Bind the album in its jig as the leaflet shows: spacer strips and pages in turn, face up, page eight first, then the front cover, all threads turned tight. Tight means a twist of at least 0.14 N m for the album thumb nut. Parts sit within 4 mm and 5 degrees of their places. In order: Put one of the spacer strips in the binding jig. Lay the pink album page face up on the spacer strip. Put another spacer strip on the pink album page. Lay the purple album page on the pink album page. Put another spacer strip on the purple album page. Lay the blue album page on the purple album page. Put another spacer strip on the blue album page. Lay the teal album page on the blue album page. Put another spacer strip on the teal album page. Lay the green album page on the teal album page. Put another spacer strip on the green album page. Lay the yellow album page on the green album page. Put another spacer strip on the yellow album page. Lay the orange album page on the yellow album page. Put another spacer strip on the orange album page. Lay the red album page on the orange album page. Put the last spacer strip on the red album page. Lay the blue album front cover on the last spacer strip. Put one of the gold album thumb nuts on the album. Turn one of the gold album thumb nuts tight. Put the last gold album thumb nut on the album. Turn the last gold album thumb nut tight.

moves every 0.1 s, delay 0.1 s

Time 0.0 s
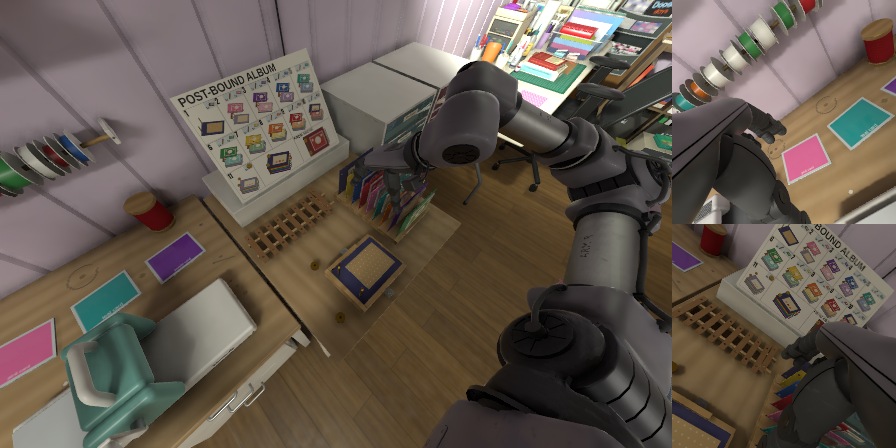C558 R521596332500600500432500573096t515488623i526605624m505606625r484606622l460602603e615571313 L346590238500600500569500427096t515512623i526395624m505394625r484394622l460398603e402607195 E456557

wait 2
Lr501511501l500502501
Lr504542494l505524507
Lr505563467l511553495
Lr503550448l512560467
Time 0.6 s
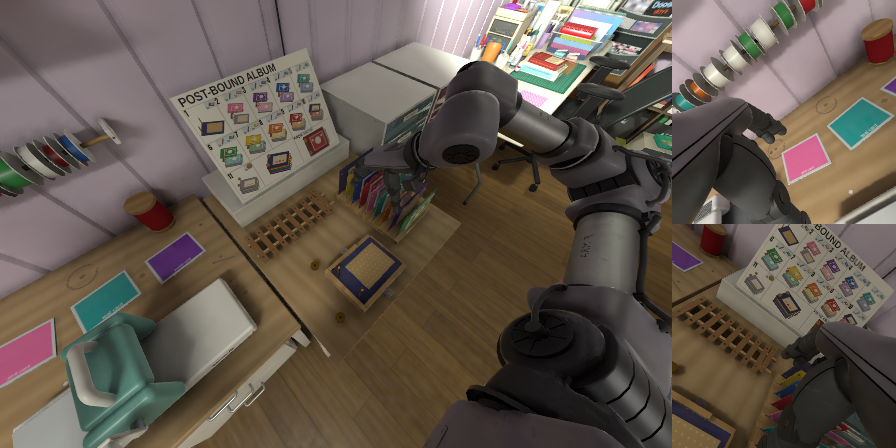C558 R521596332500600500432500573096t515488623i526605624m505606625r484606622l460602603e615571313 L346591238500600500569500427096t515512623i526395624m505394625r488439613l466427609e402607195 E456557

Lr501521458l507537454
Lr500503480l501509467
Lr500501493l499498485
Lr500500495l500499494
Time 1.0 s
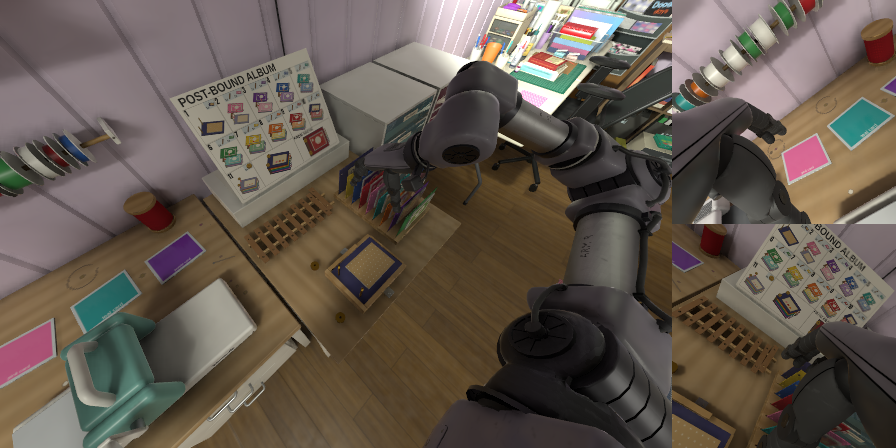C558 R521596332500600500432500573096t515488623i526605624m505606625r484606622l460602603e615571313 L346591238500600500569500427096t515512623i526395624m505394625r489461570l473462563e402607195 E456557

R500498500e500498500 L500498500
R500492500e500492500 L500492500e500492500
R500485500e500484500 L500485500l500500499e500485500
R500478500e496489503 L500478500e500479501
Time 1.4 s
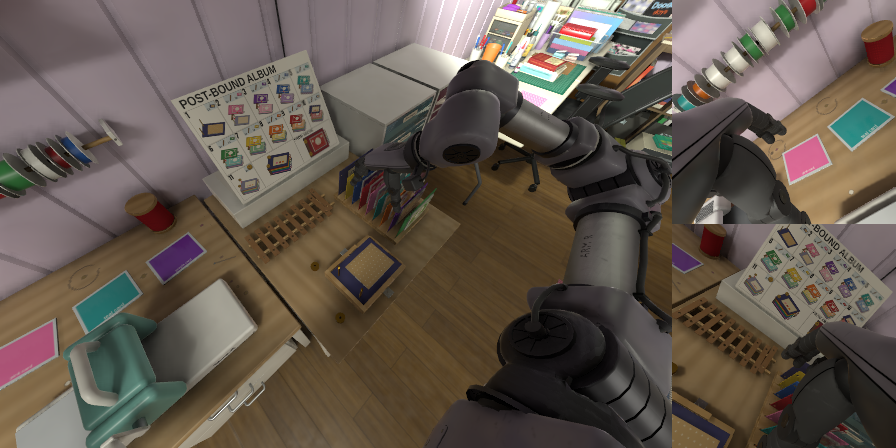C557 R525592332500600500431500573096t515488623i526605624m505606625r484606622l460602603e619568313 L350587237500600500569500428096t515512623i526395624m505394625r489460566l473462560e407604194 E456557

R500473500e489501508 L500473500e499475503
R499475500e491497506 L500474500e499476502
R500479500e497484502 L500478500e500478500
R501481500e501478500 L500481500e500480500
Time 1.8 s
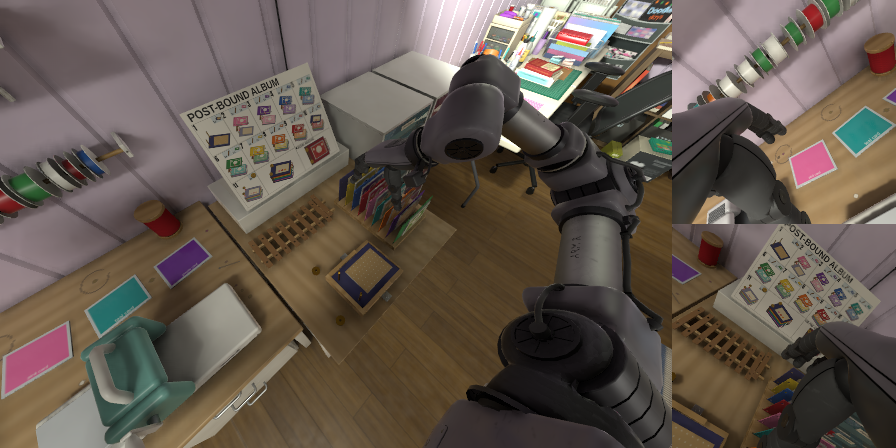C557 R523590332500600500430500572096t515488623i526605624m505606625r484606622l460602603e615573316 L349585234500600500570500428096t515512623i526395624m505394625r489460566l473462559e406602193 E456557

R500480500e500479500 L500480500e500480500
R500479500e499480500 L500479500e500479500
R500481500e501478499 L500481500e500481499
R500481500e501478499 L500481500e500480500
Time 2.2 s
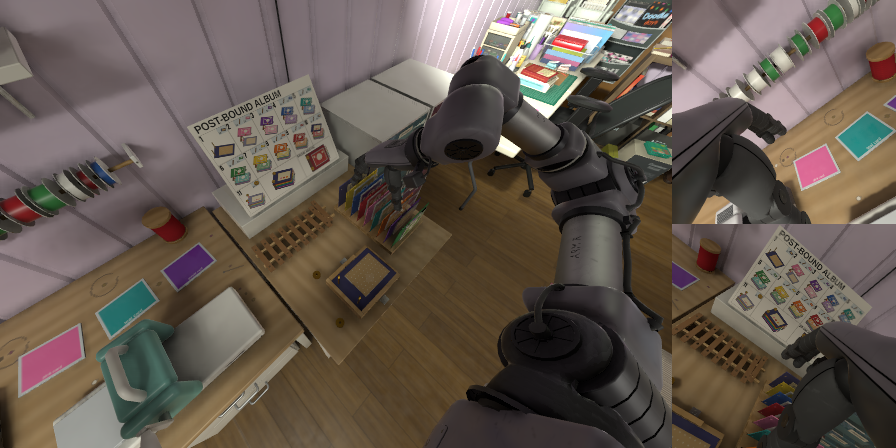C557 R523591332500600500430500572096t515488623i526605624m505606625r484606622l460602603e615572317 L349586235500600500570500428096t515512623i526395624m505394625r489460566l473462559e406603194 E456557

R500481500e500480500 L500481500e500481500
R500483500e505470496 L500483500e501482498
R500490500e509465493 L500490500e501489497
R500497500e506478495 L500498500
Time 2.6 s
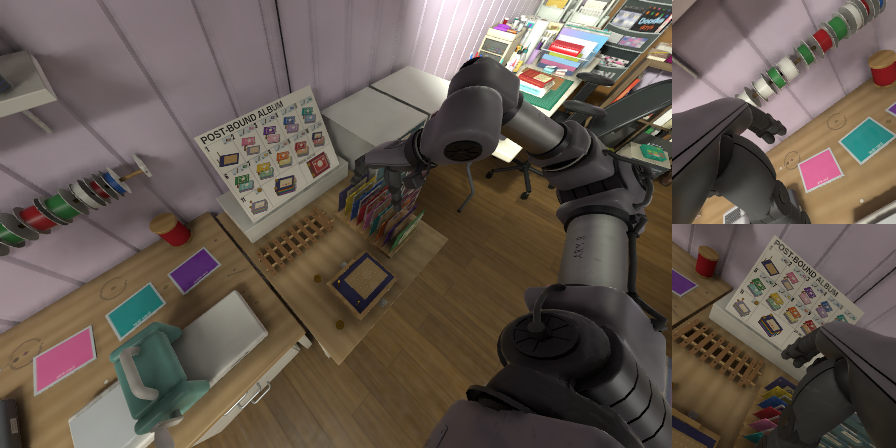C557 R523594337500600500431500573096t515488623i526605624m505606625r484606622l460602603e617570318 L348589242500600500569500427096t515512623i526395624m505394625r489460566l473462559e405605199 E456557

Re501495499
hold
hold
B500500499
B498497493
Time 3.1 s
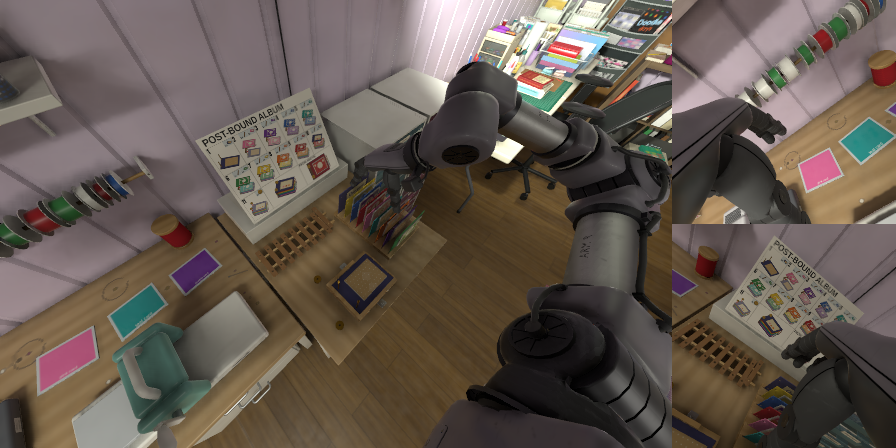C557 R523592331500600500431500572096t515488623i526605624m505606625r484606622l460602603e617567312 L348587235500600500569500428096t515512623i526395624m505394625r489460566l473462559e405603193 E456557

B495492482
B491487470
B488482458
B485478447
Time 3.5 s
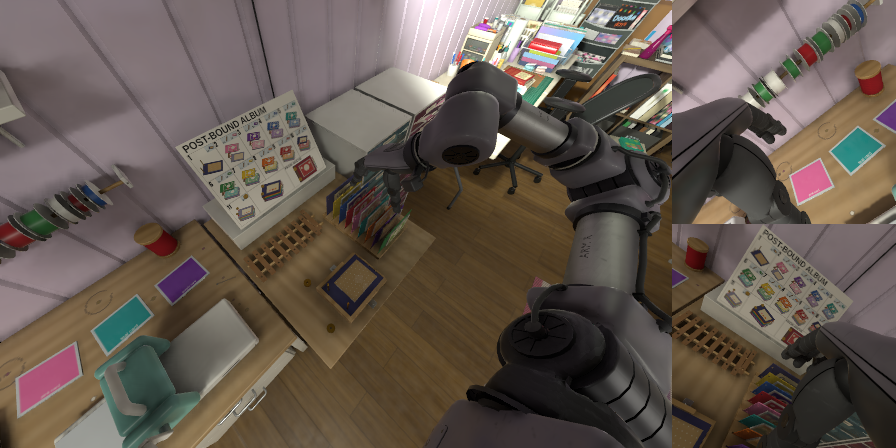C556 R529594330500600500433500575096t515488623i526605624m505606625r484606622l460602603e623569309 L351589240500600500567500426096t515512623i526395624m505394625r489460566l473462559e407605196 E456557

B483474439
B480471431
B478469425
B476467421
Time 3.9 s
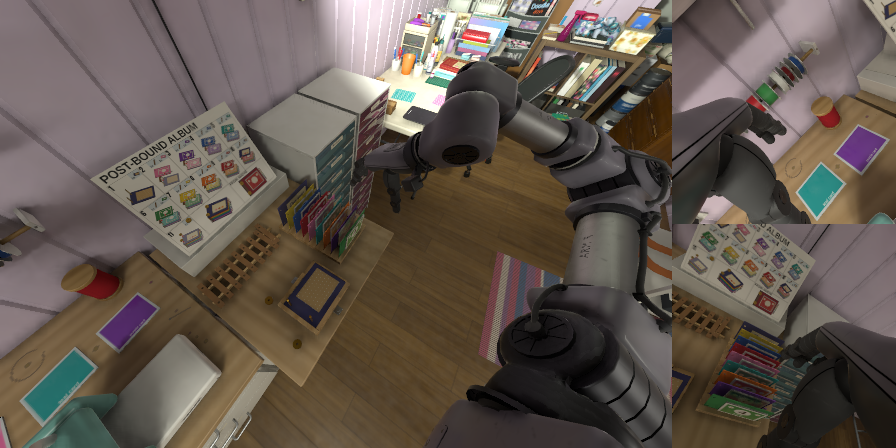C557 R534596334500600500435500576096t515488623i526605624m505606625r484606622l460602603e628571310 L355591247500600500565500424096t515512623i526395624m505394625r489460566l473462559e410607202 E456557

B476467420
B476466419
B476467420
B478470427
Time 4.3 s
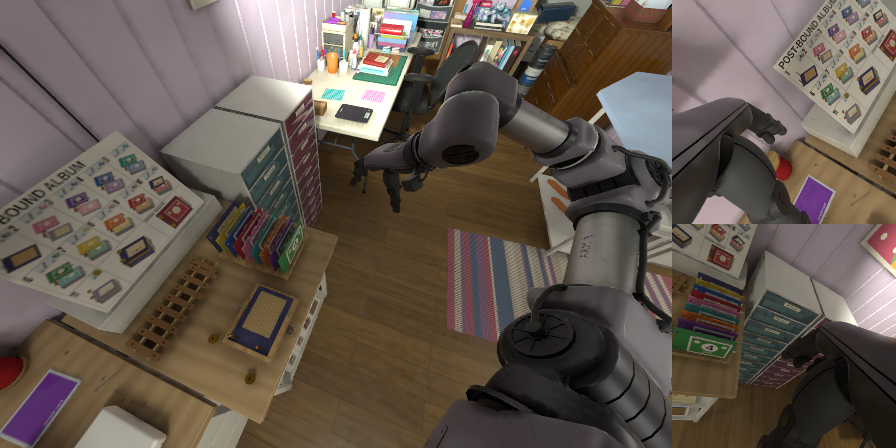C556 R531595334500600500435500576096t515488623i526605624m505606625r484606622l460602603e625570310 L353591247500600500565500424096t515512623i526395624m505394625r489460566l473462559e408607202 E456557

B480472432
B483475439
B486479449
B488483459
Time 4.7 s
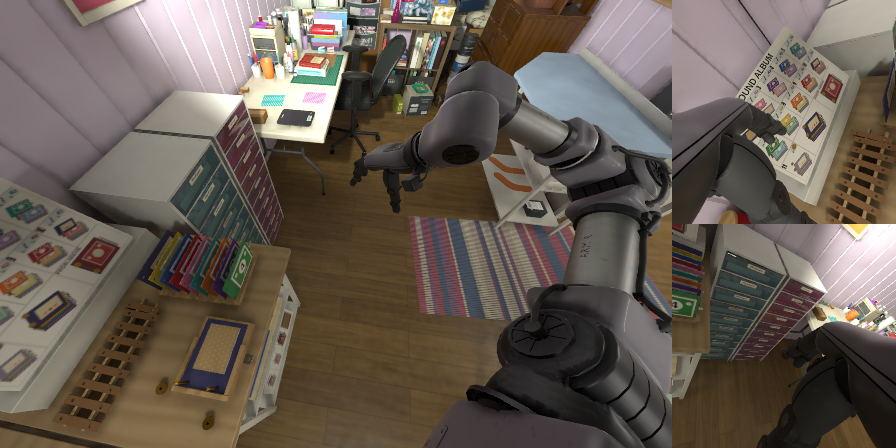C557 R528597336500600500433500574096t515488623i526605624m505606625r484606622l460602603e622573315 L351593244500600500567500426096t515512623i526395624m505394625r489460566l473462559e407609201 E456557

B491487470
B495493483
hold
hold
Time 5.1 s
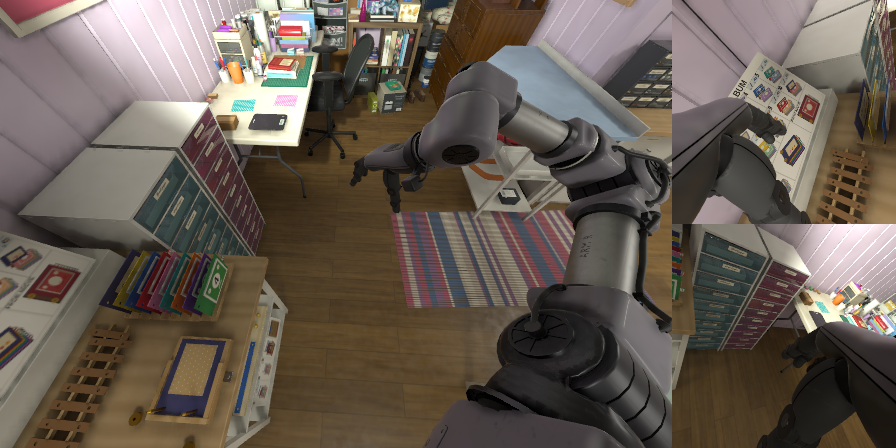C556 R521594333500600500431500572096t515488623i526605624m505606625r484606622l460602603e615569315 L346589238500600500569500428096t515512623i526395624m505394625r489460566l473462559e403605195 E456557

hold
hold
hold
E511500
E533501
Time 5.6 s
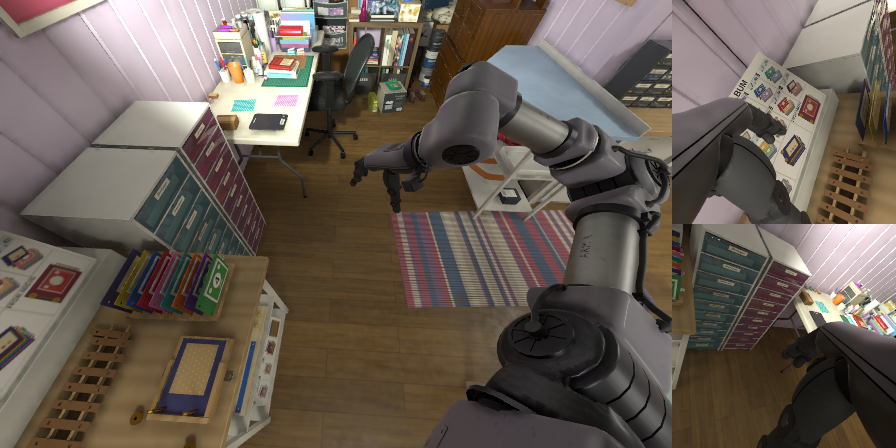C557 R520594333500600500431500572096t515488623i526605624m505606625r484606622l460602603e615570315 L346590237500600500569500428096t515512623i526395624m505394625r489460566l473462559e403606194 E456557

E565502
E598503
E626503
E647503
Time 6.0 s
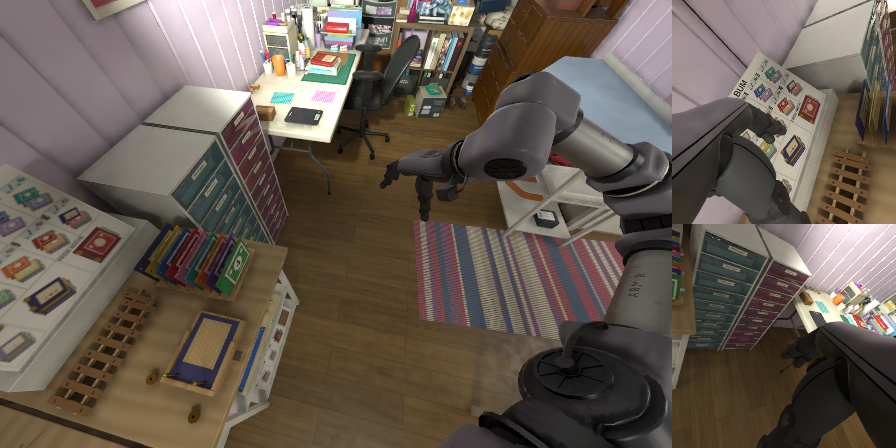C557 R538596327500600500442500582096t515488623i526605624m505606625r484606622l460602603e629571295 L351591258500600500558500418096t515512623i526395624m505394625r489460566l473462559e402607207 E472557

E659504
E662504
E653504
E634503
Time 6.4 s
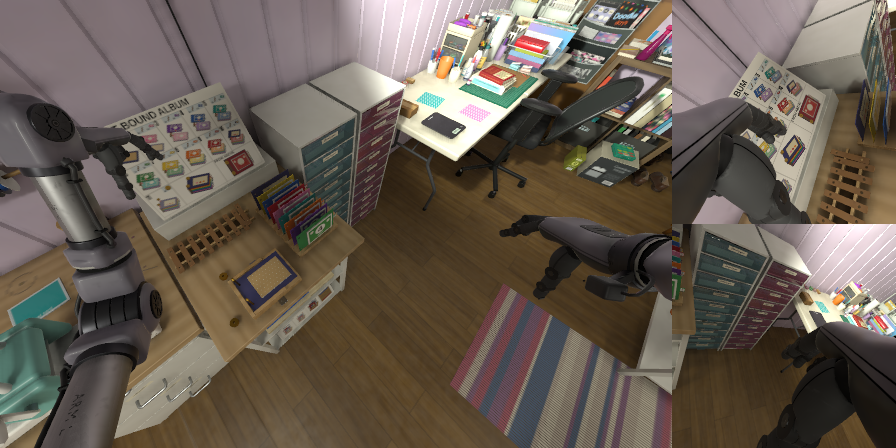C557 R585593290500600500500500600096t515488623i526605624m505606625r484606622l460602603e641568211 L393588342500600500500500400096t515512623i526395624m505394625r489460566l473462559e405604272 E509558

E608503
E574502
hold
hold
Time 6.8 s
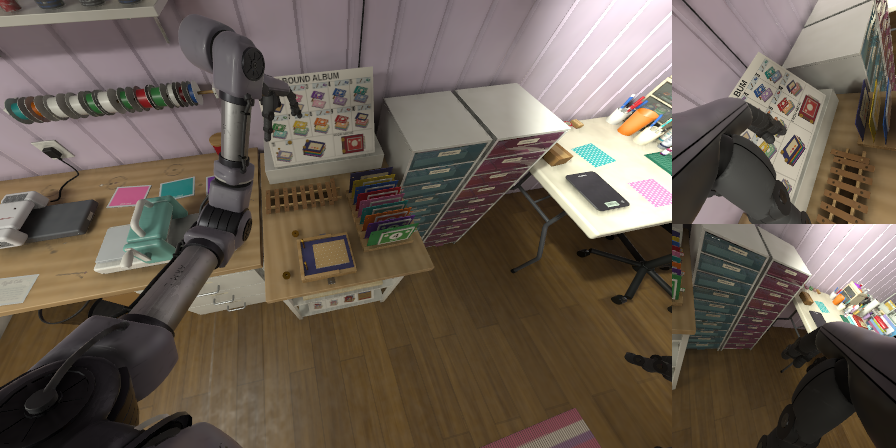C559 R604595236500600500552500585096t515488623i526605624m505606625r484606622l460602603e610570139 L466590379500600500448500415096t515512623i526395624m505394625r489460566l473462559e440606313 E535559

hold
hold
hold
hold
hold
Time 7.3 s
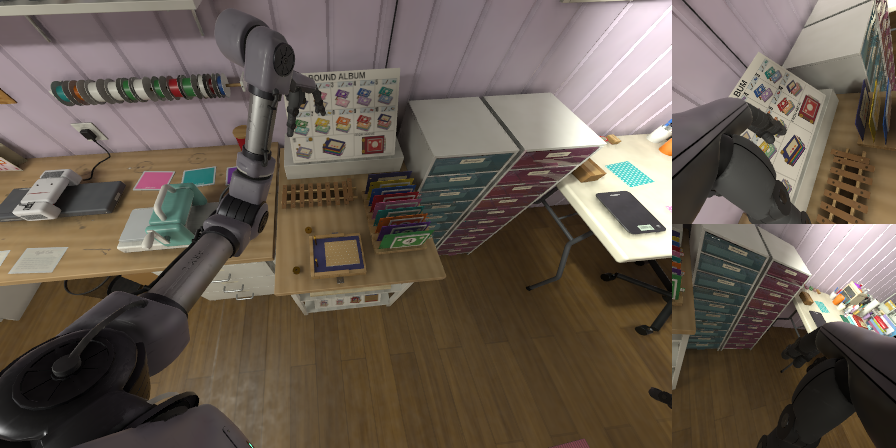C559 R600593226500600500561500579096t515488623i526605624m505606625r484606622l460602603e596568130 L478588383500600500439500421096t515512623i526395624m505394625r489460566l473462559e445604321 E537559

L495511501500504500500t500497501i500503501m500503500
L489525503501508500500t500494501i499506501m500507500
L481543505501513500500t500491501i499509501m500510500
L475555506501518499500t500490501i499510500m500510500
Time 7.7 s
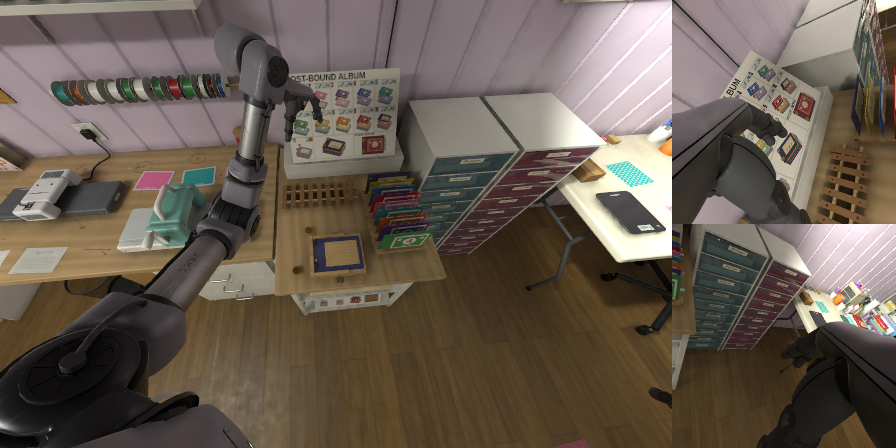C559 R600593226500600500561500579096t515488623i526605624m505606625r484606622l460602603e596568130 L474597385500600501431501428090t515506624i525402626m505401625r489460566l473462559e434609319 E537559

L470565507501521499500t500490500i499510500m500510500
L469569507502522498500t500489500i499510500m500510500
L468572508502523498500t500489500i499510500m500511500
L468570508502522498500t500489500i499510500m500511500
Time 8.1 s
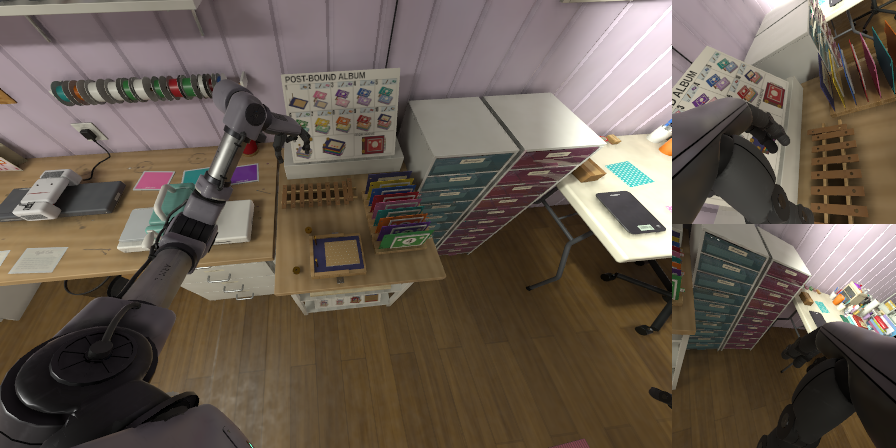C559 R600593226500600500561500579096t515488623i526605624m505606625r484606622l460602603e596567130 L462625388501600503412502453064t515493625i524415626m505414625r489460566l473462559e409614311 E537559

L467572509502523498500t500489500i499510500m500511500
L467572508502522499500t500490500i499511500m500511500
L470567508502520499500t500491500i499511500m500511500
L476560507502517499500t500491500i499506500m500505500
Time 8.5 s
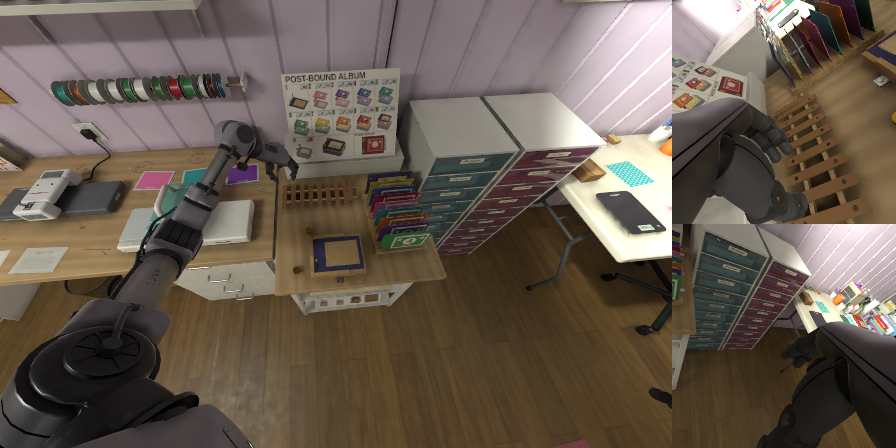C559 R600593226500600500561500579096t515488623i526605624m505606625r484606622l460602603e596567130 L449655391504600504402505482037t515480625i523428626m505428625r489460566l473462559e406615310 E537559

L486549504501511500500t500497500i500505500m500505500
L495534501501505501500t500496500
L499518500t500497499i500504499m500502499
Lt501487497i499507498m500506498r500499498l500500498
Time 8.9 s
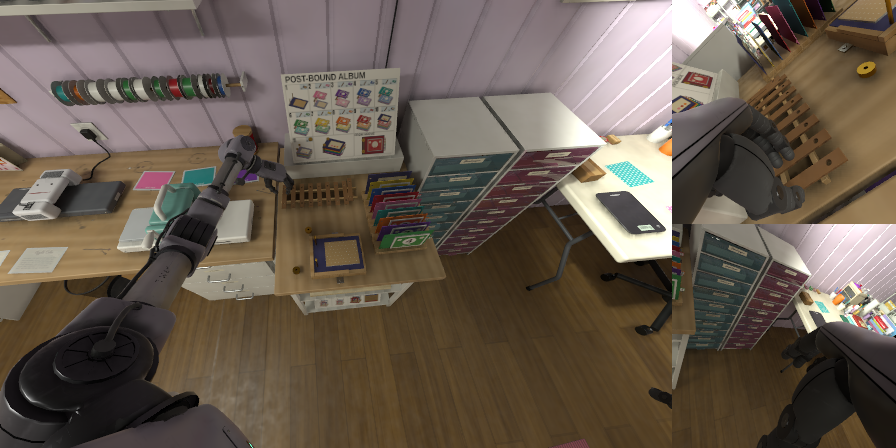C559 R600593226500600500561500579096t515488623i526605624m505606625r484606622l460602603e596567130 L445670392505600504400505493026t515474625i522434626m505433625r489460566l473462559e413615312 E537559

Lt500499500i500501500m500501500r500499500l500501500
Lt500495499i500502500m500503500r500500499l500500499
Lt499505501i500496501m500498501r500500501l500500501
hold
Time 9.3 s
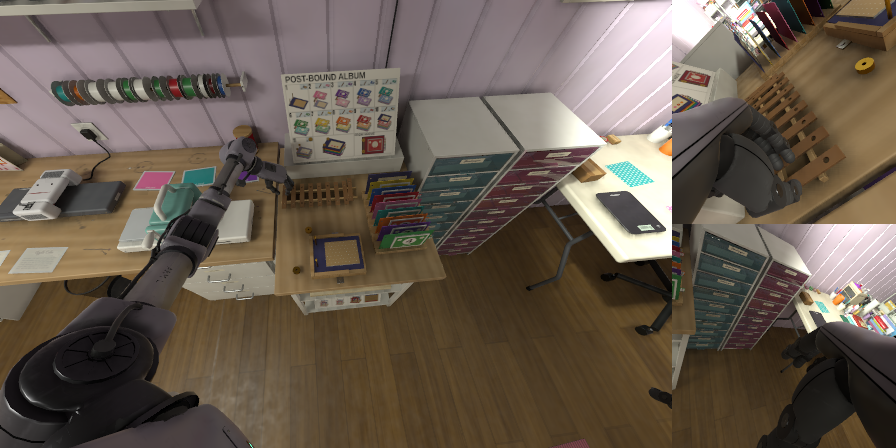C559 R600593226500600500561500579096t515488623i526605624m505606625r484606622l460602603e596567130 L445670392505600505400505492018t515469623i522436625m505436625r489460565l473463559e413616312 E537559

L499499500r500500501
L499499501
hold
hold
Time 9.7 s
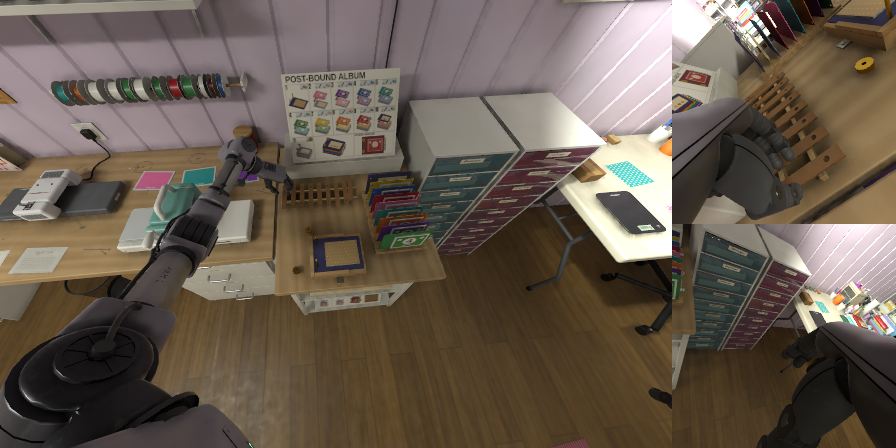C559 R600593226500600500561500579096t515488623i526605624m505606625r484606622l460602603e596567130 L445670393505600505400505492024t515473624i522433626m505434625r489460566l473462559e413615312 E537559

hold
L500504500
L500507499
L501509499
L500510500
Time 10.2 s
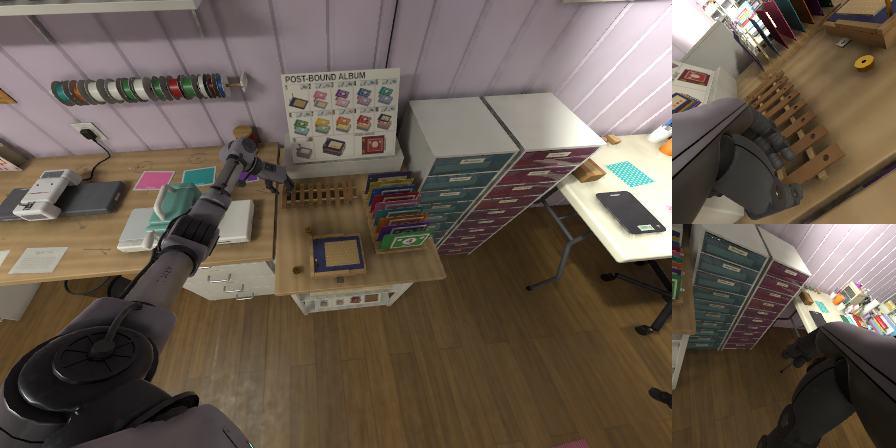C559 R600593226500600500561500579096t515488623i526605624m505606625r484606622l460602603e596567130 L445672392505600505400505492024t515473624i522433626m505434625r489460566l473462559e414616312 E537559

L500509500
L499507500
L498505500
L497504500
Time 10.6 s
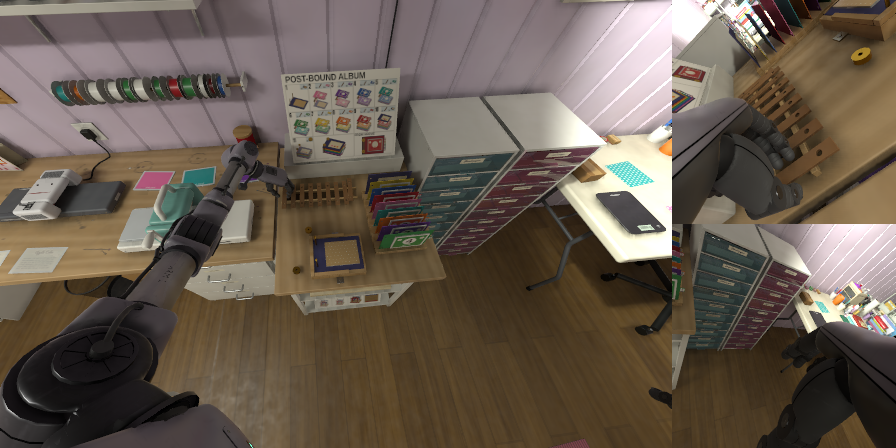C559 R600593226500600500561500579096t515488623i526605624m505606625r484606622l460602603e596567130 L445675392505600505400505492024t515473624i522433626m505434625r489460566l473462559e416616312 E537559

L496504500
L496503500
L498501500
hold
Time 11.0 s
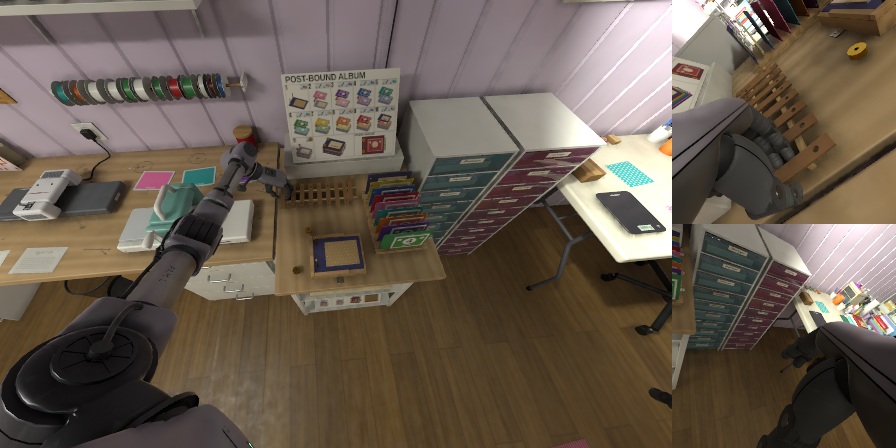C559 R600593226500600500561500579096t515488623i526605624m505606625r484606622l460602603e596567130 L443677392505600505400505492025t515473624i522433626m505434625r489460566l473462559e416615312 E537559

hold
hold
Lt500497500i500504500m500503500
Lt500495500i499506500m500505500
Li499506500
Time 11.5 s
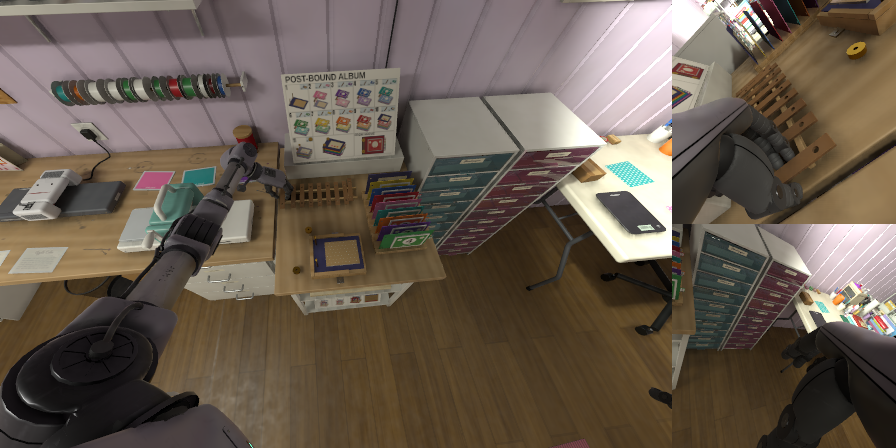C559 R600593226500600500561500579096t515488623i526605624m505606625r484606622l460602603e596567130 L443677392505600505400505492019t515470624i522437626m505437625r489460566l473462559e416615312 E537559

Lt500496500i499506500m500505500
Lt500501500i500502499m500505500
Lt501497499i500503499m500501499
Lt501492498i500504499m500501499r500500498l500500499
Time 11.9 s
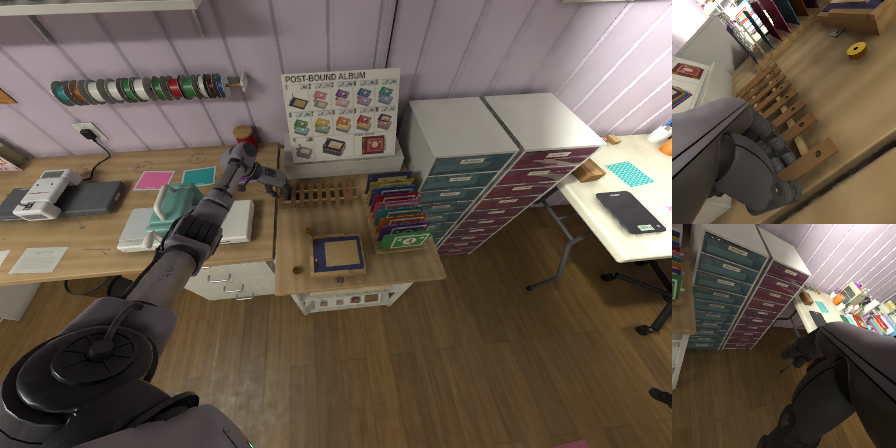C559 R600593226500600500561500579096t515488623i526605624m505606625r484606622l460602603e596567130 L443677392505600505400505492016t515471624i522440625m505440625r489460566l473462559e416615312 E537559

Lt501487496i500505498m500502498r500500497l500500497
Li500506498m500504498r500500497
Li499507498m500505498r500500497l500500497
Lr500500497l500500498
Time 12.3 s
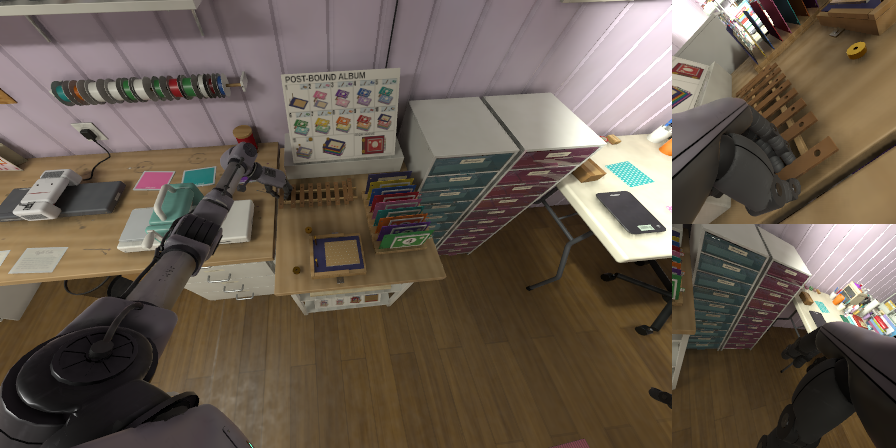C559 R600593226500600500561500579096t515488623i526605624m505606625r484606622l460602603e596567130 L443677392505600505400505492014t515468624i522440626m505439625r489460563l473462556e416615312 E537559

Lr500500497l500500498
L501493499r500500497l500500498
L501482498
L505474491r500499497l500499498
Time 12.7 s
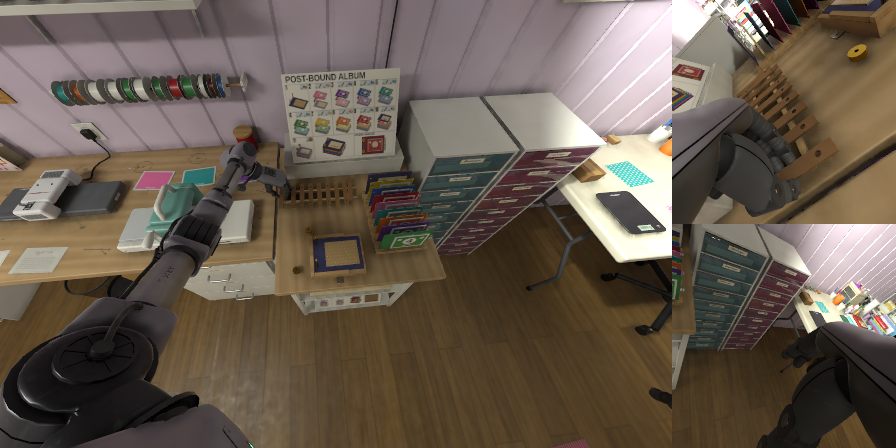C559 R600593226500600500561500579096t515488623i526605624m505606625r484606622l460602603e596567130 L444673392505600505400505492014t515468624i522440626m505440625r489460559l473462554e413616311 E537559

L513472477500501500500
L522474462
L529473450499501501500r500499499l500499499
L535471441499501501500
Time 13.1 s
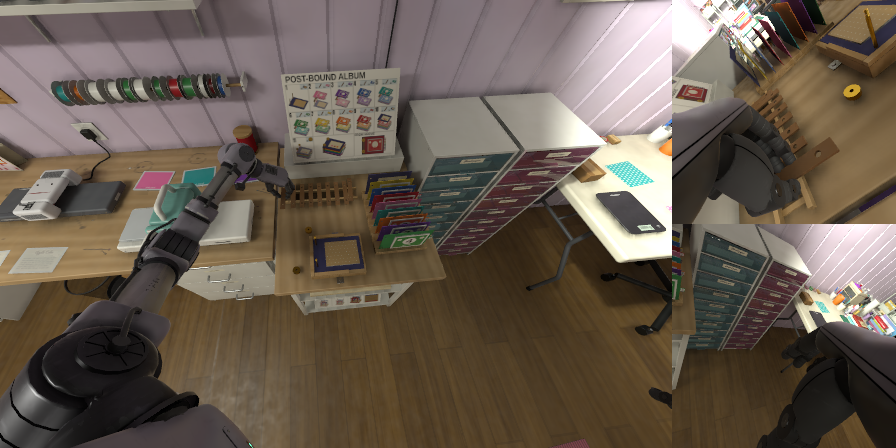C559 R600593226500600500561500579096t515488623i526605624m505606625r484606622l460602603e596567130 L451662378503600505400503493014t515468624i522440626m505440625r488458557l473461552e398619302 E537559

L542473435499502501500
L545479435r500499499l500499499
L550486435498502500500
L550493437498502501500
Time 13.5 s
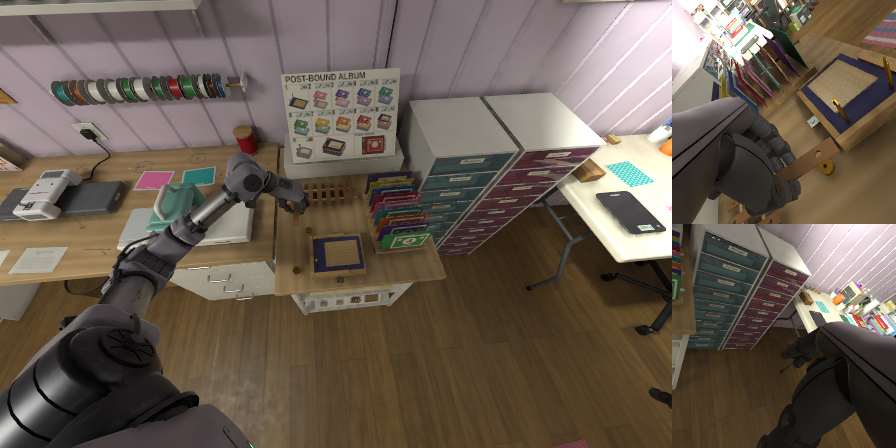C559 R600593226500600500561500579096t515488623i526605624m505606625r484606622l460602603e596567130 L469653351501600505400501496014t515468624i522440626m505440625r488457556l472460551e391623292 E537559

L539498441
L524500444
L510506459
L505511476
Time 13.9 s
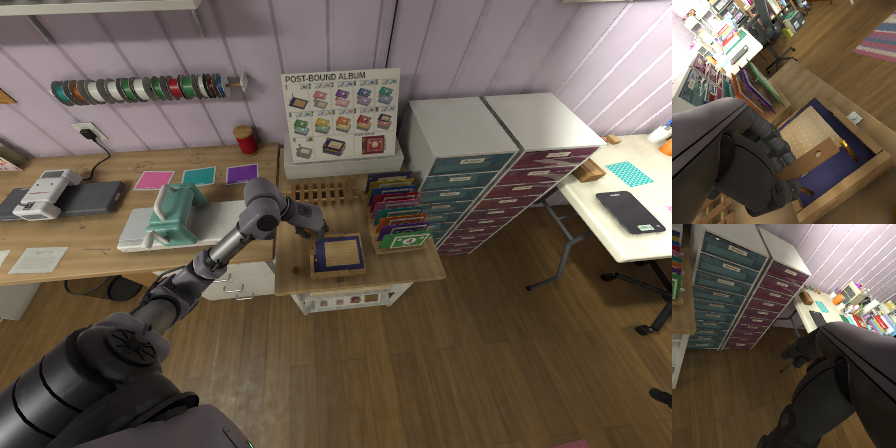C559 R600593226500600500561500579096t515488623i526605624m505606625r484606622l460602603e596567130 L481653329501600504400501496014t515468624i522440626m505440625r488457556l472460551e401638280 E537559

L502509489
hold
hold
hold
L500500501499499500500
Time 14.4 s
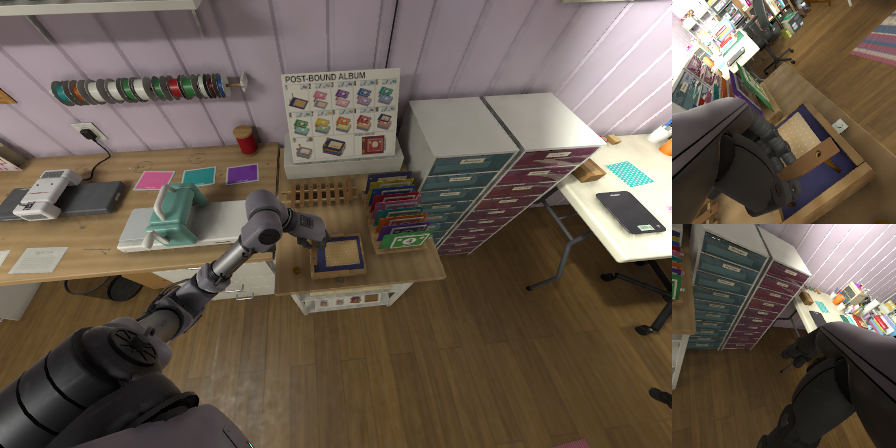C559 R600593226500600500561500579096t515488623i526605624m505606625r484606622l460602603e596567130 L481655326501600504400501497014t515468624i522440626m505440625r488457556l472460551e402640276 E537559

L502501501498495500500
L502502502498493500500
L502504501
L501504500
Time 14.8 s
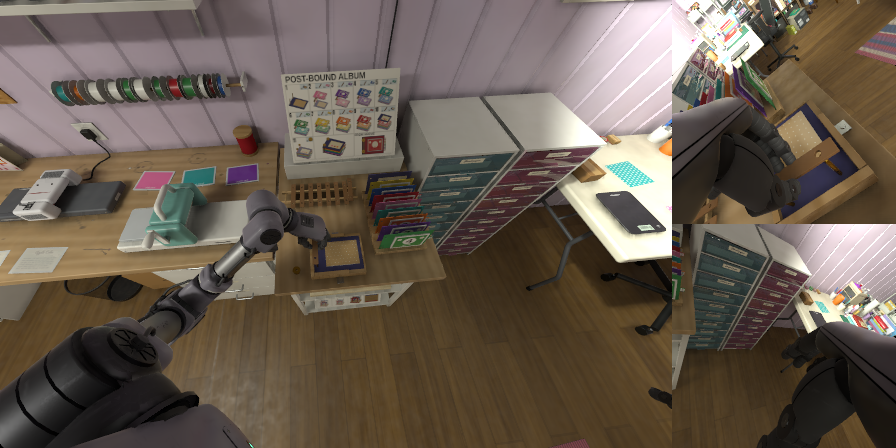C559 R600593226500600500561500579096t515488623i526605624m505606625r484606622l460602603e596567130 L482656326500600501400501490014t515468624i522440626m505440625r488457556l472460551e404642275 E537559

L501503499
L500502500
L499502500
L499502500
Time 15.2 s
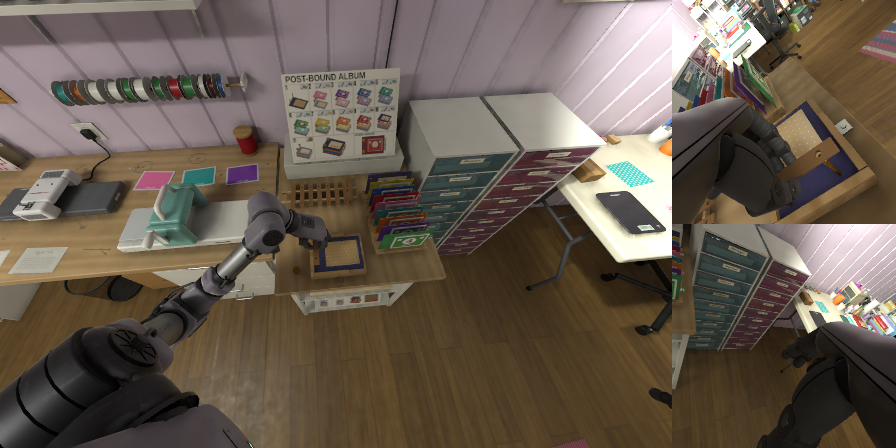C559 R600593226500600500561500579096t515488623i526605624m505606625r484606622l460602603e596567130 L482657326501600501401501490014t515468624i522440626m505440625r488457556l472460551e405642274 E537559

hold
L500502500
L500503500
L500504500
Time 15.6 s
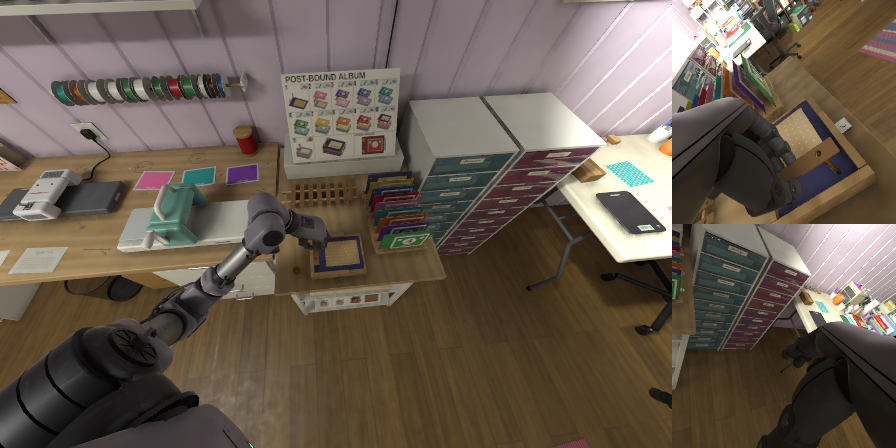C559 R600593226500600500561500579096t515488623i526605624m505606625r484606622l460602603e596567130 L482658326501600502400501490014t515468624i522440626m505440625r488457556l472460551e405643274 E537559

L500504500
L500504500
L500503500
hold
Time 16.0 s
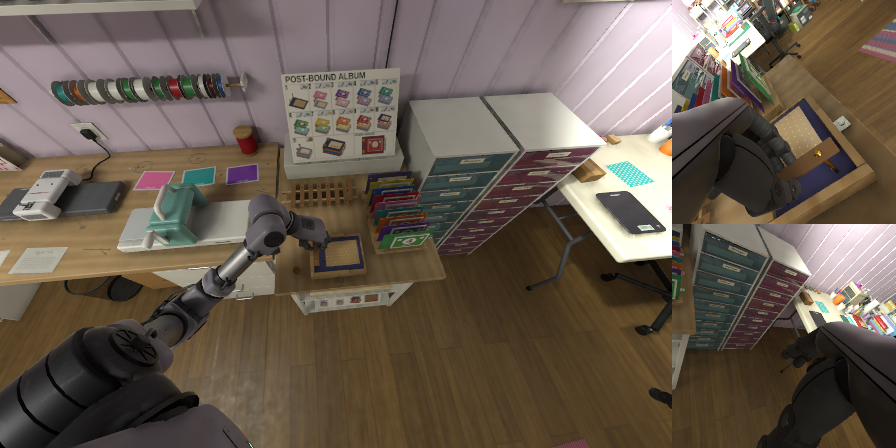C559 R600593226500600500561500579096t515488623i526605624m505606625r484606622l460602603e596567130 L482660326500600501401501490014t515468624i522440626m505440625r488457556l472460551e405643273 E537559

L501501501
hold
L501500499
L500500498
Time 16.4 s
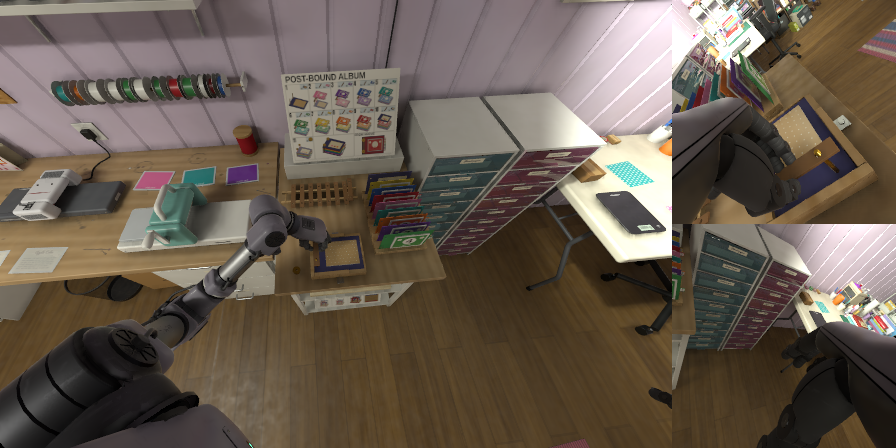C559 R600593226500600500561500579096t515488623i526605624m505606625r484606622l460602603e596567130 L482660327501600501401501490014t515468624i522440626m505440625r488457556l472460551e406643272 E537559

L498501498
hold
L498500502
L500500503
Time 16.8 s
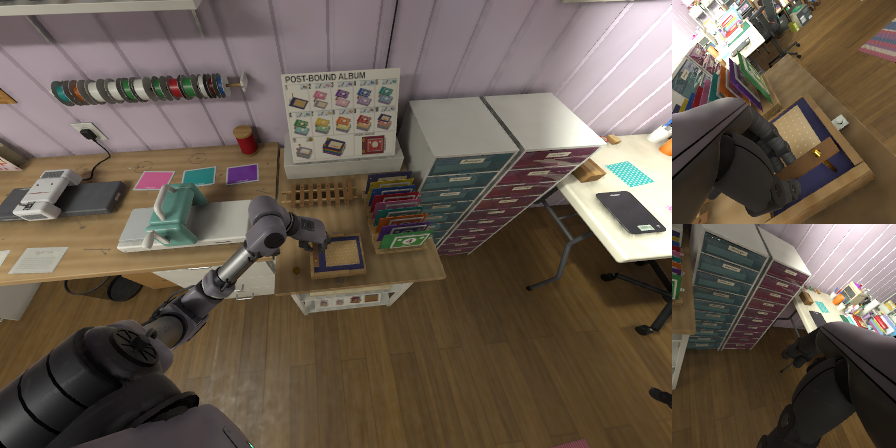C559 R600593226500600500561500579096t515488623i526605624m505606625r484606622l460602603e596567130 L481660326501600502400501490014t515468624i522440626m505439625r488457556l472460551e404643272 E537559

L501501502
L502502500
L501502499
L500503499
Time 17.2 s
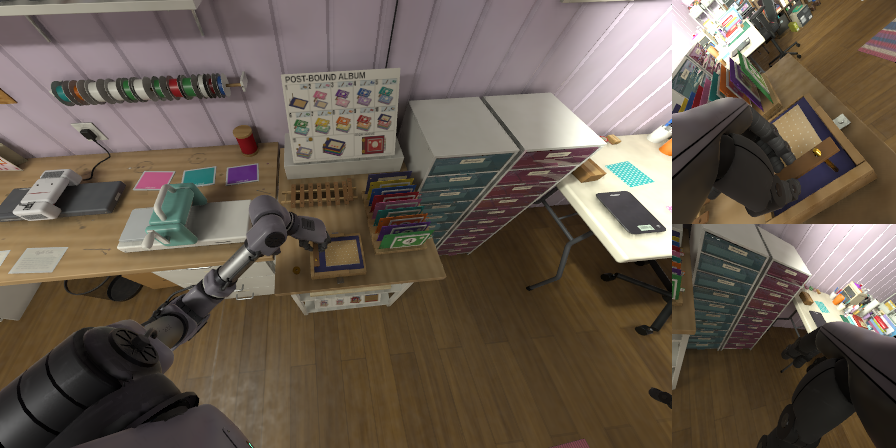C559 R600593226500600500561500579096t515488623i526605624m505606625r484606622l460602603e596567130 L482661327501600502401501490014t515468624i522440626m505440625r488457556l472460551e406643272 E537559

L499505499
L499506500500500499500
L499505500501500496500
L499505500501500495500
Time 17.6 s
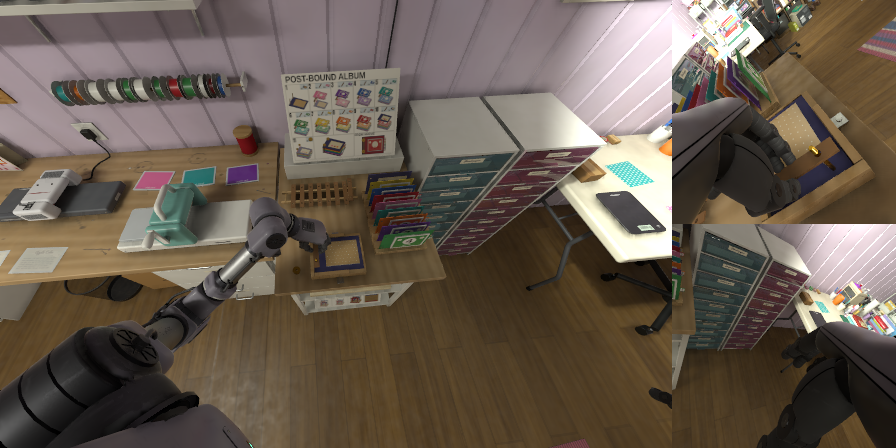C559 R600593226500600500561500579096t515488623i526605624m505606625r484606622l460602603e596567130 L482663326502600502401502490014t515468624i522440626m505440625r488457556l472460551e403643271 E537559

L499506500
L500506500
L500506500
L500505500
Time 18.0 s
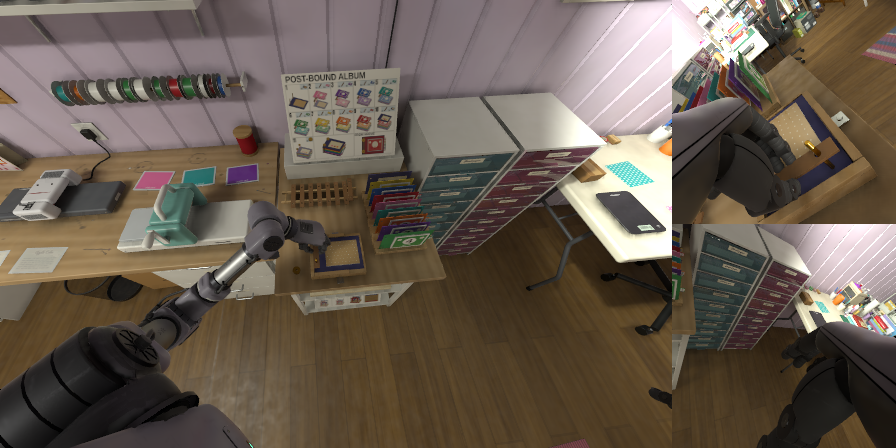C559 R600593226500600500561500579096t515488623i526605624m505606625r484606622l460602603e596567130 L482665326505600502401506490014t515468624i522440626m505440625r488457556l472460551e401643270 E537559

L500505500
L500505500
L500506500
L500506500t502490498i499508497
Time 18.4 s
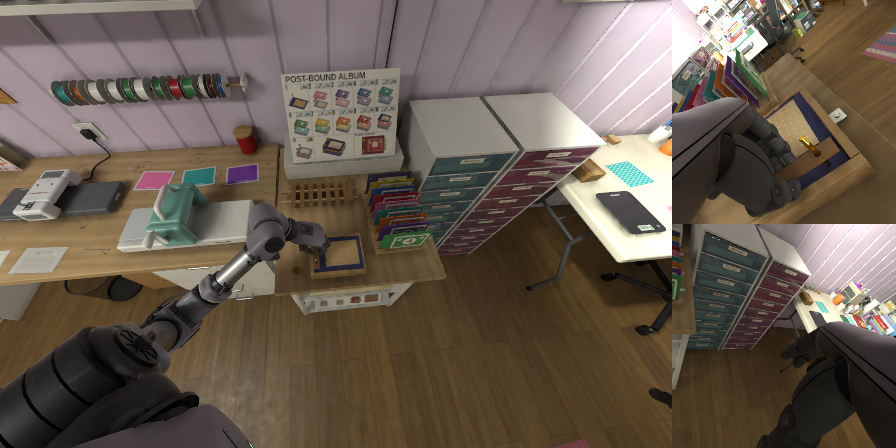C559 R600593226500600500561500579096t515488623i526605624m505606625r484606622l460602603e596567130 L482667326505600502401506490014t515468624i522440626m505440625r488457556l472460551e402643268 E537559

L500506500
L500504500
hold
hold
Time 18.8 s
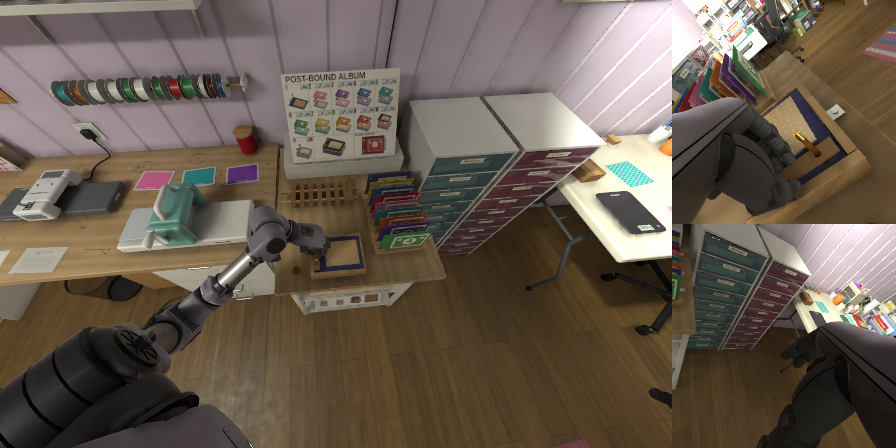C559 R600593226500600500561500579096t515488623i526605624m505606625r484606622l460602603e596567130 L482669326505600502401506490014t515469624i522441625m505440625r488457556l472460551e403644267 E537559

hold
Lt501494498i500504499m500502499
Lt500499500i500501500m500501500
Lt500501500i500499500m500499500
hold
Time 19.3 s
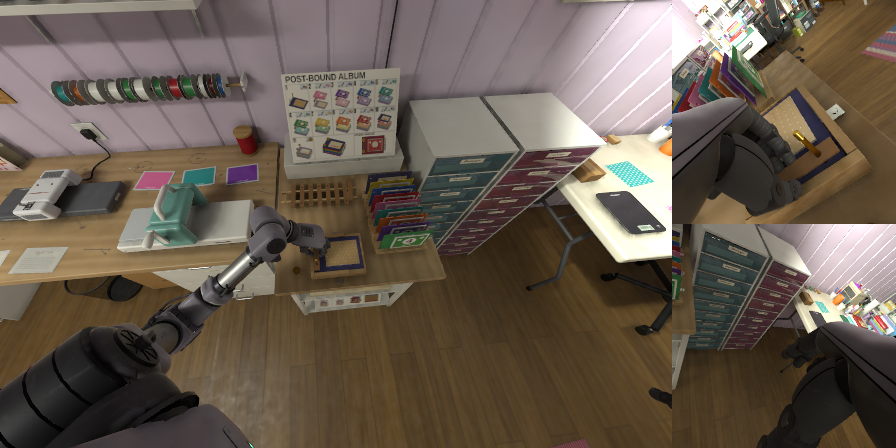C559 R600593226500600500561500579096t515488623i526605624m505606625r484606622l460602603e596567130 L482669326505600502401506490016t515470624i522440626m505440625r488457556l472460551e403644267 E537559

Lt500501500i500499500m500499500
Lt500501500i500499500m500499500
Lt500502500i500498500m500498500
hold
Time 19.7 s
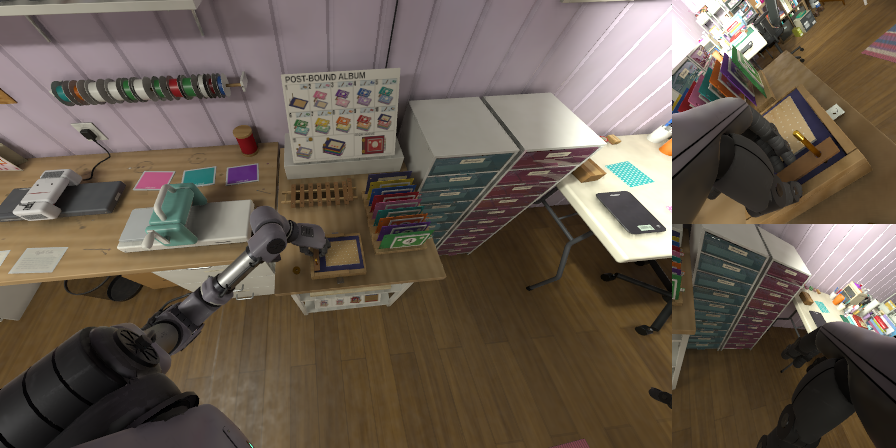C559 R600593226500600500561500579096t515488623i526605624m505606625r484606622l460602603e596567130 L482669326505600502401506490018t515471624i522439626m505438625r488457556l472460551e403644267 E537559

Lt501500500i500497500m500498500r500502504l500501503
Lt500499500r500503506l501502505
Lm500499500r500502508l501502506
Lt500499500m500499500l500501505
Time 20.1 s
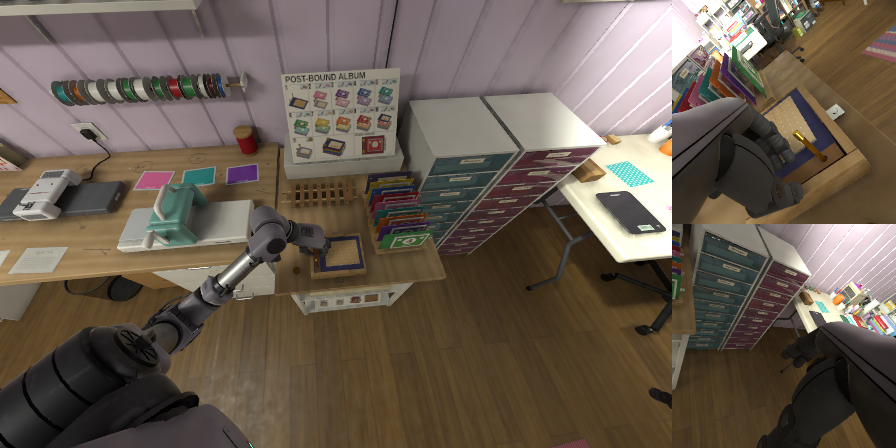C559 R600593226500600500561500579096t515488623i526605624m505606625r484606622l460602603e596567130 L482669326505600502401506490021t515472624i522436626m505436625r489460560l473462555e403644267 E537559

L500499500r500500504
L500498500l500500502
L500492500l500500502
L500480500l500500501
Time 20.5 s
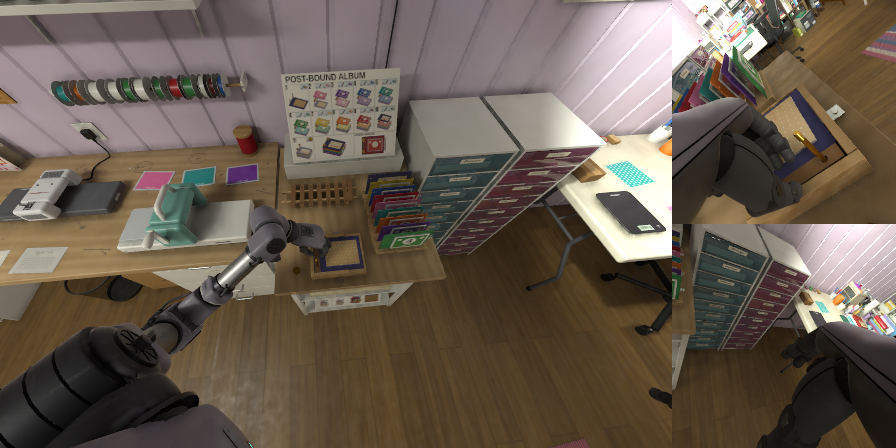C559 R600593226500600500561500579096t515488623i526605624m505606625r484606622l460602603e596567130 L482669326505600502401506490021t515471624i522435626m505435625r489460565l473462559e402643268 E537559

L502469503498497498500
L506463508495492495500
L510467515492485490500
L517478523487476484500
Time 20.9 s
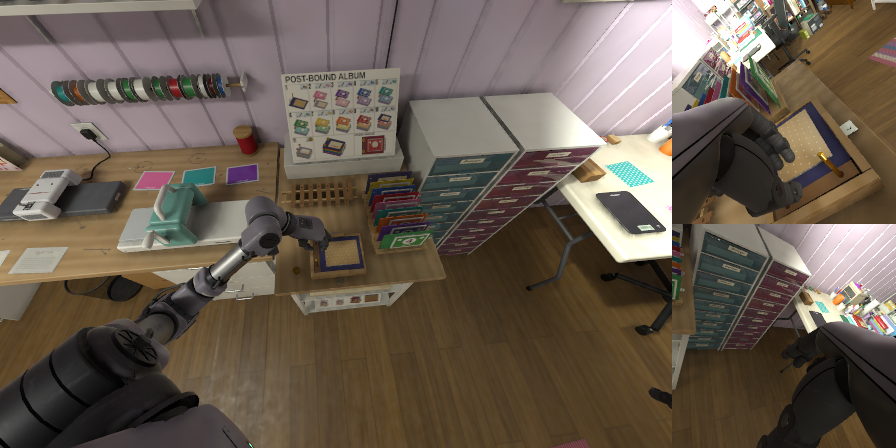C559 R600593226500600500561500579096t515488623i526605624m505606625r484606622l460602603e596567130 L483655328510599499402510482021t515471624i522435626m505435625r489460565l473462560e398638277 E537559

L521488529483469480500
L523492531482467478500
L523495531482466477500
L523498531483466477500
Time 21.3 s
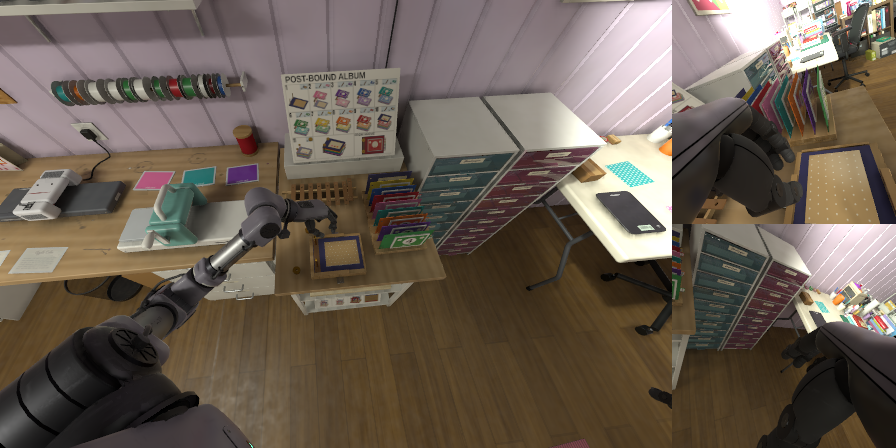C559 R600593226500600500561500579096t515488623i526605624m505606625r484606622l460602603e596567130 L493649340541590486424525439021t515471624i522435626m505435625r489460566l473462560e402640276 E537559

L523501529483466478500
L524504528483466478500
L525507527483466479500
L526509527482466479500
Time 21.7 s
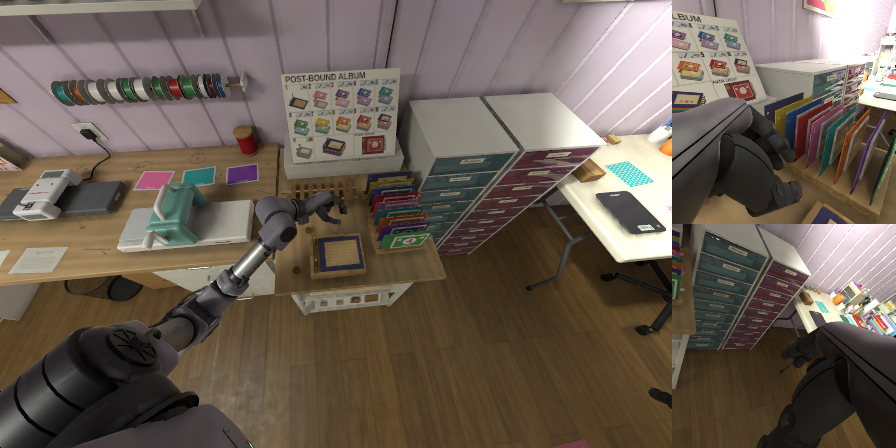C559 R600593226500600500561500579096t515488623i526605624m505606625r484606622l460602603e596567130 L504649352572569493470521407021t515471624i522435626m505435625r489460566l473462560e420649268 E537559

L529514525485470481500
L534521518490479487500
L536525510495488493500
L531523504498495498500
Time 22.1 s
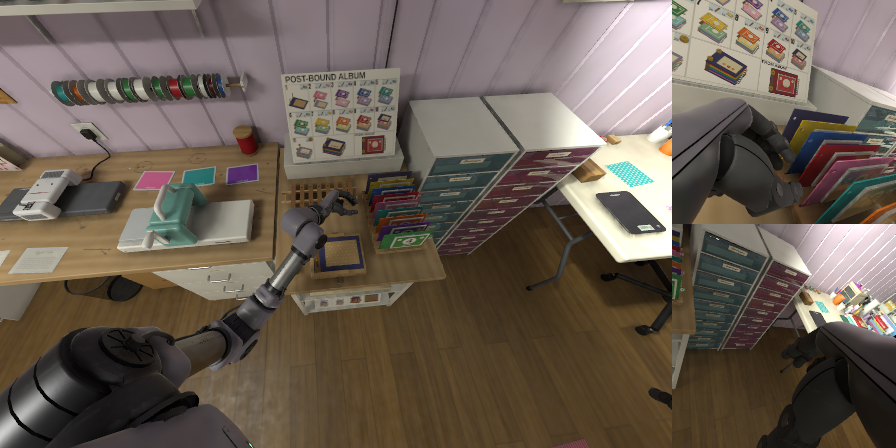C559 R600593226500600500561500579096t515488623i526605624m505606625r484606622l460602603e596567130 L517655362586551509508504400021t515471624i522435626m505435625r489460566l473462560e443651262 E537559

L522517501
L511508500
hold
L500501500
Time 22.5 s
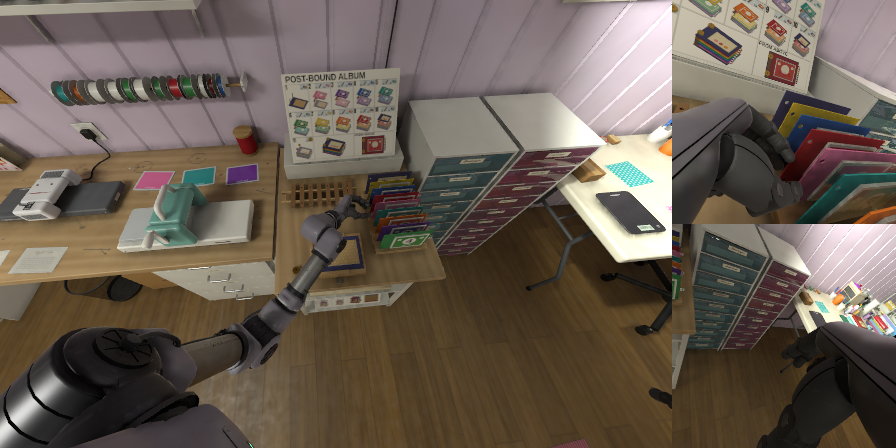C559 R600593226500600500561500579096t515488623i526605624m505606625r484606622l460602603e596567130 L525660363586550511511504401021t515471624i522435626m505435625r489460566l473462560e449651261 E537559

hold
L502502500t500496500i500504500m500503500
L507504500500499500500t500497500i500502500m500501500
L512507501t500493498i500504499m500503499r500500499l500500499
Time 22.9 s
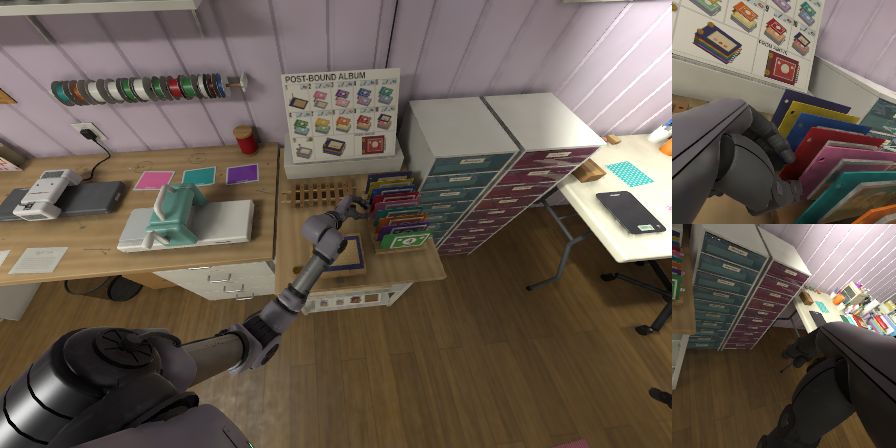C559 R600593226500600500561500579096t515488623i526605624m505606625r484606622l460602603e596567130 L526661363586550511511504401017t515469624i522438626m505437625r489460566l473462560e450651260 E537559

L517509502t500499500i500501500m500502500r500500501l500501500
L516510502t500497500i500502500m500501500r500500501l500501500
L513508501t501495499i500504499m500502499r500500498l500500498
L508505501t500501500i500500499m500500501r500501500l500499500
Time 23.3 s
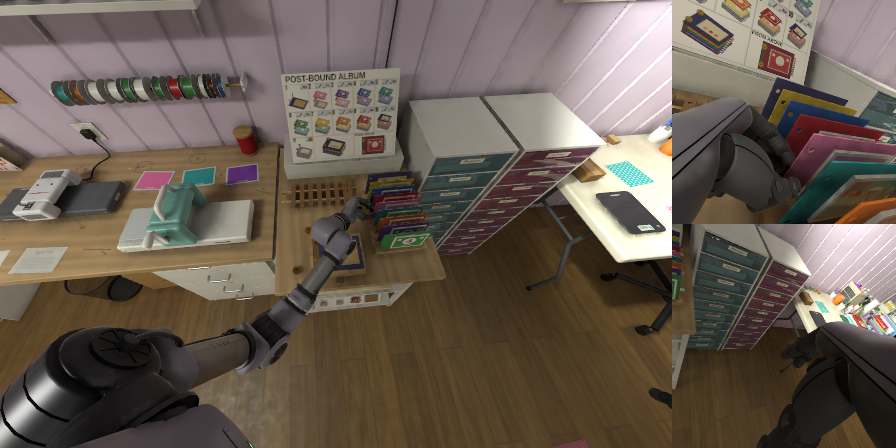C559 R600593226500600500561500579096t515488623i526605624m505606625r484606622l460602603e596567130 L532664363586550512511504401010t515464624i522440625m505439625r489460566l473463559e456649261 E537559

Li500498500m500500501r500500501
L501500500
hold
hold
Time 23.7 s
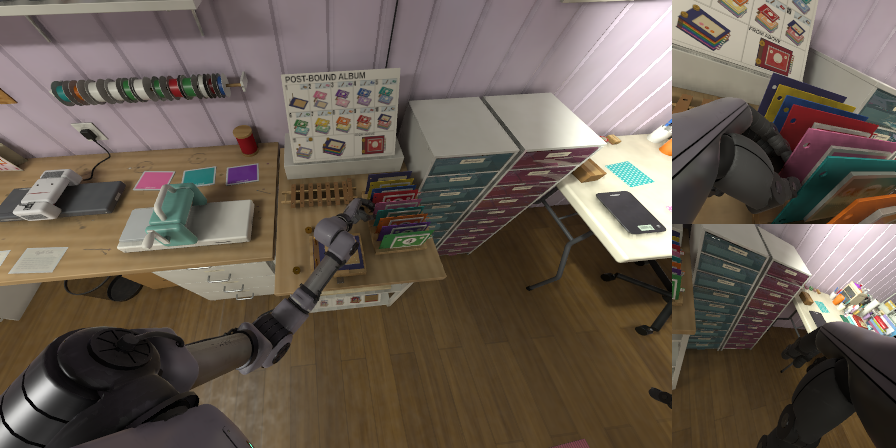C559 R600593226500600500561500579096t515488623i526605624m505606625r484606622l460602603e596567130 L533665363586550512511504401013t515466624i522439625m505439626r489460566l473462559e457649261 E537559

hold
Lt500502501
Lt500500501i500501500m500502500
L500500501t500496500i500504500m500505500
L500500502t500494500m500506500
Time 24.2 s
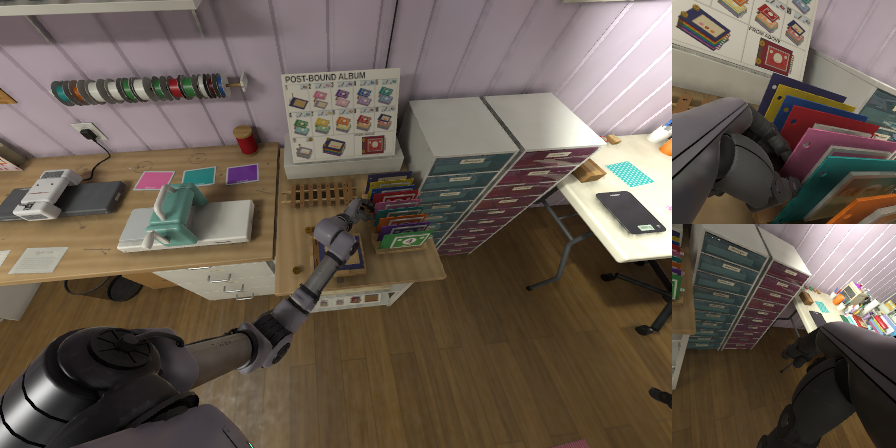C559 R600593226500600500561500579096t515488623i526605624m505606625r484606622l460602603e596567130 L533665363586550512511504401011t515466625i522440625m505441626r489460566l473462559e457649261 E537559

L500500502t500494500i500505500m500506500
Lt500495500i500505500m500506500
Lt500495500i500505500
Lt500499500i500505500m500501499
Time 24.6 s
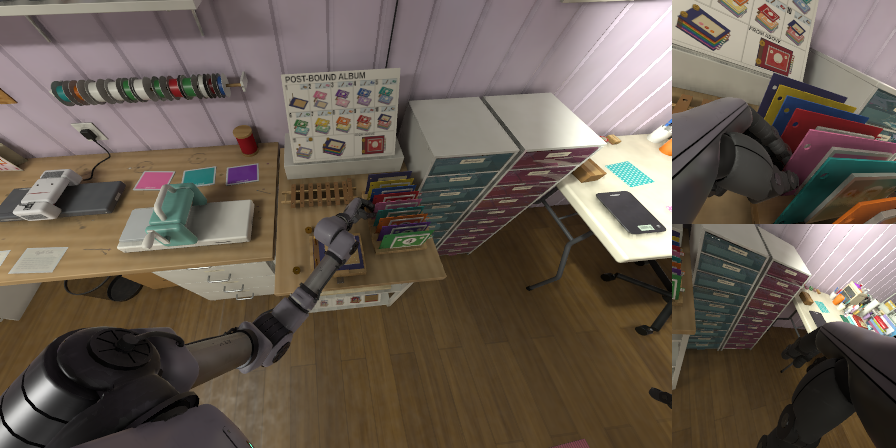C559 R600593226500600500561500579096t515488623i526605624m505606625r484606622l460602603e596567130 L533665364586550512511504401000t515461625i521446625m505446627r489460566l473462559e457649262 E537559

L500500500t501491497i500503499m500505497r500500499
L500499500500500499500t502482493i500506497m500509495r500500497l500500497
L498489500t503476489i499509495m500512493
L493478499i499510495r500500497
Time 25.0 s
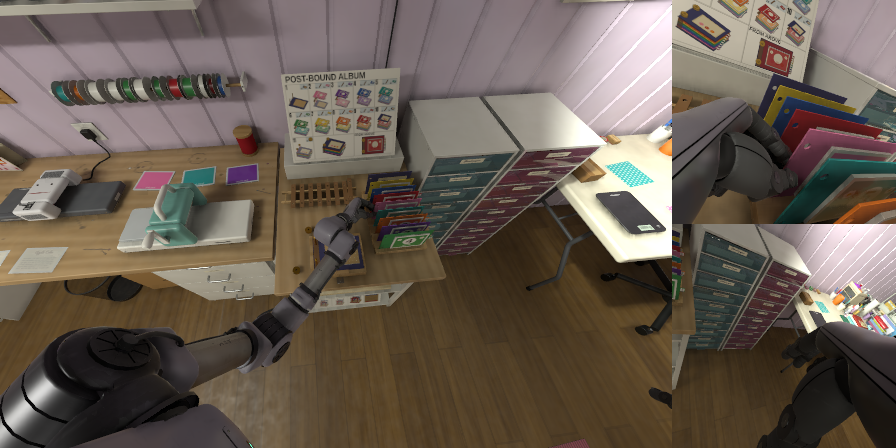C559 R600593226500600500561500579096t515488623i526605624m505606625r484606622l460602603e596567130 L533664364586550512512504401000t515458624i521446625m505447626r489460564l473462557e456649262 E537559

L470475497i499511495m500513493r500500497l500500498
L445480494t503479491i499512495m500512494r500500497l500500498
L424484491500500500500r500500497l500500498
L419484489499500500500
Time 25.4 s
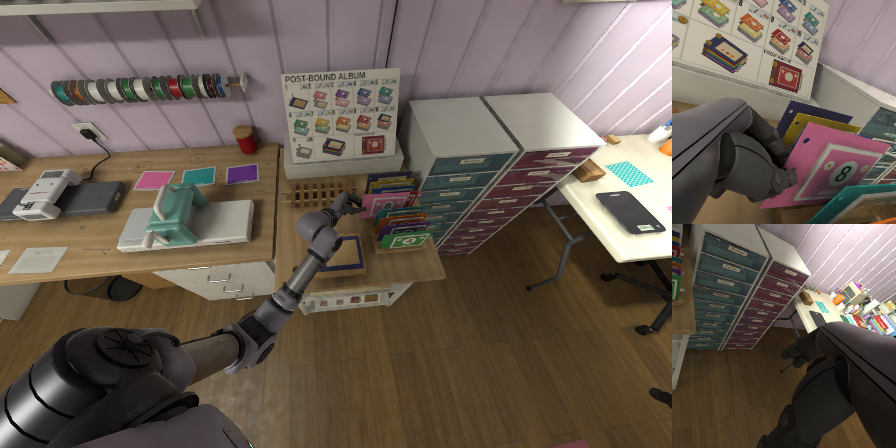C559 R600593226500600500561500579096t515488623i526605624m505606625r484606622l460602603e596567130 L513655362586550512512504401000t515458624i521446625m505448625r489460560l473462555e438652261 E537559

L426485483489500499500m500511495r500499497l500499498
L440486477477499497500
L463489472466498496500
L479493469458498496500r500499498l500499498
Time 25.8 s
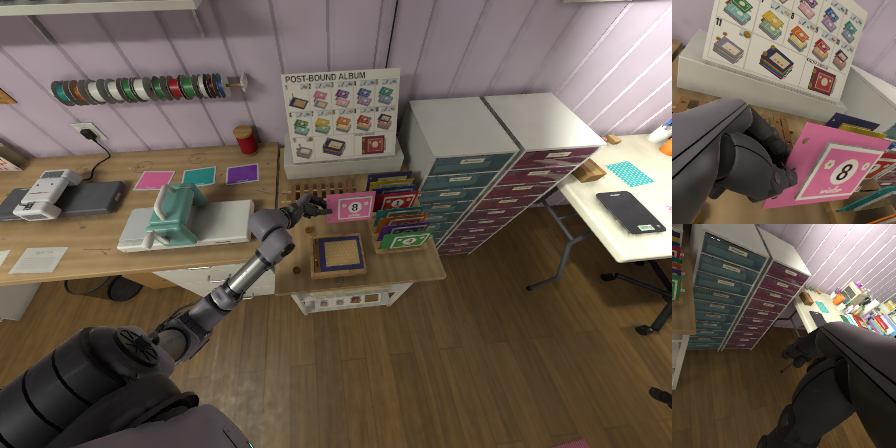C559 R600593226500600500561500579096t515488623i526605624m505606625r484606622l460602603e596567130 L488649353587549500514476404000t515458624i521446625m505448625r488459558l473461553e400643266 E537559

L488496468455498497500
L489498468454498497500
L490503469456498497500
L490506470457498497500
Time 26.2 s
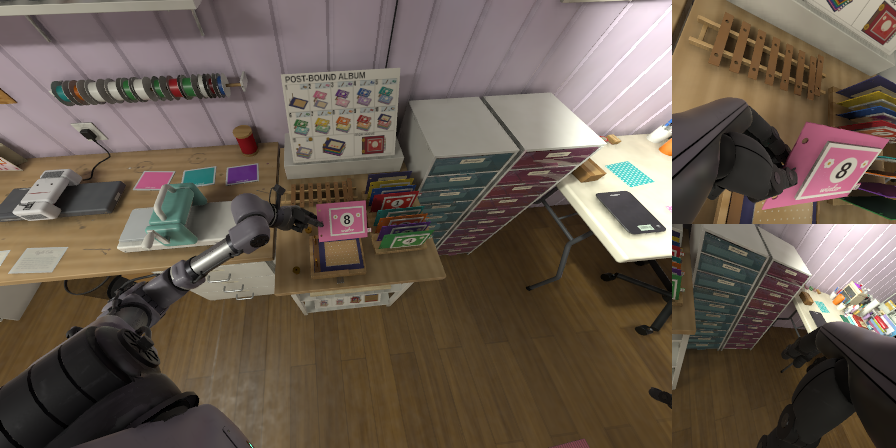C559 R600593226500600500561500579096t515488623i526605624m505606625r484606622l460602603e596567130 L484648339590537476514423437000t515458624i521446625m505448625r488458556l472460551e382626280 E537559

L491511472460498497500
L491513475464498497500
L494516482475499498500
L496517490485500499500
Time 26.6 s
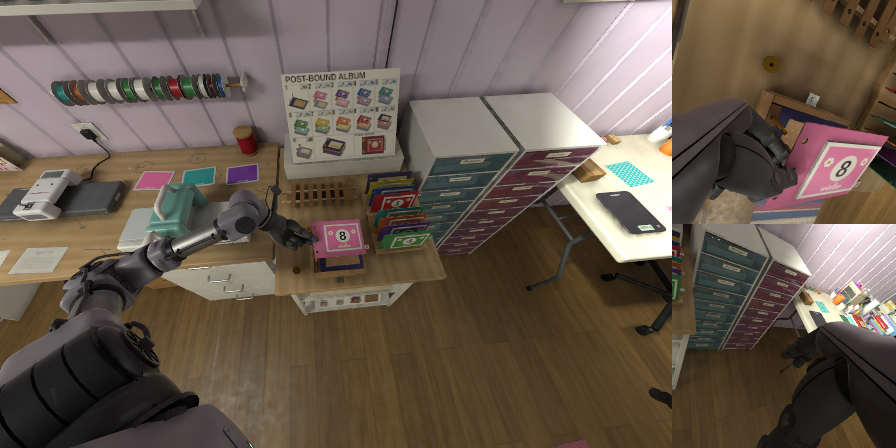C559 R600593226500600500561500579096t515488623i526605624m505606625r484606622l460602603e596567130 L481653328592519465513403480000t515458624i521446625m505448625r488458556l472460551e376616284 E537559

L499512496
L500505499498500500500
hold
L500500501
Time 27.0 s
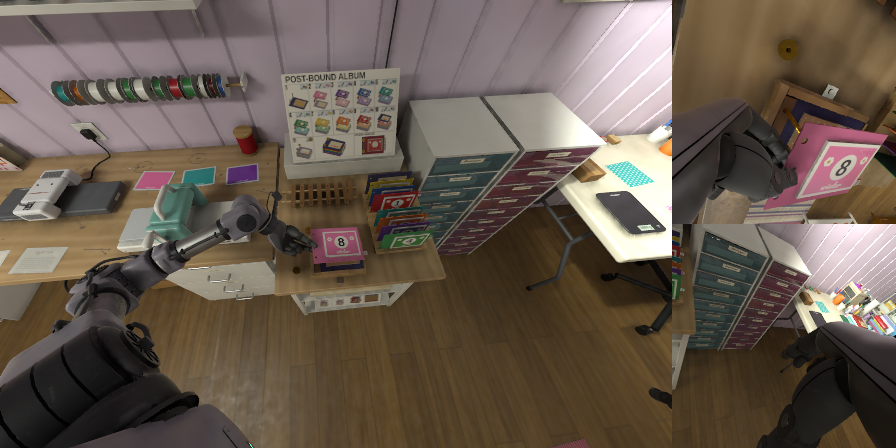C559 R600593226500600500561500579096t515488623i526605624m505606625r484606622l460602603e596567130 L480656327592517464512402486000t515458624i521446625m505448625r488458556l472460551e378619283 E537559

hold
L500502501500502498500
L501505501501505497500
L501506501501504497500
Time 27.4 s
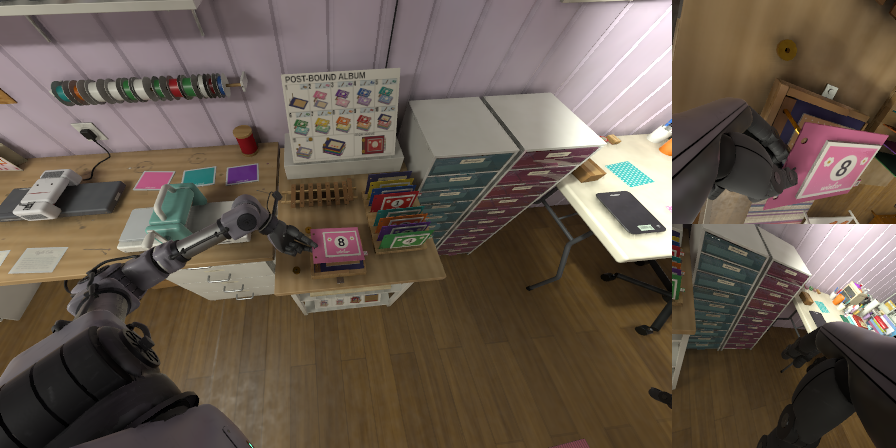C559 R600593226500600500561500579096t515488623i526605624m505606625r484606622l460602603e596567130 L480657327591515461510402485000t515458624i521446625m505448625r488458556l472460551e379620283 E537559

L501505500
L500505499
L500504500
L500504500
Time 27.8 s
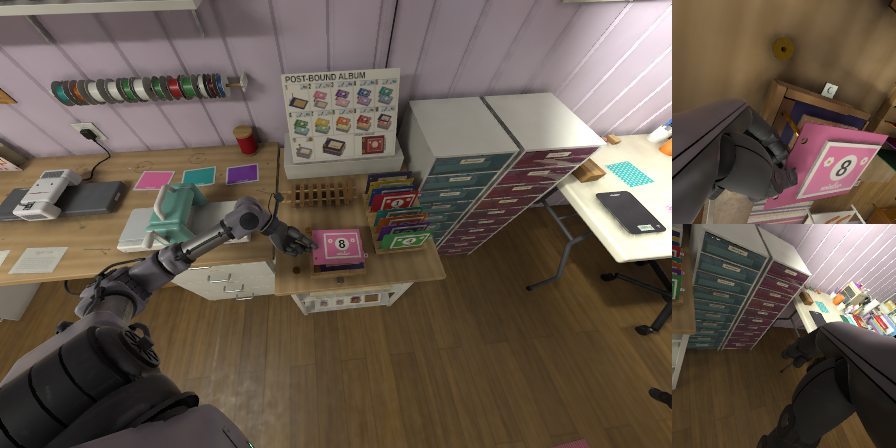C559 R600593226500600500561500579096t515488623i526605624m505606625r484606622l460602603e596567130 L481659327591514460508401485000t515458624i521446625m505448625r488458556l472460551e380622282 E537559

L500505500
L500505500
L500505501
L500503501
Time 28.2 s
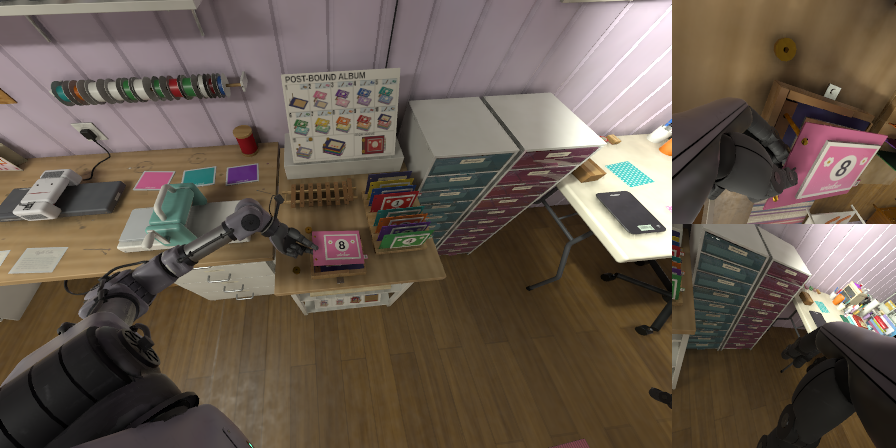C559 R600593226500600500561500579096t515488623i526605624m505606625r484606622l460602603e596567130 L481661327591514460508401485000t515458624i521446625m505448625r488458556l472460551e381624281 E537559

L501502500
L500501500
L500501499
L500501498
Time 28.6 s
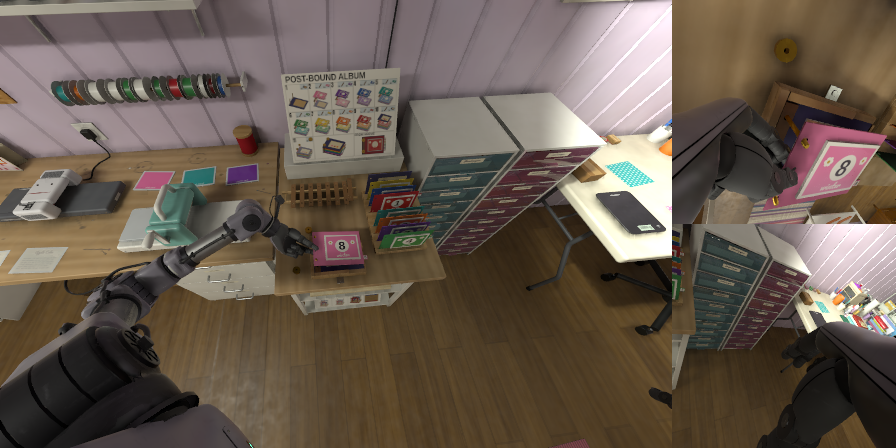C559 R600593226500600500561500579096t515488623i526605624m505606625r484606622l460602603e596567130 L481661327591514460508402485000t515458624i521446625m505448625r488458556l472460551e382625280 E537559

L499501499
hold
L499501502
hold
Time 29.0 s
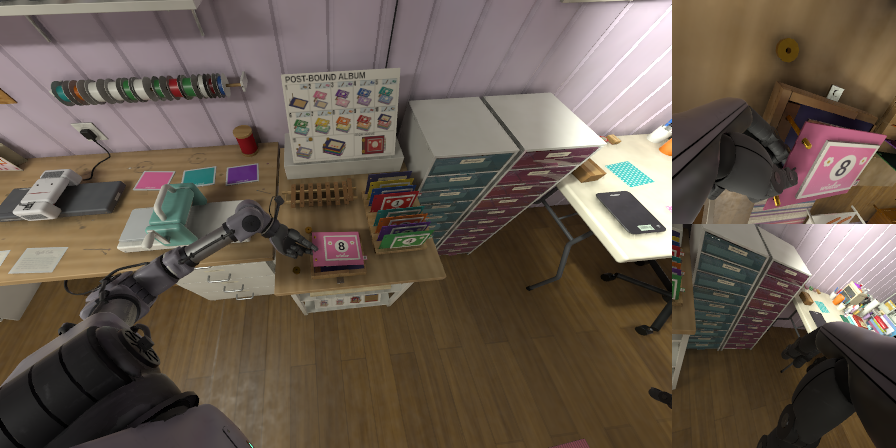C559 R600593226500600500561500579096t515488623i526605624m505606625r484606622l460602603e596567130 L480662327591514460508402485000t515458624i521446625m505448625r488458556l472460551e382625280 E537559

L501501501
L501502500
L501503500
L500503500
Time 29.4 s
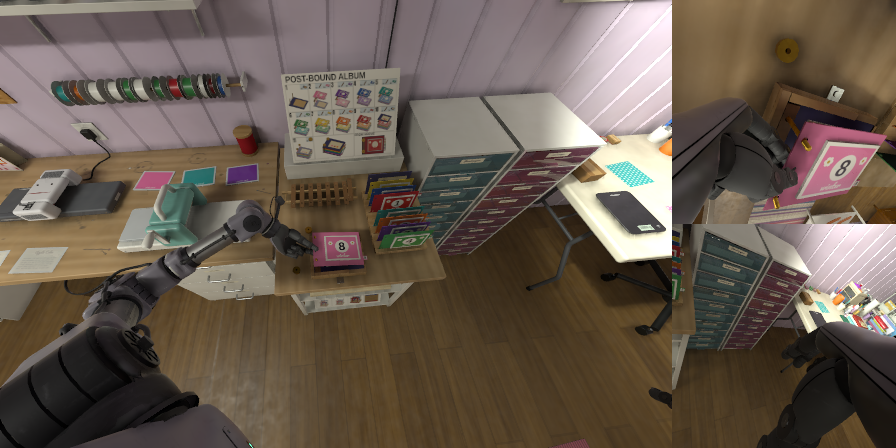C559 R600593226500600500561500579096t515488623i526605624m505606625r484606622l460602603e596567130 L481663327591514460508401485000t515458624i521446625m505448625r488458556l472460551e382626280 E537559

L500502500
L500502500
Lt501478491i499513495m500510495r500499500l500499500
hold
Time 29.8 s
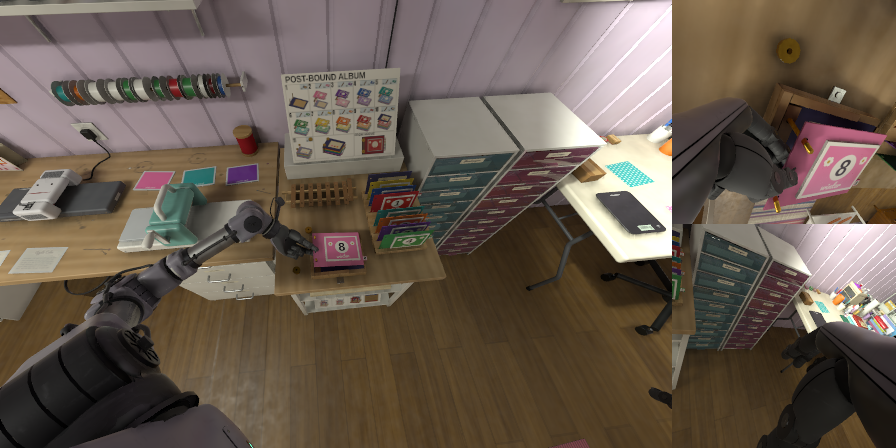C559 R600593226500600500561500579096t515488623i526605624m505606625r484606622l460602603e596567130 L481664327591514460508401485000t515458624i521446625m505448625r488458556l472460551e383626279 E537559

hold
L500499500500500501500t502479491i499512495m500509495
L500498500499501507500t501490497i500506498m500505498
L500497500499501513500t500501500i500500499m500501500
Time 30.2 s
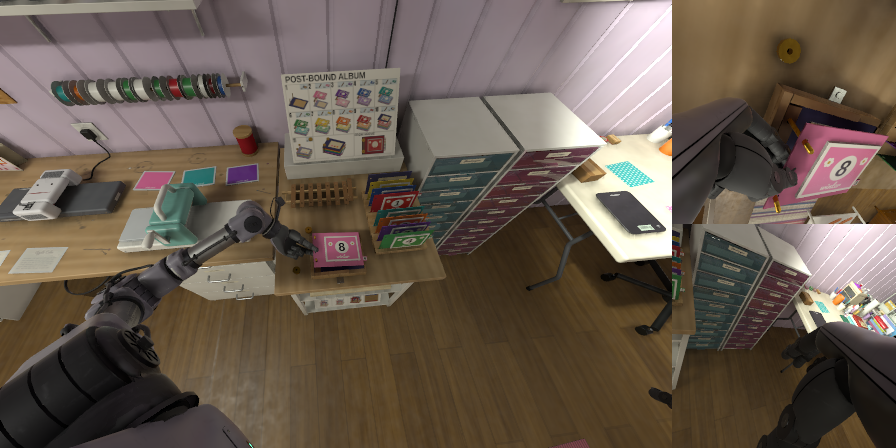C559 R600593226500600500561500579096t515488623i526605624m505606625r484606622l460602603e596567130 L480663327590517460512402485000t515459624i521446625m505448626r488457556l472459551e384627280 E537559

L501495500499500517500i500499500m500499500
L500495500498500518500i500499500
L499496500498500517500t500500499i500499500m500499499
L497498499498500515500t500501500i500499500m500498500
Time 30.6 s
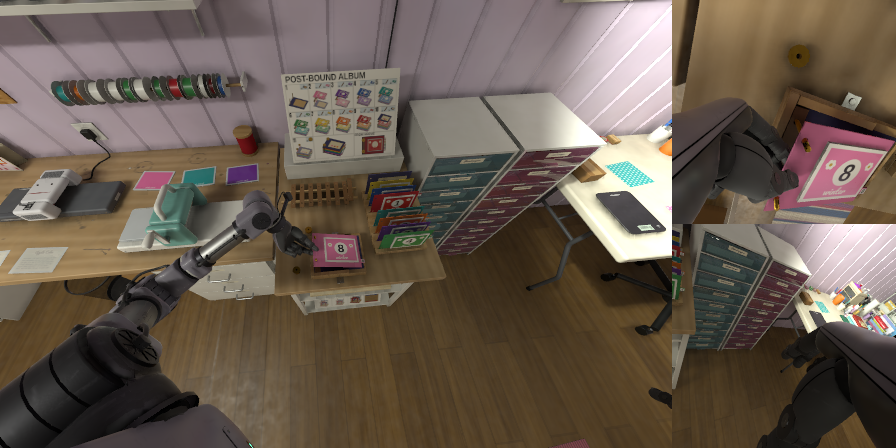C559 R600593226500600500561500579096t515488623i526605624m505606625r484606622l460602603e596567130 L480662327583537459535407487001t515461625i521444625m505446626r488457556l472459551e393633281 E537559

L495500499499500511500t500505500i500495500m500494500r500501501l500501501
L494501499499500507500t500507500i501494500m500492500r500502505l500501504
L493502499r500501505l501503506
L493503499t500503500i500498500m500498500r500501505l501502506
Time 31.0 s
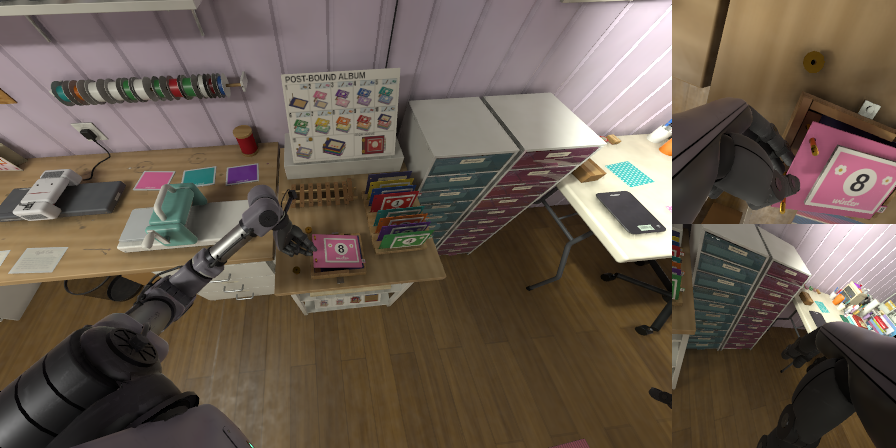C559 R600593226500600500561500579096t515488623i526605624m505606625r484606622l460602603e596567130 L477663327579546459545412489014t515467624i522438625m505439626r488459560l473461555e397635282 E537559

L493502499r500501505
L494499500501501500500i500501500r500501504l500500502
L493489501502502499500r500501503
L493481504505505498500l500500501
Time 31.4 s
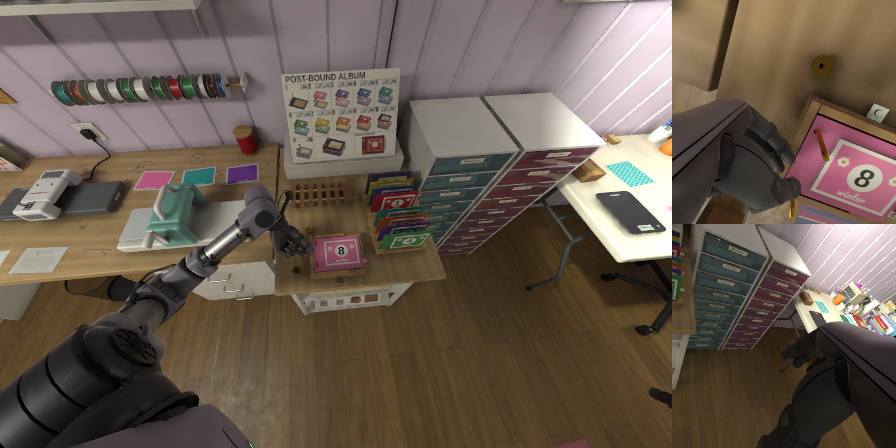C559 R600593226500600500561500579096t515488623i526605624m505606625r484606622l460602603e596567130 L475662326578546458545412487014t515468625i522438625m505439626r489460565l473462559e392631283 E537559

L493483512514513494500r500500501
L494490519523522489500
L494493523529528486500
L494494527532530485500
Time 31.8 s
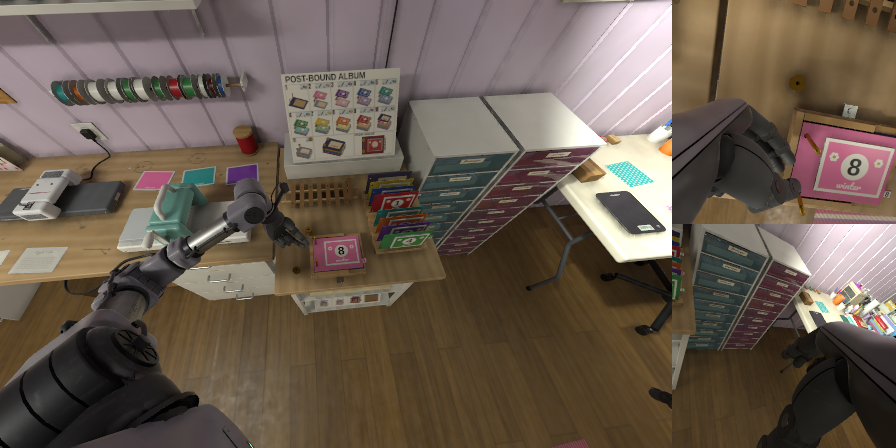C559 R600593226500600500561500579096t515488623i526605624m505606625r484606622l460602603e596567130 L472656333572549451525416452014t515468625i522439625m505439626r489460566l473462559e383621287 E537559

L494494527533531485500
L494494527533531485500
L493495528533531486500
L493497532533532488500
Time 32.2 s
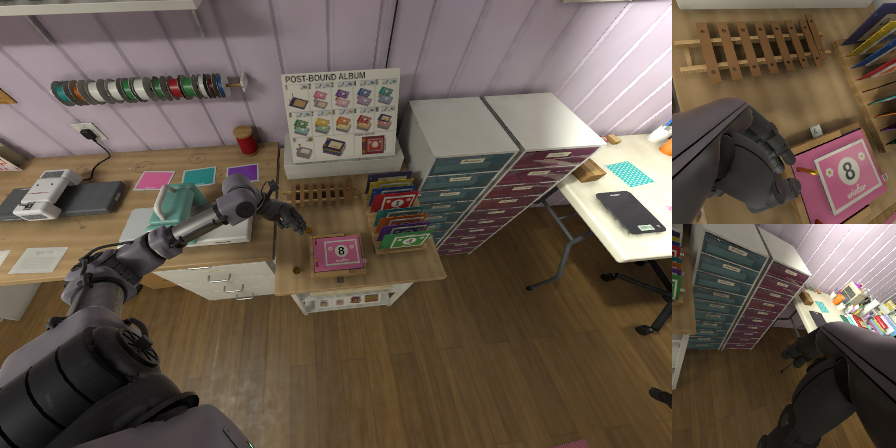C559 R600593226500600500561500579096t515488623i526605624m505606625r484606622l460602603e596567130 L469654344559559446479447418014t515468625i522439625m505439626r489460566l473462559e376612289 E537559

L491500537531532494500
L491504541529532499500
L490506541528532502500
L490507542528532504500
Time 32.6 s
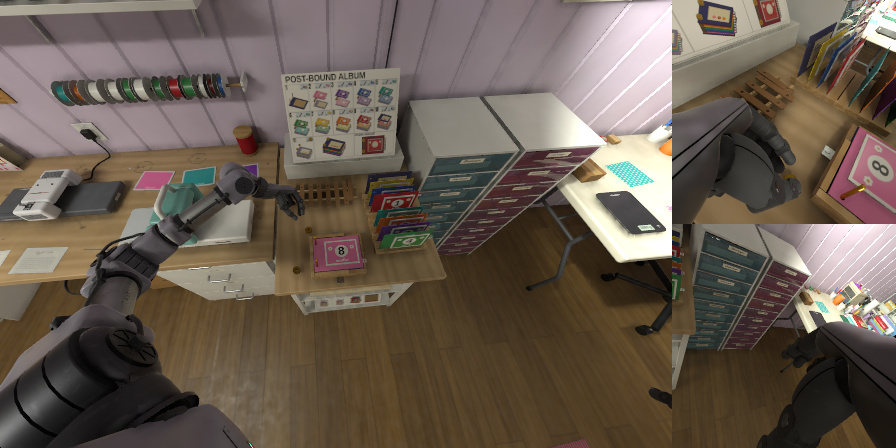C559 R600593226500600500561500579096t515488623i526605624m505606625r484606622l460602603e596567130 L464656360538579452439483423014t515468625i522439625m505439626r489460566l473462559e387618295 E537559

L489508543528532505500
L489509542528532506500
L488509541529531506500
L488509540528531506500
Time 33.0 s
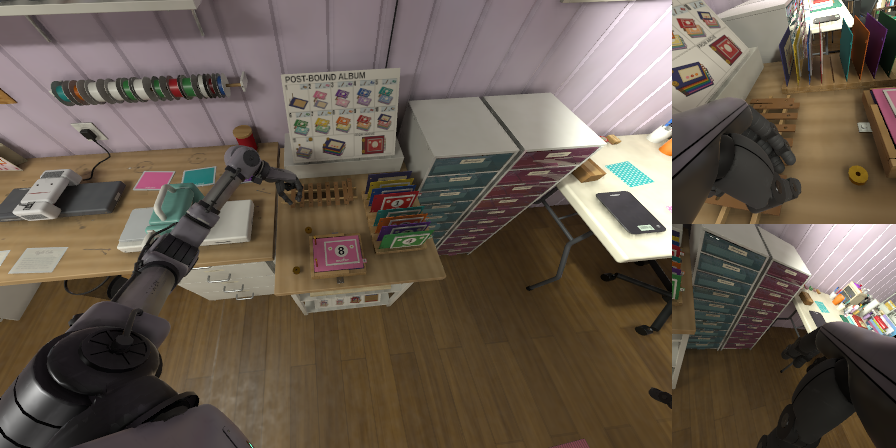C559 R600593226500600500561500579096t515488623i526605624m505606625r484606622l460602603e596567130 L459660379515596475411503455014t515468625i522439625m505439626r489460566l473462559e405620304 E537559

L489511538527529506500
L491513533523525505500
L493520520515516503500
L497523509507508502500
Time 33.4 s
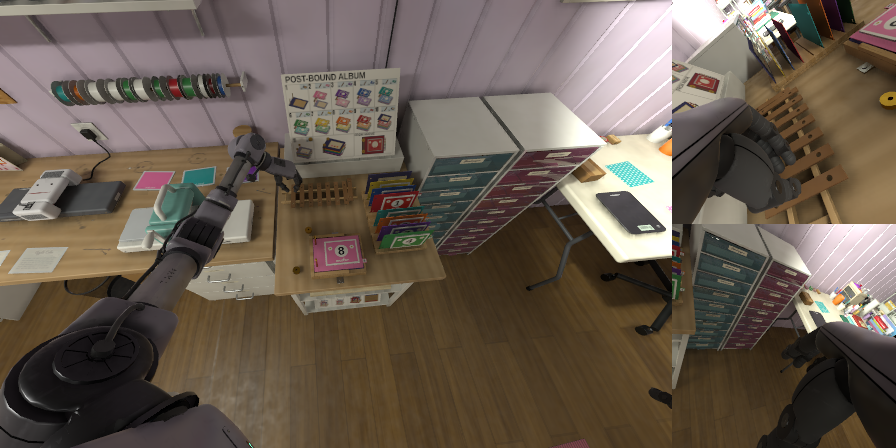C559 R600593226500600500561500579096t515488623i526605624m505606625r484606622l460602603e596567130 L455666393506600503401506490014t515468625i522439625m505439626r489460566l473462559e418616312 E537559

L499517501
L500506501
hold
hold
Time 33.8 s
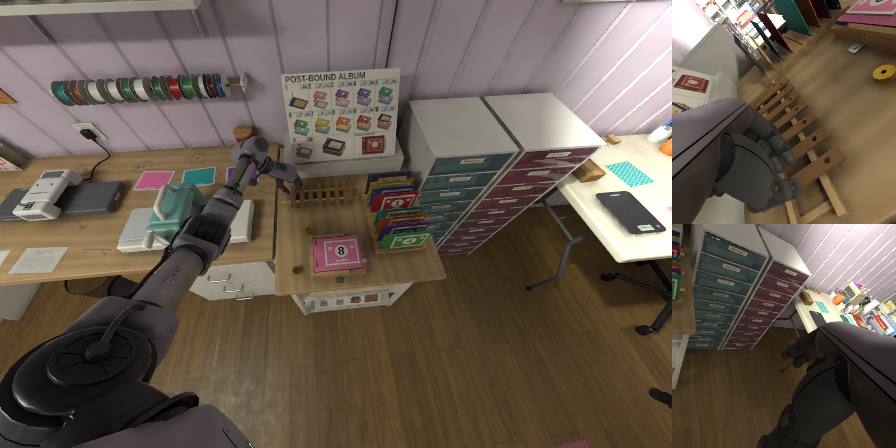C559 R600593226500600500561500579096t515488623i526605624m505606625r484606622l460602603e596567130 L454671393505600505400505493014t515468625i522439625m505439626r489460566l473462559e421616313 E537559

L500503500t500501500i500499500m500498500
L499506500t500505500i500495500m500495500
L499508500
L500509500
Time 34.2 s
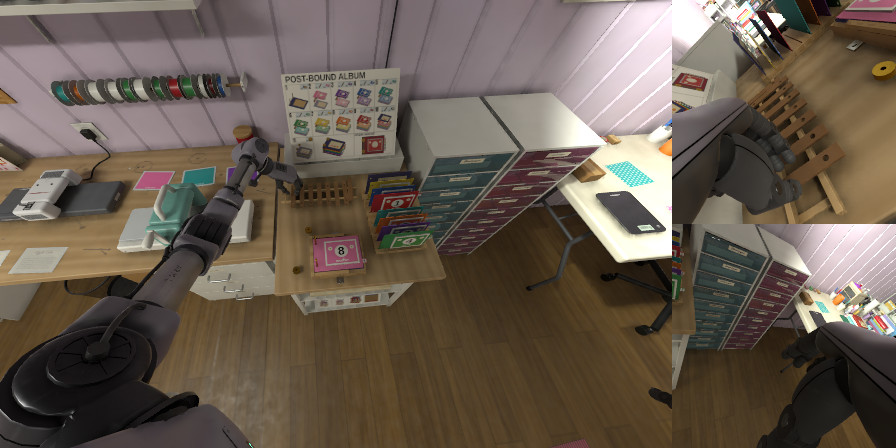C559 R600593226500600500561500579096t515488623i526605624m505606625r484606622l460602603e596567130 L454673394505600505400505492022t515471625i522435625m505435626r489460566l473462559e421616313 E537559

L500509499
L499508499
L497506500
L497504501
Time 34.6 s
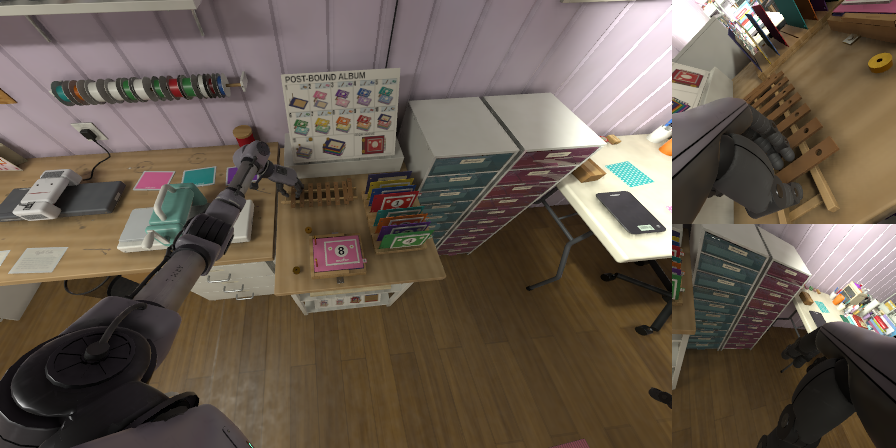C559 R600593226500600500561500579096t515488623i526605624m505606625r484606622l460602603e596567130 L454676393505600505400505493024t515473624i522434625m505434626r489460566l473462559e422616313 E537559

L497503500
L497503499
hold
L499501500
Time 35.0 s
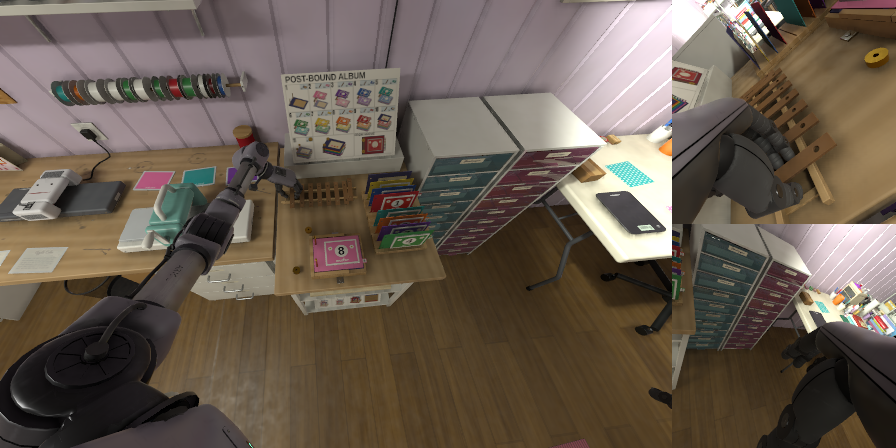C559 R600593226500600500561500579096t515488623i526605624m505606625r484606622l460602603e596567130 L452677393505600505400505492023t515472624i522434625m505434626r489460566l473462559e422616313 E537559

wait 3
Lt500496500i500504500m500505500
Lt500495500i500505500m500506500
Lt500495500i500505500m500506500
Lt500495500i499505500m500506499
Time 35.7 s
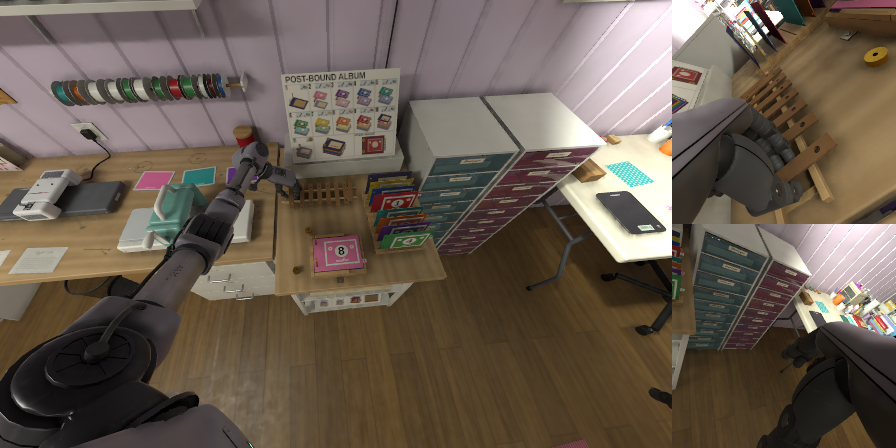C559 R600593226500600500561500579096t515488623i526605624m505606625r484606622l460602603e596568130 L452677393505600505400505492016t515469625i522437626m505438626r489460566l473462559e422616313 E537559

Lt500497499i500502499m500502499
Lt501492498i500503499m500503498r500500498l500500499
Lt501488496i500504498m500505497r500500497l500500497
Lt501488496i500505498r500500497
Lt501488496i500506498m500507497r500500497l500500498
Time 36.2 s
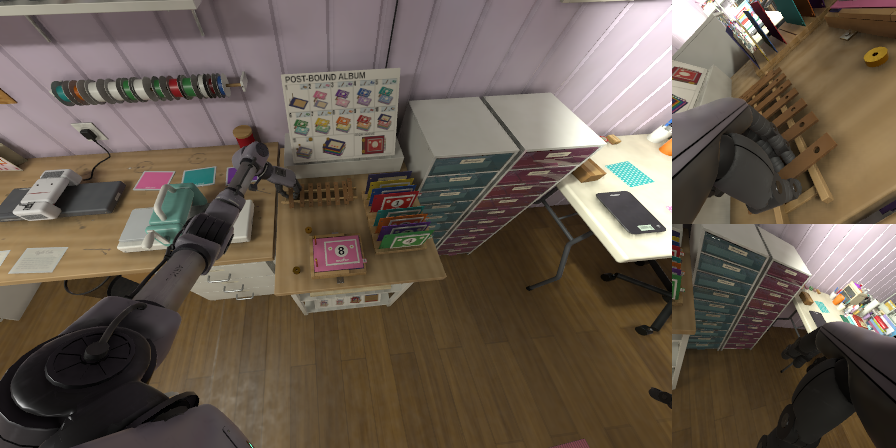C559 R600593226500600500561500579096t515488623i526605624m505606625r484606622l460602603e596567130 L452677393505600505400505492014t515468624i522438625m505440625r489460564l473462557e422616313 E537559

Lr500500497l500500498
Lr500500497l500500498
Lm500506498r500500497l500500498
L500492499
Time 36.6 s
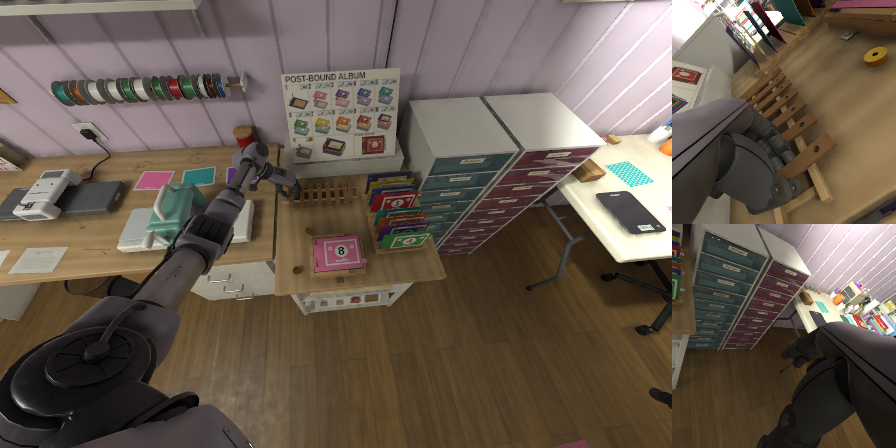C559 R600593226500600500561500579096t515488623i526605624m505606625r484606622l460602603e596567130 L452677393505600505400505492014t515468624i522439625m505440625r489460560l473462555e422616313 E537559

L500479498r500499497l500499498
L503469490
L509465476500500501500
L514466463500501501500r500499499l500499498
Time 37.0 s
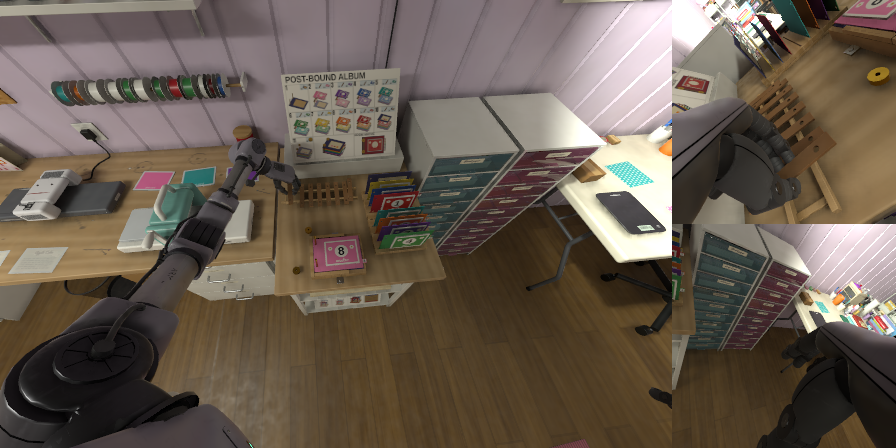C559 R600593226500600500561500579096t515488623i526605624m505606625r484606622l460602603e596567130 L454666389504600505400504492014t515468624i522439625m505440626r488459557l473461553e412619308 E537559

L518468452
L523467439499501501500
L527475428498502502500
L529488428498502501500
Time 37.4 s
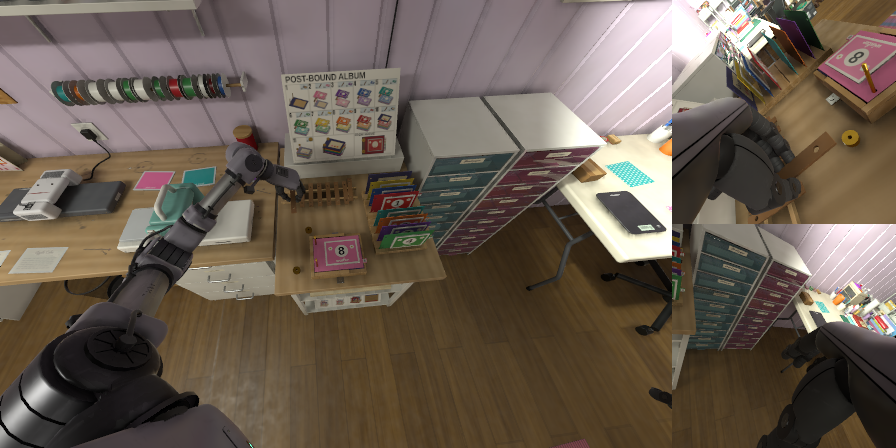C559 R600593226500600500561500579096t515488623i526605624m505606625r484606622l460602603e596567130 L463653365501600506400501494014t515468624i522439625m505440626r488458556l472461551e394621298 E537559

L524497438499502500500
L518500455499501500500
L511499474
hold
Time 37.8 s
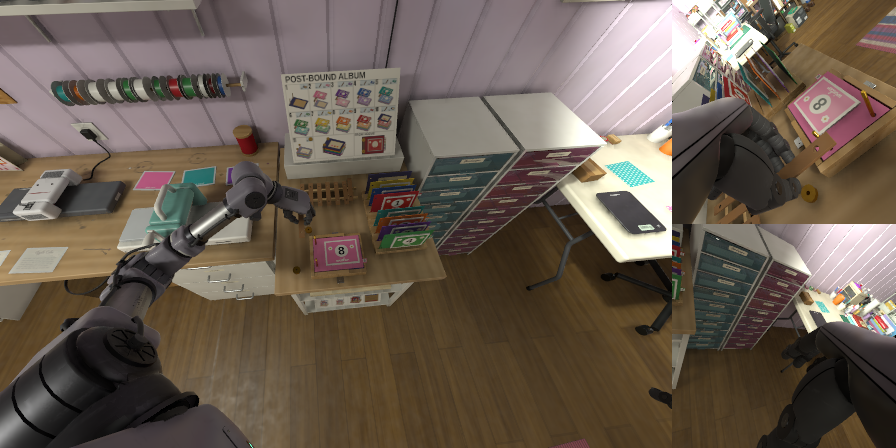C559 R600593226500600500561500579096t515488623i526605624m505606625r484606622l460602603e596567130 L471652345500600505400501496014t515468624i522439625m505440626r488458556l472461551e388623290 E537559

L500500498
hold
hold
hold
B500499500
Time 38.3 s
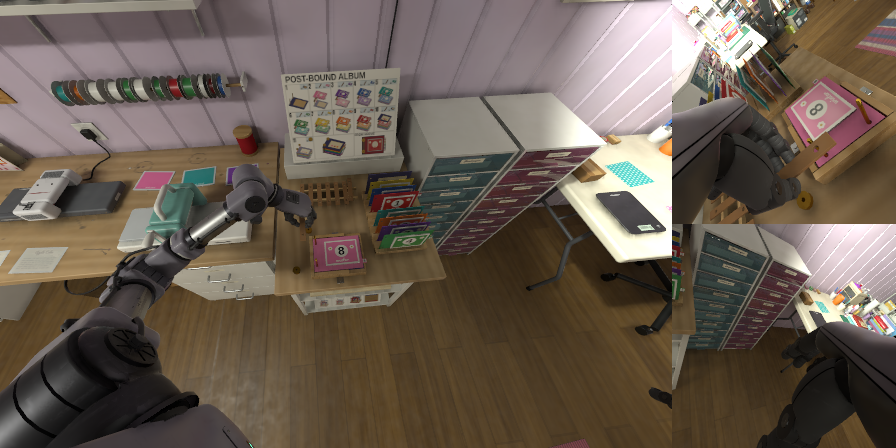C559 R600593226500600500561500579096t515488623i526605624m505606625r484606622l460602603e596567130 L471652344501600504400501496014t515468624i522439625m505440626r488458556l472461551e388623290 E537559

B496491500
B490477500
B485464500
B483459499
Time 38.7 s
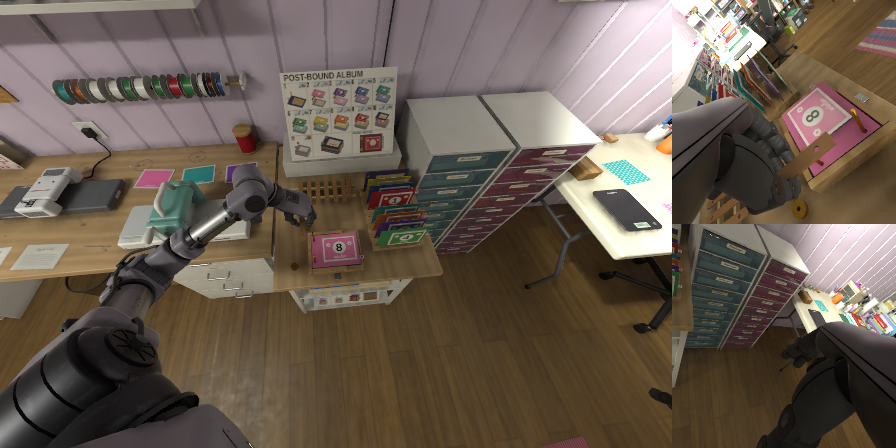C559 R607594224500600500560500580096t515488623i526605624m505606625r484606622l460602603e604569127 L477654341501600504400501495014t515468624i522439625m505440626r488458556l472461551e395625286 E537559

B485463499
B490475499
hold
hold
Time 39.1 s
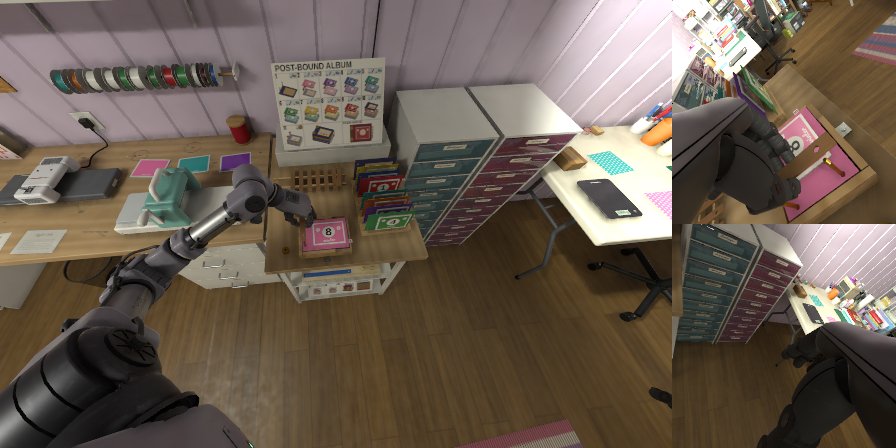C559 R604593227500600500560500580096t515488623i526605624m505606625r484606622l460602603e602568131 L473653343501600504400501494014t515468624i522439625m505440626r488458556l472461551e391623288 E537559

hold
hold
hold
hold
L501507499
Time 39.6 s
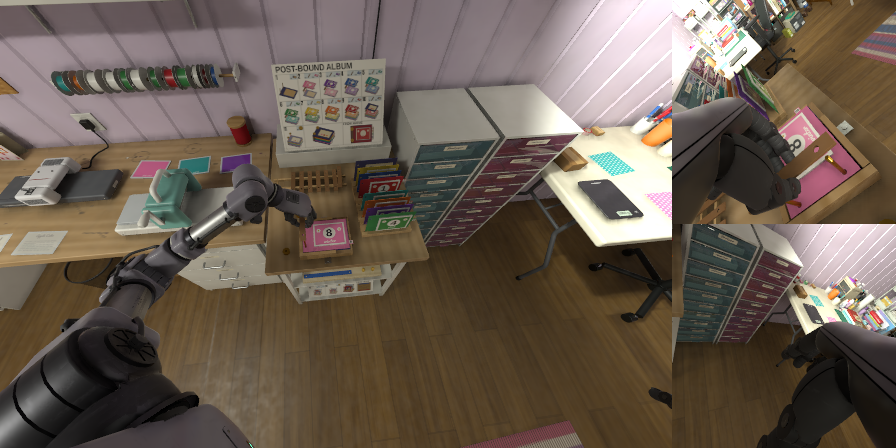C559 R603594227500600500561500579096t515488623i526605624m505606625r484606622l460602603e599569130 L473653345501600504400501495014t515468624i522439625m505440626r488458556l472461551e391624291 E537559

L501512499
L501511499
hold
hold
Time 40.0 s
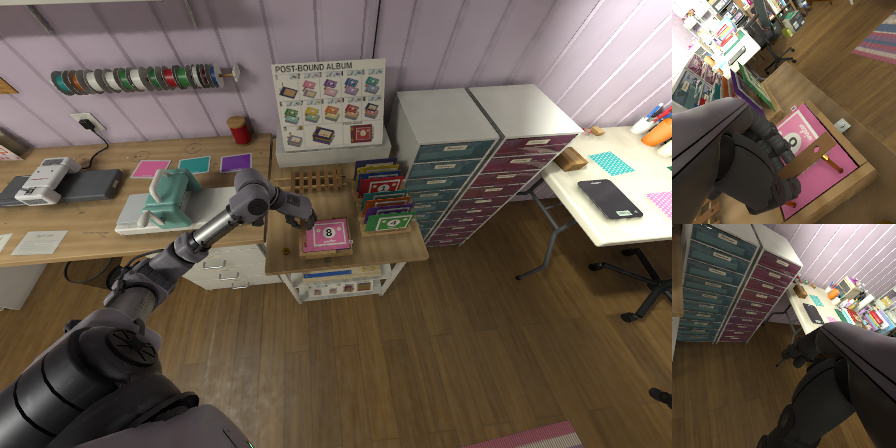C559 R603594227500600500561500579096t515488623i526605624m505606625r484606622l460602603e599569130 L474657345501600504400501495014t515468624i522439625m505440626r488458556l472461551e392627289 E537559

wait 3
L500501500499502500500
L501502500499504500500
L501503500500504500500
L500505500500502501500
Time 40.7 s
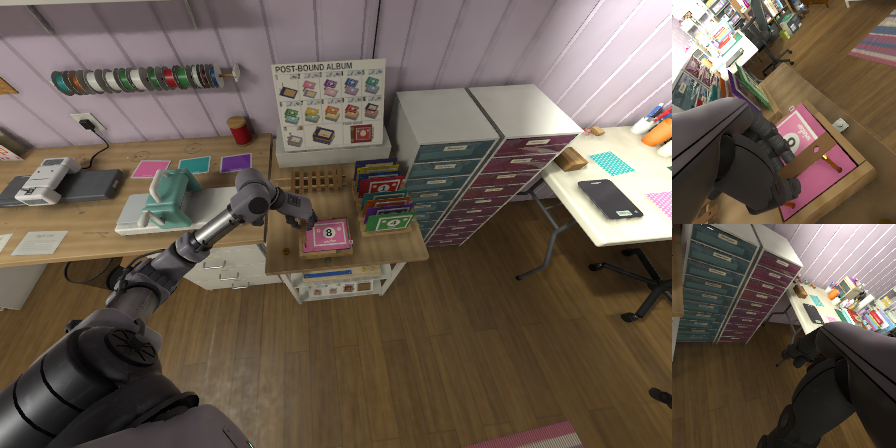C559 R603594227500600500561500579096t515488623i526605624m505606625r484606622l460602603e599569130 L474657345501600504400501499014t515468624i522439625m505440626r488458556l472461551e394628289 E537559

L500505500
hold
L499501500
L498501500
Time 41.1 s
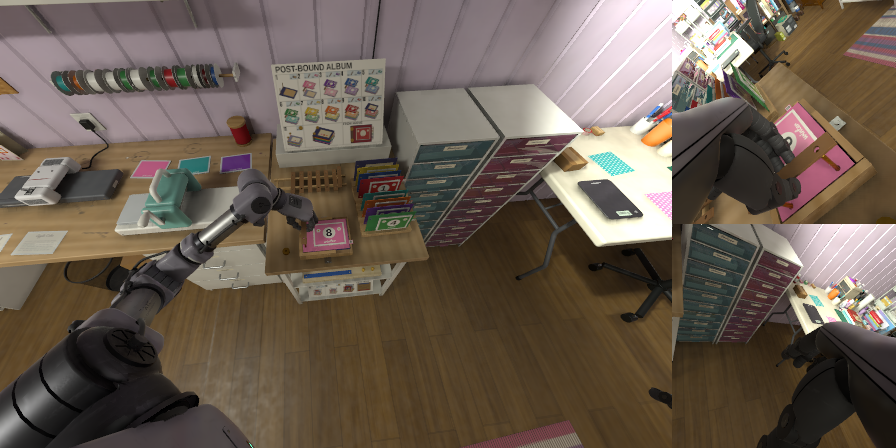C559 R603594227500600500561500579096t515488623i526605624m505606625r484606622l460602603e599569130 L474659345500600504400500500014t515468624i522439625m505440626r488458556l472461551e395629289 E537559

L499502500
L501502500
L501503500
L500504500
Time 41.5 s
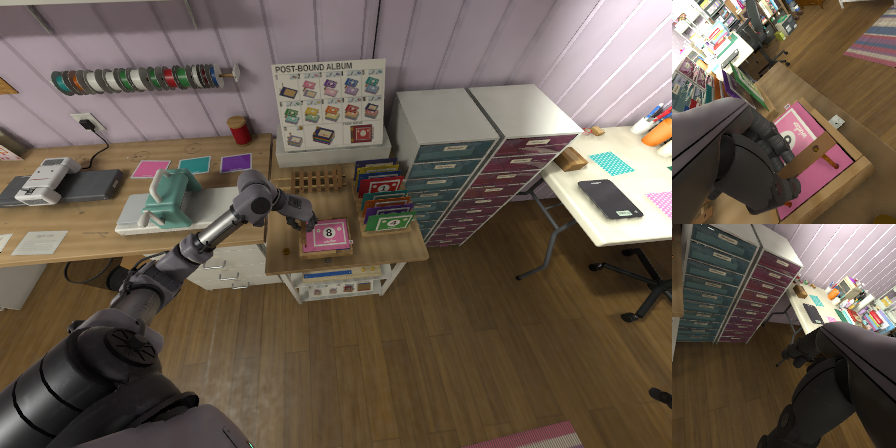C559 R603594227500600500561500579096t515488623i526605624m505606625r484606622l460602603e599569130 L474660345500600504400500500014t515468624i522438625m505440626r488458556l472461551e395629288 E537559

L500504500
L500504500
L500503500
L500502500
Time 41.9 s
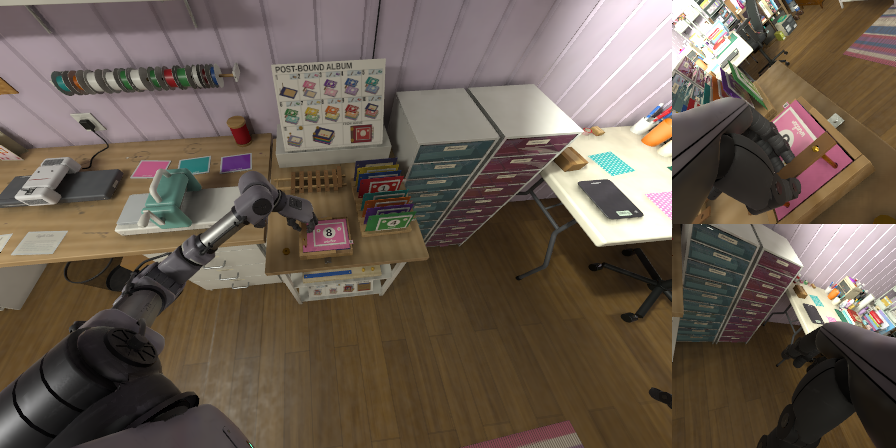C559 R603594227500600500561500579096t515488623i526605624m505606625r484606622l460602603e599569130 L474661345500600504400500500014t515468624i522438625m505440626r488458556l472461551e396630288 E537559

L501501501
hold
L501500499
L501500498
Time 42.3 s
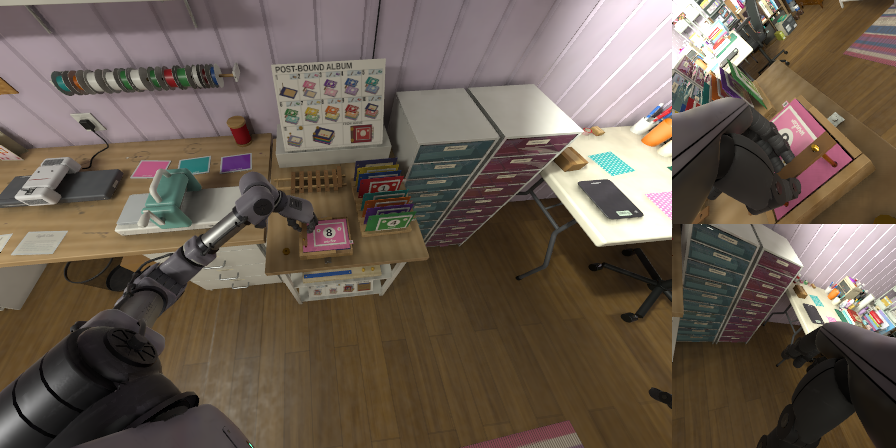C559 R603594227500600500561500579096t515488623i526605624m505606625r484606622l460602603e599569130 L474662345500600504400500500014t515468624i522438625m505440626r488458556l472461551e396631287 E537559

L499501498
L498501499
L498501501
L499500502
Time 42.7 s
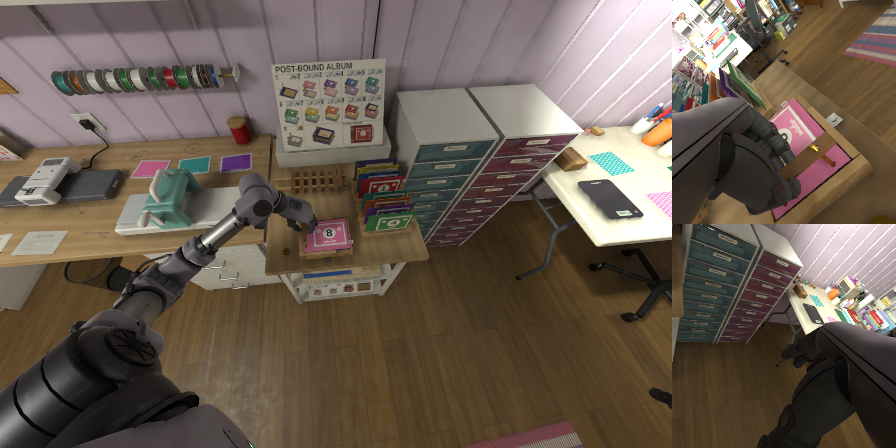C559 R603594227500600500561500579096t515488623i526605624m505606625r484606622l460602603e599569130 L474662344500600504400500500014t515468624i522438625m505440626r488458556l472461551e395630287 E537559

L501500502
L502501501
L501502500
L500503499
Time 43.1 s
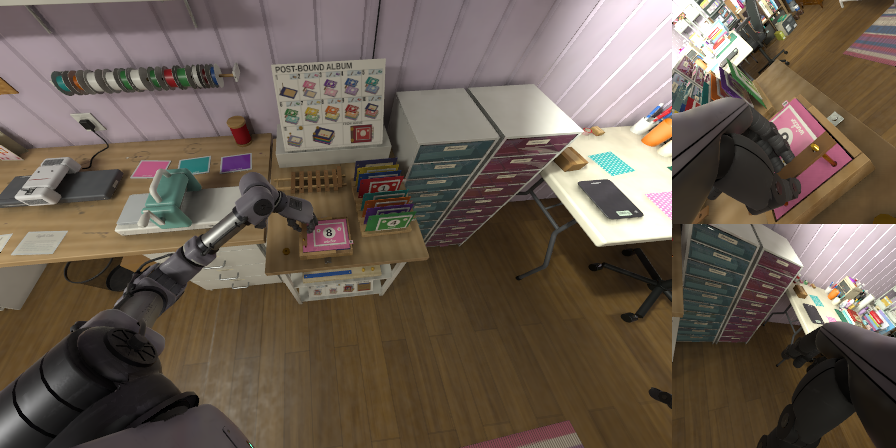C559 R603594227500600500561500579096t515488623i526605624m505606625r484606622l460602603e599569130 L474662345500600504400500500014t515468624i522439625m505440626r488458556l472461551e396631287 E537559

L499504499
L500506499500500499500
L499506500500500497500
L499505500500500495500
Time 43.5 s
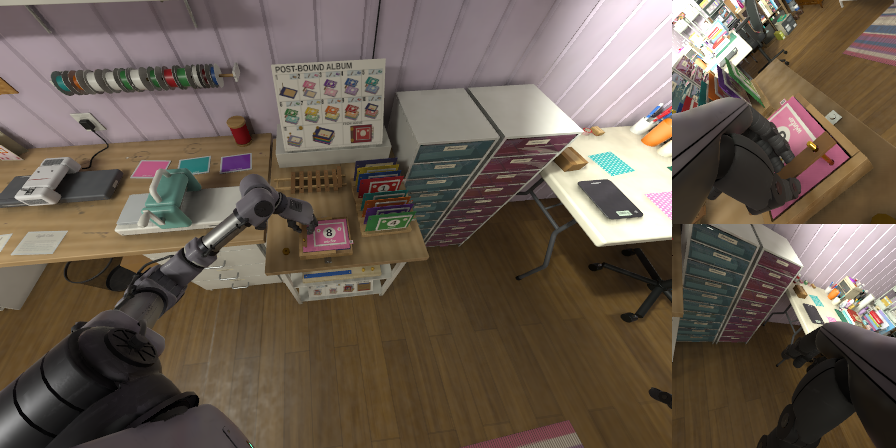C559 R603594227500600500561500579096t515488623i526605624m505606625r484606622l460602603e599569130 L474664344501600503400501500014t515468624i522439625m505440626r488458556l472461551e395631286 E537559

L499505500501500496500
L500506500
L500506500
L500505500
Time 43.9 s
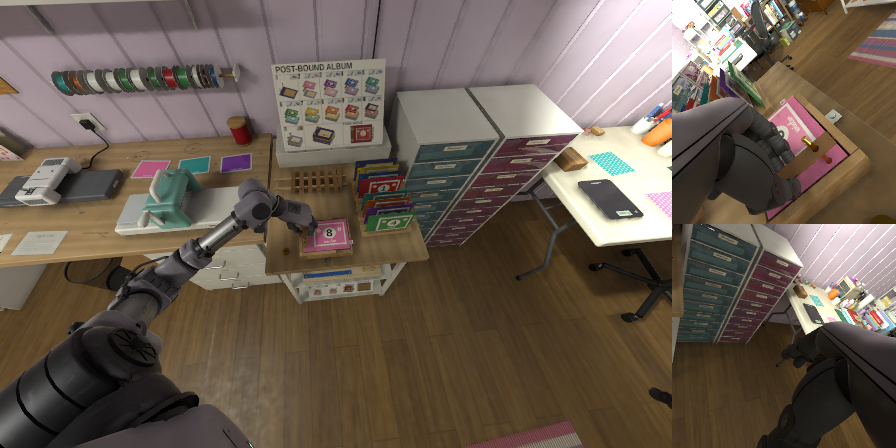C559 R603594227500600500561500579096t515488623i526605624m505606625r484606622l460602603e600569130 L474667344505600504400505500014t515468624i522439625m505440626r488458556l472461551e394631285 E537559

L500505500
L500506500
L500506500
L500505500
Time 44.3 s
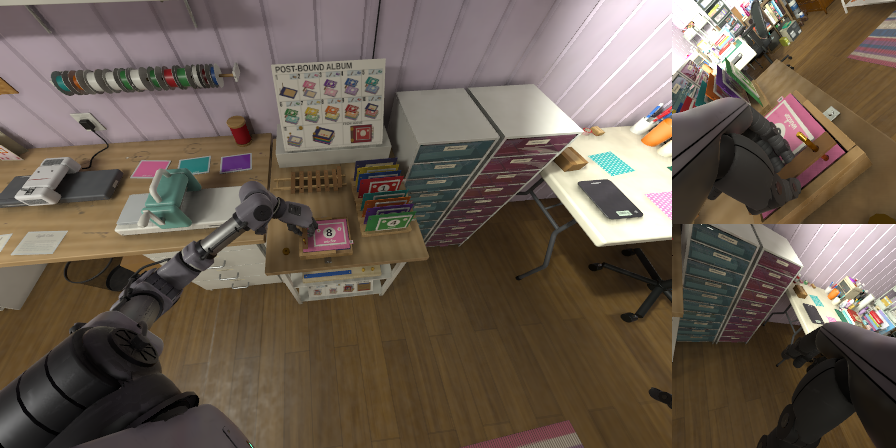C559 R603594227500600500561500579096t515488623i526605624m505606625r484606622l460602603e599569130 L474669345505600504400505500014t515468624i522439625m505440626r488458556l472461551e395632284 E537559

L500505500
L500505500
hold
L500501500
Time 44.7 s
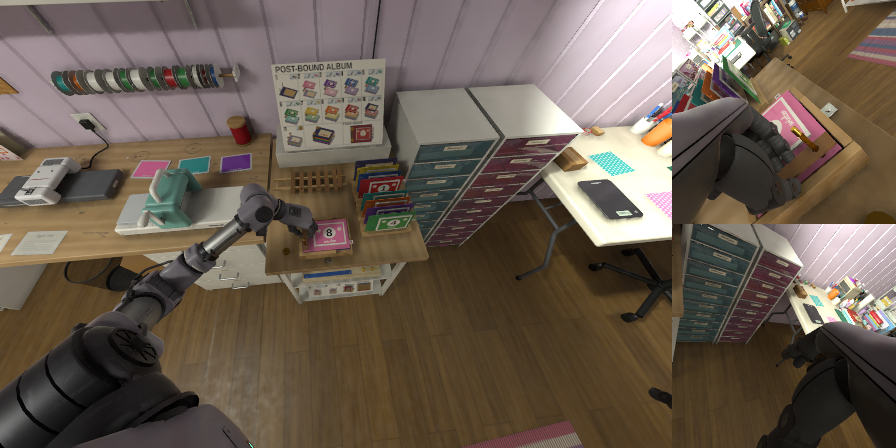C559 R603594227500600500561500579096t515488623i526605624m505606625r484606622l460602603e599569130 L474671345505600504400505500014t515468624i522439625m505440626r488458556l472461551e395633283 E537559

L500500500
Lt500489497m500507497r500499500l500499500
hold
hold
hold
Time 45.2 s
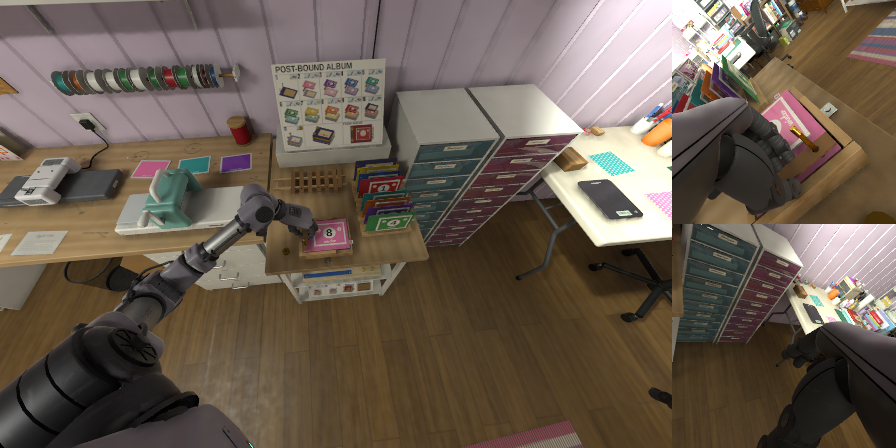C559 R603594227500600500561500580096t515488623i526605624m505606625r484606622l460602603e599569130 L474671345505600504400505500014t515468624i522439625m505440626r488457556l472460551e395633283 E537559

hold
Lt500494498i500503499m500504498
Lt500499500i500501500m500501500
Lt500501500i500499500m500499500
hold
Lt500501500i500499500m500499500
Lt500501500i500499500m500499500
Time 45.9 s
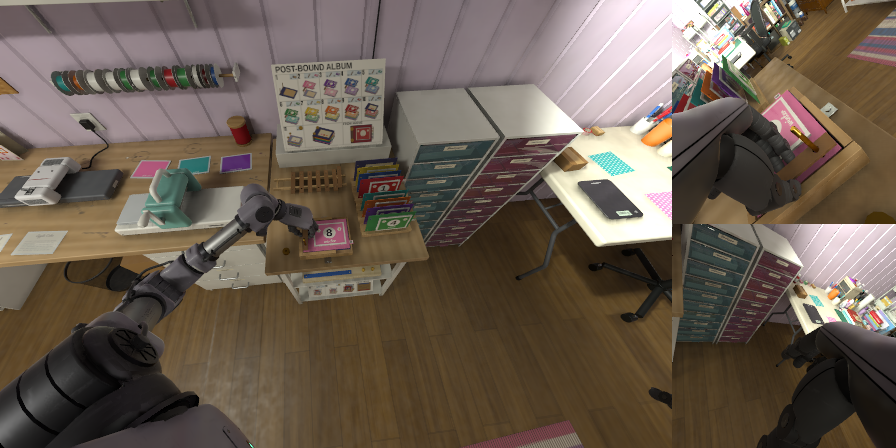C559 R603594227500600500561500579096t515488623i526605624m505606625r484606622l460602603e599569130 L474671345505600504400505500017t515469624i522437625m505439626r488457556l472460551e395633283 E537559

Lt500502500i500498500m500498500
hold
Lt500502500
Lt500502500i500501500
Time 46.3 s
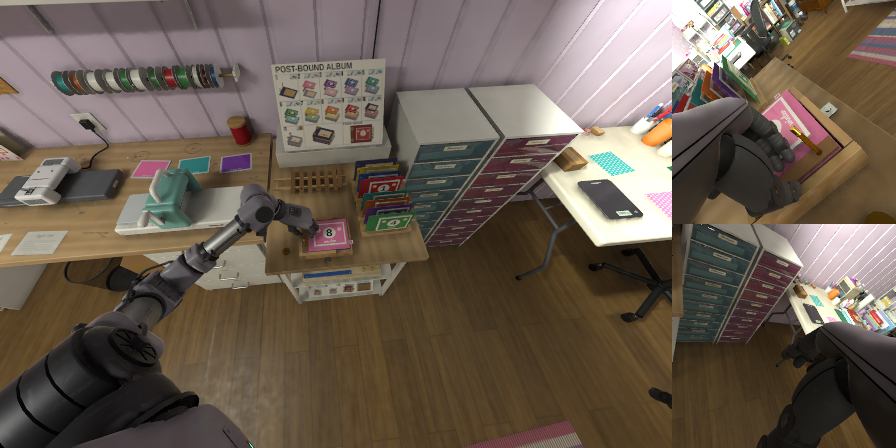C559 R603594227500600500561500579096t515488623i526605624m505606625r484606622l460602603e599569130 L474671345505600504400505500020t515471624i522435625m505437626r488457556l472460551e395633283 E537559

L500499500t500502500i500501500
L500498500
L500492500t501500500m500499500r500501502l500501502
L500480500t500499500i500499500r500501505l500501504
L501469501498497498500t500499500r500503506l500501504
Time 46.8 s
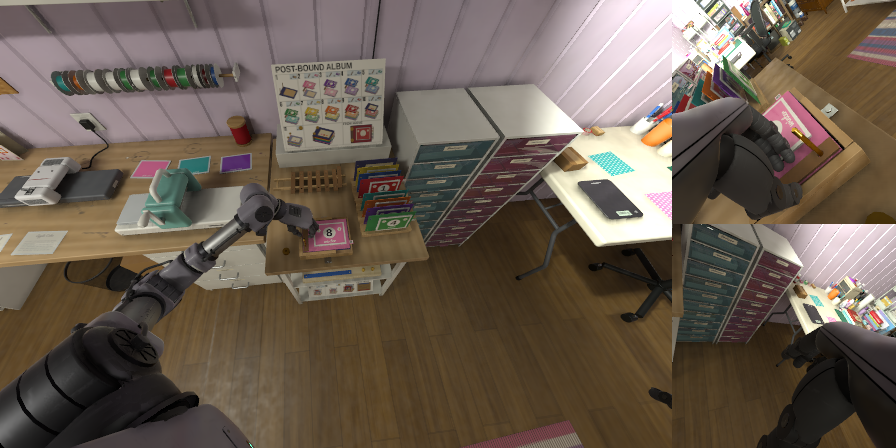C559 R603594227500600500561500579096t515488623i526605624m505606625r484606622l460602603e599569130 L474668344505600504400505500021t515472624i522436625m505436626r488458557l472460552e394631285 E537559

L505462504495492495500m500499499r500502506l500501505
L511465506491483490500r500501505l500501504
L519476509486474484500l500501503
L524488510482467479500l500501502
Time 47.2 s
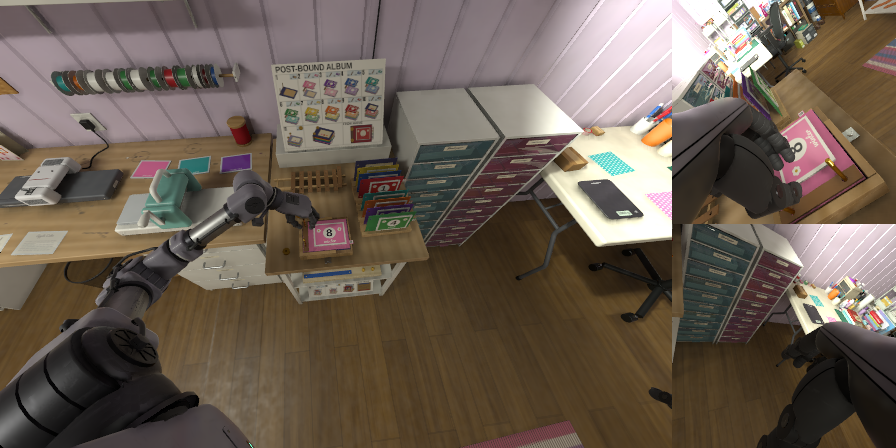C559 R603594227500600500561500580096t515488623i526605624m505606625r484606622l460602603e599569130 L477654346515599497403514482022t515471624i522435625m505435625r489460565l473462558e388623289 E537559

L525493511480465477500
L525496511480464477500
L525498510481464478500
L526501509481463478500
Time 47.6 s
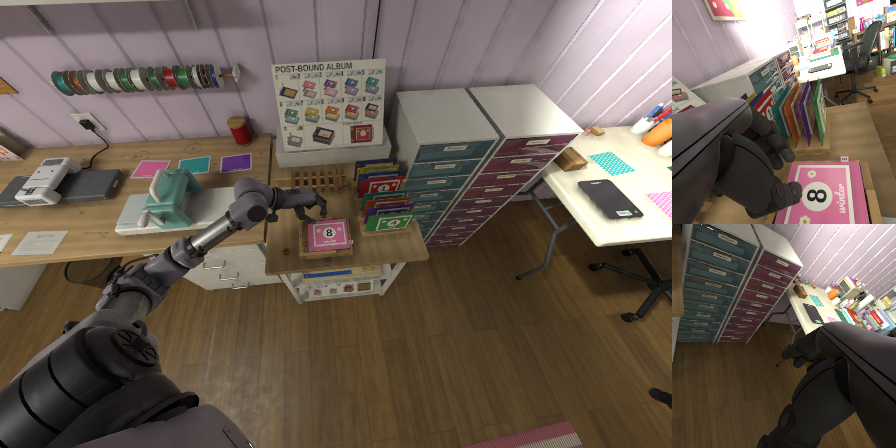C559 R603594227500600500561500579096t515488623i526605624m505606625r484606622l460602603e599569130 L489650350549586486432529433022t515471624i522435625m505435625r489460566l473463559e393633282 E537559

L526504508481464478500
L527507508481464478500
L528509507481463478500
L531513507484468481500
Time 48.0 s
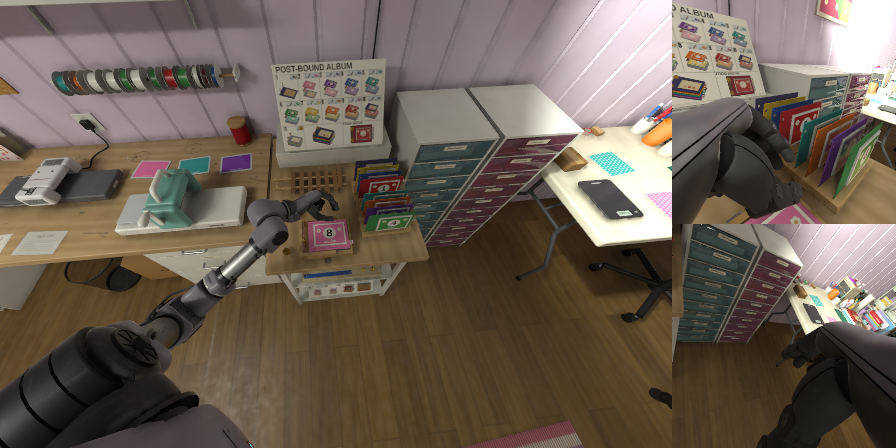C559 R603594227500600500561500579096t515488623i526605624m505606625r484606622l460602603e600569130 L501651354578563498483518403022t515471624i522435625m505435625r489460566l473463559e417650264 E537559

L536521506489478487500
L537524505494487493500
L533523503
L522517501
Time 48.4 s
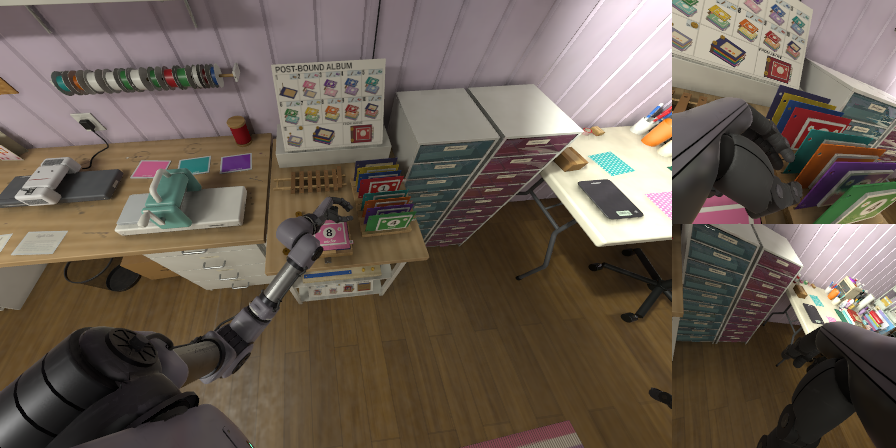C559 R603594227500600500561500579096t515488623i526605624m505606625r484606622l460602603e599569130 L515658357586549513513504401022t515471624i522435625m505435625r489460566l473463559e442654255 E537559

L510509500
hold
L500500500
hold
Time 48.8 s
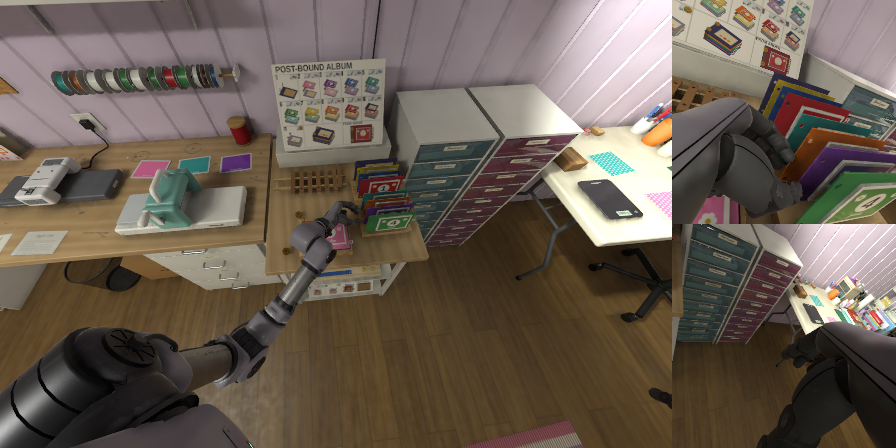C559 R603594227500600500561500580096t515488623i526605624m505606625r484606622l460602603e599569130 L519662358586550514513504401022t515471624i522435625m505435625r489460566l473463559e445654254 E537559

L503501501t500498500i500503500m500502500
L508504502499501500500t500499500i500501500m500501500
L513507502499502500500t501494499i500503499m500502499r500500499l500500499
L516509502t500499500i500502500m500502500r500500501l500500501
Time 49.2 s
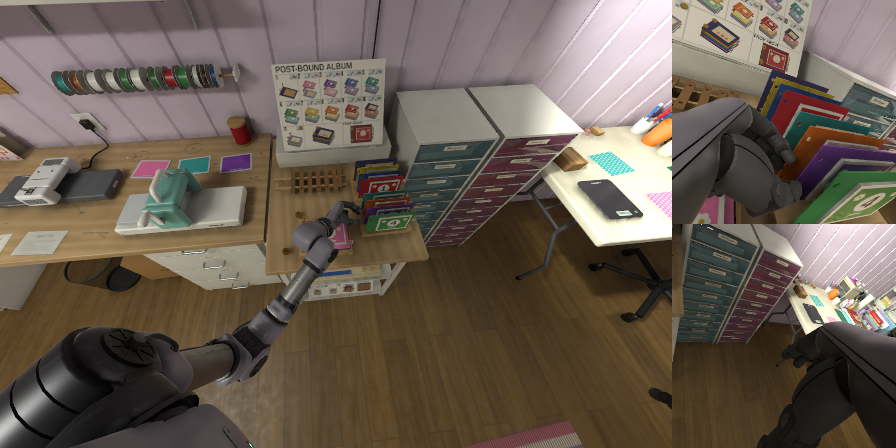C559 R603594227500600500561500579096t515488623i526605624m505606625r484606622l460602603e599569130 L522663358586550512512503401018t515469624i522437625m505436625r489460565l473463559e447654255 E537559

L516509502i500501500m500500501r500500501l500500501
L513508502t500497500i500502500m500502500r500500499l500500499
L509505502t500500501i500501500m500501500r500501500l500500499
Lt500499500r500500499
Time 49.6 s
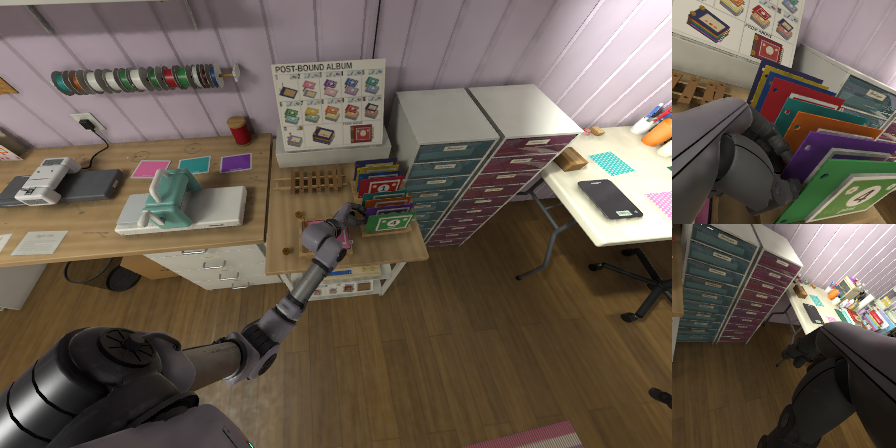C559 R603594227500600500561500579096t515488623i526605624m505606625r484606622l460602603e599569130 L527666359586550512511503401013t515467624i522439625m505438625r489460565l473463559e452653256 E537559

Lt500495498i500503499m500504499r500500499l500500499
Lt500501500i500499500m500501500r500500501l500500501
Lr500500501
Li500498501
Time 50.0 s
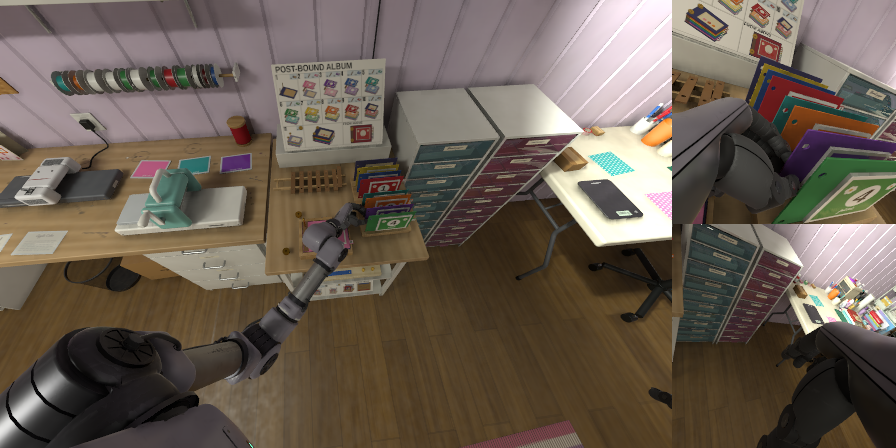C559 R603594227500600500561500579096t515488623i526605624m505606625r484606622l460602603e599569130 L528666359586550512511503401012t515466624i522439625m505440625r489460566l473463559e452653256 E537559

hold
Lt500500501m500501500
Lt500496501i500504500m500504501
L500500502t500495500i499506500m500504500
Lt500494500m500505500
Lt500494500i499506500m500505500
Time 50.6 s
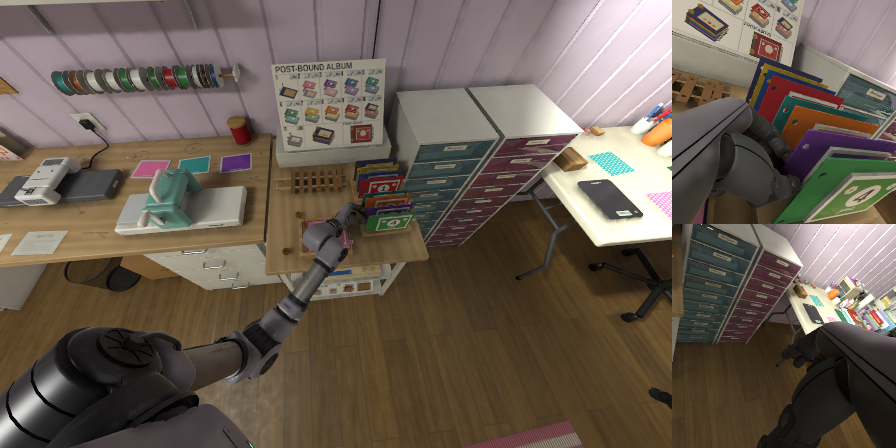C559 R603594227500600500561500579096t515488623i526605624m505606625r484606622l460602603e599569130 L528666359586550512511503401006t515463625i521443626m505443625r489460566l473463560e452653257 E537559

Lt500495500i499506500m500505500
Lt500496499i500503499m500501499
Lt501487495i500506497m500504497r500500498l500500498
L499499500t503479491i499509495m500508495r500500497
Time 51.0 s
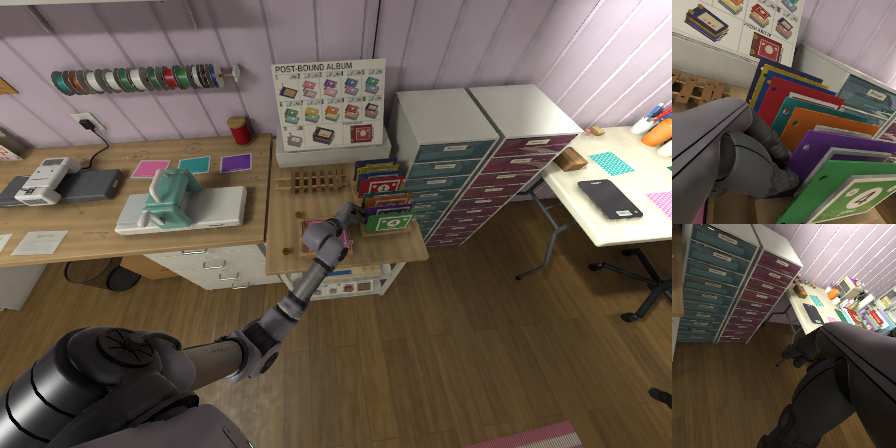C559 R603594227500600500561500579096t515488623i526605624m505606625r484606622l460602603e599569130 L528666359586550512512503401000t515460625i521447626m505446625r489460566l473463560e452653257 E537559

L498489499t503477490i499511495m500510495r500500497l500500497
L493479499i499513495m500511495r500500497
L473477497r500500497l500500498
L448481494m500510495r500500497l500500498
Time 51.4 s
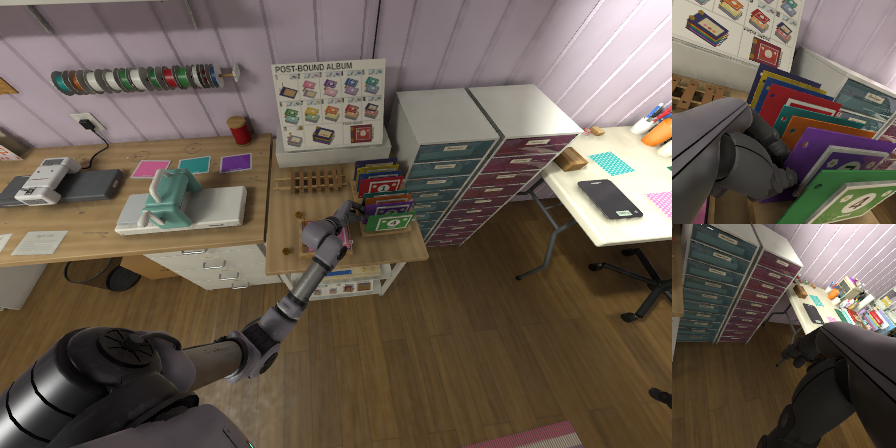C559 R603594227500600500561500579096t515488623i526605624m505606625r484606622l460602603e599569130 L525661359586550512512503401000t515458624i521446626m505447625r489460562l473463557e448653257 E537559

L429484492r500500497l500500498
L423485491
L430486491493500499500r500499498l500499498
L439487490484499498500
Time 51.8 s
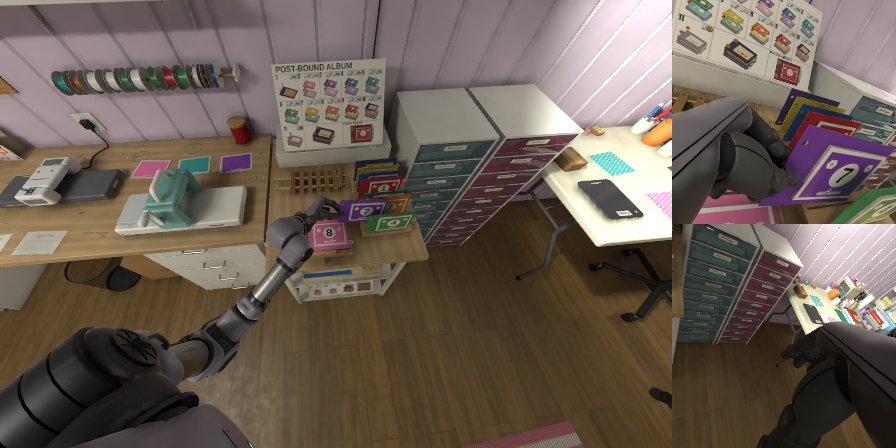C559 R603594227500600500561500580096t515488623i526605624m505606625r484606622l460602603e599569130 L497654356586550512512503401000t515458624i521446626m505447625r489460559l473462554e410649259 E537559

L456488492472498497500
L473492492462498497500r500499498l500499498
L484495493456497496500
L486497492453497496500
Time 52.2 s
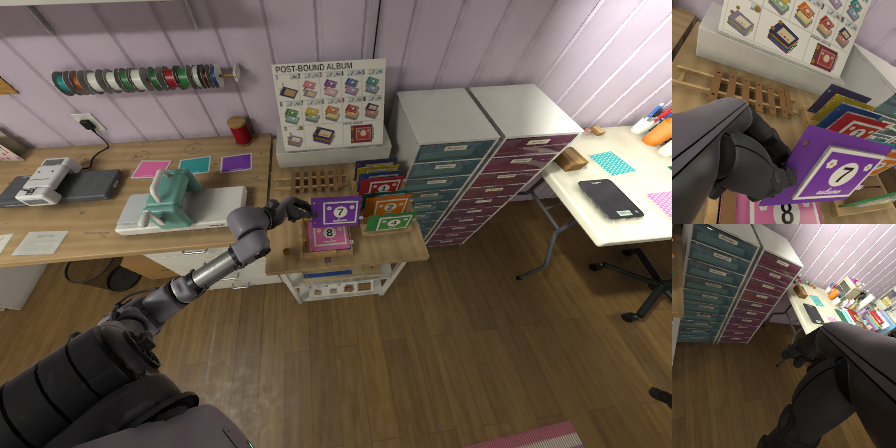C559 R603594227500600500561500579096t515488623i526605624m505606625r484606622l460602603e600569130 L481650351588548493514460409000t515458624i521446626m505447625r488459557l473461552e381624277 E537559

L485501493453497497500i499513494r500499499l500499499
L486505494455497497500
L488509494459497497500
L490511493463498497500
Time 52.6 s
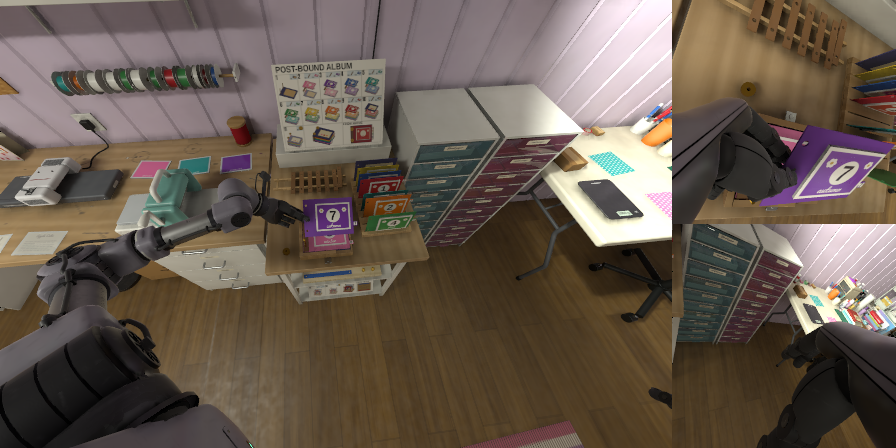C559 R603594227500600500561500580096t515488623i526605624m505606625r484606622l460602603e600569130 L475651347591531471515413453000t515458624i521446625m505447625r488457555l472460551e376607291 E537559

L493513494472499497500
L496516497484500498500
L499514499493500499500
L500507500497500500500
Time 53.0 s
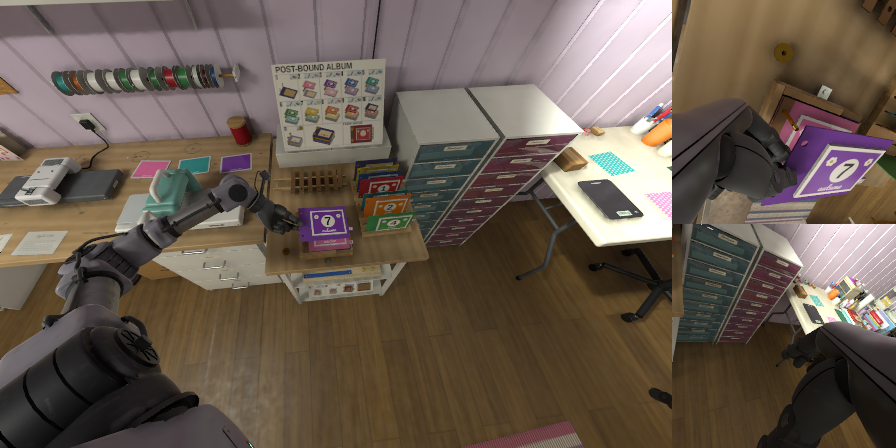C559 R603594227500600500561500579096t515488623i526605624m505606625r484606622l460602603e599569130 L472656345592517465512402485000t515458624i521446625m505447625r488457555l472460551e381614291 E537559

hold
hold
hold
hold
hold
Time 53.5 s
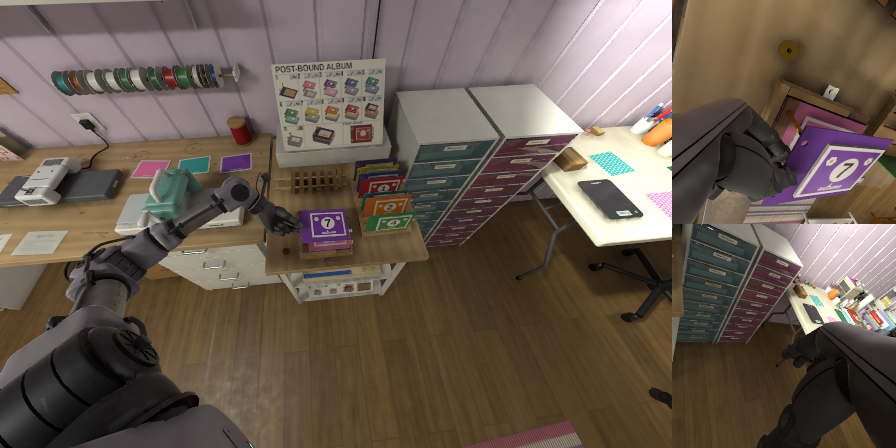C559 R603594227500600500561500579096t515488623i526605624m505606625r484606622l460602603e599569130 L472657345592517465513402487000t515458624i521446625m505447625r488457555l472460551e381615291 E537559

L501500500
hold
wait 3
L500503501496502499500
L501506502493504499500
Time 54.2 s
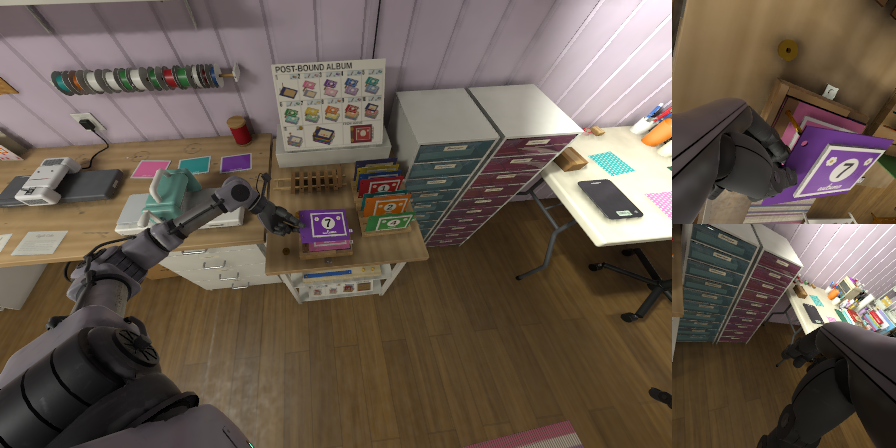C559 R603594227500600500561500580096t515488623i526605624m505606625r484606622l460602603e599569130 L472657345592516464513402487000t515458624i521446625m505447625r488457555l472460551e383616291 E537559

L502506501494504499500
L501505500
L500505500
L500504500500500500500
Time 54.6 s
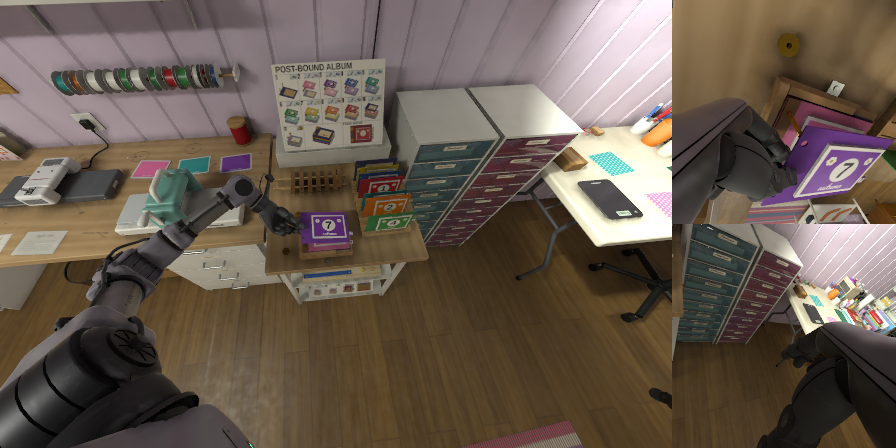C559 R603594227500600500561500579096t515488623i526605624m505606625r484606622l460602603e599569130 L473659345591513460511401494000t515458624i521446625m505447625r488457555l472460551e387621291 E537559

L500504500
L500505500
L501505501
L501504501
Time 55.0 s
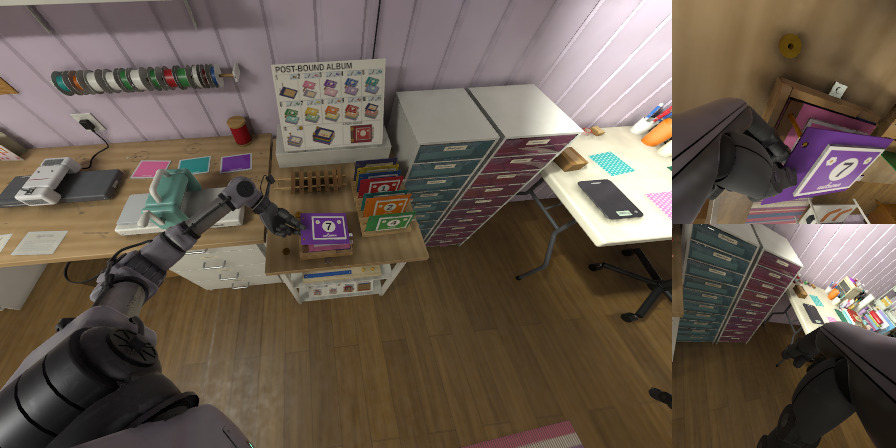C559 R603594227500600500561500579096t515488623i526605624m505606625r484606622l460602603e599569130 L473661345591513460511401494000t515458624i521446625m505447625r488457555l472460551e389622291 E537559

L500503501
L500502500
L500501499
L500501499
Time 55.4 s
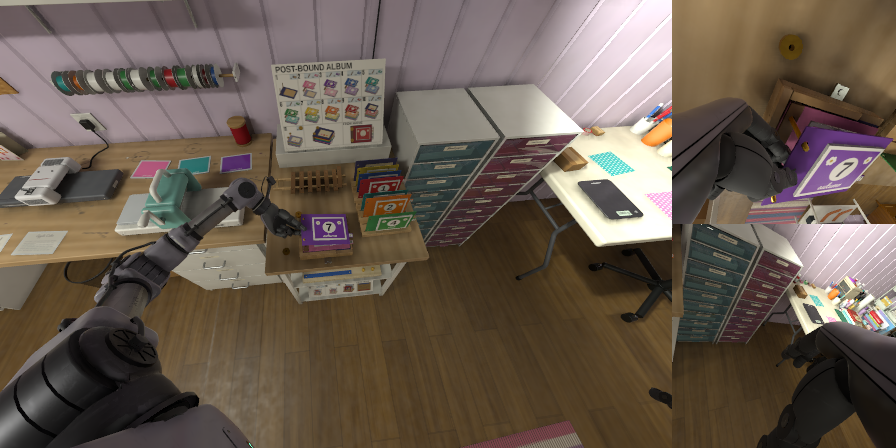C559 R603594227500600500561500579096t515488623i526605624m505606625r484606622l460602603e599569130 L473663345591513460511401494000t515458624i521446625m505447625r488457555l472460551e389623291 E537559

L499501499
L499501499
L499501500
L499501501
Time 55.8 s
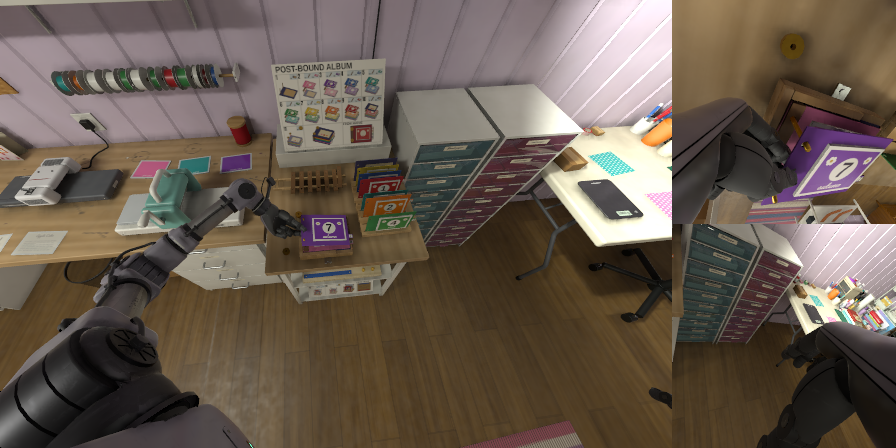C559 R603594227500600500561500579096t515488623i526605624m505606625r484606622l460602603e599569130 L473663345591513460511401494000t515458624i521446625m505447625r488457555l472460551e389623290 E537559

L500501502
L501501501
L501501500
L500502500
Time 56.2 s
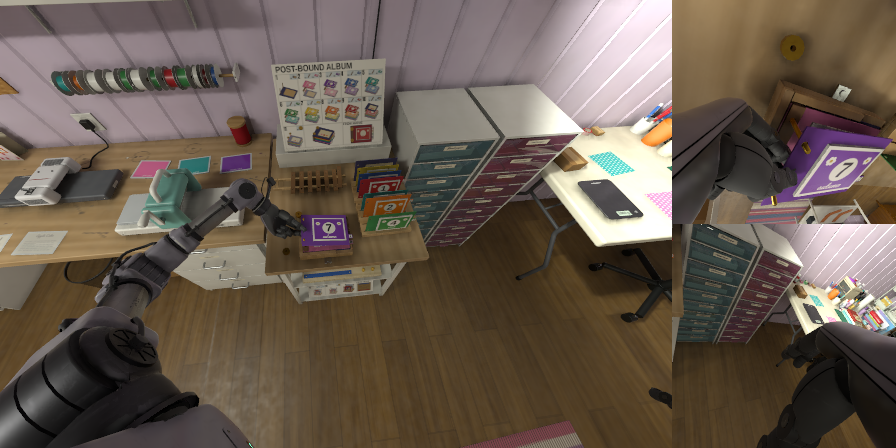C559 R603594227500600500561500579096t515488623i526605624m505606625r484606622l460602603e599569130 L473663345591513460511401494000t515458624i521446625m505447625r488457555l472460551e390623291 E537559

L500503500
L500504499
hold
hold
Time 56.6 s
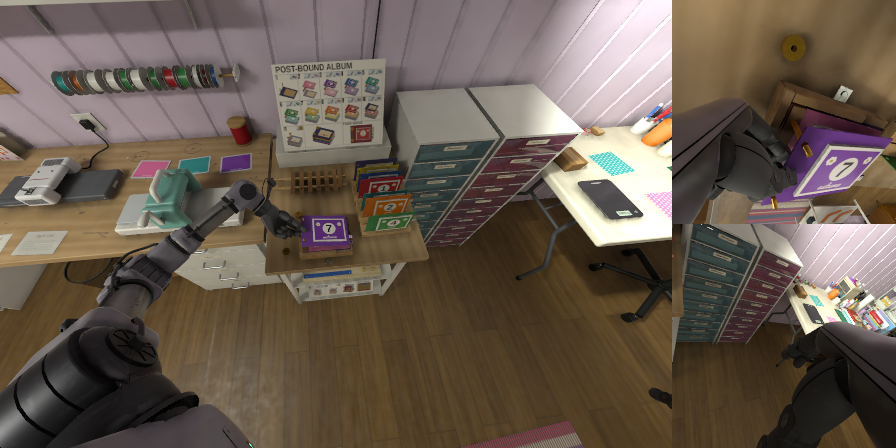C559 R603594227500600500561500579096t515488623i526605624m505606625r484606622l460602603e599569130 L473665345591513460511401494000t515458624i521446625m505447625r488457555l472460551e390624290 E537559

hold
L500498500499500507500t502487495i499508497m500505498
L500496500498500514500t500498499i500501499m500501499
L501494501498500518500t500501500i500499500m500499500
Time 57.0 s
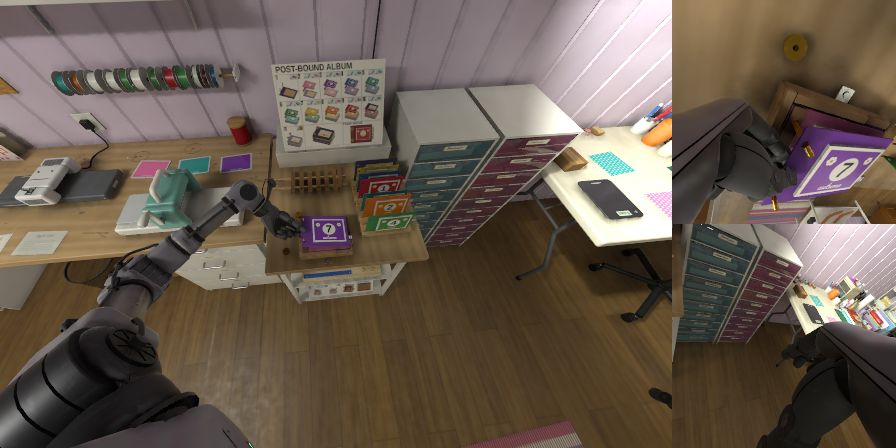C559 R603594227500600500561500579096t515488623i526605624m505606625r484606622l460602603e599569130 L473665345590518459518402495000t515459624i521446625m505447625r488457555l472460551e392625291 E537559

L500496501498500518500
L499497500499500517500t500500499i500499500m500499500
L497498500499500515500t500501500i500499500
L495499499499500511500t500503500i500496500m500496500
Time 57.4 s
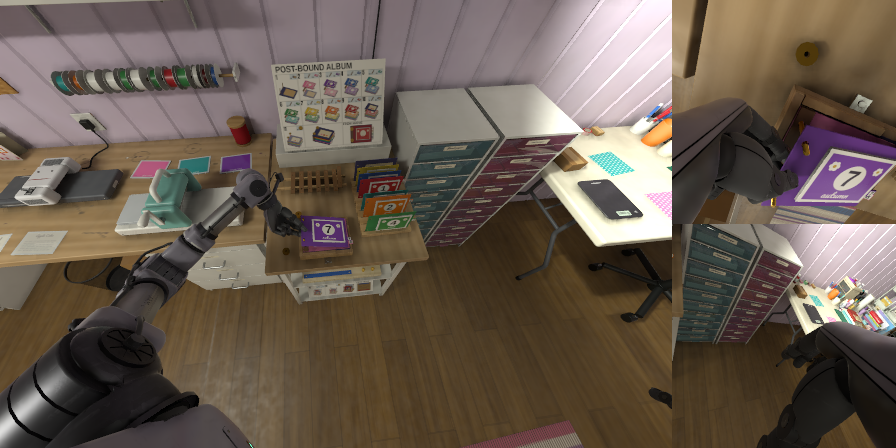C559 R603594227500600500561500579096t515488623i526605624m505606625r484606622l460602603e599569130 L472664345583539459541409497001t515461624i521445625m505445625r488457555l472460551e400629293 E537559

L494501499499500507500t500507500i501494500m500493500r500502504l500501503
L493502499499501504500m500494500r500503506l500501504
L494503499t500504500m500497500r500503507l500501505
L494502499r500501506l500501505
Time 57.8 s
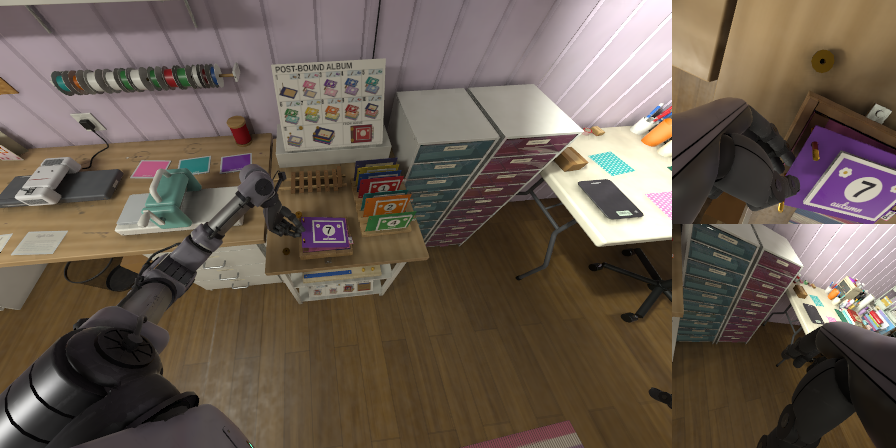C559 R603594227500600500561500579096t515488623i526605624m505606625r484606622l460602603e599569130 L469664345578546458550413498014t515467624i522439625m505439625r489460560l473461554e401629293 E537559

L493499499r500499504l500501504
L493489501502501499500r500499503l500501503
L493481504505504498500
L493483510514513493500
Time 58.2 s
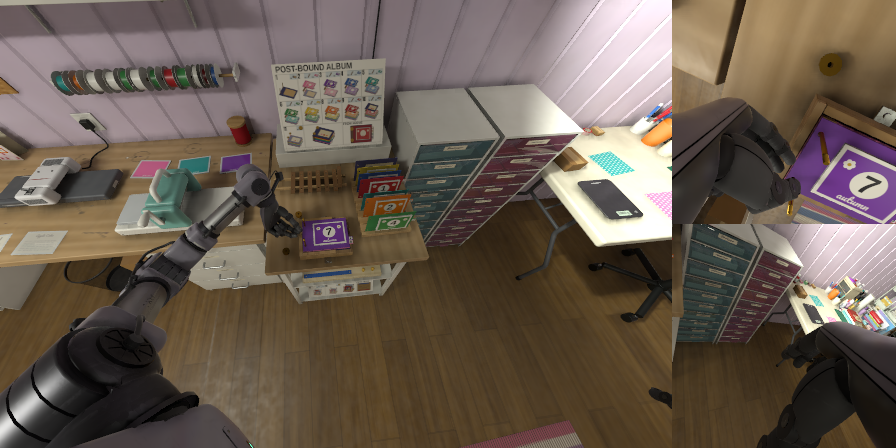C559 R603594227500600500561500580096t515488623i526605624m505606625r484606622l460602603e599569130 L467662345578546458549413495015t515468624i522438625m505438625r489460565l473462559e395625294 E537559

L494490517522521489500
L494494521529527486500
L494495523532529484500
L494495524533530484500
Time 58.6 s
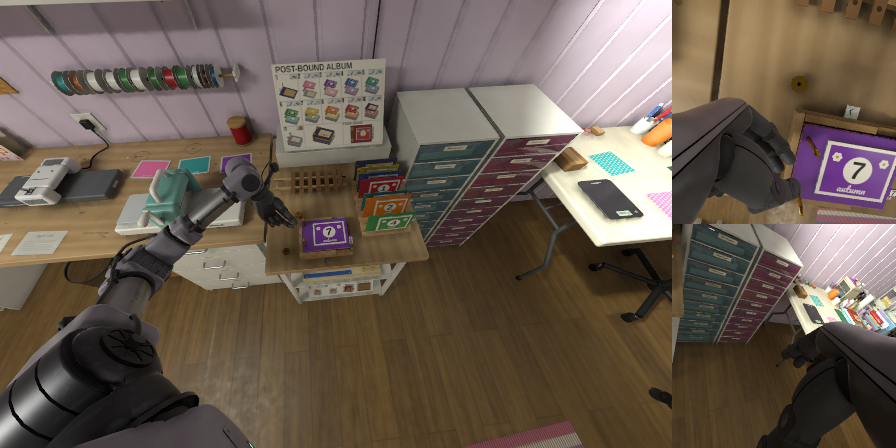C559 R603594227500600500561500580096t515488623i526605624m505606625r484606622l460602603e599569130 L464658352571549450526415454015t515468624i522438625m505438625r489460566l473462559e388618294 E537559

L494495524532529485500
L495494524532530485500
L495495524532530486500
L497498526531532490500
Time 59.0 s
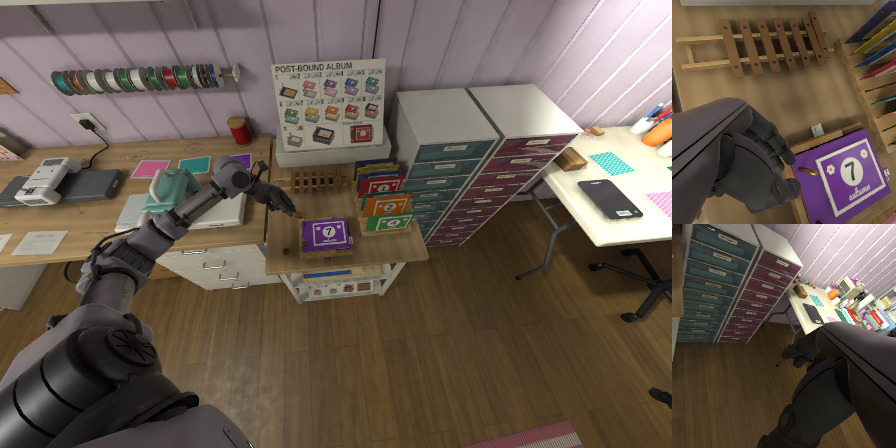C559 R603594227500600500561500580096t515488623i526605624m505606625r484606622l460602603e599569130 L461656361560559446481444419015t515468624i522438625m505438625r489460566l473462559e385613296 E537559

L499501528531533495500
L502503528530534500500
L502505528530534503500
L504506529530534505500
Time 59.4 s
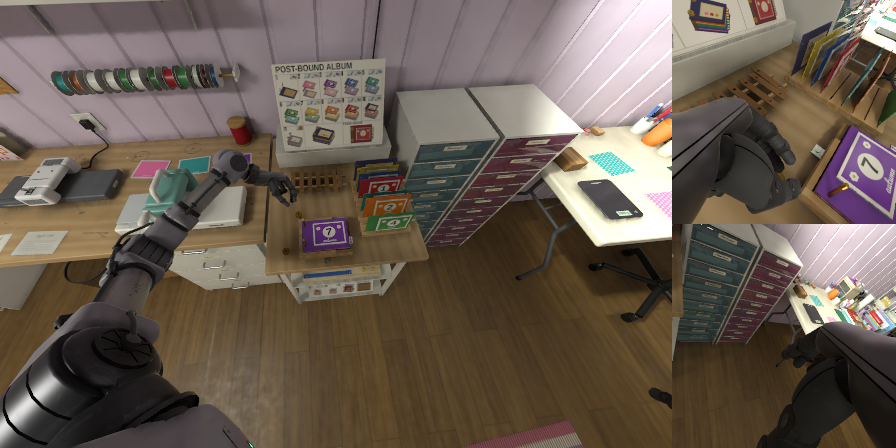C559 R603594227500600500561500579096t515488623i526605624m505606625r484606622l460602603e599569130 L460657373538579452439482423015t515468624i522438625m505438625r489460566l473462559e399619303 E537559

L503506527530533506500
L503506526530534506500
L502507526530533506500
L502509525528531506500
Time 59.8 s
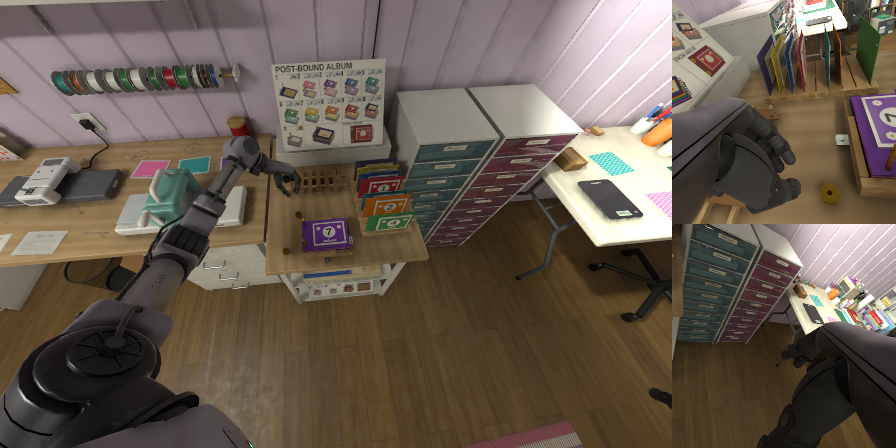C559 R603594227500600500561500579096t515488623i526605624m505606625r484606622l460602603e599569130 L460660385514597478409503458015t515468624i522438625m505438625r489460566l473462559e416619310 E537559

L501512521524527505500
L500517513516518503500
L500520506508508502500
L499515501
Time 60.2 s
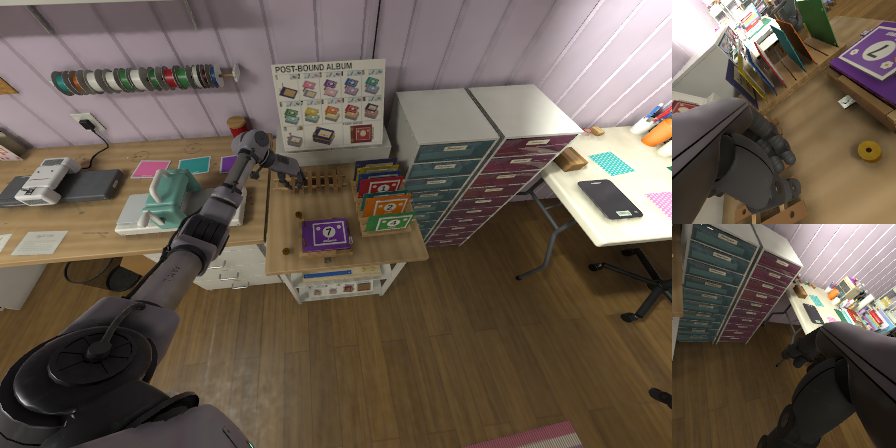C559 R603594227500600500561500580096t515488623i526605624m505606625r484606622l460602603e599569130 L460666394506600504401506491015t515468624i522438625m505438625r489460566l473462559e424618313 E537559

hold
hold
hold
B501501500
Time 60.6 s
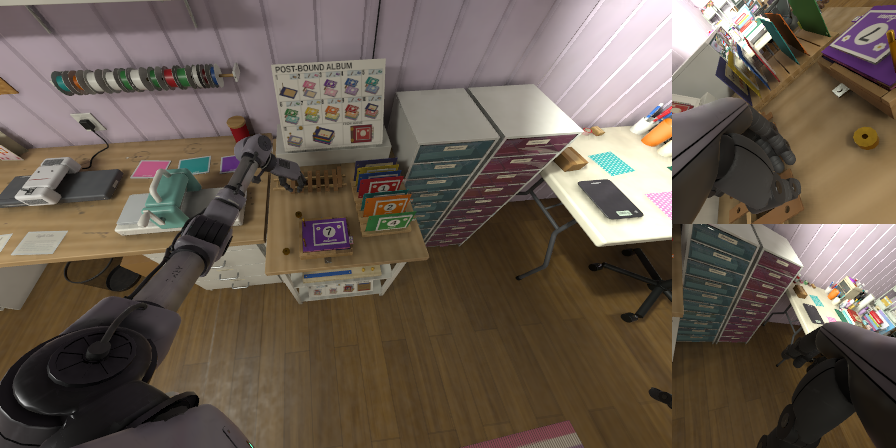C559 R603594227500600500561500579096t515488623i526605624m505606625r484606622l460602603e599569130 L460669394505600505401505491015t515468624i522438625m505438625r489460566l473462559e424618313 E537559

B506508500
L500500501500501500500 B514520500
L500498502 B522532499
L500498502500500500500 B525536499
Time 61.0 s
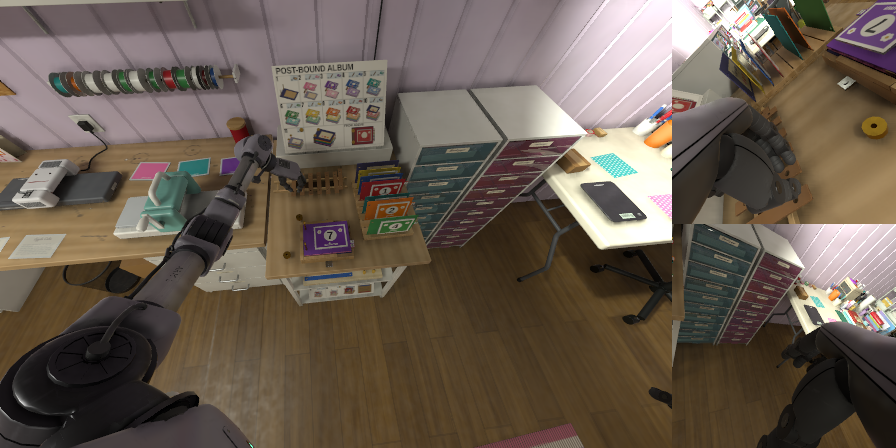C558 R604593228500600500561500579096t515488623i526605624m505606625r484606622l460602603e600568132 L461668395505600505400505492015t515468624i522438625m505438625r489460566l473462559e425617315 E537559

B521530500
B511516500
hold
hold
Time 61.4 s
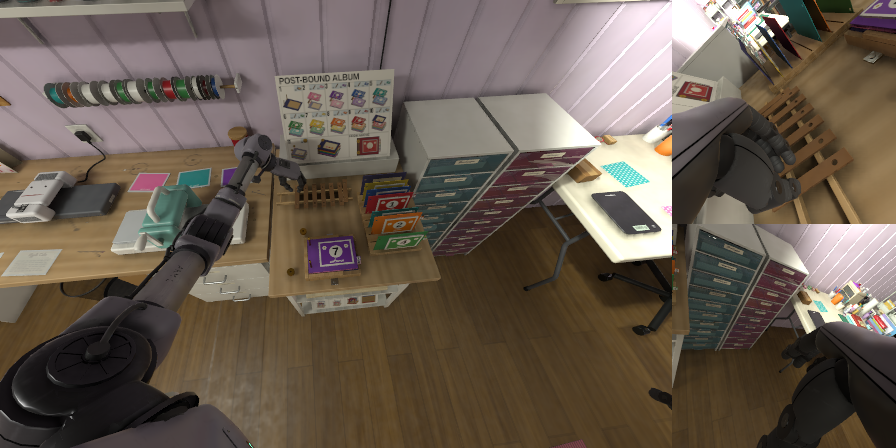C558 R607593226500600500560500580096t515488623i526605624m505606625r484606622l460602603e605568129 L462668391505600505401505491015t515468624i522438625m505438625r489460566l473462559e427617310 E537559

hold
hold
hold
L499509500t500501500i500499500m500499500
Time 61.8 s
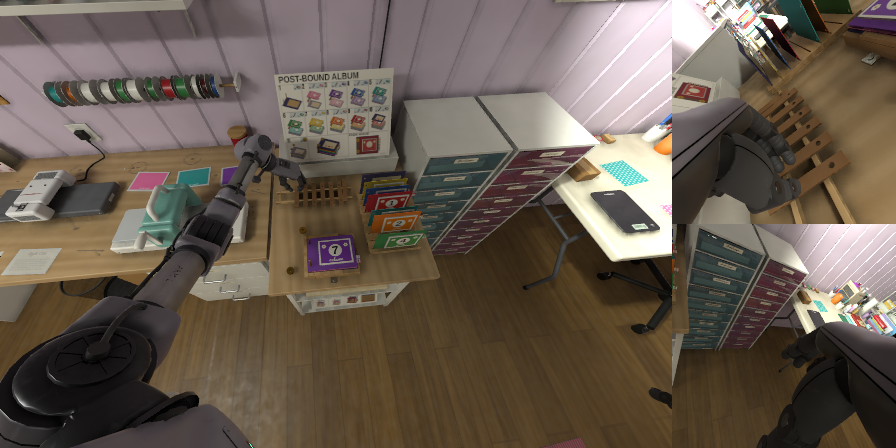C559 R607593226500600500560500580096t515488623i526605624m505606625r484606622l460602603e605568130 L462668391505600505401505490015t515468624i522438625m505438625r489460566l473462559e427617310 E537559

L499516500t500504500i500496500m500496500
L500517500t500505500i500495500m500495500
L499512500
L499510500
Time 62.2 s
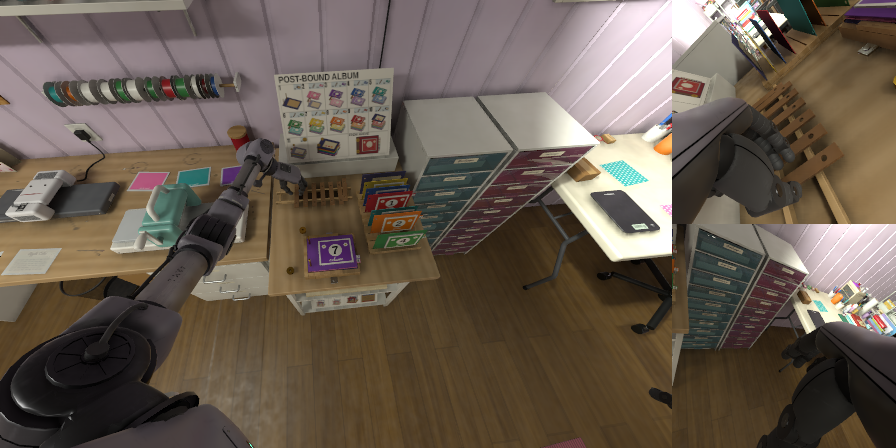C559 R607593226500600500560500580096t515488623i526605624m505606625r484606622l460602603e605568130 L462674391505600505401505490024t515472624i522434625m505434625r489460566l473462559e429617310 E537559

L499508500
L498505500
L497503500
L496503500
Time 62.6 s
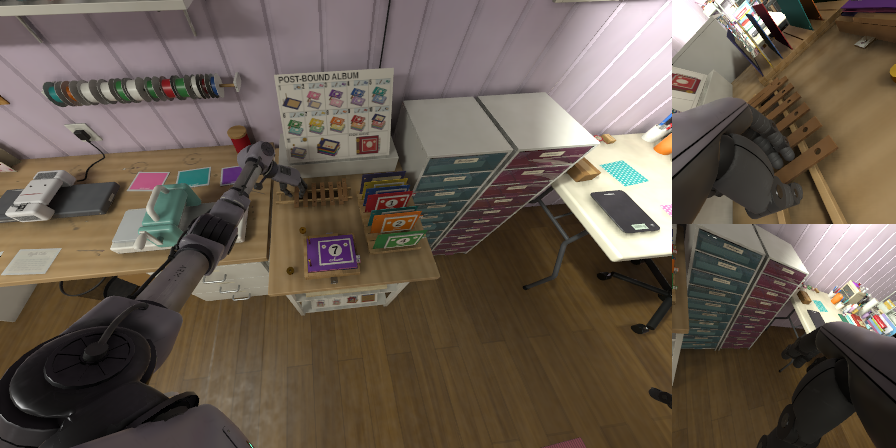C559 R607593226500600500560500580096t515488623i526605624m505606625r484606622l460602603e605568130 L461676391505600505401505490025t515473624i522433625m505433625r489460566l473462559e430617311 E537559

L497503500
L498502500
hold
hold
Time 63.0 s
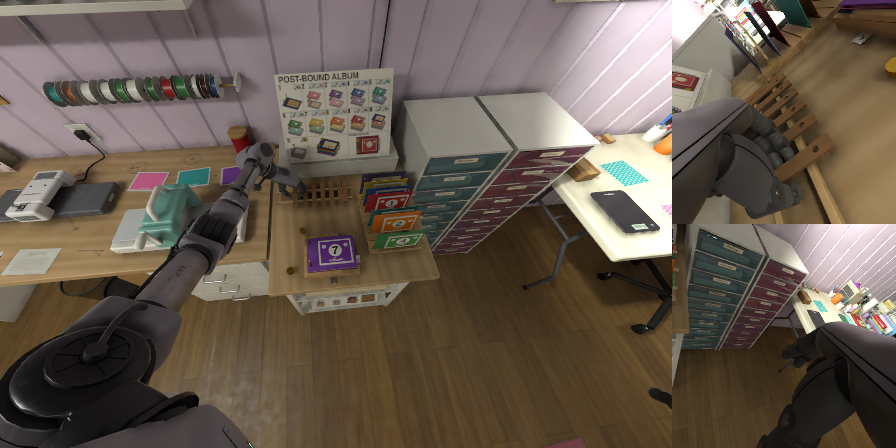C559 R607593226500600500560500580096t515488623i526605624m505606625r484606622l460602603e605568130 L460677391505600505401505490025t515473624i522433625m505433625r489460566l473462559e430617311 E537559

hold
Lt500496500i500504500m500503500
Lt500494500i500505500m500505500
Li499505500
Lt500495500i499505500m500505500
Lt501499500i500501500m500501500
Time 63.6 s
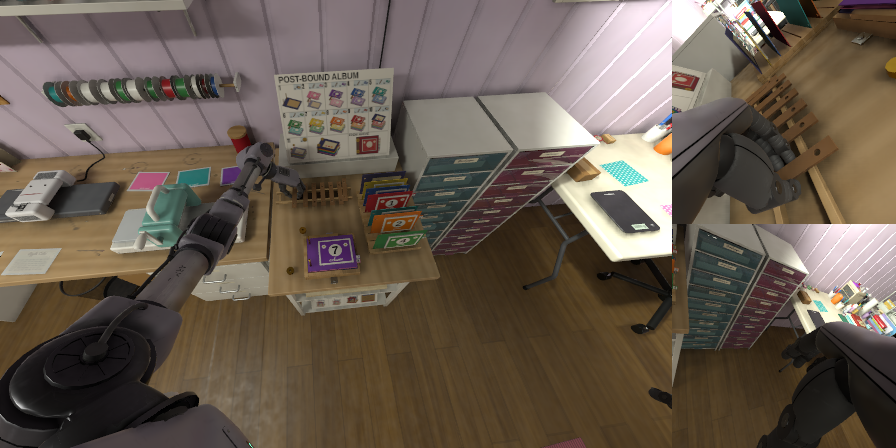C559 R607593226500600500560500580096t515488623i526605624m505606625r484606622l460602603e605568130 L460677391505600505401505490016t514468625i522438626m505438626r489460566l473462559e430617311 E537559

Lt501495498i500503499m500502499r500500499
Lt501490497i500504498m500503498r500500497l500500498
Lt501488496i500506498m500505498
Lr500500497l500500497
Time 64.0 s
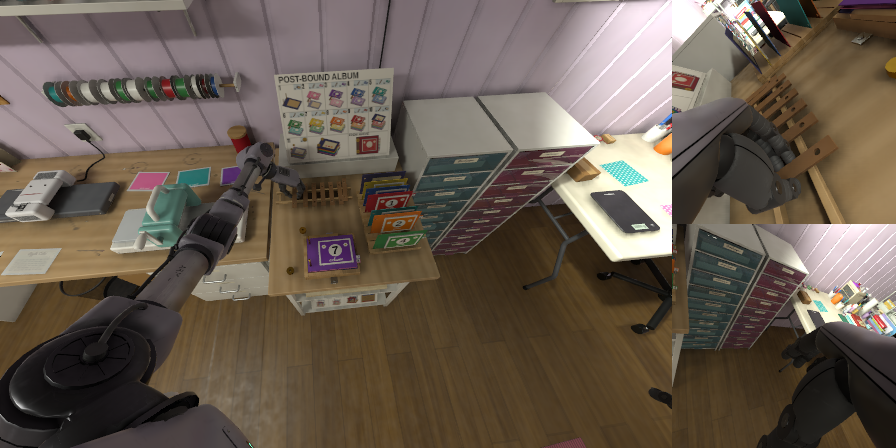C559 R607593226500600500560500580096t515488623i526605624m505606625r484606622l460602603e605568130 L460677391505600505401505490014t515467624i522438625m505438625r489460563l473462558e430617311 E537559

L500499500t501489497r500500497
Lm500505498l500500498
Lr500500497l500500498
L500493499
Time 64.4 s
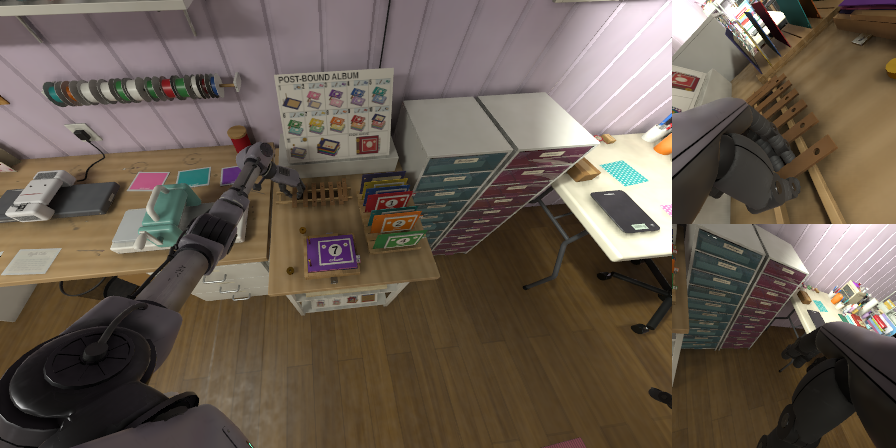C559 R607593226500600500560500580096t515488623i526605624m505606625r484606622l460602603e605568130 L460677391505600505401505490014t515467624i522438625m505438625r489460560l473462555e430617311 E537559

L501479496r500499497l500499498
L503471487
L508472471r500499498l500499498
L513475458500501501500
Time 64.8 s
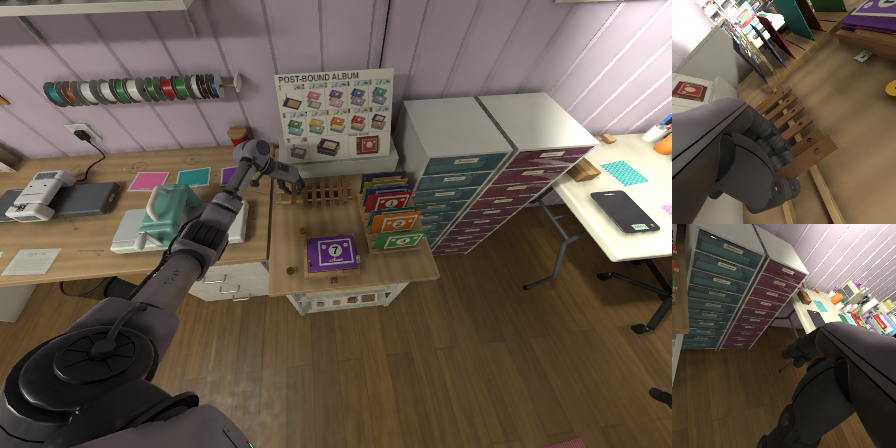C558 R607593226500600500560500580096t515488623i526605624m505606625r484606622l460602603e605568130 L462667386504600505401505490014t515467624i522438625m505438625r488459557l473461553e420621305 E537559

L517475448
L521471437499502501500r500499499l500499499
L526474426498502501500
L531481420498502501500
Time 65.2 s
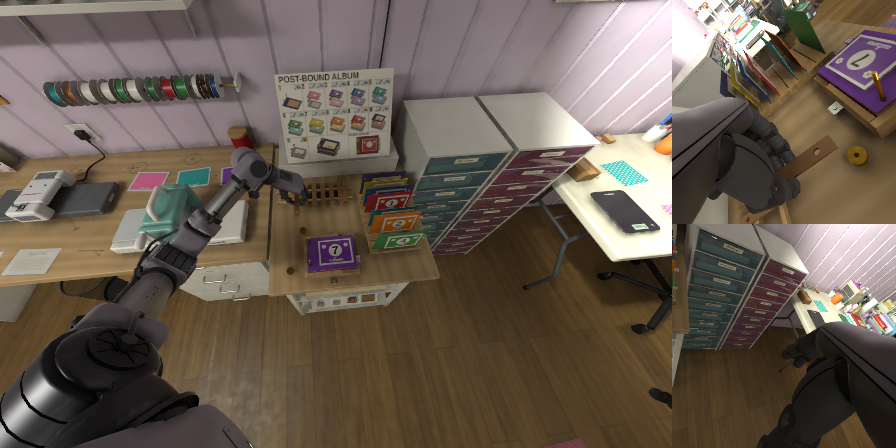C559 R607593226500600500560500580096t515488623i526605624m505606625r484606622l460602603e605568130 L470655361502600506400502492014t515467624i522438625m505438625r488458556l472460552e401624293 E537559

L531488418498502501500
L524496424
L516503439499501500500
L508509459
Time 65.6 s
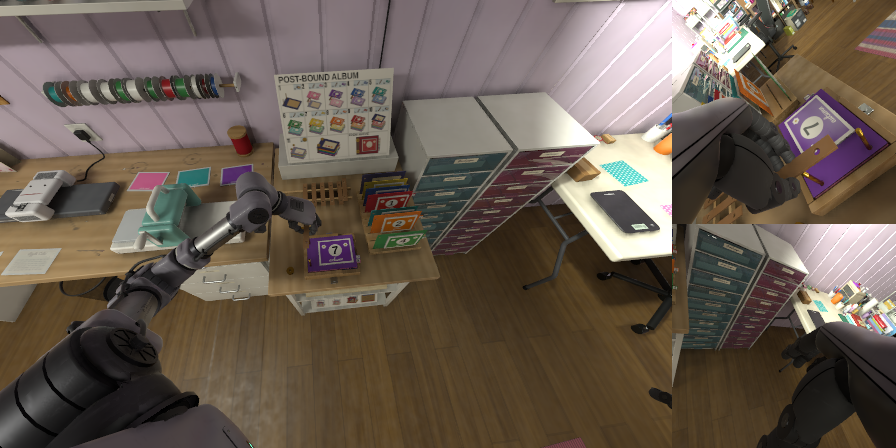C559 R607593226500600500560500580096t515488623i526605624m505606625r484606622l460602603e605568130 L481653330500600505400500494014t515467624i522438625m505438625r488458556l472460551e397630280 E537559

L504510478
hold
hold
L500500501
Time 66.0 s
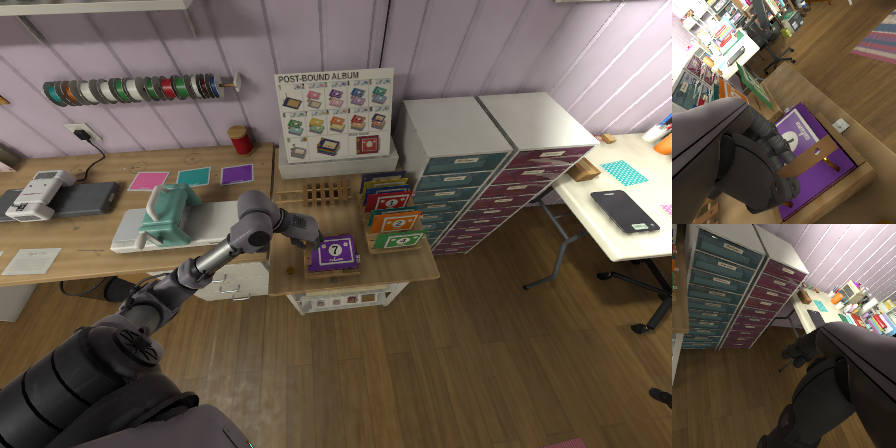C559 R607593226500600500560500580096t515488623i526605624m505606625r484606622l460602603e605568130 L482656324500600504400501495014t515467624i522438625m505438625r488458556l472460551e398634275 E537559

hold
L500501500500499500500
L500501500500496500500
L500503500500494500500
L500504500
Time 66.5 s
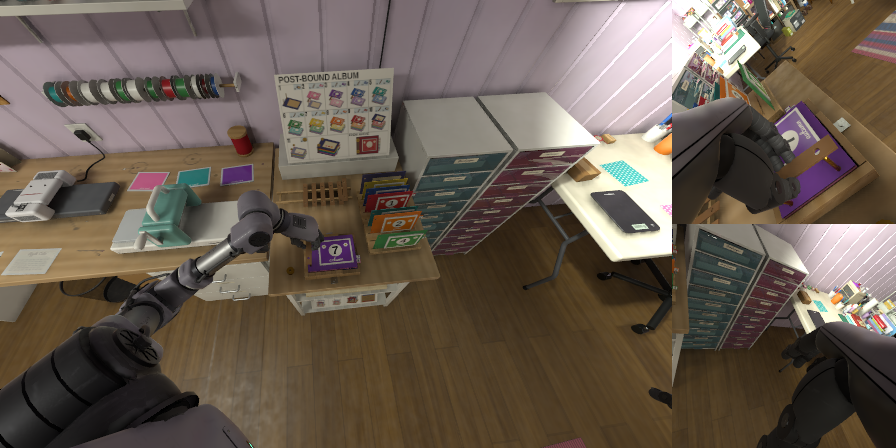C559 R607593226500600500560500580096t515488623i526605624m505606625r484606622l460602603e605568130 L482656324500600504400501491014t515467624i522438625m505438625r488458556l472460551e398635273 E537559

L500504500
L501503500
L501503500
L499502500
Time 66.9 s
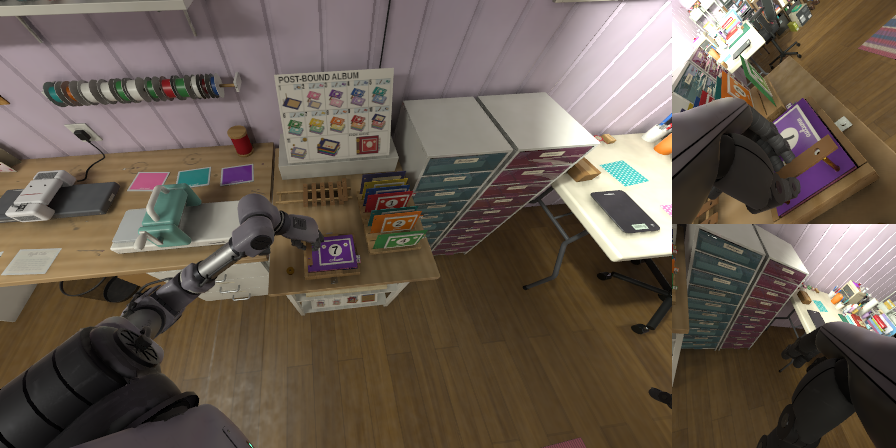C559 R607593226500600500560500580096t515488623i526605624m505606625r484606622l460602603e605568130 L482658324500600504401501489014t515467624i522438625m505438625r488458556l472460551e400636272 E537559

hold
L500501500
L501502500
L500504500
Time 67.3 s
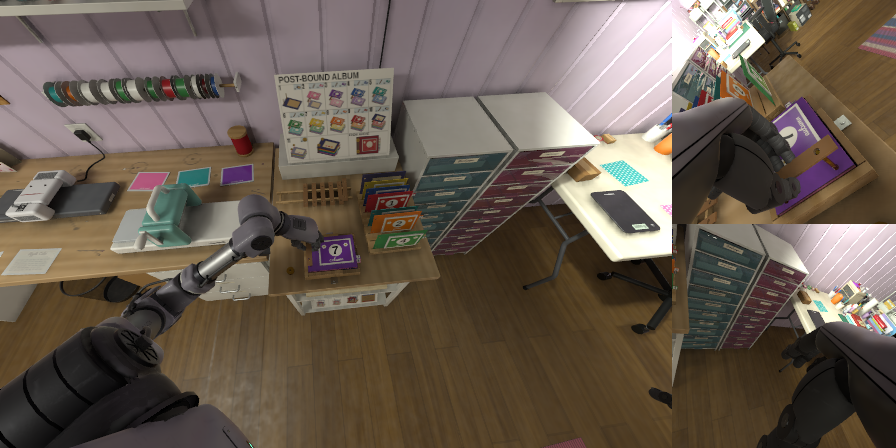C559 R607593226500600500560500580096t515488623i526605624m505606625r484606622l460602603e605568130 L482658324500600504401501489014t515467624i522438625m505438625r488458556l472460551e399636272 E537559

L499504500
L500504500
L500504500
L500503500
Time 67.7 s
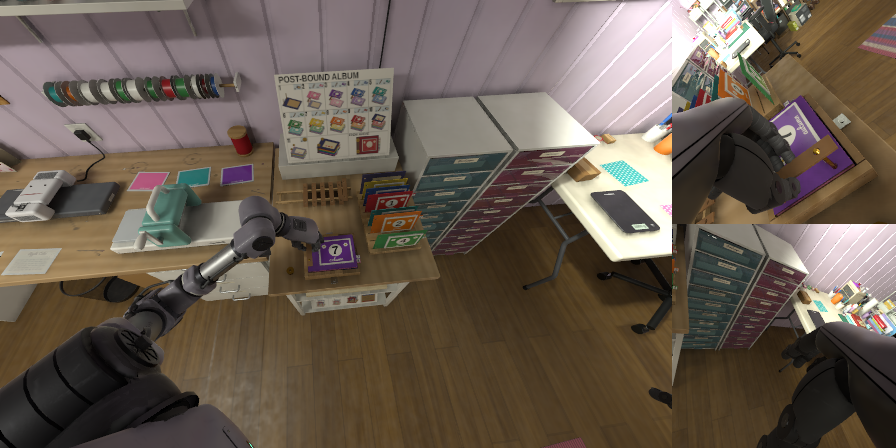C559 R607593226500600500560500580096t515488623i526605624m505606625r484606622l460602603e605568130 L482660324500600504401501489014t515467624i522438625m505438625r488458556l472460551e400637271 E537559

L500502501
L501501501
hold
L501500499
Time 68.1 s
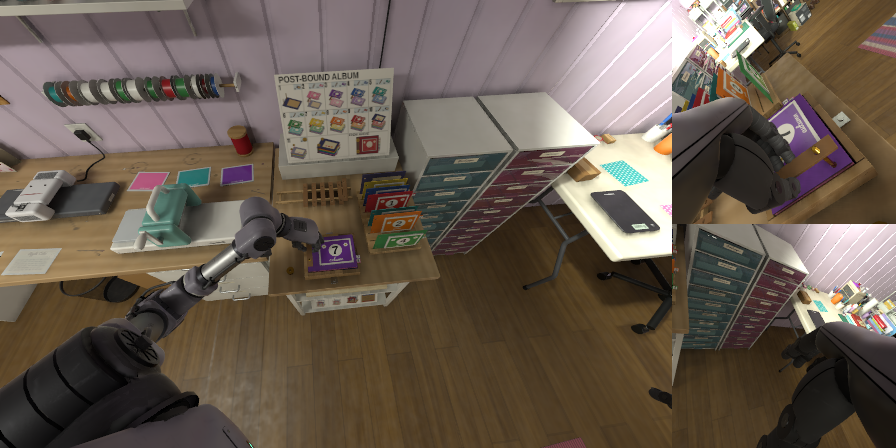C559 R607593226500600500560500580096t515488623i526605624m505606625r484606622l460602603e605568130 L482661324500600504401501489014t515467624i522438625m505438625r488458556l472460551e401638270 E537559

L500500498
L499500498
L498500500
L498501502
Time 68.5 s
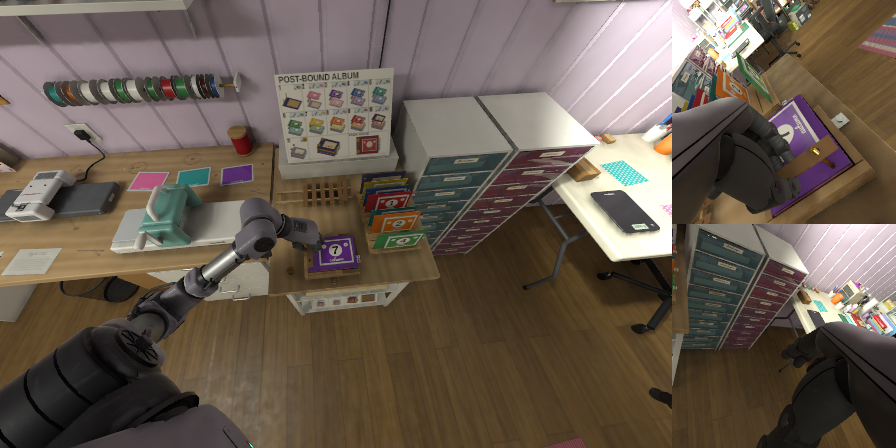C559 R607593226500600500560500580096t515488623i526605624m505606625r484606622l460602603e605568130 L482661324500600504401501489014t515467624i522438625m505438625r488458556l472460551e400637270 E537559

L500501502
L501501502
L502501500
L501502499
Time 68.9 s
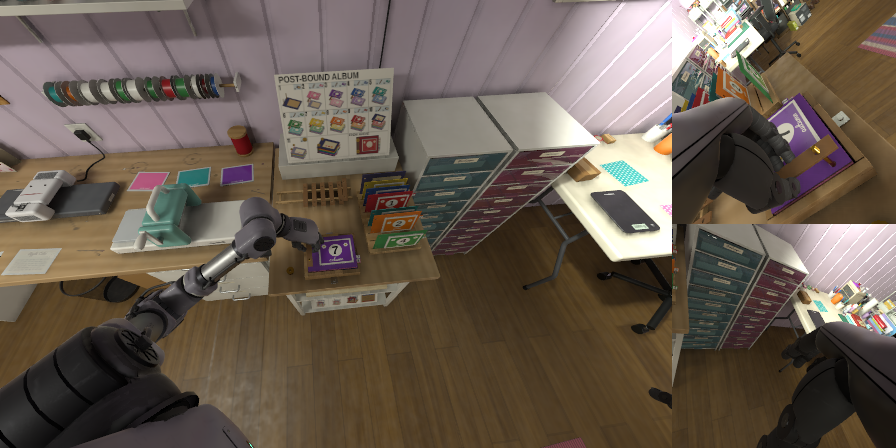C559 R607593226500600500560500580096t515488623i526605624m505606625r484606622l460602603e605568130 L482661324500600504401501489014t515467624i522438625m505438625r488458556l472460551e401638270 E537559

L500503499
L499505500
L499506500500500499500
L499506500500500496500
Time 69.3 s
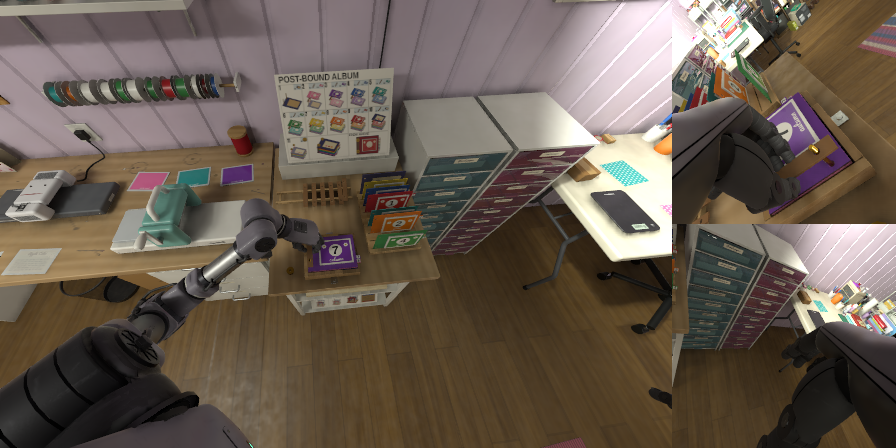C559 R607593226500600500560500580096t515488623i526605624m505606625r484606622l460602603e605568130 L482663324500600504401501489014t515467624i522438625m505438625r488458556l472460551e401638269 E537559

L499505500501500495500
L499505500
L500506500
L500506500
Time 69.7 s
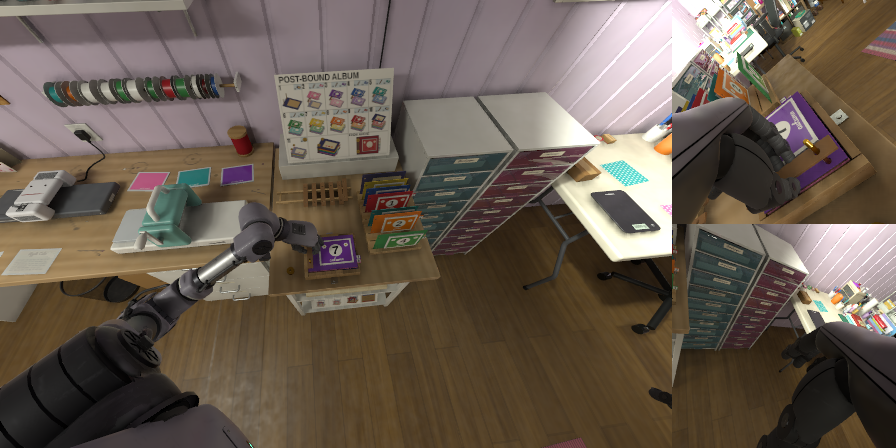C559 R607593226500600500560500580096t515488623i526605624m505606625r484606622l460602603e605568130 L482665324505600505401506489014t515467624i522438625m505438625r488458556l472460551e397637268 E537559

L500506500
L500506500
L500506500
L500505499
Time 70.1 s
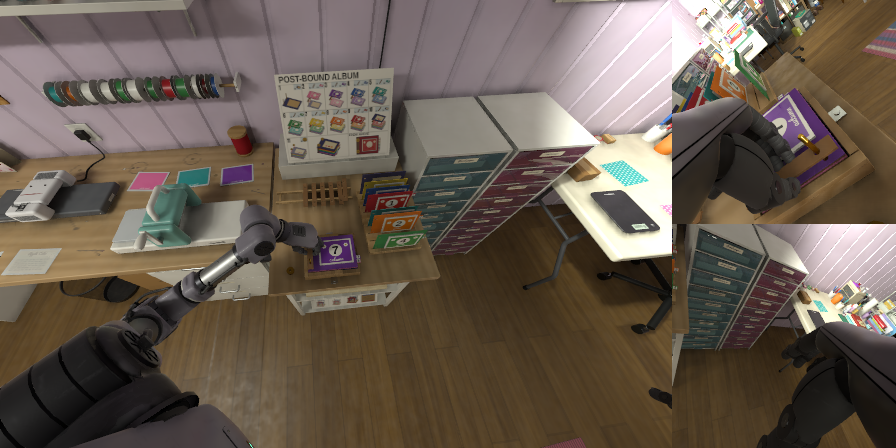C559 R607593226500600500560500580096t515488623i526605624m505606625r484606622l460602603e605568130 L482667324505600505401506489014t515467624i522438625m505438625r488458556l472460551e398638266 E537559

L500504500
L500502500
L500501500
hold
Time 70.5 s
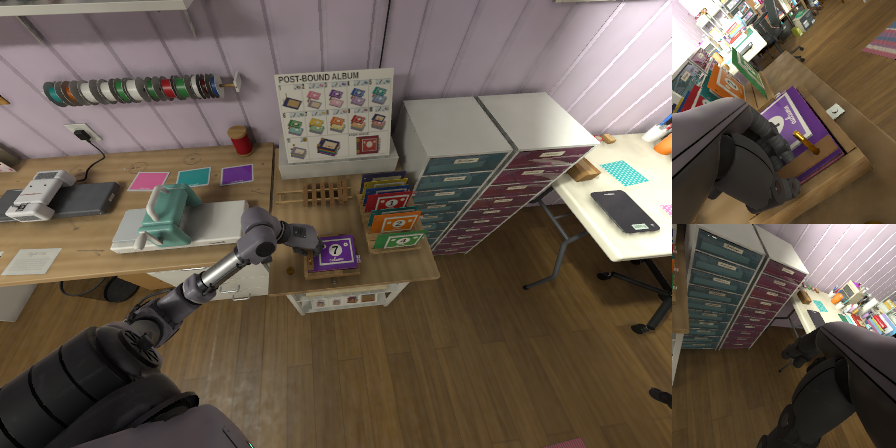C559 R607593226500600500560500580096t515488623i526605624m505606625r484606622l460602603e605568130 L482669324505600505401506489014t515467624i522439625m505438625r488458556l472460551e399638265 E537559

L500501500
Lt500494499i500504499m500503499
Lt500499500i500501500m500501500
Lt501500500i500499500m500499500
Lt500500499
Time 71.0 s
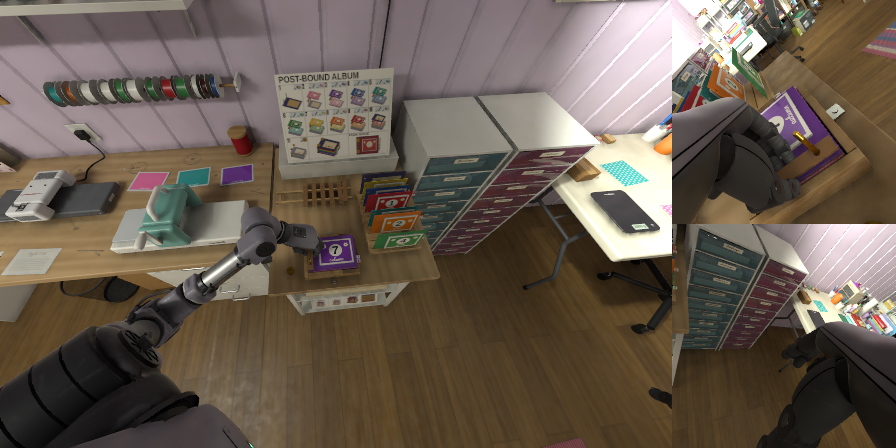C559 R607593226500600500560500580096t515488623i526605624m505606625r484606622l460602603e605568130 L482669324505600505401506489015t514468625i522439625m505438625r488458556l472460551e399638265 E537559

Lt500500499i500498500m500498500
Lt500501500i500498500
Lt500501500i500497500m500498500
Lt500501500i500496500m500499500
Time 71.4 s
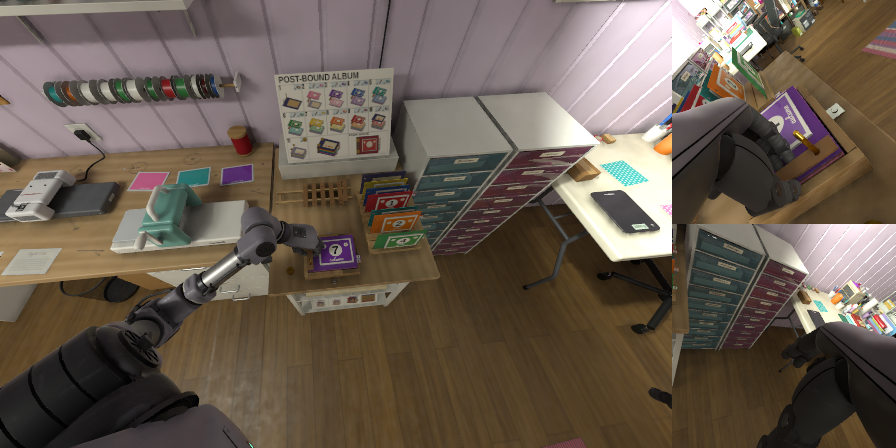C559 R607593226500600500560500580096t515488623i526605624m505606625r484606622l460602603e605568130 L482669324505600505401506489018t515470624i522437625m505436625r488458556l472460551e399639265 E537559

L500500500
Li500497501
L500499500
L500498500
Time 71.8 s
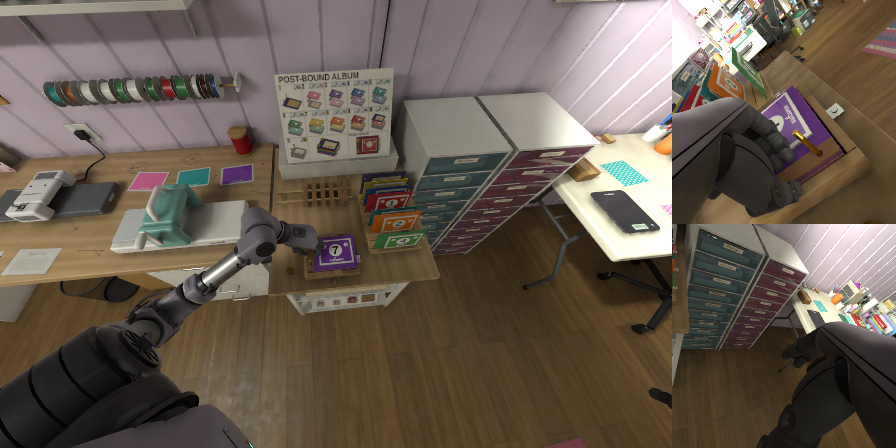C559 R607593226500600500560500580096t515488623i526605624m505606625r484606622l460602603e605568130 L482669324505600505401506489021t514470624i522435625m505435625r488458556l472460551e399638266 E537559

L500492500
L500479500i500501500r500502505l500501504
L502468505498497498500r500503506
L506463513494491494500r500502508l500501505
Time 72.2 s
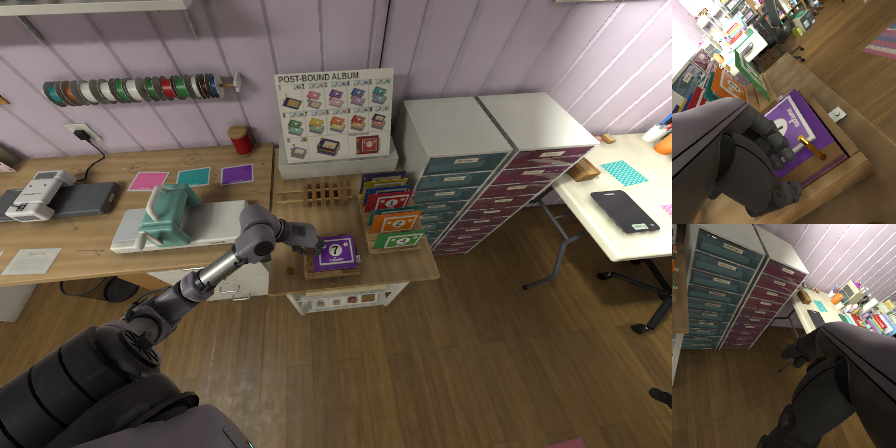C559 R607593226500600500560500580096t515488623i526605624m505606625r484606622l460602603e605568130 L482663324505600505401506489021t514470624i522434626m505435625r488459558l473461554e395634271 E537559

L511469524490483488500i500501500l500501504
L516479534486475483500t501501500r500499504l500501504
L520489540484470479500
L522493543482467477500r500500501
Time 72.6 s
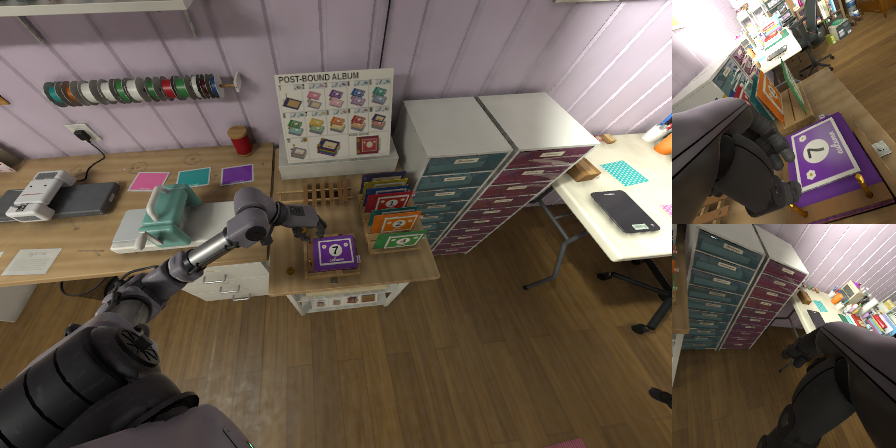C559 R607593226500600500560500580096t515488623i526605624m505606625r484606622l460602603e605568130 L487651335524597493410519460021t515471624i522435626m505435625r489460565l473462559e394630278 E537559

L521495543482467478500
L521497543483467478500
L521501542483467478500
L521505540483467478500
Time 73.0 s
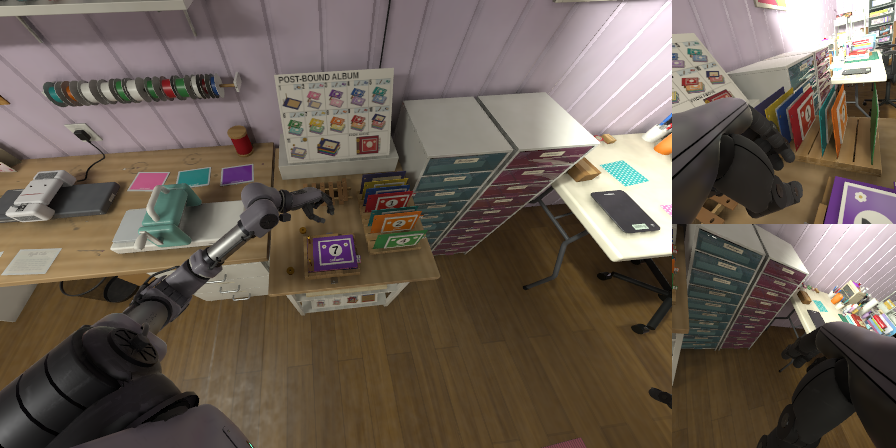C559 R607593226500600500560500580096t515488623i526605624m505606625r484606622l460602603e605568130 L497649353557581489447527420021t515471624i522435626m505435625r489460566l473462560e408639277 E537559

L522507540483467478500
L523509538483467479500
L527513534485471482500
L534521526489478486500
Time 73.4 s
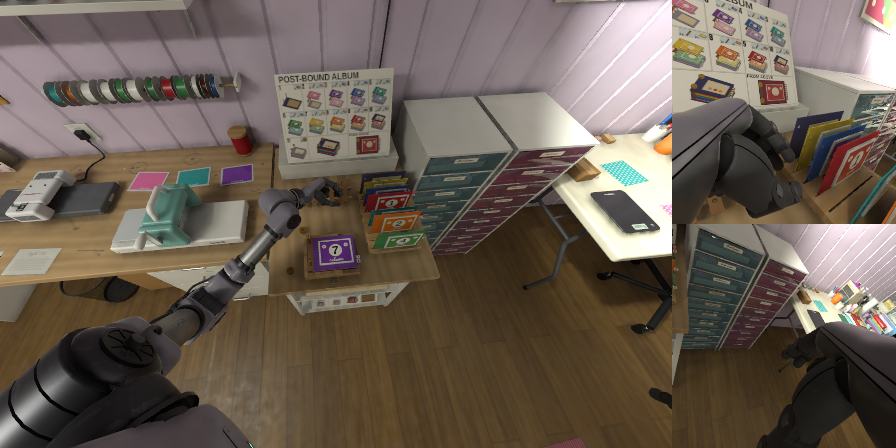C559 R607593226500600500560500580096t515488623i526605624m505606625r484606622l460602603e605568130 L507650370581558504496512401021t515471624i522435626m505435625r489460566l473462560e431647273 E537559

L536525516494487492500
L533525508
L523517502
L511509500
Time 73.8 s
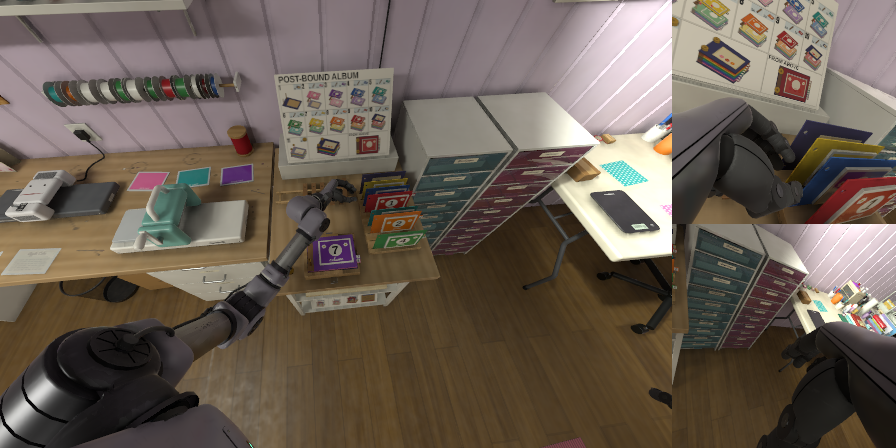C559 R607593226500600500560500580096t515488623i526605624m505606625r484606622l460602603e605568130 L520659377586550512512504401021t515471624i522435626m505435625r489460566l473462560e448648272 E537559

hold
hold
hold
hold
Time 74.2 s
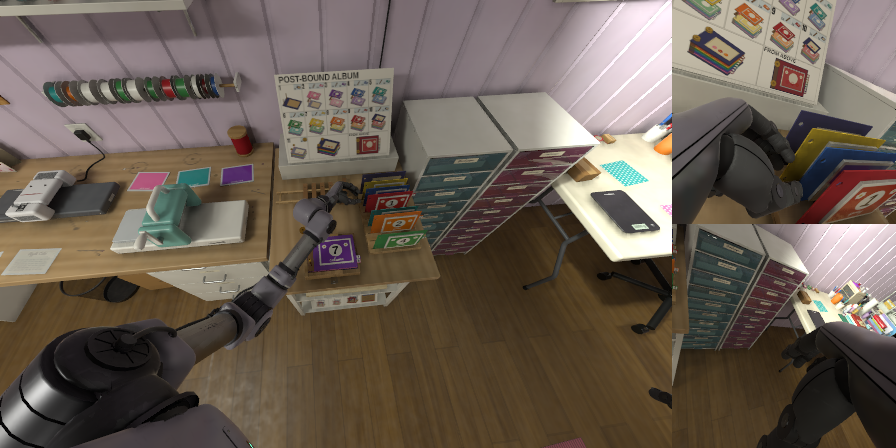C559 R607593226500600500560500580096t515488623i526605624m505606625r484606622l460602603e605568130 L522660377586550513512504401021t515471624i522435626m505435625r489460566l473462560e449648272 E537559

hold
L500500499
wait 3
L506504501500499500500t500498500i500503500m500503500
L512507502t500499500i500502500m500501500
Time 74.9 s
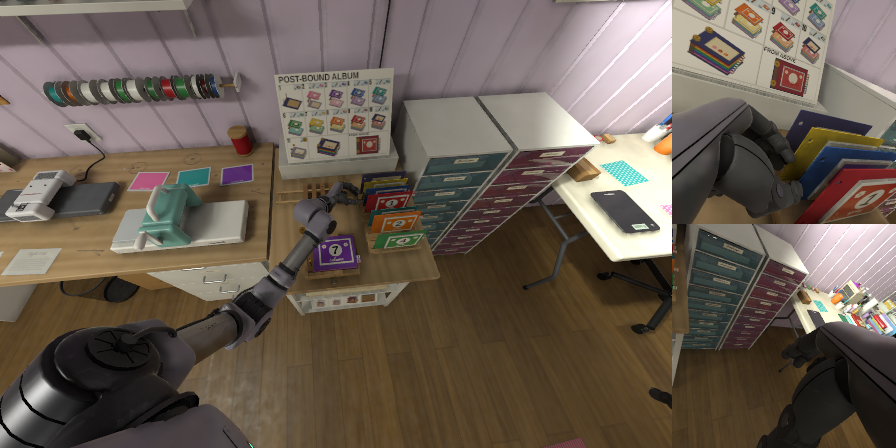C559 R607593226500600500560500580096t515488623i526605624m505606625r484606622l460602603e605568130 L522660376586550513512504401021t515471624i522435626m505435625r489460566l473462560e450648272 E537559

L517509502t500494499i500504499m500503499r500500499l500500499
L518510502t500498500i500502500m500502500r500500501l500501500
L515509502i500502500m500501500r500500501l500501500
L511506502t500496499i500503499m500502499r500500499l500500499
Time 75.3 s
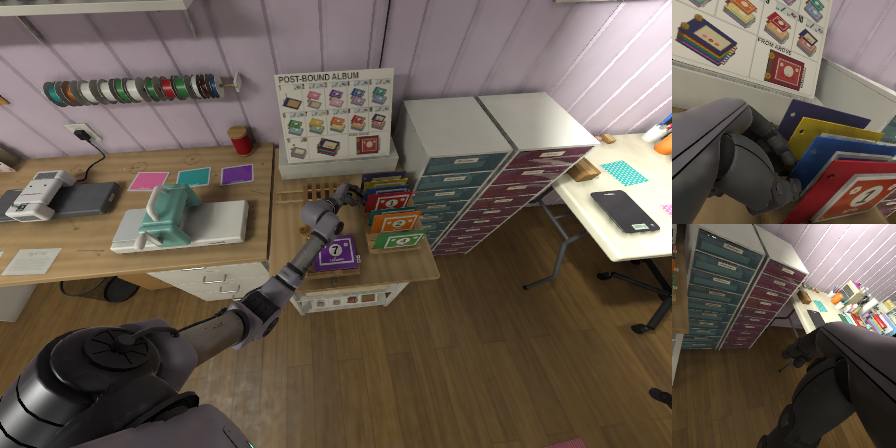C559 R607593226500600500560500580096t515488623i526605624m505606625r484606622l460602603e605568130 L529664377586550513513504401014t515468624i522439625m505439625r489460566l473463559e457646272 E537559

L505503501t500500501i500499500m500501500r500500499l500499500
Li500499500m500500501
Lm500499501r500500501l500500501
Lt500501500
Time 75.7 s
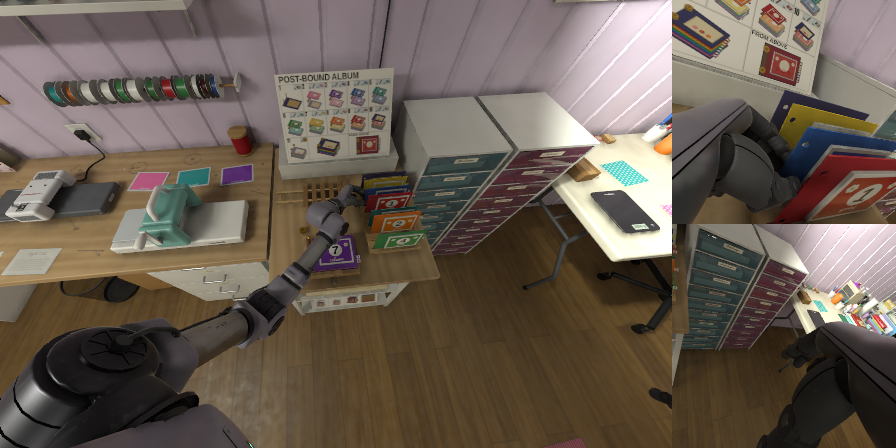C559 R607593226500600500560500580096t515488623i526605624m505606625r484606622l460602603e605568130 L531666378586550514513504401013t515467624i522439625m505439625r489460566l473462560e458646273 E537559

Lt500498500i500501500m500502500
L500500501t500494500i500504500m500505500
L500500502i500504500m500505500
Lt500494500i500505500m500505500
Lt500495500i500505500m500505500
Lt500496500i500505500m500505500
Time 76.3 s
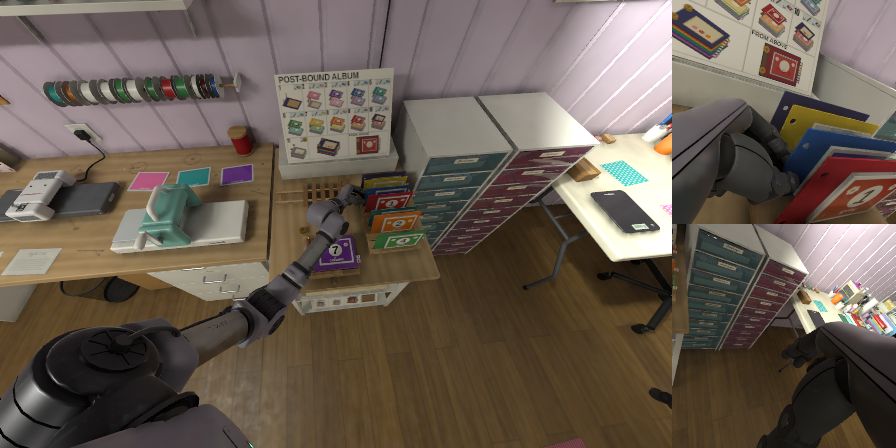C559 R607593226500600500560500580096t515488623i526605624m505606625r484606622l460602603e605568130 L531665378586550514513504401001t515461625i521444625m505445626r489460566l473463560e458646273 E537559

Lt500497499i500501500m500501499
Lt501488496i500504498m500504497r500500499l500500499
L500498500t502480492i499507496m500508495r500500497l500500497
L498488500t503476489i499511495m500511494
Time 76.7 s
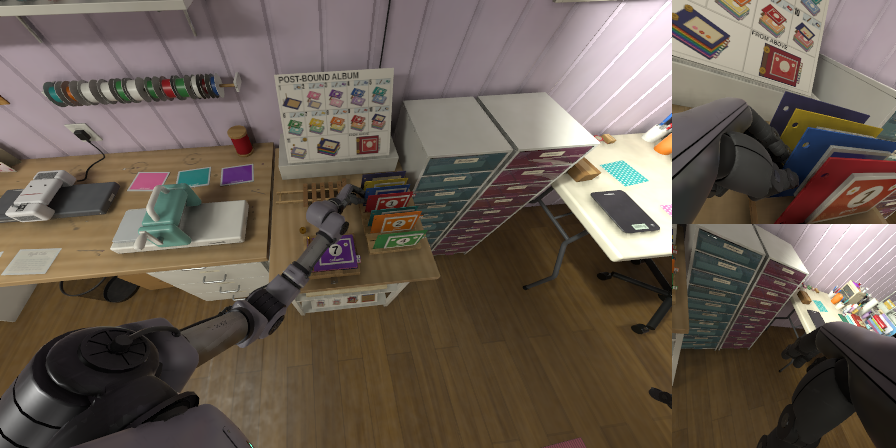C559 R607593226500600500560500580096t515488623i526605624m505606625r484606622l460602603e605568130 L531665378586550514513504401000t515459625i521446625m505446625r489460566l473463559e458646273 E537559

L493478499t503478490r500500497l500500497
L472477497m500512494r500500497l500500498
L449481494i499512495r500500497l500500498
L429484492r500500497l500500498
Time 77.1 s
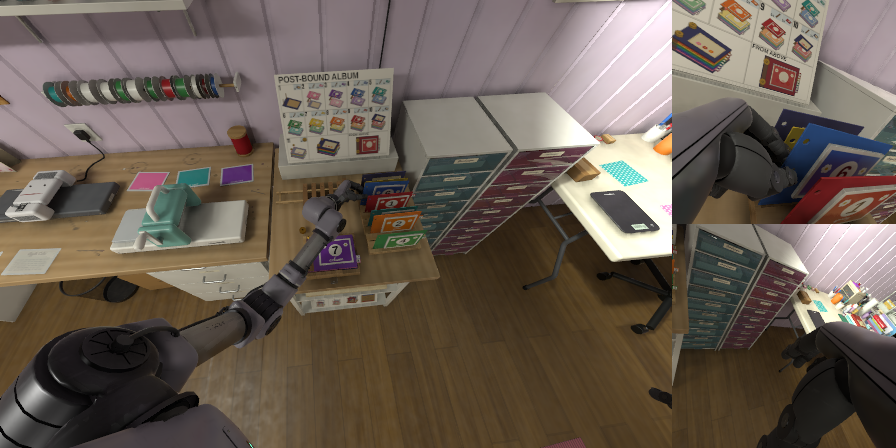C559 R607593226500600500560500580096t515488623i526605624m505606625r484606622l460602603e605568130 L523658377585550514514504401000t515457624i521445625m505447625r489460561l473462555e447648272 E537559

L425485490499500499500
L427485483493500499500m500510495r500499497l500499498
L436486475485500498500
L460489467474499497500
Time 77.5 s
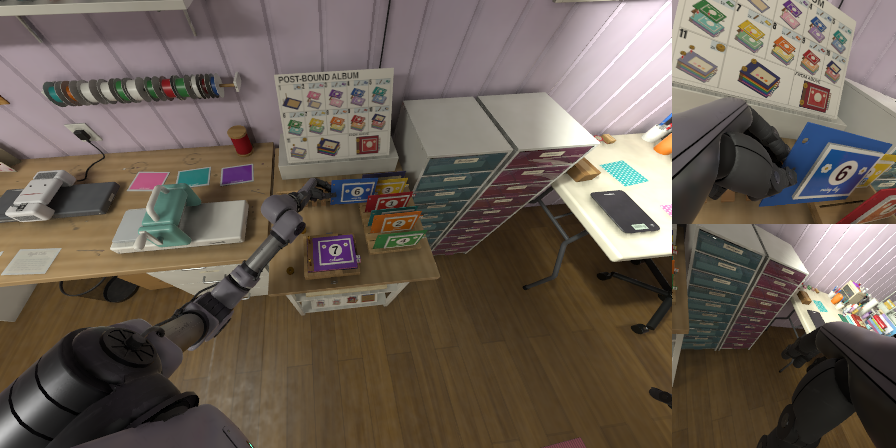C559 R607593226500600500560500580096t515488623i526605624m505606625r484606622l460602603e605568130 L493651371586550511514498401000t515457624i521445625m505447625r488459558l473462553e410642271 E537559

L480493461465498496500r500499499l500499498
L491495458461497496500
L493497457460498497500
L493499459461498497500r500499499l500499499
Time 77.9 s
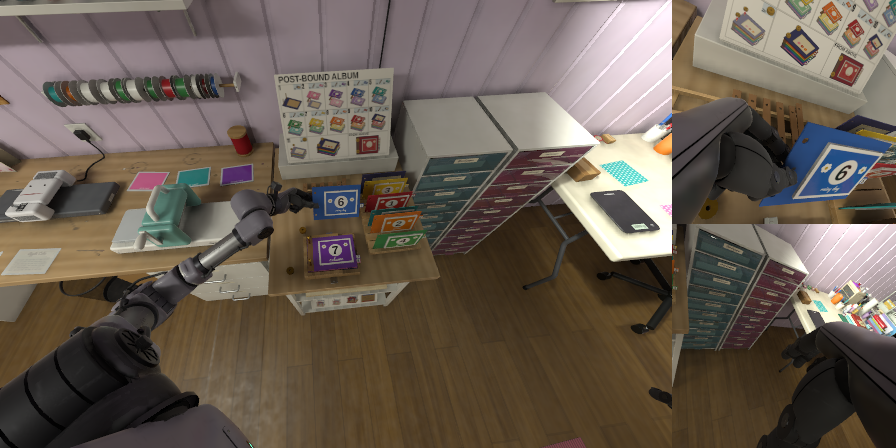C559 R607593226500600500560500580096t515488623i526605624m505606625r484606622l460602603e605568130 L485648354589546492517452414000t515457624i521445625m505447625r488458557l472461551e389626276 E537559

L493501459461498497500
L493505461463498497500
L493508463465499497500
L494511465467499497500
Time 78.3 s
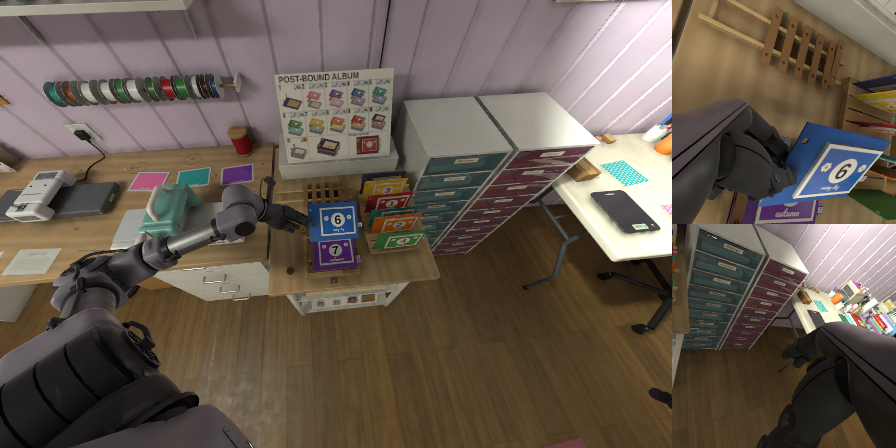C559 R607593226500600500560500580096t515488623i526605624m505606625r484606622l460602603e605568130 L482649336591531474516414452000t515457624i521445625m505447625r488457556l472460550e377607283 E537559

L495512471472499497500
L496514479480499498500
L497515489488500499500
L499511496
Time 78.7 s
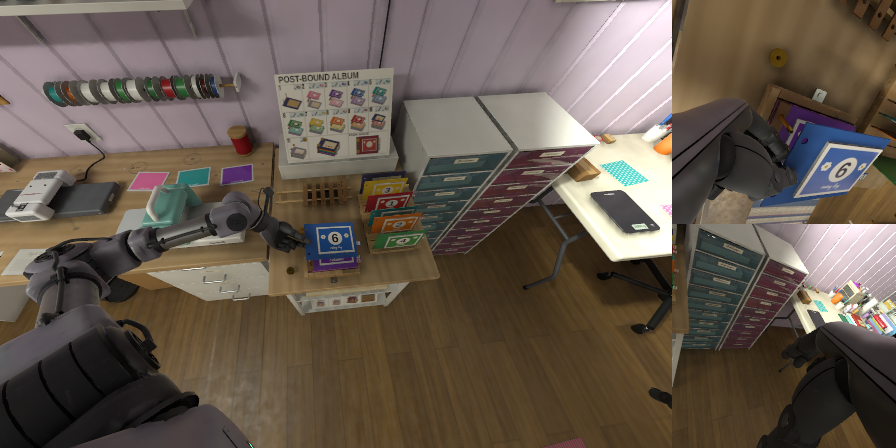C559 R607593226500600500560500580096t515488623i526605624m505606625r484606622l460602603e605568130 L481654325593517467513402484000t515457624i521445625m505447625r488457556l472460550e377606283 E537559

hold
hold
hold
L500500500
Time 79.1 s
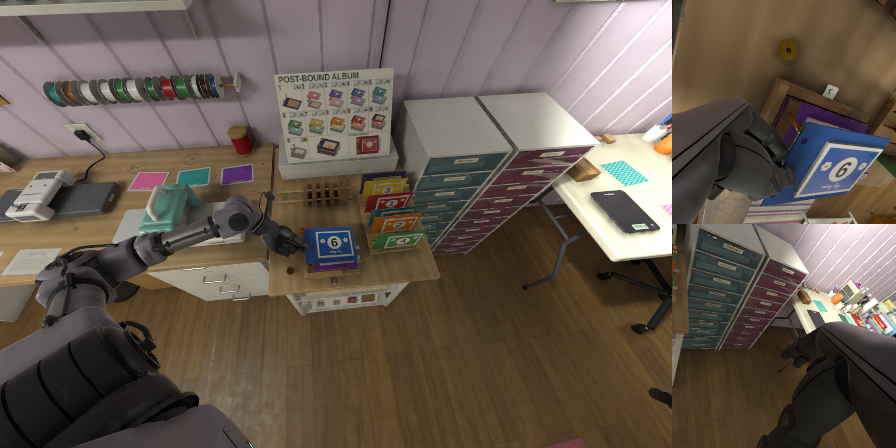C559 R607593226500600500560500580096t515488623i526605624m505606625r484606622l460602603e605568130 L481656324593516466512402487000t515457624i521445625m505447625r488457556l472460550e377608282 E537559

hold
L501501500499500500500
L502504500497502500500
L502505500497503499500
L502505500498502499500
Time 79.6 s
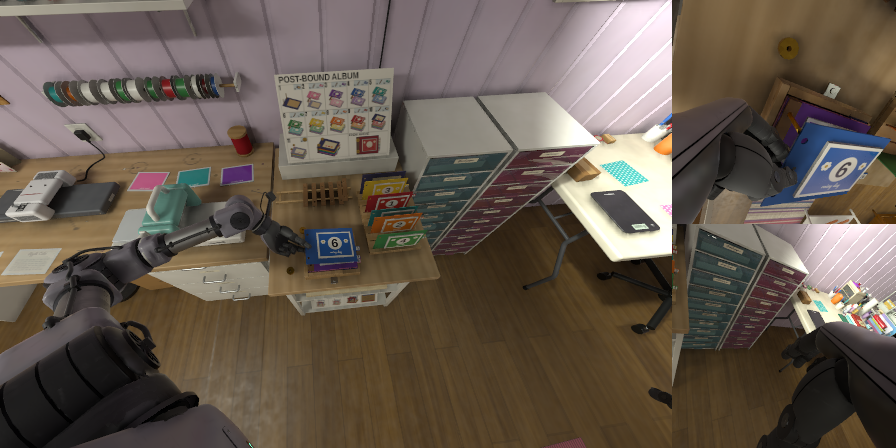C559 R607593226500600500560500580096t515488623i526605624m505606625r484606622l460602603e605568130 L481657324592515463512401489000t515457624i521445625m505447625r488457556l472460550e380612281 E537559

L500504500
L500505500
L500505500
L501505500
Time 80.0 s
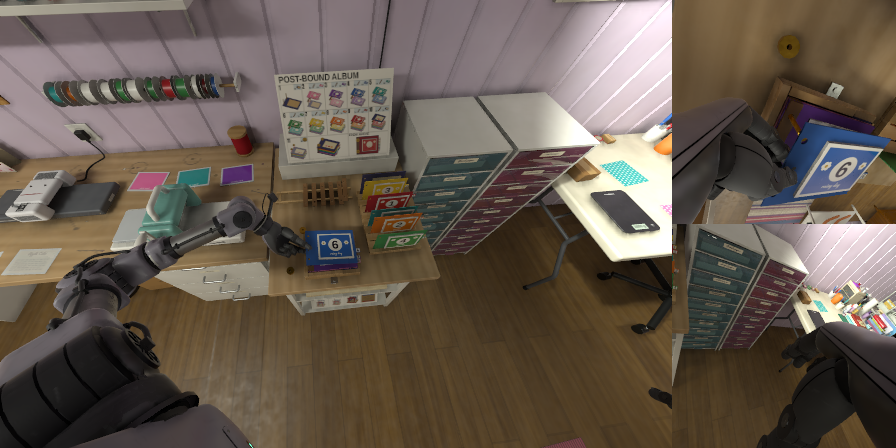C559 R607593226500600500560500580096t515488623i526605624m505606625r484606622l460602603e605568130 L481659324592514463511401490000t515457624i521445625m505447625r488457556l472460550e381615280 E537559

L500504501
L500504501
L500504501
L501503500
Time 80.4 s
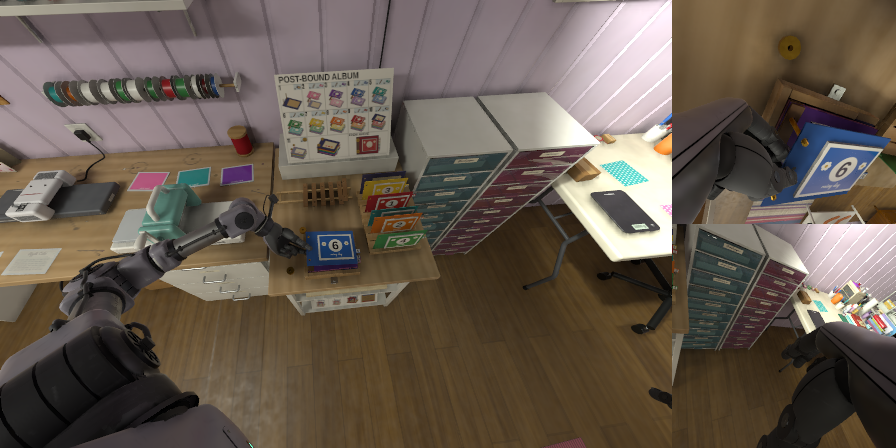C559 R607593226500600500560500580096t515488623i526605624m505606625r484606622l460602603e605568130 L481661325592514463511401490000t515457624i521445625m505447625r488457556l472460550e382618279 E537559

hold
L500501499
L500501498
L499501498
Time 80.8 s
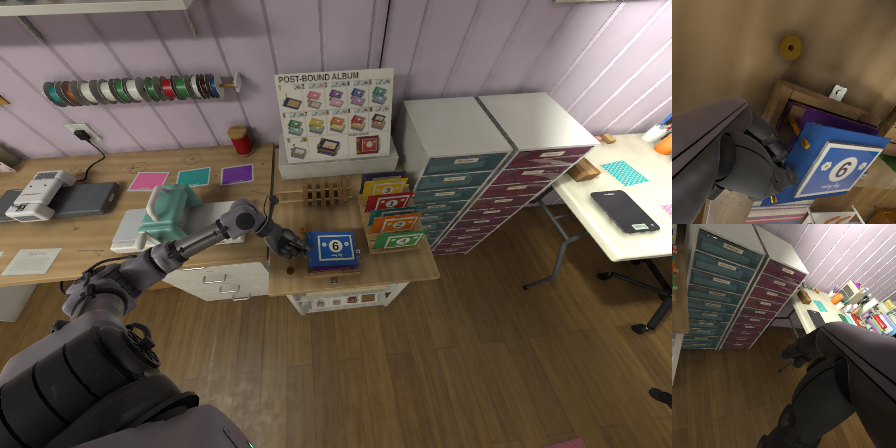C559 R607593226500600500560500580096t515488623i526605624m505606625r484606622l460602603e605568130 L481662324592514463511401490000t515457624i521445625m505447625r488457556l472460550e383618279 E537559

L499500500
L498501502
L499501502
L501501501
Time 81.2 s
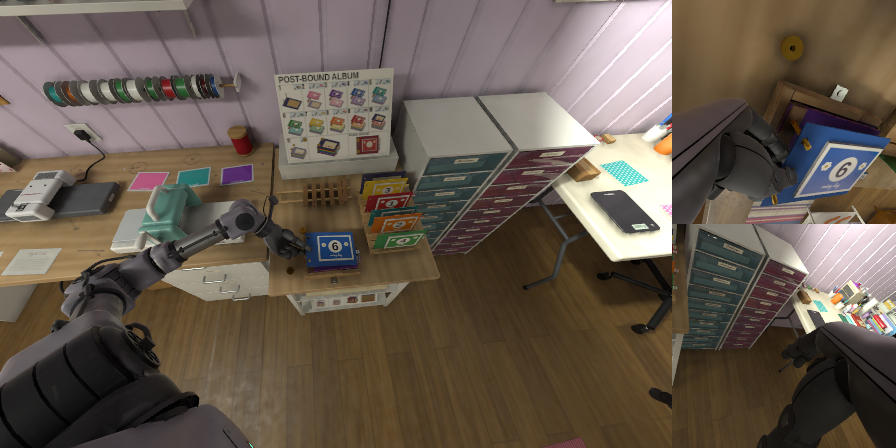C559 R607593226500600500560500580096t515488623i526605624m505606625r484606622l460602603e605568130 L481662325592514463511401490000t515457624i521445625m505447625r488457556l472460550e383618279 E537559

L501501500
L501502500
L500503499
L500503499
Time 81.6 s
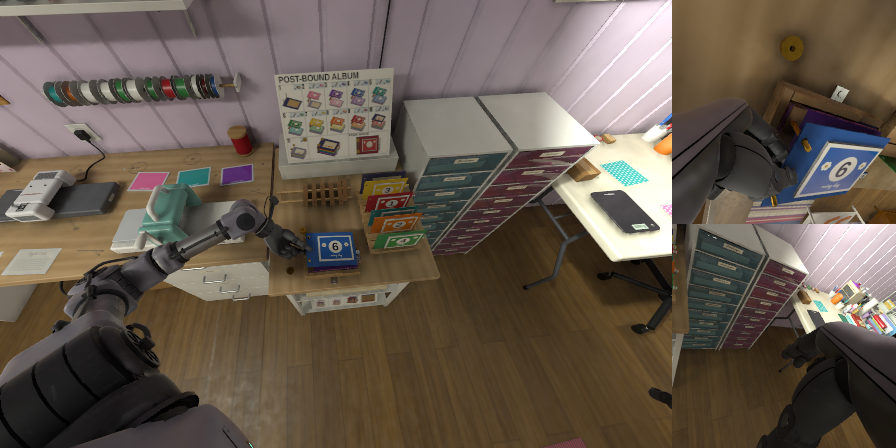C559 R607593226500600500560500580096t515488623i526605624m505606625r484606622l460602603e605568130 L481663324592514463511401490000t515457624i521445625m505447625r488457556l472460550e383619278 E537559

L500503500
hold
L500500500
hold
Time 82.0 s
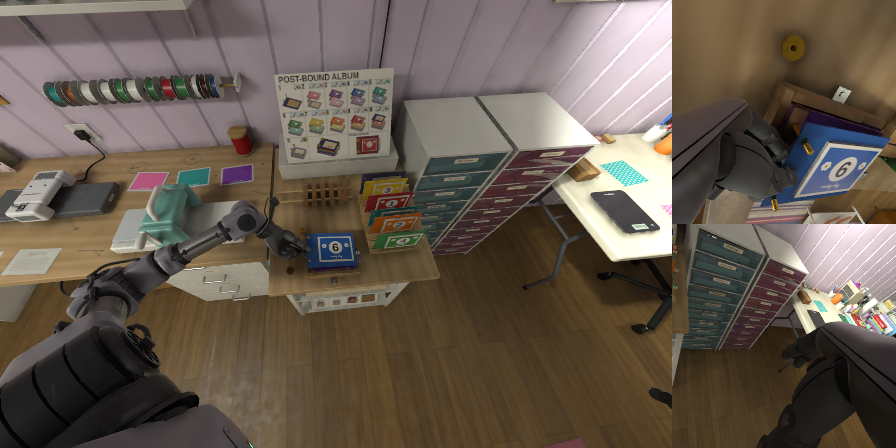C559 R607593226500600500560500580096t515488623i526605624m505606625r484606622l460602603e605568130 L481663324592514463511401490000t515457624i521445625m505447625r488457556l472460550e384620278 E537559

hold
hold
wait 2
L500498500499500506500t502488495i499507497m500505497
L500496500498500513500t500499500i500501500m500501500
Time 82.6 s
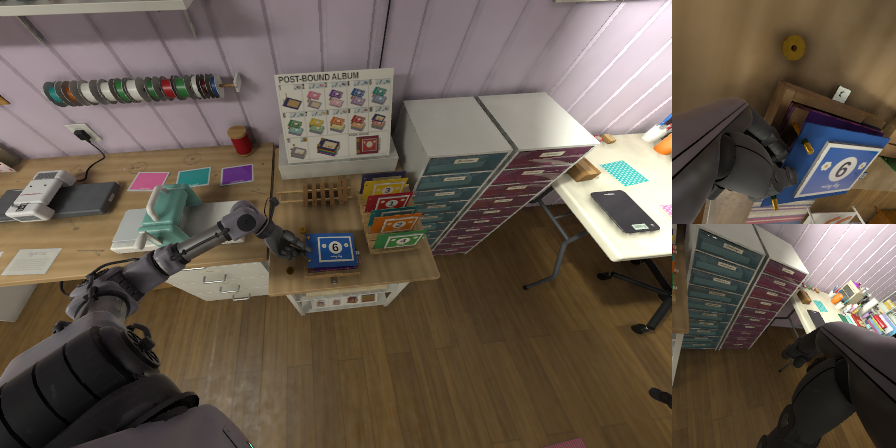C559 R607593226500600500560500580096t515488623i526605624m505606625r484606622l460602603e605568130 L481663324592515463512401490000t515457624i521445625m505447625r488457556l472460550e384620278 E537559

L501495500498500517500t500501500i500499500m500499500
L500496500498500518500
L499497500498500517500i500499500m500499500
L497498500499500515500t500500499i500499500
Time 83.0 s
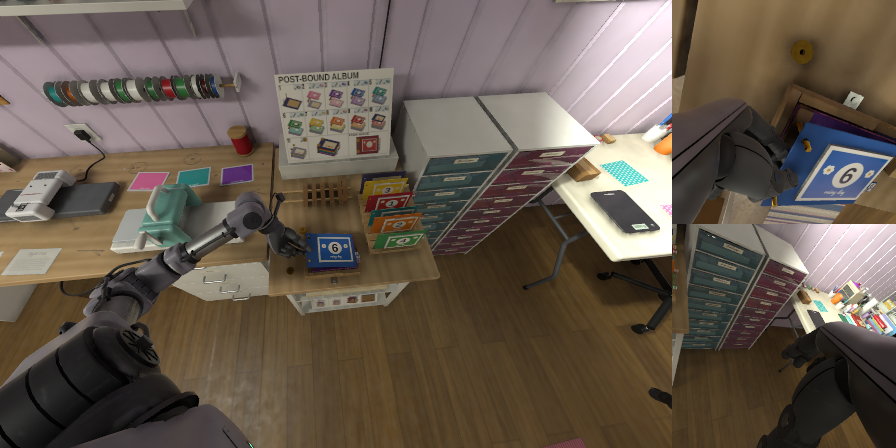C559 R607593226500600500560500580096t515488623i526605624m505606625r484606622l460602603e605568130 L481662324586535462535407493001t515460625i521444625m505445626r488457556l472460550e393627279 E537559

L495499500499500511500t500504499i500496500m500496499
L494501499499500507500t500508499i501494500m500493499r500502504l500501504
L493502499t500508500i500496500r500503506l500501505
L494503499t500504501m500498501r500502508l500501505
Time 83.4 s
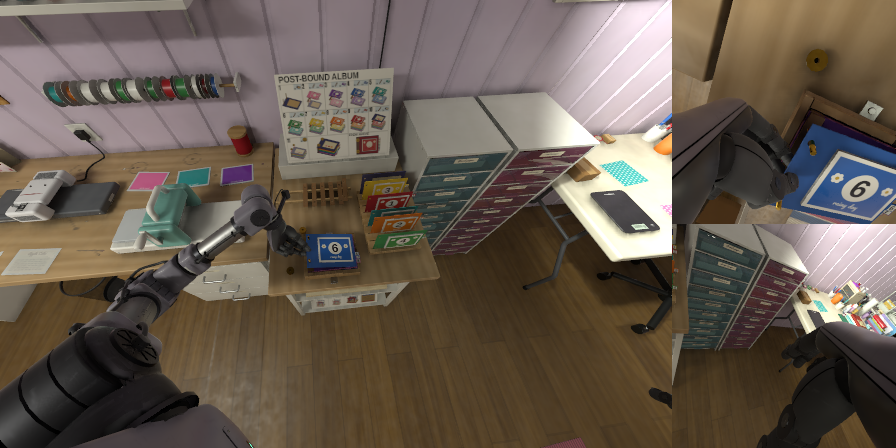C559 R607593226500600500560500580096t515488623i526605624m505606625r484606622l460602603e605568130 L478663324580546462548412495011t515465624i522439625m505440625r488459558l472461552e396630280 E537559

L493502499l500501504
L494499499500501500500r500500504l500501504
L493489501502502499500l500501503
L493481505506505498500
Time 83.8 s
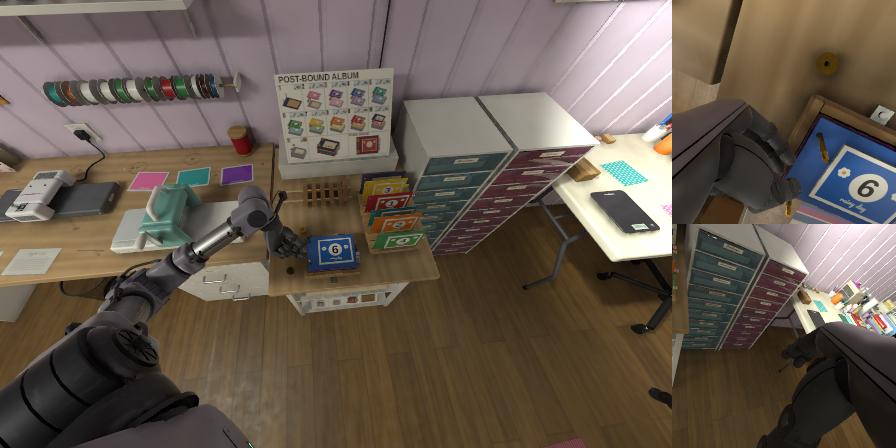C559 R607593226500600500560500580096t515488623i526605624m505606625r484606622l460602603e605568130 L476663324580546461548412494014t515468625i522438625m505439626r489460565l473462558e391625281 E537559

L492484512515514494500
L494490518523523489500
L493494524530529486500
L493494526532531485500
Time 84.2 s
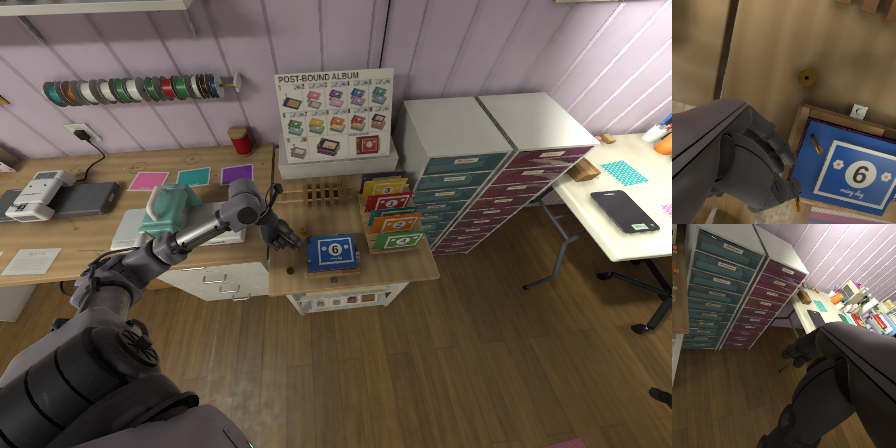C559 R607593226500600500560500580096t515488623i526605624m505606625r484606622l460602603e605568130 L473657329575548455533413463014t515468625i522438625m505439626r489460566l473462559e382612285 E537559

L493494526534532484500
L494494526534532484500
L495495528533531486500
L496497532533532488500
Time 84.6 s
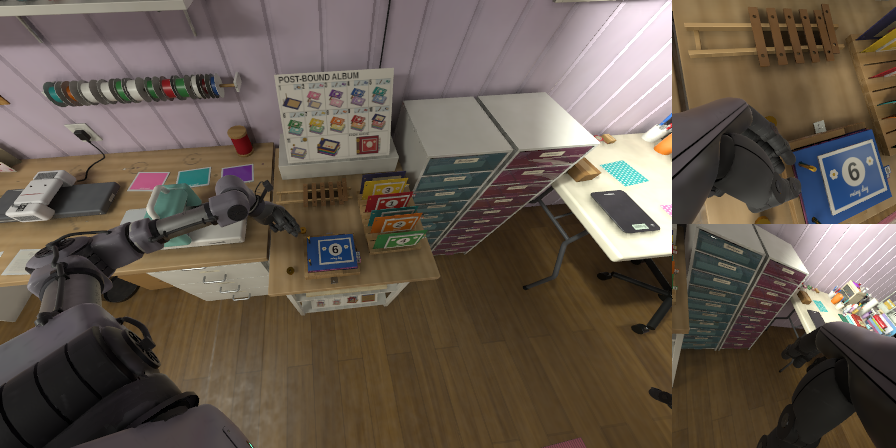C559 R607593226500600500560500580096t515488623i526605624m505606625r484606622l460602603e605568130 L469655339563557447488440421014t515468625i522438625m505439626r489460566l473462559e377600288 E537559

L499500537531532493500
L502504541530533498500
L506506543529533502500
L506507543528532505500
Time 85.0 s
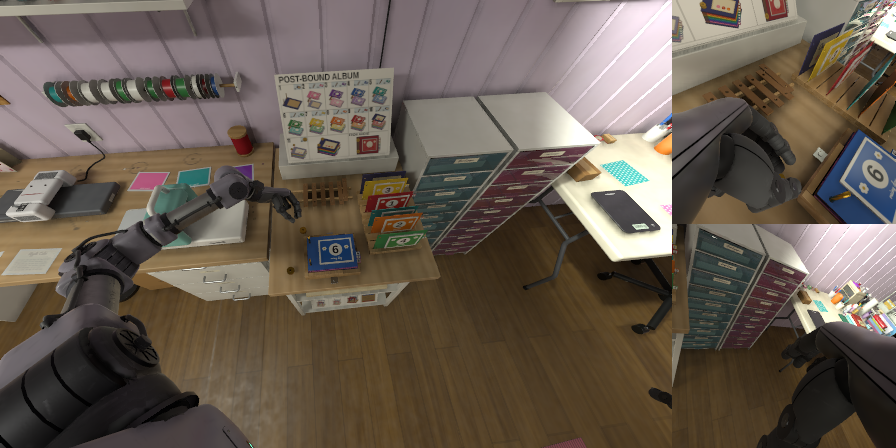C559 R607593226500600500560500580096t515488623i526605624m505606625r484606622l460602603e605568130 L468656355543576451445479419014t515468625i522438625m505439626r489460566l473462559e392617291 E537559

L506508544528532506500
L506509544528532506500
L506509543528532506500
L505509543529532506500
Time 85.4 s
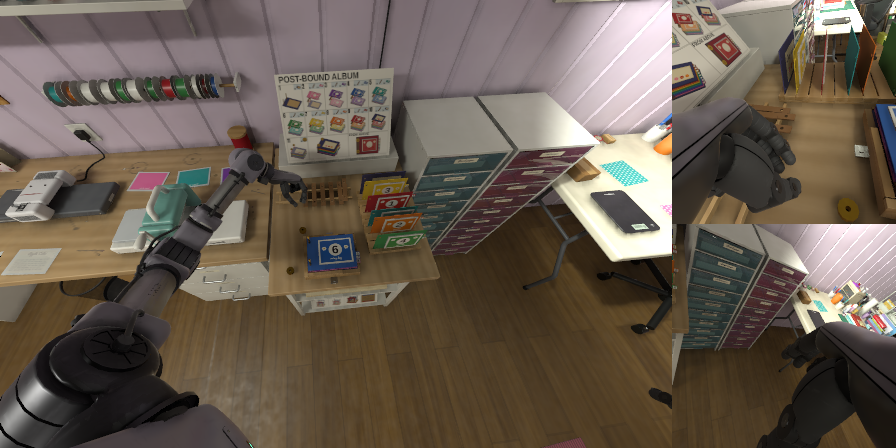C559 R607593226500600500560500580096t515488623i526605624m505606625r484606622l460602603e605568130 L470660374519594471415501448014t515468625i522438625m505439626r489460566l473462559e416623302 E537559

L504511540527529506500
L503515534523525506500
L502520521515517504500
L501523510508508502500
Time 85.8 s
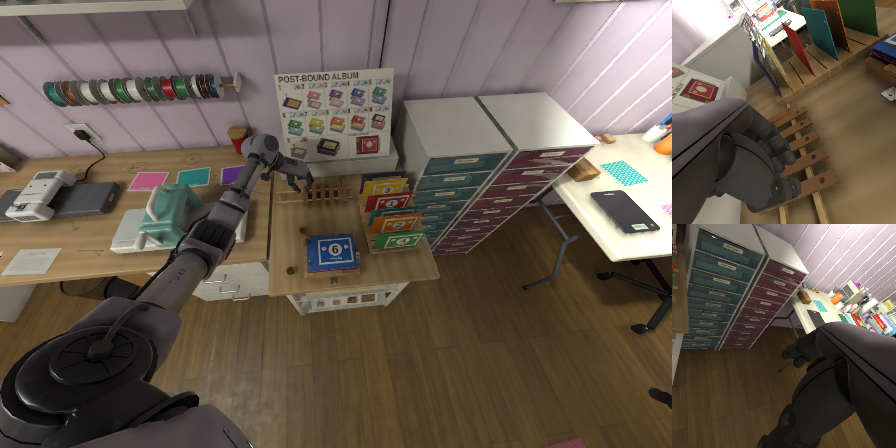C559 R607593226500600500560500580096t515488623i526605624m505606625r484606622l460602603e605568130 L471665391506600501401506486014t515468625i522438625m505439626r489460566l473462559e433617311 E537559

L499518503
L499507501501500501500
hold
hold
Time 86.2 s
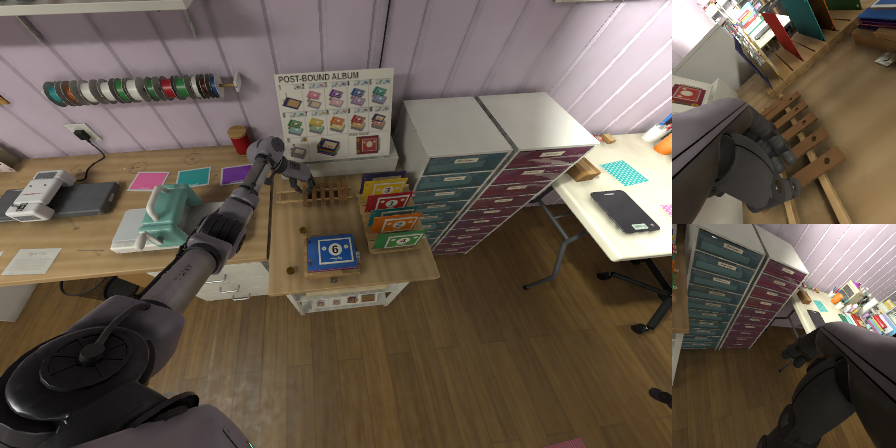C559 R607593226500600500560500580096t515488623i526605624m505606625r484606622l460602603e605568130 L471671392505600505401505490014t515468625i522438625m505439626r489460566l473462559e435617311 E537559

L500503500t500501500i500499500m500499500
L500505501t500505500i500496500m500495500
L500508500i500495500
L499510500
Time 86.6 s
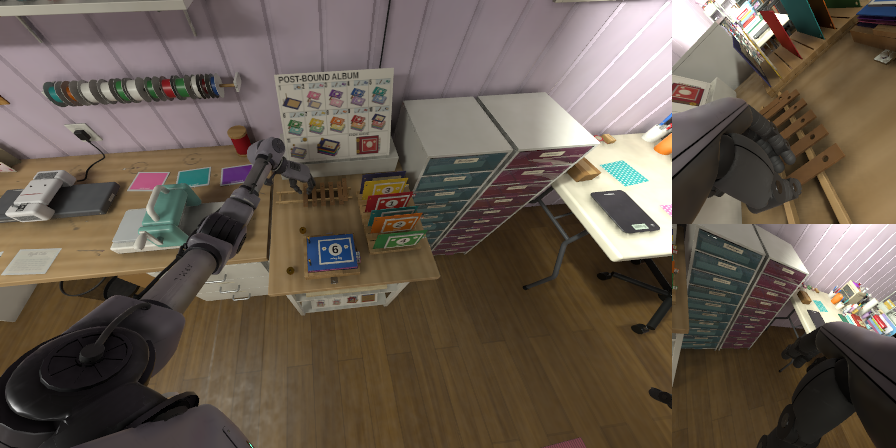C559 R607593226500600500560500580096t515488623i526605624m505606625r484606622l460602603e605568130 L471672392505600505401505490019t515470625i522436625m505436626r489460566l473462559e436616311 E537559

L499510500
L499507500
L498505500
L497504500
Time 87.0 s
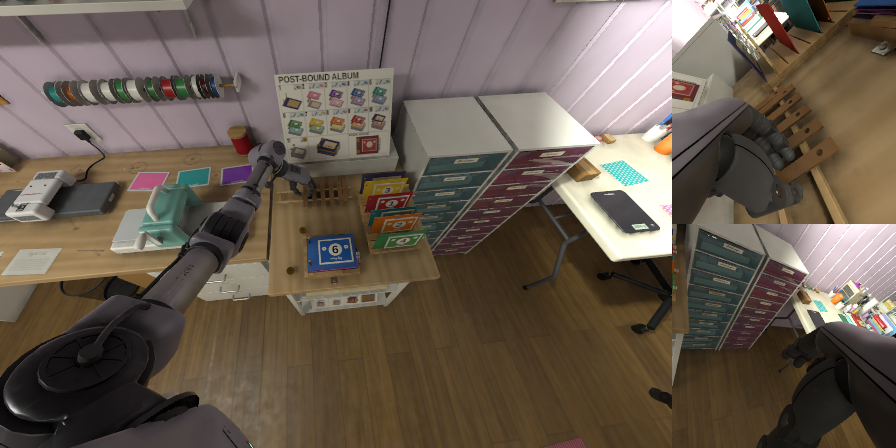C559 R607593226500600500560500580096t515488623i526605624m505606625r484606622l460602603e605568130 L470676392505600505401505490024t515472625i522433625m505434626r489460566l473462559e437616312 E537559

L497503500
L497502500
hold
L499501500
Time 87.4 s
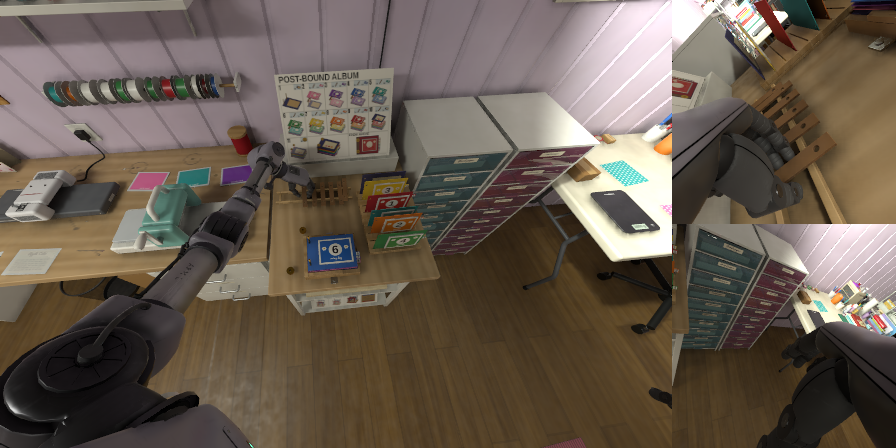C559 R607593226500600500560500580096t515488623i526605624m505606625r484606622l460602603e605568130 L469677392505600505401505490024t515472625i522433625m505434626r489460566l473462559e436616312 E537559

hold
hold
Lt500497500i500502500m500503500
Lt500493500i500505500m500506500
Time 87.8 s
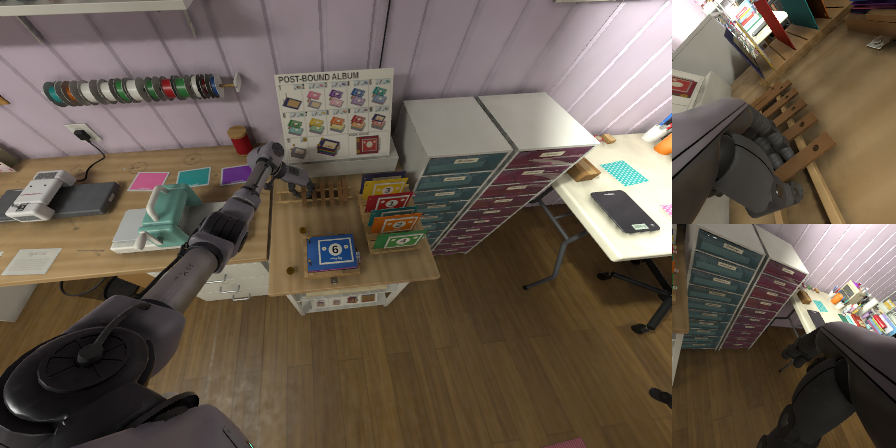C559 R607593226500600500560500580096t515488623i526605624m505606625r484606622l460602603e605568130 L469677392505600505401505490023t515472625i522434625m505435626r489460566l473462559e436616312 E537559

hold
Lt500495500i499505500m500506500
Lt500497499i500502500m500502499
Lt501493498i500503499m500504498r500500499l500500499
Lt501488496i500505498m500505497r500500497l500500497
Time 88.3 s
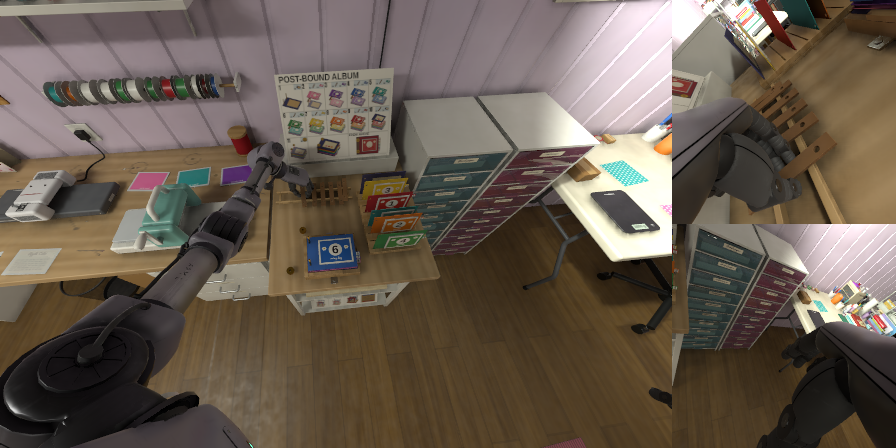C559 R607593226500600500560500580096t515488623i526605624m505606625r484606622l460602603e605568130 L469677392505600505401505490015t515468625i522438626m505439626r489460566l473462559e436616312 E537559

Lt501487496m500506497
L500499500t501487496i500506498m500507497r500500497l500500498
Lr500500497l500500498
Ll500500498
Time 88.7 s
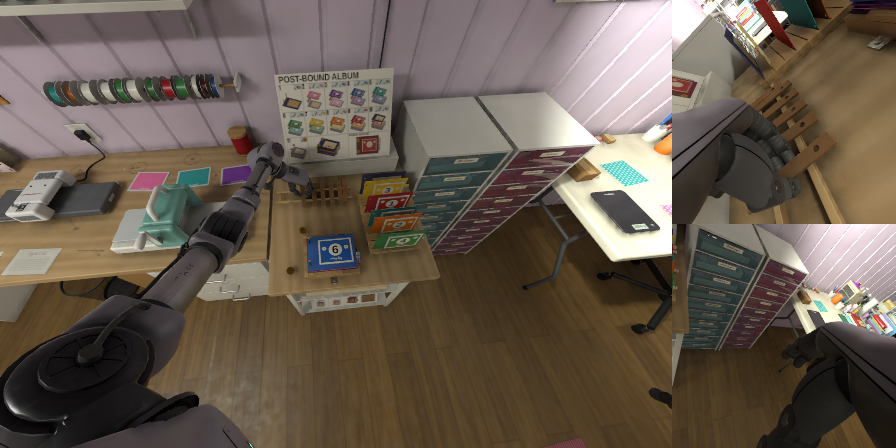C559 R607593226500600500560500580096t515488623i526605624m505606625r484606622l460602603e605568130 L469677392505600505401505490014t515467624i522438625m505439626r489460562l473462556e436616312 E537559

Lr500500497l500500498
L500498500
L500486498r500499497l500499498
L501474493
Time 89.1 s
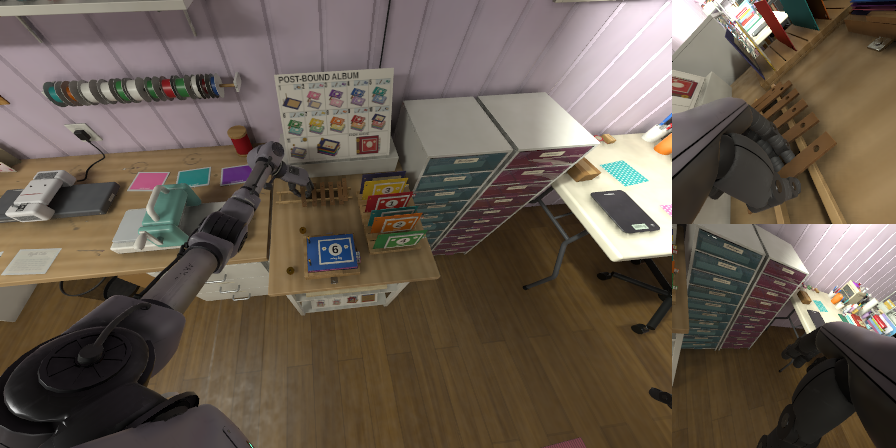C559 R607593226500600500560500580096t515488623i526605624m505606625r484606622l460602603e605568130 L469675392505600505401505490014t515467624i522438625m505439626r489460558l473462553e435617311 E537559

L503471479500501500500
L506475465500501501500r500499499l500499499
L508477456
L510473445500501501500
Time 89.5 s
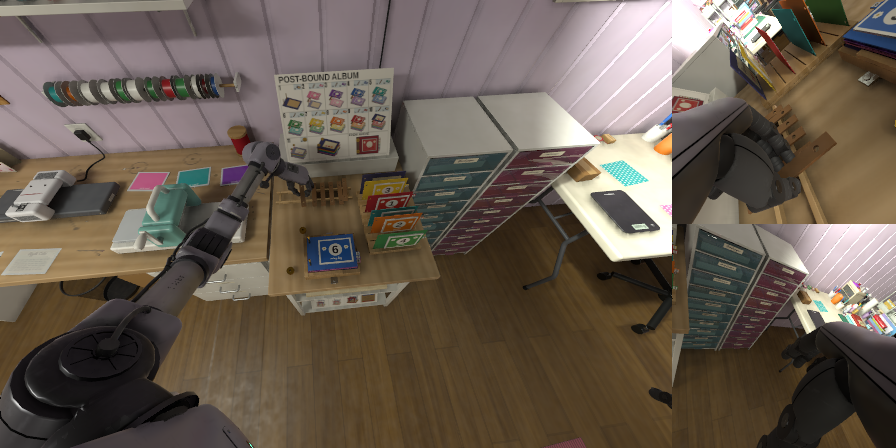C559 R607593226500600500560500580096t515488623i526605624m505606625r484606622l460602603e605568130 L471663380503600506401504491014t515467624i522438625m505439626r488458557l472461552e421625302 E537559

L512471433499502501500r500499499l500499499
L515476422498502501500
L518483418498502501500
L516492420498502501500
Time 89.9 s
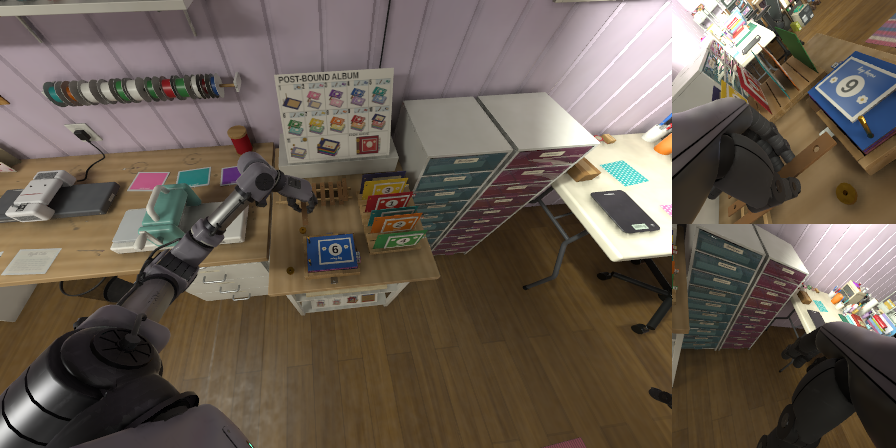C559 R607593226500600500560500580096t515488623i526605624m505606625r484606622l460602603e605568130 L477653350501600506400501493014t515467624i522438625m505439626r488457556l472460551e402628289 E537559

L513498425
L508505444499501500500
L505510466
L503510484
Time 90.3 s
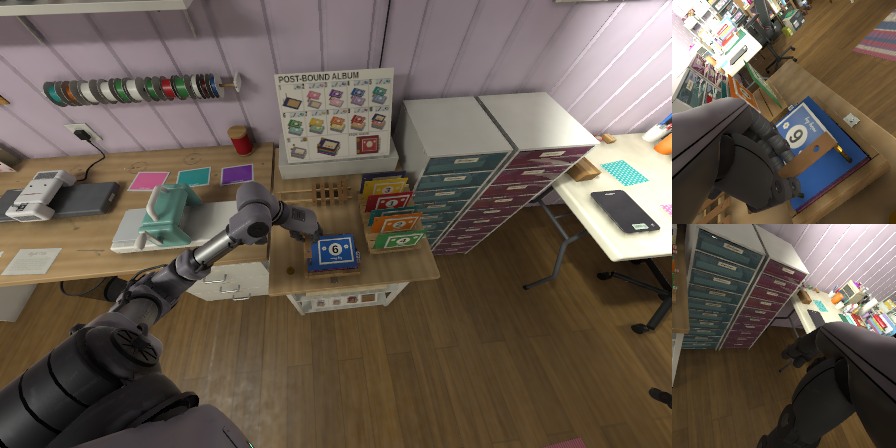C559 R607593226500600500560500580096t515488623i526605624m505606625r484606622l460602603e605568130 L481655326500600505400501494014t515467624i522438625m505439626r488457556l472460551e397633276 E537559

L501505495
L500501499
L500500500499500500500
hold
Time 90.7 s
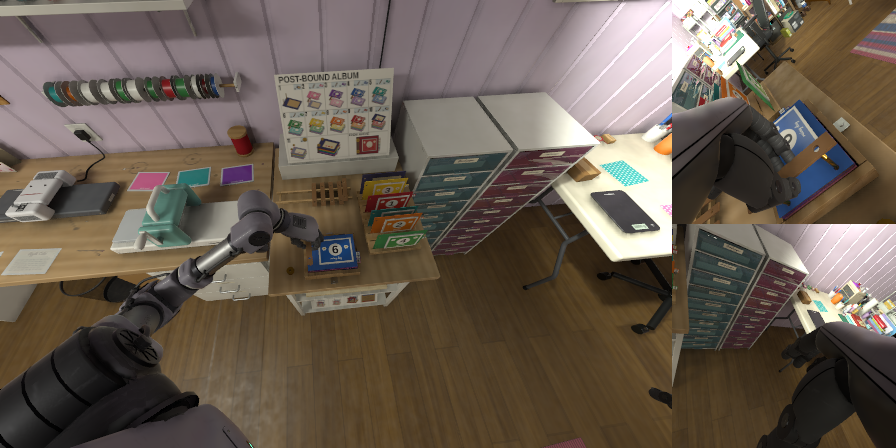C559 R607593226500600500560500580096t515488623i526605624m505606625r484606622l460602603e605568130 L482656324500600504400501494014t515467624i522438625m505439626r488457556l472460551e398634275 E537559

hold
L500501500501500500500
L500502500502501501500
L500504500
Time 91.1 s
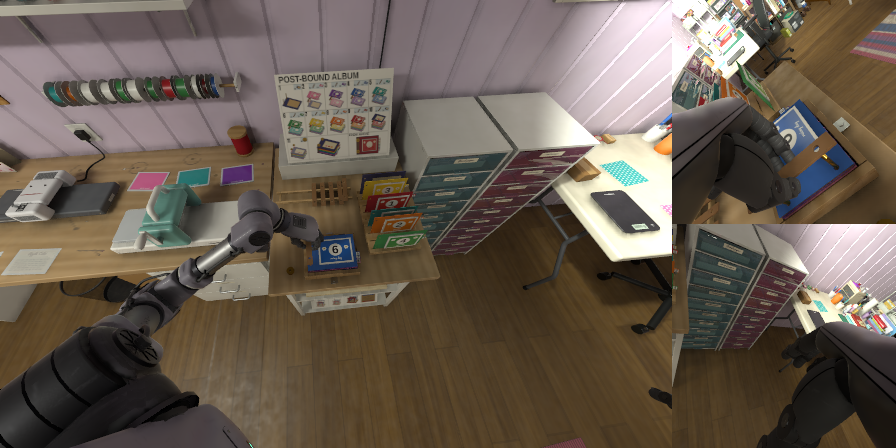C559 R607593226500600500560500580096t515488623i526605624m505606625r484606622l460602603e605568130 L482656324500600505400500495014t515467624i522438625m505439626r488457556l472460551e399635274 E537559

L500504500
L500504500
L501503500
L501502500
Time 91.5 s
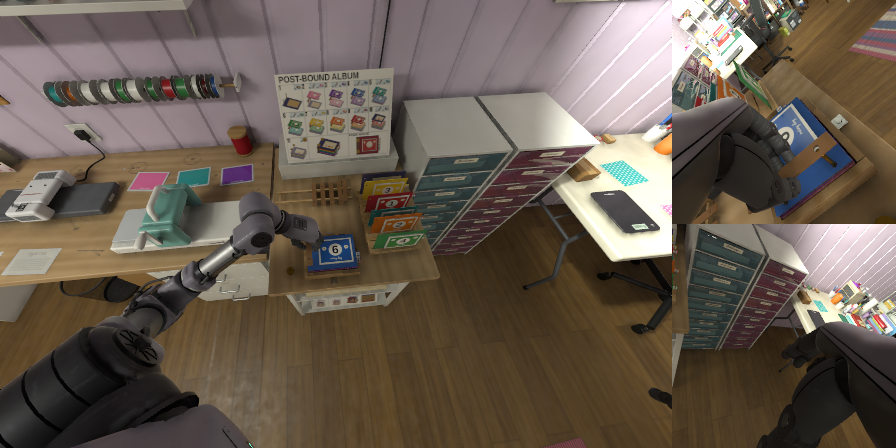C559 R607593226500600500560500580096t515488623i526605624m505606625r484606622l460602603e605568130 L482658324500600506400500495014t515467624i522438625m505439626r488457556l472460551e400636273 E537559

L499502500
hold
L500502500
L500502500
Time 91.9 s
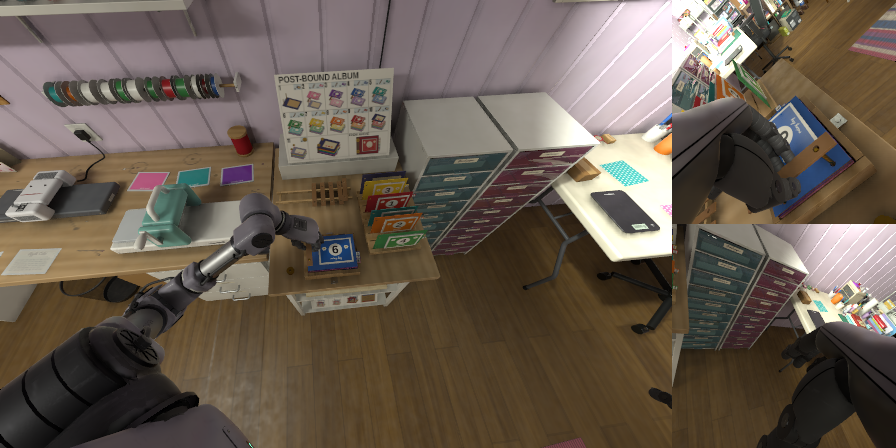C559 R607593226500600500560500580096t515488623i526605624m505606625r484606622l460602603e605568130 L482659324500600506400500495014t515467624i522438625m505439626r488457556l472460551e400636273 E537559

L500503500
L500504500
L501504500
L500503500
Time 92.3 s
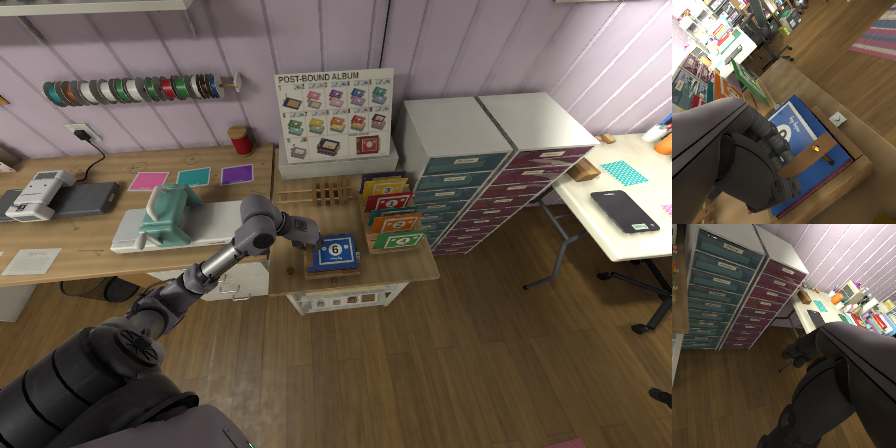C559 R607593226500600500560500580096t515488623i526605624m505606625r484606622l460602603e605568130 L482660324500600506400500495014t515467624i522438625m505439626r488457556l472460551e401637272 E537559

L500502500
L500502501
L501501501
L501500500
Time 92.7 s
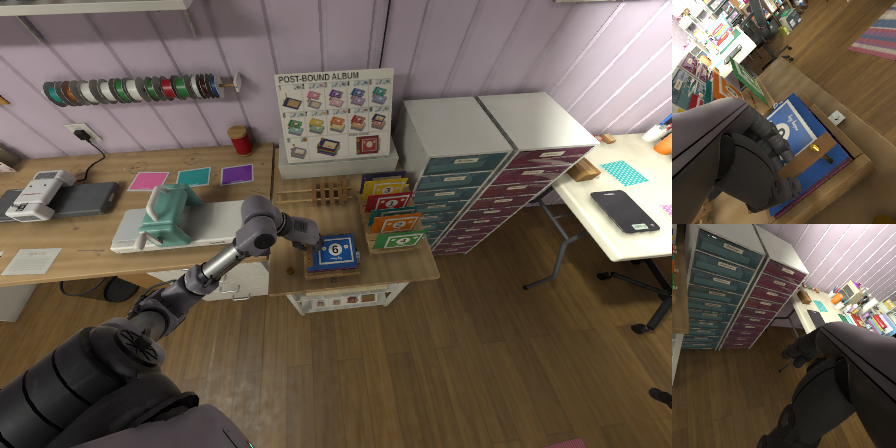C559 R607593226500600500560500580096t515488623i526605624m505606625r484606622l460602603e605568130 L482661325500600506400500495014t515467624i522438625m505439626r488457556l472460551e401638271 E537559

L501500498
L500500498
L498500499
L498501501
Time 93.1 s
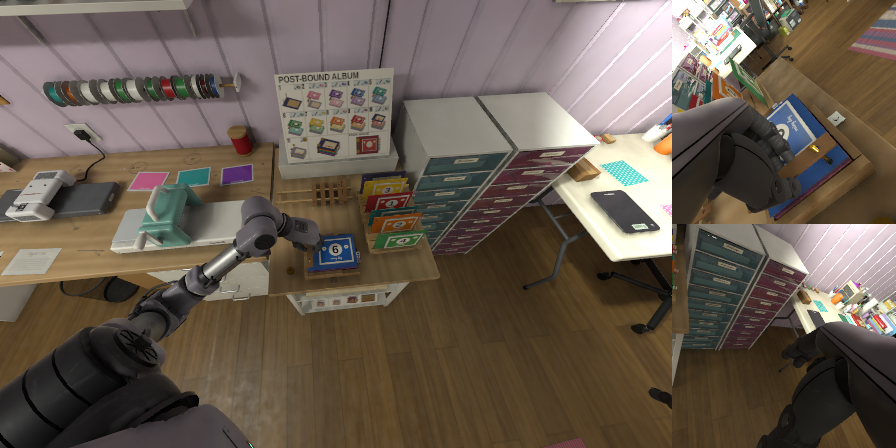C559 R607593226500600500560500580096t515488623i526605624m505606625r484606622l460602603e605568130 L482661324500600506400500495014t515467624i522438625m505439626r488457556l472460551e401637271 E537559

L498501502
L500501502
L501501501
L502501500
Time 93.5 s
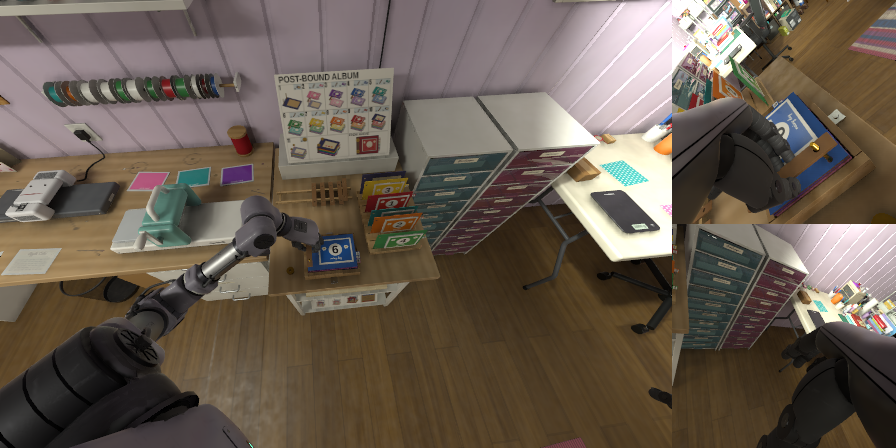C559 R607593226500600500560500580096t515488623i526605624m505606625r484606622l460602603e605568130 L482661324500600506400500495014t515467624i522438625m505439626r488457556l472460551e401637271 E537559

L501502499
L500504499
L499505499
L499505500501500498500
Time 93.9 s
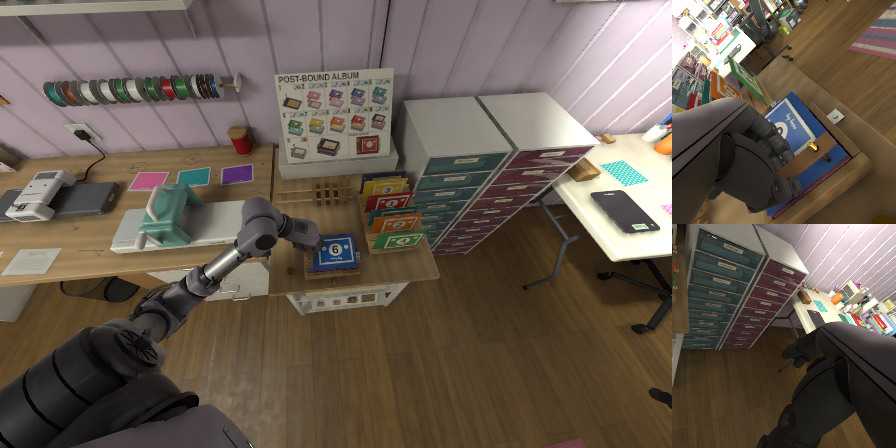C559 R607593226500600500560500580096t515488623i526605624m505606625r484606622l460602603e605568130 L482663324500600506400500495014t515467624i522438625m505439626r488457556l472460551e401638270 E537559

L499505500501500495500
L499506500501500495500
L499506500
L500506500
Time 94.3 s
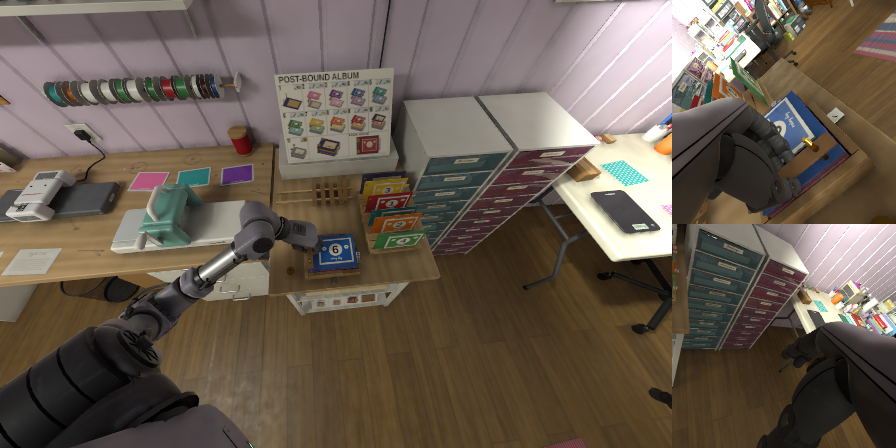C559 R607593226500600500560500580096t515488623i526605624m505606625r484606622l460602603e605568130 L482665324505600507400505495014t515467624i522438625m505439626r488457556l472460551e397636269 E537559

L500505500
L500505500
L500505500
L500504500
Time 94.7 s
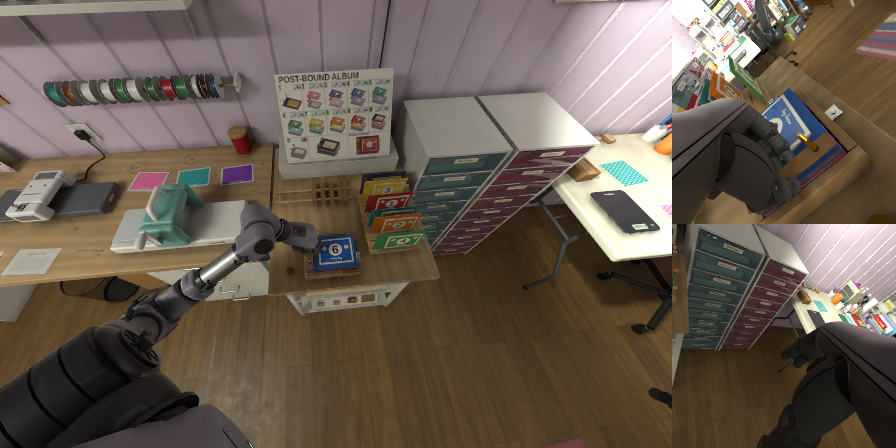C559 R607593226500600500560500580096t515488623i526605624m505606625r484606622l460602603e605568130 L482667324505600507400505495014t515467624i522438625m505439626r488457556l472460551e398637267 E537559

L500502500
hold
hold
L500500500500500500500
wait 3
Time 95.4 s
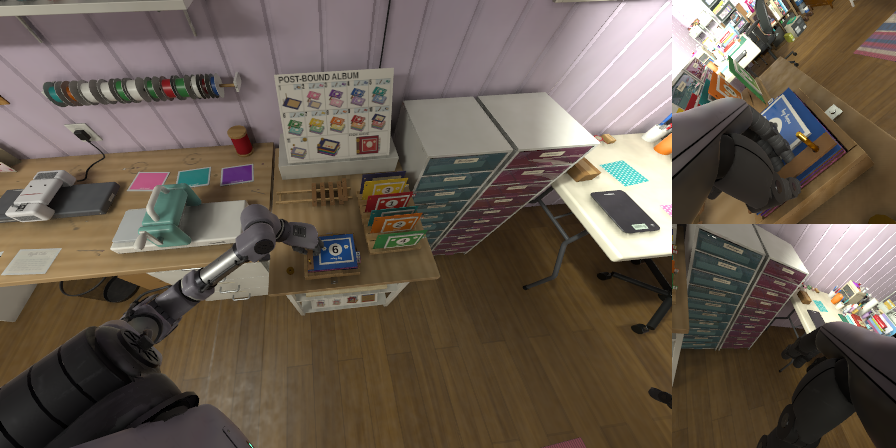C559 R607593226500600500560500580096t515488623i526605624m505606625r484606622l460602603e605568130 L482667324505600507400506495014t515467624i522438625m505439626r488457556l472460551e398637267 E537559

Lt502490497i500504499m500505498
L500501500t501497499i500501499m500502499
Lt500501500i500499500m500499500
hold
L500501499i500499500m500499500
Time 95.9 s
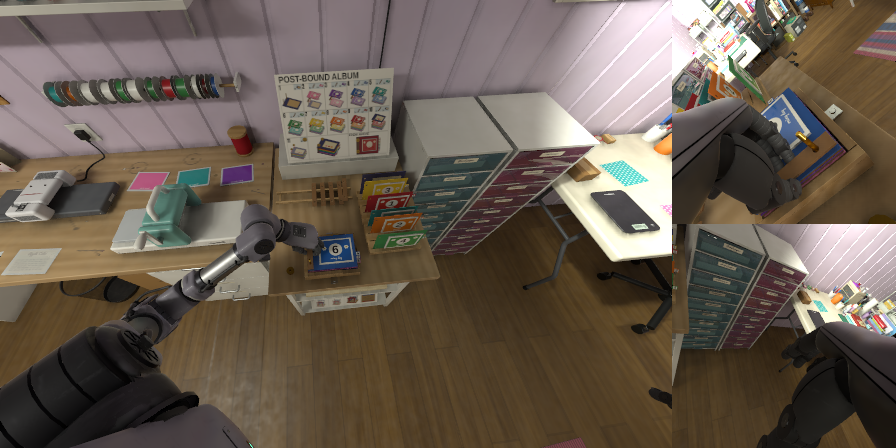C559 R607593226500600500560500580096t515488623i526605624m505606625r484606622l460602603e605568130 L482667324505600507400506495017t515469625i522438625m505438626r488457556l472460551e398637267 E537559

Lt500501500i500498500m500499500
Lt500502500i500496501m500497500
L500501500i500496501
Li500495501
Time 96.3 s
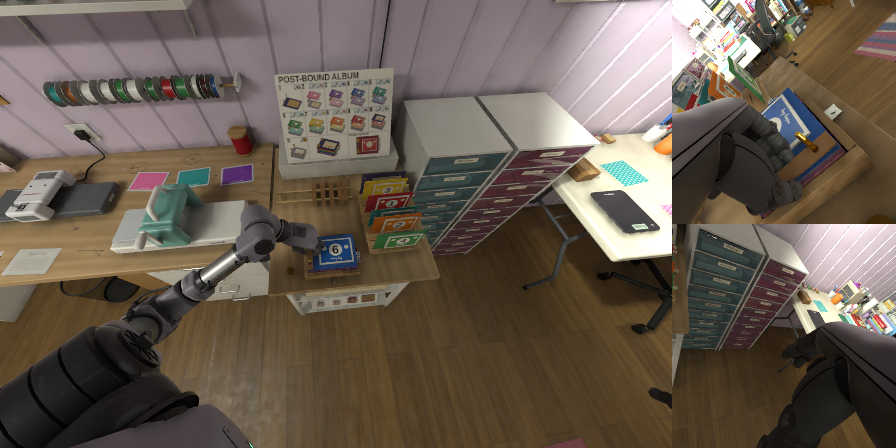C559 R607593226500600500560500580096t515488623i526605624m505606625r484606622l460602603e605568130 L482667324505600507400506495020t515471625i522437625m505436626r488457556l472460551e398637267 E537559

hold
L500500500i500495501
hold
L500497500
L500486500
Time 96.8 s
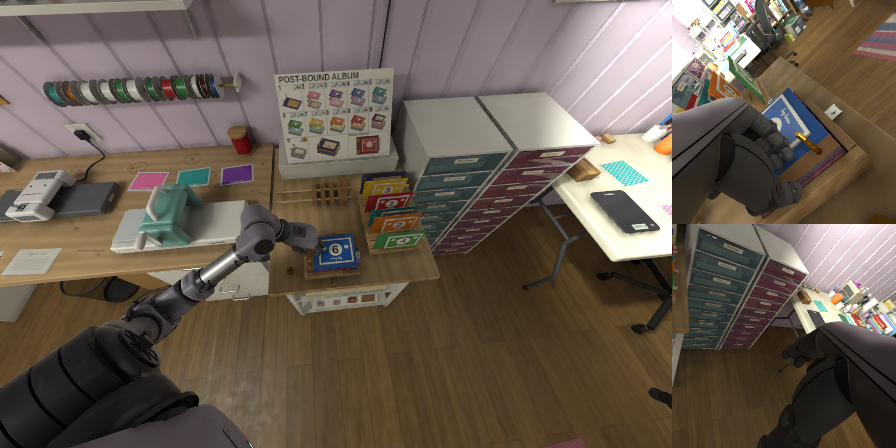C559 R607593226500600500560500580096t515488623i526605624m505606625r484606622l460602603e605568130 L482667324505600507400506495023t515471625i522432626m505435626r488457556l472460551e398637267 E537559

L501474501499499500500i500501500r500501502l500501502
L505467506496493496500i500503500r500501505l500501504
L511468512491485490500i500503500r500503506l500501504
L516477518486476484500r500502506l500501505
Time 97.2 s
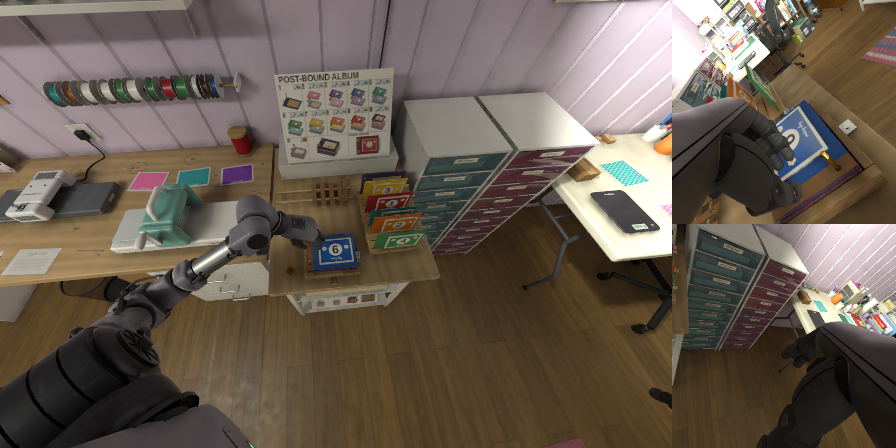C559 R607593226500600500560500580096t515488623i526605624m505606625r484606622l460602603e605568130 L484655326511599502402511484022t515471625i522434626m505435626r489459560l473461554e393630275 E537559

L520487523483470480500r500501505l500501504
L523492524481466478500l500501503
L523494524481466478500l500501502
L524497523481466477500r500500501
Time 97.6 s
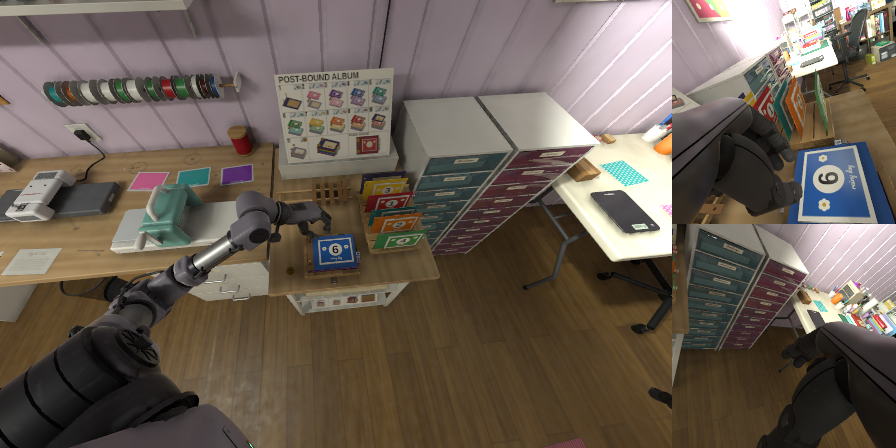C559 R607593226500600500560500580096t515488623i526605624m505606625r484606622l460602603e605568130 L494650336542590489426527439022t515471625i522435626m505435626r489460565l473462559e397634273 E537559

L524500522482466477500
L524504522482466478500
L524506521481465478500
L525508520481466479500
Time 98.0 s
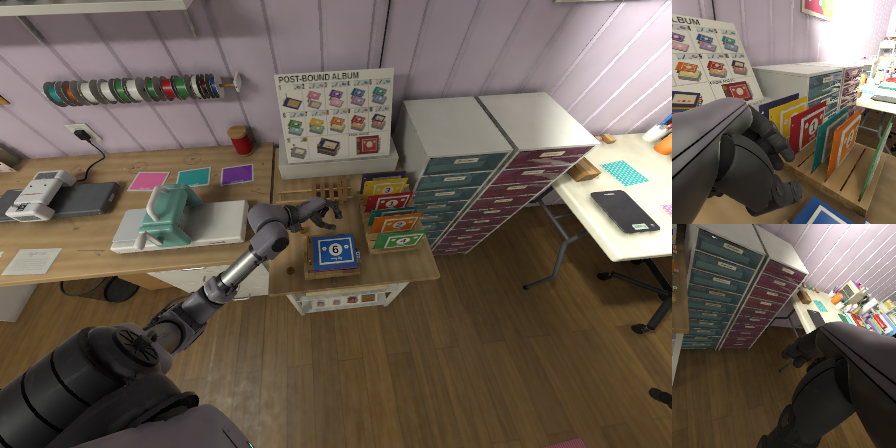C559 R607593226500600500560500580096t515488623i526605624m505606625r484606622l460602603e605568130 L505649345573568495473522406022t515471625i522435626m505435626r489460566l473463559e417648261 E537559

L527511519483468480500
L533518516487475485500
L537524510492485491500
L534523505497493496500
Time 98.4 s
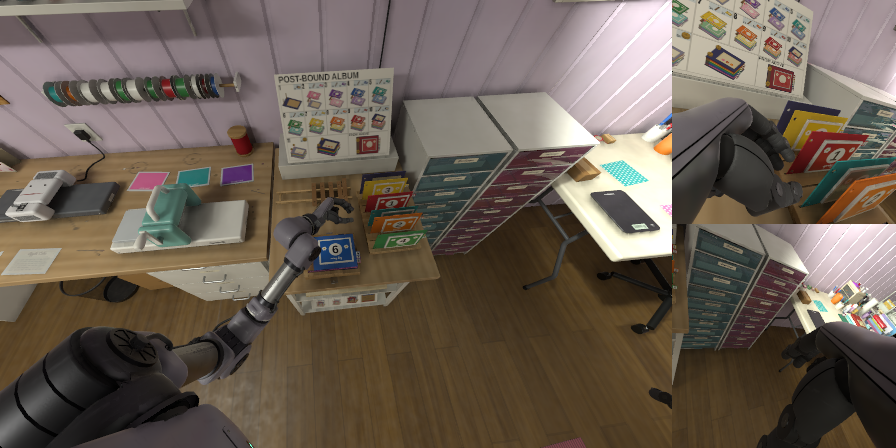C559 R607593226500600500560500580096t515488623i526605624m505606625r484606622l460602603e605568130 L518655353586551511510505401022t515471625i522435626m505435626r489460566l473463559e443653252 E537559

L526519502
L514511501
hold
hold
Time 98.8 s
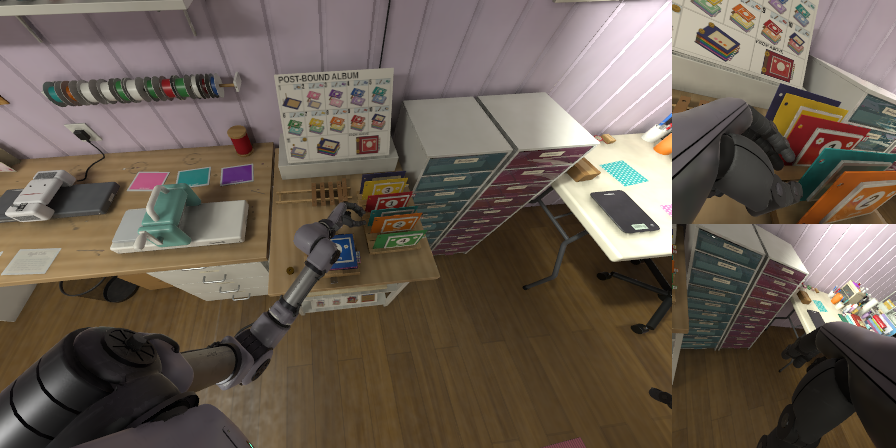C559 R607593226500600500560500580096t515488623i526605624m505606625r484606622l460602603e605568130 L525660354586550513512504401022t515471625i522435626m505435626r489460566l473463559e452653250 E537559

L500501499
Lt500497500i500503500m500503500
L505504500500499500500t501496499i500503499m500502499
L511507501t501492498i500505499m500504499r500499499l500500499
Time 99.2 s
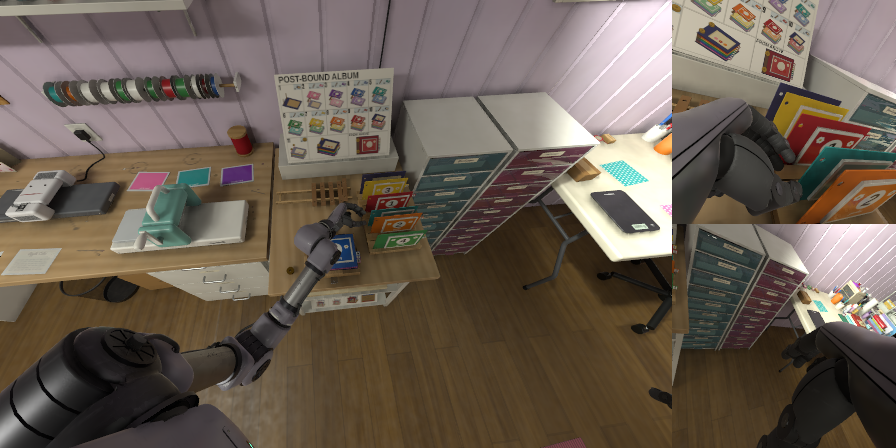C559 R607593226500600500560500580096t515488623i526605624m505606625r484606622l460602603e605568130 L526661354586550513513504401017t515469625i522437625m505437625r489460566l473463559e452653250 E537559

L516509502t500499500i500501500m500501500r500500501l500500501
L517510503t500497500i500502500m500502500r500499500l500500499
L514508502t500494498i500503499m500503499r500500497l500500498
L510506501t500501500i500500501m500501500r500500501l500499500
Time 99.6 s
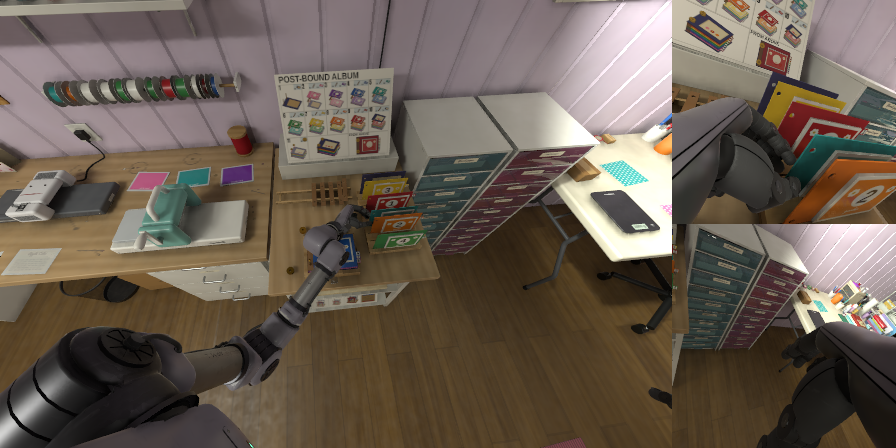C559 R607593226500600500560500580096t515488623i526605624m505606625r484606622l460602603e605568130 L532665355586550513513504401009t515464624i522440625m505440625r489459565l473463558e458652251 E537559

L506503501i500499501m500499501r500500501l500500501
Lm500498501r500500502
hold
hold
hold
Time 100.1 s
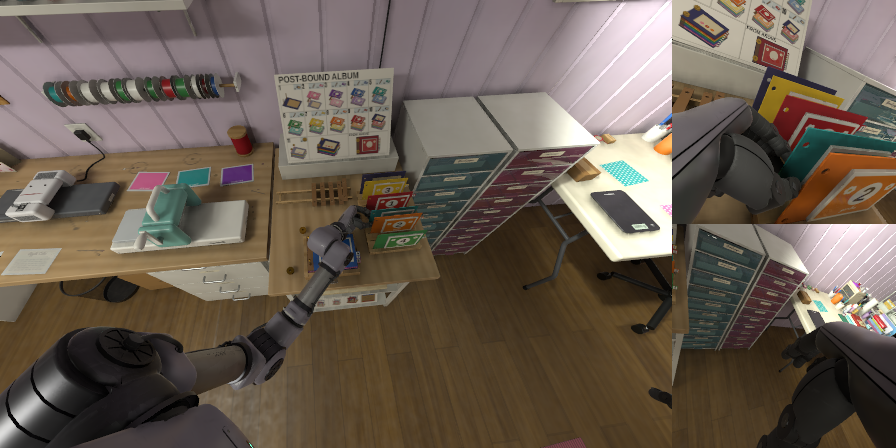C559 R607593226500600500560500580096t515488623i526605624m505606625r484606622l460602603e605568130 L534665355586550514513504401014t515467624i522439626m505439626r489460566l473463559e460651251 E537559

L499500501t500499501i500504500m500502500
L499500502t500496501i499507500m500506500
Lt500495500i499507499
Lt500494499i499507499m500506499
Lt500494500m500506500
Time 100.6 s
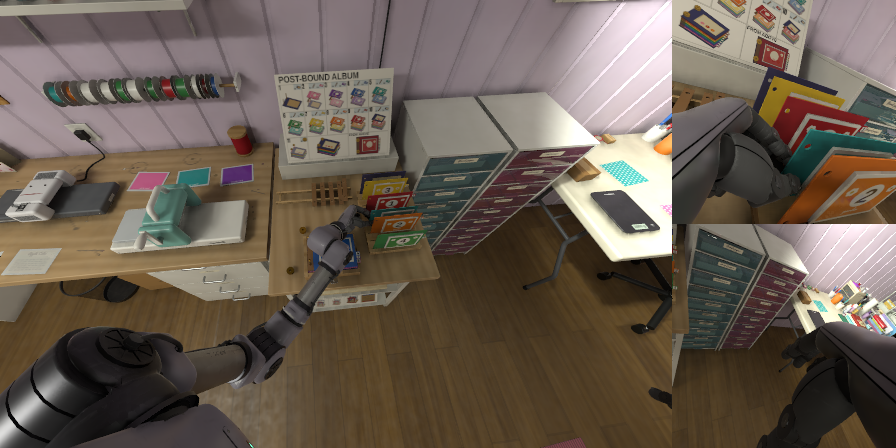C559 R607593226500600500560500580096t515488623i526605624m505606625r484606622l460602603e605568130 L533665355586550514513504401002t515463624i521446625m505445625r489460566l473463559e459651251 E537559

Li500501500m500505500
Lt500496499i500503499m500501499
L500498500t501488494i499507497m500504496r500500498l500500498
L498488499t503480490i499512495m500508494r500500497
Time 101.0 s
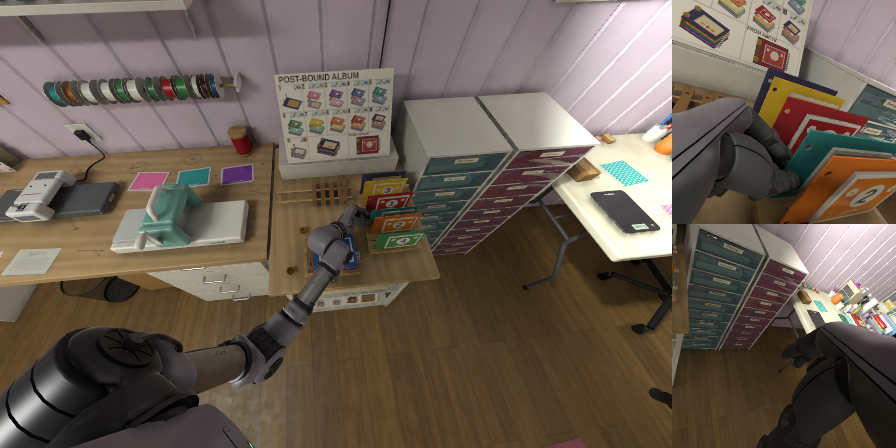C559 R607593226500600500560500580096t515488623i526605624m505606625r484606622l460602603e605568130 L533665355586550514513504401000t515460624i521447626m505447625r489460566l473463559e459651251 E537559

L492477499t503479490m500510494r500500497l500500497
L469476496i499512495m500509496r500500497
L444481494499499500500t503480492r500500497l500500498
L424484491r500500497l500500498
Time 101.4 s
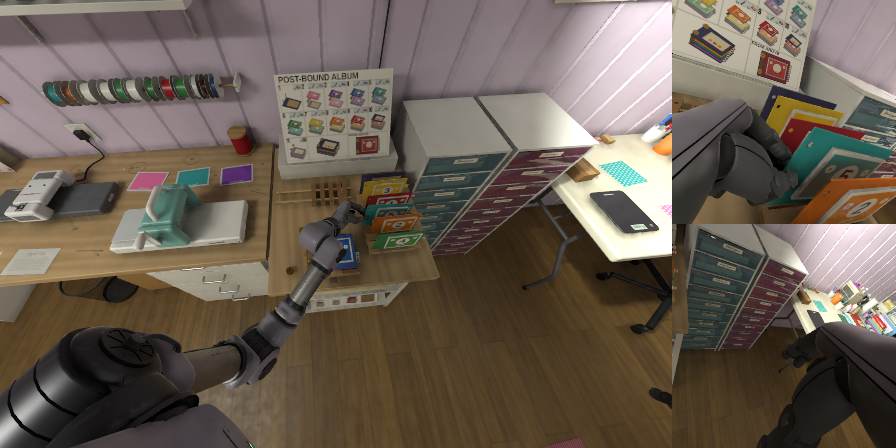C559 R607593226500600500560500580096t515488623i526605624m505606625r484606622l460602603e605568130 L521657354585550514514504401000t515459623i521448625m505448624r489460561l473463556e449653250 E537559

L420483490498500500500i499513495r500500497l500500498
L426485485489500499500
L440486481478499498500i499513494r500499497l500499498
L463489478466498496500
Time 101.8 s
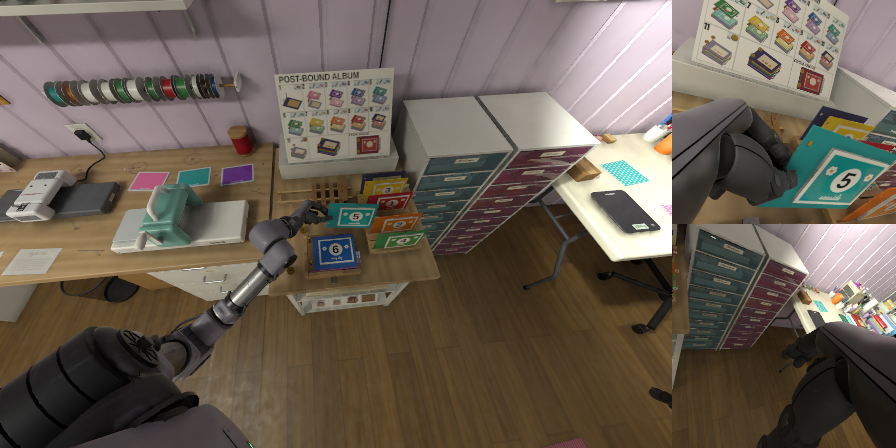C559 R607593226500600500560500580096t515488623i526605624m505606625r484606622l460602603e605568130 L492651347586551508515489402000t515460624i521448626m505448624r488459558l473462554e407645255 E537559

L479492476458497496500
L488496476454497496500r500499499l500499499
L489499476454497496500
L488503477455498496500
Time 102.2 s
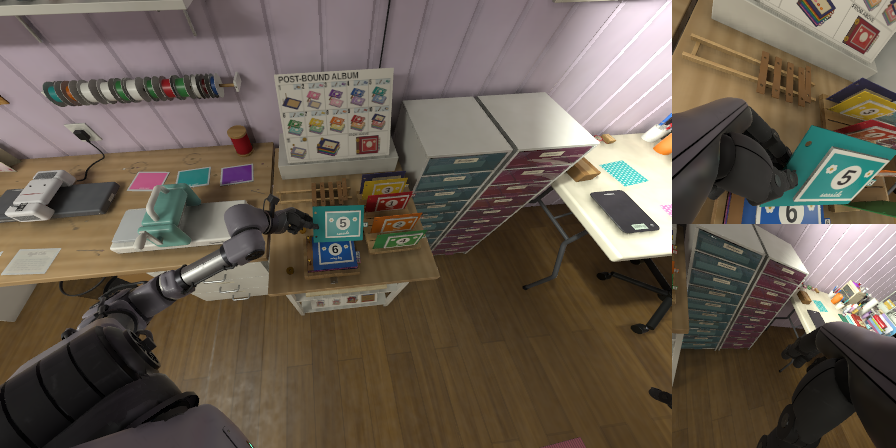C559 R607593226500600500560500580096t515488623i526605624m505606625r484606622l460602603e605568130 L485648336590541483517433428000t515460624i521448625m505449624r488458556l473461552e381620274 E537559

L489507478458498496500r500499499l500499499
L490510481461497497500
L491513483465497498500
L494515488476499498500
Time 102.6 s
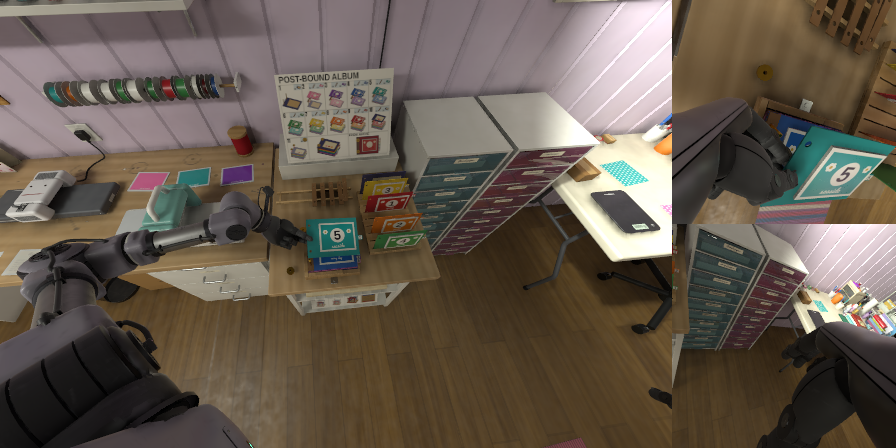C559 R607593226500600500560500580096t515488623i526605624m505606625r484606622l460602603e605568130 L481652326592522469514404475000t515460624i521448625m505449624r488457555l472460551e375602284 E537559

L497516494487500498500
L499511498494500499500
hold
hold
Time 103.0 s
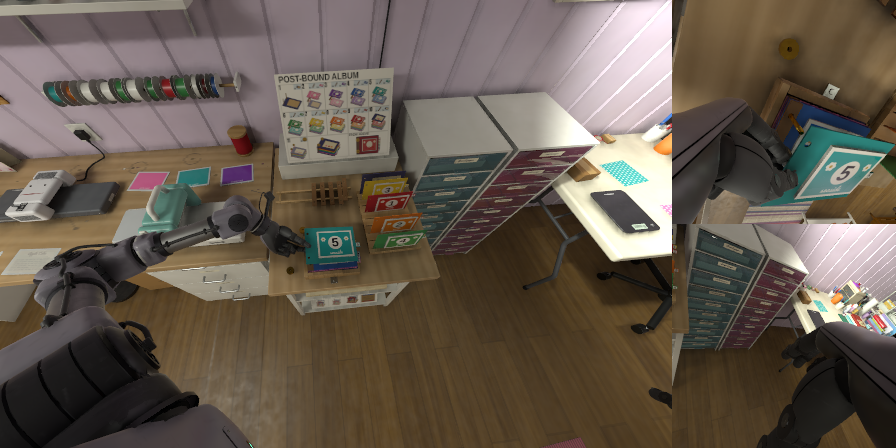C559 R607593226500600500560500580096t515488623i526605624m505606625r484606622l460602603e605568130 L481656324593516467513402487000t515460624i521448625m505449624r488457555l472460551e377608282 E537559

hold
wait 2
L500501501499500500500
L500504500496500500500
L500506500494501500500
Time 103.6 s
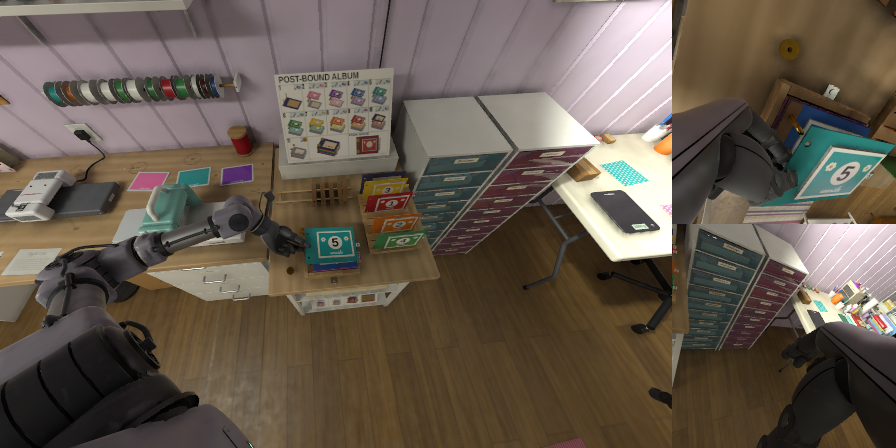C559 R607593226500600500560500580096t515488623i526605624m505606625r484606622l460602603e605568130 L481656324593516466513402488000t515460624i521448625m505449624r488457555l472460551e378610282 E537559

L500506500495501500500
L500505500
L500504500
L500504500
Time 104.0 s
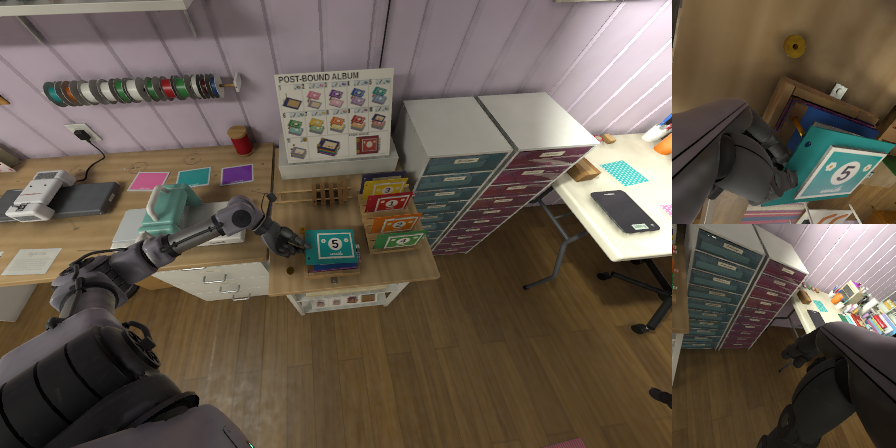C559 R607593226500600500560500580096t515488623i526605624m505606625r484606622l460602603e605568130 L480659324592514465513401494000t515460624i521448625m505449624r488457555l472460551e380614281 E537559

L501505500
L501505500
L501505500m500507496
L500504501
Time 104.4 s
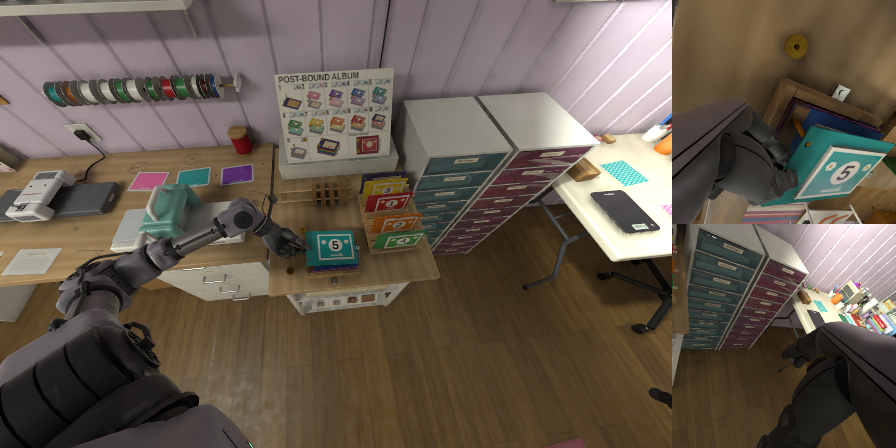C559 R607593226500600500560500580096t515488623i526605624m505606625r484606622l460602603e605568130 L481660324592514465513401494000t515460624i521448625m505449624r488457555l472460551e382617279 E537559

L500503501
L500502501
L500501499
L500501498
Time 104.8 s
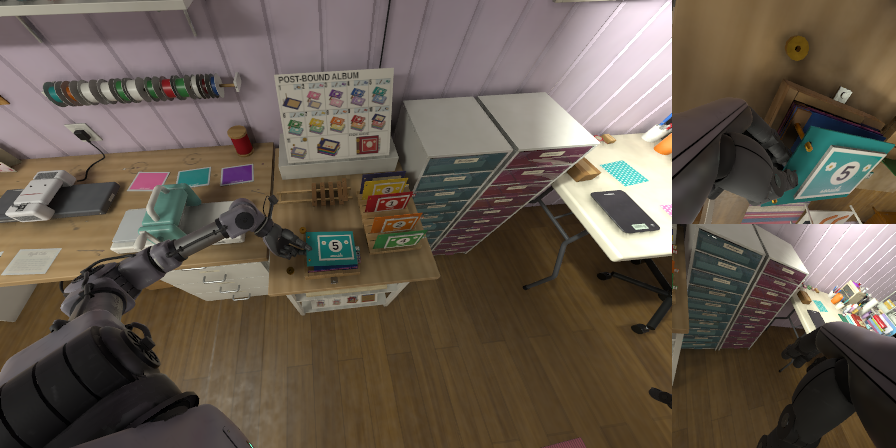C559 R607593226500600500560500580096t515488623i526605624m505606625r484606622l460602603e605568130 L481662325592514465513401494000t515460624i521448625m505449624r488457555l472460551e382618279 E537559

hold
L499501499
L499501500
L499501502
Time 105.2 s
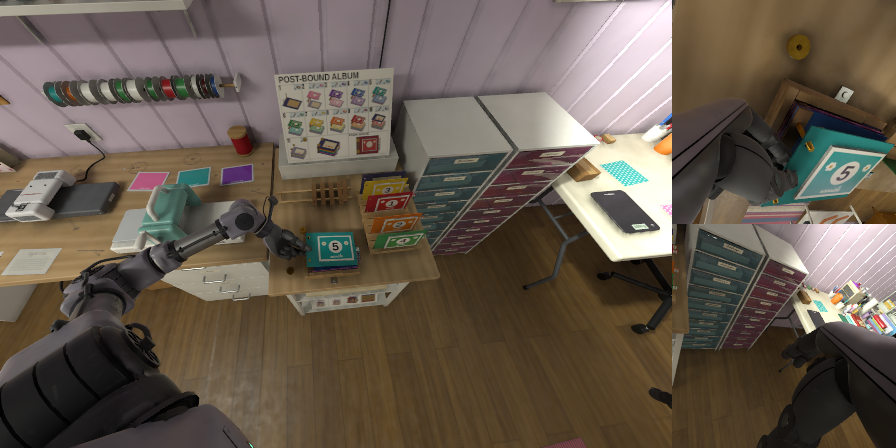C559 R607593226500600500560500580096t515488623i526605624m505606625r484606622l460602603e605568130 L481662324592514465513401494000t515460624i521448625m505449624r488457555l472460551e382618279 E537559

L500501502
L501501501
L501502500
L500502499t503479491i499513494m500506497
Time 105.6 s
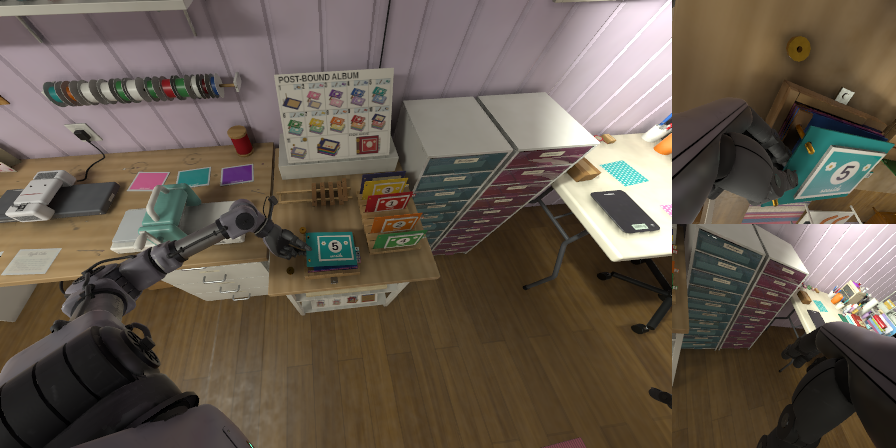C559 R607593226500600500560500580096t515488623i526605624m505606625r484606622l460602603e605568130 L481663325592514465513401494000t515460624i521448625m505449624r488457555l472460551e383619278 E537559

L499502499
hold
hold
L500500500
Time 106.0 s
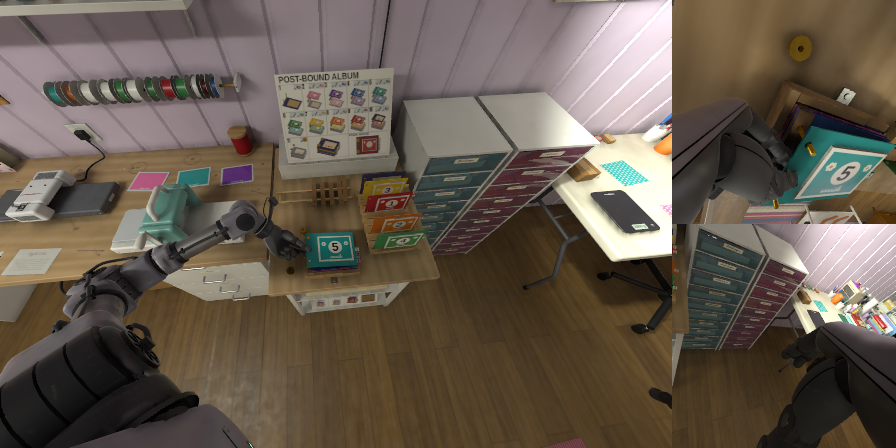C559 R607593226500600500560500580096t515488623i526605624m505606625r484606622l460602603e605568130 L481663324592514465513401494000t515460624i521448625m505449624r488457555l472460551e383619278 E537559

hold
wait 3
L500500500500500501500t502480492i499513495
L500498500499500507500t501490497i499506498m500503499
L501496500498500513500t500501500i500500499m500501500
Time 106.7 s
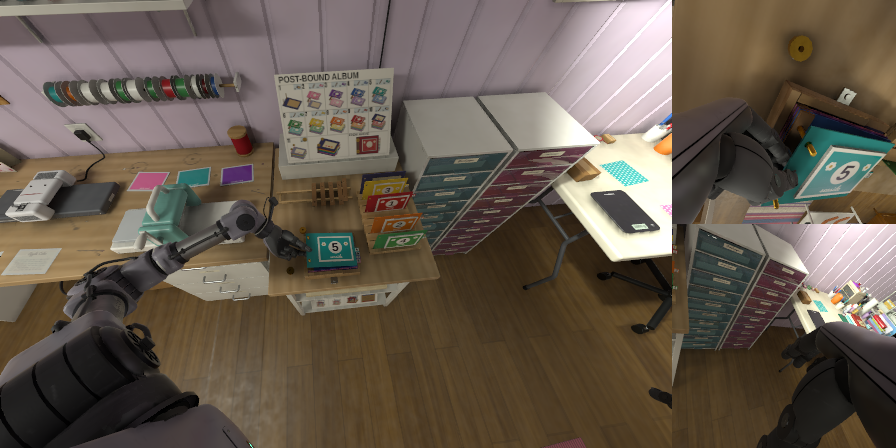C559 R607593226500600500560500580096t515488623i526605624m505606625r484606622l460602603e605568130 L480663324592518465517402494000t515460624i521448626m505448625r488457555l472460551e384620278 E537559

L501495500498500517500i500500499m500499500
L500496500498500518500i500499500
L498496500498500517500t500500499i500499500m500499499
L497498500499500514500t500501499i500498500m500499499
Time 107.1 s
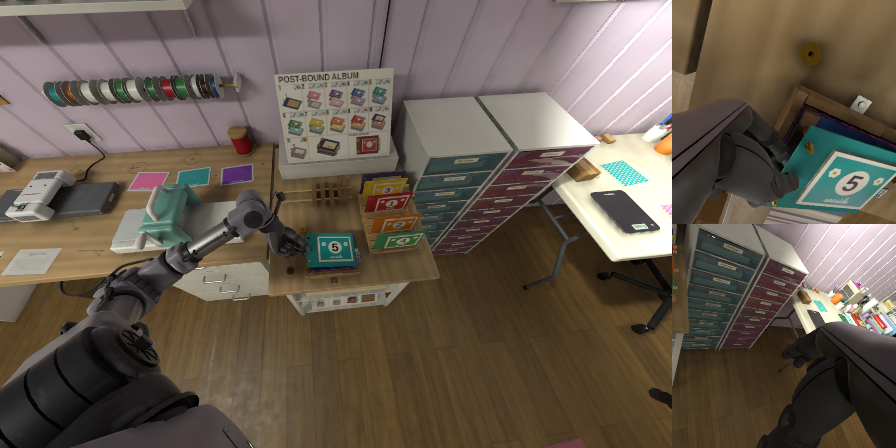C559 R607593226500600500560500580096t515488623i526605624m505606625r484606622l460602603e605568130 L480662324585538464540408497001t515462624i521446625m505446625r488457555l472460551e392627280 E537559

L495500500499500511500t500505500i501494500m500494499r500501501l500500501
L494501499499500507500t500507500i501493500m500493500r500501505l500501504
L493502499t500505501r500502508l501502505
L493503499t500501500m500498501r500502507l501502506
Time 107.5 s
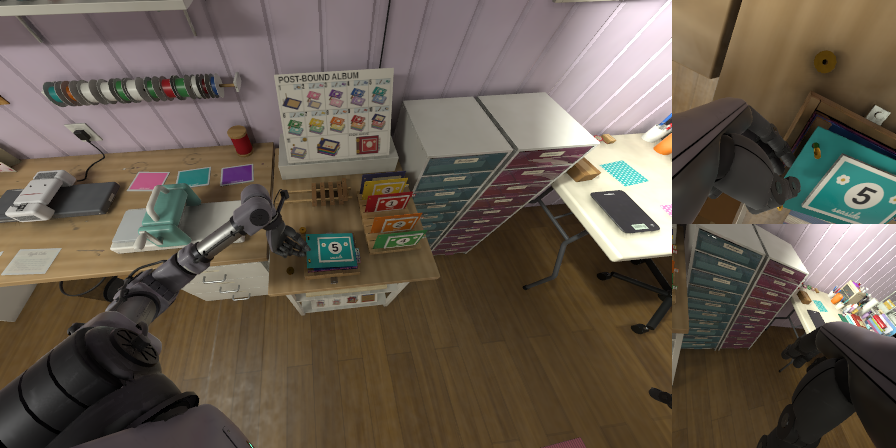C559 R607593226500600500560500580096t515488623i526605624m505606625r484606622l460602603e605568130 L477663324581547464550413498014t515468624i522440625m505440624r488459560l473461555e395629280 E537559

L494502499r500501505
L494499499t500499500l500500503
L493490501502502500500r500500502
L493482503505505498500l500500501
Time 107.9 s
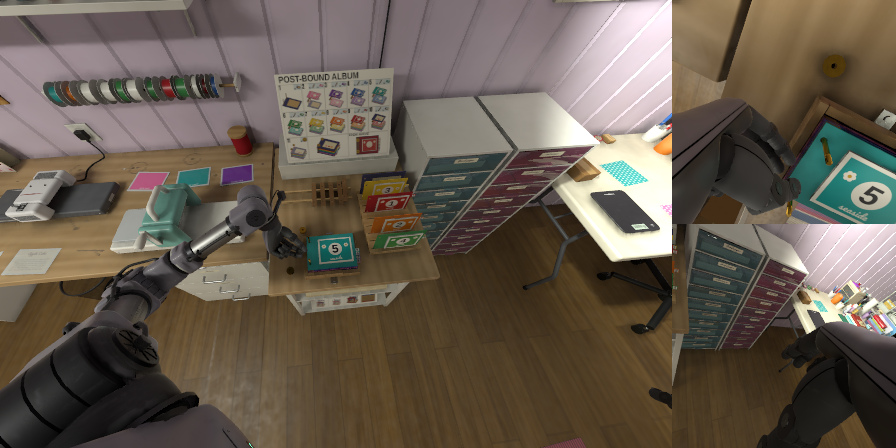C559 R607593226500600500560500580096t515488623i526605624m505606625r484606622l460602603e605568130 L475662324580547463550413497014t515468624i522439625m505439625r489460565l473462559e391624281 E537559

L493483510513512494500
L494490516521520490500
L495494521526526488500
L495495524530529486500
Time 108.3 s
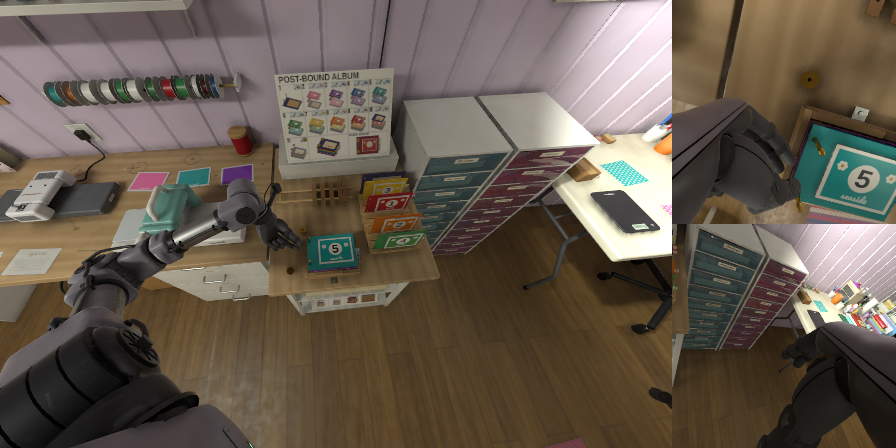C559 R607593226500600500560500580096t515488623i526605624m505606625r484606622l460602603e605568130 L472657329575549456534414463014t515468624i522439625m505439625r489460566l473462559e382612285 E537559

L494495524531530486500
L494495524532531486500
L495494524531530486500
L496495525531530486500
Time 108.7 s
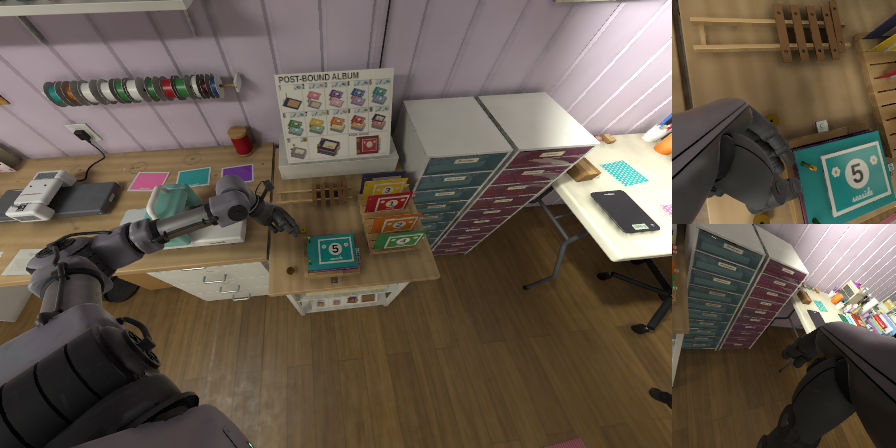C559 R607593226500600500560500580096t515488623i526605624m505606625r484606622l460602603e605568130 L469655339564557448493437423014t515468624i522439625m505439625r489460566l473462559e376600287 E537559

L499498529530530489500
L503500534529530493500
L509503537527530498500
L511506541526530503500
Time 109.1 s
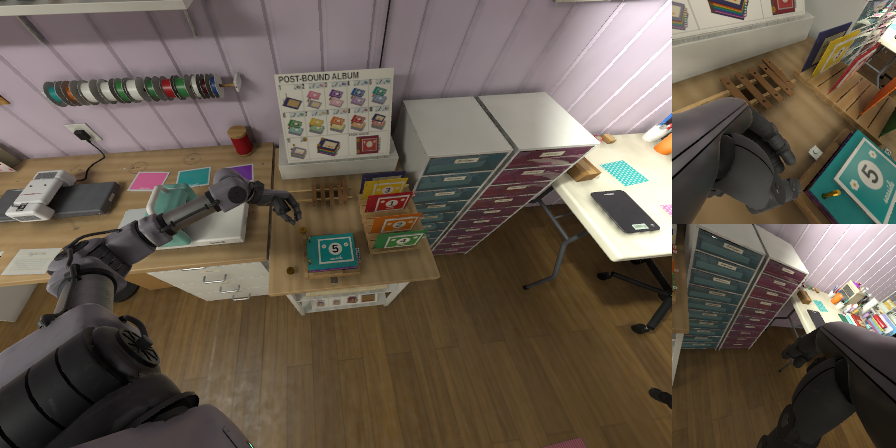C559 R607593226500600500560500580096t515488623i526605624m505606625r484606622l460602603e605568130 L469655352547572450451474417014t515468624i522439625m505439625r489460566l473462559e386612289 E537559

L515507542526530505500
L515507541526530505500
L513508540526529505500
L513508541526529506500
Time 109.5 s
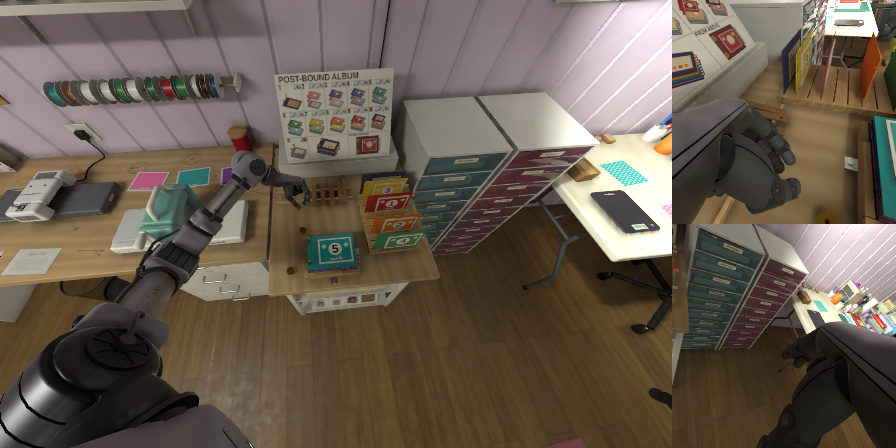C559 R607593226500600500560500580096t515488623i526605624m505606625r484606622l460602603e605568130 L474659370523591465420497439014t515468624i522439625m505439625r489460566l473462559e413625299 E537559

L512508540526529506500
L512508540526529506500
L510511536524526505500
L509515532521523504500
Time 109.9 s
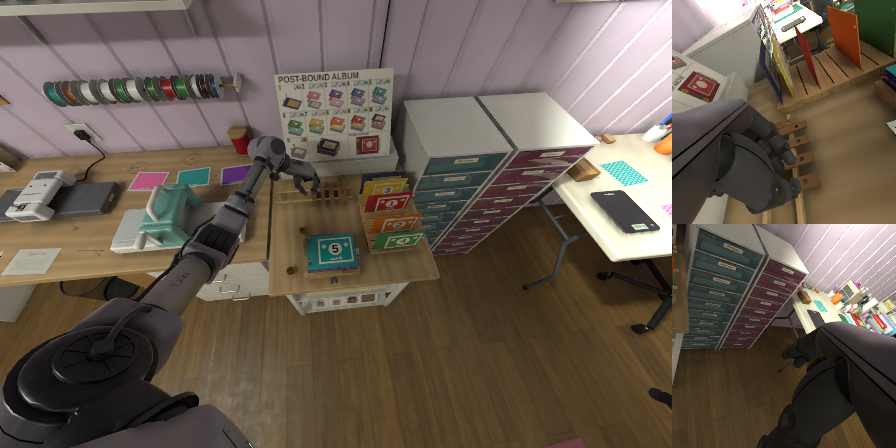C559 R607593226500600500560500580096t515488623i526605624m505606625r484606622l460602603e605568130 L478663387508599493403506476014t515468624i522439625m505439625r489460566l473462559e435620309 E537559

L505520520514514503500
L501522508507506502500
L499516501
hold
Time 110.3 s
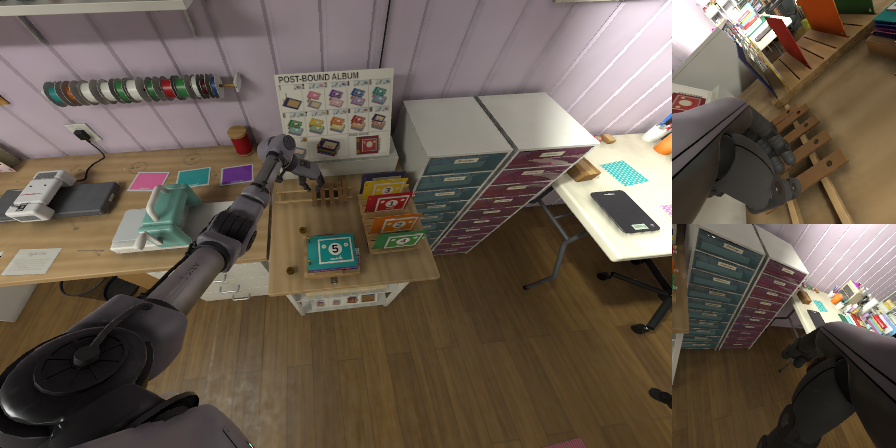C559 R607593226500600500560500580096t515488623i526605624m505606625r484606622l460602603e605568130 L480671393505600504401506491014t515468624i522439625m505439625r489460566l473462559e442615312 E537559

hold
hold
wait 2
L499500501
hold
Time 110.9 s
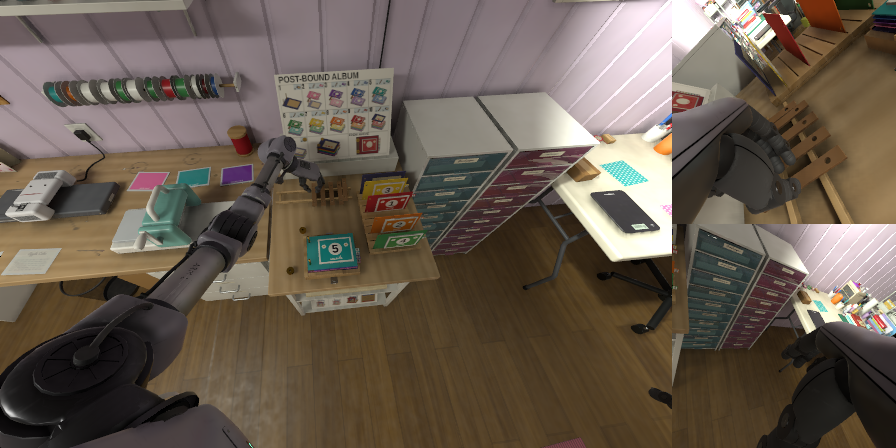C559 R607593226500600500560500580096t515488623i526605624m505606625r484606622l460602603e605568130 L480671393505600505401505490014t515468624i522439625m505439625r489460566l473462559e442615312 E537559

hold
hold
L500503500t500502500i500497500m500497500
L500506500t500505500i500495500m500494500
L500509499
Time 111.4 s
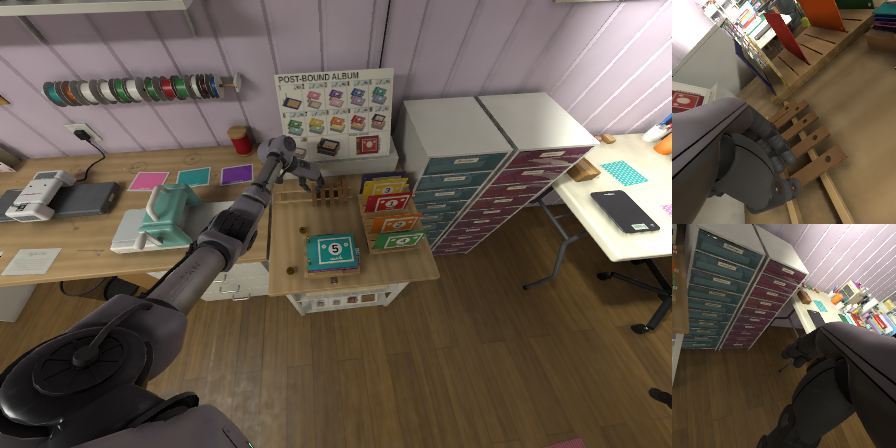C559 R607593226500600500560500580096t515488623i526605624m505606625r484606622l460602603e605568130 L479671393505600505401505490016t515469624i522437625m505438625r489460566l473462559e443615313 E537559

L500510499
L500509500
L499507501
L498505500
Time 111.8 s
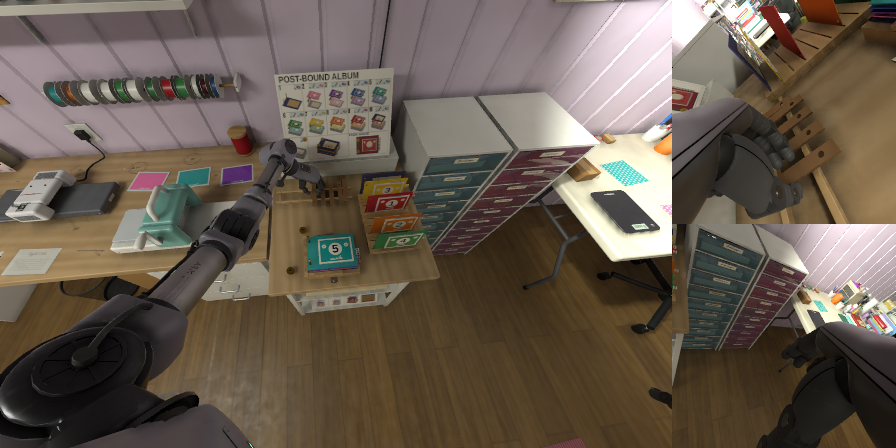C559 R607593226500600500560500580096t515488623i526605624m505606625r484606622l460602603e605568130 L479675393505600505401505490024t515472624i522434625m505433625r489460566l473462559e444614313 E537559

L497504500
L496504500
L496503500
hold
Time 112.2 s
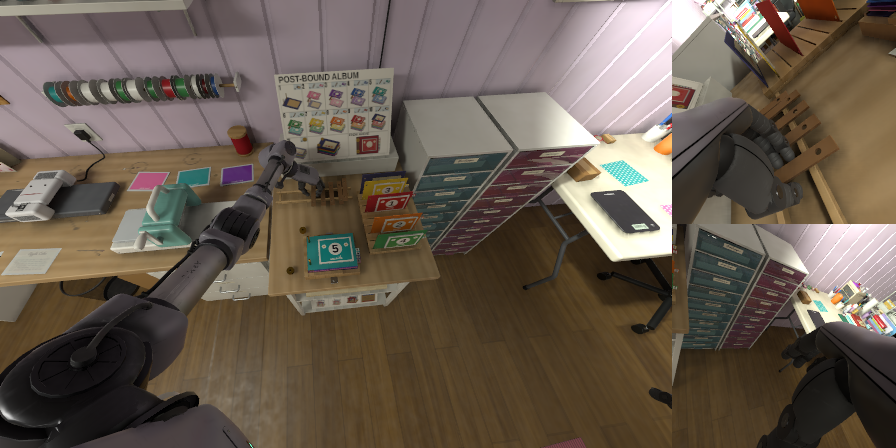C559 R607593226500600500560500580096t515488623i526605624m505606625r484606622l460602603e605568130 L478677393505600505401505490024t515472624i522434625m505433625r489460566l473462559e444614313 E537559

hold
hold
Lt500496500i500502500m500503500
Lt500495500i500504500m500505500
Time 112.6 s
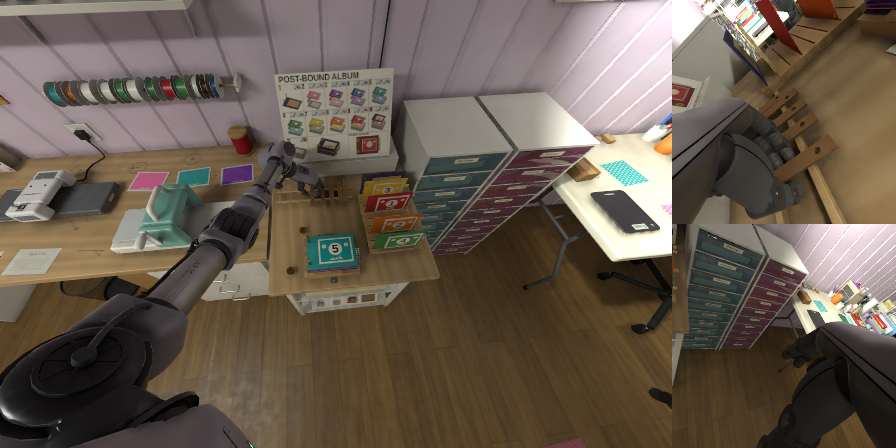C559 R607593226500600500560500580096t515488623i526605624m505606625r484606622l460602603e605568130 L478677393505600505401505490023t515472624i522434625m505434625r489460566l473462559e443614313 E537559

Lt500495500
Lt500496500i500504500m500505500
Lt500501500i500502500m500501500
Lt501496499m500502499
Lt501491497i500502499m500503498r500500498l500500498
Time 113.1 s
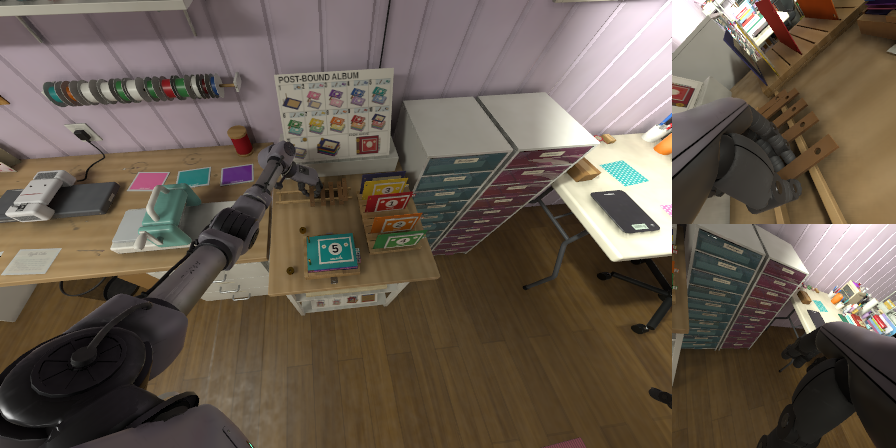C559 R607593226500600500560500580096t515488623i526605624m505606625r484606622l460602603e605568130 L478677393505600505401505490016t515469624i522438625m505438625r489460566l473462559e443614313 E537559

Lt501488496i500504498m500504498r500500497
Lt501489497r500500497l500500497
Li500506498m500505498r500500497
Lm500506498r500500497l500500498
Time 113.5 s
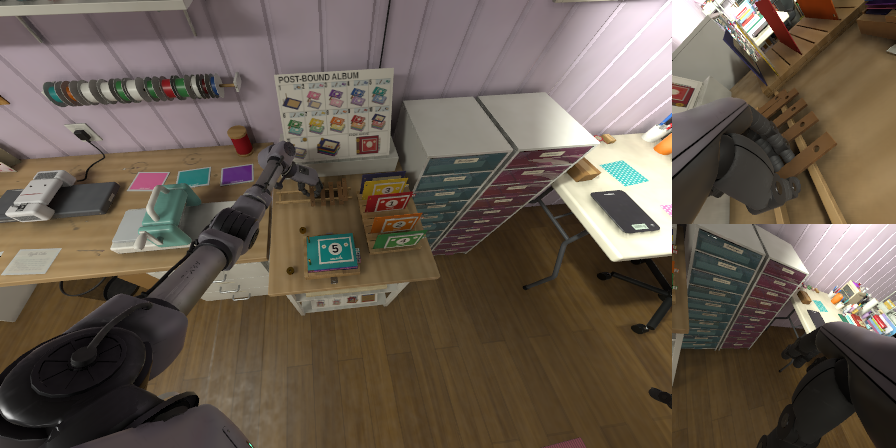C559 R607593226500600500560500580096t515488623i526605624m505606625r484606622l460602603e605568130 L478677393505600505401505490014t515467624i522438625m505438625r489460562l473462556e443614313 E537559

Lr500500497l500500498
L500493500m500505498r500500497l500500498
L500481499
L499471492500501501500r500499497l500499498
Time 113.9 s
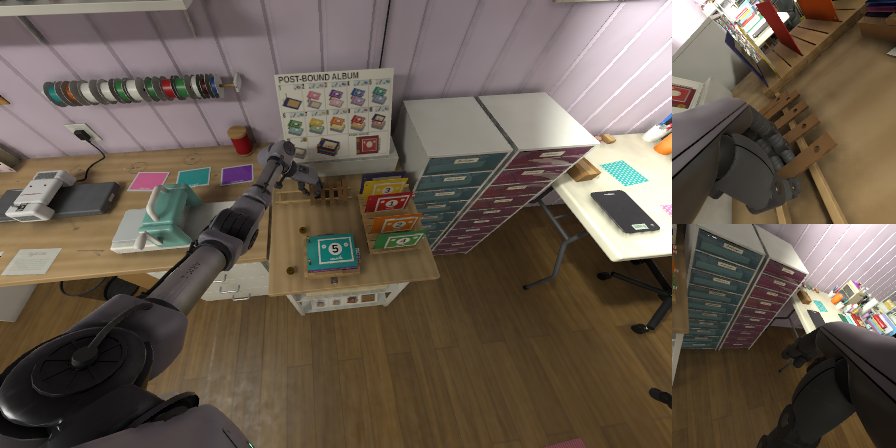C559 R607593226500600500560500580096t515488623i526605624m505606625r484606622l460602603e605568130 L478674393505600505401505490014t515467624i522438625m505439625r489460559l473462554e442615312 E537559

L498468479
L497468469
L496468458499501501500r500499499l500499498
L496469449499502501500
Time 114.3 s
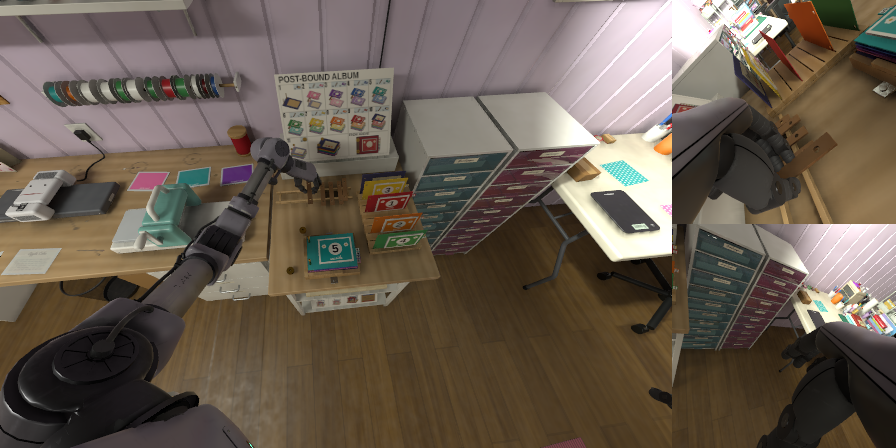C559 R607593226500600500560500580096t515488623i526605624m505606625r484606622l460602603e605568130 L477660381503600506400503491014t515467624i522438625m505439625r488459556l473461552e427625304 E537559

L495474439499502501500
L494483433498502501500
L495493437498502501500
L497499451498501501500
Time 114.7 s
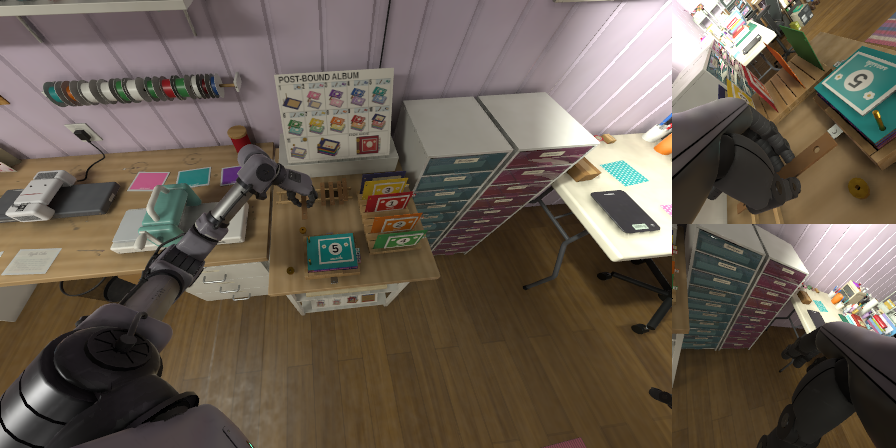C559 R607593226500600500560500580096t515488623i526605624m505606625r484606622l460602603e605568130 L475652356500600505400501494014t515467624i522438625m505439625r488458556l472461551e404625292 E537559

L498500467
L499500486499501500500
L499500496499501500500
hold
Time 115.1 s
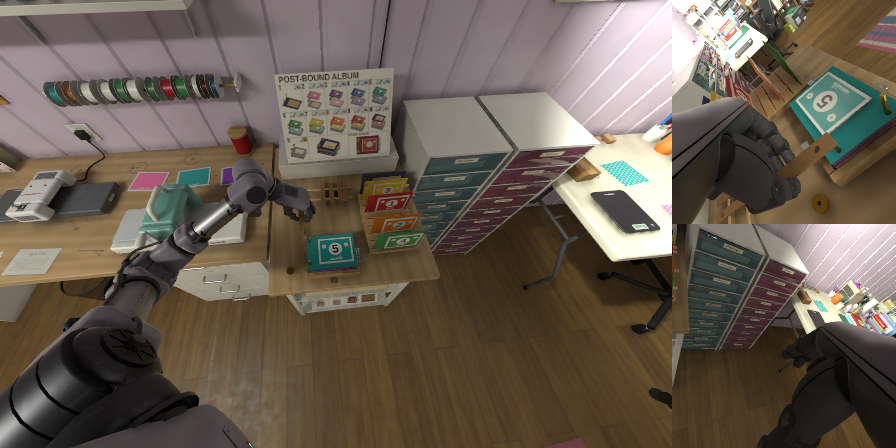C559 R607593226500600500560500580096t515488623i526605624m505606625r484606622l460602603e605568130 L474652347500600505400500495014t515467624i522438625m505439625r488458556l472461551e396623289 E537559

hold
B499498500
B493490500
B483477500
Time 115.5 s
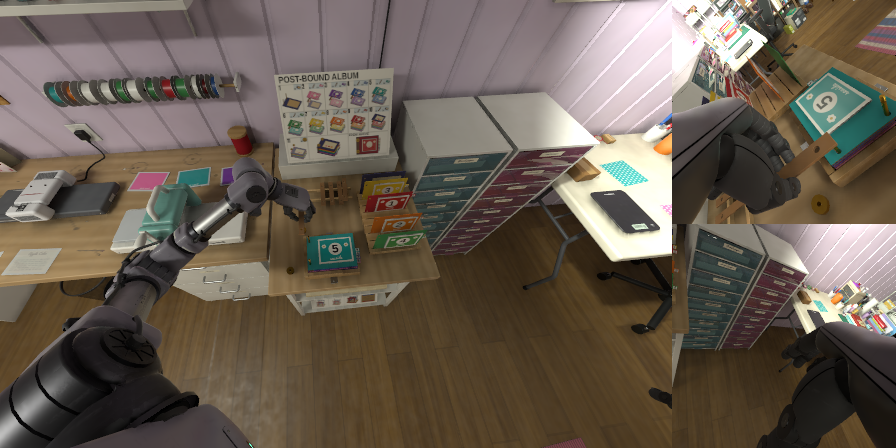C558 R607593225500600500560500580096t515488623i526605624m505606625r484606622l460602603e605568128 L475652346500600504400500495014t515467624i522438625m505439625r488458556l472461551e397623288 E537559

B475465501
B471460501
B473462501
B480472500
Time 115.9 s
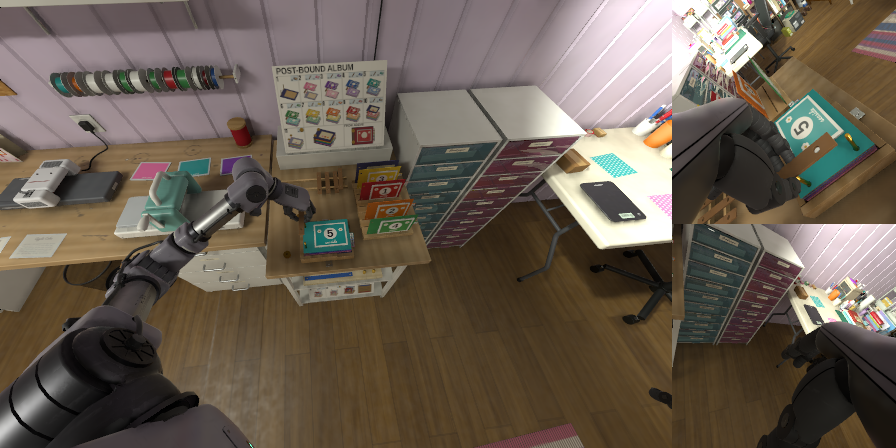C558 R606593219500600500561500580096t515488623i526605624m505606625r484606622l460602603e603568123 L475653342500600504400500496014t515467624i522438625m505439625r488458556l472461551e397624285 E537559

B491487500
hold
hold
hold
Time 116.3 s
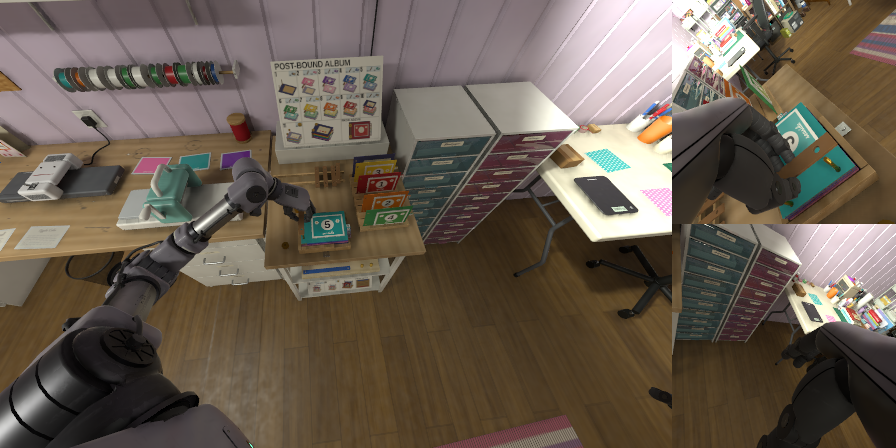C558 R603594226500600500561500579096t515488623i526605624m505606625r484606622l460602603e599569130 L472653350500600504400500497014t515467624i522438625m505439625r488458556l472461551e393625293 E537559

hold
hold
hold
L500507499
L501513499t500490497i500505499r500499500l500499500
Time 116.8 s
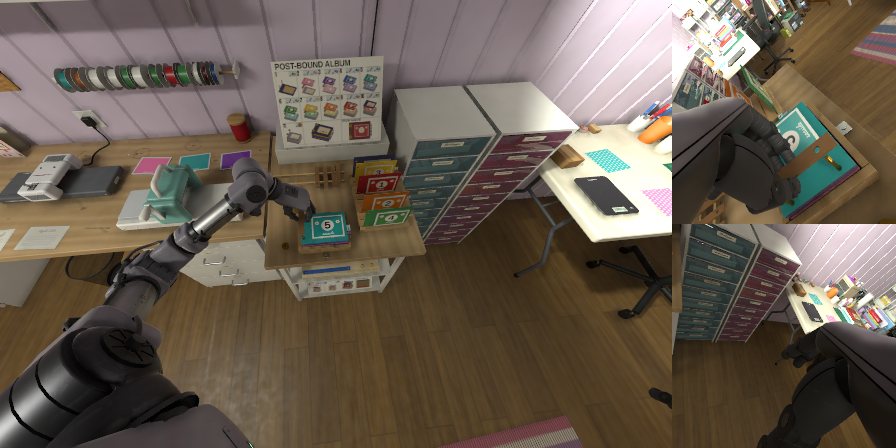C558 R603594226500600500561500579096t515488623i526605624m505606625r484606622l460602603e599569129 L472654349500600504400500497014t515467624i522438625m505439625r488458556l472461551e394625292 E537559

L501511499
hold
hold
hold
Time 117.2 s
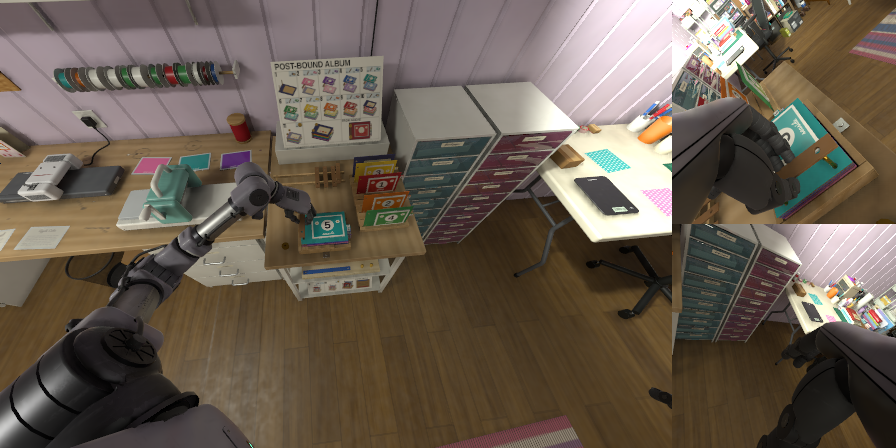C558 R603594226500600500561500579096t515488623i526605624m505606625r484606622l460602603e599569129 L473657349500600504400500497014t514467624i522438625m505439625r488457556l472460551e395627291 E537559

hold
L499501500500498500500
L499503500500497500500
L499504500
L500504500500499500500
L501504500
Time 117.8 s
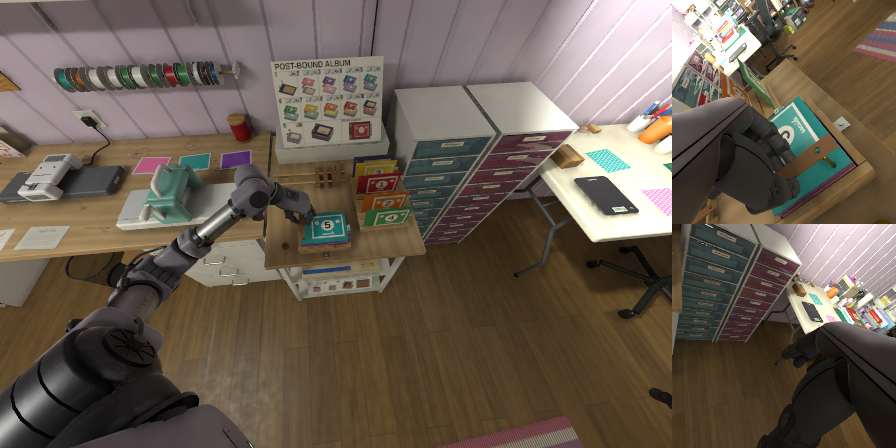C558 R603594226500600500561500579096t515488623i526605624m505606625r484606622l460602603e599569129 L472658349500600504400500494014t514467624i522438625m505439625r488457556l472460551e394627290 E537559

L501503500
L500502500
L498501500
L499501500
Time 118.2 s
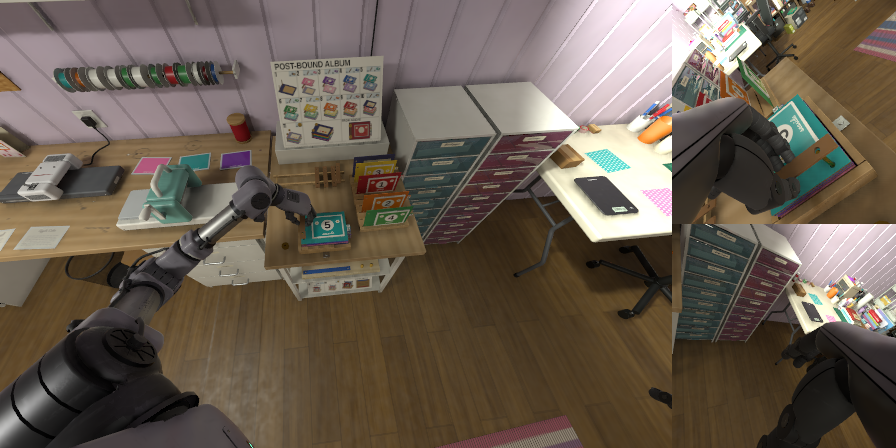C558 R603594226500600500561500579096t515488623i526605624m505606625r484606622l460602603e599569129 L472660349500600504400500493014t514467624i522438625m505439625r488457556l472460551e395628290 E537559

L500501500
L501503500
L500504500
L500504500
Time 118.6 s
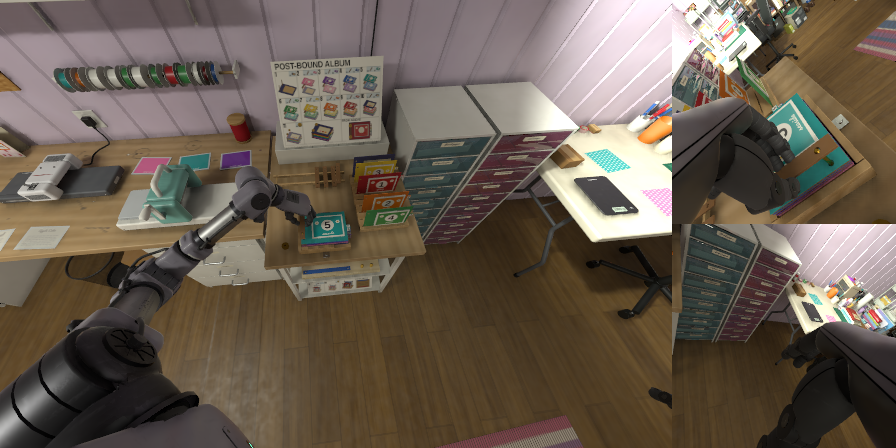C558 R603594226500600500561500579096t515488623i526605624m505606625r484606622l460602603e599569129 L472660349500600504400500494014t514467624i522438625m505438625r488457556l472460551e395629289 E537559

L500503500
L500503500
L500502501
L501501501
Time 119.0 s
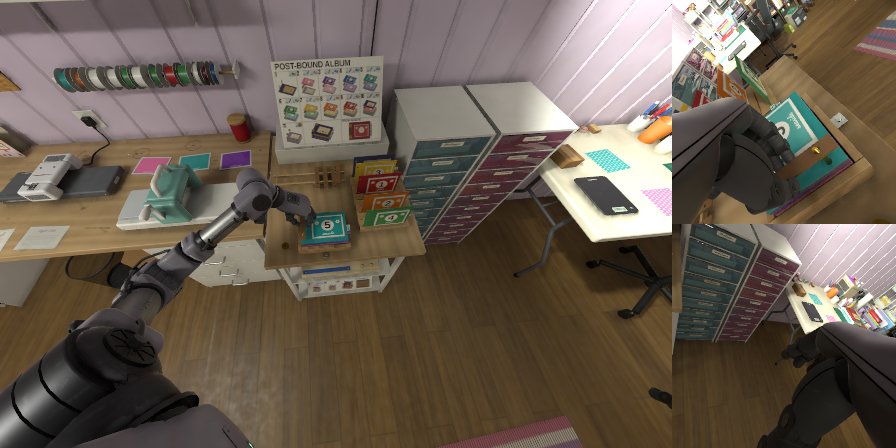C558 R603594226500600500561500579096t515488623i526605624m505606625r484606622l460602603e599569129 L472662349500600504400500494014t514467624i522438625m505438625r488457556l472460551e396629289 E537559

hold
L501501499
L500501498
L499501498
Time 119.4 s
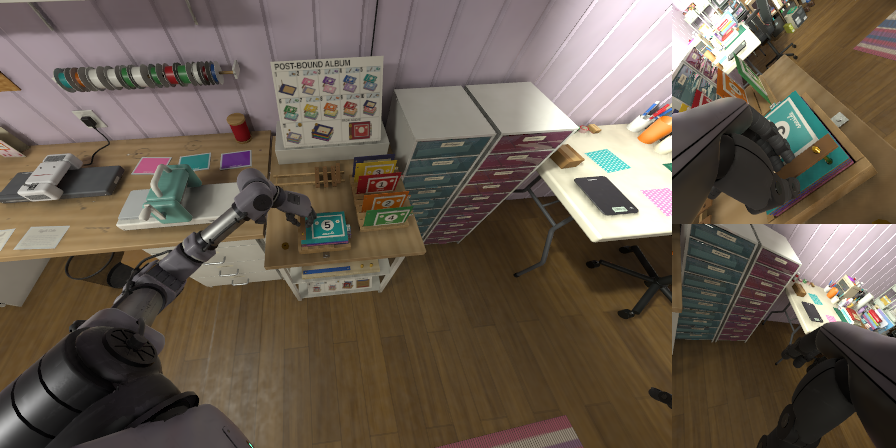C558 R603594226500600500561500579096t515488623i526605624m505606625r484606622l460602603e599569129 L473662349500600504400500493014t514467624i522438625m505438625r488457556l472460551e396630288 E537559

L498500499
L498500501
L499501502
L500501502
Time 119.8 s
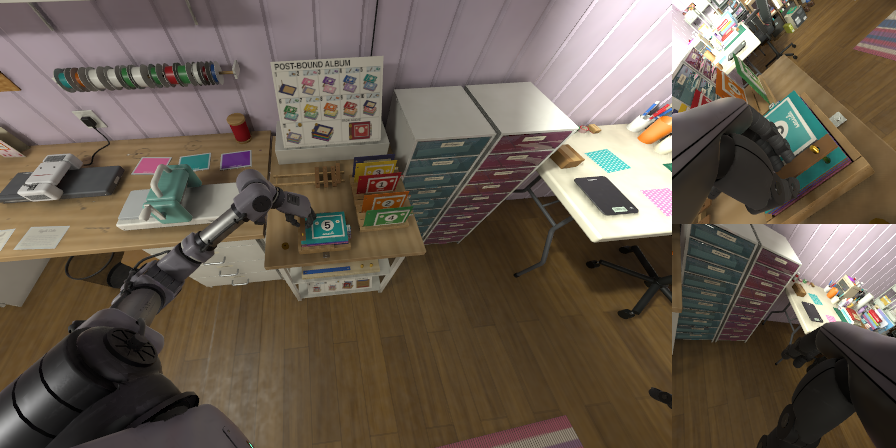C558 R603594226500600500561500579096t515488623i526605624m505606625r484606622l460602603e599569129 L472662349500600504400500494014t514467624i522438625m505438625r488457556l472460551e395629288 E537559

L502501501t502490497
L501502500
L500503499
L499504499
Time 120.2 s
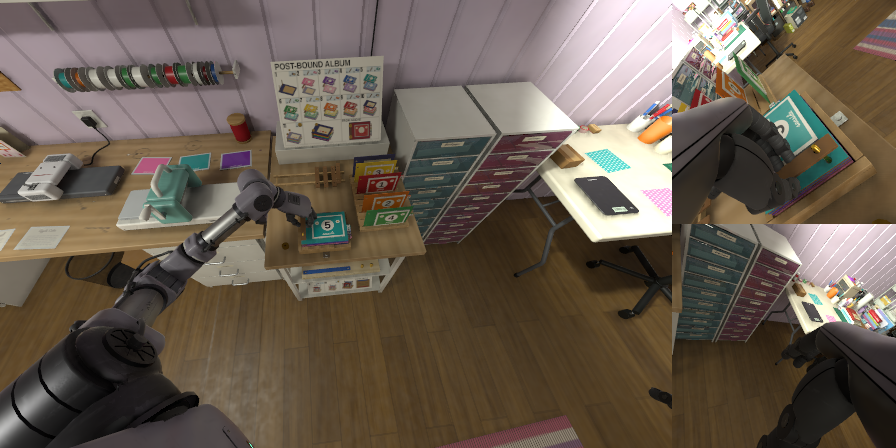C558 R603594226500600500561500579096t515488623i526605624m505606625r484606622l460602603e599569129 L472663349500600504400500493014t515467624i522438625m505438625r488457556l472460551e396630288 E537559

L500504500501500499500
L500505500501500497500
L499505500500500495500
L499505500500500496500
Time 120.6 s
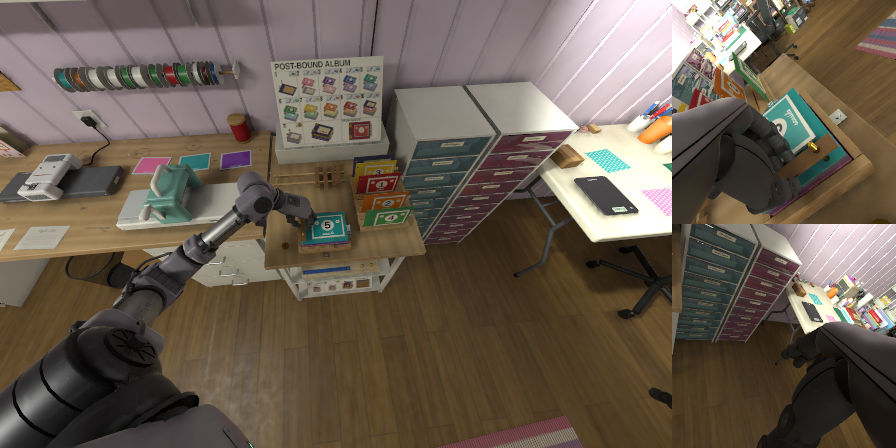C558 R603594226500600500561500579096t515488623i526605624m505606625r484606622l460602603e599569129 L472665349503600505400503494014t515467624i522438625m505438625r488457556l472460551e394630287 E537559

L499504500
L500505499
L500505500
hold
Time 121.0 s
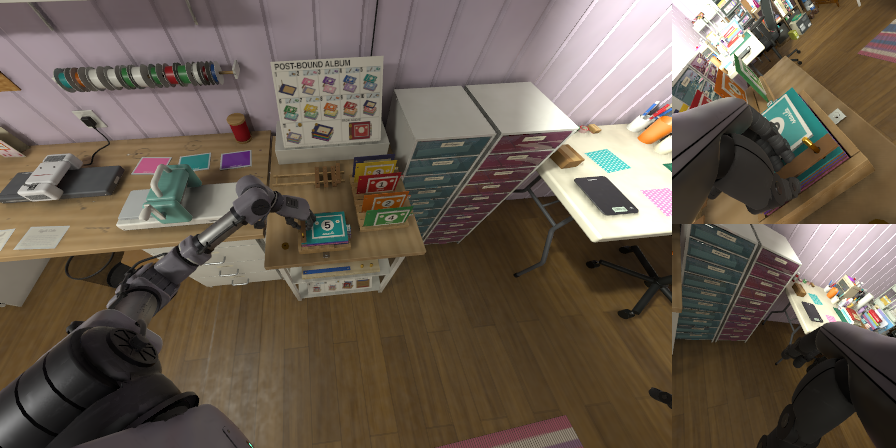C558 R603594226500600500561500579096t515488623i526605624m505606625r484606622l460602603e599569129 L472667349505600505400505494014t515467624i522438625m505438625r488457556l472460551e394630286 E537559

L500501500
hold
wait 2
Lt501495499i500503499m500503499
Lt500499500i500501500m500501500
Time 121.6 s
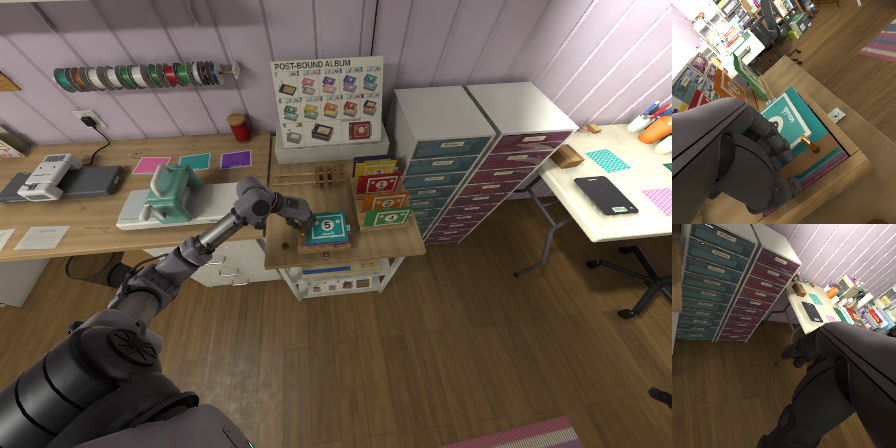C558 R603594226500600500561500579096t515488623i526605624m505606625r484606622l460602603e599569129 L472667349505600505400506494014t515467624i522438625m505438625r488457556l472460551e394630286 E537559

Lt500501500i500499500m500499500
hold
Lt500500499i500498500m500499500
Lt500501500m500499500
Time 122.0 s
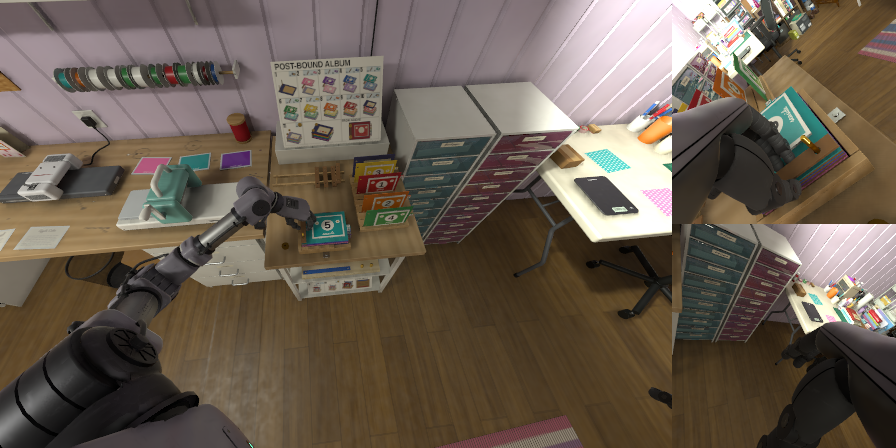C558 R603594226500600500561500579096t515488623i526605624m505606625r484606622l460602603e599569129 L472667349505600505400506494017t515469624i522437625m505437625r488457556l472460551e394630286 E537559

L500500500i500498500m500499500
Li500498500
L500499500
L500498500
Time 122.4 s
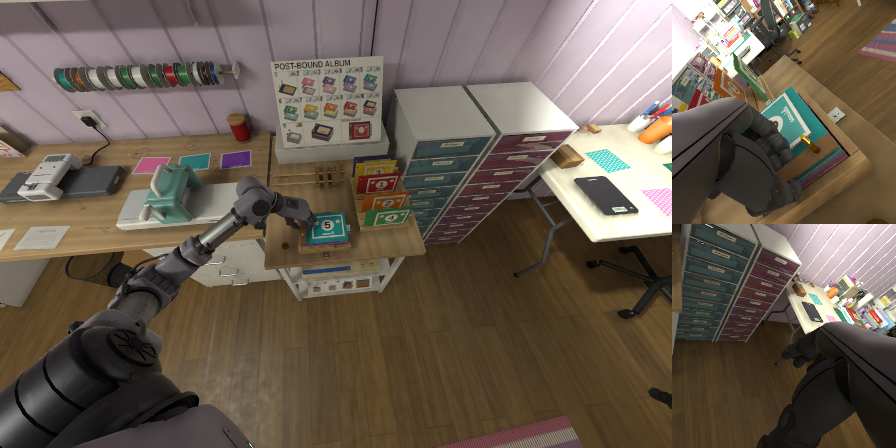C558 R603594226500600500561500579096t515488623i526605624m505606625r484606622l460602603e599569129 L472667349505600505400505494019t515470624i522436625m505436625r488457556l472460551e394630286 E537559

L500491500r500501502l500501501
L500480500t500501500m500499500r500501505l500501504
L504473501498495497500r500503506l501502505
L510472503493487492500r500502506l500502506
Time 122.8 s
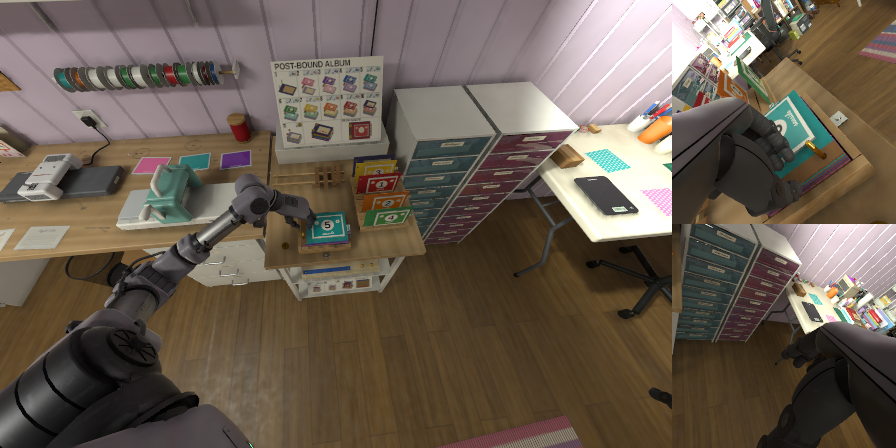C558 R603594226500600500561500579096t515488623i526605624m505606625r484606622l460602603e599569129 L472662349505600505400506493020t515470624i522435625m505436625r488458559l473461554e391626289 E537559

L516476504488479486500r500501505
L522483505484473481500l500500503
L525490504482468478500r500500502
L526494504482467478500l500500501
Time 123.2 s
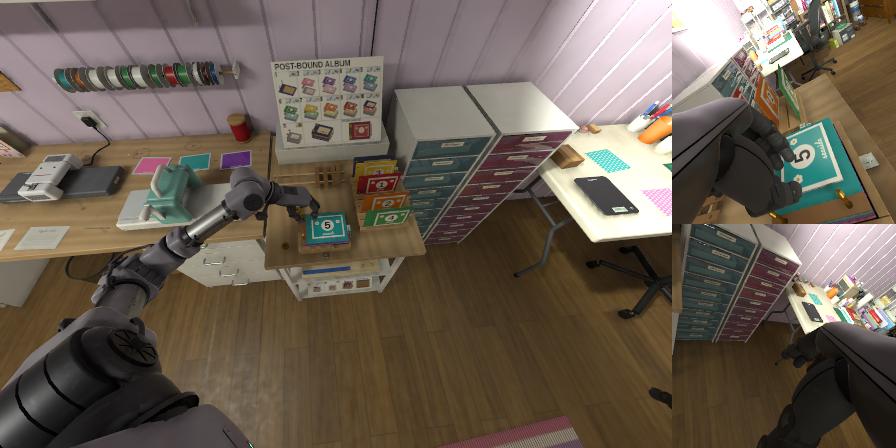C558 R603594226500600500561500579096t515488623i526605624m505606625r484606622l460602603e599569129 L481653350527596491411521459021t515471624i522435625m505435625r489460565l473462559e389625288 E537559

L526497504482467478500
L527499504482467478500
L526502503482466478500
L526505502482466478500
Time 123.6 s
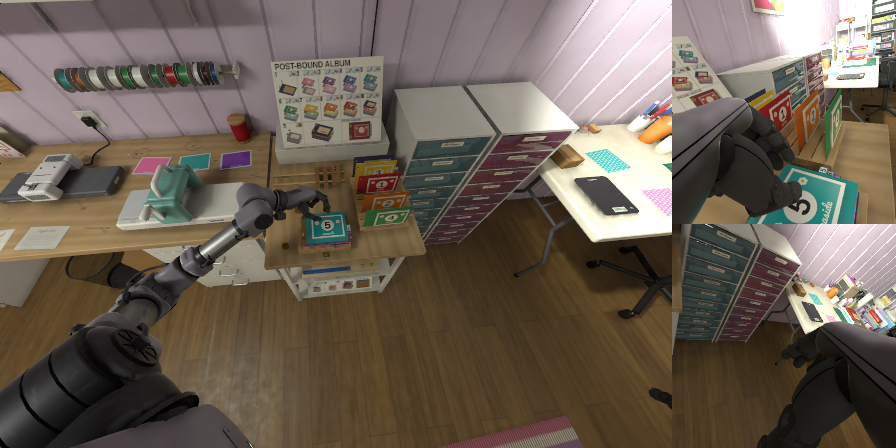C558 R603594226500600500561500579096t515488623i526605624m505606625r484606622l460602603e599569129 L493650352560579488449527418021t515471624i522435625m505435625r489460566l473462559e399639276 E537559

L528507501482466478500
L530509501483467479500
L533514502486472482500
L537522502491482489500
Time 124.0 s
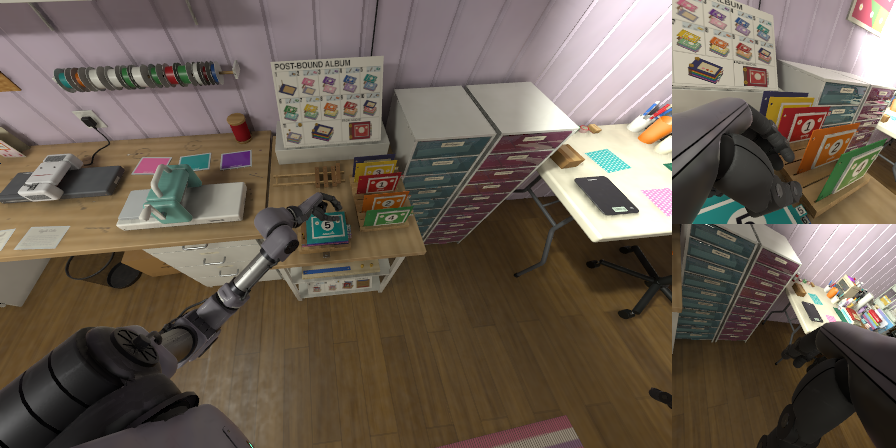C558 R603594226500600500561500579096t515488623i526605624m505606625r484606622l460602603e599569129 L505652353583556505498511401021t515471624i522435625m505435625r489460566l473462559e426653258 E537559

L536524503495491495500
L530521502498497498500
L518514501
L508507500
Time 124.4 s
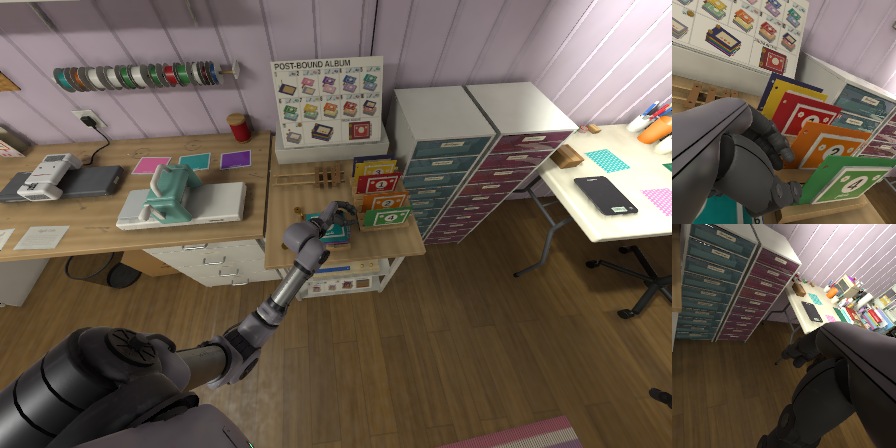C558 R603594226500600500561500579096t515488623i526605624m505606625r484606622l460602603e599569129 L518661354586549511511504401021t515471624i522435625m505435625r489460566l473462559e443655253 E537559

hold
hold
hold
L505503501t500497500i500502500m500503500
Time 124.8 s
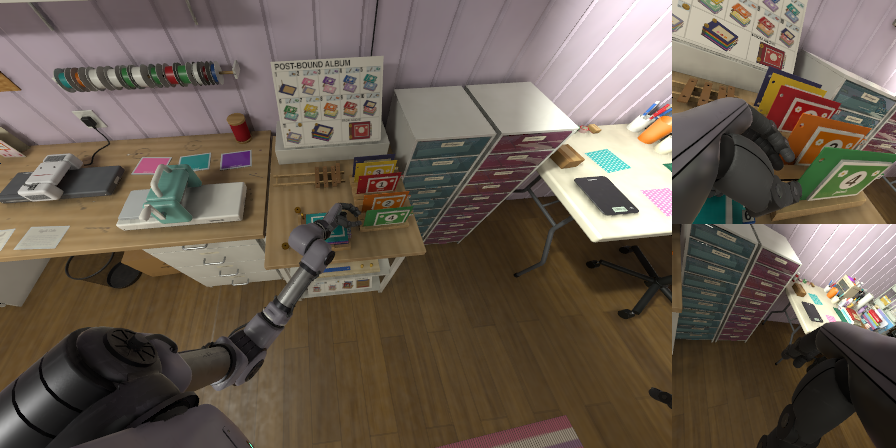C558 R603594226500600500561500579096t515488623i526605624m505606625r484606622l460602603e599569129 L519662354586550511511504401021t515471624i522435625m505435625r489460566l473462559e444655253 E537559

L511507502501499500500i500503500m500504500
L516509502m500503500
L517510502t501497499i500500501
L515511501t501493498i500502499m500503498r500500498l500500498
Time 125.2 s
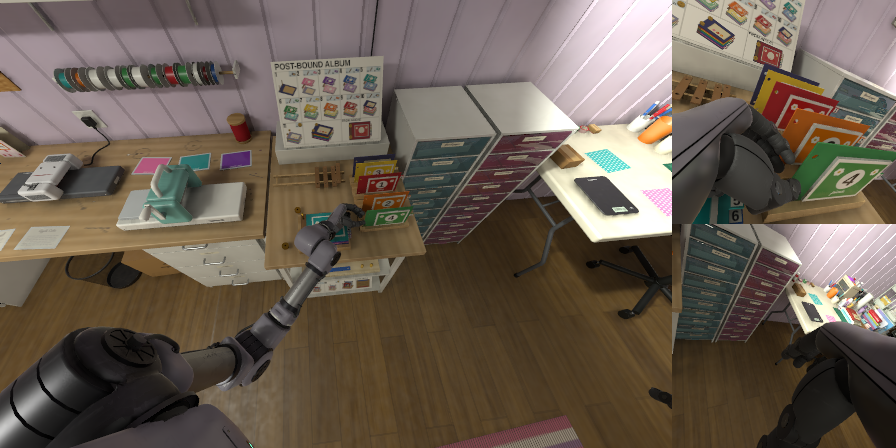C558 R603594226500600500561500579096t515488623i526605624m505606625r484606622l460602603e599569129 L525664356586550513512505401015t515468624i522437625m505439625r489460566l473462559e450654253 E537559

L511509501499500500500t501489497i500504499m500505498r500500497
L506507500r500500497l500500497
Lr500500497
Lt499509503i500498501m500496502r500500503l500500502
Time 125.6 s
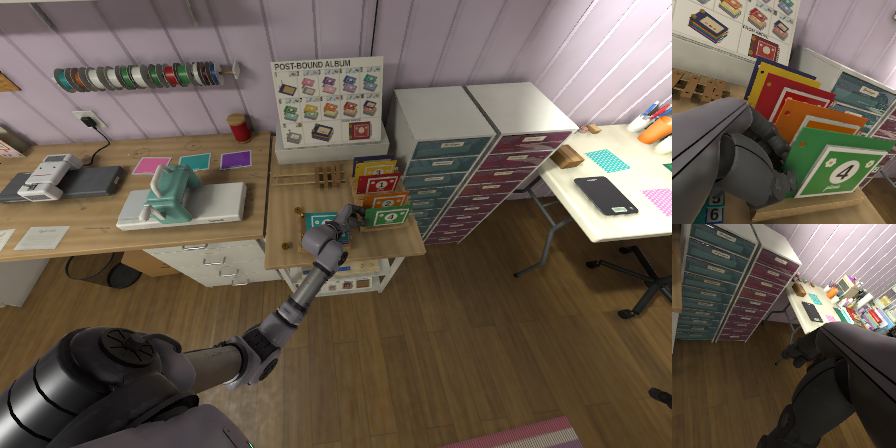C558 R603594226500600500561500579096t515488623i526605624m505606625r484606622l460602603e599569129 L528666356585551513512505401001t516458621i522441624m505443623r489460562l473462556e452654253 E537559

Lt499512503m500495502l500499503
Ll500499504
Lt500503501l500500503
Lt500497500i500501500m500502500
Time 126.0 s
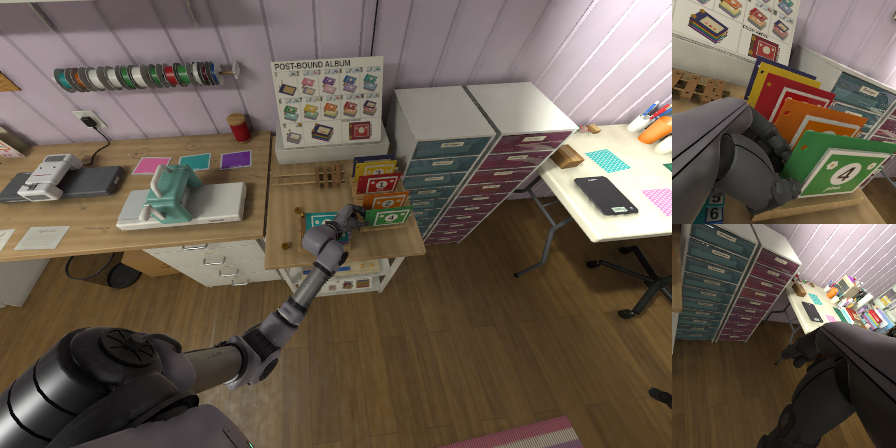C558 R603594226500600500561500579096t515488623i526605624m505606625r484606622l460602603e599569129 L528666356585551513512505401016t515469624i522439625m505438625r489460566l473462559e453654253 E537559

L500504500t500494500i500504500m500505500l500500501
L500504501t500494500m500505500
Lt500495500i500505500m500505500
Lt500495500i500505500m500505500
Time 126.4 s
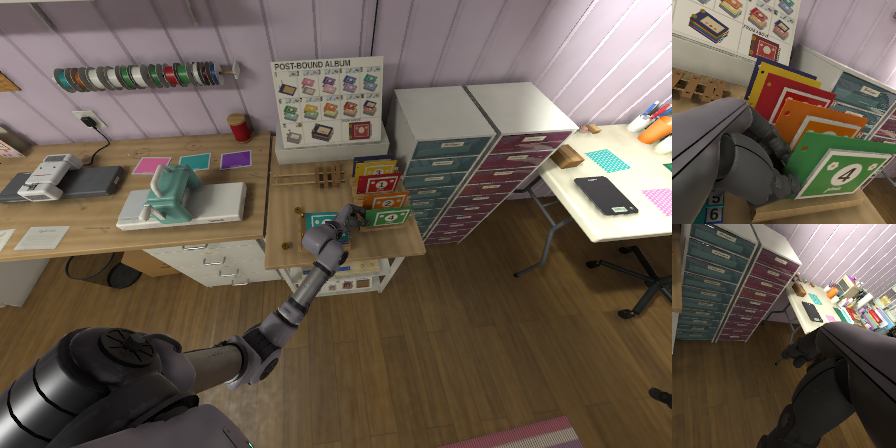C558 R603594226500600500561500579096t515488623i526605624m505606625r484606622l460602603e599569129 L528666356585551513512505401004t515462625i521443625m505444625r489460566l473463559e453653253 E537559

Lt500495500i500505500m500505500
Lt500497500m500502500
Lt501491496i500503498m500504497r500500499l500500499
L500501499t502483492i499507496m500507495r500500497l500500498
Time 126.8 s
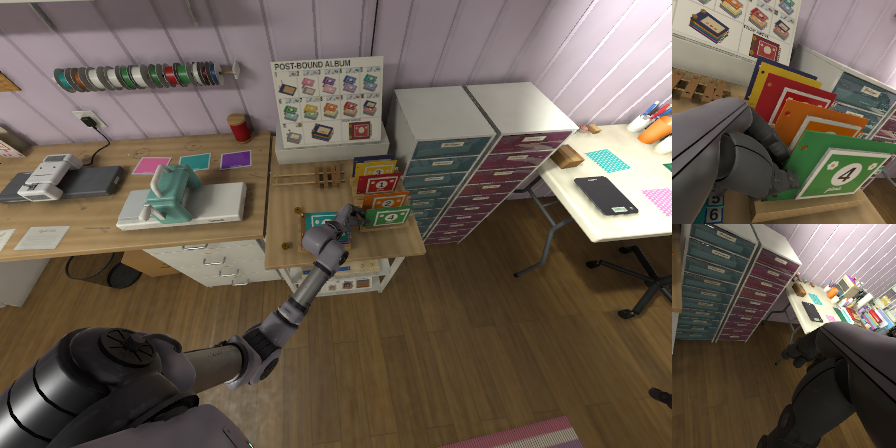C558 R603594226500600500561500579096t515488623i526605624m505606625r484606622l460602603e599569129 L528666356585551513512505401000t515460625i521446625m505447626r489460566l473463559e453653253 E537559

L498492499t503478489i499510495m500510494l500500497
L491481498t503480491r500500497
L469477497t502484494i499508497m500508496r500500497l500500498
L446481494t502487495i499507497m500506497l500500498
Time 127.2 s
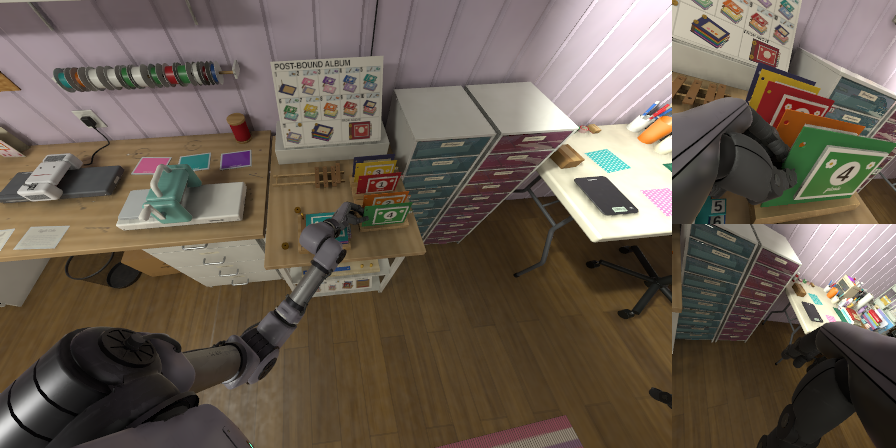C558 R603594226500600500561500579096t515488623i526605624m505606625r484606622l460602603e599569129 L522660356586550513512504401000t515458623i521446625m505447624r489460562l473463556e448654253 E537559

L429485491t502485494i499508497m500507497r500500497l500500498
L422485490498500499500t503482493i499510496m500508496l500499498
L430486492491500498500t503480492i499510496m500510495r500499497l500499498
L439487494483500498500l500499498
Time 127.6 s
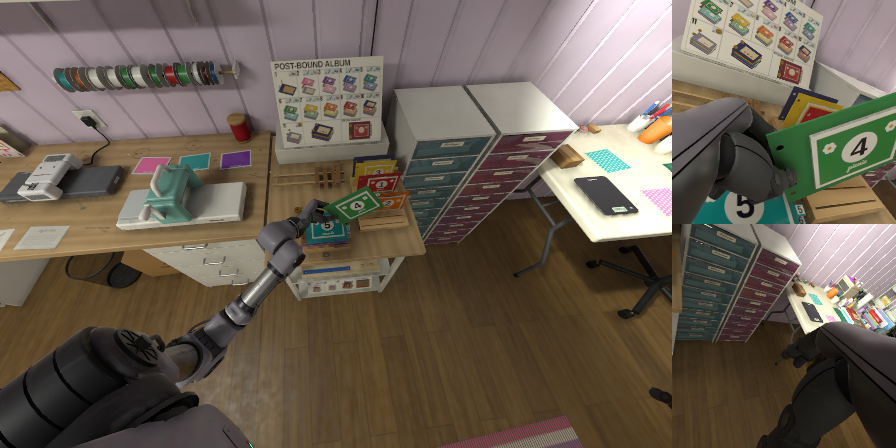C558 R603594226500600500561500579096t515488623i526605624m505606625r484606622l460602603e599569129 L492654352586550510512499401000t515458624i521446625m505447625r489460559l473462553e408649257 E537559

L457489497472499497500i499511495r500499498
L474493499461498497500r500499498l500499499
L483495501455497497500
L485497502454497497500
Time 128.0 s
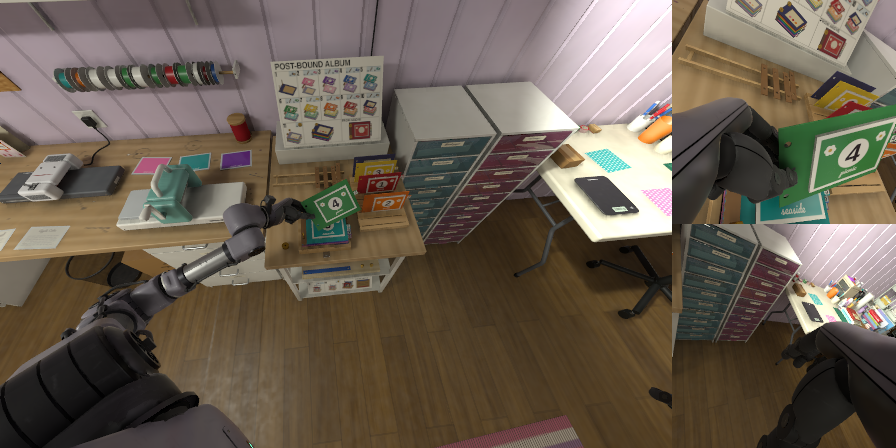C558 R603594226500600500561500579096t515488623i526605624m505606625r484606622l460602603e599569129 L479650350588545488514451414000t515458624i521446625m505448625r488458556l472461552e379622278 E537559

L485501502455497497500
L486505502456497497500
L487509501459497497500
L489511500464498496500
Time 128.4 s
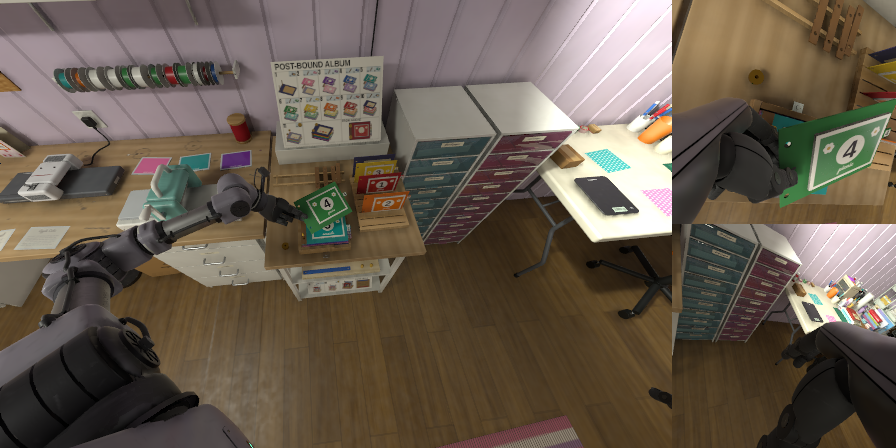C558 R603594226500600500561500579096t515488623i526605624m505606625r484606622l460602603e599569129 L473652350591528470515410460000t516458624i521445625m505448624r488458556l472461551e378609291 E537559

L493514499473499497500
L497516499484501498500
L499513499493501499500
L500506500t500485494i499510496m500506497r500499500l500499499
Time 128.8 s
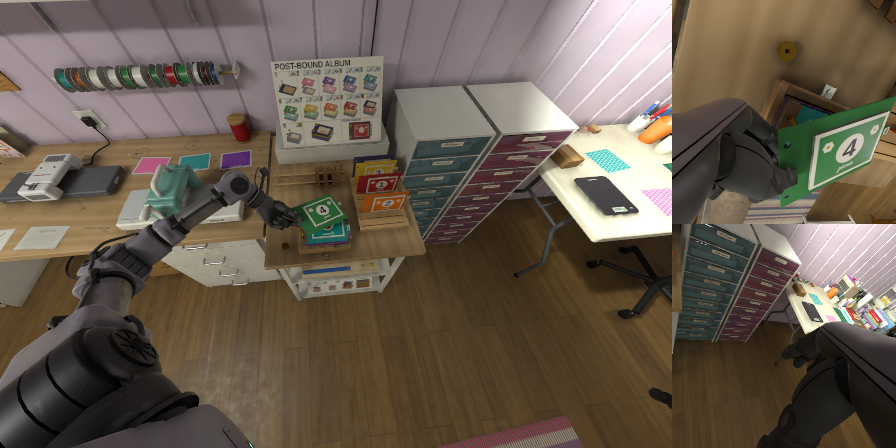C558 R603594226500600500561500579096t515488623i526605624m505606625r484606622l460602603e599569129 L471657349592516464512402487000t516458624i521445625m505448624r488458556l472461551e385617292 E537559

L500502501500500500500t500487495i499509497m500504498
hold
hold
L500499501500504500500m500505497
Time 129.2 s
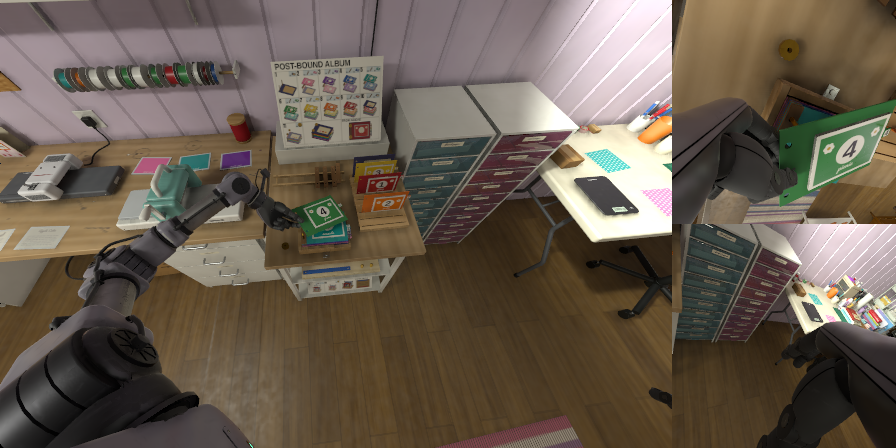C558 R603594226500600500561500579096t515488623i526605624m505606625r484606622l460602603e599569129 L471658349592516464512402487000t515458624i521445625m505447625r488457556l472460551e385617292 E537559

L501499502499509500500
L502498503499513499500
L502498503498514499500
L502499503498515500500t501484493i499511495m500506497
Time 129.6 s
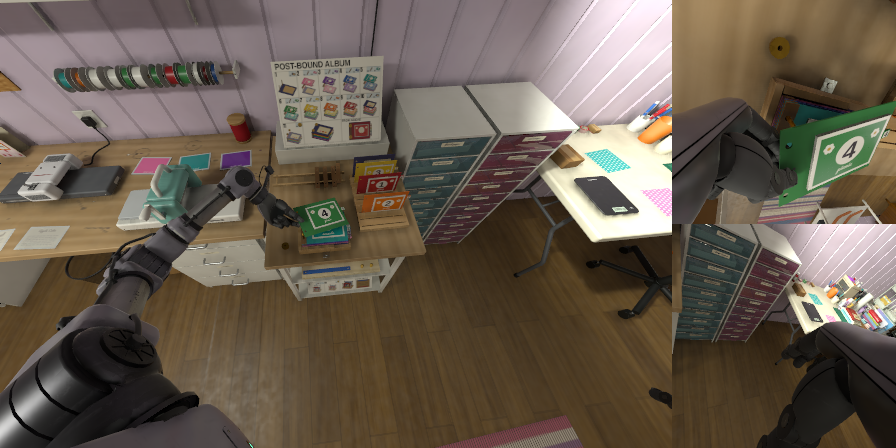C558 R603594226500600500561500579096t515488623i526605624m505606625r484606622l460602603e599569129 L471657350585515450509401487000t515458624i521445625m505447624r488457556l472460551e394622296 E537559

L502500503499514500500
L502500503499514499500
L501501502498513500500t500487495i499508497m500505498
L502501502498512500500t501485494i499509496
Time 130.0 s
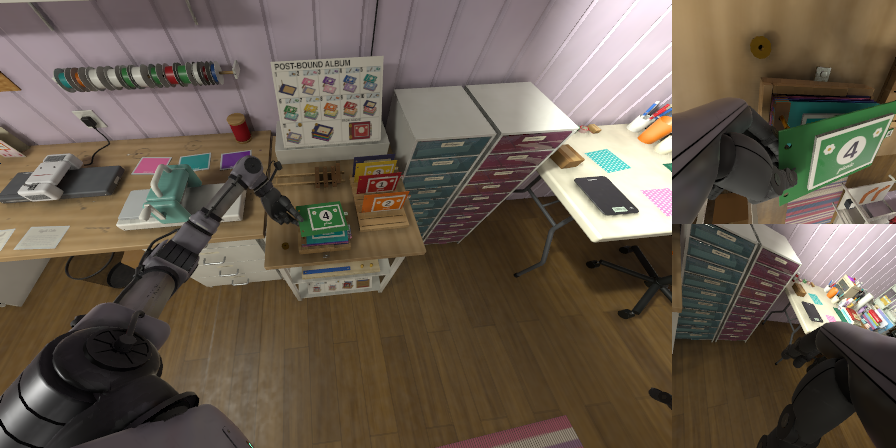C558 R603594226500600500561500579096t515488623i526605624m505606625r484606622l460602603e599569129 L471657350574513434506401488000t515458624i521446625m505447624r488457556l472460551e407625301 E537559

L502501502499511500500i499510496m500506497
L502500501500508500500t501487495i499509497m500505498
Lt501486494i499510496m500506497
Lt501487495i499509497m500505498
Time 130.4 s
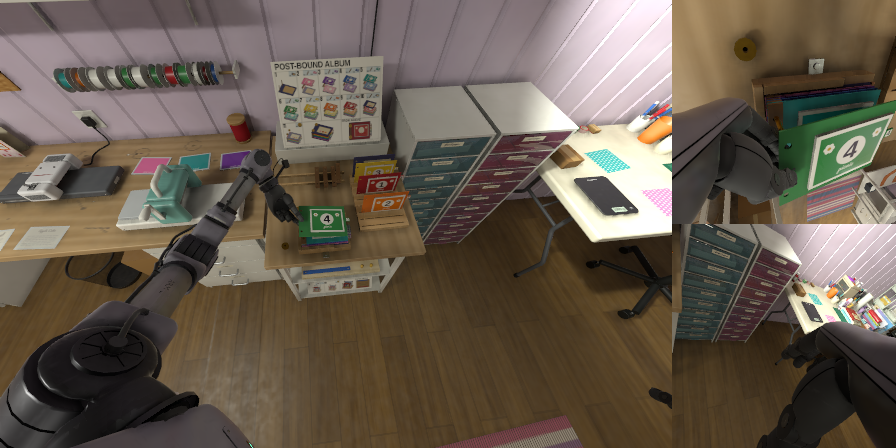C558 R603594226500600500561500579096t515488623i526605624m505606625r484606622l460602603e599569129 L472657350566512426505401488000t515458624i521445625m505447625r488457556l472460551e414626304 E537559

hold
hold
L500502500498500500500
L500504500497499500500
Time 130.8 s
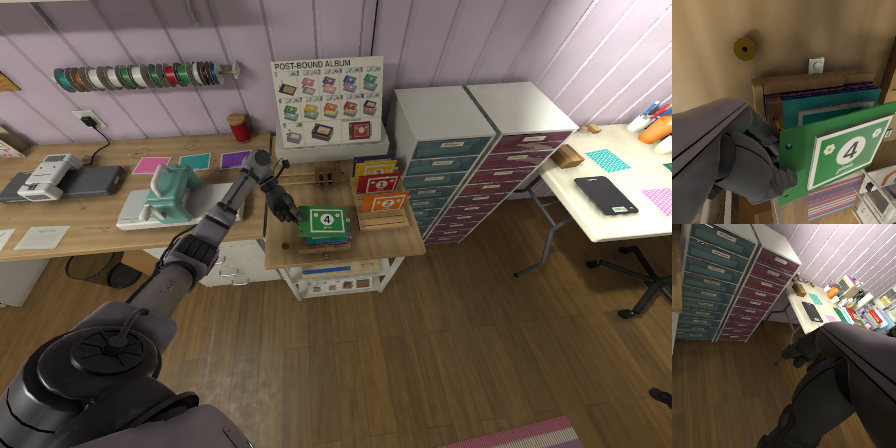C558 R603594226500600500561500579096t515488623i526605624m505606625r484606622l460602603e599569129 L472658350566512426505401489000t515459624i521446625m505447625r488457556l472460551e415626304 E537559

L501506500497499500500
L500506500498499500500
L500505500
L499504500
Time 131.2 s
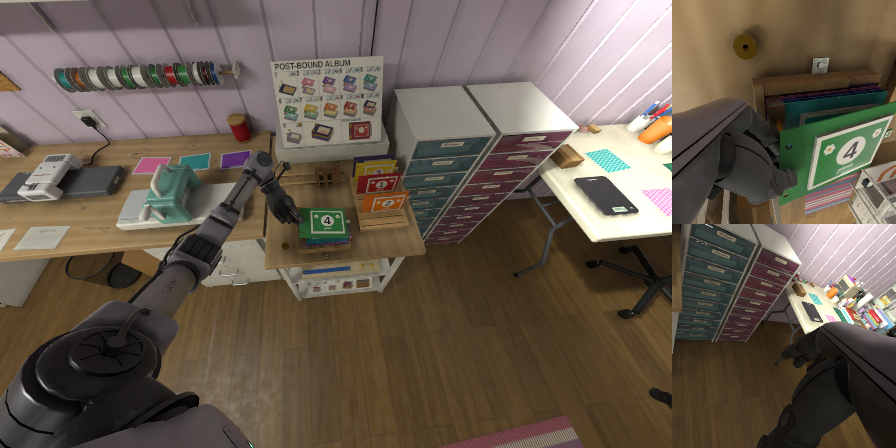C558 R603594226500600500561500579096t515488623i526605624m505606625r484606622l460602603e599569129 L472660350567509426505400492000t515459624i521446625m505447625r488457556l472460551e416626304 E537559

L500504500
L500504500
L500503500
L500503500
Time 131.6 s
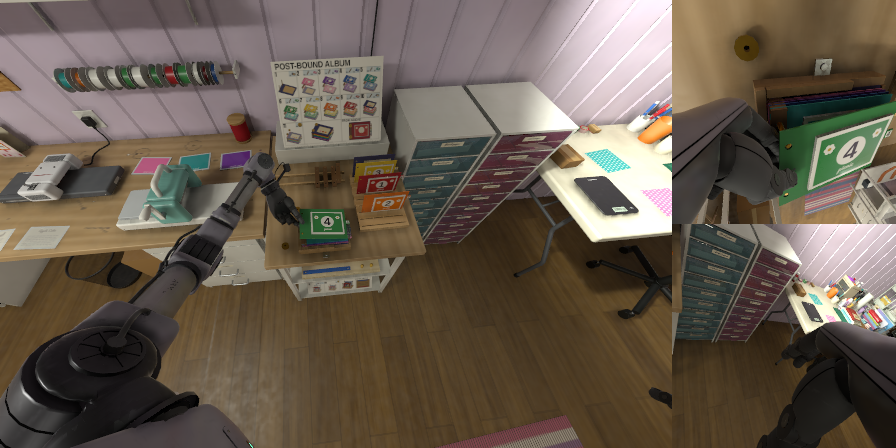C558 R603594226500600500561500579096t515488623i526605624m505606625r484606622l460602603e599569129 L472661350567509426505400492000t515459624i521446625m505447625r488457556l472460551e417627304 E537559

L500503500
hold
L500501500
hold
hold
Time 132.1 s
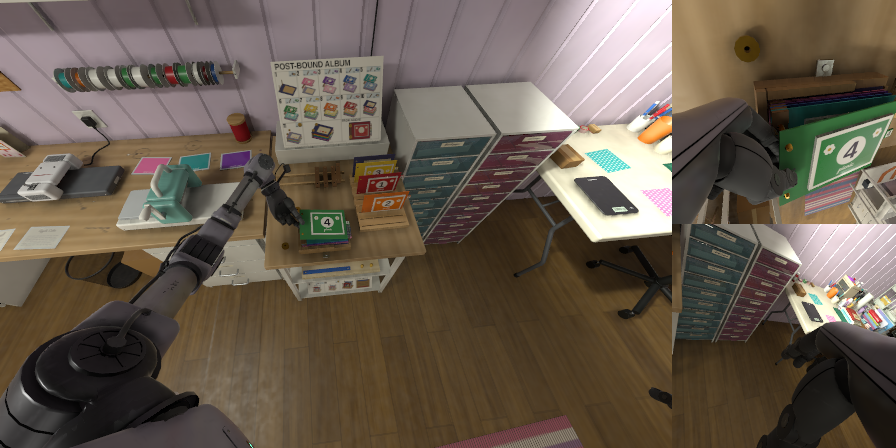C558 R603594226500600500561500579096t515488623i526605624m505606625r484606622l460602603e599569129 L472662350567509426505400492000t515459624i521446625m505447625r488457556l472460551e417627304 E537559

hold
Lt500490496i499507497m500503498
Lt500497499i500502499m500501499
Lt500501500i500499500m500499500
hold
Li500499500m500499500
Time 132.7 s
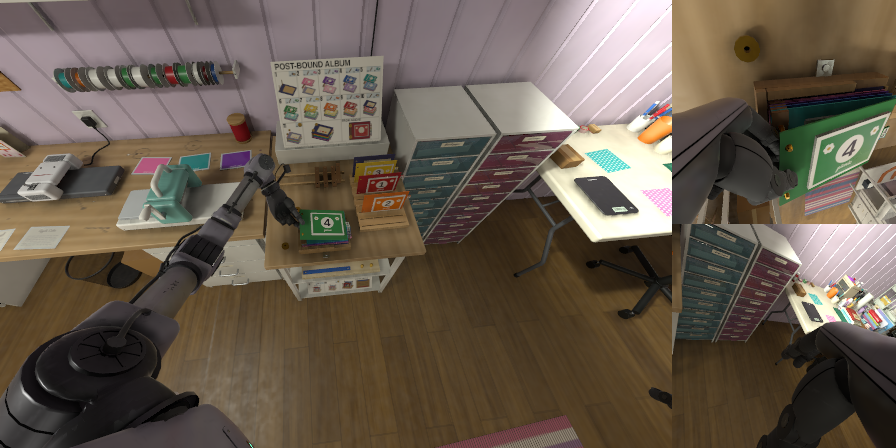C558 R603594226500600500561500579096t515488623i526605624m505606625r484606622l460602603e599569129 L472662350567509426505400492000t515461624i521444625m505446625r488457556l472460551e417627304 E537559

Lt500501500i500499500m500499500
Lt500503500i500497500m500497500
Lt500507500i501494500m500494500r500501503l500501502
Lt500505500i501493500m500494500r500501505l501502505
Li501493500r500501505l501502506
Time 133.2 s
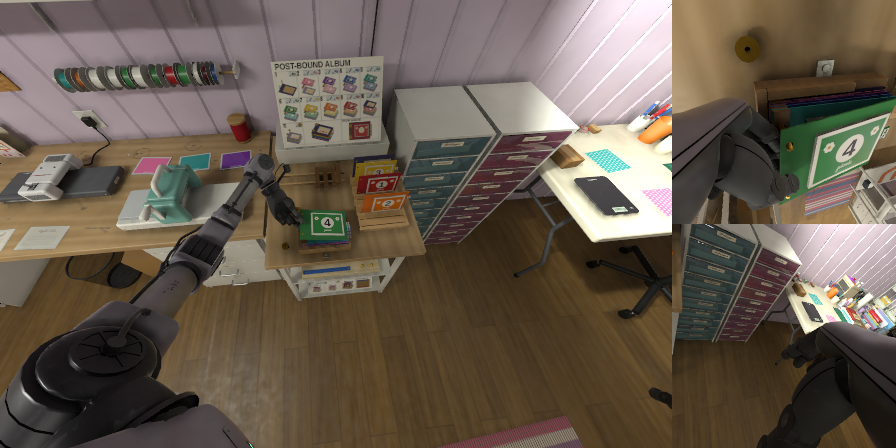C558 R603594226500600500561500579096t515488623i526605624m505606625r484606622l460602603e599569129 L472662351567510426505400492010t515466624i521442625m505442624r488458558l473461553e417627304 E537559

Lt500501500m500497501r500501505l500502505
L501502499500498501500i501493501m500497501r500501505l500501504
L500502499499496503500m500497501r500501504
L498501499499494504500i501493501m500496501
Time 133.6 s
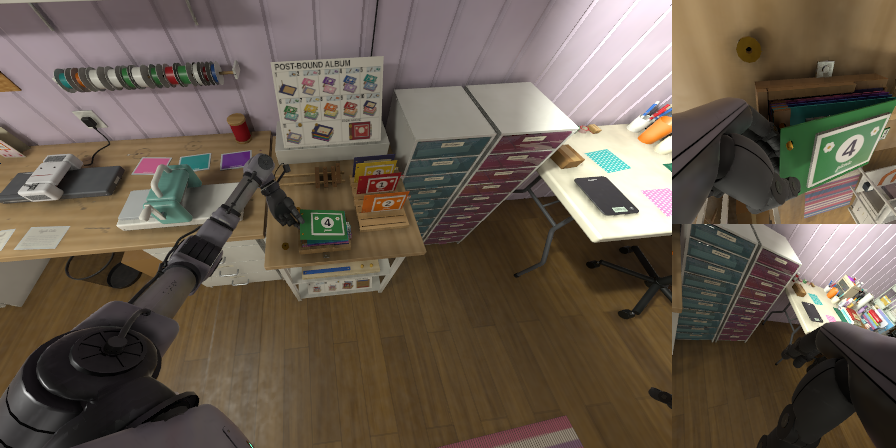C558 R603594226500600500561500579096t515488623i526605624m505606625r484606622l460602603e599569129 L472662351568511428508401491012t515467624i522441624m505440625r489459565l473463559e416627303 E537559

L496501498499492505500i501492502
L493501497498490507500m500497501
L489500497498488509500m500501501
L486498495498488509500m500502500
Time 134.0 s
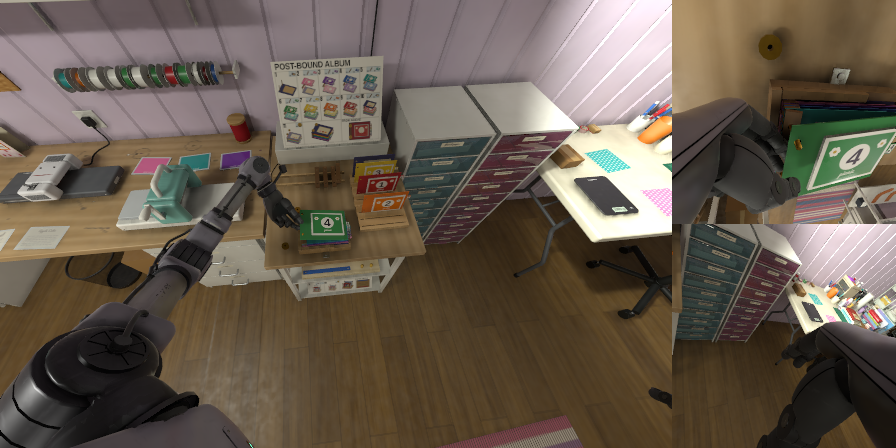C558 R603594226500600500561500579096t515488623i526605624m505606625r484606622l460602603e599569129 L469662350576518438519402495016t515467624i522435626m505437626r489460565l473463559e408627300 E537559

L485495493499489508500i500500501
L490492494499490506500i500505499
L497492496499493504500
L501495498499496502500i500504499
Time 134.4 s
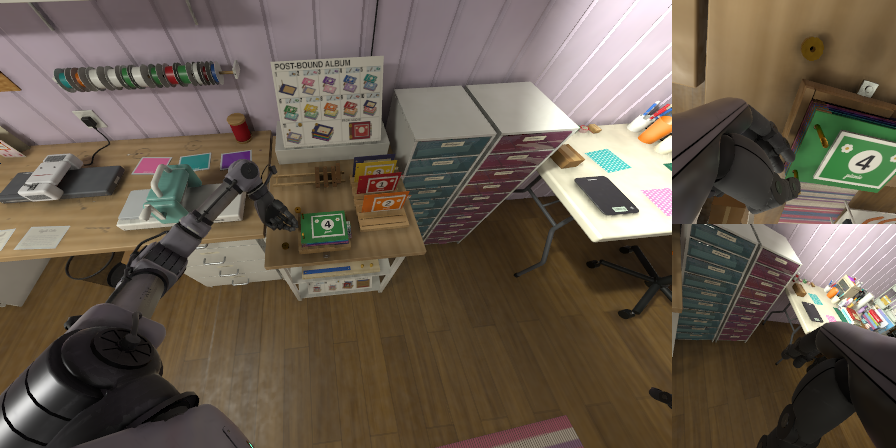C558 R603594226500600500561500579096t515488623i526605624m505606625r484606622l460602603e599569129 L466660348582525449528404499014t515467624i522437625m505439626r489460565l473463559e396623297 E537559

L501498499500499501500
hold
hold
L497499503505503498500t500505500i500496500m500496499
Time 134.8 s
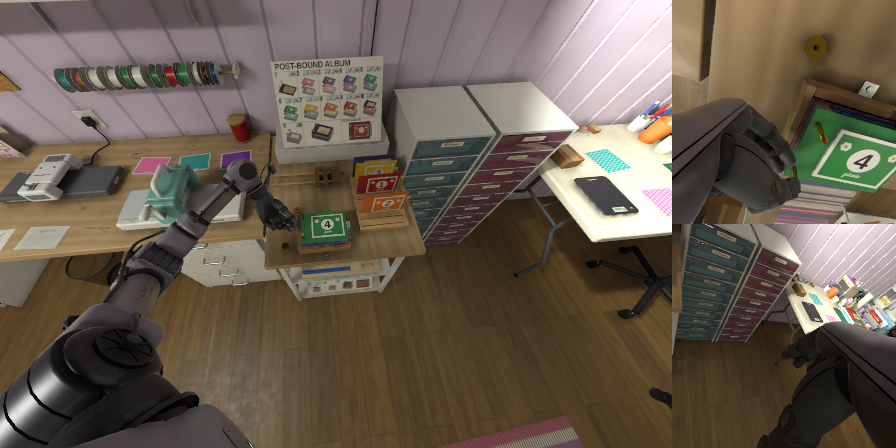C558 R603594226500600500561500579096t515488623i526605624m505606625r484606622l460602603e599569129 L466659348582525449529404499014t515467624i522439625m505439626r489460565l473463559e396622297 E537559

L493498507511507497500t500506500i500495500m500495499
L492497514520513494500m500496500
L495496519527518491500
L496494523532521489500
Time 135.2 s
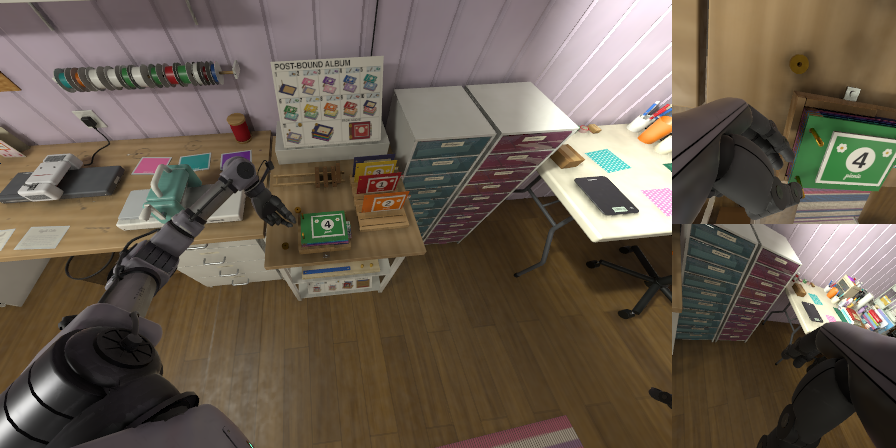C558 R603594226500600500561500579096t515488623i526605624m505606625r484606622l460602603e599569129 L463658353576532443518406471024t515473624i522434625m505434625r489460566l473463559e394620297 E537559

L495493525536523488500
L495494525537524488500
L495494525537524488500
L498495525537525489500
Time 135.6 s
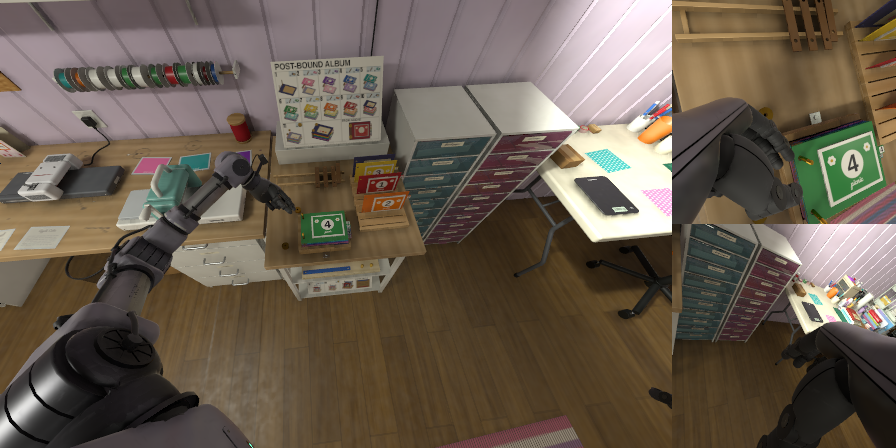C558 R603594226500600500561500579096t515488623i526605624m505606625r484606622l460602603e599569129 L461656363562551441485433427024t515473624i522434625m505434625r489460566l473463559e391617298 E537559

L503496524536526491500
L515499522533528495500
L525501520531530499500
L533504519529532502500
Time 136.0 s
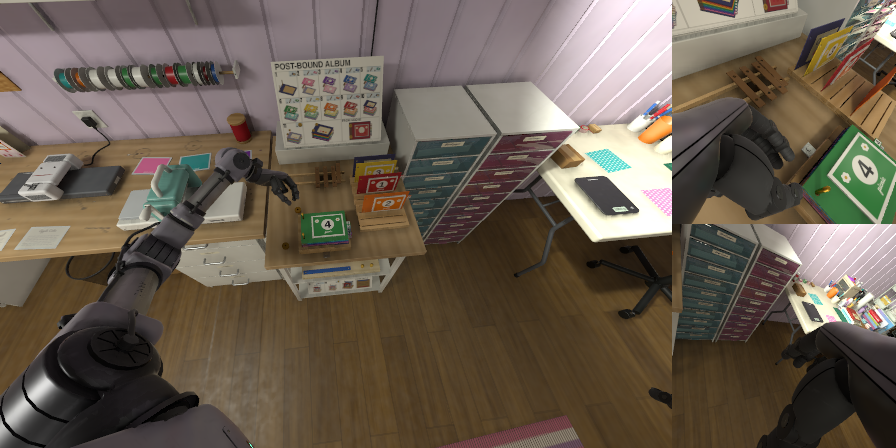C558 R603594226500600500561500579096t515488623i526605624m505606625r484606622l460602603e599569129 L465656373544574449448475419024t515473624i522434625m505434625r489460566l473463559e401621302 E537559

L536505518528532504500
L538506517528532505500
L536506516529532506500
L536506516529532506500
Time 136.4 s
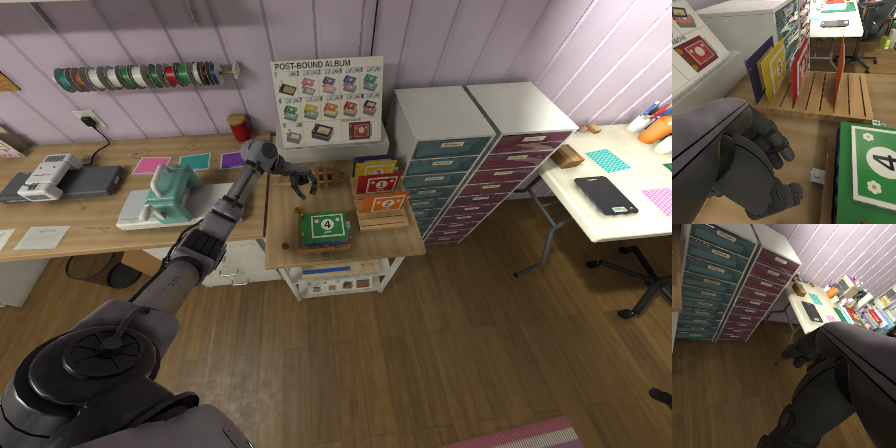C558 R603594226500600500561500579096t515488623i526605624m505606625r484606622l460602603e599569129 L479659381519593468416499446024t515473624i522434625m505434625r489460566l473463559e425625308 E537559

L536506515528531505500
L533509514526529505500
L526512512522525505500
L517517507514516503500
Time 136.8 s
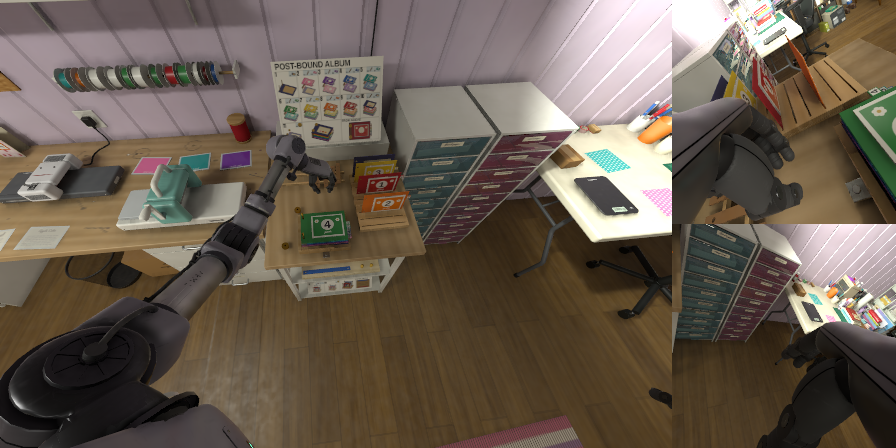C558 R603594226500600500561500579096t515488623i526605624m505606625r484606622l460602603e599569129 L492663388506600499401506486024t515473624i522434625m505434625r489460566l473463559e443622311 E537559

L507519503507507501500
L501514500
L500506501
hold
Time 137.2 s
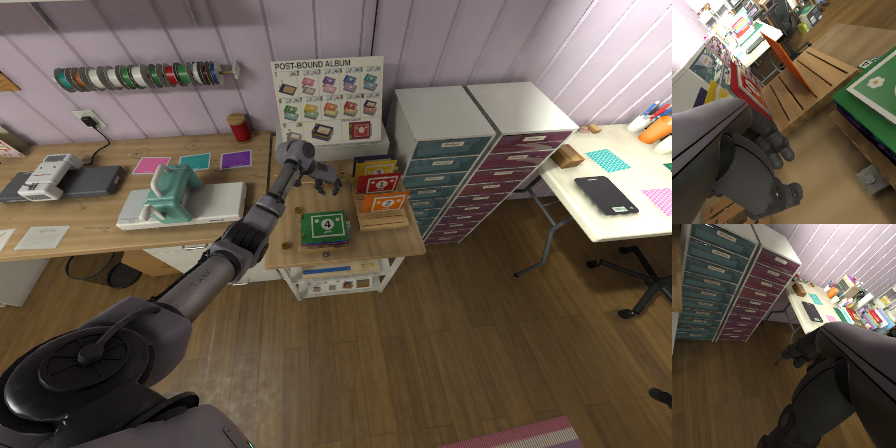C558 R603594226500600500561500579096t515488623i526605624m505606625r484606622l460602603e599569129 L494669389505600505400505492024t515473624i522434625m505434625r489460566l473463559e446622310 E537559

L500500500
B501501500
B504508500
B511521500
B519535500
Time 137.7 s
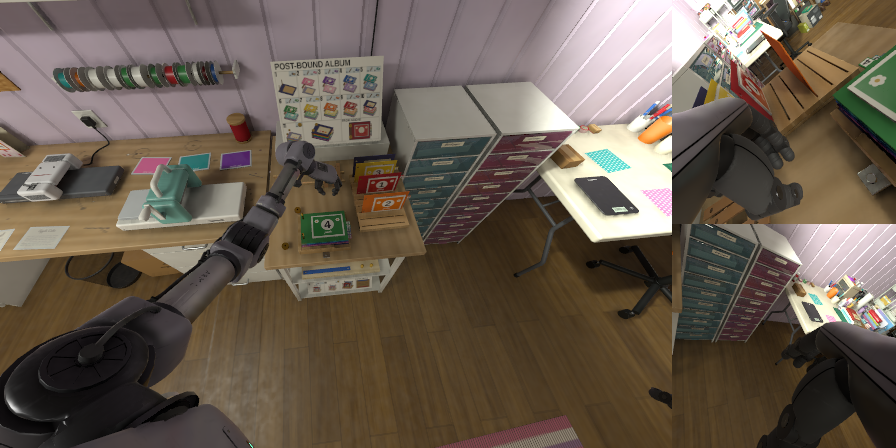C559 R603594228500600500560500580096t515488623i526605624m505606625r484606622l460602603e600568134 L493669390505600505401506491024t515473624i522434625m505434625r489460566l473463559e444622313 E537559

B525545500
B526548500
B525546500
B520538500
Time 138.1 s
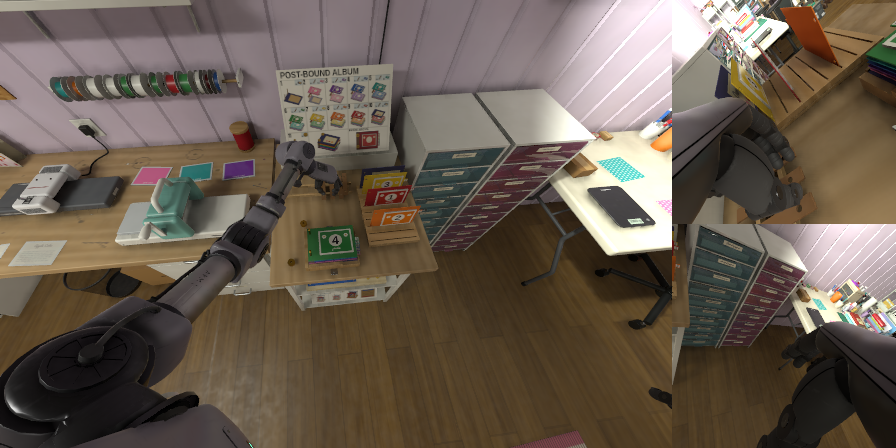C558 R599596228500600500560500580096t515488623i526605624m505606625r484606622l460602603e595571134 L489670391505600505401505491024t515473624i522434625m505434625r489460566l473463559e440624314 E537559

B513525500
B505510500
hold
hold
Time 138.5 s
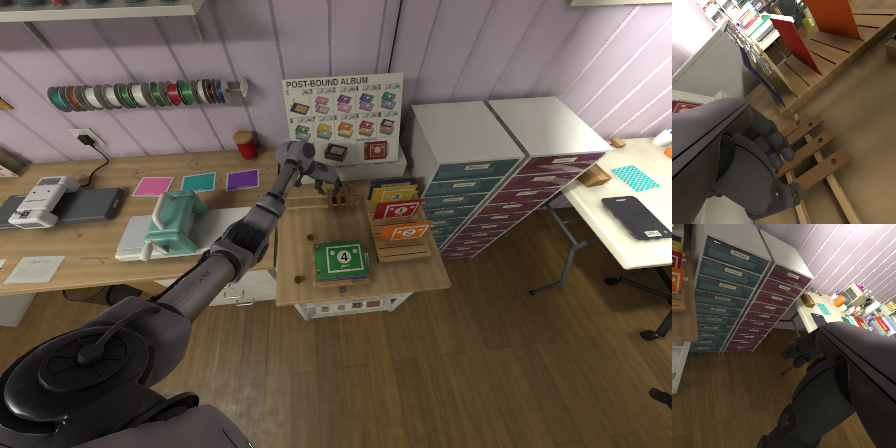C559 R602595225500600500562500579096t515488623i526605624m505606625r484606622l460602603e598569128 L495669389505600505400506493024t515473624i522434625m505434625r489460566l473463559e446623311 E537559

hold
hold
hold
L500509500
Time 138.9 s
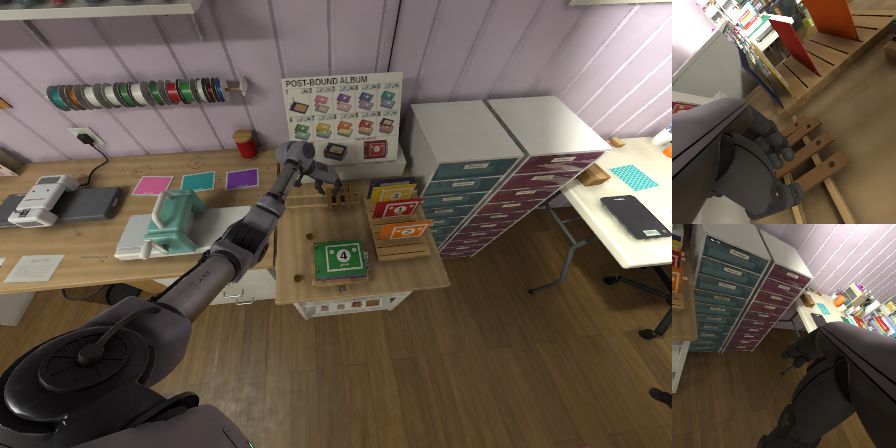C559 R602594228500600500561500580096t515488623i526605624m505606625r484606622l460602603e599569131 L493668390505600505401505492024t515473624i522434625m505434625r489460566l473463559e445622312 E537559

L500517500
L500518500
L500512500
L499509501
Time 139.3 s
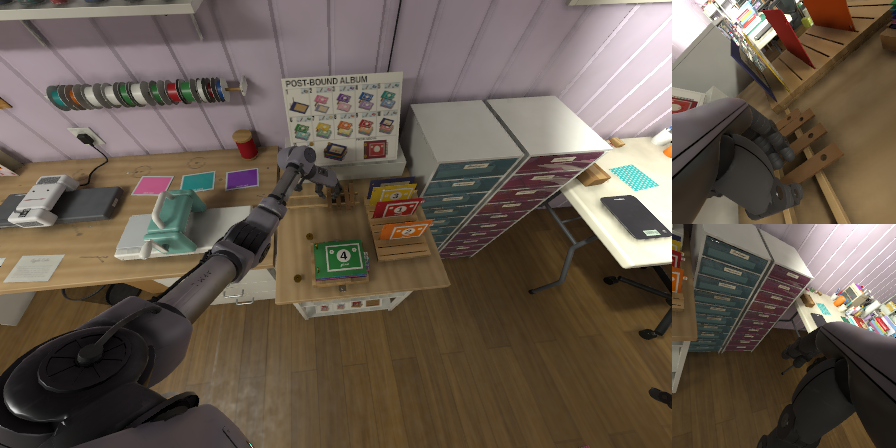C559 R602594228500600500561500580096t515488623i526605624m505606625r484606622l460602603e599569131 L493675390505600505401506492024t515473624i522434625m505434625r489460566l473463559e446622312 E537559

L498507500
L498505500
L497504500
L496503500
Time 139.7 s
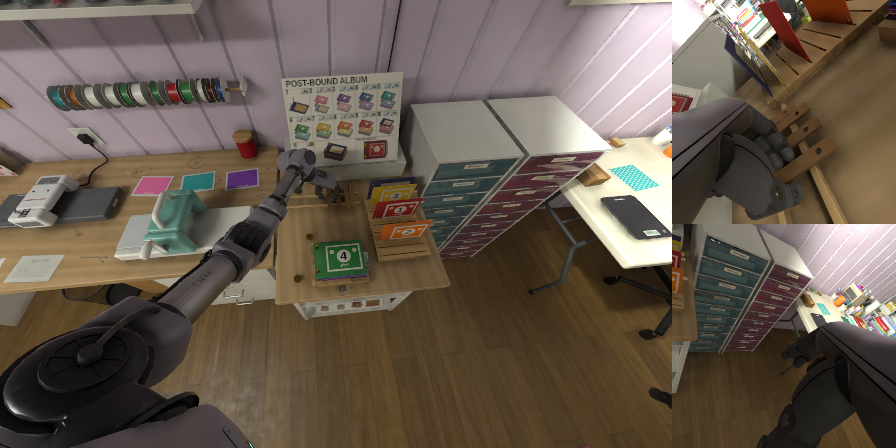C559 R602594228500600500561500580096t515488623i526605624m505606625r484606622l460602603e599569131 L492677390505600505400506492024t515473624i522434625m505434625r489460566l473463559e446622312 E537559

L496503500
hold
hold
hold
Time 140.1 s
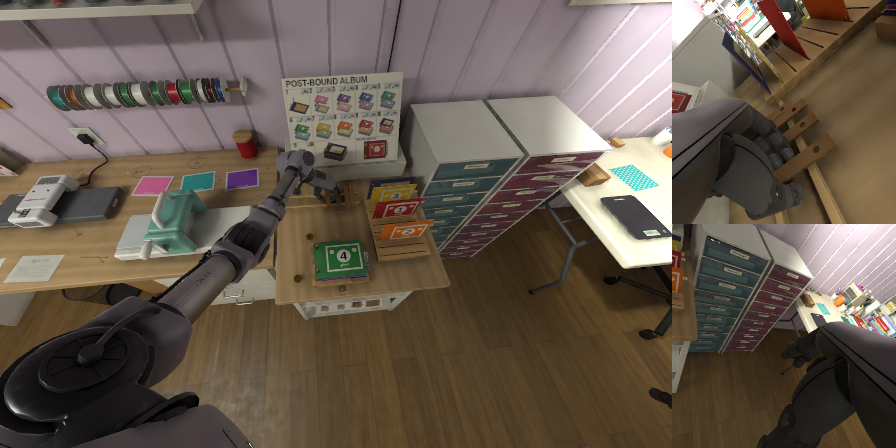C559 R602594228500600500561500580096t515488623i526605624m505606625r484606622l460602603e599569131 L491678390505600505401505492024t515473624i522434625m505434625r489460566l473463559e445622311 E537559

hold
hold
hold
L500500499
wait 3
Lt500499500i500501500m500502500
Lt500496500i500505500m500505500
Lm500505500
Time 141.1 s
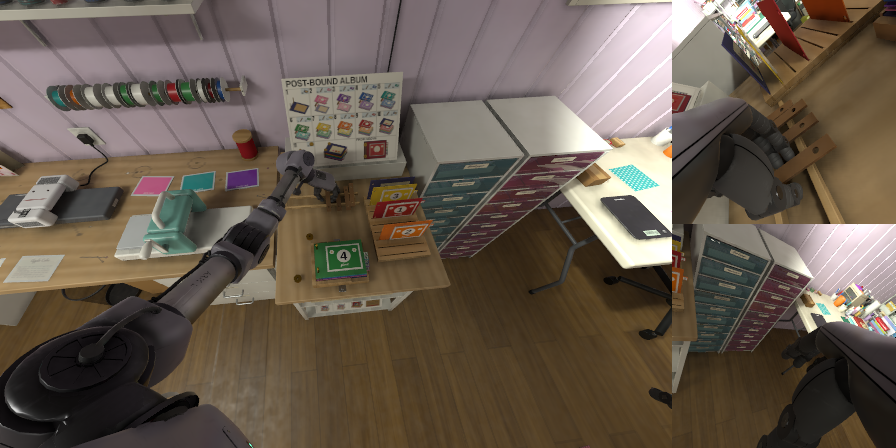C559 R602594228500600500561500580096t515488623i526605624m505606625r484606622l460602603e599569131 L491678390505600505400505492023t515472624i522434625m505435625r489460566l473463559e445622311 E537559

Lt500496500i500505500m500505500
Lt500497500i500505500m500505500
Lt500501500i500501500m500501500
Lt501496499i500502499m500502499
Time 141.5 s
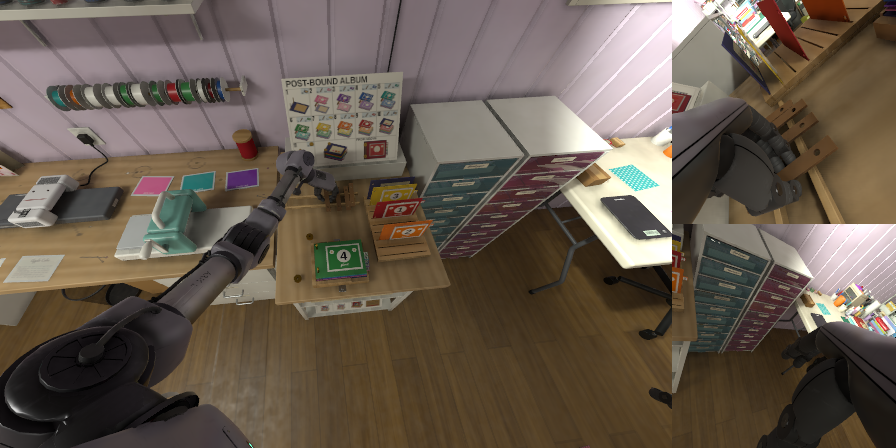C559 R602594228500600500561500580096t515488623i526605624m505606625r484606622l460602603e599569131 L491678390505600505401506492016t515470625i522440626m505440626r489460566l473463559e445622311 E537559

Lt501490497i500503498m500503498r500500497l500499498
Lt501488497i500505499m500504498l500500497
Li500505499m500504498r500500497
Li500506498m500505498r500500497l500500498
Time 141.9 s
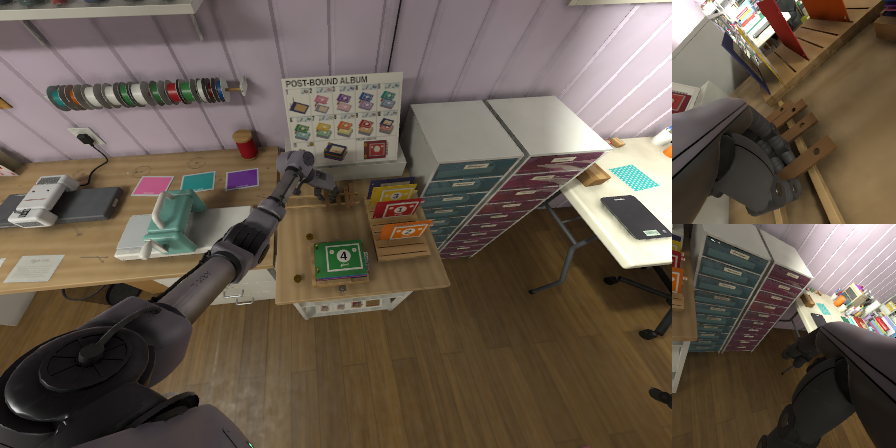C559 R602594228500600500561500580096t515488623i526605624m505606625r484606622l460602603e599569131 L491678390505600505400505492014t515468624i522439626m505440625r489460563l473463556e445622311 E537559

Ll500500498
L500497500r500500497l500500498
L500486498r500499497l500499498
L500474493500501500500
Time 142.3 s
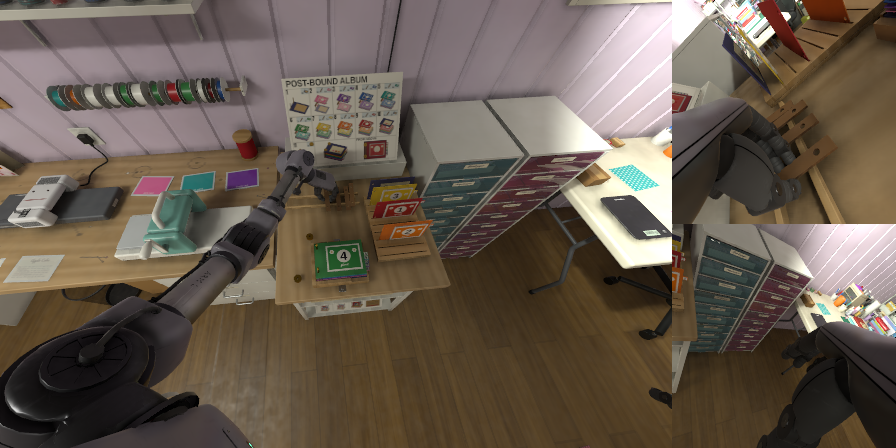C559 R602594228500600500561500580096t515488623i526605624m505606625r484606622l460602603e599569131 L491676390505600505401505492014t515469624i522440625m505440625r488459559l473462554e444623311 E537559

L498469477500501501500t501489497r500499498l500499498
L497471460
L495474446499501501500
L494471436499502501500r500499499l500499499
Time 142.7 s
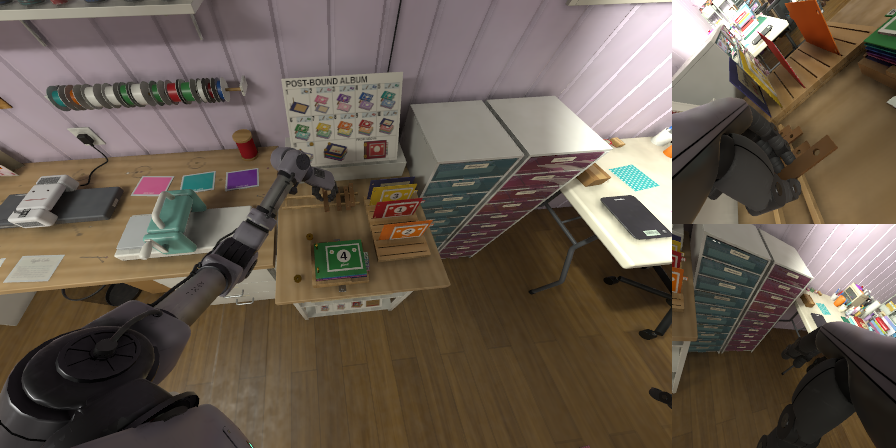C559 R602594228500600500561500580096t515488623i526605624m505606625r484606622l460602603e599569131 L490663375504600505400504493014t515469624i522440625m505440625r488458557l473461552e432633302 E537559

L492471427499502502500
L489478417498502502500
L488486414498502502500
L491495420
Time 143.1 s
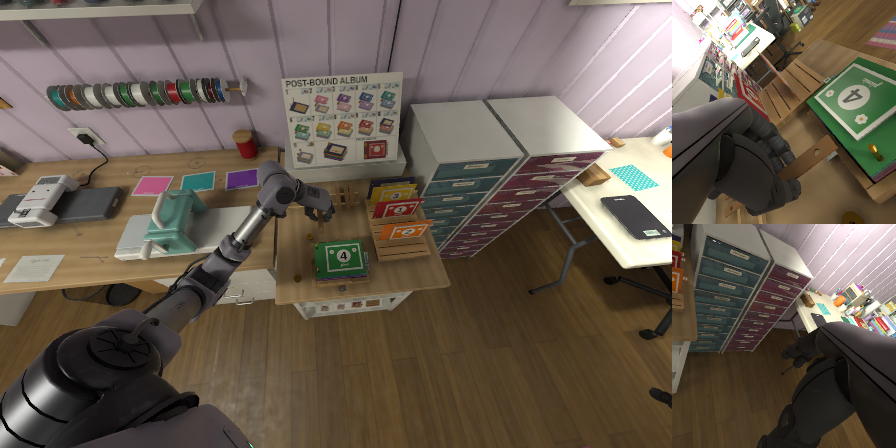C559 R602594228500600500561500580096t515488623i526605624m505606625r484606622l460602603e599569131 L485654343501600506400501495014t515469624i522440625m505440625r488457556l472460551e412640287 E537559

L497501431498501501500
L501507452
L502510471
L501508488
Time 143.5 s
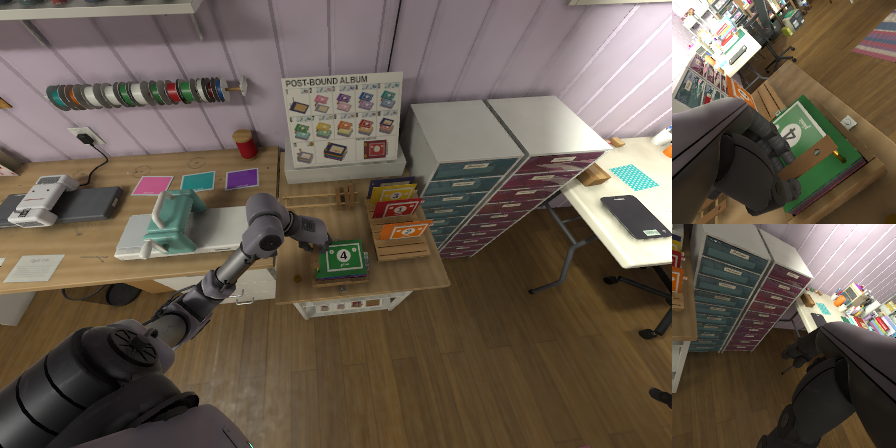C559 R602594228500600500561500579096t515488623i526605624m505606625r484606622l460602603e599569131 L485656322500600505400500496014t515469624i522440625m505440625r488457556l472460551e409646272 E537559

hold
hold
hold
L501501500
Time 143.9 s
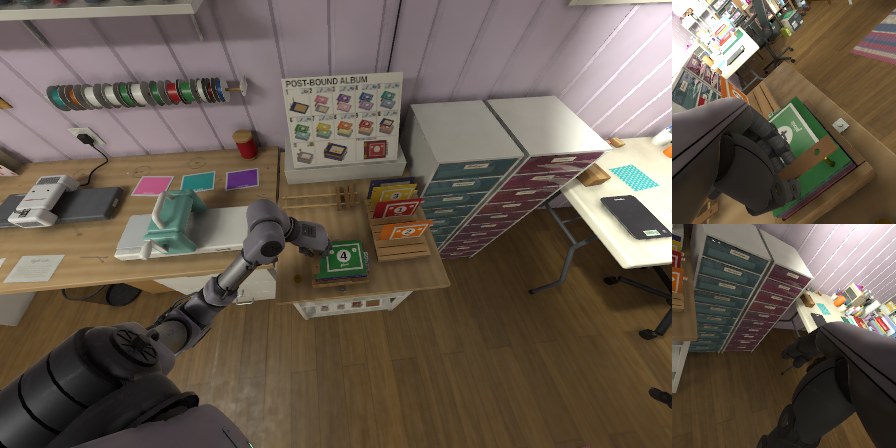C559 R602594228500600500561500580096t515488623i526605624m505606625r484606622l460602603e599569131 L485656320500600504400500496014t515469624i522440625m505440625r488457556l472460551e410646270 E537559

L501502500501498501500
L502503500
L501504500
L501504500
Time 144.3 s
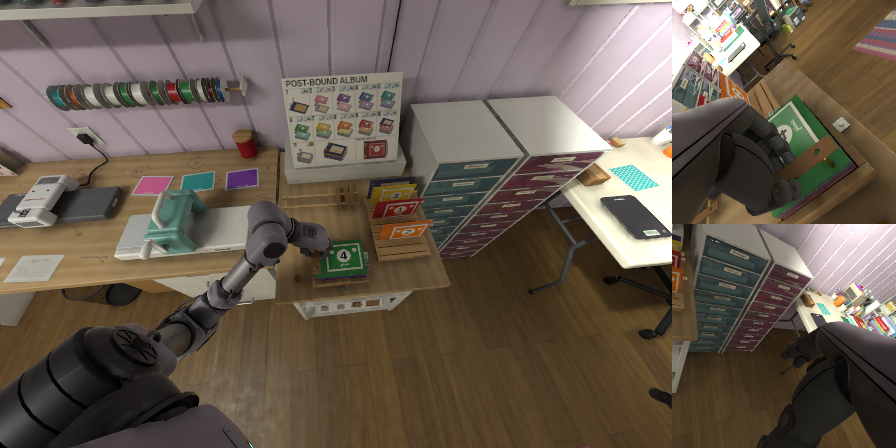C559 R602594228500600500561500580096t515488623i526605624m505606625r484606622l460602603e599569131 L485658320499600505400499494014t515469624i522440625m505440625r488457556l472460551e413648268 E537559

L500503500
L500502500
L498501500
L499501500
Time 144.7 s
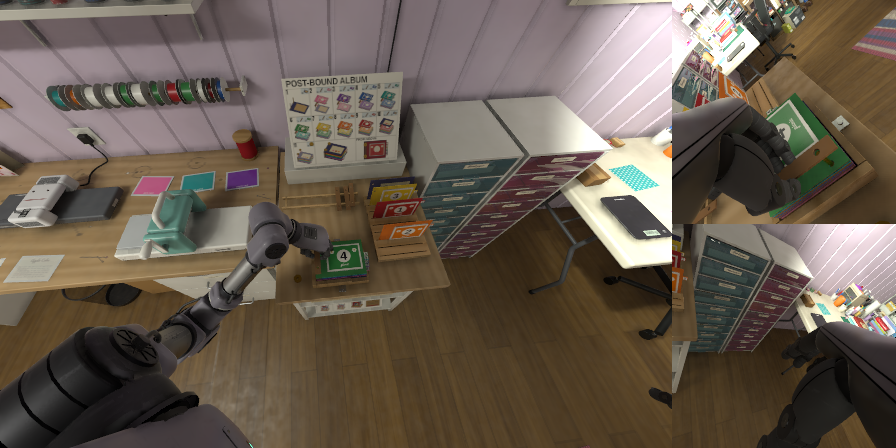C559 R602594228500600500561500580096t515488623i526605624m505606625r484606622l460602603e599569131 L485659320499600505400499494014t515469624i522440625m505440625r488457556l472460551e413648268 E537559

L500501500
L501503500
L501504500
L500504500
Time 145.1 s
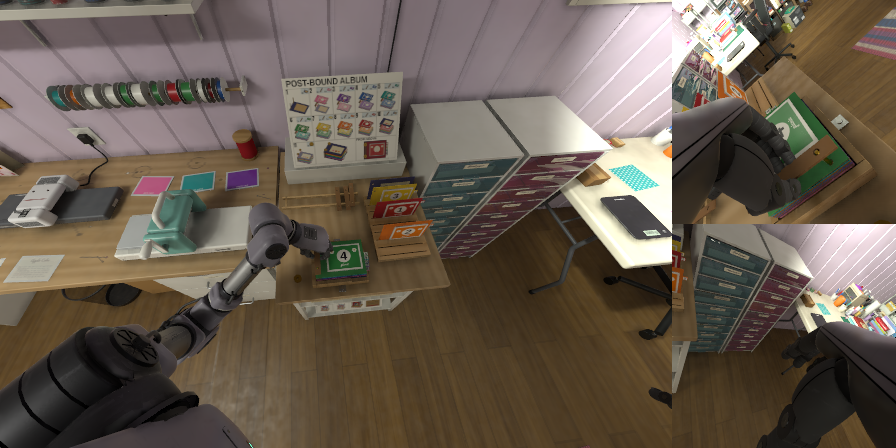C559 R602594228500600500561500580096t515488623i526605624m505606625r484606622l460602603e599569131 L485660320499600505400499494014t515468624i522440625m505440625r488457556l472460551e413649267 E537559

L500504500
hold
L500503500
hold
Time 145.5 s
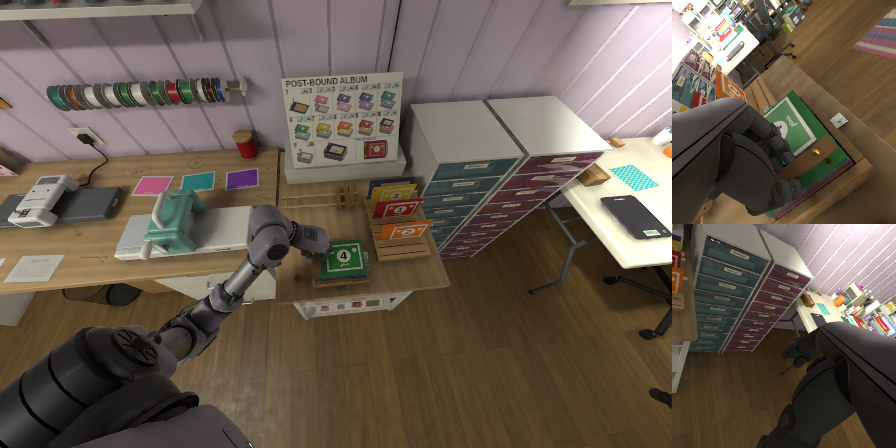C559 R602594228500600500561500580096t515488623i526605624m505606625r484606622l460602603e599569131 L485661321499600505400499494014t515468624i522440625m505440625r488457556l472460551e413649266 E537559

L501501501
L502500500
L501500498
L499501498
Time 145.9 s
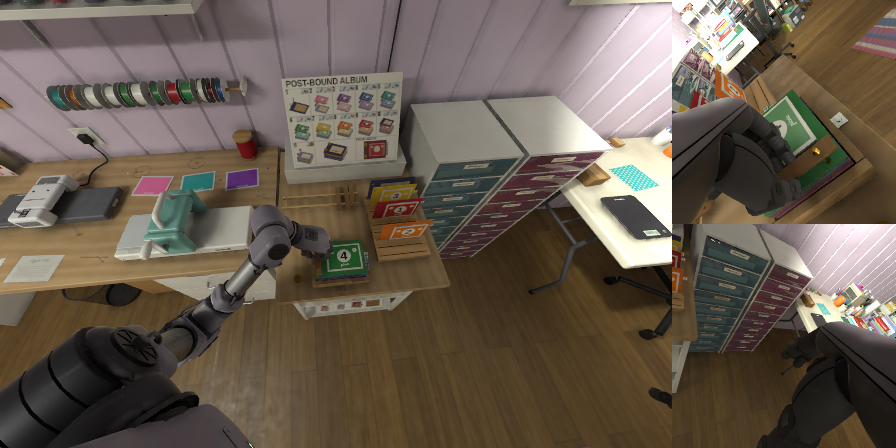C559 R602594228500600500561500580096t515488623i526605624m505606625r484606622l460602603e599569131 L486661320499600505400499494014t515469624i522440625m505440625r488457556l472460551e414649266 E537559

L498501499
L498501500
L499500502
hold
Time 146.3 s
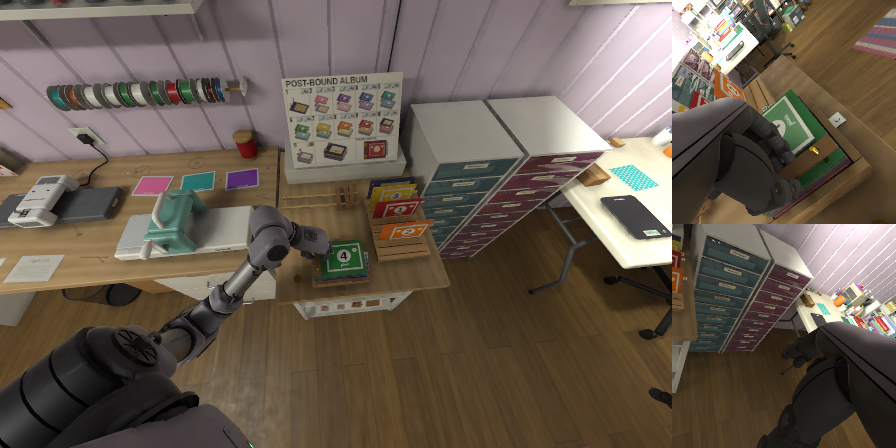C559 R602594228500600500561500580096t515488623i526605624m505606625r484606622l460602603e599569131 L485662320499600505400499494014t515468624i522440625m505440625r488457556l472460551e413649266 E537559

L501501502
L502502500
L501502499
L499503499
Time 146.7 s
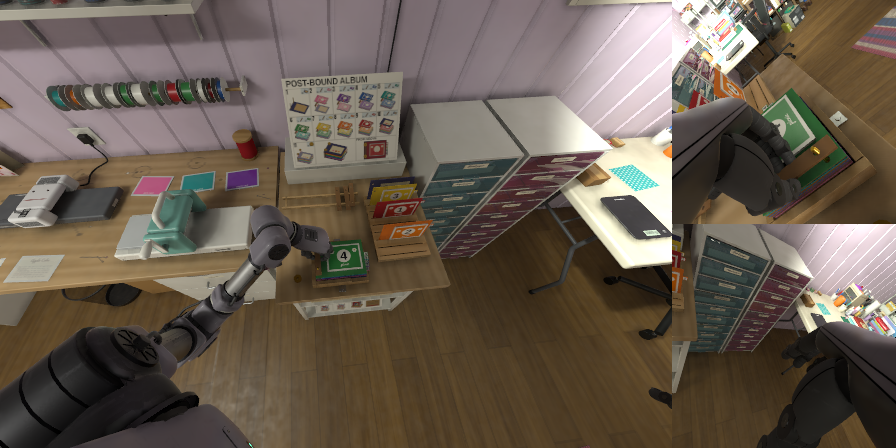C559 R602594228500600500561500580096t515488623i526605624m505606625r484606622l460602603e599569131 L485662321499600505400499494014t515468624i522440625m505440625r488457556l472460551e414649265 E537559

L499505499
L500506500500500498500
L500506500501500495500
L498505500501500495500
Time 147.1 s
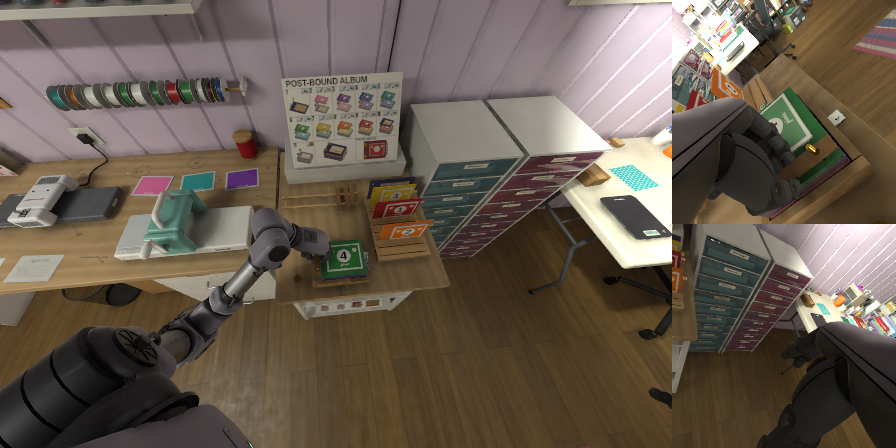C559 R602594228500600500561500580096t515488623i526605624m505606625r484606622l460602603e599569131 L485664321502600505400502494014t515468624i522440625m505440625r488457556l472460551e411648264 E537559

hold
hold
hold
hold
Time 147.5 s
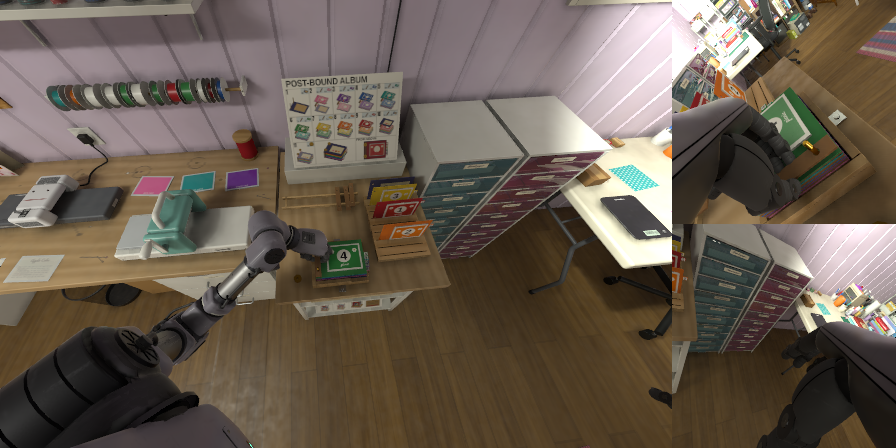C559 R602594228500600500561500580096t515488623i526605624m505606625r484606622l460602603e599569131 L485665320504600505400505494014t515468624i522440625m505440625r488457556l472460551e408647264 E537559

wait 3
Lt501495499i500502500m500503499
Lt500501500i500501500m500501500
Li500499500m500499500
hold
Lt500500499i500498500m500498500
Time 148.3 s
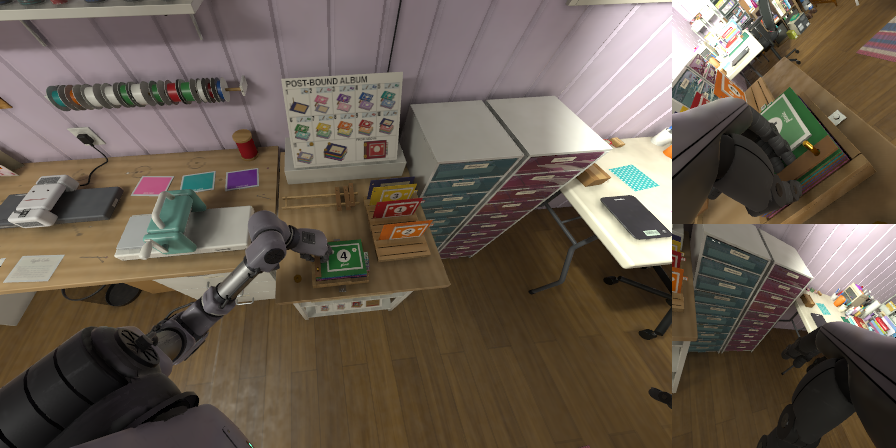C559 R602594228500600500561500580096t515488623i526605624m505606625r484606622l460602603e599569131 L485665320504600505400505494017t515470624i522439625m505439626r488457556l472460551e408647264 E537559

Lt500501500i500498500
Li500498500
Li500498500m500499500
hold
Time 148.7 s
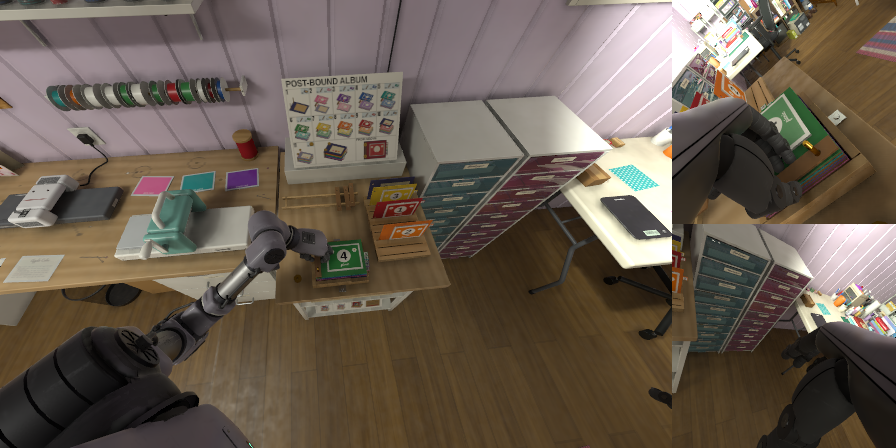C559 R602594228500600500561500580096t515488623i526605624m505606625r484606622l460602603e599569131 L485665320504600505400505494019t515471624i522437625m505438626r488457556l472460551e408647264 E537559

Lt500499500
L500499500i500499500
L500498500
L500490500m500498500r500501502l500501502
L500478500r500501505l500501504
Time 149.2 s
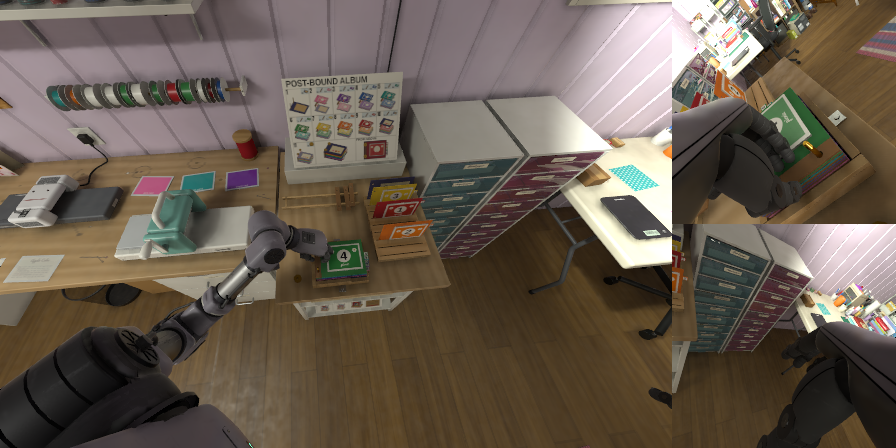C559 R602594228500600500561500580096t515488623i526605624m505606625r484606622l460602603e599569131 L485664320504600505400505494020t515471624i522436625m505437626r488457556l472460551e407647265 E537559

L504472510497494496500r500502506l500502505
L510475525491484490500t500501500r500502506l500501505
L514482538486476484500r500501505l500501504
L517488544484471481500
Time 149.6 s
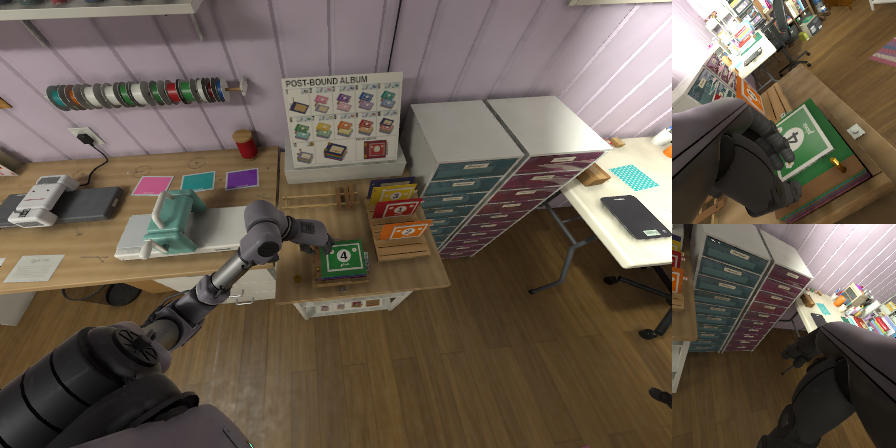C559 R602594228500600500561500580096t515488623i526605624m505606625r484606622l460602603e599569131 L488654327513599499403512479021t515471624i522436625m505435626r489460563l473462557e402641276 E537559

L519492546483469479500
L520493548483467478500
L519496547483468479500
L519500546483468479500
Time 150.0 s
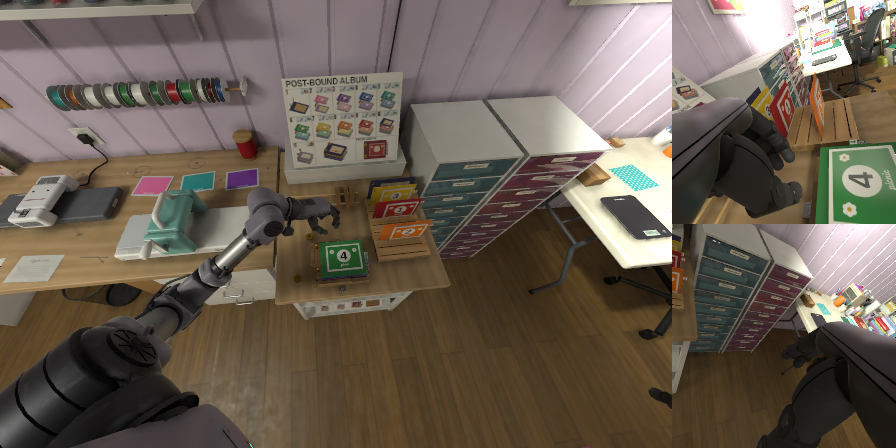C559 R602594228500600500561500580096t515488623i526605624m505606625r484606622l460602603e599569131 L497650345544589488428527436021t515471624i522436625m505435626r489460566l473463559e407642279 E537559

L520502547483467479500
L520505545484467479500
L521507544484468479500
L521509542483468480500
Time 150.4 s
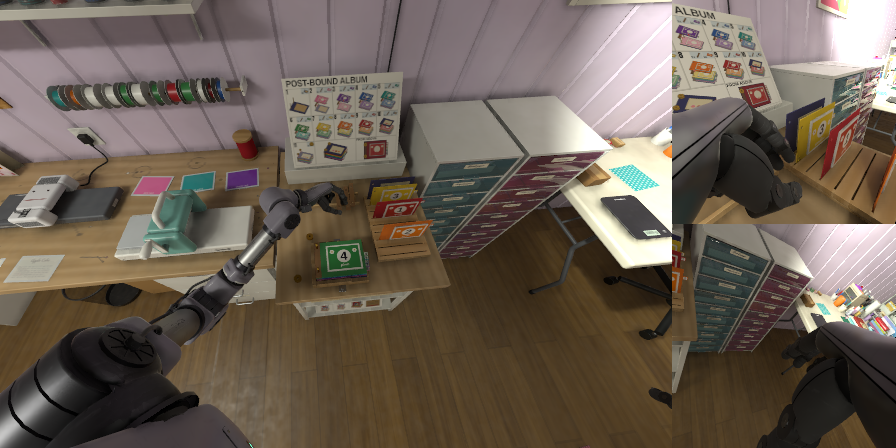C559 R602594228500600500561500579096t515488623i526605624m505606625r484606622l460602603e599569131 L506650364573569494472521406022t515472624i522436625m505435626r489460566l473463559e424647278 E537559

L526513538485472482500
L534521528490479487500
L537525517495488493500
L532523507498494498500
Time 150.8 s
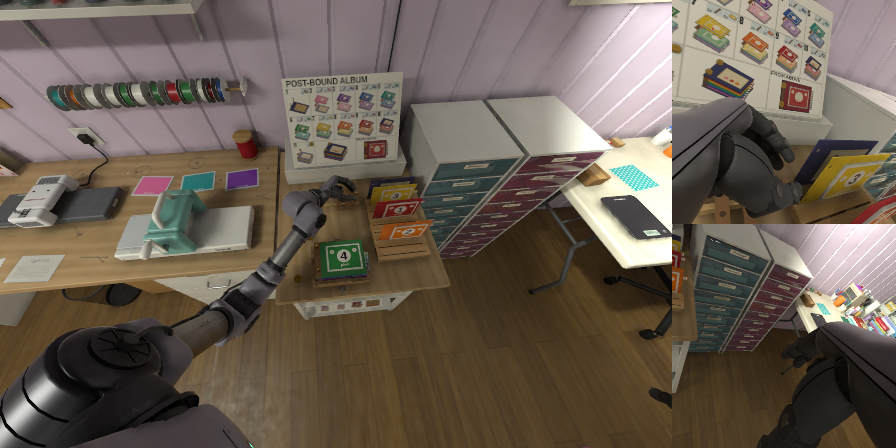C559 R602594228500600500561500579096t515488623i526605624m505606625r484606622l460602603e599569131 L518656379586551510508505400022t515472624i522436625m505435626r489460566l473463559e446648277 E537559

L521517502
hold
L502503500
hold
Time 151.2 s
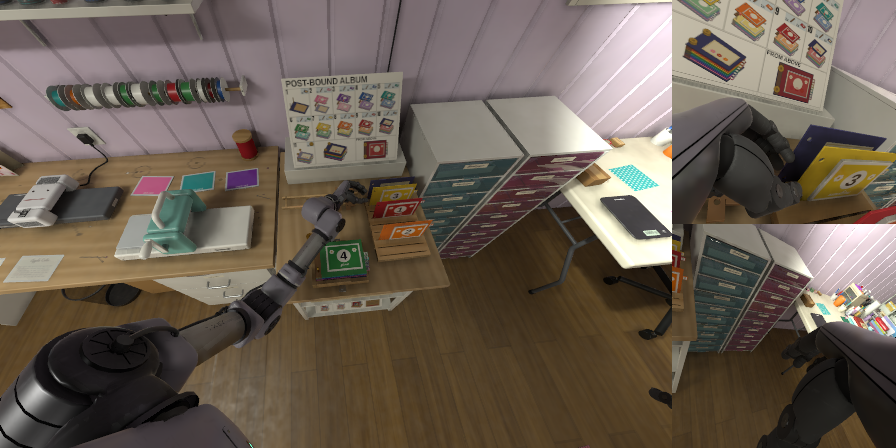C559 R602594228500600500561500580096t515488623i526605624m505606625r484606622l460602603e599569131 L525661380586550512511504401022t515472624i522436625m505435626r489460566l473463559e451647277 E537559

hold
L506503500499501500500t500497500i500502500m500504499
L511507501498501500500t501498500i500500501m500502499
L515509502t501493499i500502500m500504499r500500499l500499499
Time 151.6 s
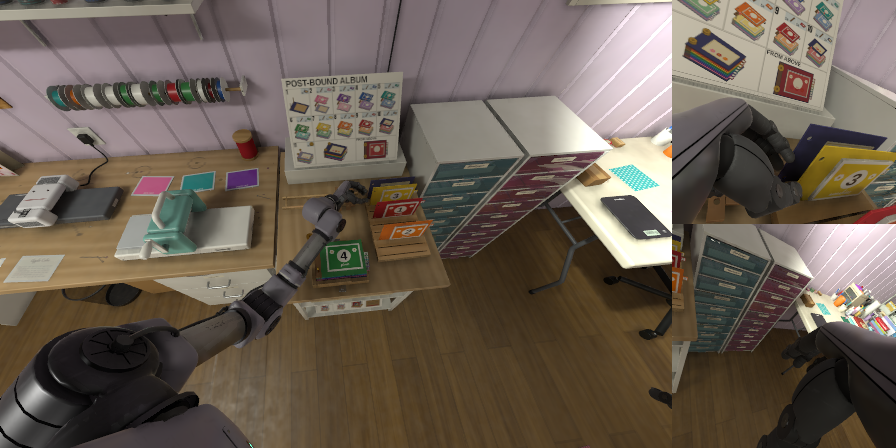C559 R602594228500600500561500580096t515488623i526605624m505606625r484606622l460602603e599569131 L527662380586550511511503401019t515470624i522436625m505437625r489460566l473463559e454647277 E537559

L516509502t500498500m500501500r500500501l500500501
L515508502i500502499r500500501l500500501
L511506502t500496499i500504499m500502499r500500499l500500499
L505504501t500501500i500499500m500499500r500501500l500499500
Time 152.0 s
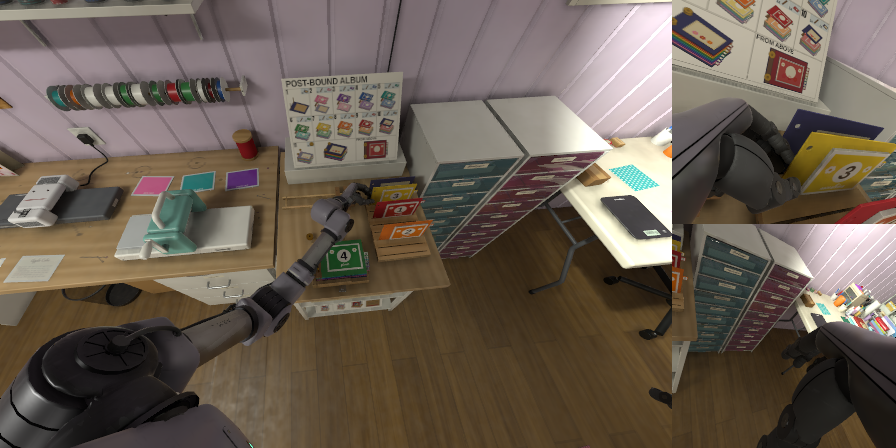C559 R602594228500600500561500579096t515488623i526605624m505606625r484606622l460602603e599569131 L533666381586550510510502401014t515467624i522438625m505439625r489460566l473463560e459645278 E537559

L502501500t500497499i500501500m500500501r500500499
Lt501494499i500502500m500501500r500499498l500500498
Lt501491497i500504499m500503499r500500497
Lt500504501i500499501m500498501r500500501l500501501
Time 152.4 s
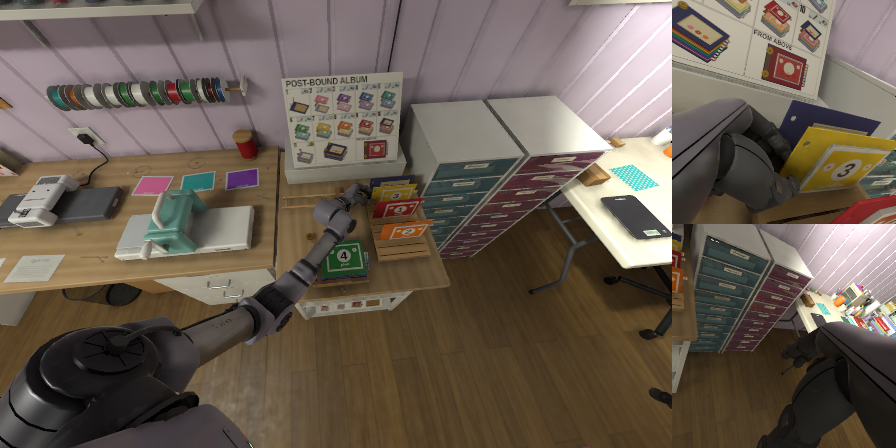C559 R602594228500600500561500580096t515488623i526605624m505606625r484606622l460602603e599569131 L534666381586551510511502401006t516462623i522440625m505441624r489459564l473462558e459645278 E537559

Lt499507502
Lt499504503i500500501m500500502
L500500502t500498501i500505500m500503501r500500501
Lt500495500i499506500m500505500
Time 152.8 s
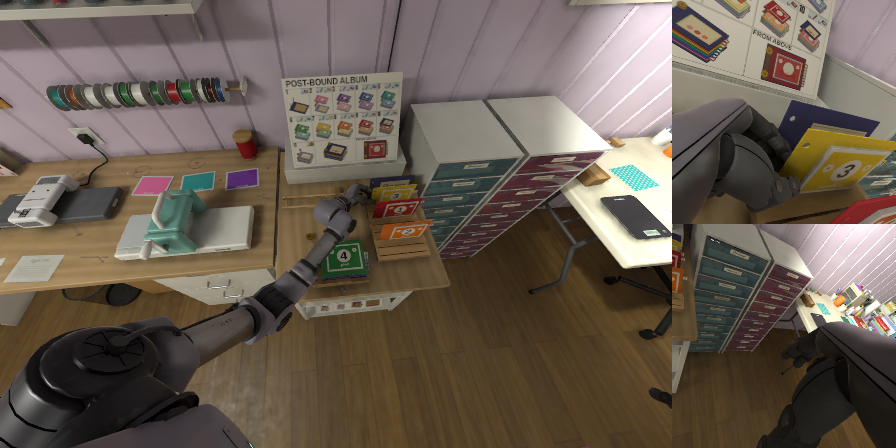C559 R602594228500600500561500580096t515488623i526605624m505606625r484606622l460602603e599569131 L534666381586551510511502401010t515466625i522440626m505441625r489460566l473463560e459645279 E537559

Lt500494500i499506500m500506500
Lt500495500i499506500m500505500
Lt500495500m500502500
Lt501492497i500504498m500504498r500500499l500500499
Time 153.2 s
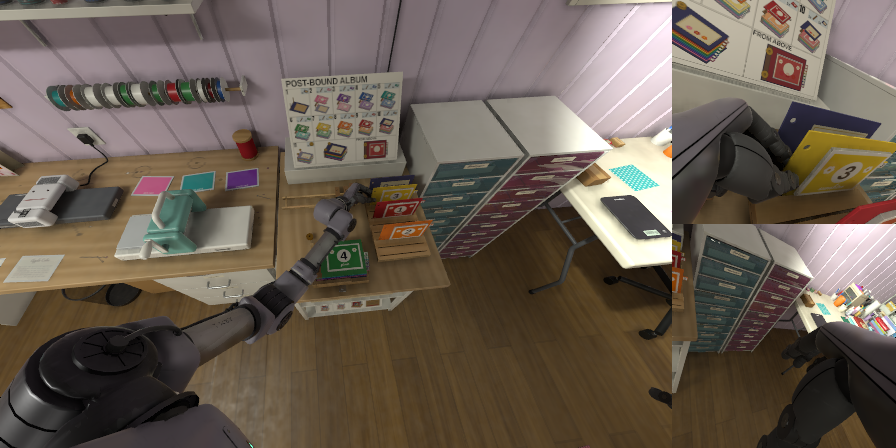C559 R602594228500600500561500580096t515488623i526605624m505606625r484606622l460602603e599569131 L534666382586550510511503401000t515461625i521447626m505447626r489460566l473463560e459644279 E537559

Lt502483493i499508496m500508495r500500497l500500497
L499494500t503477489i499511494m500511493
L496482500r500500497l500500497
L480475499500500499500t503478490i499512495m500512494r500500497l500500498
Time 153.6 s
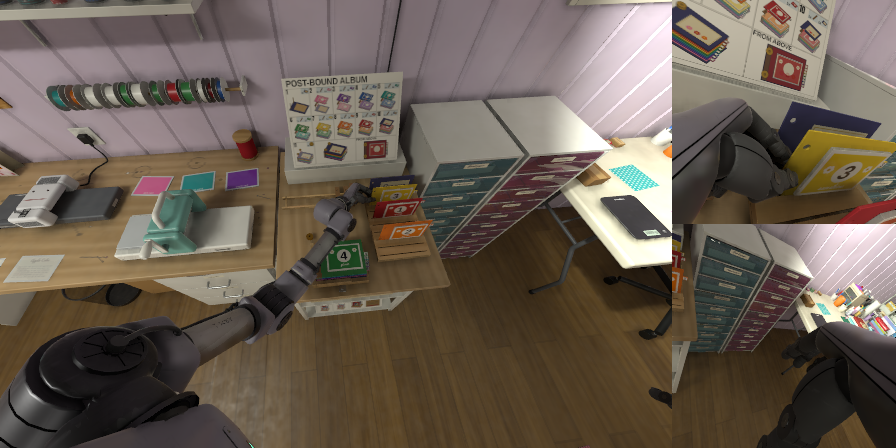C559 R602594228500600500561500580096t515488623i526605624m505606625r484606622l460602603e599569131 L534665382586551510511502401000t515459624i521447625m505447625r489460563l473463557e459645279 E537559

L455477496m500511495l500500498
L432483493i499513495r500500497l500500498
L421484491500500500500
L424484485495500500500r500499497l500499498
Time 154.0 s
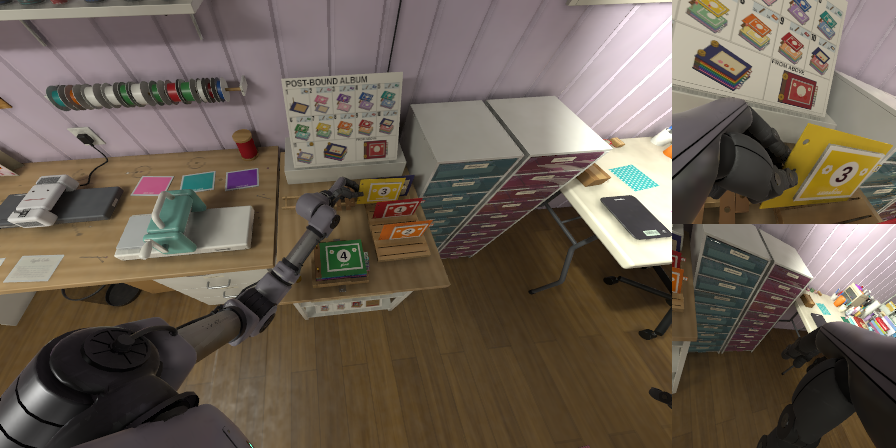C559 R602594228500600500561500580096t515488623i526605624m505606625r484606622l460602603e599569131 L513656380586550511511502401000t515459624i521447626m505448625r489460560l473463554e435648277 E537559

L434484477485499499500
L454486468474498498500
L475489461466497498500r500499499l500499499
L489491457461496498500
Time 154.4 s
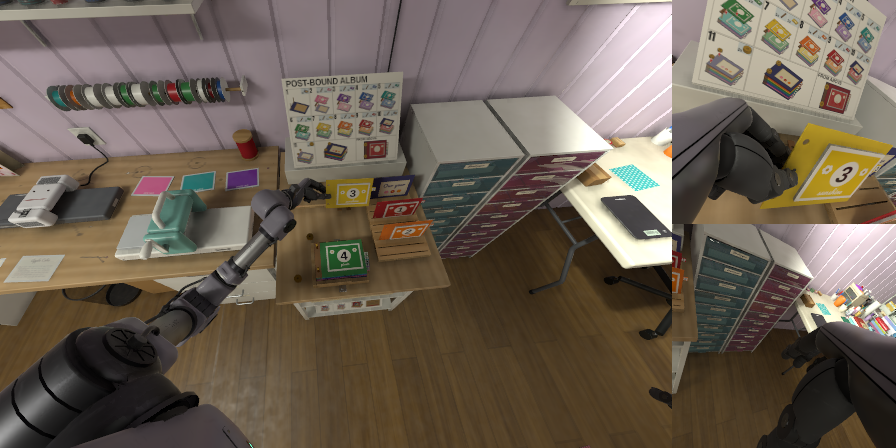C559 R602594228500600500561500580096t515488623i526605624m505606625r484606622l460602603e599569131 L490650369586551501514477404000t515459624i521447626m505448625r488459557l473462553e404641279 E537559

L493492457459496498500
L493494457459497498500r500499499l500499499
L493497455460497499500
L493502453463497499500
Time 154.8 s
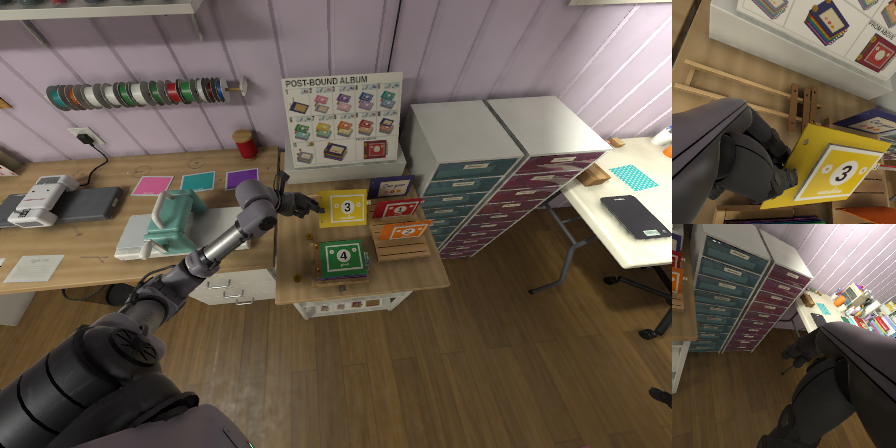C559 R602594228500600500561500580096t515488623i526605624m505606625r484606622l460602603e599569131 L487647350588542479518429432000t515459624i521447626m505448625r488458556l472460551e391629285 E537559

L493508452467498499500
L492513452470498499500
L493516453473498499500
L494517463479498499500
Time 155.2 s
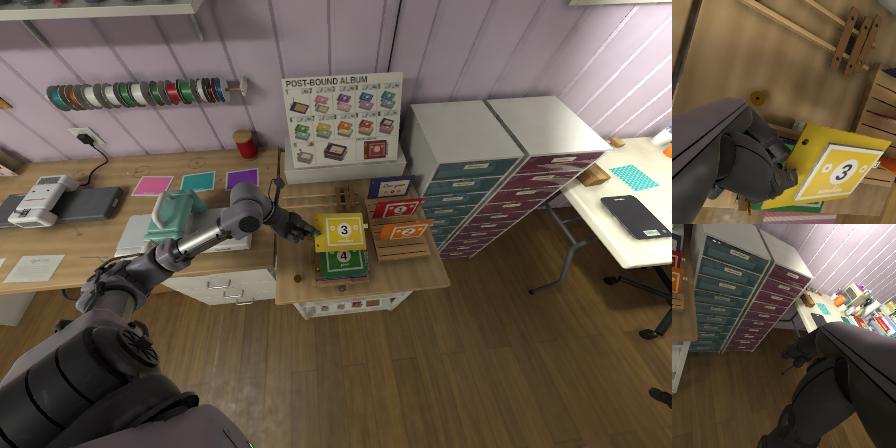C559 R602594228500600500561500580096t515488623i526605624m505606625r484606622l460602603e599569131 L484650330590529467519406471000t515459624i521447626m505448625r488457556l472460551e379618285 E537559

L496519477487499499500
L498515490494500499500
hold
L500502500499500500500
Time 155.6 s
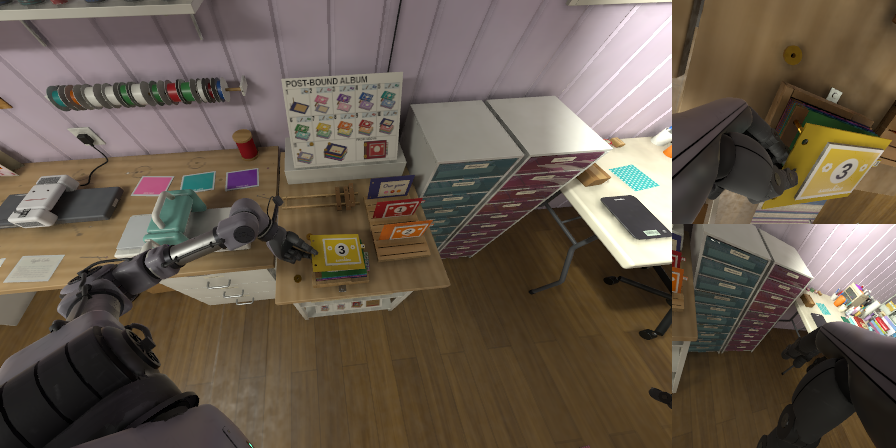C559 R602594228500600500561500579096t515488623i526605624m505606625r484606622l460602603e599569131 L483656321591522465518403487000t515459624i521447626m505448625r488457556l472460551e378619282 E537559

hold
hold
L501503500500502501500
L502507500499503501500
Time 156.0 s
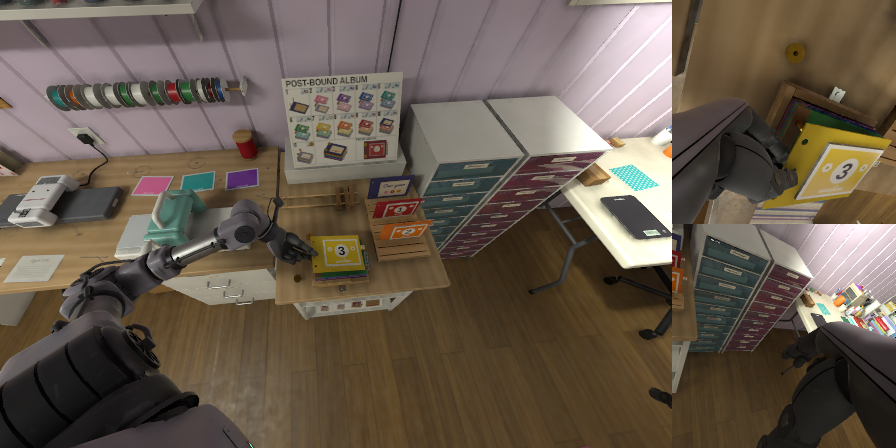C559 R602594228500600500561500580096t515488623i526605624m505606625r484606622l460602603e599569131 L482657321591522464519403487000t515459624i521447626m505448625r488457556l472460551e379620282 E537559

L502509500
L500507500
L500504499
hold
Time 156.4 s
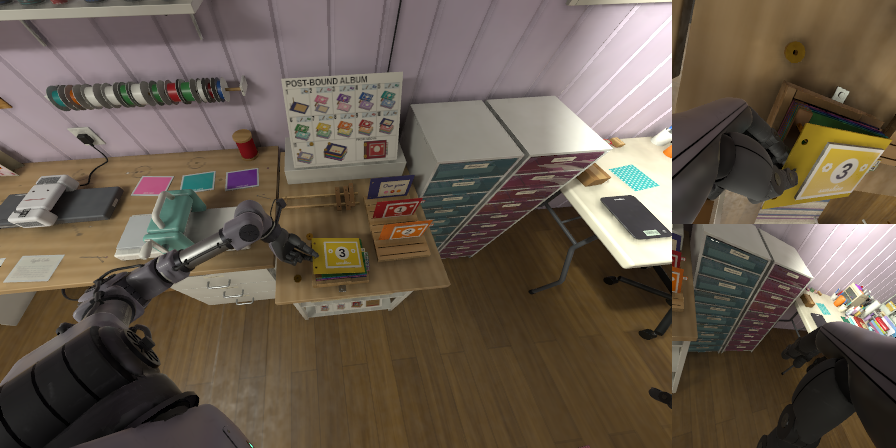C559 R602594228500600500561500580096t515488623i526605624m505606625r484606622l460602603e599569131 L483660321590522462519403488000t515459624i521447626m505448625r488457556l472460551e382625280 E537559

hold
Lt501484494i499510496m500507497
Lt500494498i500504499m500502499
Lt500501500i500499500m500499500
hold
Li500499500m500499500
Lt500500499i500499500m500499500
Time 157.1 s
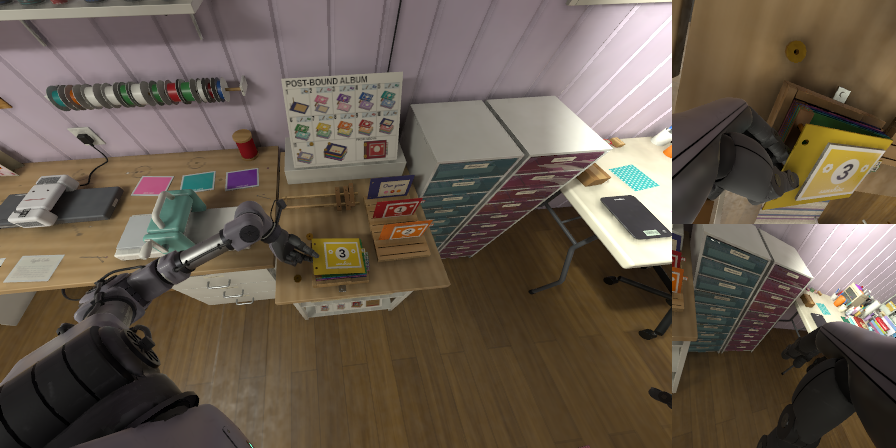C559 R602594228500600500561500580096t515488623i526605624m505606625r484606622l460602603e599569131 L483660321590522462519403488000t515461624i521445626m505447625r488457556l472460551e382625280 E537559

Lt500502500i500497500m500497500
Lt500507500i501493500m500493500r500501503l500501502
Lt500507500m500493500r500502506l500501504
Lt500504500i500496500r500503507l500501504
Lr500501505l500501505
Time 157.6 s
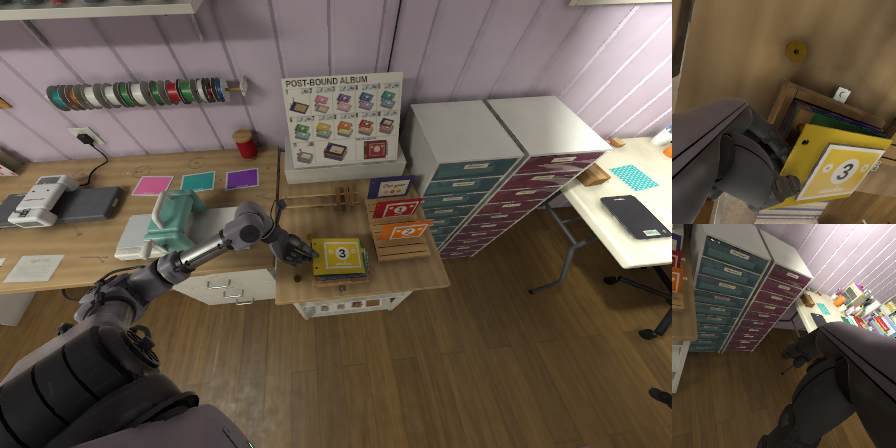C559 R602594228500600500561500580096t515488623i526605624m505606625r484606622l460602603e599569131 L483660321590522462519403488014t515468624i522439626m505440625r488459560l473461554e382625280 E537559

Lr500500504l500501504
Ll500501503
L500500501500500501500r500500502
L499500501500500502500l500500501
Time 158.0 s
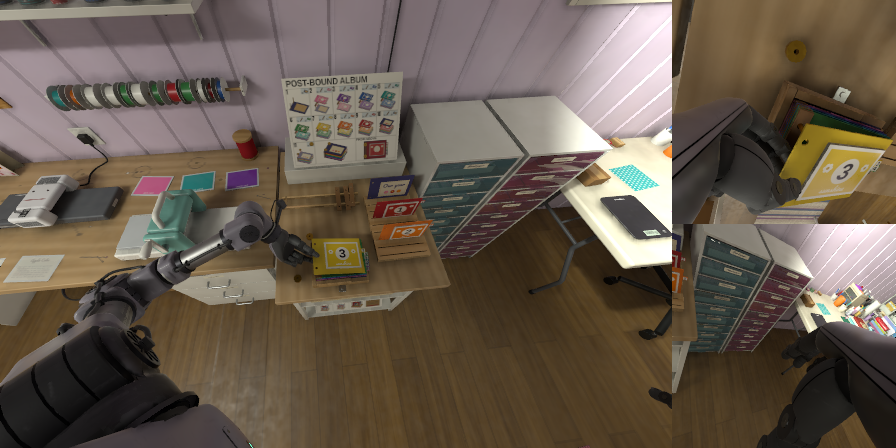C559 R602594228500600500561500580096t515488623i526605624m505606625r484606622l460602603e599569131 L483660321590522462519403488015t515468624i522438626m505439625r489460565l473462559e382625280 E537559

L499500500499500503500
L497499499499500503500
L494499499500500504500
L491499499500500505500
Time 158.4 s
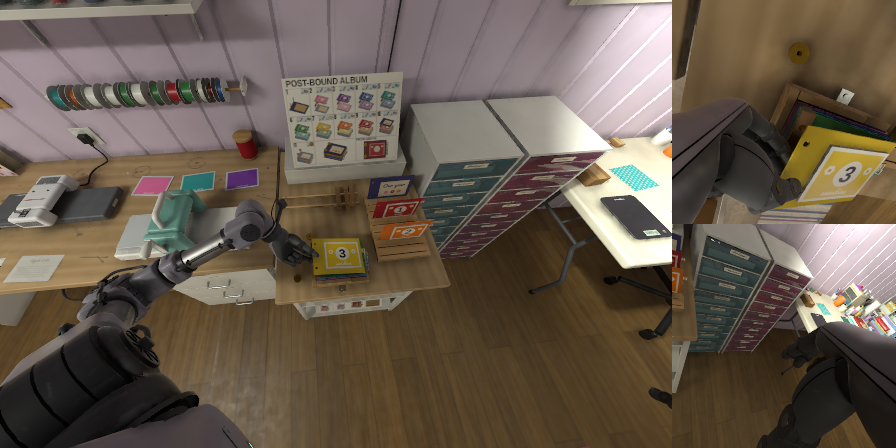C559 R602594228500600500561500580096t515488623i526605624m505606625r484606622l460602603e599569131 L482660321589526462523403489015t515468624i522438626m505439625r489460566l473462559e382624281 E537559

L489496498499500506500
L489493496499500505500
L493492496500500504500
L498493497500500503500
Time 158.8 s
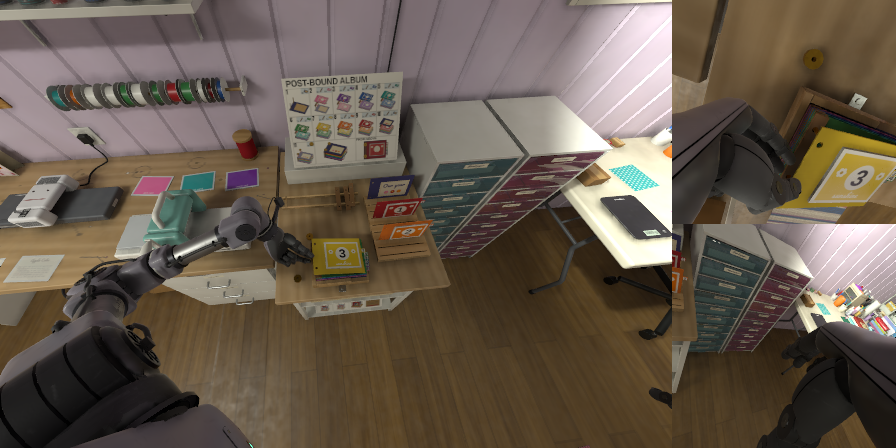C559 R602594228500600500561500580096t515488623i526605624m505606625r484606622l460602603e599569131 L478658320587532462530405489015t515468624i522438626m505439625r489460566l473462559e377617284 E537559

L501495498
hold
hold
hold
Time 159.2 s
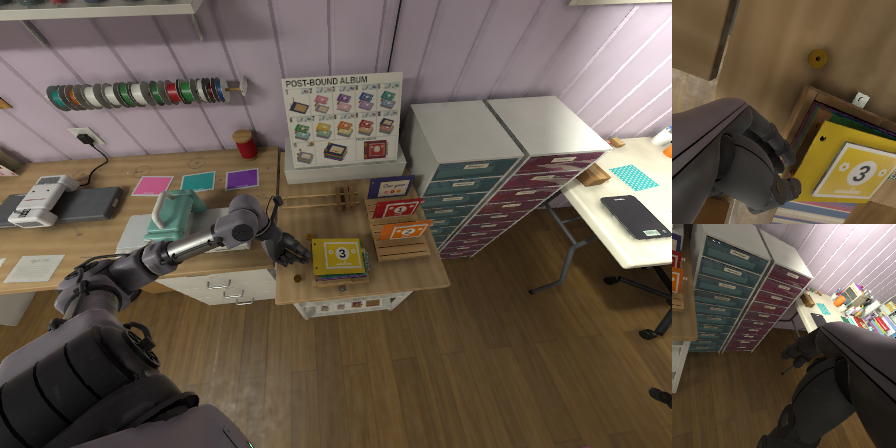C559 R602594228500600500561500580096t515488623i526605624m505606625r484606622l460602603e599569131 L478656319586534462532406489015t515468624i522438626m505439625r489460566l473462559e377616285 E537559

L502500500
L503500500
L504499501
L504498501
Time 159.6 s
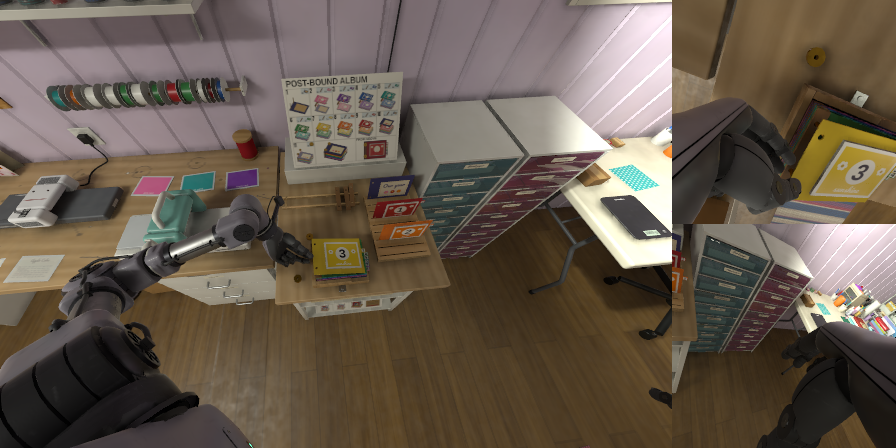C559 R602594228500600500561500580096t515488623i526605624m505606625r484606622l460602603e599569131 L479656319586534462532406489015t515468624i522438626m505439625r489460566l473462559e378618284 E537559

L504498501
hold
L501501501
hold
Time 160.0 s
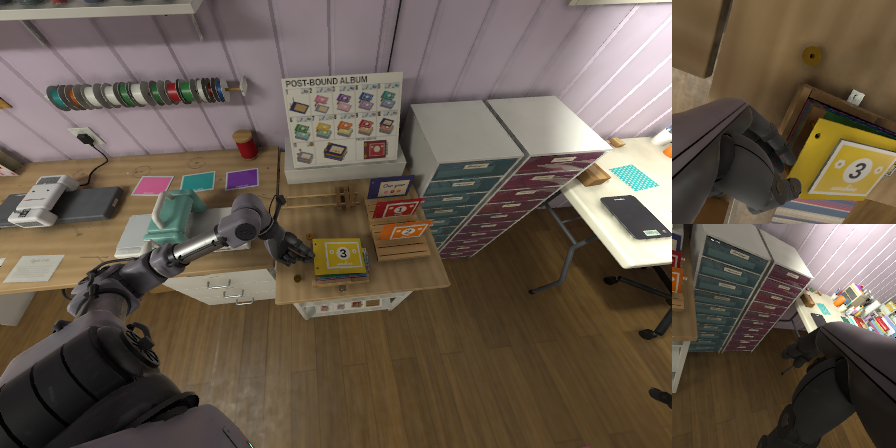C559 R602594228500600500561500580096t515488623i526605624m505606625r484606622l460602603e599569131 L480656319586534462532406489015t515468624i522438626m505439625r489460566l473462559e380621284 E537559

L501502501
hold
L499502500
L497502499
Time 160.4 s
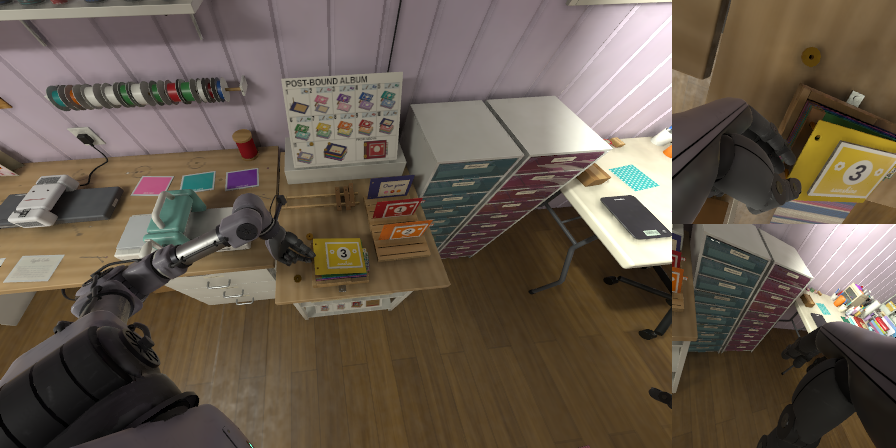C559 R602594228500600500561500580096t515488623i526605624m505606625r484606622l460602603e599569131 L480657320586534462532406489015t515468624i522438626m505439625r489460566l473462559e381622283 E537559

hold
hold
hold
L497491500t500497500i500505499m500503500
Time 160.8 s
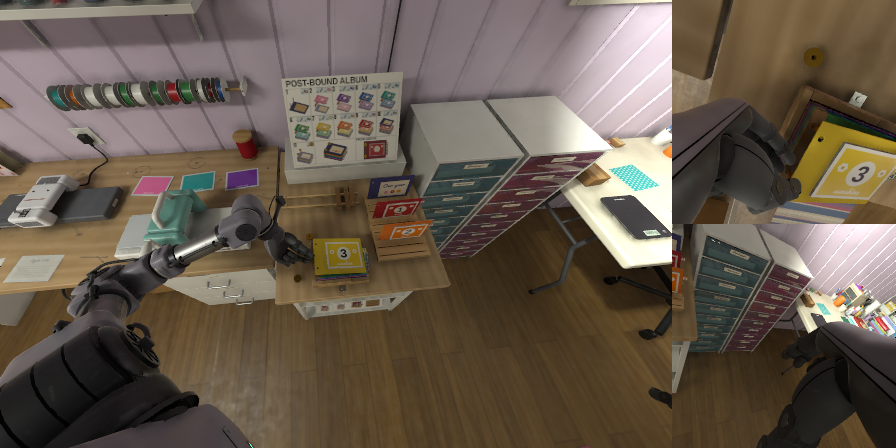C559 R602594228500600500561500580096t515488623i526605624m505606625r484606622l460602603e599569131 L479657319586534462532406489015t515468624i522438626m505439625r489460566l473462559e380621283 E537559

L494483500501503500500t500495500i499507499m500505500
L496484502509513499500m500505500
L503490503517525496500t500496500i500504500m500505500
L508494503524535495500t500496500i500504500m500505500
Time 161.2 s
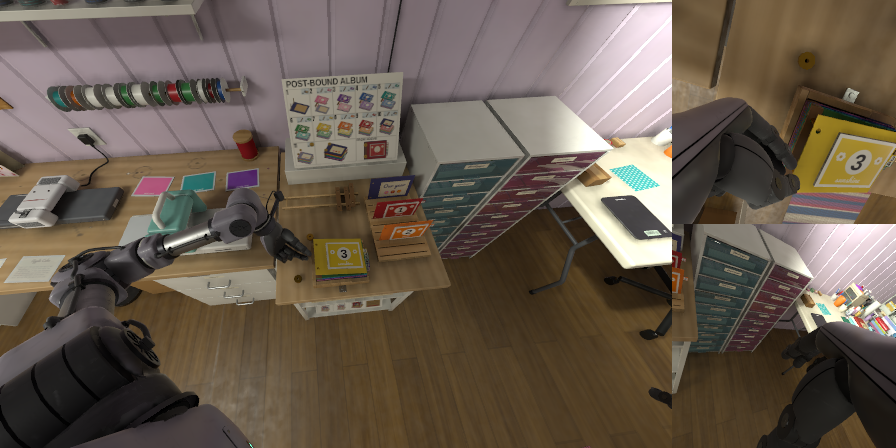C559 R602594228500600500561500579096t515488623i526605624m505606625r484606622l460602603e599569131 L478652319579537451526408472003t515463624i521445625m505445625r489460566l473462559e378615288 E537559

L508496504527538495500t500496500i500504500m500505500
L509498503529540495500t500496500
L510498502529540495500t500499500i500501500
L510497501529540495500t500494498i500504499m500503498r500500499l500500499
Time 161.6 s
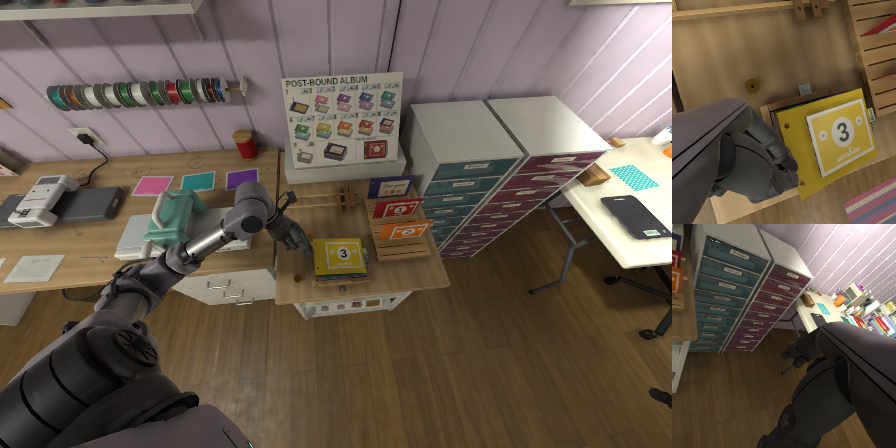C559 R602594228500600500561500579096t515488623i526605624m505606625r484606622l460602603e599569131 L480651320548557433492427432000t515460625i521448625m505449626r489460566l473462559e392630285 E537559

L509497500529540494500t501489496i499506498m500505497r500500497l500500497
L509497499529541494500t501488496i499507498m500505498
L508498499528540495500t501497499i500503499m500501500r500500497l500500498
L508498499529540495500r500500497l500500498
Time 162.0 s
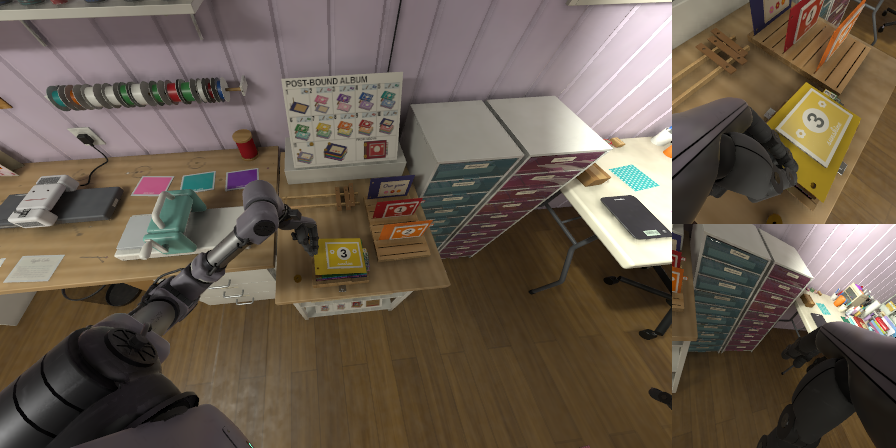C559 R602594228500600500561500579096t515488623i526605624m505606625r484606622l460602603e599569131 L483650320517581444444461427000t515458624i521449626m505451625r489460563l473462557e405639282 E537559

L507498498529541495500t501497499
L507498496529541495500r500499498l500499498
L506498496528540495500l500499499
L505500497526536495500
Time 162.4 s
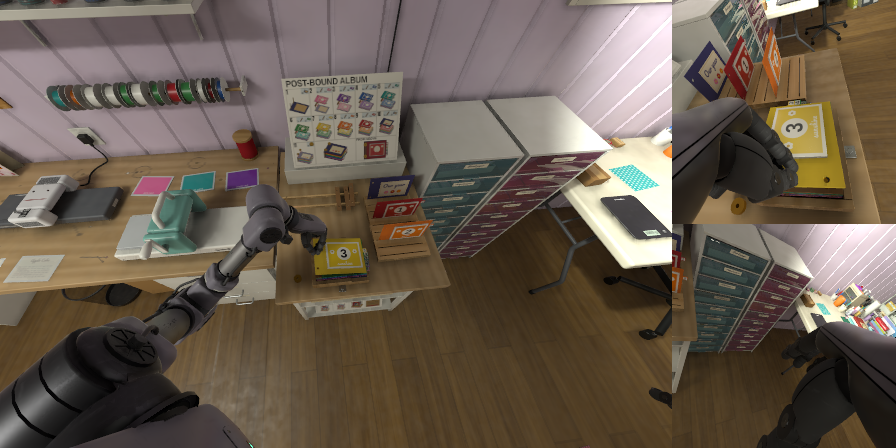C559 R602594228500600500561500580096t515488623i526605624m505606625r484606622l460602603e599569131 L485650320499597477408491461000t515459624i521449625m505451625r488459560l473461554e412644277 E537559

L503502498522531496500
L502510498513520498500r500500501
L501516499506509499500
L500514500
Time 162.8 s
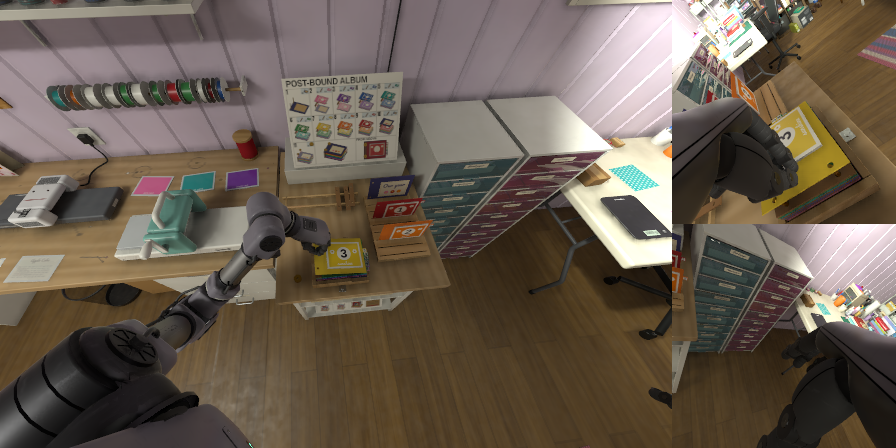C559 R602594228500600500561500579096t515488623i526605624m505606625r484606622l460602603e599569131 L486654321500600499400500490000t515459624i521449625m505451625r488459560l473461554e412646273 E537559

L500506500
hold
Li500502499
hold
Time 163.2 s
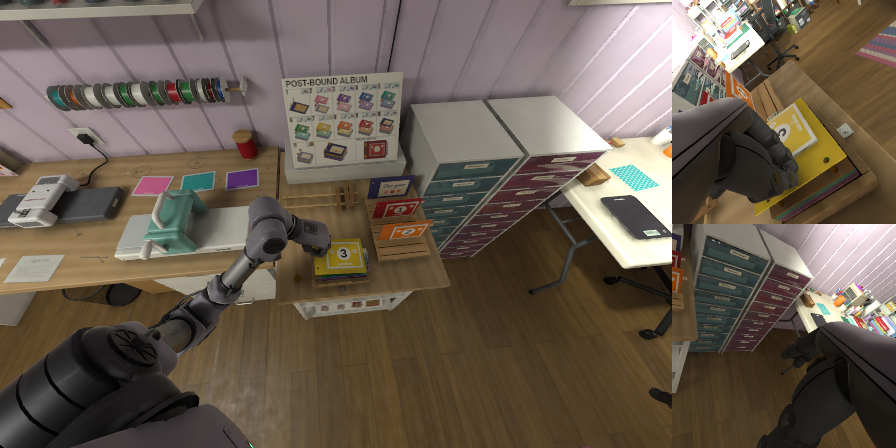C559 R602594228500600500561500580096t515488623i526605624m505606625r484606622l460602603e599569131 L486655321500600500400500490000t515459624i521448625m505451625r488459561l473461554e412647271 E537559

L500501500
L500502500i500503499
L500503500
L500503500
L500503500t500496499
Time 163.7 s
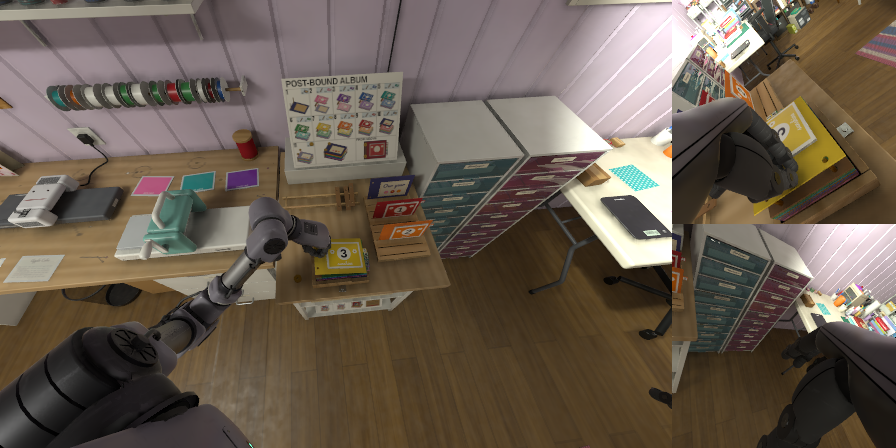C559 R602594228500600500561500580096t515488623i526605624m505606625r484606622l460602603e599569131 L486656321500600500400500490000t515459624i521448625m505451625r488459561l473461554e413647271 E537559

L500503500
L499502500
L499502500
L499502501
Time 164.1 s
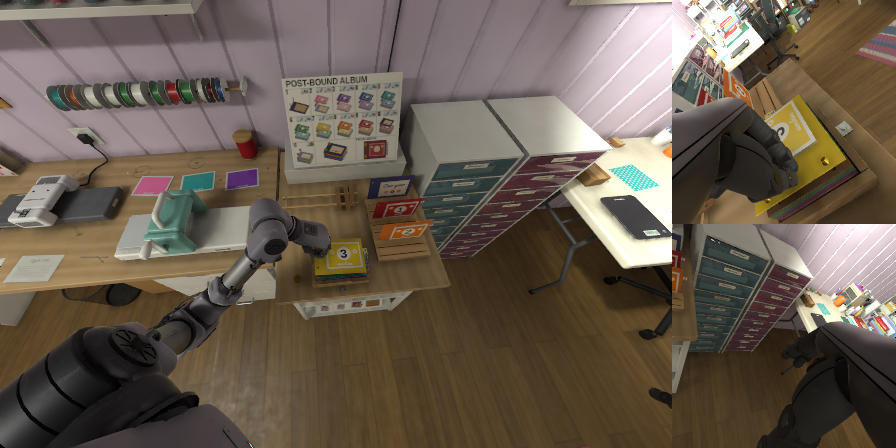C559 R602594228500600500561500580096t515488623i526605624m505606625r484606622l460602603e599569131 L486657321500600500400500490000t515459624i521448625m505451625r488459561l473461554e412647270 E537559

hold
hold
hold
L500497500t500497499i500501500m500499500l500500501
L500493500t500503500i500496500m500494500r500501502l500501503
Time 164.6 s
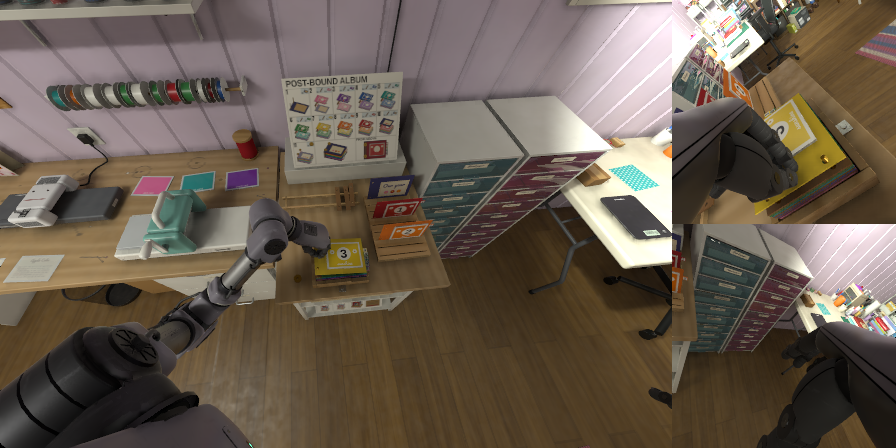C559 R602594228500600500561500580096t515488623i526605624m505606625r484606622l460602603e599569131 L486657321500600500400500490000t515459624i521448626m505450625r488459561l473461554e412647270 E537559

L502484500t500510500i501493499m500487500r500501505l500501504
L504479500t500512500i501489500m500486500r500501505l500501504
L504484501i501490500
hold
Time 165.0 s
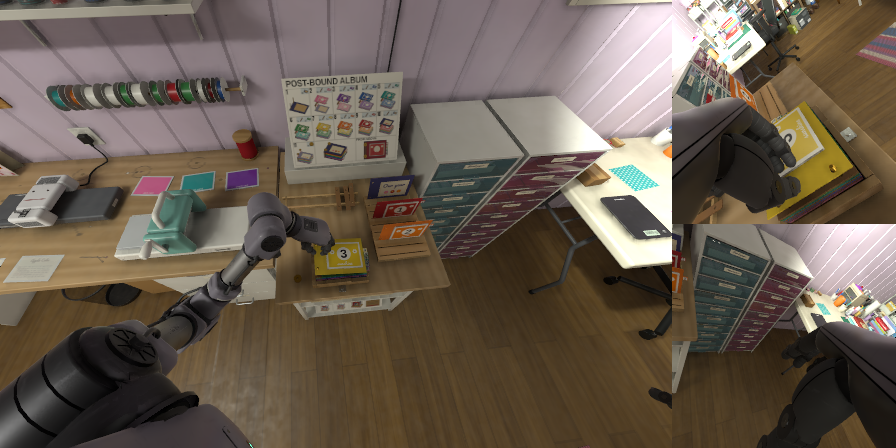C559 R602594228500600500561500580096t515488623i526605624m505606625r484606622l460602603e599569131 L487651321500600500400500490018t515469624i522438625m505436625r489460566l473463559e414646274 E537559

hold
hold
L504494506500500496500t500502500i500498500m500499500
L510489514501500491500t500505500i500495500m500495500
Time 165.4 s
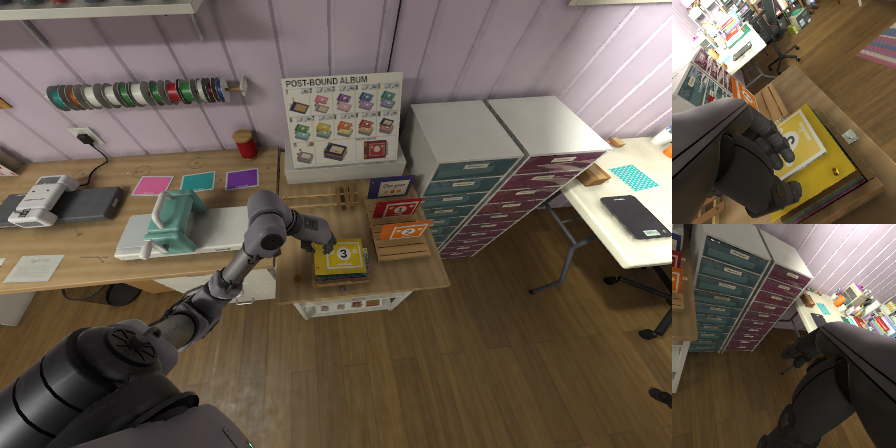C559 R602594228500600500561500580096t515488623i526605624m505606625r484606622l460602603e599569131 L488650322502600500400502491022t515471624i522435625m505435625r489460566l473463559e413645276 E537559

L518491529502500482500t500508500i501492500m500492500
L526500539503500475500
L525512541503499474500
L521522533502499478500
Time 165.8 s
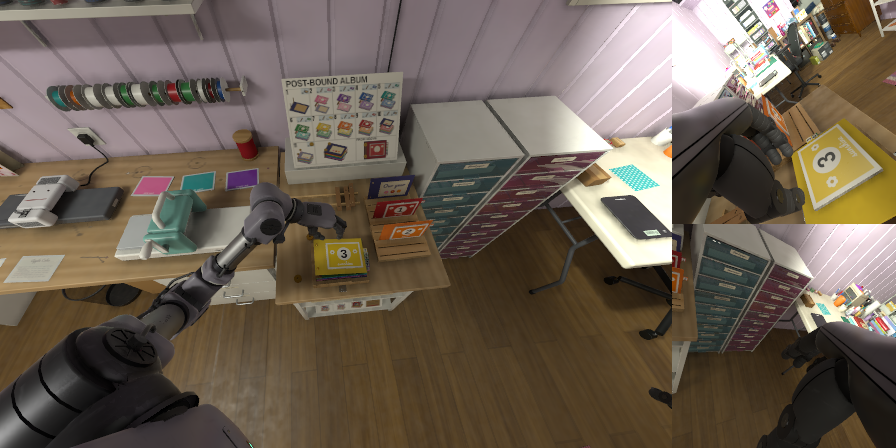C559 R602594228500600500561500580096t515488623i526605624m505606625r484606622l460602603e599569131 L498649336530595502405530491037t515479624i523427625m505427625r489460566l473463559e407641281 E537559

L513529520502499486500
L505528507501499494500
L501519500
hold
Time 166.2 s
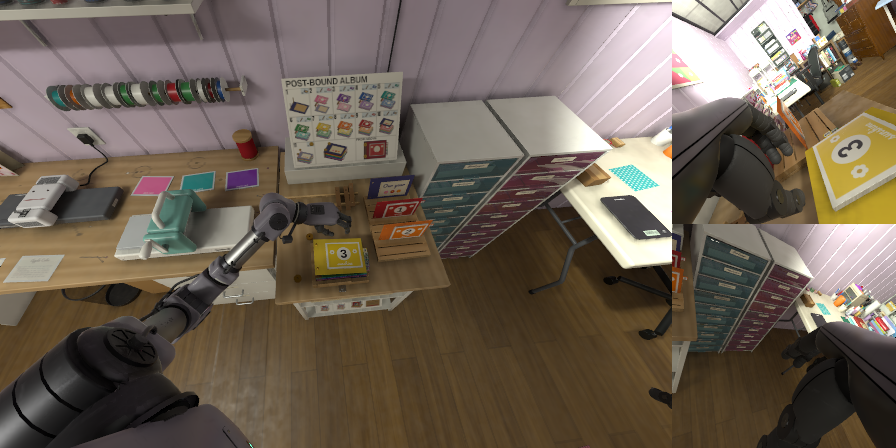C559 R602594228500600500561500580096t515488623i526605624m505606625r484606622l460602603e599569131 L502659341542591503410542491037t515479624i523427625m505427625r489460566l473463559e409643278 E537559

L500501501
hold
L500501500
L499501498
L499501497
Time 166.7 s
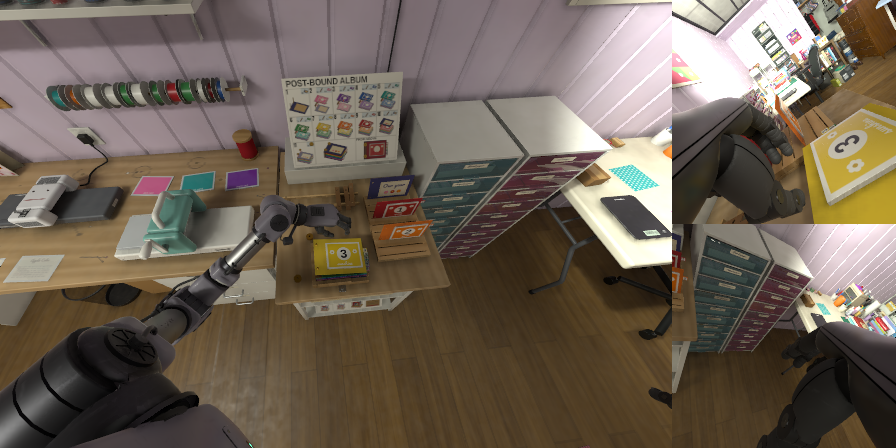C559 R602594228500600500561500580096t515488623i526605624m505606625r484606622l460602603e599569131 L502660341542591504410542491037t515479624i523427625m505427625r489460566l473463559e409643278 E537559

L499501497
L500501497
hold
L500500498
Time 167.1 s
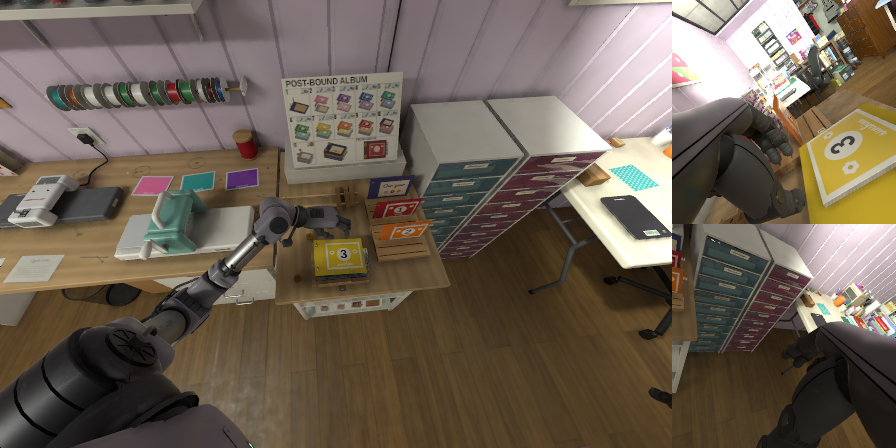C559 R602594228500600500561500580096t515488623i526605624m505606625r484606622l460602603e599569131 L501660339542591504410542491037t515479624i523427625m505427625r489460566l473463559e408643277 E537559

L500500499
L500501499
L500502499
L500502500
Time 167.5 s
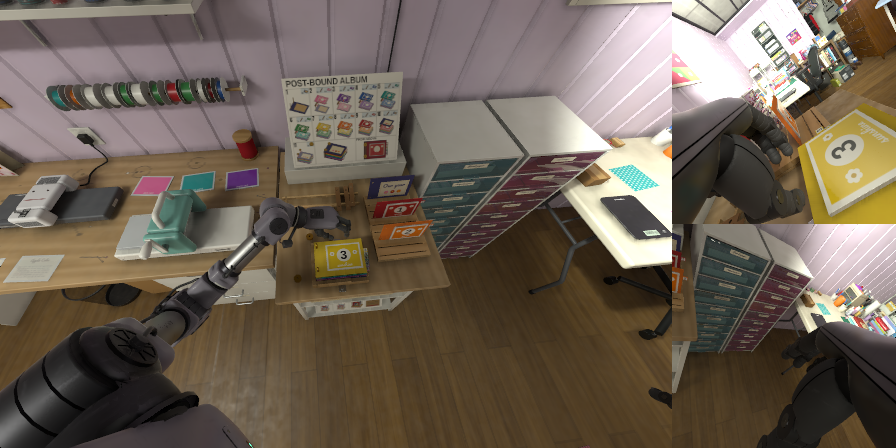C559 R602594228500600500561500580096t515488623i526605624m505606625r484606622l460602603e599569131 L501660339542591504410542491037t515479624i523427625m505427625r489460566l473463559e408643276 E537559

L500501502
L500500504
hold
hold
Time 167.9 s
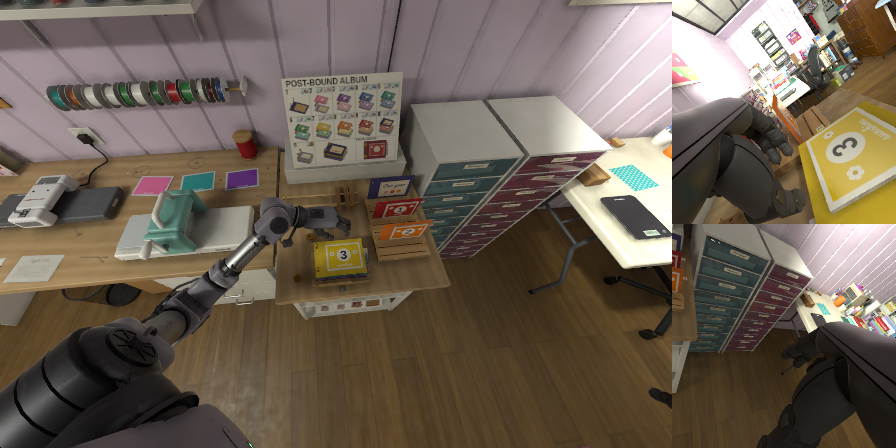C559 R602594228500600500561500580096t515488623i526605624m505606625r484606622l460602603e599569131 L501661340542591504410542491037t515479624i523427625m505427625r489460566l473463559e408643277 E537559

hold
L500487500
L498476497500500502500
L490475486500500510500
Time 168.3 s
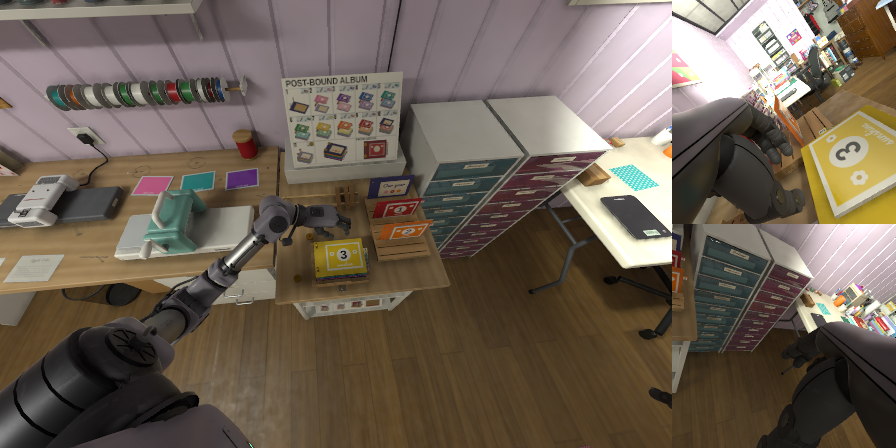C559 R602594228500600500561500580096t515488623i526605624m505606625r484606622l460602603e599569131 L501656340541591504409541491037t515479624i523427625m505427625r489460566l473463559e407642279 E537559

L482482472498500518500
L476490464498500523500
L475494463498500525500
L480498469498500521500
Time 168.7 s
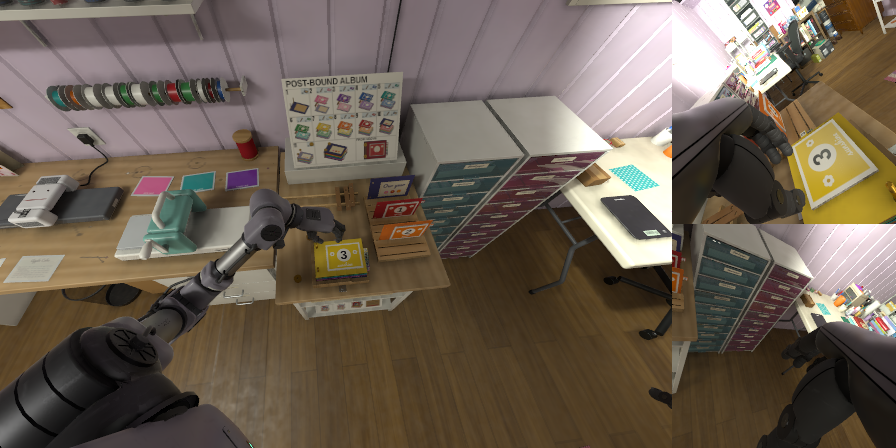C559 R602594228500600500561500580096t515488623i526605624m505606625r484606622l460602603e599569131 L491651327513599502401514490037t515479624i523427625m505427625r489460566l473463559e408643276 E537559

L486498479498500514500
L492499490498500508500
hold
hold
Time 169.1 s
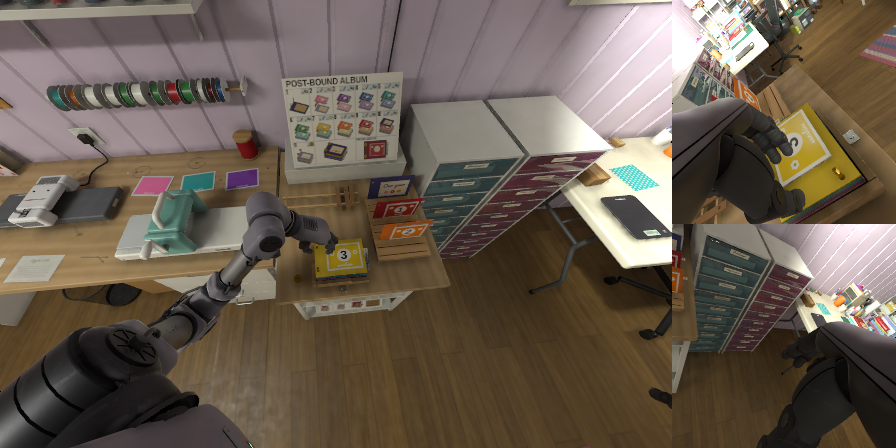C559 R602594228500600500561500579096t515488623i526605624m505606625r484606622l460602603e599569131 L487650321500600500401500489037t515479624i523427625m505427625r489460566l473463559e414646274 E537559

hold
L503503513500501500500t500498500i500501500m500501500
L506506528501501499500t500495500i500504500m500504500
L510509548m500504500
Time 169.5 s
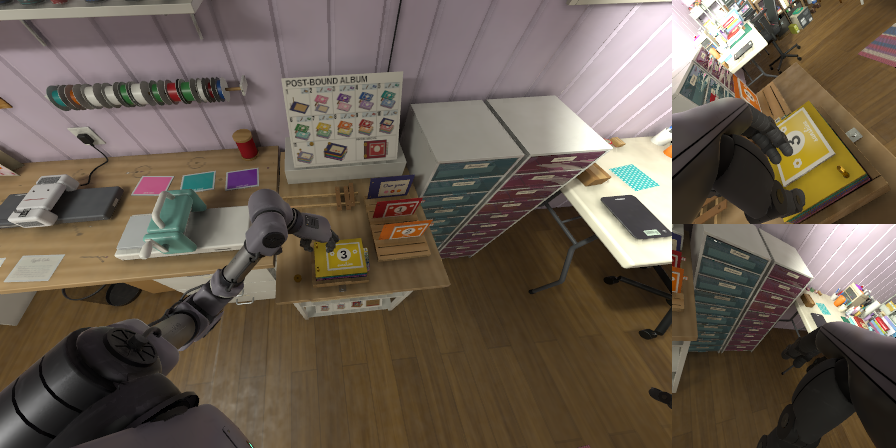C559 R602594228500600500561500579096t515488623i526605624m505606625r484606622l460602603e599569131 L488652327500600501400500490034t515477624i523428625m505428625r489460566l473463559e415645277 E537559

L513512562501500499500t500496500i500504500m500504500
L516514574502500498500t501500500i500499500m500500501
L516515579503501498500t501496500i500502500m500502500r500500499l500500499
L516515579503501498500t500501500i500501500m500501500r500500499l500499500
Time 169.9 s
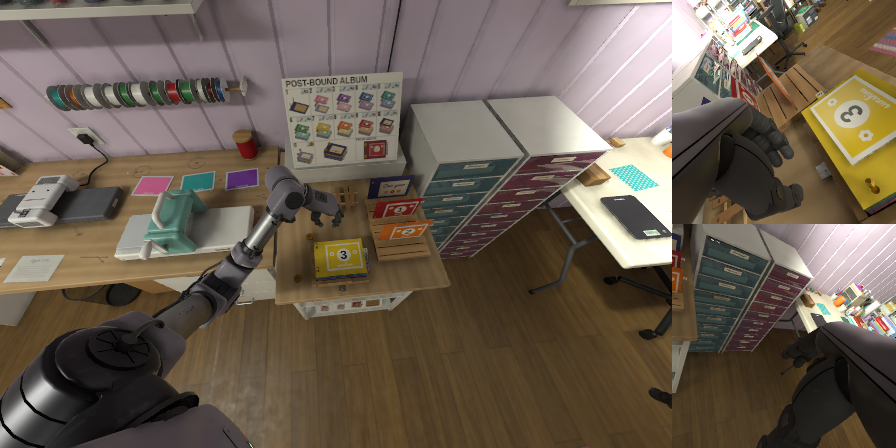C559 R602594228500600500561500580096t515488623i526605624m505606625r484606622l460602603e599569131 L494657356503600502400503491028t515474624i522431625m505431626r489460566l473463559e429640292 E537559

L516515577t500501500i500499500r500500501l500500501
L515515569503500499500t500496499i500502500m500503499r500500499l500500499
L512514557503500499500t500499500m500502500r500500501l500501500
L509517543503500499500t500498500i500501500m500501500r500500499
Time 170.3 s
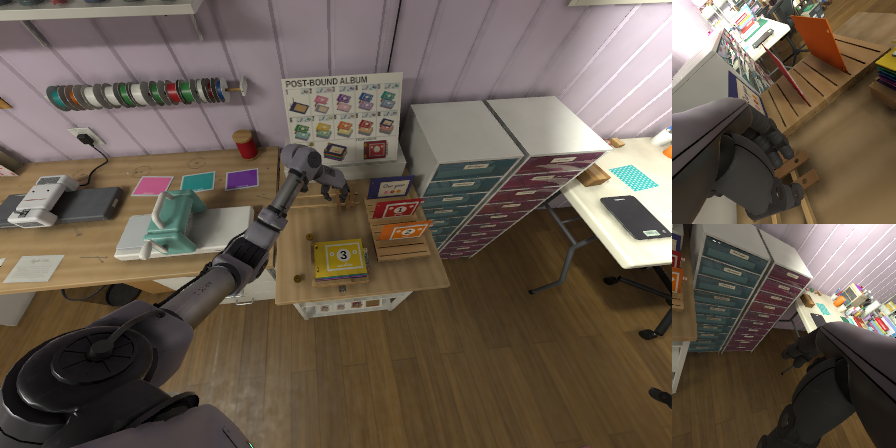C559 R602594228500600500561500579096t515488623i526605624m505606625r484606622l460602603e599569131 L500664384505600503400505492023t515471624i522433625m505434625r489460565l473463559e447626308 E537559

L505521527t500503501r500500501l500500501
L502522512t499500500i500501500
L500515502t500501500i500501500m500499500
Lm500500501
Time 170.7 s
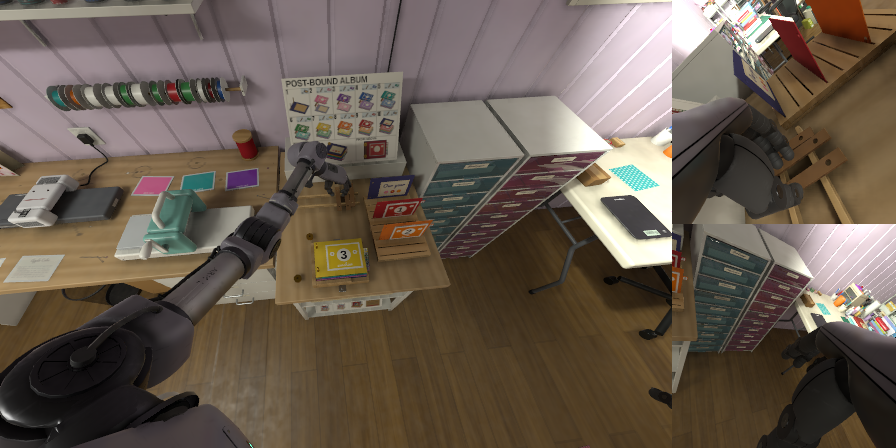C559 R602594228500600500561500579096t515488623i526605624m505606625r484606622l460602603e599569131 L502671391505600504400506492024t515472624i522434625m505433625r489460566l473463560e453618313 E537559

Lm500500501
Lm500501500
L500501500
L500504501
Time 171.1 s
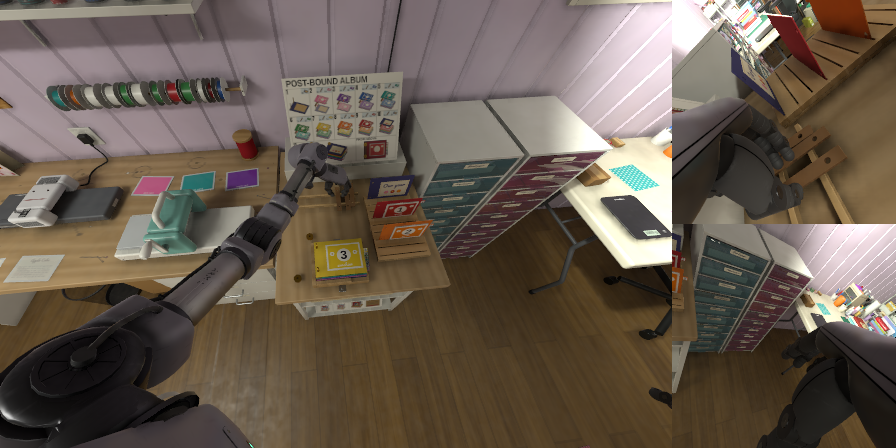C559 R602594228500600500561500580096t515488623i526605624m505606625r484606622l460602603e599569131 L502671391505600505400505492025t515473624i522434625m505434625r489460566l473463560e453619313 E537559

L500507501
L500509500
L499510499
L499509500
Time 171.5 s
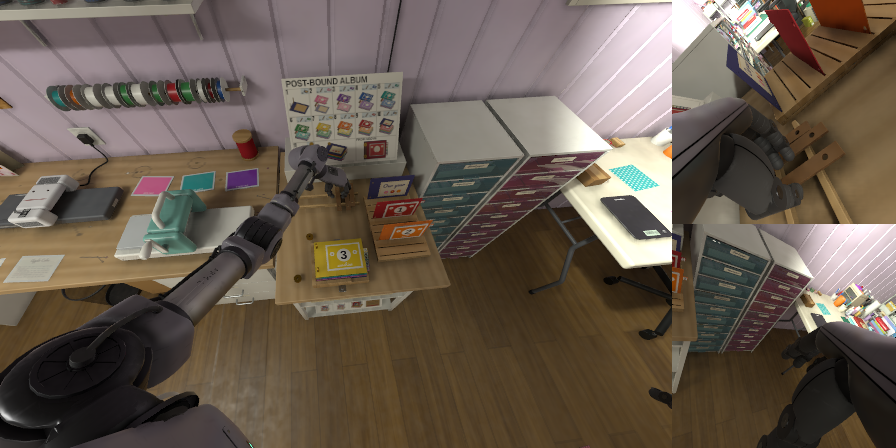C559 R602594228500600500561500580096t515488623i526605624m505606625r484606622l460602603e599569131 L502675391505600505400505492025t515473624i522434625m505434625r489460566l473463560e454618313 E537559

L499507501
L498505500
L496504499
L496503500
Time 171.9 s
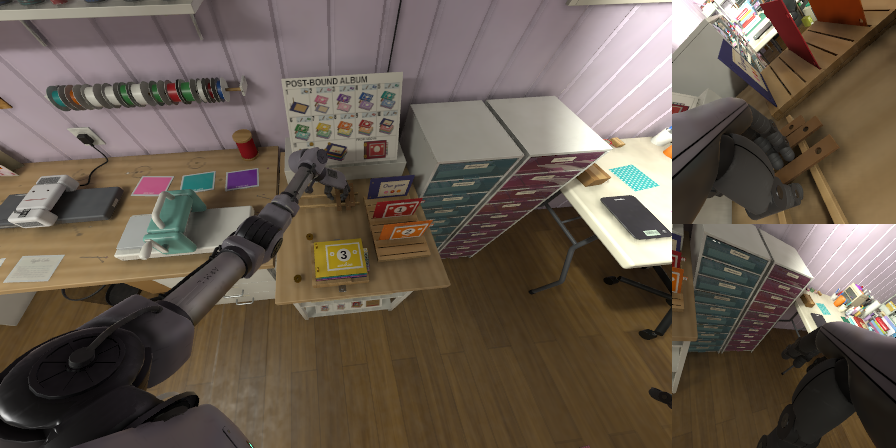C559 R602594228500600500561500580096t515488623i526605624m505606625r484606622l460602603e599569131 L501677391505600505400506492025t515473624i522434625m505434625r489460566l473463560e454618313 E537559

L496503500
hold
hold
hold
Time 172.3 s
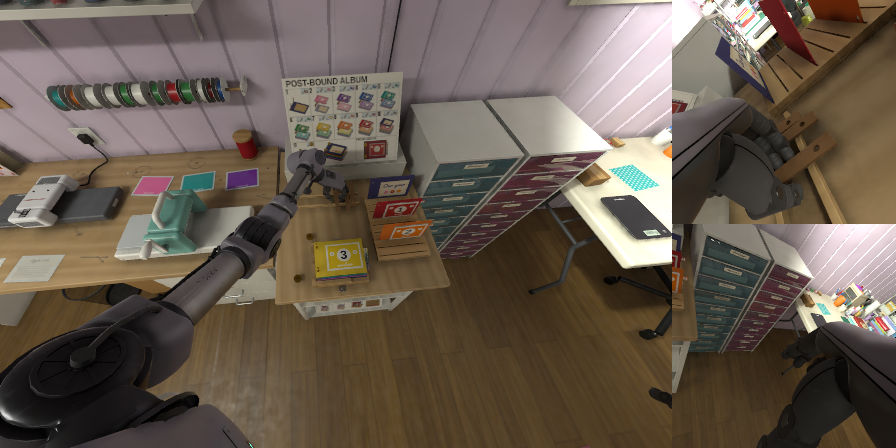C559 R602594228500600500561500580096t515488623i526605624m505606625r484606622l460602603e599569131 L500678391505600505400505492025t515473624i522434625m505434625r489460566l473463560e453618313 E537559

Lt500498500i500501500m500503500
Lt500496500i500504500m500505500
Lt500496500m500505500
Lt500496500i500504500m500505500
Lt500496500i500504500m500505500
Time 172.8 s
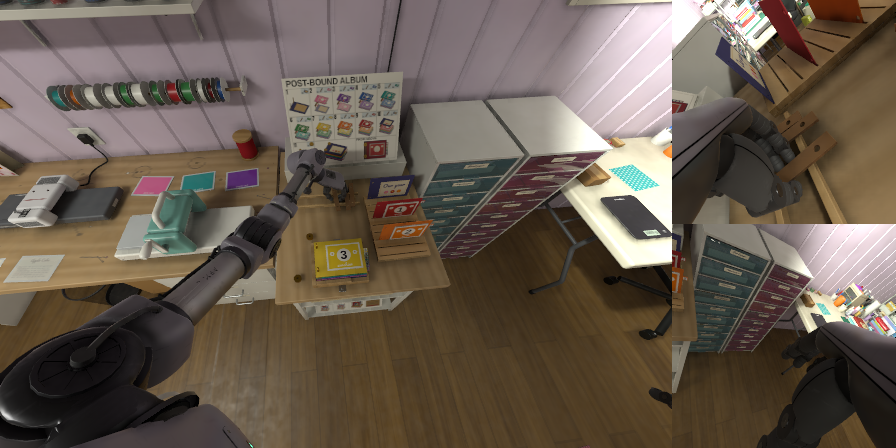C559 R602594228500600500561500580096t515488623i526605624m505606625r484606622l460602603e599569131 L500678391505600505400505492017t515470624i522437625m505439626r489460566l473463560e453618313 E537559

Lt500501500i500504500m500501500
Lt500497499i500501500m500502499r500500499
Lt501492498i500502499m500503498r500500498l500500498
Lt501487496i500503498m500505497r500500497
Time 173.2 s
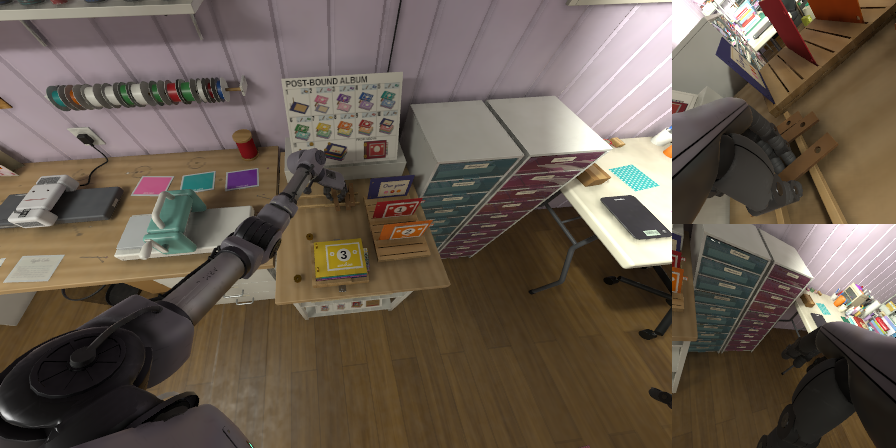C559 R602594228500600500561500580096t515488623i526605624m505606625r484606622l460602603e599569131 L500678391505600505400505492016t515470624i522439626m505441626r489460566l473463560e453618313 E537559

Lr500500497l500500497
Li500505499m500506498r500500497
Lr500500497l500500498
Lt500490498i499506499r500500497l500500498
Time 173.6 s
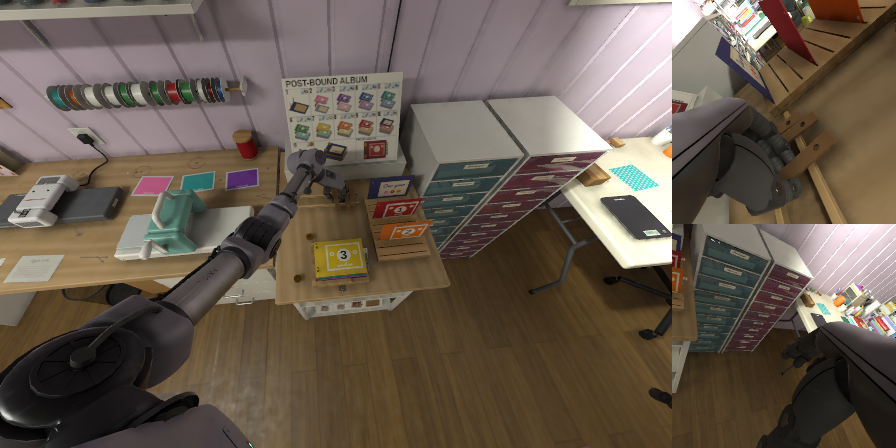C559 R602594228500600500561500580096t515488623i526605624m505606625r484606622l460602603e599569131 L500678391505600505400505492014t515468624i522438625m505440625r489460562l473463557e453618313 E537559

hold
L500496500r500499497l500500498
L500484498
L497472493r500499498l500499498
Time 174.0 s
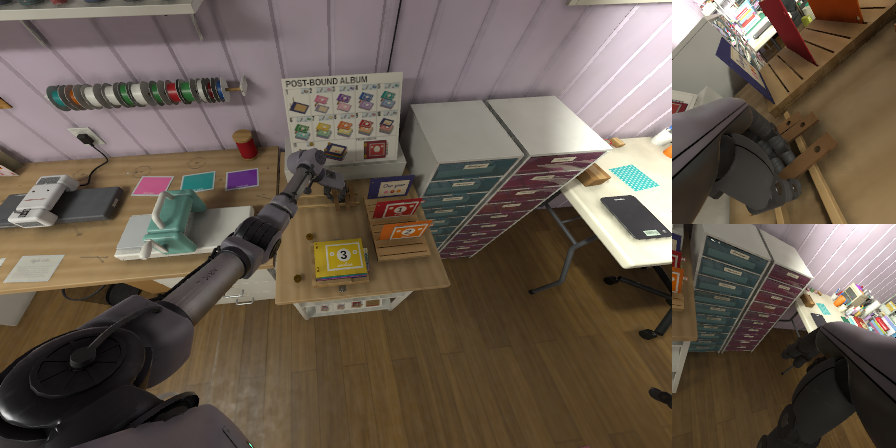C559 R602594228500600500561500580096t515488623i526605624m505606625r484606622l460602603e599569131 L500677391505600505400505492014t515468624i522439625m505441626r488459558l473463554e452619312 E537559

L492466481500501501500
L488467469t502489496r500499498l500499498
L484467458499501501500
L479469447499501501500
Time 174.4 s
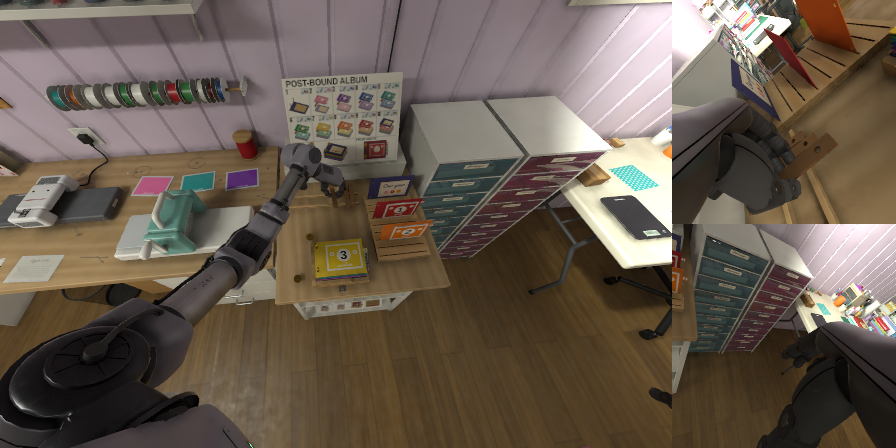C559 R602594228500600500561500580096t515488623i526605624m505606625r484606622l460602603e599569131 L496663382504600506400504493014t515468624i522439625m505441626r488458556l473461552e440630305 E537559

L476473438499502502500t501489497r500499500l500499499
L473482431498502502500
L476493435498502502500
L481499450498502501500
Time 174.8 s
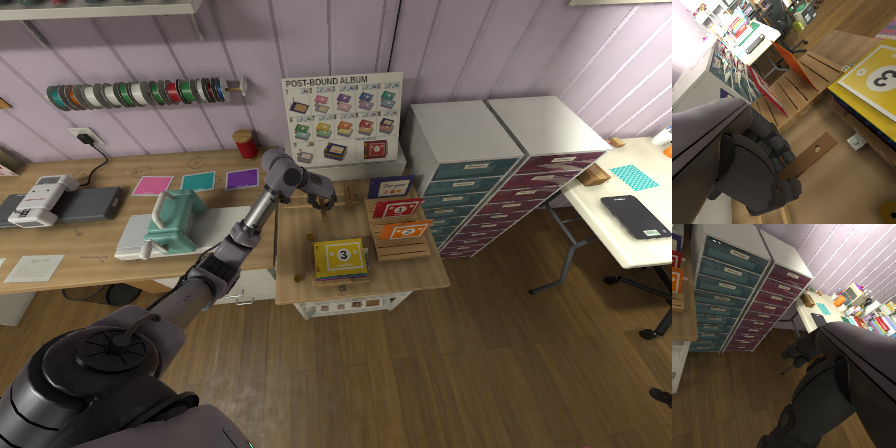C559 R602594228500600500561500580096t515488623i526605624m505606625r484606622l460602603e599569131 L486653356501600506400501494014t515468624i522439626m505441626r488457556l472461551e415637293 E537559

L488500468
L494500484498501500500
hold
hold
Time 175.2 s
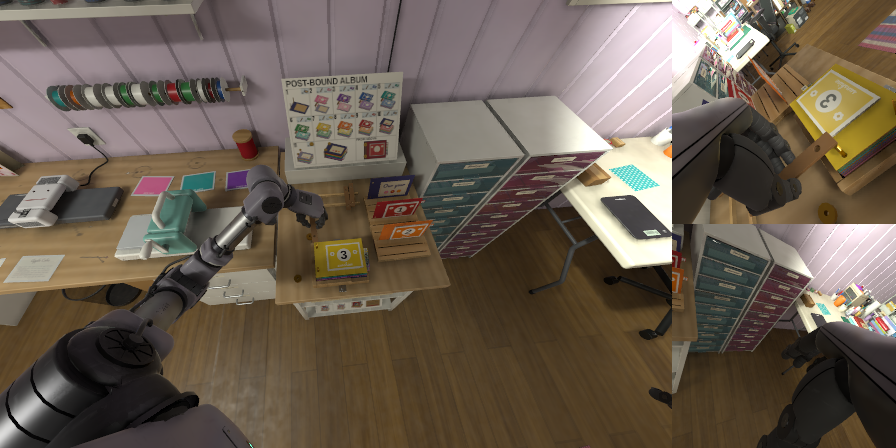C559 R602594228500600500561500580096t515488623i526605624m505606625r484606622l460602603e599569131 L481653344500600505400500496014t515468624i522439626m505441626r488457556l472460551e406636289 E537559

hold
B499498500
B492492500
B482481500
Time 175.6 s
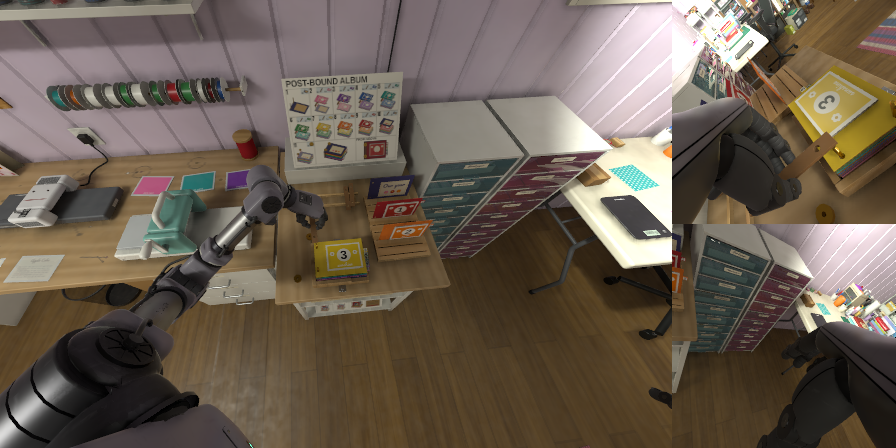C559 R602594227500600500561500580096t515488623i526605624m505606625r484606622l460602603e599569130 L482653344500600504400500496014t515468624i522439626m505441626r488457556l472460551e406635288 E537559

B472470499
B468465499
B470468499
B477476500
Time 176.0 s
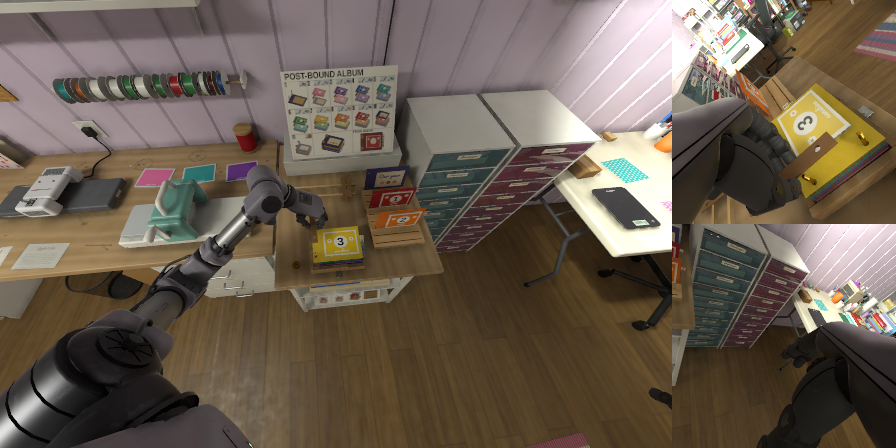C559 R601596222500600500560500580096t515488623i526605624m505606625r484606622l460602603e599571124 L480656338500600504400500496014t515468624i522439626m505441626r488457556l472460551e405638281 E537559

B488488500
hold
hold
hold
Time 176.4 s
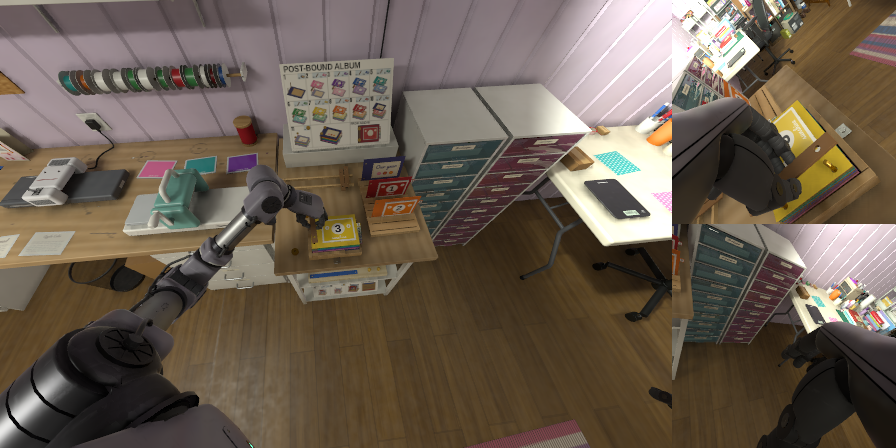C558 R601592227500600500560500580096t515488623i526605624m505606625r484606622l460602603e598566131 L479651343500600504400500495014t515468624i522439626m505441626r488457556l472460551e404633287 E537559

hold
hold
hold
L499507499
L498512498
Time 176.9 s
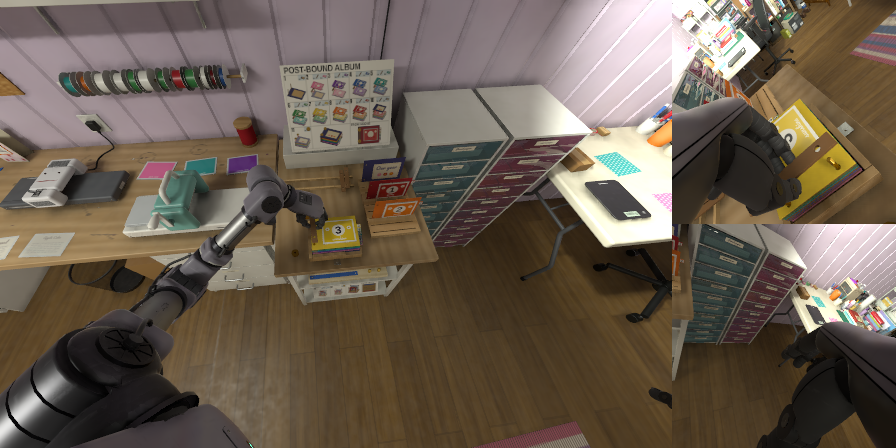C558 R601592226500600500560500580096t515488623i526605624m505606625r484606622l460602603e598566130 L480651342500600504400500495014t515468624i522439626m505441626r488457556l472460551e404634286 E537559

L498511497
hold
hold
hold
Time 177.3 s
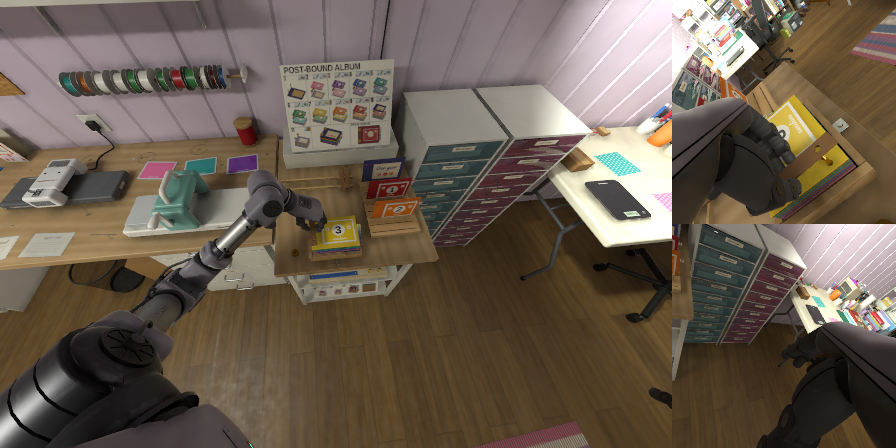C558 R601592226500600500560500580096t515488623i526605624m505606625r484606622l460602603e598566130 L479655341500600504400500495014t515468624i522439626m505441626r488457556l472460551e404634285 E537559

hold
Lt500490498i500506498l500499500
L500500501
hold
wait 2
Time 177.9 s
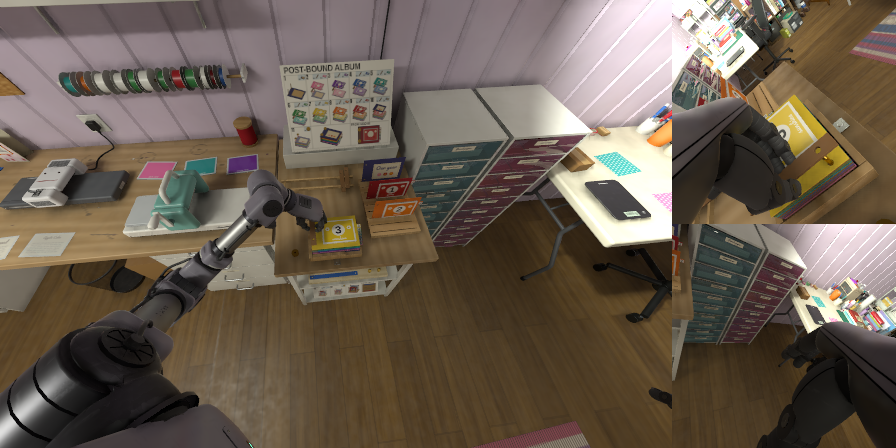C558 R601592226500600500560500580096t515488623i526605624m505606625r484606622l460602603e598566130 L479655342500600504400500495014t515469625i522440625m505441626r488457556l472460551e404634285 E537559

Lt501488496i500504498
L501501501501502500500
L501502501
L501504500
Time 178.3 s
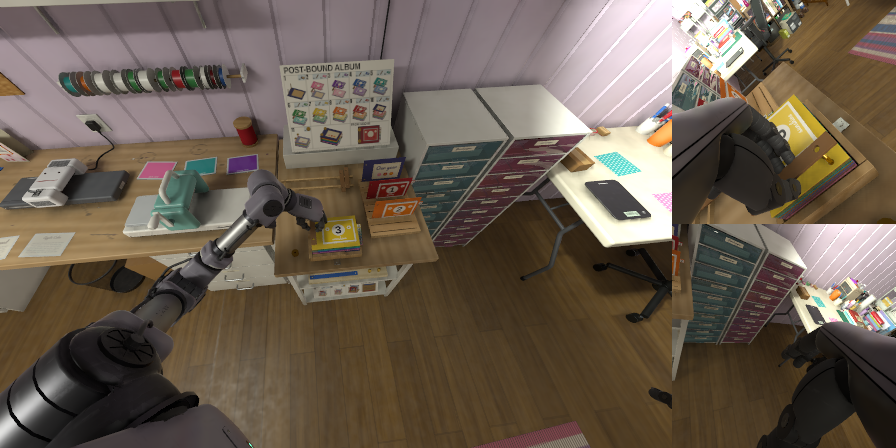C558 R601592226500600500560500580096t515488623i526605624m505606625r484606622l460602603e598566130 L479655342500600505400501497014t515468624i522439625m505441626r488457556l472460551e404635285 E537559

L501504500
L501503500
L500502500
L498502500
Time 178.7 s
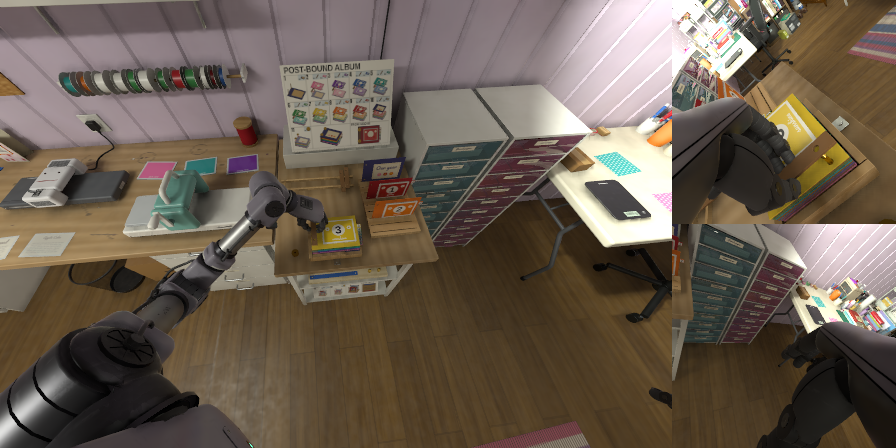C558 R601592226500600500560500580096t515488623i526605624m505606625r484606622l460602603e598566130 L479656342500600505400501497014t515468624i522439625m505441626r488457556l472460551e405635284 E537559

hold
L500501500
L501502500
L501503500
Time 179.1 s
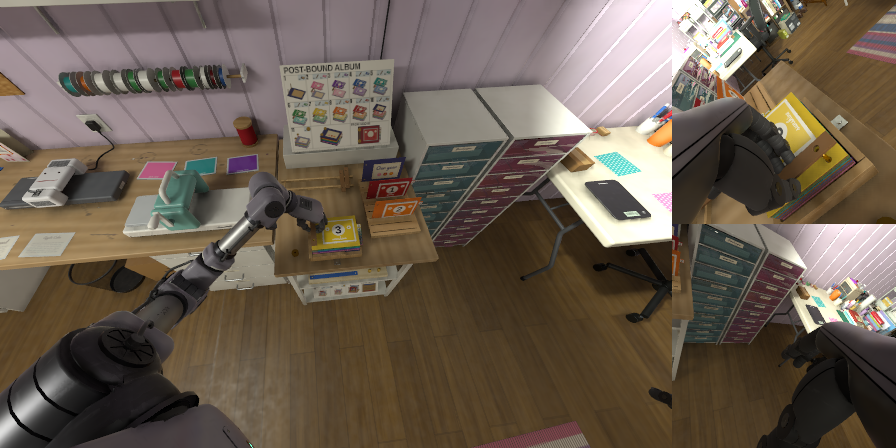C558 R601592226500600500560500580096t515488623i526605624m505606625r484606622l460602603e598566130 L479657342500600505400500497014t515468624i522439625m505441626r488457556l472460551e405636284 E537559

L500504500
L500504500
L500504500
L500503500
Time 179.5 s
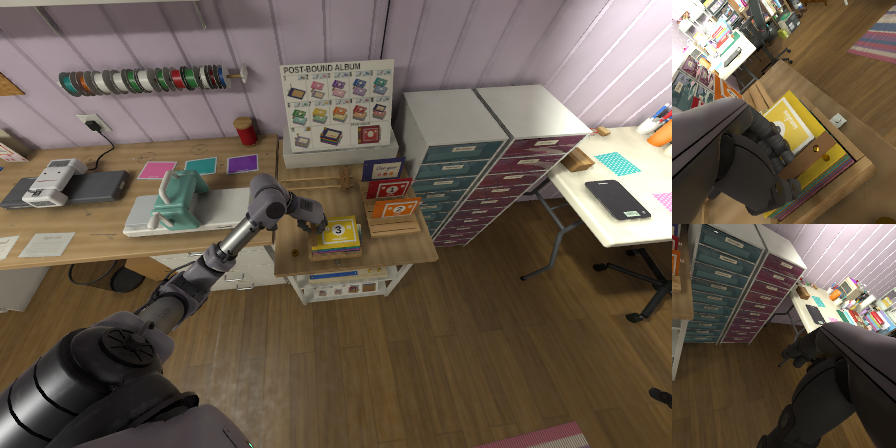C558 R601592226500600500560500580096t515488623i526605624m505606625r484606622l460602603e598566130 L479658342500600505400500497014t515468624i522439625m505441626r488457556l472460551e405636283 E537559

L500502500
L501501501t502489497
hold
L501500499
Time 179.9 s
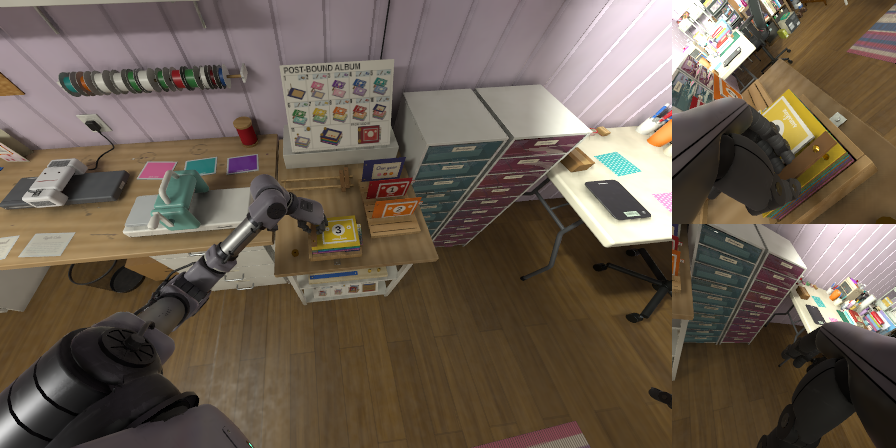C558 R601592226500600500560500580096t515488623i526605624m505606625r484606622l460602603e598566130 L479659342500600505400500497014t515468624i522439624m505441626r488457556l472460551e406636283 E537559

L500500498
L499501498
L498501500
L498501501
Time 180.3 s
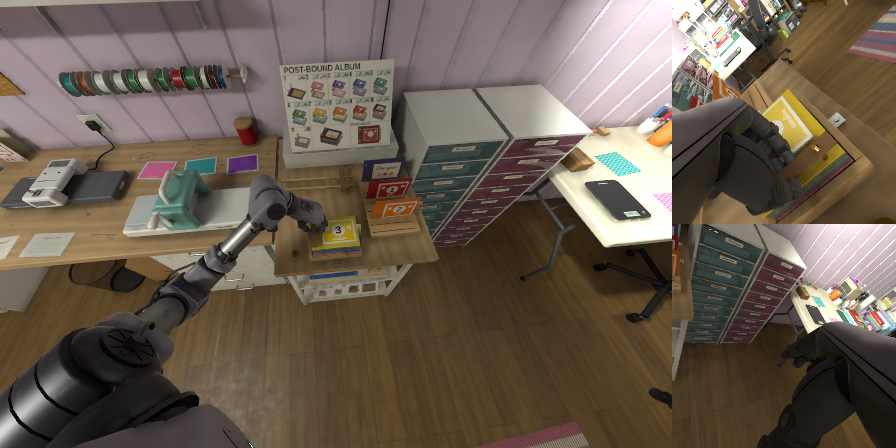C558 R601592226500600500560500580096t515488623i526605624m505606625r484606622l460602603e598566130 L479659342500600505400500497014t515468624i522439625m505441626r488457556l472460551e405636283 E537559

L500500502
L501501502
L502501501
L501502499
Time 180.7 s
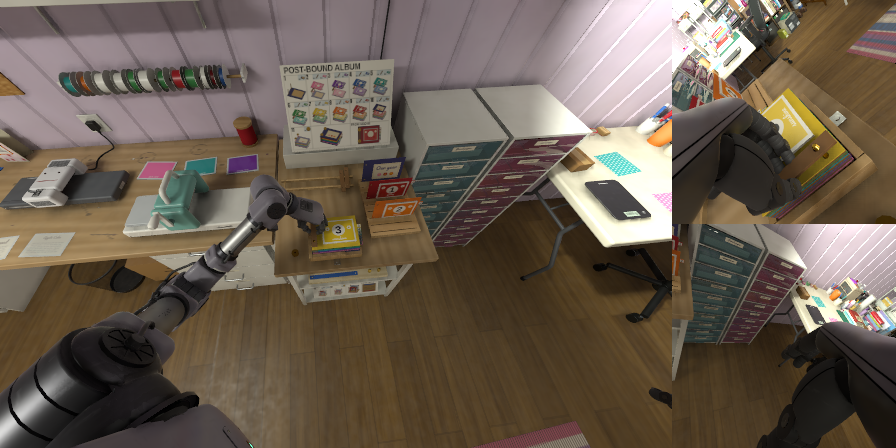C558 R601592226500600500560500580096t515488623i526605624m505606625r484606622l460602603e598566130 L479660342500600505400500497014t515468624i522439625m505441626r488457556l472460551e406636283 E537559

L500504499
L499505499
L500504500
L500502500
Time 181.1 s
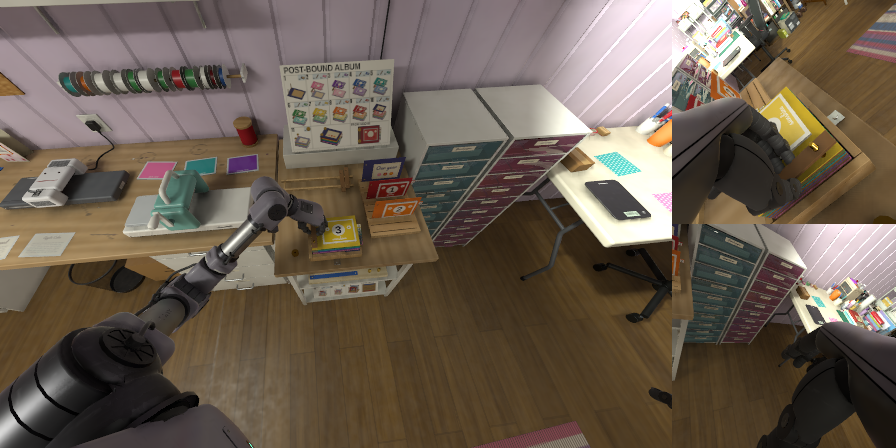C558 R601592226500600500560500580096t515488623i526605624m505606625r484606622l460602603e598566130 L479661342500600505400501497014t515468624i522439624m505441626r488457556l472460551e406637282 E537559

hold
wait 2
Lt500494499i500502500m500503499
Lt500499500i500501500m500501500
Lt500501500i500499500m500499500
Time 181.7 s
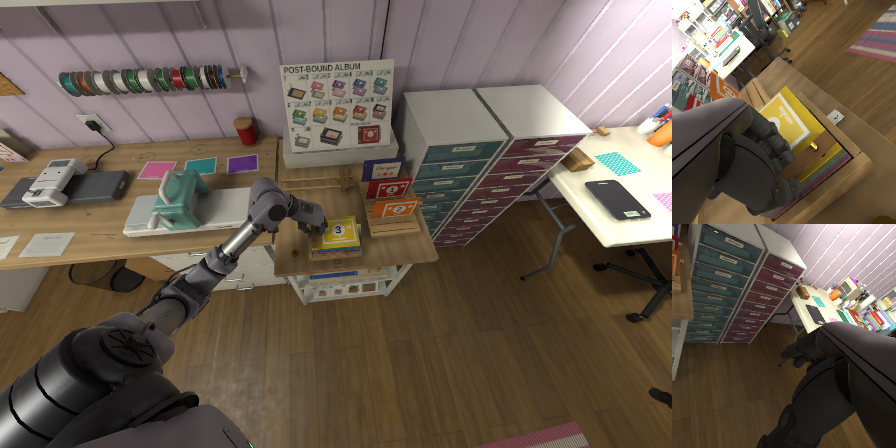C558 R601592226500600500560500580096t515488623i526605624m505606625r484606622l460602603e598566130 L479661342500600505400501497015t515469624i522439625m505441626r488457556l472460551e406637282 E537559

L500500500
Lt500500499i500498500m500498500
Lt500501500i500498500m500498500
Lm500498500
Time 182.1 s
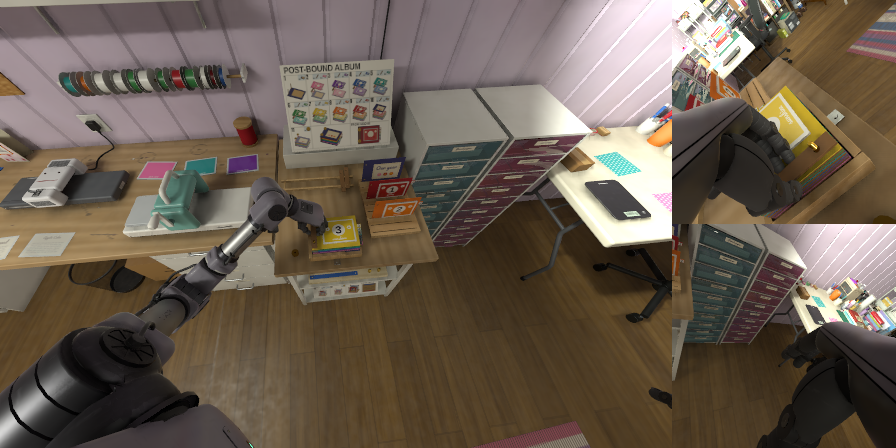C558 R601592226500600500560500580096t515488623i526605624m505606625r484606622l460602603e598566130 L479661342500600505400500497018t515471624i522437625m505439626r488457556l472460551e406637282 E537559

hold
Lm500497500r500502504l500502504
L500499500r500501505l501503505
Lr500501505l501502506
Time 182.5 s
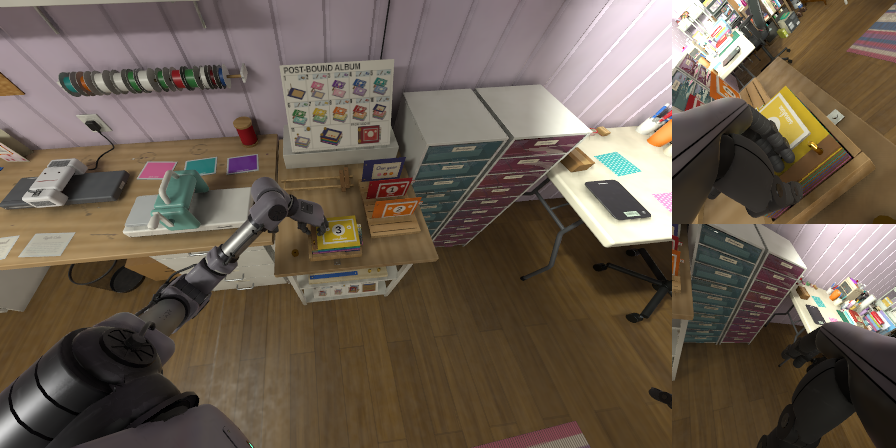C558 R601592226500600500560500580096t515488623i526605624m505606625r484606622l460602603e598566130 L479661342500600505400500497021t515472625i522436625m505436626r488458558l473461553e406637282 E537559

L500498500i500499501r500501505l500501505
L500491500r500501505
L500480500r500501504
L504475504497494496500
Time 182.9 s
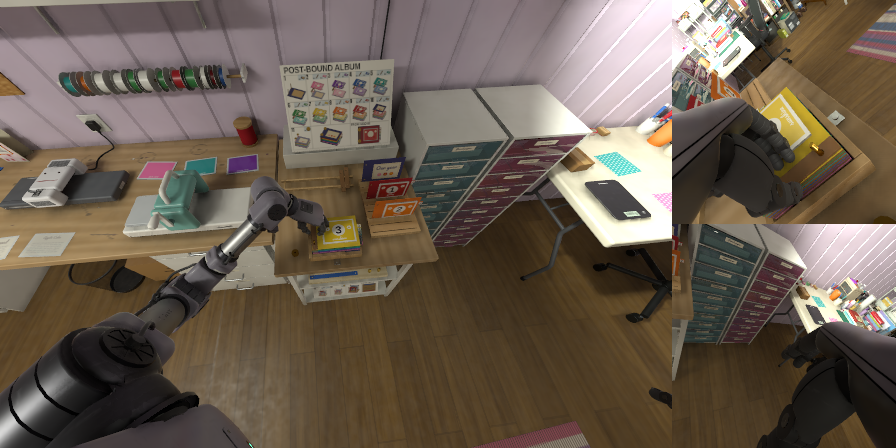C558 R601592226500600500560500580096t515488623i526605624m505606625r484606622l460602603e598566130 L479659342500600505400500497022t515472625i522435626m505435626r489460565l473463559e405636284 E537559

L512477509491484490500
L518480514486475484500
L521484517484469480500
L522487517483467478500
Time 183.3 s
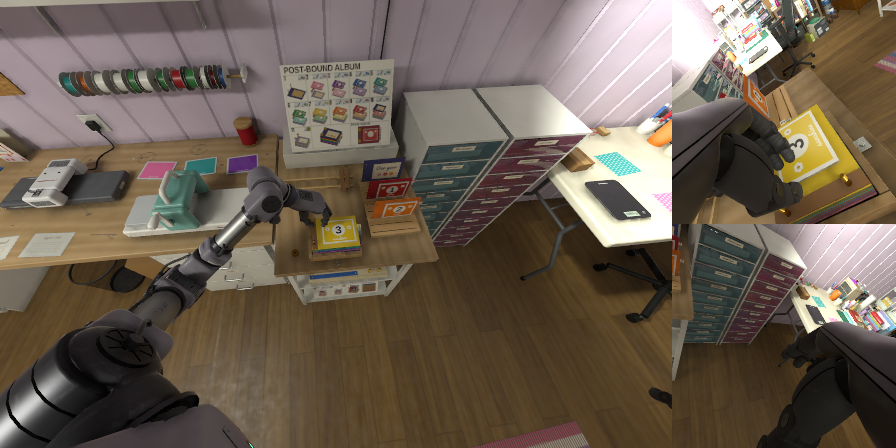C558 R601592226500600500560500580096t515488623i526605624m505606625r484606622l460602603e598566130 L485649346516598493405514471022t515472625i522435626m505435626r489460566l473463559e402632287 E537559

L523489516482466478500
L523492516482466478500
L523496516483465478500
L524501515483465478500
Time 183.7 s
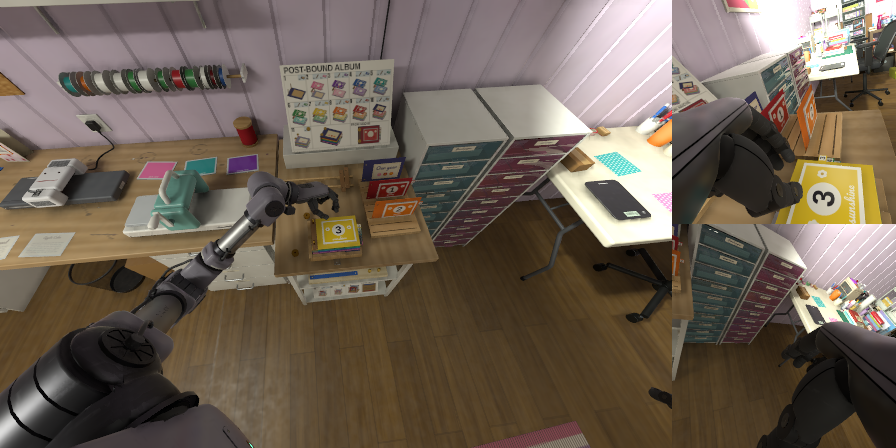C558 R601592226500600500560500580096t515488623i526605624m505606625r484606622l460602603e598566130 L496644352551585486437525427022t515472625i522435626m505435626r489460566l473463559e408638281 E537559

L525504514483465477500
L526507514482465478500
L526509513483467479500
L530514511486472483500
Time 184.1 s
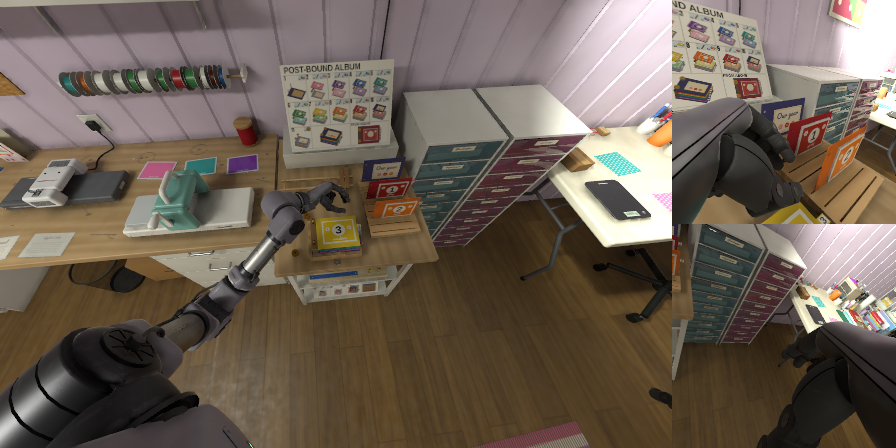C558 R601592226500600500560500580096t515488623i526605624m505606625r484606622l460602603e598566130 L507645359579562499487515402022t515472625i522435626m505435626r489460566l473463559e428649268 E537559

L535522508491481489500
L536524505496490494500
L530522503499496498500
L519515501
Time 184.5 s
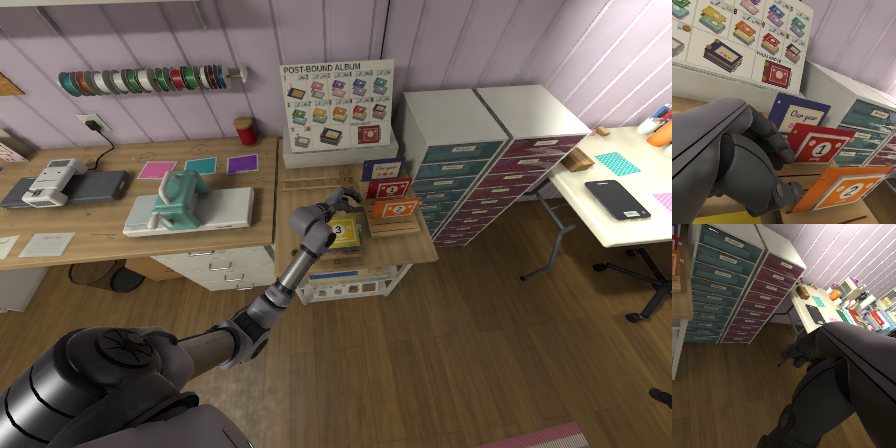C558 R601592226500600500560500580096t515488623i526605624m505606625r484606622l460602603e598566130 L521652363586550512511503401022t515472625i522435626m505435626r489460566l473463559e448650261 E537559

L508507500
hold
hold
hold
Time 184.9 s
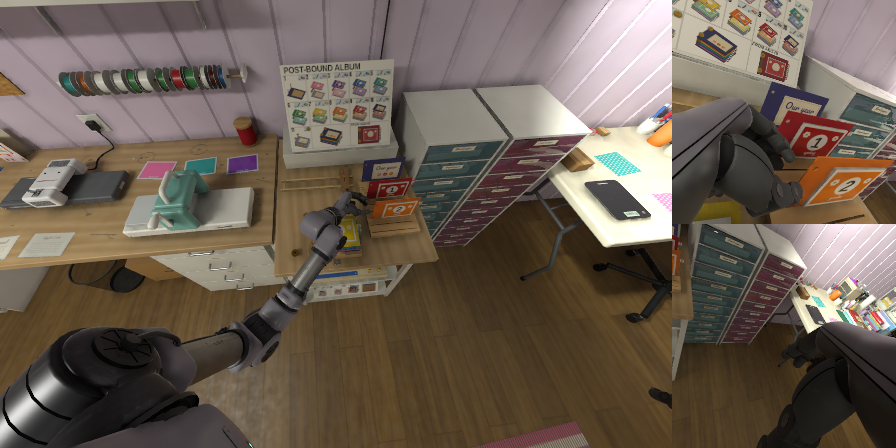C558 R601592226500600500560500580096t515488623i526605624m505606625r484606622l460602603e598566130 L524655363586550512512504401022t515472625i522435626m505435626r489460566l473463559e450649261 E537559

L506503501500499500500t500496500i500504500m500504500
L512507501499498500500t500495499i500503499m500503499
L517509502t500498500i500502500
L517510502500499500500t500499500i500502500m500501500
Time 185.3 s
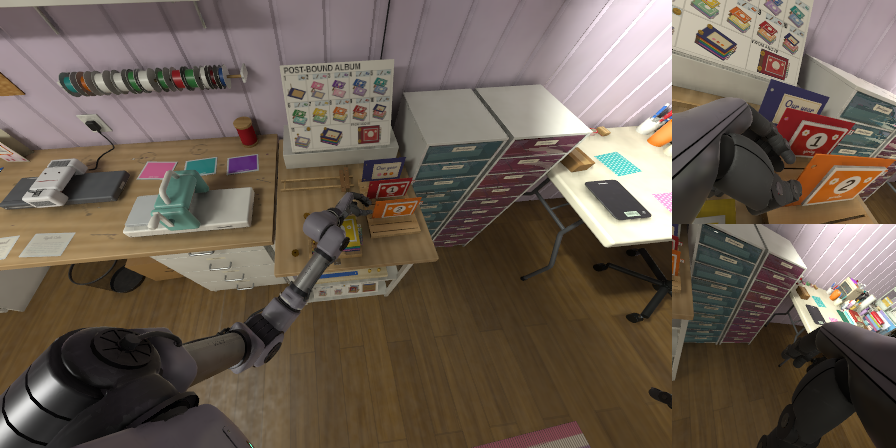C558 R601592226500600500560500580096t515488623i526605624m505606625r484606622l460602603e598566130 L527657363586550513514503401015t515468624i522438625m505438625r489460566l473463559e454649260 E537559

L514508503t500495499i500503499m500503499r500500499
L510506501t500499500i500501500m500501500r500501500
L505503501i500499500r500500501
Lr500500501
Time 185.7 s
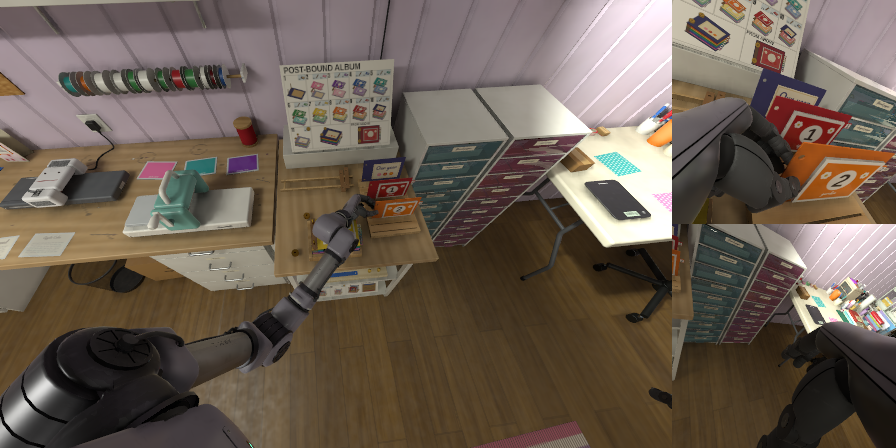C558 R601592226500600500560500580096t515488623i526605624m505606625r484606622l460602603e598566130 L532660364586550514514503401011t515466624i522440625m505440625r489460566l473463559e458648261 E537559

hold
L500500500
Lt500498500i500501500m500501500
L500500501t500495500i500505500m500504500
L500500502
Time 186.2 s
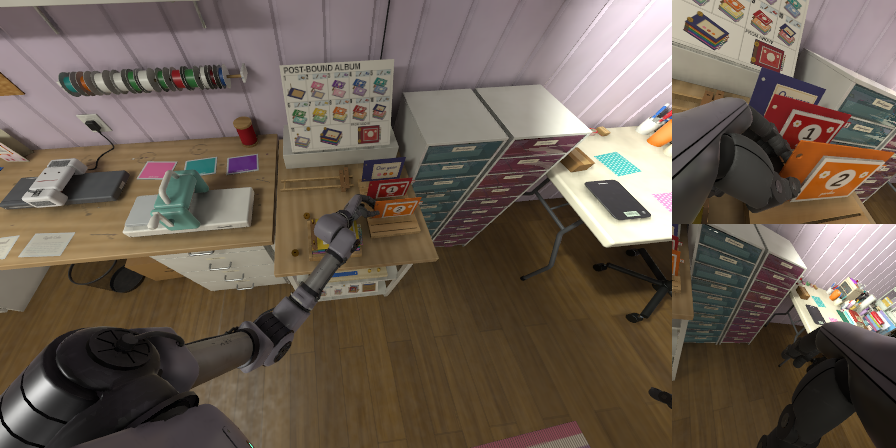C558 R601592226500600500560500580096t515488623i526605624m505606625r484606622l460602603e598566130 L533660364585550514514503401010t515465624i522440625m505441625r489460567l473463559e458648261 E537559

Lt500495500i500505500m500505500
Lt500496500i500505500m500505500
Lt500496500i500505500m500505500
Lt500498500i500502500m500501500
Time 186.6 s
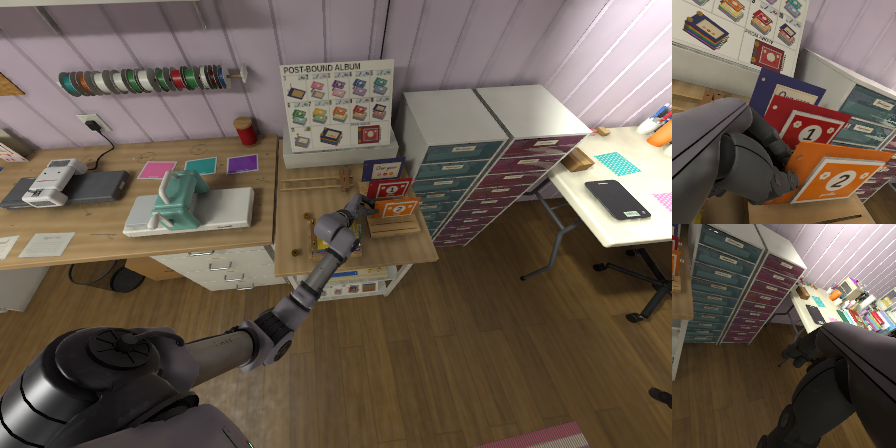C558 R601592226500600500560500580096t515488623i526605624m505606625r484606622l460602603e598566130 L533660365585550514514503401000t515461625i521446626m505446626r489460567l473463559e458647261 E537559

Lt501491497i500504498m500503498r500500498l500500499
L500498500t502483493i499507497m500506496r500500497l500500498
L500487500t503478490i499510495m500509494r500500497l500500497
L497473501499500500500i499511495r500500497
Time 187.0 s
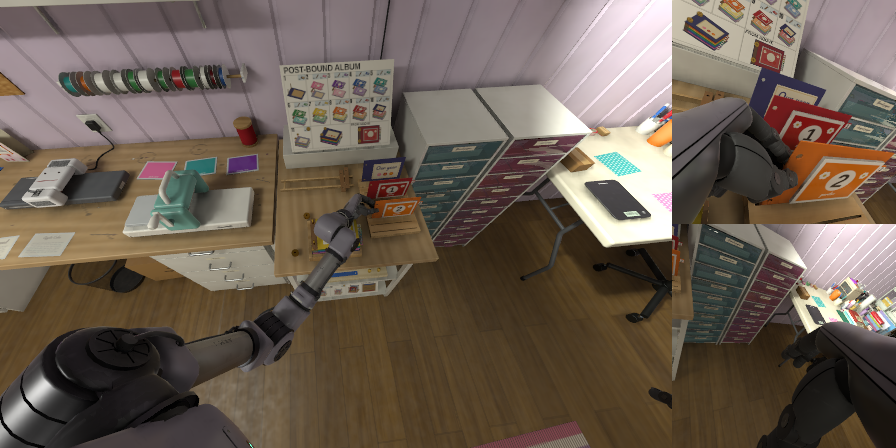C558 R601592226500600500560500580096t515488623i526605624m505606625r484606622l460602603e598566130 L532658365585550514514503401000t515458624i521446625m505446625r489460564l473463557e458647261 E537559

L482463503493500499500i499512495m500511495r500500497l500500498
L465459505485499498500m500510496r500500497l500500498
L451463502475498498500r500500497l500500498
L448474496467498497500
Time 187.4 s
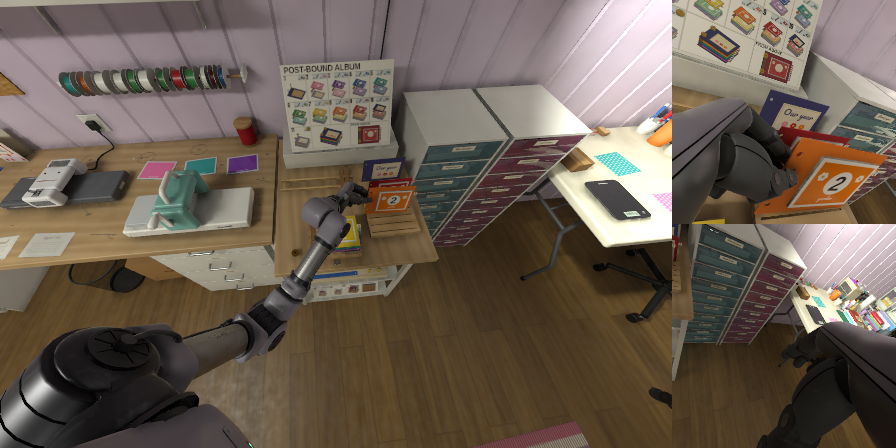C558 R601592227500600500560500580096t515488623i526605624m505606625r484606622l460602603e598566130 L520643366586550506516483403000t515458624i521446625m505447625r489460560l473463554e449647270 E537559

L449487488461498497500r500499497l500499498
L452498484458498497500
L453505481457498497500
L453509480459498497500r500499499l500499499
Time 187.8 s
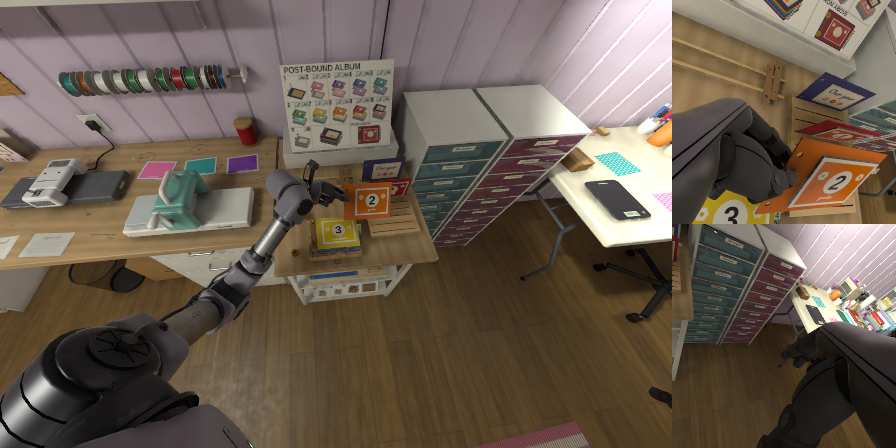C558 R601592226500600500560500580096t515488623i526605624m505606625r484606622l460602603e598566130 L501641359589542483517433428000t515458624i521446625m505448625r488459557l473462553e421640285 E537559

L452513479462498497500
L451517479466498497500
L453519479470499498500r500499499l500499499
L456520481473499498500
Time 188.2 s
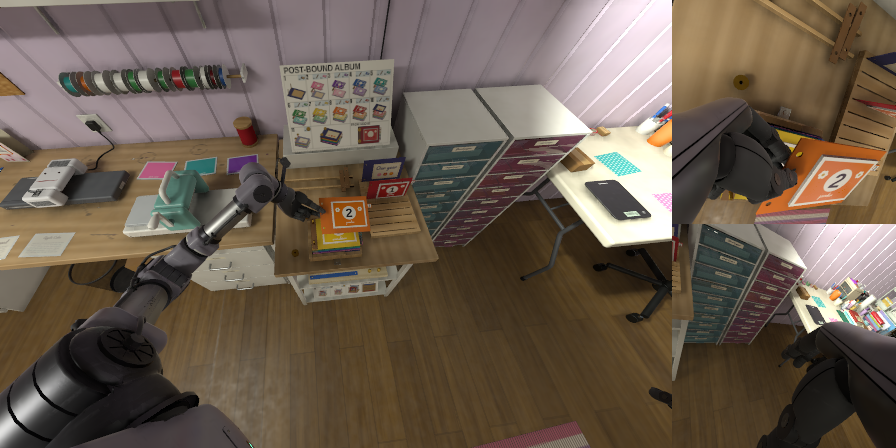C558 R601592226500600500560500580096t515488623i526605624m505606625r484606622l460602603e598566130 L481647349591526469516406469000t515458624i521446625m505448625r488458556l472461552e390622290 E537559

L468521487481499498500
L482519493490499499500
L492513497496500500500
hold
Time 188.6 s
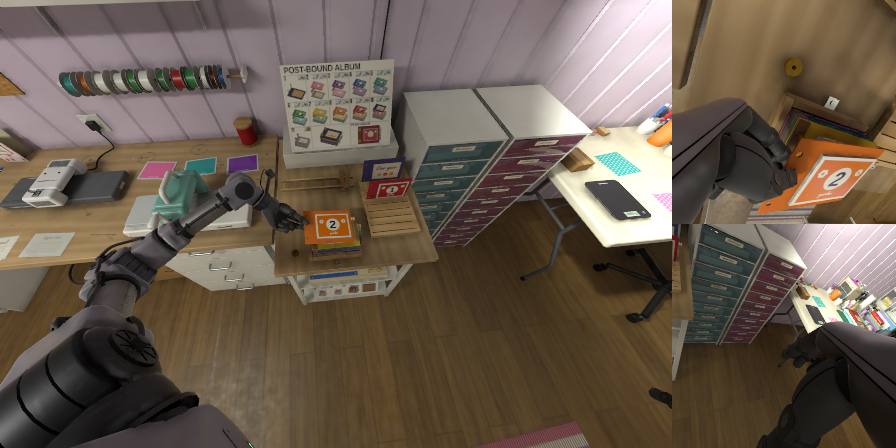C558 R601592226500600500560500580096t515488623i526605624m505606625r484606622l460602603e598566130 L472653345592518466515402486000t515458624i521446625m505448625r488457556l472460551e383616289 E537559

hold
hold
L501503500497501500500
L501507500494502499500
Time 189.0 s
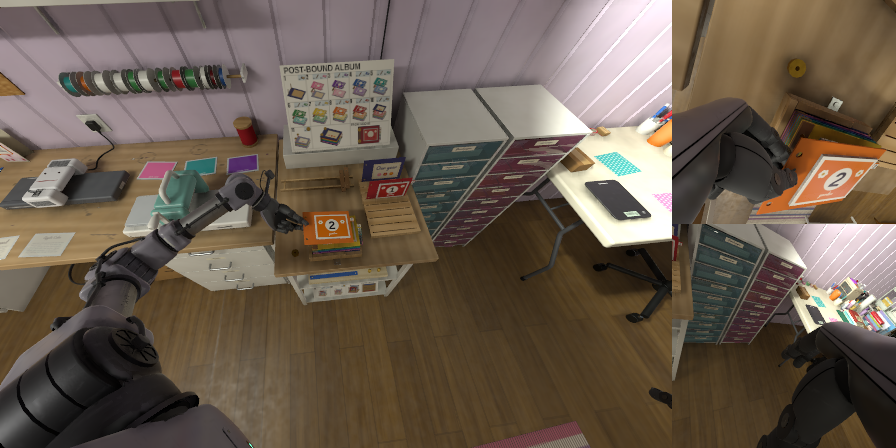C558 R601592226500600500560500580096t515488623i526605624m505606625r484606622l460602603e598566130 L472654345592518465515402488000t515458624i521446625m505448625r488457556l472460551e383616289 E537559

L502508500495502499500
L501507500
L500505500
hold
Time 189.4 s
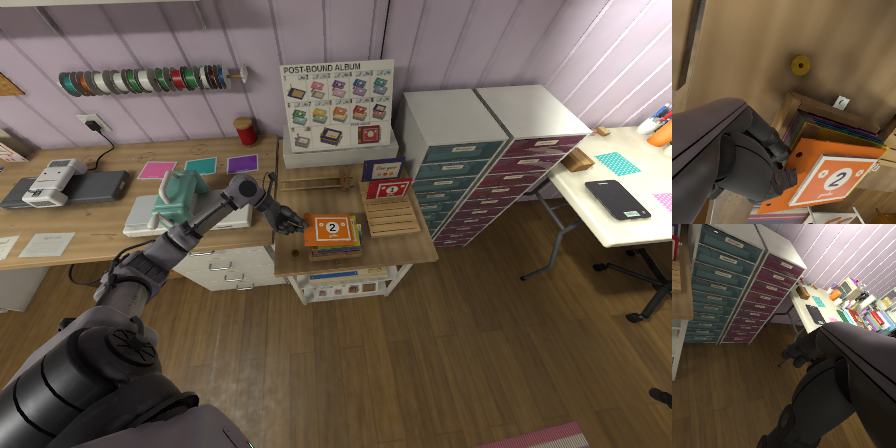C558 R601592226500600500560500580096t515488623i526605624m505606625r484606622l460602603e598566130 L473657345591516463514401492000t515458624i521446625m505448625r488457556l472460551e387620289 E537559

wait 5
Lt501487495i499508497m500505497
Lt500498500i500501500m500501500
Lt500501500i500499500m500499500
hold
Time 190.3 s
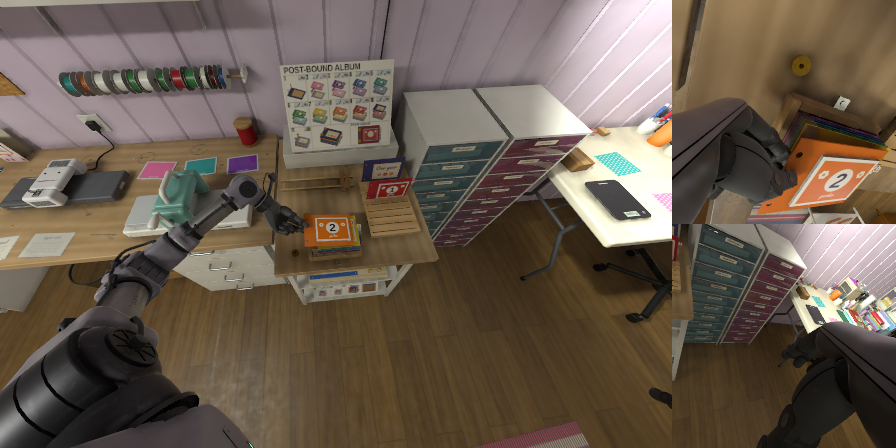C558 R601592226500600500560500580096t515488623i526605624m505606625r484606622l460602603e598566130 L472657345592516463514401492000t515460624i521446626m505447625r488457556l472460551e387620289 E537559

Lt500500499i500499499m500499499
Li500499500m500499500
Lt500503500i500496500m500496500
Lt500507500i501494500m500494500r500501504l500501503
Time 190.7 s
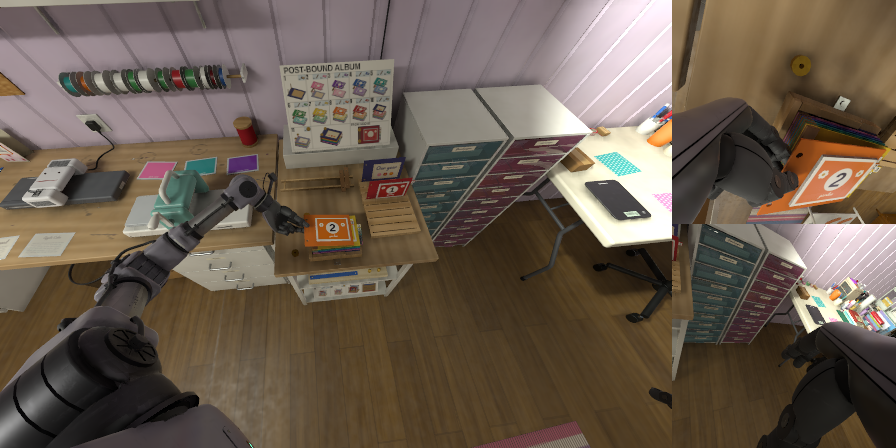C558 R601592226500600500560500580096t515488623i526605624m505606625r484606622l460602603e598566130 L472657345592516463514401492002t515461624i521444625m505446625r488457556l472460551e387620289 E537559

Lm500494500r500501505l500501504
Lt500504500r500501506l500501504
Lm500498501r500501505l500501505
L500500500499500501500r500501505
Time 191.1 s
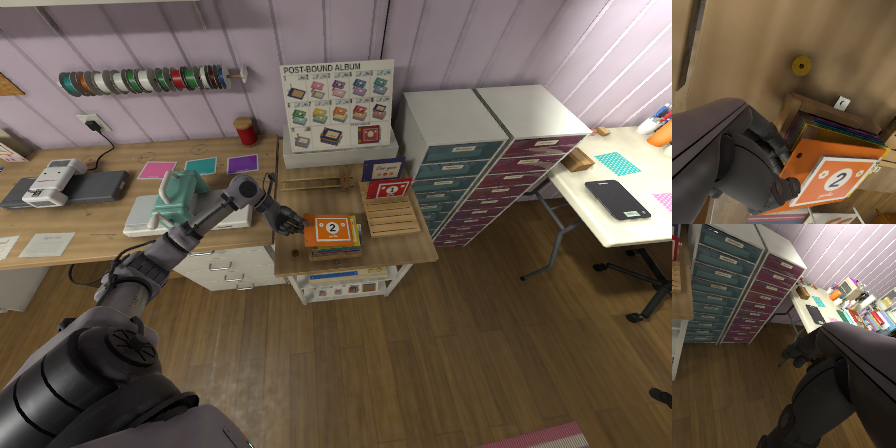C558 R601592226500600500560500580096t515488623i526605624m505606625r484606622l460602603e598566130 L472657345592516463514401492014t515468624i522439625m505439625r488459562l473461555e387620289 E537559

L499499500499500502500l500501503
L498499500500500503500
L496500499500500504500
L493500499500500505500
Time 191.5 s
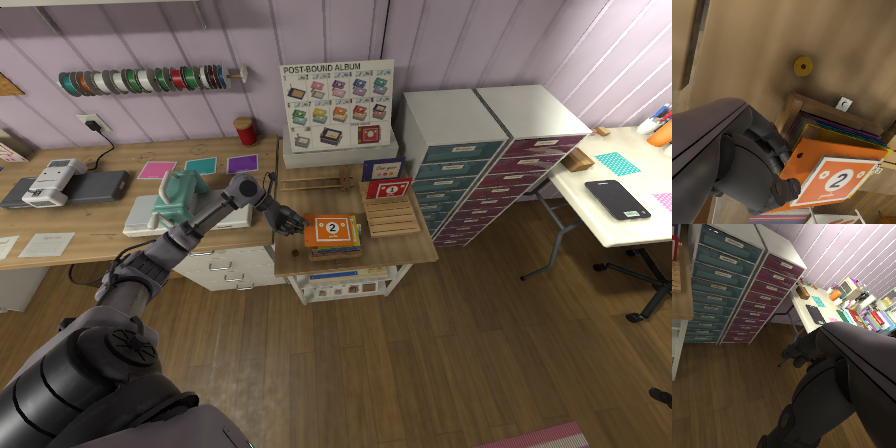C558 R601592226500600500560500580096t515488623i526605624m505606625r484606622l460602603e598566130 L472657345591519463517402492015t515468624i522439625m505438625r489460566l473462559e387620290 E537559

L491498496499500505500
L489495488499500505500
L491493484499500505500
L495492487500500504500
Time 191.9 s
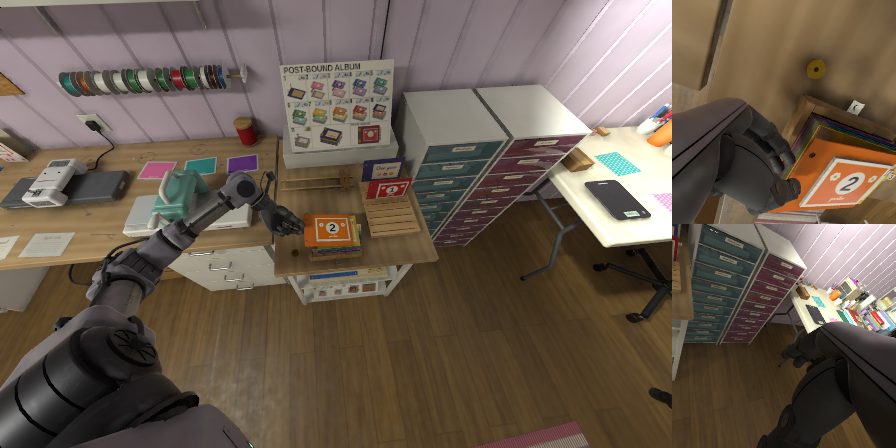C558 R601592226500600500560500580096t515488623i526605624m505606625r484606622l460602603e598566130 L468656342589525463524403493015t515468624i522439625m505438625r489460566l473462559e381613289 E537559

L502493494500500502500
L505496498
L507499501
L506501501
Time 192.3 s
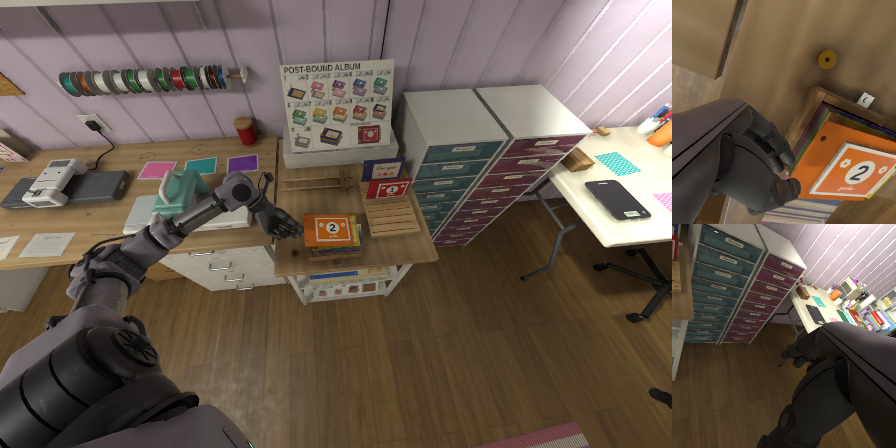C558 R601592226500600500560500580096t515488623i526605624m505606625r484606622l460602603e598566130 L469654339589528463527404494015t515468624i522439625m505438625r489460566l473462559e381613290 E537559

L506502501
L506501501
L506500501
L505500500
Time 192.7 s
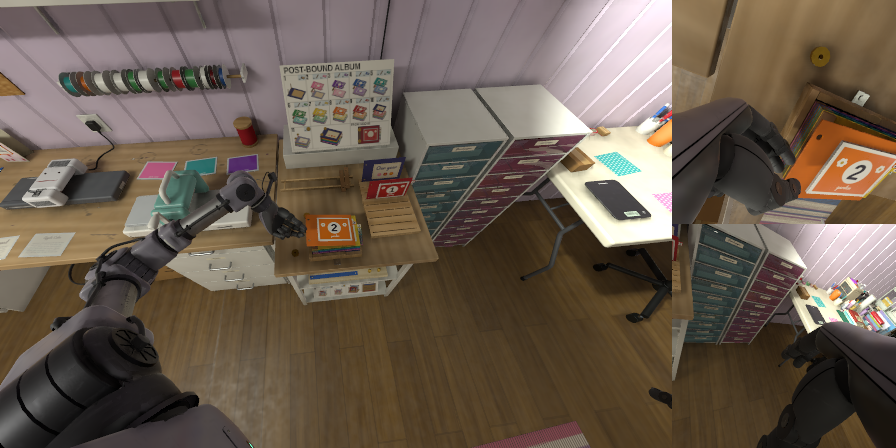C558 R601592226500600500560500580096t515488623i526605624m505606625r484606622l460602603e598566130 L471654340589527463527404494015t515468624i522438625m505438625r489460566l473462559e384617289 E537559

L504499500
L503499500
hold
L501500500
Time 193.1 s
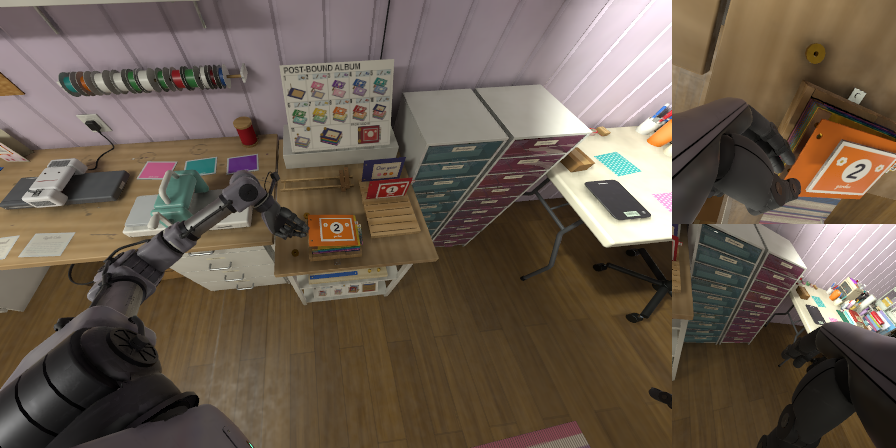C558 R601592226500600500560500580096t515488623i526605624m505606625r484606622l460602603e598566130 L473654340589527463527404494015t515468624i522438625m505438625r489460566l473462559e385618289 E537559

hold
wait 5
L501500500
hold
L502500500
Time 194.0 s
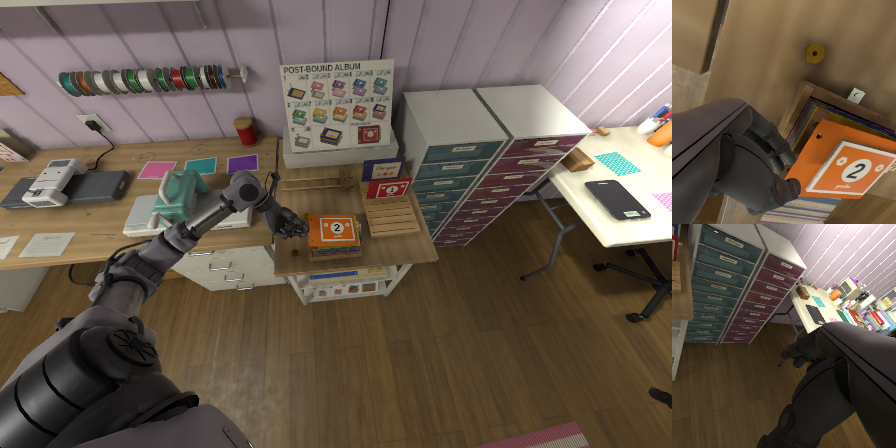C558 R601592226500600500560500580096t515488623i526605624m505606625r484606622l460602603e598566130 L473654340589527463527404494015t515468624i522438625m505438625r489460566l473462559e386619289 E537559

hold
L502500501
hold
L501501500
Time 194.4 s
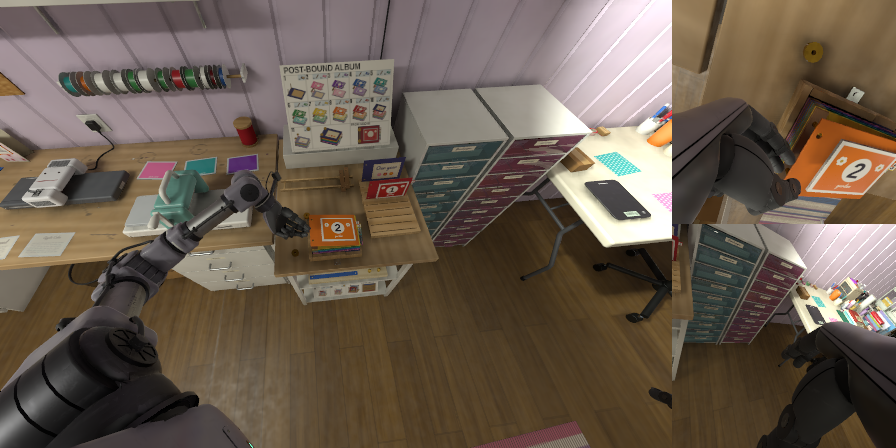C558 R601592226500600500560500580096t515488623i526605624m505606625r484606622l460602603e598566130 L474654340589527463527404494015t515468624i522438625m505438625r489460566l473462559e387620289 E537559

L500502500
L499503500
L498502500
hold
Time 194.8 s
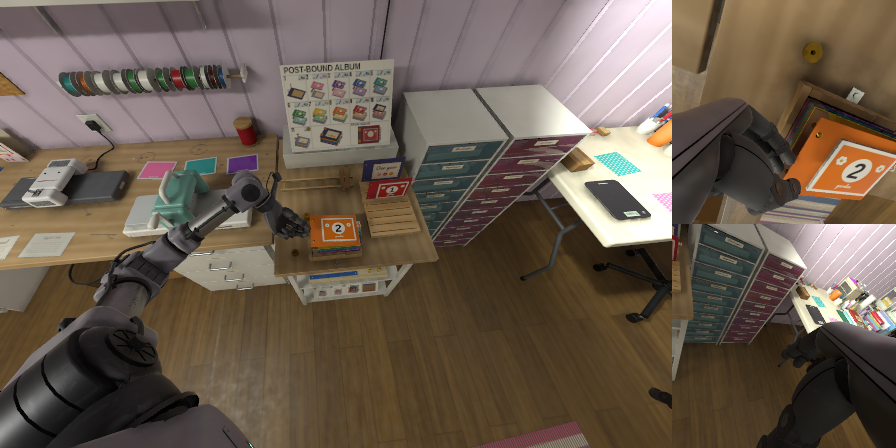C558 R601592226500600500560500580096t515488623i526605624m505606625r484606622l460602603e598566130 L473655340589527463527404494015t515468624i522438625m505438625r489460566l473462559e387620289 E537559

L499500500
hold
hold
hold
L496500503505504499500t500504500i500496500m500496500
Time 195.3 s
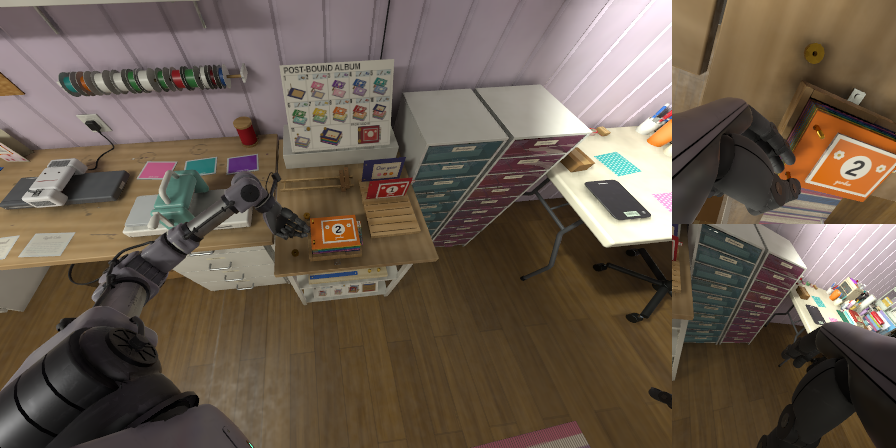C558 R601592226500600500560500580096t515488623i526605624m505606625r484606622l460602603e598566130 L473655340589527463527404494015t515468624i522438625m505438625r489460566l473462559e386620289 E537559

L492499508511509498500t500505500i500495500m500495500
L492498515519515496500
L494497521526521494500
L495496525532525493500
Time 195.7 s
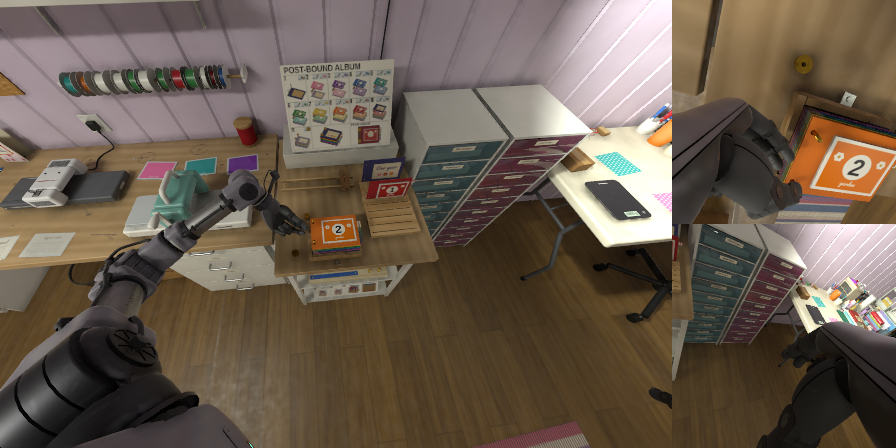C558 R601592226500600500560500580096t515488623i526605624m505606625r484606622l460602603e598566130 L470655344583532455520406471024t515472624i522434625m505434625r489460566l473462559e386618290 E537559

L494495527535527492500
L494495527536528492500
L495495527536528492500
L500496526536528493500
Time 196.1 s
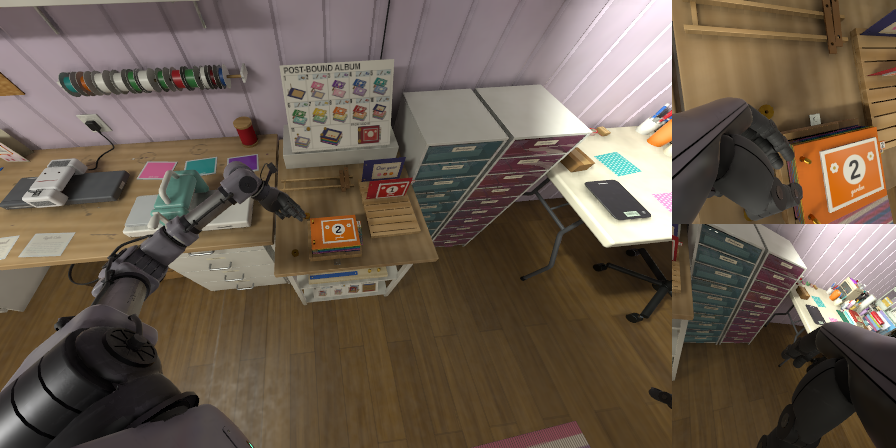C558 R601592226500600500560500580096t515488623i526605624m505606625r484606622l460602603e598566130 L467653355567549445490432427024t515473624i522433625m505434625r489460566l473462559e387617293 E537559

L507498525534529494500
L520501523531531498500
L531504522530532501500
L539506520528531503500
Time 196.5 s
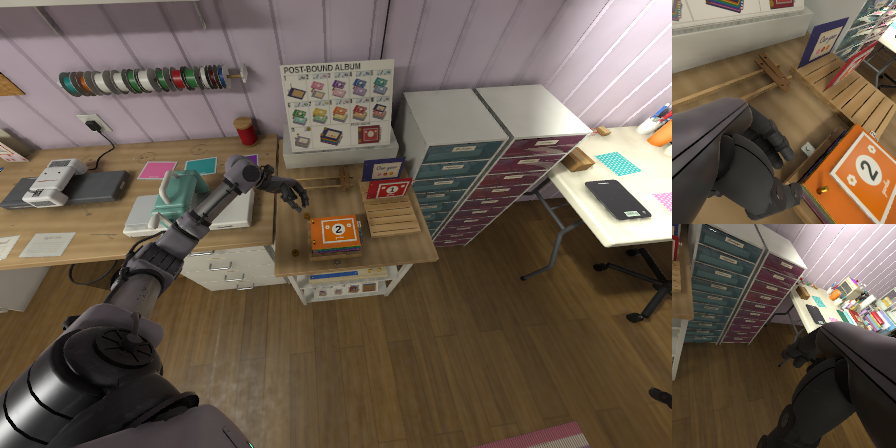C558 R601592226500600500560500580096t515488623i526605624m505606625r484606622l460602603e598566130 L471654365547572448451472417025t515473624i522433625m505434625r489460566l473462559e403624298 E537559

L541506519528531505500
L542506519528531505500
L542507519528531505500
L541507518527531506500
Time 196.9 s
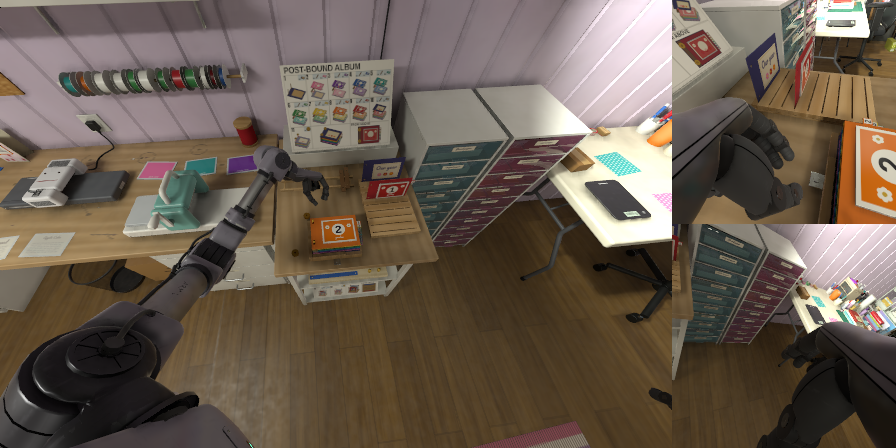C558 R601592226500600500560500580096t515488623i526605624m505606625r484606622l460602603e598566130 L487657374522591465419497441025t515473624i522433625m505434625r489460566l473462559e431626304 E537559

L540507517527531506500
L537509515525528505500
L531512513522524504500
L520517509515516503500
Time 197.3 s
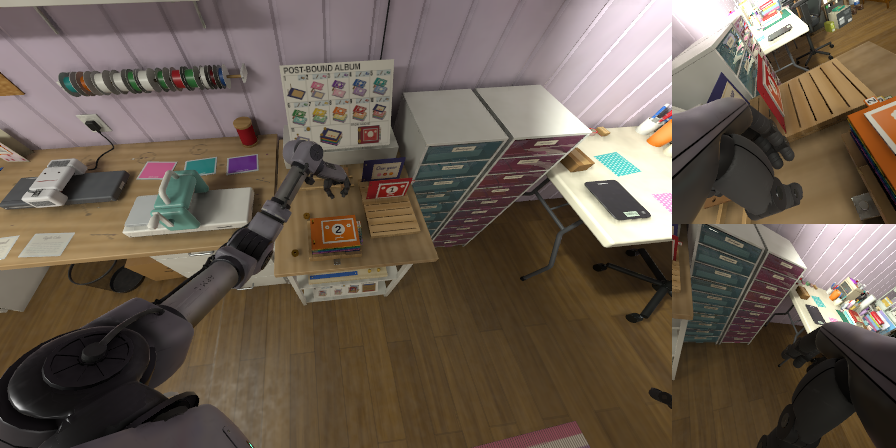C558 R601592226500600500560500580096t515488623i526605624m505606625r484606622l460602603e598566130 L503661382506600495402505480025t515473624i522433625m505434625r489460566l473462559e451621307 E537559

L508520504507507501500
L501515501502502500500
hold
L501500501501500500500
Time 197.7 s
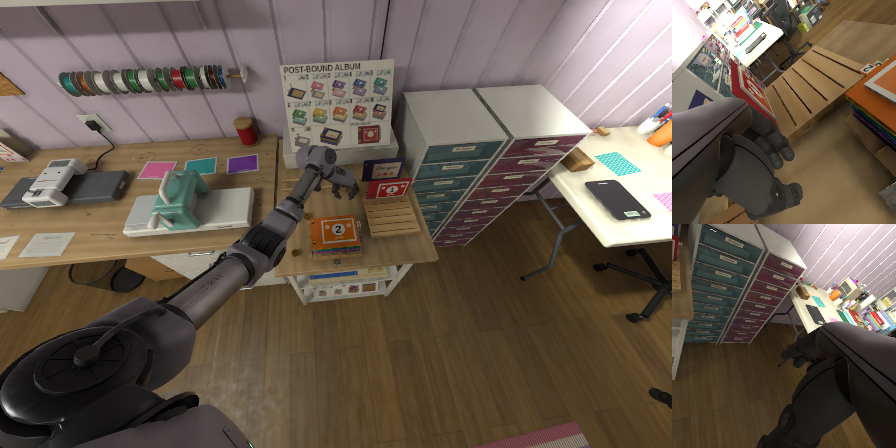C558 R601592226500600500560500580096t515488623i526605624m505606625r484606622l460602603e598566130 L506668384505600504400505492025t515473624i522433625m505434625r489460566l473462559e454620307 E537559

hold
B501501500
B507507500
B517518500
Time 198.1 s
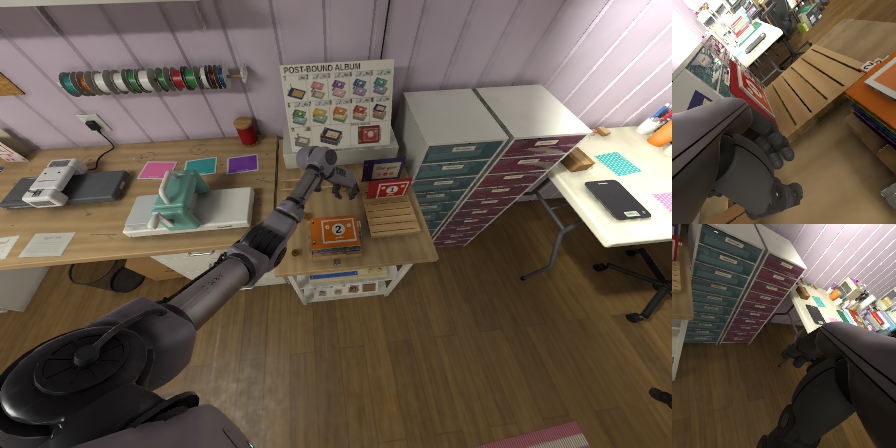C558 R601592227500600500560500580096t515488623i526605624m505606625r484606622l460602603e598566131 L506668385505600505400505491025t515473624i522433625m505434625r489460566l473462559e454620308 E537559

L499498502 B528529500
B535537500
B535538501
B530533501
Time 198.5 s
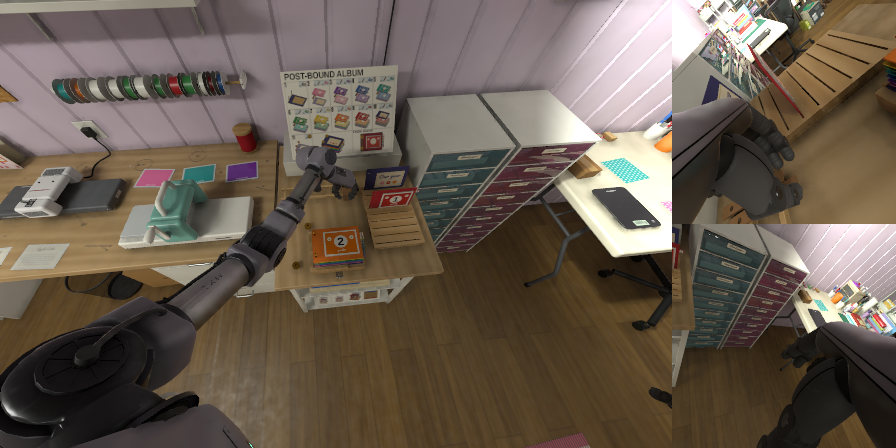C559 R599596233500600500560500580096t515488623i526605624m505606625r484606622l460602603e596571139 L505672391505600505400505491025t515473624i522433625m505434625r489460566l473462559e452625316 E537559

B521522500
B510510499
hold
hold
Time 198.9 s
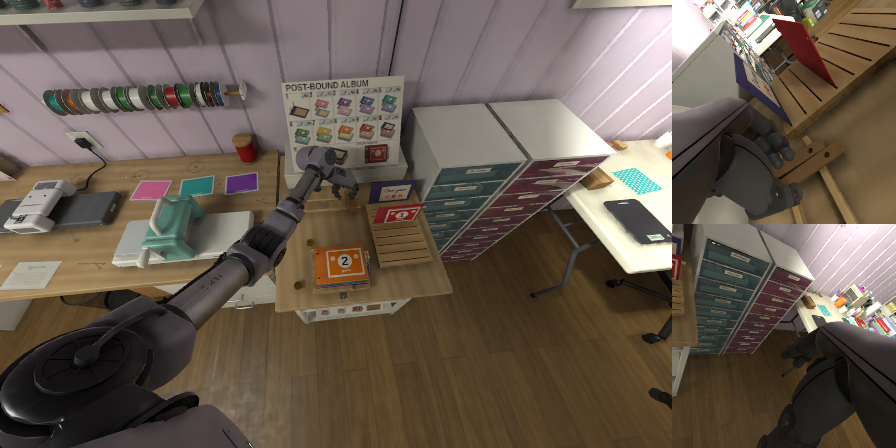C558 R601592225500600500561500580096t515488623i526605624m505606625r484606622l460602603e597567128 L507668384505600505400505492025t515473624i522433625m505434625r489460566l473462559e454621306 E537559

hold
hold
hold
L497509501
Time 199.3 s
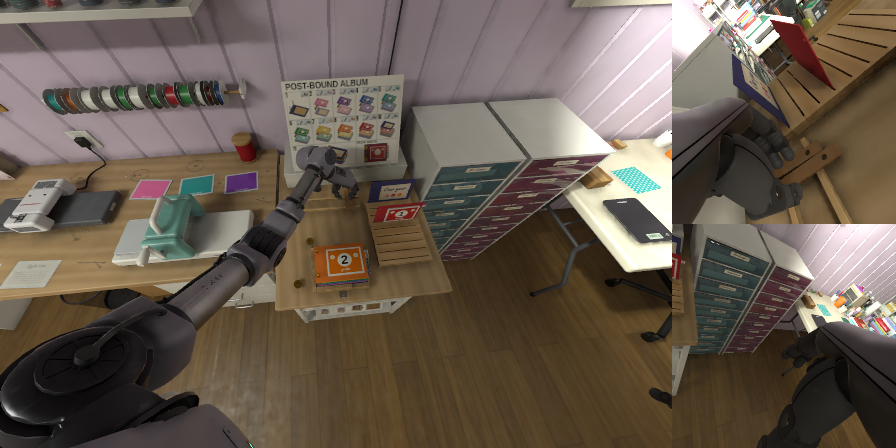C558 R601592225500600500561500580096t515488623i526605624m505606625r484606622l460602603e597567129 L507668384505600505400505492025t515473624i522433625m505434625r489460566l473462559e454621306 E537559

L495517502
L496514501
L499505501
hold
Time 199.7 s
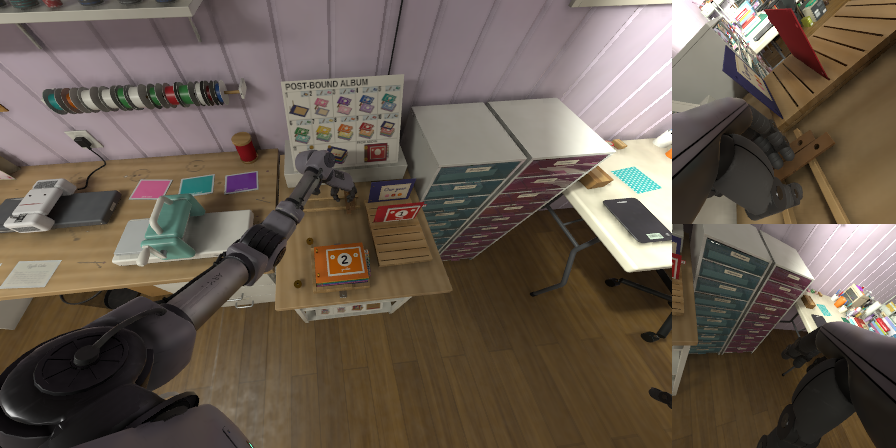C558 R601592225500600500561500580096t515488623i526605624m505606625r484606622l460602603e597567129 L505673384505600505400505492025t515473624i522433625m505434625r489460566l473462559e454620307 E537559

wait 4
L500500499
hold
hold
hold
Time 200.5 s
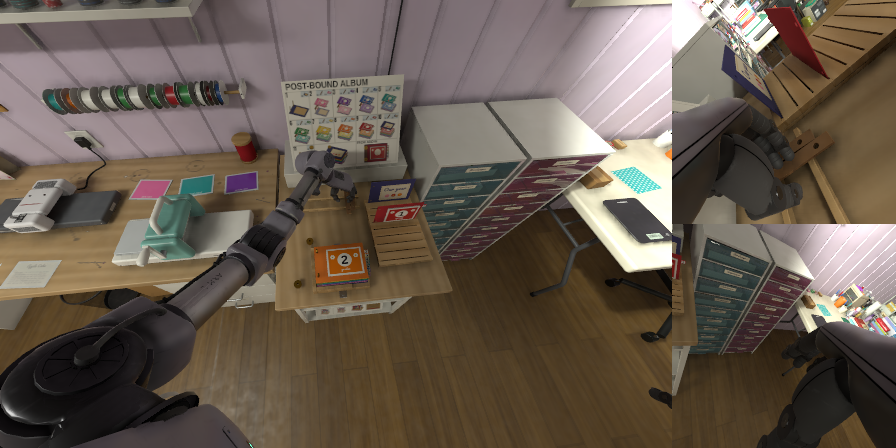C558 R601592225500600500561500580096t515488623i526605624m505606625r484606622l460602603e597567129 L505673384505600505400505492025t515473624i522433625m505434625r489460566l473462559e454621307 E537559

hold
L501501500
L501502500
L500503500
hold
L500502500
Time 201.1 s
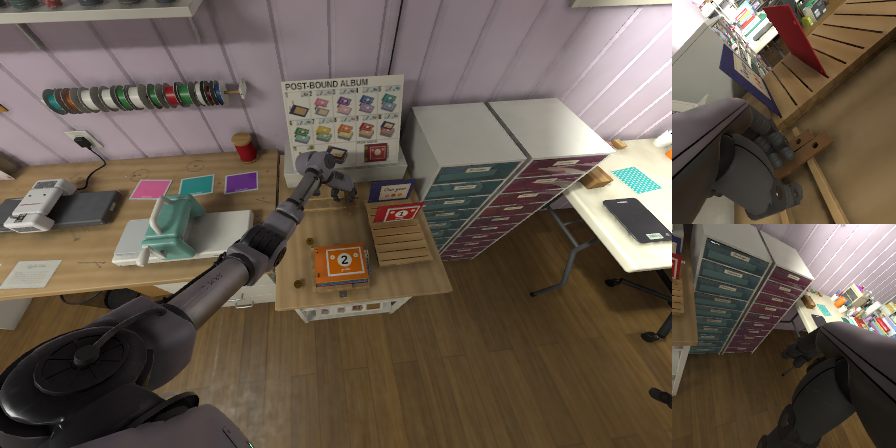C558 R601592225500600500561500580096t515488623i526605624m505606625r484606622l460602603e597567129 L505674384505600505400505492025t515473624i522433625m505434625r489460566l473462559e454621307 E537559

L500502500
L500500500
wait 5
L498501500
L496501500i500500501
L494501500
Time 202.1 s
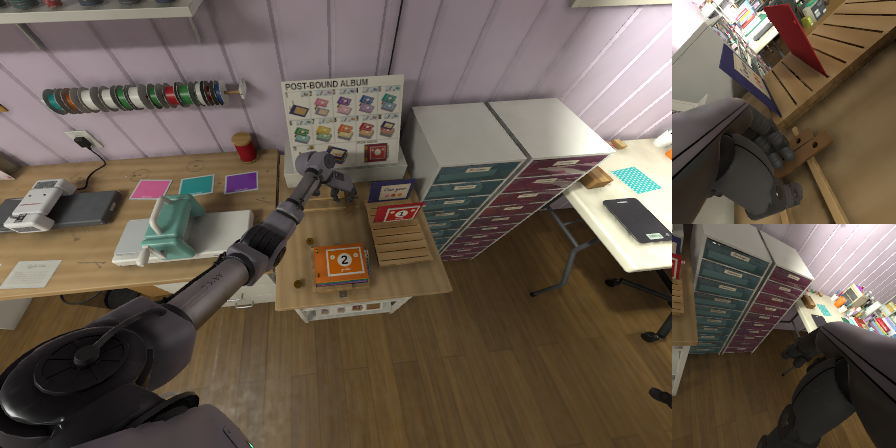C558 R601592225500600500561500580096t515488623i526605624m505606625r484606622l460602603e597567129 L505674384505600505400505492025t515473624i522433625m505434625r489460566l473462559e453621307 E537559

L495501499
L495502499
L495502499
L494502499i500501499
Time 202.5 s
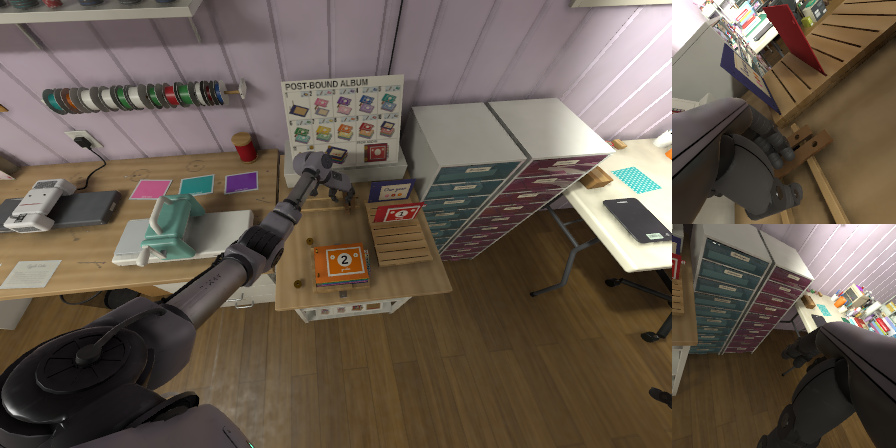C558 R601592225500600500561500580096t515488623i526605624m505606625r484606622l460602603e597567129 L503674384505600505400505492025t515473624i522433626m505434625r489460566l473462559e452622306 E537559

L494502499i500502499
L494501499
L495501500
L495501500
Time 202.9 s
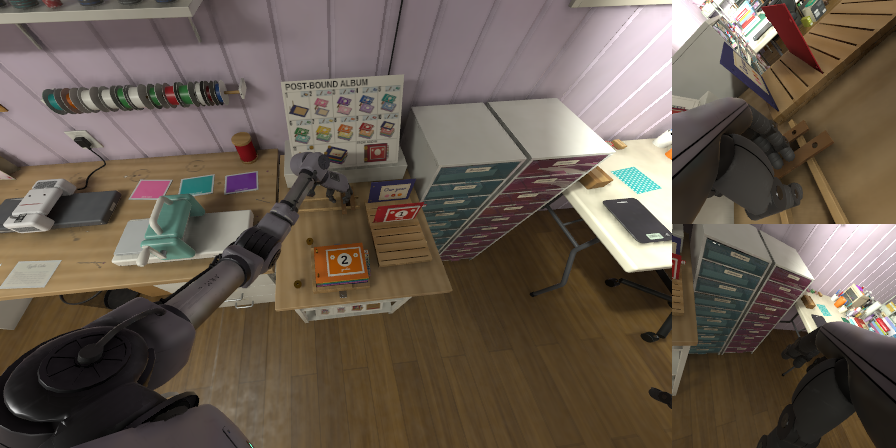C558 R600592225500600500561500580096t515488623i526605624m505606625r484606622l460602603e597567129 L501674384505600505400505492024t515473624i522434625m505433625r489460566l473462559e450623306 E537559

L496500500
L497498499
L500496500
L505493501
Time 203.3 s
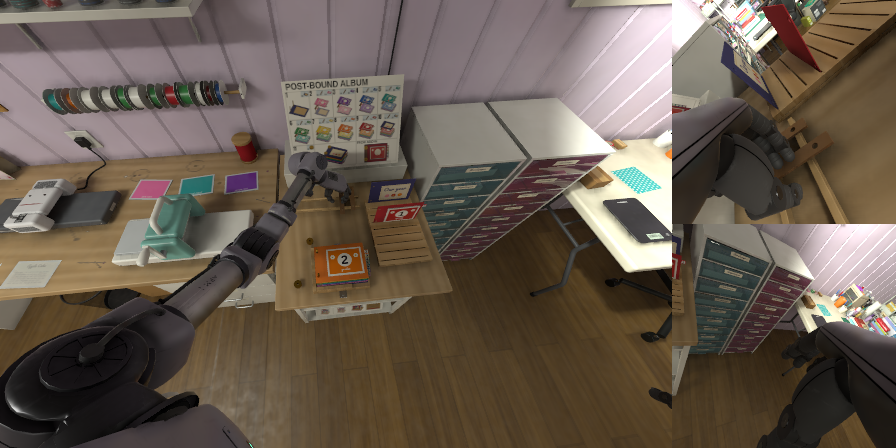C558 R601592225500600500561500580096t515488623i526605624m505606625r484606622l460602603e597567129 L500674384505600505400505492024t515473624i522435625m505433625r489460566l473462559e449623306 E537559

L510491501i500499500
L511492500
L510494500
L506496501
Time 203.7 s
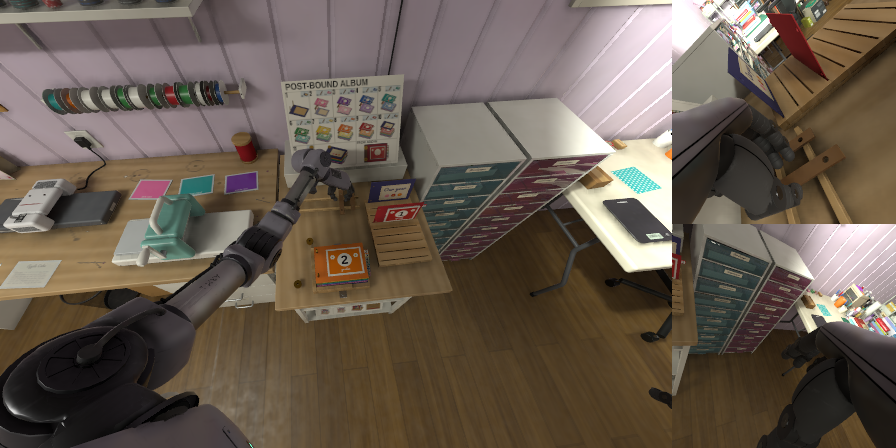C558 R601592225500600500561500580096t515488623i526605624m505606625r484606622l460602603e597567129 L504671384505600505400505492025t515473624i522434625m505433625r489460566l473462559e452622306 E537559

hold
hold
hold
L498504500500503500500
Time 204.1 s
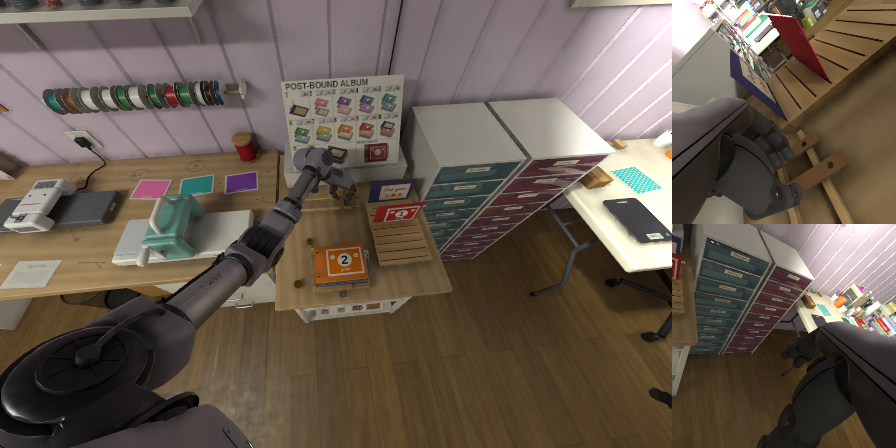C558 R601592225500600500561500580096t515488623i526605624m505606625r484606622l460602603e597567129 L504670384505600505400505492025t515473624i522434625m505433625r489460566l473462559e452621307 E537559

L496507500500504499500
L496509501500503499500
L498510501
L500508500
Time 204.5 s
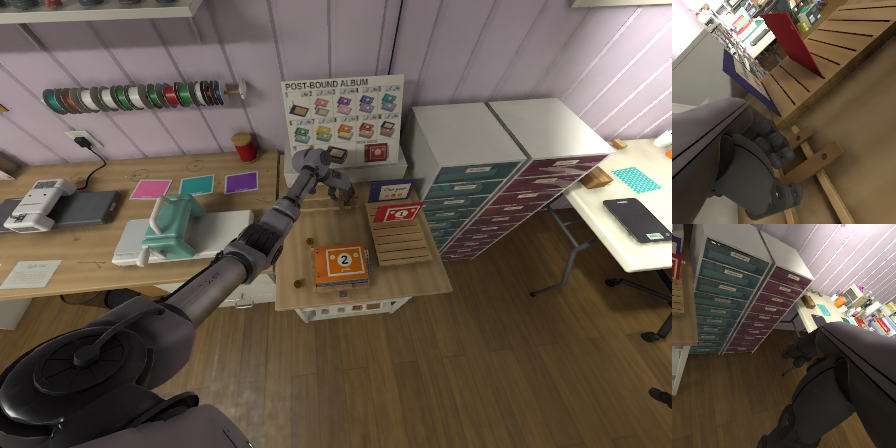C558 R601592225500600500561500580096t515488623i526605624m505606625r484606622l460602603e597567129 L503673384506600504400506496025t515473624i522434625m505433625r489460566l473462559e452620308 E537559

L501507499
L500506500
L500504500
L499503500
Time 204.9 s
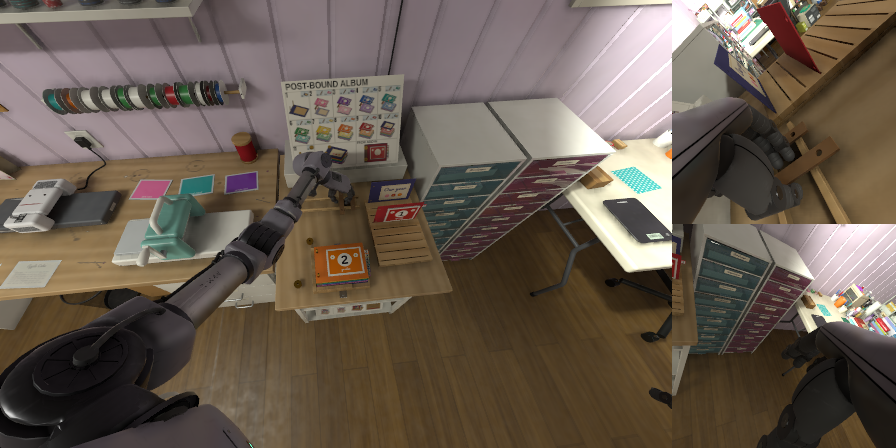C558 R601592225500600500561500580096t515488623i526605624m505606625r484606622l460602603e597567129 L503676384506600504400506496025t515473624i522434625m505433625r489460566l473462559e453619308 E537559

L498503500
L498502500
hold
hold
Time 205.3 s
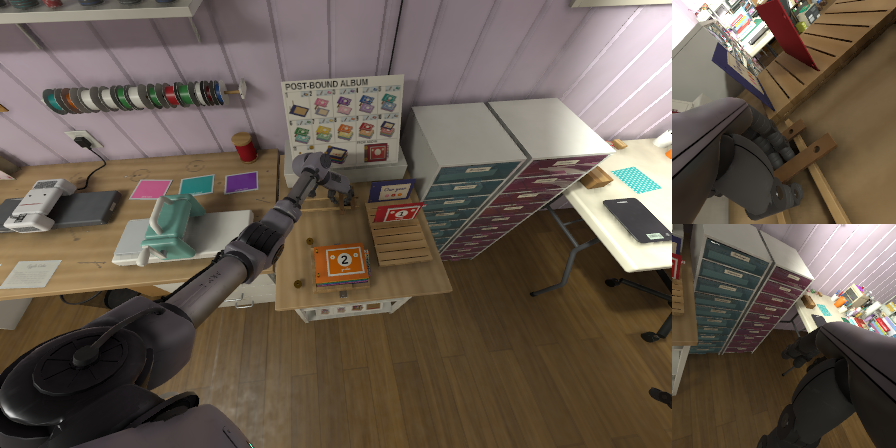C558 R601592225500600500561500580096t515488623i526605624m505606625r484606622l460602603e597567129 L503677384506600504400506496025t515473624i522434625m505433625r489460566l473462559e453620308 E537559

hold
Lt500498500i500503500m500504500
Lt500496500i500505500m500505500
Lm500505500
Lt500497501i500505500m500505500
Lt500497500i500505500m500505500
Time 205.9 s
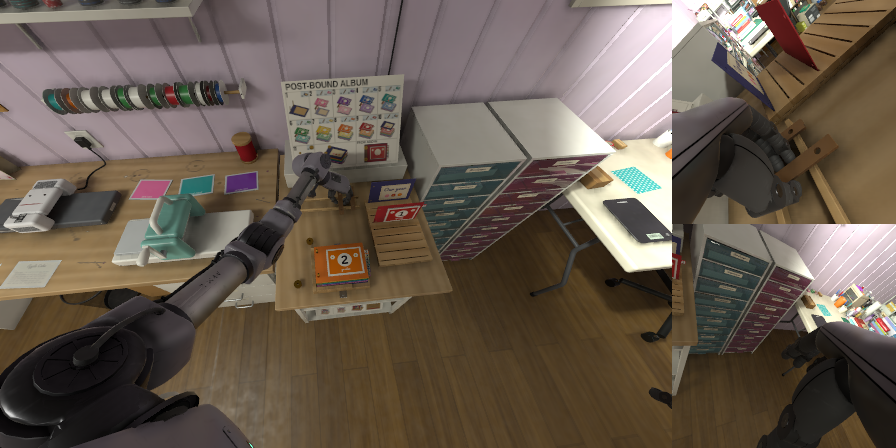C558 R601592225500600500561500580096t515488623i526605624m505606625r484606622l460602603e597567129 L503677384506600504400506496017t515470624i522438625m505438626r489460566l473462559e453620308 E537559

Lt501500500i500501500m500501500
Lt501495498i500501499m500502498
Lt501490497i500503498m500503497r500500497l500500498
Lt501488496i500505498m500505497
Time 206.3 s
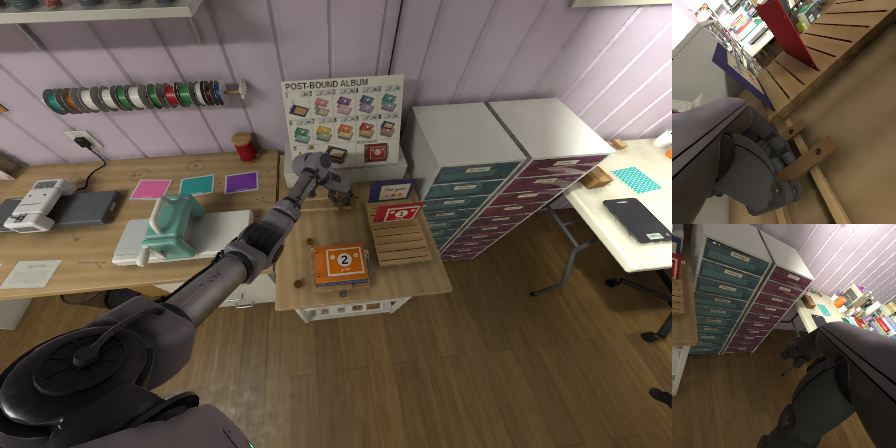C558 R601592225500600500561500580096t515488623i526605624m505606625r484606622l460602603e597567129 L503677384506600504400506496015t515470624i522439625m505440625r489460566l473462559e453620308 E537559

Lt500489497m500505498r500500497l500500497
Lr500500497
Ll500500498
Lr500500497l500500498
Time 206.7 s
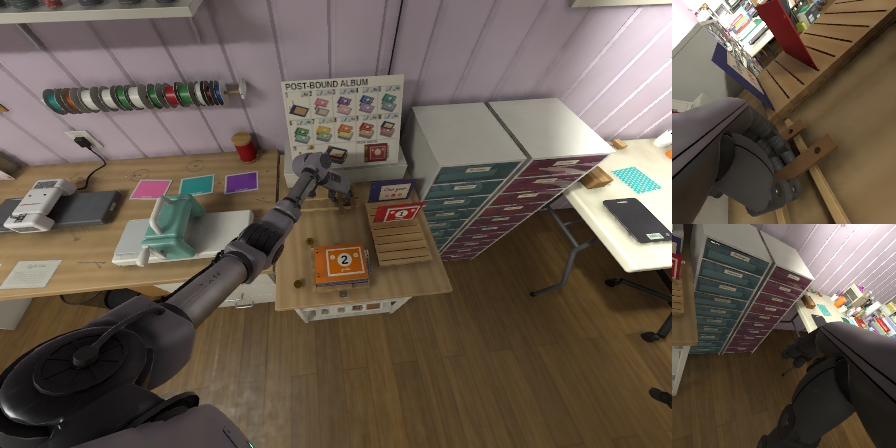C558 R601592225500600500561500580096t515488623i526605624m505606625r484606622l460602603e597567129 L503677384506600504400506496014t515468624i522439625m505440625r489460561l473462556e453620308 E537559

hold
L500494499r500499497l500499498
L499482498
L497474490500500501500
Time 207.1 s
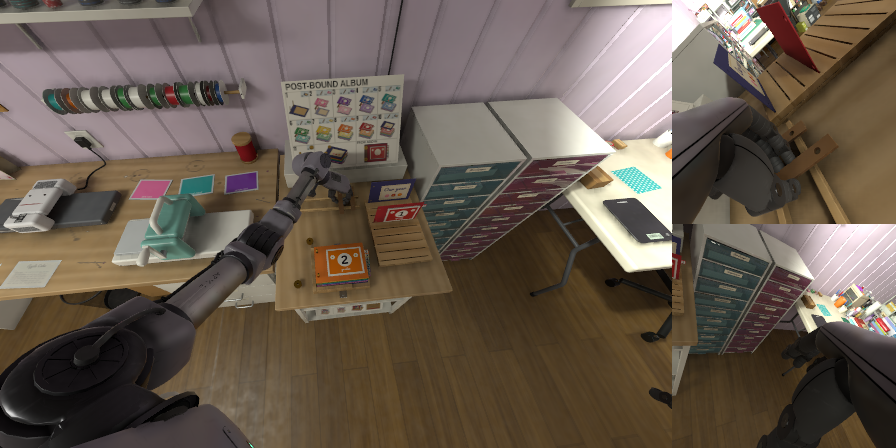C558 R601592225500600500561500580096t515488623i526605624m505606625r484606622l460602603e597567129 L502674384506600505400506496014t515468624i522439625m505440625r488459558l473462553e452621307 E537559

L493472475r500499498l500499498
L489475459499501501500
L485474447499501501500
L483471438499500501500
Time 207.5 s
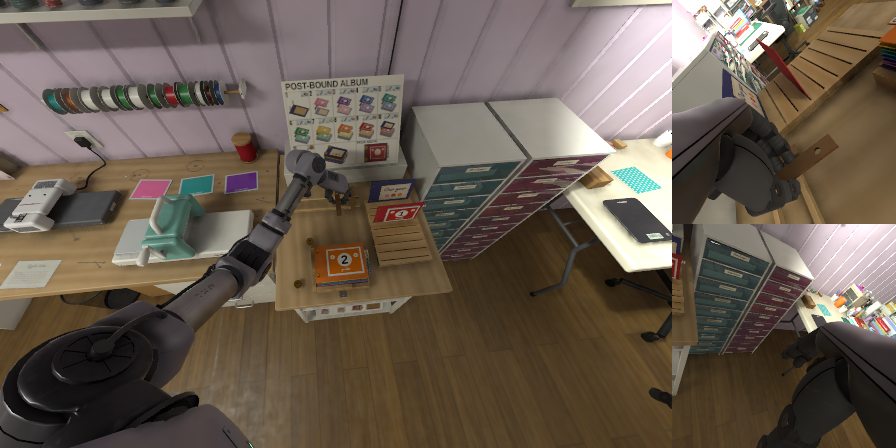C558 R601592225500600500561500580096t515488623i526605624m505606625r484606622l460602603e597567129 L498662369504600505400504496014t514468624i522439625m505440625r488458556l472461551e440633297 E537559

L479474430499500501500
L476478428498500502500
L473486428498500502500
L473493429498500502500
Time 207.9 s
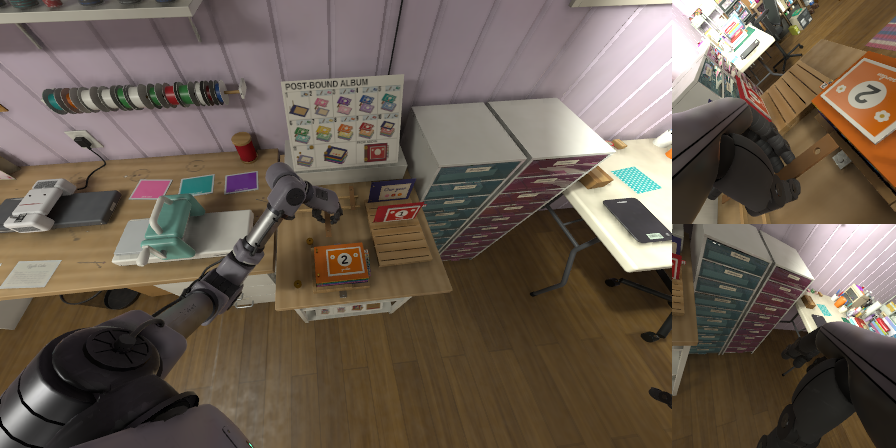C558 R601592225500600500561500580096t515488623i526605624m505606625r484606622l460602603e597567129 L489652340502600506400502496014t514468624i522439625m505440625r488458556l472461551e419641283 E537559

L480499432
L491502440
L499506457
L501510475
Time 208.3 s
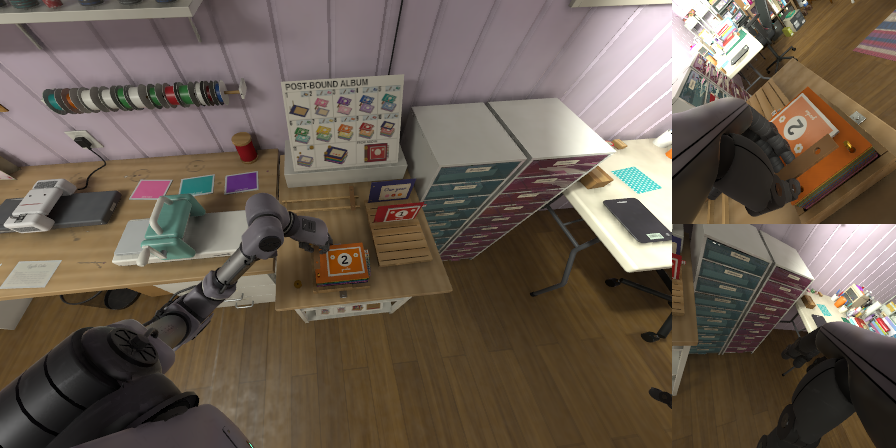C558 R601592225500600500561500580096t515488623i526605624m505606625r484606622l460602603e597567129 L483653316501600505400501496014t514468624i522439625m505440625r488458556l472461551e408645267 E537559

L501509490
L501504496
hold
hold
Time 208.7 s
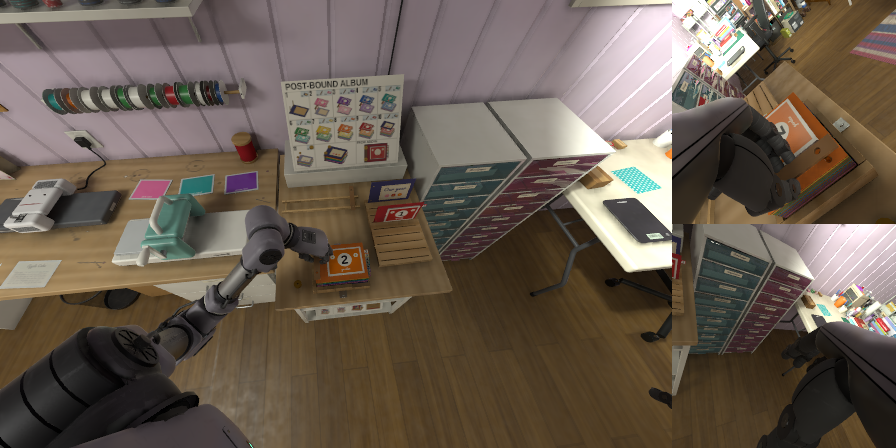C558 R601592225500600500561500580096t515488623i526605624m505606625r484606622l460602603e597567129 L483655313500600504400501496014t514468624i522439625m505440625r488458556l472461551e410647263 E537559

hold
L501502500499499500500
L502504500498499500500
L502505500498499500500
L500504500
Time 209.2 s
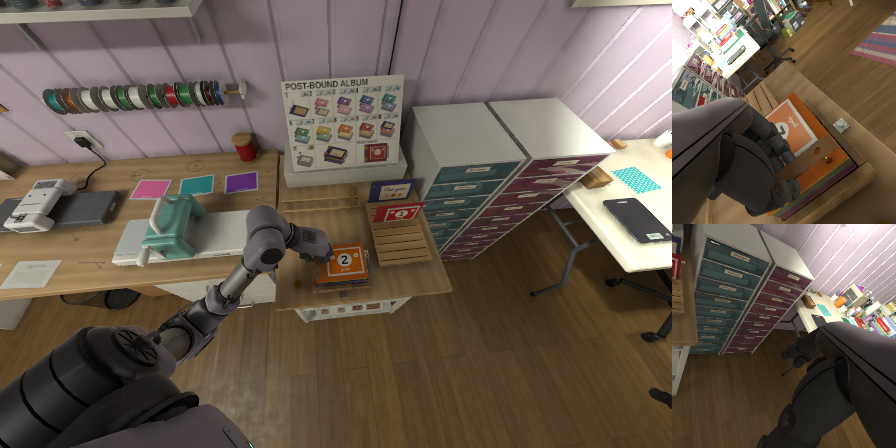C558 R601592225500600500561500580096t515488623i526605624m505606625r484606622l460602603e597567129 L484656313500600502400501495014t514468624i522439625m505440625r488458556l472461551e411647263 E537559

L500504500
L500503500
L500502500
L499501500t502490498m500505499r500499500l500499499
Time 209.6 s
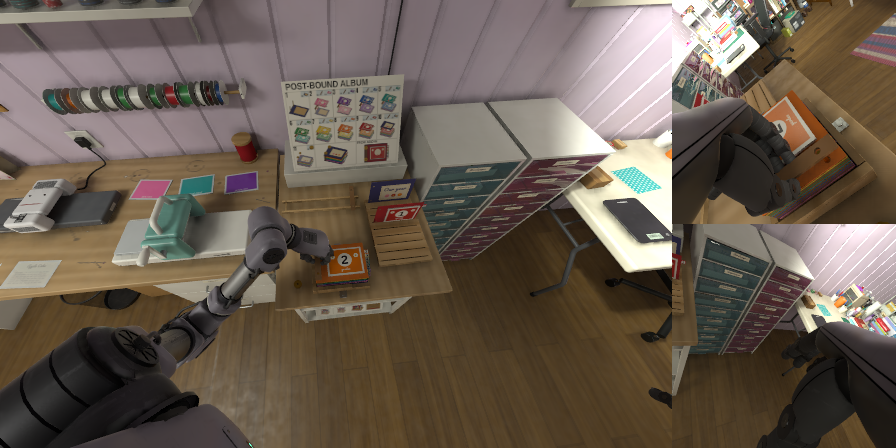C558 R601592225500600500561500580096t515488623i526605624m505606625r484606622l460602603e597567129 L484658313500600502400500494014t514468624i522439625m505440625r488458556l472461551e411647262 E537559

L499501500
L501502500
L501503500
L500503500
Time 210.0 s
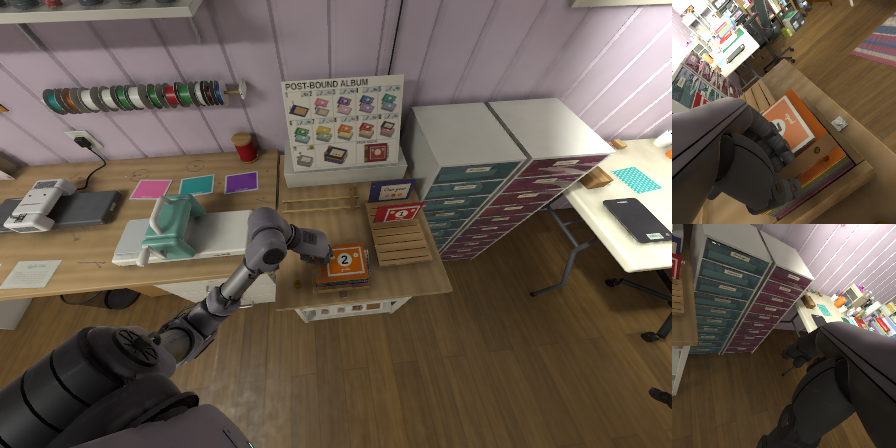C558 R601592225500600500561500580096t515488623i526605624m505606625r484606622l460602603e597567129 L484658313500600502400501494014t515468624i522439625m505440626r488457556l472460550e411648261 E537559

L499504500
L500504500
L500503500
L500502500
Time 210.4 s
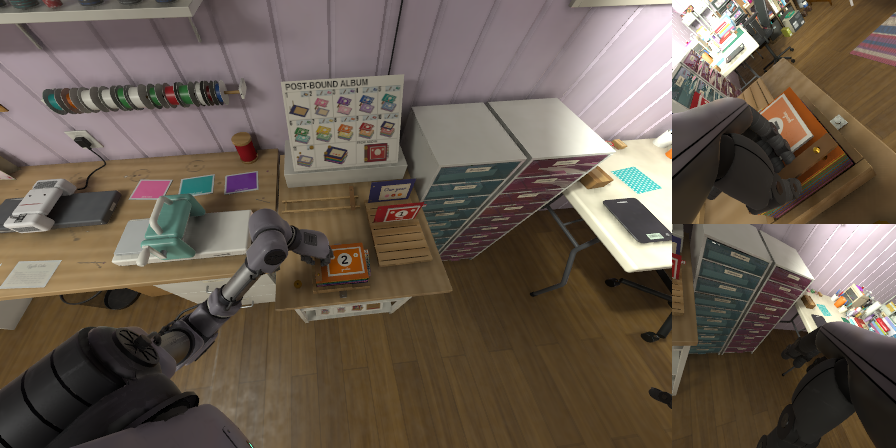C558 R601592225500600500561500580096t515488623i526605624m505606625r484606622l460602603e597567129 L484660313501600502400501494014t515468624i522439625m505440626r488457556l472460550e411648261 E537559

L500502501
L501501501
L501500500
L501500498
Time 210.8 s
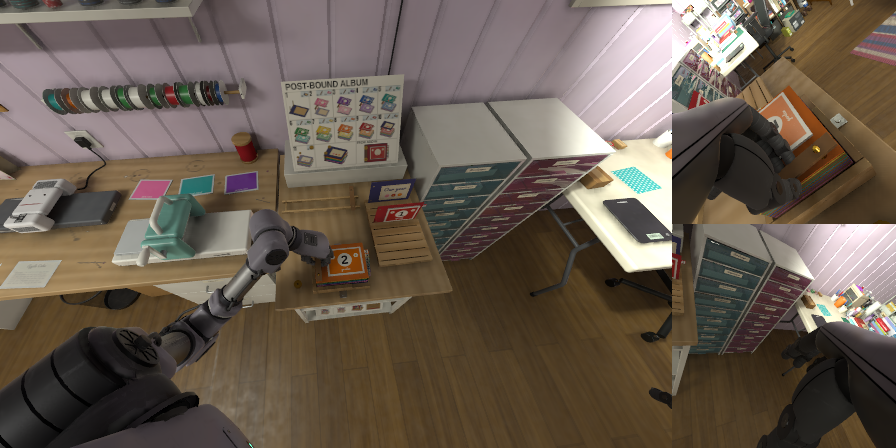C558 R601592225500600500561500580096t515488623i526605624m505606625r484606622l460602603e597567129 L484660314500600502400500494014t515468624i522439625m505440626r488457556l472460550e412648260 E537559

L499501498
L498501499
L498501500
L499500502
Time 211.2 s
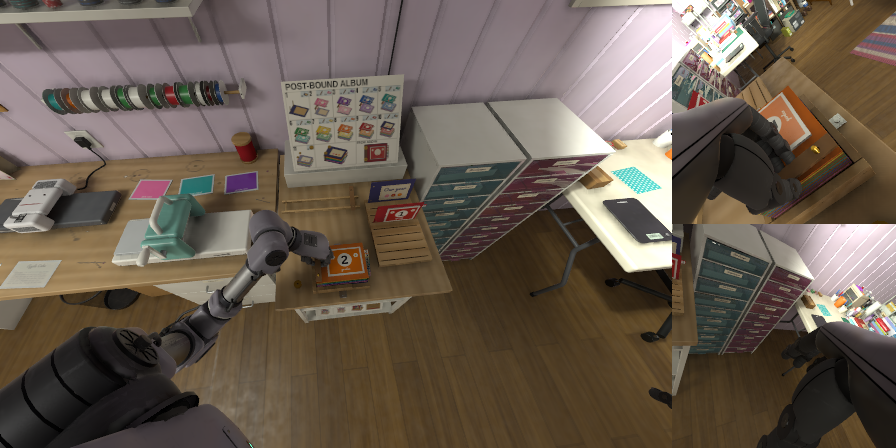C558 R601592225500600500561500580096t515488623i526605624m505606625r484606622l460602603e597567129 L484661313500600502400501494014t515468624i522439625m505440626r488457556l472460550e411648260 E537559

L500501502
L502501501
hold
L500501499t500490497m500504498
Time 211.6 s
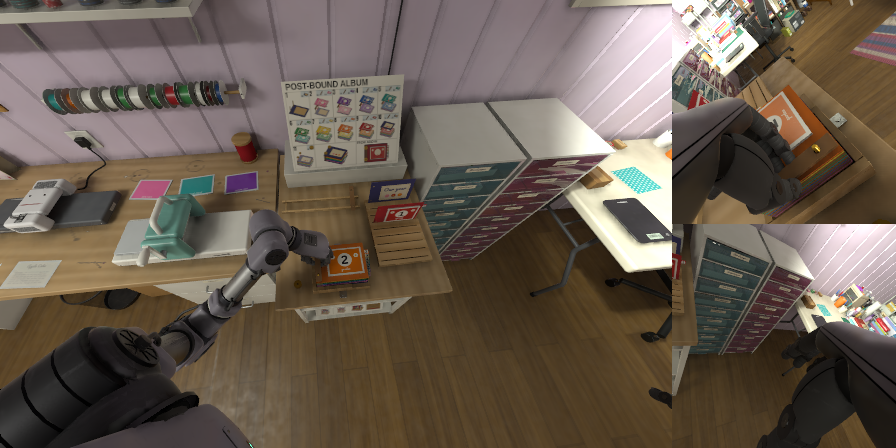C558 R601592225500600500561500580096t515488623i526605624m505606625r484606622l460602603e597567129 L484661314500600502400501494014t515469624i522440625m505440625r488457556l472460550e412648260 E537559

L499502499
hold
hold
L500500500
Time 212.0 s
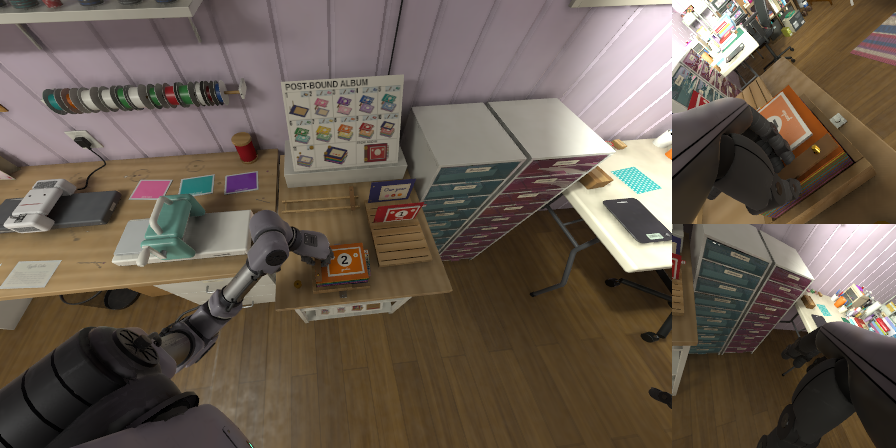C558 R601592225500600500561500580096t515488623i526605624m505606625r484606622l460602603e597567129 L484661313501600502400501494014t515469624i522440625m505440625r488457556l472460550e411648260 E537559

hold
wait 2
Lt500493498i500503499m500503499
L500501499t500498500i500501500m500501500
Lt500501500i500499500m500499500
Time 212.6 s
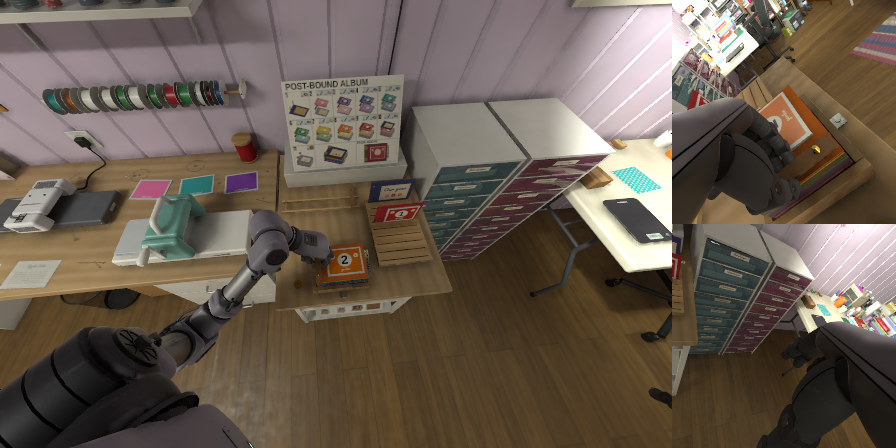C558 R601592225500600500561500580096t515488623i526605624m505606625r484606622l460602603e597567129 L484661314500600502400501494014t514469624i522439625m505440625r488457556l472460550e412648260 E537559

hold
Li500498500m500498500
Lt500501500i500498500
Li500497500m500497500
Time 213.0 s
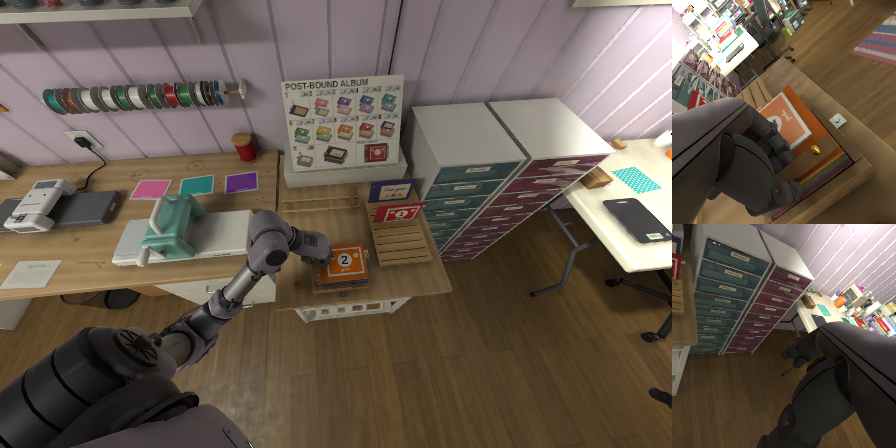C558 R601592225500600500561500580096t515488623i526605624m505606625r484606622l460602603e597567129 L484661313500600502400501494017t514471625i522439625m505439625r488457556l472460550e411648260 E537559

Li500497500
Li500497501
Li500497501m500498501
L500500500
L500499500
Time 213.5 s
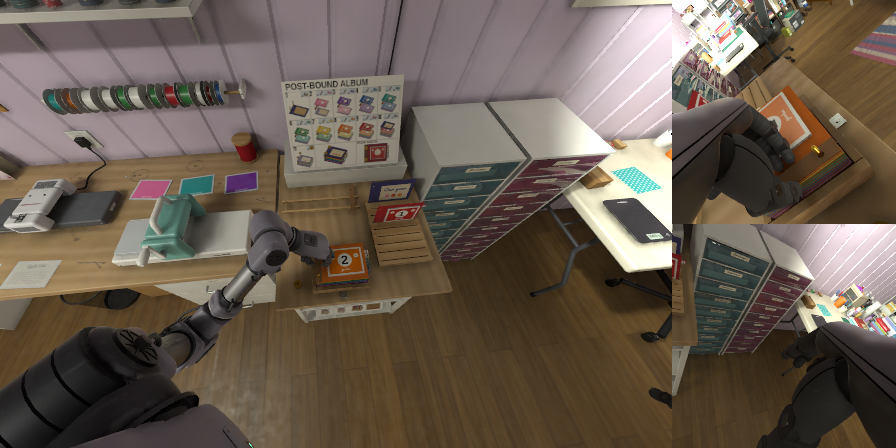C558 R601592225500600500561500580096t515488623i526605624m505606625r484606622l460602603e597567129 L484661313500600502400501494020t514471625i522436625m505436625r488457556l472460550e411648260 E537559

L500495501
L500484501500499500500m500501500
L503477506498495497500i500501500m500499500r500502504l500502504
L509479517493486491500r500501505l500501504
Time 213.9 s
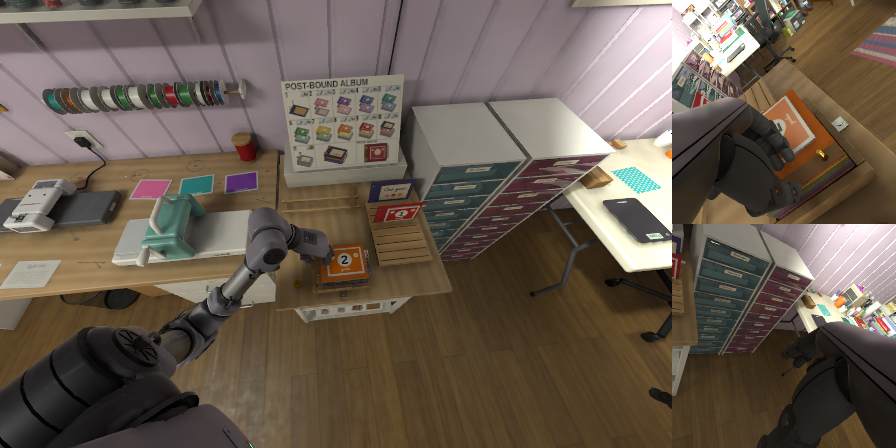C558 R601592225500600500561500580096t515488623i526605624m505606625r484606622l460602603e597567129 L484655314502600501400502492021t514471625i522435625m505436626r488457557l472460551e410647264 E537559

L515486527488476485500m500499500r500501505l500501505
L518491533485470481500t501500500r500501505l500501505
L519493534484468479500r500501505
L520494535484467478500r500501504l500501503
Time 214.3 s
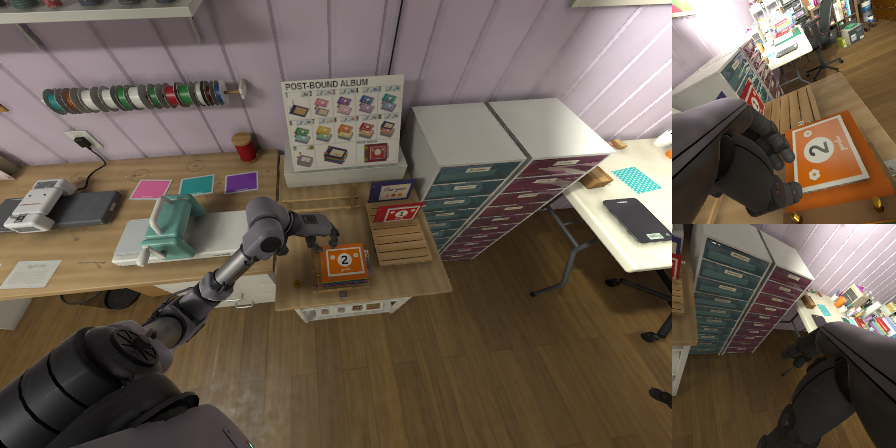C558 R601592225500600500561500580096t515488623i526605624m505606625r484606622l460602603e597567129 L492650326528595487414519453021t515472625i522436625m505435626r489459564l473462558e404642270 E537559

L520496534484467478500
L521499533484467478500
L521502534484466479500
L521504533484467479500
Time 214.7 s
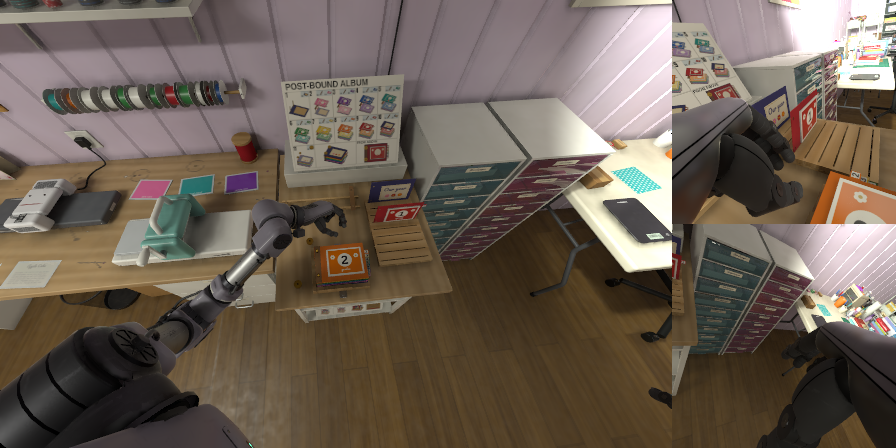C558 R600592225500600500561500580096t515488623i526605624m505606625r484606622l460602603e597567129 L502649340561578487452523415021t515472625i522436625m505435626r489460566l473463559e413647266 E537559

L522506532484466479500
L522508531485467480500
L526512528486469481500
L532519521490478486500
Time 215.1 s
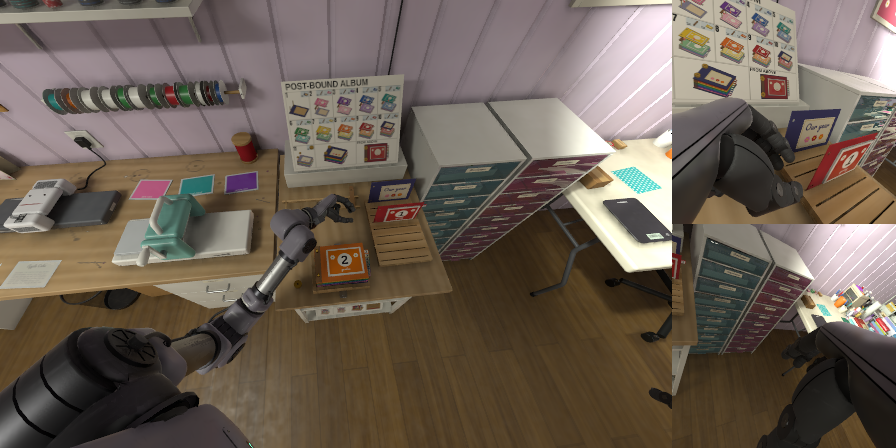C558 R601592225500600500561500580096t515488623i526605624m505606625r484606622l460602603e597567129 L512651354583555505500509400021t515472625i522436625m505435626r489460566l473463559e434652258 E537559

L536524513495487492500
L533523507498494497500
L523518502
L511510500
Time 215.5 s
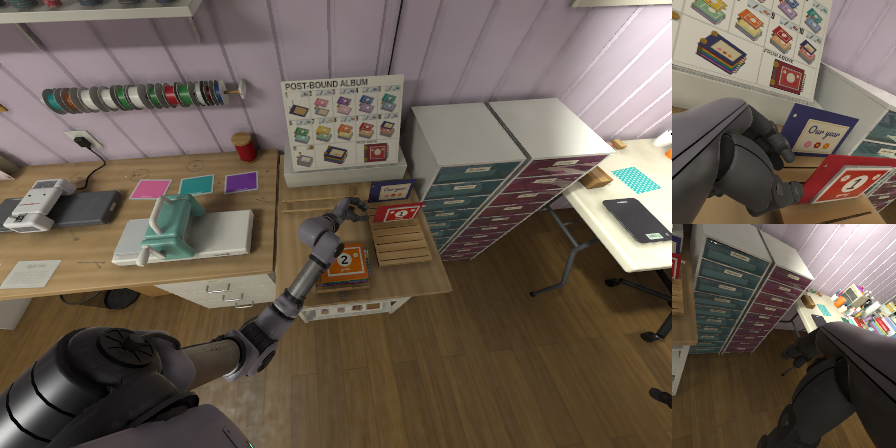C558 R601592225500600500561500580096t515488623i526605624m505606625r484606622l460602603e597567129 L525659358586550511511504401021t515472625i522436625m505435626r489460566l473463559e450651255 E537559

hold
hold
hold
hold
L506503501t500497500i500502500m500503500
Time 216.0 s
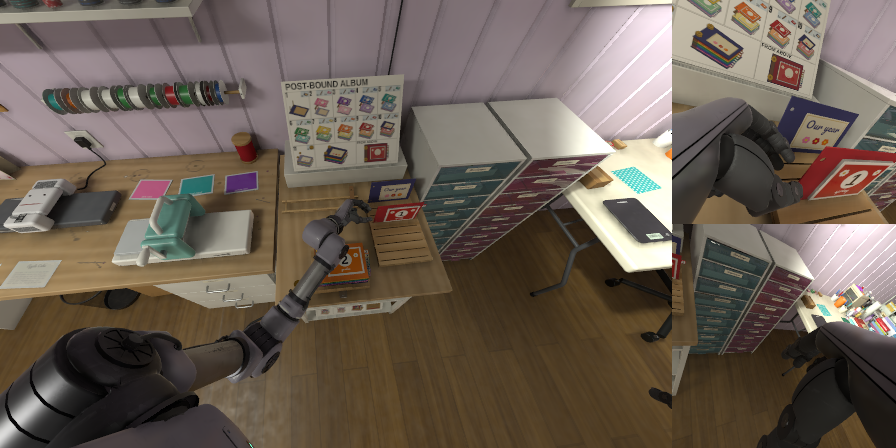C558 R601592225500600500561500580096t515488623i526605624m505606625r484606622l460602603e597567129 L526660358586550512511504401021t515472625i522436625m505435626r489460566l473463559e451651255 E537559

L513506502t500496499i500501500m500502499
L517508503t500492498i500503499m500504498r500500499l500500499
L517510502t500498500i500502500m500502500r500500501l500500501
L514509502t500498500m500502500r500501500l500499500
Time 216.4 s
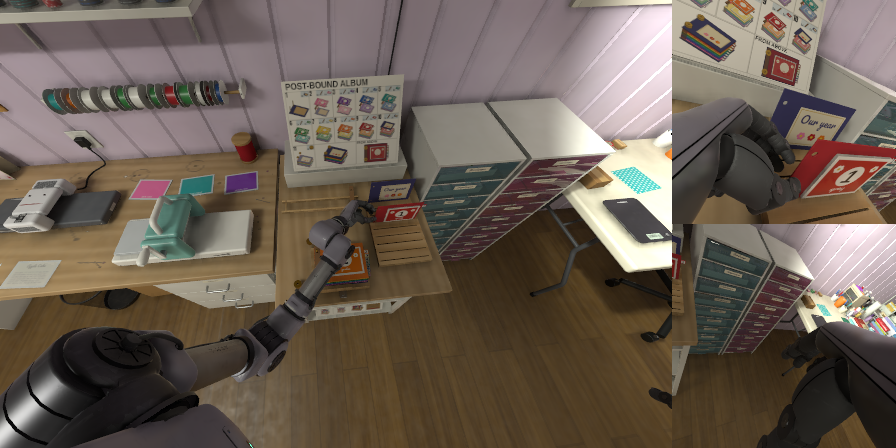C558 R600592225500600500561500580096t515488623i526605624m505606625r484606622l460602603e597567129 L532663359586550512511504401012t515465623i522438625m505439625r489460565l473463559e456650256 E537559

L511506501t500495499i500502500m500503500r500500498l500500498
L505503501t500501500i500499500m500501500r500500501l500501500
L502501500i500499500m500499500r500500501l500500501
Lt500504501i500499500
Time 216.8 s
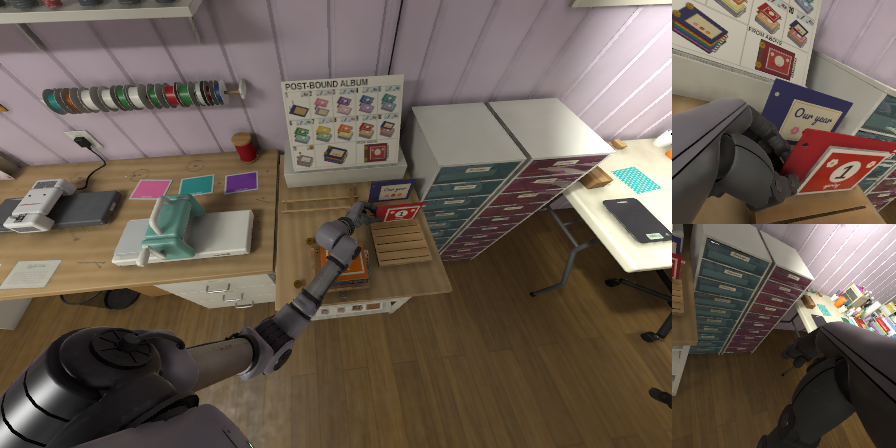C558 R601592225500600500561500580096t515488623i526605624m505606625r484606622l460602603e597567129 L535665359586550512511504401012t515465624i522438625m505440625r489460566l473463559e458649256 E537559

hold
Lt500500501i500501500m500501500
L500500502t500496500i500504500m500504500
L499500503t500495500
Lt500495500i500504500m500504500
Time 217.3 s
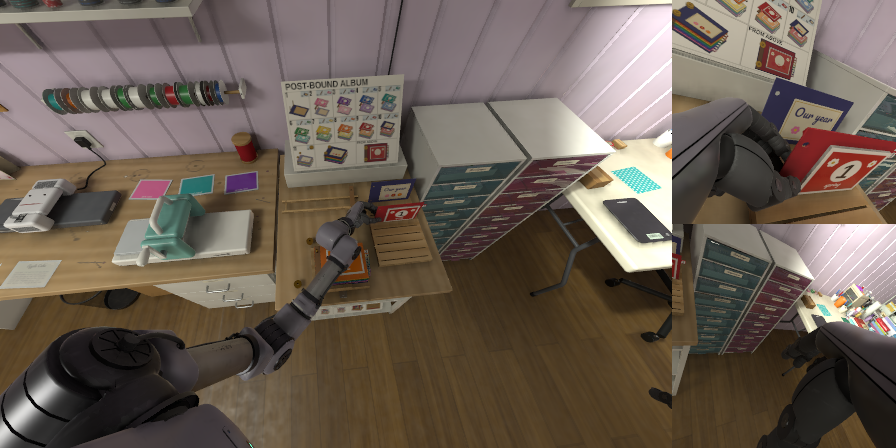C558 R601592225500600500561500580096t515488623i526605624m505606625r484606622l460602603e597567129 L535665359586550512511504401008t515464624i521441625m505442625r489460566l473462560e458649257 E537559

Lt500496500i500504500m500504500
Lt500496500i500504500m500504500
Lt500495500i500505500m500504500
Lt499500500i500505500m500500501
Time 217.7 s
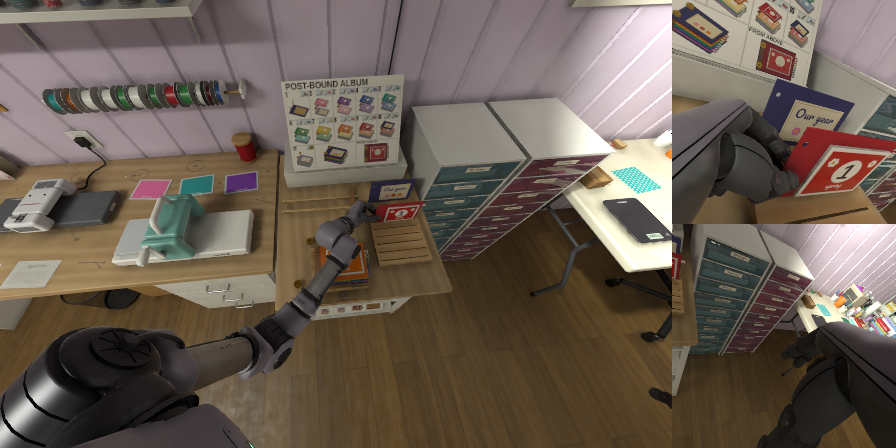C558 R601592225500600500561500580096t515488623i526605624m505606625r484606622l460602603e597567129 L534665360586550512511504401000t515460625i521445626m505446625r489460566l473462560e458649257 E537559

L500498500t501491497i500503498m500503498r500500499l500500499
L500488500t502482493i500506497m500507496r500500497l500500497
L497476500t503476489i499509495m500510494
L479471498497499500500t503478490r500500497l500500498
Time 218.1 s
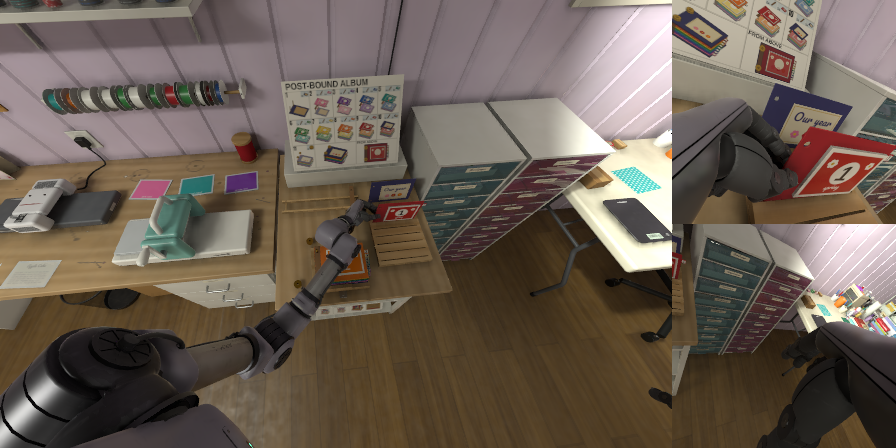C558 R601592225500600500561500580096t515488623i526605624m505606625r484606622l460602603e597567129 L534660360586550512512504401000t515458624i521446625m505447625r489460564l473462557e458649257 E537559

L457473495492499499500i499512495m500510495r500500497l500500498
L438477493487499499500r500500497l500500498
L432479490483500498500r500500497l500500498
L436483482476499497500
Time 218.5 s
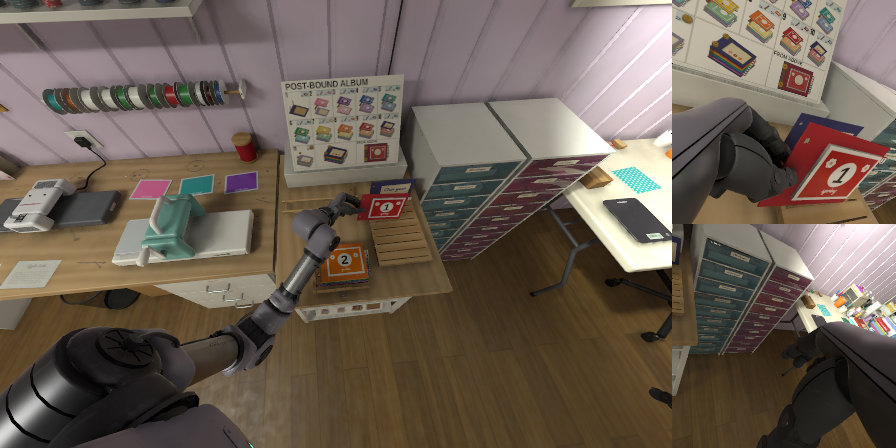C558 R601592225500600500561500580096t515488623i526605624m505606625r484606622l460602603e597567129 L511650356586550505514487402000t515458624i521445625m505447624r489460560l473462555e437651261 E537559

L450488474468499496500r500499497l500499498
L465493467463499496500
L472496464460499497500
L476498463459498496500m500509496r500499499l500499498
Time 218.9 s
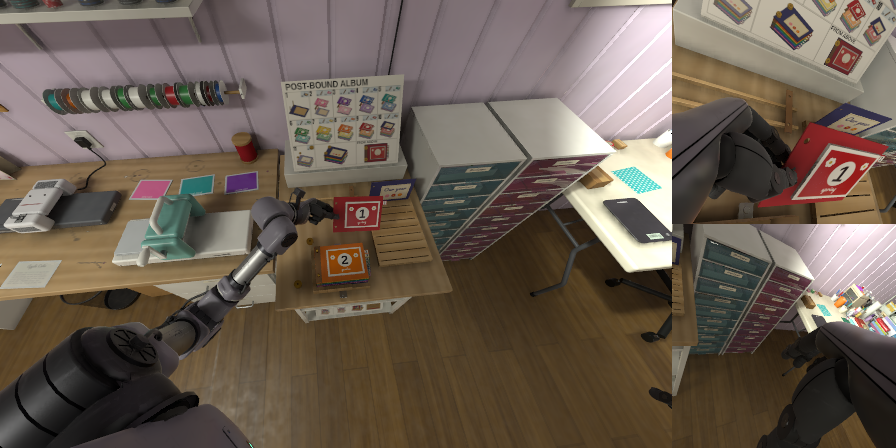C558 R601592225500600500561500580096t515488623i526605624m505606625r484606622l460602603e597567129 L495646343589543485514442420000t515458624i521445625m505447624r488459557l473461553e407644270 E537559

L475499462459498496500
L474504459462499496500
L474509457465499497500i499513495r500499499l500499499
L474514458471499497500
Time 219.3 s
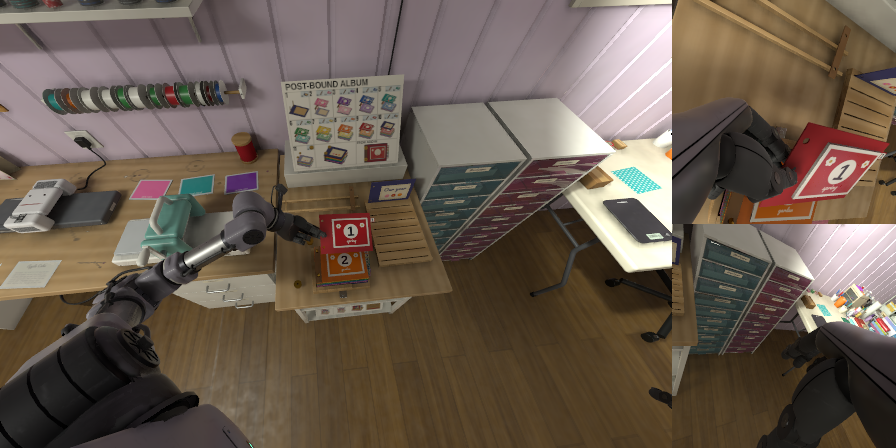C558 R600592225500600500561500580096t515488623i526605624m505606625r484606622l460602603e597567129 L485647326592525470512409461000t515458624i521445625m505447625r488458556l472460551e377619280 E537559

L476516461475499498500
L482518473483500498500
L491517486491500499500
L496512495
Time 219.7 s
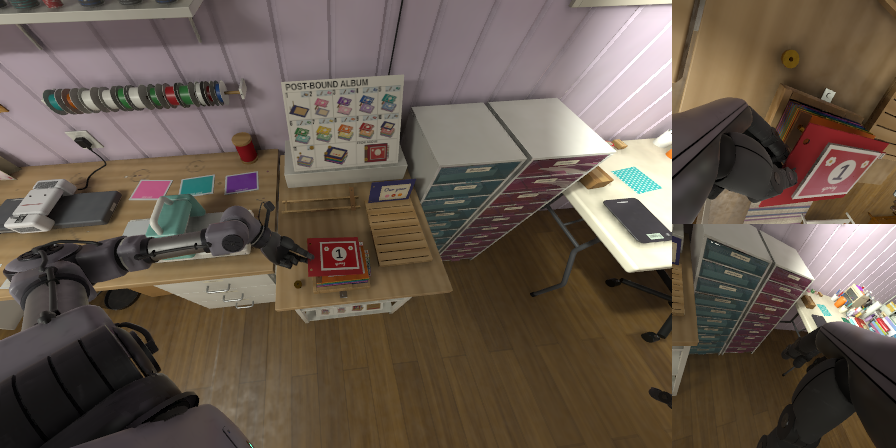C558 R601592225500600500561500580096t515488623i526605624m505606625r484606622l460602603e597567129 L478654313593515465510402485000t515458624i521446625m505447625r488457556l472460551e367601283 E537559

L499505498499500500500
hold
hold
hold
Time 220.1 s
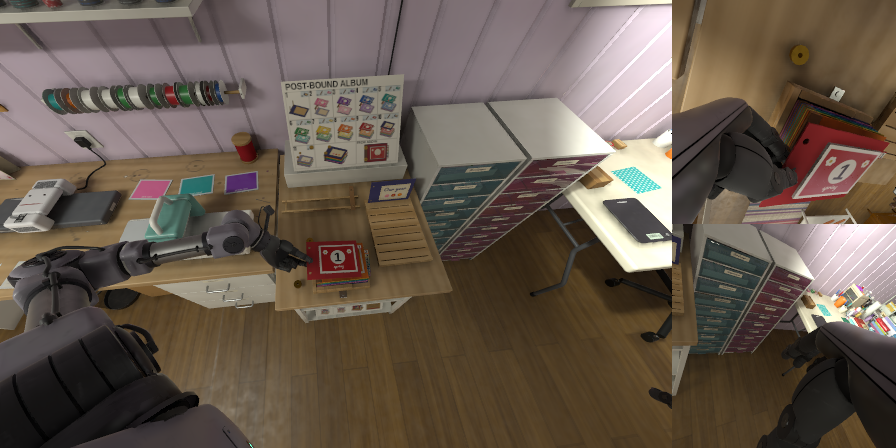C558 R601592225500600500561500580096t515488623i526605624m505606625r484606622l460602603e597567129 L477655313593514465510401486000t515458624i521446625m505447625r488457556l472460551e367602282 E537559

hold
L499499501
L499499502
hold
hold
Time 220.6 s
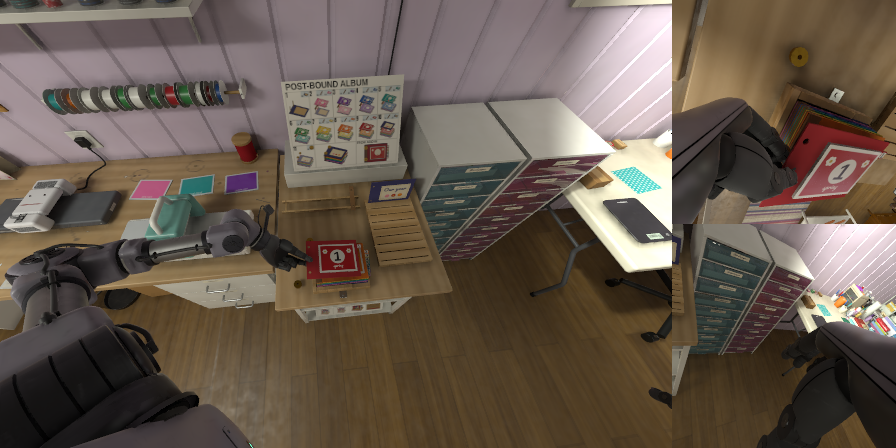C558 R601592225500600500561500580096t515488623i526605624m505606625r484606622l460602603e597567129 L477655313593514465510401486000t515458624i521446625m505447625r488457556l472460551e367601283 E537559

hold
L501504499498499500500
L502508498497499499500
L503508499
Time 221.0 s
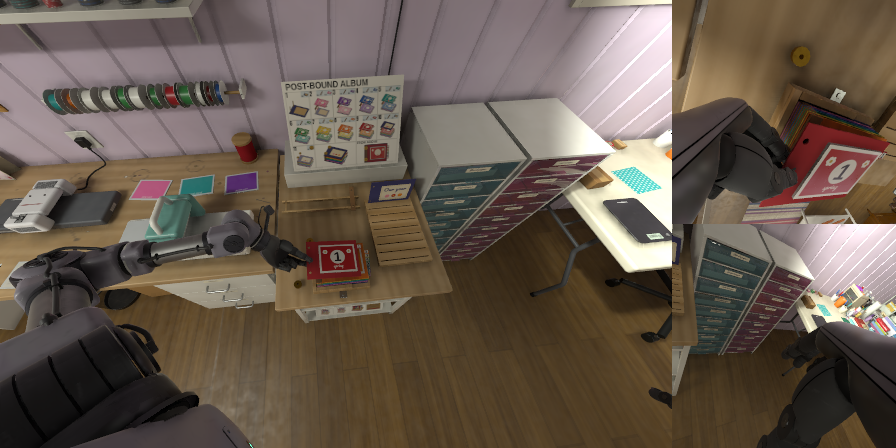C558 R601592225500600500561500580096t515488623i526605624m505606625r484606622l460602603e597567129 L478656313593513466510401489000t515458624i521446625m505447625r488457556l472460551e368605280 E537559

L501506500
hold
Li499514494m500508496
L500500500
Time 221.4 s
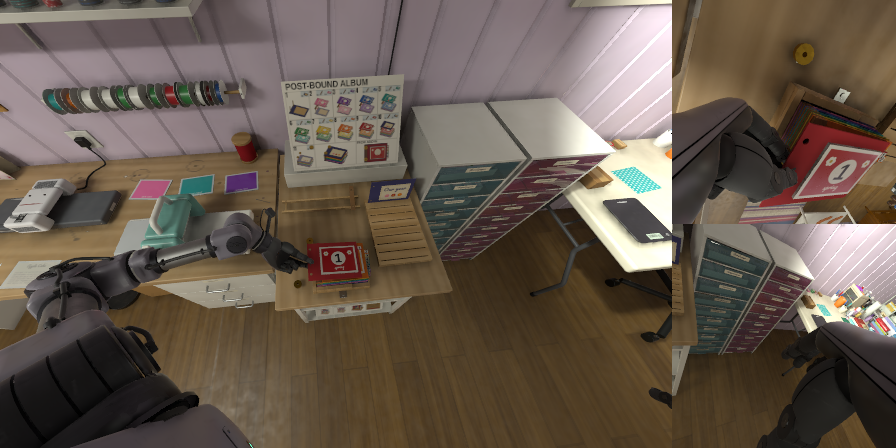C558 R601592225500600500561500580096t515488623i526605624m505606625r484606622l460602603e597567129 L478658313593513466509401489000t515458624i521446625m505447625r488457556l472460551e369609278 E537559

hold
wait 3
Lt503480491i499513494
Lt501490497i499506498m500504499
Lt500499500i500499500m500500501
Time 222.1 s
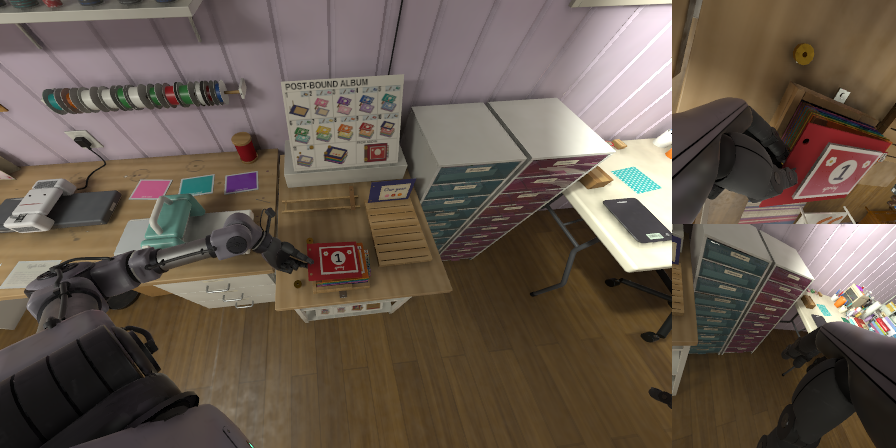C558 R601592225500600500561500580096t515488623i526605624m505606625r484606622l460602603e597567129 L478658313593513466509401489000t515458624i521446625m505447625r488457556l472460551e369609278 E537559

Lt500501500m500499500
Li500499500
Lt500500499m500499499
Lt500501500i500499500m500498500
Lt500505500i501495500m500494500r500500501l500500501
Lt500507500i501493500m500494500r500501505l500501504
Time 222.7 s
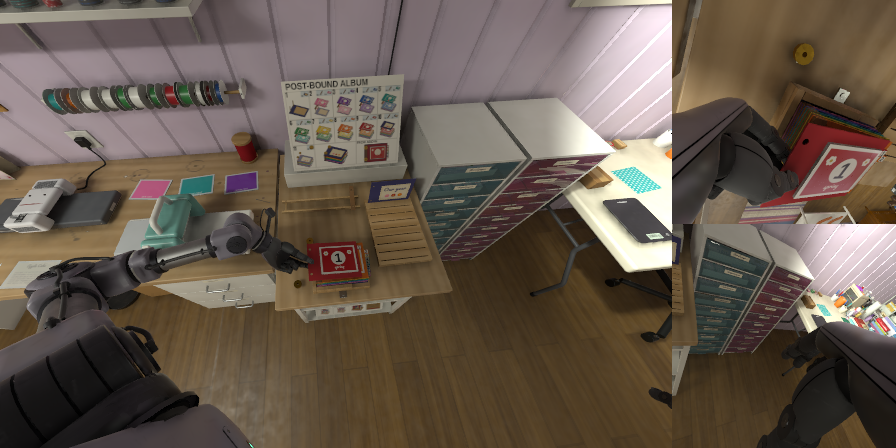C558 R601592225500600500561500580096t515488623i526605624m505606625r484606622l460602603e597567129 L478658313593513466509401489002t515461624i521443626m505444625r488457556l472460551e369609278 E537559

Li500496500r500503506l501503505
Lr500502507l501502506
Lr500501505
Ll500500503
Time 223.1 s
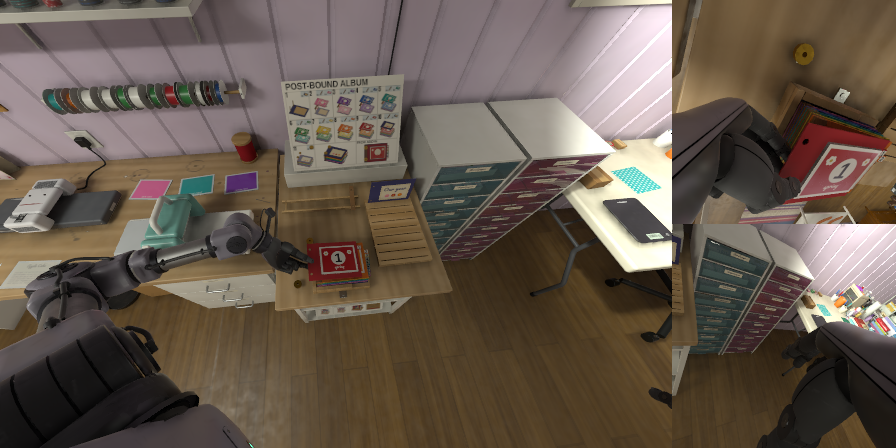C558 R601592225500600500561500580096t515488623i526605624m505606625r484606622l460602603e597567129 L478658313593513466509401489014t515467624i522438626m505439625r489460563l473462557e369609278 E537559

L500500500500500501500r500500502
L500500501500501502500
L499500501499503502500l500500501
L498499501499504503500
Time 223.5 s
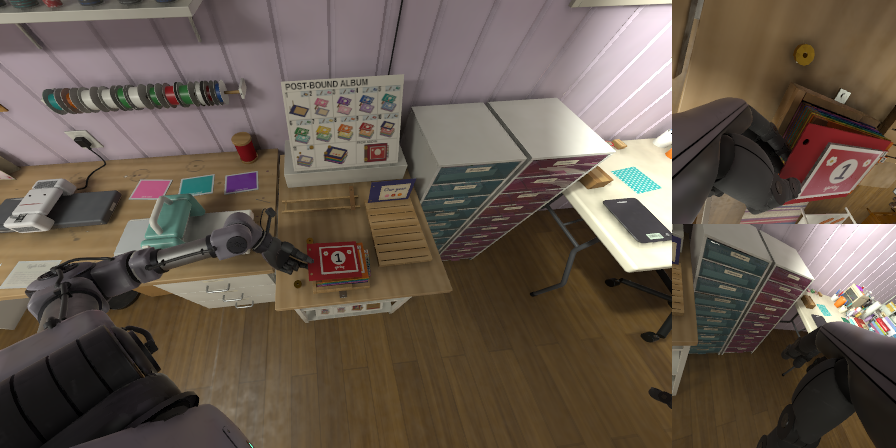C558 R601592225500600500561500580096t515488623i526605624m505606625r484606622l460602603e597567129 L478658313592514465511401489014t515467624i522438626m505439625r489460566l473462559e370610279 E537559

L496499500500505504500
L493499500500507505500
L489498499499507505500
L486496498499507505500
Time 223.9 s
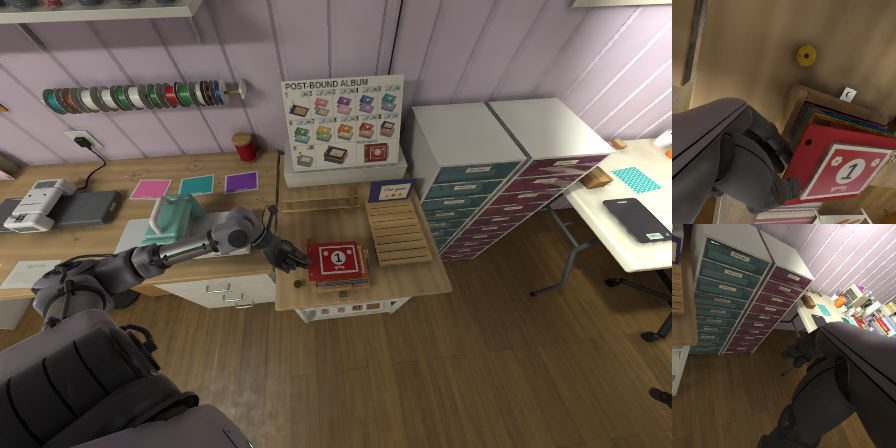C558 R601592225500600500561500580096t515488623i526605624m505606625r484606622l460602603e597567129 L475658313588519457516402488014t515467624i522438626m505439625r489460566l473462560e370607282 E537559

L489494497499506505500
L496492498500505504500
L503494498500503502500
L506497499
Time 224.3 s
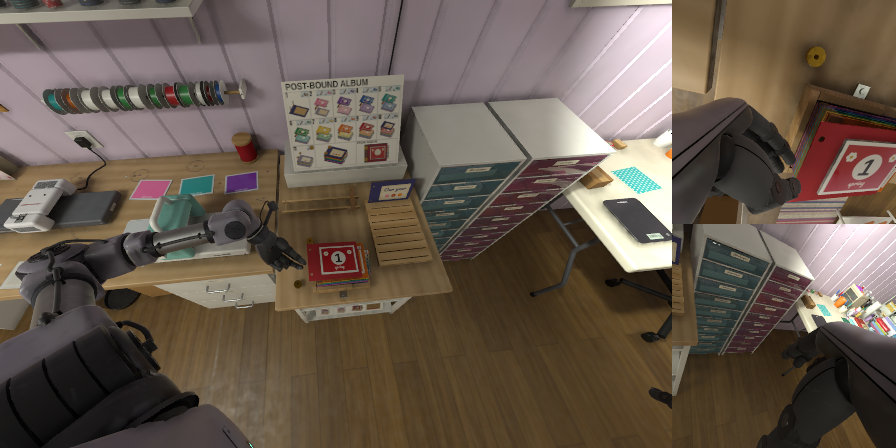C558 R601592225500600500561500580096t515488623i526605624m505606625r484606622l460602603e597567129 L472655312583525450521403488014t515467624i522438626m505439625r489460566l473462560e370603285 E537559

L507500500
L506501501
L506501501
L506501501
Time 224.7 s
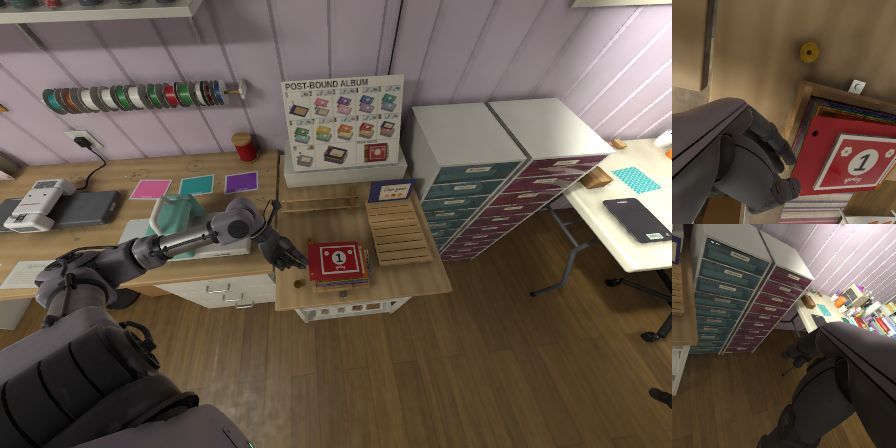C558 R601592225500600500561500580096t515488623i526605624m505606625r484606622l460602603e597567129 L474655312583525450521403488014t515467624i522438626m505439625r489460566l473462560e373610283 E537559

L506500500
L505499500
hold
L503499501
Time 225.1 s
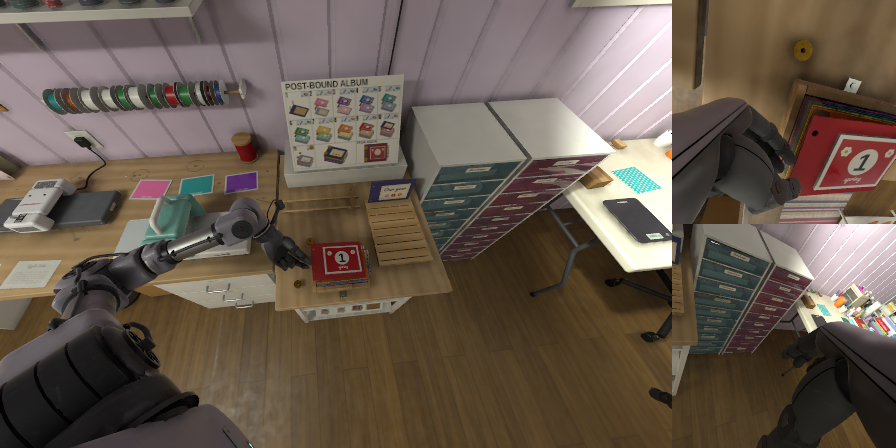C558 R601592225500600500561500580096t515488623i526605624m505606625r484606622l460602603e597567129 L477655312583524450521403488014t515467624i522438626m505439625r489460566l473462560e375615282 E537559

hold
hold
hold
hold
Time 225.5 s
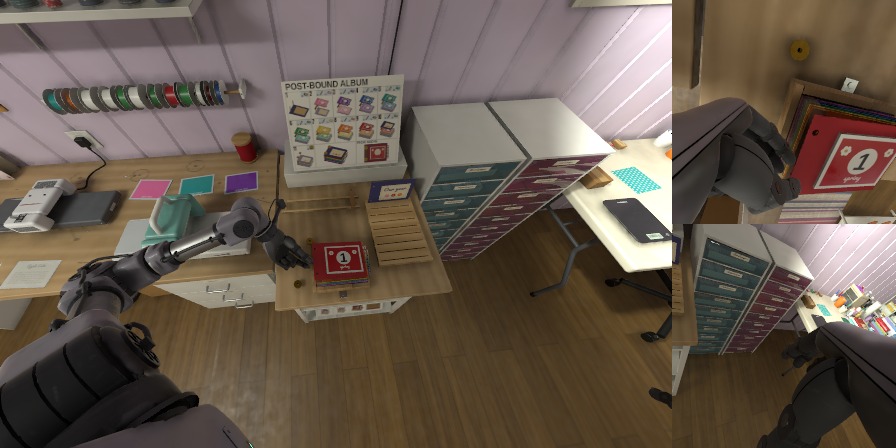C558 R601592225500600500561500580096t515488623i526605624m505606625r484606622l460602603e597567129 L477655312583524450521403488014t515467624i522438626m505439625r489460566l473462560e376616282 E537559

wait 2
L498500499
L497500503
L495501521
L496501537
L499499531
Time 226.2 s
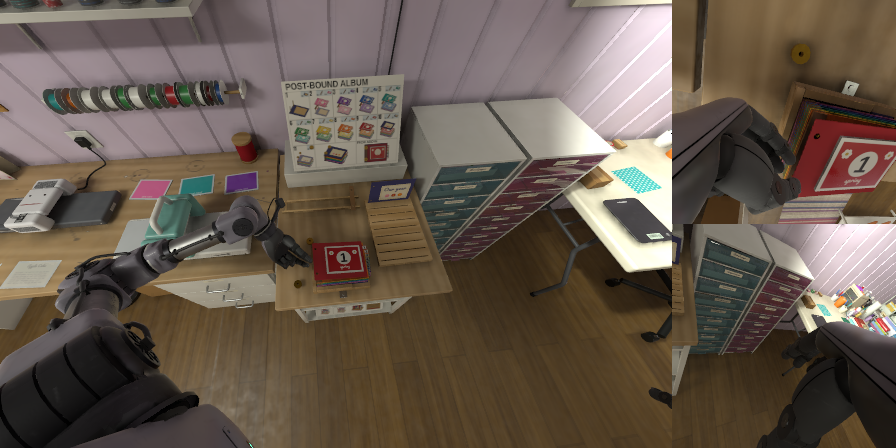C558 R601592225500600500561500580096t515488623i526605624m505606625r484606622l460602603e597567129 L476655317583525450521403488014t515467624i522438626m505439625r489460566l473462560e378617284 E537559

L503498512
L503499501
hold
L501500500
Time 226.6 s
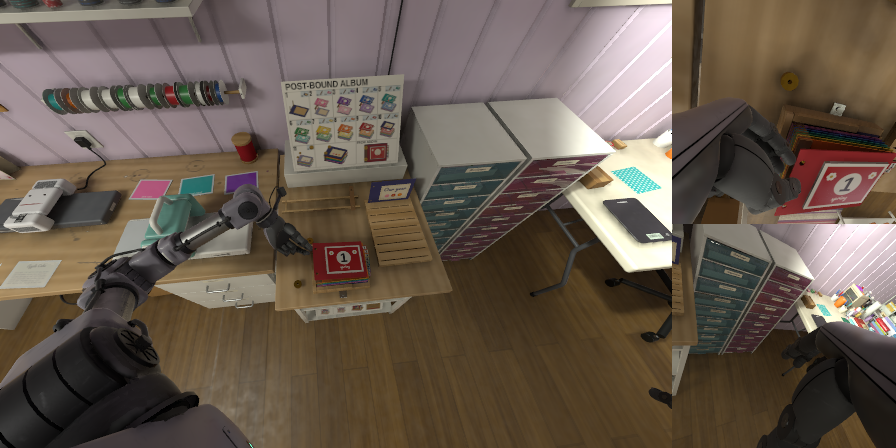C558 R601592225500600500561500580096t515488623i526605624m505606625r484606622l460602603e597567129 L476655323583524450521403488014t515467624i522438626m505439625r489460566l473462560e381619285 E537559

L502500500
L502501500
L500502500
L498502500
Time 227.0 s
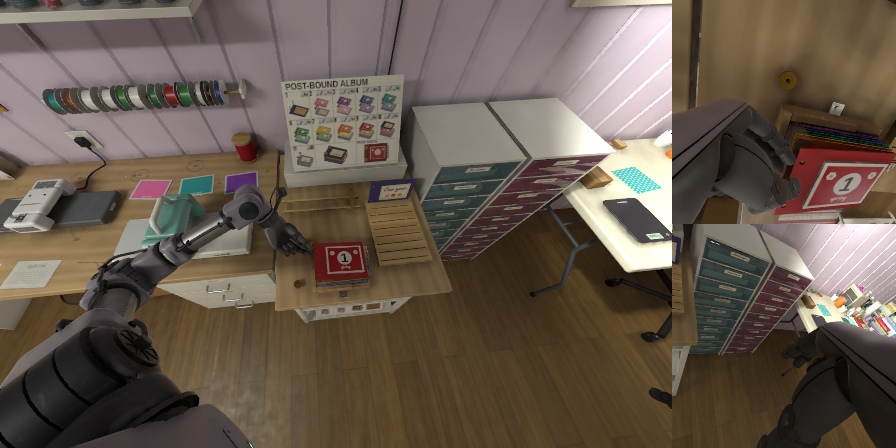C558 R601592225500600500561500580096t515488623i526605624m505606625r484606622l460602603e597567129 L477655323583524450521403488014t515467624i522438626m505439625r489460566l473462560e382620285 E537559

L497502500
hold
hold
hold
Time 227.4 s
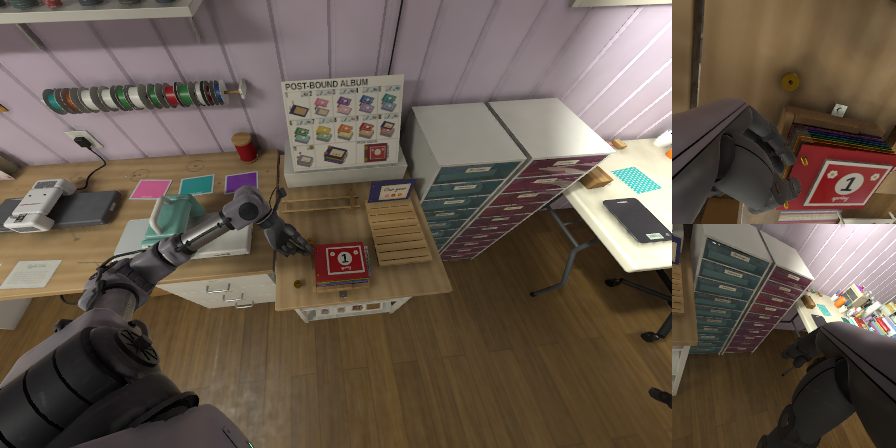C558 R601592225500600500561500580096t515488623i526605624m505606625r484606622l460602603e597567129 L476656323583524450521403488014t515467624i522438626m505439625r489460566l473462560e382620284 E537559

L500502500
L500505500
L501504500
L502502500
L502501500
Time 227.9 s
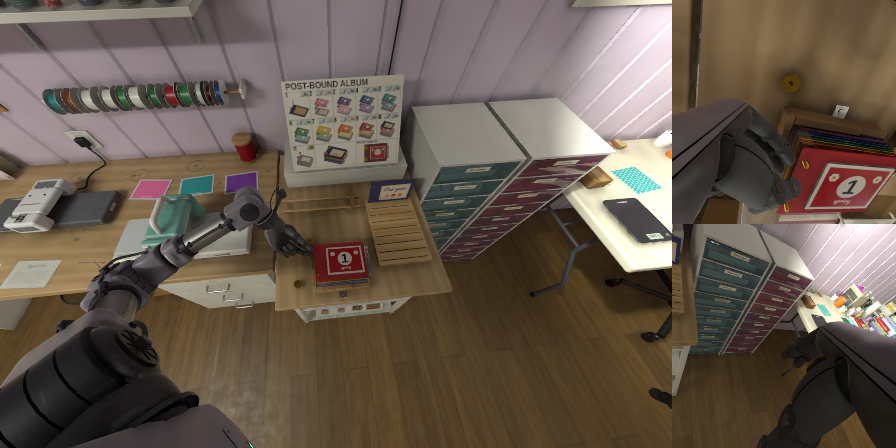C558 R601592225500600500561500580096t515488623i526605624m505606625r484606622l460602603e597567129 L476657323583524450521403488014t515467624i522438626m505439625r489460566l473462560e383621284 E537559

L502501499
L502501500
hold
L499500500
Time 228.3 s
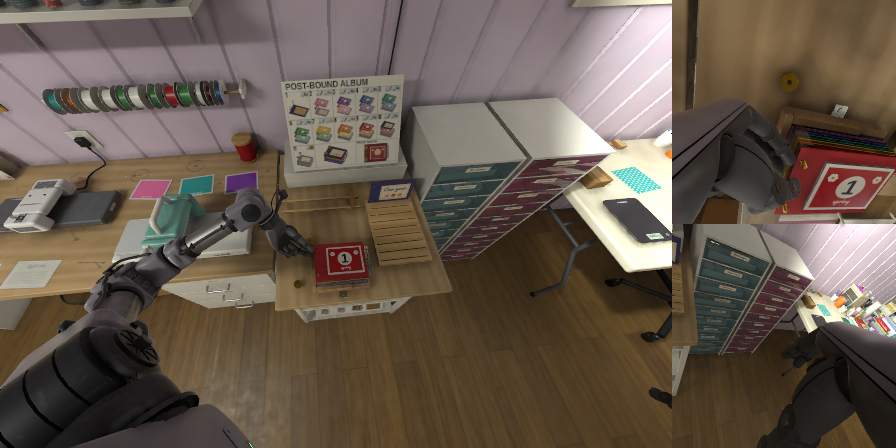C558 R601592225500600500561500580096t515488623i526605624m505606625r484606622l460602603e597567129 L477657323583524450521403488014t515467624i522438626m505439625r489460566l473462560e384623283 E537559

L496500499
hold
hold
hold
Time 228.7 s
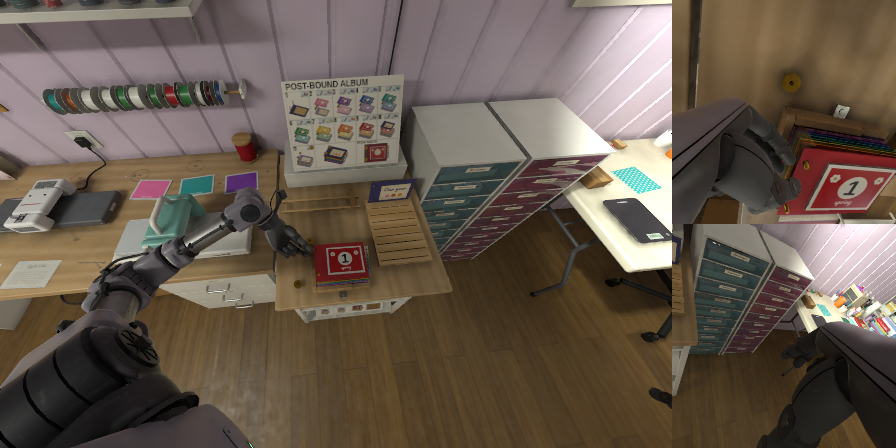C558 R601592225500600500561500580096t515488623i526605624m505606625r484606622l460602603e597567129 L476657323583524450521403488014t515467624i522438626m505439625r489460566l473462560e382621283 E537559

L499500500
hold
L498496500t500498500i500504500m500503500
L495488499t500496500i499506500m500504500
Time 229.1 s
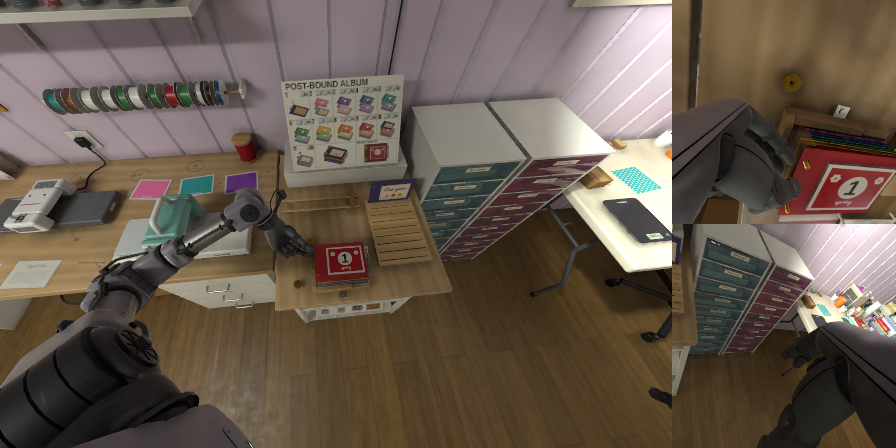C558 R601592225500600500561500580096t515488623i526605624m505606625r484606622l460602603e597567129 L476657323583524450521403488014t515467624i522439626m505439625r489460566l473462560e382620284 E537559

L496484499506507499500m500505500
L501488499515518497500t500496500i499506499m500505500
L507493498522528495500t500497500i499506499m500505500
L509496497526534494500t500496500i500505500m500505500
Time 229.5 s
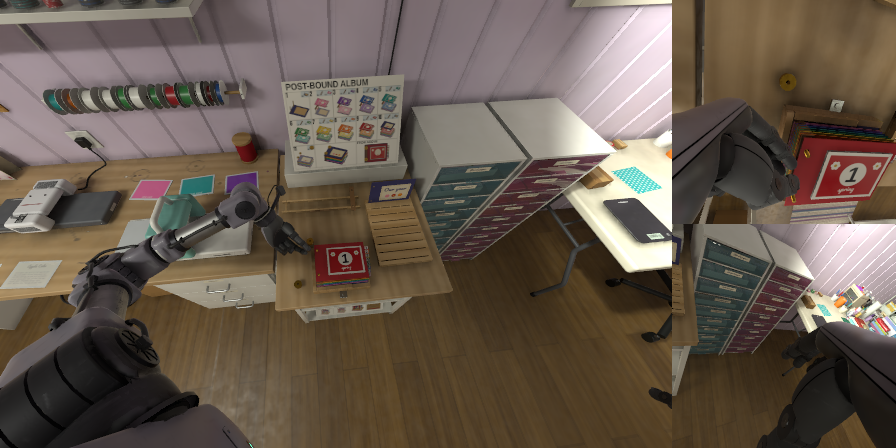C558 R601592225500600500561500580096t515488623i526605624m505606625r484606622l460602603e597567129 L475653322575530441515405472002t515463624i521446625m505445625r489460566l473462560e382619286 E537559

L510497497529537493500t500496500
L511498495529537493500t500496500i500501500
L511497494530538493500t500499499i500502499
L510497494530537494500t501494498i500504499m500503499r500500499l500500499
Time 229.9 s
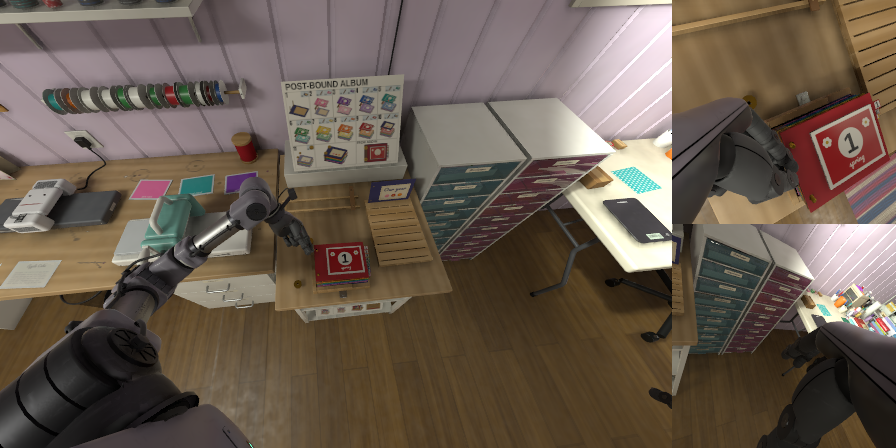C558 R601592225500600500561500580096t515488623i526605624m505606625r484606622l460602603e597567129 L478652320542553426481425436000t515460625i521448626m505449625r489460566l473462560e394631284 E537559

L510497493530537493500t501495499r500500497l500500497
L509497492529537493500t500496499i500503499m500502499
L509497491530537494500r500500497l500500498
L509497491530538494500r500499498l500499498
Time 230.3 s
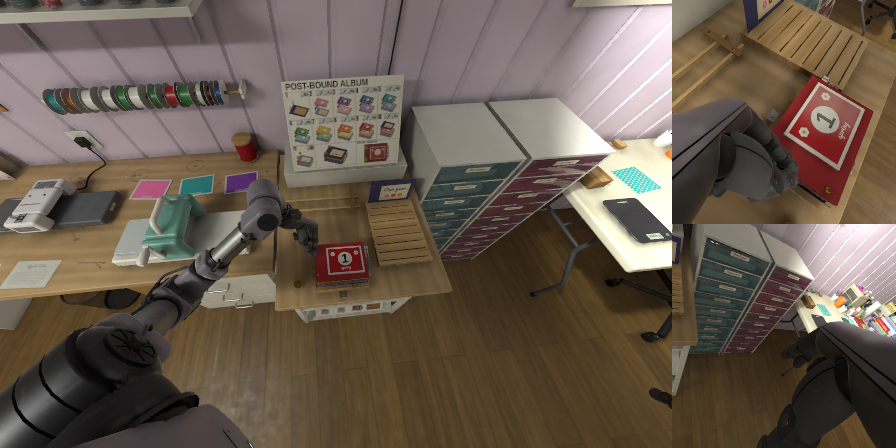C558 R600592225500600500561500580096t515488623i526605624m505606625r484606622l460602603e597567129 L480652317512580441439459432000t515460624i521450625m505451625r489460563l473462557e405640278 E537559

L509498490530538493500l500500499
L506499490529537493500t501495499
L506499490528535494500
L505500492524531495500
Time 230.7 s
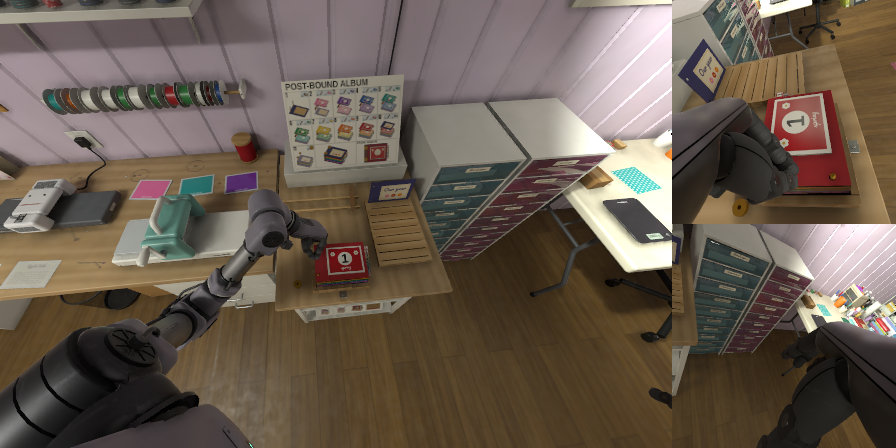C558 R601592225500600500561500580096t515488623i526605624m505606625r484606622l460602603e597567129 L483652315498597478407490464000t514461625i521451625m505451625r489459561l473462556e412646269 E537559

L504505494518523496500t501495499i500499500m500500501r500500501
L501514497509512498500t501496499m500500501l500500501
L500516498503504499500i500498500m500500499r500501502
L500510500t501497499m500500499l500500502
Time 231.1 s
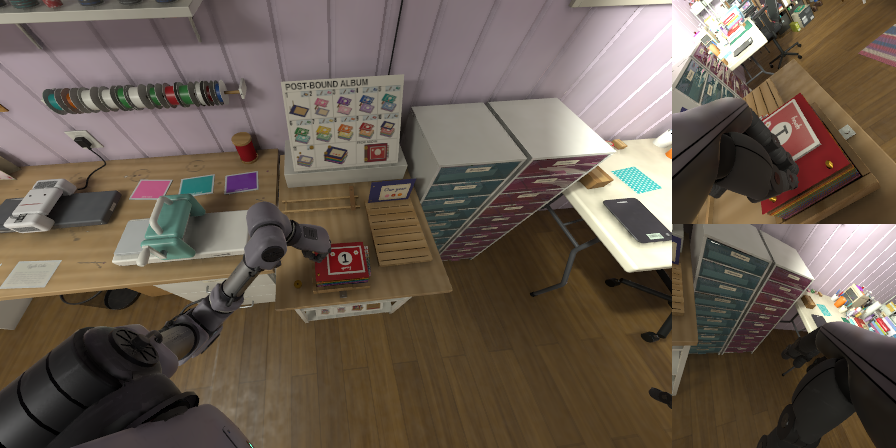C558 R601592225500600500561500580096t515488623i526605624m505606625r484606622l460602603e597567129 L485655313500600500401500489000t514461625i521451625m505451626r489459562l473462556e413648262 E537559

Lr500500502
Lt500496499i500499500r500500501
Lm500501500
hold
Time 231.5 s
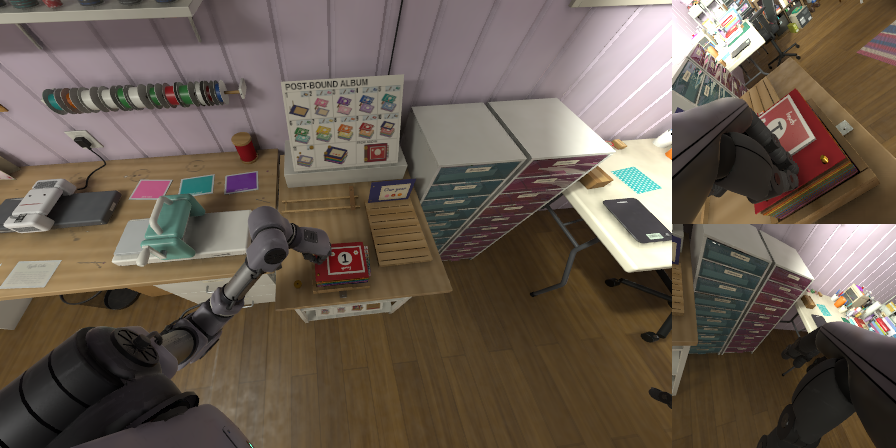C558 R601592225500600500561500580096t515488623i526605624m505606625r484606622l460602603e597567129 L485656313500600500401500489000t514461625i521451625m505451625r489460564l473462558e413648262 E537559

Lr500500499
Li500498500m500500499
Lt501497499m500500499r500500501
L500501500m500500501r500500501
L500503500t501496499i500499500m500501501
L500504500m500501500r500500499
L500503500t500496499i500498500m500500499
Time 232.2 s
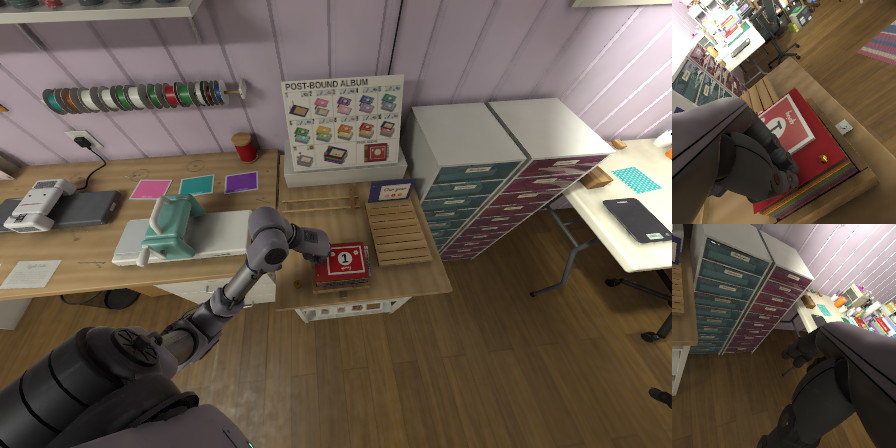C558 R601592225500600500561500580096t515488623i526605624m505606625r484606622l460602603e597567129 L485657313500600500401500489000t514461625i521451625m505451625r489460564l473462558e413648261 E537559

L500503500r500500499
L500503499t501494497i500500499m500501499r500500501
L500500500t501492497i500501499m500503499r500500499l500500499
Lt501489496i500502498m500504498r500499498l500500498
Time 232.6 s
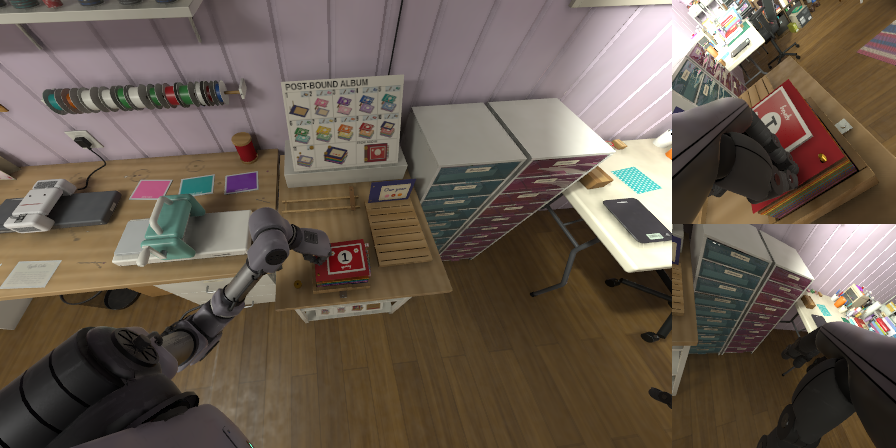C558 R601592225500600500561500580096t515488623i526605624m505606625r484606622l460602603e597567129 L485658313500600500401500489000t514461624i521452625m505451624r489460564l473462558e413648261 E537559

Lt502487496i500502498m500504498r500500497l500500498
Lt502488496i500502498r500500497l500500498
L500500500r500500497l500500498
Lt501489496i500501499l500500498
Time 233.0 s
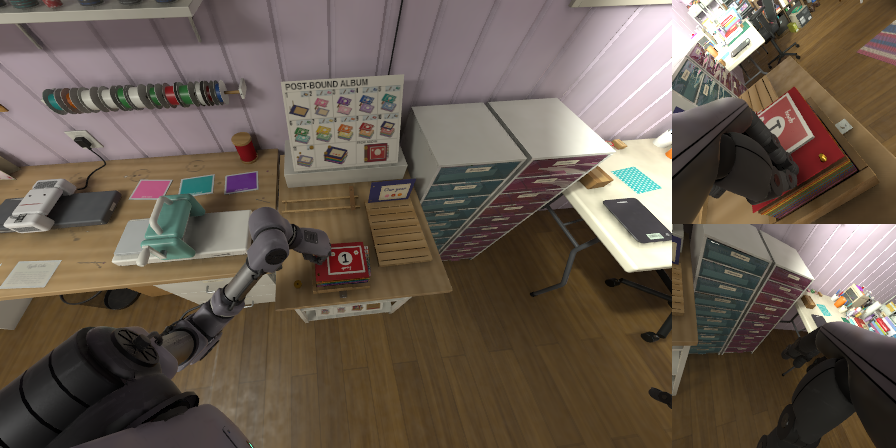C558 R601592225500600500561500580096t515488623i526605624m505606625r484606622l460602603e597567129 L485657314500600500401500489000t514460624i521452625m505452624r489459560l473462555e413648261 E537559

Lt501496498i500498500m500501500r500499497l500499498
Lt501497498i500497500m500499500r500499498
Li500497500m500501500r500499500
Li500495501m500501500r500500502
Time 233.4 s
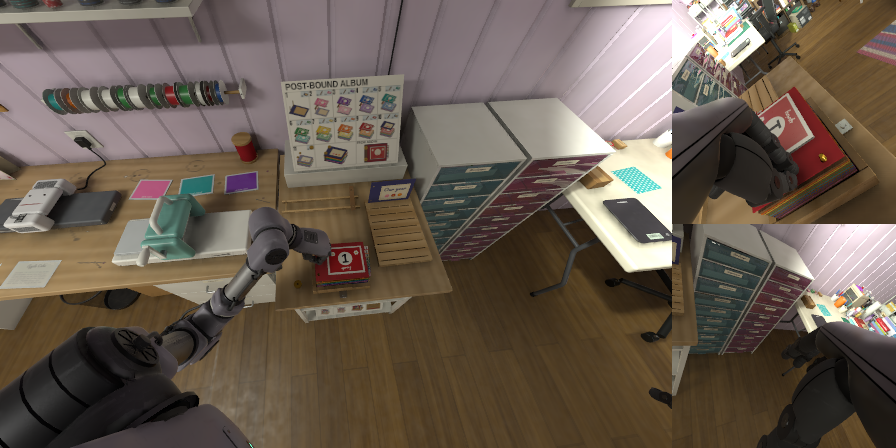C558 R601592225500600500561500580096t515488623i526605624m505606625r484606622l460602603e597567129 L485657314500600500401500489000t514461623i521451625m505451625r488458558l473461553e413648261 E537559

L500497501t500500499i501491502m500497501r500501503l500500502
L500494501t500507500i501487501m500489500r500501505l500501504
L501488501t500512501i502483502m500487501r500501506l500501506
L502485500t500511501i501491498m500488500r500501505
L503484500500501501500i501494499
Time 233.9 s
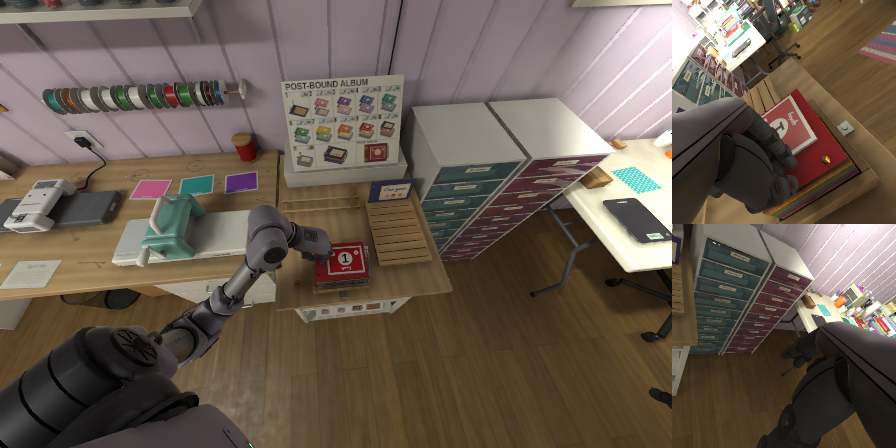C558 R601592225500600500561500580096t515488623i526605624m505606625r484606622l460602603e597567129 L485654314500600500401500489016t514469624i522437627m505440625r489460564l473462558e414648264 E537559

L502485500
L501491500t501500500
L500497501
Li500501499
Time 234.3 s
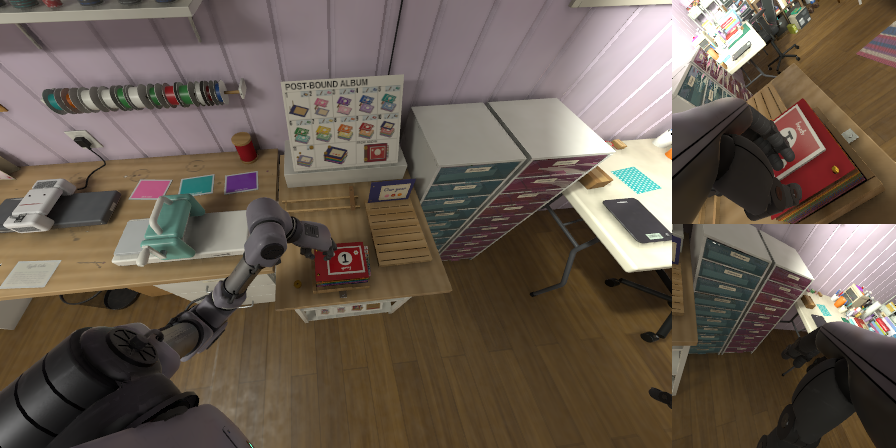C558 R600592225500600500561500580096t515488623i526605624m505606625r484606622l460602603e597567129 L485649314499600500401499490023t514473624i522434626m505436625r489460566l473462559e416647267 E537559

hold
L499501499500500499500t500499501i500501500
L494507498502499498500
L488513497503499496500t500499500
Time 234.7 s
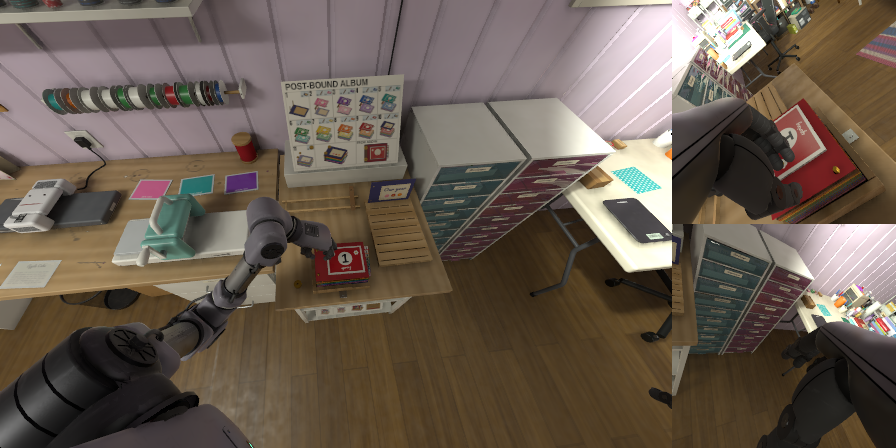C558 R601592225500600500561500580096t515488623i526605624m505606625r484606622l460602603e597567129 L485649314500600500401500490022t515472624i522435625m505435625r489460566l473462559e413647266 E537559

L488517497503500496500
L491516498503500497500
L497511499
L498505499
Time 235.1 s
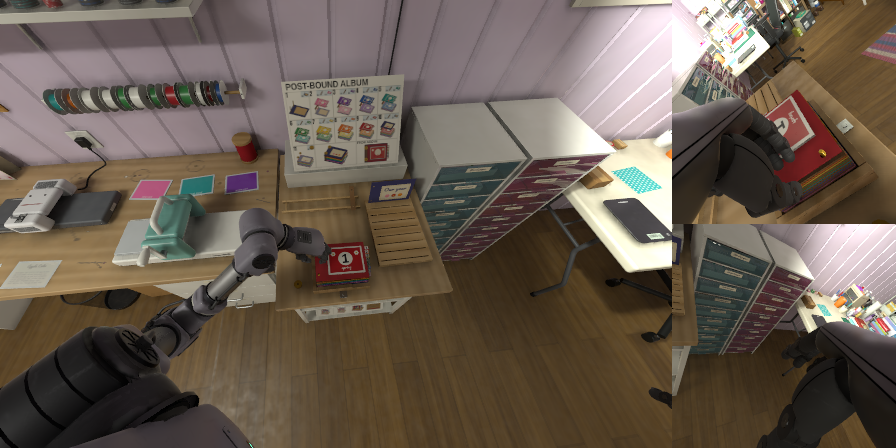C558 R601592225500600500561500580096t515488623i526605624m505606625r484606622l460602603e597567129 L481656313505600505401505489021t515471624i522435626m505435625r489460566l473462559e400644262 E537559

hold
hold
hold
L501501500
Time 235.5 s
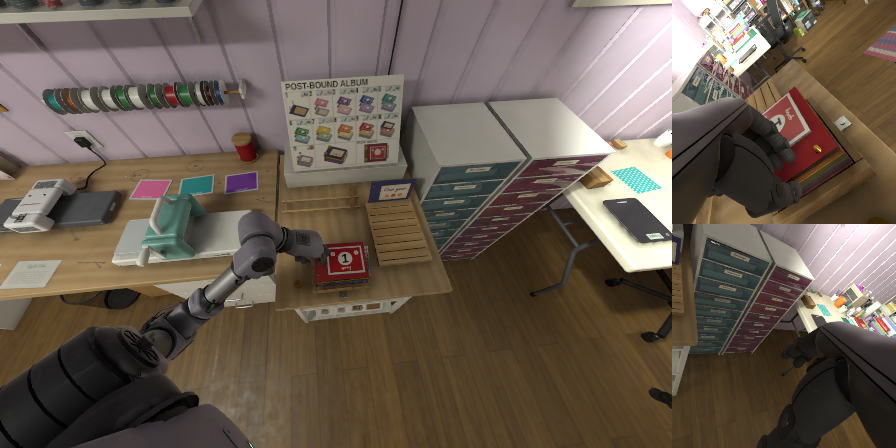C558 R601592225500600500561500580096t515488623i526605624m505606625r484606622l460602603e597567129 L481657313505600505401505489021t515471624i522435626m505435625r489460566l473462559e400644261 E537559

L501502500
L500503500
hold
L500502500
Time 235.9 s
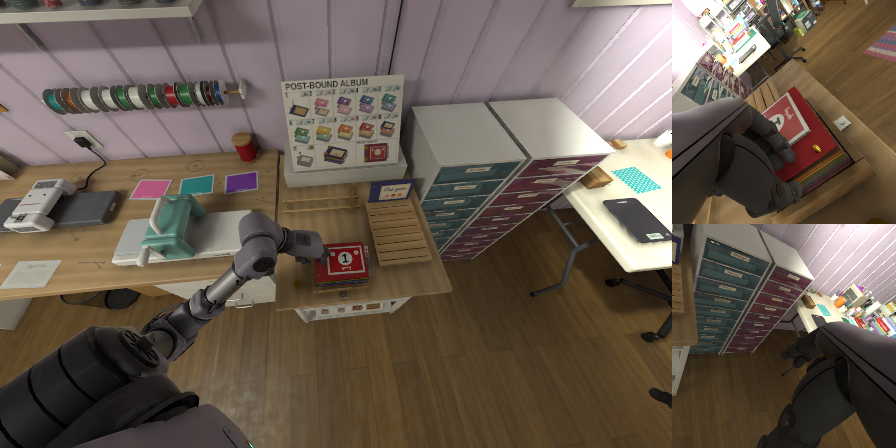C558 R600592225500600500561500580096t515488623i526605624m505606625r484606622l460602603e597567129 L481657313505600505401505489021t515471624i522435626m505435625r489460566l473462559e400644261 E537559

hold
L500502500
hold
L500500500
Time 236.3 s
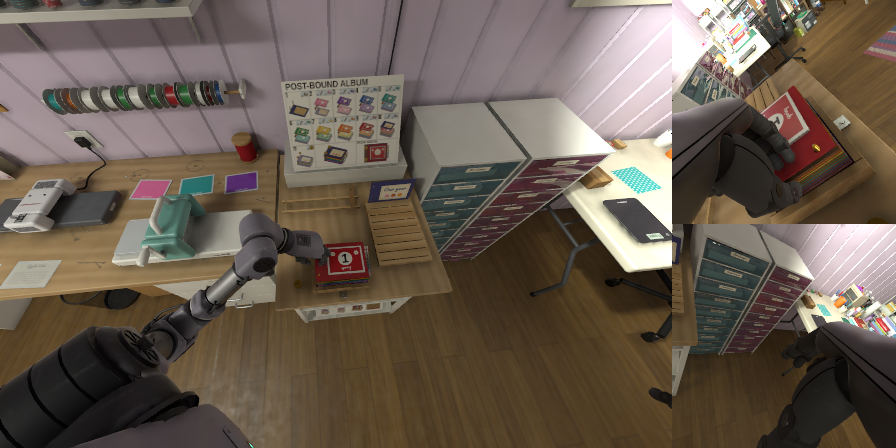C558 R601592225500600500561500580096t515488623i526605624m505606625r484606622l460602603e597567129 L481658313505600505401505489021t515471624i522435625m505435625r489460566l473462559e401644260 E537559

hold
hold
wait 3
L499500500
L499501500
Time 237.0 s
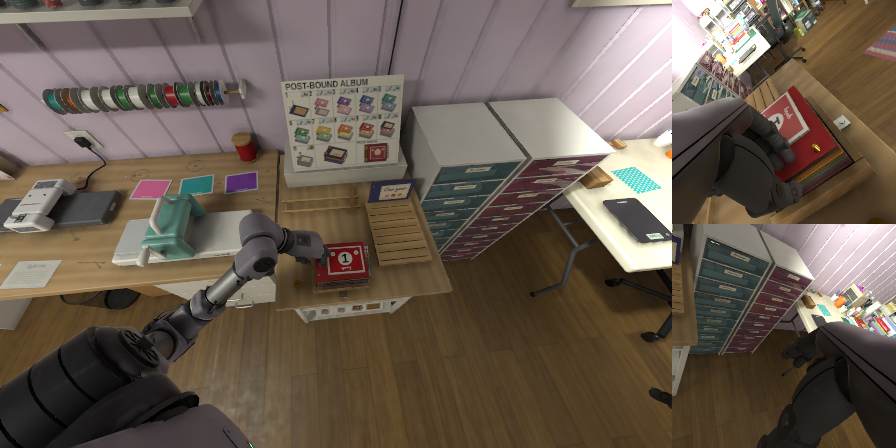C558 R601592225500600500561500580096t515488623i526605624m505606625r484606622l460602603e597567129 L481658313505600505401505489021t515471624i522435625m505435625r489460566l473462559e401644261 E537559

L498501500
L499501499
hold
L499501499
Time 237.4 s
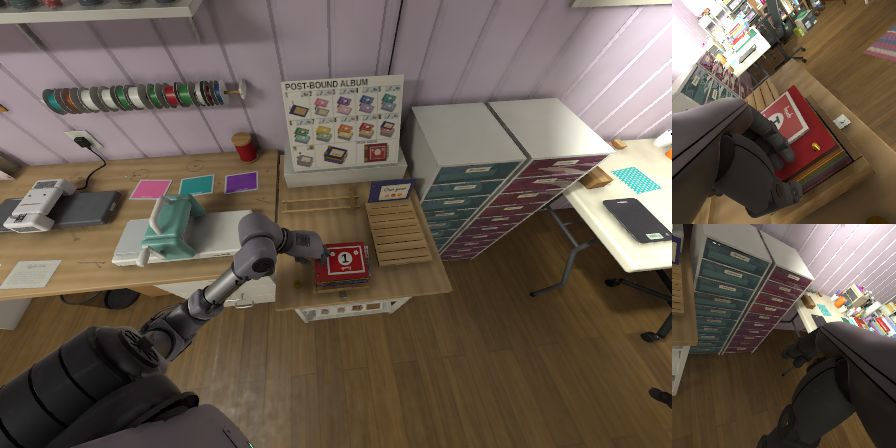C558 R600592225500600500561500580096t515488623i526605624m505606625r484606622l460602603e597567129 L481658313505600505401505489021t515471624i522435626m505435625r489460566l473462559e400644261 E537559

hold
L500500499
hold
hold
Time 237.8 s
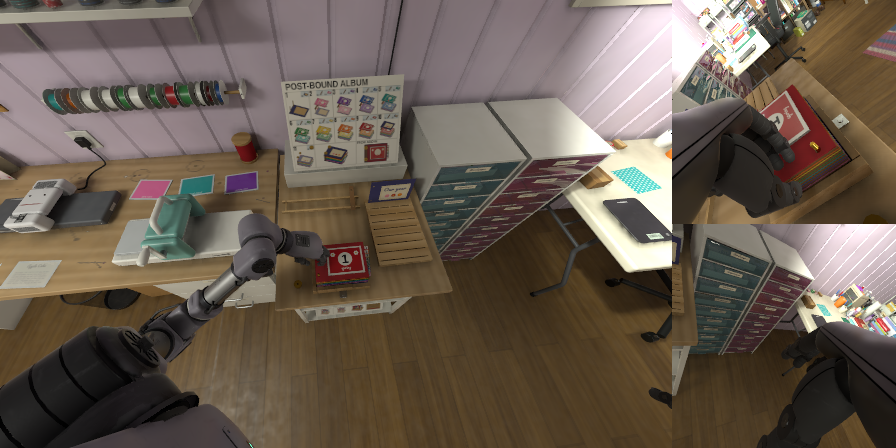C558 R601592225500600500561500580096t515488623i526605624m505606625r484606622l460602603e597567129 L481658312505600505401505489021t515471624i522435626m505435625r489460566l473462559e400644260 E537559

L500497500
L501494500
L503489501
L505485502
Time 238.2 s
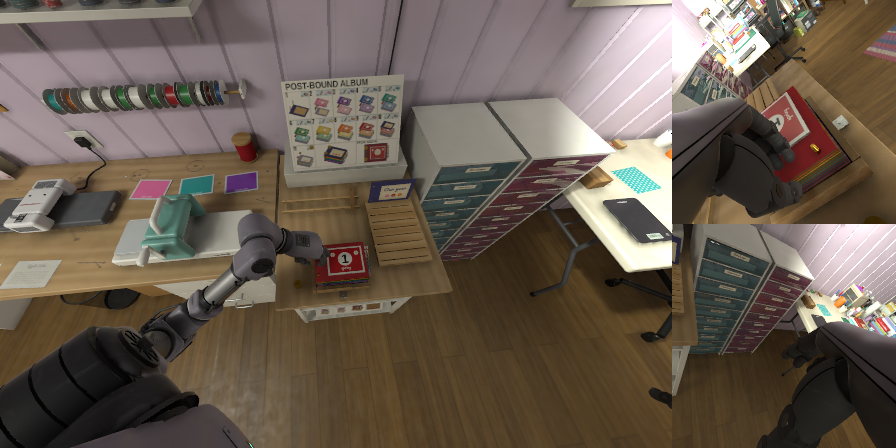C558 R601592225500600500561500580096t515488623i526605624m505606625r484606622l460602603e597567129 L481656312505600505401505489021t515471624i522435626m505435625r489460566l473462559e400644262 E537559

L506483503
L506485502
L504490501
hold
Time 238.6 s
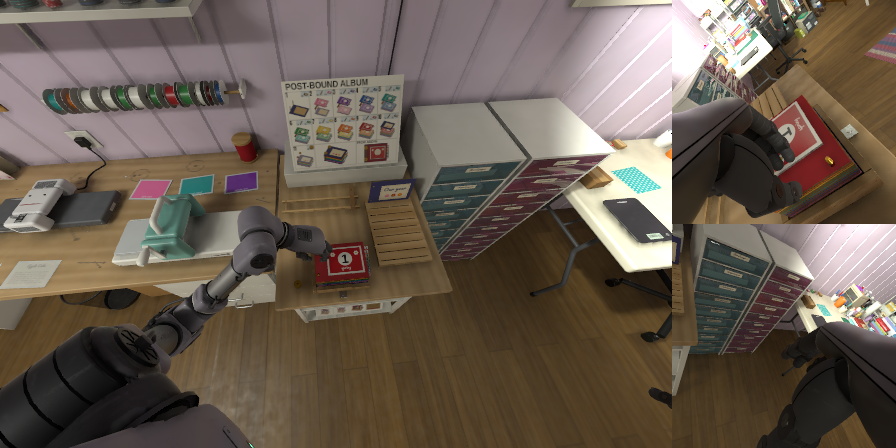C558 R601592225500600500561500580096t515488623i526605624m505606625r484606622l460602603e597567129 L483650313505600505401505489021t515471624i522435626m505435625r489460566l473462559e404644265 E537559

hold
hold
L506503513500501500500t500502500i500499500m500498500
L513506530
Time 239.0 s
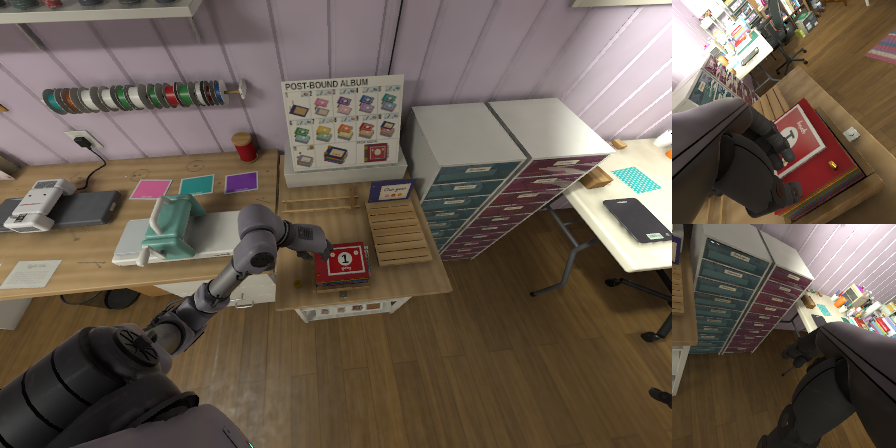C558 R600592225500600500561500580096t515488623i526605624m505606625r484606622l460602603e597567129 L483650314505600505401505489021t515471624i522435626m505435625r489460566l473462559e406645266 E537559

L522509550500502500500
L527511564
L532513576501502499500
L534514579501502500500
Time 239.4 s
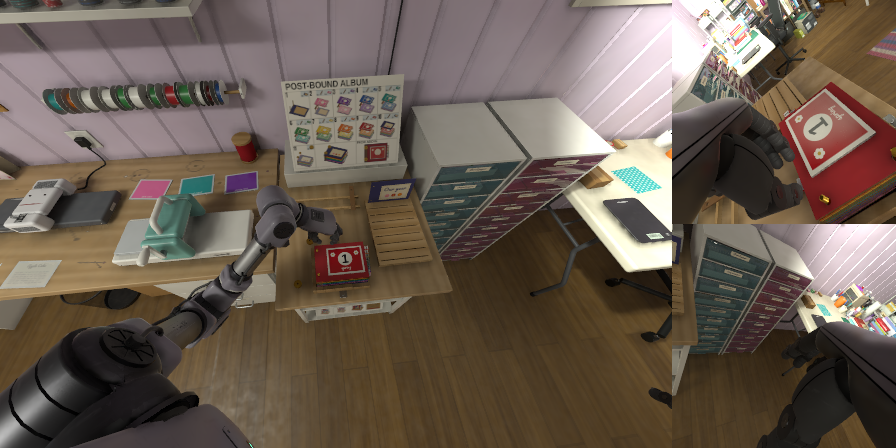C558 R601592225500600500561500580096t515488623i526605624m505606625r484606622l460602603e597567129 L493654336505600504400505492024t515473624i522434626m505434625r489460566l473462559e426644281 E537559

L533513576501502500500
L531512571501502500500
L526512563
L522511551502501500500
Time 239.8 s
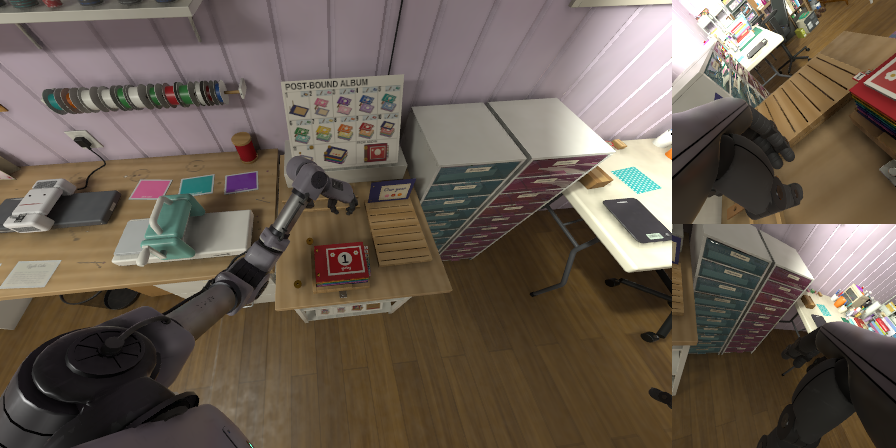C558 R601592225500600500561500580096t515488623i526605624m505606625r484606622l460602603e597567129 L506660367505600503400505495025t515473624i522434626m505434625r489460566l473462559e449631298 E537559

L518512543
L515513537502501500500
L510519524
L505522512
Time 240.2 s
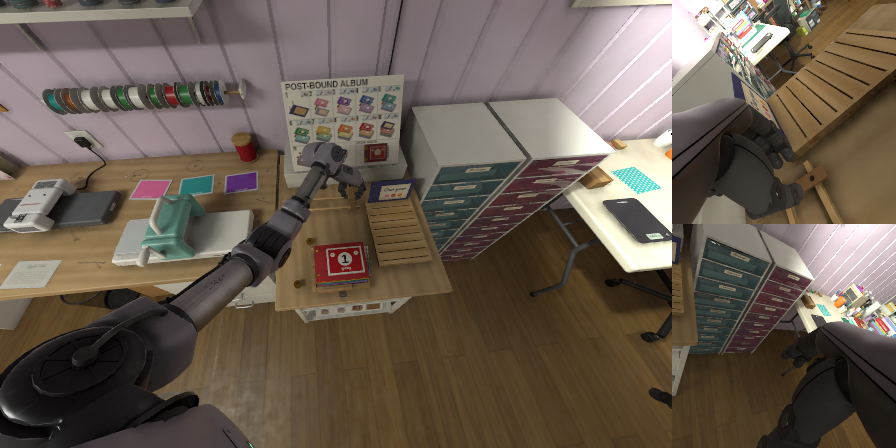C558 R601592225500600500561500580096t515488623i526605624m505606625r484606622l460602603e597567129 L514665383506600503400506497025t515473624i522434626m505434625r489460566l473462559e461614309 E537559

L501516504
hold
hold
hold
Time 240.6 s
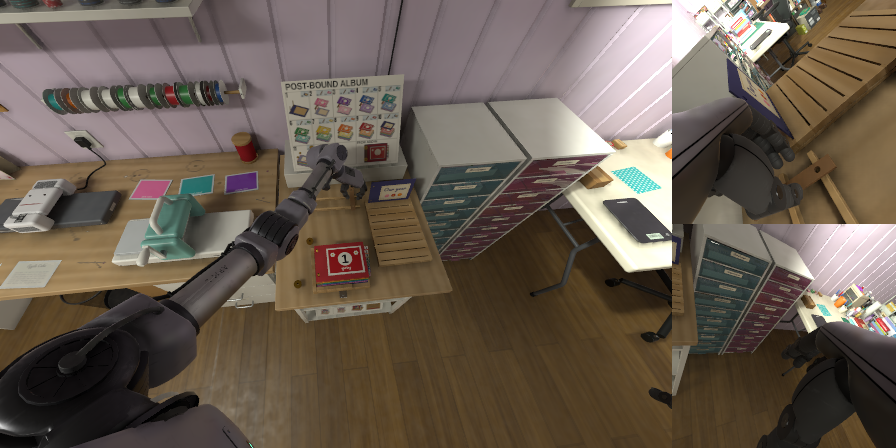C558 R601592225500600500561500580096t515488623i526605624m505606625r484606622l460602603e597567129 L515670385506600504400506497025t515473624i522434626m505434625r489460566l473462559e462612310 E537559

hold
L499503500
L499507500
L499509500500499500500
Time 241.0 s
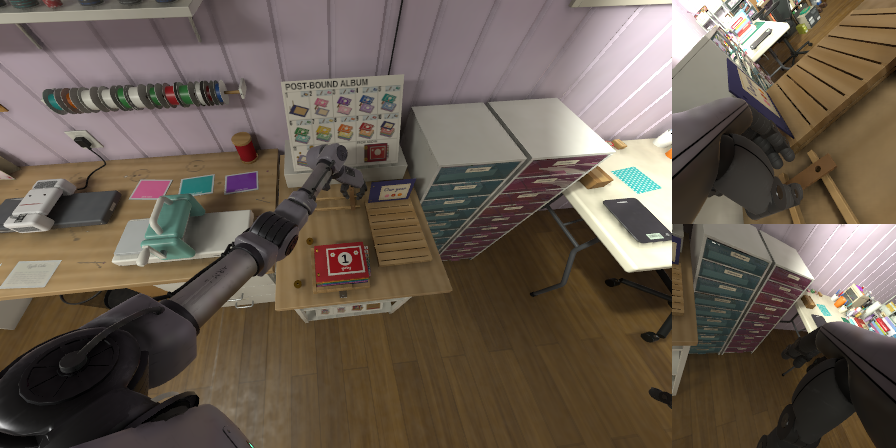C558 R601592225500600500561500580096t515488623i526605624m505606625r484606622l460602603e597567129 L514671385506600504400506497025t515473624i522434626m505434625r489460566l473462559e462612310 E537559

L500509500
L500509499
L500507500
L500505500
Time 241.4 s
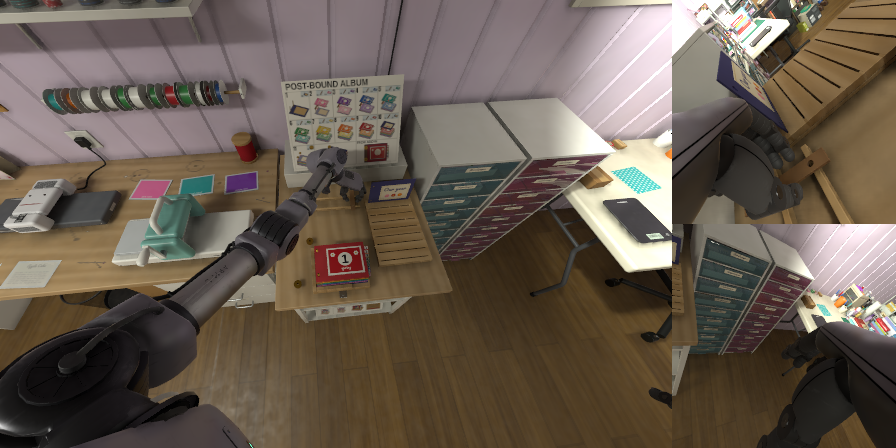C558 R601592225500600500561500580096t515488623i526605624m505606625r484606622l460602603e597567129 L514675385505600504400506496025t515473624i522434626m505434625r489460566l473462559e463611311 E537559

L500504501
L500504500
L500503500
hold
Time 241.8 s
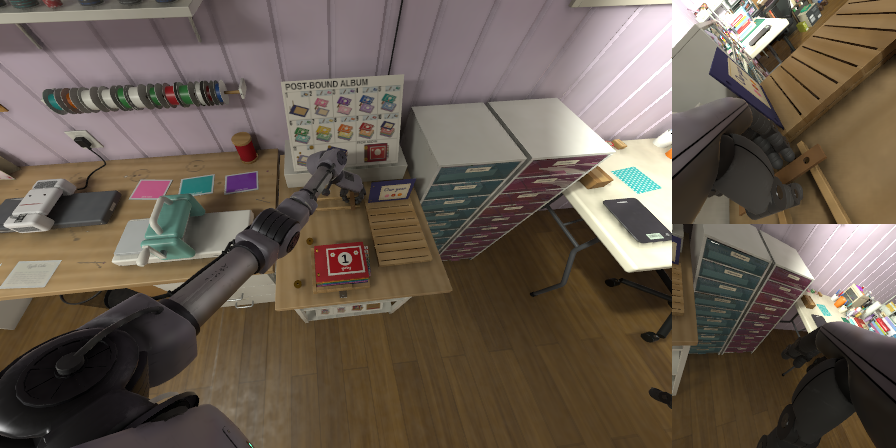C558 R601592225500600500561500580096t515488623i526605624m505606625r484606622l460602603e597567129 L514676385506600504400506496025t515473624i522434626m505434625r489460566l473462559e463610311 E537559

hold
hold
Lt500498500i500503500m500501500
Lt500495500i499506500m500504500
Lm500504500
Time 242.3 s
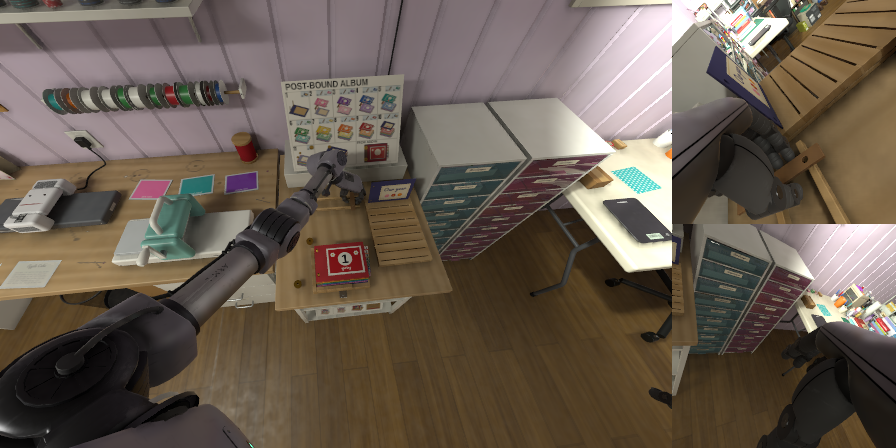C558 R601592225500600500561500580096t515488623i526605624m505606625r484606622l460602603e597567129 L514677385506600504400506496023t515472624i522436626m505434625r489460566l473462559e463610311 E537559

Lt500496500i499506499m500504500
Lt500501500i500502499m500504500
Lm500505500
Lt501496499i500502500m500500499
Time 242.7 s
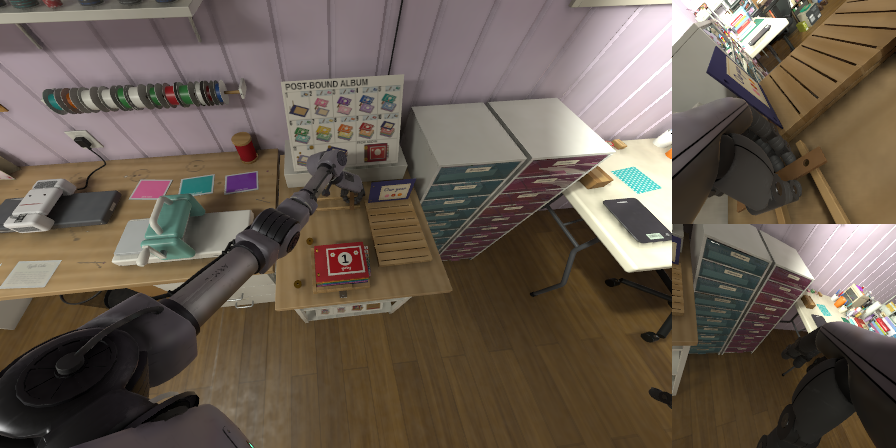C558 R601592225500600500561500580096t515488623i526605624m505606625r484606622l460602603e597567129 L514677385506600504400506496017t514471625i522440625m505439625r489460566l473462559e463610311 E537559

Lt501490498i500504499m500500499r500500499l500500499
Lt501486496i500506498m500502498r500500497l500500497
Lm500504499
Lt501489497i499507498m500505498r500500497l500500498
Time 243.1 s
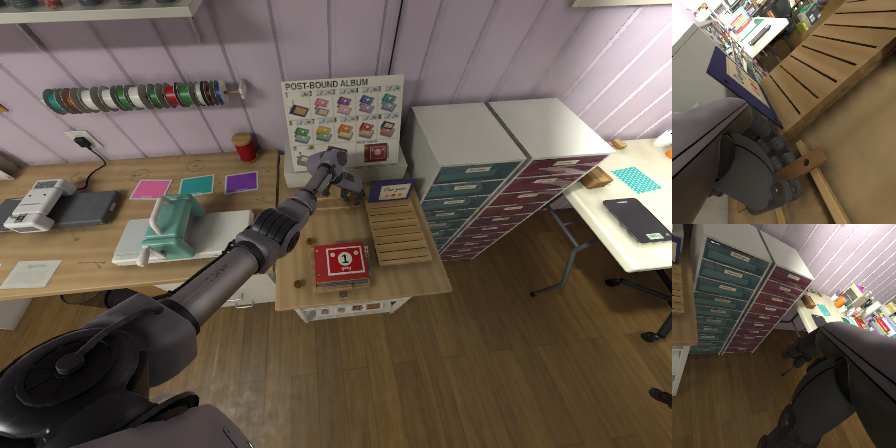C558 R601592225500600500561500580096t515488623i526605624m505606625r484606622l460602603e597567129 L514677385505600504400506496014t514468624i522440625m505438625r489460564l473462557e463610311 E537559

Lr500500497l500500498
Ll500500498
Lr500500497l500500498
L500497500
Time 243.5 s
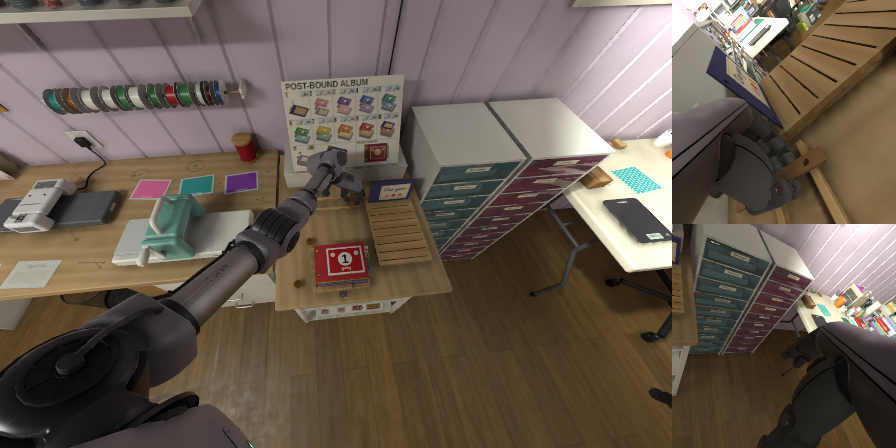C558 R601592225500600500561500580096t515488623i526605624m505606625r484606622l460602603e597567129 L514677385506600504400506496014t514468624i522440625m505439625r489460561l473462555e463610311 E537559

L500487499t502489497r500499497l500499498
L498476495
L493475485
L489480474500500499500r500499499l500499498
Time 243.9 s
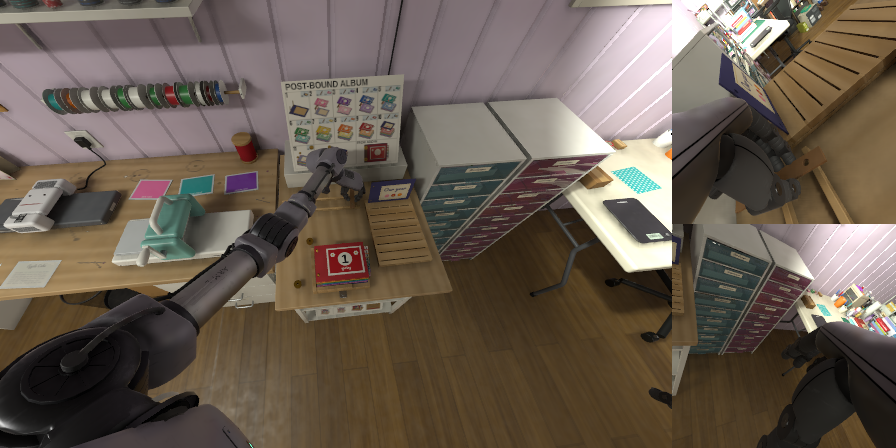C558 R601592225500600500561500580096t515488623i526605624m505606625r484606622l460602603e597567129 L514670384506600505400506496014t515468624i522440626m505439625r488459557l473461553e459618307 E537559

L486483466500500498500
L484483462500500497500
L480479452500500497500m500504499r500499499l500499499
L474477442499500496500
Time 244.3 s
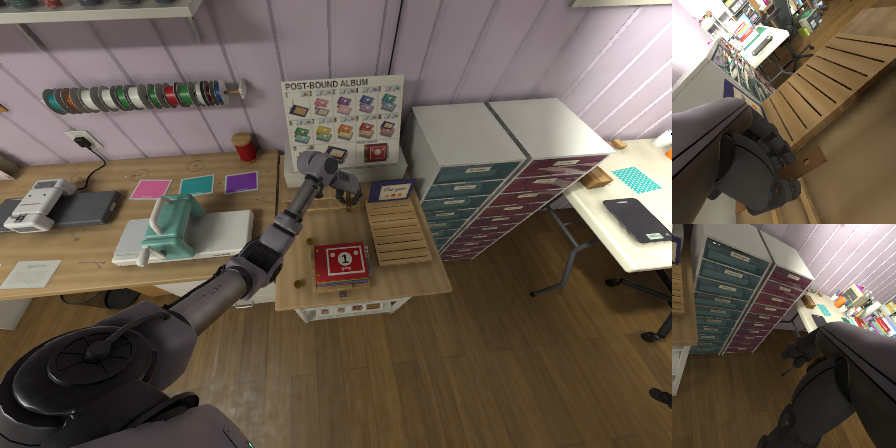C558 R601592225500600500561500580096t515488623i526605624m505606625r484606622l460602603e597567129 L508662370508599506400509496014t515468624i522440626m505439625r488458557l472460551e445634295 E537559

L468478434499500495500
L462481429499500495500
L458488428499501494500
L456494426499501494500
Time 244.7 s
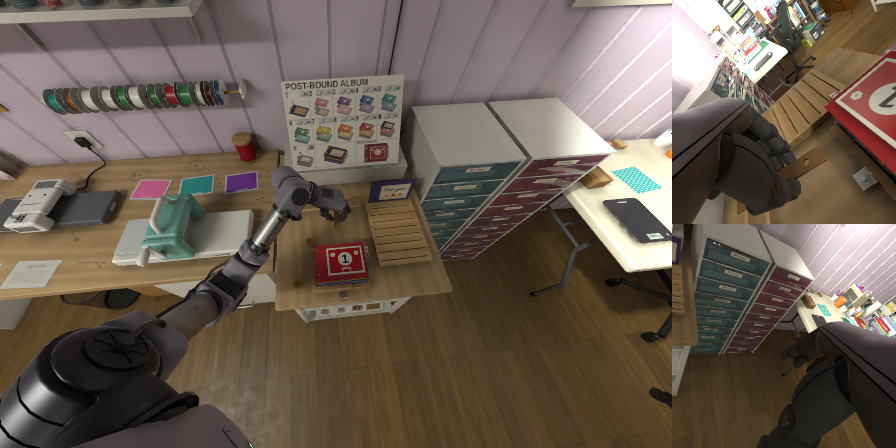C558 R601592225500600500561500580096t515488623i526605624m505606625r484606622l460602603e597567129 L494653342515599508401515495014t515468624i522440626m505439625r488458556l472459550e412641280 E537559

L468499429499501495500
L484502433498501496500
L496507451
L500511471
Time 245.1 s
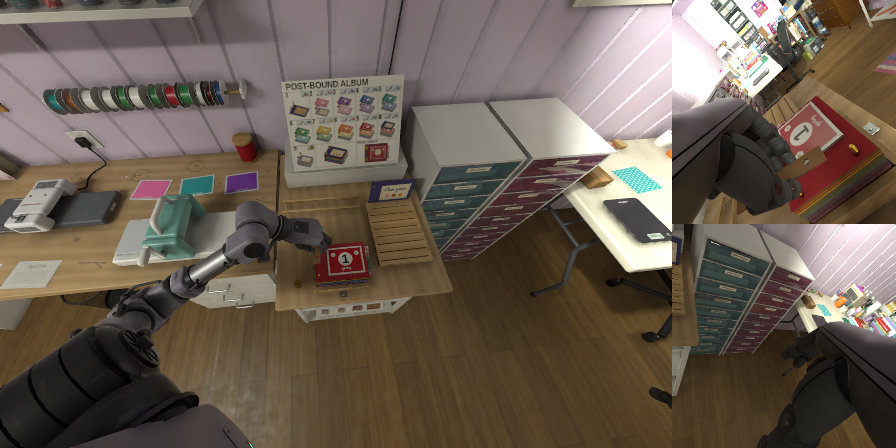C558 R601592225500600500561500580096t515488623i526605624m505606625r484606622l460602603e597567129 L483653314521598507402521496014t515468624i522440626m505439625r488458556l472459550e385633266 E537559

L502508488
hold
hold
hold
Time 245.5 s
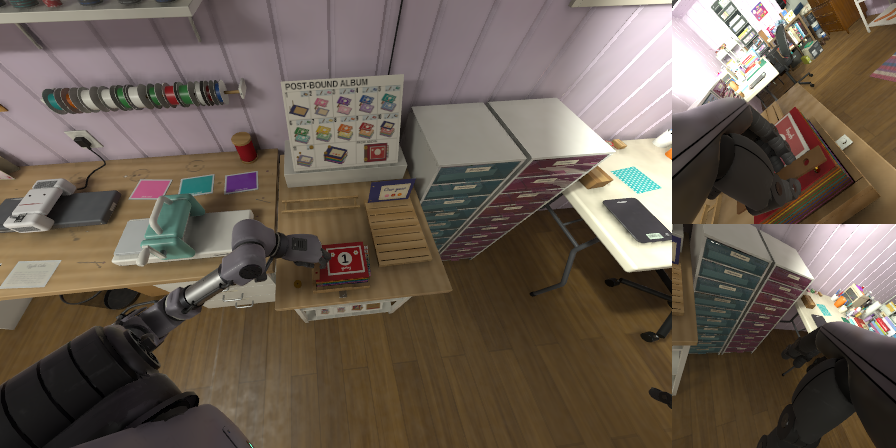C558 R600592225500600500561500580096t515488623i526605624m505606625r484606622l460602603e597567129 L484655310521598506402521496014t515468624i522440626m505439625r488458556l472459550e387636262 E537559

L500501500
L501501500499495500500
L502502500498490500500
L502504499498491500500t501490497i499508497
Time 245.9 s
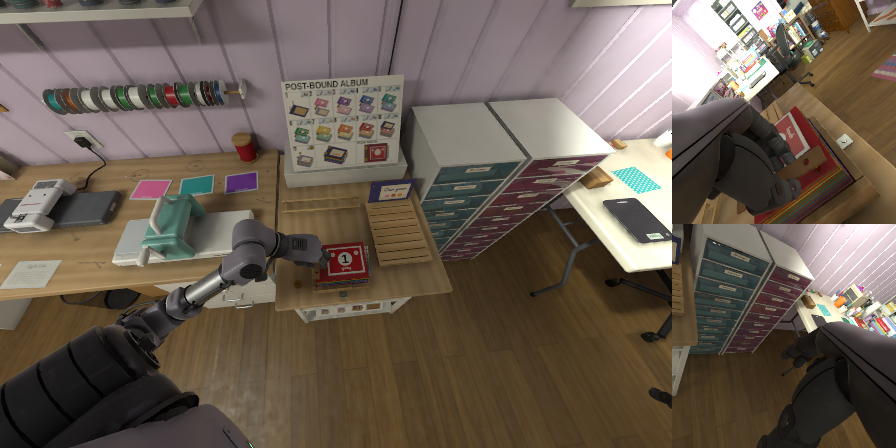C558 R600592225500600500561500580096t515488623i526605624m505606625r484606622l460602603e597567129 L484656310521598506403521491014t515468624i522440626m505439625r488458556l472459550e390639258 E537559

L501505499
L500504500
L500503500
hold
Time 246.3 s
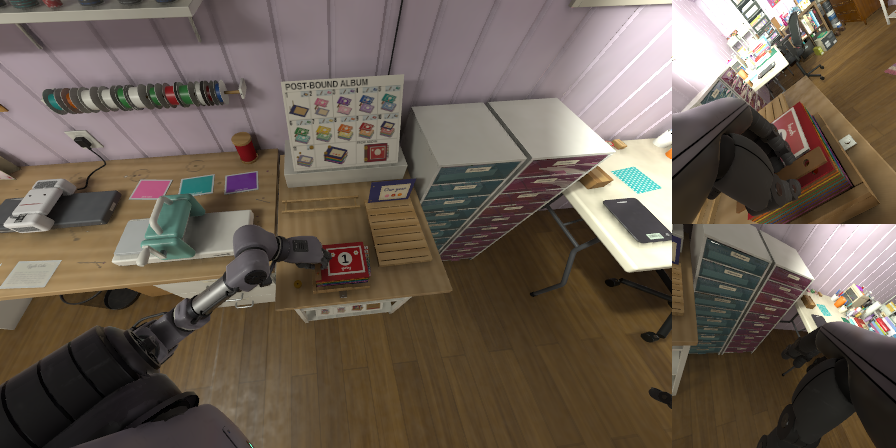C558 R601592225500600500561500580096t515488623i526605624m505606625r484606622l460602603e597567129 L484657309520598506403521486014t514469624i522441625m505439625r488458556l472459550e392641255 E537559

L499501500
L499501500
L500502500
L500503500
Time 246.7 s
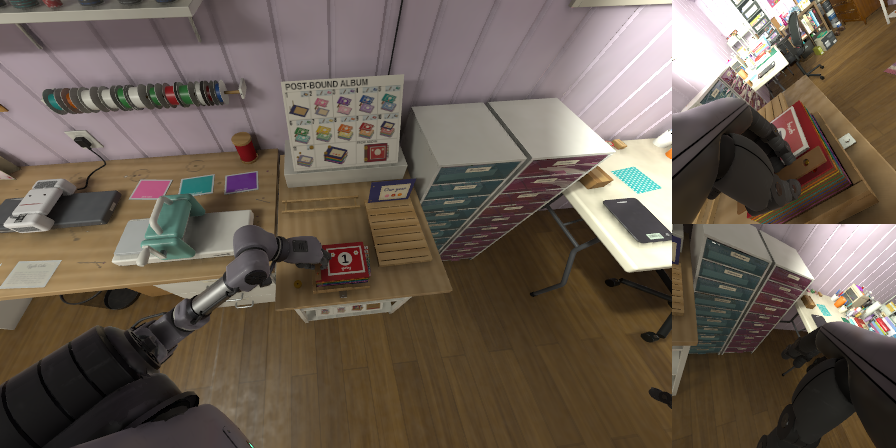C558 R601592225500600500561500580096t515488623i526605624m505606625r484606622l460602603e597567129 L484658309520598506403521486014t514469624i522441625m505439625r488458556l472459550e392641255 E537559

L500504500
L500504500
L500504500
L500503500
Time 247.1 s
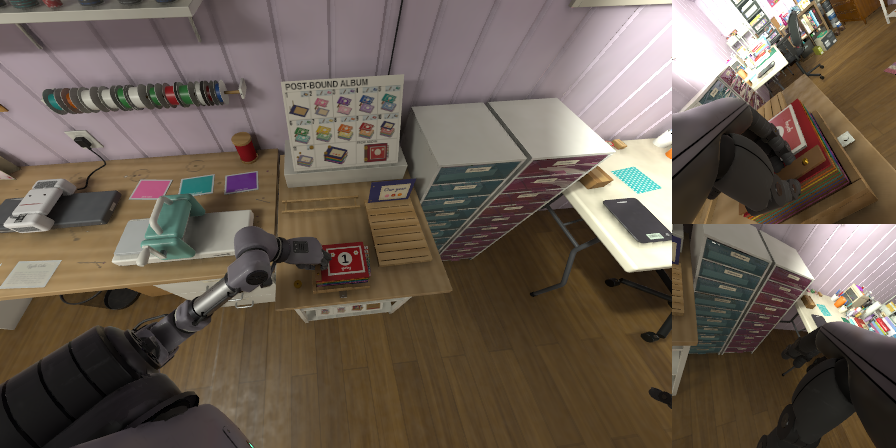C558 R601592225500600500561500580096t515488623i526605624m505606625r484606622l460602603e597567129 L484659309520598506403521486014t514469624i522441625m505439625r488458556l472459550e393642254 E537559

L500502500
L500502501
L501502501
L501502500
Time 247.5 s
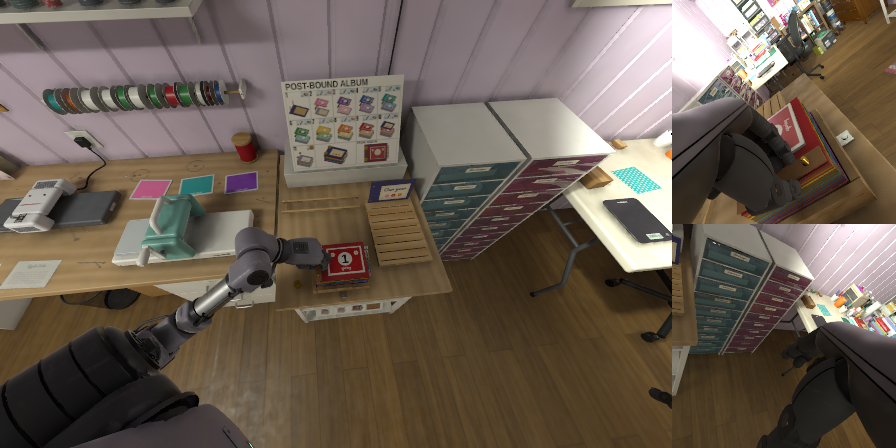C558 R601592225500600500561500580096t515488623i526605624m505606625r484606622l460602603e597567129 L484660310520598506403521486014t515469624i522441625m505439625r488458556l472459550e393642253 E537559

L500502499
L499502498
L498502499
L498502500
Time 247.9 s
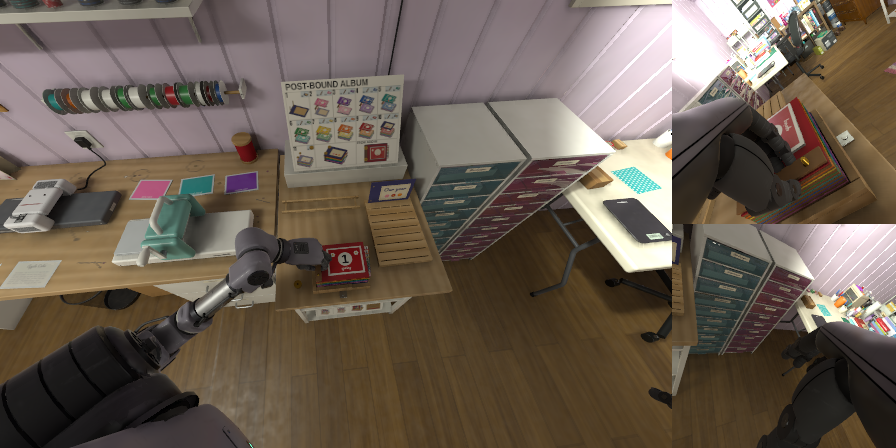C558 R601592225500600500561500580096t515488623i526605624m505606625r484606622l460602603e597567129 L484660309521598506403521486014t514469624i521441625m505440625r488458556l472459550e393642253 E537559

L498502501
L500502502
L501502501
L500500500
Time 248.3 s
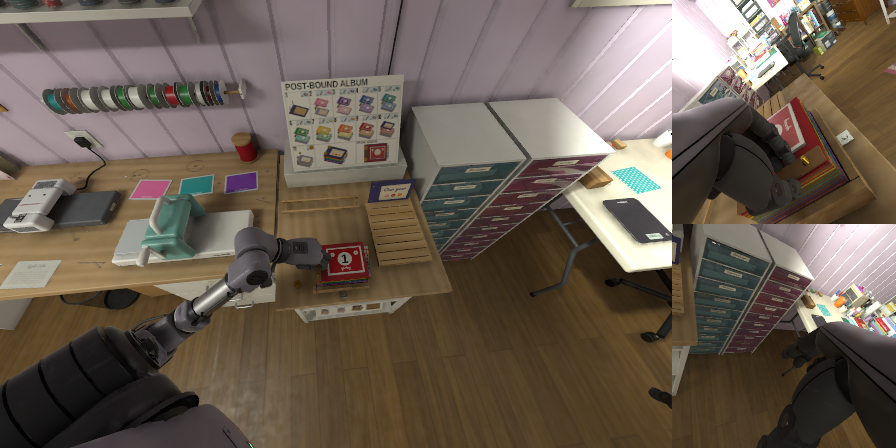C558 R600592225500600500561500580096t515488623i526605624m505606625r484606622l460602603e597567129 L484660310521598506403521486014t515469624i522441625m505439625r488458556l472459550e393642254 E537559

L499501500
hold
hold
hold
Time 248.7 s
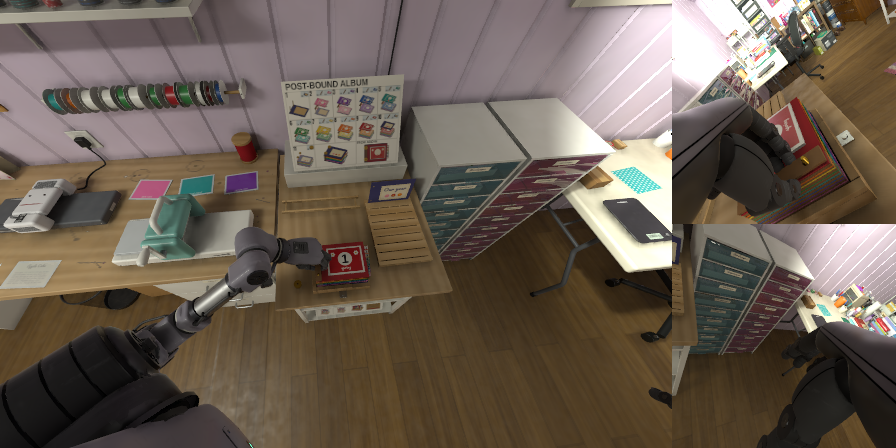C558 R601592225500600500561500580096t515488623i526605624m505606625r484606622l460602603e597567129 L484660310520598506403521486014t515469624i522441625m505439625r488458556l472459550e393642254 E537559

hold
L500502500t501492498i500506498m500502499
Lt500497500i500502500m500501500
Lt500501500i500499500m500499500
hold
Li500498500m500499500
L500502500t500501500m500499500
Li500498500m500498500
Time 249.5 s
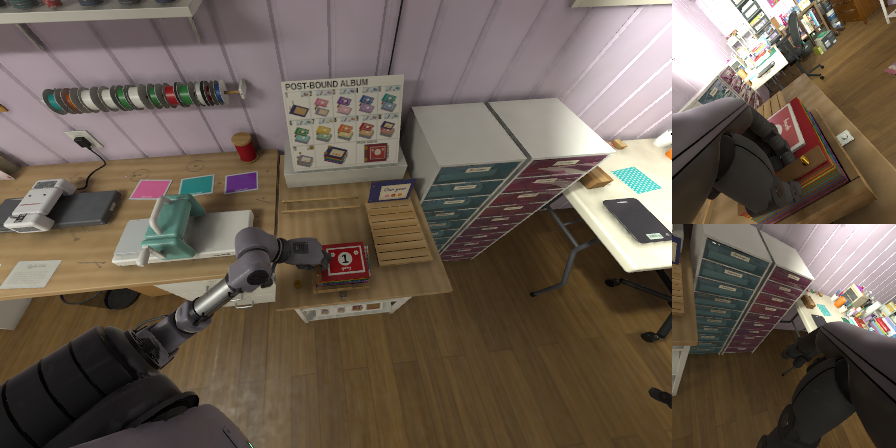C558 R601592225500600500561500580096t515488623i526605624m505606625r484606622l460602603e597567129 L484660310520598506403521486017t515471624i522440625m505438625r488458556l472459550e393642253 E537559

Lt500501500
L500501500i500497501m500499500
L500500500
L500498500t500499500i500497501
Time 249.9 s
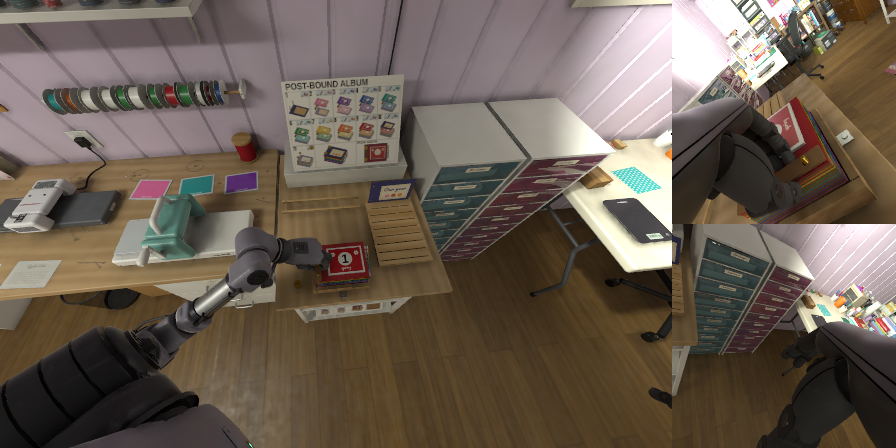C558 R601592225500600500561500580096t515488623i526605624m505606625r484606622l460602603e597567129 L484660310520598506403521486019t514472624i522439625m505436625r488458556l472459550e393642254 E537559

L500495499
L500492499i500498500m500499500r500501502l500501502
L500489500r500501505l501502505
L500488500r500503506l501503505
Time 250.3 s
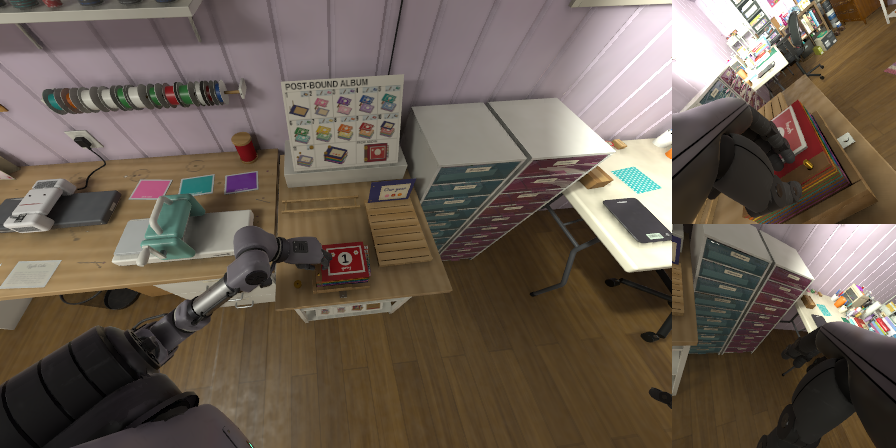C558 R601592225500600500561500580096t515488623i526605624m505606625r484606622l460602603e597567129 L484657309520598506403521486020t515471624i522436625m505436625r488458558l472461553e392641255 E537559

L500492500r500502506l500502505
Lr500501505l500501504
Ll500500503
hold
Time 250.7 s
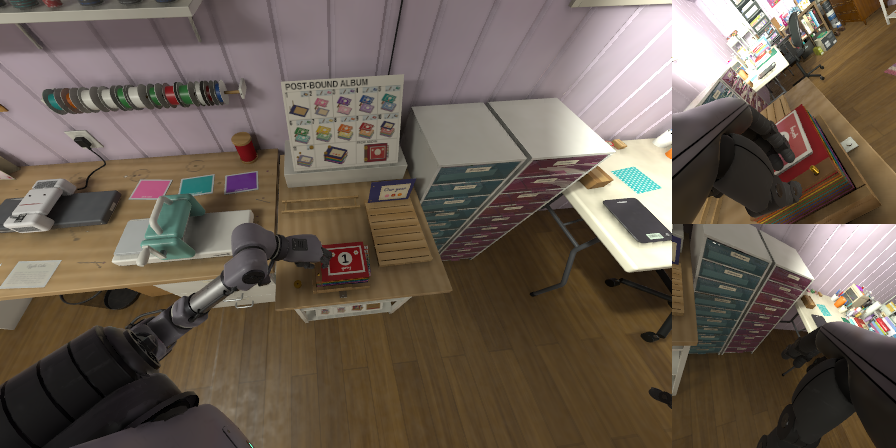C558 R601592225500600500561500580096t515488623i526605624m505606625r484606622l460602603e597567129 L484655309520598506403521486021t515471624i522436625m505436625r489460565l473463559e391640257 E537559

L500499502500499500500t500498500i500502500m500501500r500500501l500500501
L503492507499496499500t501499500i500501500m500501500
L507484515497492497500t501495499i500503499m500502499r500499500l500500499
L513476528494485495500t500499500i500501500m500501500r500500501l500500501
L517470539491478493500l500500501
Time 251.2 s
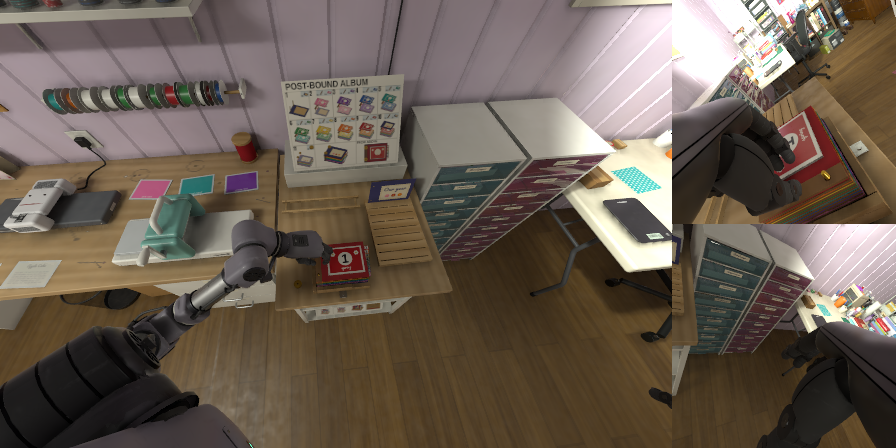C558 R601592225500600500561500580096t515488623i526605624m505606625r484606622l460602603e597567129 L486651314522597505405523477016t515468624i522438625m505437625r489460566l473463559e395641262 E537559

L522465546489474492500t500497499i500501500m500502500r500500499l500499500
L522464548489473491500t500500501i500501500m500501500r500499500
L523466550489471491500t500499500
L523470551489470491500t500496499i500503499m500502499r500500499l500500499
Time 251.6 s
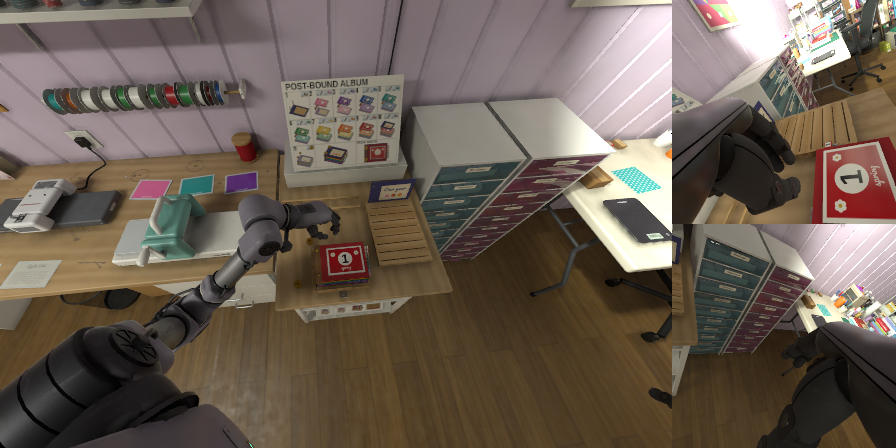C558 R601592225500600500561500580096t515488623i526605624m505606625r484606622l460602603e597567129 L495636333533594500424527441014t515467624i522439625m505438625r489460566l473462559e416645274 E537559

L526477553488469491500t500501500i500500501m500501500r500501500l500501501
L526485554488469491500t500501501i500499501
L526495554488469491500i500499500r500500501
L526502554488468491500t500501500
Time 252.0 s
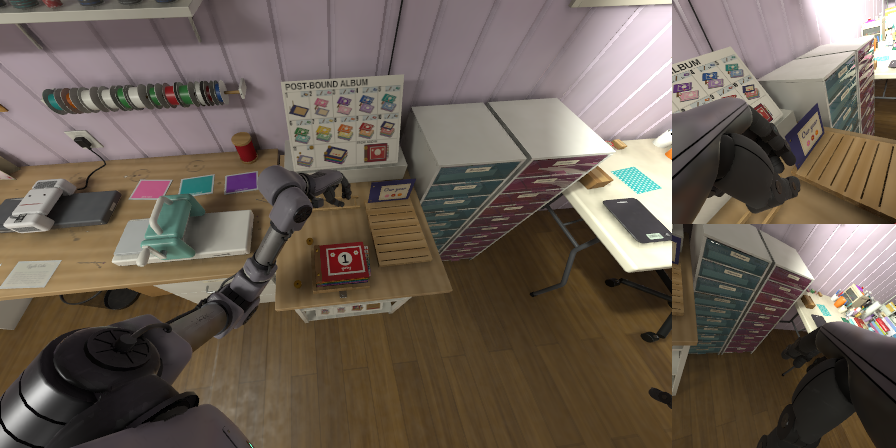C558 R601592225500600500561500580096t515488623i526605624m505606625r484606622l460602603e597567129 L506627355546589500460521411014t515467625i522439626m505439625r489460566l473463560e444643282 E537559

L527506555488467491500
L527509550489470491500
L528520537492478494500
L528532524496486496500
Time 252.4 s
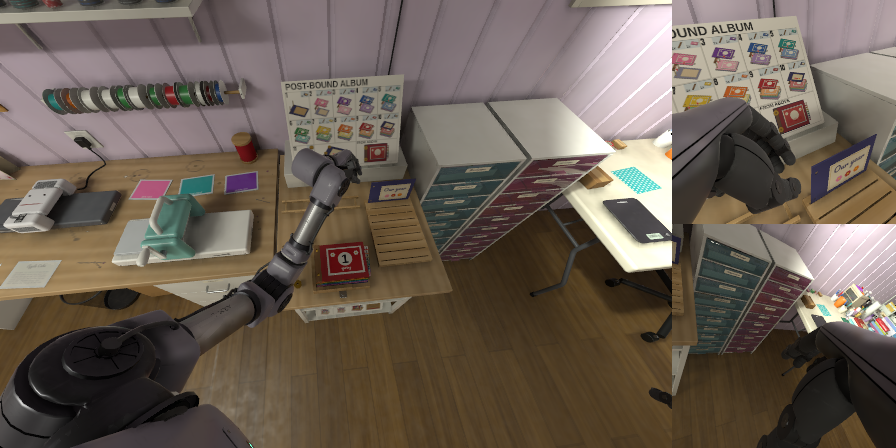C558 R601592225500600500561500580096t515488623i526605624m505606625r484606622l460602603e597567129 L517630377556583506503506400014t515468624i522439625m505439625r489460566l473463560e462635287 E537559

L524536511498493499500
L517530504500497500500
L510517501
hold
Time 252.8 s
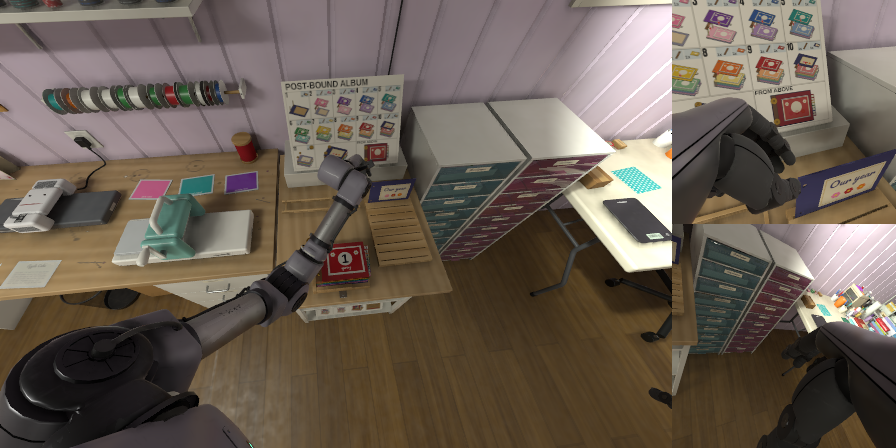C558 R601592225500600500561500580096t515488623i526605624m505606625r484606622l460602603e597567129 L526642381557582509512502401014t515468624i522439625m505439625r489460566l473463560e468635284 E537559

hold
hold
L504506504499500500500
L509512508498500500500
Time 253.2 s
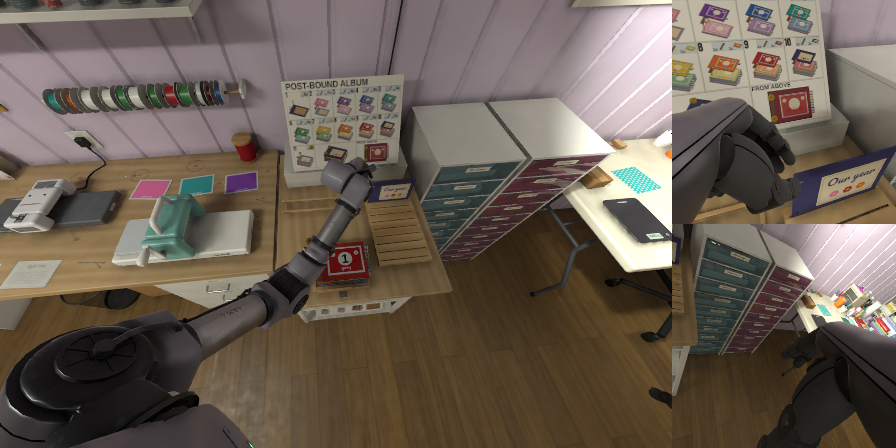C558 R601592225500600500561500580096t515488623i526605624m505606625r484606622l460602603e597567129 L527643381557582509512503401014t515468624i522439625m505439625r489460566l473463560e468634284 E537559

L512515507
L511516504
L509514501
L507510501
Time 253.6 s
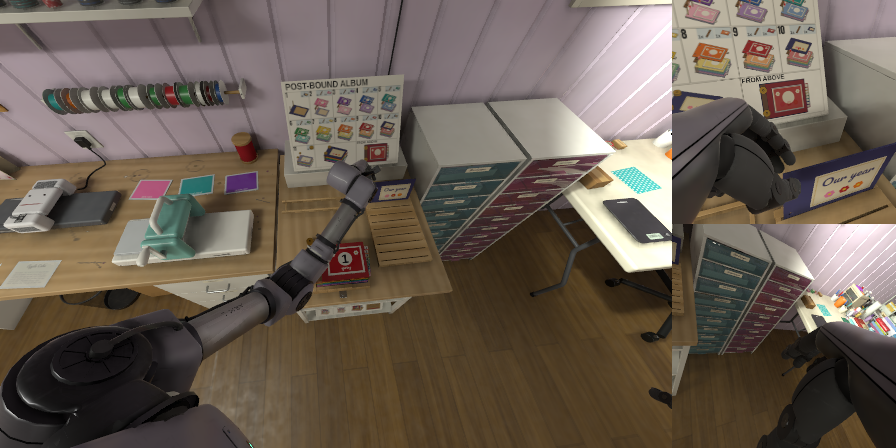C558 R601592225500600500561500580096t515488623i526605624m505606625r484606622l460602603e597567129 L531649384557582508512501401014t515468624i522439625m505439625r489460566l473463560e471633285 E537559

L504505500
L502502500
hold
L500500500
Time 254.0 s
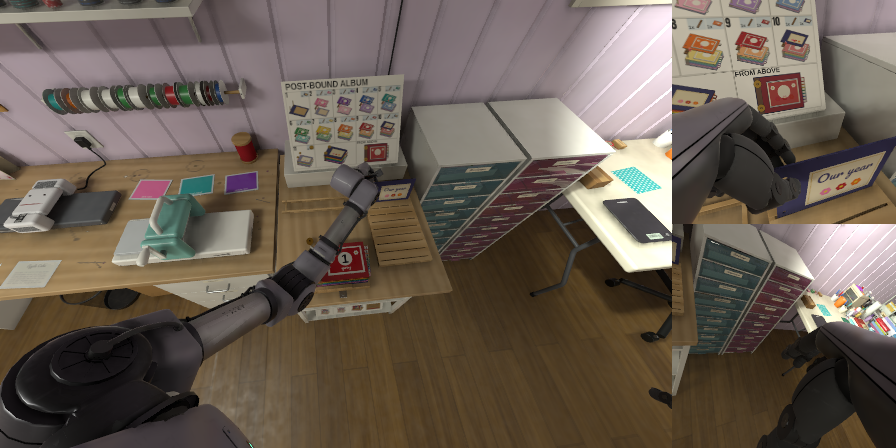C558 R601592225500600500561500580096t515488623i526605624m505606625r484606622l460602603e597567129 L533651384557582508512501401014t515468624i522439625m505439625r489460566l473463560e471632285 E537559

Lt500499500m500501500
Lt500495500i500504500m500504500
hold
Lt500496500i500504500m500504500
Lt500496500i500504500m500504500
Lt500496500i500504500m500504500
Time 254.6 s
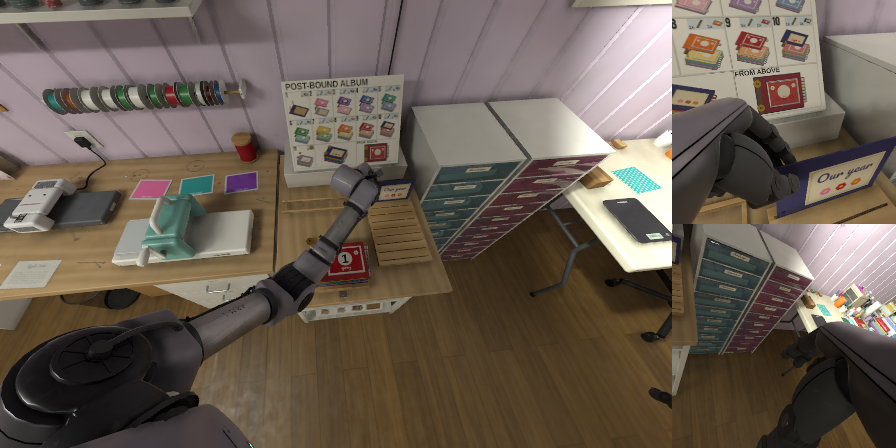C558 R601592225500600500561500580096t515488623i526605624m505606625r484606622l460602603e597567129 L533651384557582508512501401005t515463624i521443625m505444625r489460566l473463560e471632285 E537559

Lt500496500i500504500m500504500
Lt500499500i500503500m500499500
Lt501487495i500505498m500505497r500500498l500500499
Lt503475488i499511494m500511493r500500497l500500497
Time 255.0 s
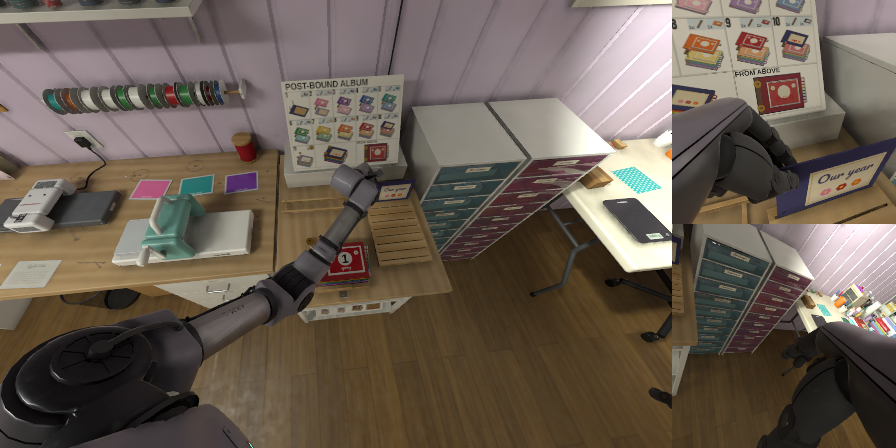C558 R601592225500600500561500580096t515488623i526605624m505606625r484606622l460602603e597567129 L533651384557582508512501401000t515460624i521446626m505446625r489460566l473463560e471632285 E537559

Lt505467482i499516492m500516491r500500497
Lt505469483r500500497l500500497
Lt505470484i499517492r500500497l500500498
Lr500500497l500500498
Lr500500497l500500498
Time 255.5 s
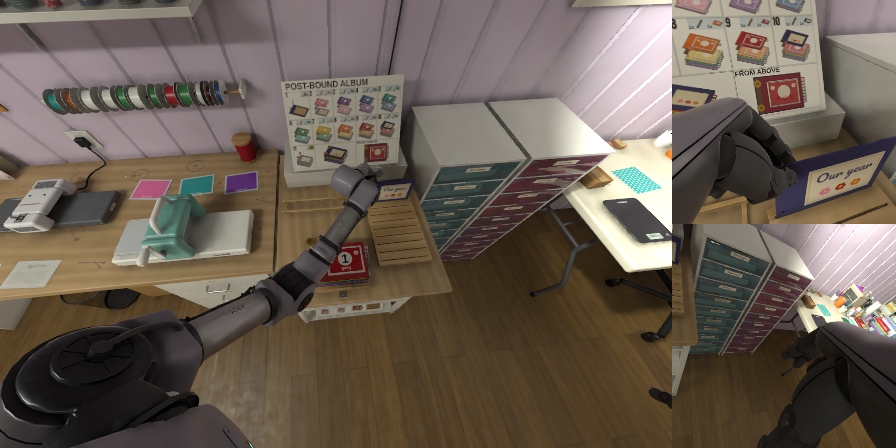C558 R601592225500600500561500580096t515488623i526605624m505606625r484606622l460602603e597567129 L533651384557582508512501401000t515458623i521446625m505447624r489460561l473463556e471632285 E537559

hold
L500498500r500499497l500499498
L497487501
L491476501
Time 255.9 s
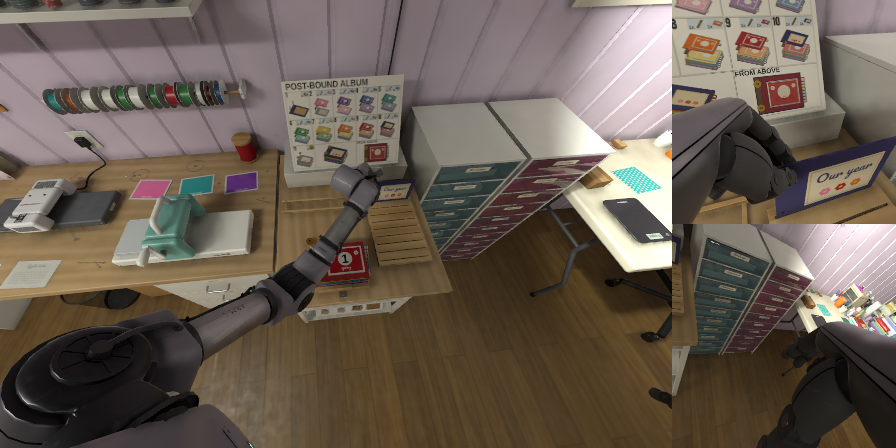C558 R601592225500600500561500580096t515488623i526605624m505606625r484606622l460602603e597567129 L533651384557582508512501401000t515458623i521446625m505447624r488459558l473462553e471632285 E537559

L467474498r500499499l500499498
L442481494
L422485491499500500500
L419485489497500499500
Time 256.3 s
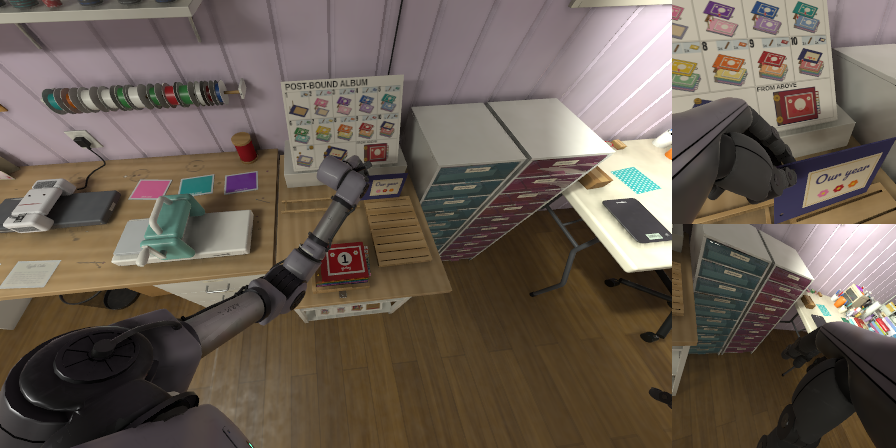C558 R600592225500600500561500580096t515488623i526605624m505606625r484606622l460602603e597567129 L516641382557582508512501401000t515458623i521446625m505447624r488458556l473461551e455638287 E537559

L432486482487500498500r500499499l500499500
L447488474475500497500
L471492468465501496500
L489496465458500495500
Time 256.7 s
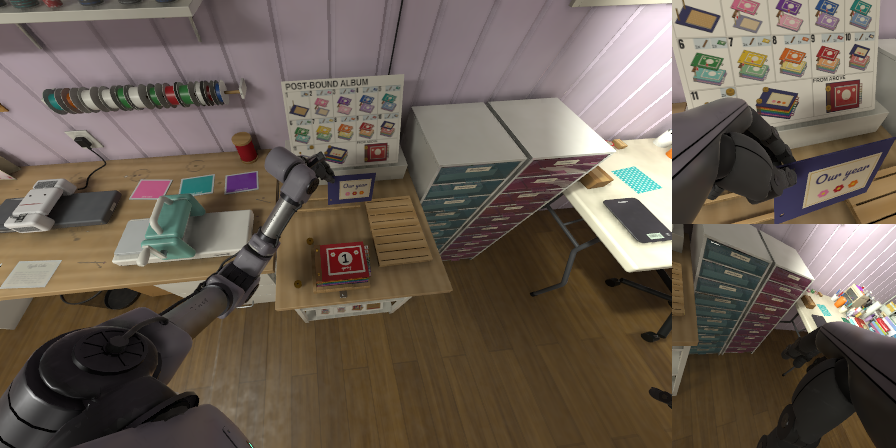C558 R600592225500600500561500580096t515488623i526605624m505606625r484606622l460602603e597567129 L491636373560580490513479403000t515458623i521446625m505447624r488457555l472460551e428635294 E537559

L497498464454500494500
L496501462455500494500
L490507458458500495500
L484514453460500495500
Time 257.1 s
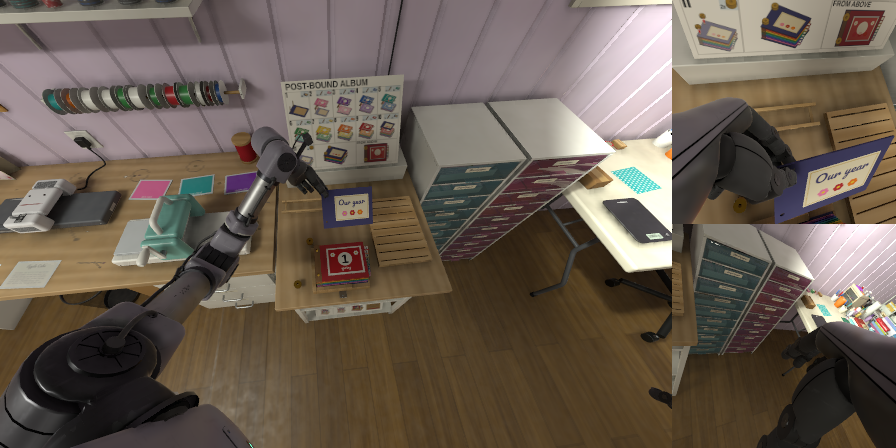C558 R600592225500600500561500580096t515488623i526605624m505606625r484606622l460602603e597567129 L489635356566555448509426433000t515458623i521446625m505447624r488457555l472460551e418628301 E537559

L477521448462500495500
L474525447466500495500
L476527453471500496500
L481527463478499497500
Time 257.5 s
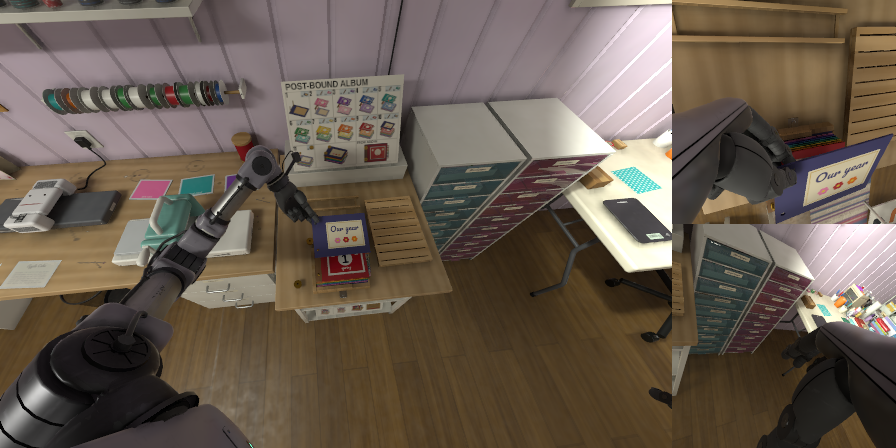C558 R600592225500600500561500580096t515488623i526605624m505606625r484606622l460602603e597567129 L480642334568519430504403478000t515458623i521446625m505447624r488457555l472460551e398624295 E537559

L489527479487500498500
L495525492
L500516499
hold
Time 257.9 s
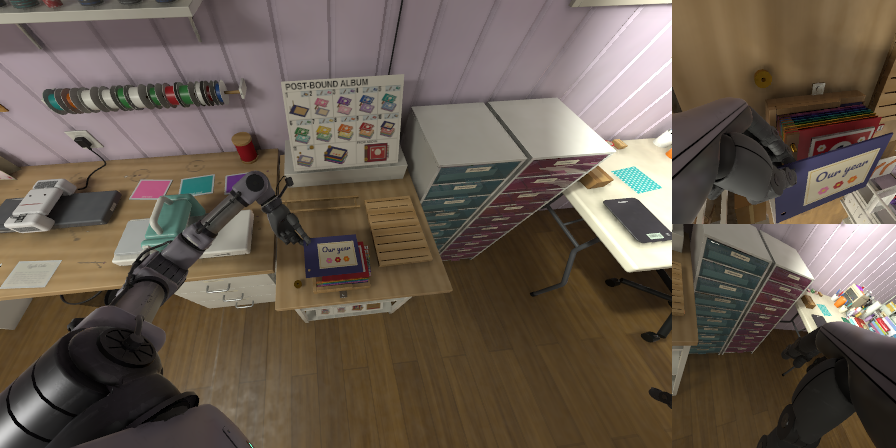C558 R601592225500600500561500580096t515488623i526605624m505606625r484606622l460602603e597567129 L476652326569506428502400494000t515458623i521446625m505447624r488457555l472460551e396626290 E537559

hold
hold
L500506500500501501500
L500512500500502501500
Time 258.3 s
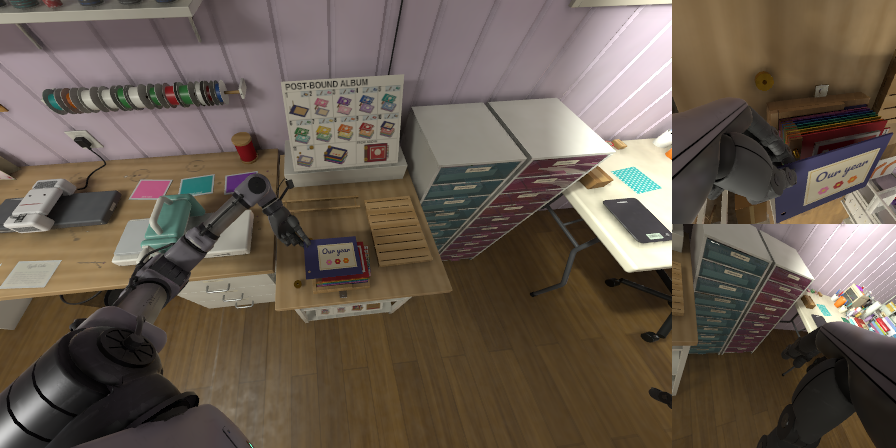C558 R600592225500600500561500580096t515488623i526605624m505606625r484606622l460602603e597567129 L476653326569506428502400493000t515458623i521446625m505447624r488457555l472460551e396627290 E537559

L501513500t506471484i499518491m500514492
L501510500
L500506500
hold
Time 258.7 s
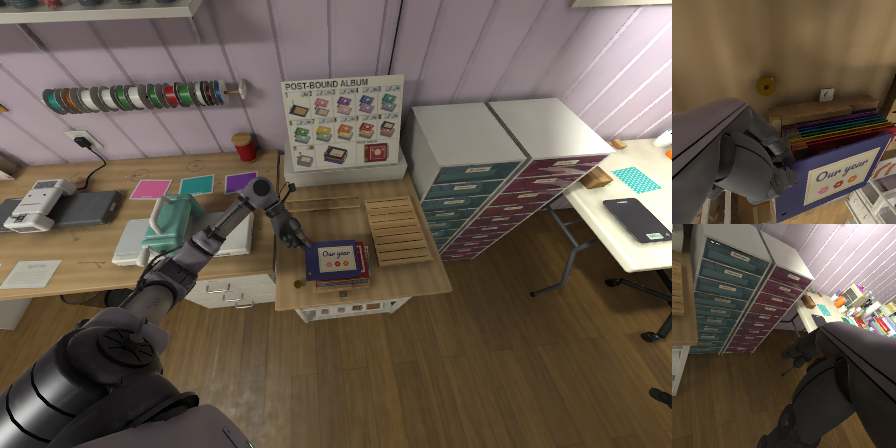C558 R601592225500600500561500580096t515488623i526605624m505606625r484606622l460602603e597567129 L476658326567507426503400493000t515458623i521446625m505447624r488457555l472460551e399630289 E537559

hold
hold
Lt502484493i499509496m500507496
Lt500500501i500501500m500501500
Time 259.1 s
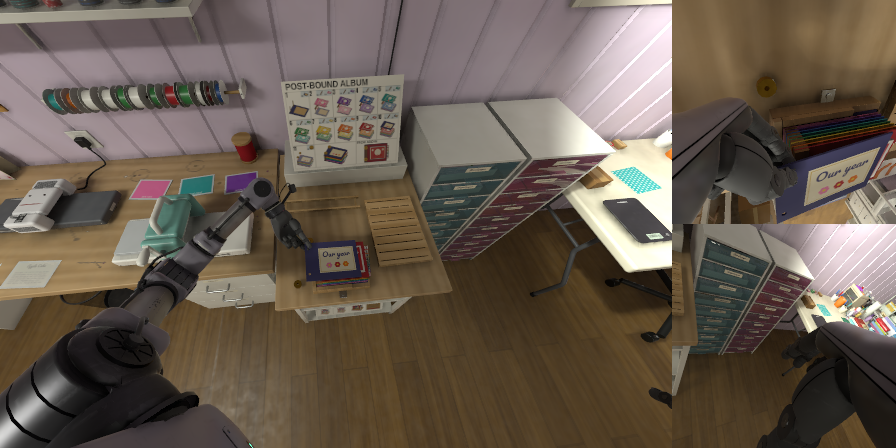C558 R601592225500600500561500580096t515488623i526605624m505606625r484606622l460602603e597567129 L476658326567507426503400493000t515458623i521446625m505447624r488457555l472460551e399630289 E537559

Lt500501500i500499500m500499500
hold
Lt500500499i500499500m500499500
Li500499500m500499500
Lt500504500i500495500m500495500r500500501
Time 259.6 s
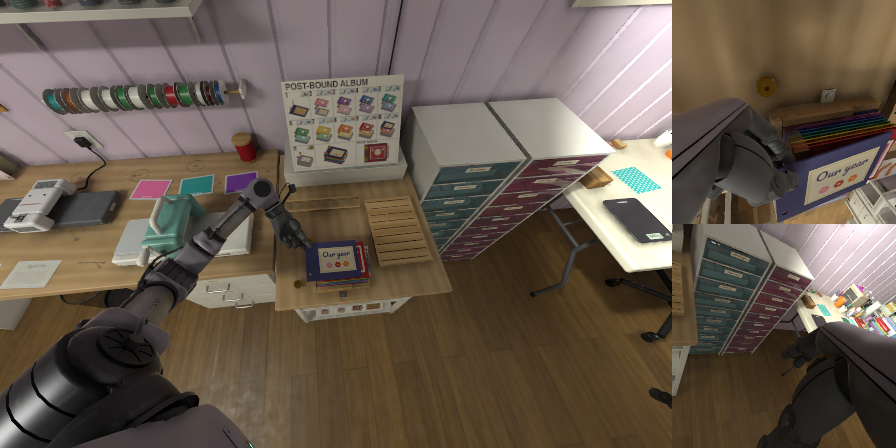C558 R601592225500600500561500580096t515488623i526605624m505606625r484606622l460602603e597567129 L476658326567507426503400493002t515461624i521444625m505445625r488457555l472460551e399630289 E537559

Lt500506500i501494500m500494500r500502505l500501504
Li500496500r500501505l501502505
Lr500501505l501502506
Lt500502501r500501505l500501504
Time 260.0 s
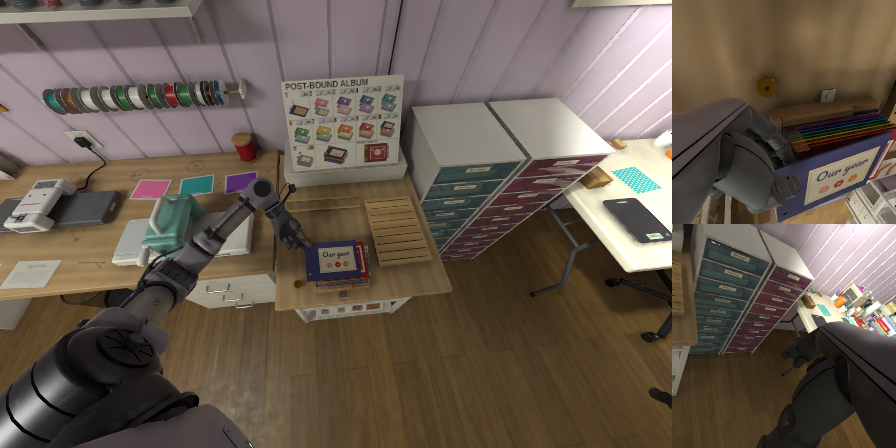C558 R601592225500600500561500580096t515488623i526605624m505606625r484606622l460602603e597567129 L476658326567507426503400493012t515466624i522439625m505439625r488458561l473462556e399630289 E537559

Lr500501505l500500503
L499500500500500501500i500499501
L498500500500500502500
L495500500500500502500
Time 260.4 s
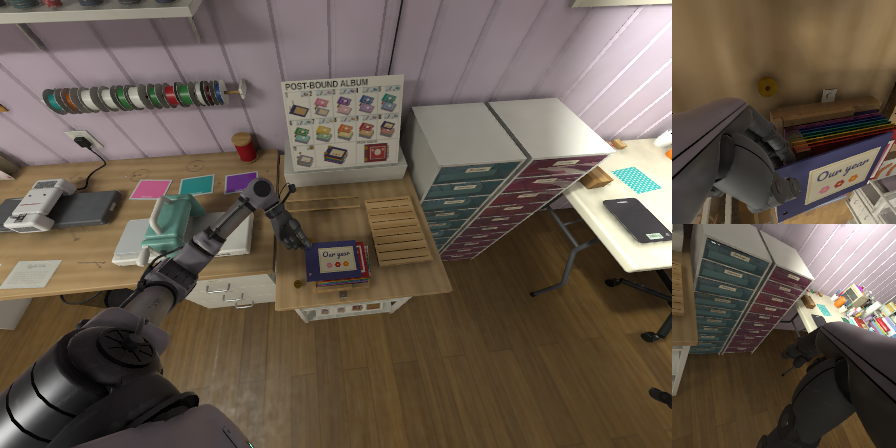C558 R601592225500600500561500580096t515488623i526605624m505606625r484606622l460602603e597567129 L476658326567508426504400493014t515468625i522438626m505439625r489459565l473462559e399630289 E537559

L492499499500500503500
L488499496500500503500
L485498492500500502500
L486497485500500502500
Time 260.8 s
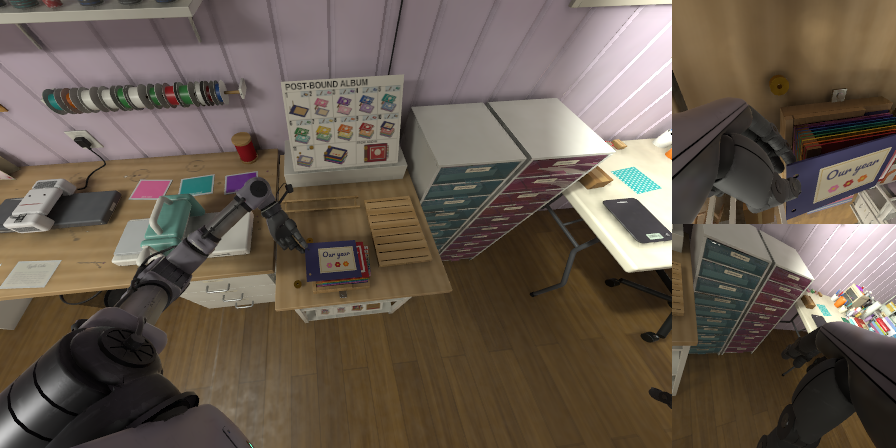C558 R601592225500600500561500580096t515488623i526605624m505606625r484606622l460602603e597567129 L471658325567510426507400493014t515468625i522438626m505439625r489459566l473462559e394626289 E537559

L493495477
L499494472
L501495473499500500500
L500496481499500501500
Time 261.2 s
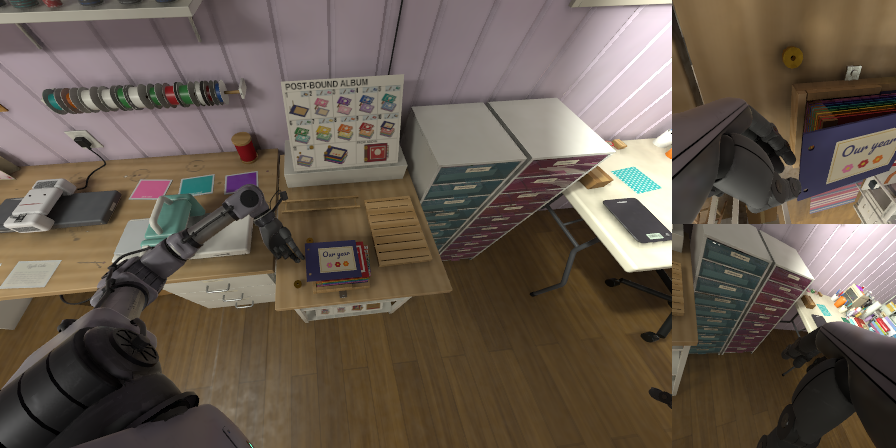C558 R601592225500600500561500580096t515488623i526605624m505606625r484606622l460602603e597567129 L470656314567511427509401493014t515468625i522438626m505439625r489459566l473462559e383620286 E537559

hold
hold
hold
L501500506
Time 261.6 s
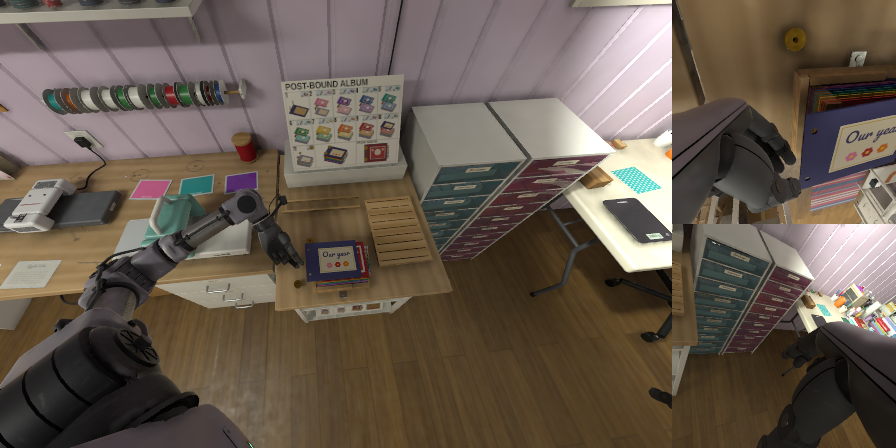C558 R601592225500600500561500580096t515488623i526605624m505606625r484606622l460602603e597567129 L470655312567511426510401494014t515468625i522438626m505439625r489459566l473462559e382619285 E537559

L503500512
L504500510
L504501504
L506501501
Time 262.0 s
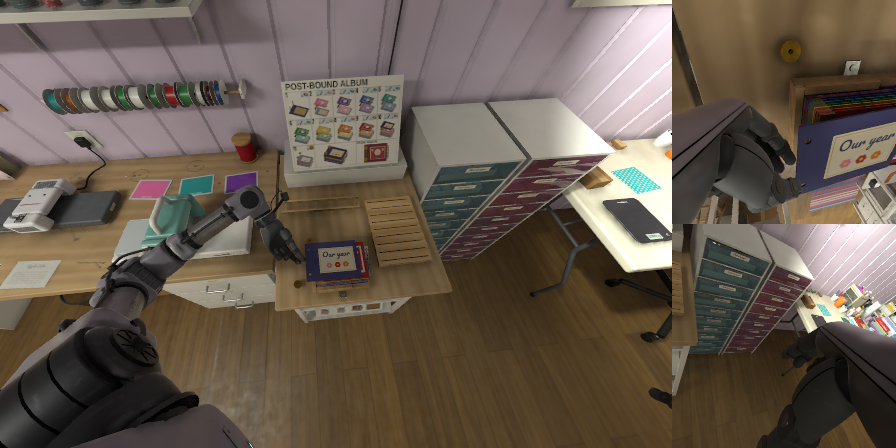C558 R600592225500600500561500580096t515488623i526605624m505606625r484606622l460602603e597567129 L471655316567511426510401494014t515468625i522438626m505439625r489459566l473462559e386622286 E537559

L508501501
L509501501
L508501501
L507500501
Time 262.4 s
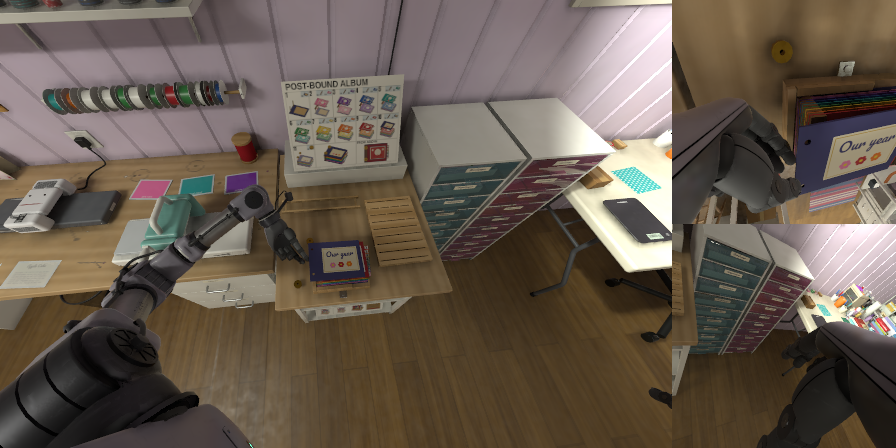C558 R601592225500600500561500580096t515488623i526605624m505606625r484606622l460602603e597567129 L474656316567511426510401494014t515468625i522438626m505439625r489459566l473462559e390626286 E537559

L505499501
L503499501
L502499501
hold
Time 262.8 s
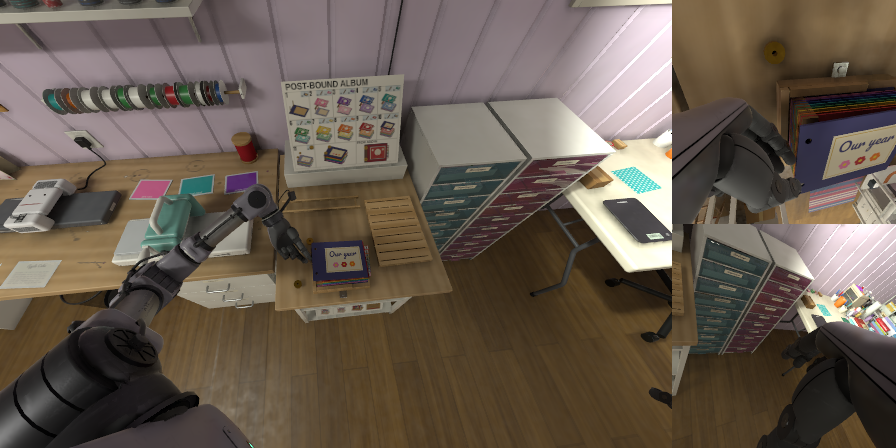C558 R601592225500600500561500580096t515488623i526605624m505606625r484606622l460602603e597567129 L476655316567511426510401494014t515468625i522438626m505439625r489459566l473462559e392628286 E537559

hold
hold
L499500499
L498500495
L500500476
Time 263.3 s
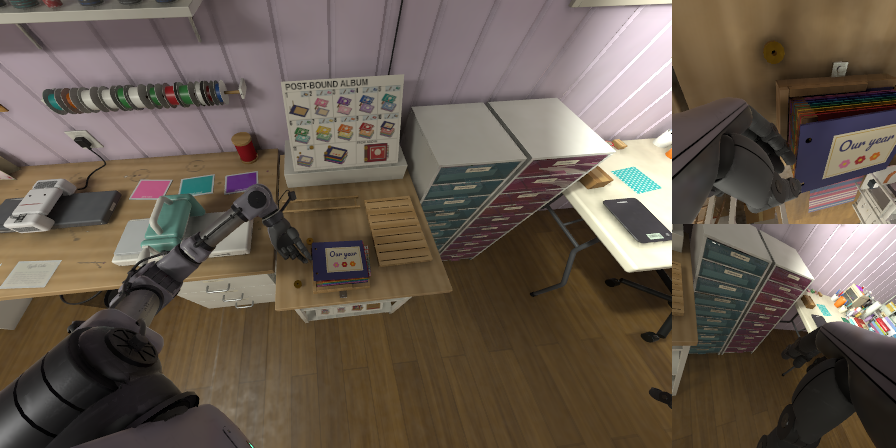C558 R601592225500600500561500580096t515488623i526605624m505606625r484606622l460602603e597567129 L476655316567511426510401494014t515468625i522438626m505439625r489459566l473462559e391627286 E537559

L503501459
L505500465
L505498487
L504498500
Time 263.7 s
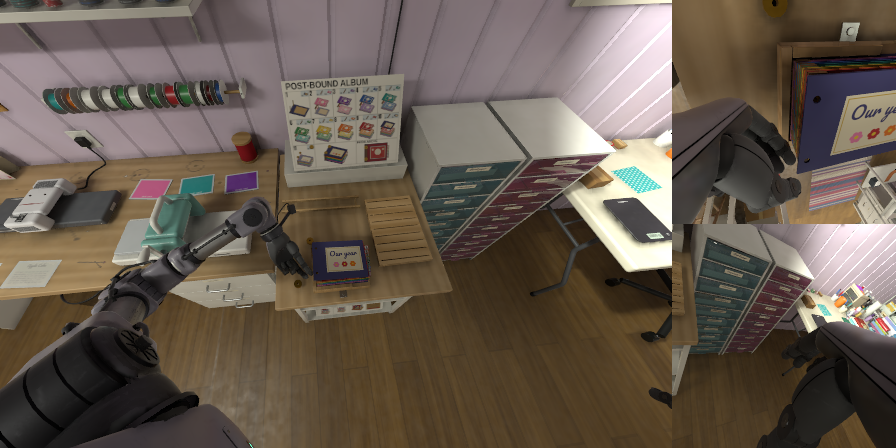C558 R601592225500600500561500580096t515488623i526605624m505606625r484606622l460602603e597567129 L477655304567511427510401494014t515468625i522438626m505439625r489459566l473462559e385626281 E537559

hold
L502500500
hold
hold
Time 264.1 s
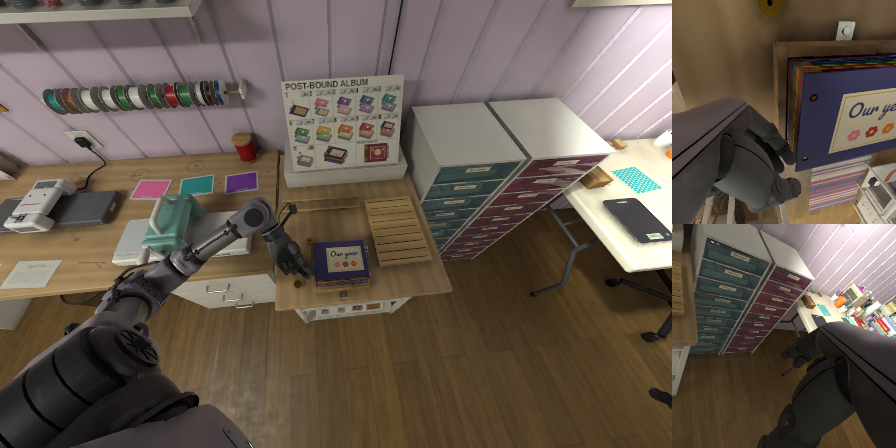C558 R601592225500600500561500580096t515488623i526605624m505606625r484606622l460602603e597567129 L478655304567511426510401494014t515468625i522438626m505439625r489459566l473462559e387627280 E537559

L500501500
L499502500
L498502500
L498501500
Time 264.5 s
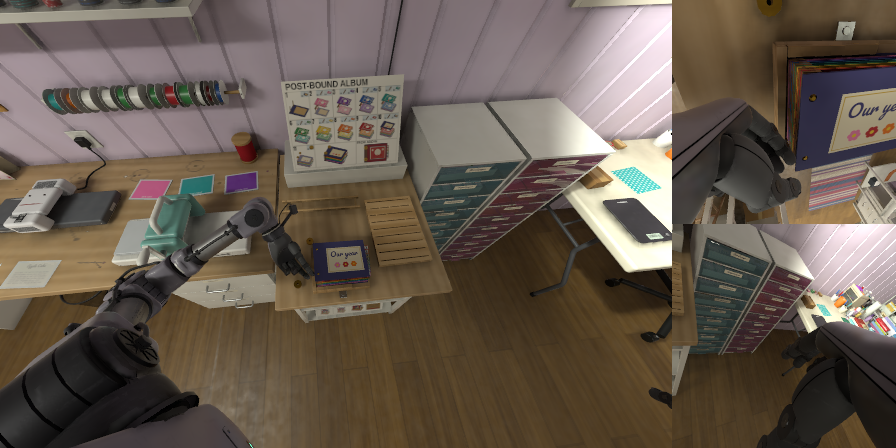C558 R601592225500600500561500580096t515488623i526605624m505606625r484606622l460602603e597567129 L478656304567511426510401494014t515468625i522438626m505439625r489459566l473462559e386627280 E537559

hold
hold
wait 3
L494492506502501499500t500501500i500499500m500498501
L488485513505502498500t500504500i500496500m500495501
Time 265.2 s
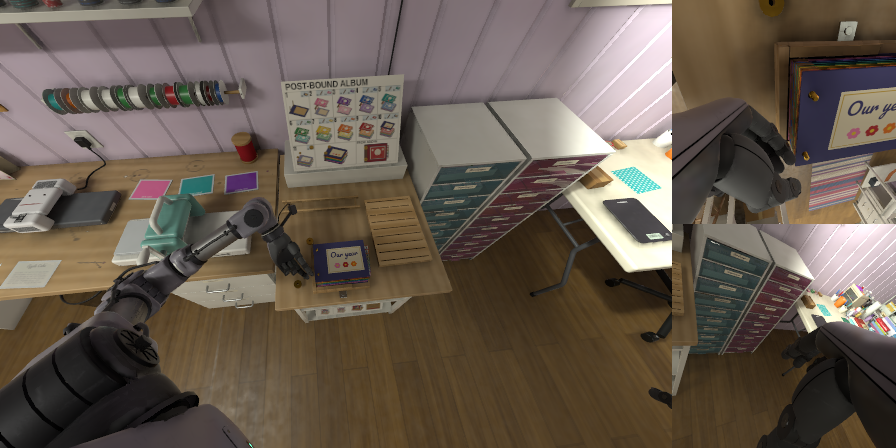C558 R601592225500600500561500580096t515488623i526605624m505606625r484606622l460602603e597567129 L477655304567511426509401494014t515468625i522438626m505439625r489459566l473462559e385625281 E537559

L488487523516505495500t500508500i501492500m500492501
L493494528527508491500t500510500i501490500m500490500
L495497531535511488500
L495498533539512487500
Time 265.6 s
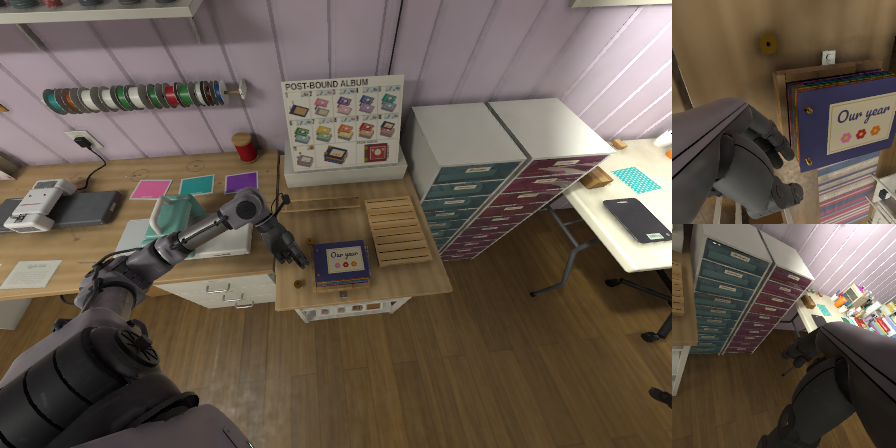C558 R601592225500600500561500580096t515488623i526605624m505606625r484606622l460602603e597567129 L473652314562526426498406466032t515477625i523429626m505429626r489459566l473462559e378614286 E537559

L495499533540512487500
L496500533540513487500t500501500
L497500531540514491500
L500501527541516497500
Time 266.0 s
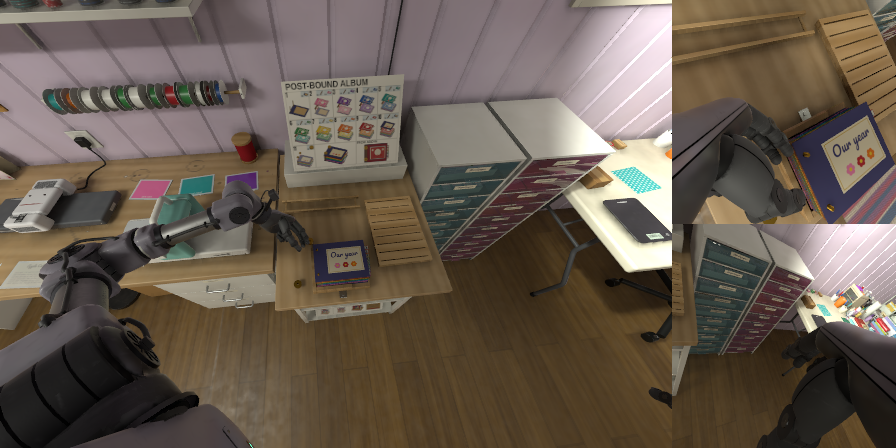C558 R600592225500600500561500580096t515488623i526605624m505606625r484606622l460602603e597567129 L471652328555555437473441424037t515479625i523427626m505427626r489459566l473462559e371603287 E537559

L504503520539518508500
L509506515538518518500
L513506511536516523500
L513507508534514524500
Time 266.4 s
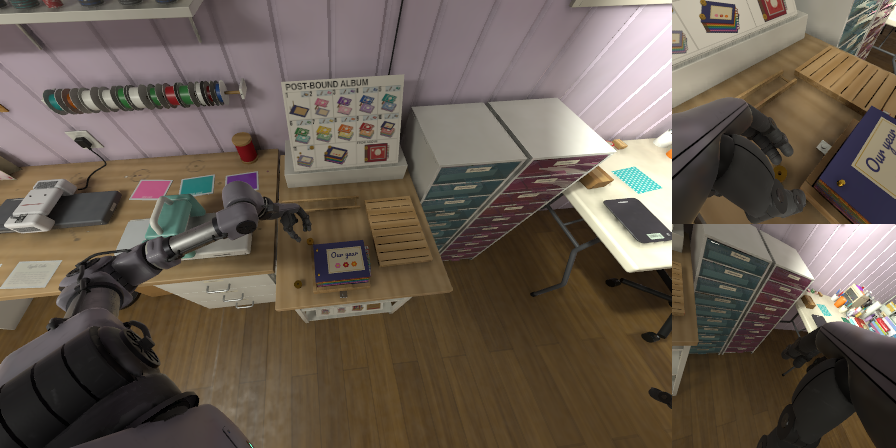C558 R601592225500600500561500580096t515488623i526605624m505606625r484606622l460602603e597567129 L472655337531589466456482412037t515479625i523427626m505427626r489459566l473462559e388629278 E537559

L510516505527512521500
L508528503520509517500
L504533501512505512500
L502531499506502506500
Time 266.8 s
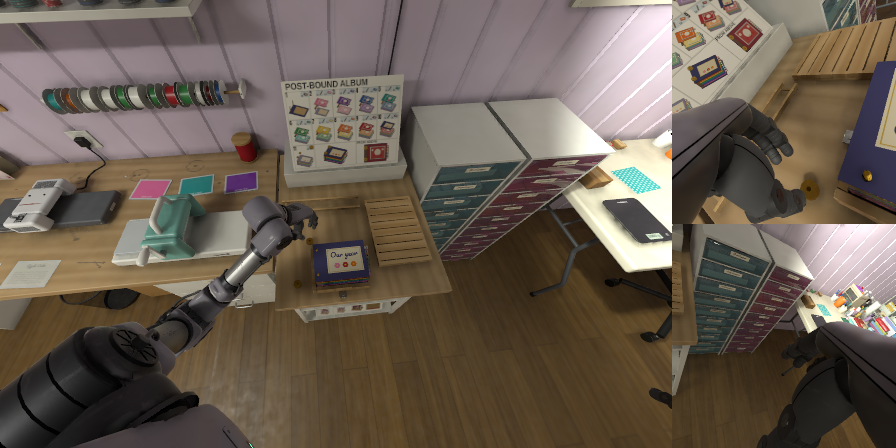C558 R600592225500600500561500580096t515488623i526605624m505606625r484606622l460602603e597567129 L475663341503600498444500417037t515479625i523427626m505427626r489459566l473462559e416649262 E537559

L500520499
hold
L500502500
hold
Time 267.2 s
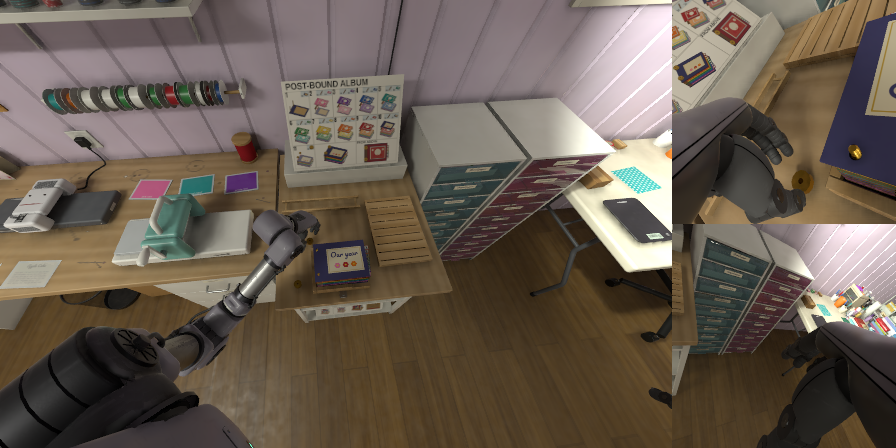C558 R601592225500600500561500580096t515488623i526605624m505606625r484606622l460602603e597567129 L475670341500600501444500417037t515479625i523427626m505427626r489459566l473462559e417650259 E537559

hold
L500503500
L500508500499500499500
L500512500
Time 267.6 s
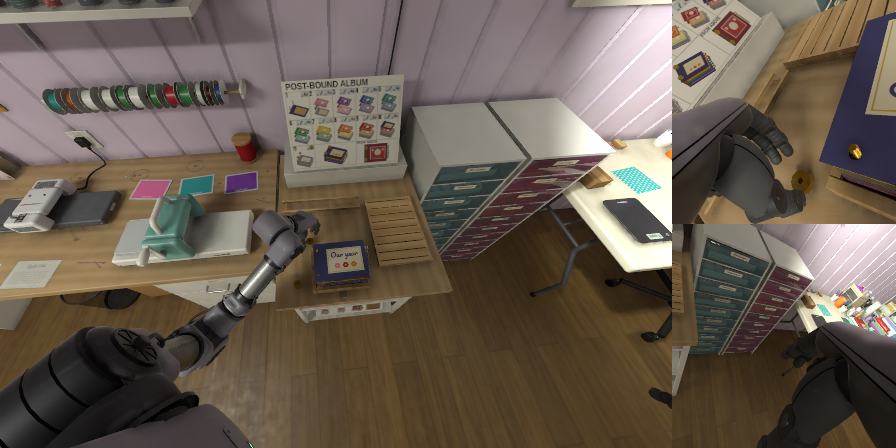C558 R601592225500600500561500580096t515488623i526605624m505606625r484606622l460602603e597567129 L475671341500600500444500417037t515479625i523427626m505427626r489459566l473462559e417650258 E537559

L500513500500500500500
L501512500
L501511500
L500508500
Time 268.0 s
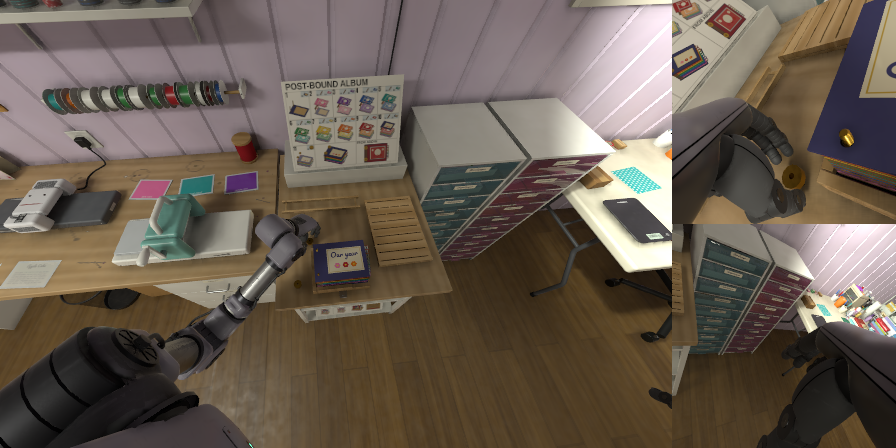C558 R601592225500600500561500580096t515488623i526605624m505606625r484606622l460602603e597567129 L475676341500600500444500417037t515479625i523427626m505427626r489459566l473462559e418650256 E537559

L499505500
hold
L500501500
hold
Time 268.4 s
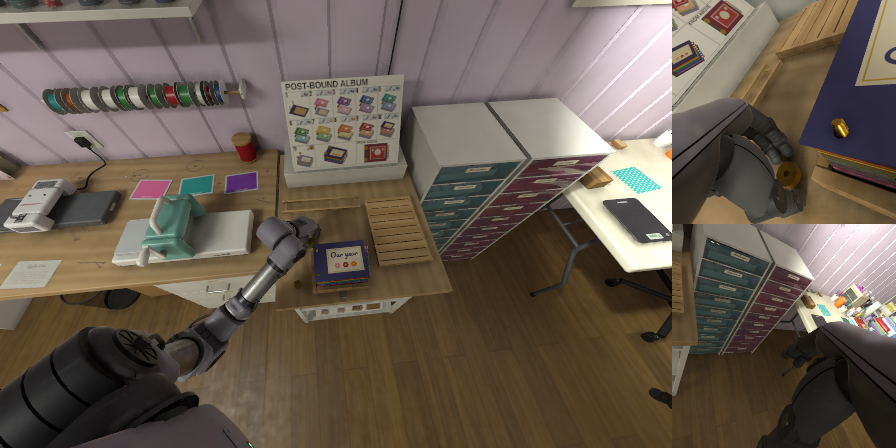C558 R601592225500600500561500580096t515488623i526605624m505606625r484606622l460602603e597567129 L475678341500600500444500417037t515479625i523427626m505427626r489459566l473462559e418651256 E537559

hold
Lt500496500i500504500m500503500
Lt500494500i499506500m500506500
Li499507500
Lt500494500i499507500m500506500
Lt500494500i499507500m500506500
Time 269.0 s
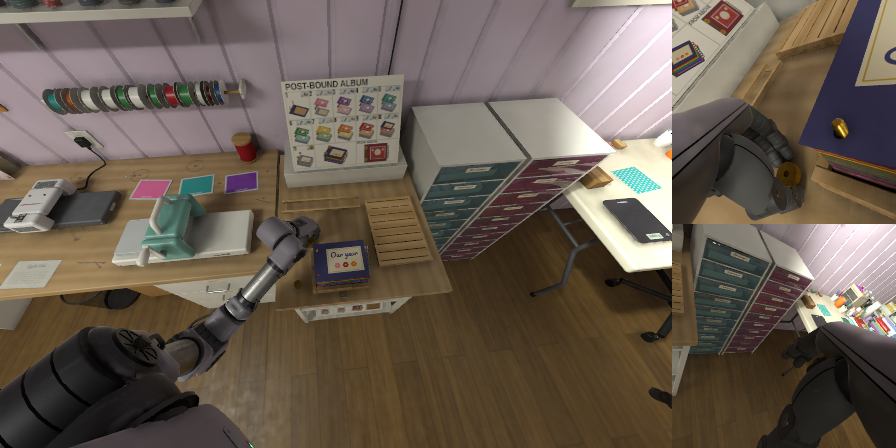C558 R601592225500600500561500580096t515488623i526605624m505606625r484606622l460602603e597567129 L475678341500600500444500417027t515475625i522433626m505433626r489459566l473462559e418651256 E537559

Lt500495500i499508500m500506500
Lt500499499i499508499m500506499
Lt500496499i500504499m500502499
Lt501487497i500506498m500504498r500500499l500500499
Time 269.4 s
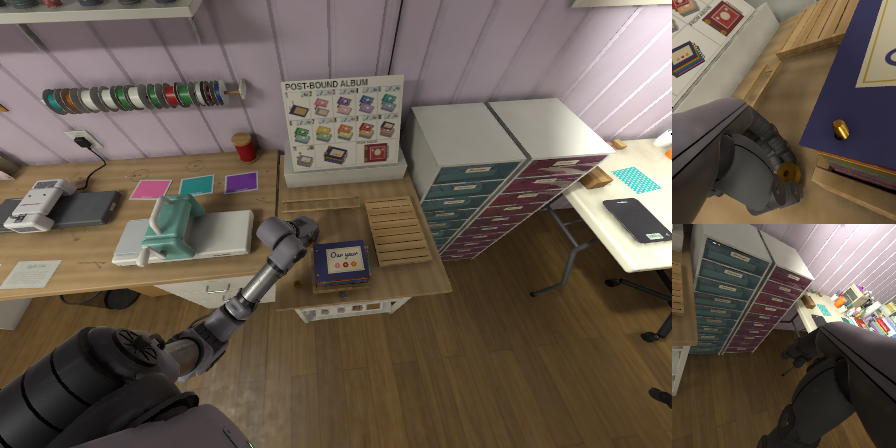C558 R601592225500600500561500580096t515488623i526605624m505606625r484606622l460602603e597567129 L475678341500600500444500417020t515473625i522439626m505438626r489459566l473462559e418651256 E537559

Lt502478494i499508497m500507497r500500497l500500497
Lt503476492i499511496m500509496
Li499512496m500511496r500500497l500500498
Lm500511495r500500497l500500498
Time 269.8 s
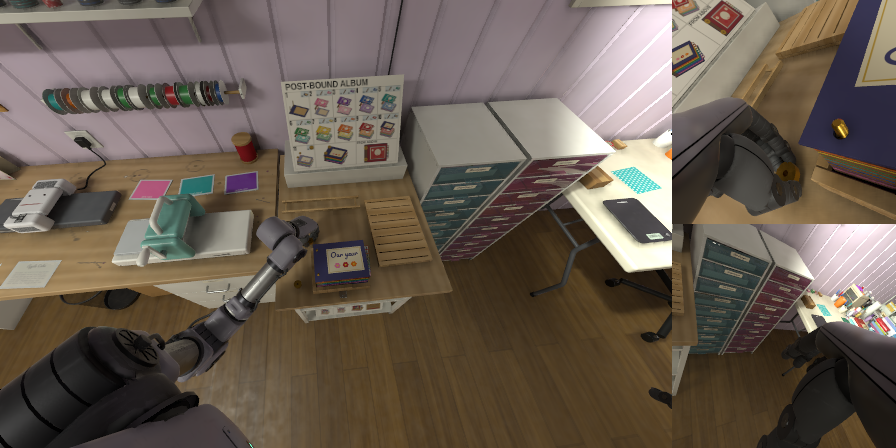C558 R601592225500600500561500580096t515488623i526605624m505606625r484606622l460602603e597567129 L475678341500600500444500417017t515470624i522439626m505437626r489459563l473462556e418651256 E537559

Lt502479493l500500498
L500496500r500500497l500500498
L499486500
L500470501t502481494m500510496r500499497l500499498
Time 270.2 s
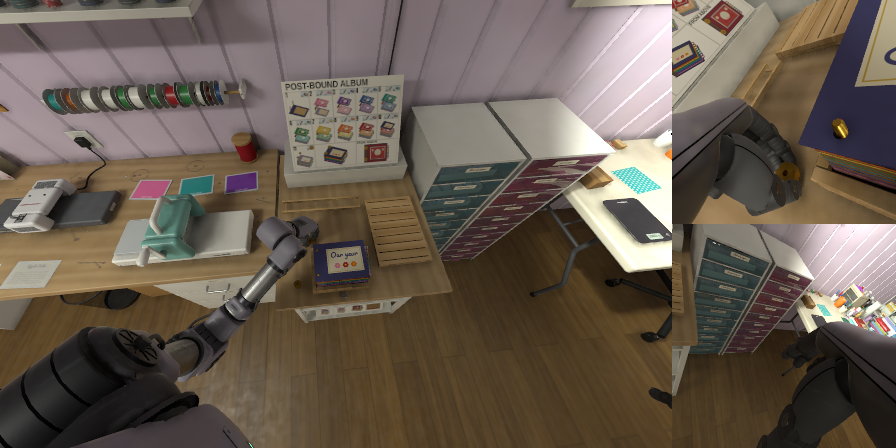C558 R601592225500600500561500580096t515488623i526605624m505606625r484606622l460602603e597567129 L475677341500600500444500417017t515470624i522439626m505438626r488459559l473462554e417650257 E537559

L500454501t502485496i499509497m500508497l500499498
L500446500500497500500t502483495i499510497m500509497r500499498l500499498
L498447498499491500500t502480494i499511496m500510496r500499499
L496457496499482500500t502478493i499512496m500511495r500499499l500499499
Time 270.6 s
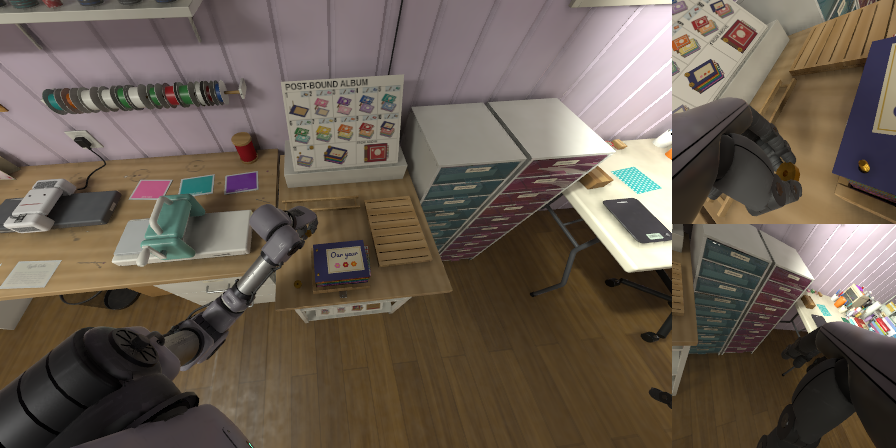C558 R600592225500600500561500580096t515488623i526605624m505606625r484606622l460602603e597567129 L474658341500600500446501416017t515470625i522439626m505438626r488458557l473461552e418649265 E537559

L493475493500469500500
L491492490500461500500l500499499
L491500490499461501500
L492500492499467501500
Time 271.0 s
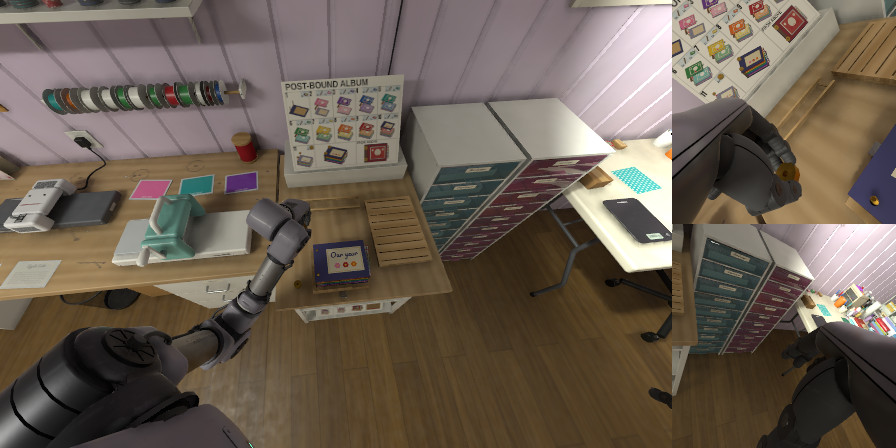C558 R601592225500600500561500580096t515488623i526605624m505606625r484606622l460602603e597567129 L471649338501600500488501401017t514470625i522440626m505438626r488457556l472460551e438652258 E537559

L495499495500477501500
L497500496500485501500
L499500499500492501500
Lt502483495i499509497m500508497
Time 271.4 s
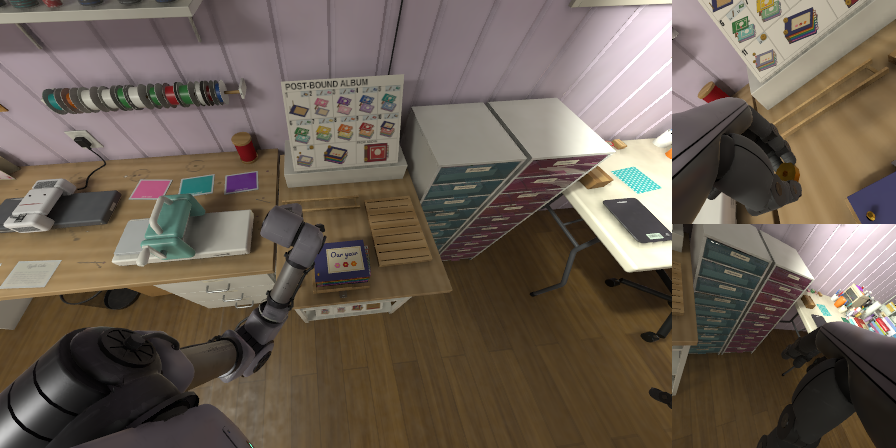C558 R601592225500600500561500580096t515488623i526605624m505606625r484606622l460602603e597567129 L469649336501600500518500402017t514470625i522440626m505438626r488457556l472460550e447652255 E537559

Lt502484495i499508497
hold
B499498500
B494489500
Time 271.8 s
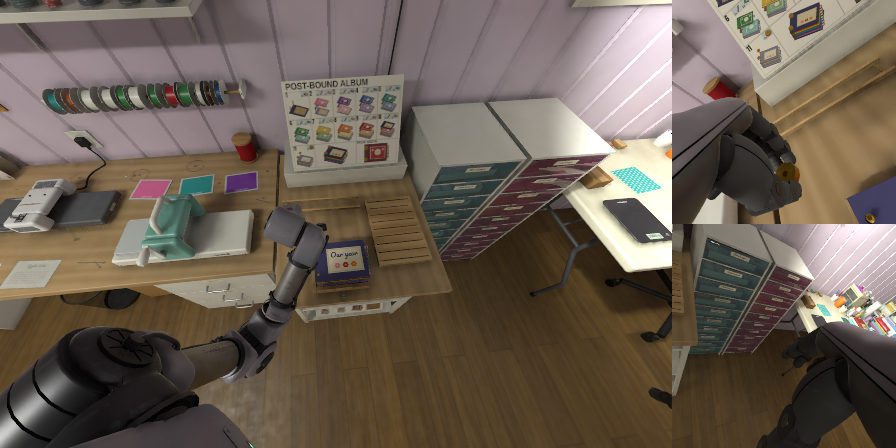C558 R601592225500600500561500580096t515488623i526605624m505606625r484606622l460602603e597567129 L469649336500600500519500402017t514470625i522439626m505438626r488457556l472460550e447652255 E537559

B486475500
B478462501
B473454501
B472451501
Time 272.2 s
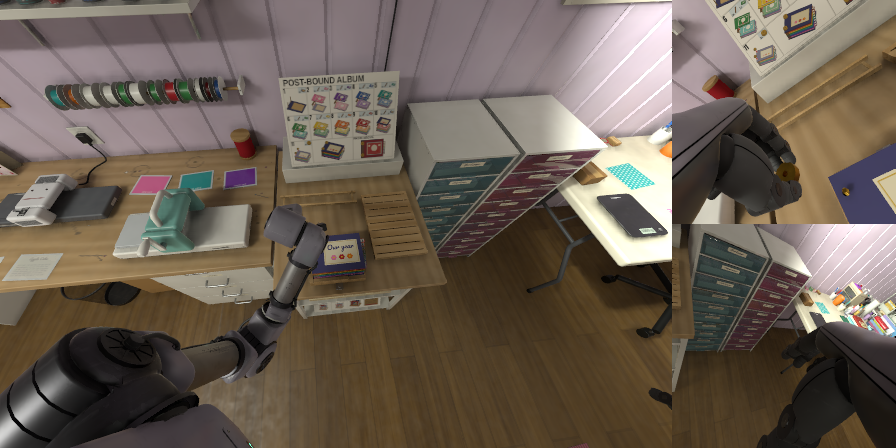C558 R606592224500600500560500580096t515488623i526605624m505606625r484606622l460602603e604567125 L475649334500600500519500402017t514470625i522439626m505438626r488457556l472460550e454652251 E537559

B474453501
L500500500 B479462501
B486476500
hold
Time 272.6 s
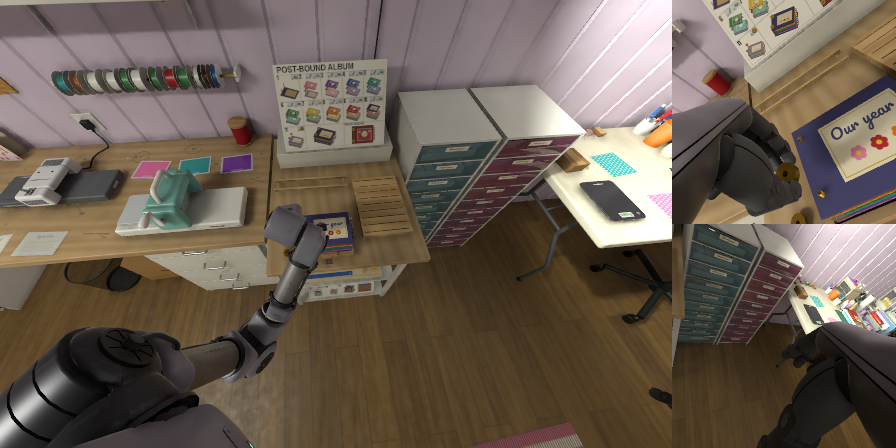C559 R604594224500600500561500580096t515488623i526605624m505606625r484606622l460602603e601569127 L473651334500600500519500402017t514470625i522439626m505438626r488457556l472460550e451653253 E537559

hold
hold
hold
hold
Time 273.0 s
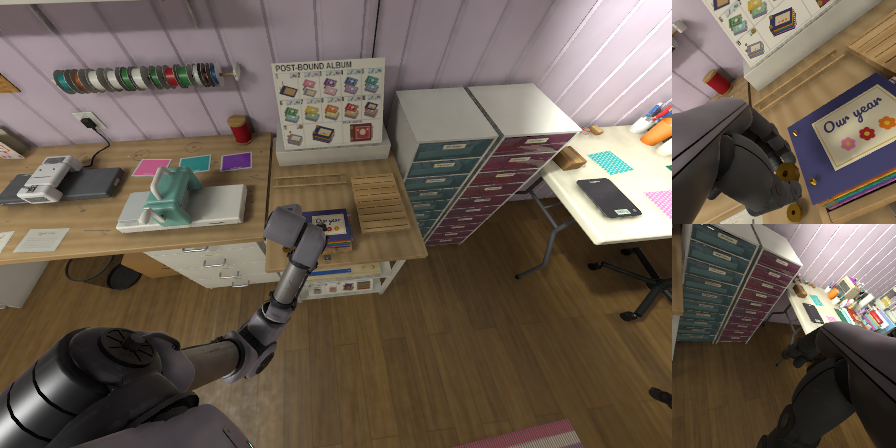C559 R604593228500600500560500580096t515488623i526605624m505606625r484606622l460602603e601568131 L471650337500600500520500402017t514470625i522439626m505438626r488457556l472460550e450652256 E537559

L500501500
L501505498
L501510496
L501508497
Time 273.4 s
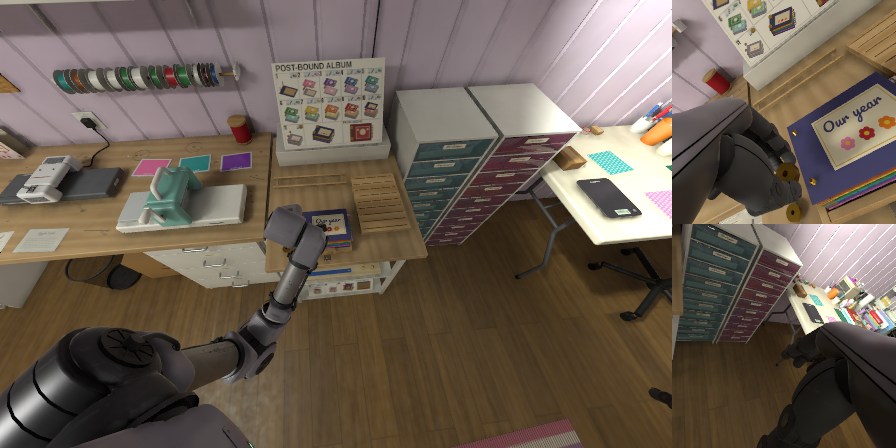C559 R604593227500600500560500580096t515488623i526605624m505606625r484606622l460602603e602568131 L472651336500600500520500402017t514470625i522439626m505438626r488457556l472460550e450653253 E537559

hold
hold
hold
L500500500
L502501500
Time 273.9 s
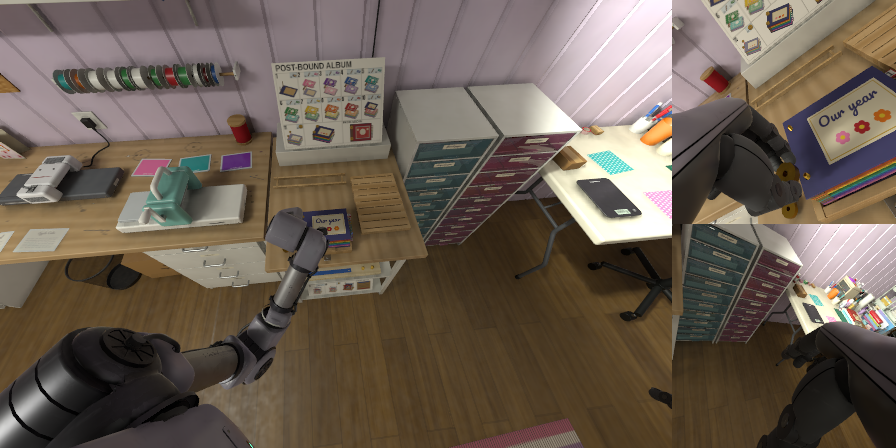C559 R604593227500600500560500580096t515488623i526605624m505606625r484606622l460602603e602568131 L472653336500600500520500402017t514470625i522439626m505438626r488457556l472460550e450653253 E537559

L504502501
L505503501
L505503501
L505504500
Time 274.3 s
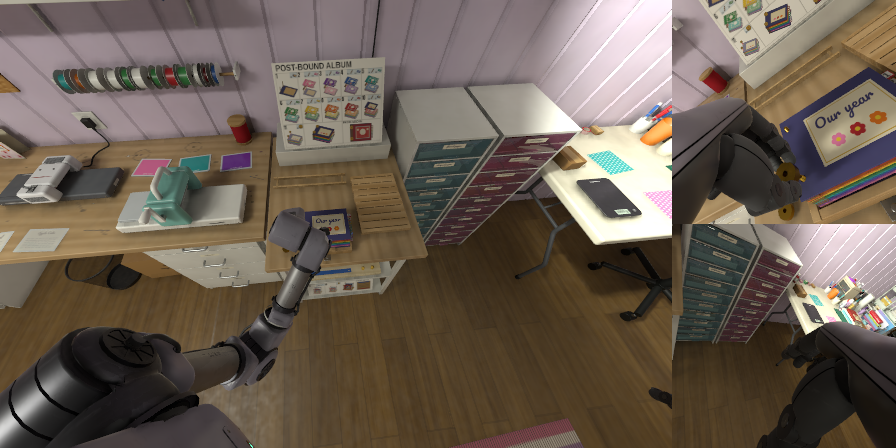C559 R604593227500600500560500580096t515488623i526605624m505606625r484606622l460602603e602568131 L473654336500600500520500402017t514470625i522439626m505438626r488457556l472460550e452653252 E537559

L504505501
L502505501
L500505500
L499504500
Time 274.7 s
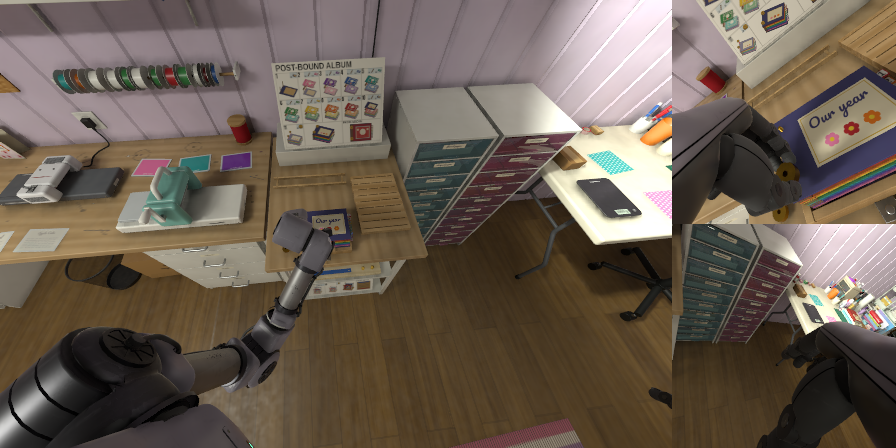C559 R604593228500600500560500580096t515488623i526605624m505606625r484606622l460602603e602568131 L474656336500600500520500402017t514470625i522439626m505438626r488457556l472460550e452653251 E537559

hold
L500501500
L501501499
hold
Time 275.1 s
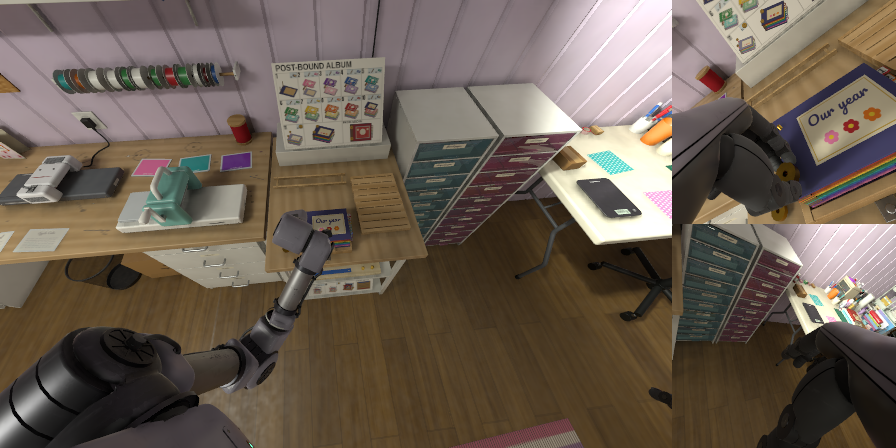C559 R604593227500600500560500580096t515488623i526605624m505606625r484606622l460602603e602568131 L474656336500600500520500402017t514470625i522439626m505438626r488457556l472460550e452653250 E537559

L501500500
L501500501
L501501501
hold
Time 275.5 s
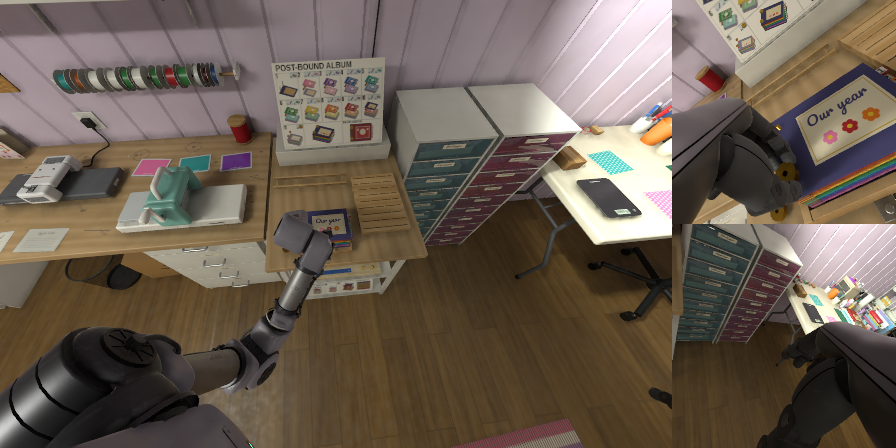C559 R604593227500600500560500580096t515488623i526605624m505606625r484606622l460602603e602568131 L475657336500600500520500402017t514470624i522439626m505438626r488457556l472460550e452653250 E537559

L500501500
L500502500
L500503500t503483495m500509496
Lt503482495
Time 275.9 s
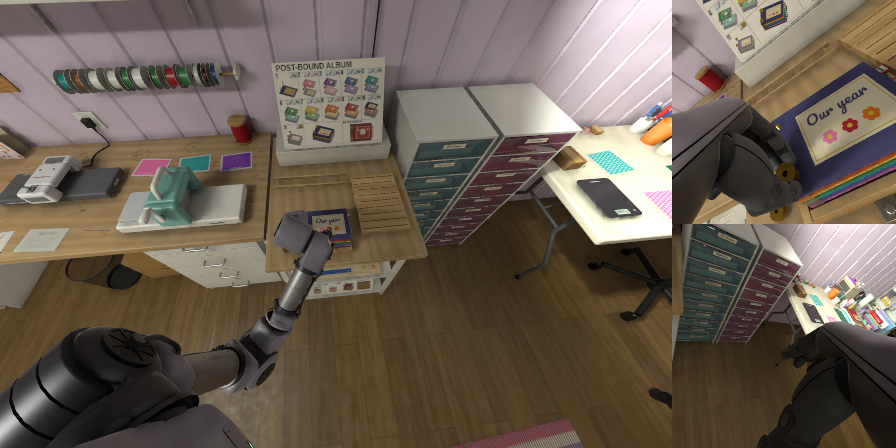C559 R604593228500600500560500580096t515488623i526605624m505606625r484606622l460602603e602568131 L474657337500600500520500402017t515471625i522440625m505438625r488457556l472460550e452653250 E537559

L500500500t503480494i499509498m500510496
Lt503477493i499510497m500511496
hold
Lm500511495
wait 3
L500500500500501500500
L500500500500503500500
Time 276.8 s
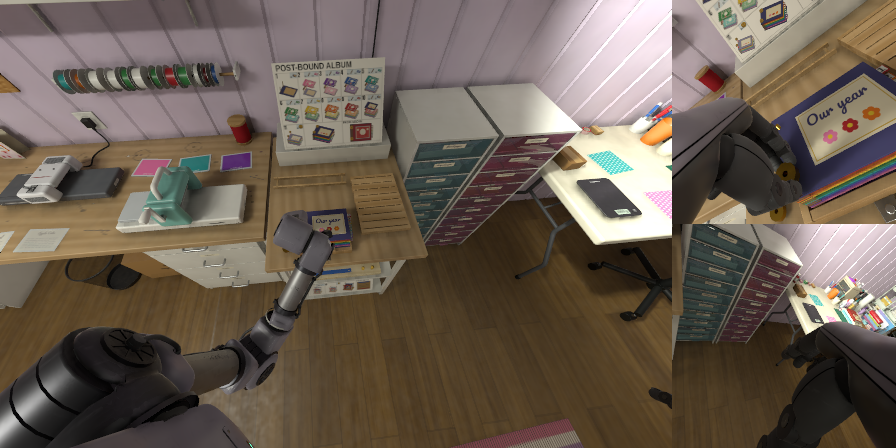C559 R604593227500600500560500580096t515488623i526605624m505606625r484606622l460602603e602568131 L474657336500600500520500402017t515470625i522440626m505438625r488457556l472460550e451653250 E537559

L500500500500507500500
L500501499500517501500t503481494i499509497m500509496
L500501499500528500500t502484495i499507498m500508497
L500501499500541500500
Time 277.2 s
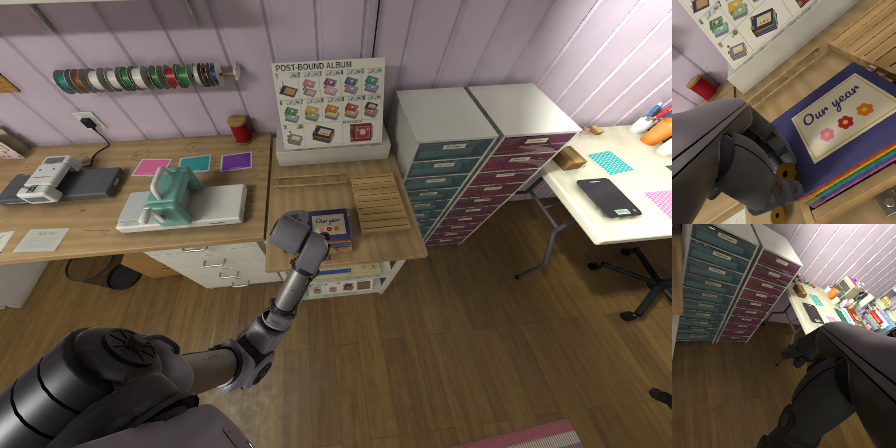C559 R604593228500600500560500580096t515488623i526605624m505606625r484606622l460602603e602568131 L474657336499600500502500400017t516470625i522439626m505438625r488457556l472460550e444654251 E537559

L500501499500552500500t501481494i499509497
L500500499500557500500t501479493i499510497m500509496
L499500498499559499500t502477492m500510495
L499501498498557499500i499510496
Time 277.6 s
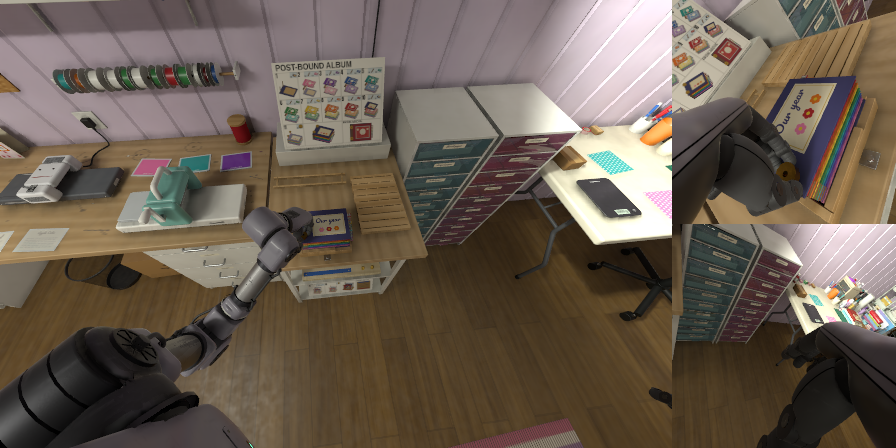C559 R604593228500600500560500580096t515488623i526605624m505606625r484606622l460602603e602568131 L474657336498600501434500424017t515471625i522440626m505439625r488457556l472460550e406644267 E537559

L498501498498559499500t502478493m500510496
L498501499498560499500i499511496
L498501500499558499500
L498501500499558499500
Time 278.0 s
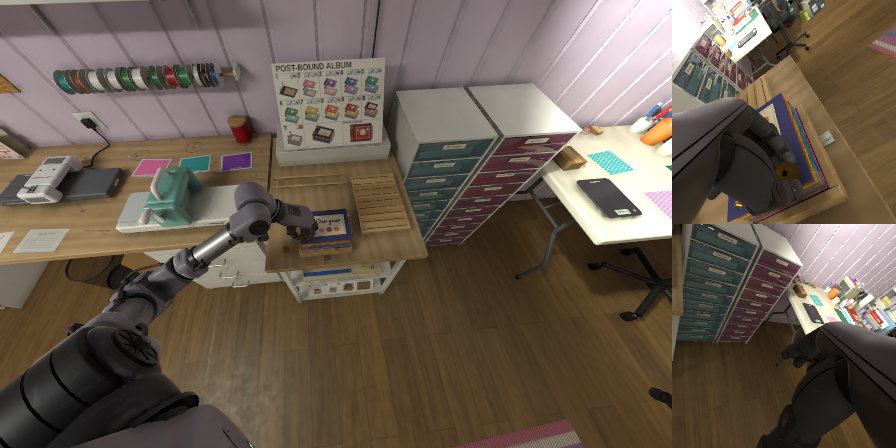C559 R604593228500600500560500580096t515488623i526605624m505606625r484606622l460602603e602568131 L474657335498600500400498499017t516470624i522439626m505438625r488457556l472460550e393628286 E537559

L499501500499558499500
L499500500499545500500
L500500500499529500500
L500501500499514501500
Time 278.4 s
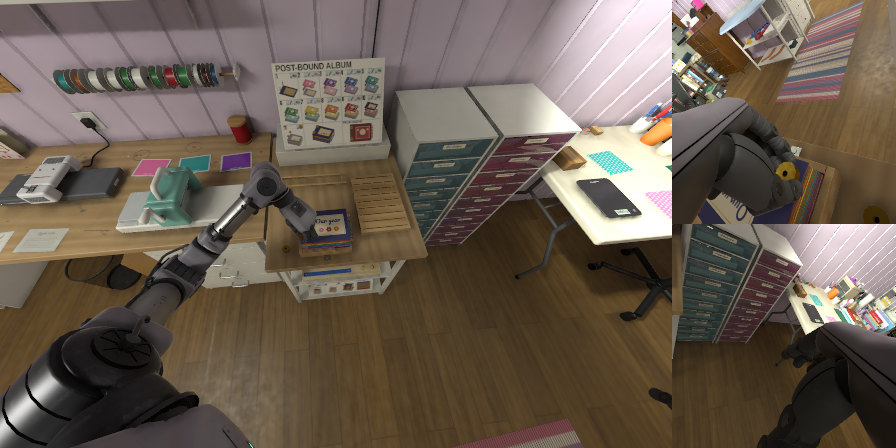C559 R604593227500600500560500580096t515488623i526605624m505606625r484606622l460602603e602568131 L473657335500600501424500564017t516470625i522439626m505438625r488457556l472460550e411632293 E537559

hold
L500500500t500481494i499509497m500509496
Lt500479493i499510497m500510496
Lt500482495i499509498m500509497
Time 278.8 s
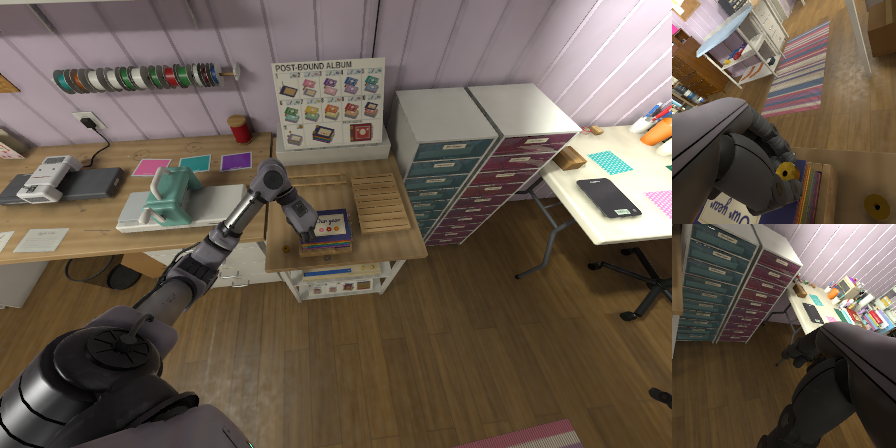C559 R604593227500600500560500580096t515488623i526605624m505606625r484606622l460602603e602568131 L473657336500600500428500570017t515470625i522439626m505438625r488457556l472460550e413633294 E537559

L500501501500497500500t500493498i500503499m500503499
L501501501500492500500t501500500i500500499m500500499
L501501501500476500500t501501500i500499500m500499500
L500501501500459500500i500499500
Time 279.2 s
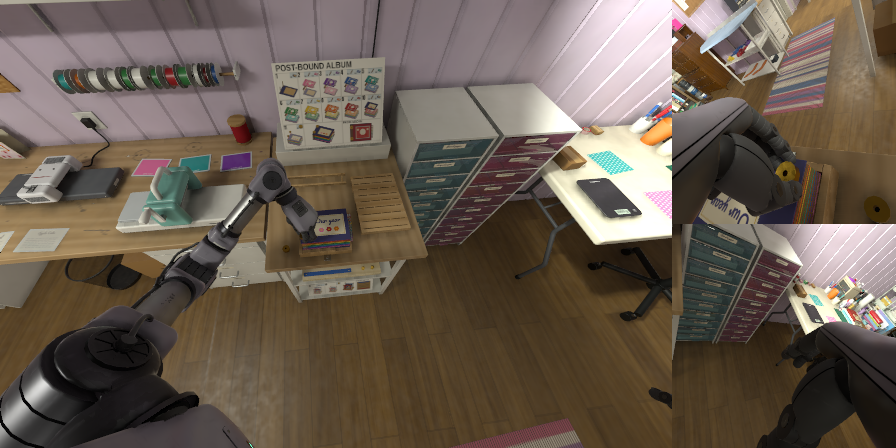C559 R604593227500600500560500580096t515488623i526605624m505606625r484606622l460602603e602568131 L474657336500600500423500563020t515472625i522438626m505437625r488457556l472460550e408632292 E537559

L499501500501449500500t500500499i500499500m500499500
L500500500501446500500t500502500i500498500m500498500
L501500500501446499500t500505500i501493499m500496499r500501502l500501502
L501500500501445499500t500503500m500496499r500501505l501502505
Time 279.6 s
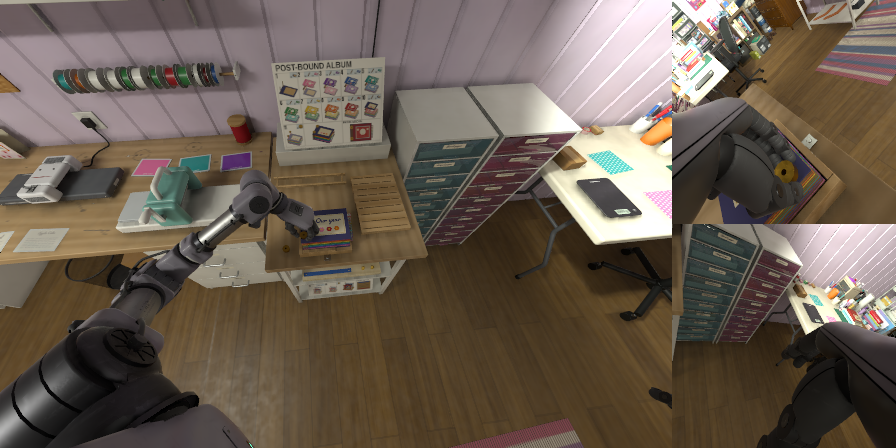C559 R604593228500600500560500580096t515488623i526605624m505606625r484606622l460602603e602568131 L473657336498600500400498496024t515473624i522435626m505434626r488457556l472460551e391628283 E537559

L501500500501447499500m500498500r500501505l501503506
L501500500501447499500i500499500r500501506l500501505
L501500501501446500500i500501500r500501505l500500504
L501500500501444501500r500501504
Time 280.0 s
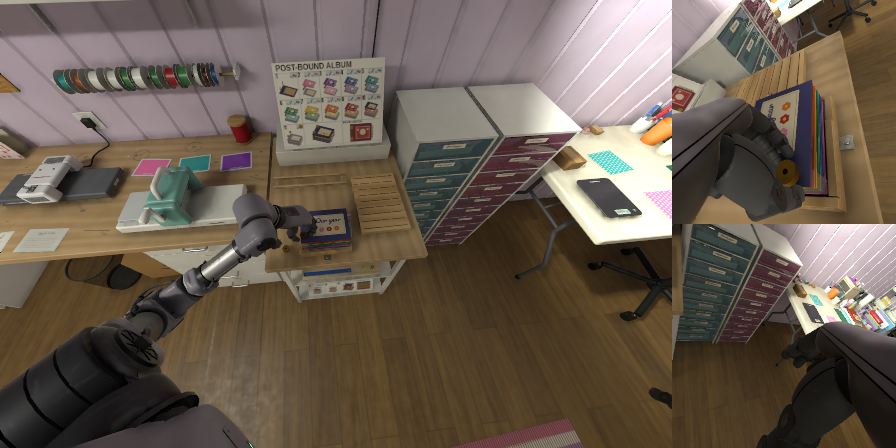C559 R604593228500600500560500580096t515488623i526605624m505606625r484606622l460602603e602568131 L474657336501600500430500428030t516475624i523430625m505431626r489459563l473462557e409646264 E537559

L500500500500445501500i500501500
L500500499500446501500t499499500l500500501
L500500500500446502500
L501500499500446502500
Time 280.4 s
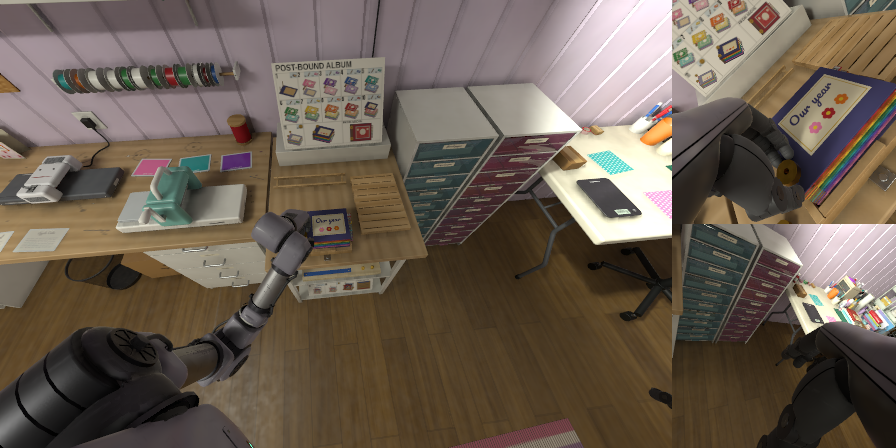C559 R604593227500600500560500580096t515488623i526605624m505606625r484606622l460602603e602568131 L474658336502600500502500400029t515475624i522431625m505431626r489460566l473462559e447653251 E537559

L500500500500446502500
L501500500500447502500
L501499500500459502500
L500499500500475501500
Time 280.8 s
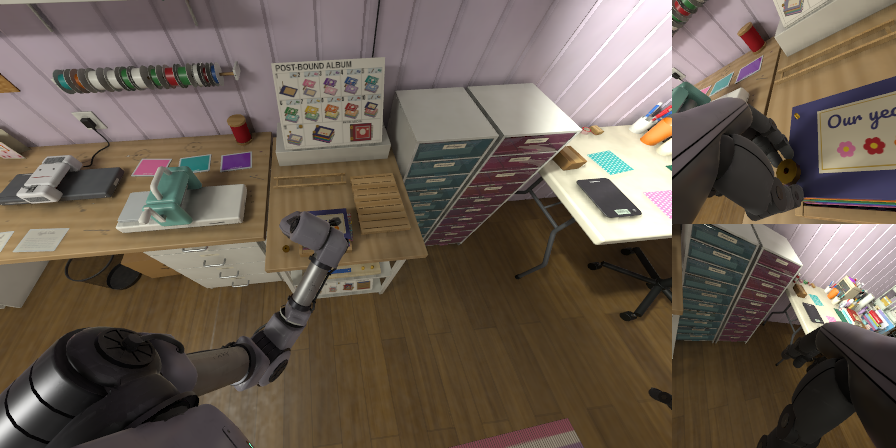C559 R604593228500600500560500580096t515488623i526605624m505606625r484606622l460602603e602568131 L474658336500600500569500428028t515474624i522431625m505431626r489460566l473462560e463650255 E537559

L499500500500487501500
hold
hold
hold
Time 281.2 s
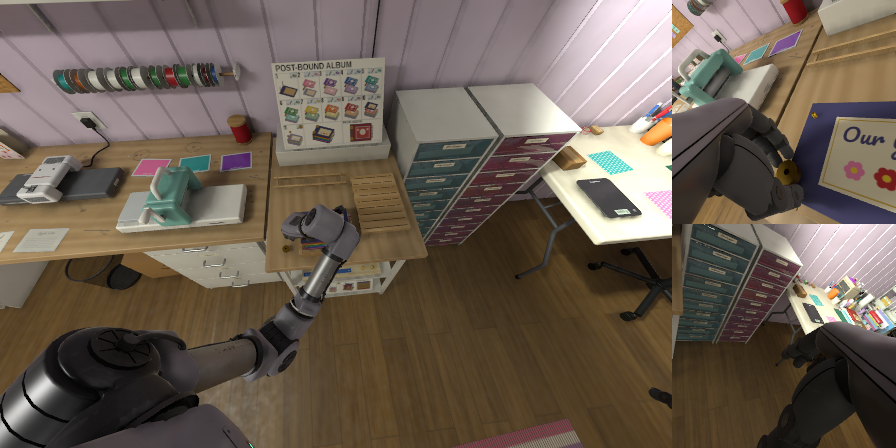C559 R604593227500600500560500580096t515488623i526605624m505606625r484606622l460602603e602568131 L474657336499600500580501440028t515474624i522431625m505431626r489460566l473462560e464649257 E537559

hold
L500500500500501500500t500497500i500502500m500504499
L500500500500503500500t500496500i499505500m500506499
L500500500500505500500t500496500i500504500m500505500
L500500500500506500500t500501500i500504500m500504500
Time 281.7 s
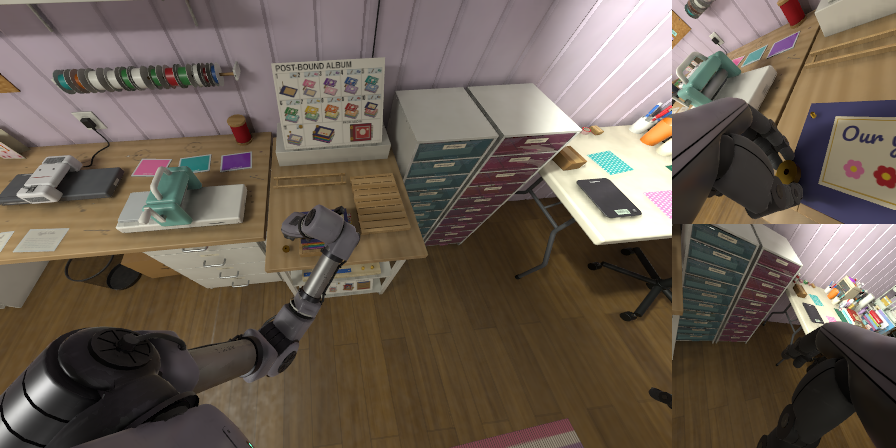C559 R604593227500600500560500580096t515488623i526605624m505606625r484606622l460602603e602568131 L474657336499600500578501437022t515472624i522435625m505436625r489460566l473462560e464649256 E537559

L500500500500511500500i500504500m500504500
L500500500500519500500i500504500
L500501499499535499500t501495499i500501499m500501499
L501501499499548499500t501487497i500504498m500503498r500500498l500500498
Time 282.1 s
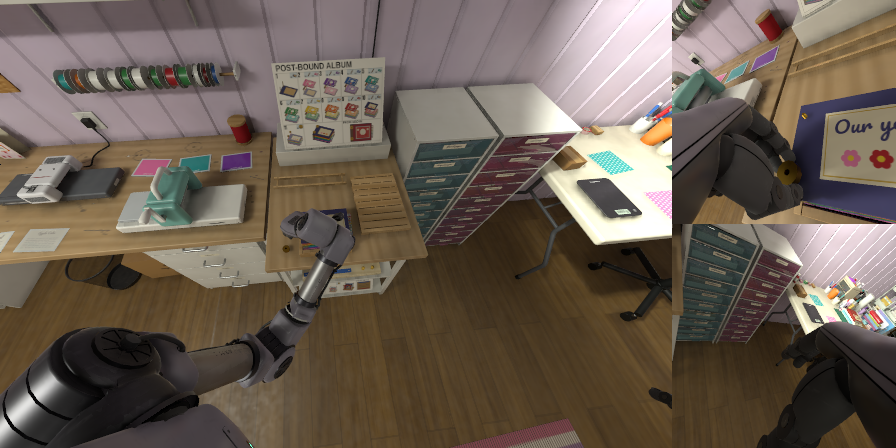C559 R604593228500600500560500580096t515488623i526605624m505606625r484606622l460602603e602568131 L474657336500600500556500417020t515473624i522436625m505439625r489460566l473462560e460651252 E537559

L501500499500556500500t502481495i499508498m500507497r500500497
L500500500501558500500t502481494i499510497m500508496l500500497
L500500500501558499500i499511497m500509497r500500497
L500499500500558499500r500500497l500500498
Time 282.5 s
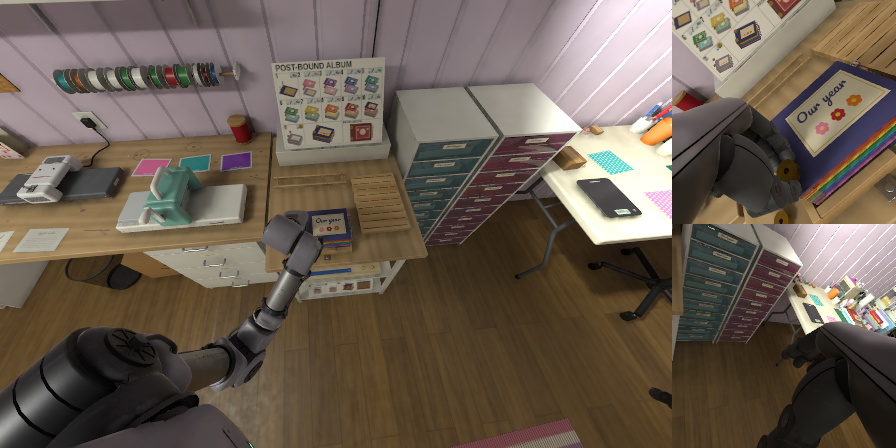C559 R604593227500600500560500580096t515488623i526605624m505606625r484606622l460602603e602568131 L474658336499600501478500403017t515470624i522437625m505440624r489460562l473462557e435653253 E537559

L501499499499559499500l500500498
L501500499499557499500r500499497l500500498
L500500499498559499500
L499500499498558499500t503481494m500508496r500499497l500499498
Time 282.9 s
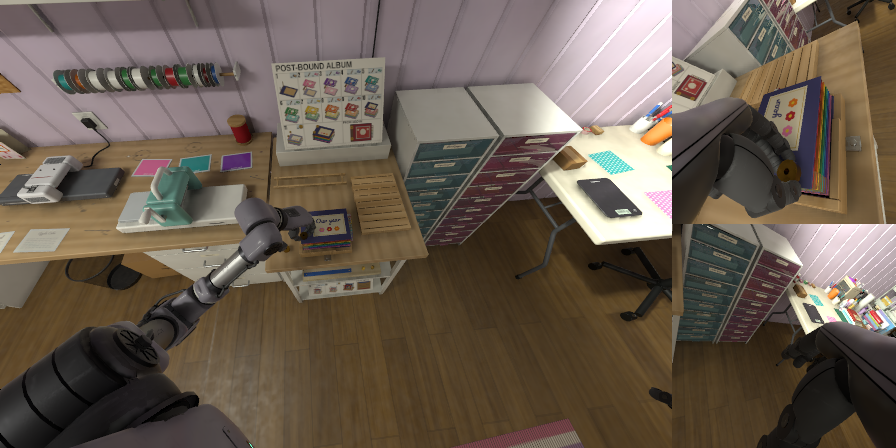C559 R604593228500600500560500580096t515488623i526605624m505606625r484606622l460602603e602568131 L474658336498600501412499452017t514470624i522437625m505440625r488459559l473462554e396636274 E537559

L499500499498557499500
L499501499498556499500
L499500500499559499500r500499499l500499498
L499500500499557499500
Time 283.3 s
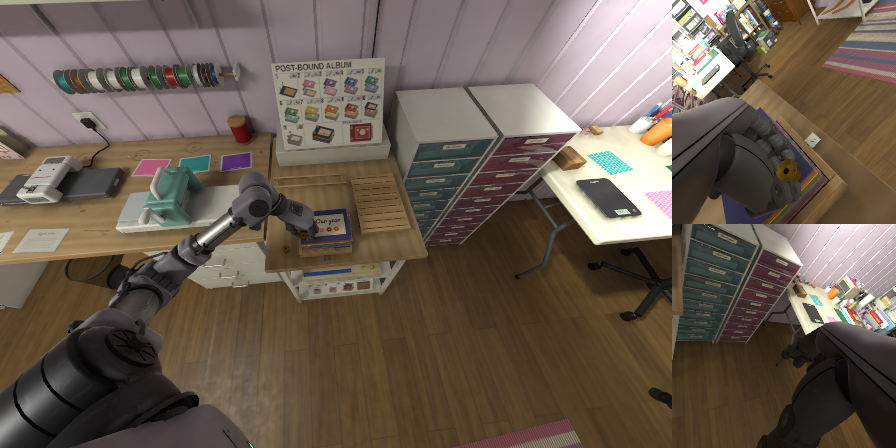C559 R604593228500600500560500580096t515488623i526605624m505606625r484606622l460602603e602568131 L473658336499600501405499532017t514470624i522437625m505440625r488458556l473461552e399629289 E537559

L500500499499543500500
L500499499499525501500
L500500499499511501500
L499500499500504501500
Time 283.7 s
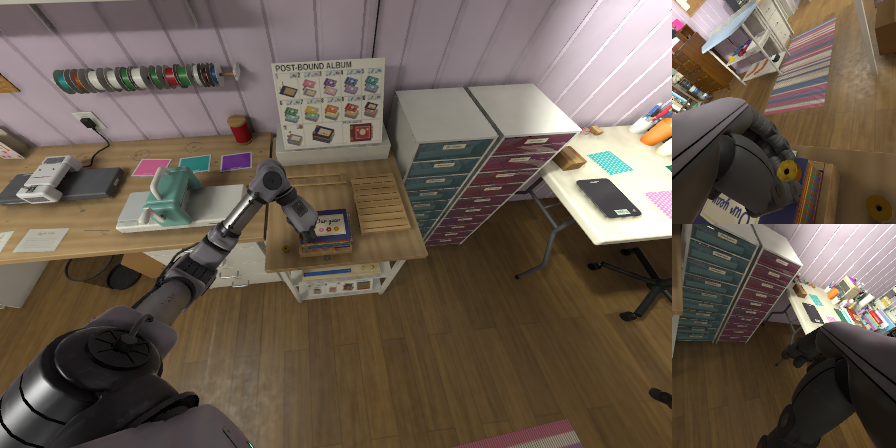C559 R604593227500600500560500580096t515488623i526605624m505606625r484606622l460602603e602568131 L474658336500600500428500570017t515470624i522437625m505440625r488458556l472461551e413633294 E537559

hold
hold
hold
L500500500500500500500
hold
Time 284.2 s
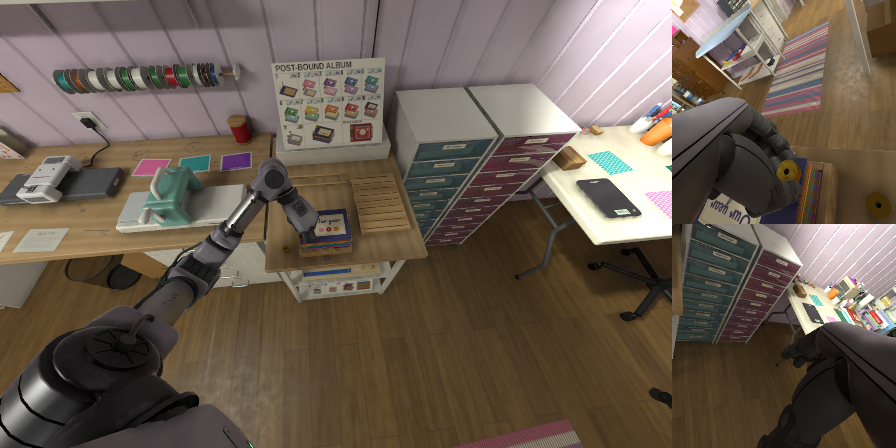C559 R604593228500600500560500580096t515488623i526605624m505606625r484606622l460602603e602568131 L474658336500600500429500571017t514470624i522437625m505440625r488458556l472461551e414633294 E537559

hold
hold
L500500500500500500500
hold
hold
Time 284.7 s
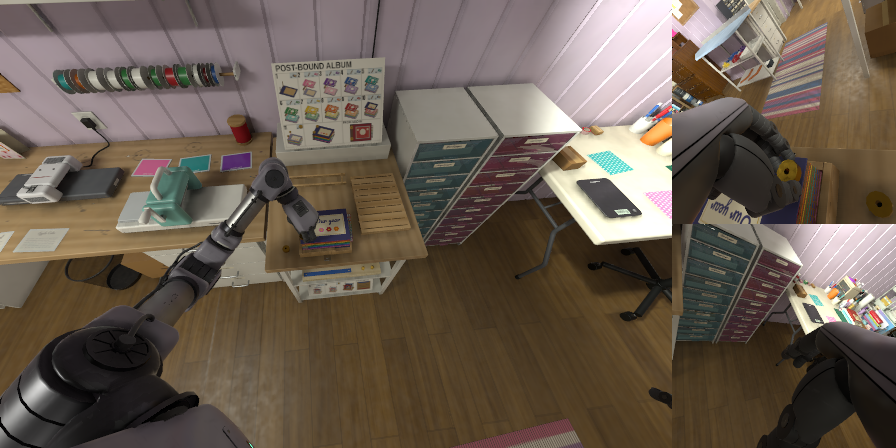C559 R604593228500600500560500580096t515488623i526605624m505606625r484606622l460602603e602568131 L474658336501600500430501572017t515470624i522437625m505440624r488458556l472461551e414633294 E537559

hold
Lt502482494m500507497r500499500l500499500
L499500499500495501500t501491498i500505499m500504499
L499500499500488501500t500501500i500499500m500501500r500501500l500501500
L499500499500472501500m500499500r500501500l500501500
L499500499501455501500t501500500i500499500
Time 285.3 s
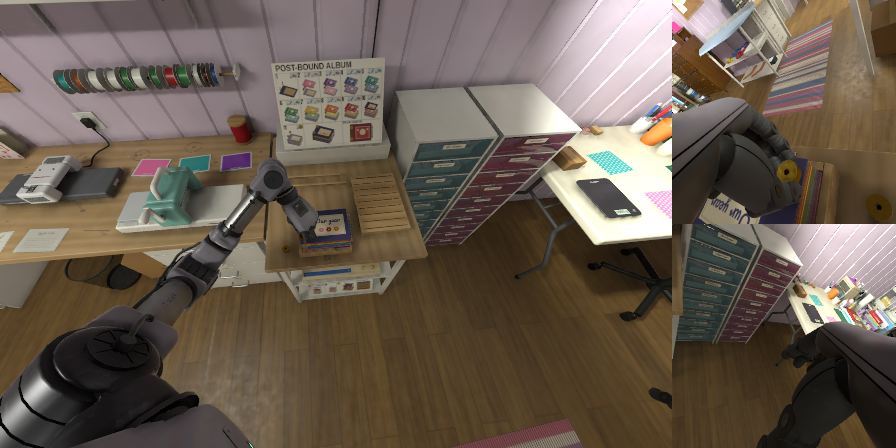C559 R604593228500600500560500580096t515488623i526605624m505606625r484606622l460602603e602568131 L474658336500600500423500564020t514472624i522436625m505439625r488458556l472461551e408632292 E537559

L499501499501446500500t501500500i500499500m500499499
L501500500501445499500i500498500m500500499
L501500501501445499500t500503500i500496500m500499499
L501499501501445499500t500502500m500499499
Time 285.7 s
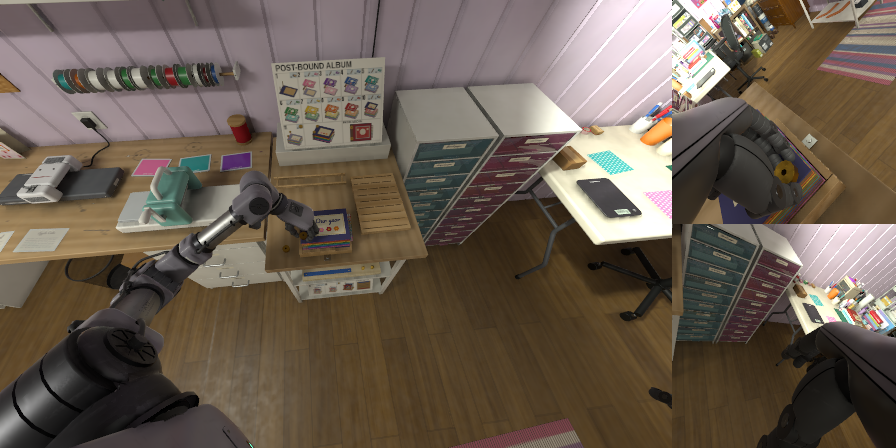C559 R604593228500600500560500580096t515488623i526605624m505606625r484606622l460602603e602568131 L473658336498600499400498495023t514473624i522435625m505435625r488458556l472461551e391628282 E537559

L501499500501445499500
L502499500502445499500
L501499501502445499500m500499500r500501502l500500502
L501499500502444500500m500498501r500501504l500501503
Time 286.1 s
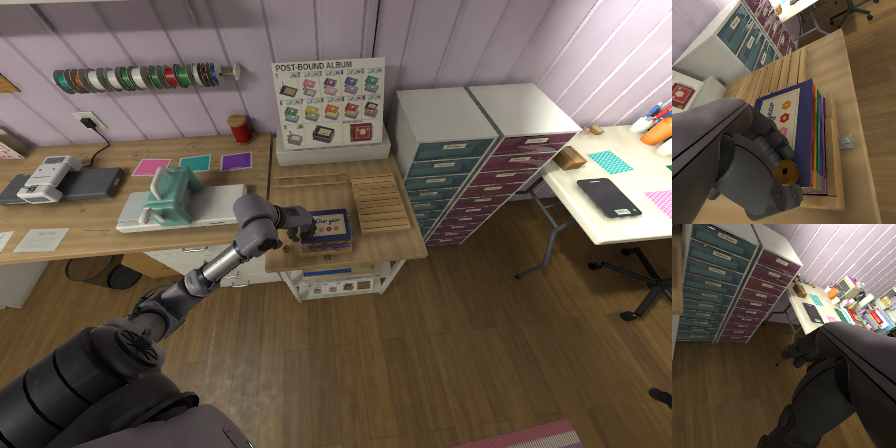C559 R604593228500600500560500580096t515488623i526605624m505606625r484606622l460602603e602568131 L474658336500600499432499427027t514474624i522432625m505434624r488458556l472461551e411647264 E537559

L499499501501445501500r500501505l500501505
L500499500501446501500r500501506l500501505
L500499501501445502500m500499500r500501505l500501504
L500499500501444502500r500501504l500501503
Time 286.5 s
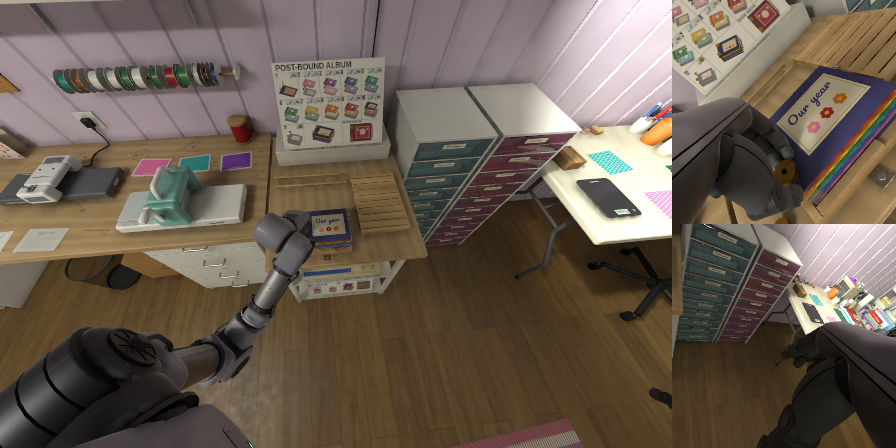C559 R604593227500600500560500580096t515488623i526605624m505606625r484606622l460602603e602568131 L474658336501600499502499400028t514474624i522432625m505432625r489460563l473462557e447653250 E537559

L500498501501445502500r500500502l500500502
L499498501501447501500
L499498501501460501500
L499498501501474502500
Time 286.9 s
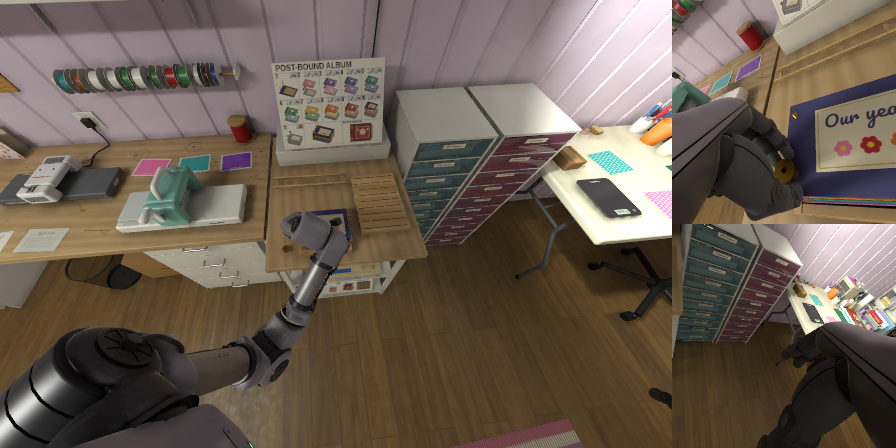C559 R604593227500600500560500580096t515488623i526605624m505606625r484606622l460602603e602568131 L474658336501600499569499428028t514474624i522432625m505432625r489460565l473462559e463650255 E537559

L499499501501487501500
hold
hold
hold
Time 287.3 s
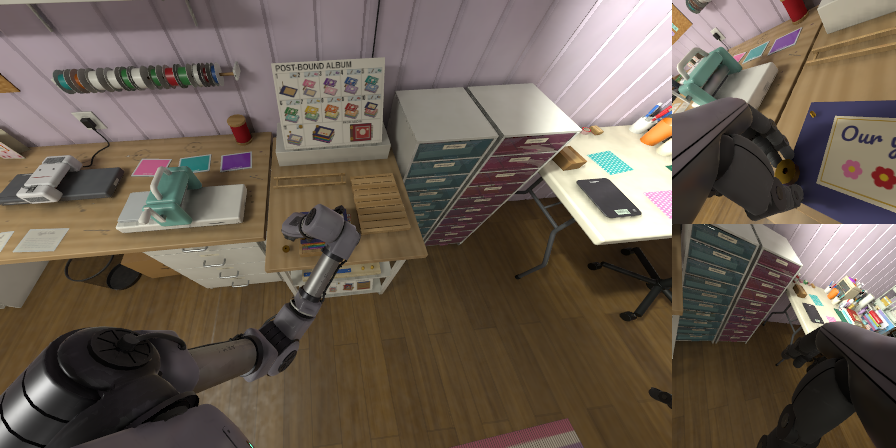C559 R604593227500600500560500580096t515488623i526605624m505606625r484606622l460602603e602568131 L474658336500600500580500440028t514474624i522432625m505432625r489460566l473462560e464649257 E537559

L500500500500502501500t501498500i500502500m500501500
L500500500500503500500t501495500i500505500m500505500
L500500500500505500500
L499500500500506500500t500496500i500505500m500505500
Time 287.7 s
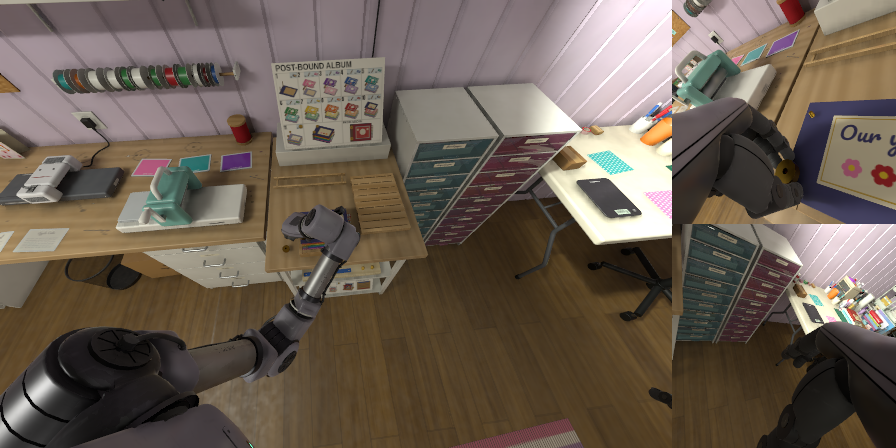C559 R604593228500600500560500580096t515488623i526605624m505606625r484606622l460602603e602568131 L474658336500600500578500437021t515471624i522435626m505435625r489460566l473462560e464649256 E537559

L500500500500511500500t499500500i500501500m500502500
L500500500500519500500t500493498i500504499m500503499l500500499
L500500499500535500500t501485495i499508497m500505497r500500497l500500497
L500500499500549500500t502480493i499511496m500508496
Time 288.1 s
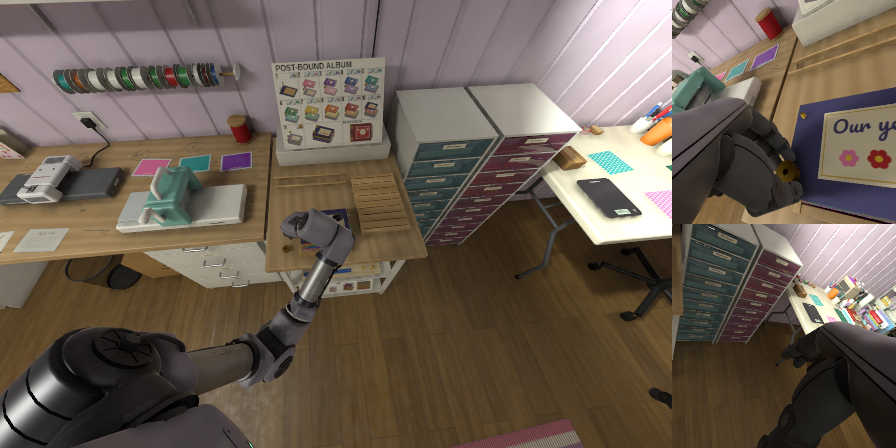C559 R604593228500600500560500580096t515488623i526605624m505606625r484606622l460602603e602568131 L474658336500600499556500417019t515470624i522436625m505437625r489460565l473462558e460651252 E537559

L500500500500557499500r500500497l500500498
L500500500500559499500i499511497m500508497r500500497l500500498
L500499500501558499500l500500498
L500499500501558499500r500500497l500500498
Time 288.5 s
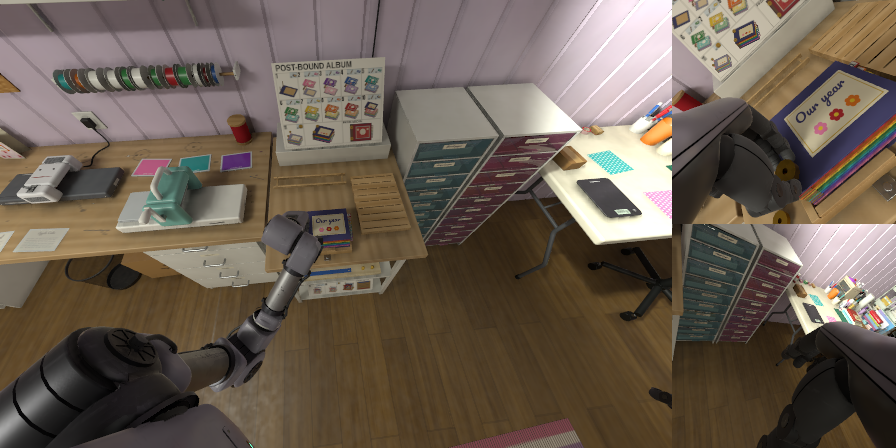C559 R604593227500600500560500580096t515488623i526605624m505606625r484606622l460602603e602568131 L474658336499600500477500403017t515469624i522436625m505438624r489460561l473462555e435653253 E537559

L500499500500558500500
L499499499499559500500t502481494r500499497l500499498
L500500499498559499500
L499500499497558499500
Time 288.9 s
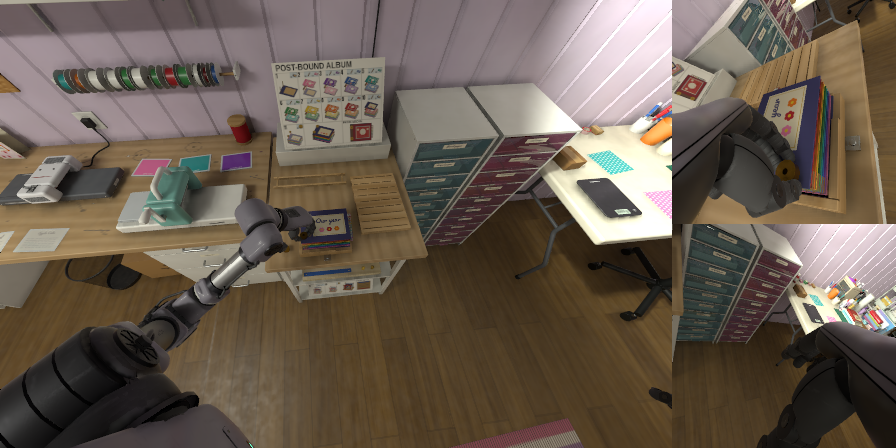C559 R604593228500600500560500580096t515488623i526605624m505606625r484606622l460602603e602568131 L474658336498600501412499453017t515469624i522436625m505438625r488459557l473461553e396636274 E537559

L499500500498557499500r500499499l500499498
L499500500498558499500
L499500500498558499500
L500499500499556499500r500499499l500499499
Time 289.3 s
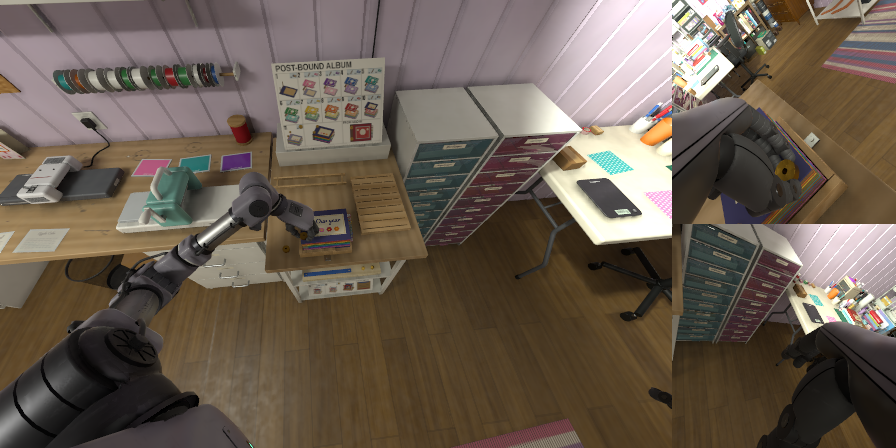C559 R604593228500600500560500580096t515488623i526605624m505606625r484606622l460602603e602568131 L473658336499600500406499533017t515469624i522437625m505438625r488458557l472461551e399629289 E537559

L500499500499542499500
L500499499499526500500
L500499499500513501500
hold
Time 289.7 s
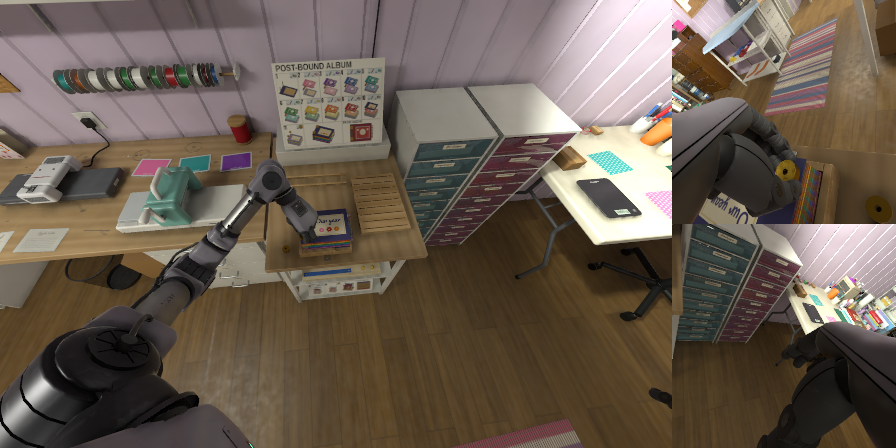C559 R604593227500600500560500580096t515488623i526605624m505606625r484606622l460602603e602568131 L474658336501600500429500570017t515469624i522437625m505438625r488457556l472460551e413633293 E537559

L500500500
hold
hold
L500500499500496501500t501486496i499508498m500506498
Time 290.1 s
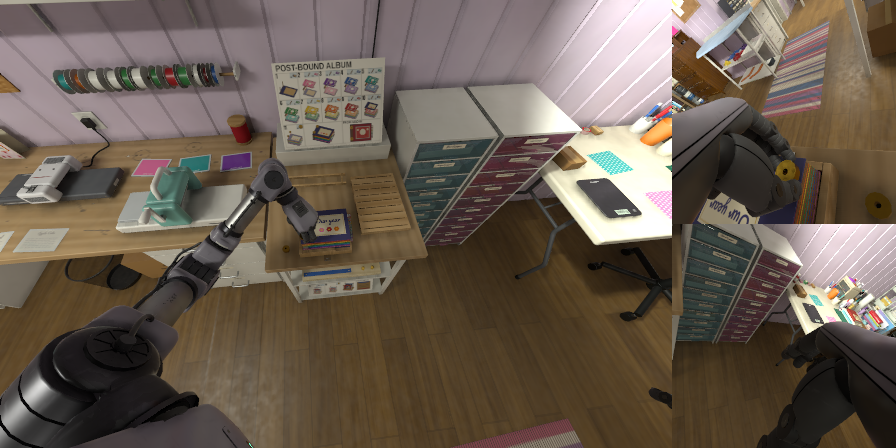C559 R604593228500600500560500580096t515488623i526605624m505606625r484606622l460602603e602568131 L474658336500600500429500570017t515469624i522437625m505438625r488457556l472460551e413633293 E537559

L500500499500490501500t500495499i500503499m500502499
L500500500500473500500t501500500i500499500m500499500
L500500500500456500500t501500500
L499500500500447500500t501500500i500499500m500499500
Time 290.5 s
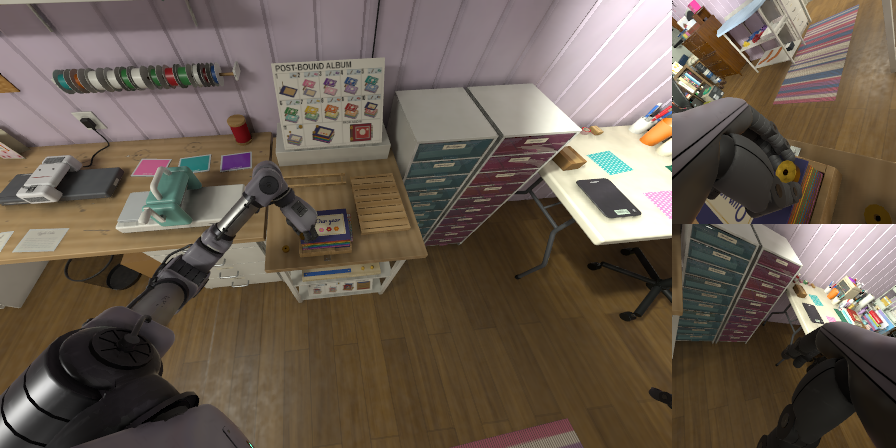C559 R604593228500600500560500580096t515488623i526605624m505606625r484606622l460602603e601568131 L473658336499600500409499542021t514472624i522436626m505436625r488457556l472460551e402630290 E537559

L500500499501446500500i500499500m500499500
L501500500501446500500t500502500i500497500m500498500
L501500500501444499500i500497500m500498500
L501499501501446499500m500498499
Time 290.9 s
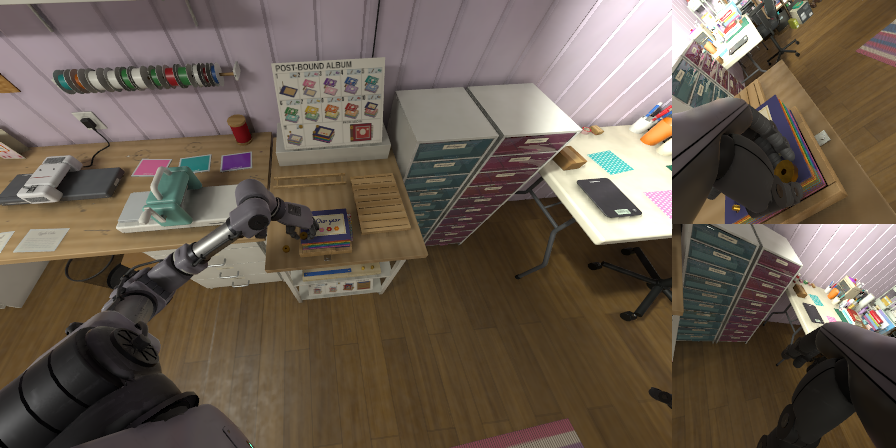C559 R604593228500600500560500580096t515488623i526605624m505606625r484606622l460602603e602568131 L474658336499600499406499467025t515473624i522433625m505434625r488457556l472460551e392631278 E537559

L501499501502446499500i500498500r500501504l500501503
L501499501502444500500t500501500i500499500m500499500r500501505l501502505
L500499500501444500500r500501505l501502506
L500499500500443501500r500501505l500501505
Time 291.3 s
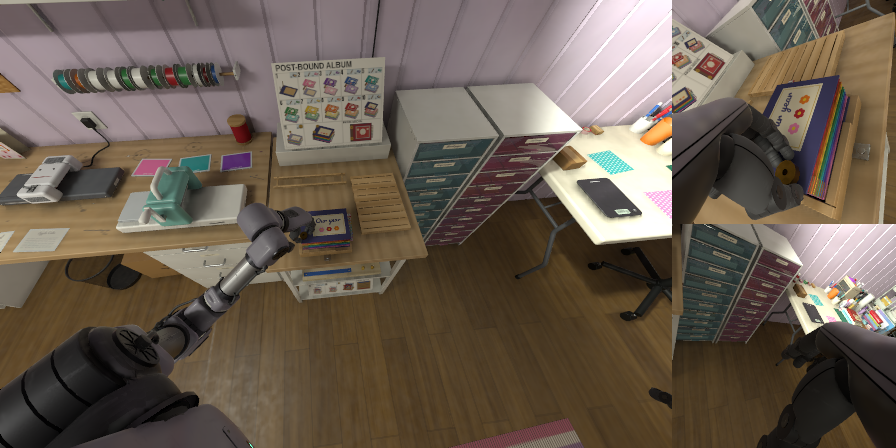C559 R604593227500600500560500580096t515488623i526605624m505606625r484606622l460602603e602568131 L474658336501600499456500410028t515474624i522432625m505432625r488458560l473462555e421651259 E537559

L499499500500445502500r500501505l500501504
L500499500501445502500r500501504
L499499500501445502500
L500499500501444502500
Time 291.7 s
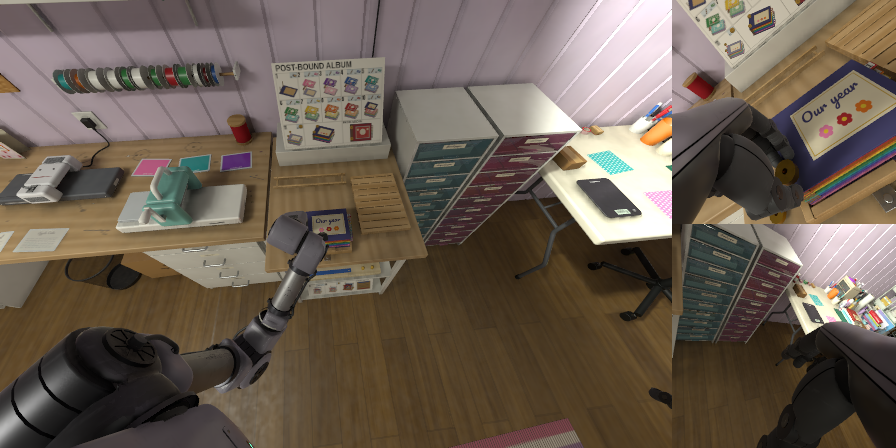C559 R604593227500600500560500580096t515488623i526605624m505606625r484606622l460602603e602568131 L474658336501600499531499405028t515474624i522432625m505432625r489460566l473463559e453653250 E537559

L499499501501447502500
L500499501501459501500
L499499501501474501500
L499499500501487501500
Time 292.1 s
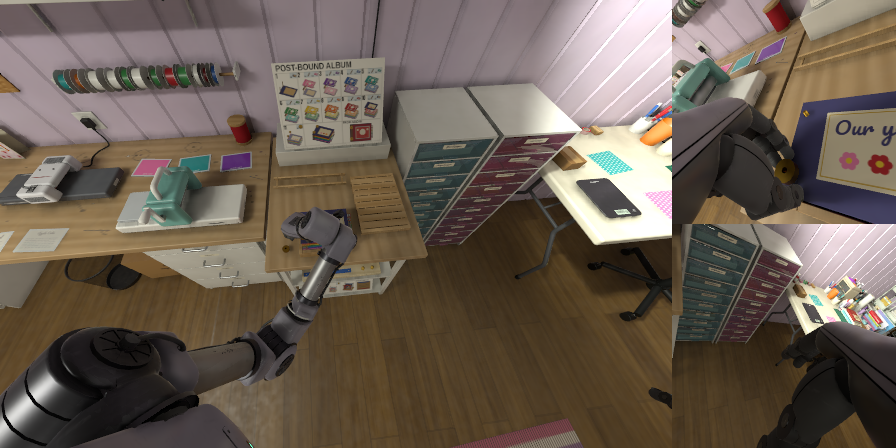C559 R604593227500600500560500580096t515488623i526605624m505606625r484606622l460602603e602568131 L474658336501600500578499437028t515474624i522432625m505432625r489460566l473463559e464649256 E537559

hold
hold
hold
L499500500500501500500t500498500i500502500m500501500
L499500500500503500500t500495500i499506500m500504500
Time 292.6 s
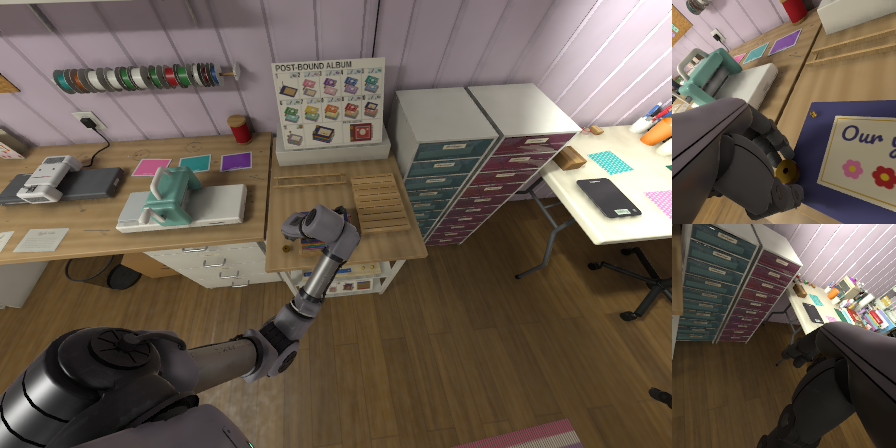C559 R604593227500600500560500580096t515488623i526605624m505606625r484606622l460602603e602568131 L474658336500600500580500440027t515474624i522432625m505432625r489460566l473463559e464649256 E537559

L500500500500505500500t500495500
L500500500500506500500t500495500i499506500m500504500
L500500500500511500500t500501500i500501500m500504501
L500500500500519500500t500499499i500503499m500502500
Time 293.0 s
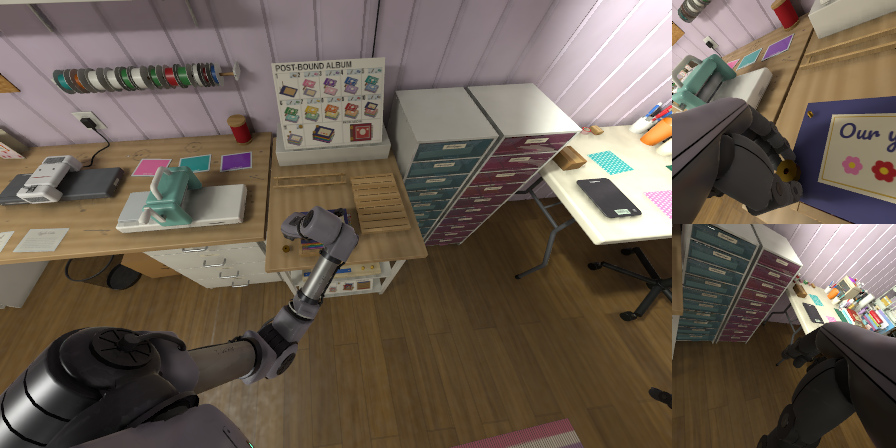C559 R604593228500600500560500580096t515488623i526605624m505606625r484606622l460602603e602568131 L474658336500600500573500432021t515471625i522435626m505437625r489460566l473463559e463650255 E537559

L501501500500534500500t501491498i499507498m500502499r500500499
L500501499500549500500t501484495i499509497m500504497r500500497l500500497
L500500499500556500500t501483495i499509497m500505497
L500500500500557500500t501482494i499510497m500506497r500500497
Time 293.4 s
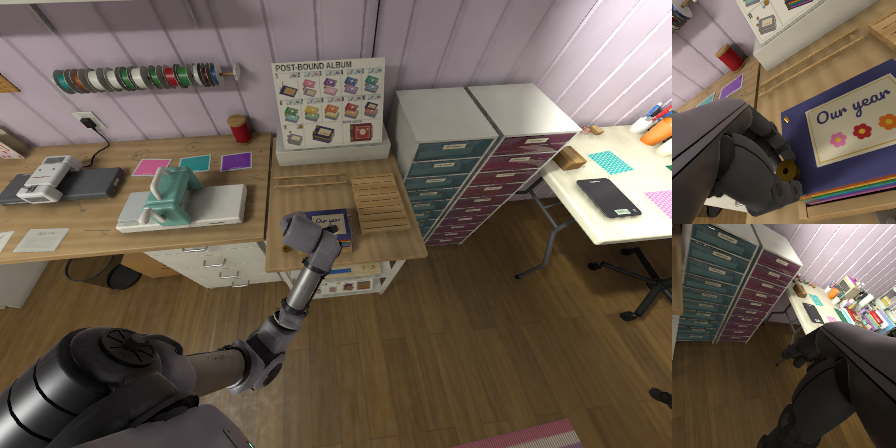C559 R604593227500600500560500580096t515488623i526605624m505606625r484606622l460602603e602568131 L474658336499600500519500402018t515469624i522436626m505437625r489460563l473463557e451653250 E537559

L500499500500558499500t501481494i499512496m500508497r500500497l500500498
L500499500500559499500t502480494l500500498
L500499500500559499500r500500497l500500498
L500499499499559499500i499511497l500499498
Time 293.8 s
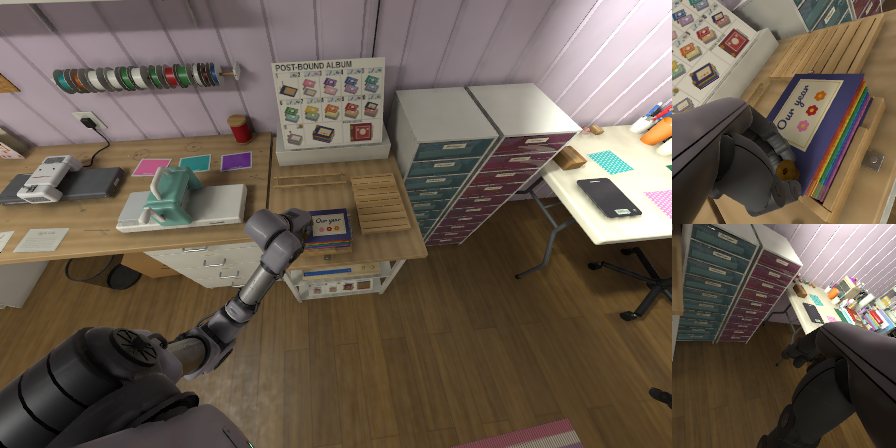C559 R604593227500600500560500580096t515488623i526605624m505606625r484606622l460602603e602568131 L474658336499600501439500420017t514470624i522437625m505438624r489460560l473463555e414648262 E537559

L499500499498558499500r500499497l500499498
L499500499498557499500
L499500500498557499500t503480493r500499498l500499498
L499500500498558499500
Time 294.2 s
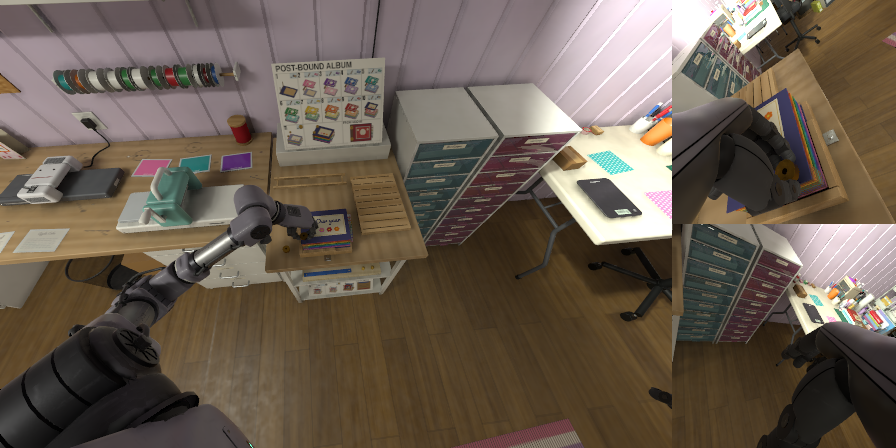C559 R604593228500600500560500580096t515488623i526605624m505606625r484606622l460602603e602568131 L474658336498600501400498491017t514469624i522437626m505437625r488459557l473462552e392629283 E537559

L499500500499559499500
L500500500499556499500r500498499l500499499
L501499500499542500500
L501499499499525500500
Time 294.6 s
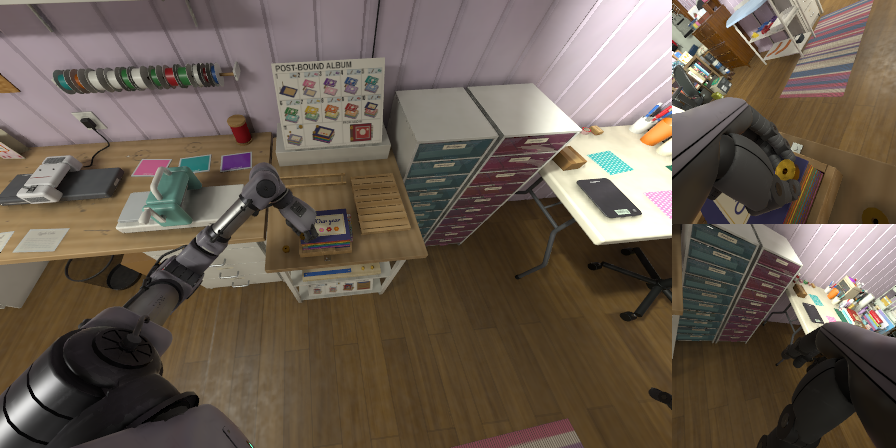C559 R604593228500600500560500580096t515488623i526605624m505606625r484606622l460602603e602568131 L473658336500600500421500562017t514469624i522437626m505437625r488457556l472460551e409632292 E537559

L500500499500512500500
L500500500500504501500
hold
hold
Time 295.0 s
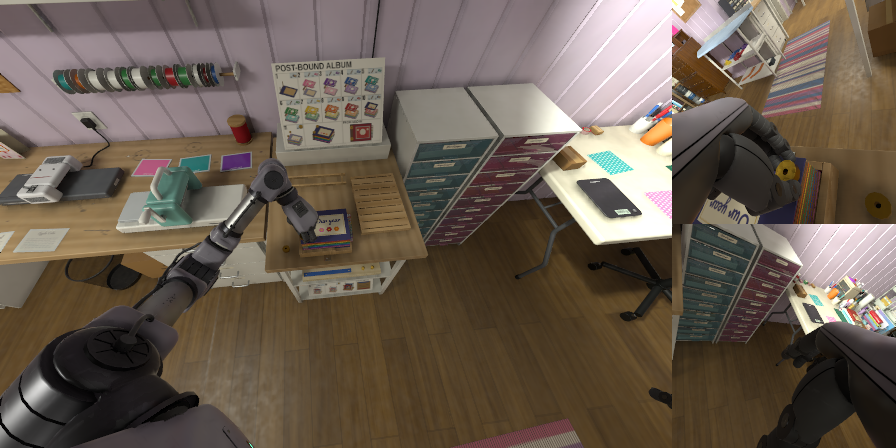C559 R604593228500600500560500580096t515488623i526605624m505606625r484606622l460602603e602568131 L474658336500600500429500570017t514470624i522437626m505437625r488457556l472460551e414633293 E537559

hold
L500499499500496500500t502485496i499508498m500506498
L500500499500490500500t501495499i500503499m500502499
L500500500500473501500t500501500i500499500m500499500
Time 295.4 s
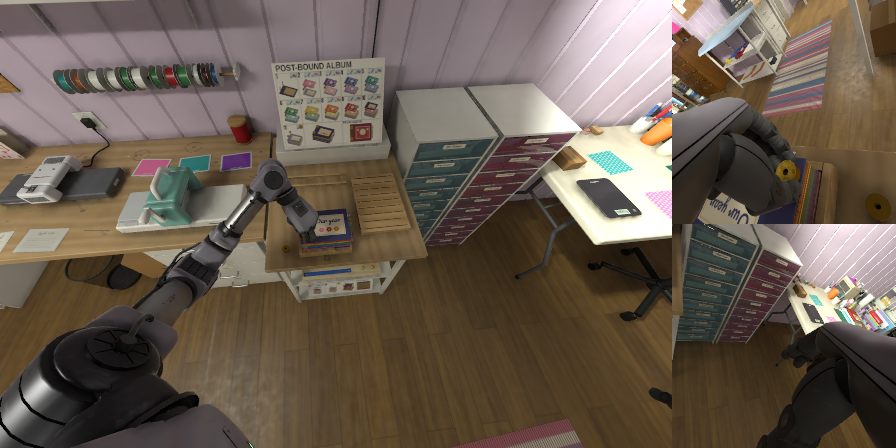C559 R604593228500600500560500580096t515488623i526605624m505606625r484606622l460602603e602568131 L474658336500600500425500566019t514471625i522437626m505437625r488457556l472460551e411632293 E537559

L500500500500456501500
L500500500501448500500i500499500m500499500
L500500500501445500500t501500500i500499500m500499500
L501500500501445499500t501502500i500497500m500497500
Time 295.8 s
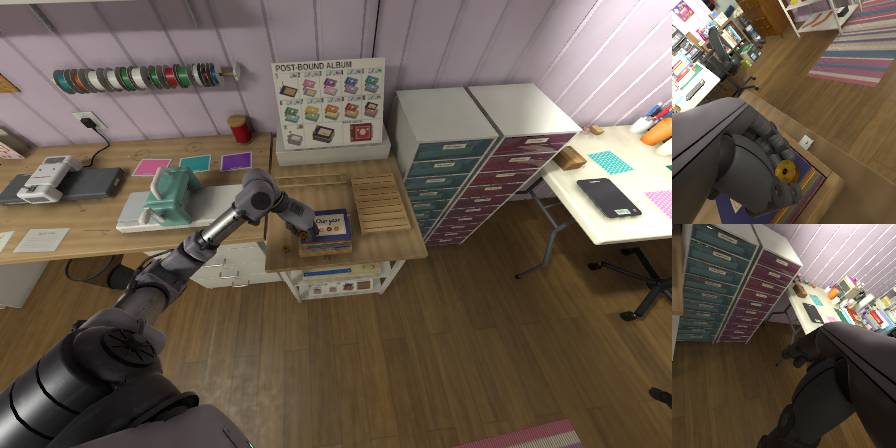C559 R604593228500600500560500580096t515488623i526605624m505606625r484606622l460602603e602568131 L473658336498600500400498504022t514472625i522435626m505435625r488457556l472460551e393628285 E537559

L502500500501446499500t500504500i500496500m500496500
L502499500501445499500t500503500
L501499500502445499500i500497500m500499500r500501501l500500501
L500499501502444500500m500501500
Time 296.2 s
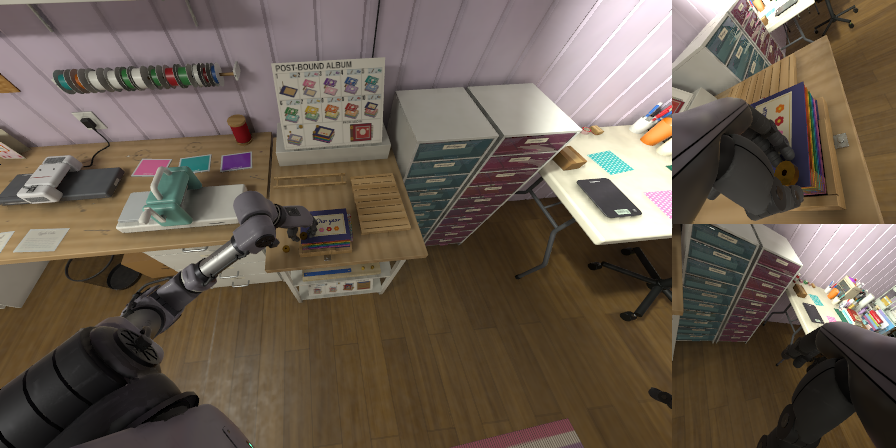C559 R604593228500600500560500580096t515488623i526605624m505606625r484606622l460602603e602568131 L474658336500600499424499435029t514475625i522431626m505431625r488457556l472460551e402641269 E537559

L500499501501444500500m500501500r500502505l500501504
L500499501501444501500i500501500r500502506l500501504
L499500500501444502500m500499500r500502506l500501505
L500500499500445502500r500501505l500501504
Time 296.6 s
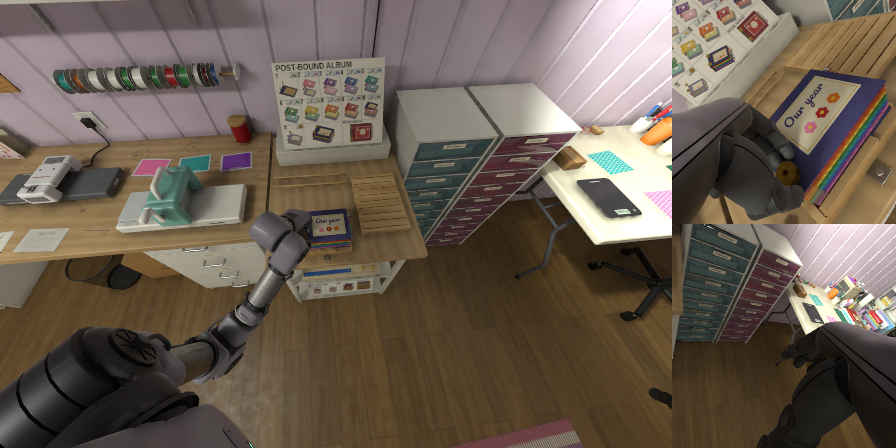C559 R604593227500600500560500580096t515488623i526605624m505606625r484606622l460602603e602568131 L474658336501600499492499400029t514475625i522431626m505432625r489459562l473461556e440654252 E537559

L499499500500444501500l500501503
L499499501501445502500r500500502l500501502
L499499501501447502500i500499499
L500499500501459502500
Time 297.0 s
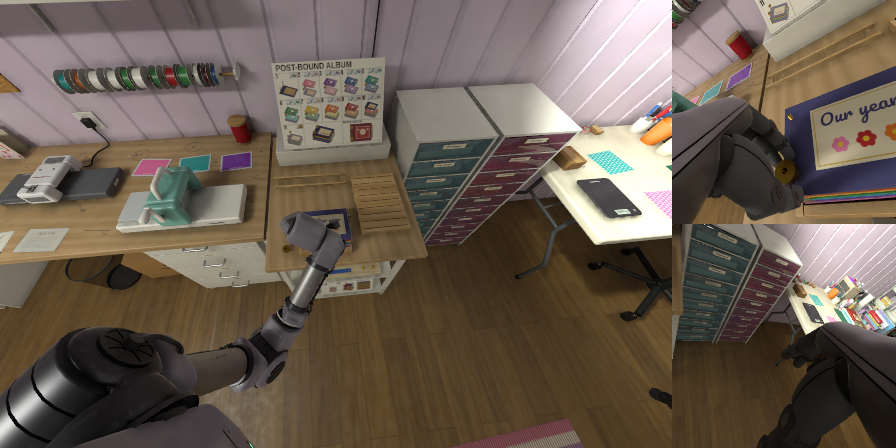C559 R604593227500600500560500580096t515488623i526605624m505606625r484606622l460602603e602568131 L474658336501600499563499423029t514475625i522432625m505431625r489460565l473463559e461650253 E537559

L499499500501474501500
L499499500501487501500
L499499501
Li500500501r500500501
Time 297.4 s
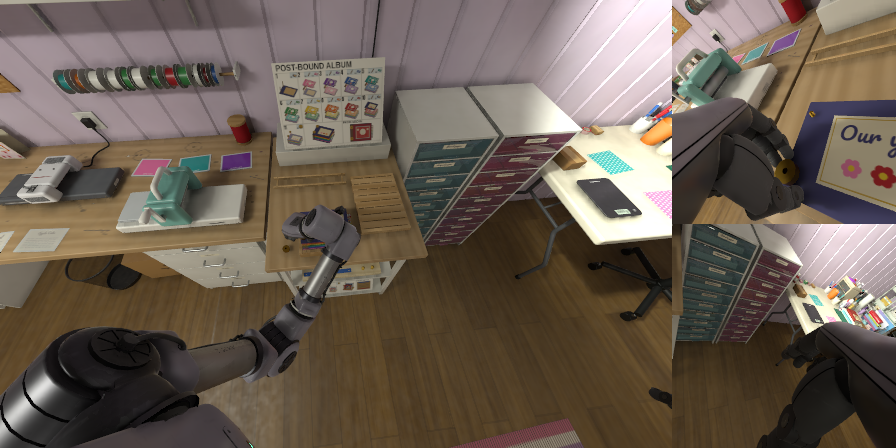C559 R604593228500600500560500580096t515488623i526605624m505606625r484606622l460602603e602568131 L474658336500600500580500440029t514475625i522431625m505431625r489460565l473463559e464649256 E537559

hold
Lt501497500m500501500l500500501
L500500500500502500500t501494500i500504500m500505500
L500500500500503500500i499506500
L500500500500504500500t500495500i499506500m500505500
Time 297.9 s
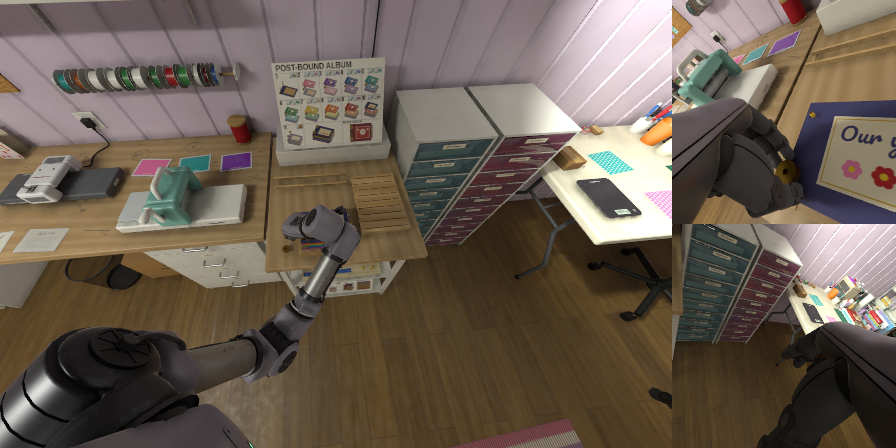C559 R604593227500600500560500580096t515488623i526605624m505606625r484606622l460602603e602568131 L474658336500600500579500438022t515471625i522434626m505435625r489460566l473463560e464649256 E537559

L500500500500506500500t500499500i500502500m500501500
L500500500500511500500t500492497i500504498m500503498r500500499l500500499
L500500499500519500500t501484495i499507497m500506497r500500497l500500497
L500501500500535500500t501480493i499509497m500509496
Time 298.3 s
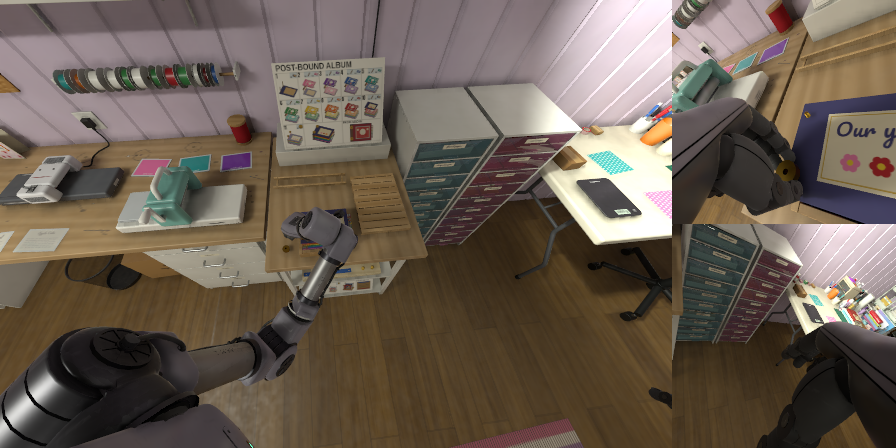C559 R604593227500600500560500580096t515488623i526605624m505606625r484606622l460602603e602568131 L474658336500600500568500426018t516469624i522437625m505436625r489460565l473463559e462650253 E537559

L499500500500549500500t500487496i500506498m500506498r500500497l500500497
L499500500500556500500t501486495i500507498m500507497r500500497l500500498
L499500500500558500500t501484495m500508497r500500497l500500498
L500499500500559499500t501482494i499508498r500500497l500500498
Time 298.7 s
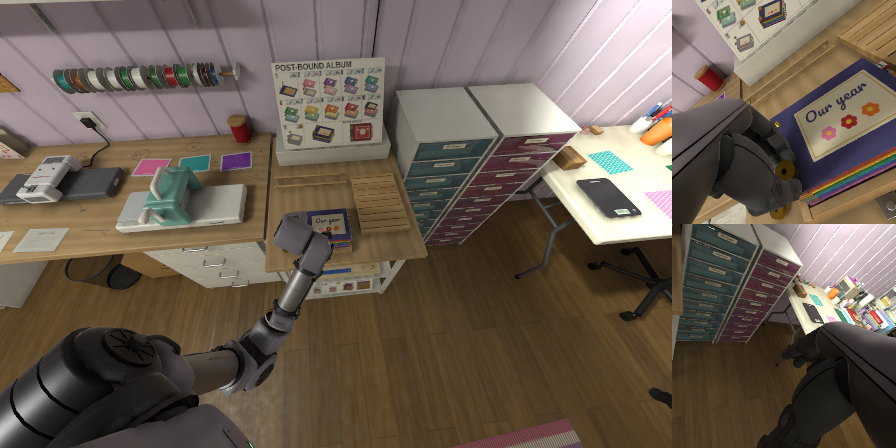C559 R604593227500600500560500580096t515488623i526605624m505606625r484606622l460602603e602568131 L474658336499600500499500400017t516469624i522437625m505437624r489460561l473463555e444654251 E537559

L500499500500559499500t501481494r500499497l500500498
L500499500500560499500l500499498
L500500500499559499500r500499498l500499498
L499500499499559499500
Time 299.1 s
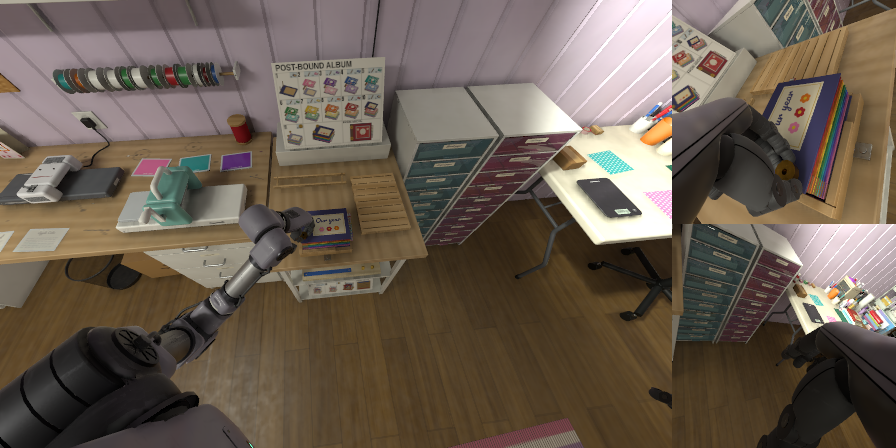C559 R604593228500600500560500580096t515488623i526605624m505606625r484606622l460602603e602568131 L474658336498600501425499434017t516469624i522438625m505437624r488459558l473462553e404643268 E537559

L499500499498559499500t500481494r500499498l500499499
L499500500498557499500
L499499501498558499500
L500500501499558499500t501482494r500499499l500499499
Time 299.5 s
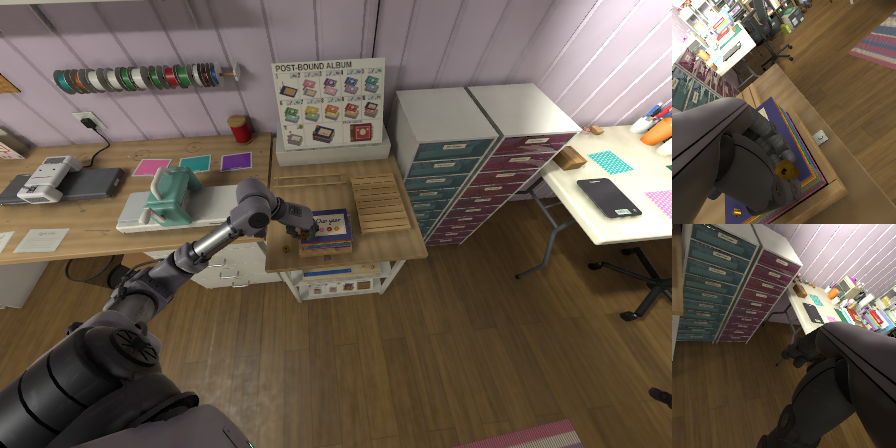C559 R604593227500600500560500580096t515488623i526605624m505606625r484606622l460602603e602568131 L473658336498600501401498513017t515468624i522437625m505436625r488458556l472461552e395628286 E537559

L500500500499555499500
L501499500499542499500
L501499500499527500500
L501499500499513501500
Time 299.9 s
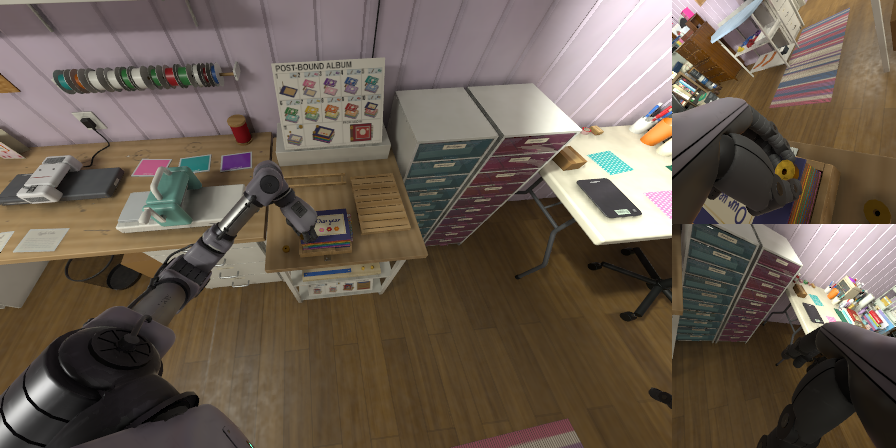C559 R604593227500600500560500580096t515488623i526605624m505606625r484606622l460602603e602568131 L473658336500600501426500567017t515469624i522437625m505436625r488457555l472460551e411632293 E537559

hold
hold
hold
L501499500500497500500t500486496i500506498m500506498
L501500500500491500500t500495499i500502500m500502500
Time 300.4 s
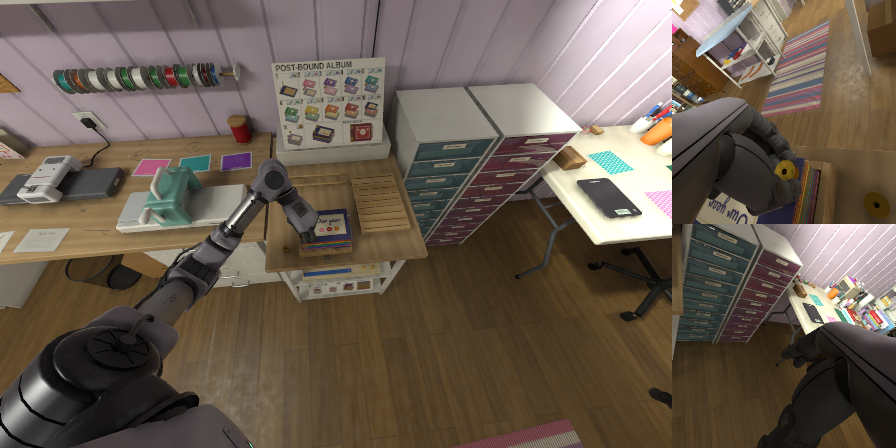C559 R604593227500600500560500580096t515488623i526605624m505606625r484606622l460602603e602568131 L473658336500600500428500570017t515469624i522437625m505436625r488457555l472460551e413633293 E537559

L501500500500474500500t500501500i500499500m500499500
L501500500500457500500
L501500500500448500500i500499500m500499500
L501500500500446499500t500500499i500499500m500499500
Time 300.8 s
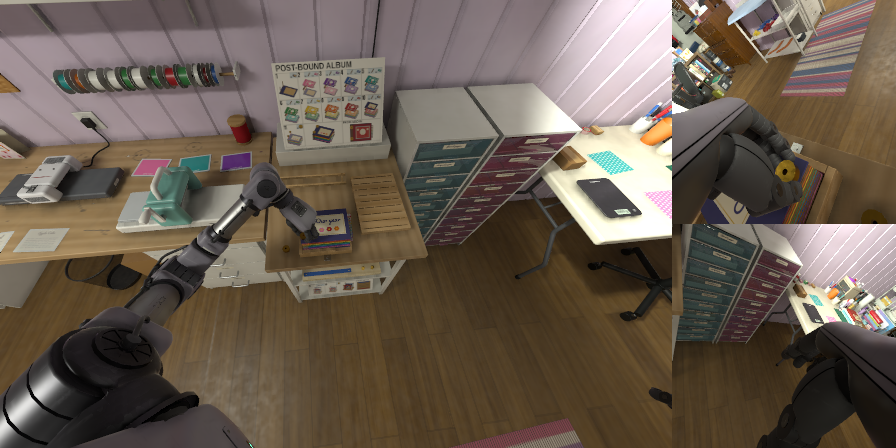C559 R604593228500600500560500580096t515488623i526605624m505606625r484606622l460602603e602568131 L474658336499600500405499532021t515471624i522436625m505435625r488457555l472460551e398629288 E537559

L501500500501447499500t501502500i500497500m500497500
L501500499501447499500t501502500m500498500
L501500500501446499500t501502500
L500500500501445500500i500499500r500501503l500501503
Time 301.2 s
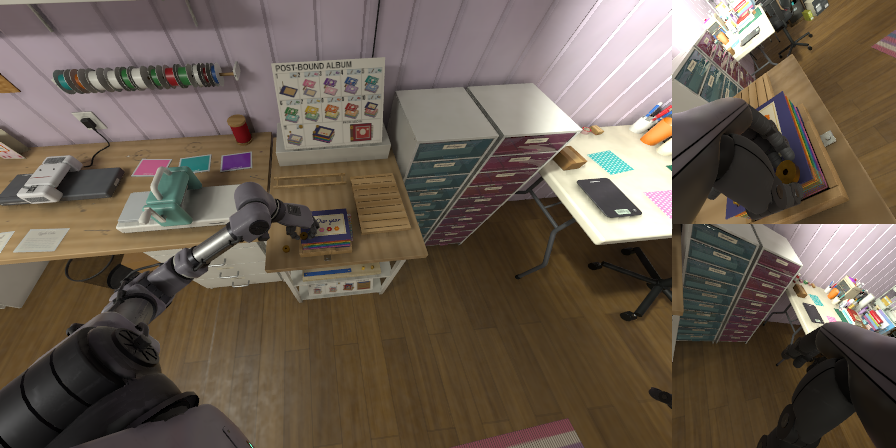C559 R604593228500600500560500580096t515488623i526605624m505606625r484606622l460602603e602568131 L474658336500600500409500458026t516473624i522433625m505433625r488457555l472460551e395636274 E537559

L500501501501444501500t500501500i500499500r500502506l500501504
L500501500500445501500m500499500r500503506l501502505
L500501500500446501500r500501505l500501504
L500500500500446502500r500501504l500501504
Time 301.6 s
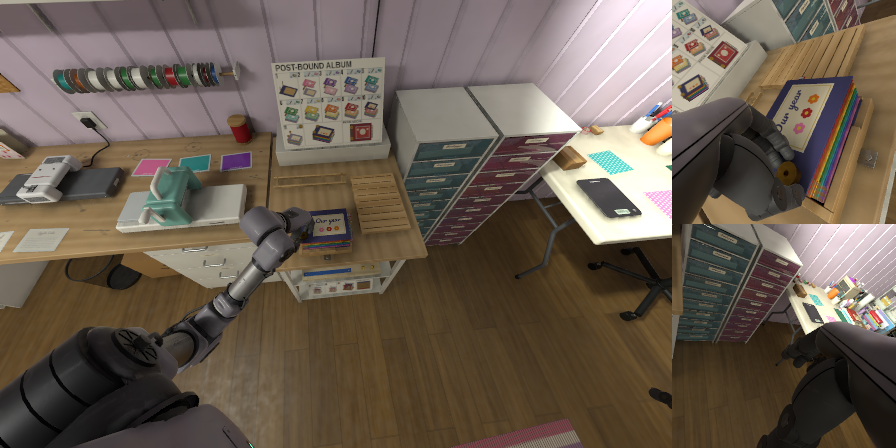C559 R604593227500600500560500580096t515488623i526605624m505606625r484606622l460602603e602568131 L474658336502600500465501406028t516475624i522432625m505432625r489460561l473462556e431653254 E537559

L501501499499446502500r500500504
L501500499499446502500
L500500500500446502500l500500501
L501500500500449502500
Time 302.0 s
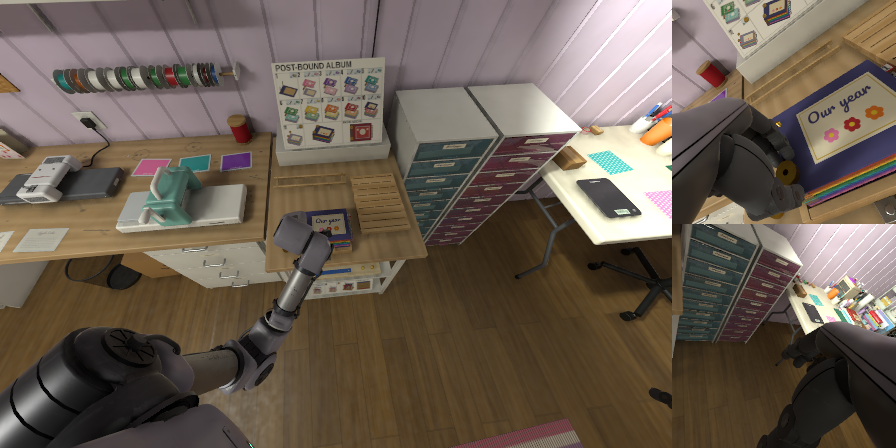C559 R604593227500600500560500580096t515488623i526605624m505606625r484606622l460602603e602568131 L474658336501600500540500409028t516475624i522432625m505432625r489460566l473462559e458652251 E537559

L501500500500460501500
L500500499499474501500
L499500499499488501500
hold
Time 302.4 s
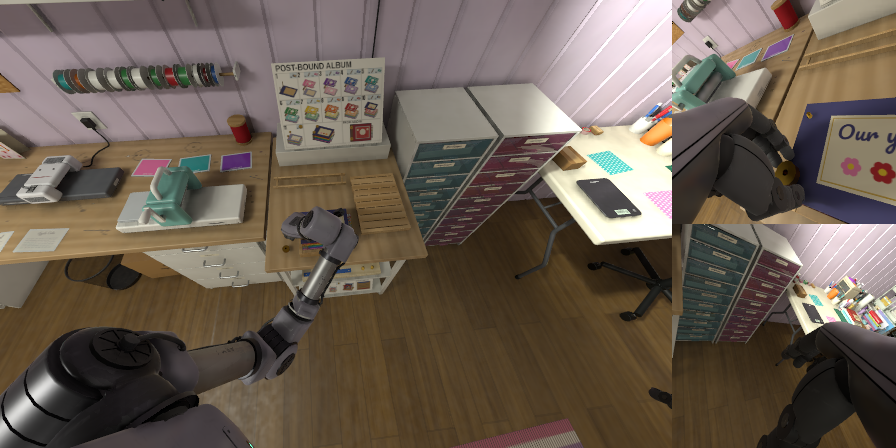C559 R604593227500600500560500580096t515488623i526605624m505606625r484606622l460602603e602568131 L474658336500600500580500439028t516475624i522432625m505432625r489460566l473462559e464649256 E537559

hold
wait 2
L500500500500501500500t499497500i500504500m500503500
L501500500500503500500t499495500i499505500m500504500
L500500500500505500500i499505500m500504500
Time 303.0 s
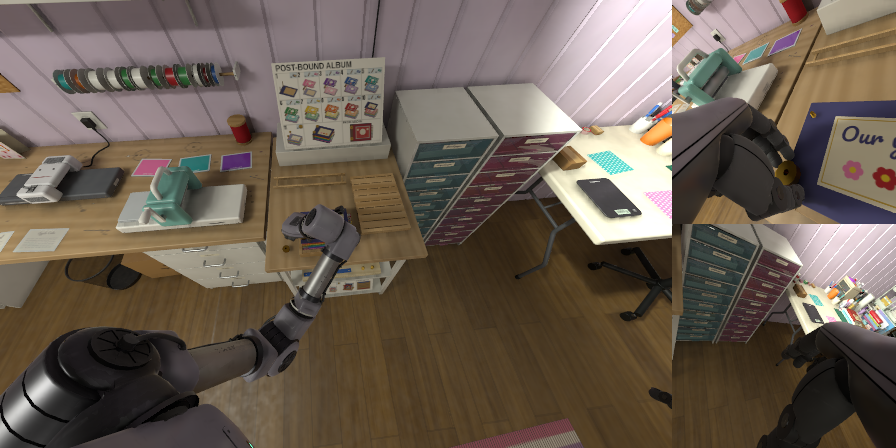C559 R604593228500600500560500580096t515488623i526605624m505606625r484606622l460602603e602568131 L474658336500600500579500439025t515473624i522434626m505433625r489460566l473462559e464649256 E537559

L500500499500507500500t500501500i500505500m500504500
L500500500500511500500i500501500m500504500
L500501500500518500500t500496499i500503499m500501500
L500501500499534500500t501487497i499506498m500503498r500500498l500500498
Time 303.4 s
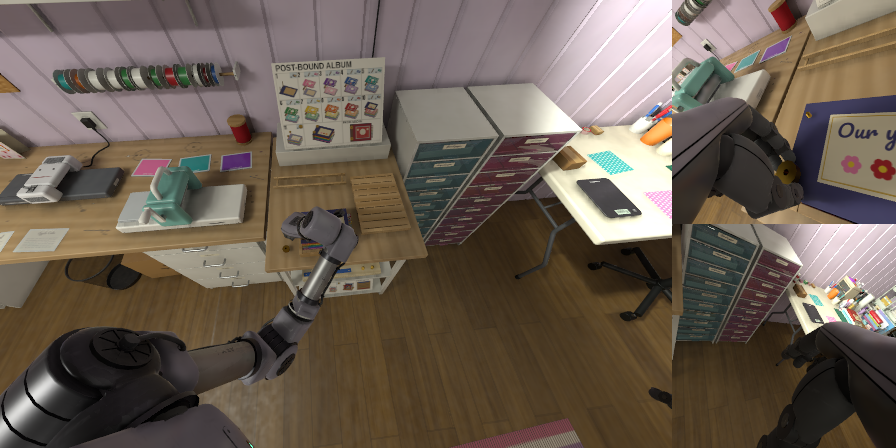C559 R604593228500600500560500580096t515488623i526605624m505606625r484606622l460602603e602568131 L474658336500600500571500429022t515473624i522437626m505437625r489460566l473462559e462650254 E537559

L500501499500549500500t501484496i499508497m500505497r500500497
L500500499500557500500t501485496i499509497l500500497
L500500499500558500500t501484495m500506498r500500497
L500500500500559499500t502482495i499511497m500507498r500500497l500500498
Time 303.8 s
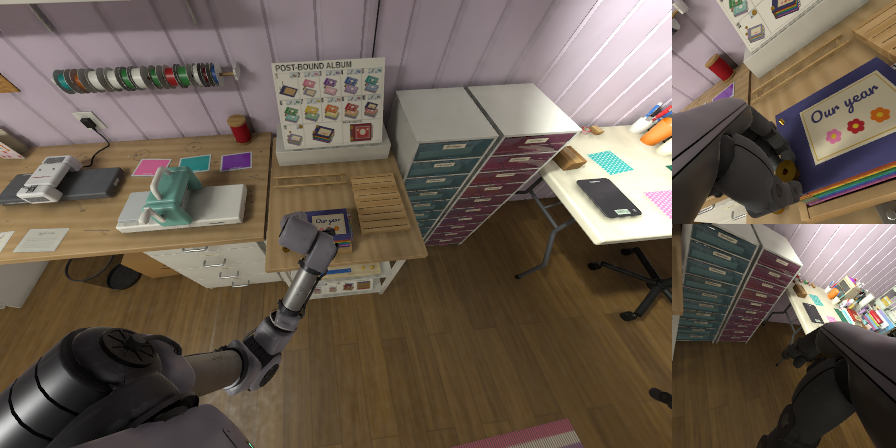C559 R604593227500600500560500580096t515488623i526605624m505606625r484606622l460602603e602568131 L474658336499600500509500400018t515471624i522437625m505438624r489460563l473462557e445654251 E537559

L500499500500559499500t502481494m500507497l500500498
L500499500500559499500r500500497l500500498
L500500499499559499500l500499498
L499500499498558499500
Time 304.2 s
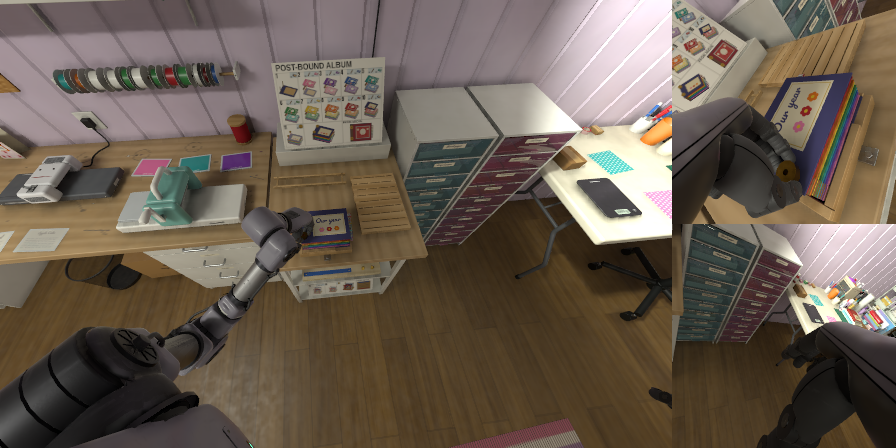C559 R604593228500600500560500580096t515488623i526605624m505606625r484606622l460602603e602568131 L474658336498600501431500427018t515471624i522438626m505439624r489460559l473462554e404643268 E537559

L499500499498558499500i499511496r500499498l500499498
L499500500498557499500
L499500500498558499500
L499500500498557499500r500499499l500499499
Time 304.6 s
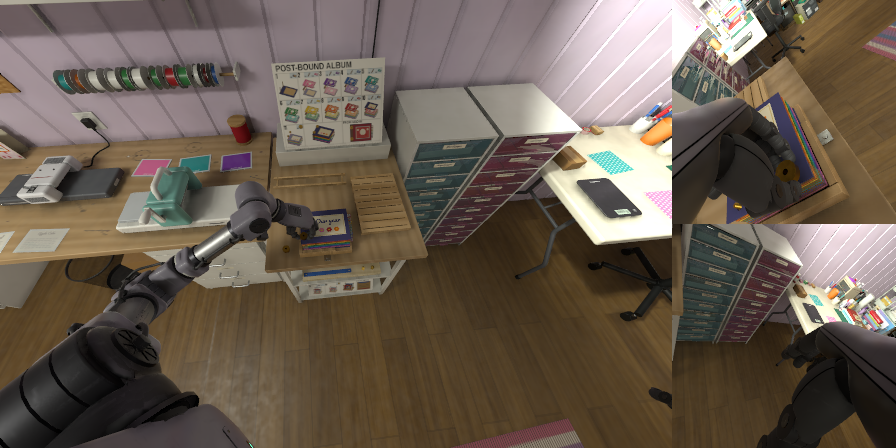C559 R604593228500600500560500580096t515488623i526605624m505606625r484606622l460602603e602568131 L474658336498600501400498502018t515470624i522437625m505438624r488459557l473461552e395629286 E537559

L500500500499556499500
L500499500499542499500
L500499500499526500500
L500500500499512501500
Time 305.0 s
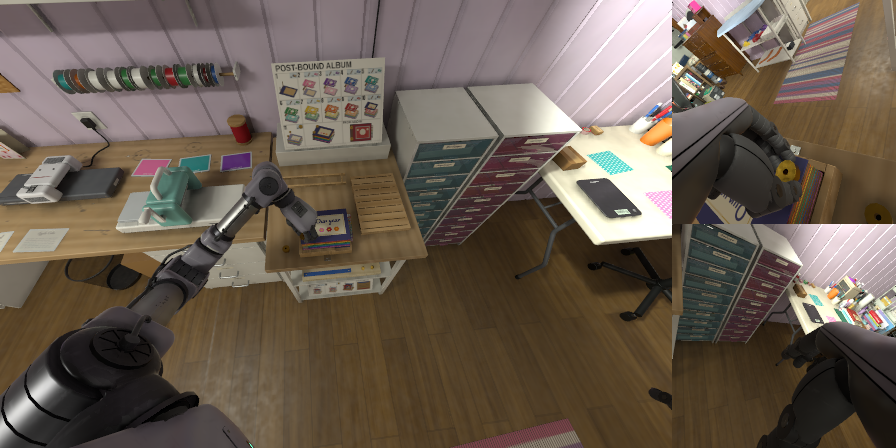C559 R604593227500600500560500580096t515488623i526605624m505606625r484606622l460602603e602568131 L474658336501600500424500565018t515470624i522438625m505439624r488458556l472460551e412633293 E537559

Lt502483495i499510497m500505498r500499499l500499499
Lt502481494i499511497m500506498
hold
Lt502483495i499510497m500505498
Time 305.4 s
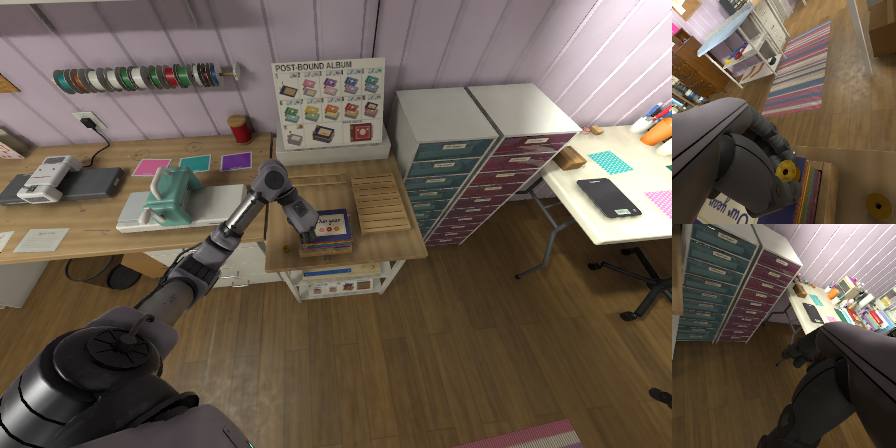C559 R604593228500600500560500580096t515488623i526605624m505606625r484606622l460602603e602568131 L474658336500600500428500570018t515470624i522438626m505438624r488457555l472459550e414633293 E537559

Lt501486496i499508497m500504498
L500500500500498500500t500495499i500503499m500501499
L500500500500492500500t500501500i500499500m500499500
L500500500500474500500
L500500500500456500500i500499500m500499500
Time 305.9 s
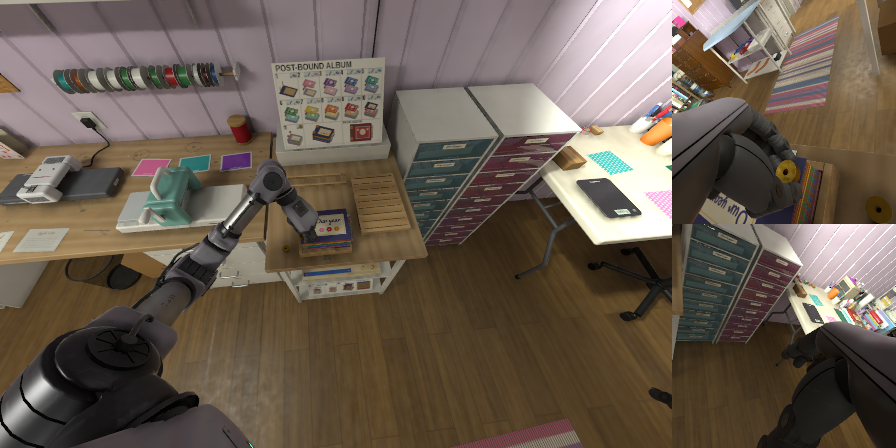C559 R604593228500600500560500580096t515488623i526605624m505606625r484606622l460602603e602568131 L474658336500600500418500557021t514473624i522436626m505437624r488457555l472459550e408632292 E537559

L499500499500448500500t501500500i500499500m500499500
L500500499501446500500t500502500i500497500m500498500
L501500500501447500500i500496500m500498500
L501500500501447499500
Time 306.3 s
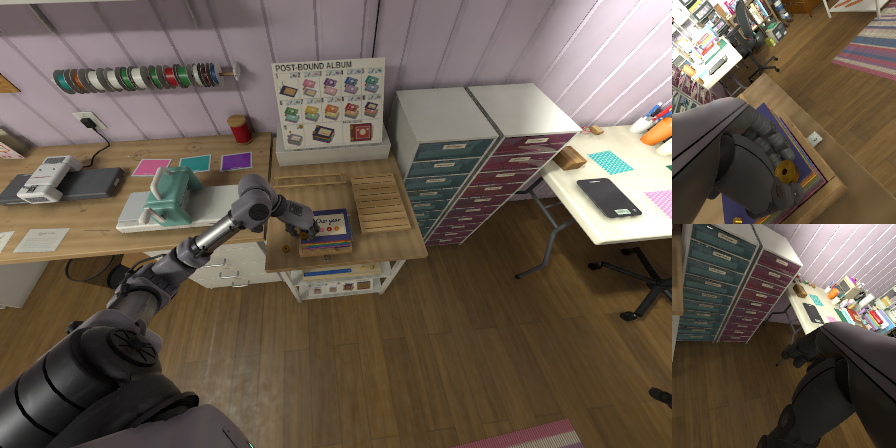C559 R604593228500600500560500580096t515488623i526605624m505606625r484606622l460602603e602568131 L474658336498600499401498486025t515474624i522434626m505434625r488457555l472459550e392629282 E537559

L501500500501445499500i500497500
L501500500501445499500m500499500r500502504l500502503
L501500500501446500500m500499500r500501505l501503505
L500500500501445501500m500499500r500501505l501502506
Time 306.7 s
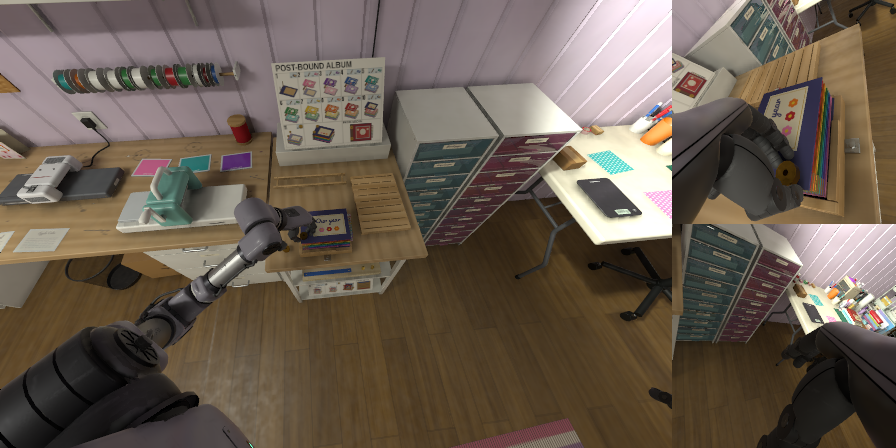C559 R604593227500600500560500580096t515488623i526605624m505606625r484606622l460602603e602568131 L474658336501600500439500421028t515475624i522431626m505433625r488458559l473461553e410647263 E537559

L500500500500445502500i500501500r500501506l500501505
L500500500500445502500m500499500l500500504
L500500499500445502500r500501504
L501501499500445502500
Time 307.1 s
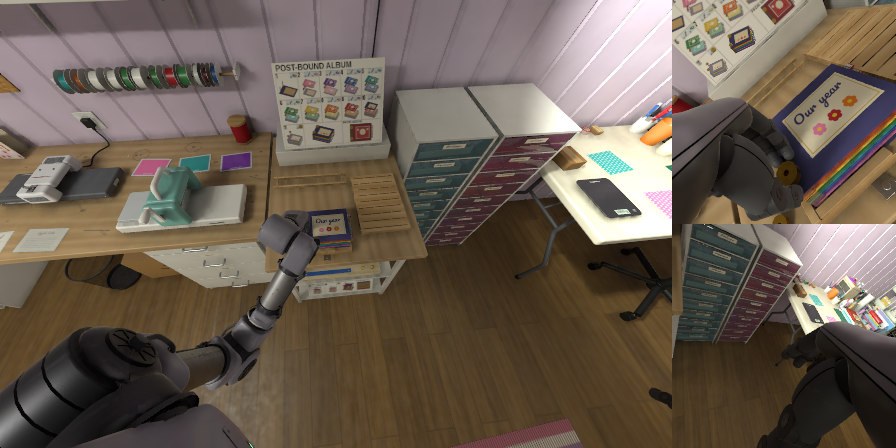C559 R604593227500600500560500580096t515488623i526605624m505606625r484606622l460602603e602568131 L474658336501600500513500401028t515475624i522432626m505432625r489460565l473462559e447653250 E537559

L501500500500446502500
L501500500500449502500
L500500500500460501500
L500500500500476501500
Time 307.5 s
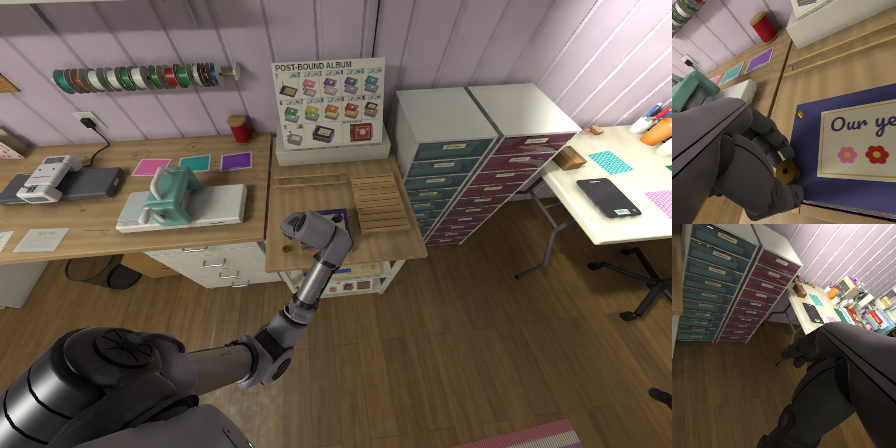C559 R604593228500600500560500580096t515488623i526605624m505606625r484606622l460602603e602568131 L474658336501600500573500432028t515475624i522432626m505432625r489460566l473462559e463650254 E537559

L499500500500488501500
hold
hold
hold
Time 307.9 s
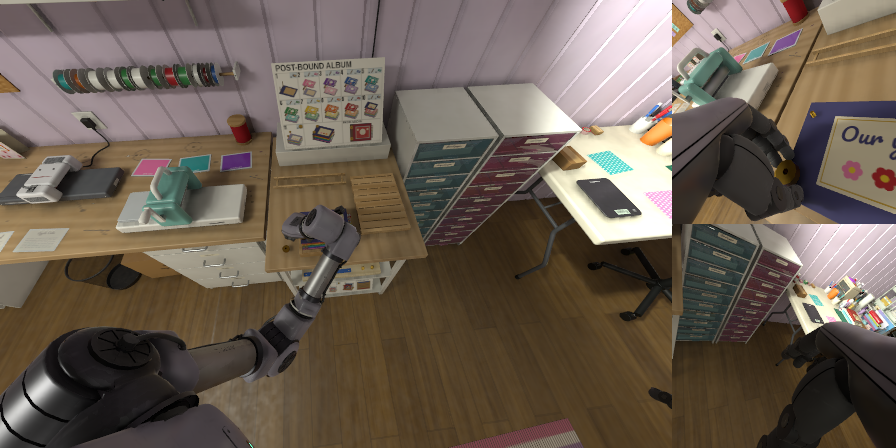C559 R604593227500600500560500580096t515488623i526605624m505606625r484606622l460602603e602568131 L474658336500600500580500440028t515475624i522432626m505432625r489460566l473462559e464649256 E537559

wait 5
L500500500500502500500t500498500i500503500m500502500
L500500500500503500500t500495500i499506500m500504500
L500500500499504500500
L500500500500506500500t500495500i499505500m500504500
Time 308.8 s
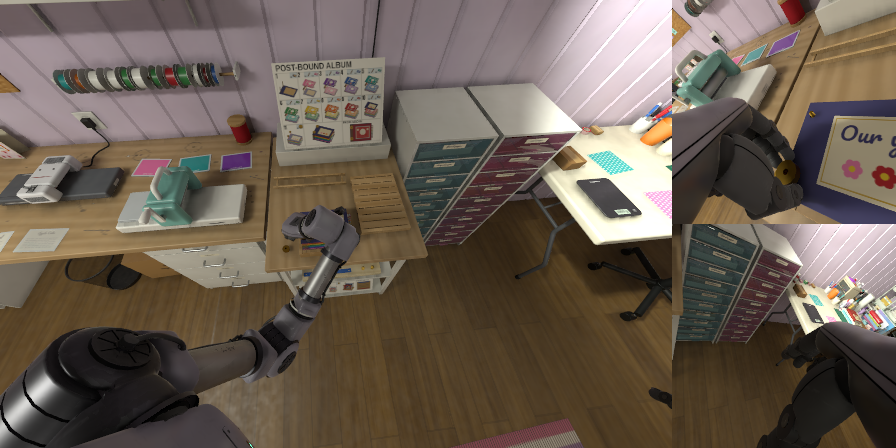C559 R604593227500600500560500580096t515488623i526605624m505606625r484606622l460602603e602568131 L474658336500600500579500438022t515472624i522436626m505434625r489460566l473462559e464649256 E537559

L500500500500512500500t500501500i500501500m500504501
L500500499500519500500m500504500
L501501500500534500500t501492498i499507498m500502499
L501501499500549500500t502484496i499510497m500504497r500500497l500500497
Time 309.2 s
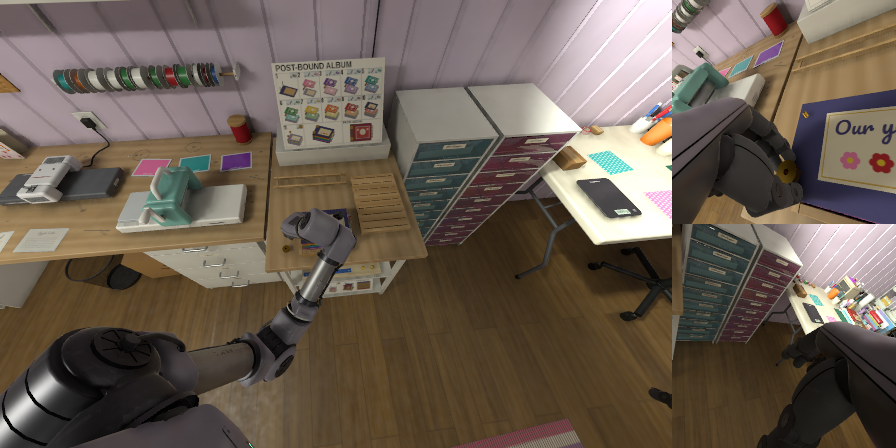C559 R604593228500600500560500580096t515488623i526605624m505606625r484606622l460602603e602568131 L474658336500600500563500423021t514473625i522436626m505438626r489460566l473462559e460651252 E537559

L500501499500557500500t502483495i499510497m500505497
L500500500500559499500t502483495i499511496m500506497r500500497
L500500500500559499500t502482494i499512496r500500497l500500498
L500500500500558500500t502480493i499512496m500506497l500500498
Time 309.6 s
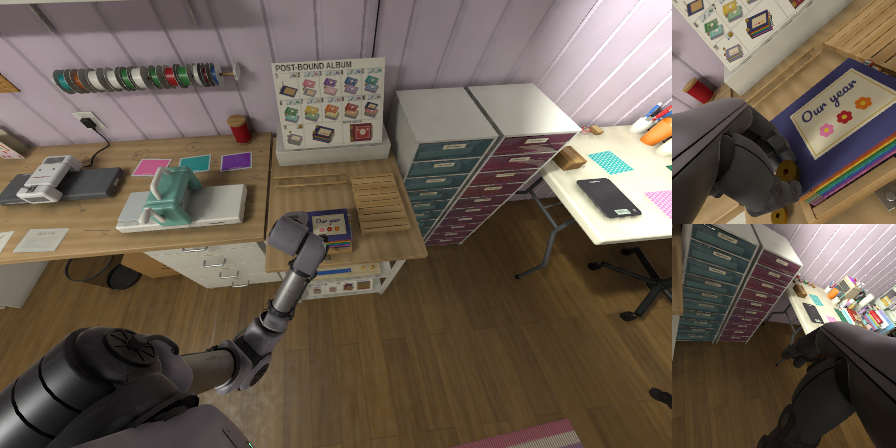C559 R604593227500600500560500580096t515488623i526605624m505606625r484606622l460602603e602568131 L474658336499600500487500401018t514470624i522437626m505439624r489460562l473462556e434653253 E537559

L500500499500558500500r500500497l500500498
L500500499499558499500t503480494m500506498r500499497l500499498
L500500499498558499500
L500500499498557499500r500499498l500499498
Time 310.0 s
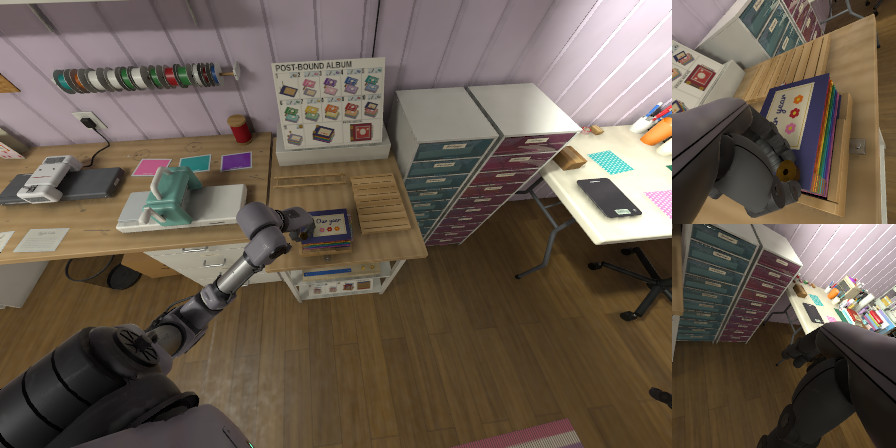C559 R604593228500600500560500580096t515488623i526605624m505606625r484606622l460602603e602568131 L474658336499600501418500443017t514470624i522437625m505439624r488459558l473462554e396637273 E537559

L499500500498558499500
L499500500498558499500
L499500500499558500500r500499499l500499499
L500500500499556500500
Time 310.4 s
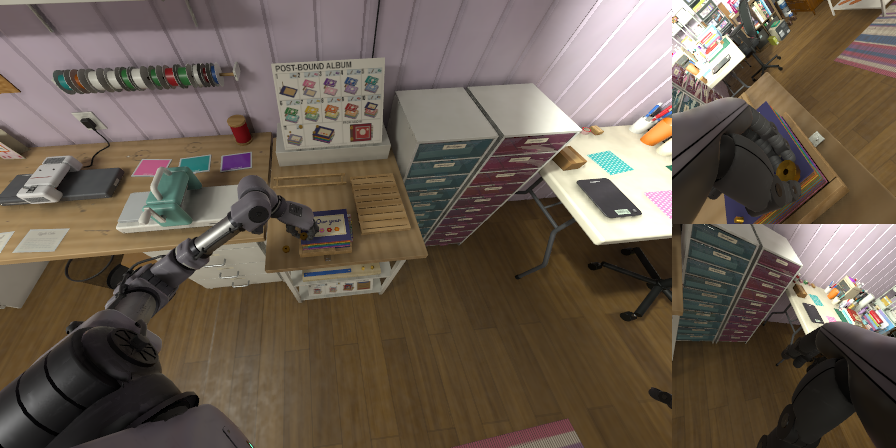C559 R604593227500600500560500580096t515488623i526605624m505606625r484606622l460602603e602568131 L474658336499600501403499523017t514470624i522437626m505439625r488458557l472461552e399629289 E537559

L500500500499542500500
L500500499499526500500
L500500499500512501500
L500500500500503501500
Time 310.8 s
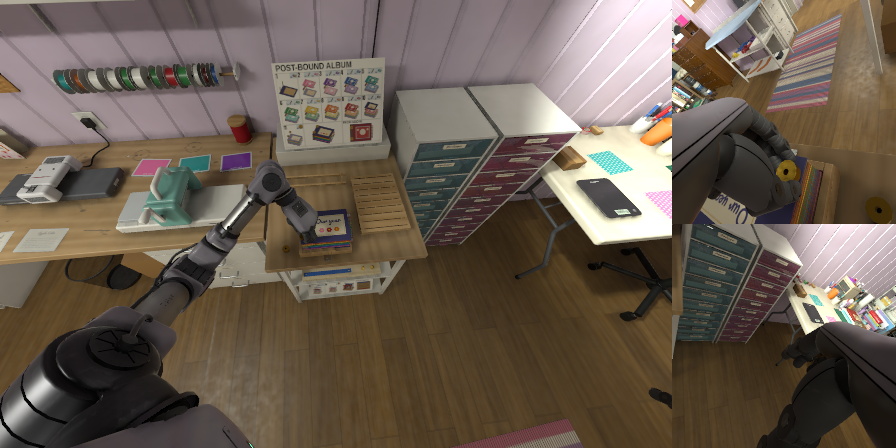C559 R604593228500600500560500580096t515488623i526605624m505606625r484606622l460602603e602568131 L474658336501600500428500569017t515470624i522437626m505439625r488458556l472460551e413633293 E537559

hold
hold
L500500499500497500500t501490497i499506498m500503498
L500500499500491500500t500501500i500501500m500501500
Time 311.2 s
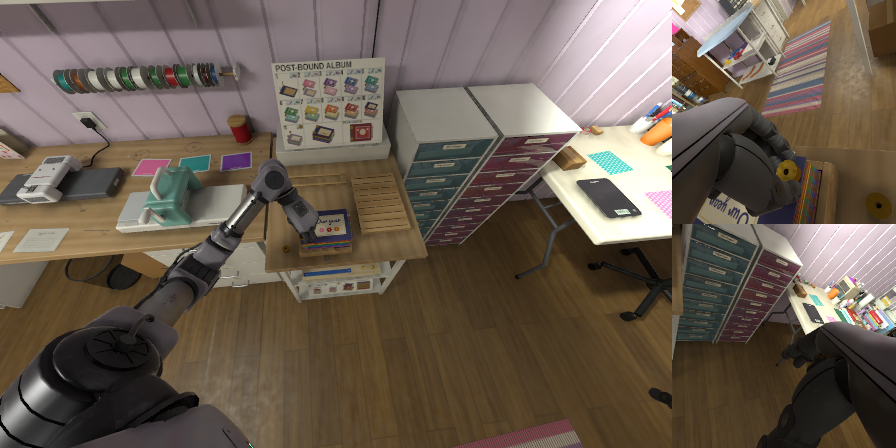C559 R604593228500600500560500580096t515488623i526605624m505606625r484606622l460602603e602568131 L474658336500600500428500569017t515470624i522437626m505439624r488458556l472460551e413633293 E537559

L500500499500474501500i500499500m500499500
L500500500500457501500
L499501500500448500500t501499500i500498500m500499500
L500501500501446499500t501500500i500498500m500499500
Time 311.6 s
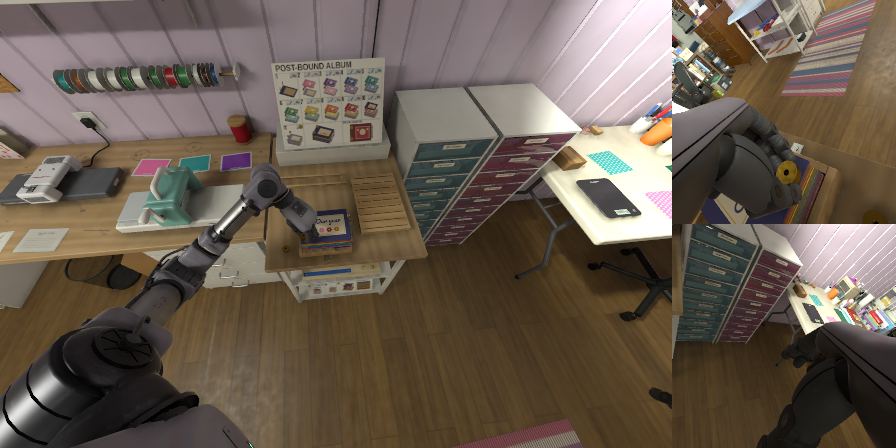C559 R604593228500600500560500580096t515488623i526605624m505606625r484606622l460602603e602568131 L474658336499600500406499533022t514473625i522436626m505437625r488458556l472460551e398629288 E537559

L501500500501445499500t501504500i501494500m500496500
L501500500501446499500i501494500
L501500500501446499500t500502499i501494500m500497499
L501500500501445500500m500500499
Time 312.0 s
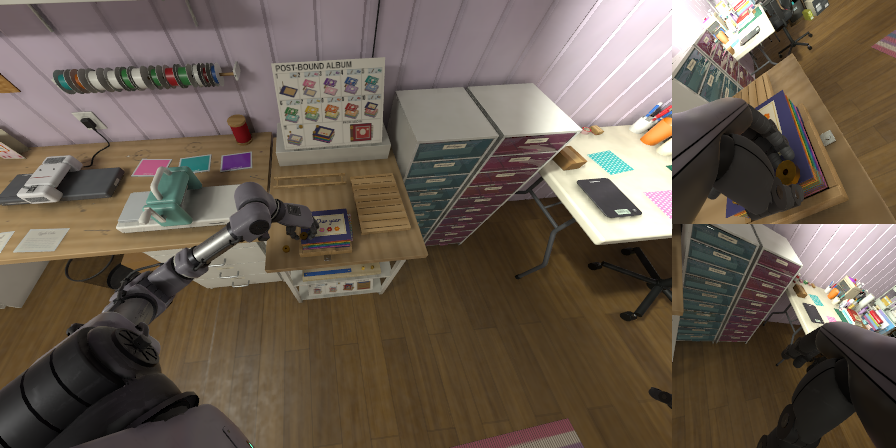C559 R604593228500600500560500580096t515488623i526605624m505606625r484606622l460602603e602568131 L474658336499600499409499458029t515476625i522431625m505433625r488458556l472460551e395636274 E537559

L500500500501444500500m500501500
L500500500501445501500i500501500m500500501r500501502l500501502
L500500500501445501500t500500501r500501504l500501504
L501500500500445502500i500502500r500501505l500501504
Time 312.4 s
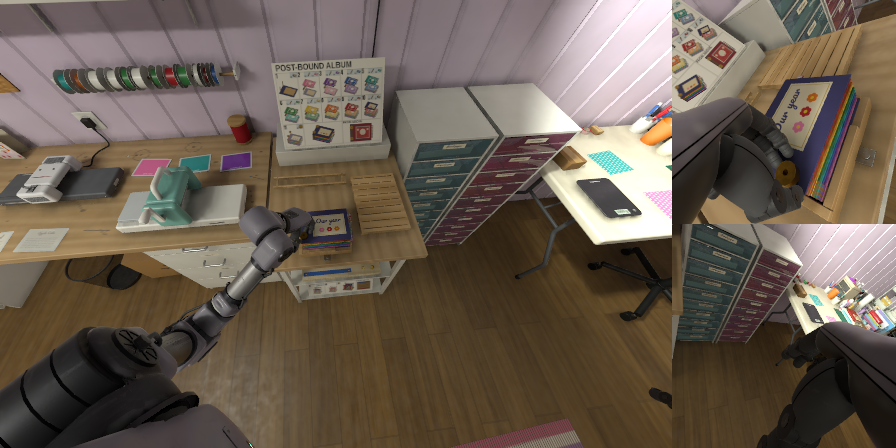C559 R604593227500600500560500580096t515488623i526605624m505606625r484606622l460602603e602568131 L474658336501600500464500407029t515475624i523430625m505433625r488458557l472461552e431653255 E537559

L500500499500445502500m500499500r500501505l500501504
L500500500500445502500i500501500r500501504l500501503
L500500500500444502500
L500500501500447502500
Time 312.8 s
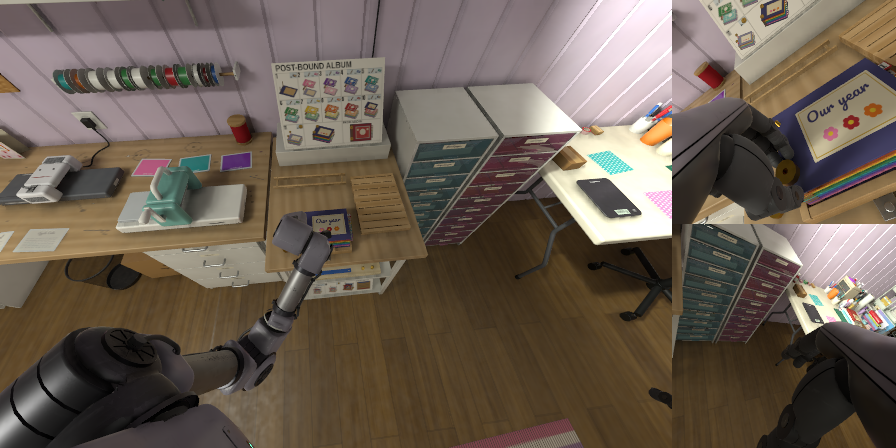C559 R604593227500600500560500580096t515488623i526605624m505606625r484606622l460602603e602568131 L474658336501600499541499409029t515475625i522432625m505432625r489460563l473462557e458651251 E537559

L500500500501461502500
L500500500501474501500
L500500500500488501500t501499499
hold
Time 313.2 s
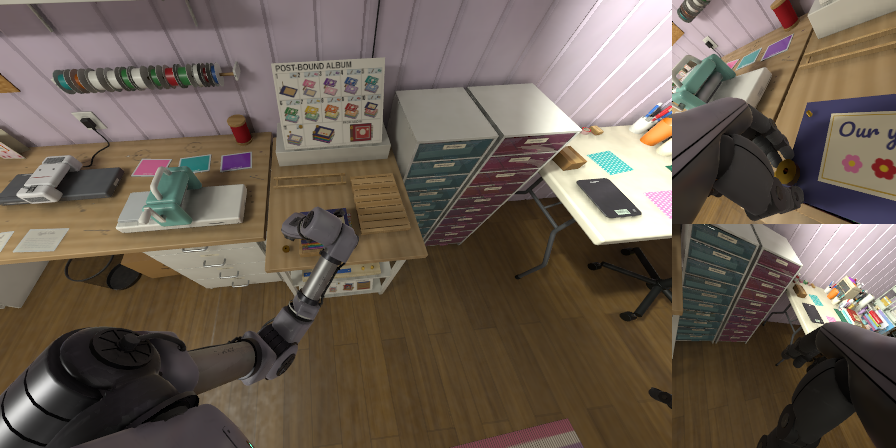C559 R604593227500600500560500580096t515488623i526605624m505606625r484606622l460602603e602568131 L474658336500600501579500439029t514475625i522432625m505432625r489460564l473462558e464649256 E537559

Lt501499500
Lr500500501l500500501
hold
Lr500500501
hold
Lr500500501l500500501
L500500500500501500500t500496500i500503500m500503500
L500500500500502500500t500495500i500504500m500505500
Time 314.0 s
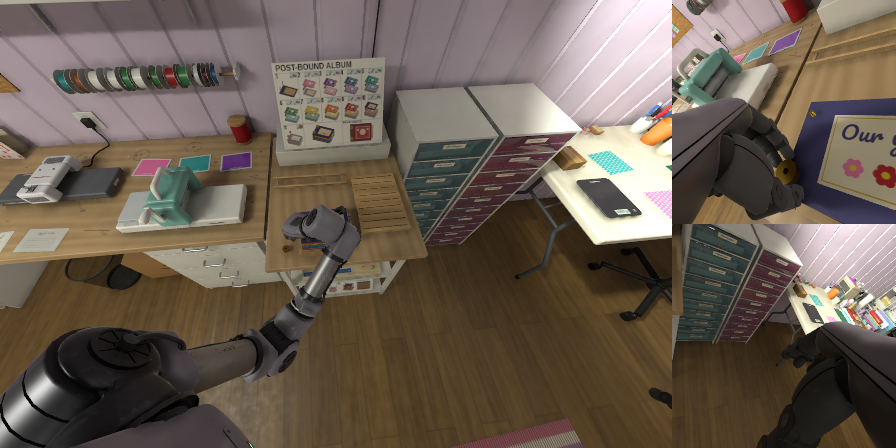C559 R604593227500600500560500580096t515488623i526605624m505606625r484606622l460602603e602568131 L474658336499600500580501440028t515474624i522432625m505432625r489460565l473462559e464649256 E537559

L500501500500504500500t500495500i500504500
L500501500500505500500t500495500i500504500m500505500
L500500500500509500500t500498500i500501500m500501500
L500500499500515500500t501491497i500504499m500503498r500500499l500500499
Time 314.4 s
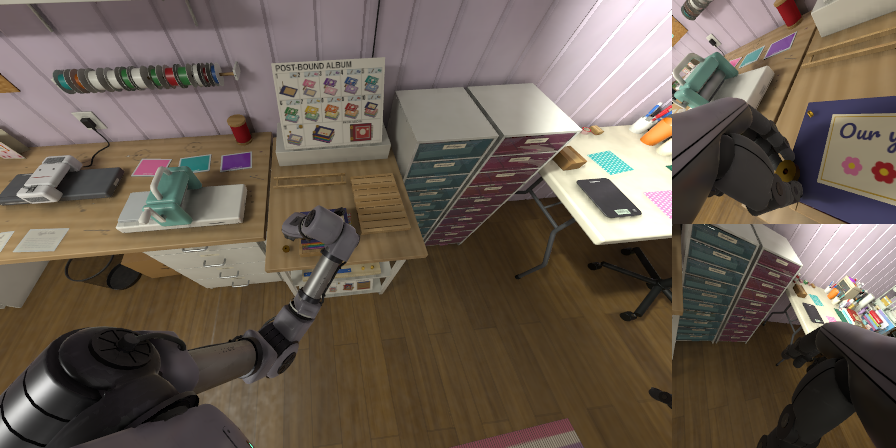C559 R604593228500600500560500580096t515488623i526605624m505606625r484606622l460602603e602568131 L474658336500600500576500435020t515471625i522435626m505436626r489460566l473462559e464649255 E537559

L500501499500528500500t501483495i499507498m500506497r500500497l500500497
L500501500500544500500t501480493i499510497m500509496
L499500500500554500500t501482494r500500497l500500498
L499500500500557499500t501481494i499511497m500509497r500500497l500500498
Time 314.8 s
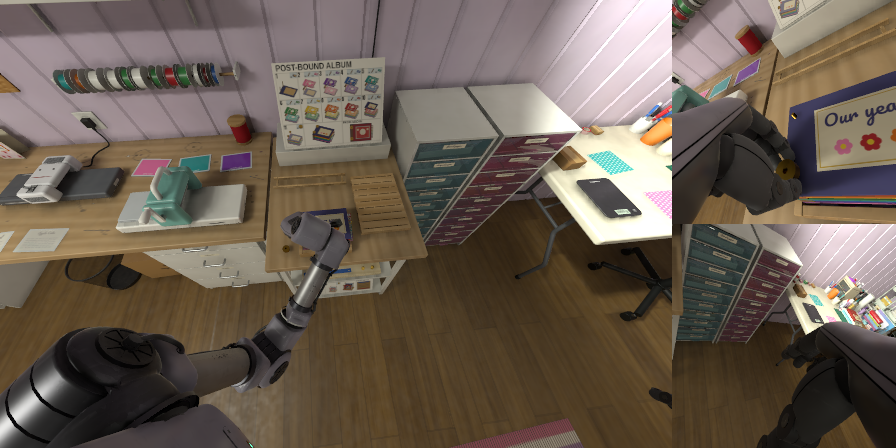C559 R604593227500600500560500580096t515488623i526605624m505606625r484606622l460602603e602568131 L474658336499600500537500407018t515469624i522435625m505437625r489460563l473462557e453653249 E537559

L500500500500558499500l500500498
L500500500500559500500r500500497l500500498
L500500500500559500500
L500500500499558499500t502480493i499509497r500499497l500499498
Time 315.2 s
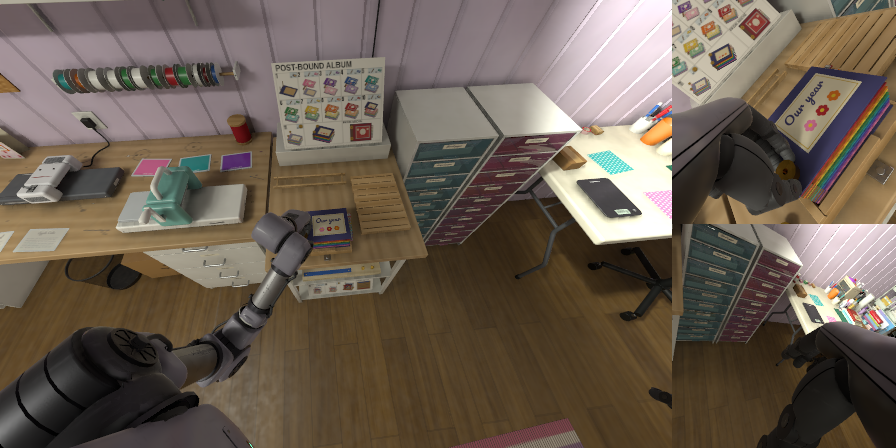C559 R604593228500600500560500580096t515488623i526605624m505606625r484606622l460602603e602568131 L474658336498600501456500410017t515469624i522436625m505438625r489460559l473462554e419650260 E537559

L500501499499559499500
L500501499498559499500
L500501499498558499500r500499499l500499498
L499500500498558499500
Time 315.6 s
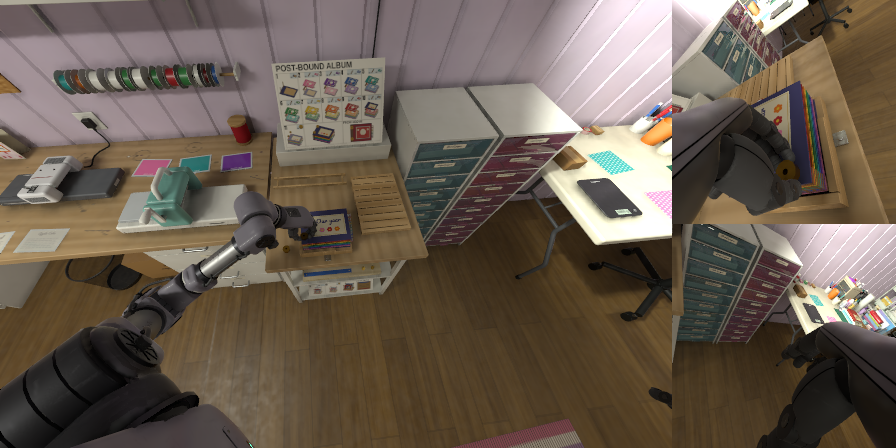C559 R604593228500600500560500580096t515488623i526605624m505606625r484606622l460602603e602568131 L474658336498600501404498473017t515469624i522437625m505438625r488459557l473461553e392630281 E537559

L499500500498559499500
L500500500498559499500
L500500500499548499500
L501500500499532500500
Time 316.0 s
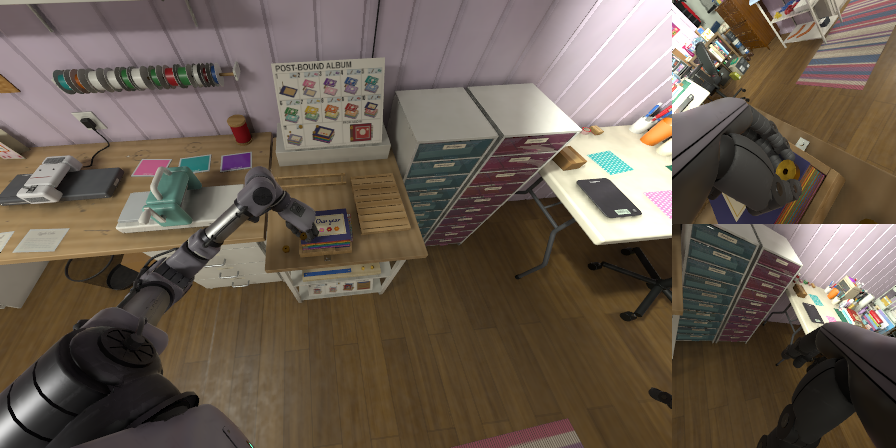C559 R604593227500600500560500580096t515488623i526605624m505606625r484606622l460602603e602568131 L474658336500600500415500553017t515469624i522436625m505438625r488458557l472460551e408632292 E537559

L501500499500516501500
L500500499500507501500
L500500499
hold
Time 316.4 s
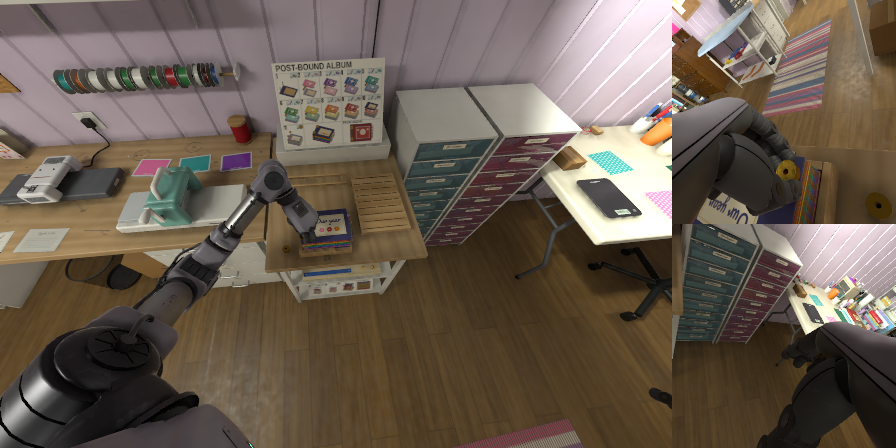C559 R604593227500600500560500580096t515488623i526605624m505606625r484606622l460602603e602568131 L474658336501600500429500570017t515469624i522437625m505438625r488458557l472460551e413633293 E537559

hold
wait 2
L500500500500500500500
hold
hold
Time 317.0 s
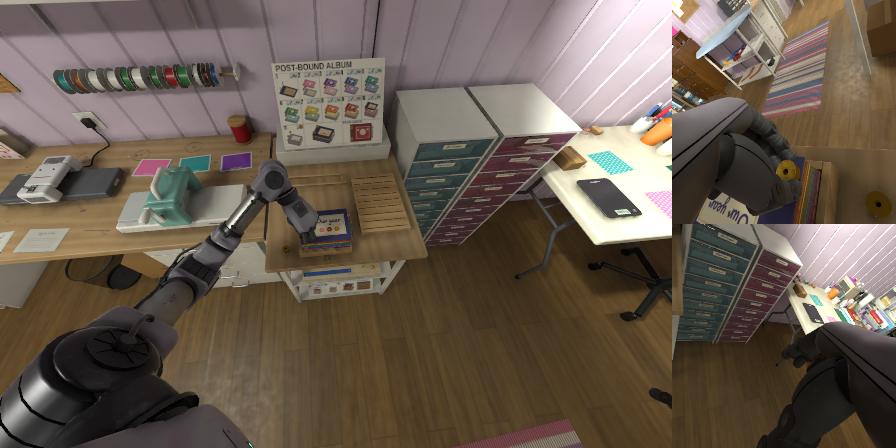C559 R604593227500600500560500580096t515488623i526605624m505606625r484606622l460602603e602568131 L474658336501600500429500571017t515469624i522436625m505438625r488458557l472460551e414633293 E537559

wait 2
L500500499500496501500t500489497i500505499m500504499
L500500499500490501500t500499500i500501500m500501500
L500500499500473501500t500501500i500499500m500499500
L500501500500456501500
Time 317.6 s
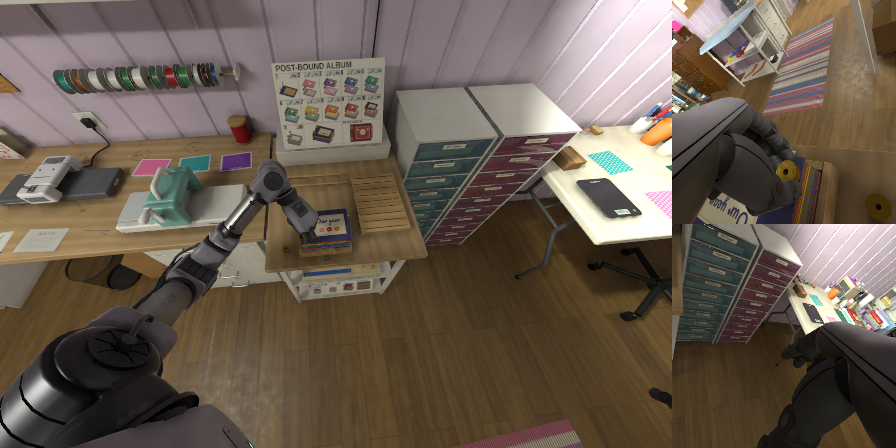C559 R604593227500600500560500580096t515488623i526605624m505606625r484606622l460602603e602568131 L474658336500600500423500564020t515472625i522436625m505438625r488458557l472460551e408632292 E537559

L500501499500447500500t501499500i500498500m500499500
L500500500500446499500t501500500i500498500m500499500
L500500500500445499500t501503500i500495500m500496500
L501501500501446500500
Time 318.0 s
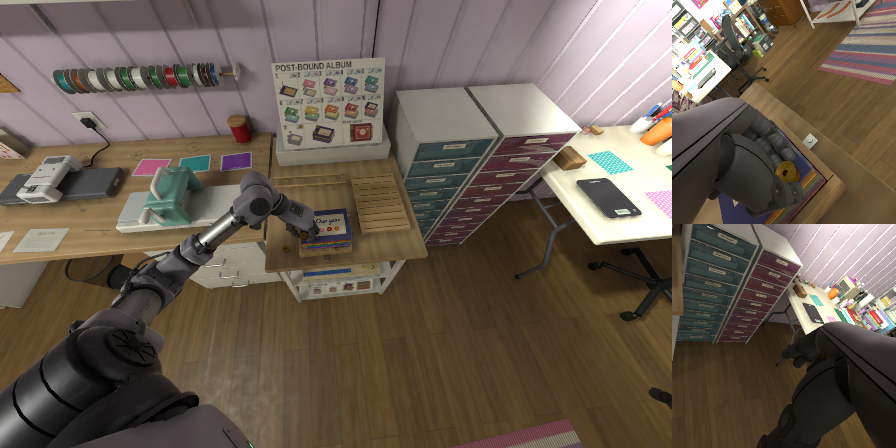C559 R604593228500600500560500580096t515488623i526605624m505606625r484606622l460602603e602568131 L474658336499600499400499495023t515472625i522434625m505435625r488458557l472460551e391628282 E537559

L501501500501446500500i500499500m500497499
L501500500501444500500
L499500501501444500500i500501500m500499500
L500500501501445500500m500501500
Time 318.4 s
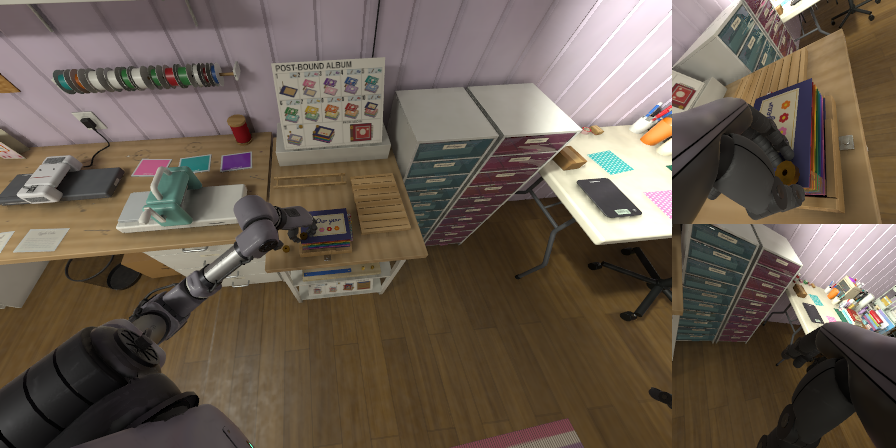C559 R604593227500600500560500580096t515488623i526605624m505606625r484606622l460602603e602568131 L474658336500600499431500427028t516475625i522433625m505432624r488458556l472460551e411647263 E537559

L499500501501444501500
L500500500500445502500m500500501r500501503l500501503
L500500500500445502500
L500500500500445502500i500499501r500501503
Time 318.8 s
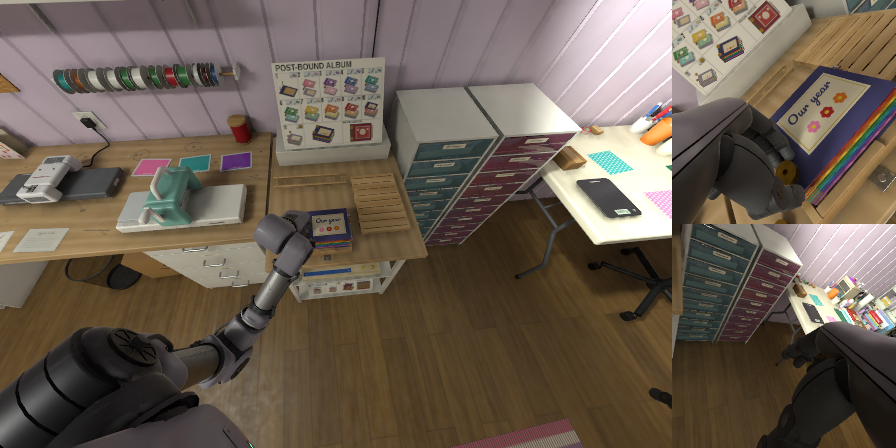C559 R604593227500600500560500580096t515488623i526605624m505606625r484606622l460602603e602568131 L474658336501600500502500400028t516475625i522433625m505432625r488459558l473461553e447653250 E537559

L500500499500445502500
L500500500500447502500
L499500500500460502500i500499500
L499500500500474501500
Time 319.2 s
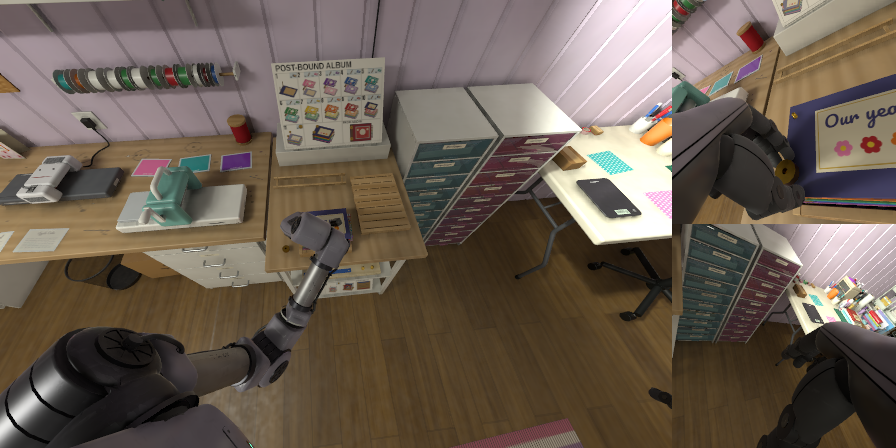C559 R604593227500600500560500580096t515488623i526605624m505606625r484606622l460602603e602568131 L474658336500600500569500427029t514476625i522433625m505432625r488459560l473461554e463650254 E537559

L499500500500486501500
Lt501498500
Lt501498499
hold
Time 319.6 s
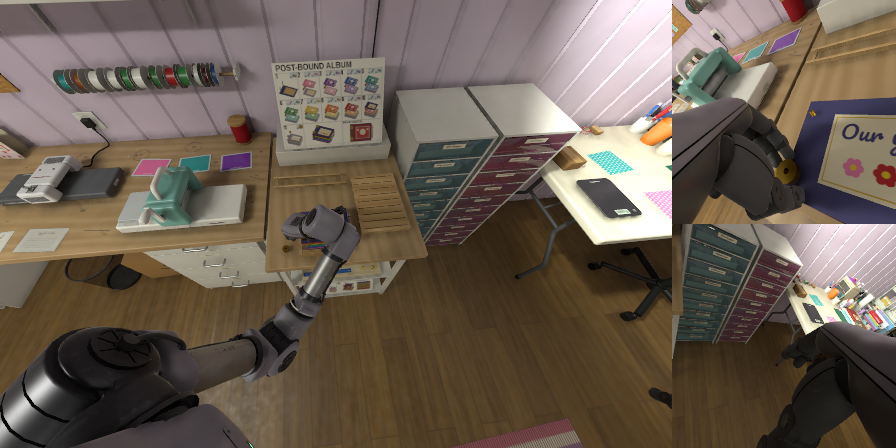C559 R604593227500600500560500580096t515488623i526605624m505606625r484606622l460602603e602568131 L474658336500600500580500440028t515475624i522432625m505432626r489459560l473461554e464649257 E537559

Lt500496500i500502500m500502500r500501506l500501506
L500500500500502500500t499496500i500505500m500505500
L500500500500503500500t499496500m500505500l500501504
L500501500500504500500t500495500i500505500m500506500
L500501499500506500500t500497499i500502499m500502499
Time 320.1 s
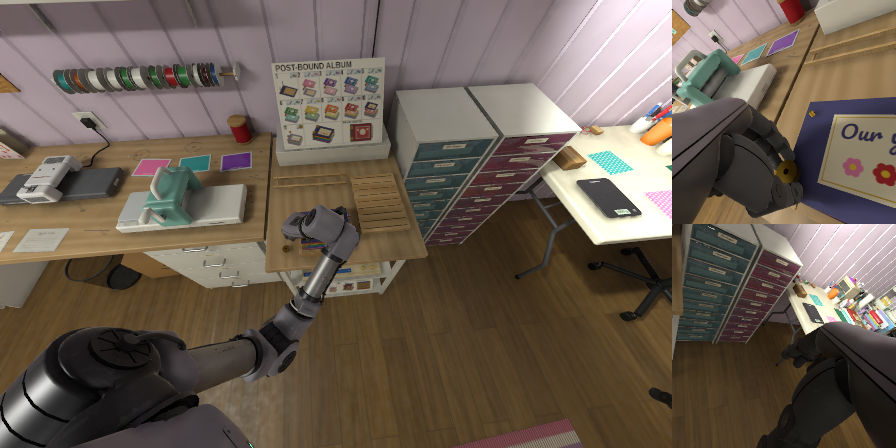C559 R604593227500600500560500580096t515488623i526605624m505606625r484606622l460602603e602568131 L474658336500600500578500438021t515472624i522435626m505436626r489460566l473462560e464649256 E537559

L500501499500512500500t501490497i500505498m500504498r500500498l500500498
L500501499500519500500t501482494i499509497m500507496r500500497l500500497
L500500500500534500500t501481494i499510497m500508496r500500497
L500500500500548500500i499511497m500508497r500500497l500500498
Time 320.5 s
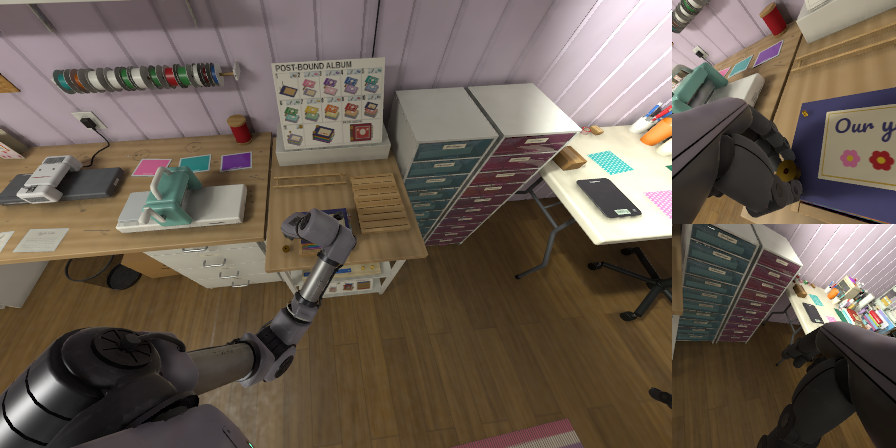C559 R604593228500600500560500580096t515488623i526605624m505606625r484606622l460602603e602568131 L474658336500600500563500422018t515469624i522436625m505438625r489460564l473463557e460651252 E537559

L500500500500555499500r500500497l500500498
L500500499500558499500r500500497l500500498
L500500500500559499500r500500497l500500498
L500500500500557500500
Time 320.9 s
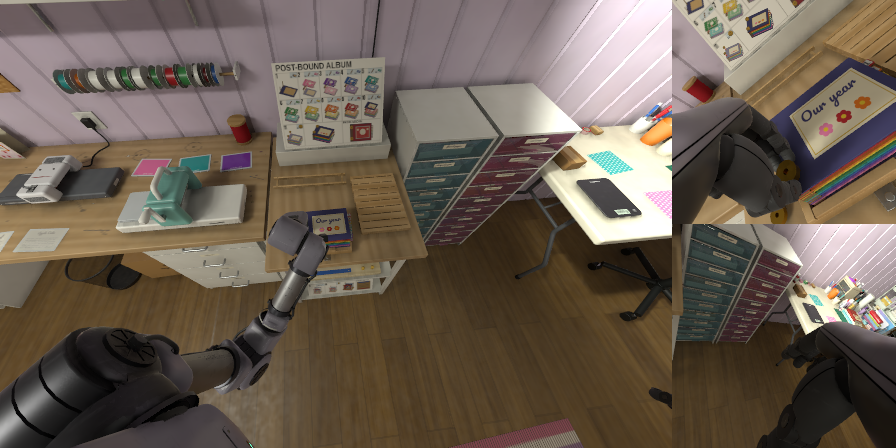C559 R604593228500600500560500580096t515488623i526605624m505606625r484606622l460602603e602568131 L474658336499600500489500401018t515469624i522436625m505438625r489460560l473463555e436654253 E537559

L500500499500559500500t502481494r500499498l500499498
L500500499499558499500
L500500498498559499500
L500500499498558499500r500499499l500499499
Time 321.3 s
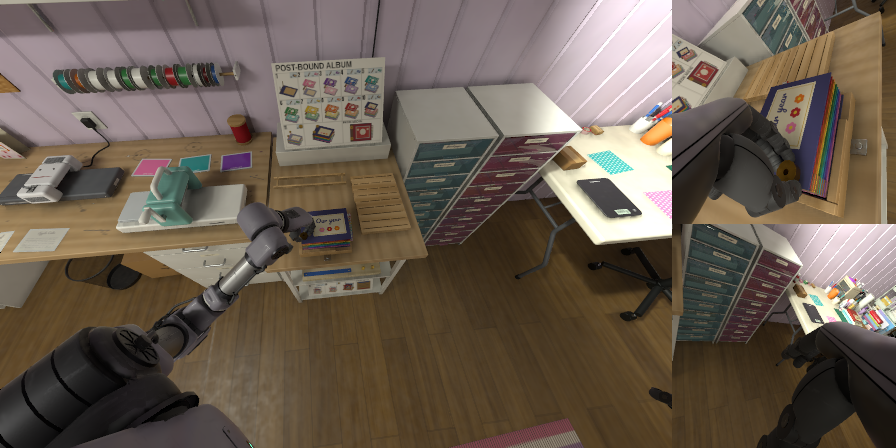C559 R604593228500600500560500580096t515488623i526605624m505606625r484606622l460602603e602568131 L474658336498600501419499442017t515470624i522437625m505438625r488459558l473462553e397637273 E537559

L499501499498556499500
L499500500498553499500
L500500500499541499500r500499499l500499499
L500500499499527499500
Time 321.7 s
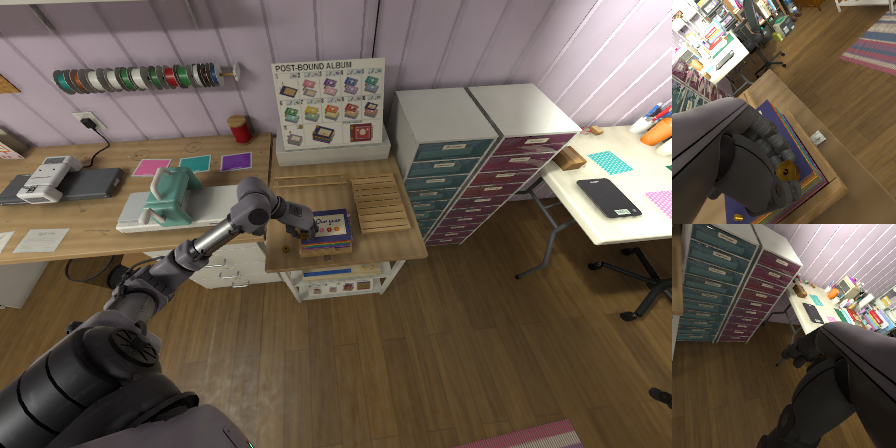C559 R604593227500600500560500580096t515488623i526605624m505606625r484606622l460602603e602568131 L474658336499600501401499516017t515470624i522437625m505438625r488458557l472461552e396628287 E537559

L500500499499512500500
hold
hold
L500500499500500500500
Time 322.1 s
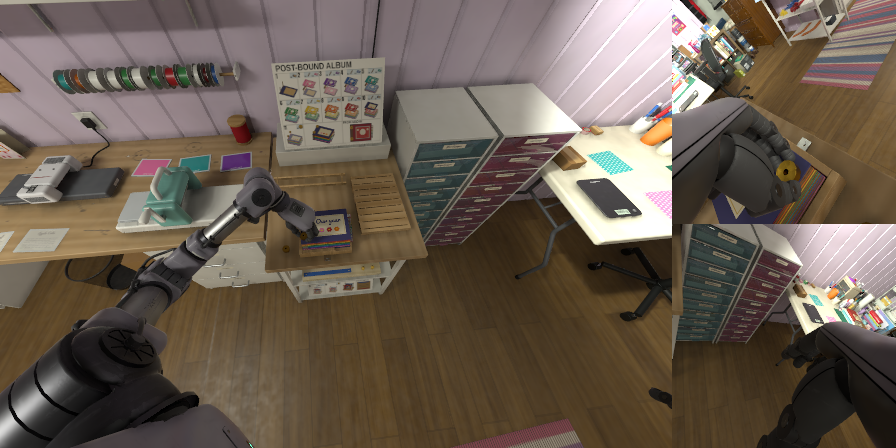C559 R604593227500600500560500580096t515488623i526605624m505606625r484606622l460602603e602568131 L474658336500600500405500532017t514470624i522437625m505438625r488457556l472460551e399629289 E537559

L500500499500501500500t503478492i499511496m500509496
L500500499500505500500t504476491i499512496
L500500499500511501500m500510496
L500500499500517501500
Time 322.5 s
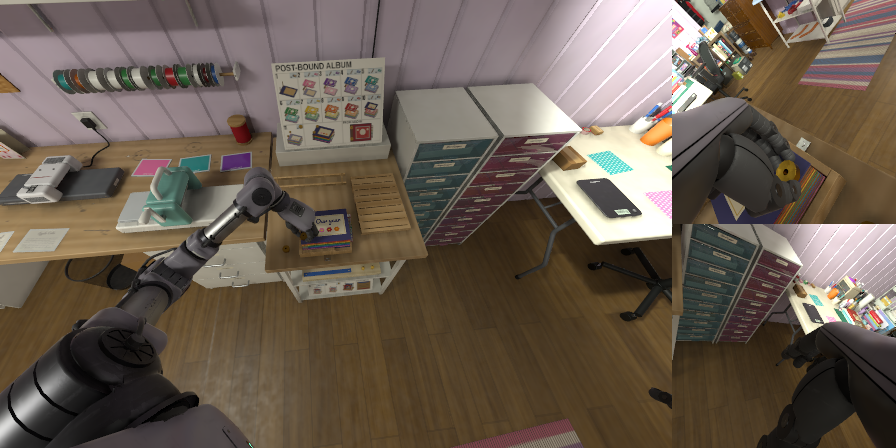C559 R604593228500600500560500580096t515488623i526605624m505606625r484606622l460602603e602568131 L474658336500600500407500537017t515469624i522437625m505438625r488457556l472460551e401630289 E537559

L500500500500521501500
L500500500500523500500
L500500499500522500500
L500500499500514501500
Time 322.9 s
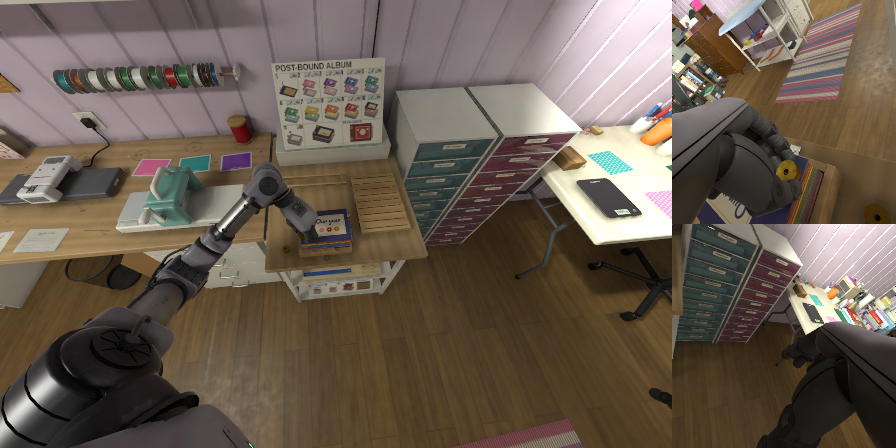C559 R604593227500600500560500580096t515488623i526605624m505606625r484606622l460602603e602568131 L474658336501600500423500563017t515469624i522437625m505439625r488457556l472460551e411632293 E537559

L500500499499506501500
hold
hold
hold
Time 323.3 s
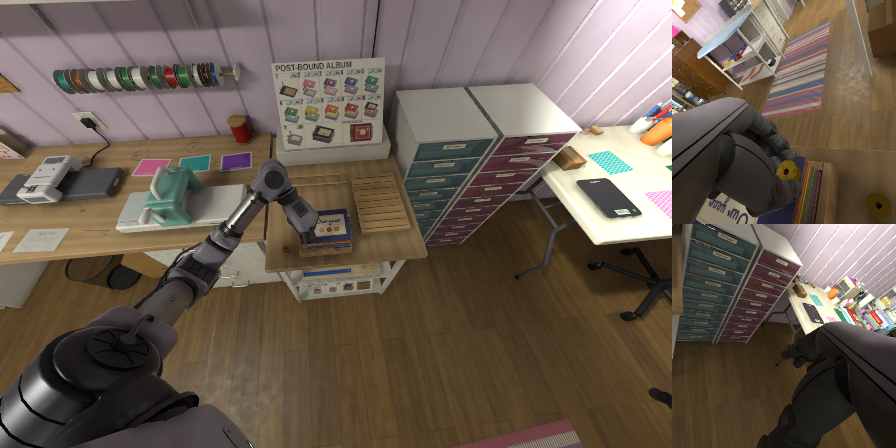C559 R604593228500600500560500580096t515488623i526605624m505606625r484606622l460602603e602568131 L474658336501600500429501570017t515470624i522437625m505439625r488457556l472460551e414633293 E537559

L500500500500500500500
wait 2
L500500499
Lt502479493i499511497m500508497
L500500499500497501500t501491498i500504499m500503499
L500500499500492501500t500501500i500499500m500500499
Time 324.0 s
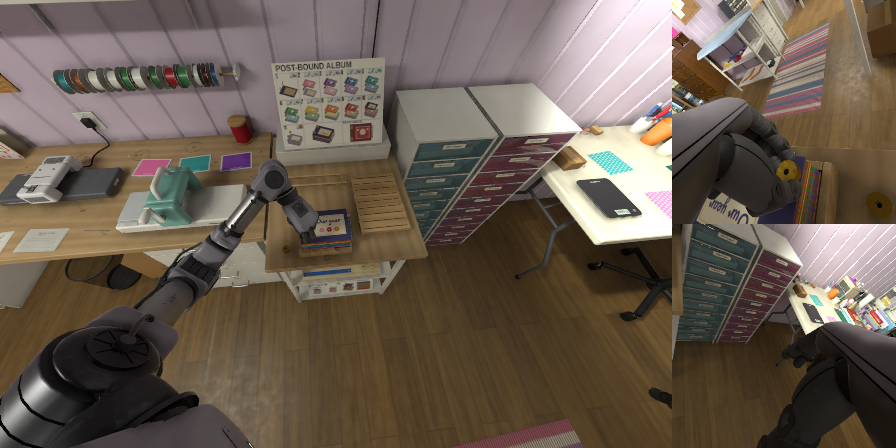C559 R604593228500600500560500580096t515488623i526605624m505606625r484606622l460602603e602568131 L474658336501600500429501571017t515470624i522437625m505439625r488457556l472460551e413633293 E537559

L500500499500476501500m500499500
L500500499500459501500i500499500
L499501499500448501500t501499499i500499500m500499500
L500501499501445500500t501501500i500497500m500498500
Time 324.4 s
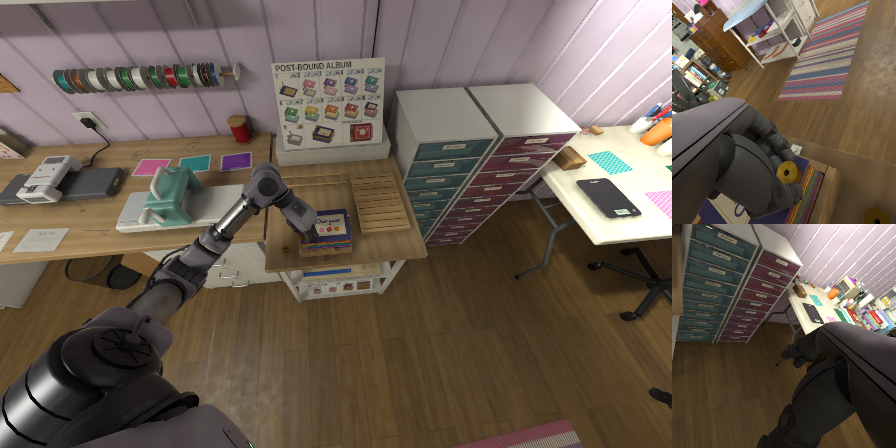C559 R604593228500600500560500580096t515488623i526605624m505606625r484606622l460602603e602568131 L474658336499600500407499538022t515473624i522436625m505437625r488457556l472460551e399629288 E537559

L500501500501444500500t501503500i500496500m500496500
L501500500501445499500
L501500501501446499500i500497500
L501500501501445499500
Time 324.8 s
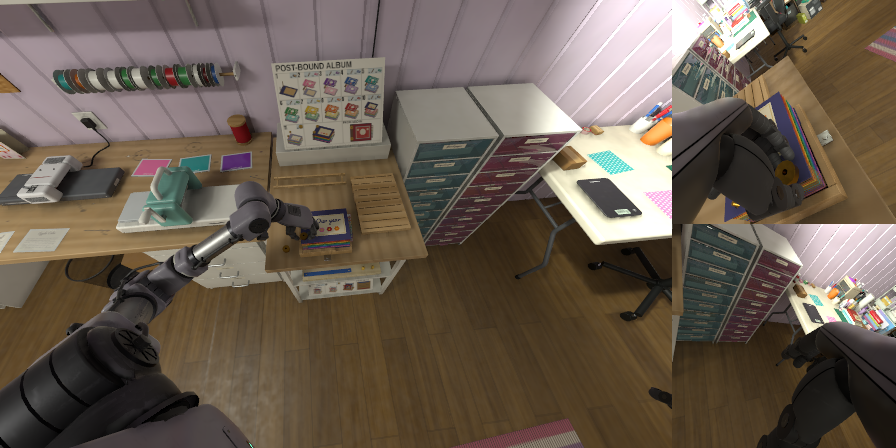C559 R604593228500600500560500580096t515488623i526605624m505606625r484606622l460602603e602568131 L474658336499600499408499462027t516475624i522432625m505433625r488457556l472460551e394635275 E537559

L500500501501445500500
L500500500501444501500
L500500500501444501500i500501500
L500500499500445501500
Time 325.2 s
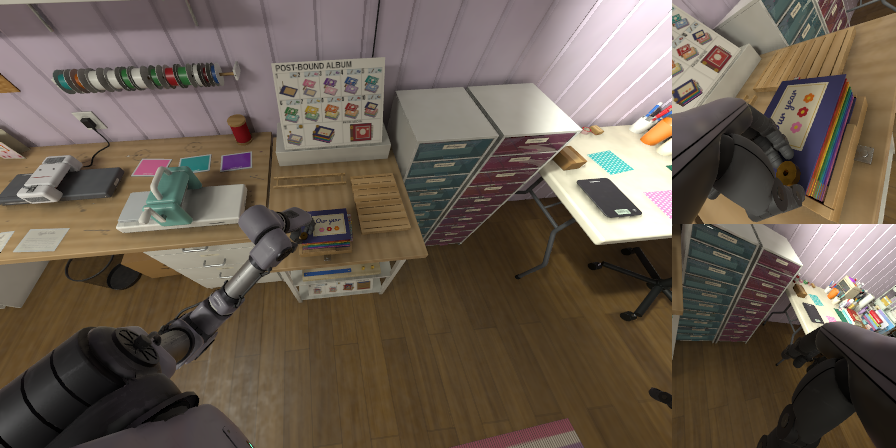C559 R604593227500600500560500580096t515488623i526605624m505606625r484606622l460602603e602568131 L474658336501600500461500408029t516475624i522431625m505433625r488457556l472460551e429653255 E537559

L499500500500445502500
L499500500500444502500i500501500
L500500500500444502500m500501500
L500500500501446502500
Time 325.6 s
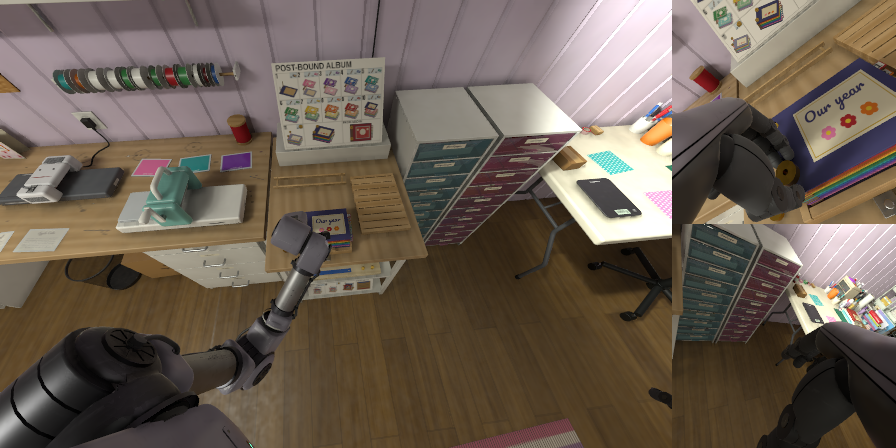C559 R604593227500600500560500580096t515488623i526605624m505606625r484606622l460602603e602568131 L474658336501600499537499407028t516475624i522433625m505433625r488457556l472460551e457652251 E537559

L499500500501457502500
L499500500501471501500
L499500500500485501500
Lt500499500
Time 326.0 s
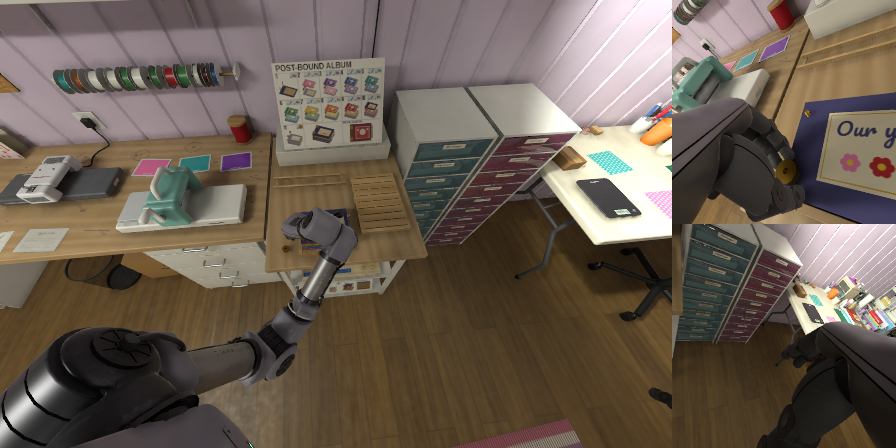C559 R604593227500600500560500580096t515488623i526605624m505606625r484606622l460602603e602568131 L474658336500600500579500438028t515476624i522433625m505434625r488457556l472460551e464649256 E537559

hold
hold
L499500500500501500500t500498500i500501500m500502500r500503510l501502508
L499500500500502500500t500495500i500504500m500505500
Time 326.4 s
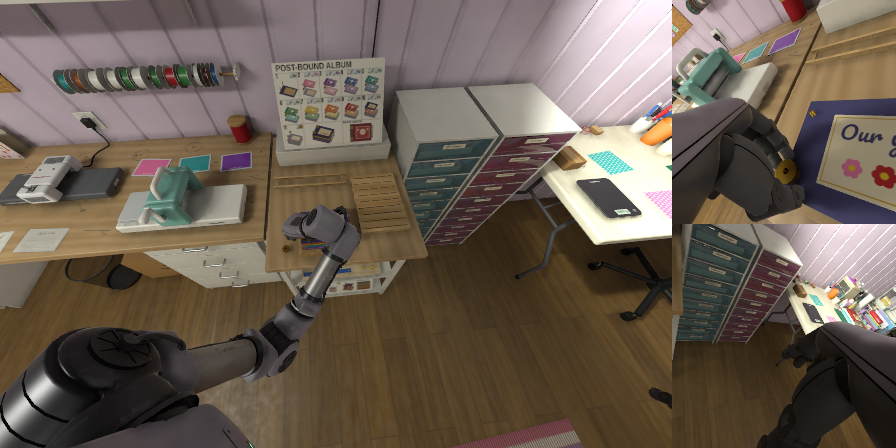C559 R604593228500600500560500580096t515488623i526605624m505606625r484606622l460602603e602568131 L474658336500600500580500440027t515475624i522433625m505434625r488459558l473461553e464649256 E537559

L500500500500503500500r500501508
L500500500500503500500t500495500i500504500m500505500l500500502
L500500499500505500500t499500500i500499500m500501500
L500501500500509500500t500491498i500504499m500504498r500500499
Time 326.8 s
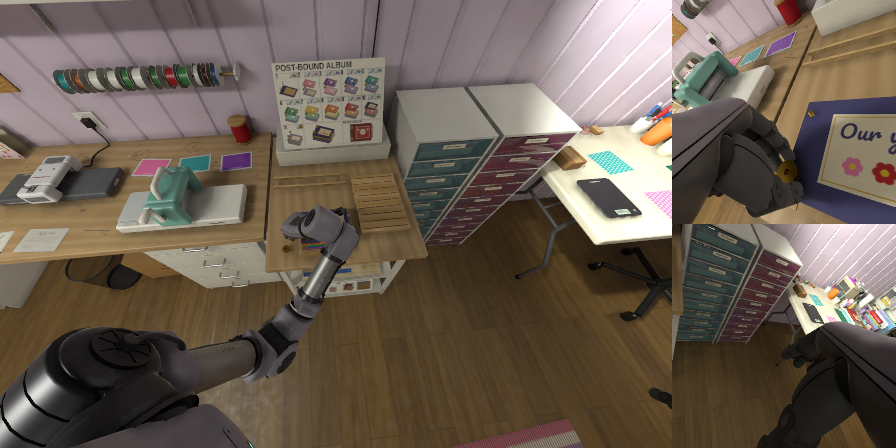C559 R604593228500600500560500580096t515488623i526605624m505606625r484606622l460602603e602568131 L474658336500600500577500436021t515472625i522435625m505438626r489460566l473462559e464649256 E537559

L501501500500516500500t501482494i499509497m500508496r500500497l500500497
L501500500500523500500t502475491i499513496m500512494
L500500499501527500500r500500497
L500500500501528500500i499513496m500512495r500500497l500500498
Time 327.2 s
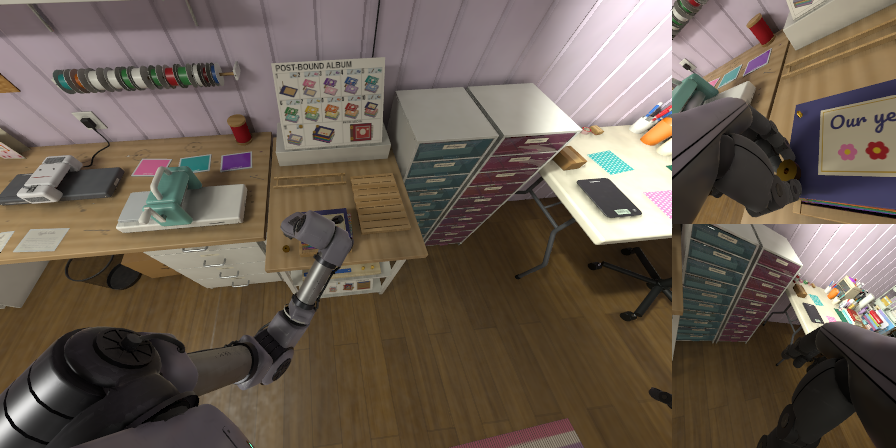C559 R604593227500600500560500580096t515488623i526605624m505606625r484606622l460602603e602568131 L474658336500600500554500416017t515469624i522436625m505439625r489460563l473462556e460651251 E537559

L500500500500527500500t503477492l500500498
L500500500500526500500r500500497l500500498
L501500500500527499500
L501500500500528499500i499513496r500499497l500499498
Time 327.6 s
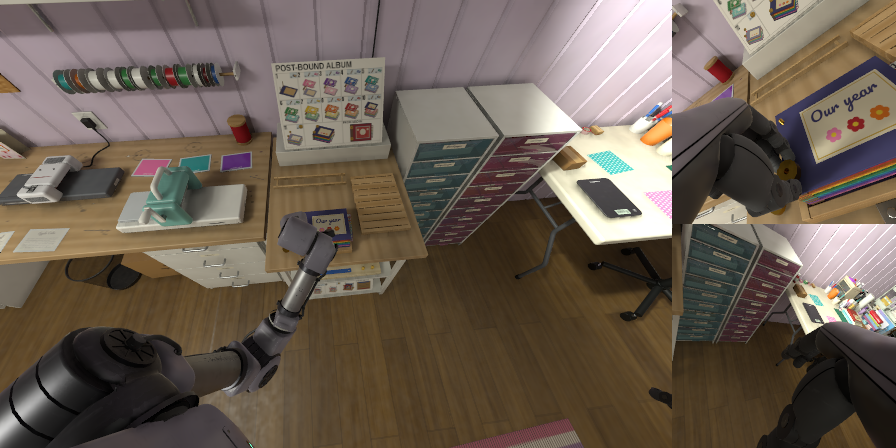C559 R604593227500600500560500580096t515488623i526605624m505606625r484606622l460602603e602568131 L474658336499600500518500402017t515469624i522436625m505439625r489460559l473462554e450653249 E537559

L501500499500527500500
L501500499500525500500
L501500499499516499500r500499498l500499498
hold
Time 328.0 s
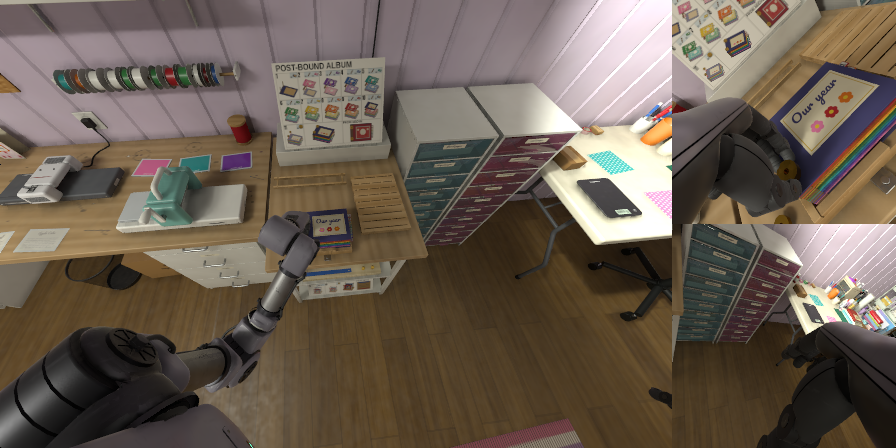C559 R604593228500600500560500580096t515488623i526605624m505606625r484606622l460602603e602568131 L474658336499600500484500401017t515469624i522436625m505439625r488459557l473461552e438654252 E537559

L501500500
hold
L501500500500501500500
L501500500500505500500
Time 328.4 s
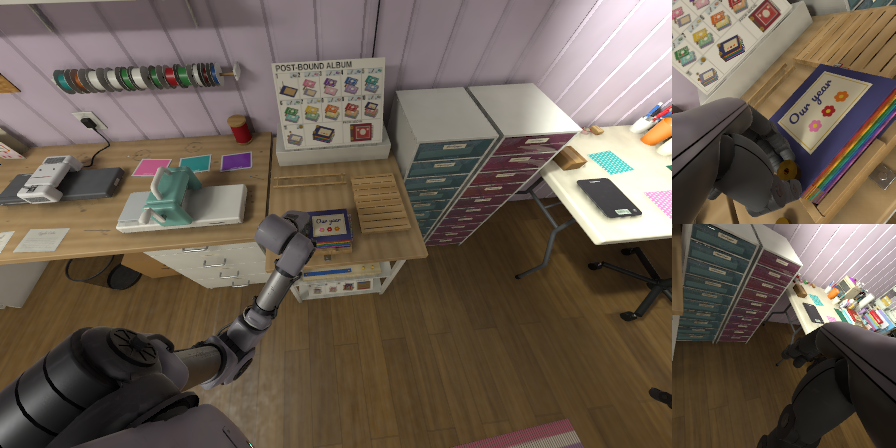C559 R604593228500600500560500580096t515488623i526605624m505606625r484606622l460602603e602568131 L474658336500600500483500401017t515469624i522436625m505439625r488458556l472460551e437654252 E537559

L501500500500511500500
L501500499500518500500
L501500499500524500500
L500500499500527500500
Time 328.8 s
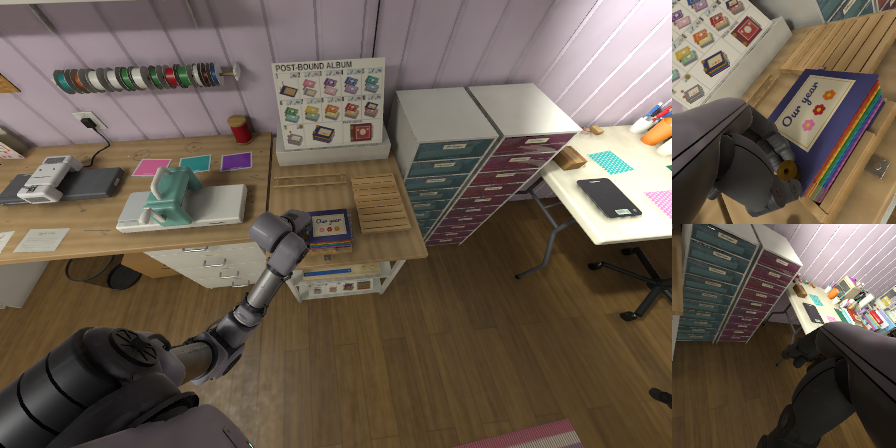C559 R604593228500600500560500580096t515488623i526605624m505606625r484606622l460602603e602568131 L474658336499600500460500408017t515469624i522436625m505439625r488458556l472460551e426652256 E537559

L500500499499528499500
L501500499499527499500
L501500499499527499500
L501500499499527499500
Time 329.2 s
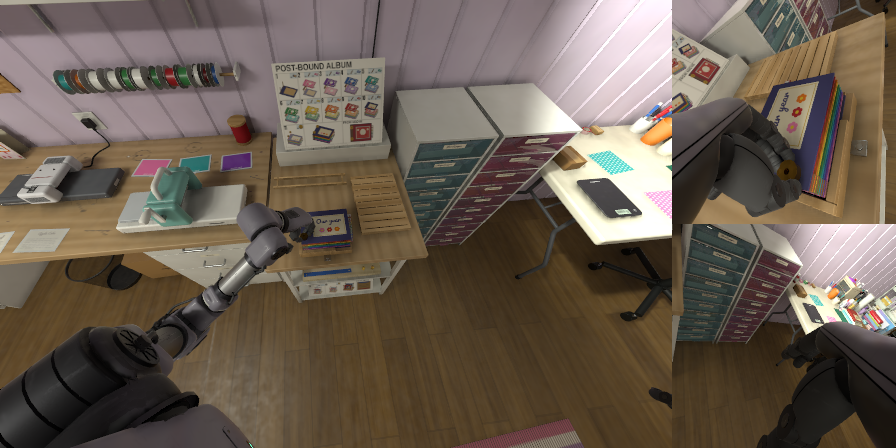C559 R604593228500600500560500580096t515488623i526605624m505606625r484606622l460602603e602568131 L474658336499600501427500431017t515469624i522437625m505439625r488458556l472460551e404644267 E537559

L500500499499527499500
L500500499500527499500
L500500499500525500500
L501500499499516500500
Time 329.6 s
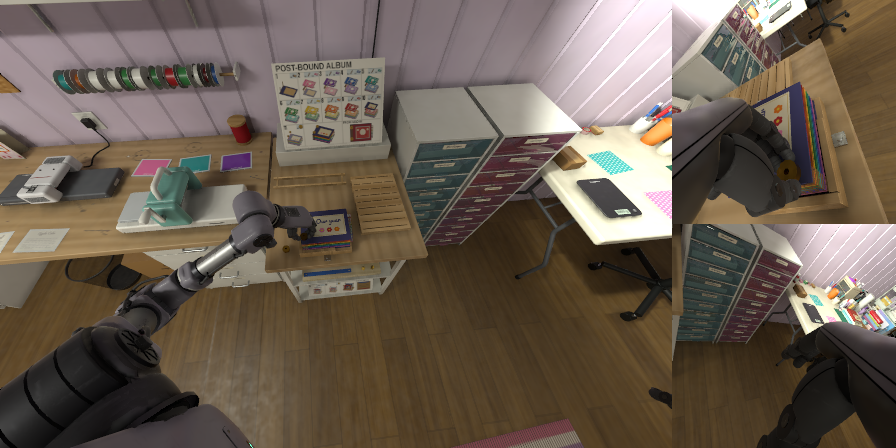C559 R604593228500600500560500580096t515488623i526605624m505606625r484606622l460602603e602568131 L474658336499600501407500463017t515469624i522436625m505439625r488458556l472460551e392632277 E537559

L501500499
L500500499499501499500
hold
L500500499500500500500
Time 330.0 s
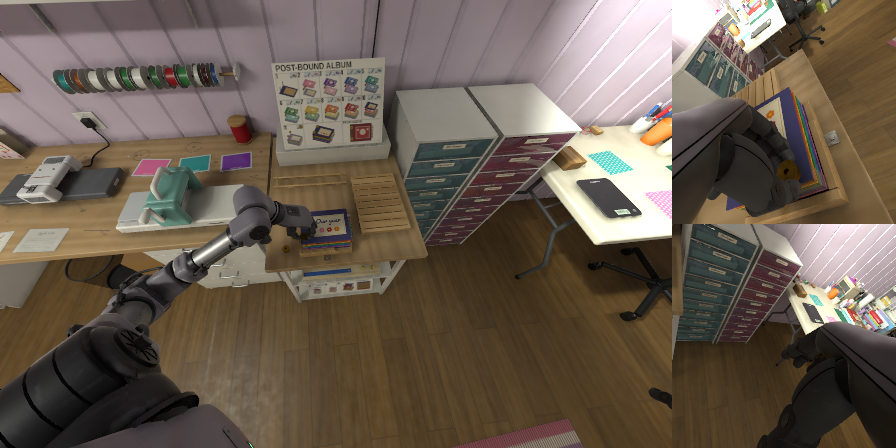C559 R604593228500600500560500580096t515488623i526605624m505606625r484606622l460602603e602568131 L474658336500600500405500469017t515469624i522436625m505439625r488458556l472460551e391630279 E537559

L501500499
L501500499500501500500
L500500500500505500500
L500500500500511500500t504476491r500499500l500499500
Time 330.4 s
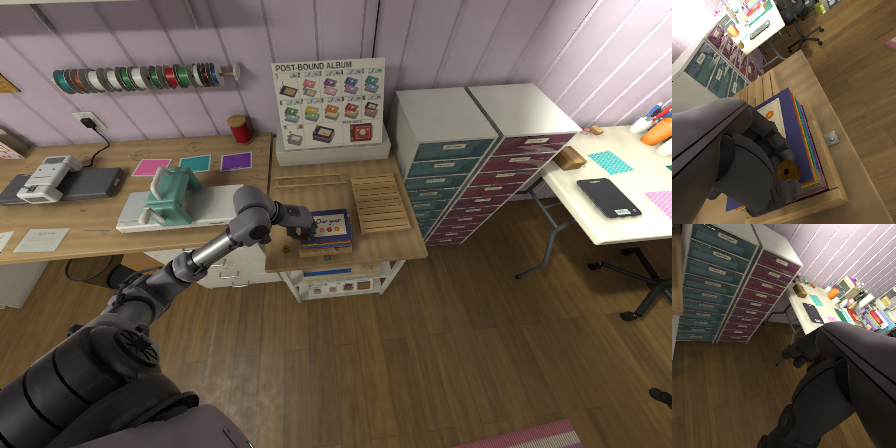C559 R604593228500600500560500580096t515488623i526605624m505606625r484606622l460602603e602568131 L474658336500600500404500472017t515469624i522436625m505439625r488458556l472460551e391630279 E537559

L500500499500519500500
L500500499499524500500
L500500499499526500500
L500500499500528500500
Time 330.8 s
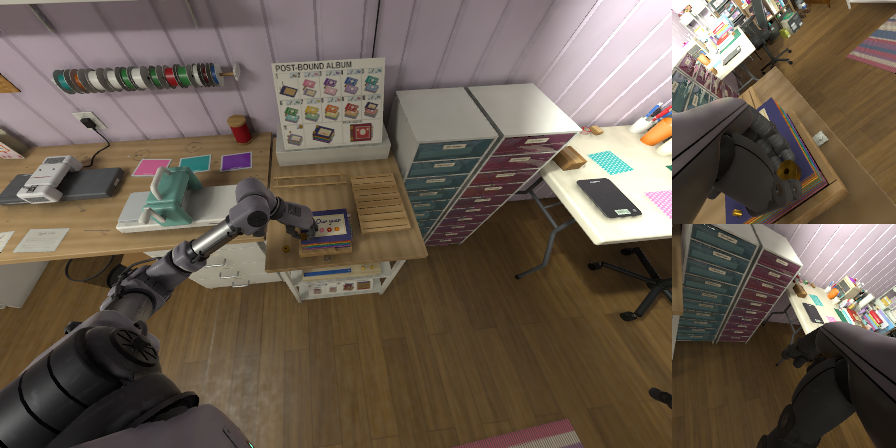C559 R604593228500600500560500580096t515488623i526605624m505606625r484606622l460602603e602568131 L474658336500600500400500503017t515469624i522436625m505439625r488457556l472460551e392627285 E537559

L500500499500527500500
L500500499499527500500
L500500499499527501500
L500500499500527501500
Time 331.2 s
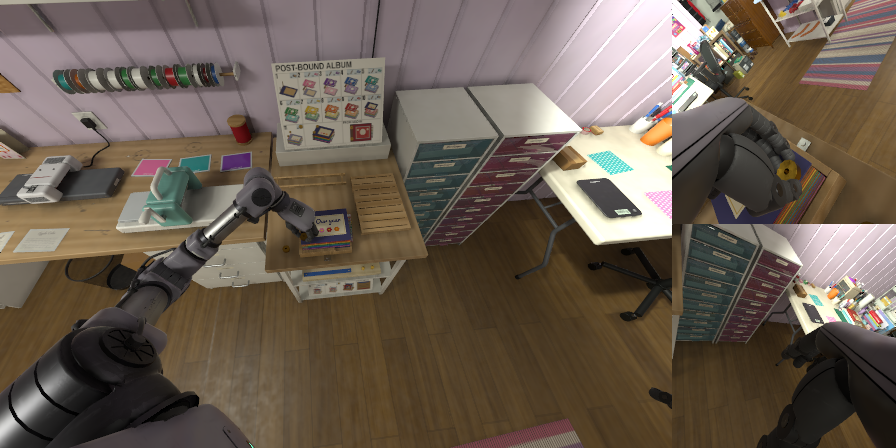C559 R604593228500600500560500580096t515488623i526605624m505606625r484606622l460602603e602568131 L474658336500600500409500542017t516469624i522436625m505439625r488457556l472460551e402630290 E537559

L500500500500527500500
L500500500499525500500
L500500499499517501500
hold
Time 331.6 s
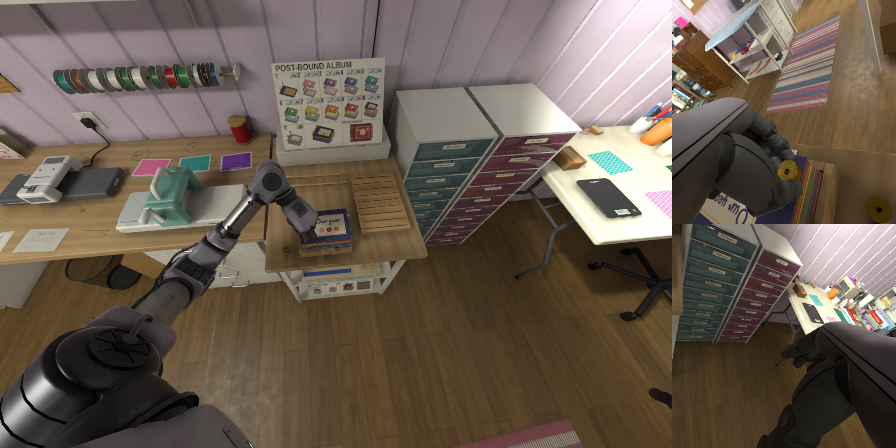C559 R604593228500600500560500580096t515488623i526605624m505606625r484606622l460602603e602568131 L474658336501600500428501569017t516469624i522437625m505440625r488457556l472460551e413633293 E537559

L500500499
hold
L500500500500500500500
Li499513495m500510496
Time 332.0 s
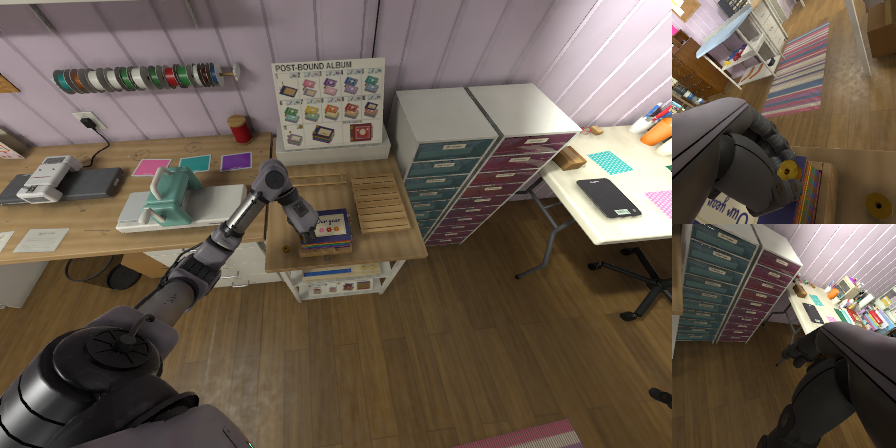C559 R604593228500600500560500580096t515488623i526605624m505606625r484606622l460602603e602568131 L474658336500600500429500571017t516470624i522437625m505440625r488457556l472460551e414633293 E537559

hold
L500500499
Lt502479493i499511497m500508497
L500500499500496501500t501491498i500505499m500503499
L500500499500492501500t500501500i500499500m500500499
L500500499500477501500m500499500
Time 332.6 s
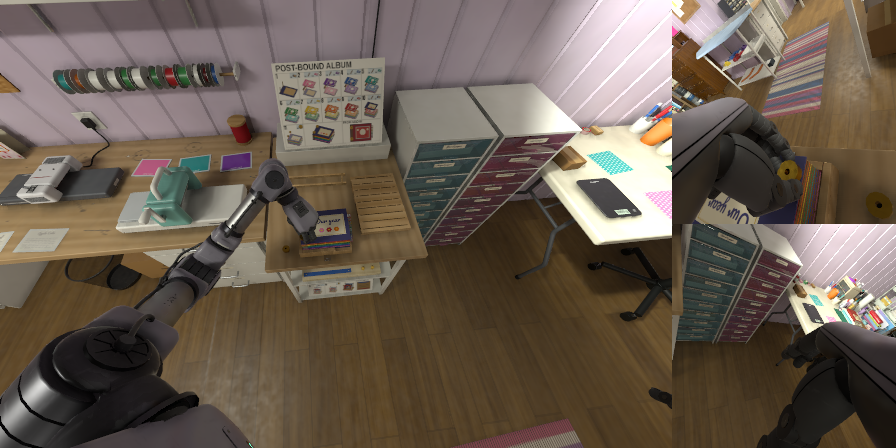C559 R604593228500600500560500580096t515488623i526605624m505606625r484606622l460602603e602568131 L474658336500600500427500569018t516471625i522437625m505439625r488457556l472460551e413633293 E537559

L500501499500459500500i500499500
L499501499500447500500t501499499i500498500m500499500
L500501499501445500500t501500500i500497500m500498500
L500501500501445500500t501503500i500496500m500496500
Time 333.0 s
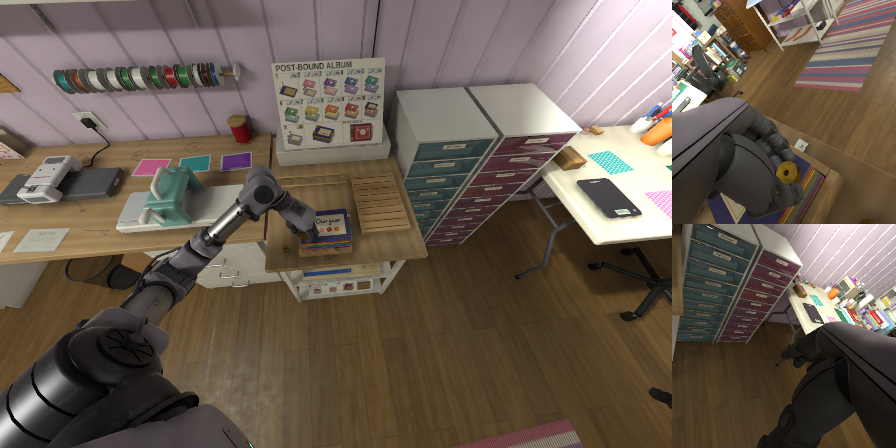C559 R604593228500600500560500580096t515488623i526605624m505606625r484606622l460602603e602568131 L474658336499600499402499518022t516473624i522435625m505437625r488457556l472460551e395628286 E537559

L501500500501445499500i500498500
L501500500501445499500m500497500
L501500500501444499500
L500500501501444500500
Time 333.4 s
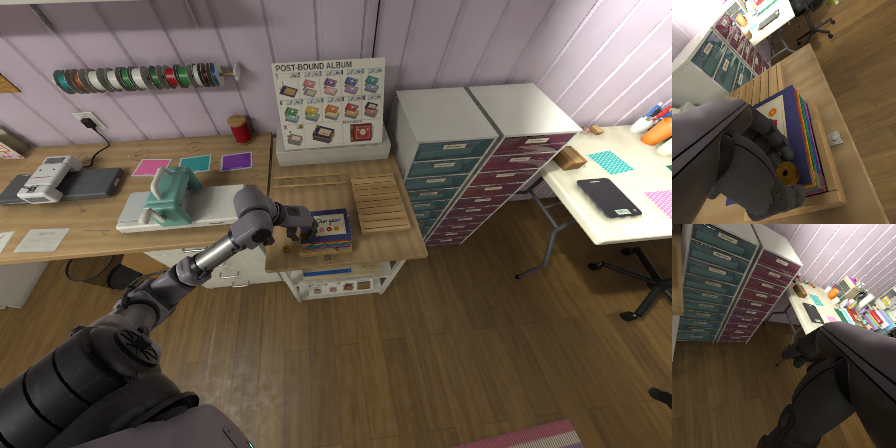C559 R604593227500600500560500580096t515488623i526605624m505606625r484606622l460602603e602568131 L474658336500600499417499445028t516475624i522432625m505433625r488457556l472459551e401641269 E537559

L500500501501445501500r500501501l500500501
L500500500501445501500
L500500499501445501500r500500501
L499500500500445502500
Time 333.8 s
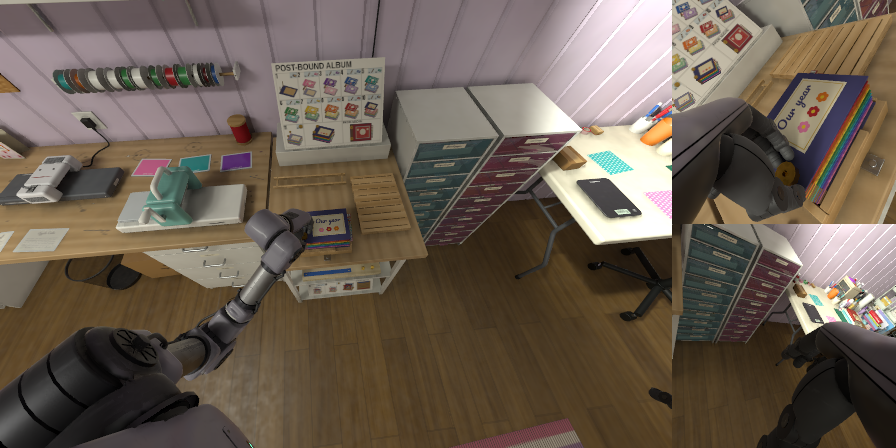C559 R604593227500600500560500580096t515488623i526605624m505606625r484606622l460602603e602568131 L474658336501600499479500402028t516476624i522433625m505433625r488458557l472459552e438654252 E537559

L500500500500445502500m500501500
L500500500501445502500
L499500500501446502500
L499500501501457501500
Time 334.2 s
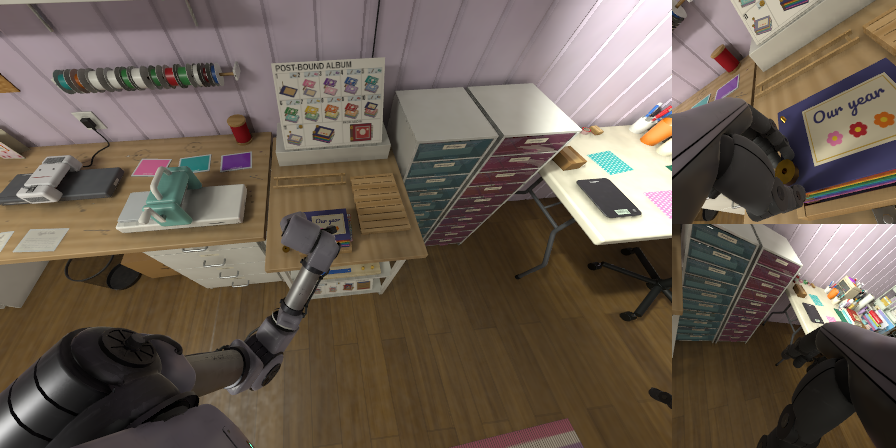C559 R604593227500600500560500580096t515488623i526605624m505606625r484606622l460602603e602568131 L474658336501600499554499416028t516476624i522433625m505433625r488457557l472459552e461651252 E537559

L499499501501471501500t500499500
L499499500500485501500
Lt502496499
Lt503495499i500501500
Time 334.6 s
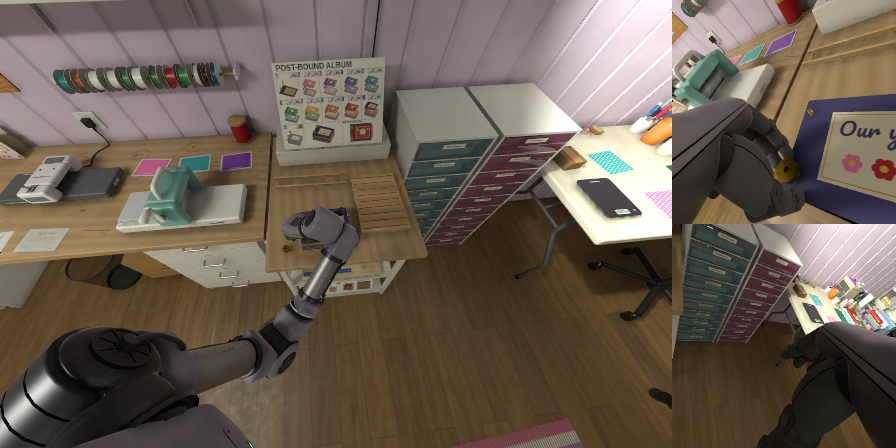C559 R604593227500600500560500580096t515488623i526605624m505606625r484606622l460602603e602568131 L474658336500600499579499439031t514478625i522432625m505434625r488457557l472459552e464649256 E537559

hold
L500500501501499500500t502496499i500499500r500502508l501503507
L500500501501500500500t501498500m500504500r500503509l501503508
L499500501501501500500
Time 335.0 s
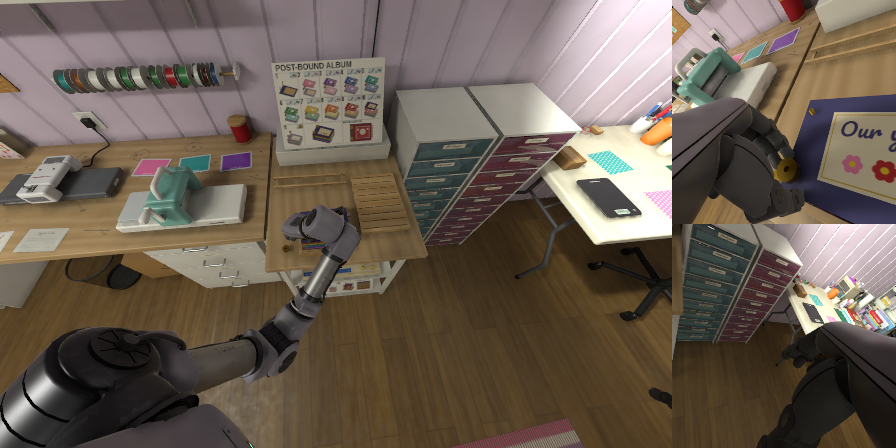C559 R604593227500600500560500580096t515488623i526605624m505606625r484606622l460602603e602568131 L474658336500600500580500440031t514478624i522432625m505434625r489459561l473462556e464649256 E537559

L499500501500502500500m500502500
L500500501500503500500t502490499i500503500m500502499r500499500l500500499
L500500501500505500500t503480495i499508498m500506497r500500497l500500498
L500500500501507500500t504471491i499512497m500511495l500500497
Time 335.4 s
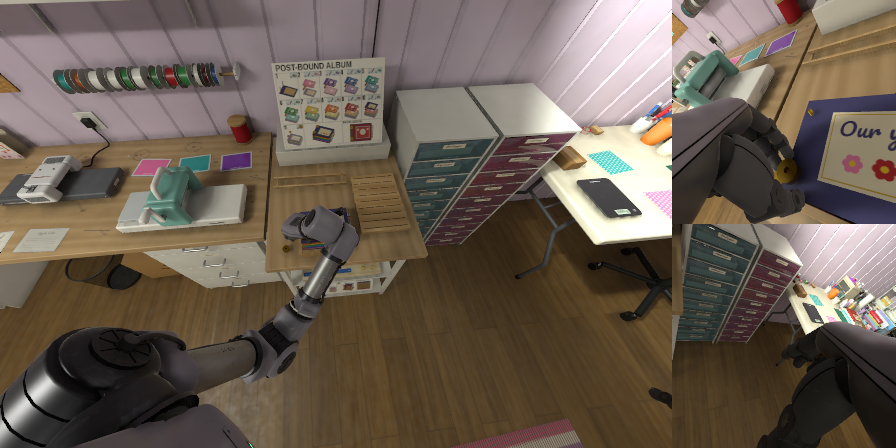C559 R604593227500600500560500580096t515488623i526605624m505606625r484606622l460602603e602568131 L474658336500600499577500436029t514478625i522433625m505436625r489460565l473463559e464649255 E537559

L500500501501514500500r500500497
L501499501500521500500t505475492m500509496r500500497l500500498
L501499501500526500500t505475492i499511497m500510496r500500497l500500498
L501499501501527500500i499512497m500510496r500500497l500500498
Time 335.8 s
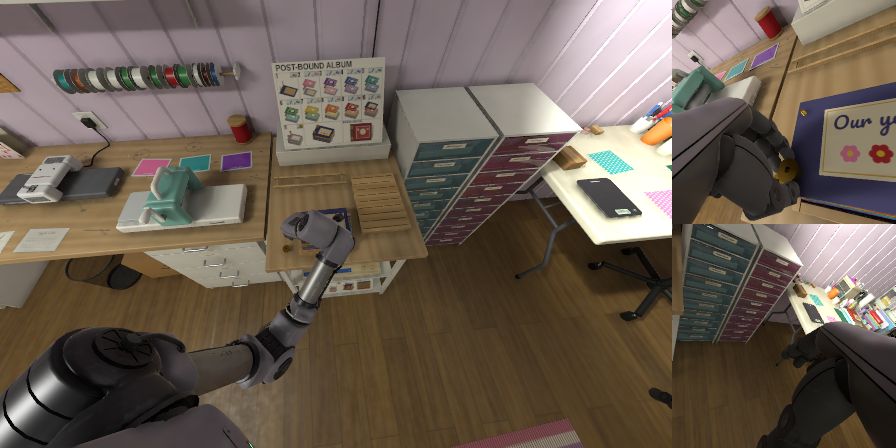C559 R604593228500600500560500580096t515488623i526605624m505606625r484606622l460602603e602568131 L474658336499600499561500420017t514468623i522435625m505439624r489460561l473463556e460651251 E537559

L501499501501528499500r500499497l500500498
L501499501500527499500
L502499500500528499500r500499498l500499498
L502500500500527500500
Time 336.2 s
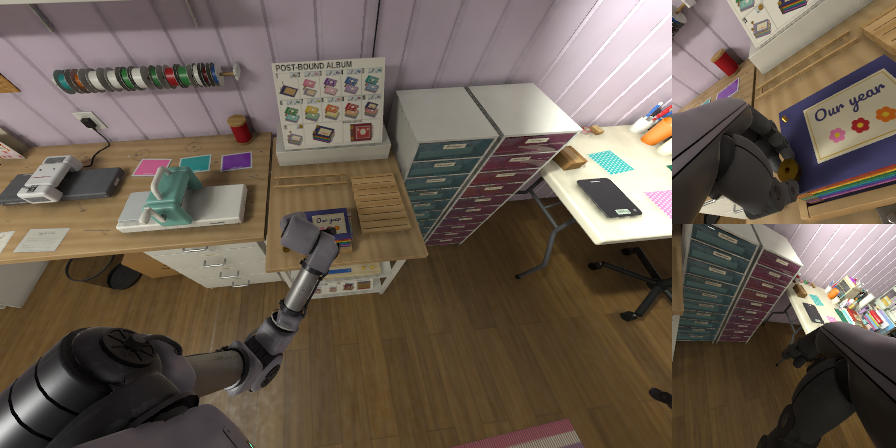C559 R604593227500600500560500580096t515488623i526605624m505606625r484606622l460602603e602568131 L474658336499600500525500403017t513469623i522435625m505440624r488459558l473462554e451653249 E537559

L502500500500527500500
L502500500500527499500r500499499l500499499
L502500499500519499500
hold
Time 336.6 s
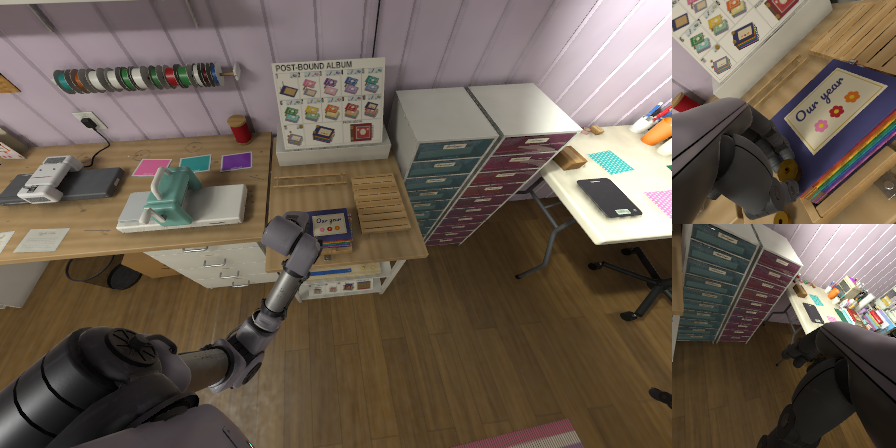C559 R604593228500600500560500580096t515488623i526605624m505606625r484606622l460602603e602568131 L474658336499600500488500401017t513469623i522435625m505439624r488458557l473461552e439654251 E537559

Lr500499499l500499499
hold
hold
hold
hold
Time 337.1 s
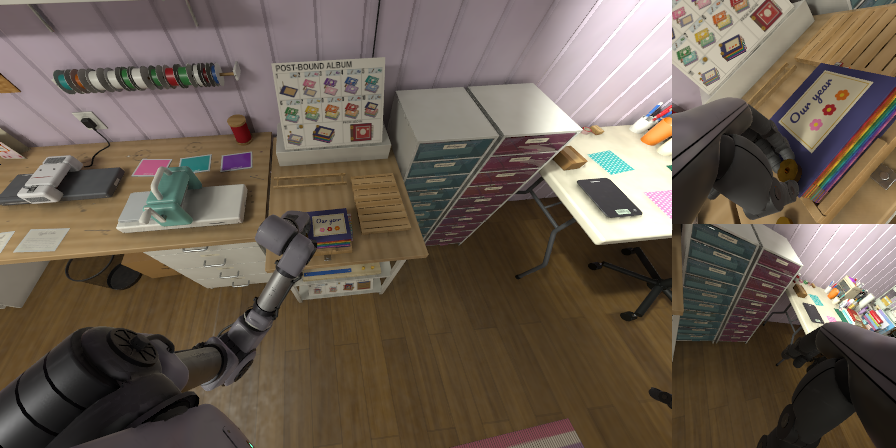C559 R604593228500600500560500580096t515488623i526605624m505606625r484606622l460602603e602568131 L474658336499600500484500401017t512469623i522435625m505439624r488457555l472460551e438654252 E537559

L502500500499506499500
L502500500499513499500
L502500499500520500500
L502500499500524500500
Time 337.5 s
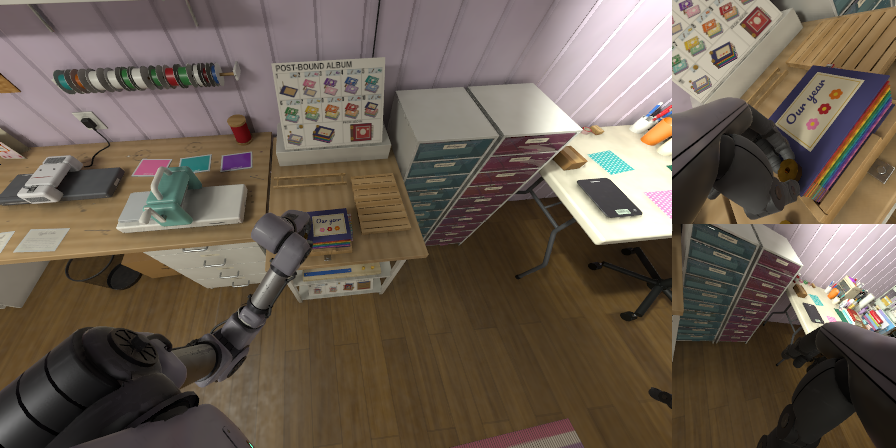C559 R604593228500600500560500580096t515488623i526605624m505606625r484606622l460602603e602568131 L474658336499600500469500405017t514469623i522435625m505440624r488457555l472460551e430653254 E537559

L502500499500520499500
L501500499500496500500
hold
Lt500477492i499514496m500509496
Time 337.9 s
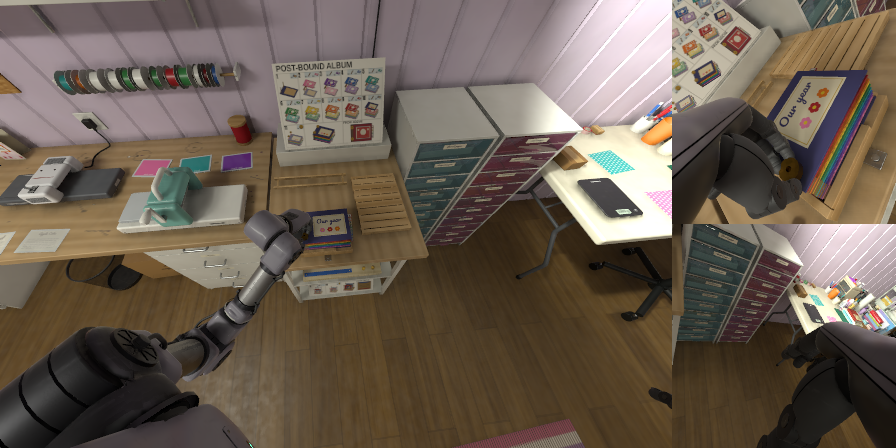C559 R604593227500600500560500580096t515488623i526605624m505606625r484606622l460602603e602568131 L474658336499600501464500407017t515469623i522435625m505440624r488457555l472460551e427652255 E537559

hold
hold
L503499500500497499500t500483495i499511497m500508497
L504499500499494498500t500494498i500504499m500503499
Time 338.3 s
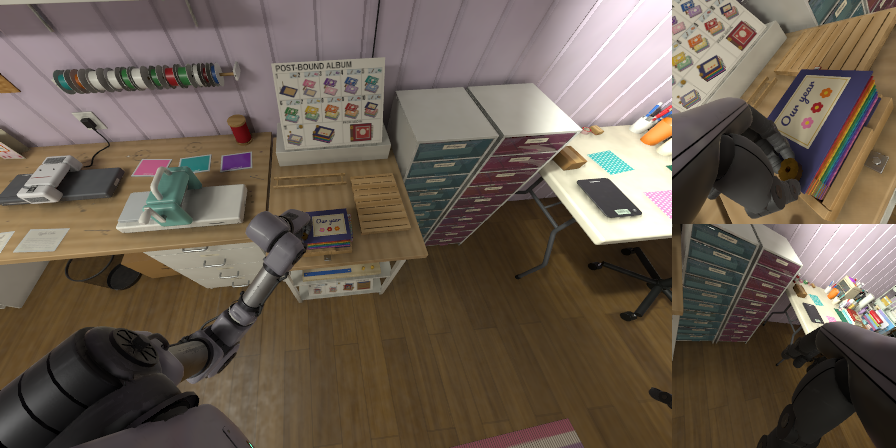C559 R604593228500600500560500580096t515488623i526605624m505606625r484606622l460602603e602568131 L473658336499600501465500406017t514469623i522435625m505440625r488457555l472460551e428653255 E537559

L504499500499491498500t501500500i500499500m500500499
L504499500500489499500t501500500m500500499
L503500500500489500500t501500500i500499500m500499500
L503500500500491500500i500499500m500499500
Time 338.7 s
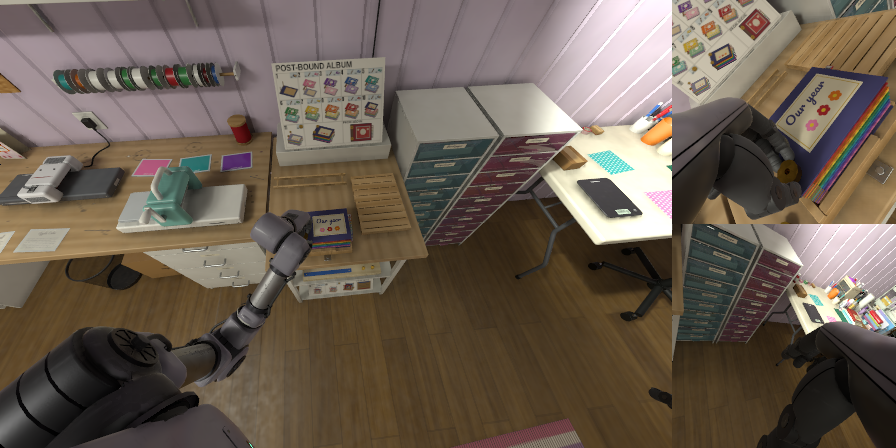C559 R604593227500600500560500580096t515488623i526605624m505606625r484606622l460602603e602568131 L474658336500600500479500402021t514471624i522434625m505438625r488457555l472460551e435653253 E537559

L502499500500494500500t501501499i500497500m500498500
Lt501501499i500499500
Lm500500499
hold
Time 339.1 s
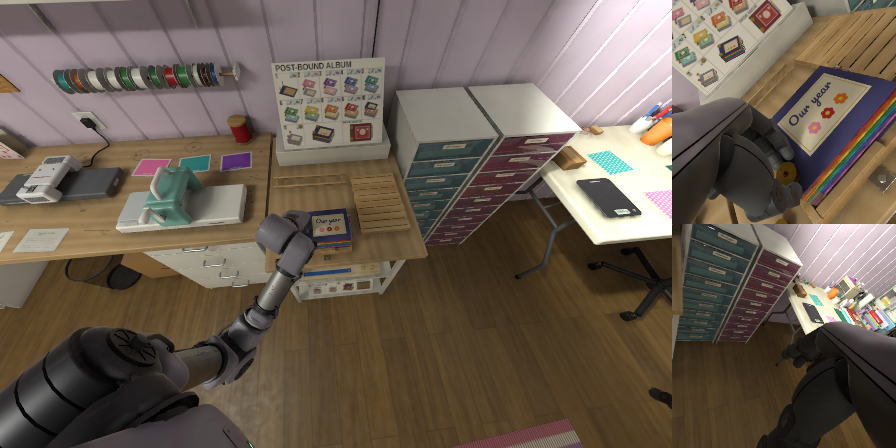C559 R604593227500600500560500580096t515488623i526605624m505606625r484606622l460602603e602568131 L474658336500600500484500401024t515473623i522432625m505435625r488457555l472460551e438654252 E537559

Lt500502501i500501500m500499500r500503511l501502509
L499501500t500499502i500505500
Lm500499501
Lt500496501i500505500
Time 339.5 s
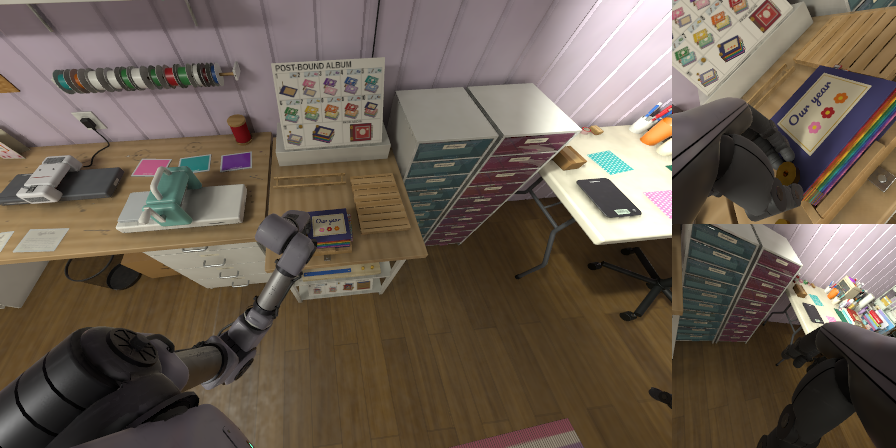C559 R604593227500600500560500580096t515488623i526605624m505606625r484606622l460602603e602568131 L474658336500600500484500401023t515473625i522436625m505434625r489460566l473462559e438654252 E537559

Lt500494500i500501500
Lt500497500i500501500m500501500
L499500500500501500500t501486496i499507498m500506498r500500498l500500499
L499500500500505500500t503474490i499514495m500512495r500500497l500500497
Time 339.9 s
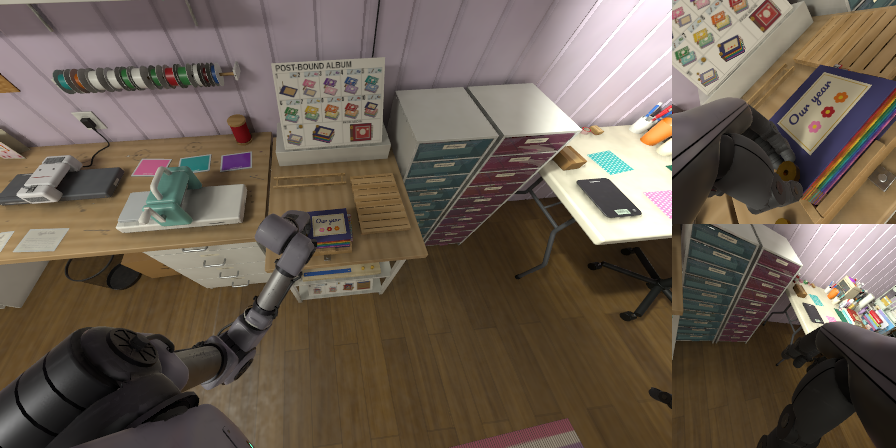C559 R604593227500600500560500580096t515488623i526605624m505606625r484606622l460602603e602568131 L474658336500600500483500401020t515470625i522436626m505435625r489460566l473462560e437654252 E537559

L499500500500509500500t503474490i499514495r500500497
L500500500500511500500t502478492r500500497l500500498
L500500500500512500500t502477491i499514495r500500497l500500498
L500500500500512500500t502474489i499516494m500512495r500500497l500500498
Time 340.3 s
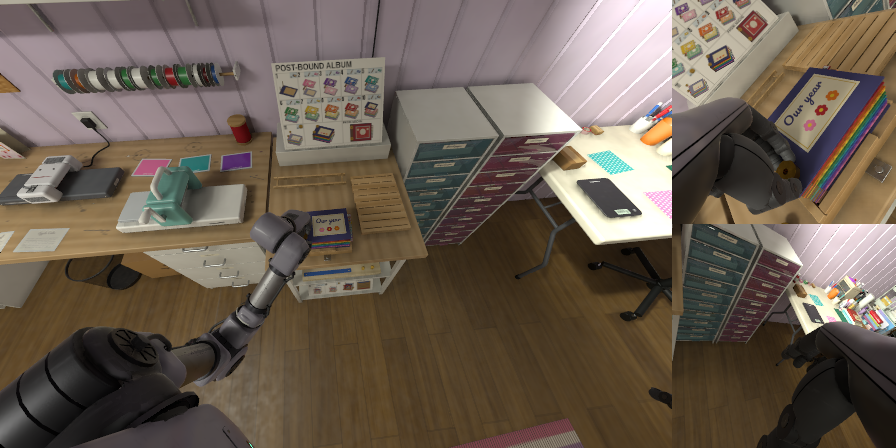C559 R604593227500600500560500580096t515488623i526605624m505606625r484606622l460602603e602568131 L474658336500600500469500405017t516468624i522437625m505436625r489460562l473462556e430653255 E537559

L500500500500511500500t502471487i499517494m500514494r500500497l500500498
Lt501469486i499518493r500499497l500500498
L500500500500503499500r500499497l500499498
Ll500499498
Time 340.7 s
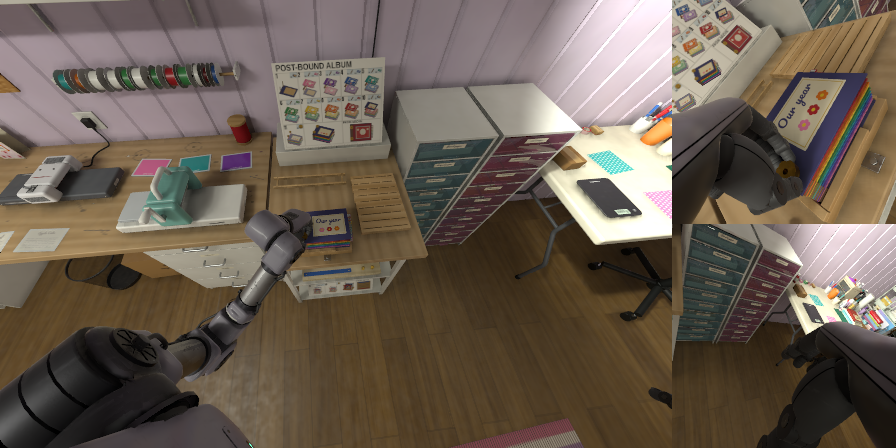C559 R604593227500600500560500580096t515488623i526605624m505606625r484606622l460602603e602568131 L474658336500600500460500408016t517468624i522438625m505437625r488459558l473462554e425652256 E537559

hold
Lt500470487r500499499l500499498
L500499500500505500500
L500499500500511500500
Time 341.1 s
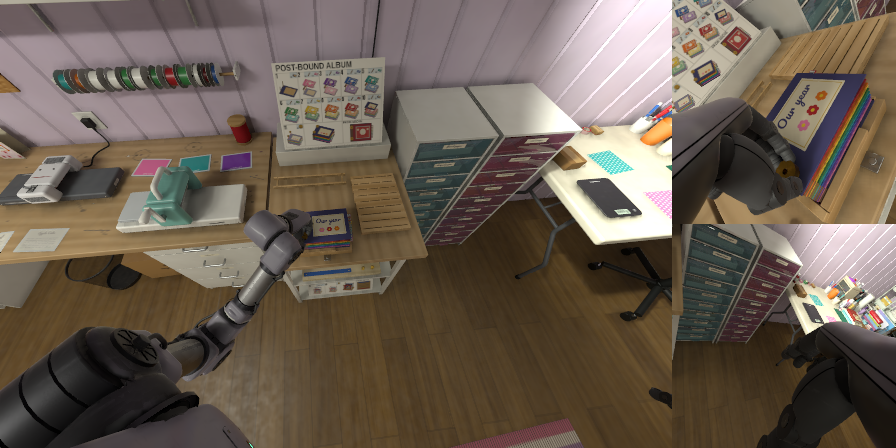C559 R604593227500600500560500580096t515488623i526605624m505606625r484606622l460602603e602568131 L474658336500600500458500409016t517468624i522438625m505437625r488458556l472460551e423652257 E537559

L500500500500514500500
L500499500500513500500
L500499500500509500500
hold
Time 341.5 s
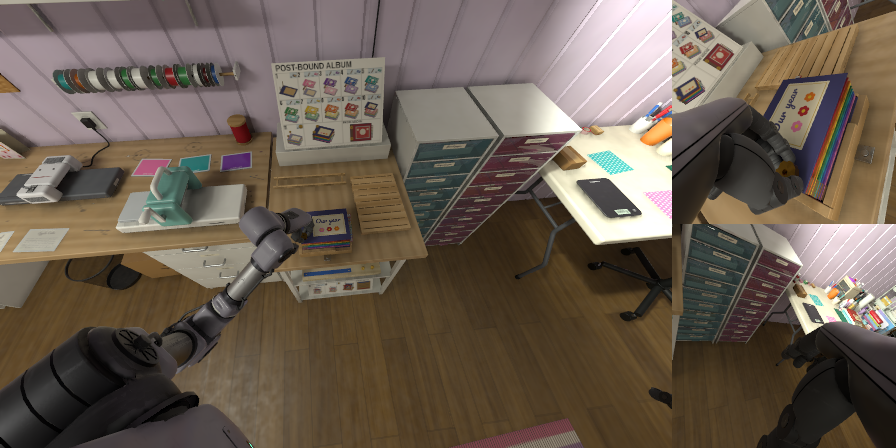C559 R604593228500600500560500580096t515488623i526605624m505606625r484606622l460602603e602568131 L474658336500600500443500418015t518467624i522438625m505437624r488458556l472460551e414649261 E537559

Lt497470486r500499499
hold
Lt498477491i499513496m500510496
L500500501500498500500t499492498i500505499m500504499r500501501
L500500501500495500500t500501500i500499500m500499500
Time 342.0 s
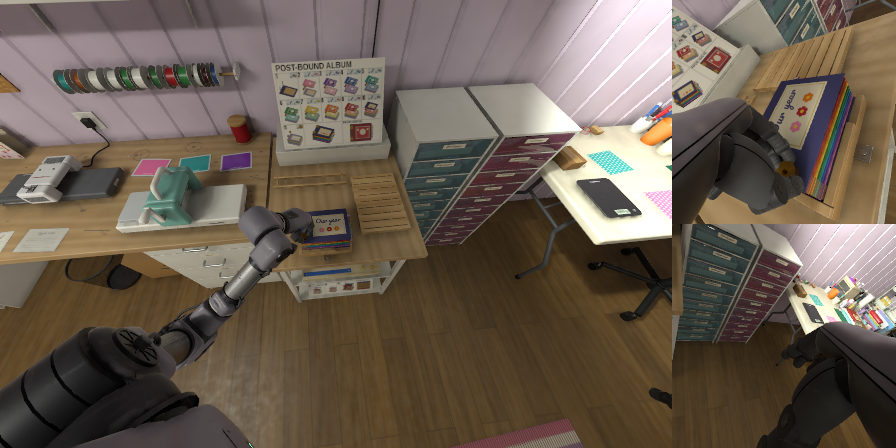C559 R604593227500600500560500580096t515488623i526605624m505606625r484606622l460602603e602568131 L474658336500600500444500417016t519468624i522437625m505437625r488457556l472460551e414649261 E537559

L501500500500492500500
L501500500500490500500t499500500
L500499500500490500500t499500500i500499500m500499500
L499497500500491500500t500502500i500497500m500497500
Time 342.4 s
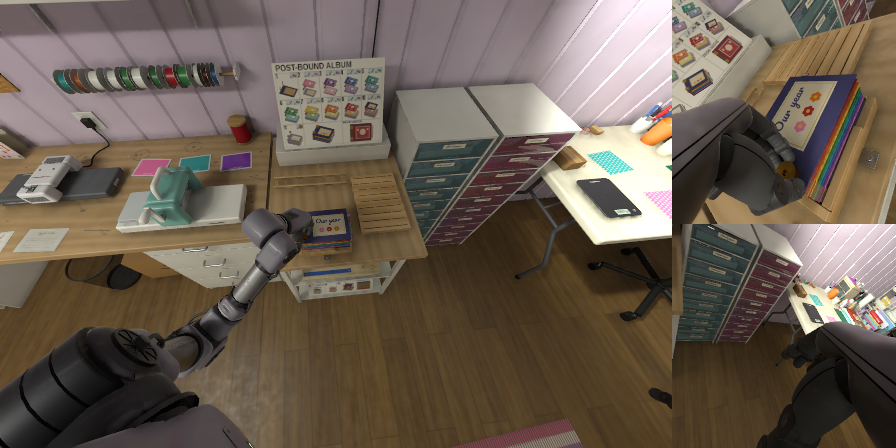C559 R604593227500600500560500580096t515488623i526605624m505606625r484606622l460602603e602568131 L474658336501600500455500411020t518470625i522436625m505435625r488458556l472460551e422651258 E537559

L496490500500491500500t499507499i501494500m500493500r500501503l500501502
L493483500500488501500t498510499i501492500m500491500r500501505l500501504
L483481500500479501500t498507500m500494500r500501505l501502505
L475486498499469500500t498503500m500498500r500501506l500501505
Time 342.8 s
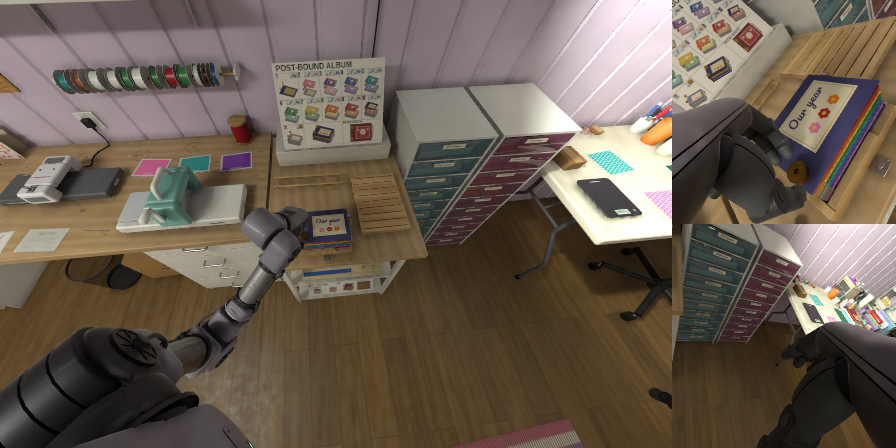C559 R604593228500600500560500580096t515488623i526605624m505606625r484606622l460602603e602568131 L471653336500600500474500404037t517479624i523428625m505426625r489459561l473462555e427652258 E537559

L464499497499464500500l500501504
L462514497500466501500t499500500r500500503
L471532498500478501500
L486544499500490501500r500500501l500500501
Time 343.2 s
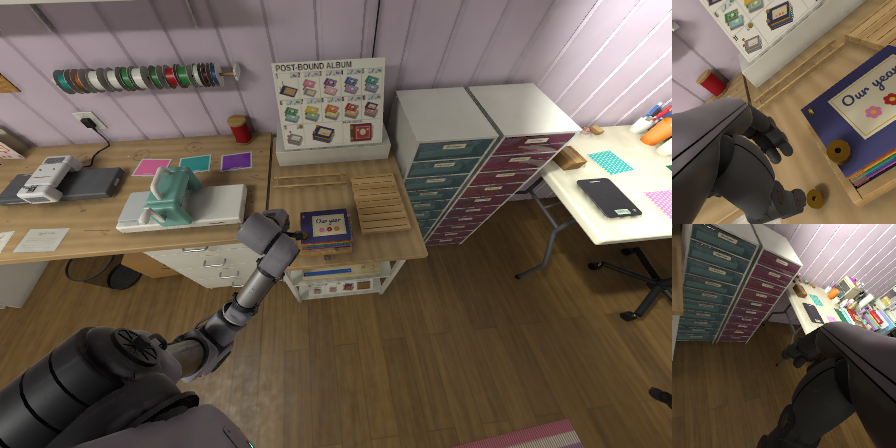C559 R604593228500600500560500580096t515488623i526605624m505606625r484606622l460602603e602568131 L457657335501600500517500402038t515480624i523427625m505427625r489460565l473463559e421652254 E537559

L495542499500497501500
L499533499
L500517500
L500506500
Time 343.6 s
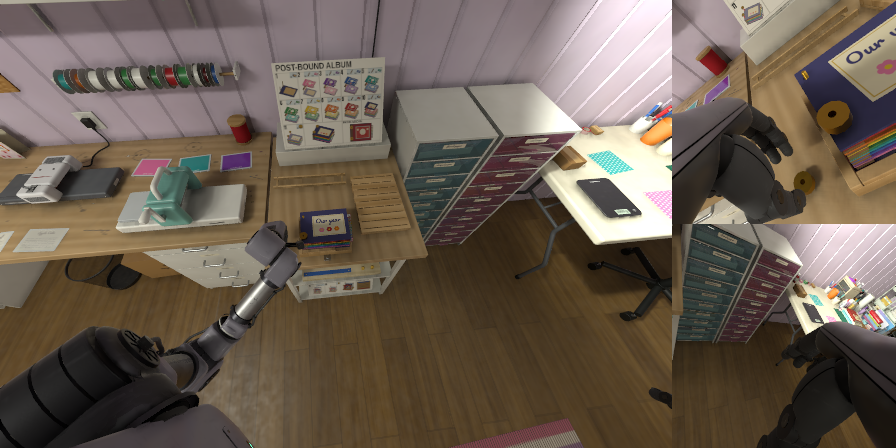C559 R604593227500600500560500580096t515488623i526605624m505606625r484606622l460602603e602568131 L456671335500600500520500402038t515480624i523427625m505427625r489460566l473463560e419652246 E537559

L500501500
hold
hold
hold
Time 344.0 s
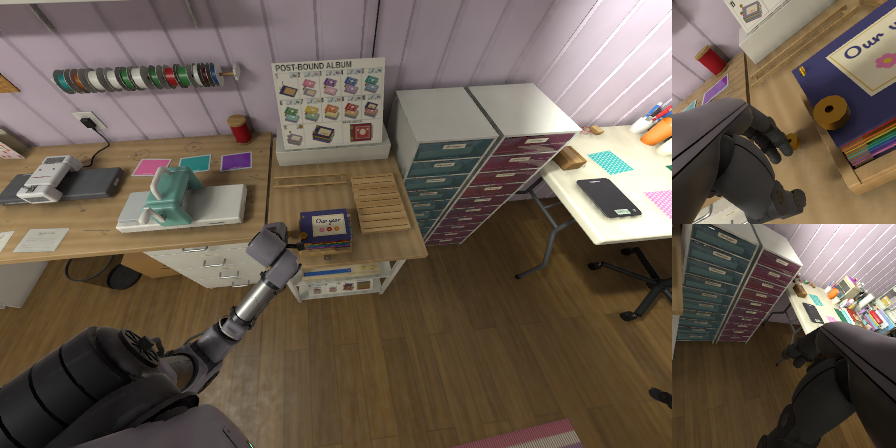C559 R604593227500600500560500580096t515488623i526605624m505606625r484606622l460602603e602568131 L456671335500600500520500402038t515480624i523427625m505427625r489460566l473463560e419652246 E537559

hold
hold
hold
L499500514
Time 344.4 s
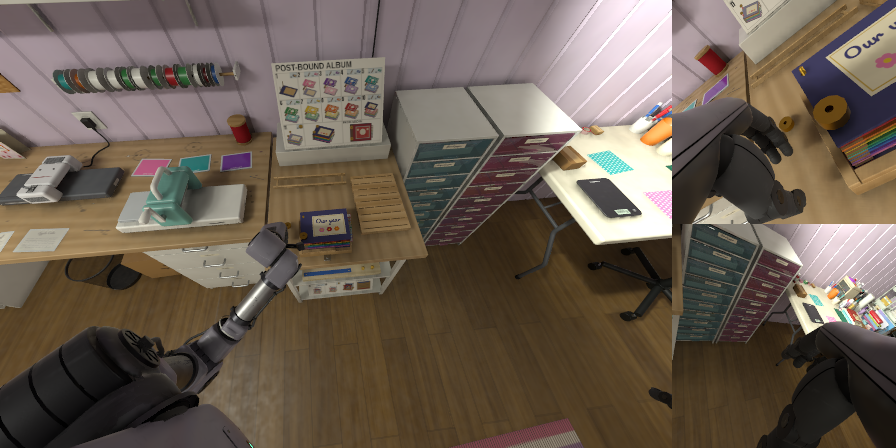C559 R604593227500600500560500580096t515488623i526605624m505606625r484606622l460602603e602568131 L456671334500600500520500402038t515480624i523427625m505427625r489460566l473463560e419652246 E537559

L498499529
L497498543
L498499546
L498500543
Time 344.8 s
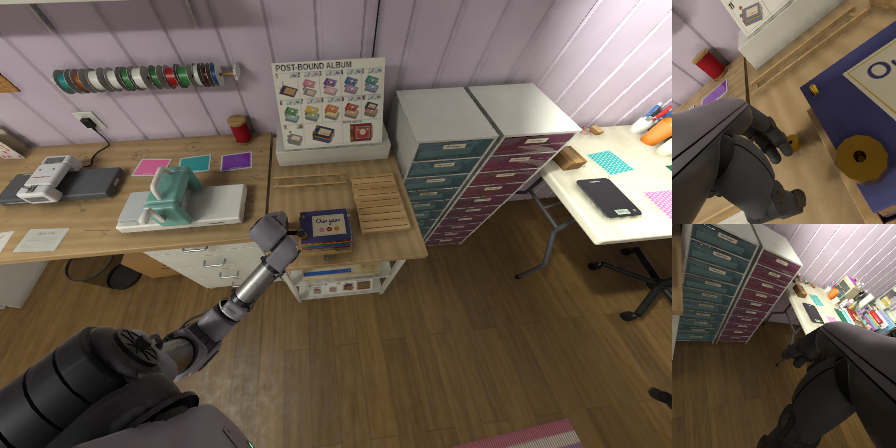C559 R604593227500600500560500580096t515488623i526605624m505606625r484606622l460602603e602568131 L455671349500600500520500402038t515480624i523427625m505427625r489460566l473463560e417649261 E537559

L498499534
L499500518
hold
L500500500
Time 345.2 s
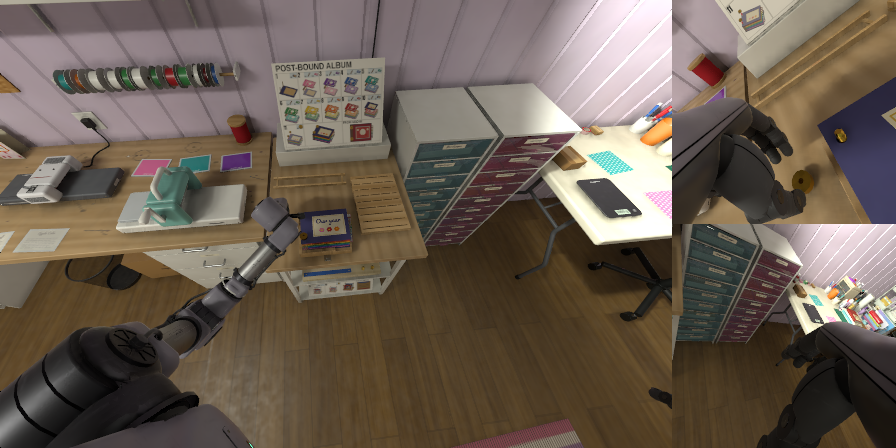C559 R604593227500600500560500580096t515488623i526605624m505606625r484606622l460602603e602568131 L454671359500600500520500402038t515480624i523427625m505427625r489460566l473463560e417647269 E537559

hold
L500500500
L500505500
L500509500
L500513499
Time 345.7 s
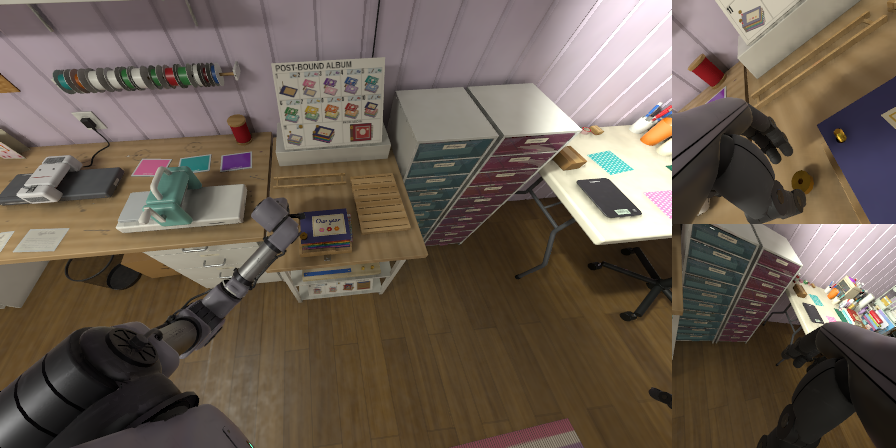C559 R604593227500600500560500580096t515488623i526605624m505606625r484606622l460602603e602568131 L454672359500600500520500402038t515480624i523427625m505427625r489460566l473463560e417648268 E537559

L500513499
L500513499
L500510500
L500507500
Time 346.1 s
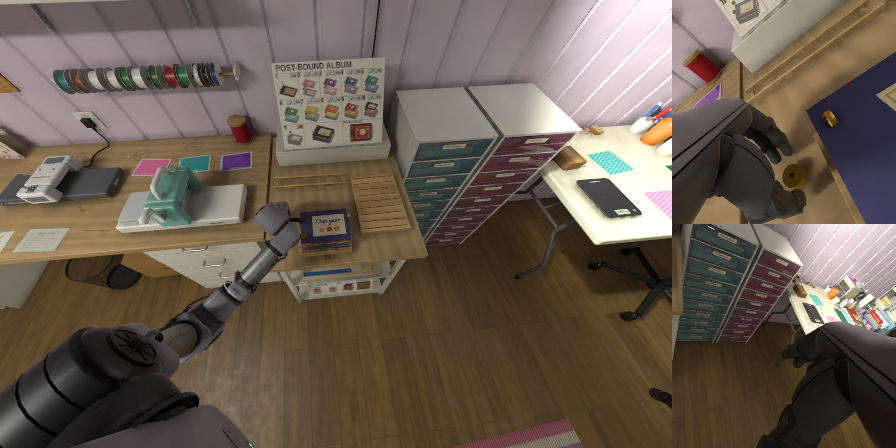C559 R604593228500600500560500580096t515488623i526605624m505606625r484606622l460602603e602568131 L454677358500600500520500402038t515480624i523427625m505427625r489460566l473463560e418648266 E537559

L500504501
hold
hold
L500500500
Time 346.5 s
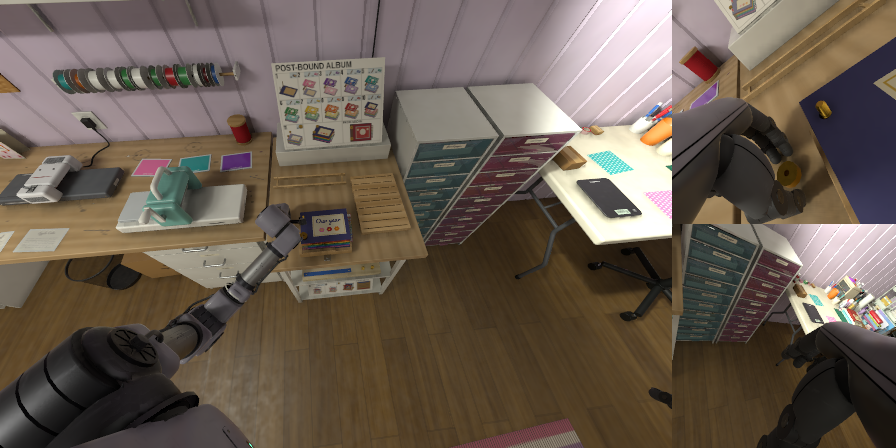C559 R604593227500600500560500580096t515488623i526605624m505606625r484606622l460602603e602568131 L454679359500600500520500402038t515479624i523427625m505427625r489460566l473463560e418649266 E537559

hold
Lt500499500i500501500m500501500
Lt500496500i500505500m500504500
hold
Lt500496500i500505500m500504500
Lt500497500i500505500m500504500
Lt500497500i500505500m500504500
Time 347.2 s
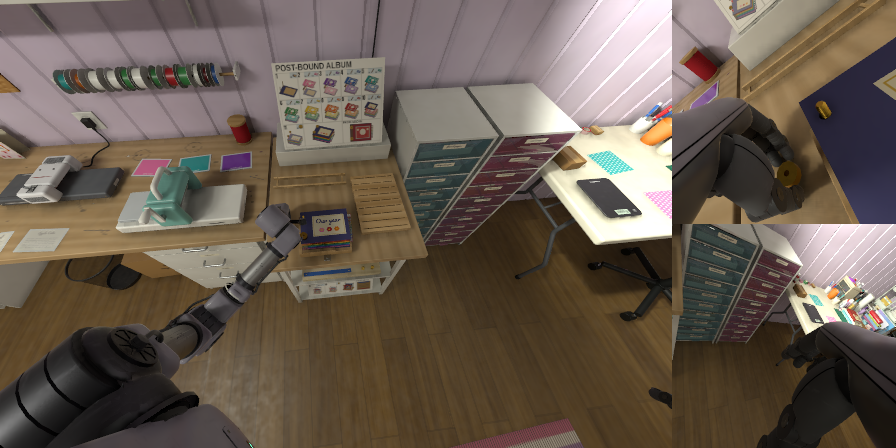C559 R604593227500600500560500580096t515488623i526605624m505606625r484606622l460602603e602568131 L454679359500600500520500402027t515475624i522433625m505432625r489460566l473463560e418649266 E537559

Lt500497500i500505500m500504500
Lt500496500i500505500m500504500
Lt500499500i500505500m500504500
Lt500501500i500500499m500504500
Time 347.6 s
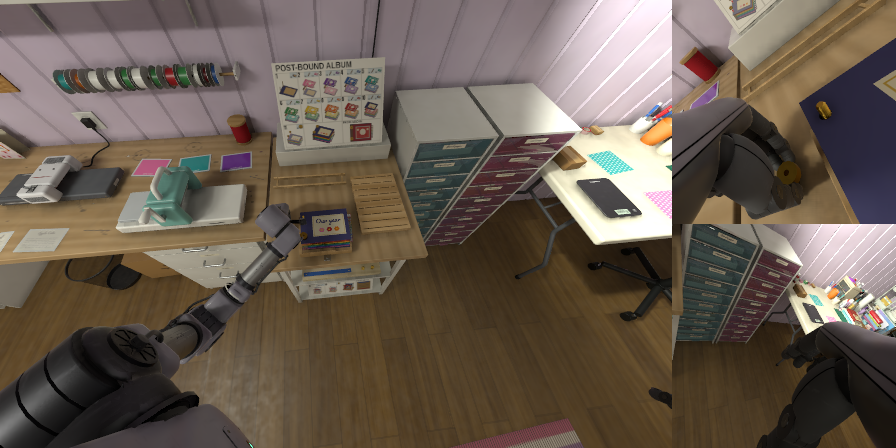C559 R604593228500600500560500580096t515488623i526605624m505606625r484606622l460602603e602568131 L454678359500600500520500402021t515473624i522437626m505437625r489460566l473463560e418649266 E537559

Li500500499m500504500
Lm500502500
Lt500491498i500505499m500502499r500500499l500500499
Lt501484496i499509498m500505497r500500497l500500497
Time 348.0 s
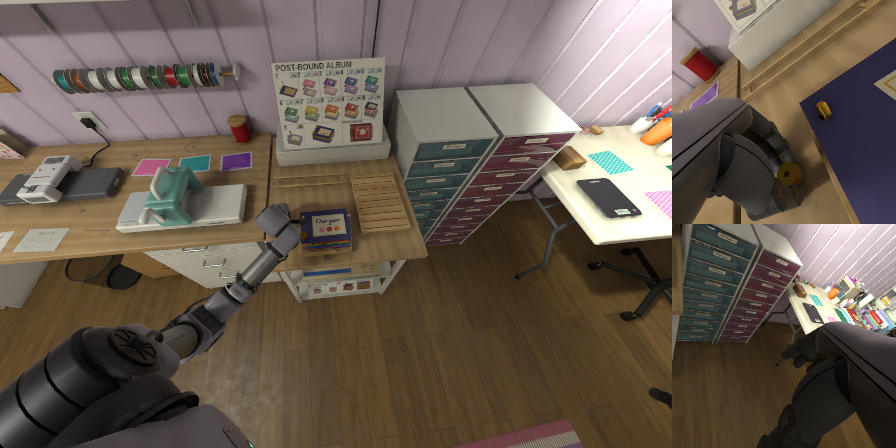C559 R604593227500600500560500580096t515488623i526605624m505606625r484606622l460602603e602568131 L454679359500600500520500402021t515474624i522438625m505439625r489460566l473463559e418649266 E537559

hold
Lr500500497l500500497
Lm500506498r500500497l500500498
Ll500500498
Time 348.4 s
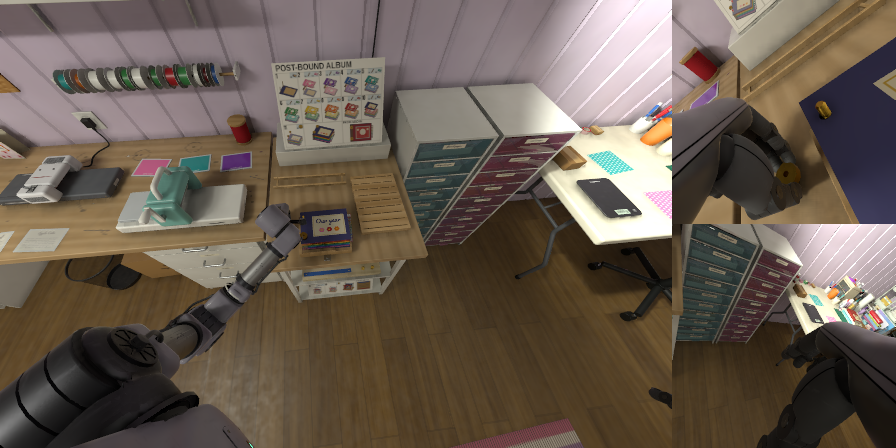C559 R604593227500600500560500580096t515488623i526605624m505606625r484606622l460602603e602568131 L454679359500600500520500402018t515472624i522439625m505439625r489460562l473463556e418649266 E537559

L500498500r500500497l500500498
L500486500
L500470500r500499497l500499498
L500450501t502486496m500506497l500499498
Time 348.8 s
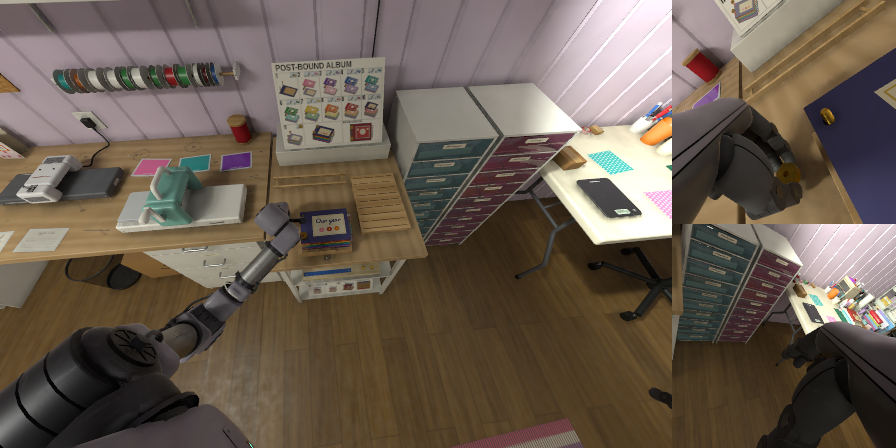C559 R604593228500600500560500580096t515488623i526605624m505606625r484606622l460602603e602568131 L454673359500600500520500402018t515472624i522439625m505439625r489460559l473462553e417648268 E537559

L503439499r500499498
L520445496t502484496i499508498m500507497r500499499l500499499
L537464493t502482495i499510497m500508497r500499499
L540486492t502481494r500499499l500499499
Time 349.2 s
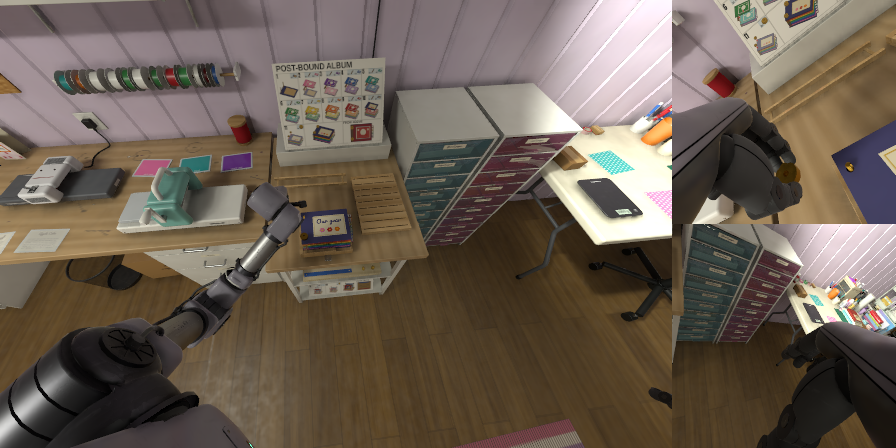C559 R604593227500600500560500580096t515488623i526605624m505606625r484606622l460602603e602568131 L462652357500600501520500402018t515472624i522439625m505439625r488458557l473461552e428647275 E537559

L528501494m500509496r500499499l500499499
L513506497t502485496i499509497m500507497
L505503499t502488497i499507497m500506497
hold
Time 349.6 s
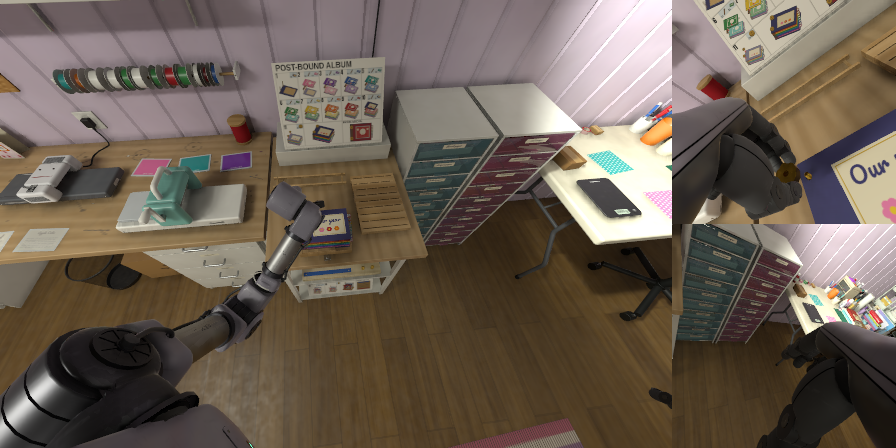C559 R604593228500600500560500580096t515488623i526605624m505606625r484606622l460602603e602568131 L469652356500600500520500402018t515472624i522440625m505439625r488457556l472460551e440649272 E537559

hold
Lm500505498
hold
L501500500
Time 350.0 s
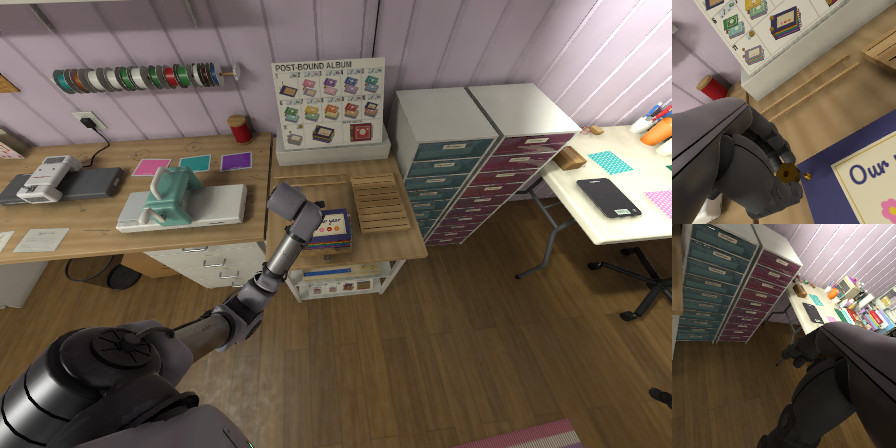C559 R604593227500600500560500580096t515488623i526605624m505606625r484606622l460602603e602568131 L469653356500600500520500402018t515472624i522440625m505439625r488457556l472460551e440649272 E537559

L503501501
L505502501
L506503501
L505503501
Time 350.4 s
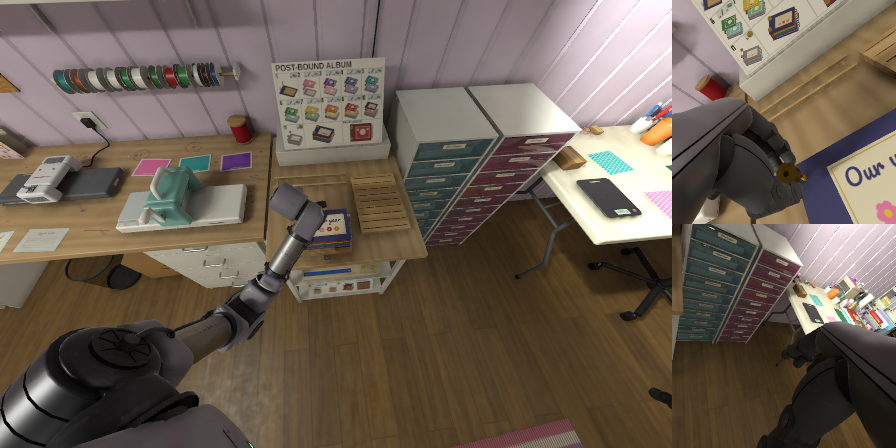C559 R604593227500600500560500580096t515488623i526605624m505606625r484606622l460602603e602568131 L471653356500600500520500402018t515472624i522440625m505439625r488457556l472460551e443649272 E537559

L504504501
L502505500
L501505500
L500504501
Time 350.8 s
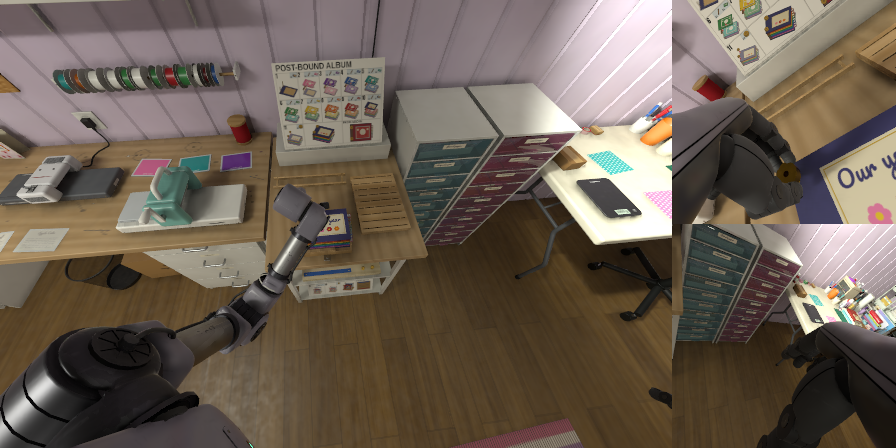C559 R604593227500600500560500580096t515488623i526605624m505606625r484606622l460602603e602568131 L472655356500600500520500402018t515472624i522440625m505439625r488457556l472460551e444649271 E537559

L499503501
L499502500
L500501499
L501500499
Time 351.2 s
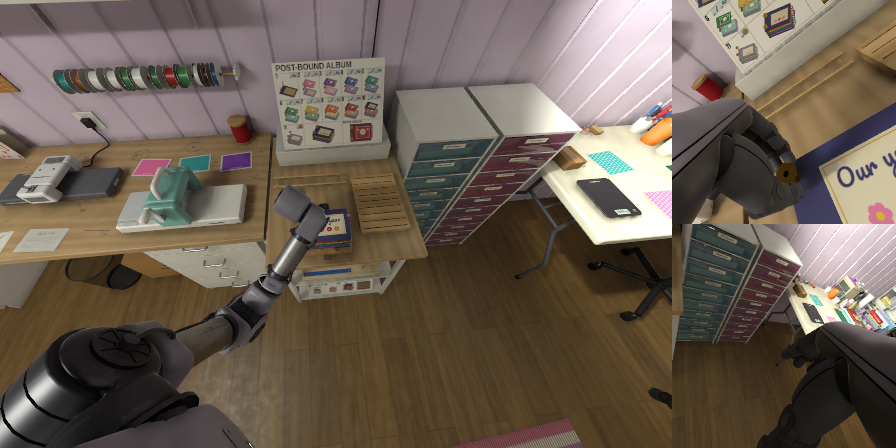C559 R604593227500600500560500580096t515488623i526605624m505606625r484606622l460602603e602568131 L472656356500600500520500402018t515472624i522440625m505439625r488457556l472460551e443649271 E537559

L502500499
L501501500
L501501501
L499501501
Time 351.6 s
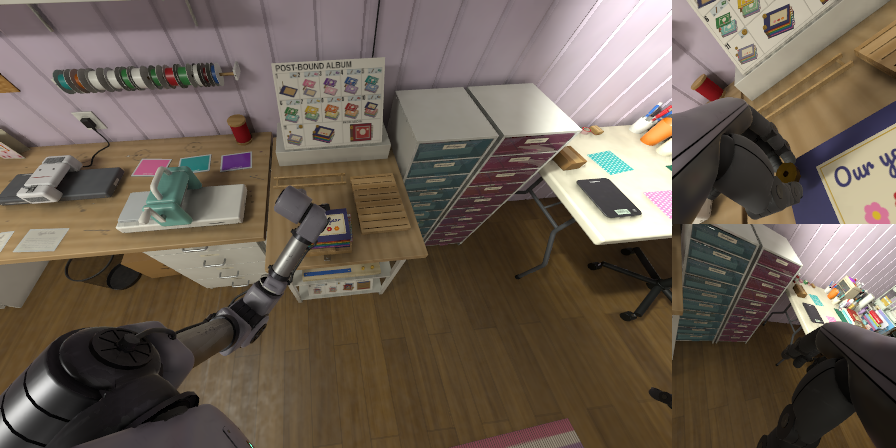C559 R604593227500600500560500580096t515488623i526605624m505606625r484606622l460602603e602568131 L472656356500600500520500402018t515472624i522440625m505439625r488457556l472460551e444649270 E537559

L499502500t501485496i499508498m500506498
L499503500t501486496
L500500500t501484495i499509497
Lt502482495m500507497
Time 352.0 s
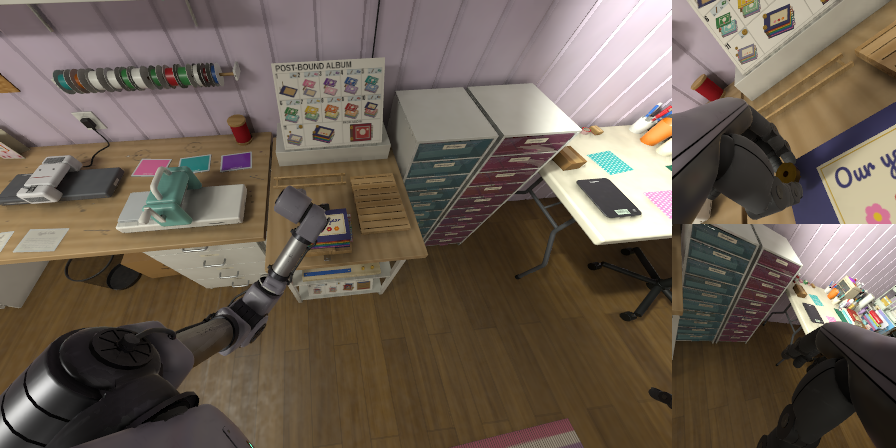C559 R604593228500600500560500580096t515488623i526605624m505606625r484606622l460602603e602568131 L472656356500600500520500402018t515472624i522440625m505439625r488457556l472460551e443649271 E537559

Li499509497
hold
hold
hold
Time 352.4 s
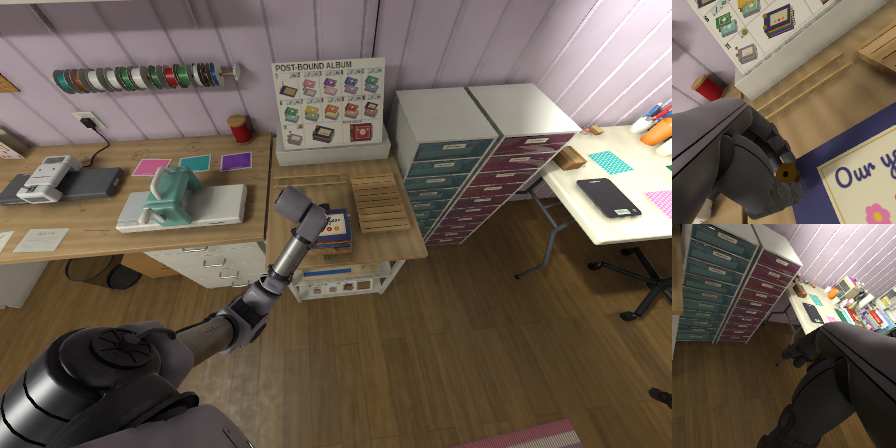C559 R604593227500600500560500580096t515488623i526605624m505606625r484606622l460602603e602568131 L472656356500600500520500402018t515472624i522440625m505439625r488457556l472460551e443649271 E537559

Lt502484495m500506497
L499500499t501487497i499507498m500505498
L498499499
hold
L499500500
L500501500
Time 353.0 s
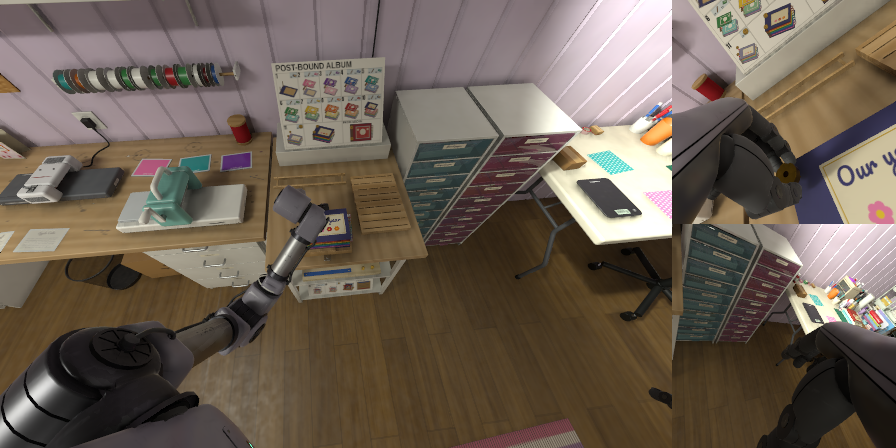C559 R604593227500600500560500580096t515488623i526605624m505606625r484606622l460602603e602568131 L472656356500600500520500402018t514472624i522440625m505439625r488457556l472460551e443649271 E537559

L500502500
L500503500
L500500500t503486496
Lt503484496i499508497m500506498
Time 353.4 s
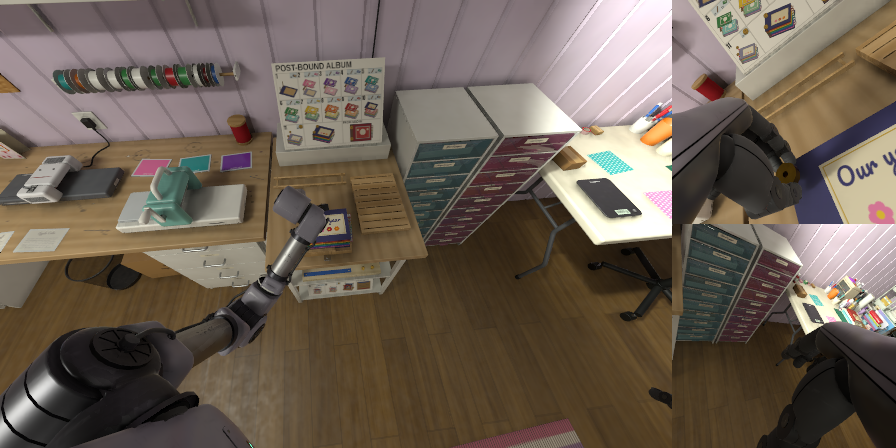C559 R604593227500600500560500580096t515488623i526605624m505606625r484606622l460602603e602568131 L472656356500600500520500402018t514472624i522440625m505439625r488457556l472460551e443649270 E537559

hold
Li499509497
hold
hold
Lt502485496i499508497
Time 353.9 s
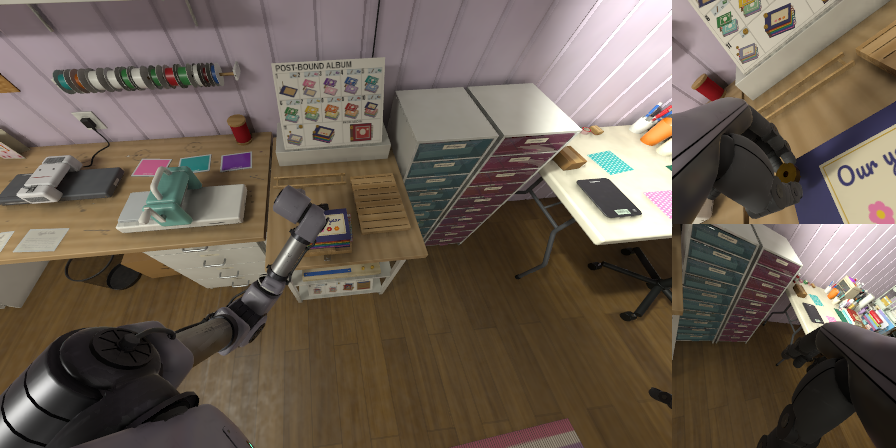C559 R604593227500600500560500580096t515488623i526605624m505606625r484606622l460602603e602568131 L472656356500600500520500402018t515472624i522440625m505439625r488457556l472460551e443649271 E537559

L501500500t502487497m500505498
L503499501500500499500
Li499507498
L501500501
L500501500
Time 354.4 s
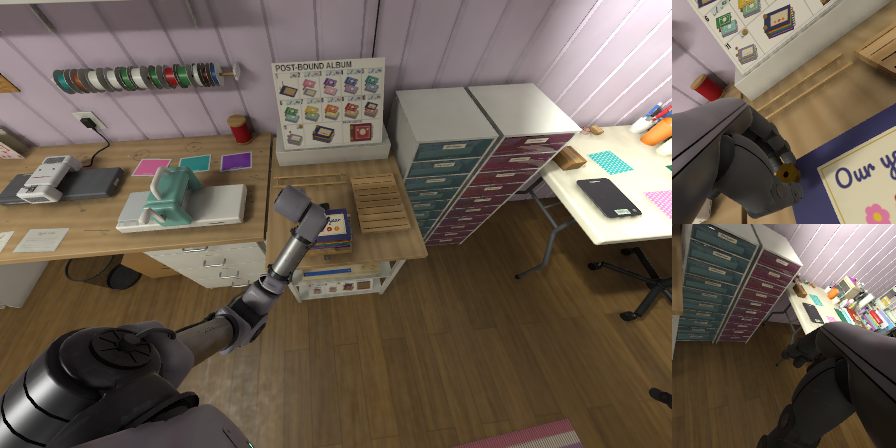C559 R604593228500600500560500580096t515488623i526605624m505606625r484606622l460602603e602568131 L472656356501600500520500402018t515472624i522440625m505439625r488457556l472460551e443649271 E537559

L500502500
L500503500
L500503500
L500500500t502485496i499509497
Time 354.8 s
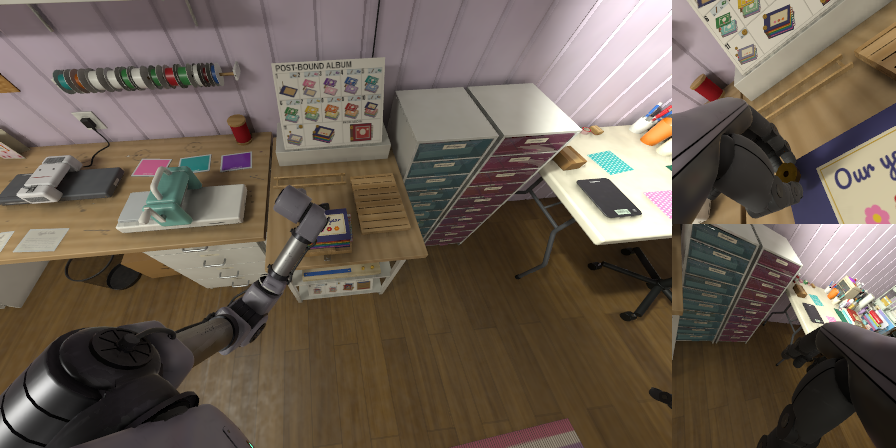C559 R604593228500600500560500580096t515488623i526605624m505606625r484606622l460602603e602568131 L473656357501600500520500402018t515472624i522440625m505439625r488457556l472460551e443649271 E537559

Lt502484495m500506498
hold
hold
hold
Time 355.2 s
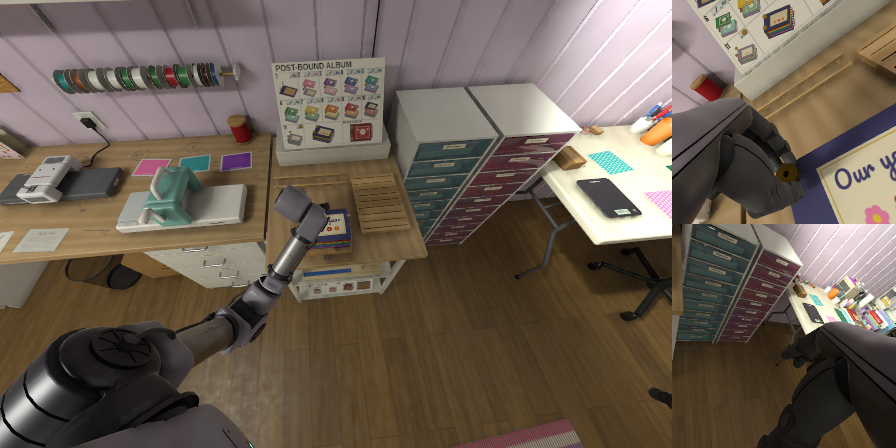C559 R604593227500600500560500580096t515488623i526605624m505606625r484606622l460602603e602568131 L473656357501600500520500402018t515472624i522440625m505439625r488457556l472460551e443649271 E537559

hold
L500500499t501487497i499508497m500505498
L499499498
L499499498500501501500
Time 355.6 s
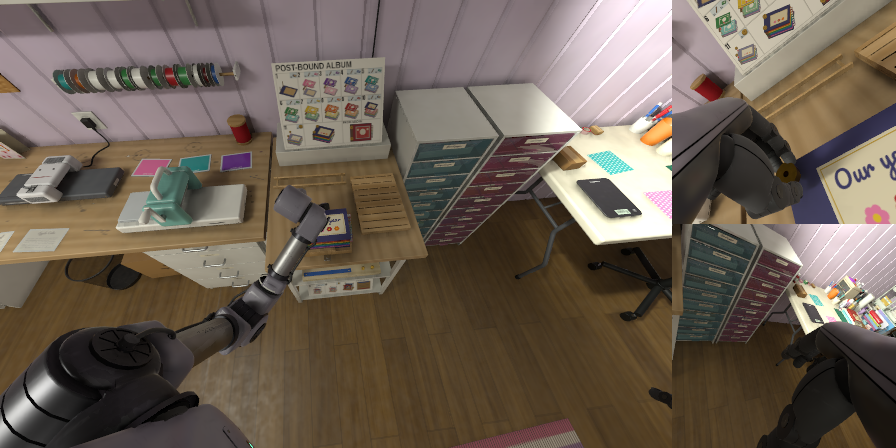C559 R604593227500600500560500580096t515488623i526605624m505606625r484606622l460602603e602568131 L472656356501600500520500402018t515472624i522440625m505439625r488457556l472460551e443649271 E537559

L500500499
hold
L500501500
L500502500
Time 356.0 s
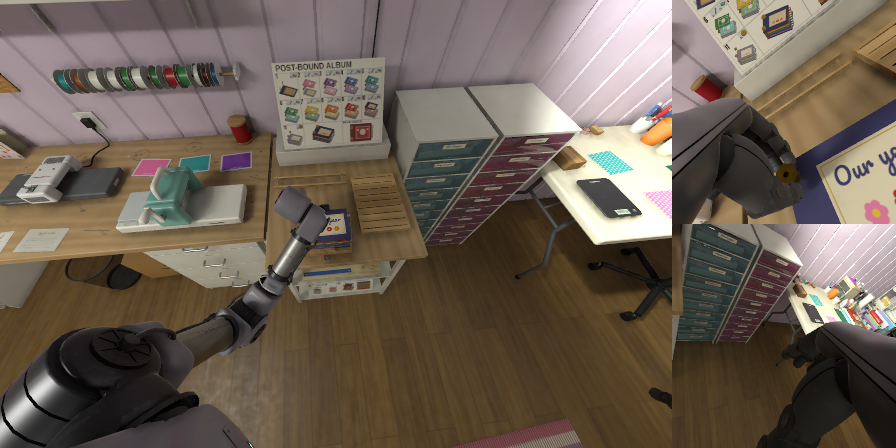C559 R604593227500600500560500580096t515488623i526605624m505606625r484606622l460602603e602568131 L472656356500600500519500402018t515472624i522440625m505439625r488457556l472460551e443649270 E537559

L500503500
L500503500t502485496
L500500500t503482495i499509497m500506498
hold
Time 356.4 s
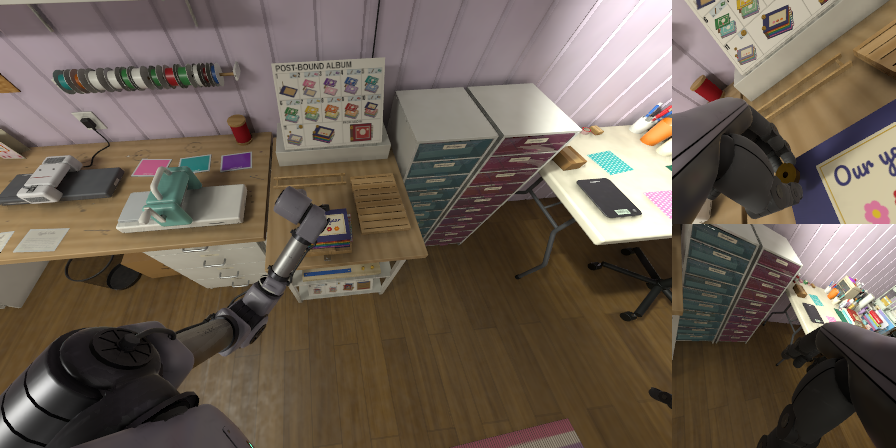C559 R604593228500600500560500580096t515488623i526605624m505606625r484606622l460602603e602568131 L472656356500600500519500402018t515472624i522441625m505439625r488457556l472460551e443649270 E537559

L500500500
hold
hold
hold
L500500500t502487496i499507497m500504498
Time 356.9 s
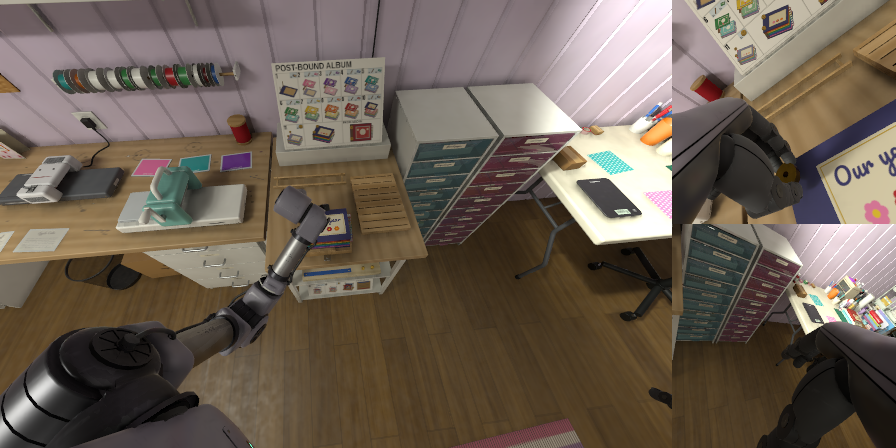C559 R604593227500600500560500580096t515488623i526605624m505606625r484606622l460602603e602568131 L472656356500600500519500402018t515472624i522440625m505439625r488457556l472460551e443649270 E537559

L500499501500499500500
L501499501
L501500501
hold
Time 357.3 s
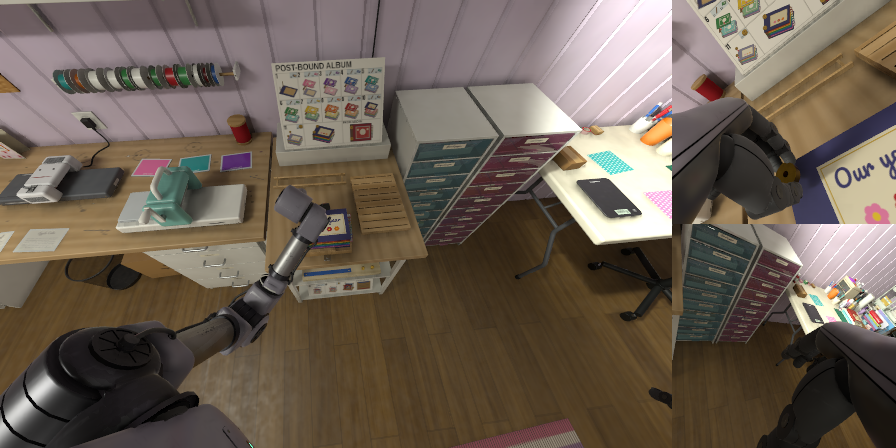C559 R604593227500600500560500580096t515488623i526605624m505606625r484606622l460602603e602568131 L473656356500600500520500402018t515472624i522440625m505439625r488457556l472460551e444649271 E537559

L500502500
L500502500
L500503500
Lt502485496i499508497m500505498
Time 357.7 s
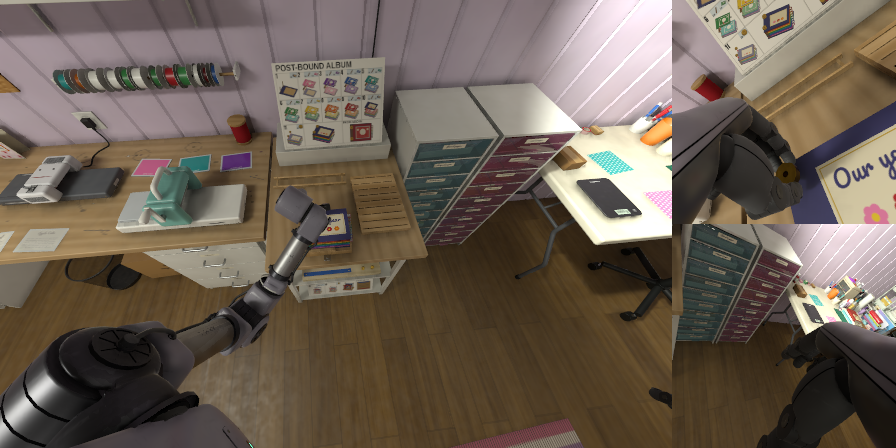C559 R604593228500600500560500580096t515488623i526605624m505606625r484606622l460602603e602568131 L473656357500600500520500402018t515472624i522440624m505439624r488457556l472460551e444649270 E537559

L500500500t502483495i499509497m500506498
Lt502482495
hold
Li499510497
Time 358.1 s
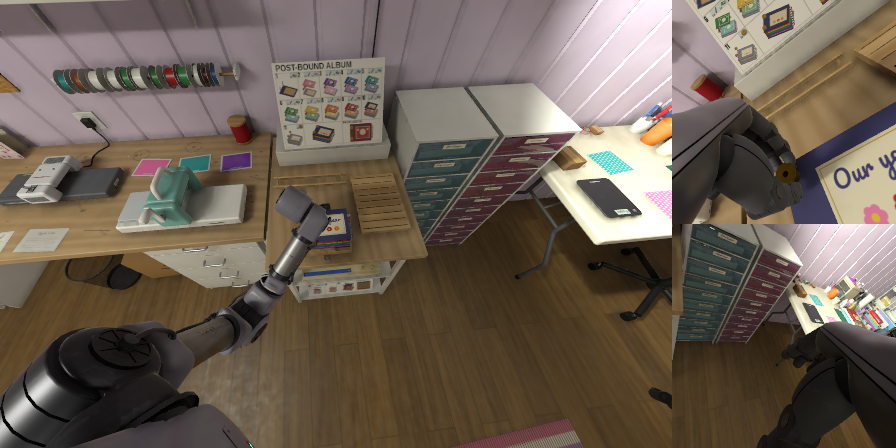C559 R604593227500600500560500580096t515488623i526605624m505606625r484606622l460602603e602568131 L473656357500600500520500402018t515472624i522440624m505439625r488457556l472460551e444649271 E537559

Lm500507498
hold
L499500499t502481494m500507497
L498500500
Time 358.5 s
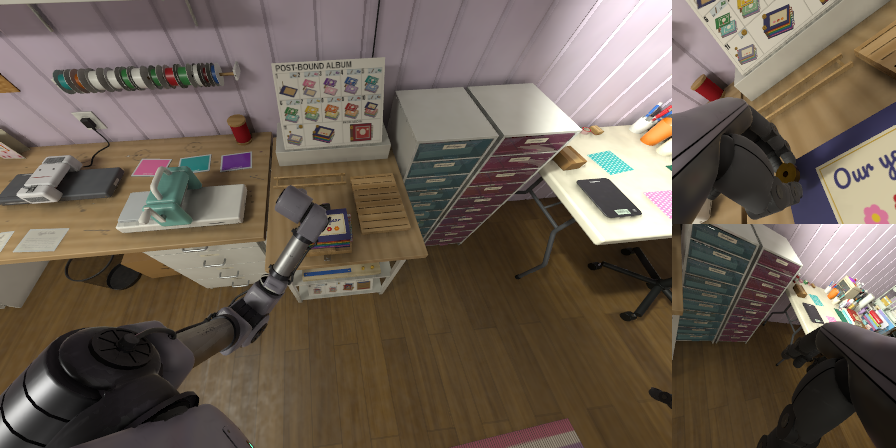C559 R604593228500600500560500580096t515488623i526605624m505606625r484606622l460602603e602568131 L473656356500600500520500402017t515472624i522440625m505439625r488457556l472460551e444649271 E537559

L497500500500500499500t502484496i499509497m500506498
Lt502488497i499508498m500504499
L499499500
L500500500m500505498
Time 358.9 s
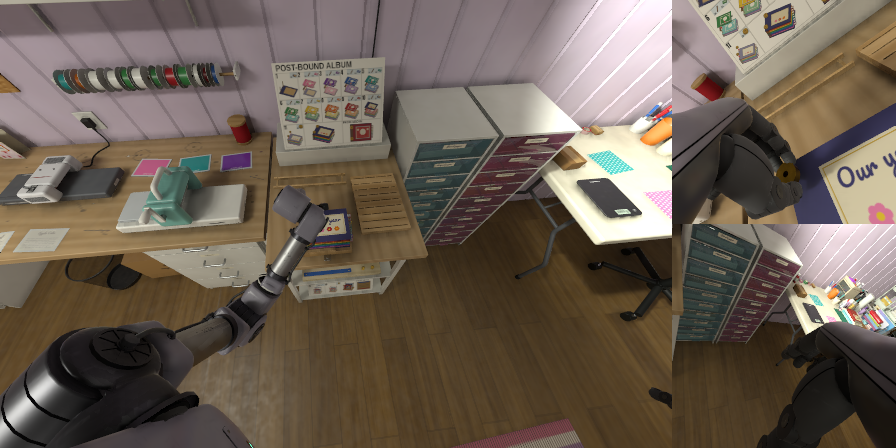C559 R604593227500600500560500580096t515488623i526605624m505606625r484606622l460602603e602568131 L472656356501600500520500402018t515472624i522440625m505438625r488457556l472460551e442649271 E537559

L500502500
L500503500
L500503500
L500502500
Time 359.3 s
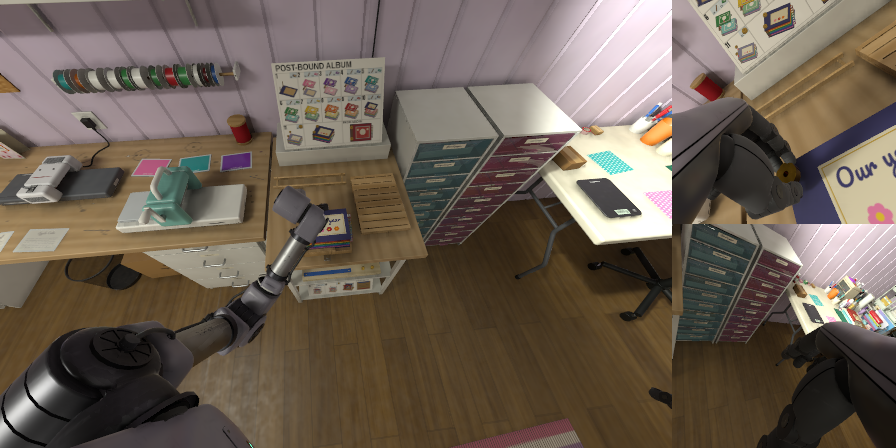C559 R604593227500600500560500580096t515488623i526605624m505606625r484606622l460602603e602568131 L472657357501600500520500402018t515472624i522440625m505439625r488457556l472460551e442649270 E537559

L500502500
hold
L500500500t501486497i499508497m500505498
Lt502484496i499509497m500506498
Li499509496
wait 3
Lt501485496
Lt501487497i500507498m500504498
L500500499500502500500
L500500499500505501500
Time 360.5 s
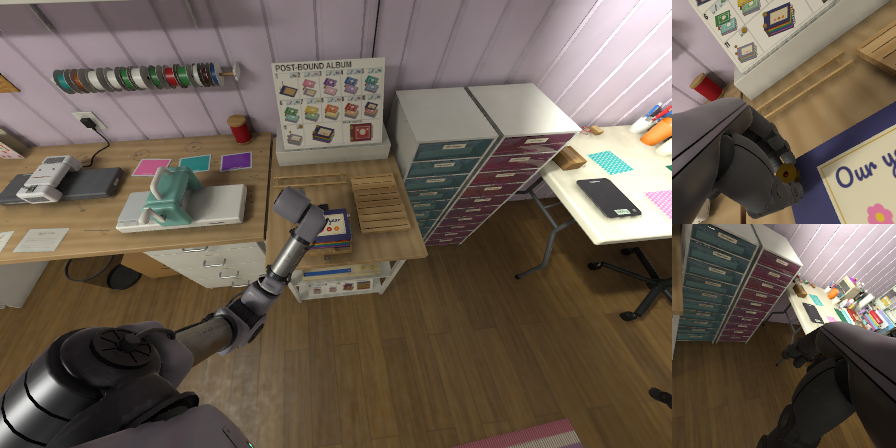C559 R604593227500600500560500580096t515488623i526605624m505606625r484606622l460602603e602568131 L472657357501600500520500402018t515472624i522440625m505439625r488457556l472460551e442649270 E537559

L500500500500512501500m500505498
L500500500500522500500
L500501500500536500500
L500501500500547500500t501486496i499509497
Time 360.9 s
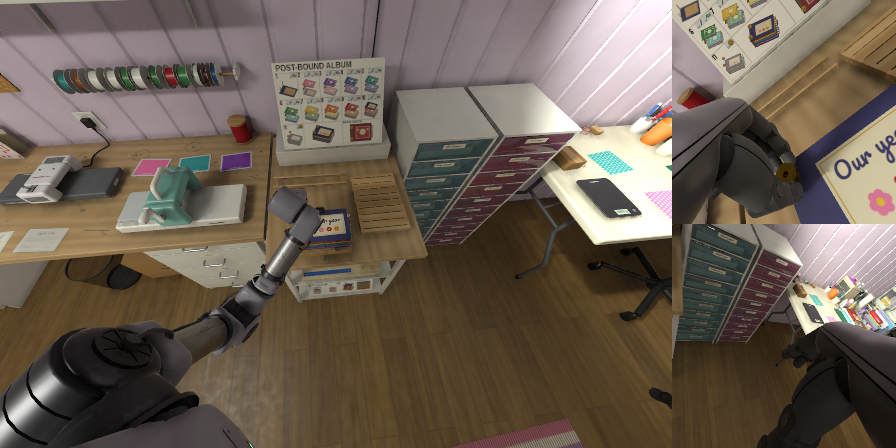C559 R604593227500600500560500580096t515488623i526605624m505606625r484606622l460602603e602568131 L472657356500600500496500400018t515472625i522440625m505439625r488457556l472460551e431649272 E537559

L500500499500553500500t501484495m500506498
L500500498499556499500t502481494i499510496m500506497
L500501498499556499500m500507497
L499501499499556499500
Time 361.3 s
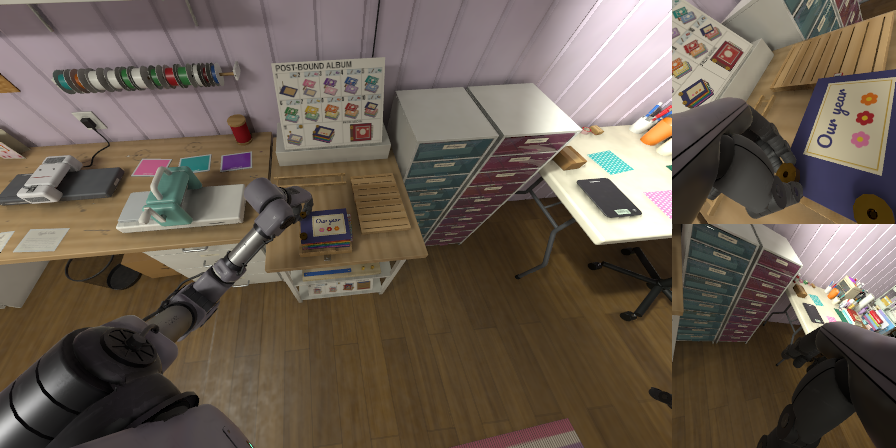C559 R604593228500600500560500580096t515488623i526605624m505606625r484606622l460602603e602568131 L472657356499600500429499430017t515472624i522440625m505439625r488457556l472460551e404636283 E537559

L499500499499556499500
L499500499499556499500
L499500500499557499500
L499500500499556499500
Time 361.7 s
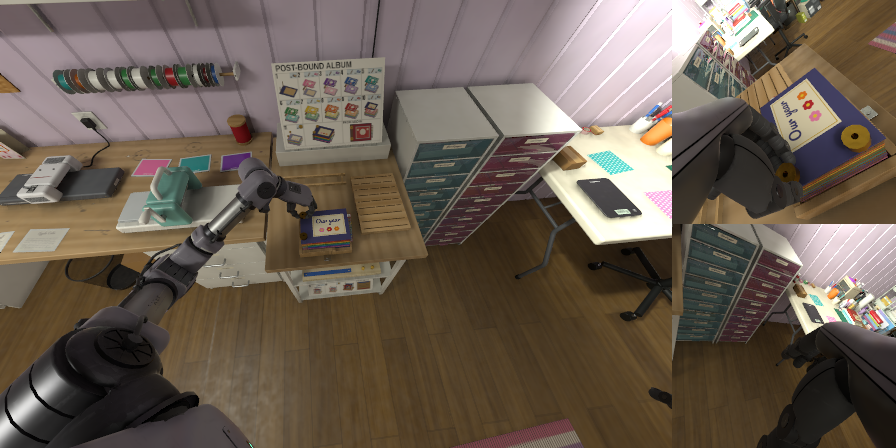C559 R604593228500600500560500580096t515488623i526605624m505606625r484606622l460602603e602568131 L472657356499600501400499503017t515471624i522440625m505439625r488457556l472460551e407628295 E537559

L499500500499546499500
L500500500499532499500
L500500499499517500500
hold
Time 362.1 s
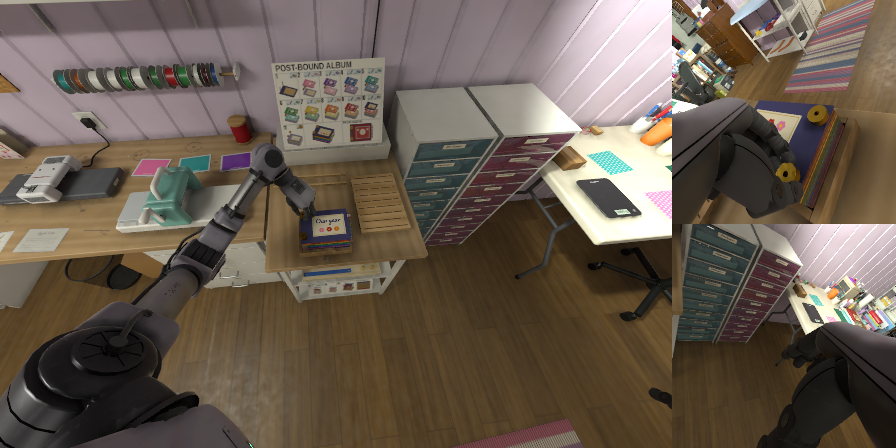C559 R604593227500600500560500580096t515488623i526605624m505606625r484606622l460602603e602568131 L471657355501600500418500557017t516471624i522440625m505439625r488457556l472460551e420627302 E537559

Lt500484495i499510497m500506498
Lt500482494m500507497
Lt500488497i500507498m500504499
L500500501500499500500t501494499i500503499m500502499
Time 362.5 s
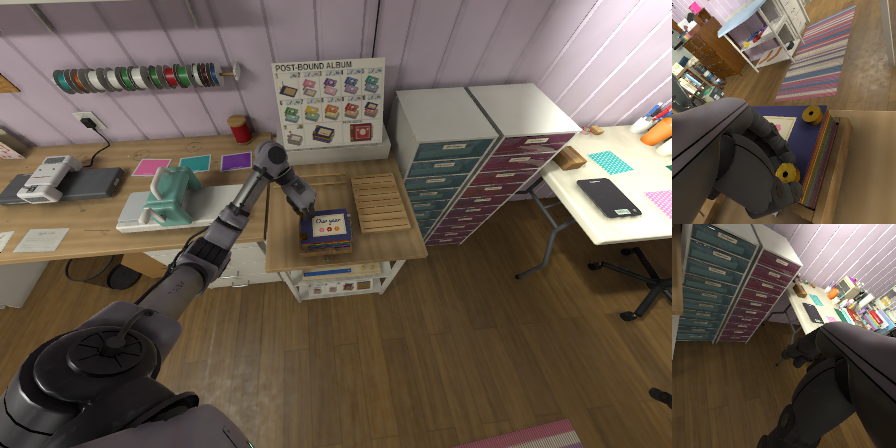C559 R604593227500600500560500580096t515488623i526605624m505606625r484606622l460602603e602568131 L471657355500600500420500559017t515472624i522440625m505439625r488457556l472460551e421627302 E537559

L500500502500496500500t501500500i500499500m500501500
L500501502500480501500t501500500m500499500
L500501501500459501500
L499501500501445500500t500501500i500500499m500499500
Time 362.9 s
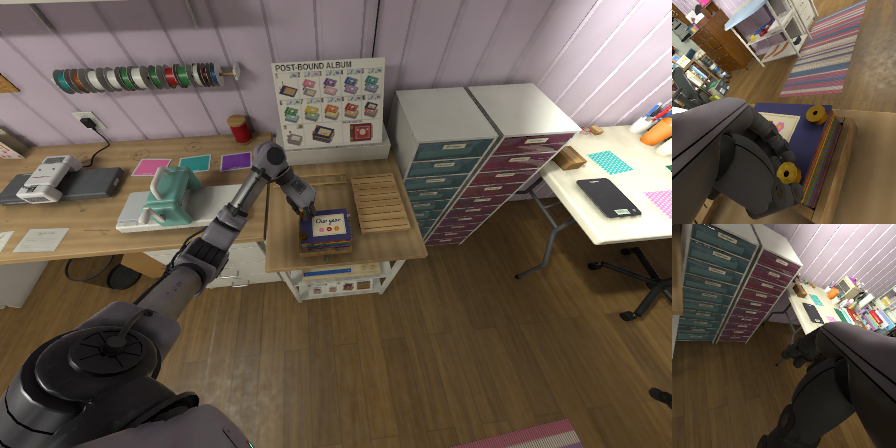C559 R604593228500600500560500580096t515488623i526605624m505606625r484606622l460602603e602568131 L472657356499600500410499543021t515473624i522438625m505437625r488457556l472460551e413628299 E537559

L499501500501440500500t500502500i500499500m500499500
L500500500501440499500t500504500i500497500m500497499
L501500500501441499500t500502500i500497500
L501500500501441499500i500498499
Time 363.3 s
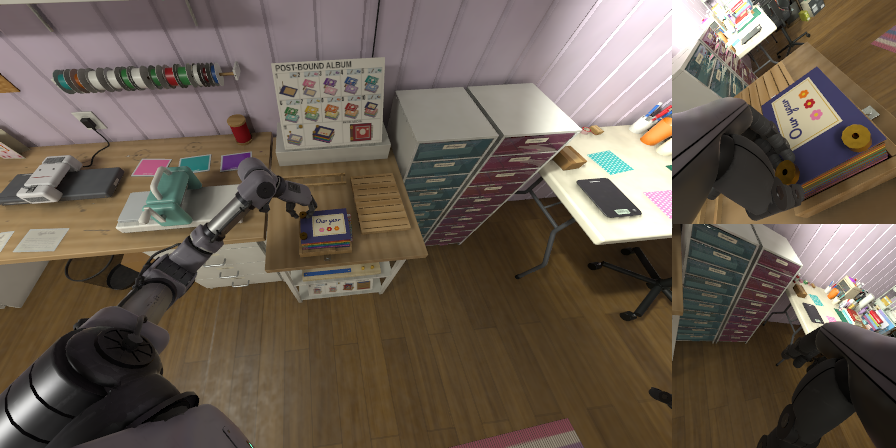C559 R604593228500600500560500580096t515488623i526605624m505606625r484606622l460602603e602568131 L471657356499600499408499461026t515476624i522435625m505434625r488457556l472460551e401632286 E537559

L501500500501440500500
L500500500501440500500t500499500i500498500m500499500r500502504l500501504
L501500500501439501500i500498501m500498501r500501505l501502505
L500500500500439501500r500501505l501502506
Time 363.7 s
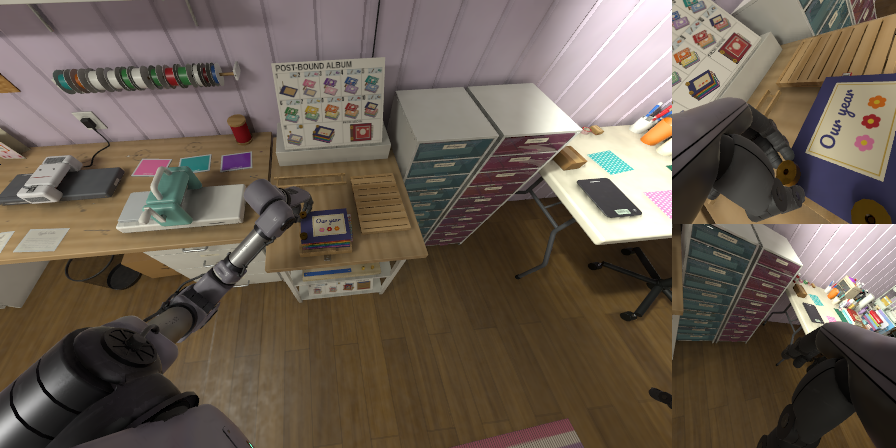C559 R604593227500600500560500580096t515488623i526605624m505606625r484606622l460602603e602568131 L472657356501600500469500405028t515475624i522433625m505433625r488458558l473461553e426648273 E537559

L501500500500440501500r500501506l500501504
L500500500500440502500l500500503
L501500500499439502500r500501504l500500502
L501500500500450502500
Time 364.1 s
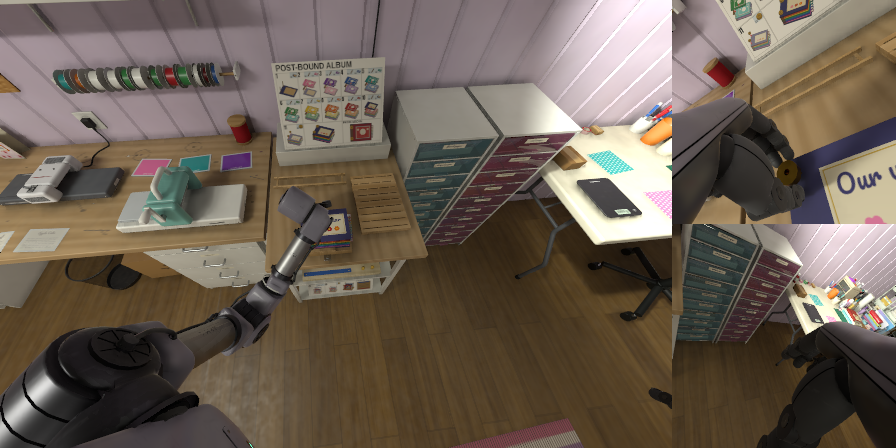C559 R604593227500600500560500580096t515488623i526605624m505606625r484606622l460602603e602568131 L472657356501600500552499415029t515475624i522432625m505432626r489460565l473462558e454647272 E537559

L501499500500467502500
L500500499500483502500
L500500500500494501500
hold
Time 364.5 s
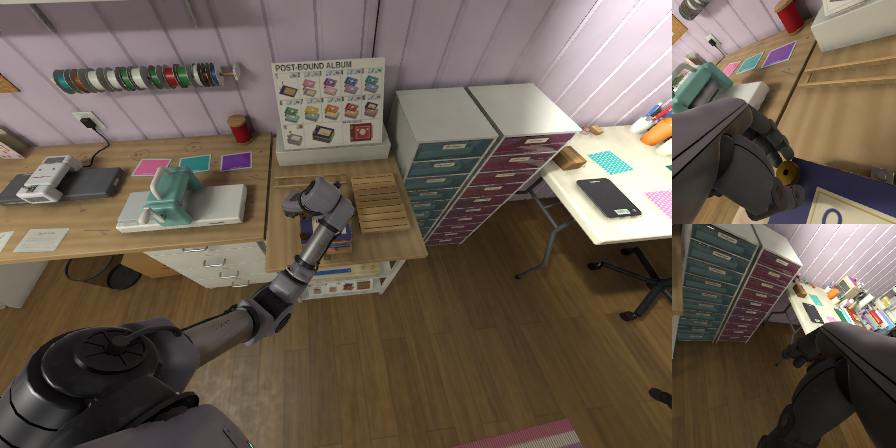C559 R604593228500600500560500580096t515488623i526605624m505606625r484606622l460602603e602568131 L472657356500600500583500444029t515475624i522432625m505432626r489460566l473462559e460644276 E537559

hold
Lm500501500
L500500500500501500500t500496500i500504500m500504500
L500500500500503500500t500495500i500505500m500506500
L500500500499505500500t500495500i500505500m500505500
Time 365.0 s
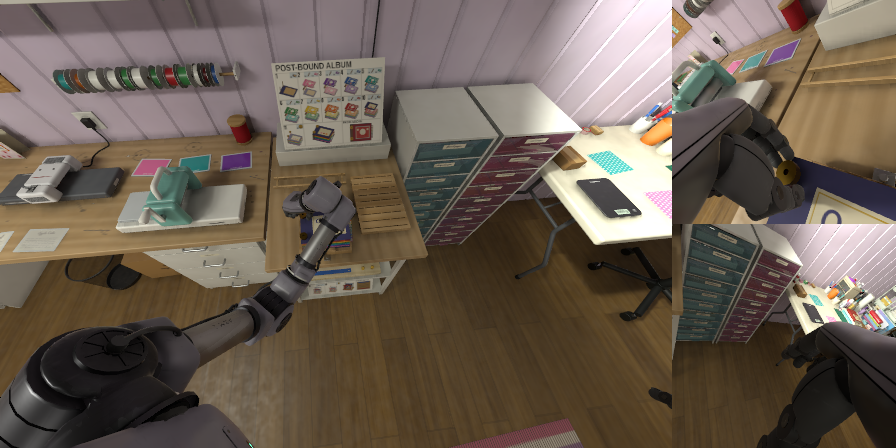C559 R604593228500600500560500580096t515488623i526605624m505606625r484606622l460602603e602568131 L472657356500600500582500443024t515473624i522434625m505434626r489460566l473462559e460644276 E537559

L500500500499507500500t500499500i500501500m500501500
L500500500500511500500t500492498i500504499m500503498r500500499l500500499
L500500499500518500500t501485495i499507497m500507496r500500497l500500497
L500501499500533500500t501481494i499509497m500509496
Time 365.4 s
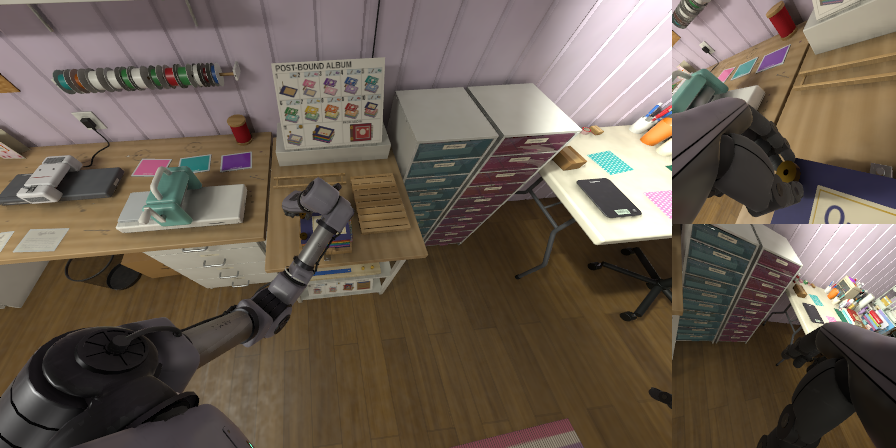C559 R604593227500600500560500580096t515488623i526605624m505606625r484606622l460602603e602568131 L472657356500600500574500433019t516471624i522437625m505437625r489460565l473462559e457646274 E537559

L500500500500548499500r500500497l500500498
L499500500500556499500t501482494i499509497m500509496r500500497l500500498
L499500500500558500500l500500498
L500499499501558500500m500509497r500500497l500500498
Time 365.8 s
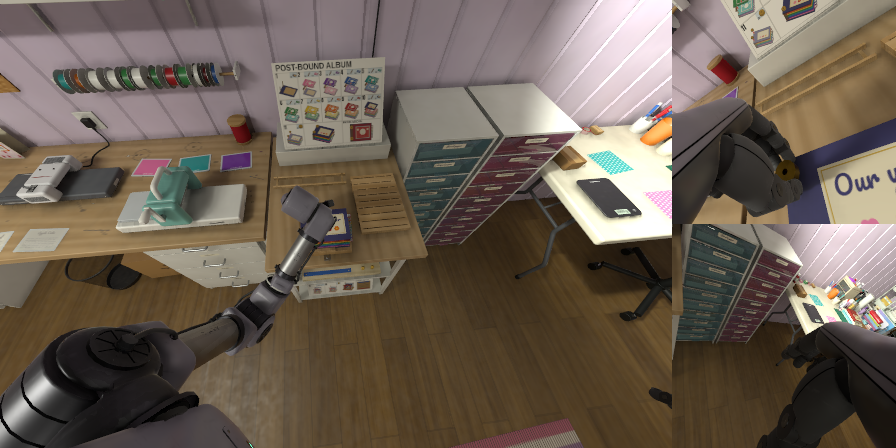C559 R604593227500600500560500580096t515488623i526605624m505606625r484606622l460602603e602568131 L472658356500600499515499401017t516469624i522438625m505437624r489460561l473462555e438649271 E537559

L500499499500556499500l500499498
L499500500500557499500t500482494r500499497l500499498
L499500500499558499500
L500499499499557499500
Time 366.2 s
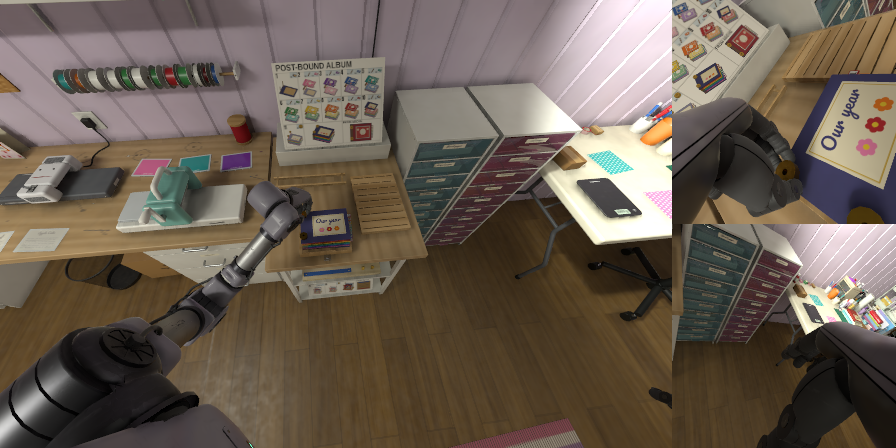C559 R604593228500600500560500580096t515488623i526605624m505606625r484606622l460602603e602568131 L472658356498600501438499422017t516469624i522438625m505438625r488459558l473462553e407639281 E537559

L499500500499556498500r500499499l500499499
L499500500498557498500
L499499501498557499500
L500500501499557499500r500499499l500499499
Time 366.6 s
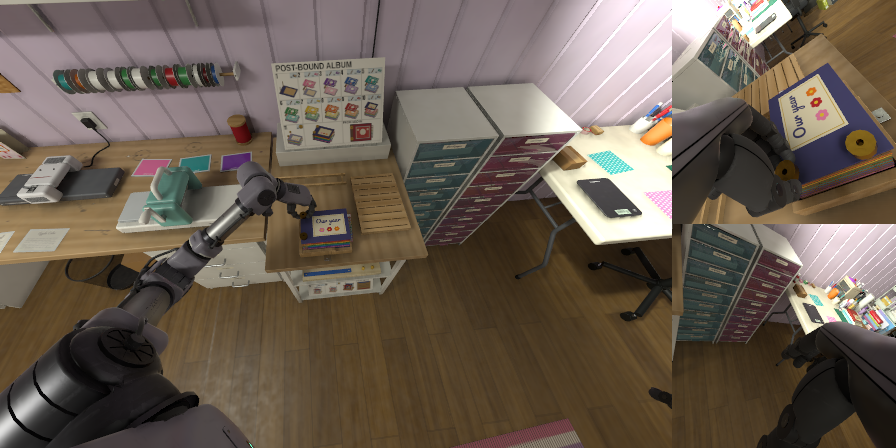C559 R604593227500600500560500580096t515488623i526605624m505606625r484606622l460602603e602568131 L471658356499600500400499491017t516469624i522438625m505437625r488458557l472461552e404628294 E537559

L500500500499554499500
L500499500499542499500
L501499500499527500500
L501499500499512501500
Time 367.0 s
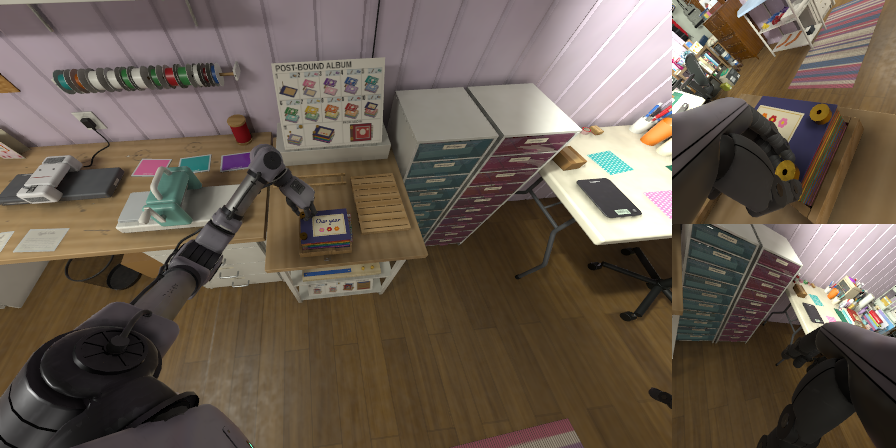C559 R604593227500600500560500580096t515488623i526605624m505606625r484606622l460602603e602568131 L471658356501600500416500554017t516469624i522438625m505437625r488457556l472460551e420627302 E537559

hold
hold
L500499500500500500500
Lt500486496i500506499m500507498
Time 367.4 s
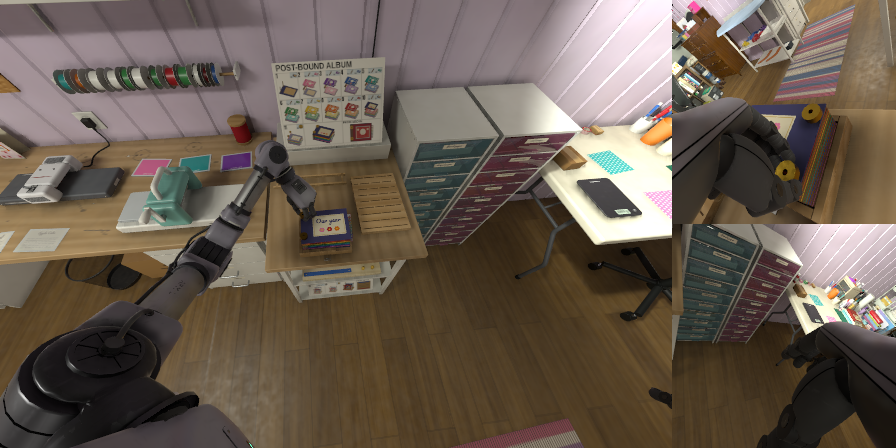C559 R604593227500600500560500580096t515488623i526605624m505606625r484606622l460602603e602568131 L471658356500600500420500560017t516470624i522438625m505438625r488457556l472460551e422627303 E537559

L501500500500497500500t500495499i500502500m500502499
L501500500500491500500t500501500i500500499m500500499
L500500500500472500500i500499500m500499500
L500500500500452500500i500499500m500499500
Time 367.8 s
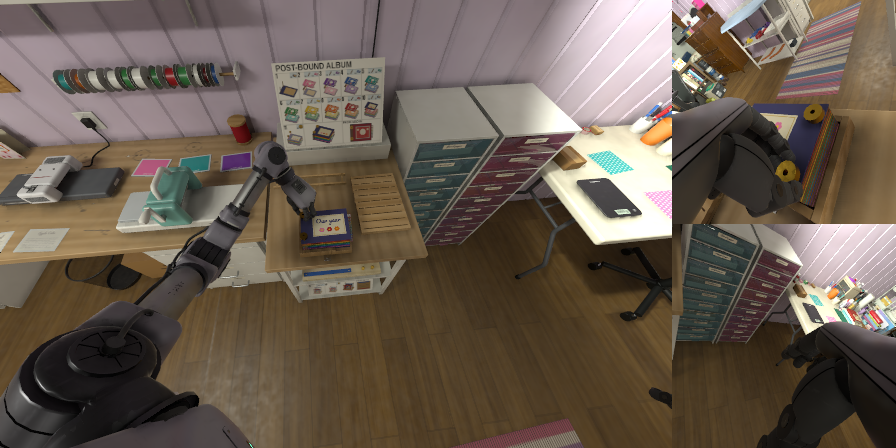C559 R604593227500600500560500580096t515488623i526605624m505606625r484606622l460602603e602568131 L472658356500600500414500551020t515472624i522437625m505437625r488457556l472460551e416628300 E537559

L499500500500443500500t500500499i500499500m500499500
L500501500501440500500t500502500i500498500m500497500
L501501500501440499500t500503500
L502500499501441499500t500502500i500498499
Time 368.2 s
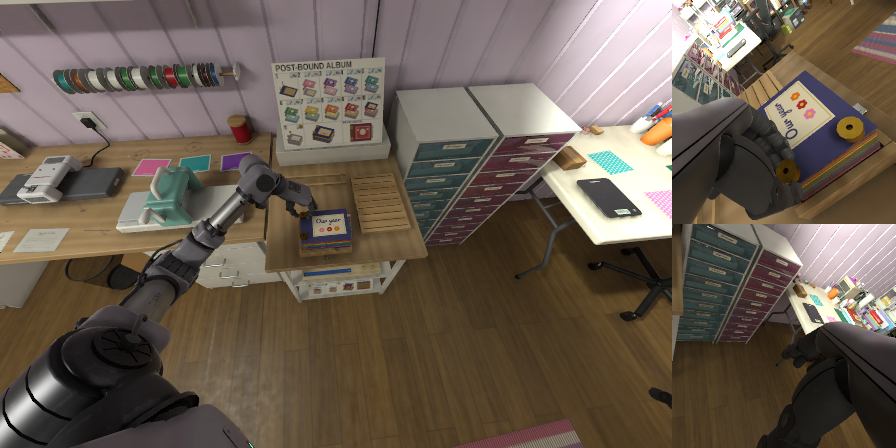C559 R604593228500600500560500580096t515488623i526605624m505606625r484606622l460602603e602568131 L471658356498600499404498473024t515473624i522434625m505434625r488457556l472460551e400630288 E537559

L501499500501440499500i500499500
L501500500501440500500m500499500r500502504l500502504
L500501501501439501500i500499501r500503506l500501504
L500500500500439501500r500502508l500501505
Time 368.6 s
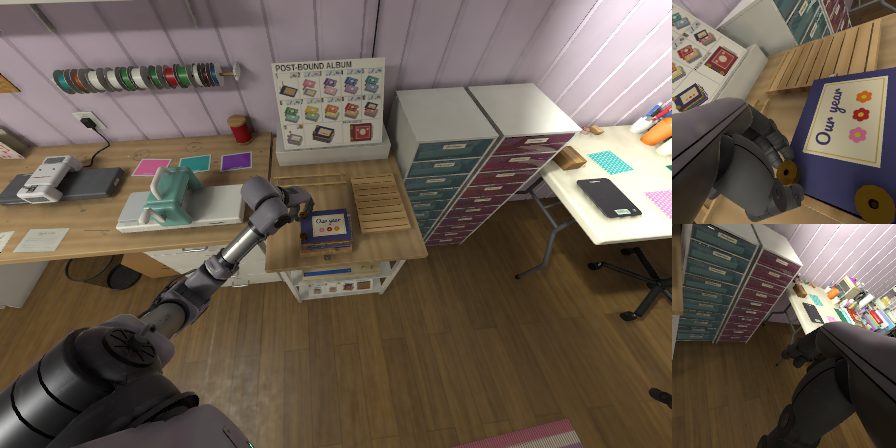C559 R604593227500600500560500580096t515488623i526605624m505606625r484606622l460602603e602568131 L472658356501600500457500410027t515474624i522433625m505432625r488459558l473461553e421646274 E537559

L500500500500439501500i500499500l500501505
L500500500500439502500r500500504
L501501499500440502500
L501500500500443502500
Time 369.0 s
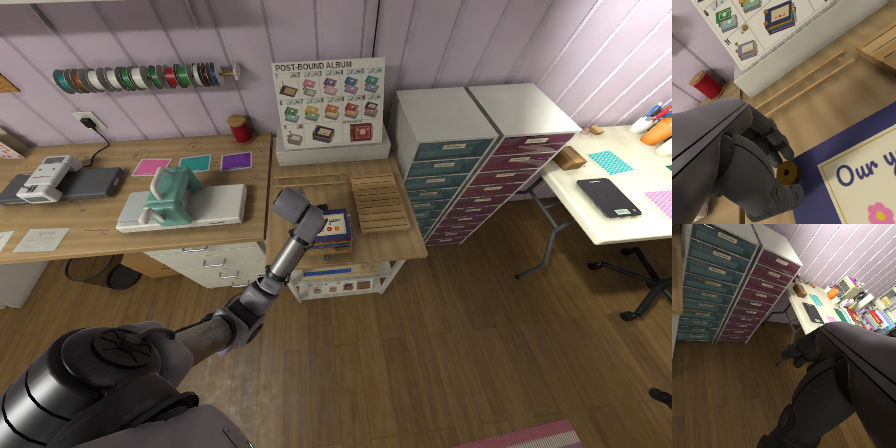C559 R604593227500600500560500580096t515488623i526605624m505606625r484606622l460602603e602568131 L472658356502600500541499409028t515474624i522432625m505432625r489460565l473462559e451648271 E537559

L501499500500457502500t500500501l500500501
L500499500499474502500
L500500499499488501500
hold
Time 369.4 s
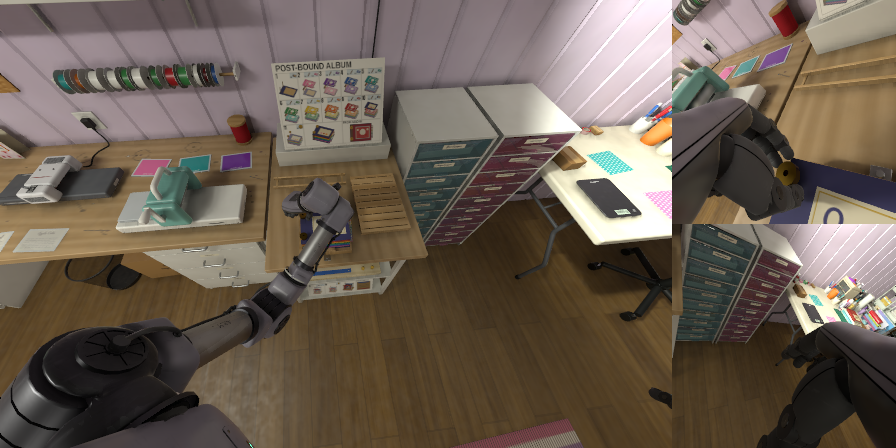C559 R604593227500600500560500580096t515488623i526605624m505606625r484606622l460602603e602568131 L472657356500600500582500443028t515475625i522432625m505432625r489460566l473462560e460644276 E537559

hold
hold
L500500500500501500500t500497500i500501500m500502500
L500501500500503500500t500494500i500504500m500505500
L500501500500505500500m500505500
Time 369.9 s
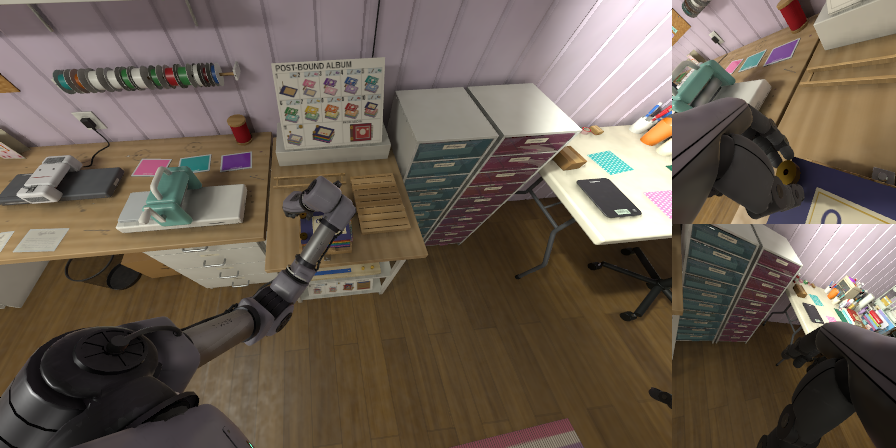C559 R604593228500600500560500580096t515488623i526605624m505606625r484606622l460602603e602568131 L472657356500600500582500443026t515473625i522432625m505433625r489460566l473462560e460644276 E537559

L500500500500506500500t500499500i500504500m500504500
L499500500500511500500t500494498i500501500m500502499
L500500500500519500500t501487496i500504499m500505498r500499498l500500498
L500500499500534500500t501479493i499507497m500507496r500500497
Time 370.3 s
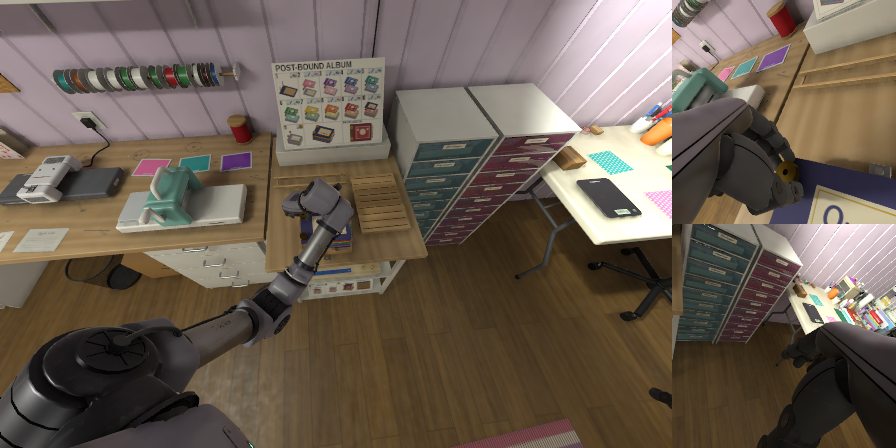C559 R604593227500600500560500580096t515488623i526605624m505606625r484606622l460602603e602568131 L472658356500600500574500433020t516471625i522436625m505437625r489460566l473462560e457646274 E537559

L499500500500548500500i499508497m500508496r500500497l500500497
L499500500500555500500t501480494m500510496r500500497
L499499500500556500500r500500497l500500498
L499499500501556499500m500509497r500500497l500500498
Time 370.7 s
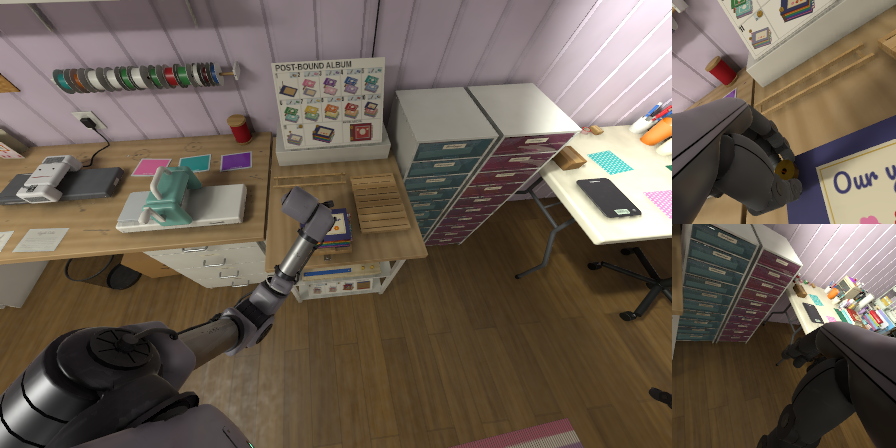C559 R604593227500600500560500580096t515488623i526605624m505606625r484606622l460602603e602568131 L472658356499600499515499401017t516469624i522437624m505437625r489460562l473462556e438649271 E537559

L499499500500556499500t501480493r500499497l500500498
L499499500500557499500
L499500500500557499500r500499497l500499498
L499499500499557499500
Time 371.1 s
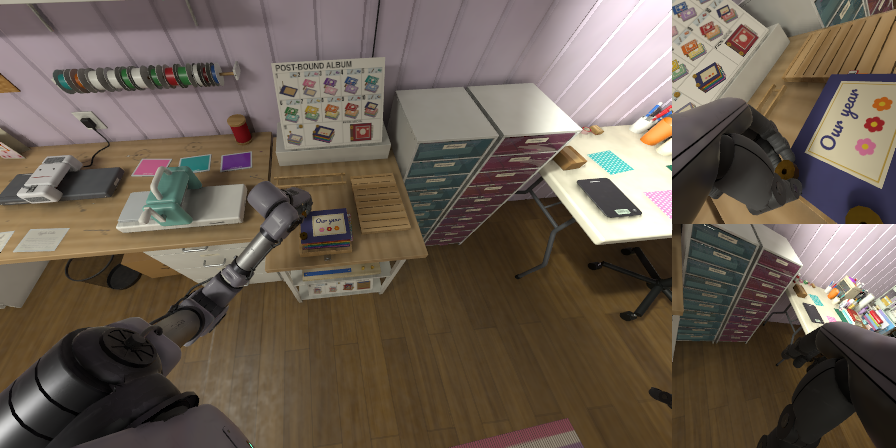C559 R604593228500600500560500580096t515488623i526605624m505606625r484606622l460602603e602568131 L472658356498600500439499421017t515469624i522437624m505437625r488459558l473462554e407639280 E537559

L500500501499557499500
L500500501499557498500r500499499l500499498
L500499501499556498500
L500499501499556499500
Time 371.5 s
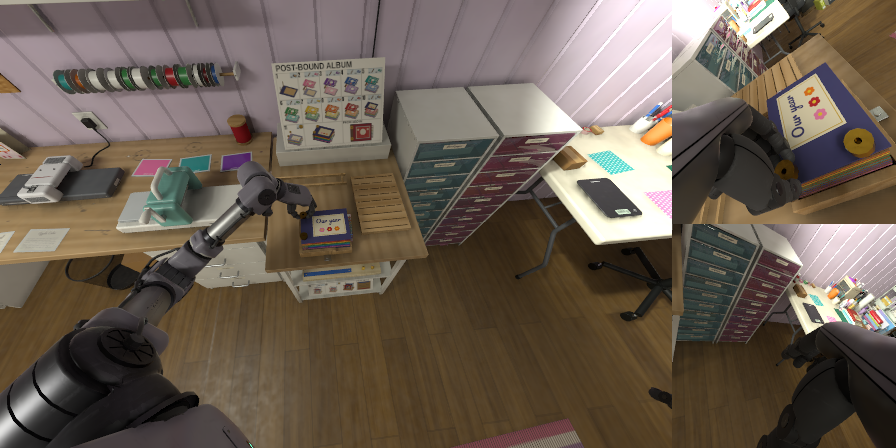C559 R604593228500600500560500580096t515488623i526605624m505606625r484606622l460602603e602568131 L471658356499600501400499491017t515469624i522437624m505437625r488458556l472461552e403628293 E537559

L501499501499554499500
L501499500499541499500
L501499500499525500500
L502499500499513501500
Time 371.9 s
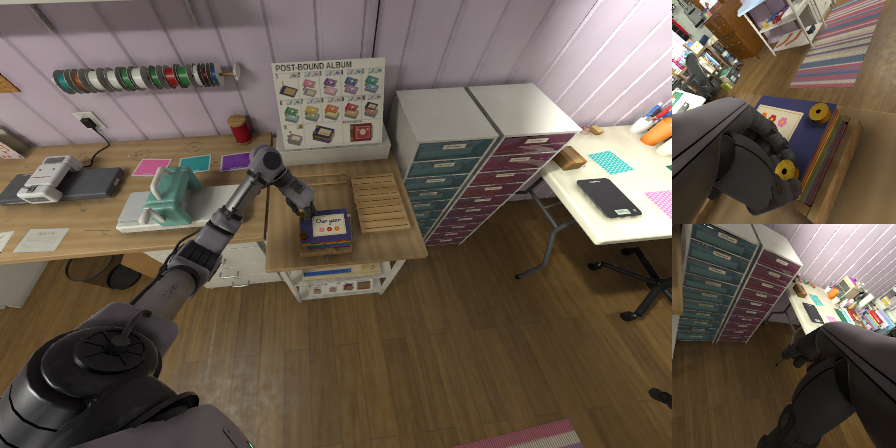C559 R604593227500600500560500580096t515488623i526605624m505606625r484606622l460602603e602568131 L471658356501600501416500554017t516469624i522437624m505437625r488458556l472460551e419627302 E537559

hold
hold
hold
hold
L500500500
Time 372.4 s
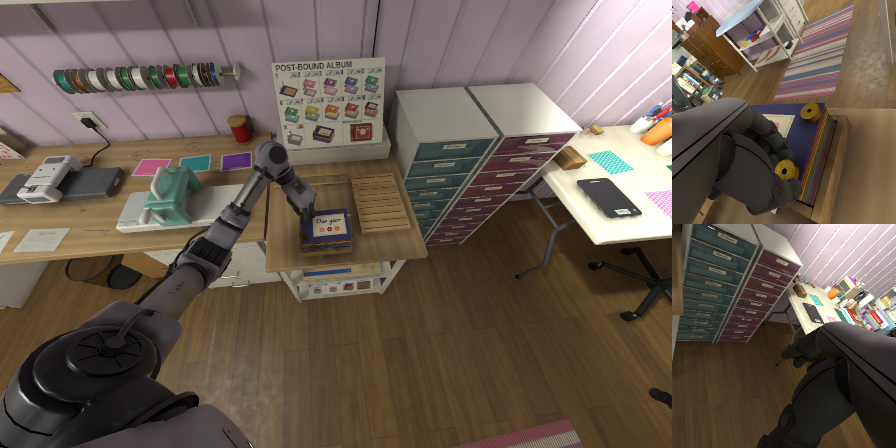C559 R604593227500600500560500580096t515488623i526605624m505606625r484606622l460602603e602568131 L471658356500600500420500560017t516469624i522437624m505437625r488458556l472460551e421627302 E537559

hold
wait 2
L501499500500497500500t500484495i500506499l500499500
L502499500500491500500t500493498i500503499m500504498
L502500500500472500500t501500500i500500499m500499500l500501500
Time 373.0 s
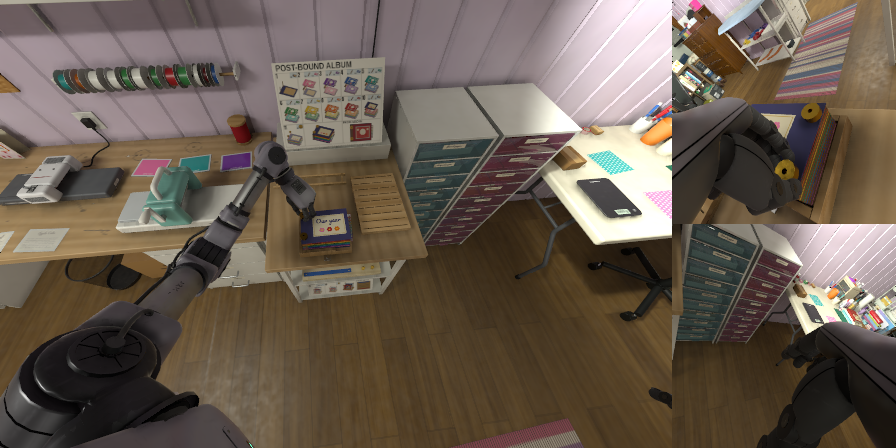C559 R604593227500600500560500580096t515488623i526605624m505606625r484606622l460602603e602568131 L471658356499600500417500555018t515469624i522437625m505437625r488458556l472460551e420628302 E537559

L501500500500452500500t501500500i500499500l500501500
L500500500500443500500t500499499
L501500500501441499500t500500499i500499500m500499500
L501500500501440499500t500502500i500498500m500498500
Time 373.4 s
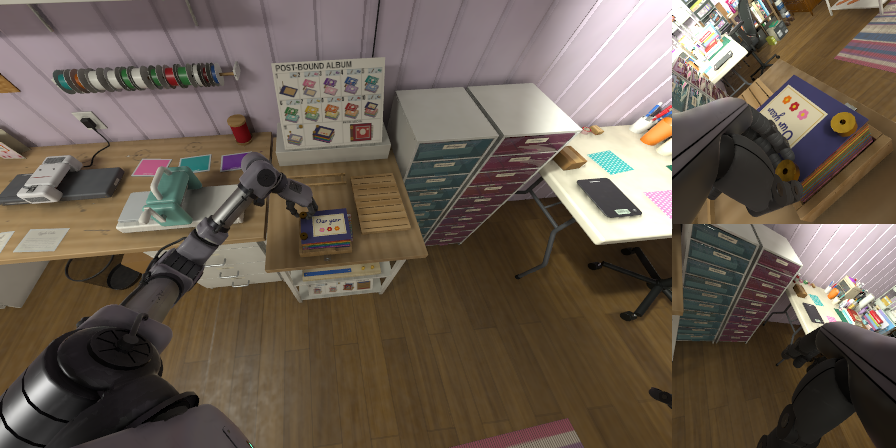C559 R604593228500600500560500580096t515488623i526605624m505606625r484606622l460602603e602568131 L472658356499600500401498483022t515471624i522435625m505435625r488458556l472461551e402629291 E537559

L501500499501441499500t501502500i500497500m500497500
L501500500501439499500t501502500
L501501501501440500500t500502500i500499500r500501502l500500502
L500501501501439501500r500501505l500501504
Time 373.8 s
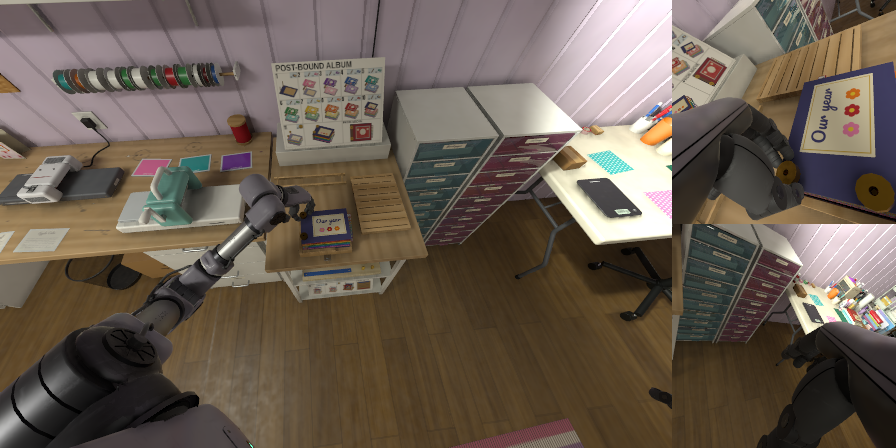C559 R604593227500600500560500580096t515488623i526605624m505606625r484606622l460602603e602568131 L472658356501600500448500414027t516474624i522432625m505432625r488458556l472461552e412642277 E537559

L500500500500440501500r500501505l500501505
L500500499500440502500r500501505l500501504
L500501500499440502500r500501504l500501503
L501501499499440502500i500500501r500501504l500501503
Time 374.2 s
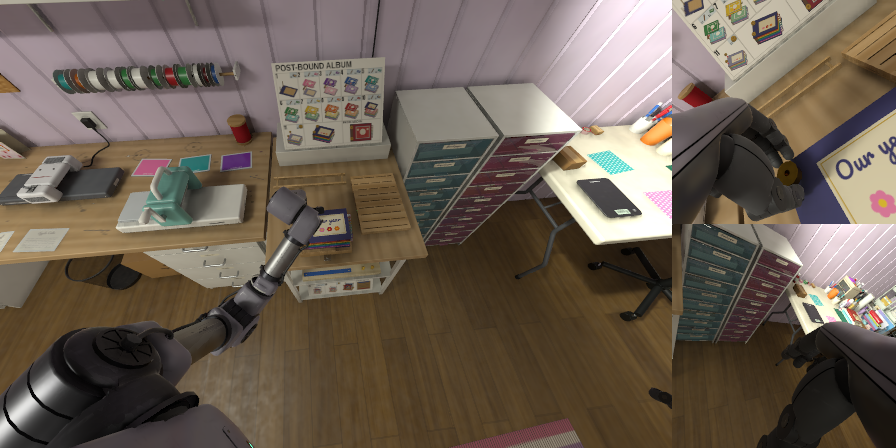C559 R604593227500600500560500580096t515488623i526605624m505606625r484606622l460602603e602568131 L472658356502600500530499405028t515475624i522432625m505432625r489460563l473462557e445649270 E537559

L501500500500442502500i500499501
L501500499500457502500r500500502
L500500500499474502500
L500500499499487502500
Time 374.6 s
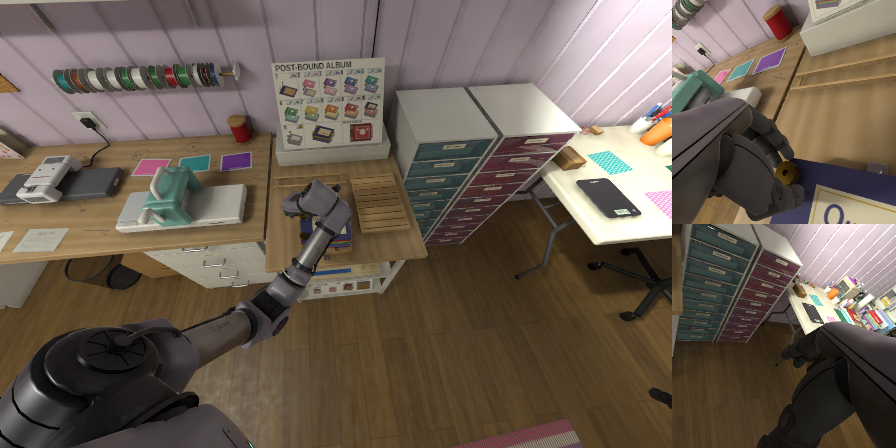C559 R604593227500600500560500580096t515488623i526605624m505606625r484606622l460602603e602568131 L472658356501600501581500441028t515475624i522432626m505432625r489460566l473463559e459645275 E537559

hold
L500500499
hold
Lt500499500i500503500m500502500
L500500500500502500500t500495500i499506500m500505500
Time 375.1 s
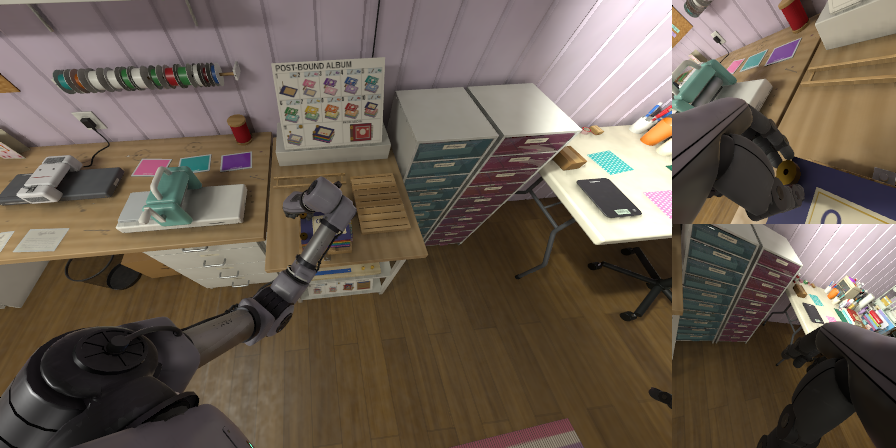C559 R604593228500600500560500580096t515488623i526605624m505606625r484606622l460602603e602568131 L472658356499600500583501444028t515475624i522432626m505432625r489460566l473463559e460644276 E537559

L500500500500503500500m500505500
L500500500500505500500t499496500m500504500
L500500500500506500500t500497499i500503499m500501499
L500501500500511500500t501489497i499507498m500504498r500500498l500499498
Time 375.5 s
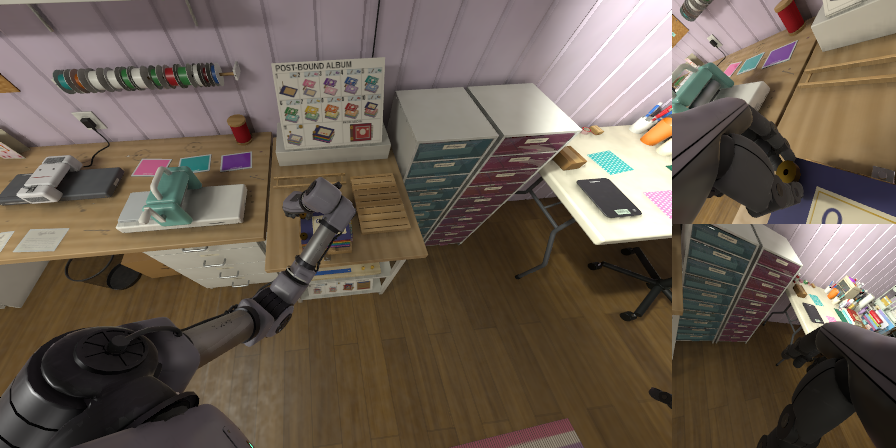C559 R604593228500600500560500580096t515488623i526605624m505606625r484606622l460602603e602568131 L472658356499600500580501440021t515472625i522436626m505437626r489460566l473463559e459645275 E537559

L500500500500519500500t502482494i499510496m500507496r500500497l500500497
L500500500499534499500t502481494i499511497m500508497r500500497
L500500500500548499500t501481494i499512496m500508497r500500497l500500498
L500500500500555500500r500500497l500500498
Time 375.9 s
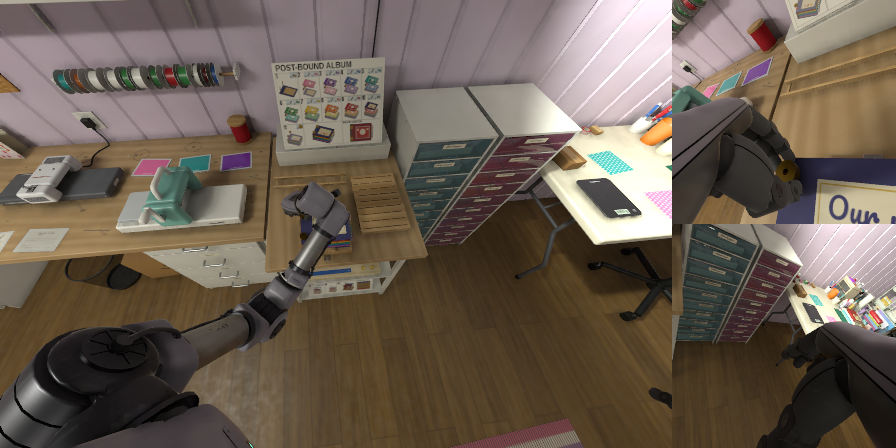C559 R604593227500600500560500580096t515488623i526605624m505606625r484606622l460602603e602568131 L472658356500600499552499415018t516470624i522437625m505438624r489460563l473463556e450649271 E537559

L500500499500556500500r500500497l500500498
L500500500500557499500t502481494r500500497l500500498
L500500499500556499500
L499500499500556499500i499511497r500499497l500499498
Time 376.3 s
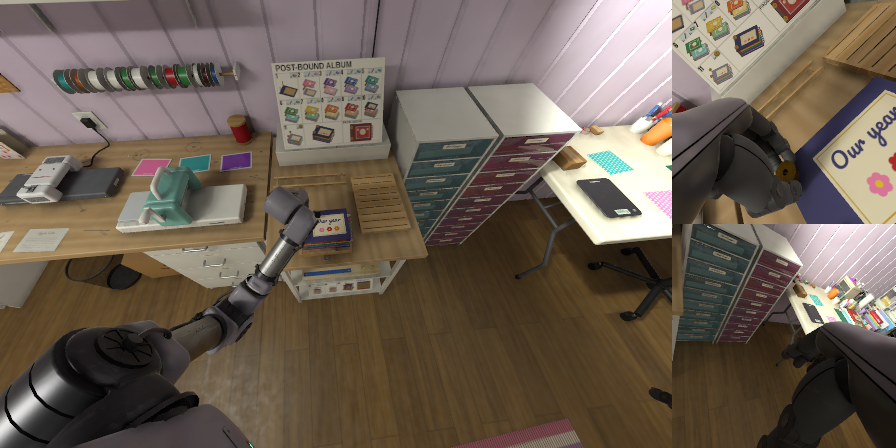C559 R604593227500600500560500580096t515488623i526605624m505606625r484606622l460602603e602568131 L472658356499600500474500403018t515470624i522438625m505439624r489460559l473462554e422647274 E537559

L499500499499556499500
L499500499498557499500
L499500500498556499500r500499499l500499499
L499500500499556499500
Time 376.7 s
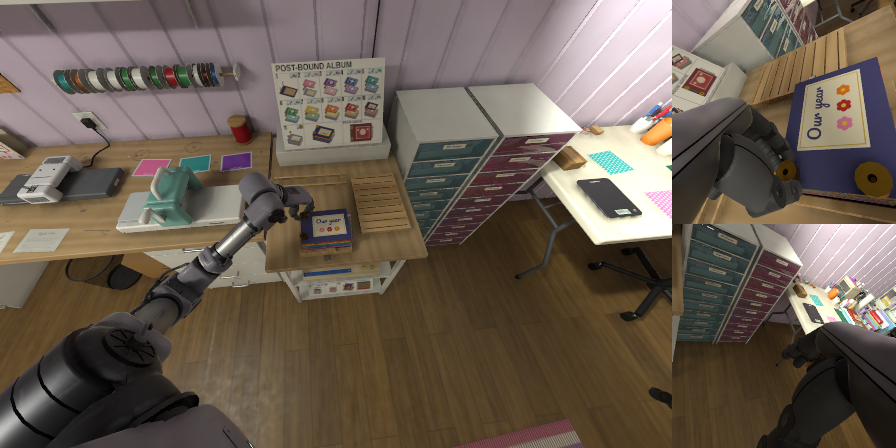C559 R604593228500600500560500580096t515488623i526605624m505606625r484606622l460602603e602568131 L472658356498600500412499452018t515470624i522437626m505438624r488459557l473461552e401631287 E537559

L499500500499557499500t502483495m500506498r500498499l500499499
L499500500499557499500
L499500500498554499500i499510497l500499499
L500500500498541500500t501484495
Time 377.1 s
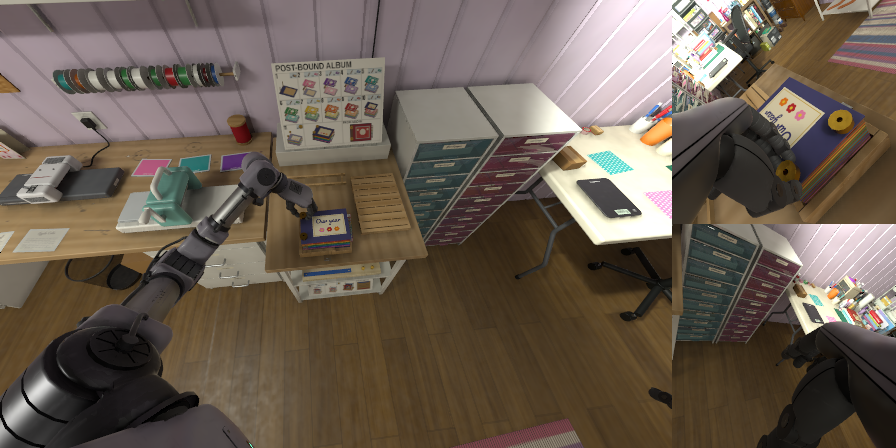C559 R604593227500600500560500580096t515488623i526605624m505606625r484606622l460602603e602568131 L471658356500600501405500530018t515470624i522437626m505438625r488457555l472460551e413628299 E537559

L500500500499526500500m500505498
L500500500499512501500t501485496
L500500500499504501500
Li499509497
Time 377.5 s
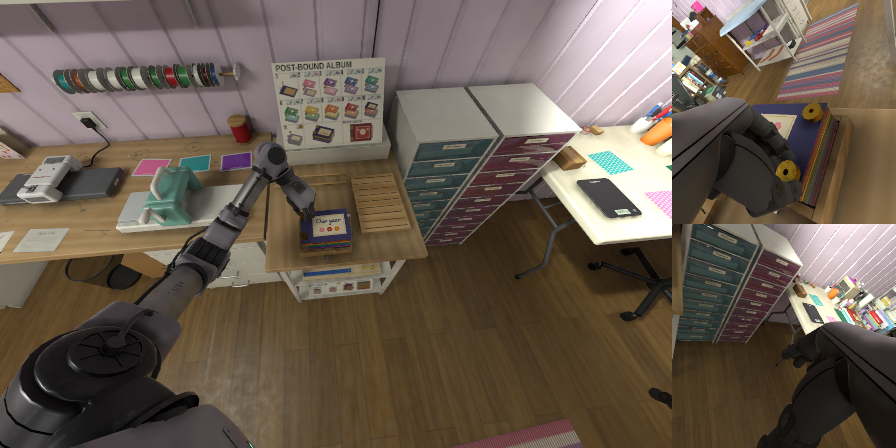C559 R604593227500600500560500580096t515488623i526605624m505606625r484606622l460602603e602568131 L472658356500600500420500559018t515470624i522437626m505438625r488457555l472460551e421627302 E537559

Lt501486496
Lt501489497i499507498m500503499
L500500500500497500500t500496499i500502499m500501499
L500500500500491500500t500501500i500499500m500499500
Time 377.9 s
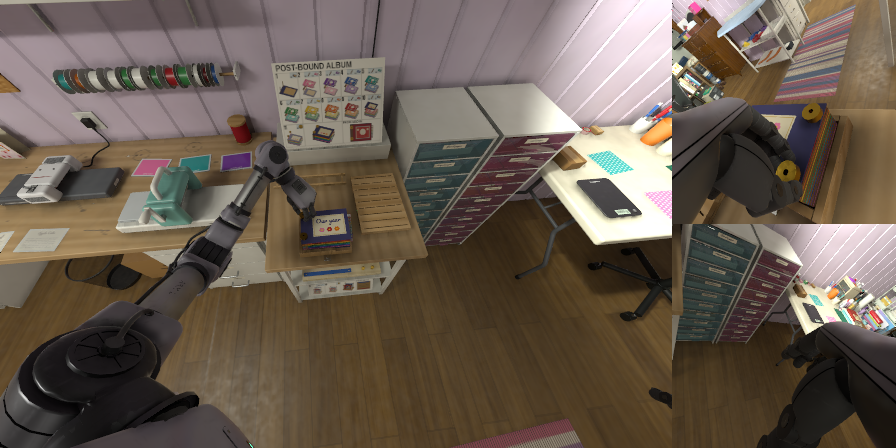C559 R604593228500600500560500580096t515488623i526605624m505606625r484606622l460602603e602568131 L472658356500600500419500558019t515471624i522437626m505438625r488457555l472460551e421627302 E537559

L500500500500472501500
L500501500500452501500t500501500i500499500m500499500
L499501499501442500500i500499500m500499500
L500500499501440499500t500503500i500497500m500497500
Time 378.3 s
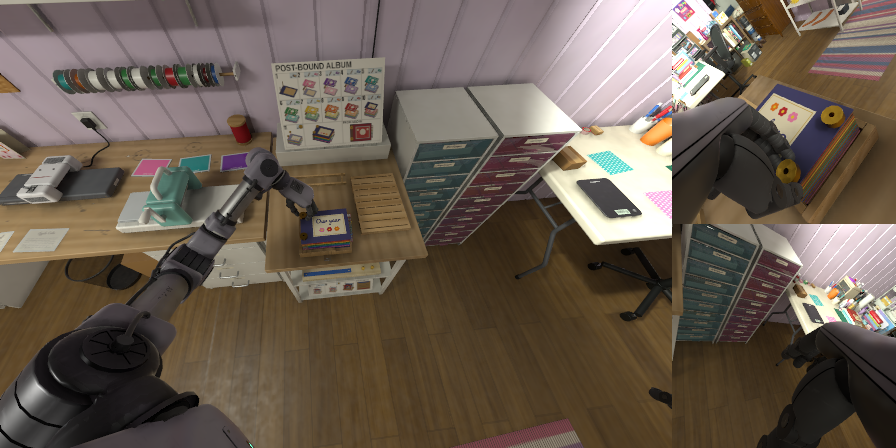C559 R604593227500600500560500580096t515488623i526605624m505606625r484606622l460602603e602568131 L471658356498600500400498505023t515473624i522435626m505435625r488457555l472460551e405628294 E537559

L501500499501440499500i500496500m500497500
L501500500501440499500t500502500
L502500500501441499500r500502504l500502504
L501500500501440500500m500499500r500501505l500501504
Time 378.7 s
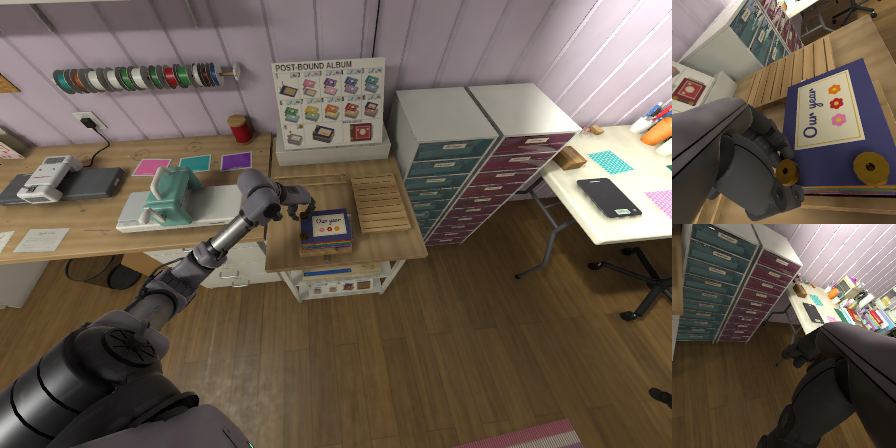C559 R604593228500600500560500580096t515488623i526605624m505606625r484606622l460602603e602568131 L472658356500600499431499428029t515475624i522431626m505432625r488457556l472460551e406638281 E537559

L501500500501439500500r500501505l500501504
L500500500501439501500r500501505l500501505
L500500500500441502500i500501500r500501505
L501500500500440502500r500501504l500501503
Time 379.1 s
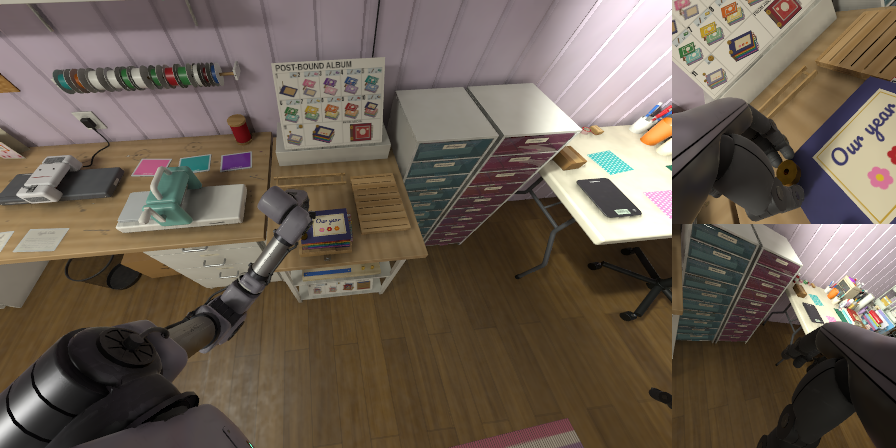C559 R604593227500600500560500580096t515488623i526605624m505606625r484606622l460602603e602568131 L471658356501600500509499400029t515475624i522431626m505432625r489459563l473462558e437650270 E537559

L501500500500439502500
L501499500500442502500l500500501
L501499500500457502500
L501499500500474501500
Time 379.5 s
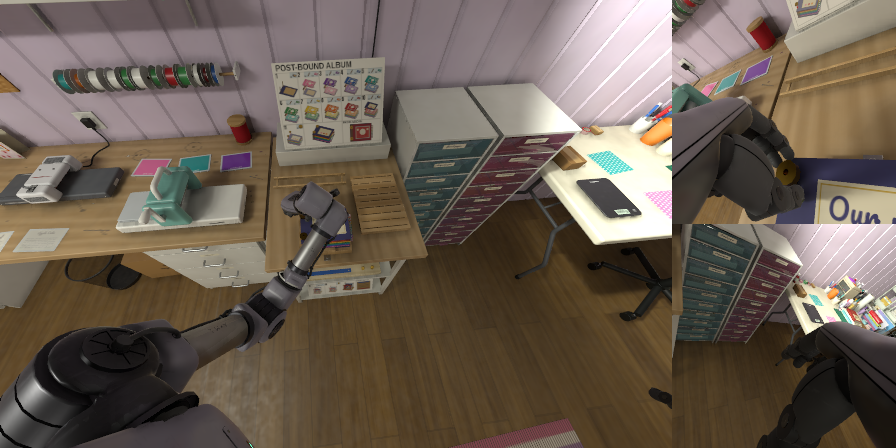C559 R604593228500600500560500580096t515488623i526605624m505606625r484606622l460602603e602568131 L472658356501600500576500435029t515475624i522432626m505432625r489460565l473462559e458646274 E537559

L500500499500487501500
hold
hold
hold
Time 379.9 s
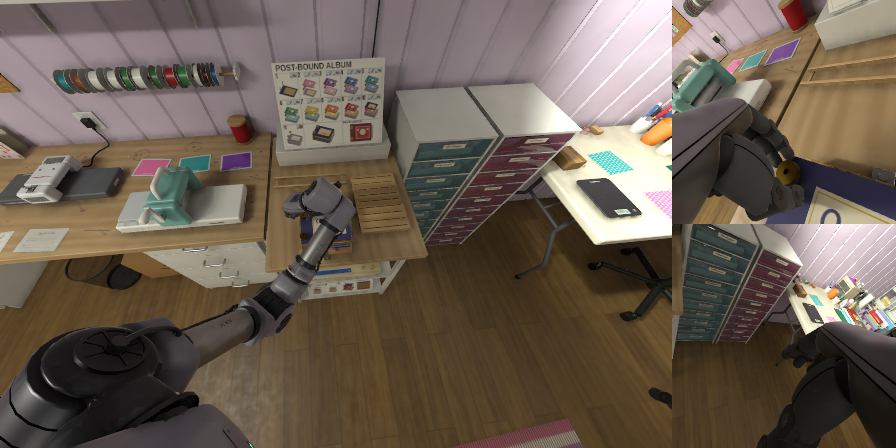C559 R604593227500600500560500580096t515488623i526605624m505606625r484606622l460602603e602568131 L472658356500600500583500444029t515475624i522432626m505432625r489460565l473462559e460644276 E537559

L500500500500502500500t500498500i500503500m500502500
L500500500500503500500t500495500i499506500m500505500
L500500500499504500500
L500500500499506500500t500496500m500504500
L500500500500512500500t500497499i500504498m500501499
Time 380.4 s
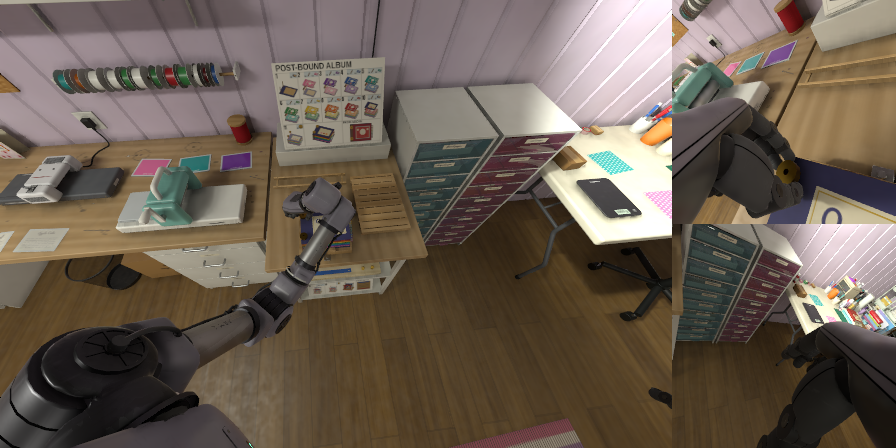C559 R604593228500600500560500580096t515488623i526605624m505606625r484606622l460602603e602568131 L472658356500600500580500440021t515472625i522436626m505436625r489460565l473462559e459645275 E537559

L500501500500519500500t501489497i499508497m500504498r500500498l500500498
L500501499500534500500t501482494i499511496m500507497r500500497
L500500499500547499500t501481494i499511497m500507497l500500497
L499500499500555499500i499512497m500508497r500500497
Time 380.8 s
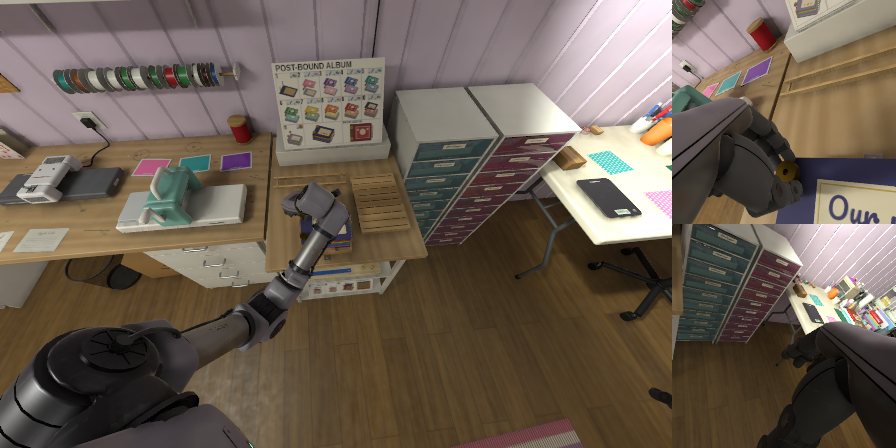C559 R604593228500600500560500580096t515488623i526605624m505606625r484606622l460602603e602568131 L472658356500600500552500415018t515470624i522437625m505437624r489459563l473462558e450649270 E537559

L500500500500556500500r500500497l500500498
L500500500500556500500l500500498
L499500499500557499500t502482494r500499497l500500498
L499500499500557499500
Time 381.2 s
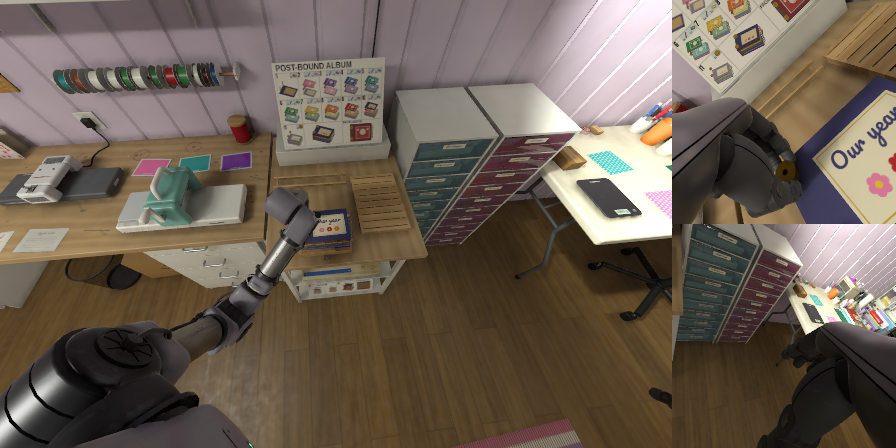C559 R604593228500600500560500580096t515488623i526605624m505606625r484606622l460602603e602568131 L472658356499600500475500403018t515470624i522437626m505438624r489459560l473462555e422647274 E537559

L499500499499557499500m500506497r500499497l500499498
L499500499498556499500
L499500500498557499500
L499500500499557498500t501483495m500507498r500499499l500499498
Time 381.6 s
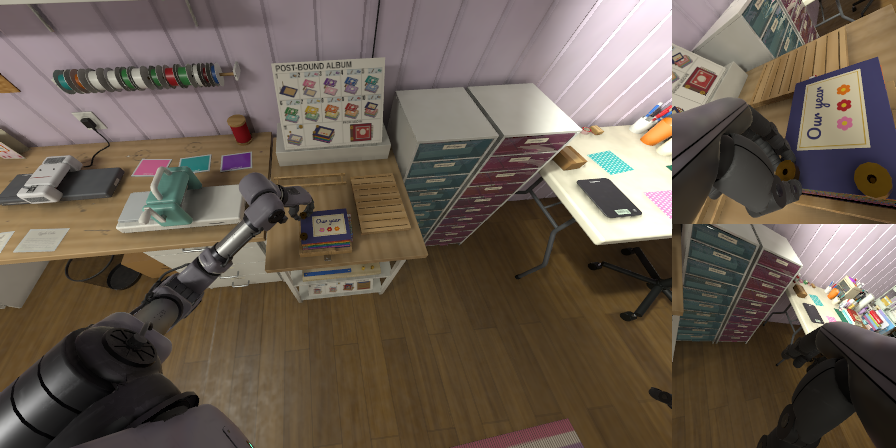C559 R604593228500600500560500580096t515488623i526605624m505606625r484606622l460602603e602568131 L472658356498600500413499451017t515469624i522437626m505438624r488458557l473461553e401631287 E537559

L499500500499557498500
L499500500499556499500
L500500500499554500500
L500500500499541500500
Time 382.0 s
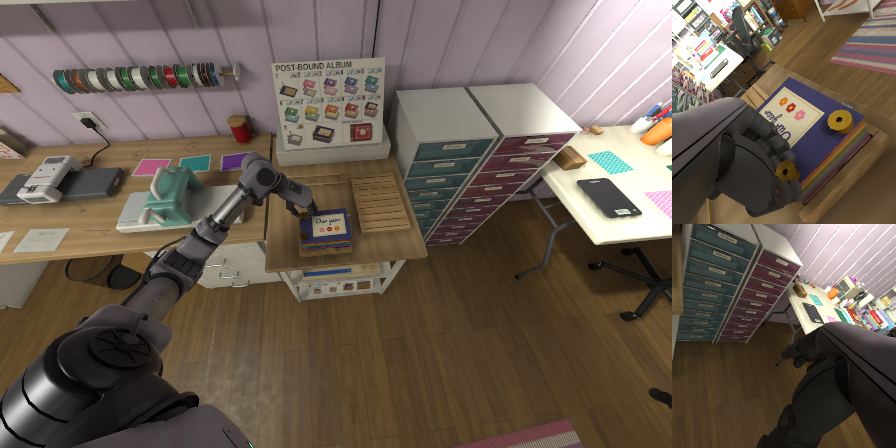C559 R604593227500600500560500580096t515488623i526605624m505606625r484606622l460602603e602568131 L471658356500600501405500530018t515470624i522437626m505438625r488457556l472460551e413628299 E537559

L500500500499526500500t502485495i499510497m500505498l500499500
L500500500499513501500i499509497m500504498
Lt501486496
hold
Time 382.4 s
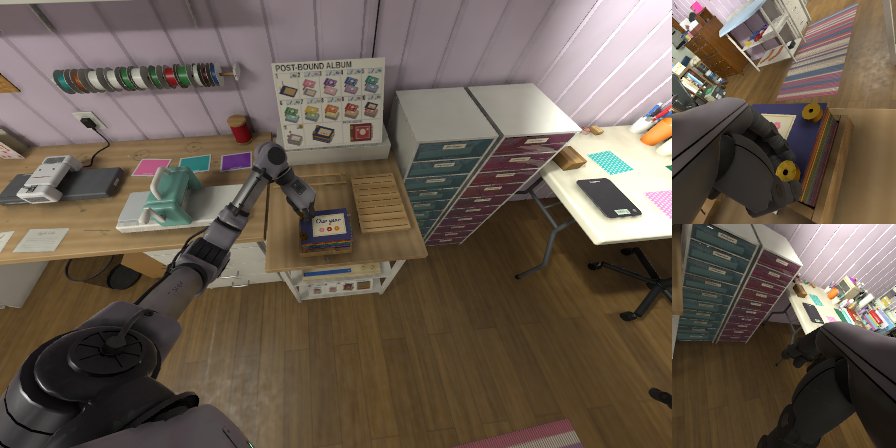C559 R604593228500600500560500580096t515488623i526605624m505606625r484606622l460602603e602568131 L471658356500600500420500560018t515470624i522438626m505438625r488457556l472460551e421628302 E537559

Lt501484495
L500500500500499500500t501488497i499507498
L500500500500497500500t500496499i500502499m500501499
L500500500500491500500t500501500i500499500m500499500
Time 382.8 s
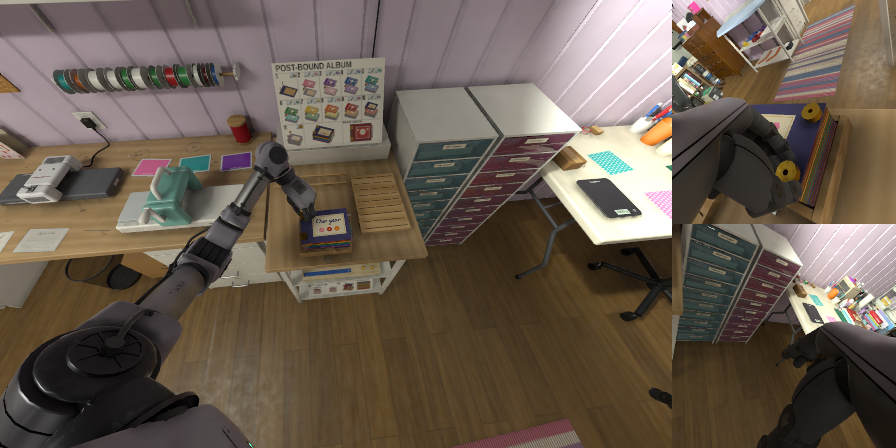C559 R604593228500600500560500580096t515488623i526605624m505606625r484606622l460602603e602568131 L471658356500600500419500559018t515471624i522437626m505438624r488457556l472460551e421628302 E537559

L500500500500472501500
L500500500500452501500m500499500
L500501499500443500500t501501500i500499500m500499500
L500500499501441499500t501503500i500497500m500497500
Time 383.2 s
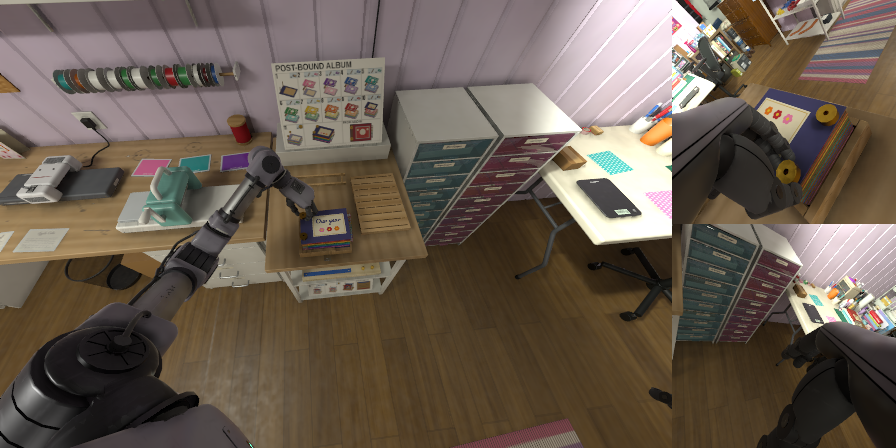C559 R604593227500600500560500580096t515488623i526605624m505606625r484606622l460602603e602568131 L471658356498600499401498515022t515472624i522436626m505436625r488457556l472460551e405628294 E537559

L501500500501440499500i500496500m500497500
L501500500501439499500t500501500
L502500500501439499500i500498500r500501502l500501502
L501500500501439500500r500502504l500502504
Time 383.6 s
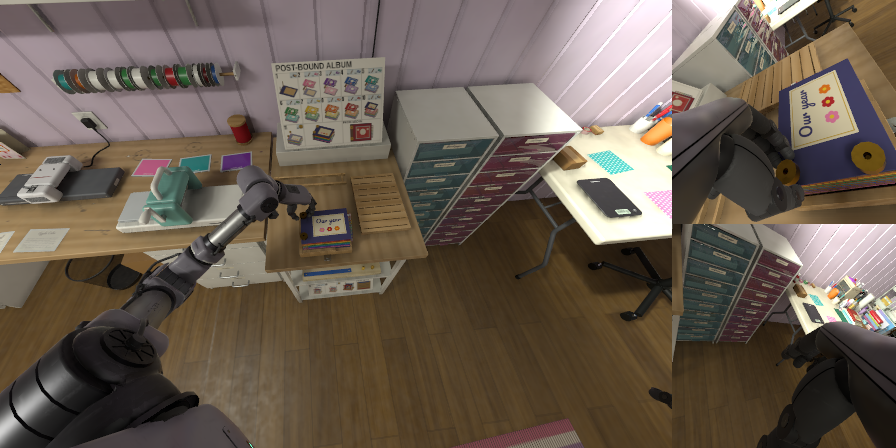C559 R604593228500600500560500580096t515488623i526605624m505606625r484606622l460602603e602568131 L472658356500600499424499435028t515475624i522432626m505433625r488457556l472460551e406638281 E537559

L500500500501440501500r500502506l501502505
L500500500501440501500r500501506l500501504
L501500500500439501500r500501505l500501504
L501500500500439502500m500499500
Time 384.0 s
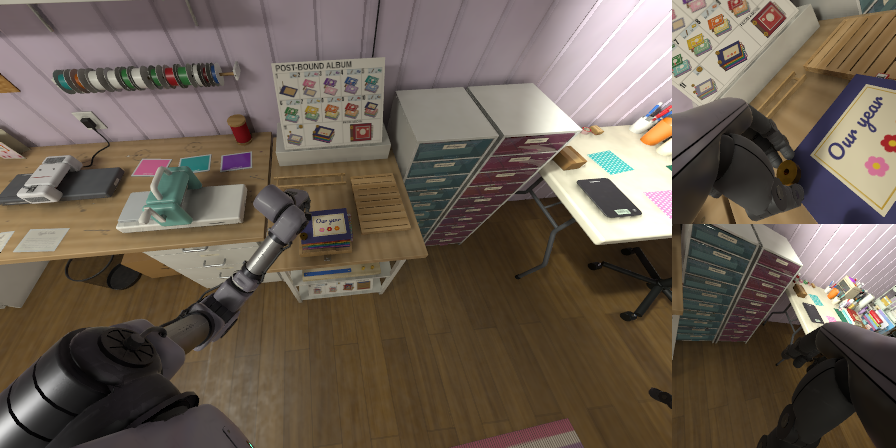C559 R604593227500600500560500580096t515488623i526605624m505606625r484606622l460602603e602568131 L472658356502600500498500400028t515474624i522431626m505432625r489460563l473462556e437649270 E537559

L501500500500439502500r500500502l500500502
L501500500500443502500l500500501
L500499500500458502500
L501499500500474502500
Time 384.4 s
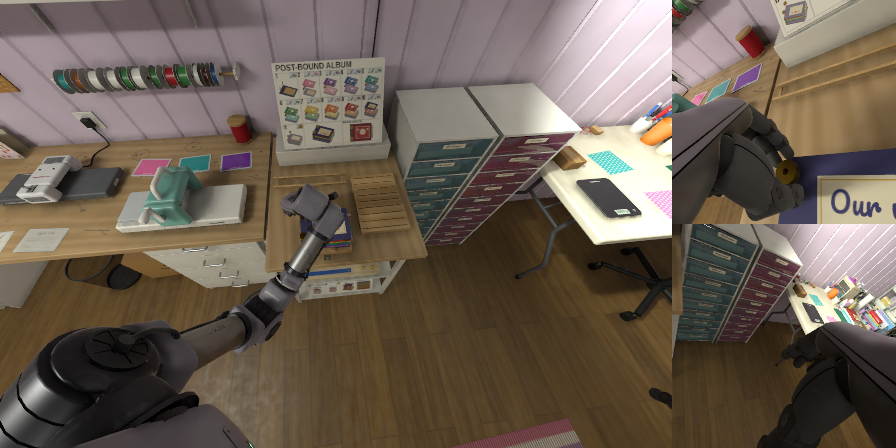C559 R604593228500600500560500580096t515488623i526605624m505606625r484606622l460602603e602568131 L472658356501600500573499432028t515474624i522431626m505432625r489460566l473462559e458646274 E537559

L500500499499488501500
hold
hold
hold
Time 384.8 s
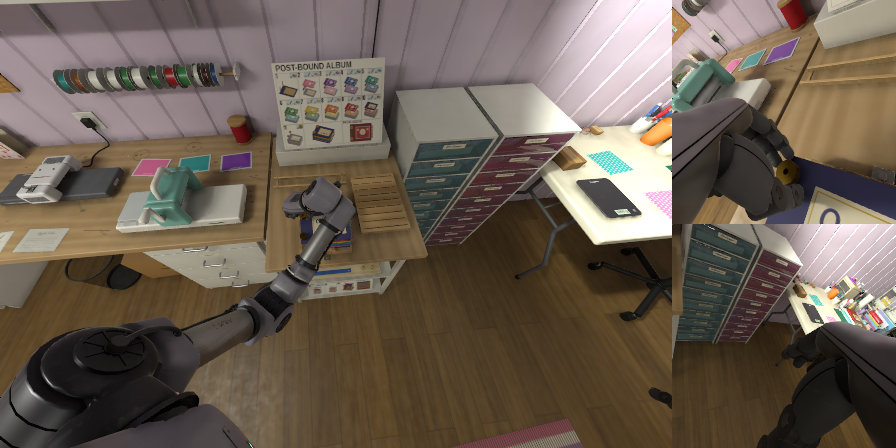C559 R604593227500600500560500580096t515488623i526605624m505606625r484606622l460602603e602568131 L472658356500600500583500444028t515474624i522431626m505431625r489460566l473462559e460644276 E537559

L500500500500501500500t500499500i500504499m500501500
L500500500500503500500t500496500i499507499m500504500
L500500500500505500500
L500500500500506500500t500496500i500501500m500504500
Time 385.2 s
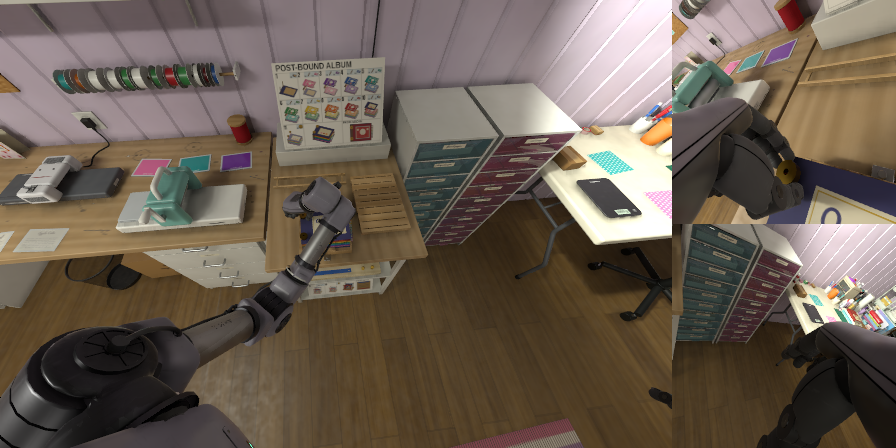C559 R604593228500600500560500580096t515488623i526605624m505606625r484606622l460602603e602568131 L472658356500600500581500441022t515472624i522436625m505435625r489460566l473462559e459645275 E537559

L500501500500511500500t500499500i500501500m500499500
L500501500500519500500t500494498i500503499m500501499r500500499l500500499
L500501499500534500500t500492498i500505499m500503499r500500497l500500497
L500500499500548500500t500492498
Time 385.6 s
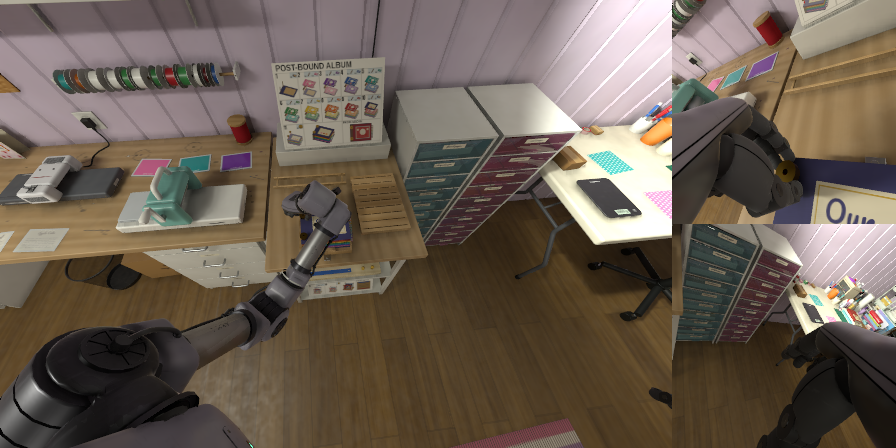C559 R604593228500600500560500580096t515488623i526605624m505606625r484606622l460602603e602568131 L472658356500600499561499421019t516470624i522437625m505435624r489460564l473462558e455647272 E537559

L499500499501556500500t500491498i500505499m500504499r500500497l500500498
L499500500501557500500t500489497i500506498m500505498r500500497l500500498
L499499500500556499500t500487496i500506498m500505498l500500498
L499499500500556499500t500485495i499507498m500506498r500500497l500500498
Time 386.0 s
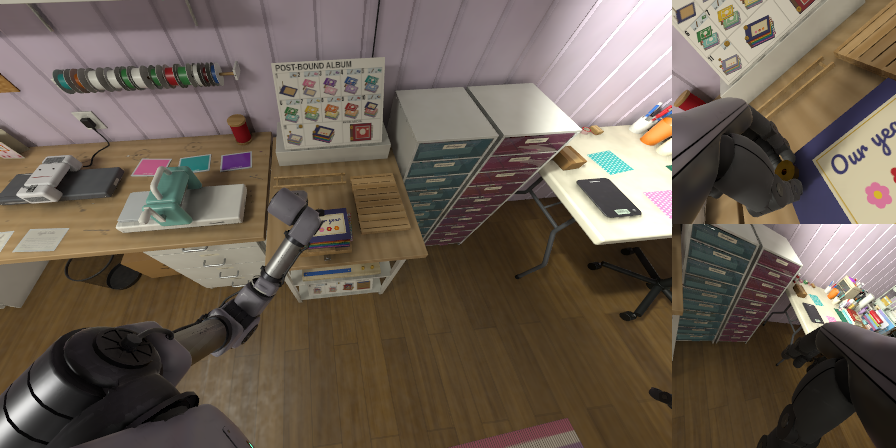C559 R604593227500600500560500580096t515488623i526605624m505606625r484606622l460602603e602568131 L472658356499600500485500401018t516469624i522438625m505436624r489460561l473462555e430649271 E537559

L499499499500557499500t500483494l500499498
L499499500499558499500i499508498r500499497l500499498
L499499500499557499500m500507497l500499498
L499500500499556499500r500499498l500499498
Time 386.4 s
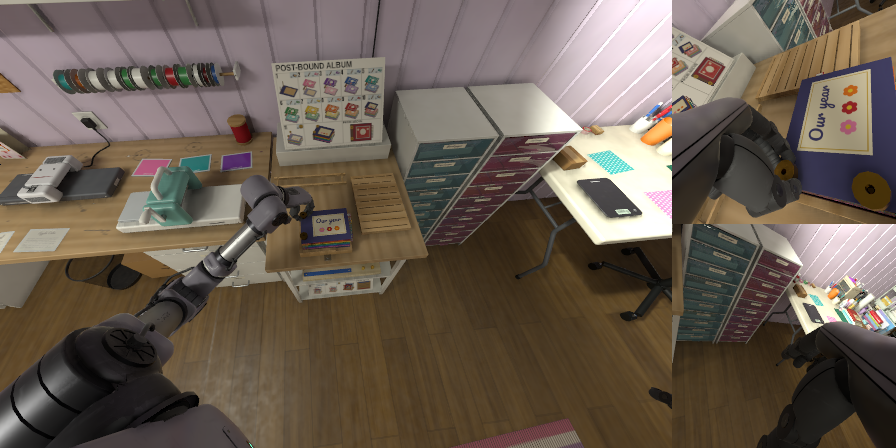C559 R604593228500600500560500580096t515488623i526605624m505606625r484606622l460602603e602568131 L472658356498600500418499443017t515469624i522438625m505436624r488459557l473461552e403635283 E537559

L499499501499557499500
L500499501499557499500
L500499501499557499500t501484495r500498499l500499499
L500499501499555499500
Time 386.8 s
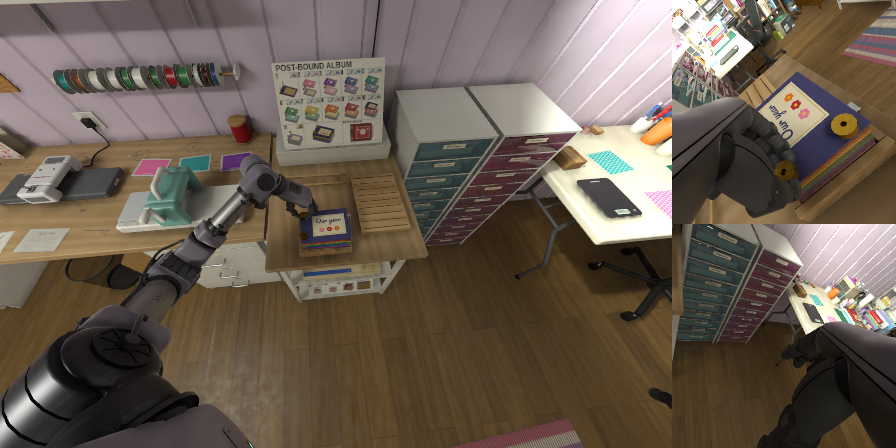C559 R604593227500600500560500580096t515488623i526605624m505606625r484606622l460602603e602568131 L471658356499600501402499521017t515469624i522438625m505436624r488458556l472460551e408628296 E537559

L501499500499541499500
L501499500499526500500
L501499500499512500500
hold
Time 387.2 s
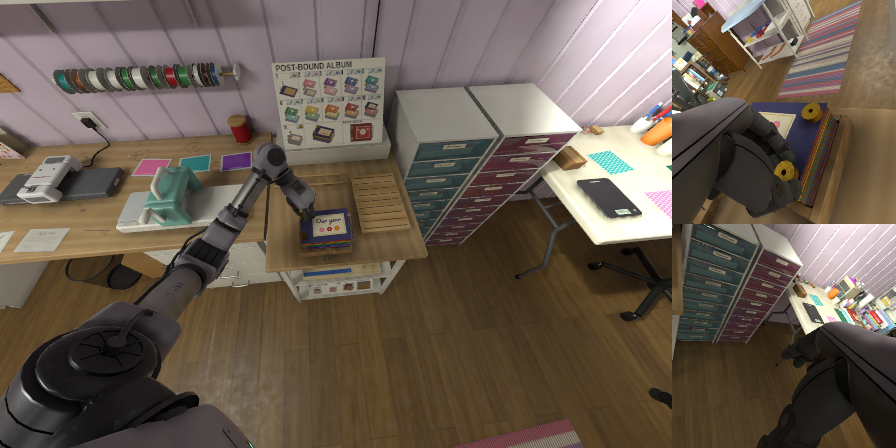C559 R604593227500600500560500580096t515488623i526605624m505606625r484606622l460602603e602568131 L471658356500600500419500559017t516469624i522438625m505437624r488457555l472460550e421628302 E537559

hold
L501499500500497501500t500487496i500505498m500505498
L501499500500491501500t500496499i500502499m500502499
L501500501500471500500t500501500i500499500m500499500
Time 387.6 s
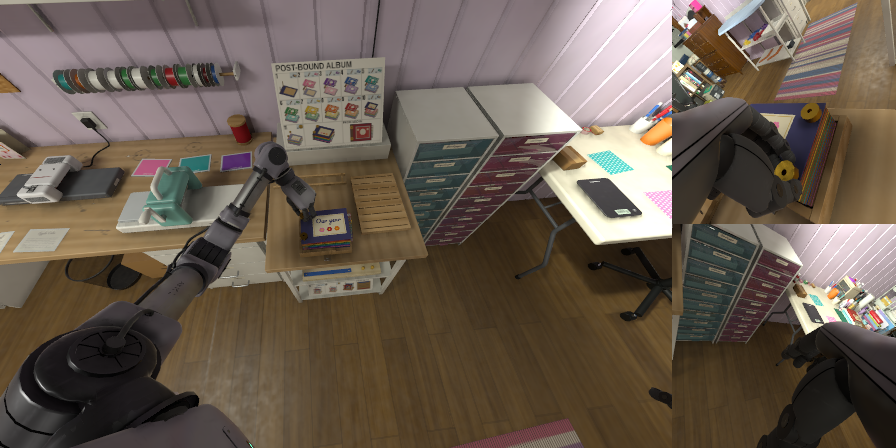C559 R604593227500600500560500580096t515488623i526605624m505606625r484606622l460602603e602568131 L471658356499600500417500555018t516470624i522438625m505437624r488457555l472460550e420628302 E537559

L501500501500452500500
L500500500500442500500i500499500m500499500
L501500500501440500500t500501500i500499500m500499500
L501500500501440499500t500502500i500498500m500498500
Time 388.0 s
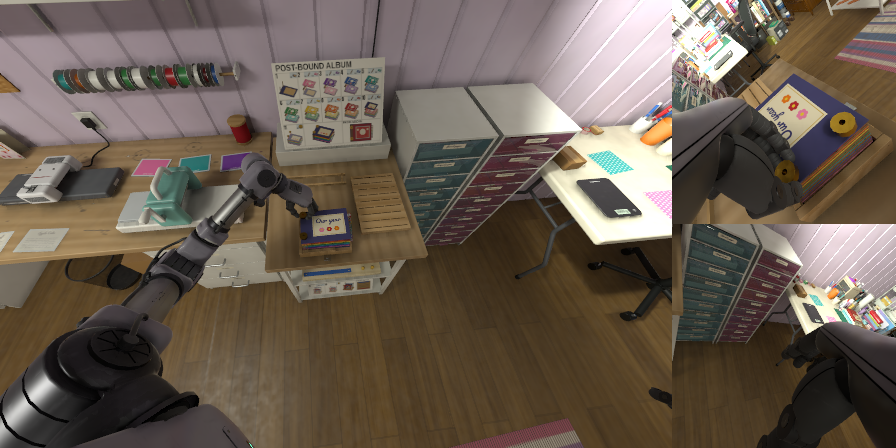C559 R604593228500600500560500580096t515488623i526605624m505606625r484606622l460602603e602568131 L471658356498600499402498483022t516472624i522436625m505434624r488457555l472460550e402629291 E537559

L501500500501441499500i500498500m500498500
L501500500501440499500t501502500i500498500m500499500
L501500500501439500500t500501500i500497500r500501502l500501502
L500500501501438501500r500503506l500501504
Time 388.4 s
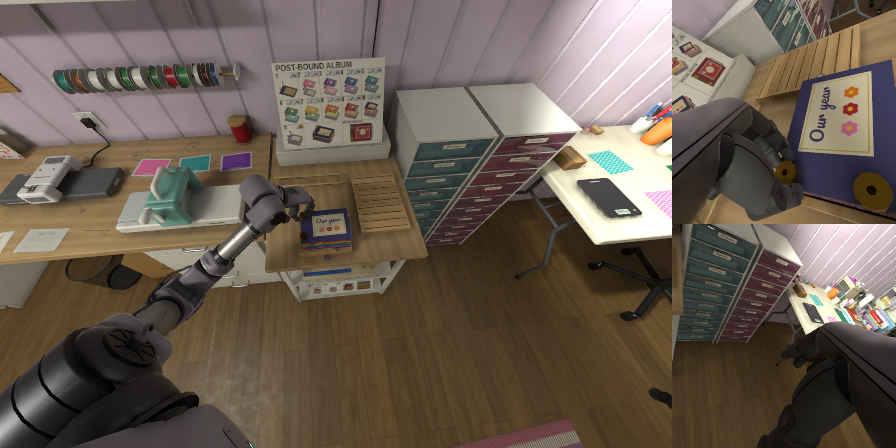C559 R604593227500600500560500580096t515488623i526605624m505606625r484606622l460602603e602568131 L472658356501600499447500415026t516474624i522433625m505433624r488457556l472460551e412642277 E537559

L500500501500438501500m500499500r500503506l500501505
L500501500500440501500r500502506l500501505
L500501499500439502500m500499501r500500505l500501504
L501500499499440502500r500500504l500501504
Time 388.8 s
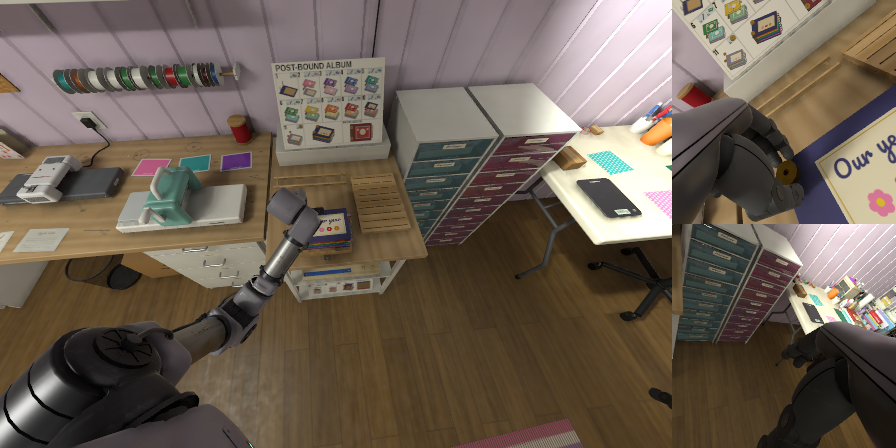C559 R604593227500600500560500580096t515488623i526605624m505606625r484606622l460602603e602568131 L472658356502600500531500405028t515474624i522432625m505432625r489460564l473462557e445649270 E537559

L501499500499442502500
L501499500499456502500
L501500499500473502500
L500501499499487502500
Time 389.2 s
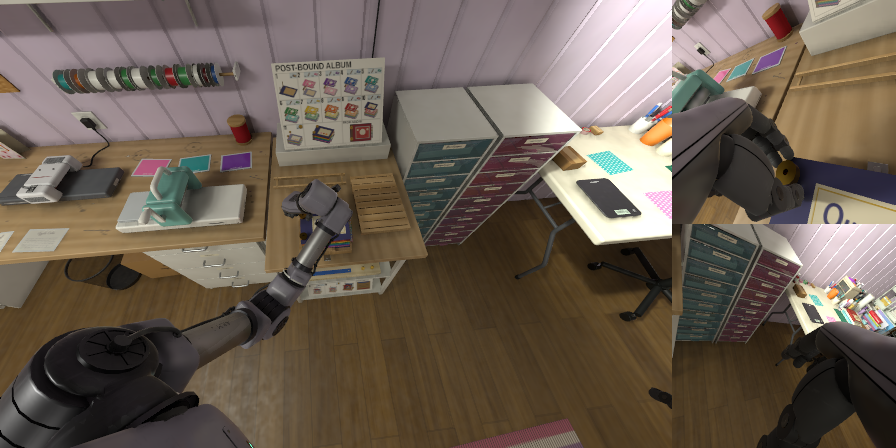C559 R604593227500600500560500580096t515488623i526605624m505606625r484606622l460602603e602568131 L472658356501600501581500441028t515474624i522432625m505432625r489460566l473462560e459645275 E537559

hold
hold
hold
L500500500500502500500i500501500m500502500
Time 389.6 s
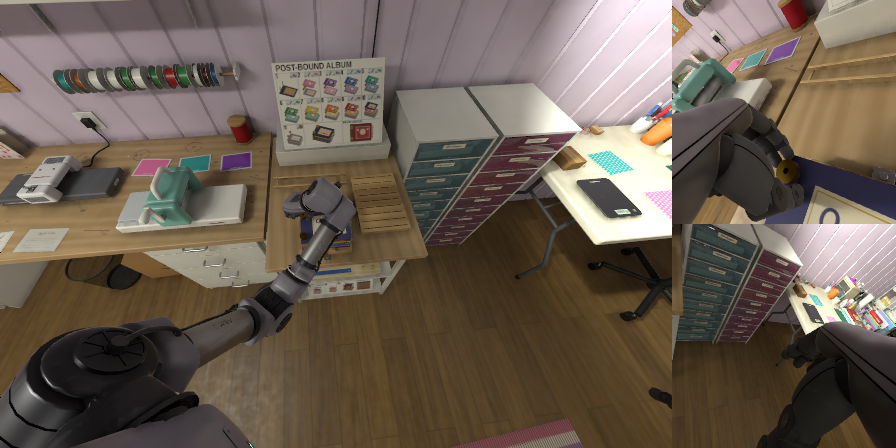C559 R604593227500600500560500580096t515488623i526605624m505606625r484606622l460602603e602568131 L472658356500600500583500444028t515474624i522432625m505432625r489460566l473462560e460644276 E537559

L500500500500503500500t500496500i500504500m500505500
L500500500500505500500m500505500
L500500500500507500500i500504500m500504500
L500500500500511500500t500497500i500499500m500501500
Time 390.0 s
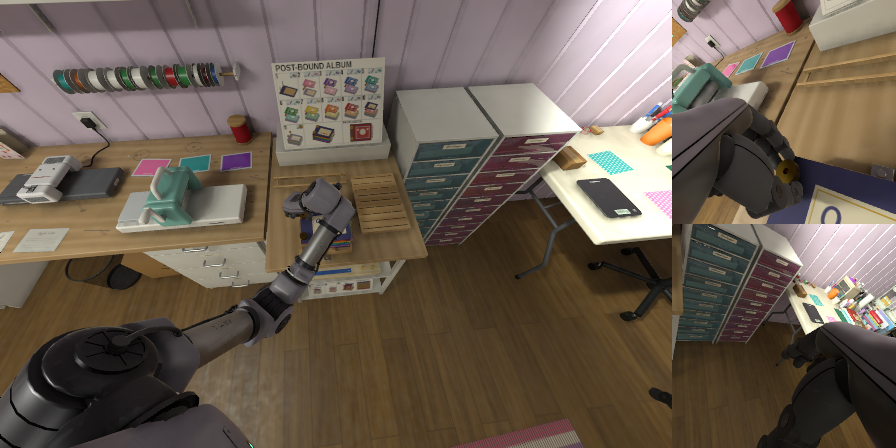C559 R604593228500600500560500580096t515488623i526605624m505606625r484606622l460602603e602568131 L472658356499600500579500439021t516471624i522435625m505436626r489460566l473462560e459645275 E537559

L500500500500518500500i500502500m500503499
L500500499500534499500t500490497i500506498m500506497r500500498l500500498
L500500499500548499500t501485495i499509497m500509496r500500497
L500500499500555500500t501484495r500500497l500500497
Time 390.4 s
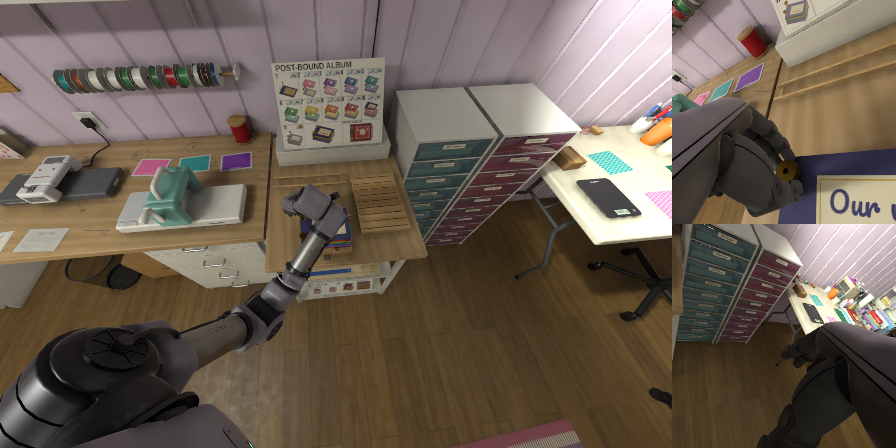C559 R604593227500600500560500580096t515488623i526605624m505606625r484606622l460602603e602568131 L472658356500600499545500411018t516469624i522436625m505437625r489460564l473462558e450649270 E537559

L500500500500557500500t501484495i499508498m500510496r500500497
L500500500500557499500r500500497l500500498
L500499500500557499500m500509496r500500497l500500498
L500499499500557499500r500500497l500500498
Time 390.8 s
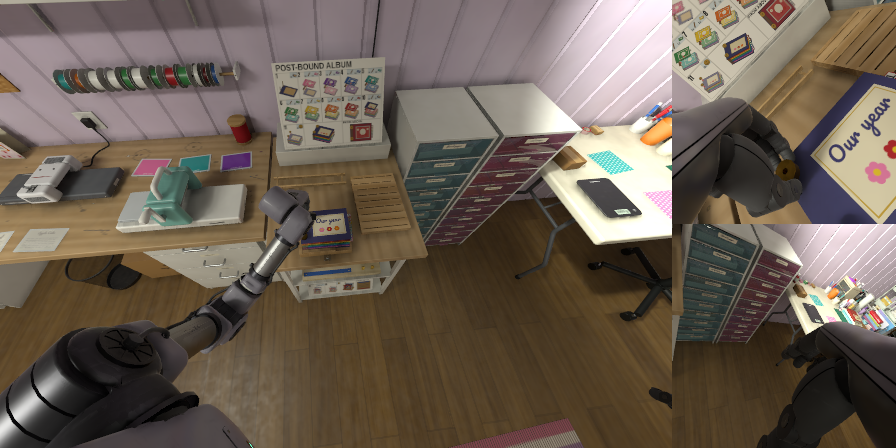C559 R604593228500600500560500580096t515488623i526605624m505606625r484606622l460602603e602568131 L472658356498600500465500406018t516469624i522437625m505437625r489460560l473462555e422647274 E537559

L500500499499557499500
L500500499499557498500r500499497l500499498
L500500500498557498500
L499500500498556499500
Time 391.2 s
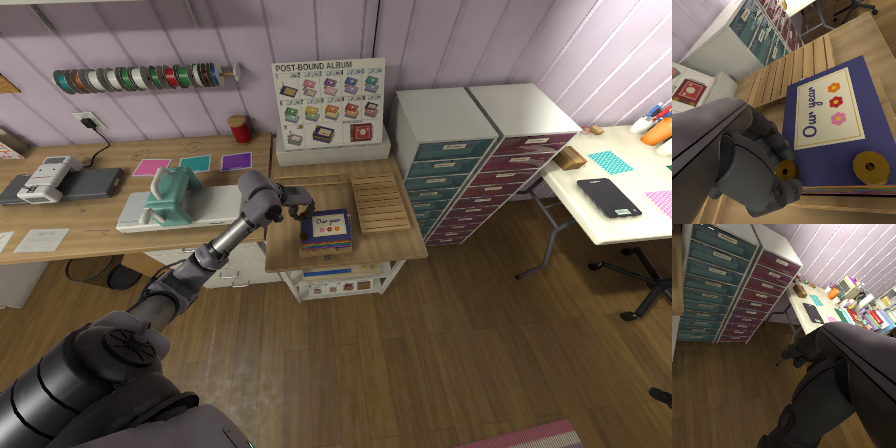C559 R604593228500600500560500580096t515488623i526605624m505606625r484606622l460602603e602568131 L472658356499600501408499461018t516469624i522437625m505437625r488459557l473461553e400631287 E537559

L500500500499556499500t501483494r500499499l500499498
L500500500499556499500
L500499500499555499500
L500499499499542500500
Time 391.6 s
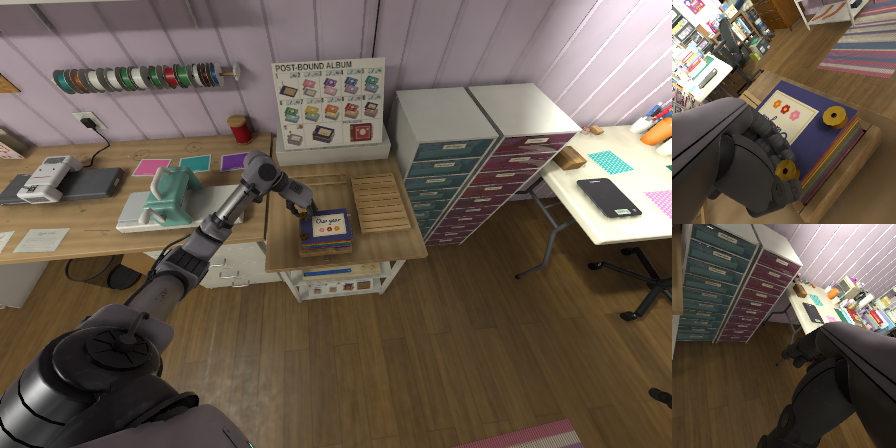C559 R604593228500600500560500580096t515488623i526605624m505606625r484606622l460602603e602568131 L471658356500600500408500539017t516469624i522437625m505437625r488458556l472460551e414628299 E537559

L500499499500526500500
L500500500500512501500
hold
hold
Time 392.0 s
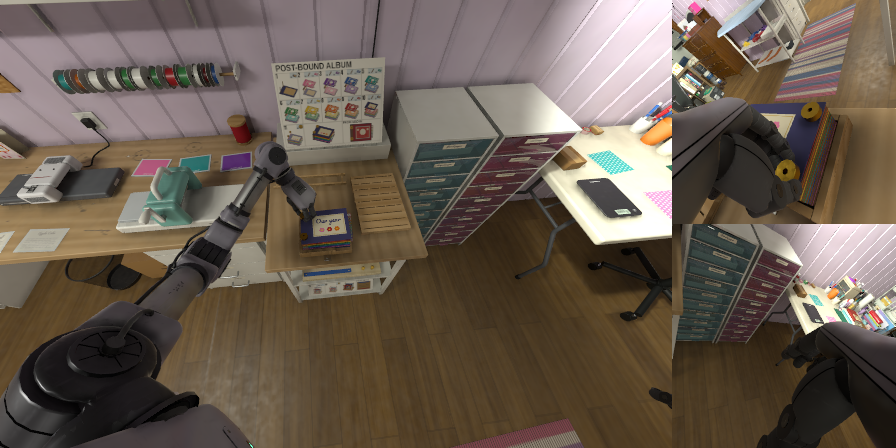C559 R604593227500600500560500580096t515488623i526605624m505606625r484606622l460602603e602568131 L471658356500600500420500560018t516469624i522437625m505437625r488458556l472460551e421628302 E537559

hold
L500499499500497500500t500491498i500503499m500504499
L500500499500491500500t500501500i500501500m500501500
L500500500500471500500i500499500m500499500
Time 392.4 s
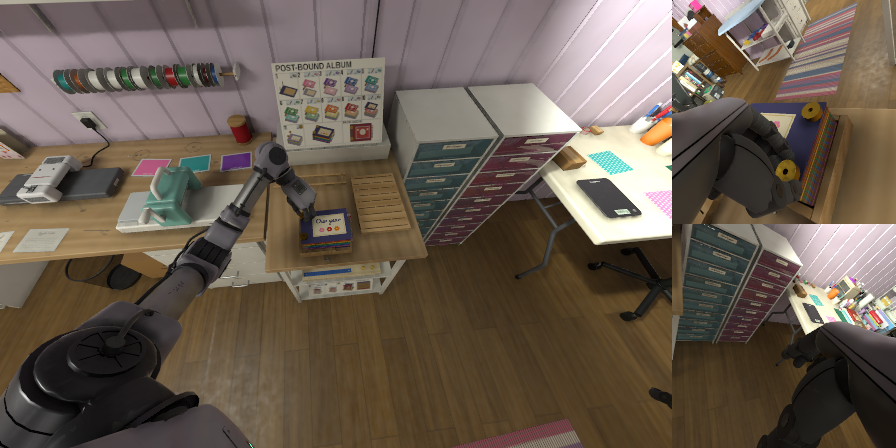C559 R604593228500600500560500580096t515488623i526605624m505606625r484606622l460602603e602568131 L471658356500600500417500555019t515471624i522437625m505437625r488458556l472460551e420628302 E537559

L500500500500452501500i500499500
L499500499500441500500t501499500i500499500m500498500
L501501499500439499500t501500500i500499500
L501500500501440499500t501502500i500497500m500498500
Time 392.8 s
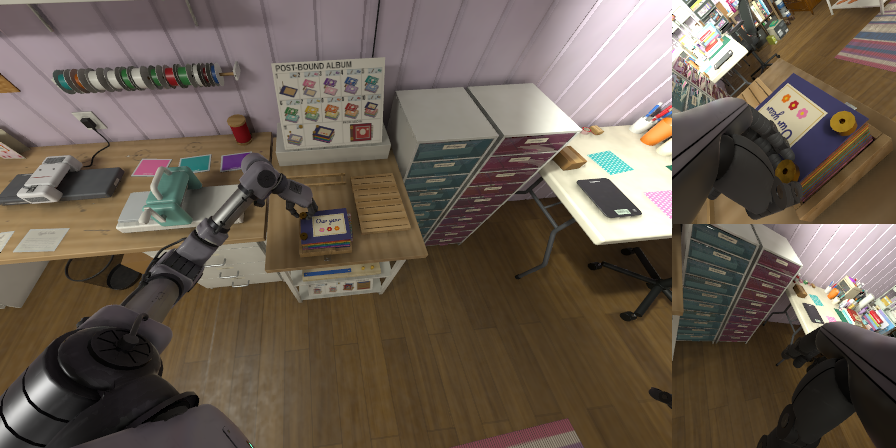C559 R604593228500600500560500580096t515488623i526605624m505606625r484606622l460602603e602568131 L471658356499600499401499483022t516472624i522435625m505435625r488458556l472460551e402629291 E537559

L501500500501440499500t500502500
L501500500502441499500
L501500501501439500500m500498500r500501502l500501502
L500500501501440501500r500501505l500501504
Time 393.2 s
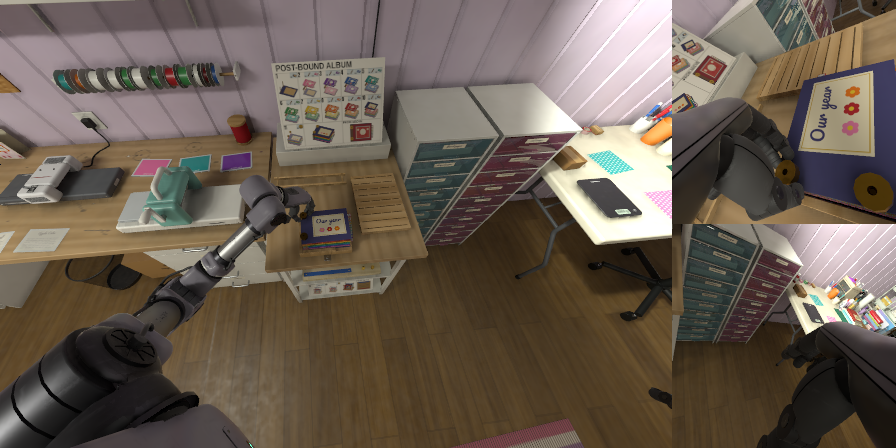C559 R604593227500600500560500580096t515488623i526605624m505606625r484606622l460602603e602568131 L472658356501600499448500415026t516473624i522432625m505433625r488458556l472461552e412643277 E537559

L500500501500439501500
L500500500500440502500r500501504l500501503
L501500500500439502500
L501500499500441502500
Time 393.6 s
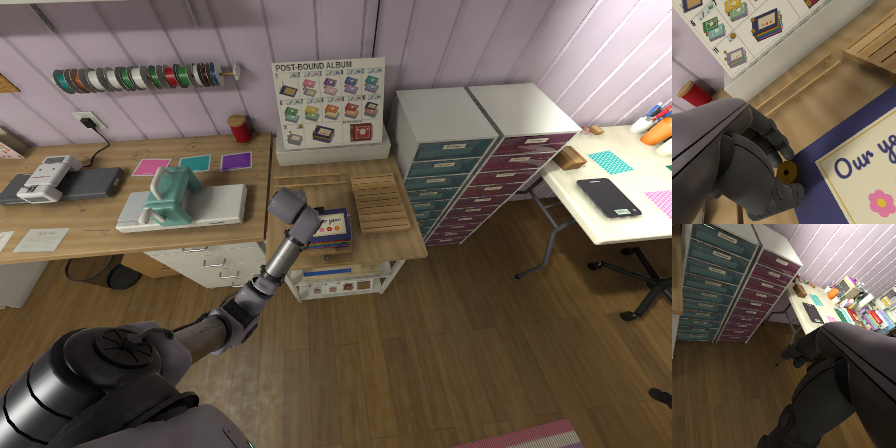C559 R604593227500600500560500580096t515488623i526605624m505606625r484606622l460602603e602568131 L472658356502600499532499405027t516474624i522432625m505432625r489460562l473462556e445649270 E537559

L500500500500444502500t499501500r500500501l500500501
L500499500500456502500r500500501l500500501
L500499500500473502500
L500500499500488501500r500500501l500500501
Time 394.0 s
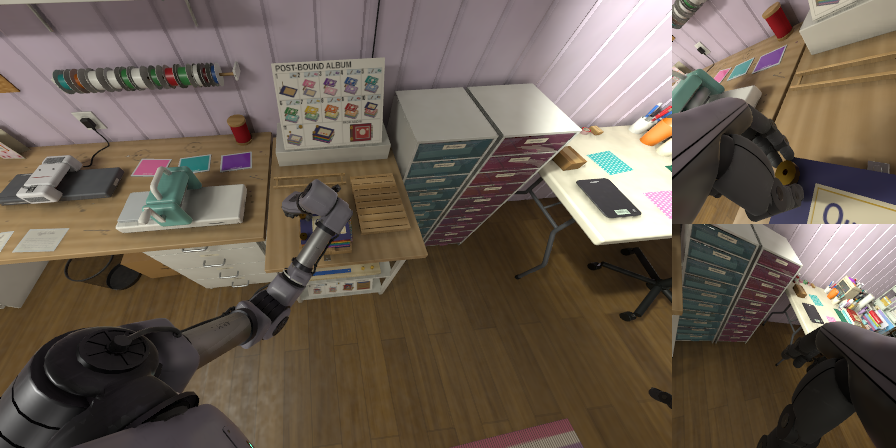C559 R604593227500600500560500580096t515488623i526605624m505606625r484606622l460602603e602568131 L472658356500600500581500441028t515474624i522432625m505432625r489460563l473462557e459645275 E537559

L501500500500496501500r500500502l500500502
Li500499500r500500502
Lr500500502
Lt500499500i500501500m500501500l500500501
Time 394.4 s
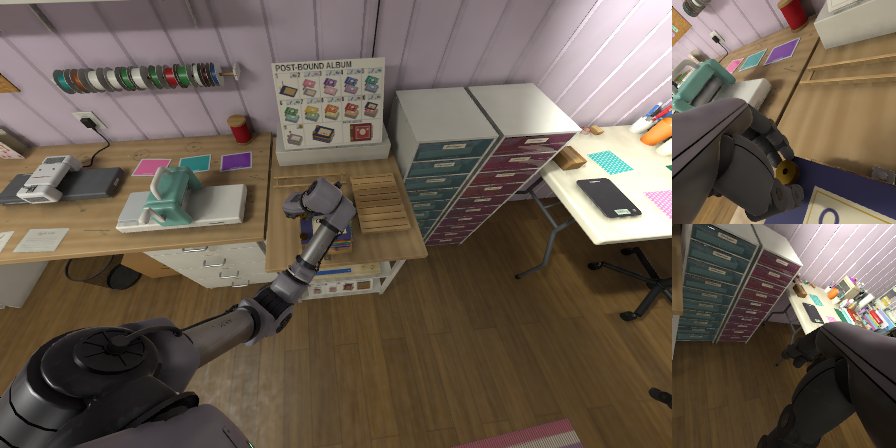C559 R604593228500600500560500580096t515488623i526605624m505606625r484606622l460602603e602568131 L472658356500600500583500444028t515474624i522432625m505432625r489460565l473462559e460644276 E537559

L500500500500501500500t500496500i500504500m500505500r500500501
L500500500500503500500
L499500500500505500500t500497500i500504500m500505500
L499500500500507500500t500497500i500503500m500499500
L500500500500511500500t501495499m500503499r500500499
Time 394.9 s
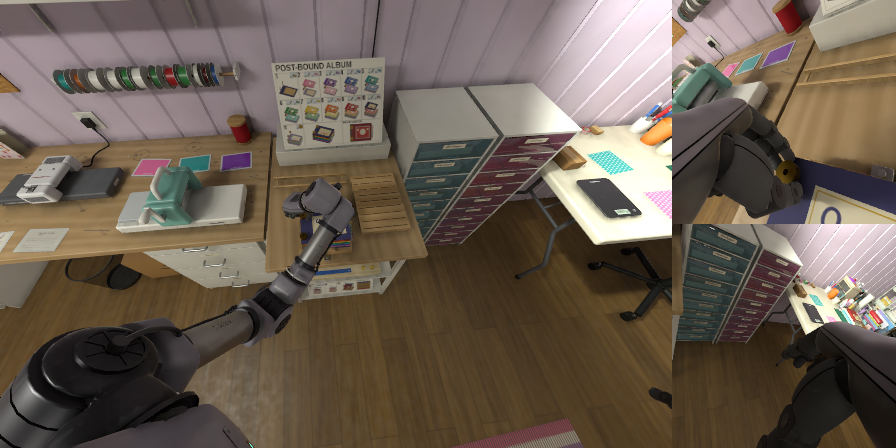C559 R604593228500600500560500580096t515488623i526605624m505606625r484606622l460602603e602568131 L472658356500600500579500439021t515472624i522436625m505436626r489460566l473462559e459645275 E537559

L500500499500518500500t501487496i500505498m500506497r500500497l500500497
L500501499500534500500
L500501500500548500500t500488496i500505498m500506497r500500497
L499500500500556499500t500487496i500506498m500507497r500500497l500500498
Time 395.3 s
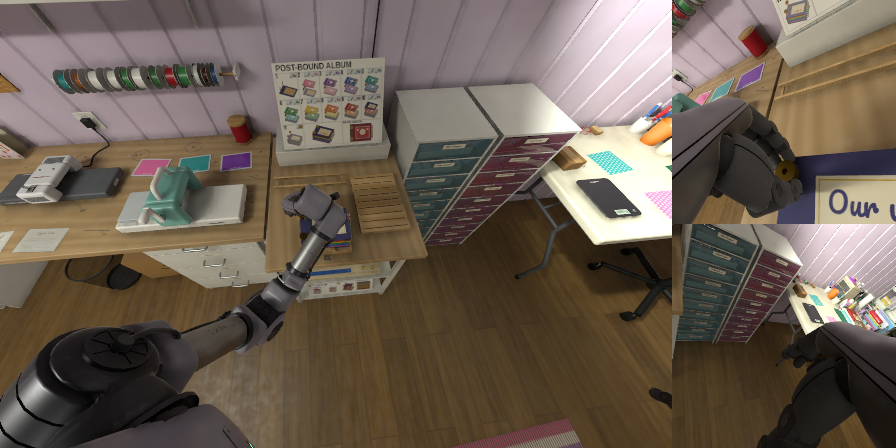C559 R604593227500600500560500580096t515488623i526605624m505606625r484606622l460602603e602568131 L472658356499600500544500410018t516470623i522437625m505437625r489460563l473462557e450649270 E537559

L499500500500556499500t500484495i499507498m500508497l500500498
L499500500500557500500t500483495r500500497l500500498
L500499499500557500500l500499498
L500499499500557499500r500499497l500499498
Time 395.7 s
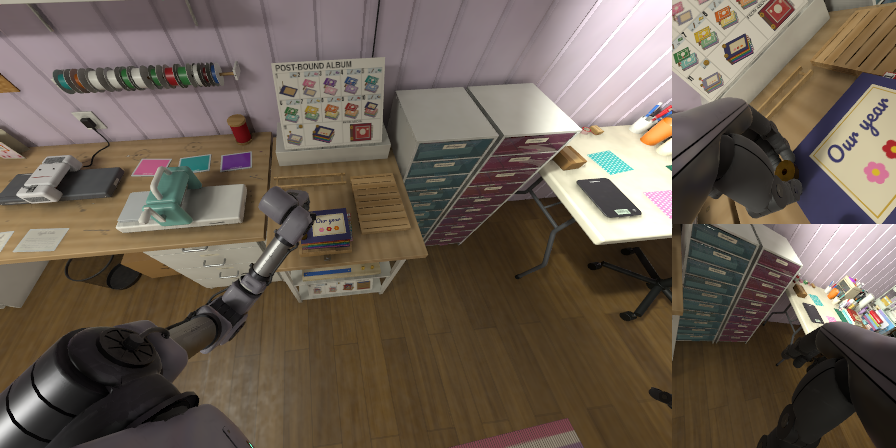C559 R604593228500600500560500580096t515488623i526605624m505606625r484606622l460602603e602568131 L472658356498600500466500406017t516469624i522438624m505437625r489460559l473462554e423647274 E537559

L500500499499558498500
L499500500499557498500r500499498l500499498
L499500500499556499500
L499500500499556499500
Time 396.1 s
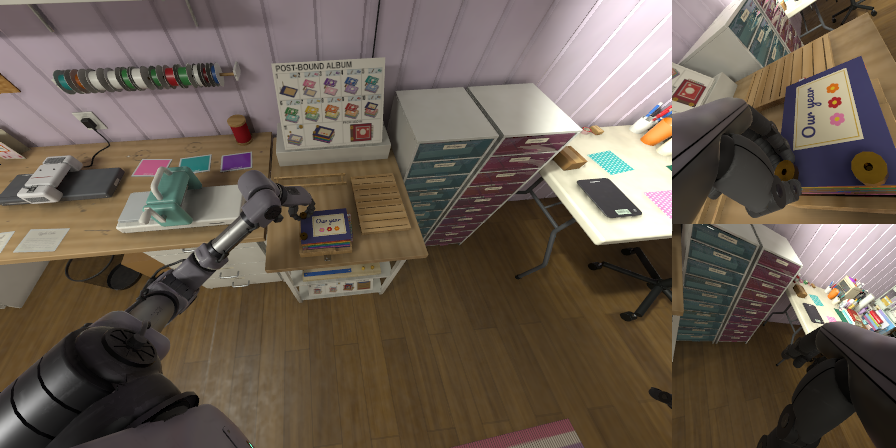C559 R604593228500600500560500580096t515488623i526605624m505606625r484606622l460602603e602568131 L472658356498600501408499462017t515469624i522438624m505437625r488459557l472461552e400631287 E537559

L500500500498556499500r500499499l500499499
L499500501498557499500
L500500500499555499500
L501499500499541499500
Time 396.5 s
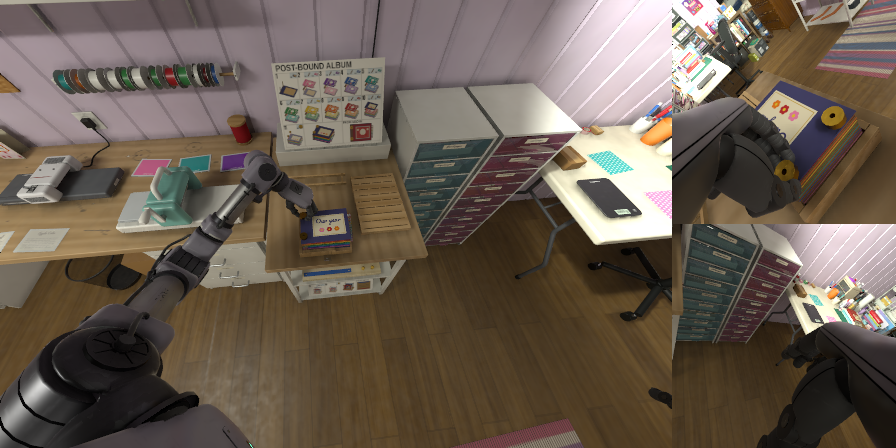C559 R604593227500600500560500580096t515488623i526605624m505606625r484606622l460602603e602568131 L471658356500600501408500538017t515469624i522438625m505437625r488458556l472460551e413628299 E537559

L501499500499527500500
L501499500499512501500
hold
hold
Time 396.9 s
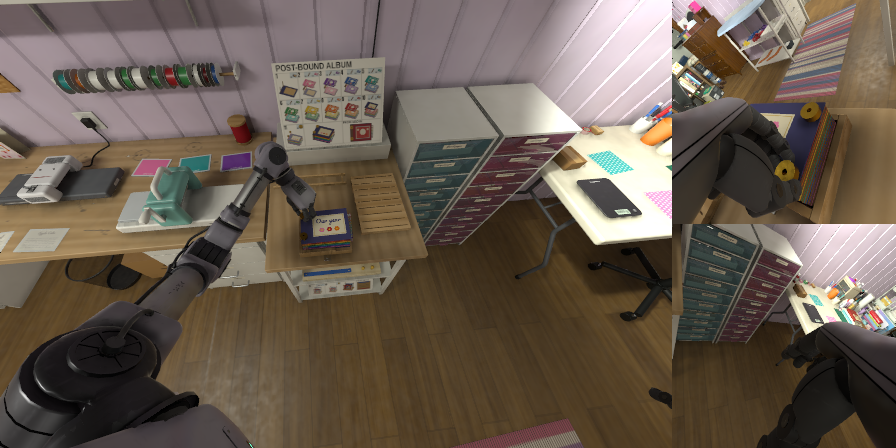C559 R604593227500600500560500580096t515488623i526605624m505606625r484606622l460602603e602568131 L471658356500600500420500559017t515469624i522438625m505437625r488458556l472460551e421628302 E537559

L501500500500497500500t500487496i500505499m500506498r500499500
L501500500500491500500t500496499i500502500m500502500r500499500
L501500500500472500500t500501500i500499500m500499500r500501500
L501500500500452500500r500501500
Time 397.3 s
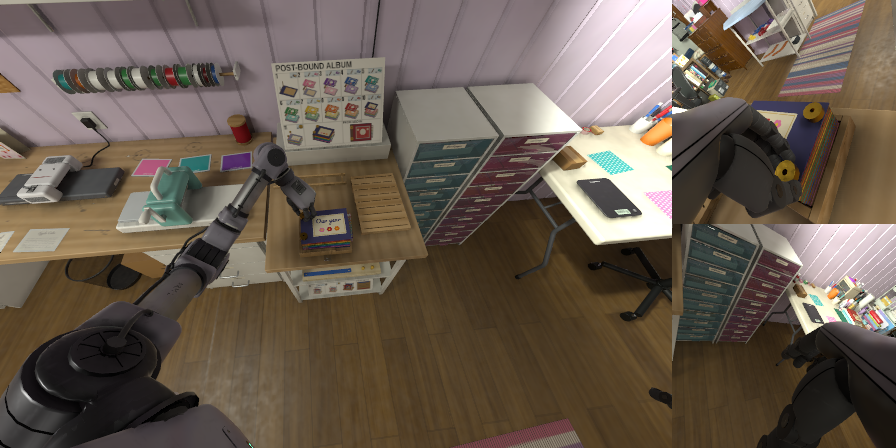C559 R604593228500600500560500580096t515488623i526605624m505606625r484606622l460602603e602568131 L472658356499600500411499545020t515471624i522437625m505436625r488457556l472460551e416628300 E537559

L500500499500441500500i500499500m500499500
L500500499500441500500t501500500i500499500m500499500
L501501500501441499500t500502500i500498500m500498500
L501501500501441499500
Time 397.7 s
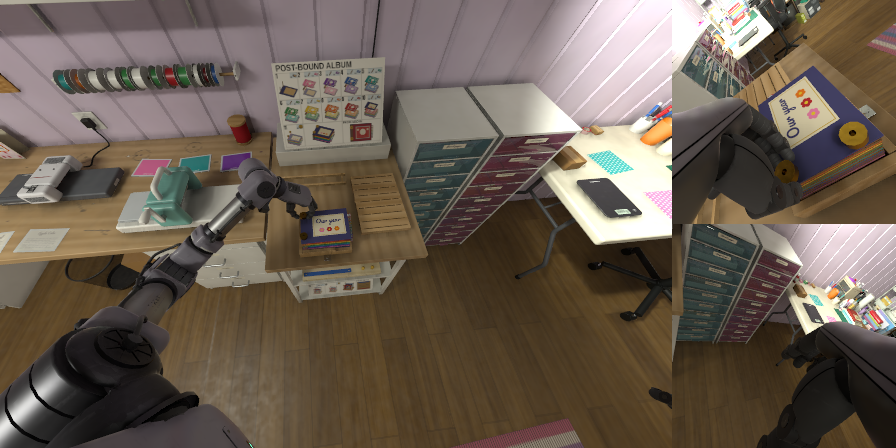C559 R604593228500600500560500580096t515488623i526605624m505606625r484606622l460602603e602568131 L472658356499600499407499463023t515472624i522435625m505434625r488458556l472460551e400631288 E537559

L501500500501440500500
L500500501501440500500
L500500501501440501500i500499500m500499500r500501502l500501502
L500501501500438501500t500501500r500501505l501502505
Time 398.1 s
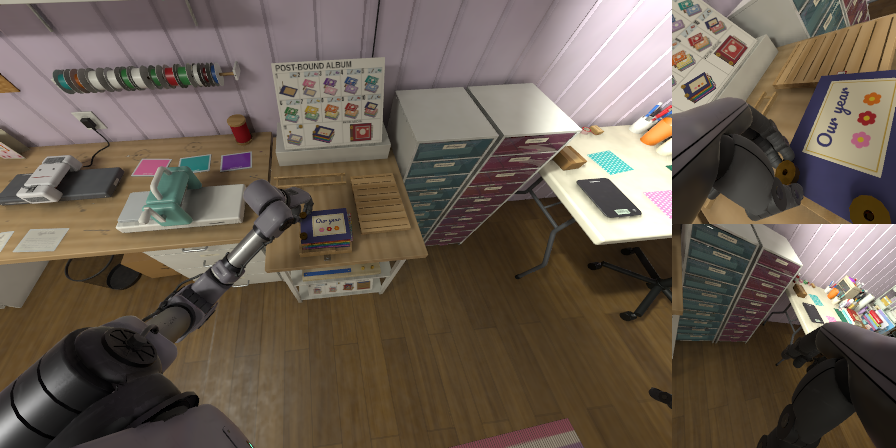C559 R604593227500600500560500580096t515488623i526605624m505606625r484606622l460602603e602568131 L471658356501600500467500405025t515473624i522434625m505433625r488458556l472460551e420646274 E537559

L501501500500439502500i500498500m500499500r500502506l501503506
L500500499500441502500r500501506l500501505
L501500499499440502500r500500504l500500503
L501500500499443502500r500500503
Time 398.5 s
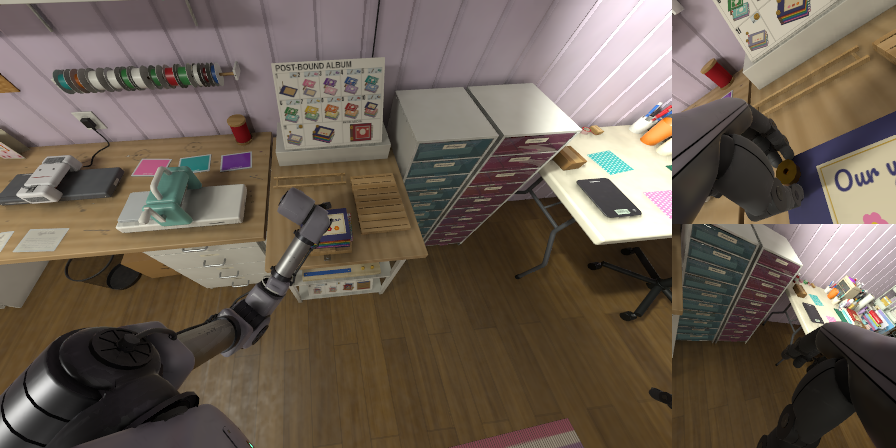C559 R604593227500600500560500580096t515488623i526605624m505606625r484606622l460602603e602568131 L472658356502600500551499414028t515474624i522432625m505432625r489460564l473462558e450648271 E537559

L501500500500457502500l500500501
L500500499500474502500
L500500499499488502500r500500501l500500501
L501500500499496501500
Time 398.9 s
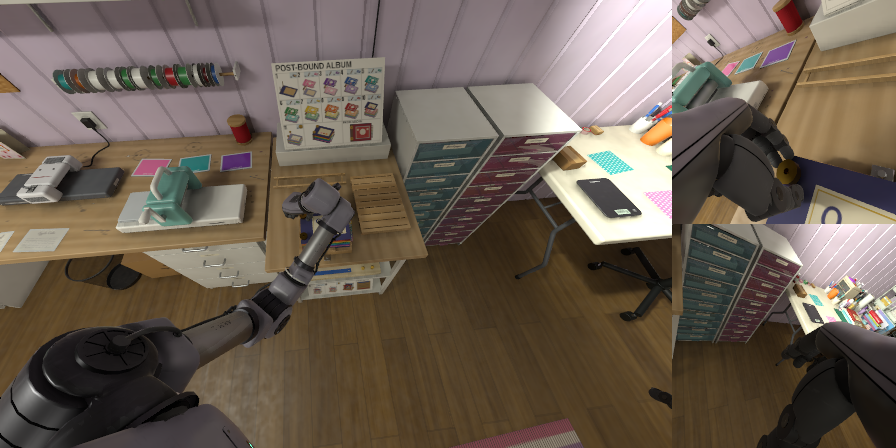C559 R604593228500600500560500580096t515488623i526605624m505606625r484606622l460602603e602568131 L472658356500600500582500443028t515474624i522432625m505432625r489460565l473462559e460645276 E537559

hold
hold
L500500500500502500500m500501500
L500500500500503500500t500496500i500503500m500504500
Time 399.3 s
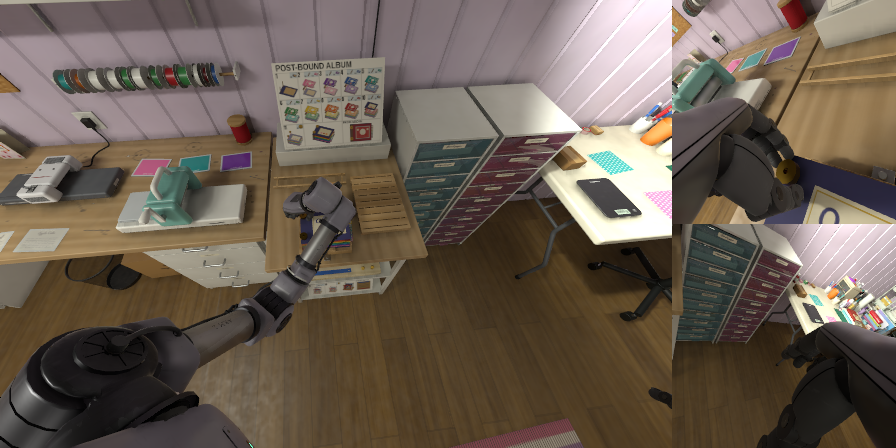C559 R604593228500600500560500580096t515488623i526605624m505606625r484606622l460602603e602568131 L472658356500600500582500443028t515474624i522432625m505432625r489460566l473462559e460644276 E537559

L500500500500504500500
L500500500500506500500i500503500m500505500
L500500500500512500500t500499500i500503500
L500500500500519500500i500499500m500500499
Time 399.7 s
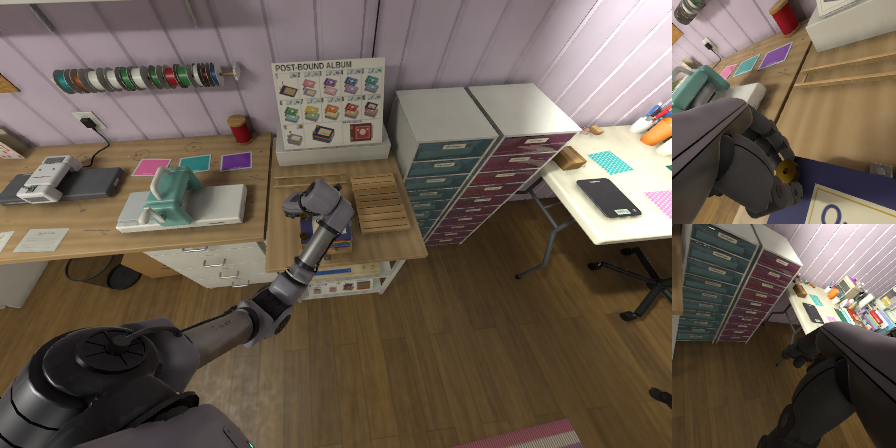C559 R604593228500600500560500580096t515488623i526605624m505606625r484606622l460602603e602568131 L472658356500600500576500435021t515472624i522435625m505437625r489460566l473462559e458645274 E537559

L500501499500534500500t501492498i500502499m500502498r500500499l500500499
L500501499500547499500t501485495i500506498m500506497r500500497l500500497
L499500499500554499500t501482495i499509498m500509497
L500500500500557500500r500500497l500500498
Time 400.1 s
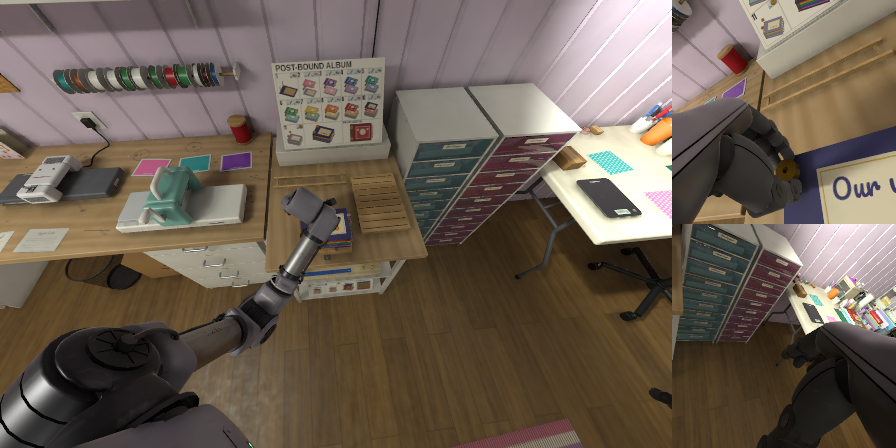C559 R604593227500600500560500580096t515488623i526605624m505606625r484606622l460602603e602568131 L472658356500600499526500403018t516469623i522435625m505437624r489460563l473462557e444650270 E537559

L500500500500557500500t501484495i499509498r500500497l500500498
L500500500500556499500l500500498
L500500499499556499500t501483494r500500497l500500498
L500500499499557499500l500499498
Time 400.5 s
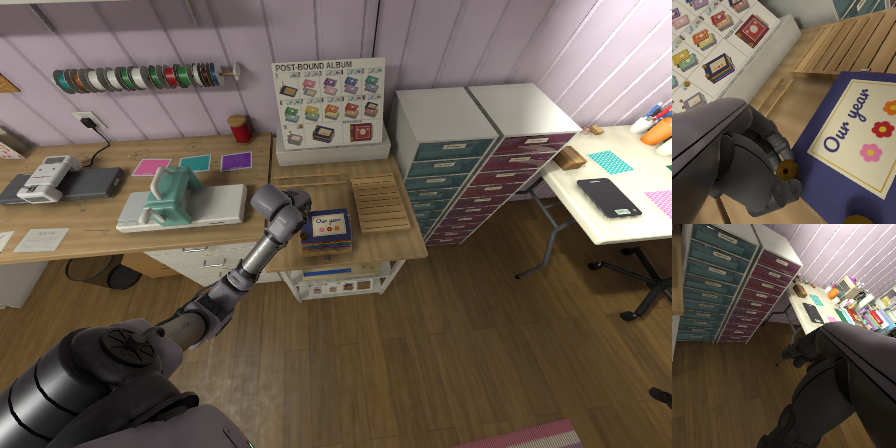C559 R604593228500600500560500580096t515488623i526605624m505606625r484606622l460602603e602568131 L472658356498600500447499415018t515469624i522436625m505438624r489460560l473462555e414643277 E537559

L500500499499557498500r500499497l500499498
L500500499498556498500
L500500500498556499500r500499498l500499498
L500500500499556499500
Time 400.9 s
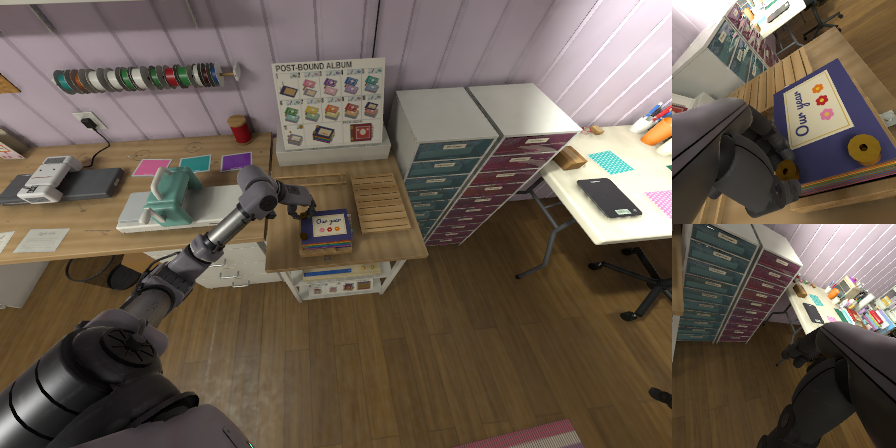C559 R604593228500600500560500580096t515488623i526605624m505606625r484606622l460602603e602568131 L472658356499600500402499481018t515469624i522436625m505438624r488459557l472461552e401629290 E537559

L500500500499556499500
L500500500499554500500r500498499l500499499
L500499499499541500500
L500499499499526500500
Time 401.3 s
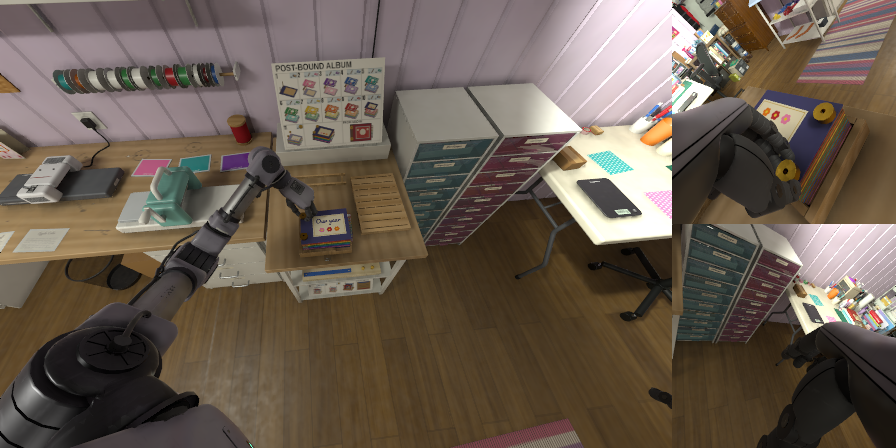C559 R604593228500600500560500580096t515488623i526605624m505606625r484606622l460602603e602568131 L471658356501600500414500551018t515470624i522436625m505438624r488457556l472460551e417628301 E537559

L500499499500512501500
L501500500500504501500
hold
hold
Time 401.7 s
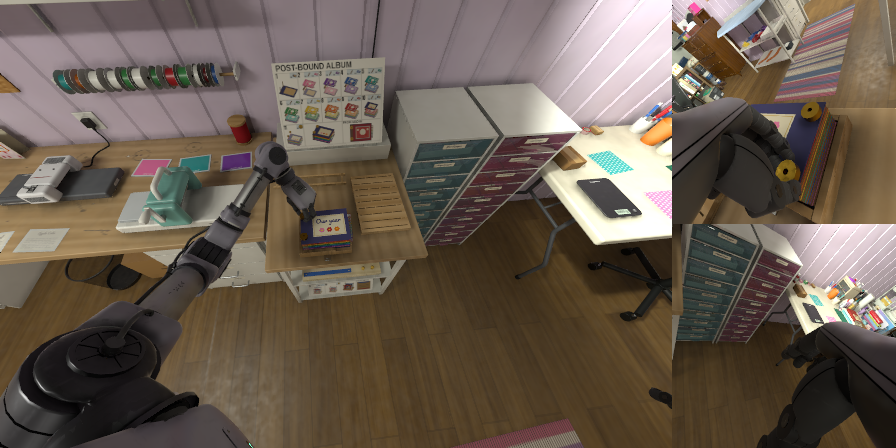C559 R604593228500600500560500580096t515488623i526605624m505606625r484606622l460602603e602568131 L471658356501600500420500560018t515469624i522436625m505438624r488457556l472459551e421628302 E537559

L500500499500497501500t502487496i500506498m500506498
L500500500500490501500t501495499i500502499m500502499
L500500500500471501500t500501500i500499500m500499500
L500501500500452501500
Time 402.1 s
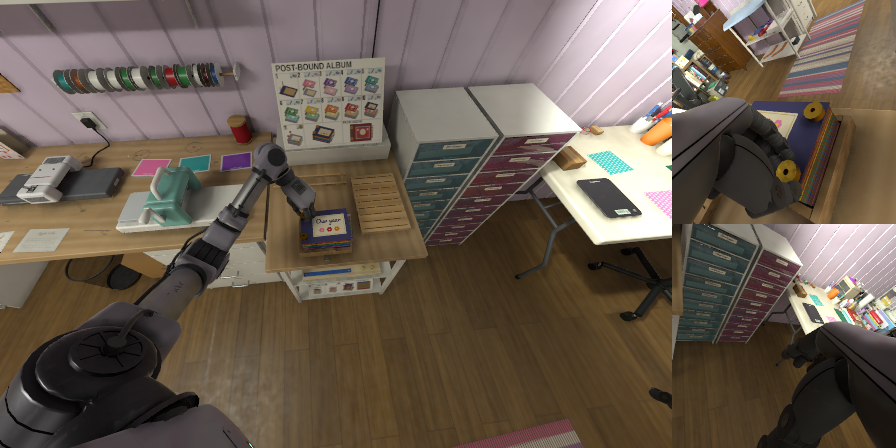C559 R604593228500600500560500580096t515488623i526605624m505606625r484606622l460602603e602568131 L472658356499600500410499544020t514471624i522436625m505438625r488457556l472459551e416628300 E537559

L500501499500442500500i500499500m500499500
L500500499500440499500t501500500i500499500m500499500
L500500499501439499500t501502500i500496501m500498500
L501500500501440500500
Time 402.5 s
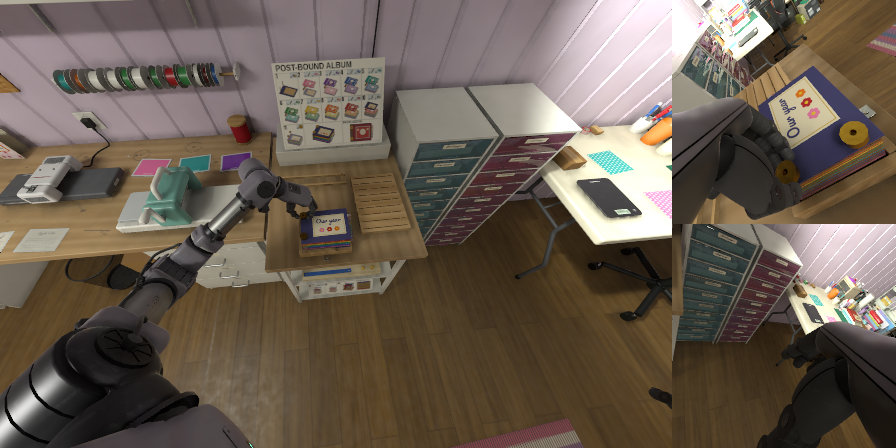C559 R604593228500600500560500580096t515488623i526605624m505606625r484606622l460602603e602568131 L471658356499600499407499464023t515472624i522434625m505435625r488457556l472459551e400630288 E537559

L501500500501439500500t500501500i500497500
L501500501501438500500
L500501501501438500500
L500500501501440501500
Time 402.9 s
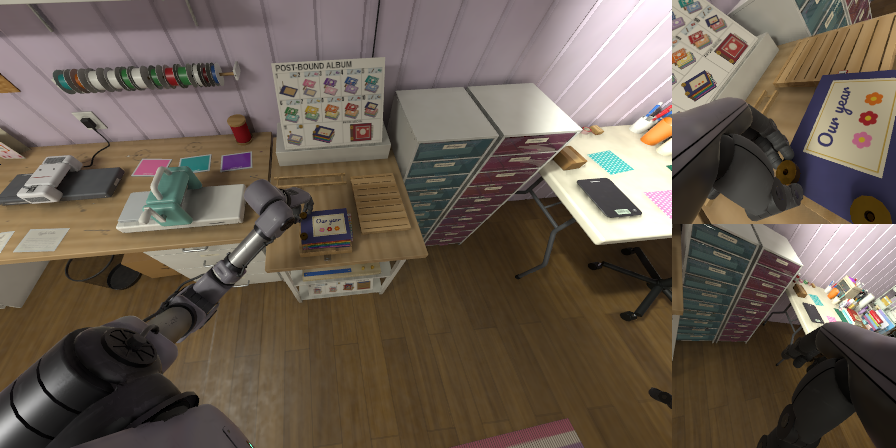C559 R604593227500600500560500580096t515488623i526605624m505606625r484606622l460602603e602568131 L472658356501600499466499406026t515474624i522432625m505434625r488457556l472459551e421646274 E537559

L499500500501438502500i500501500m500499500r500501501l500500501
L500500500500439502500
L501500500500439502500l500501501
L501500500500441502500r500500501
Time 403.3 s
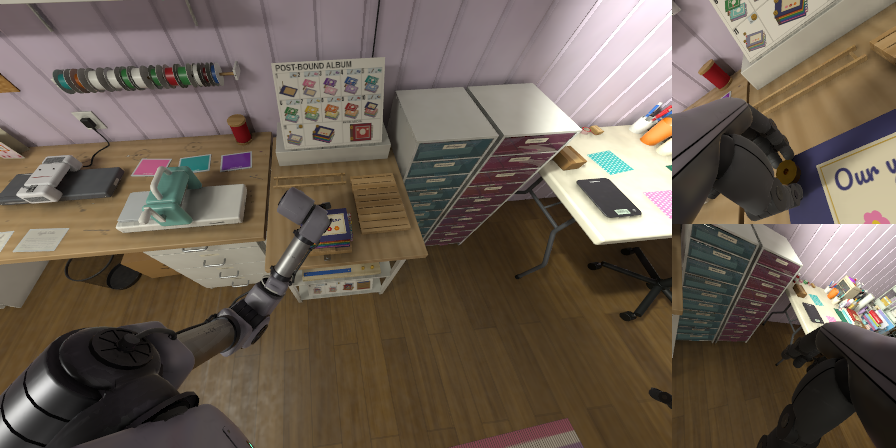C559 R604593227500600500560500580096t515488623i526605624m505606625r484606622l460602603e602568131 L472658356501600499550499414026t514473624i522432625m505433625r488458556l472460552e451648271 E537559

L501499499500456502500
L499499500500473502500
L499500500500487501500t500501500r500501502l500501502
Lm500499500r500501505l500501504
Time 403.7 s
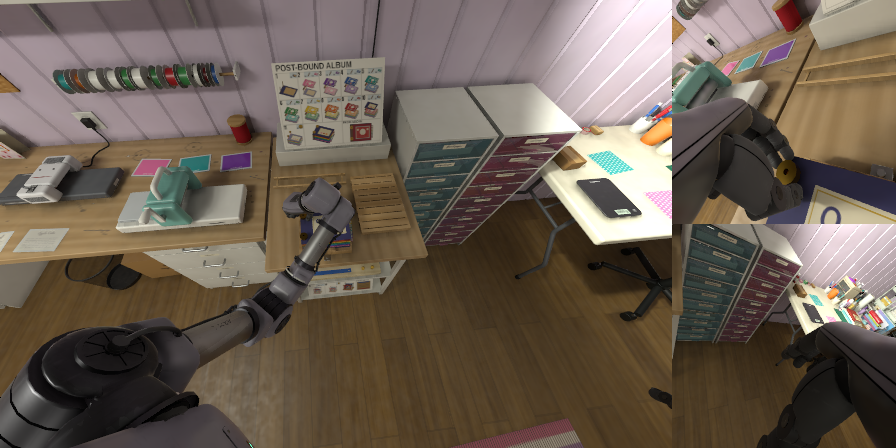C559 R604593228500600500560500580096t515488623i526605624m505606625r484606622l460602603e602568131 L472658356500600500583500444026t515474624i522433625m505433625r488458558l472461552e460644276 E537559

Li500499500r500502506l500502505
Ll500501504
Lt500500501i500500501m500501500r500501504l500501504
L500500500500501500500t500496500i500503500m500504500
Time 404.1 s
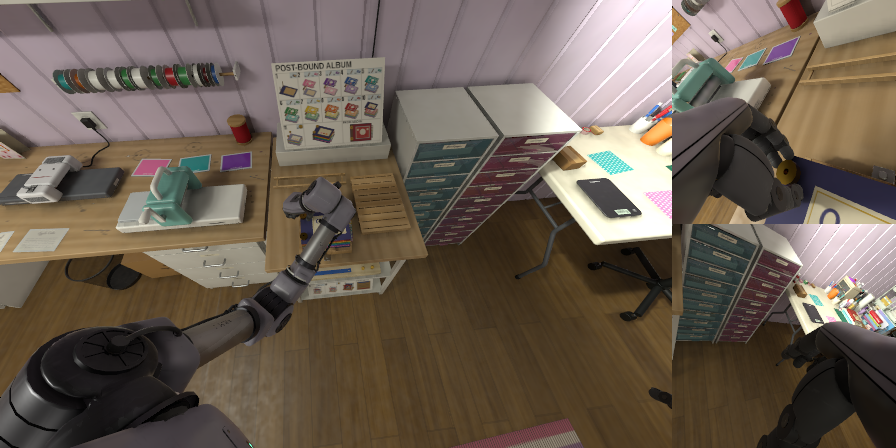C559 R604593227500600500560500580096t515488623i526605624m505606625r484606622l460602603e602568131 L472658356500600500583500444027t515474624i522432625m505433625r489460564l473462558e460644276 E537559

L500500500500502500500i500504500r500500502
L500500500500503500500t500495500i499506500m500504500
L500500500500504500500t500496500m500504500
L500500500500505500500t501497499i500502499m500501499
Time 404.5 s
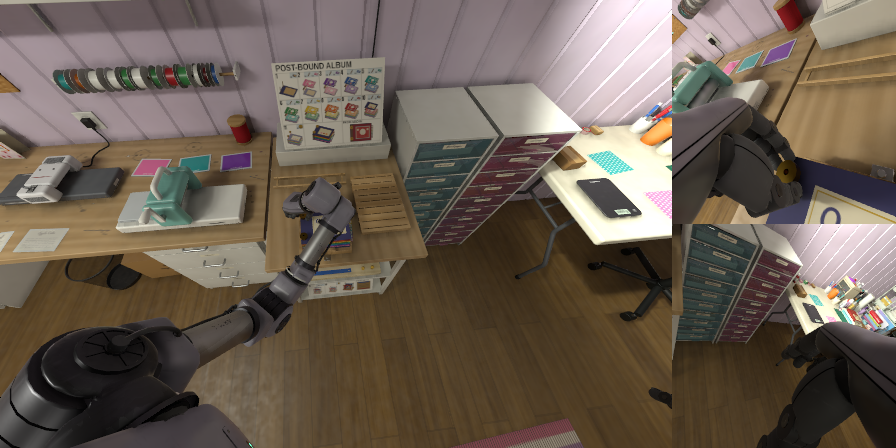C559 R604593228500600500560500580096t515488623i526605624m505606625r484606622l460602603e602568131 L472658356500600500581500441020t515471625i522436626m505436625r489460566l473463559e459645275 E537559

L500501500500508500500t502487496i500506498m500505498r500500498l500499498
L500501500500516500500t502478492i499510496m500509496r500500497l500500497
L500500500500523500500t502476491i499512496m500511495r500500497
L500500500501526500500t502476491i499512496m500512495r500500497l500500498
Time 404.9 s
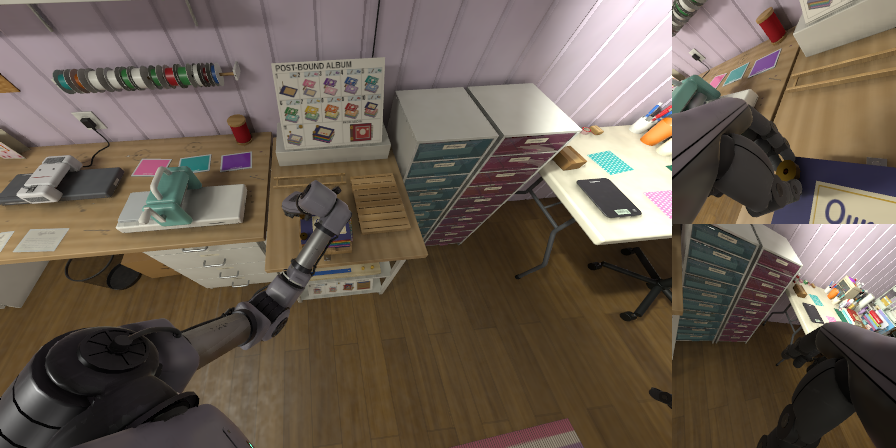C559 R604593227500600500560500580096t515488623i526605624m505606625r484606622l460602603e602568131 L472658356500600499566500425017t515469624i522437625m505437625r489460563l473462557e456647273 E537559

L500500500501526500500r500500497l500500498
L500500500500526500500r500500497l500500498
L500500500500526500500r500500497l500500498
L500500500500526500500
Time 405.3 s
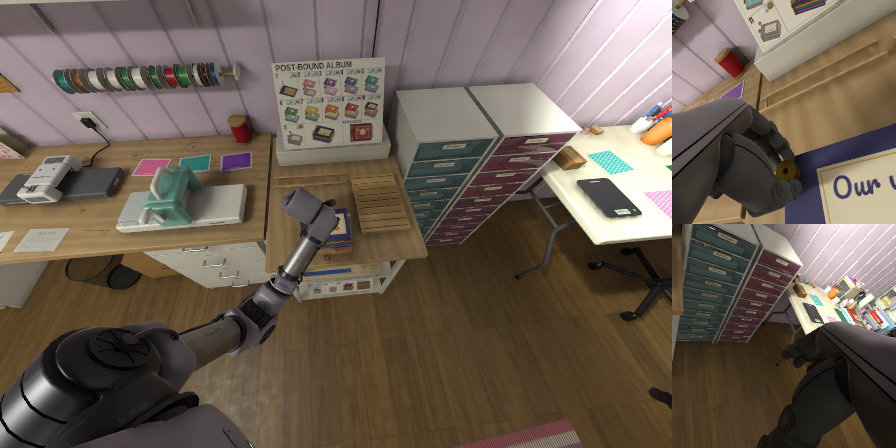C559 R604593228500600500560500580096t515488623i526605624m505606625r484606622l460602603e602568131 L472658356499600500534500406017t515469624i522437625m505438624r489460559l473462554e447649269 E537559

L500500500500527499500r500499497l500499498
L500499500500527499500
L500499499500524500500
L501500499500516500500t501477491r500499499l500499498
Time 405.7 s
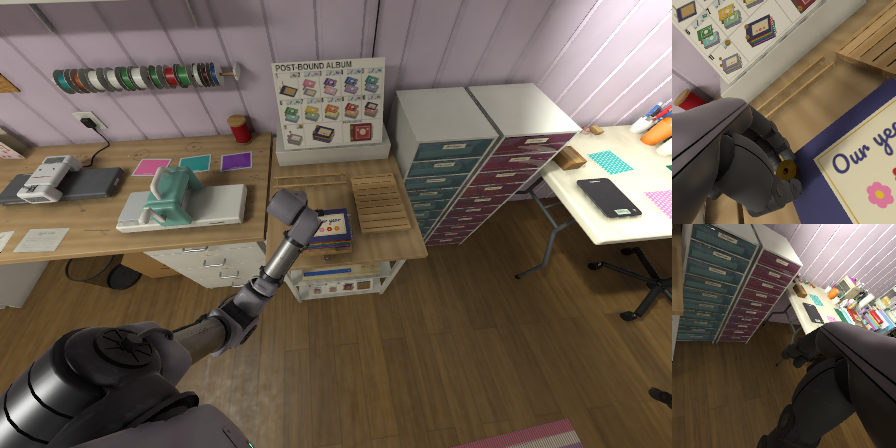C559 R604593228500600500560500580096t515488623i526605624m505606625r484606622l460602603e602568131 L472658356499600500497500400017t515469624i522437625m505437625r488459557l473462553e435650270 E537559

hold
hold
L500500500
hold
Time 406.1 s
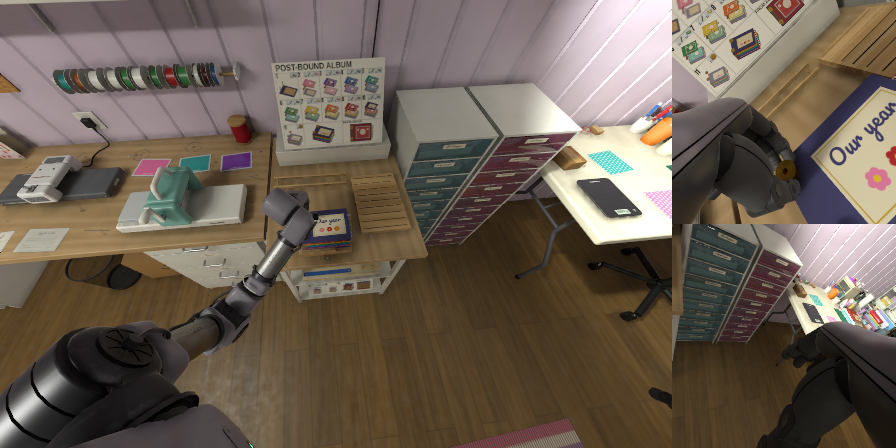C559 R604593227500600500560500580096t515488623i526605624m505606625r484606622l460602603e602568131 L472658356500600500491500400017t514469624i522437625m505437625r488458556l472461551e432649270 E537559

L500500500500505500500
L500500500500512500500
L500500500499519500500
L500500500499524500500
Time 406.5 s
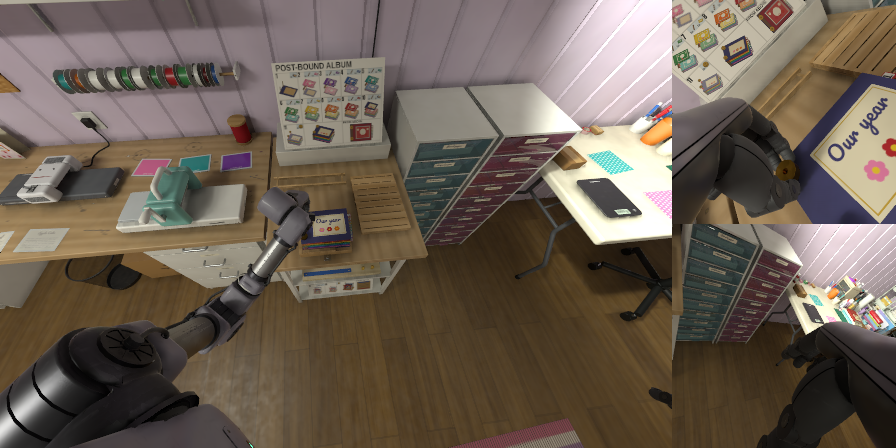C559 R604593227500600500560500580096t515488623i526605624m505606625r484606622l460602603e602568131 L472658356499600500476500403017t514469624i522437625m505437625r488458556l472461551e426648272 E537559

L500500500500527500500
L500500500500526499500
L500499500499526499500
L500499500499526499500
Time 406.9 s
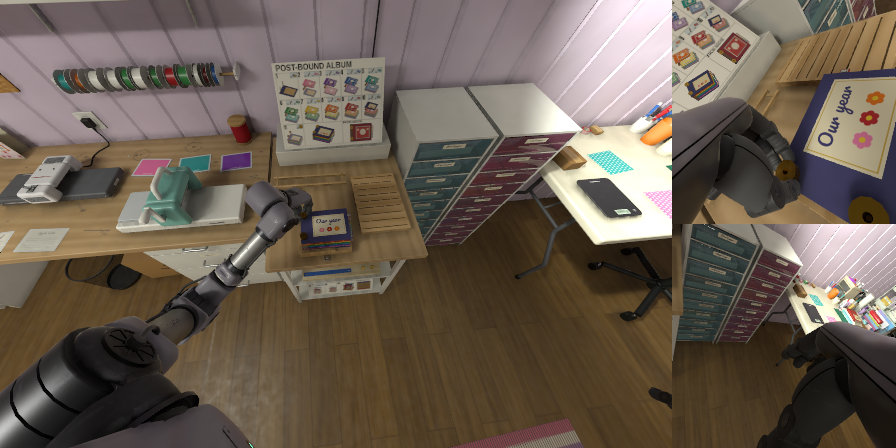C559 R604593228500600500560500580096t515488623i526605624m505606625r484606622l460602603e602568131 L472658356500600500442500419017t514469624i522437625m505437625r488458556l472461551e411642278 E537559

L500500500500527500500
L500500500500526500500
L500499500500526499500t504477491r500499500l500499500
L500499500499525499500
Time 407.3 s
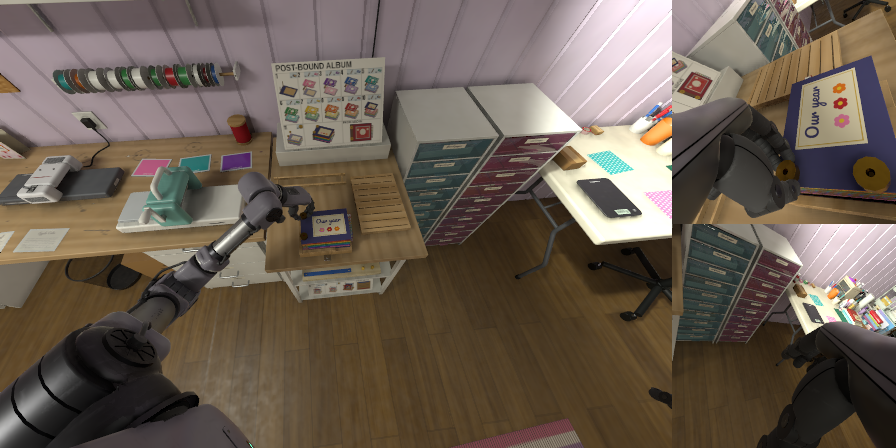C559 R604593228500600500560500580096t515488623i526605624m505606625r484606622l460602603e602568131 L472658356499600500415500447017t514469624i522437625m505437625r488458556l472460551e401633284 E537559

L500499500500516499500
hold
hold
L501500500
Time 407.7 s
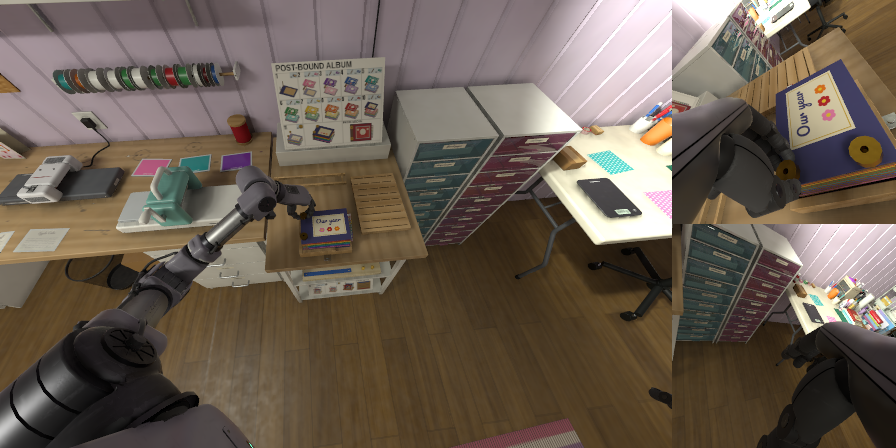C559 R604593227500600500560500580096t515488623i526605624m505606625r484606622l460602603e602568131 L472658356500600501409501459017t515469624i522437625m505438625r488457556l472460551e399631287 E537559

L501500500499501500500
L501500500499506500500
L501499499500512500500
L501499499500518500500
L501500500500523500500
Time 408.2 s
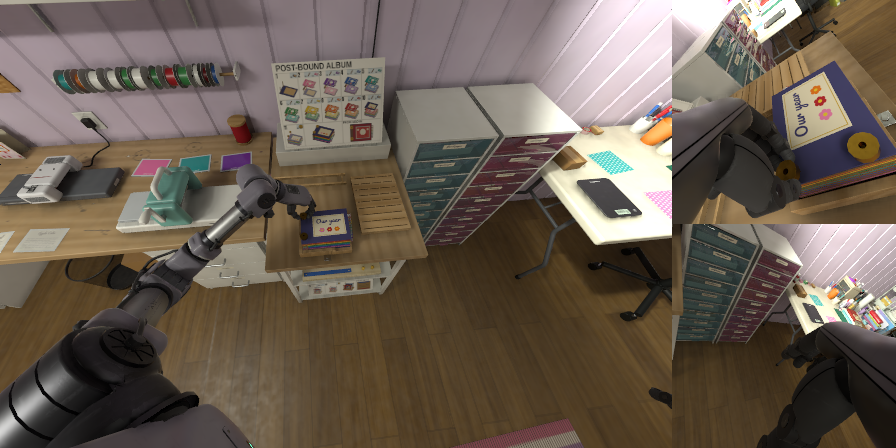C559 R604593227500600500560500580096t515488623i526605624m505606625r484606622l460602603e602568131 L472658356500600500405500470017t515469624i522437625m505438625r488457556l472460551e399629289 E537559

L500500500500526500500t502477491
L500500499500527500500
L500499499500526500500
L501499499499526501500
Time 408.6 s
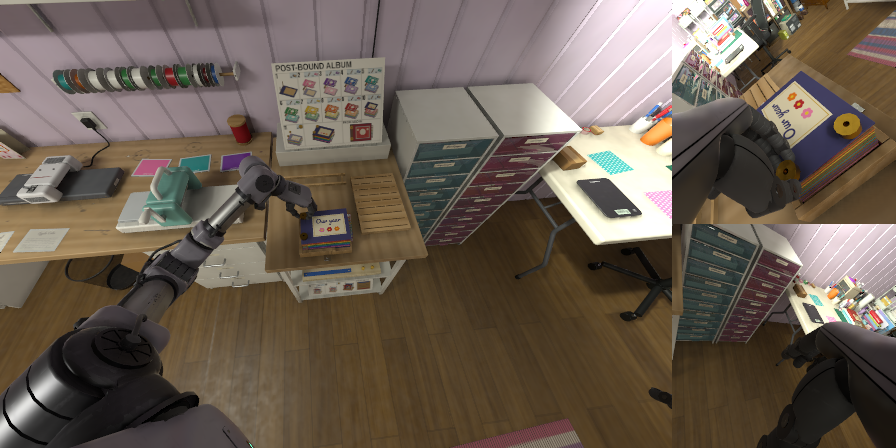C559 R604593228500600500560500580096t515488623i526605624m505606625r484606622l460602603e602568131 L471658356500600500400500507017t515469624i522437625m505438625r488457556l472460551e405628295 E537559

L500500500499526501500
L500500500500527500500
L500500500500526500500
L500499500500525501500
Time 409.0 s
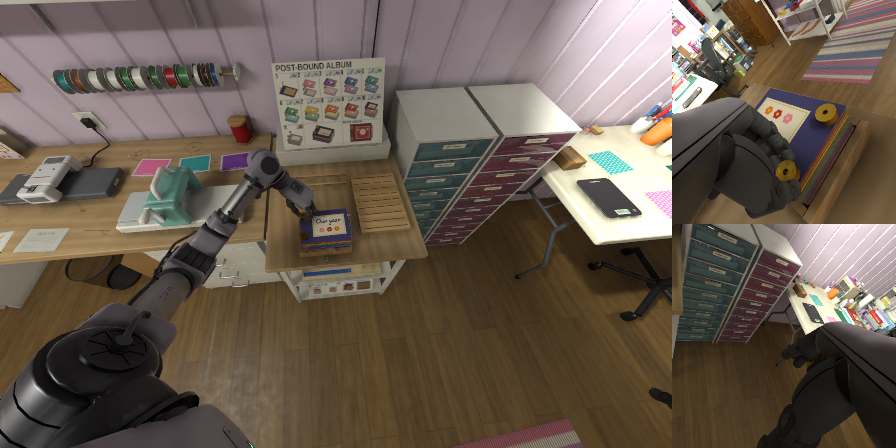C559 R604593227500600500560500580096t515488623i526605624m505606625r484606622l460602603e602568131 L471658356501600500410500543017t515469623i522437625m505438625r488457556l472460551e416628300 E537559

L501499499500516501500
L500499499500506501500
L500500500
hold
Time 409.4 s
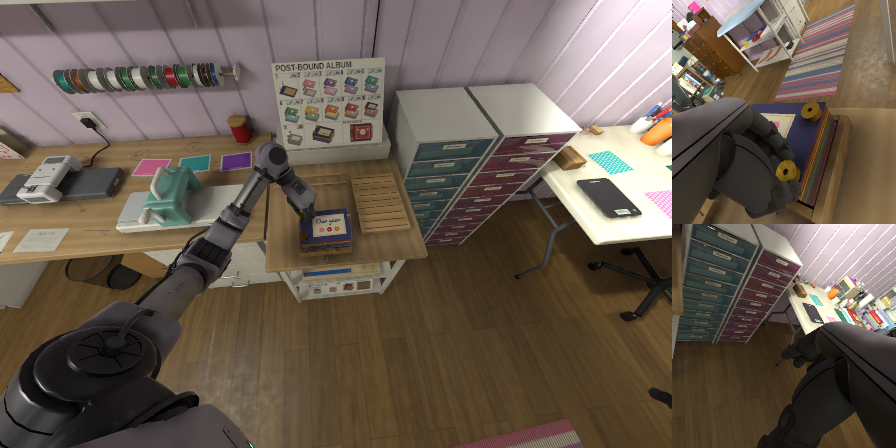C559 R604593227500600500560500580096t515488623i526605624m505606625r484606622l460602603e602568131 L471658356500600500420500560017t515469624i522437625m505438625r488457556l472460551e422628302 E537559

hold
L500500499500497500500t501482495i499508498m500508497
L500500499500491500500t500494498i500503499m500503499
L500500500500471500500t501500500i500499500m500499500
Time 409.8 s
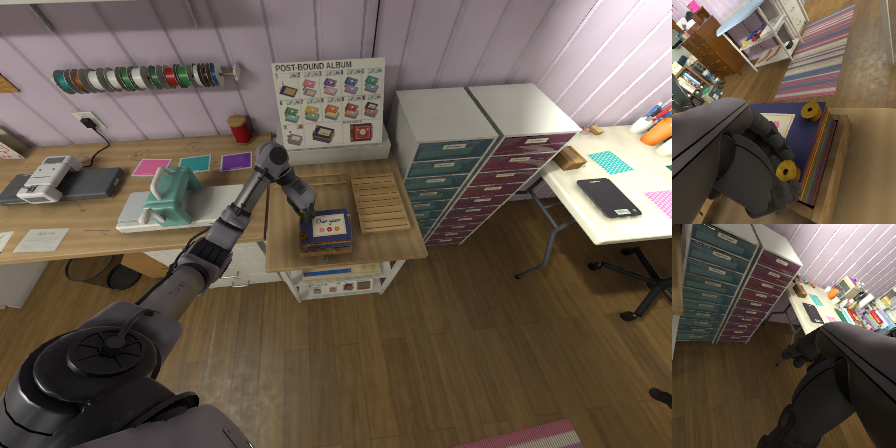C559 R604593228500600500560500580096t515488623i526605624m505606625r484606622l460602603e602568131 L471658356500600500418500558018t514470624i522438625m505438625r488457556l472460551e420628302 E537559

L500500500500452500500t501500500
L500500500500442500500t501500500i500499500m500499500
L500500500500439500500i500499500
L501500500501440499500t501502500i500497500m500497500
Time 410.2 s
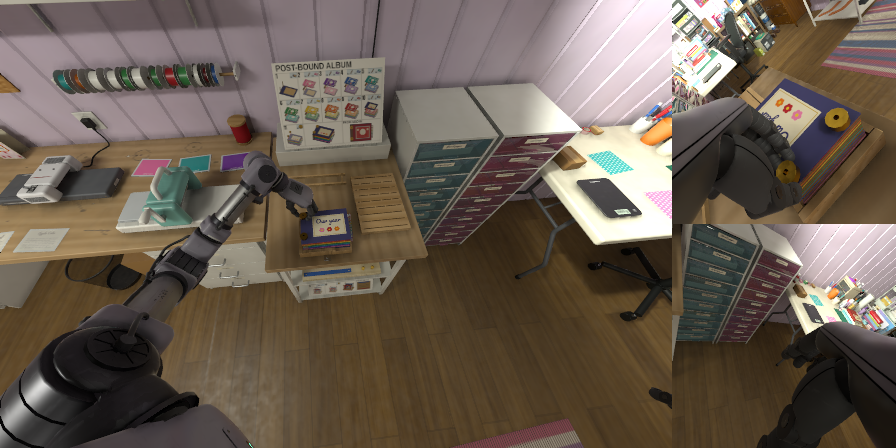C559 R604593228500600500560500580096t515488623i526605624m505606625r484606622l460602603e602568131 L472658356499600499400499494022t514472624i522436625m505436625r488457556l472460551e402629291 E537559

L501500500502440499500t500502499i500496500
L501500500501439500500i500498500m500498499
L501500500501440500500t500501500m500499500r500501501l500501501
L500500501501439501500m500499500r500501503l500501503
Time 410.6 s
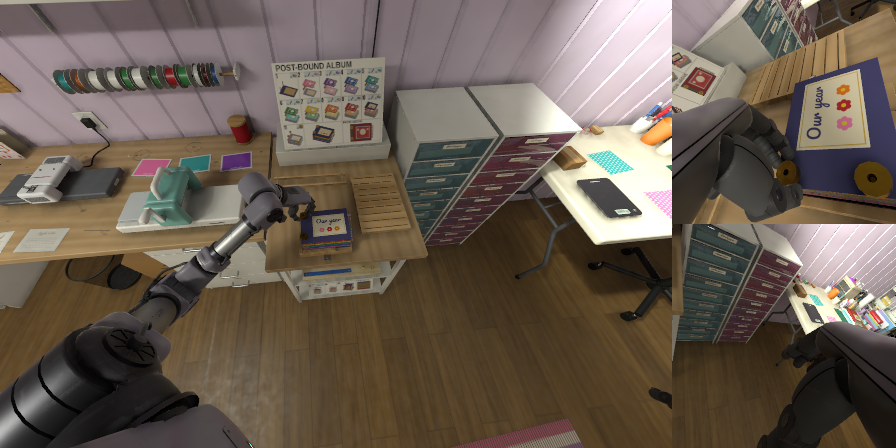C559 R604593227500600500560500580096t515488623i526605624m505606625r484606622l460602603e602568131 L472658356500600499439499421026t515474623i522433625m505433624r488457556l472460551e413643277 E537559

L499501500501439501500r500501505l500501504
L500500500500439501500i500499500r500501505l500501505
L500500500500440502500r500501505l500501504
L501500500500440502500l500501503
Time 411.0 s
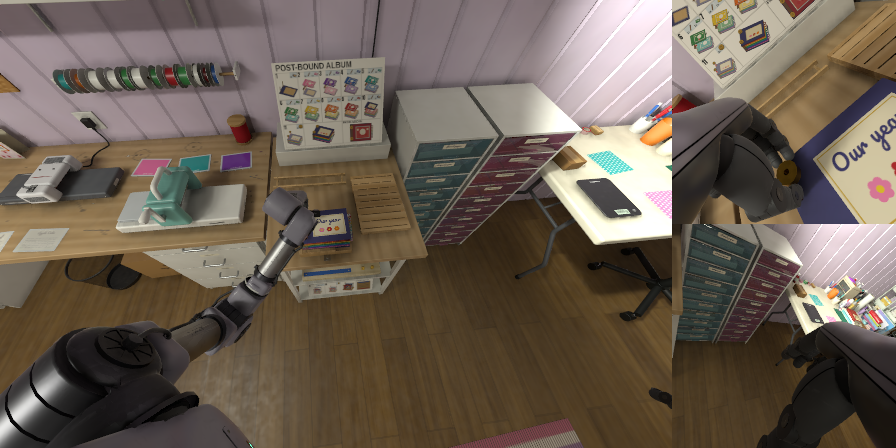C559 R604593227500600500560500580096t515488623i526605624m505606625r484606622l460602603e602568131 L472658356502600499521499402027t515474624i522432625m505432625r489459561l473461556e445649270 E537559

L501500500500443502500m500499500r500501503l500501502
L501499500500456502500
L500499500500473502500i500499500r500500502l500500501
L500500499499487502500t501496500i500502500m500502500r500500501
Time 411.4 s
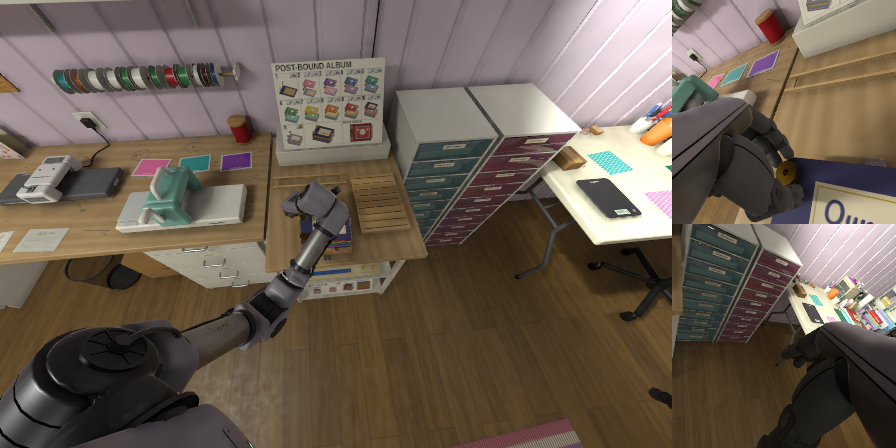C559 R604593228500600500560500580096t515488623i526605624m505606625r484606622l460602603e602568131 L472658356501600501579500439028t515474624i522431625m505432625r489460565l473463558e459645275 E537559

Lt500500501i500500501m500500501l500500501
Lt500497500i500501500m500501500
Lt500502500i500499500m500499500
Lt500499500i500503500m500502500
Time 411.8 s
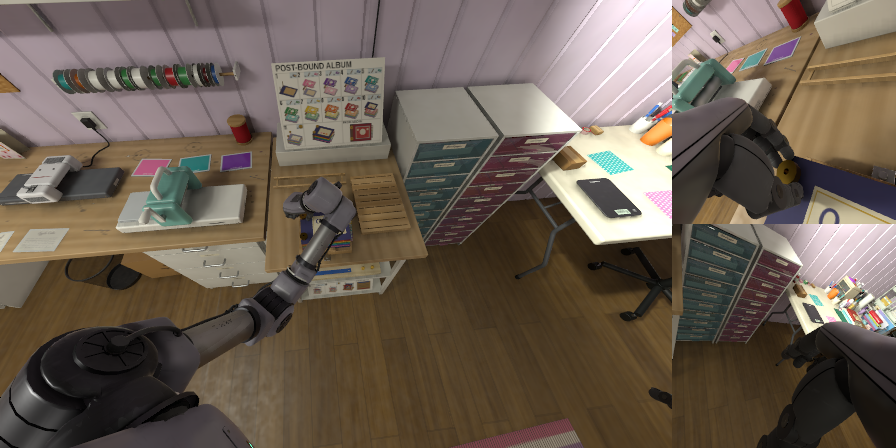C559 R604593227500600500560500580096t515488623i526605624m505606625r484606622l460602603e602568131 L472658356499600500583500444026t515473624i522432625m505432625r489460566l473462560e460644276 E537559

L500500500500501500500t500496500i500505500m500504500
L500500500500502500500t500496500m500505500
L500500500500503500500t500496500i499506500m500505500
L499500500500504500500t500497499i500502499m500502499
L499501500500506500500t501487496i499506498m500505497r500500498l500500498
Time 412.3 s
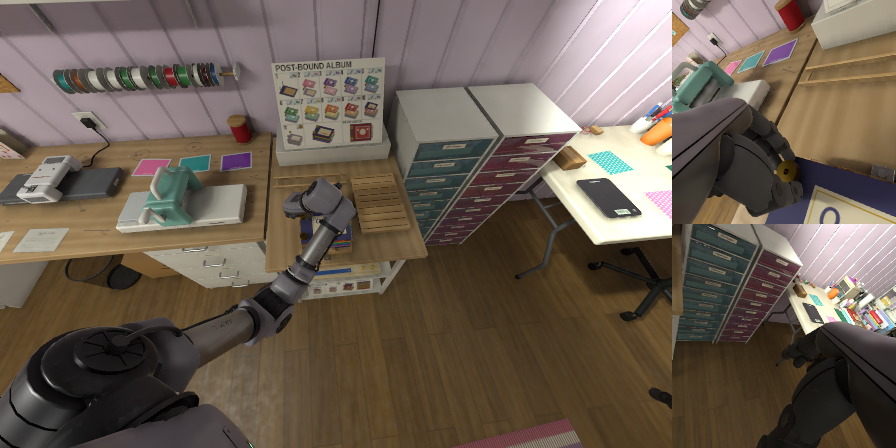C559 R604593228500600500560500580096t515488623i526605624m505606625r484606622l460602603e602568131 L472658356499600500581500441020t515471625i522436626m505436626r489460566l473462560e460645275 E537559

L500501500500508500500t502477492i499510496m500509496r500500497
L500500500500515500500t502475491i499512496m500510496r500500497l500500497
L500500500500522499500i499512496m500511496r500500497
L499500500500526499500r500500497l500500498
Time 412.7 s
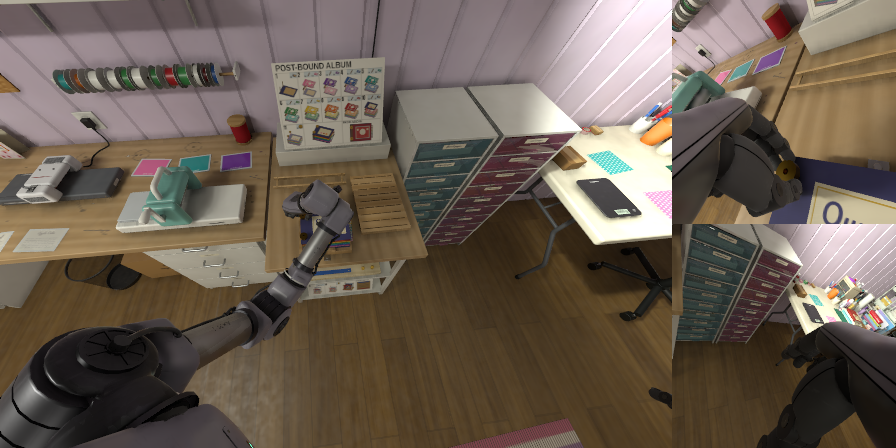C559 R604593228500600500560500580096t515488623i526605624m505606625r484606622l460602603e602568131 L472658356500600499570500428017t516469624i522437625m505437625r489460563l473462557e456647272 E537559

L500500500500526500500i499512496r500500497l500500498
L500500500501527500500r500500497l500500498
L500500499500527500500
L499500499500527500500r500499498l500499498
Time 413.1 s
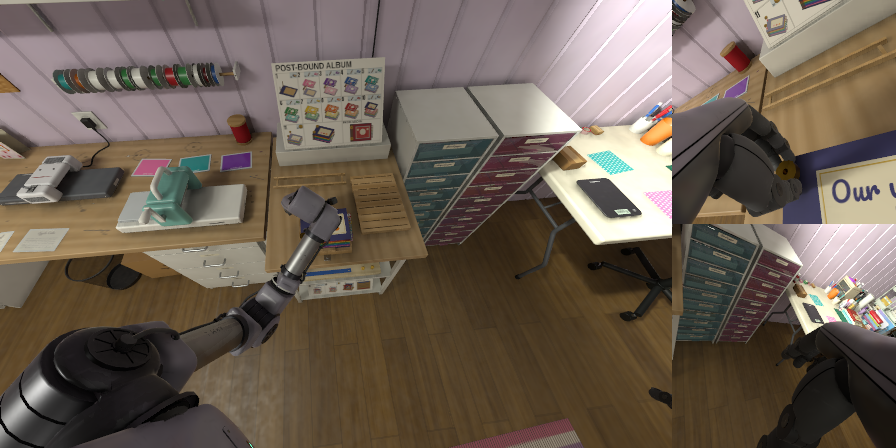C559 R604593228500600500560500580096t515488623i526605624m505606625r484606622l460602603e602568131 L472658356500600500538500407017t516469624i522437625m505437625r489460559l473462554e447649269 E537559

L500500500500526499500
L500500500500526499500
L500500500500525500500r500499498l500499498
L500500500500516500500
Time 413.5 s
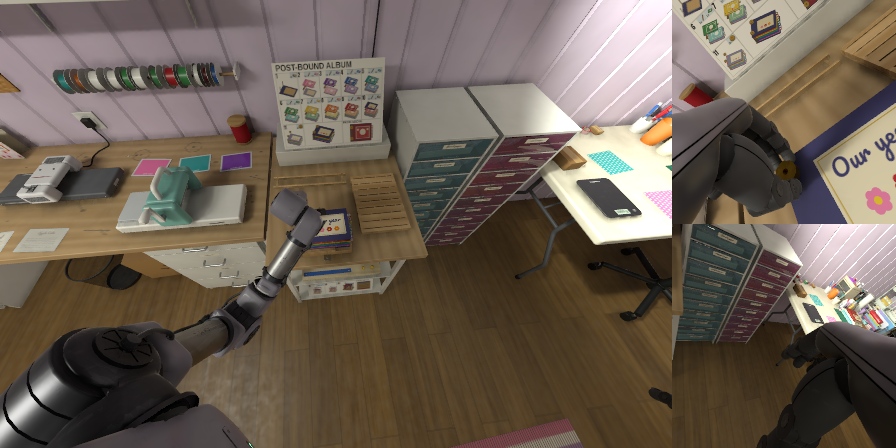C559 R604593228500600500560500580096t515488623i526605624m505606625r484606622l460602603e602568131 L472658356499600500501500400017t516469624i522437625m505437625r488459557l473461553e435650270 E537559

hold
hold
hold
L500500500500505499500
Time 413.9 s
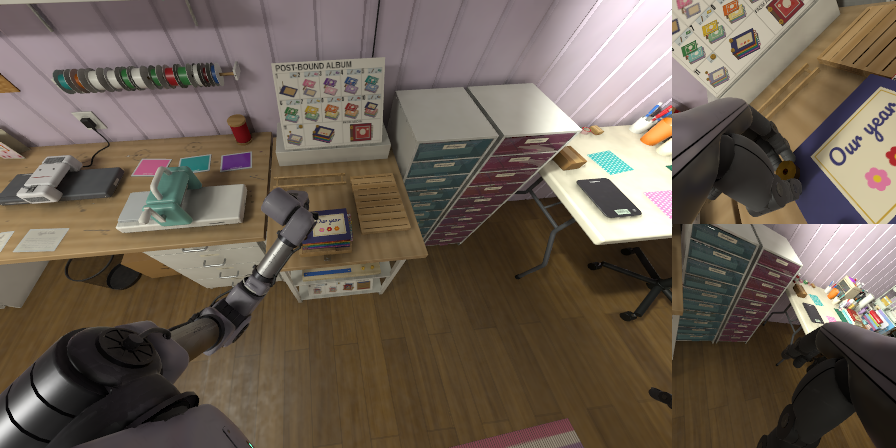C559 R604593227500600500560500580096t515488623i526605624m505606625r484606622l460602603e602568131 L472658356499600500491500400017t516469624i522437625m505437625r488458556l472461551e433649270 E537559

L500500500500512500500
L500500500500519500500
L500500500499524500500
L500500500499526499500
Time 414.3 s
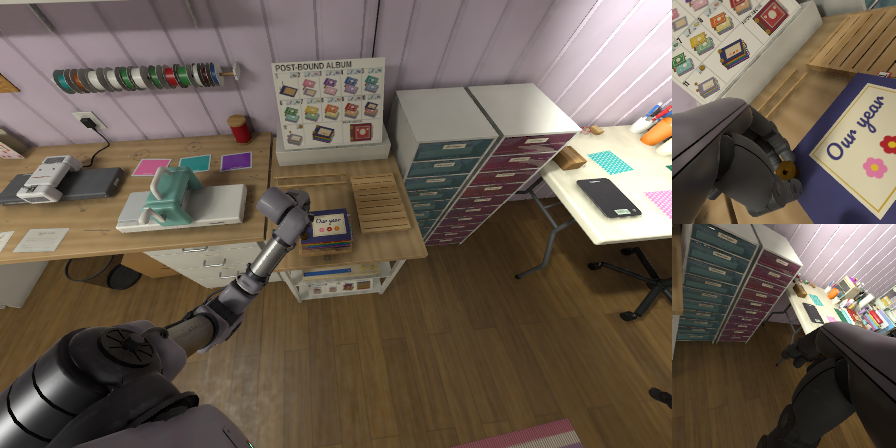C559 R604593227500600500560500580096t515488623i526605624m505606625r484606622l460602603e602568131 L472658356499600500472500404017t515469624i522437625m505437625r488458556l472461551e422647273 E537559

L500500500500526499500
L500500500500527499500
L500500500500527500500
L500500500500527500500
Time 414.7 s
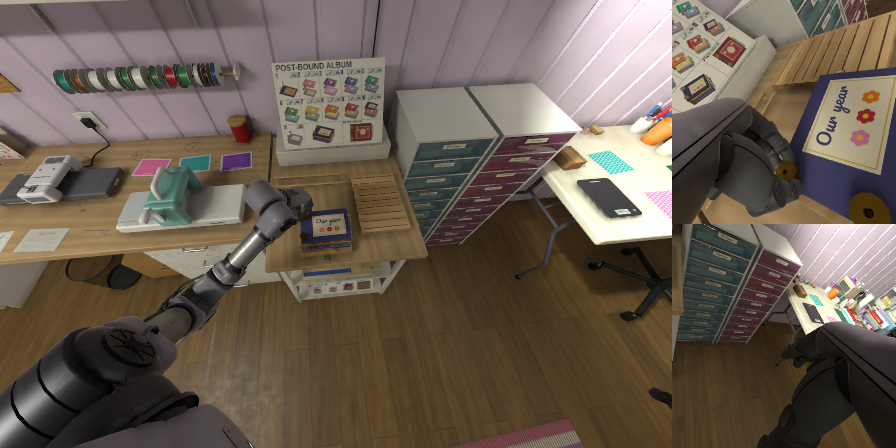C559 R604593228500600500560500580096t515488623i526605624m505606625r484606622l460602603e602568131 L472658356499600500438500422017t515469624i522438625m505437625r488458556l472461551e408640279 E537559

L500500500500526499500
L500500500499527499500
L500500500499524499500
L500499500500515499500
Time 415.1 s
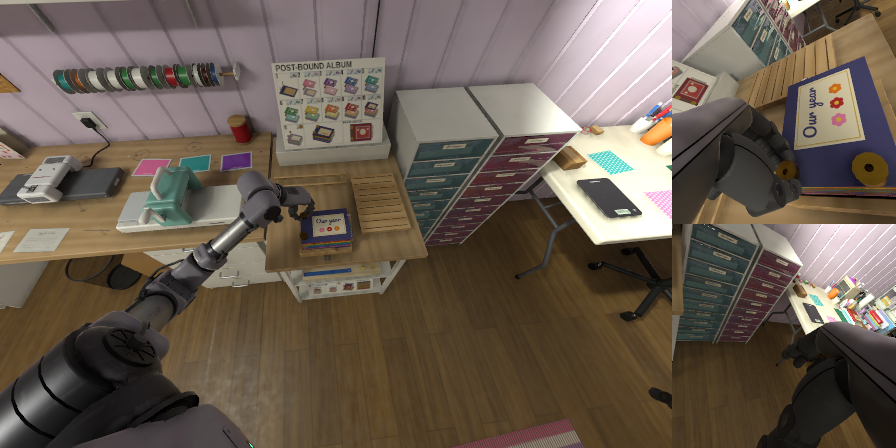C559 R604593228500600500560500580096t515488623i526605624m505606625r484606622l460602603e602568131 L472658356500600500413500451017t515469624i522438625m505437625r488458556l472461551e400632286 E537559

L500499500500506500500
hold
hold
hold
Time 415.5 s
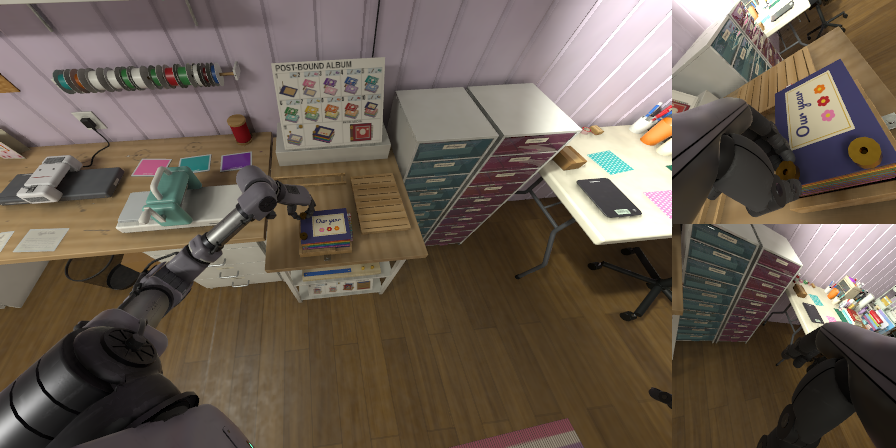C559 R604593227500600500560500580096t515488623i526605624m505606625r484606622l460602603e602568131 L472658356500600500409500459017t515469624i522438625m505437625r488458556l472461551e399631287 E537559

Lt501476491m500511495r500499500l500499500
hold
L501500500500501500500
L501500500500506500500
L500500500500512500500
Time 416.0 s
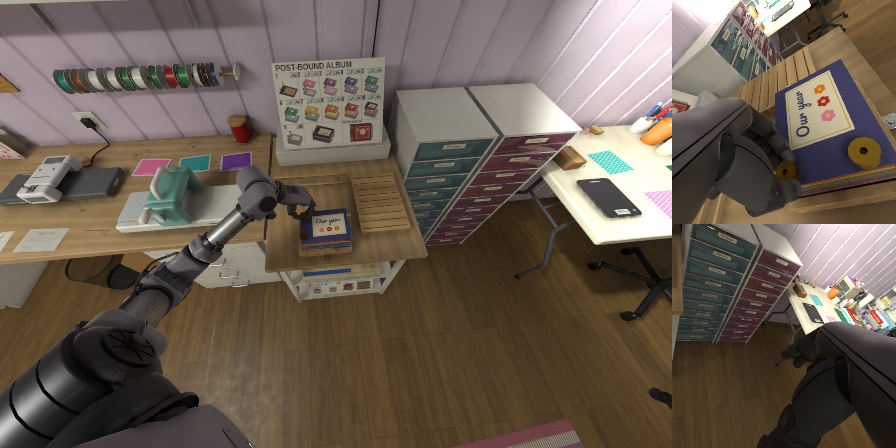C559 R604593227500600500560500580096t515488623i526605624m505606625r484606622l460602603e602568131 L472658356500600500408500460017t514469624i522438625m505437625r488457556l472460551e399631287 E537559

L500499500500519500500
L500499500500524500500
L500500500499526500500
L500500500499527500500
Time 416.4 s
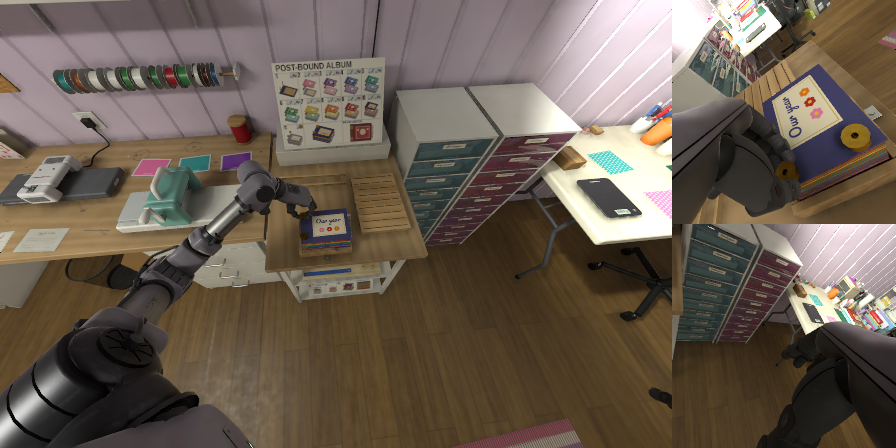C559 R604593227500600500560500580096t515488623i526605624m505606625r484606622l460602603e602568131 L471658356500600500401500487017t514469624i522438625m505437625r488457556l472460551e402628292 E537559

L501499500500527500500
L501499500500526500500
L501500500499526500500
L501500500499527500500
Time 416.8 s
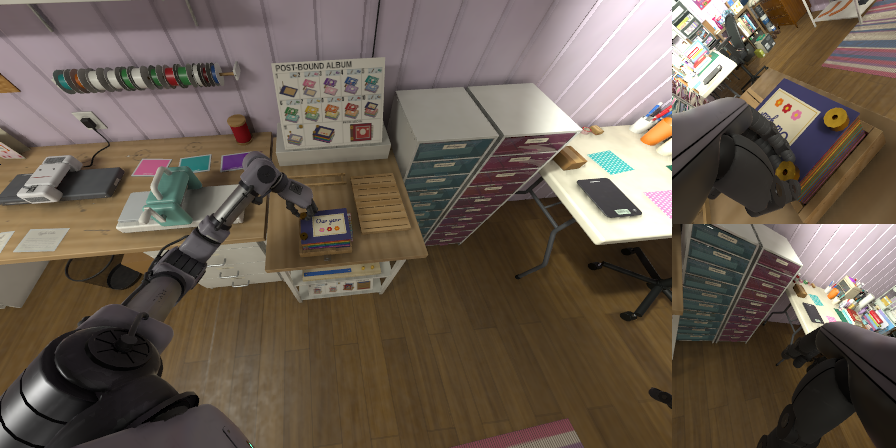C559 R604593227500600500560500580096t515488623i526605624m505606625r484606622l460602603e602568131 L471658356500600500403500525017t514469624i522438625m505437625r488457556l472460551e411628298 E537559

L501499500500526500500
L501499500500524500500
L500500500500500500500
hold
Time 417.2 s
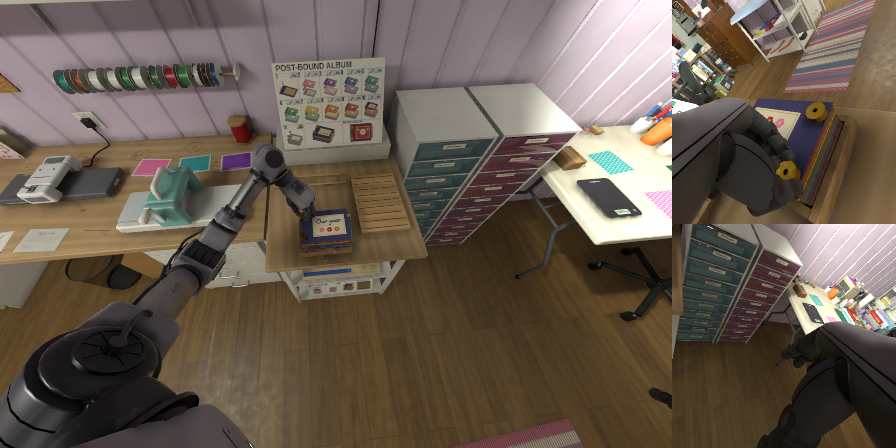C559 R604593227500600500560500580096t515488623i526605624m505606625r484606622l460602603e602568131 L472658356501600500417500556017t518470624i522437625m505439624r488457556l472460551e418628301 E537559

hold
hold
hold
Lt499477492i499511497m500509496
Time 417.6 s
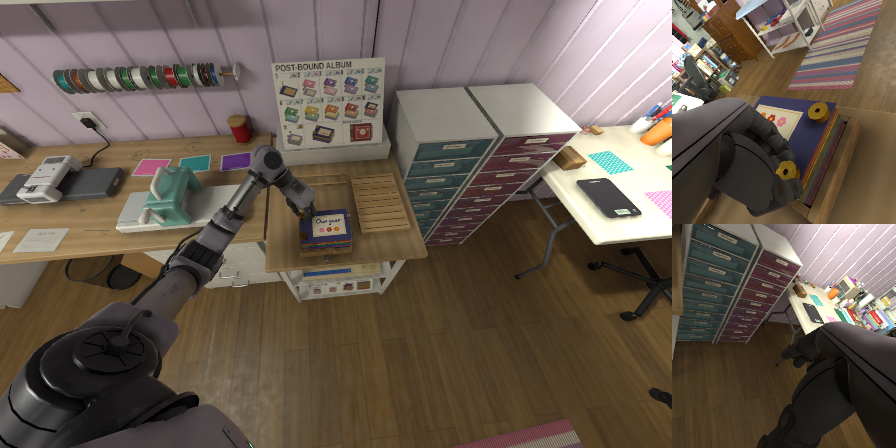C559 R604593227500600500560500580096t515488623i526605624m505606625r484606622l460602603e602568131 L471658356500600500412500547017t517469624i522438625m505438625r488457556l472460551e416628300 E537559

L501500499500497500500t499489497i500505499m500505498
L501499499500494500500t501500500i500500499m500501500
L501499499499491500500t500501500i500499500m500499500
L501500499499488500500i500499500
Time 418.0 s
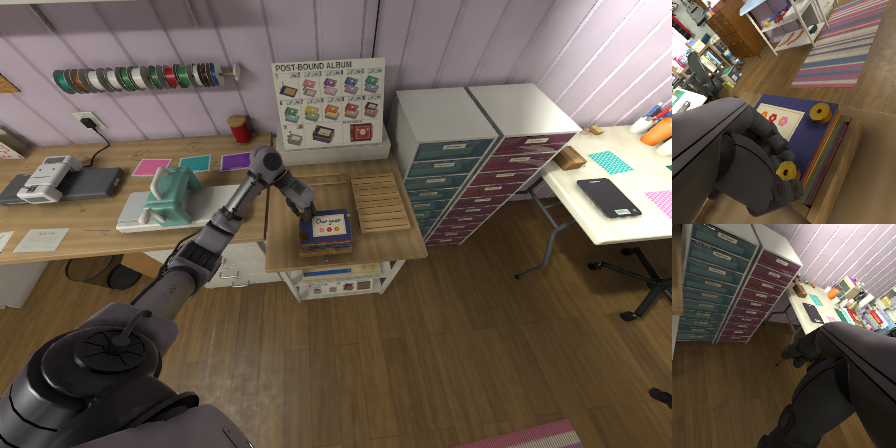C559 R604593227500600500560500580096t515488623i526605624m505606625r484606622l460602603e602568131 L472658356500600500409500542020t517472625i522437625m505437625r488457556l472460551e414628299 E537559

L500500500500480500500t500499499i500498500m500499499
L500500500500474500500t500500499i500498500m500498500
L500500500500481500500t501501499i500497500m500497500
Lt501502500m500497500
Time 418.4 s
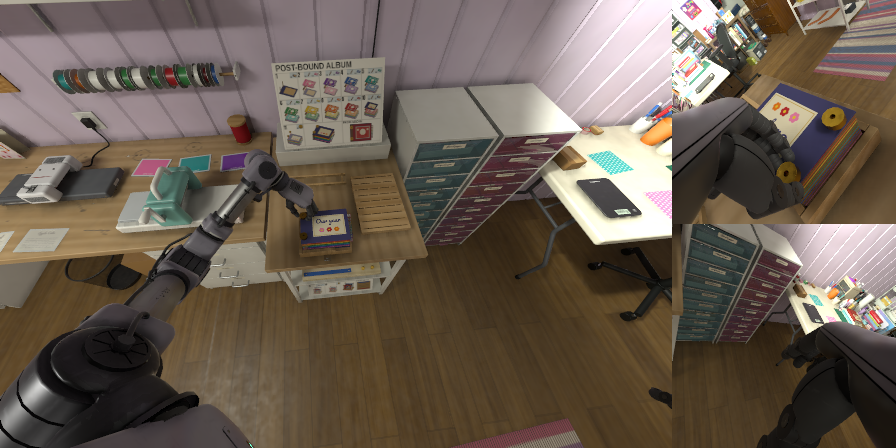C559 R604593227500600500560500580096t515488623i526605624m505606625r484606622l460602603e602568131 L472658356500600499401500514023t516473624i522435625m505435625r488457556l472460551e406628295 E537559

L500500500i500499500m500499500
Lt500501500r500500501l500500501
Lt499500500i500499500m500499500r500501505l500501504
Lt498500500l500501504
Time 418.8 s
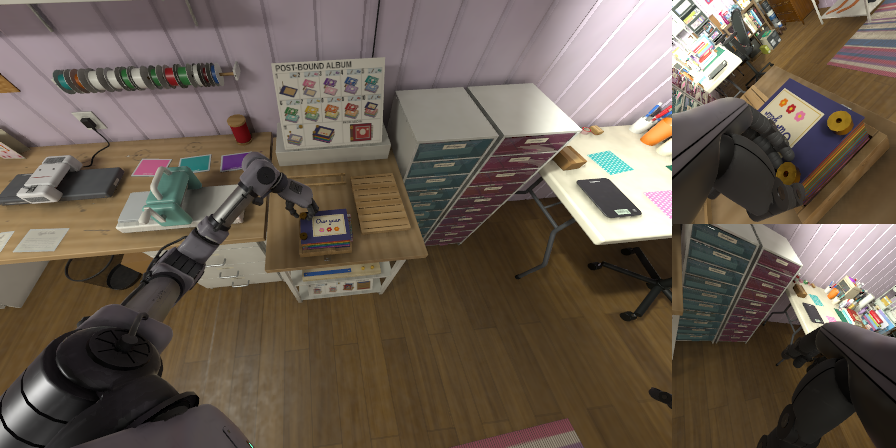C559 R604593227500600500560500580096t515488623i526605624m505606625r484606622l460602603e602568131 L472658356500600500401500512026t517474624i522433625m505434625r488457556l472460552e406628295 E537559

Lr500501505l500501505
Lt499498501i500503501m500503501r500502506l500502505
L500500501501500500500t499496501
Lt500496500i500505500m500504500
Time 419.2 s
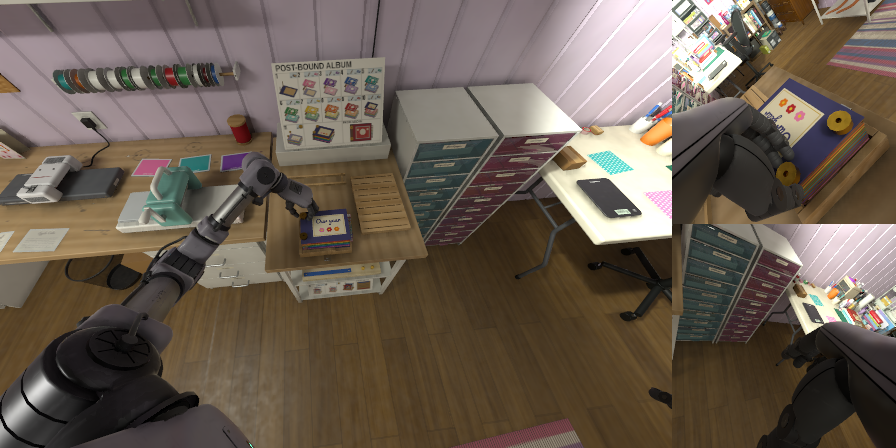C559 R604593227500600500560500580096t515488623i526605624m505606625r484606622l460602603e602568131 L472658356500600500401500512025t515473624i522434626m505434625r489460564l473462558e406628295 E537559

Lt500494500i499507500m500506500r500500501
Lt500499500i500505500
Lt500493498i500504498m500502498
L499501500500503501500t502479493i499510496m500507496r500500498l500500498
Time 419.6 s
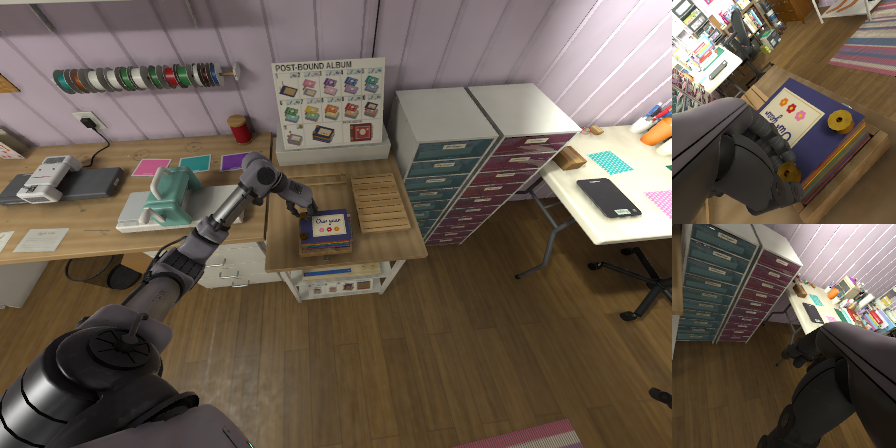C559 R604593227500600500560500580096t515488623i526605624m505606625r484606622l460602603e602568131 L472658356500600500401500512020t515472625i522438627m505438626r489460566l473463559e406628295 E537559

L499501500500507501500t503468487i499515494m500513493r500500497
L500500500500510500500t504467486i499518493m500515493r500500497l500500497
L500500500500512500500m500516493r500500497
L500500500500512500500r500500497l500500498
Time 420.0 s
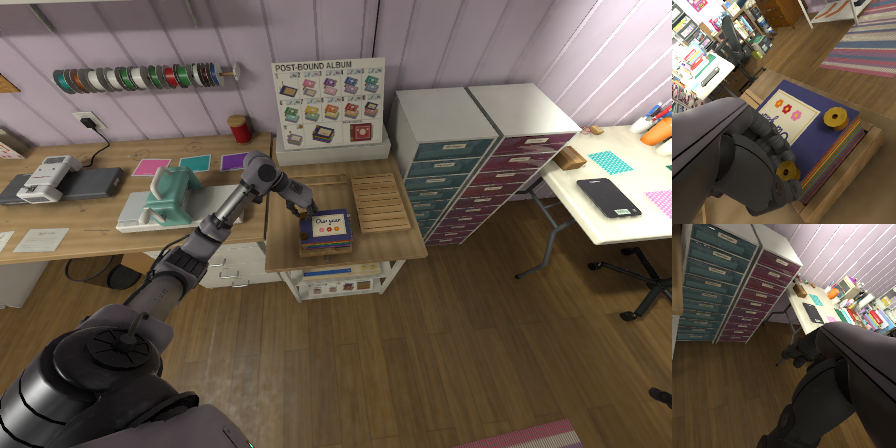C559 R604593227500600500560500580096t515488623i526605624m505606625r484606622l460602603e602568131 L471658356500600501402500522017t516469624i522438625m505437625r489460563l473463557e409628297 E537559

L500500500500511500500t502468486r500500497l500500498
L500500500500509500500r500499497l500500498
hold
Lr500499497l500499498
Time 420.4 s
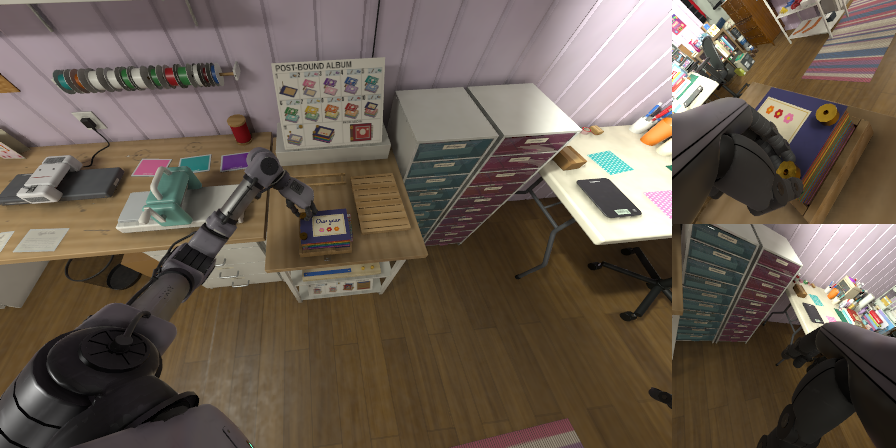C559 R604593227500600500560500580096t515488623i526605624m505606625r484606622l460602603e602568131 L471658356500600501407500536016t518469624i522438625m505438625r488459559l473463554e413628299 E537559

hold
hold
L500500500500505500500t499468486r500499499l500499499
L500500500500509500500
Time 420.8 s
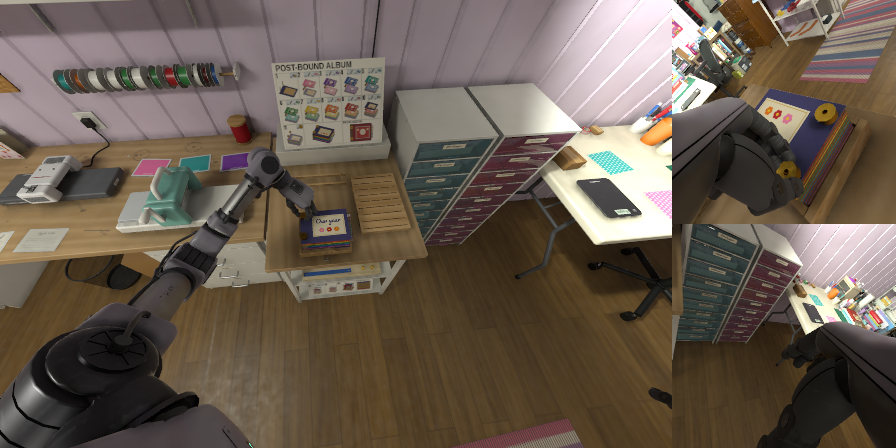C559 R604593227500600500560500580096t515488623i526605624m505606625r484606622l460602603e602568131 L471658356500600501407500536016t518469624i522438625m505438625r488459556l473462552e413628299 E537559

L500499500500511500500
L501499500500510500500r500499500l500499499
L501500500500507501500
hold
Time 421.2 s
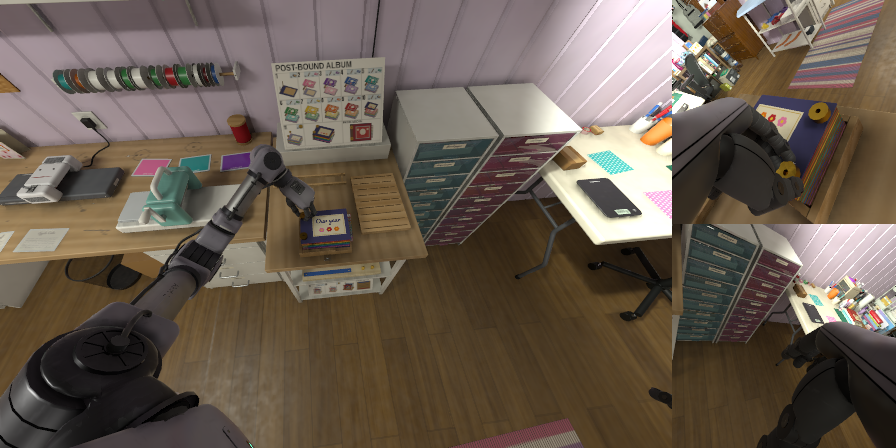C559 R604593228500600500560500580096t515488623i526605624m505606625r484606622l460602603e602568131 L471658356500600501413500549015t518468624i522438625m505439625r488457556l472460551e417628301 E537559

Lt497469486
hold
Lt498476491i499513496m500510496
L500500500500498500500t498492498i500505499m500504499
L500500500500495500500t500501500i500499500m500499500
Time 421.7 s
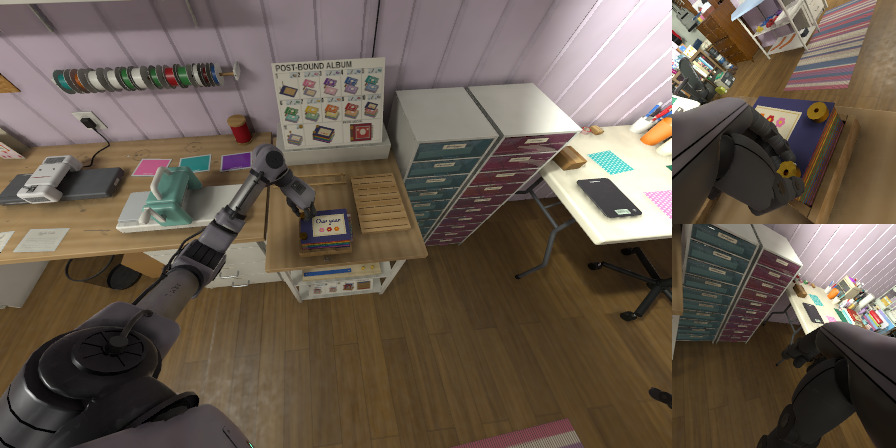C559 R604593228500600500560500580096t515488623i526605624m505606625r484606622l460602603e602568131 L471658356499600501412499548016t519469624i522438626m505439625r488457556l472460551e417628301 E537559

L500500500500492500500
L500500500500490500500i500499500
L500499500500490500500t499500500i500499500m500499500
L500496500500492499500t500502500i500497500m500497500
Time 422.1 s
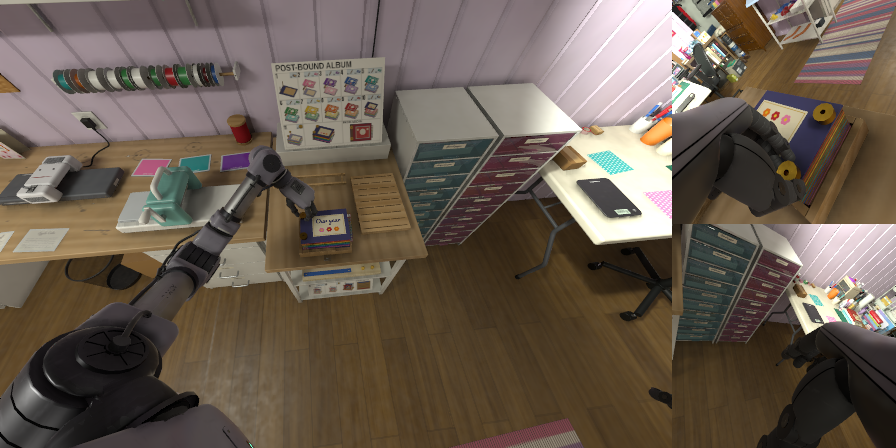C559 R604593228500600500560500580096t515488623i526605624m505606625r484606622l460602603e602568131 L471658356499600501407499537020t519471624i522436626m505437625r488457556l472460551e413628299 E537559

L500486500500494499500t499506500i501494500m500493500r500501503l500501502
L499474499500494500500t497510500i501492500m500491500r500501505l500502505
L496466498500483500500t497507500r500501505l501502506
L491464496500471500500t498503500r500501505l500501505
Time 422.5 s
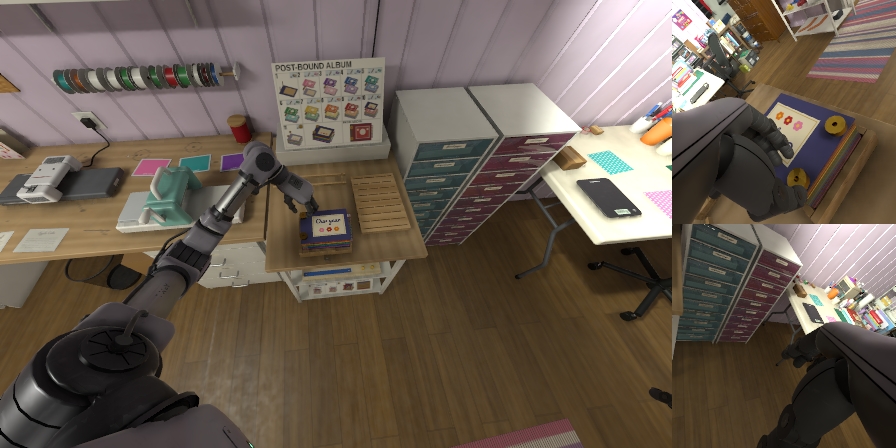C559 R604593228500600500560500580096t515488623i526605624m505606625r484606622l460602603e602568131 L471649356499600501403499523037t516480625i523428626m505428625r488458560l473462556e406624299 E537559

L489463494500465500500t499500500r500501504l500500503
L492465495500466499500i500499500r500502504l500500502
L495473496500474499500
L496481497500482499500
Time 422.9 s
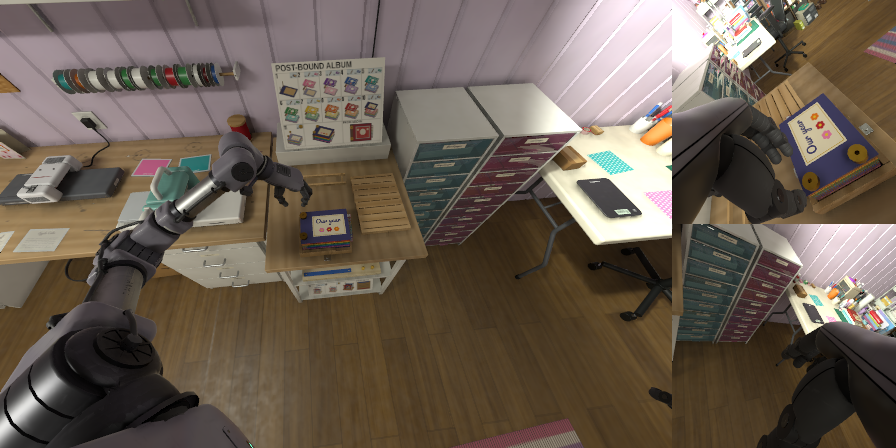C559 R604593228500600500560500580096t515488623i526605624m505606625r484606622l460602603e602568131 L467635354499600501403499477038t516480625i523427626m505427625r489460565l473462559e385608297 E537559

L498491498500491499500
hold
hold
hold
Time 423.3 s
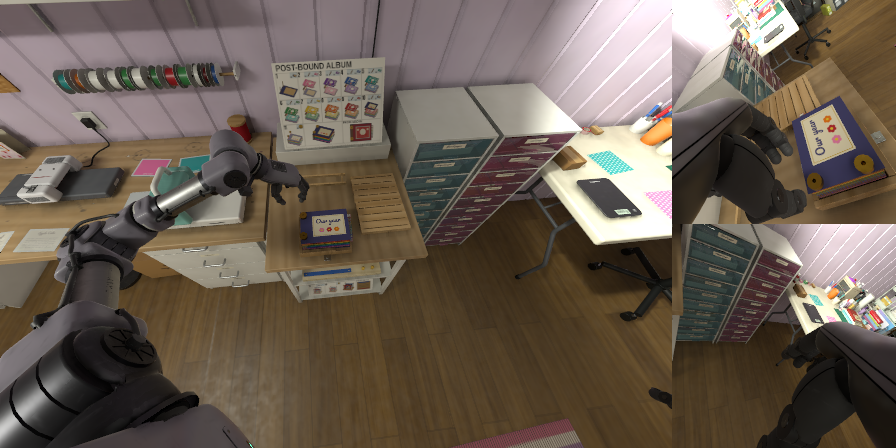C559 R604593227500600500560500580096t515488623i526605624m505606625r484606622l460602603e602568131 L467632353500600501405500469038t515480625i523427626m505427625r489460566l473462559e381603297 E537559

hold
hold
hold
hold
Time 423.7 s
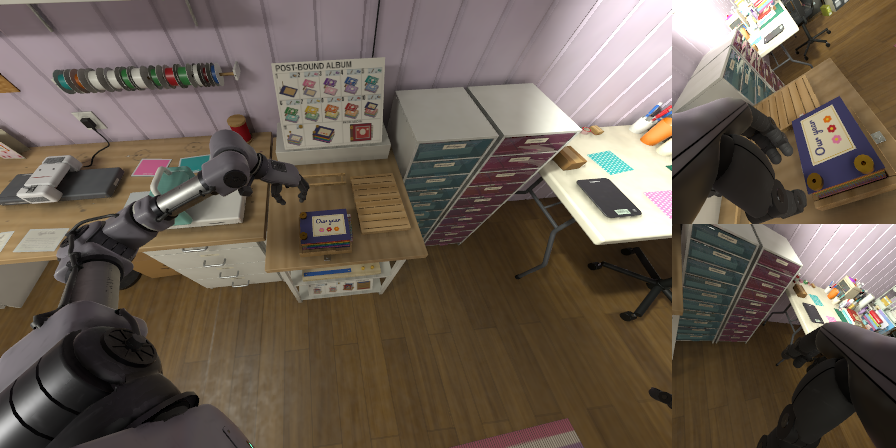C559 R604593227500600500560500580096t515488623i526605624m505606625r484606622l460602603e602568131 L467632353500600501405500469038t515480625i523427626m505427625r489460566l473462559e381603297 E537559

hold
hold
hold
hold
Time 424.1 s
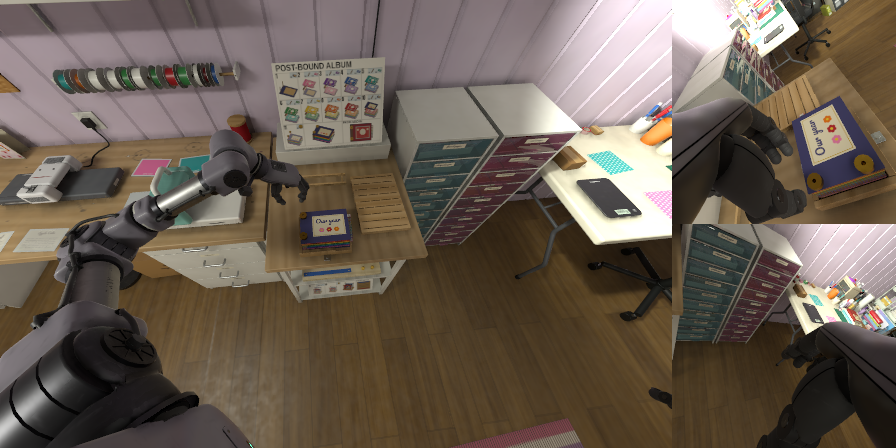C559 R604593227500600500560500580096t515488623i526605624m505606625r484606622l460602603e602568131 L467632353500600501405500469038t515480625i523427626m505427625r489460566l473462559e381603297 E537559

done
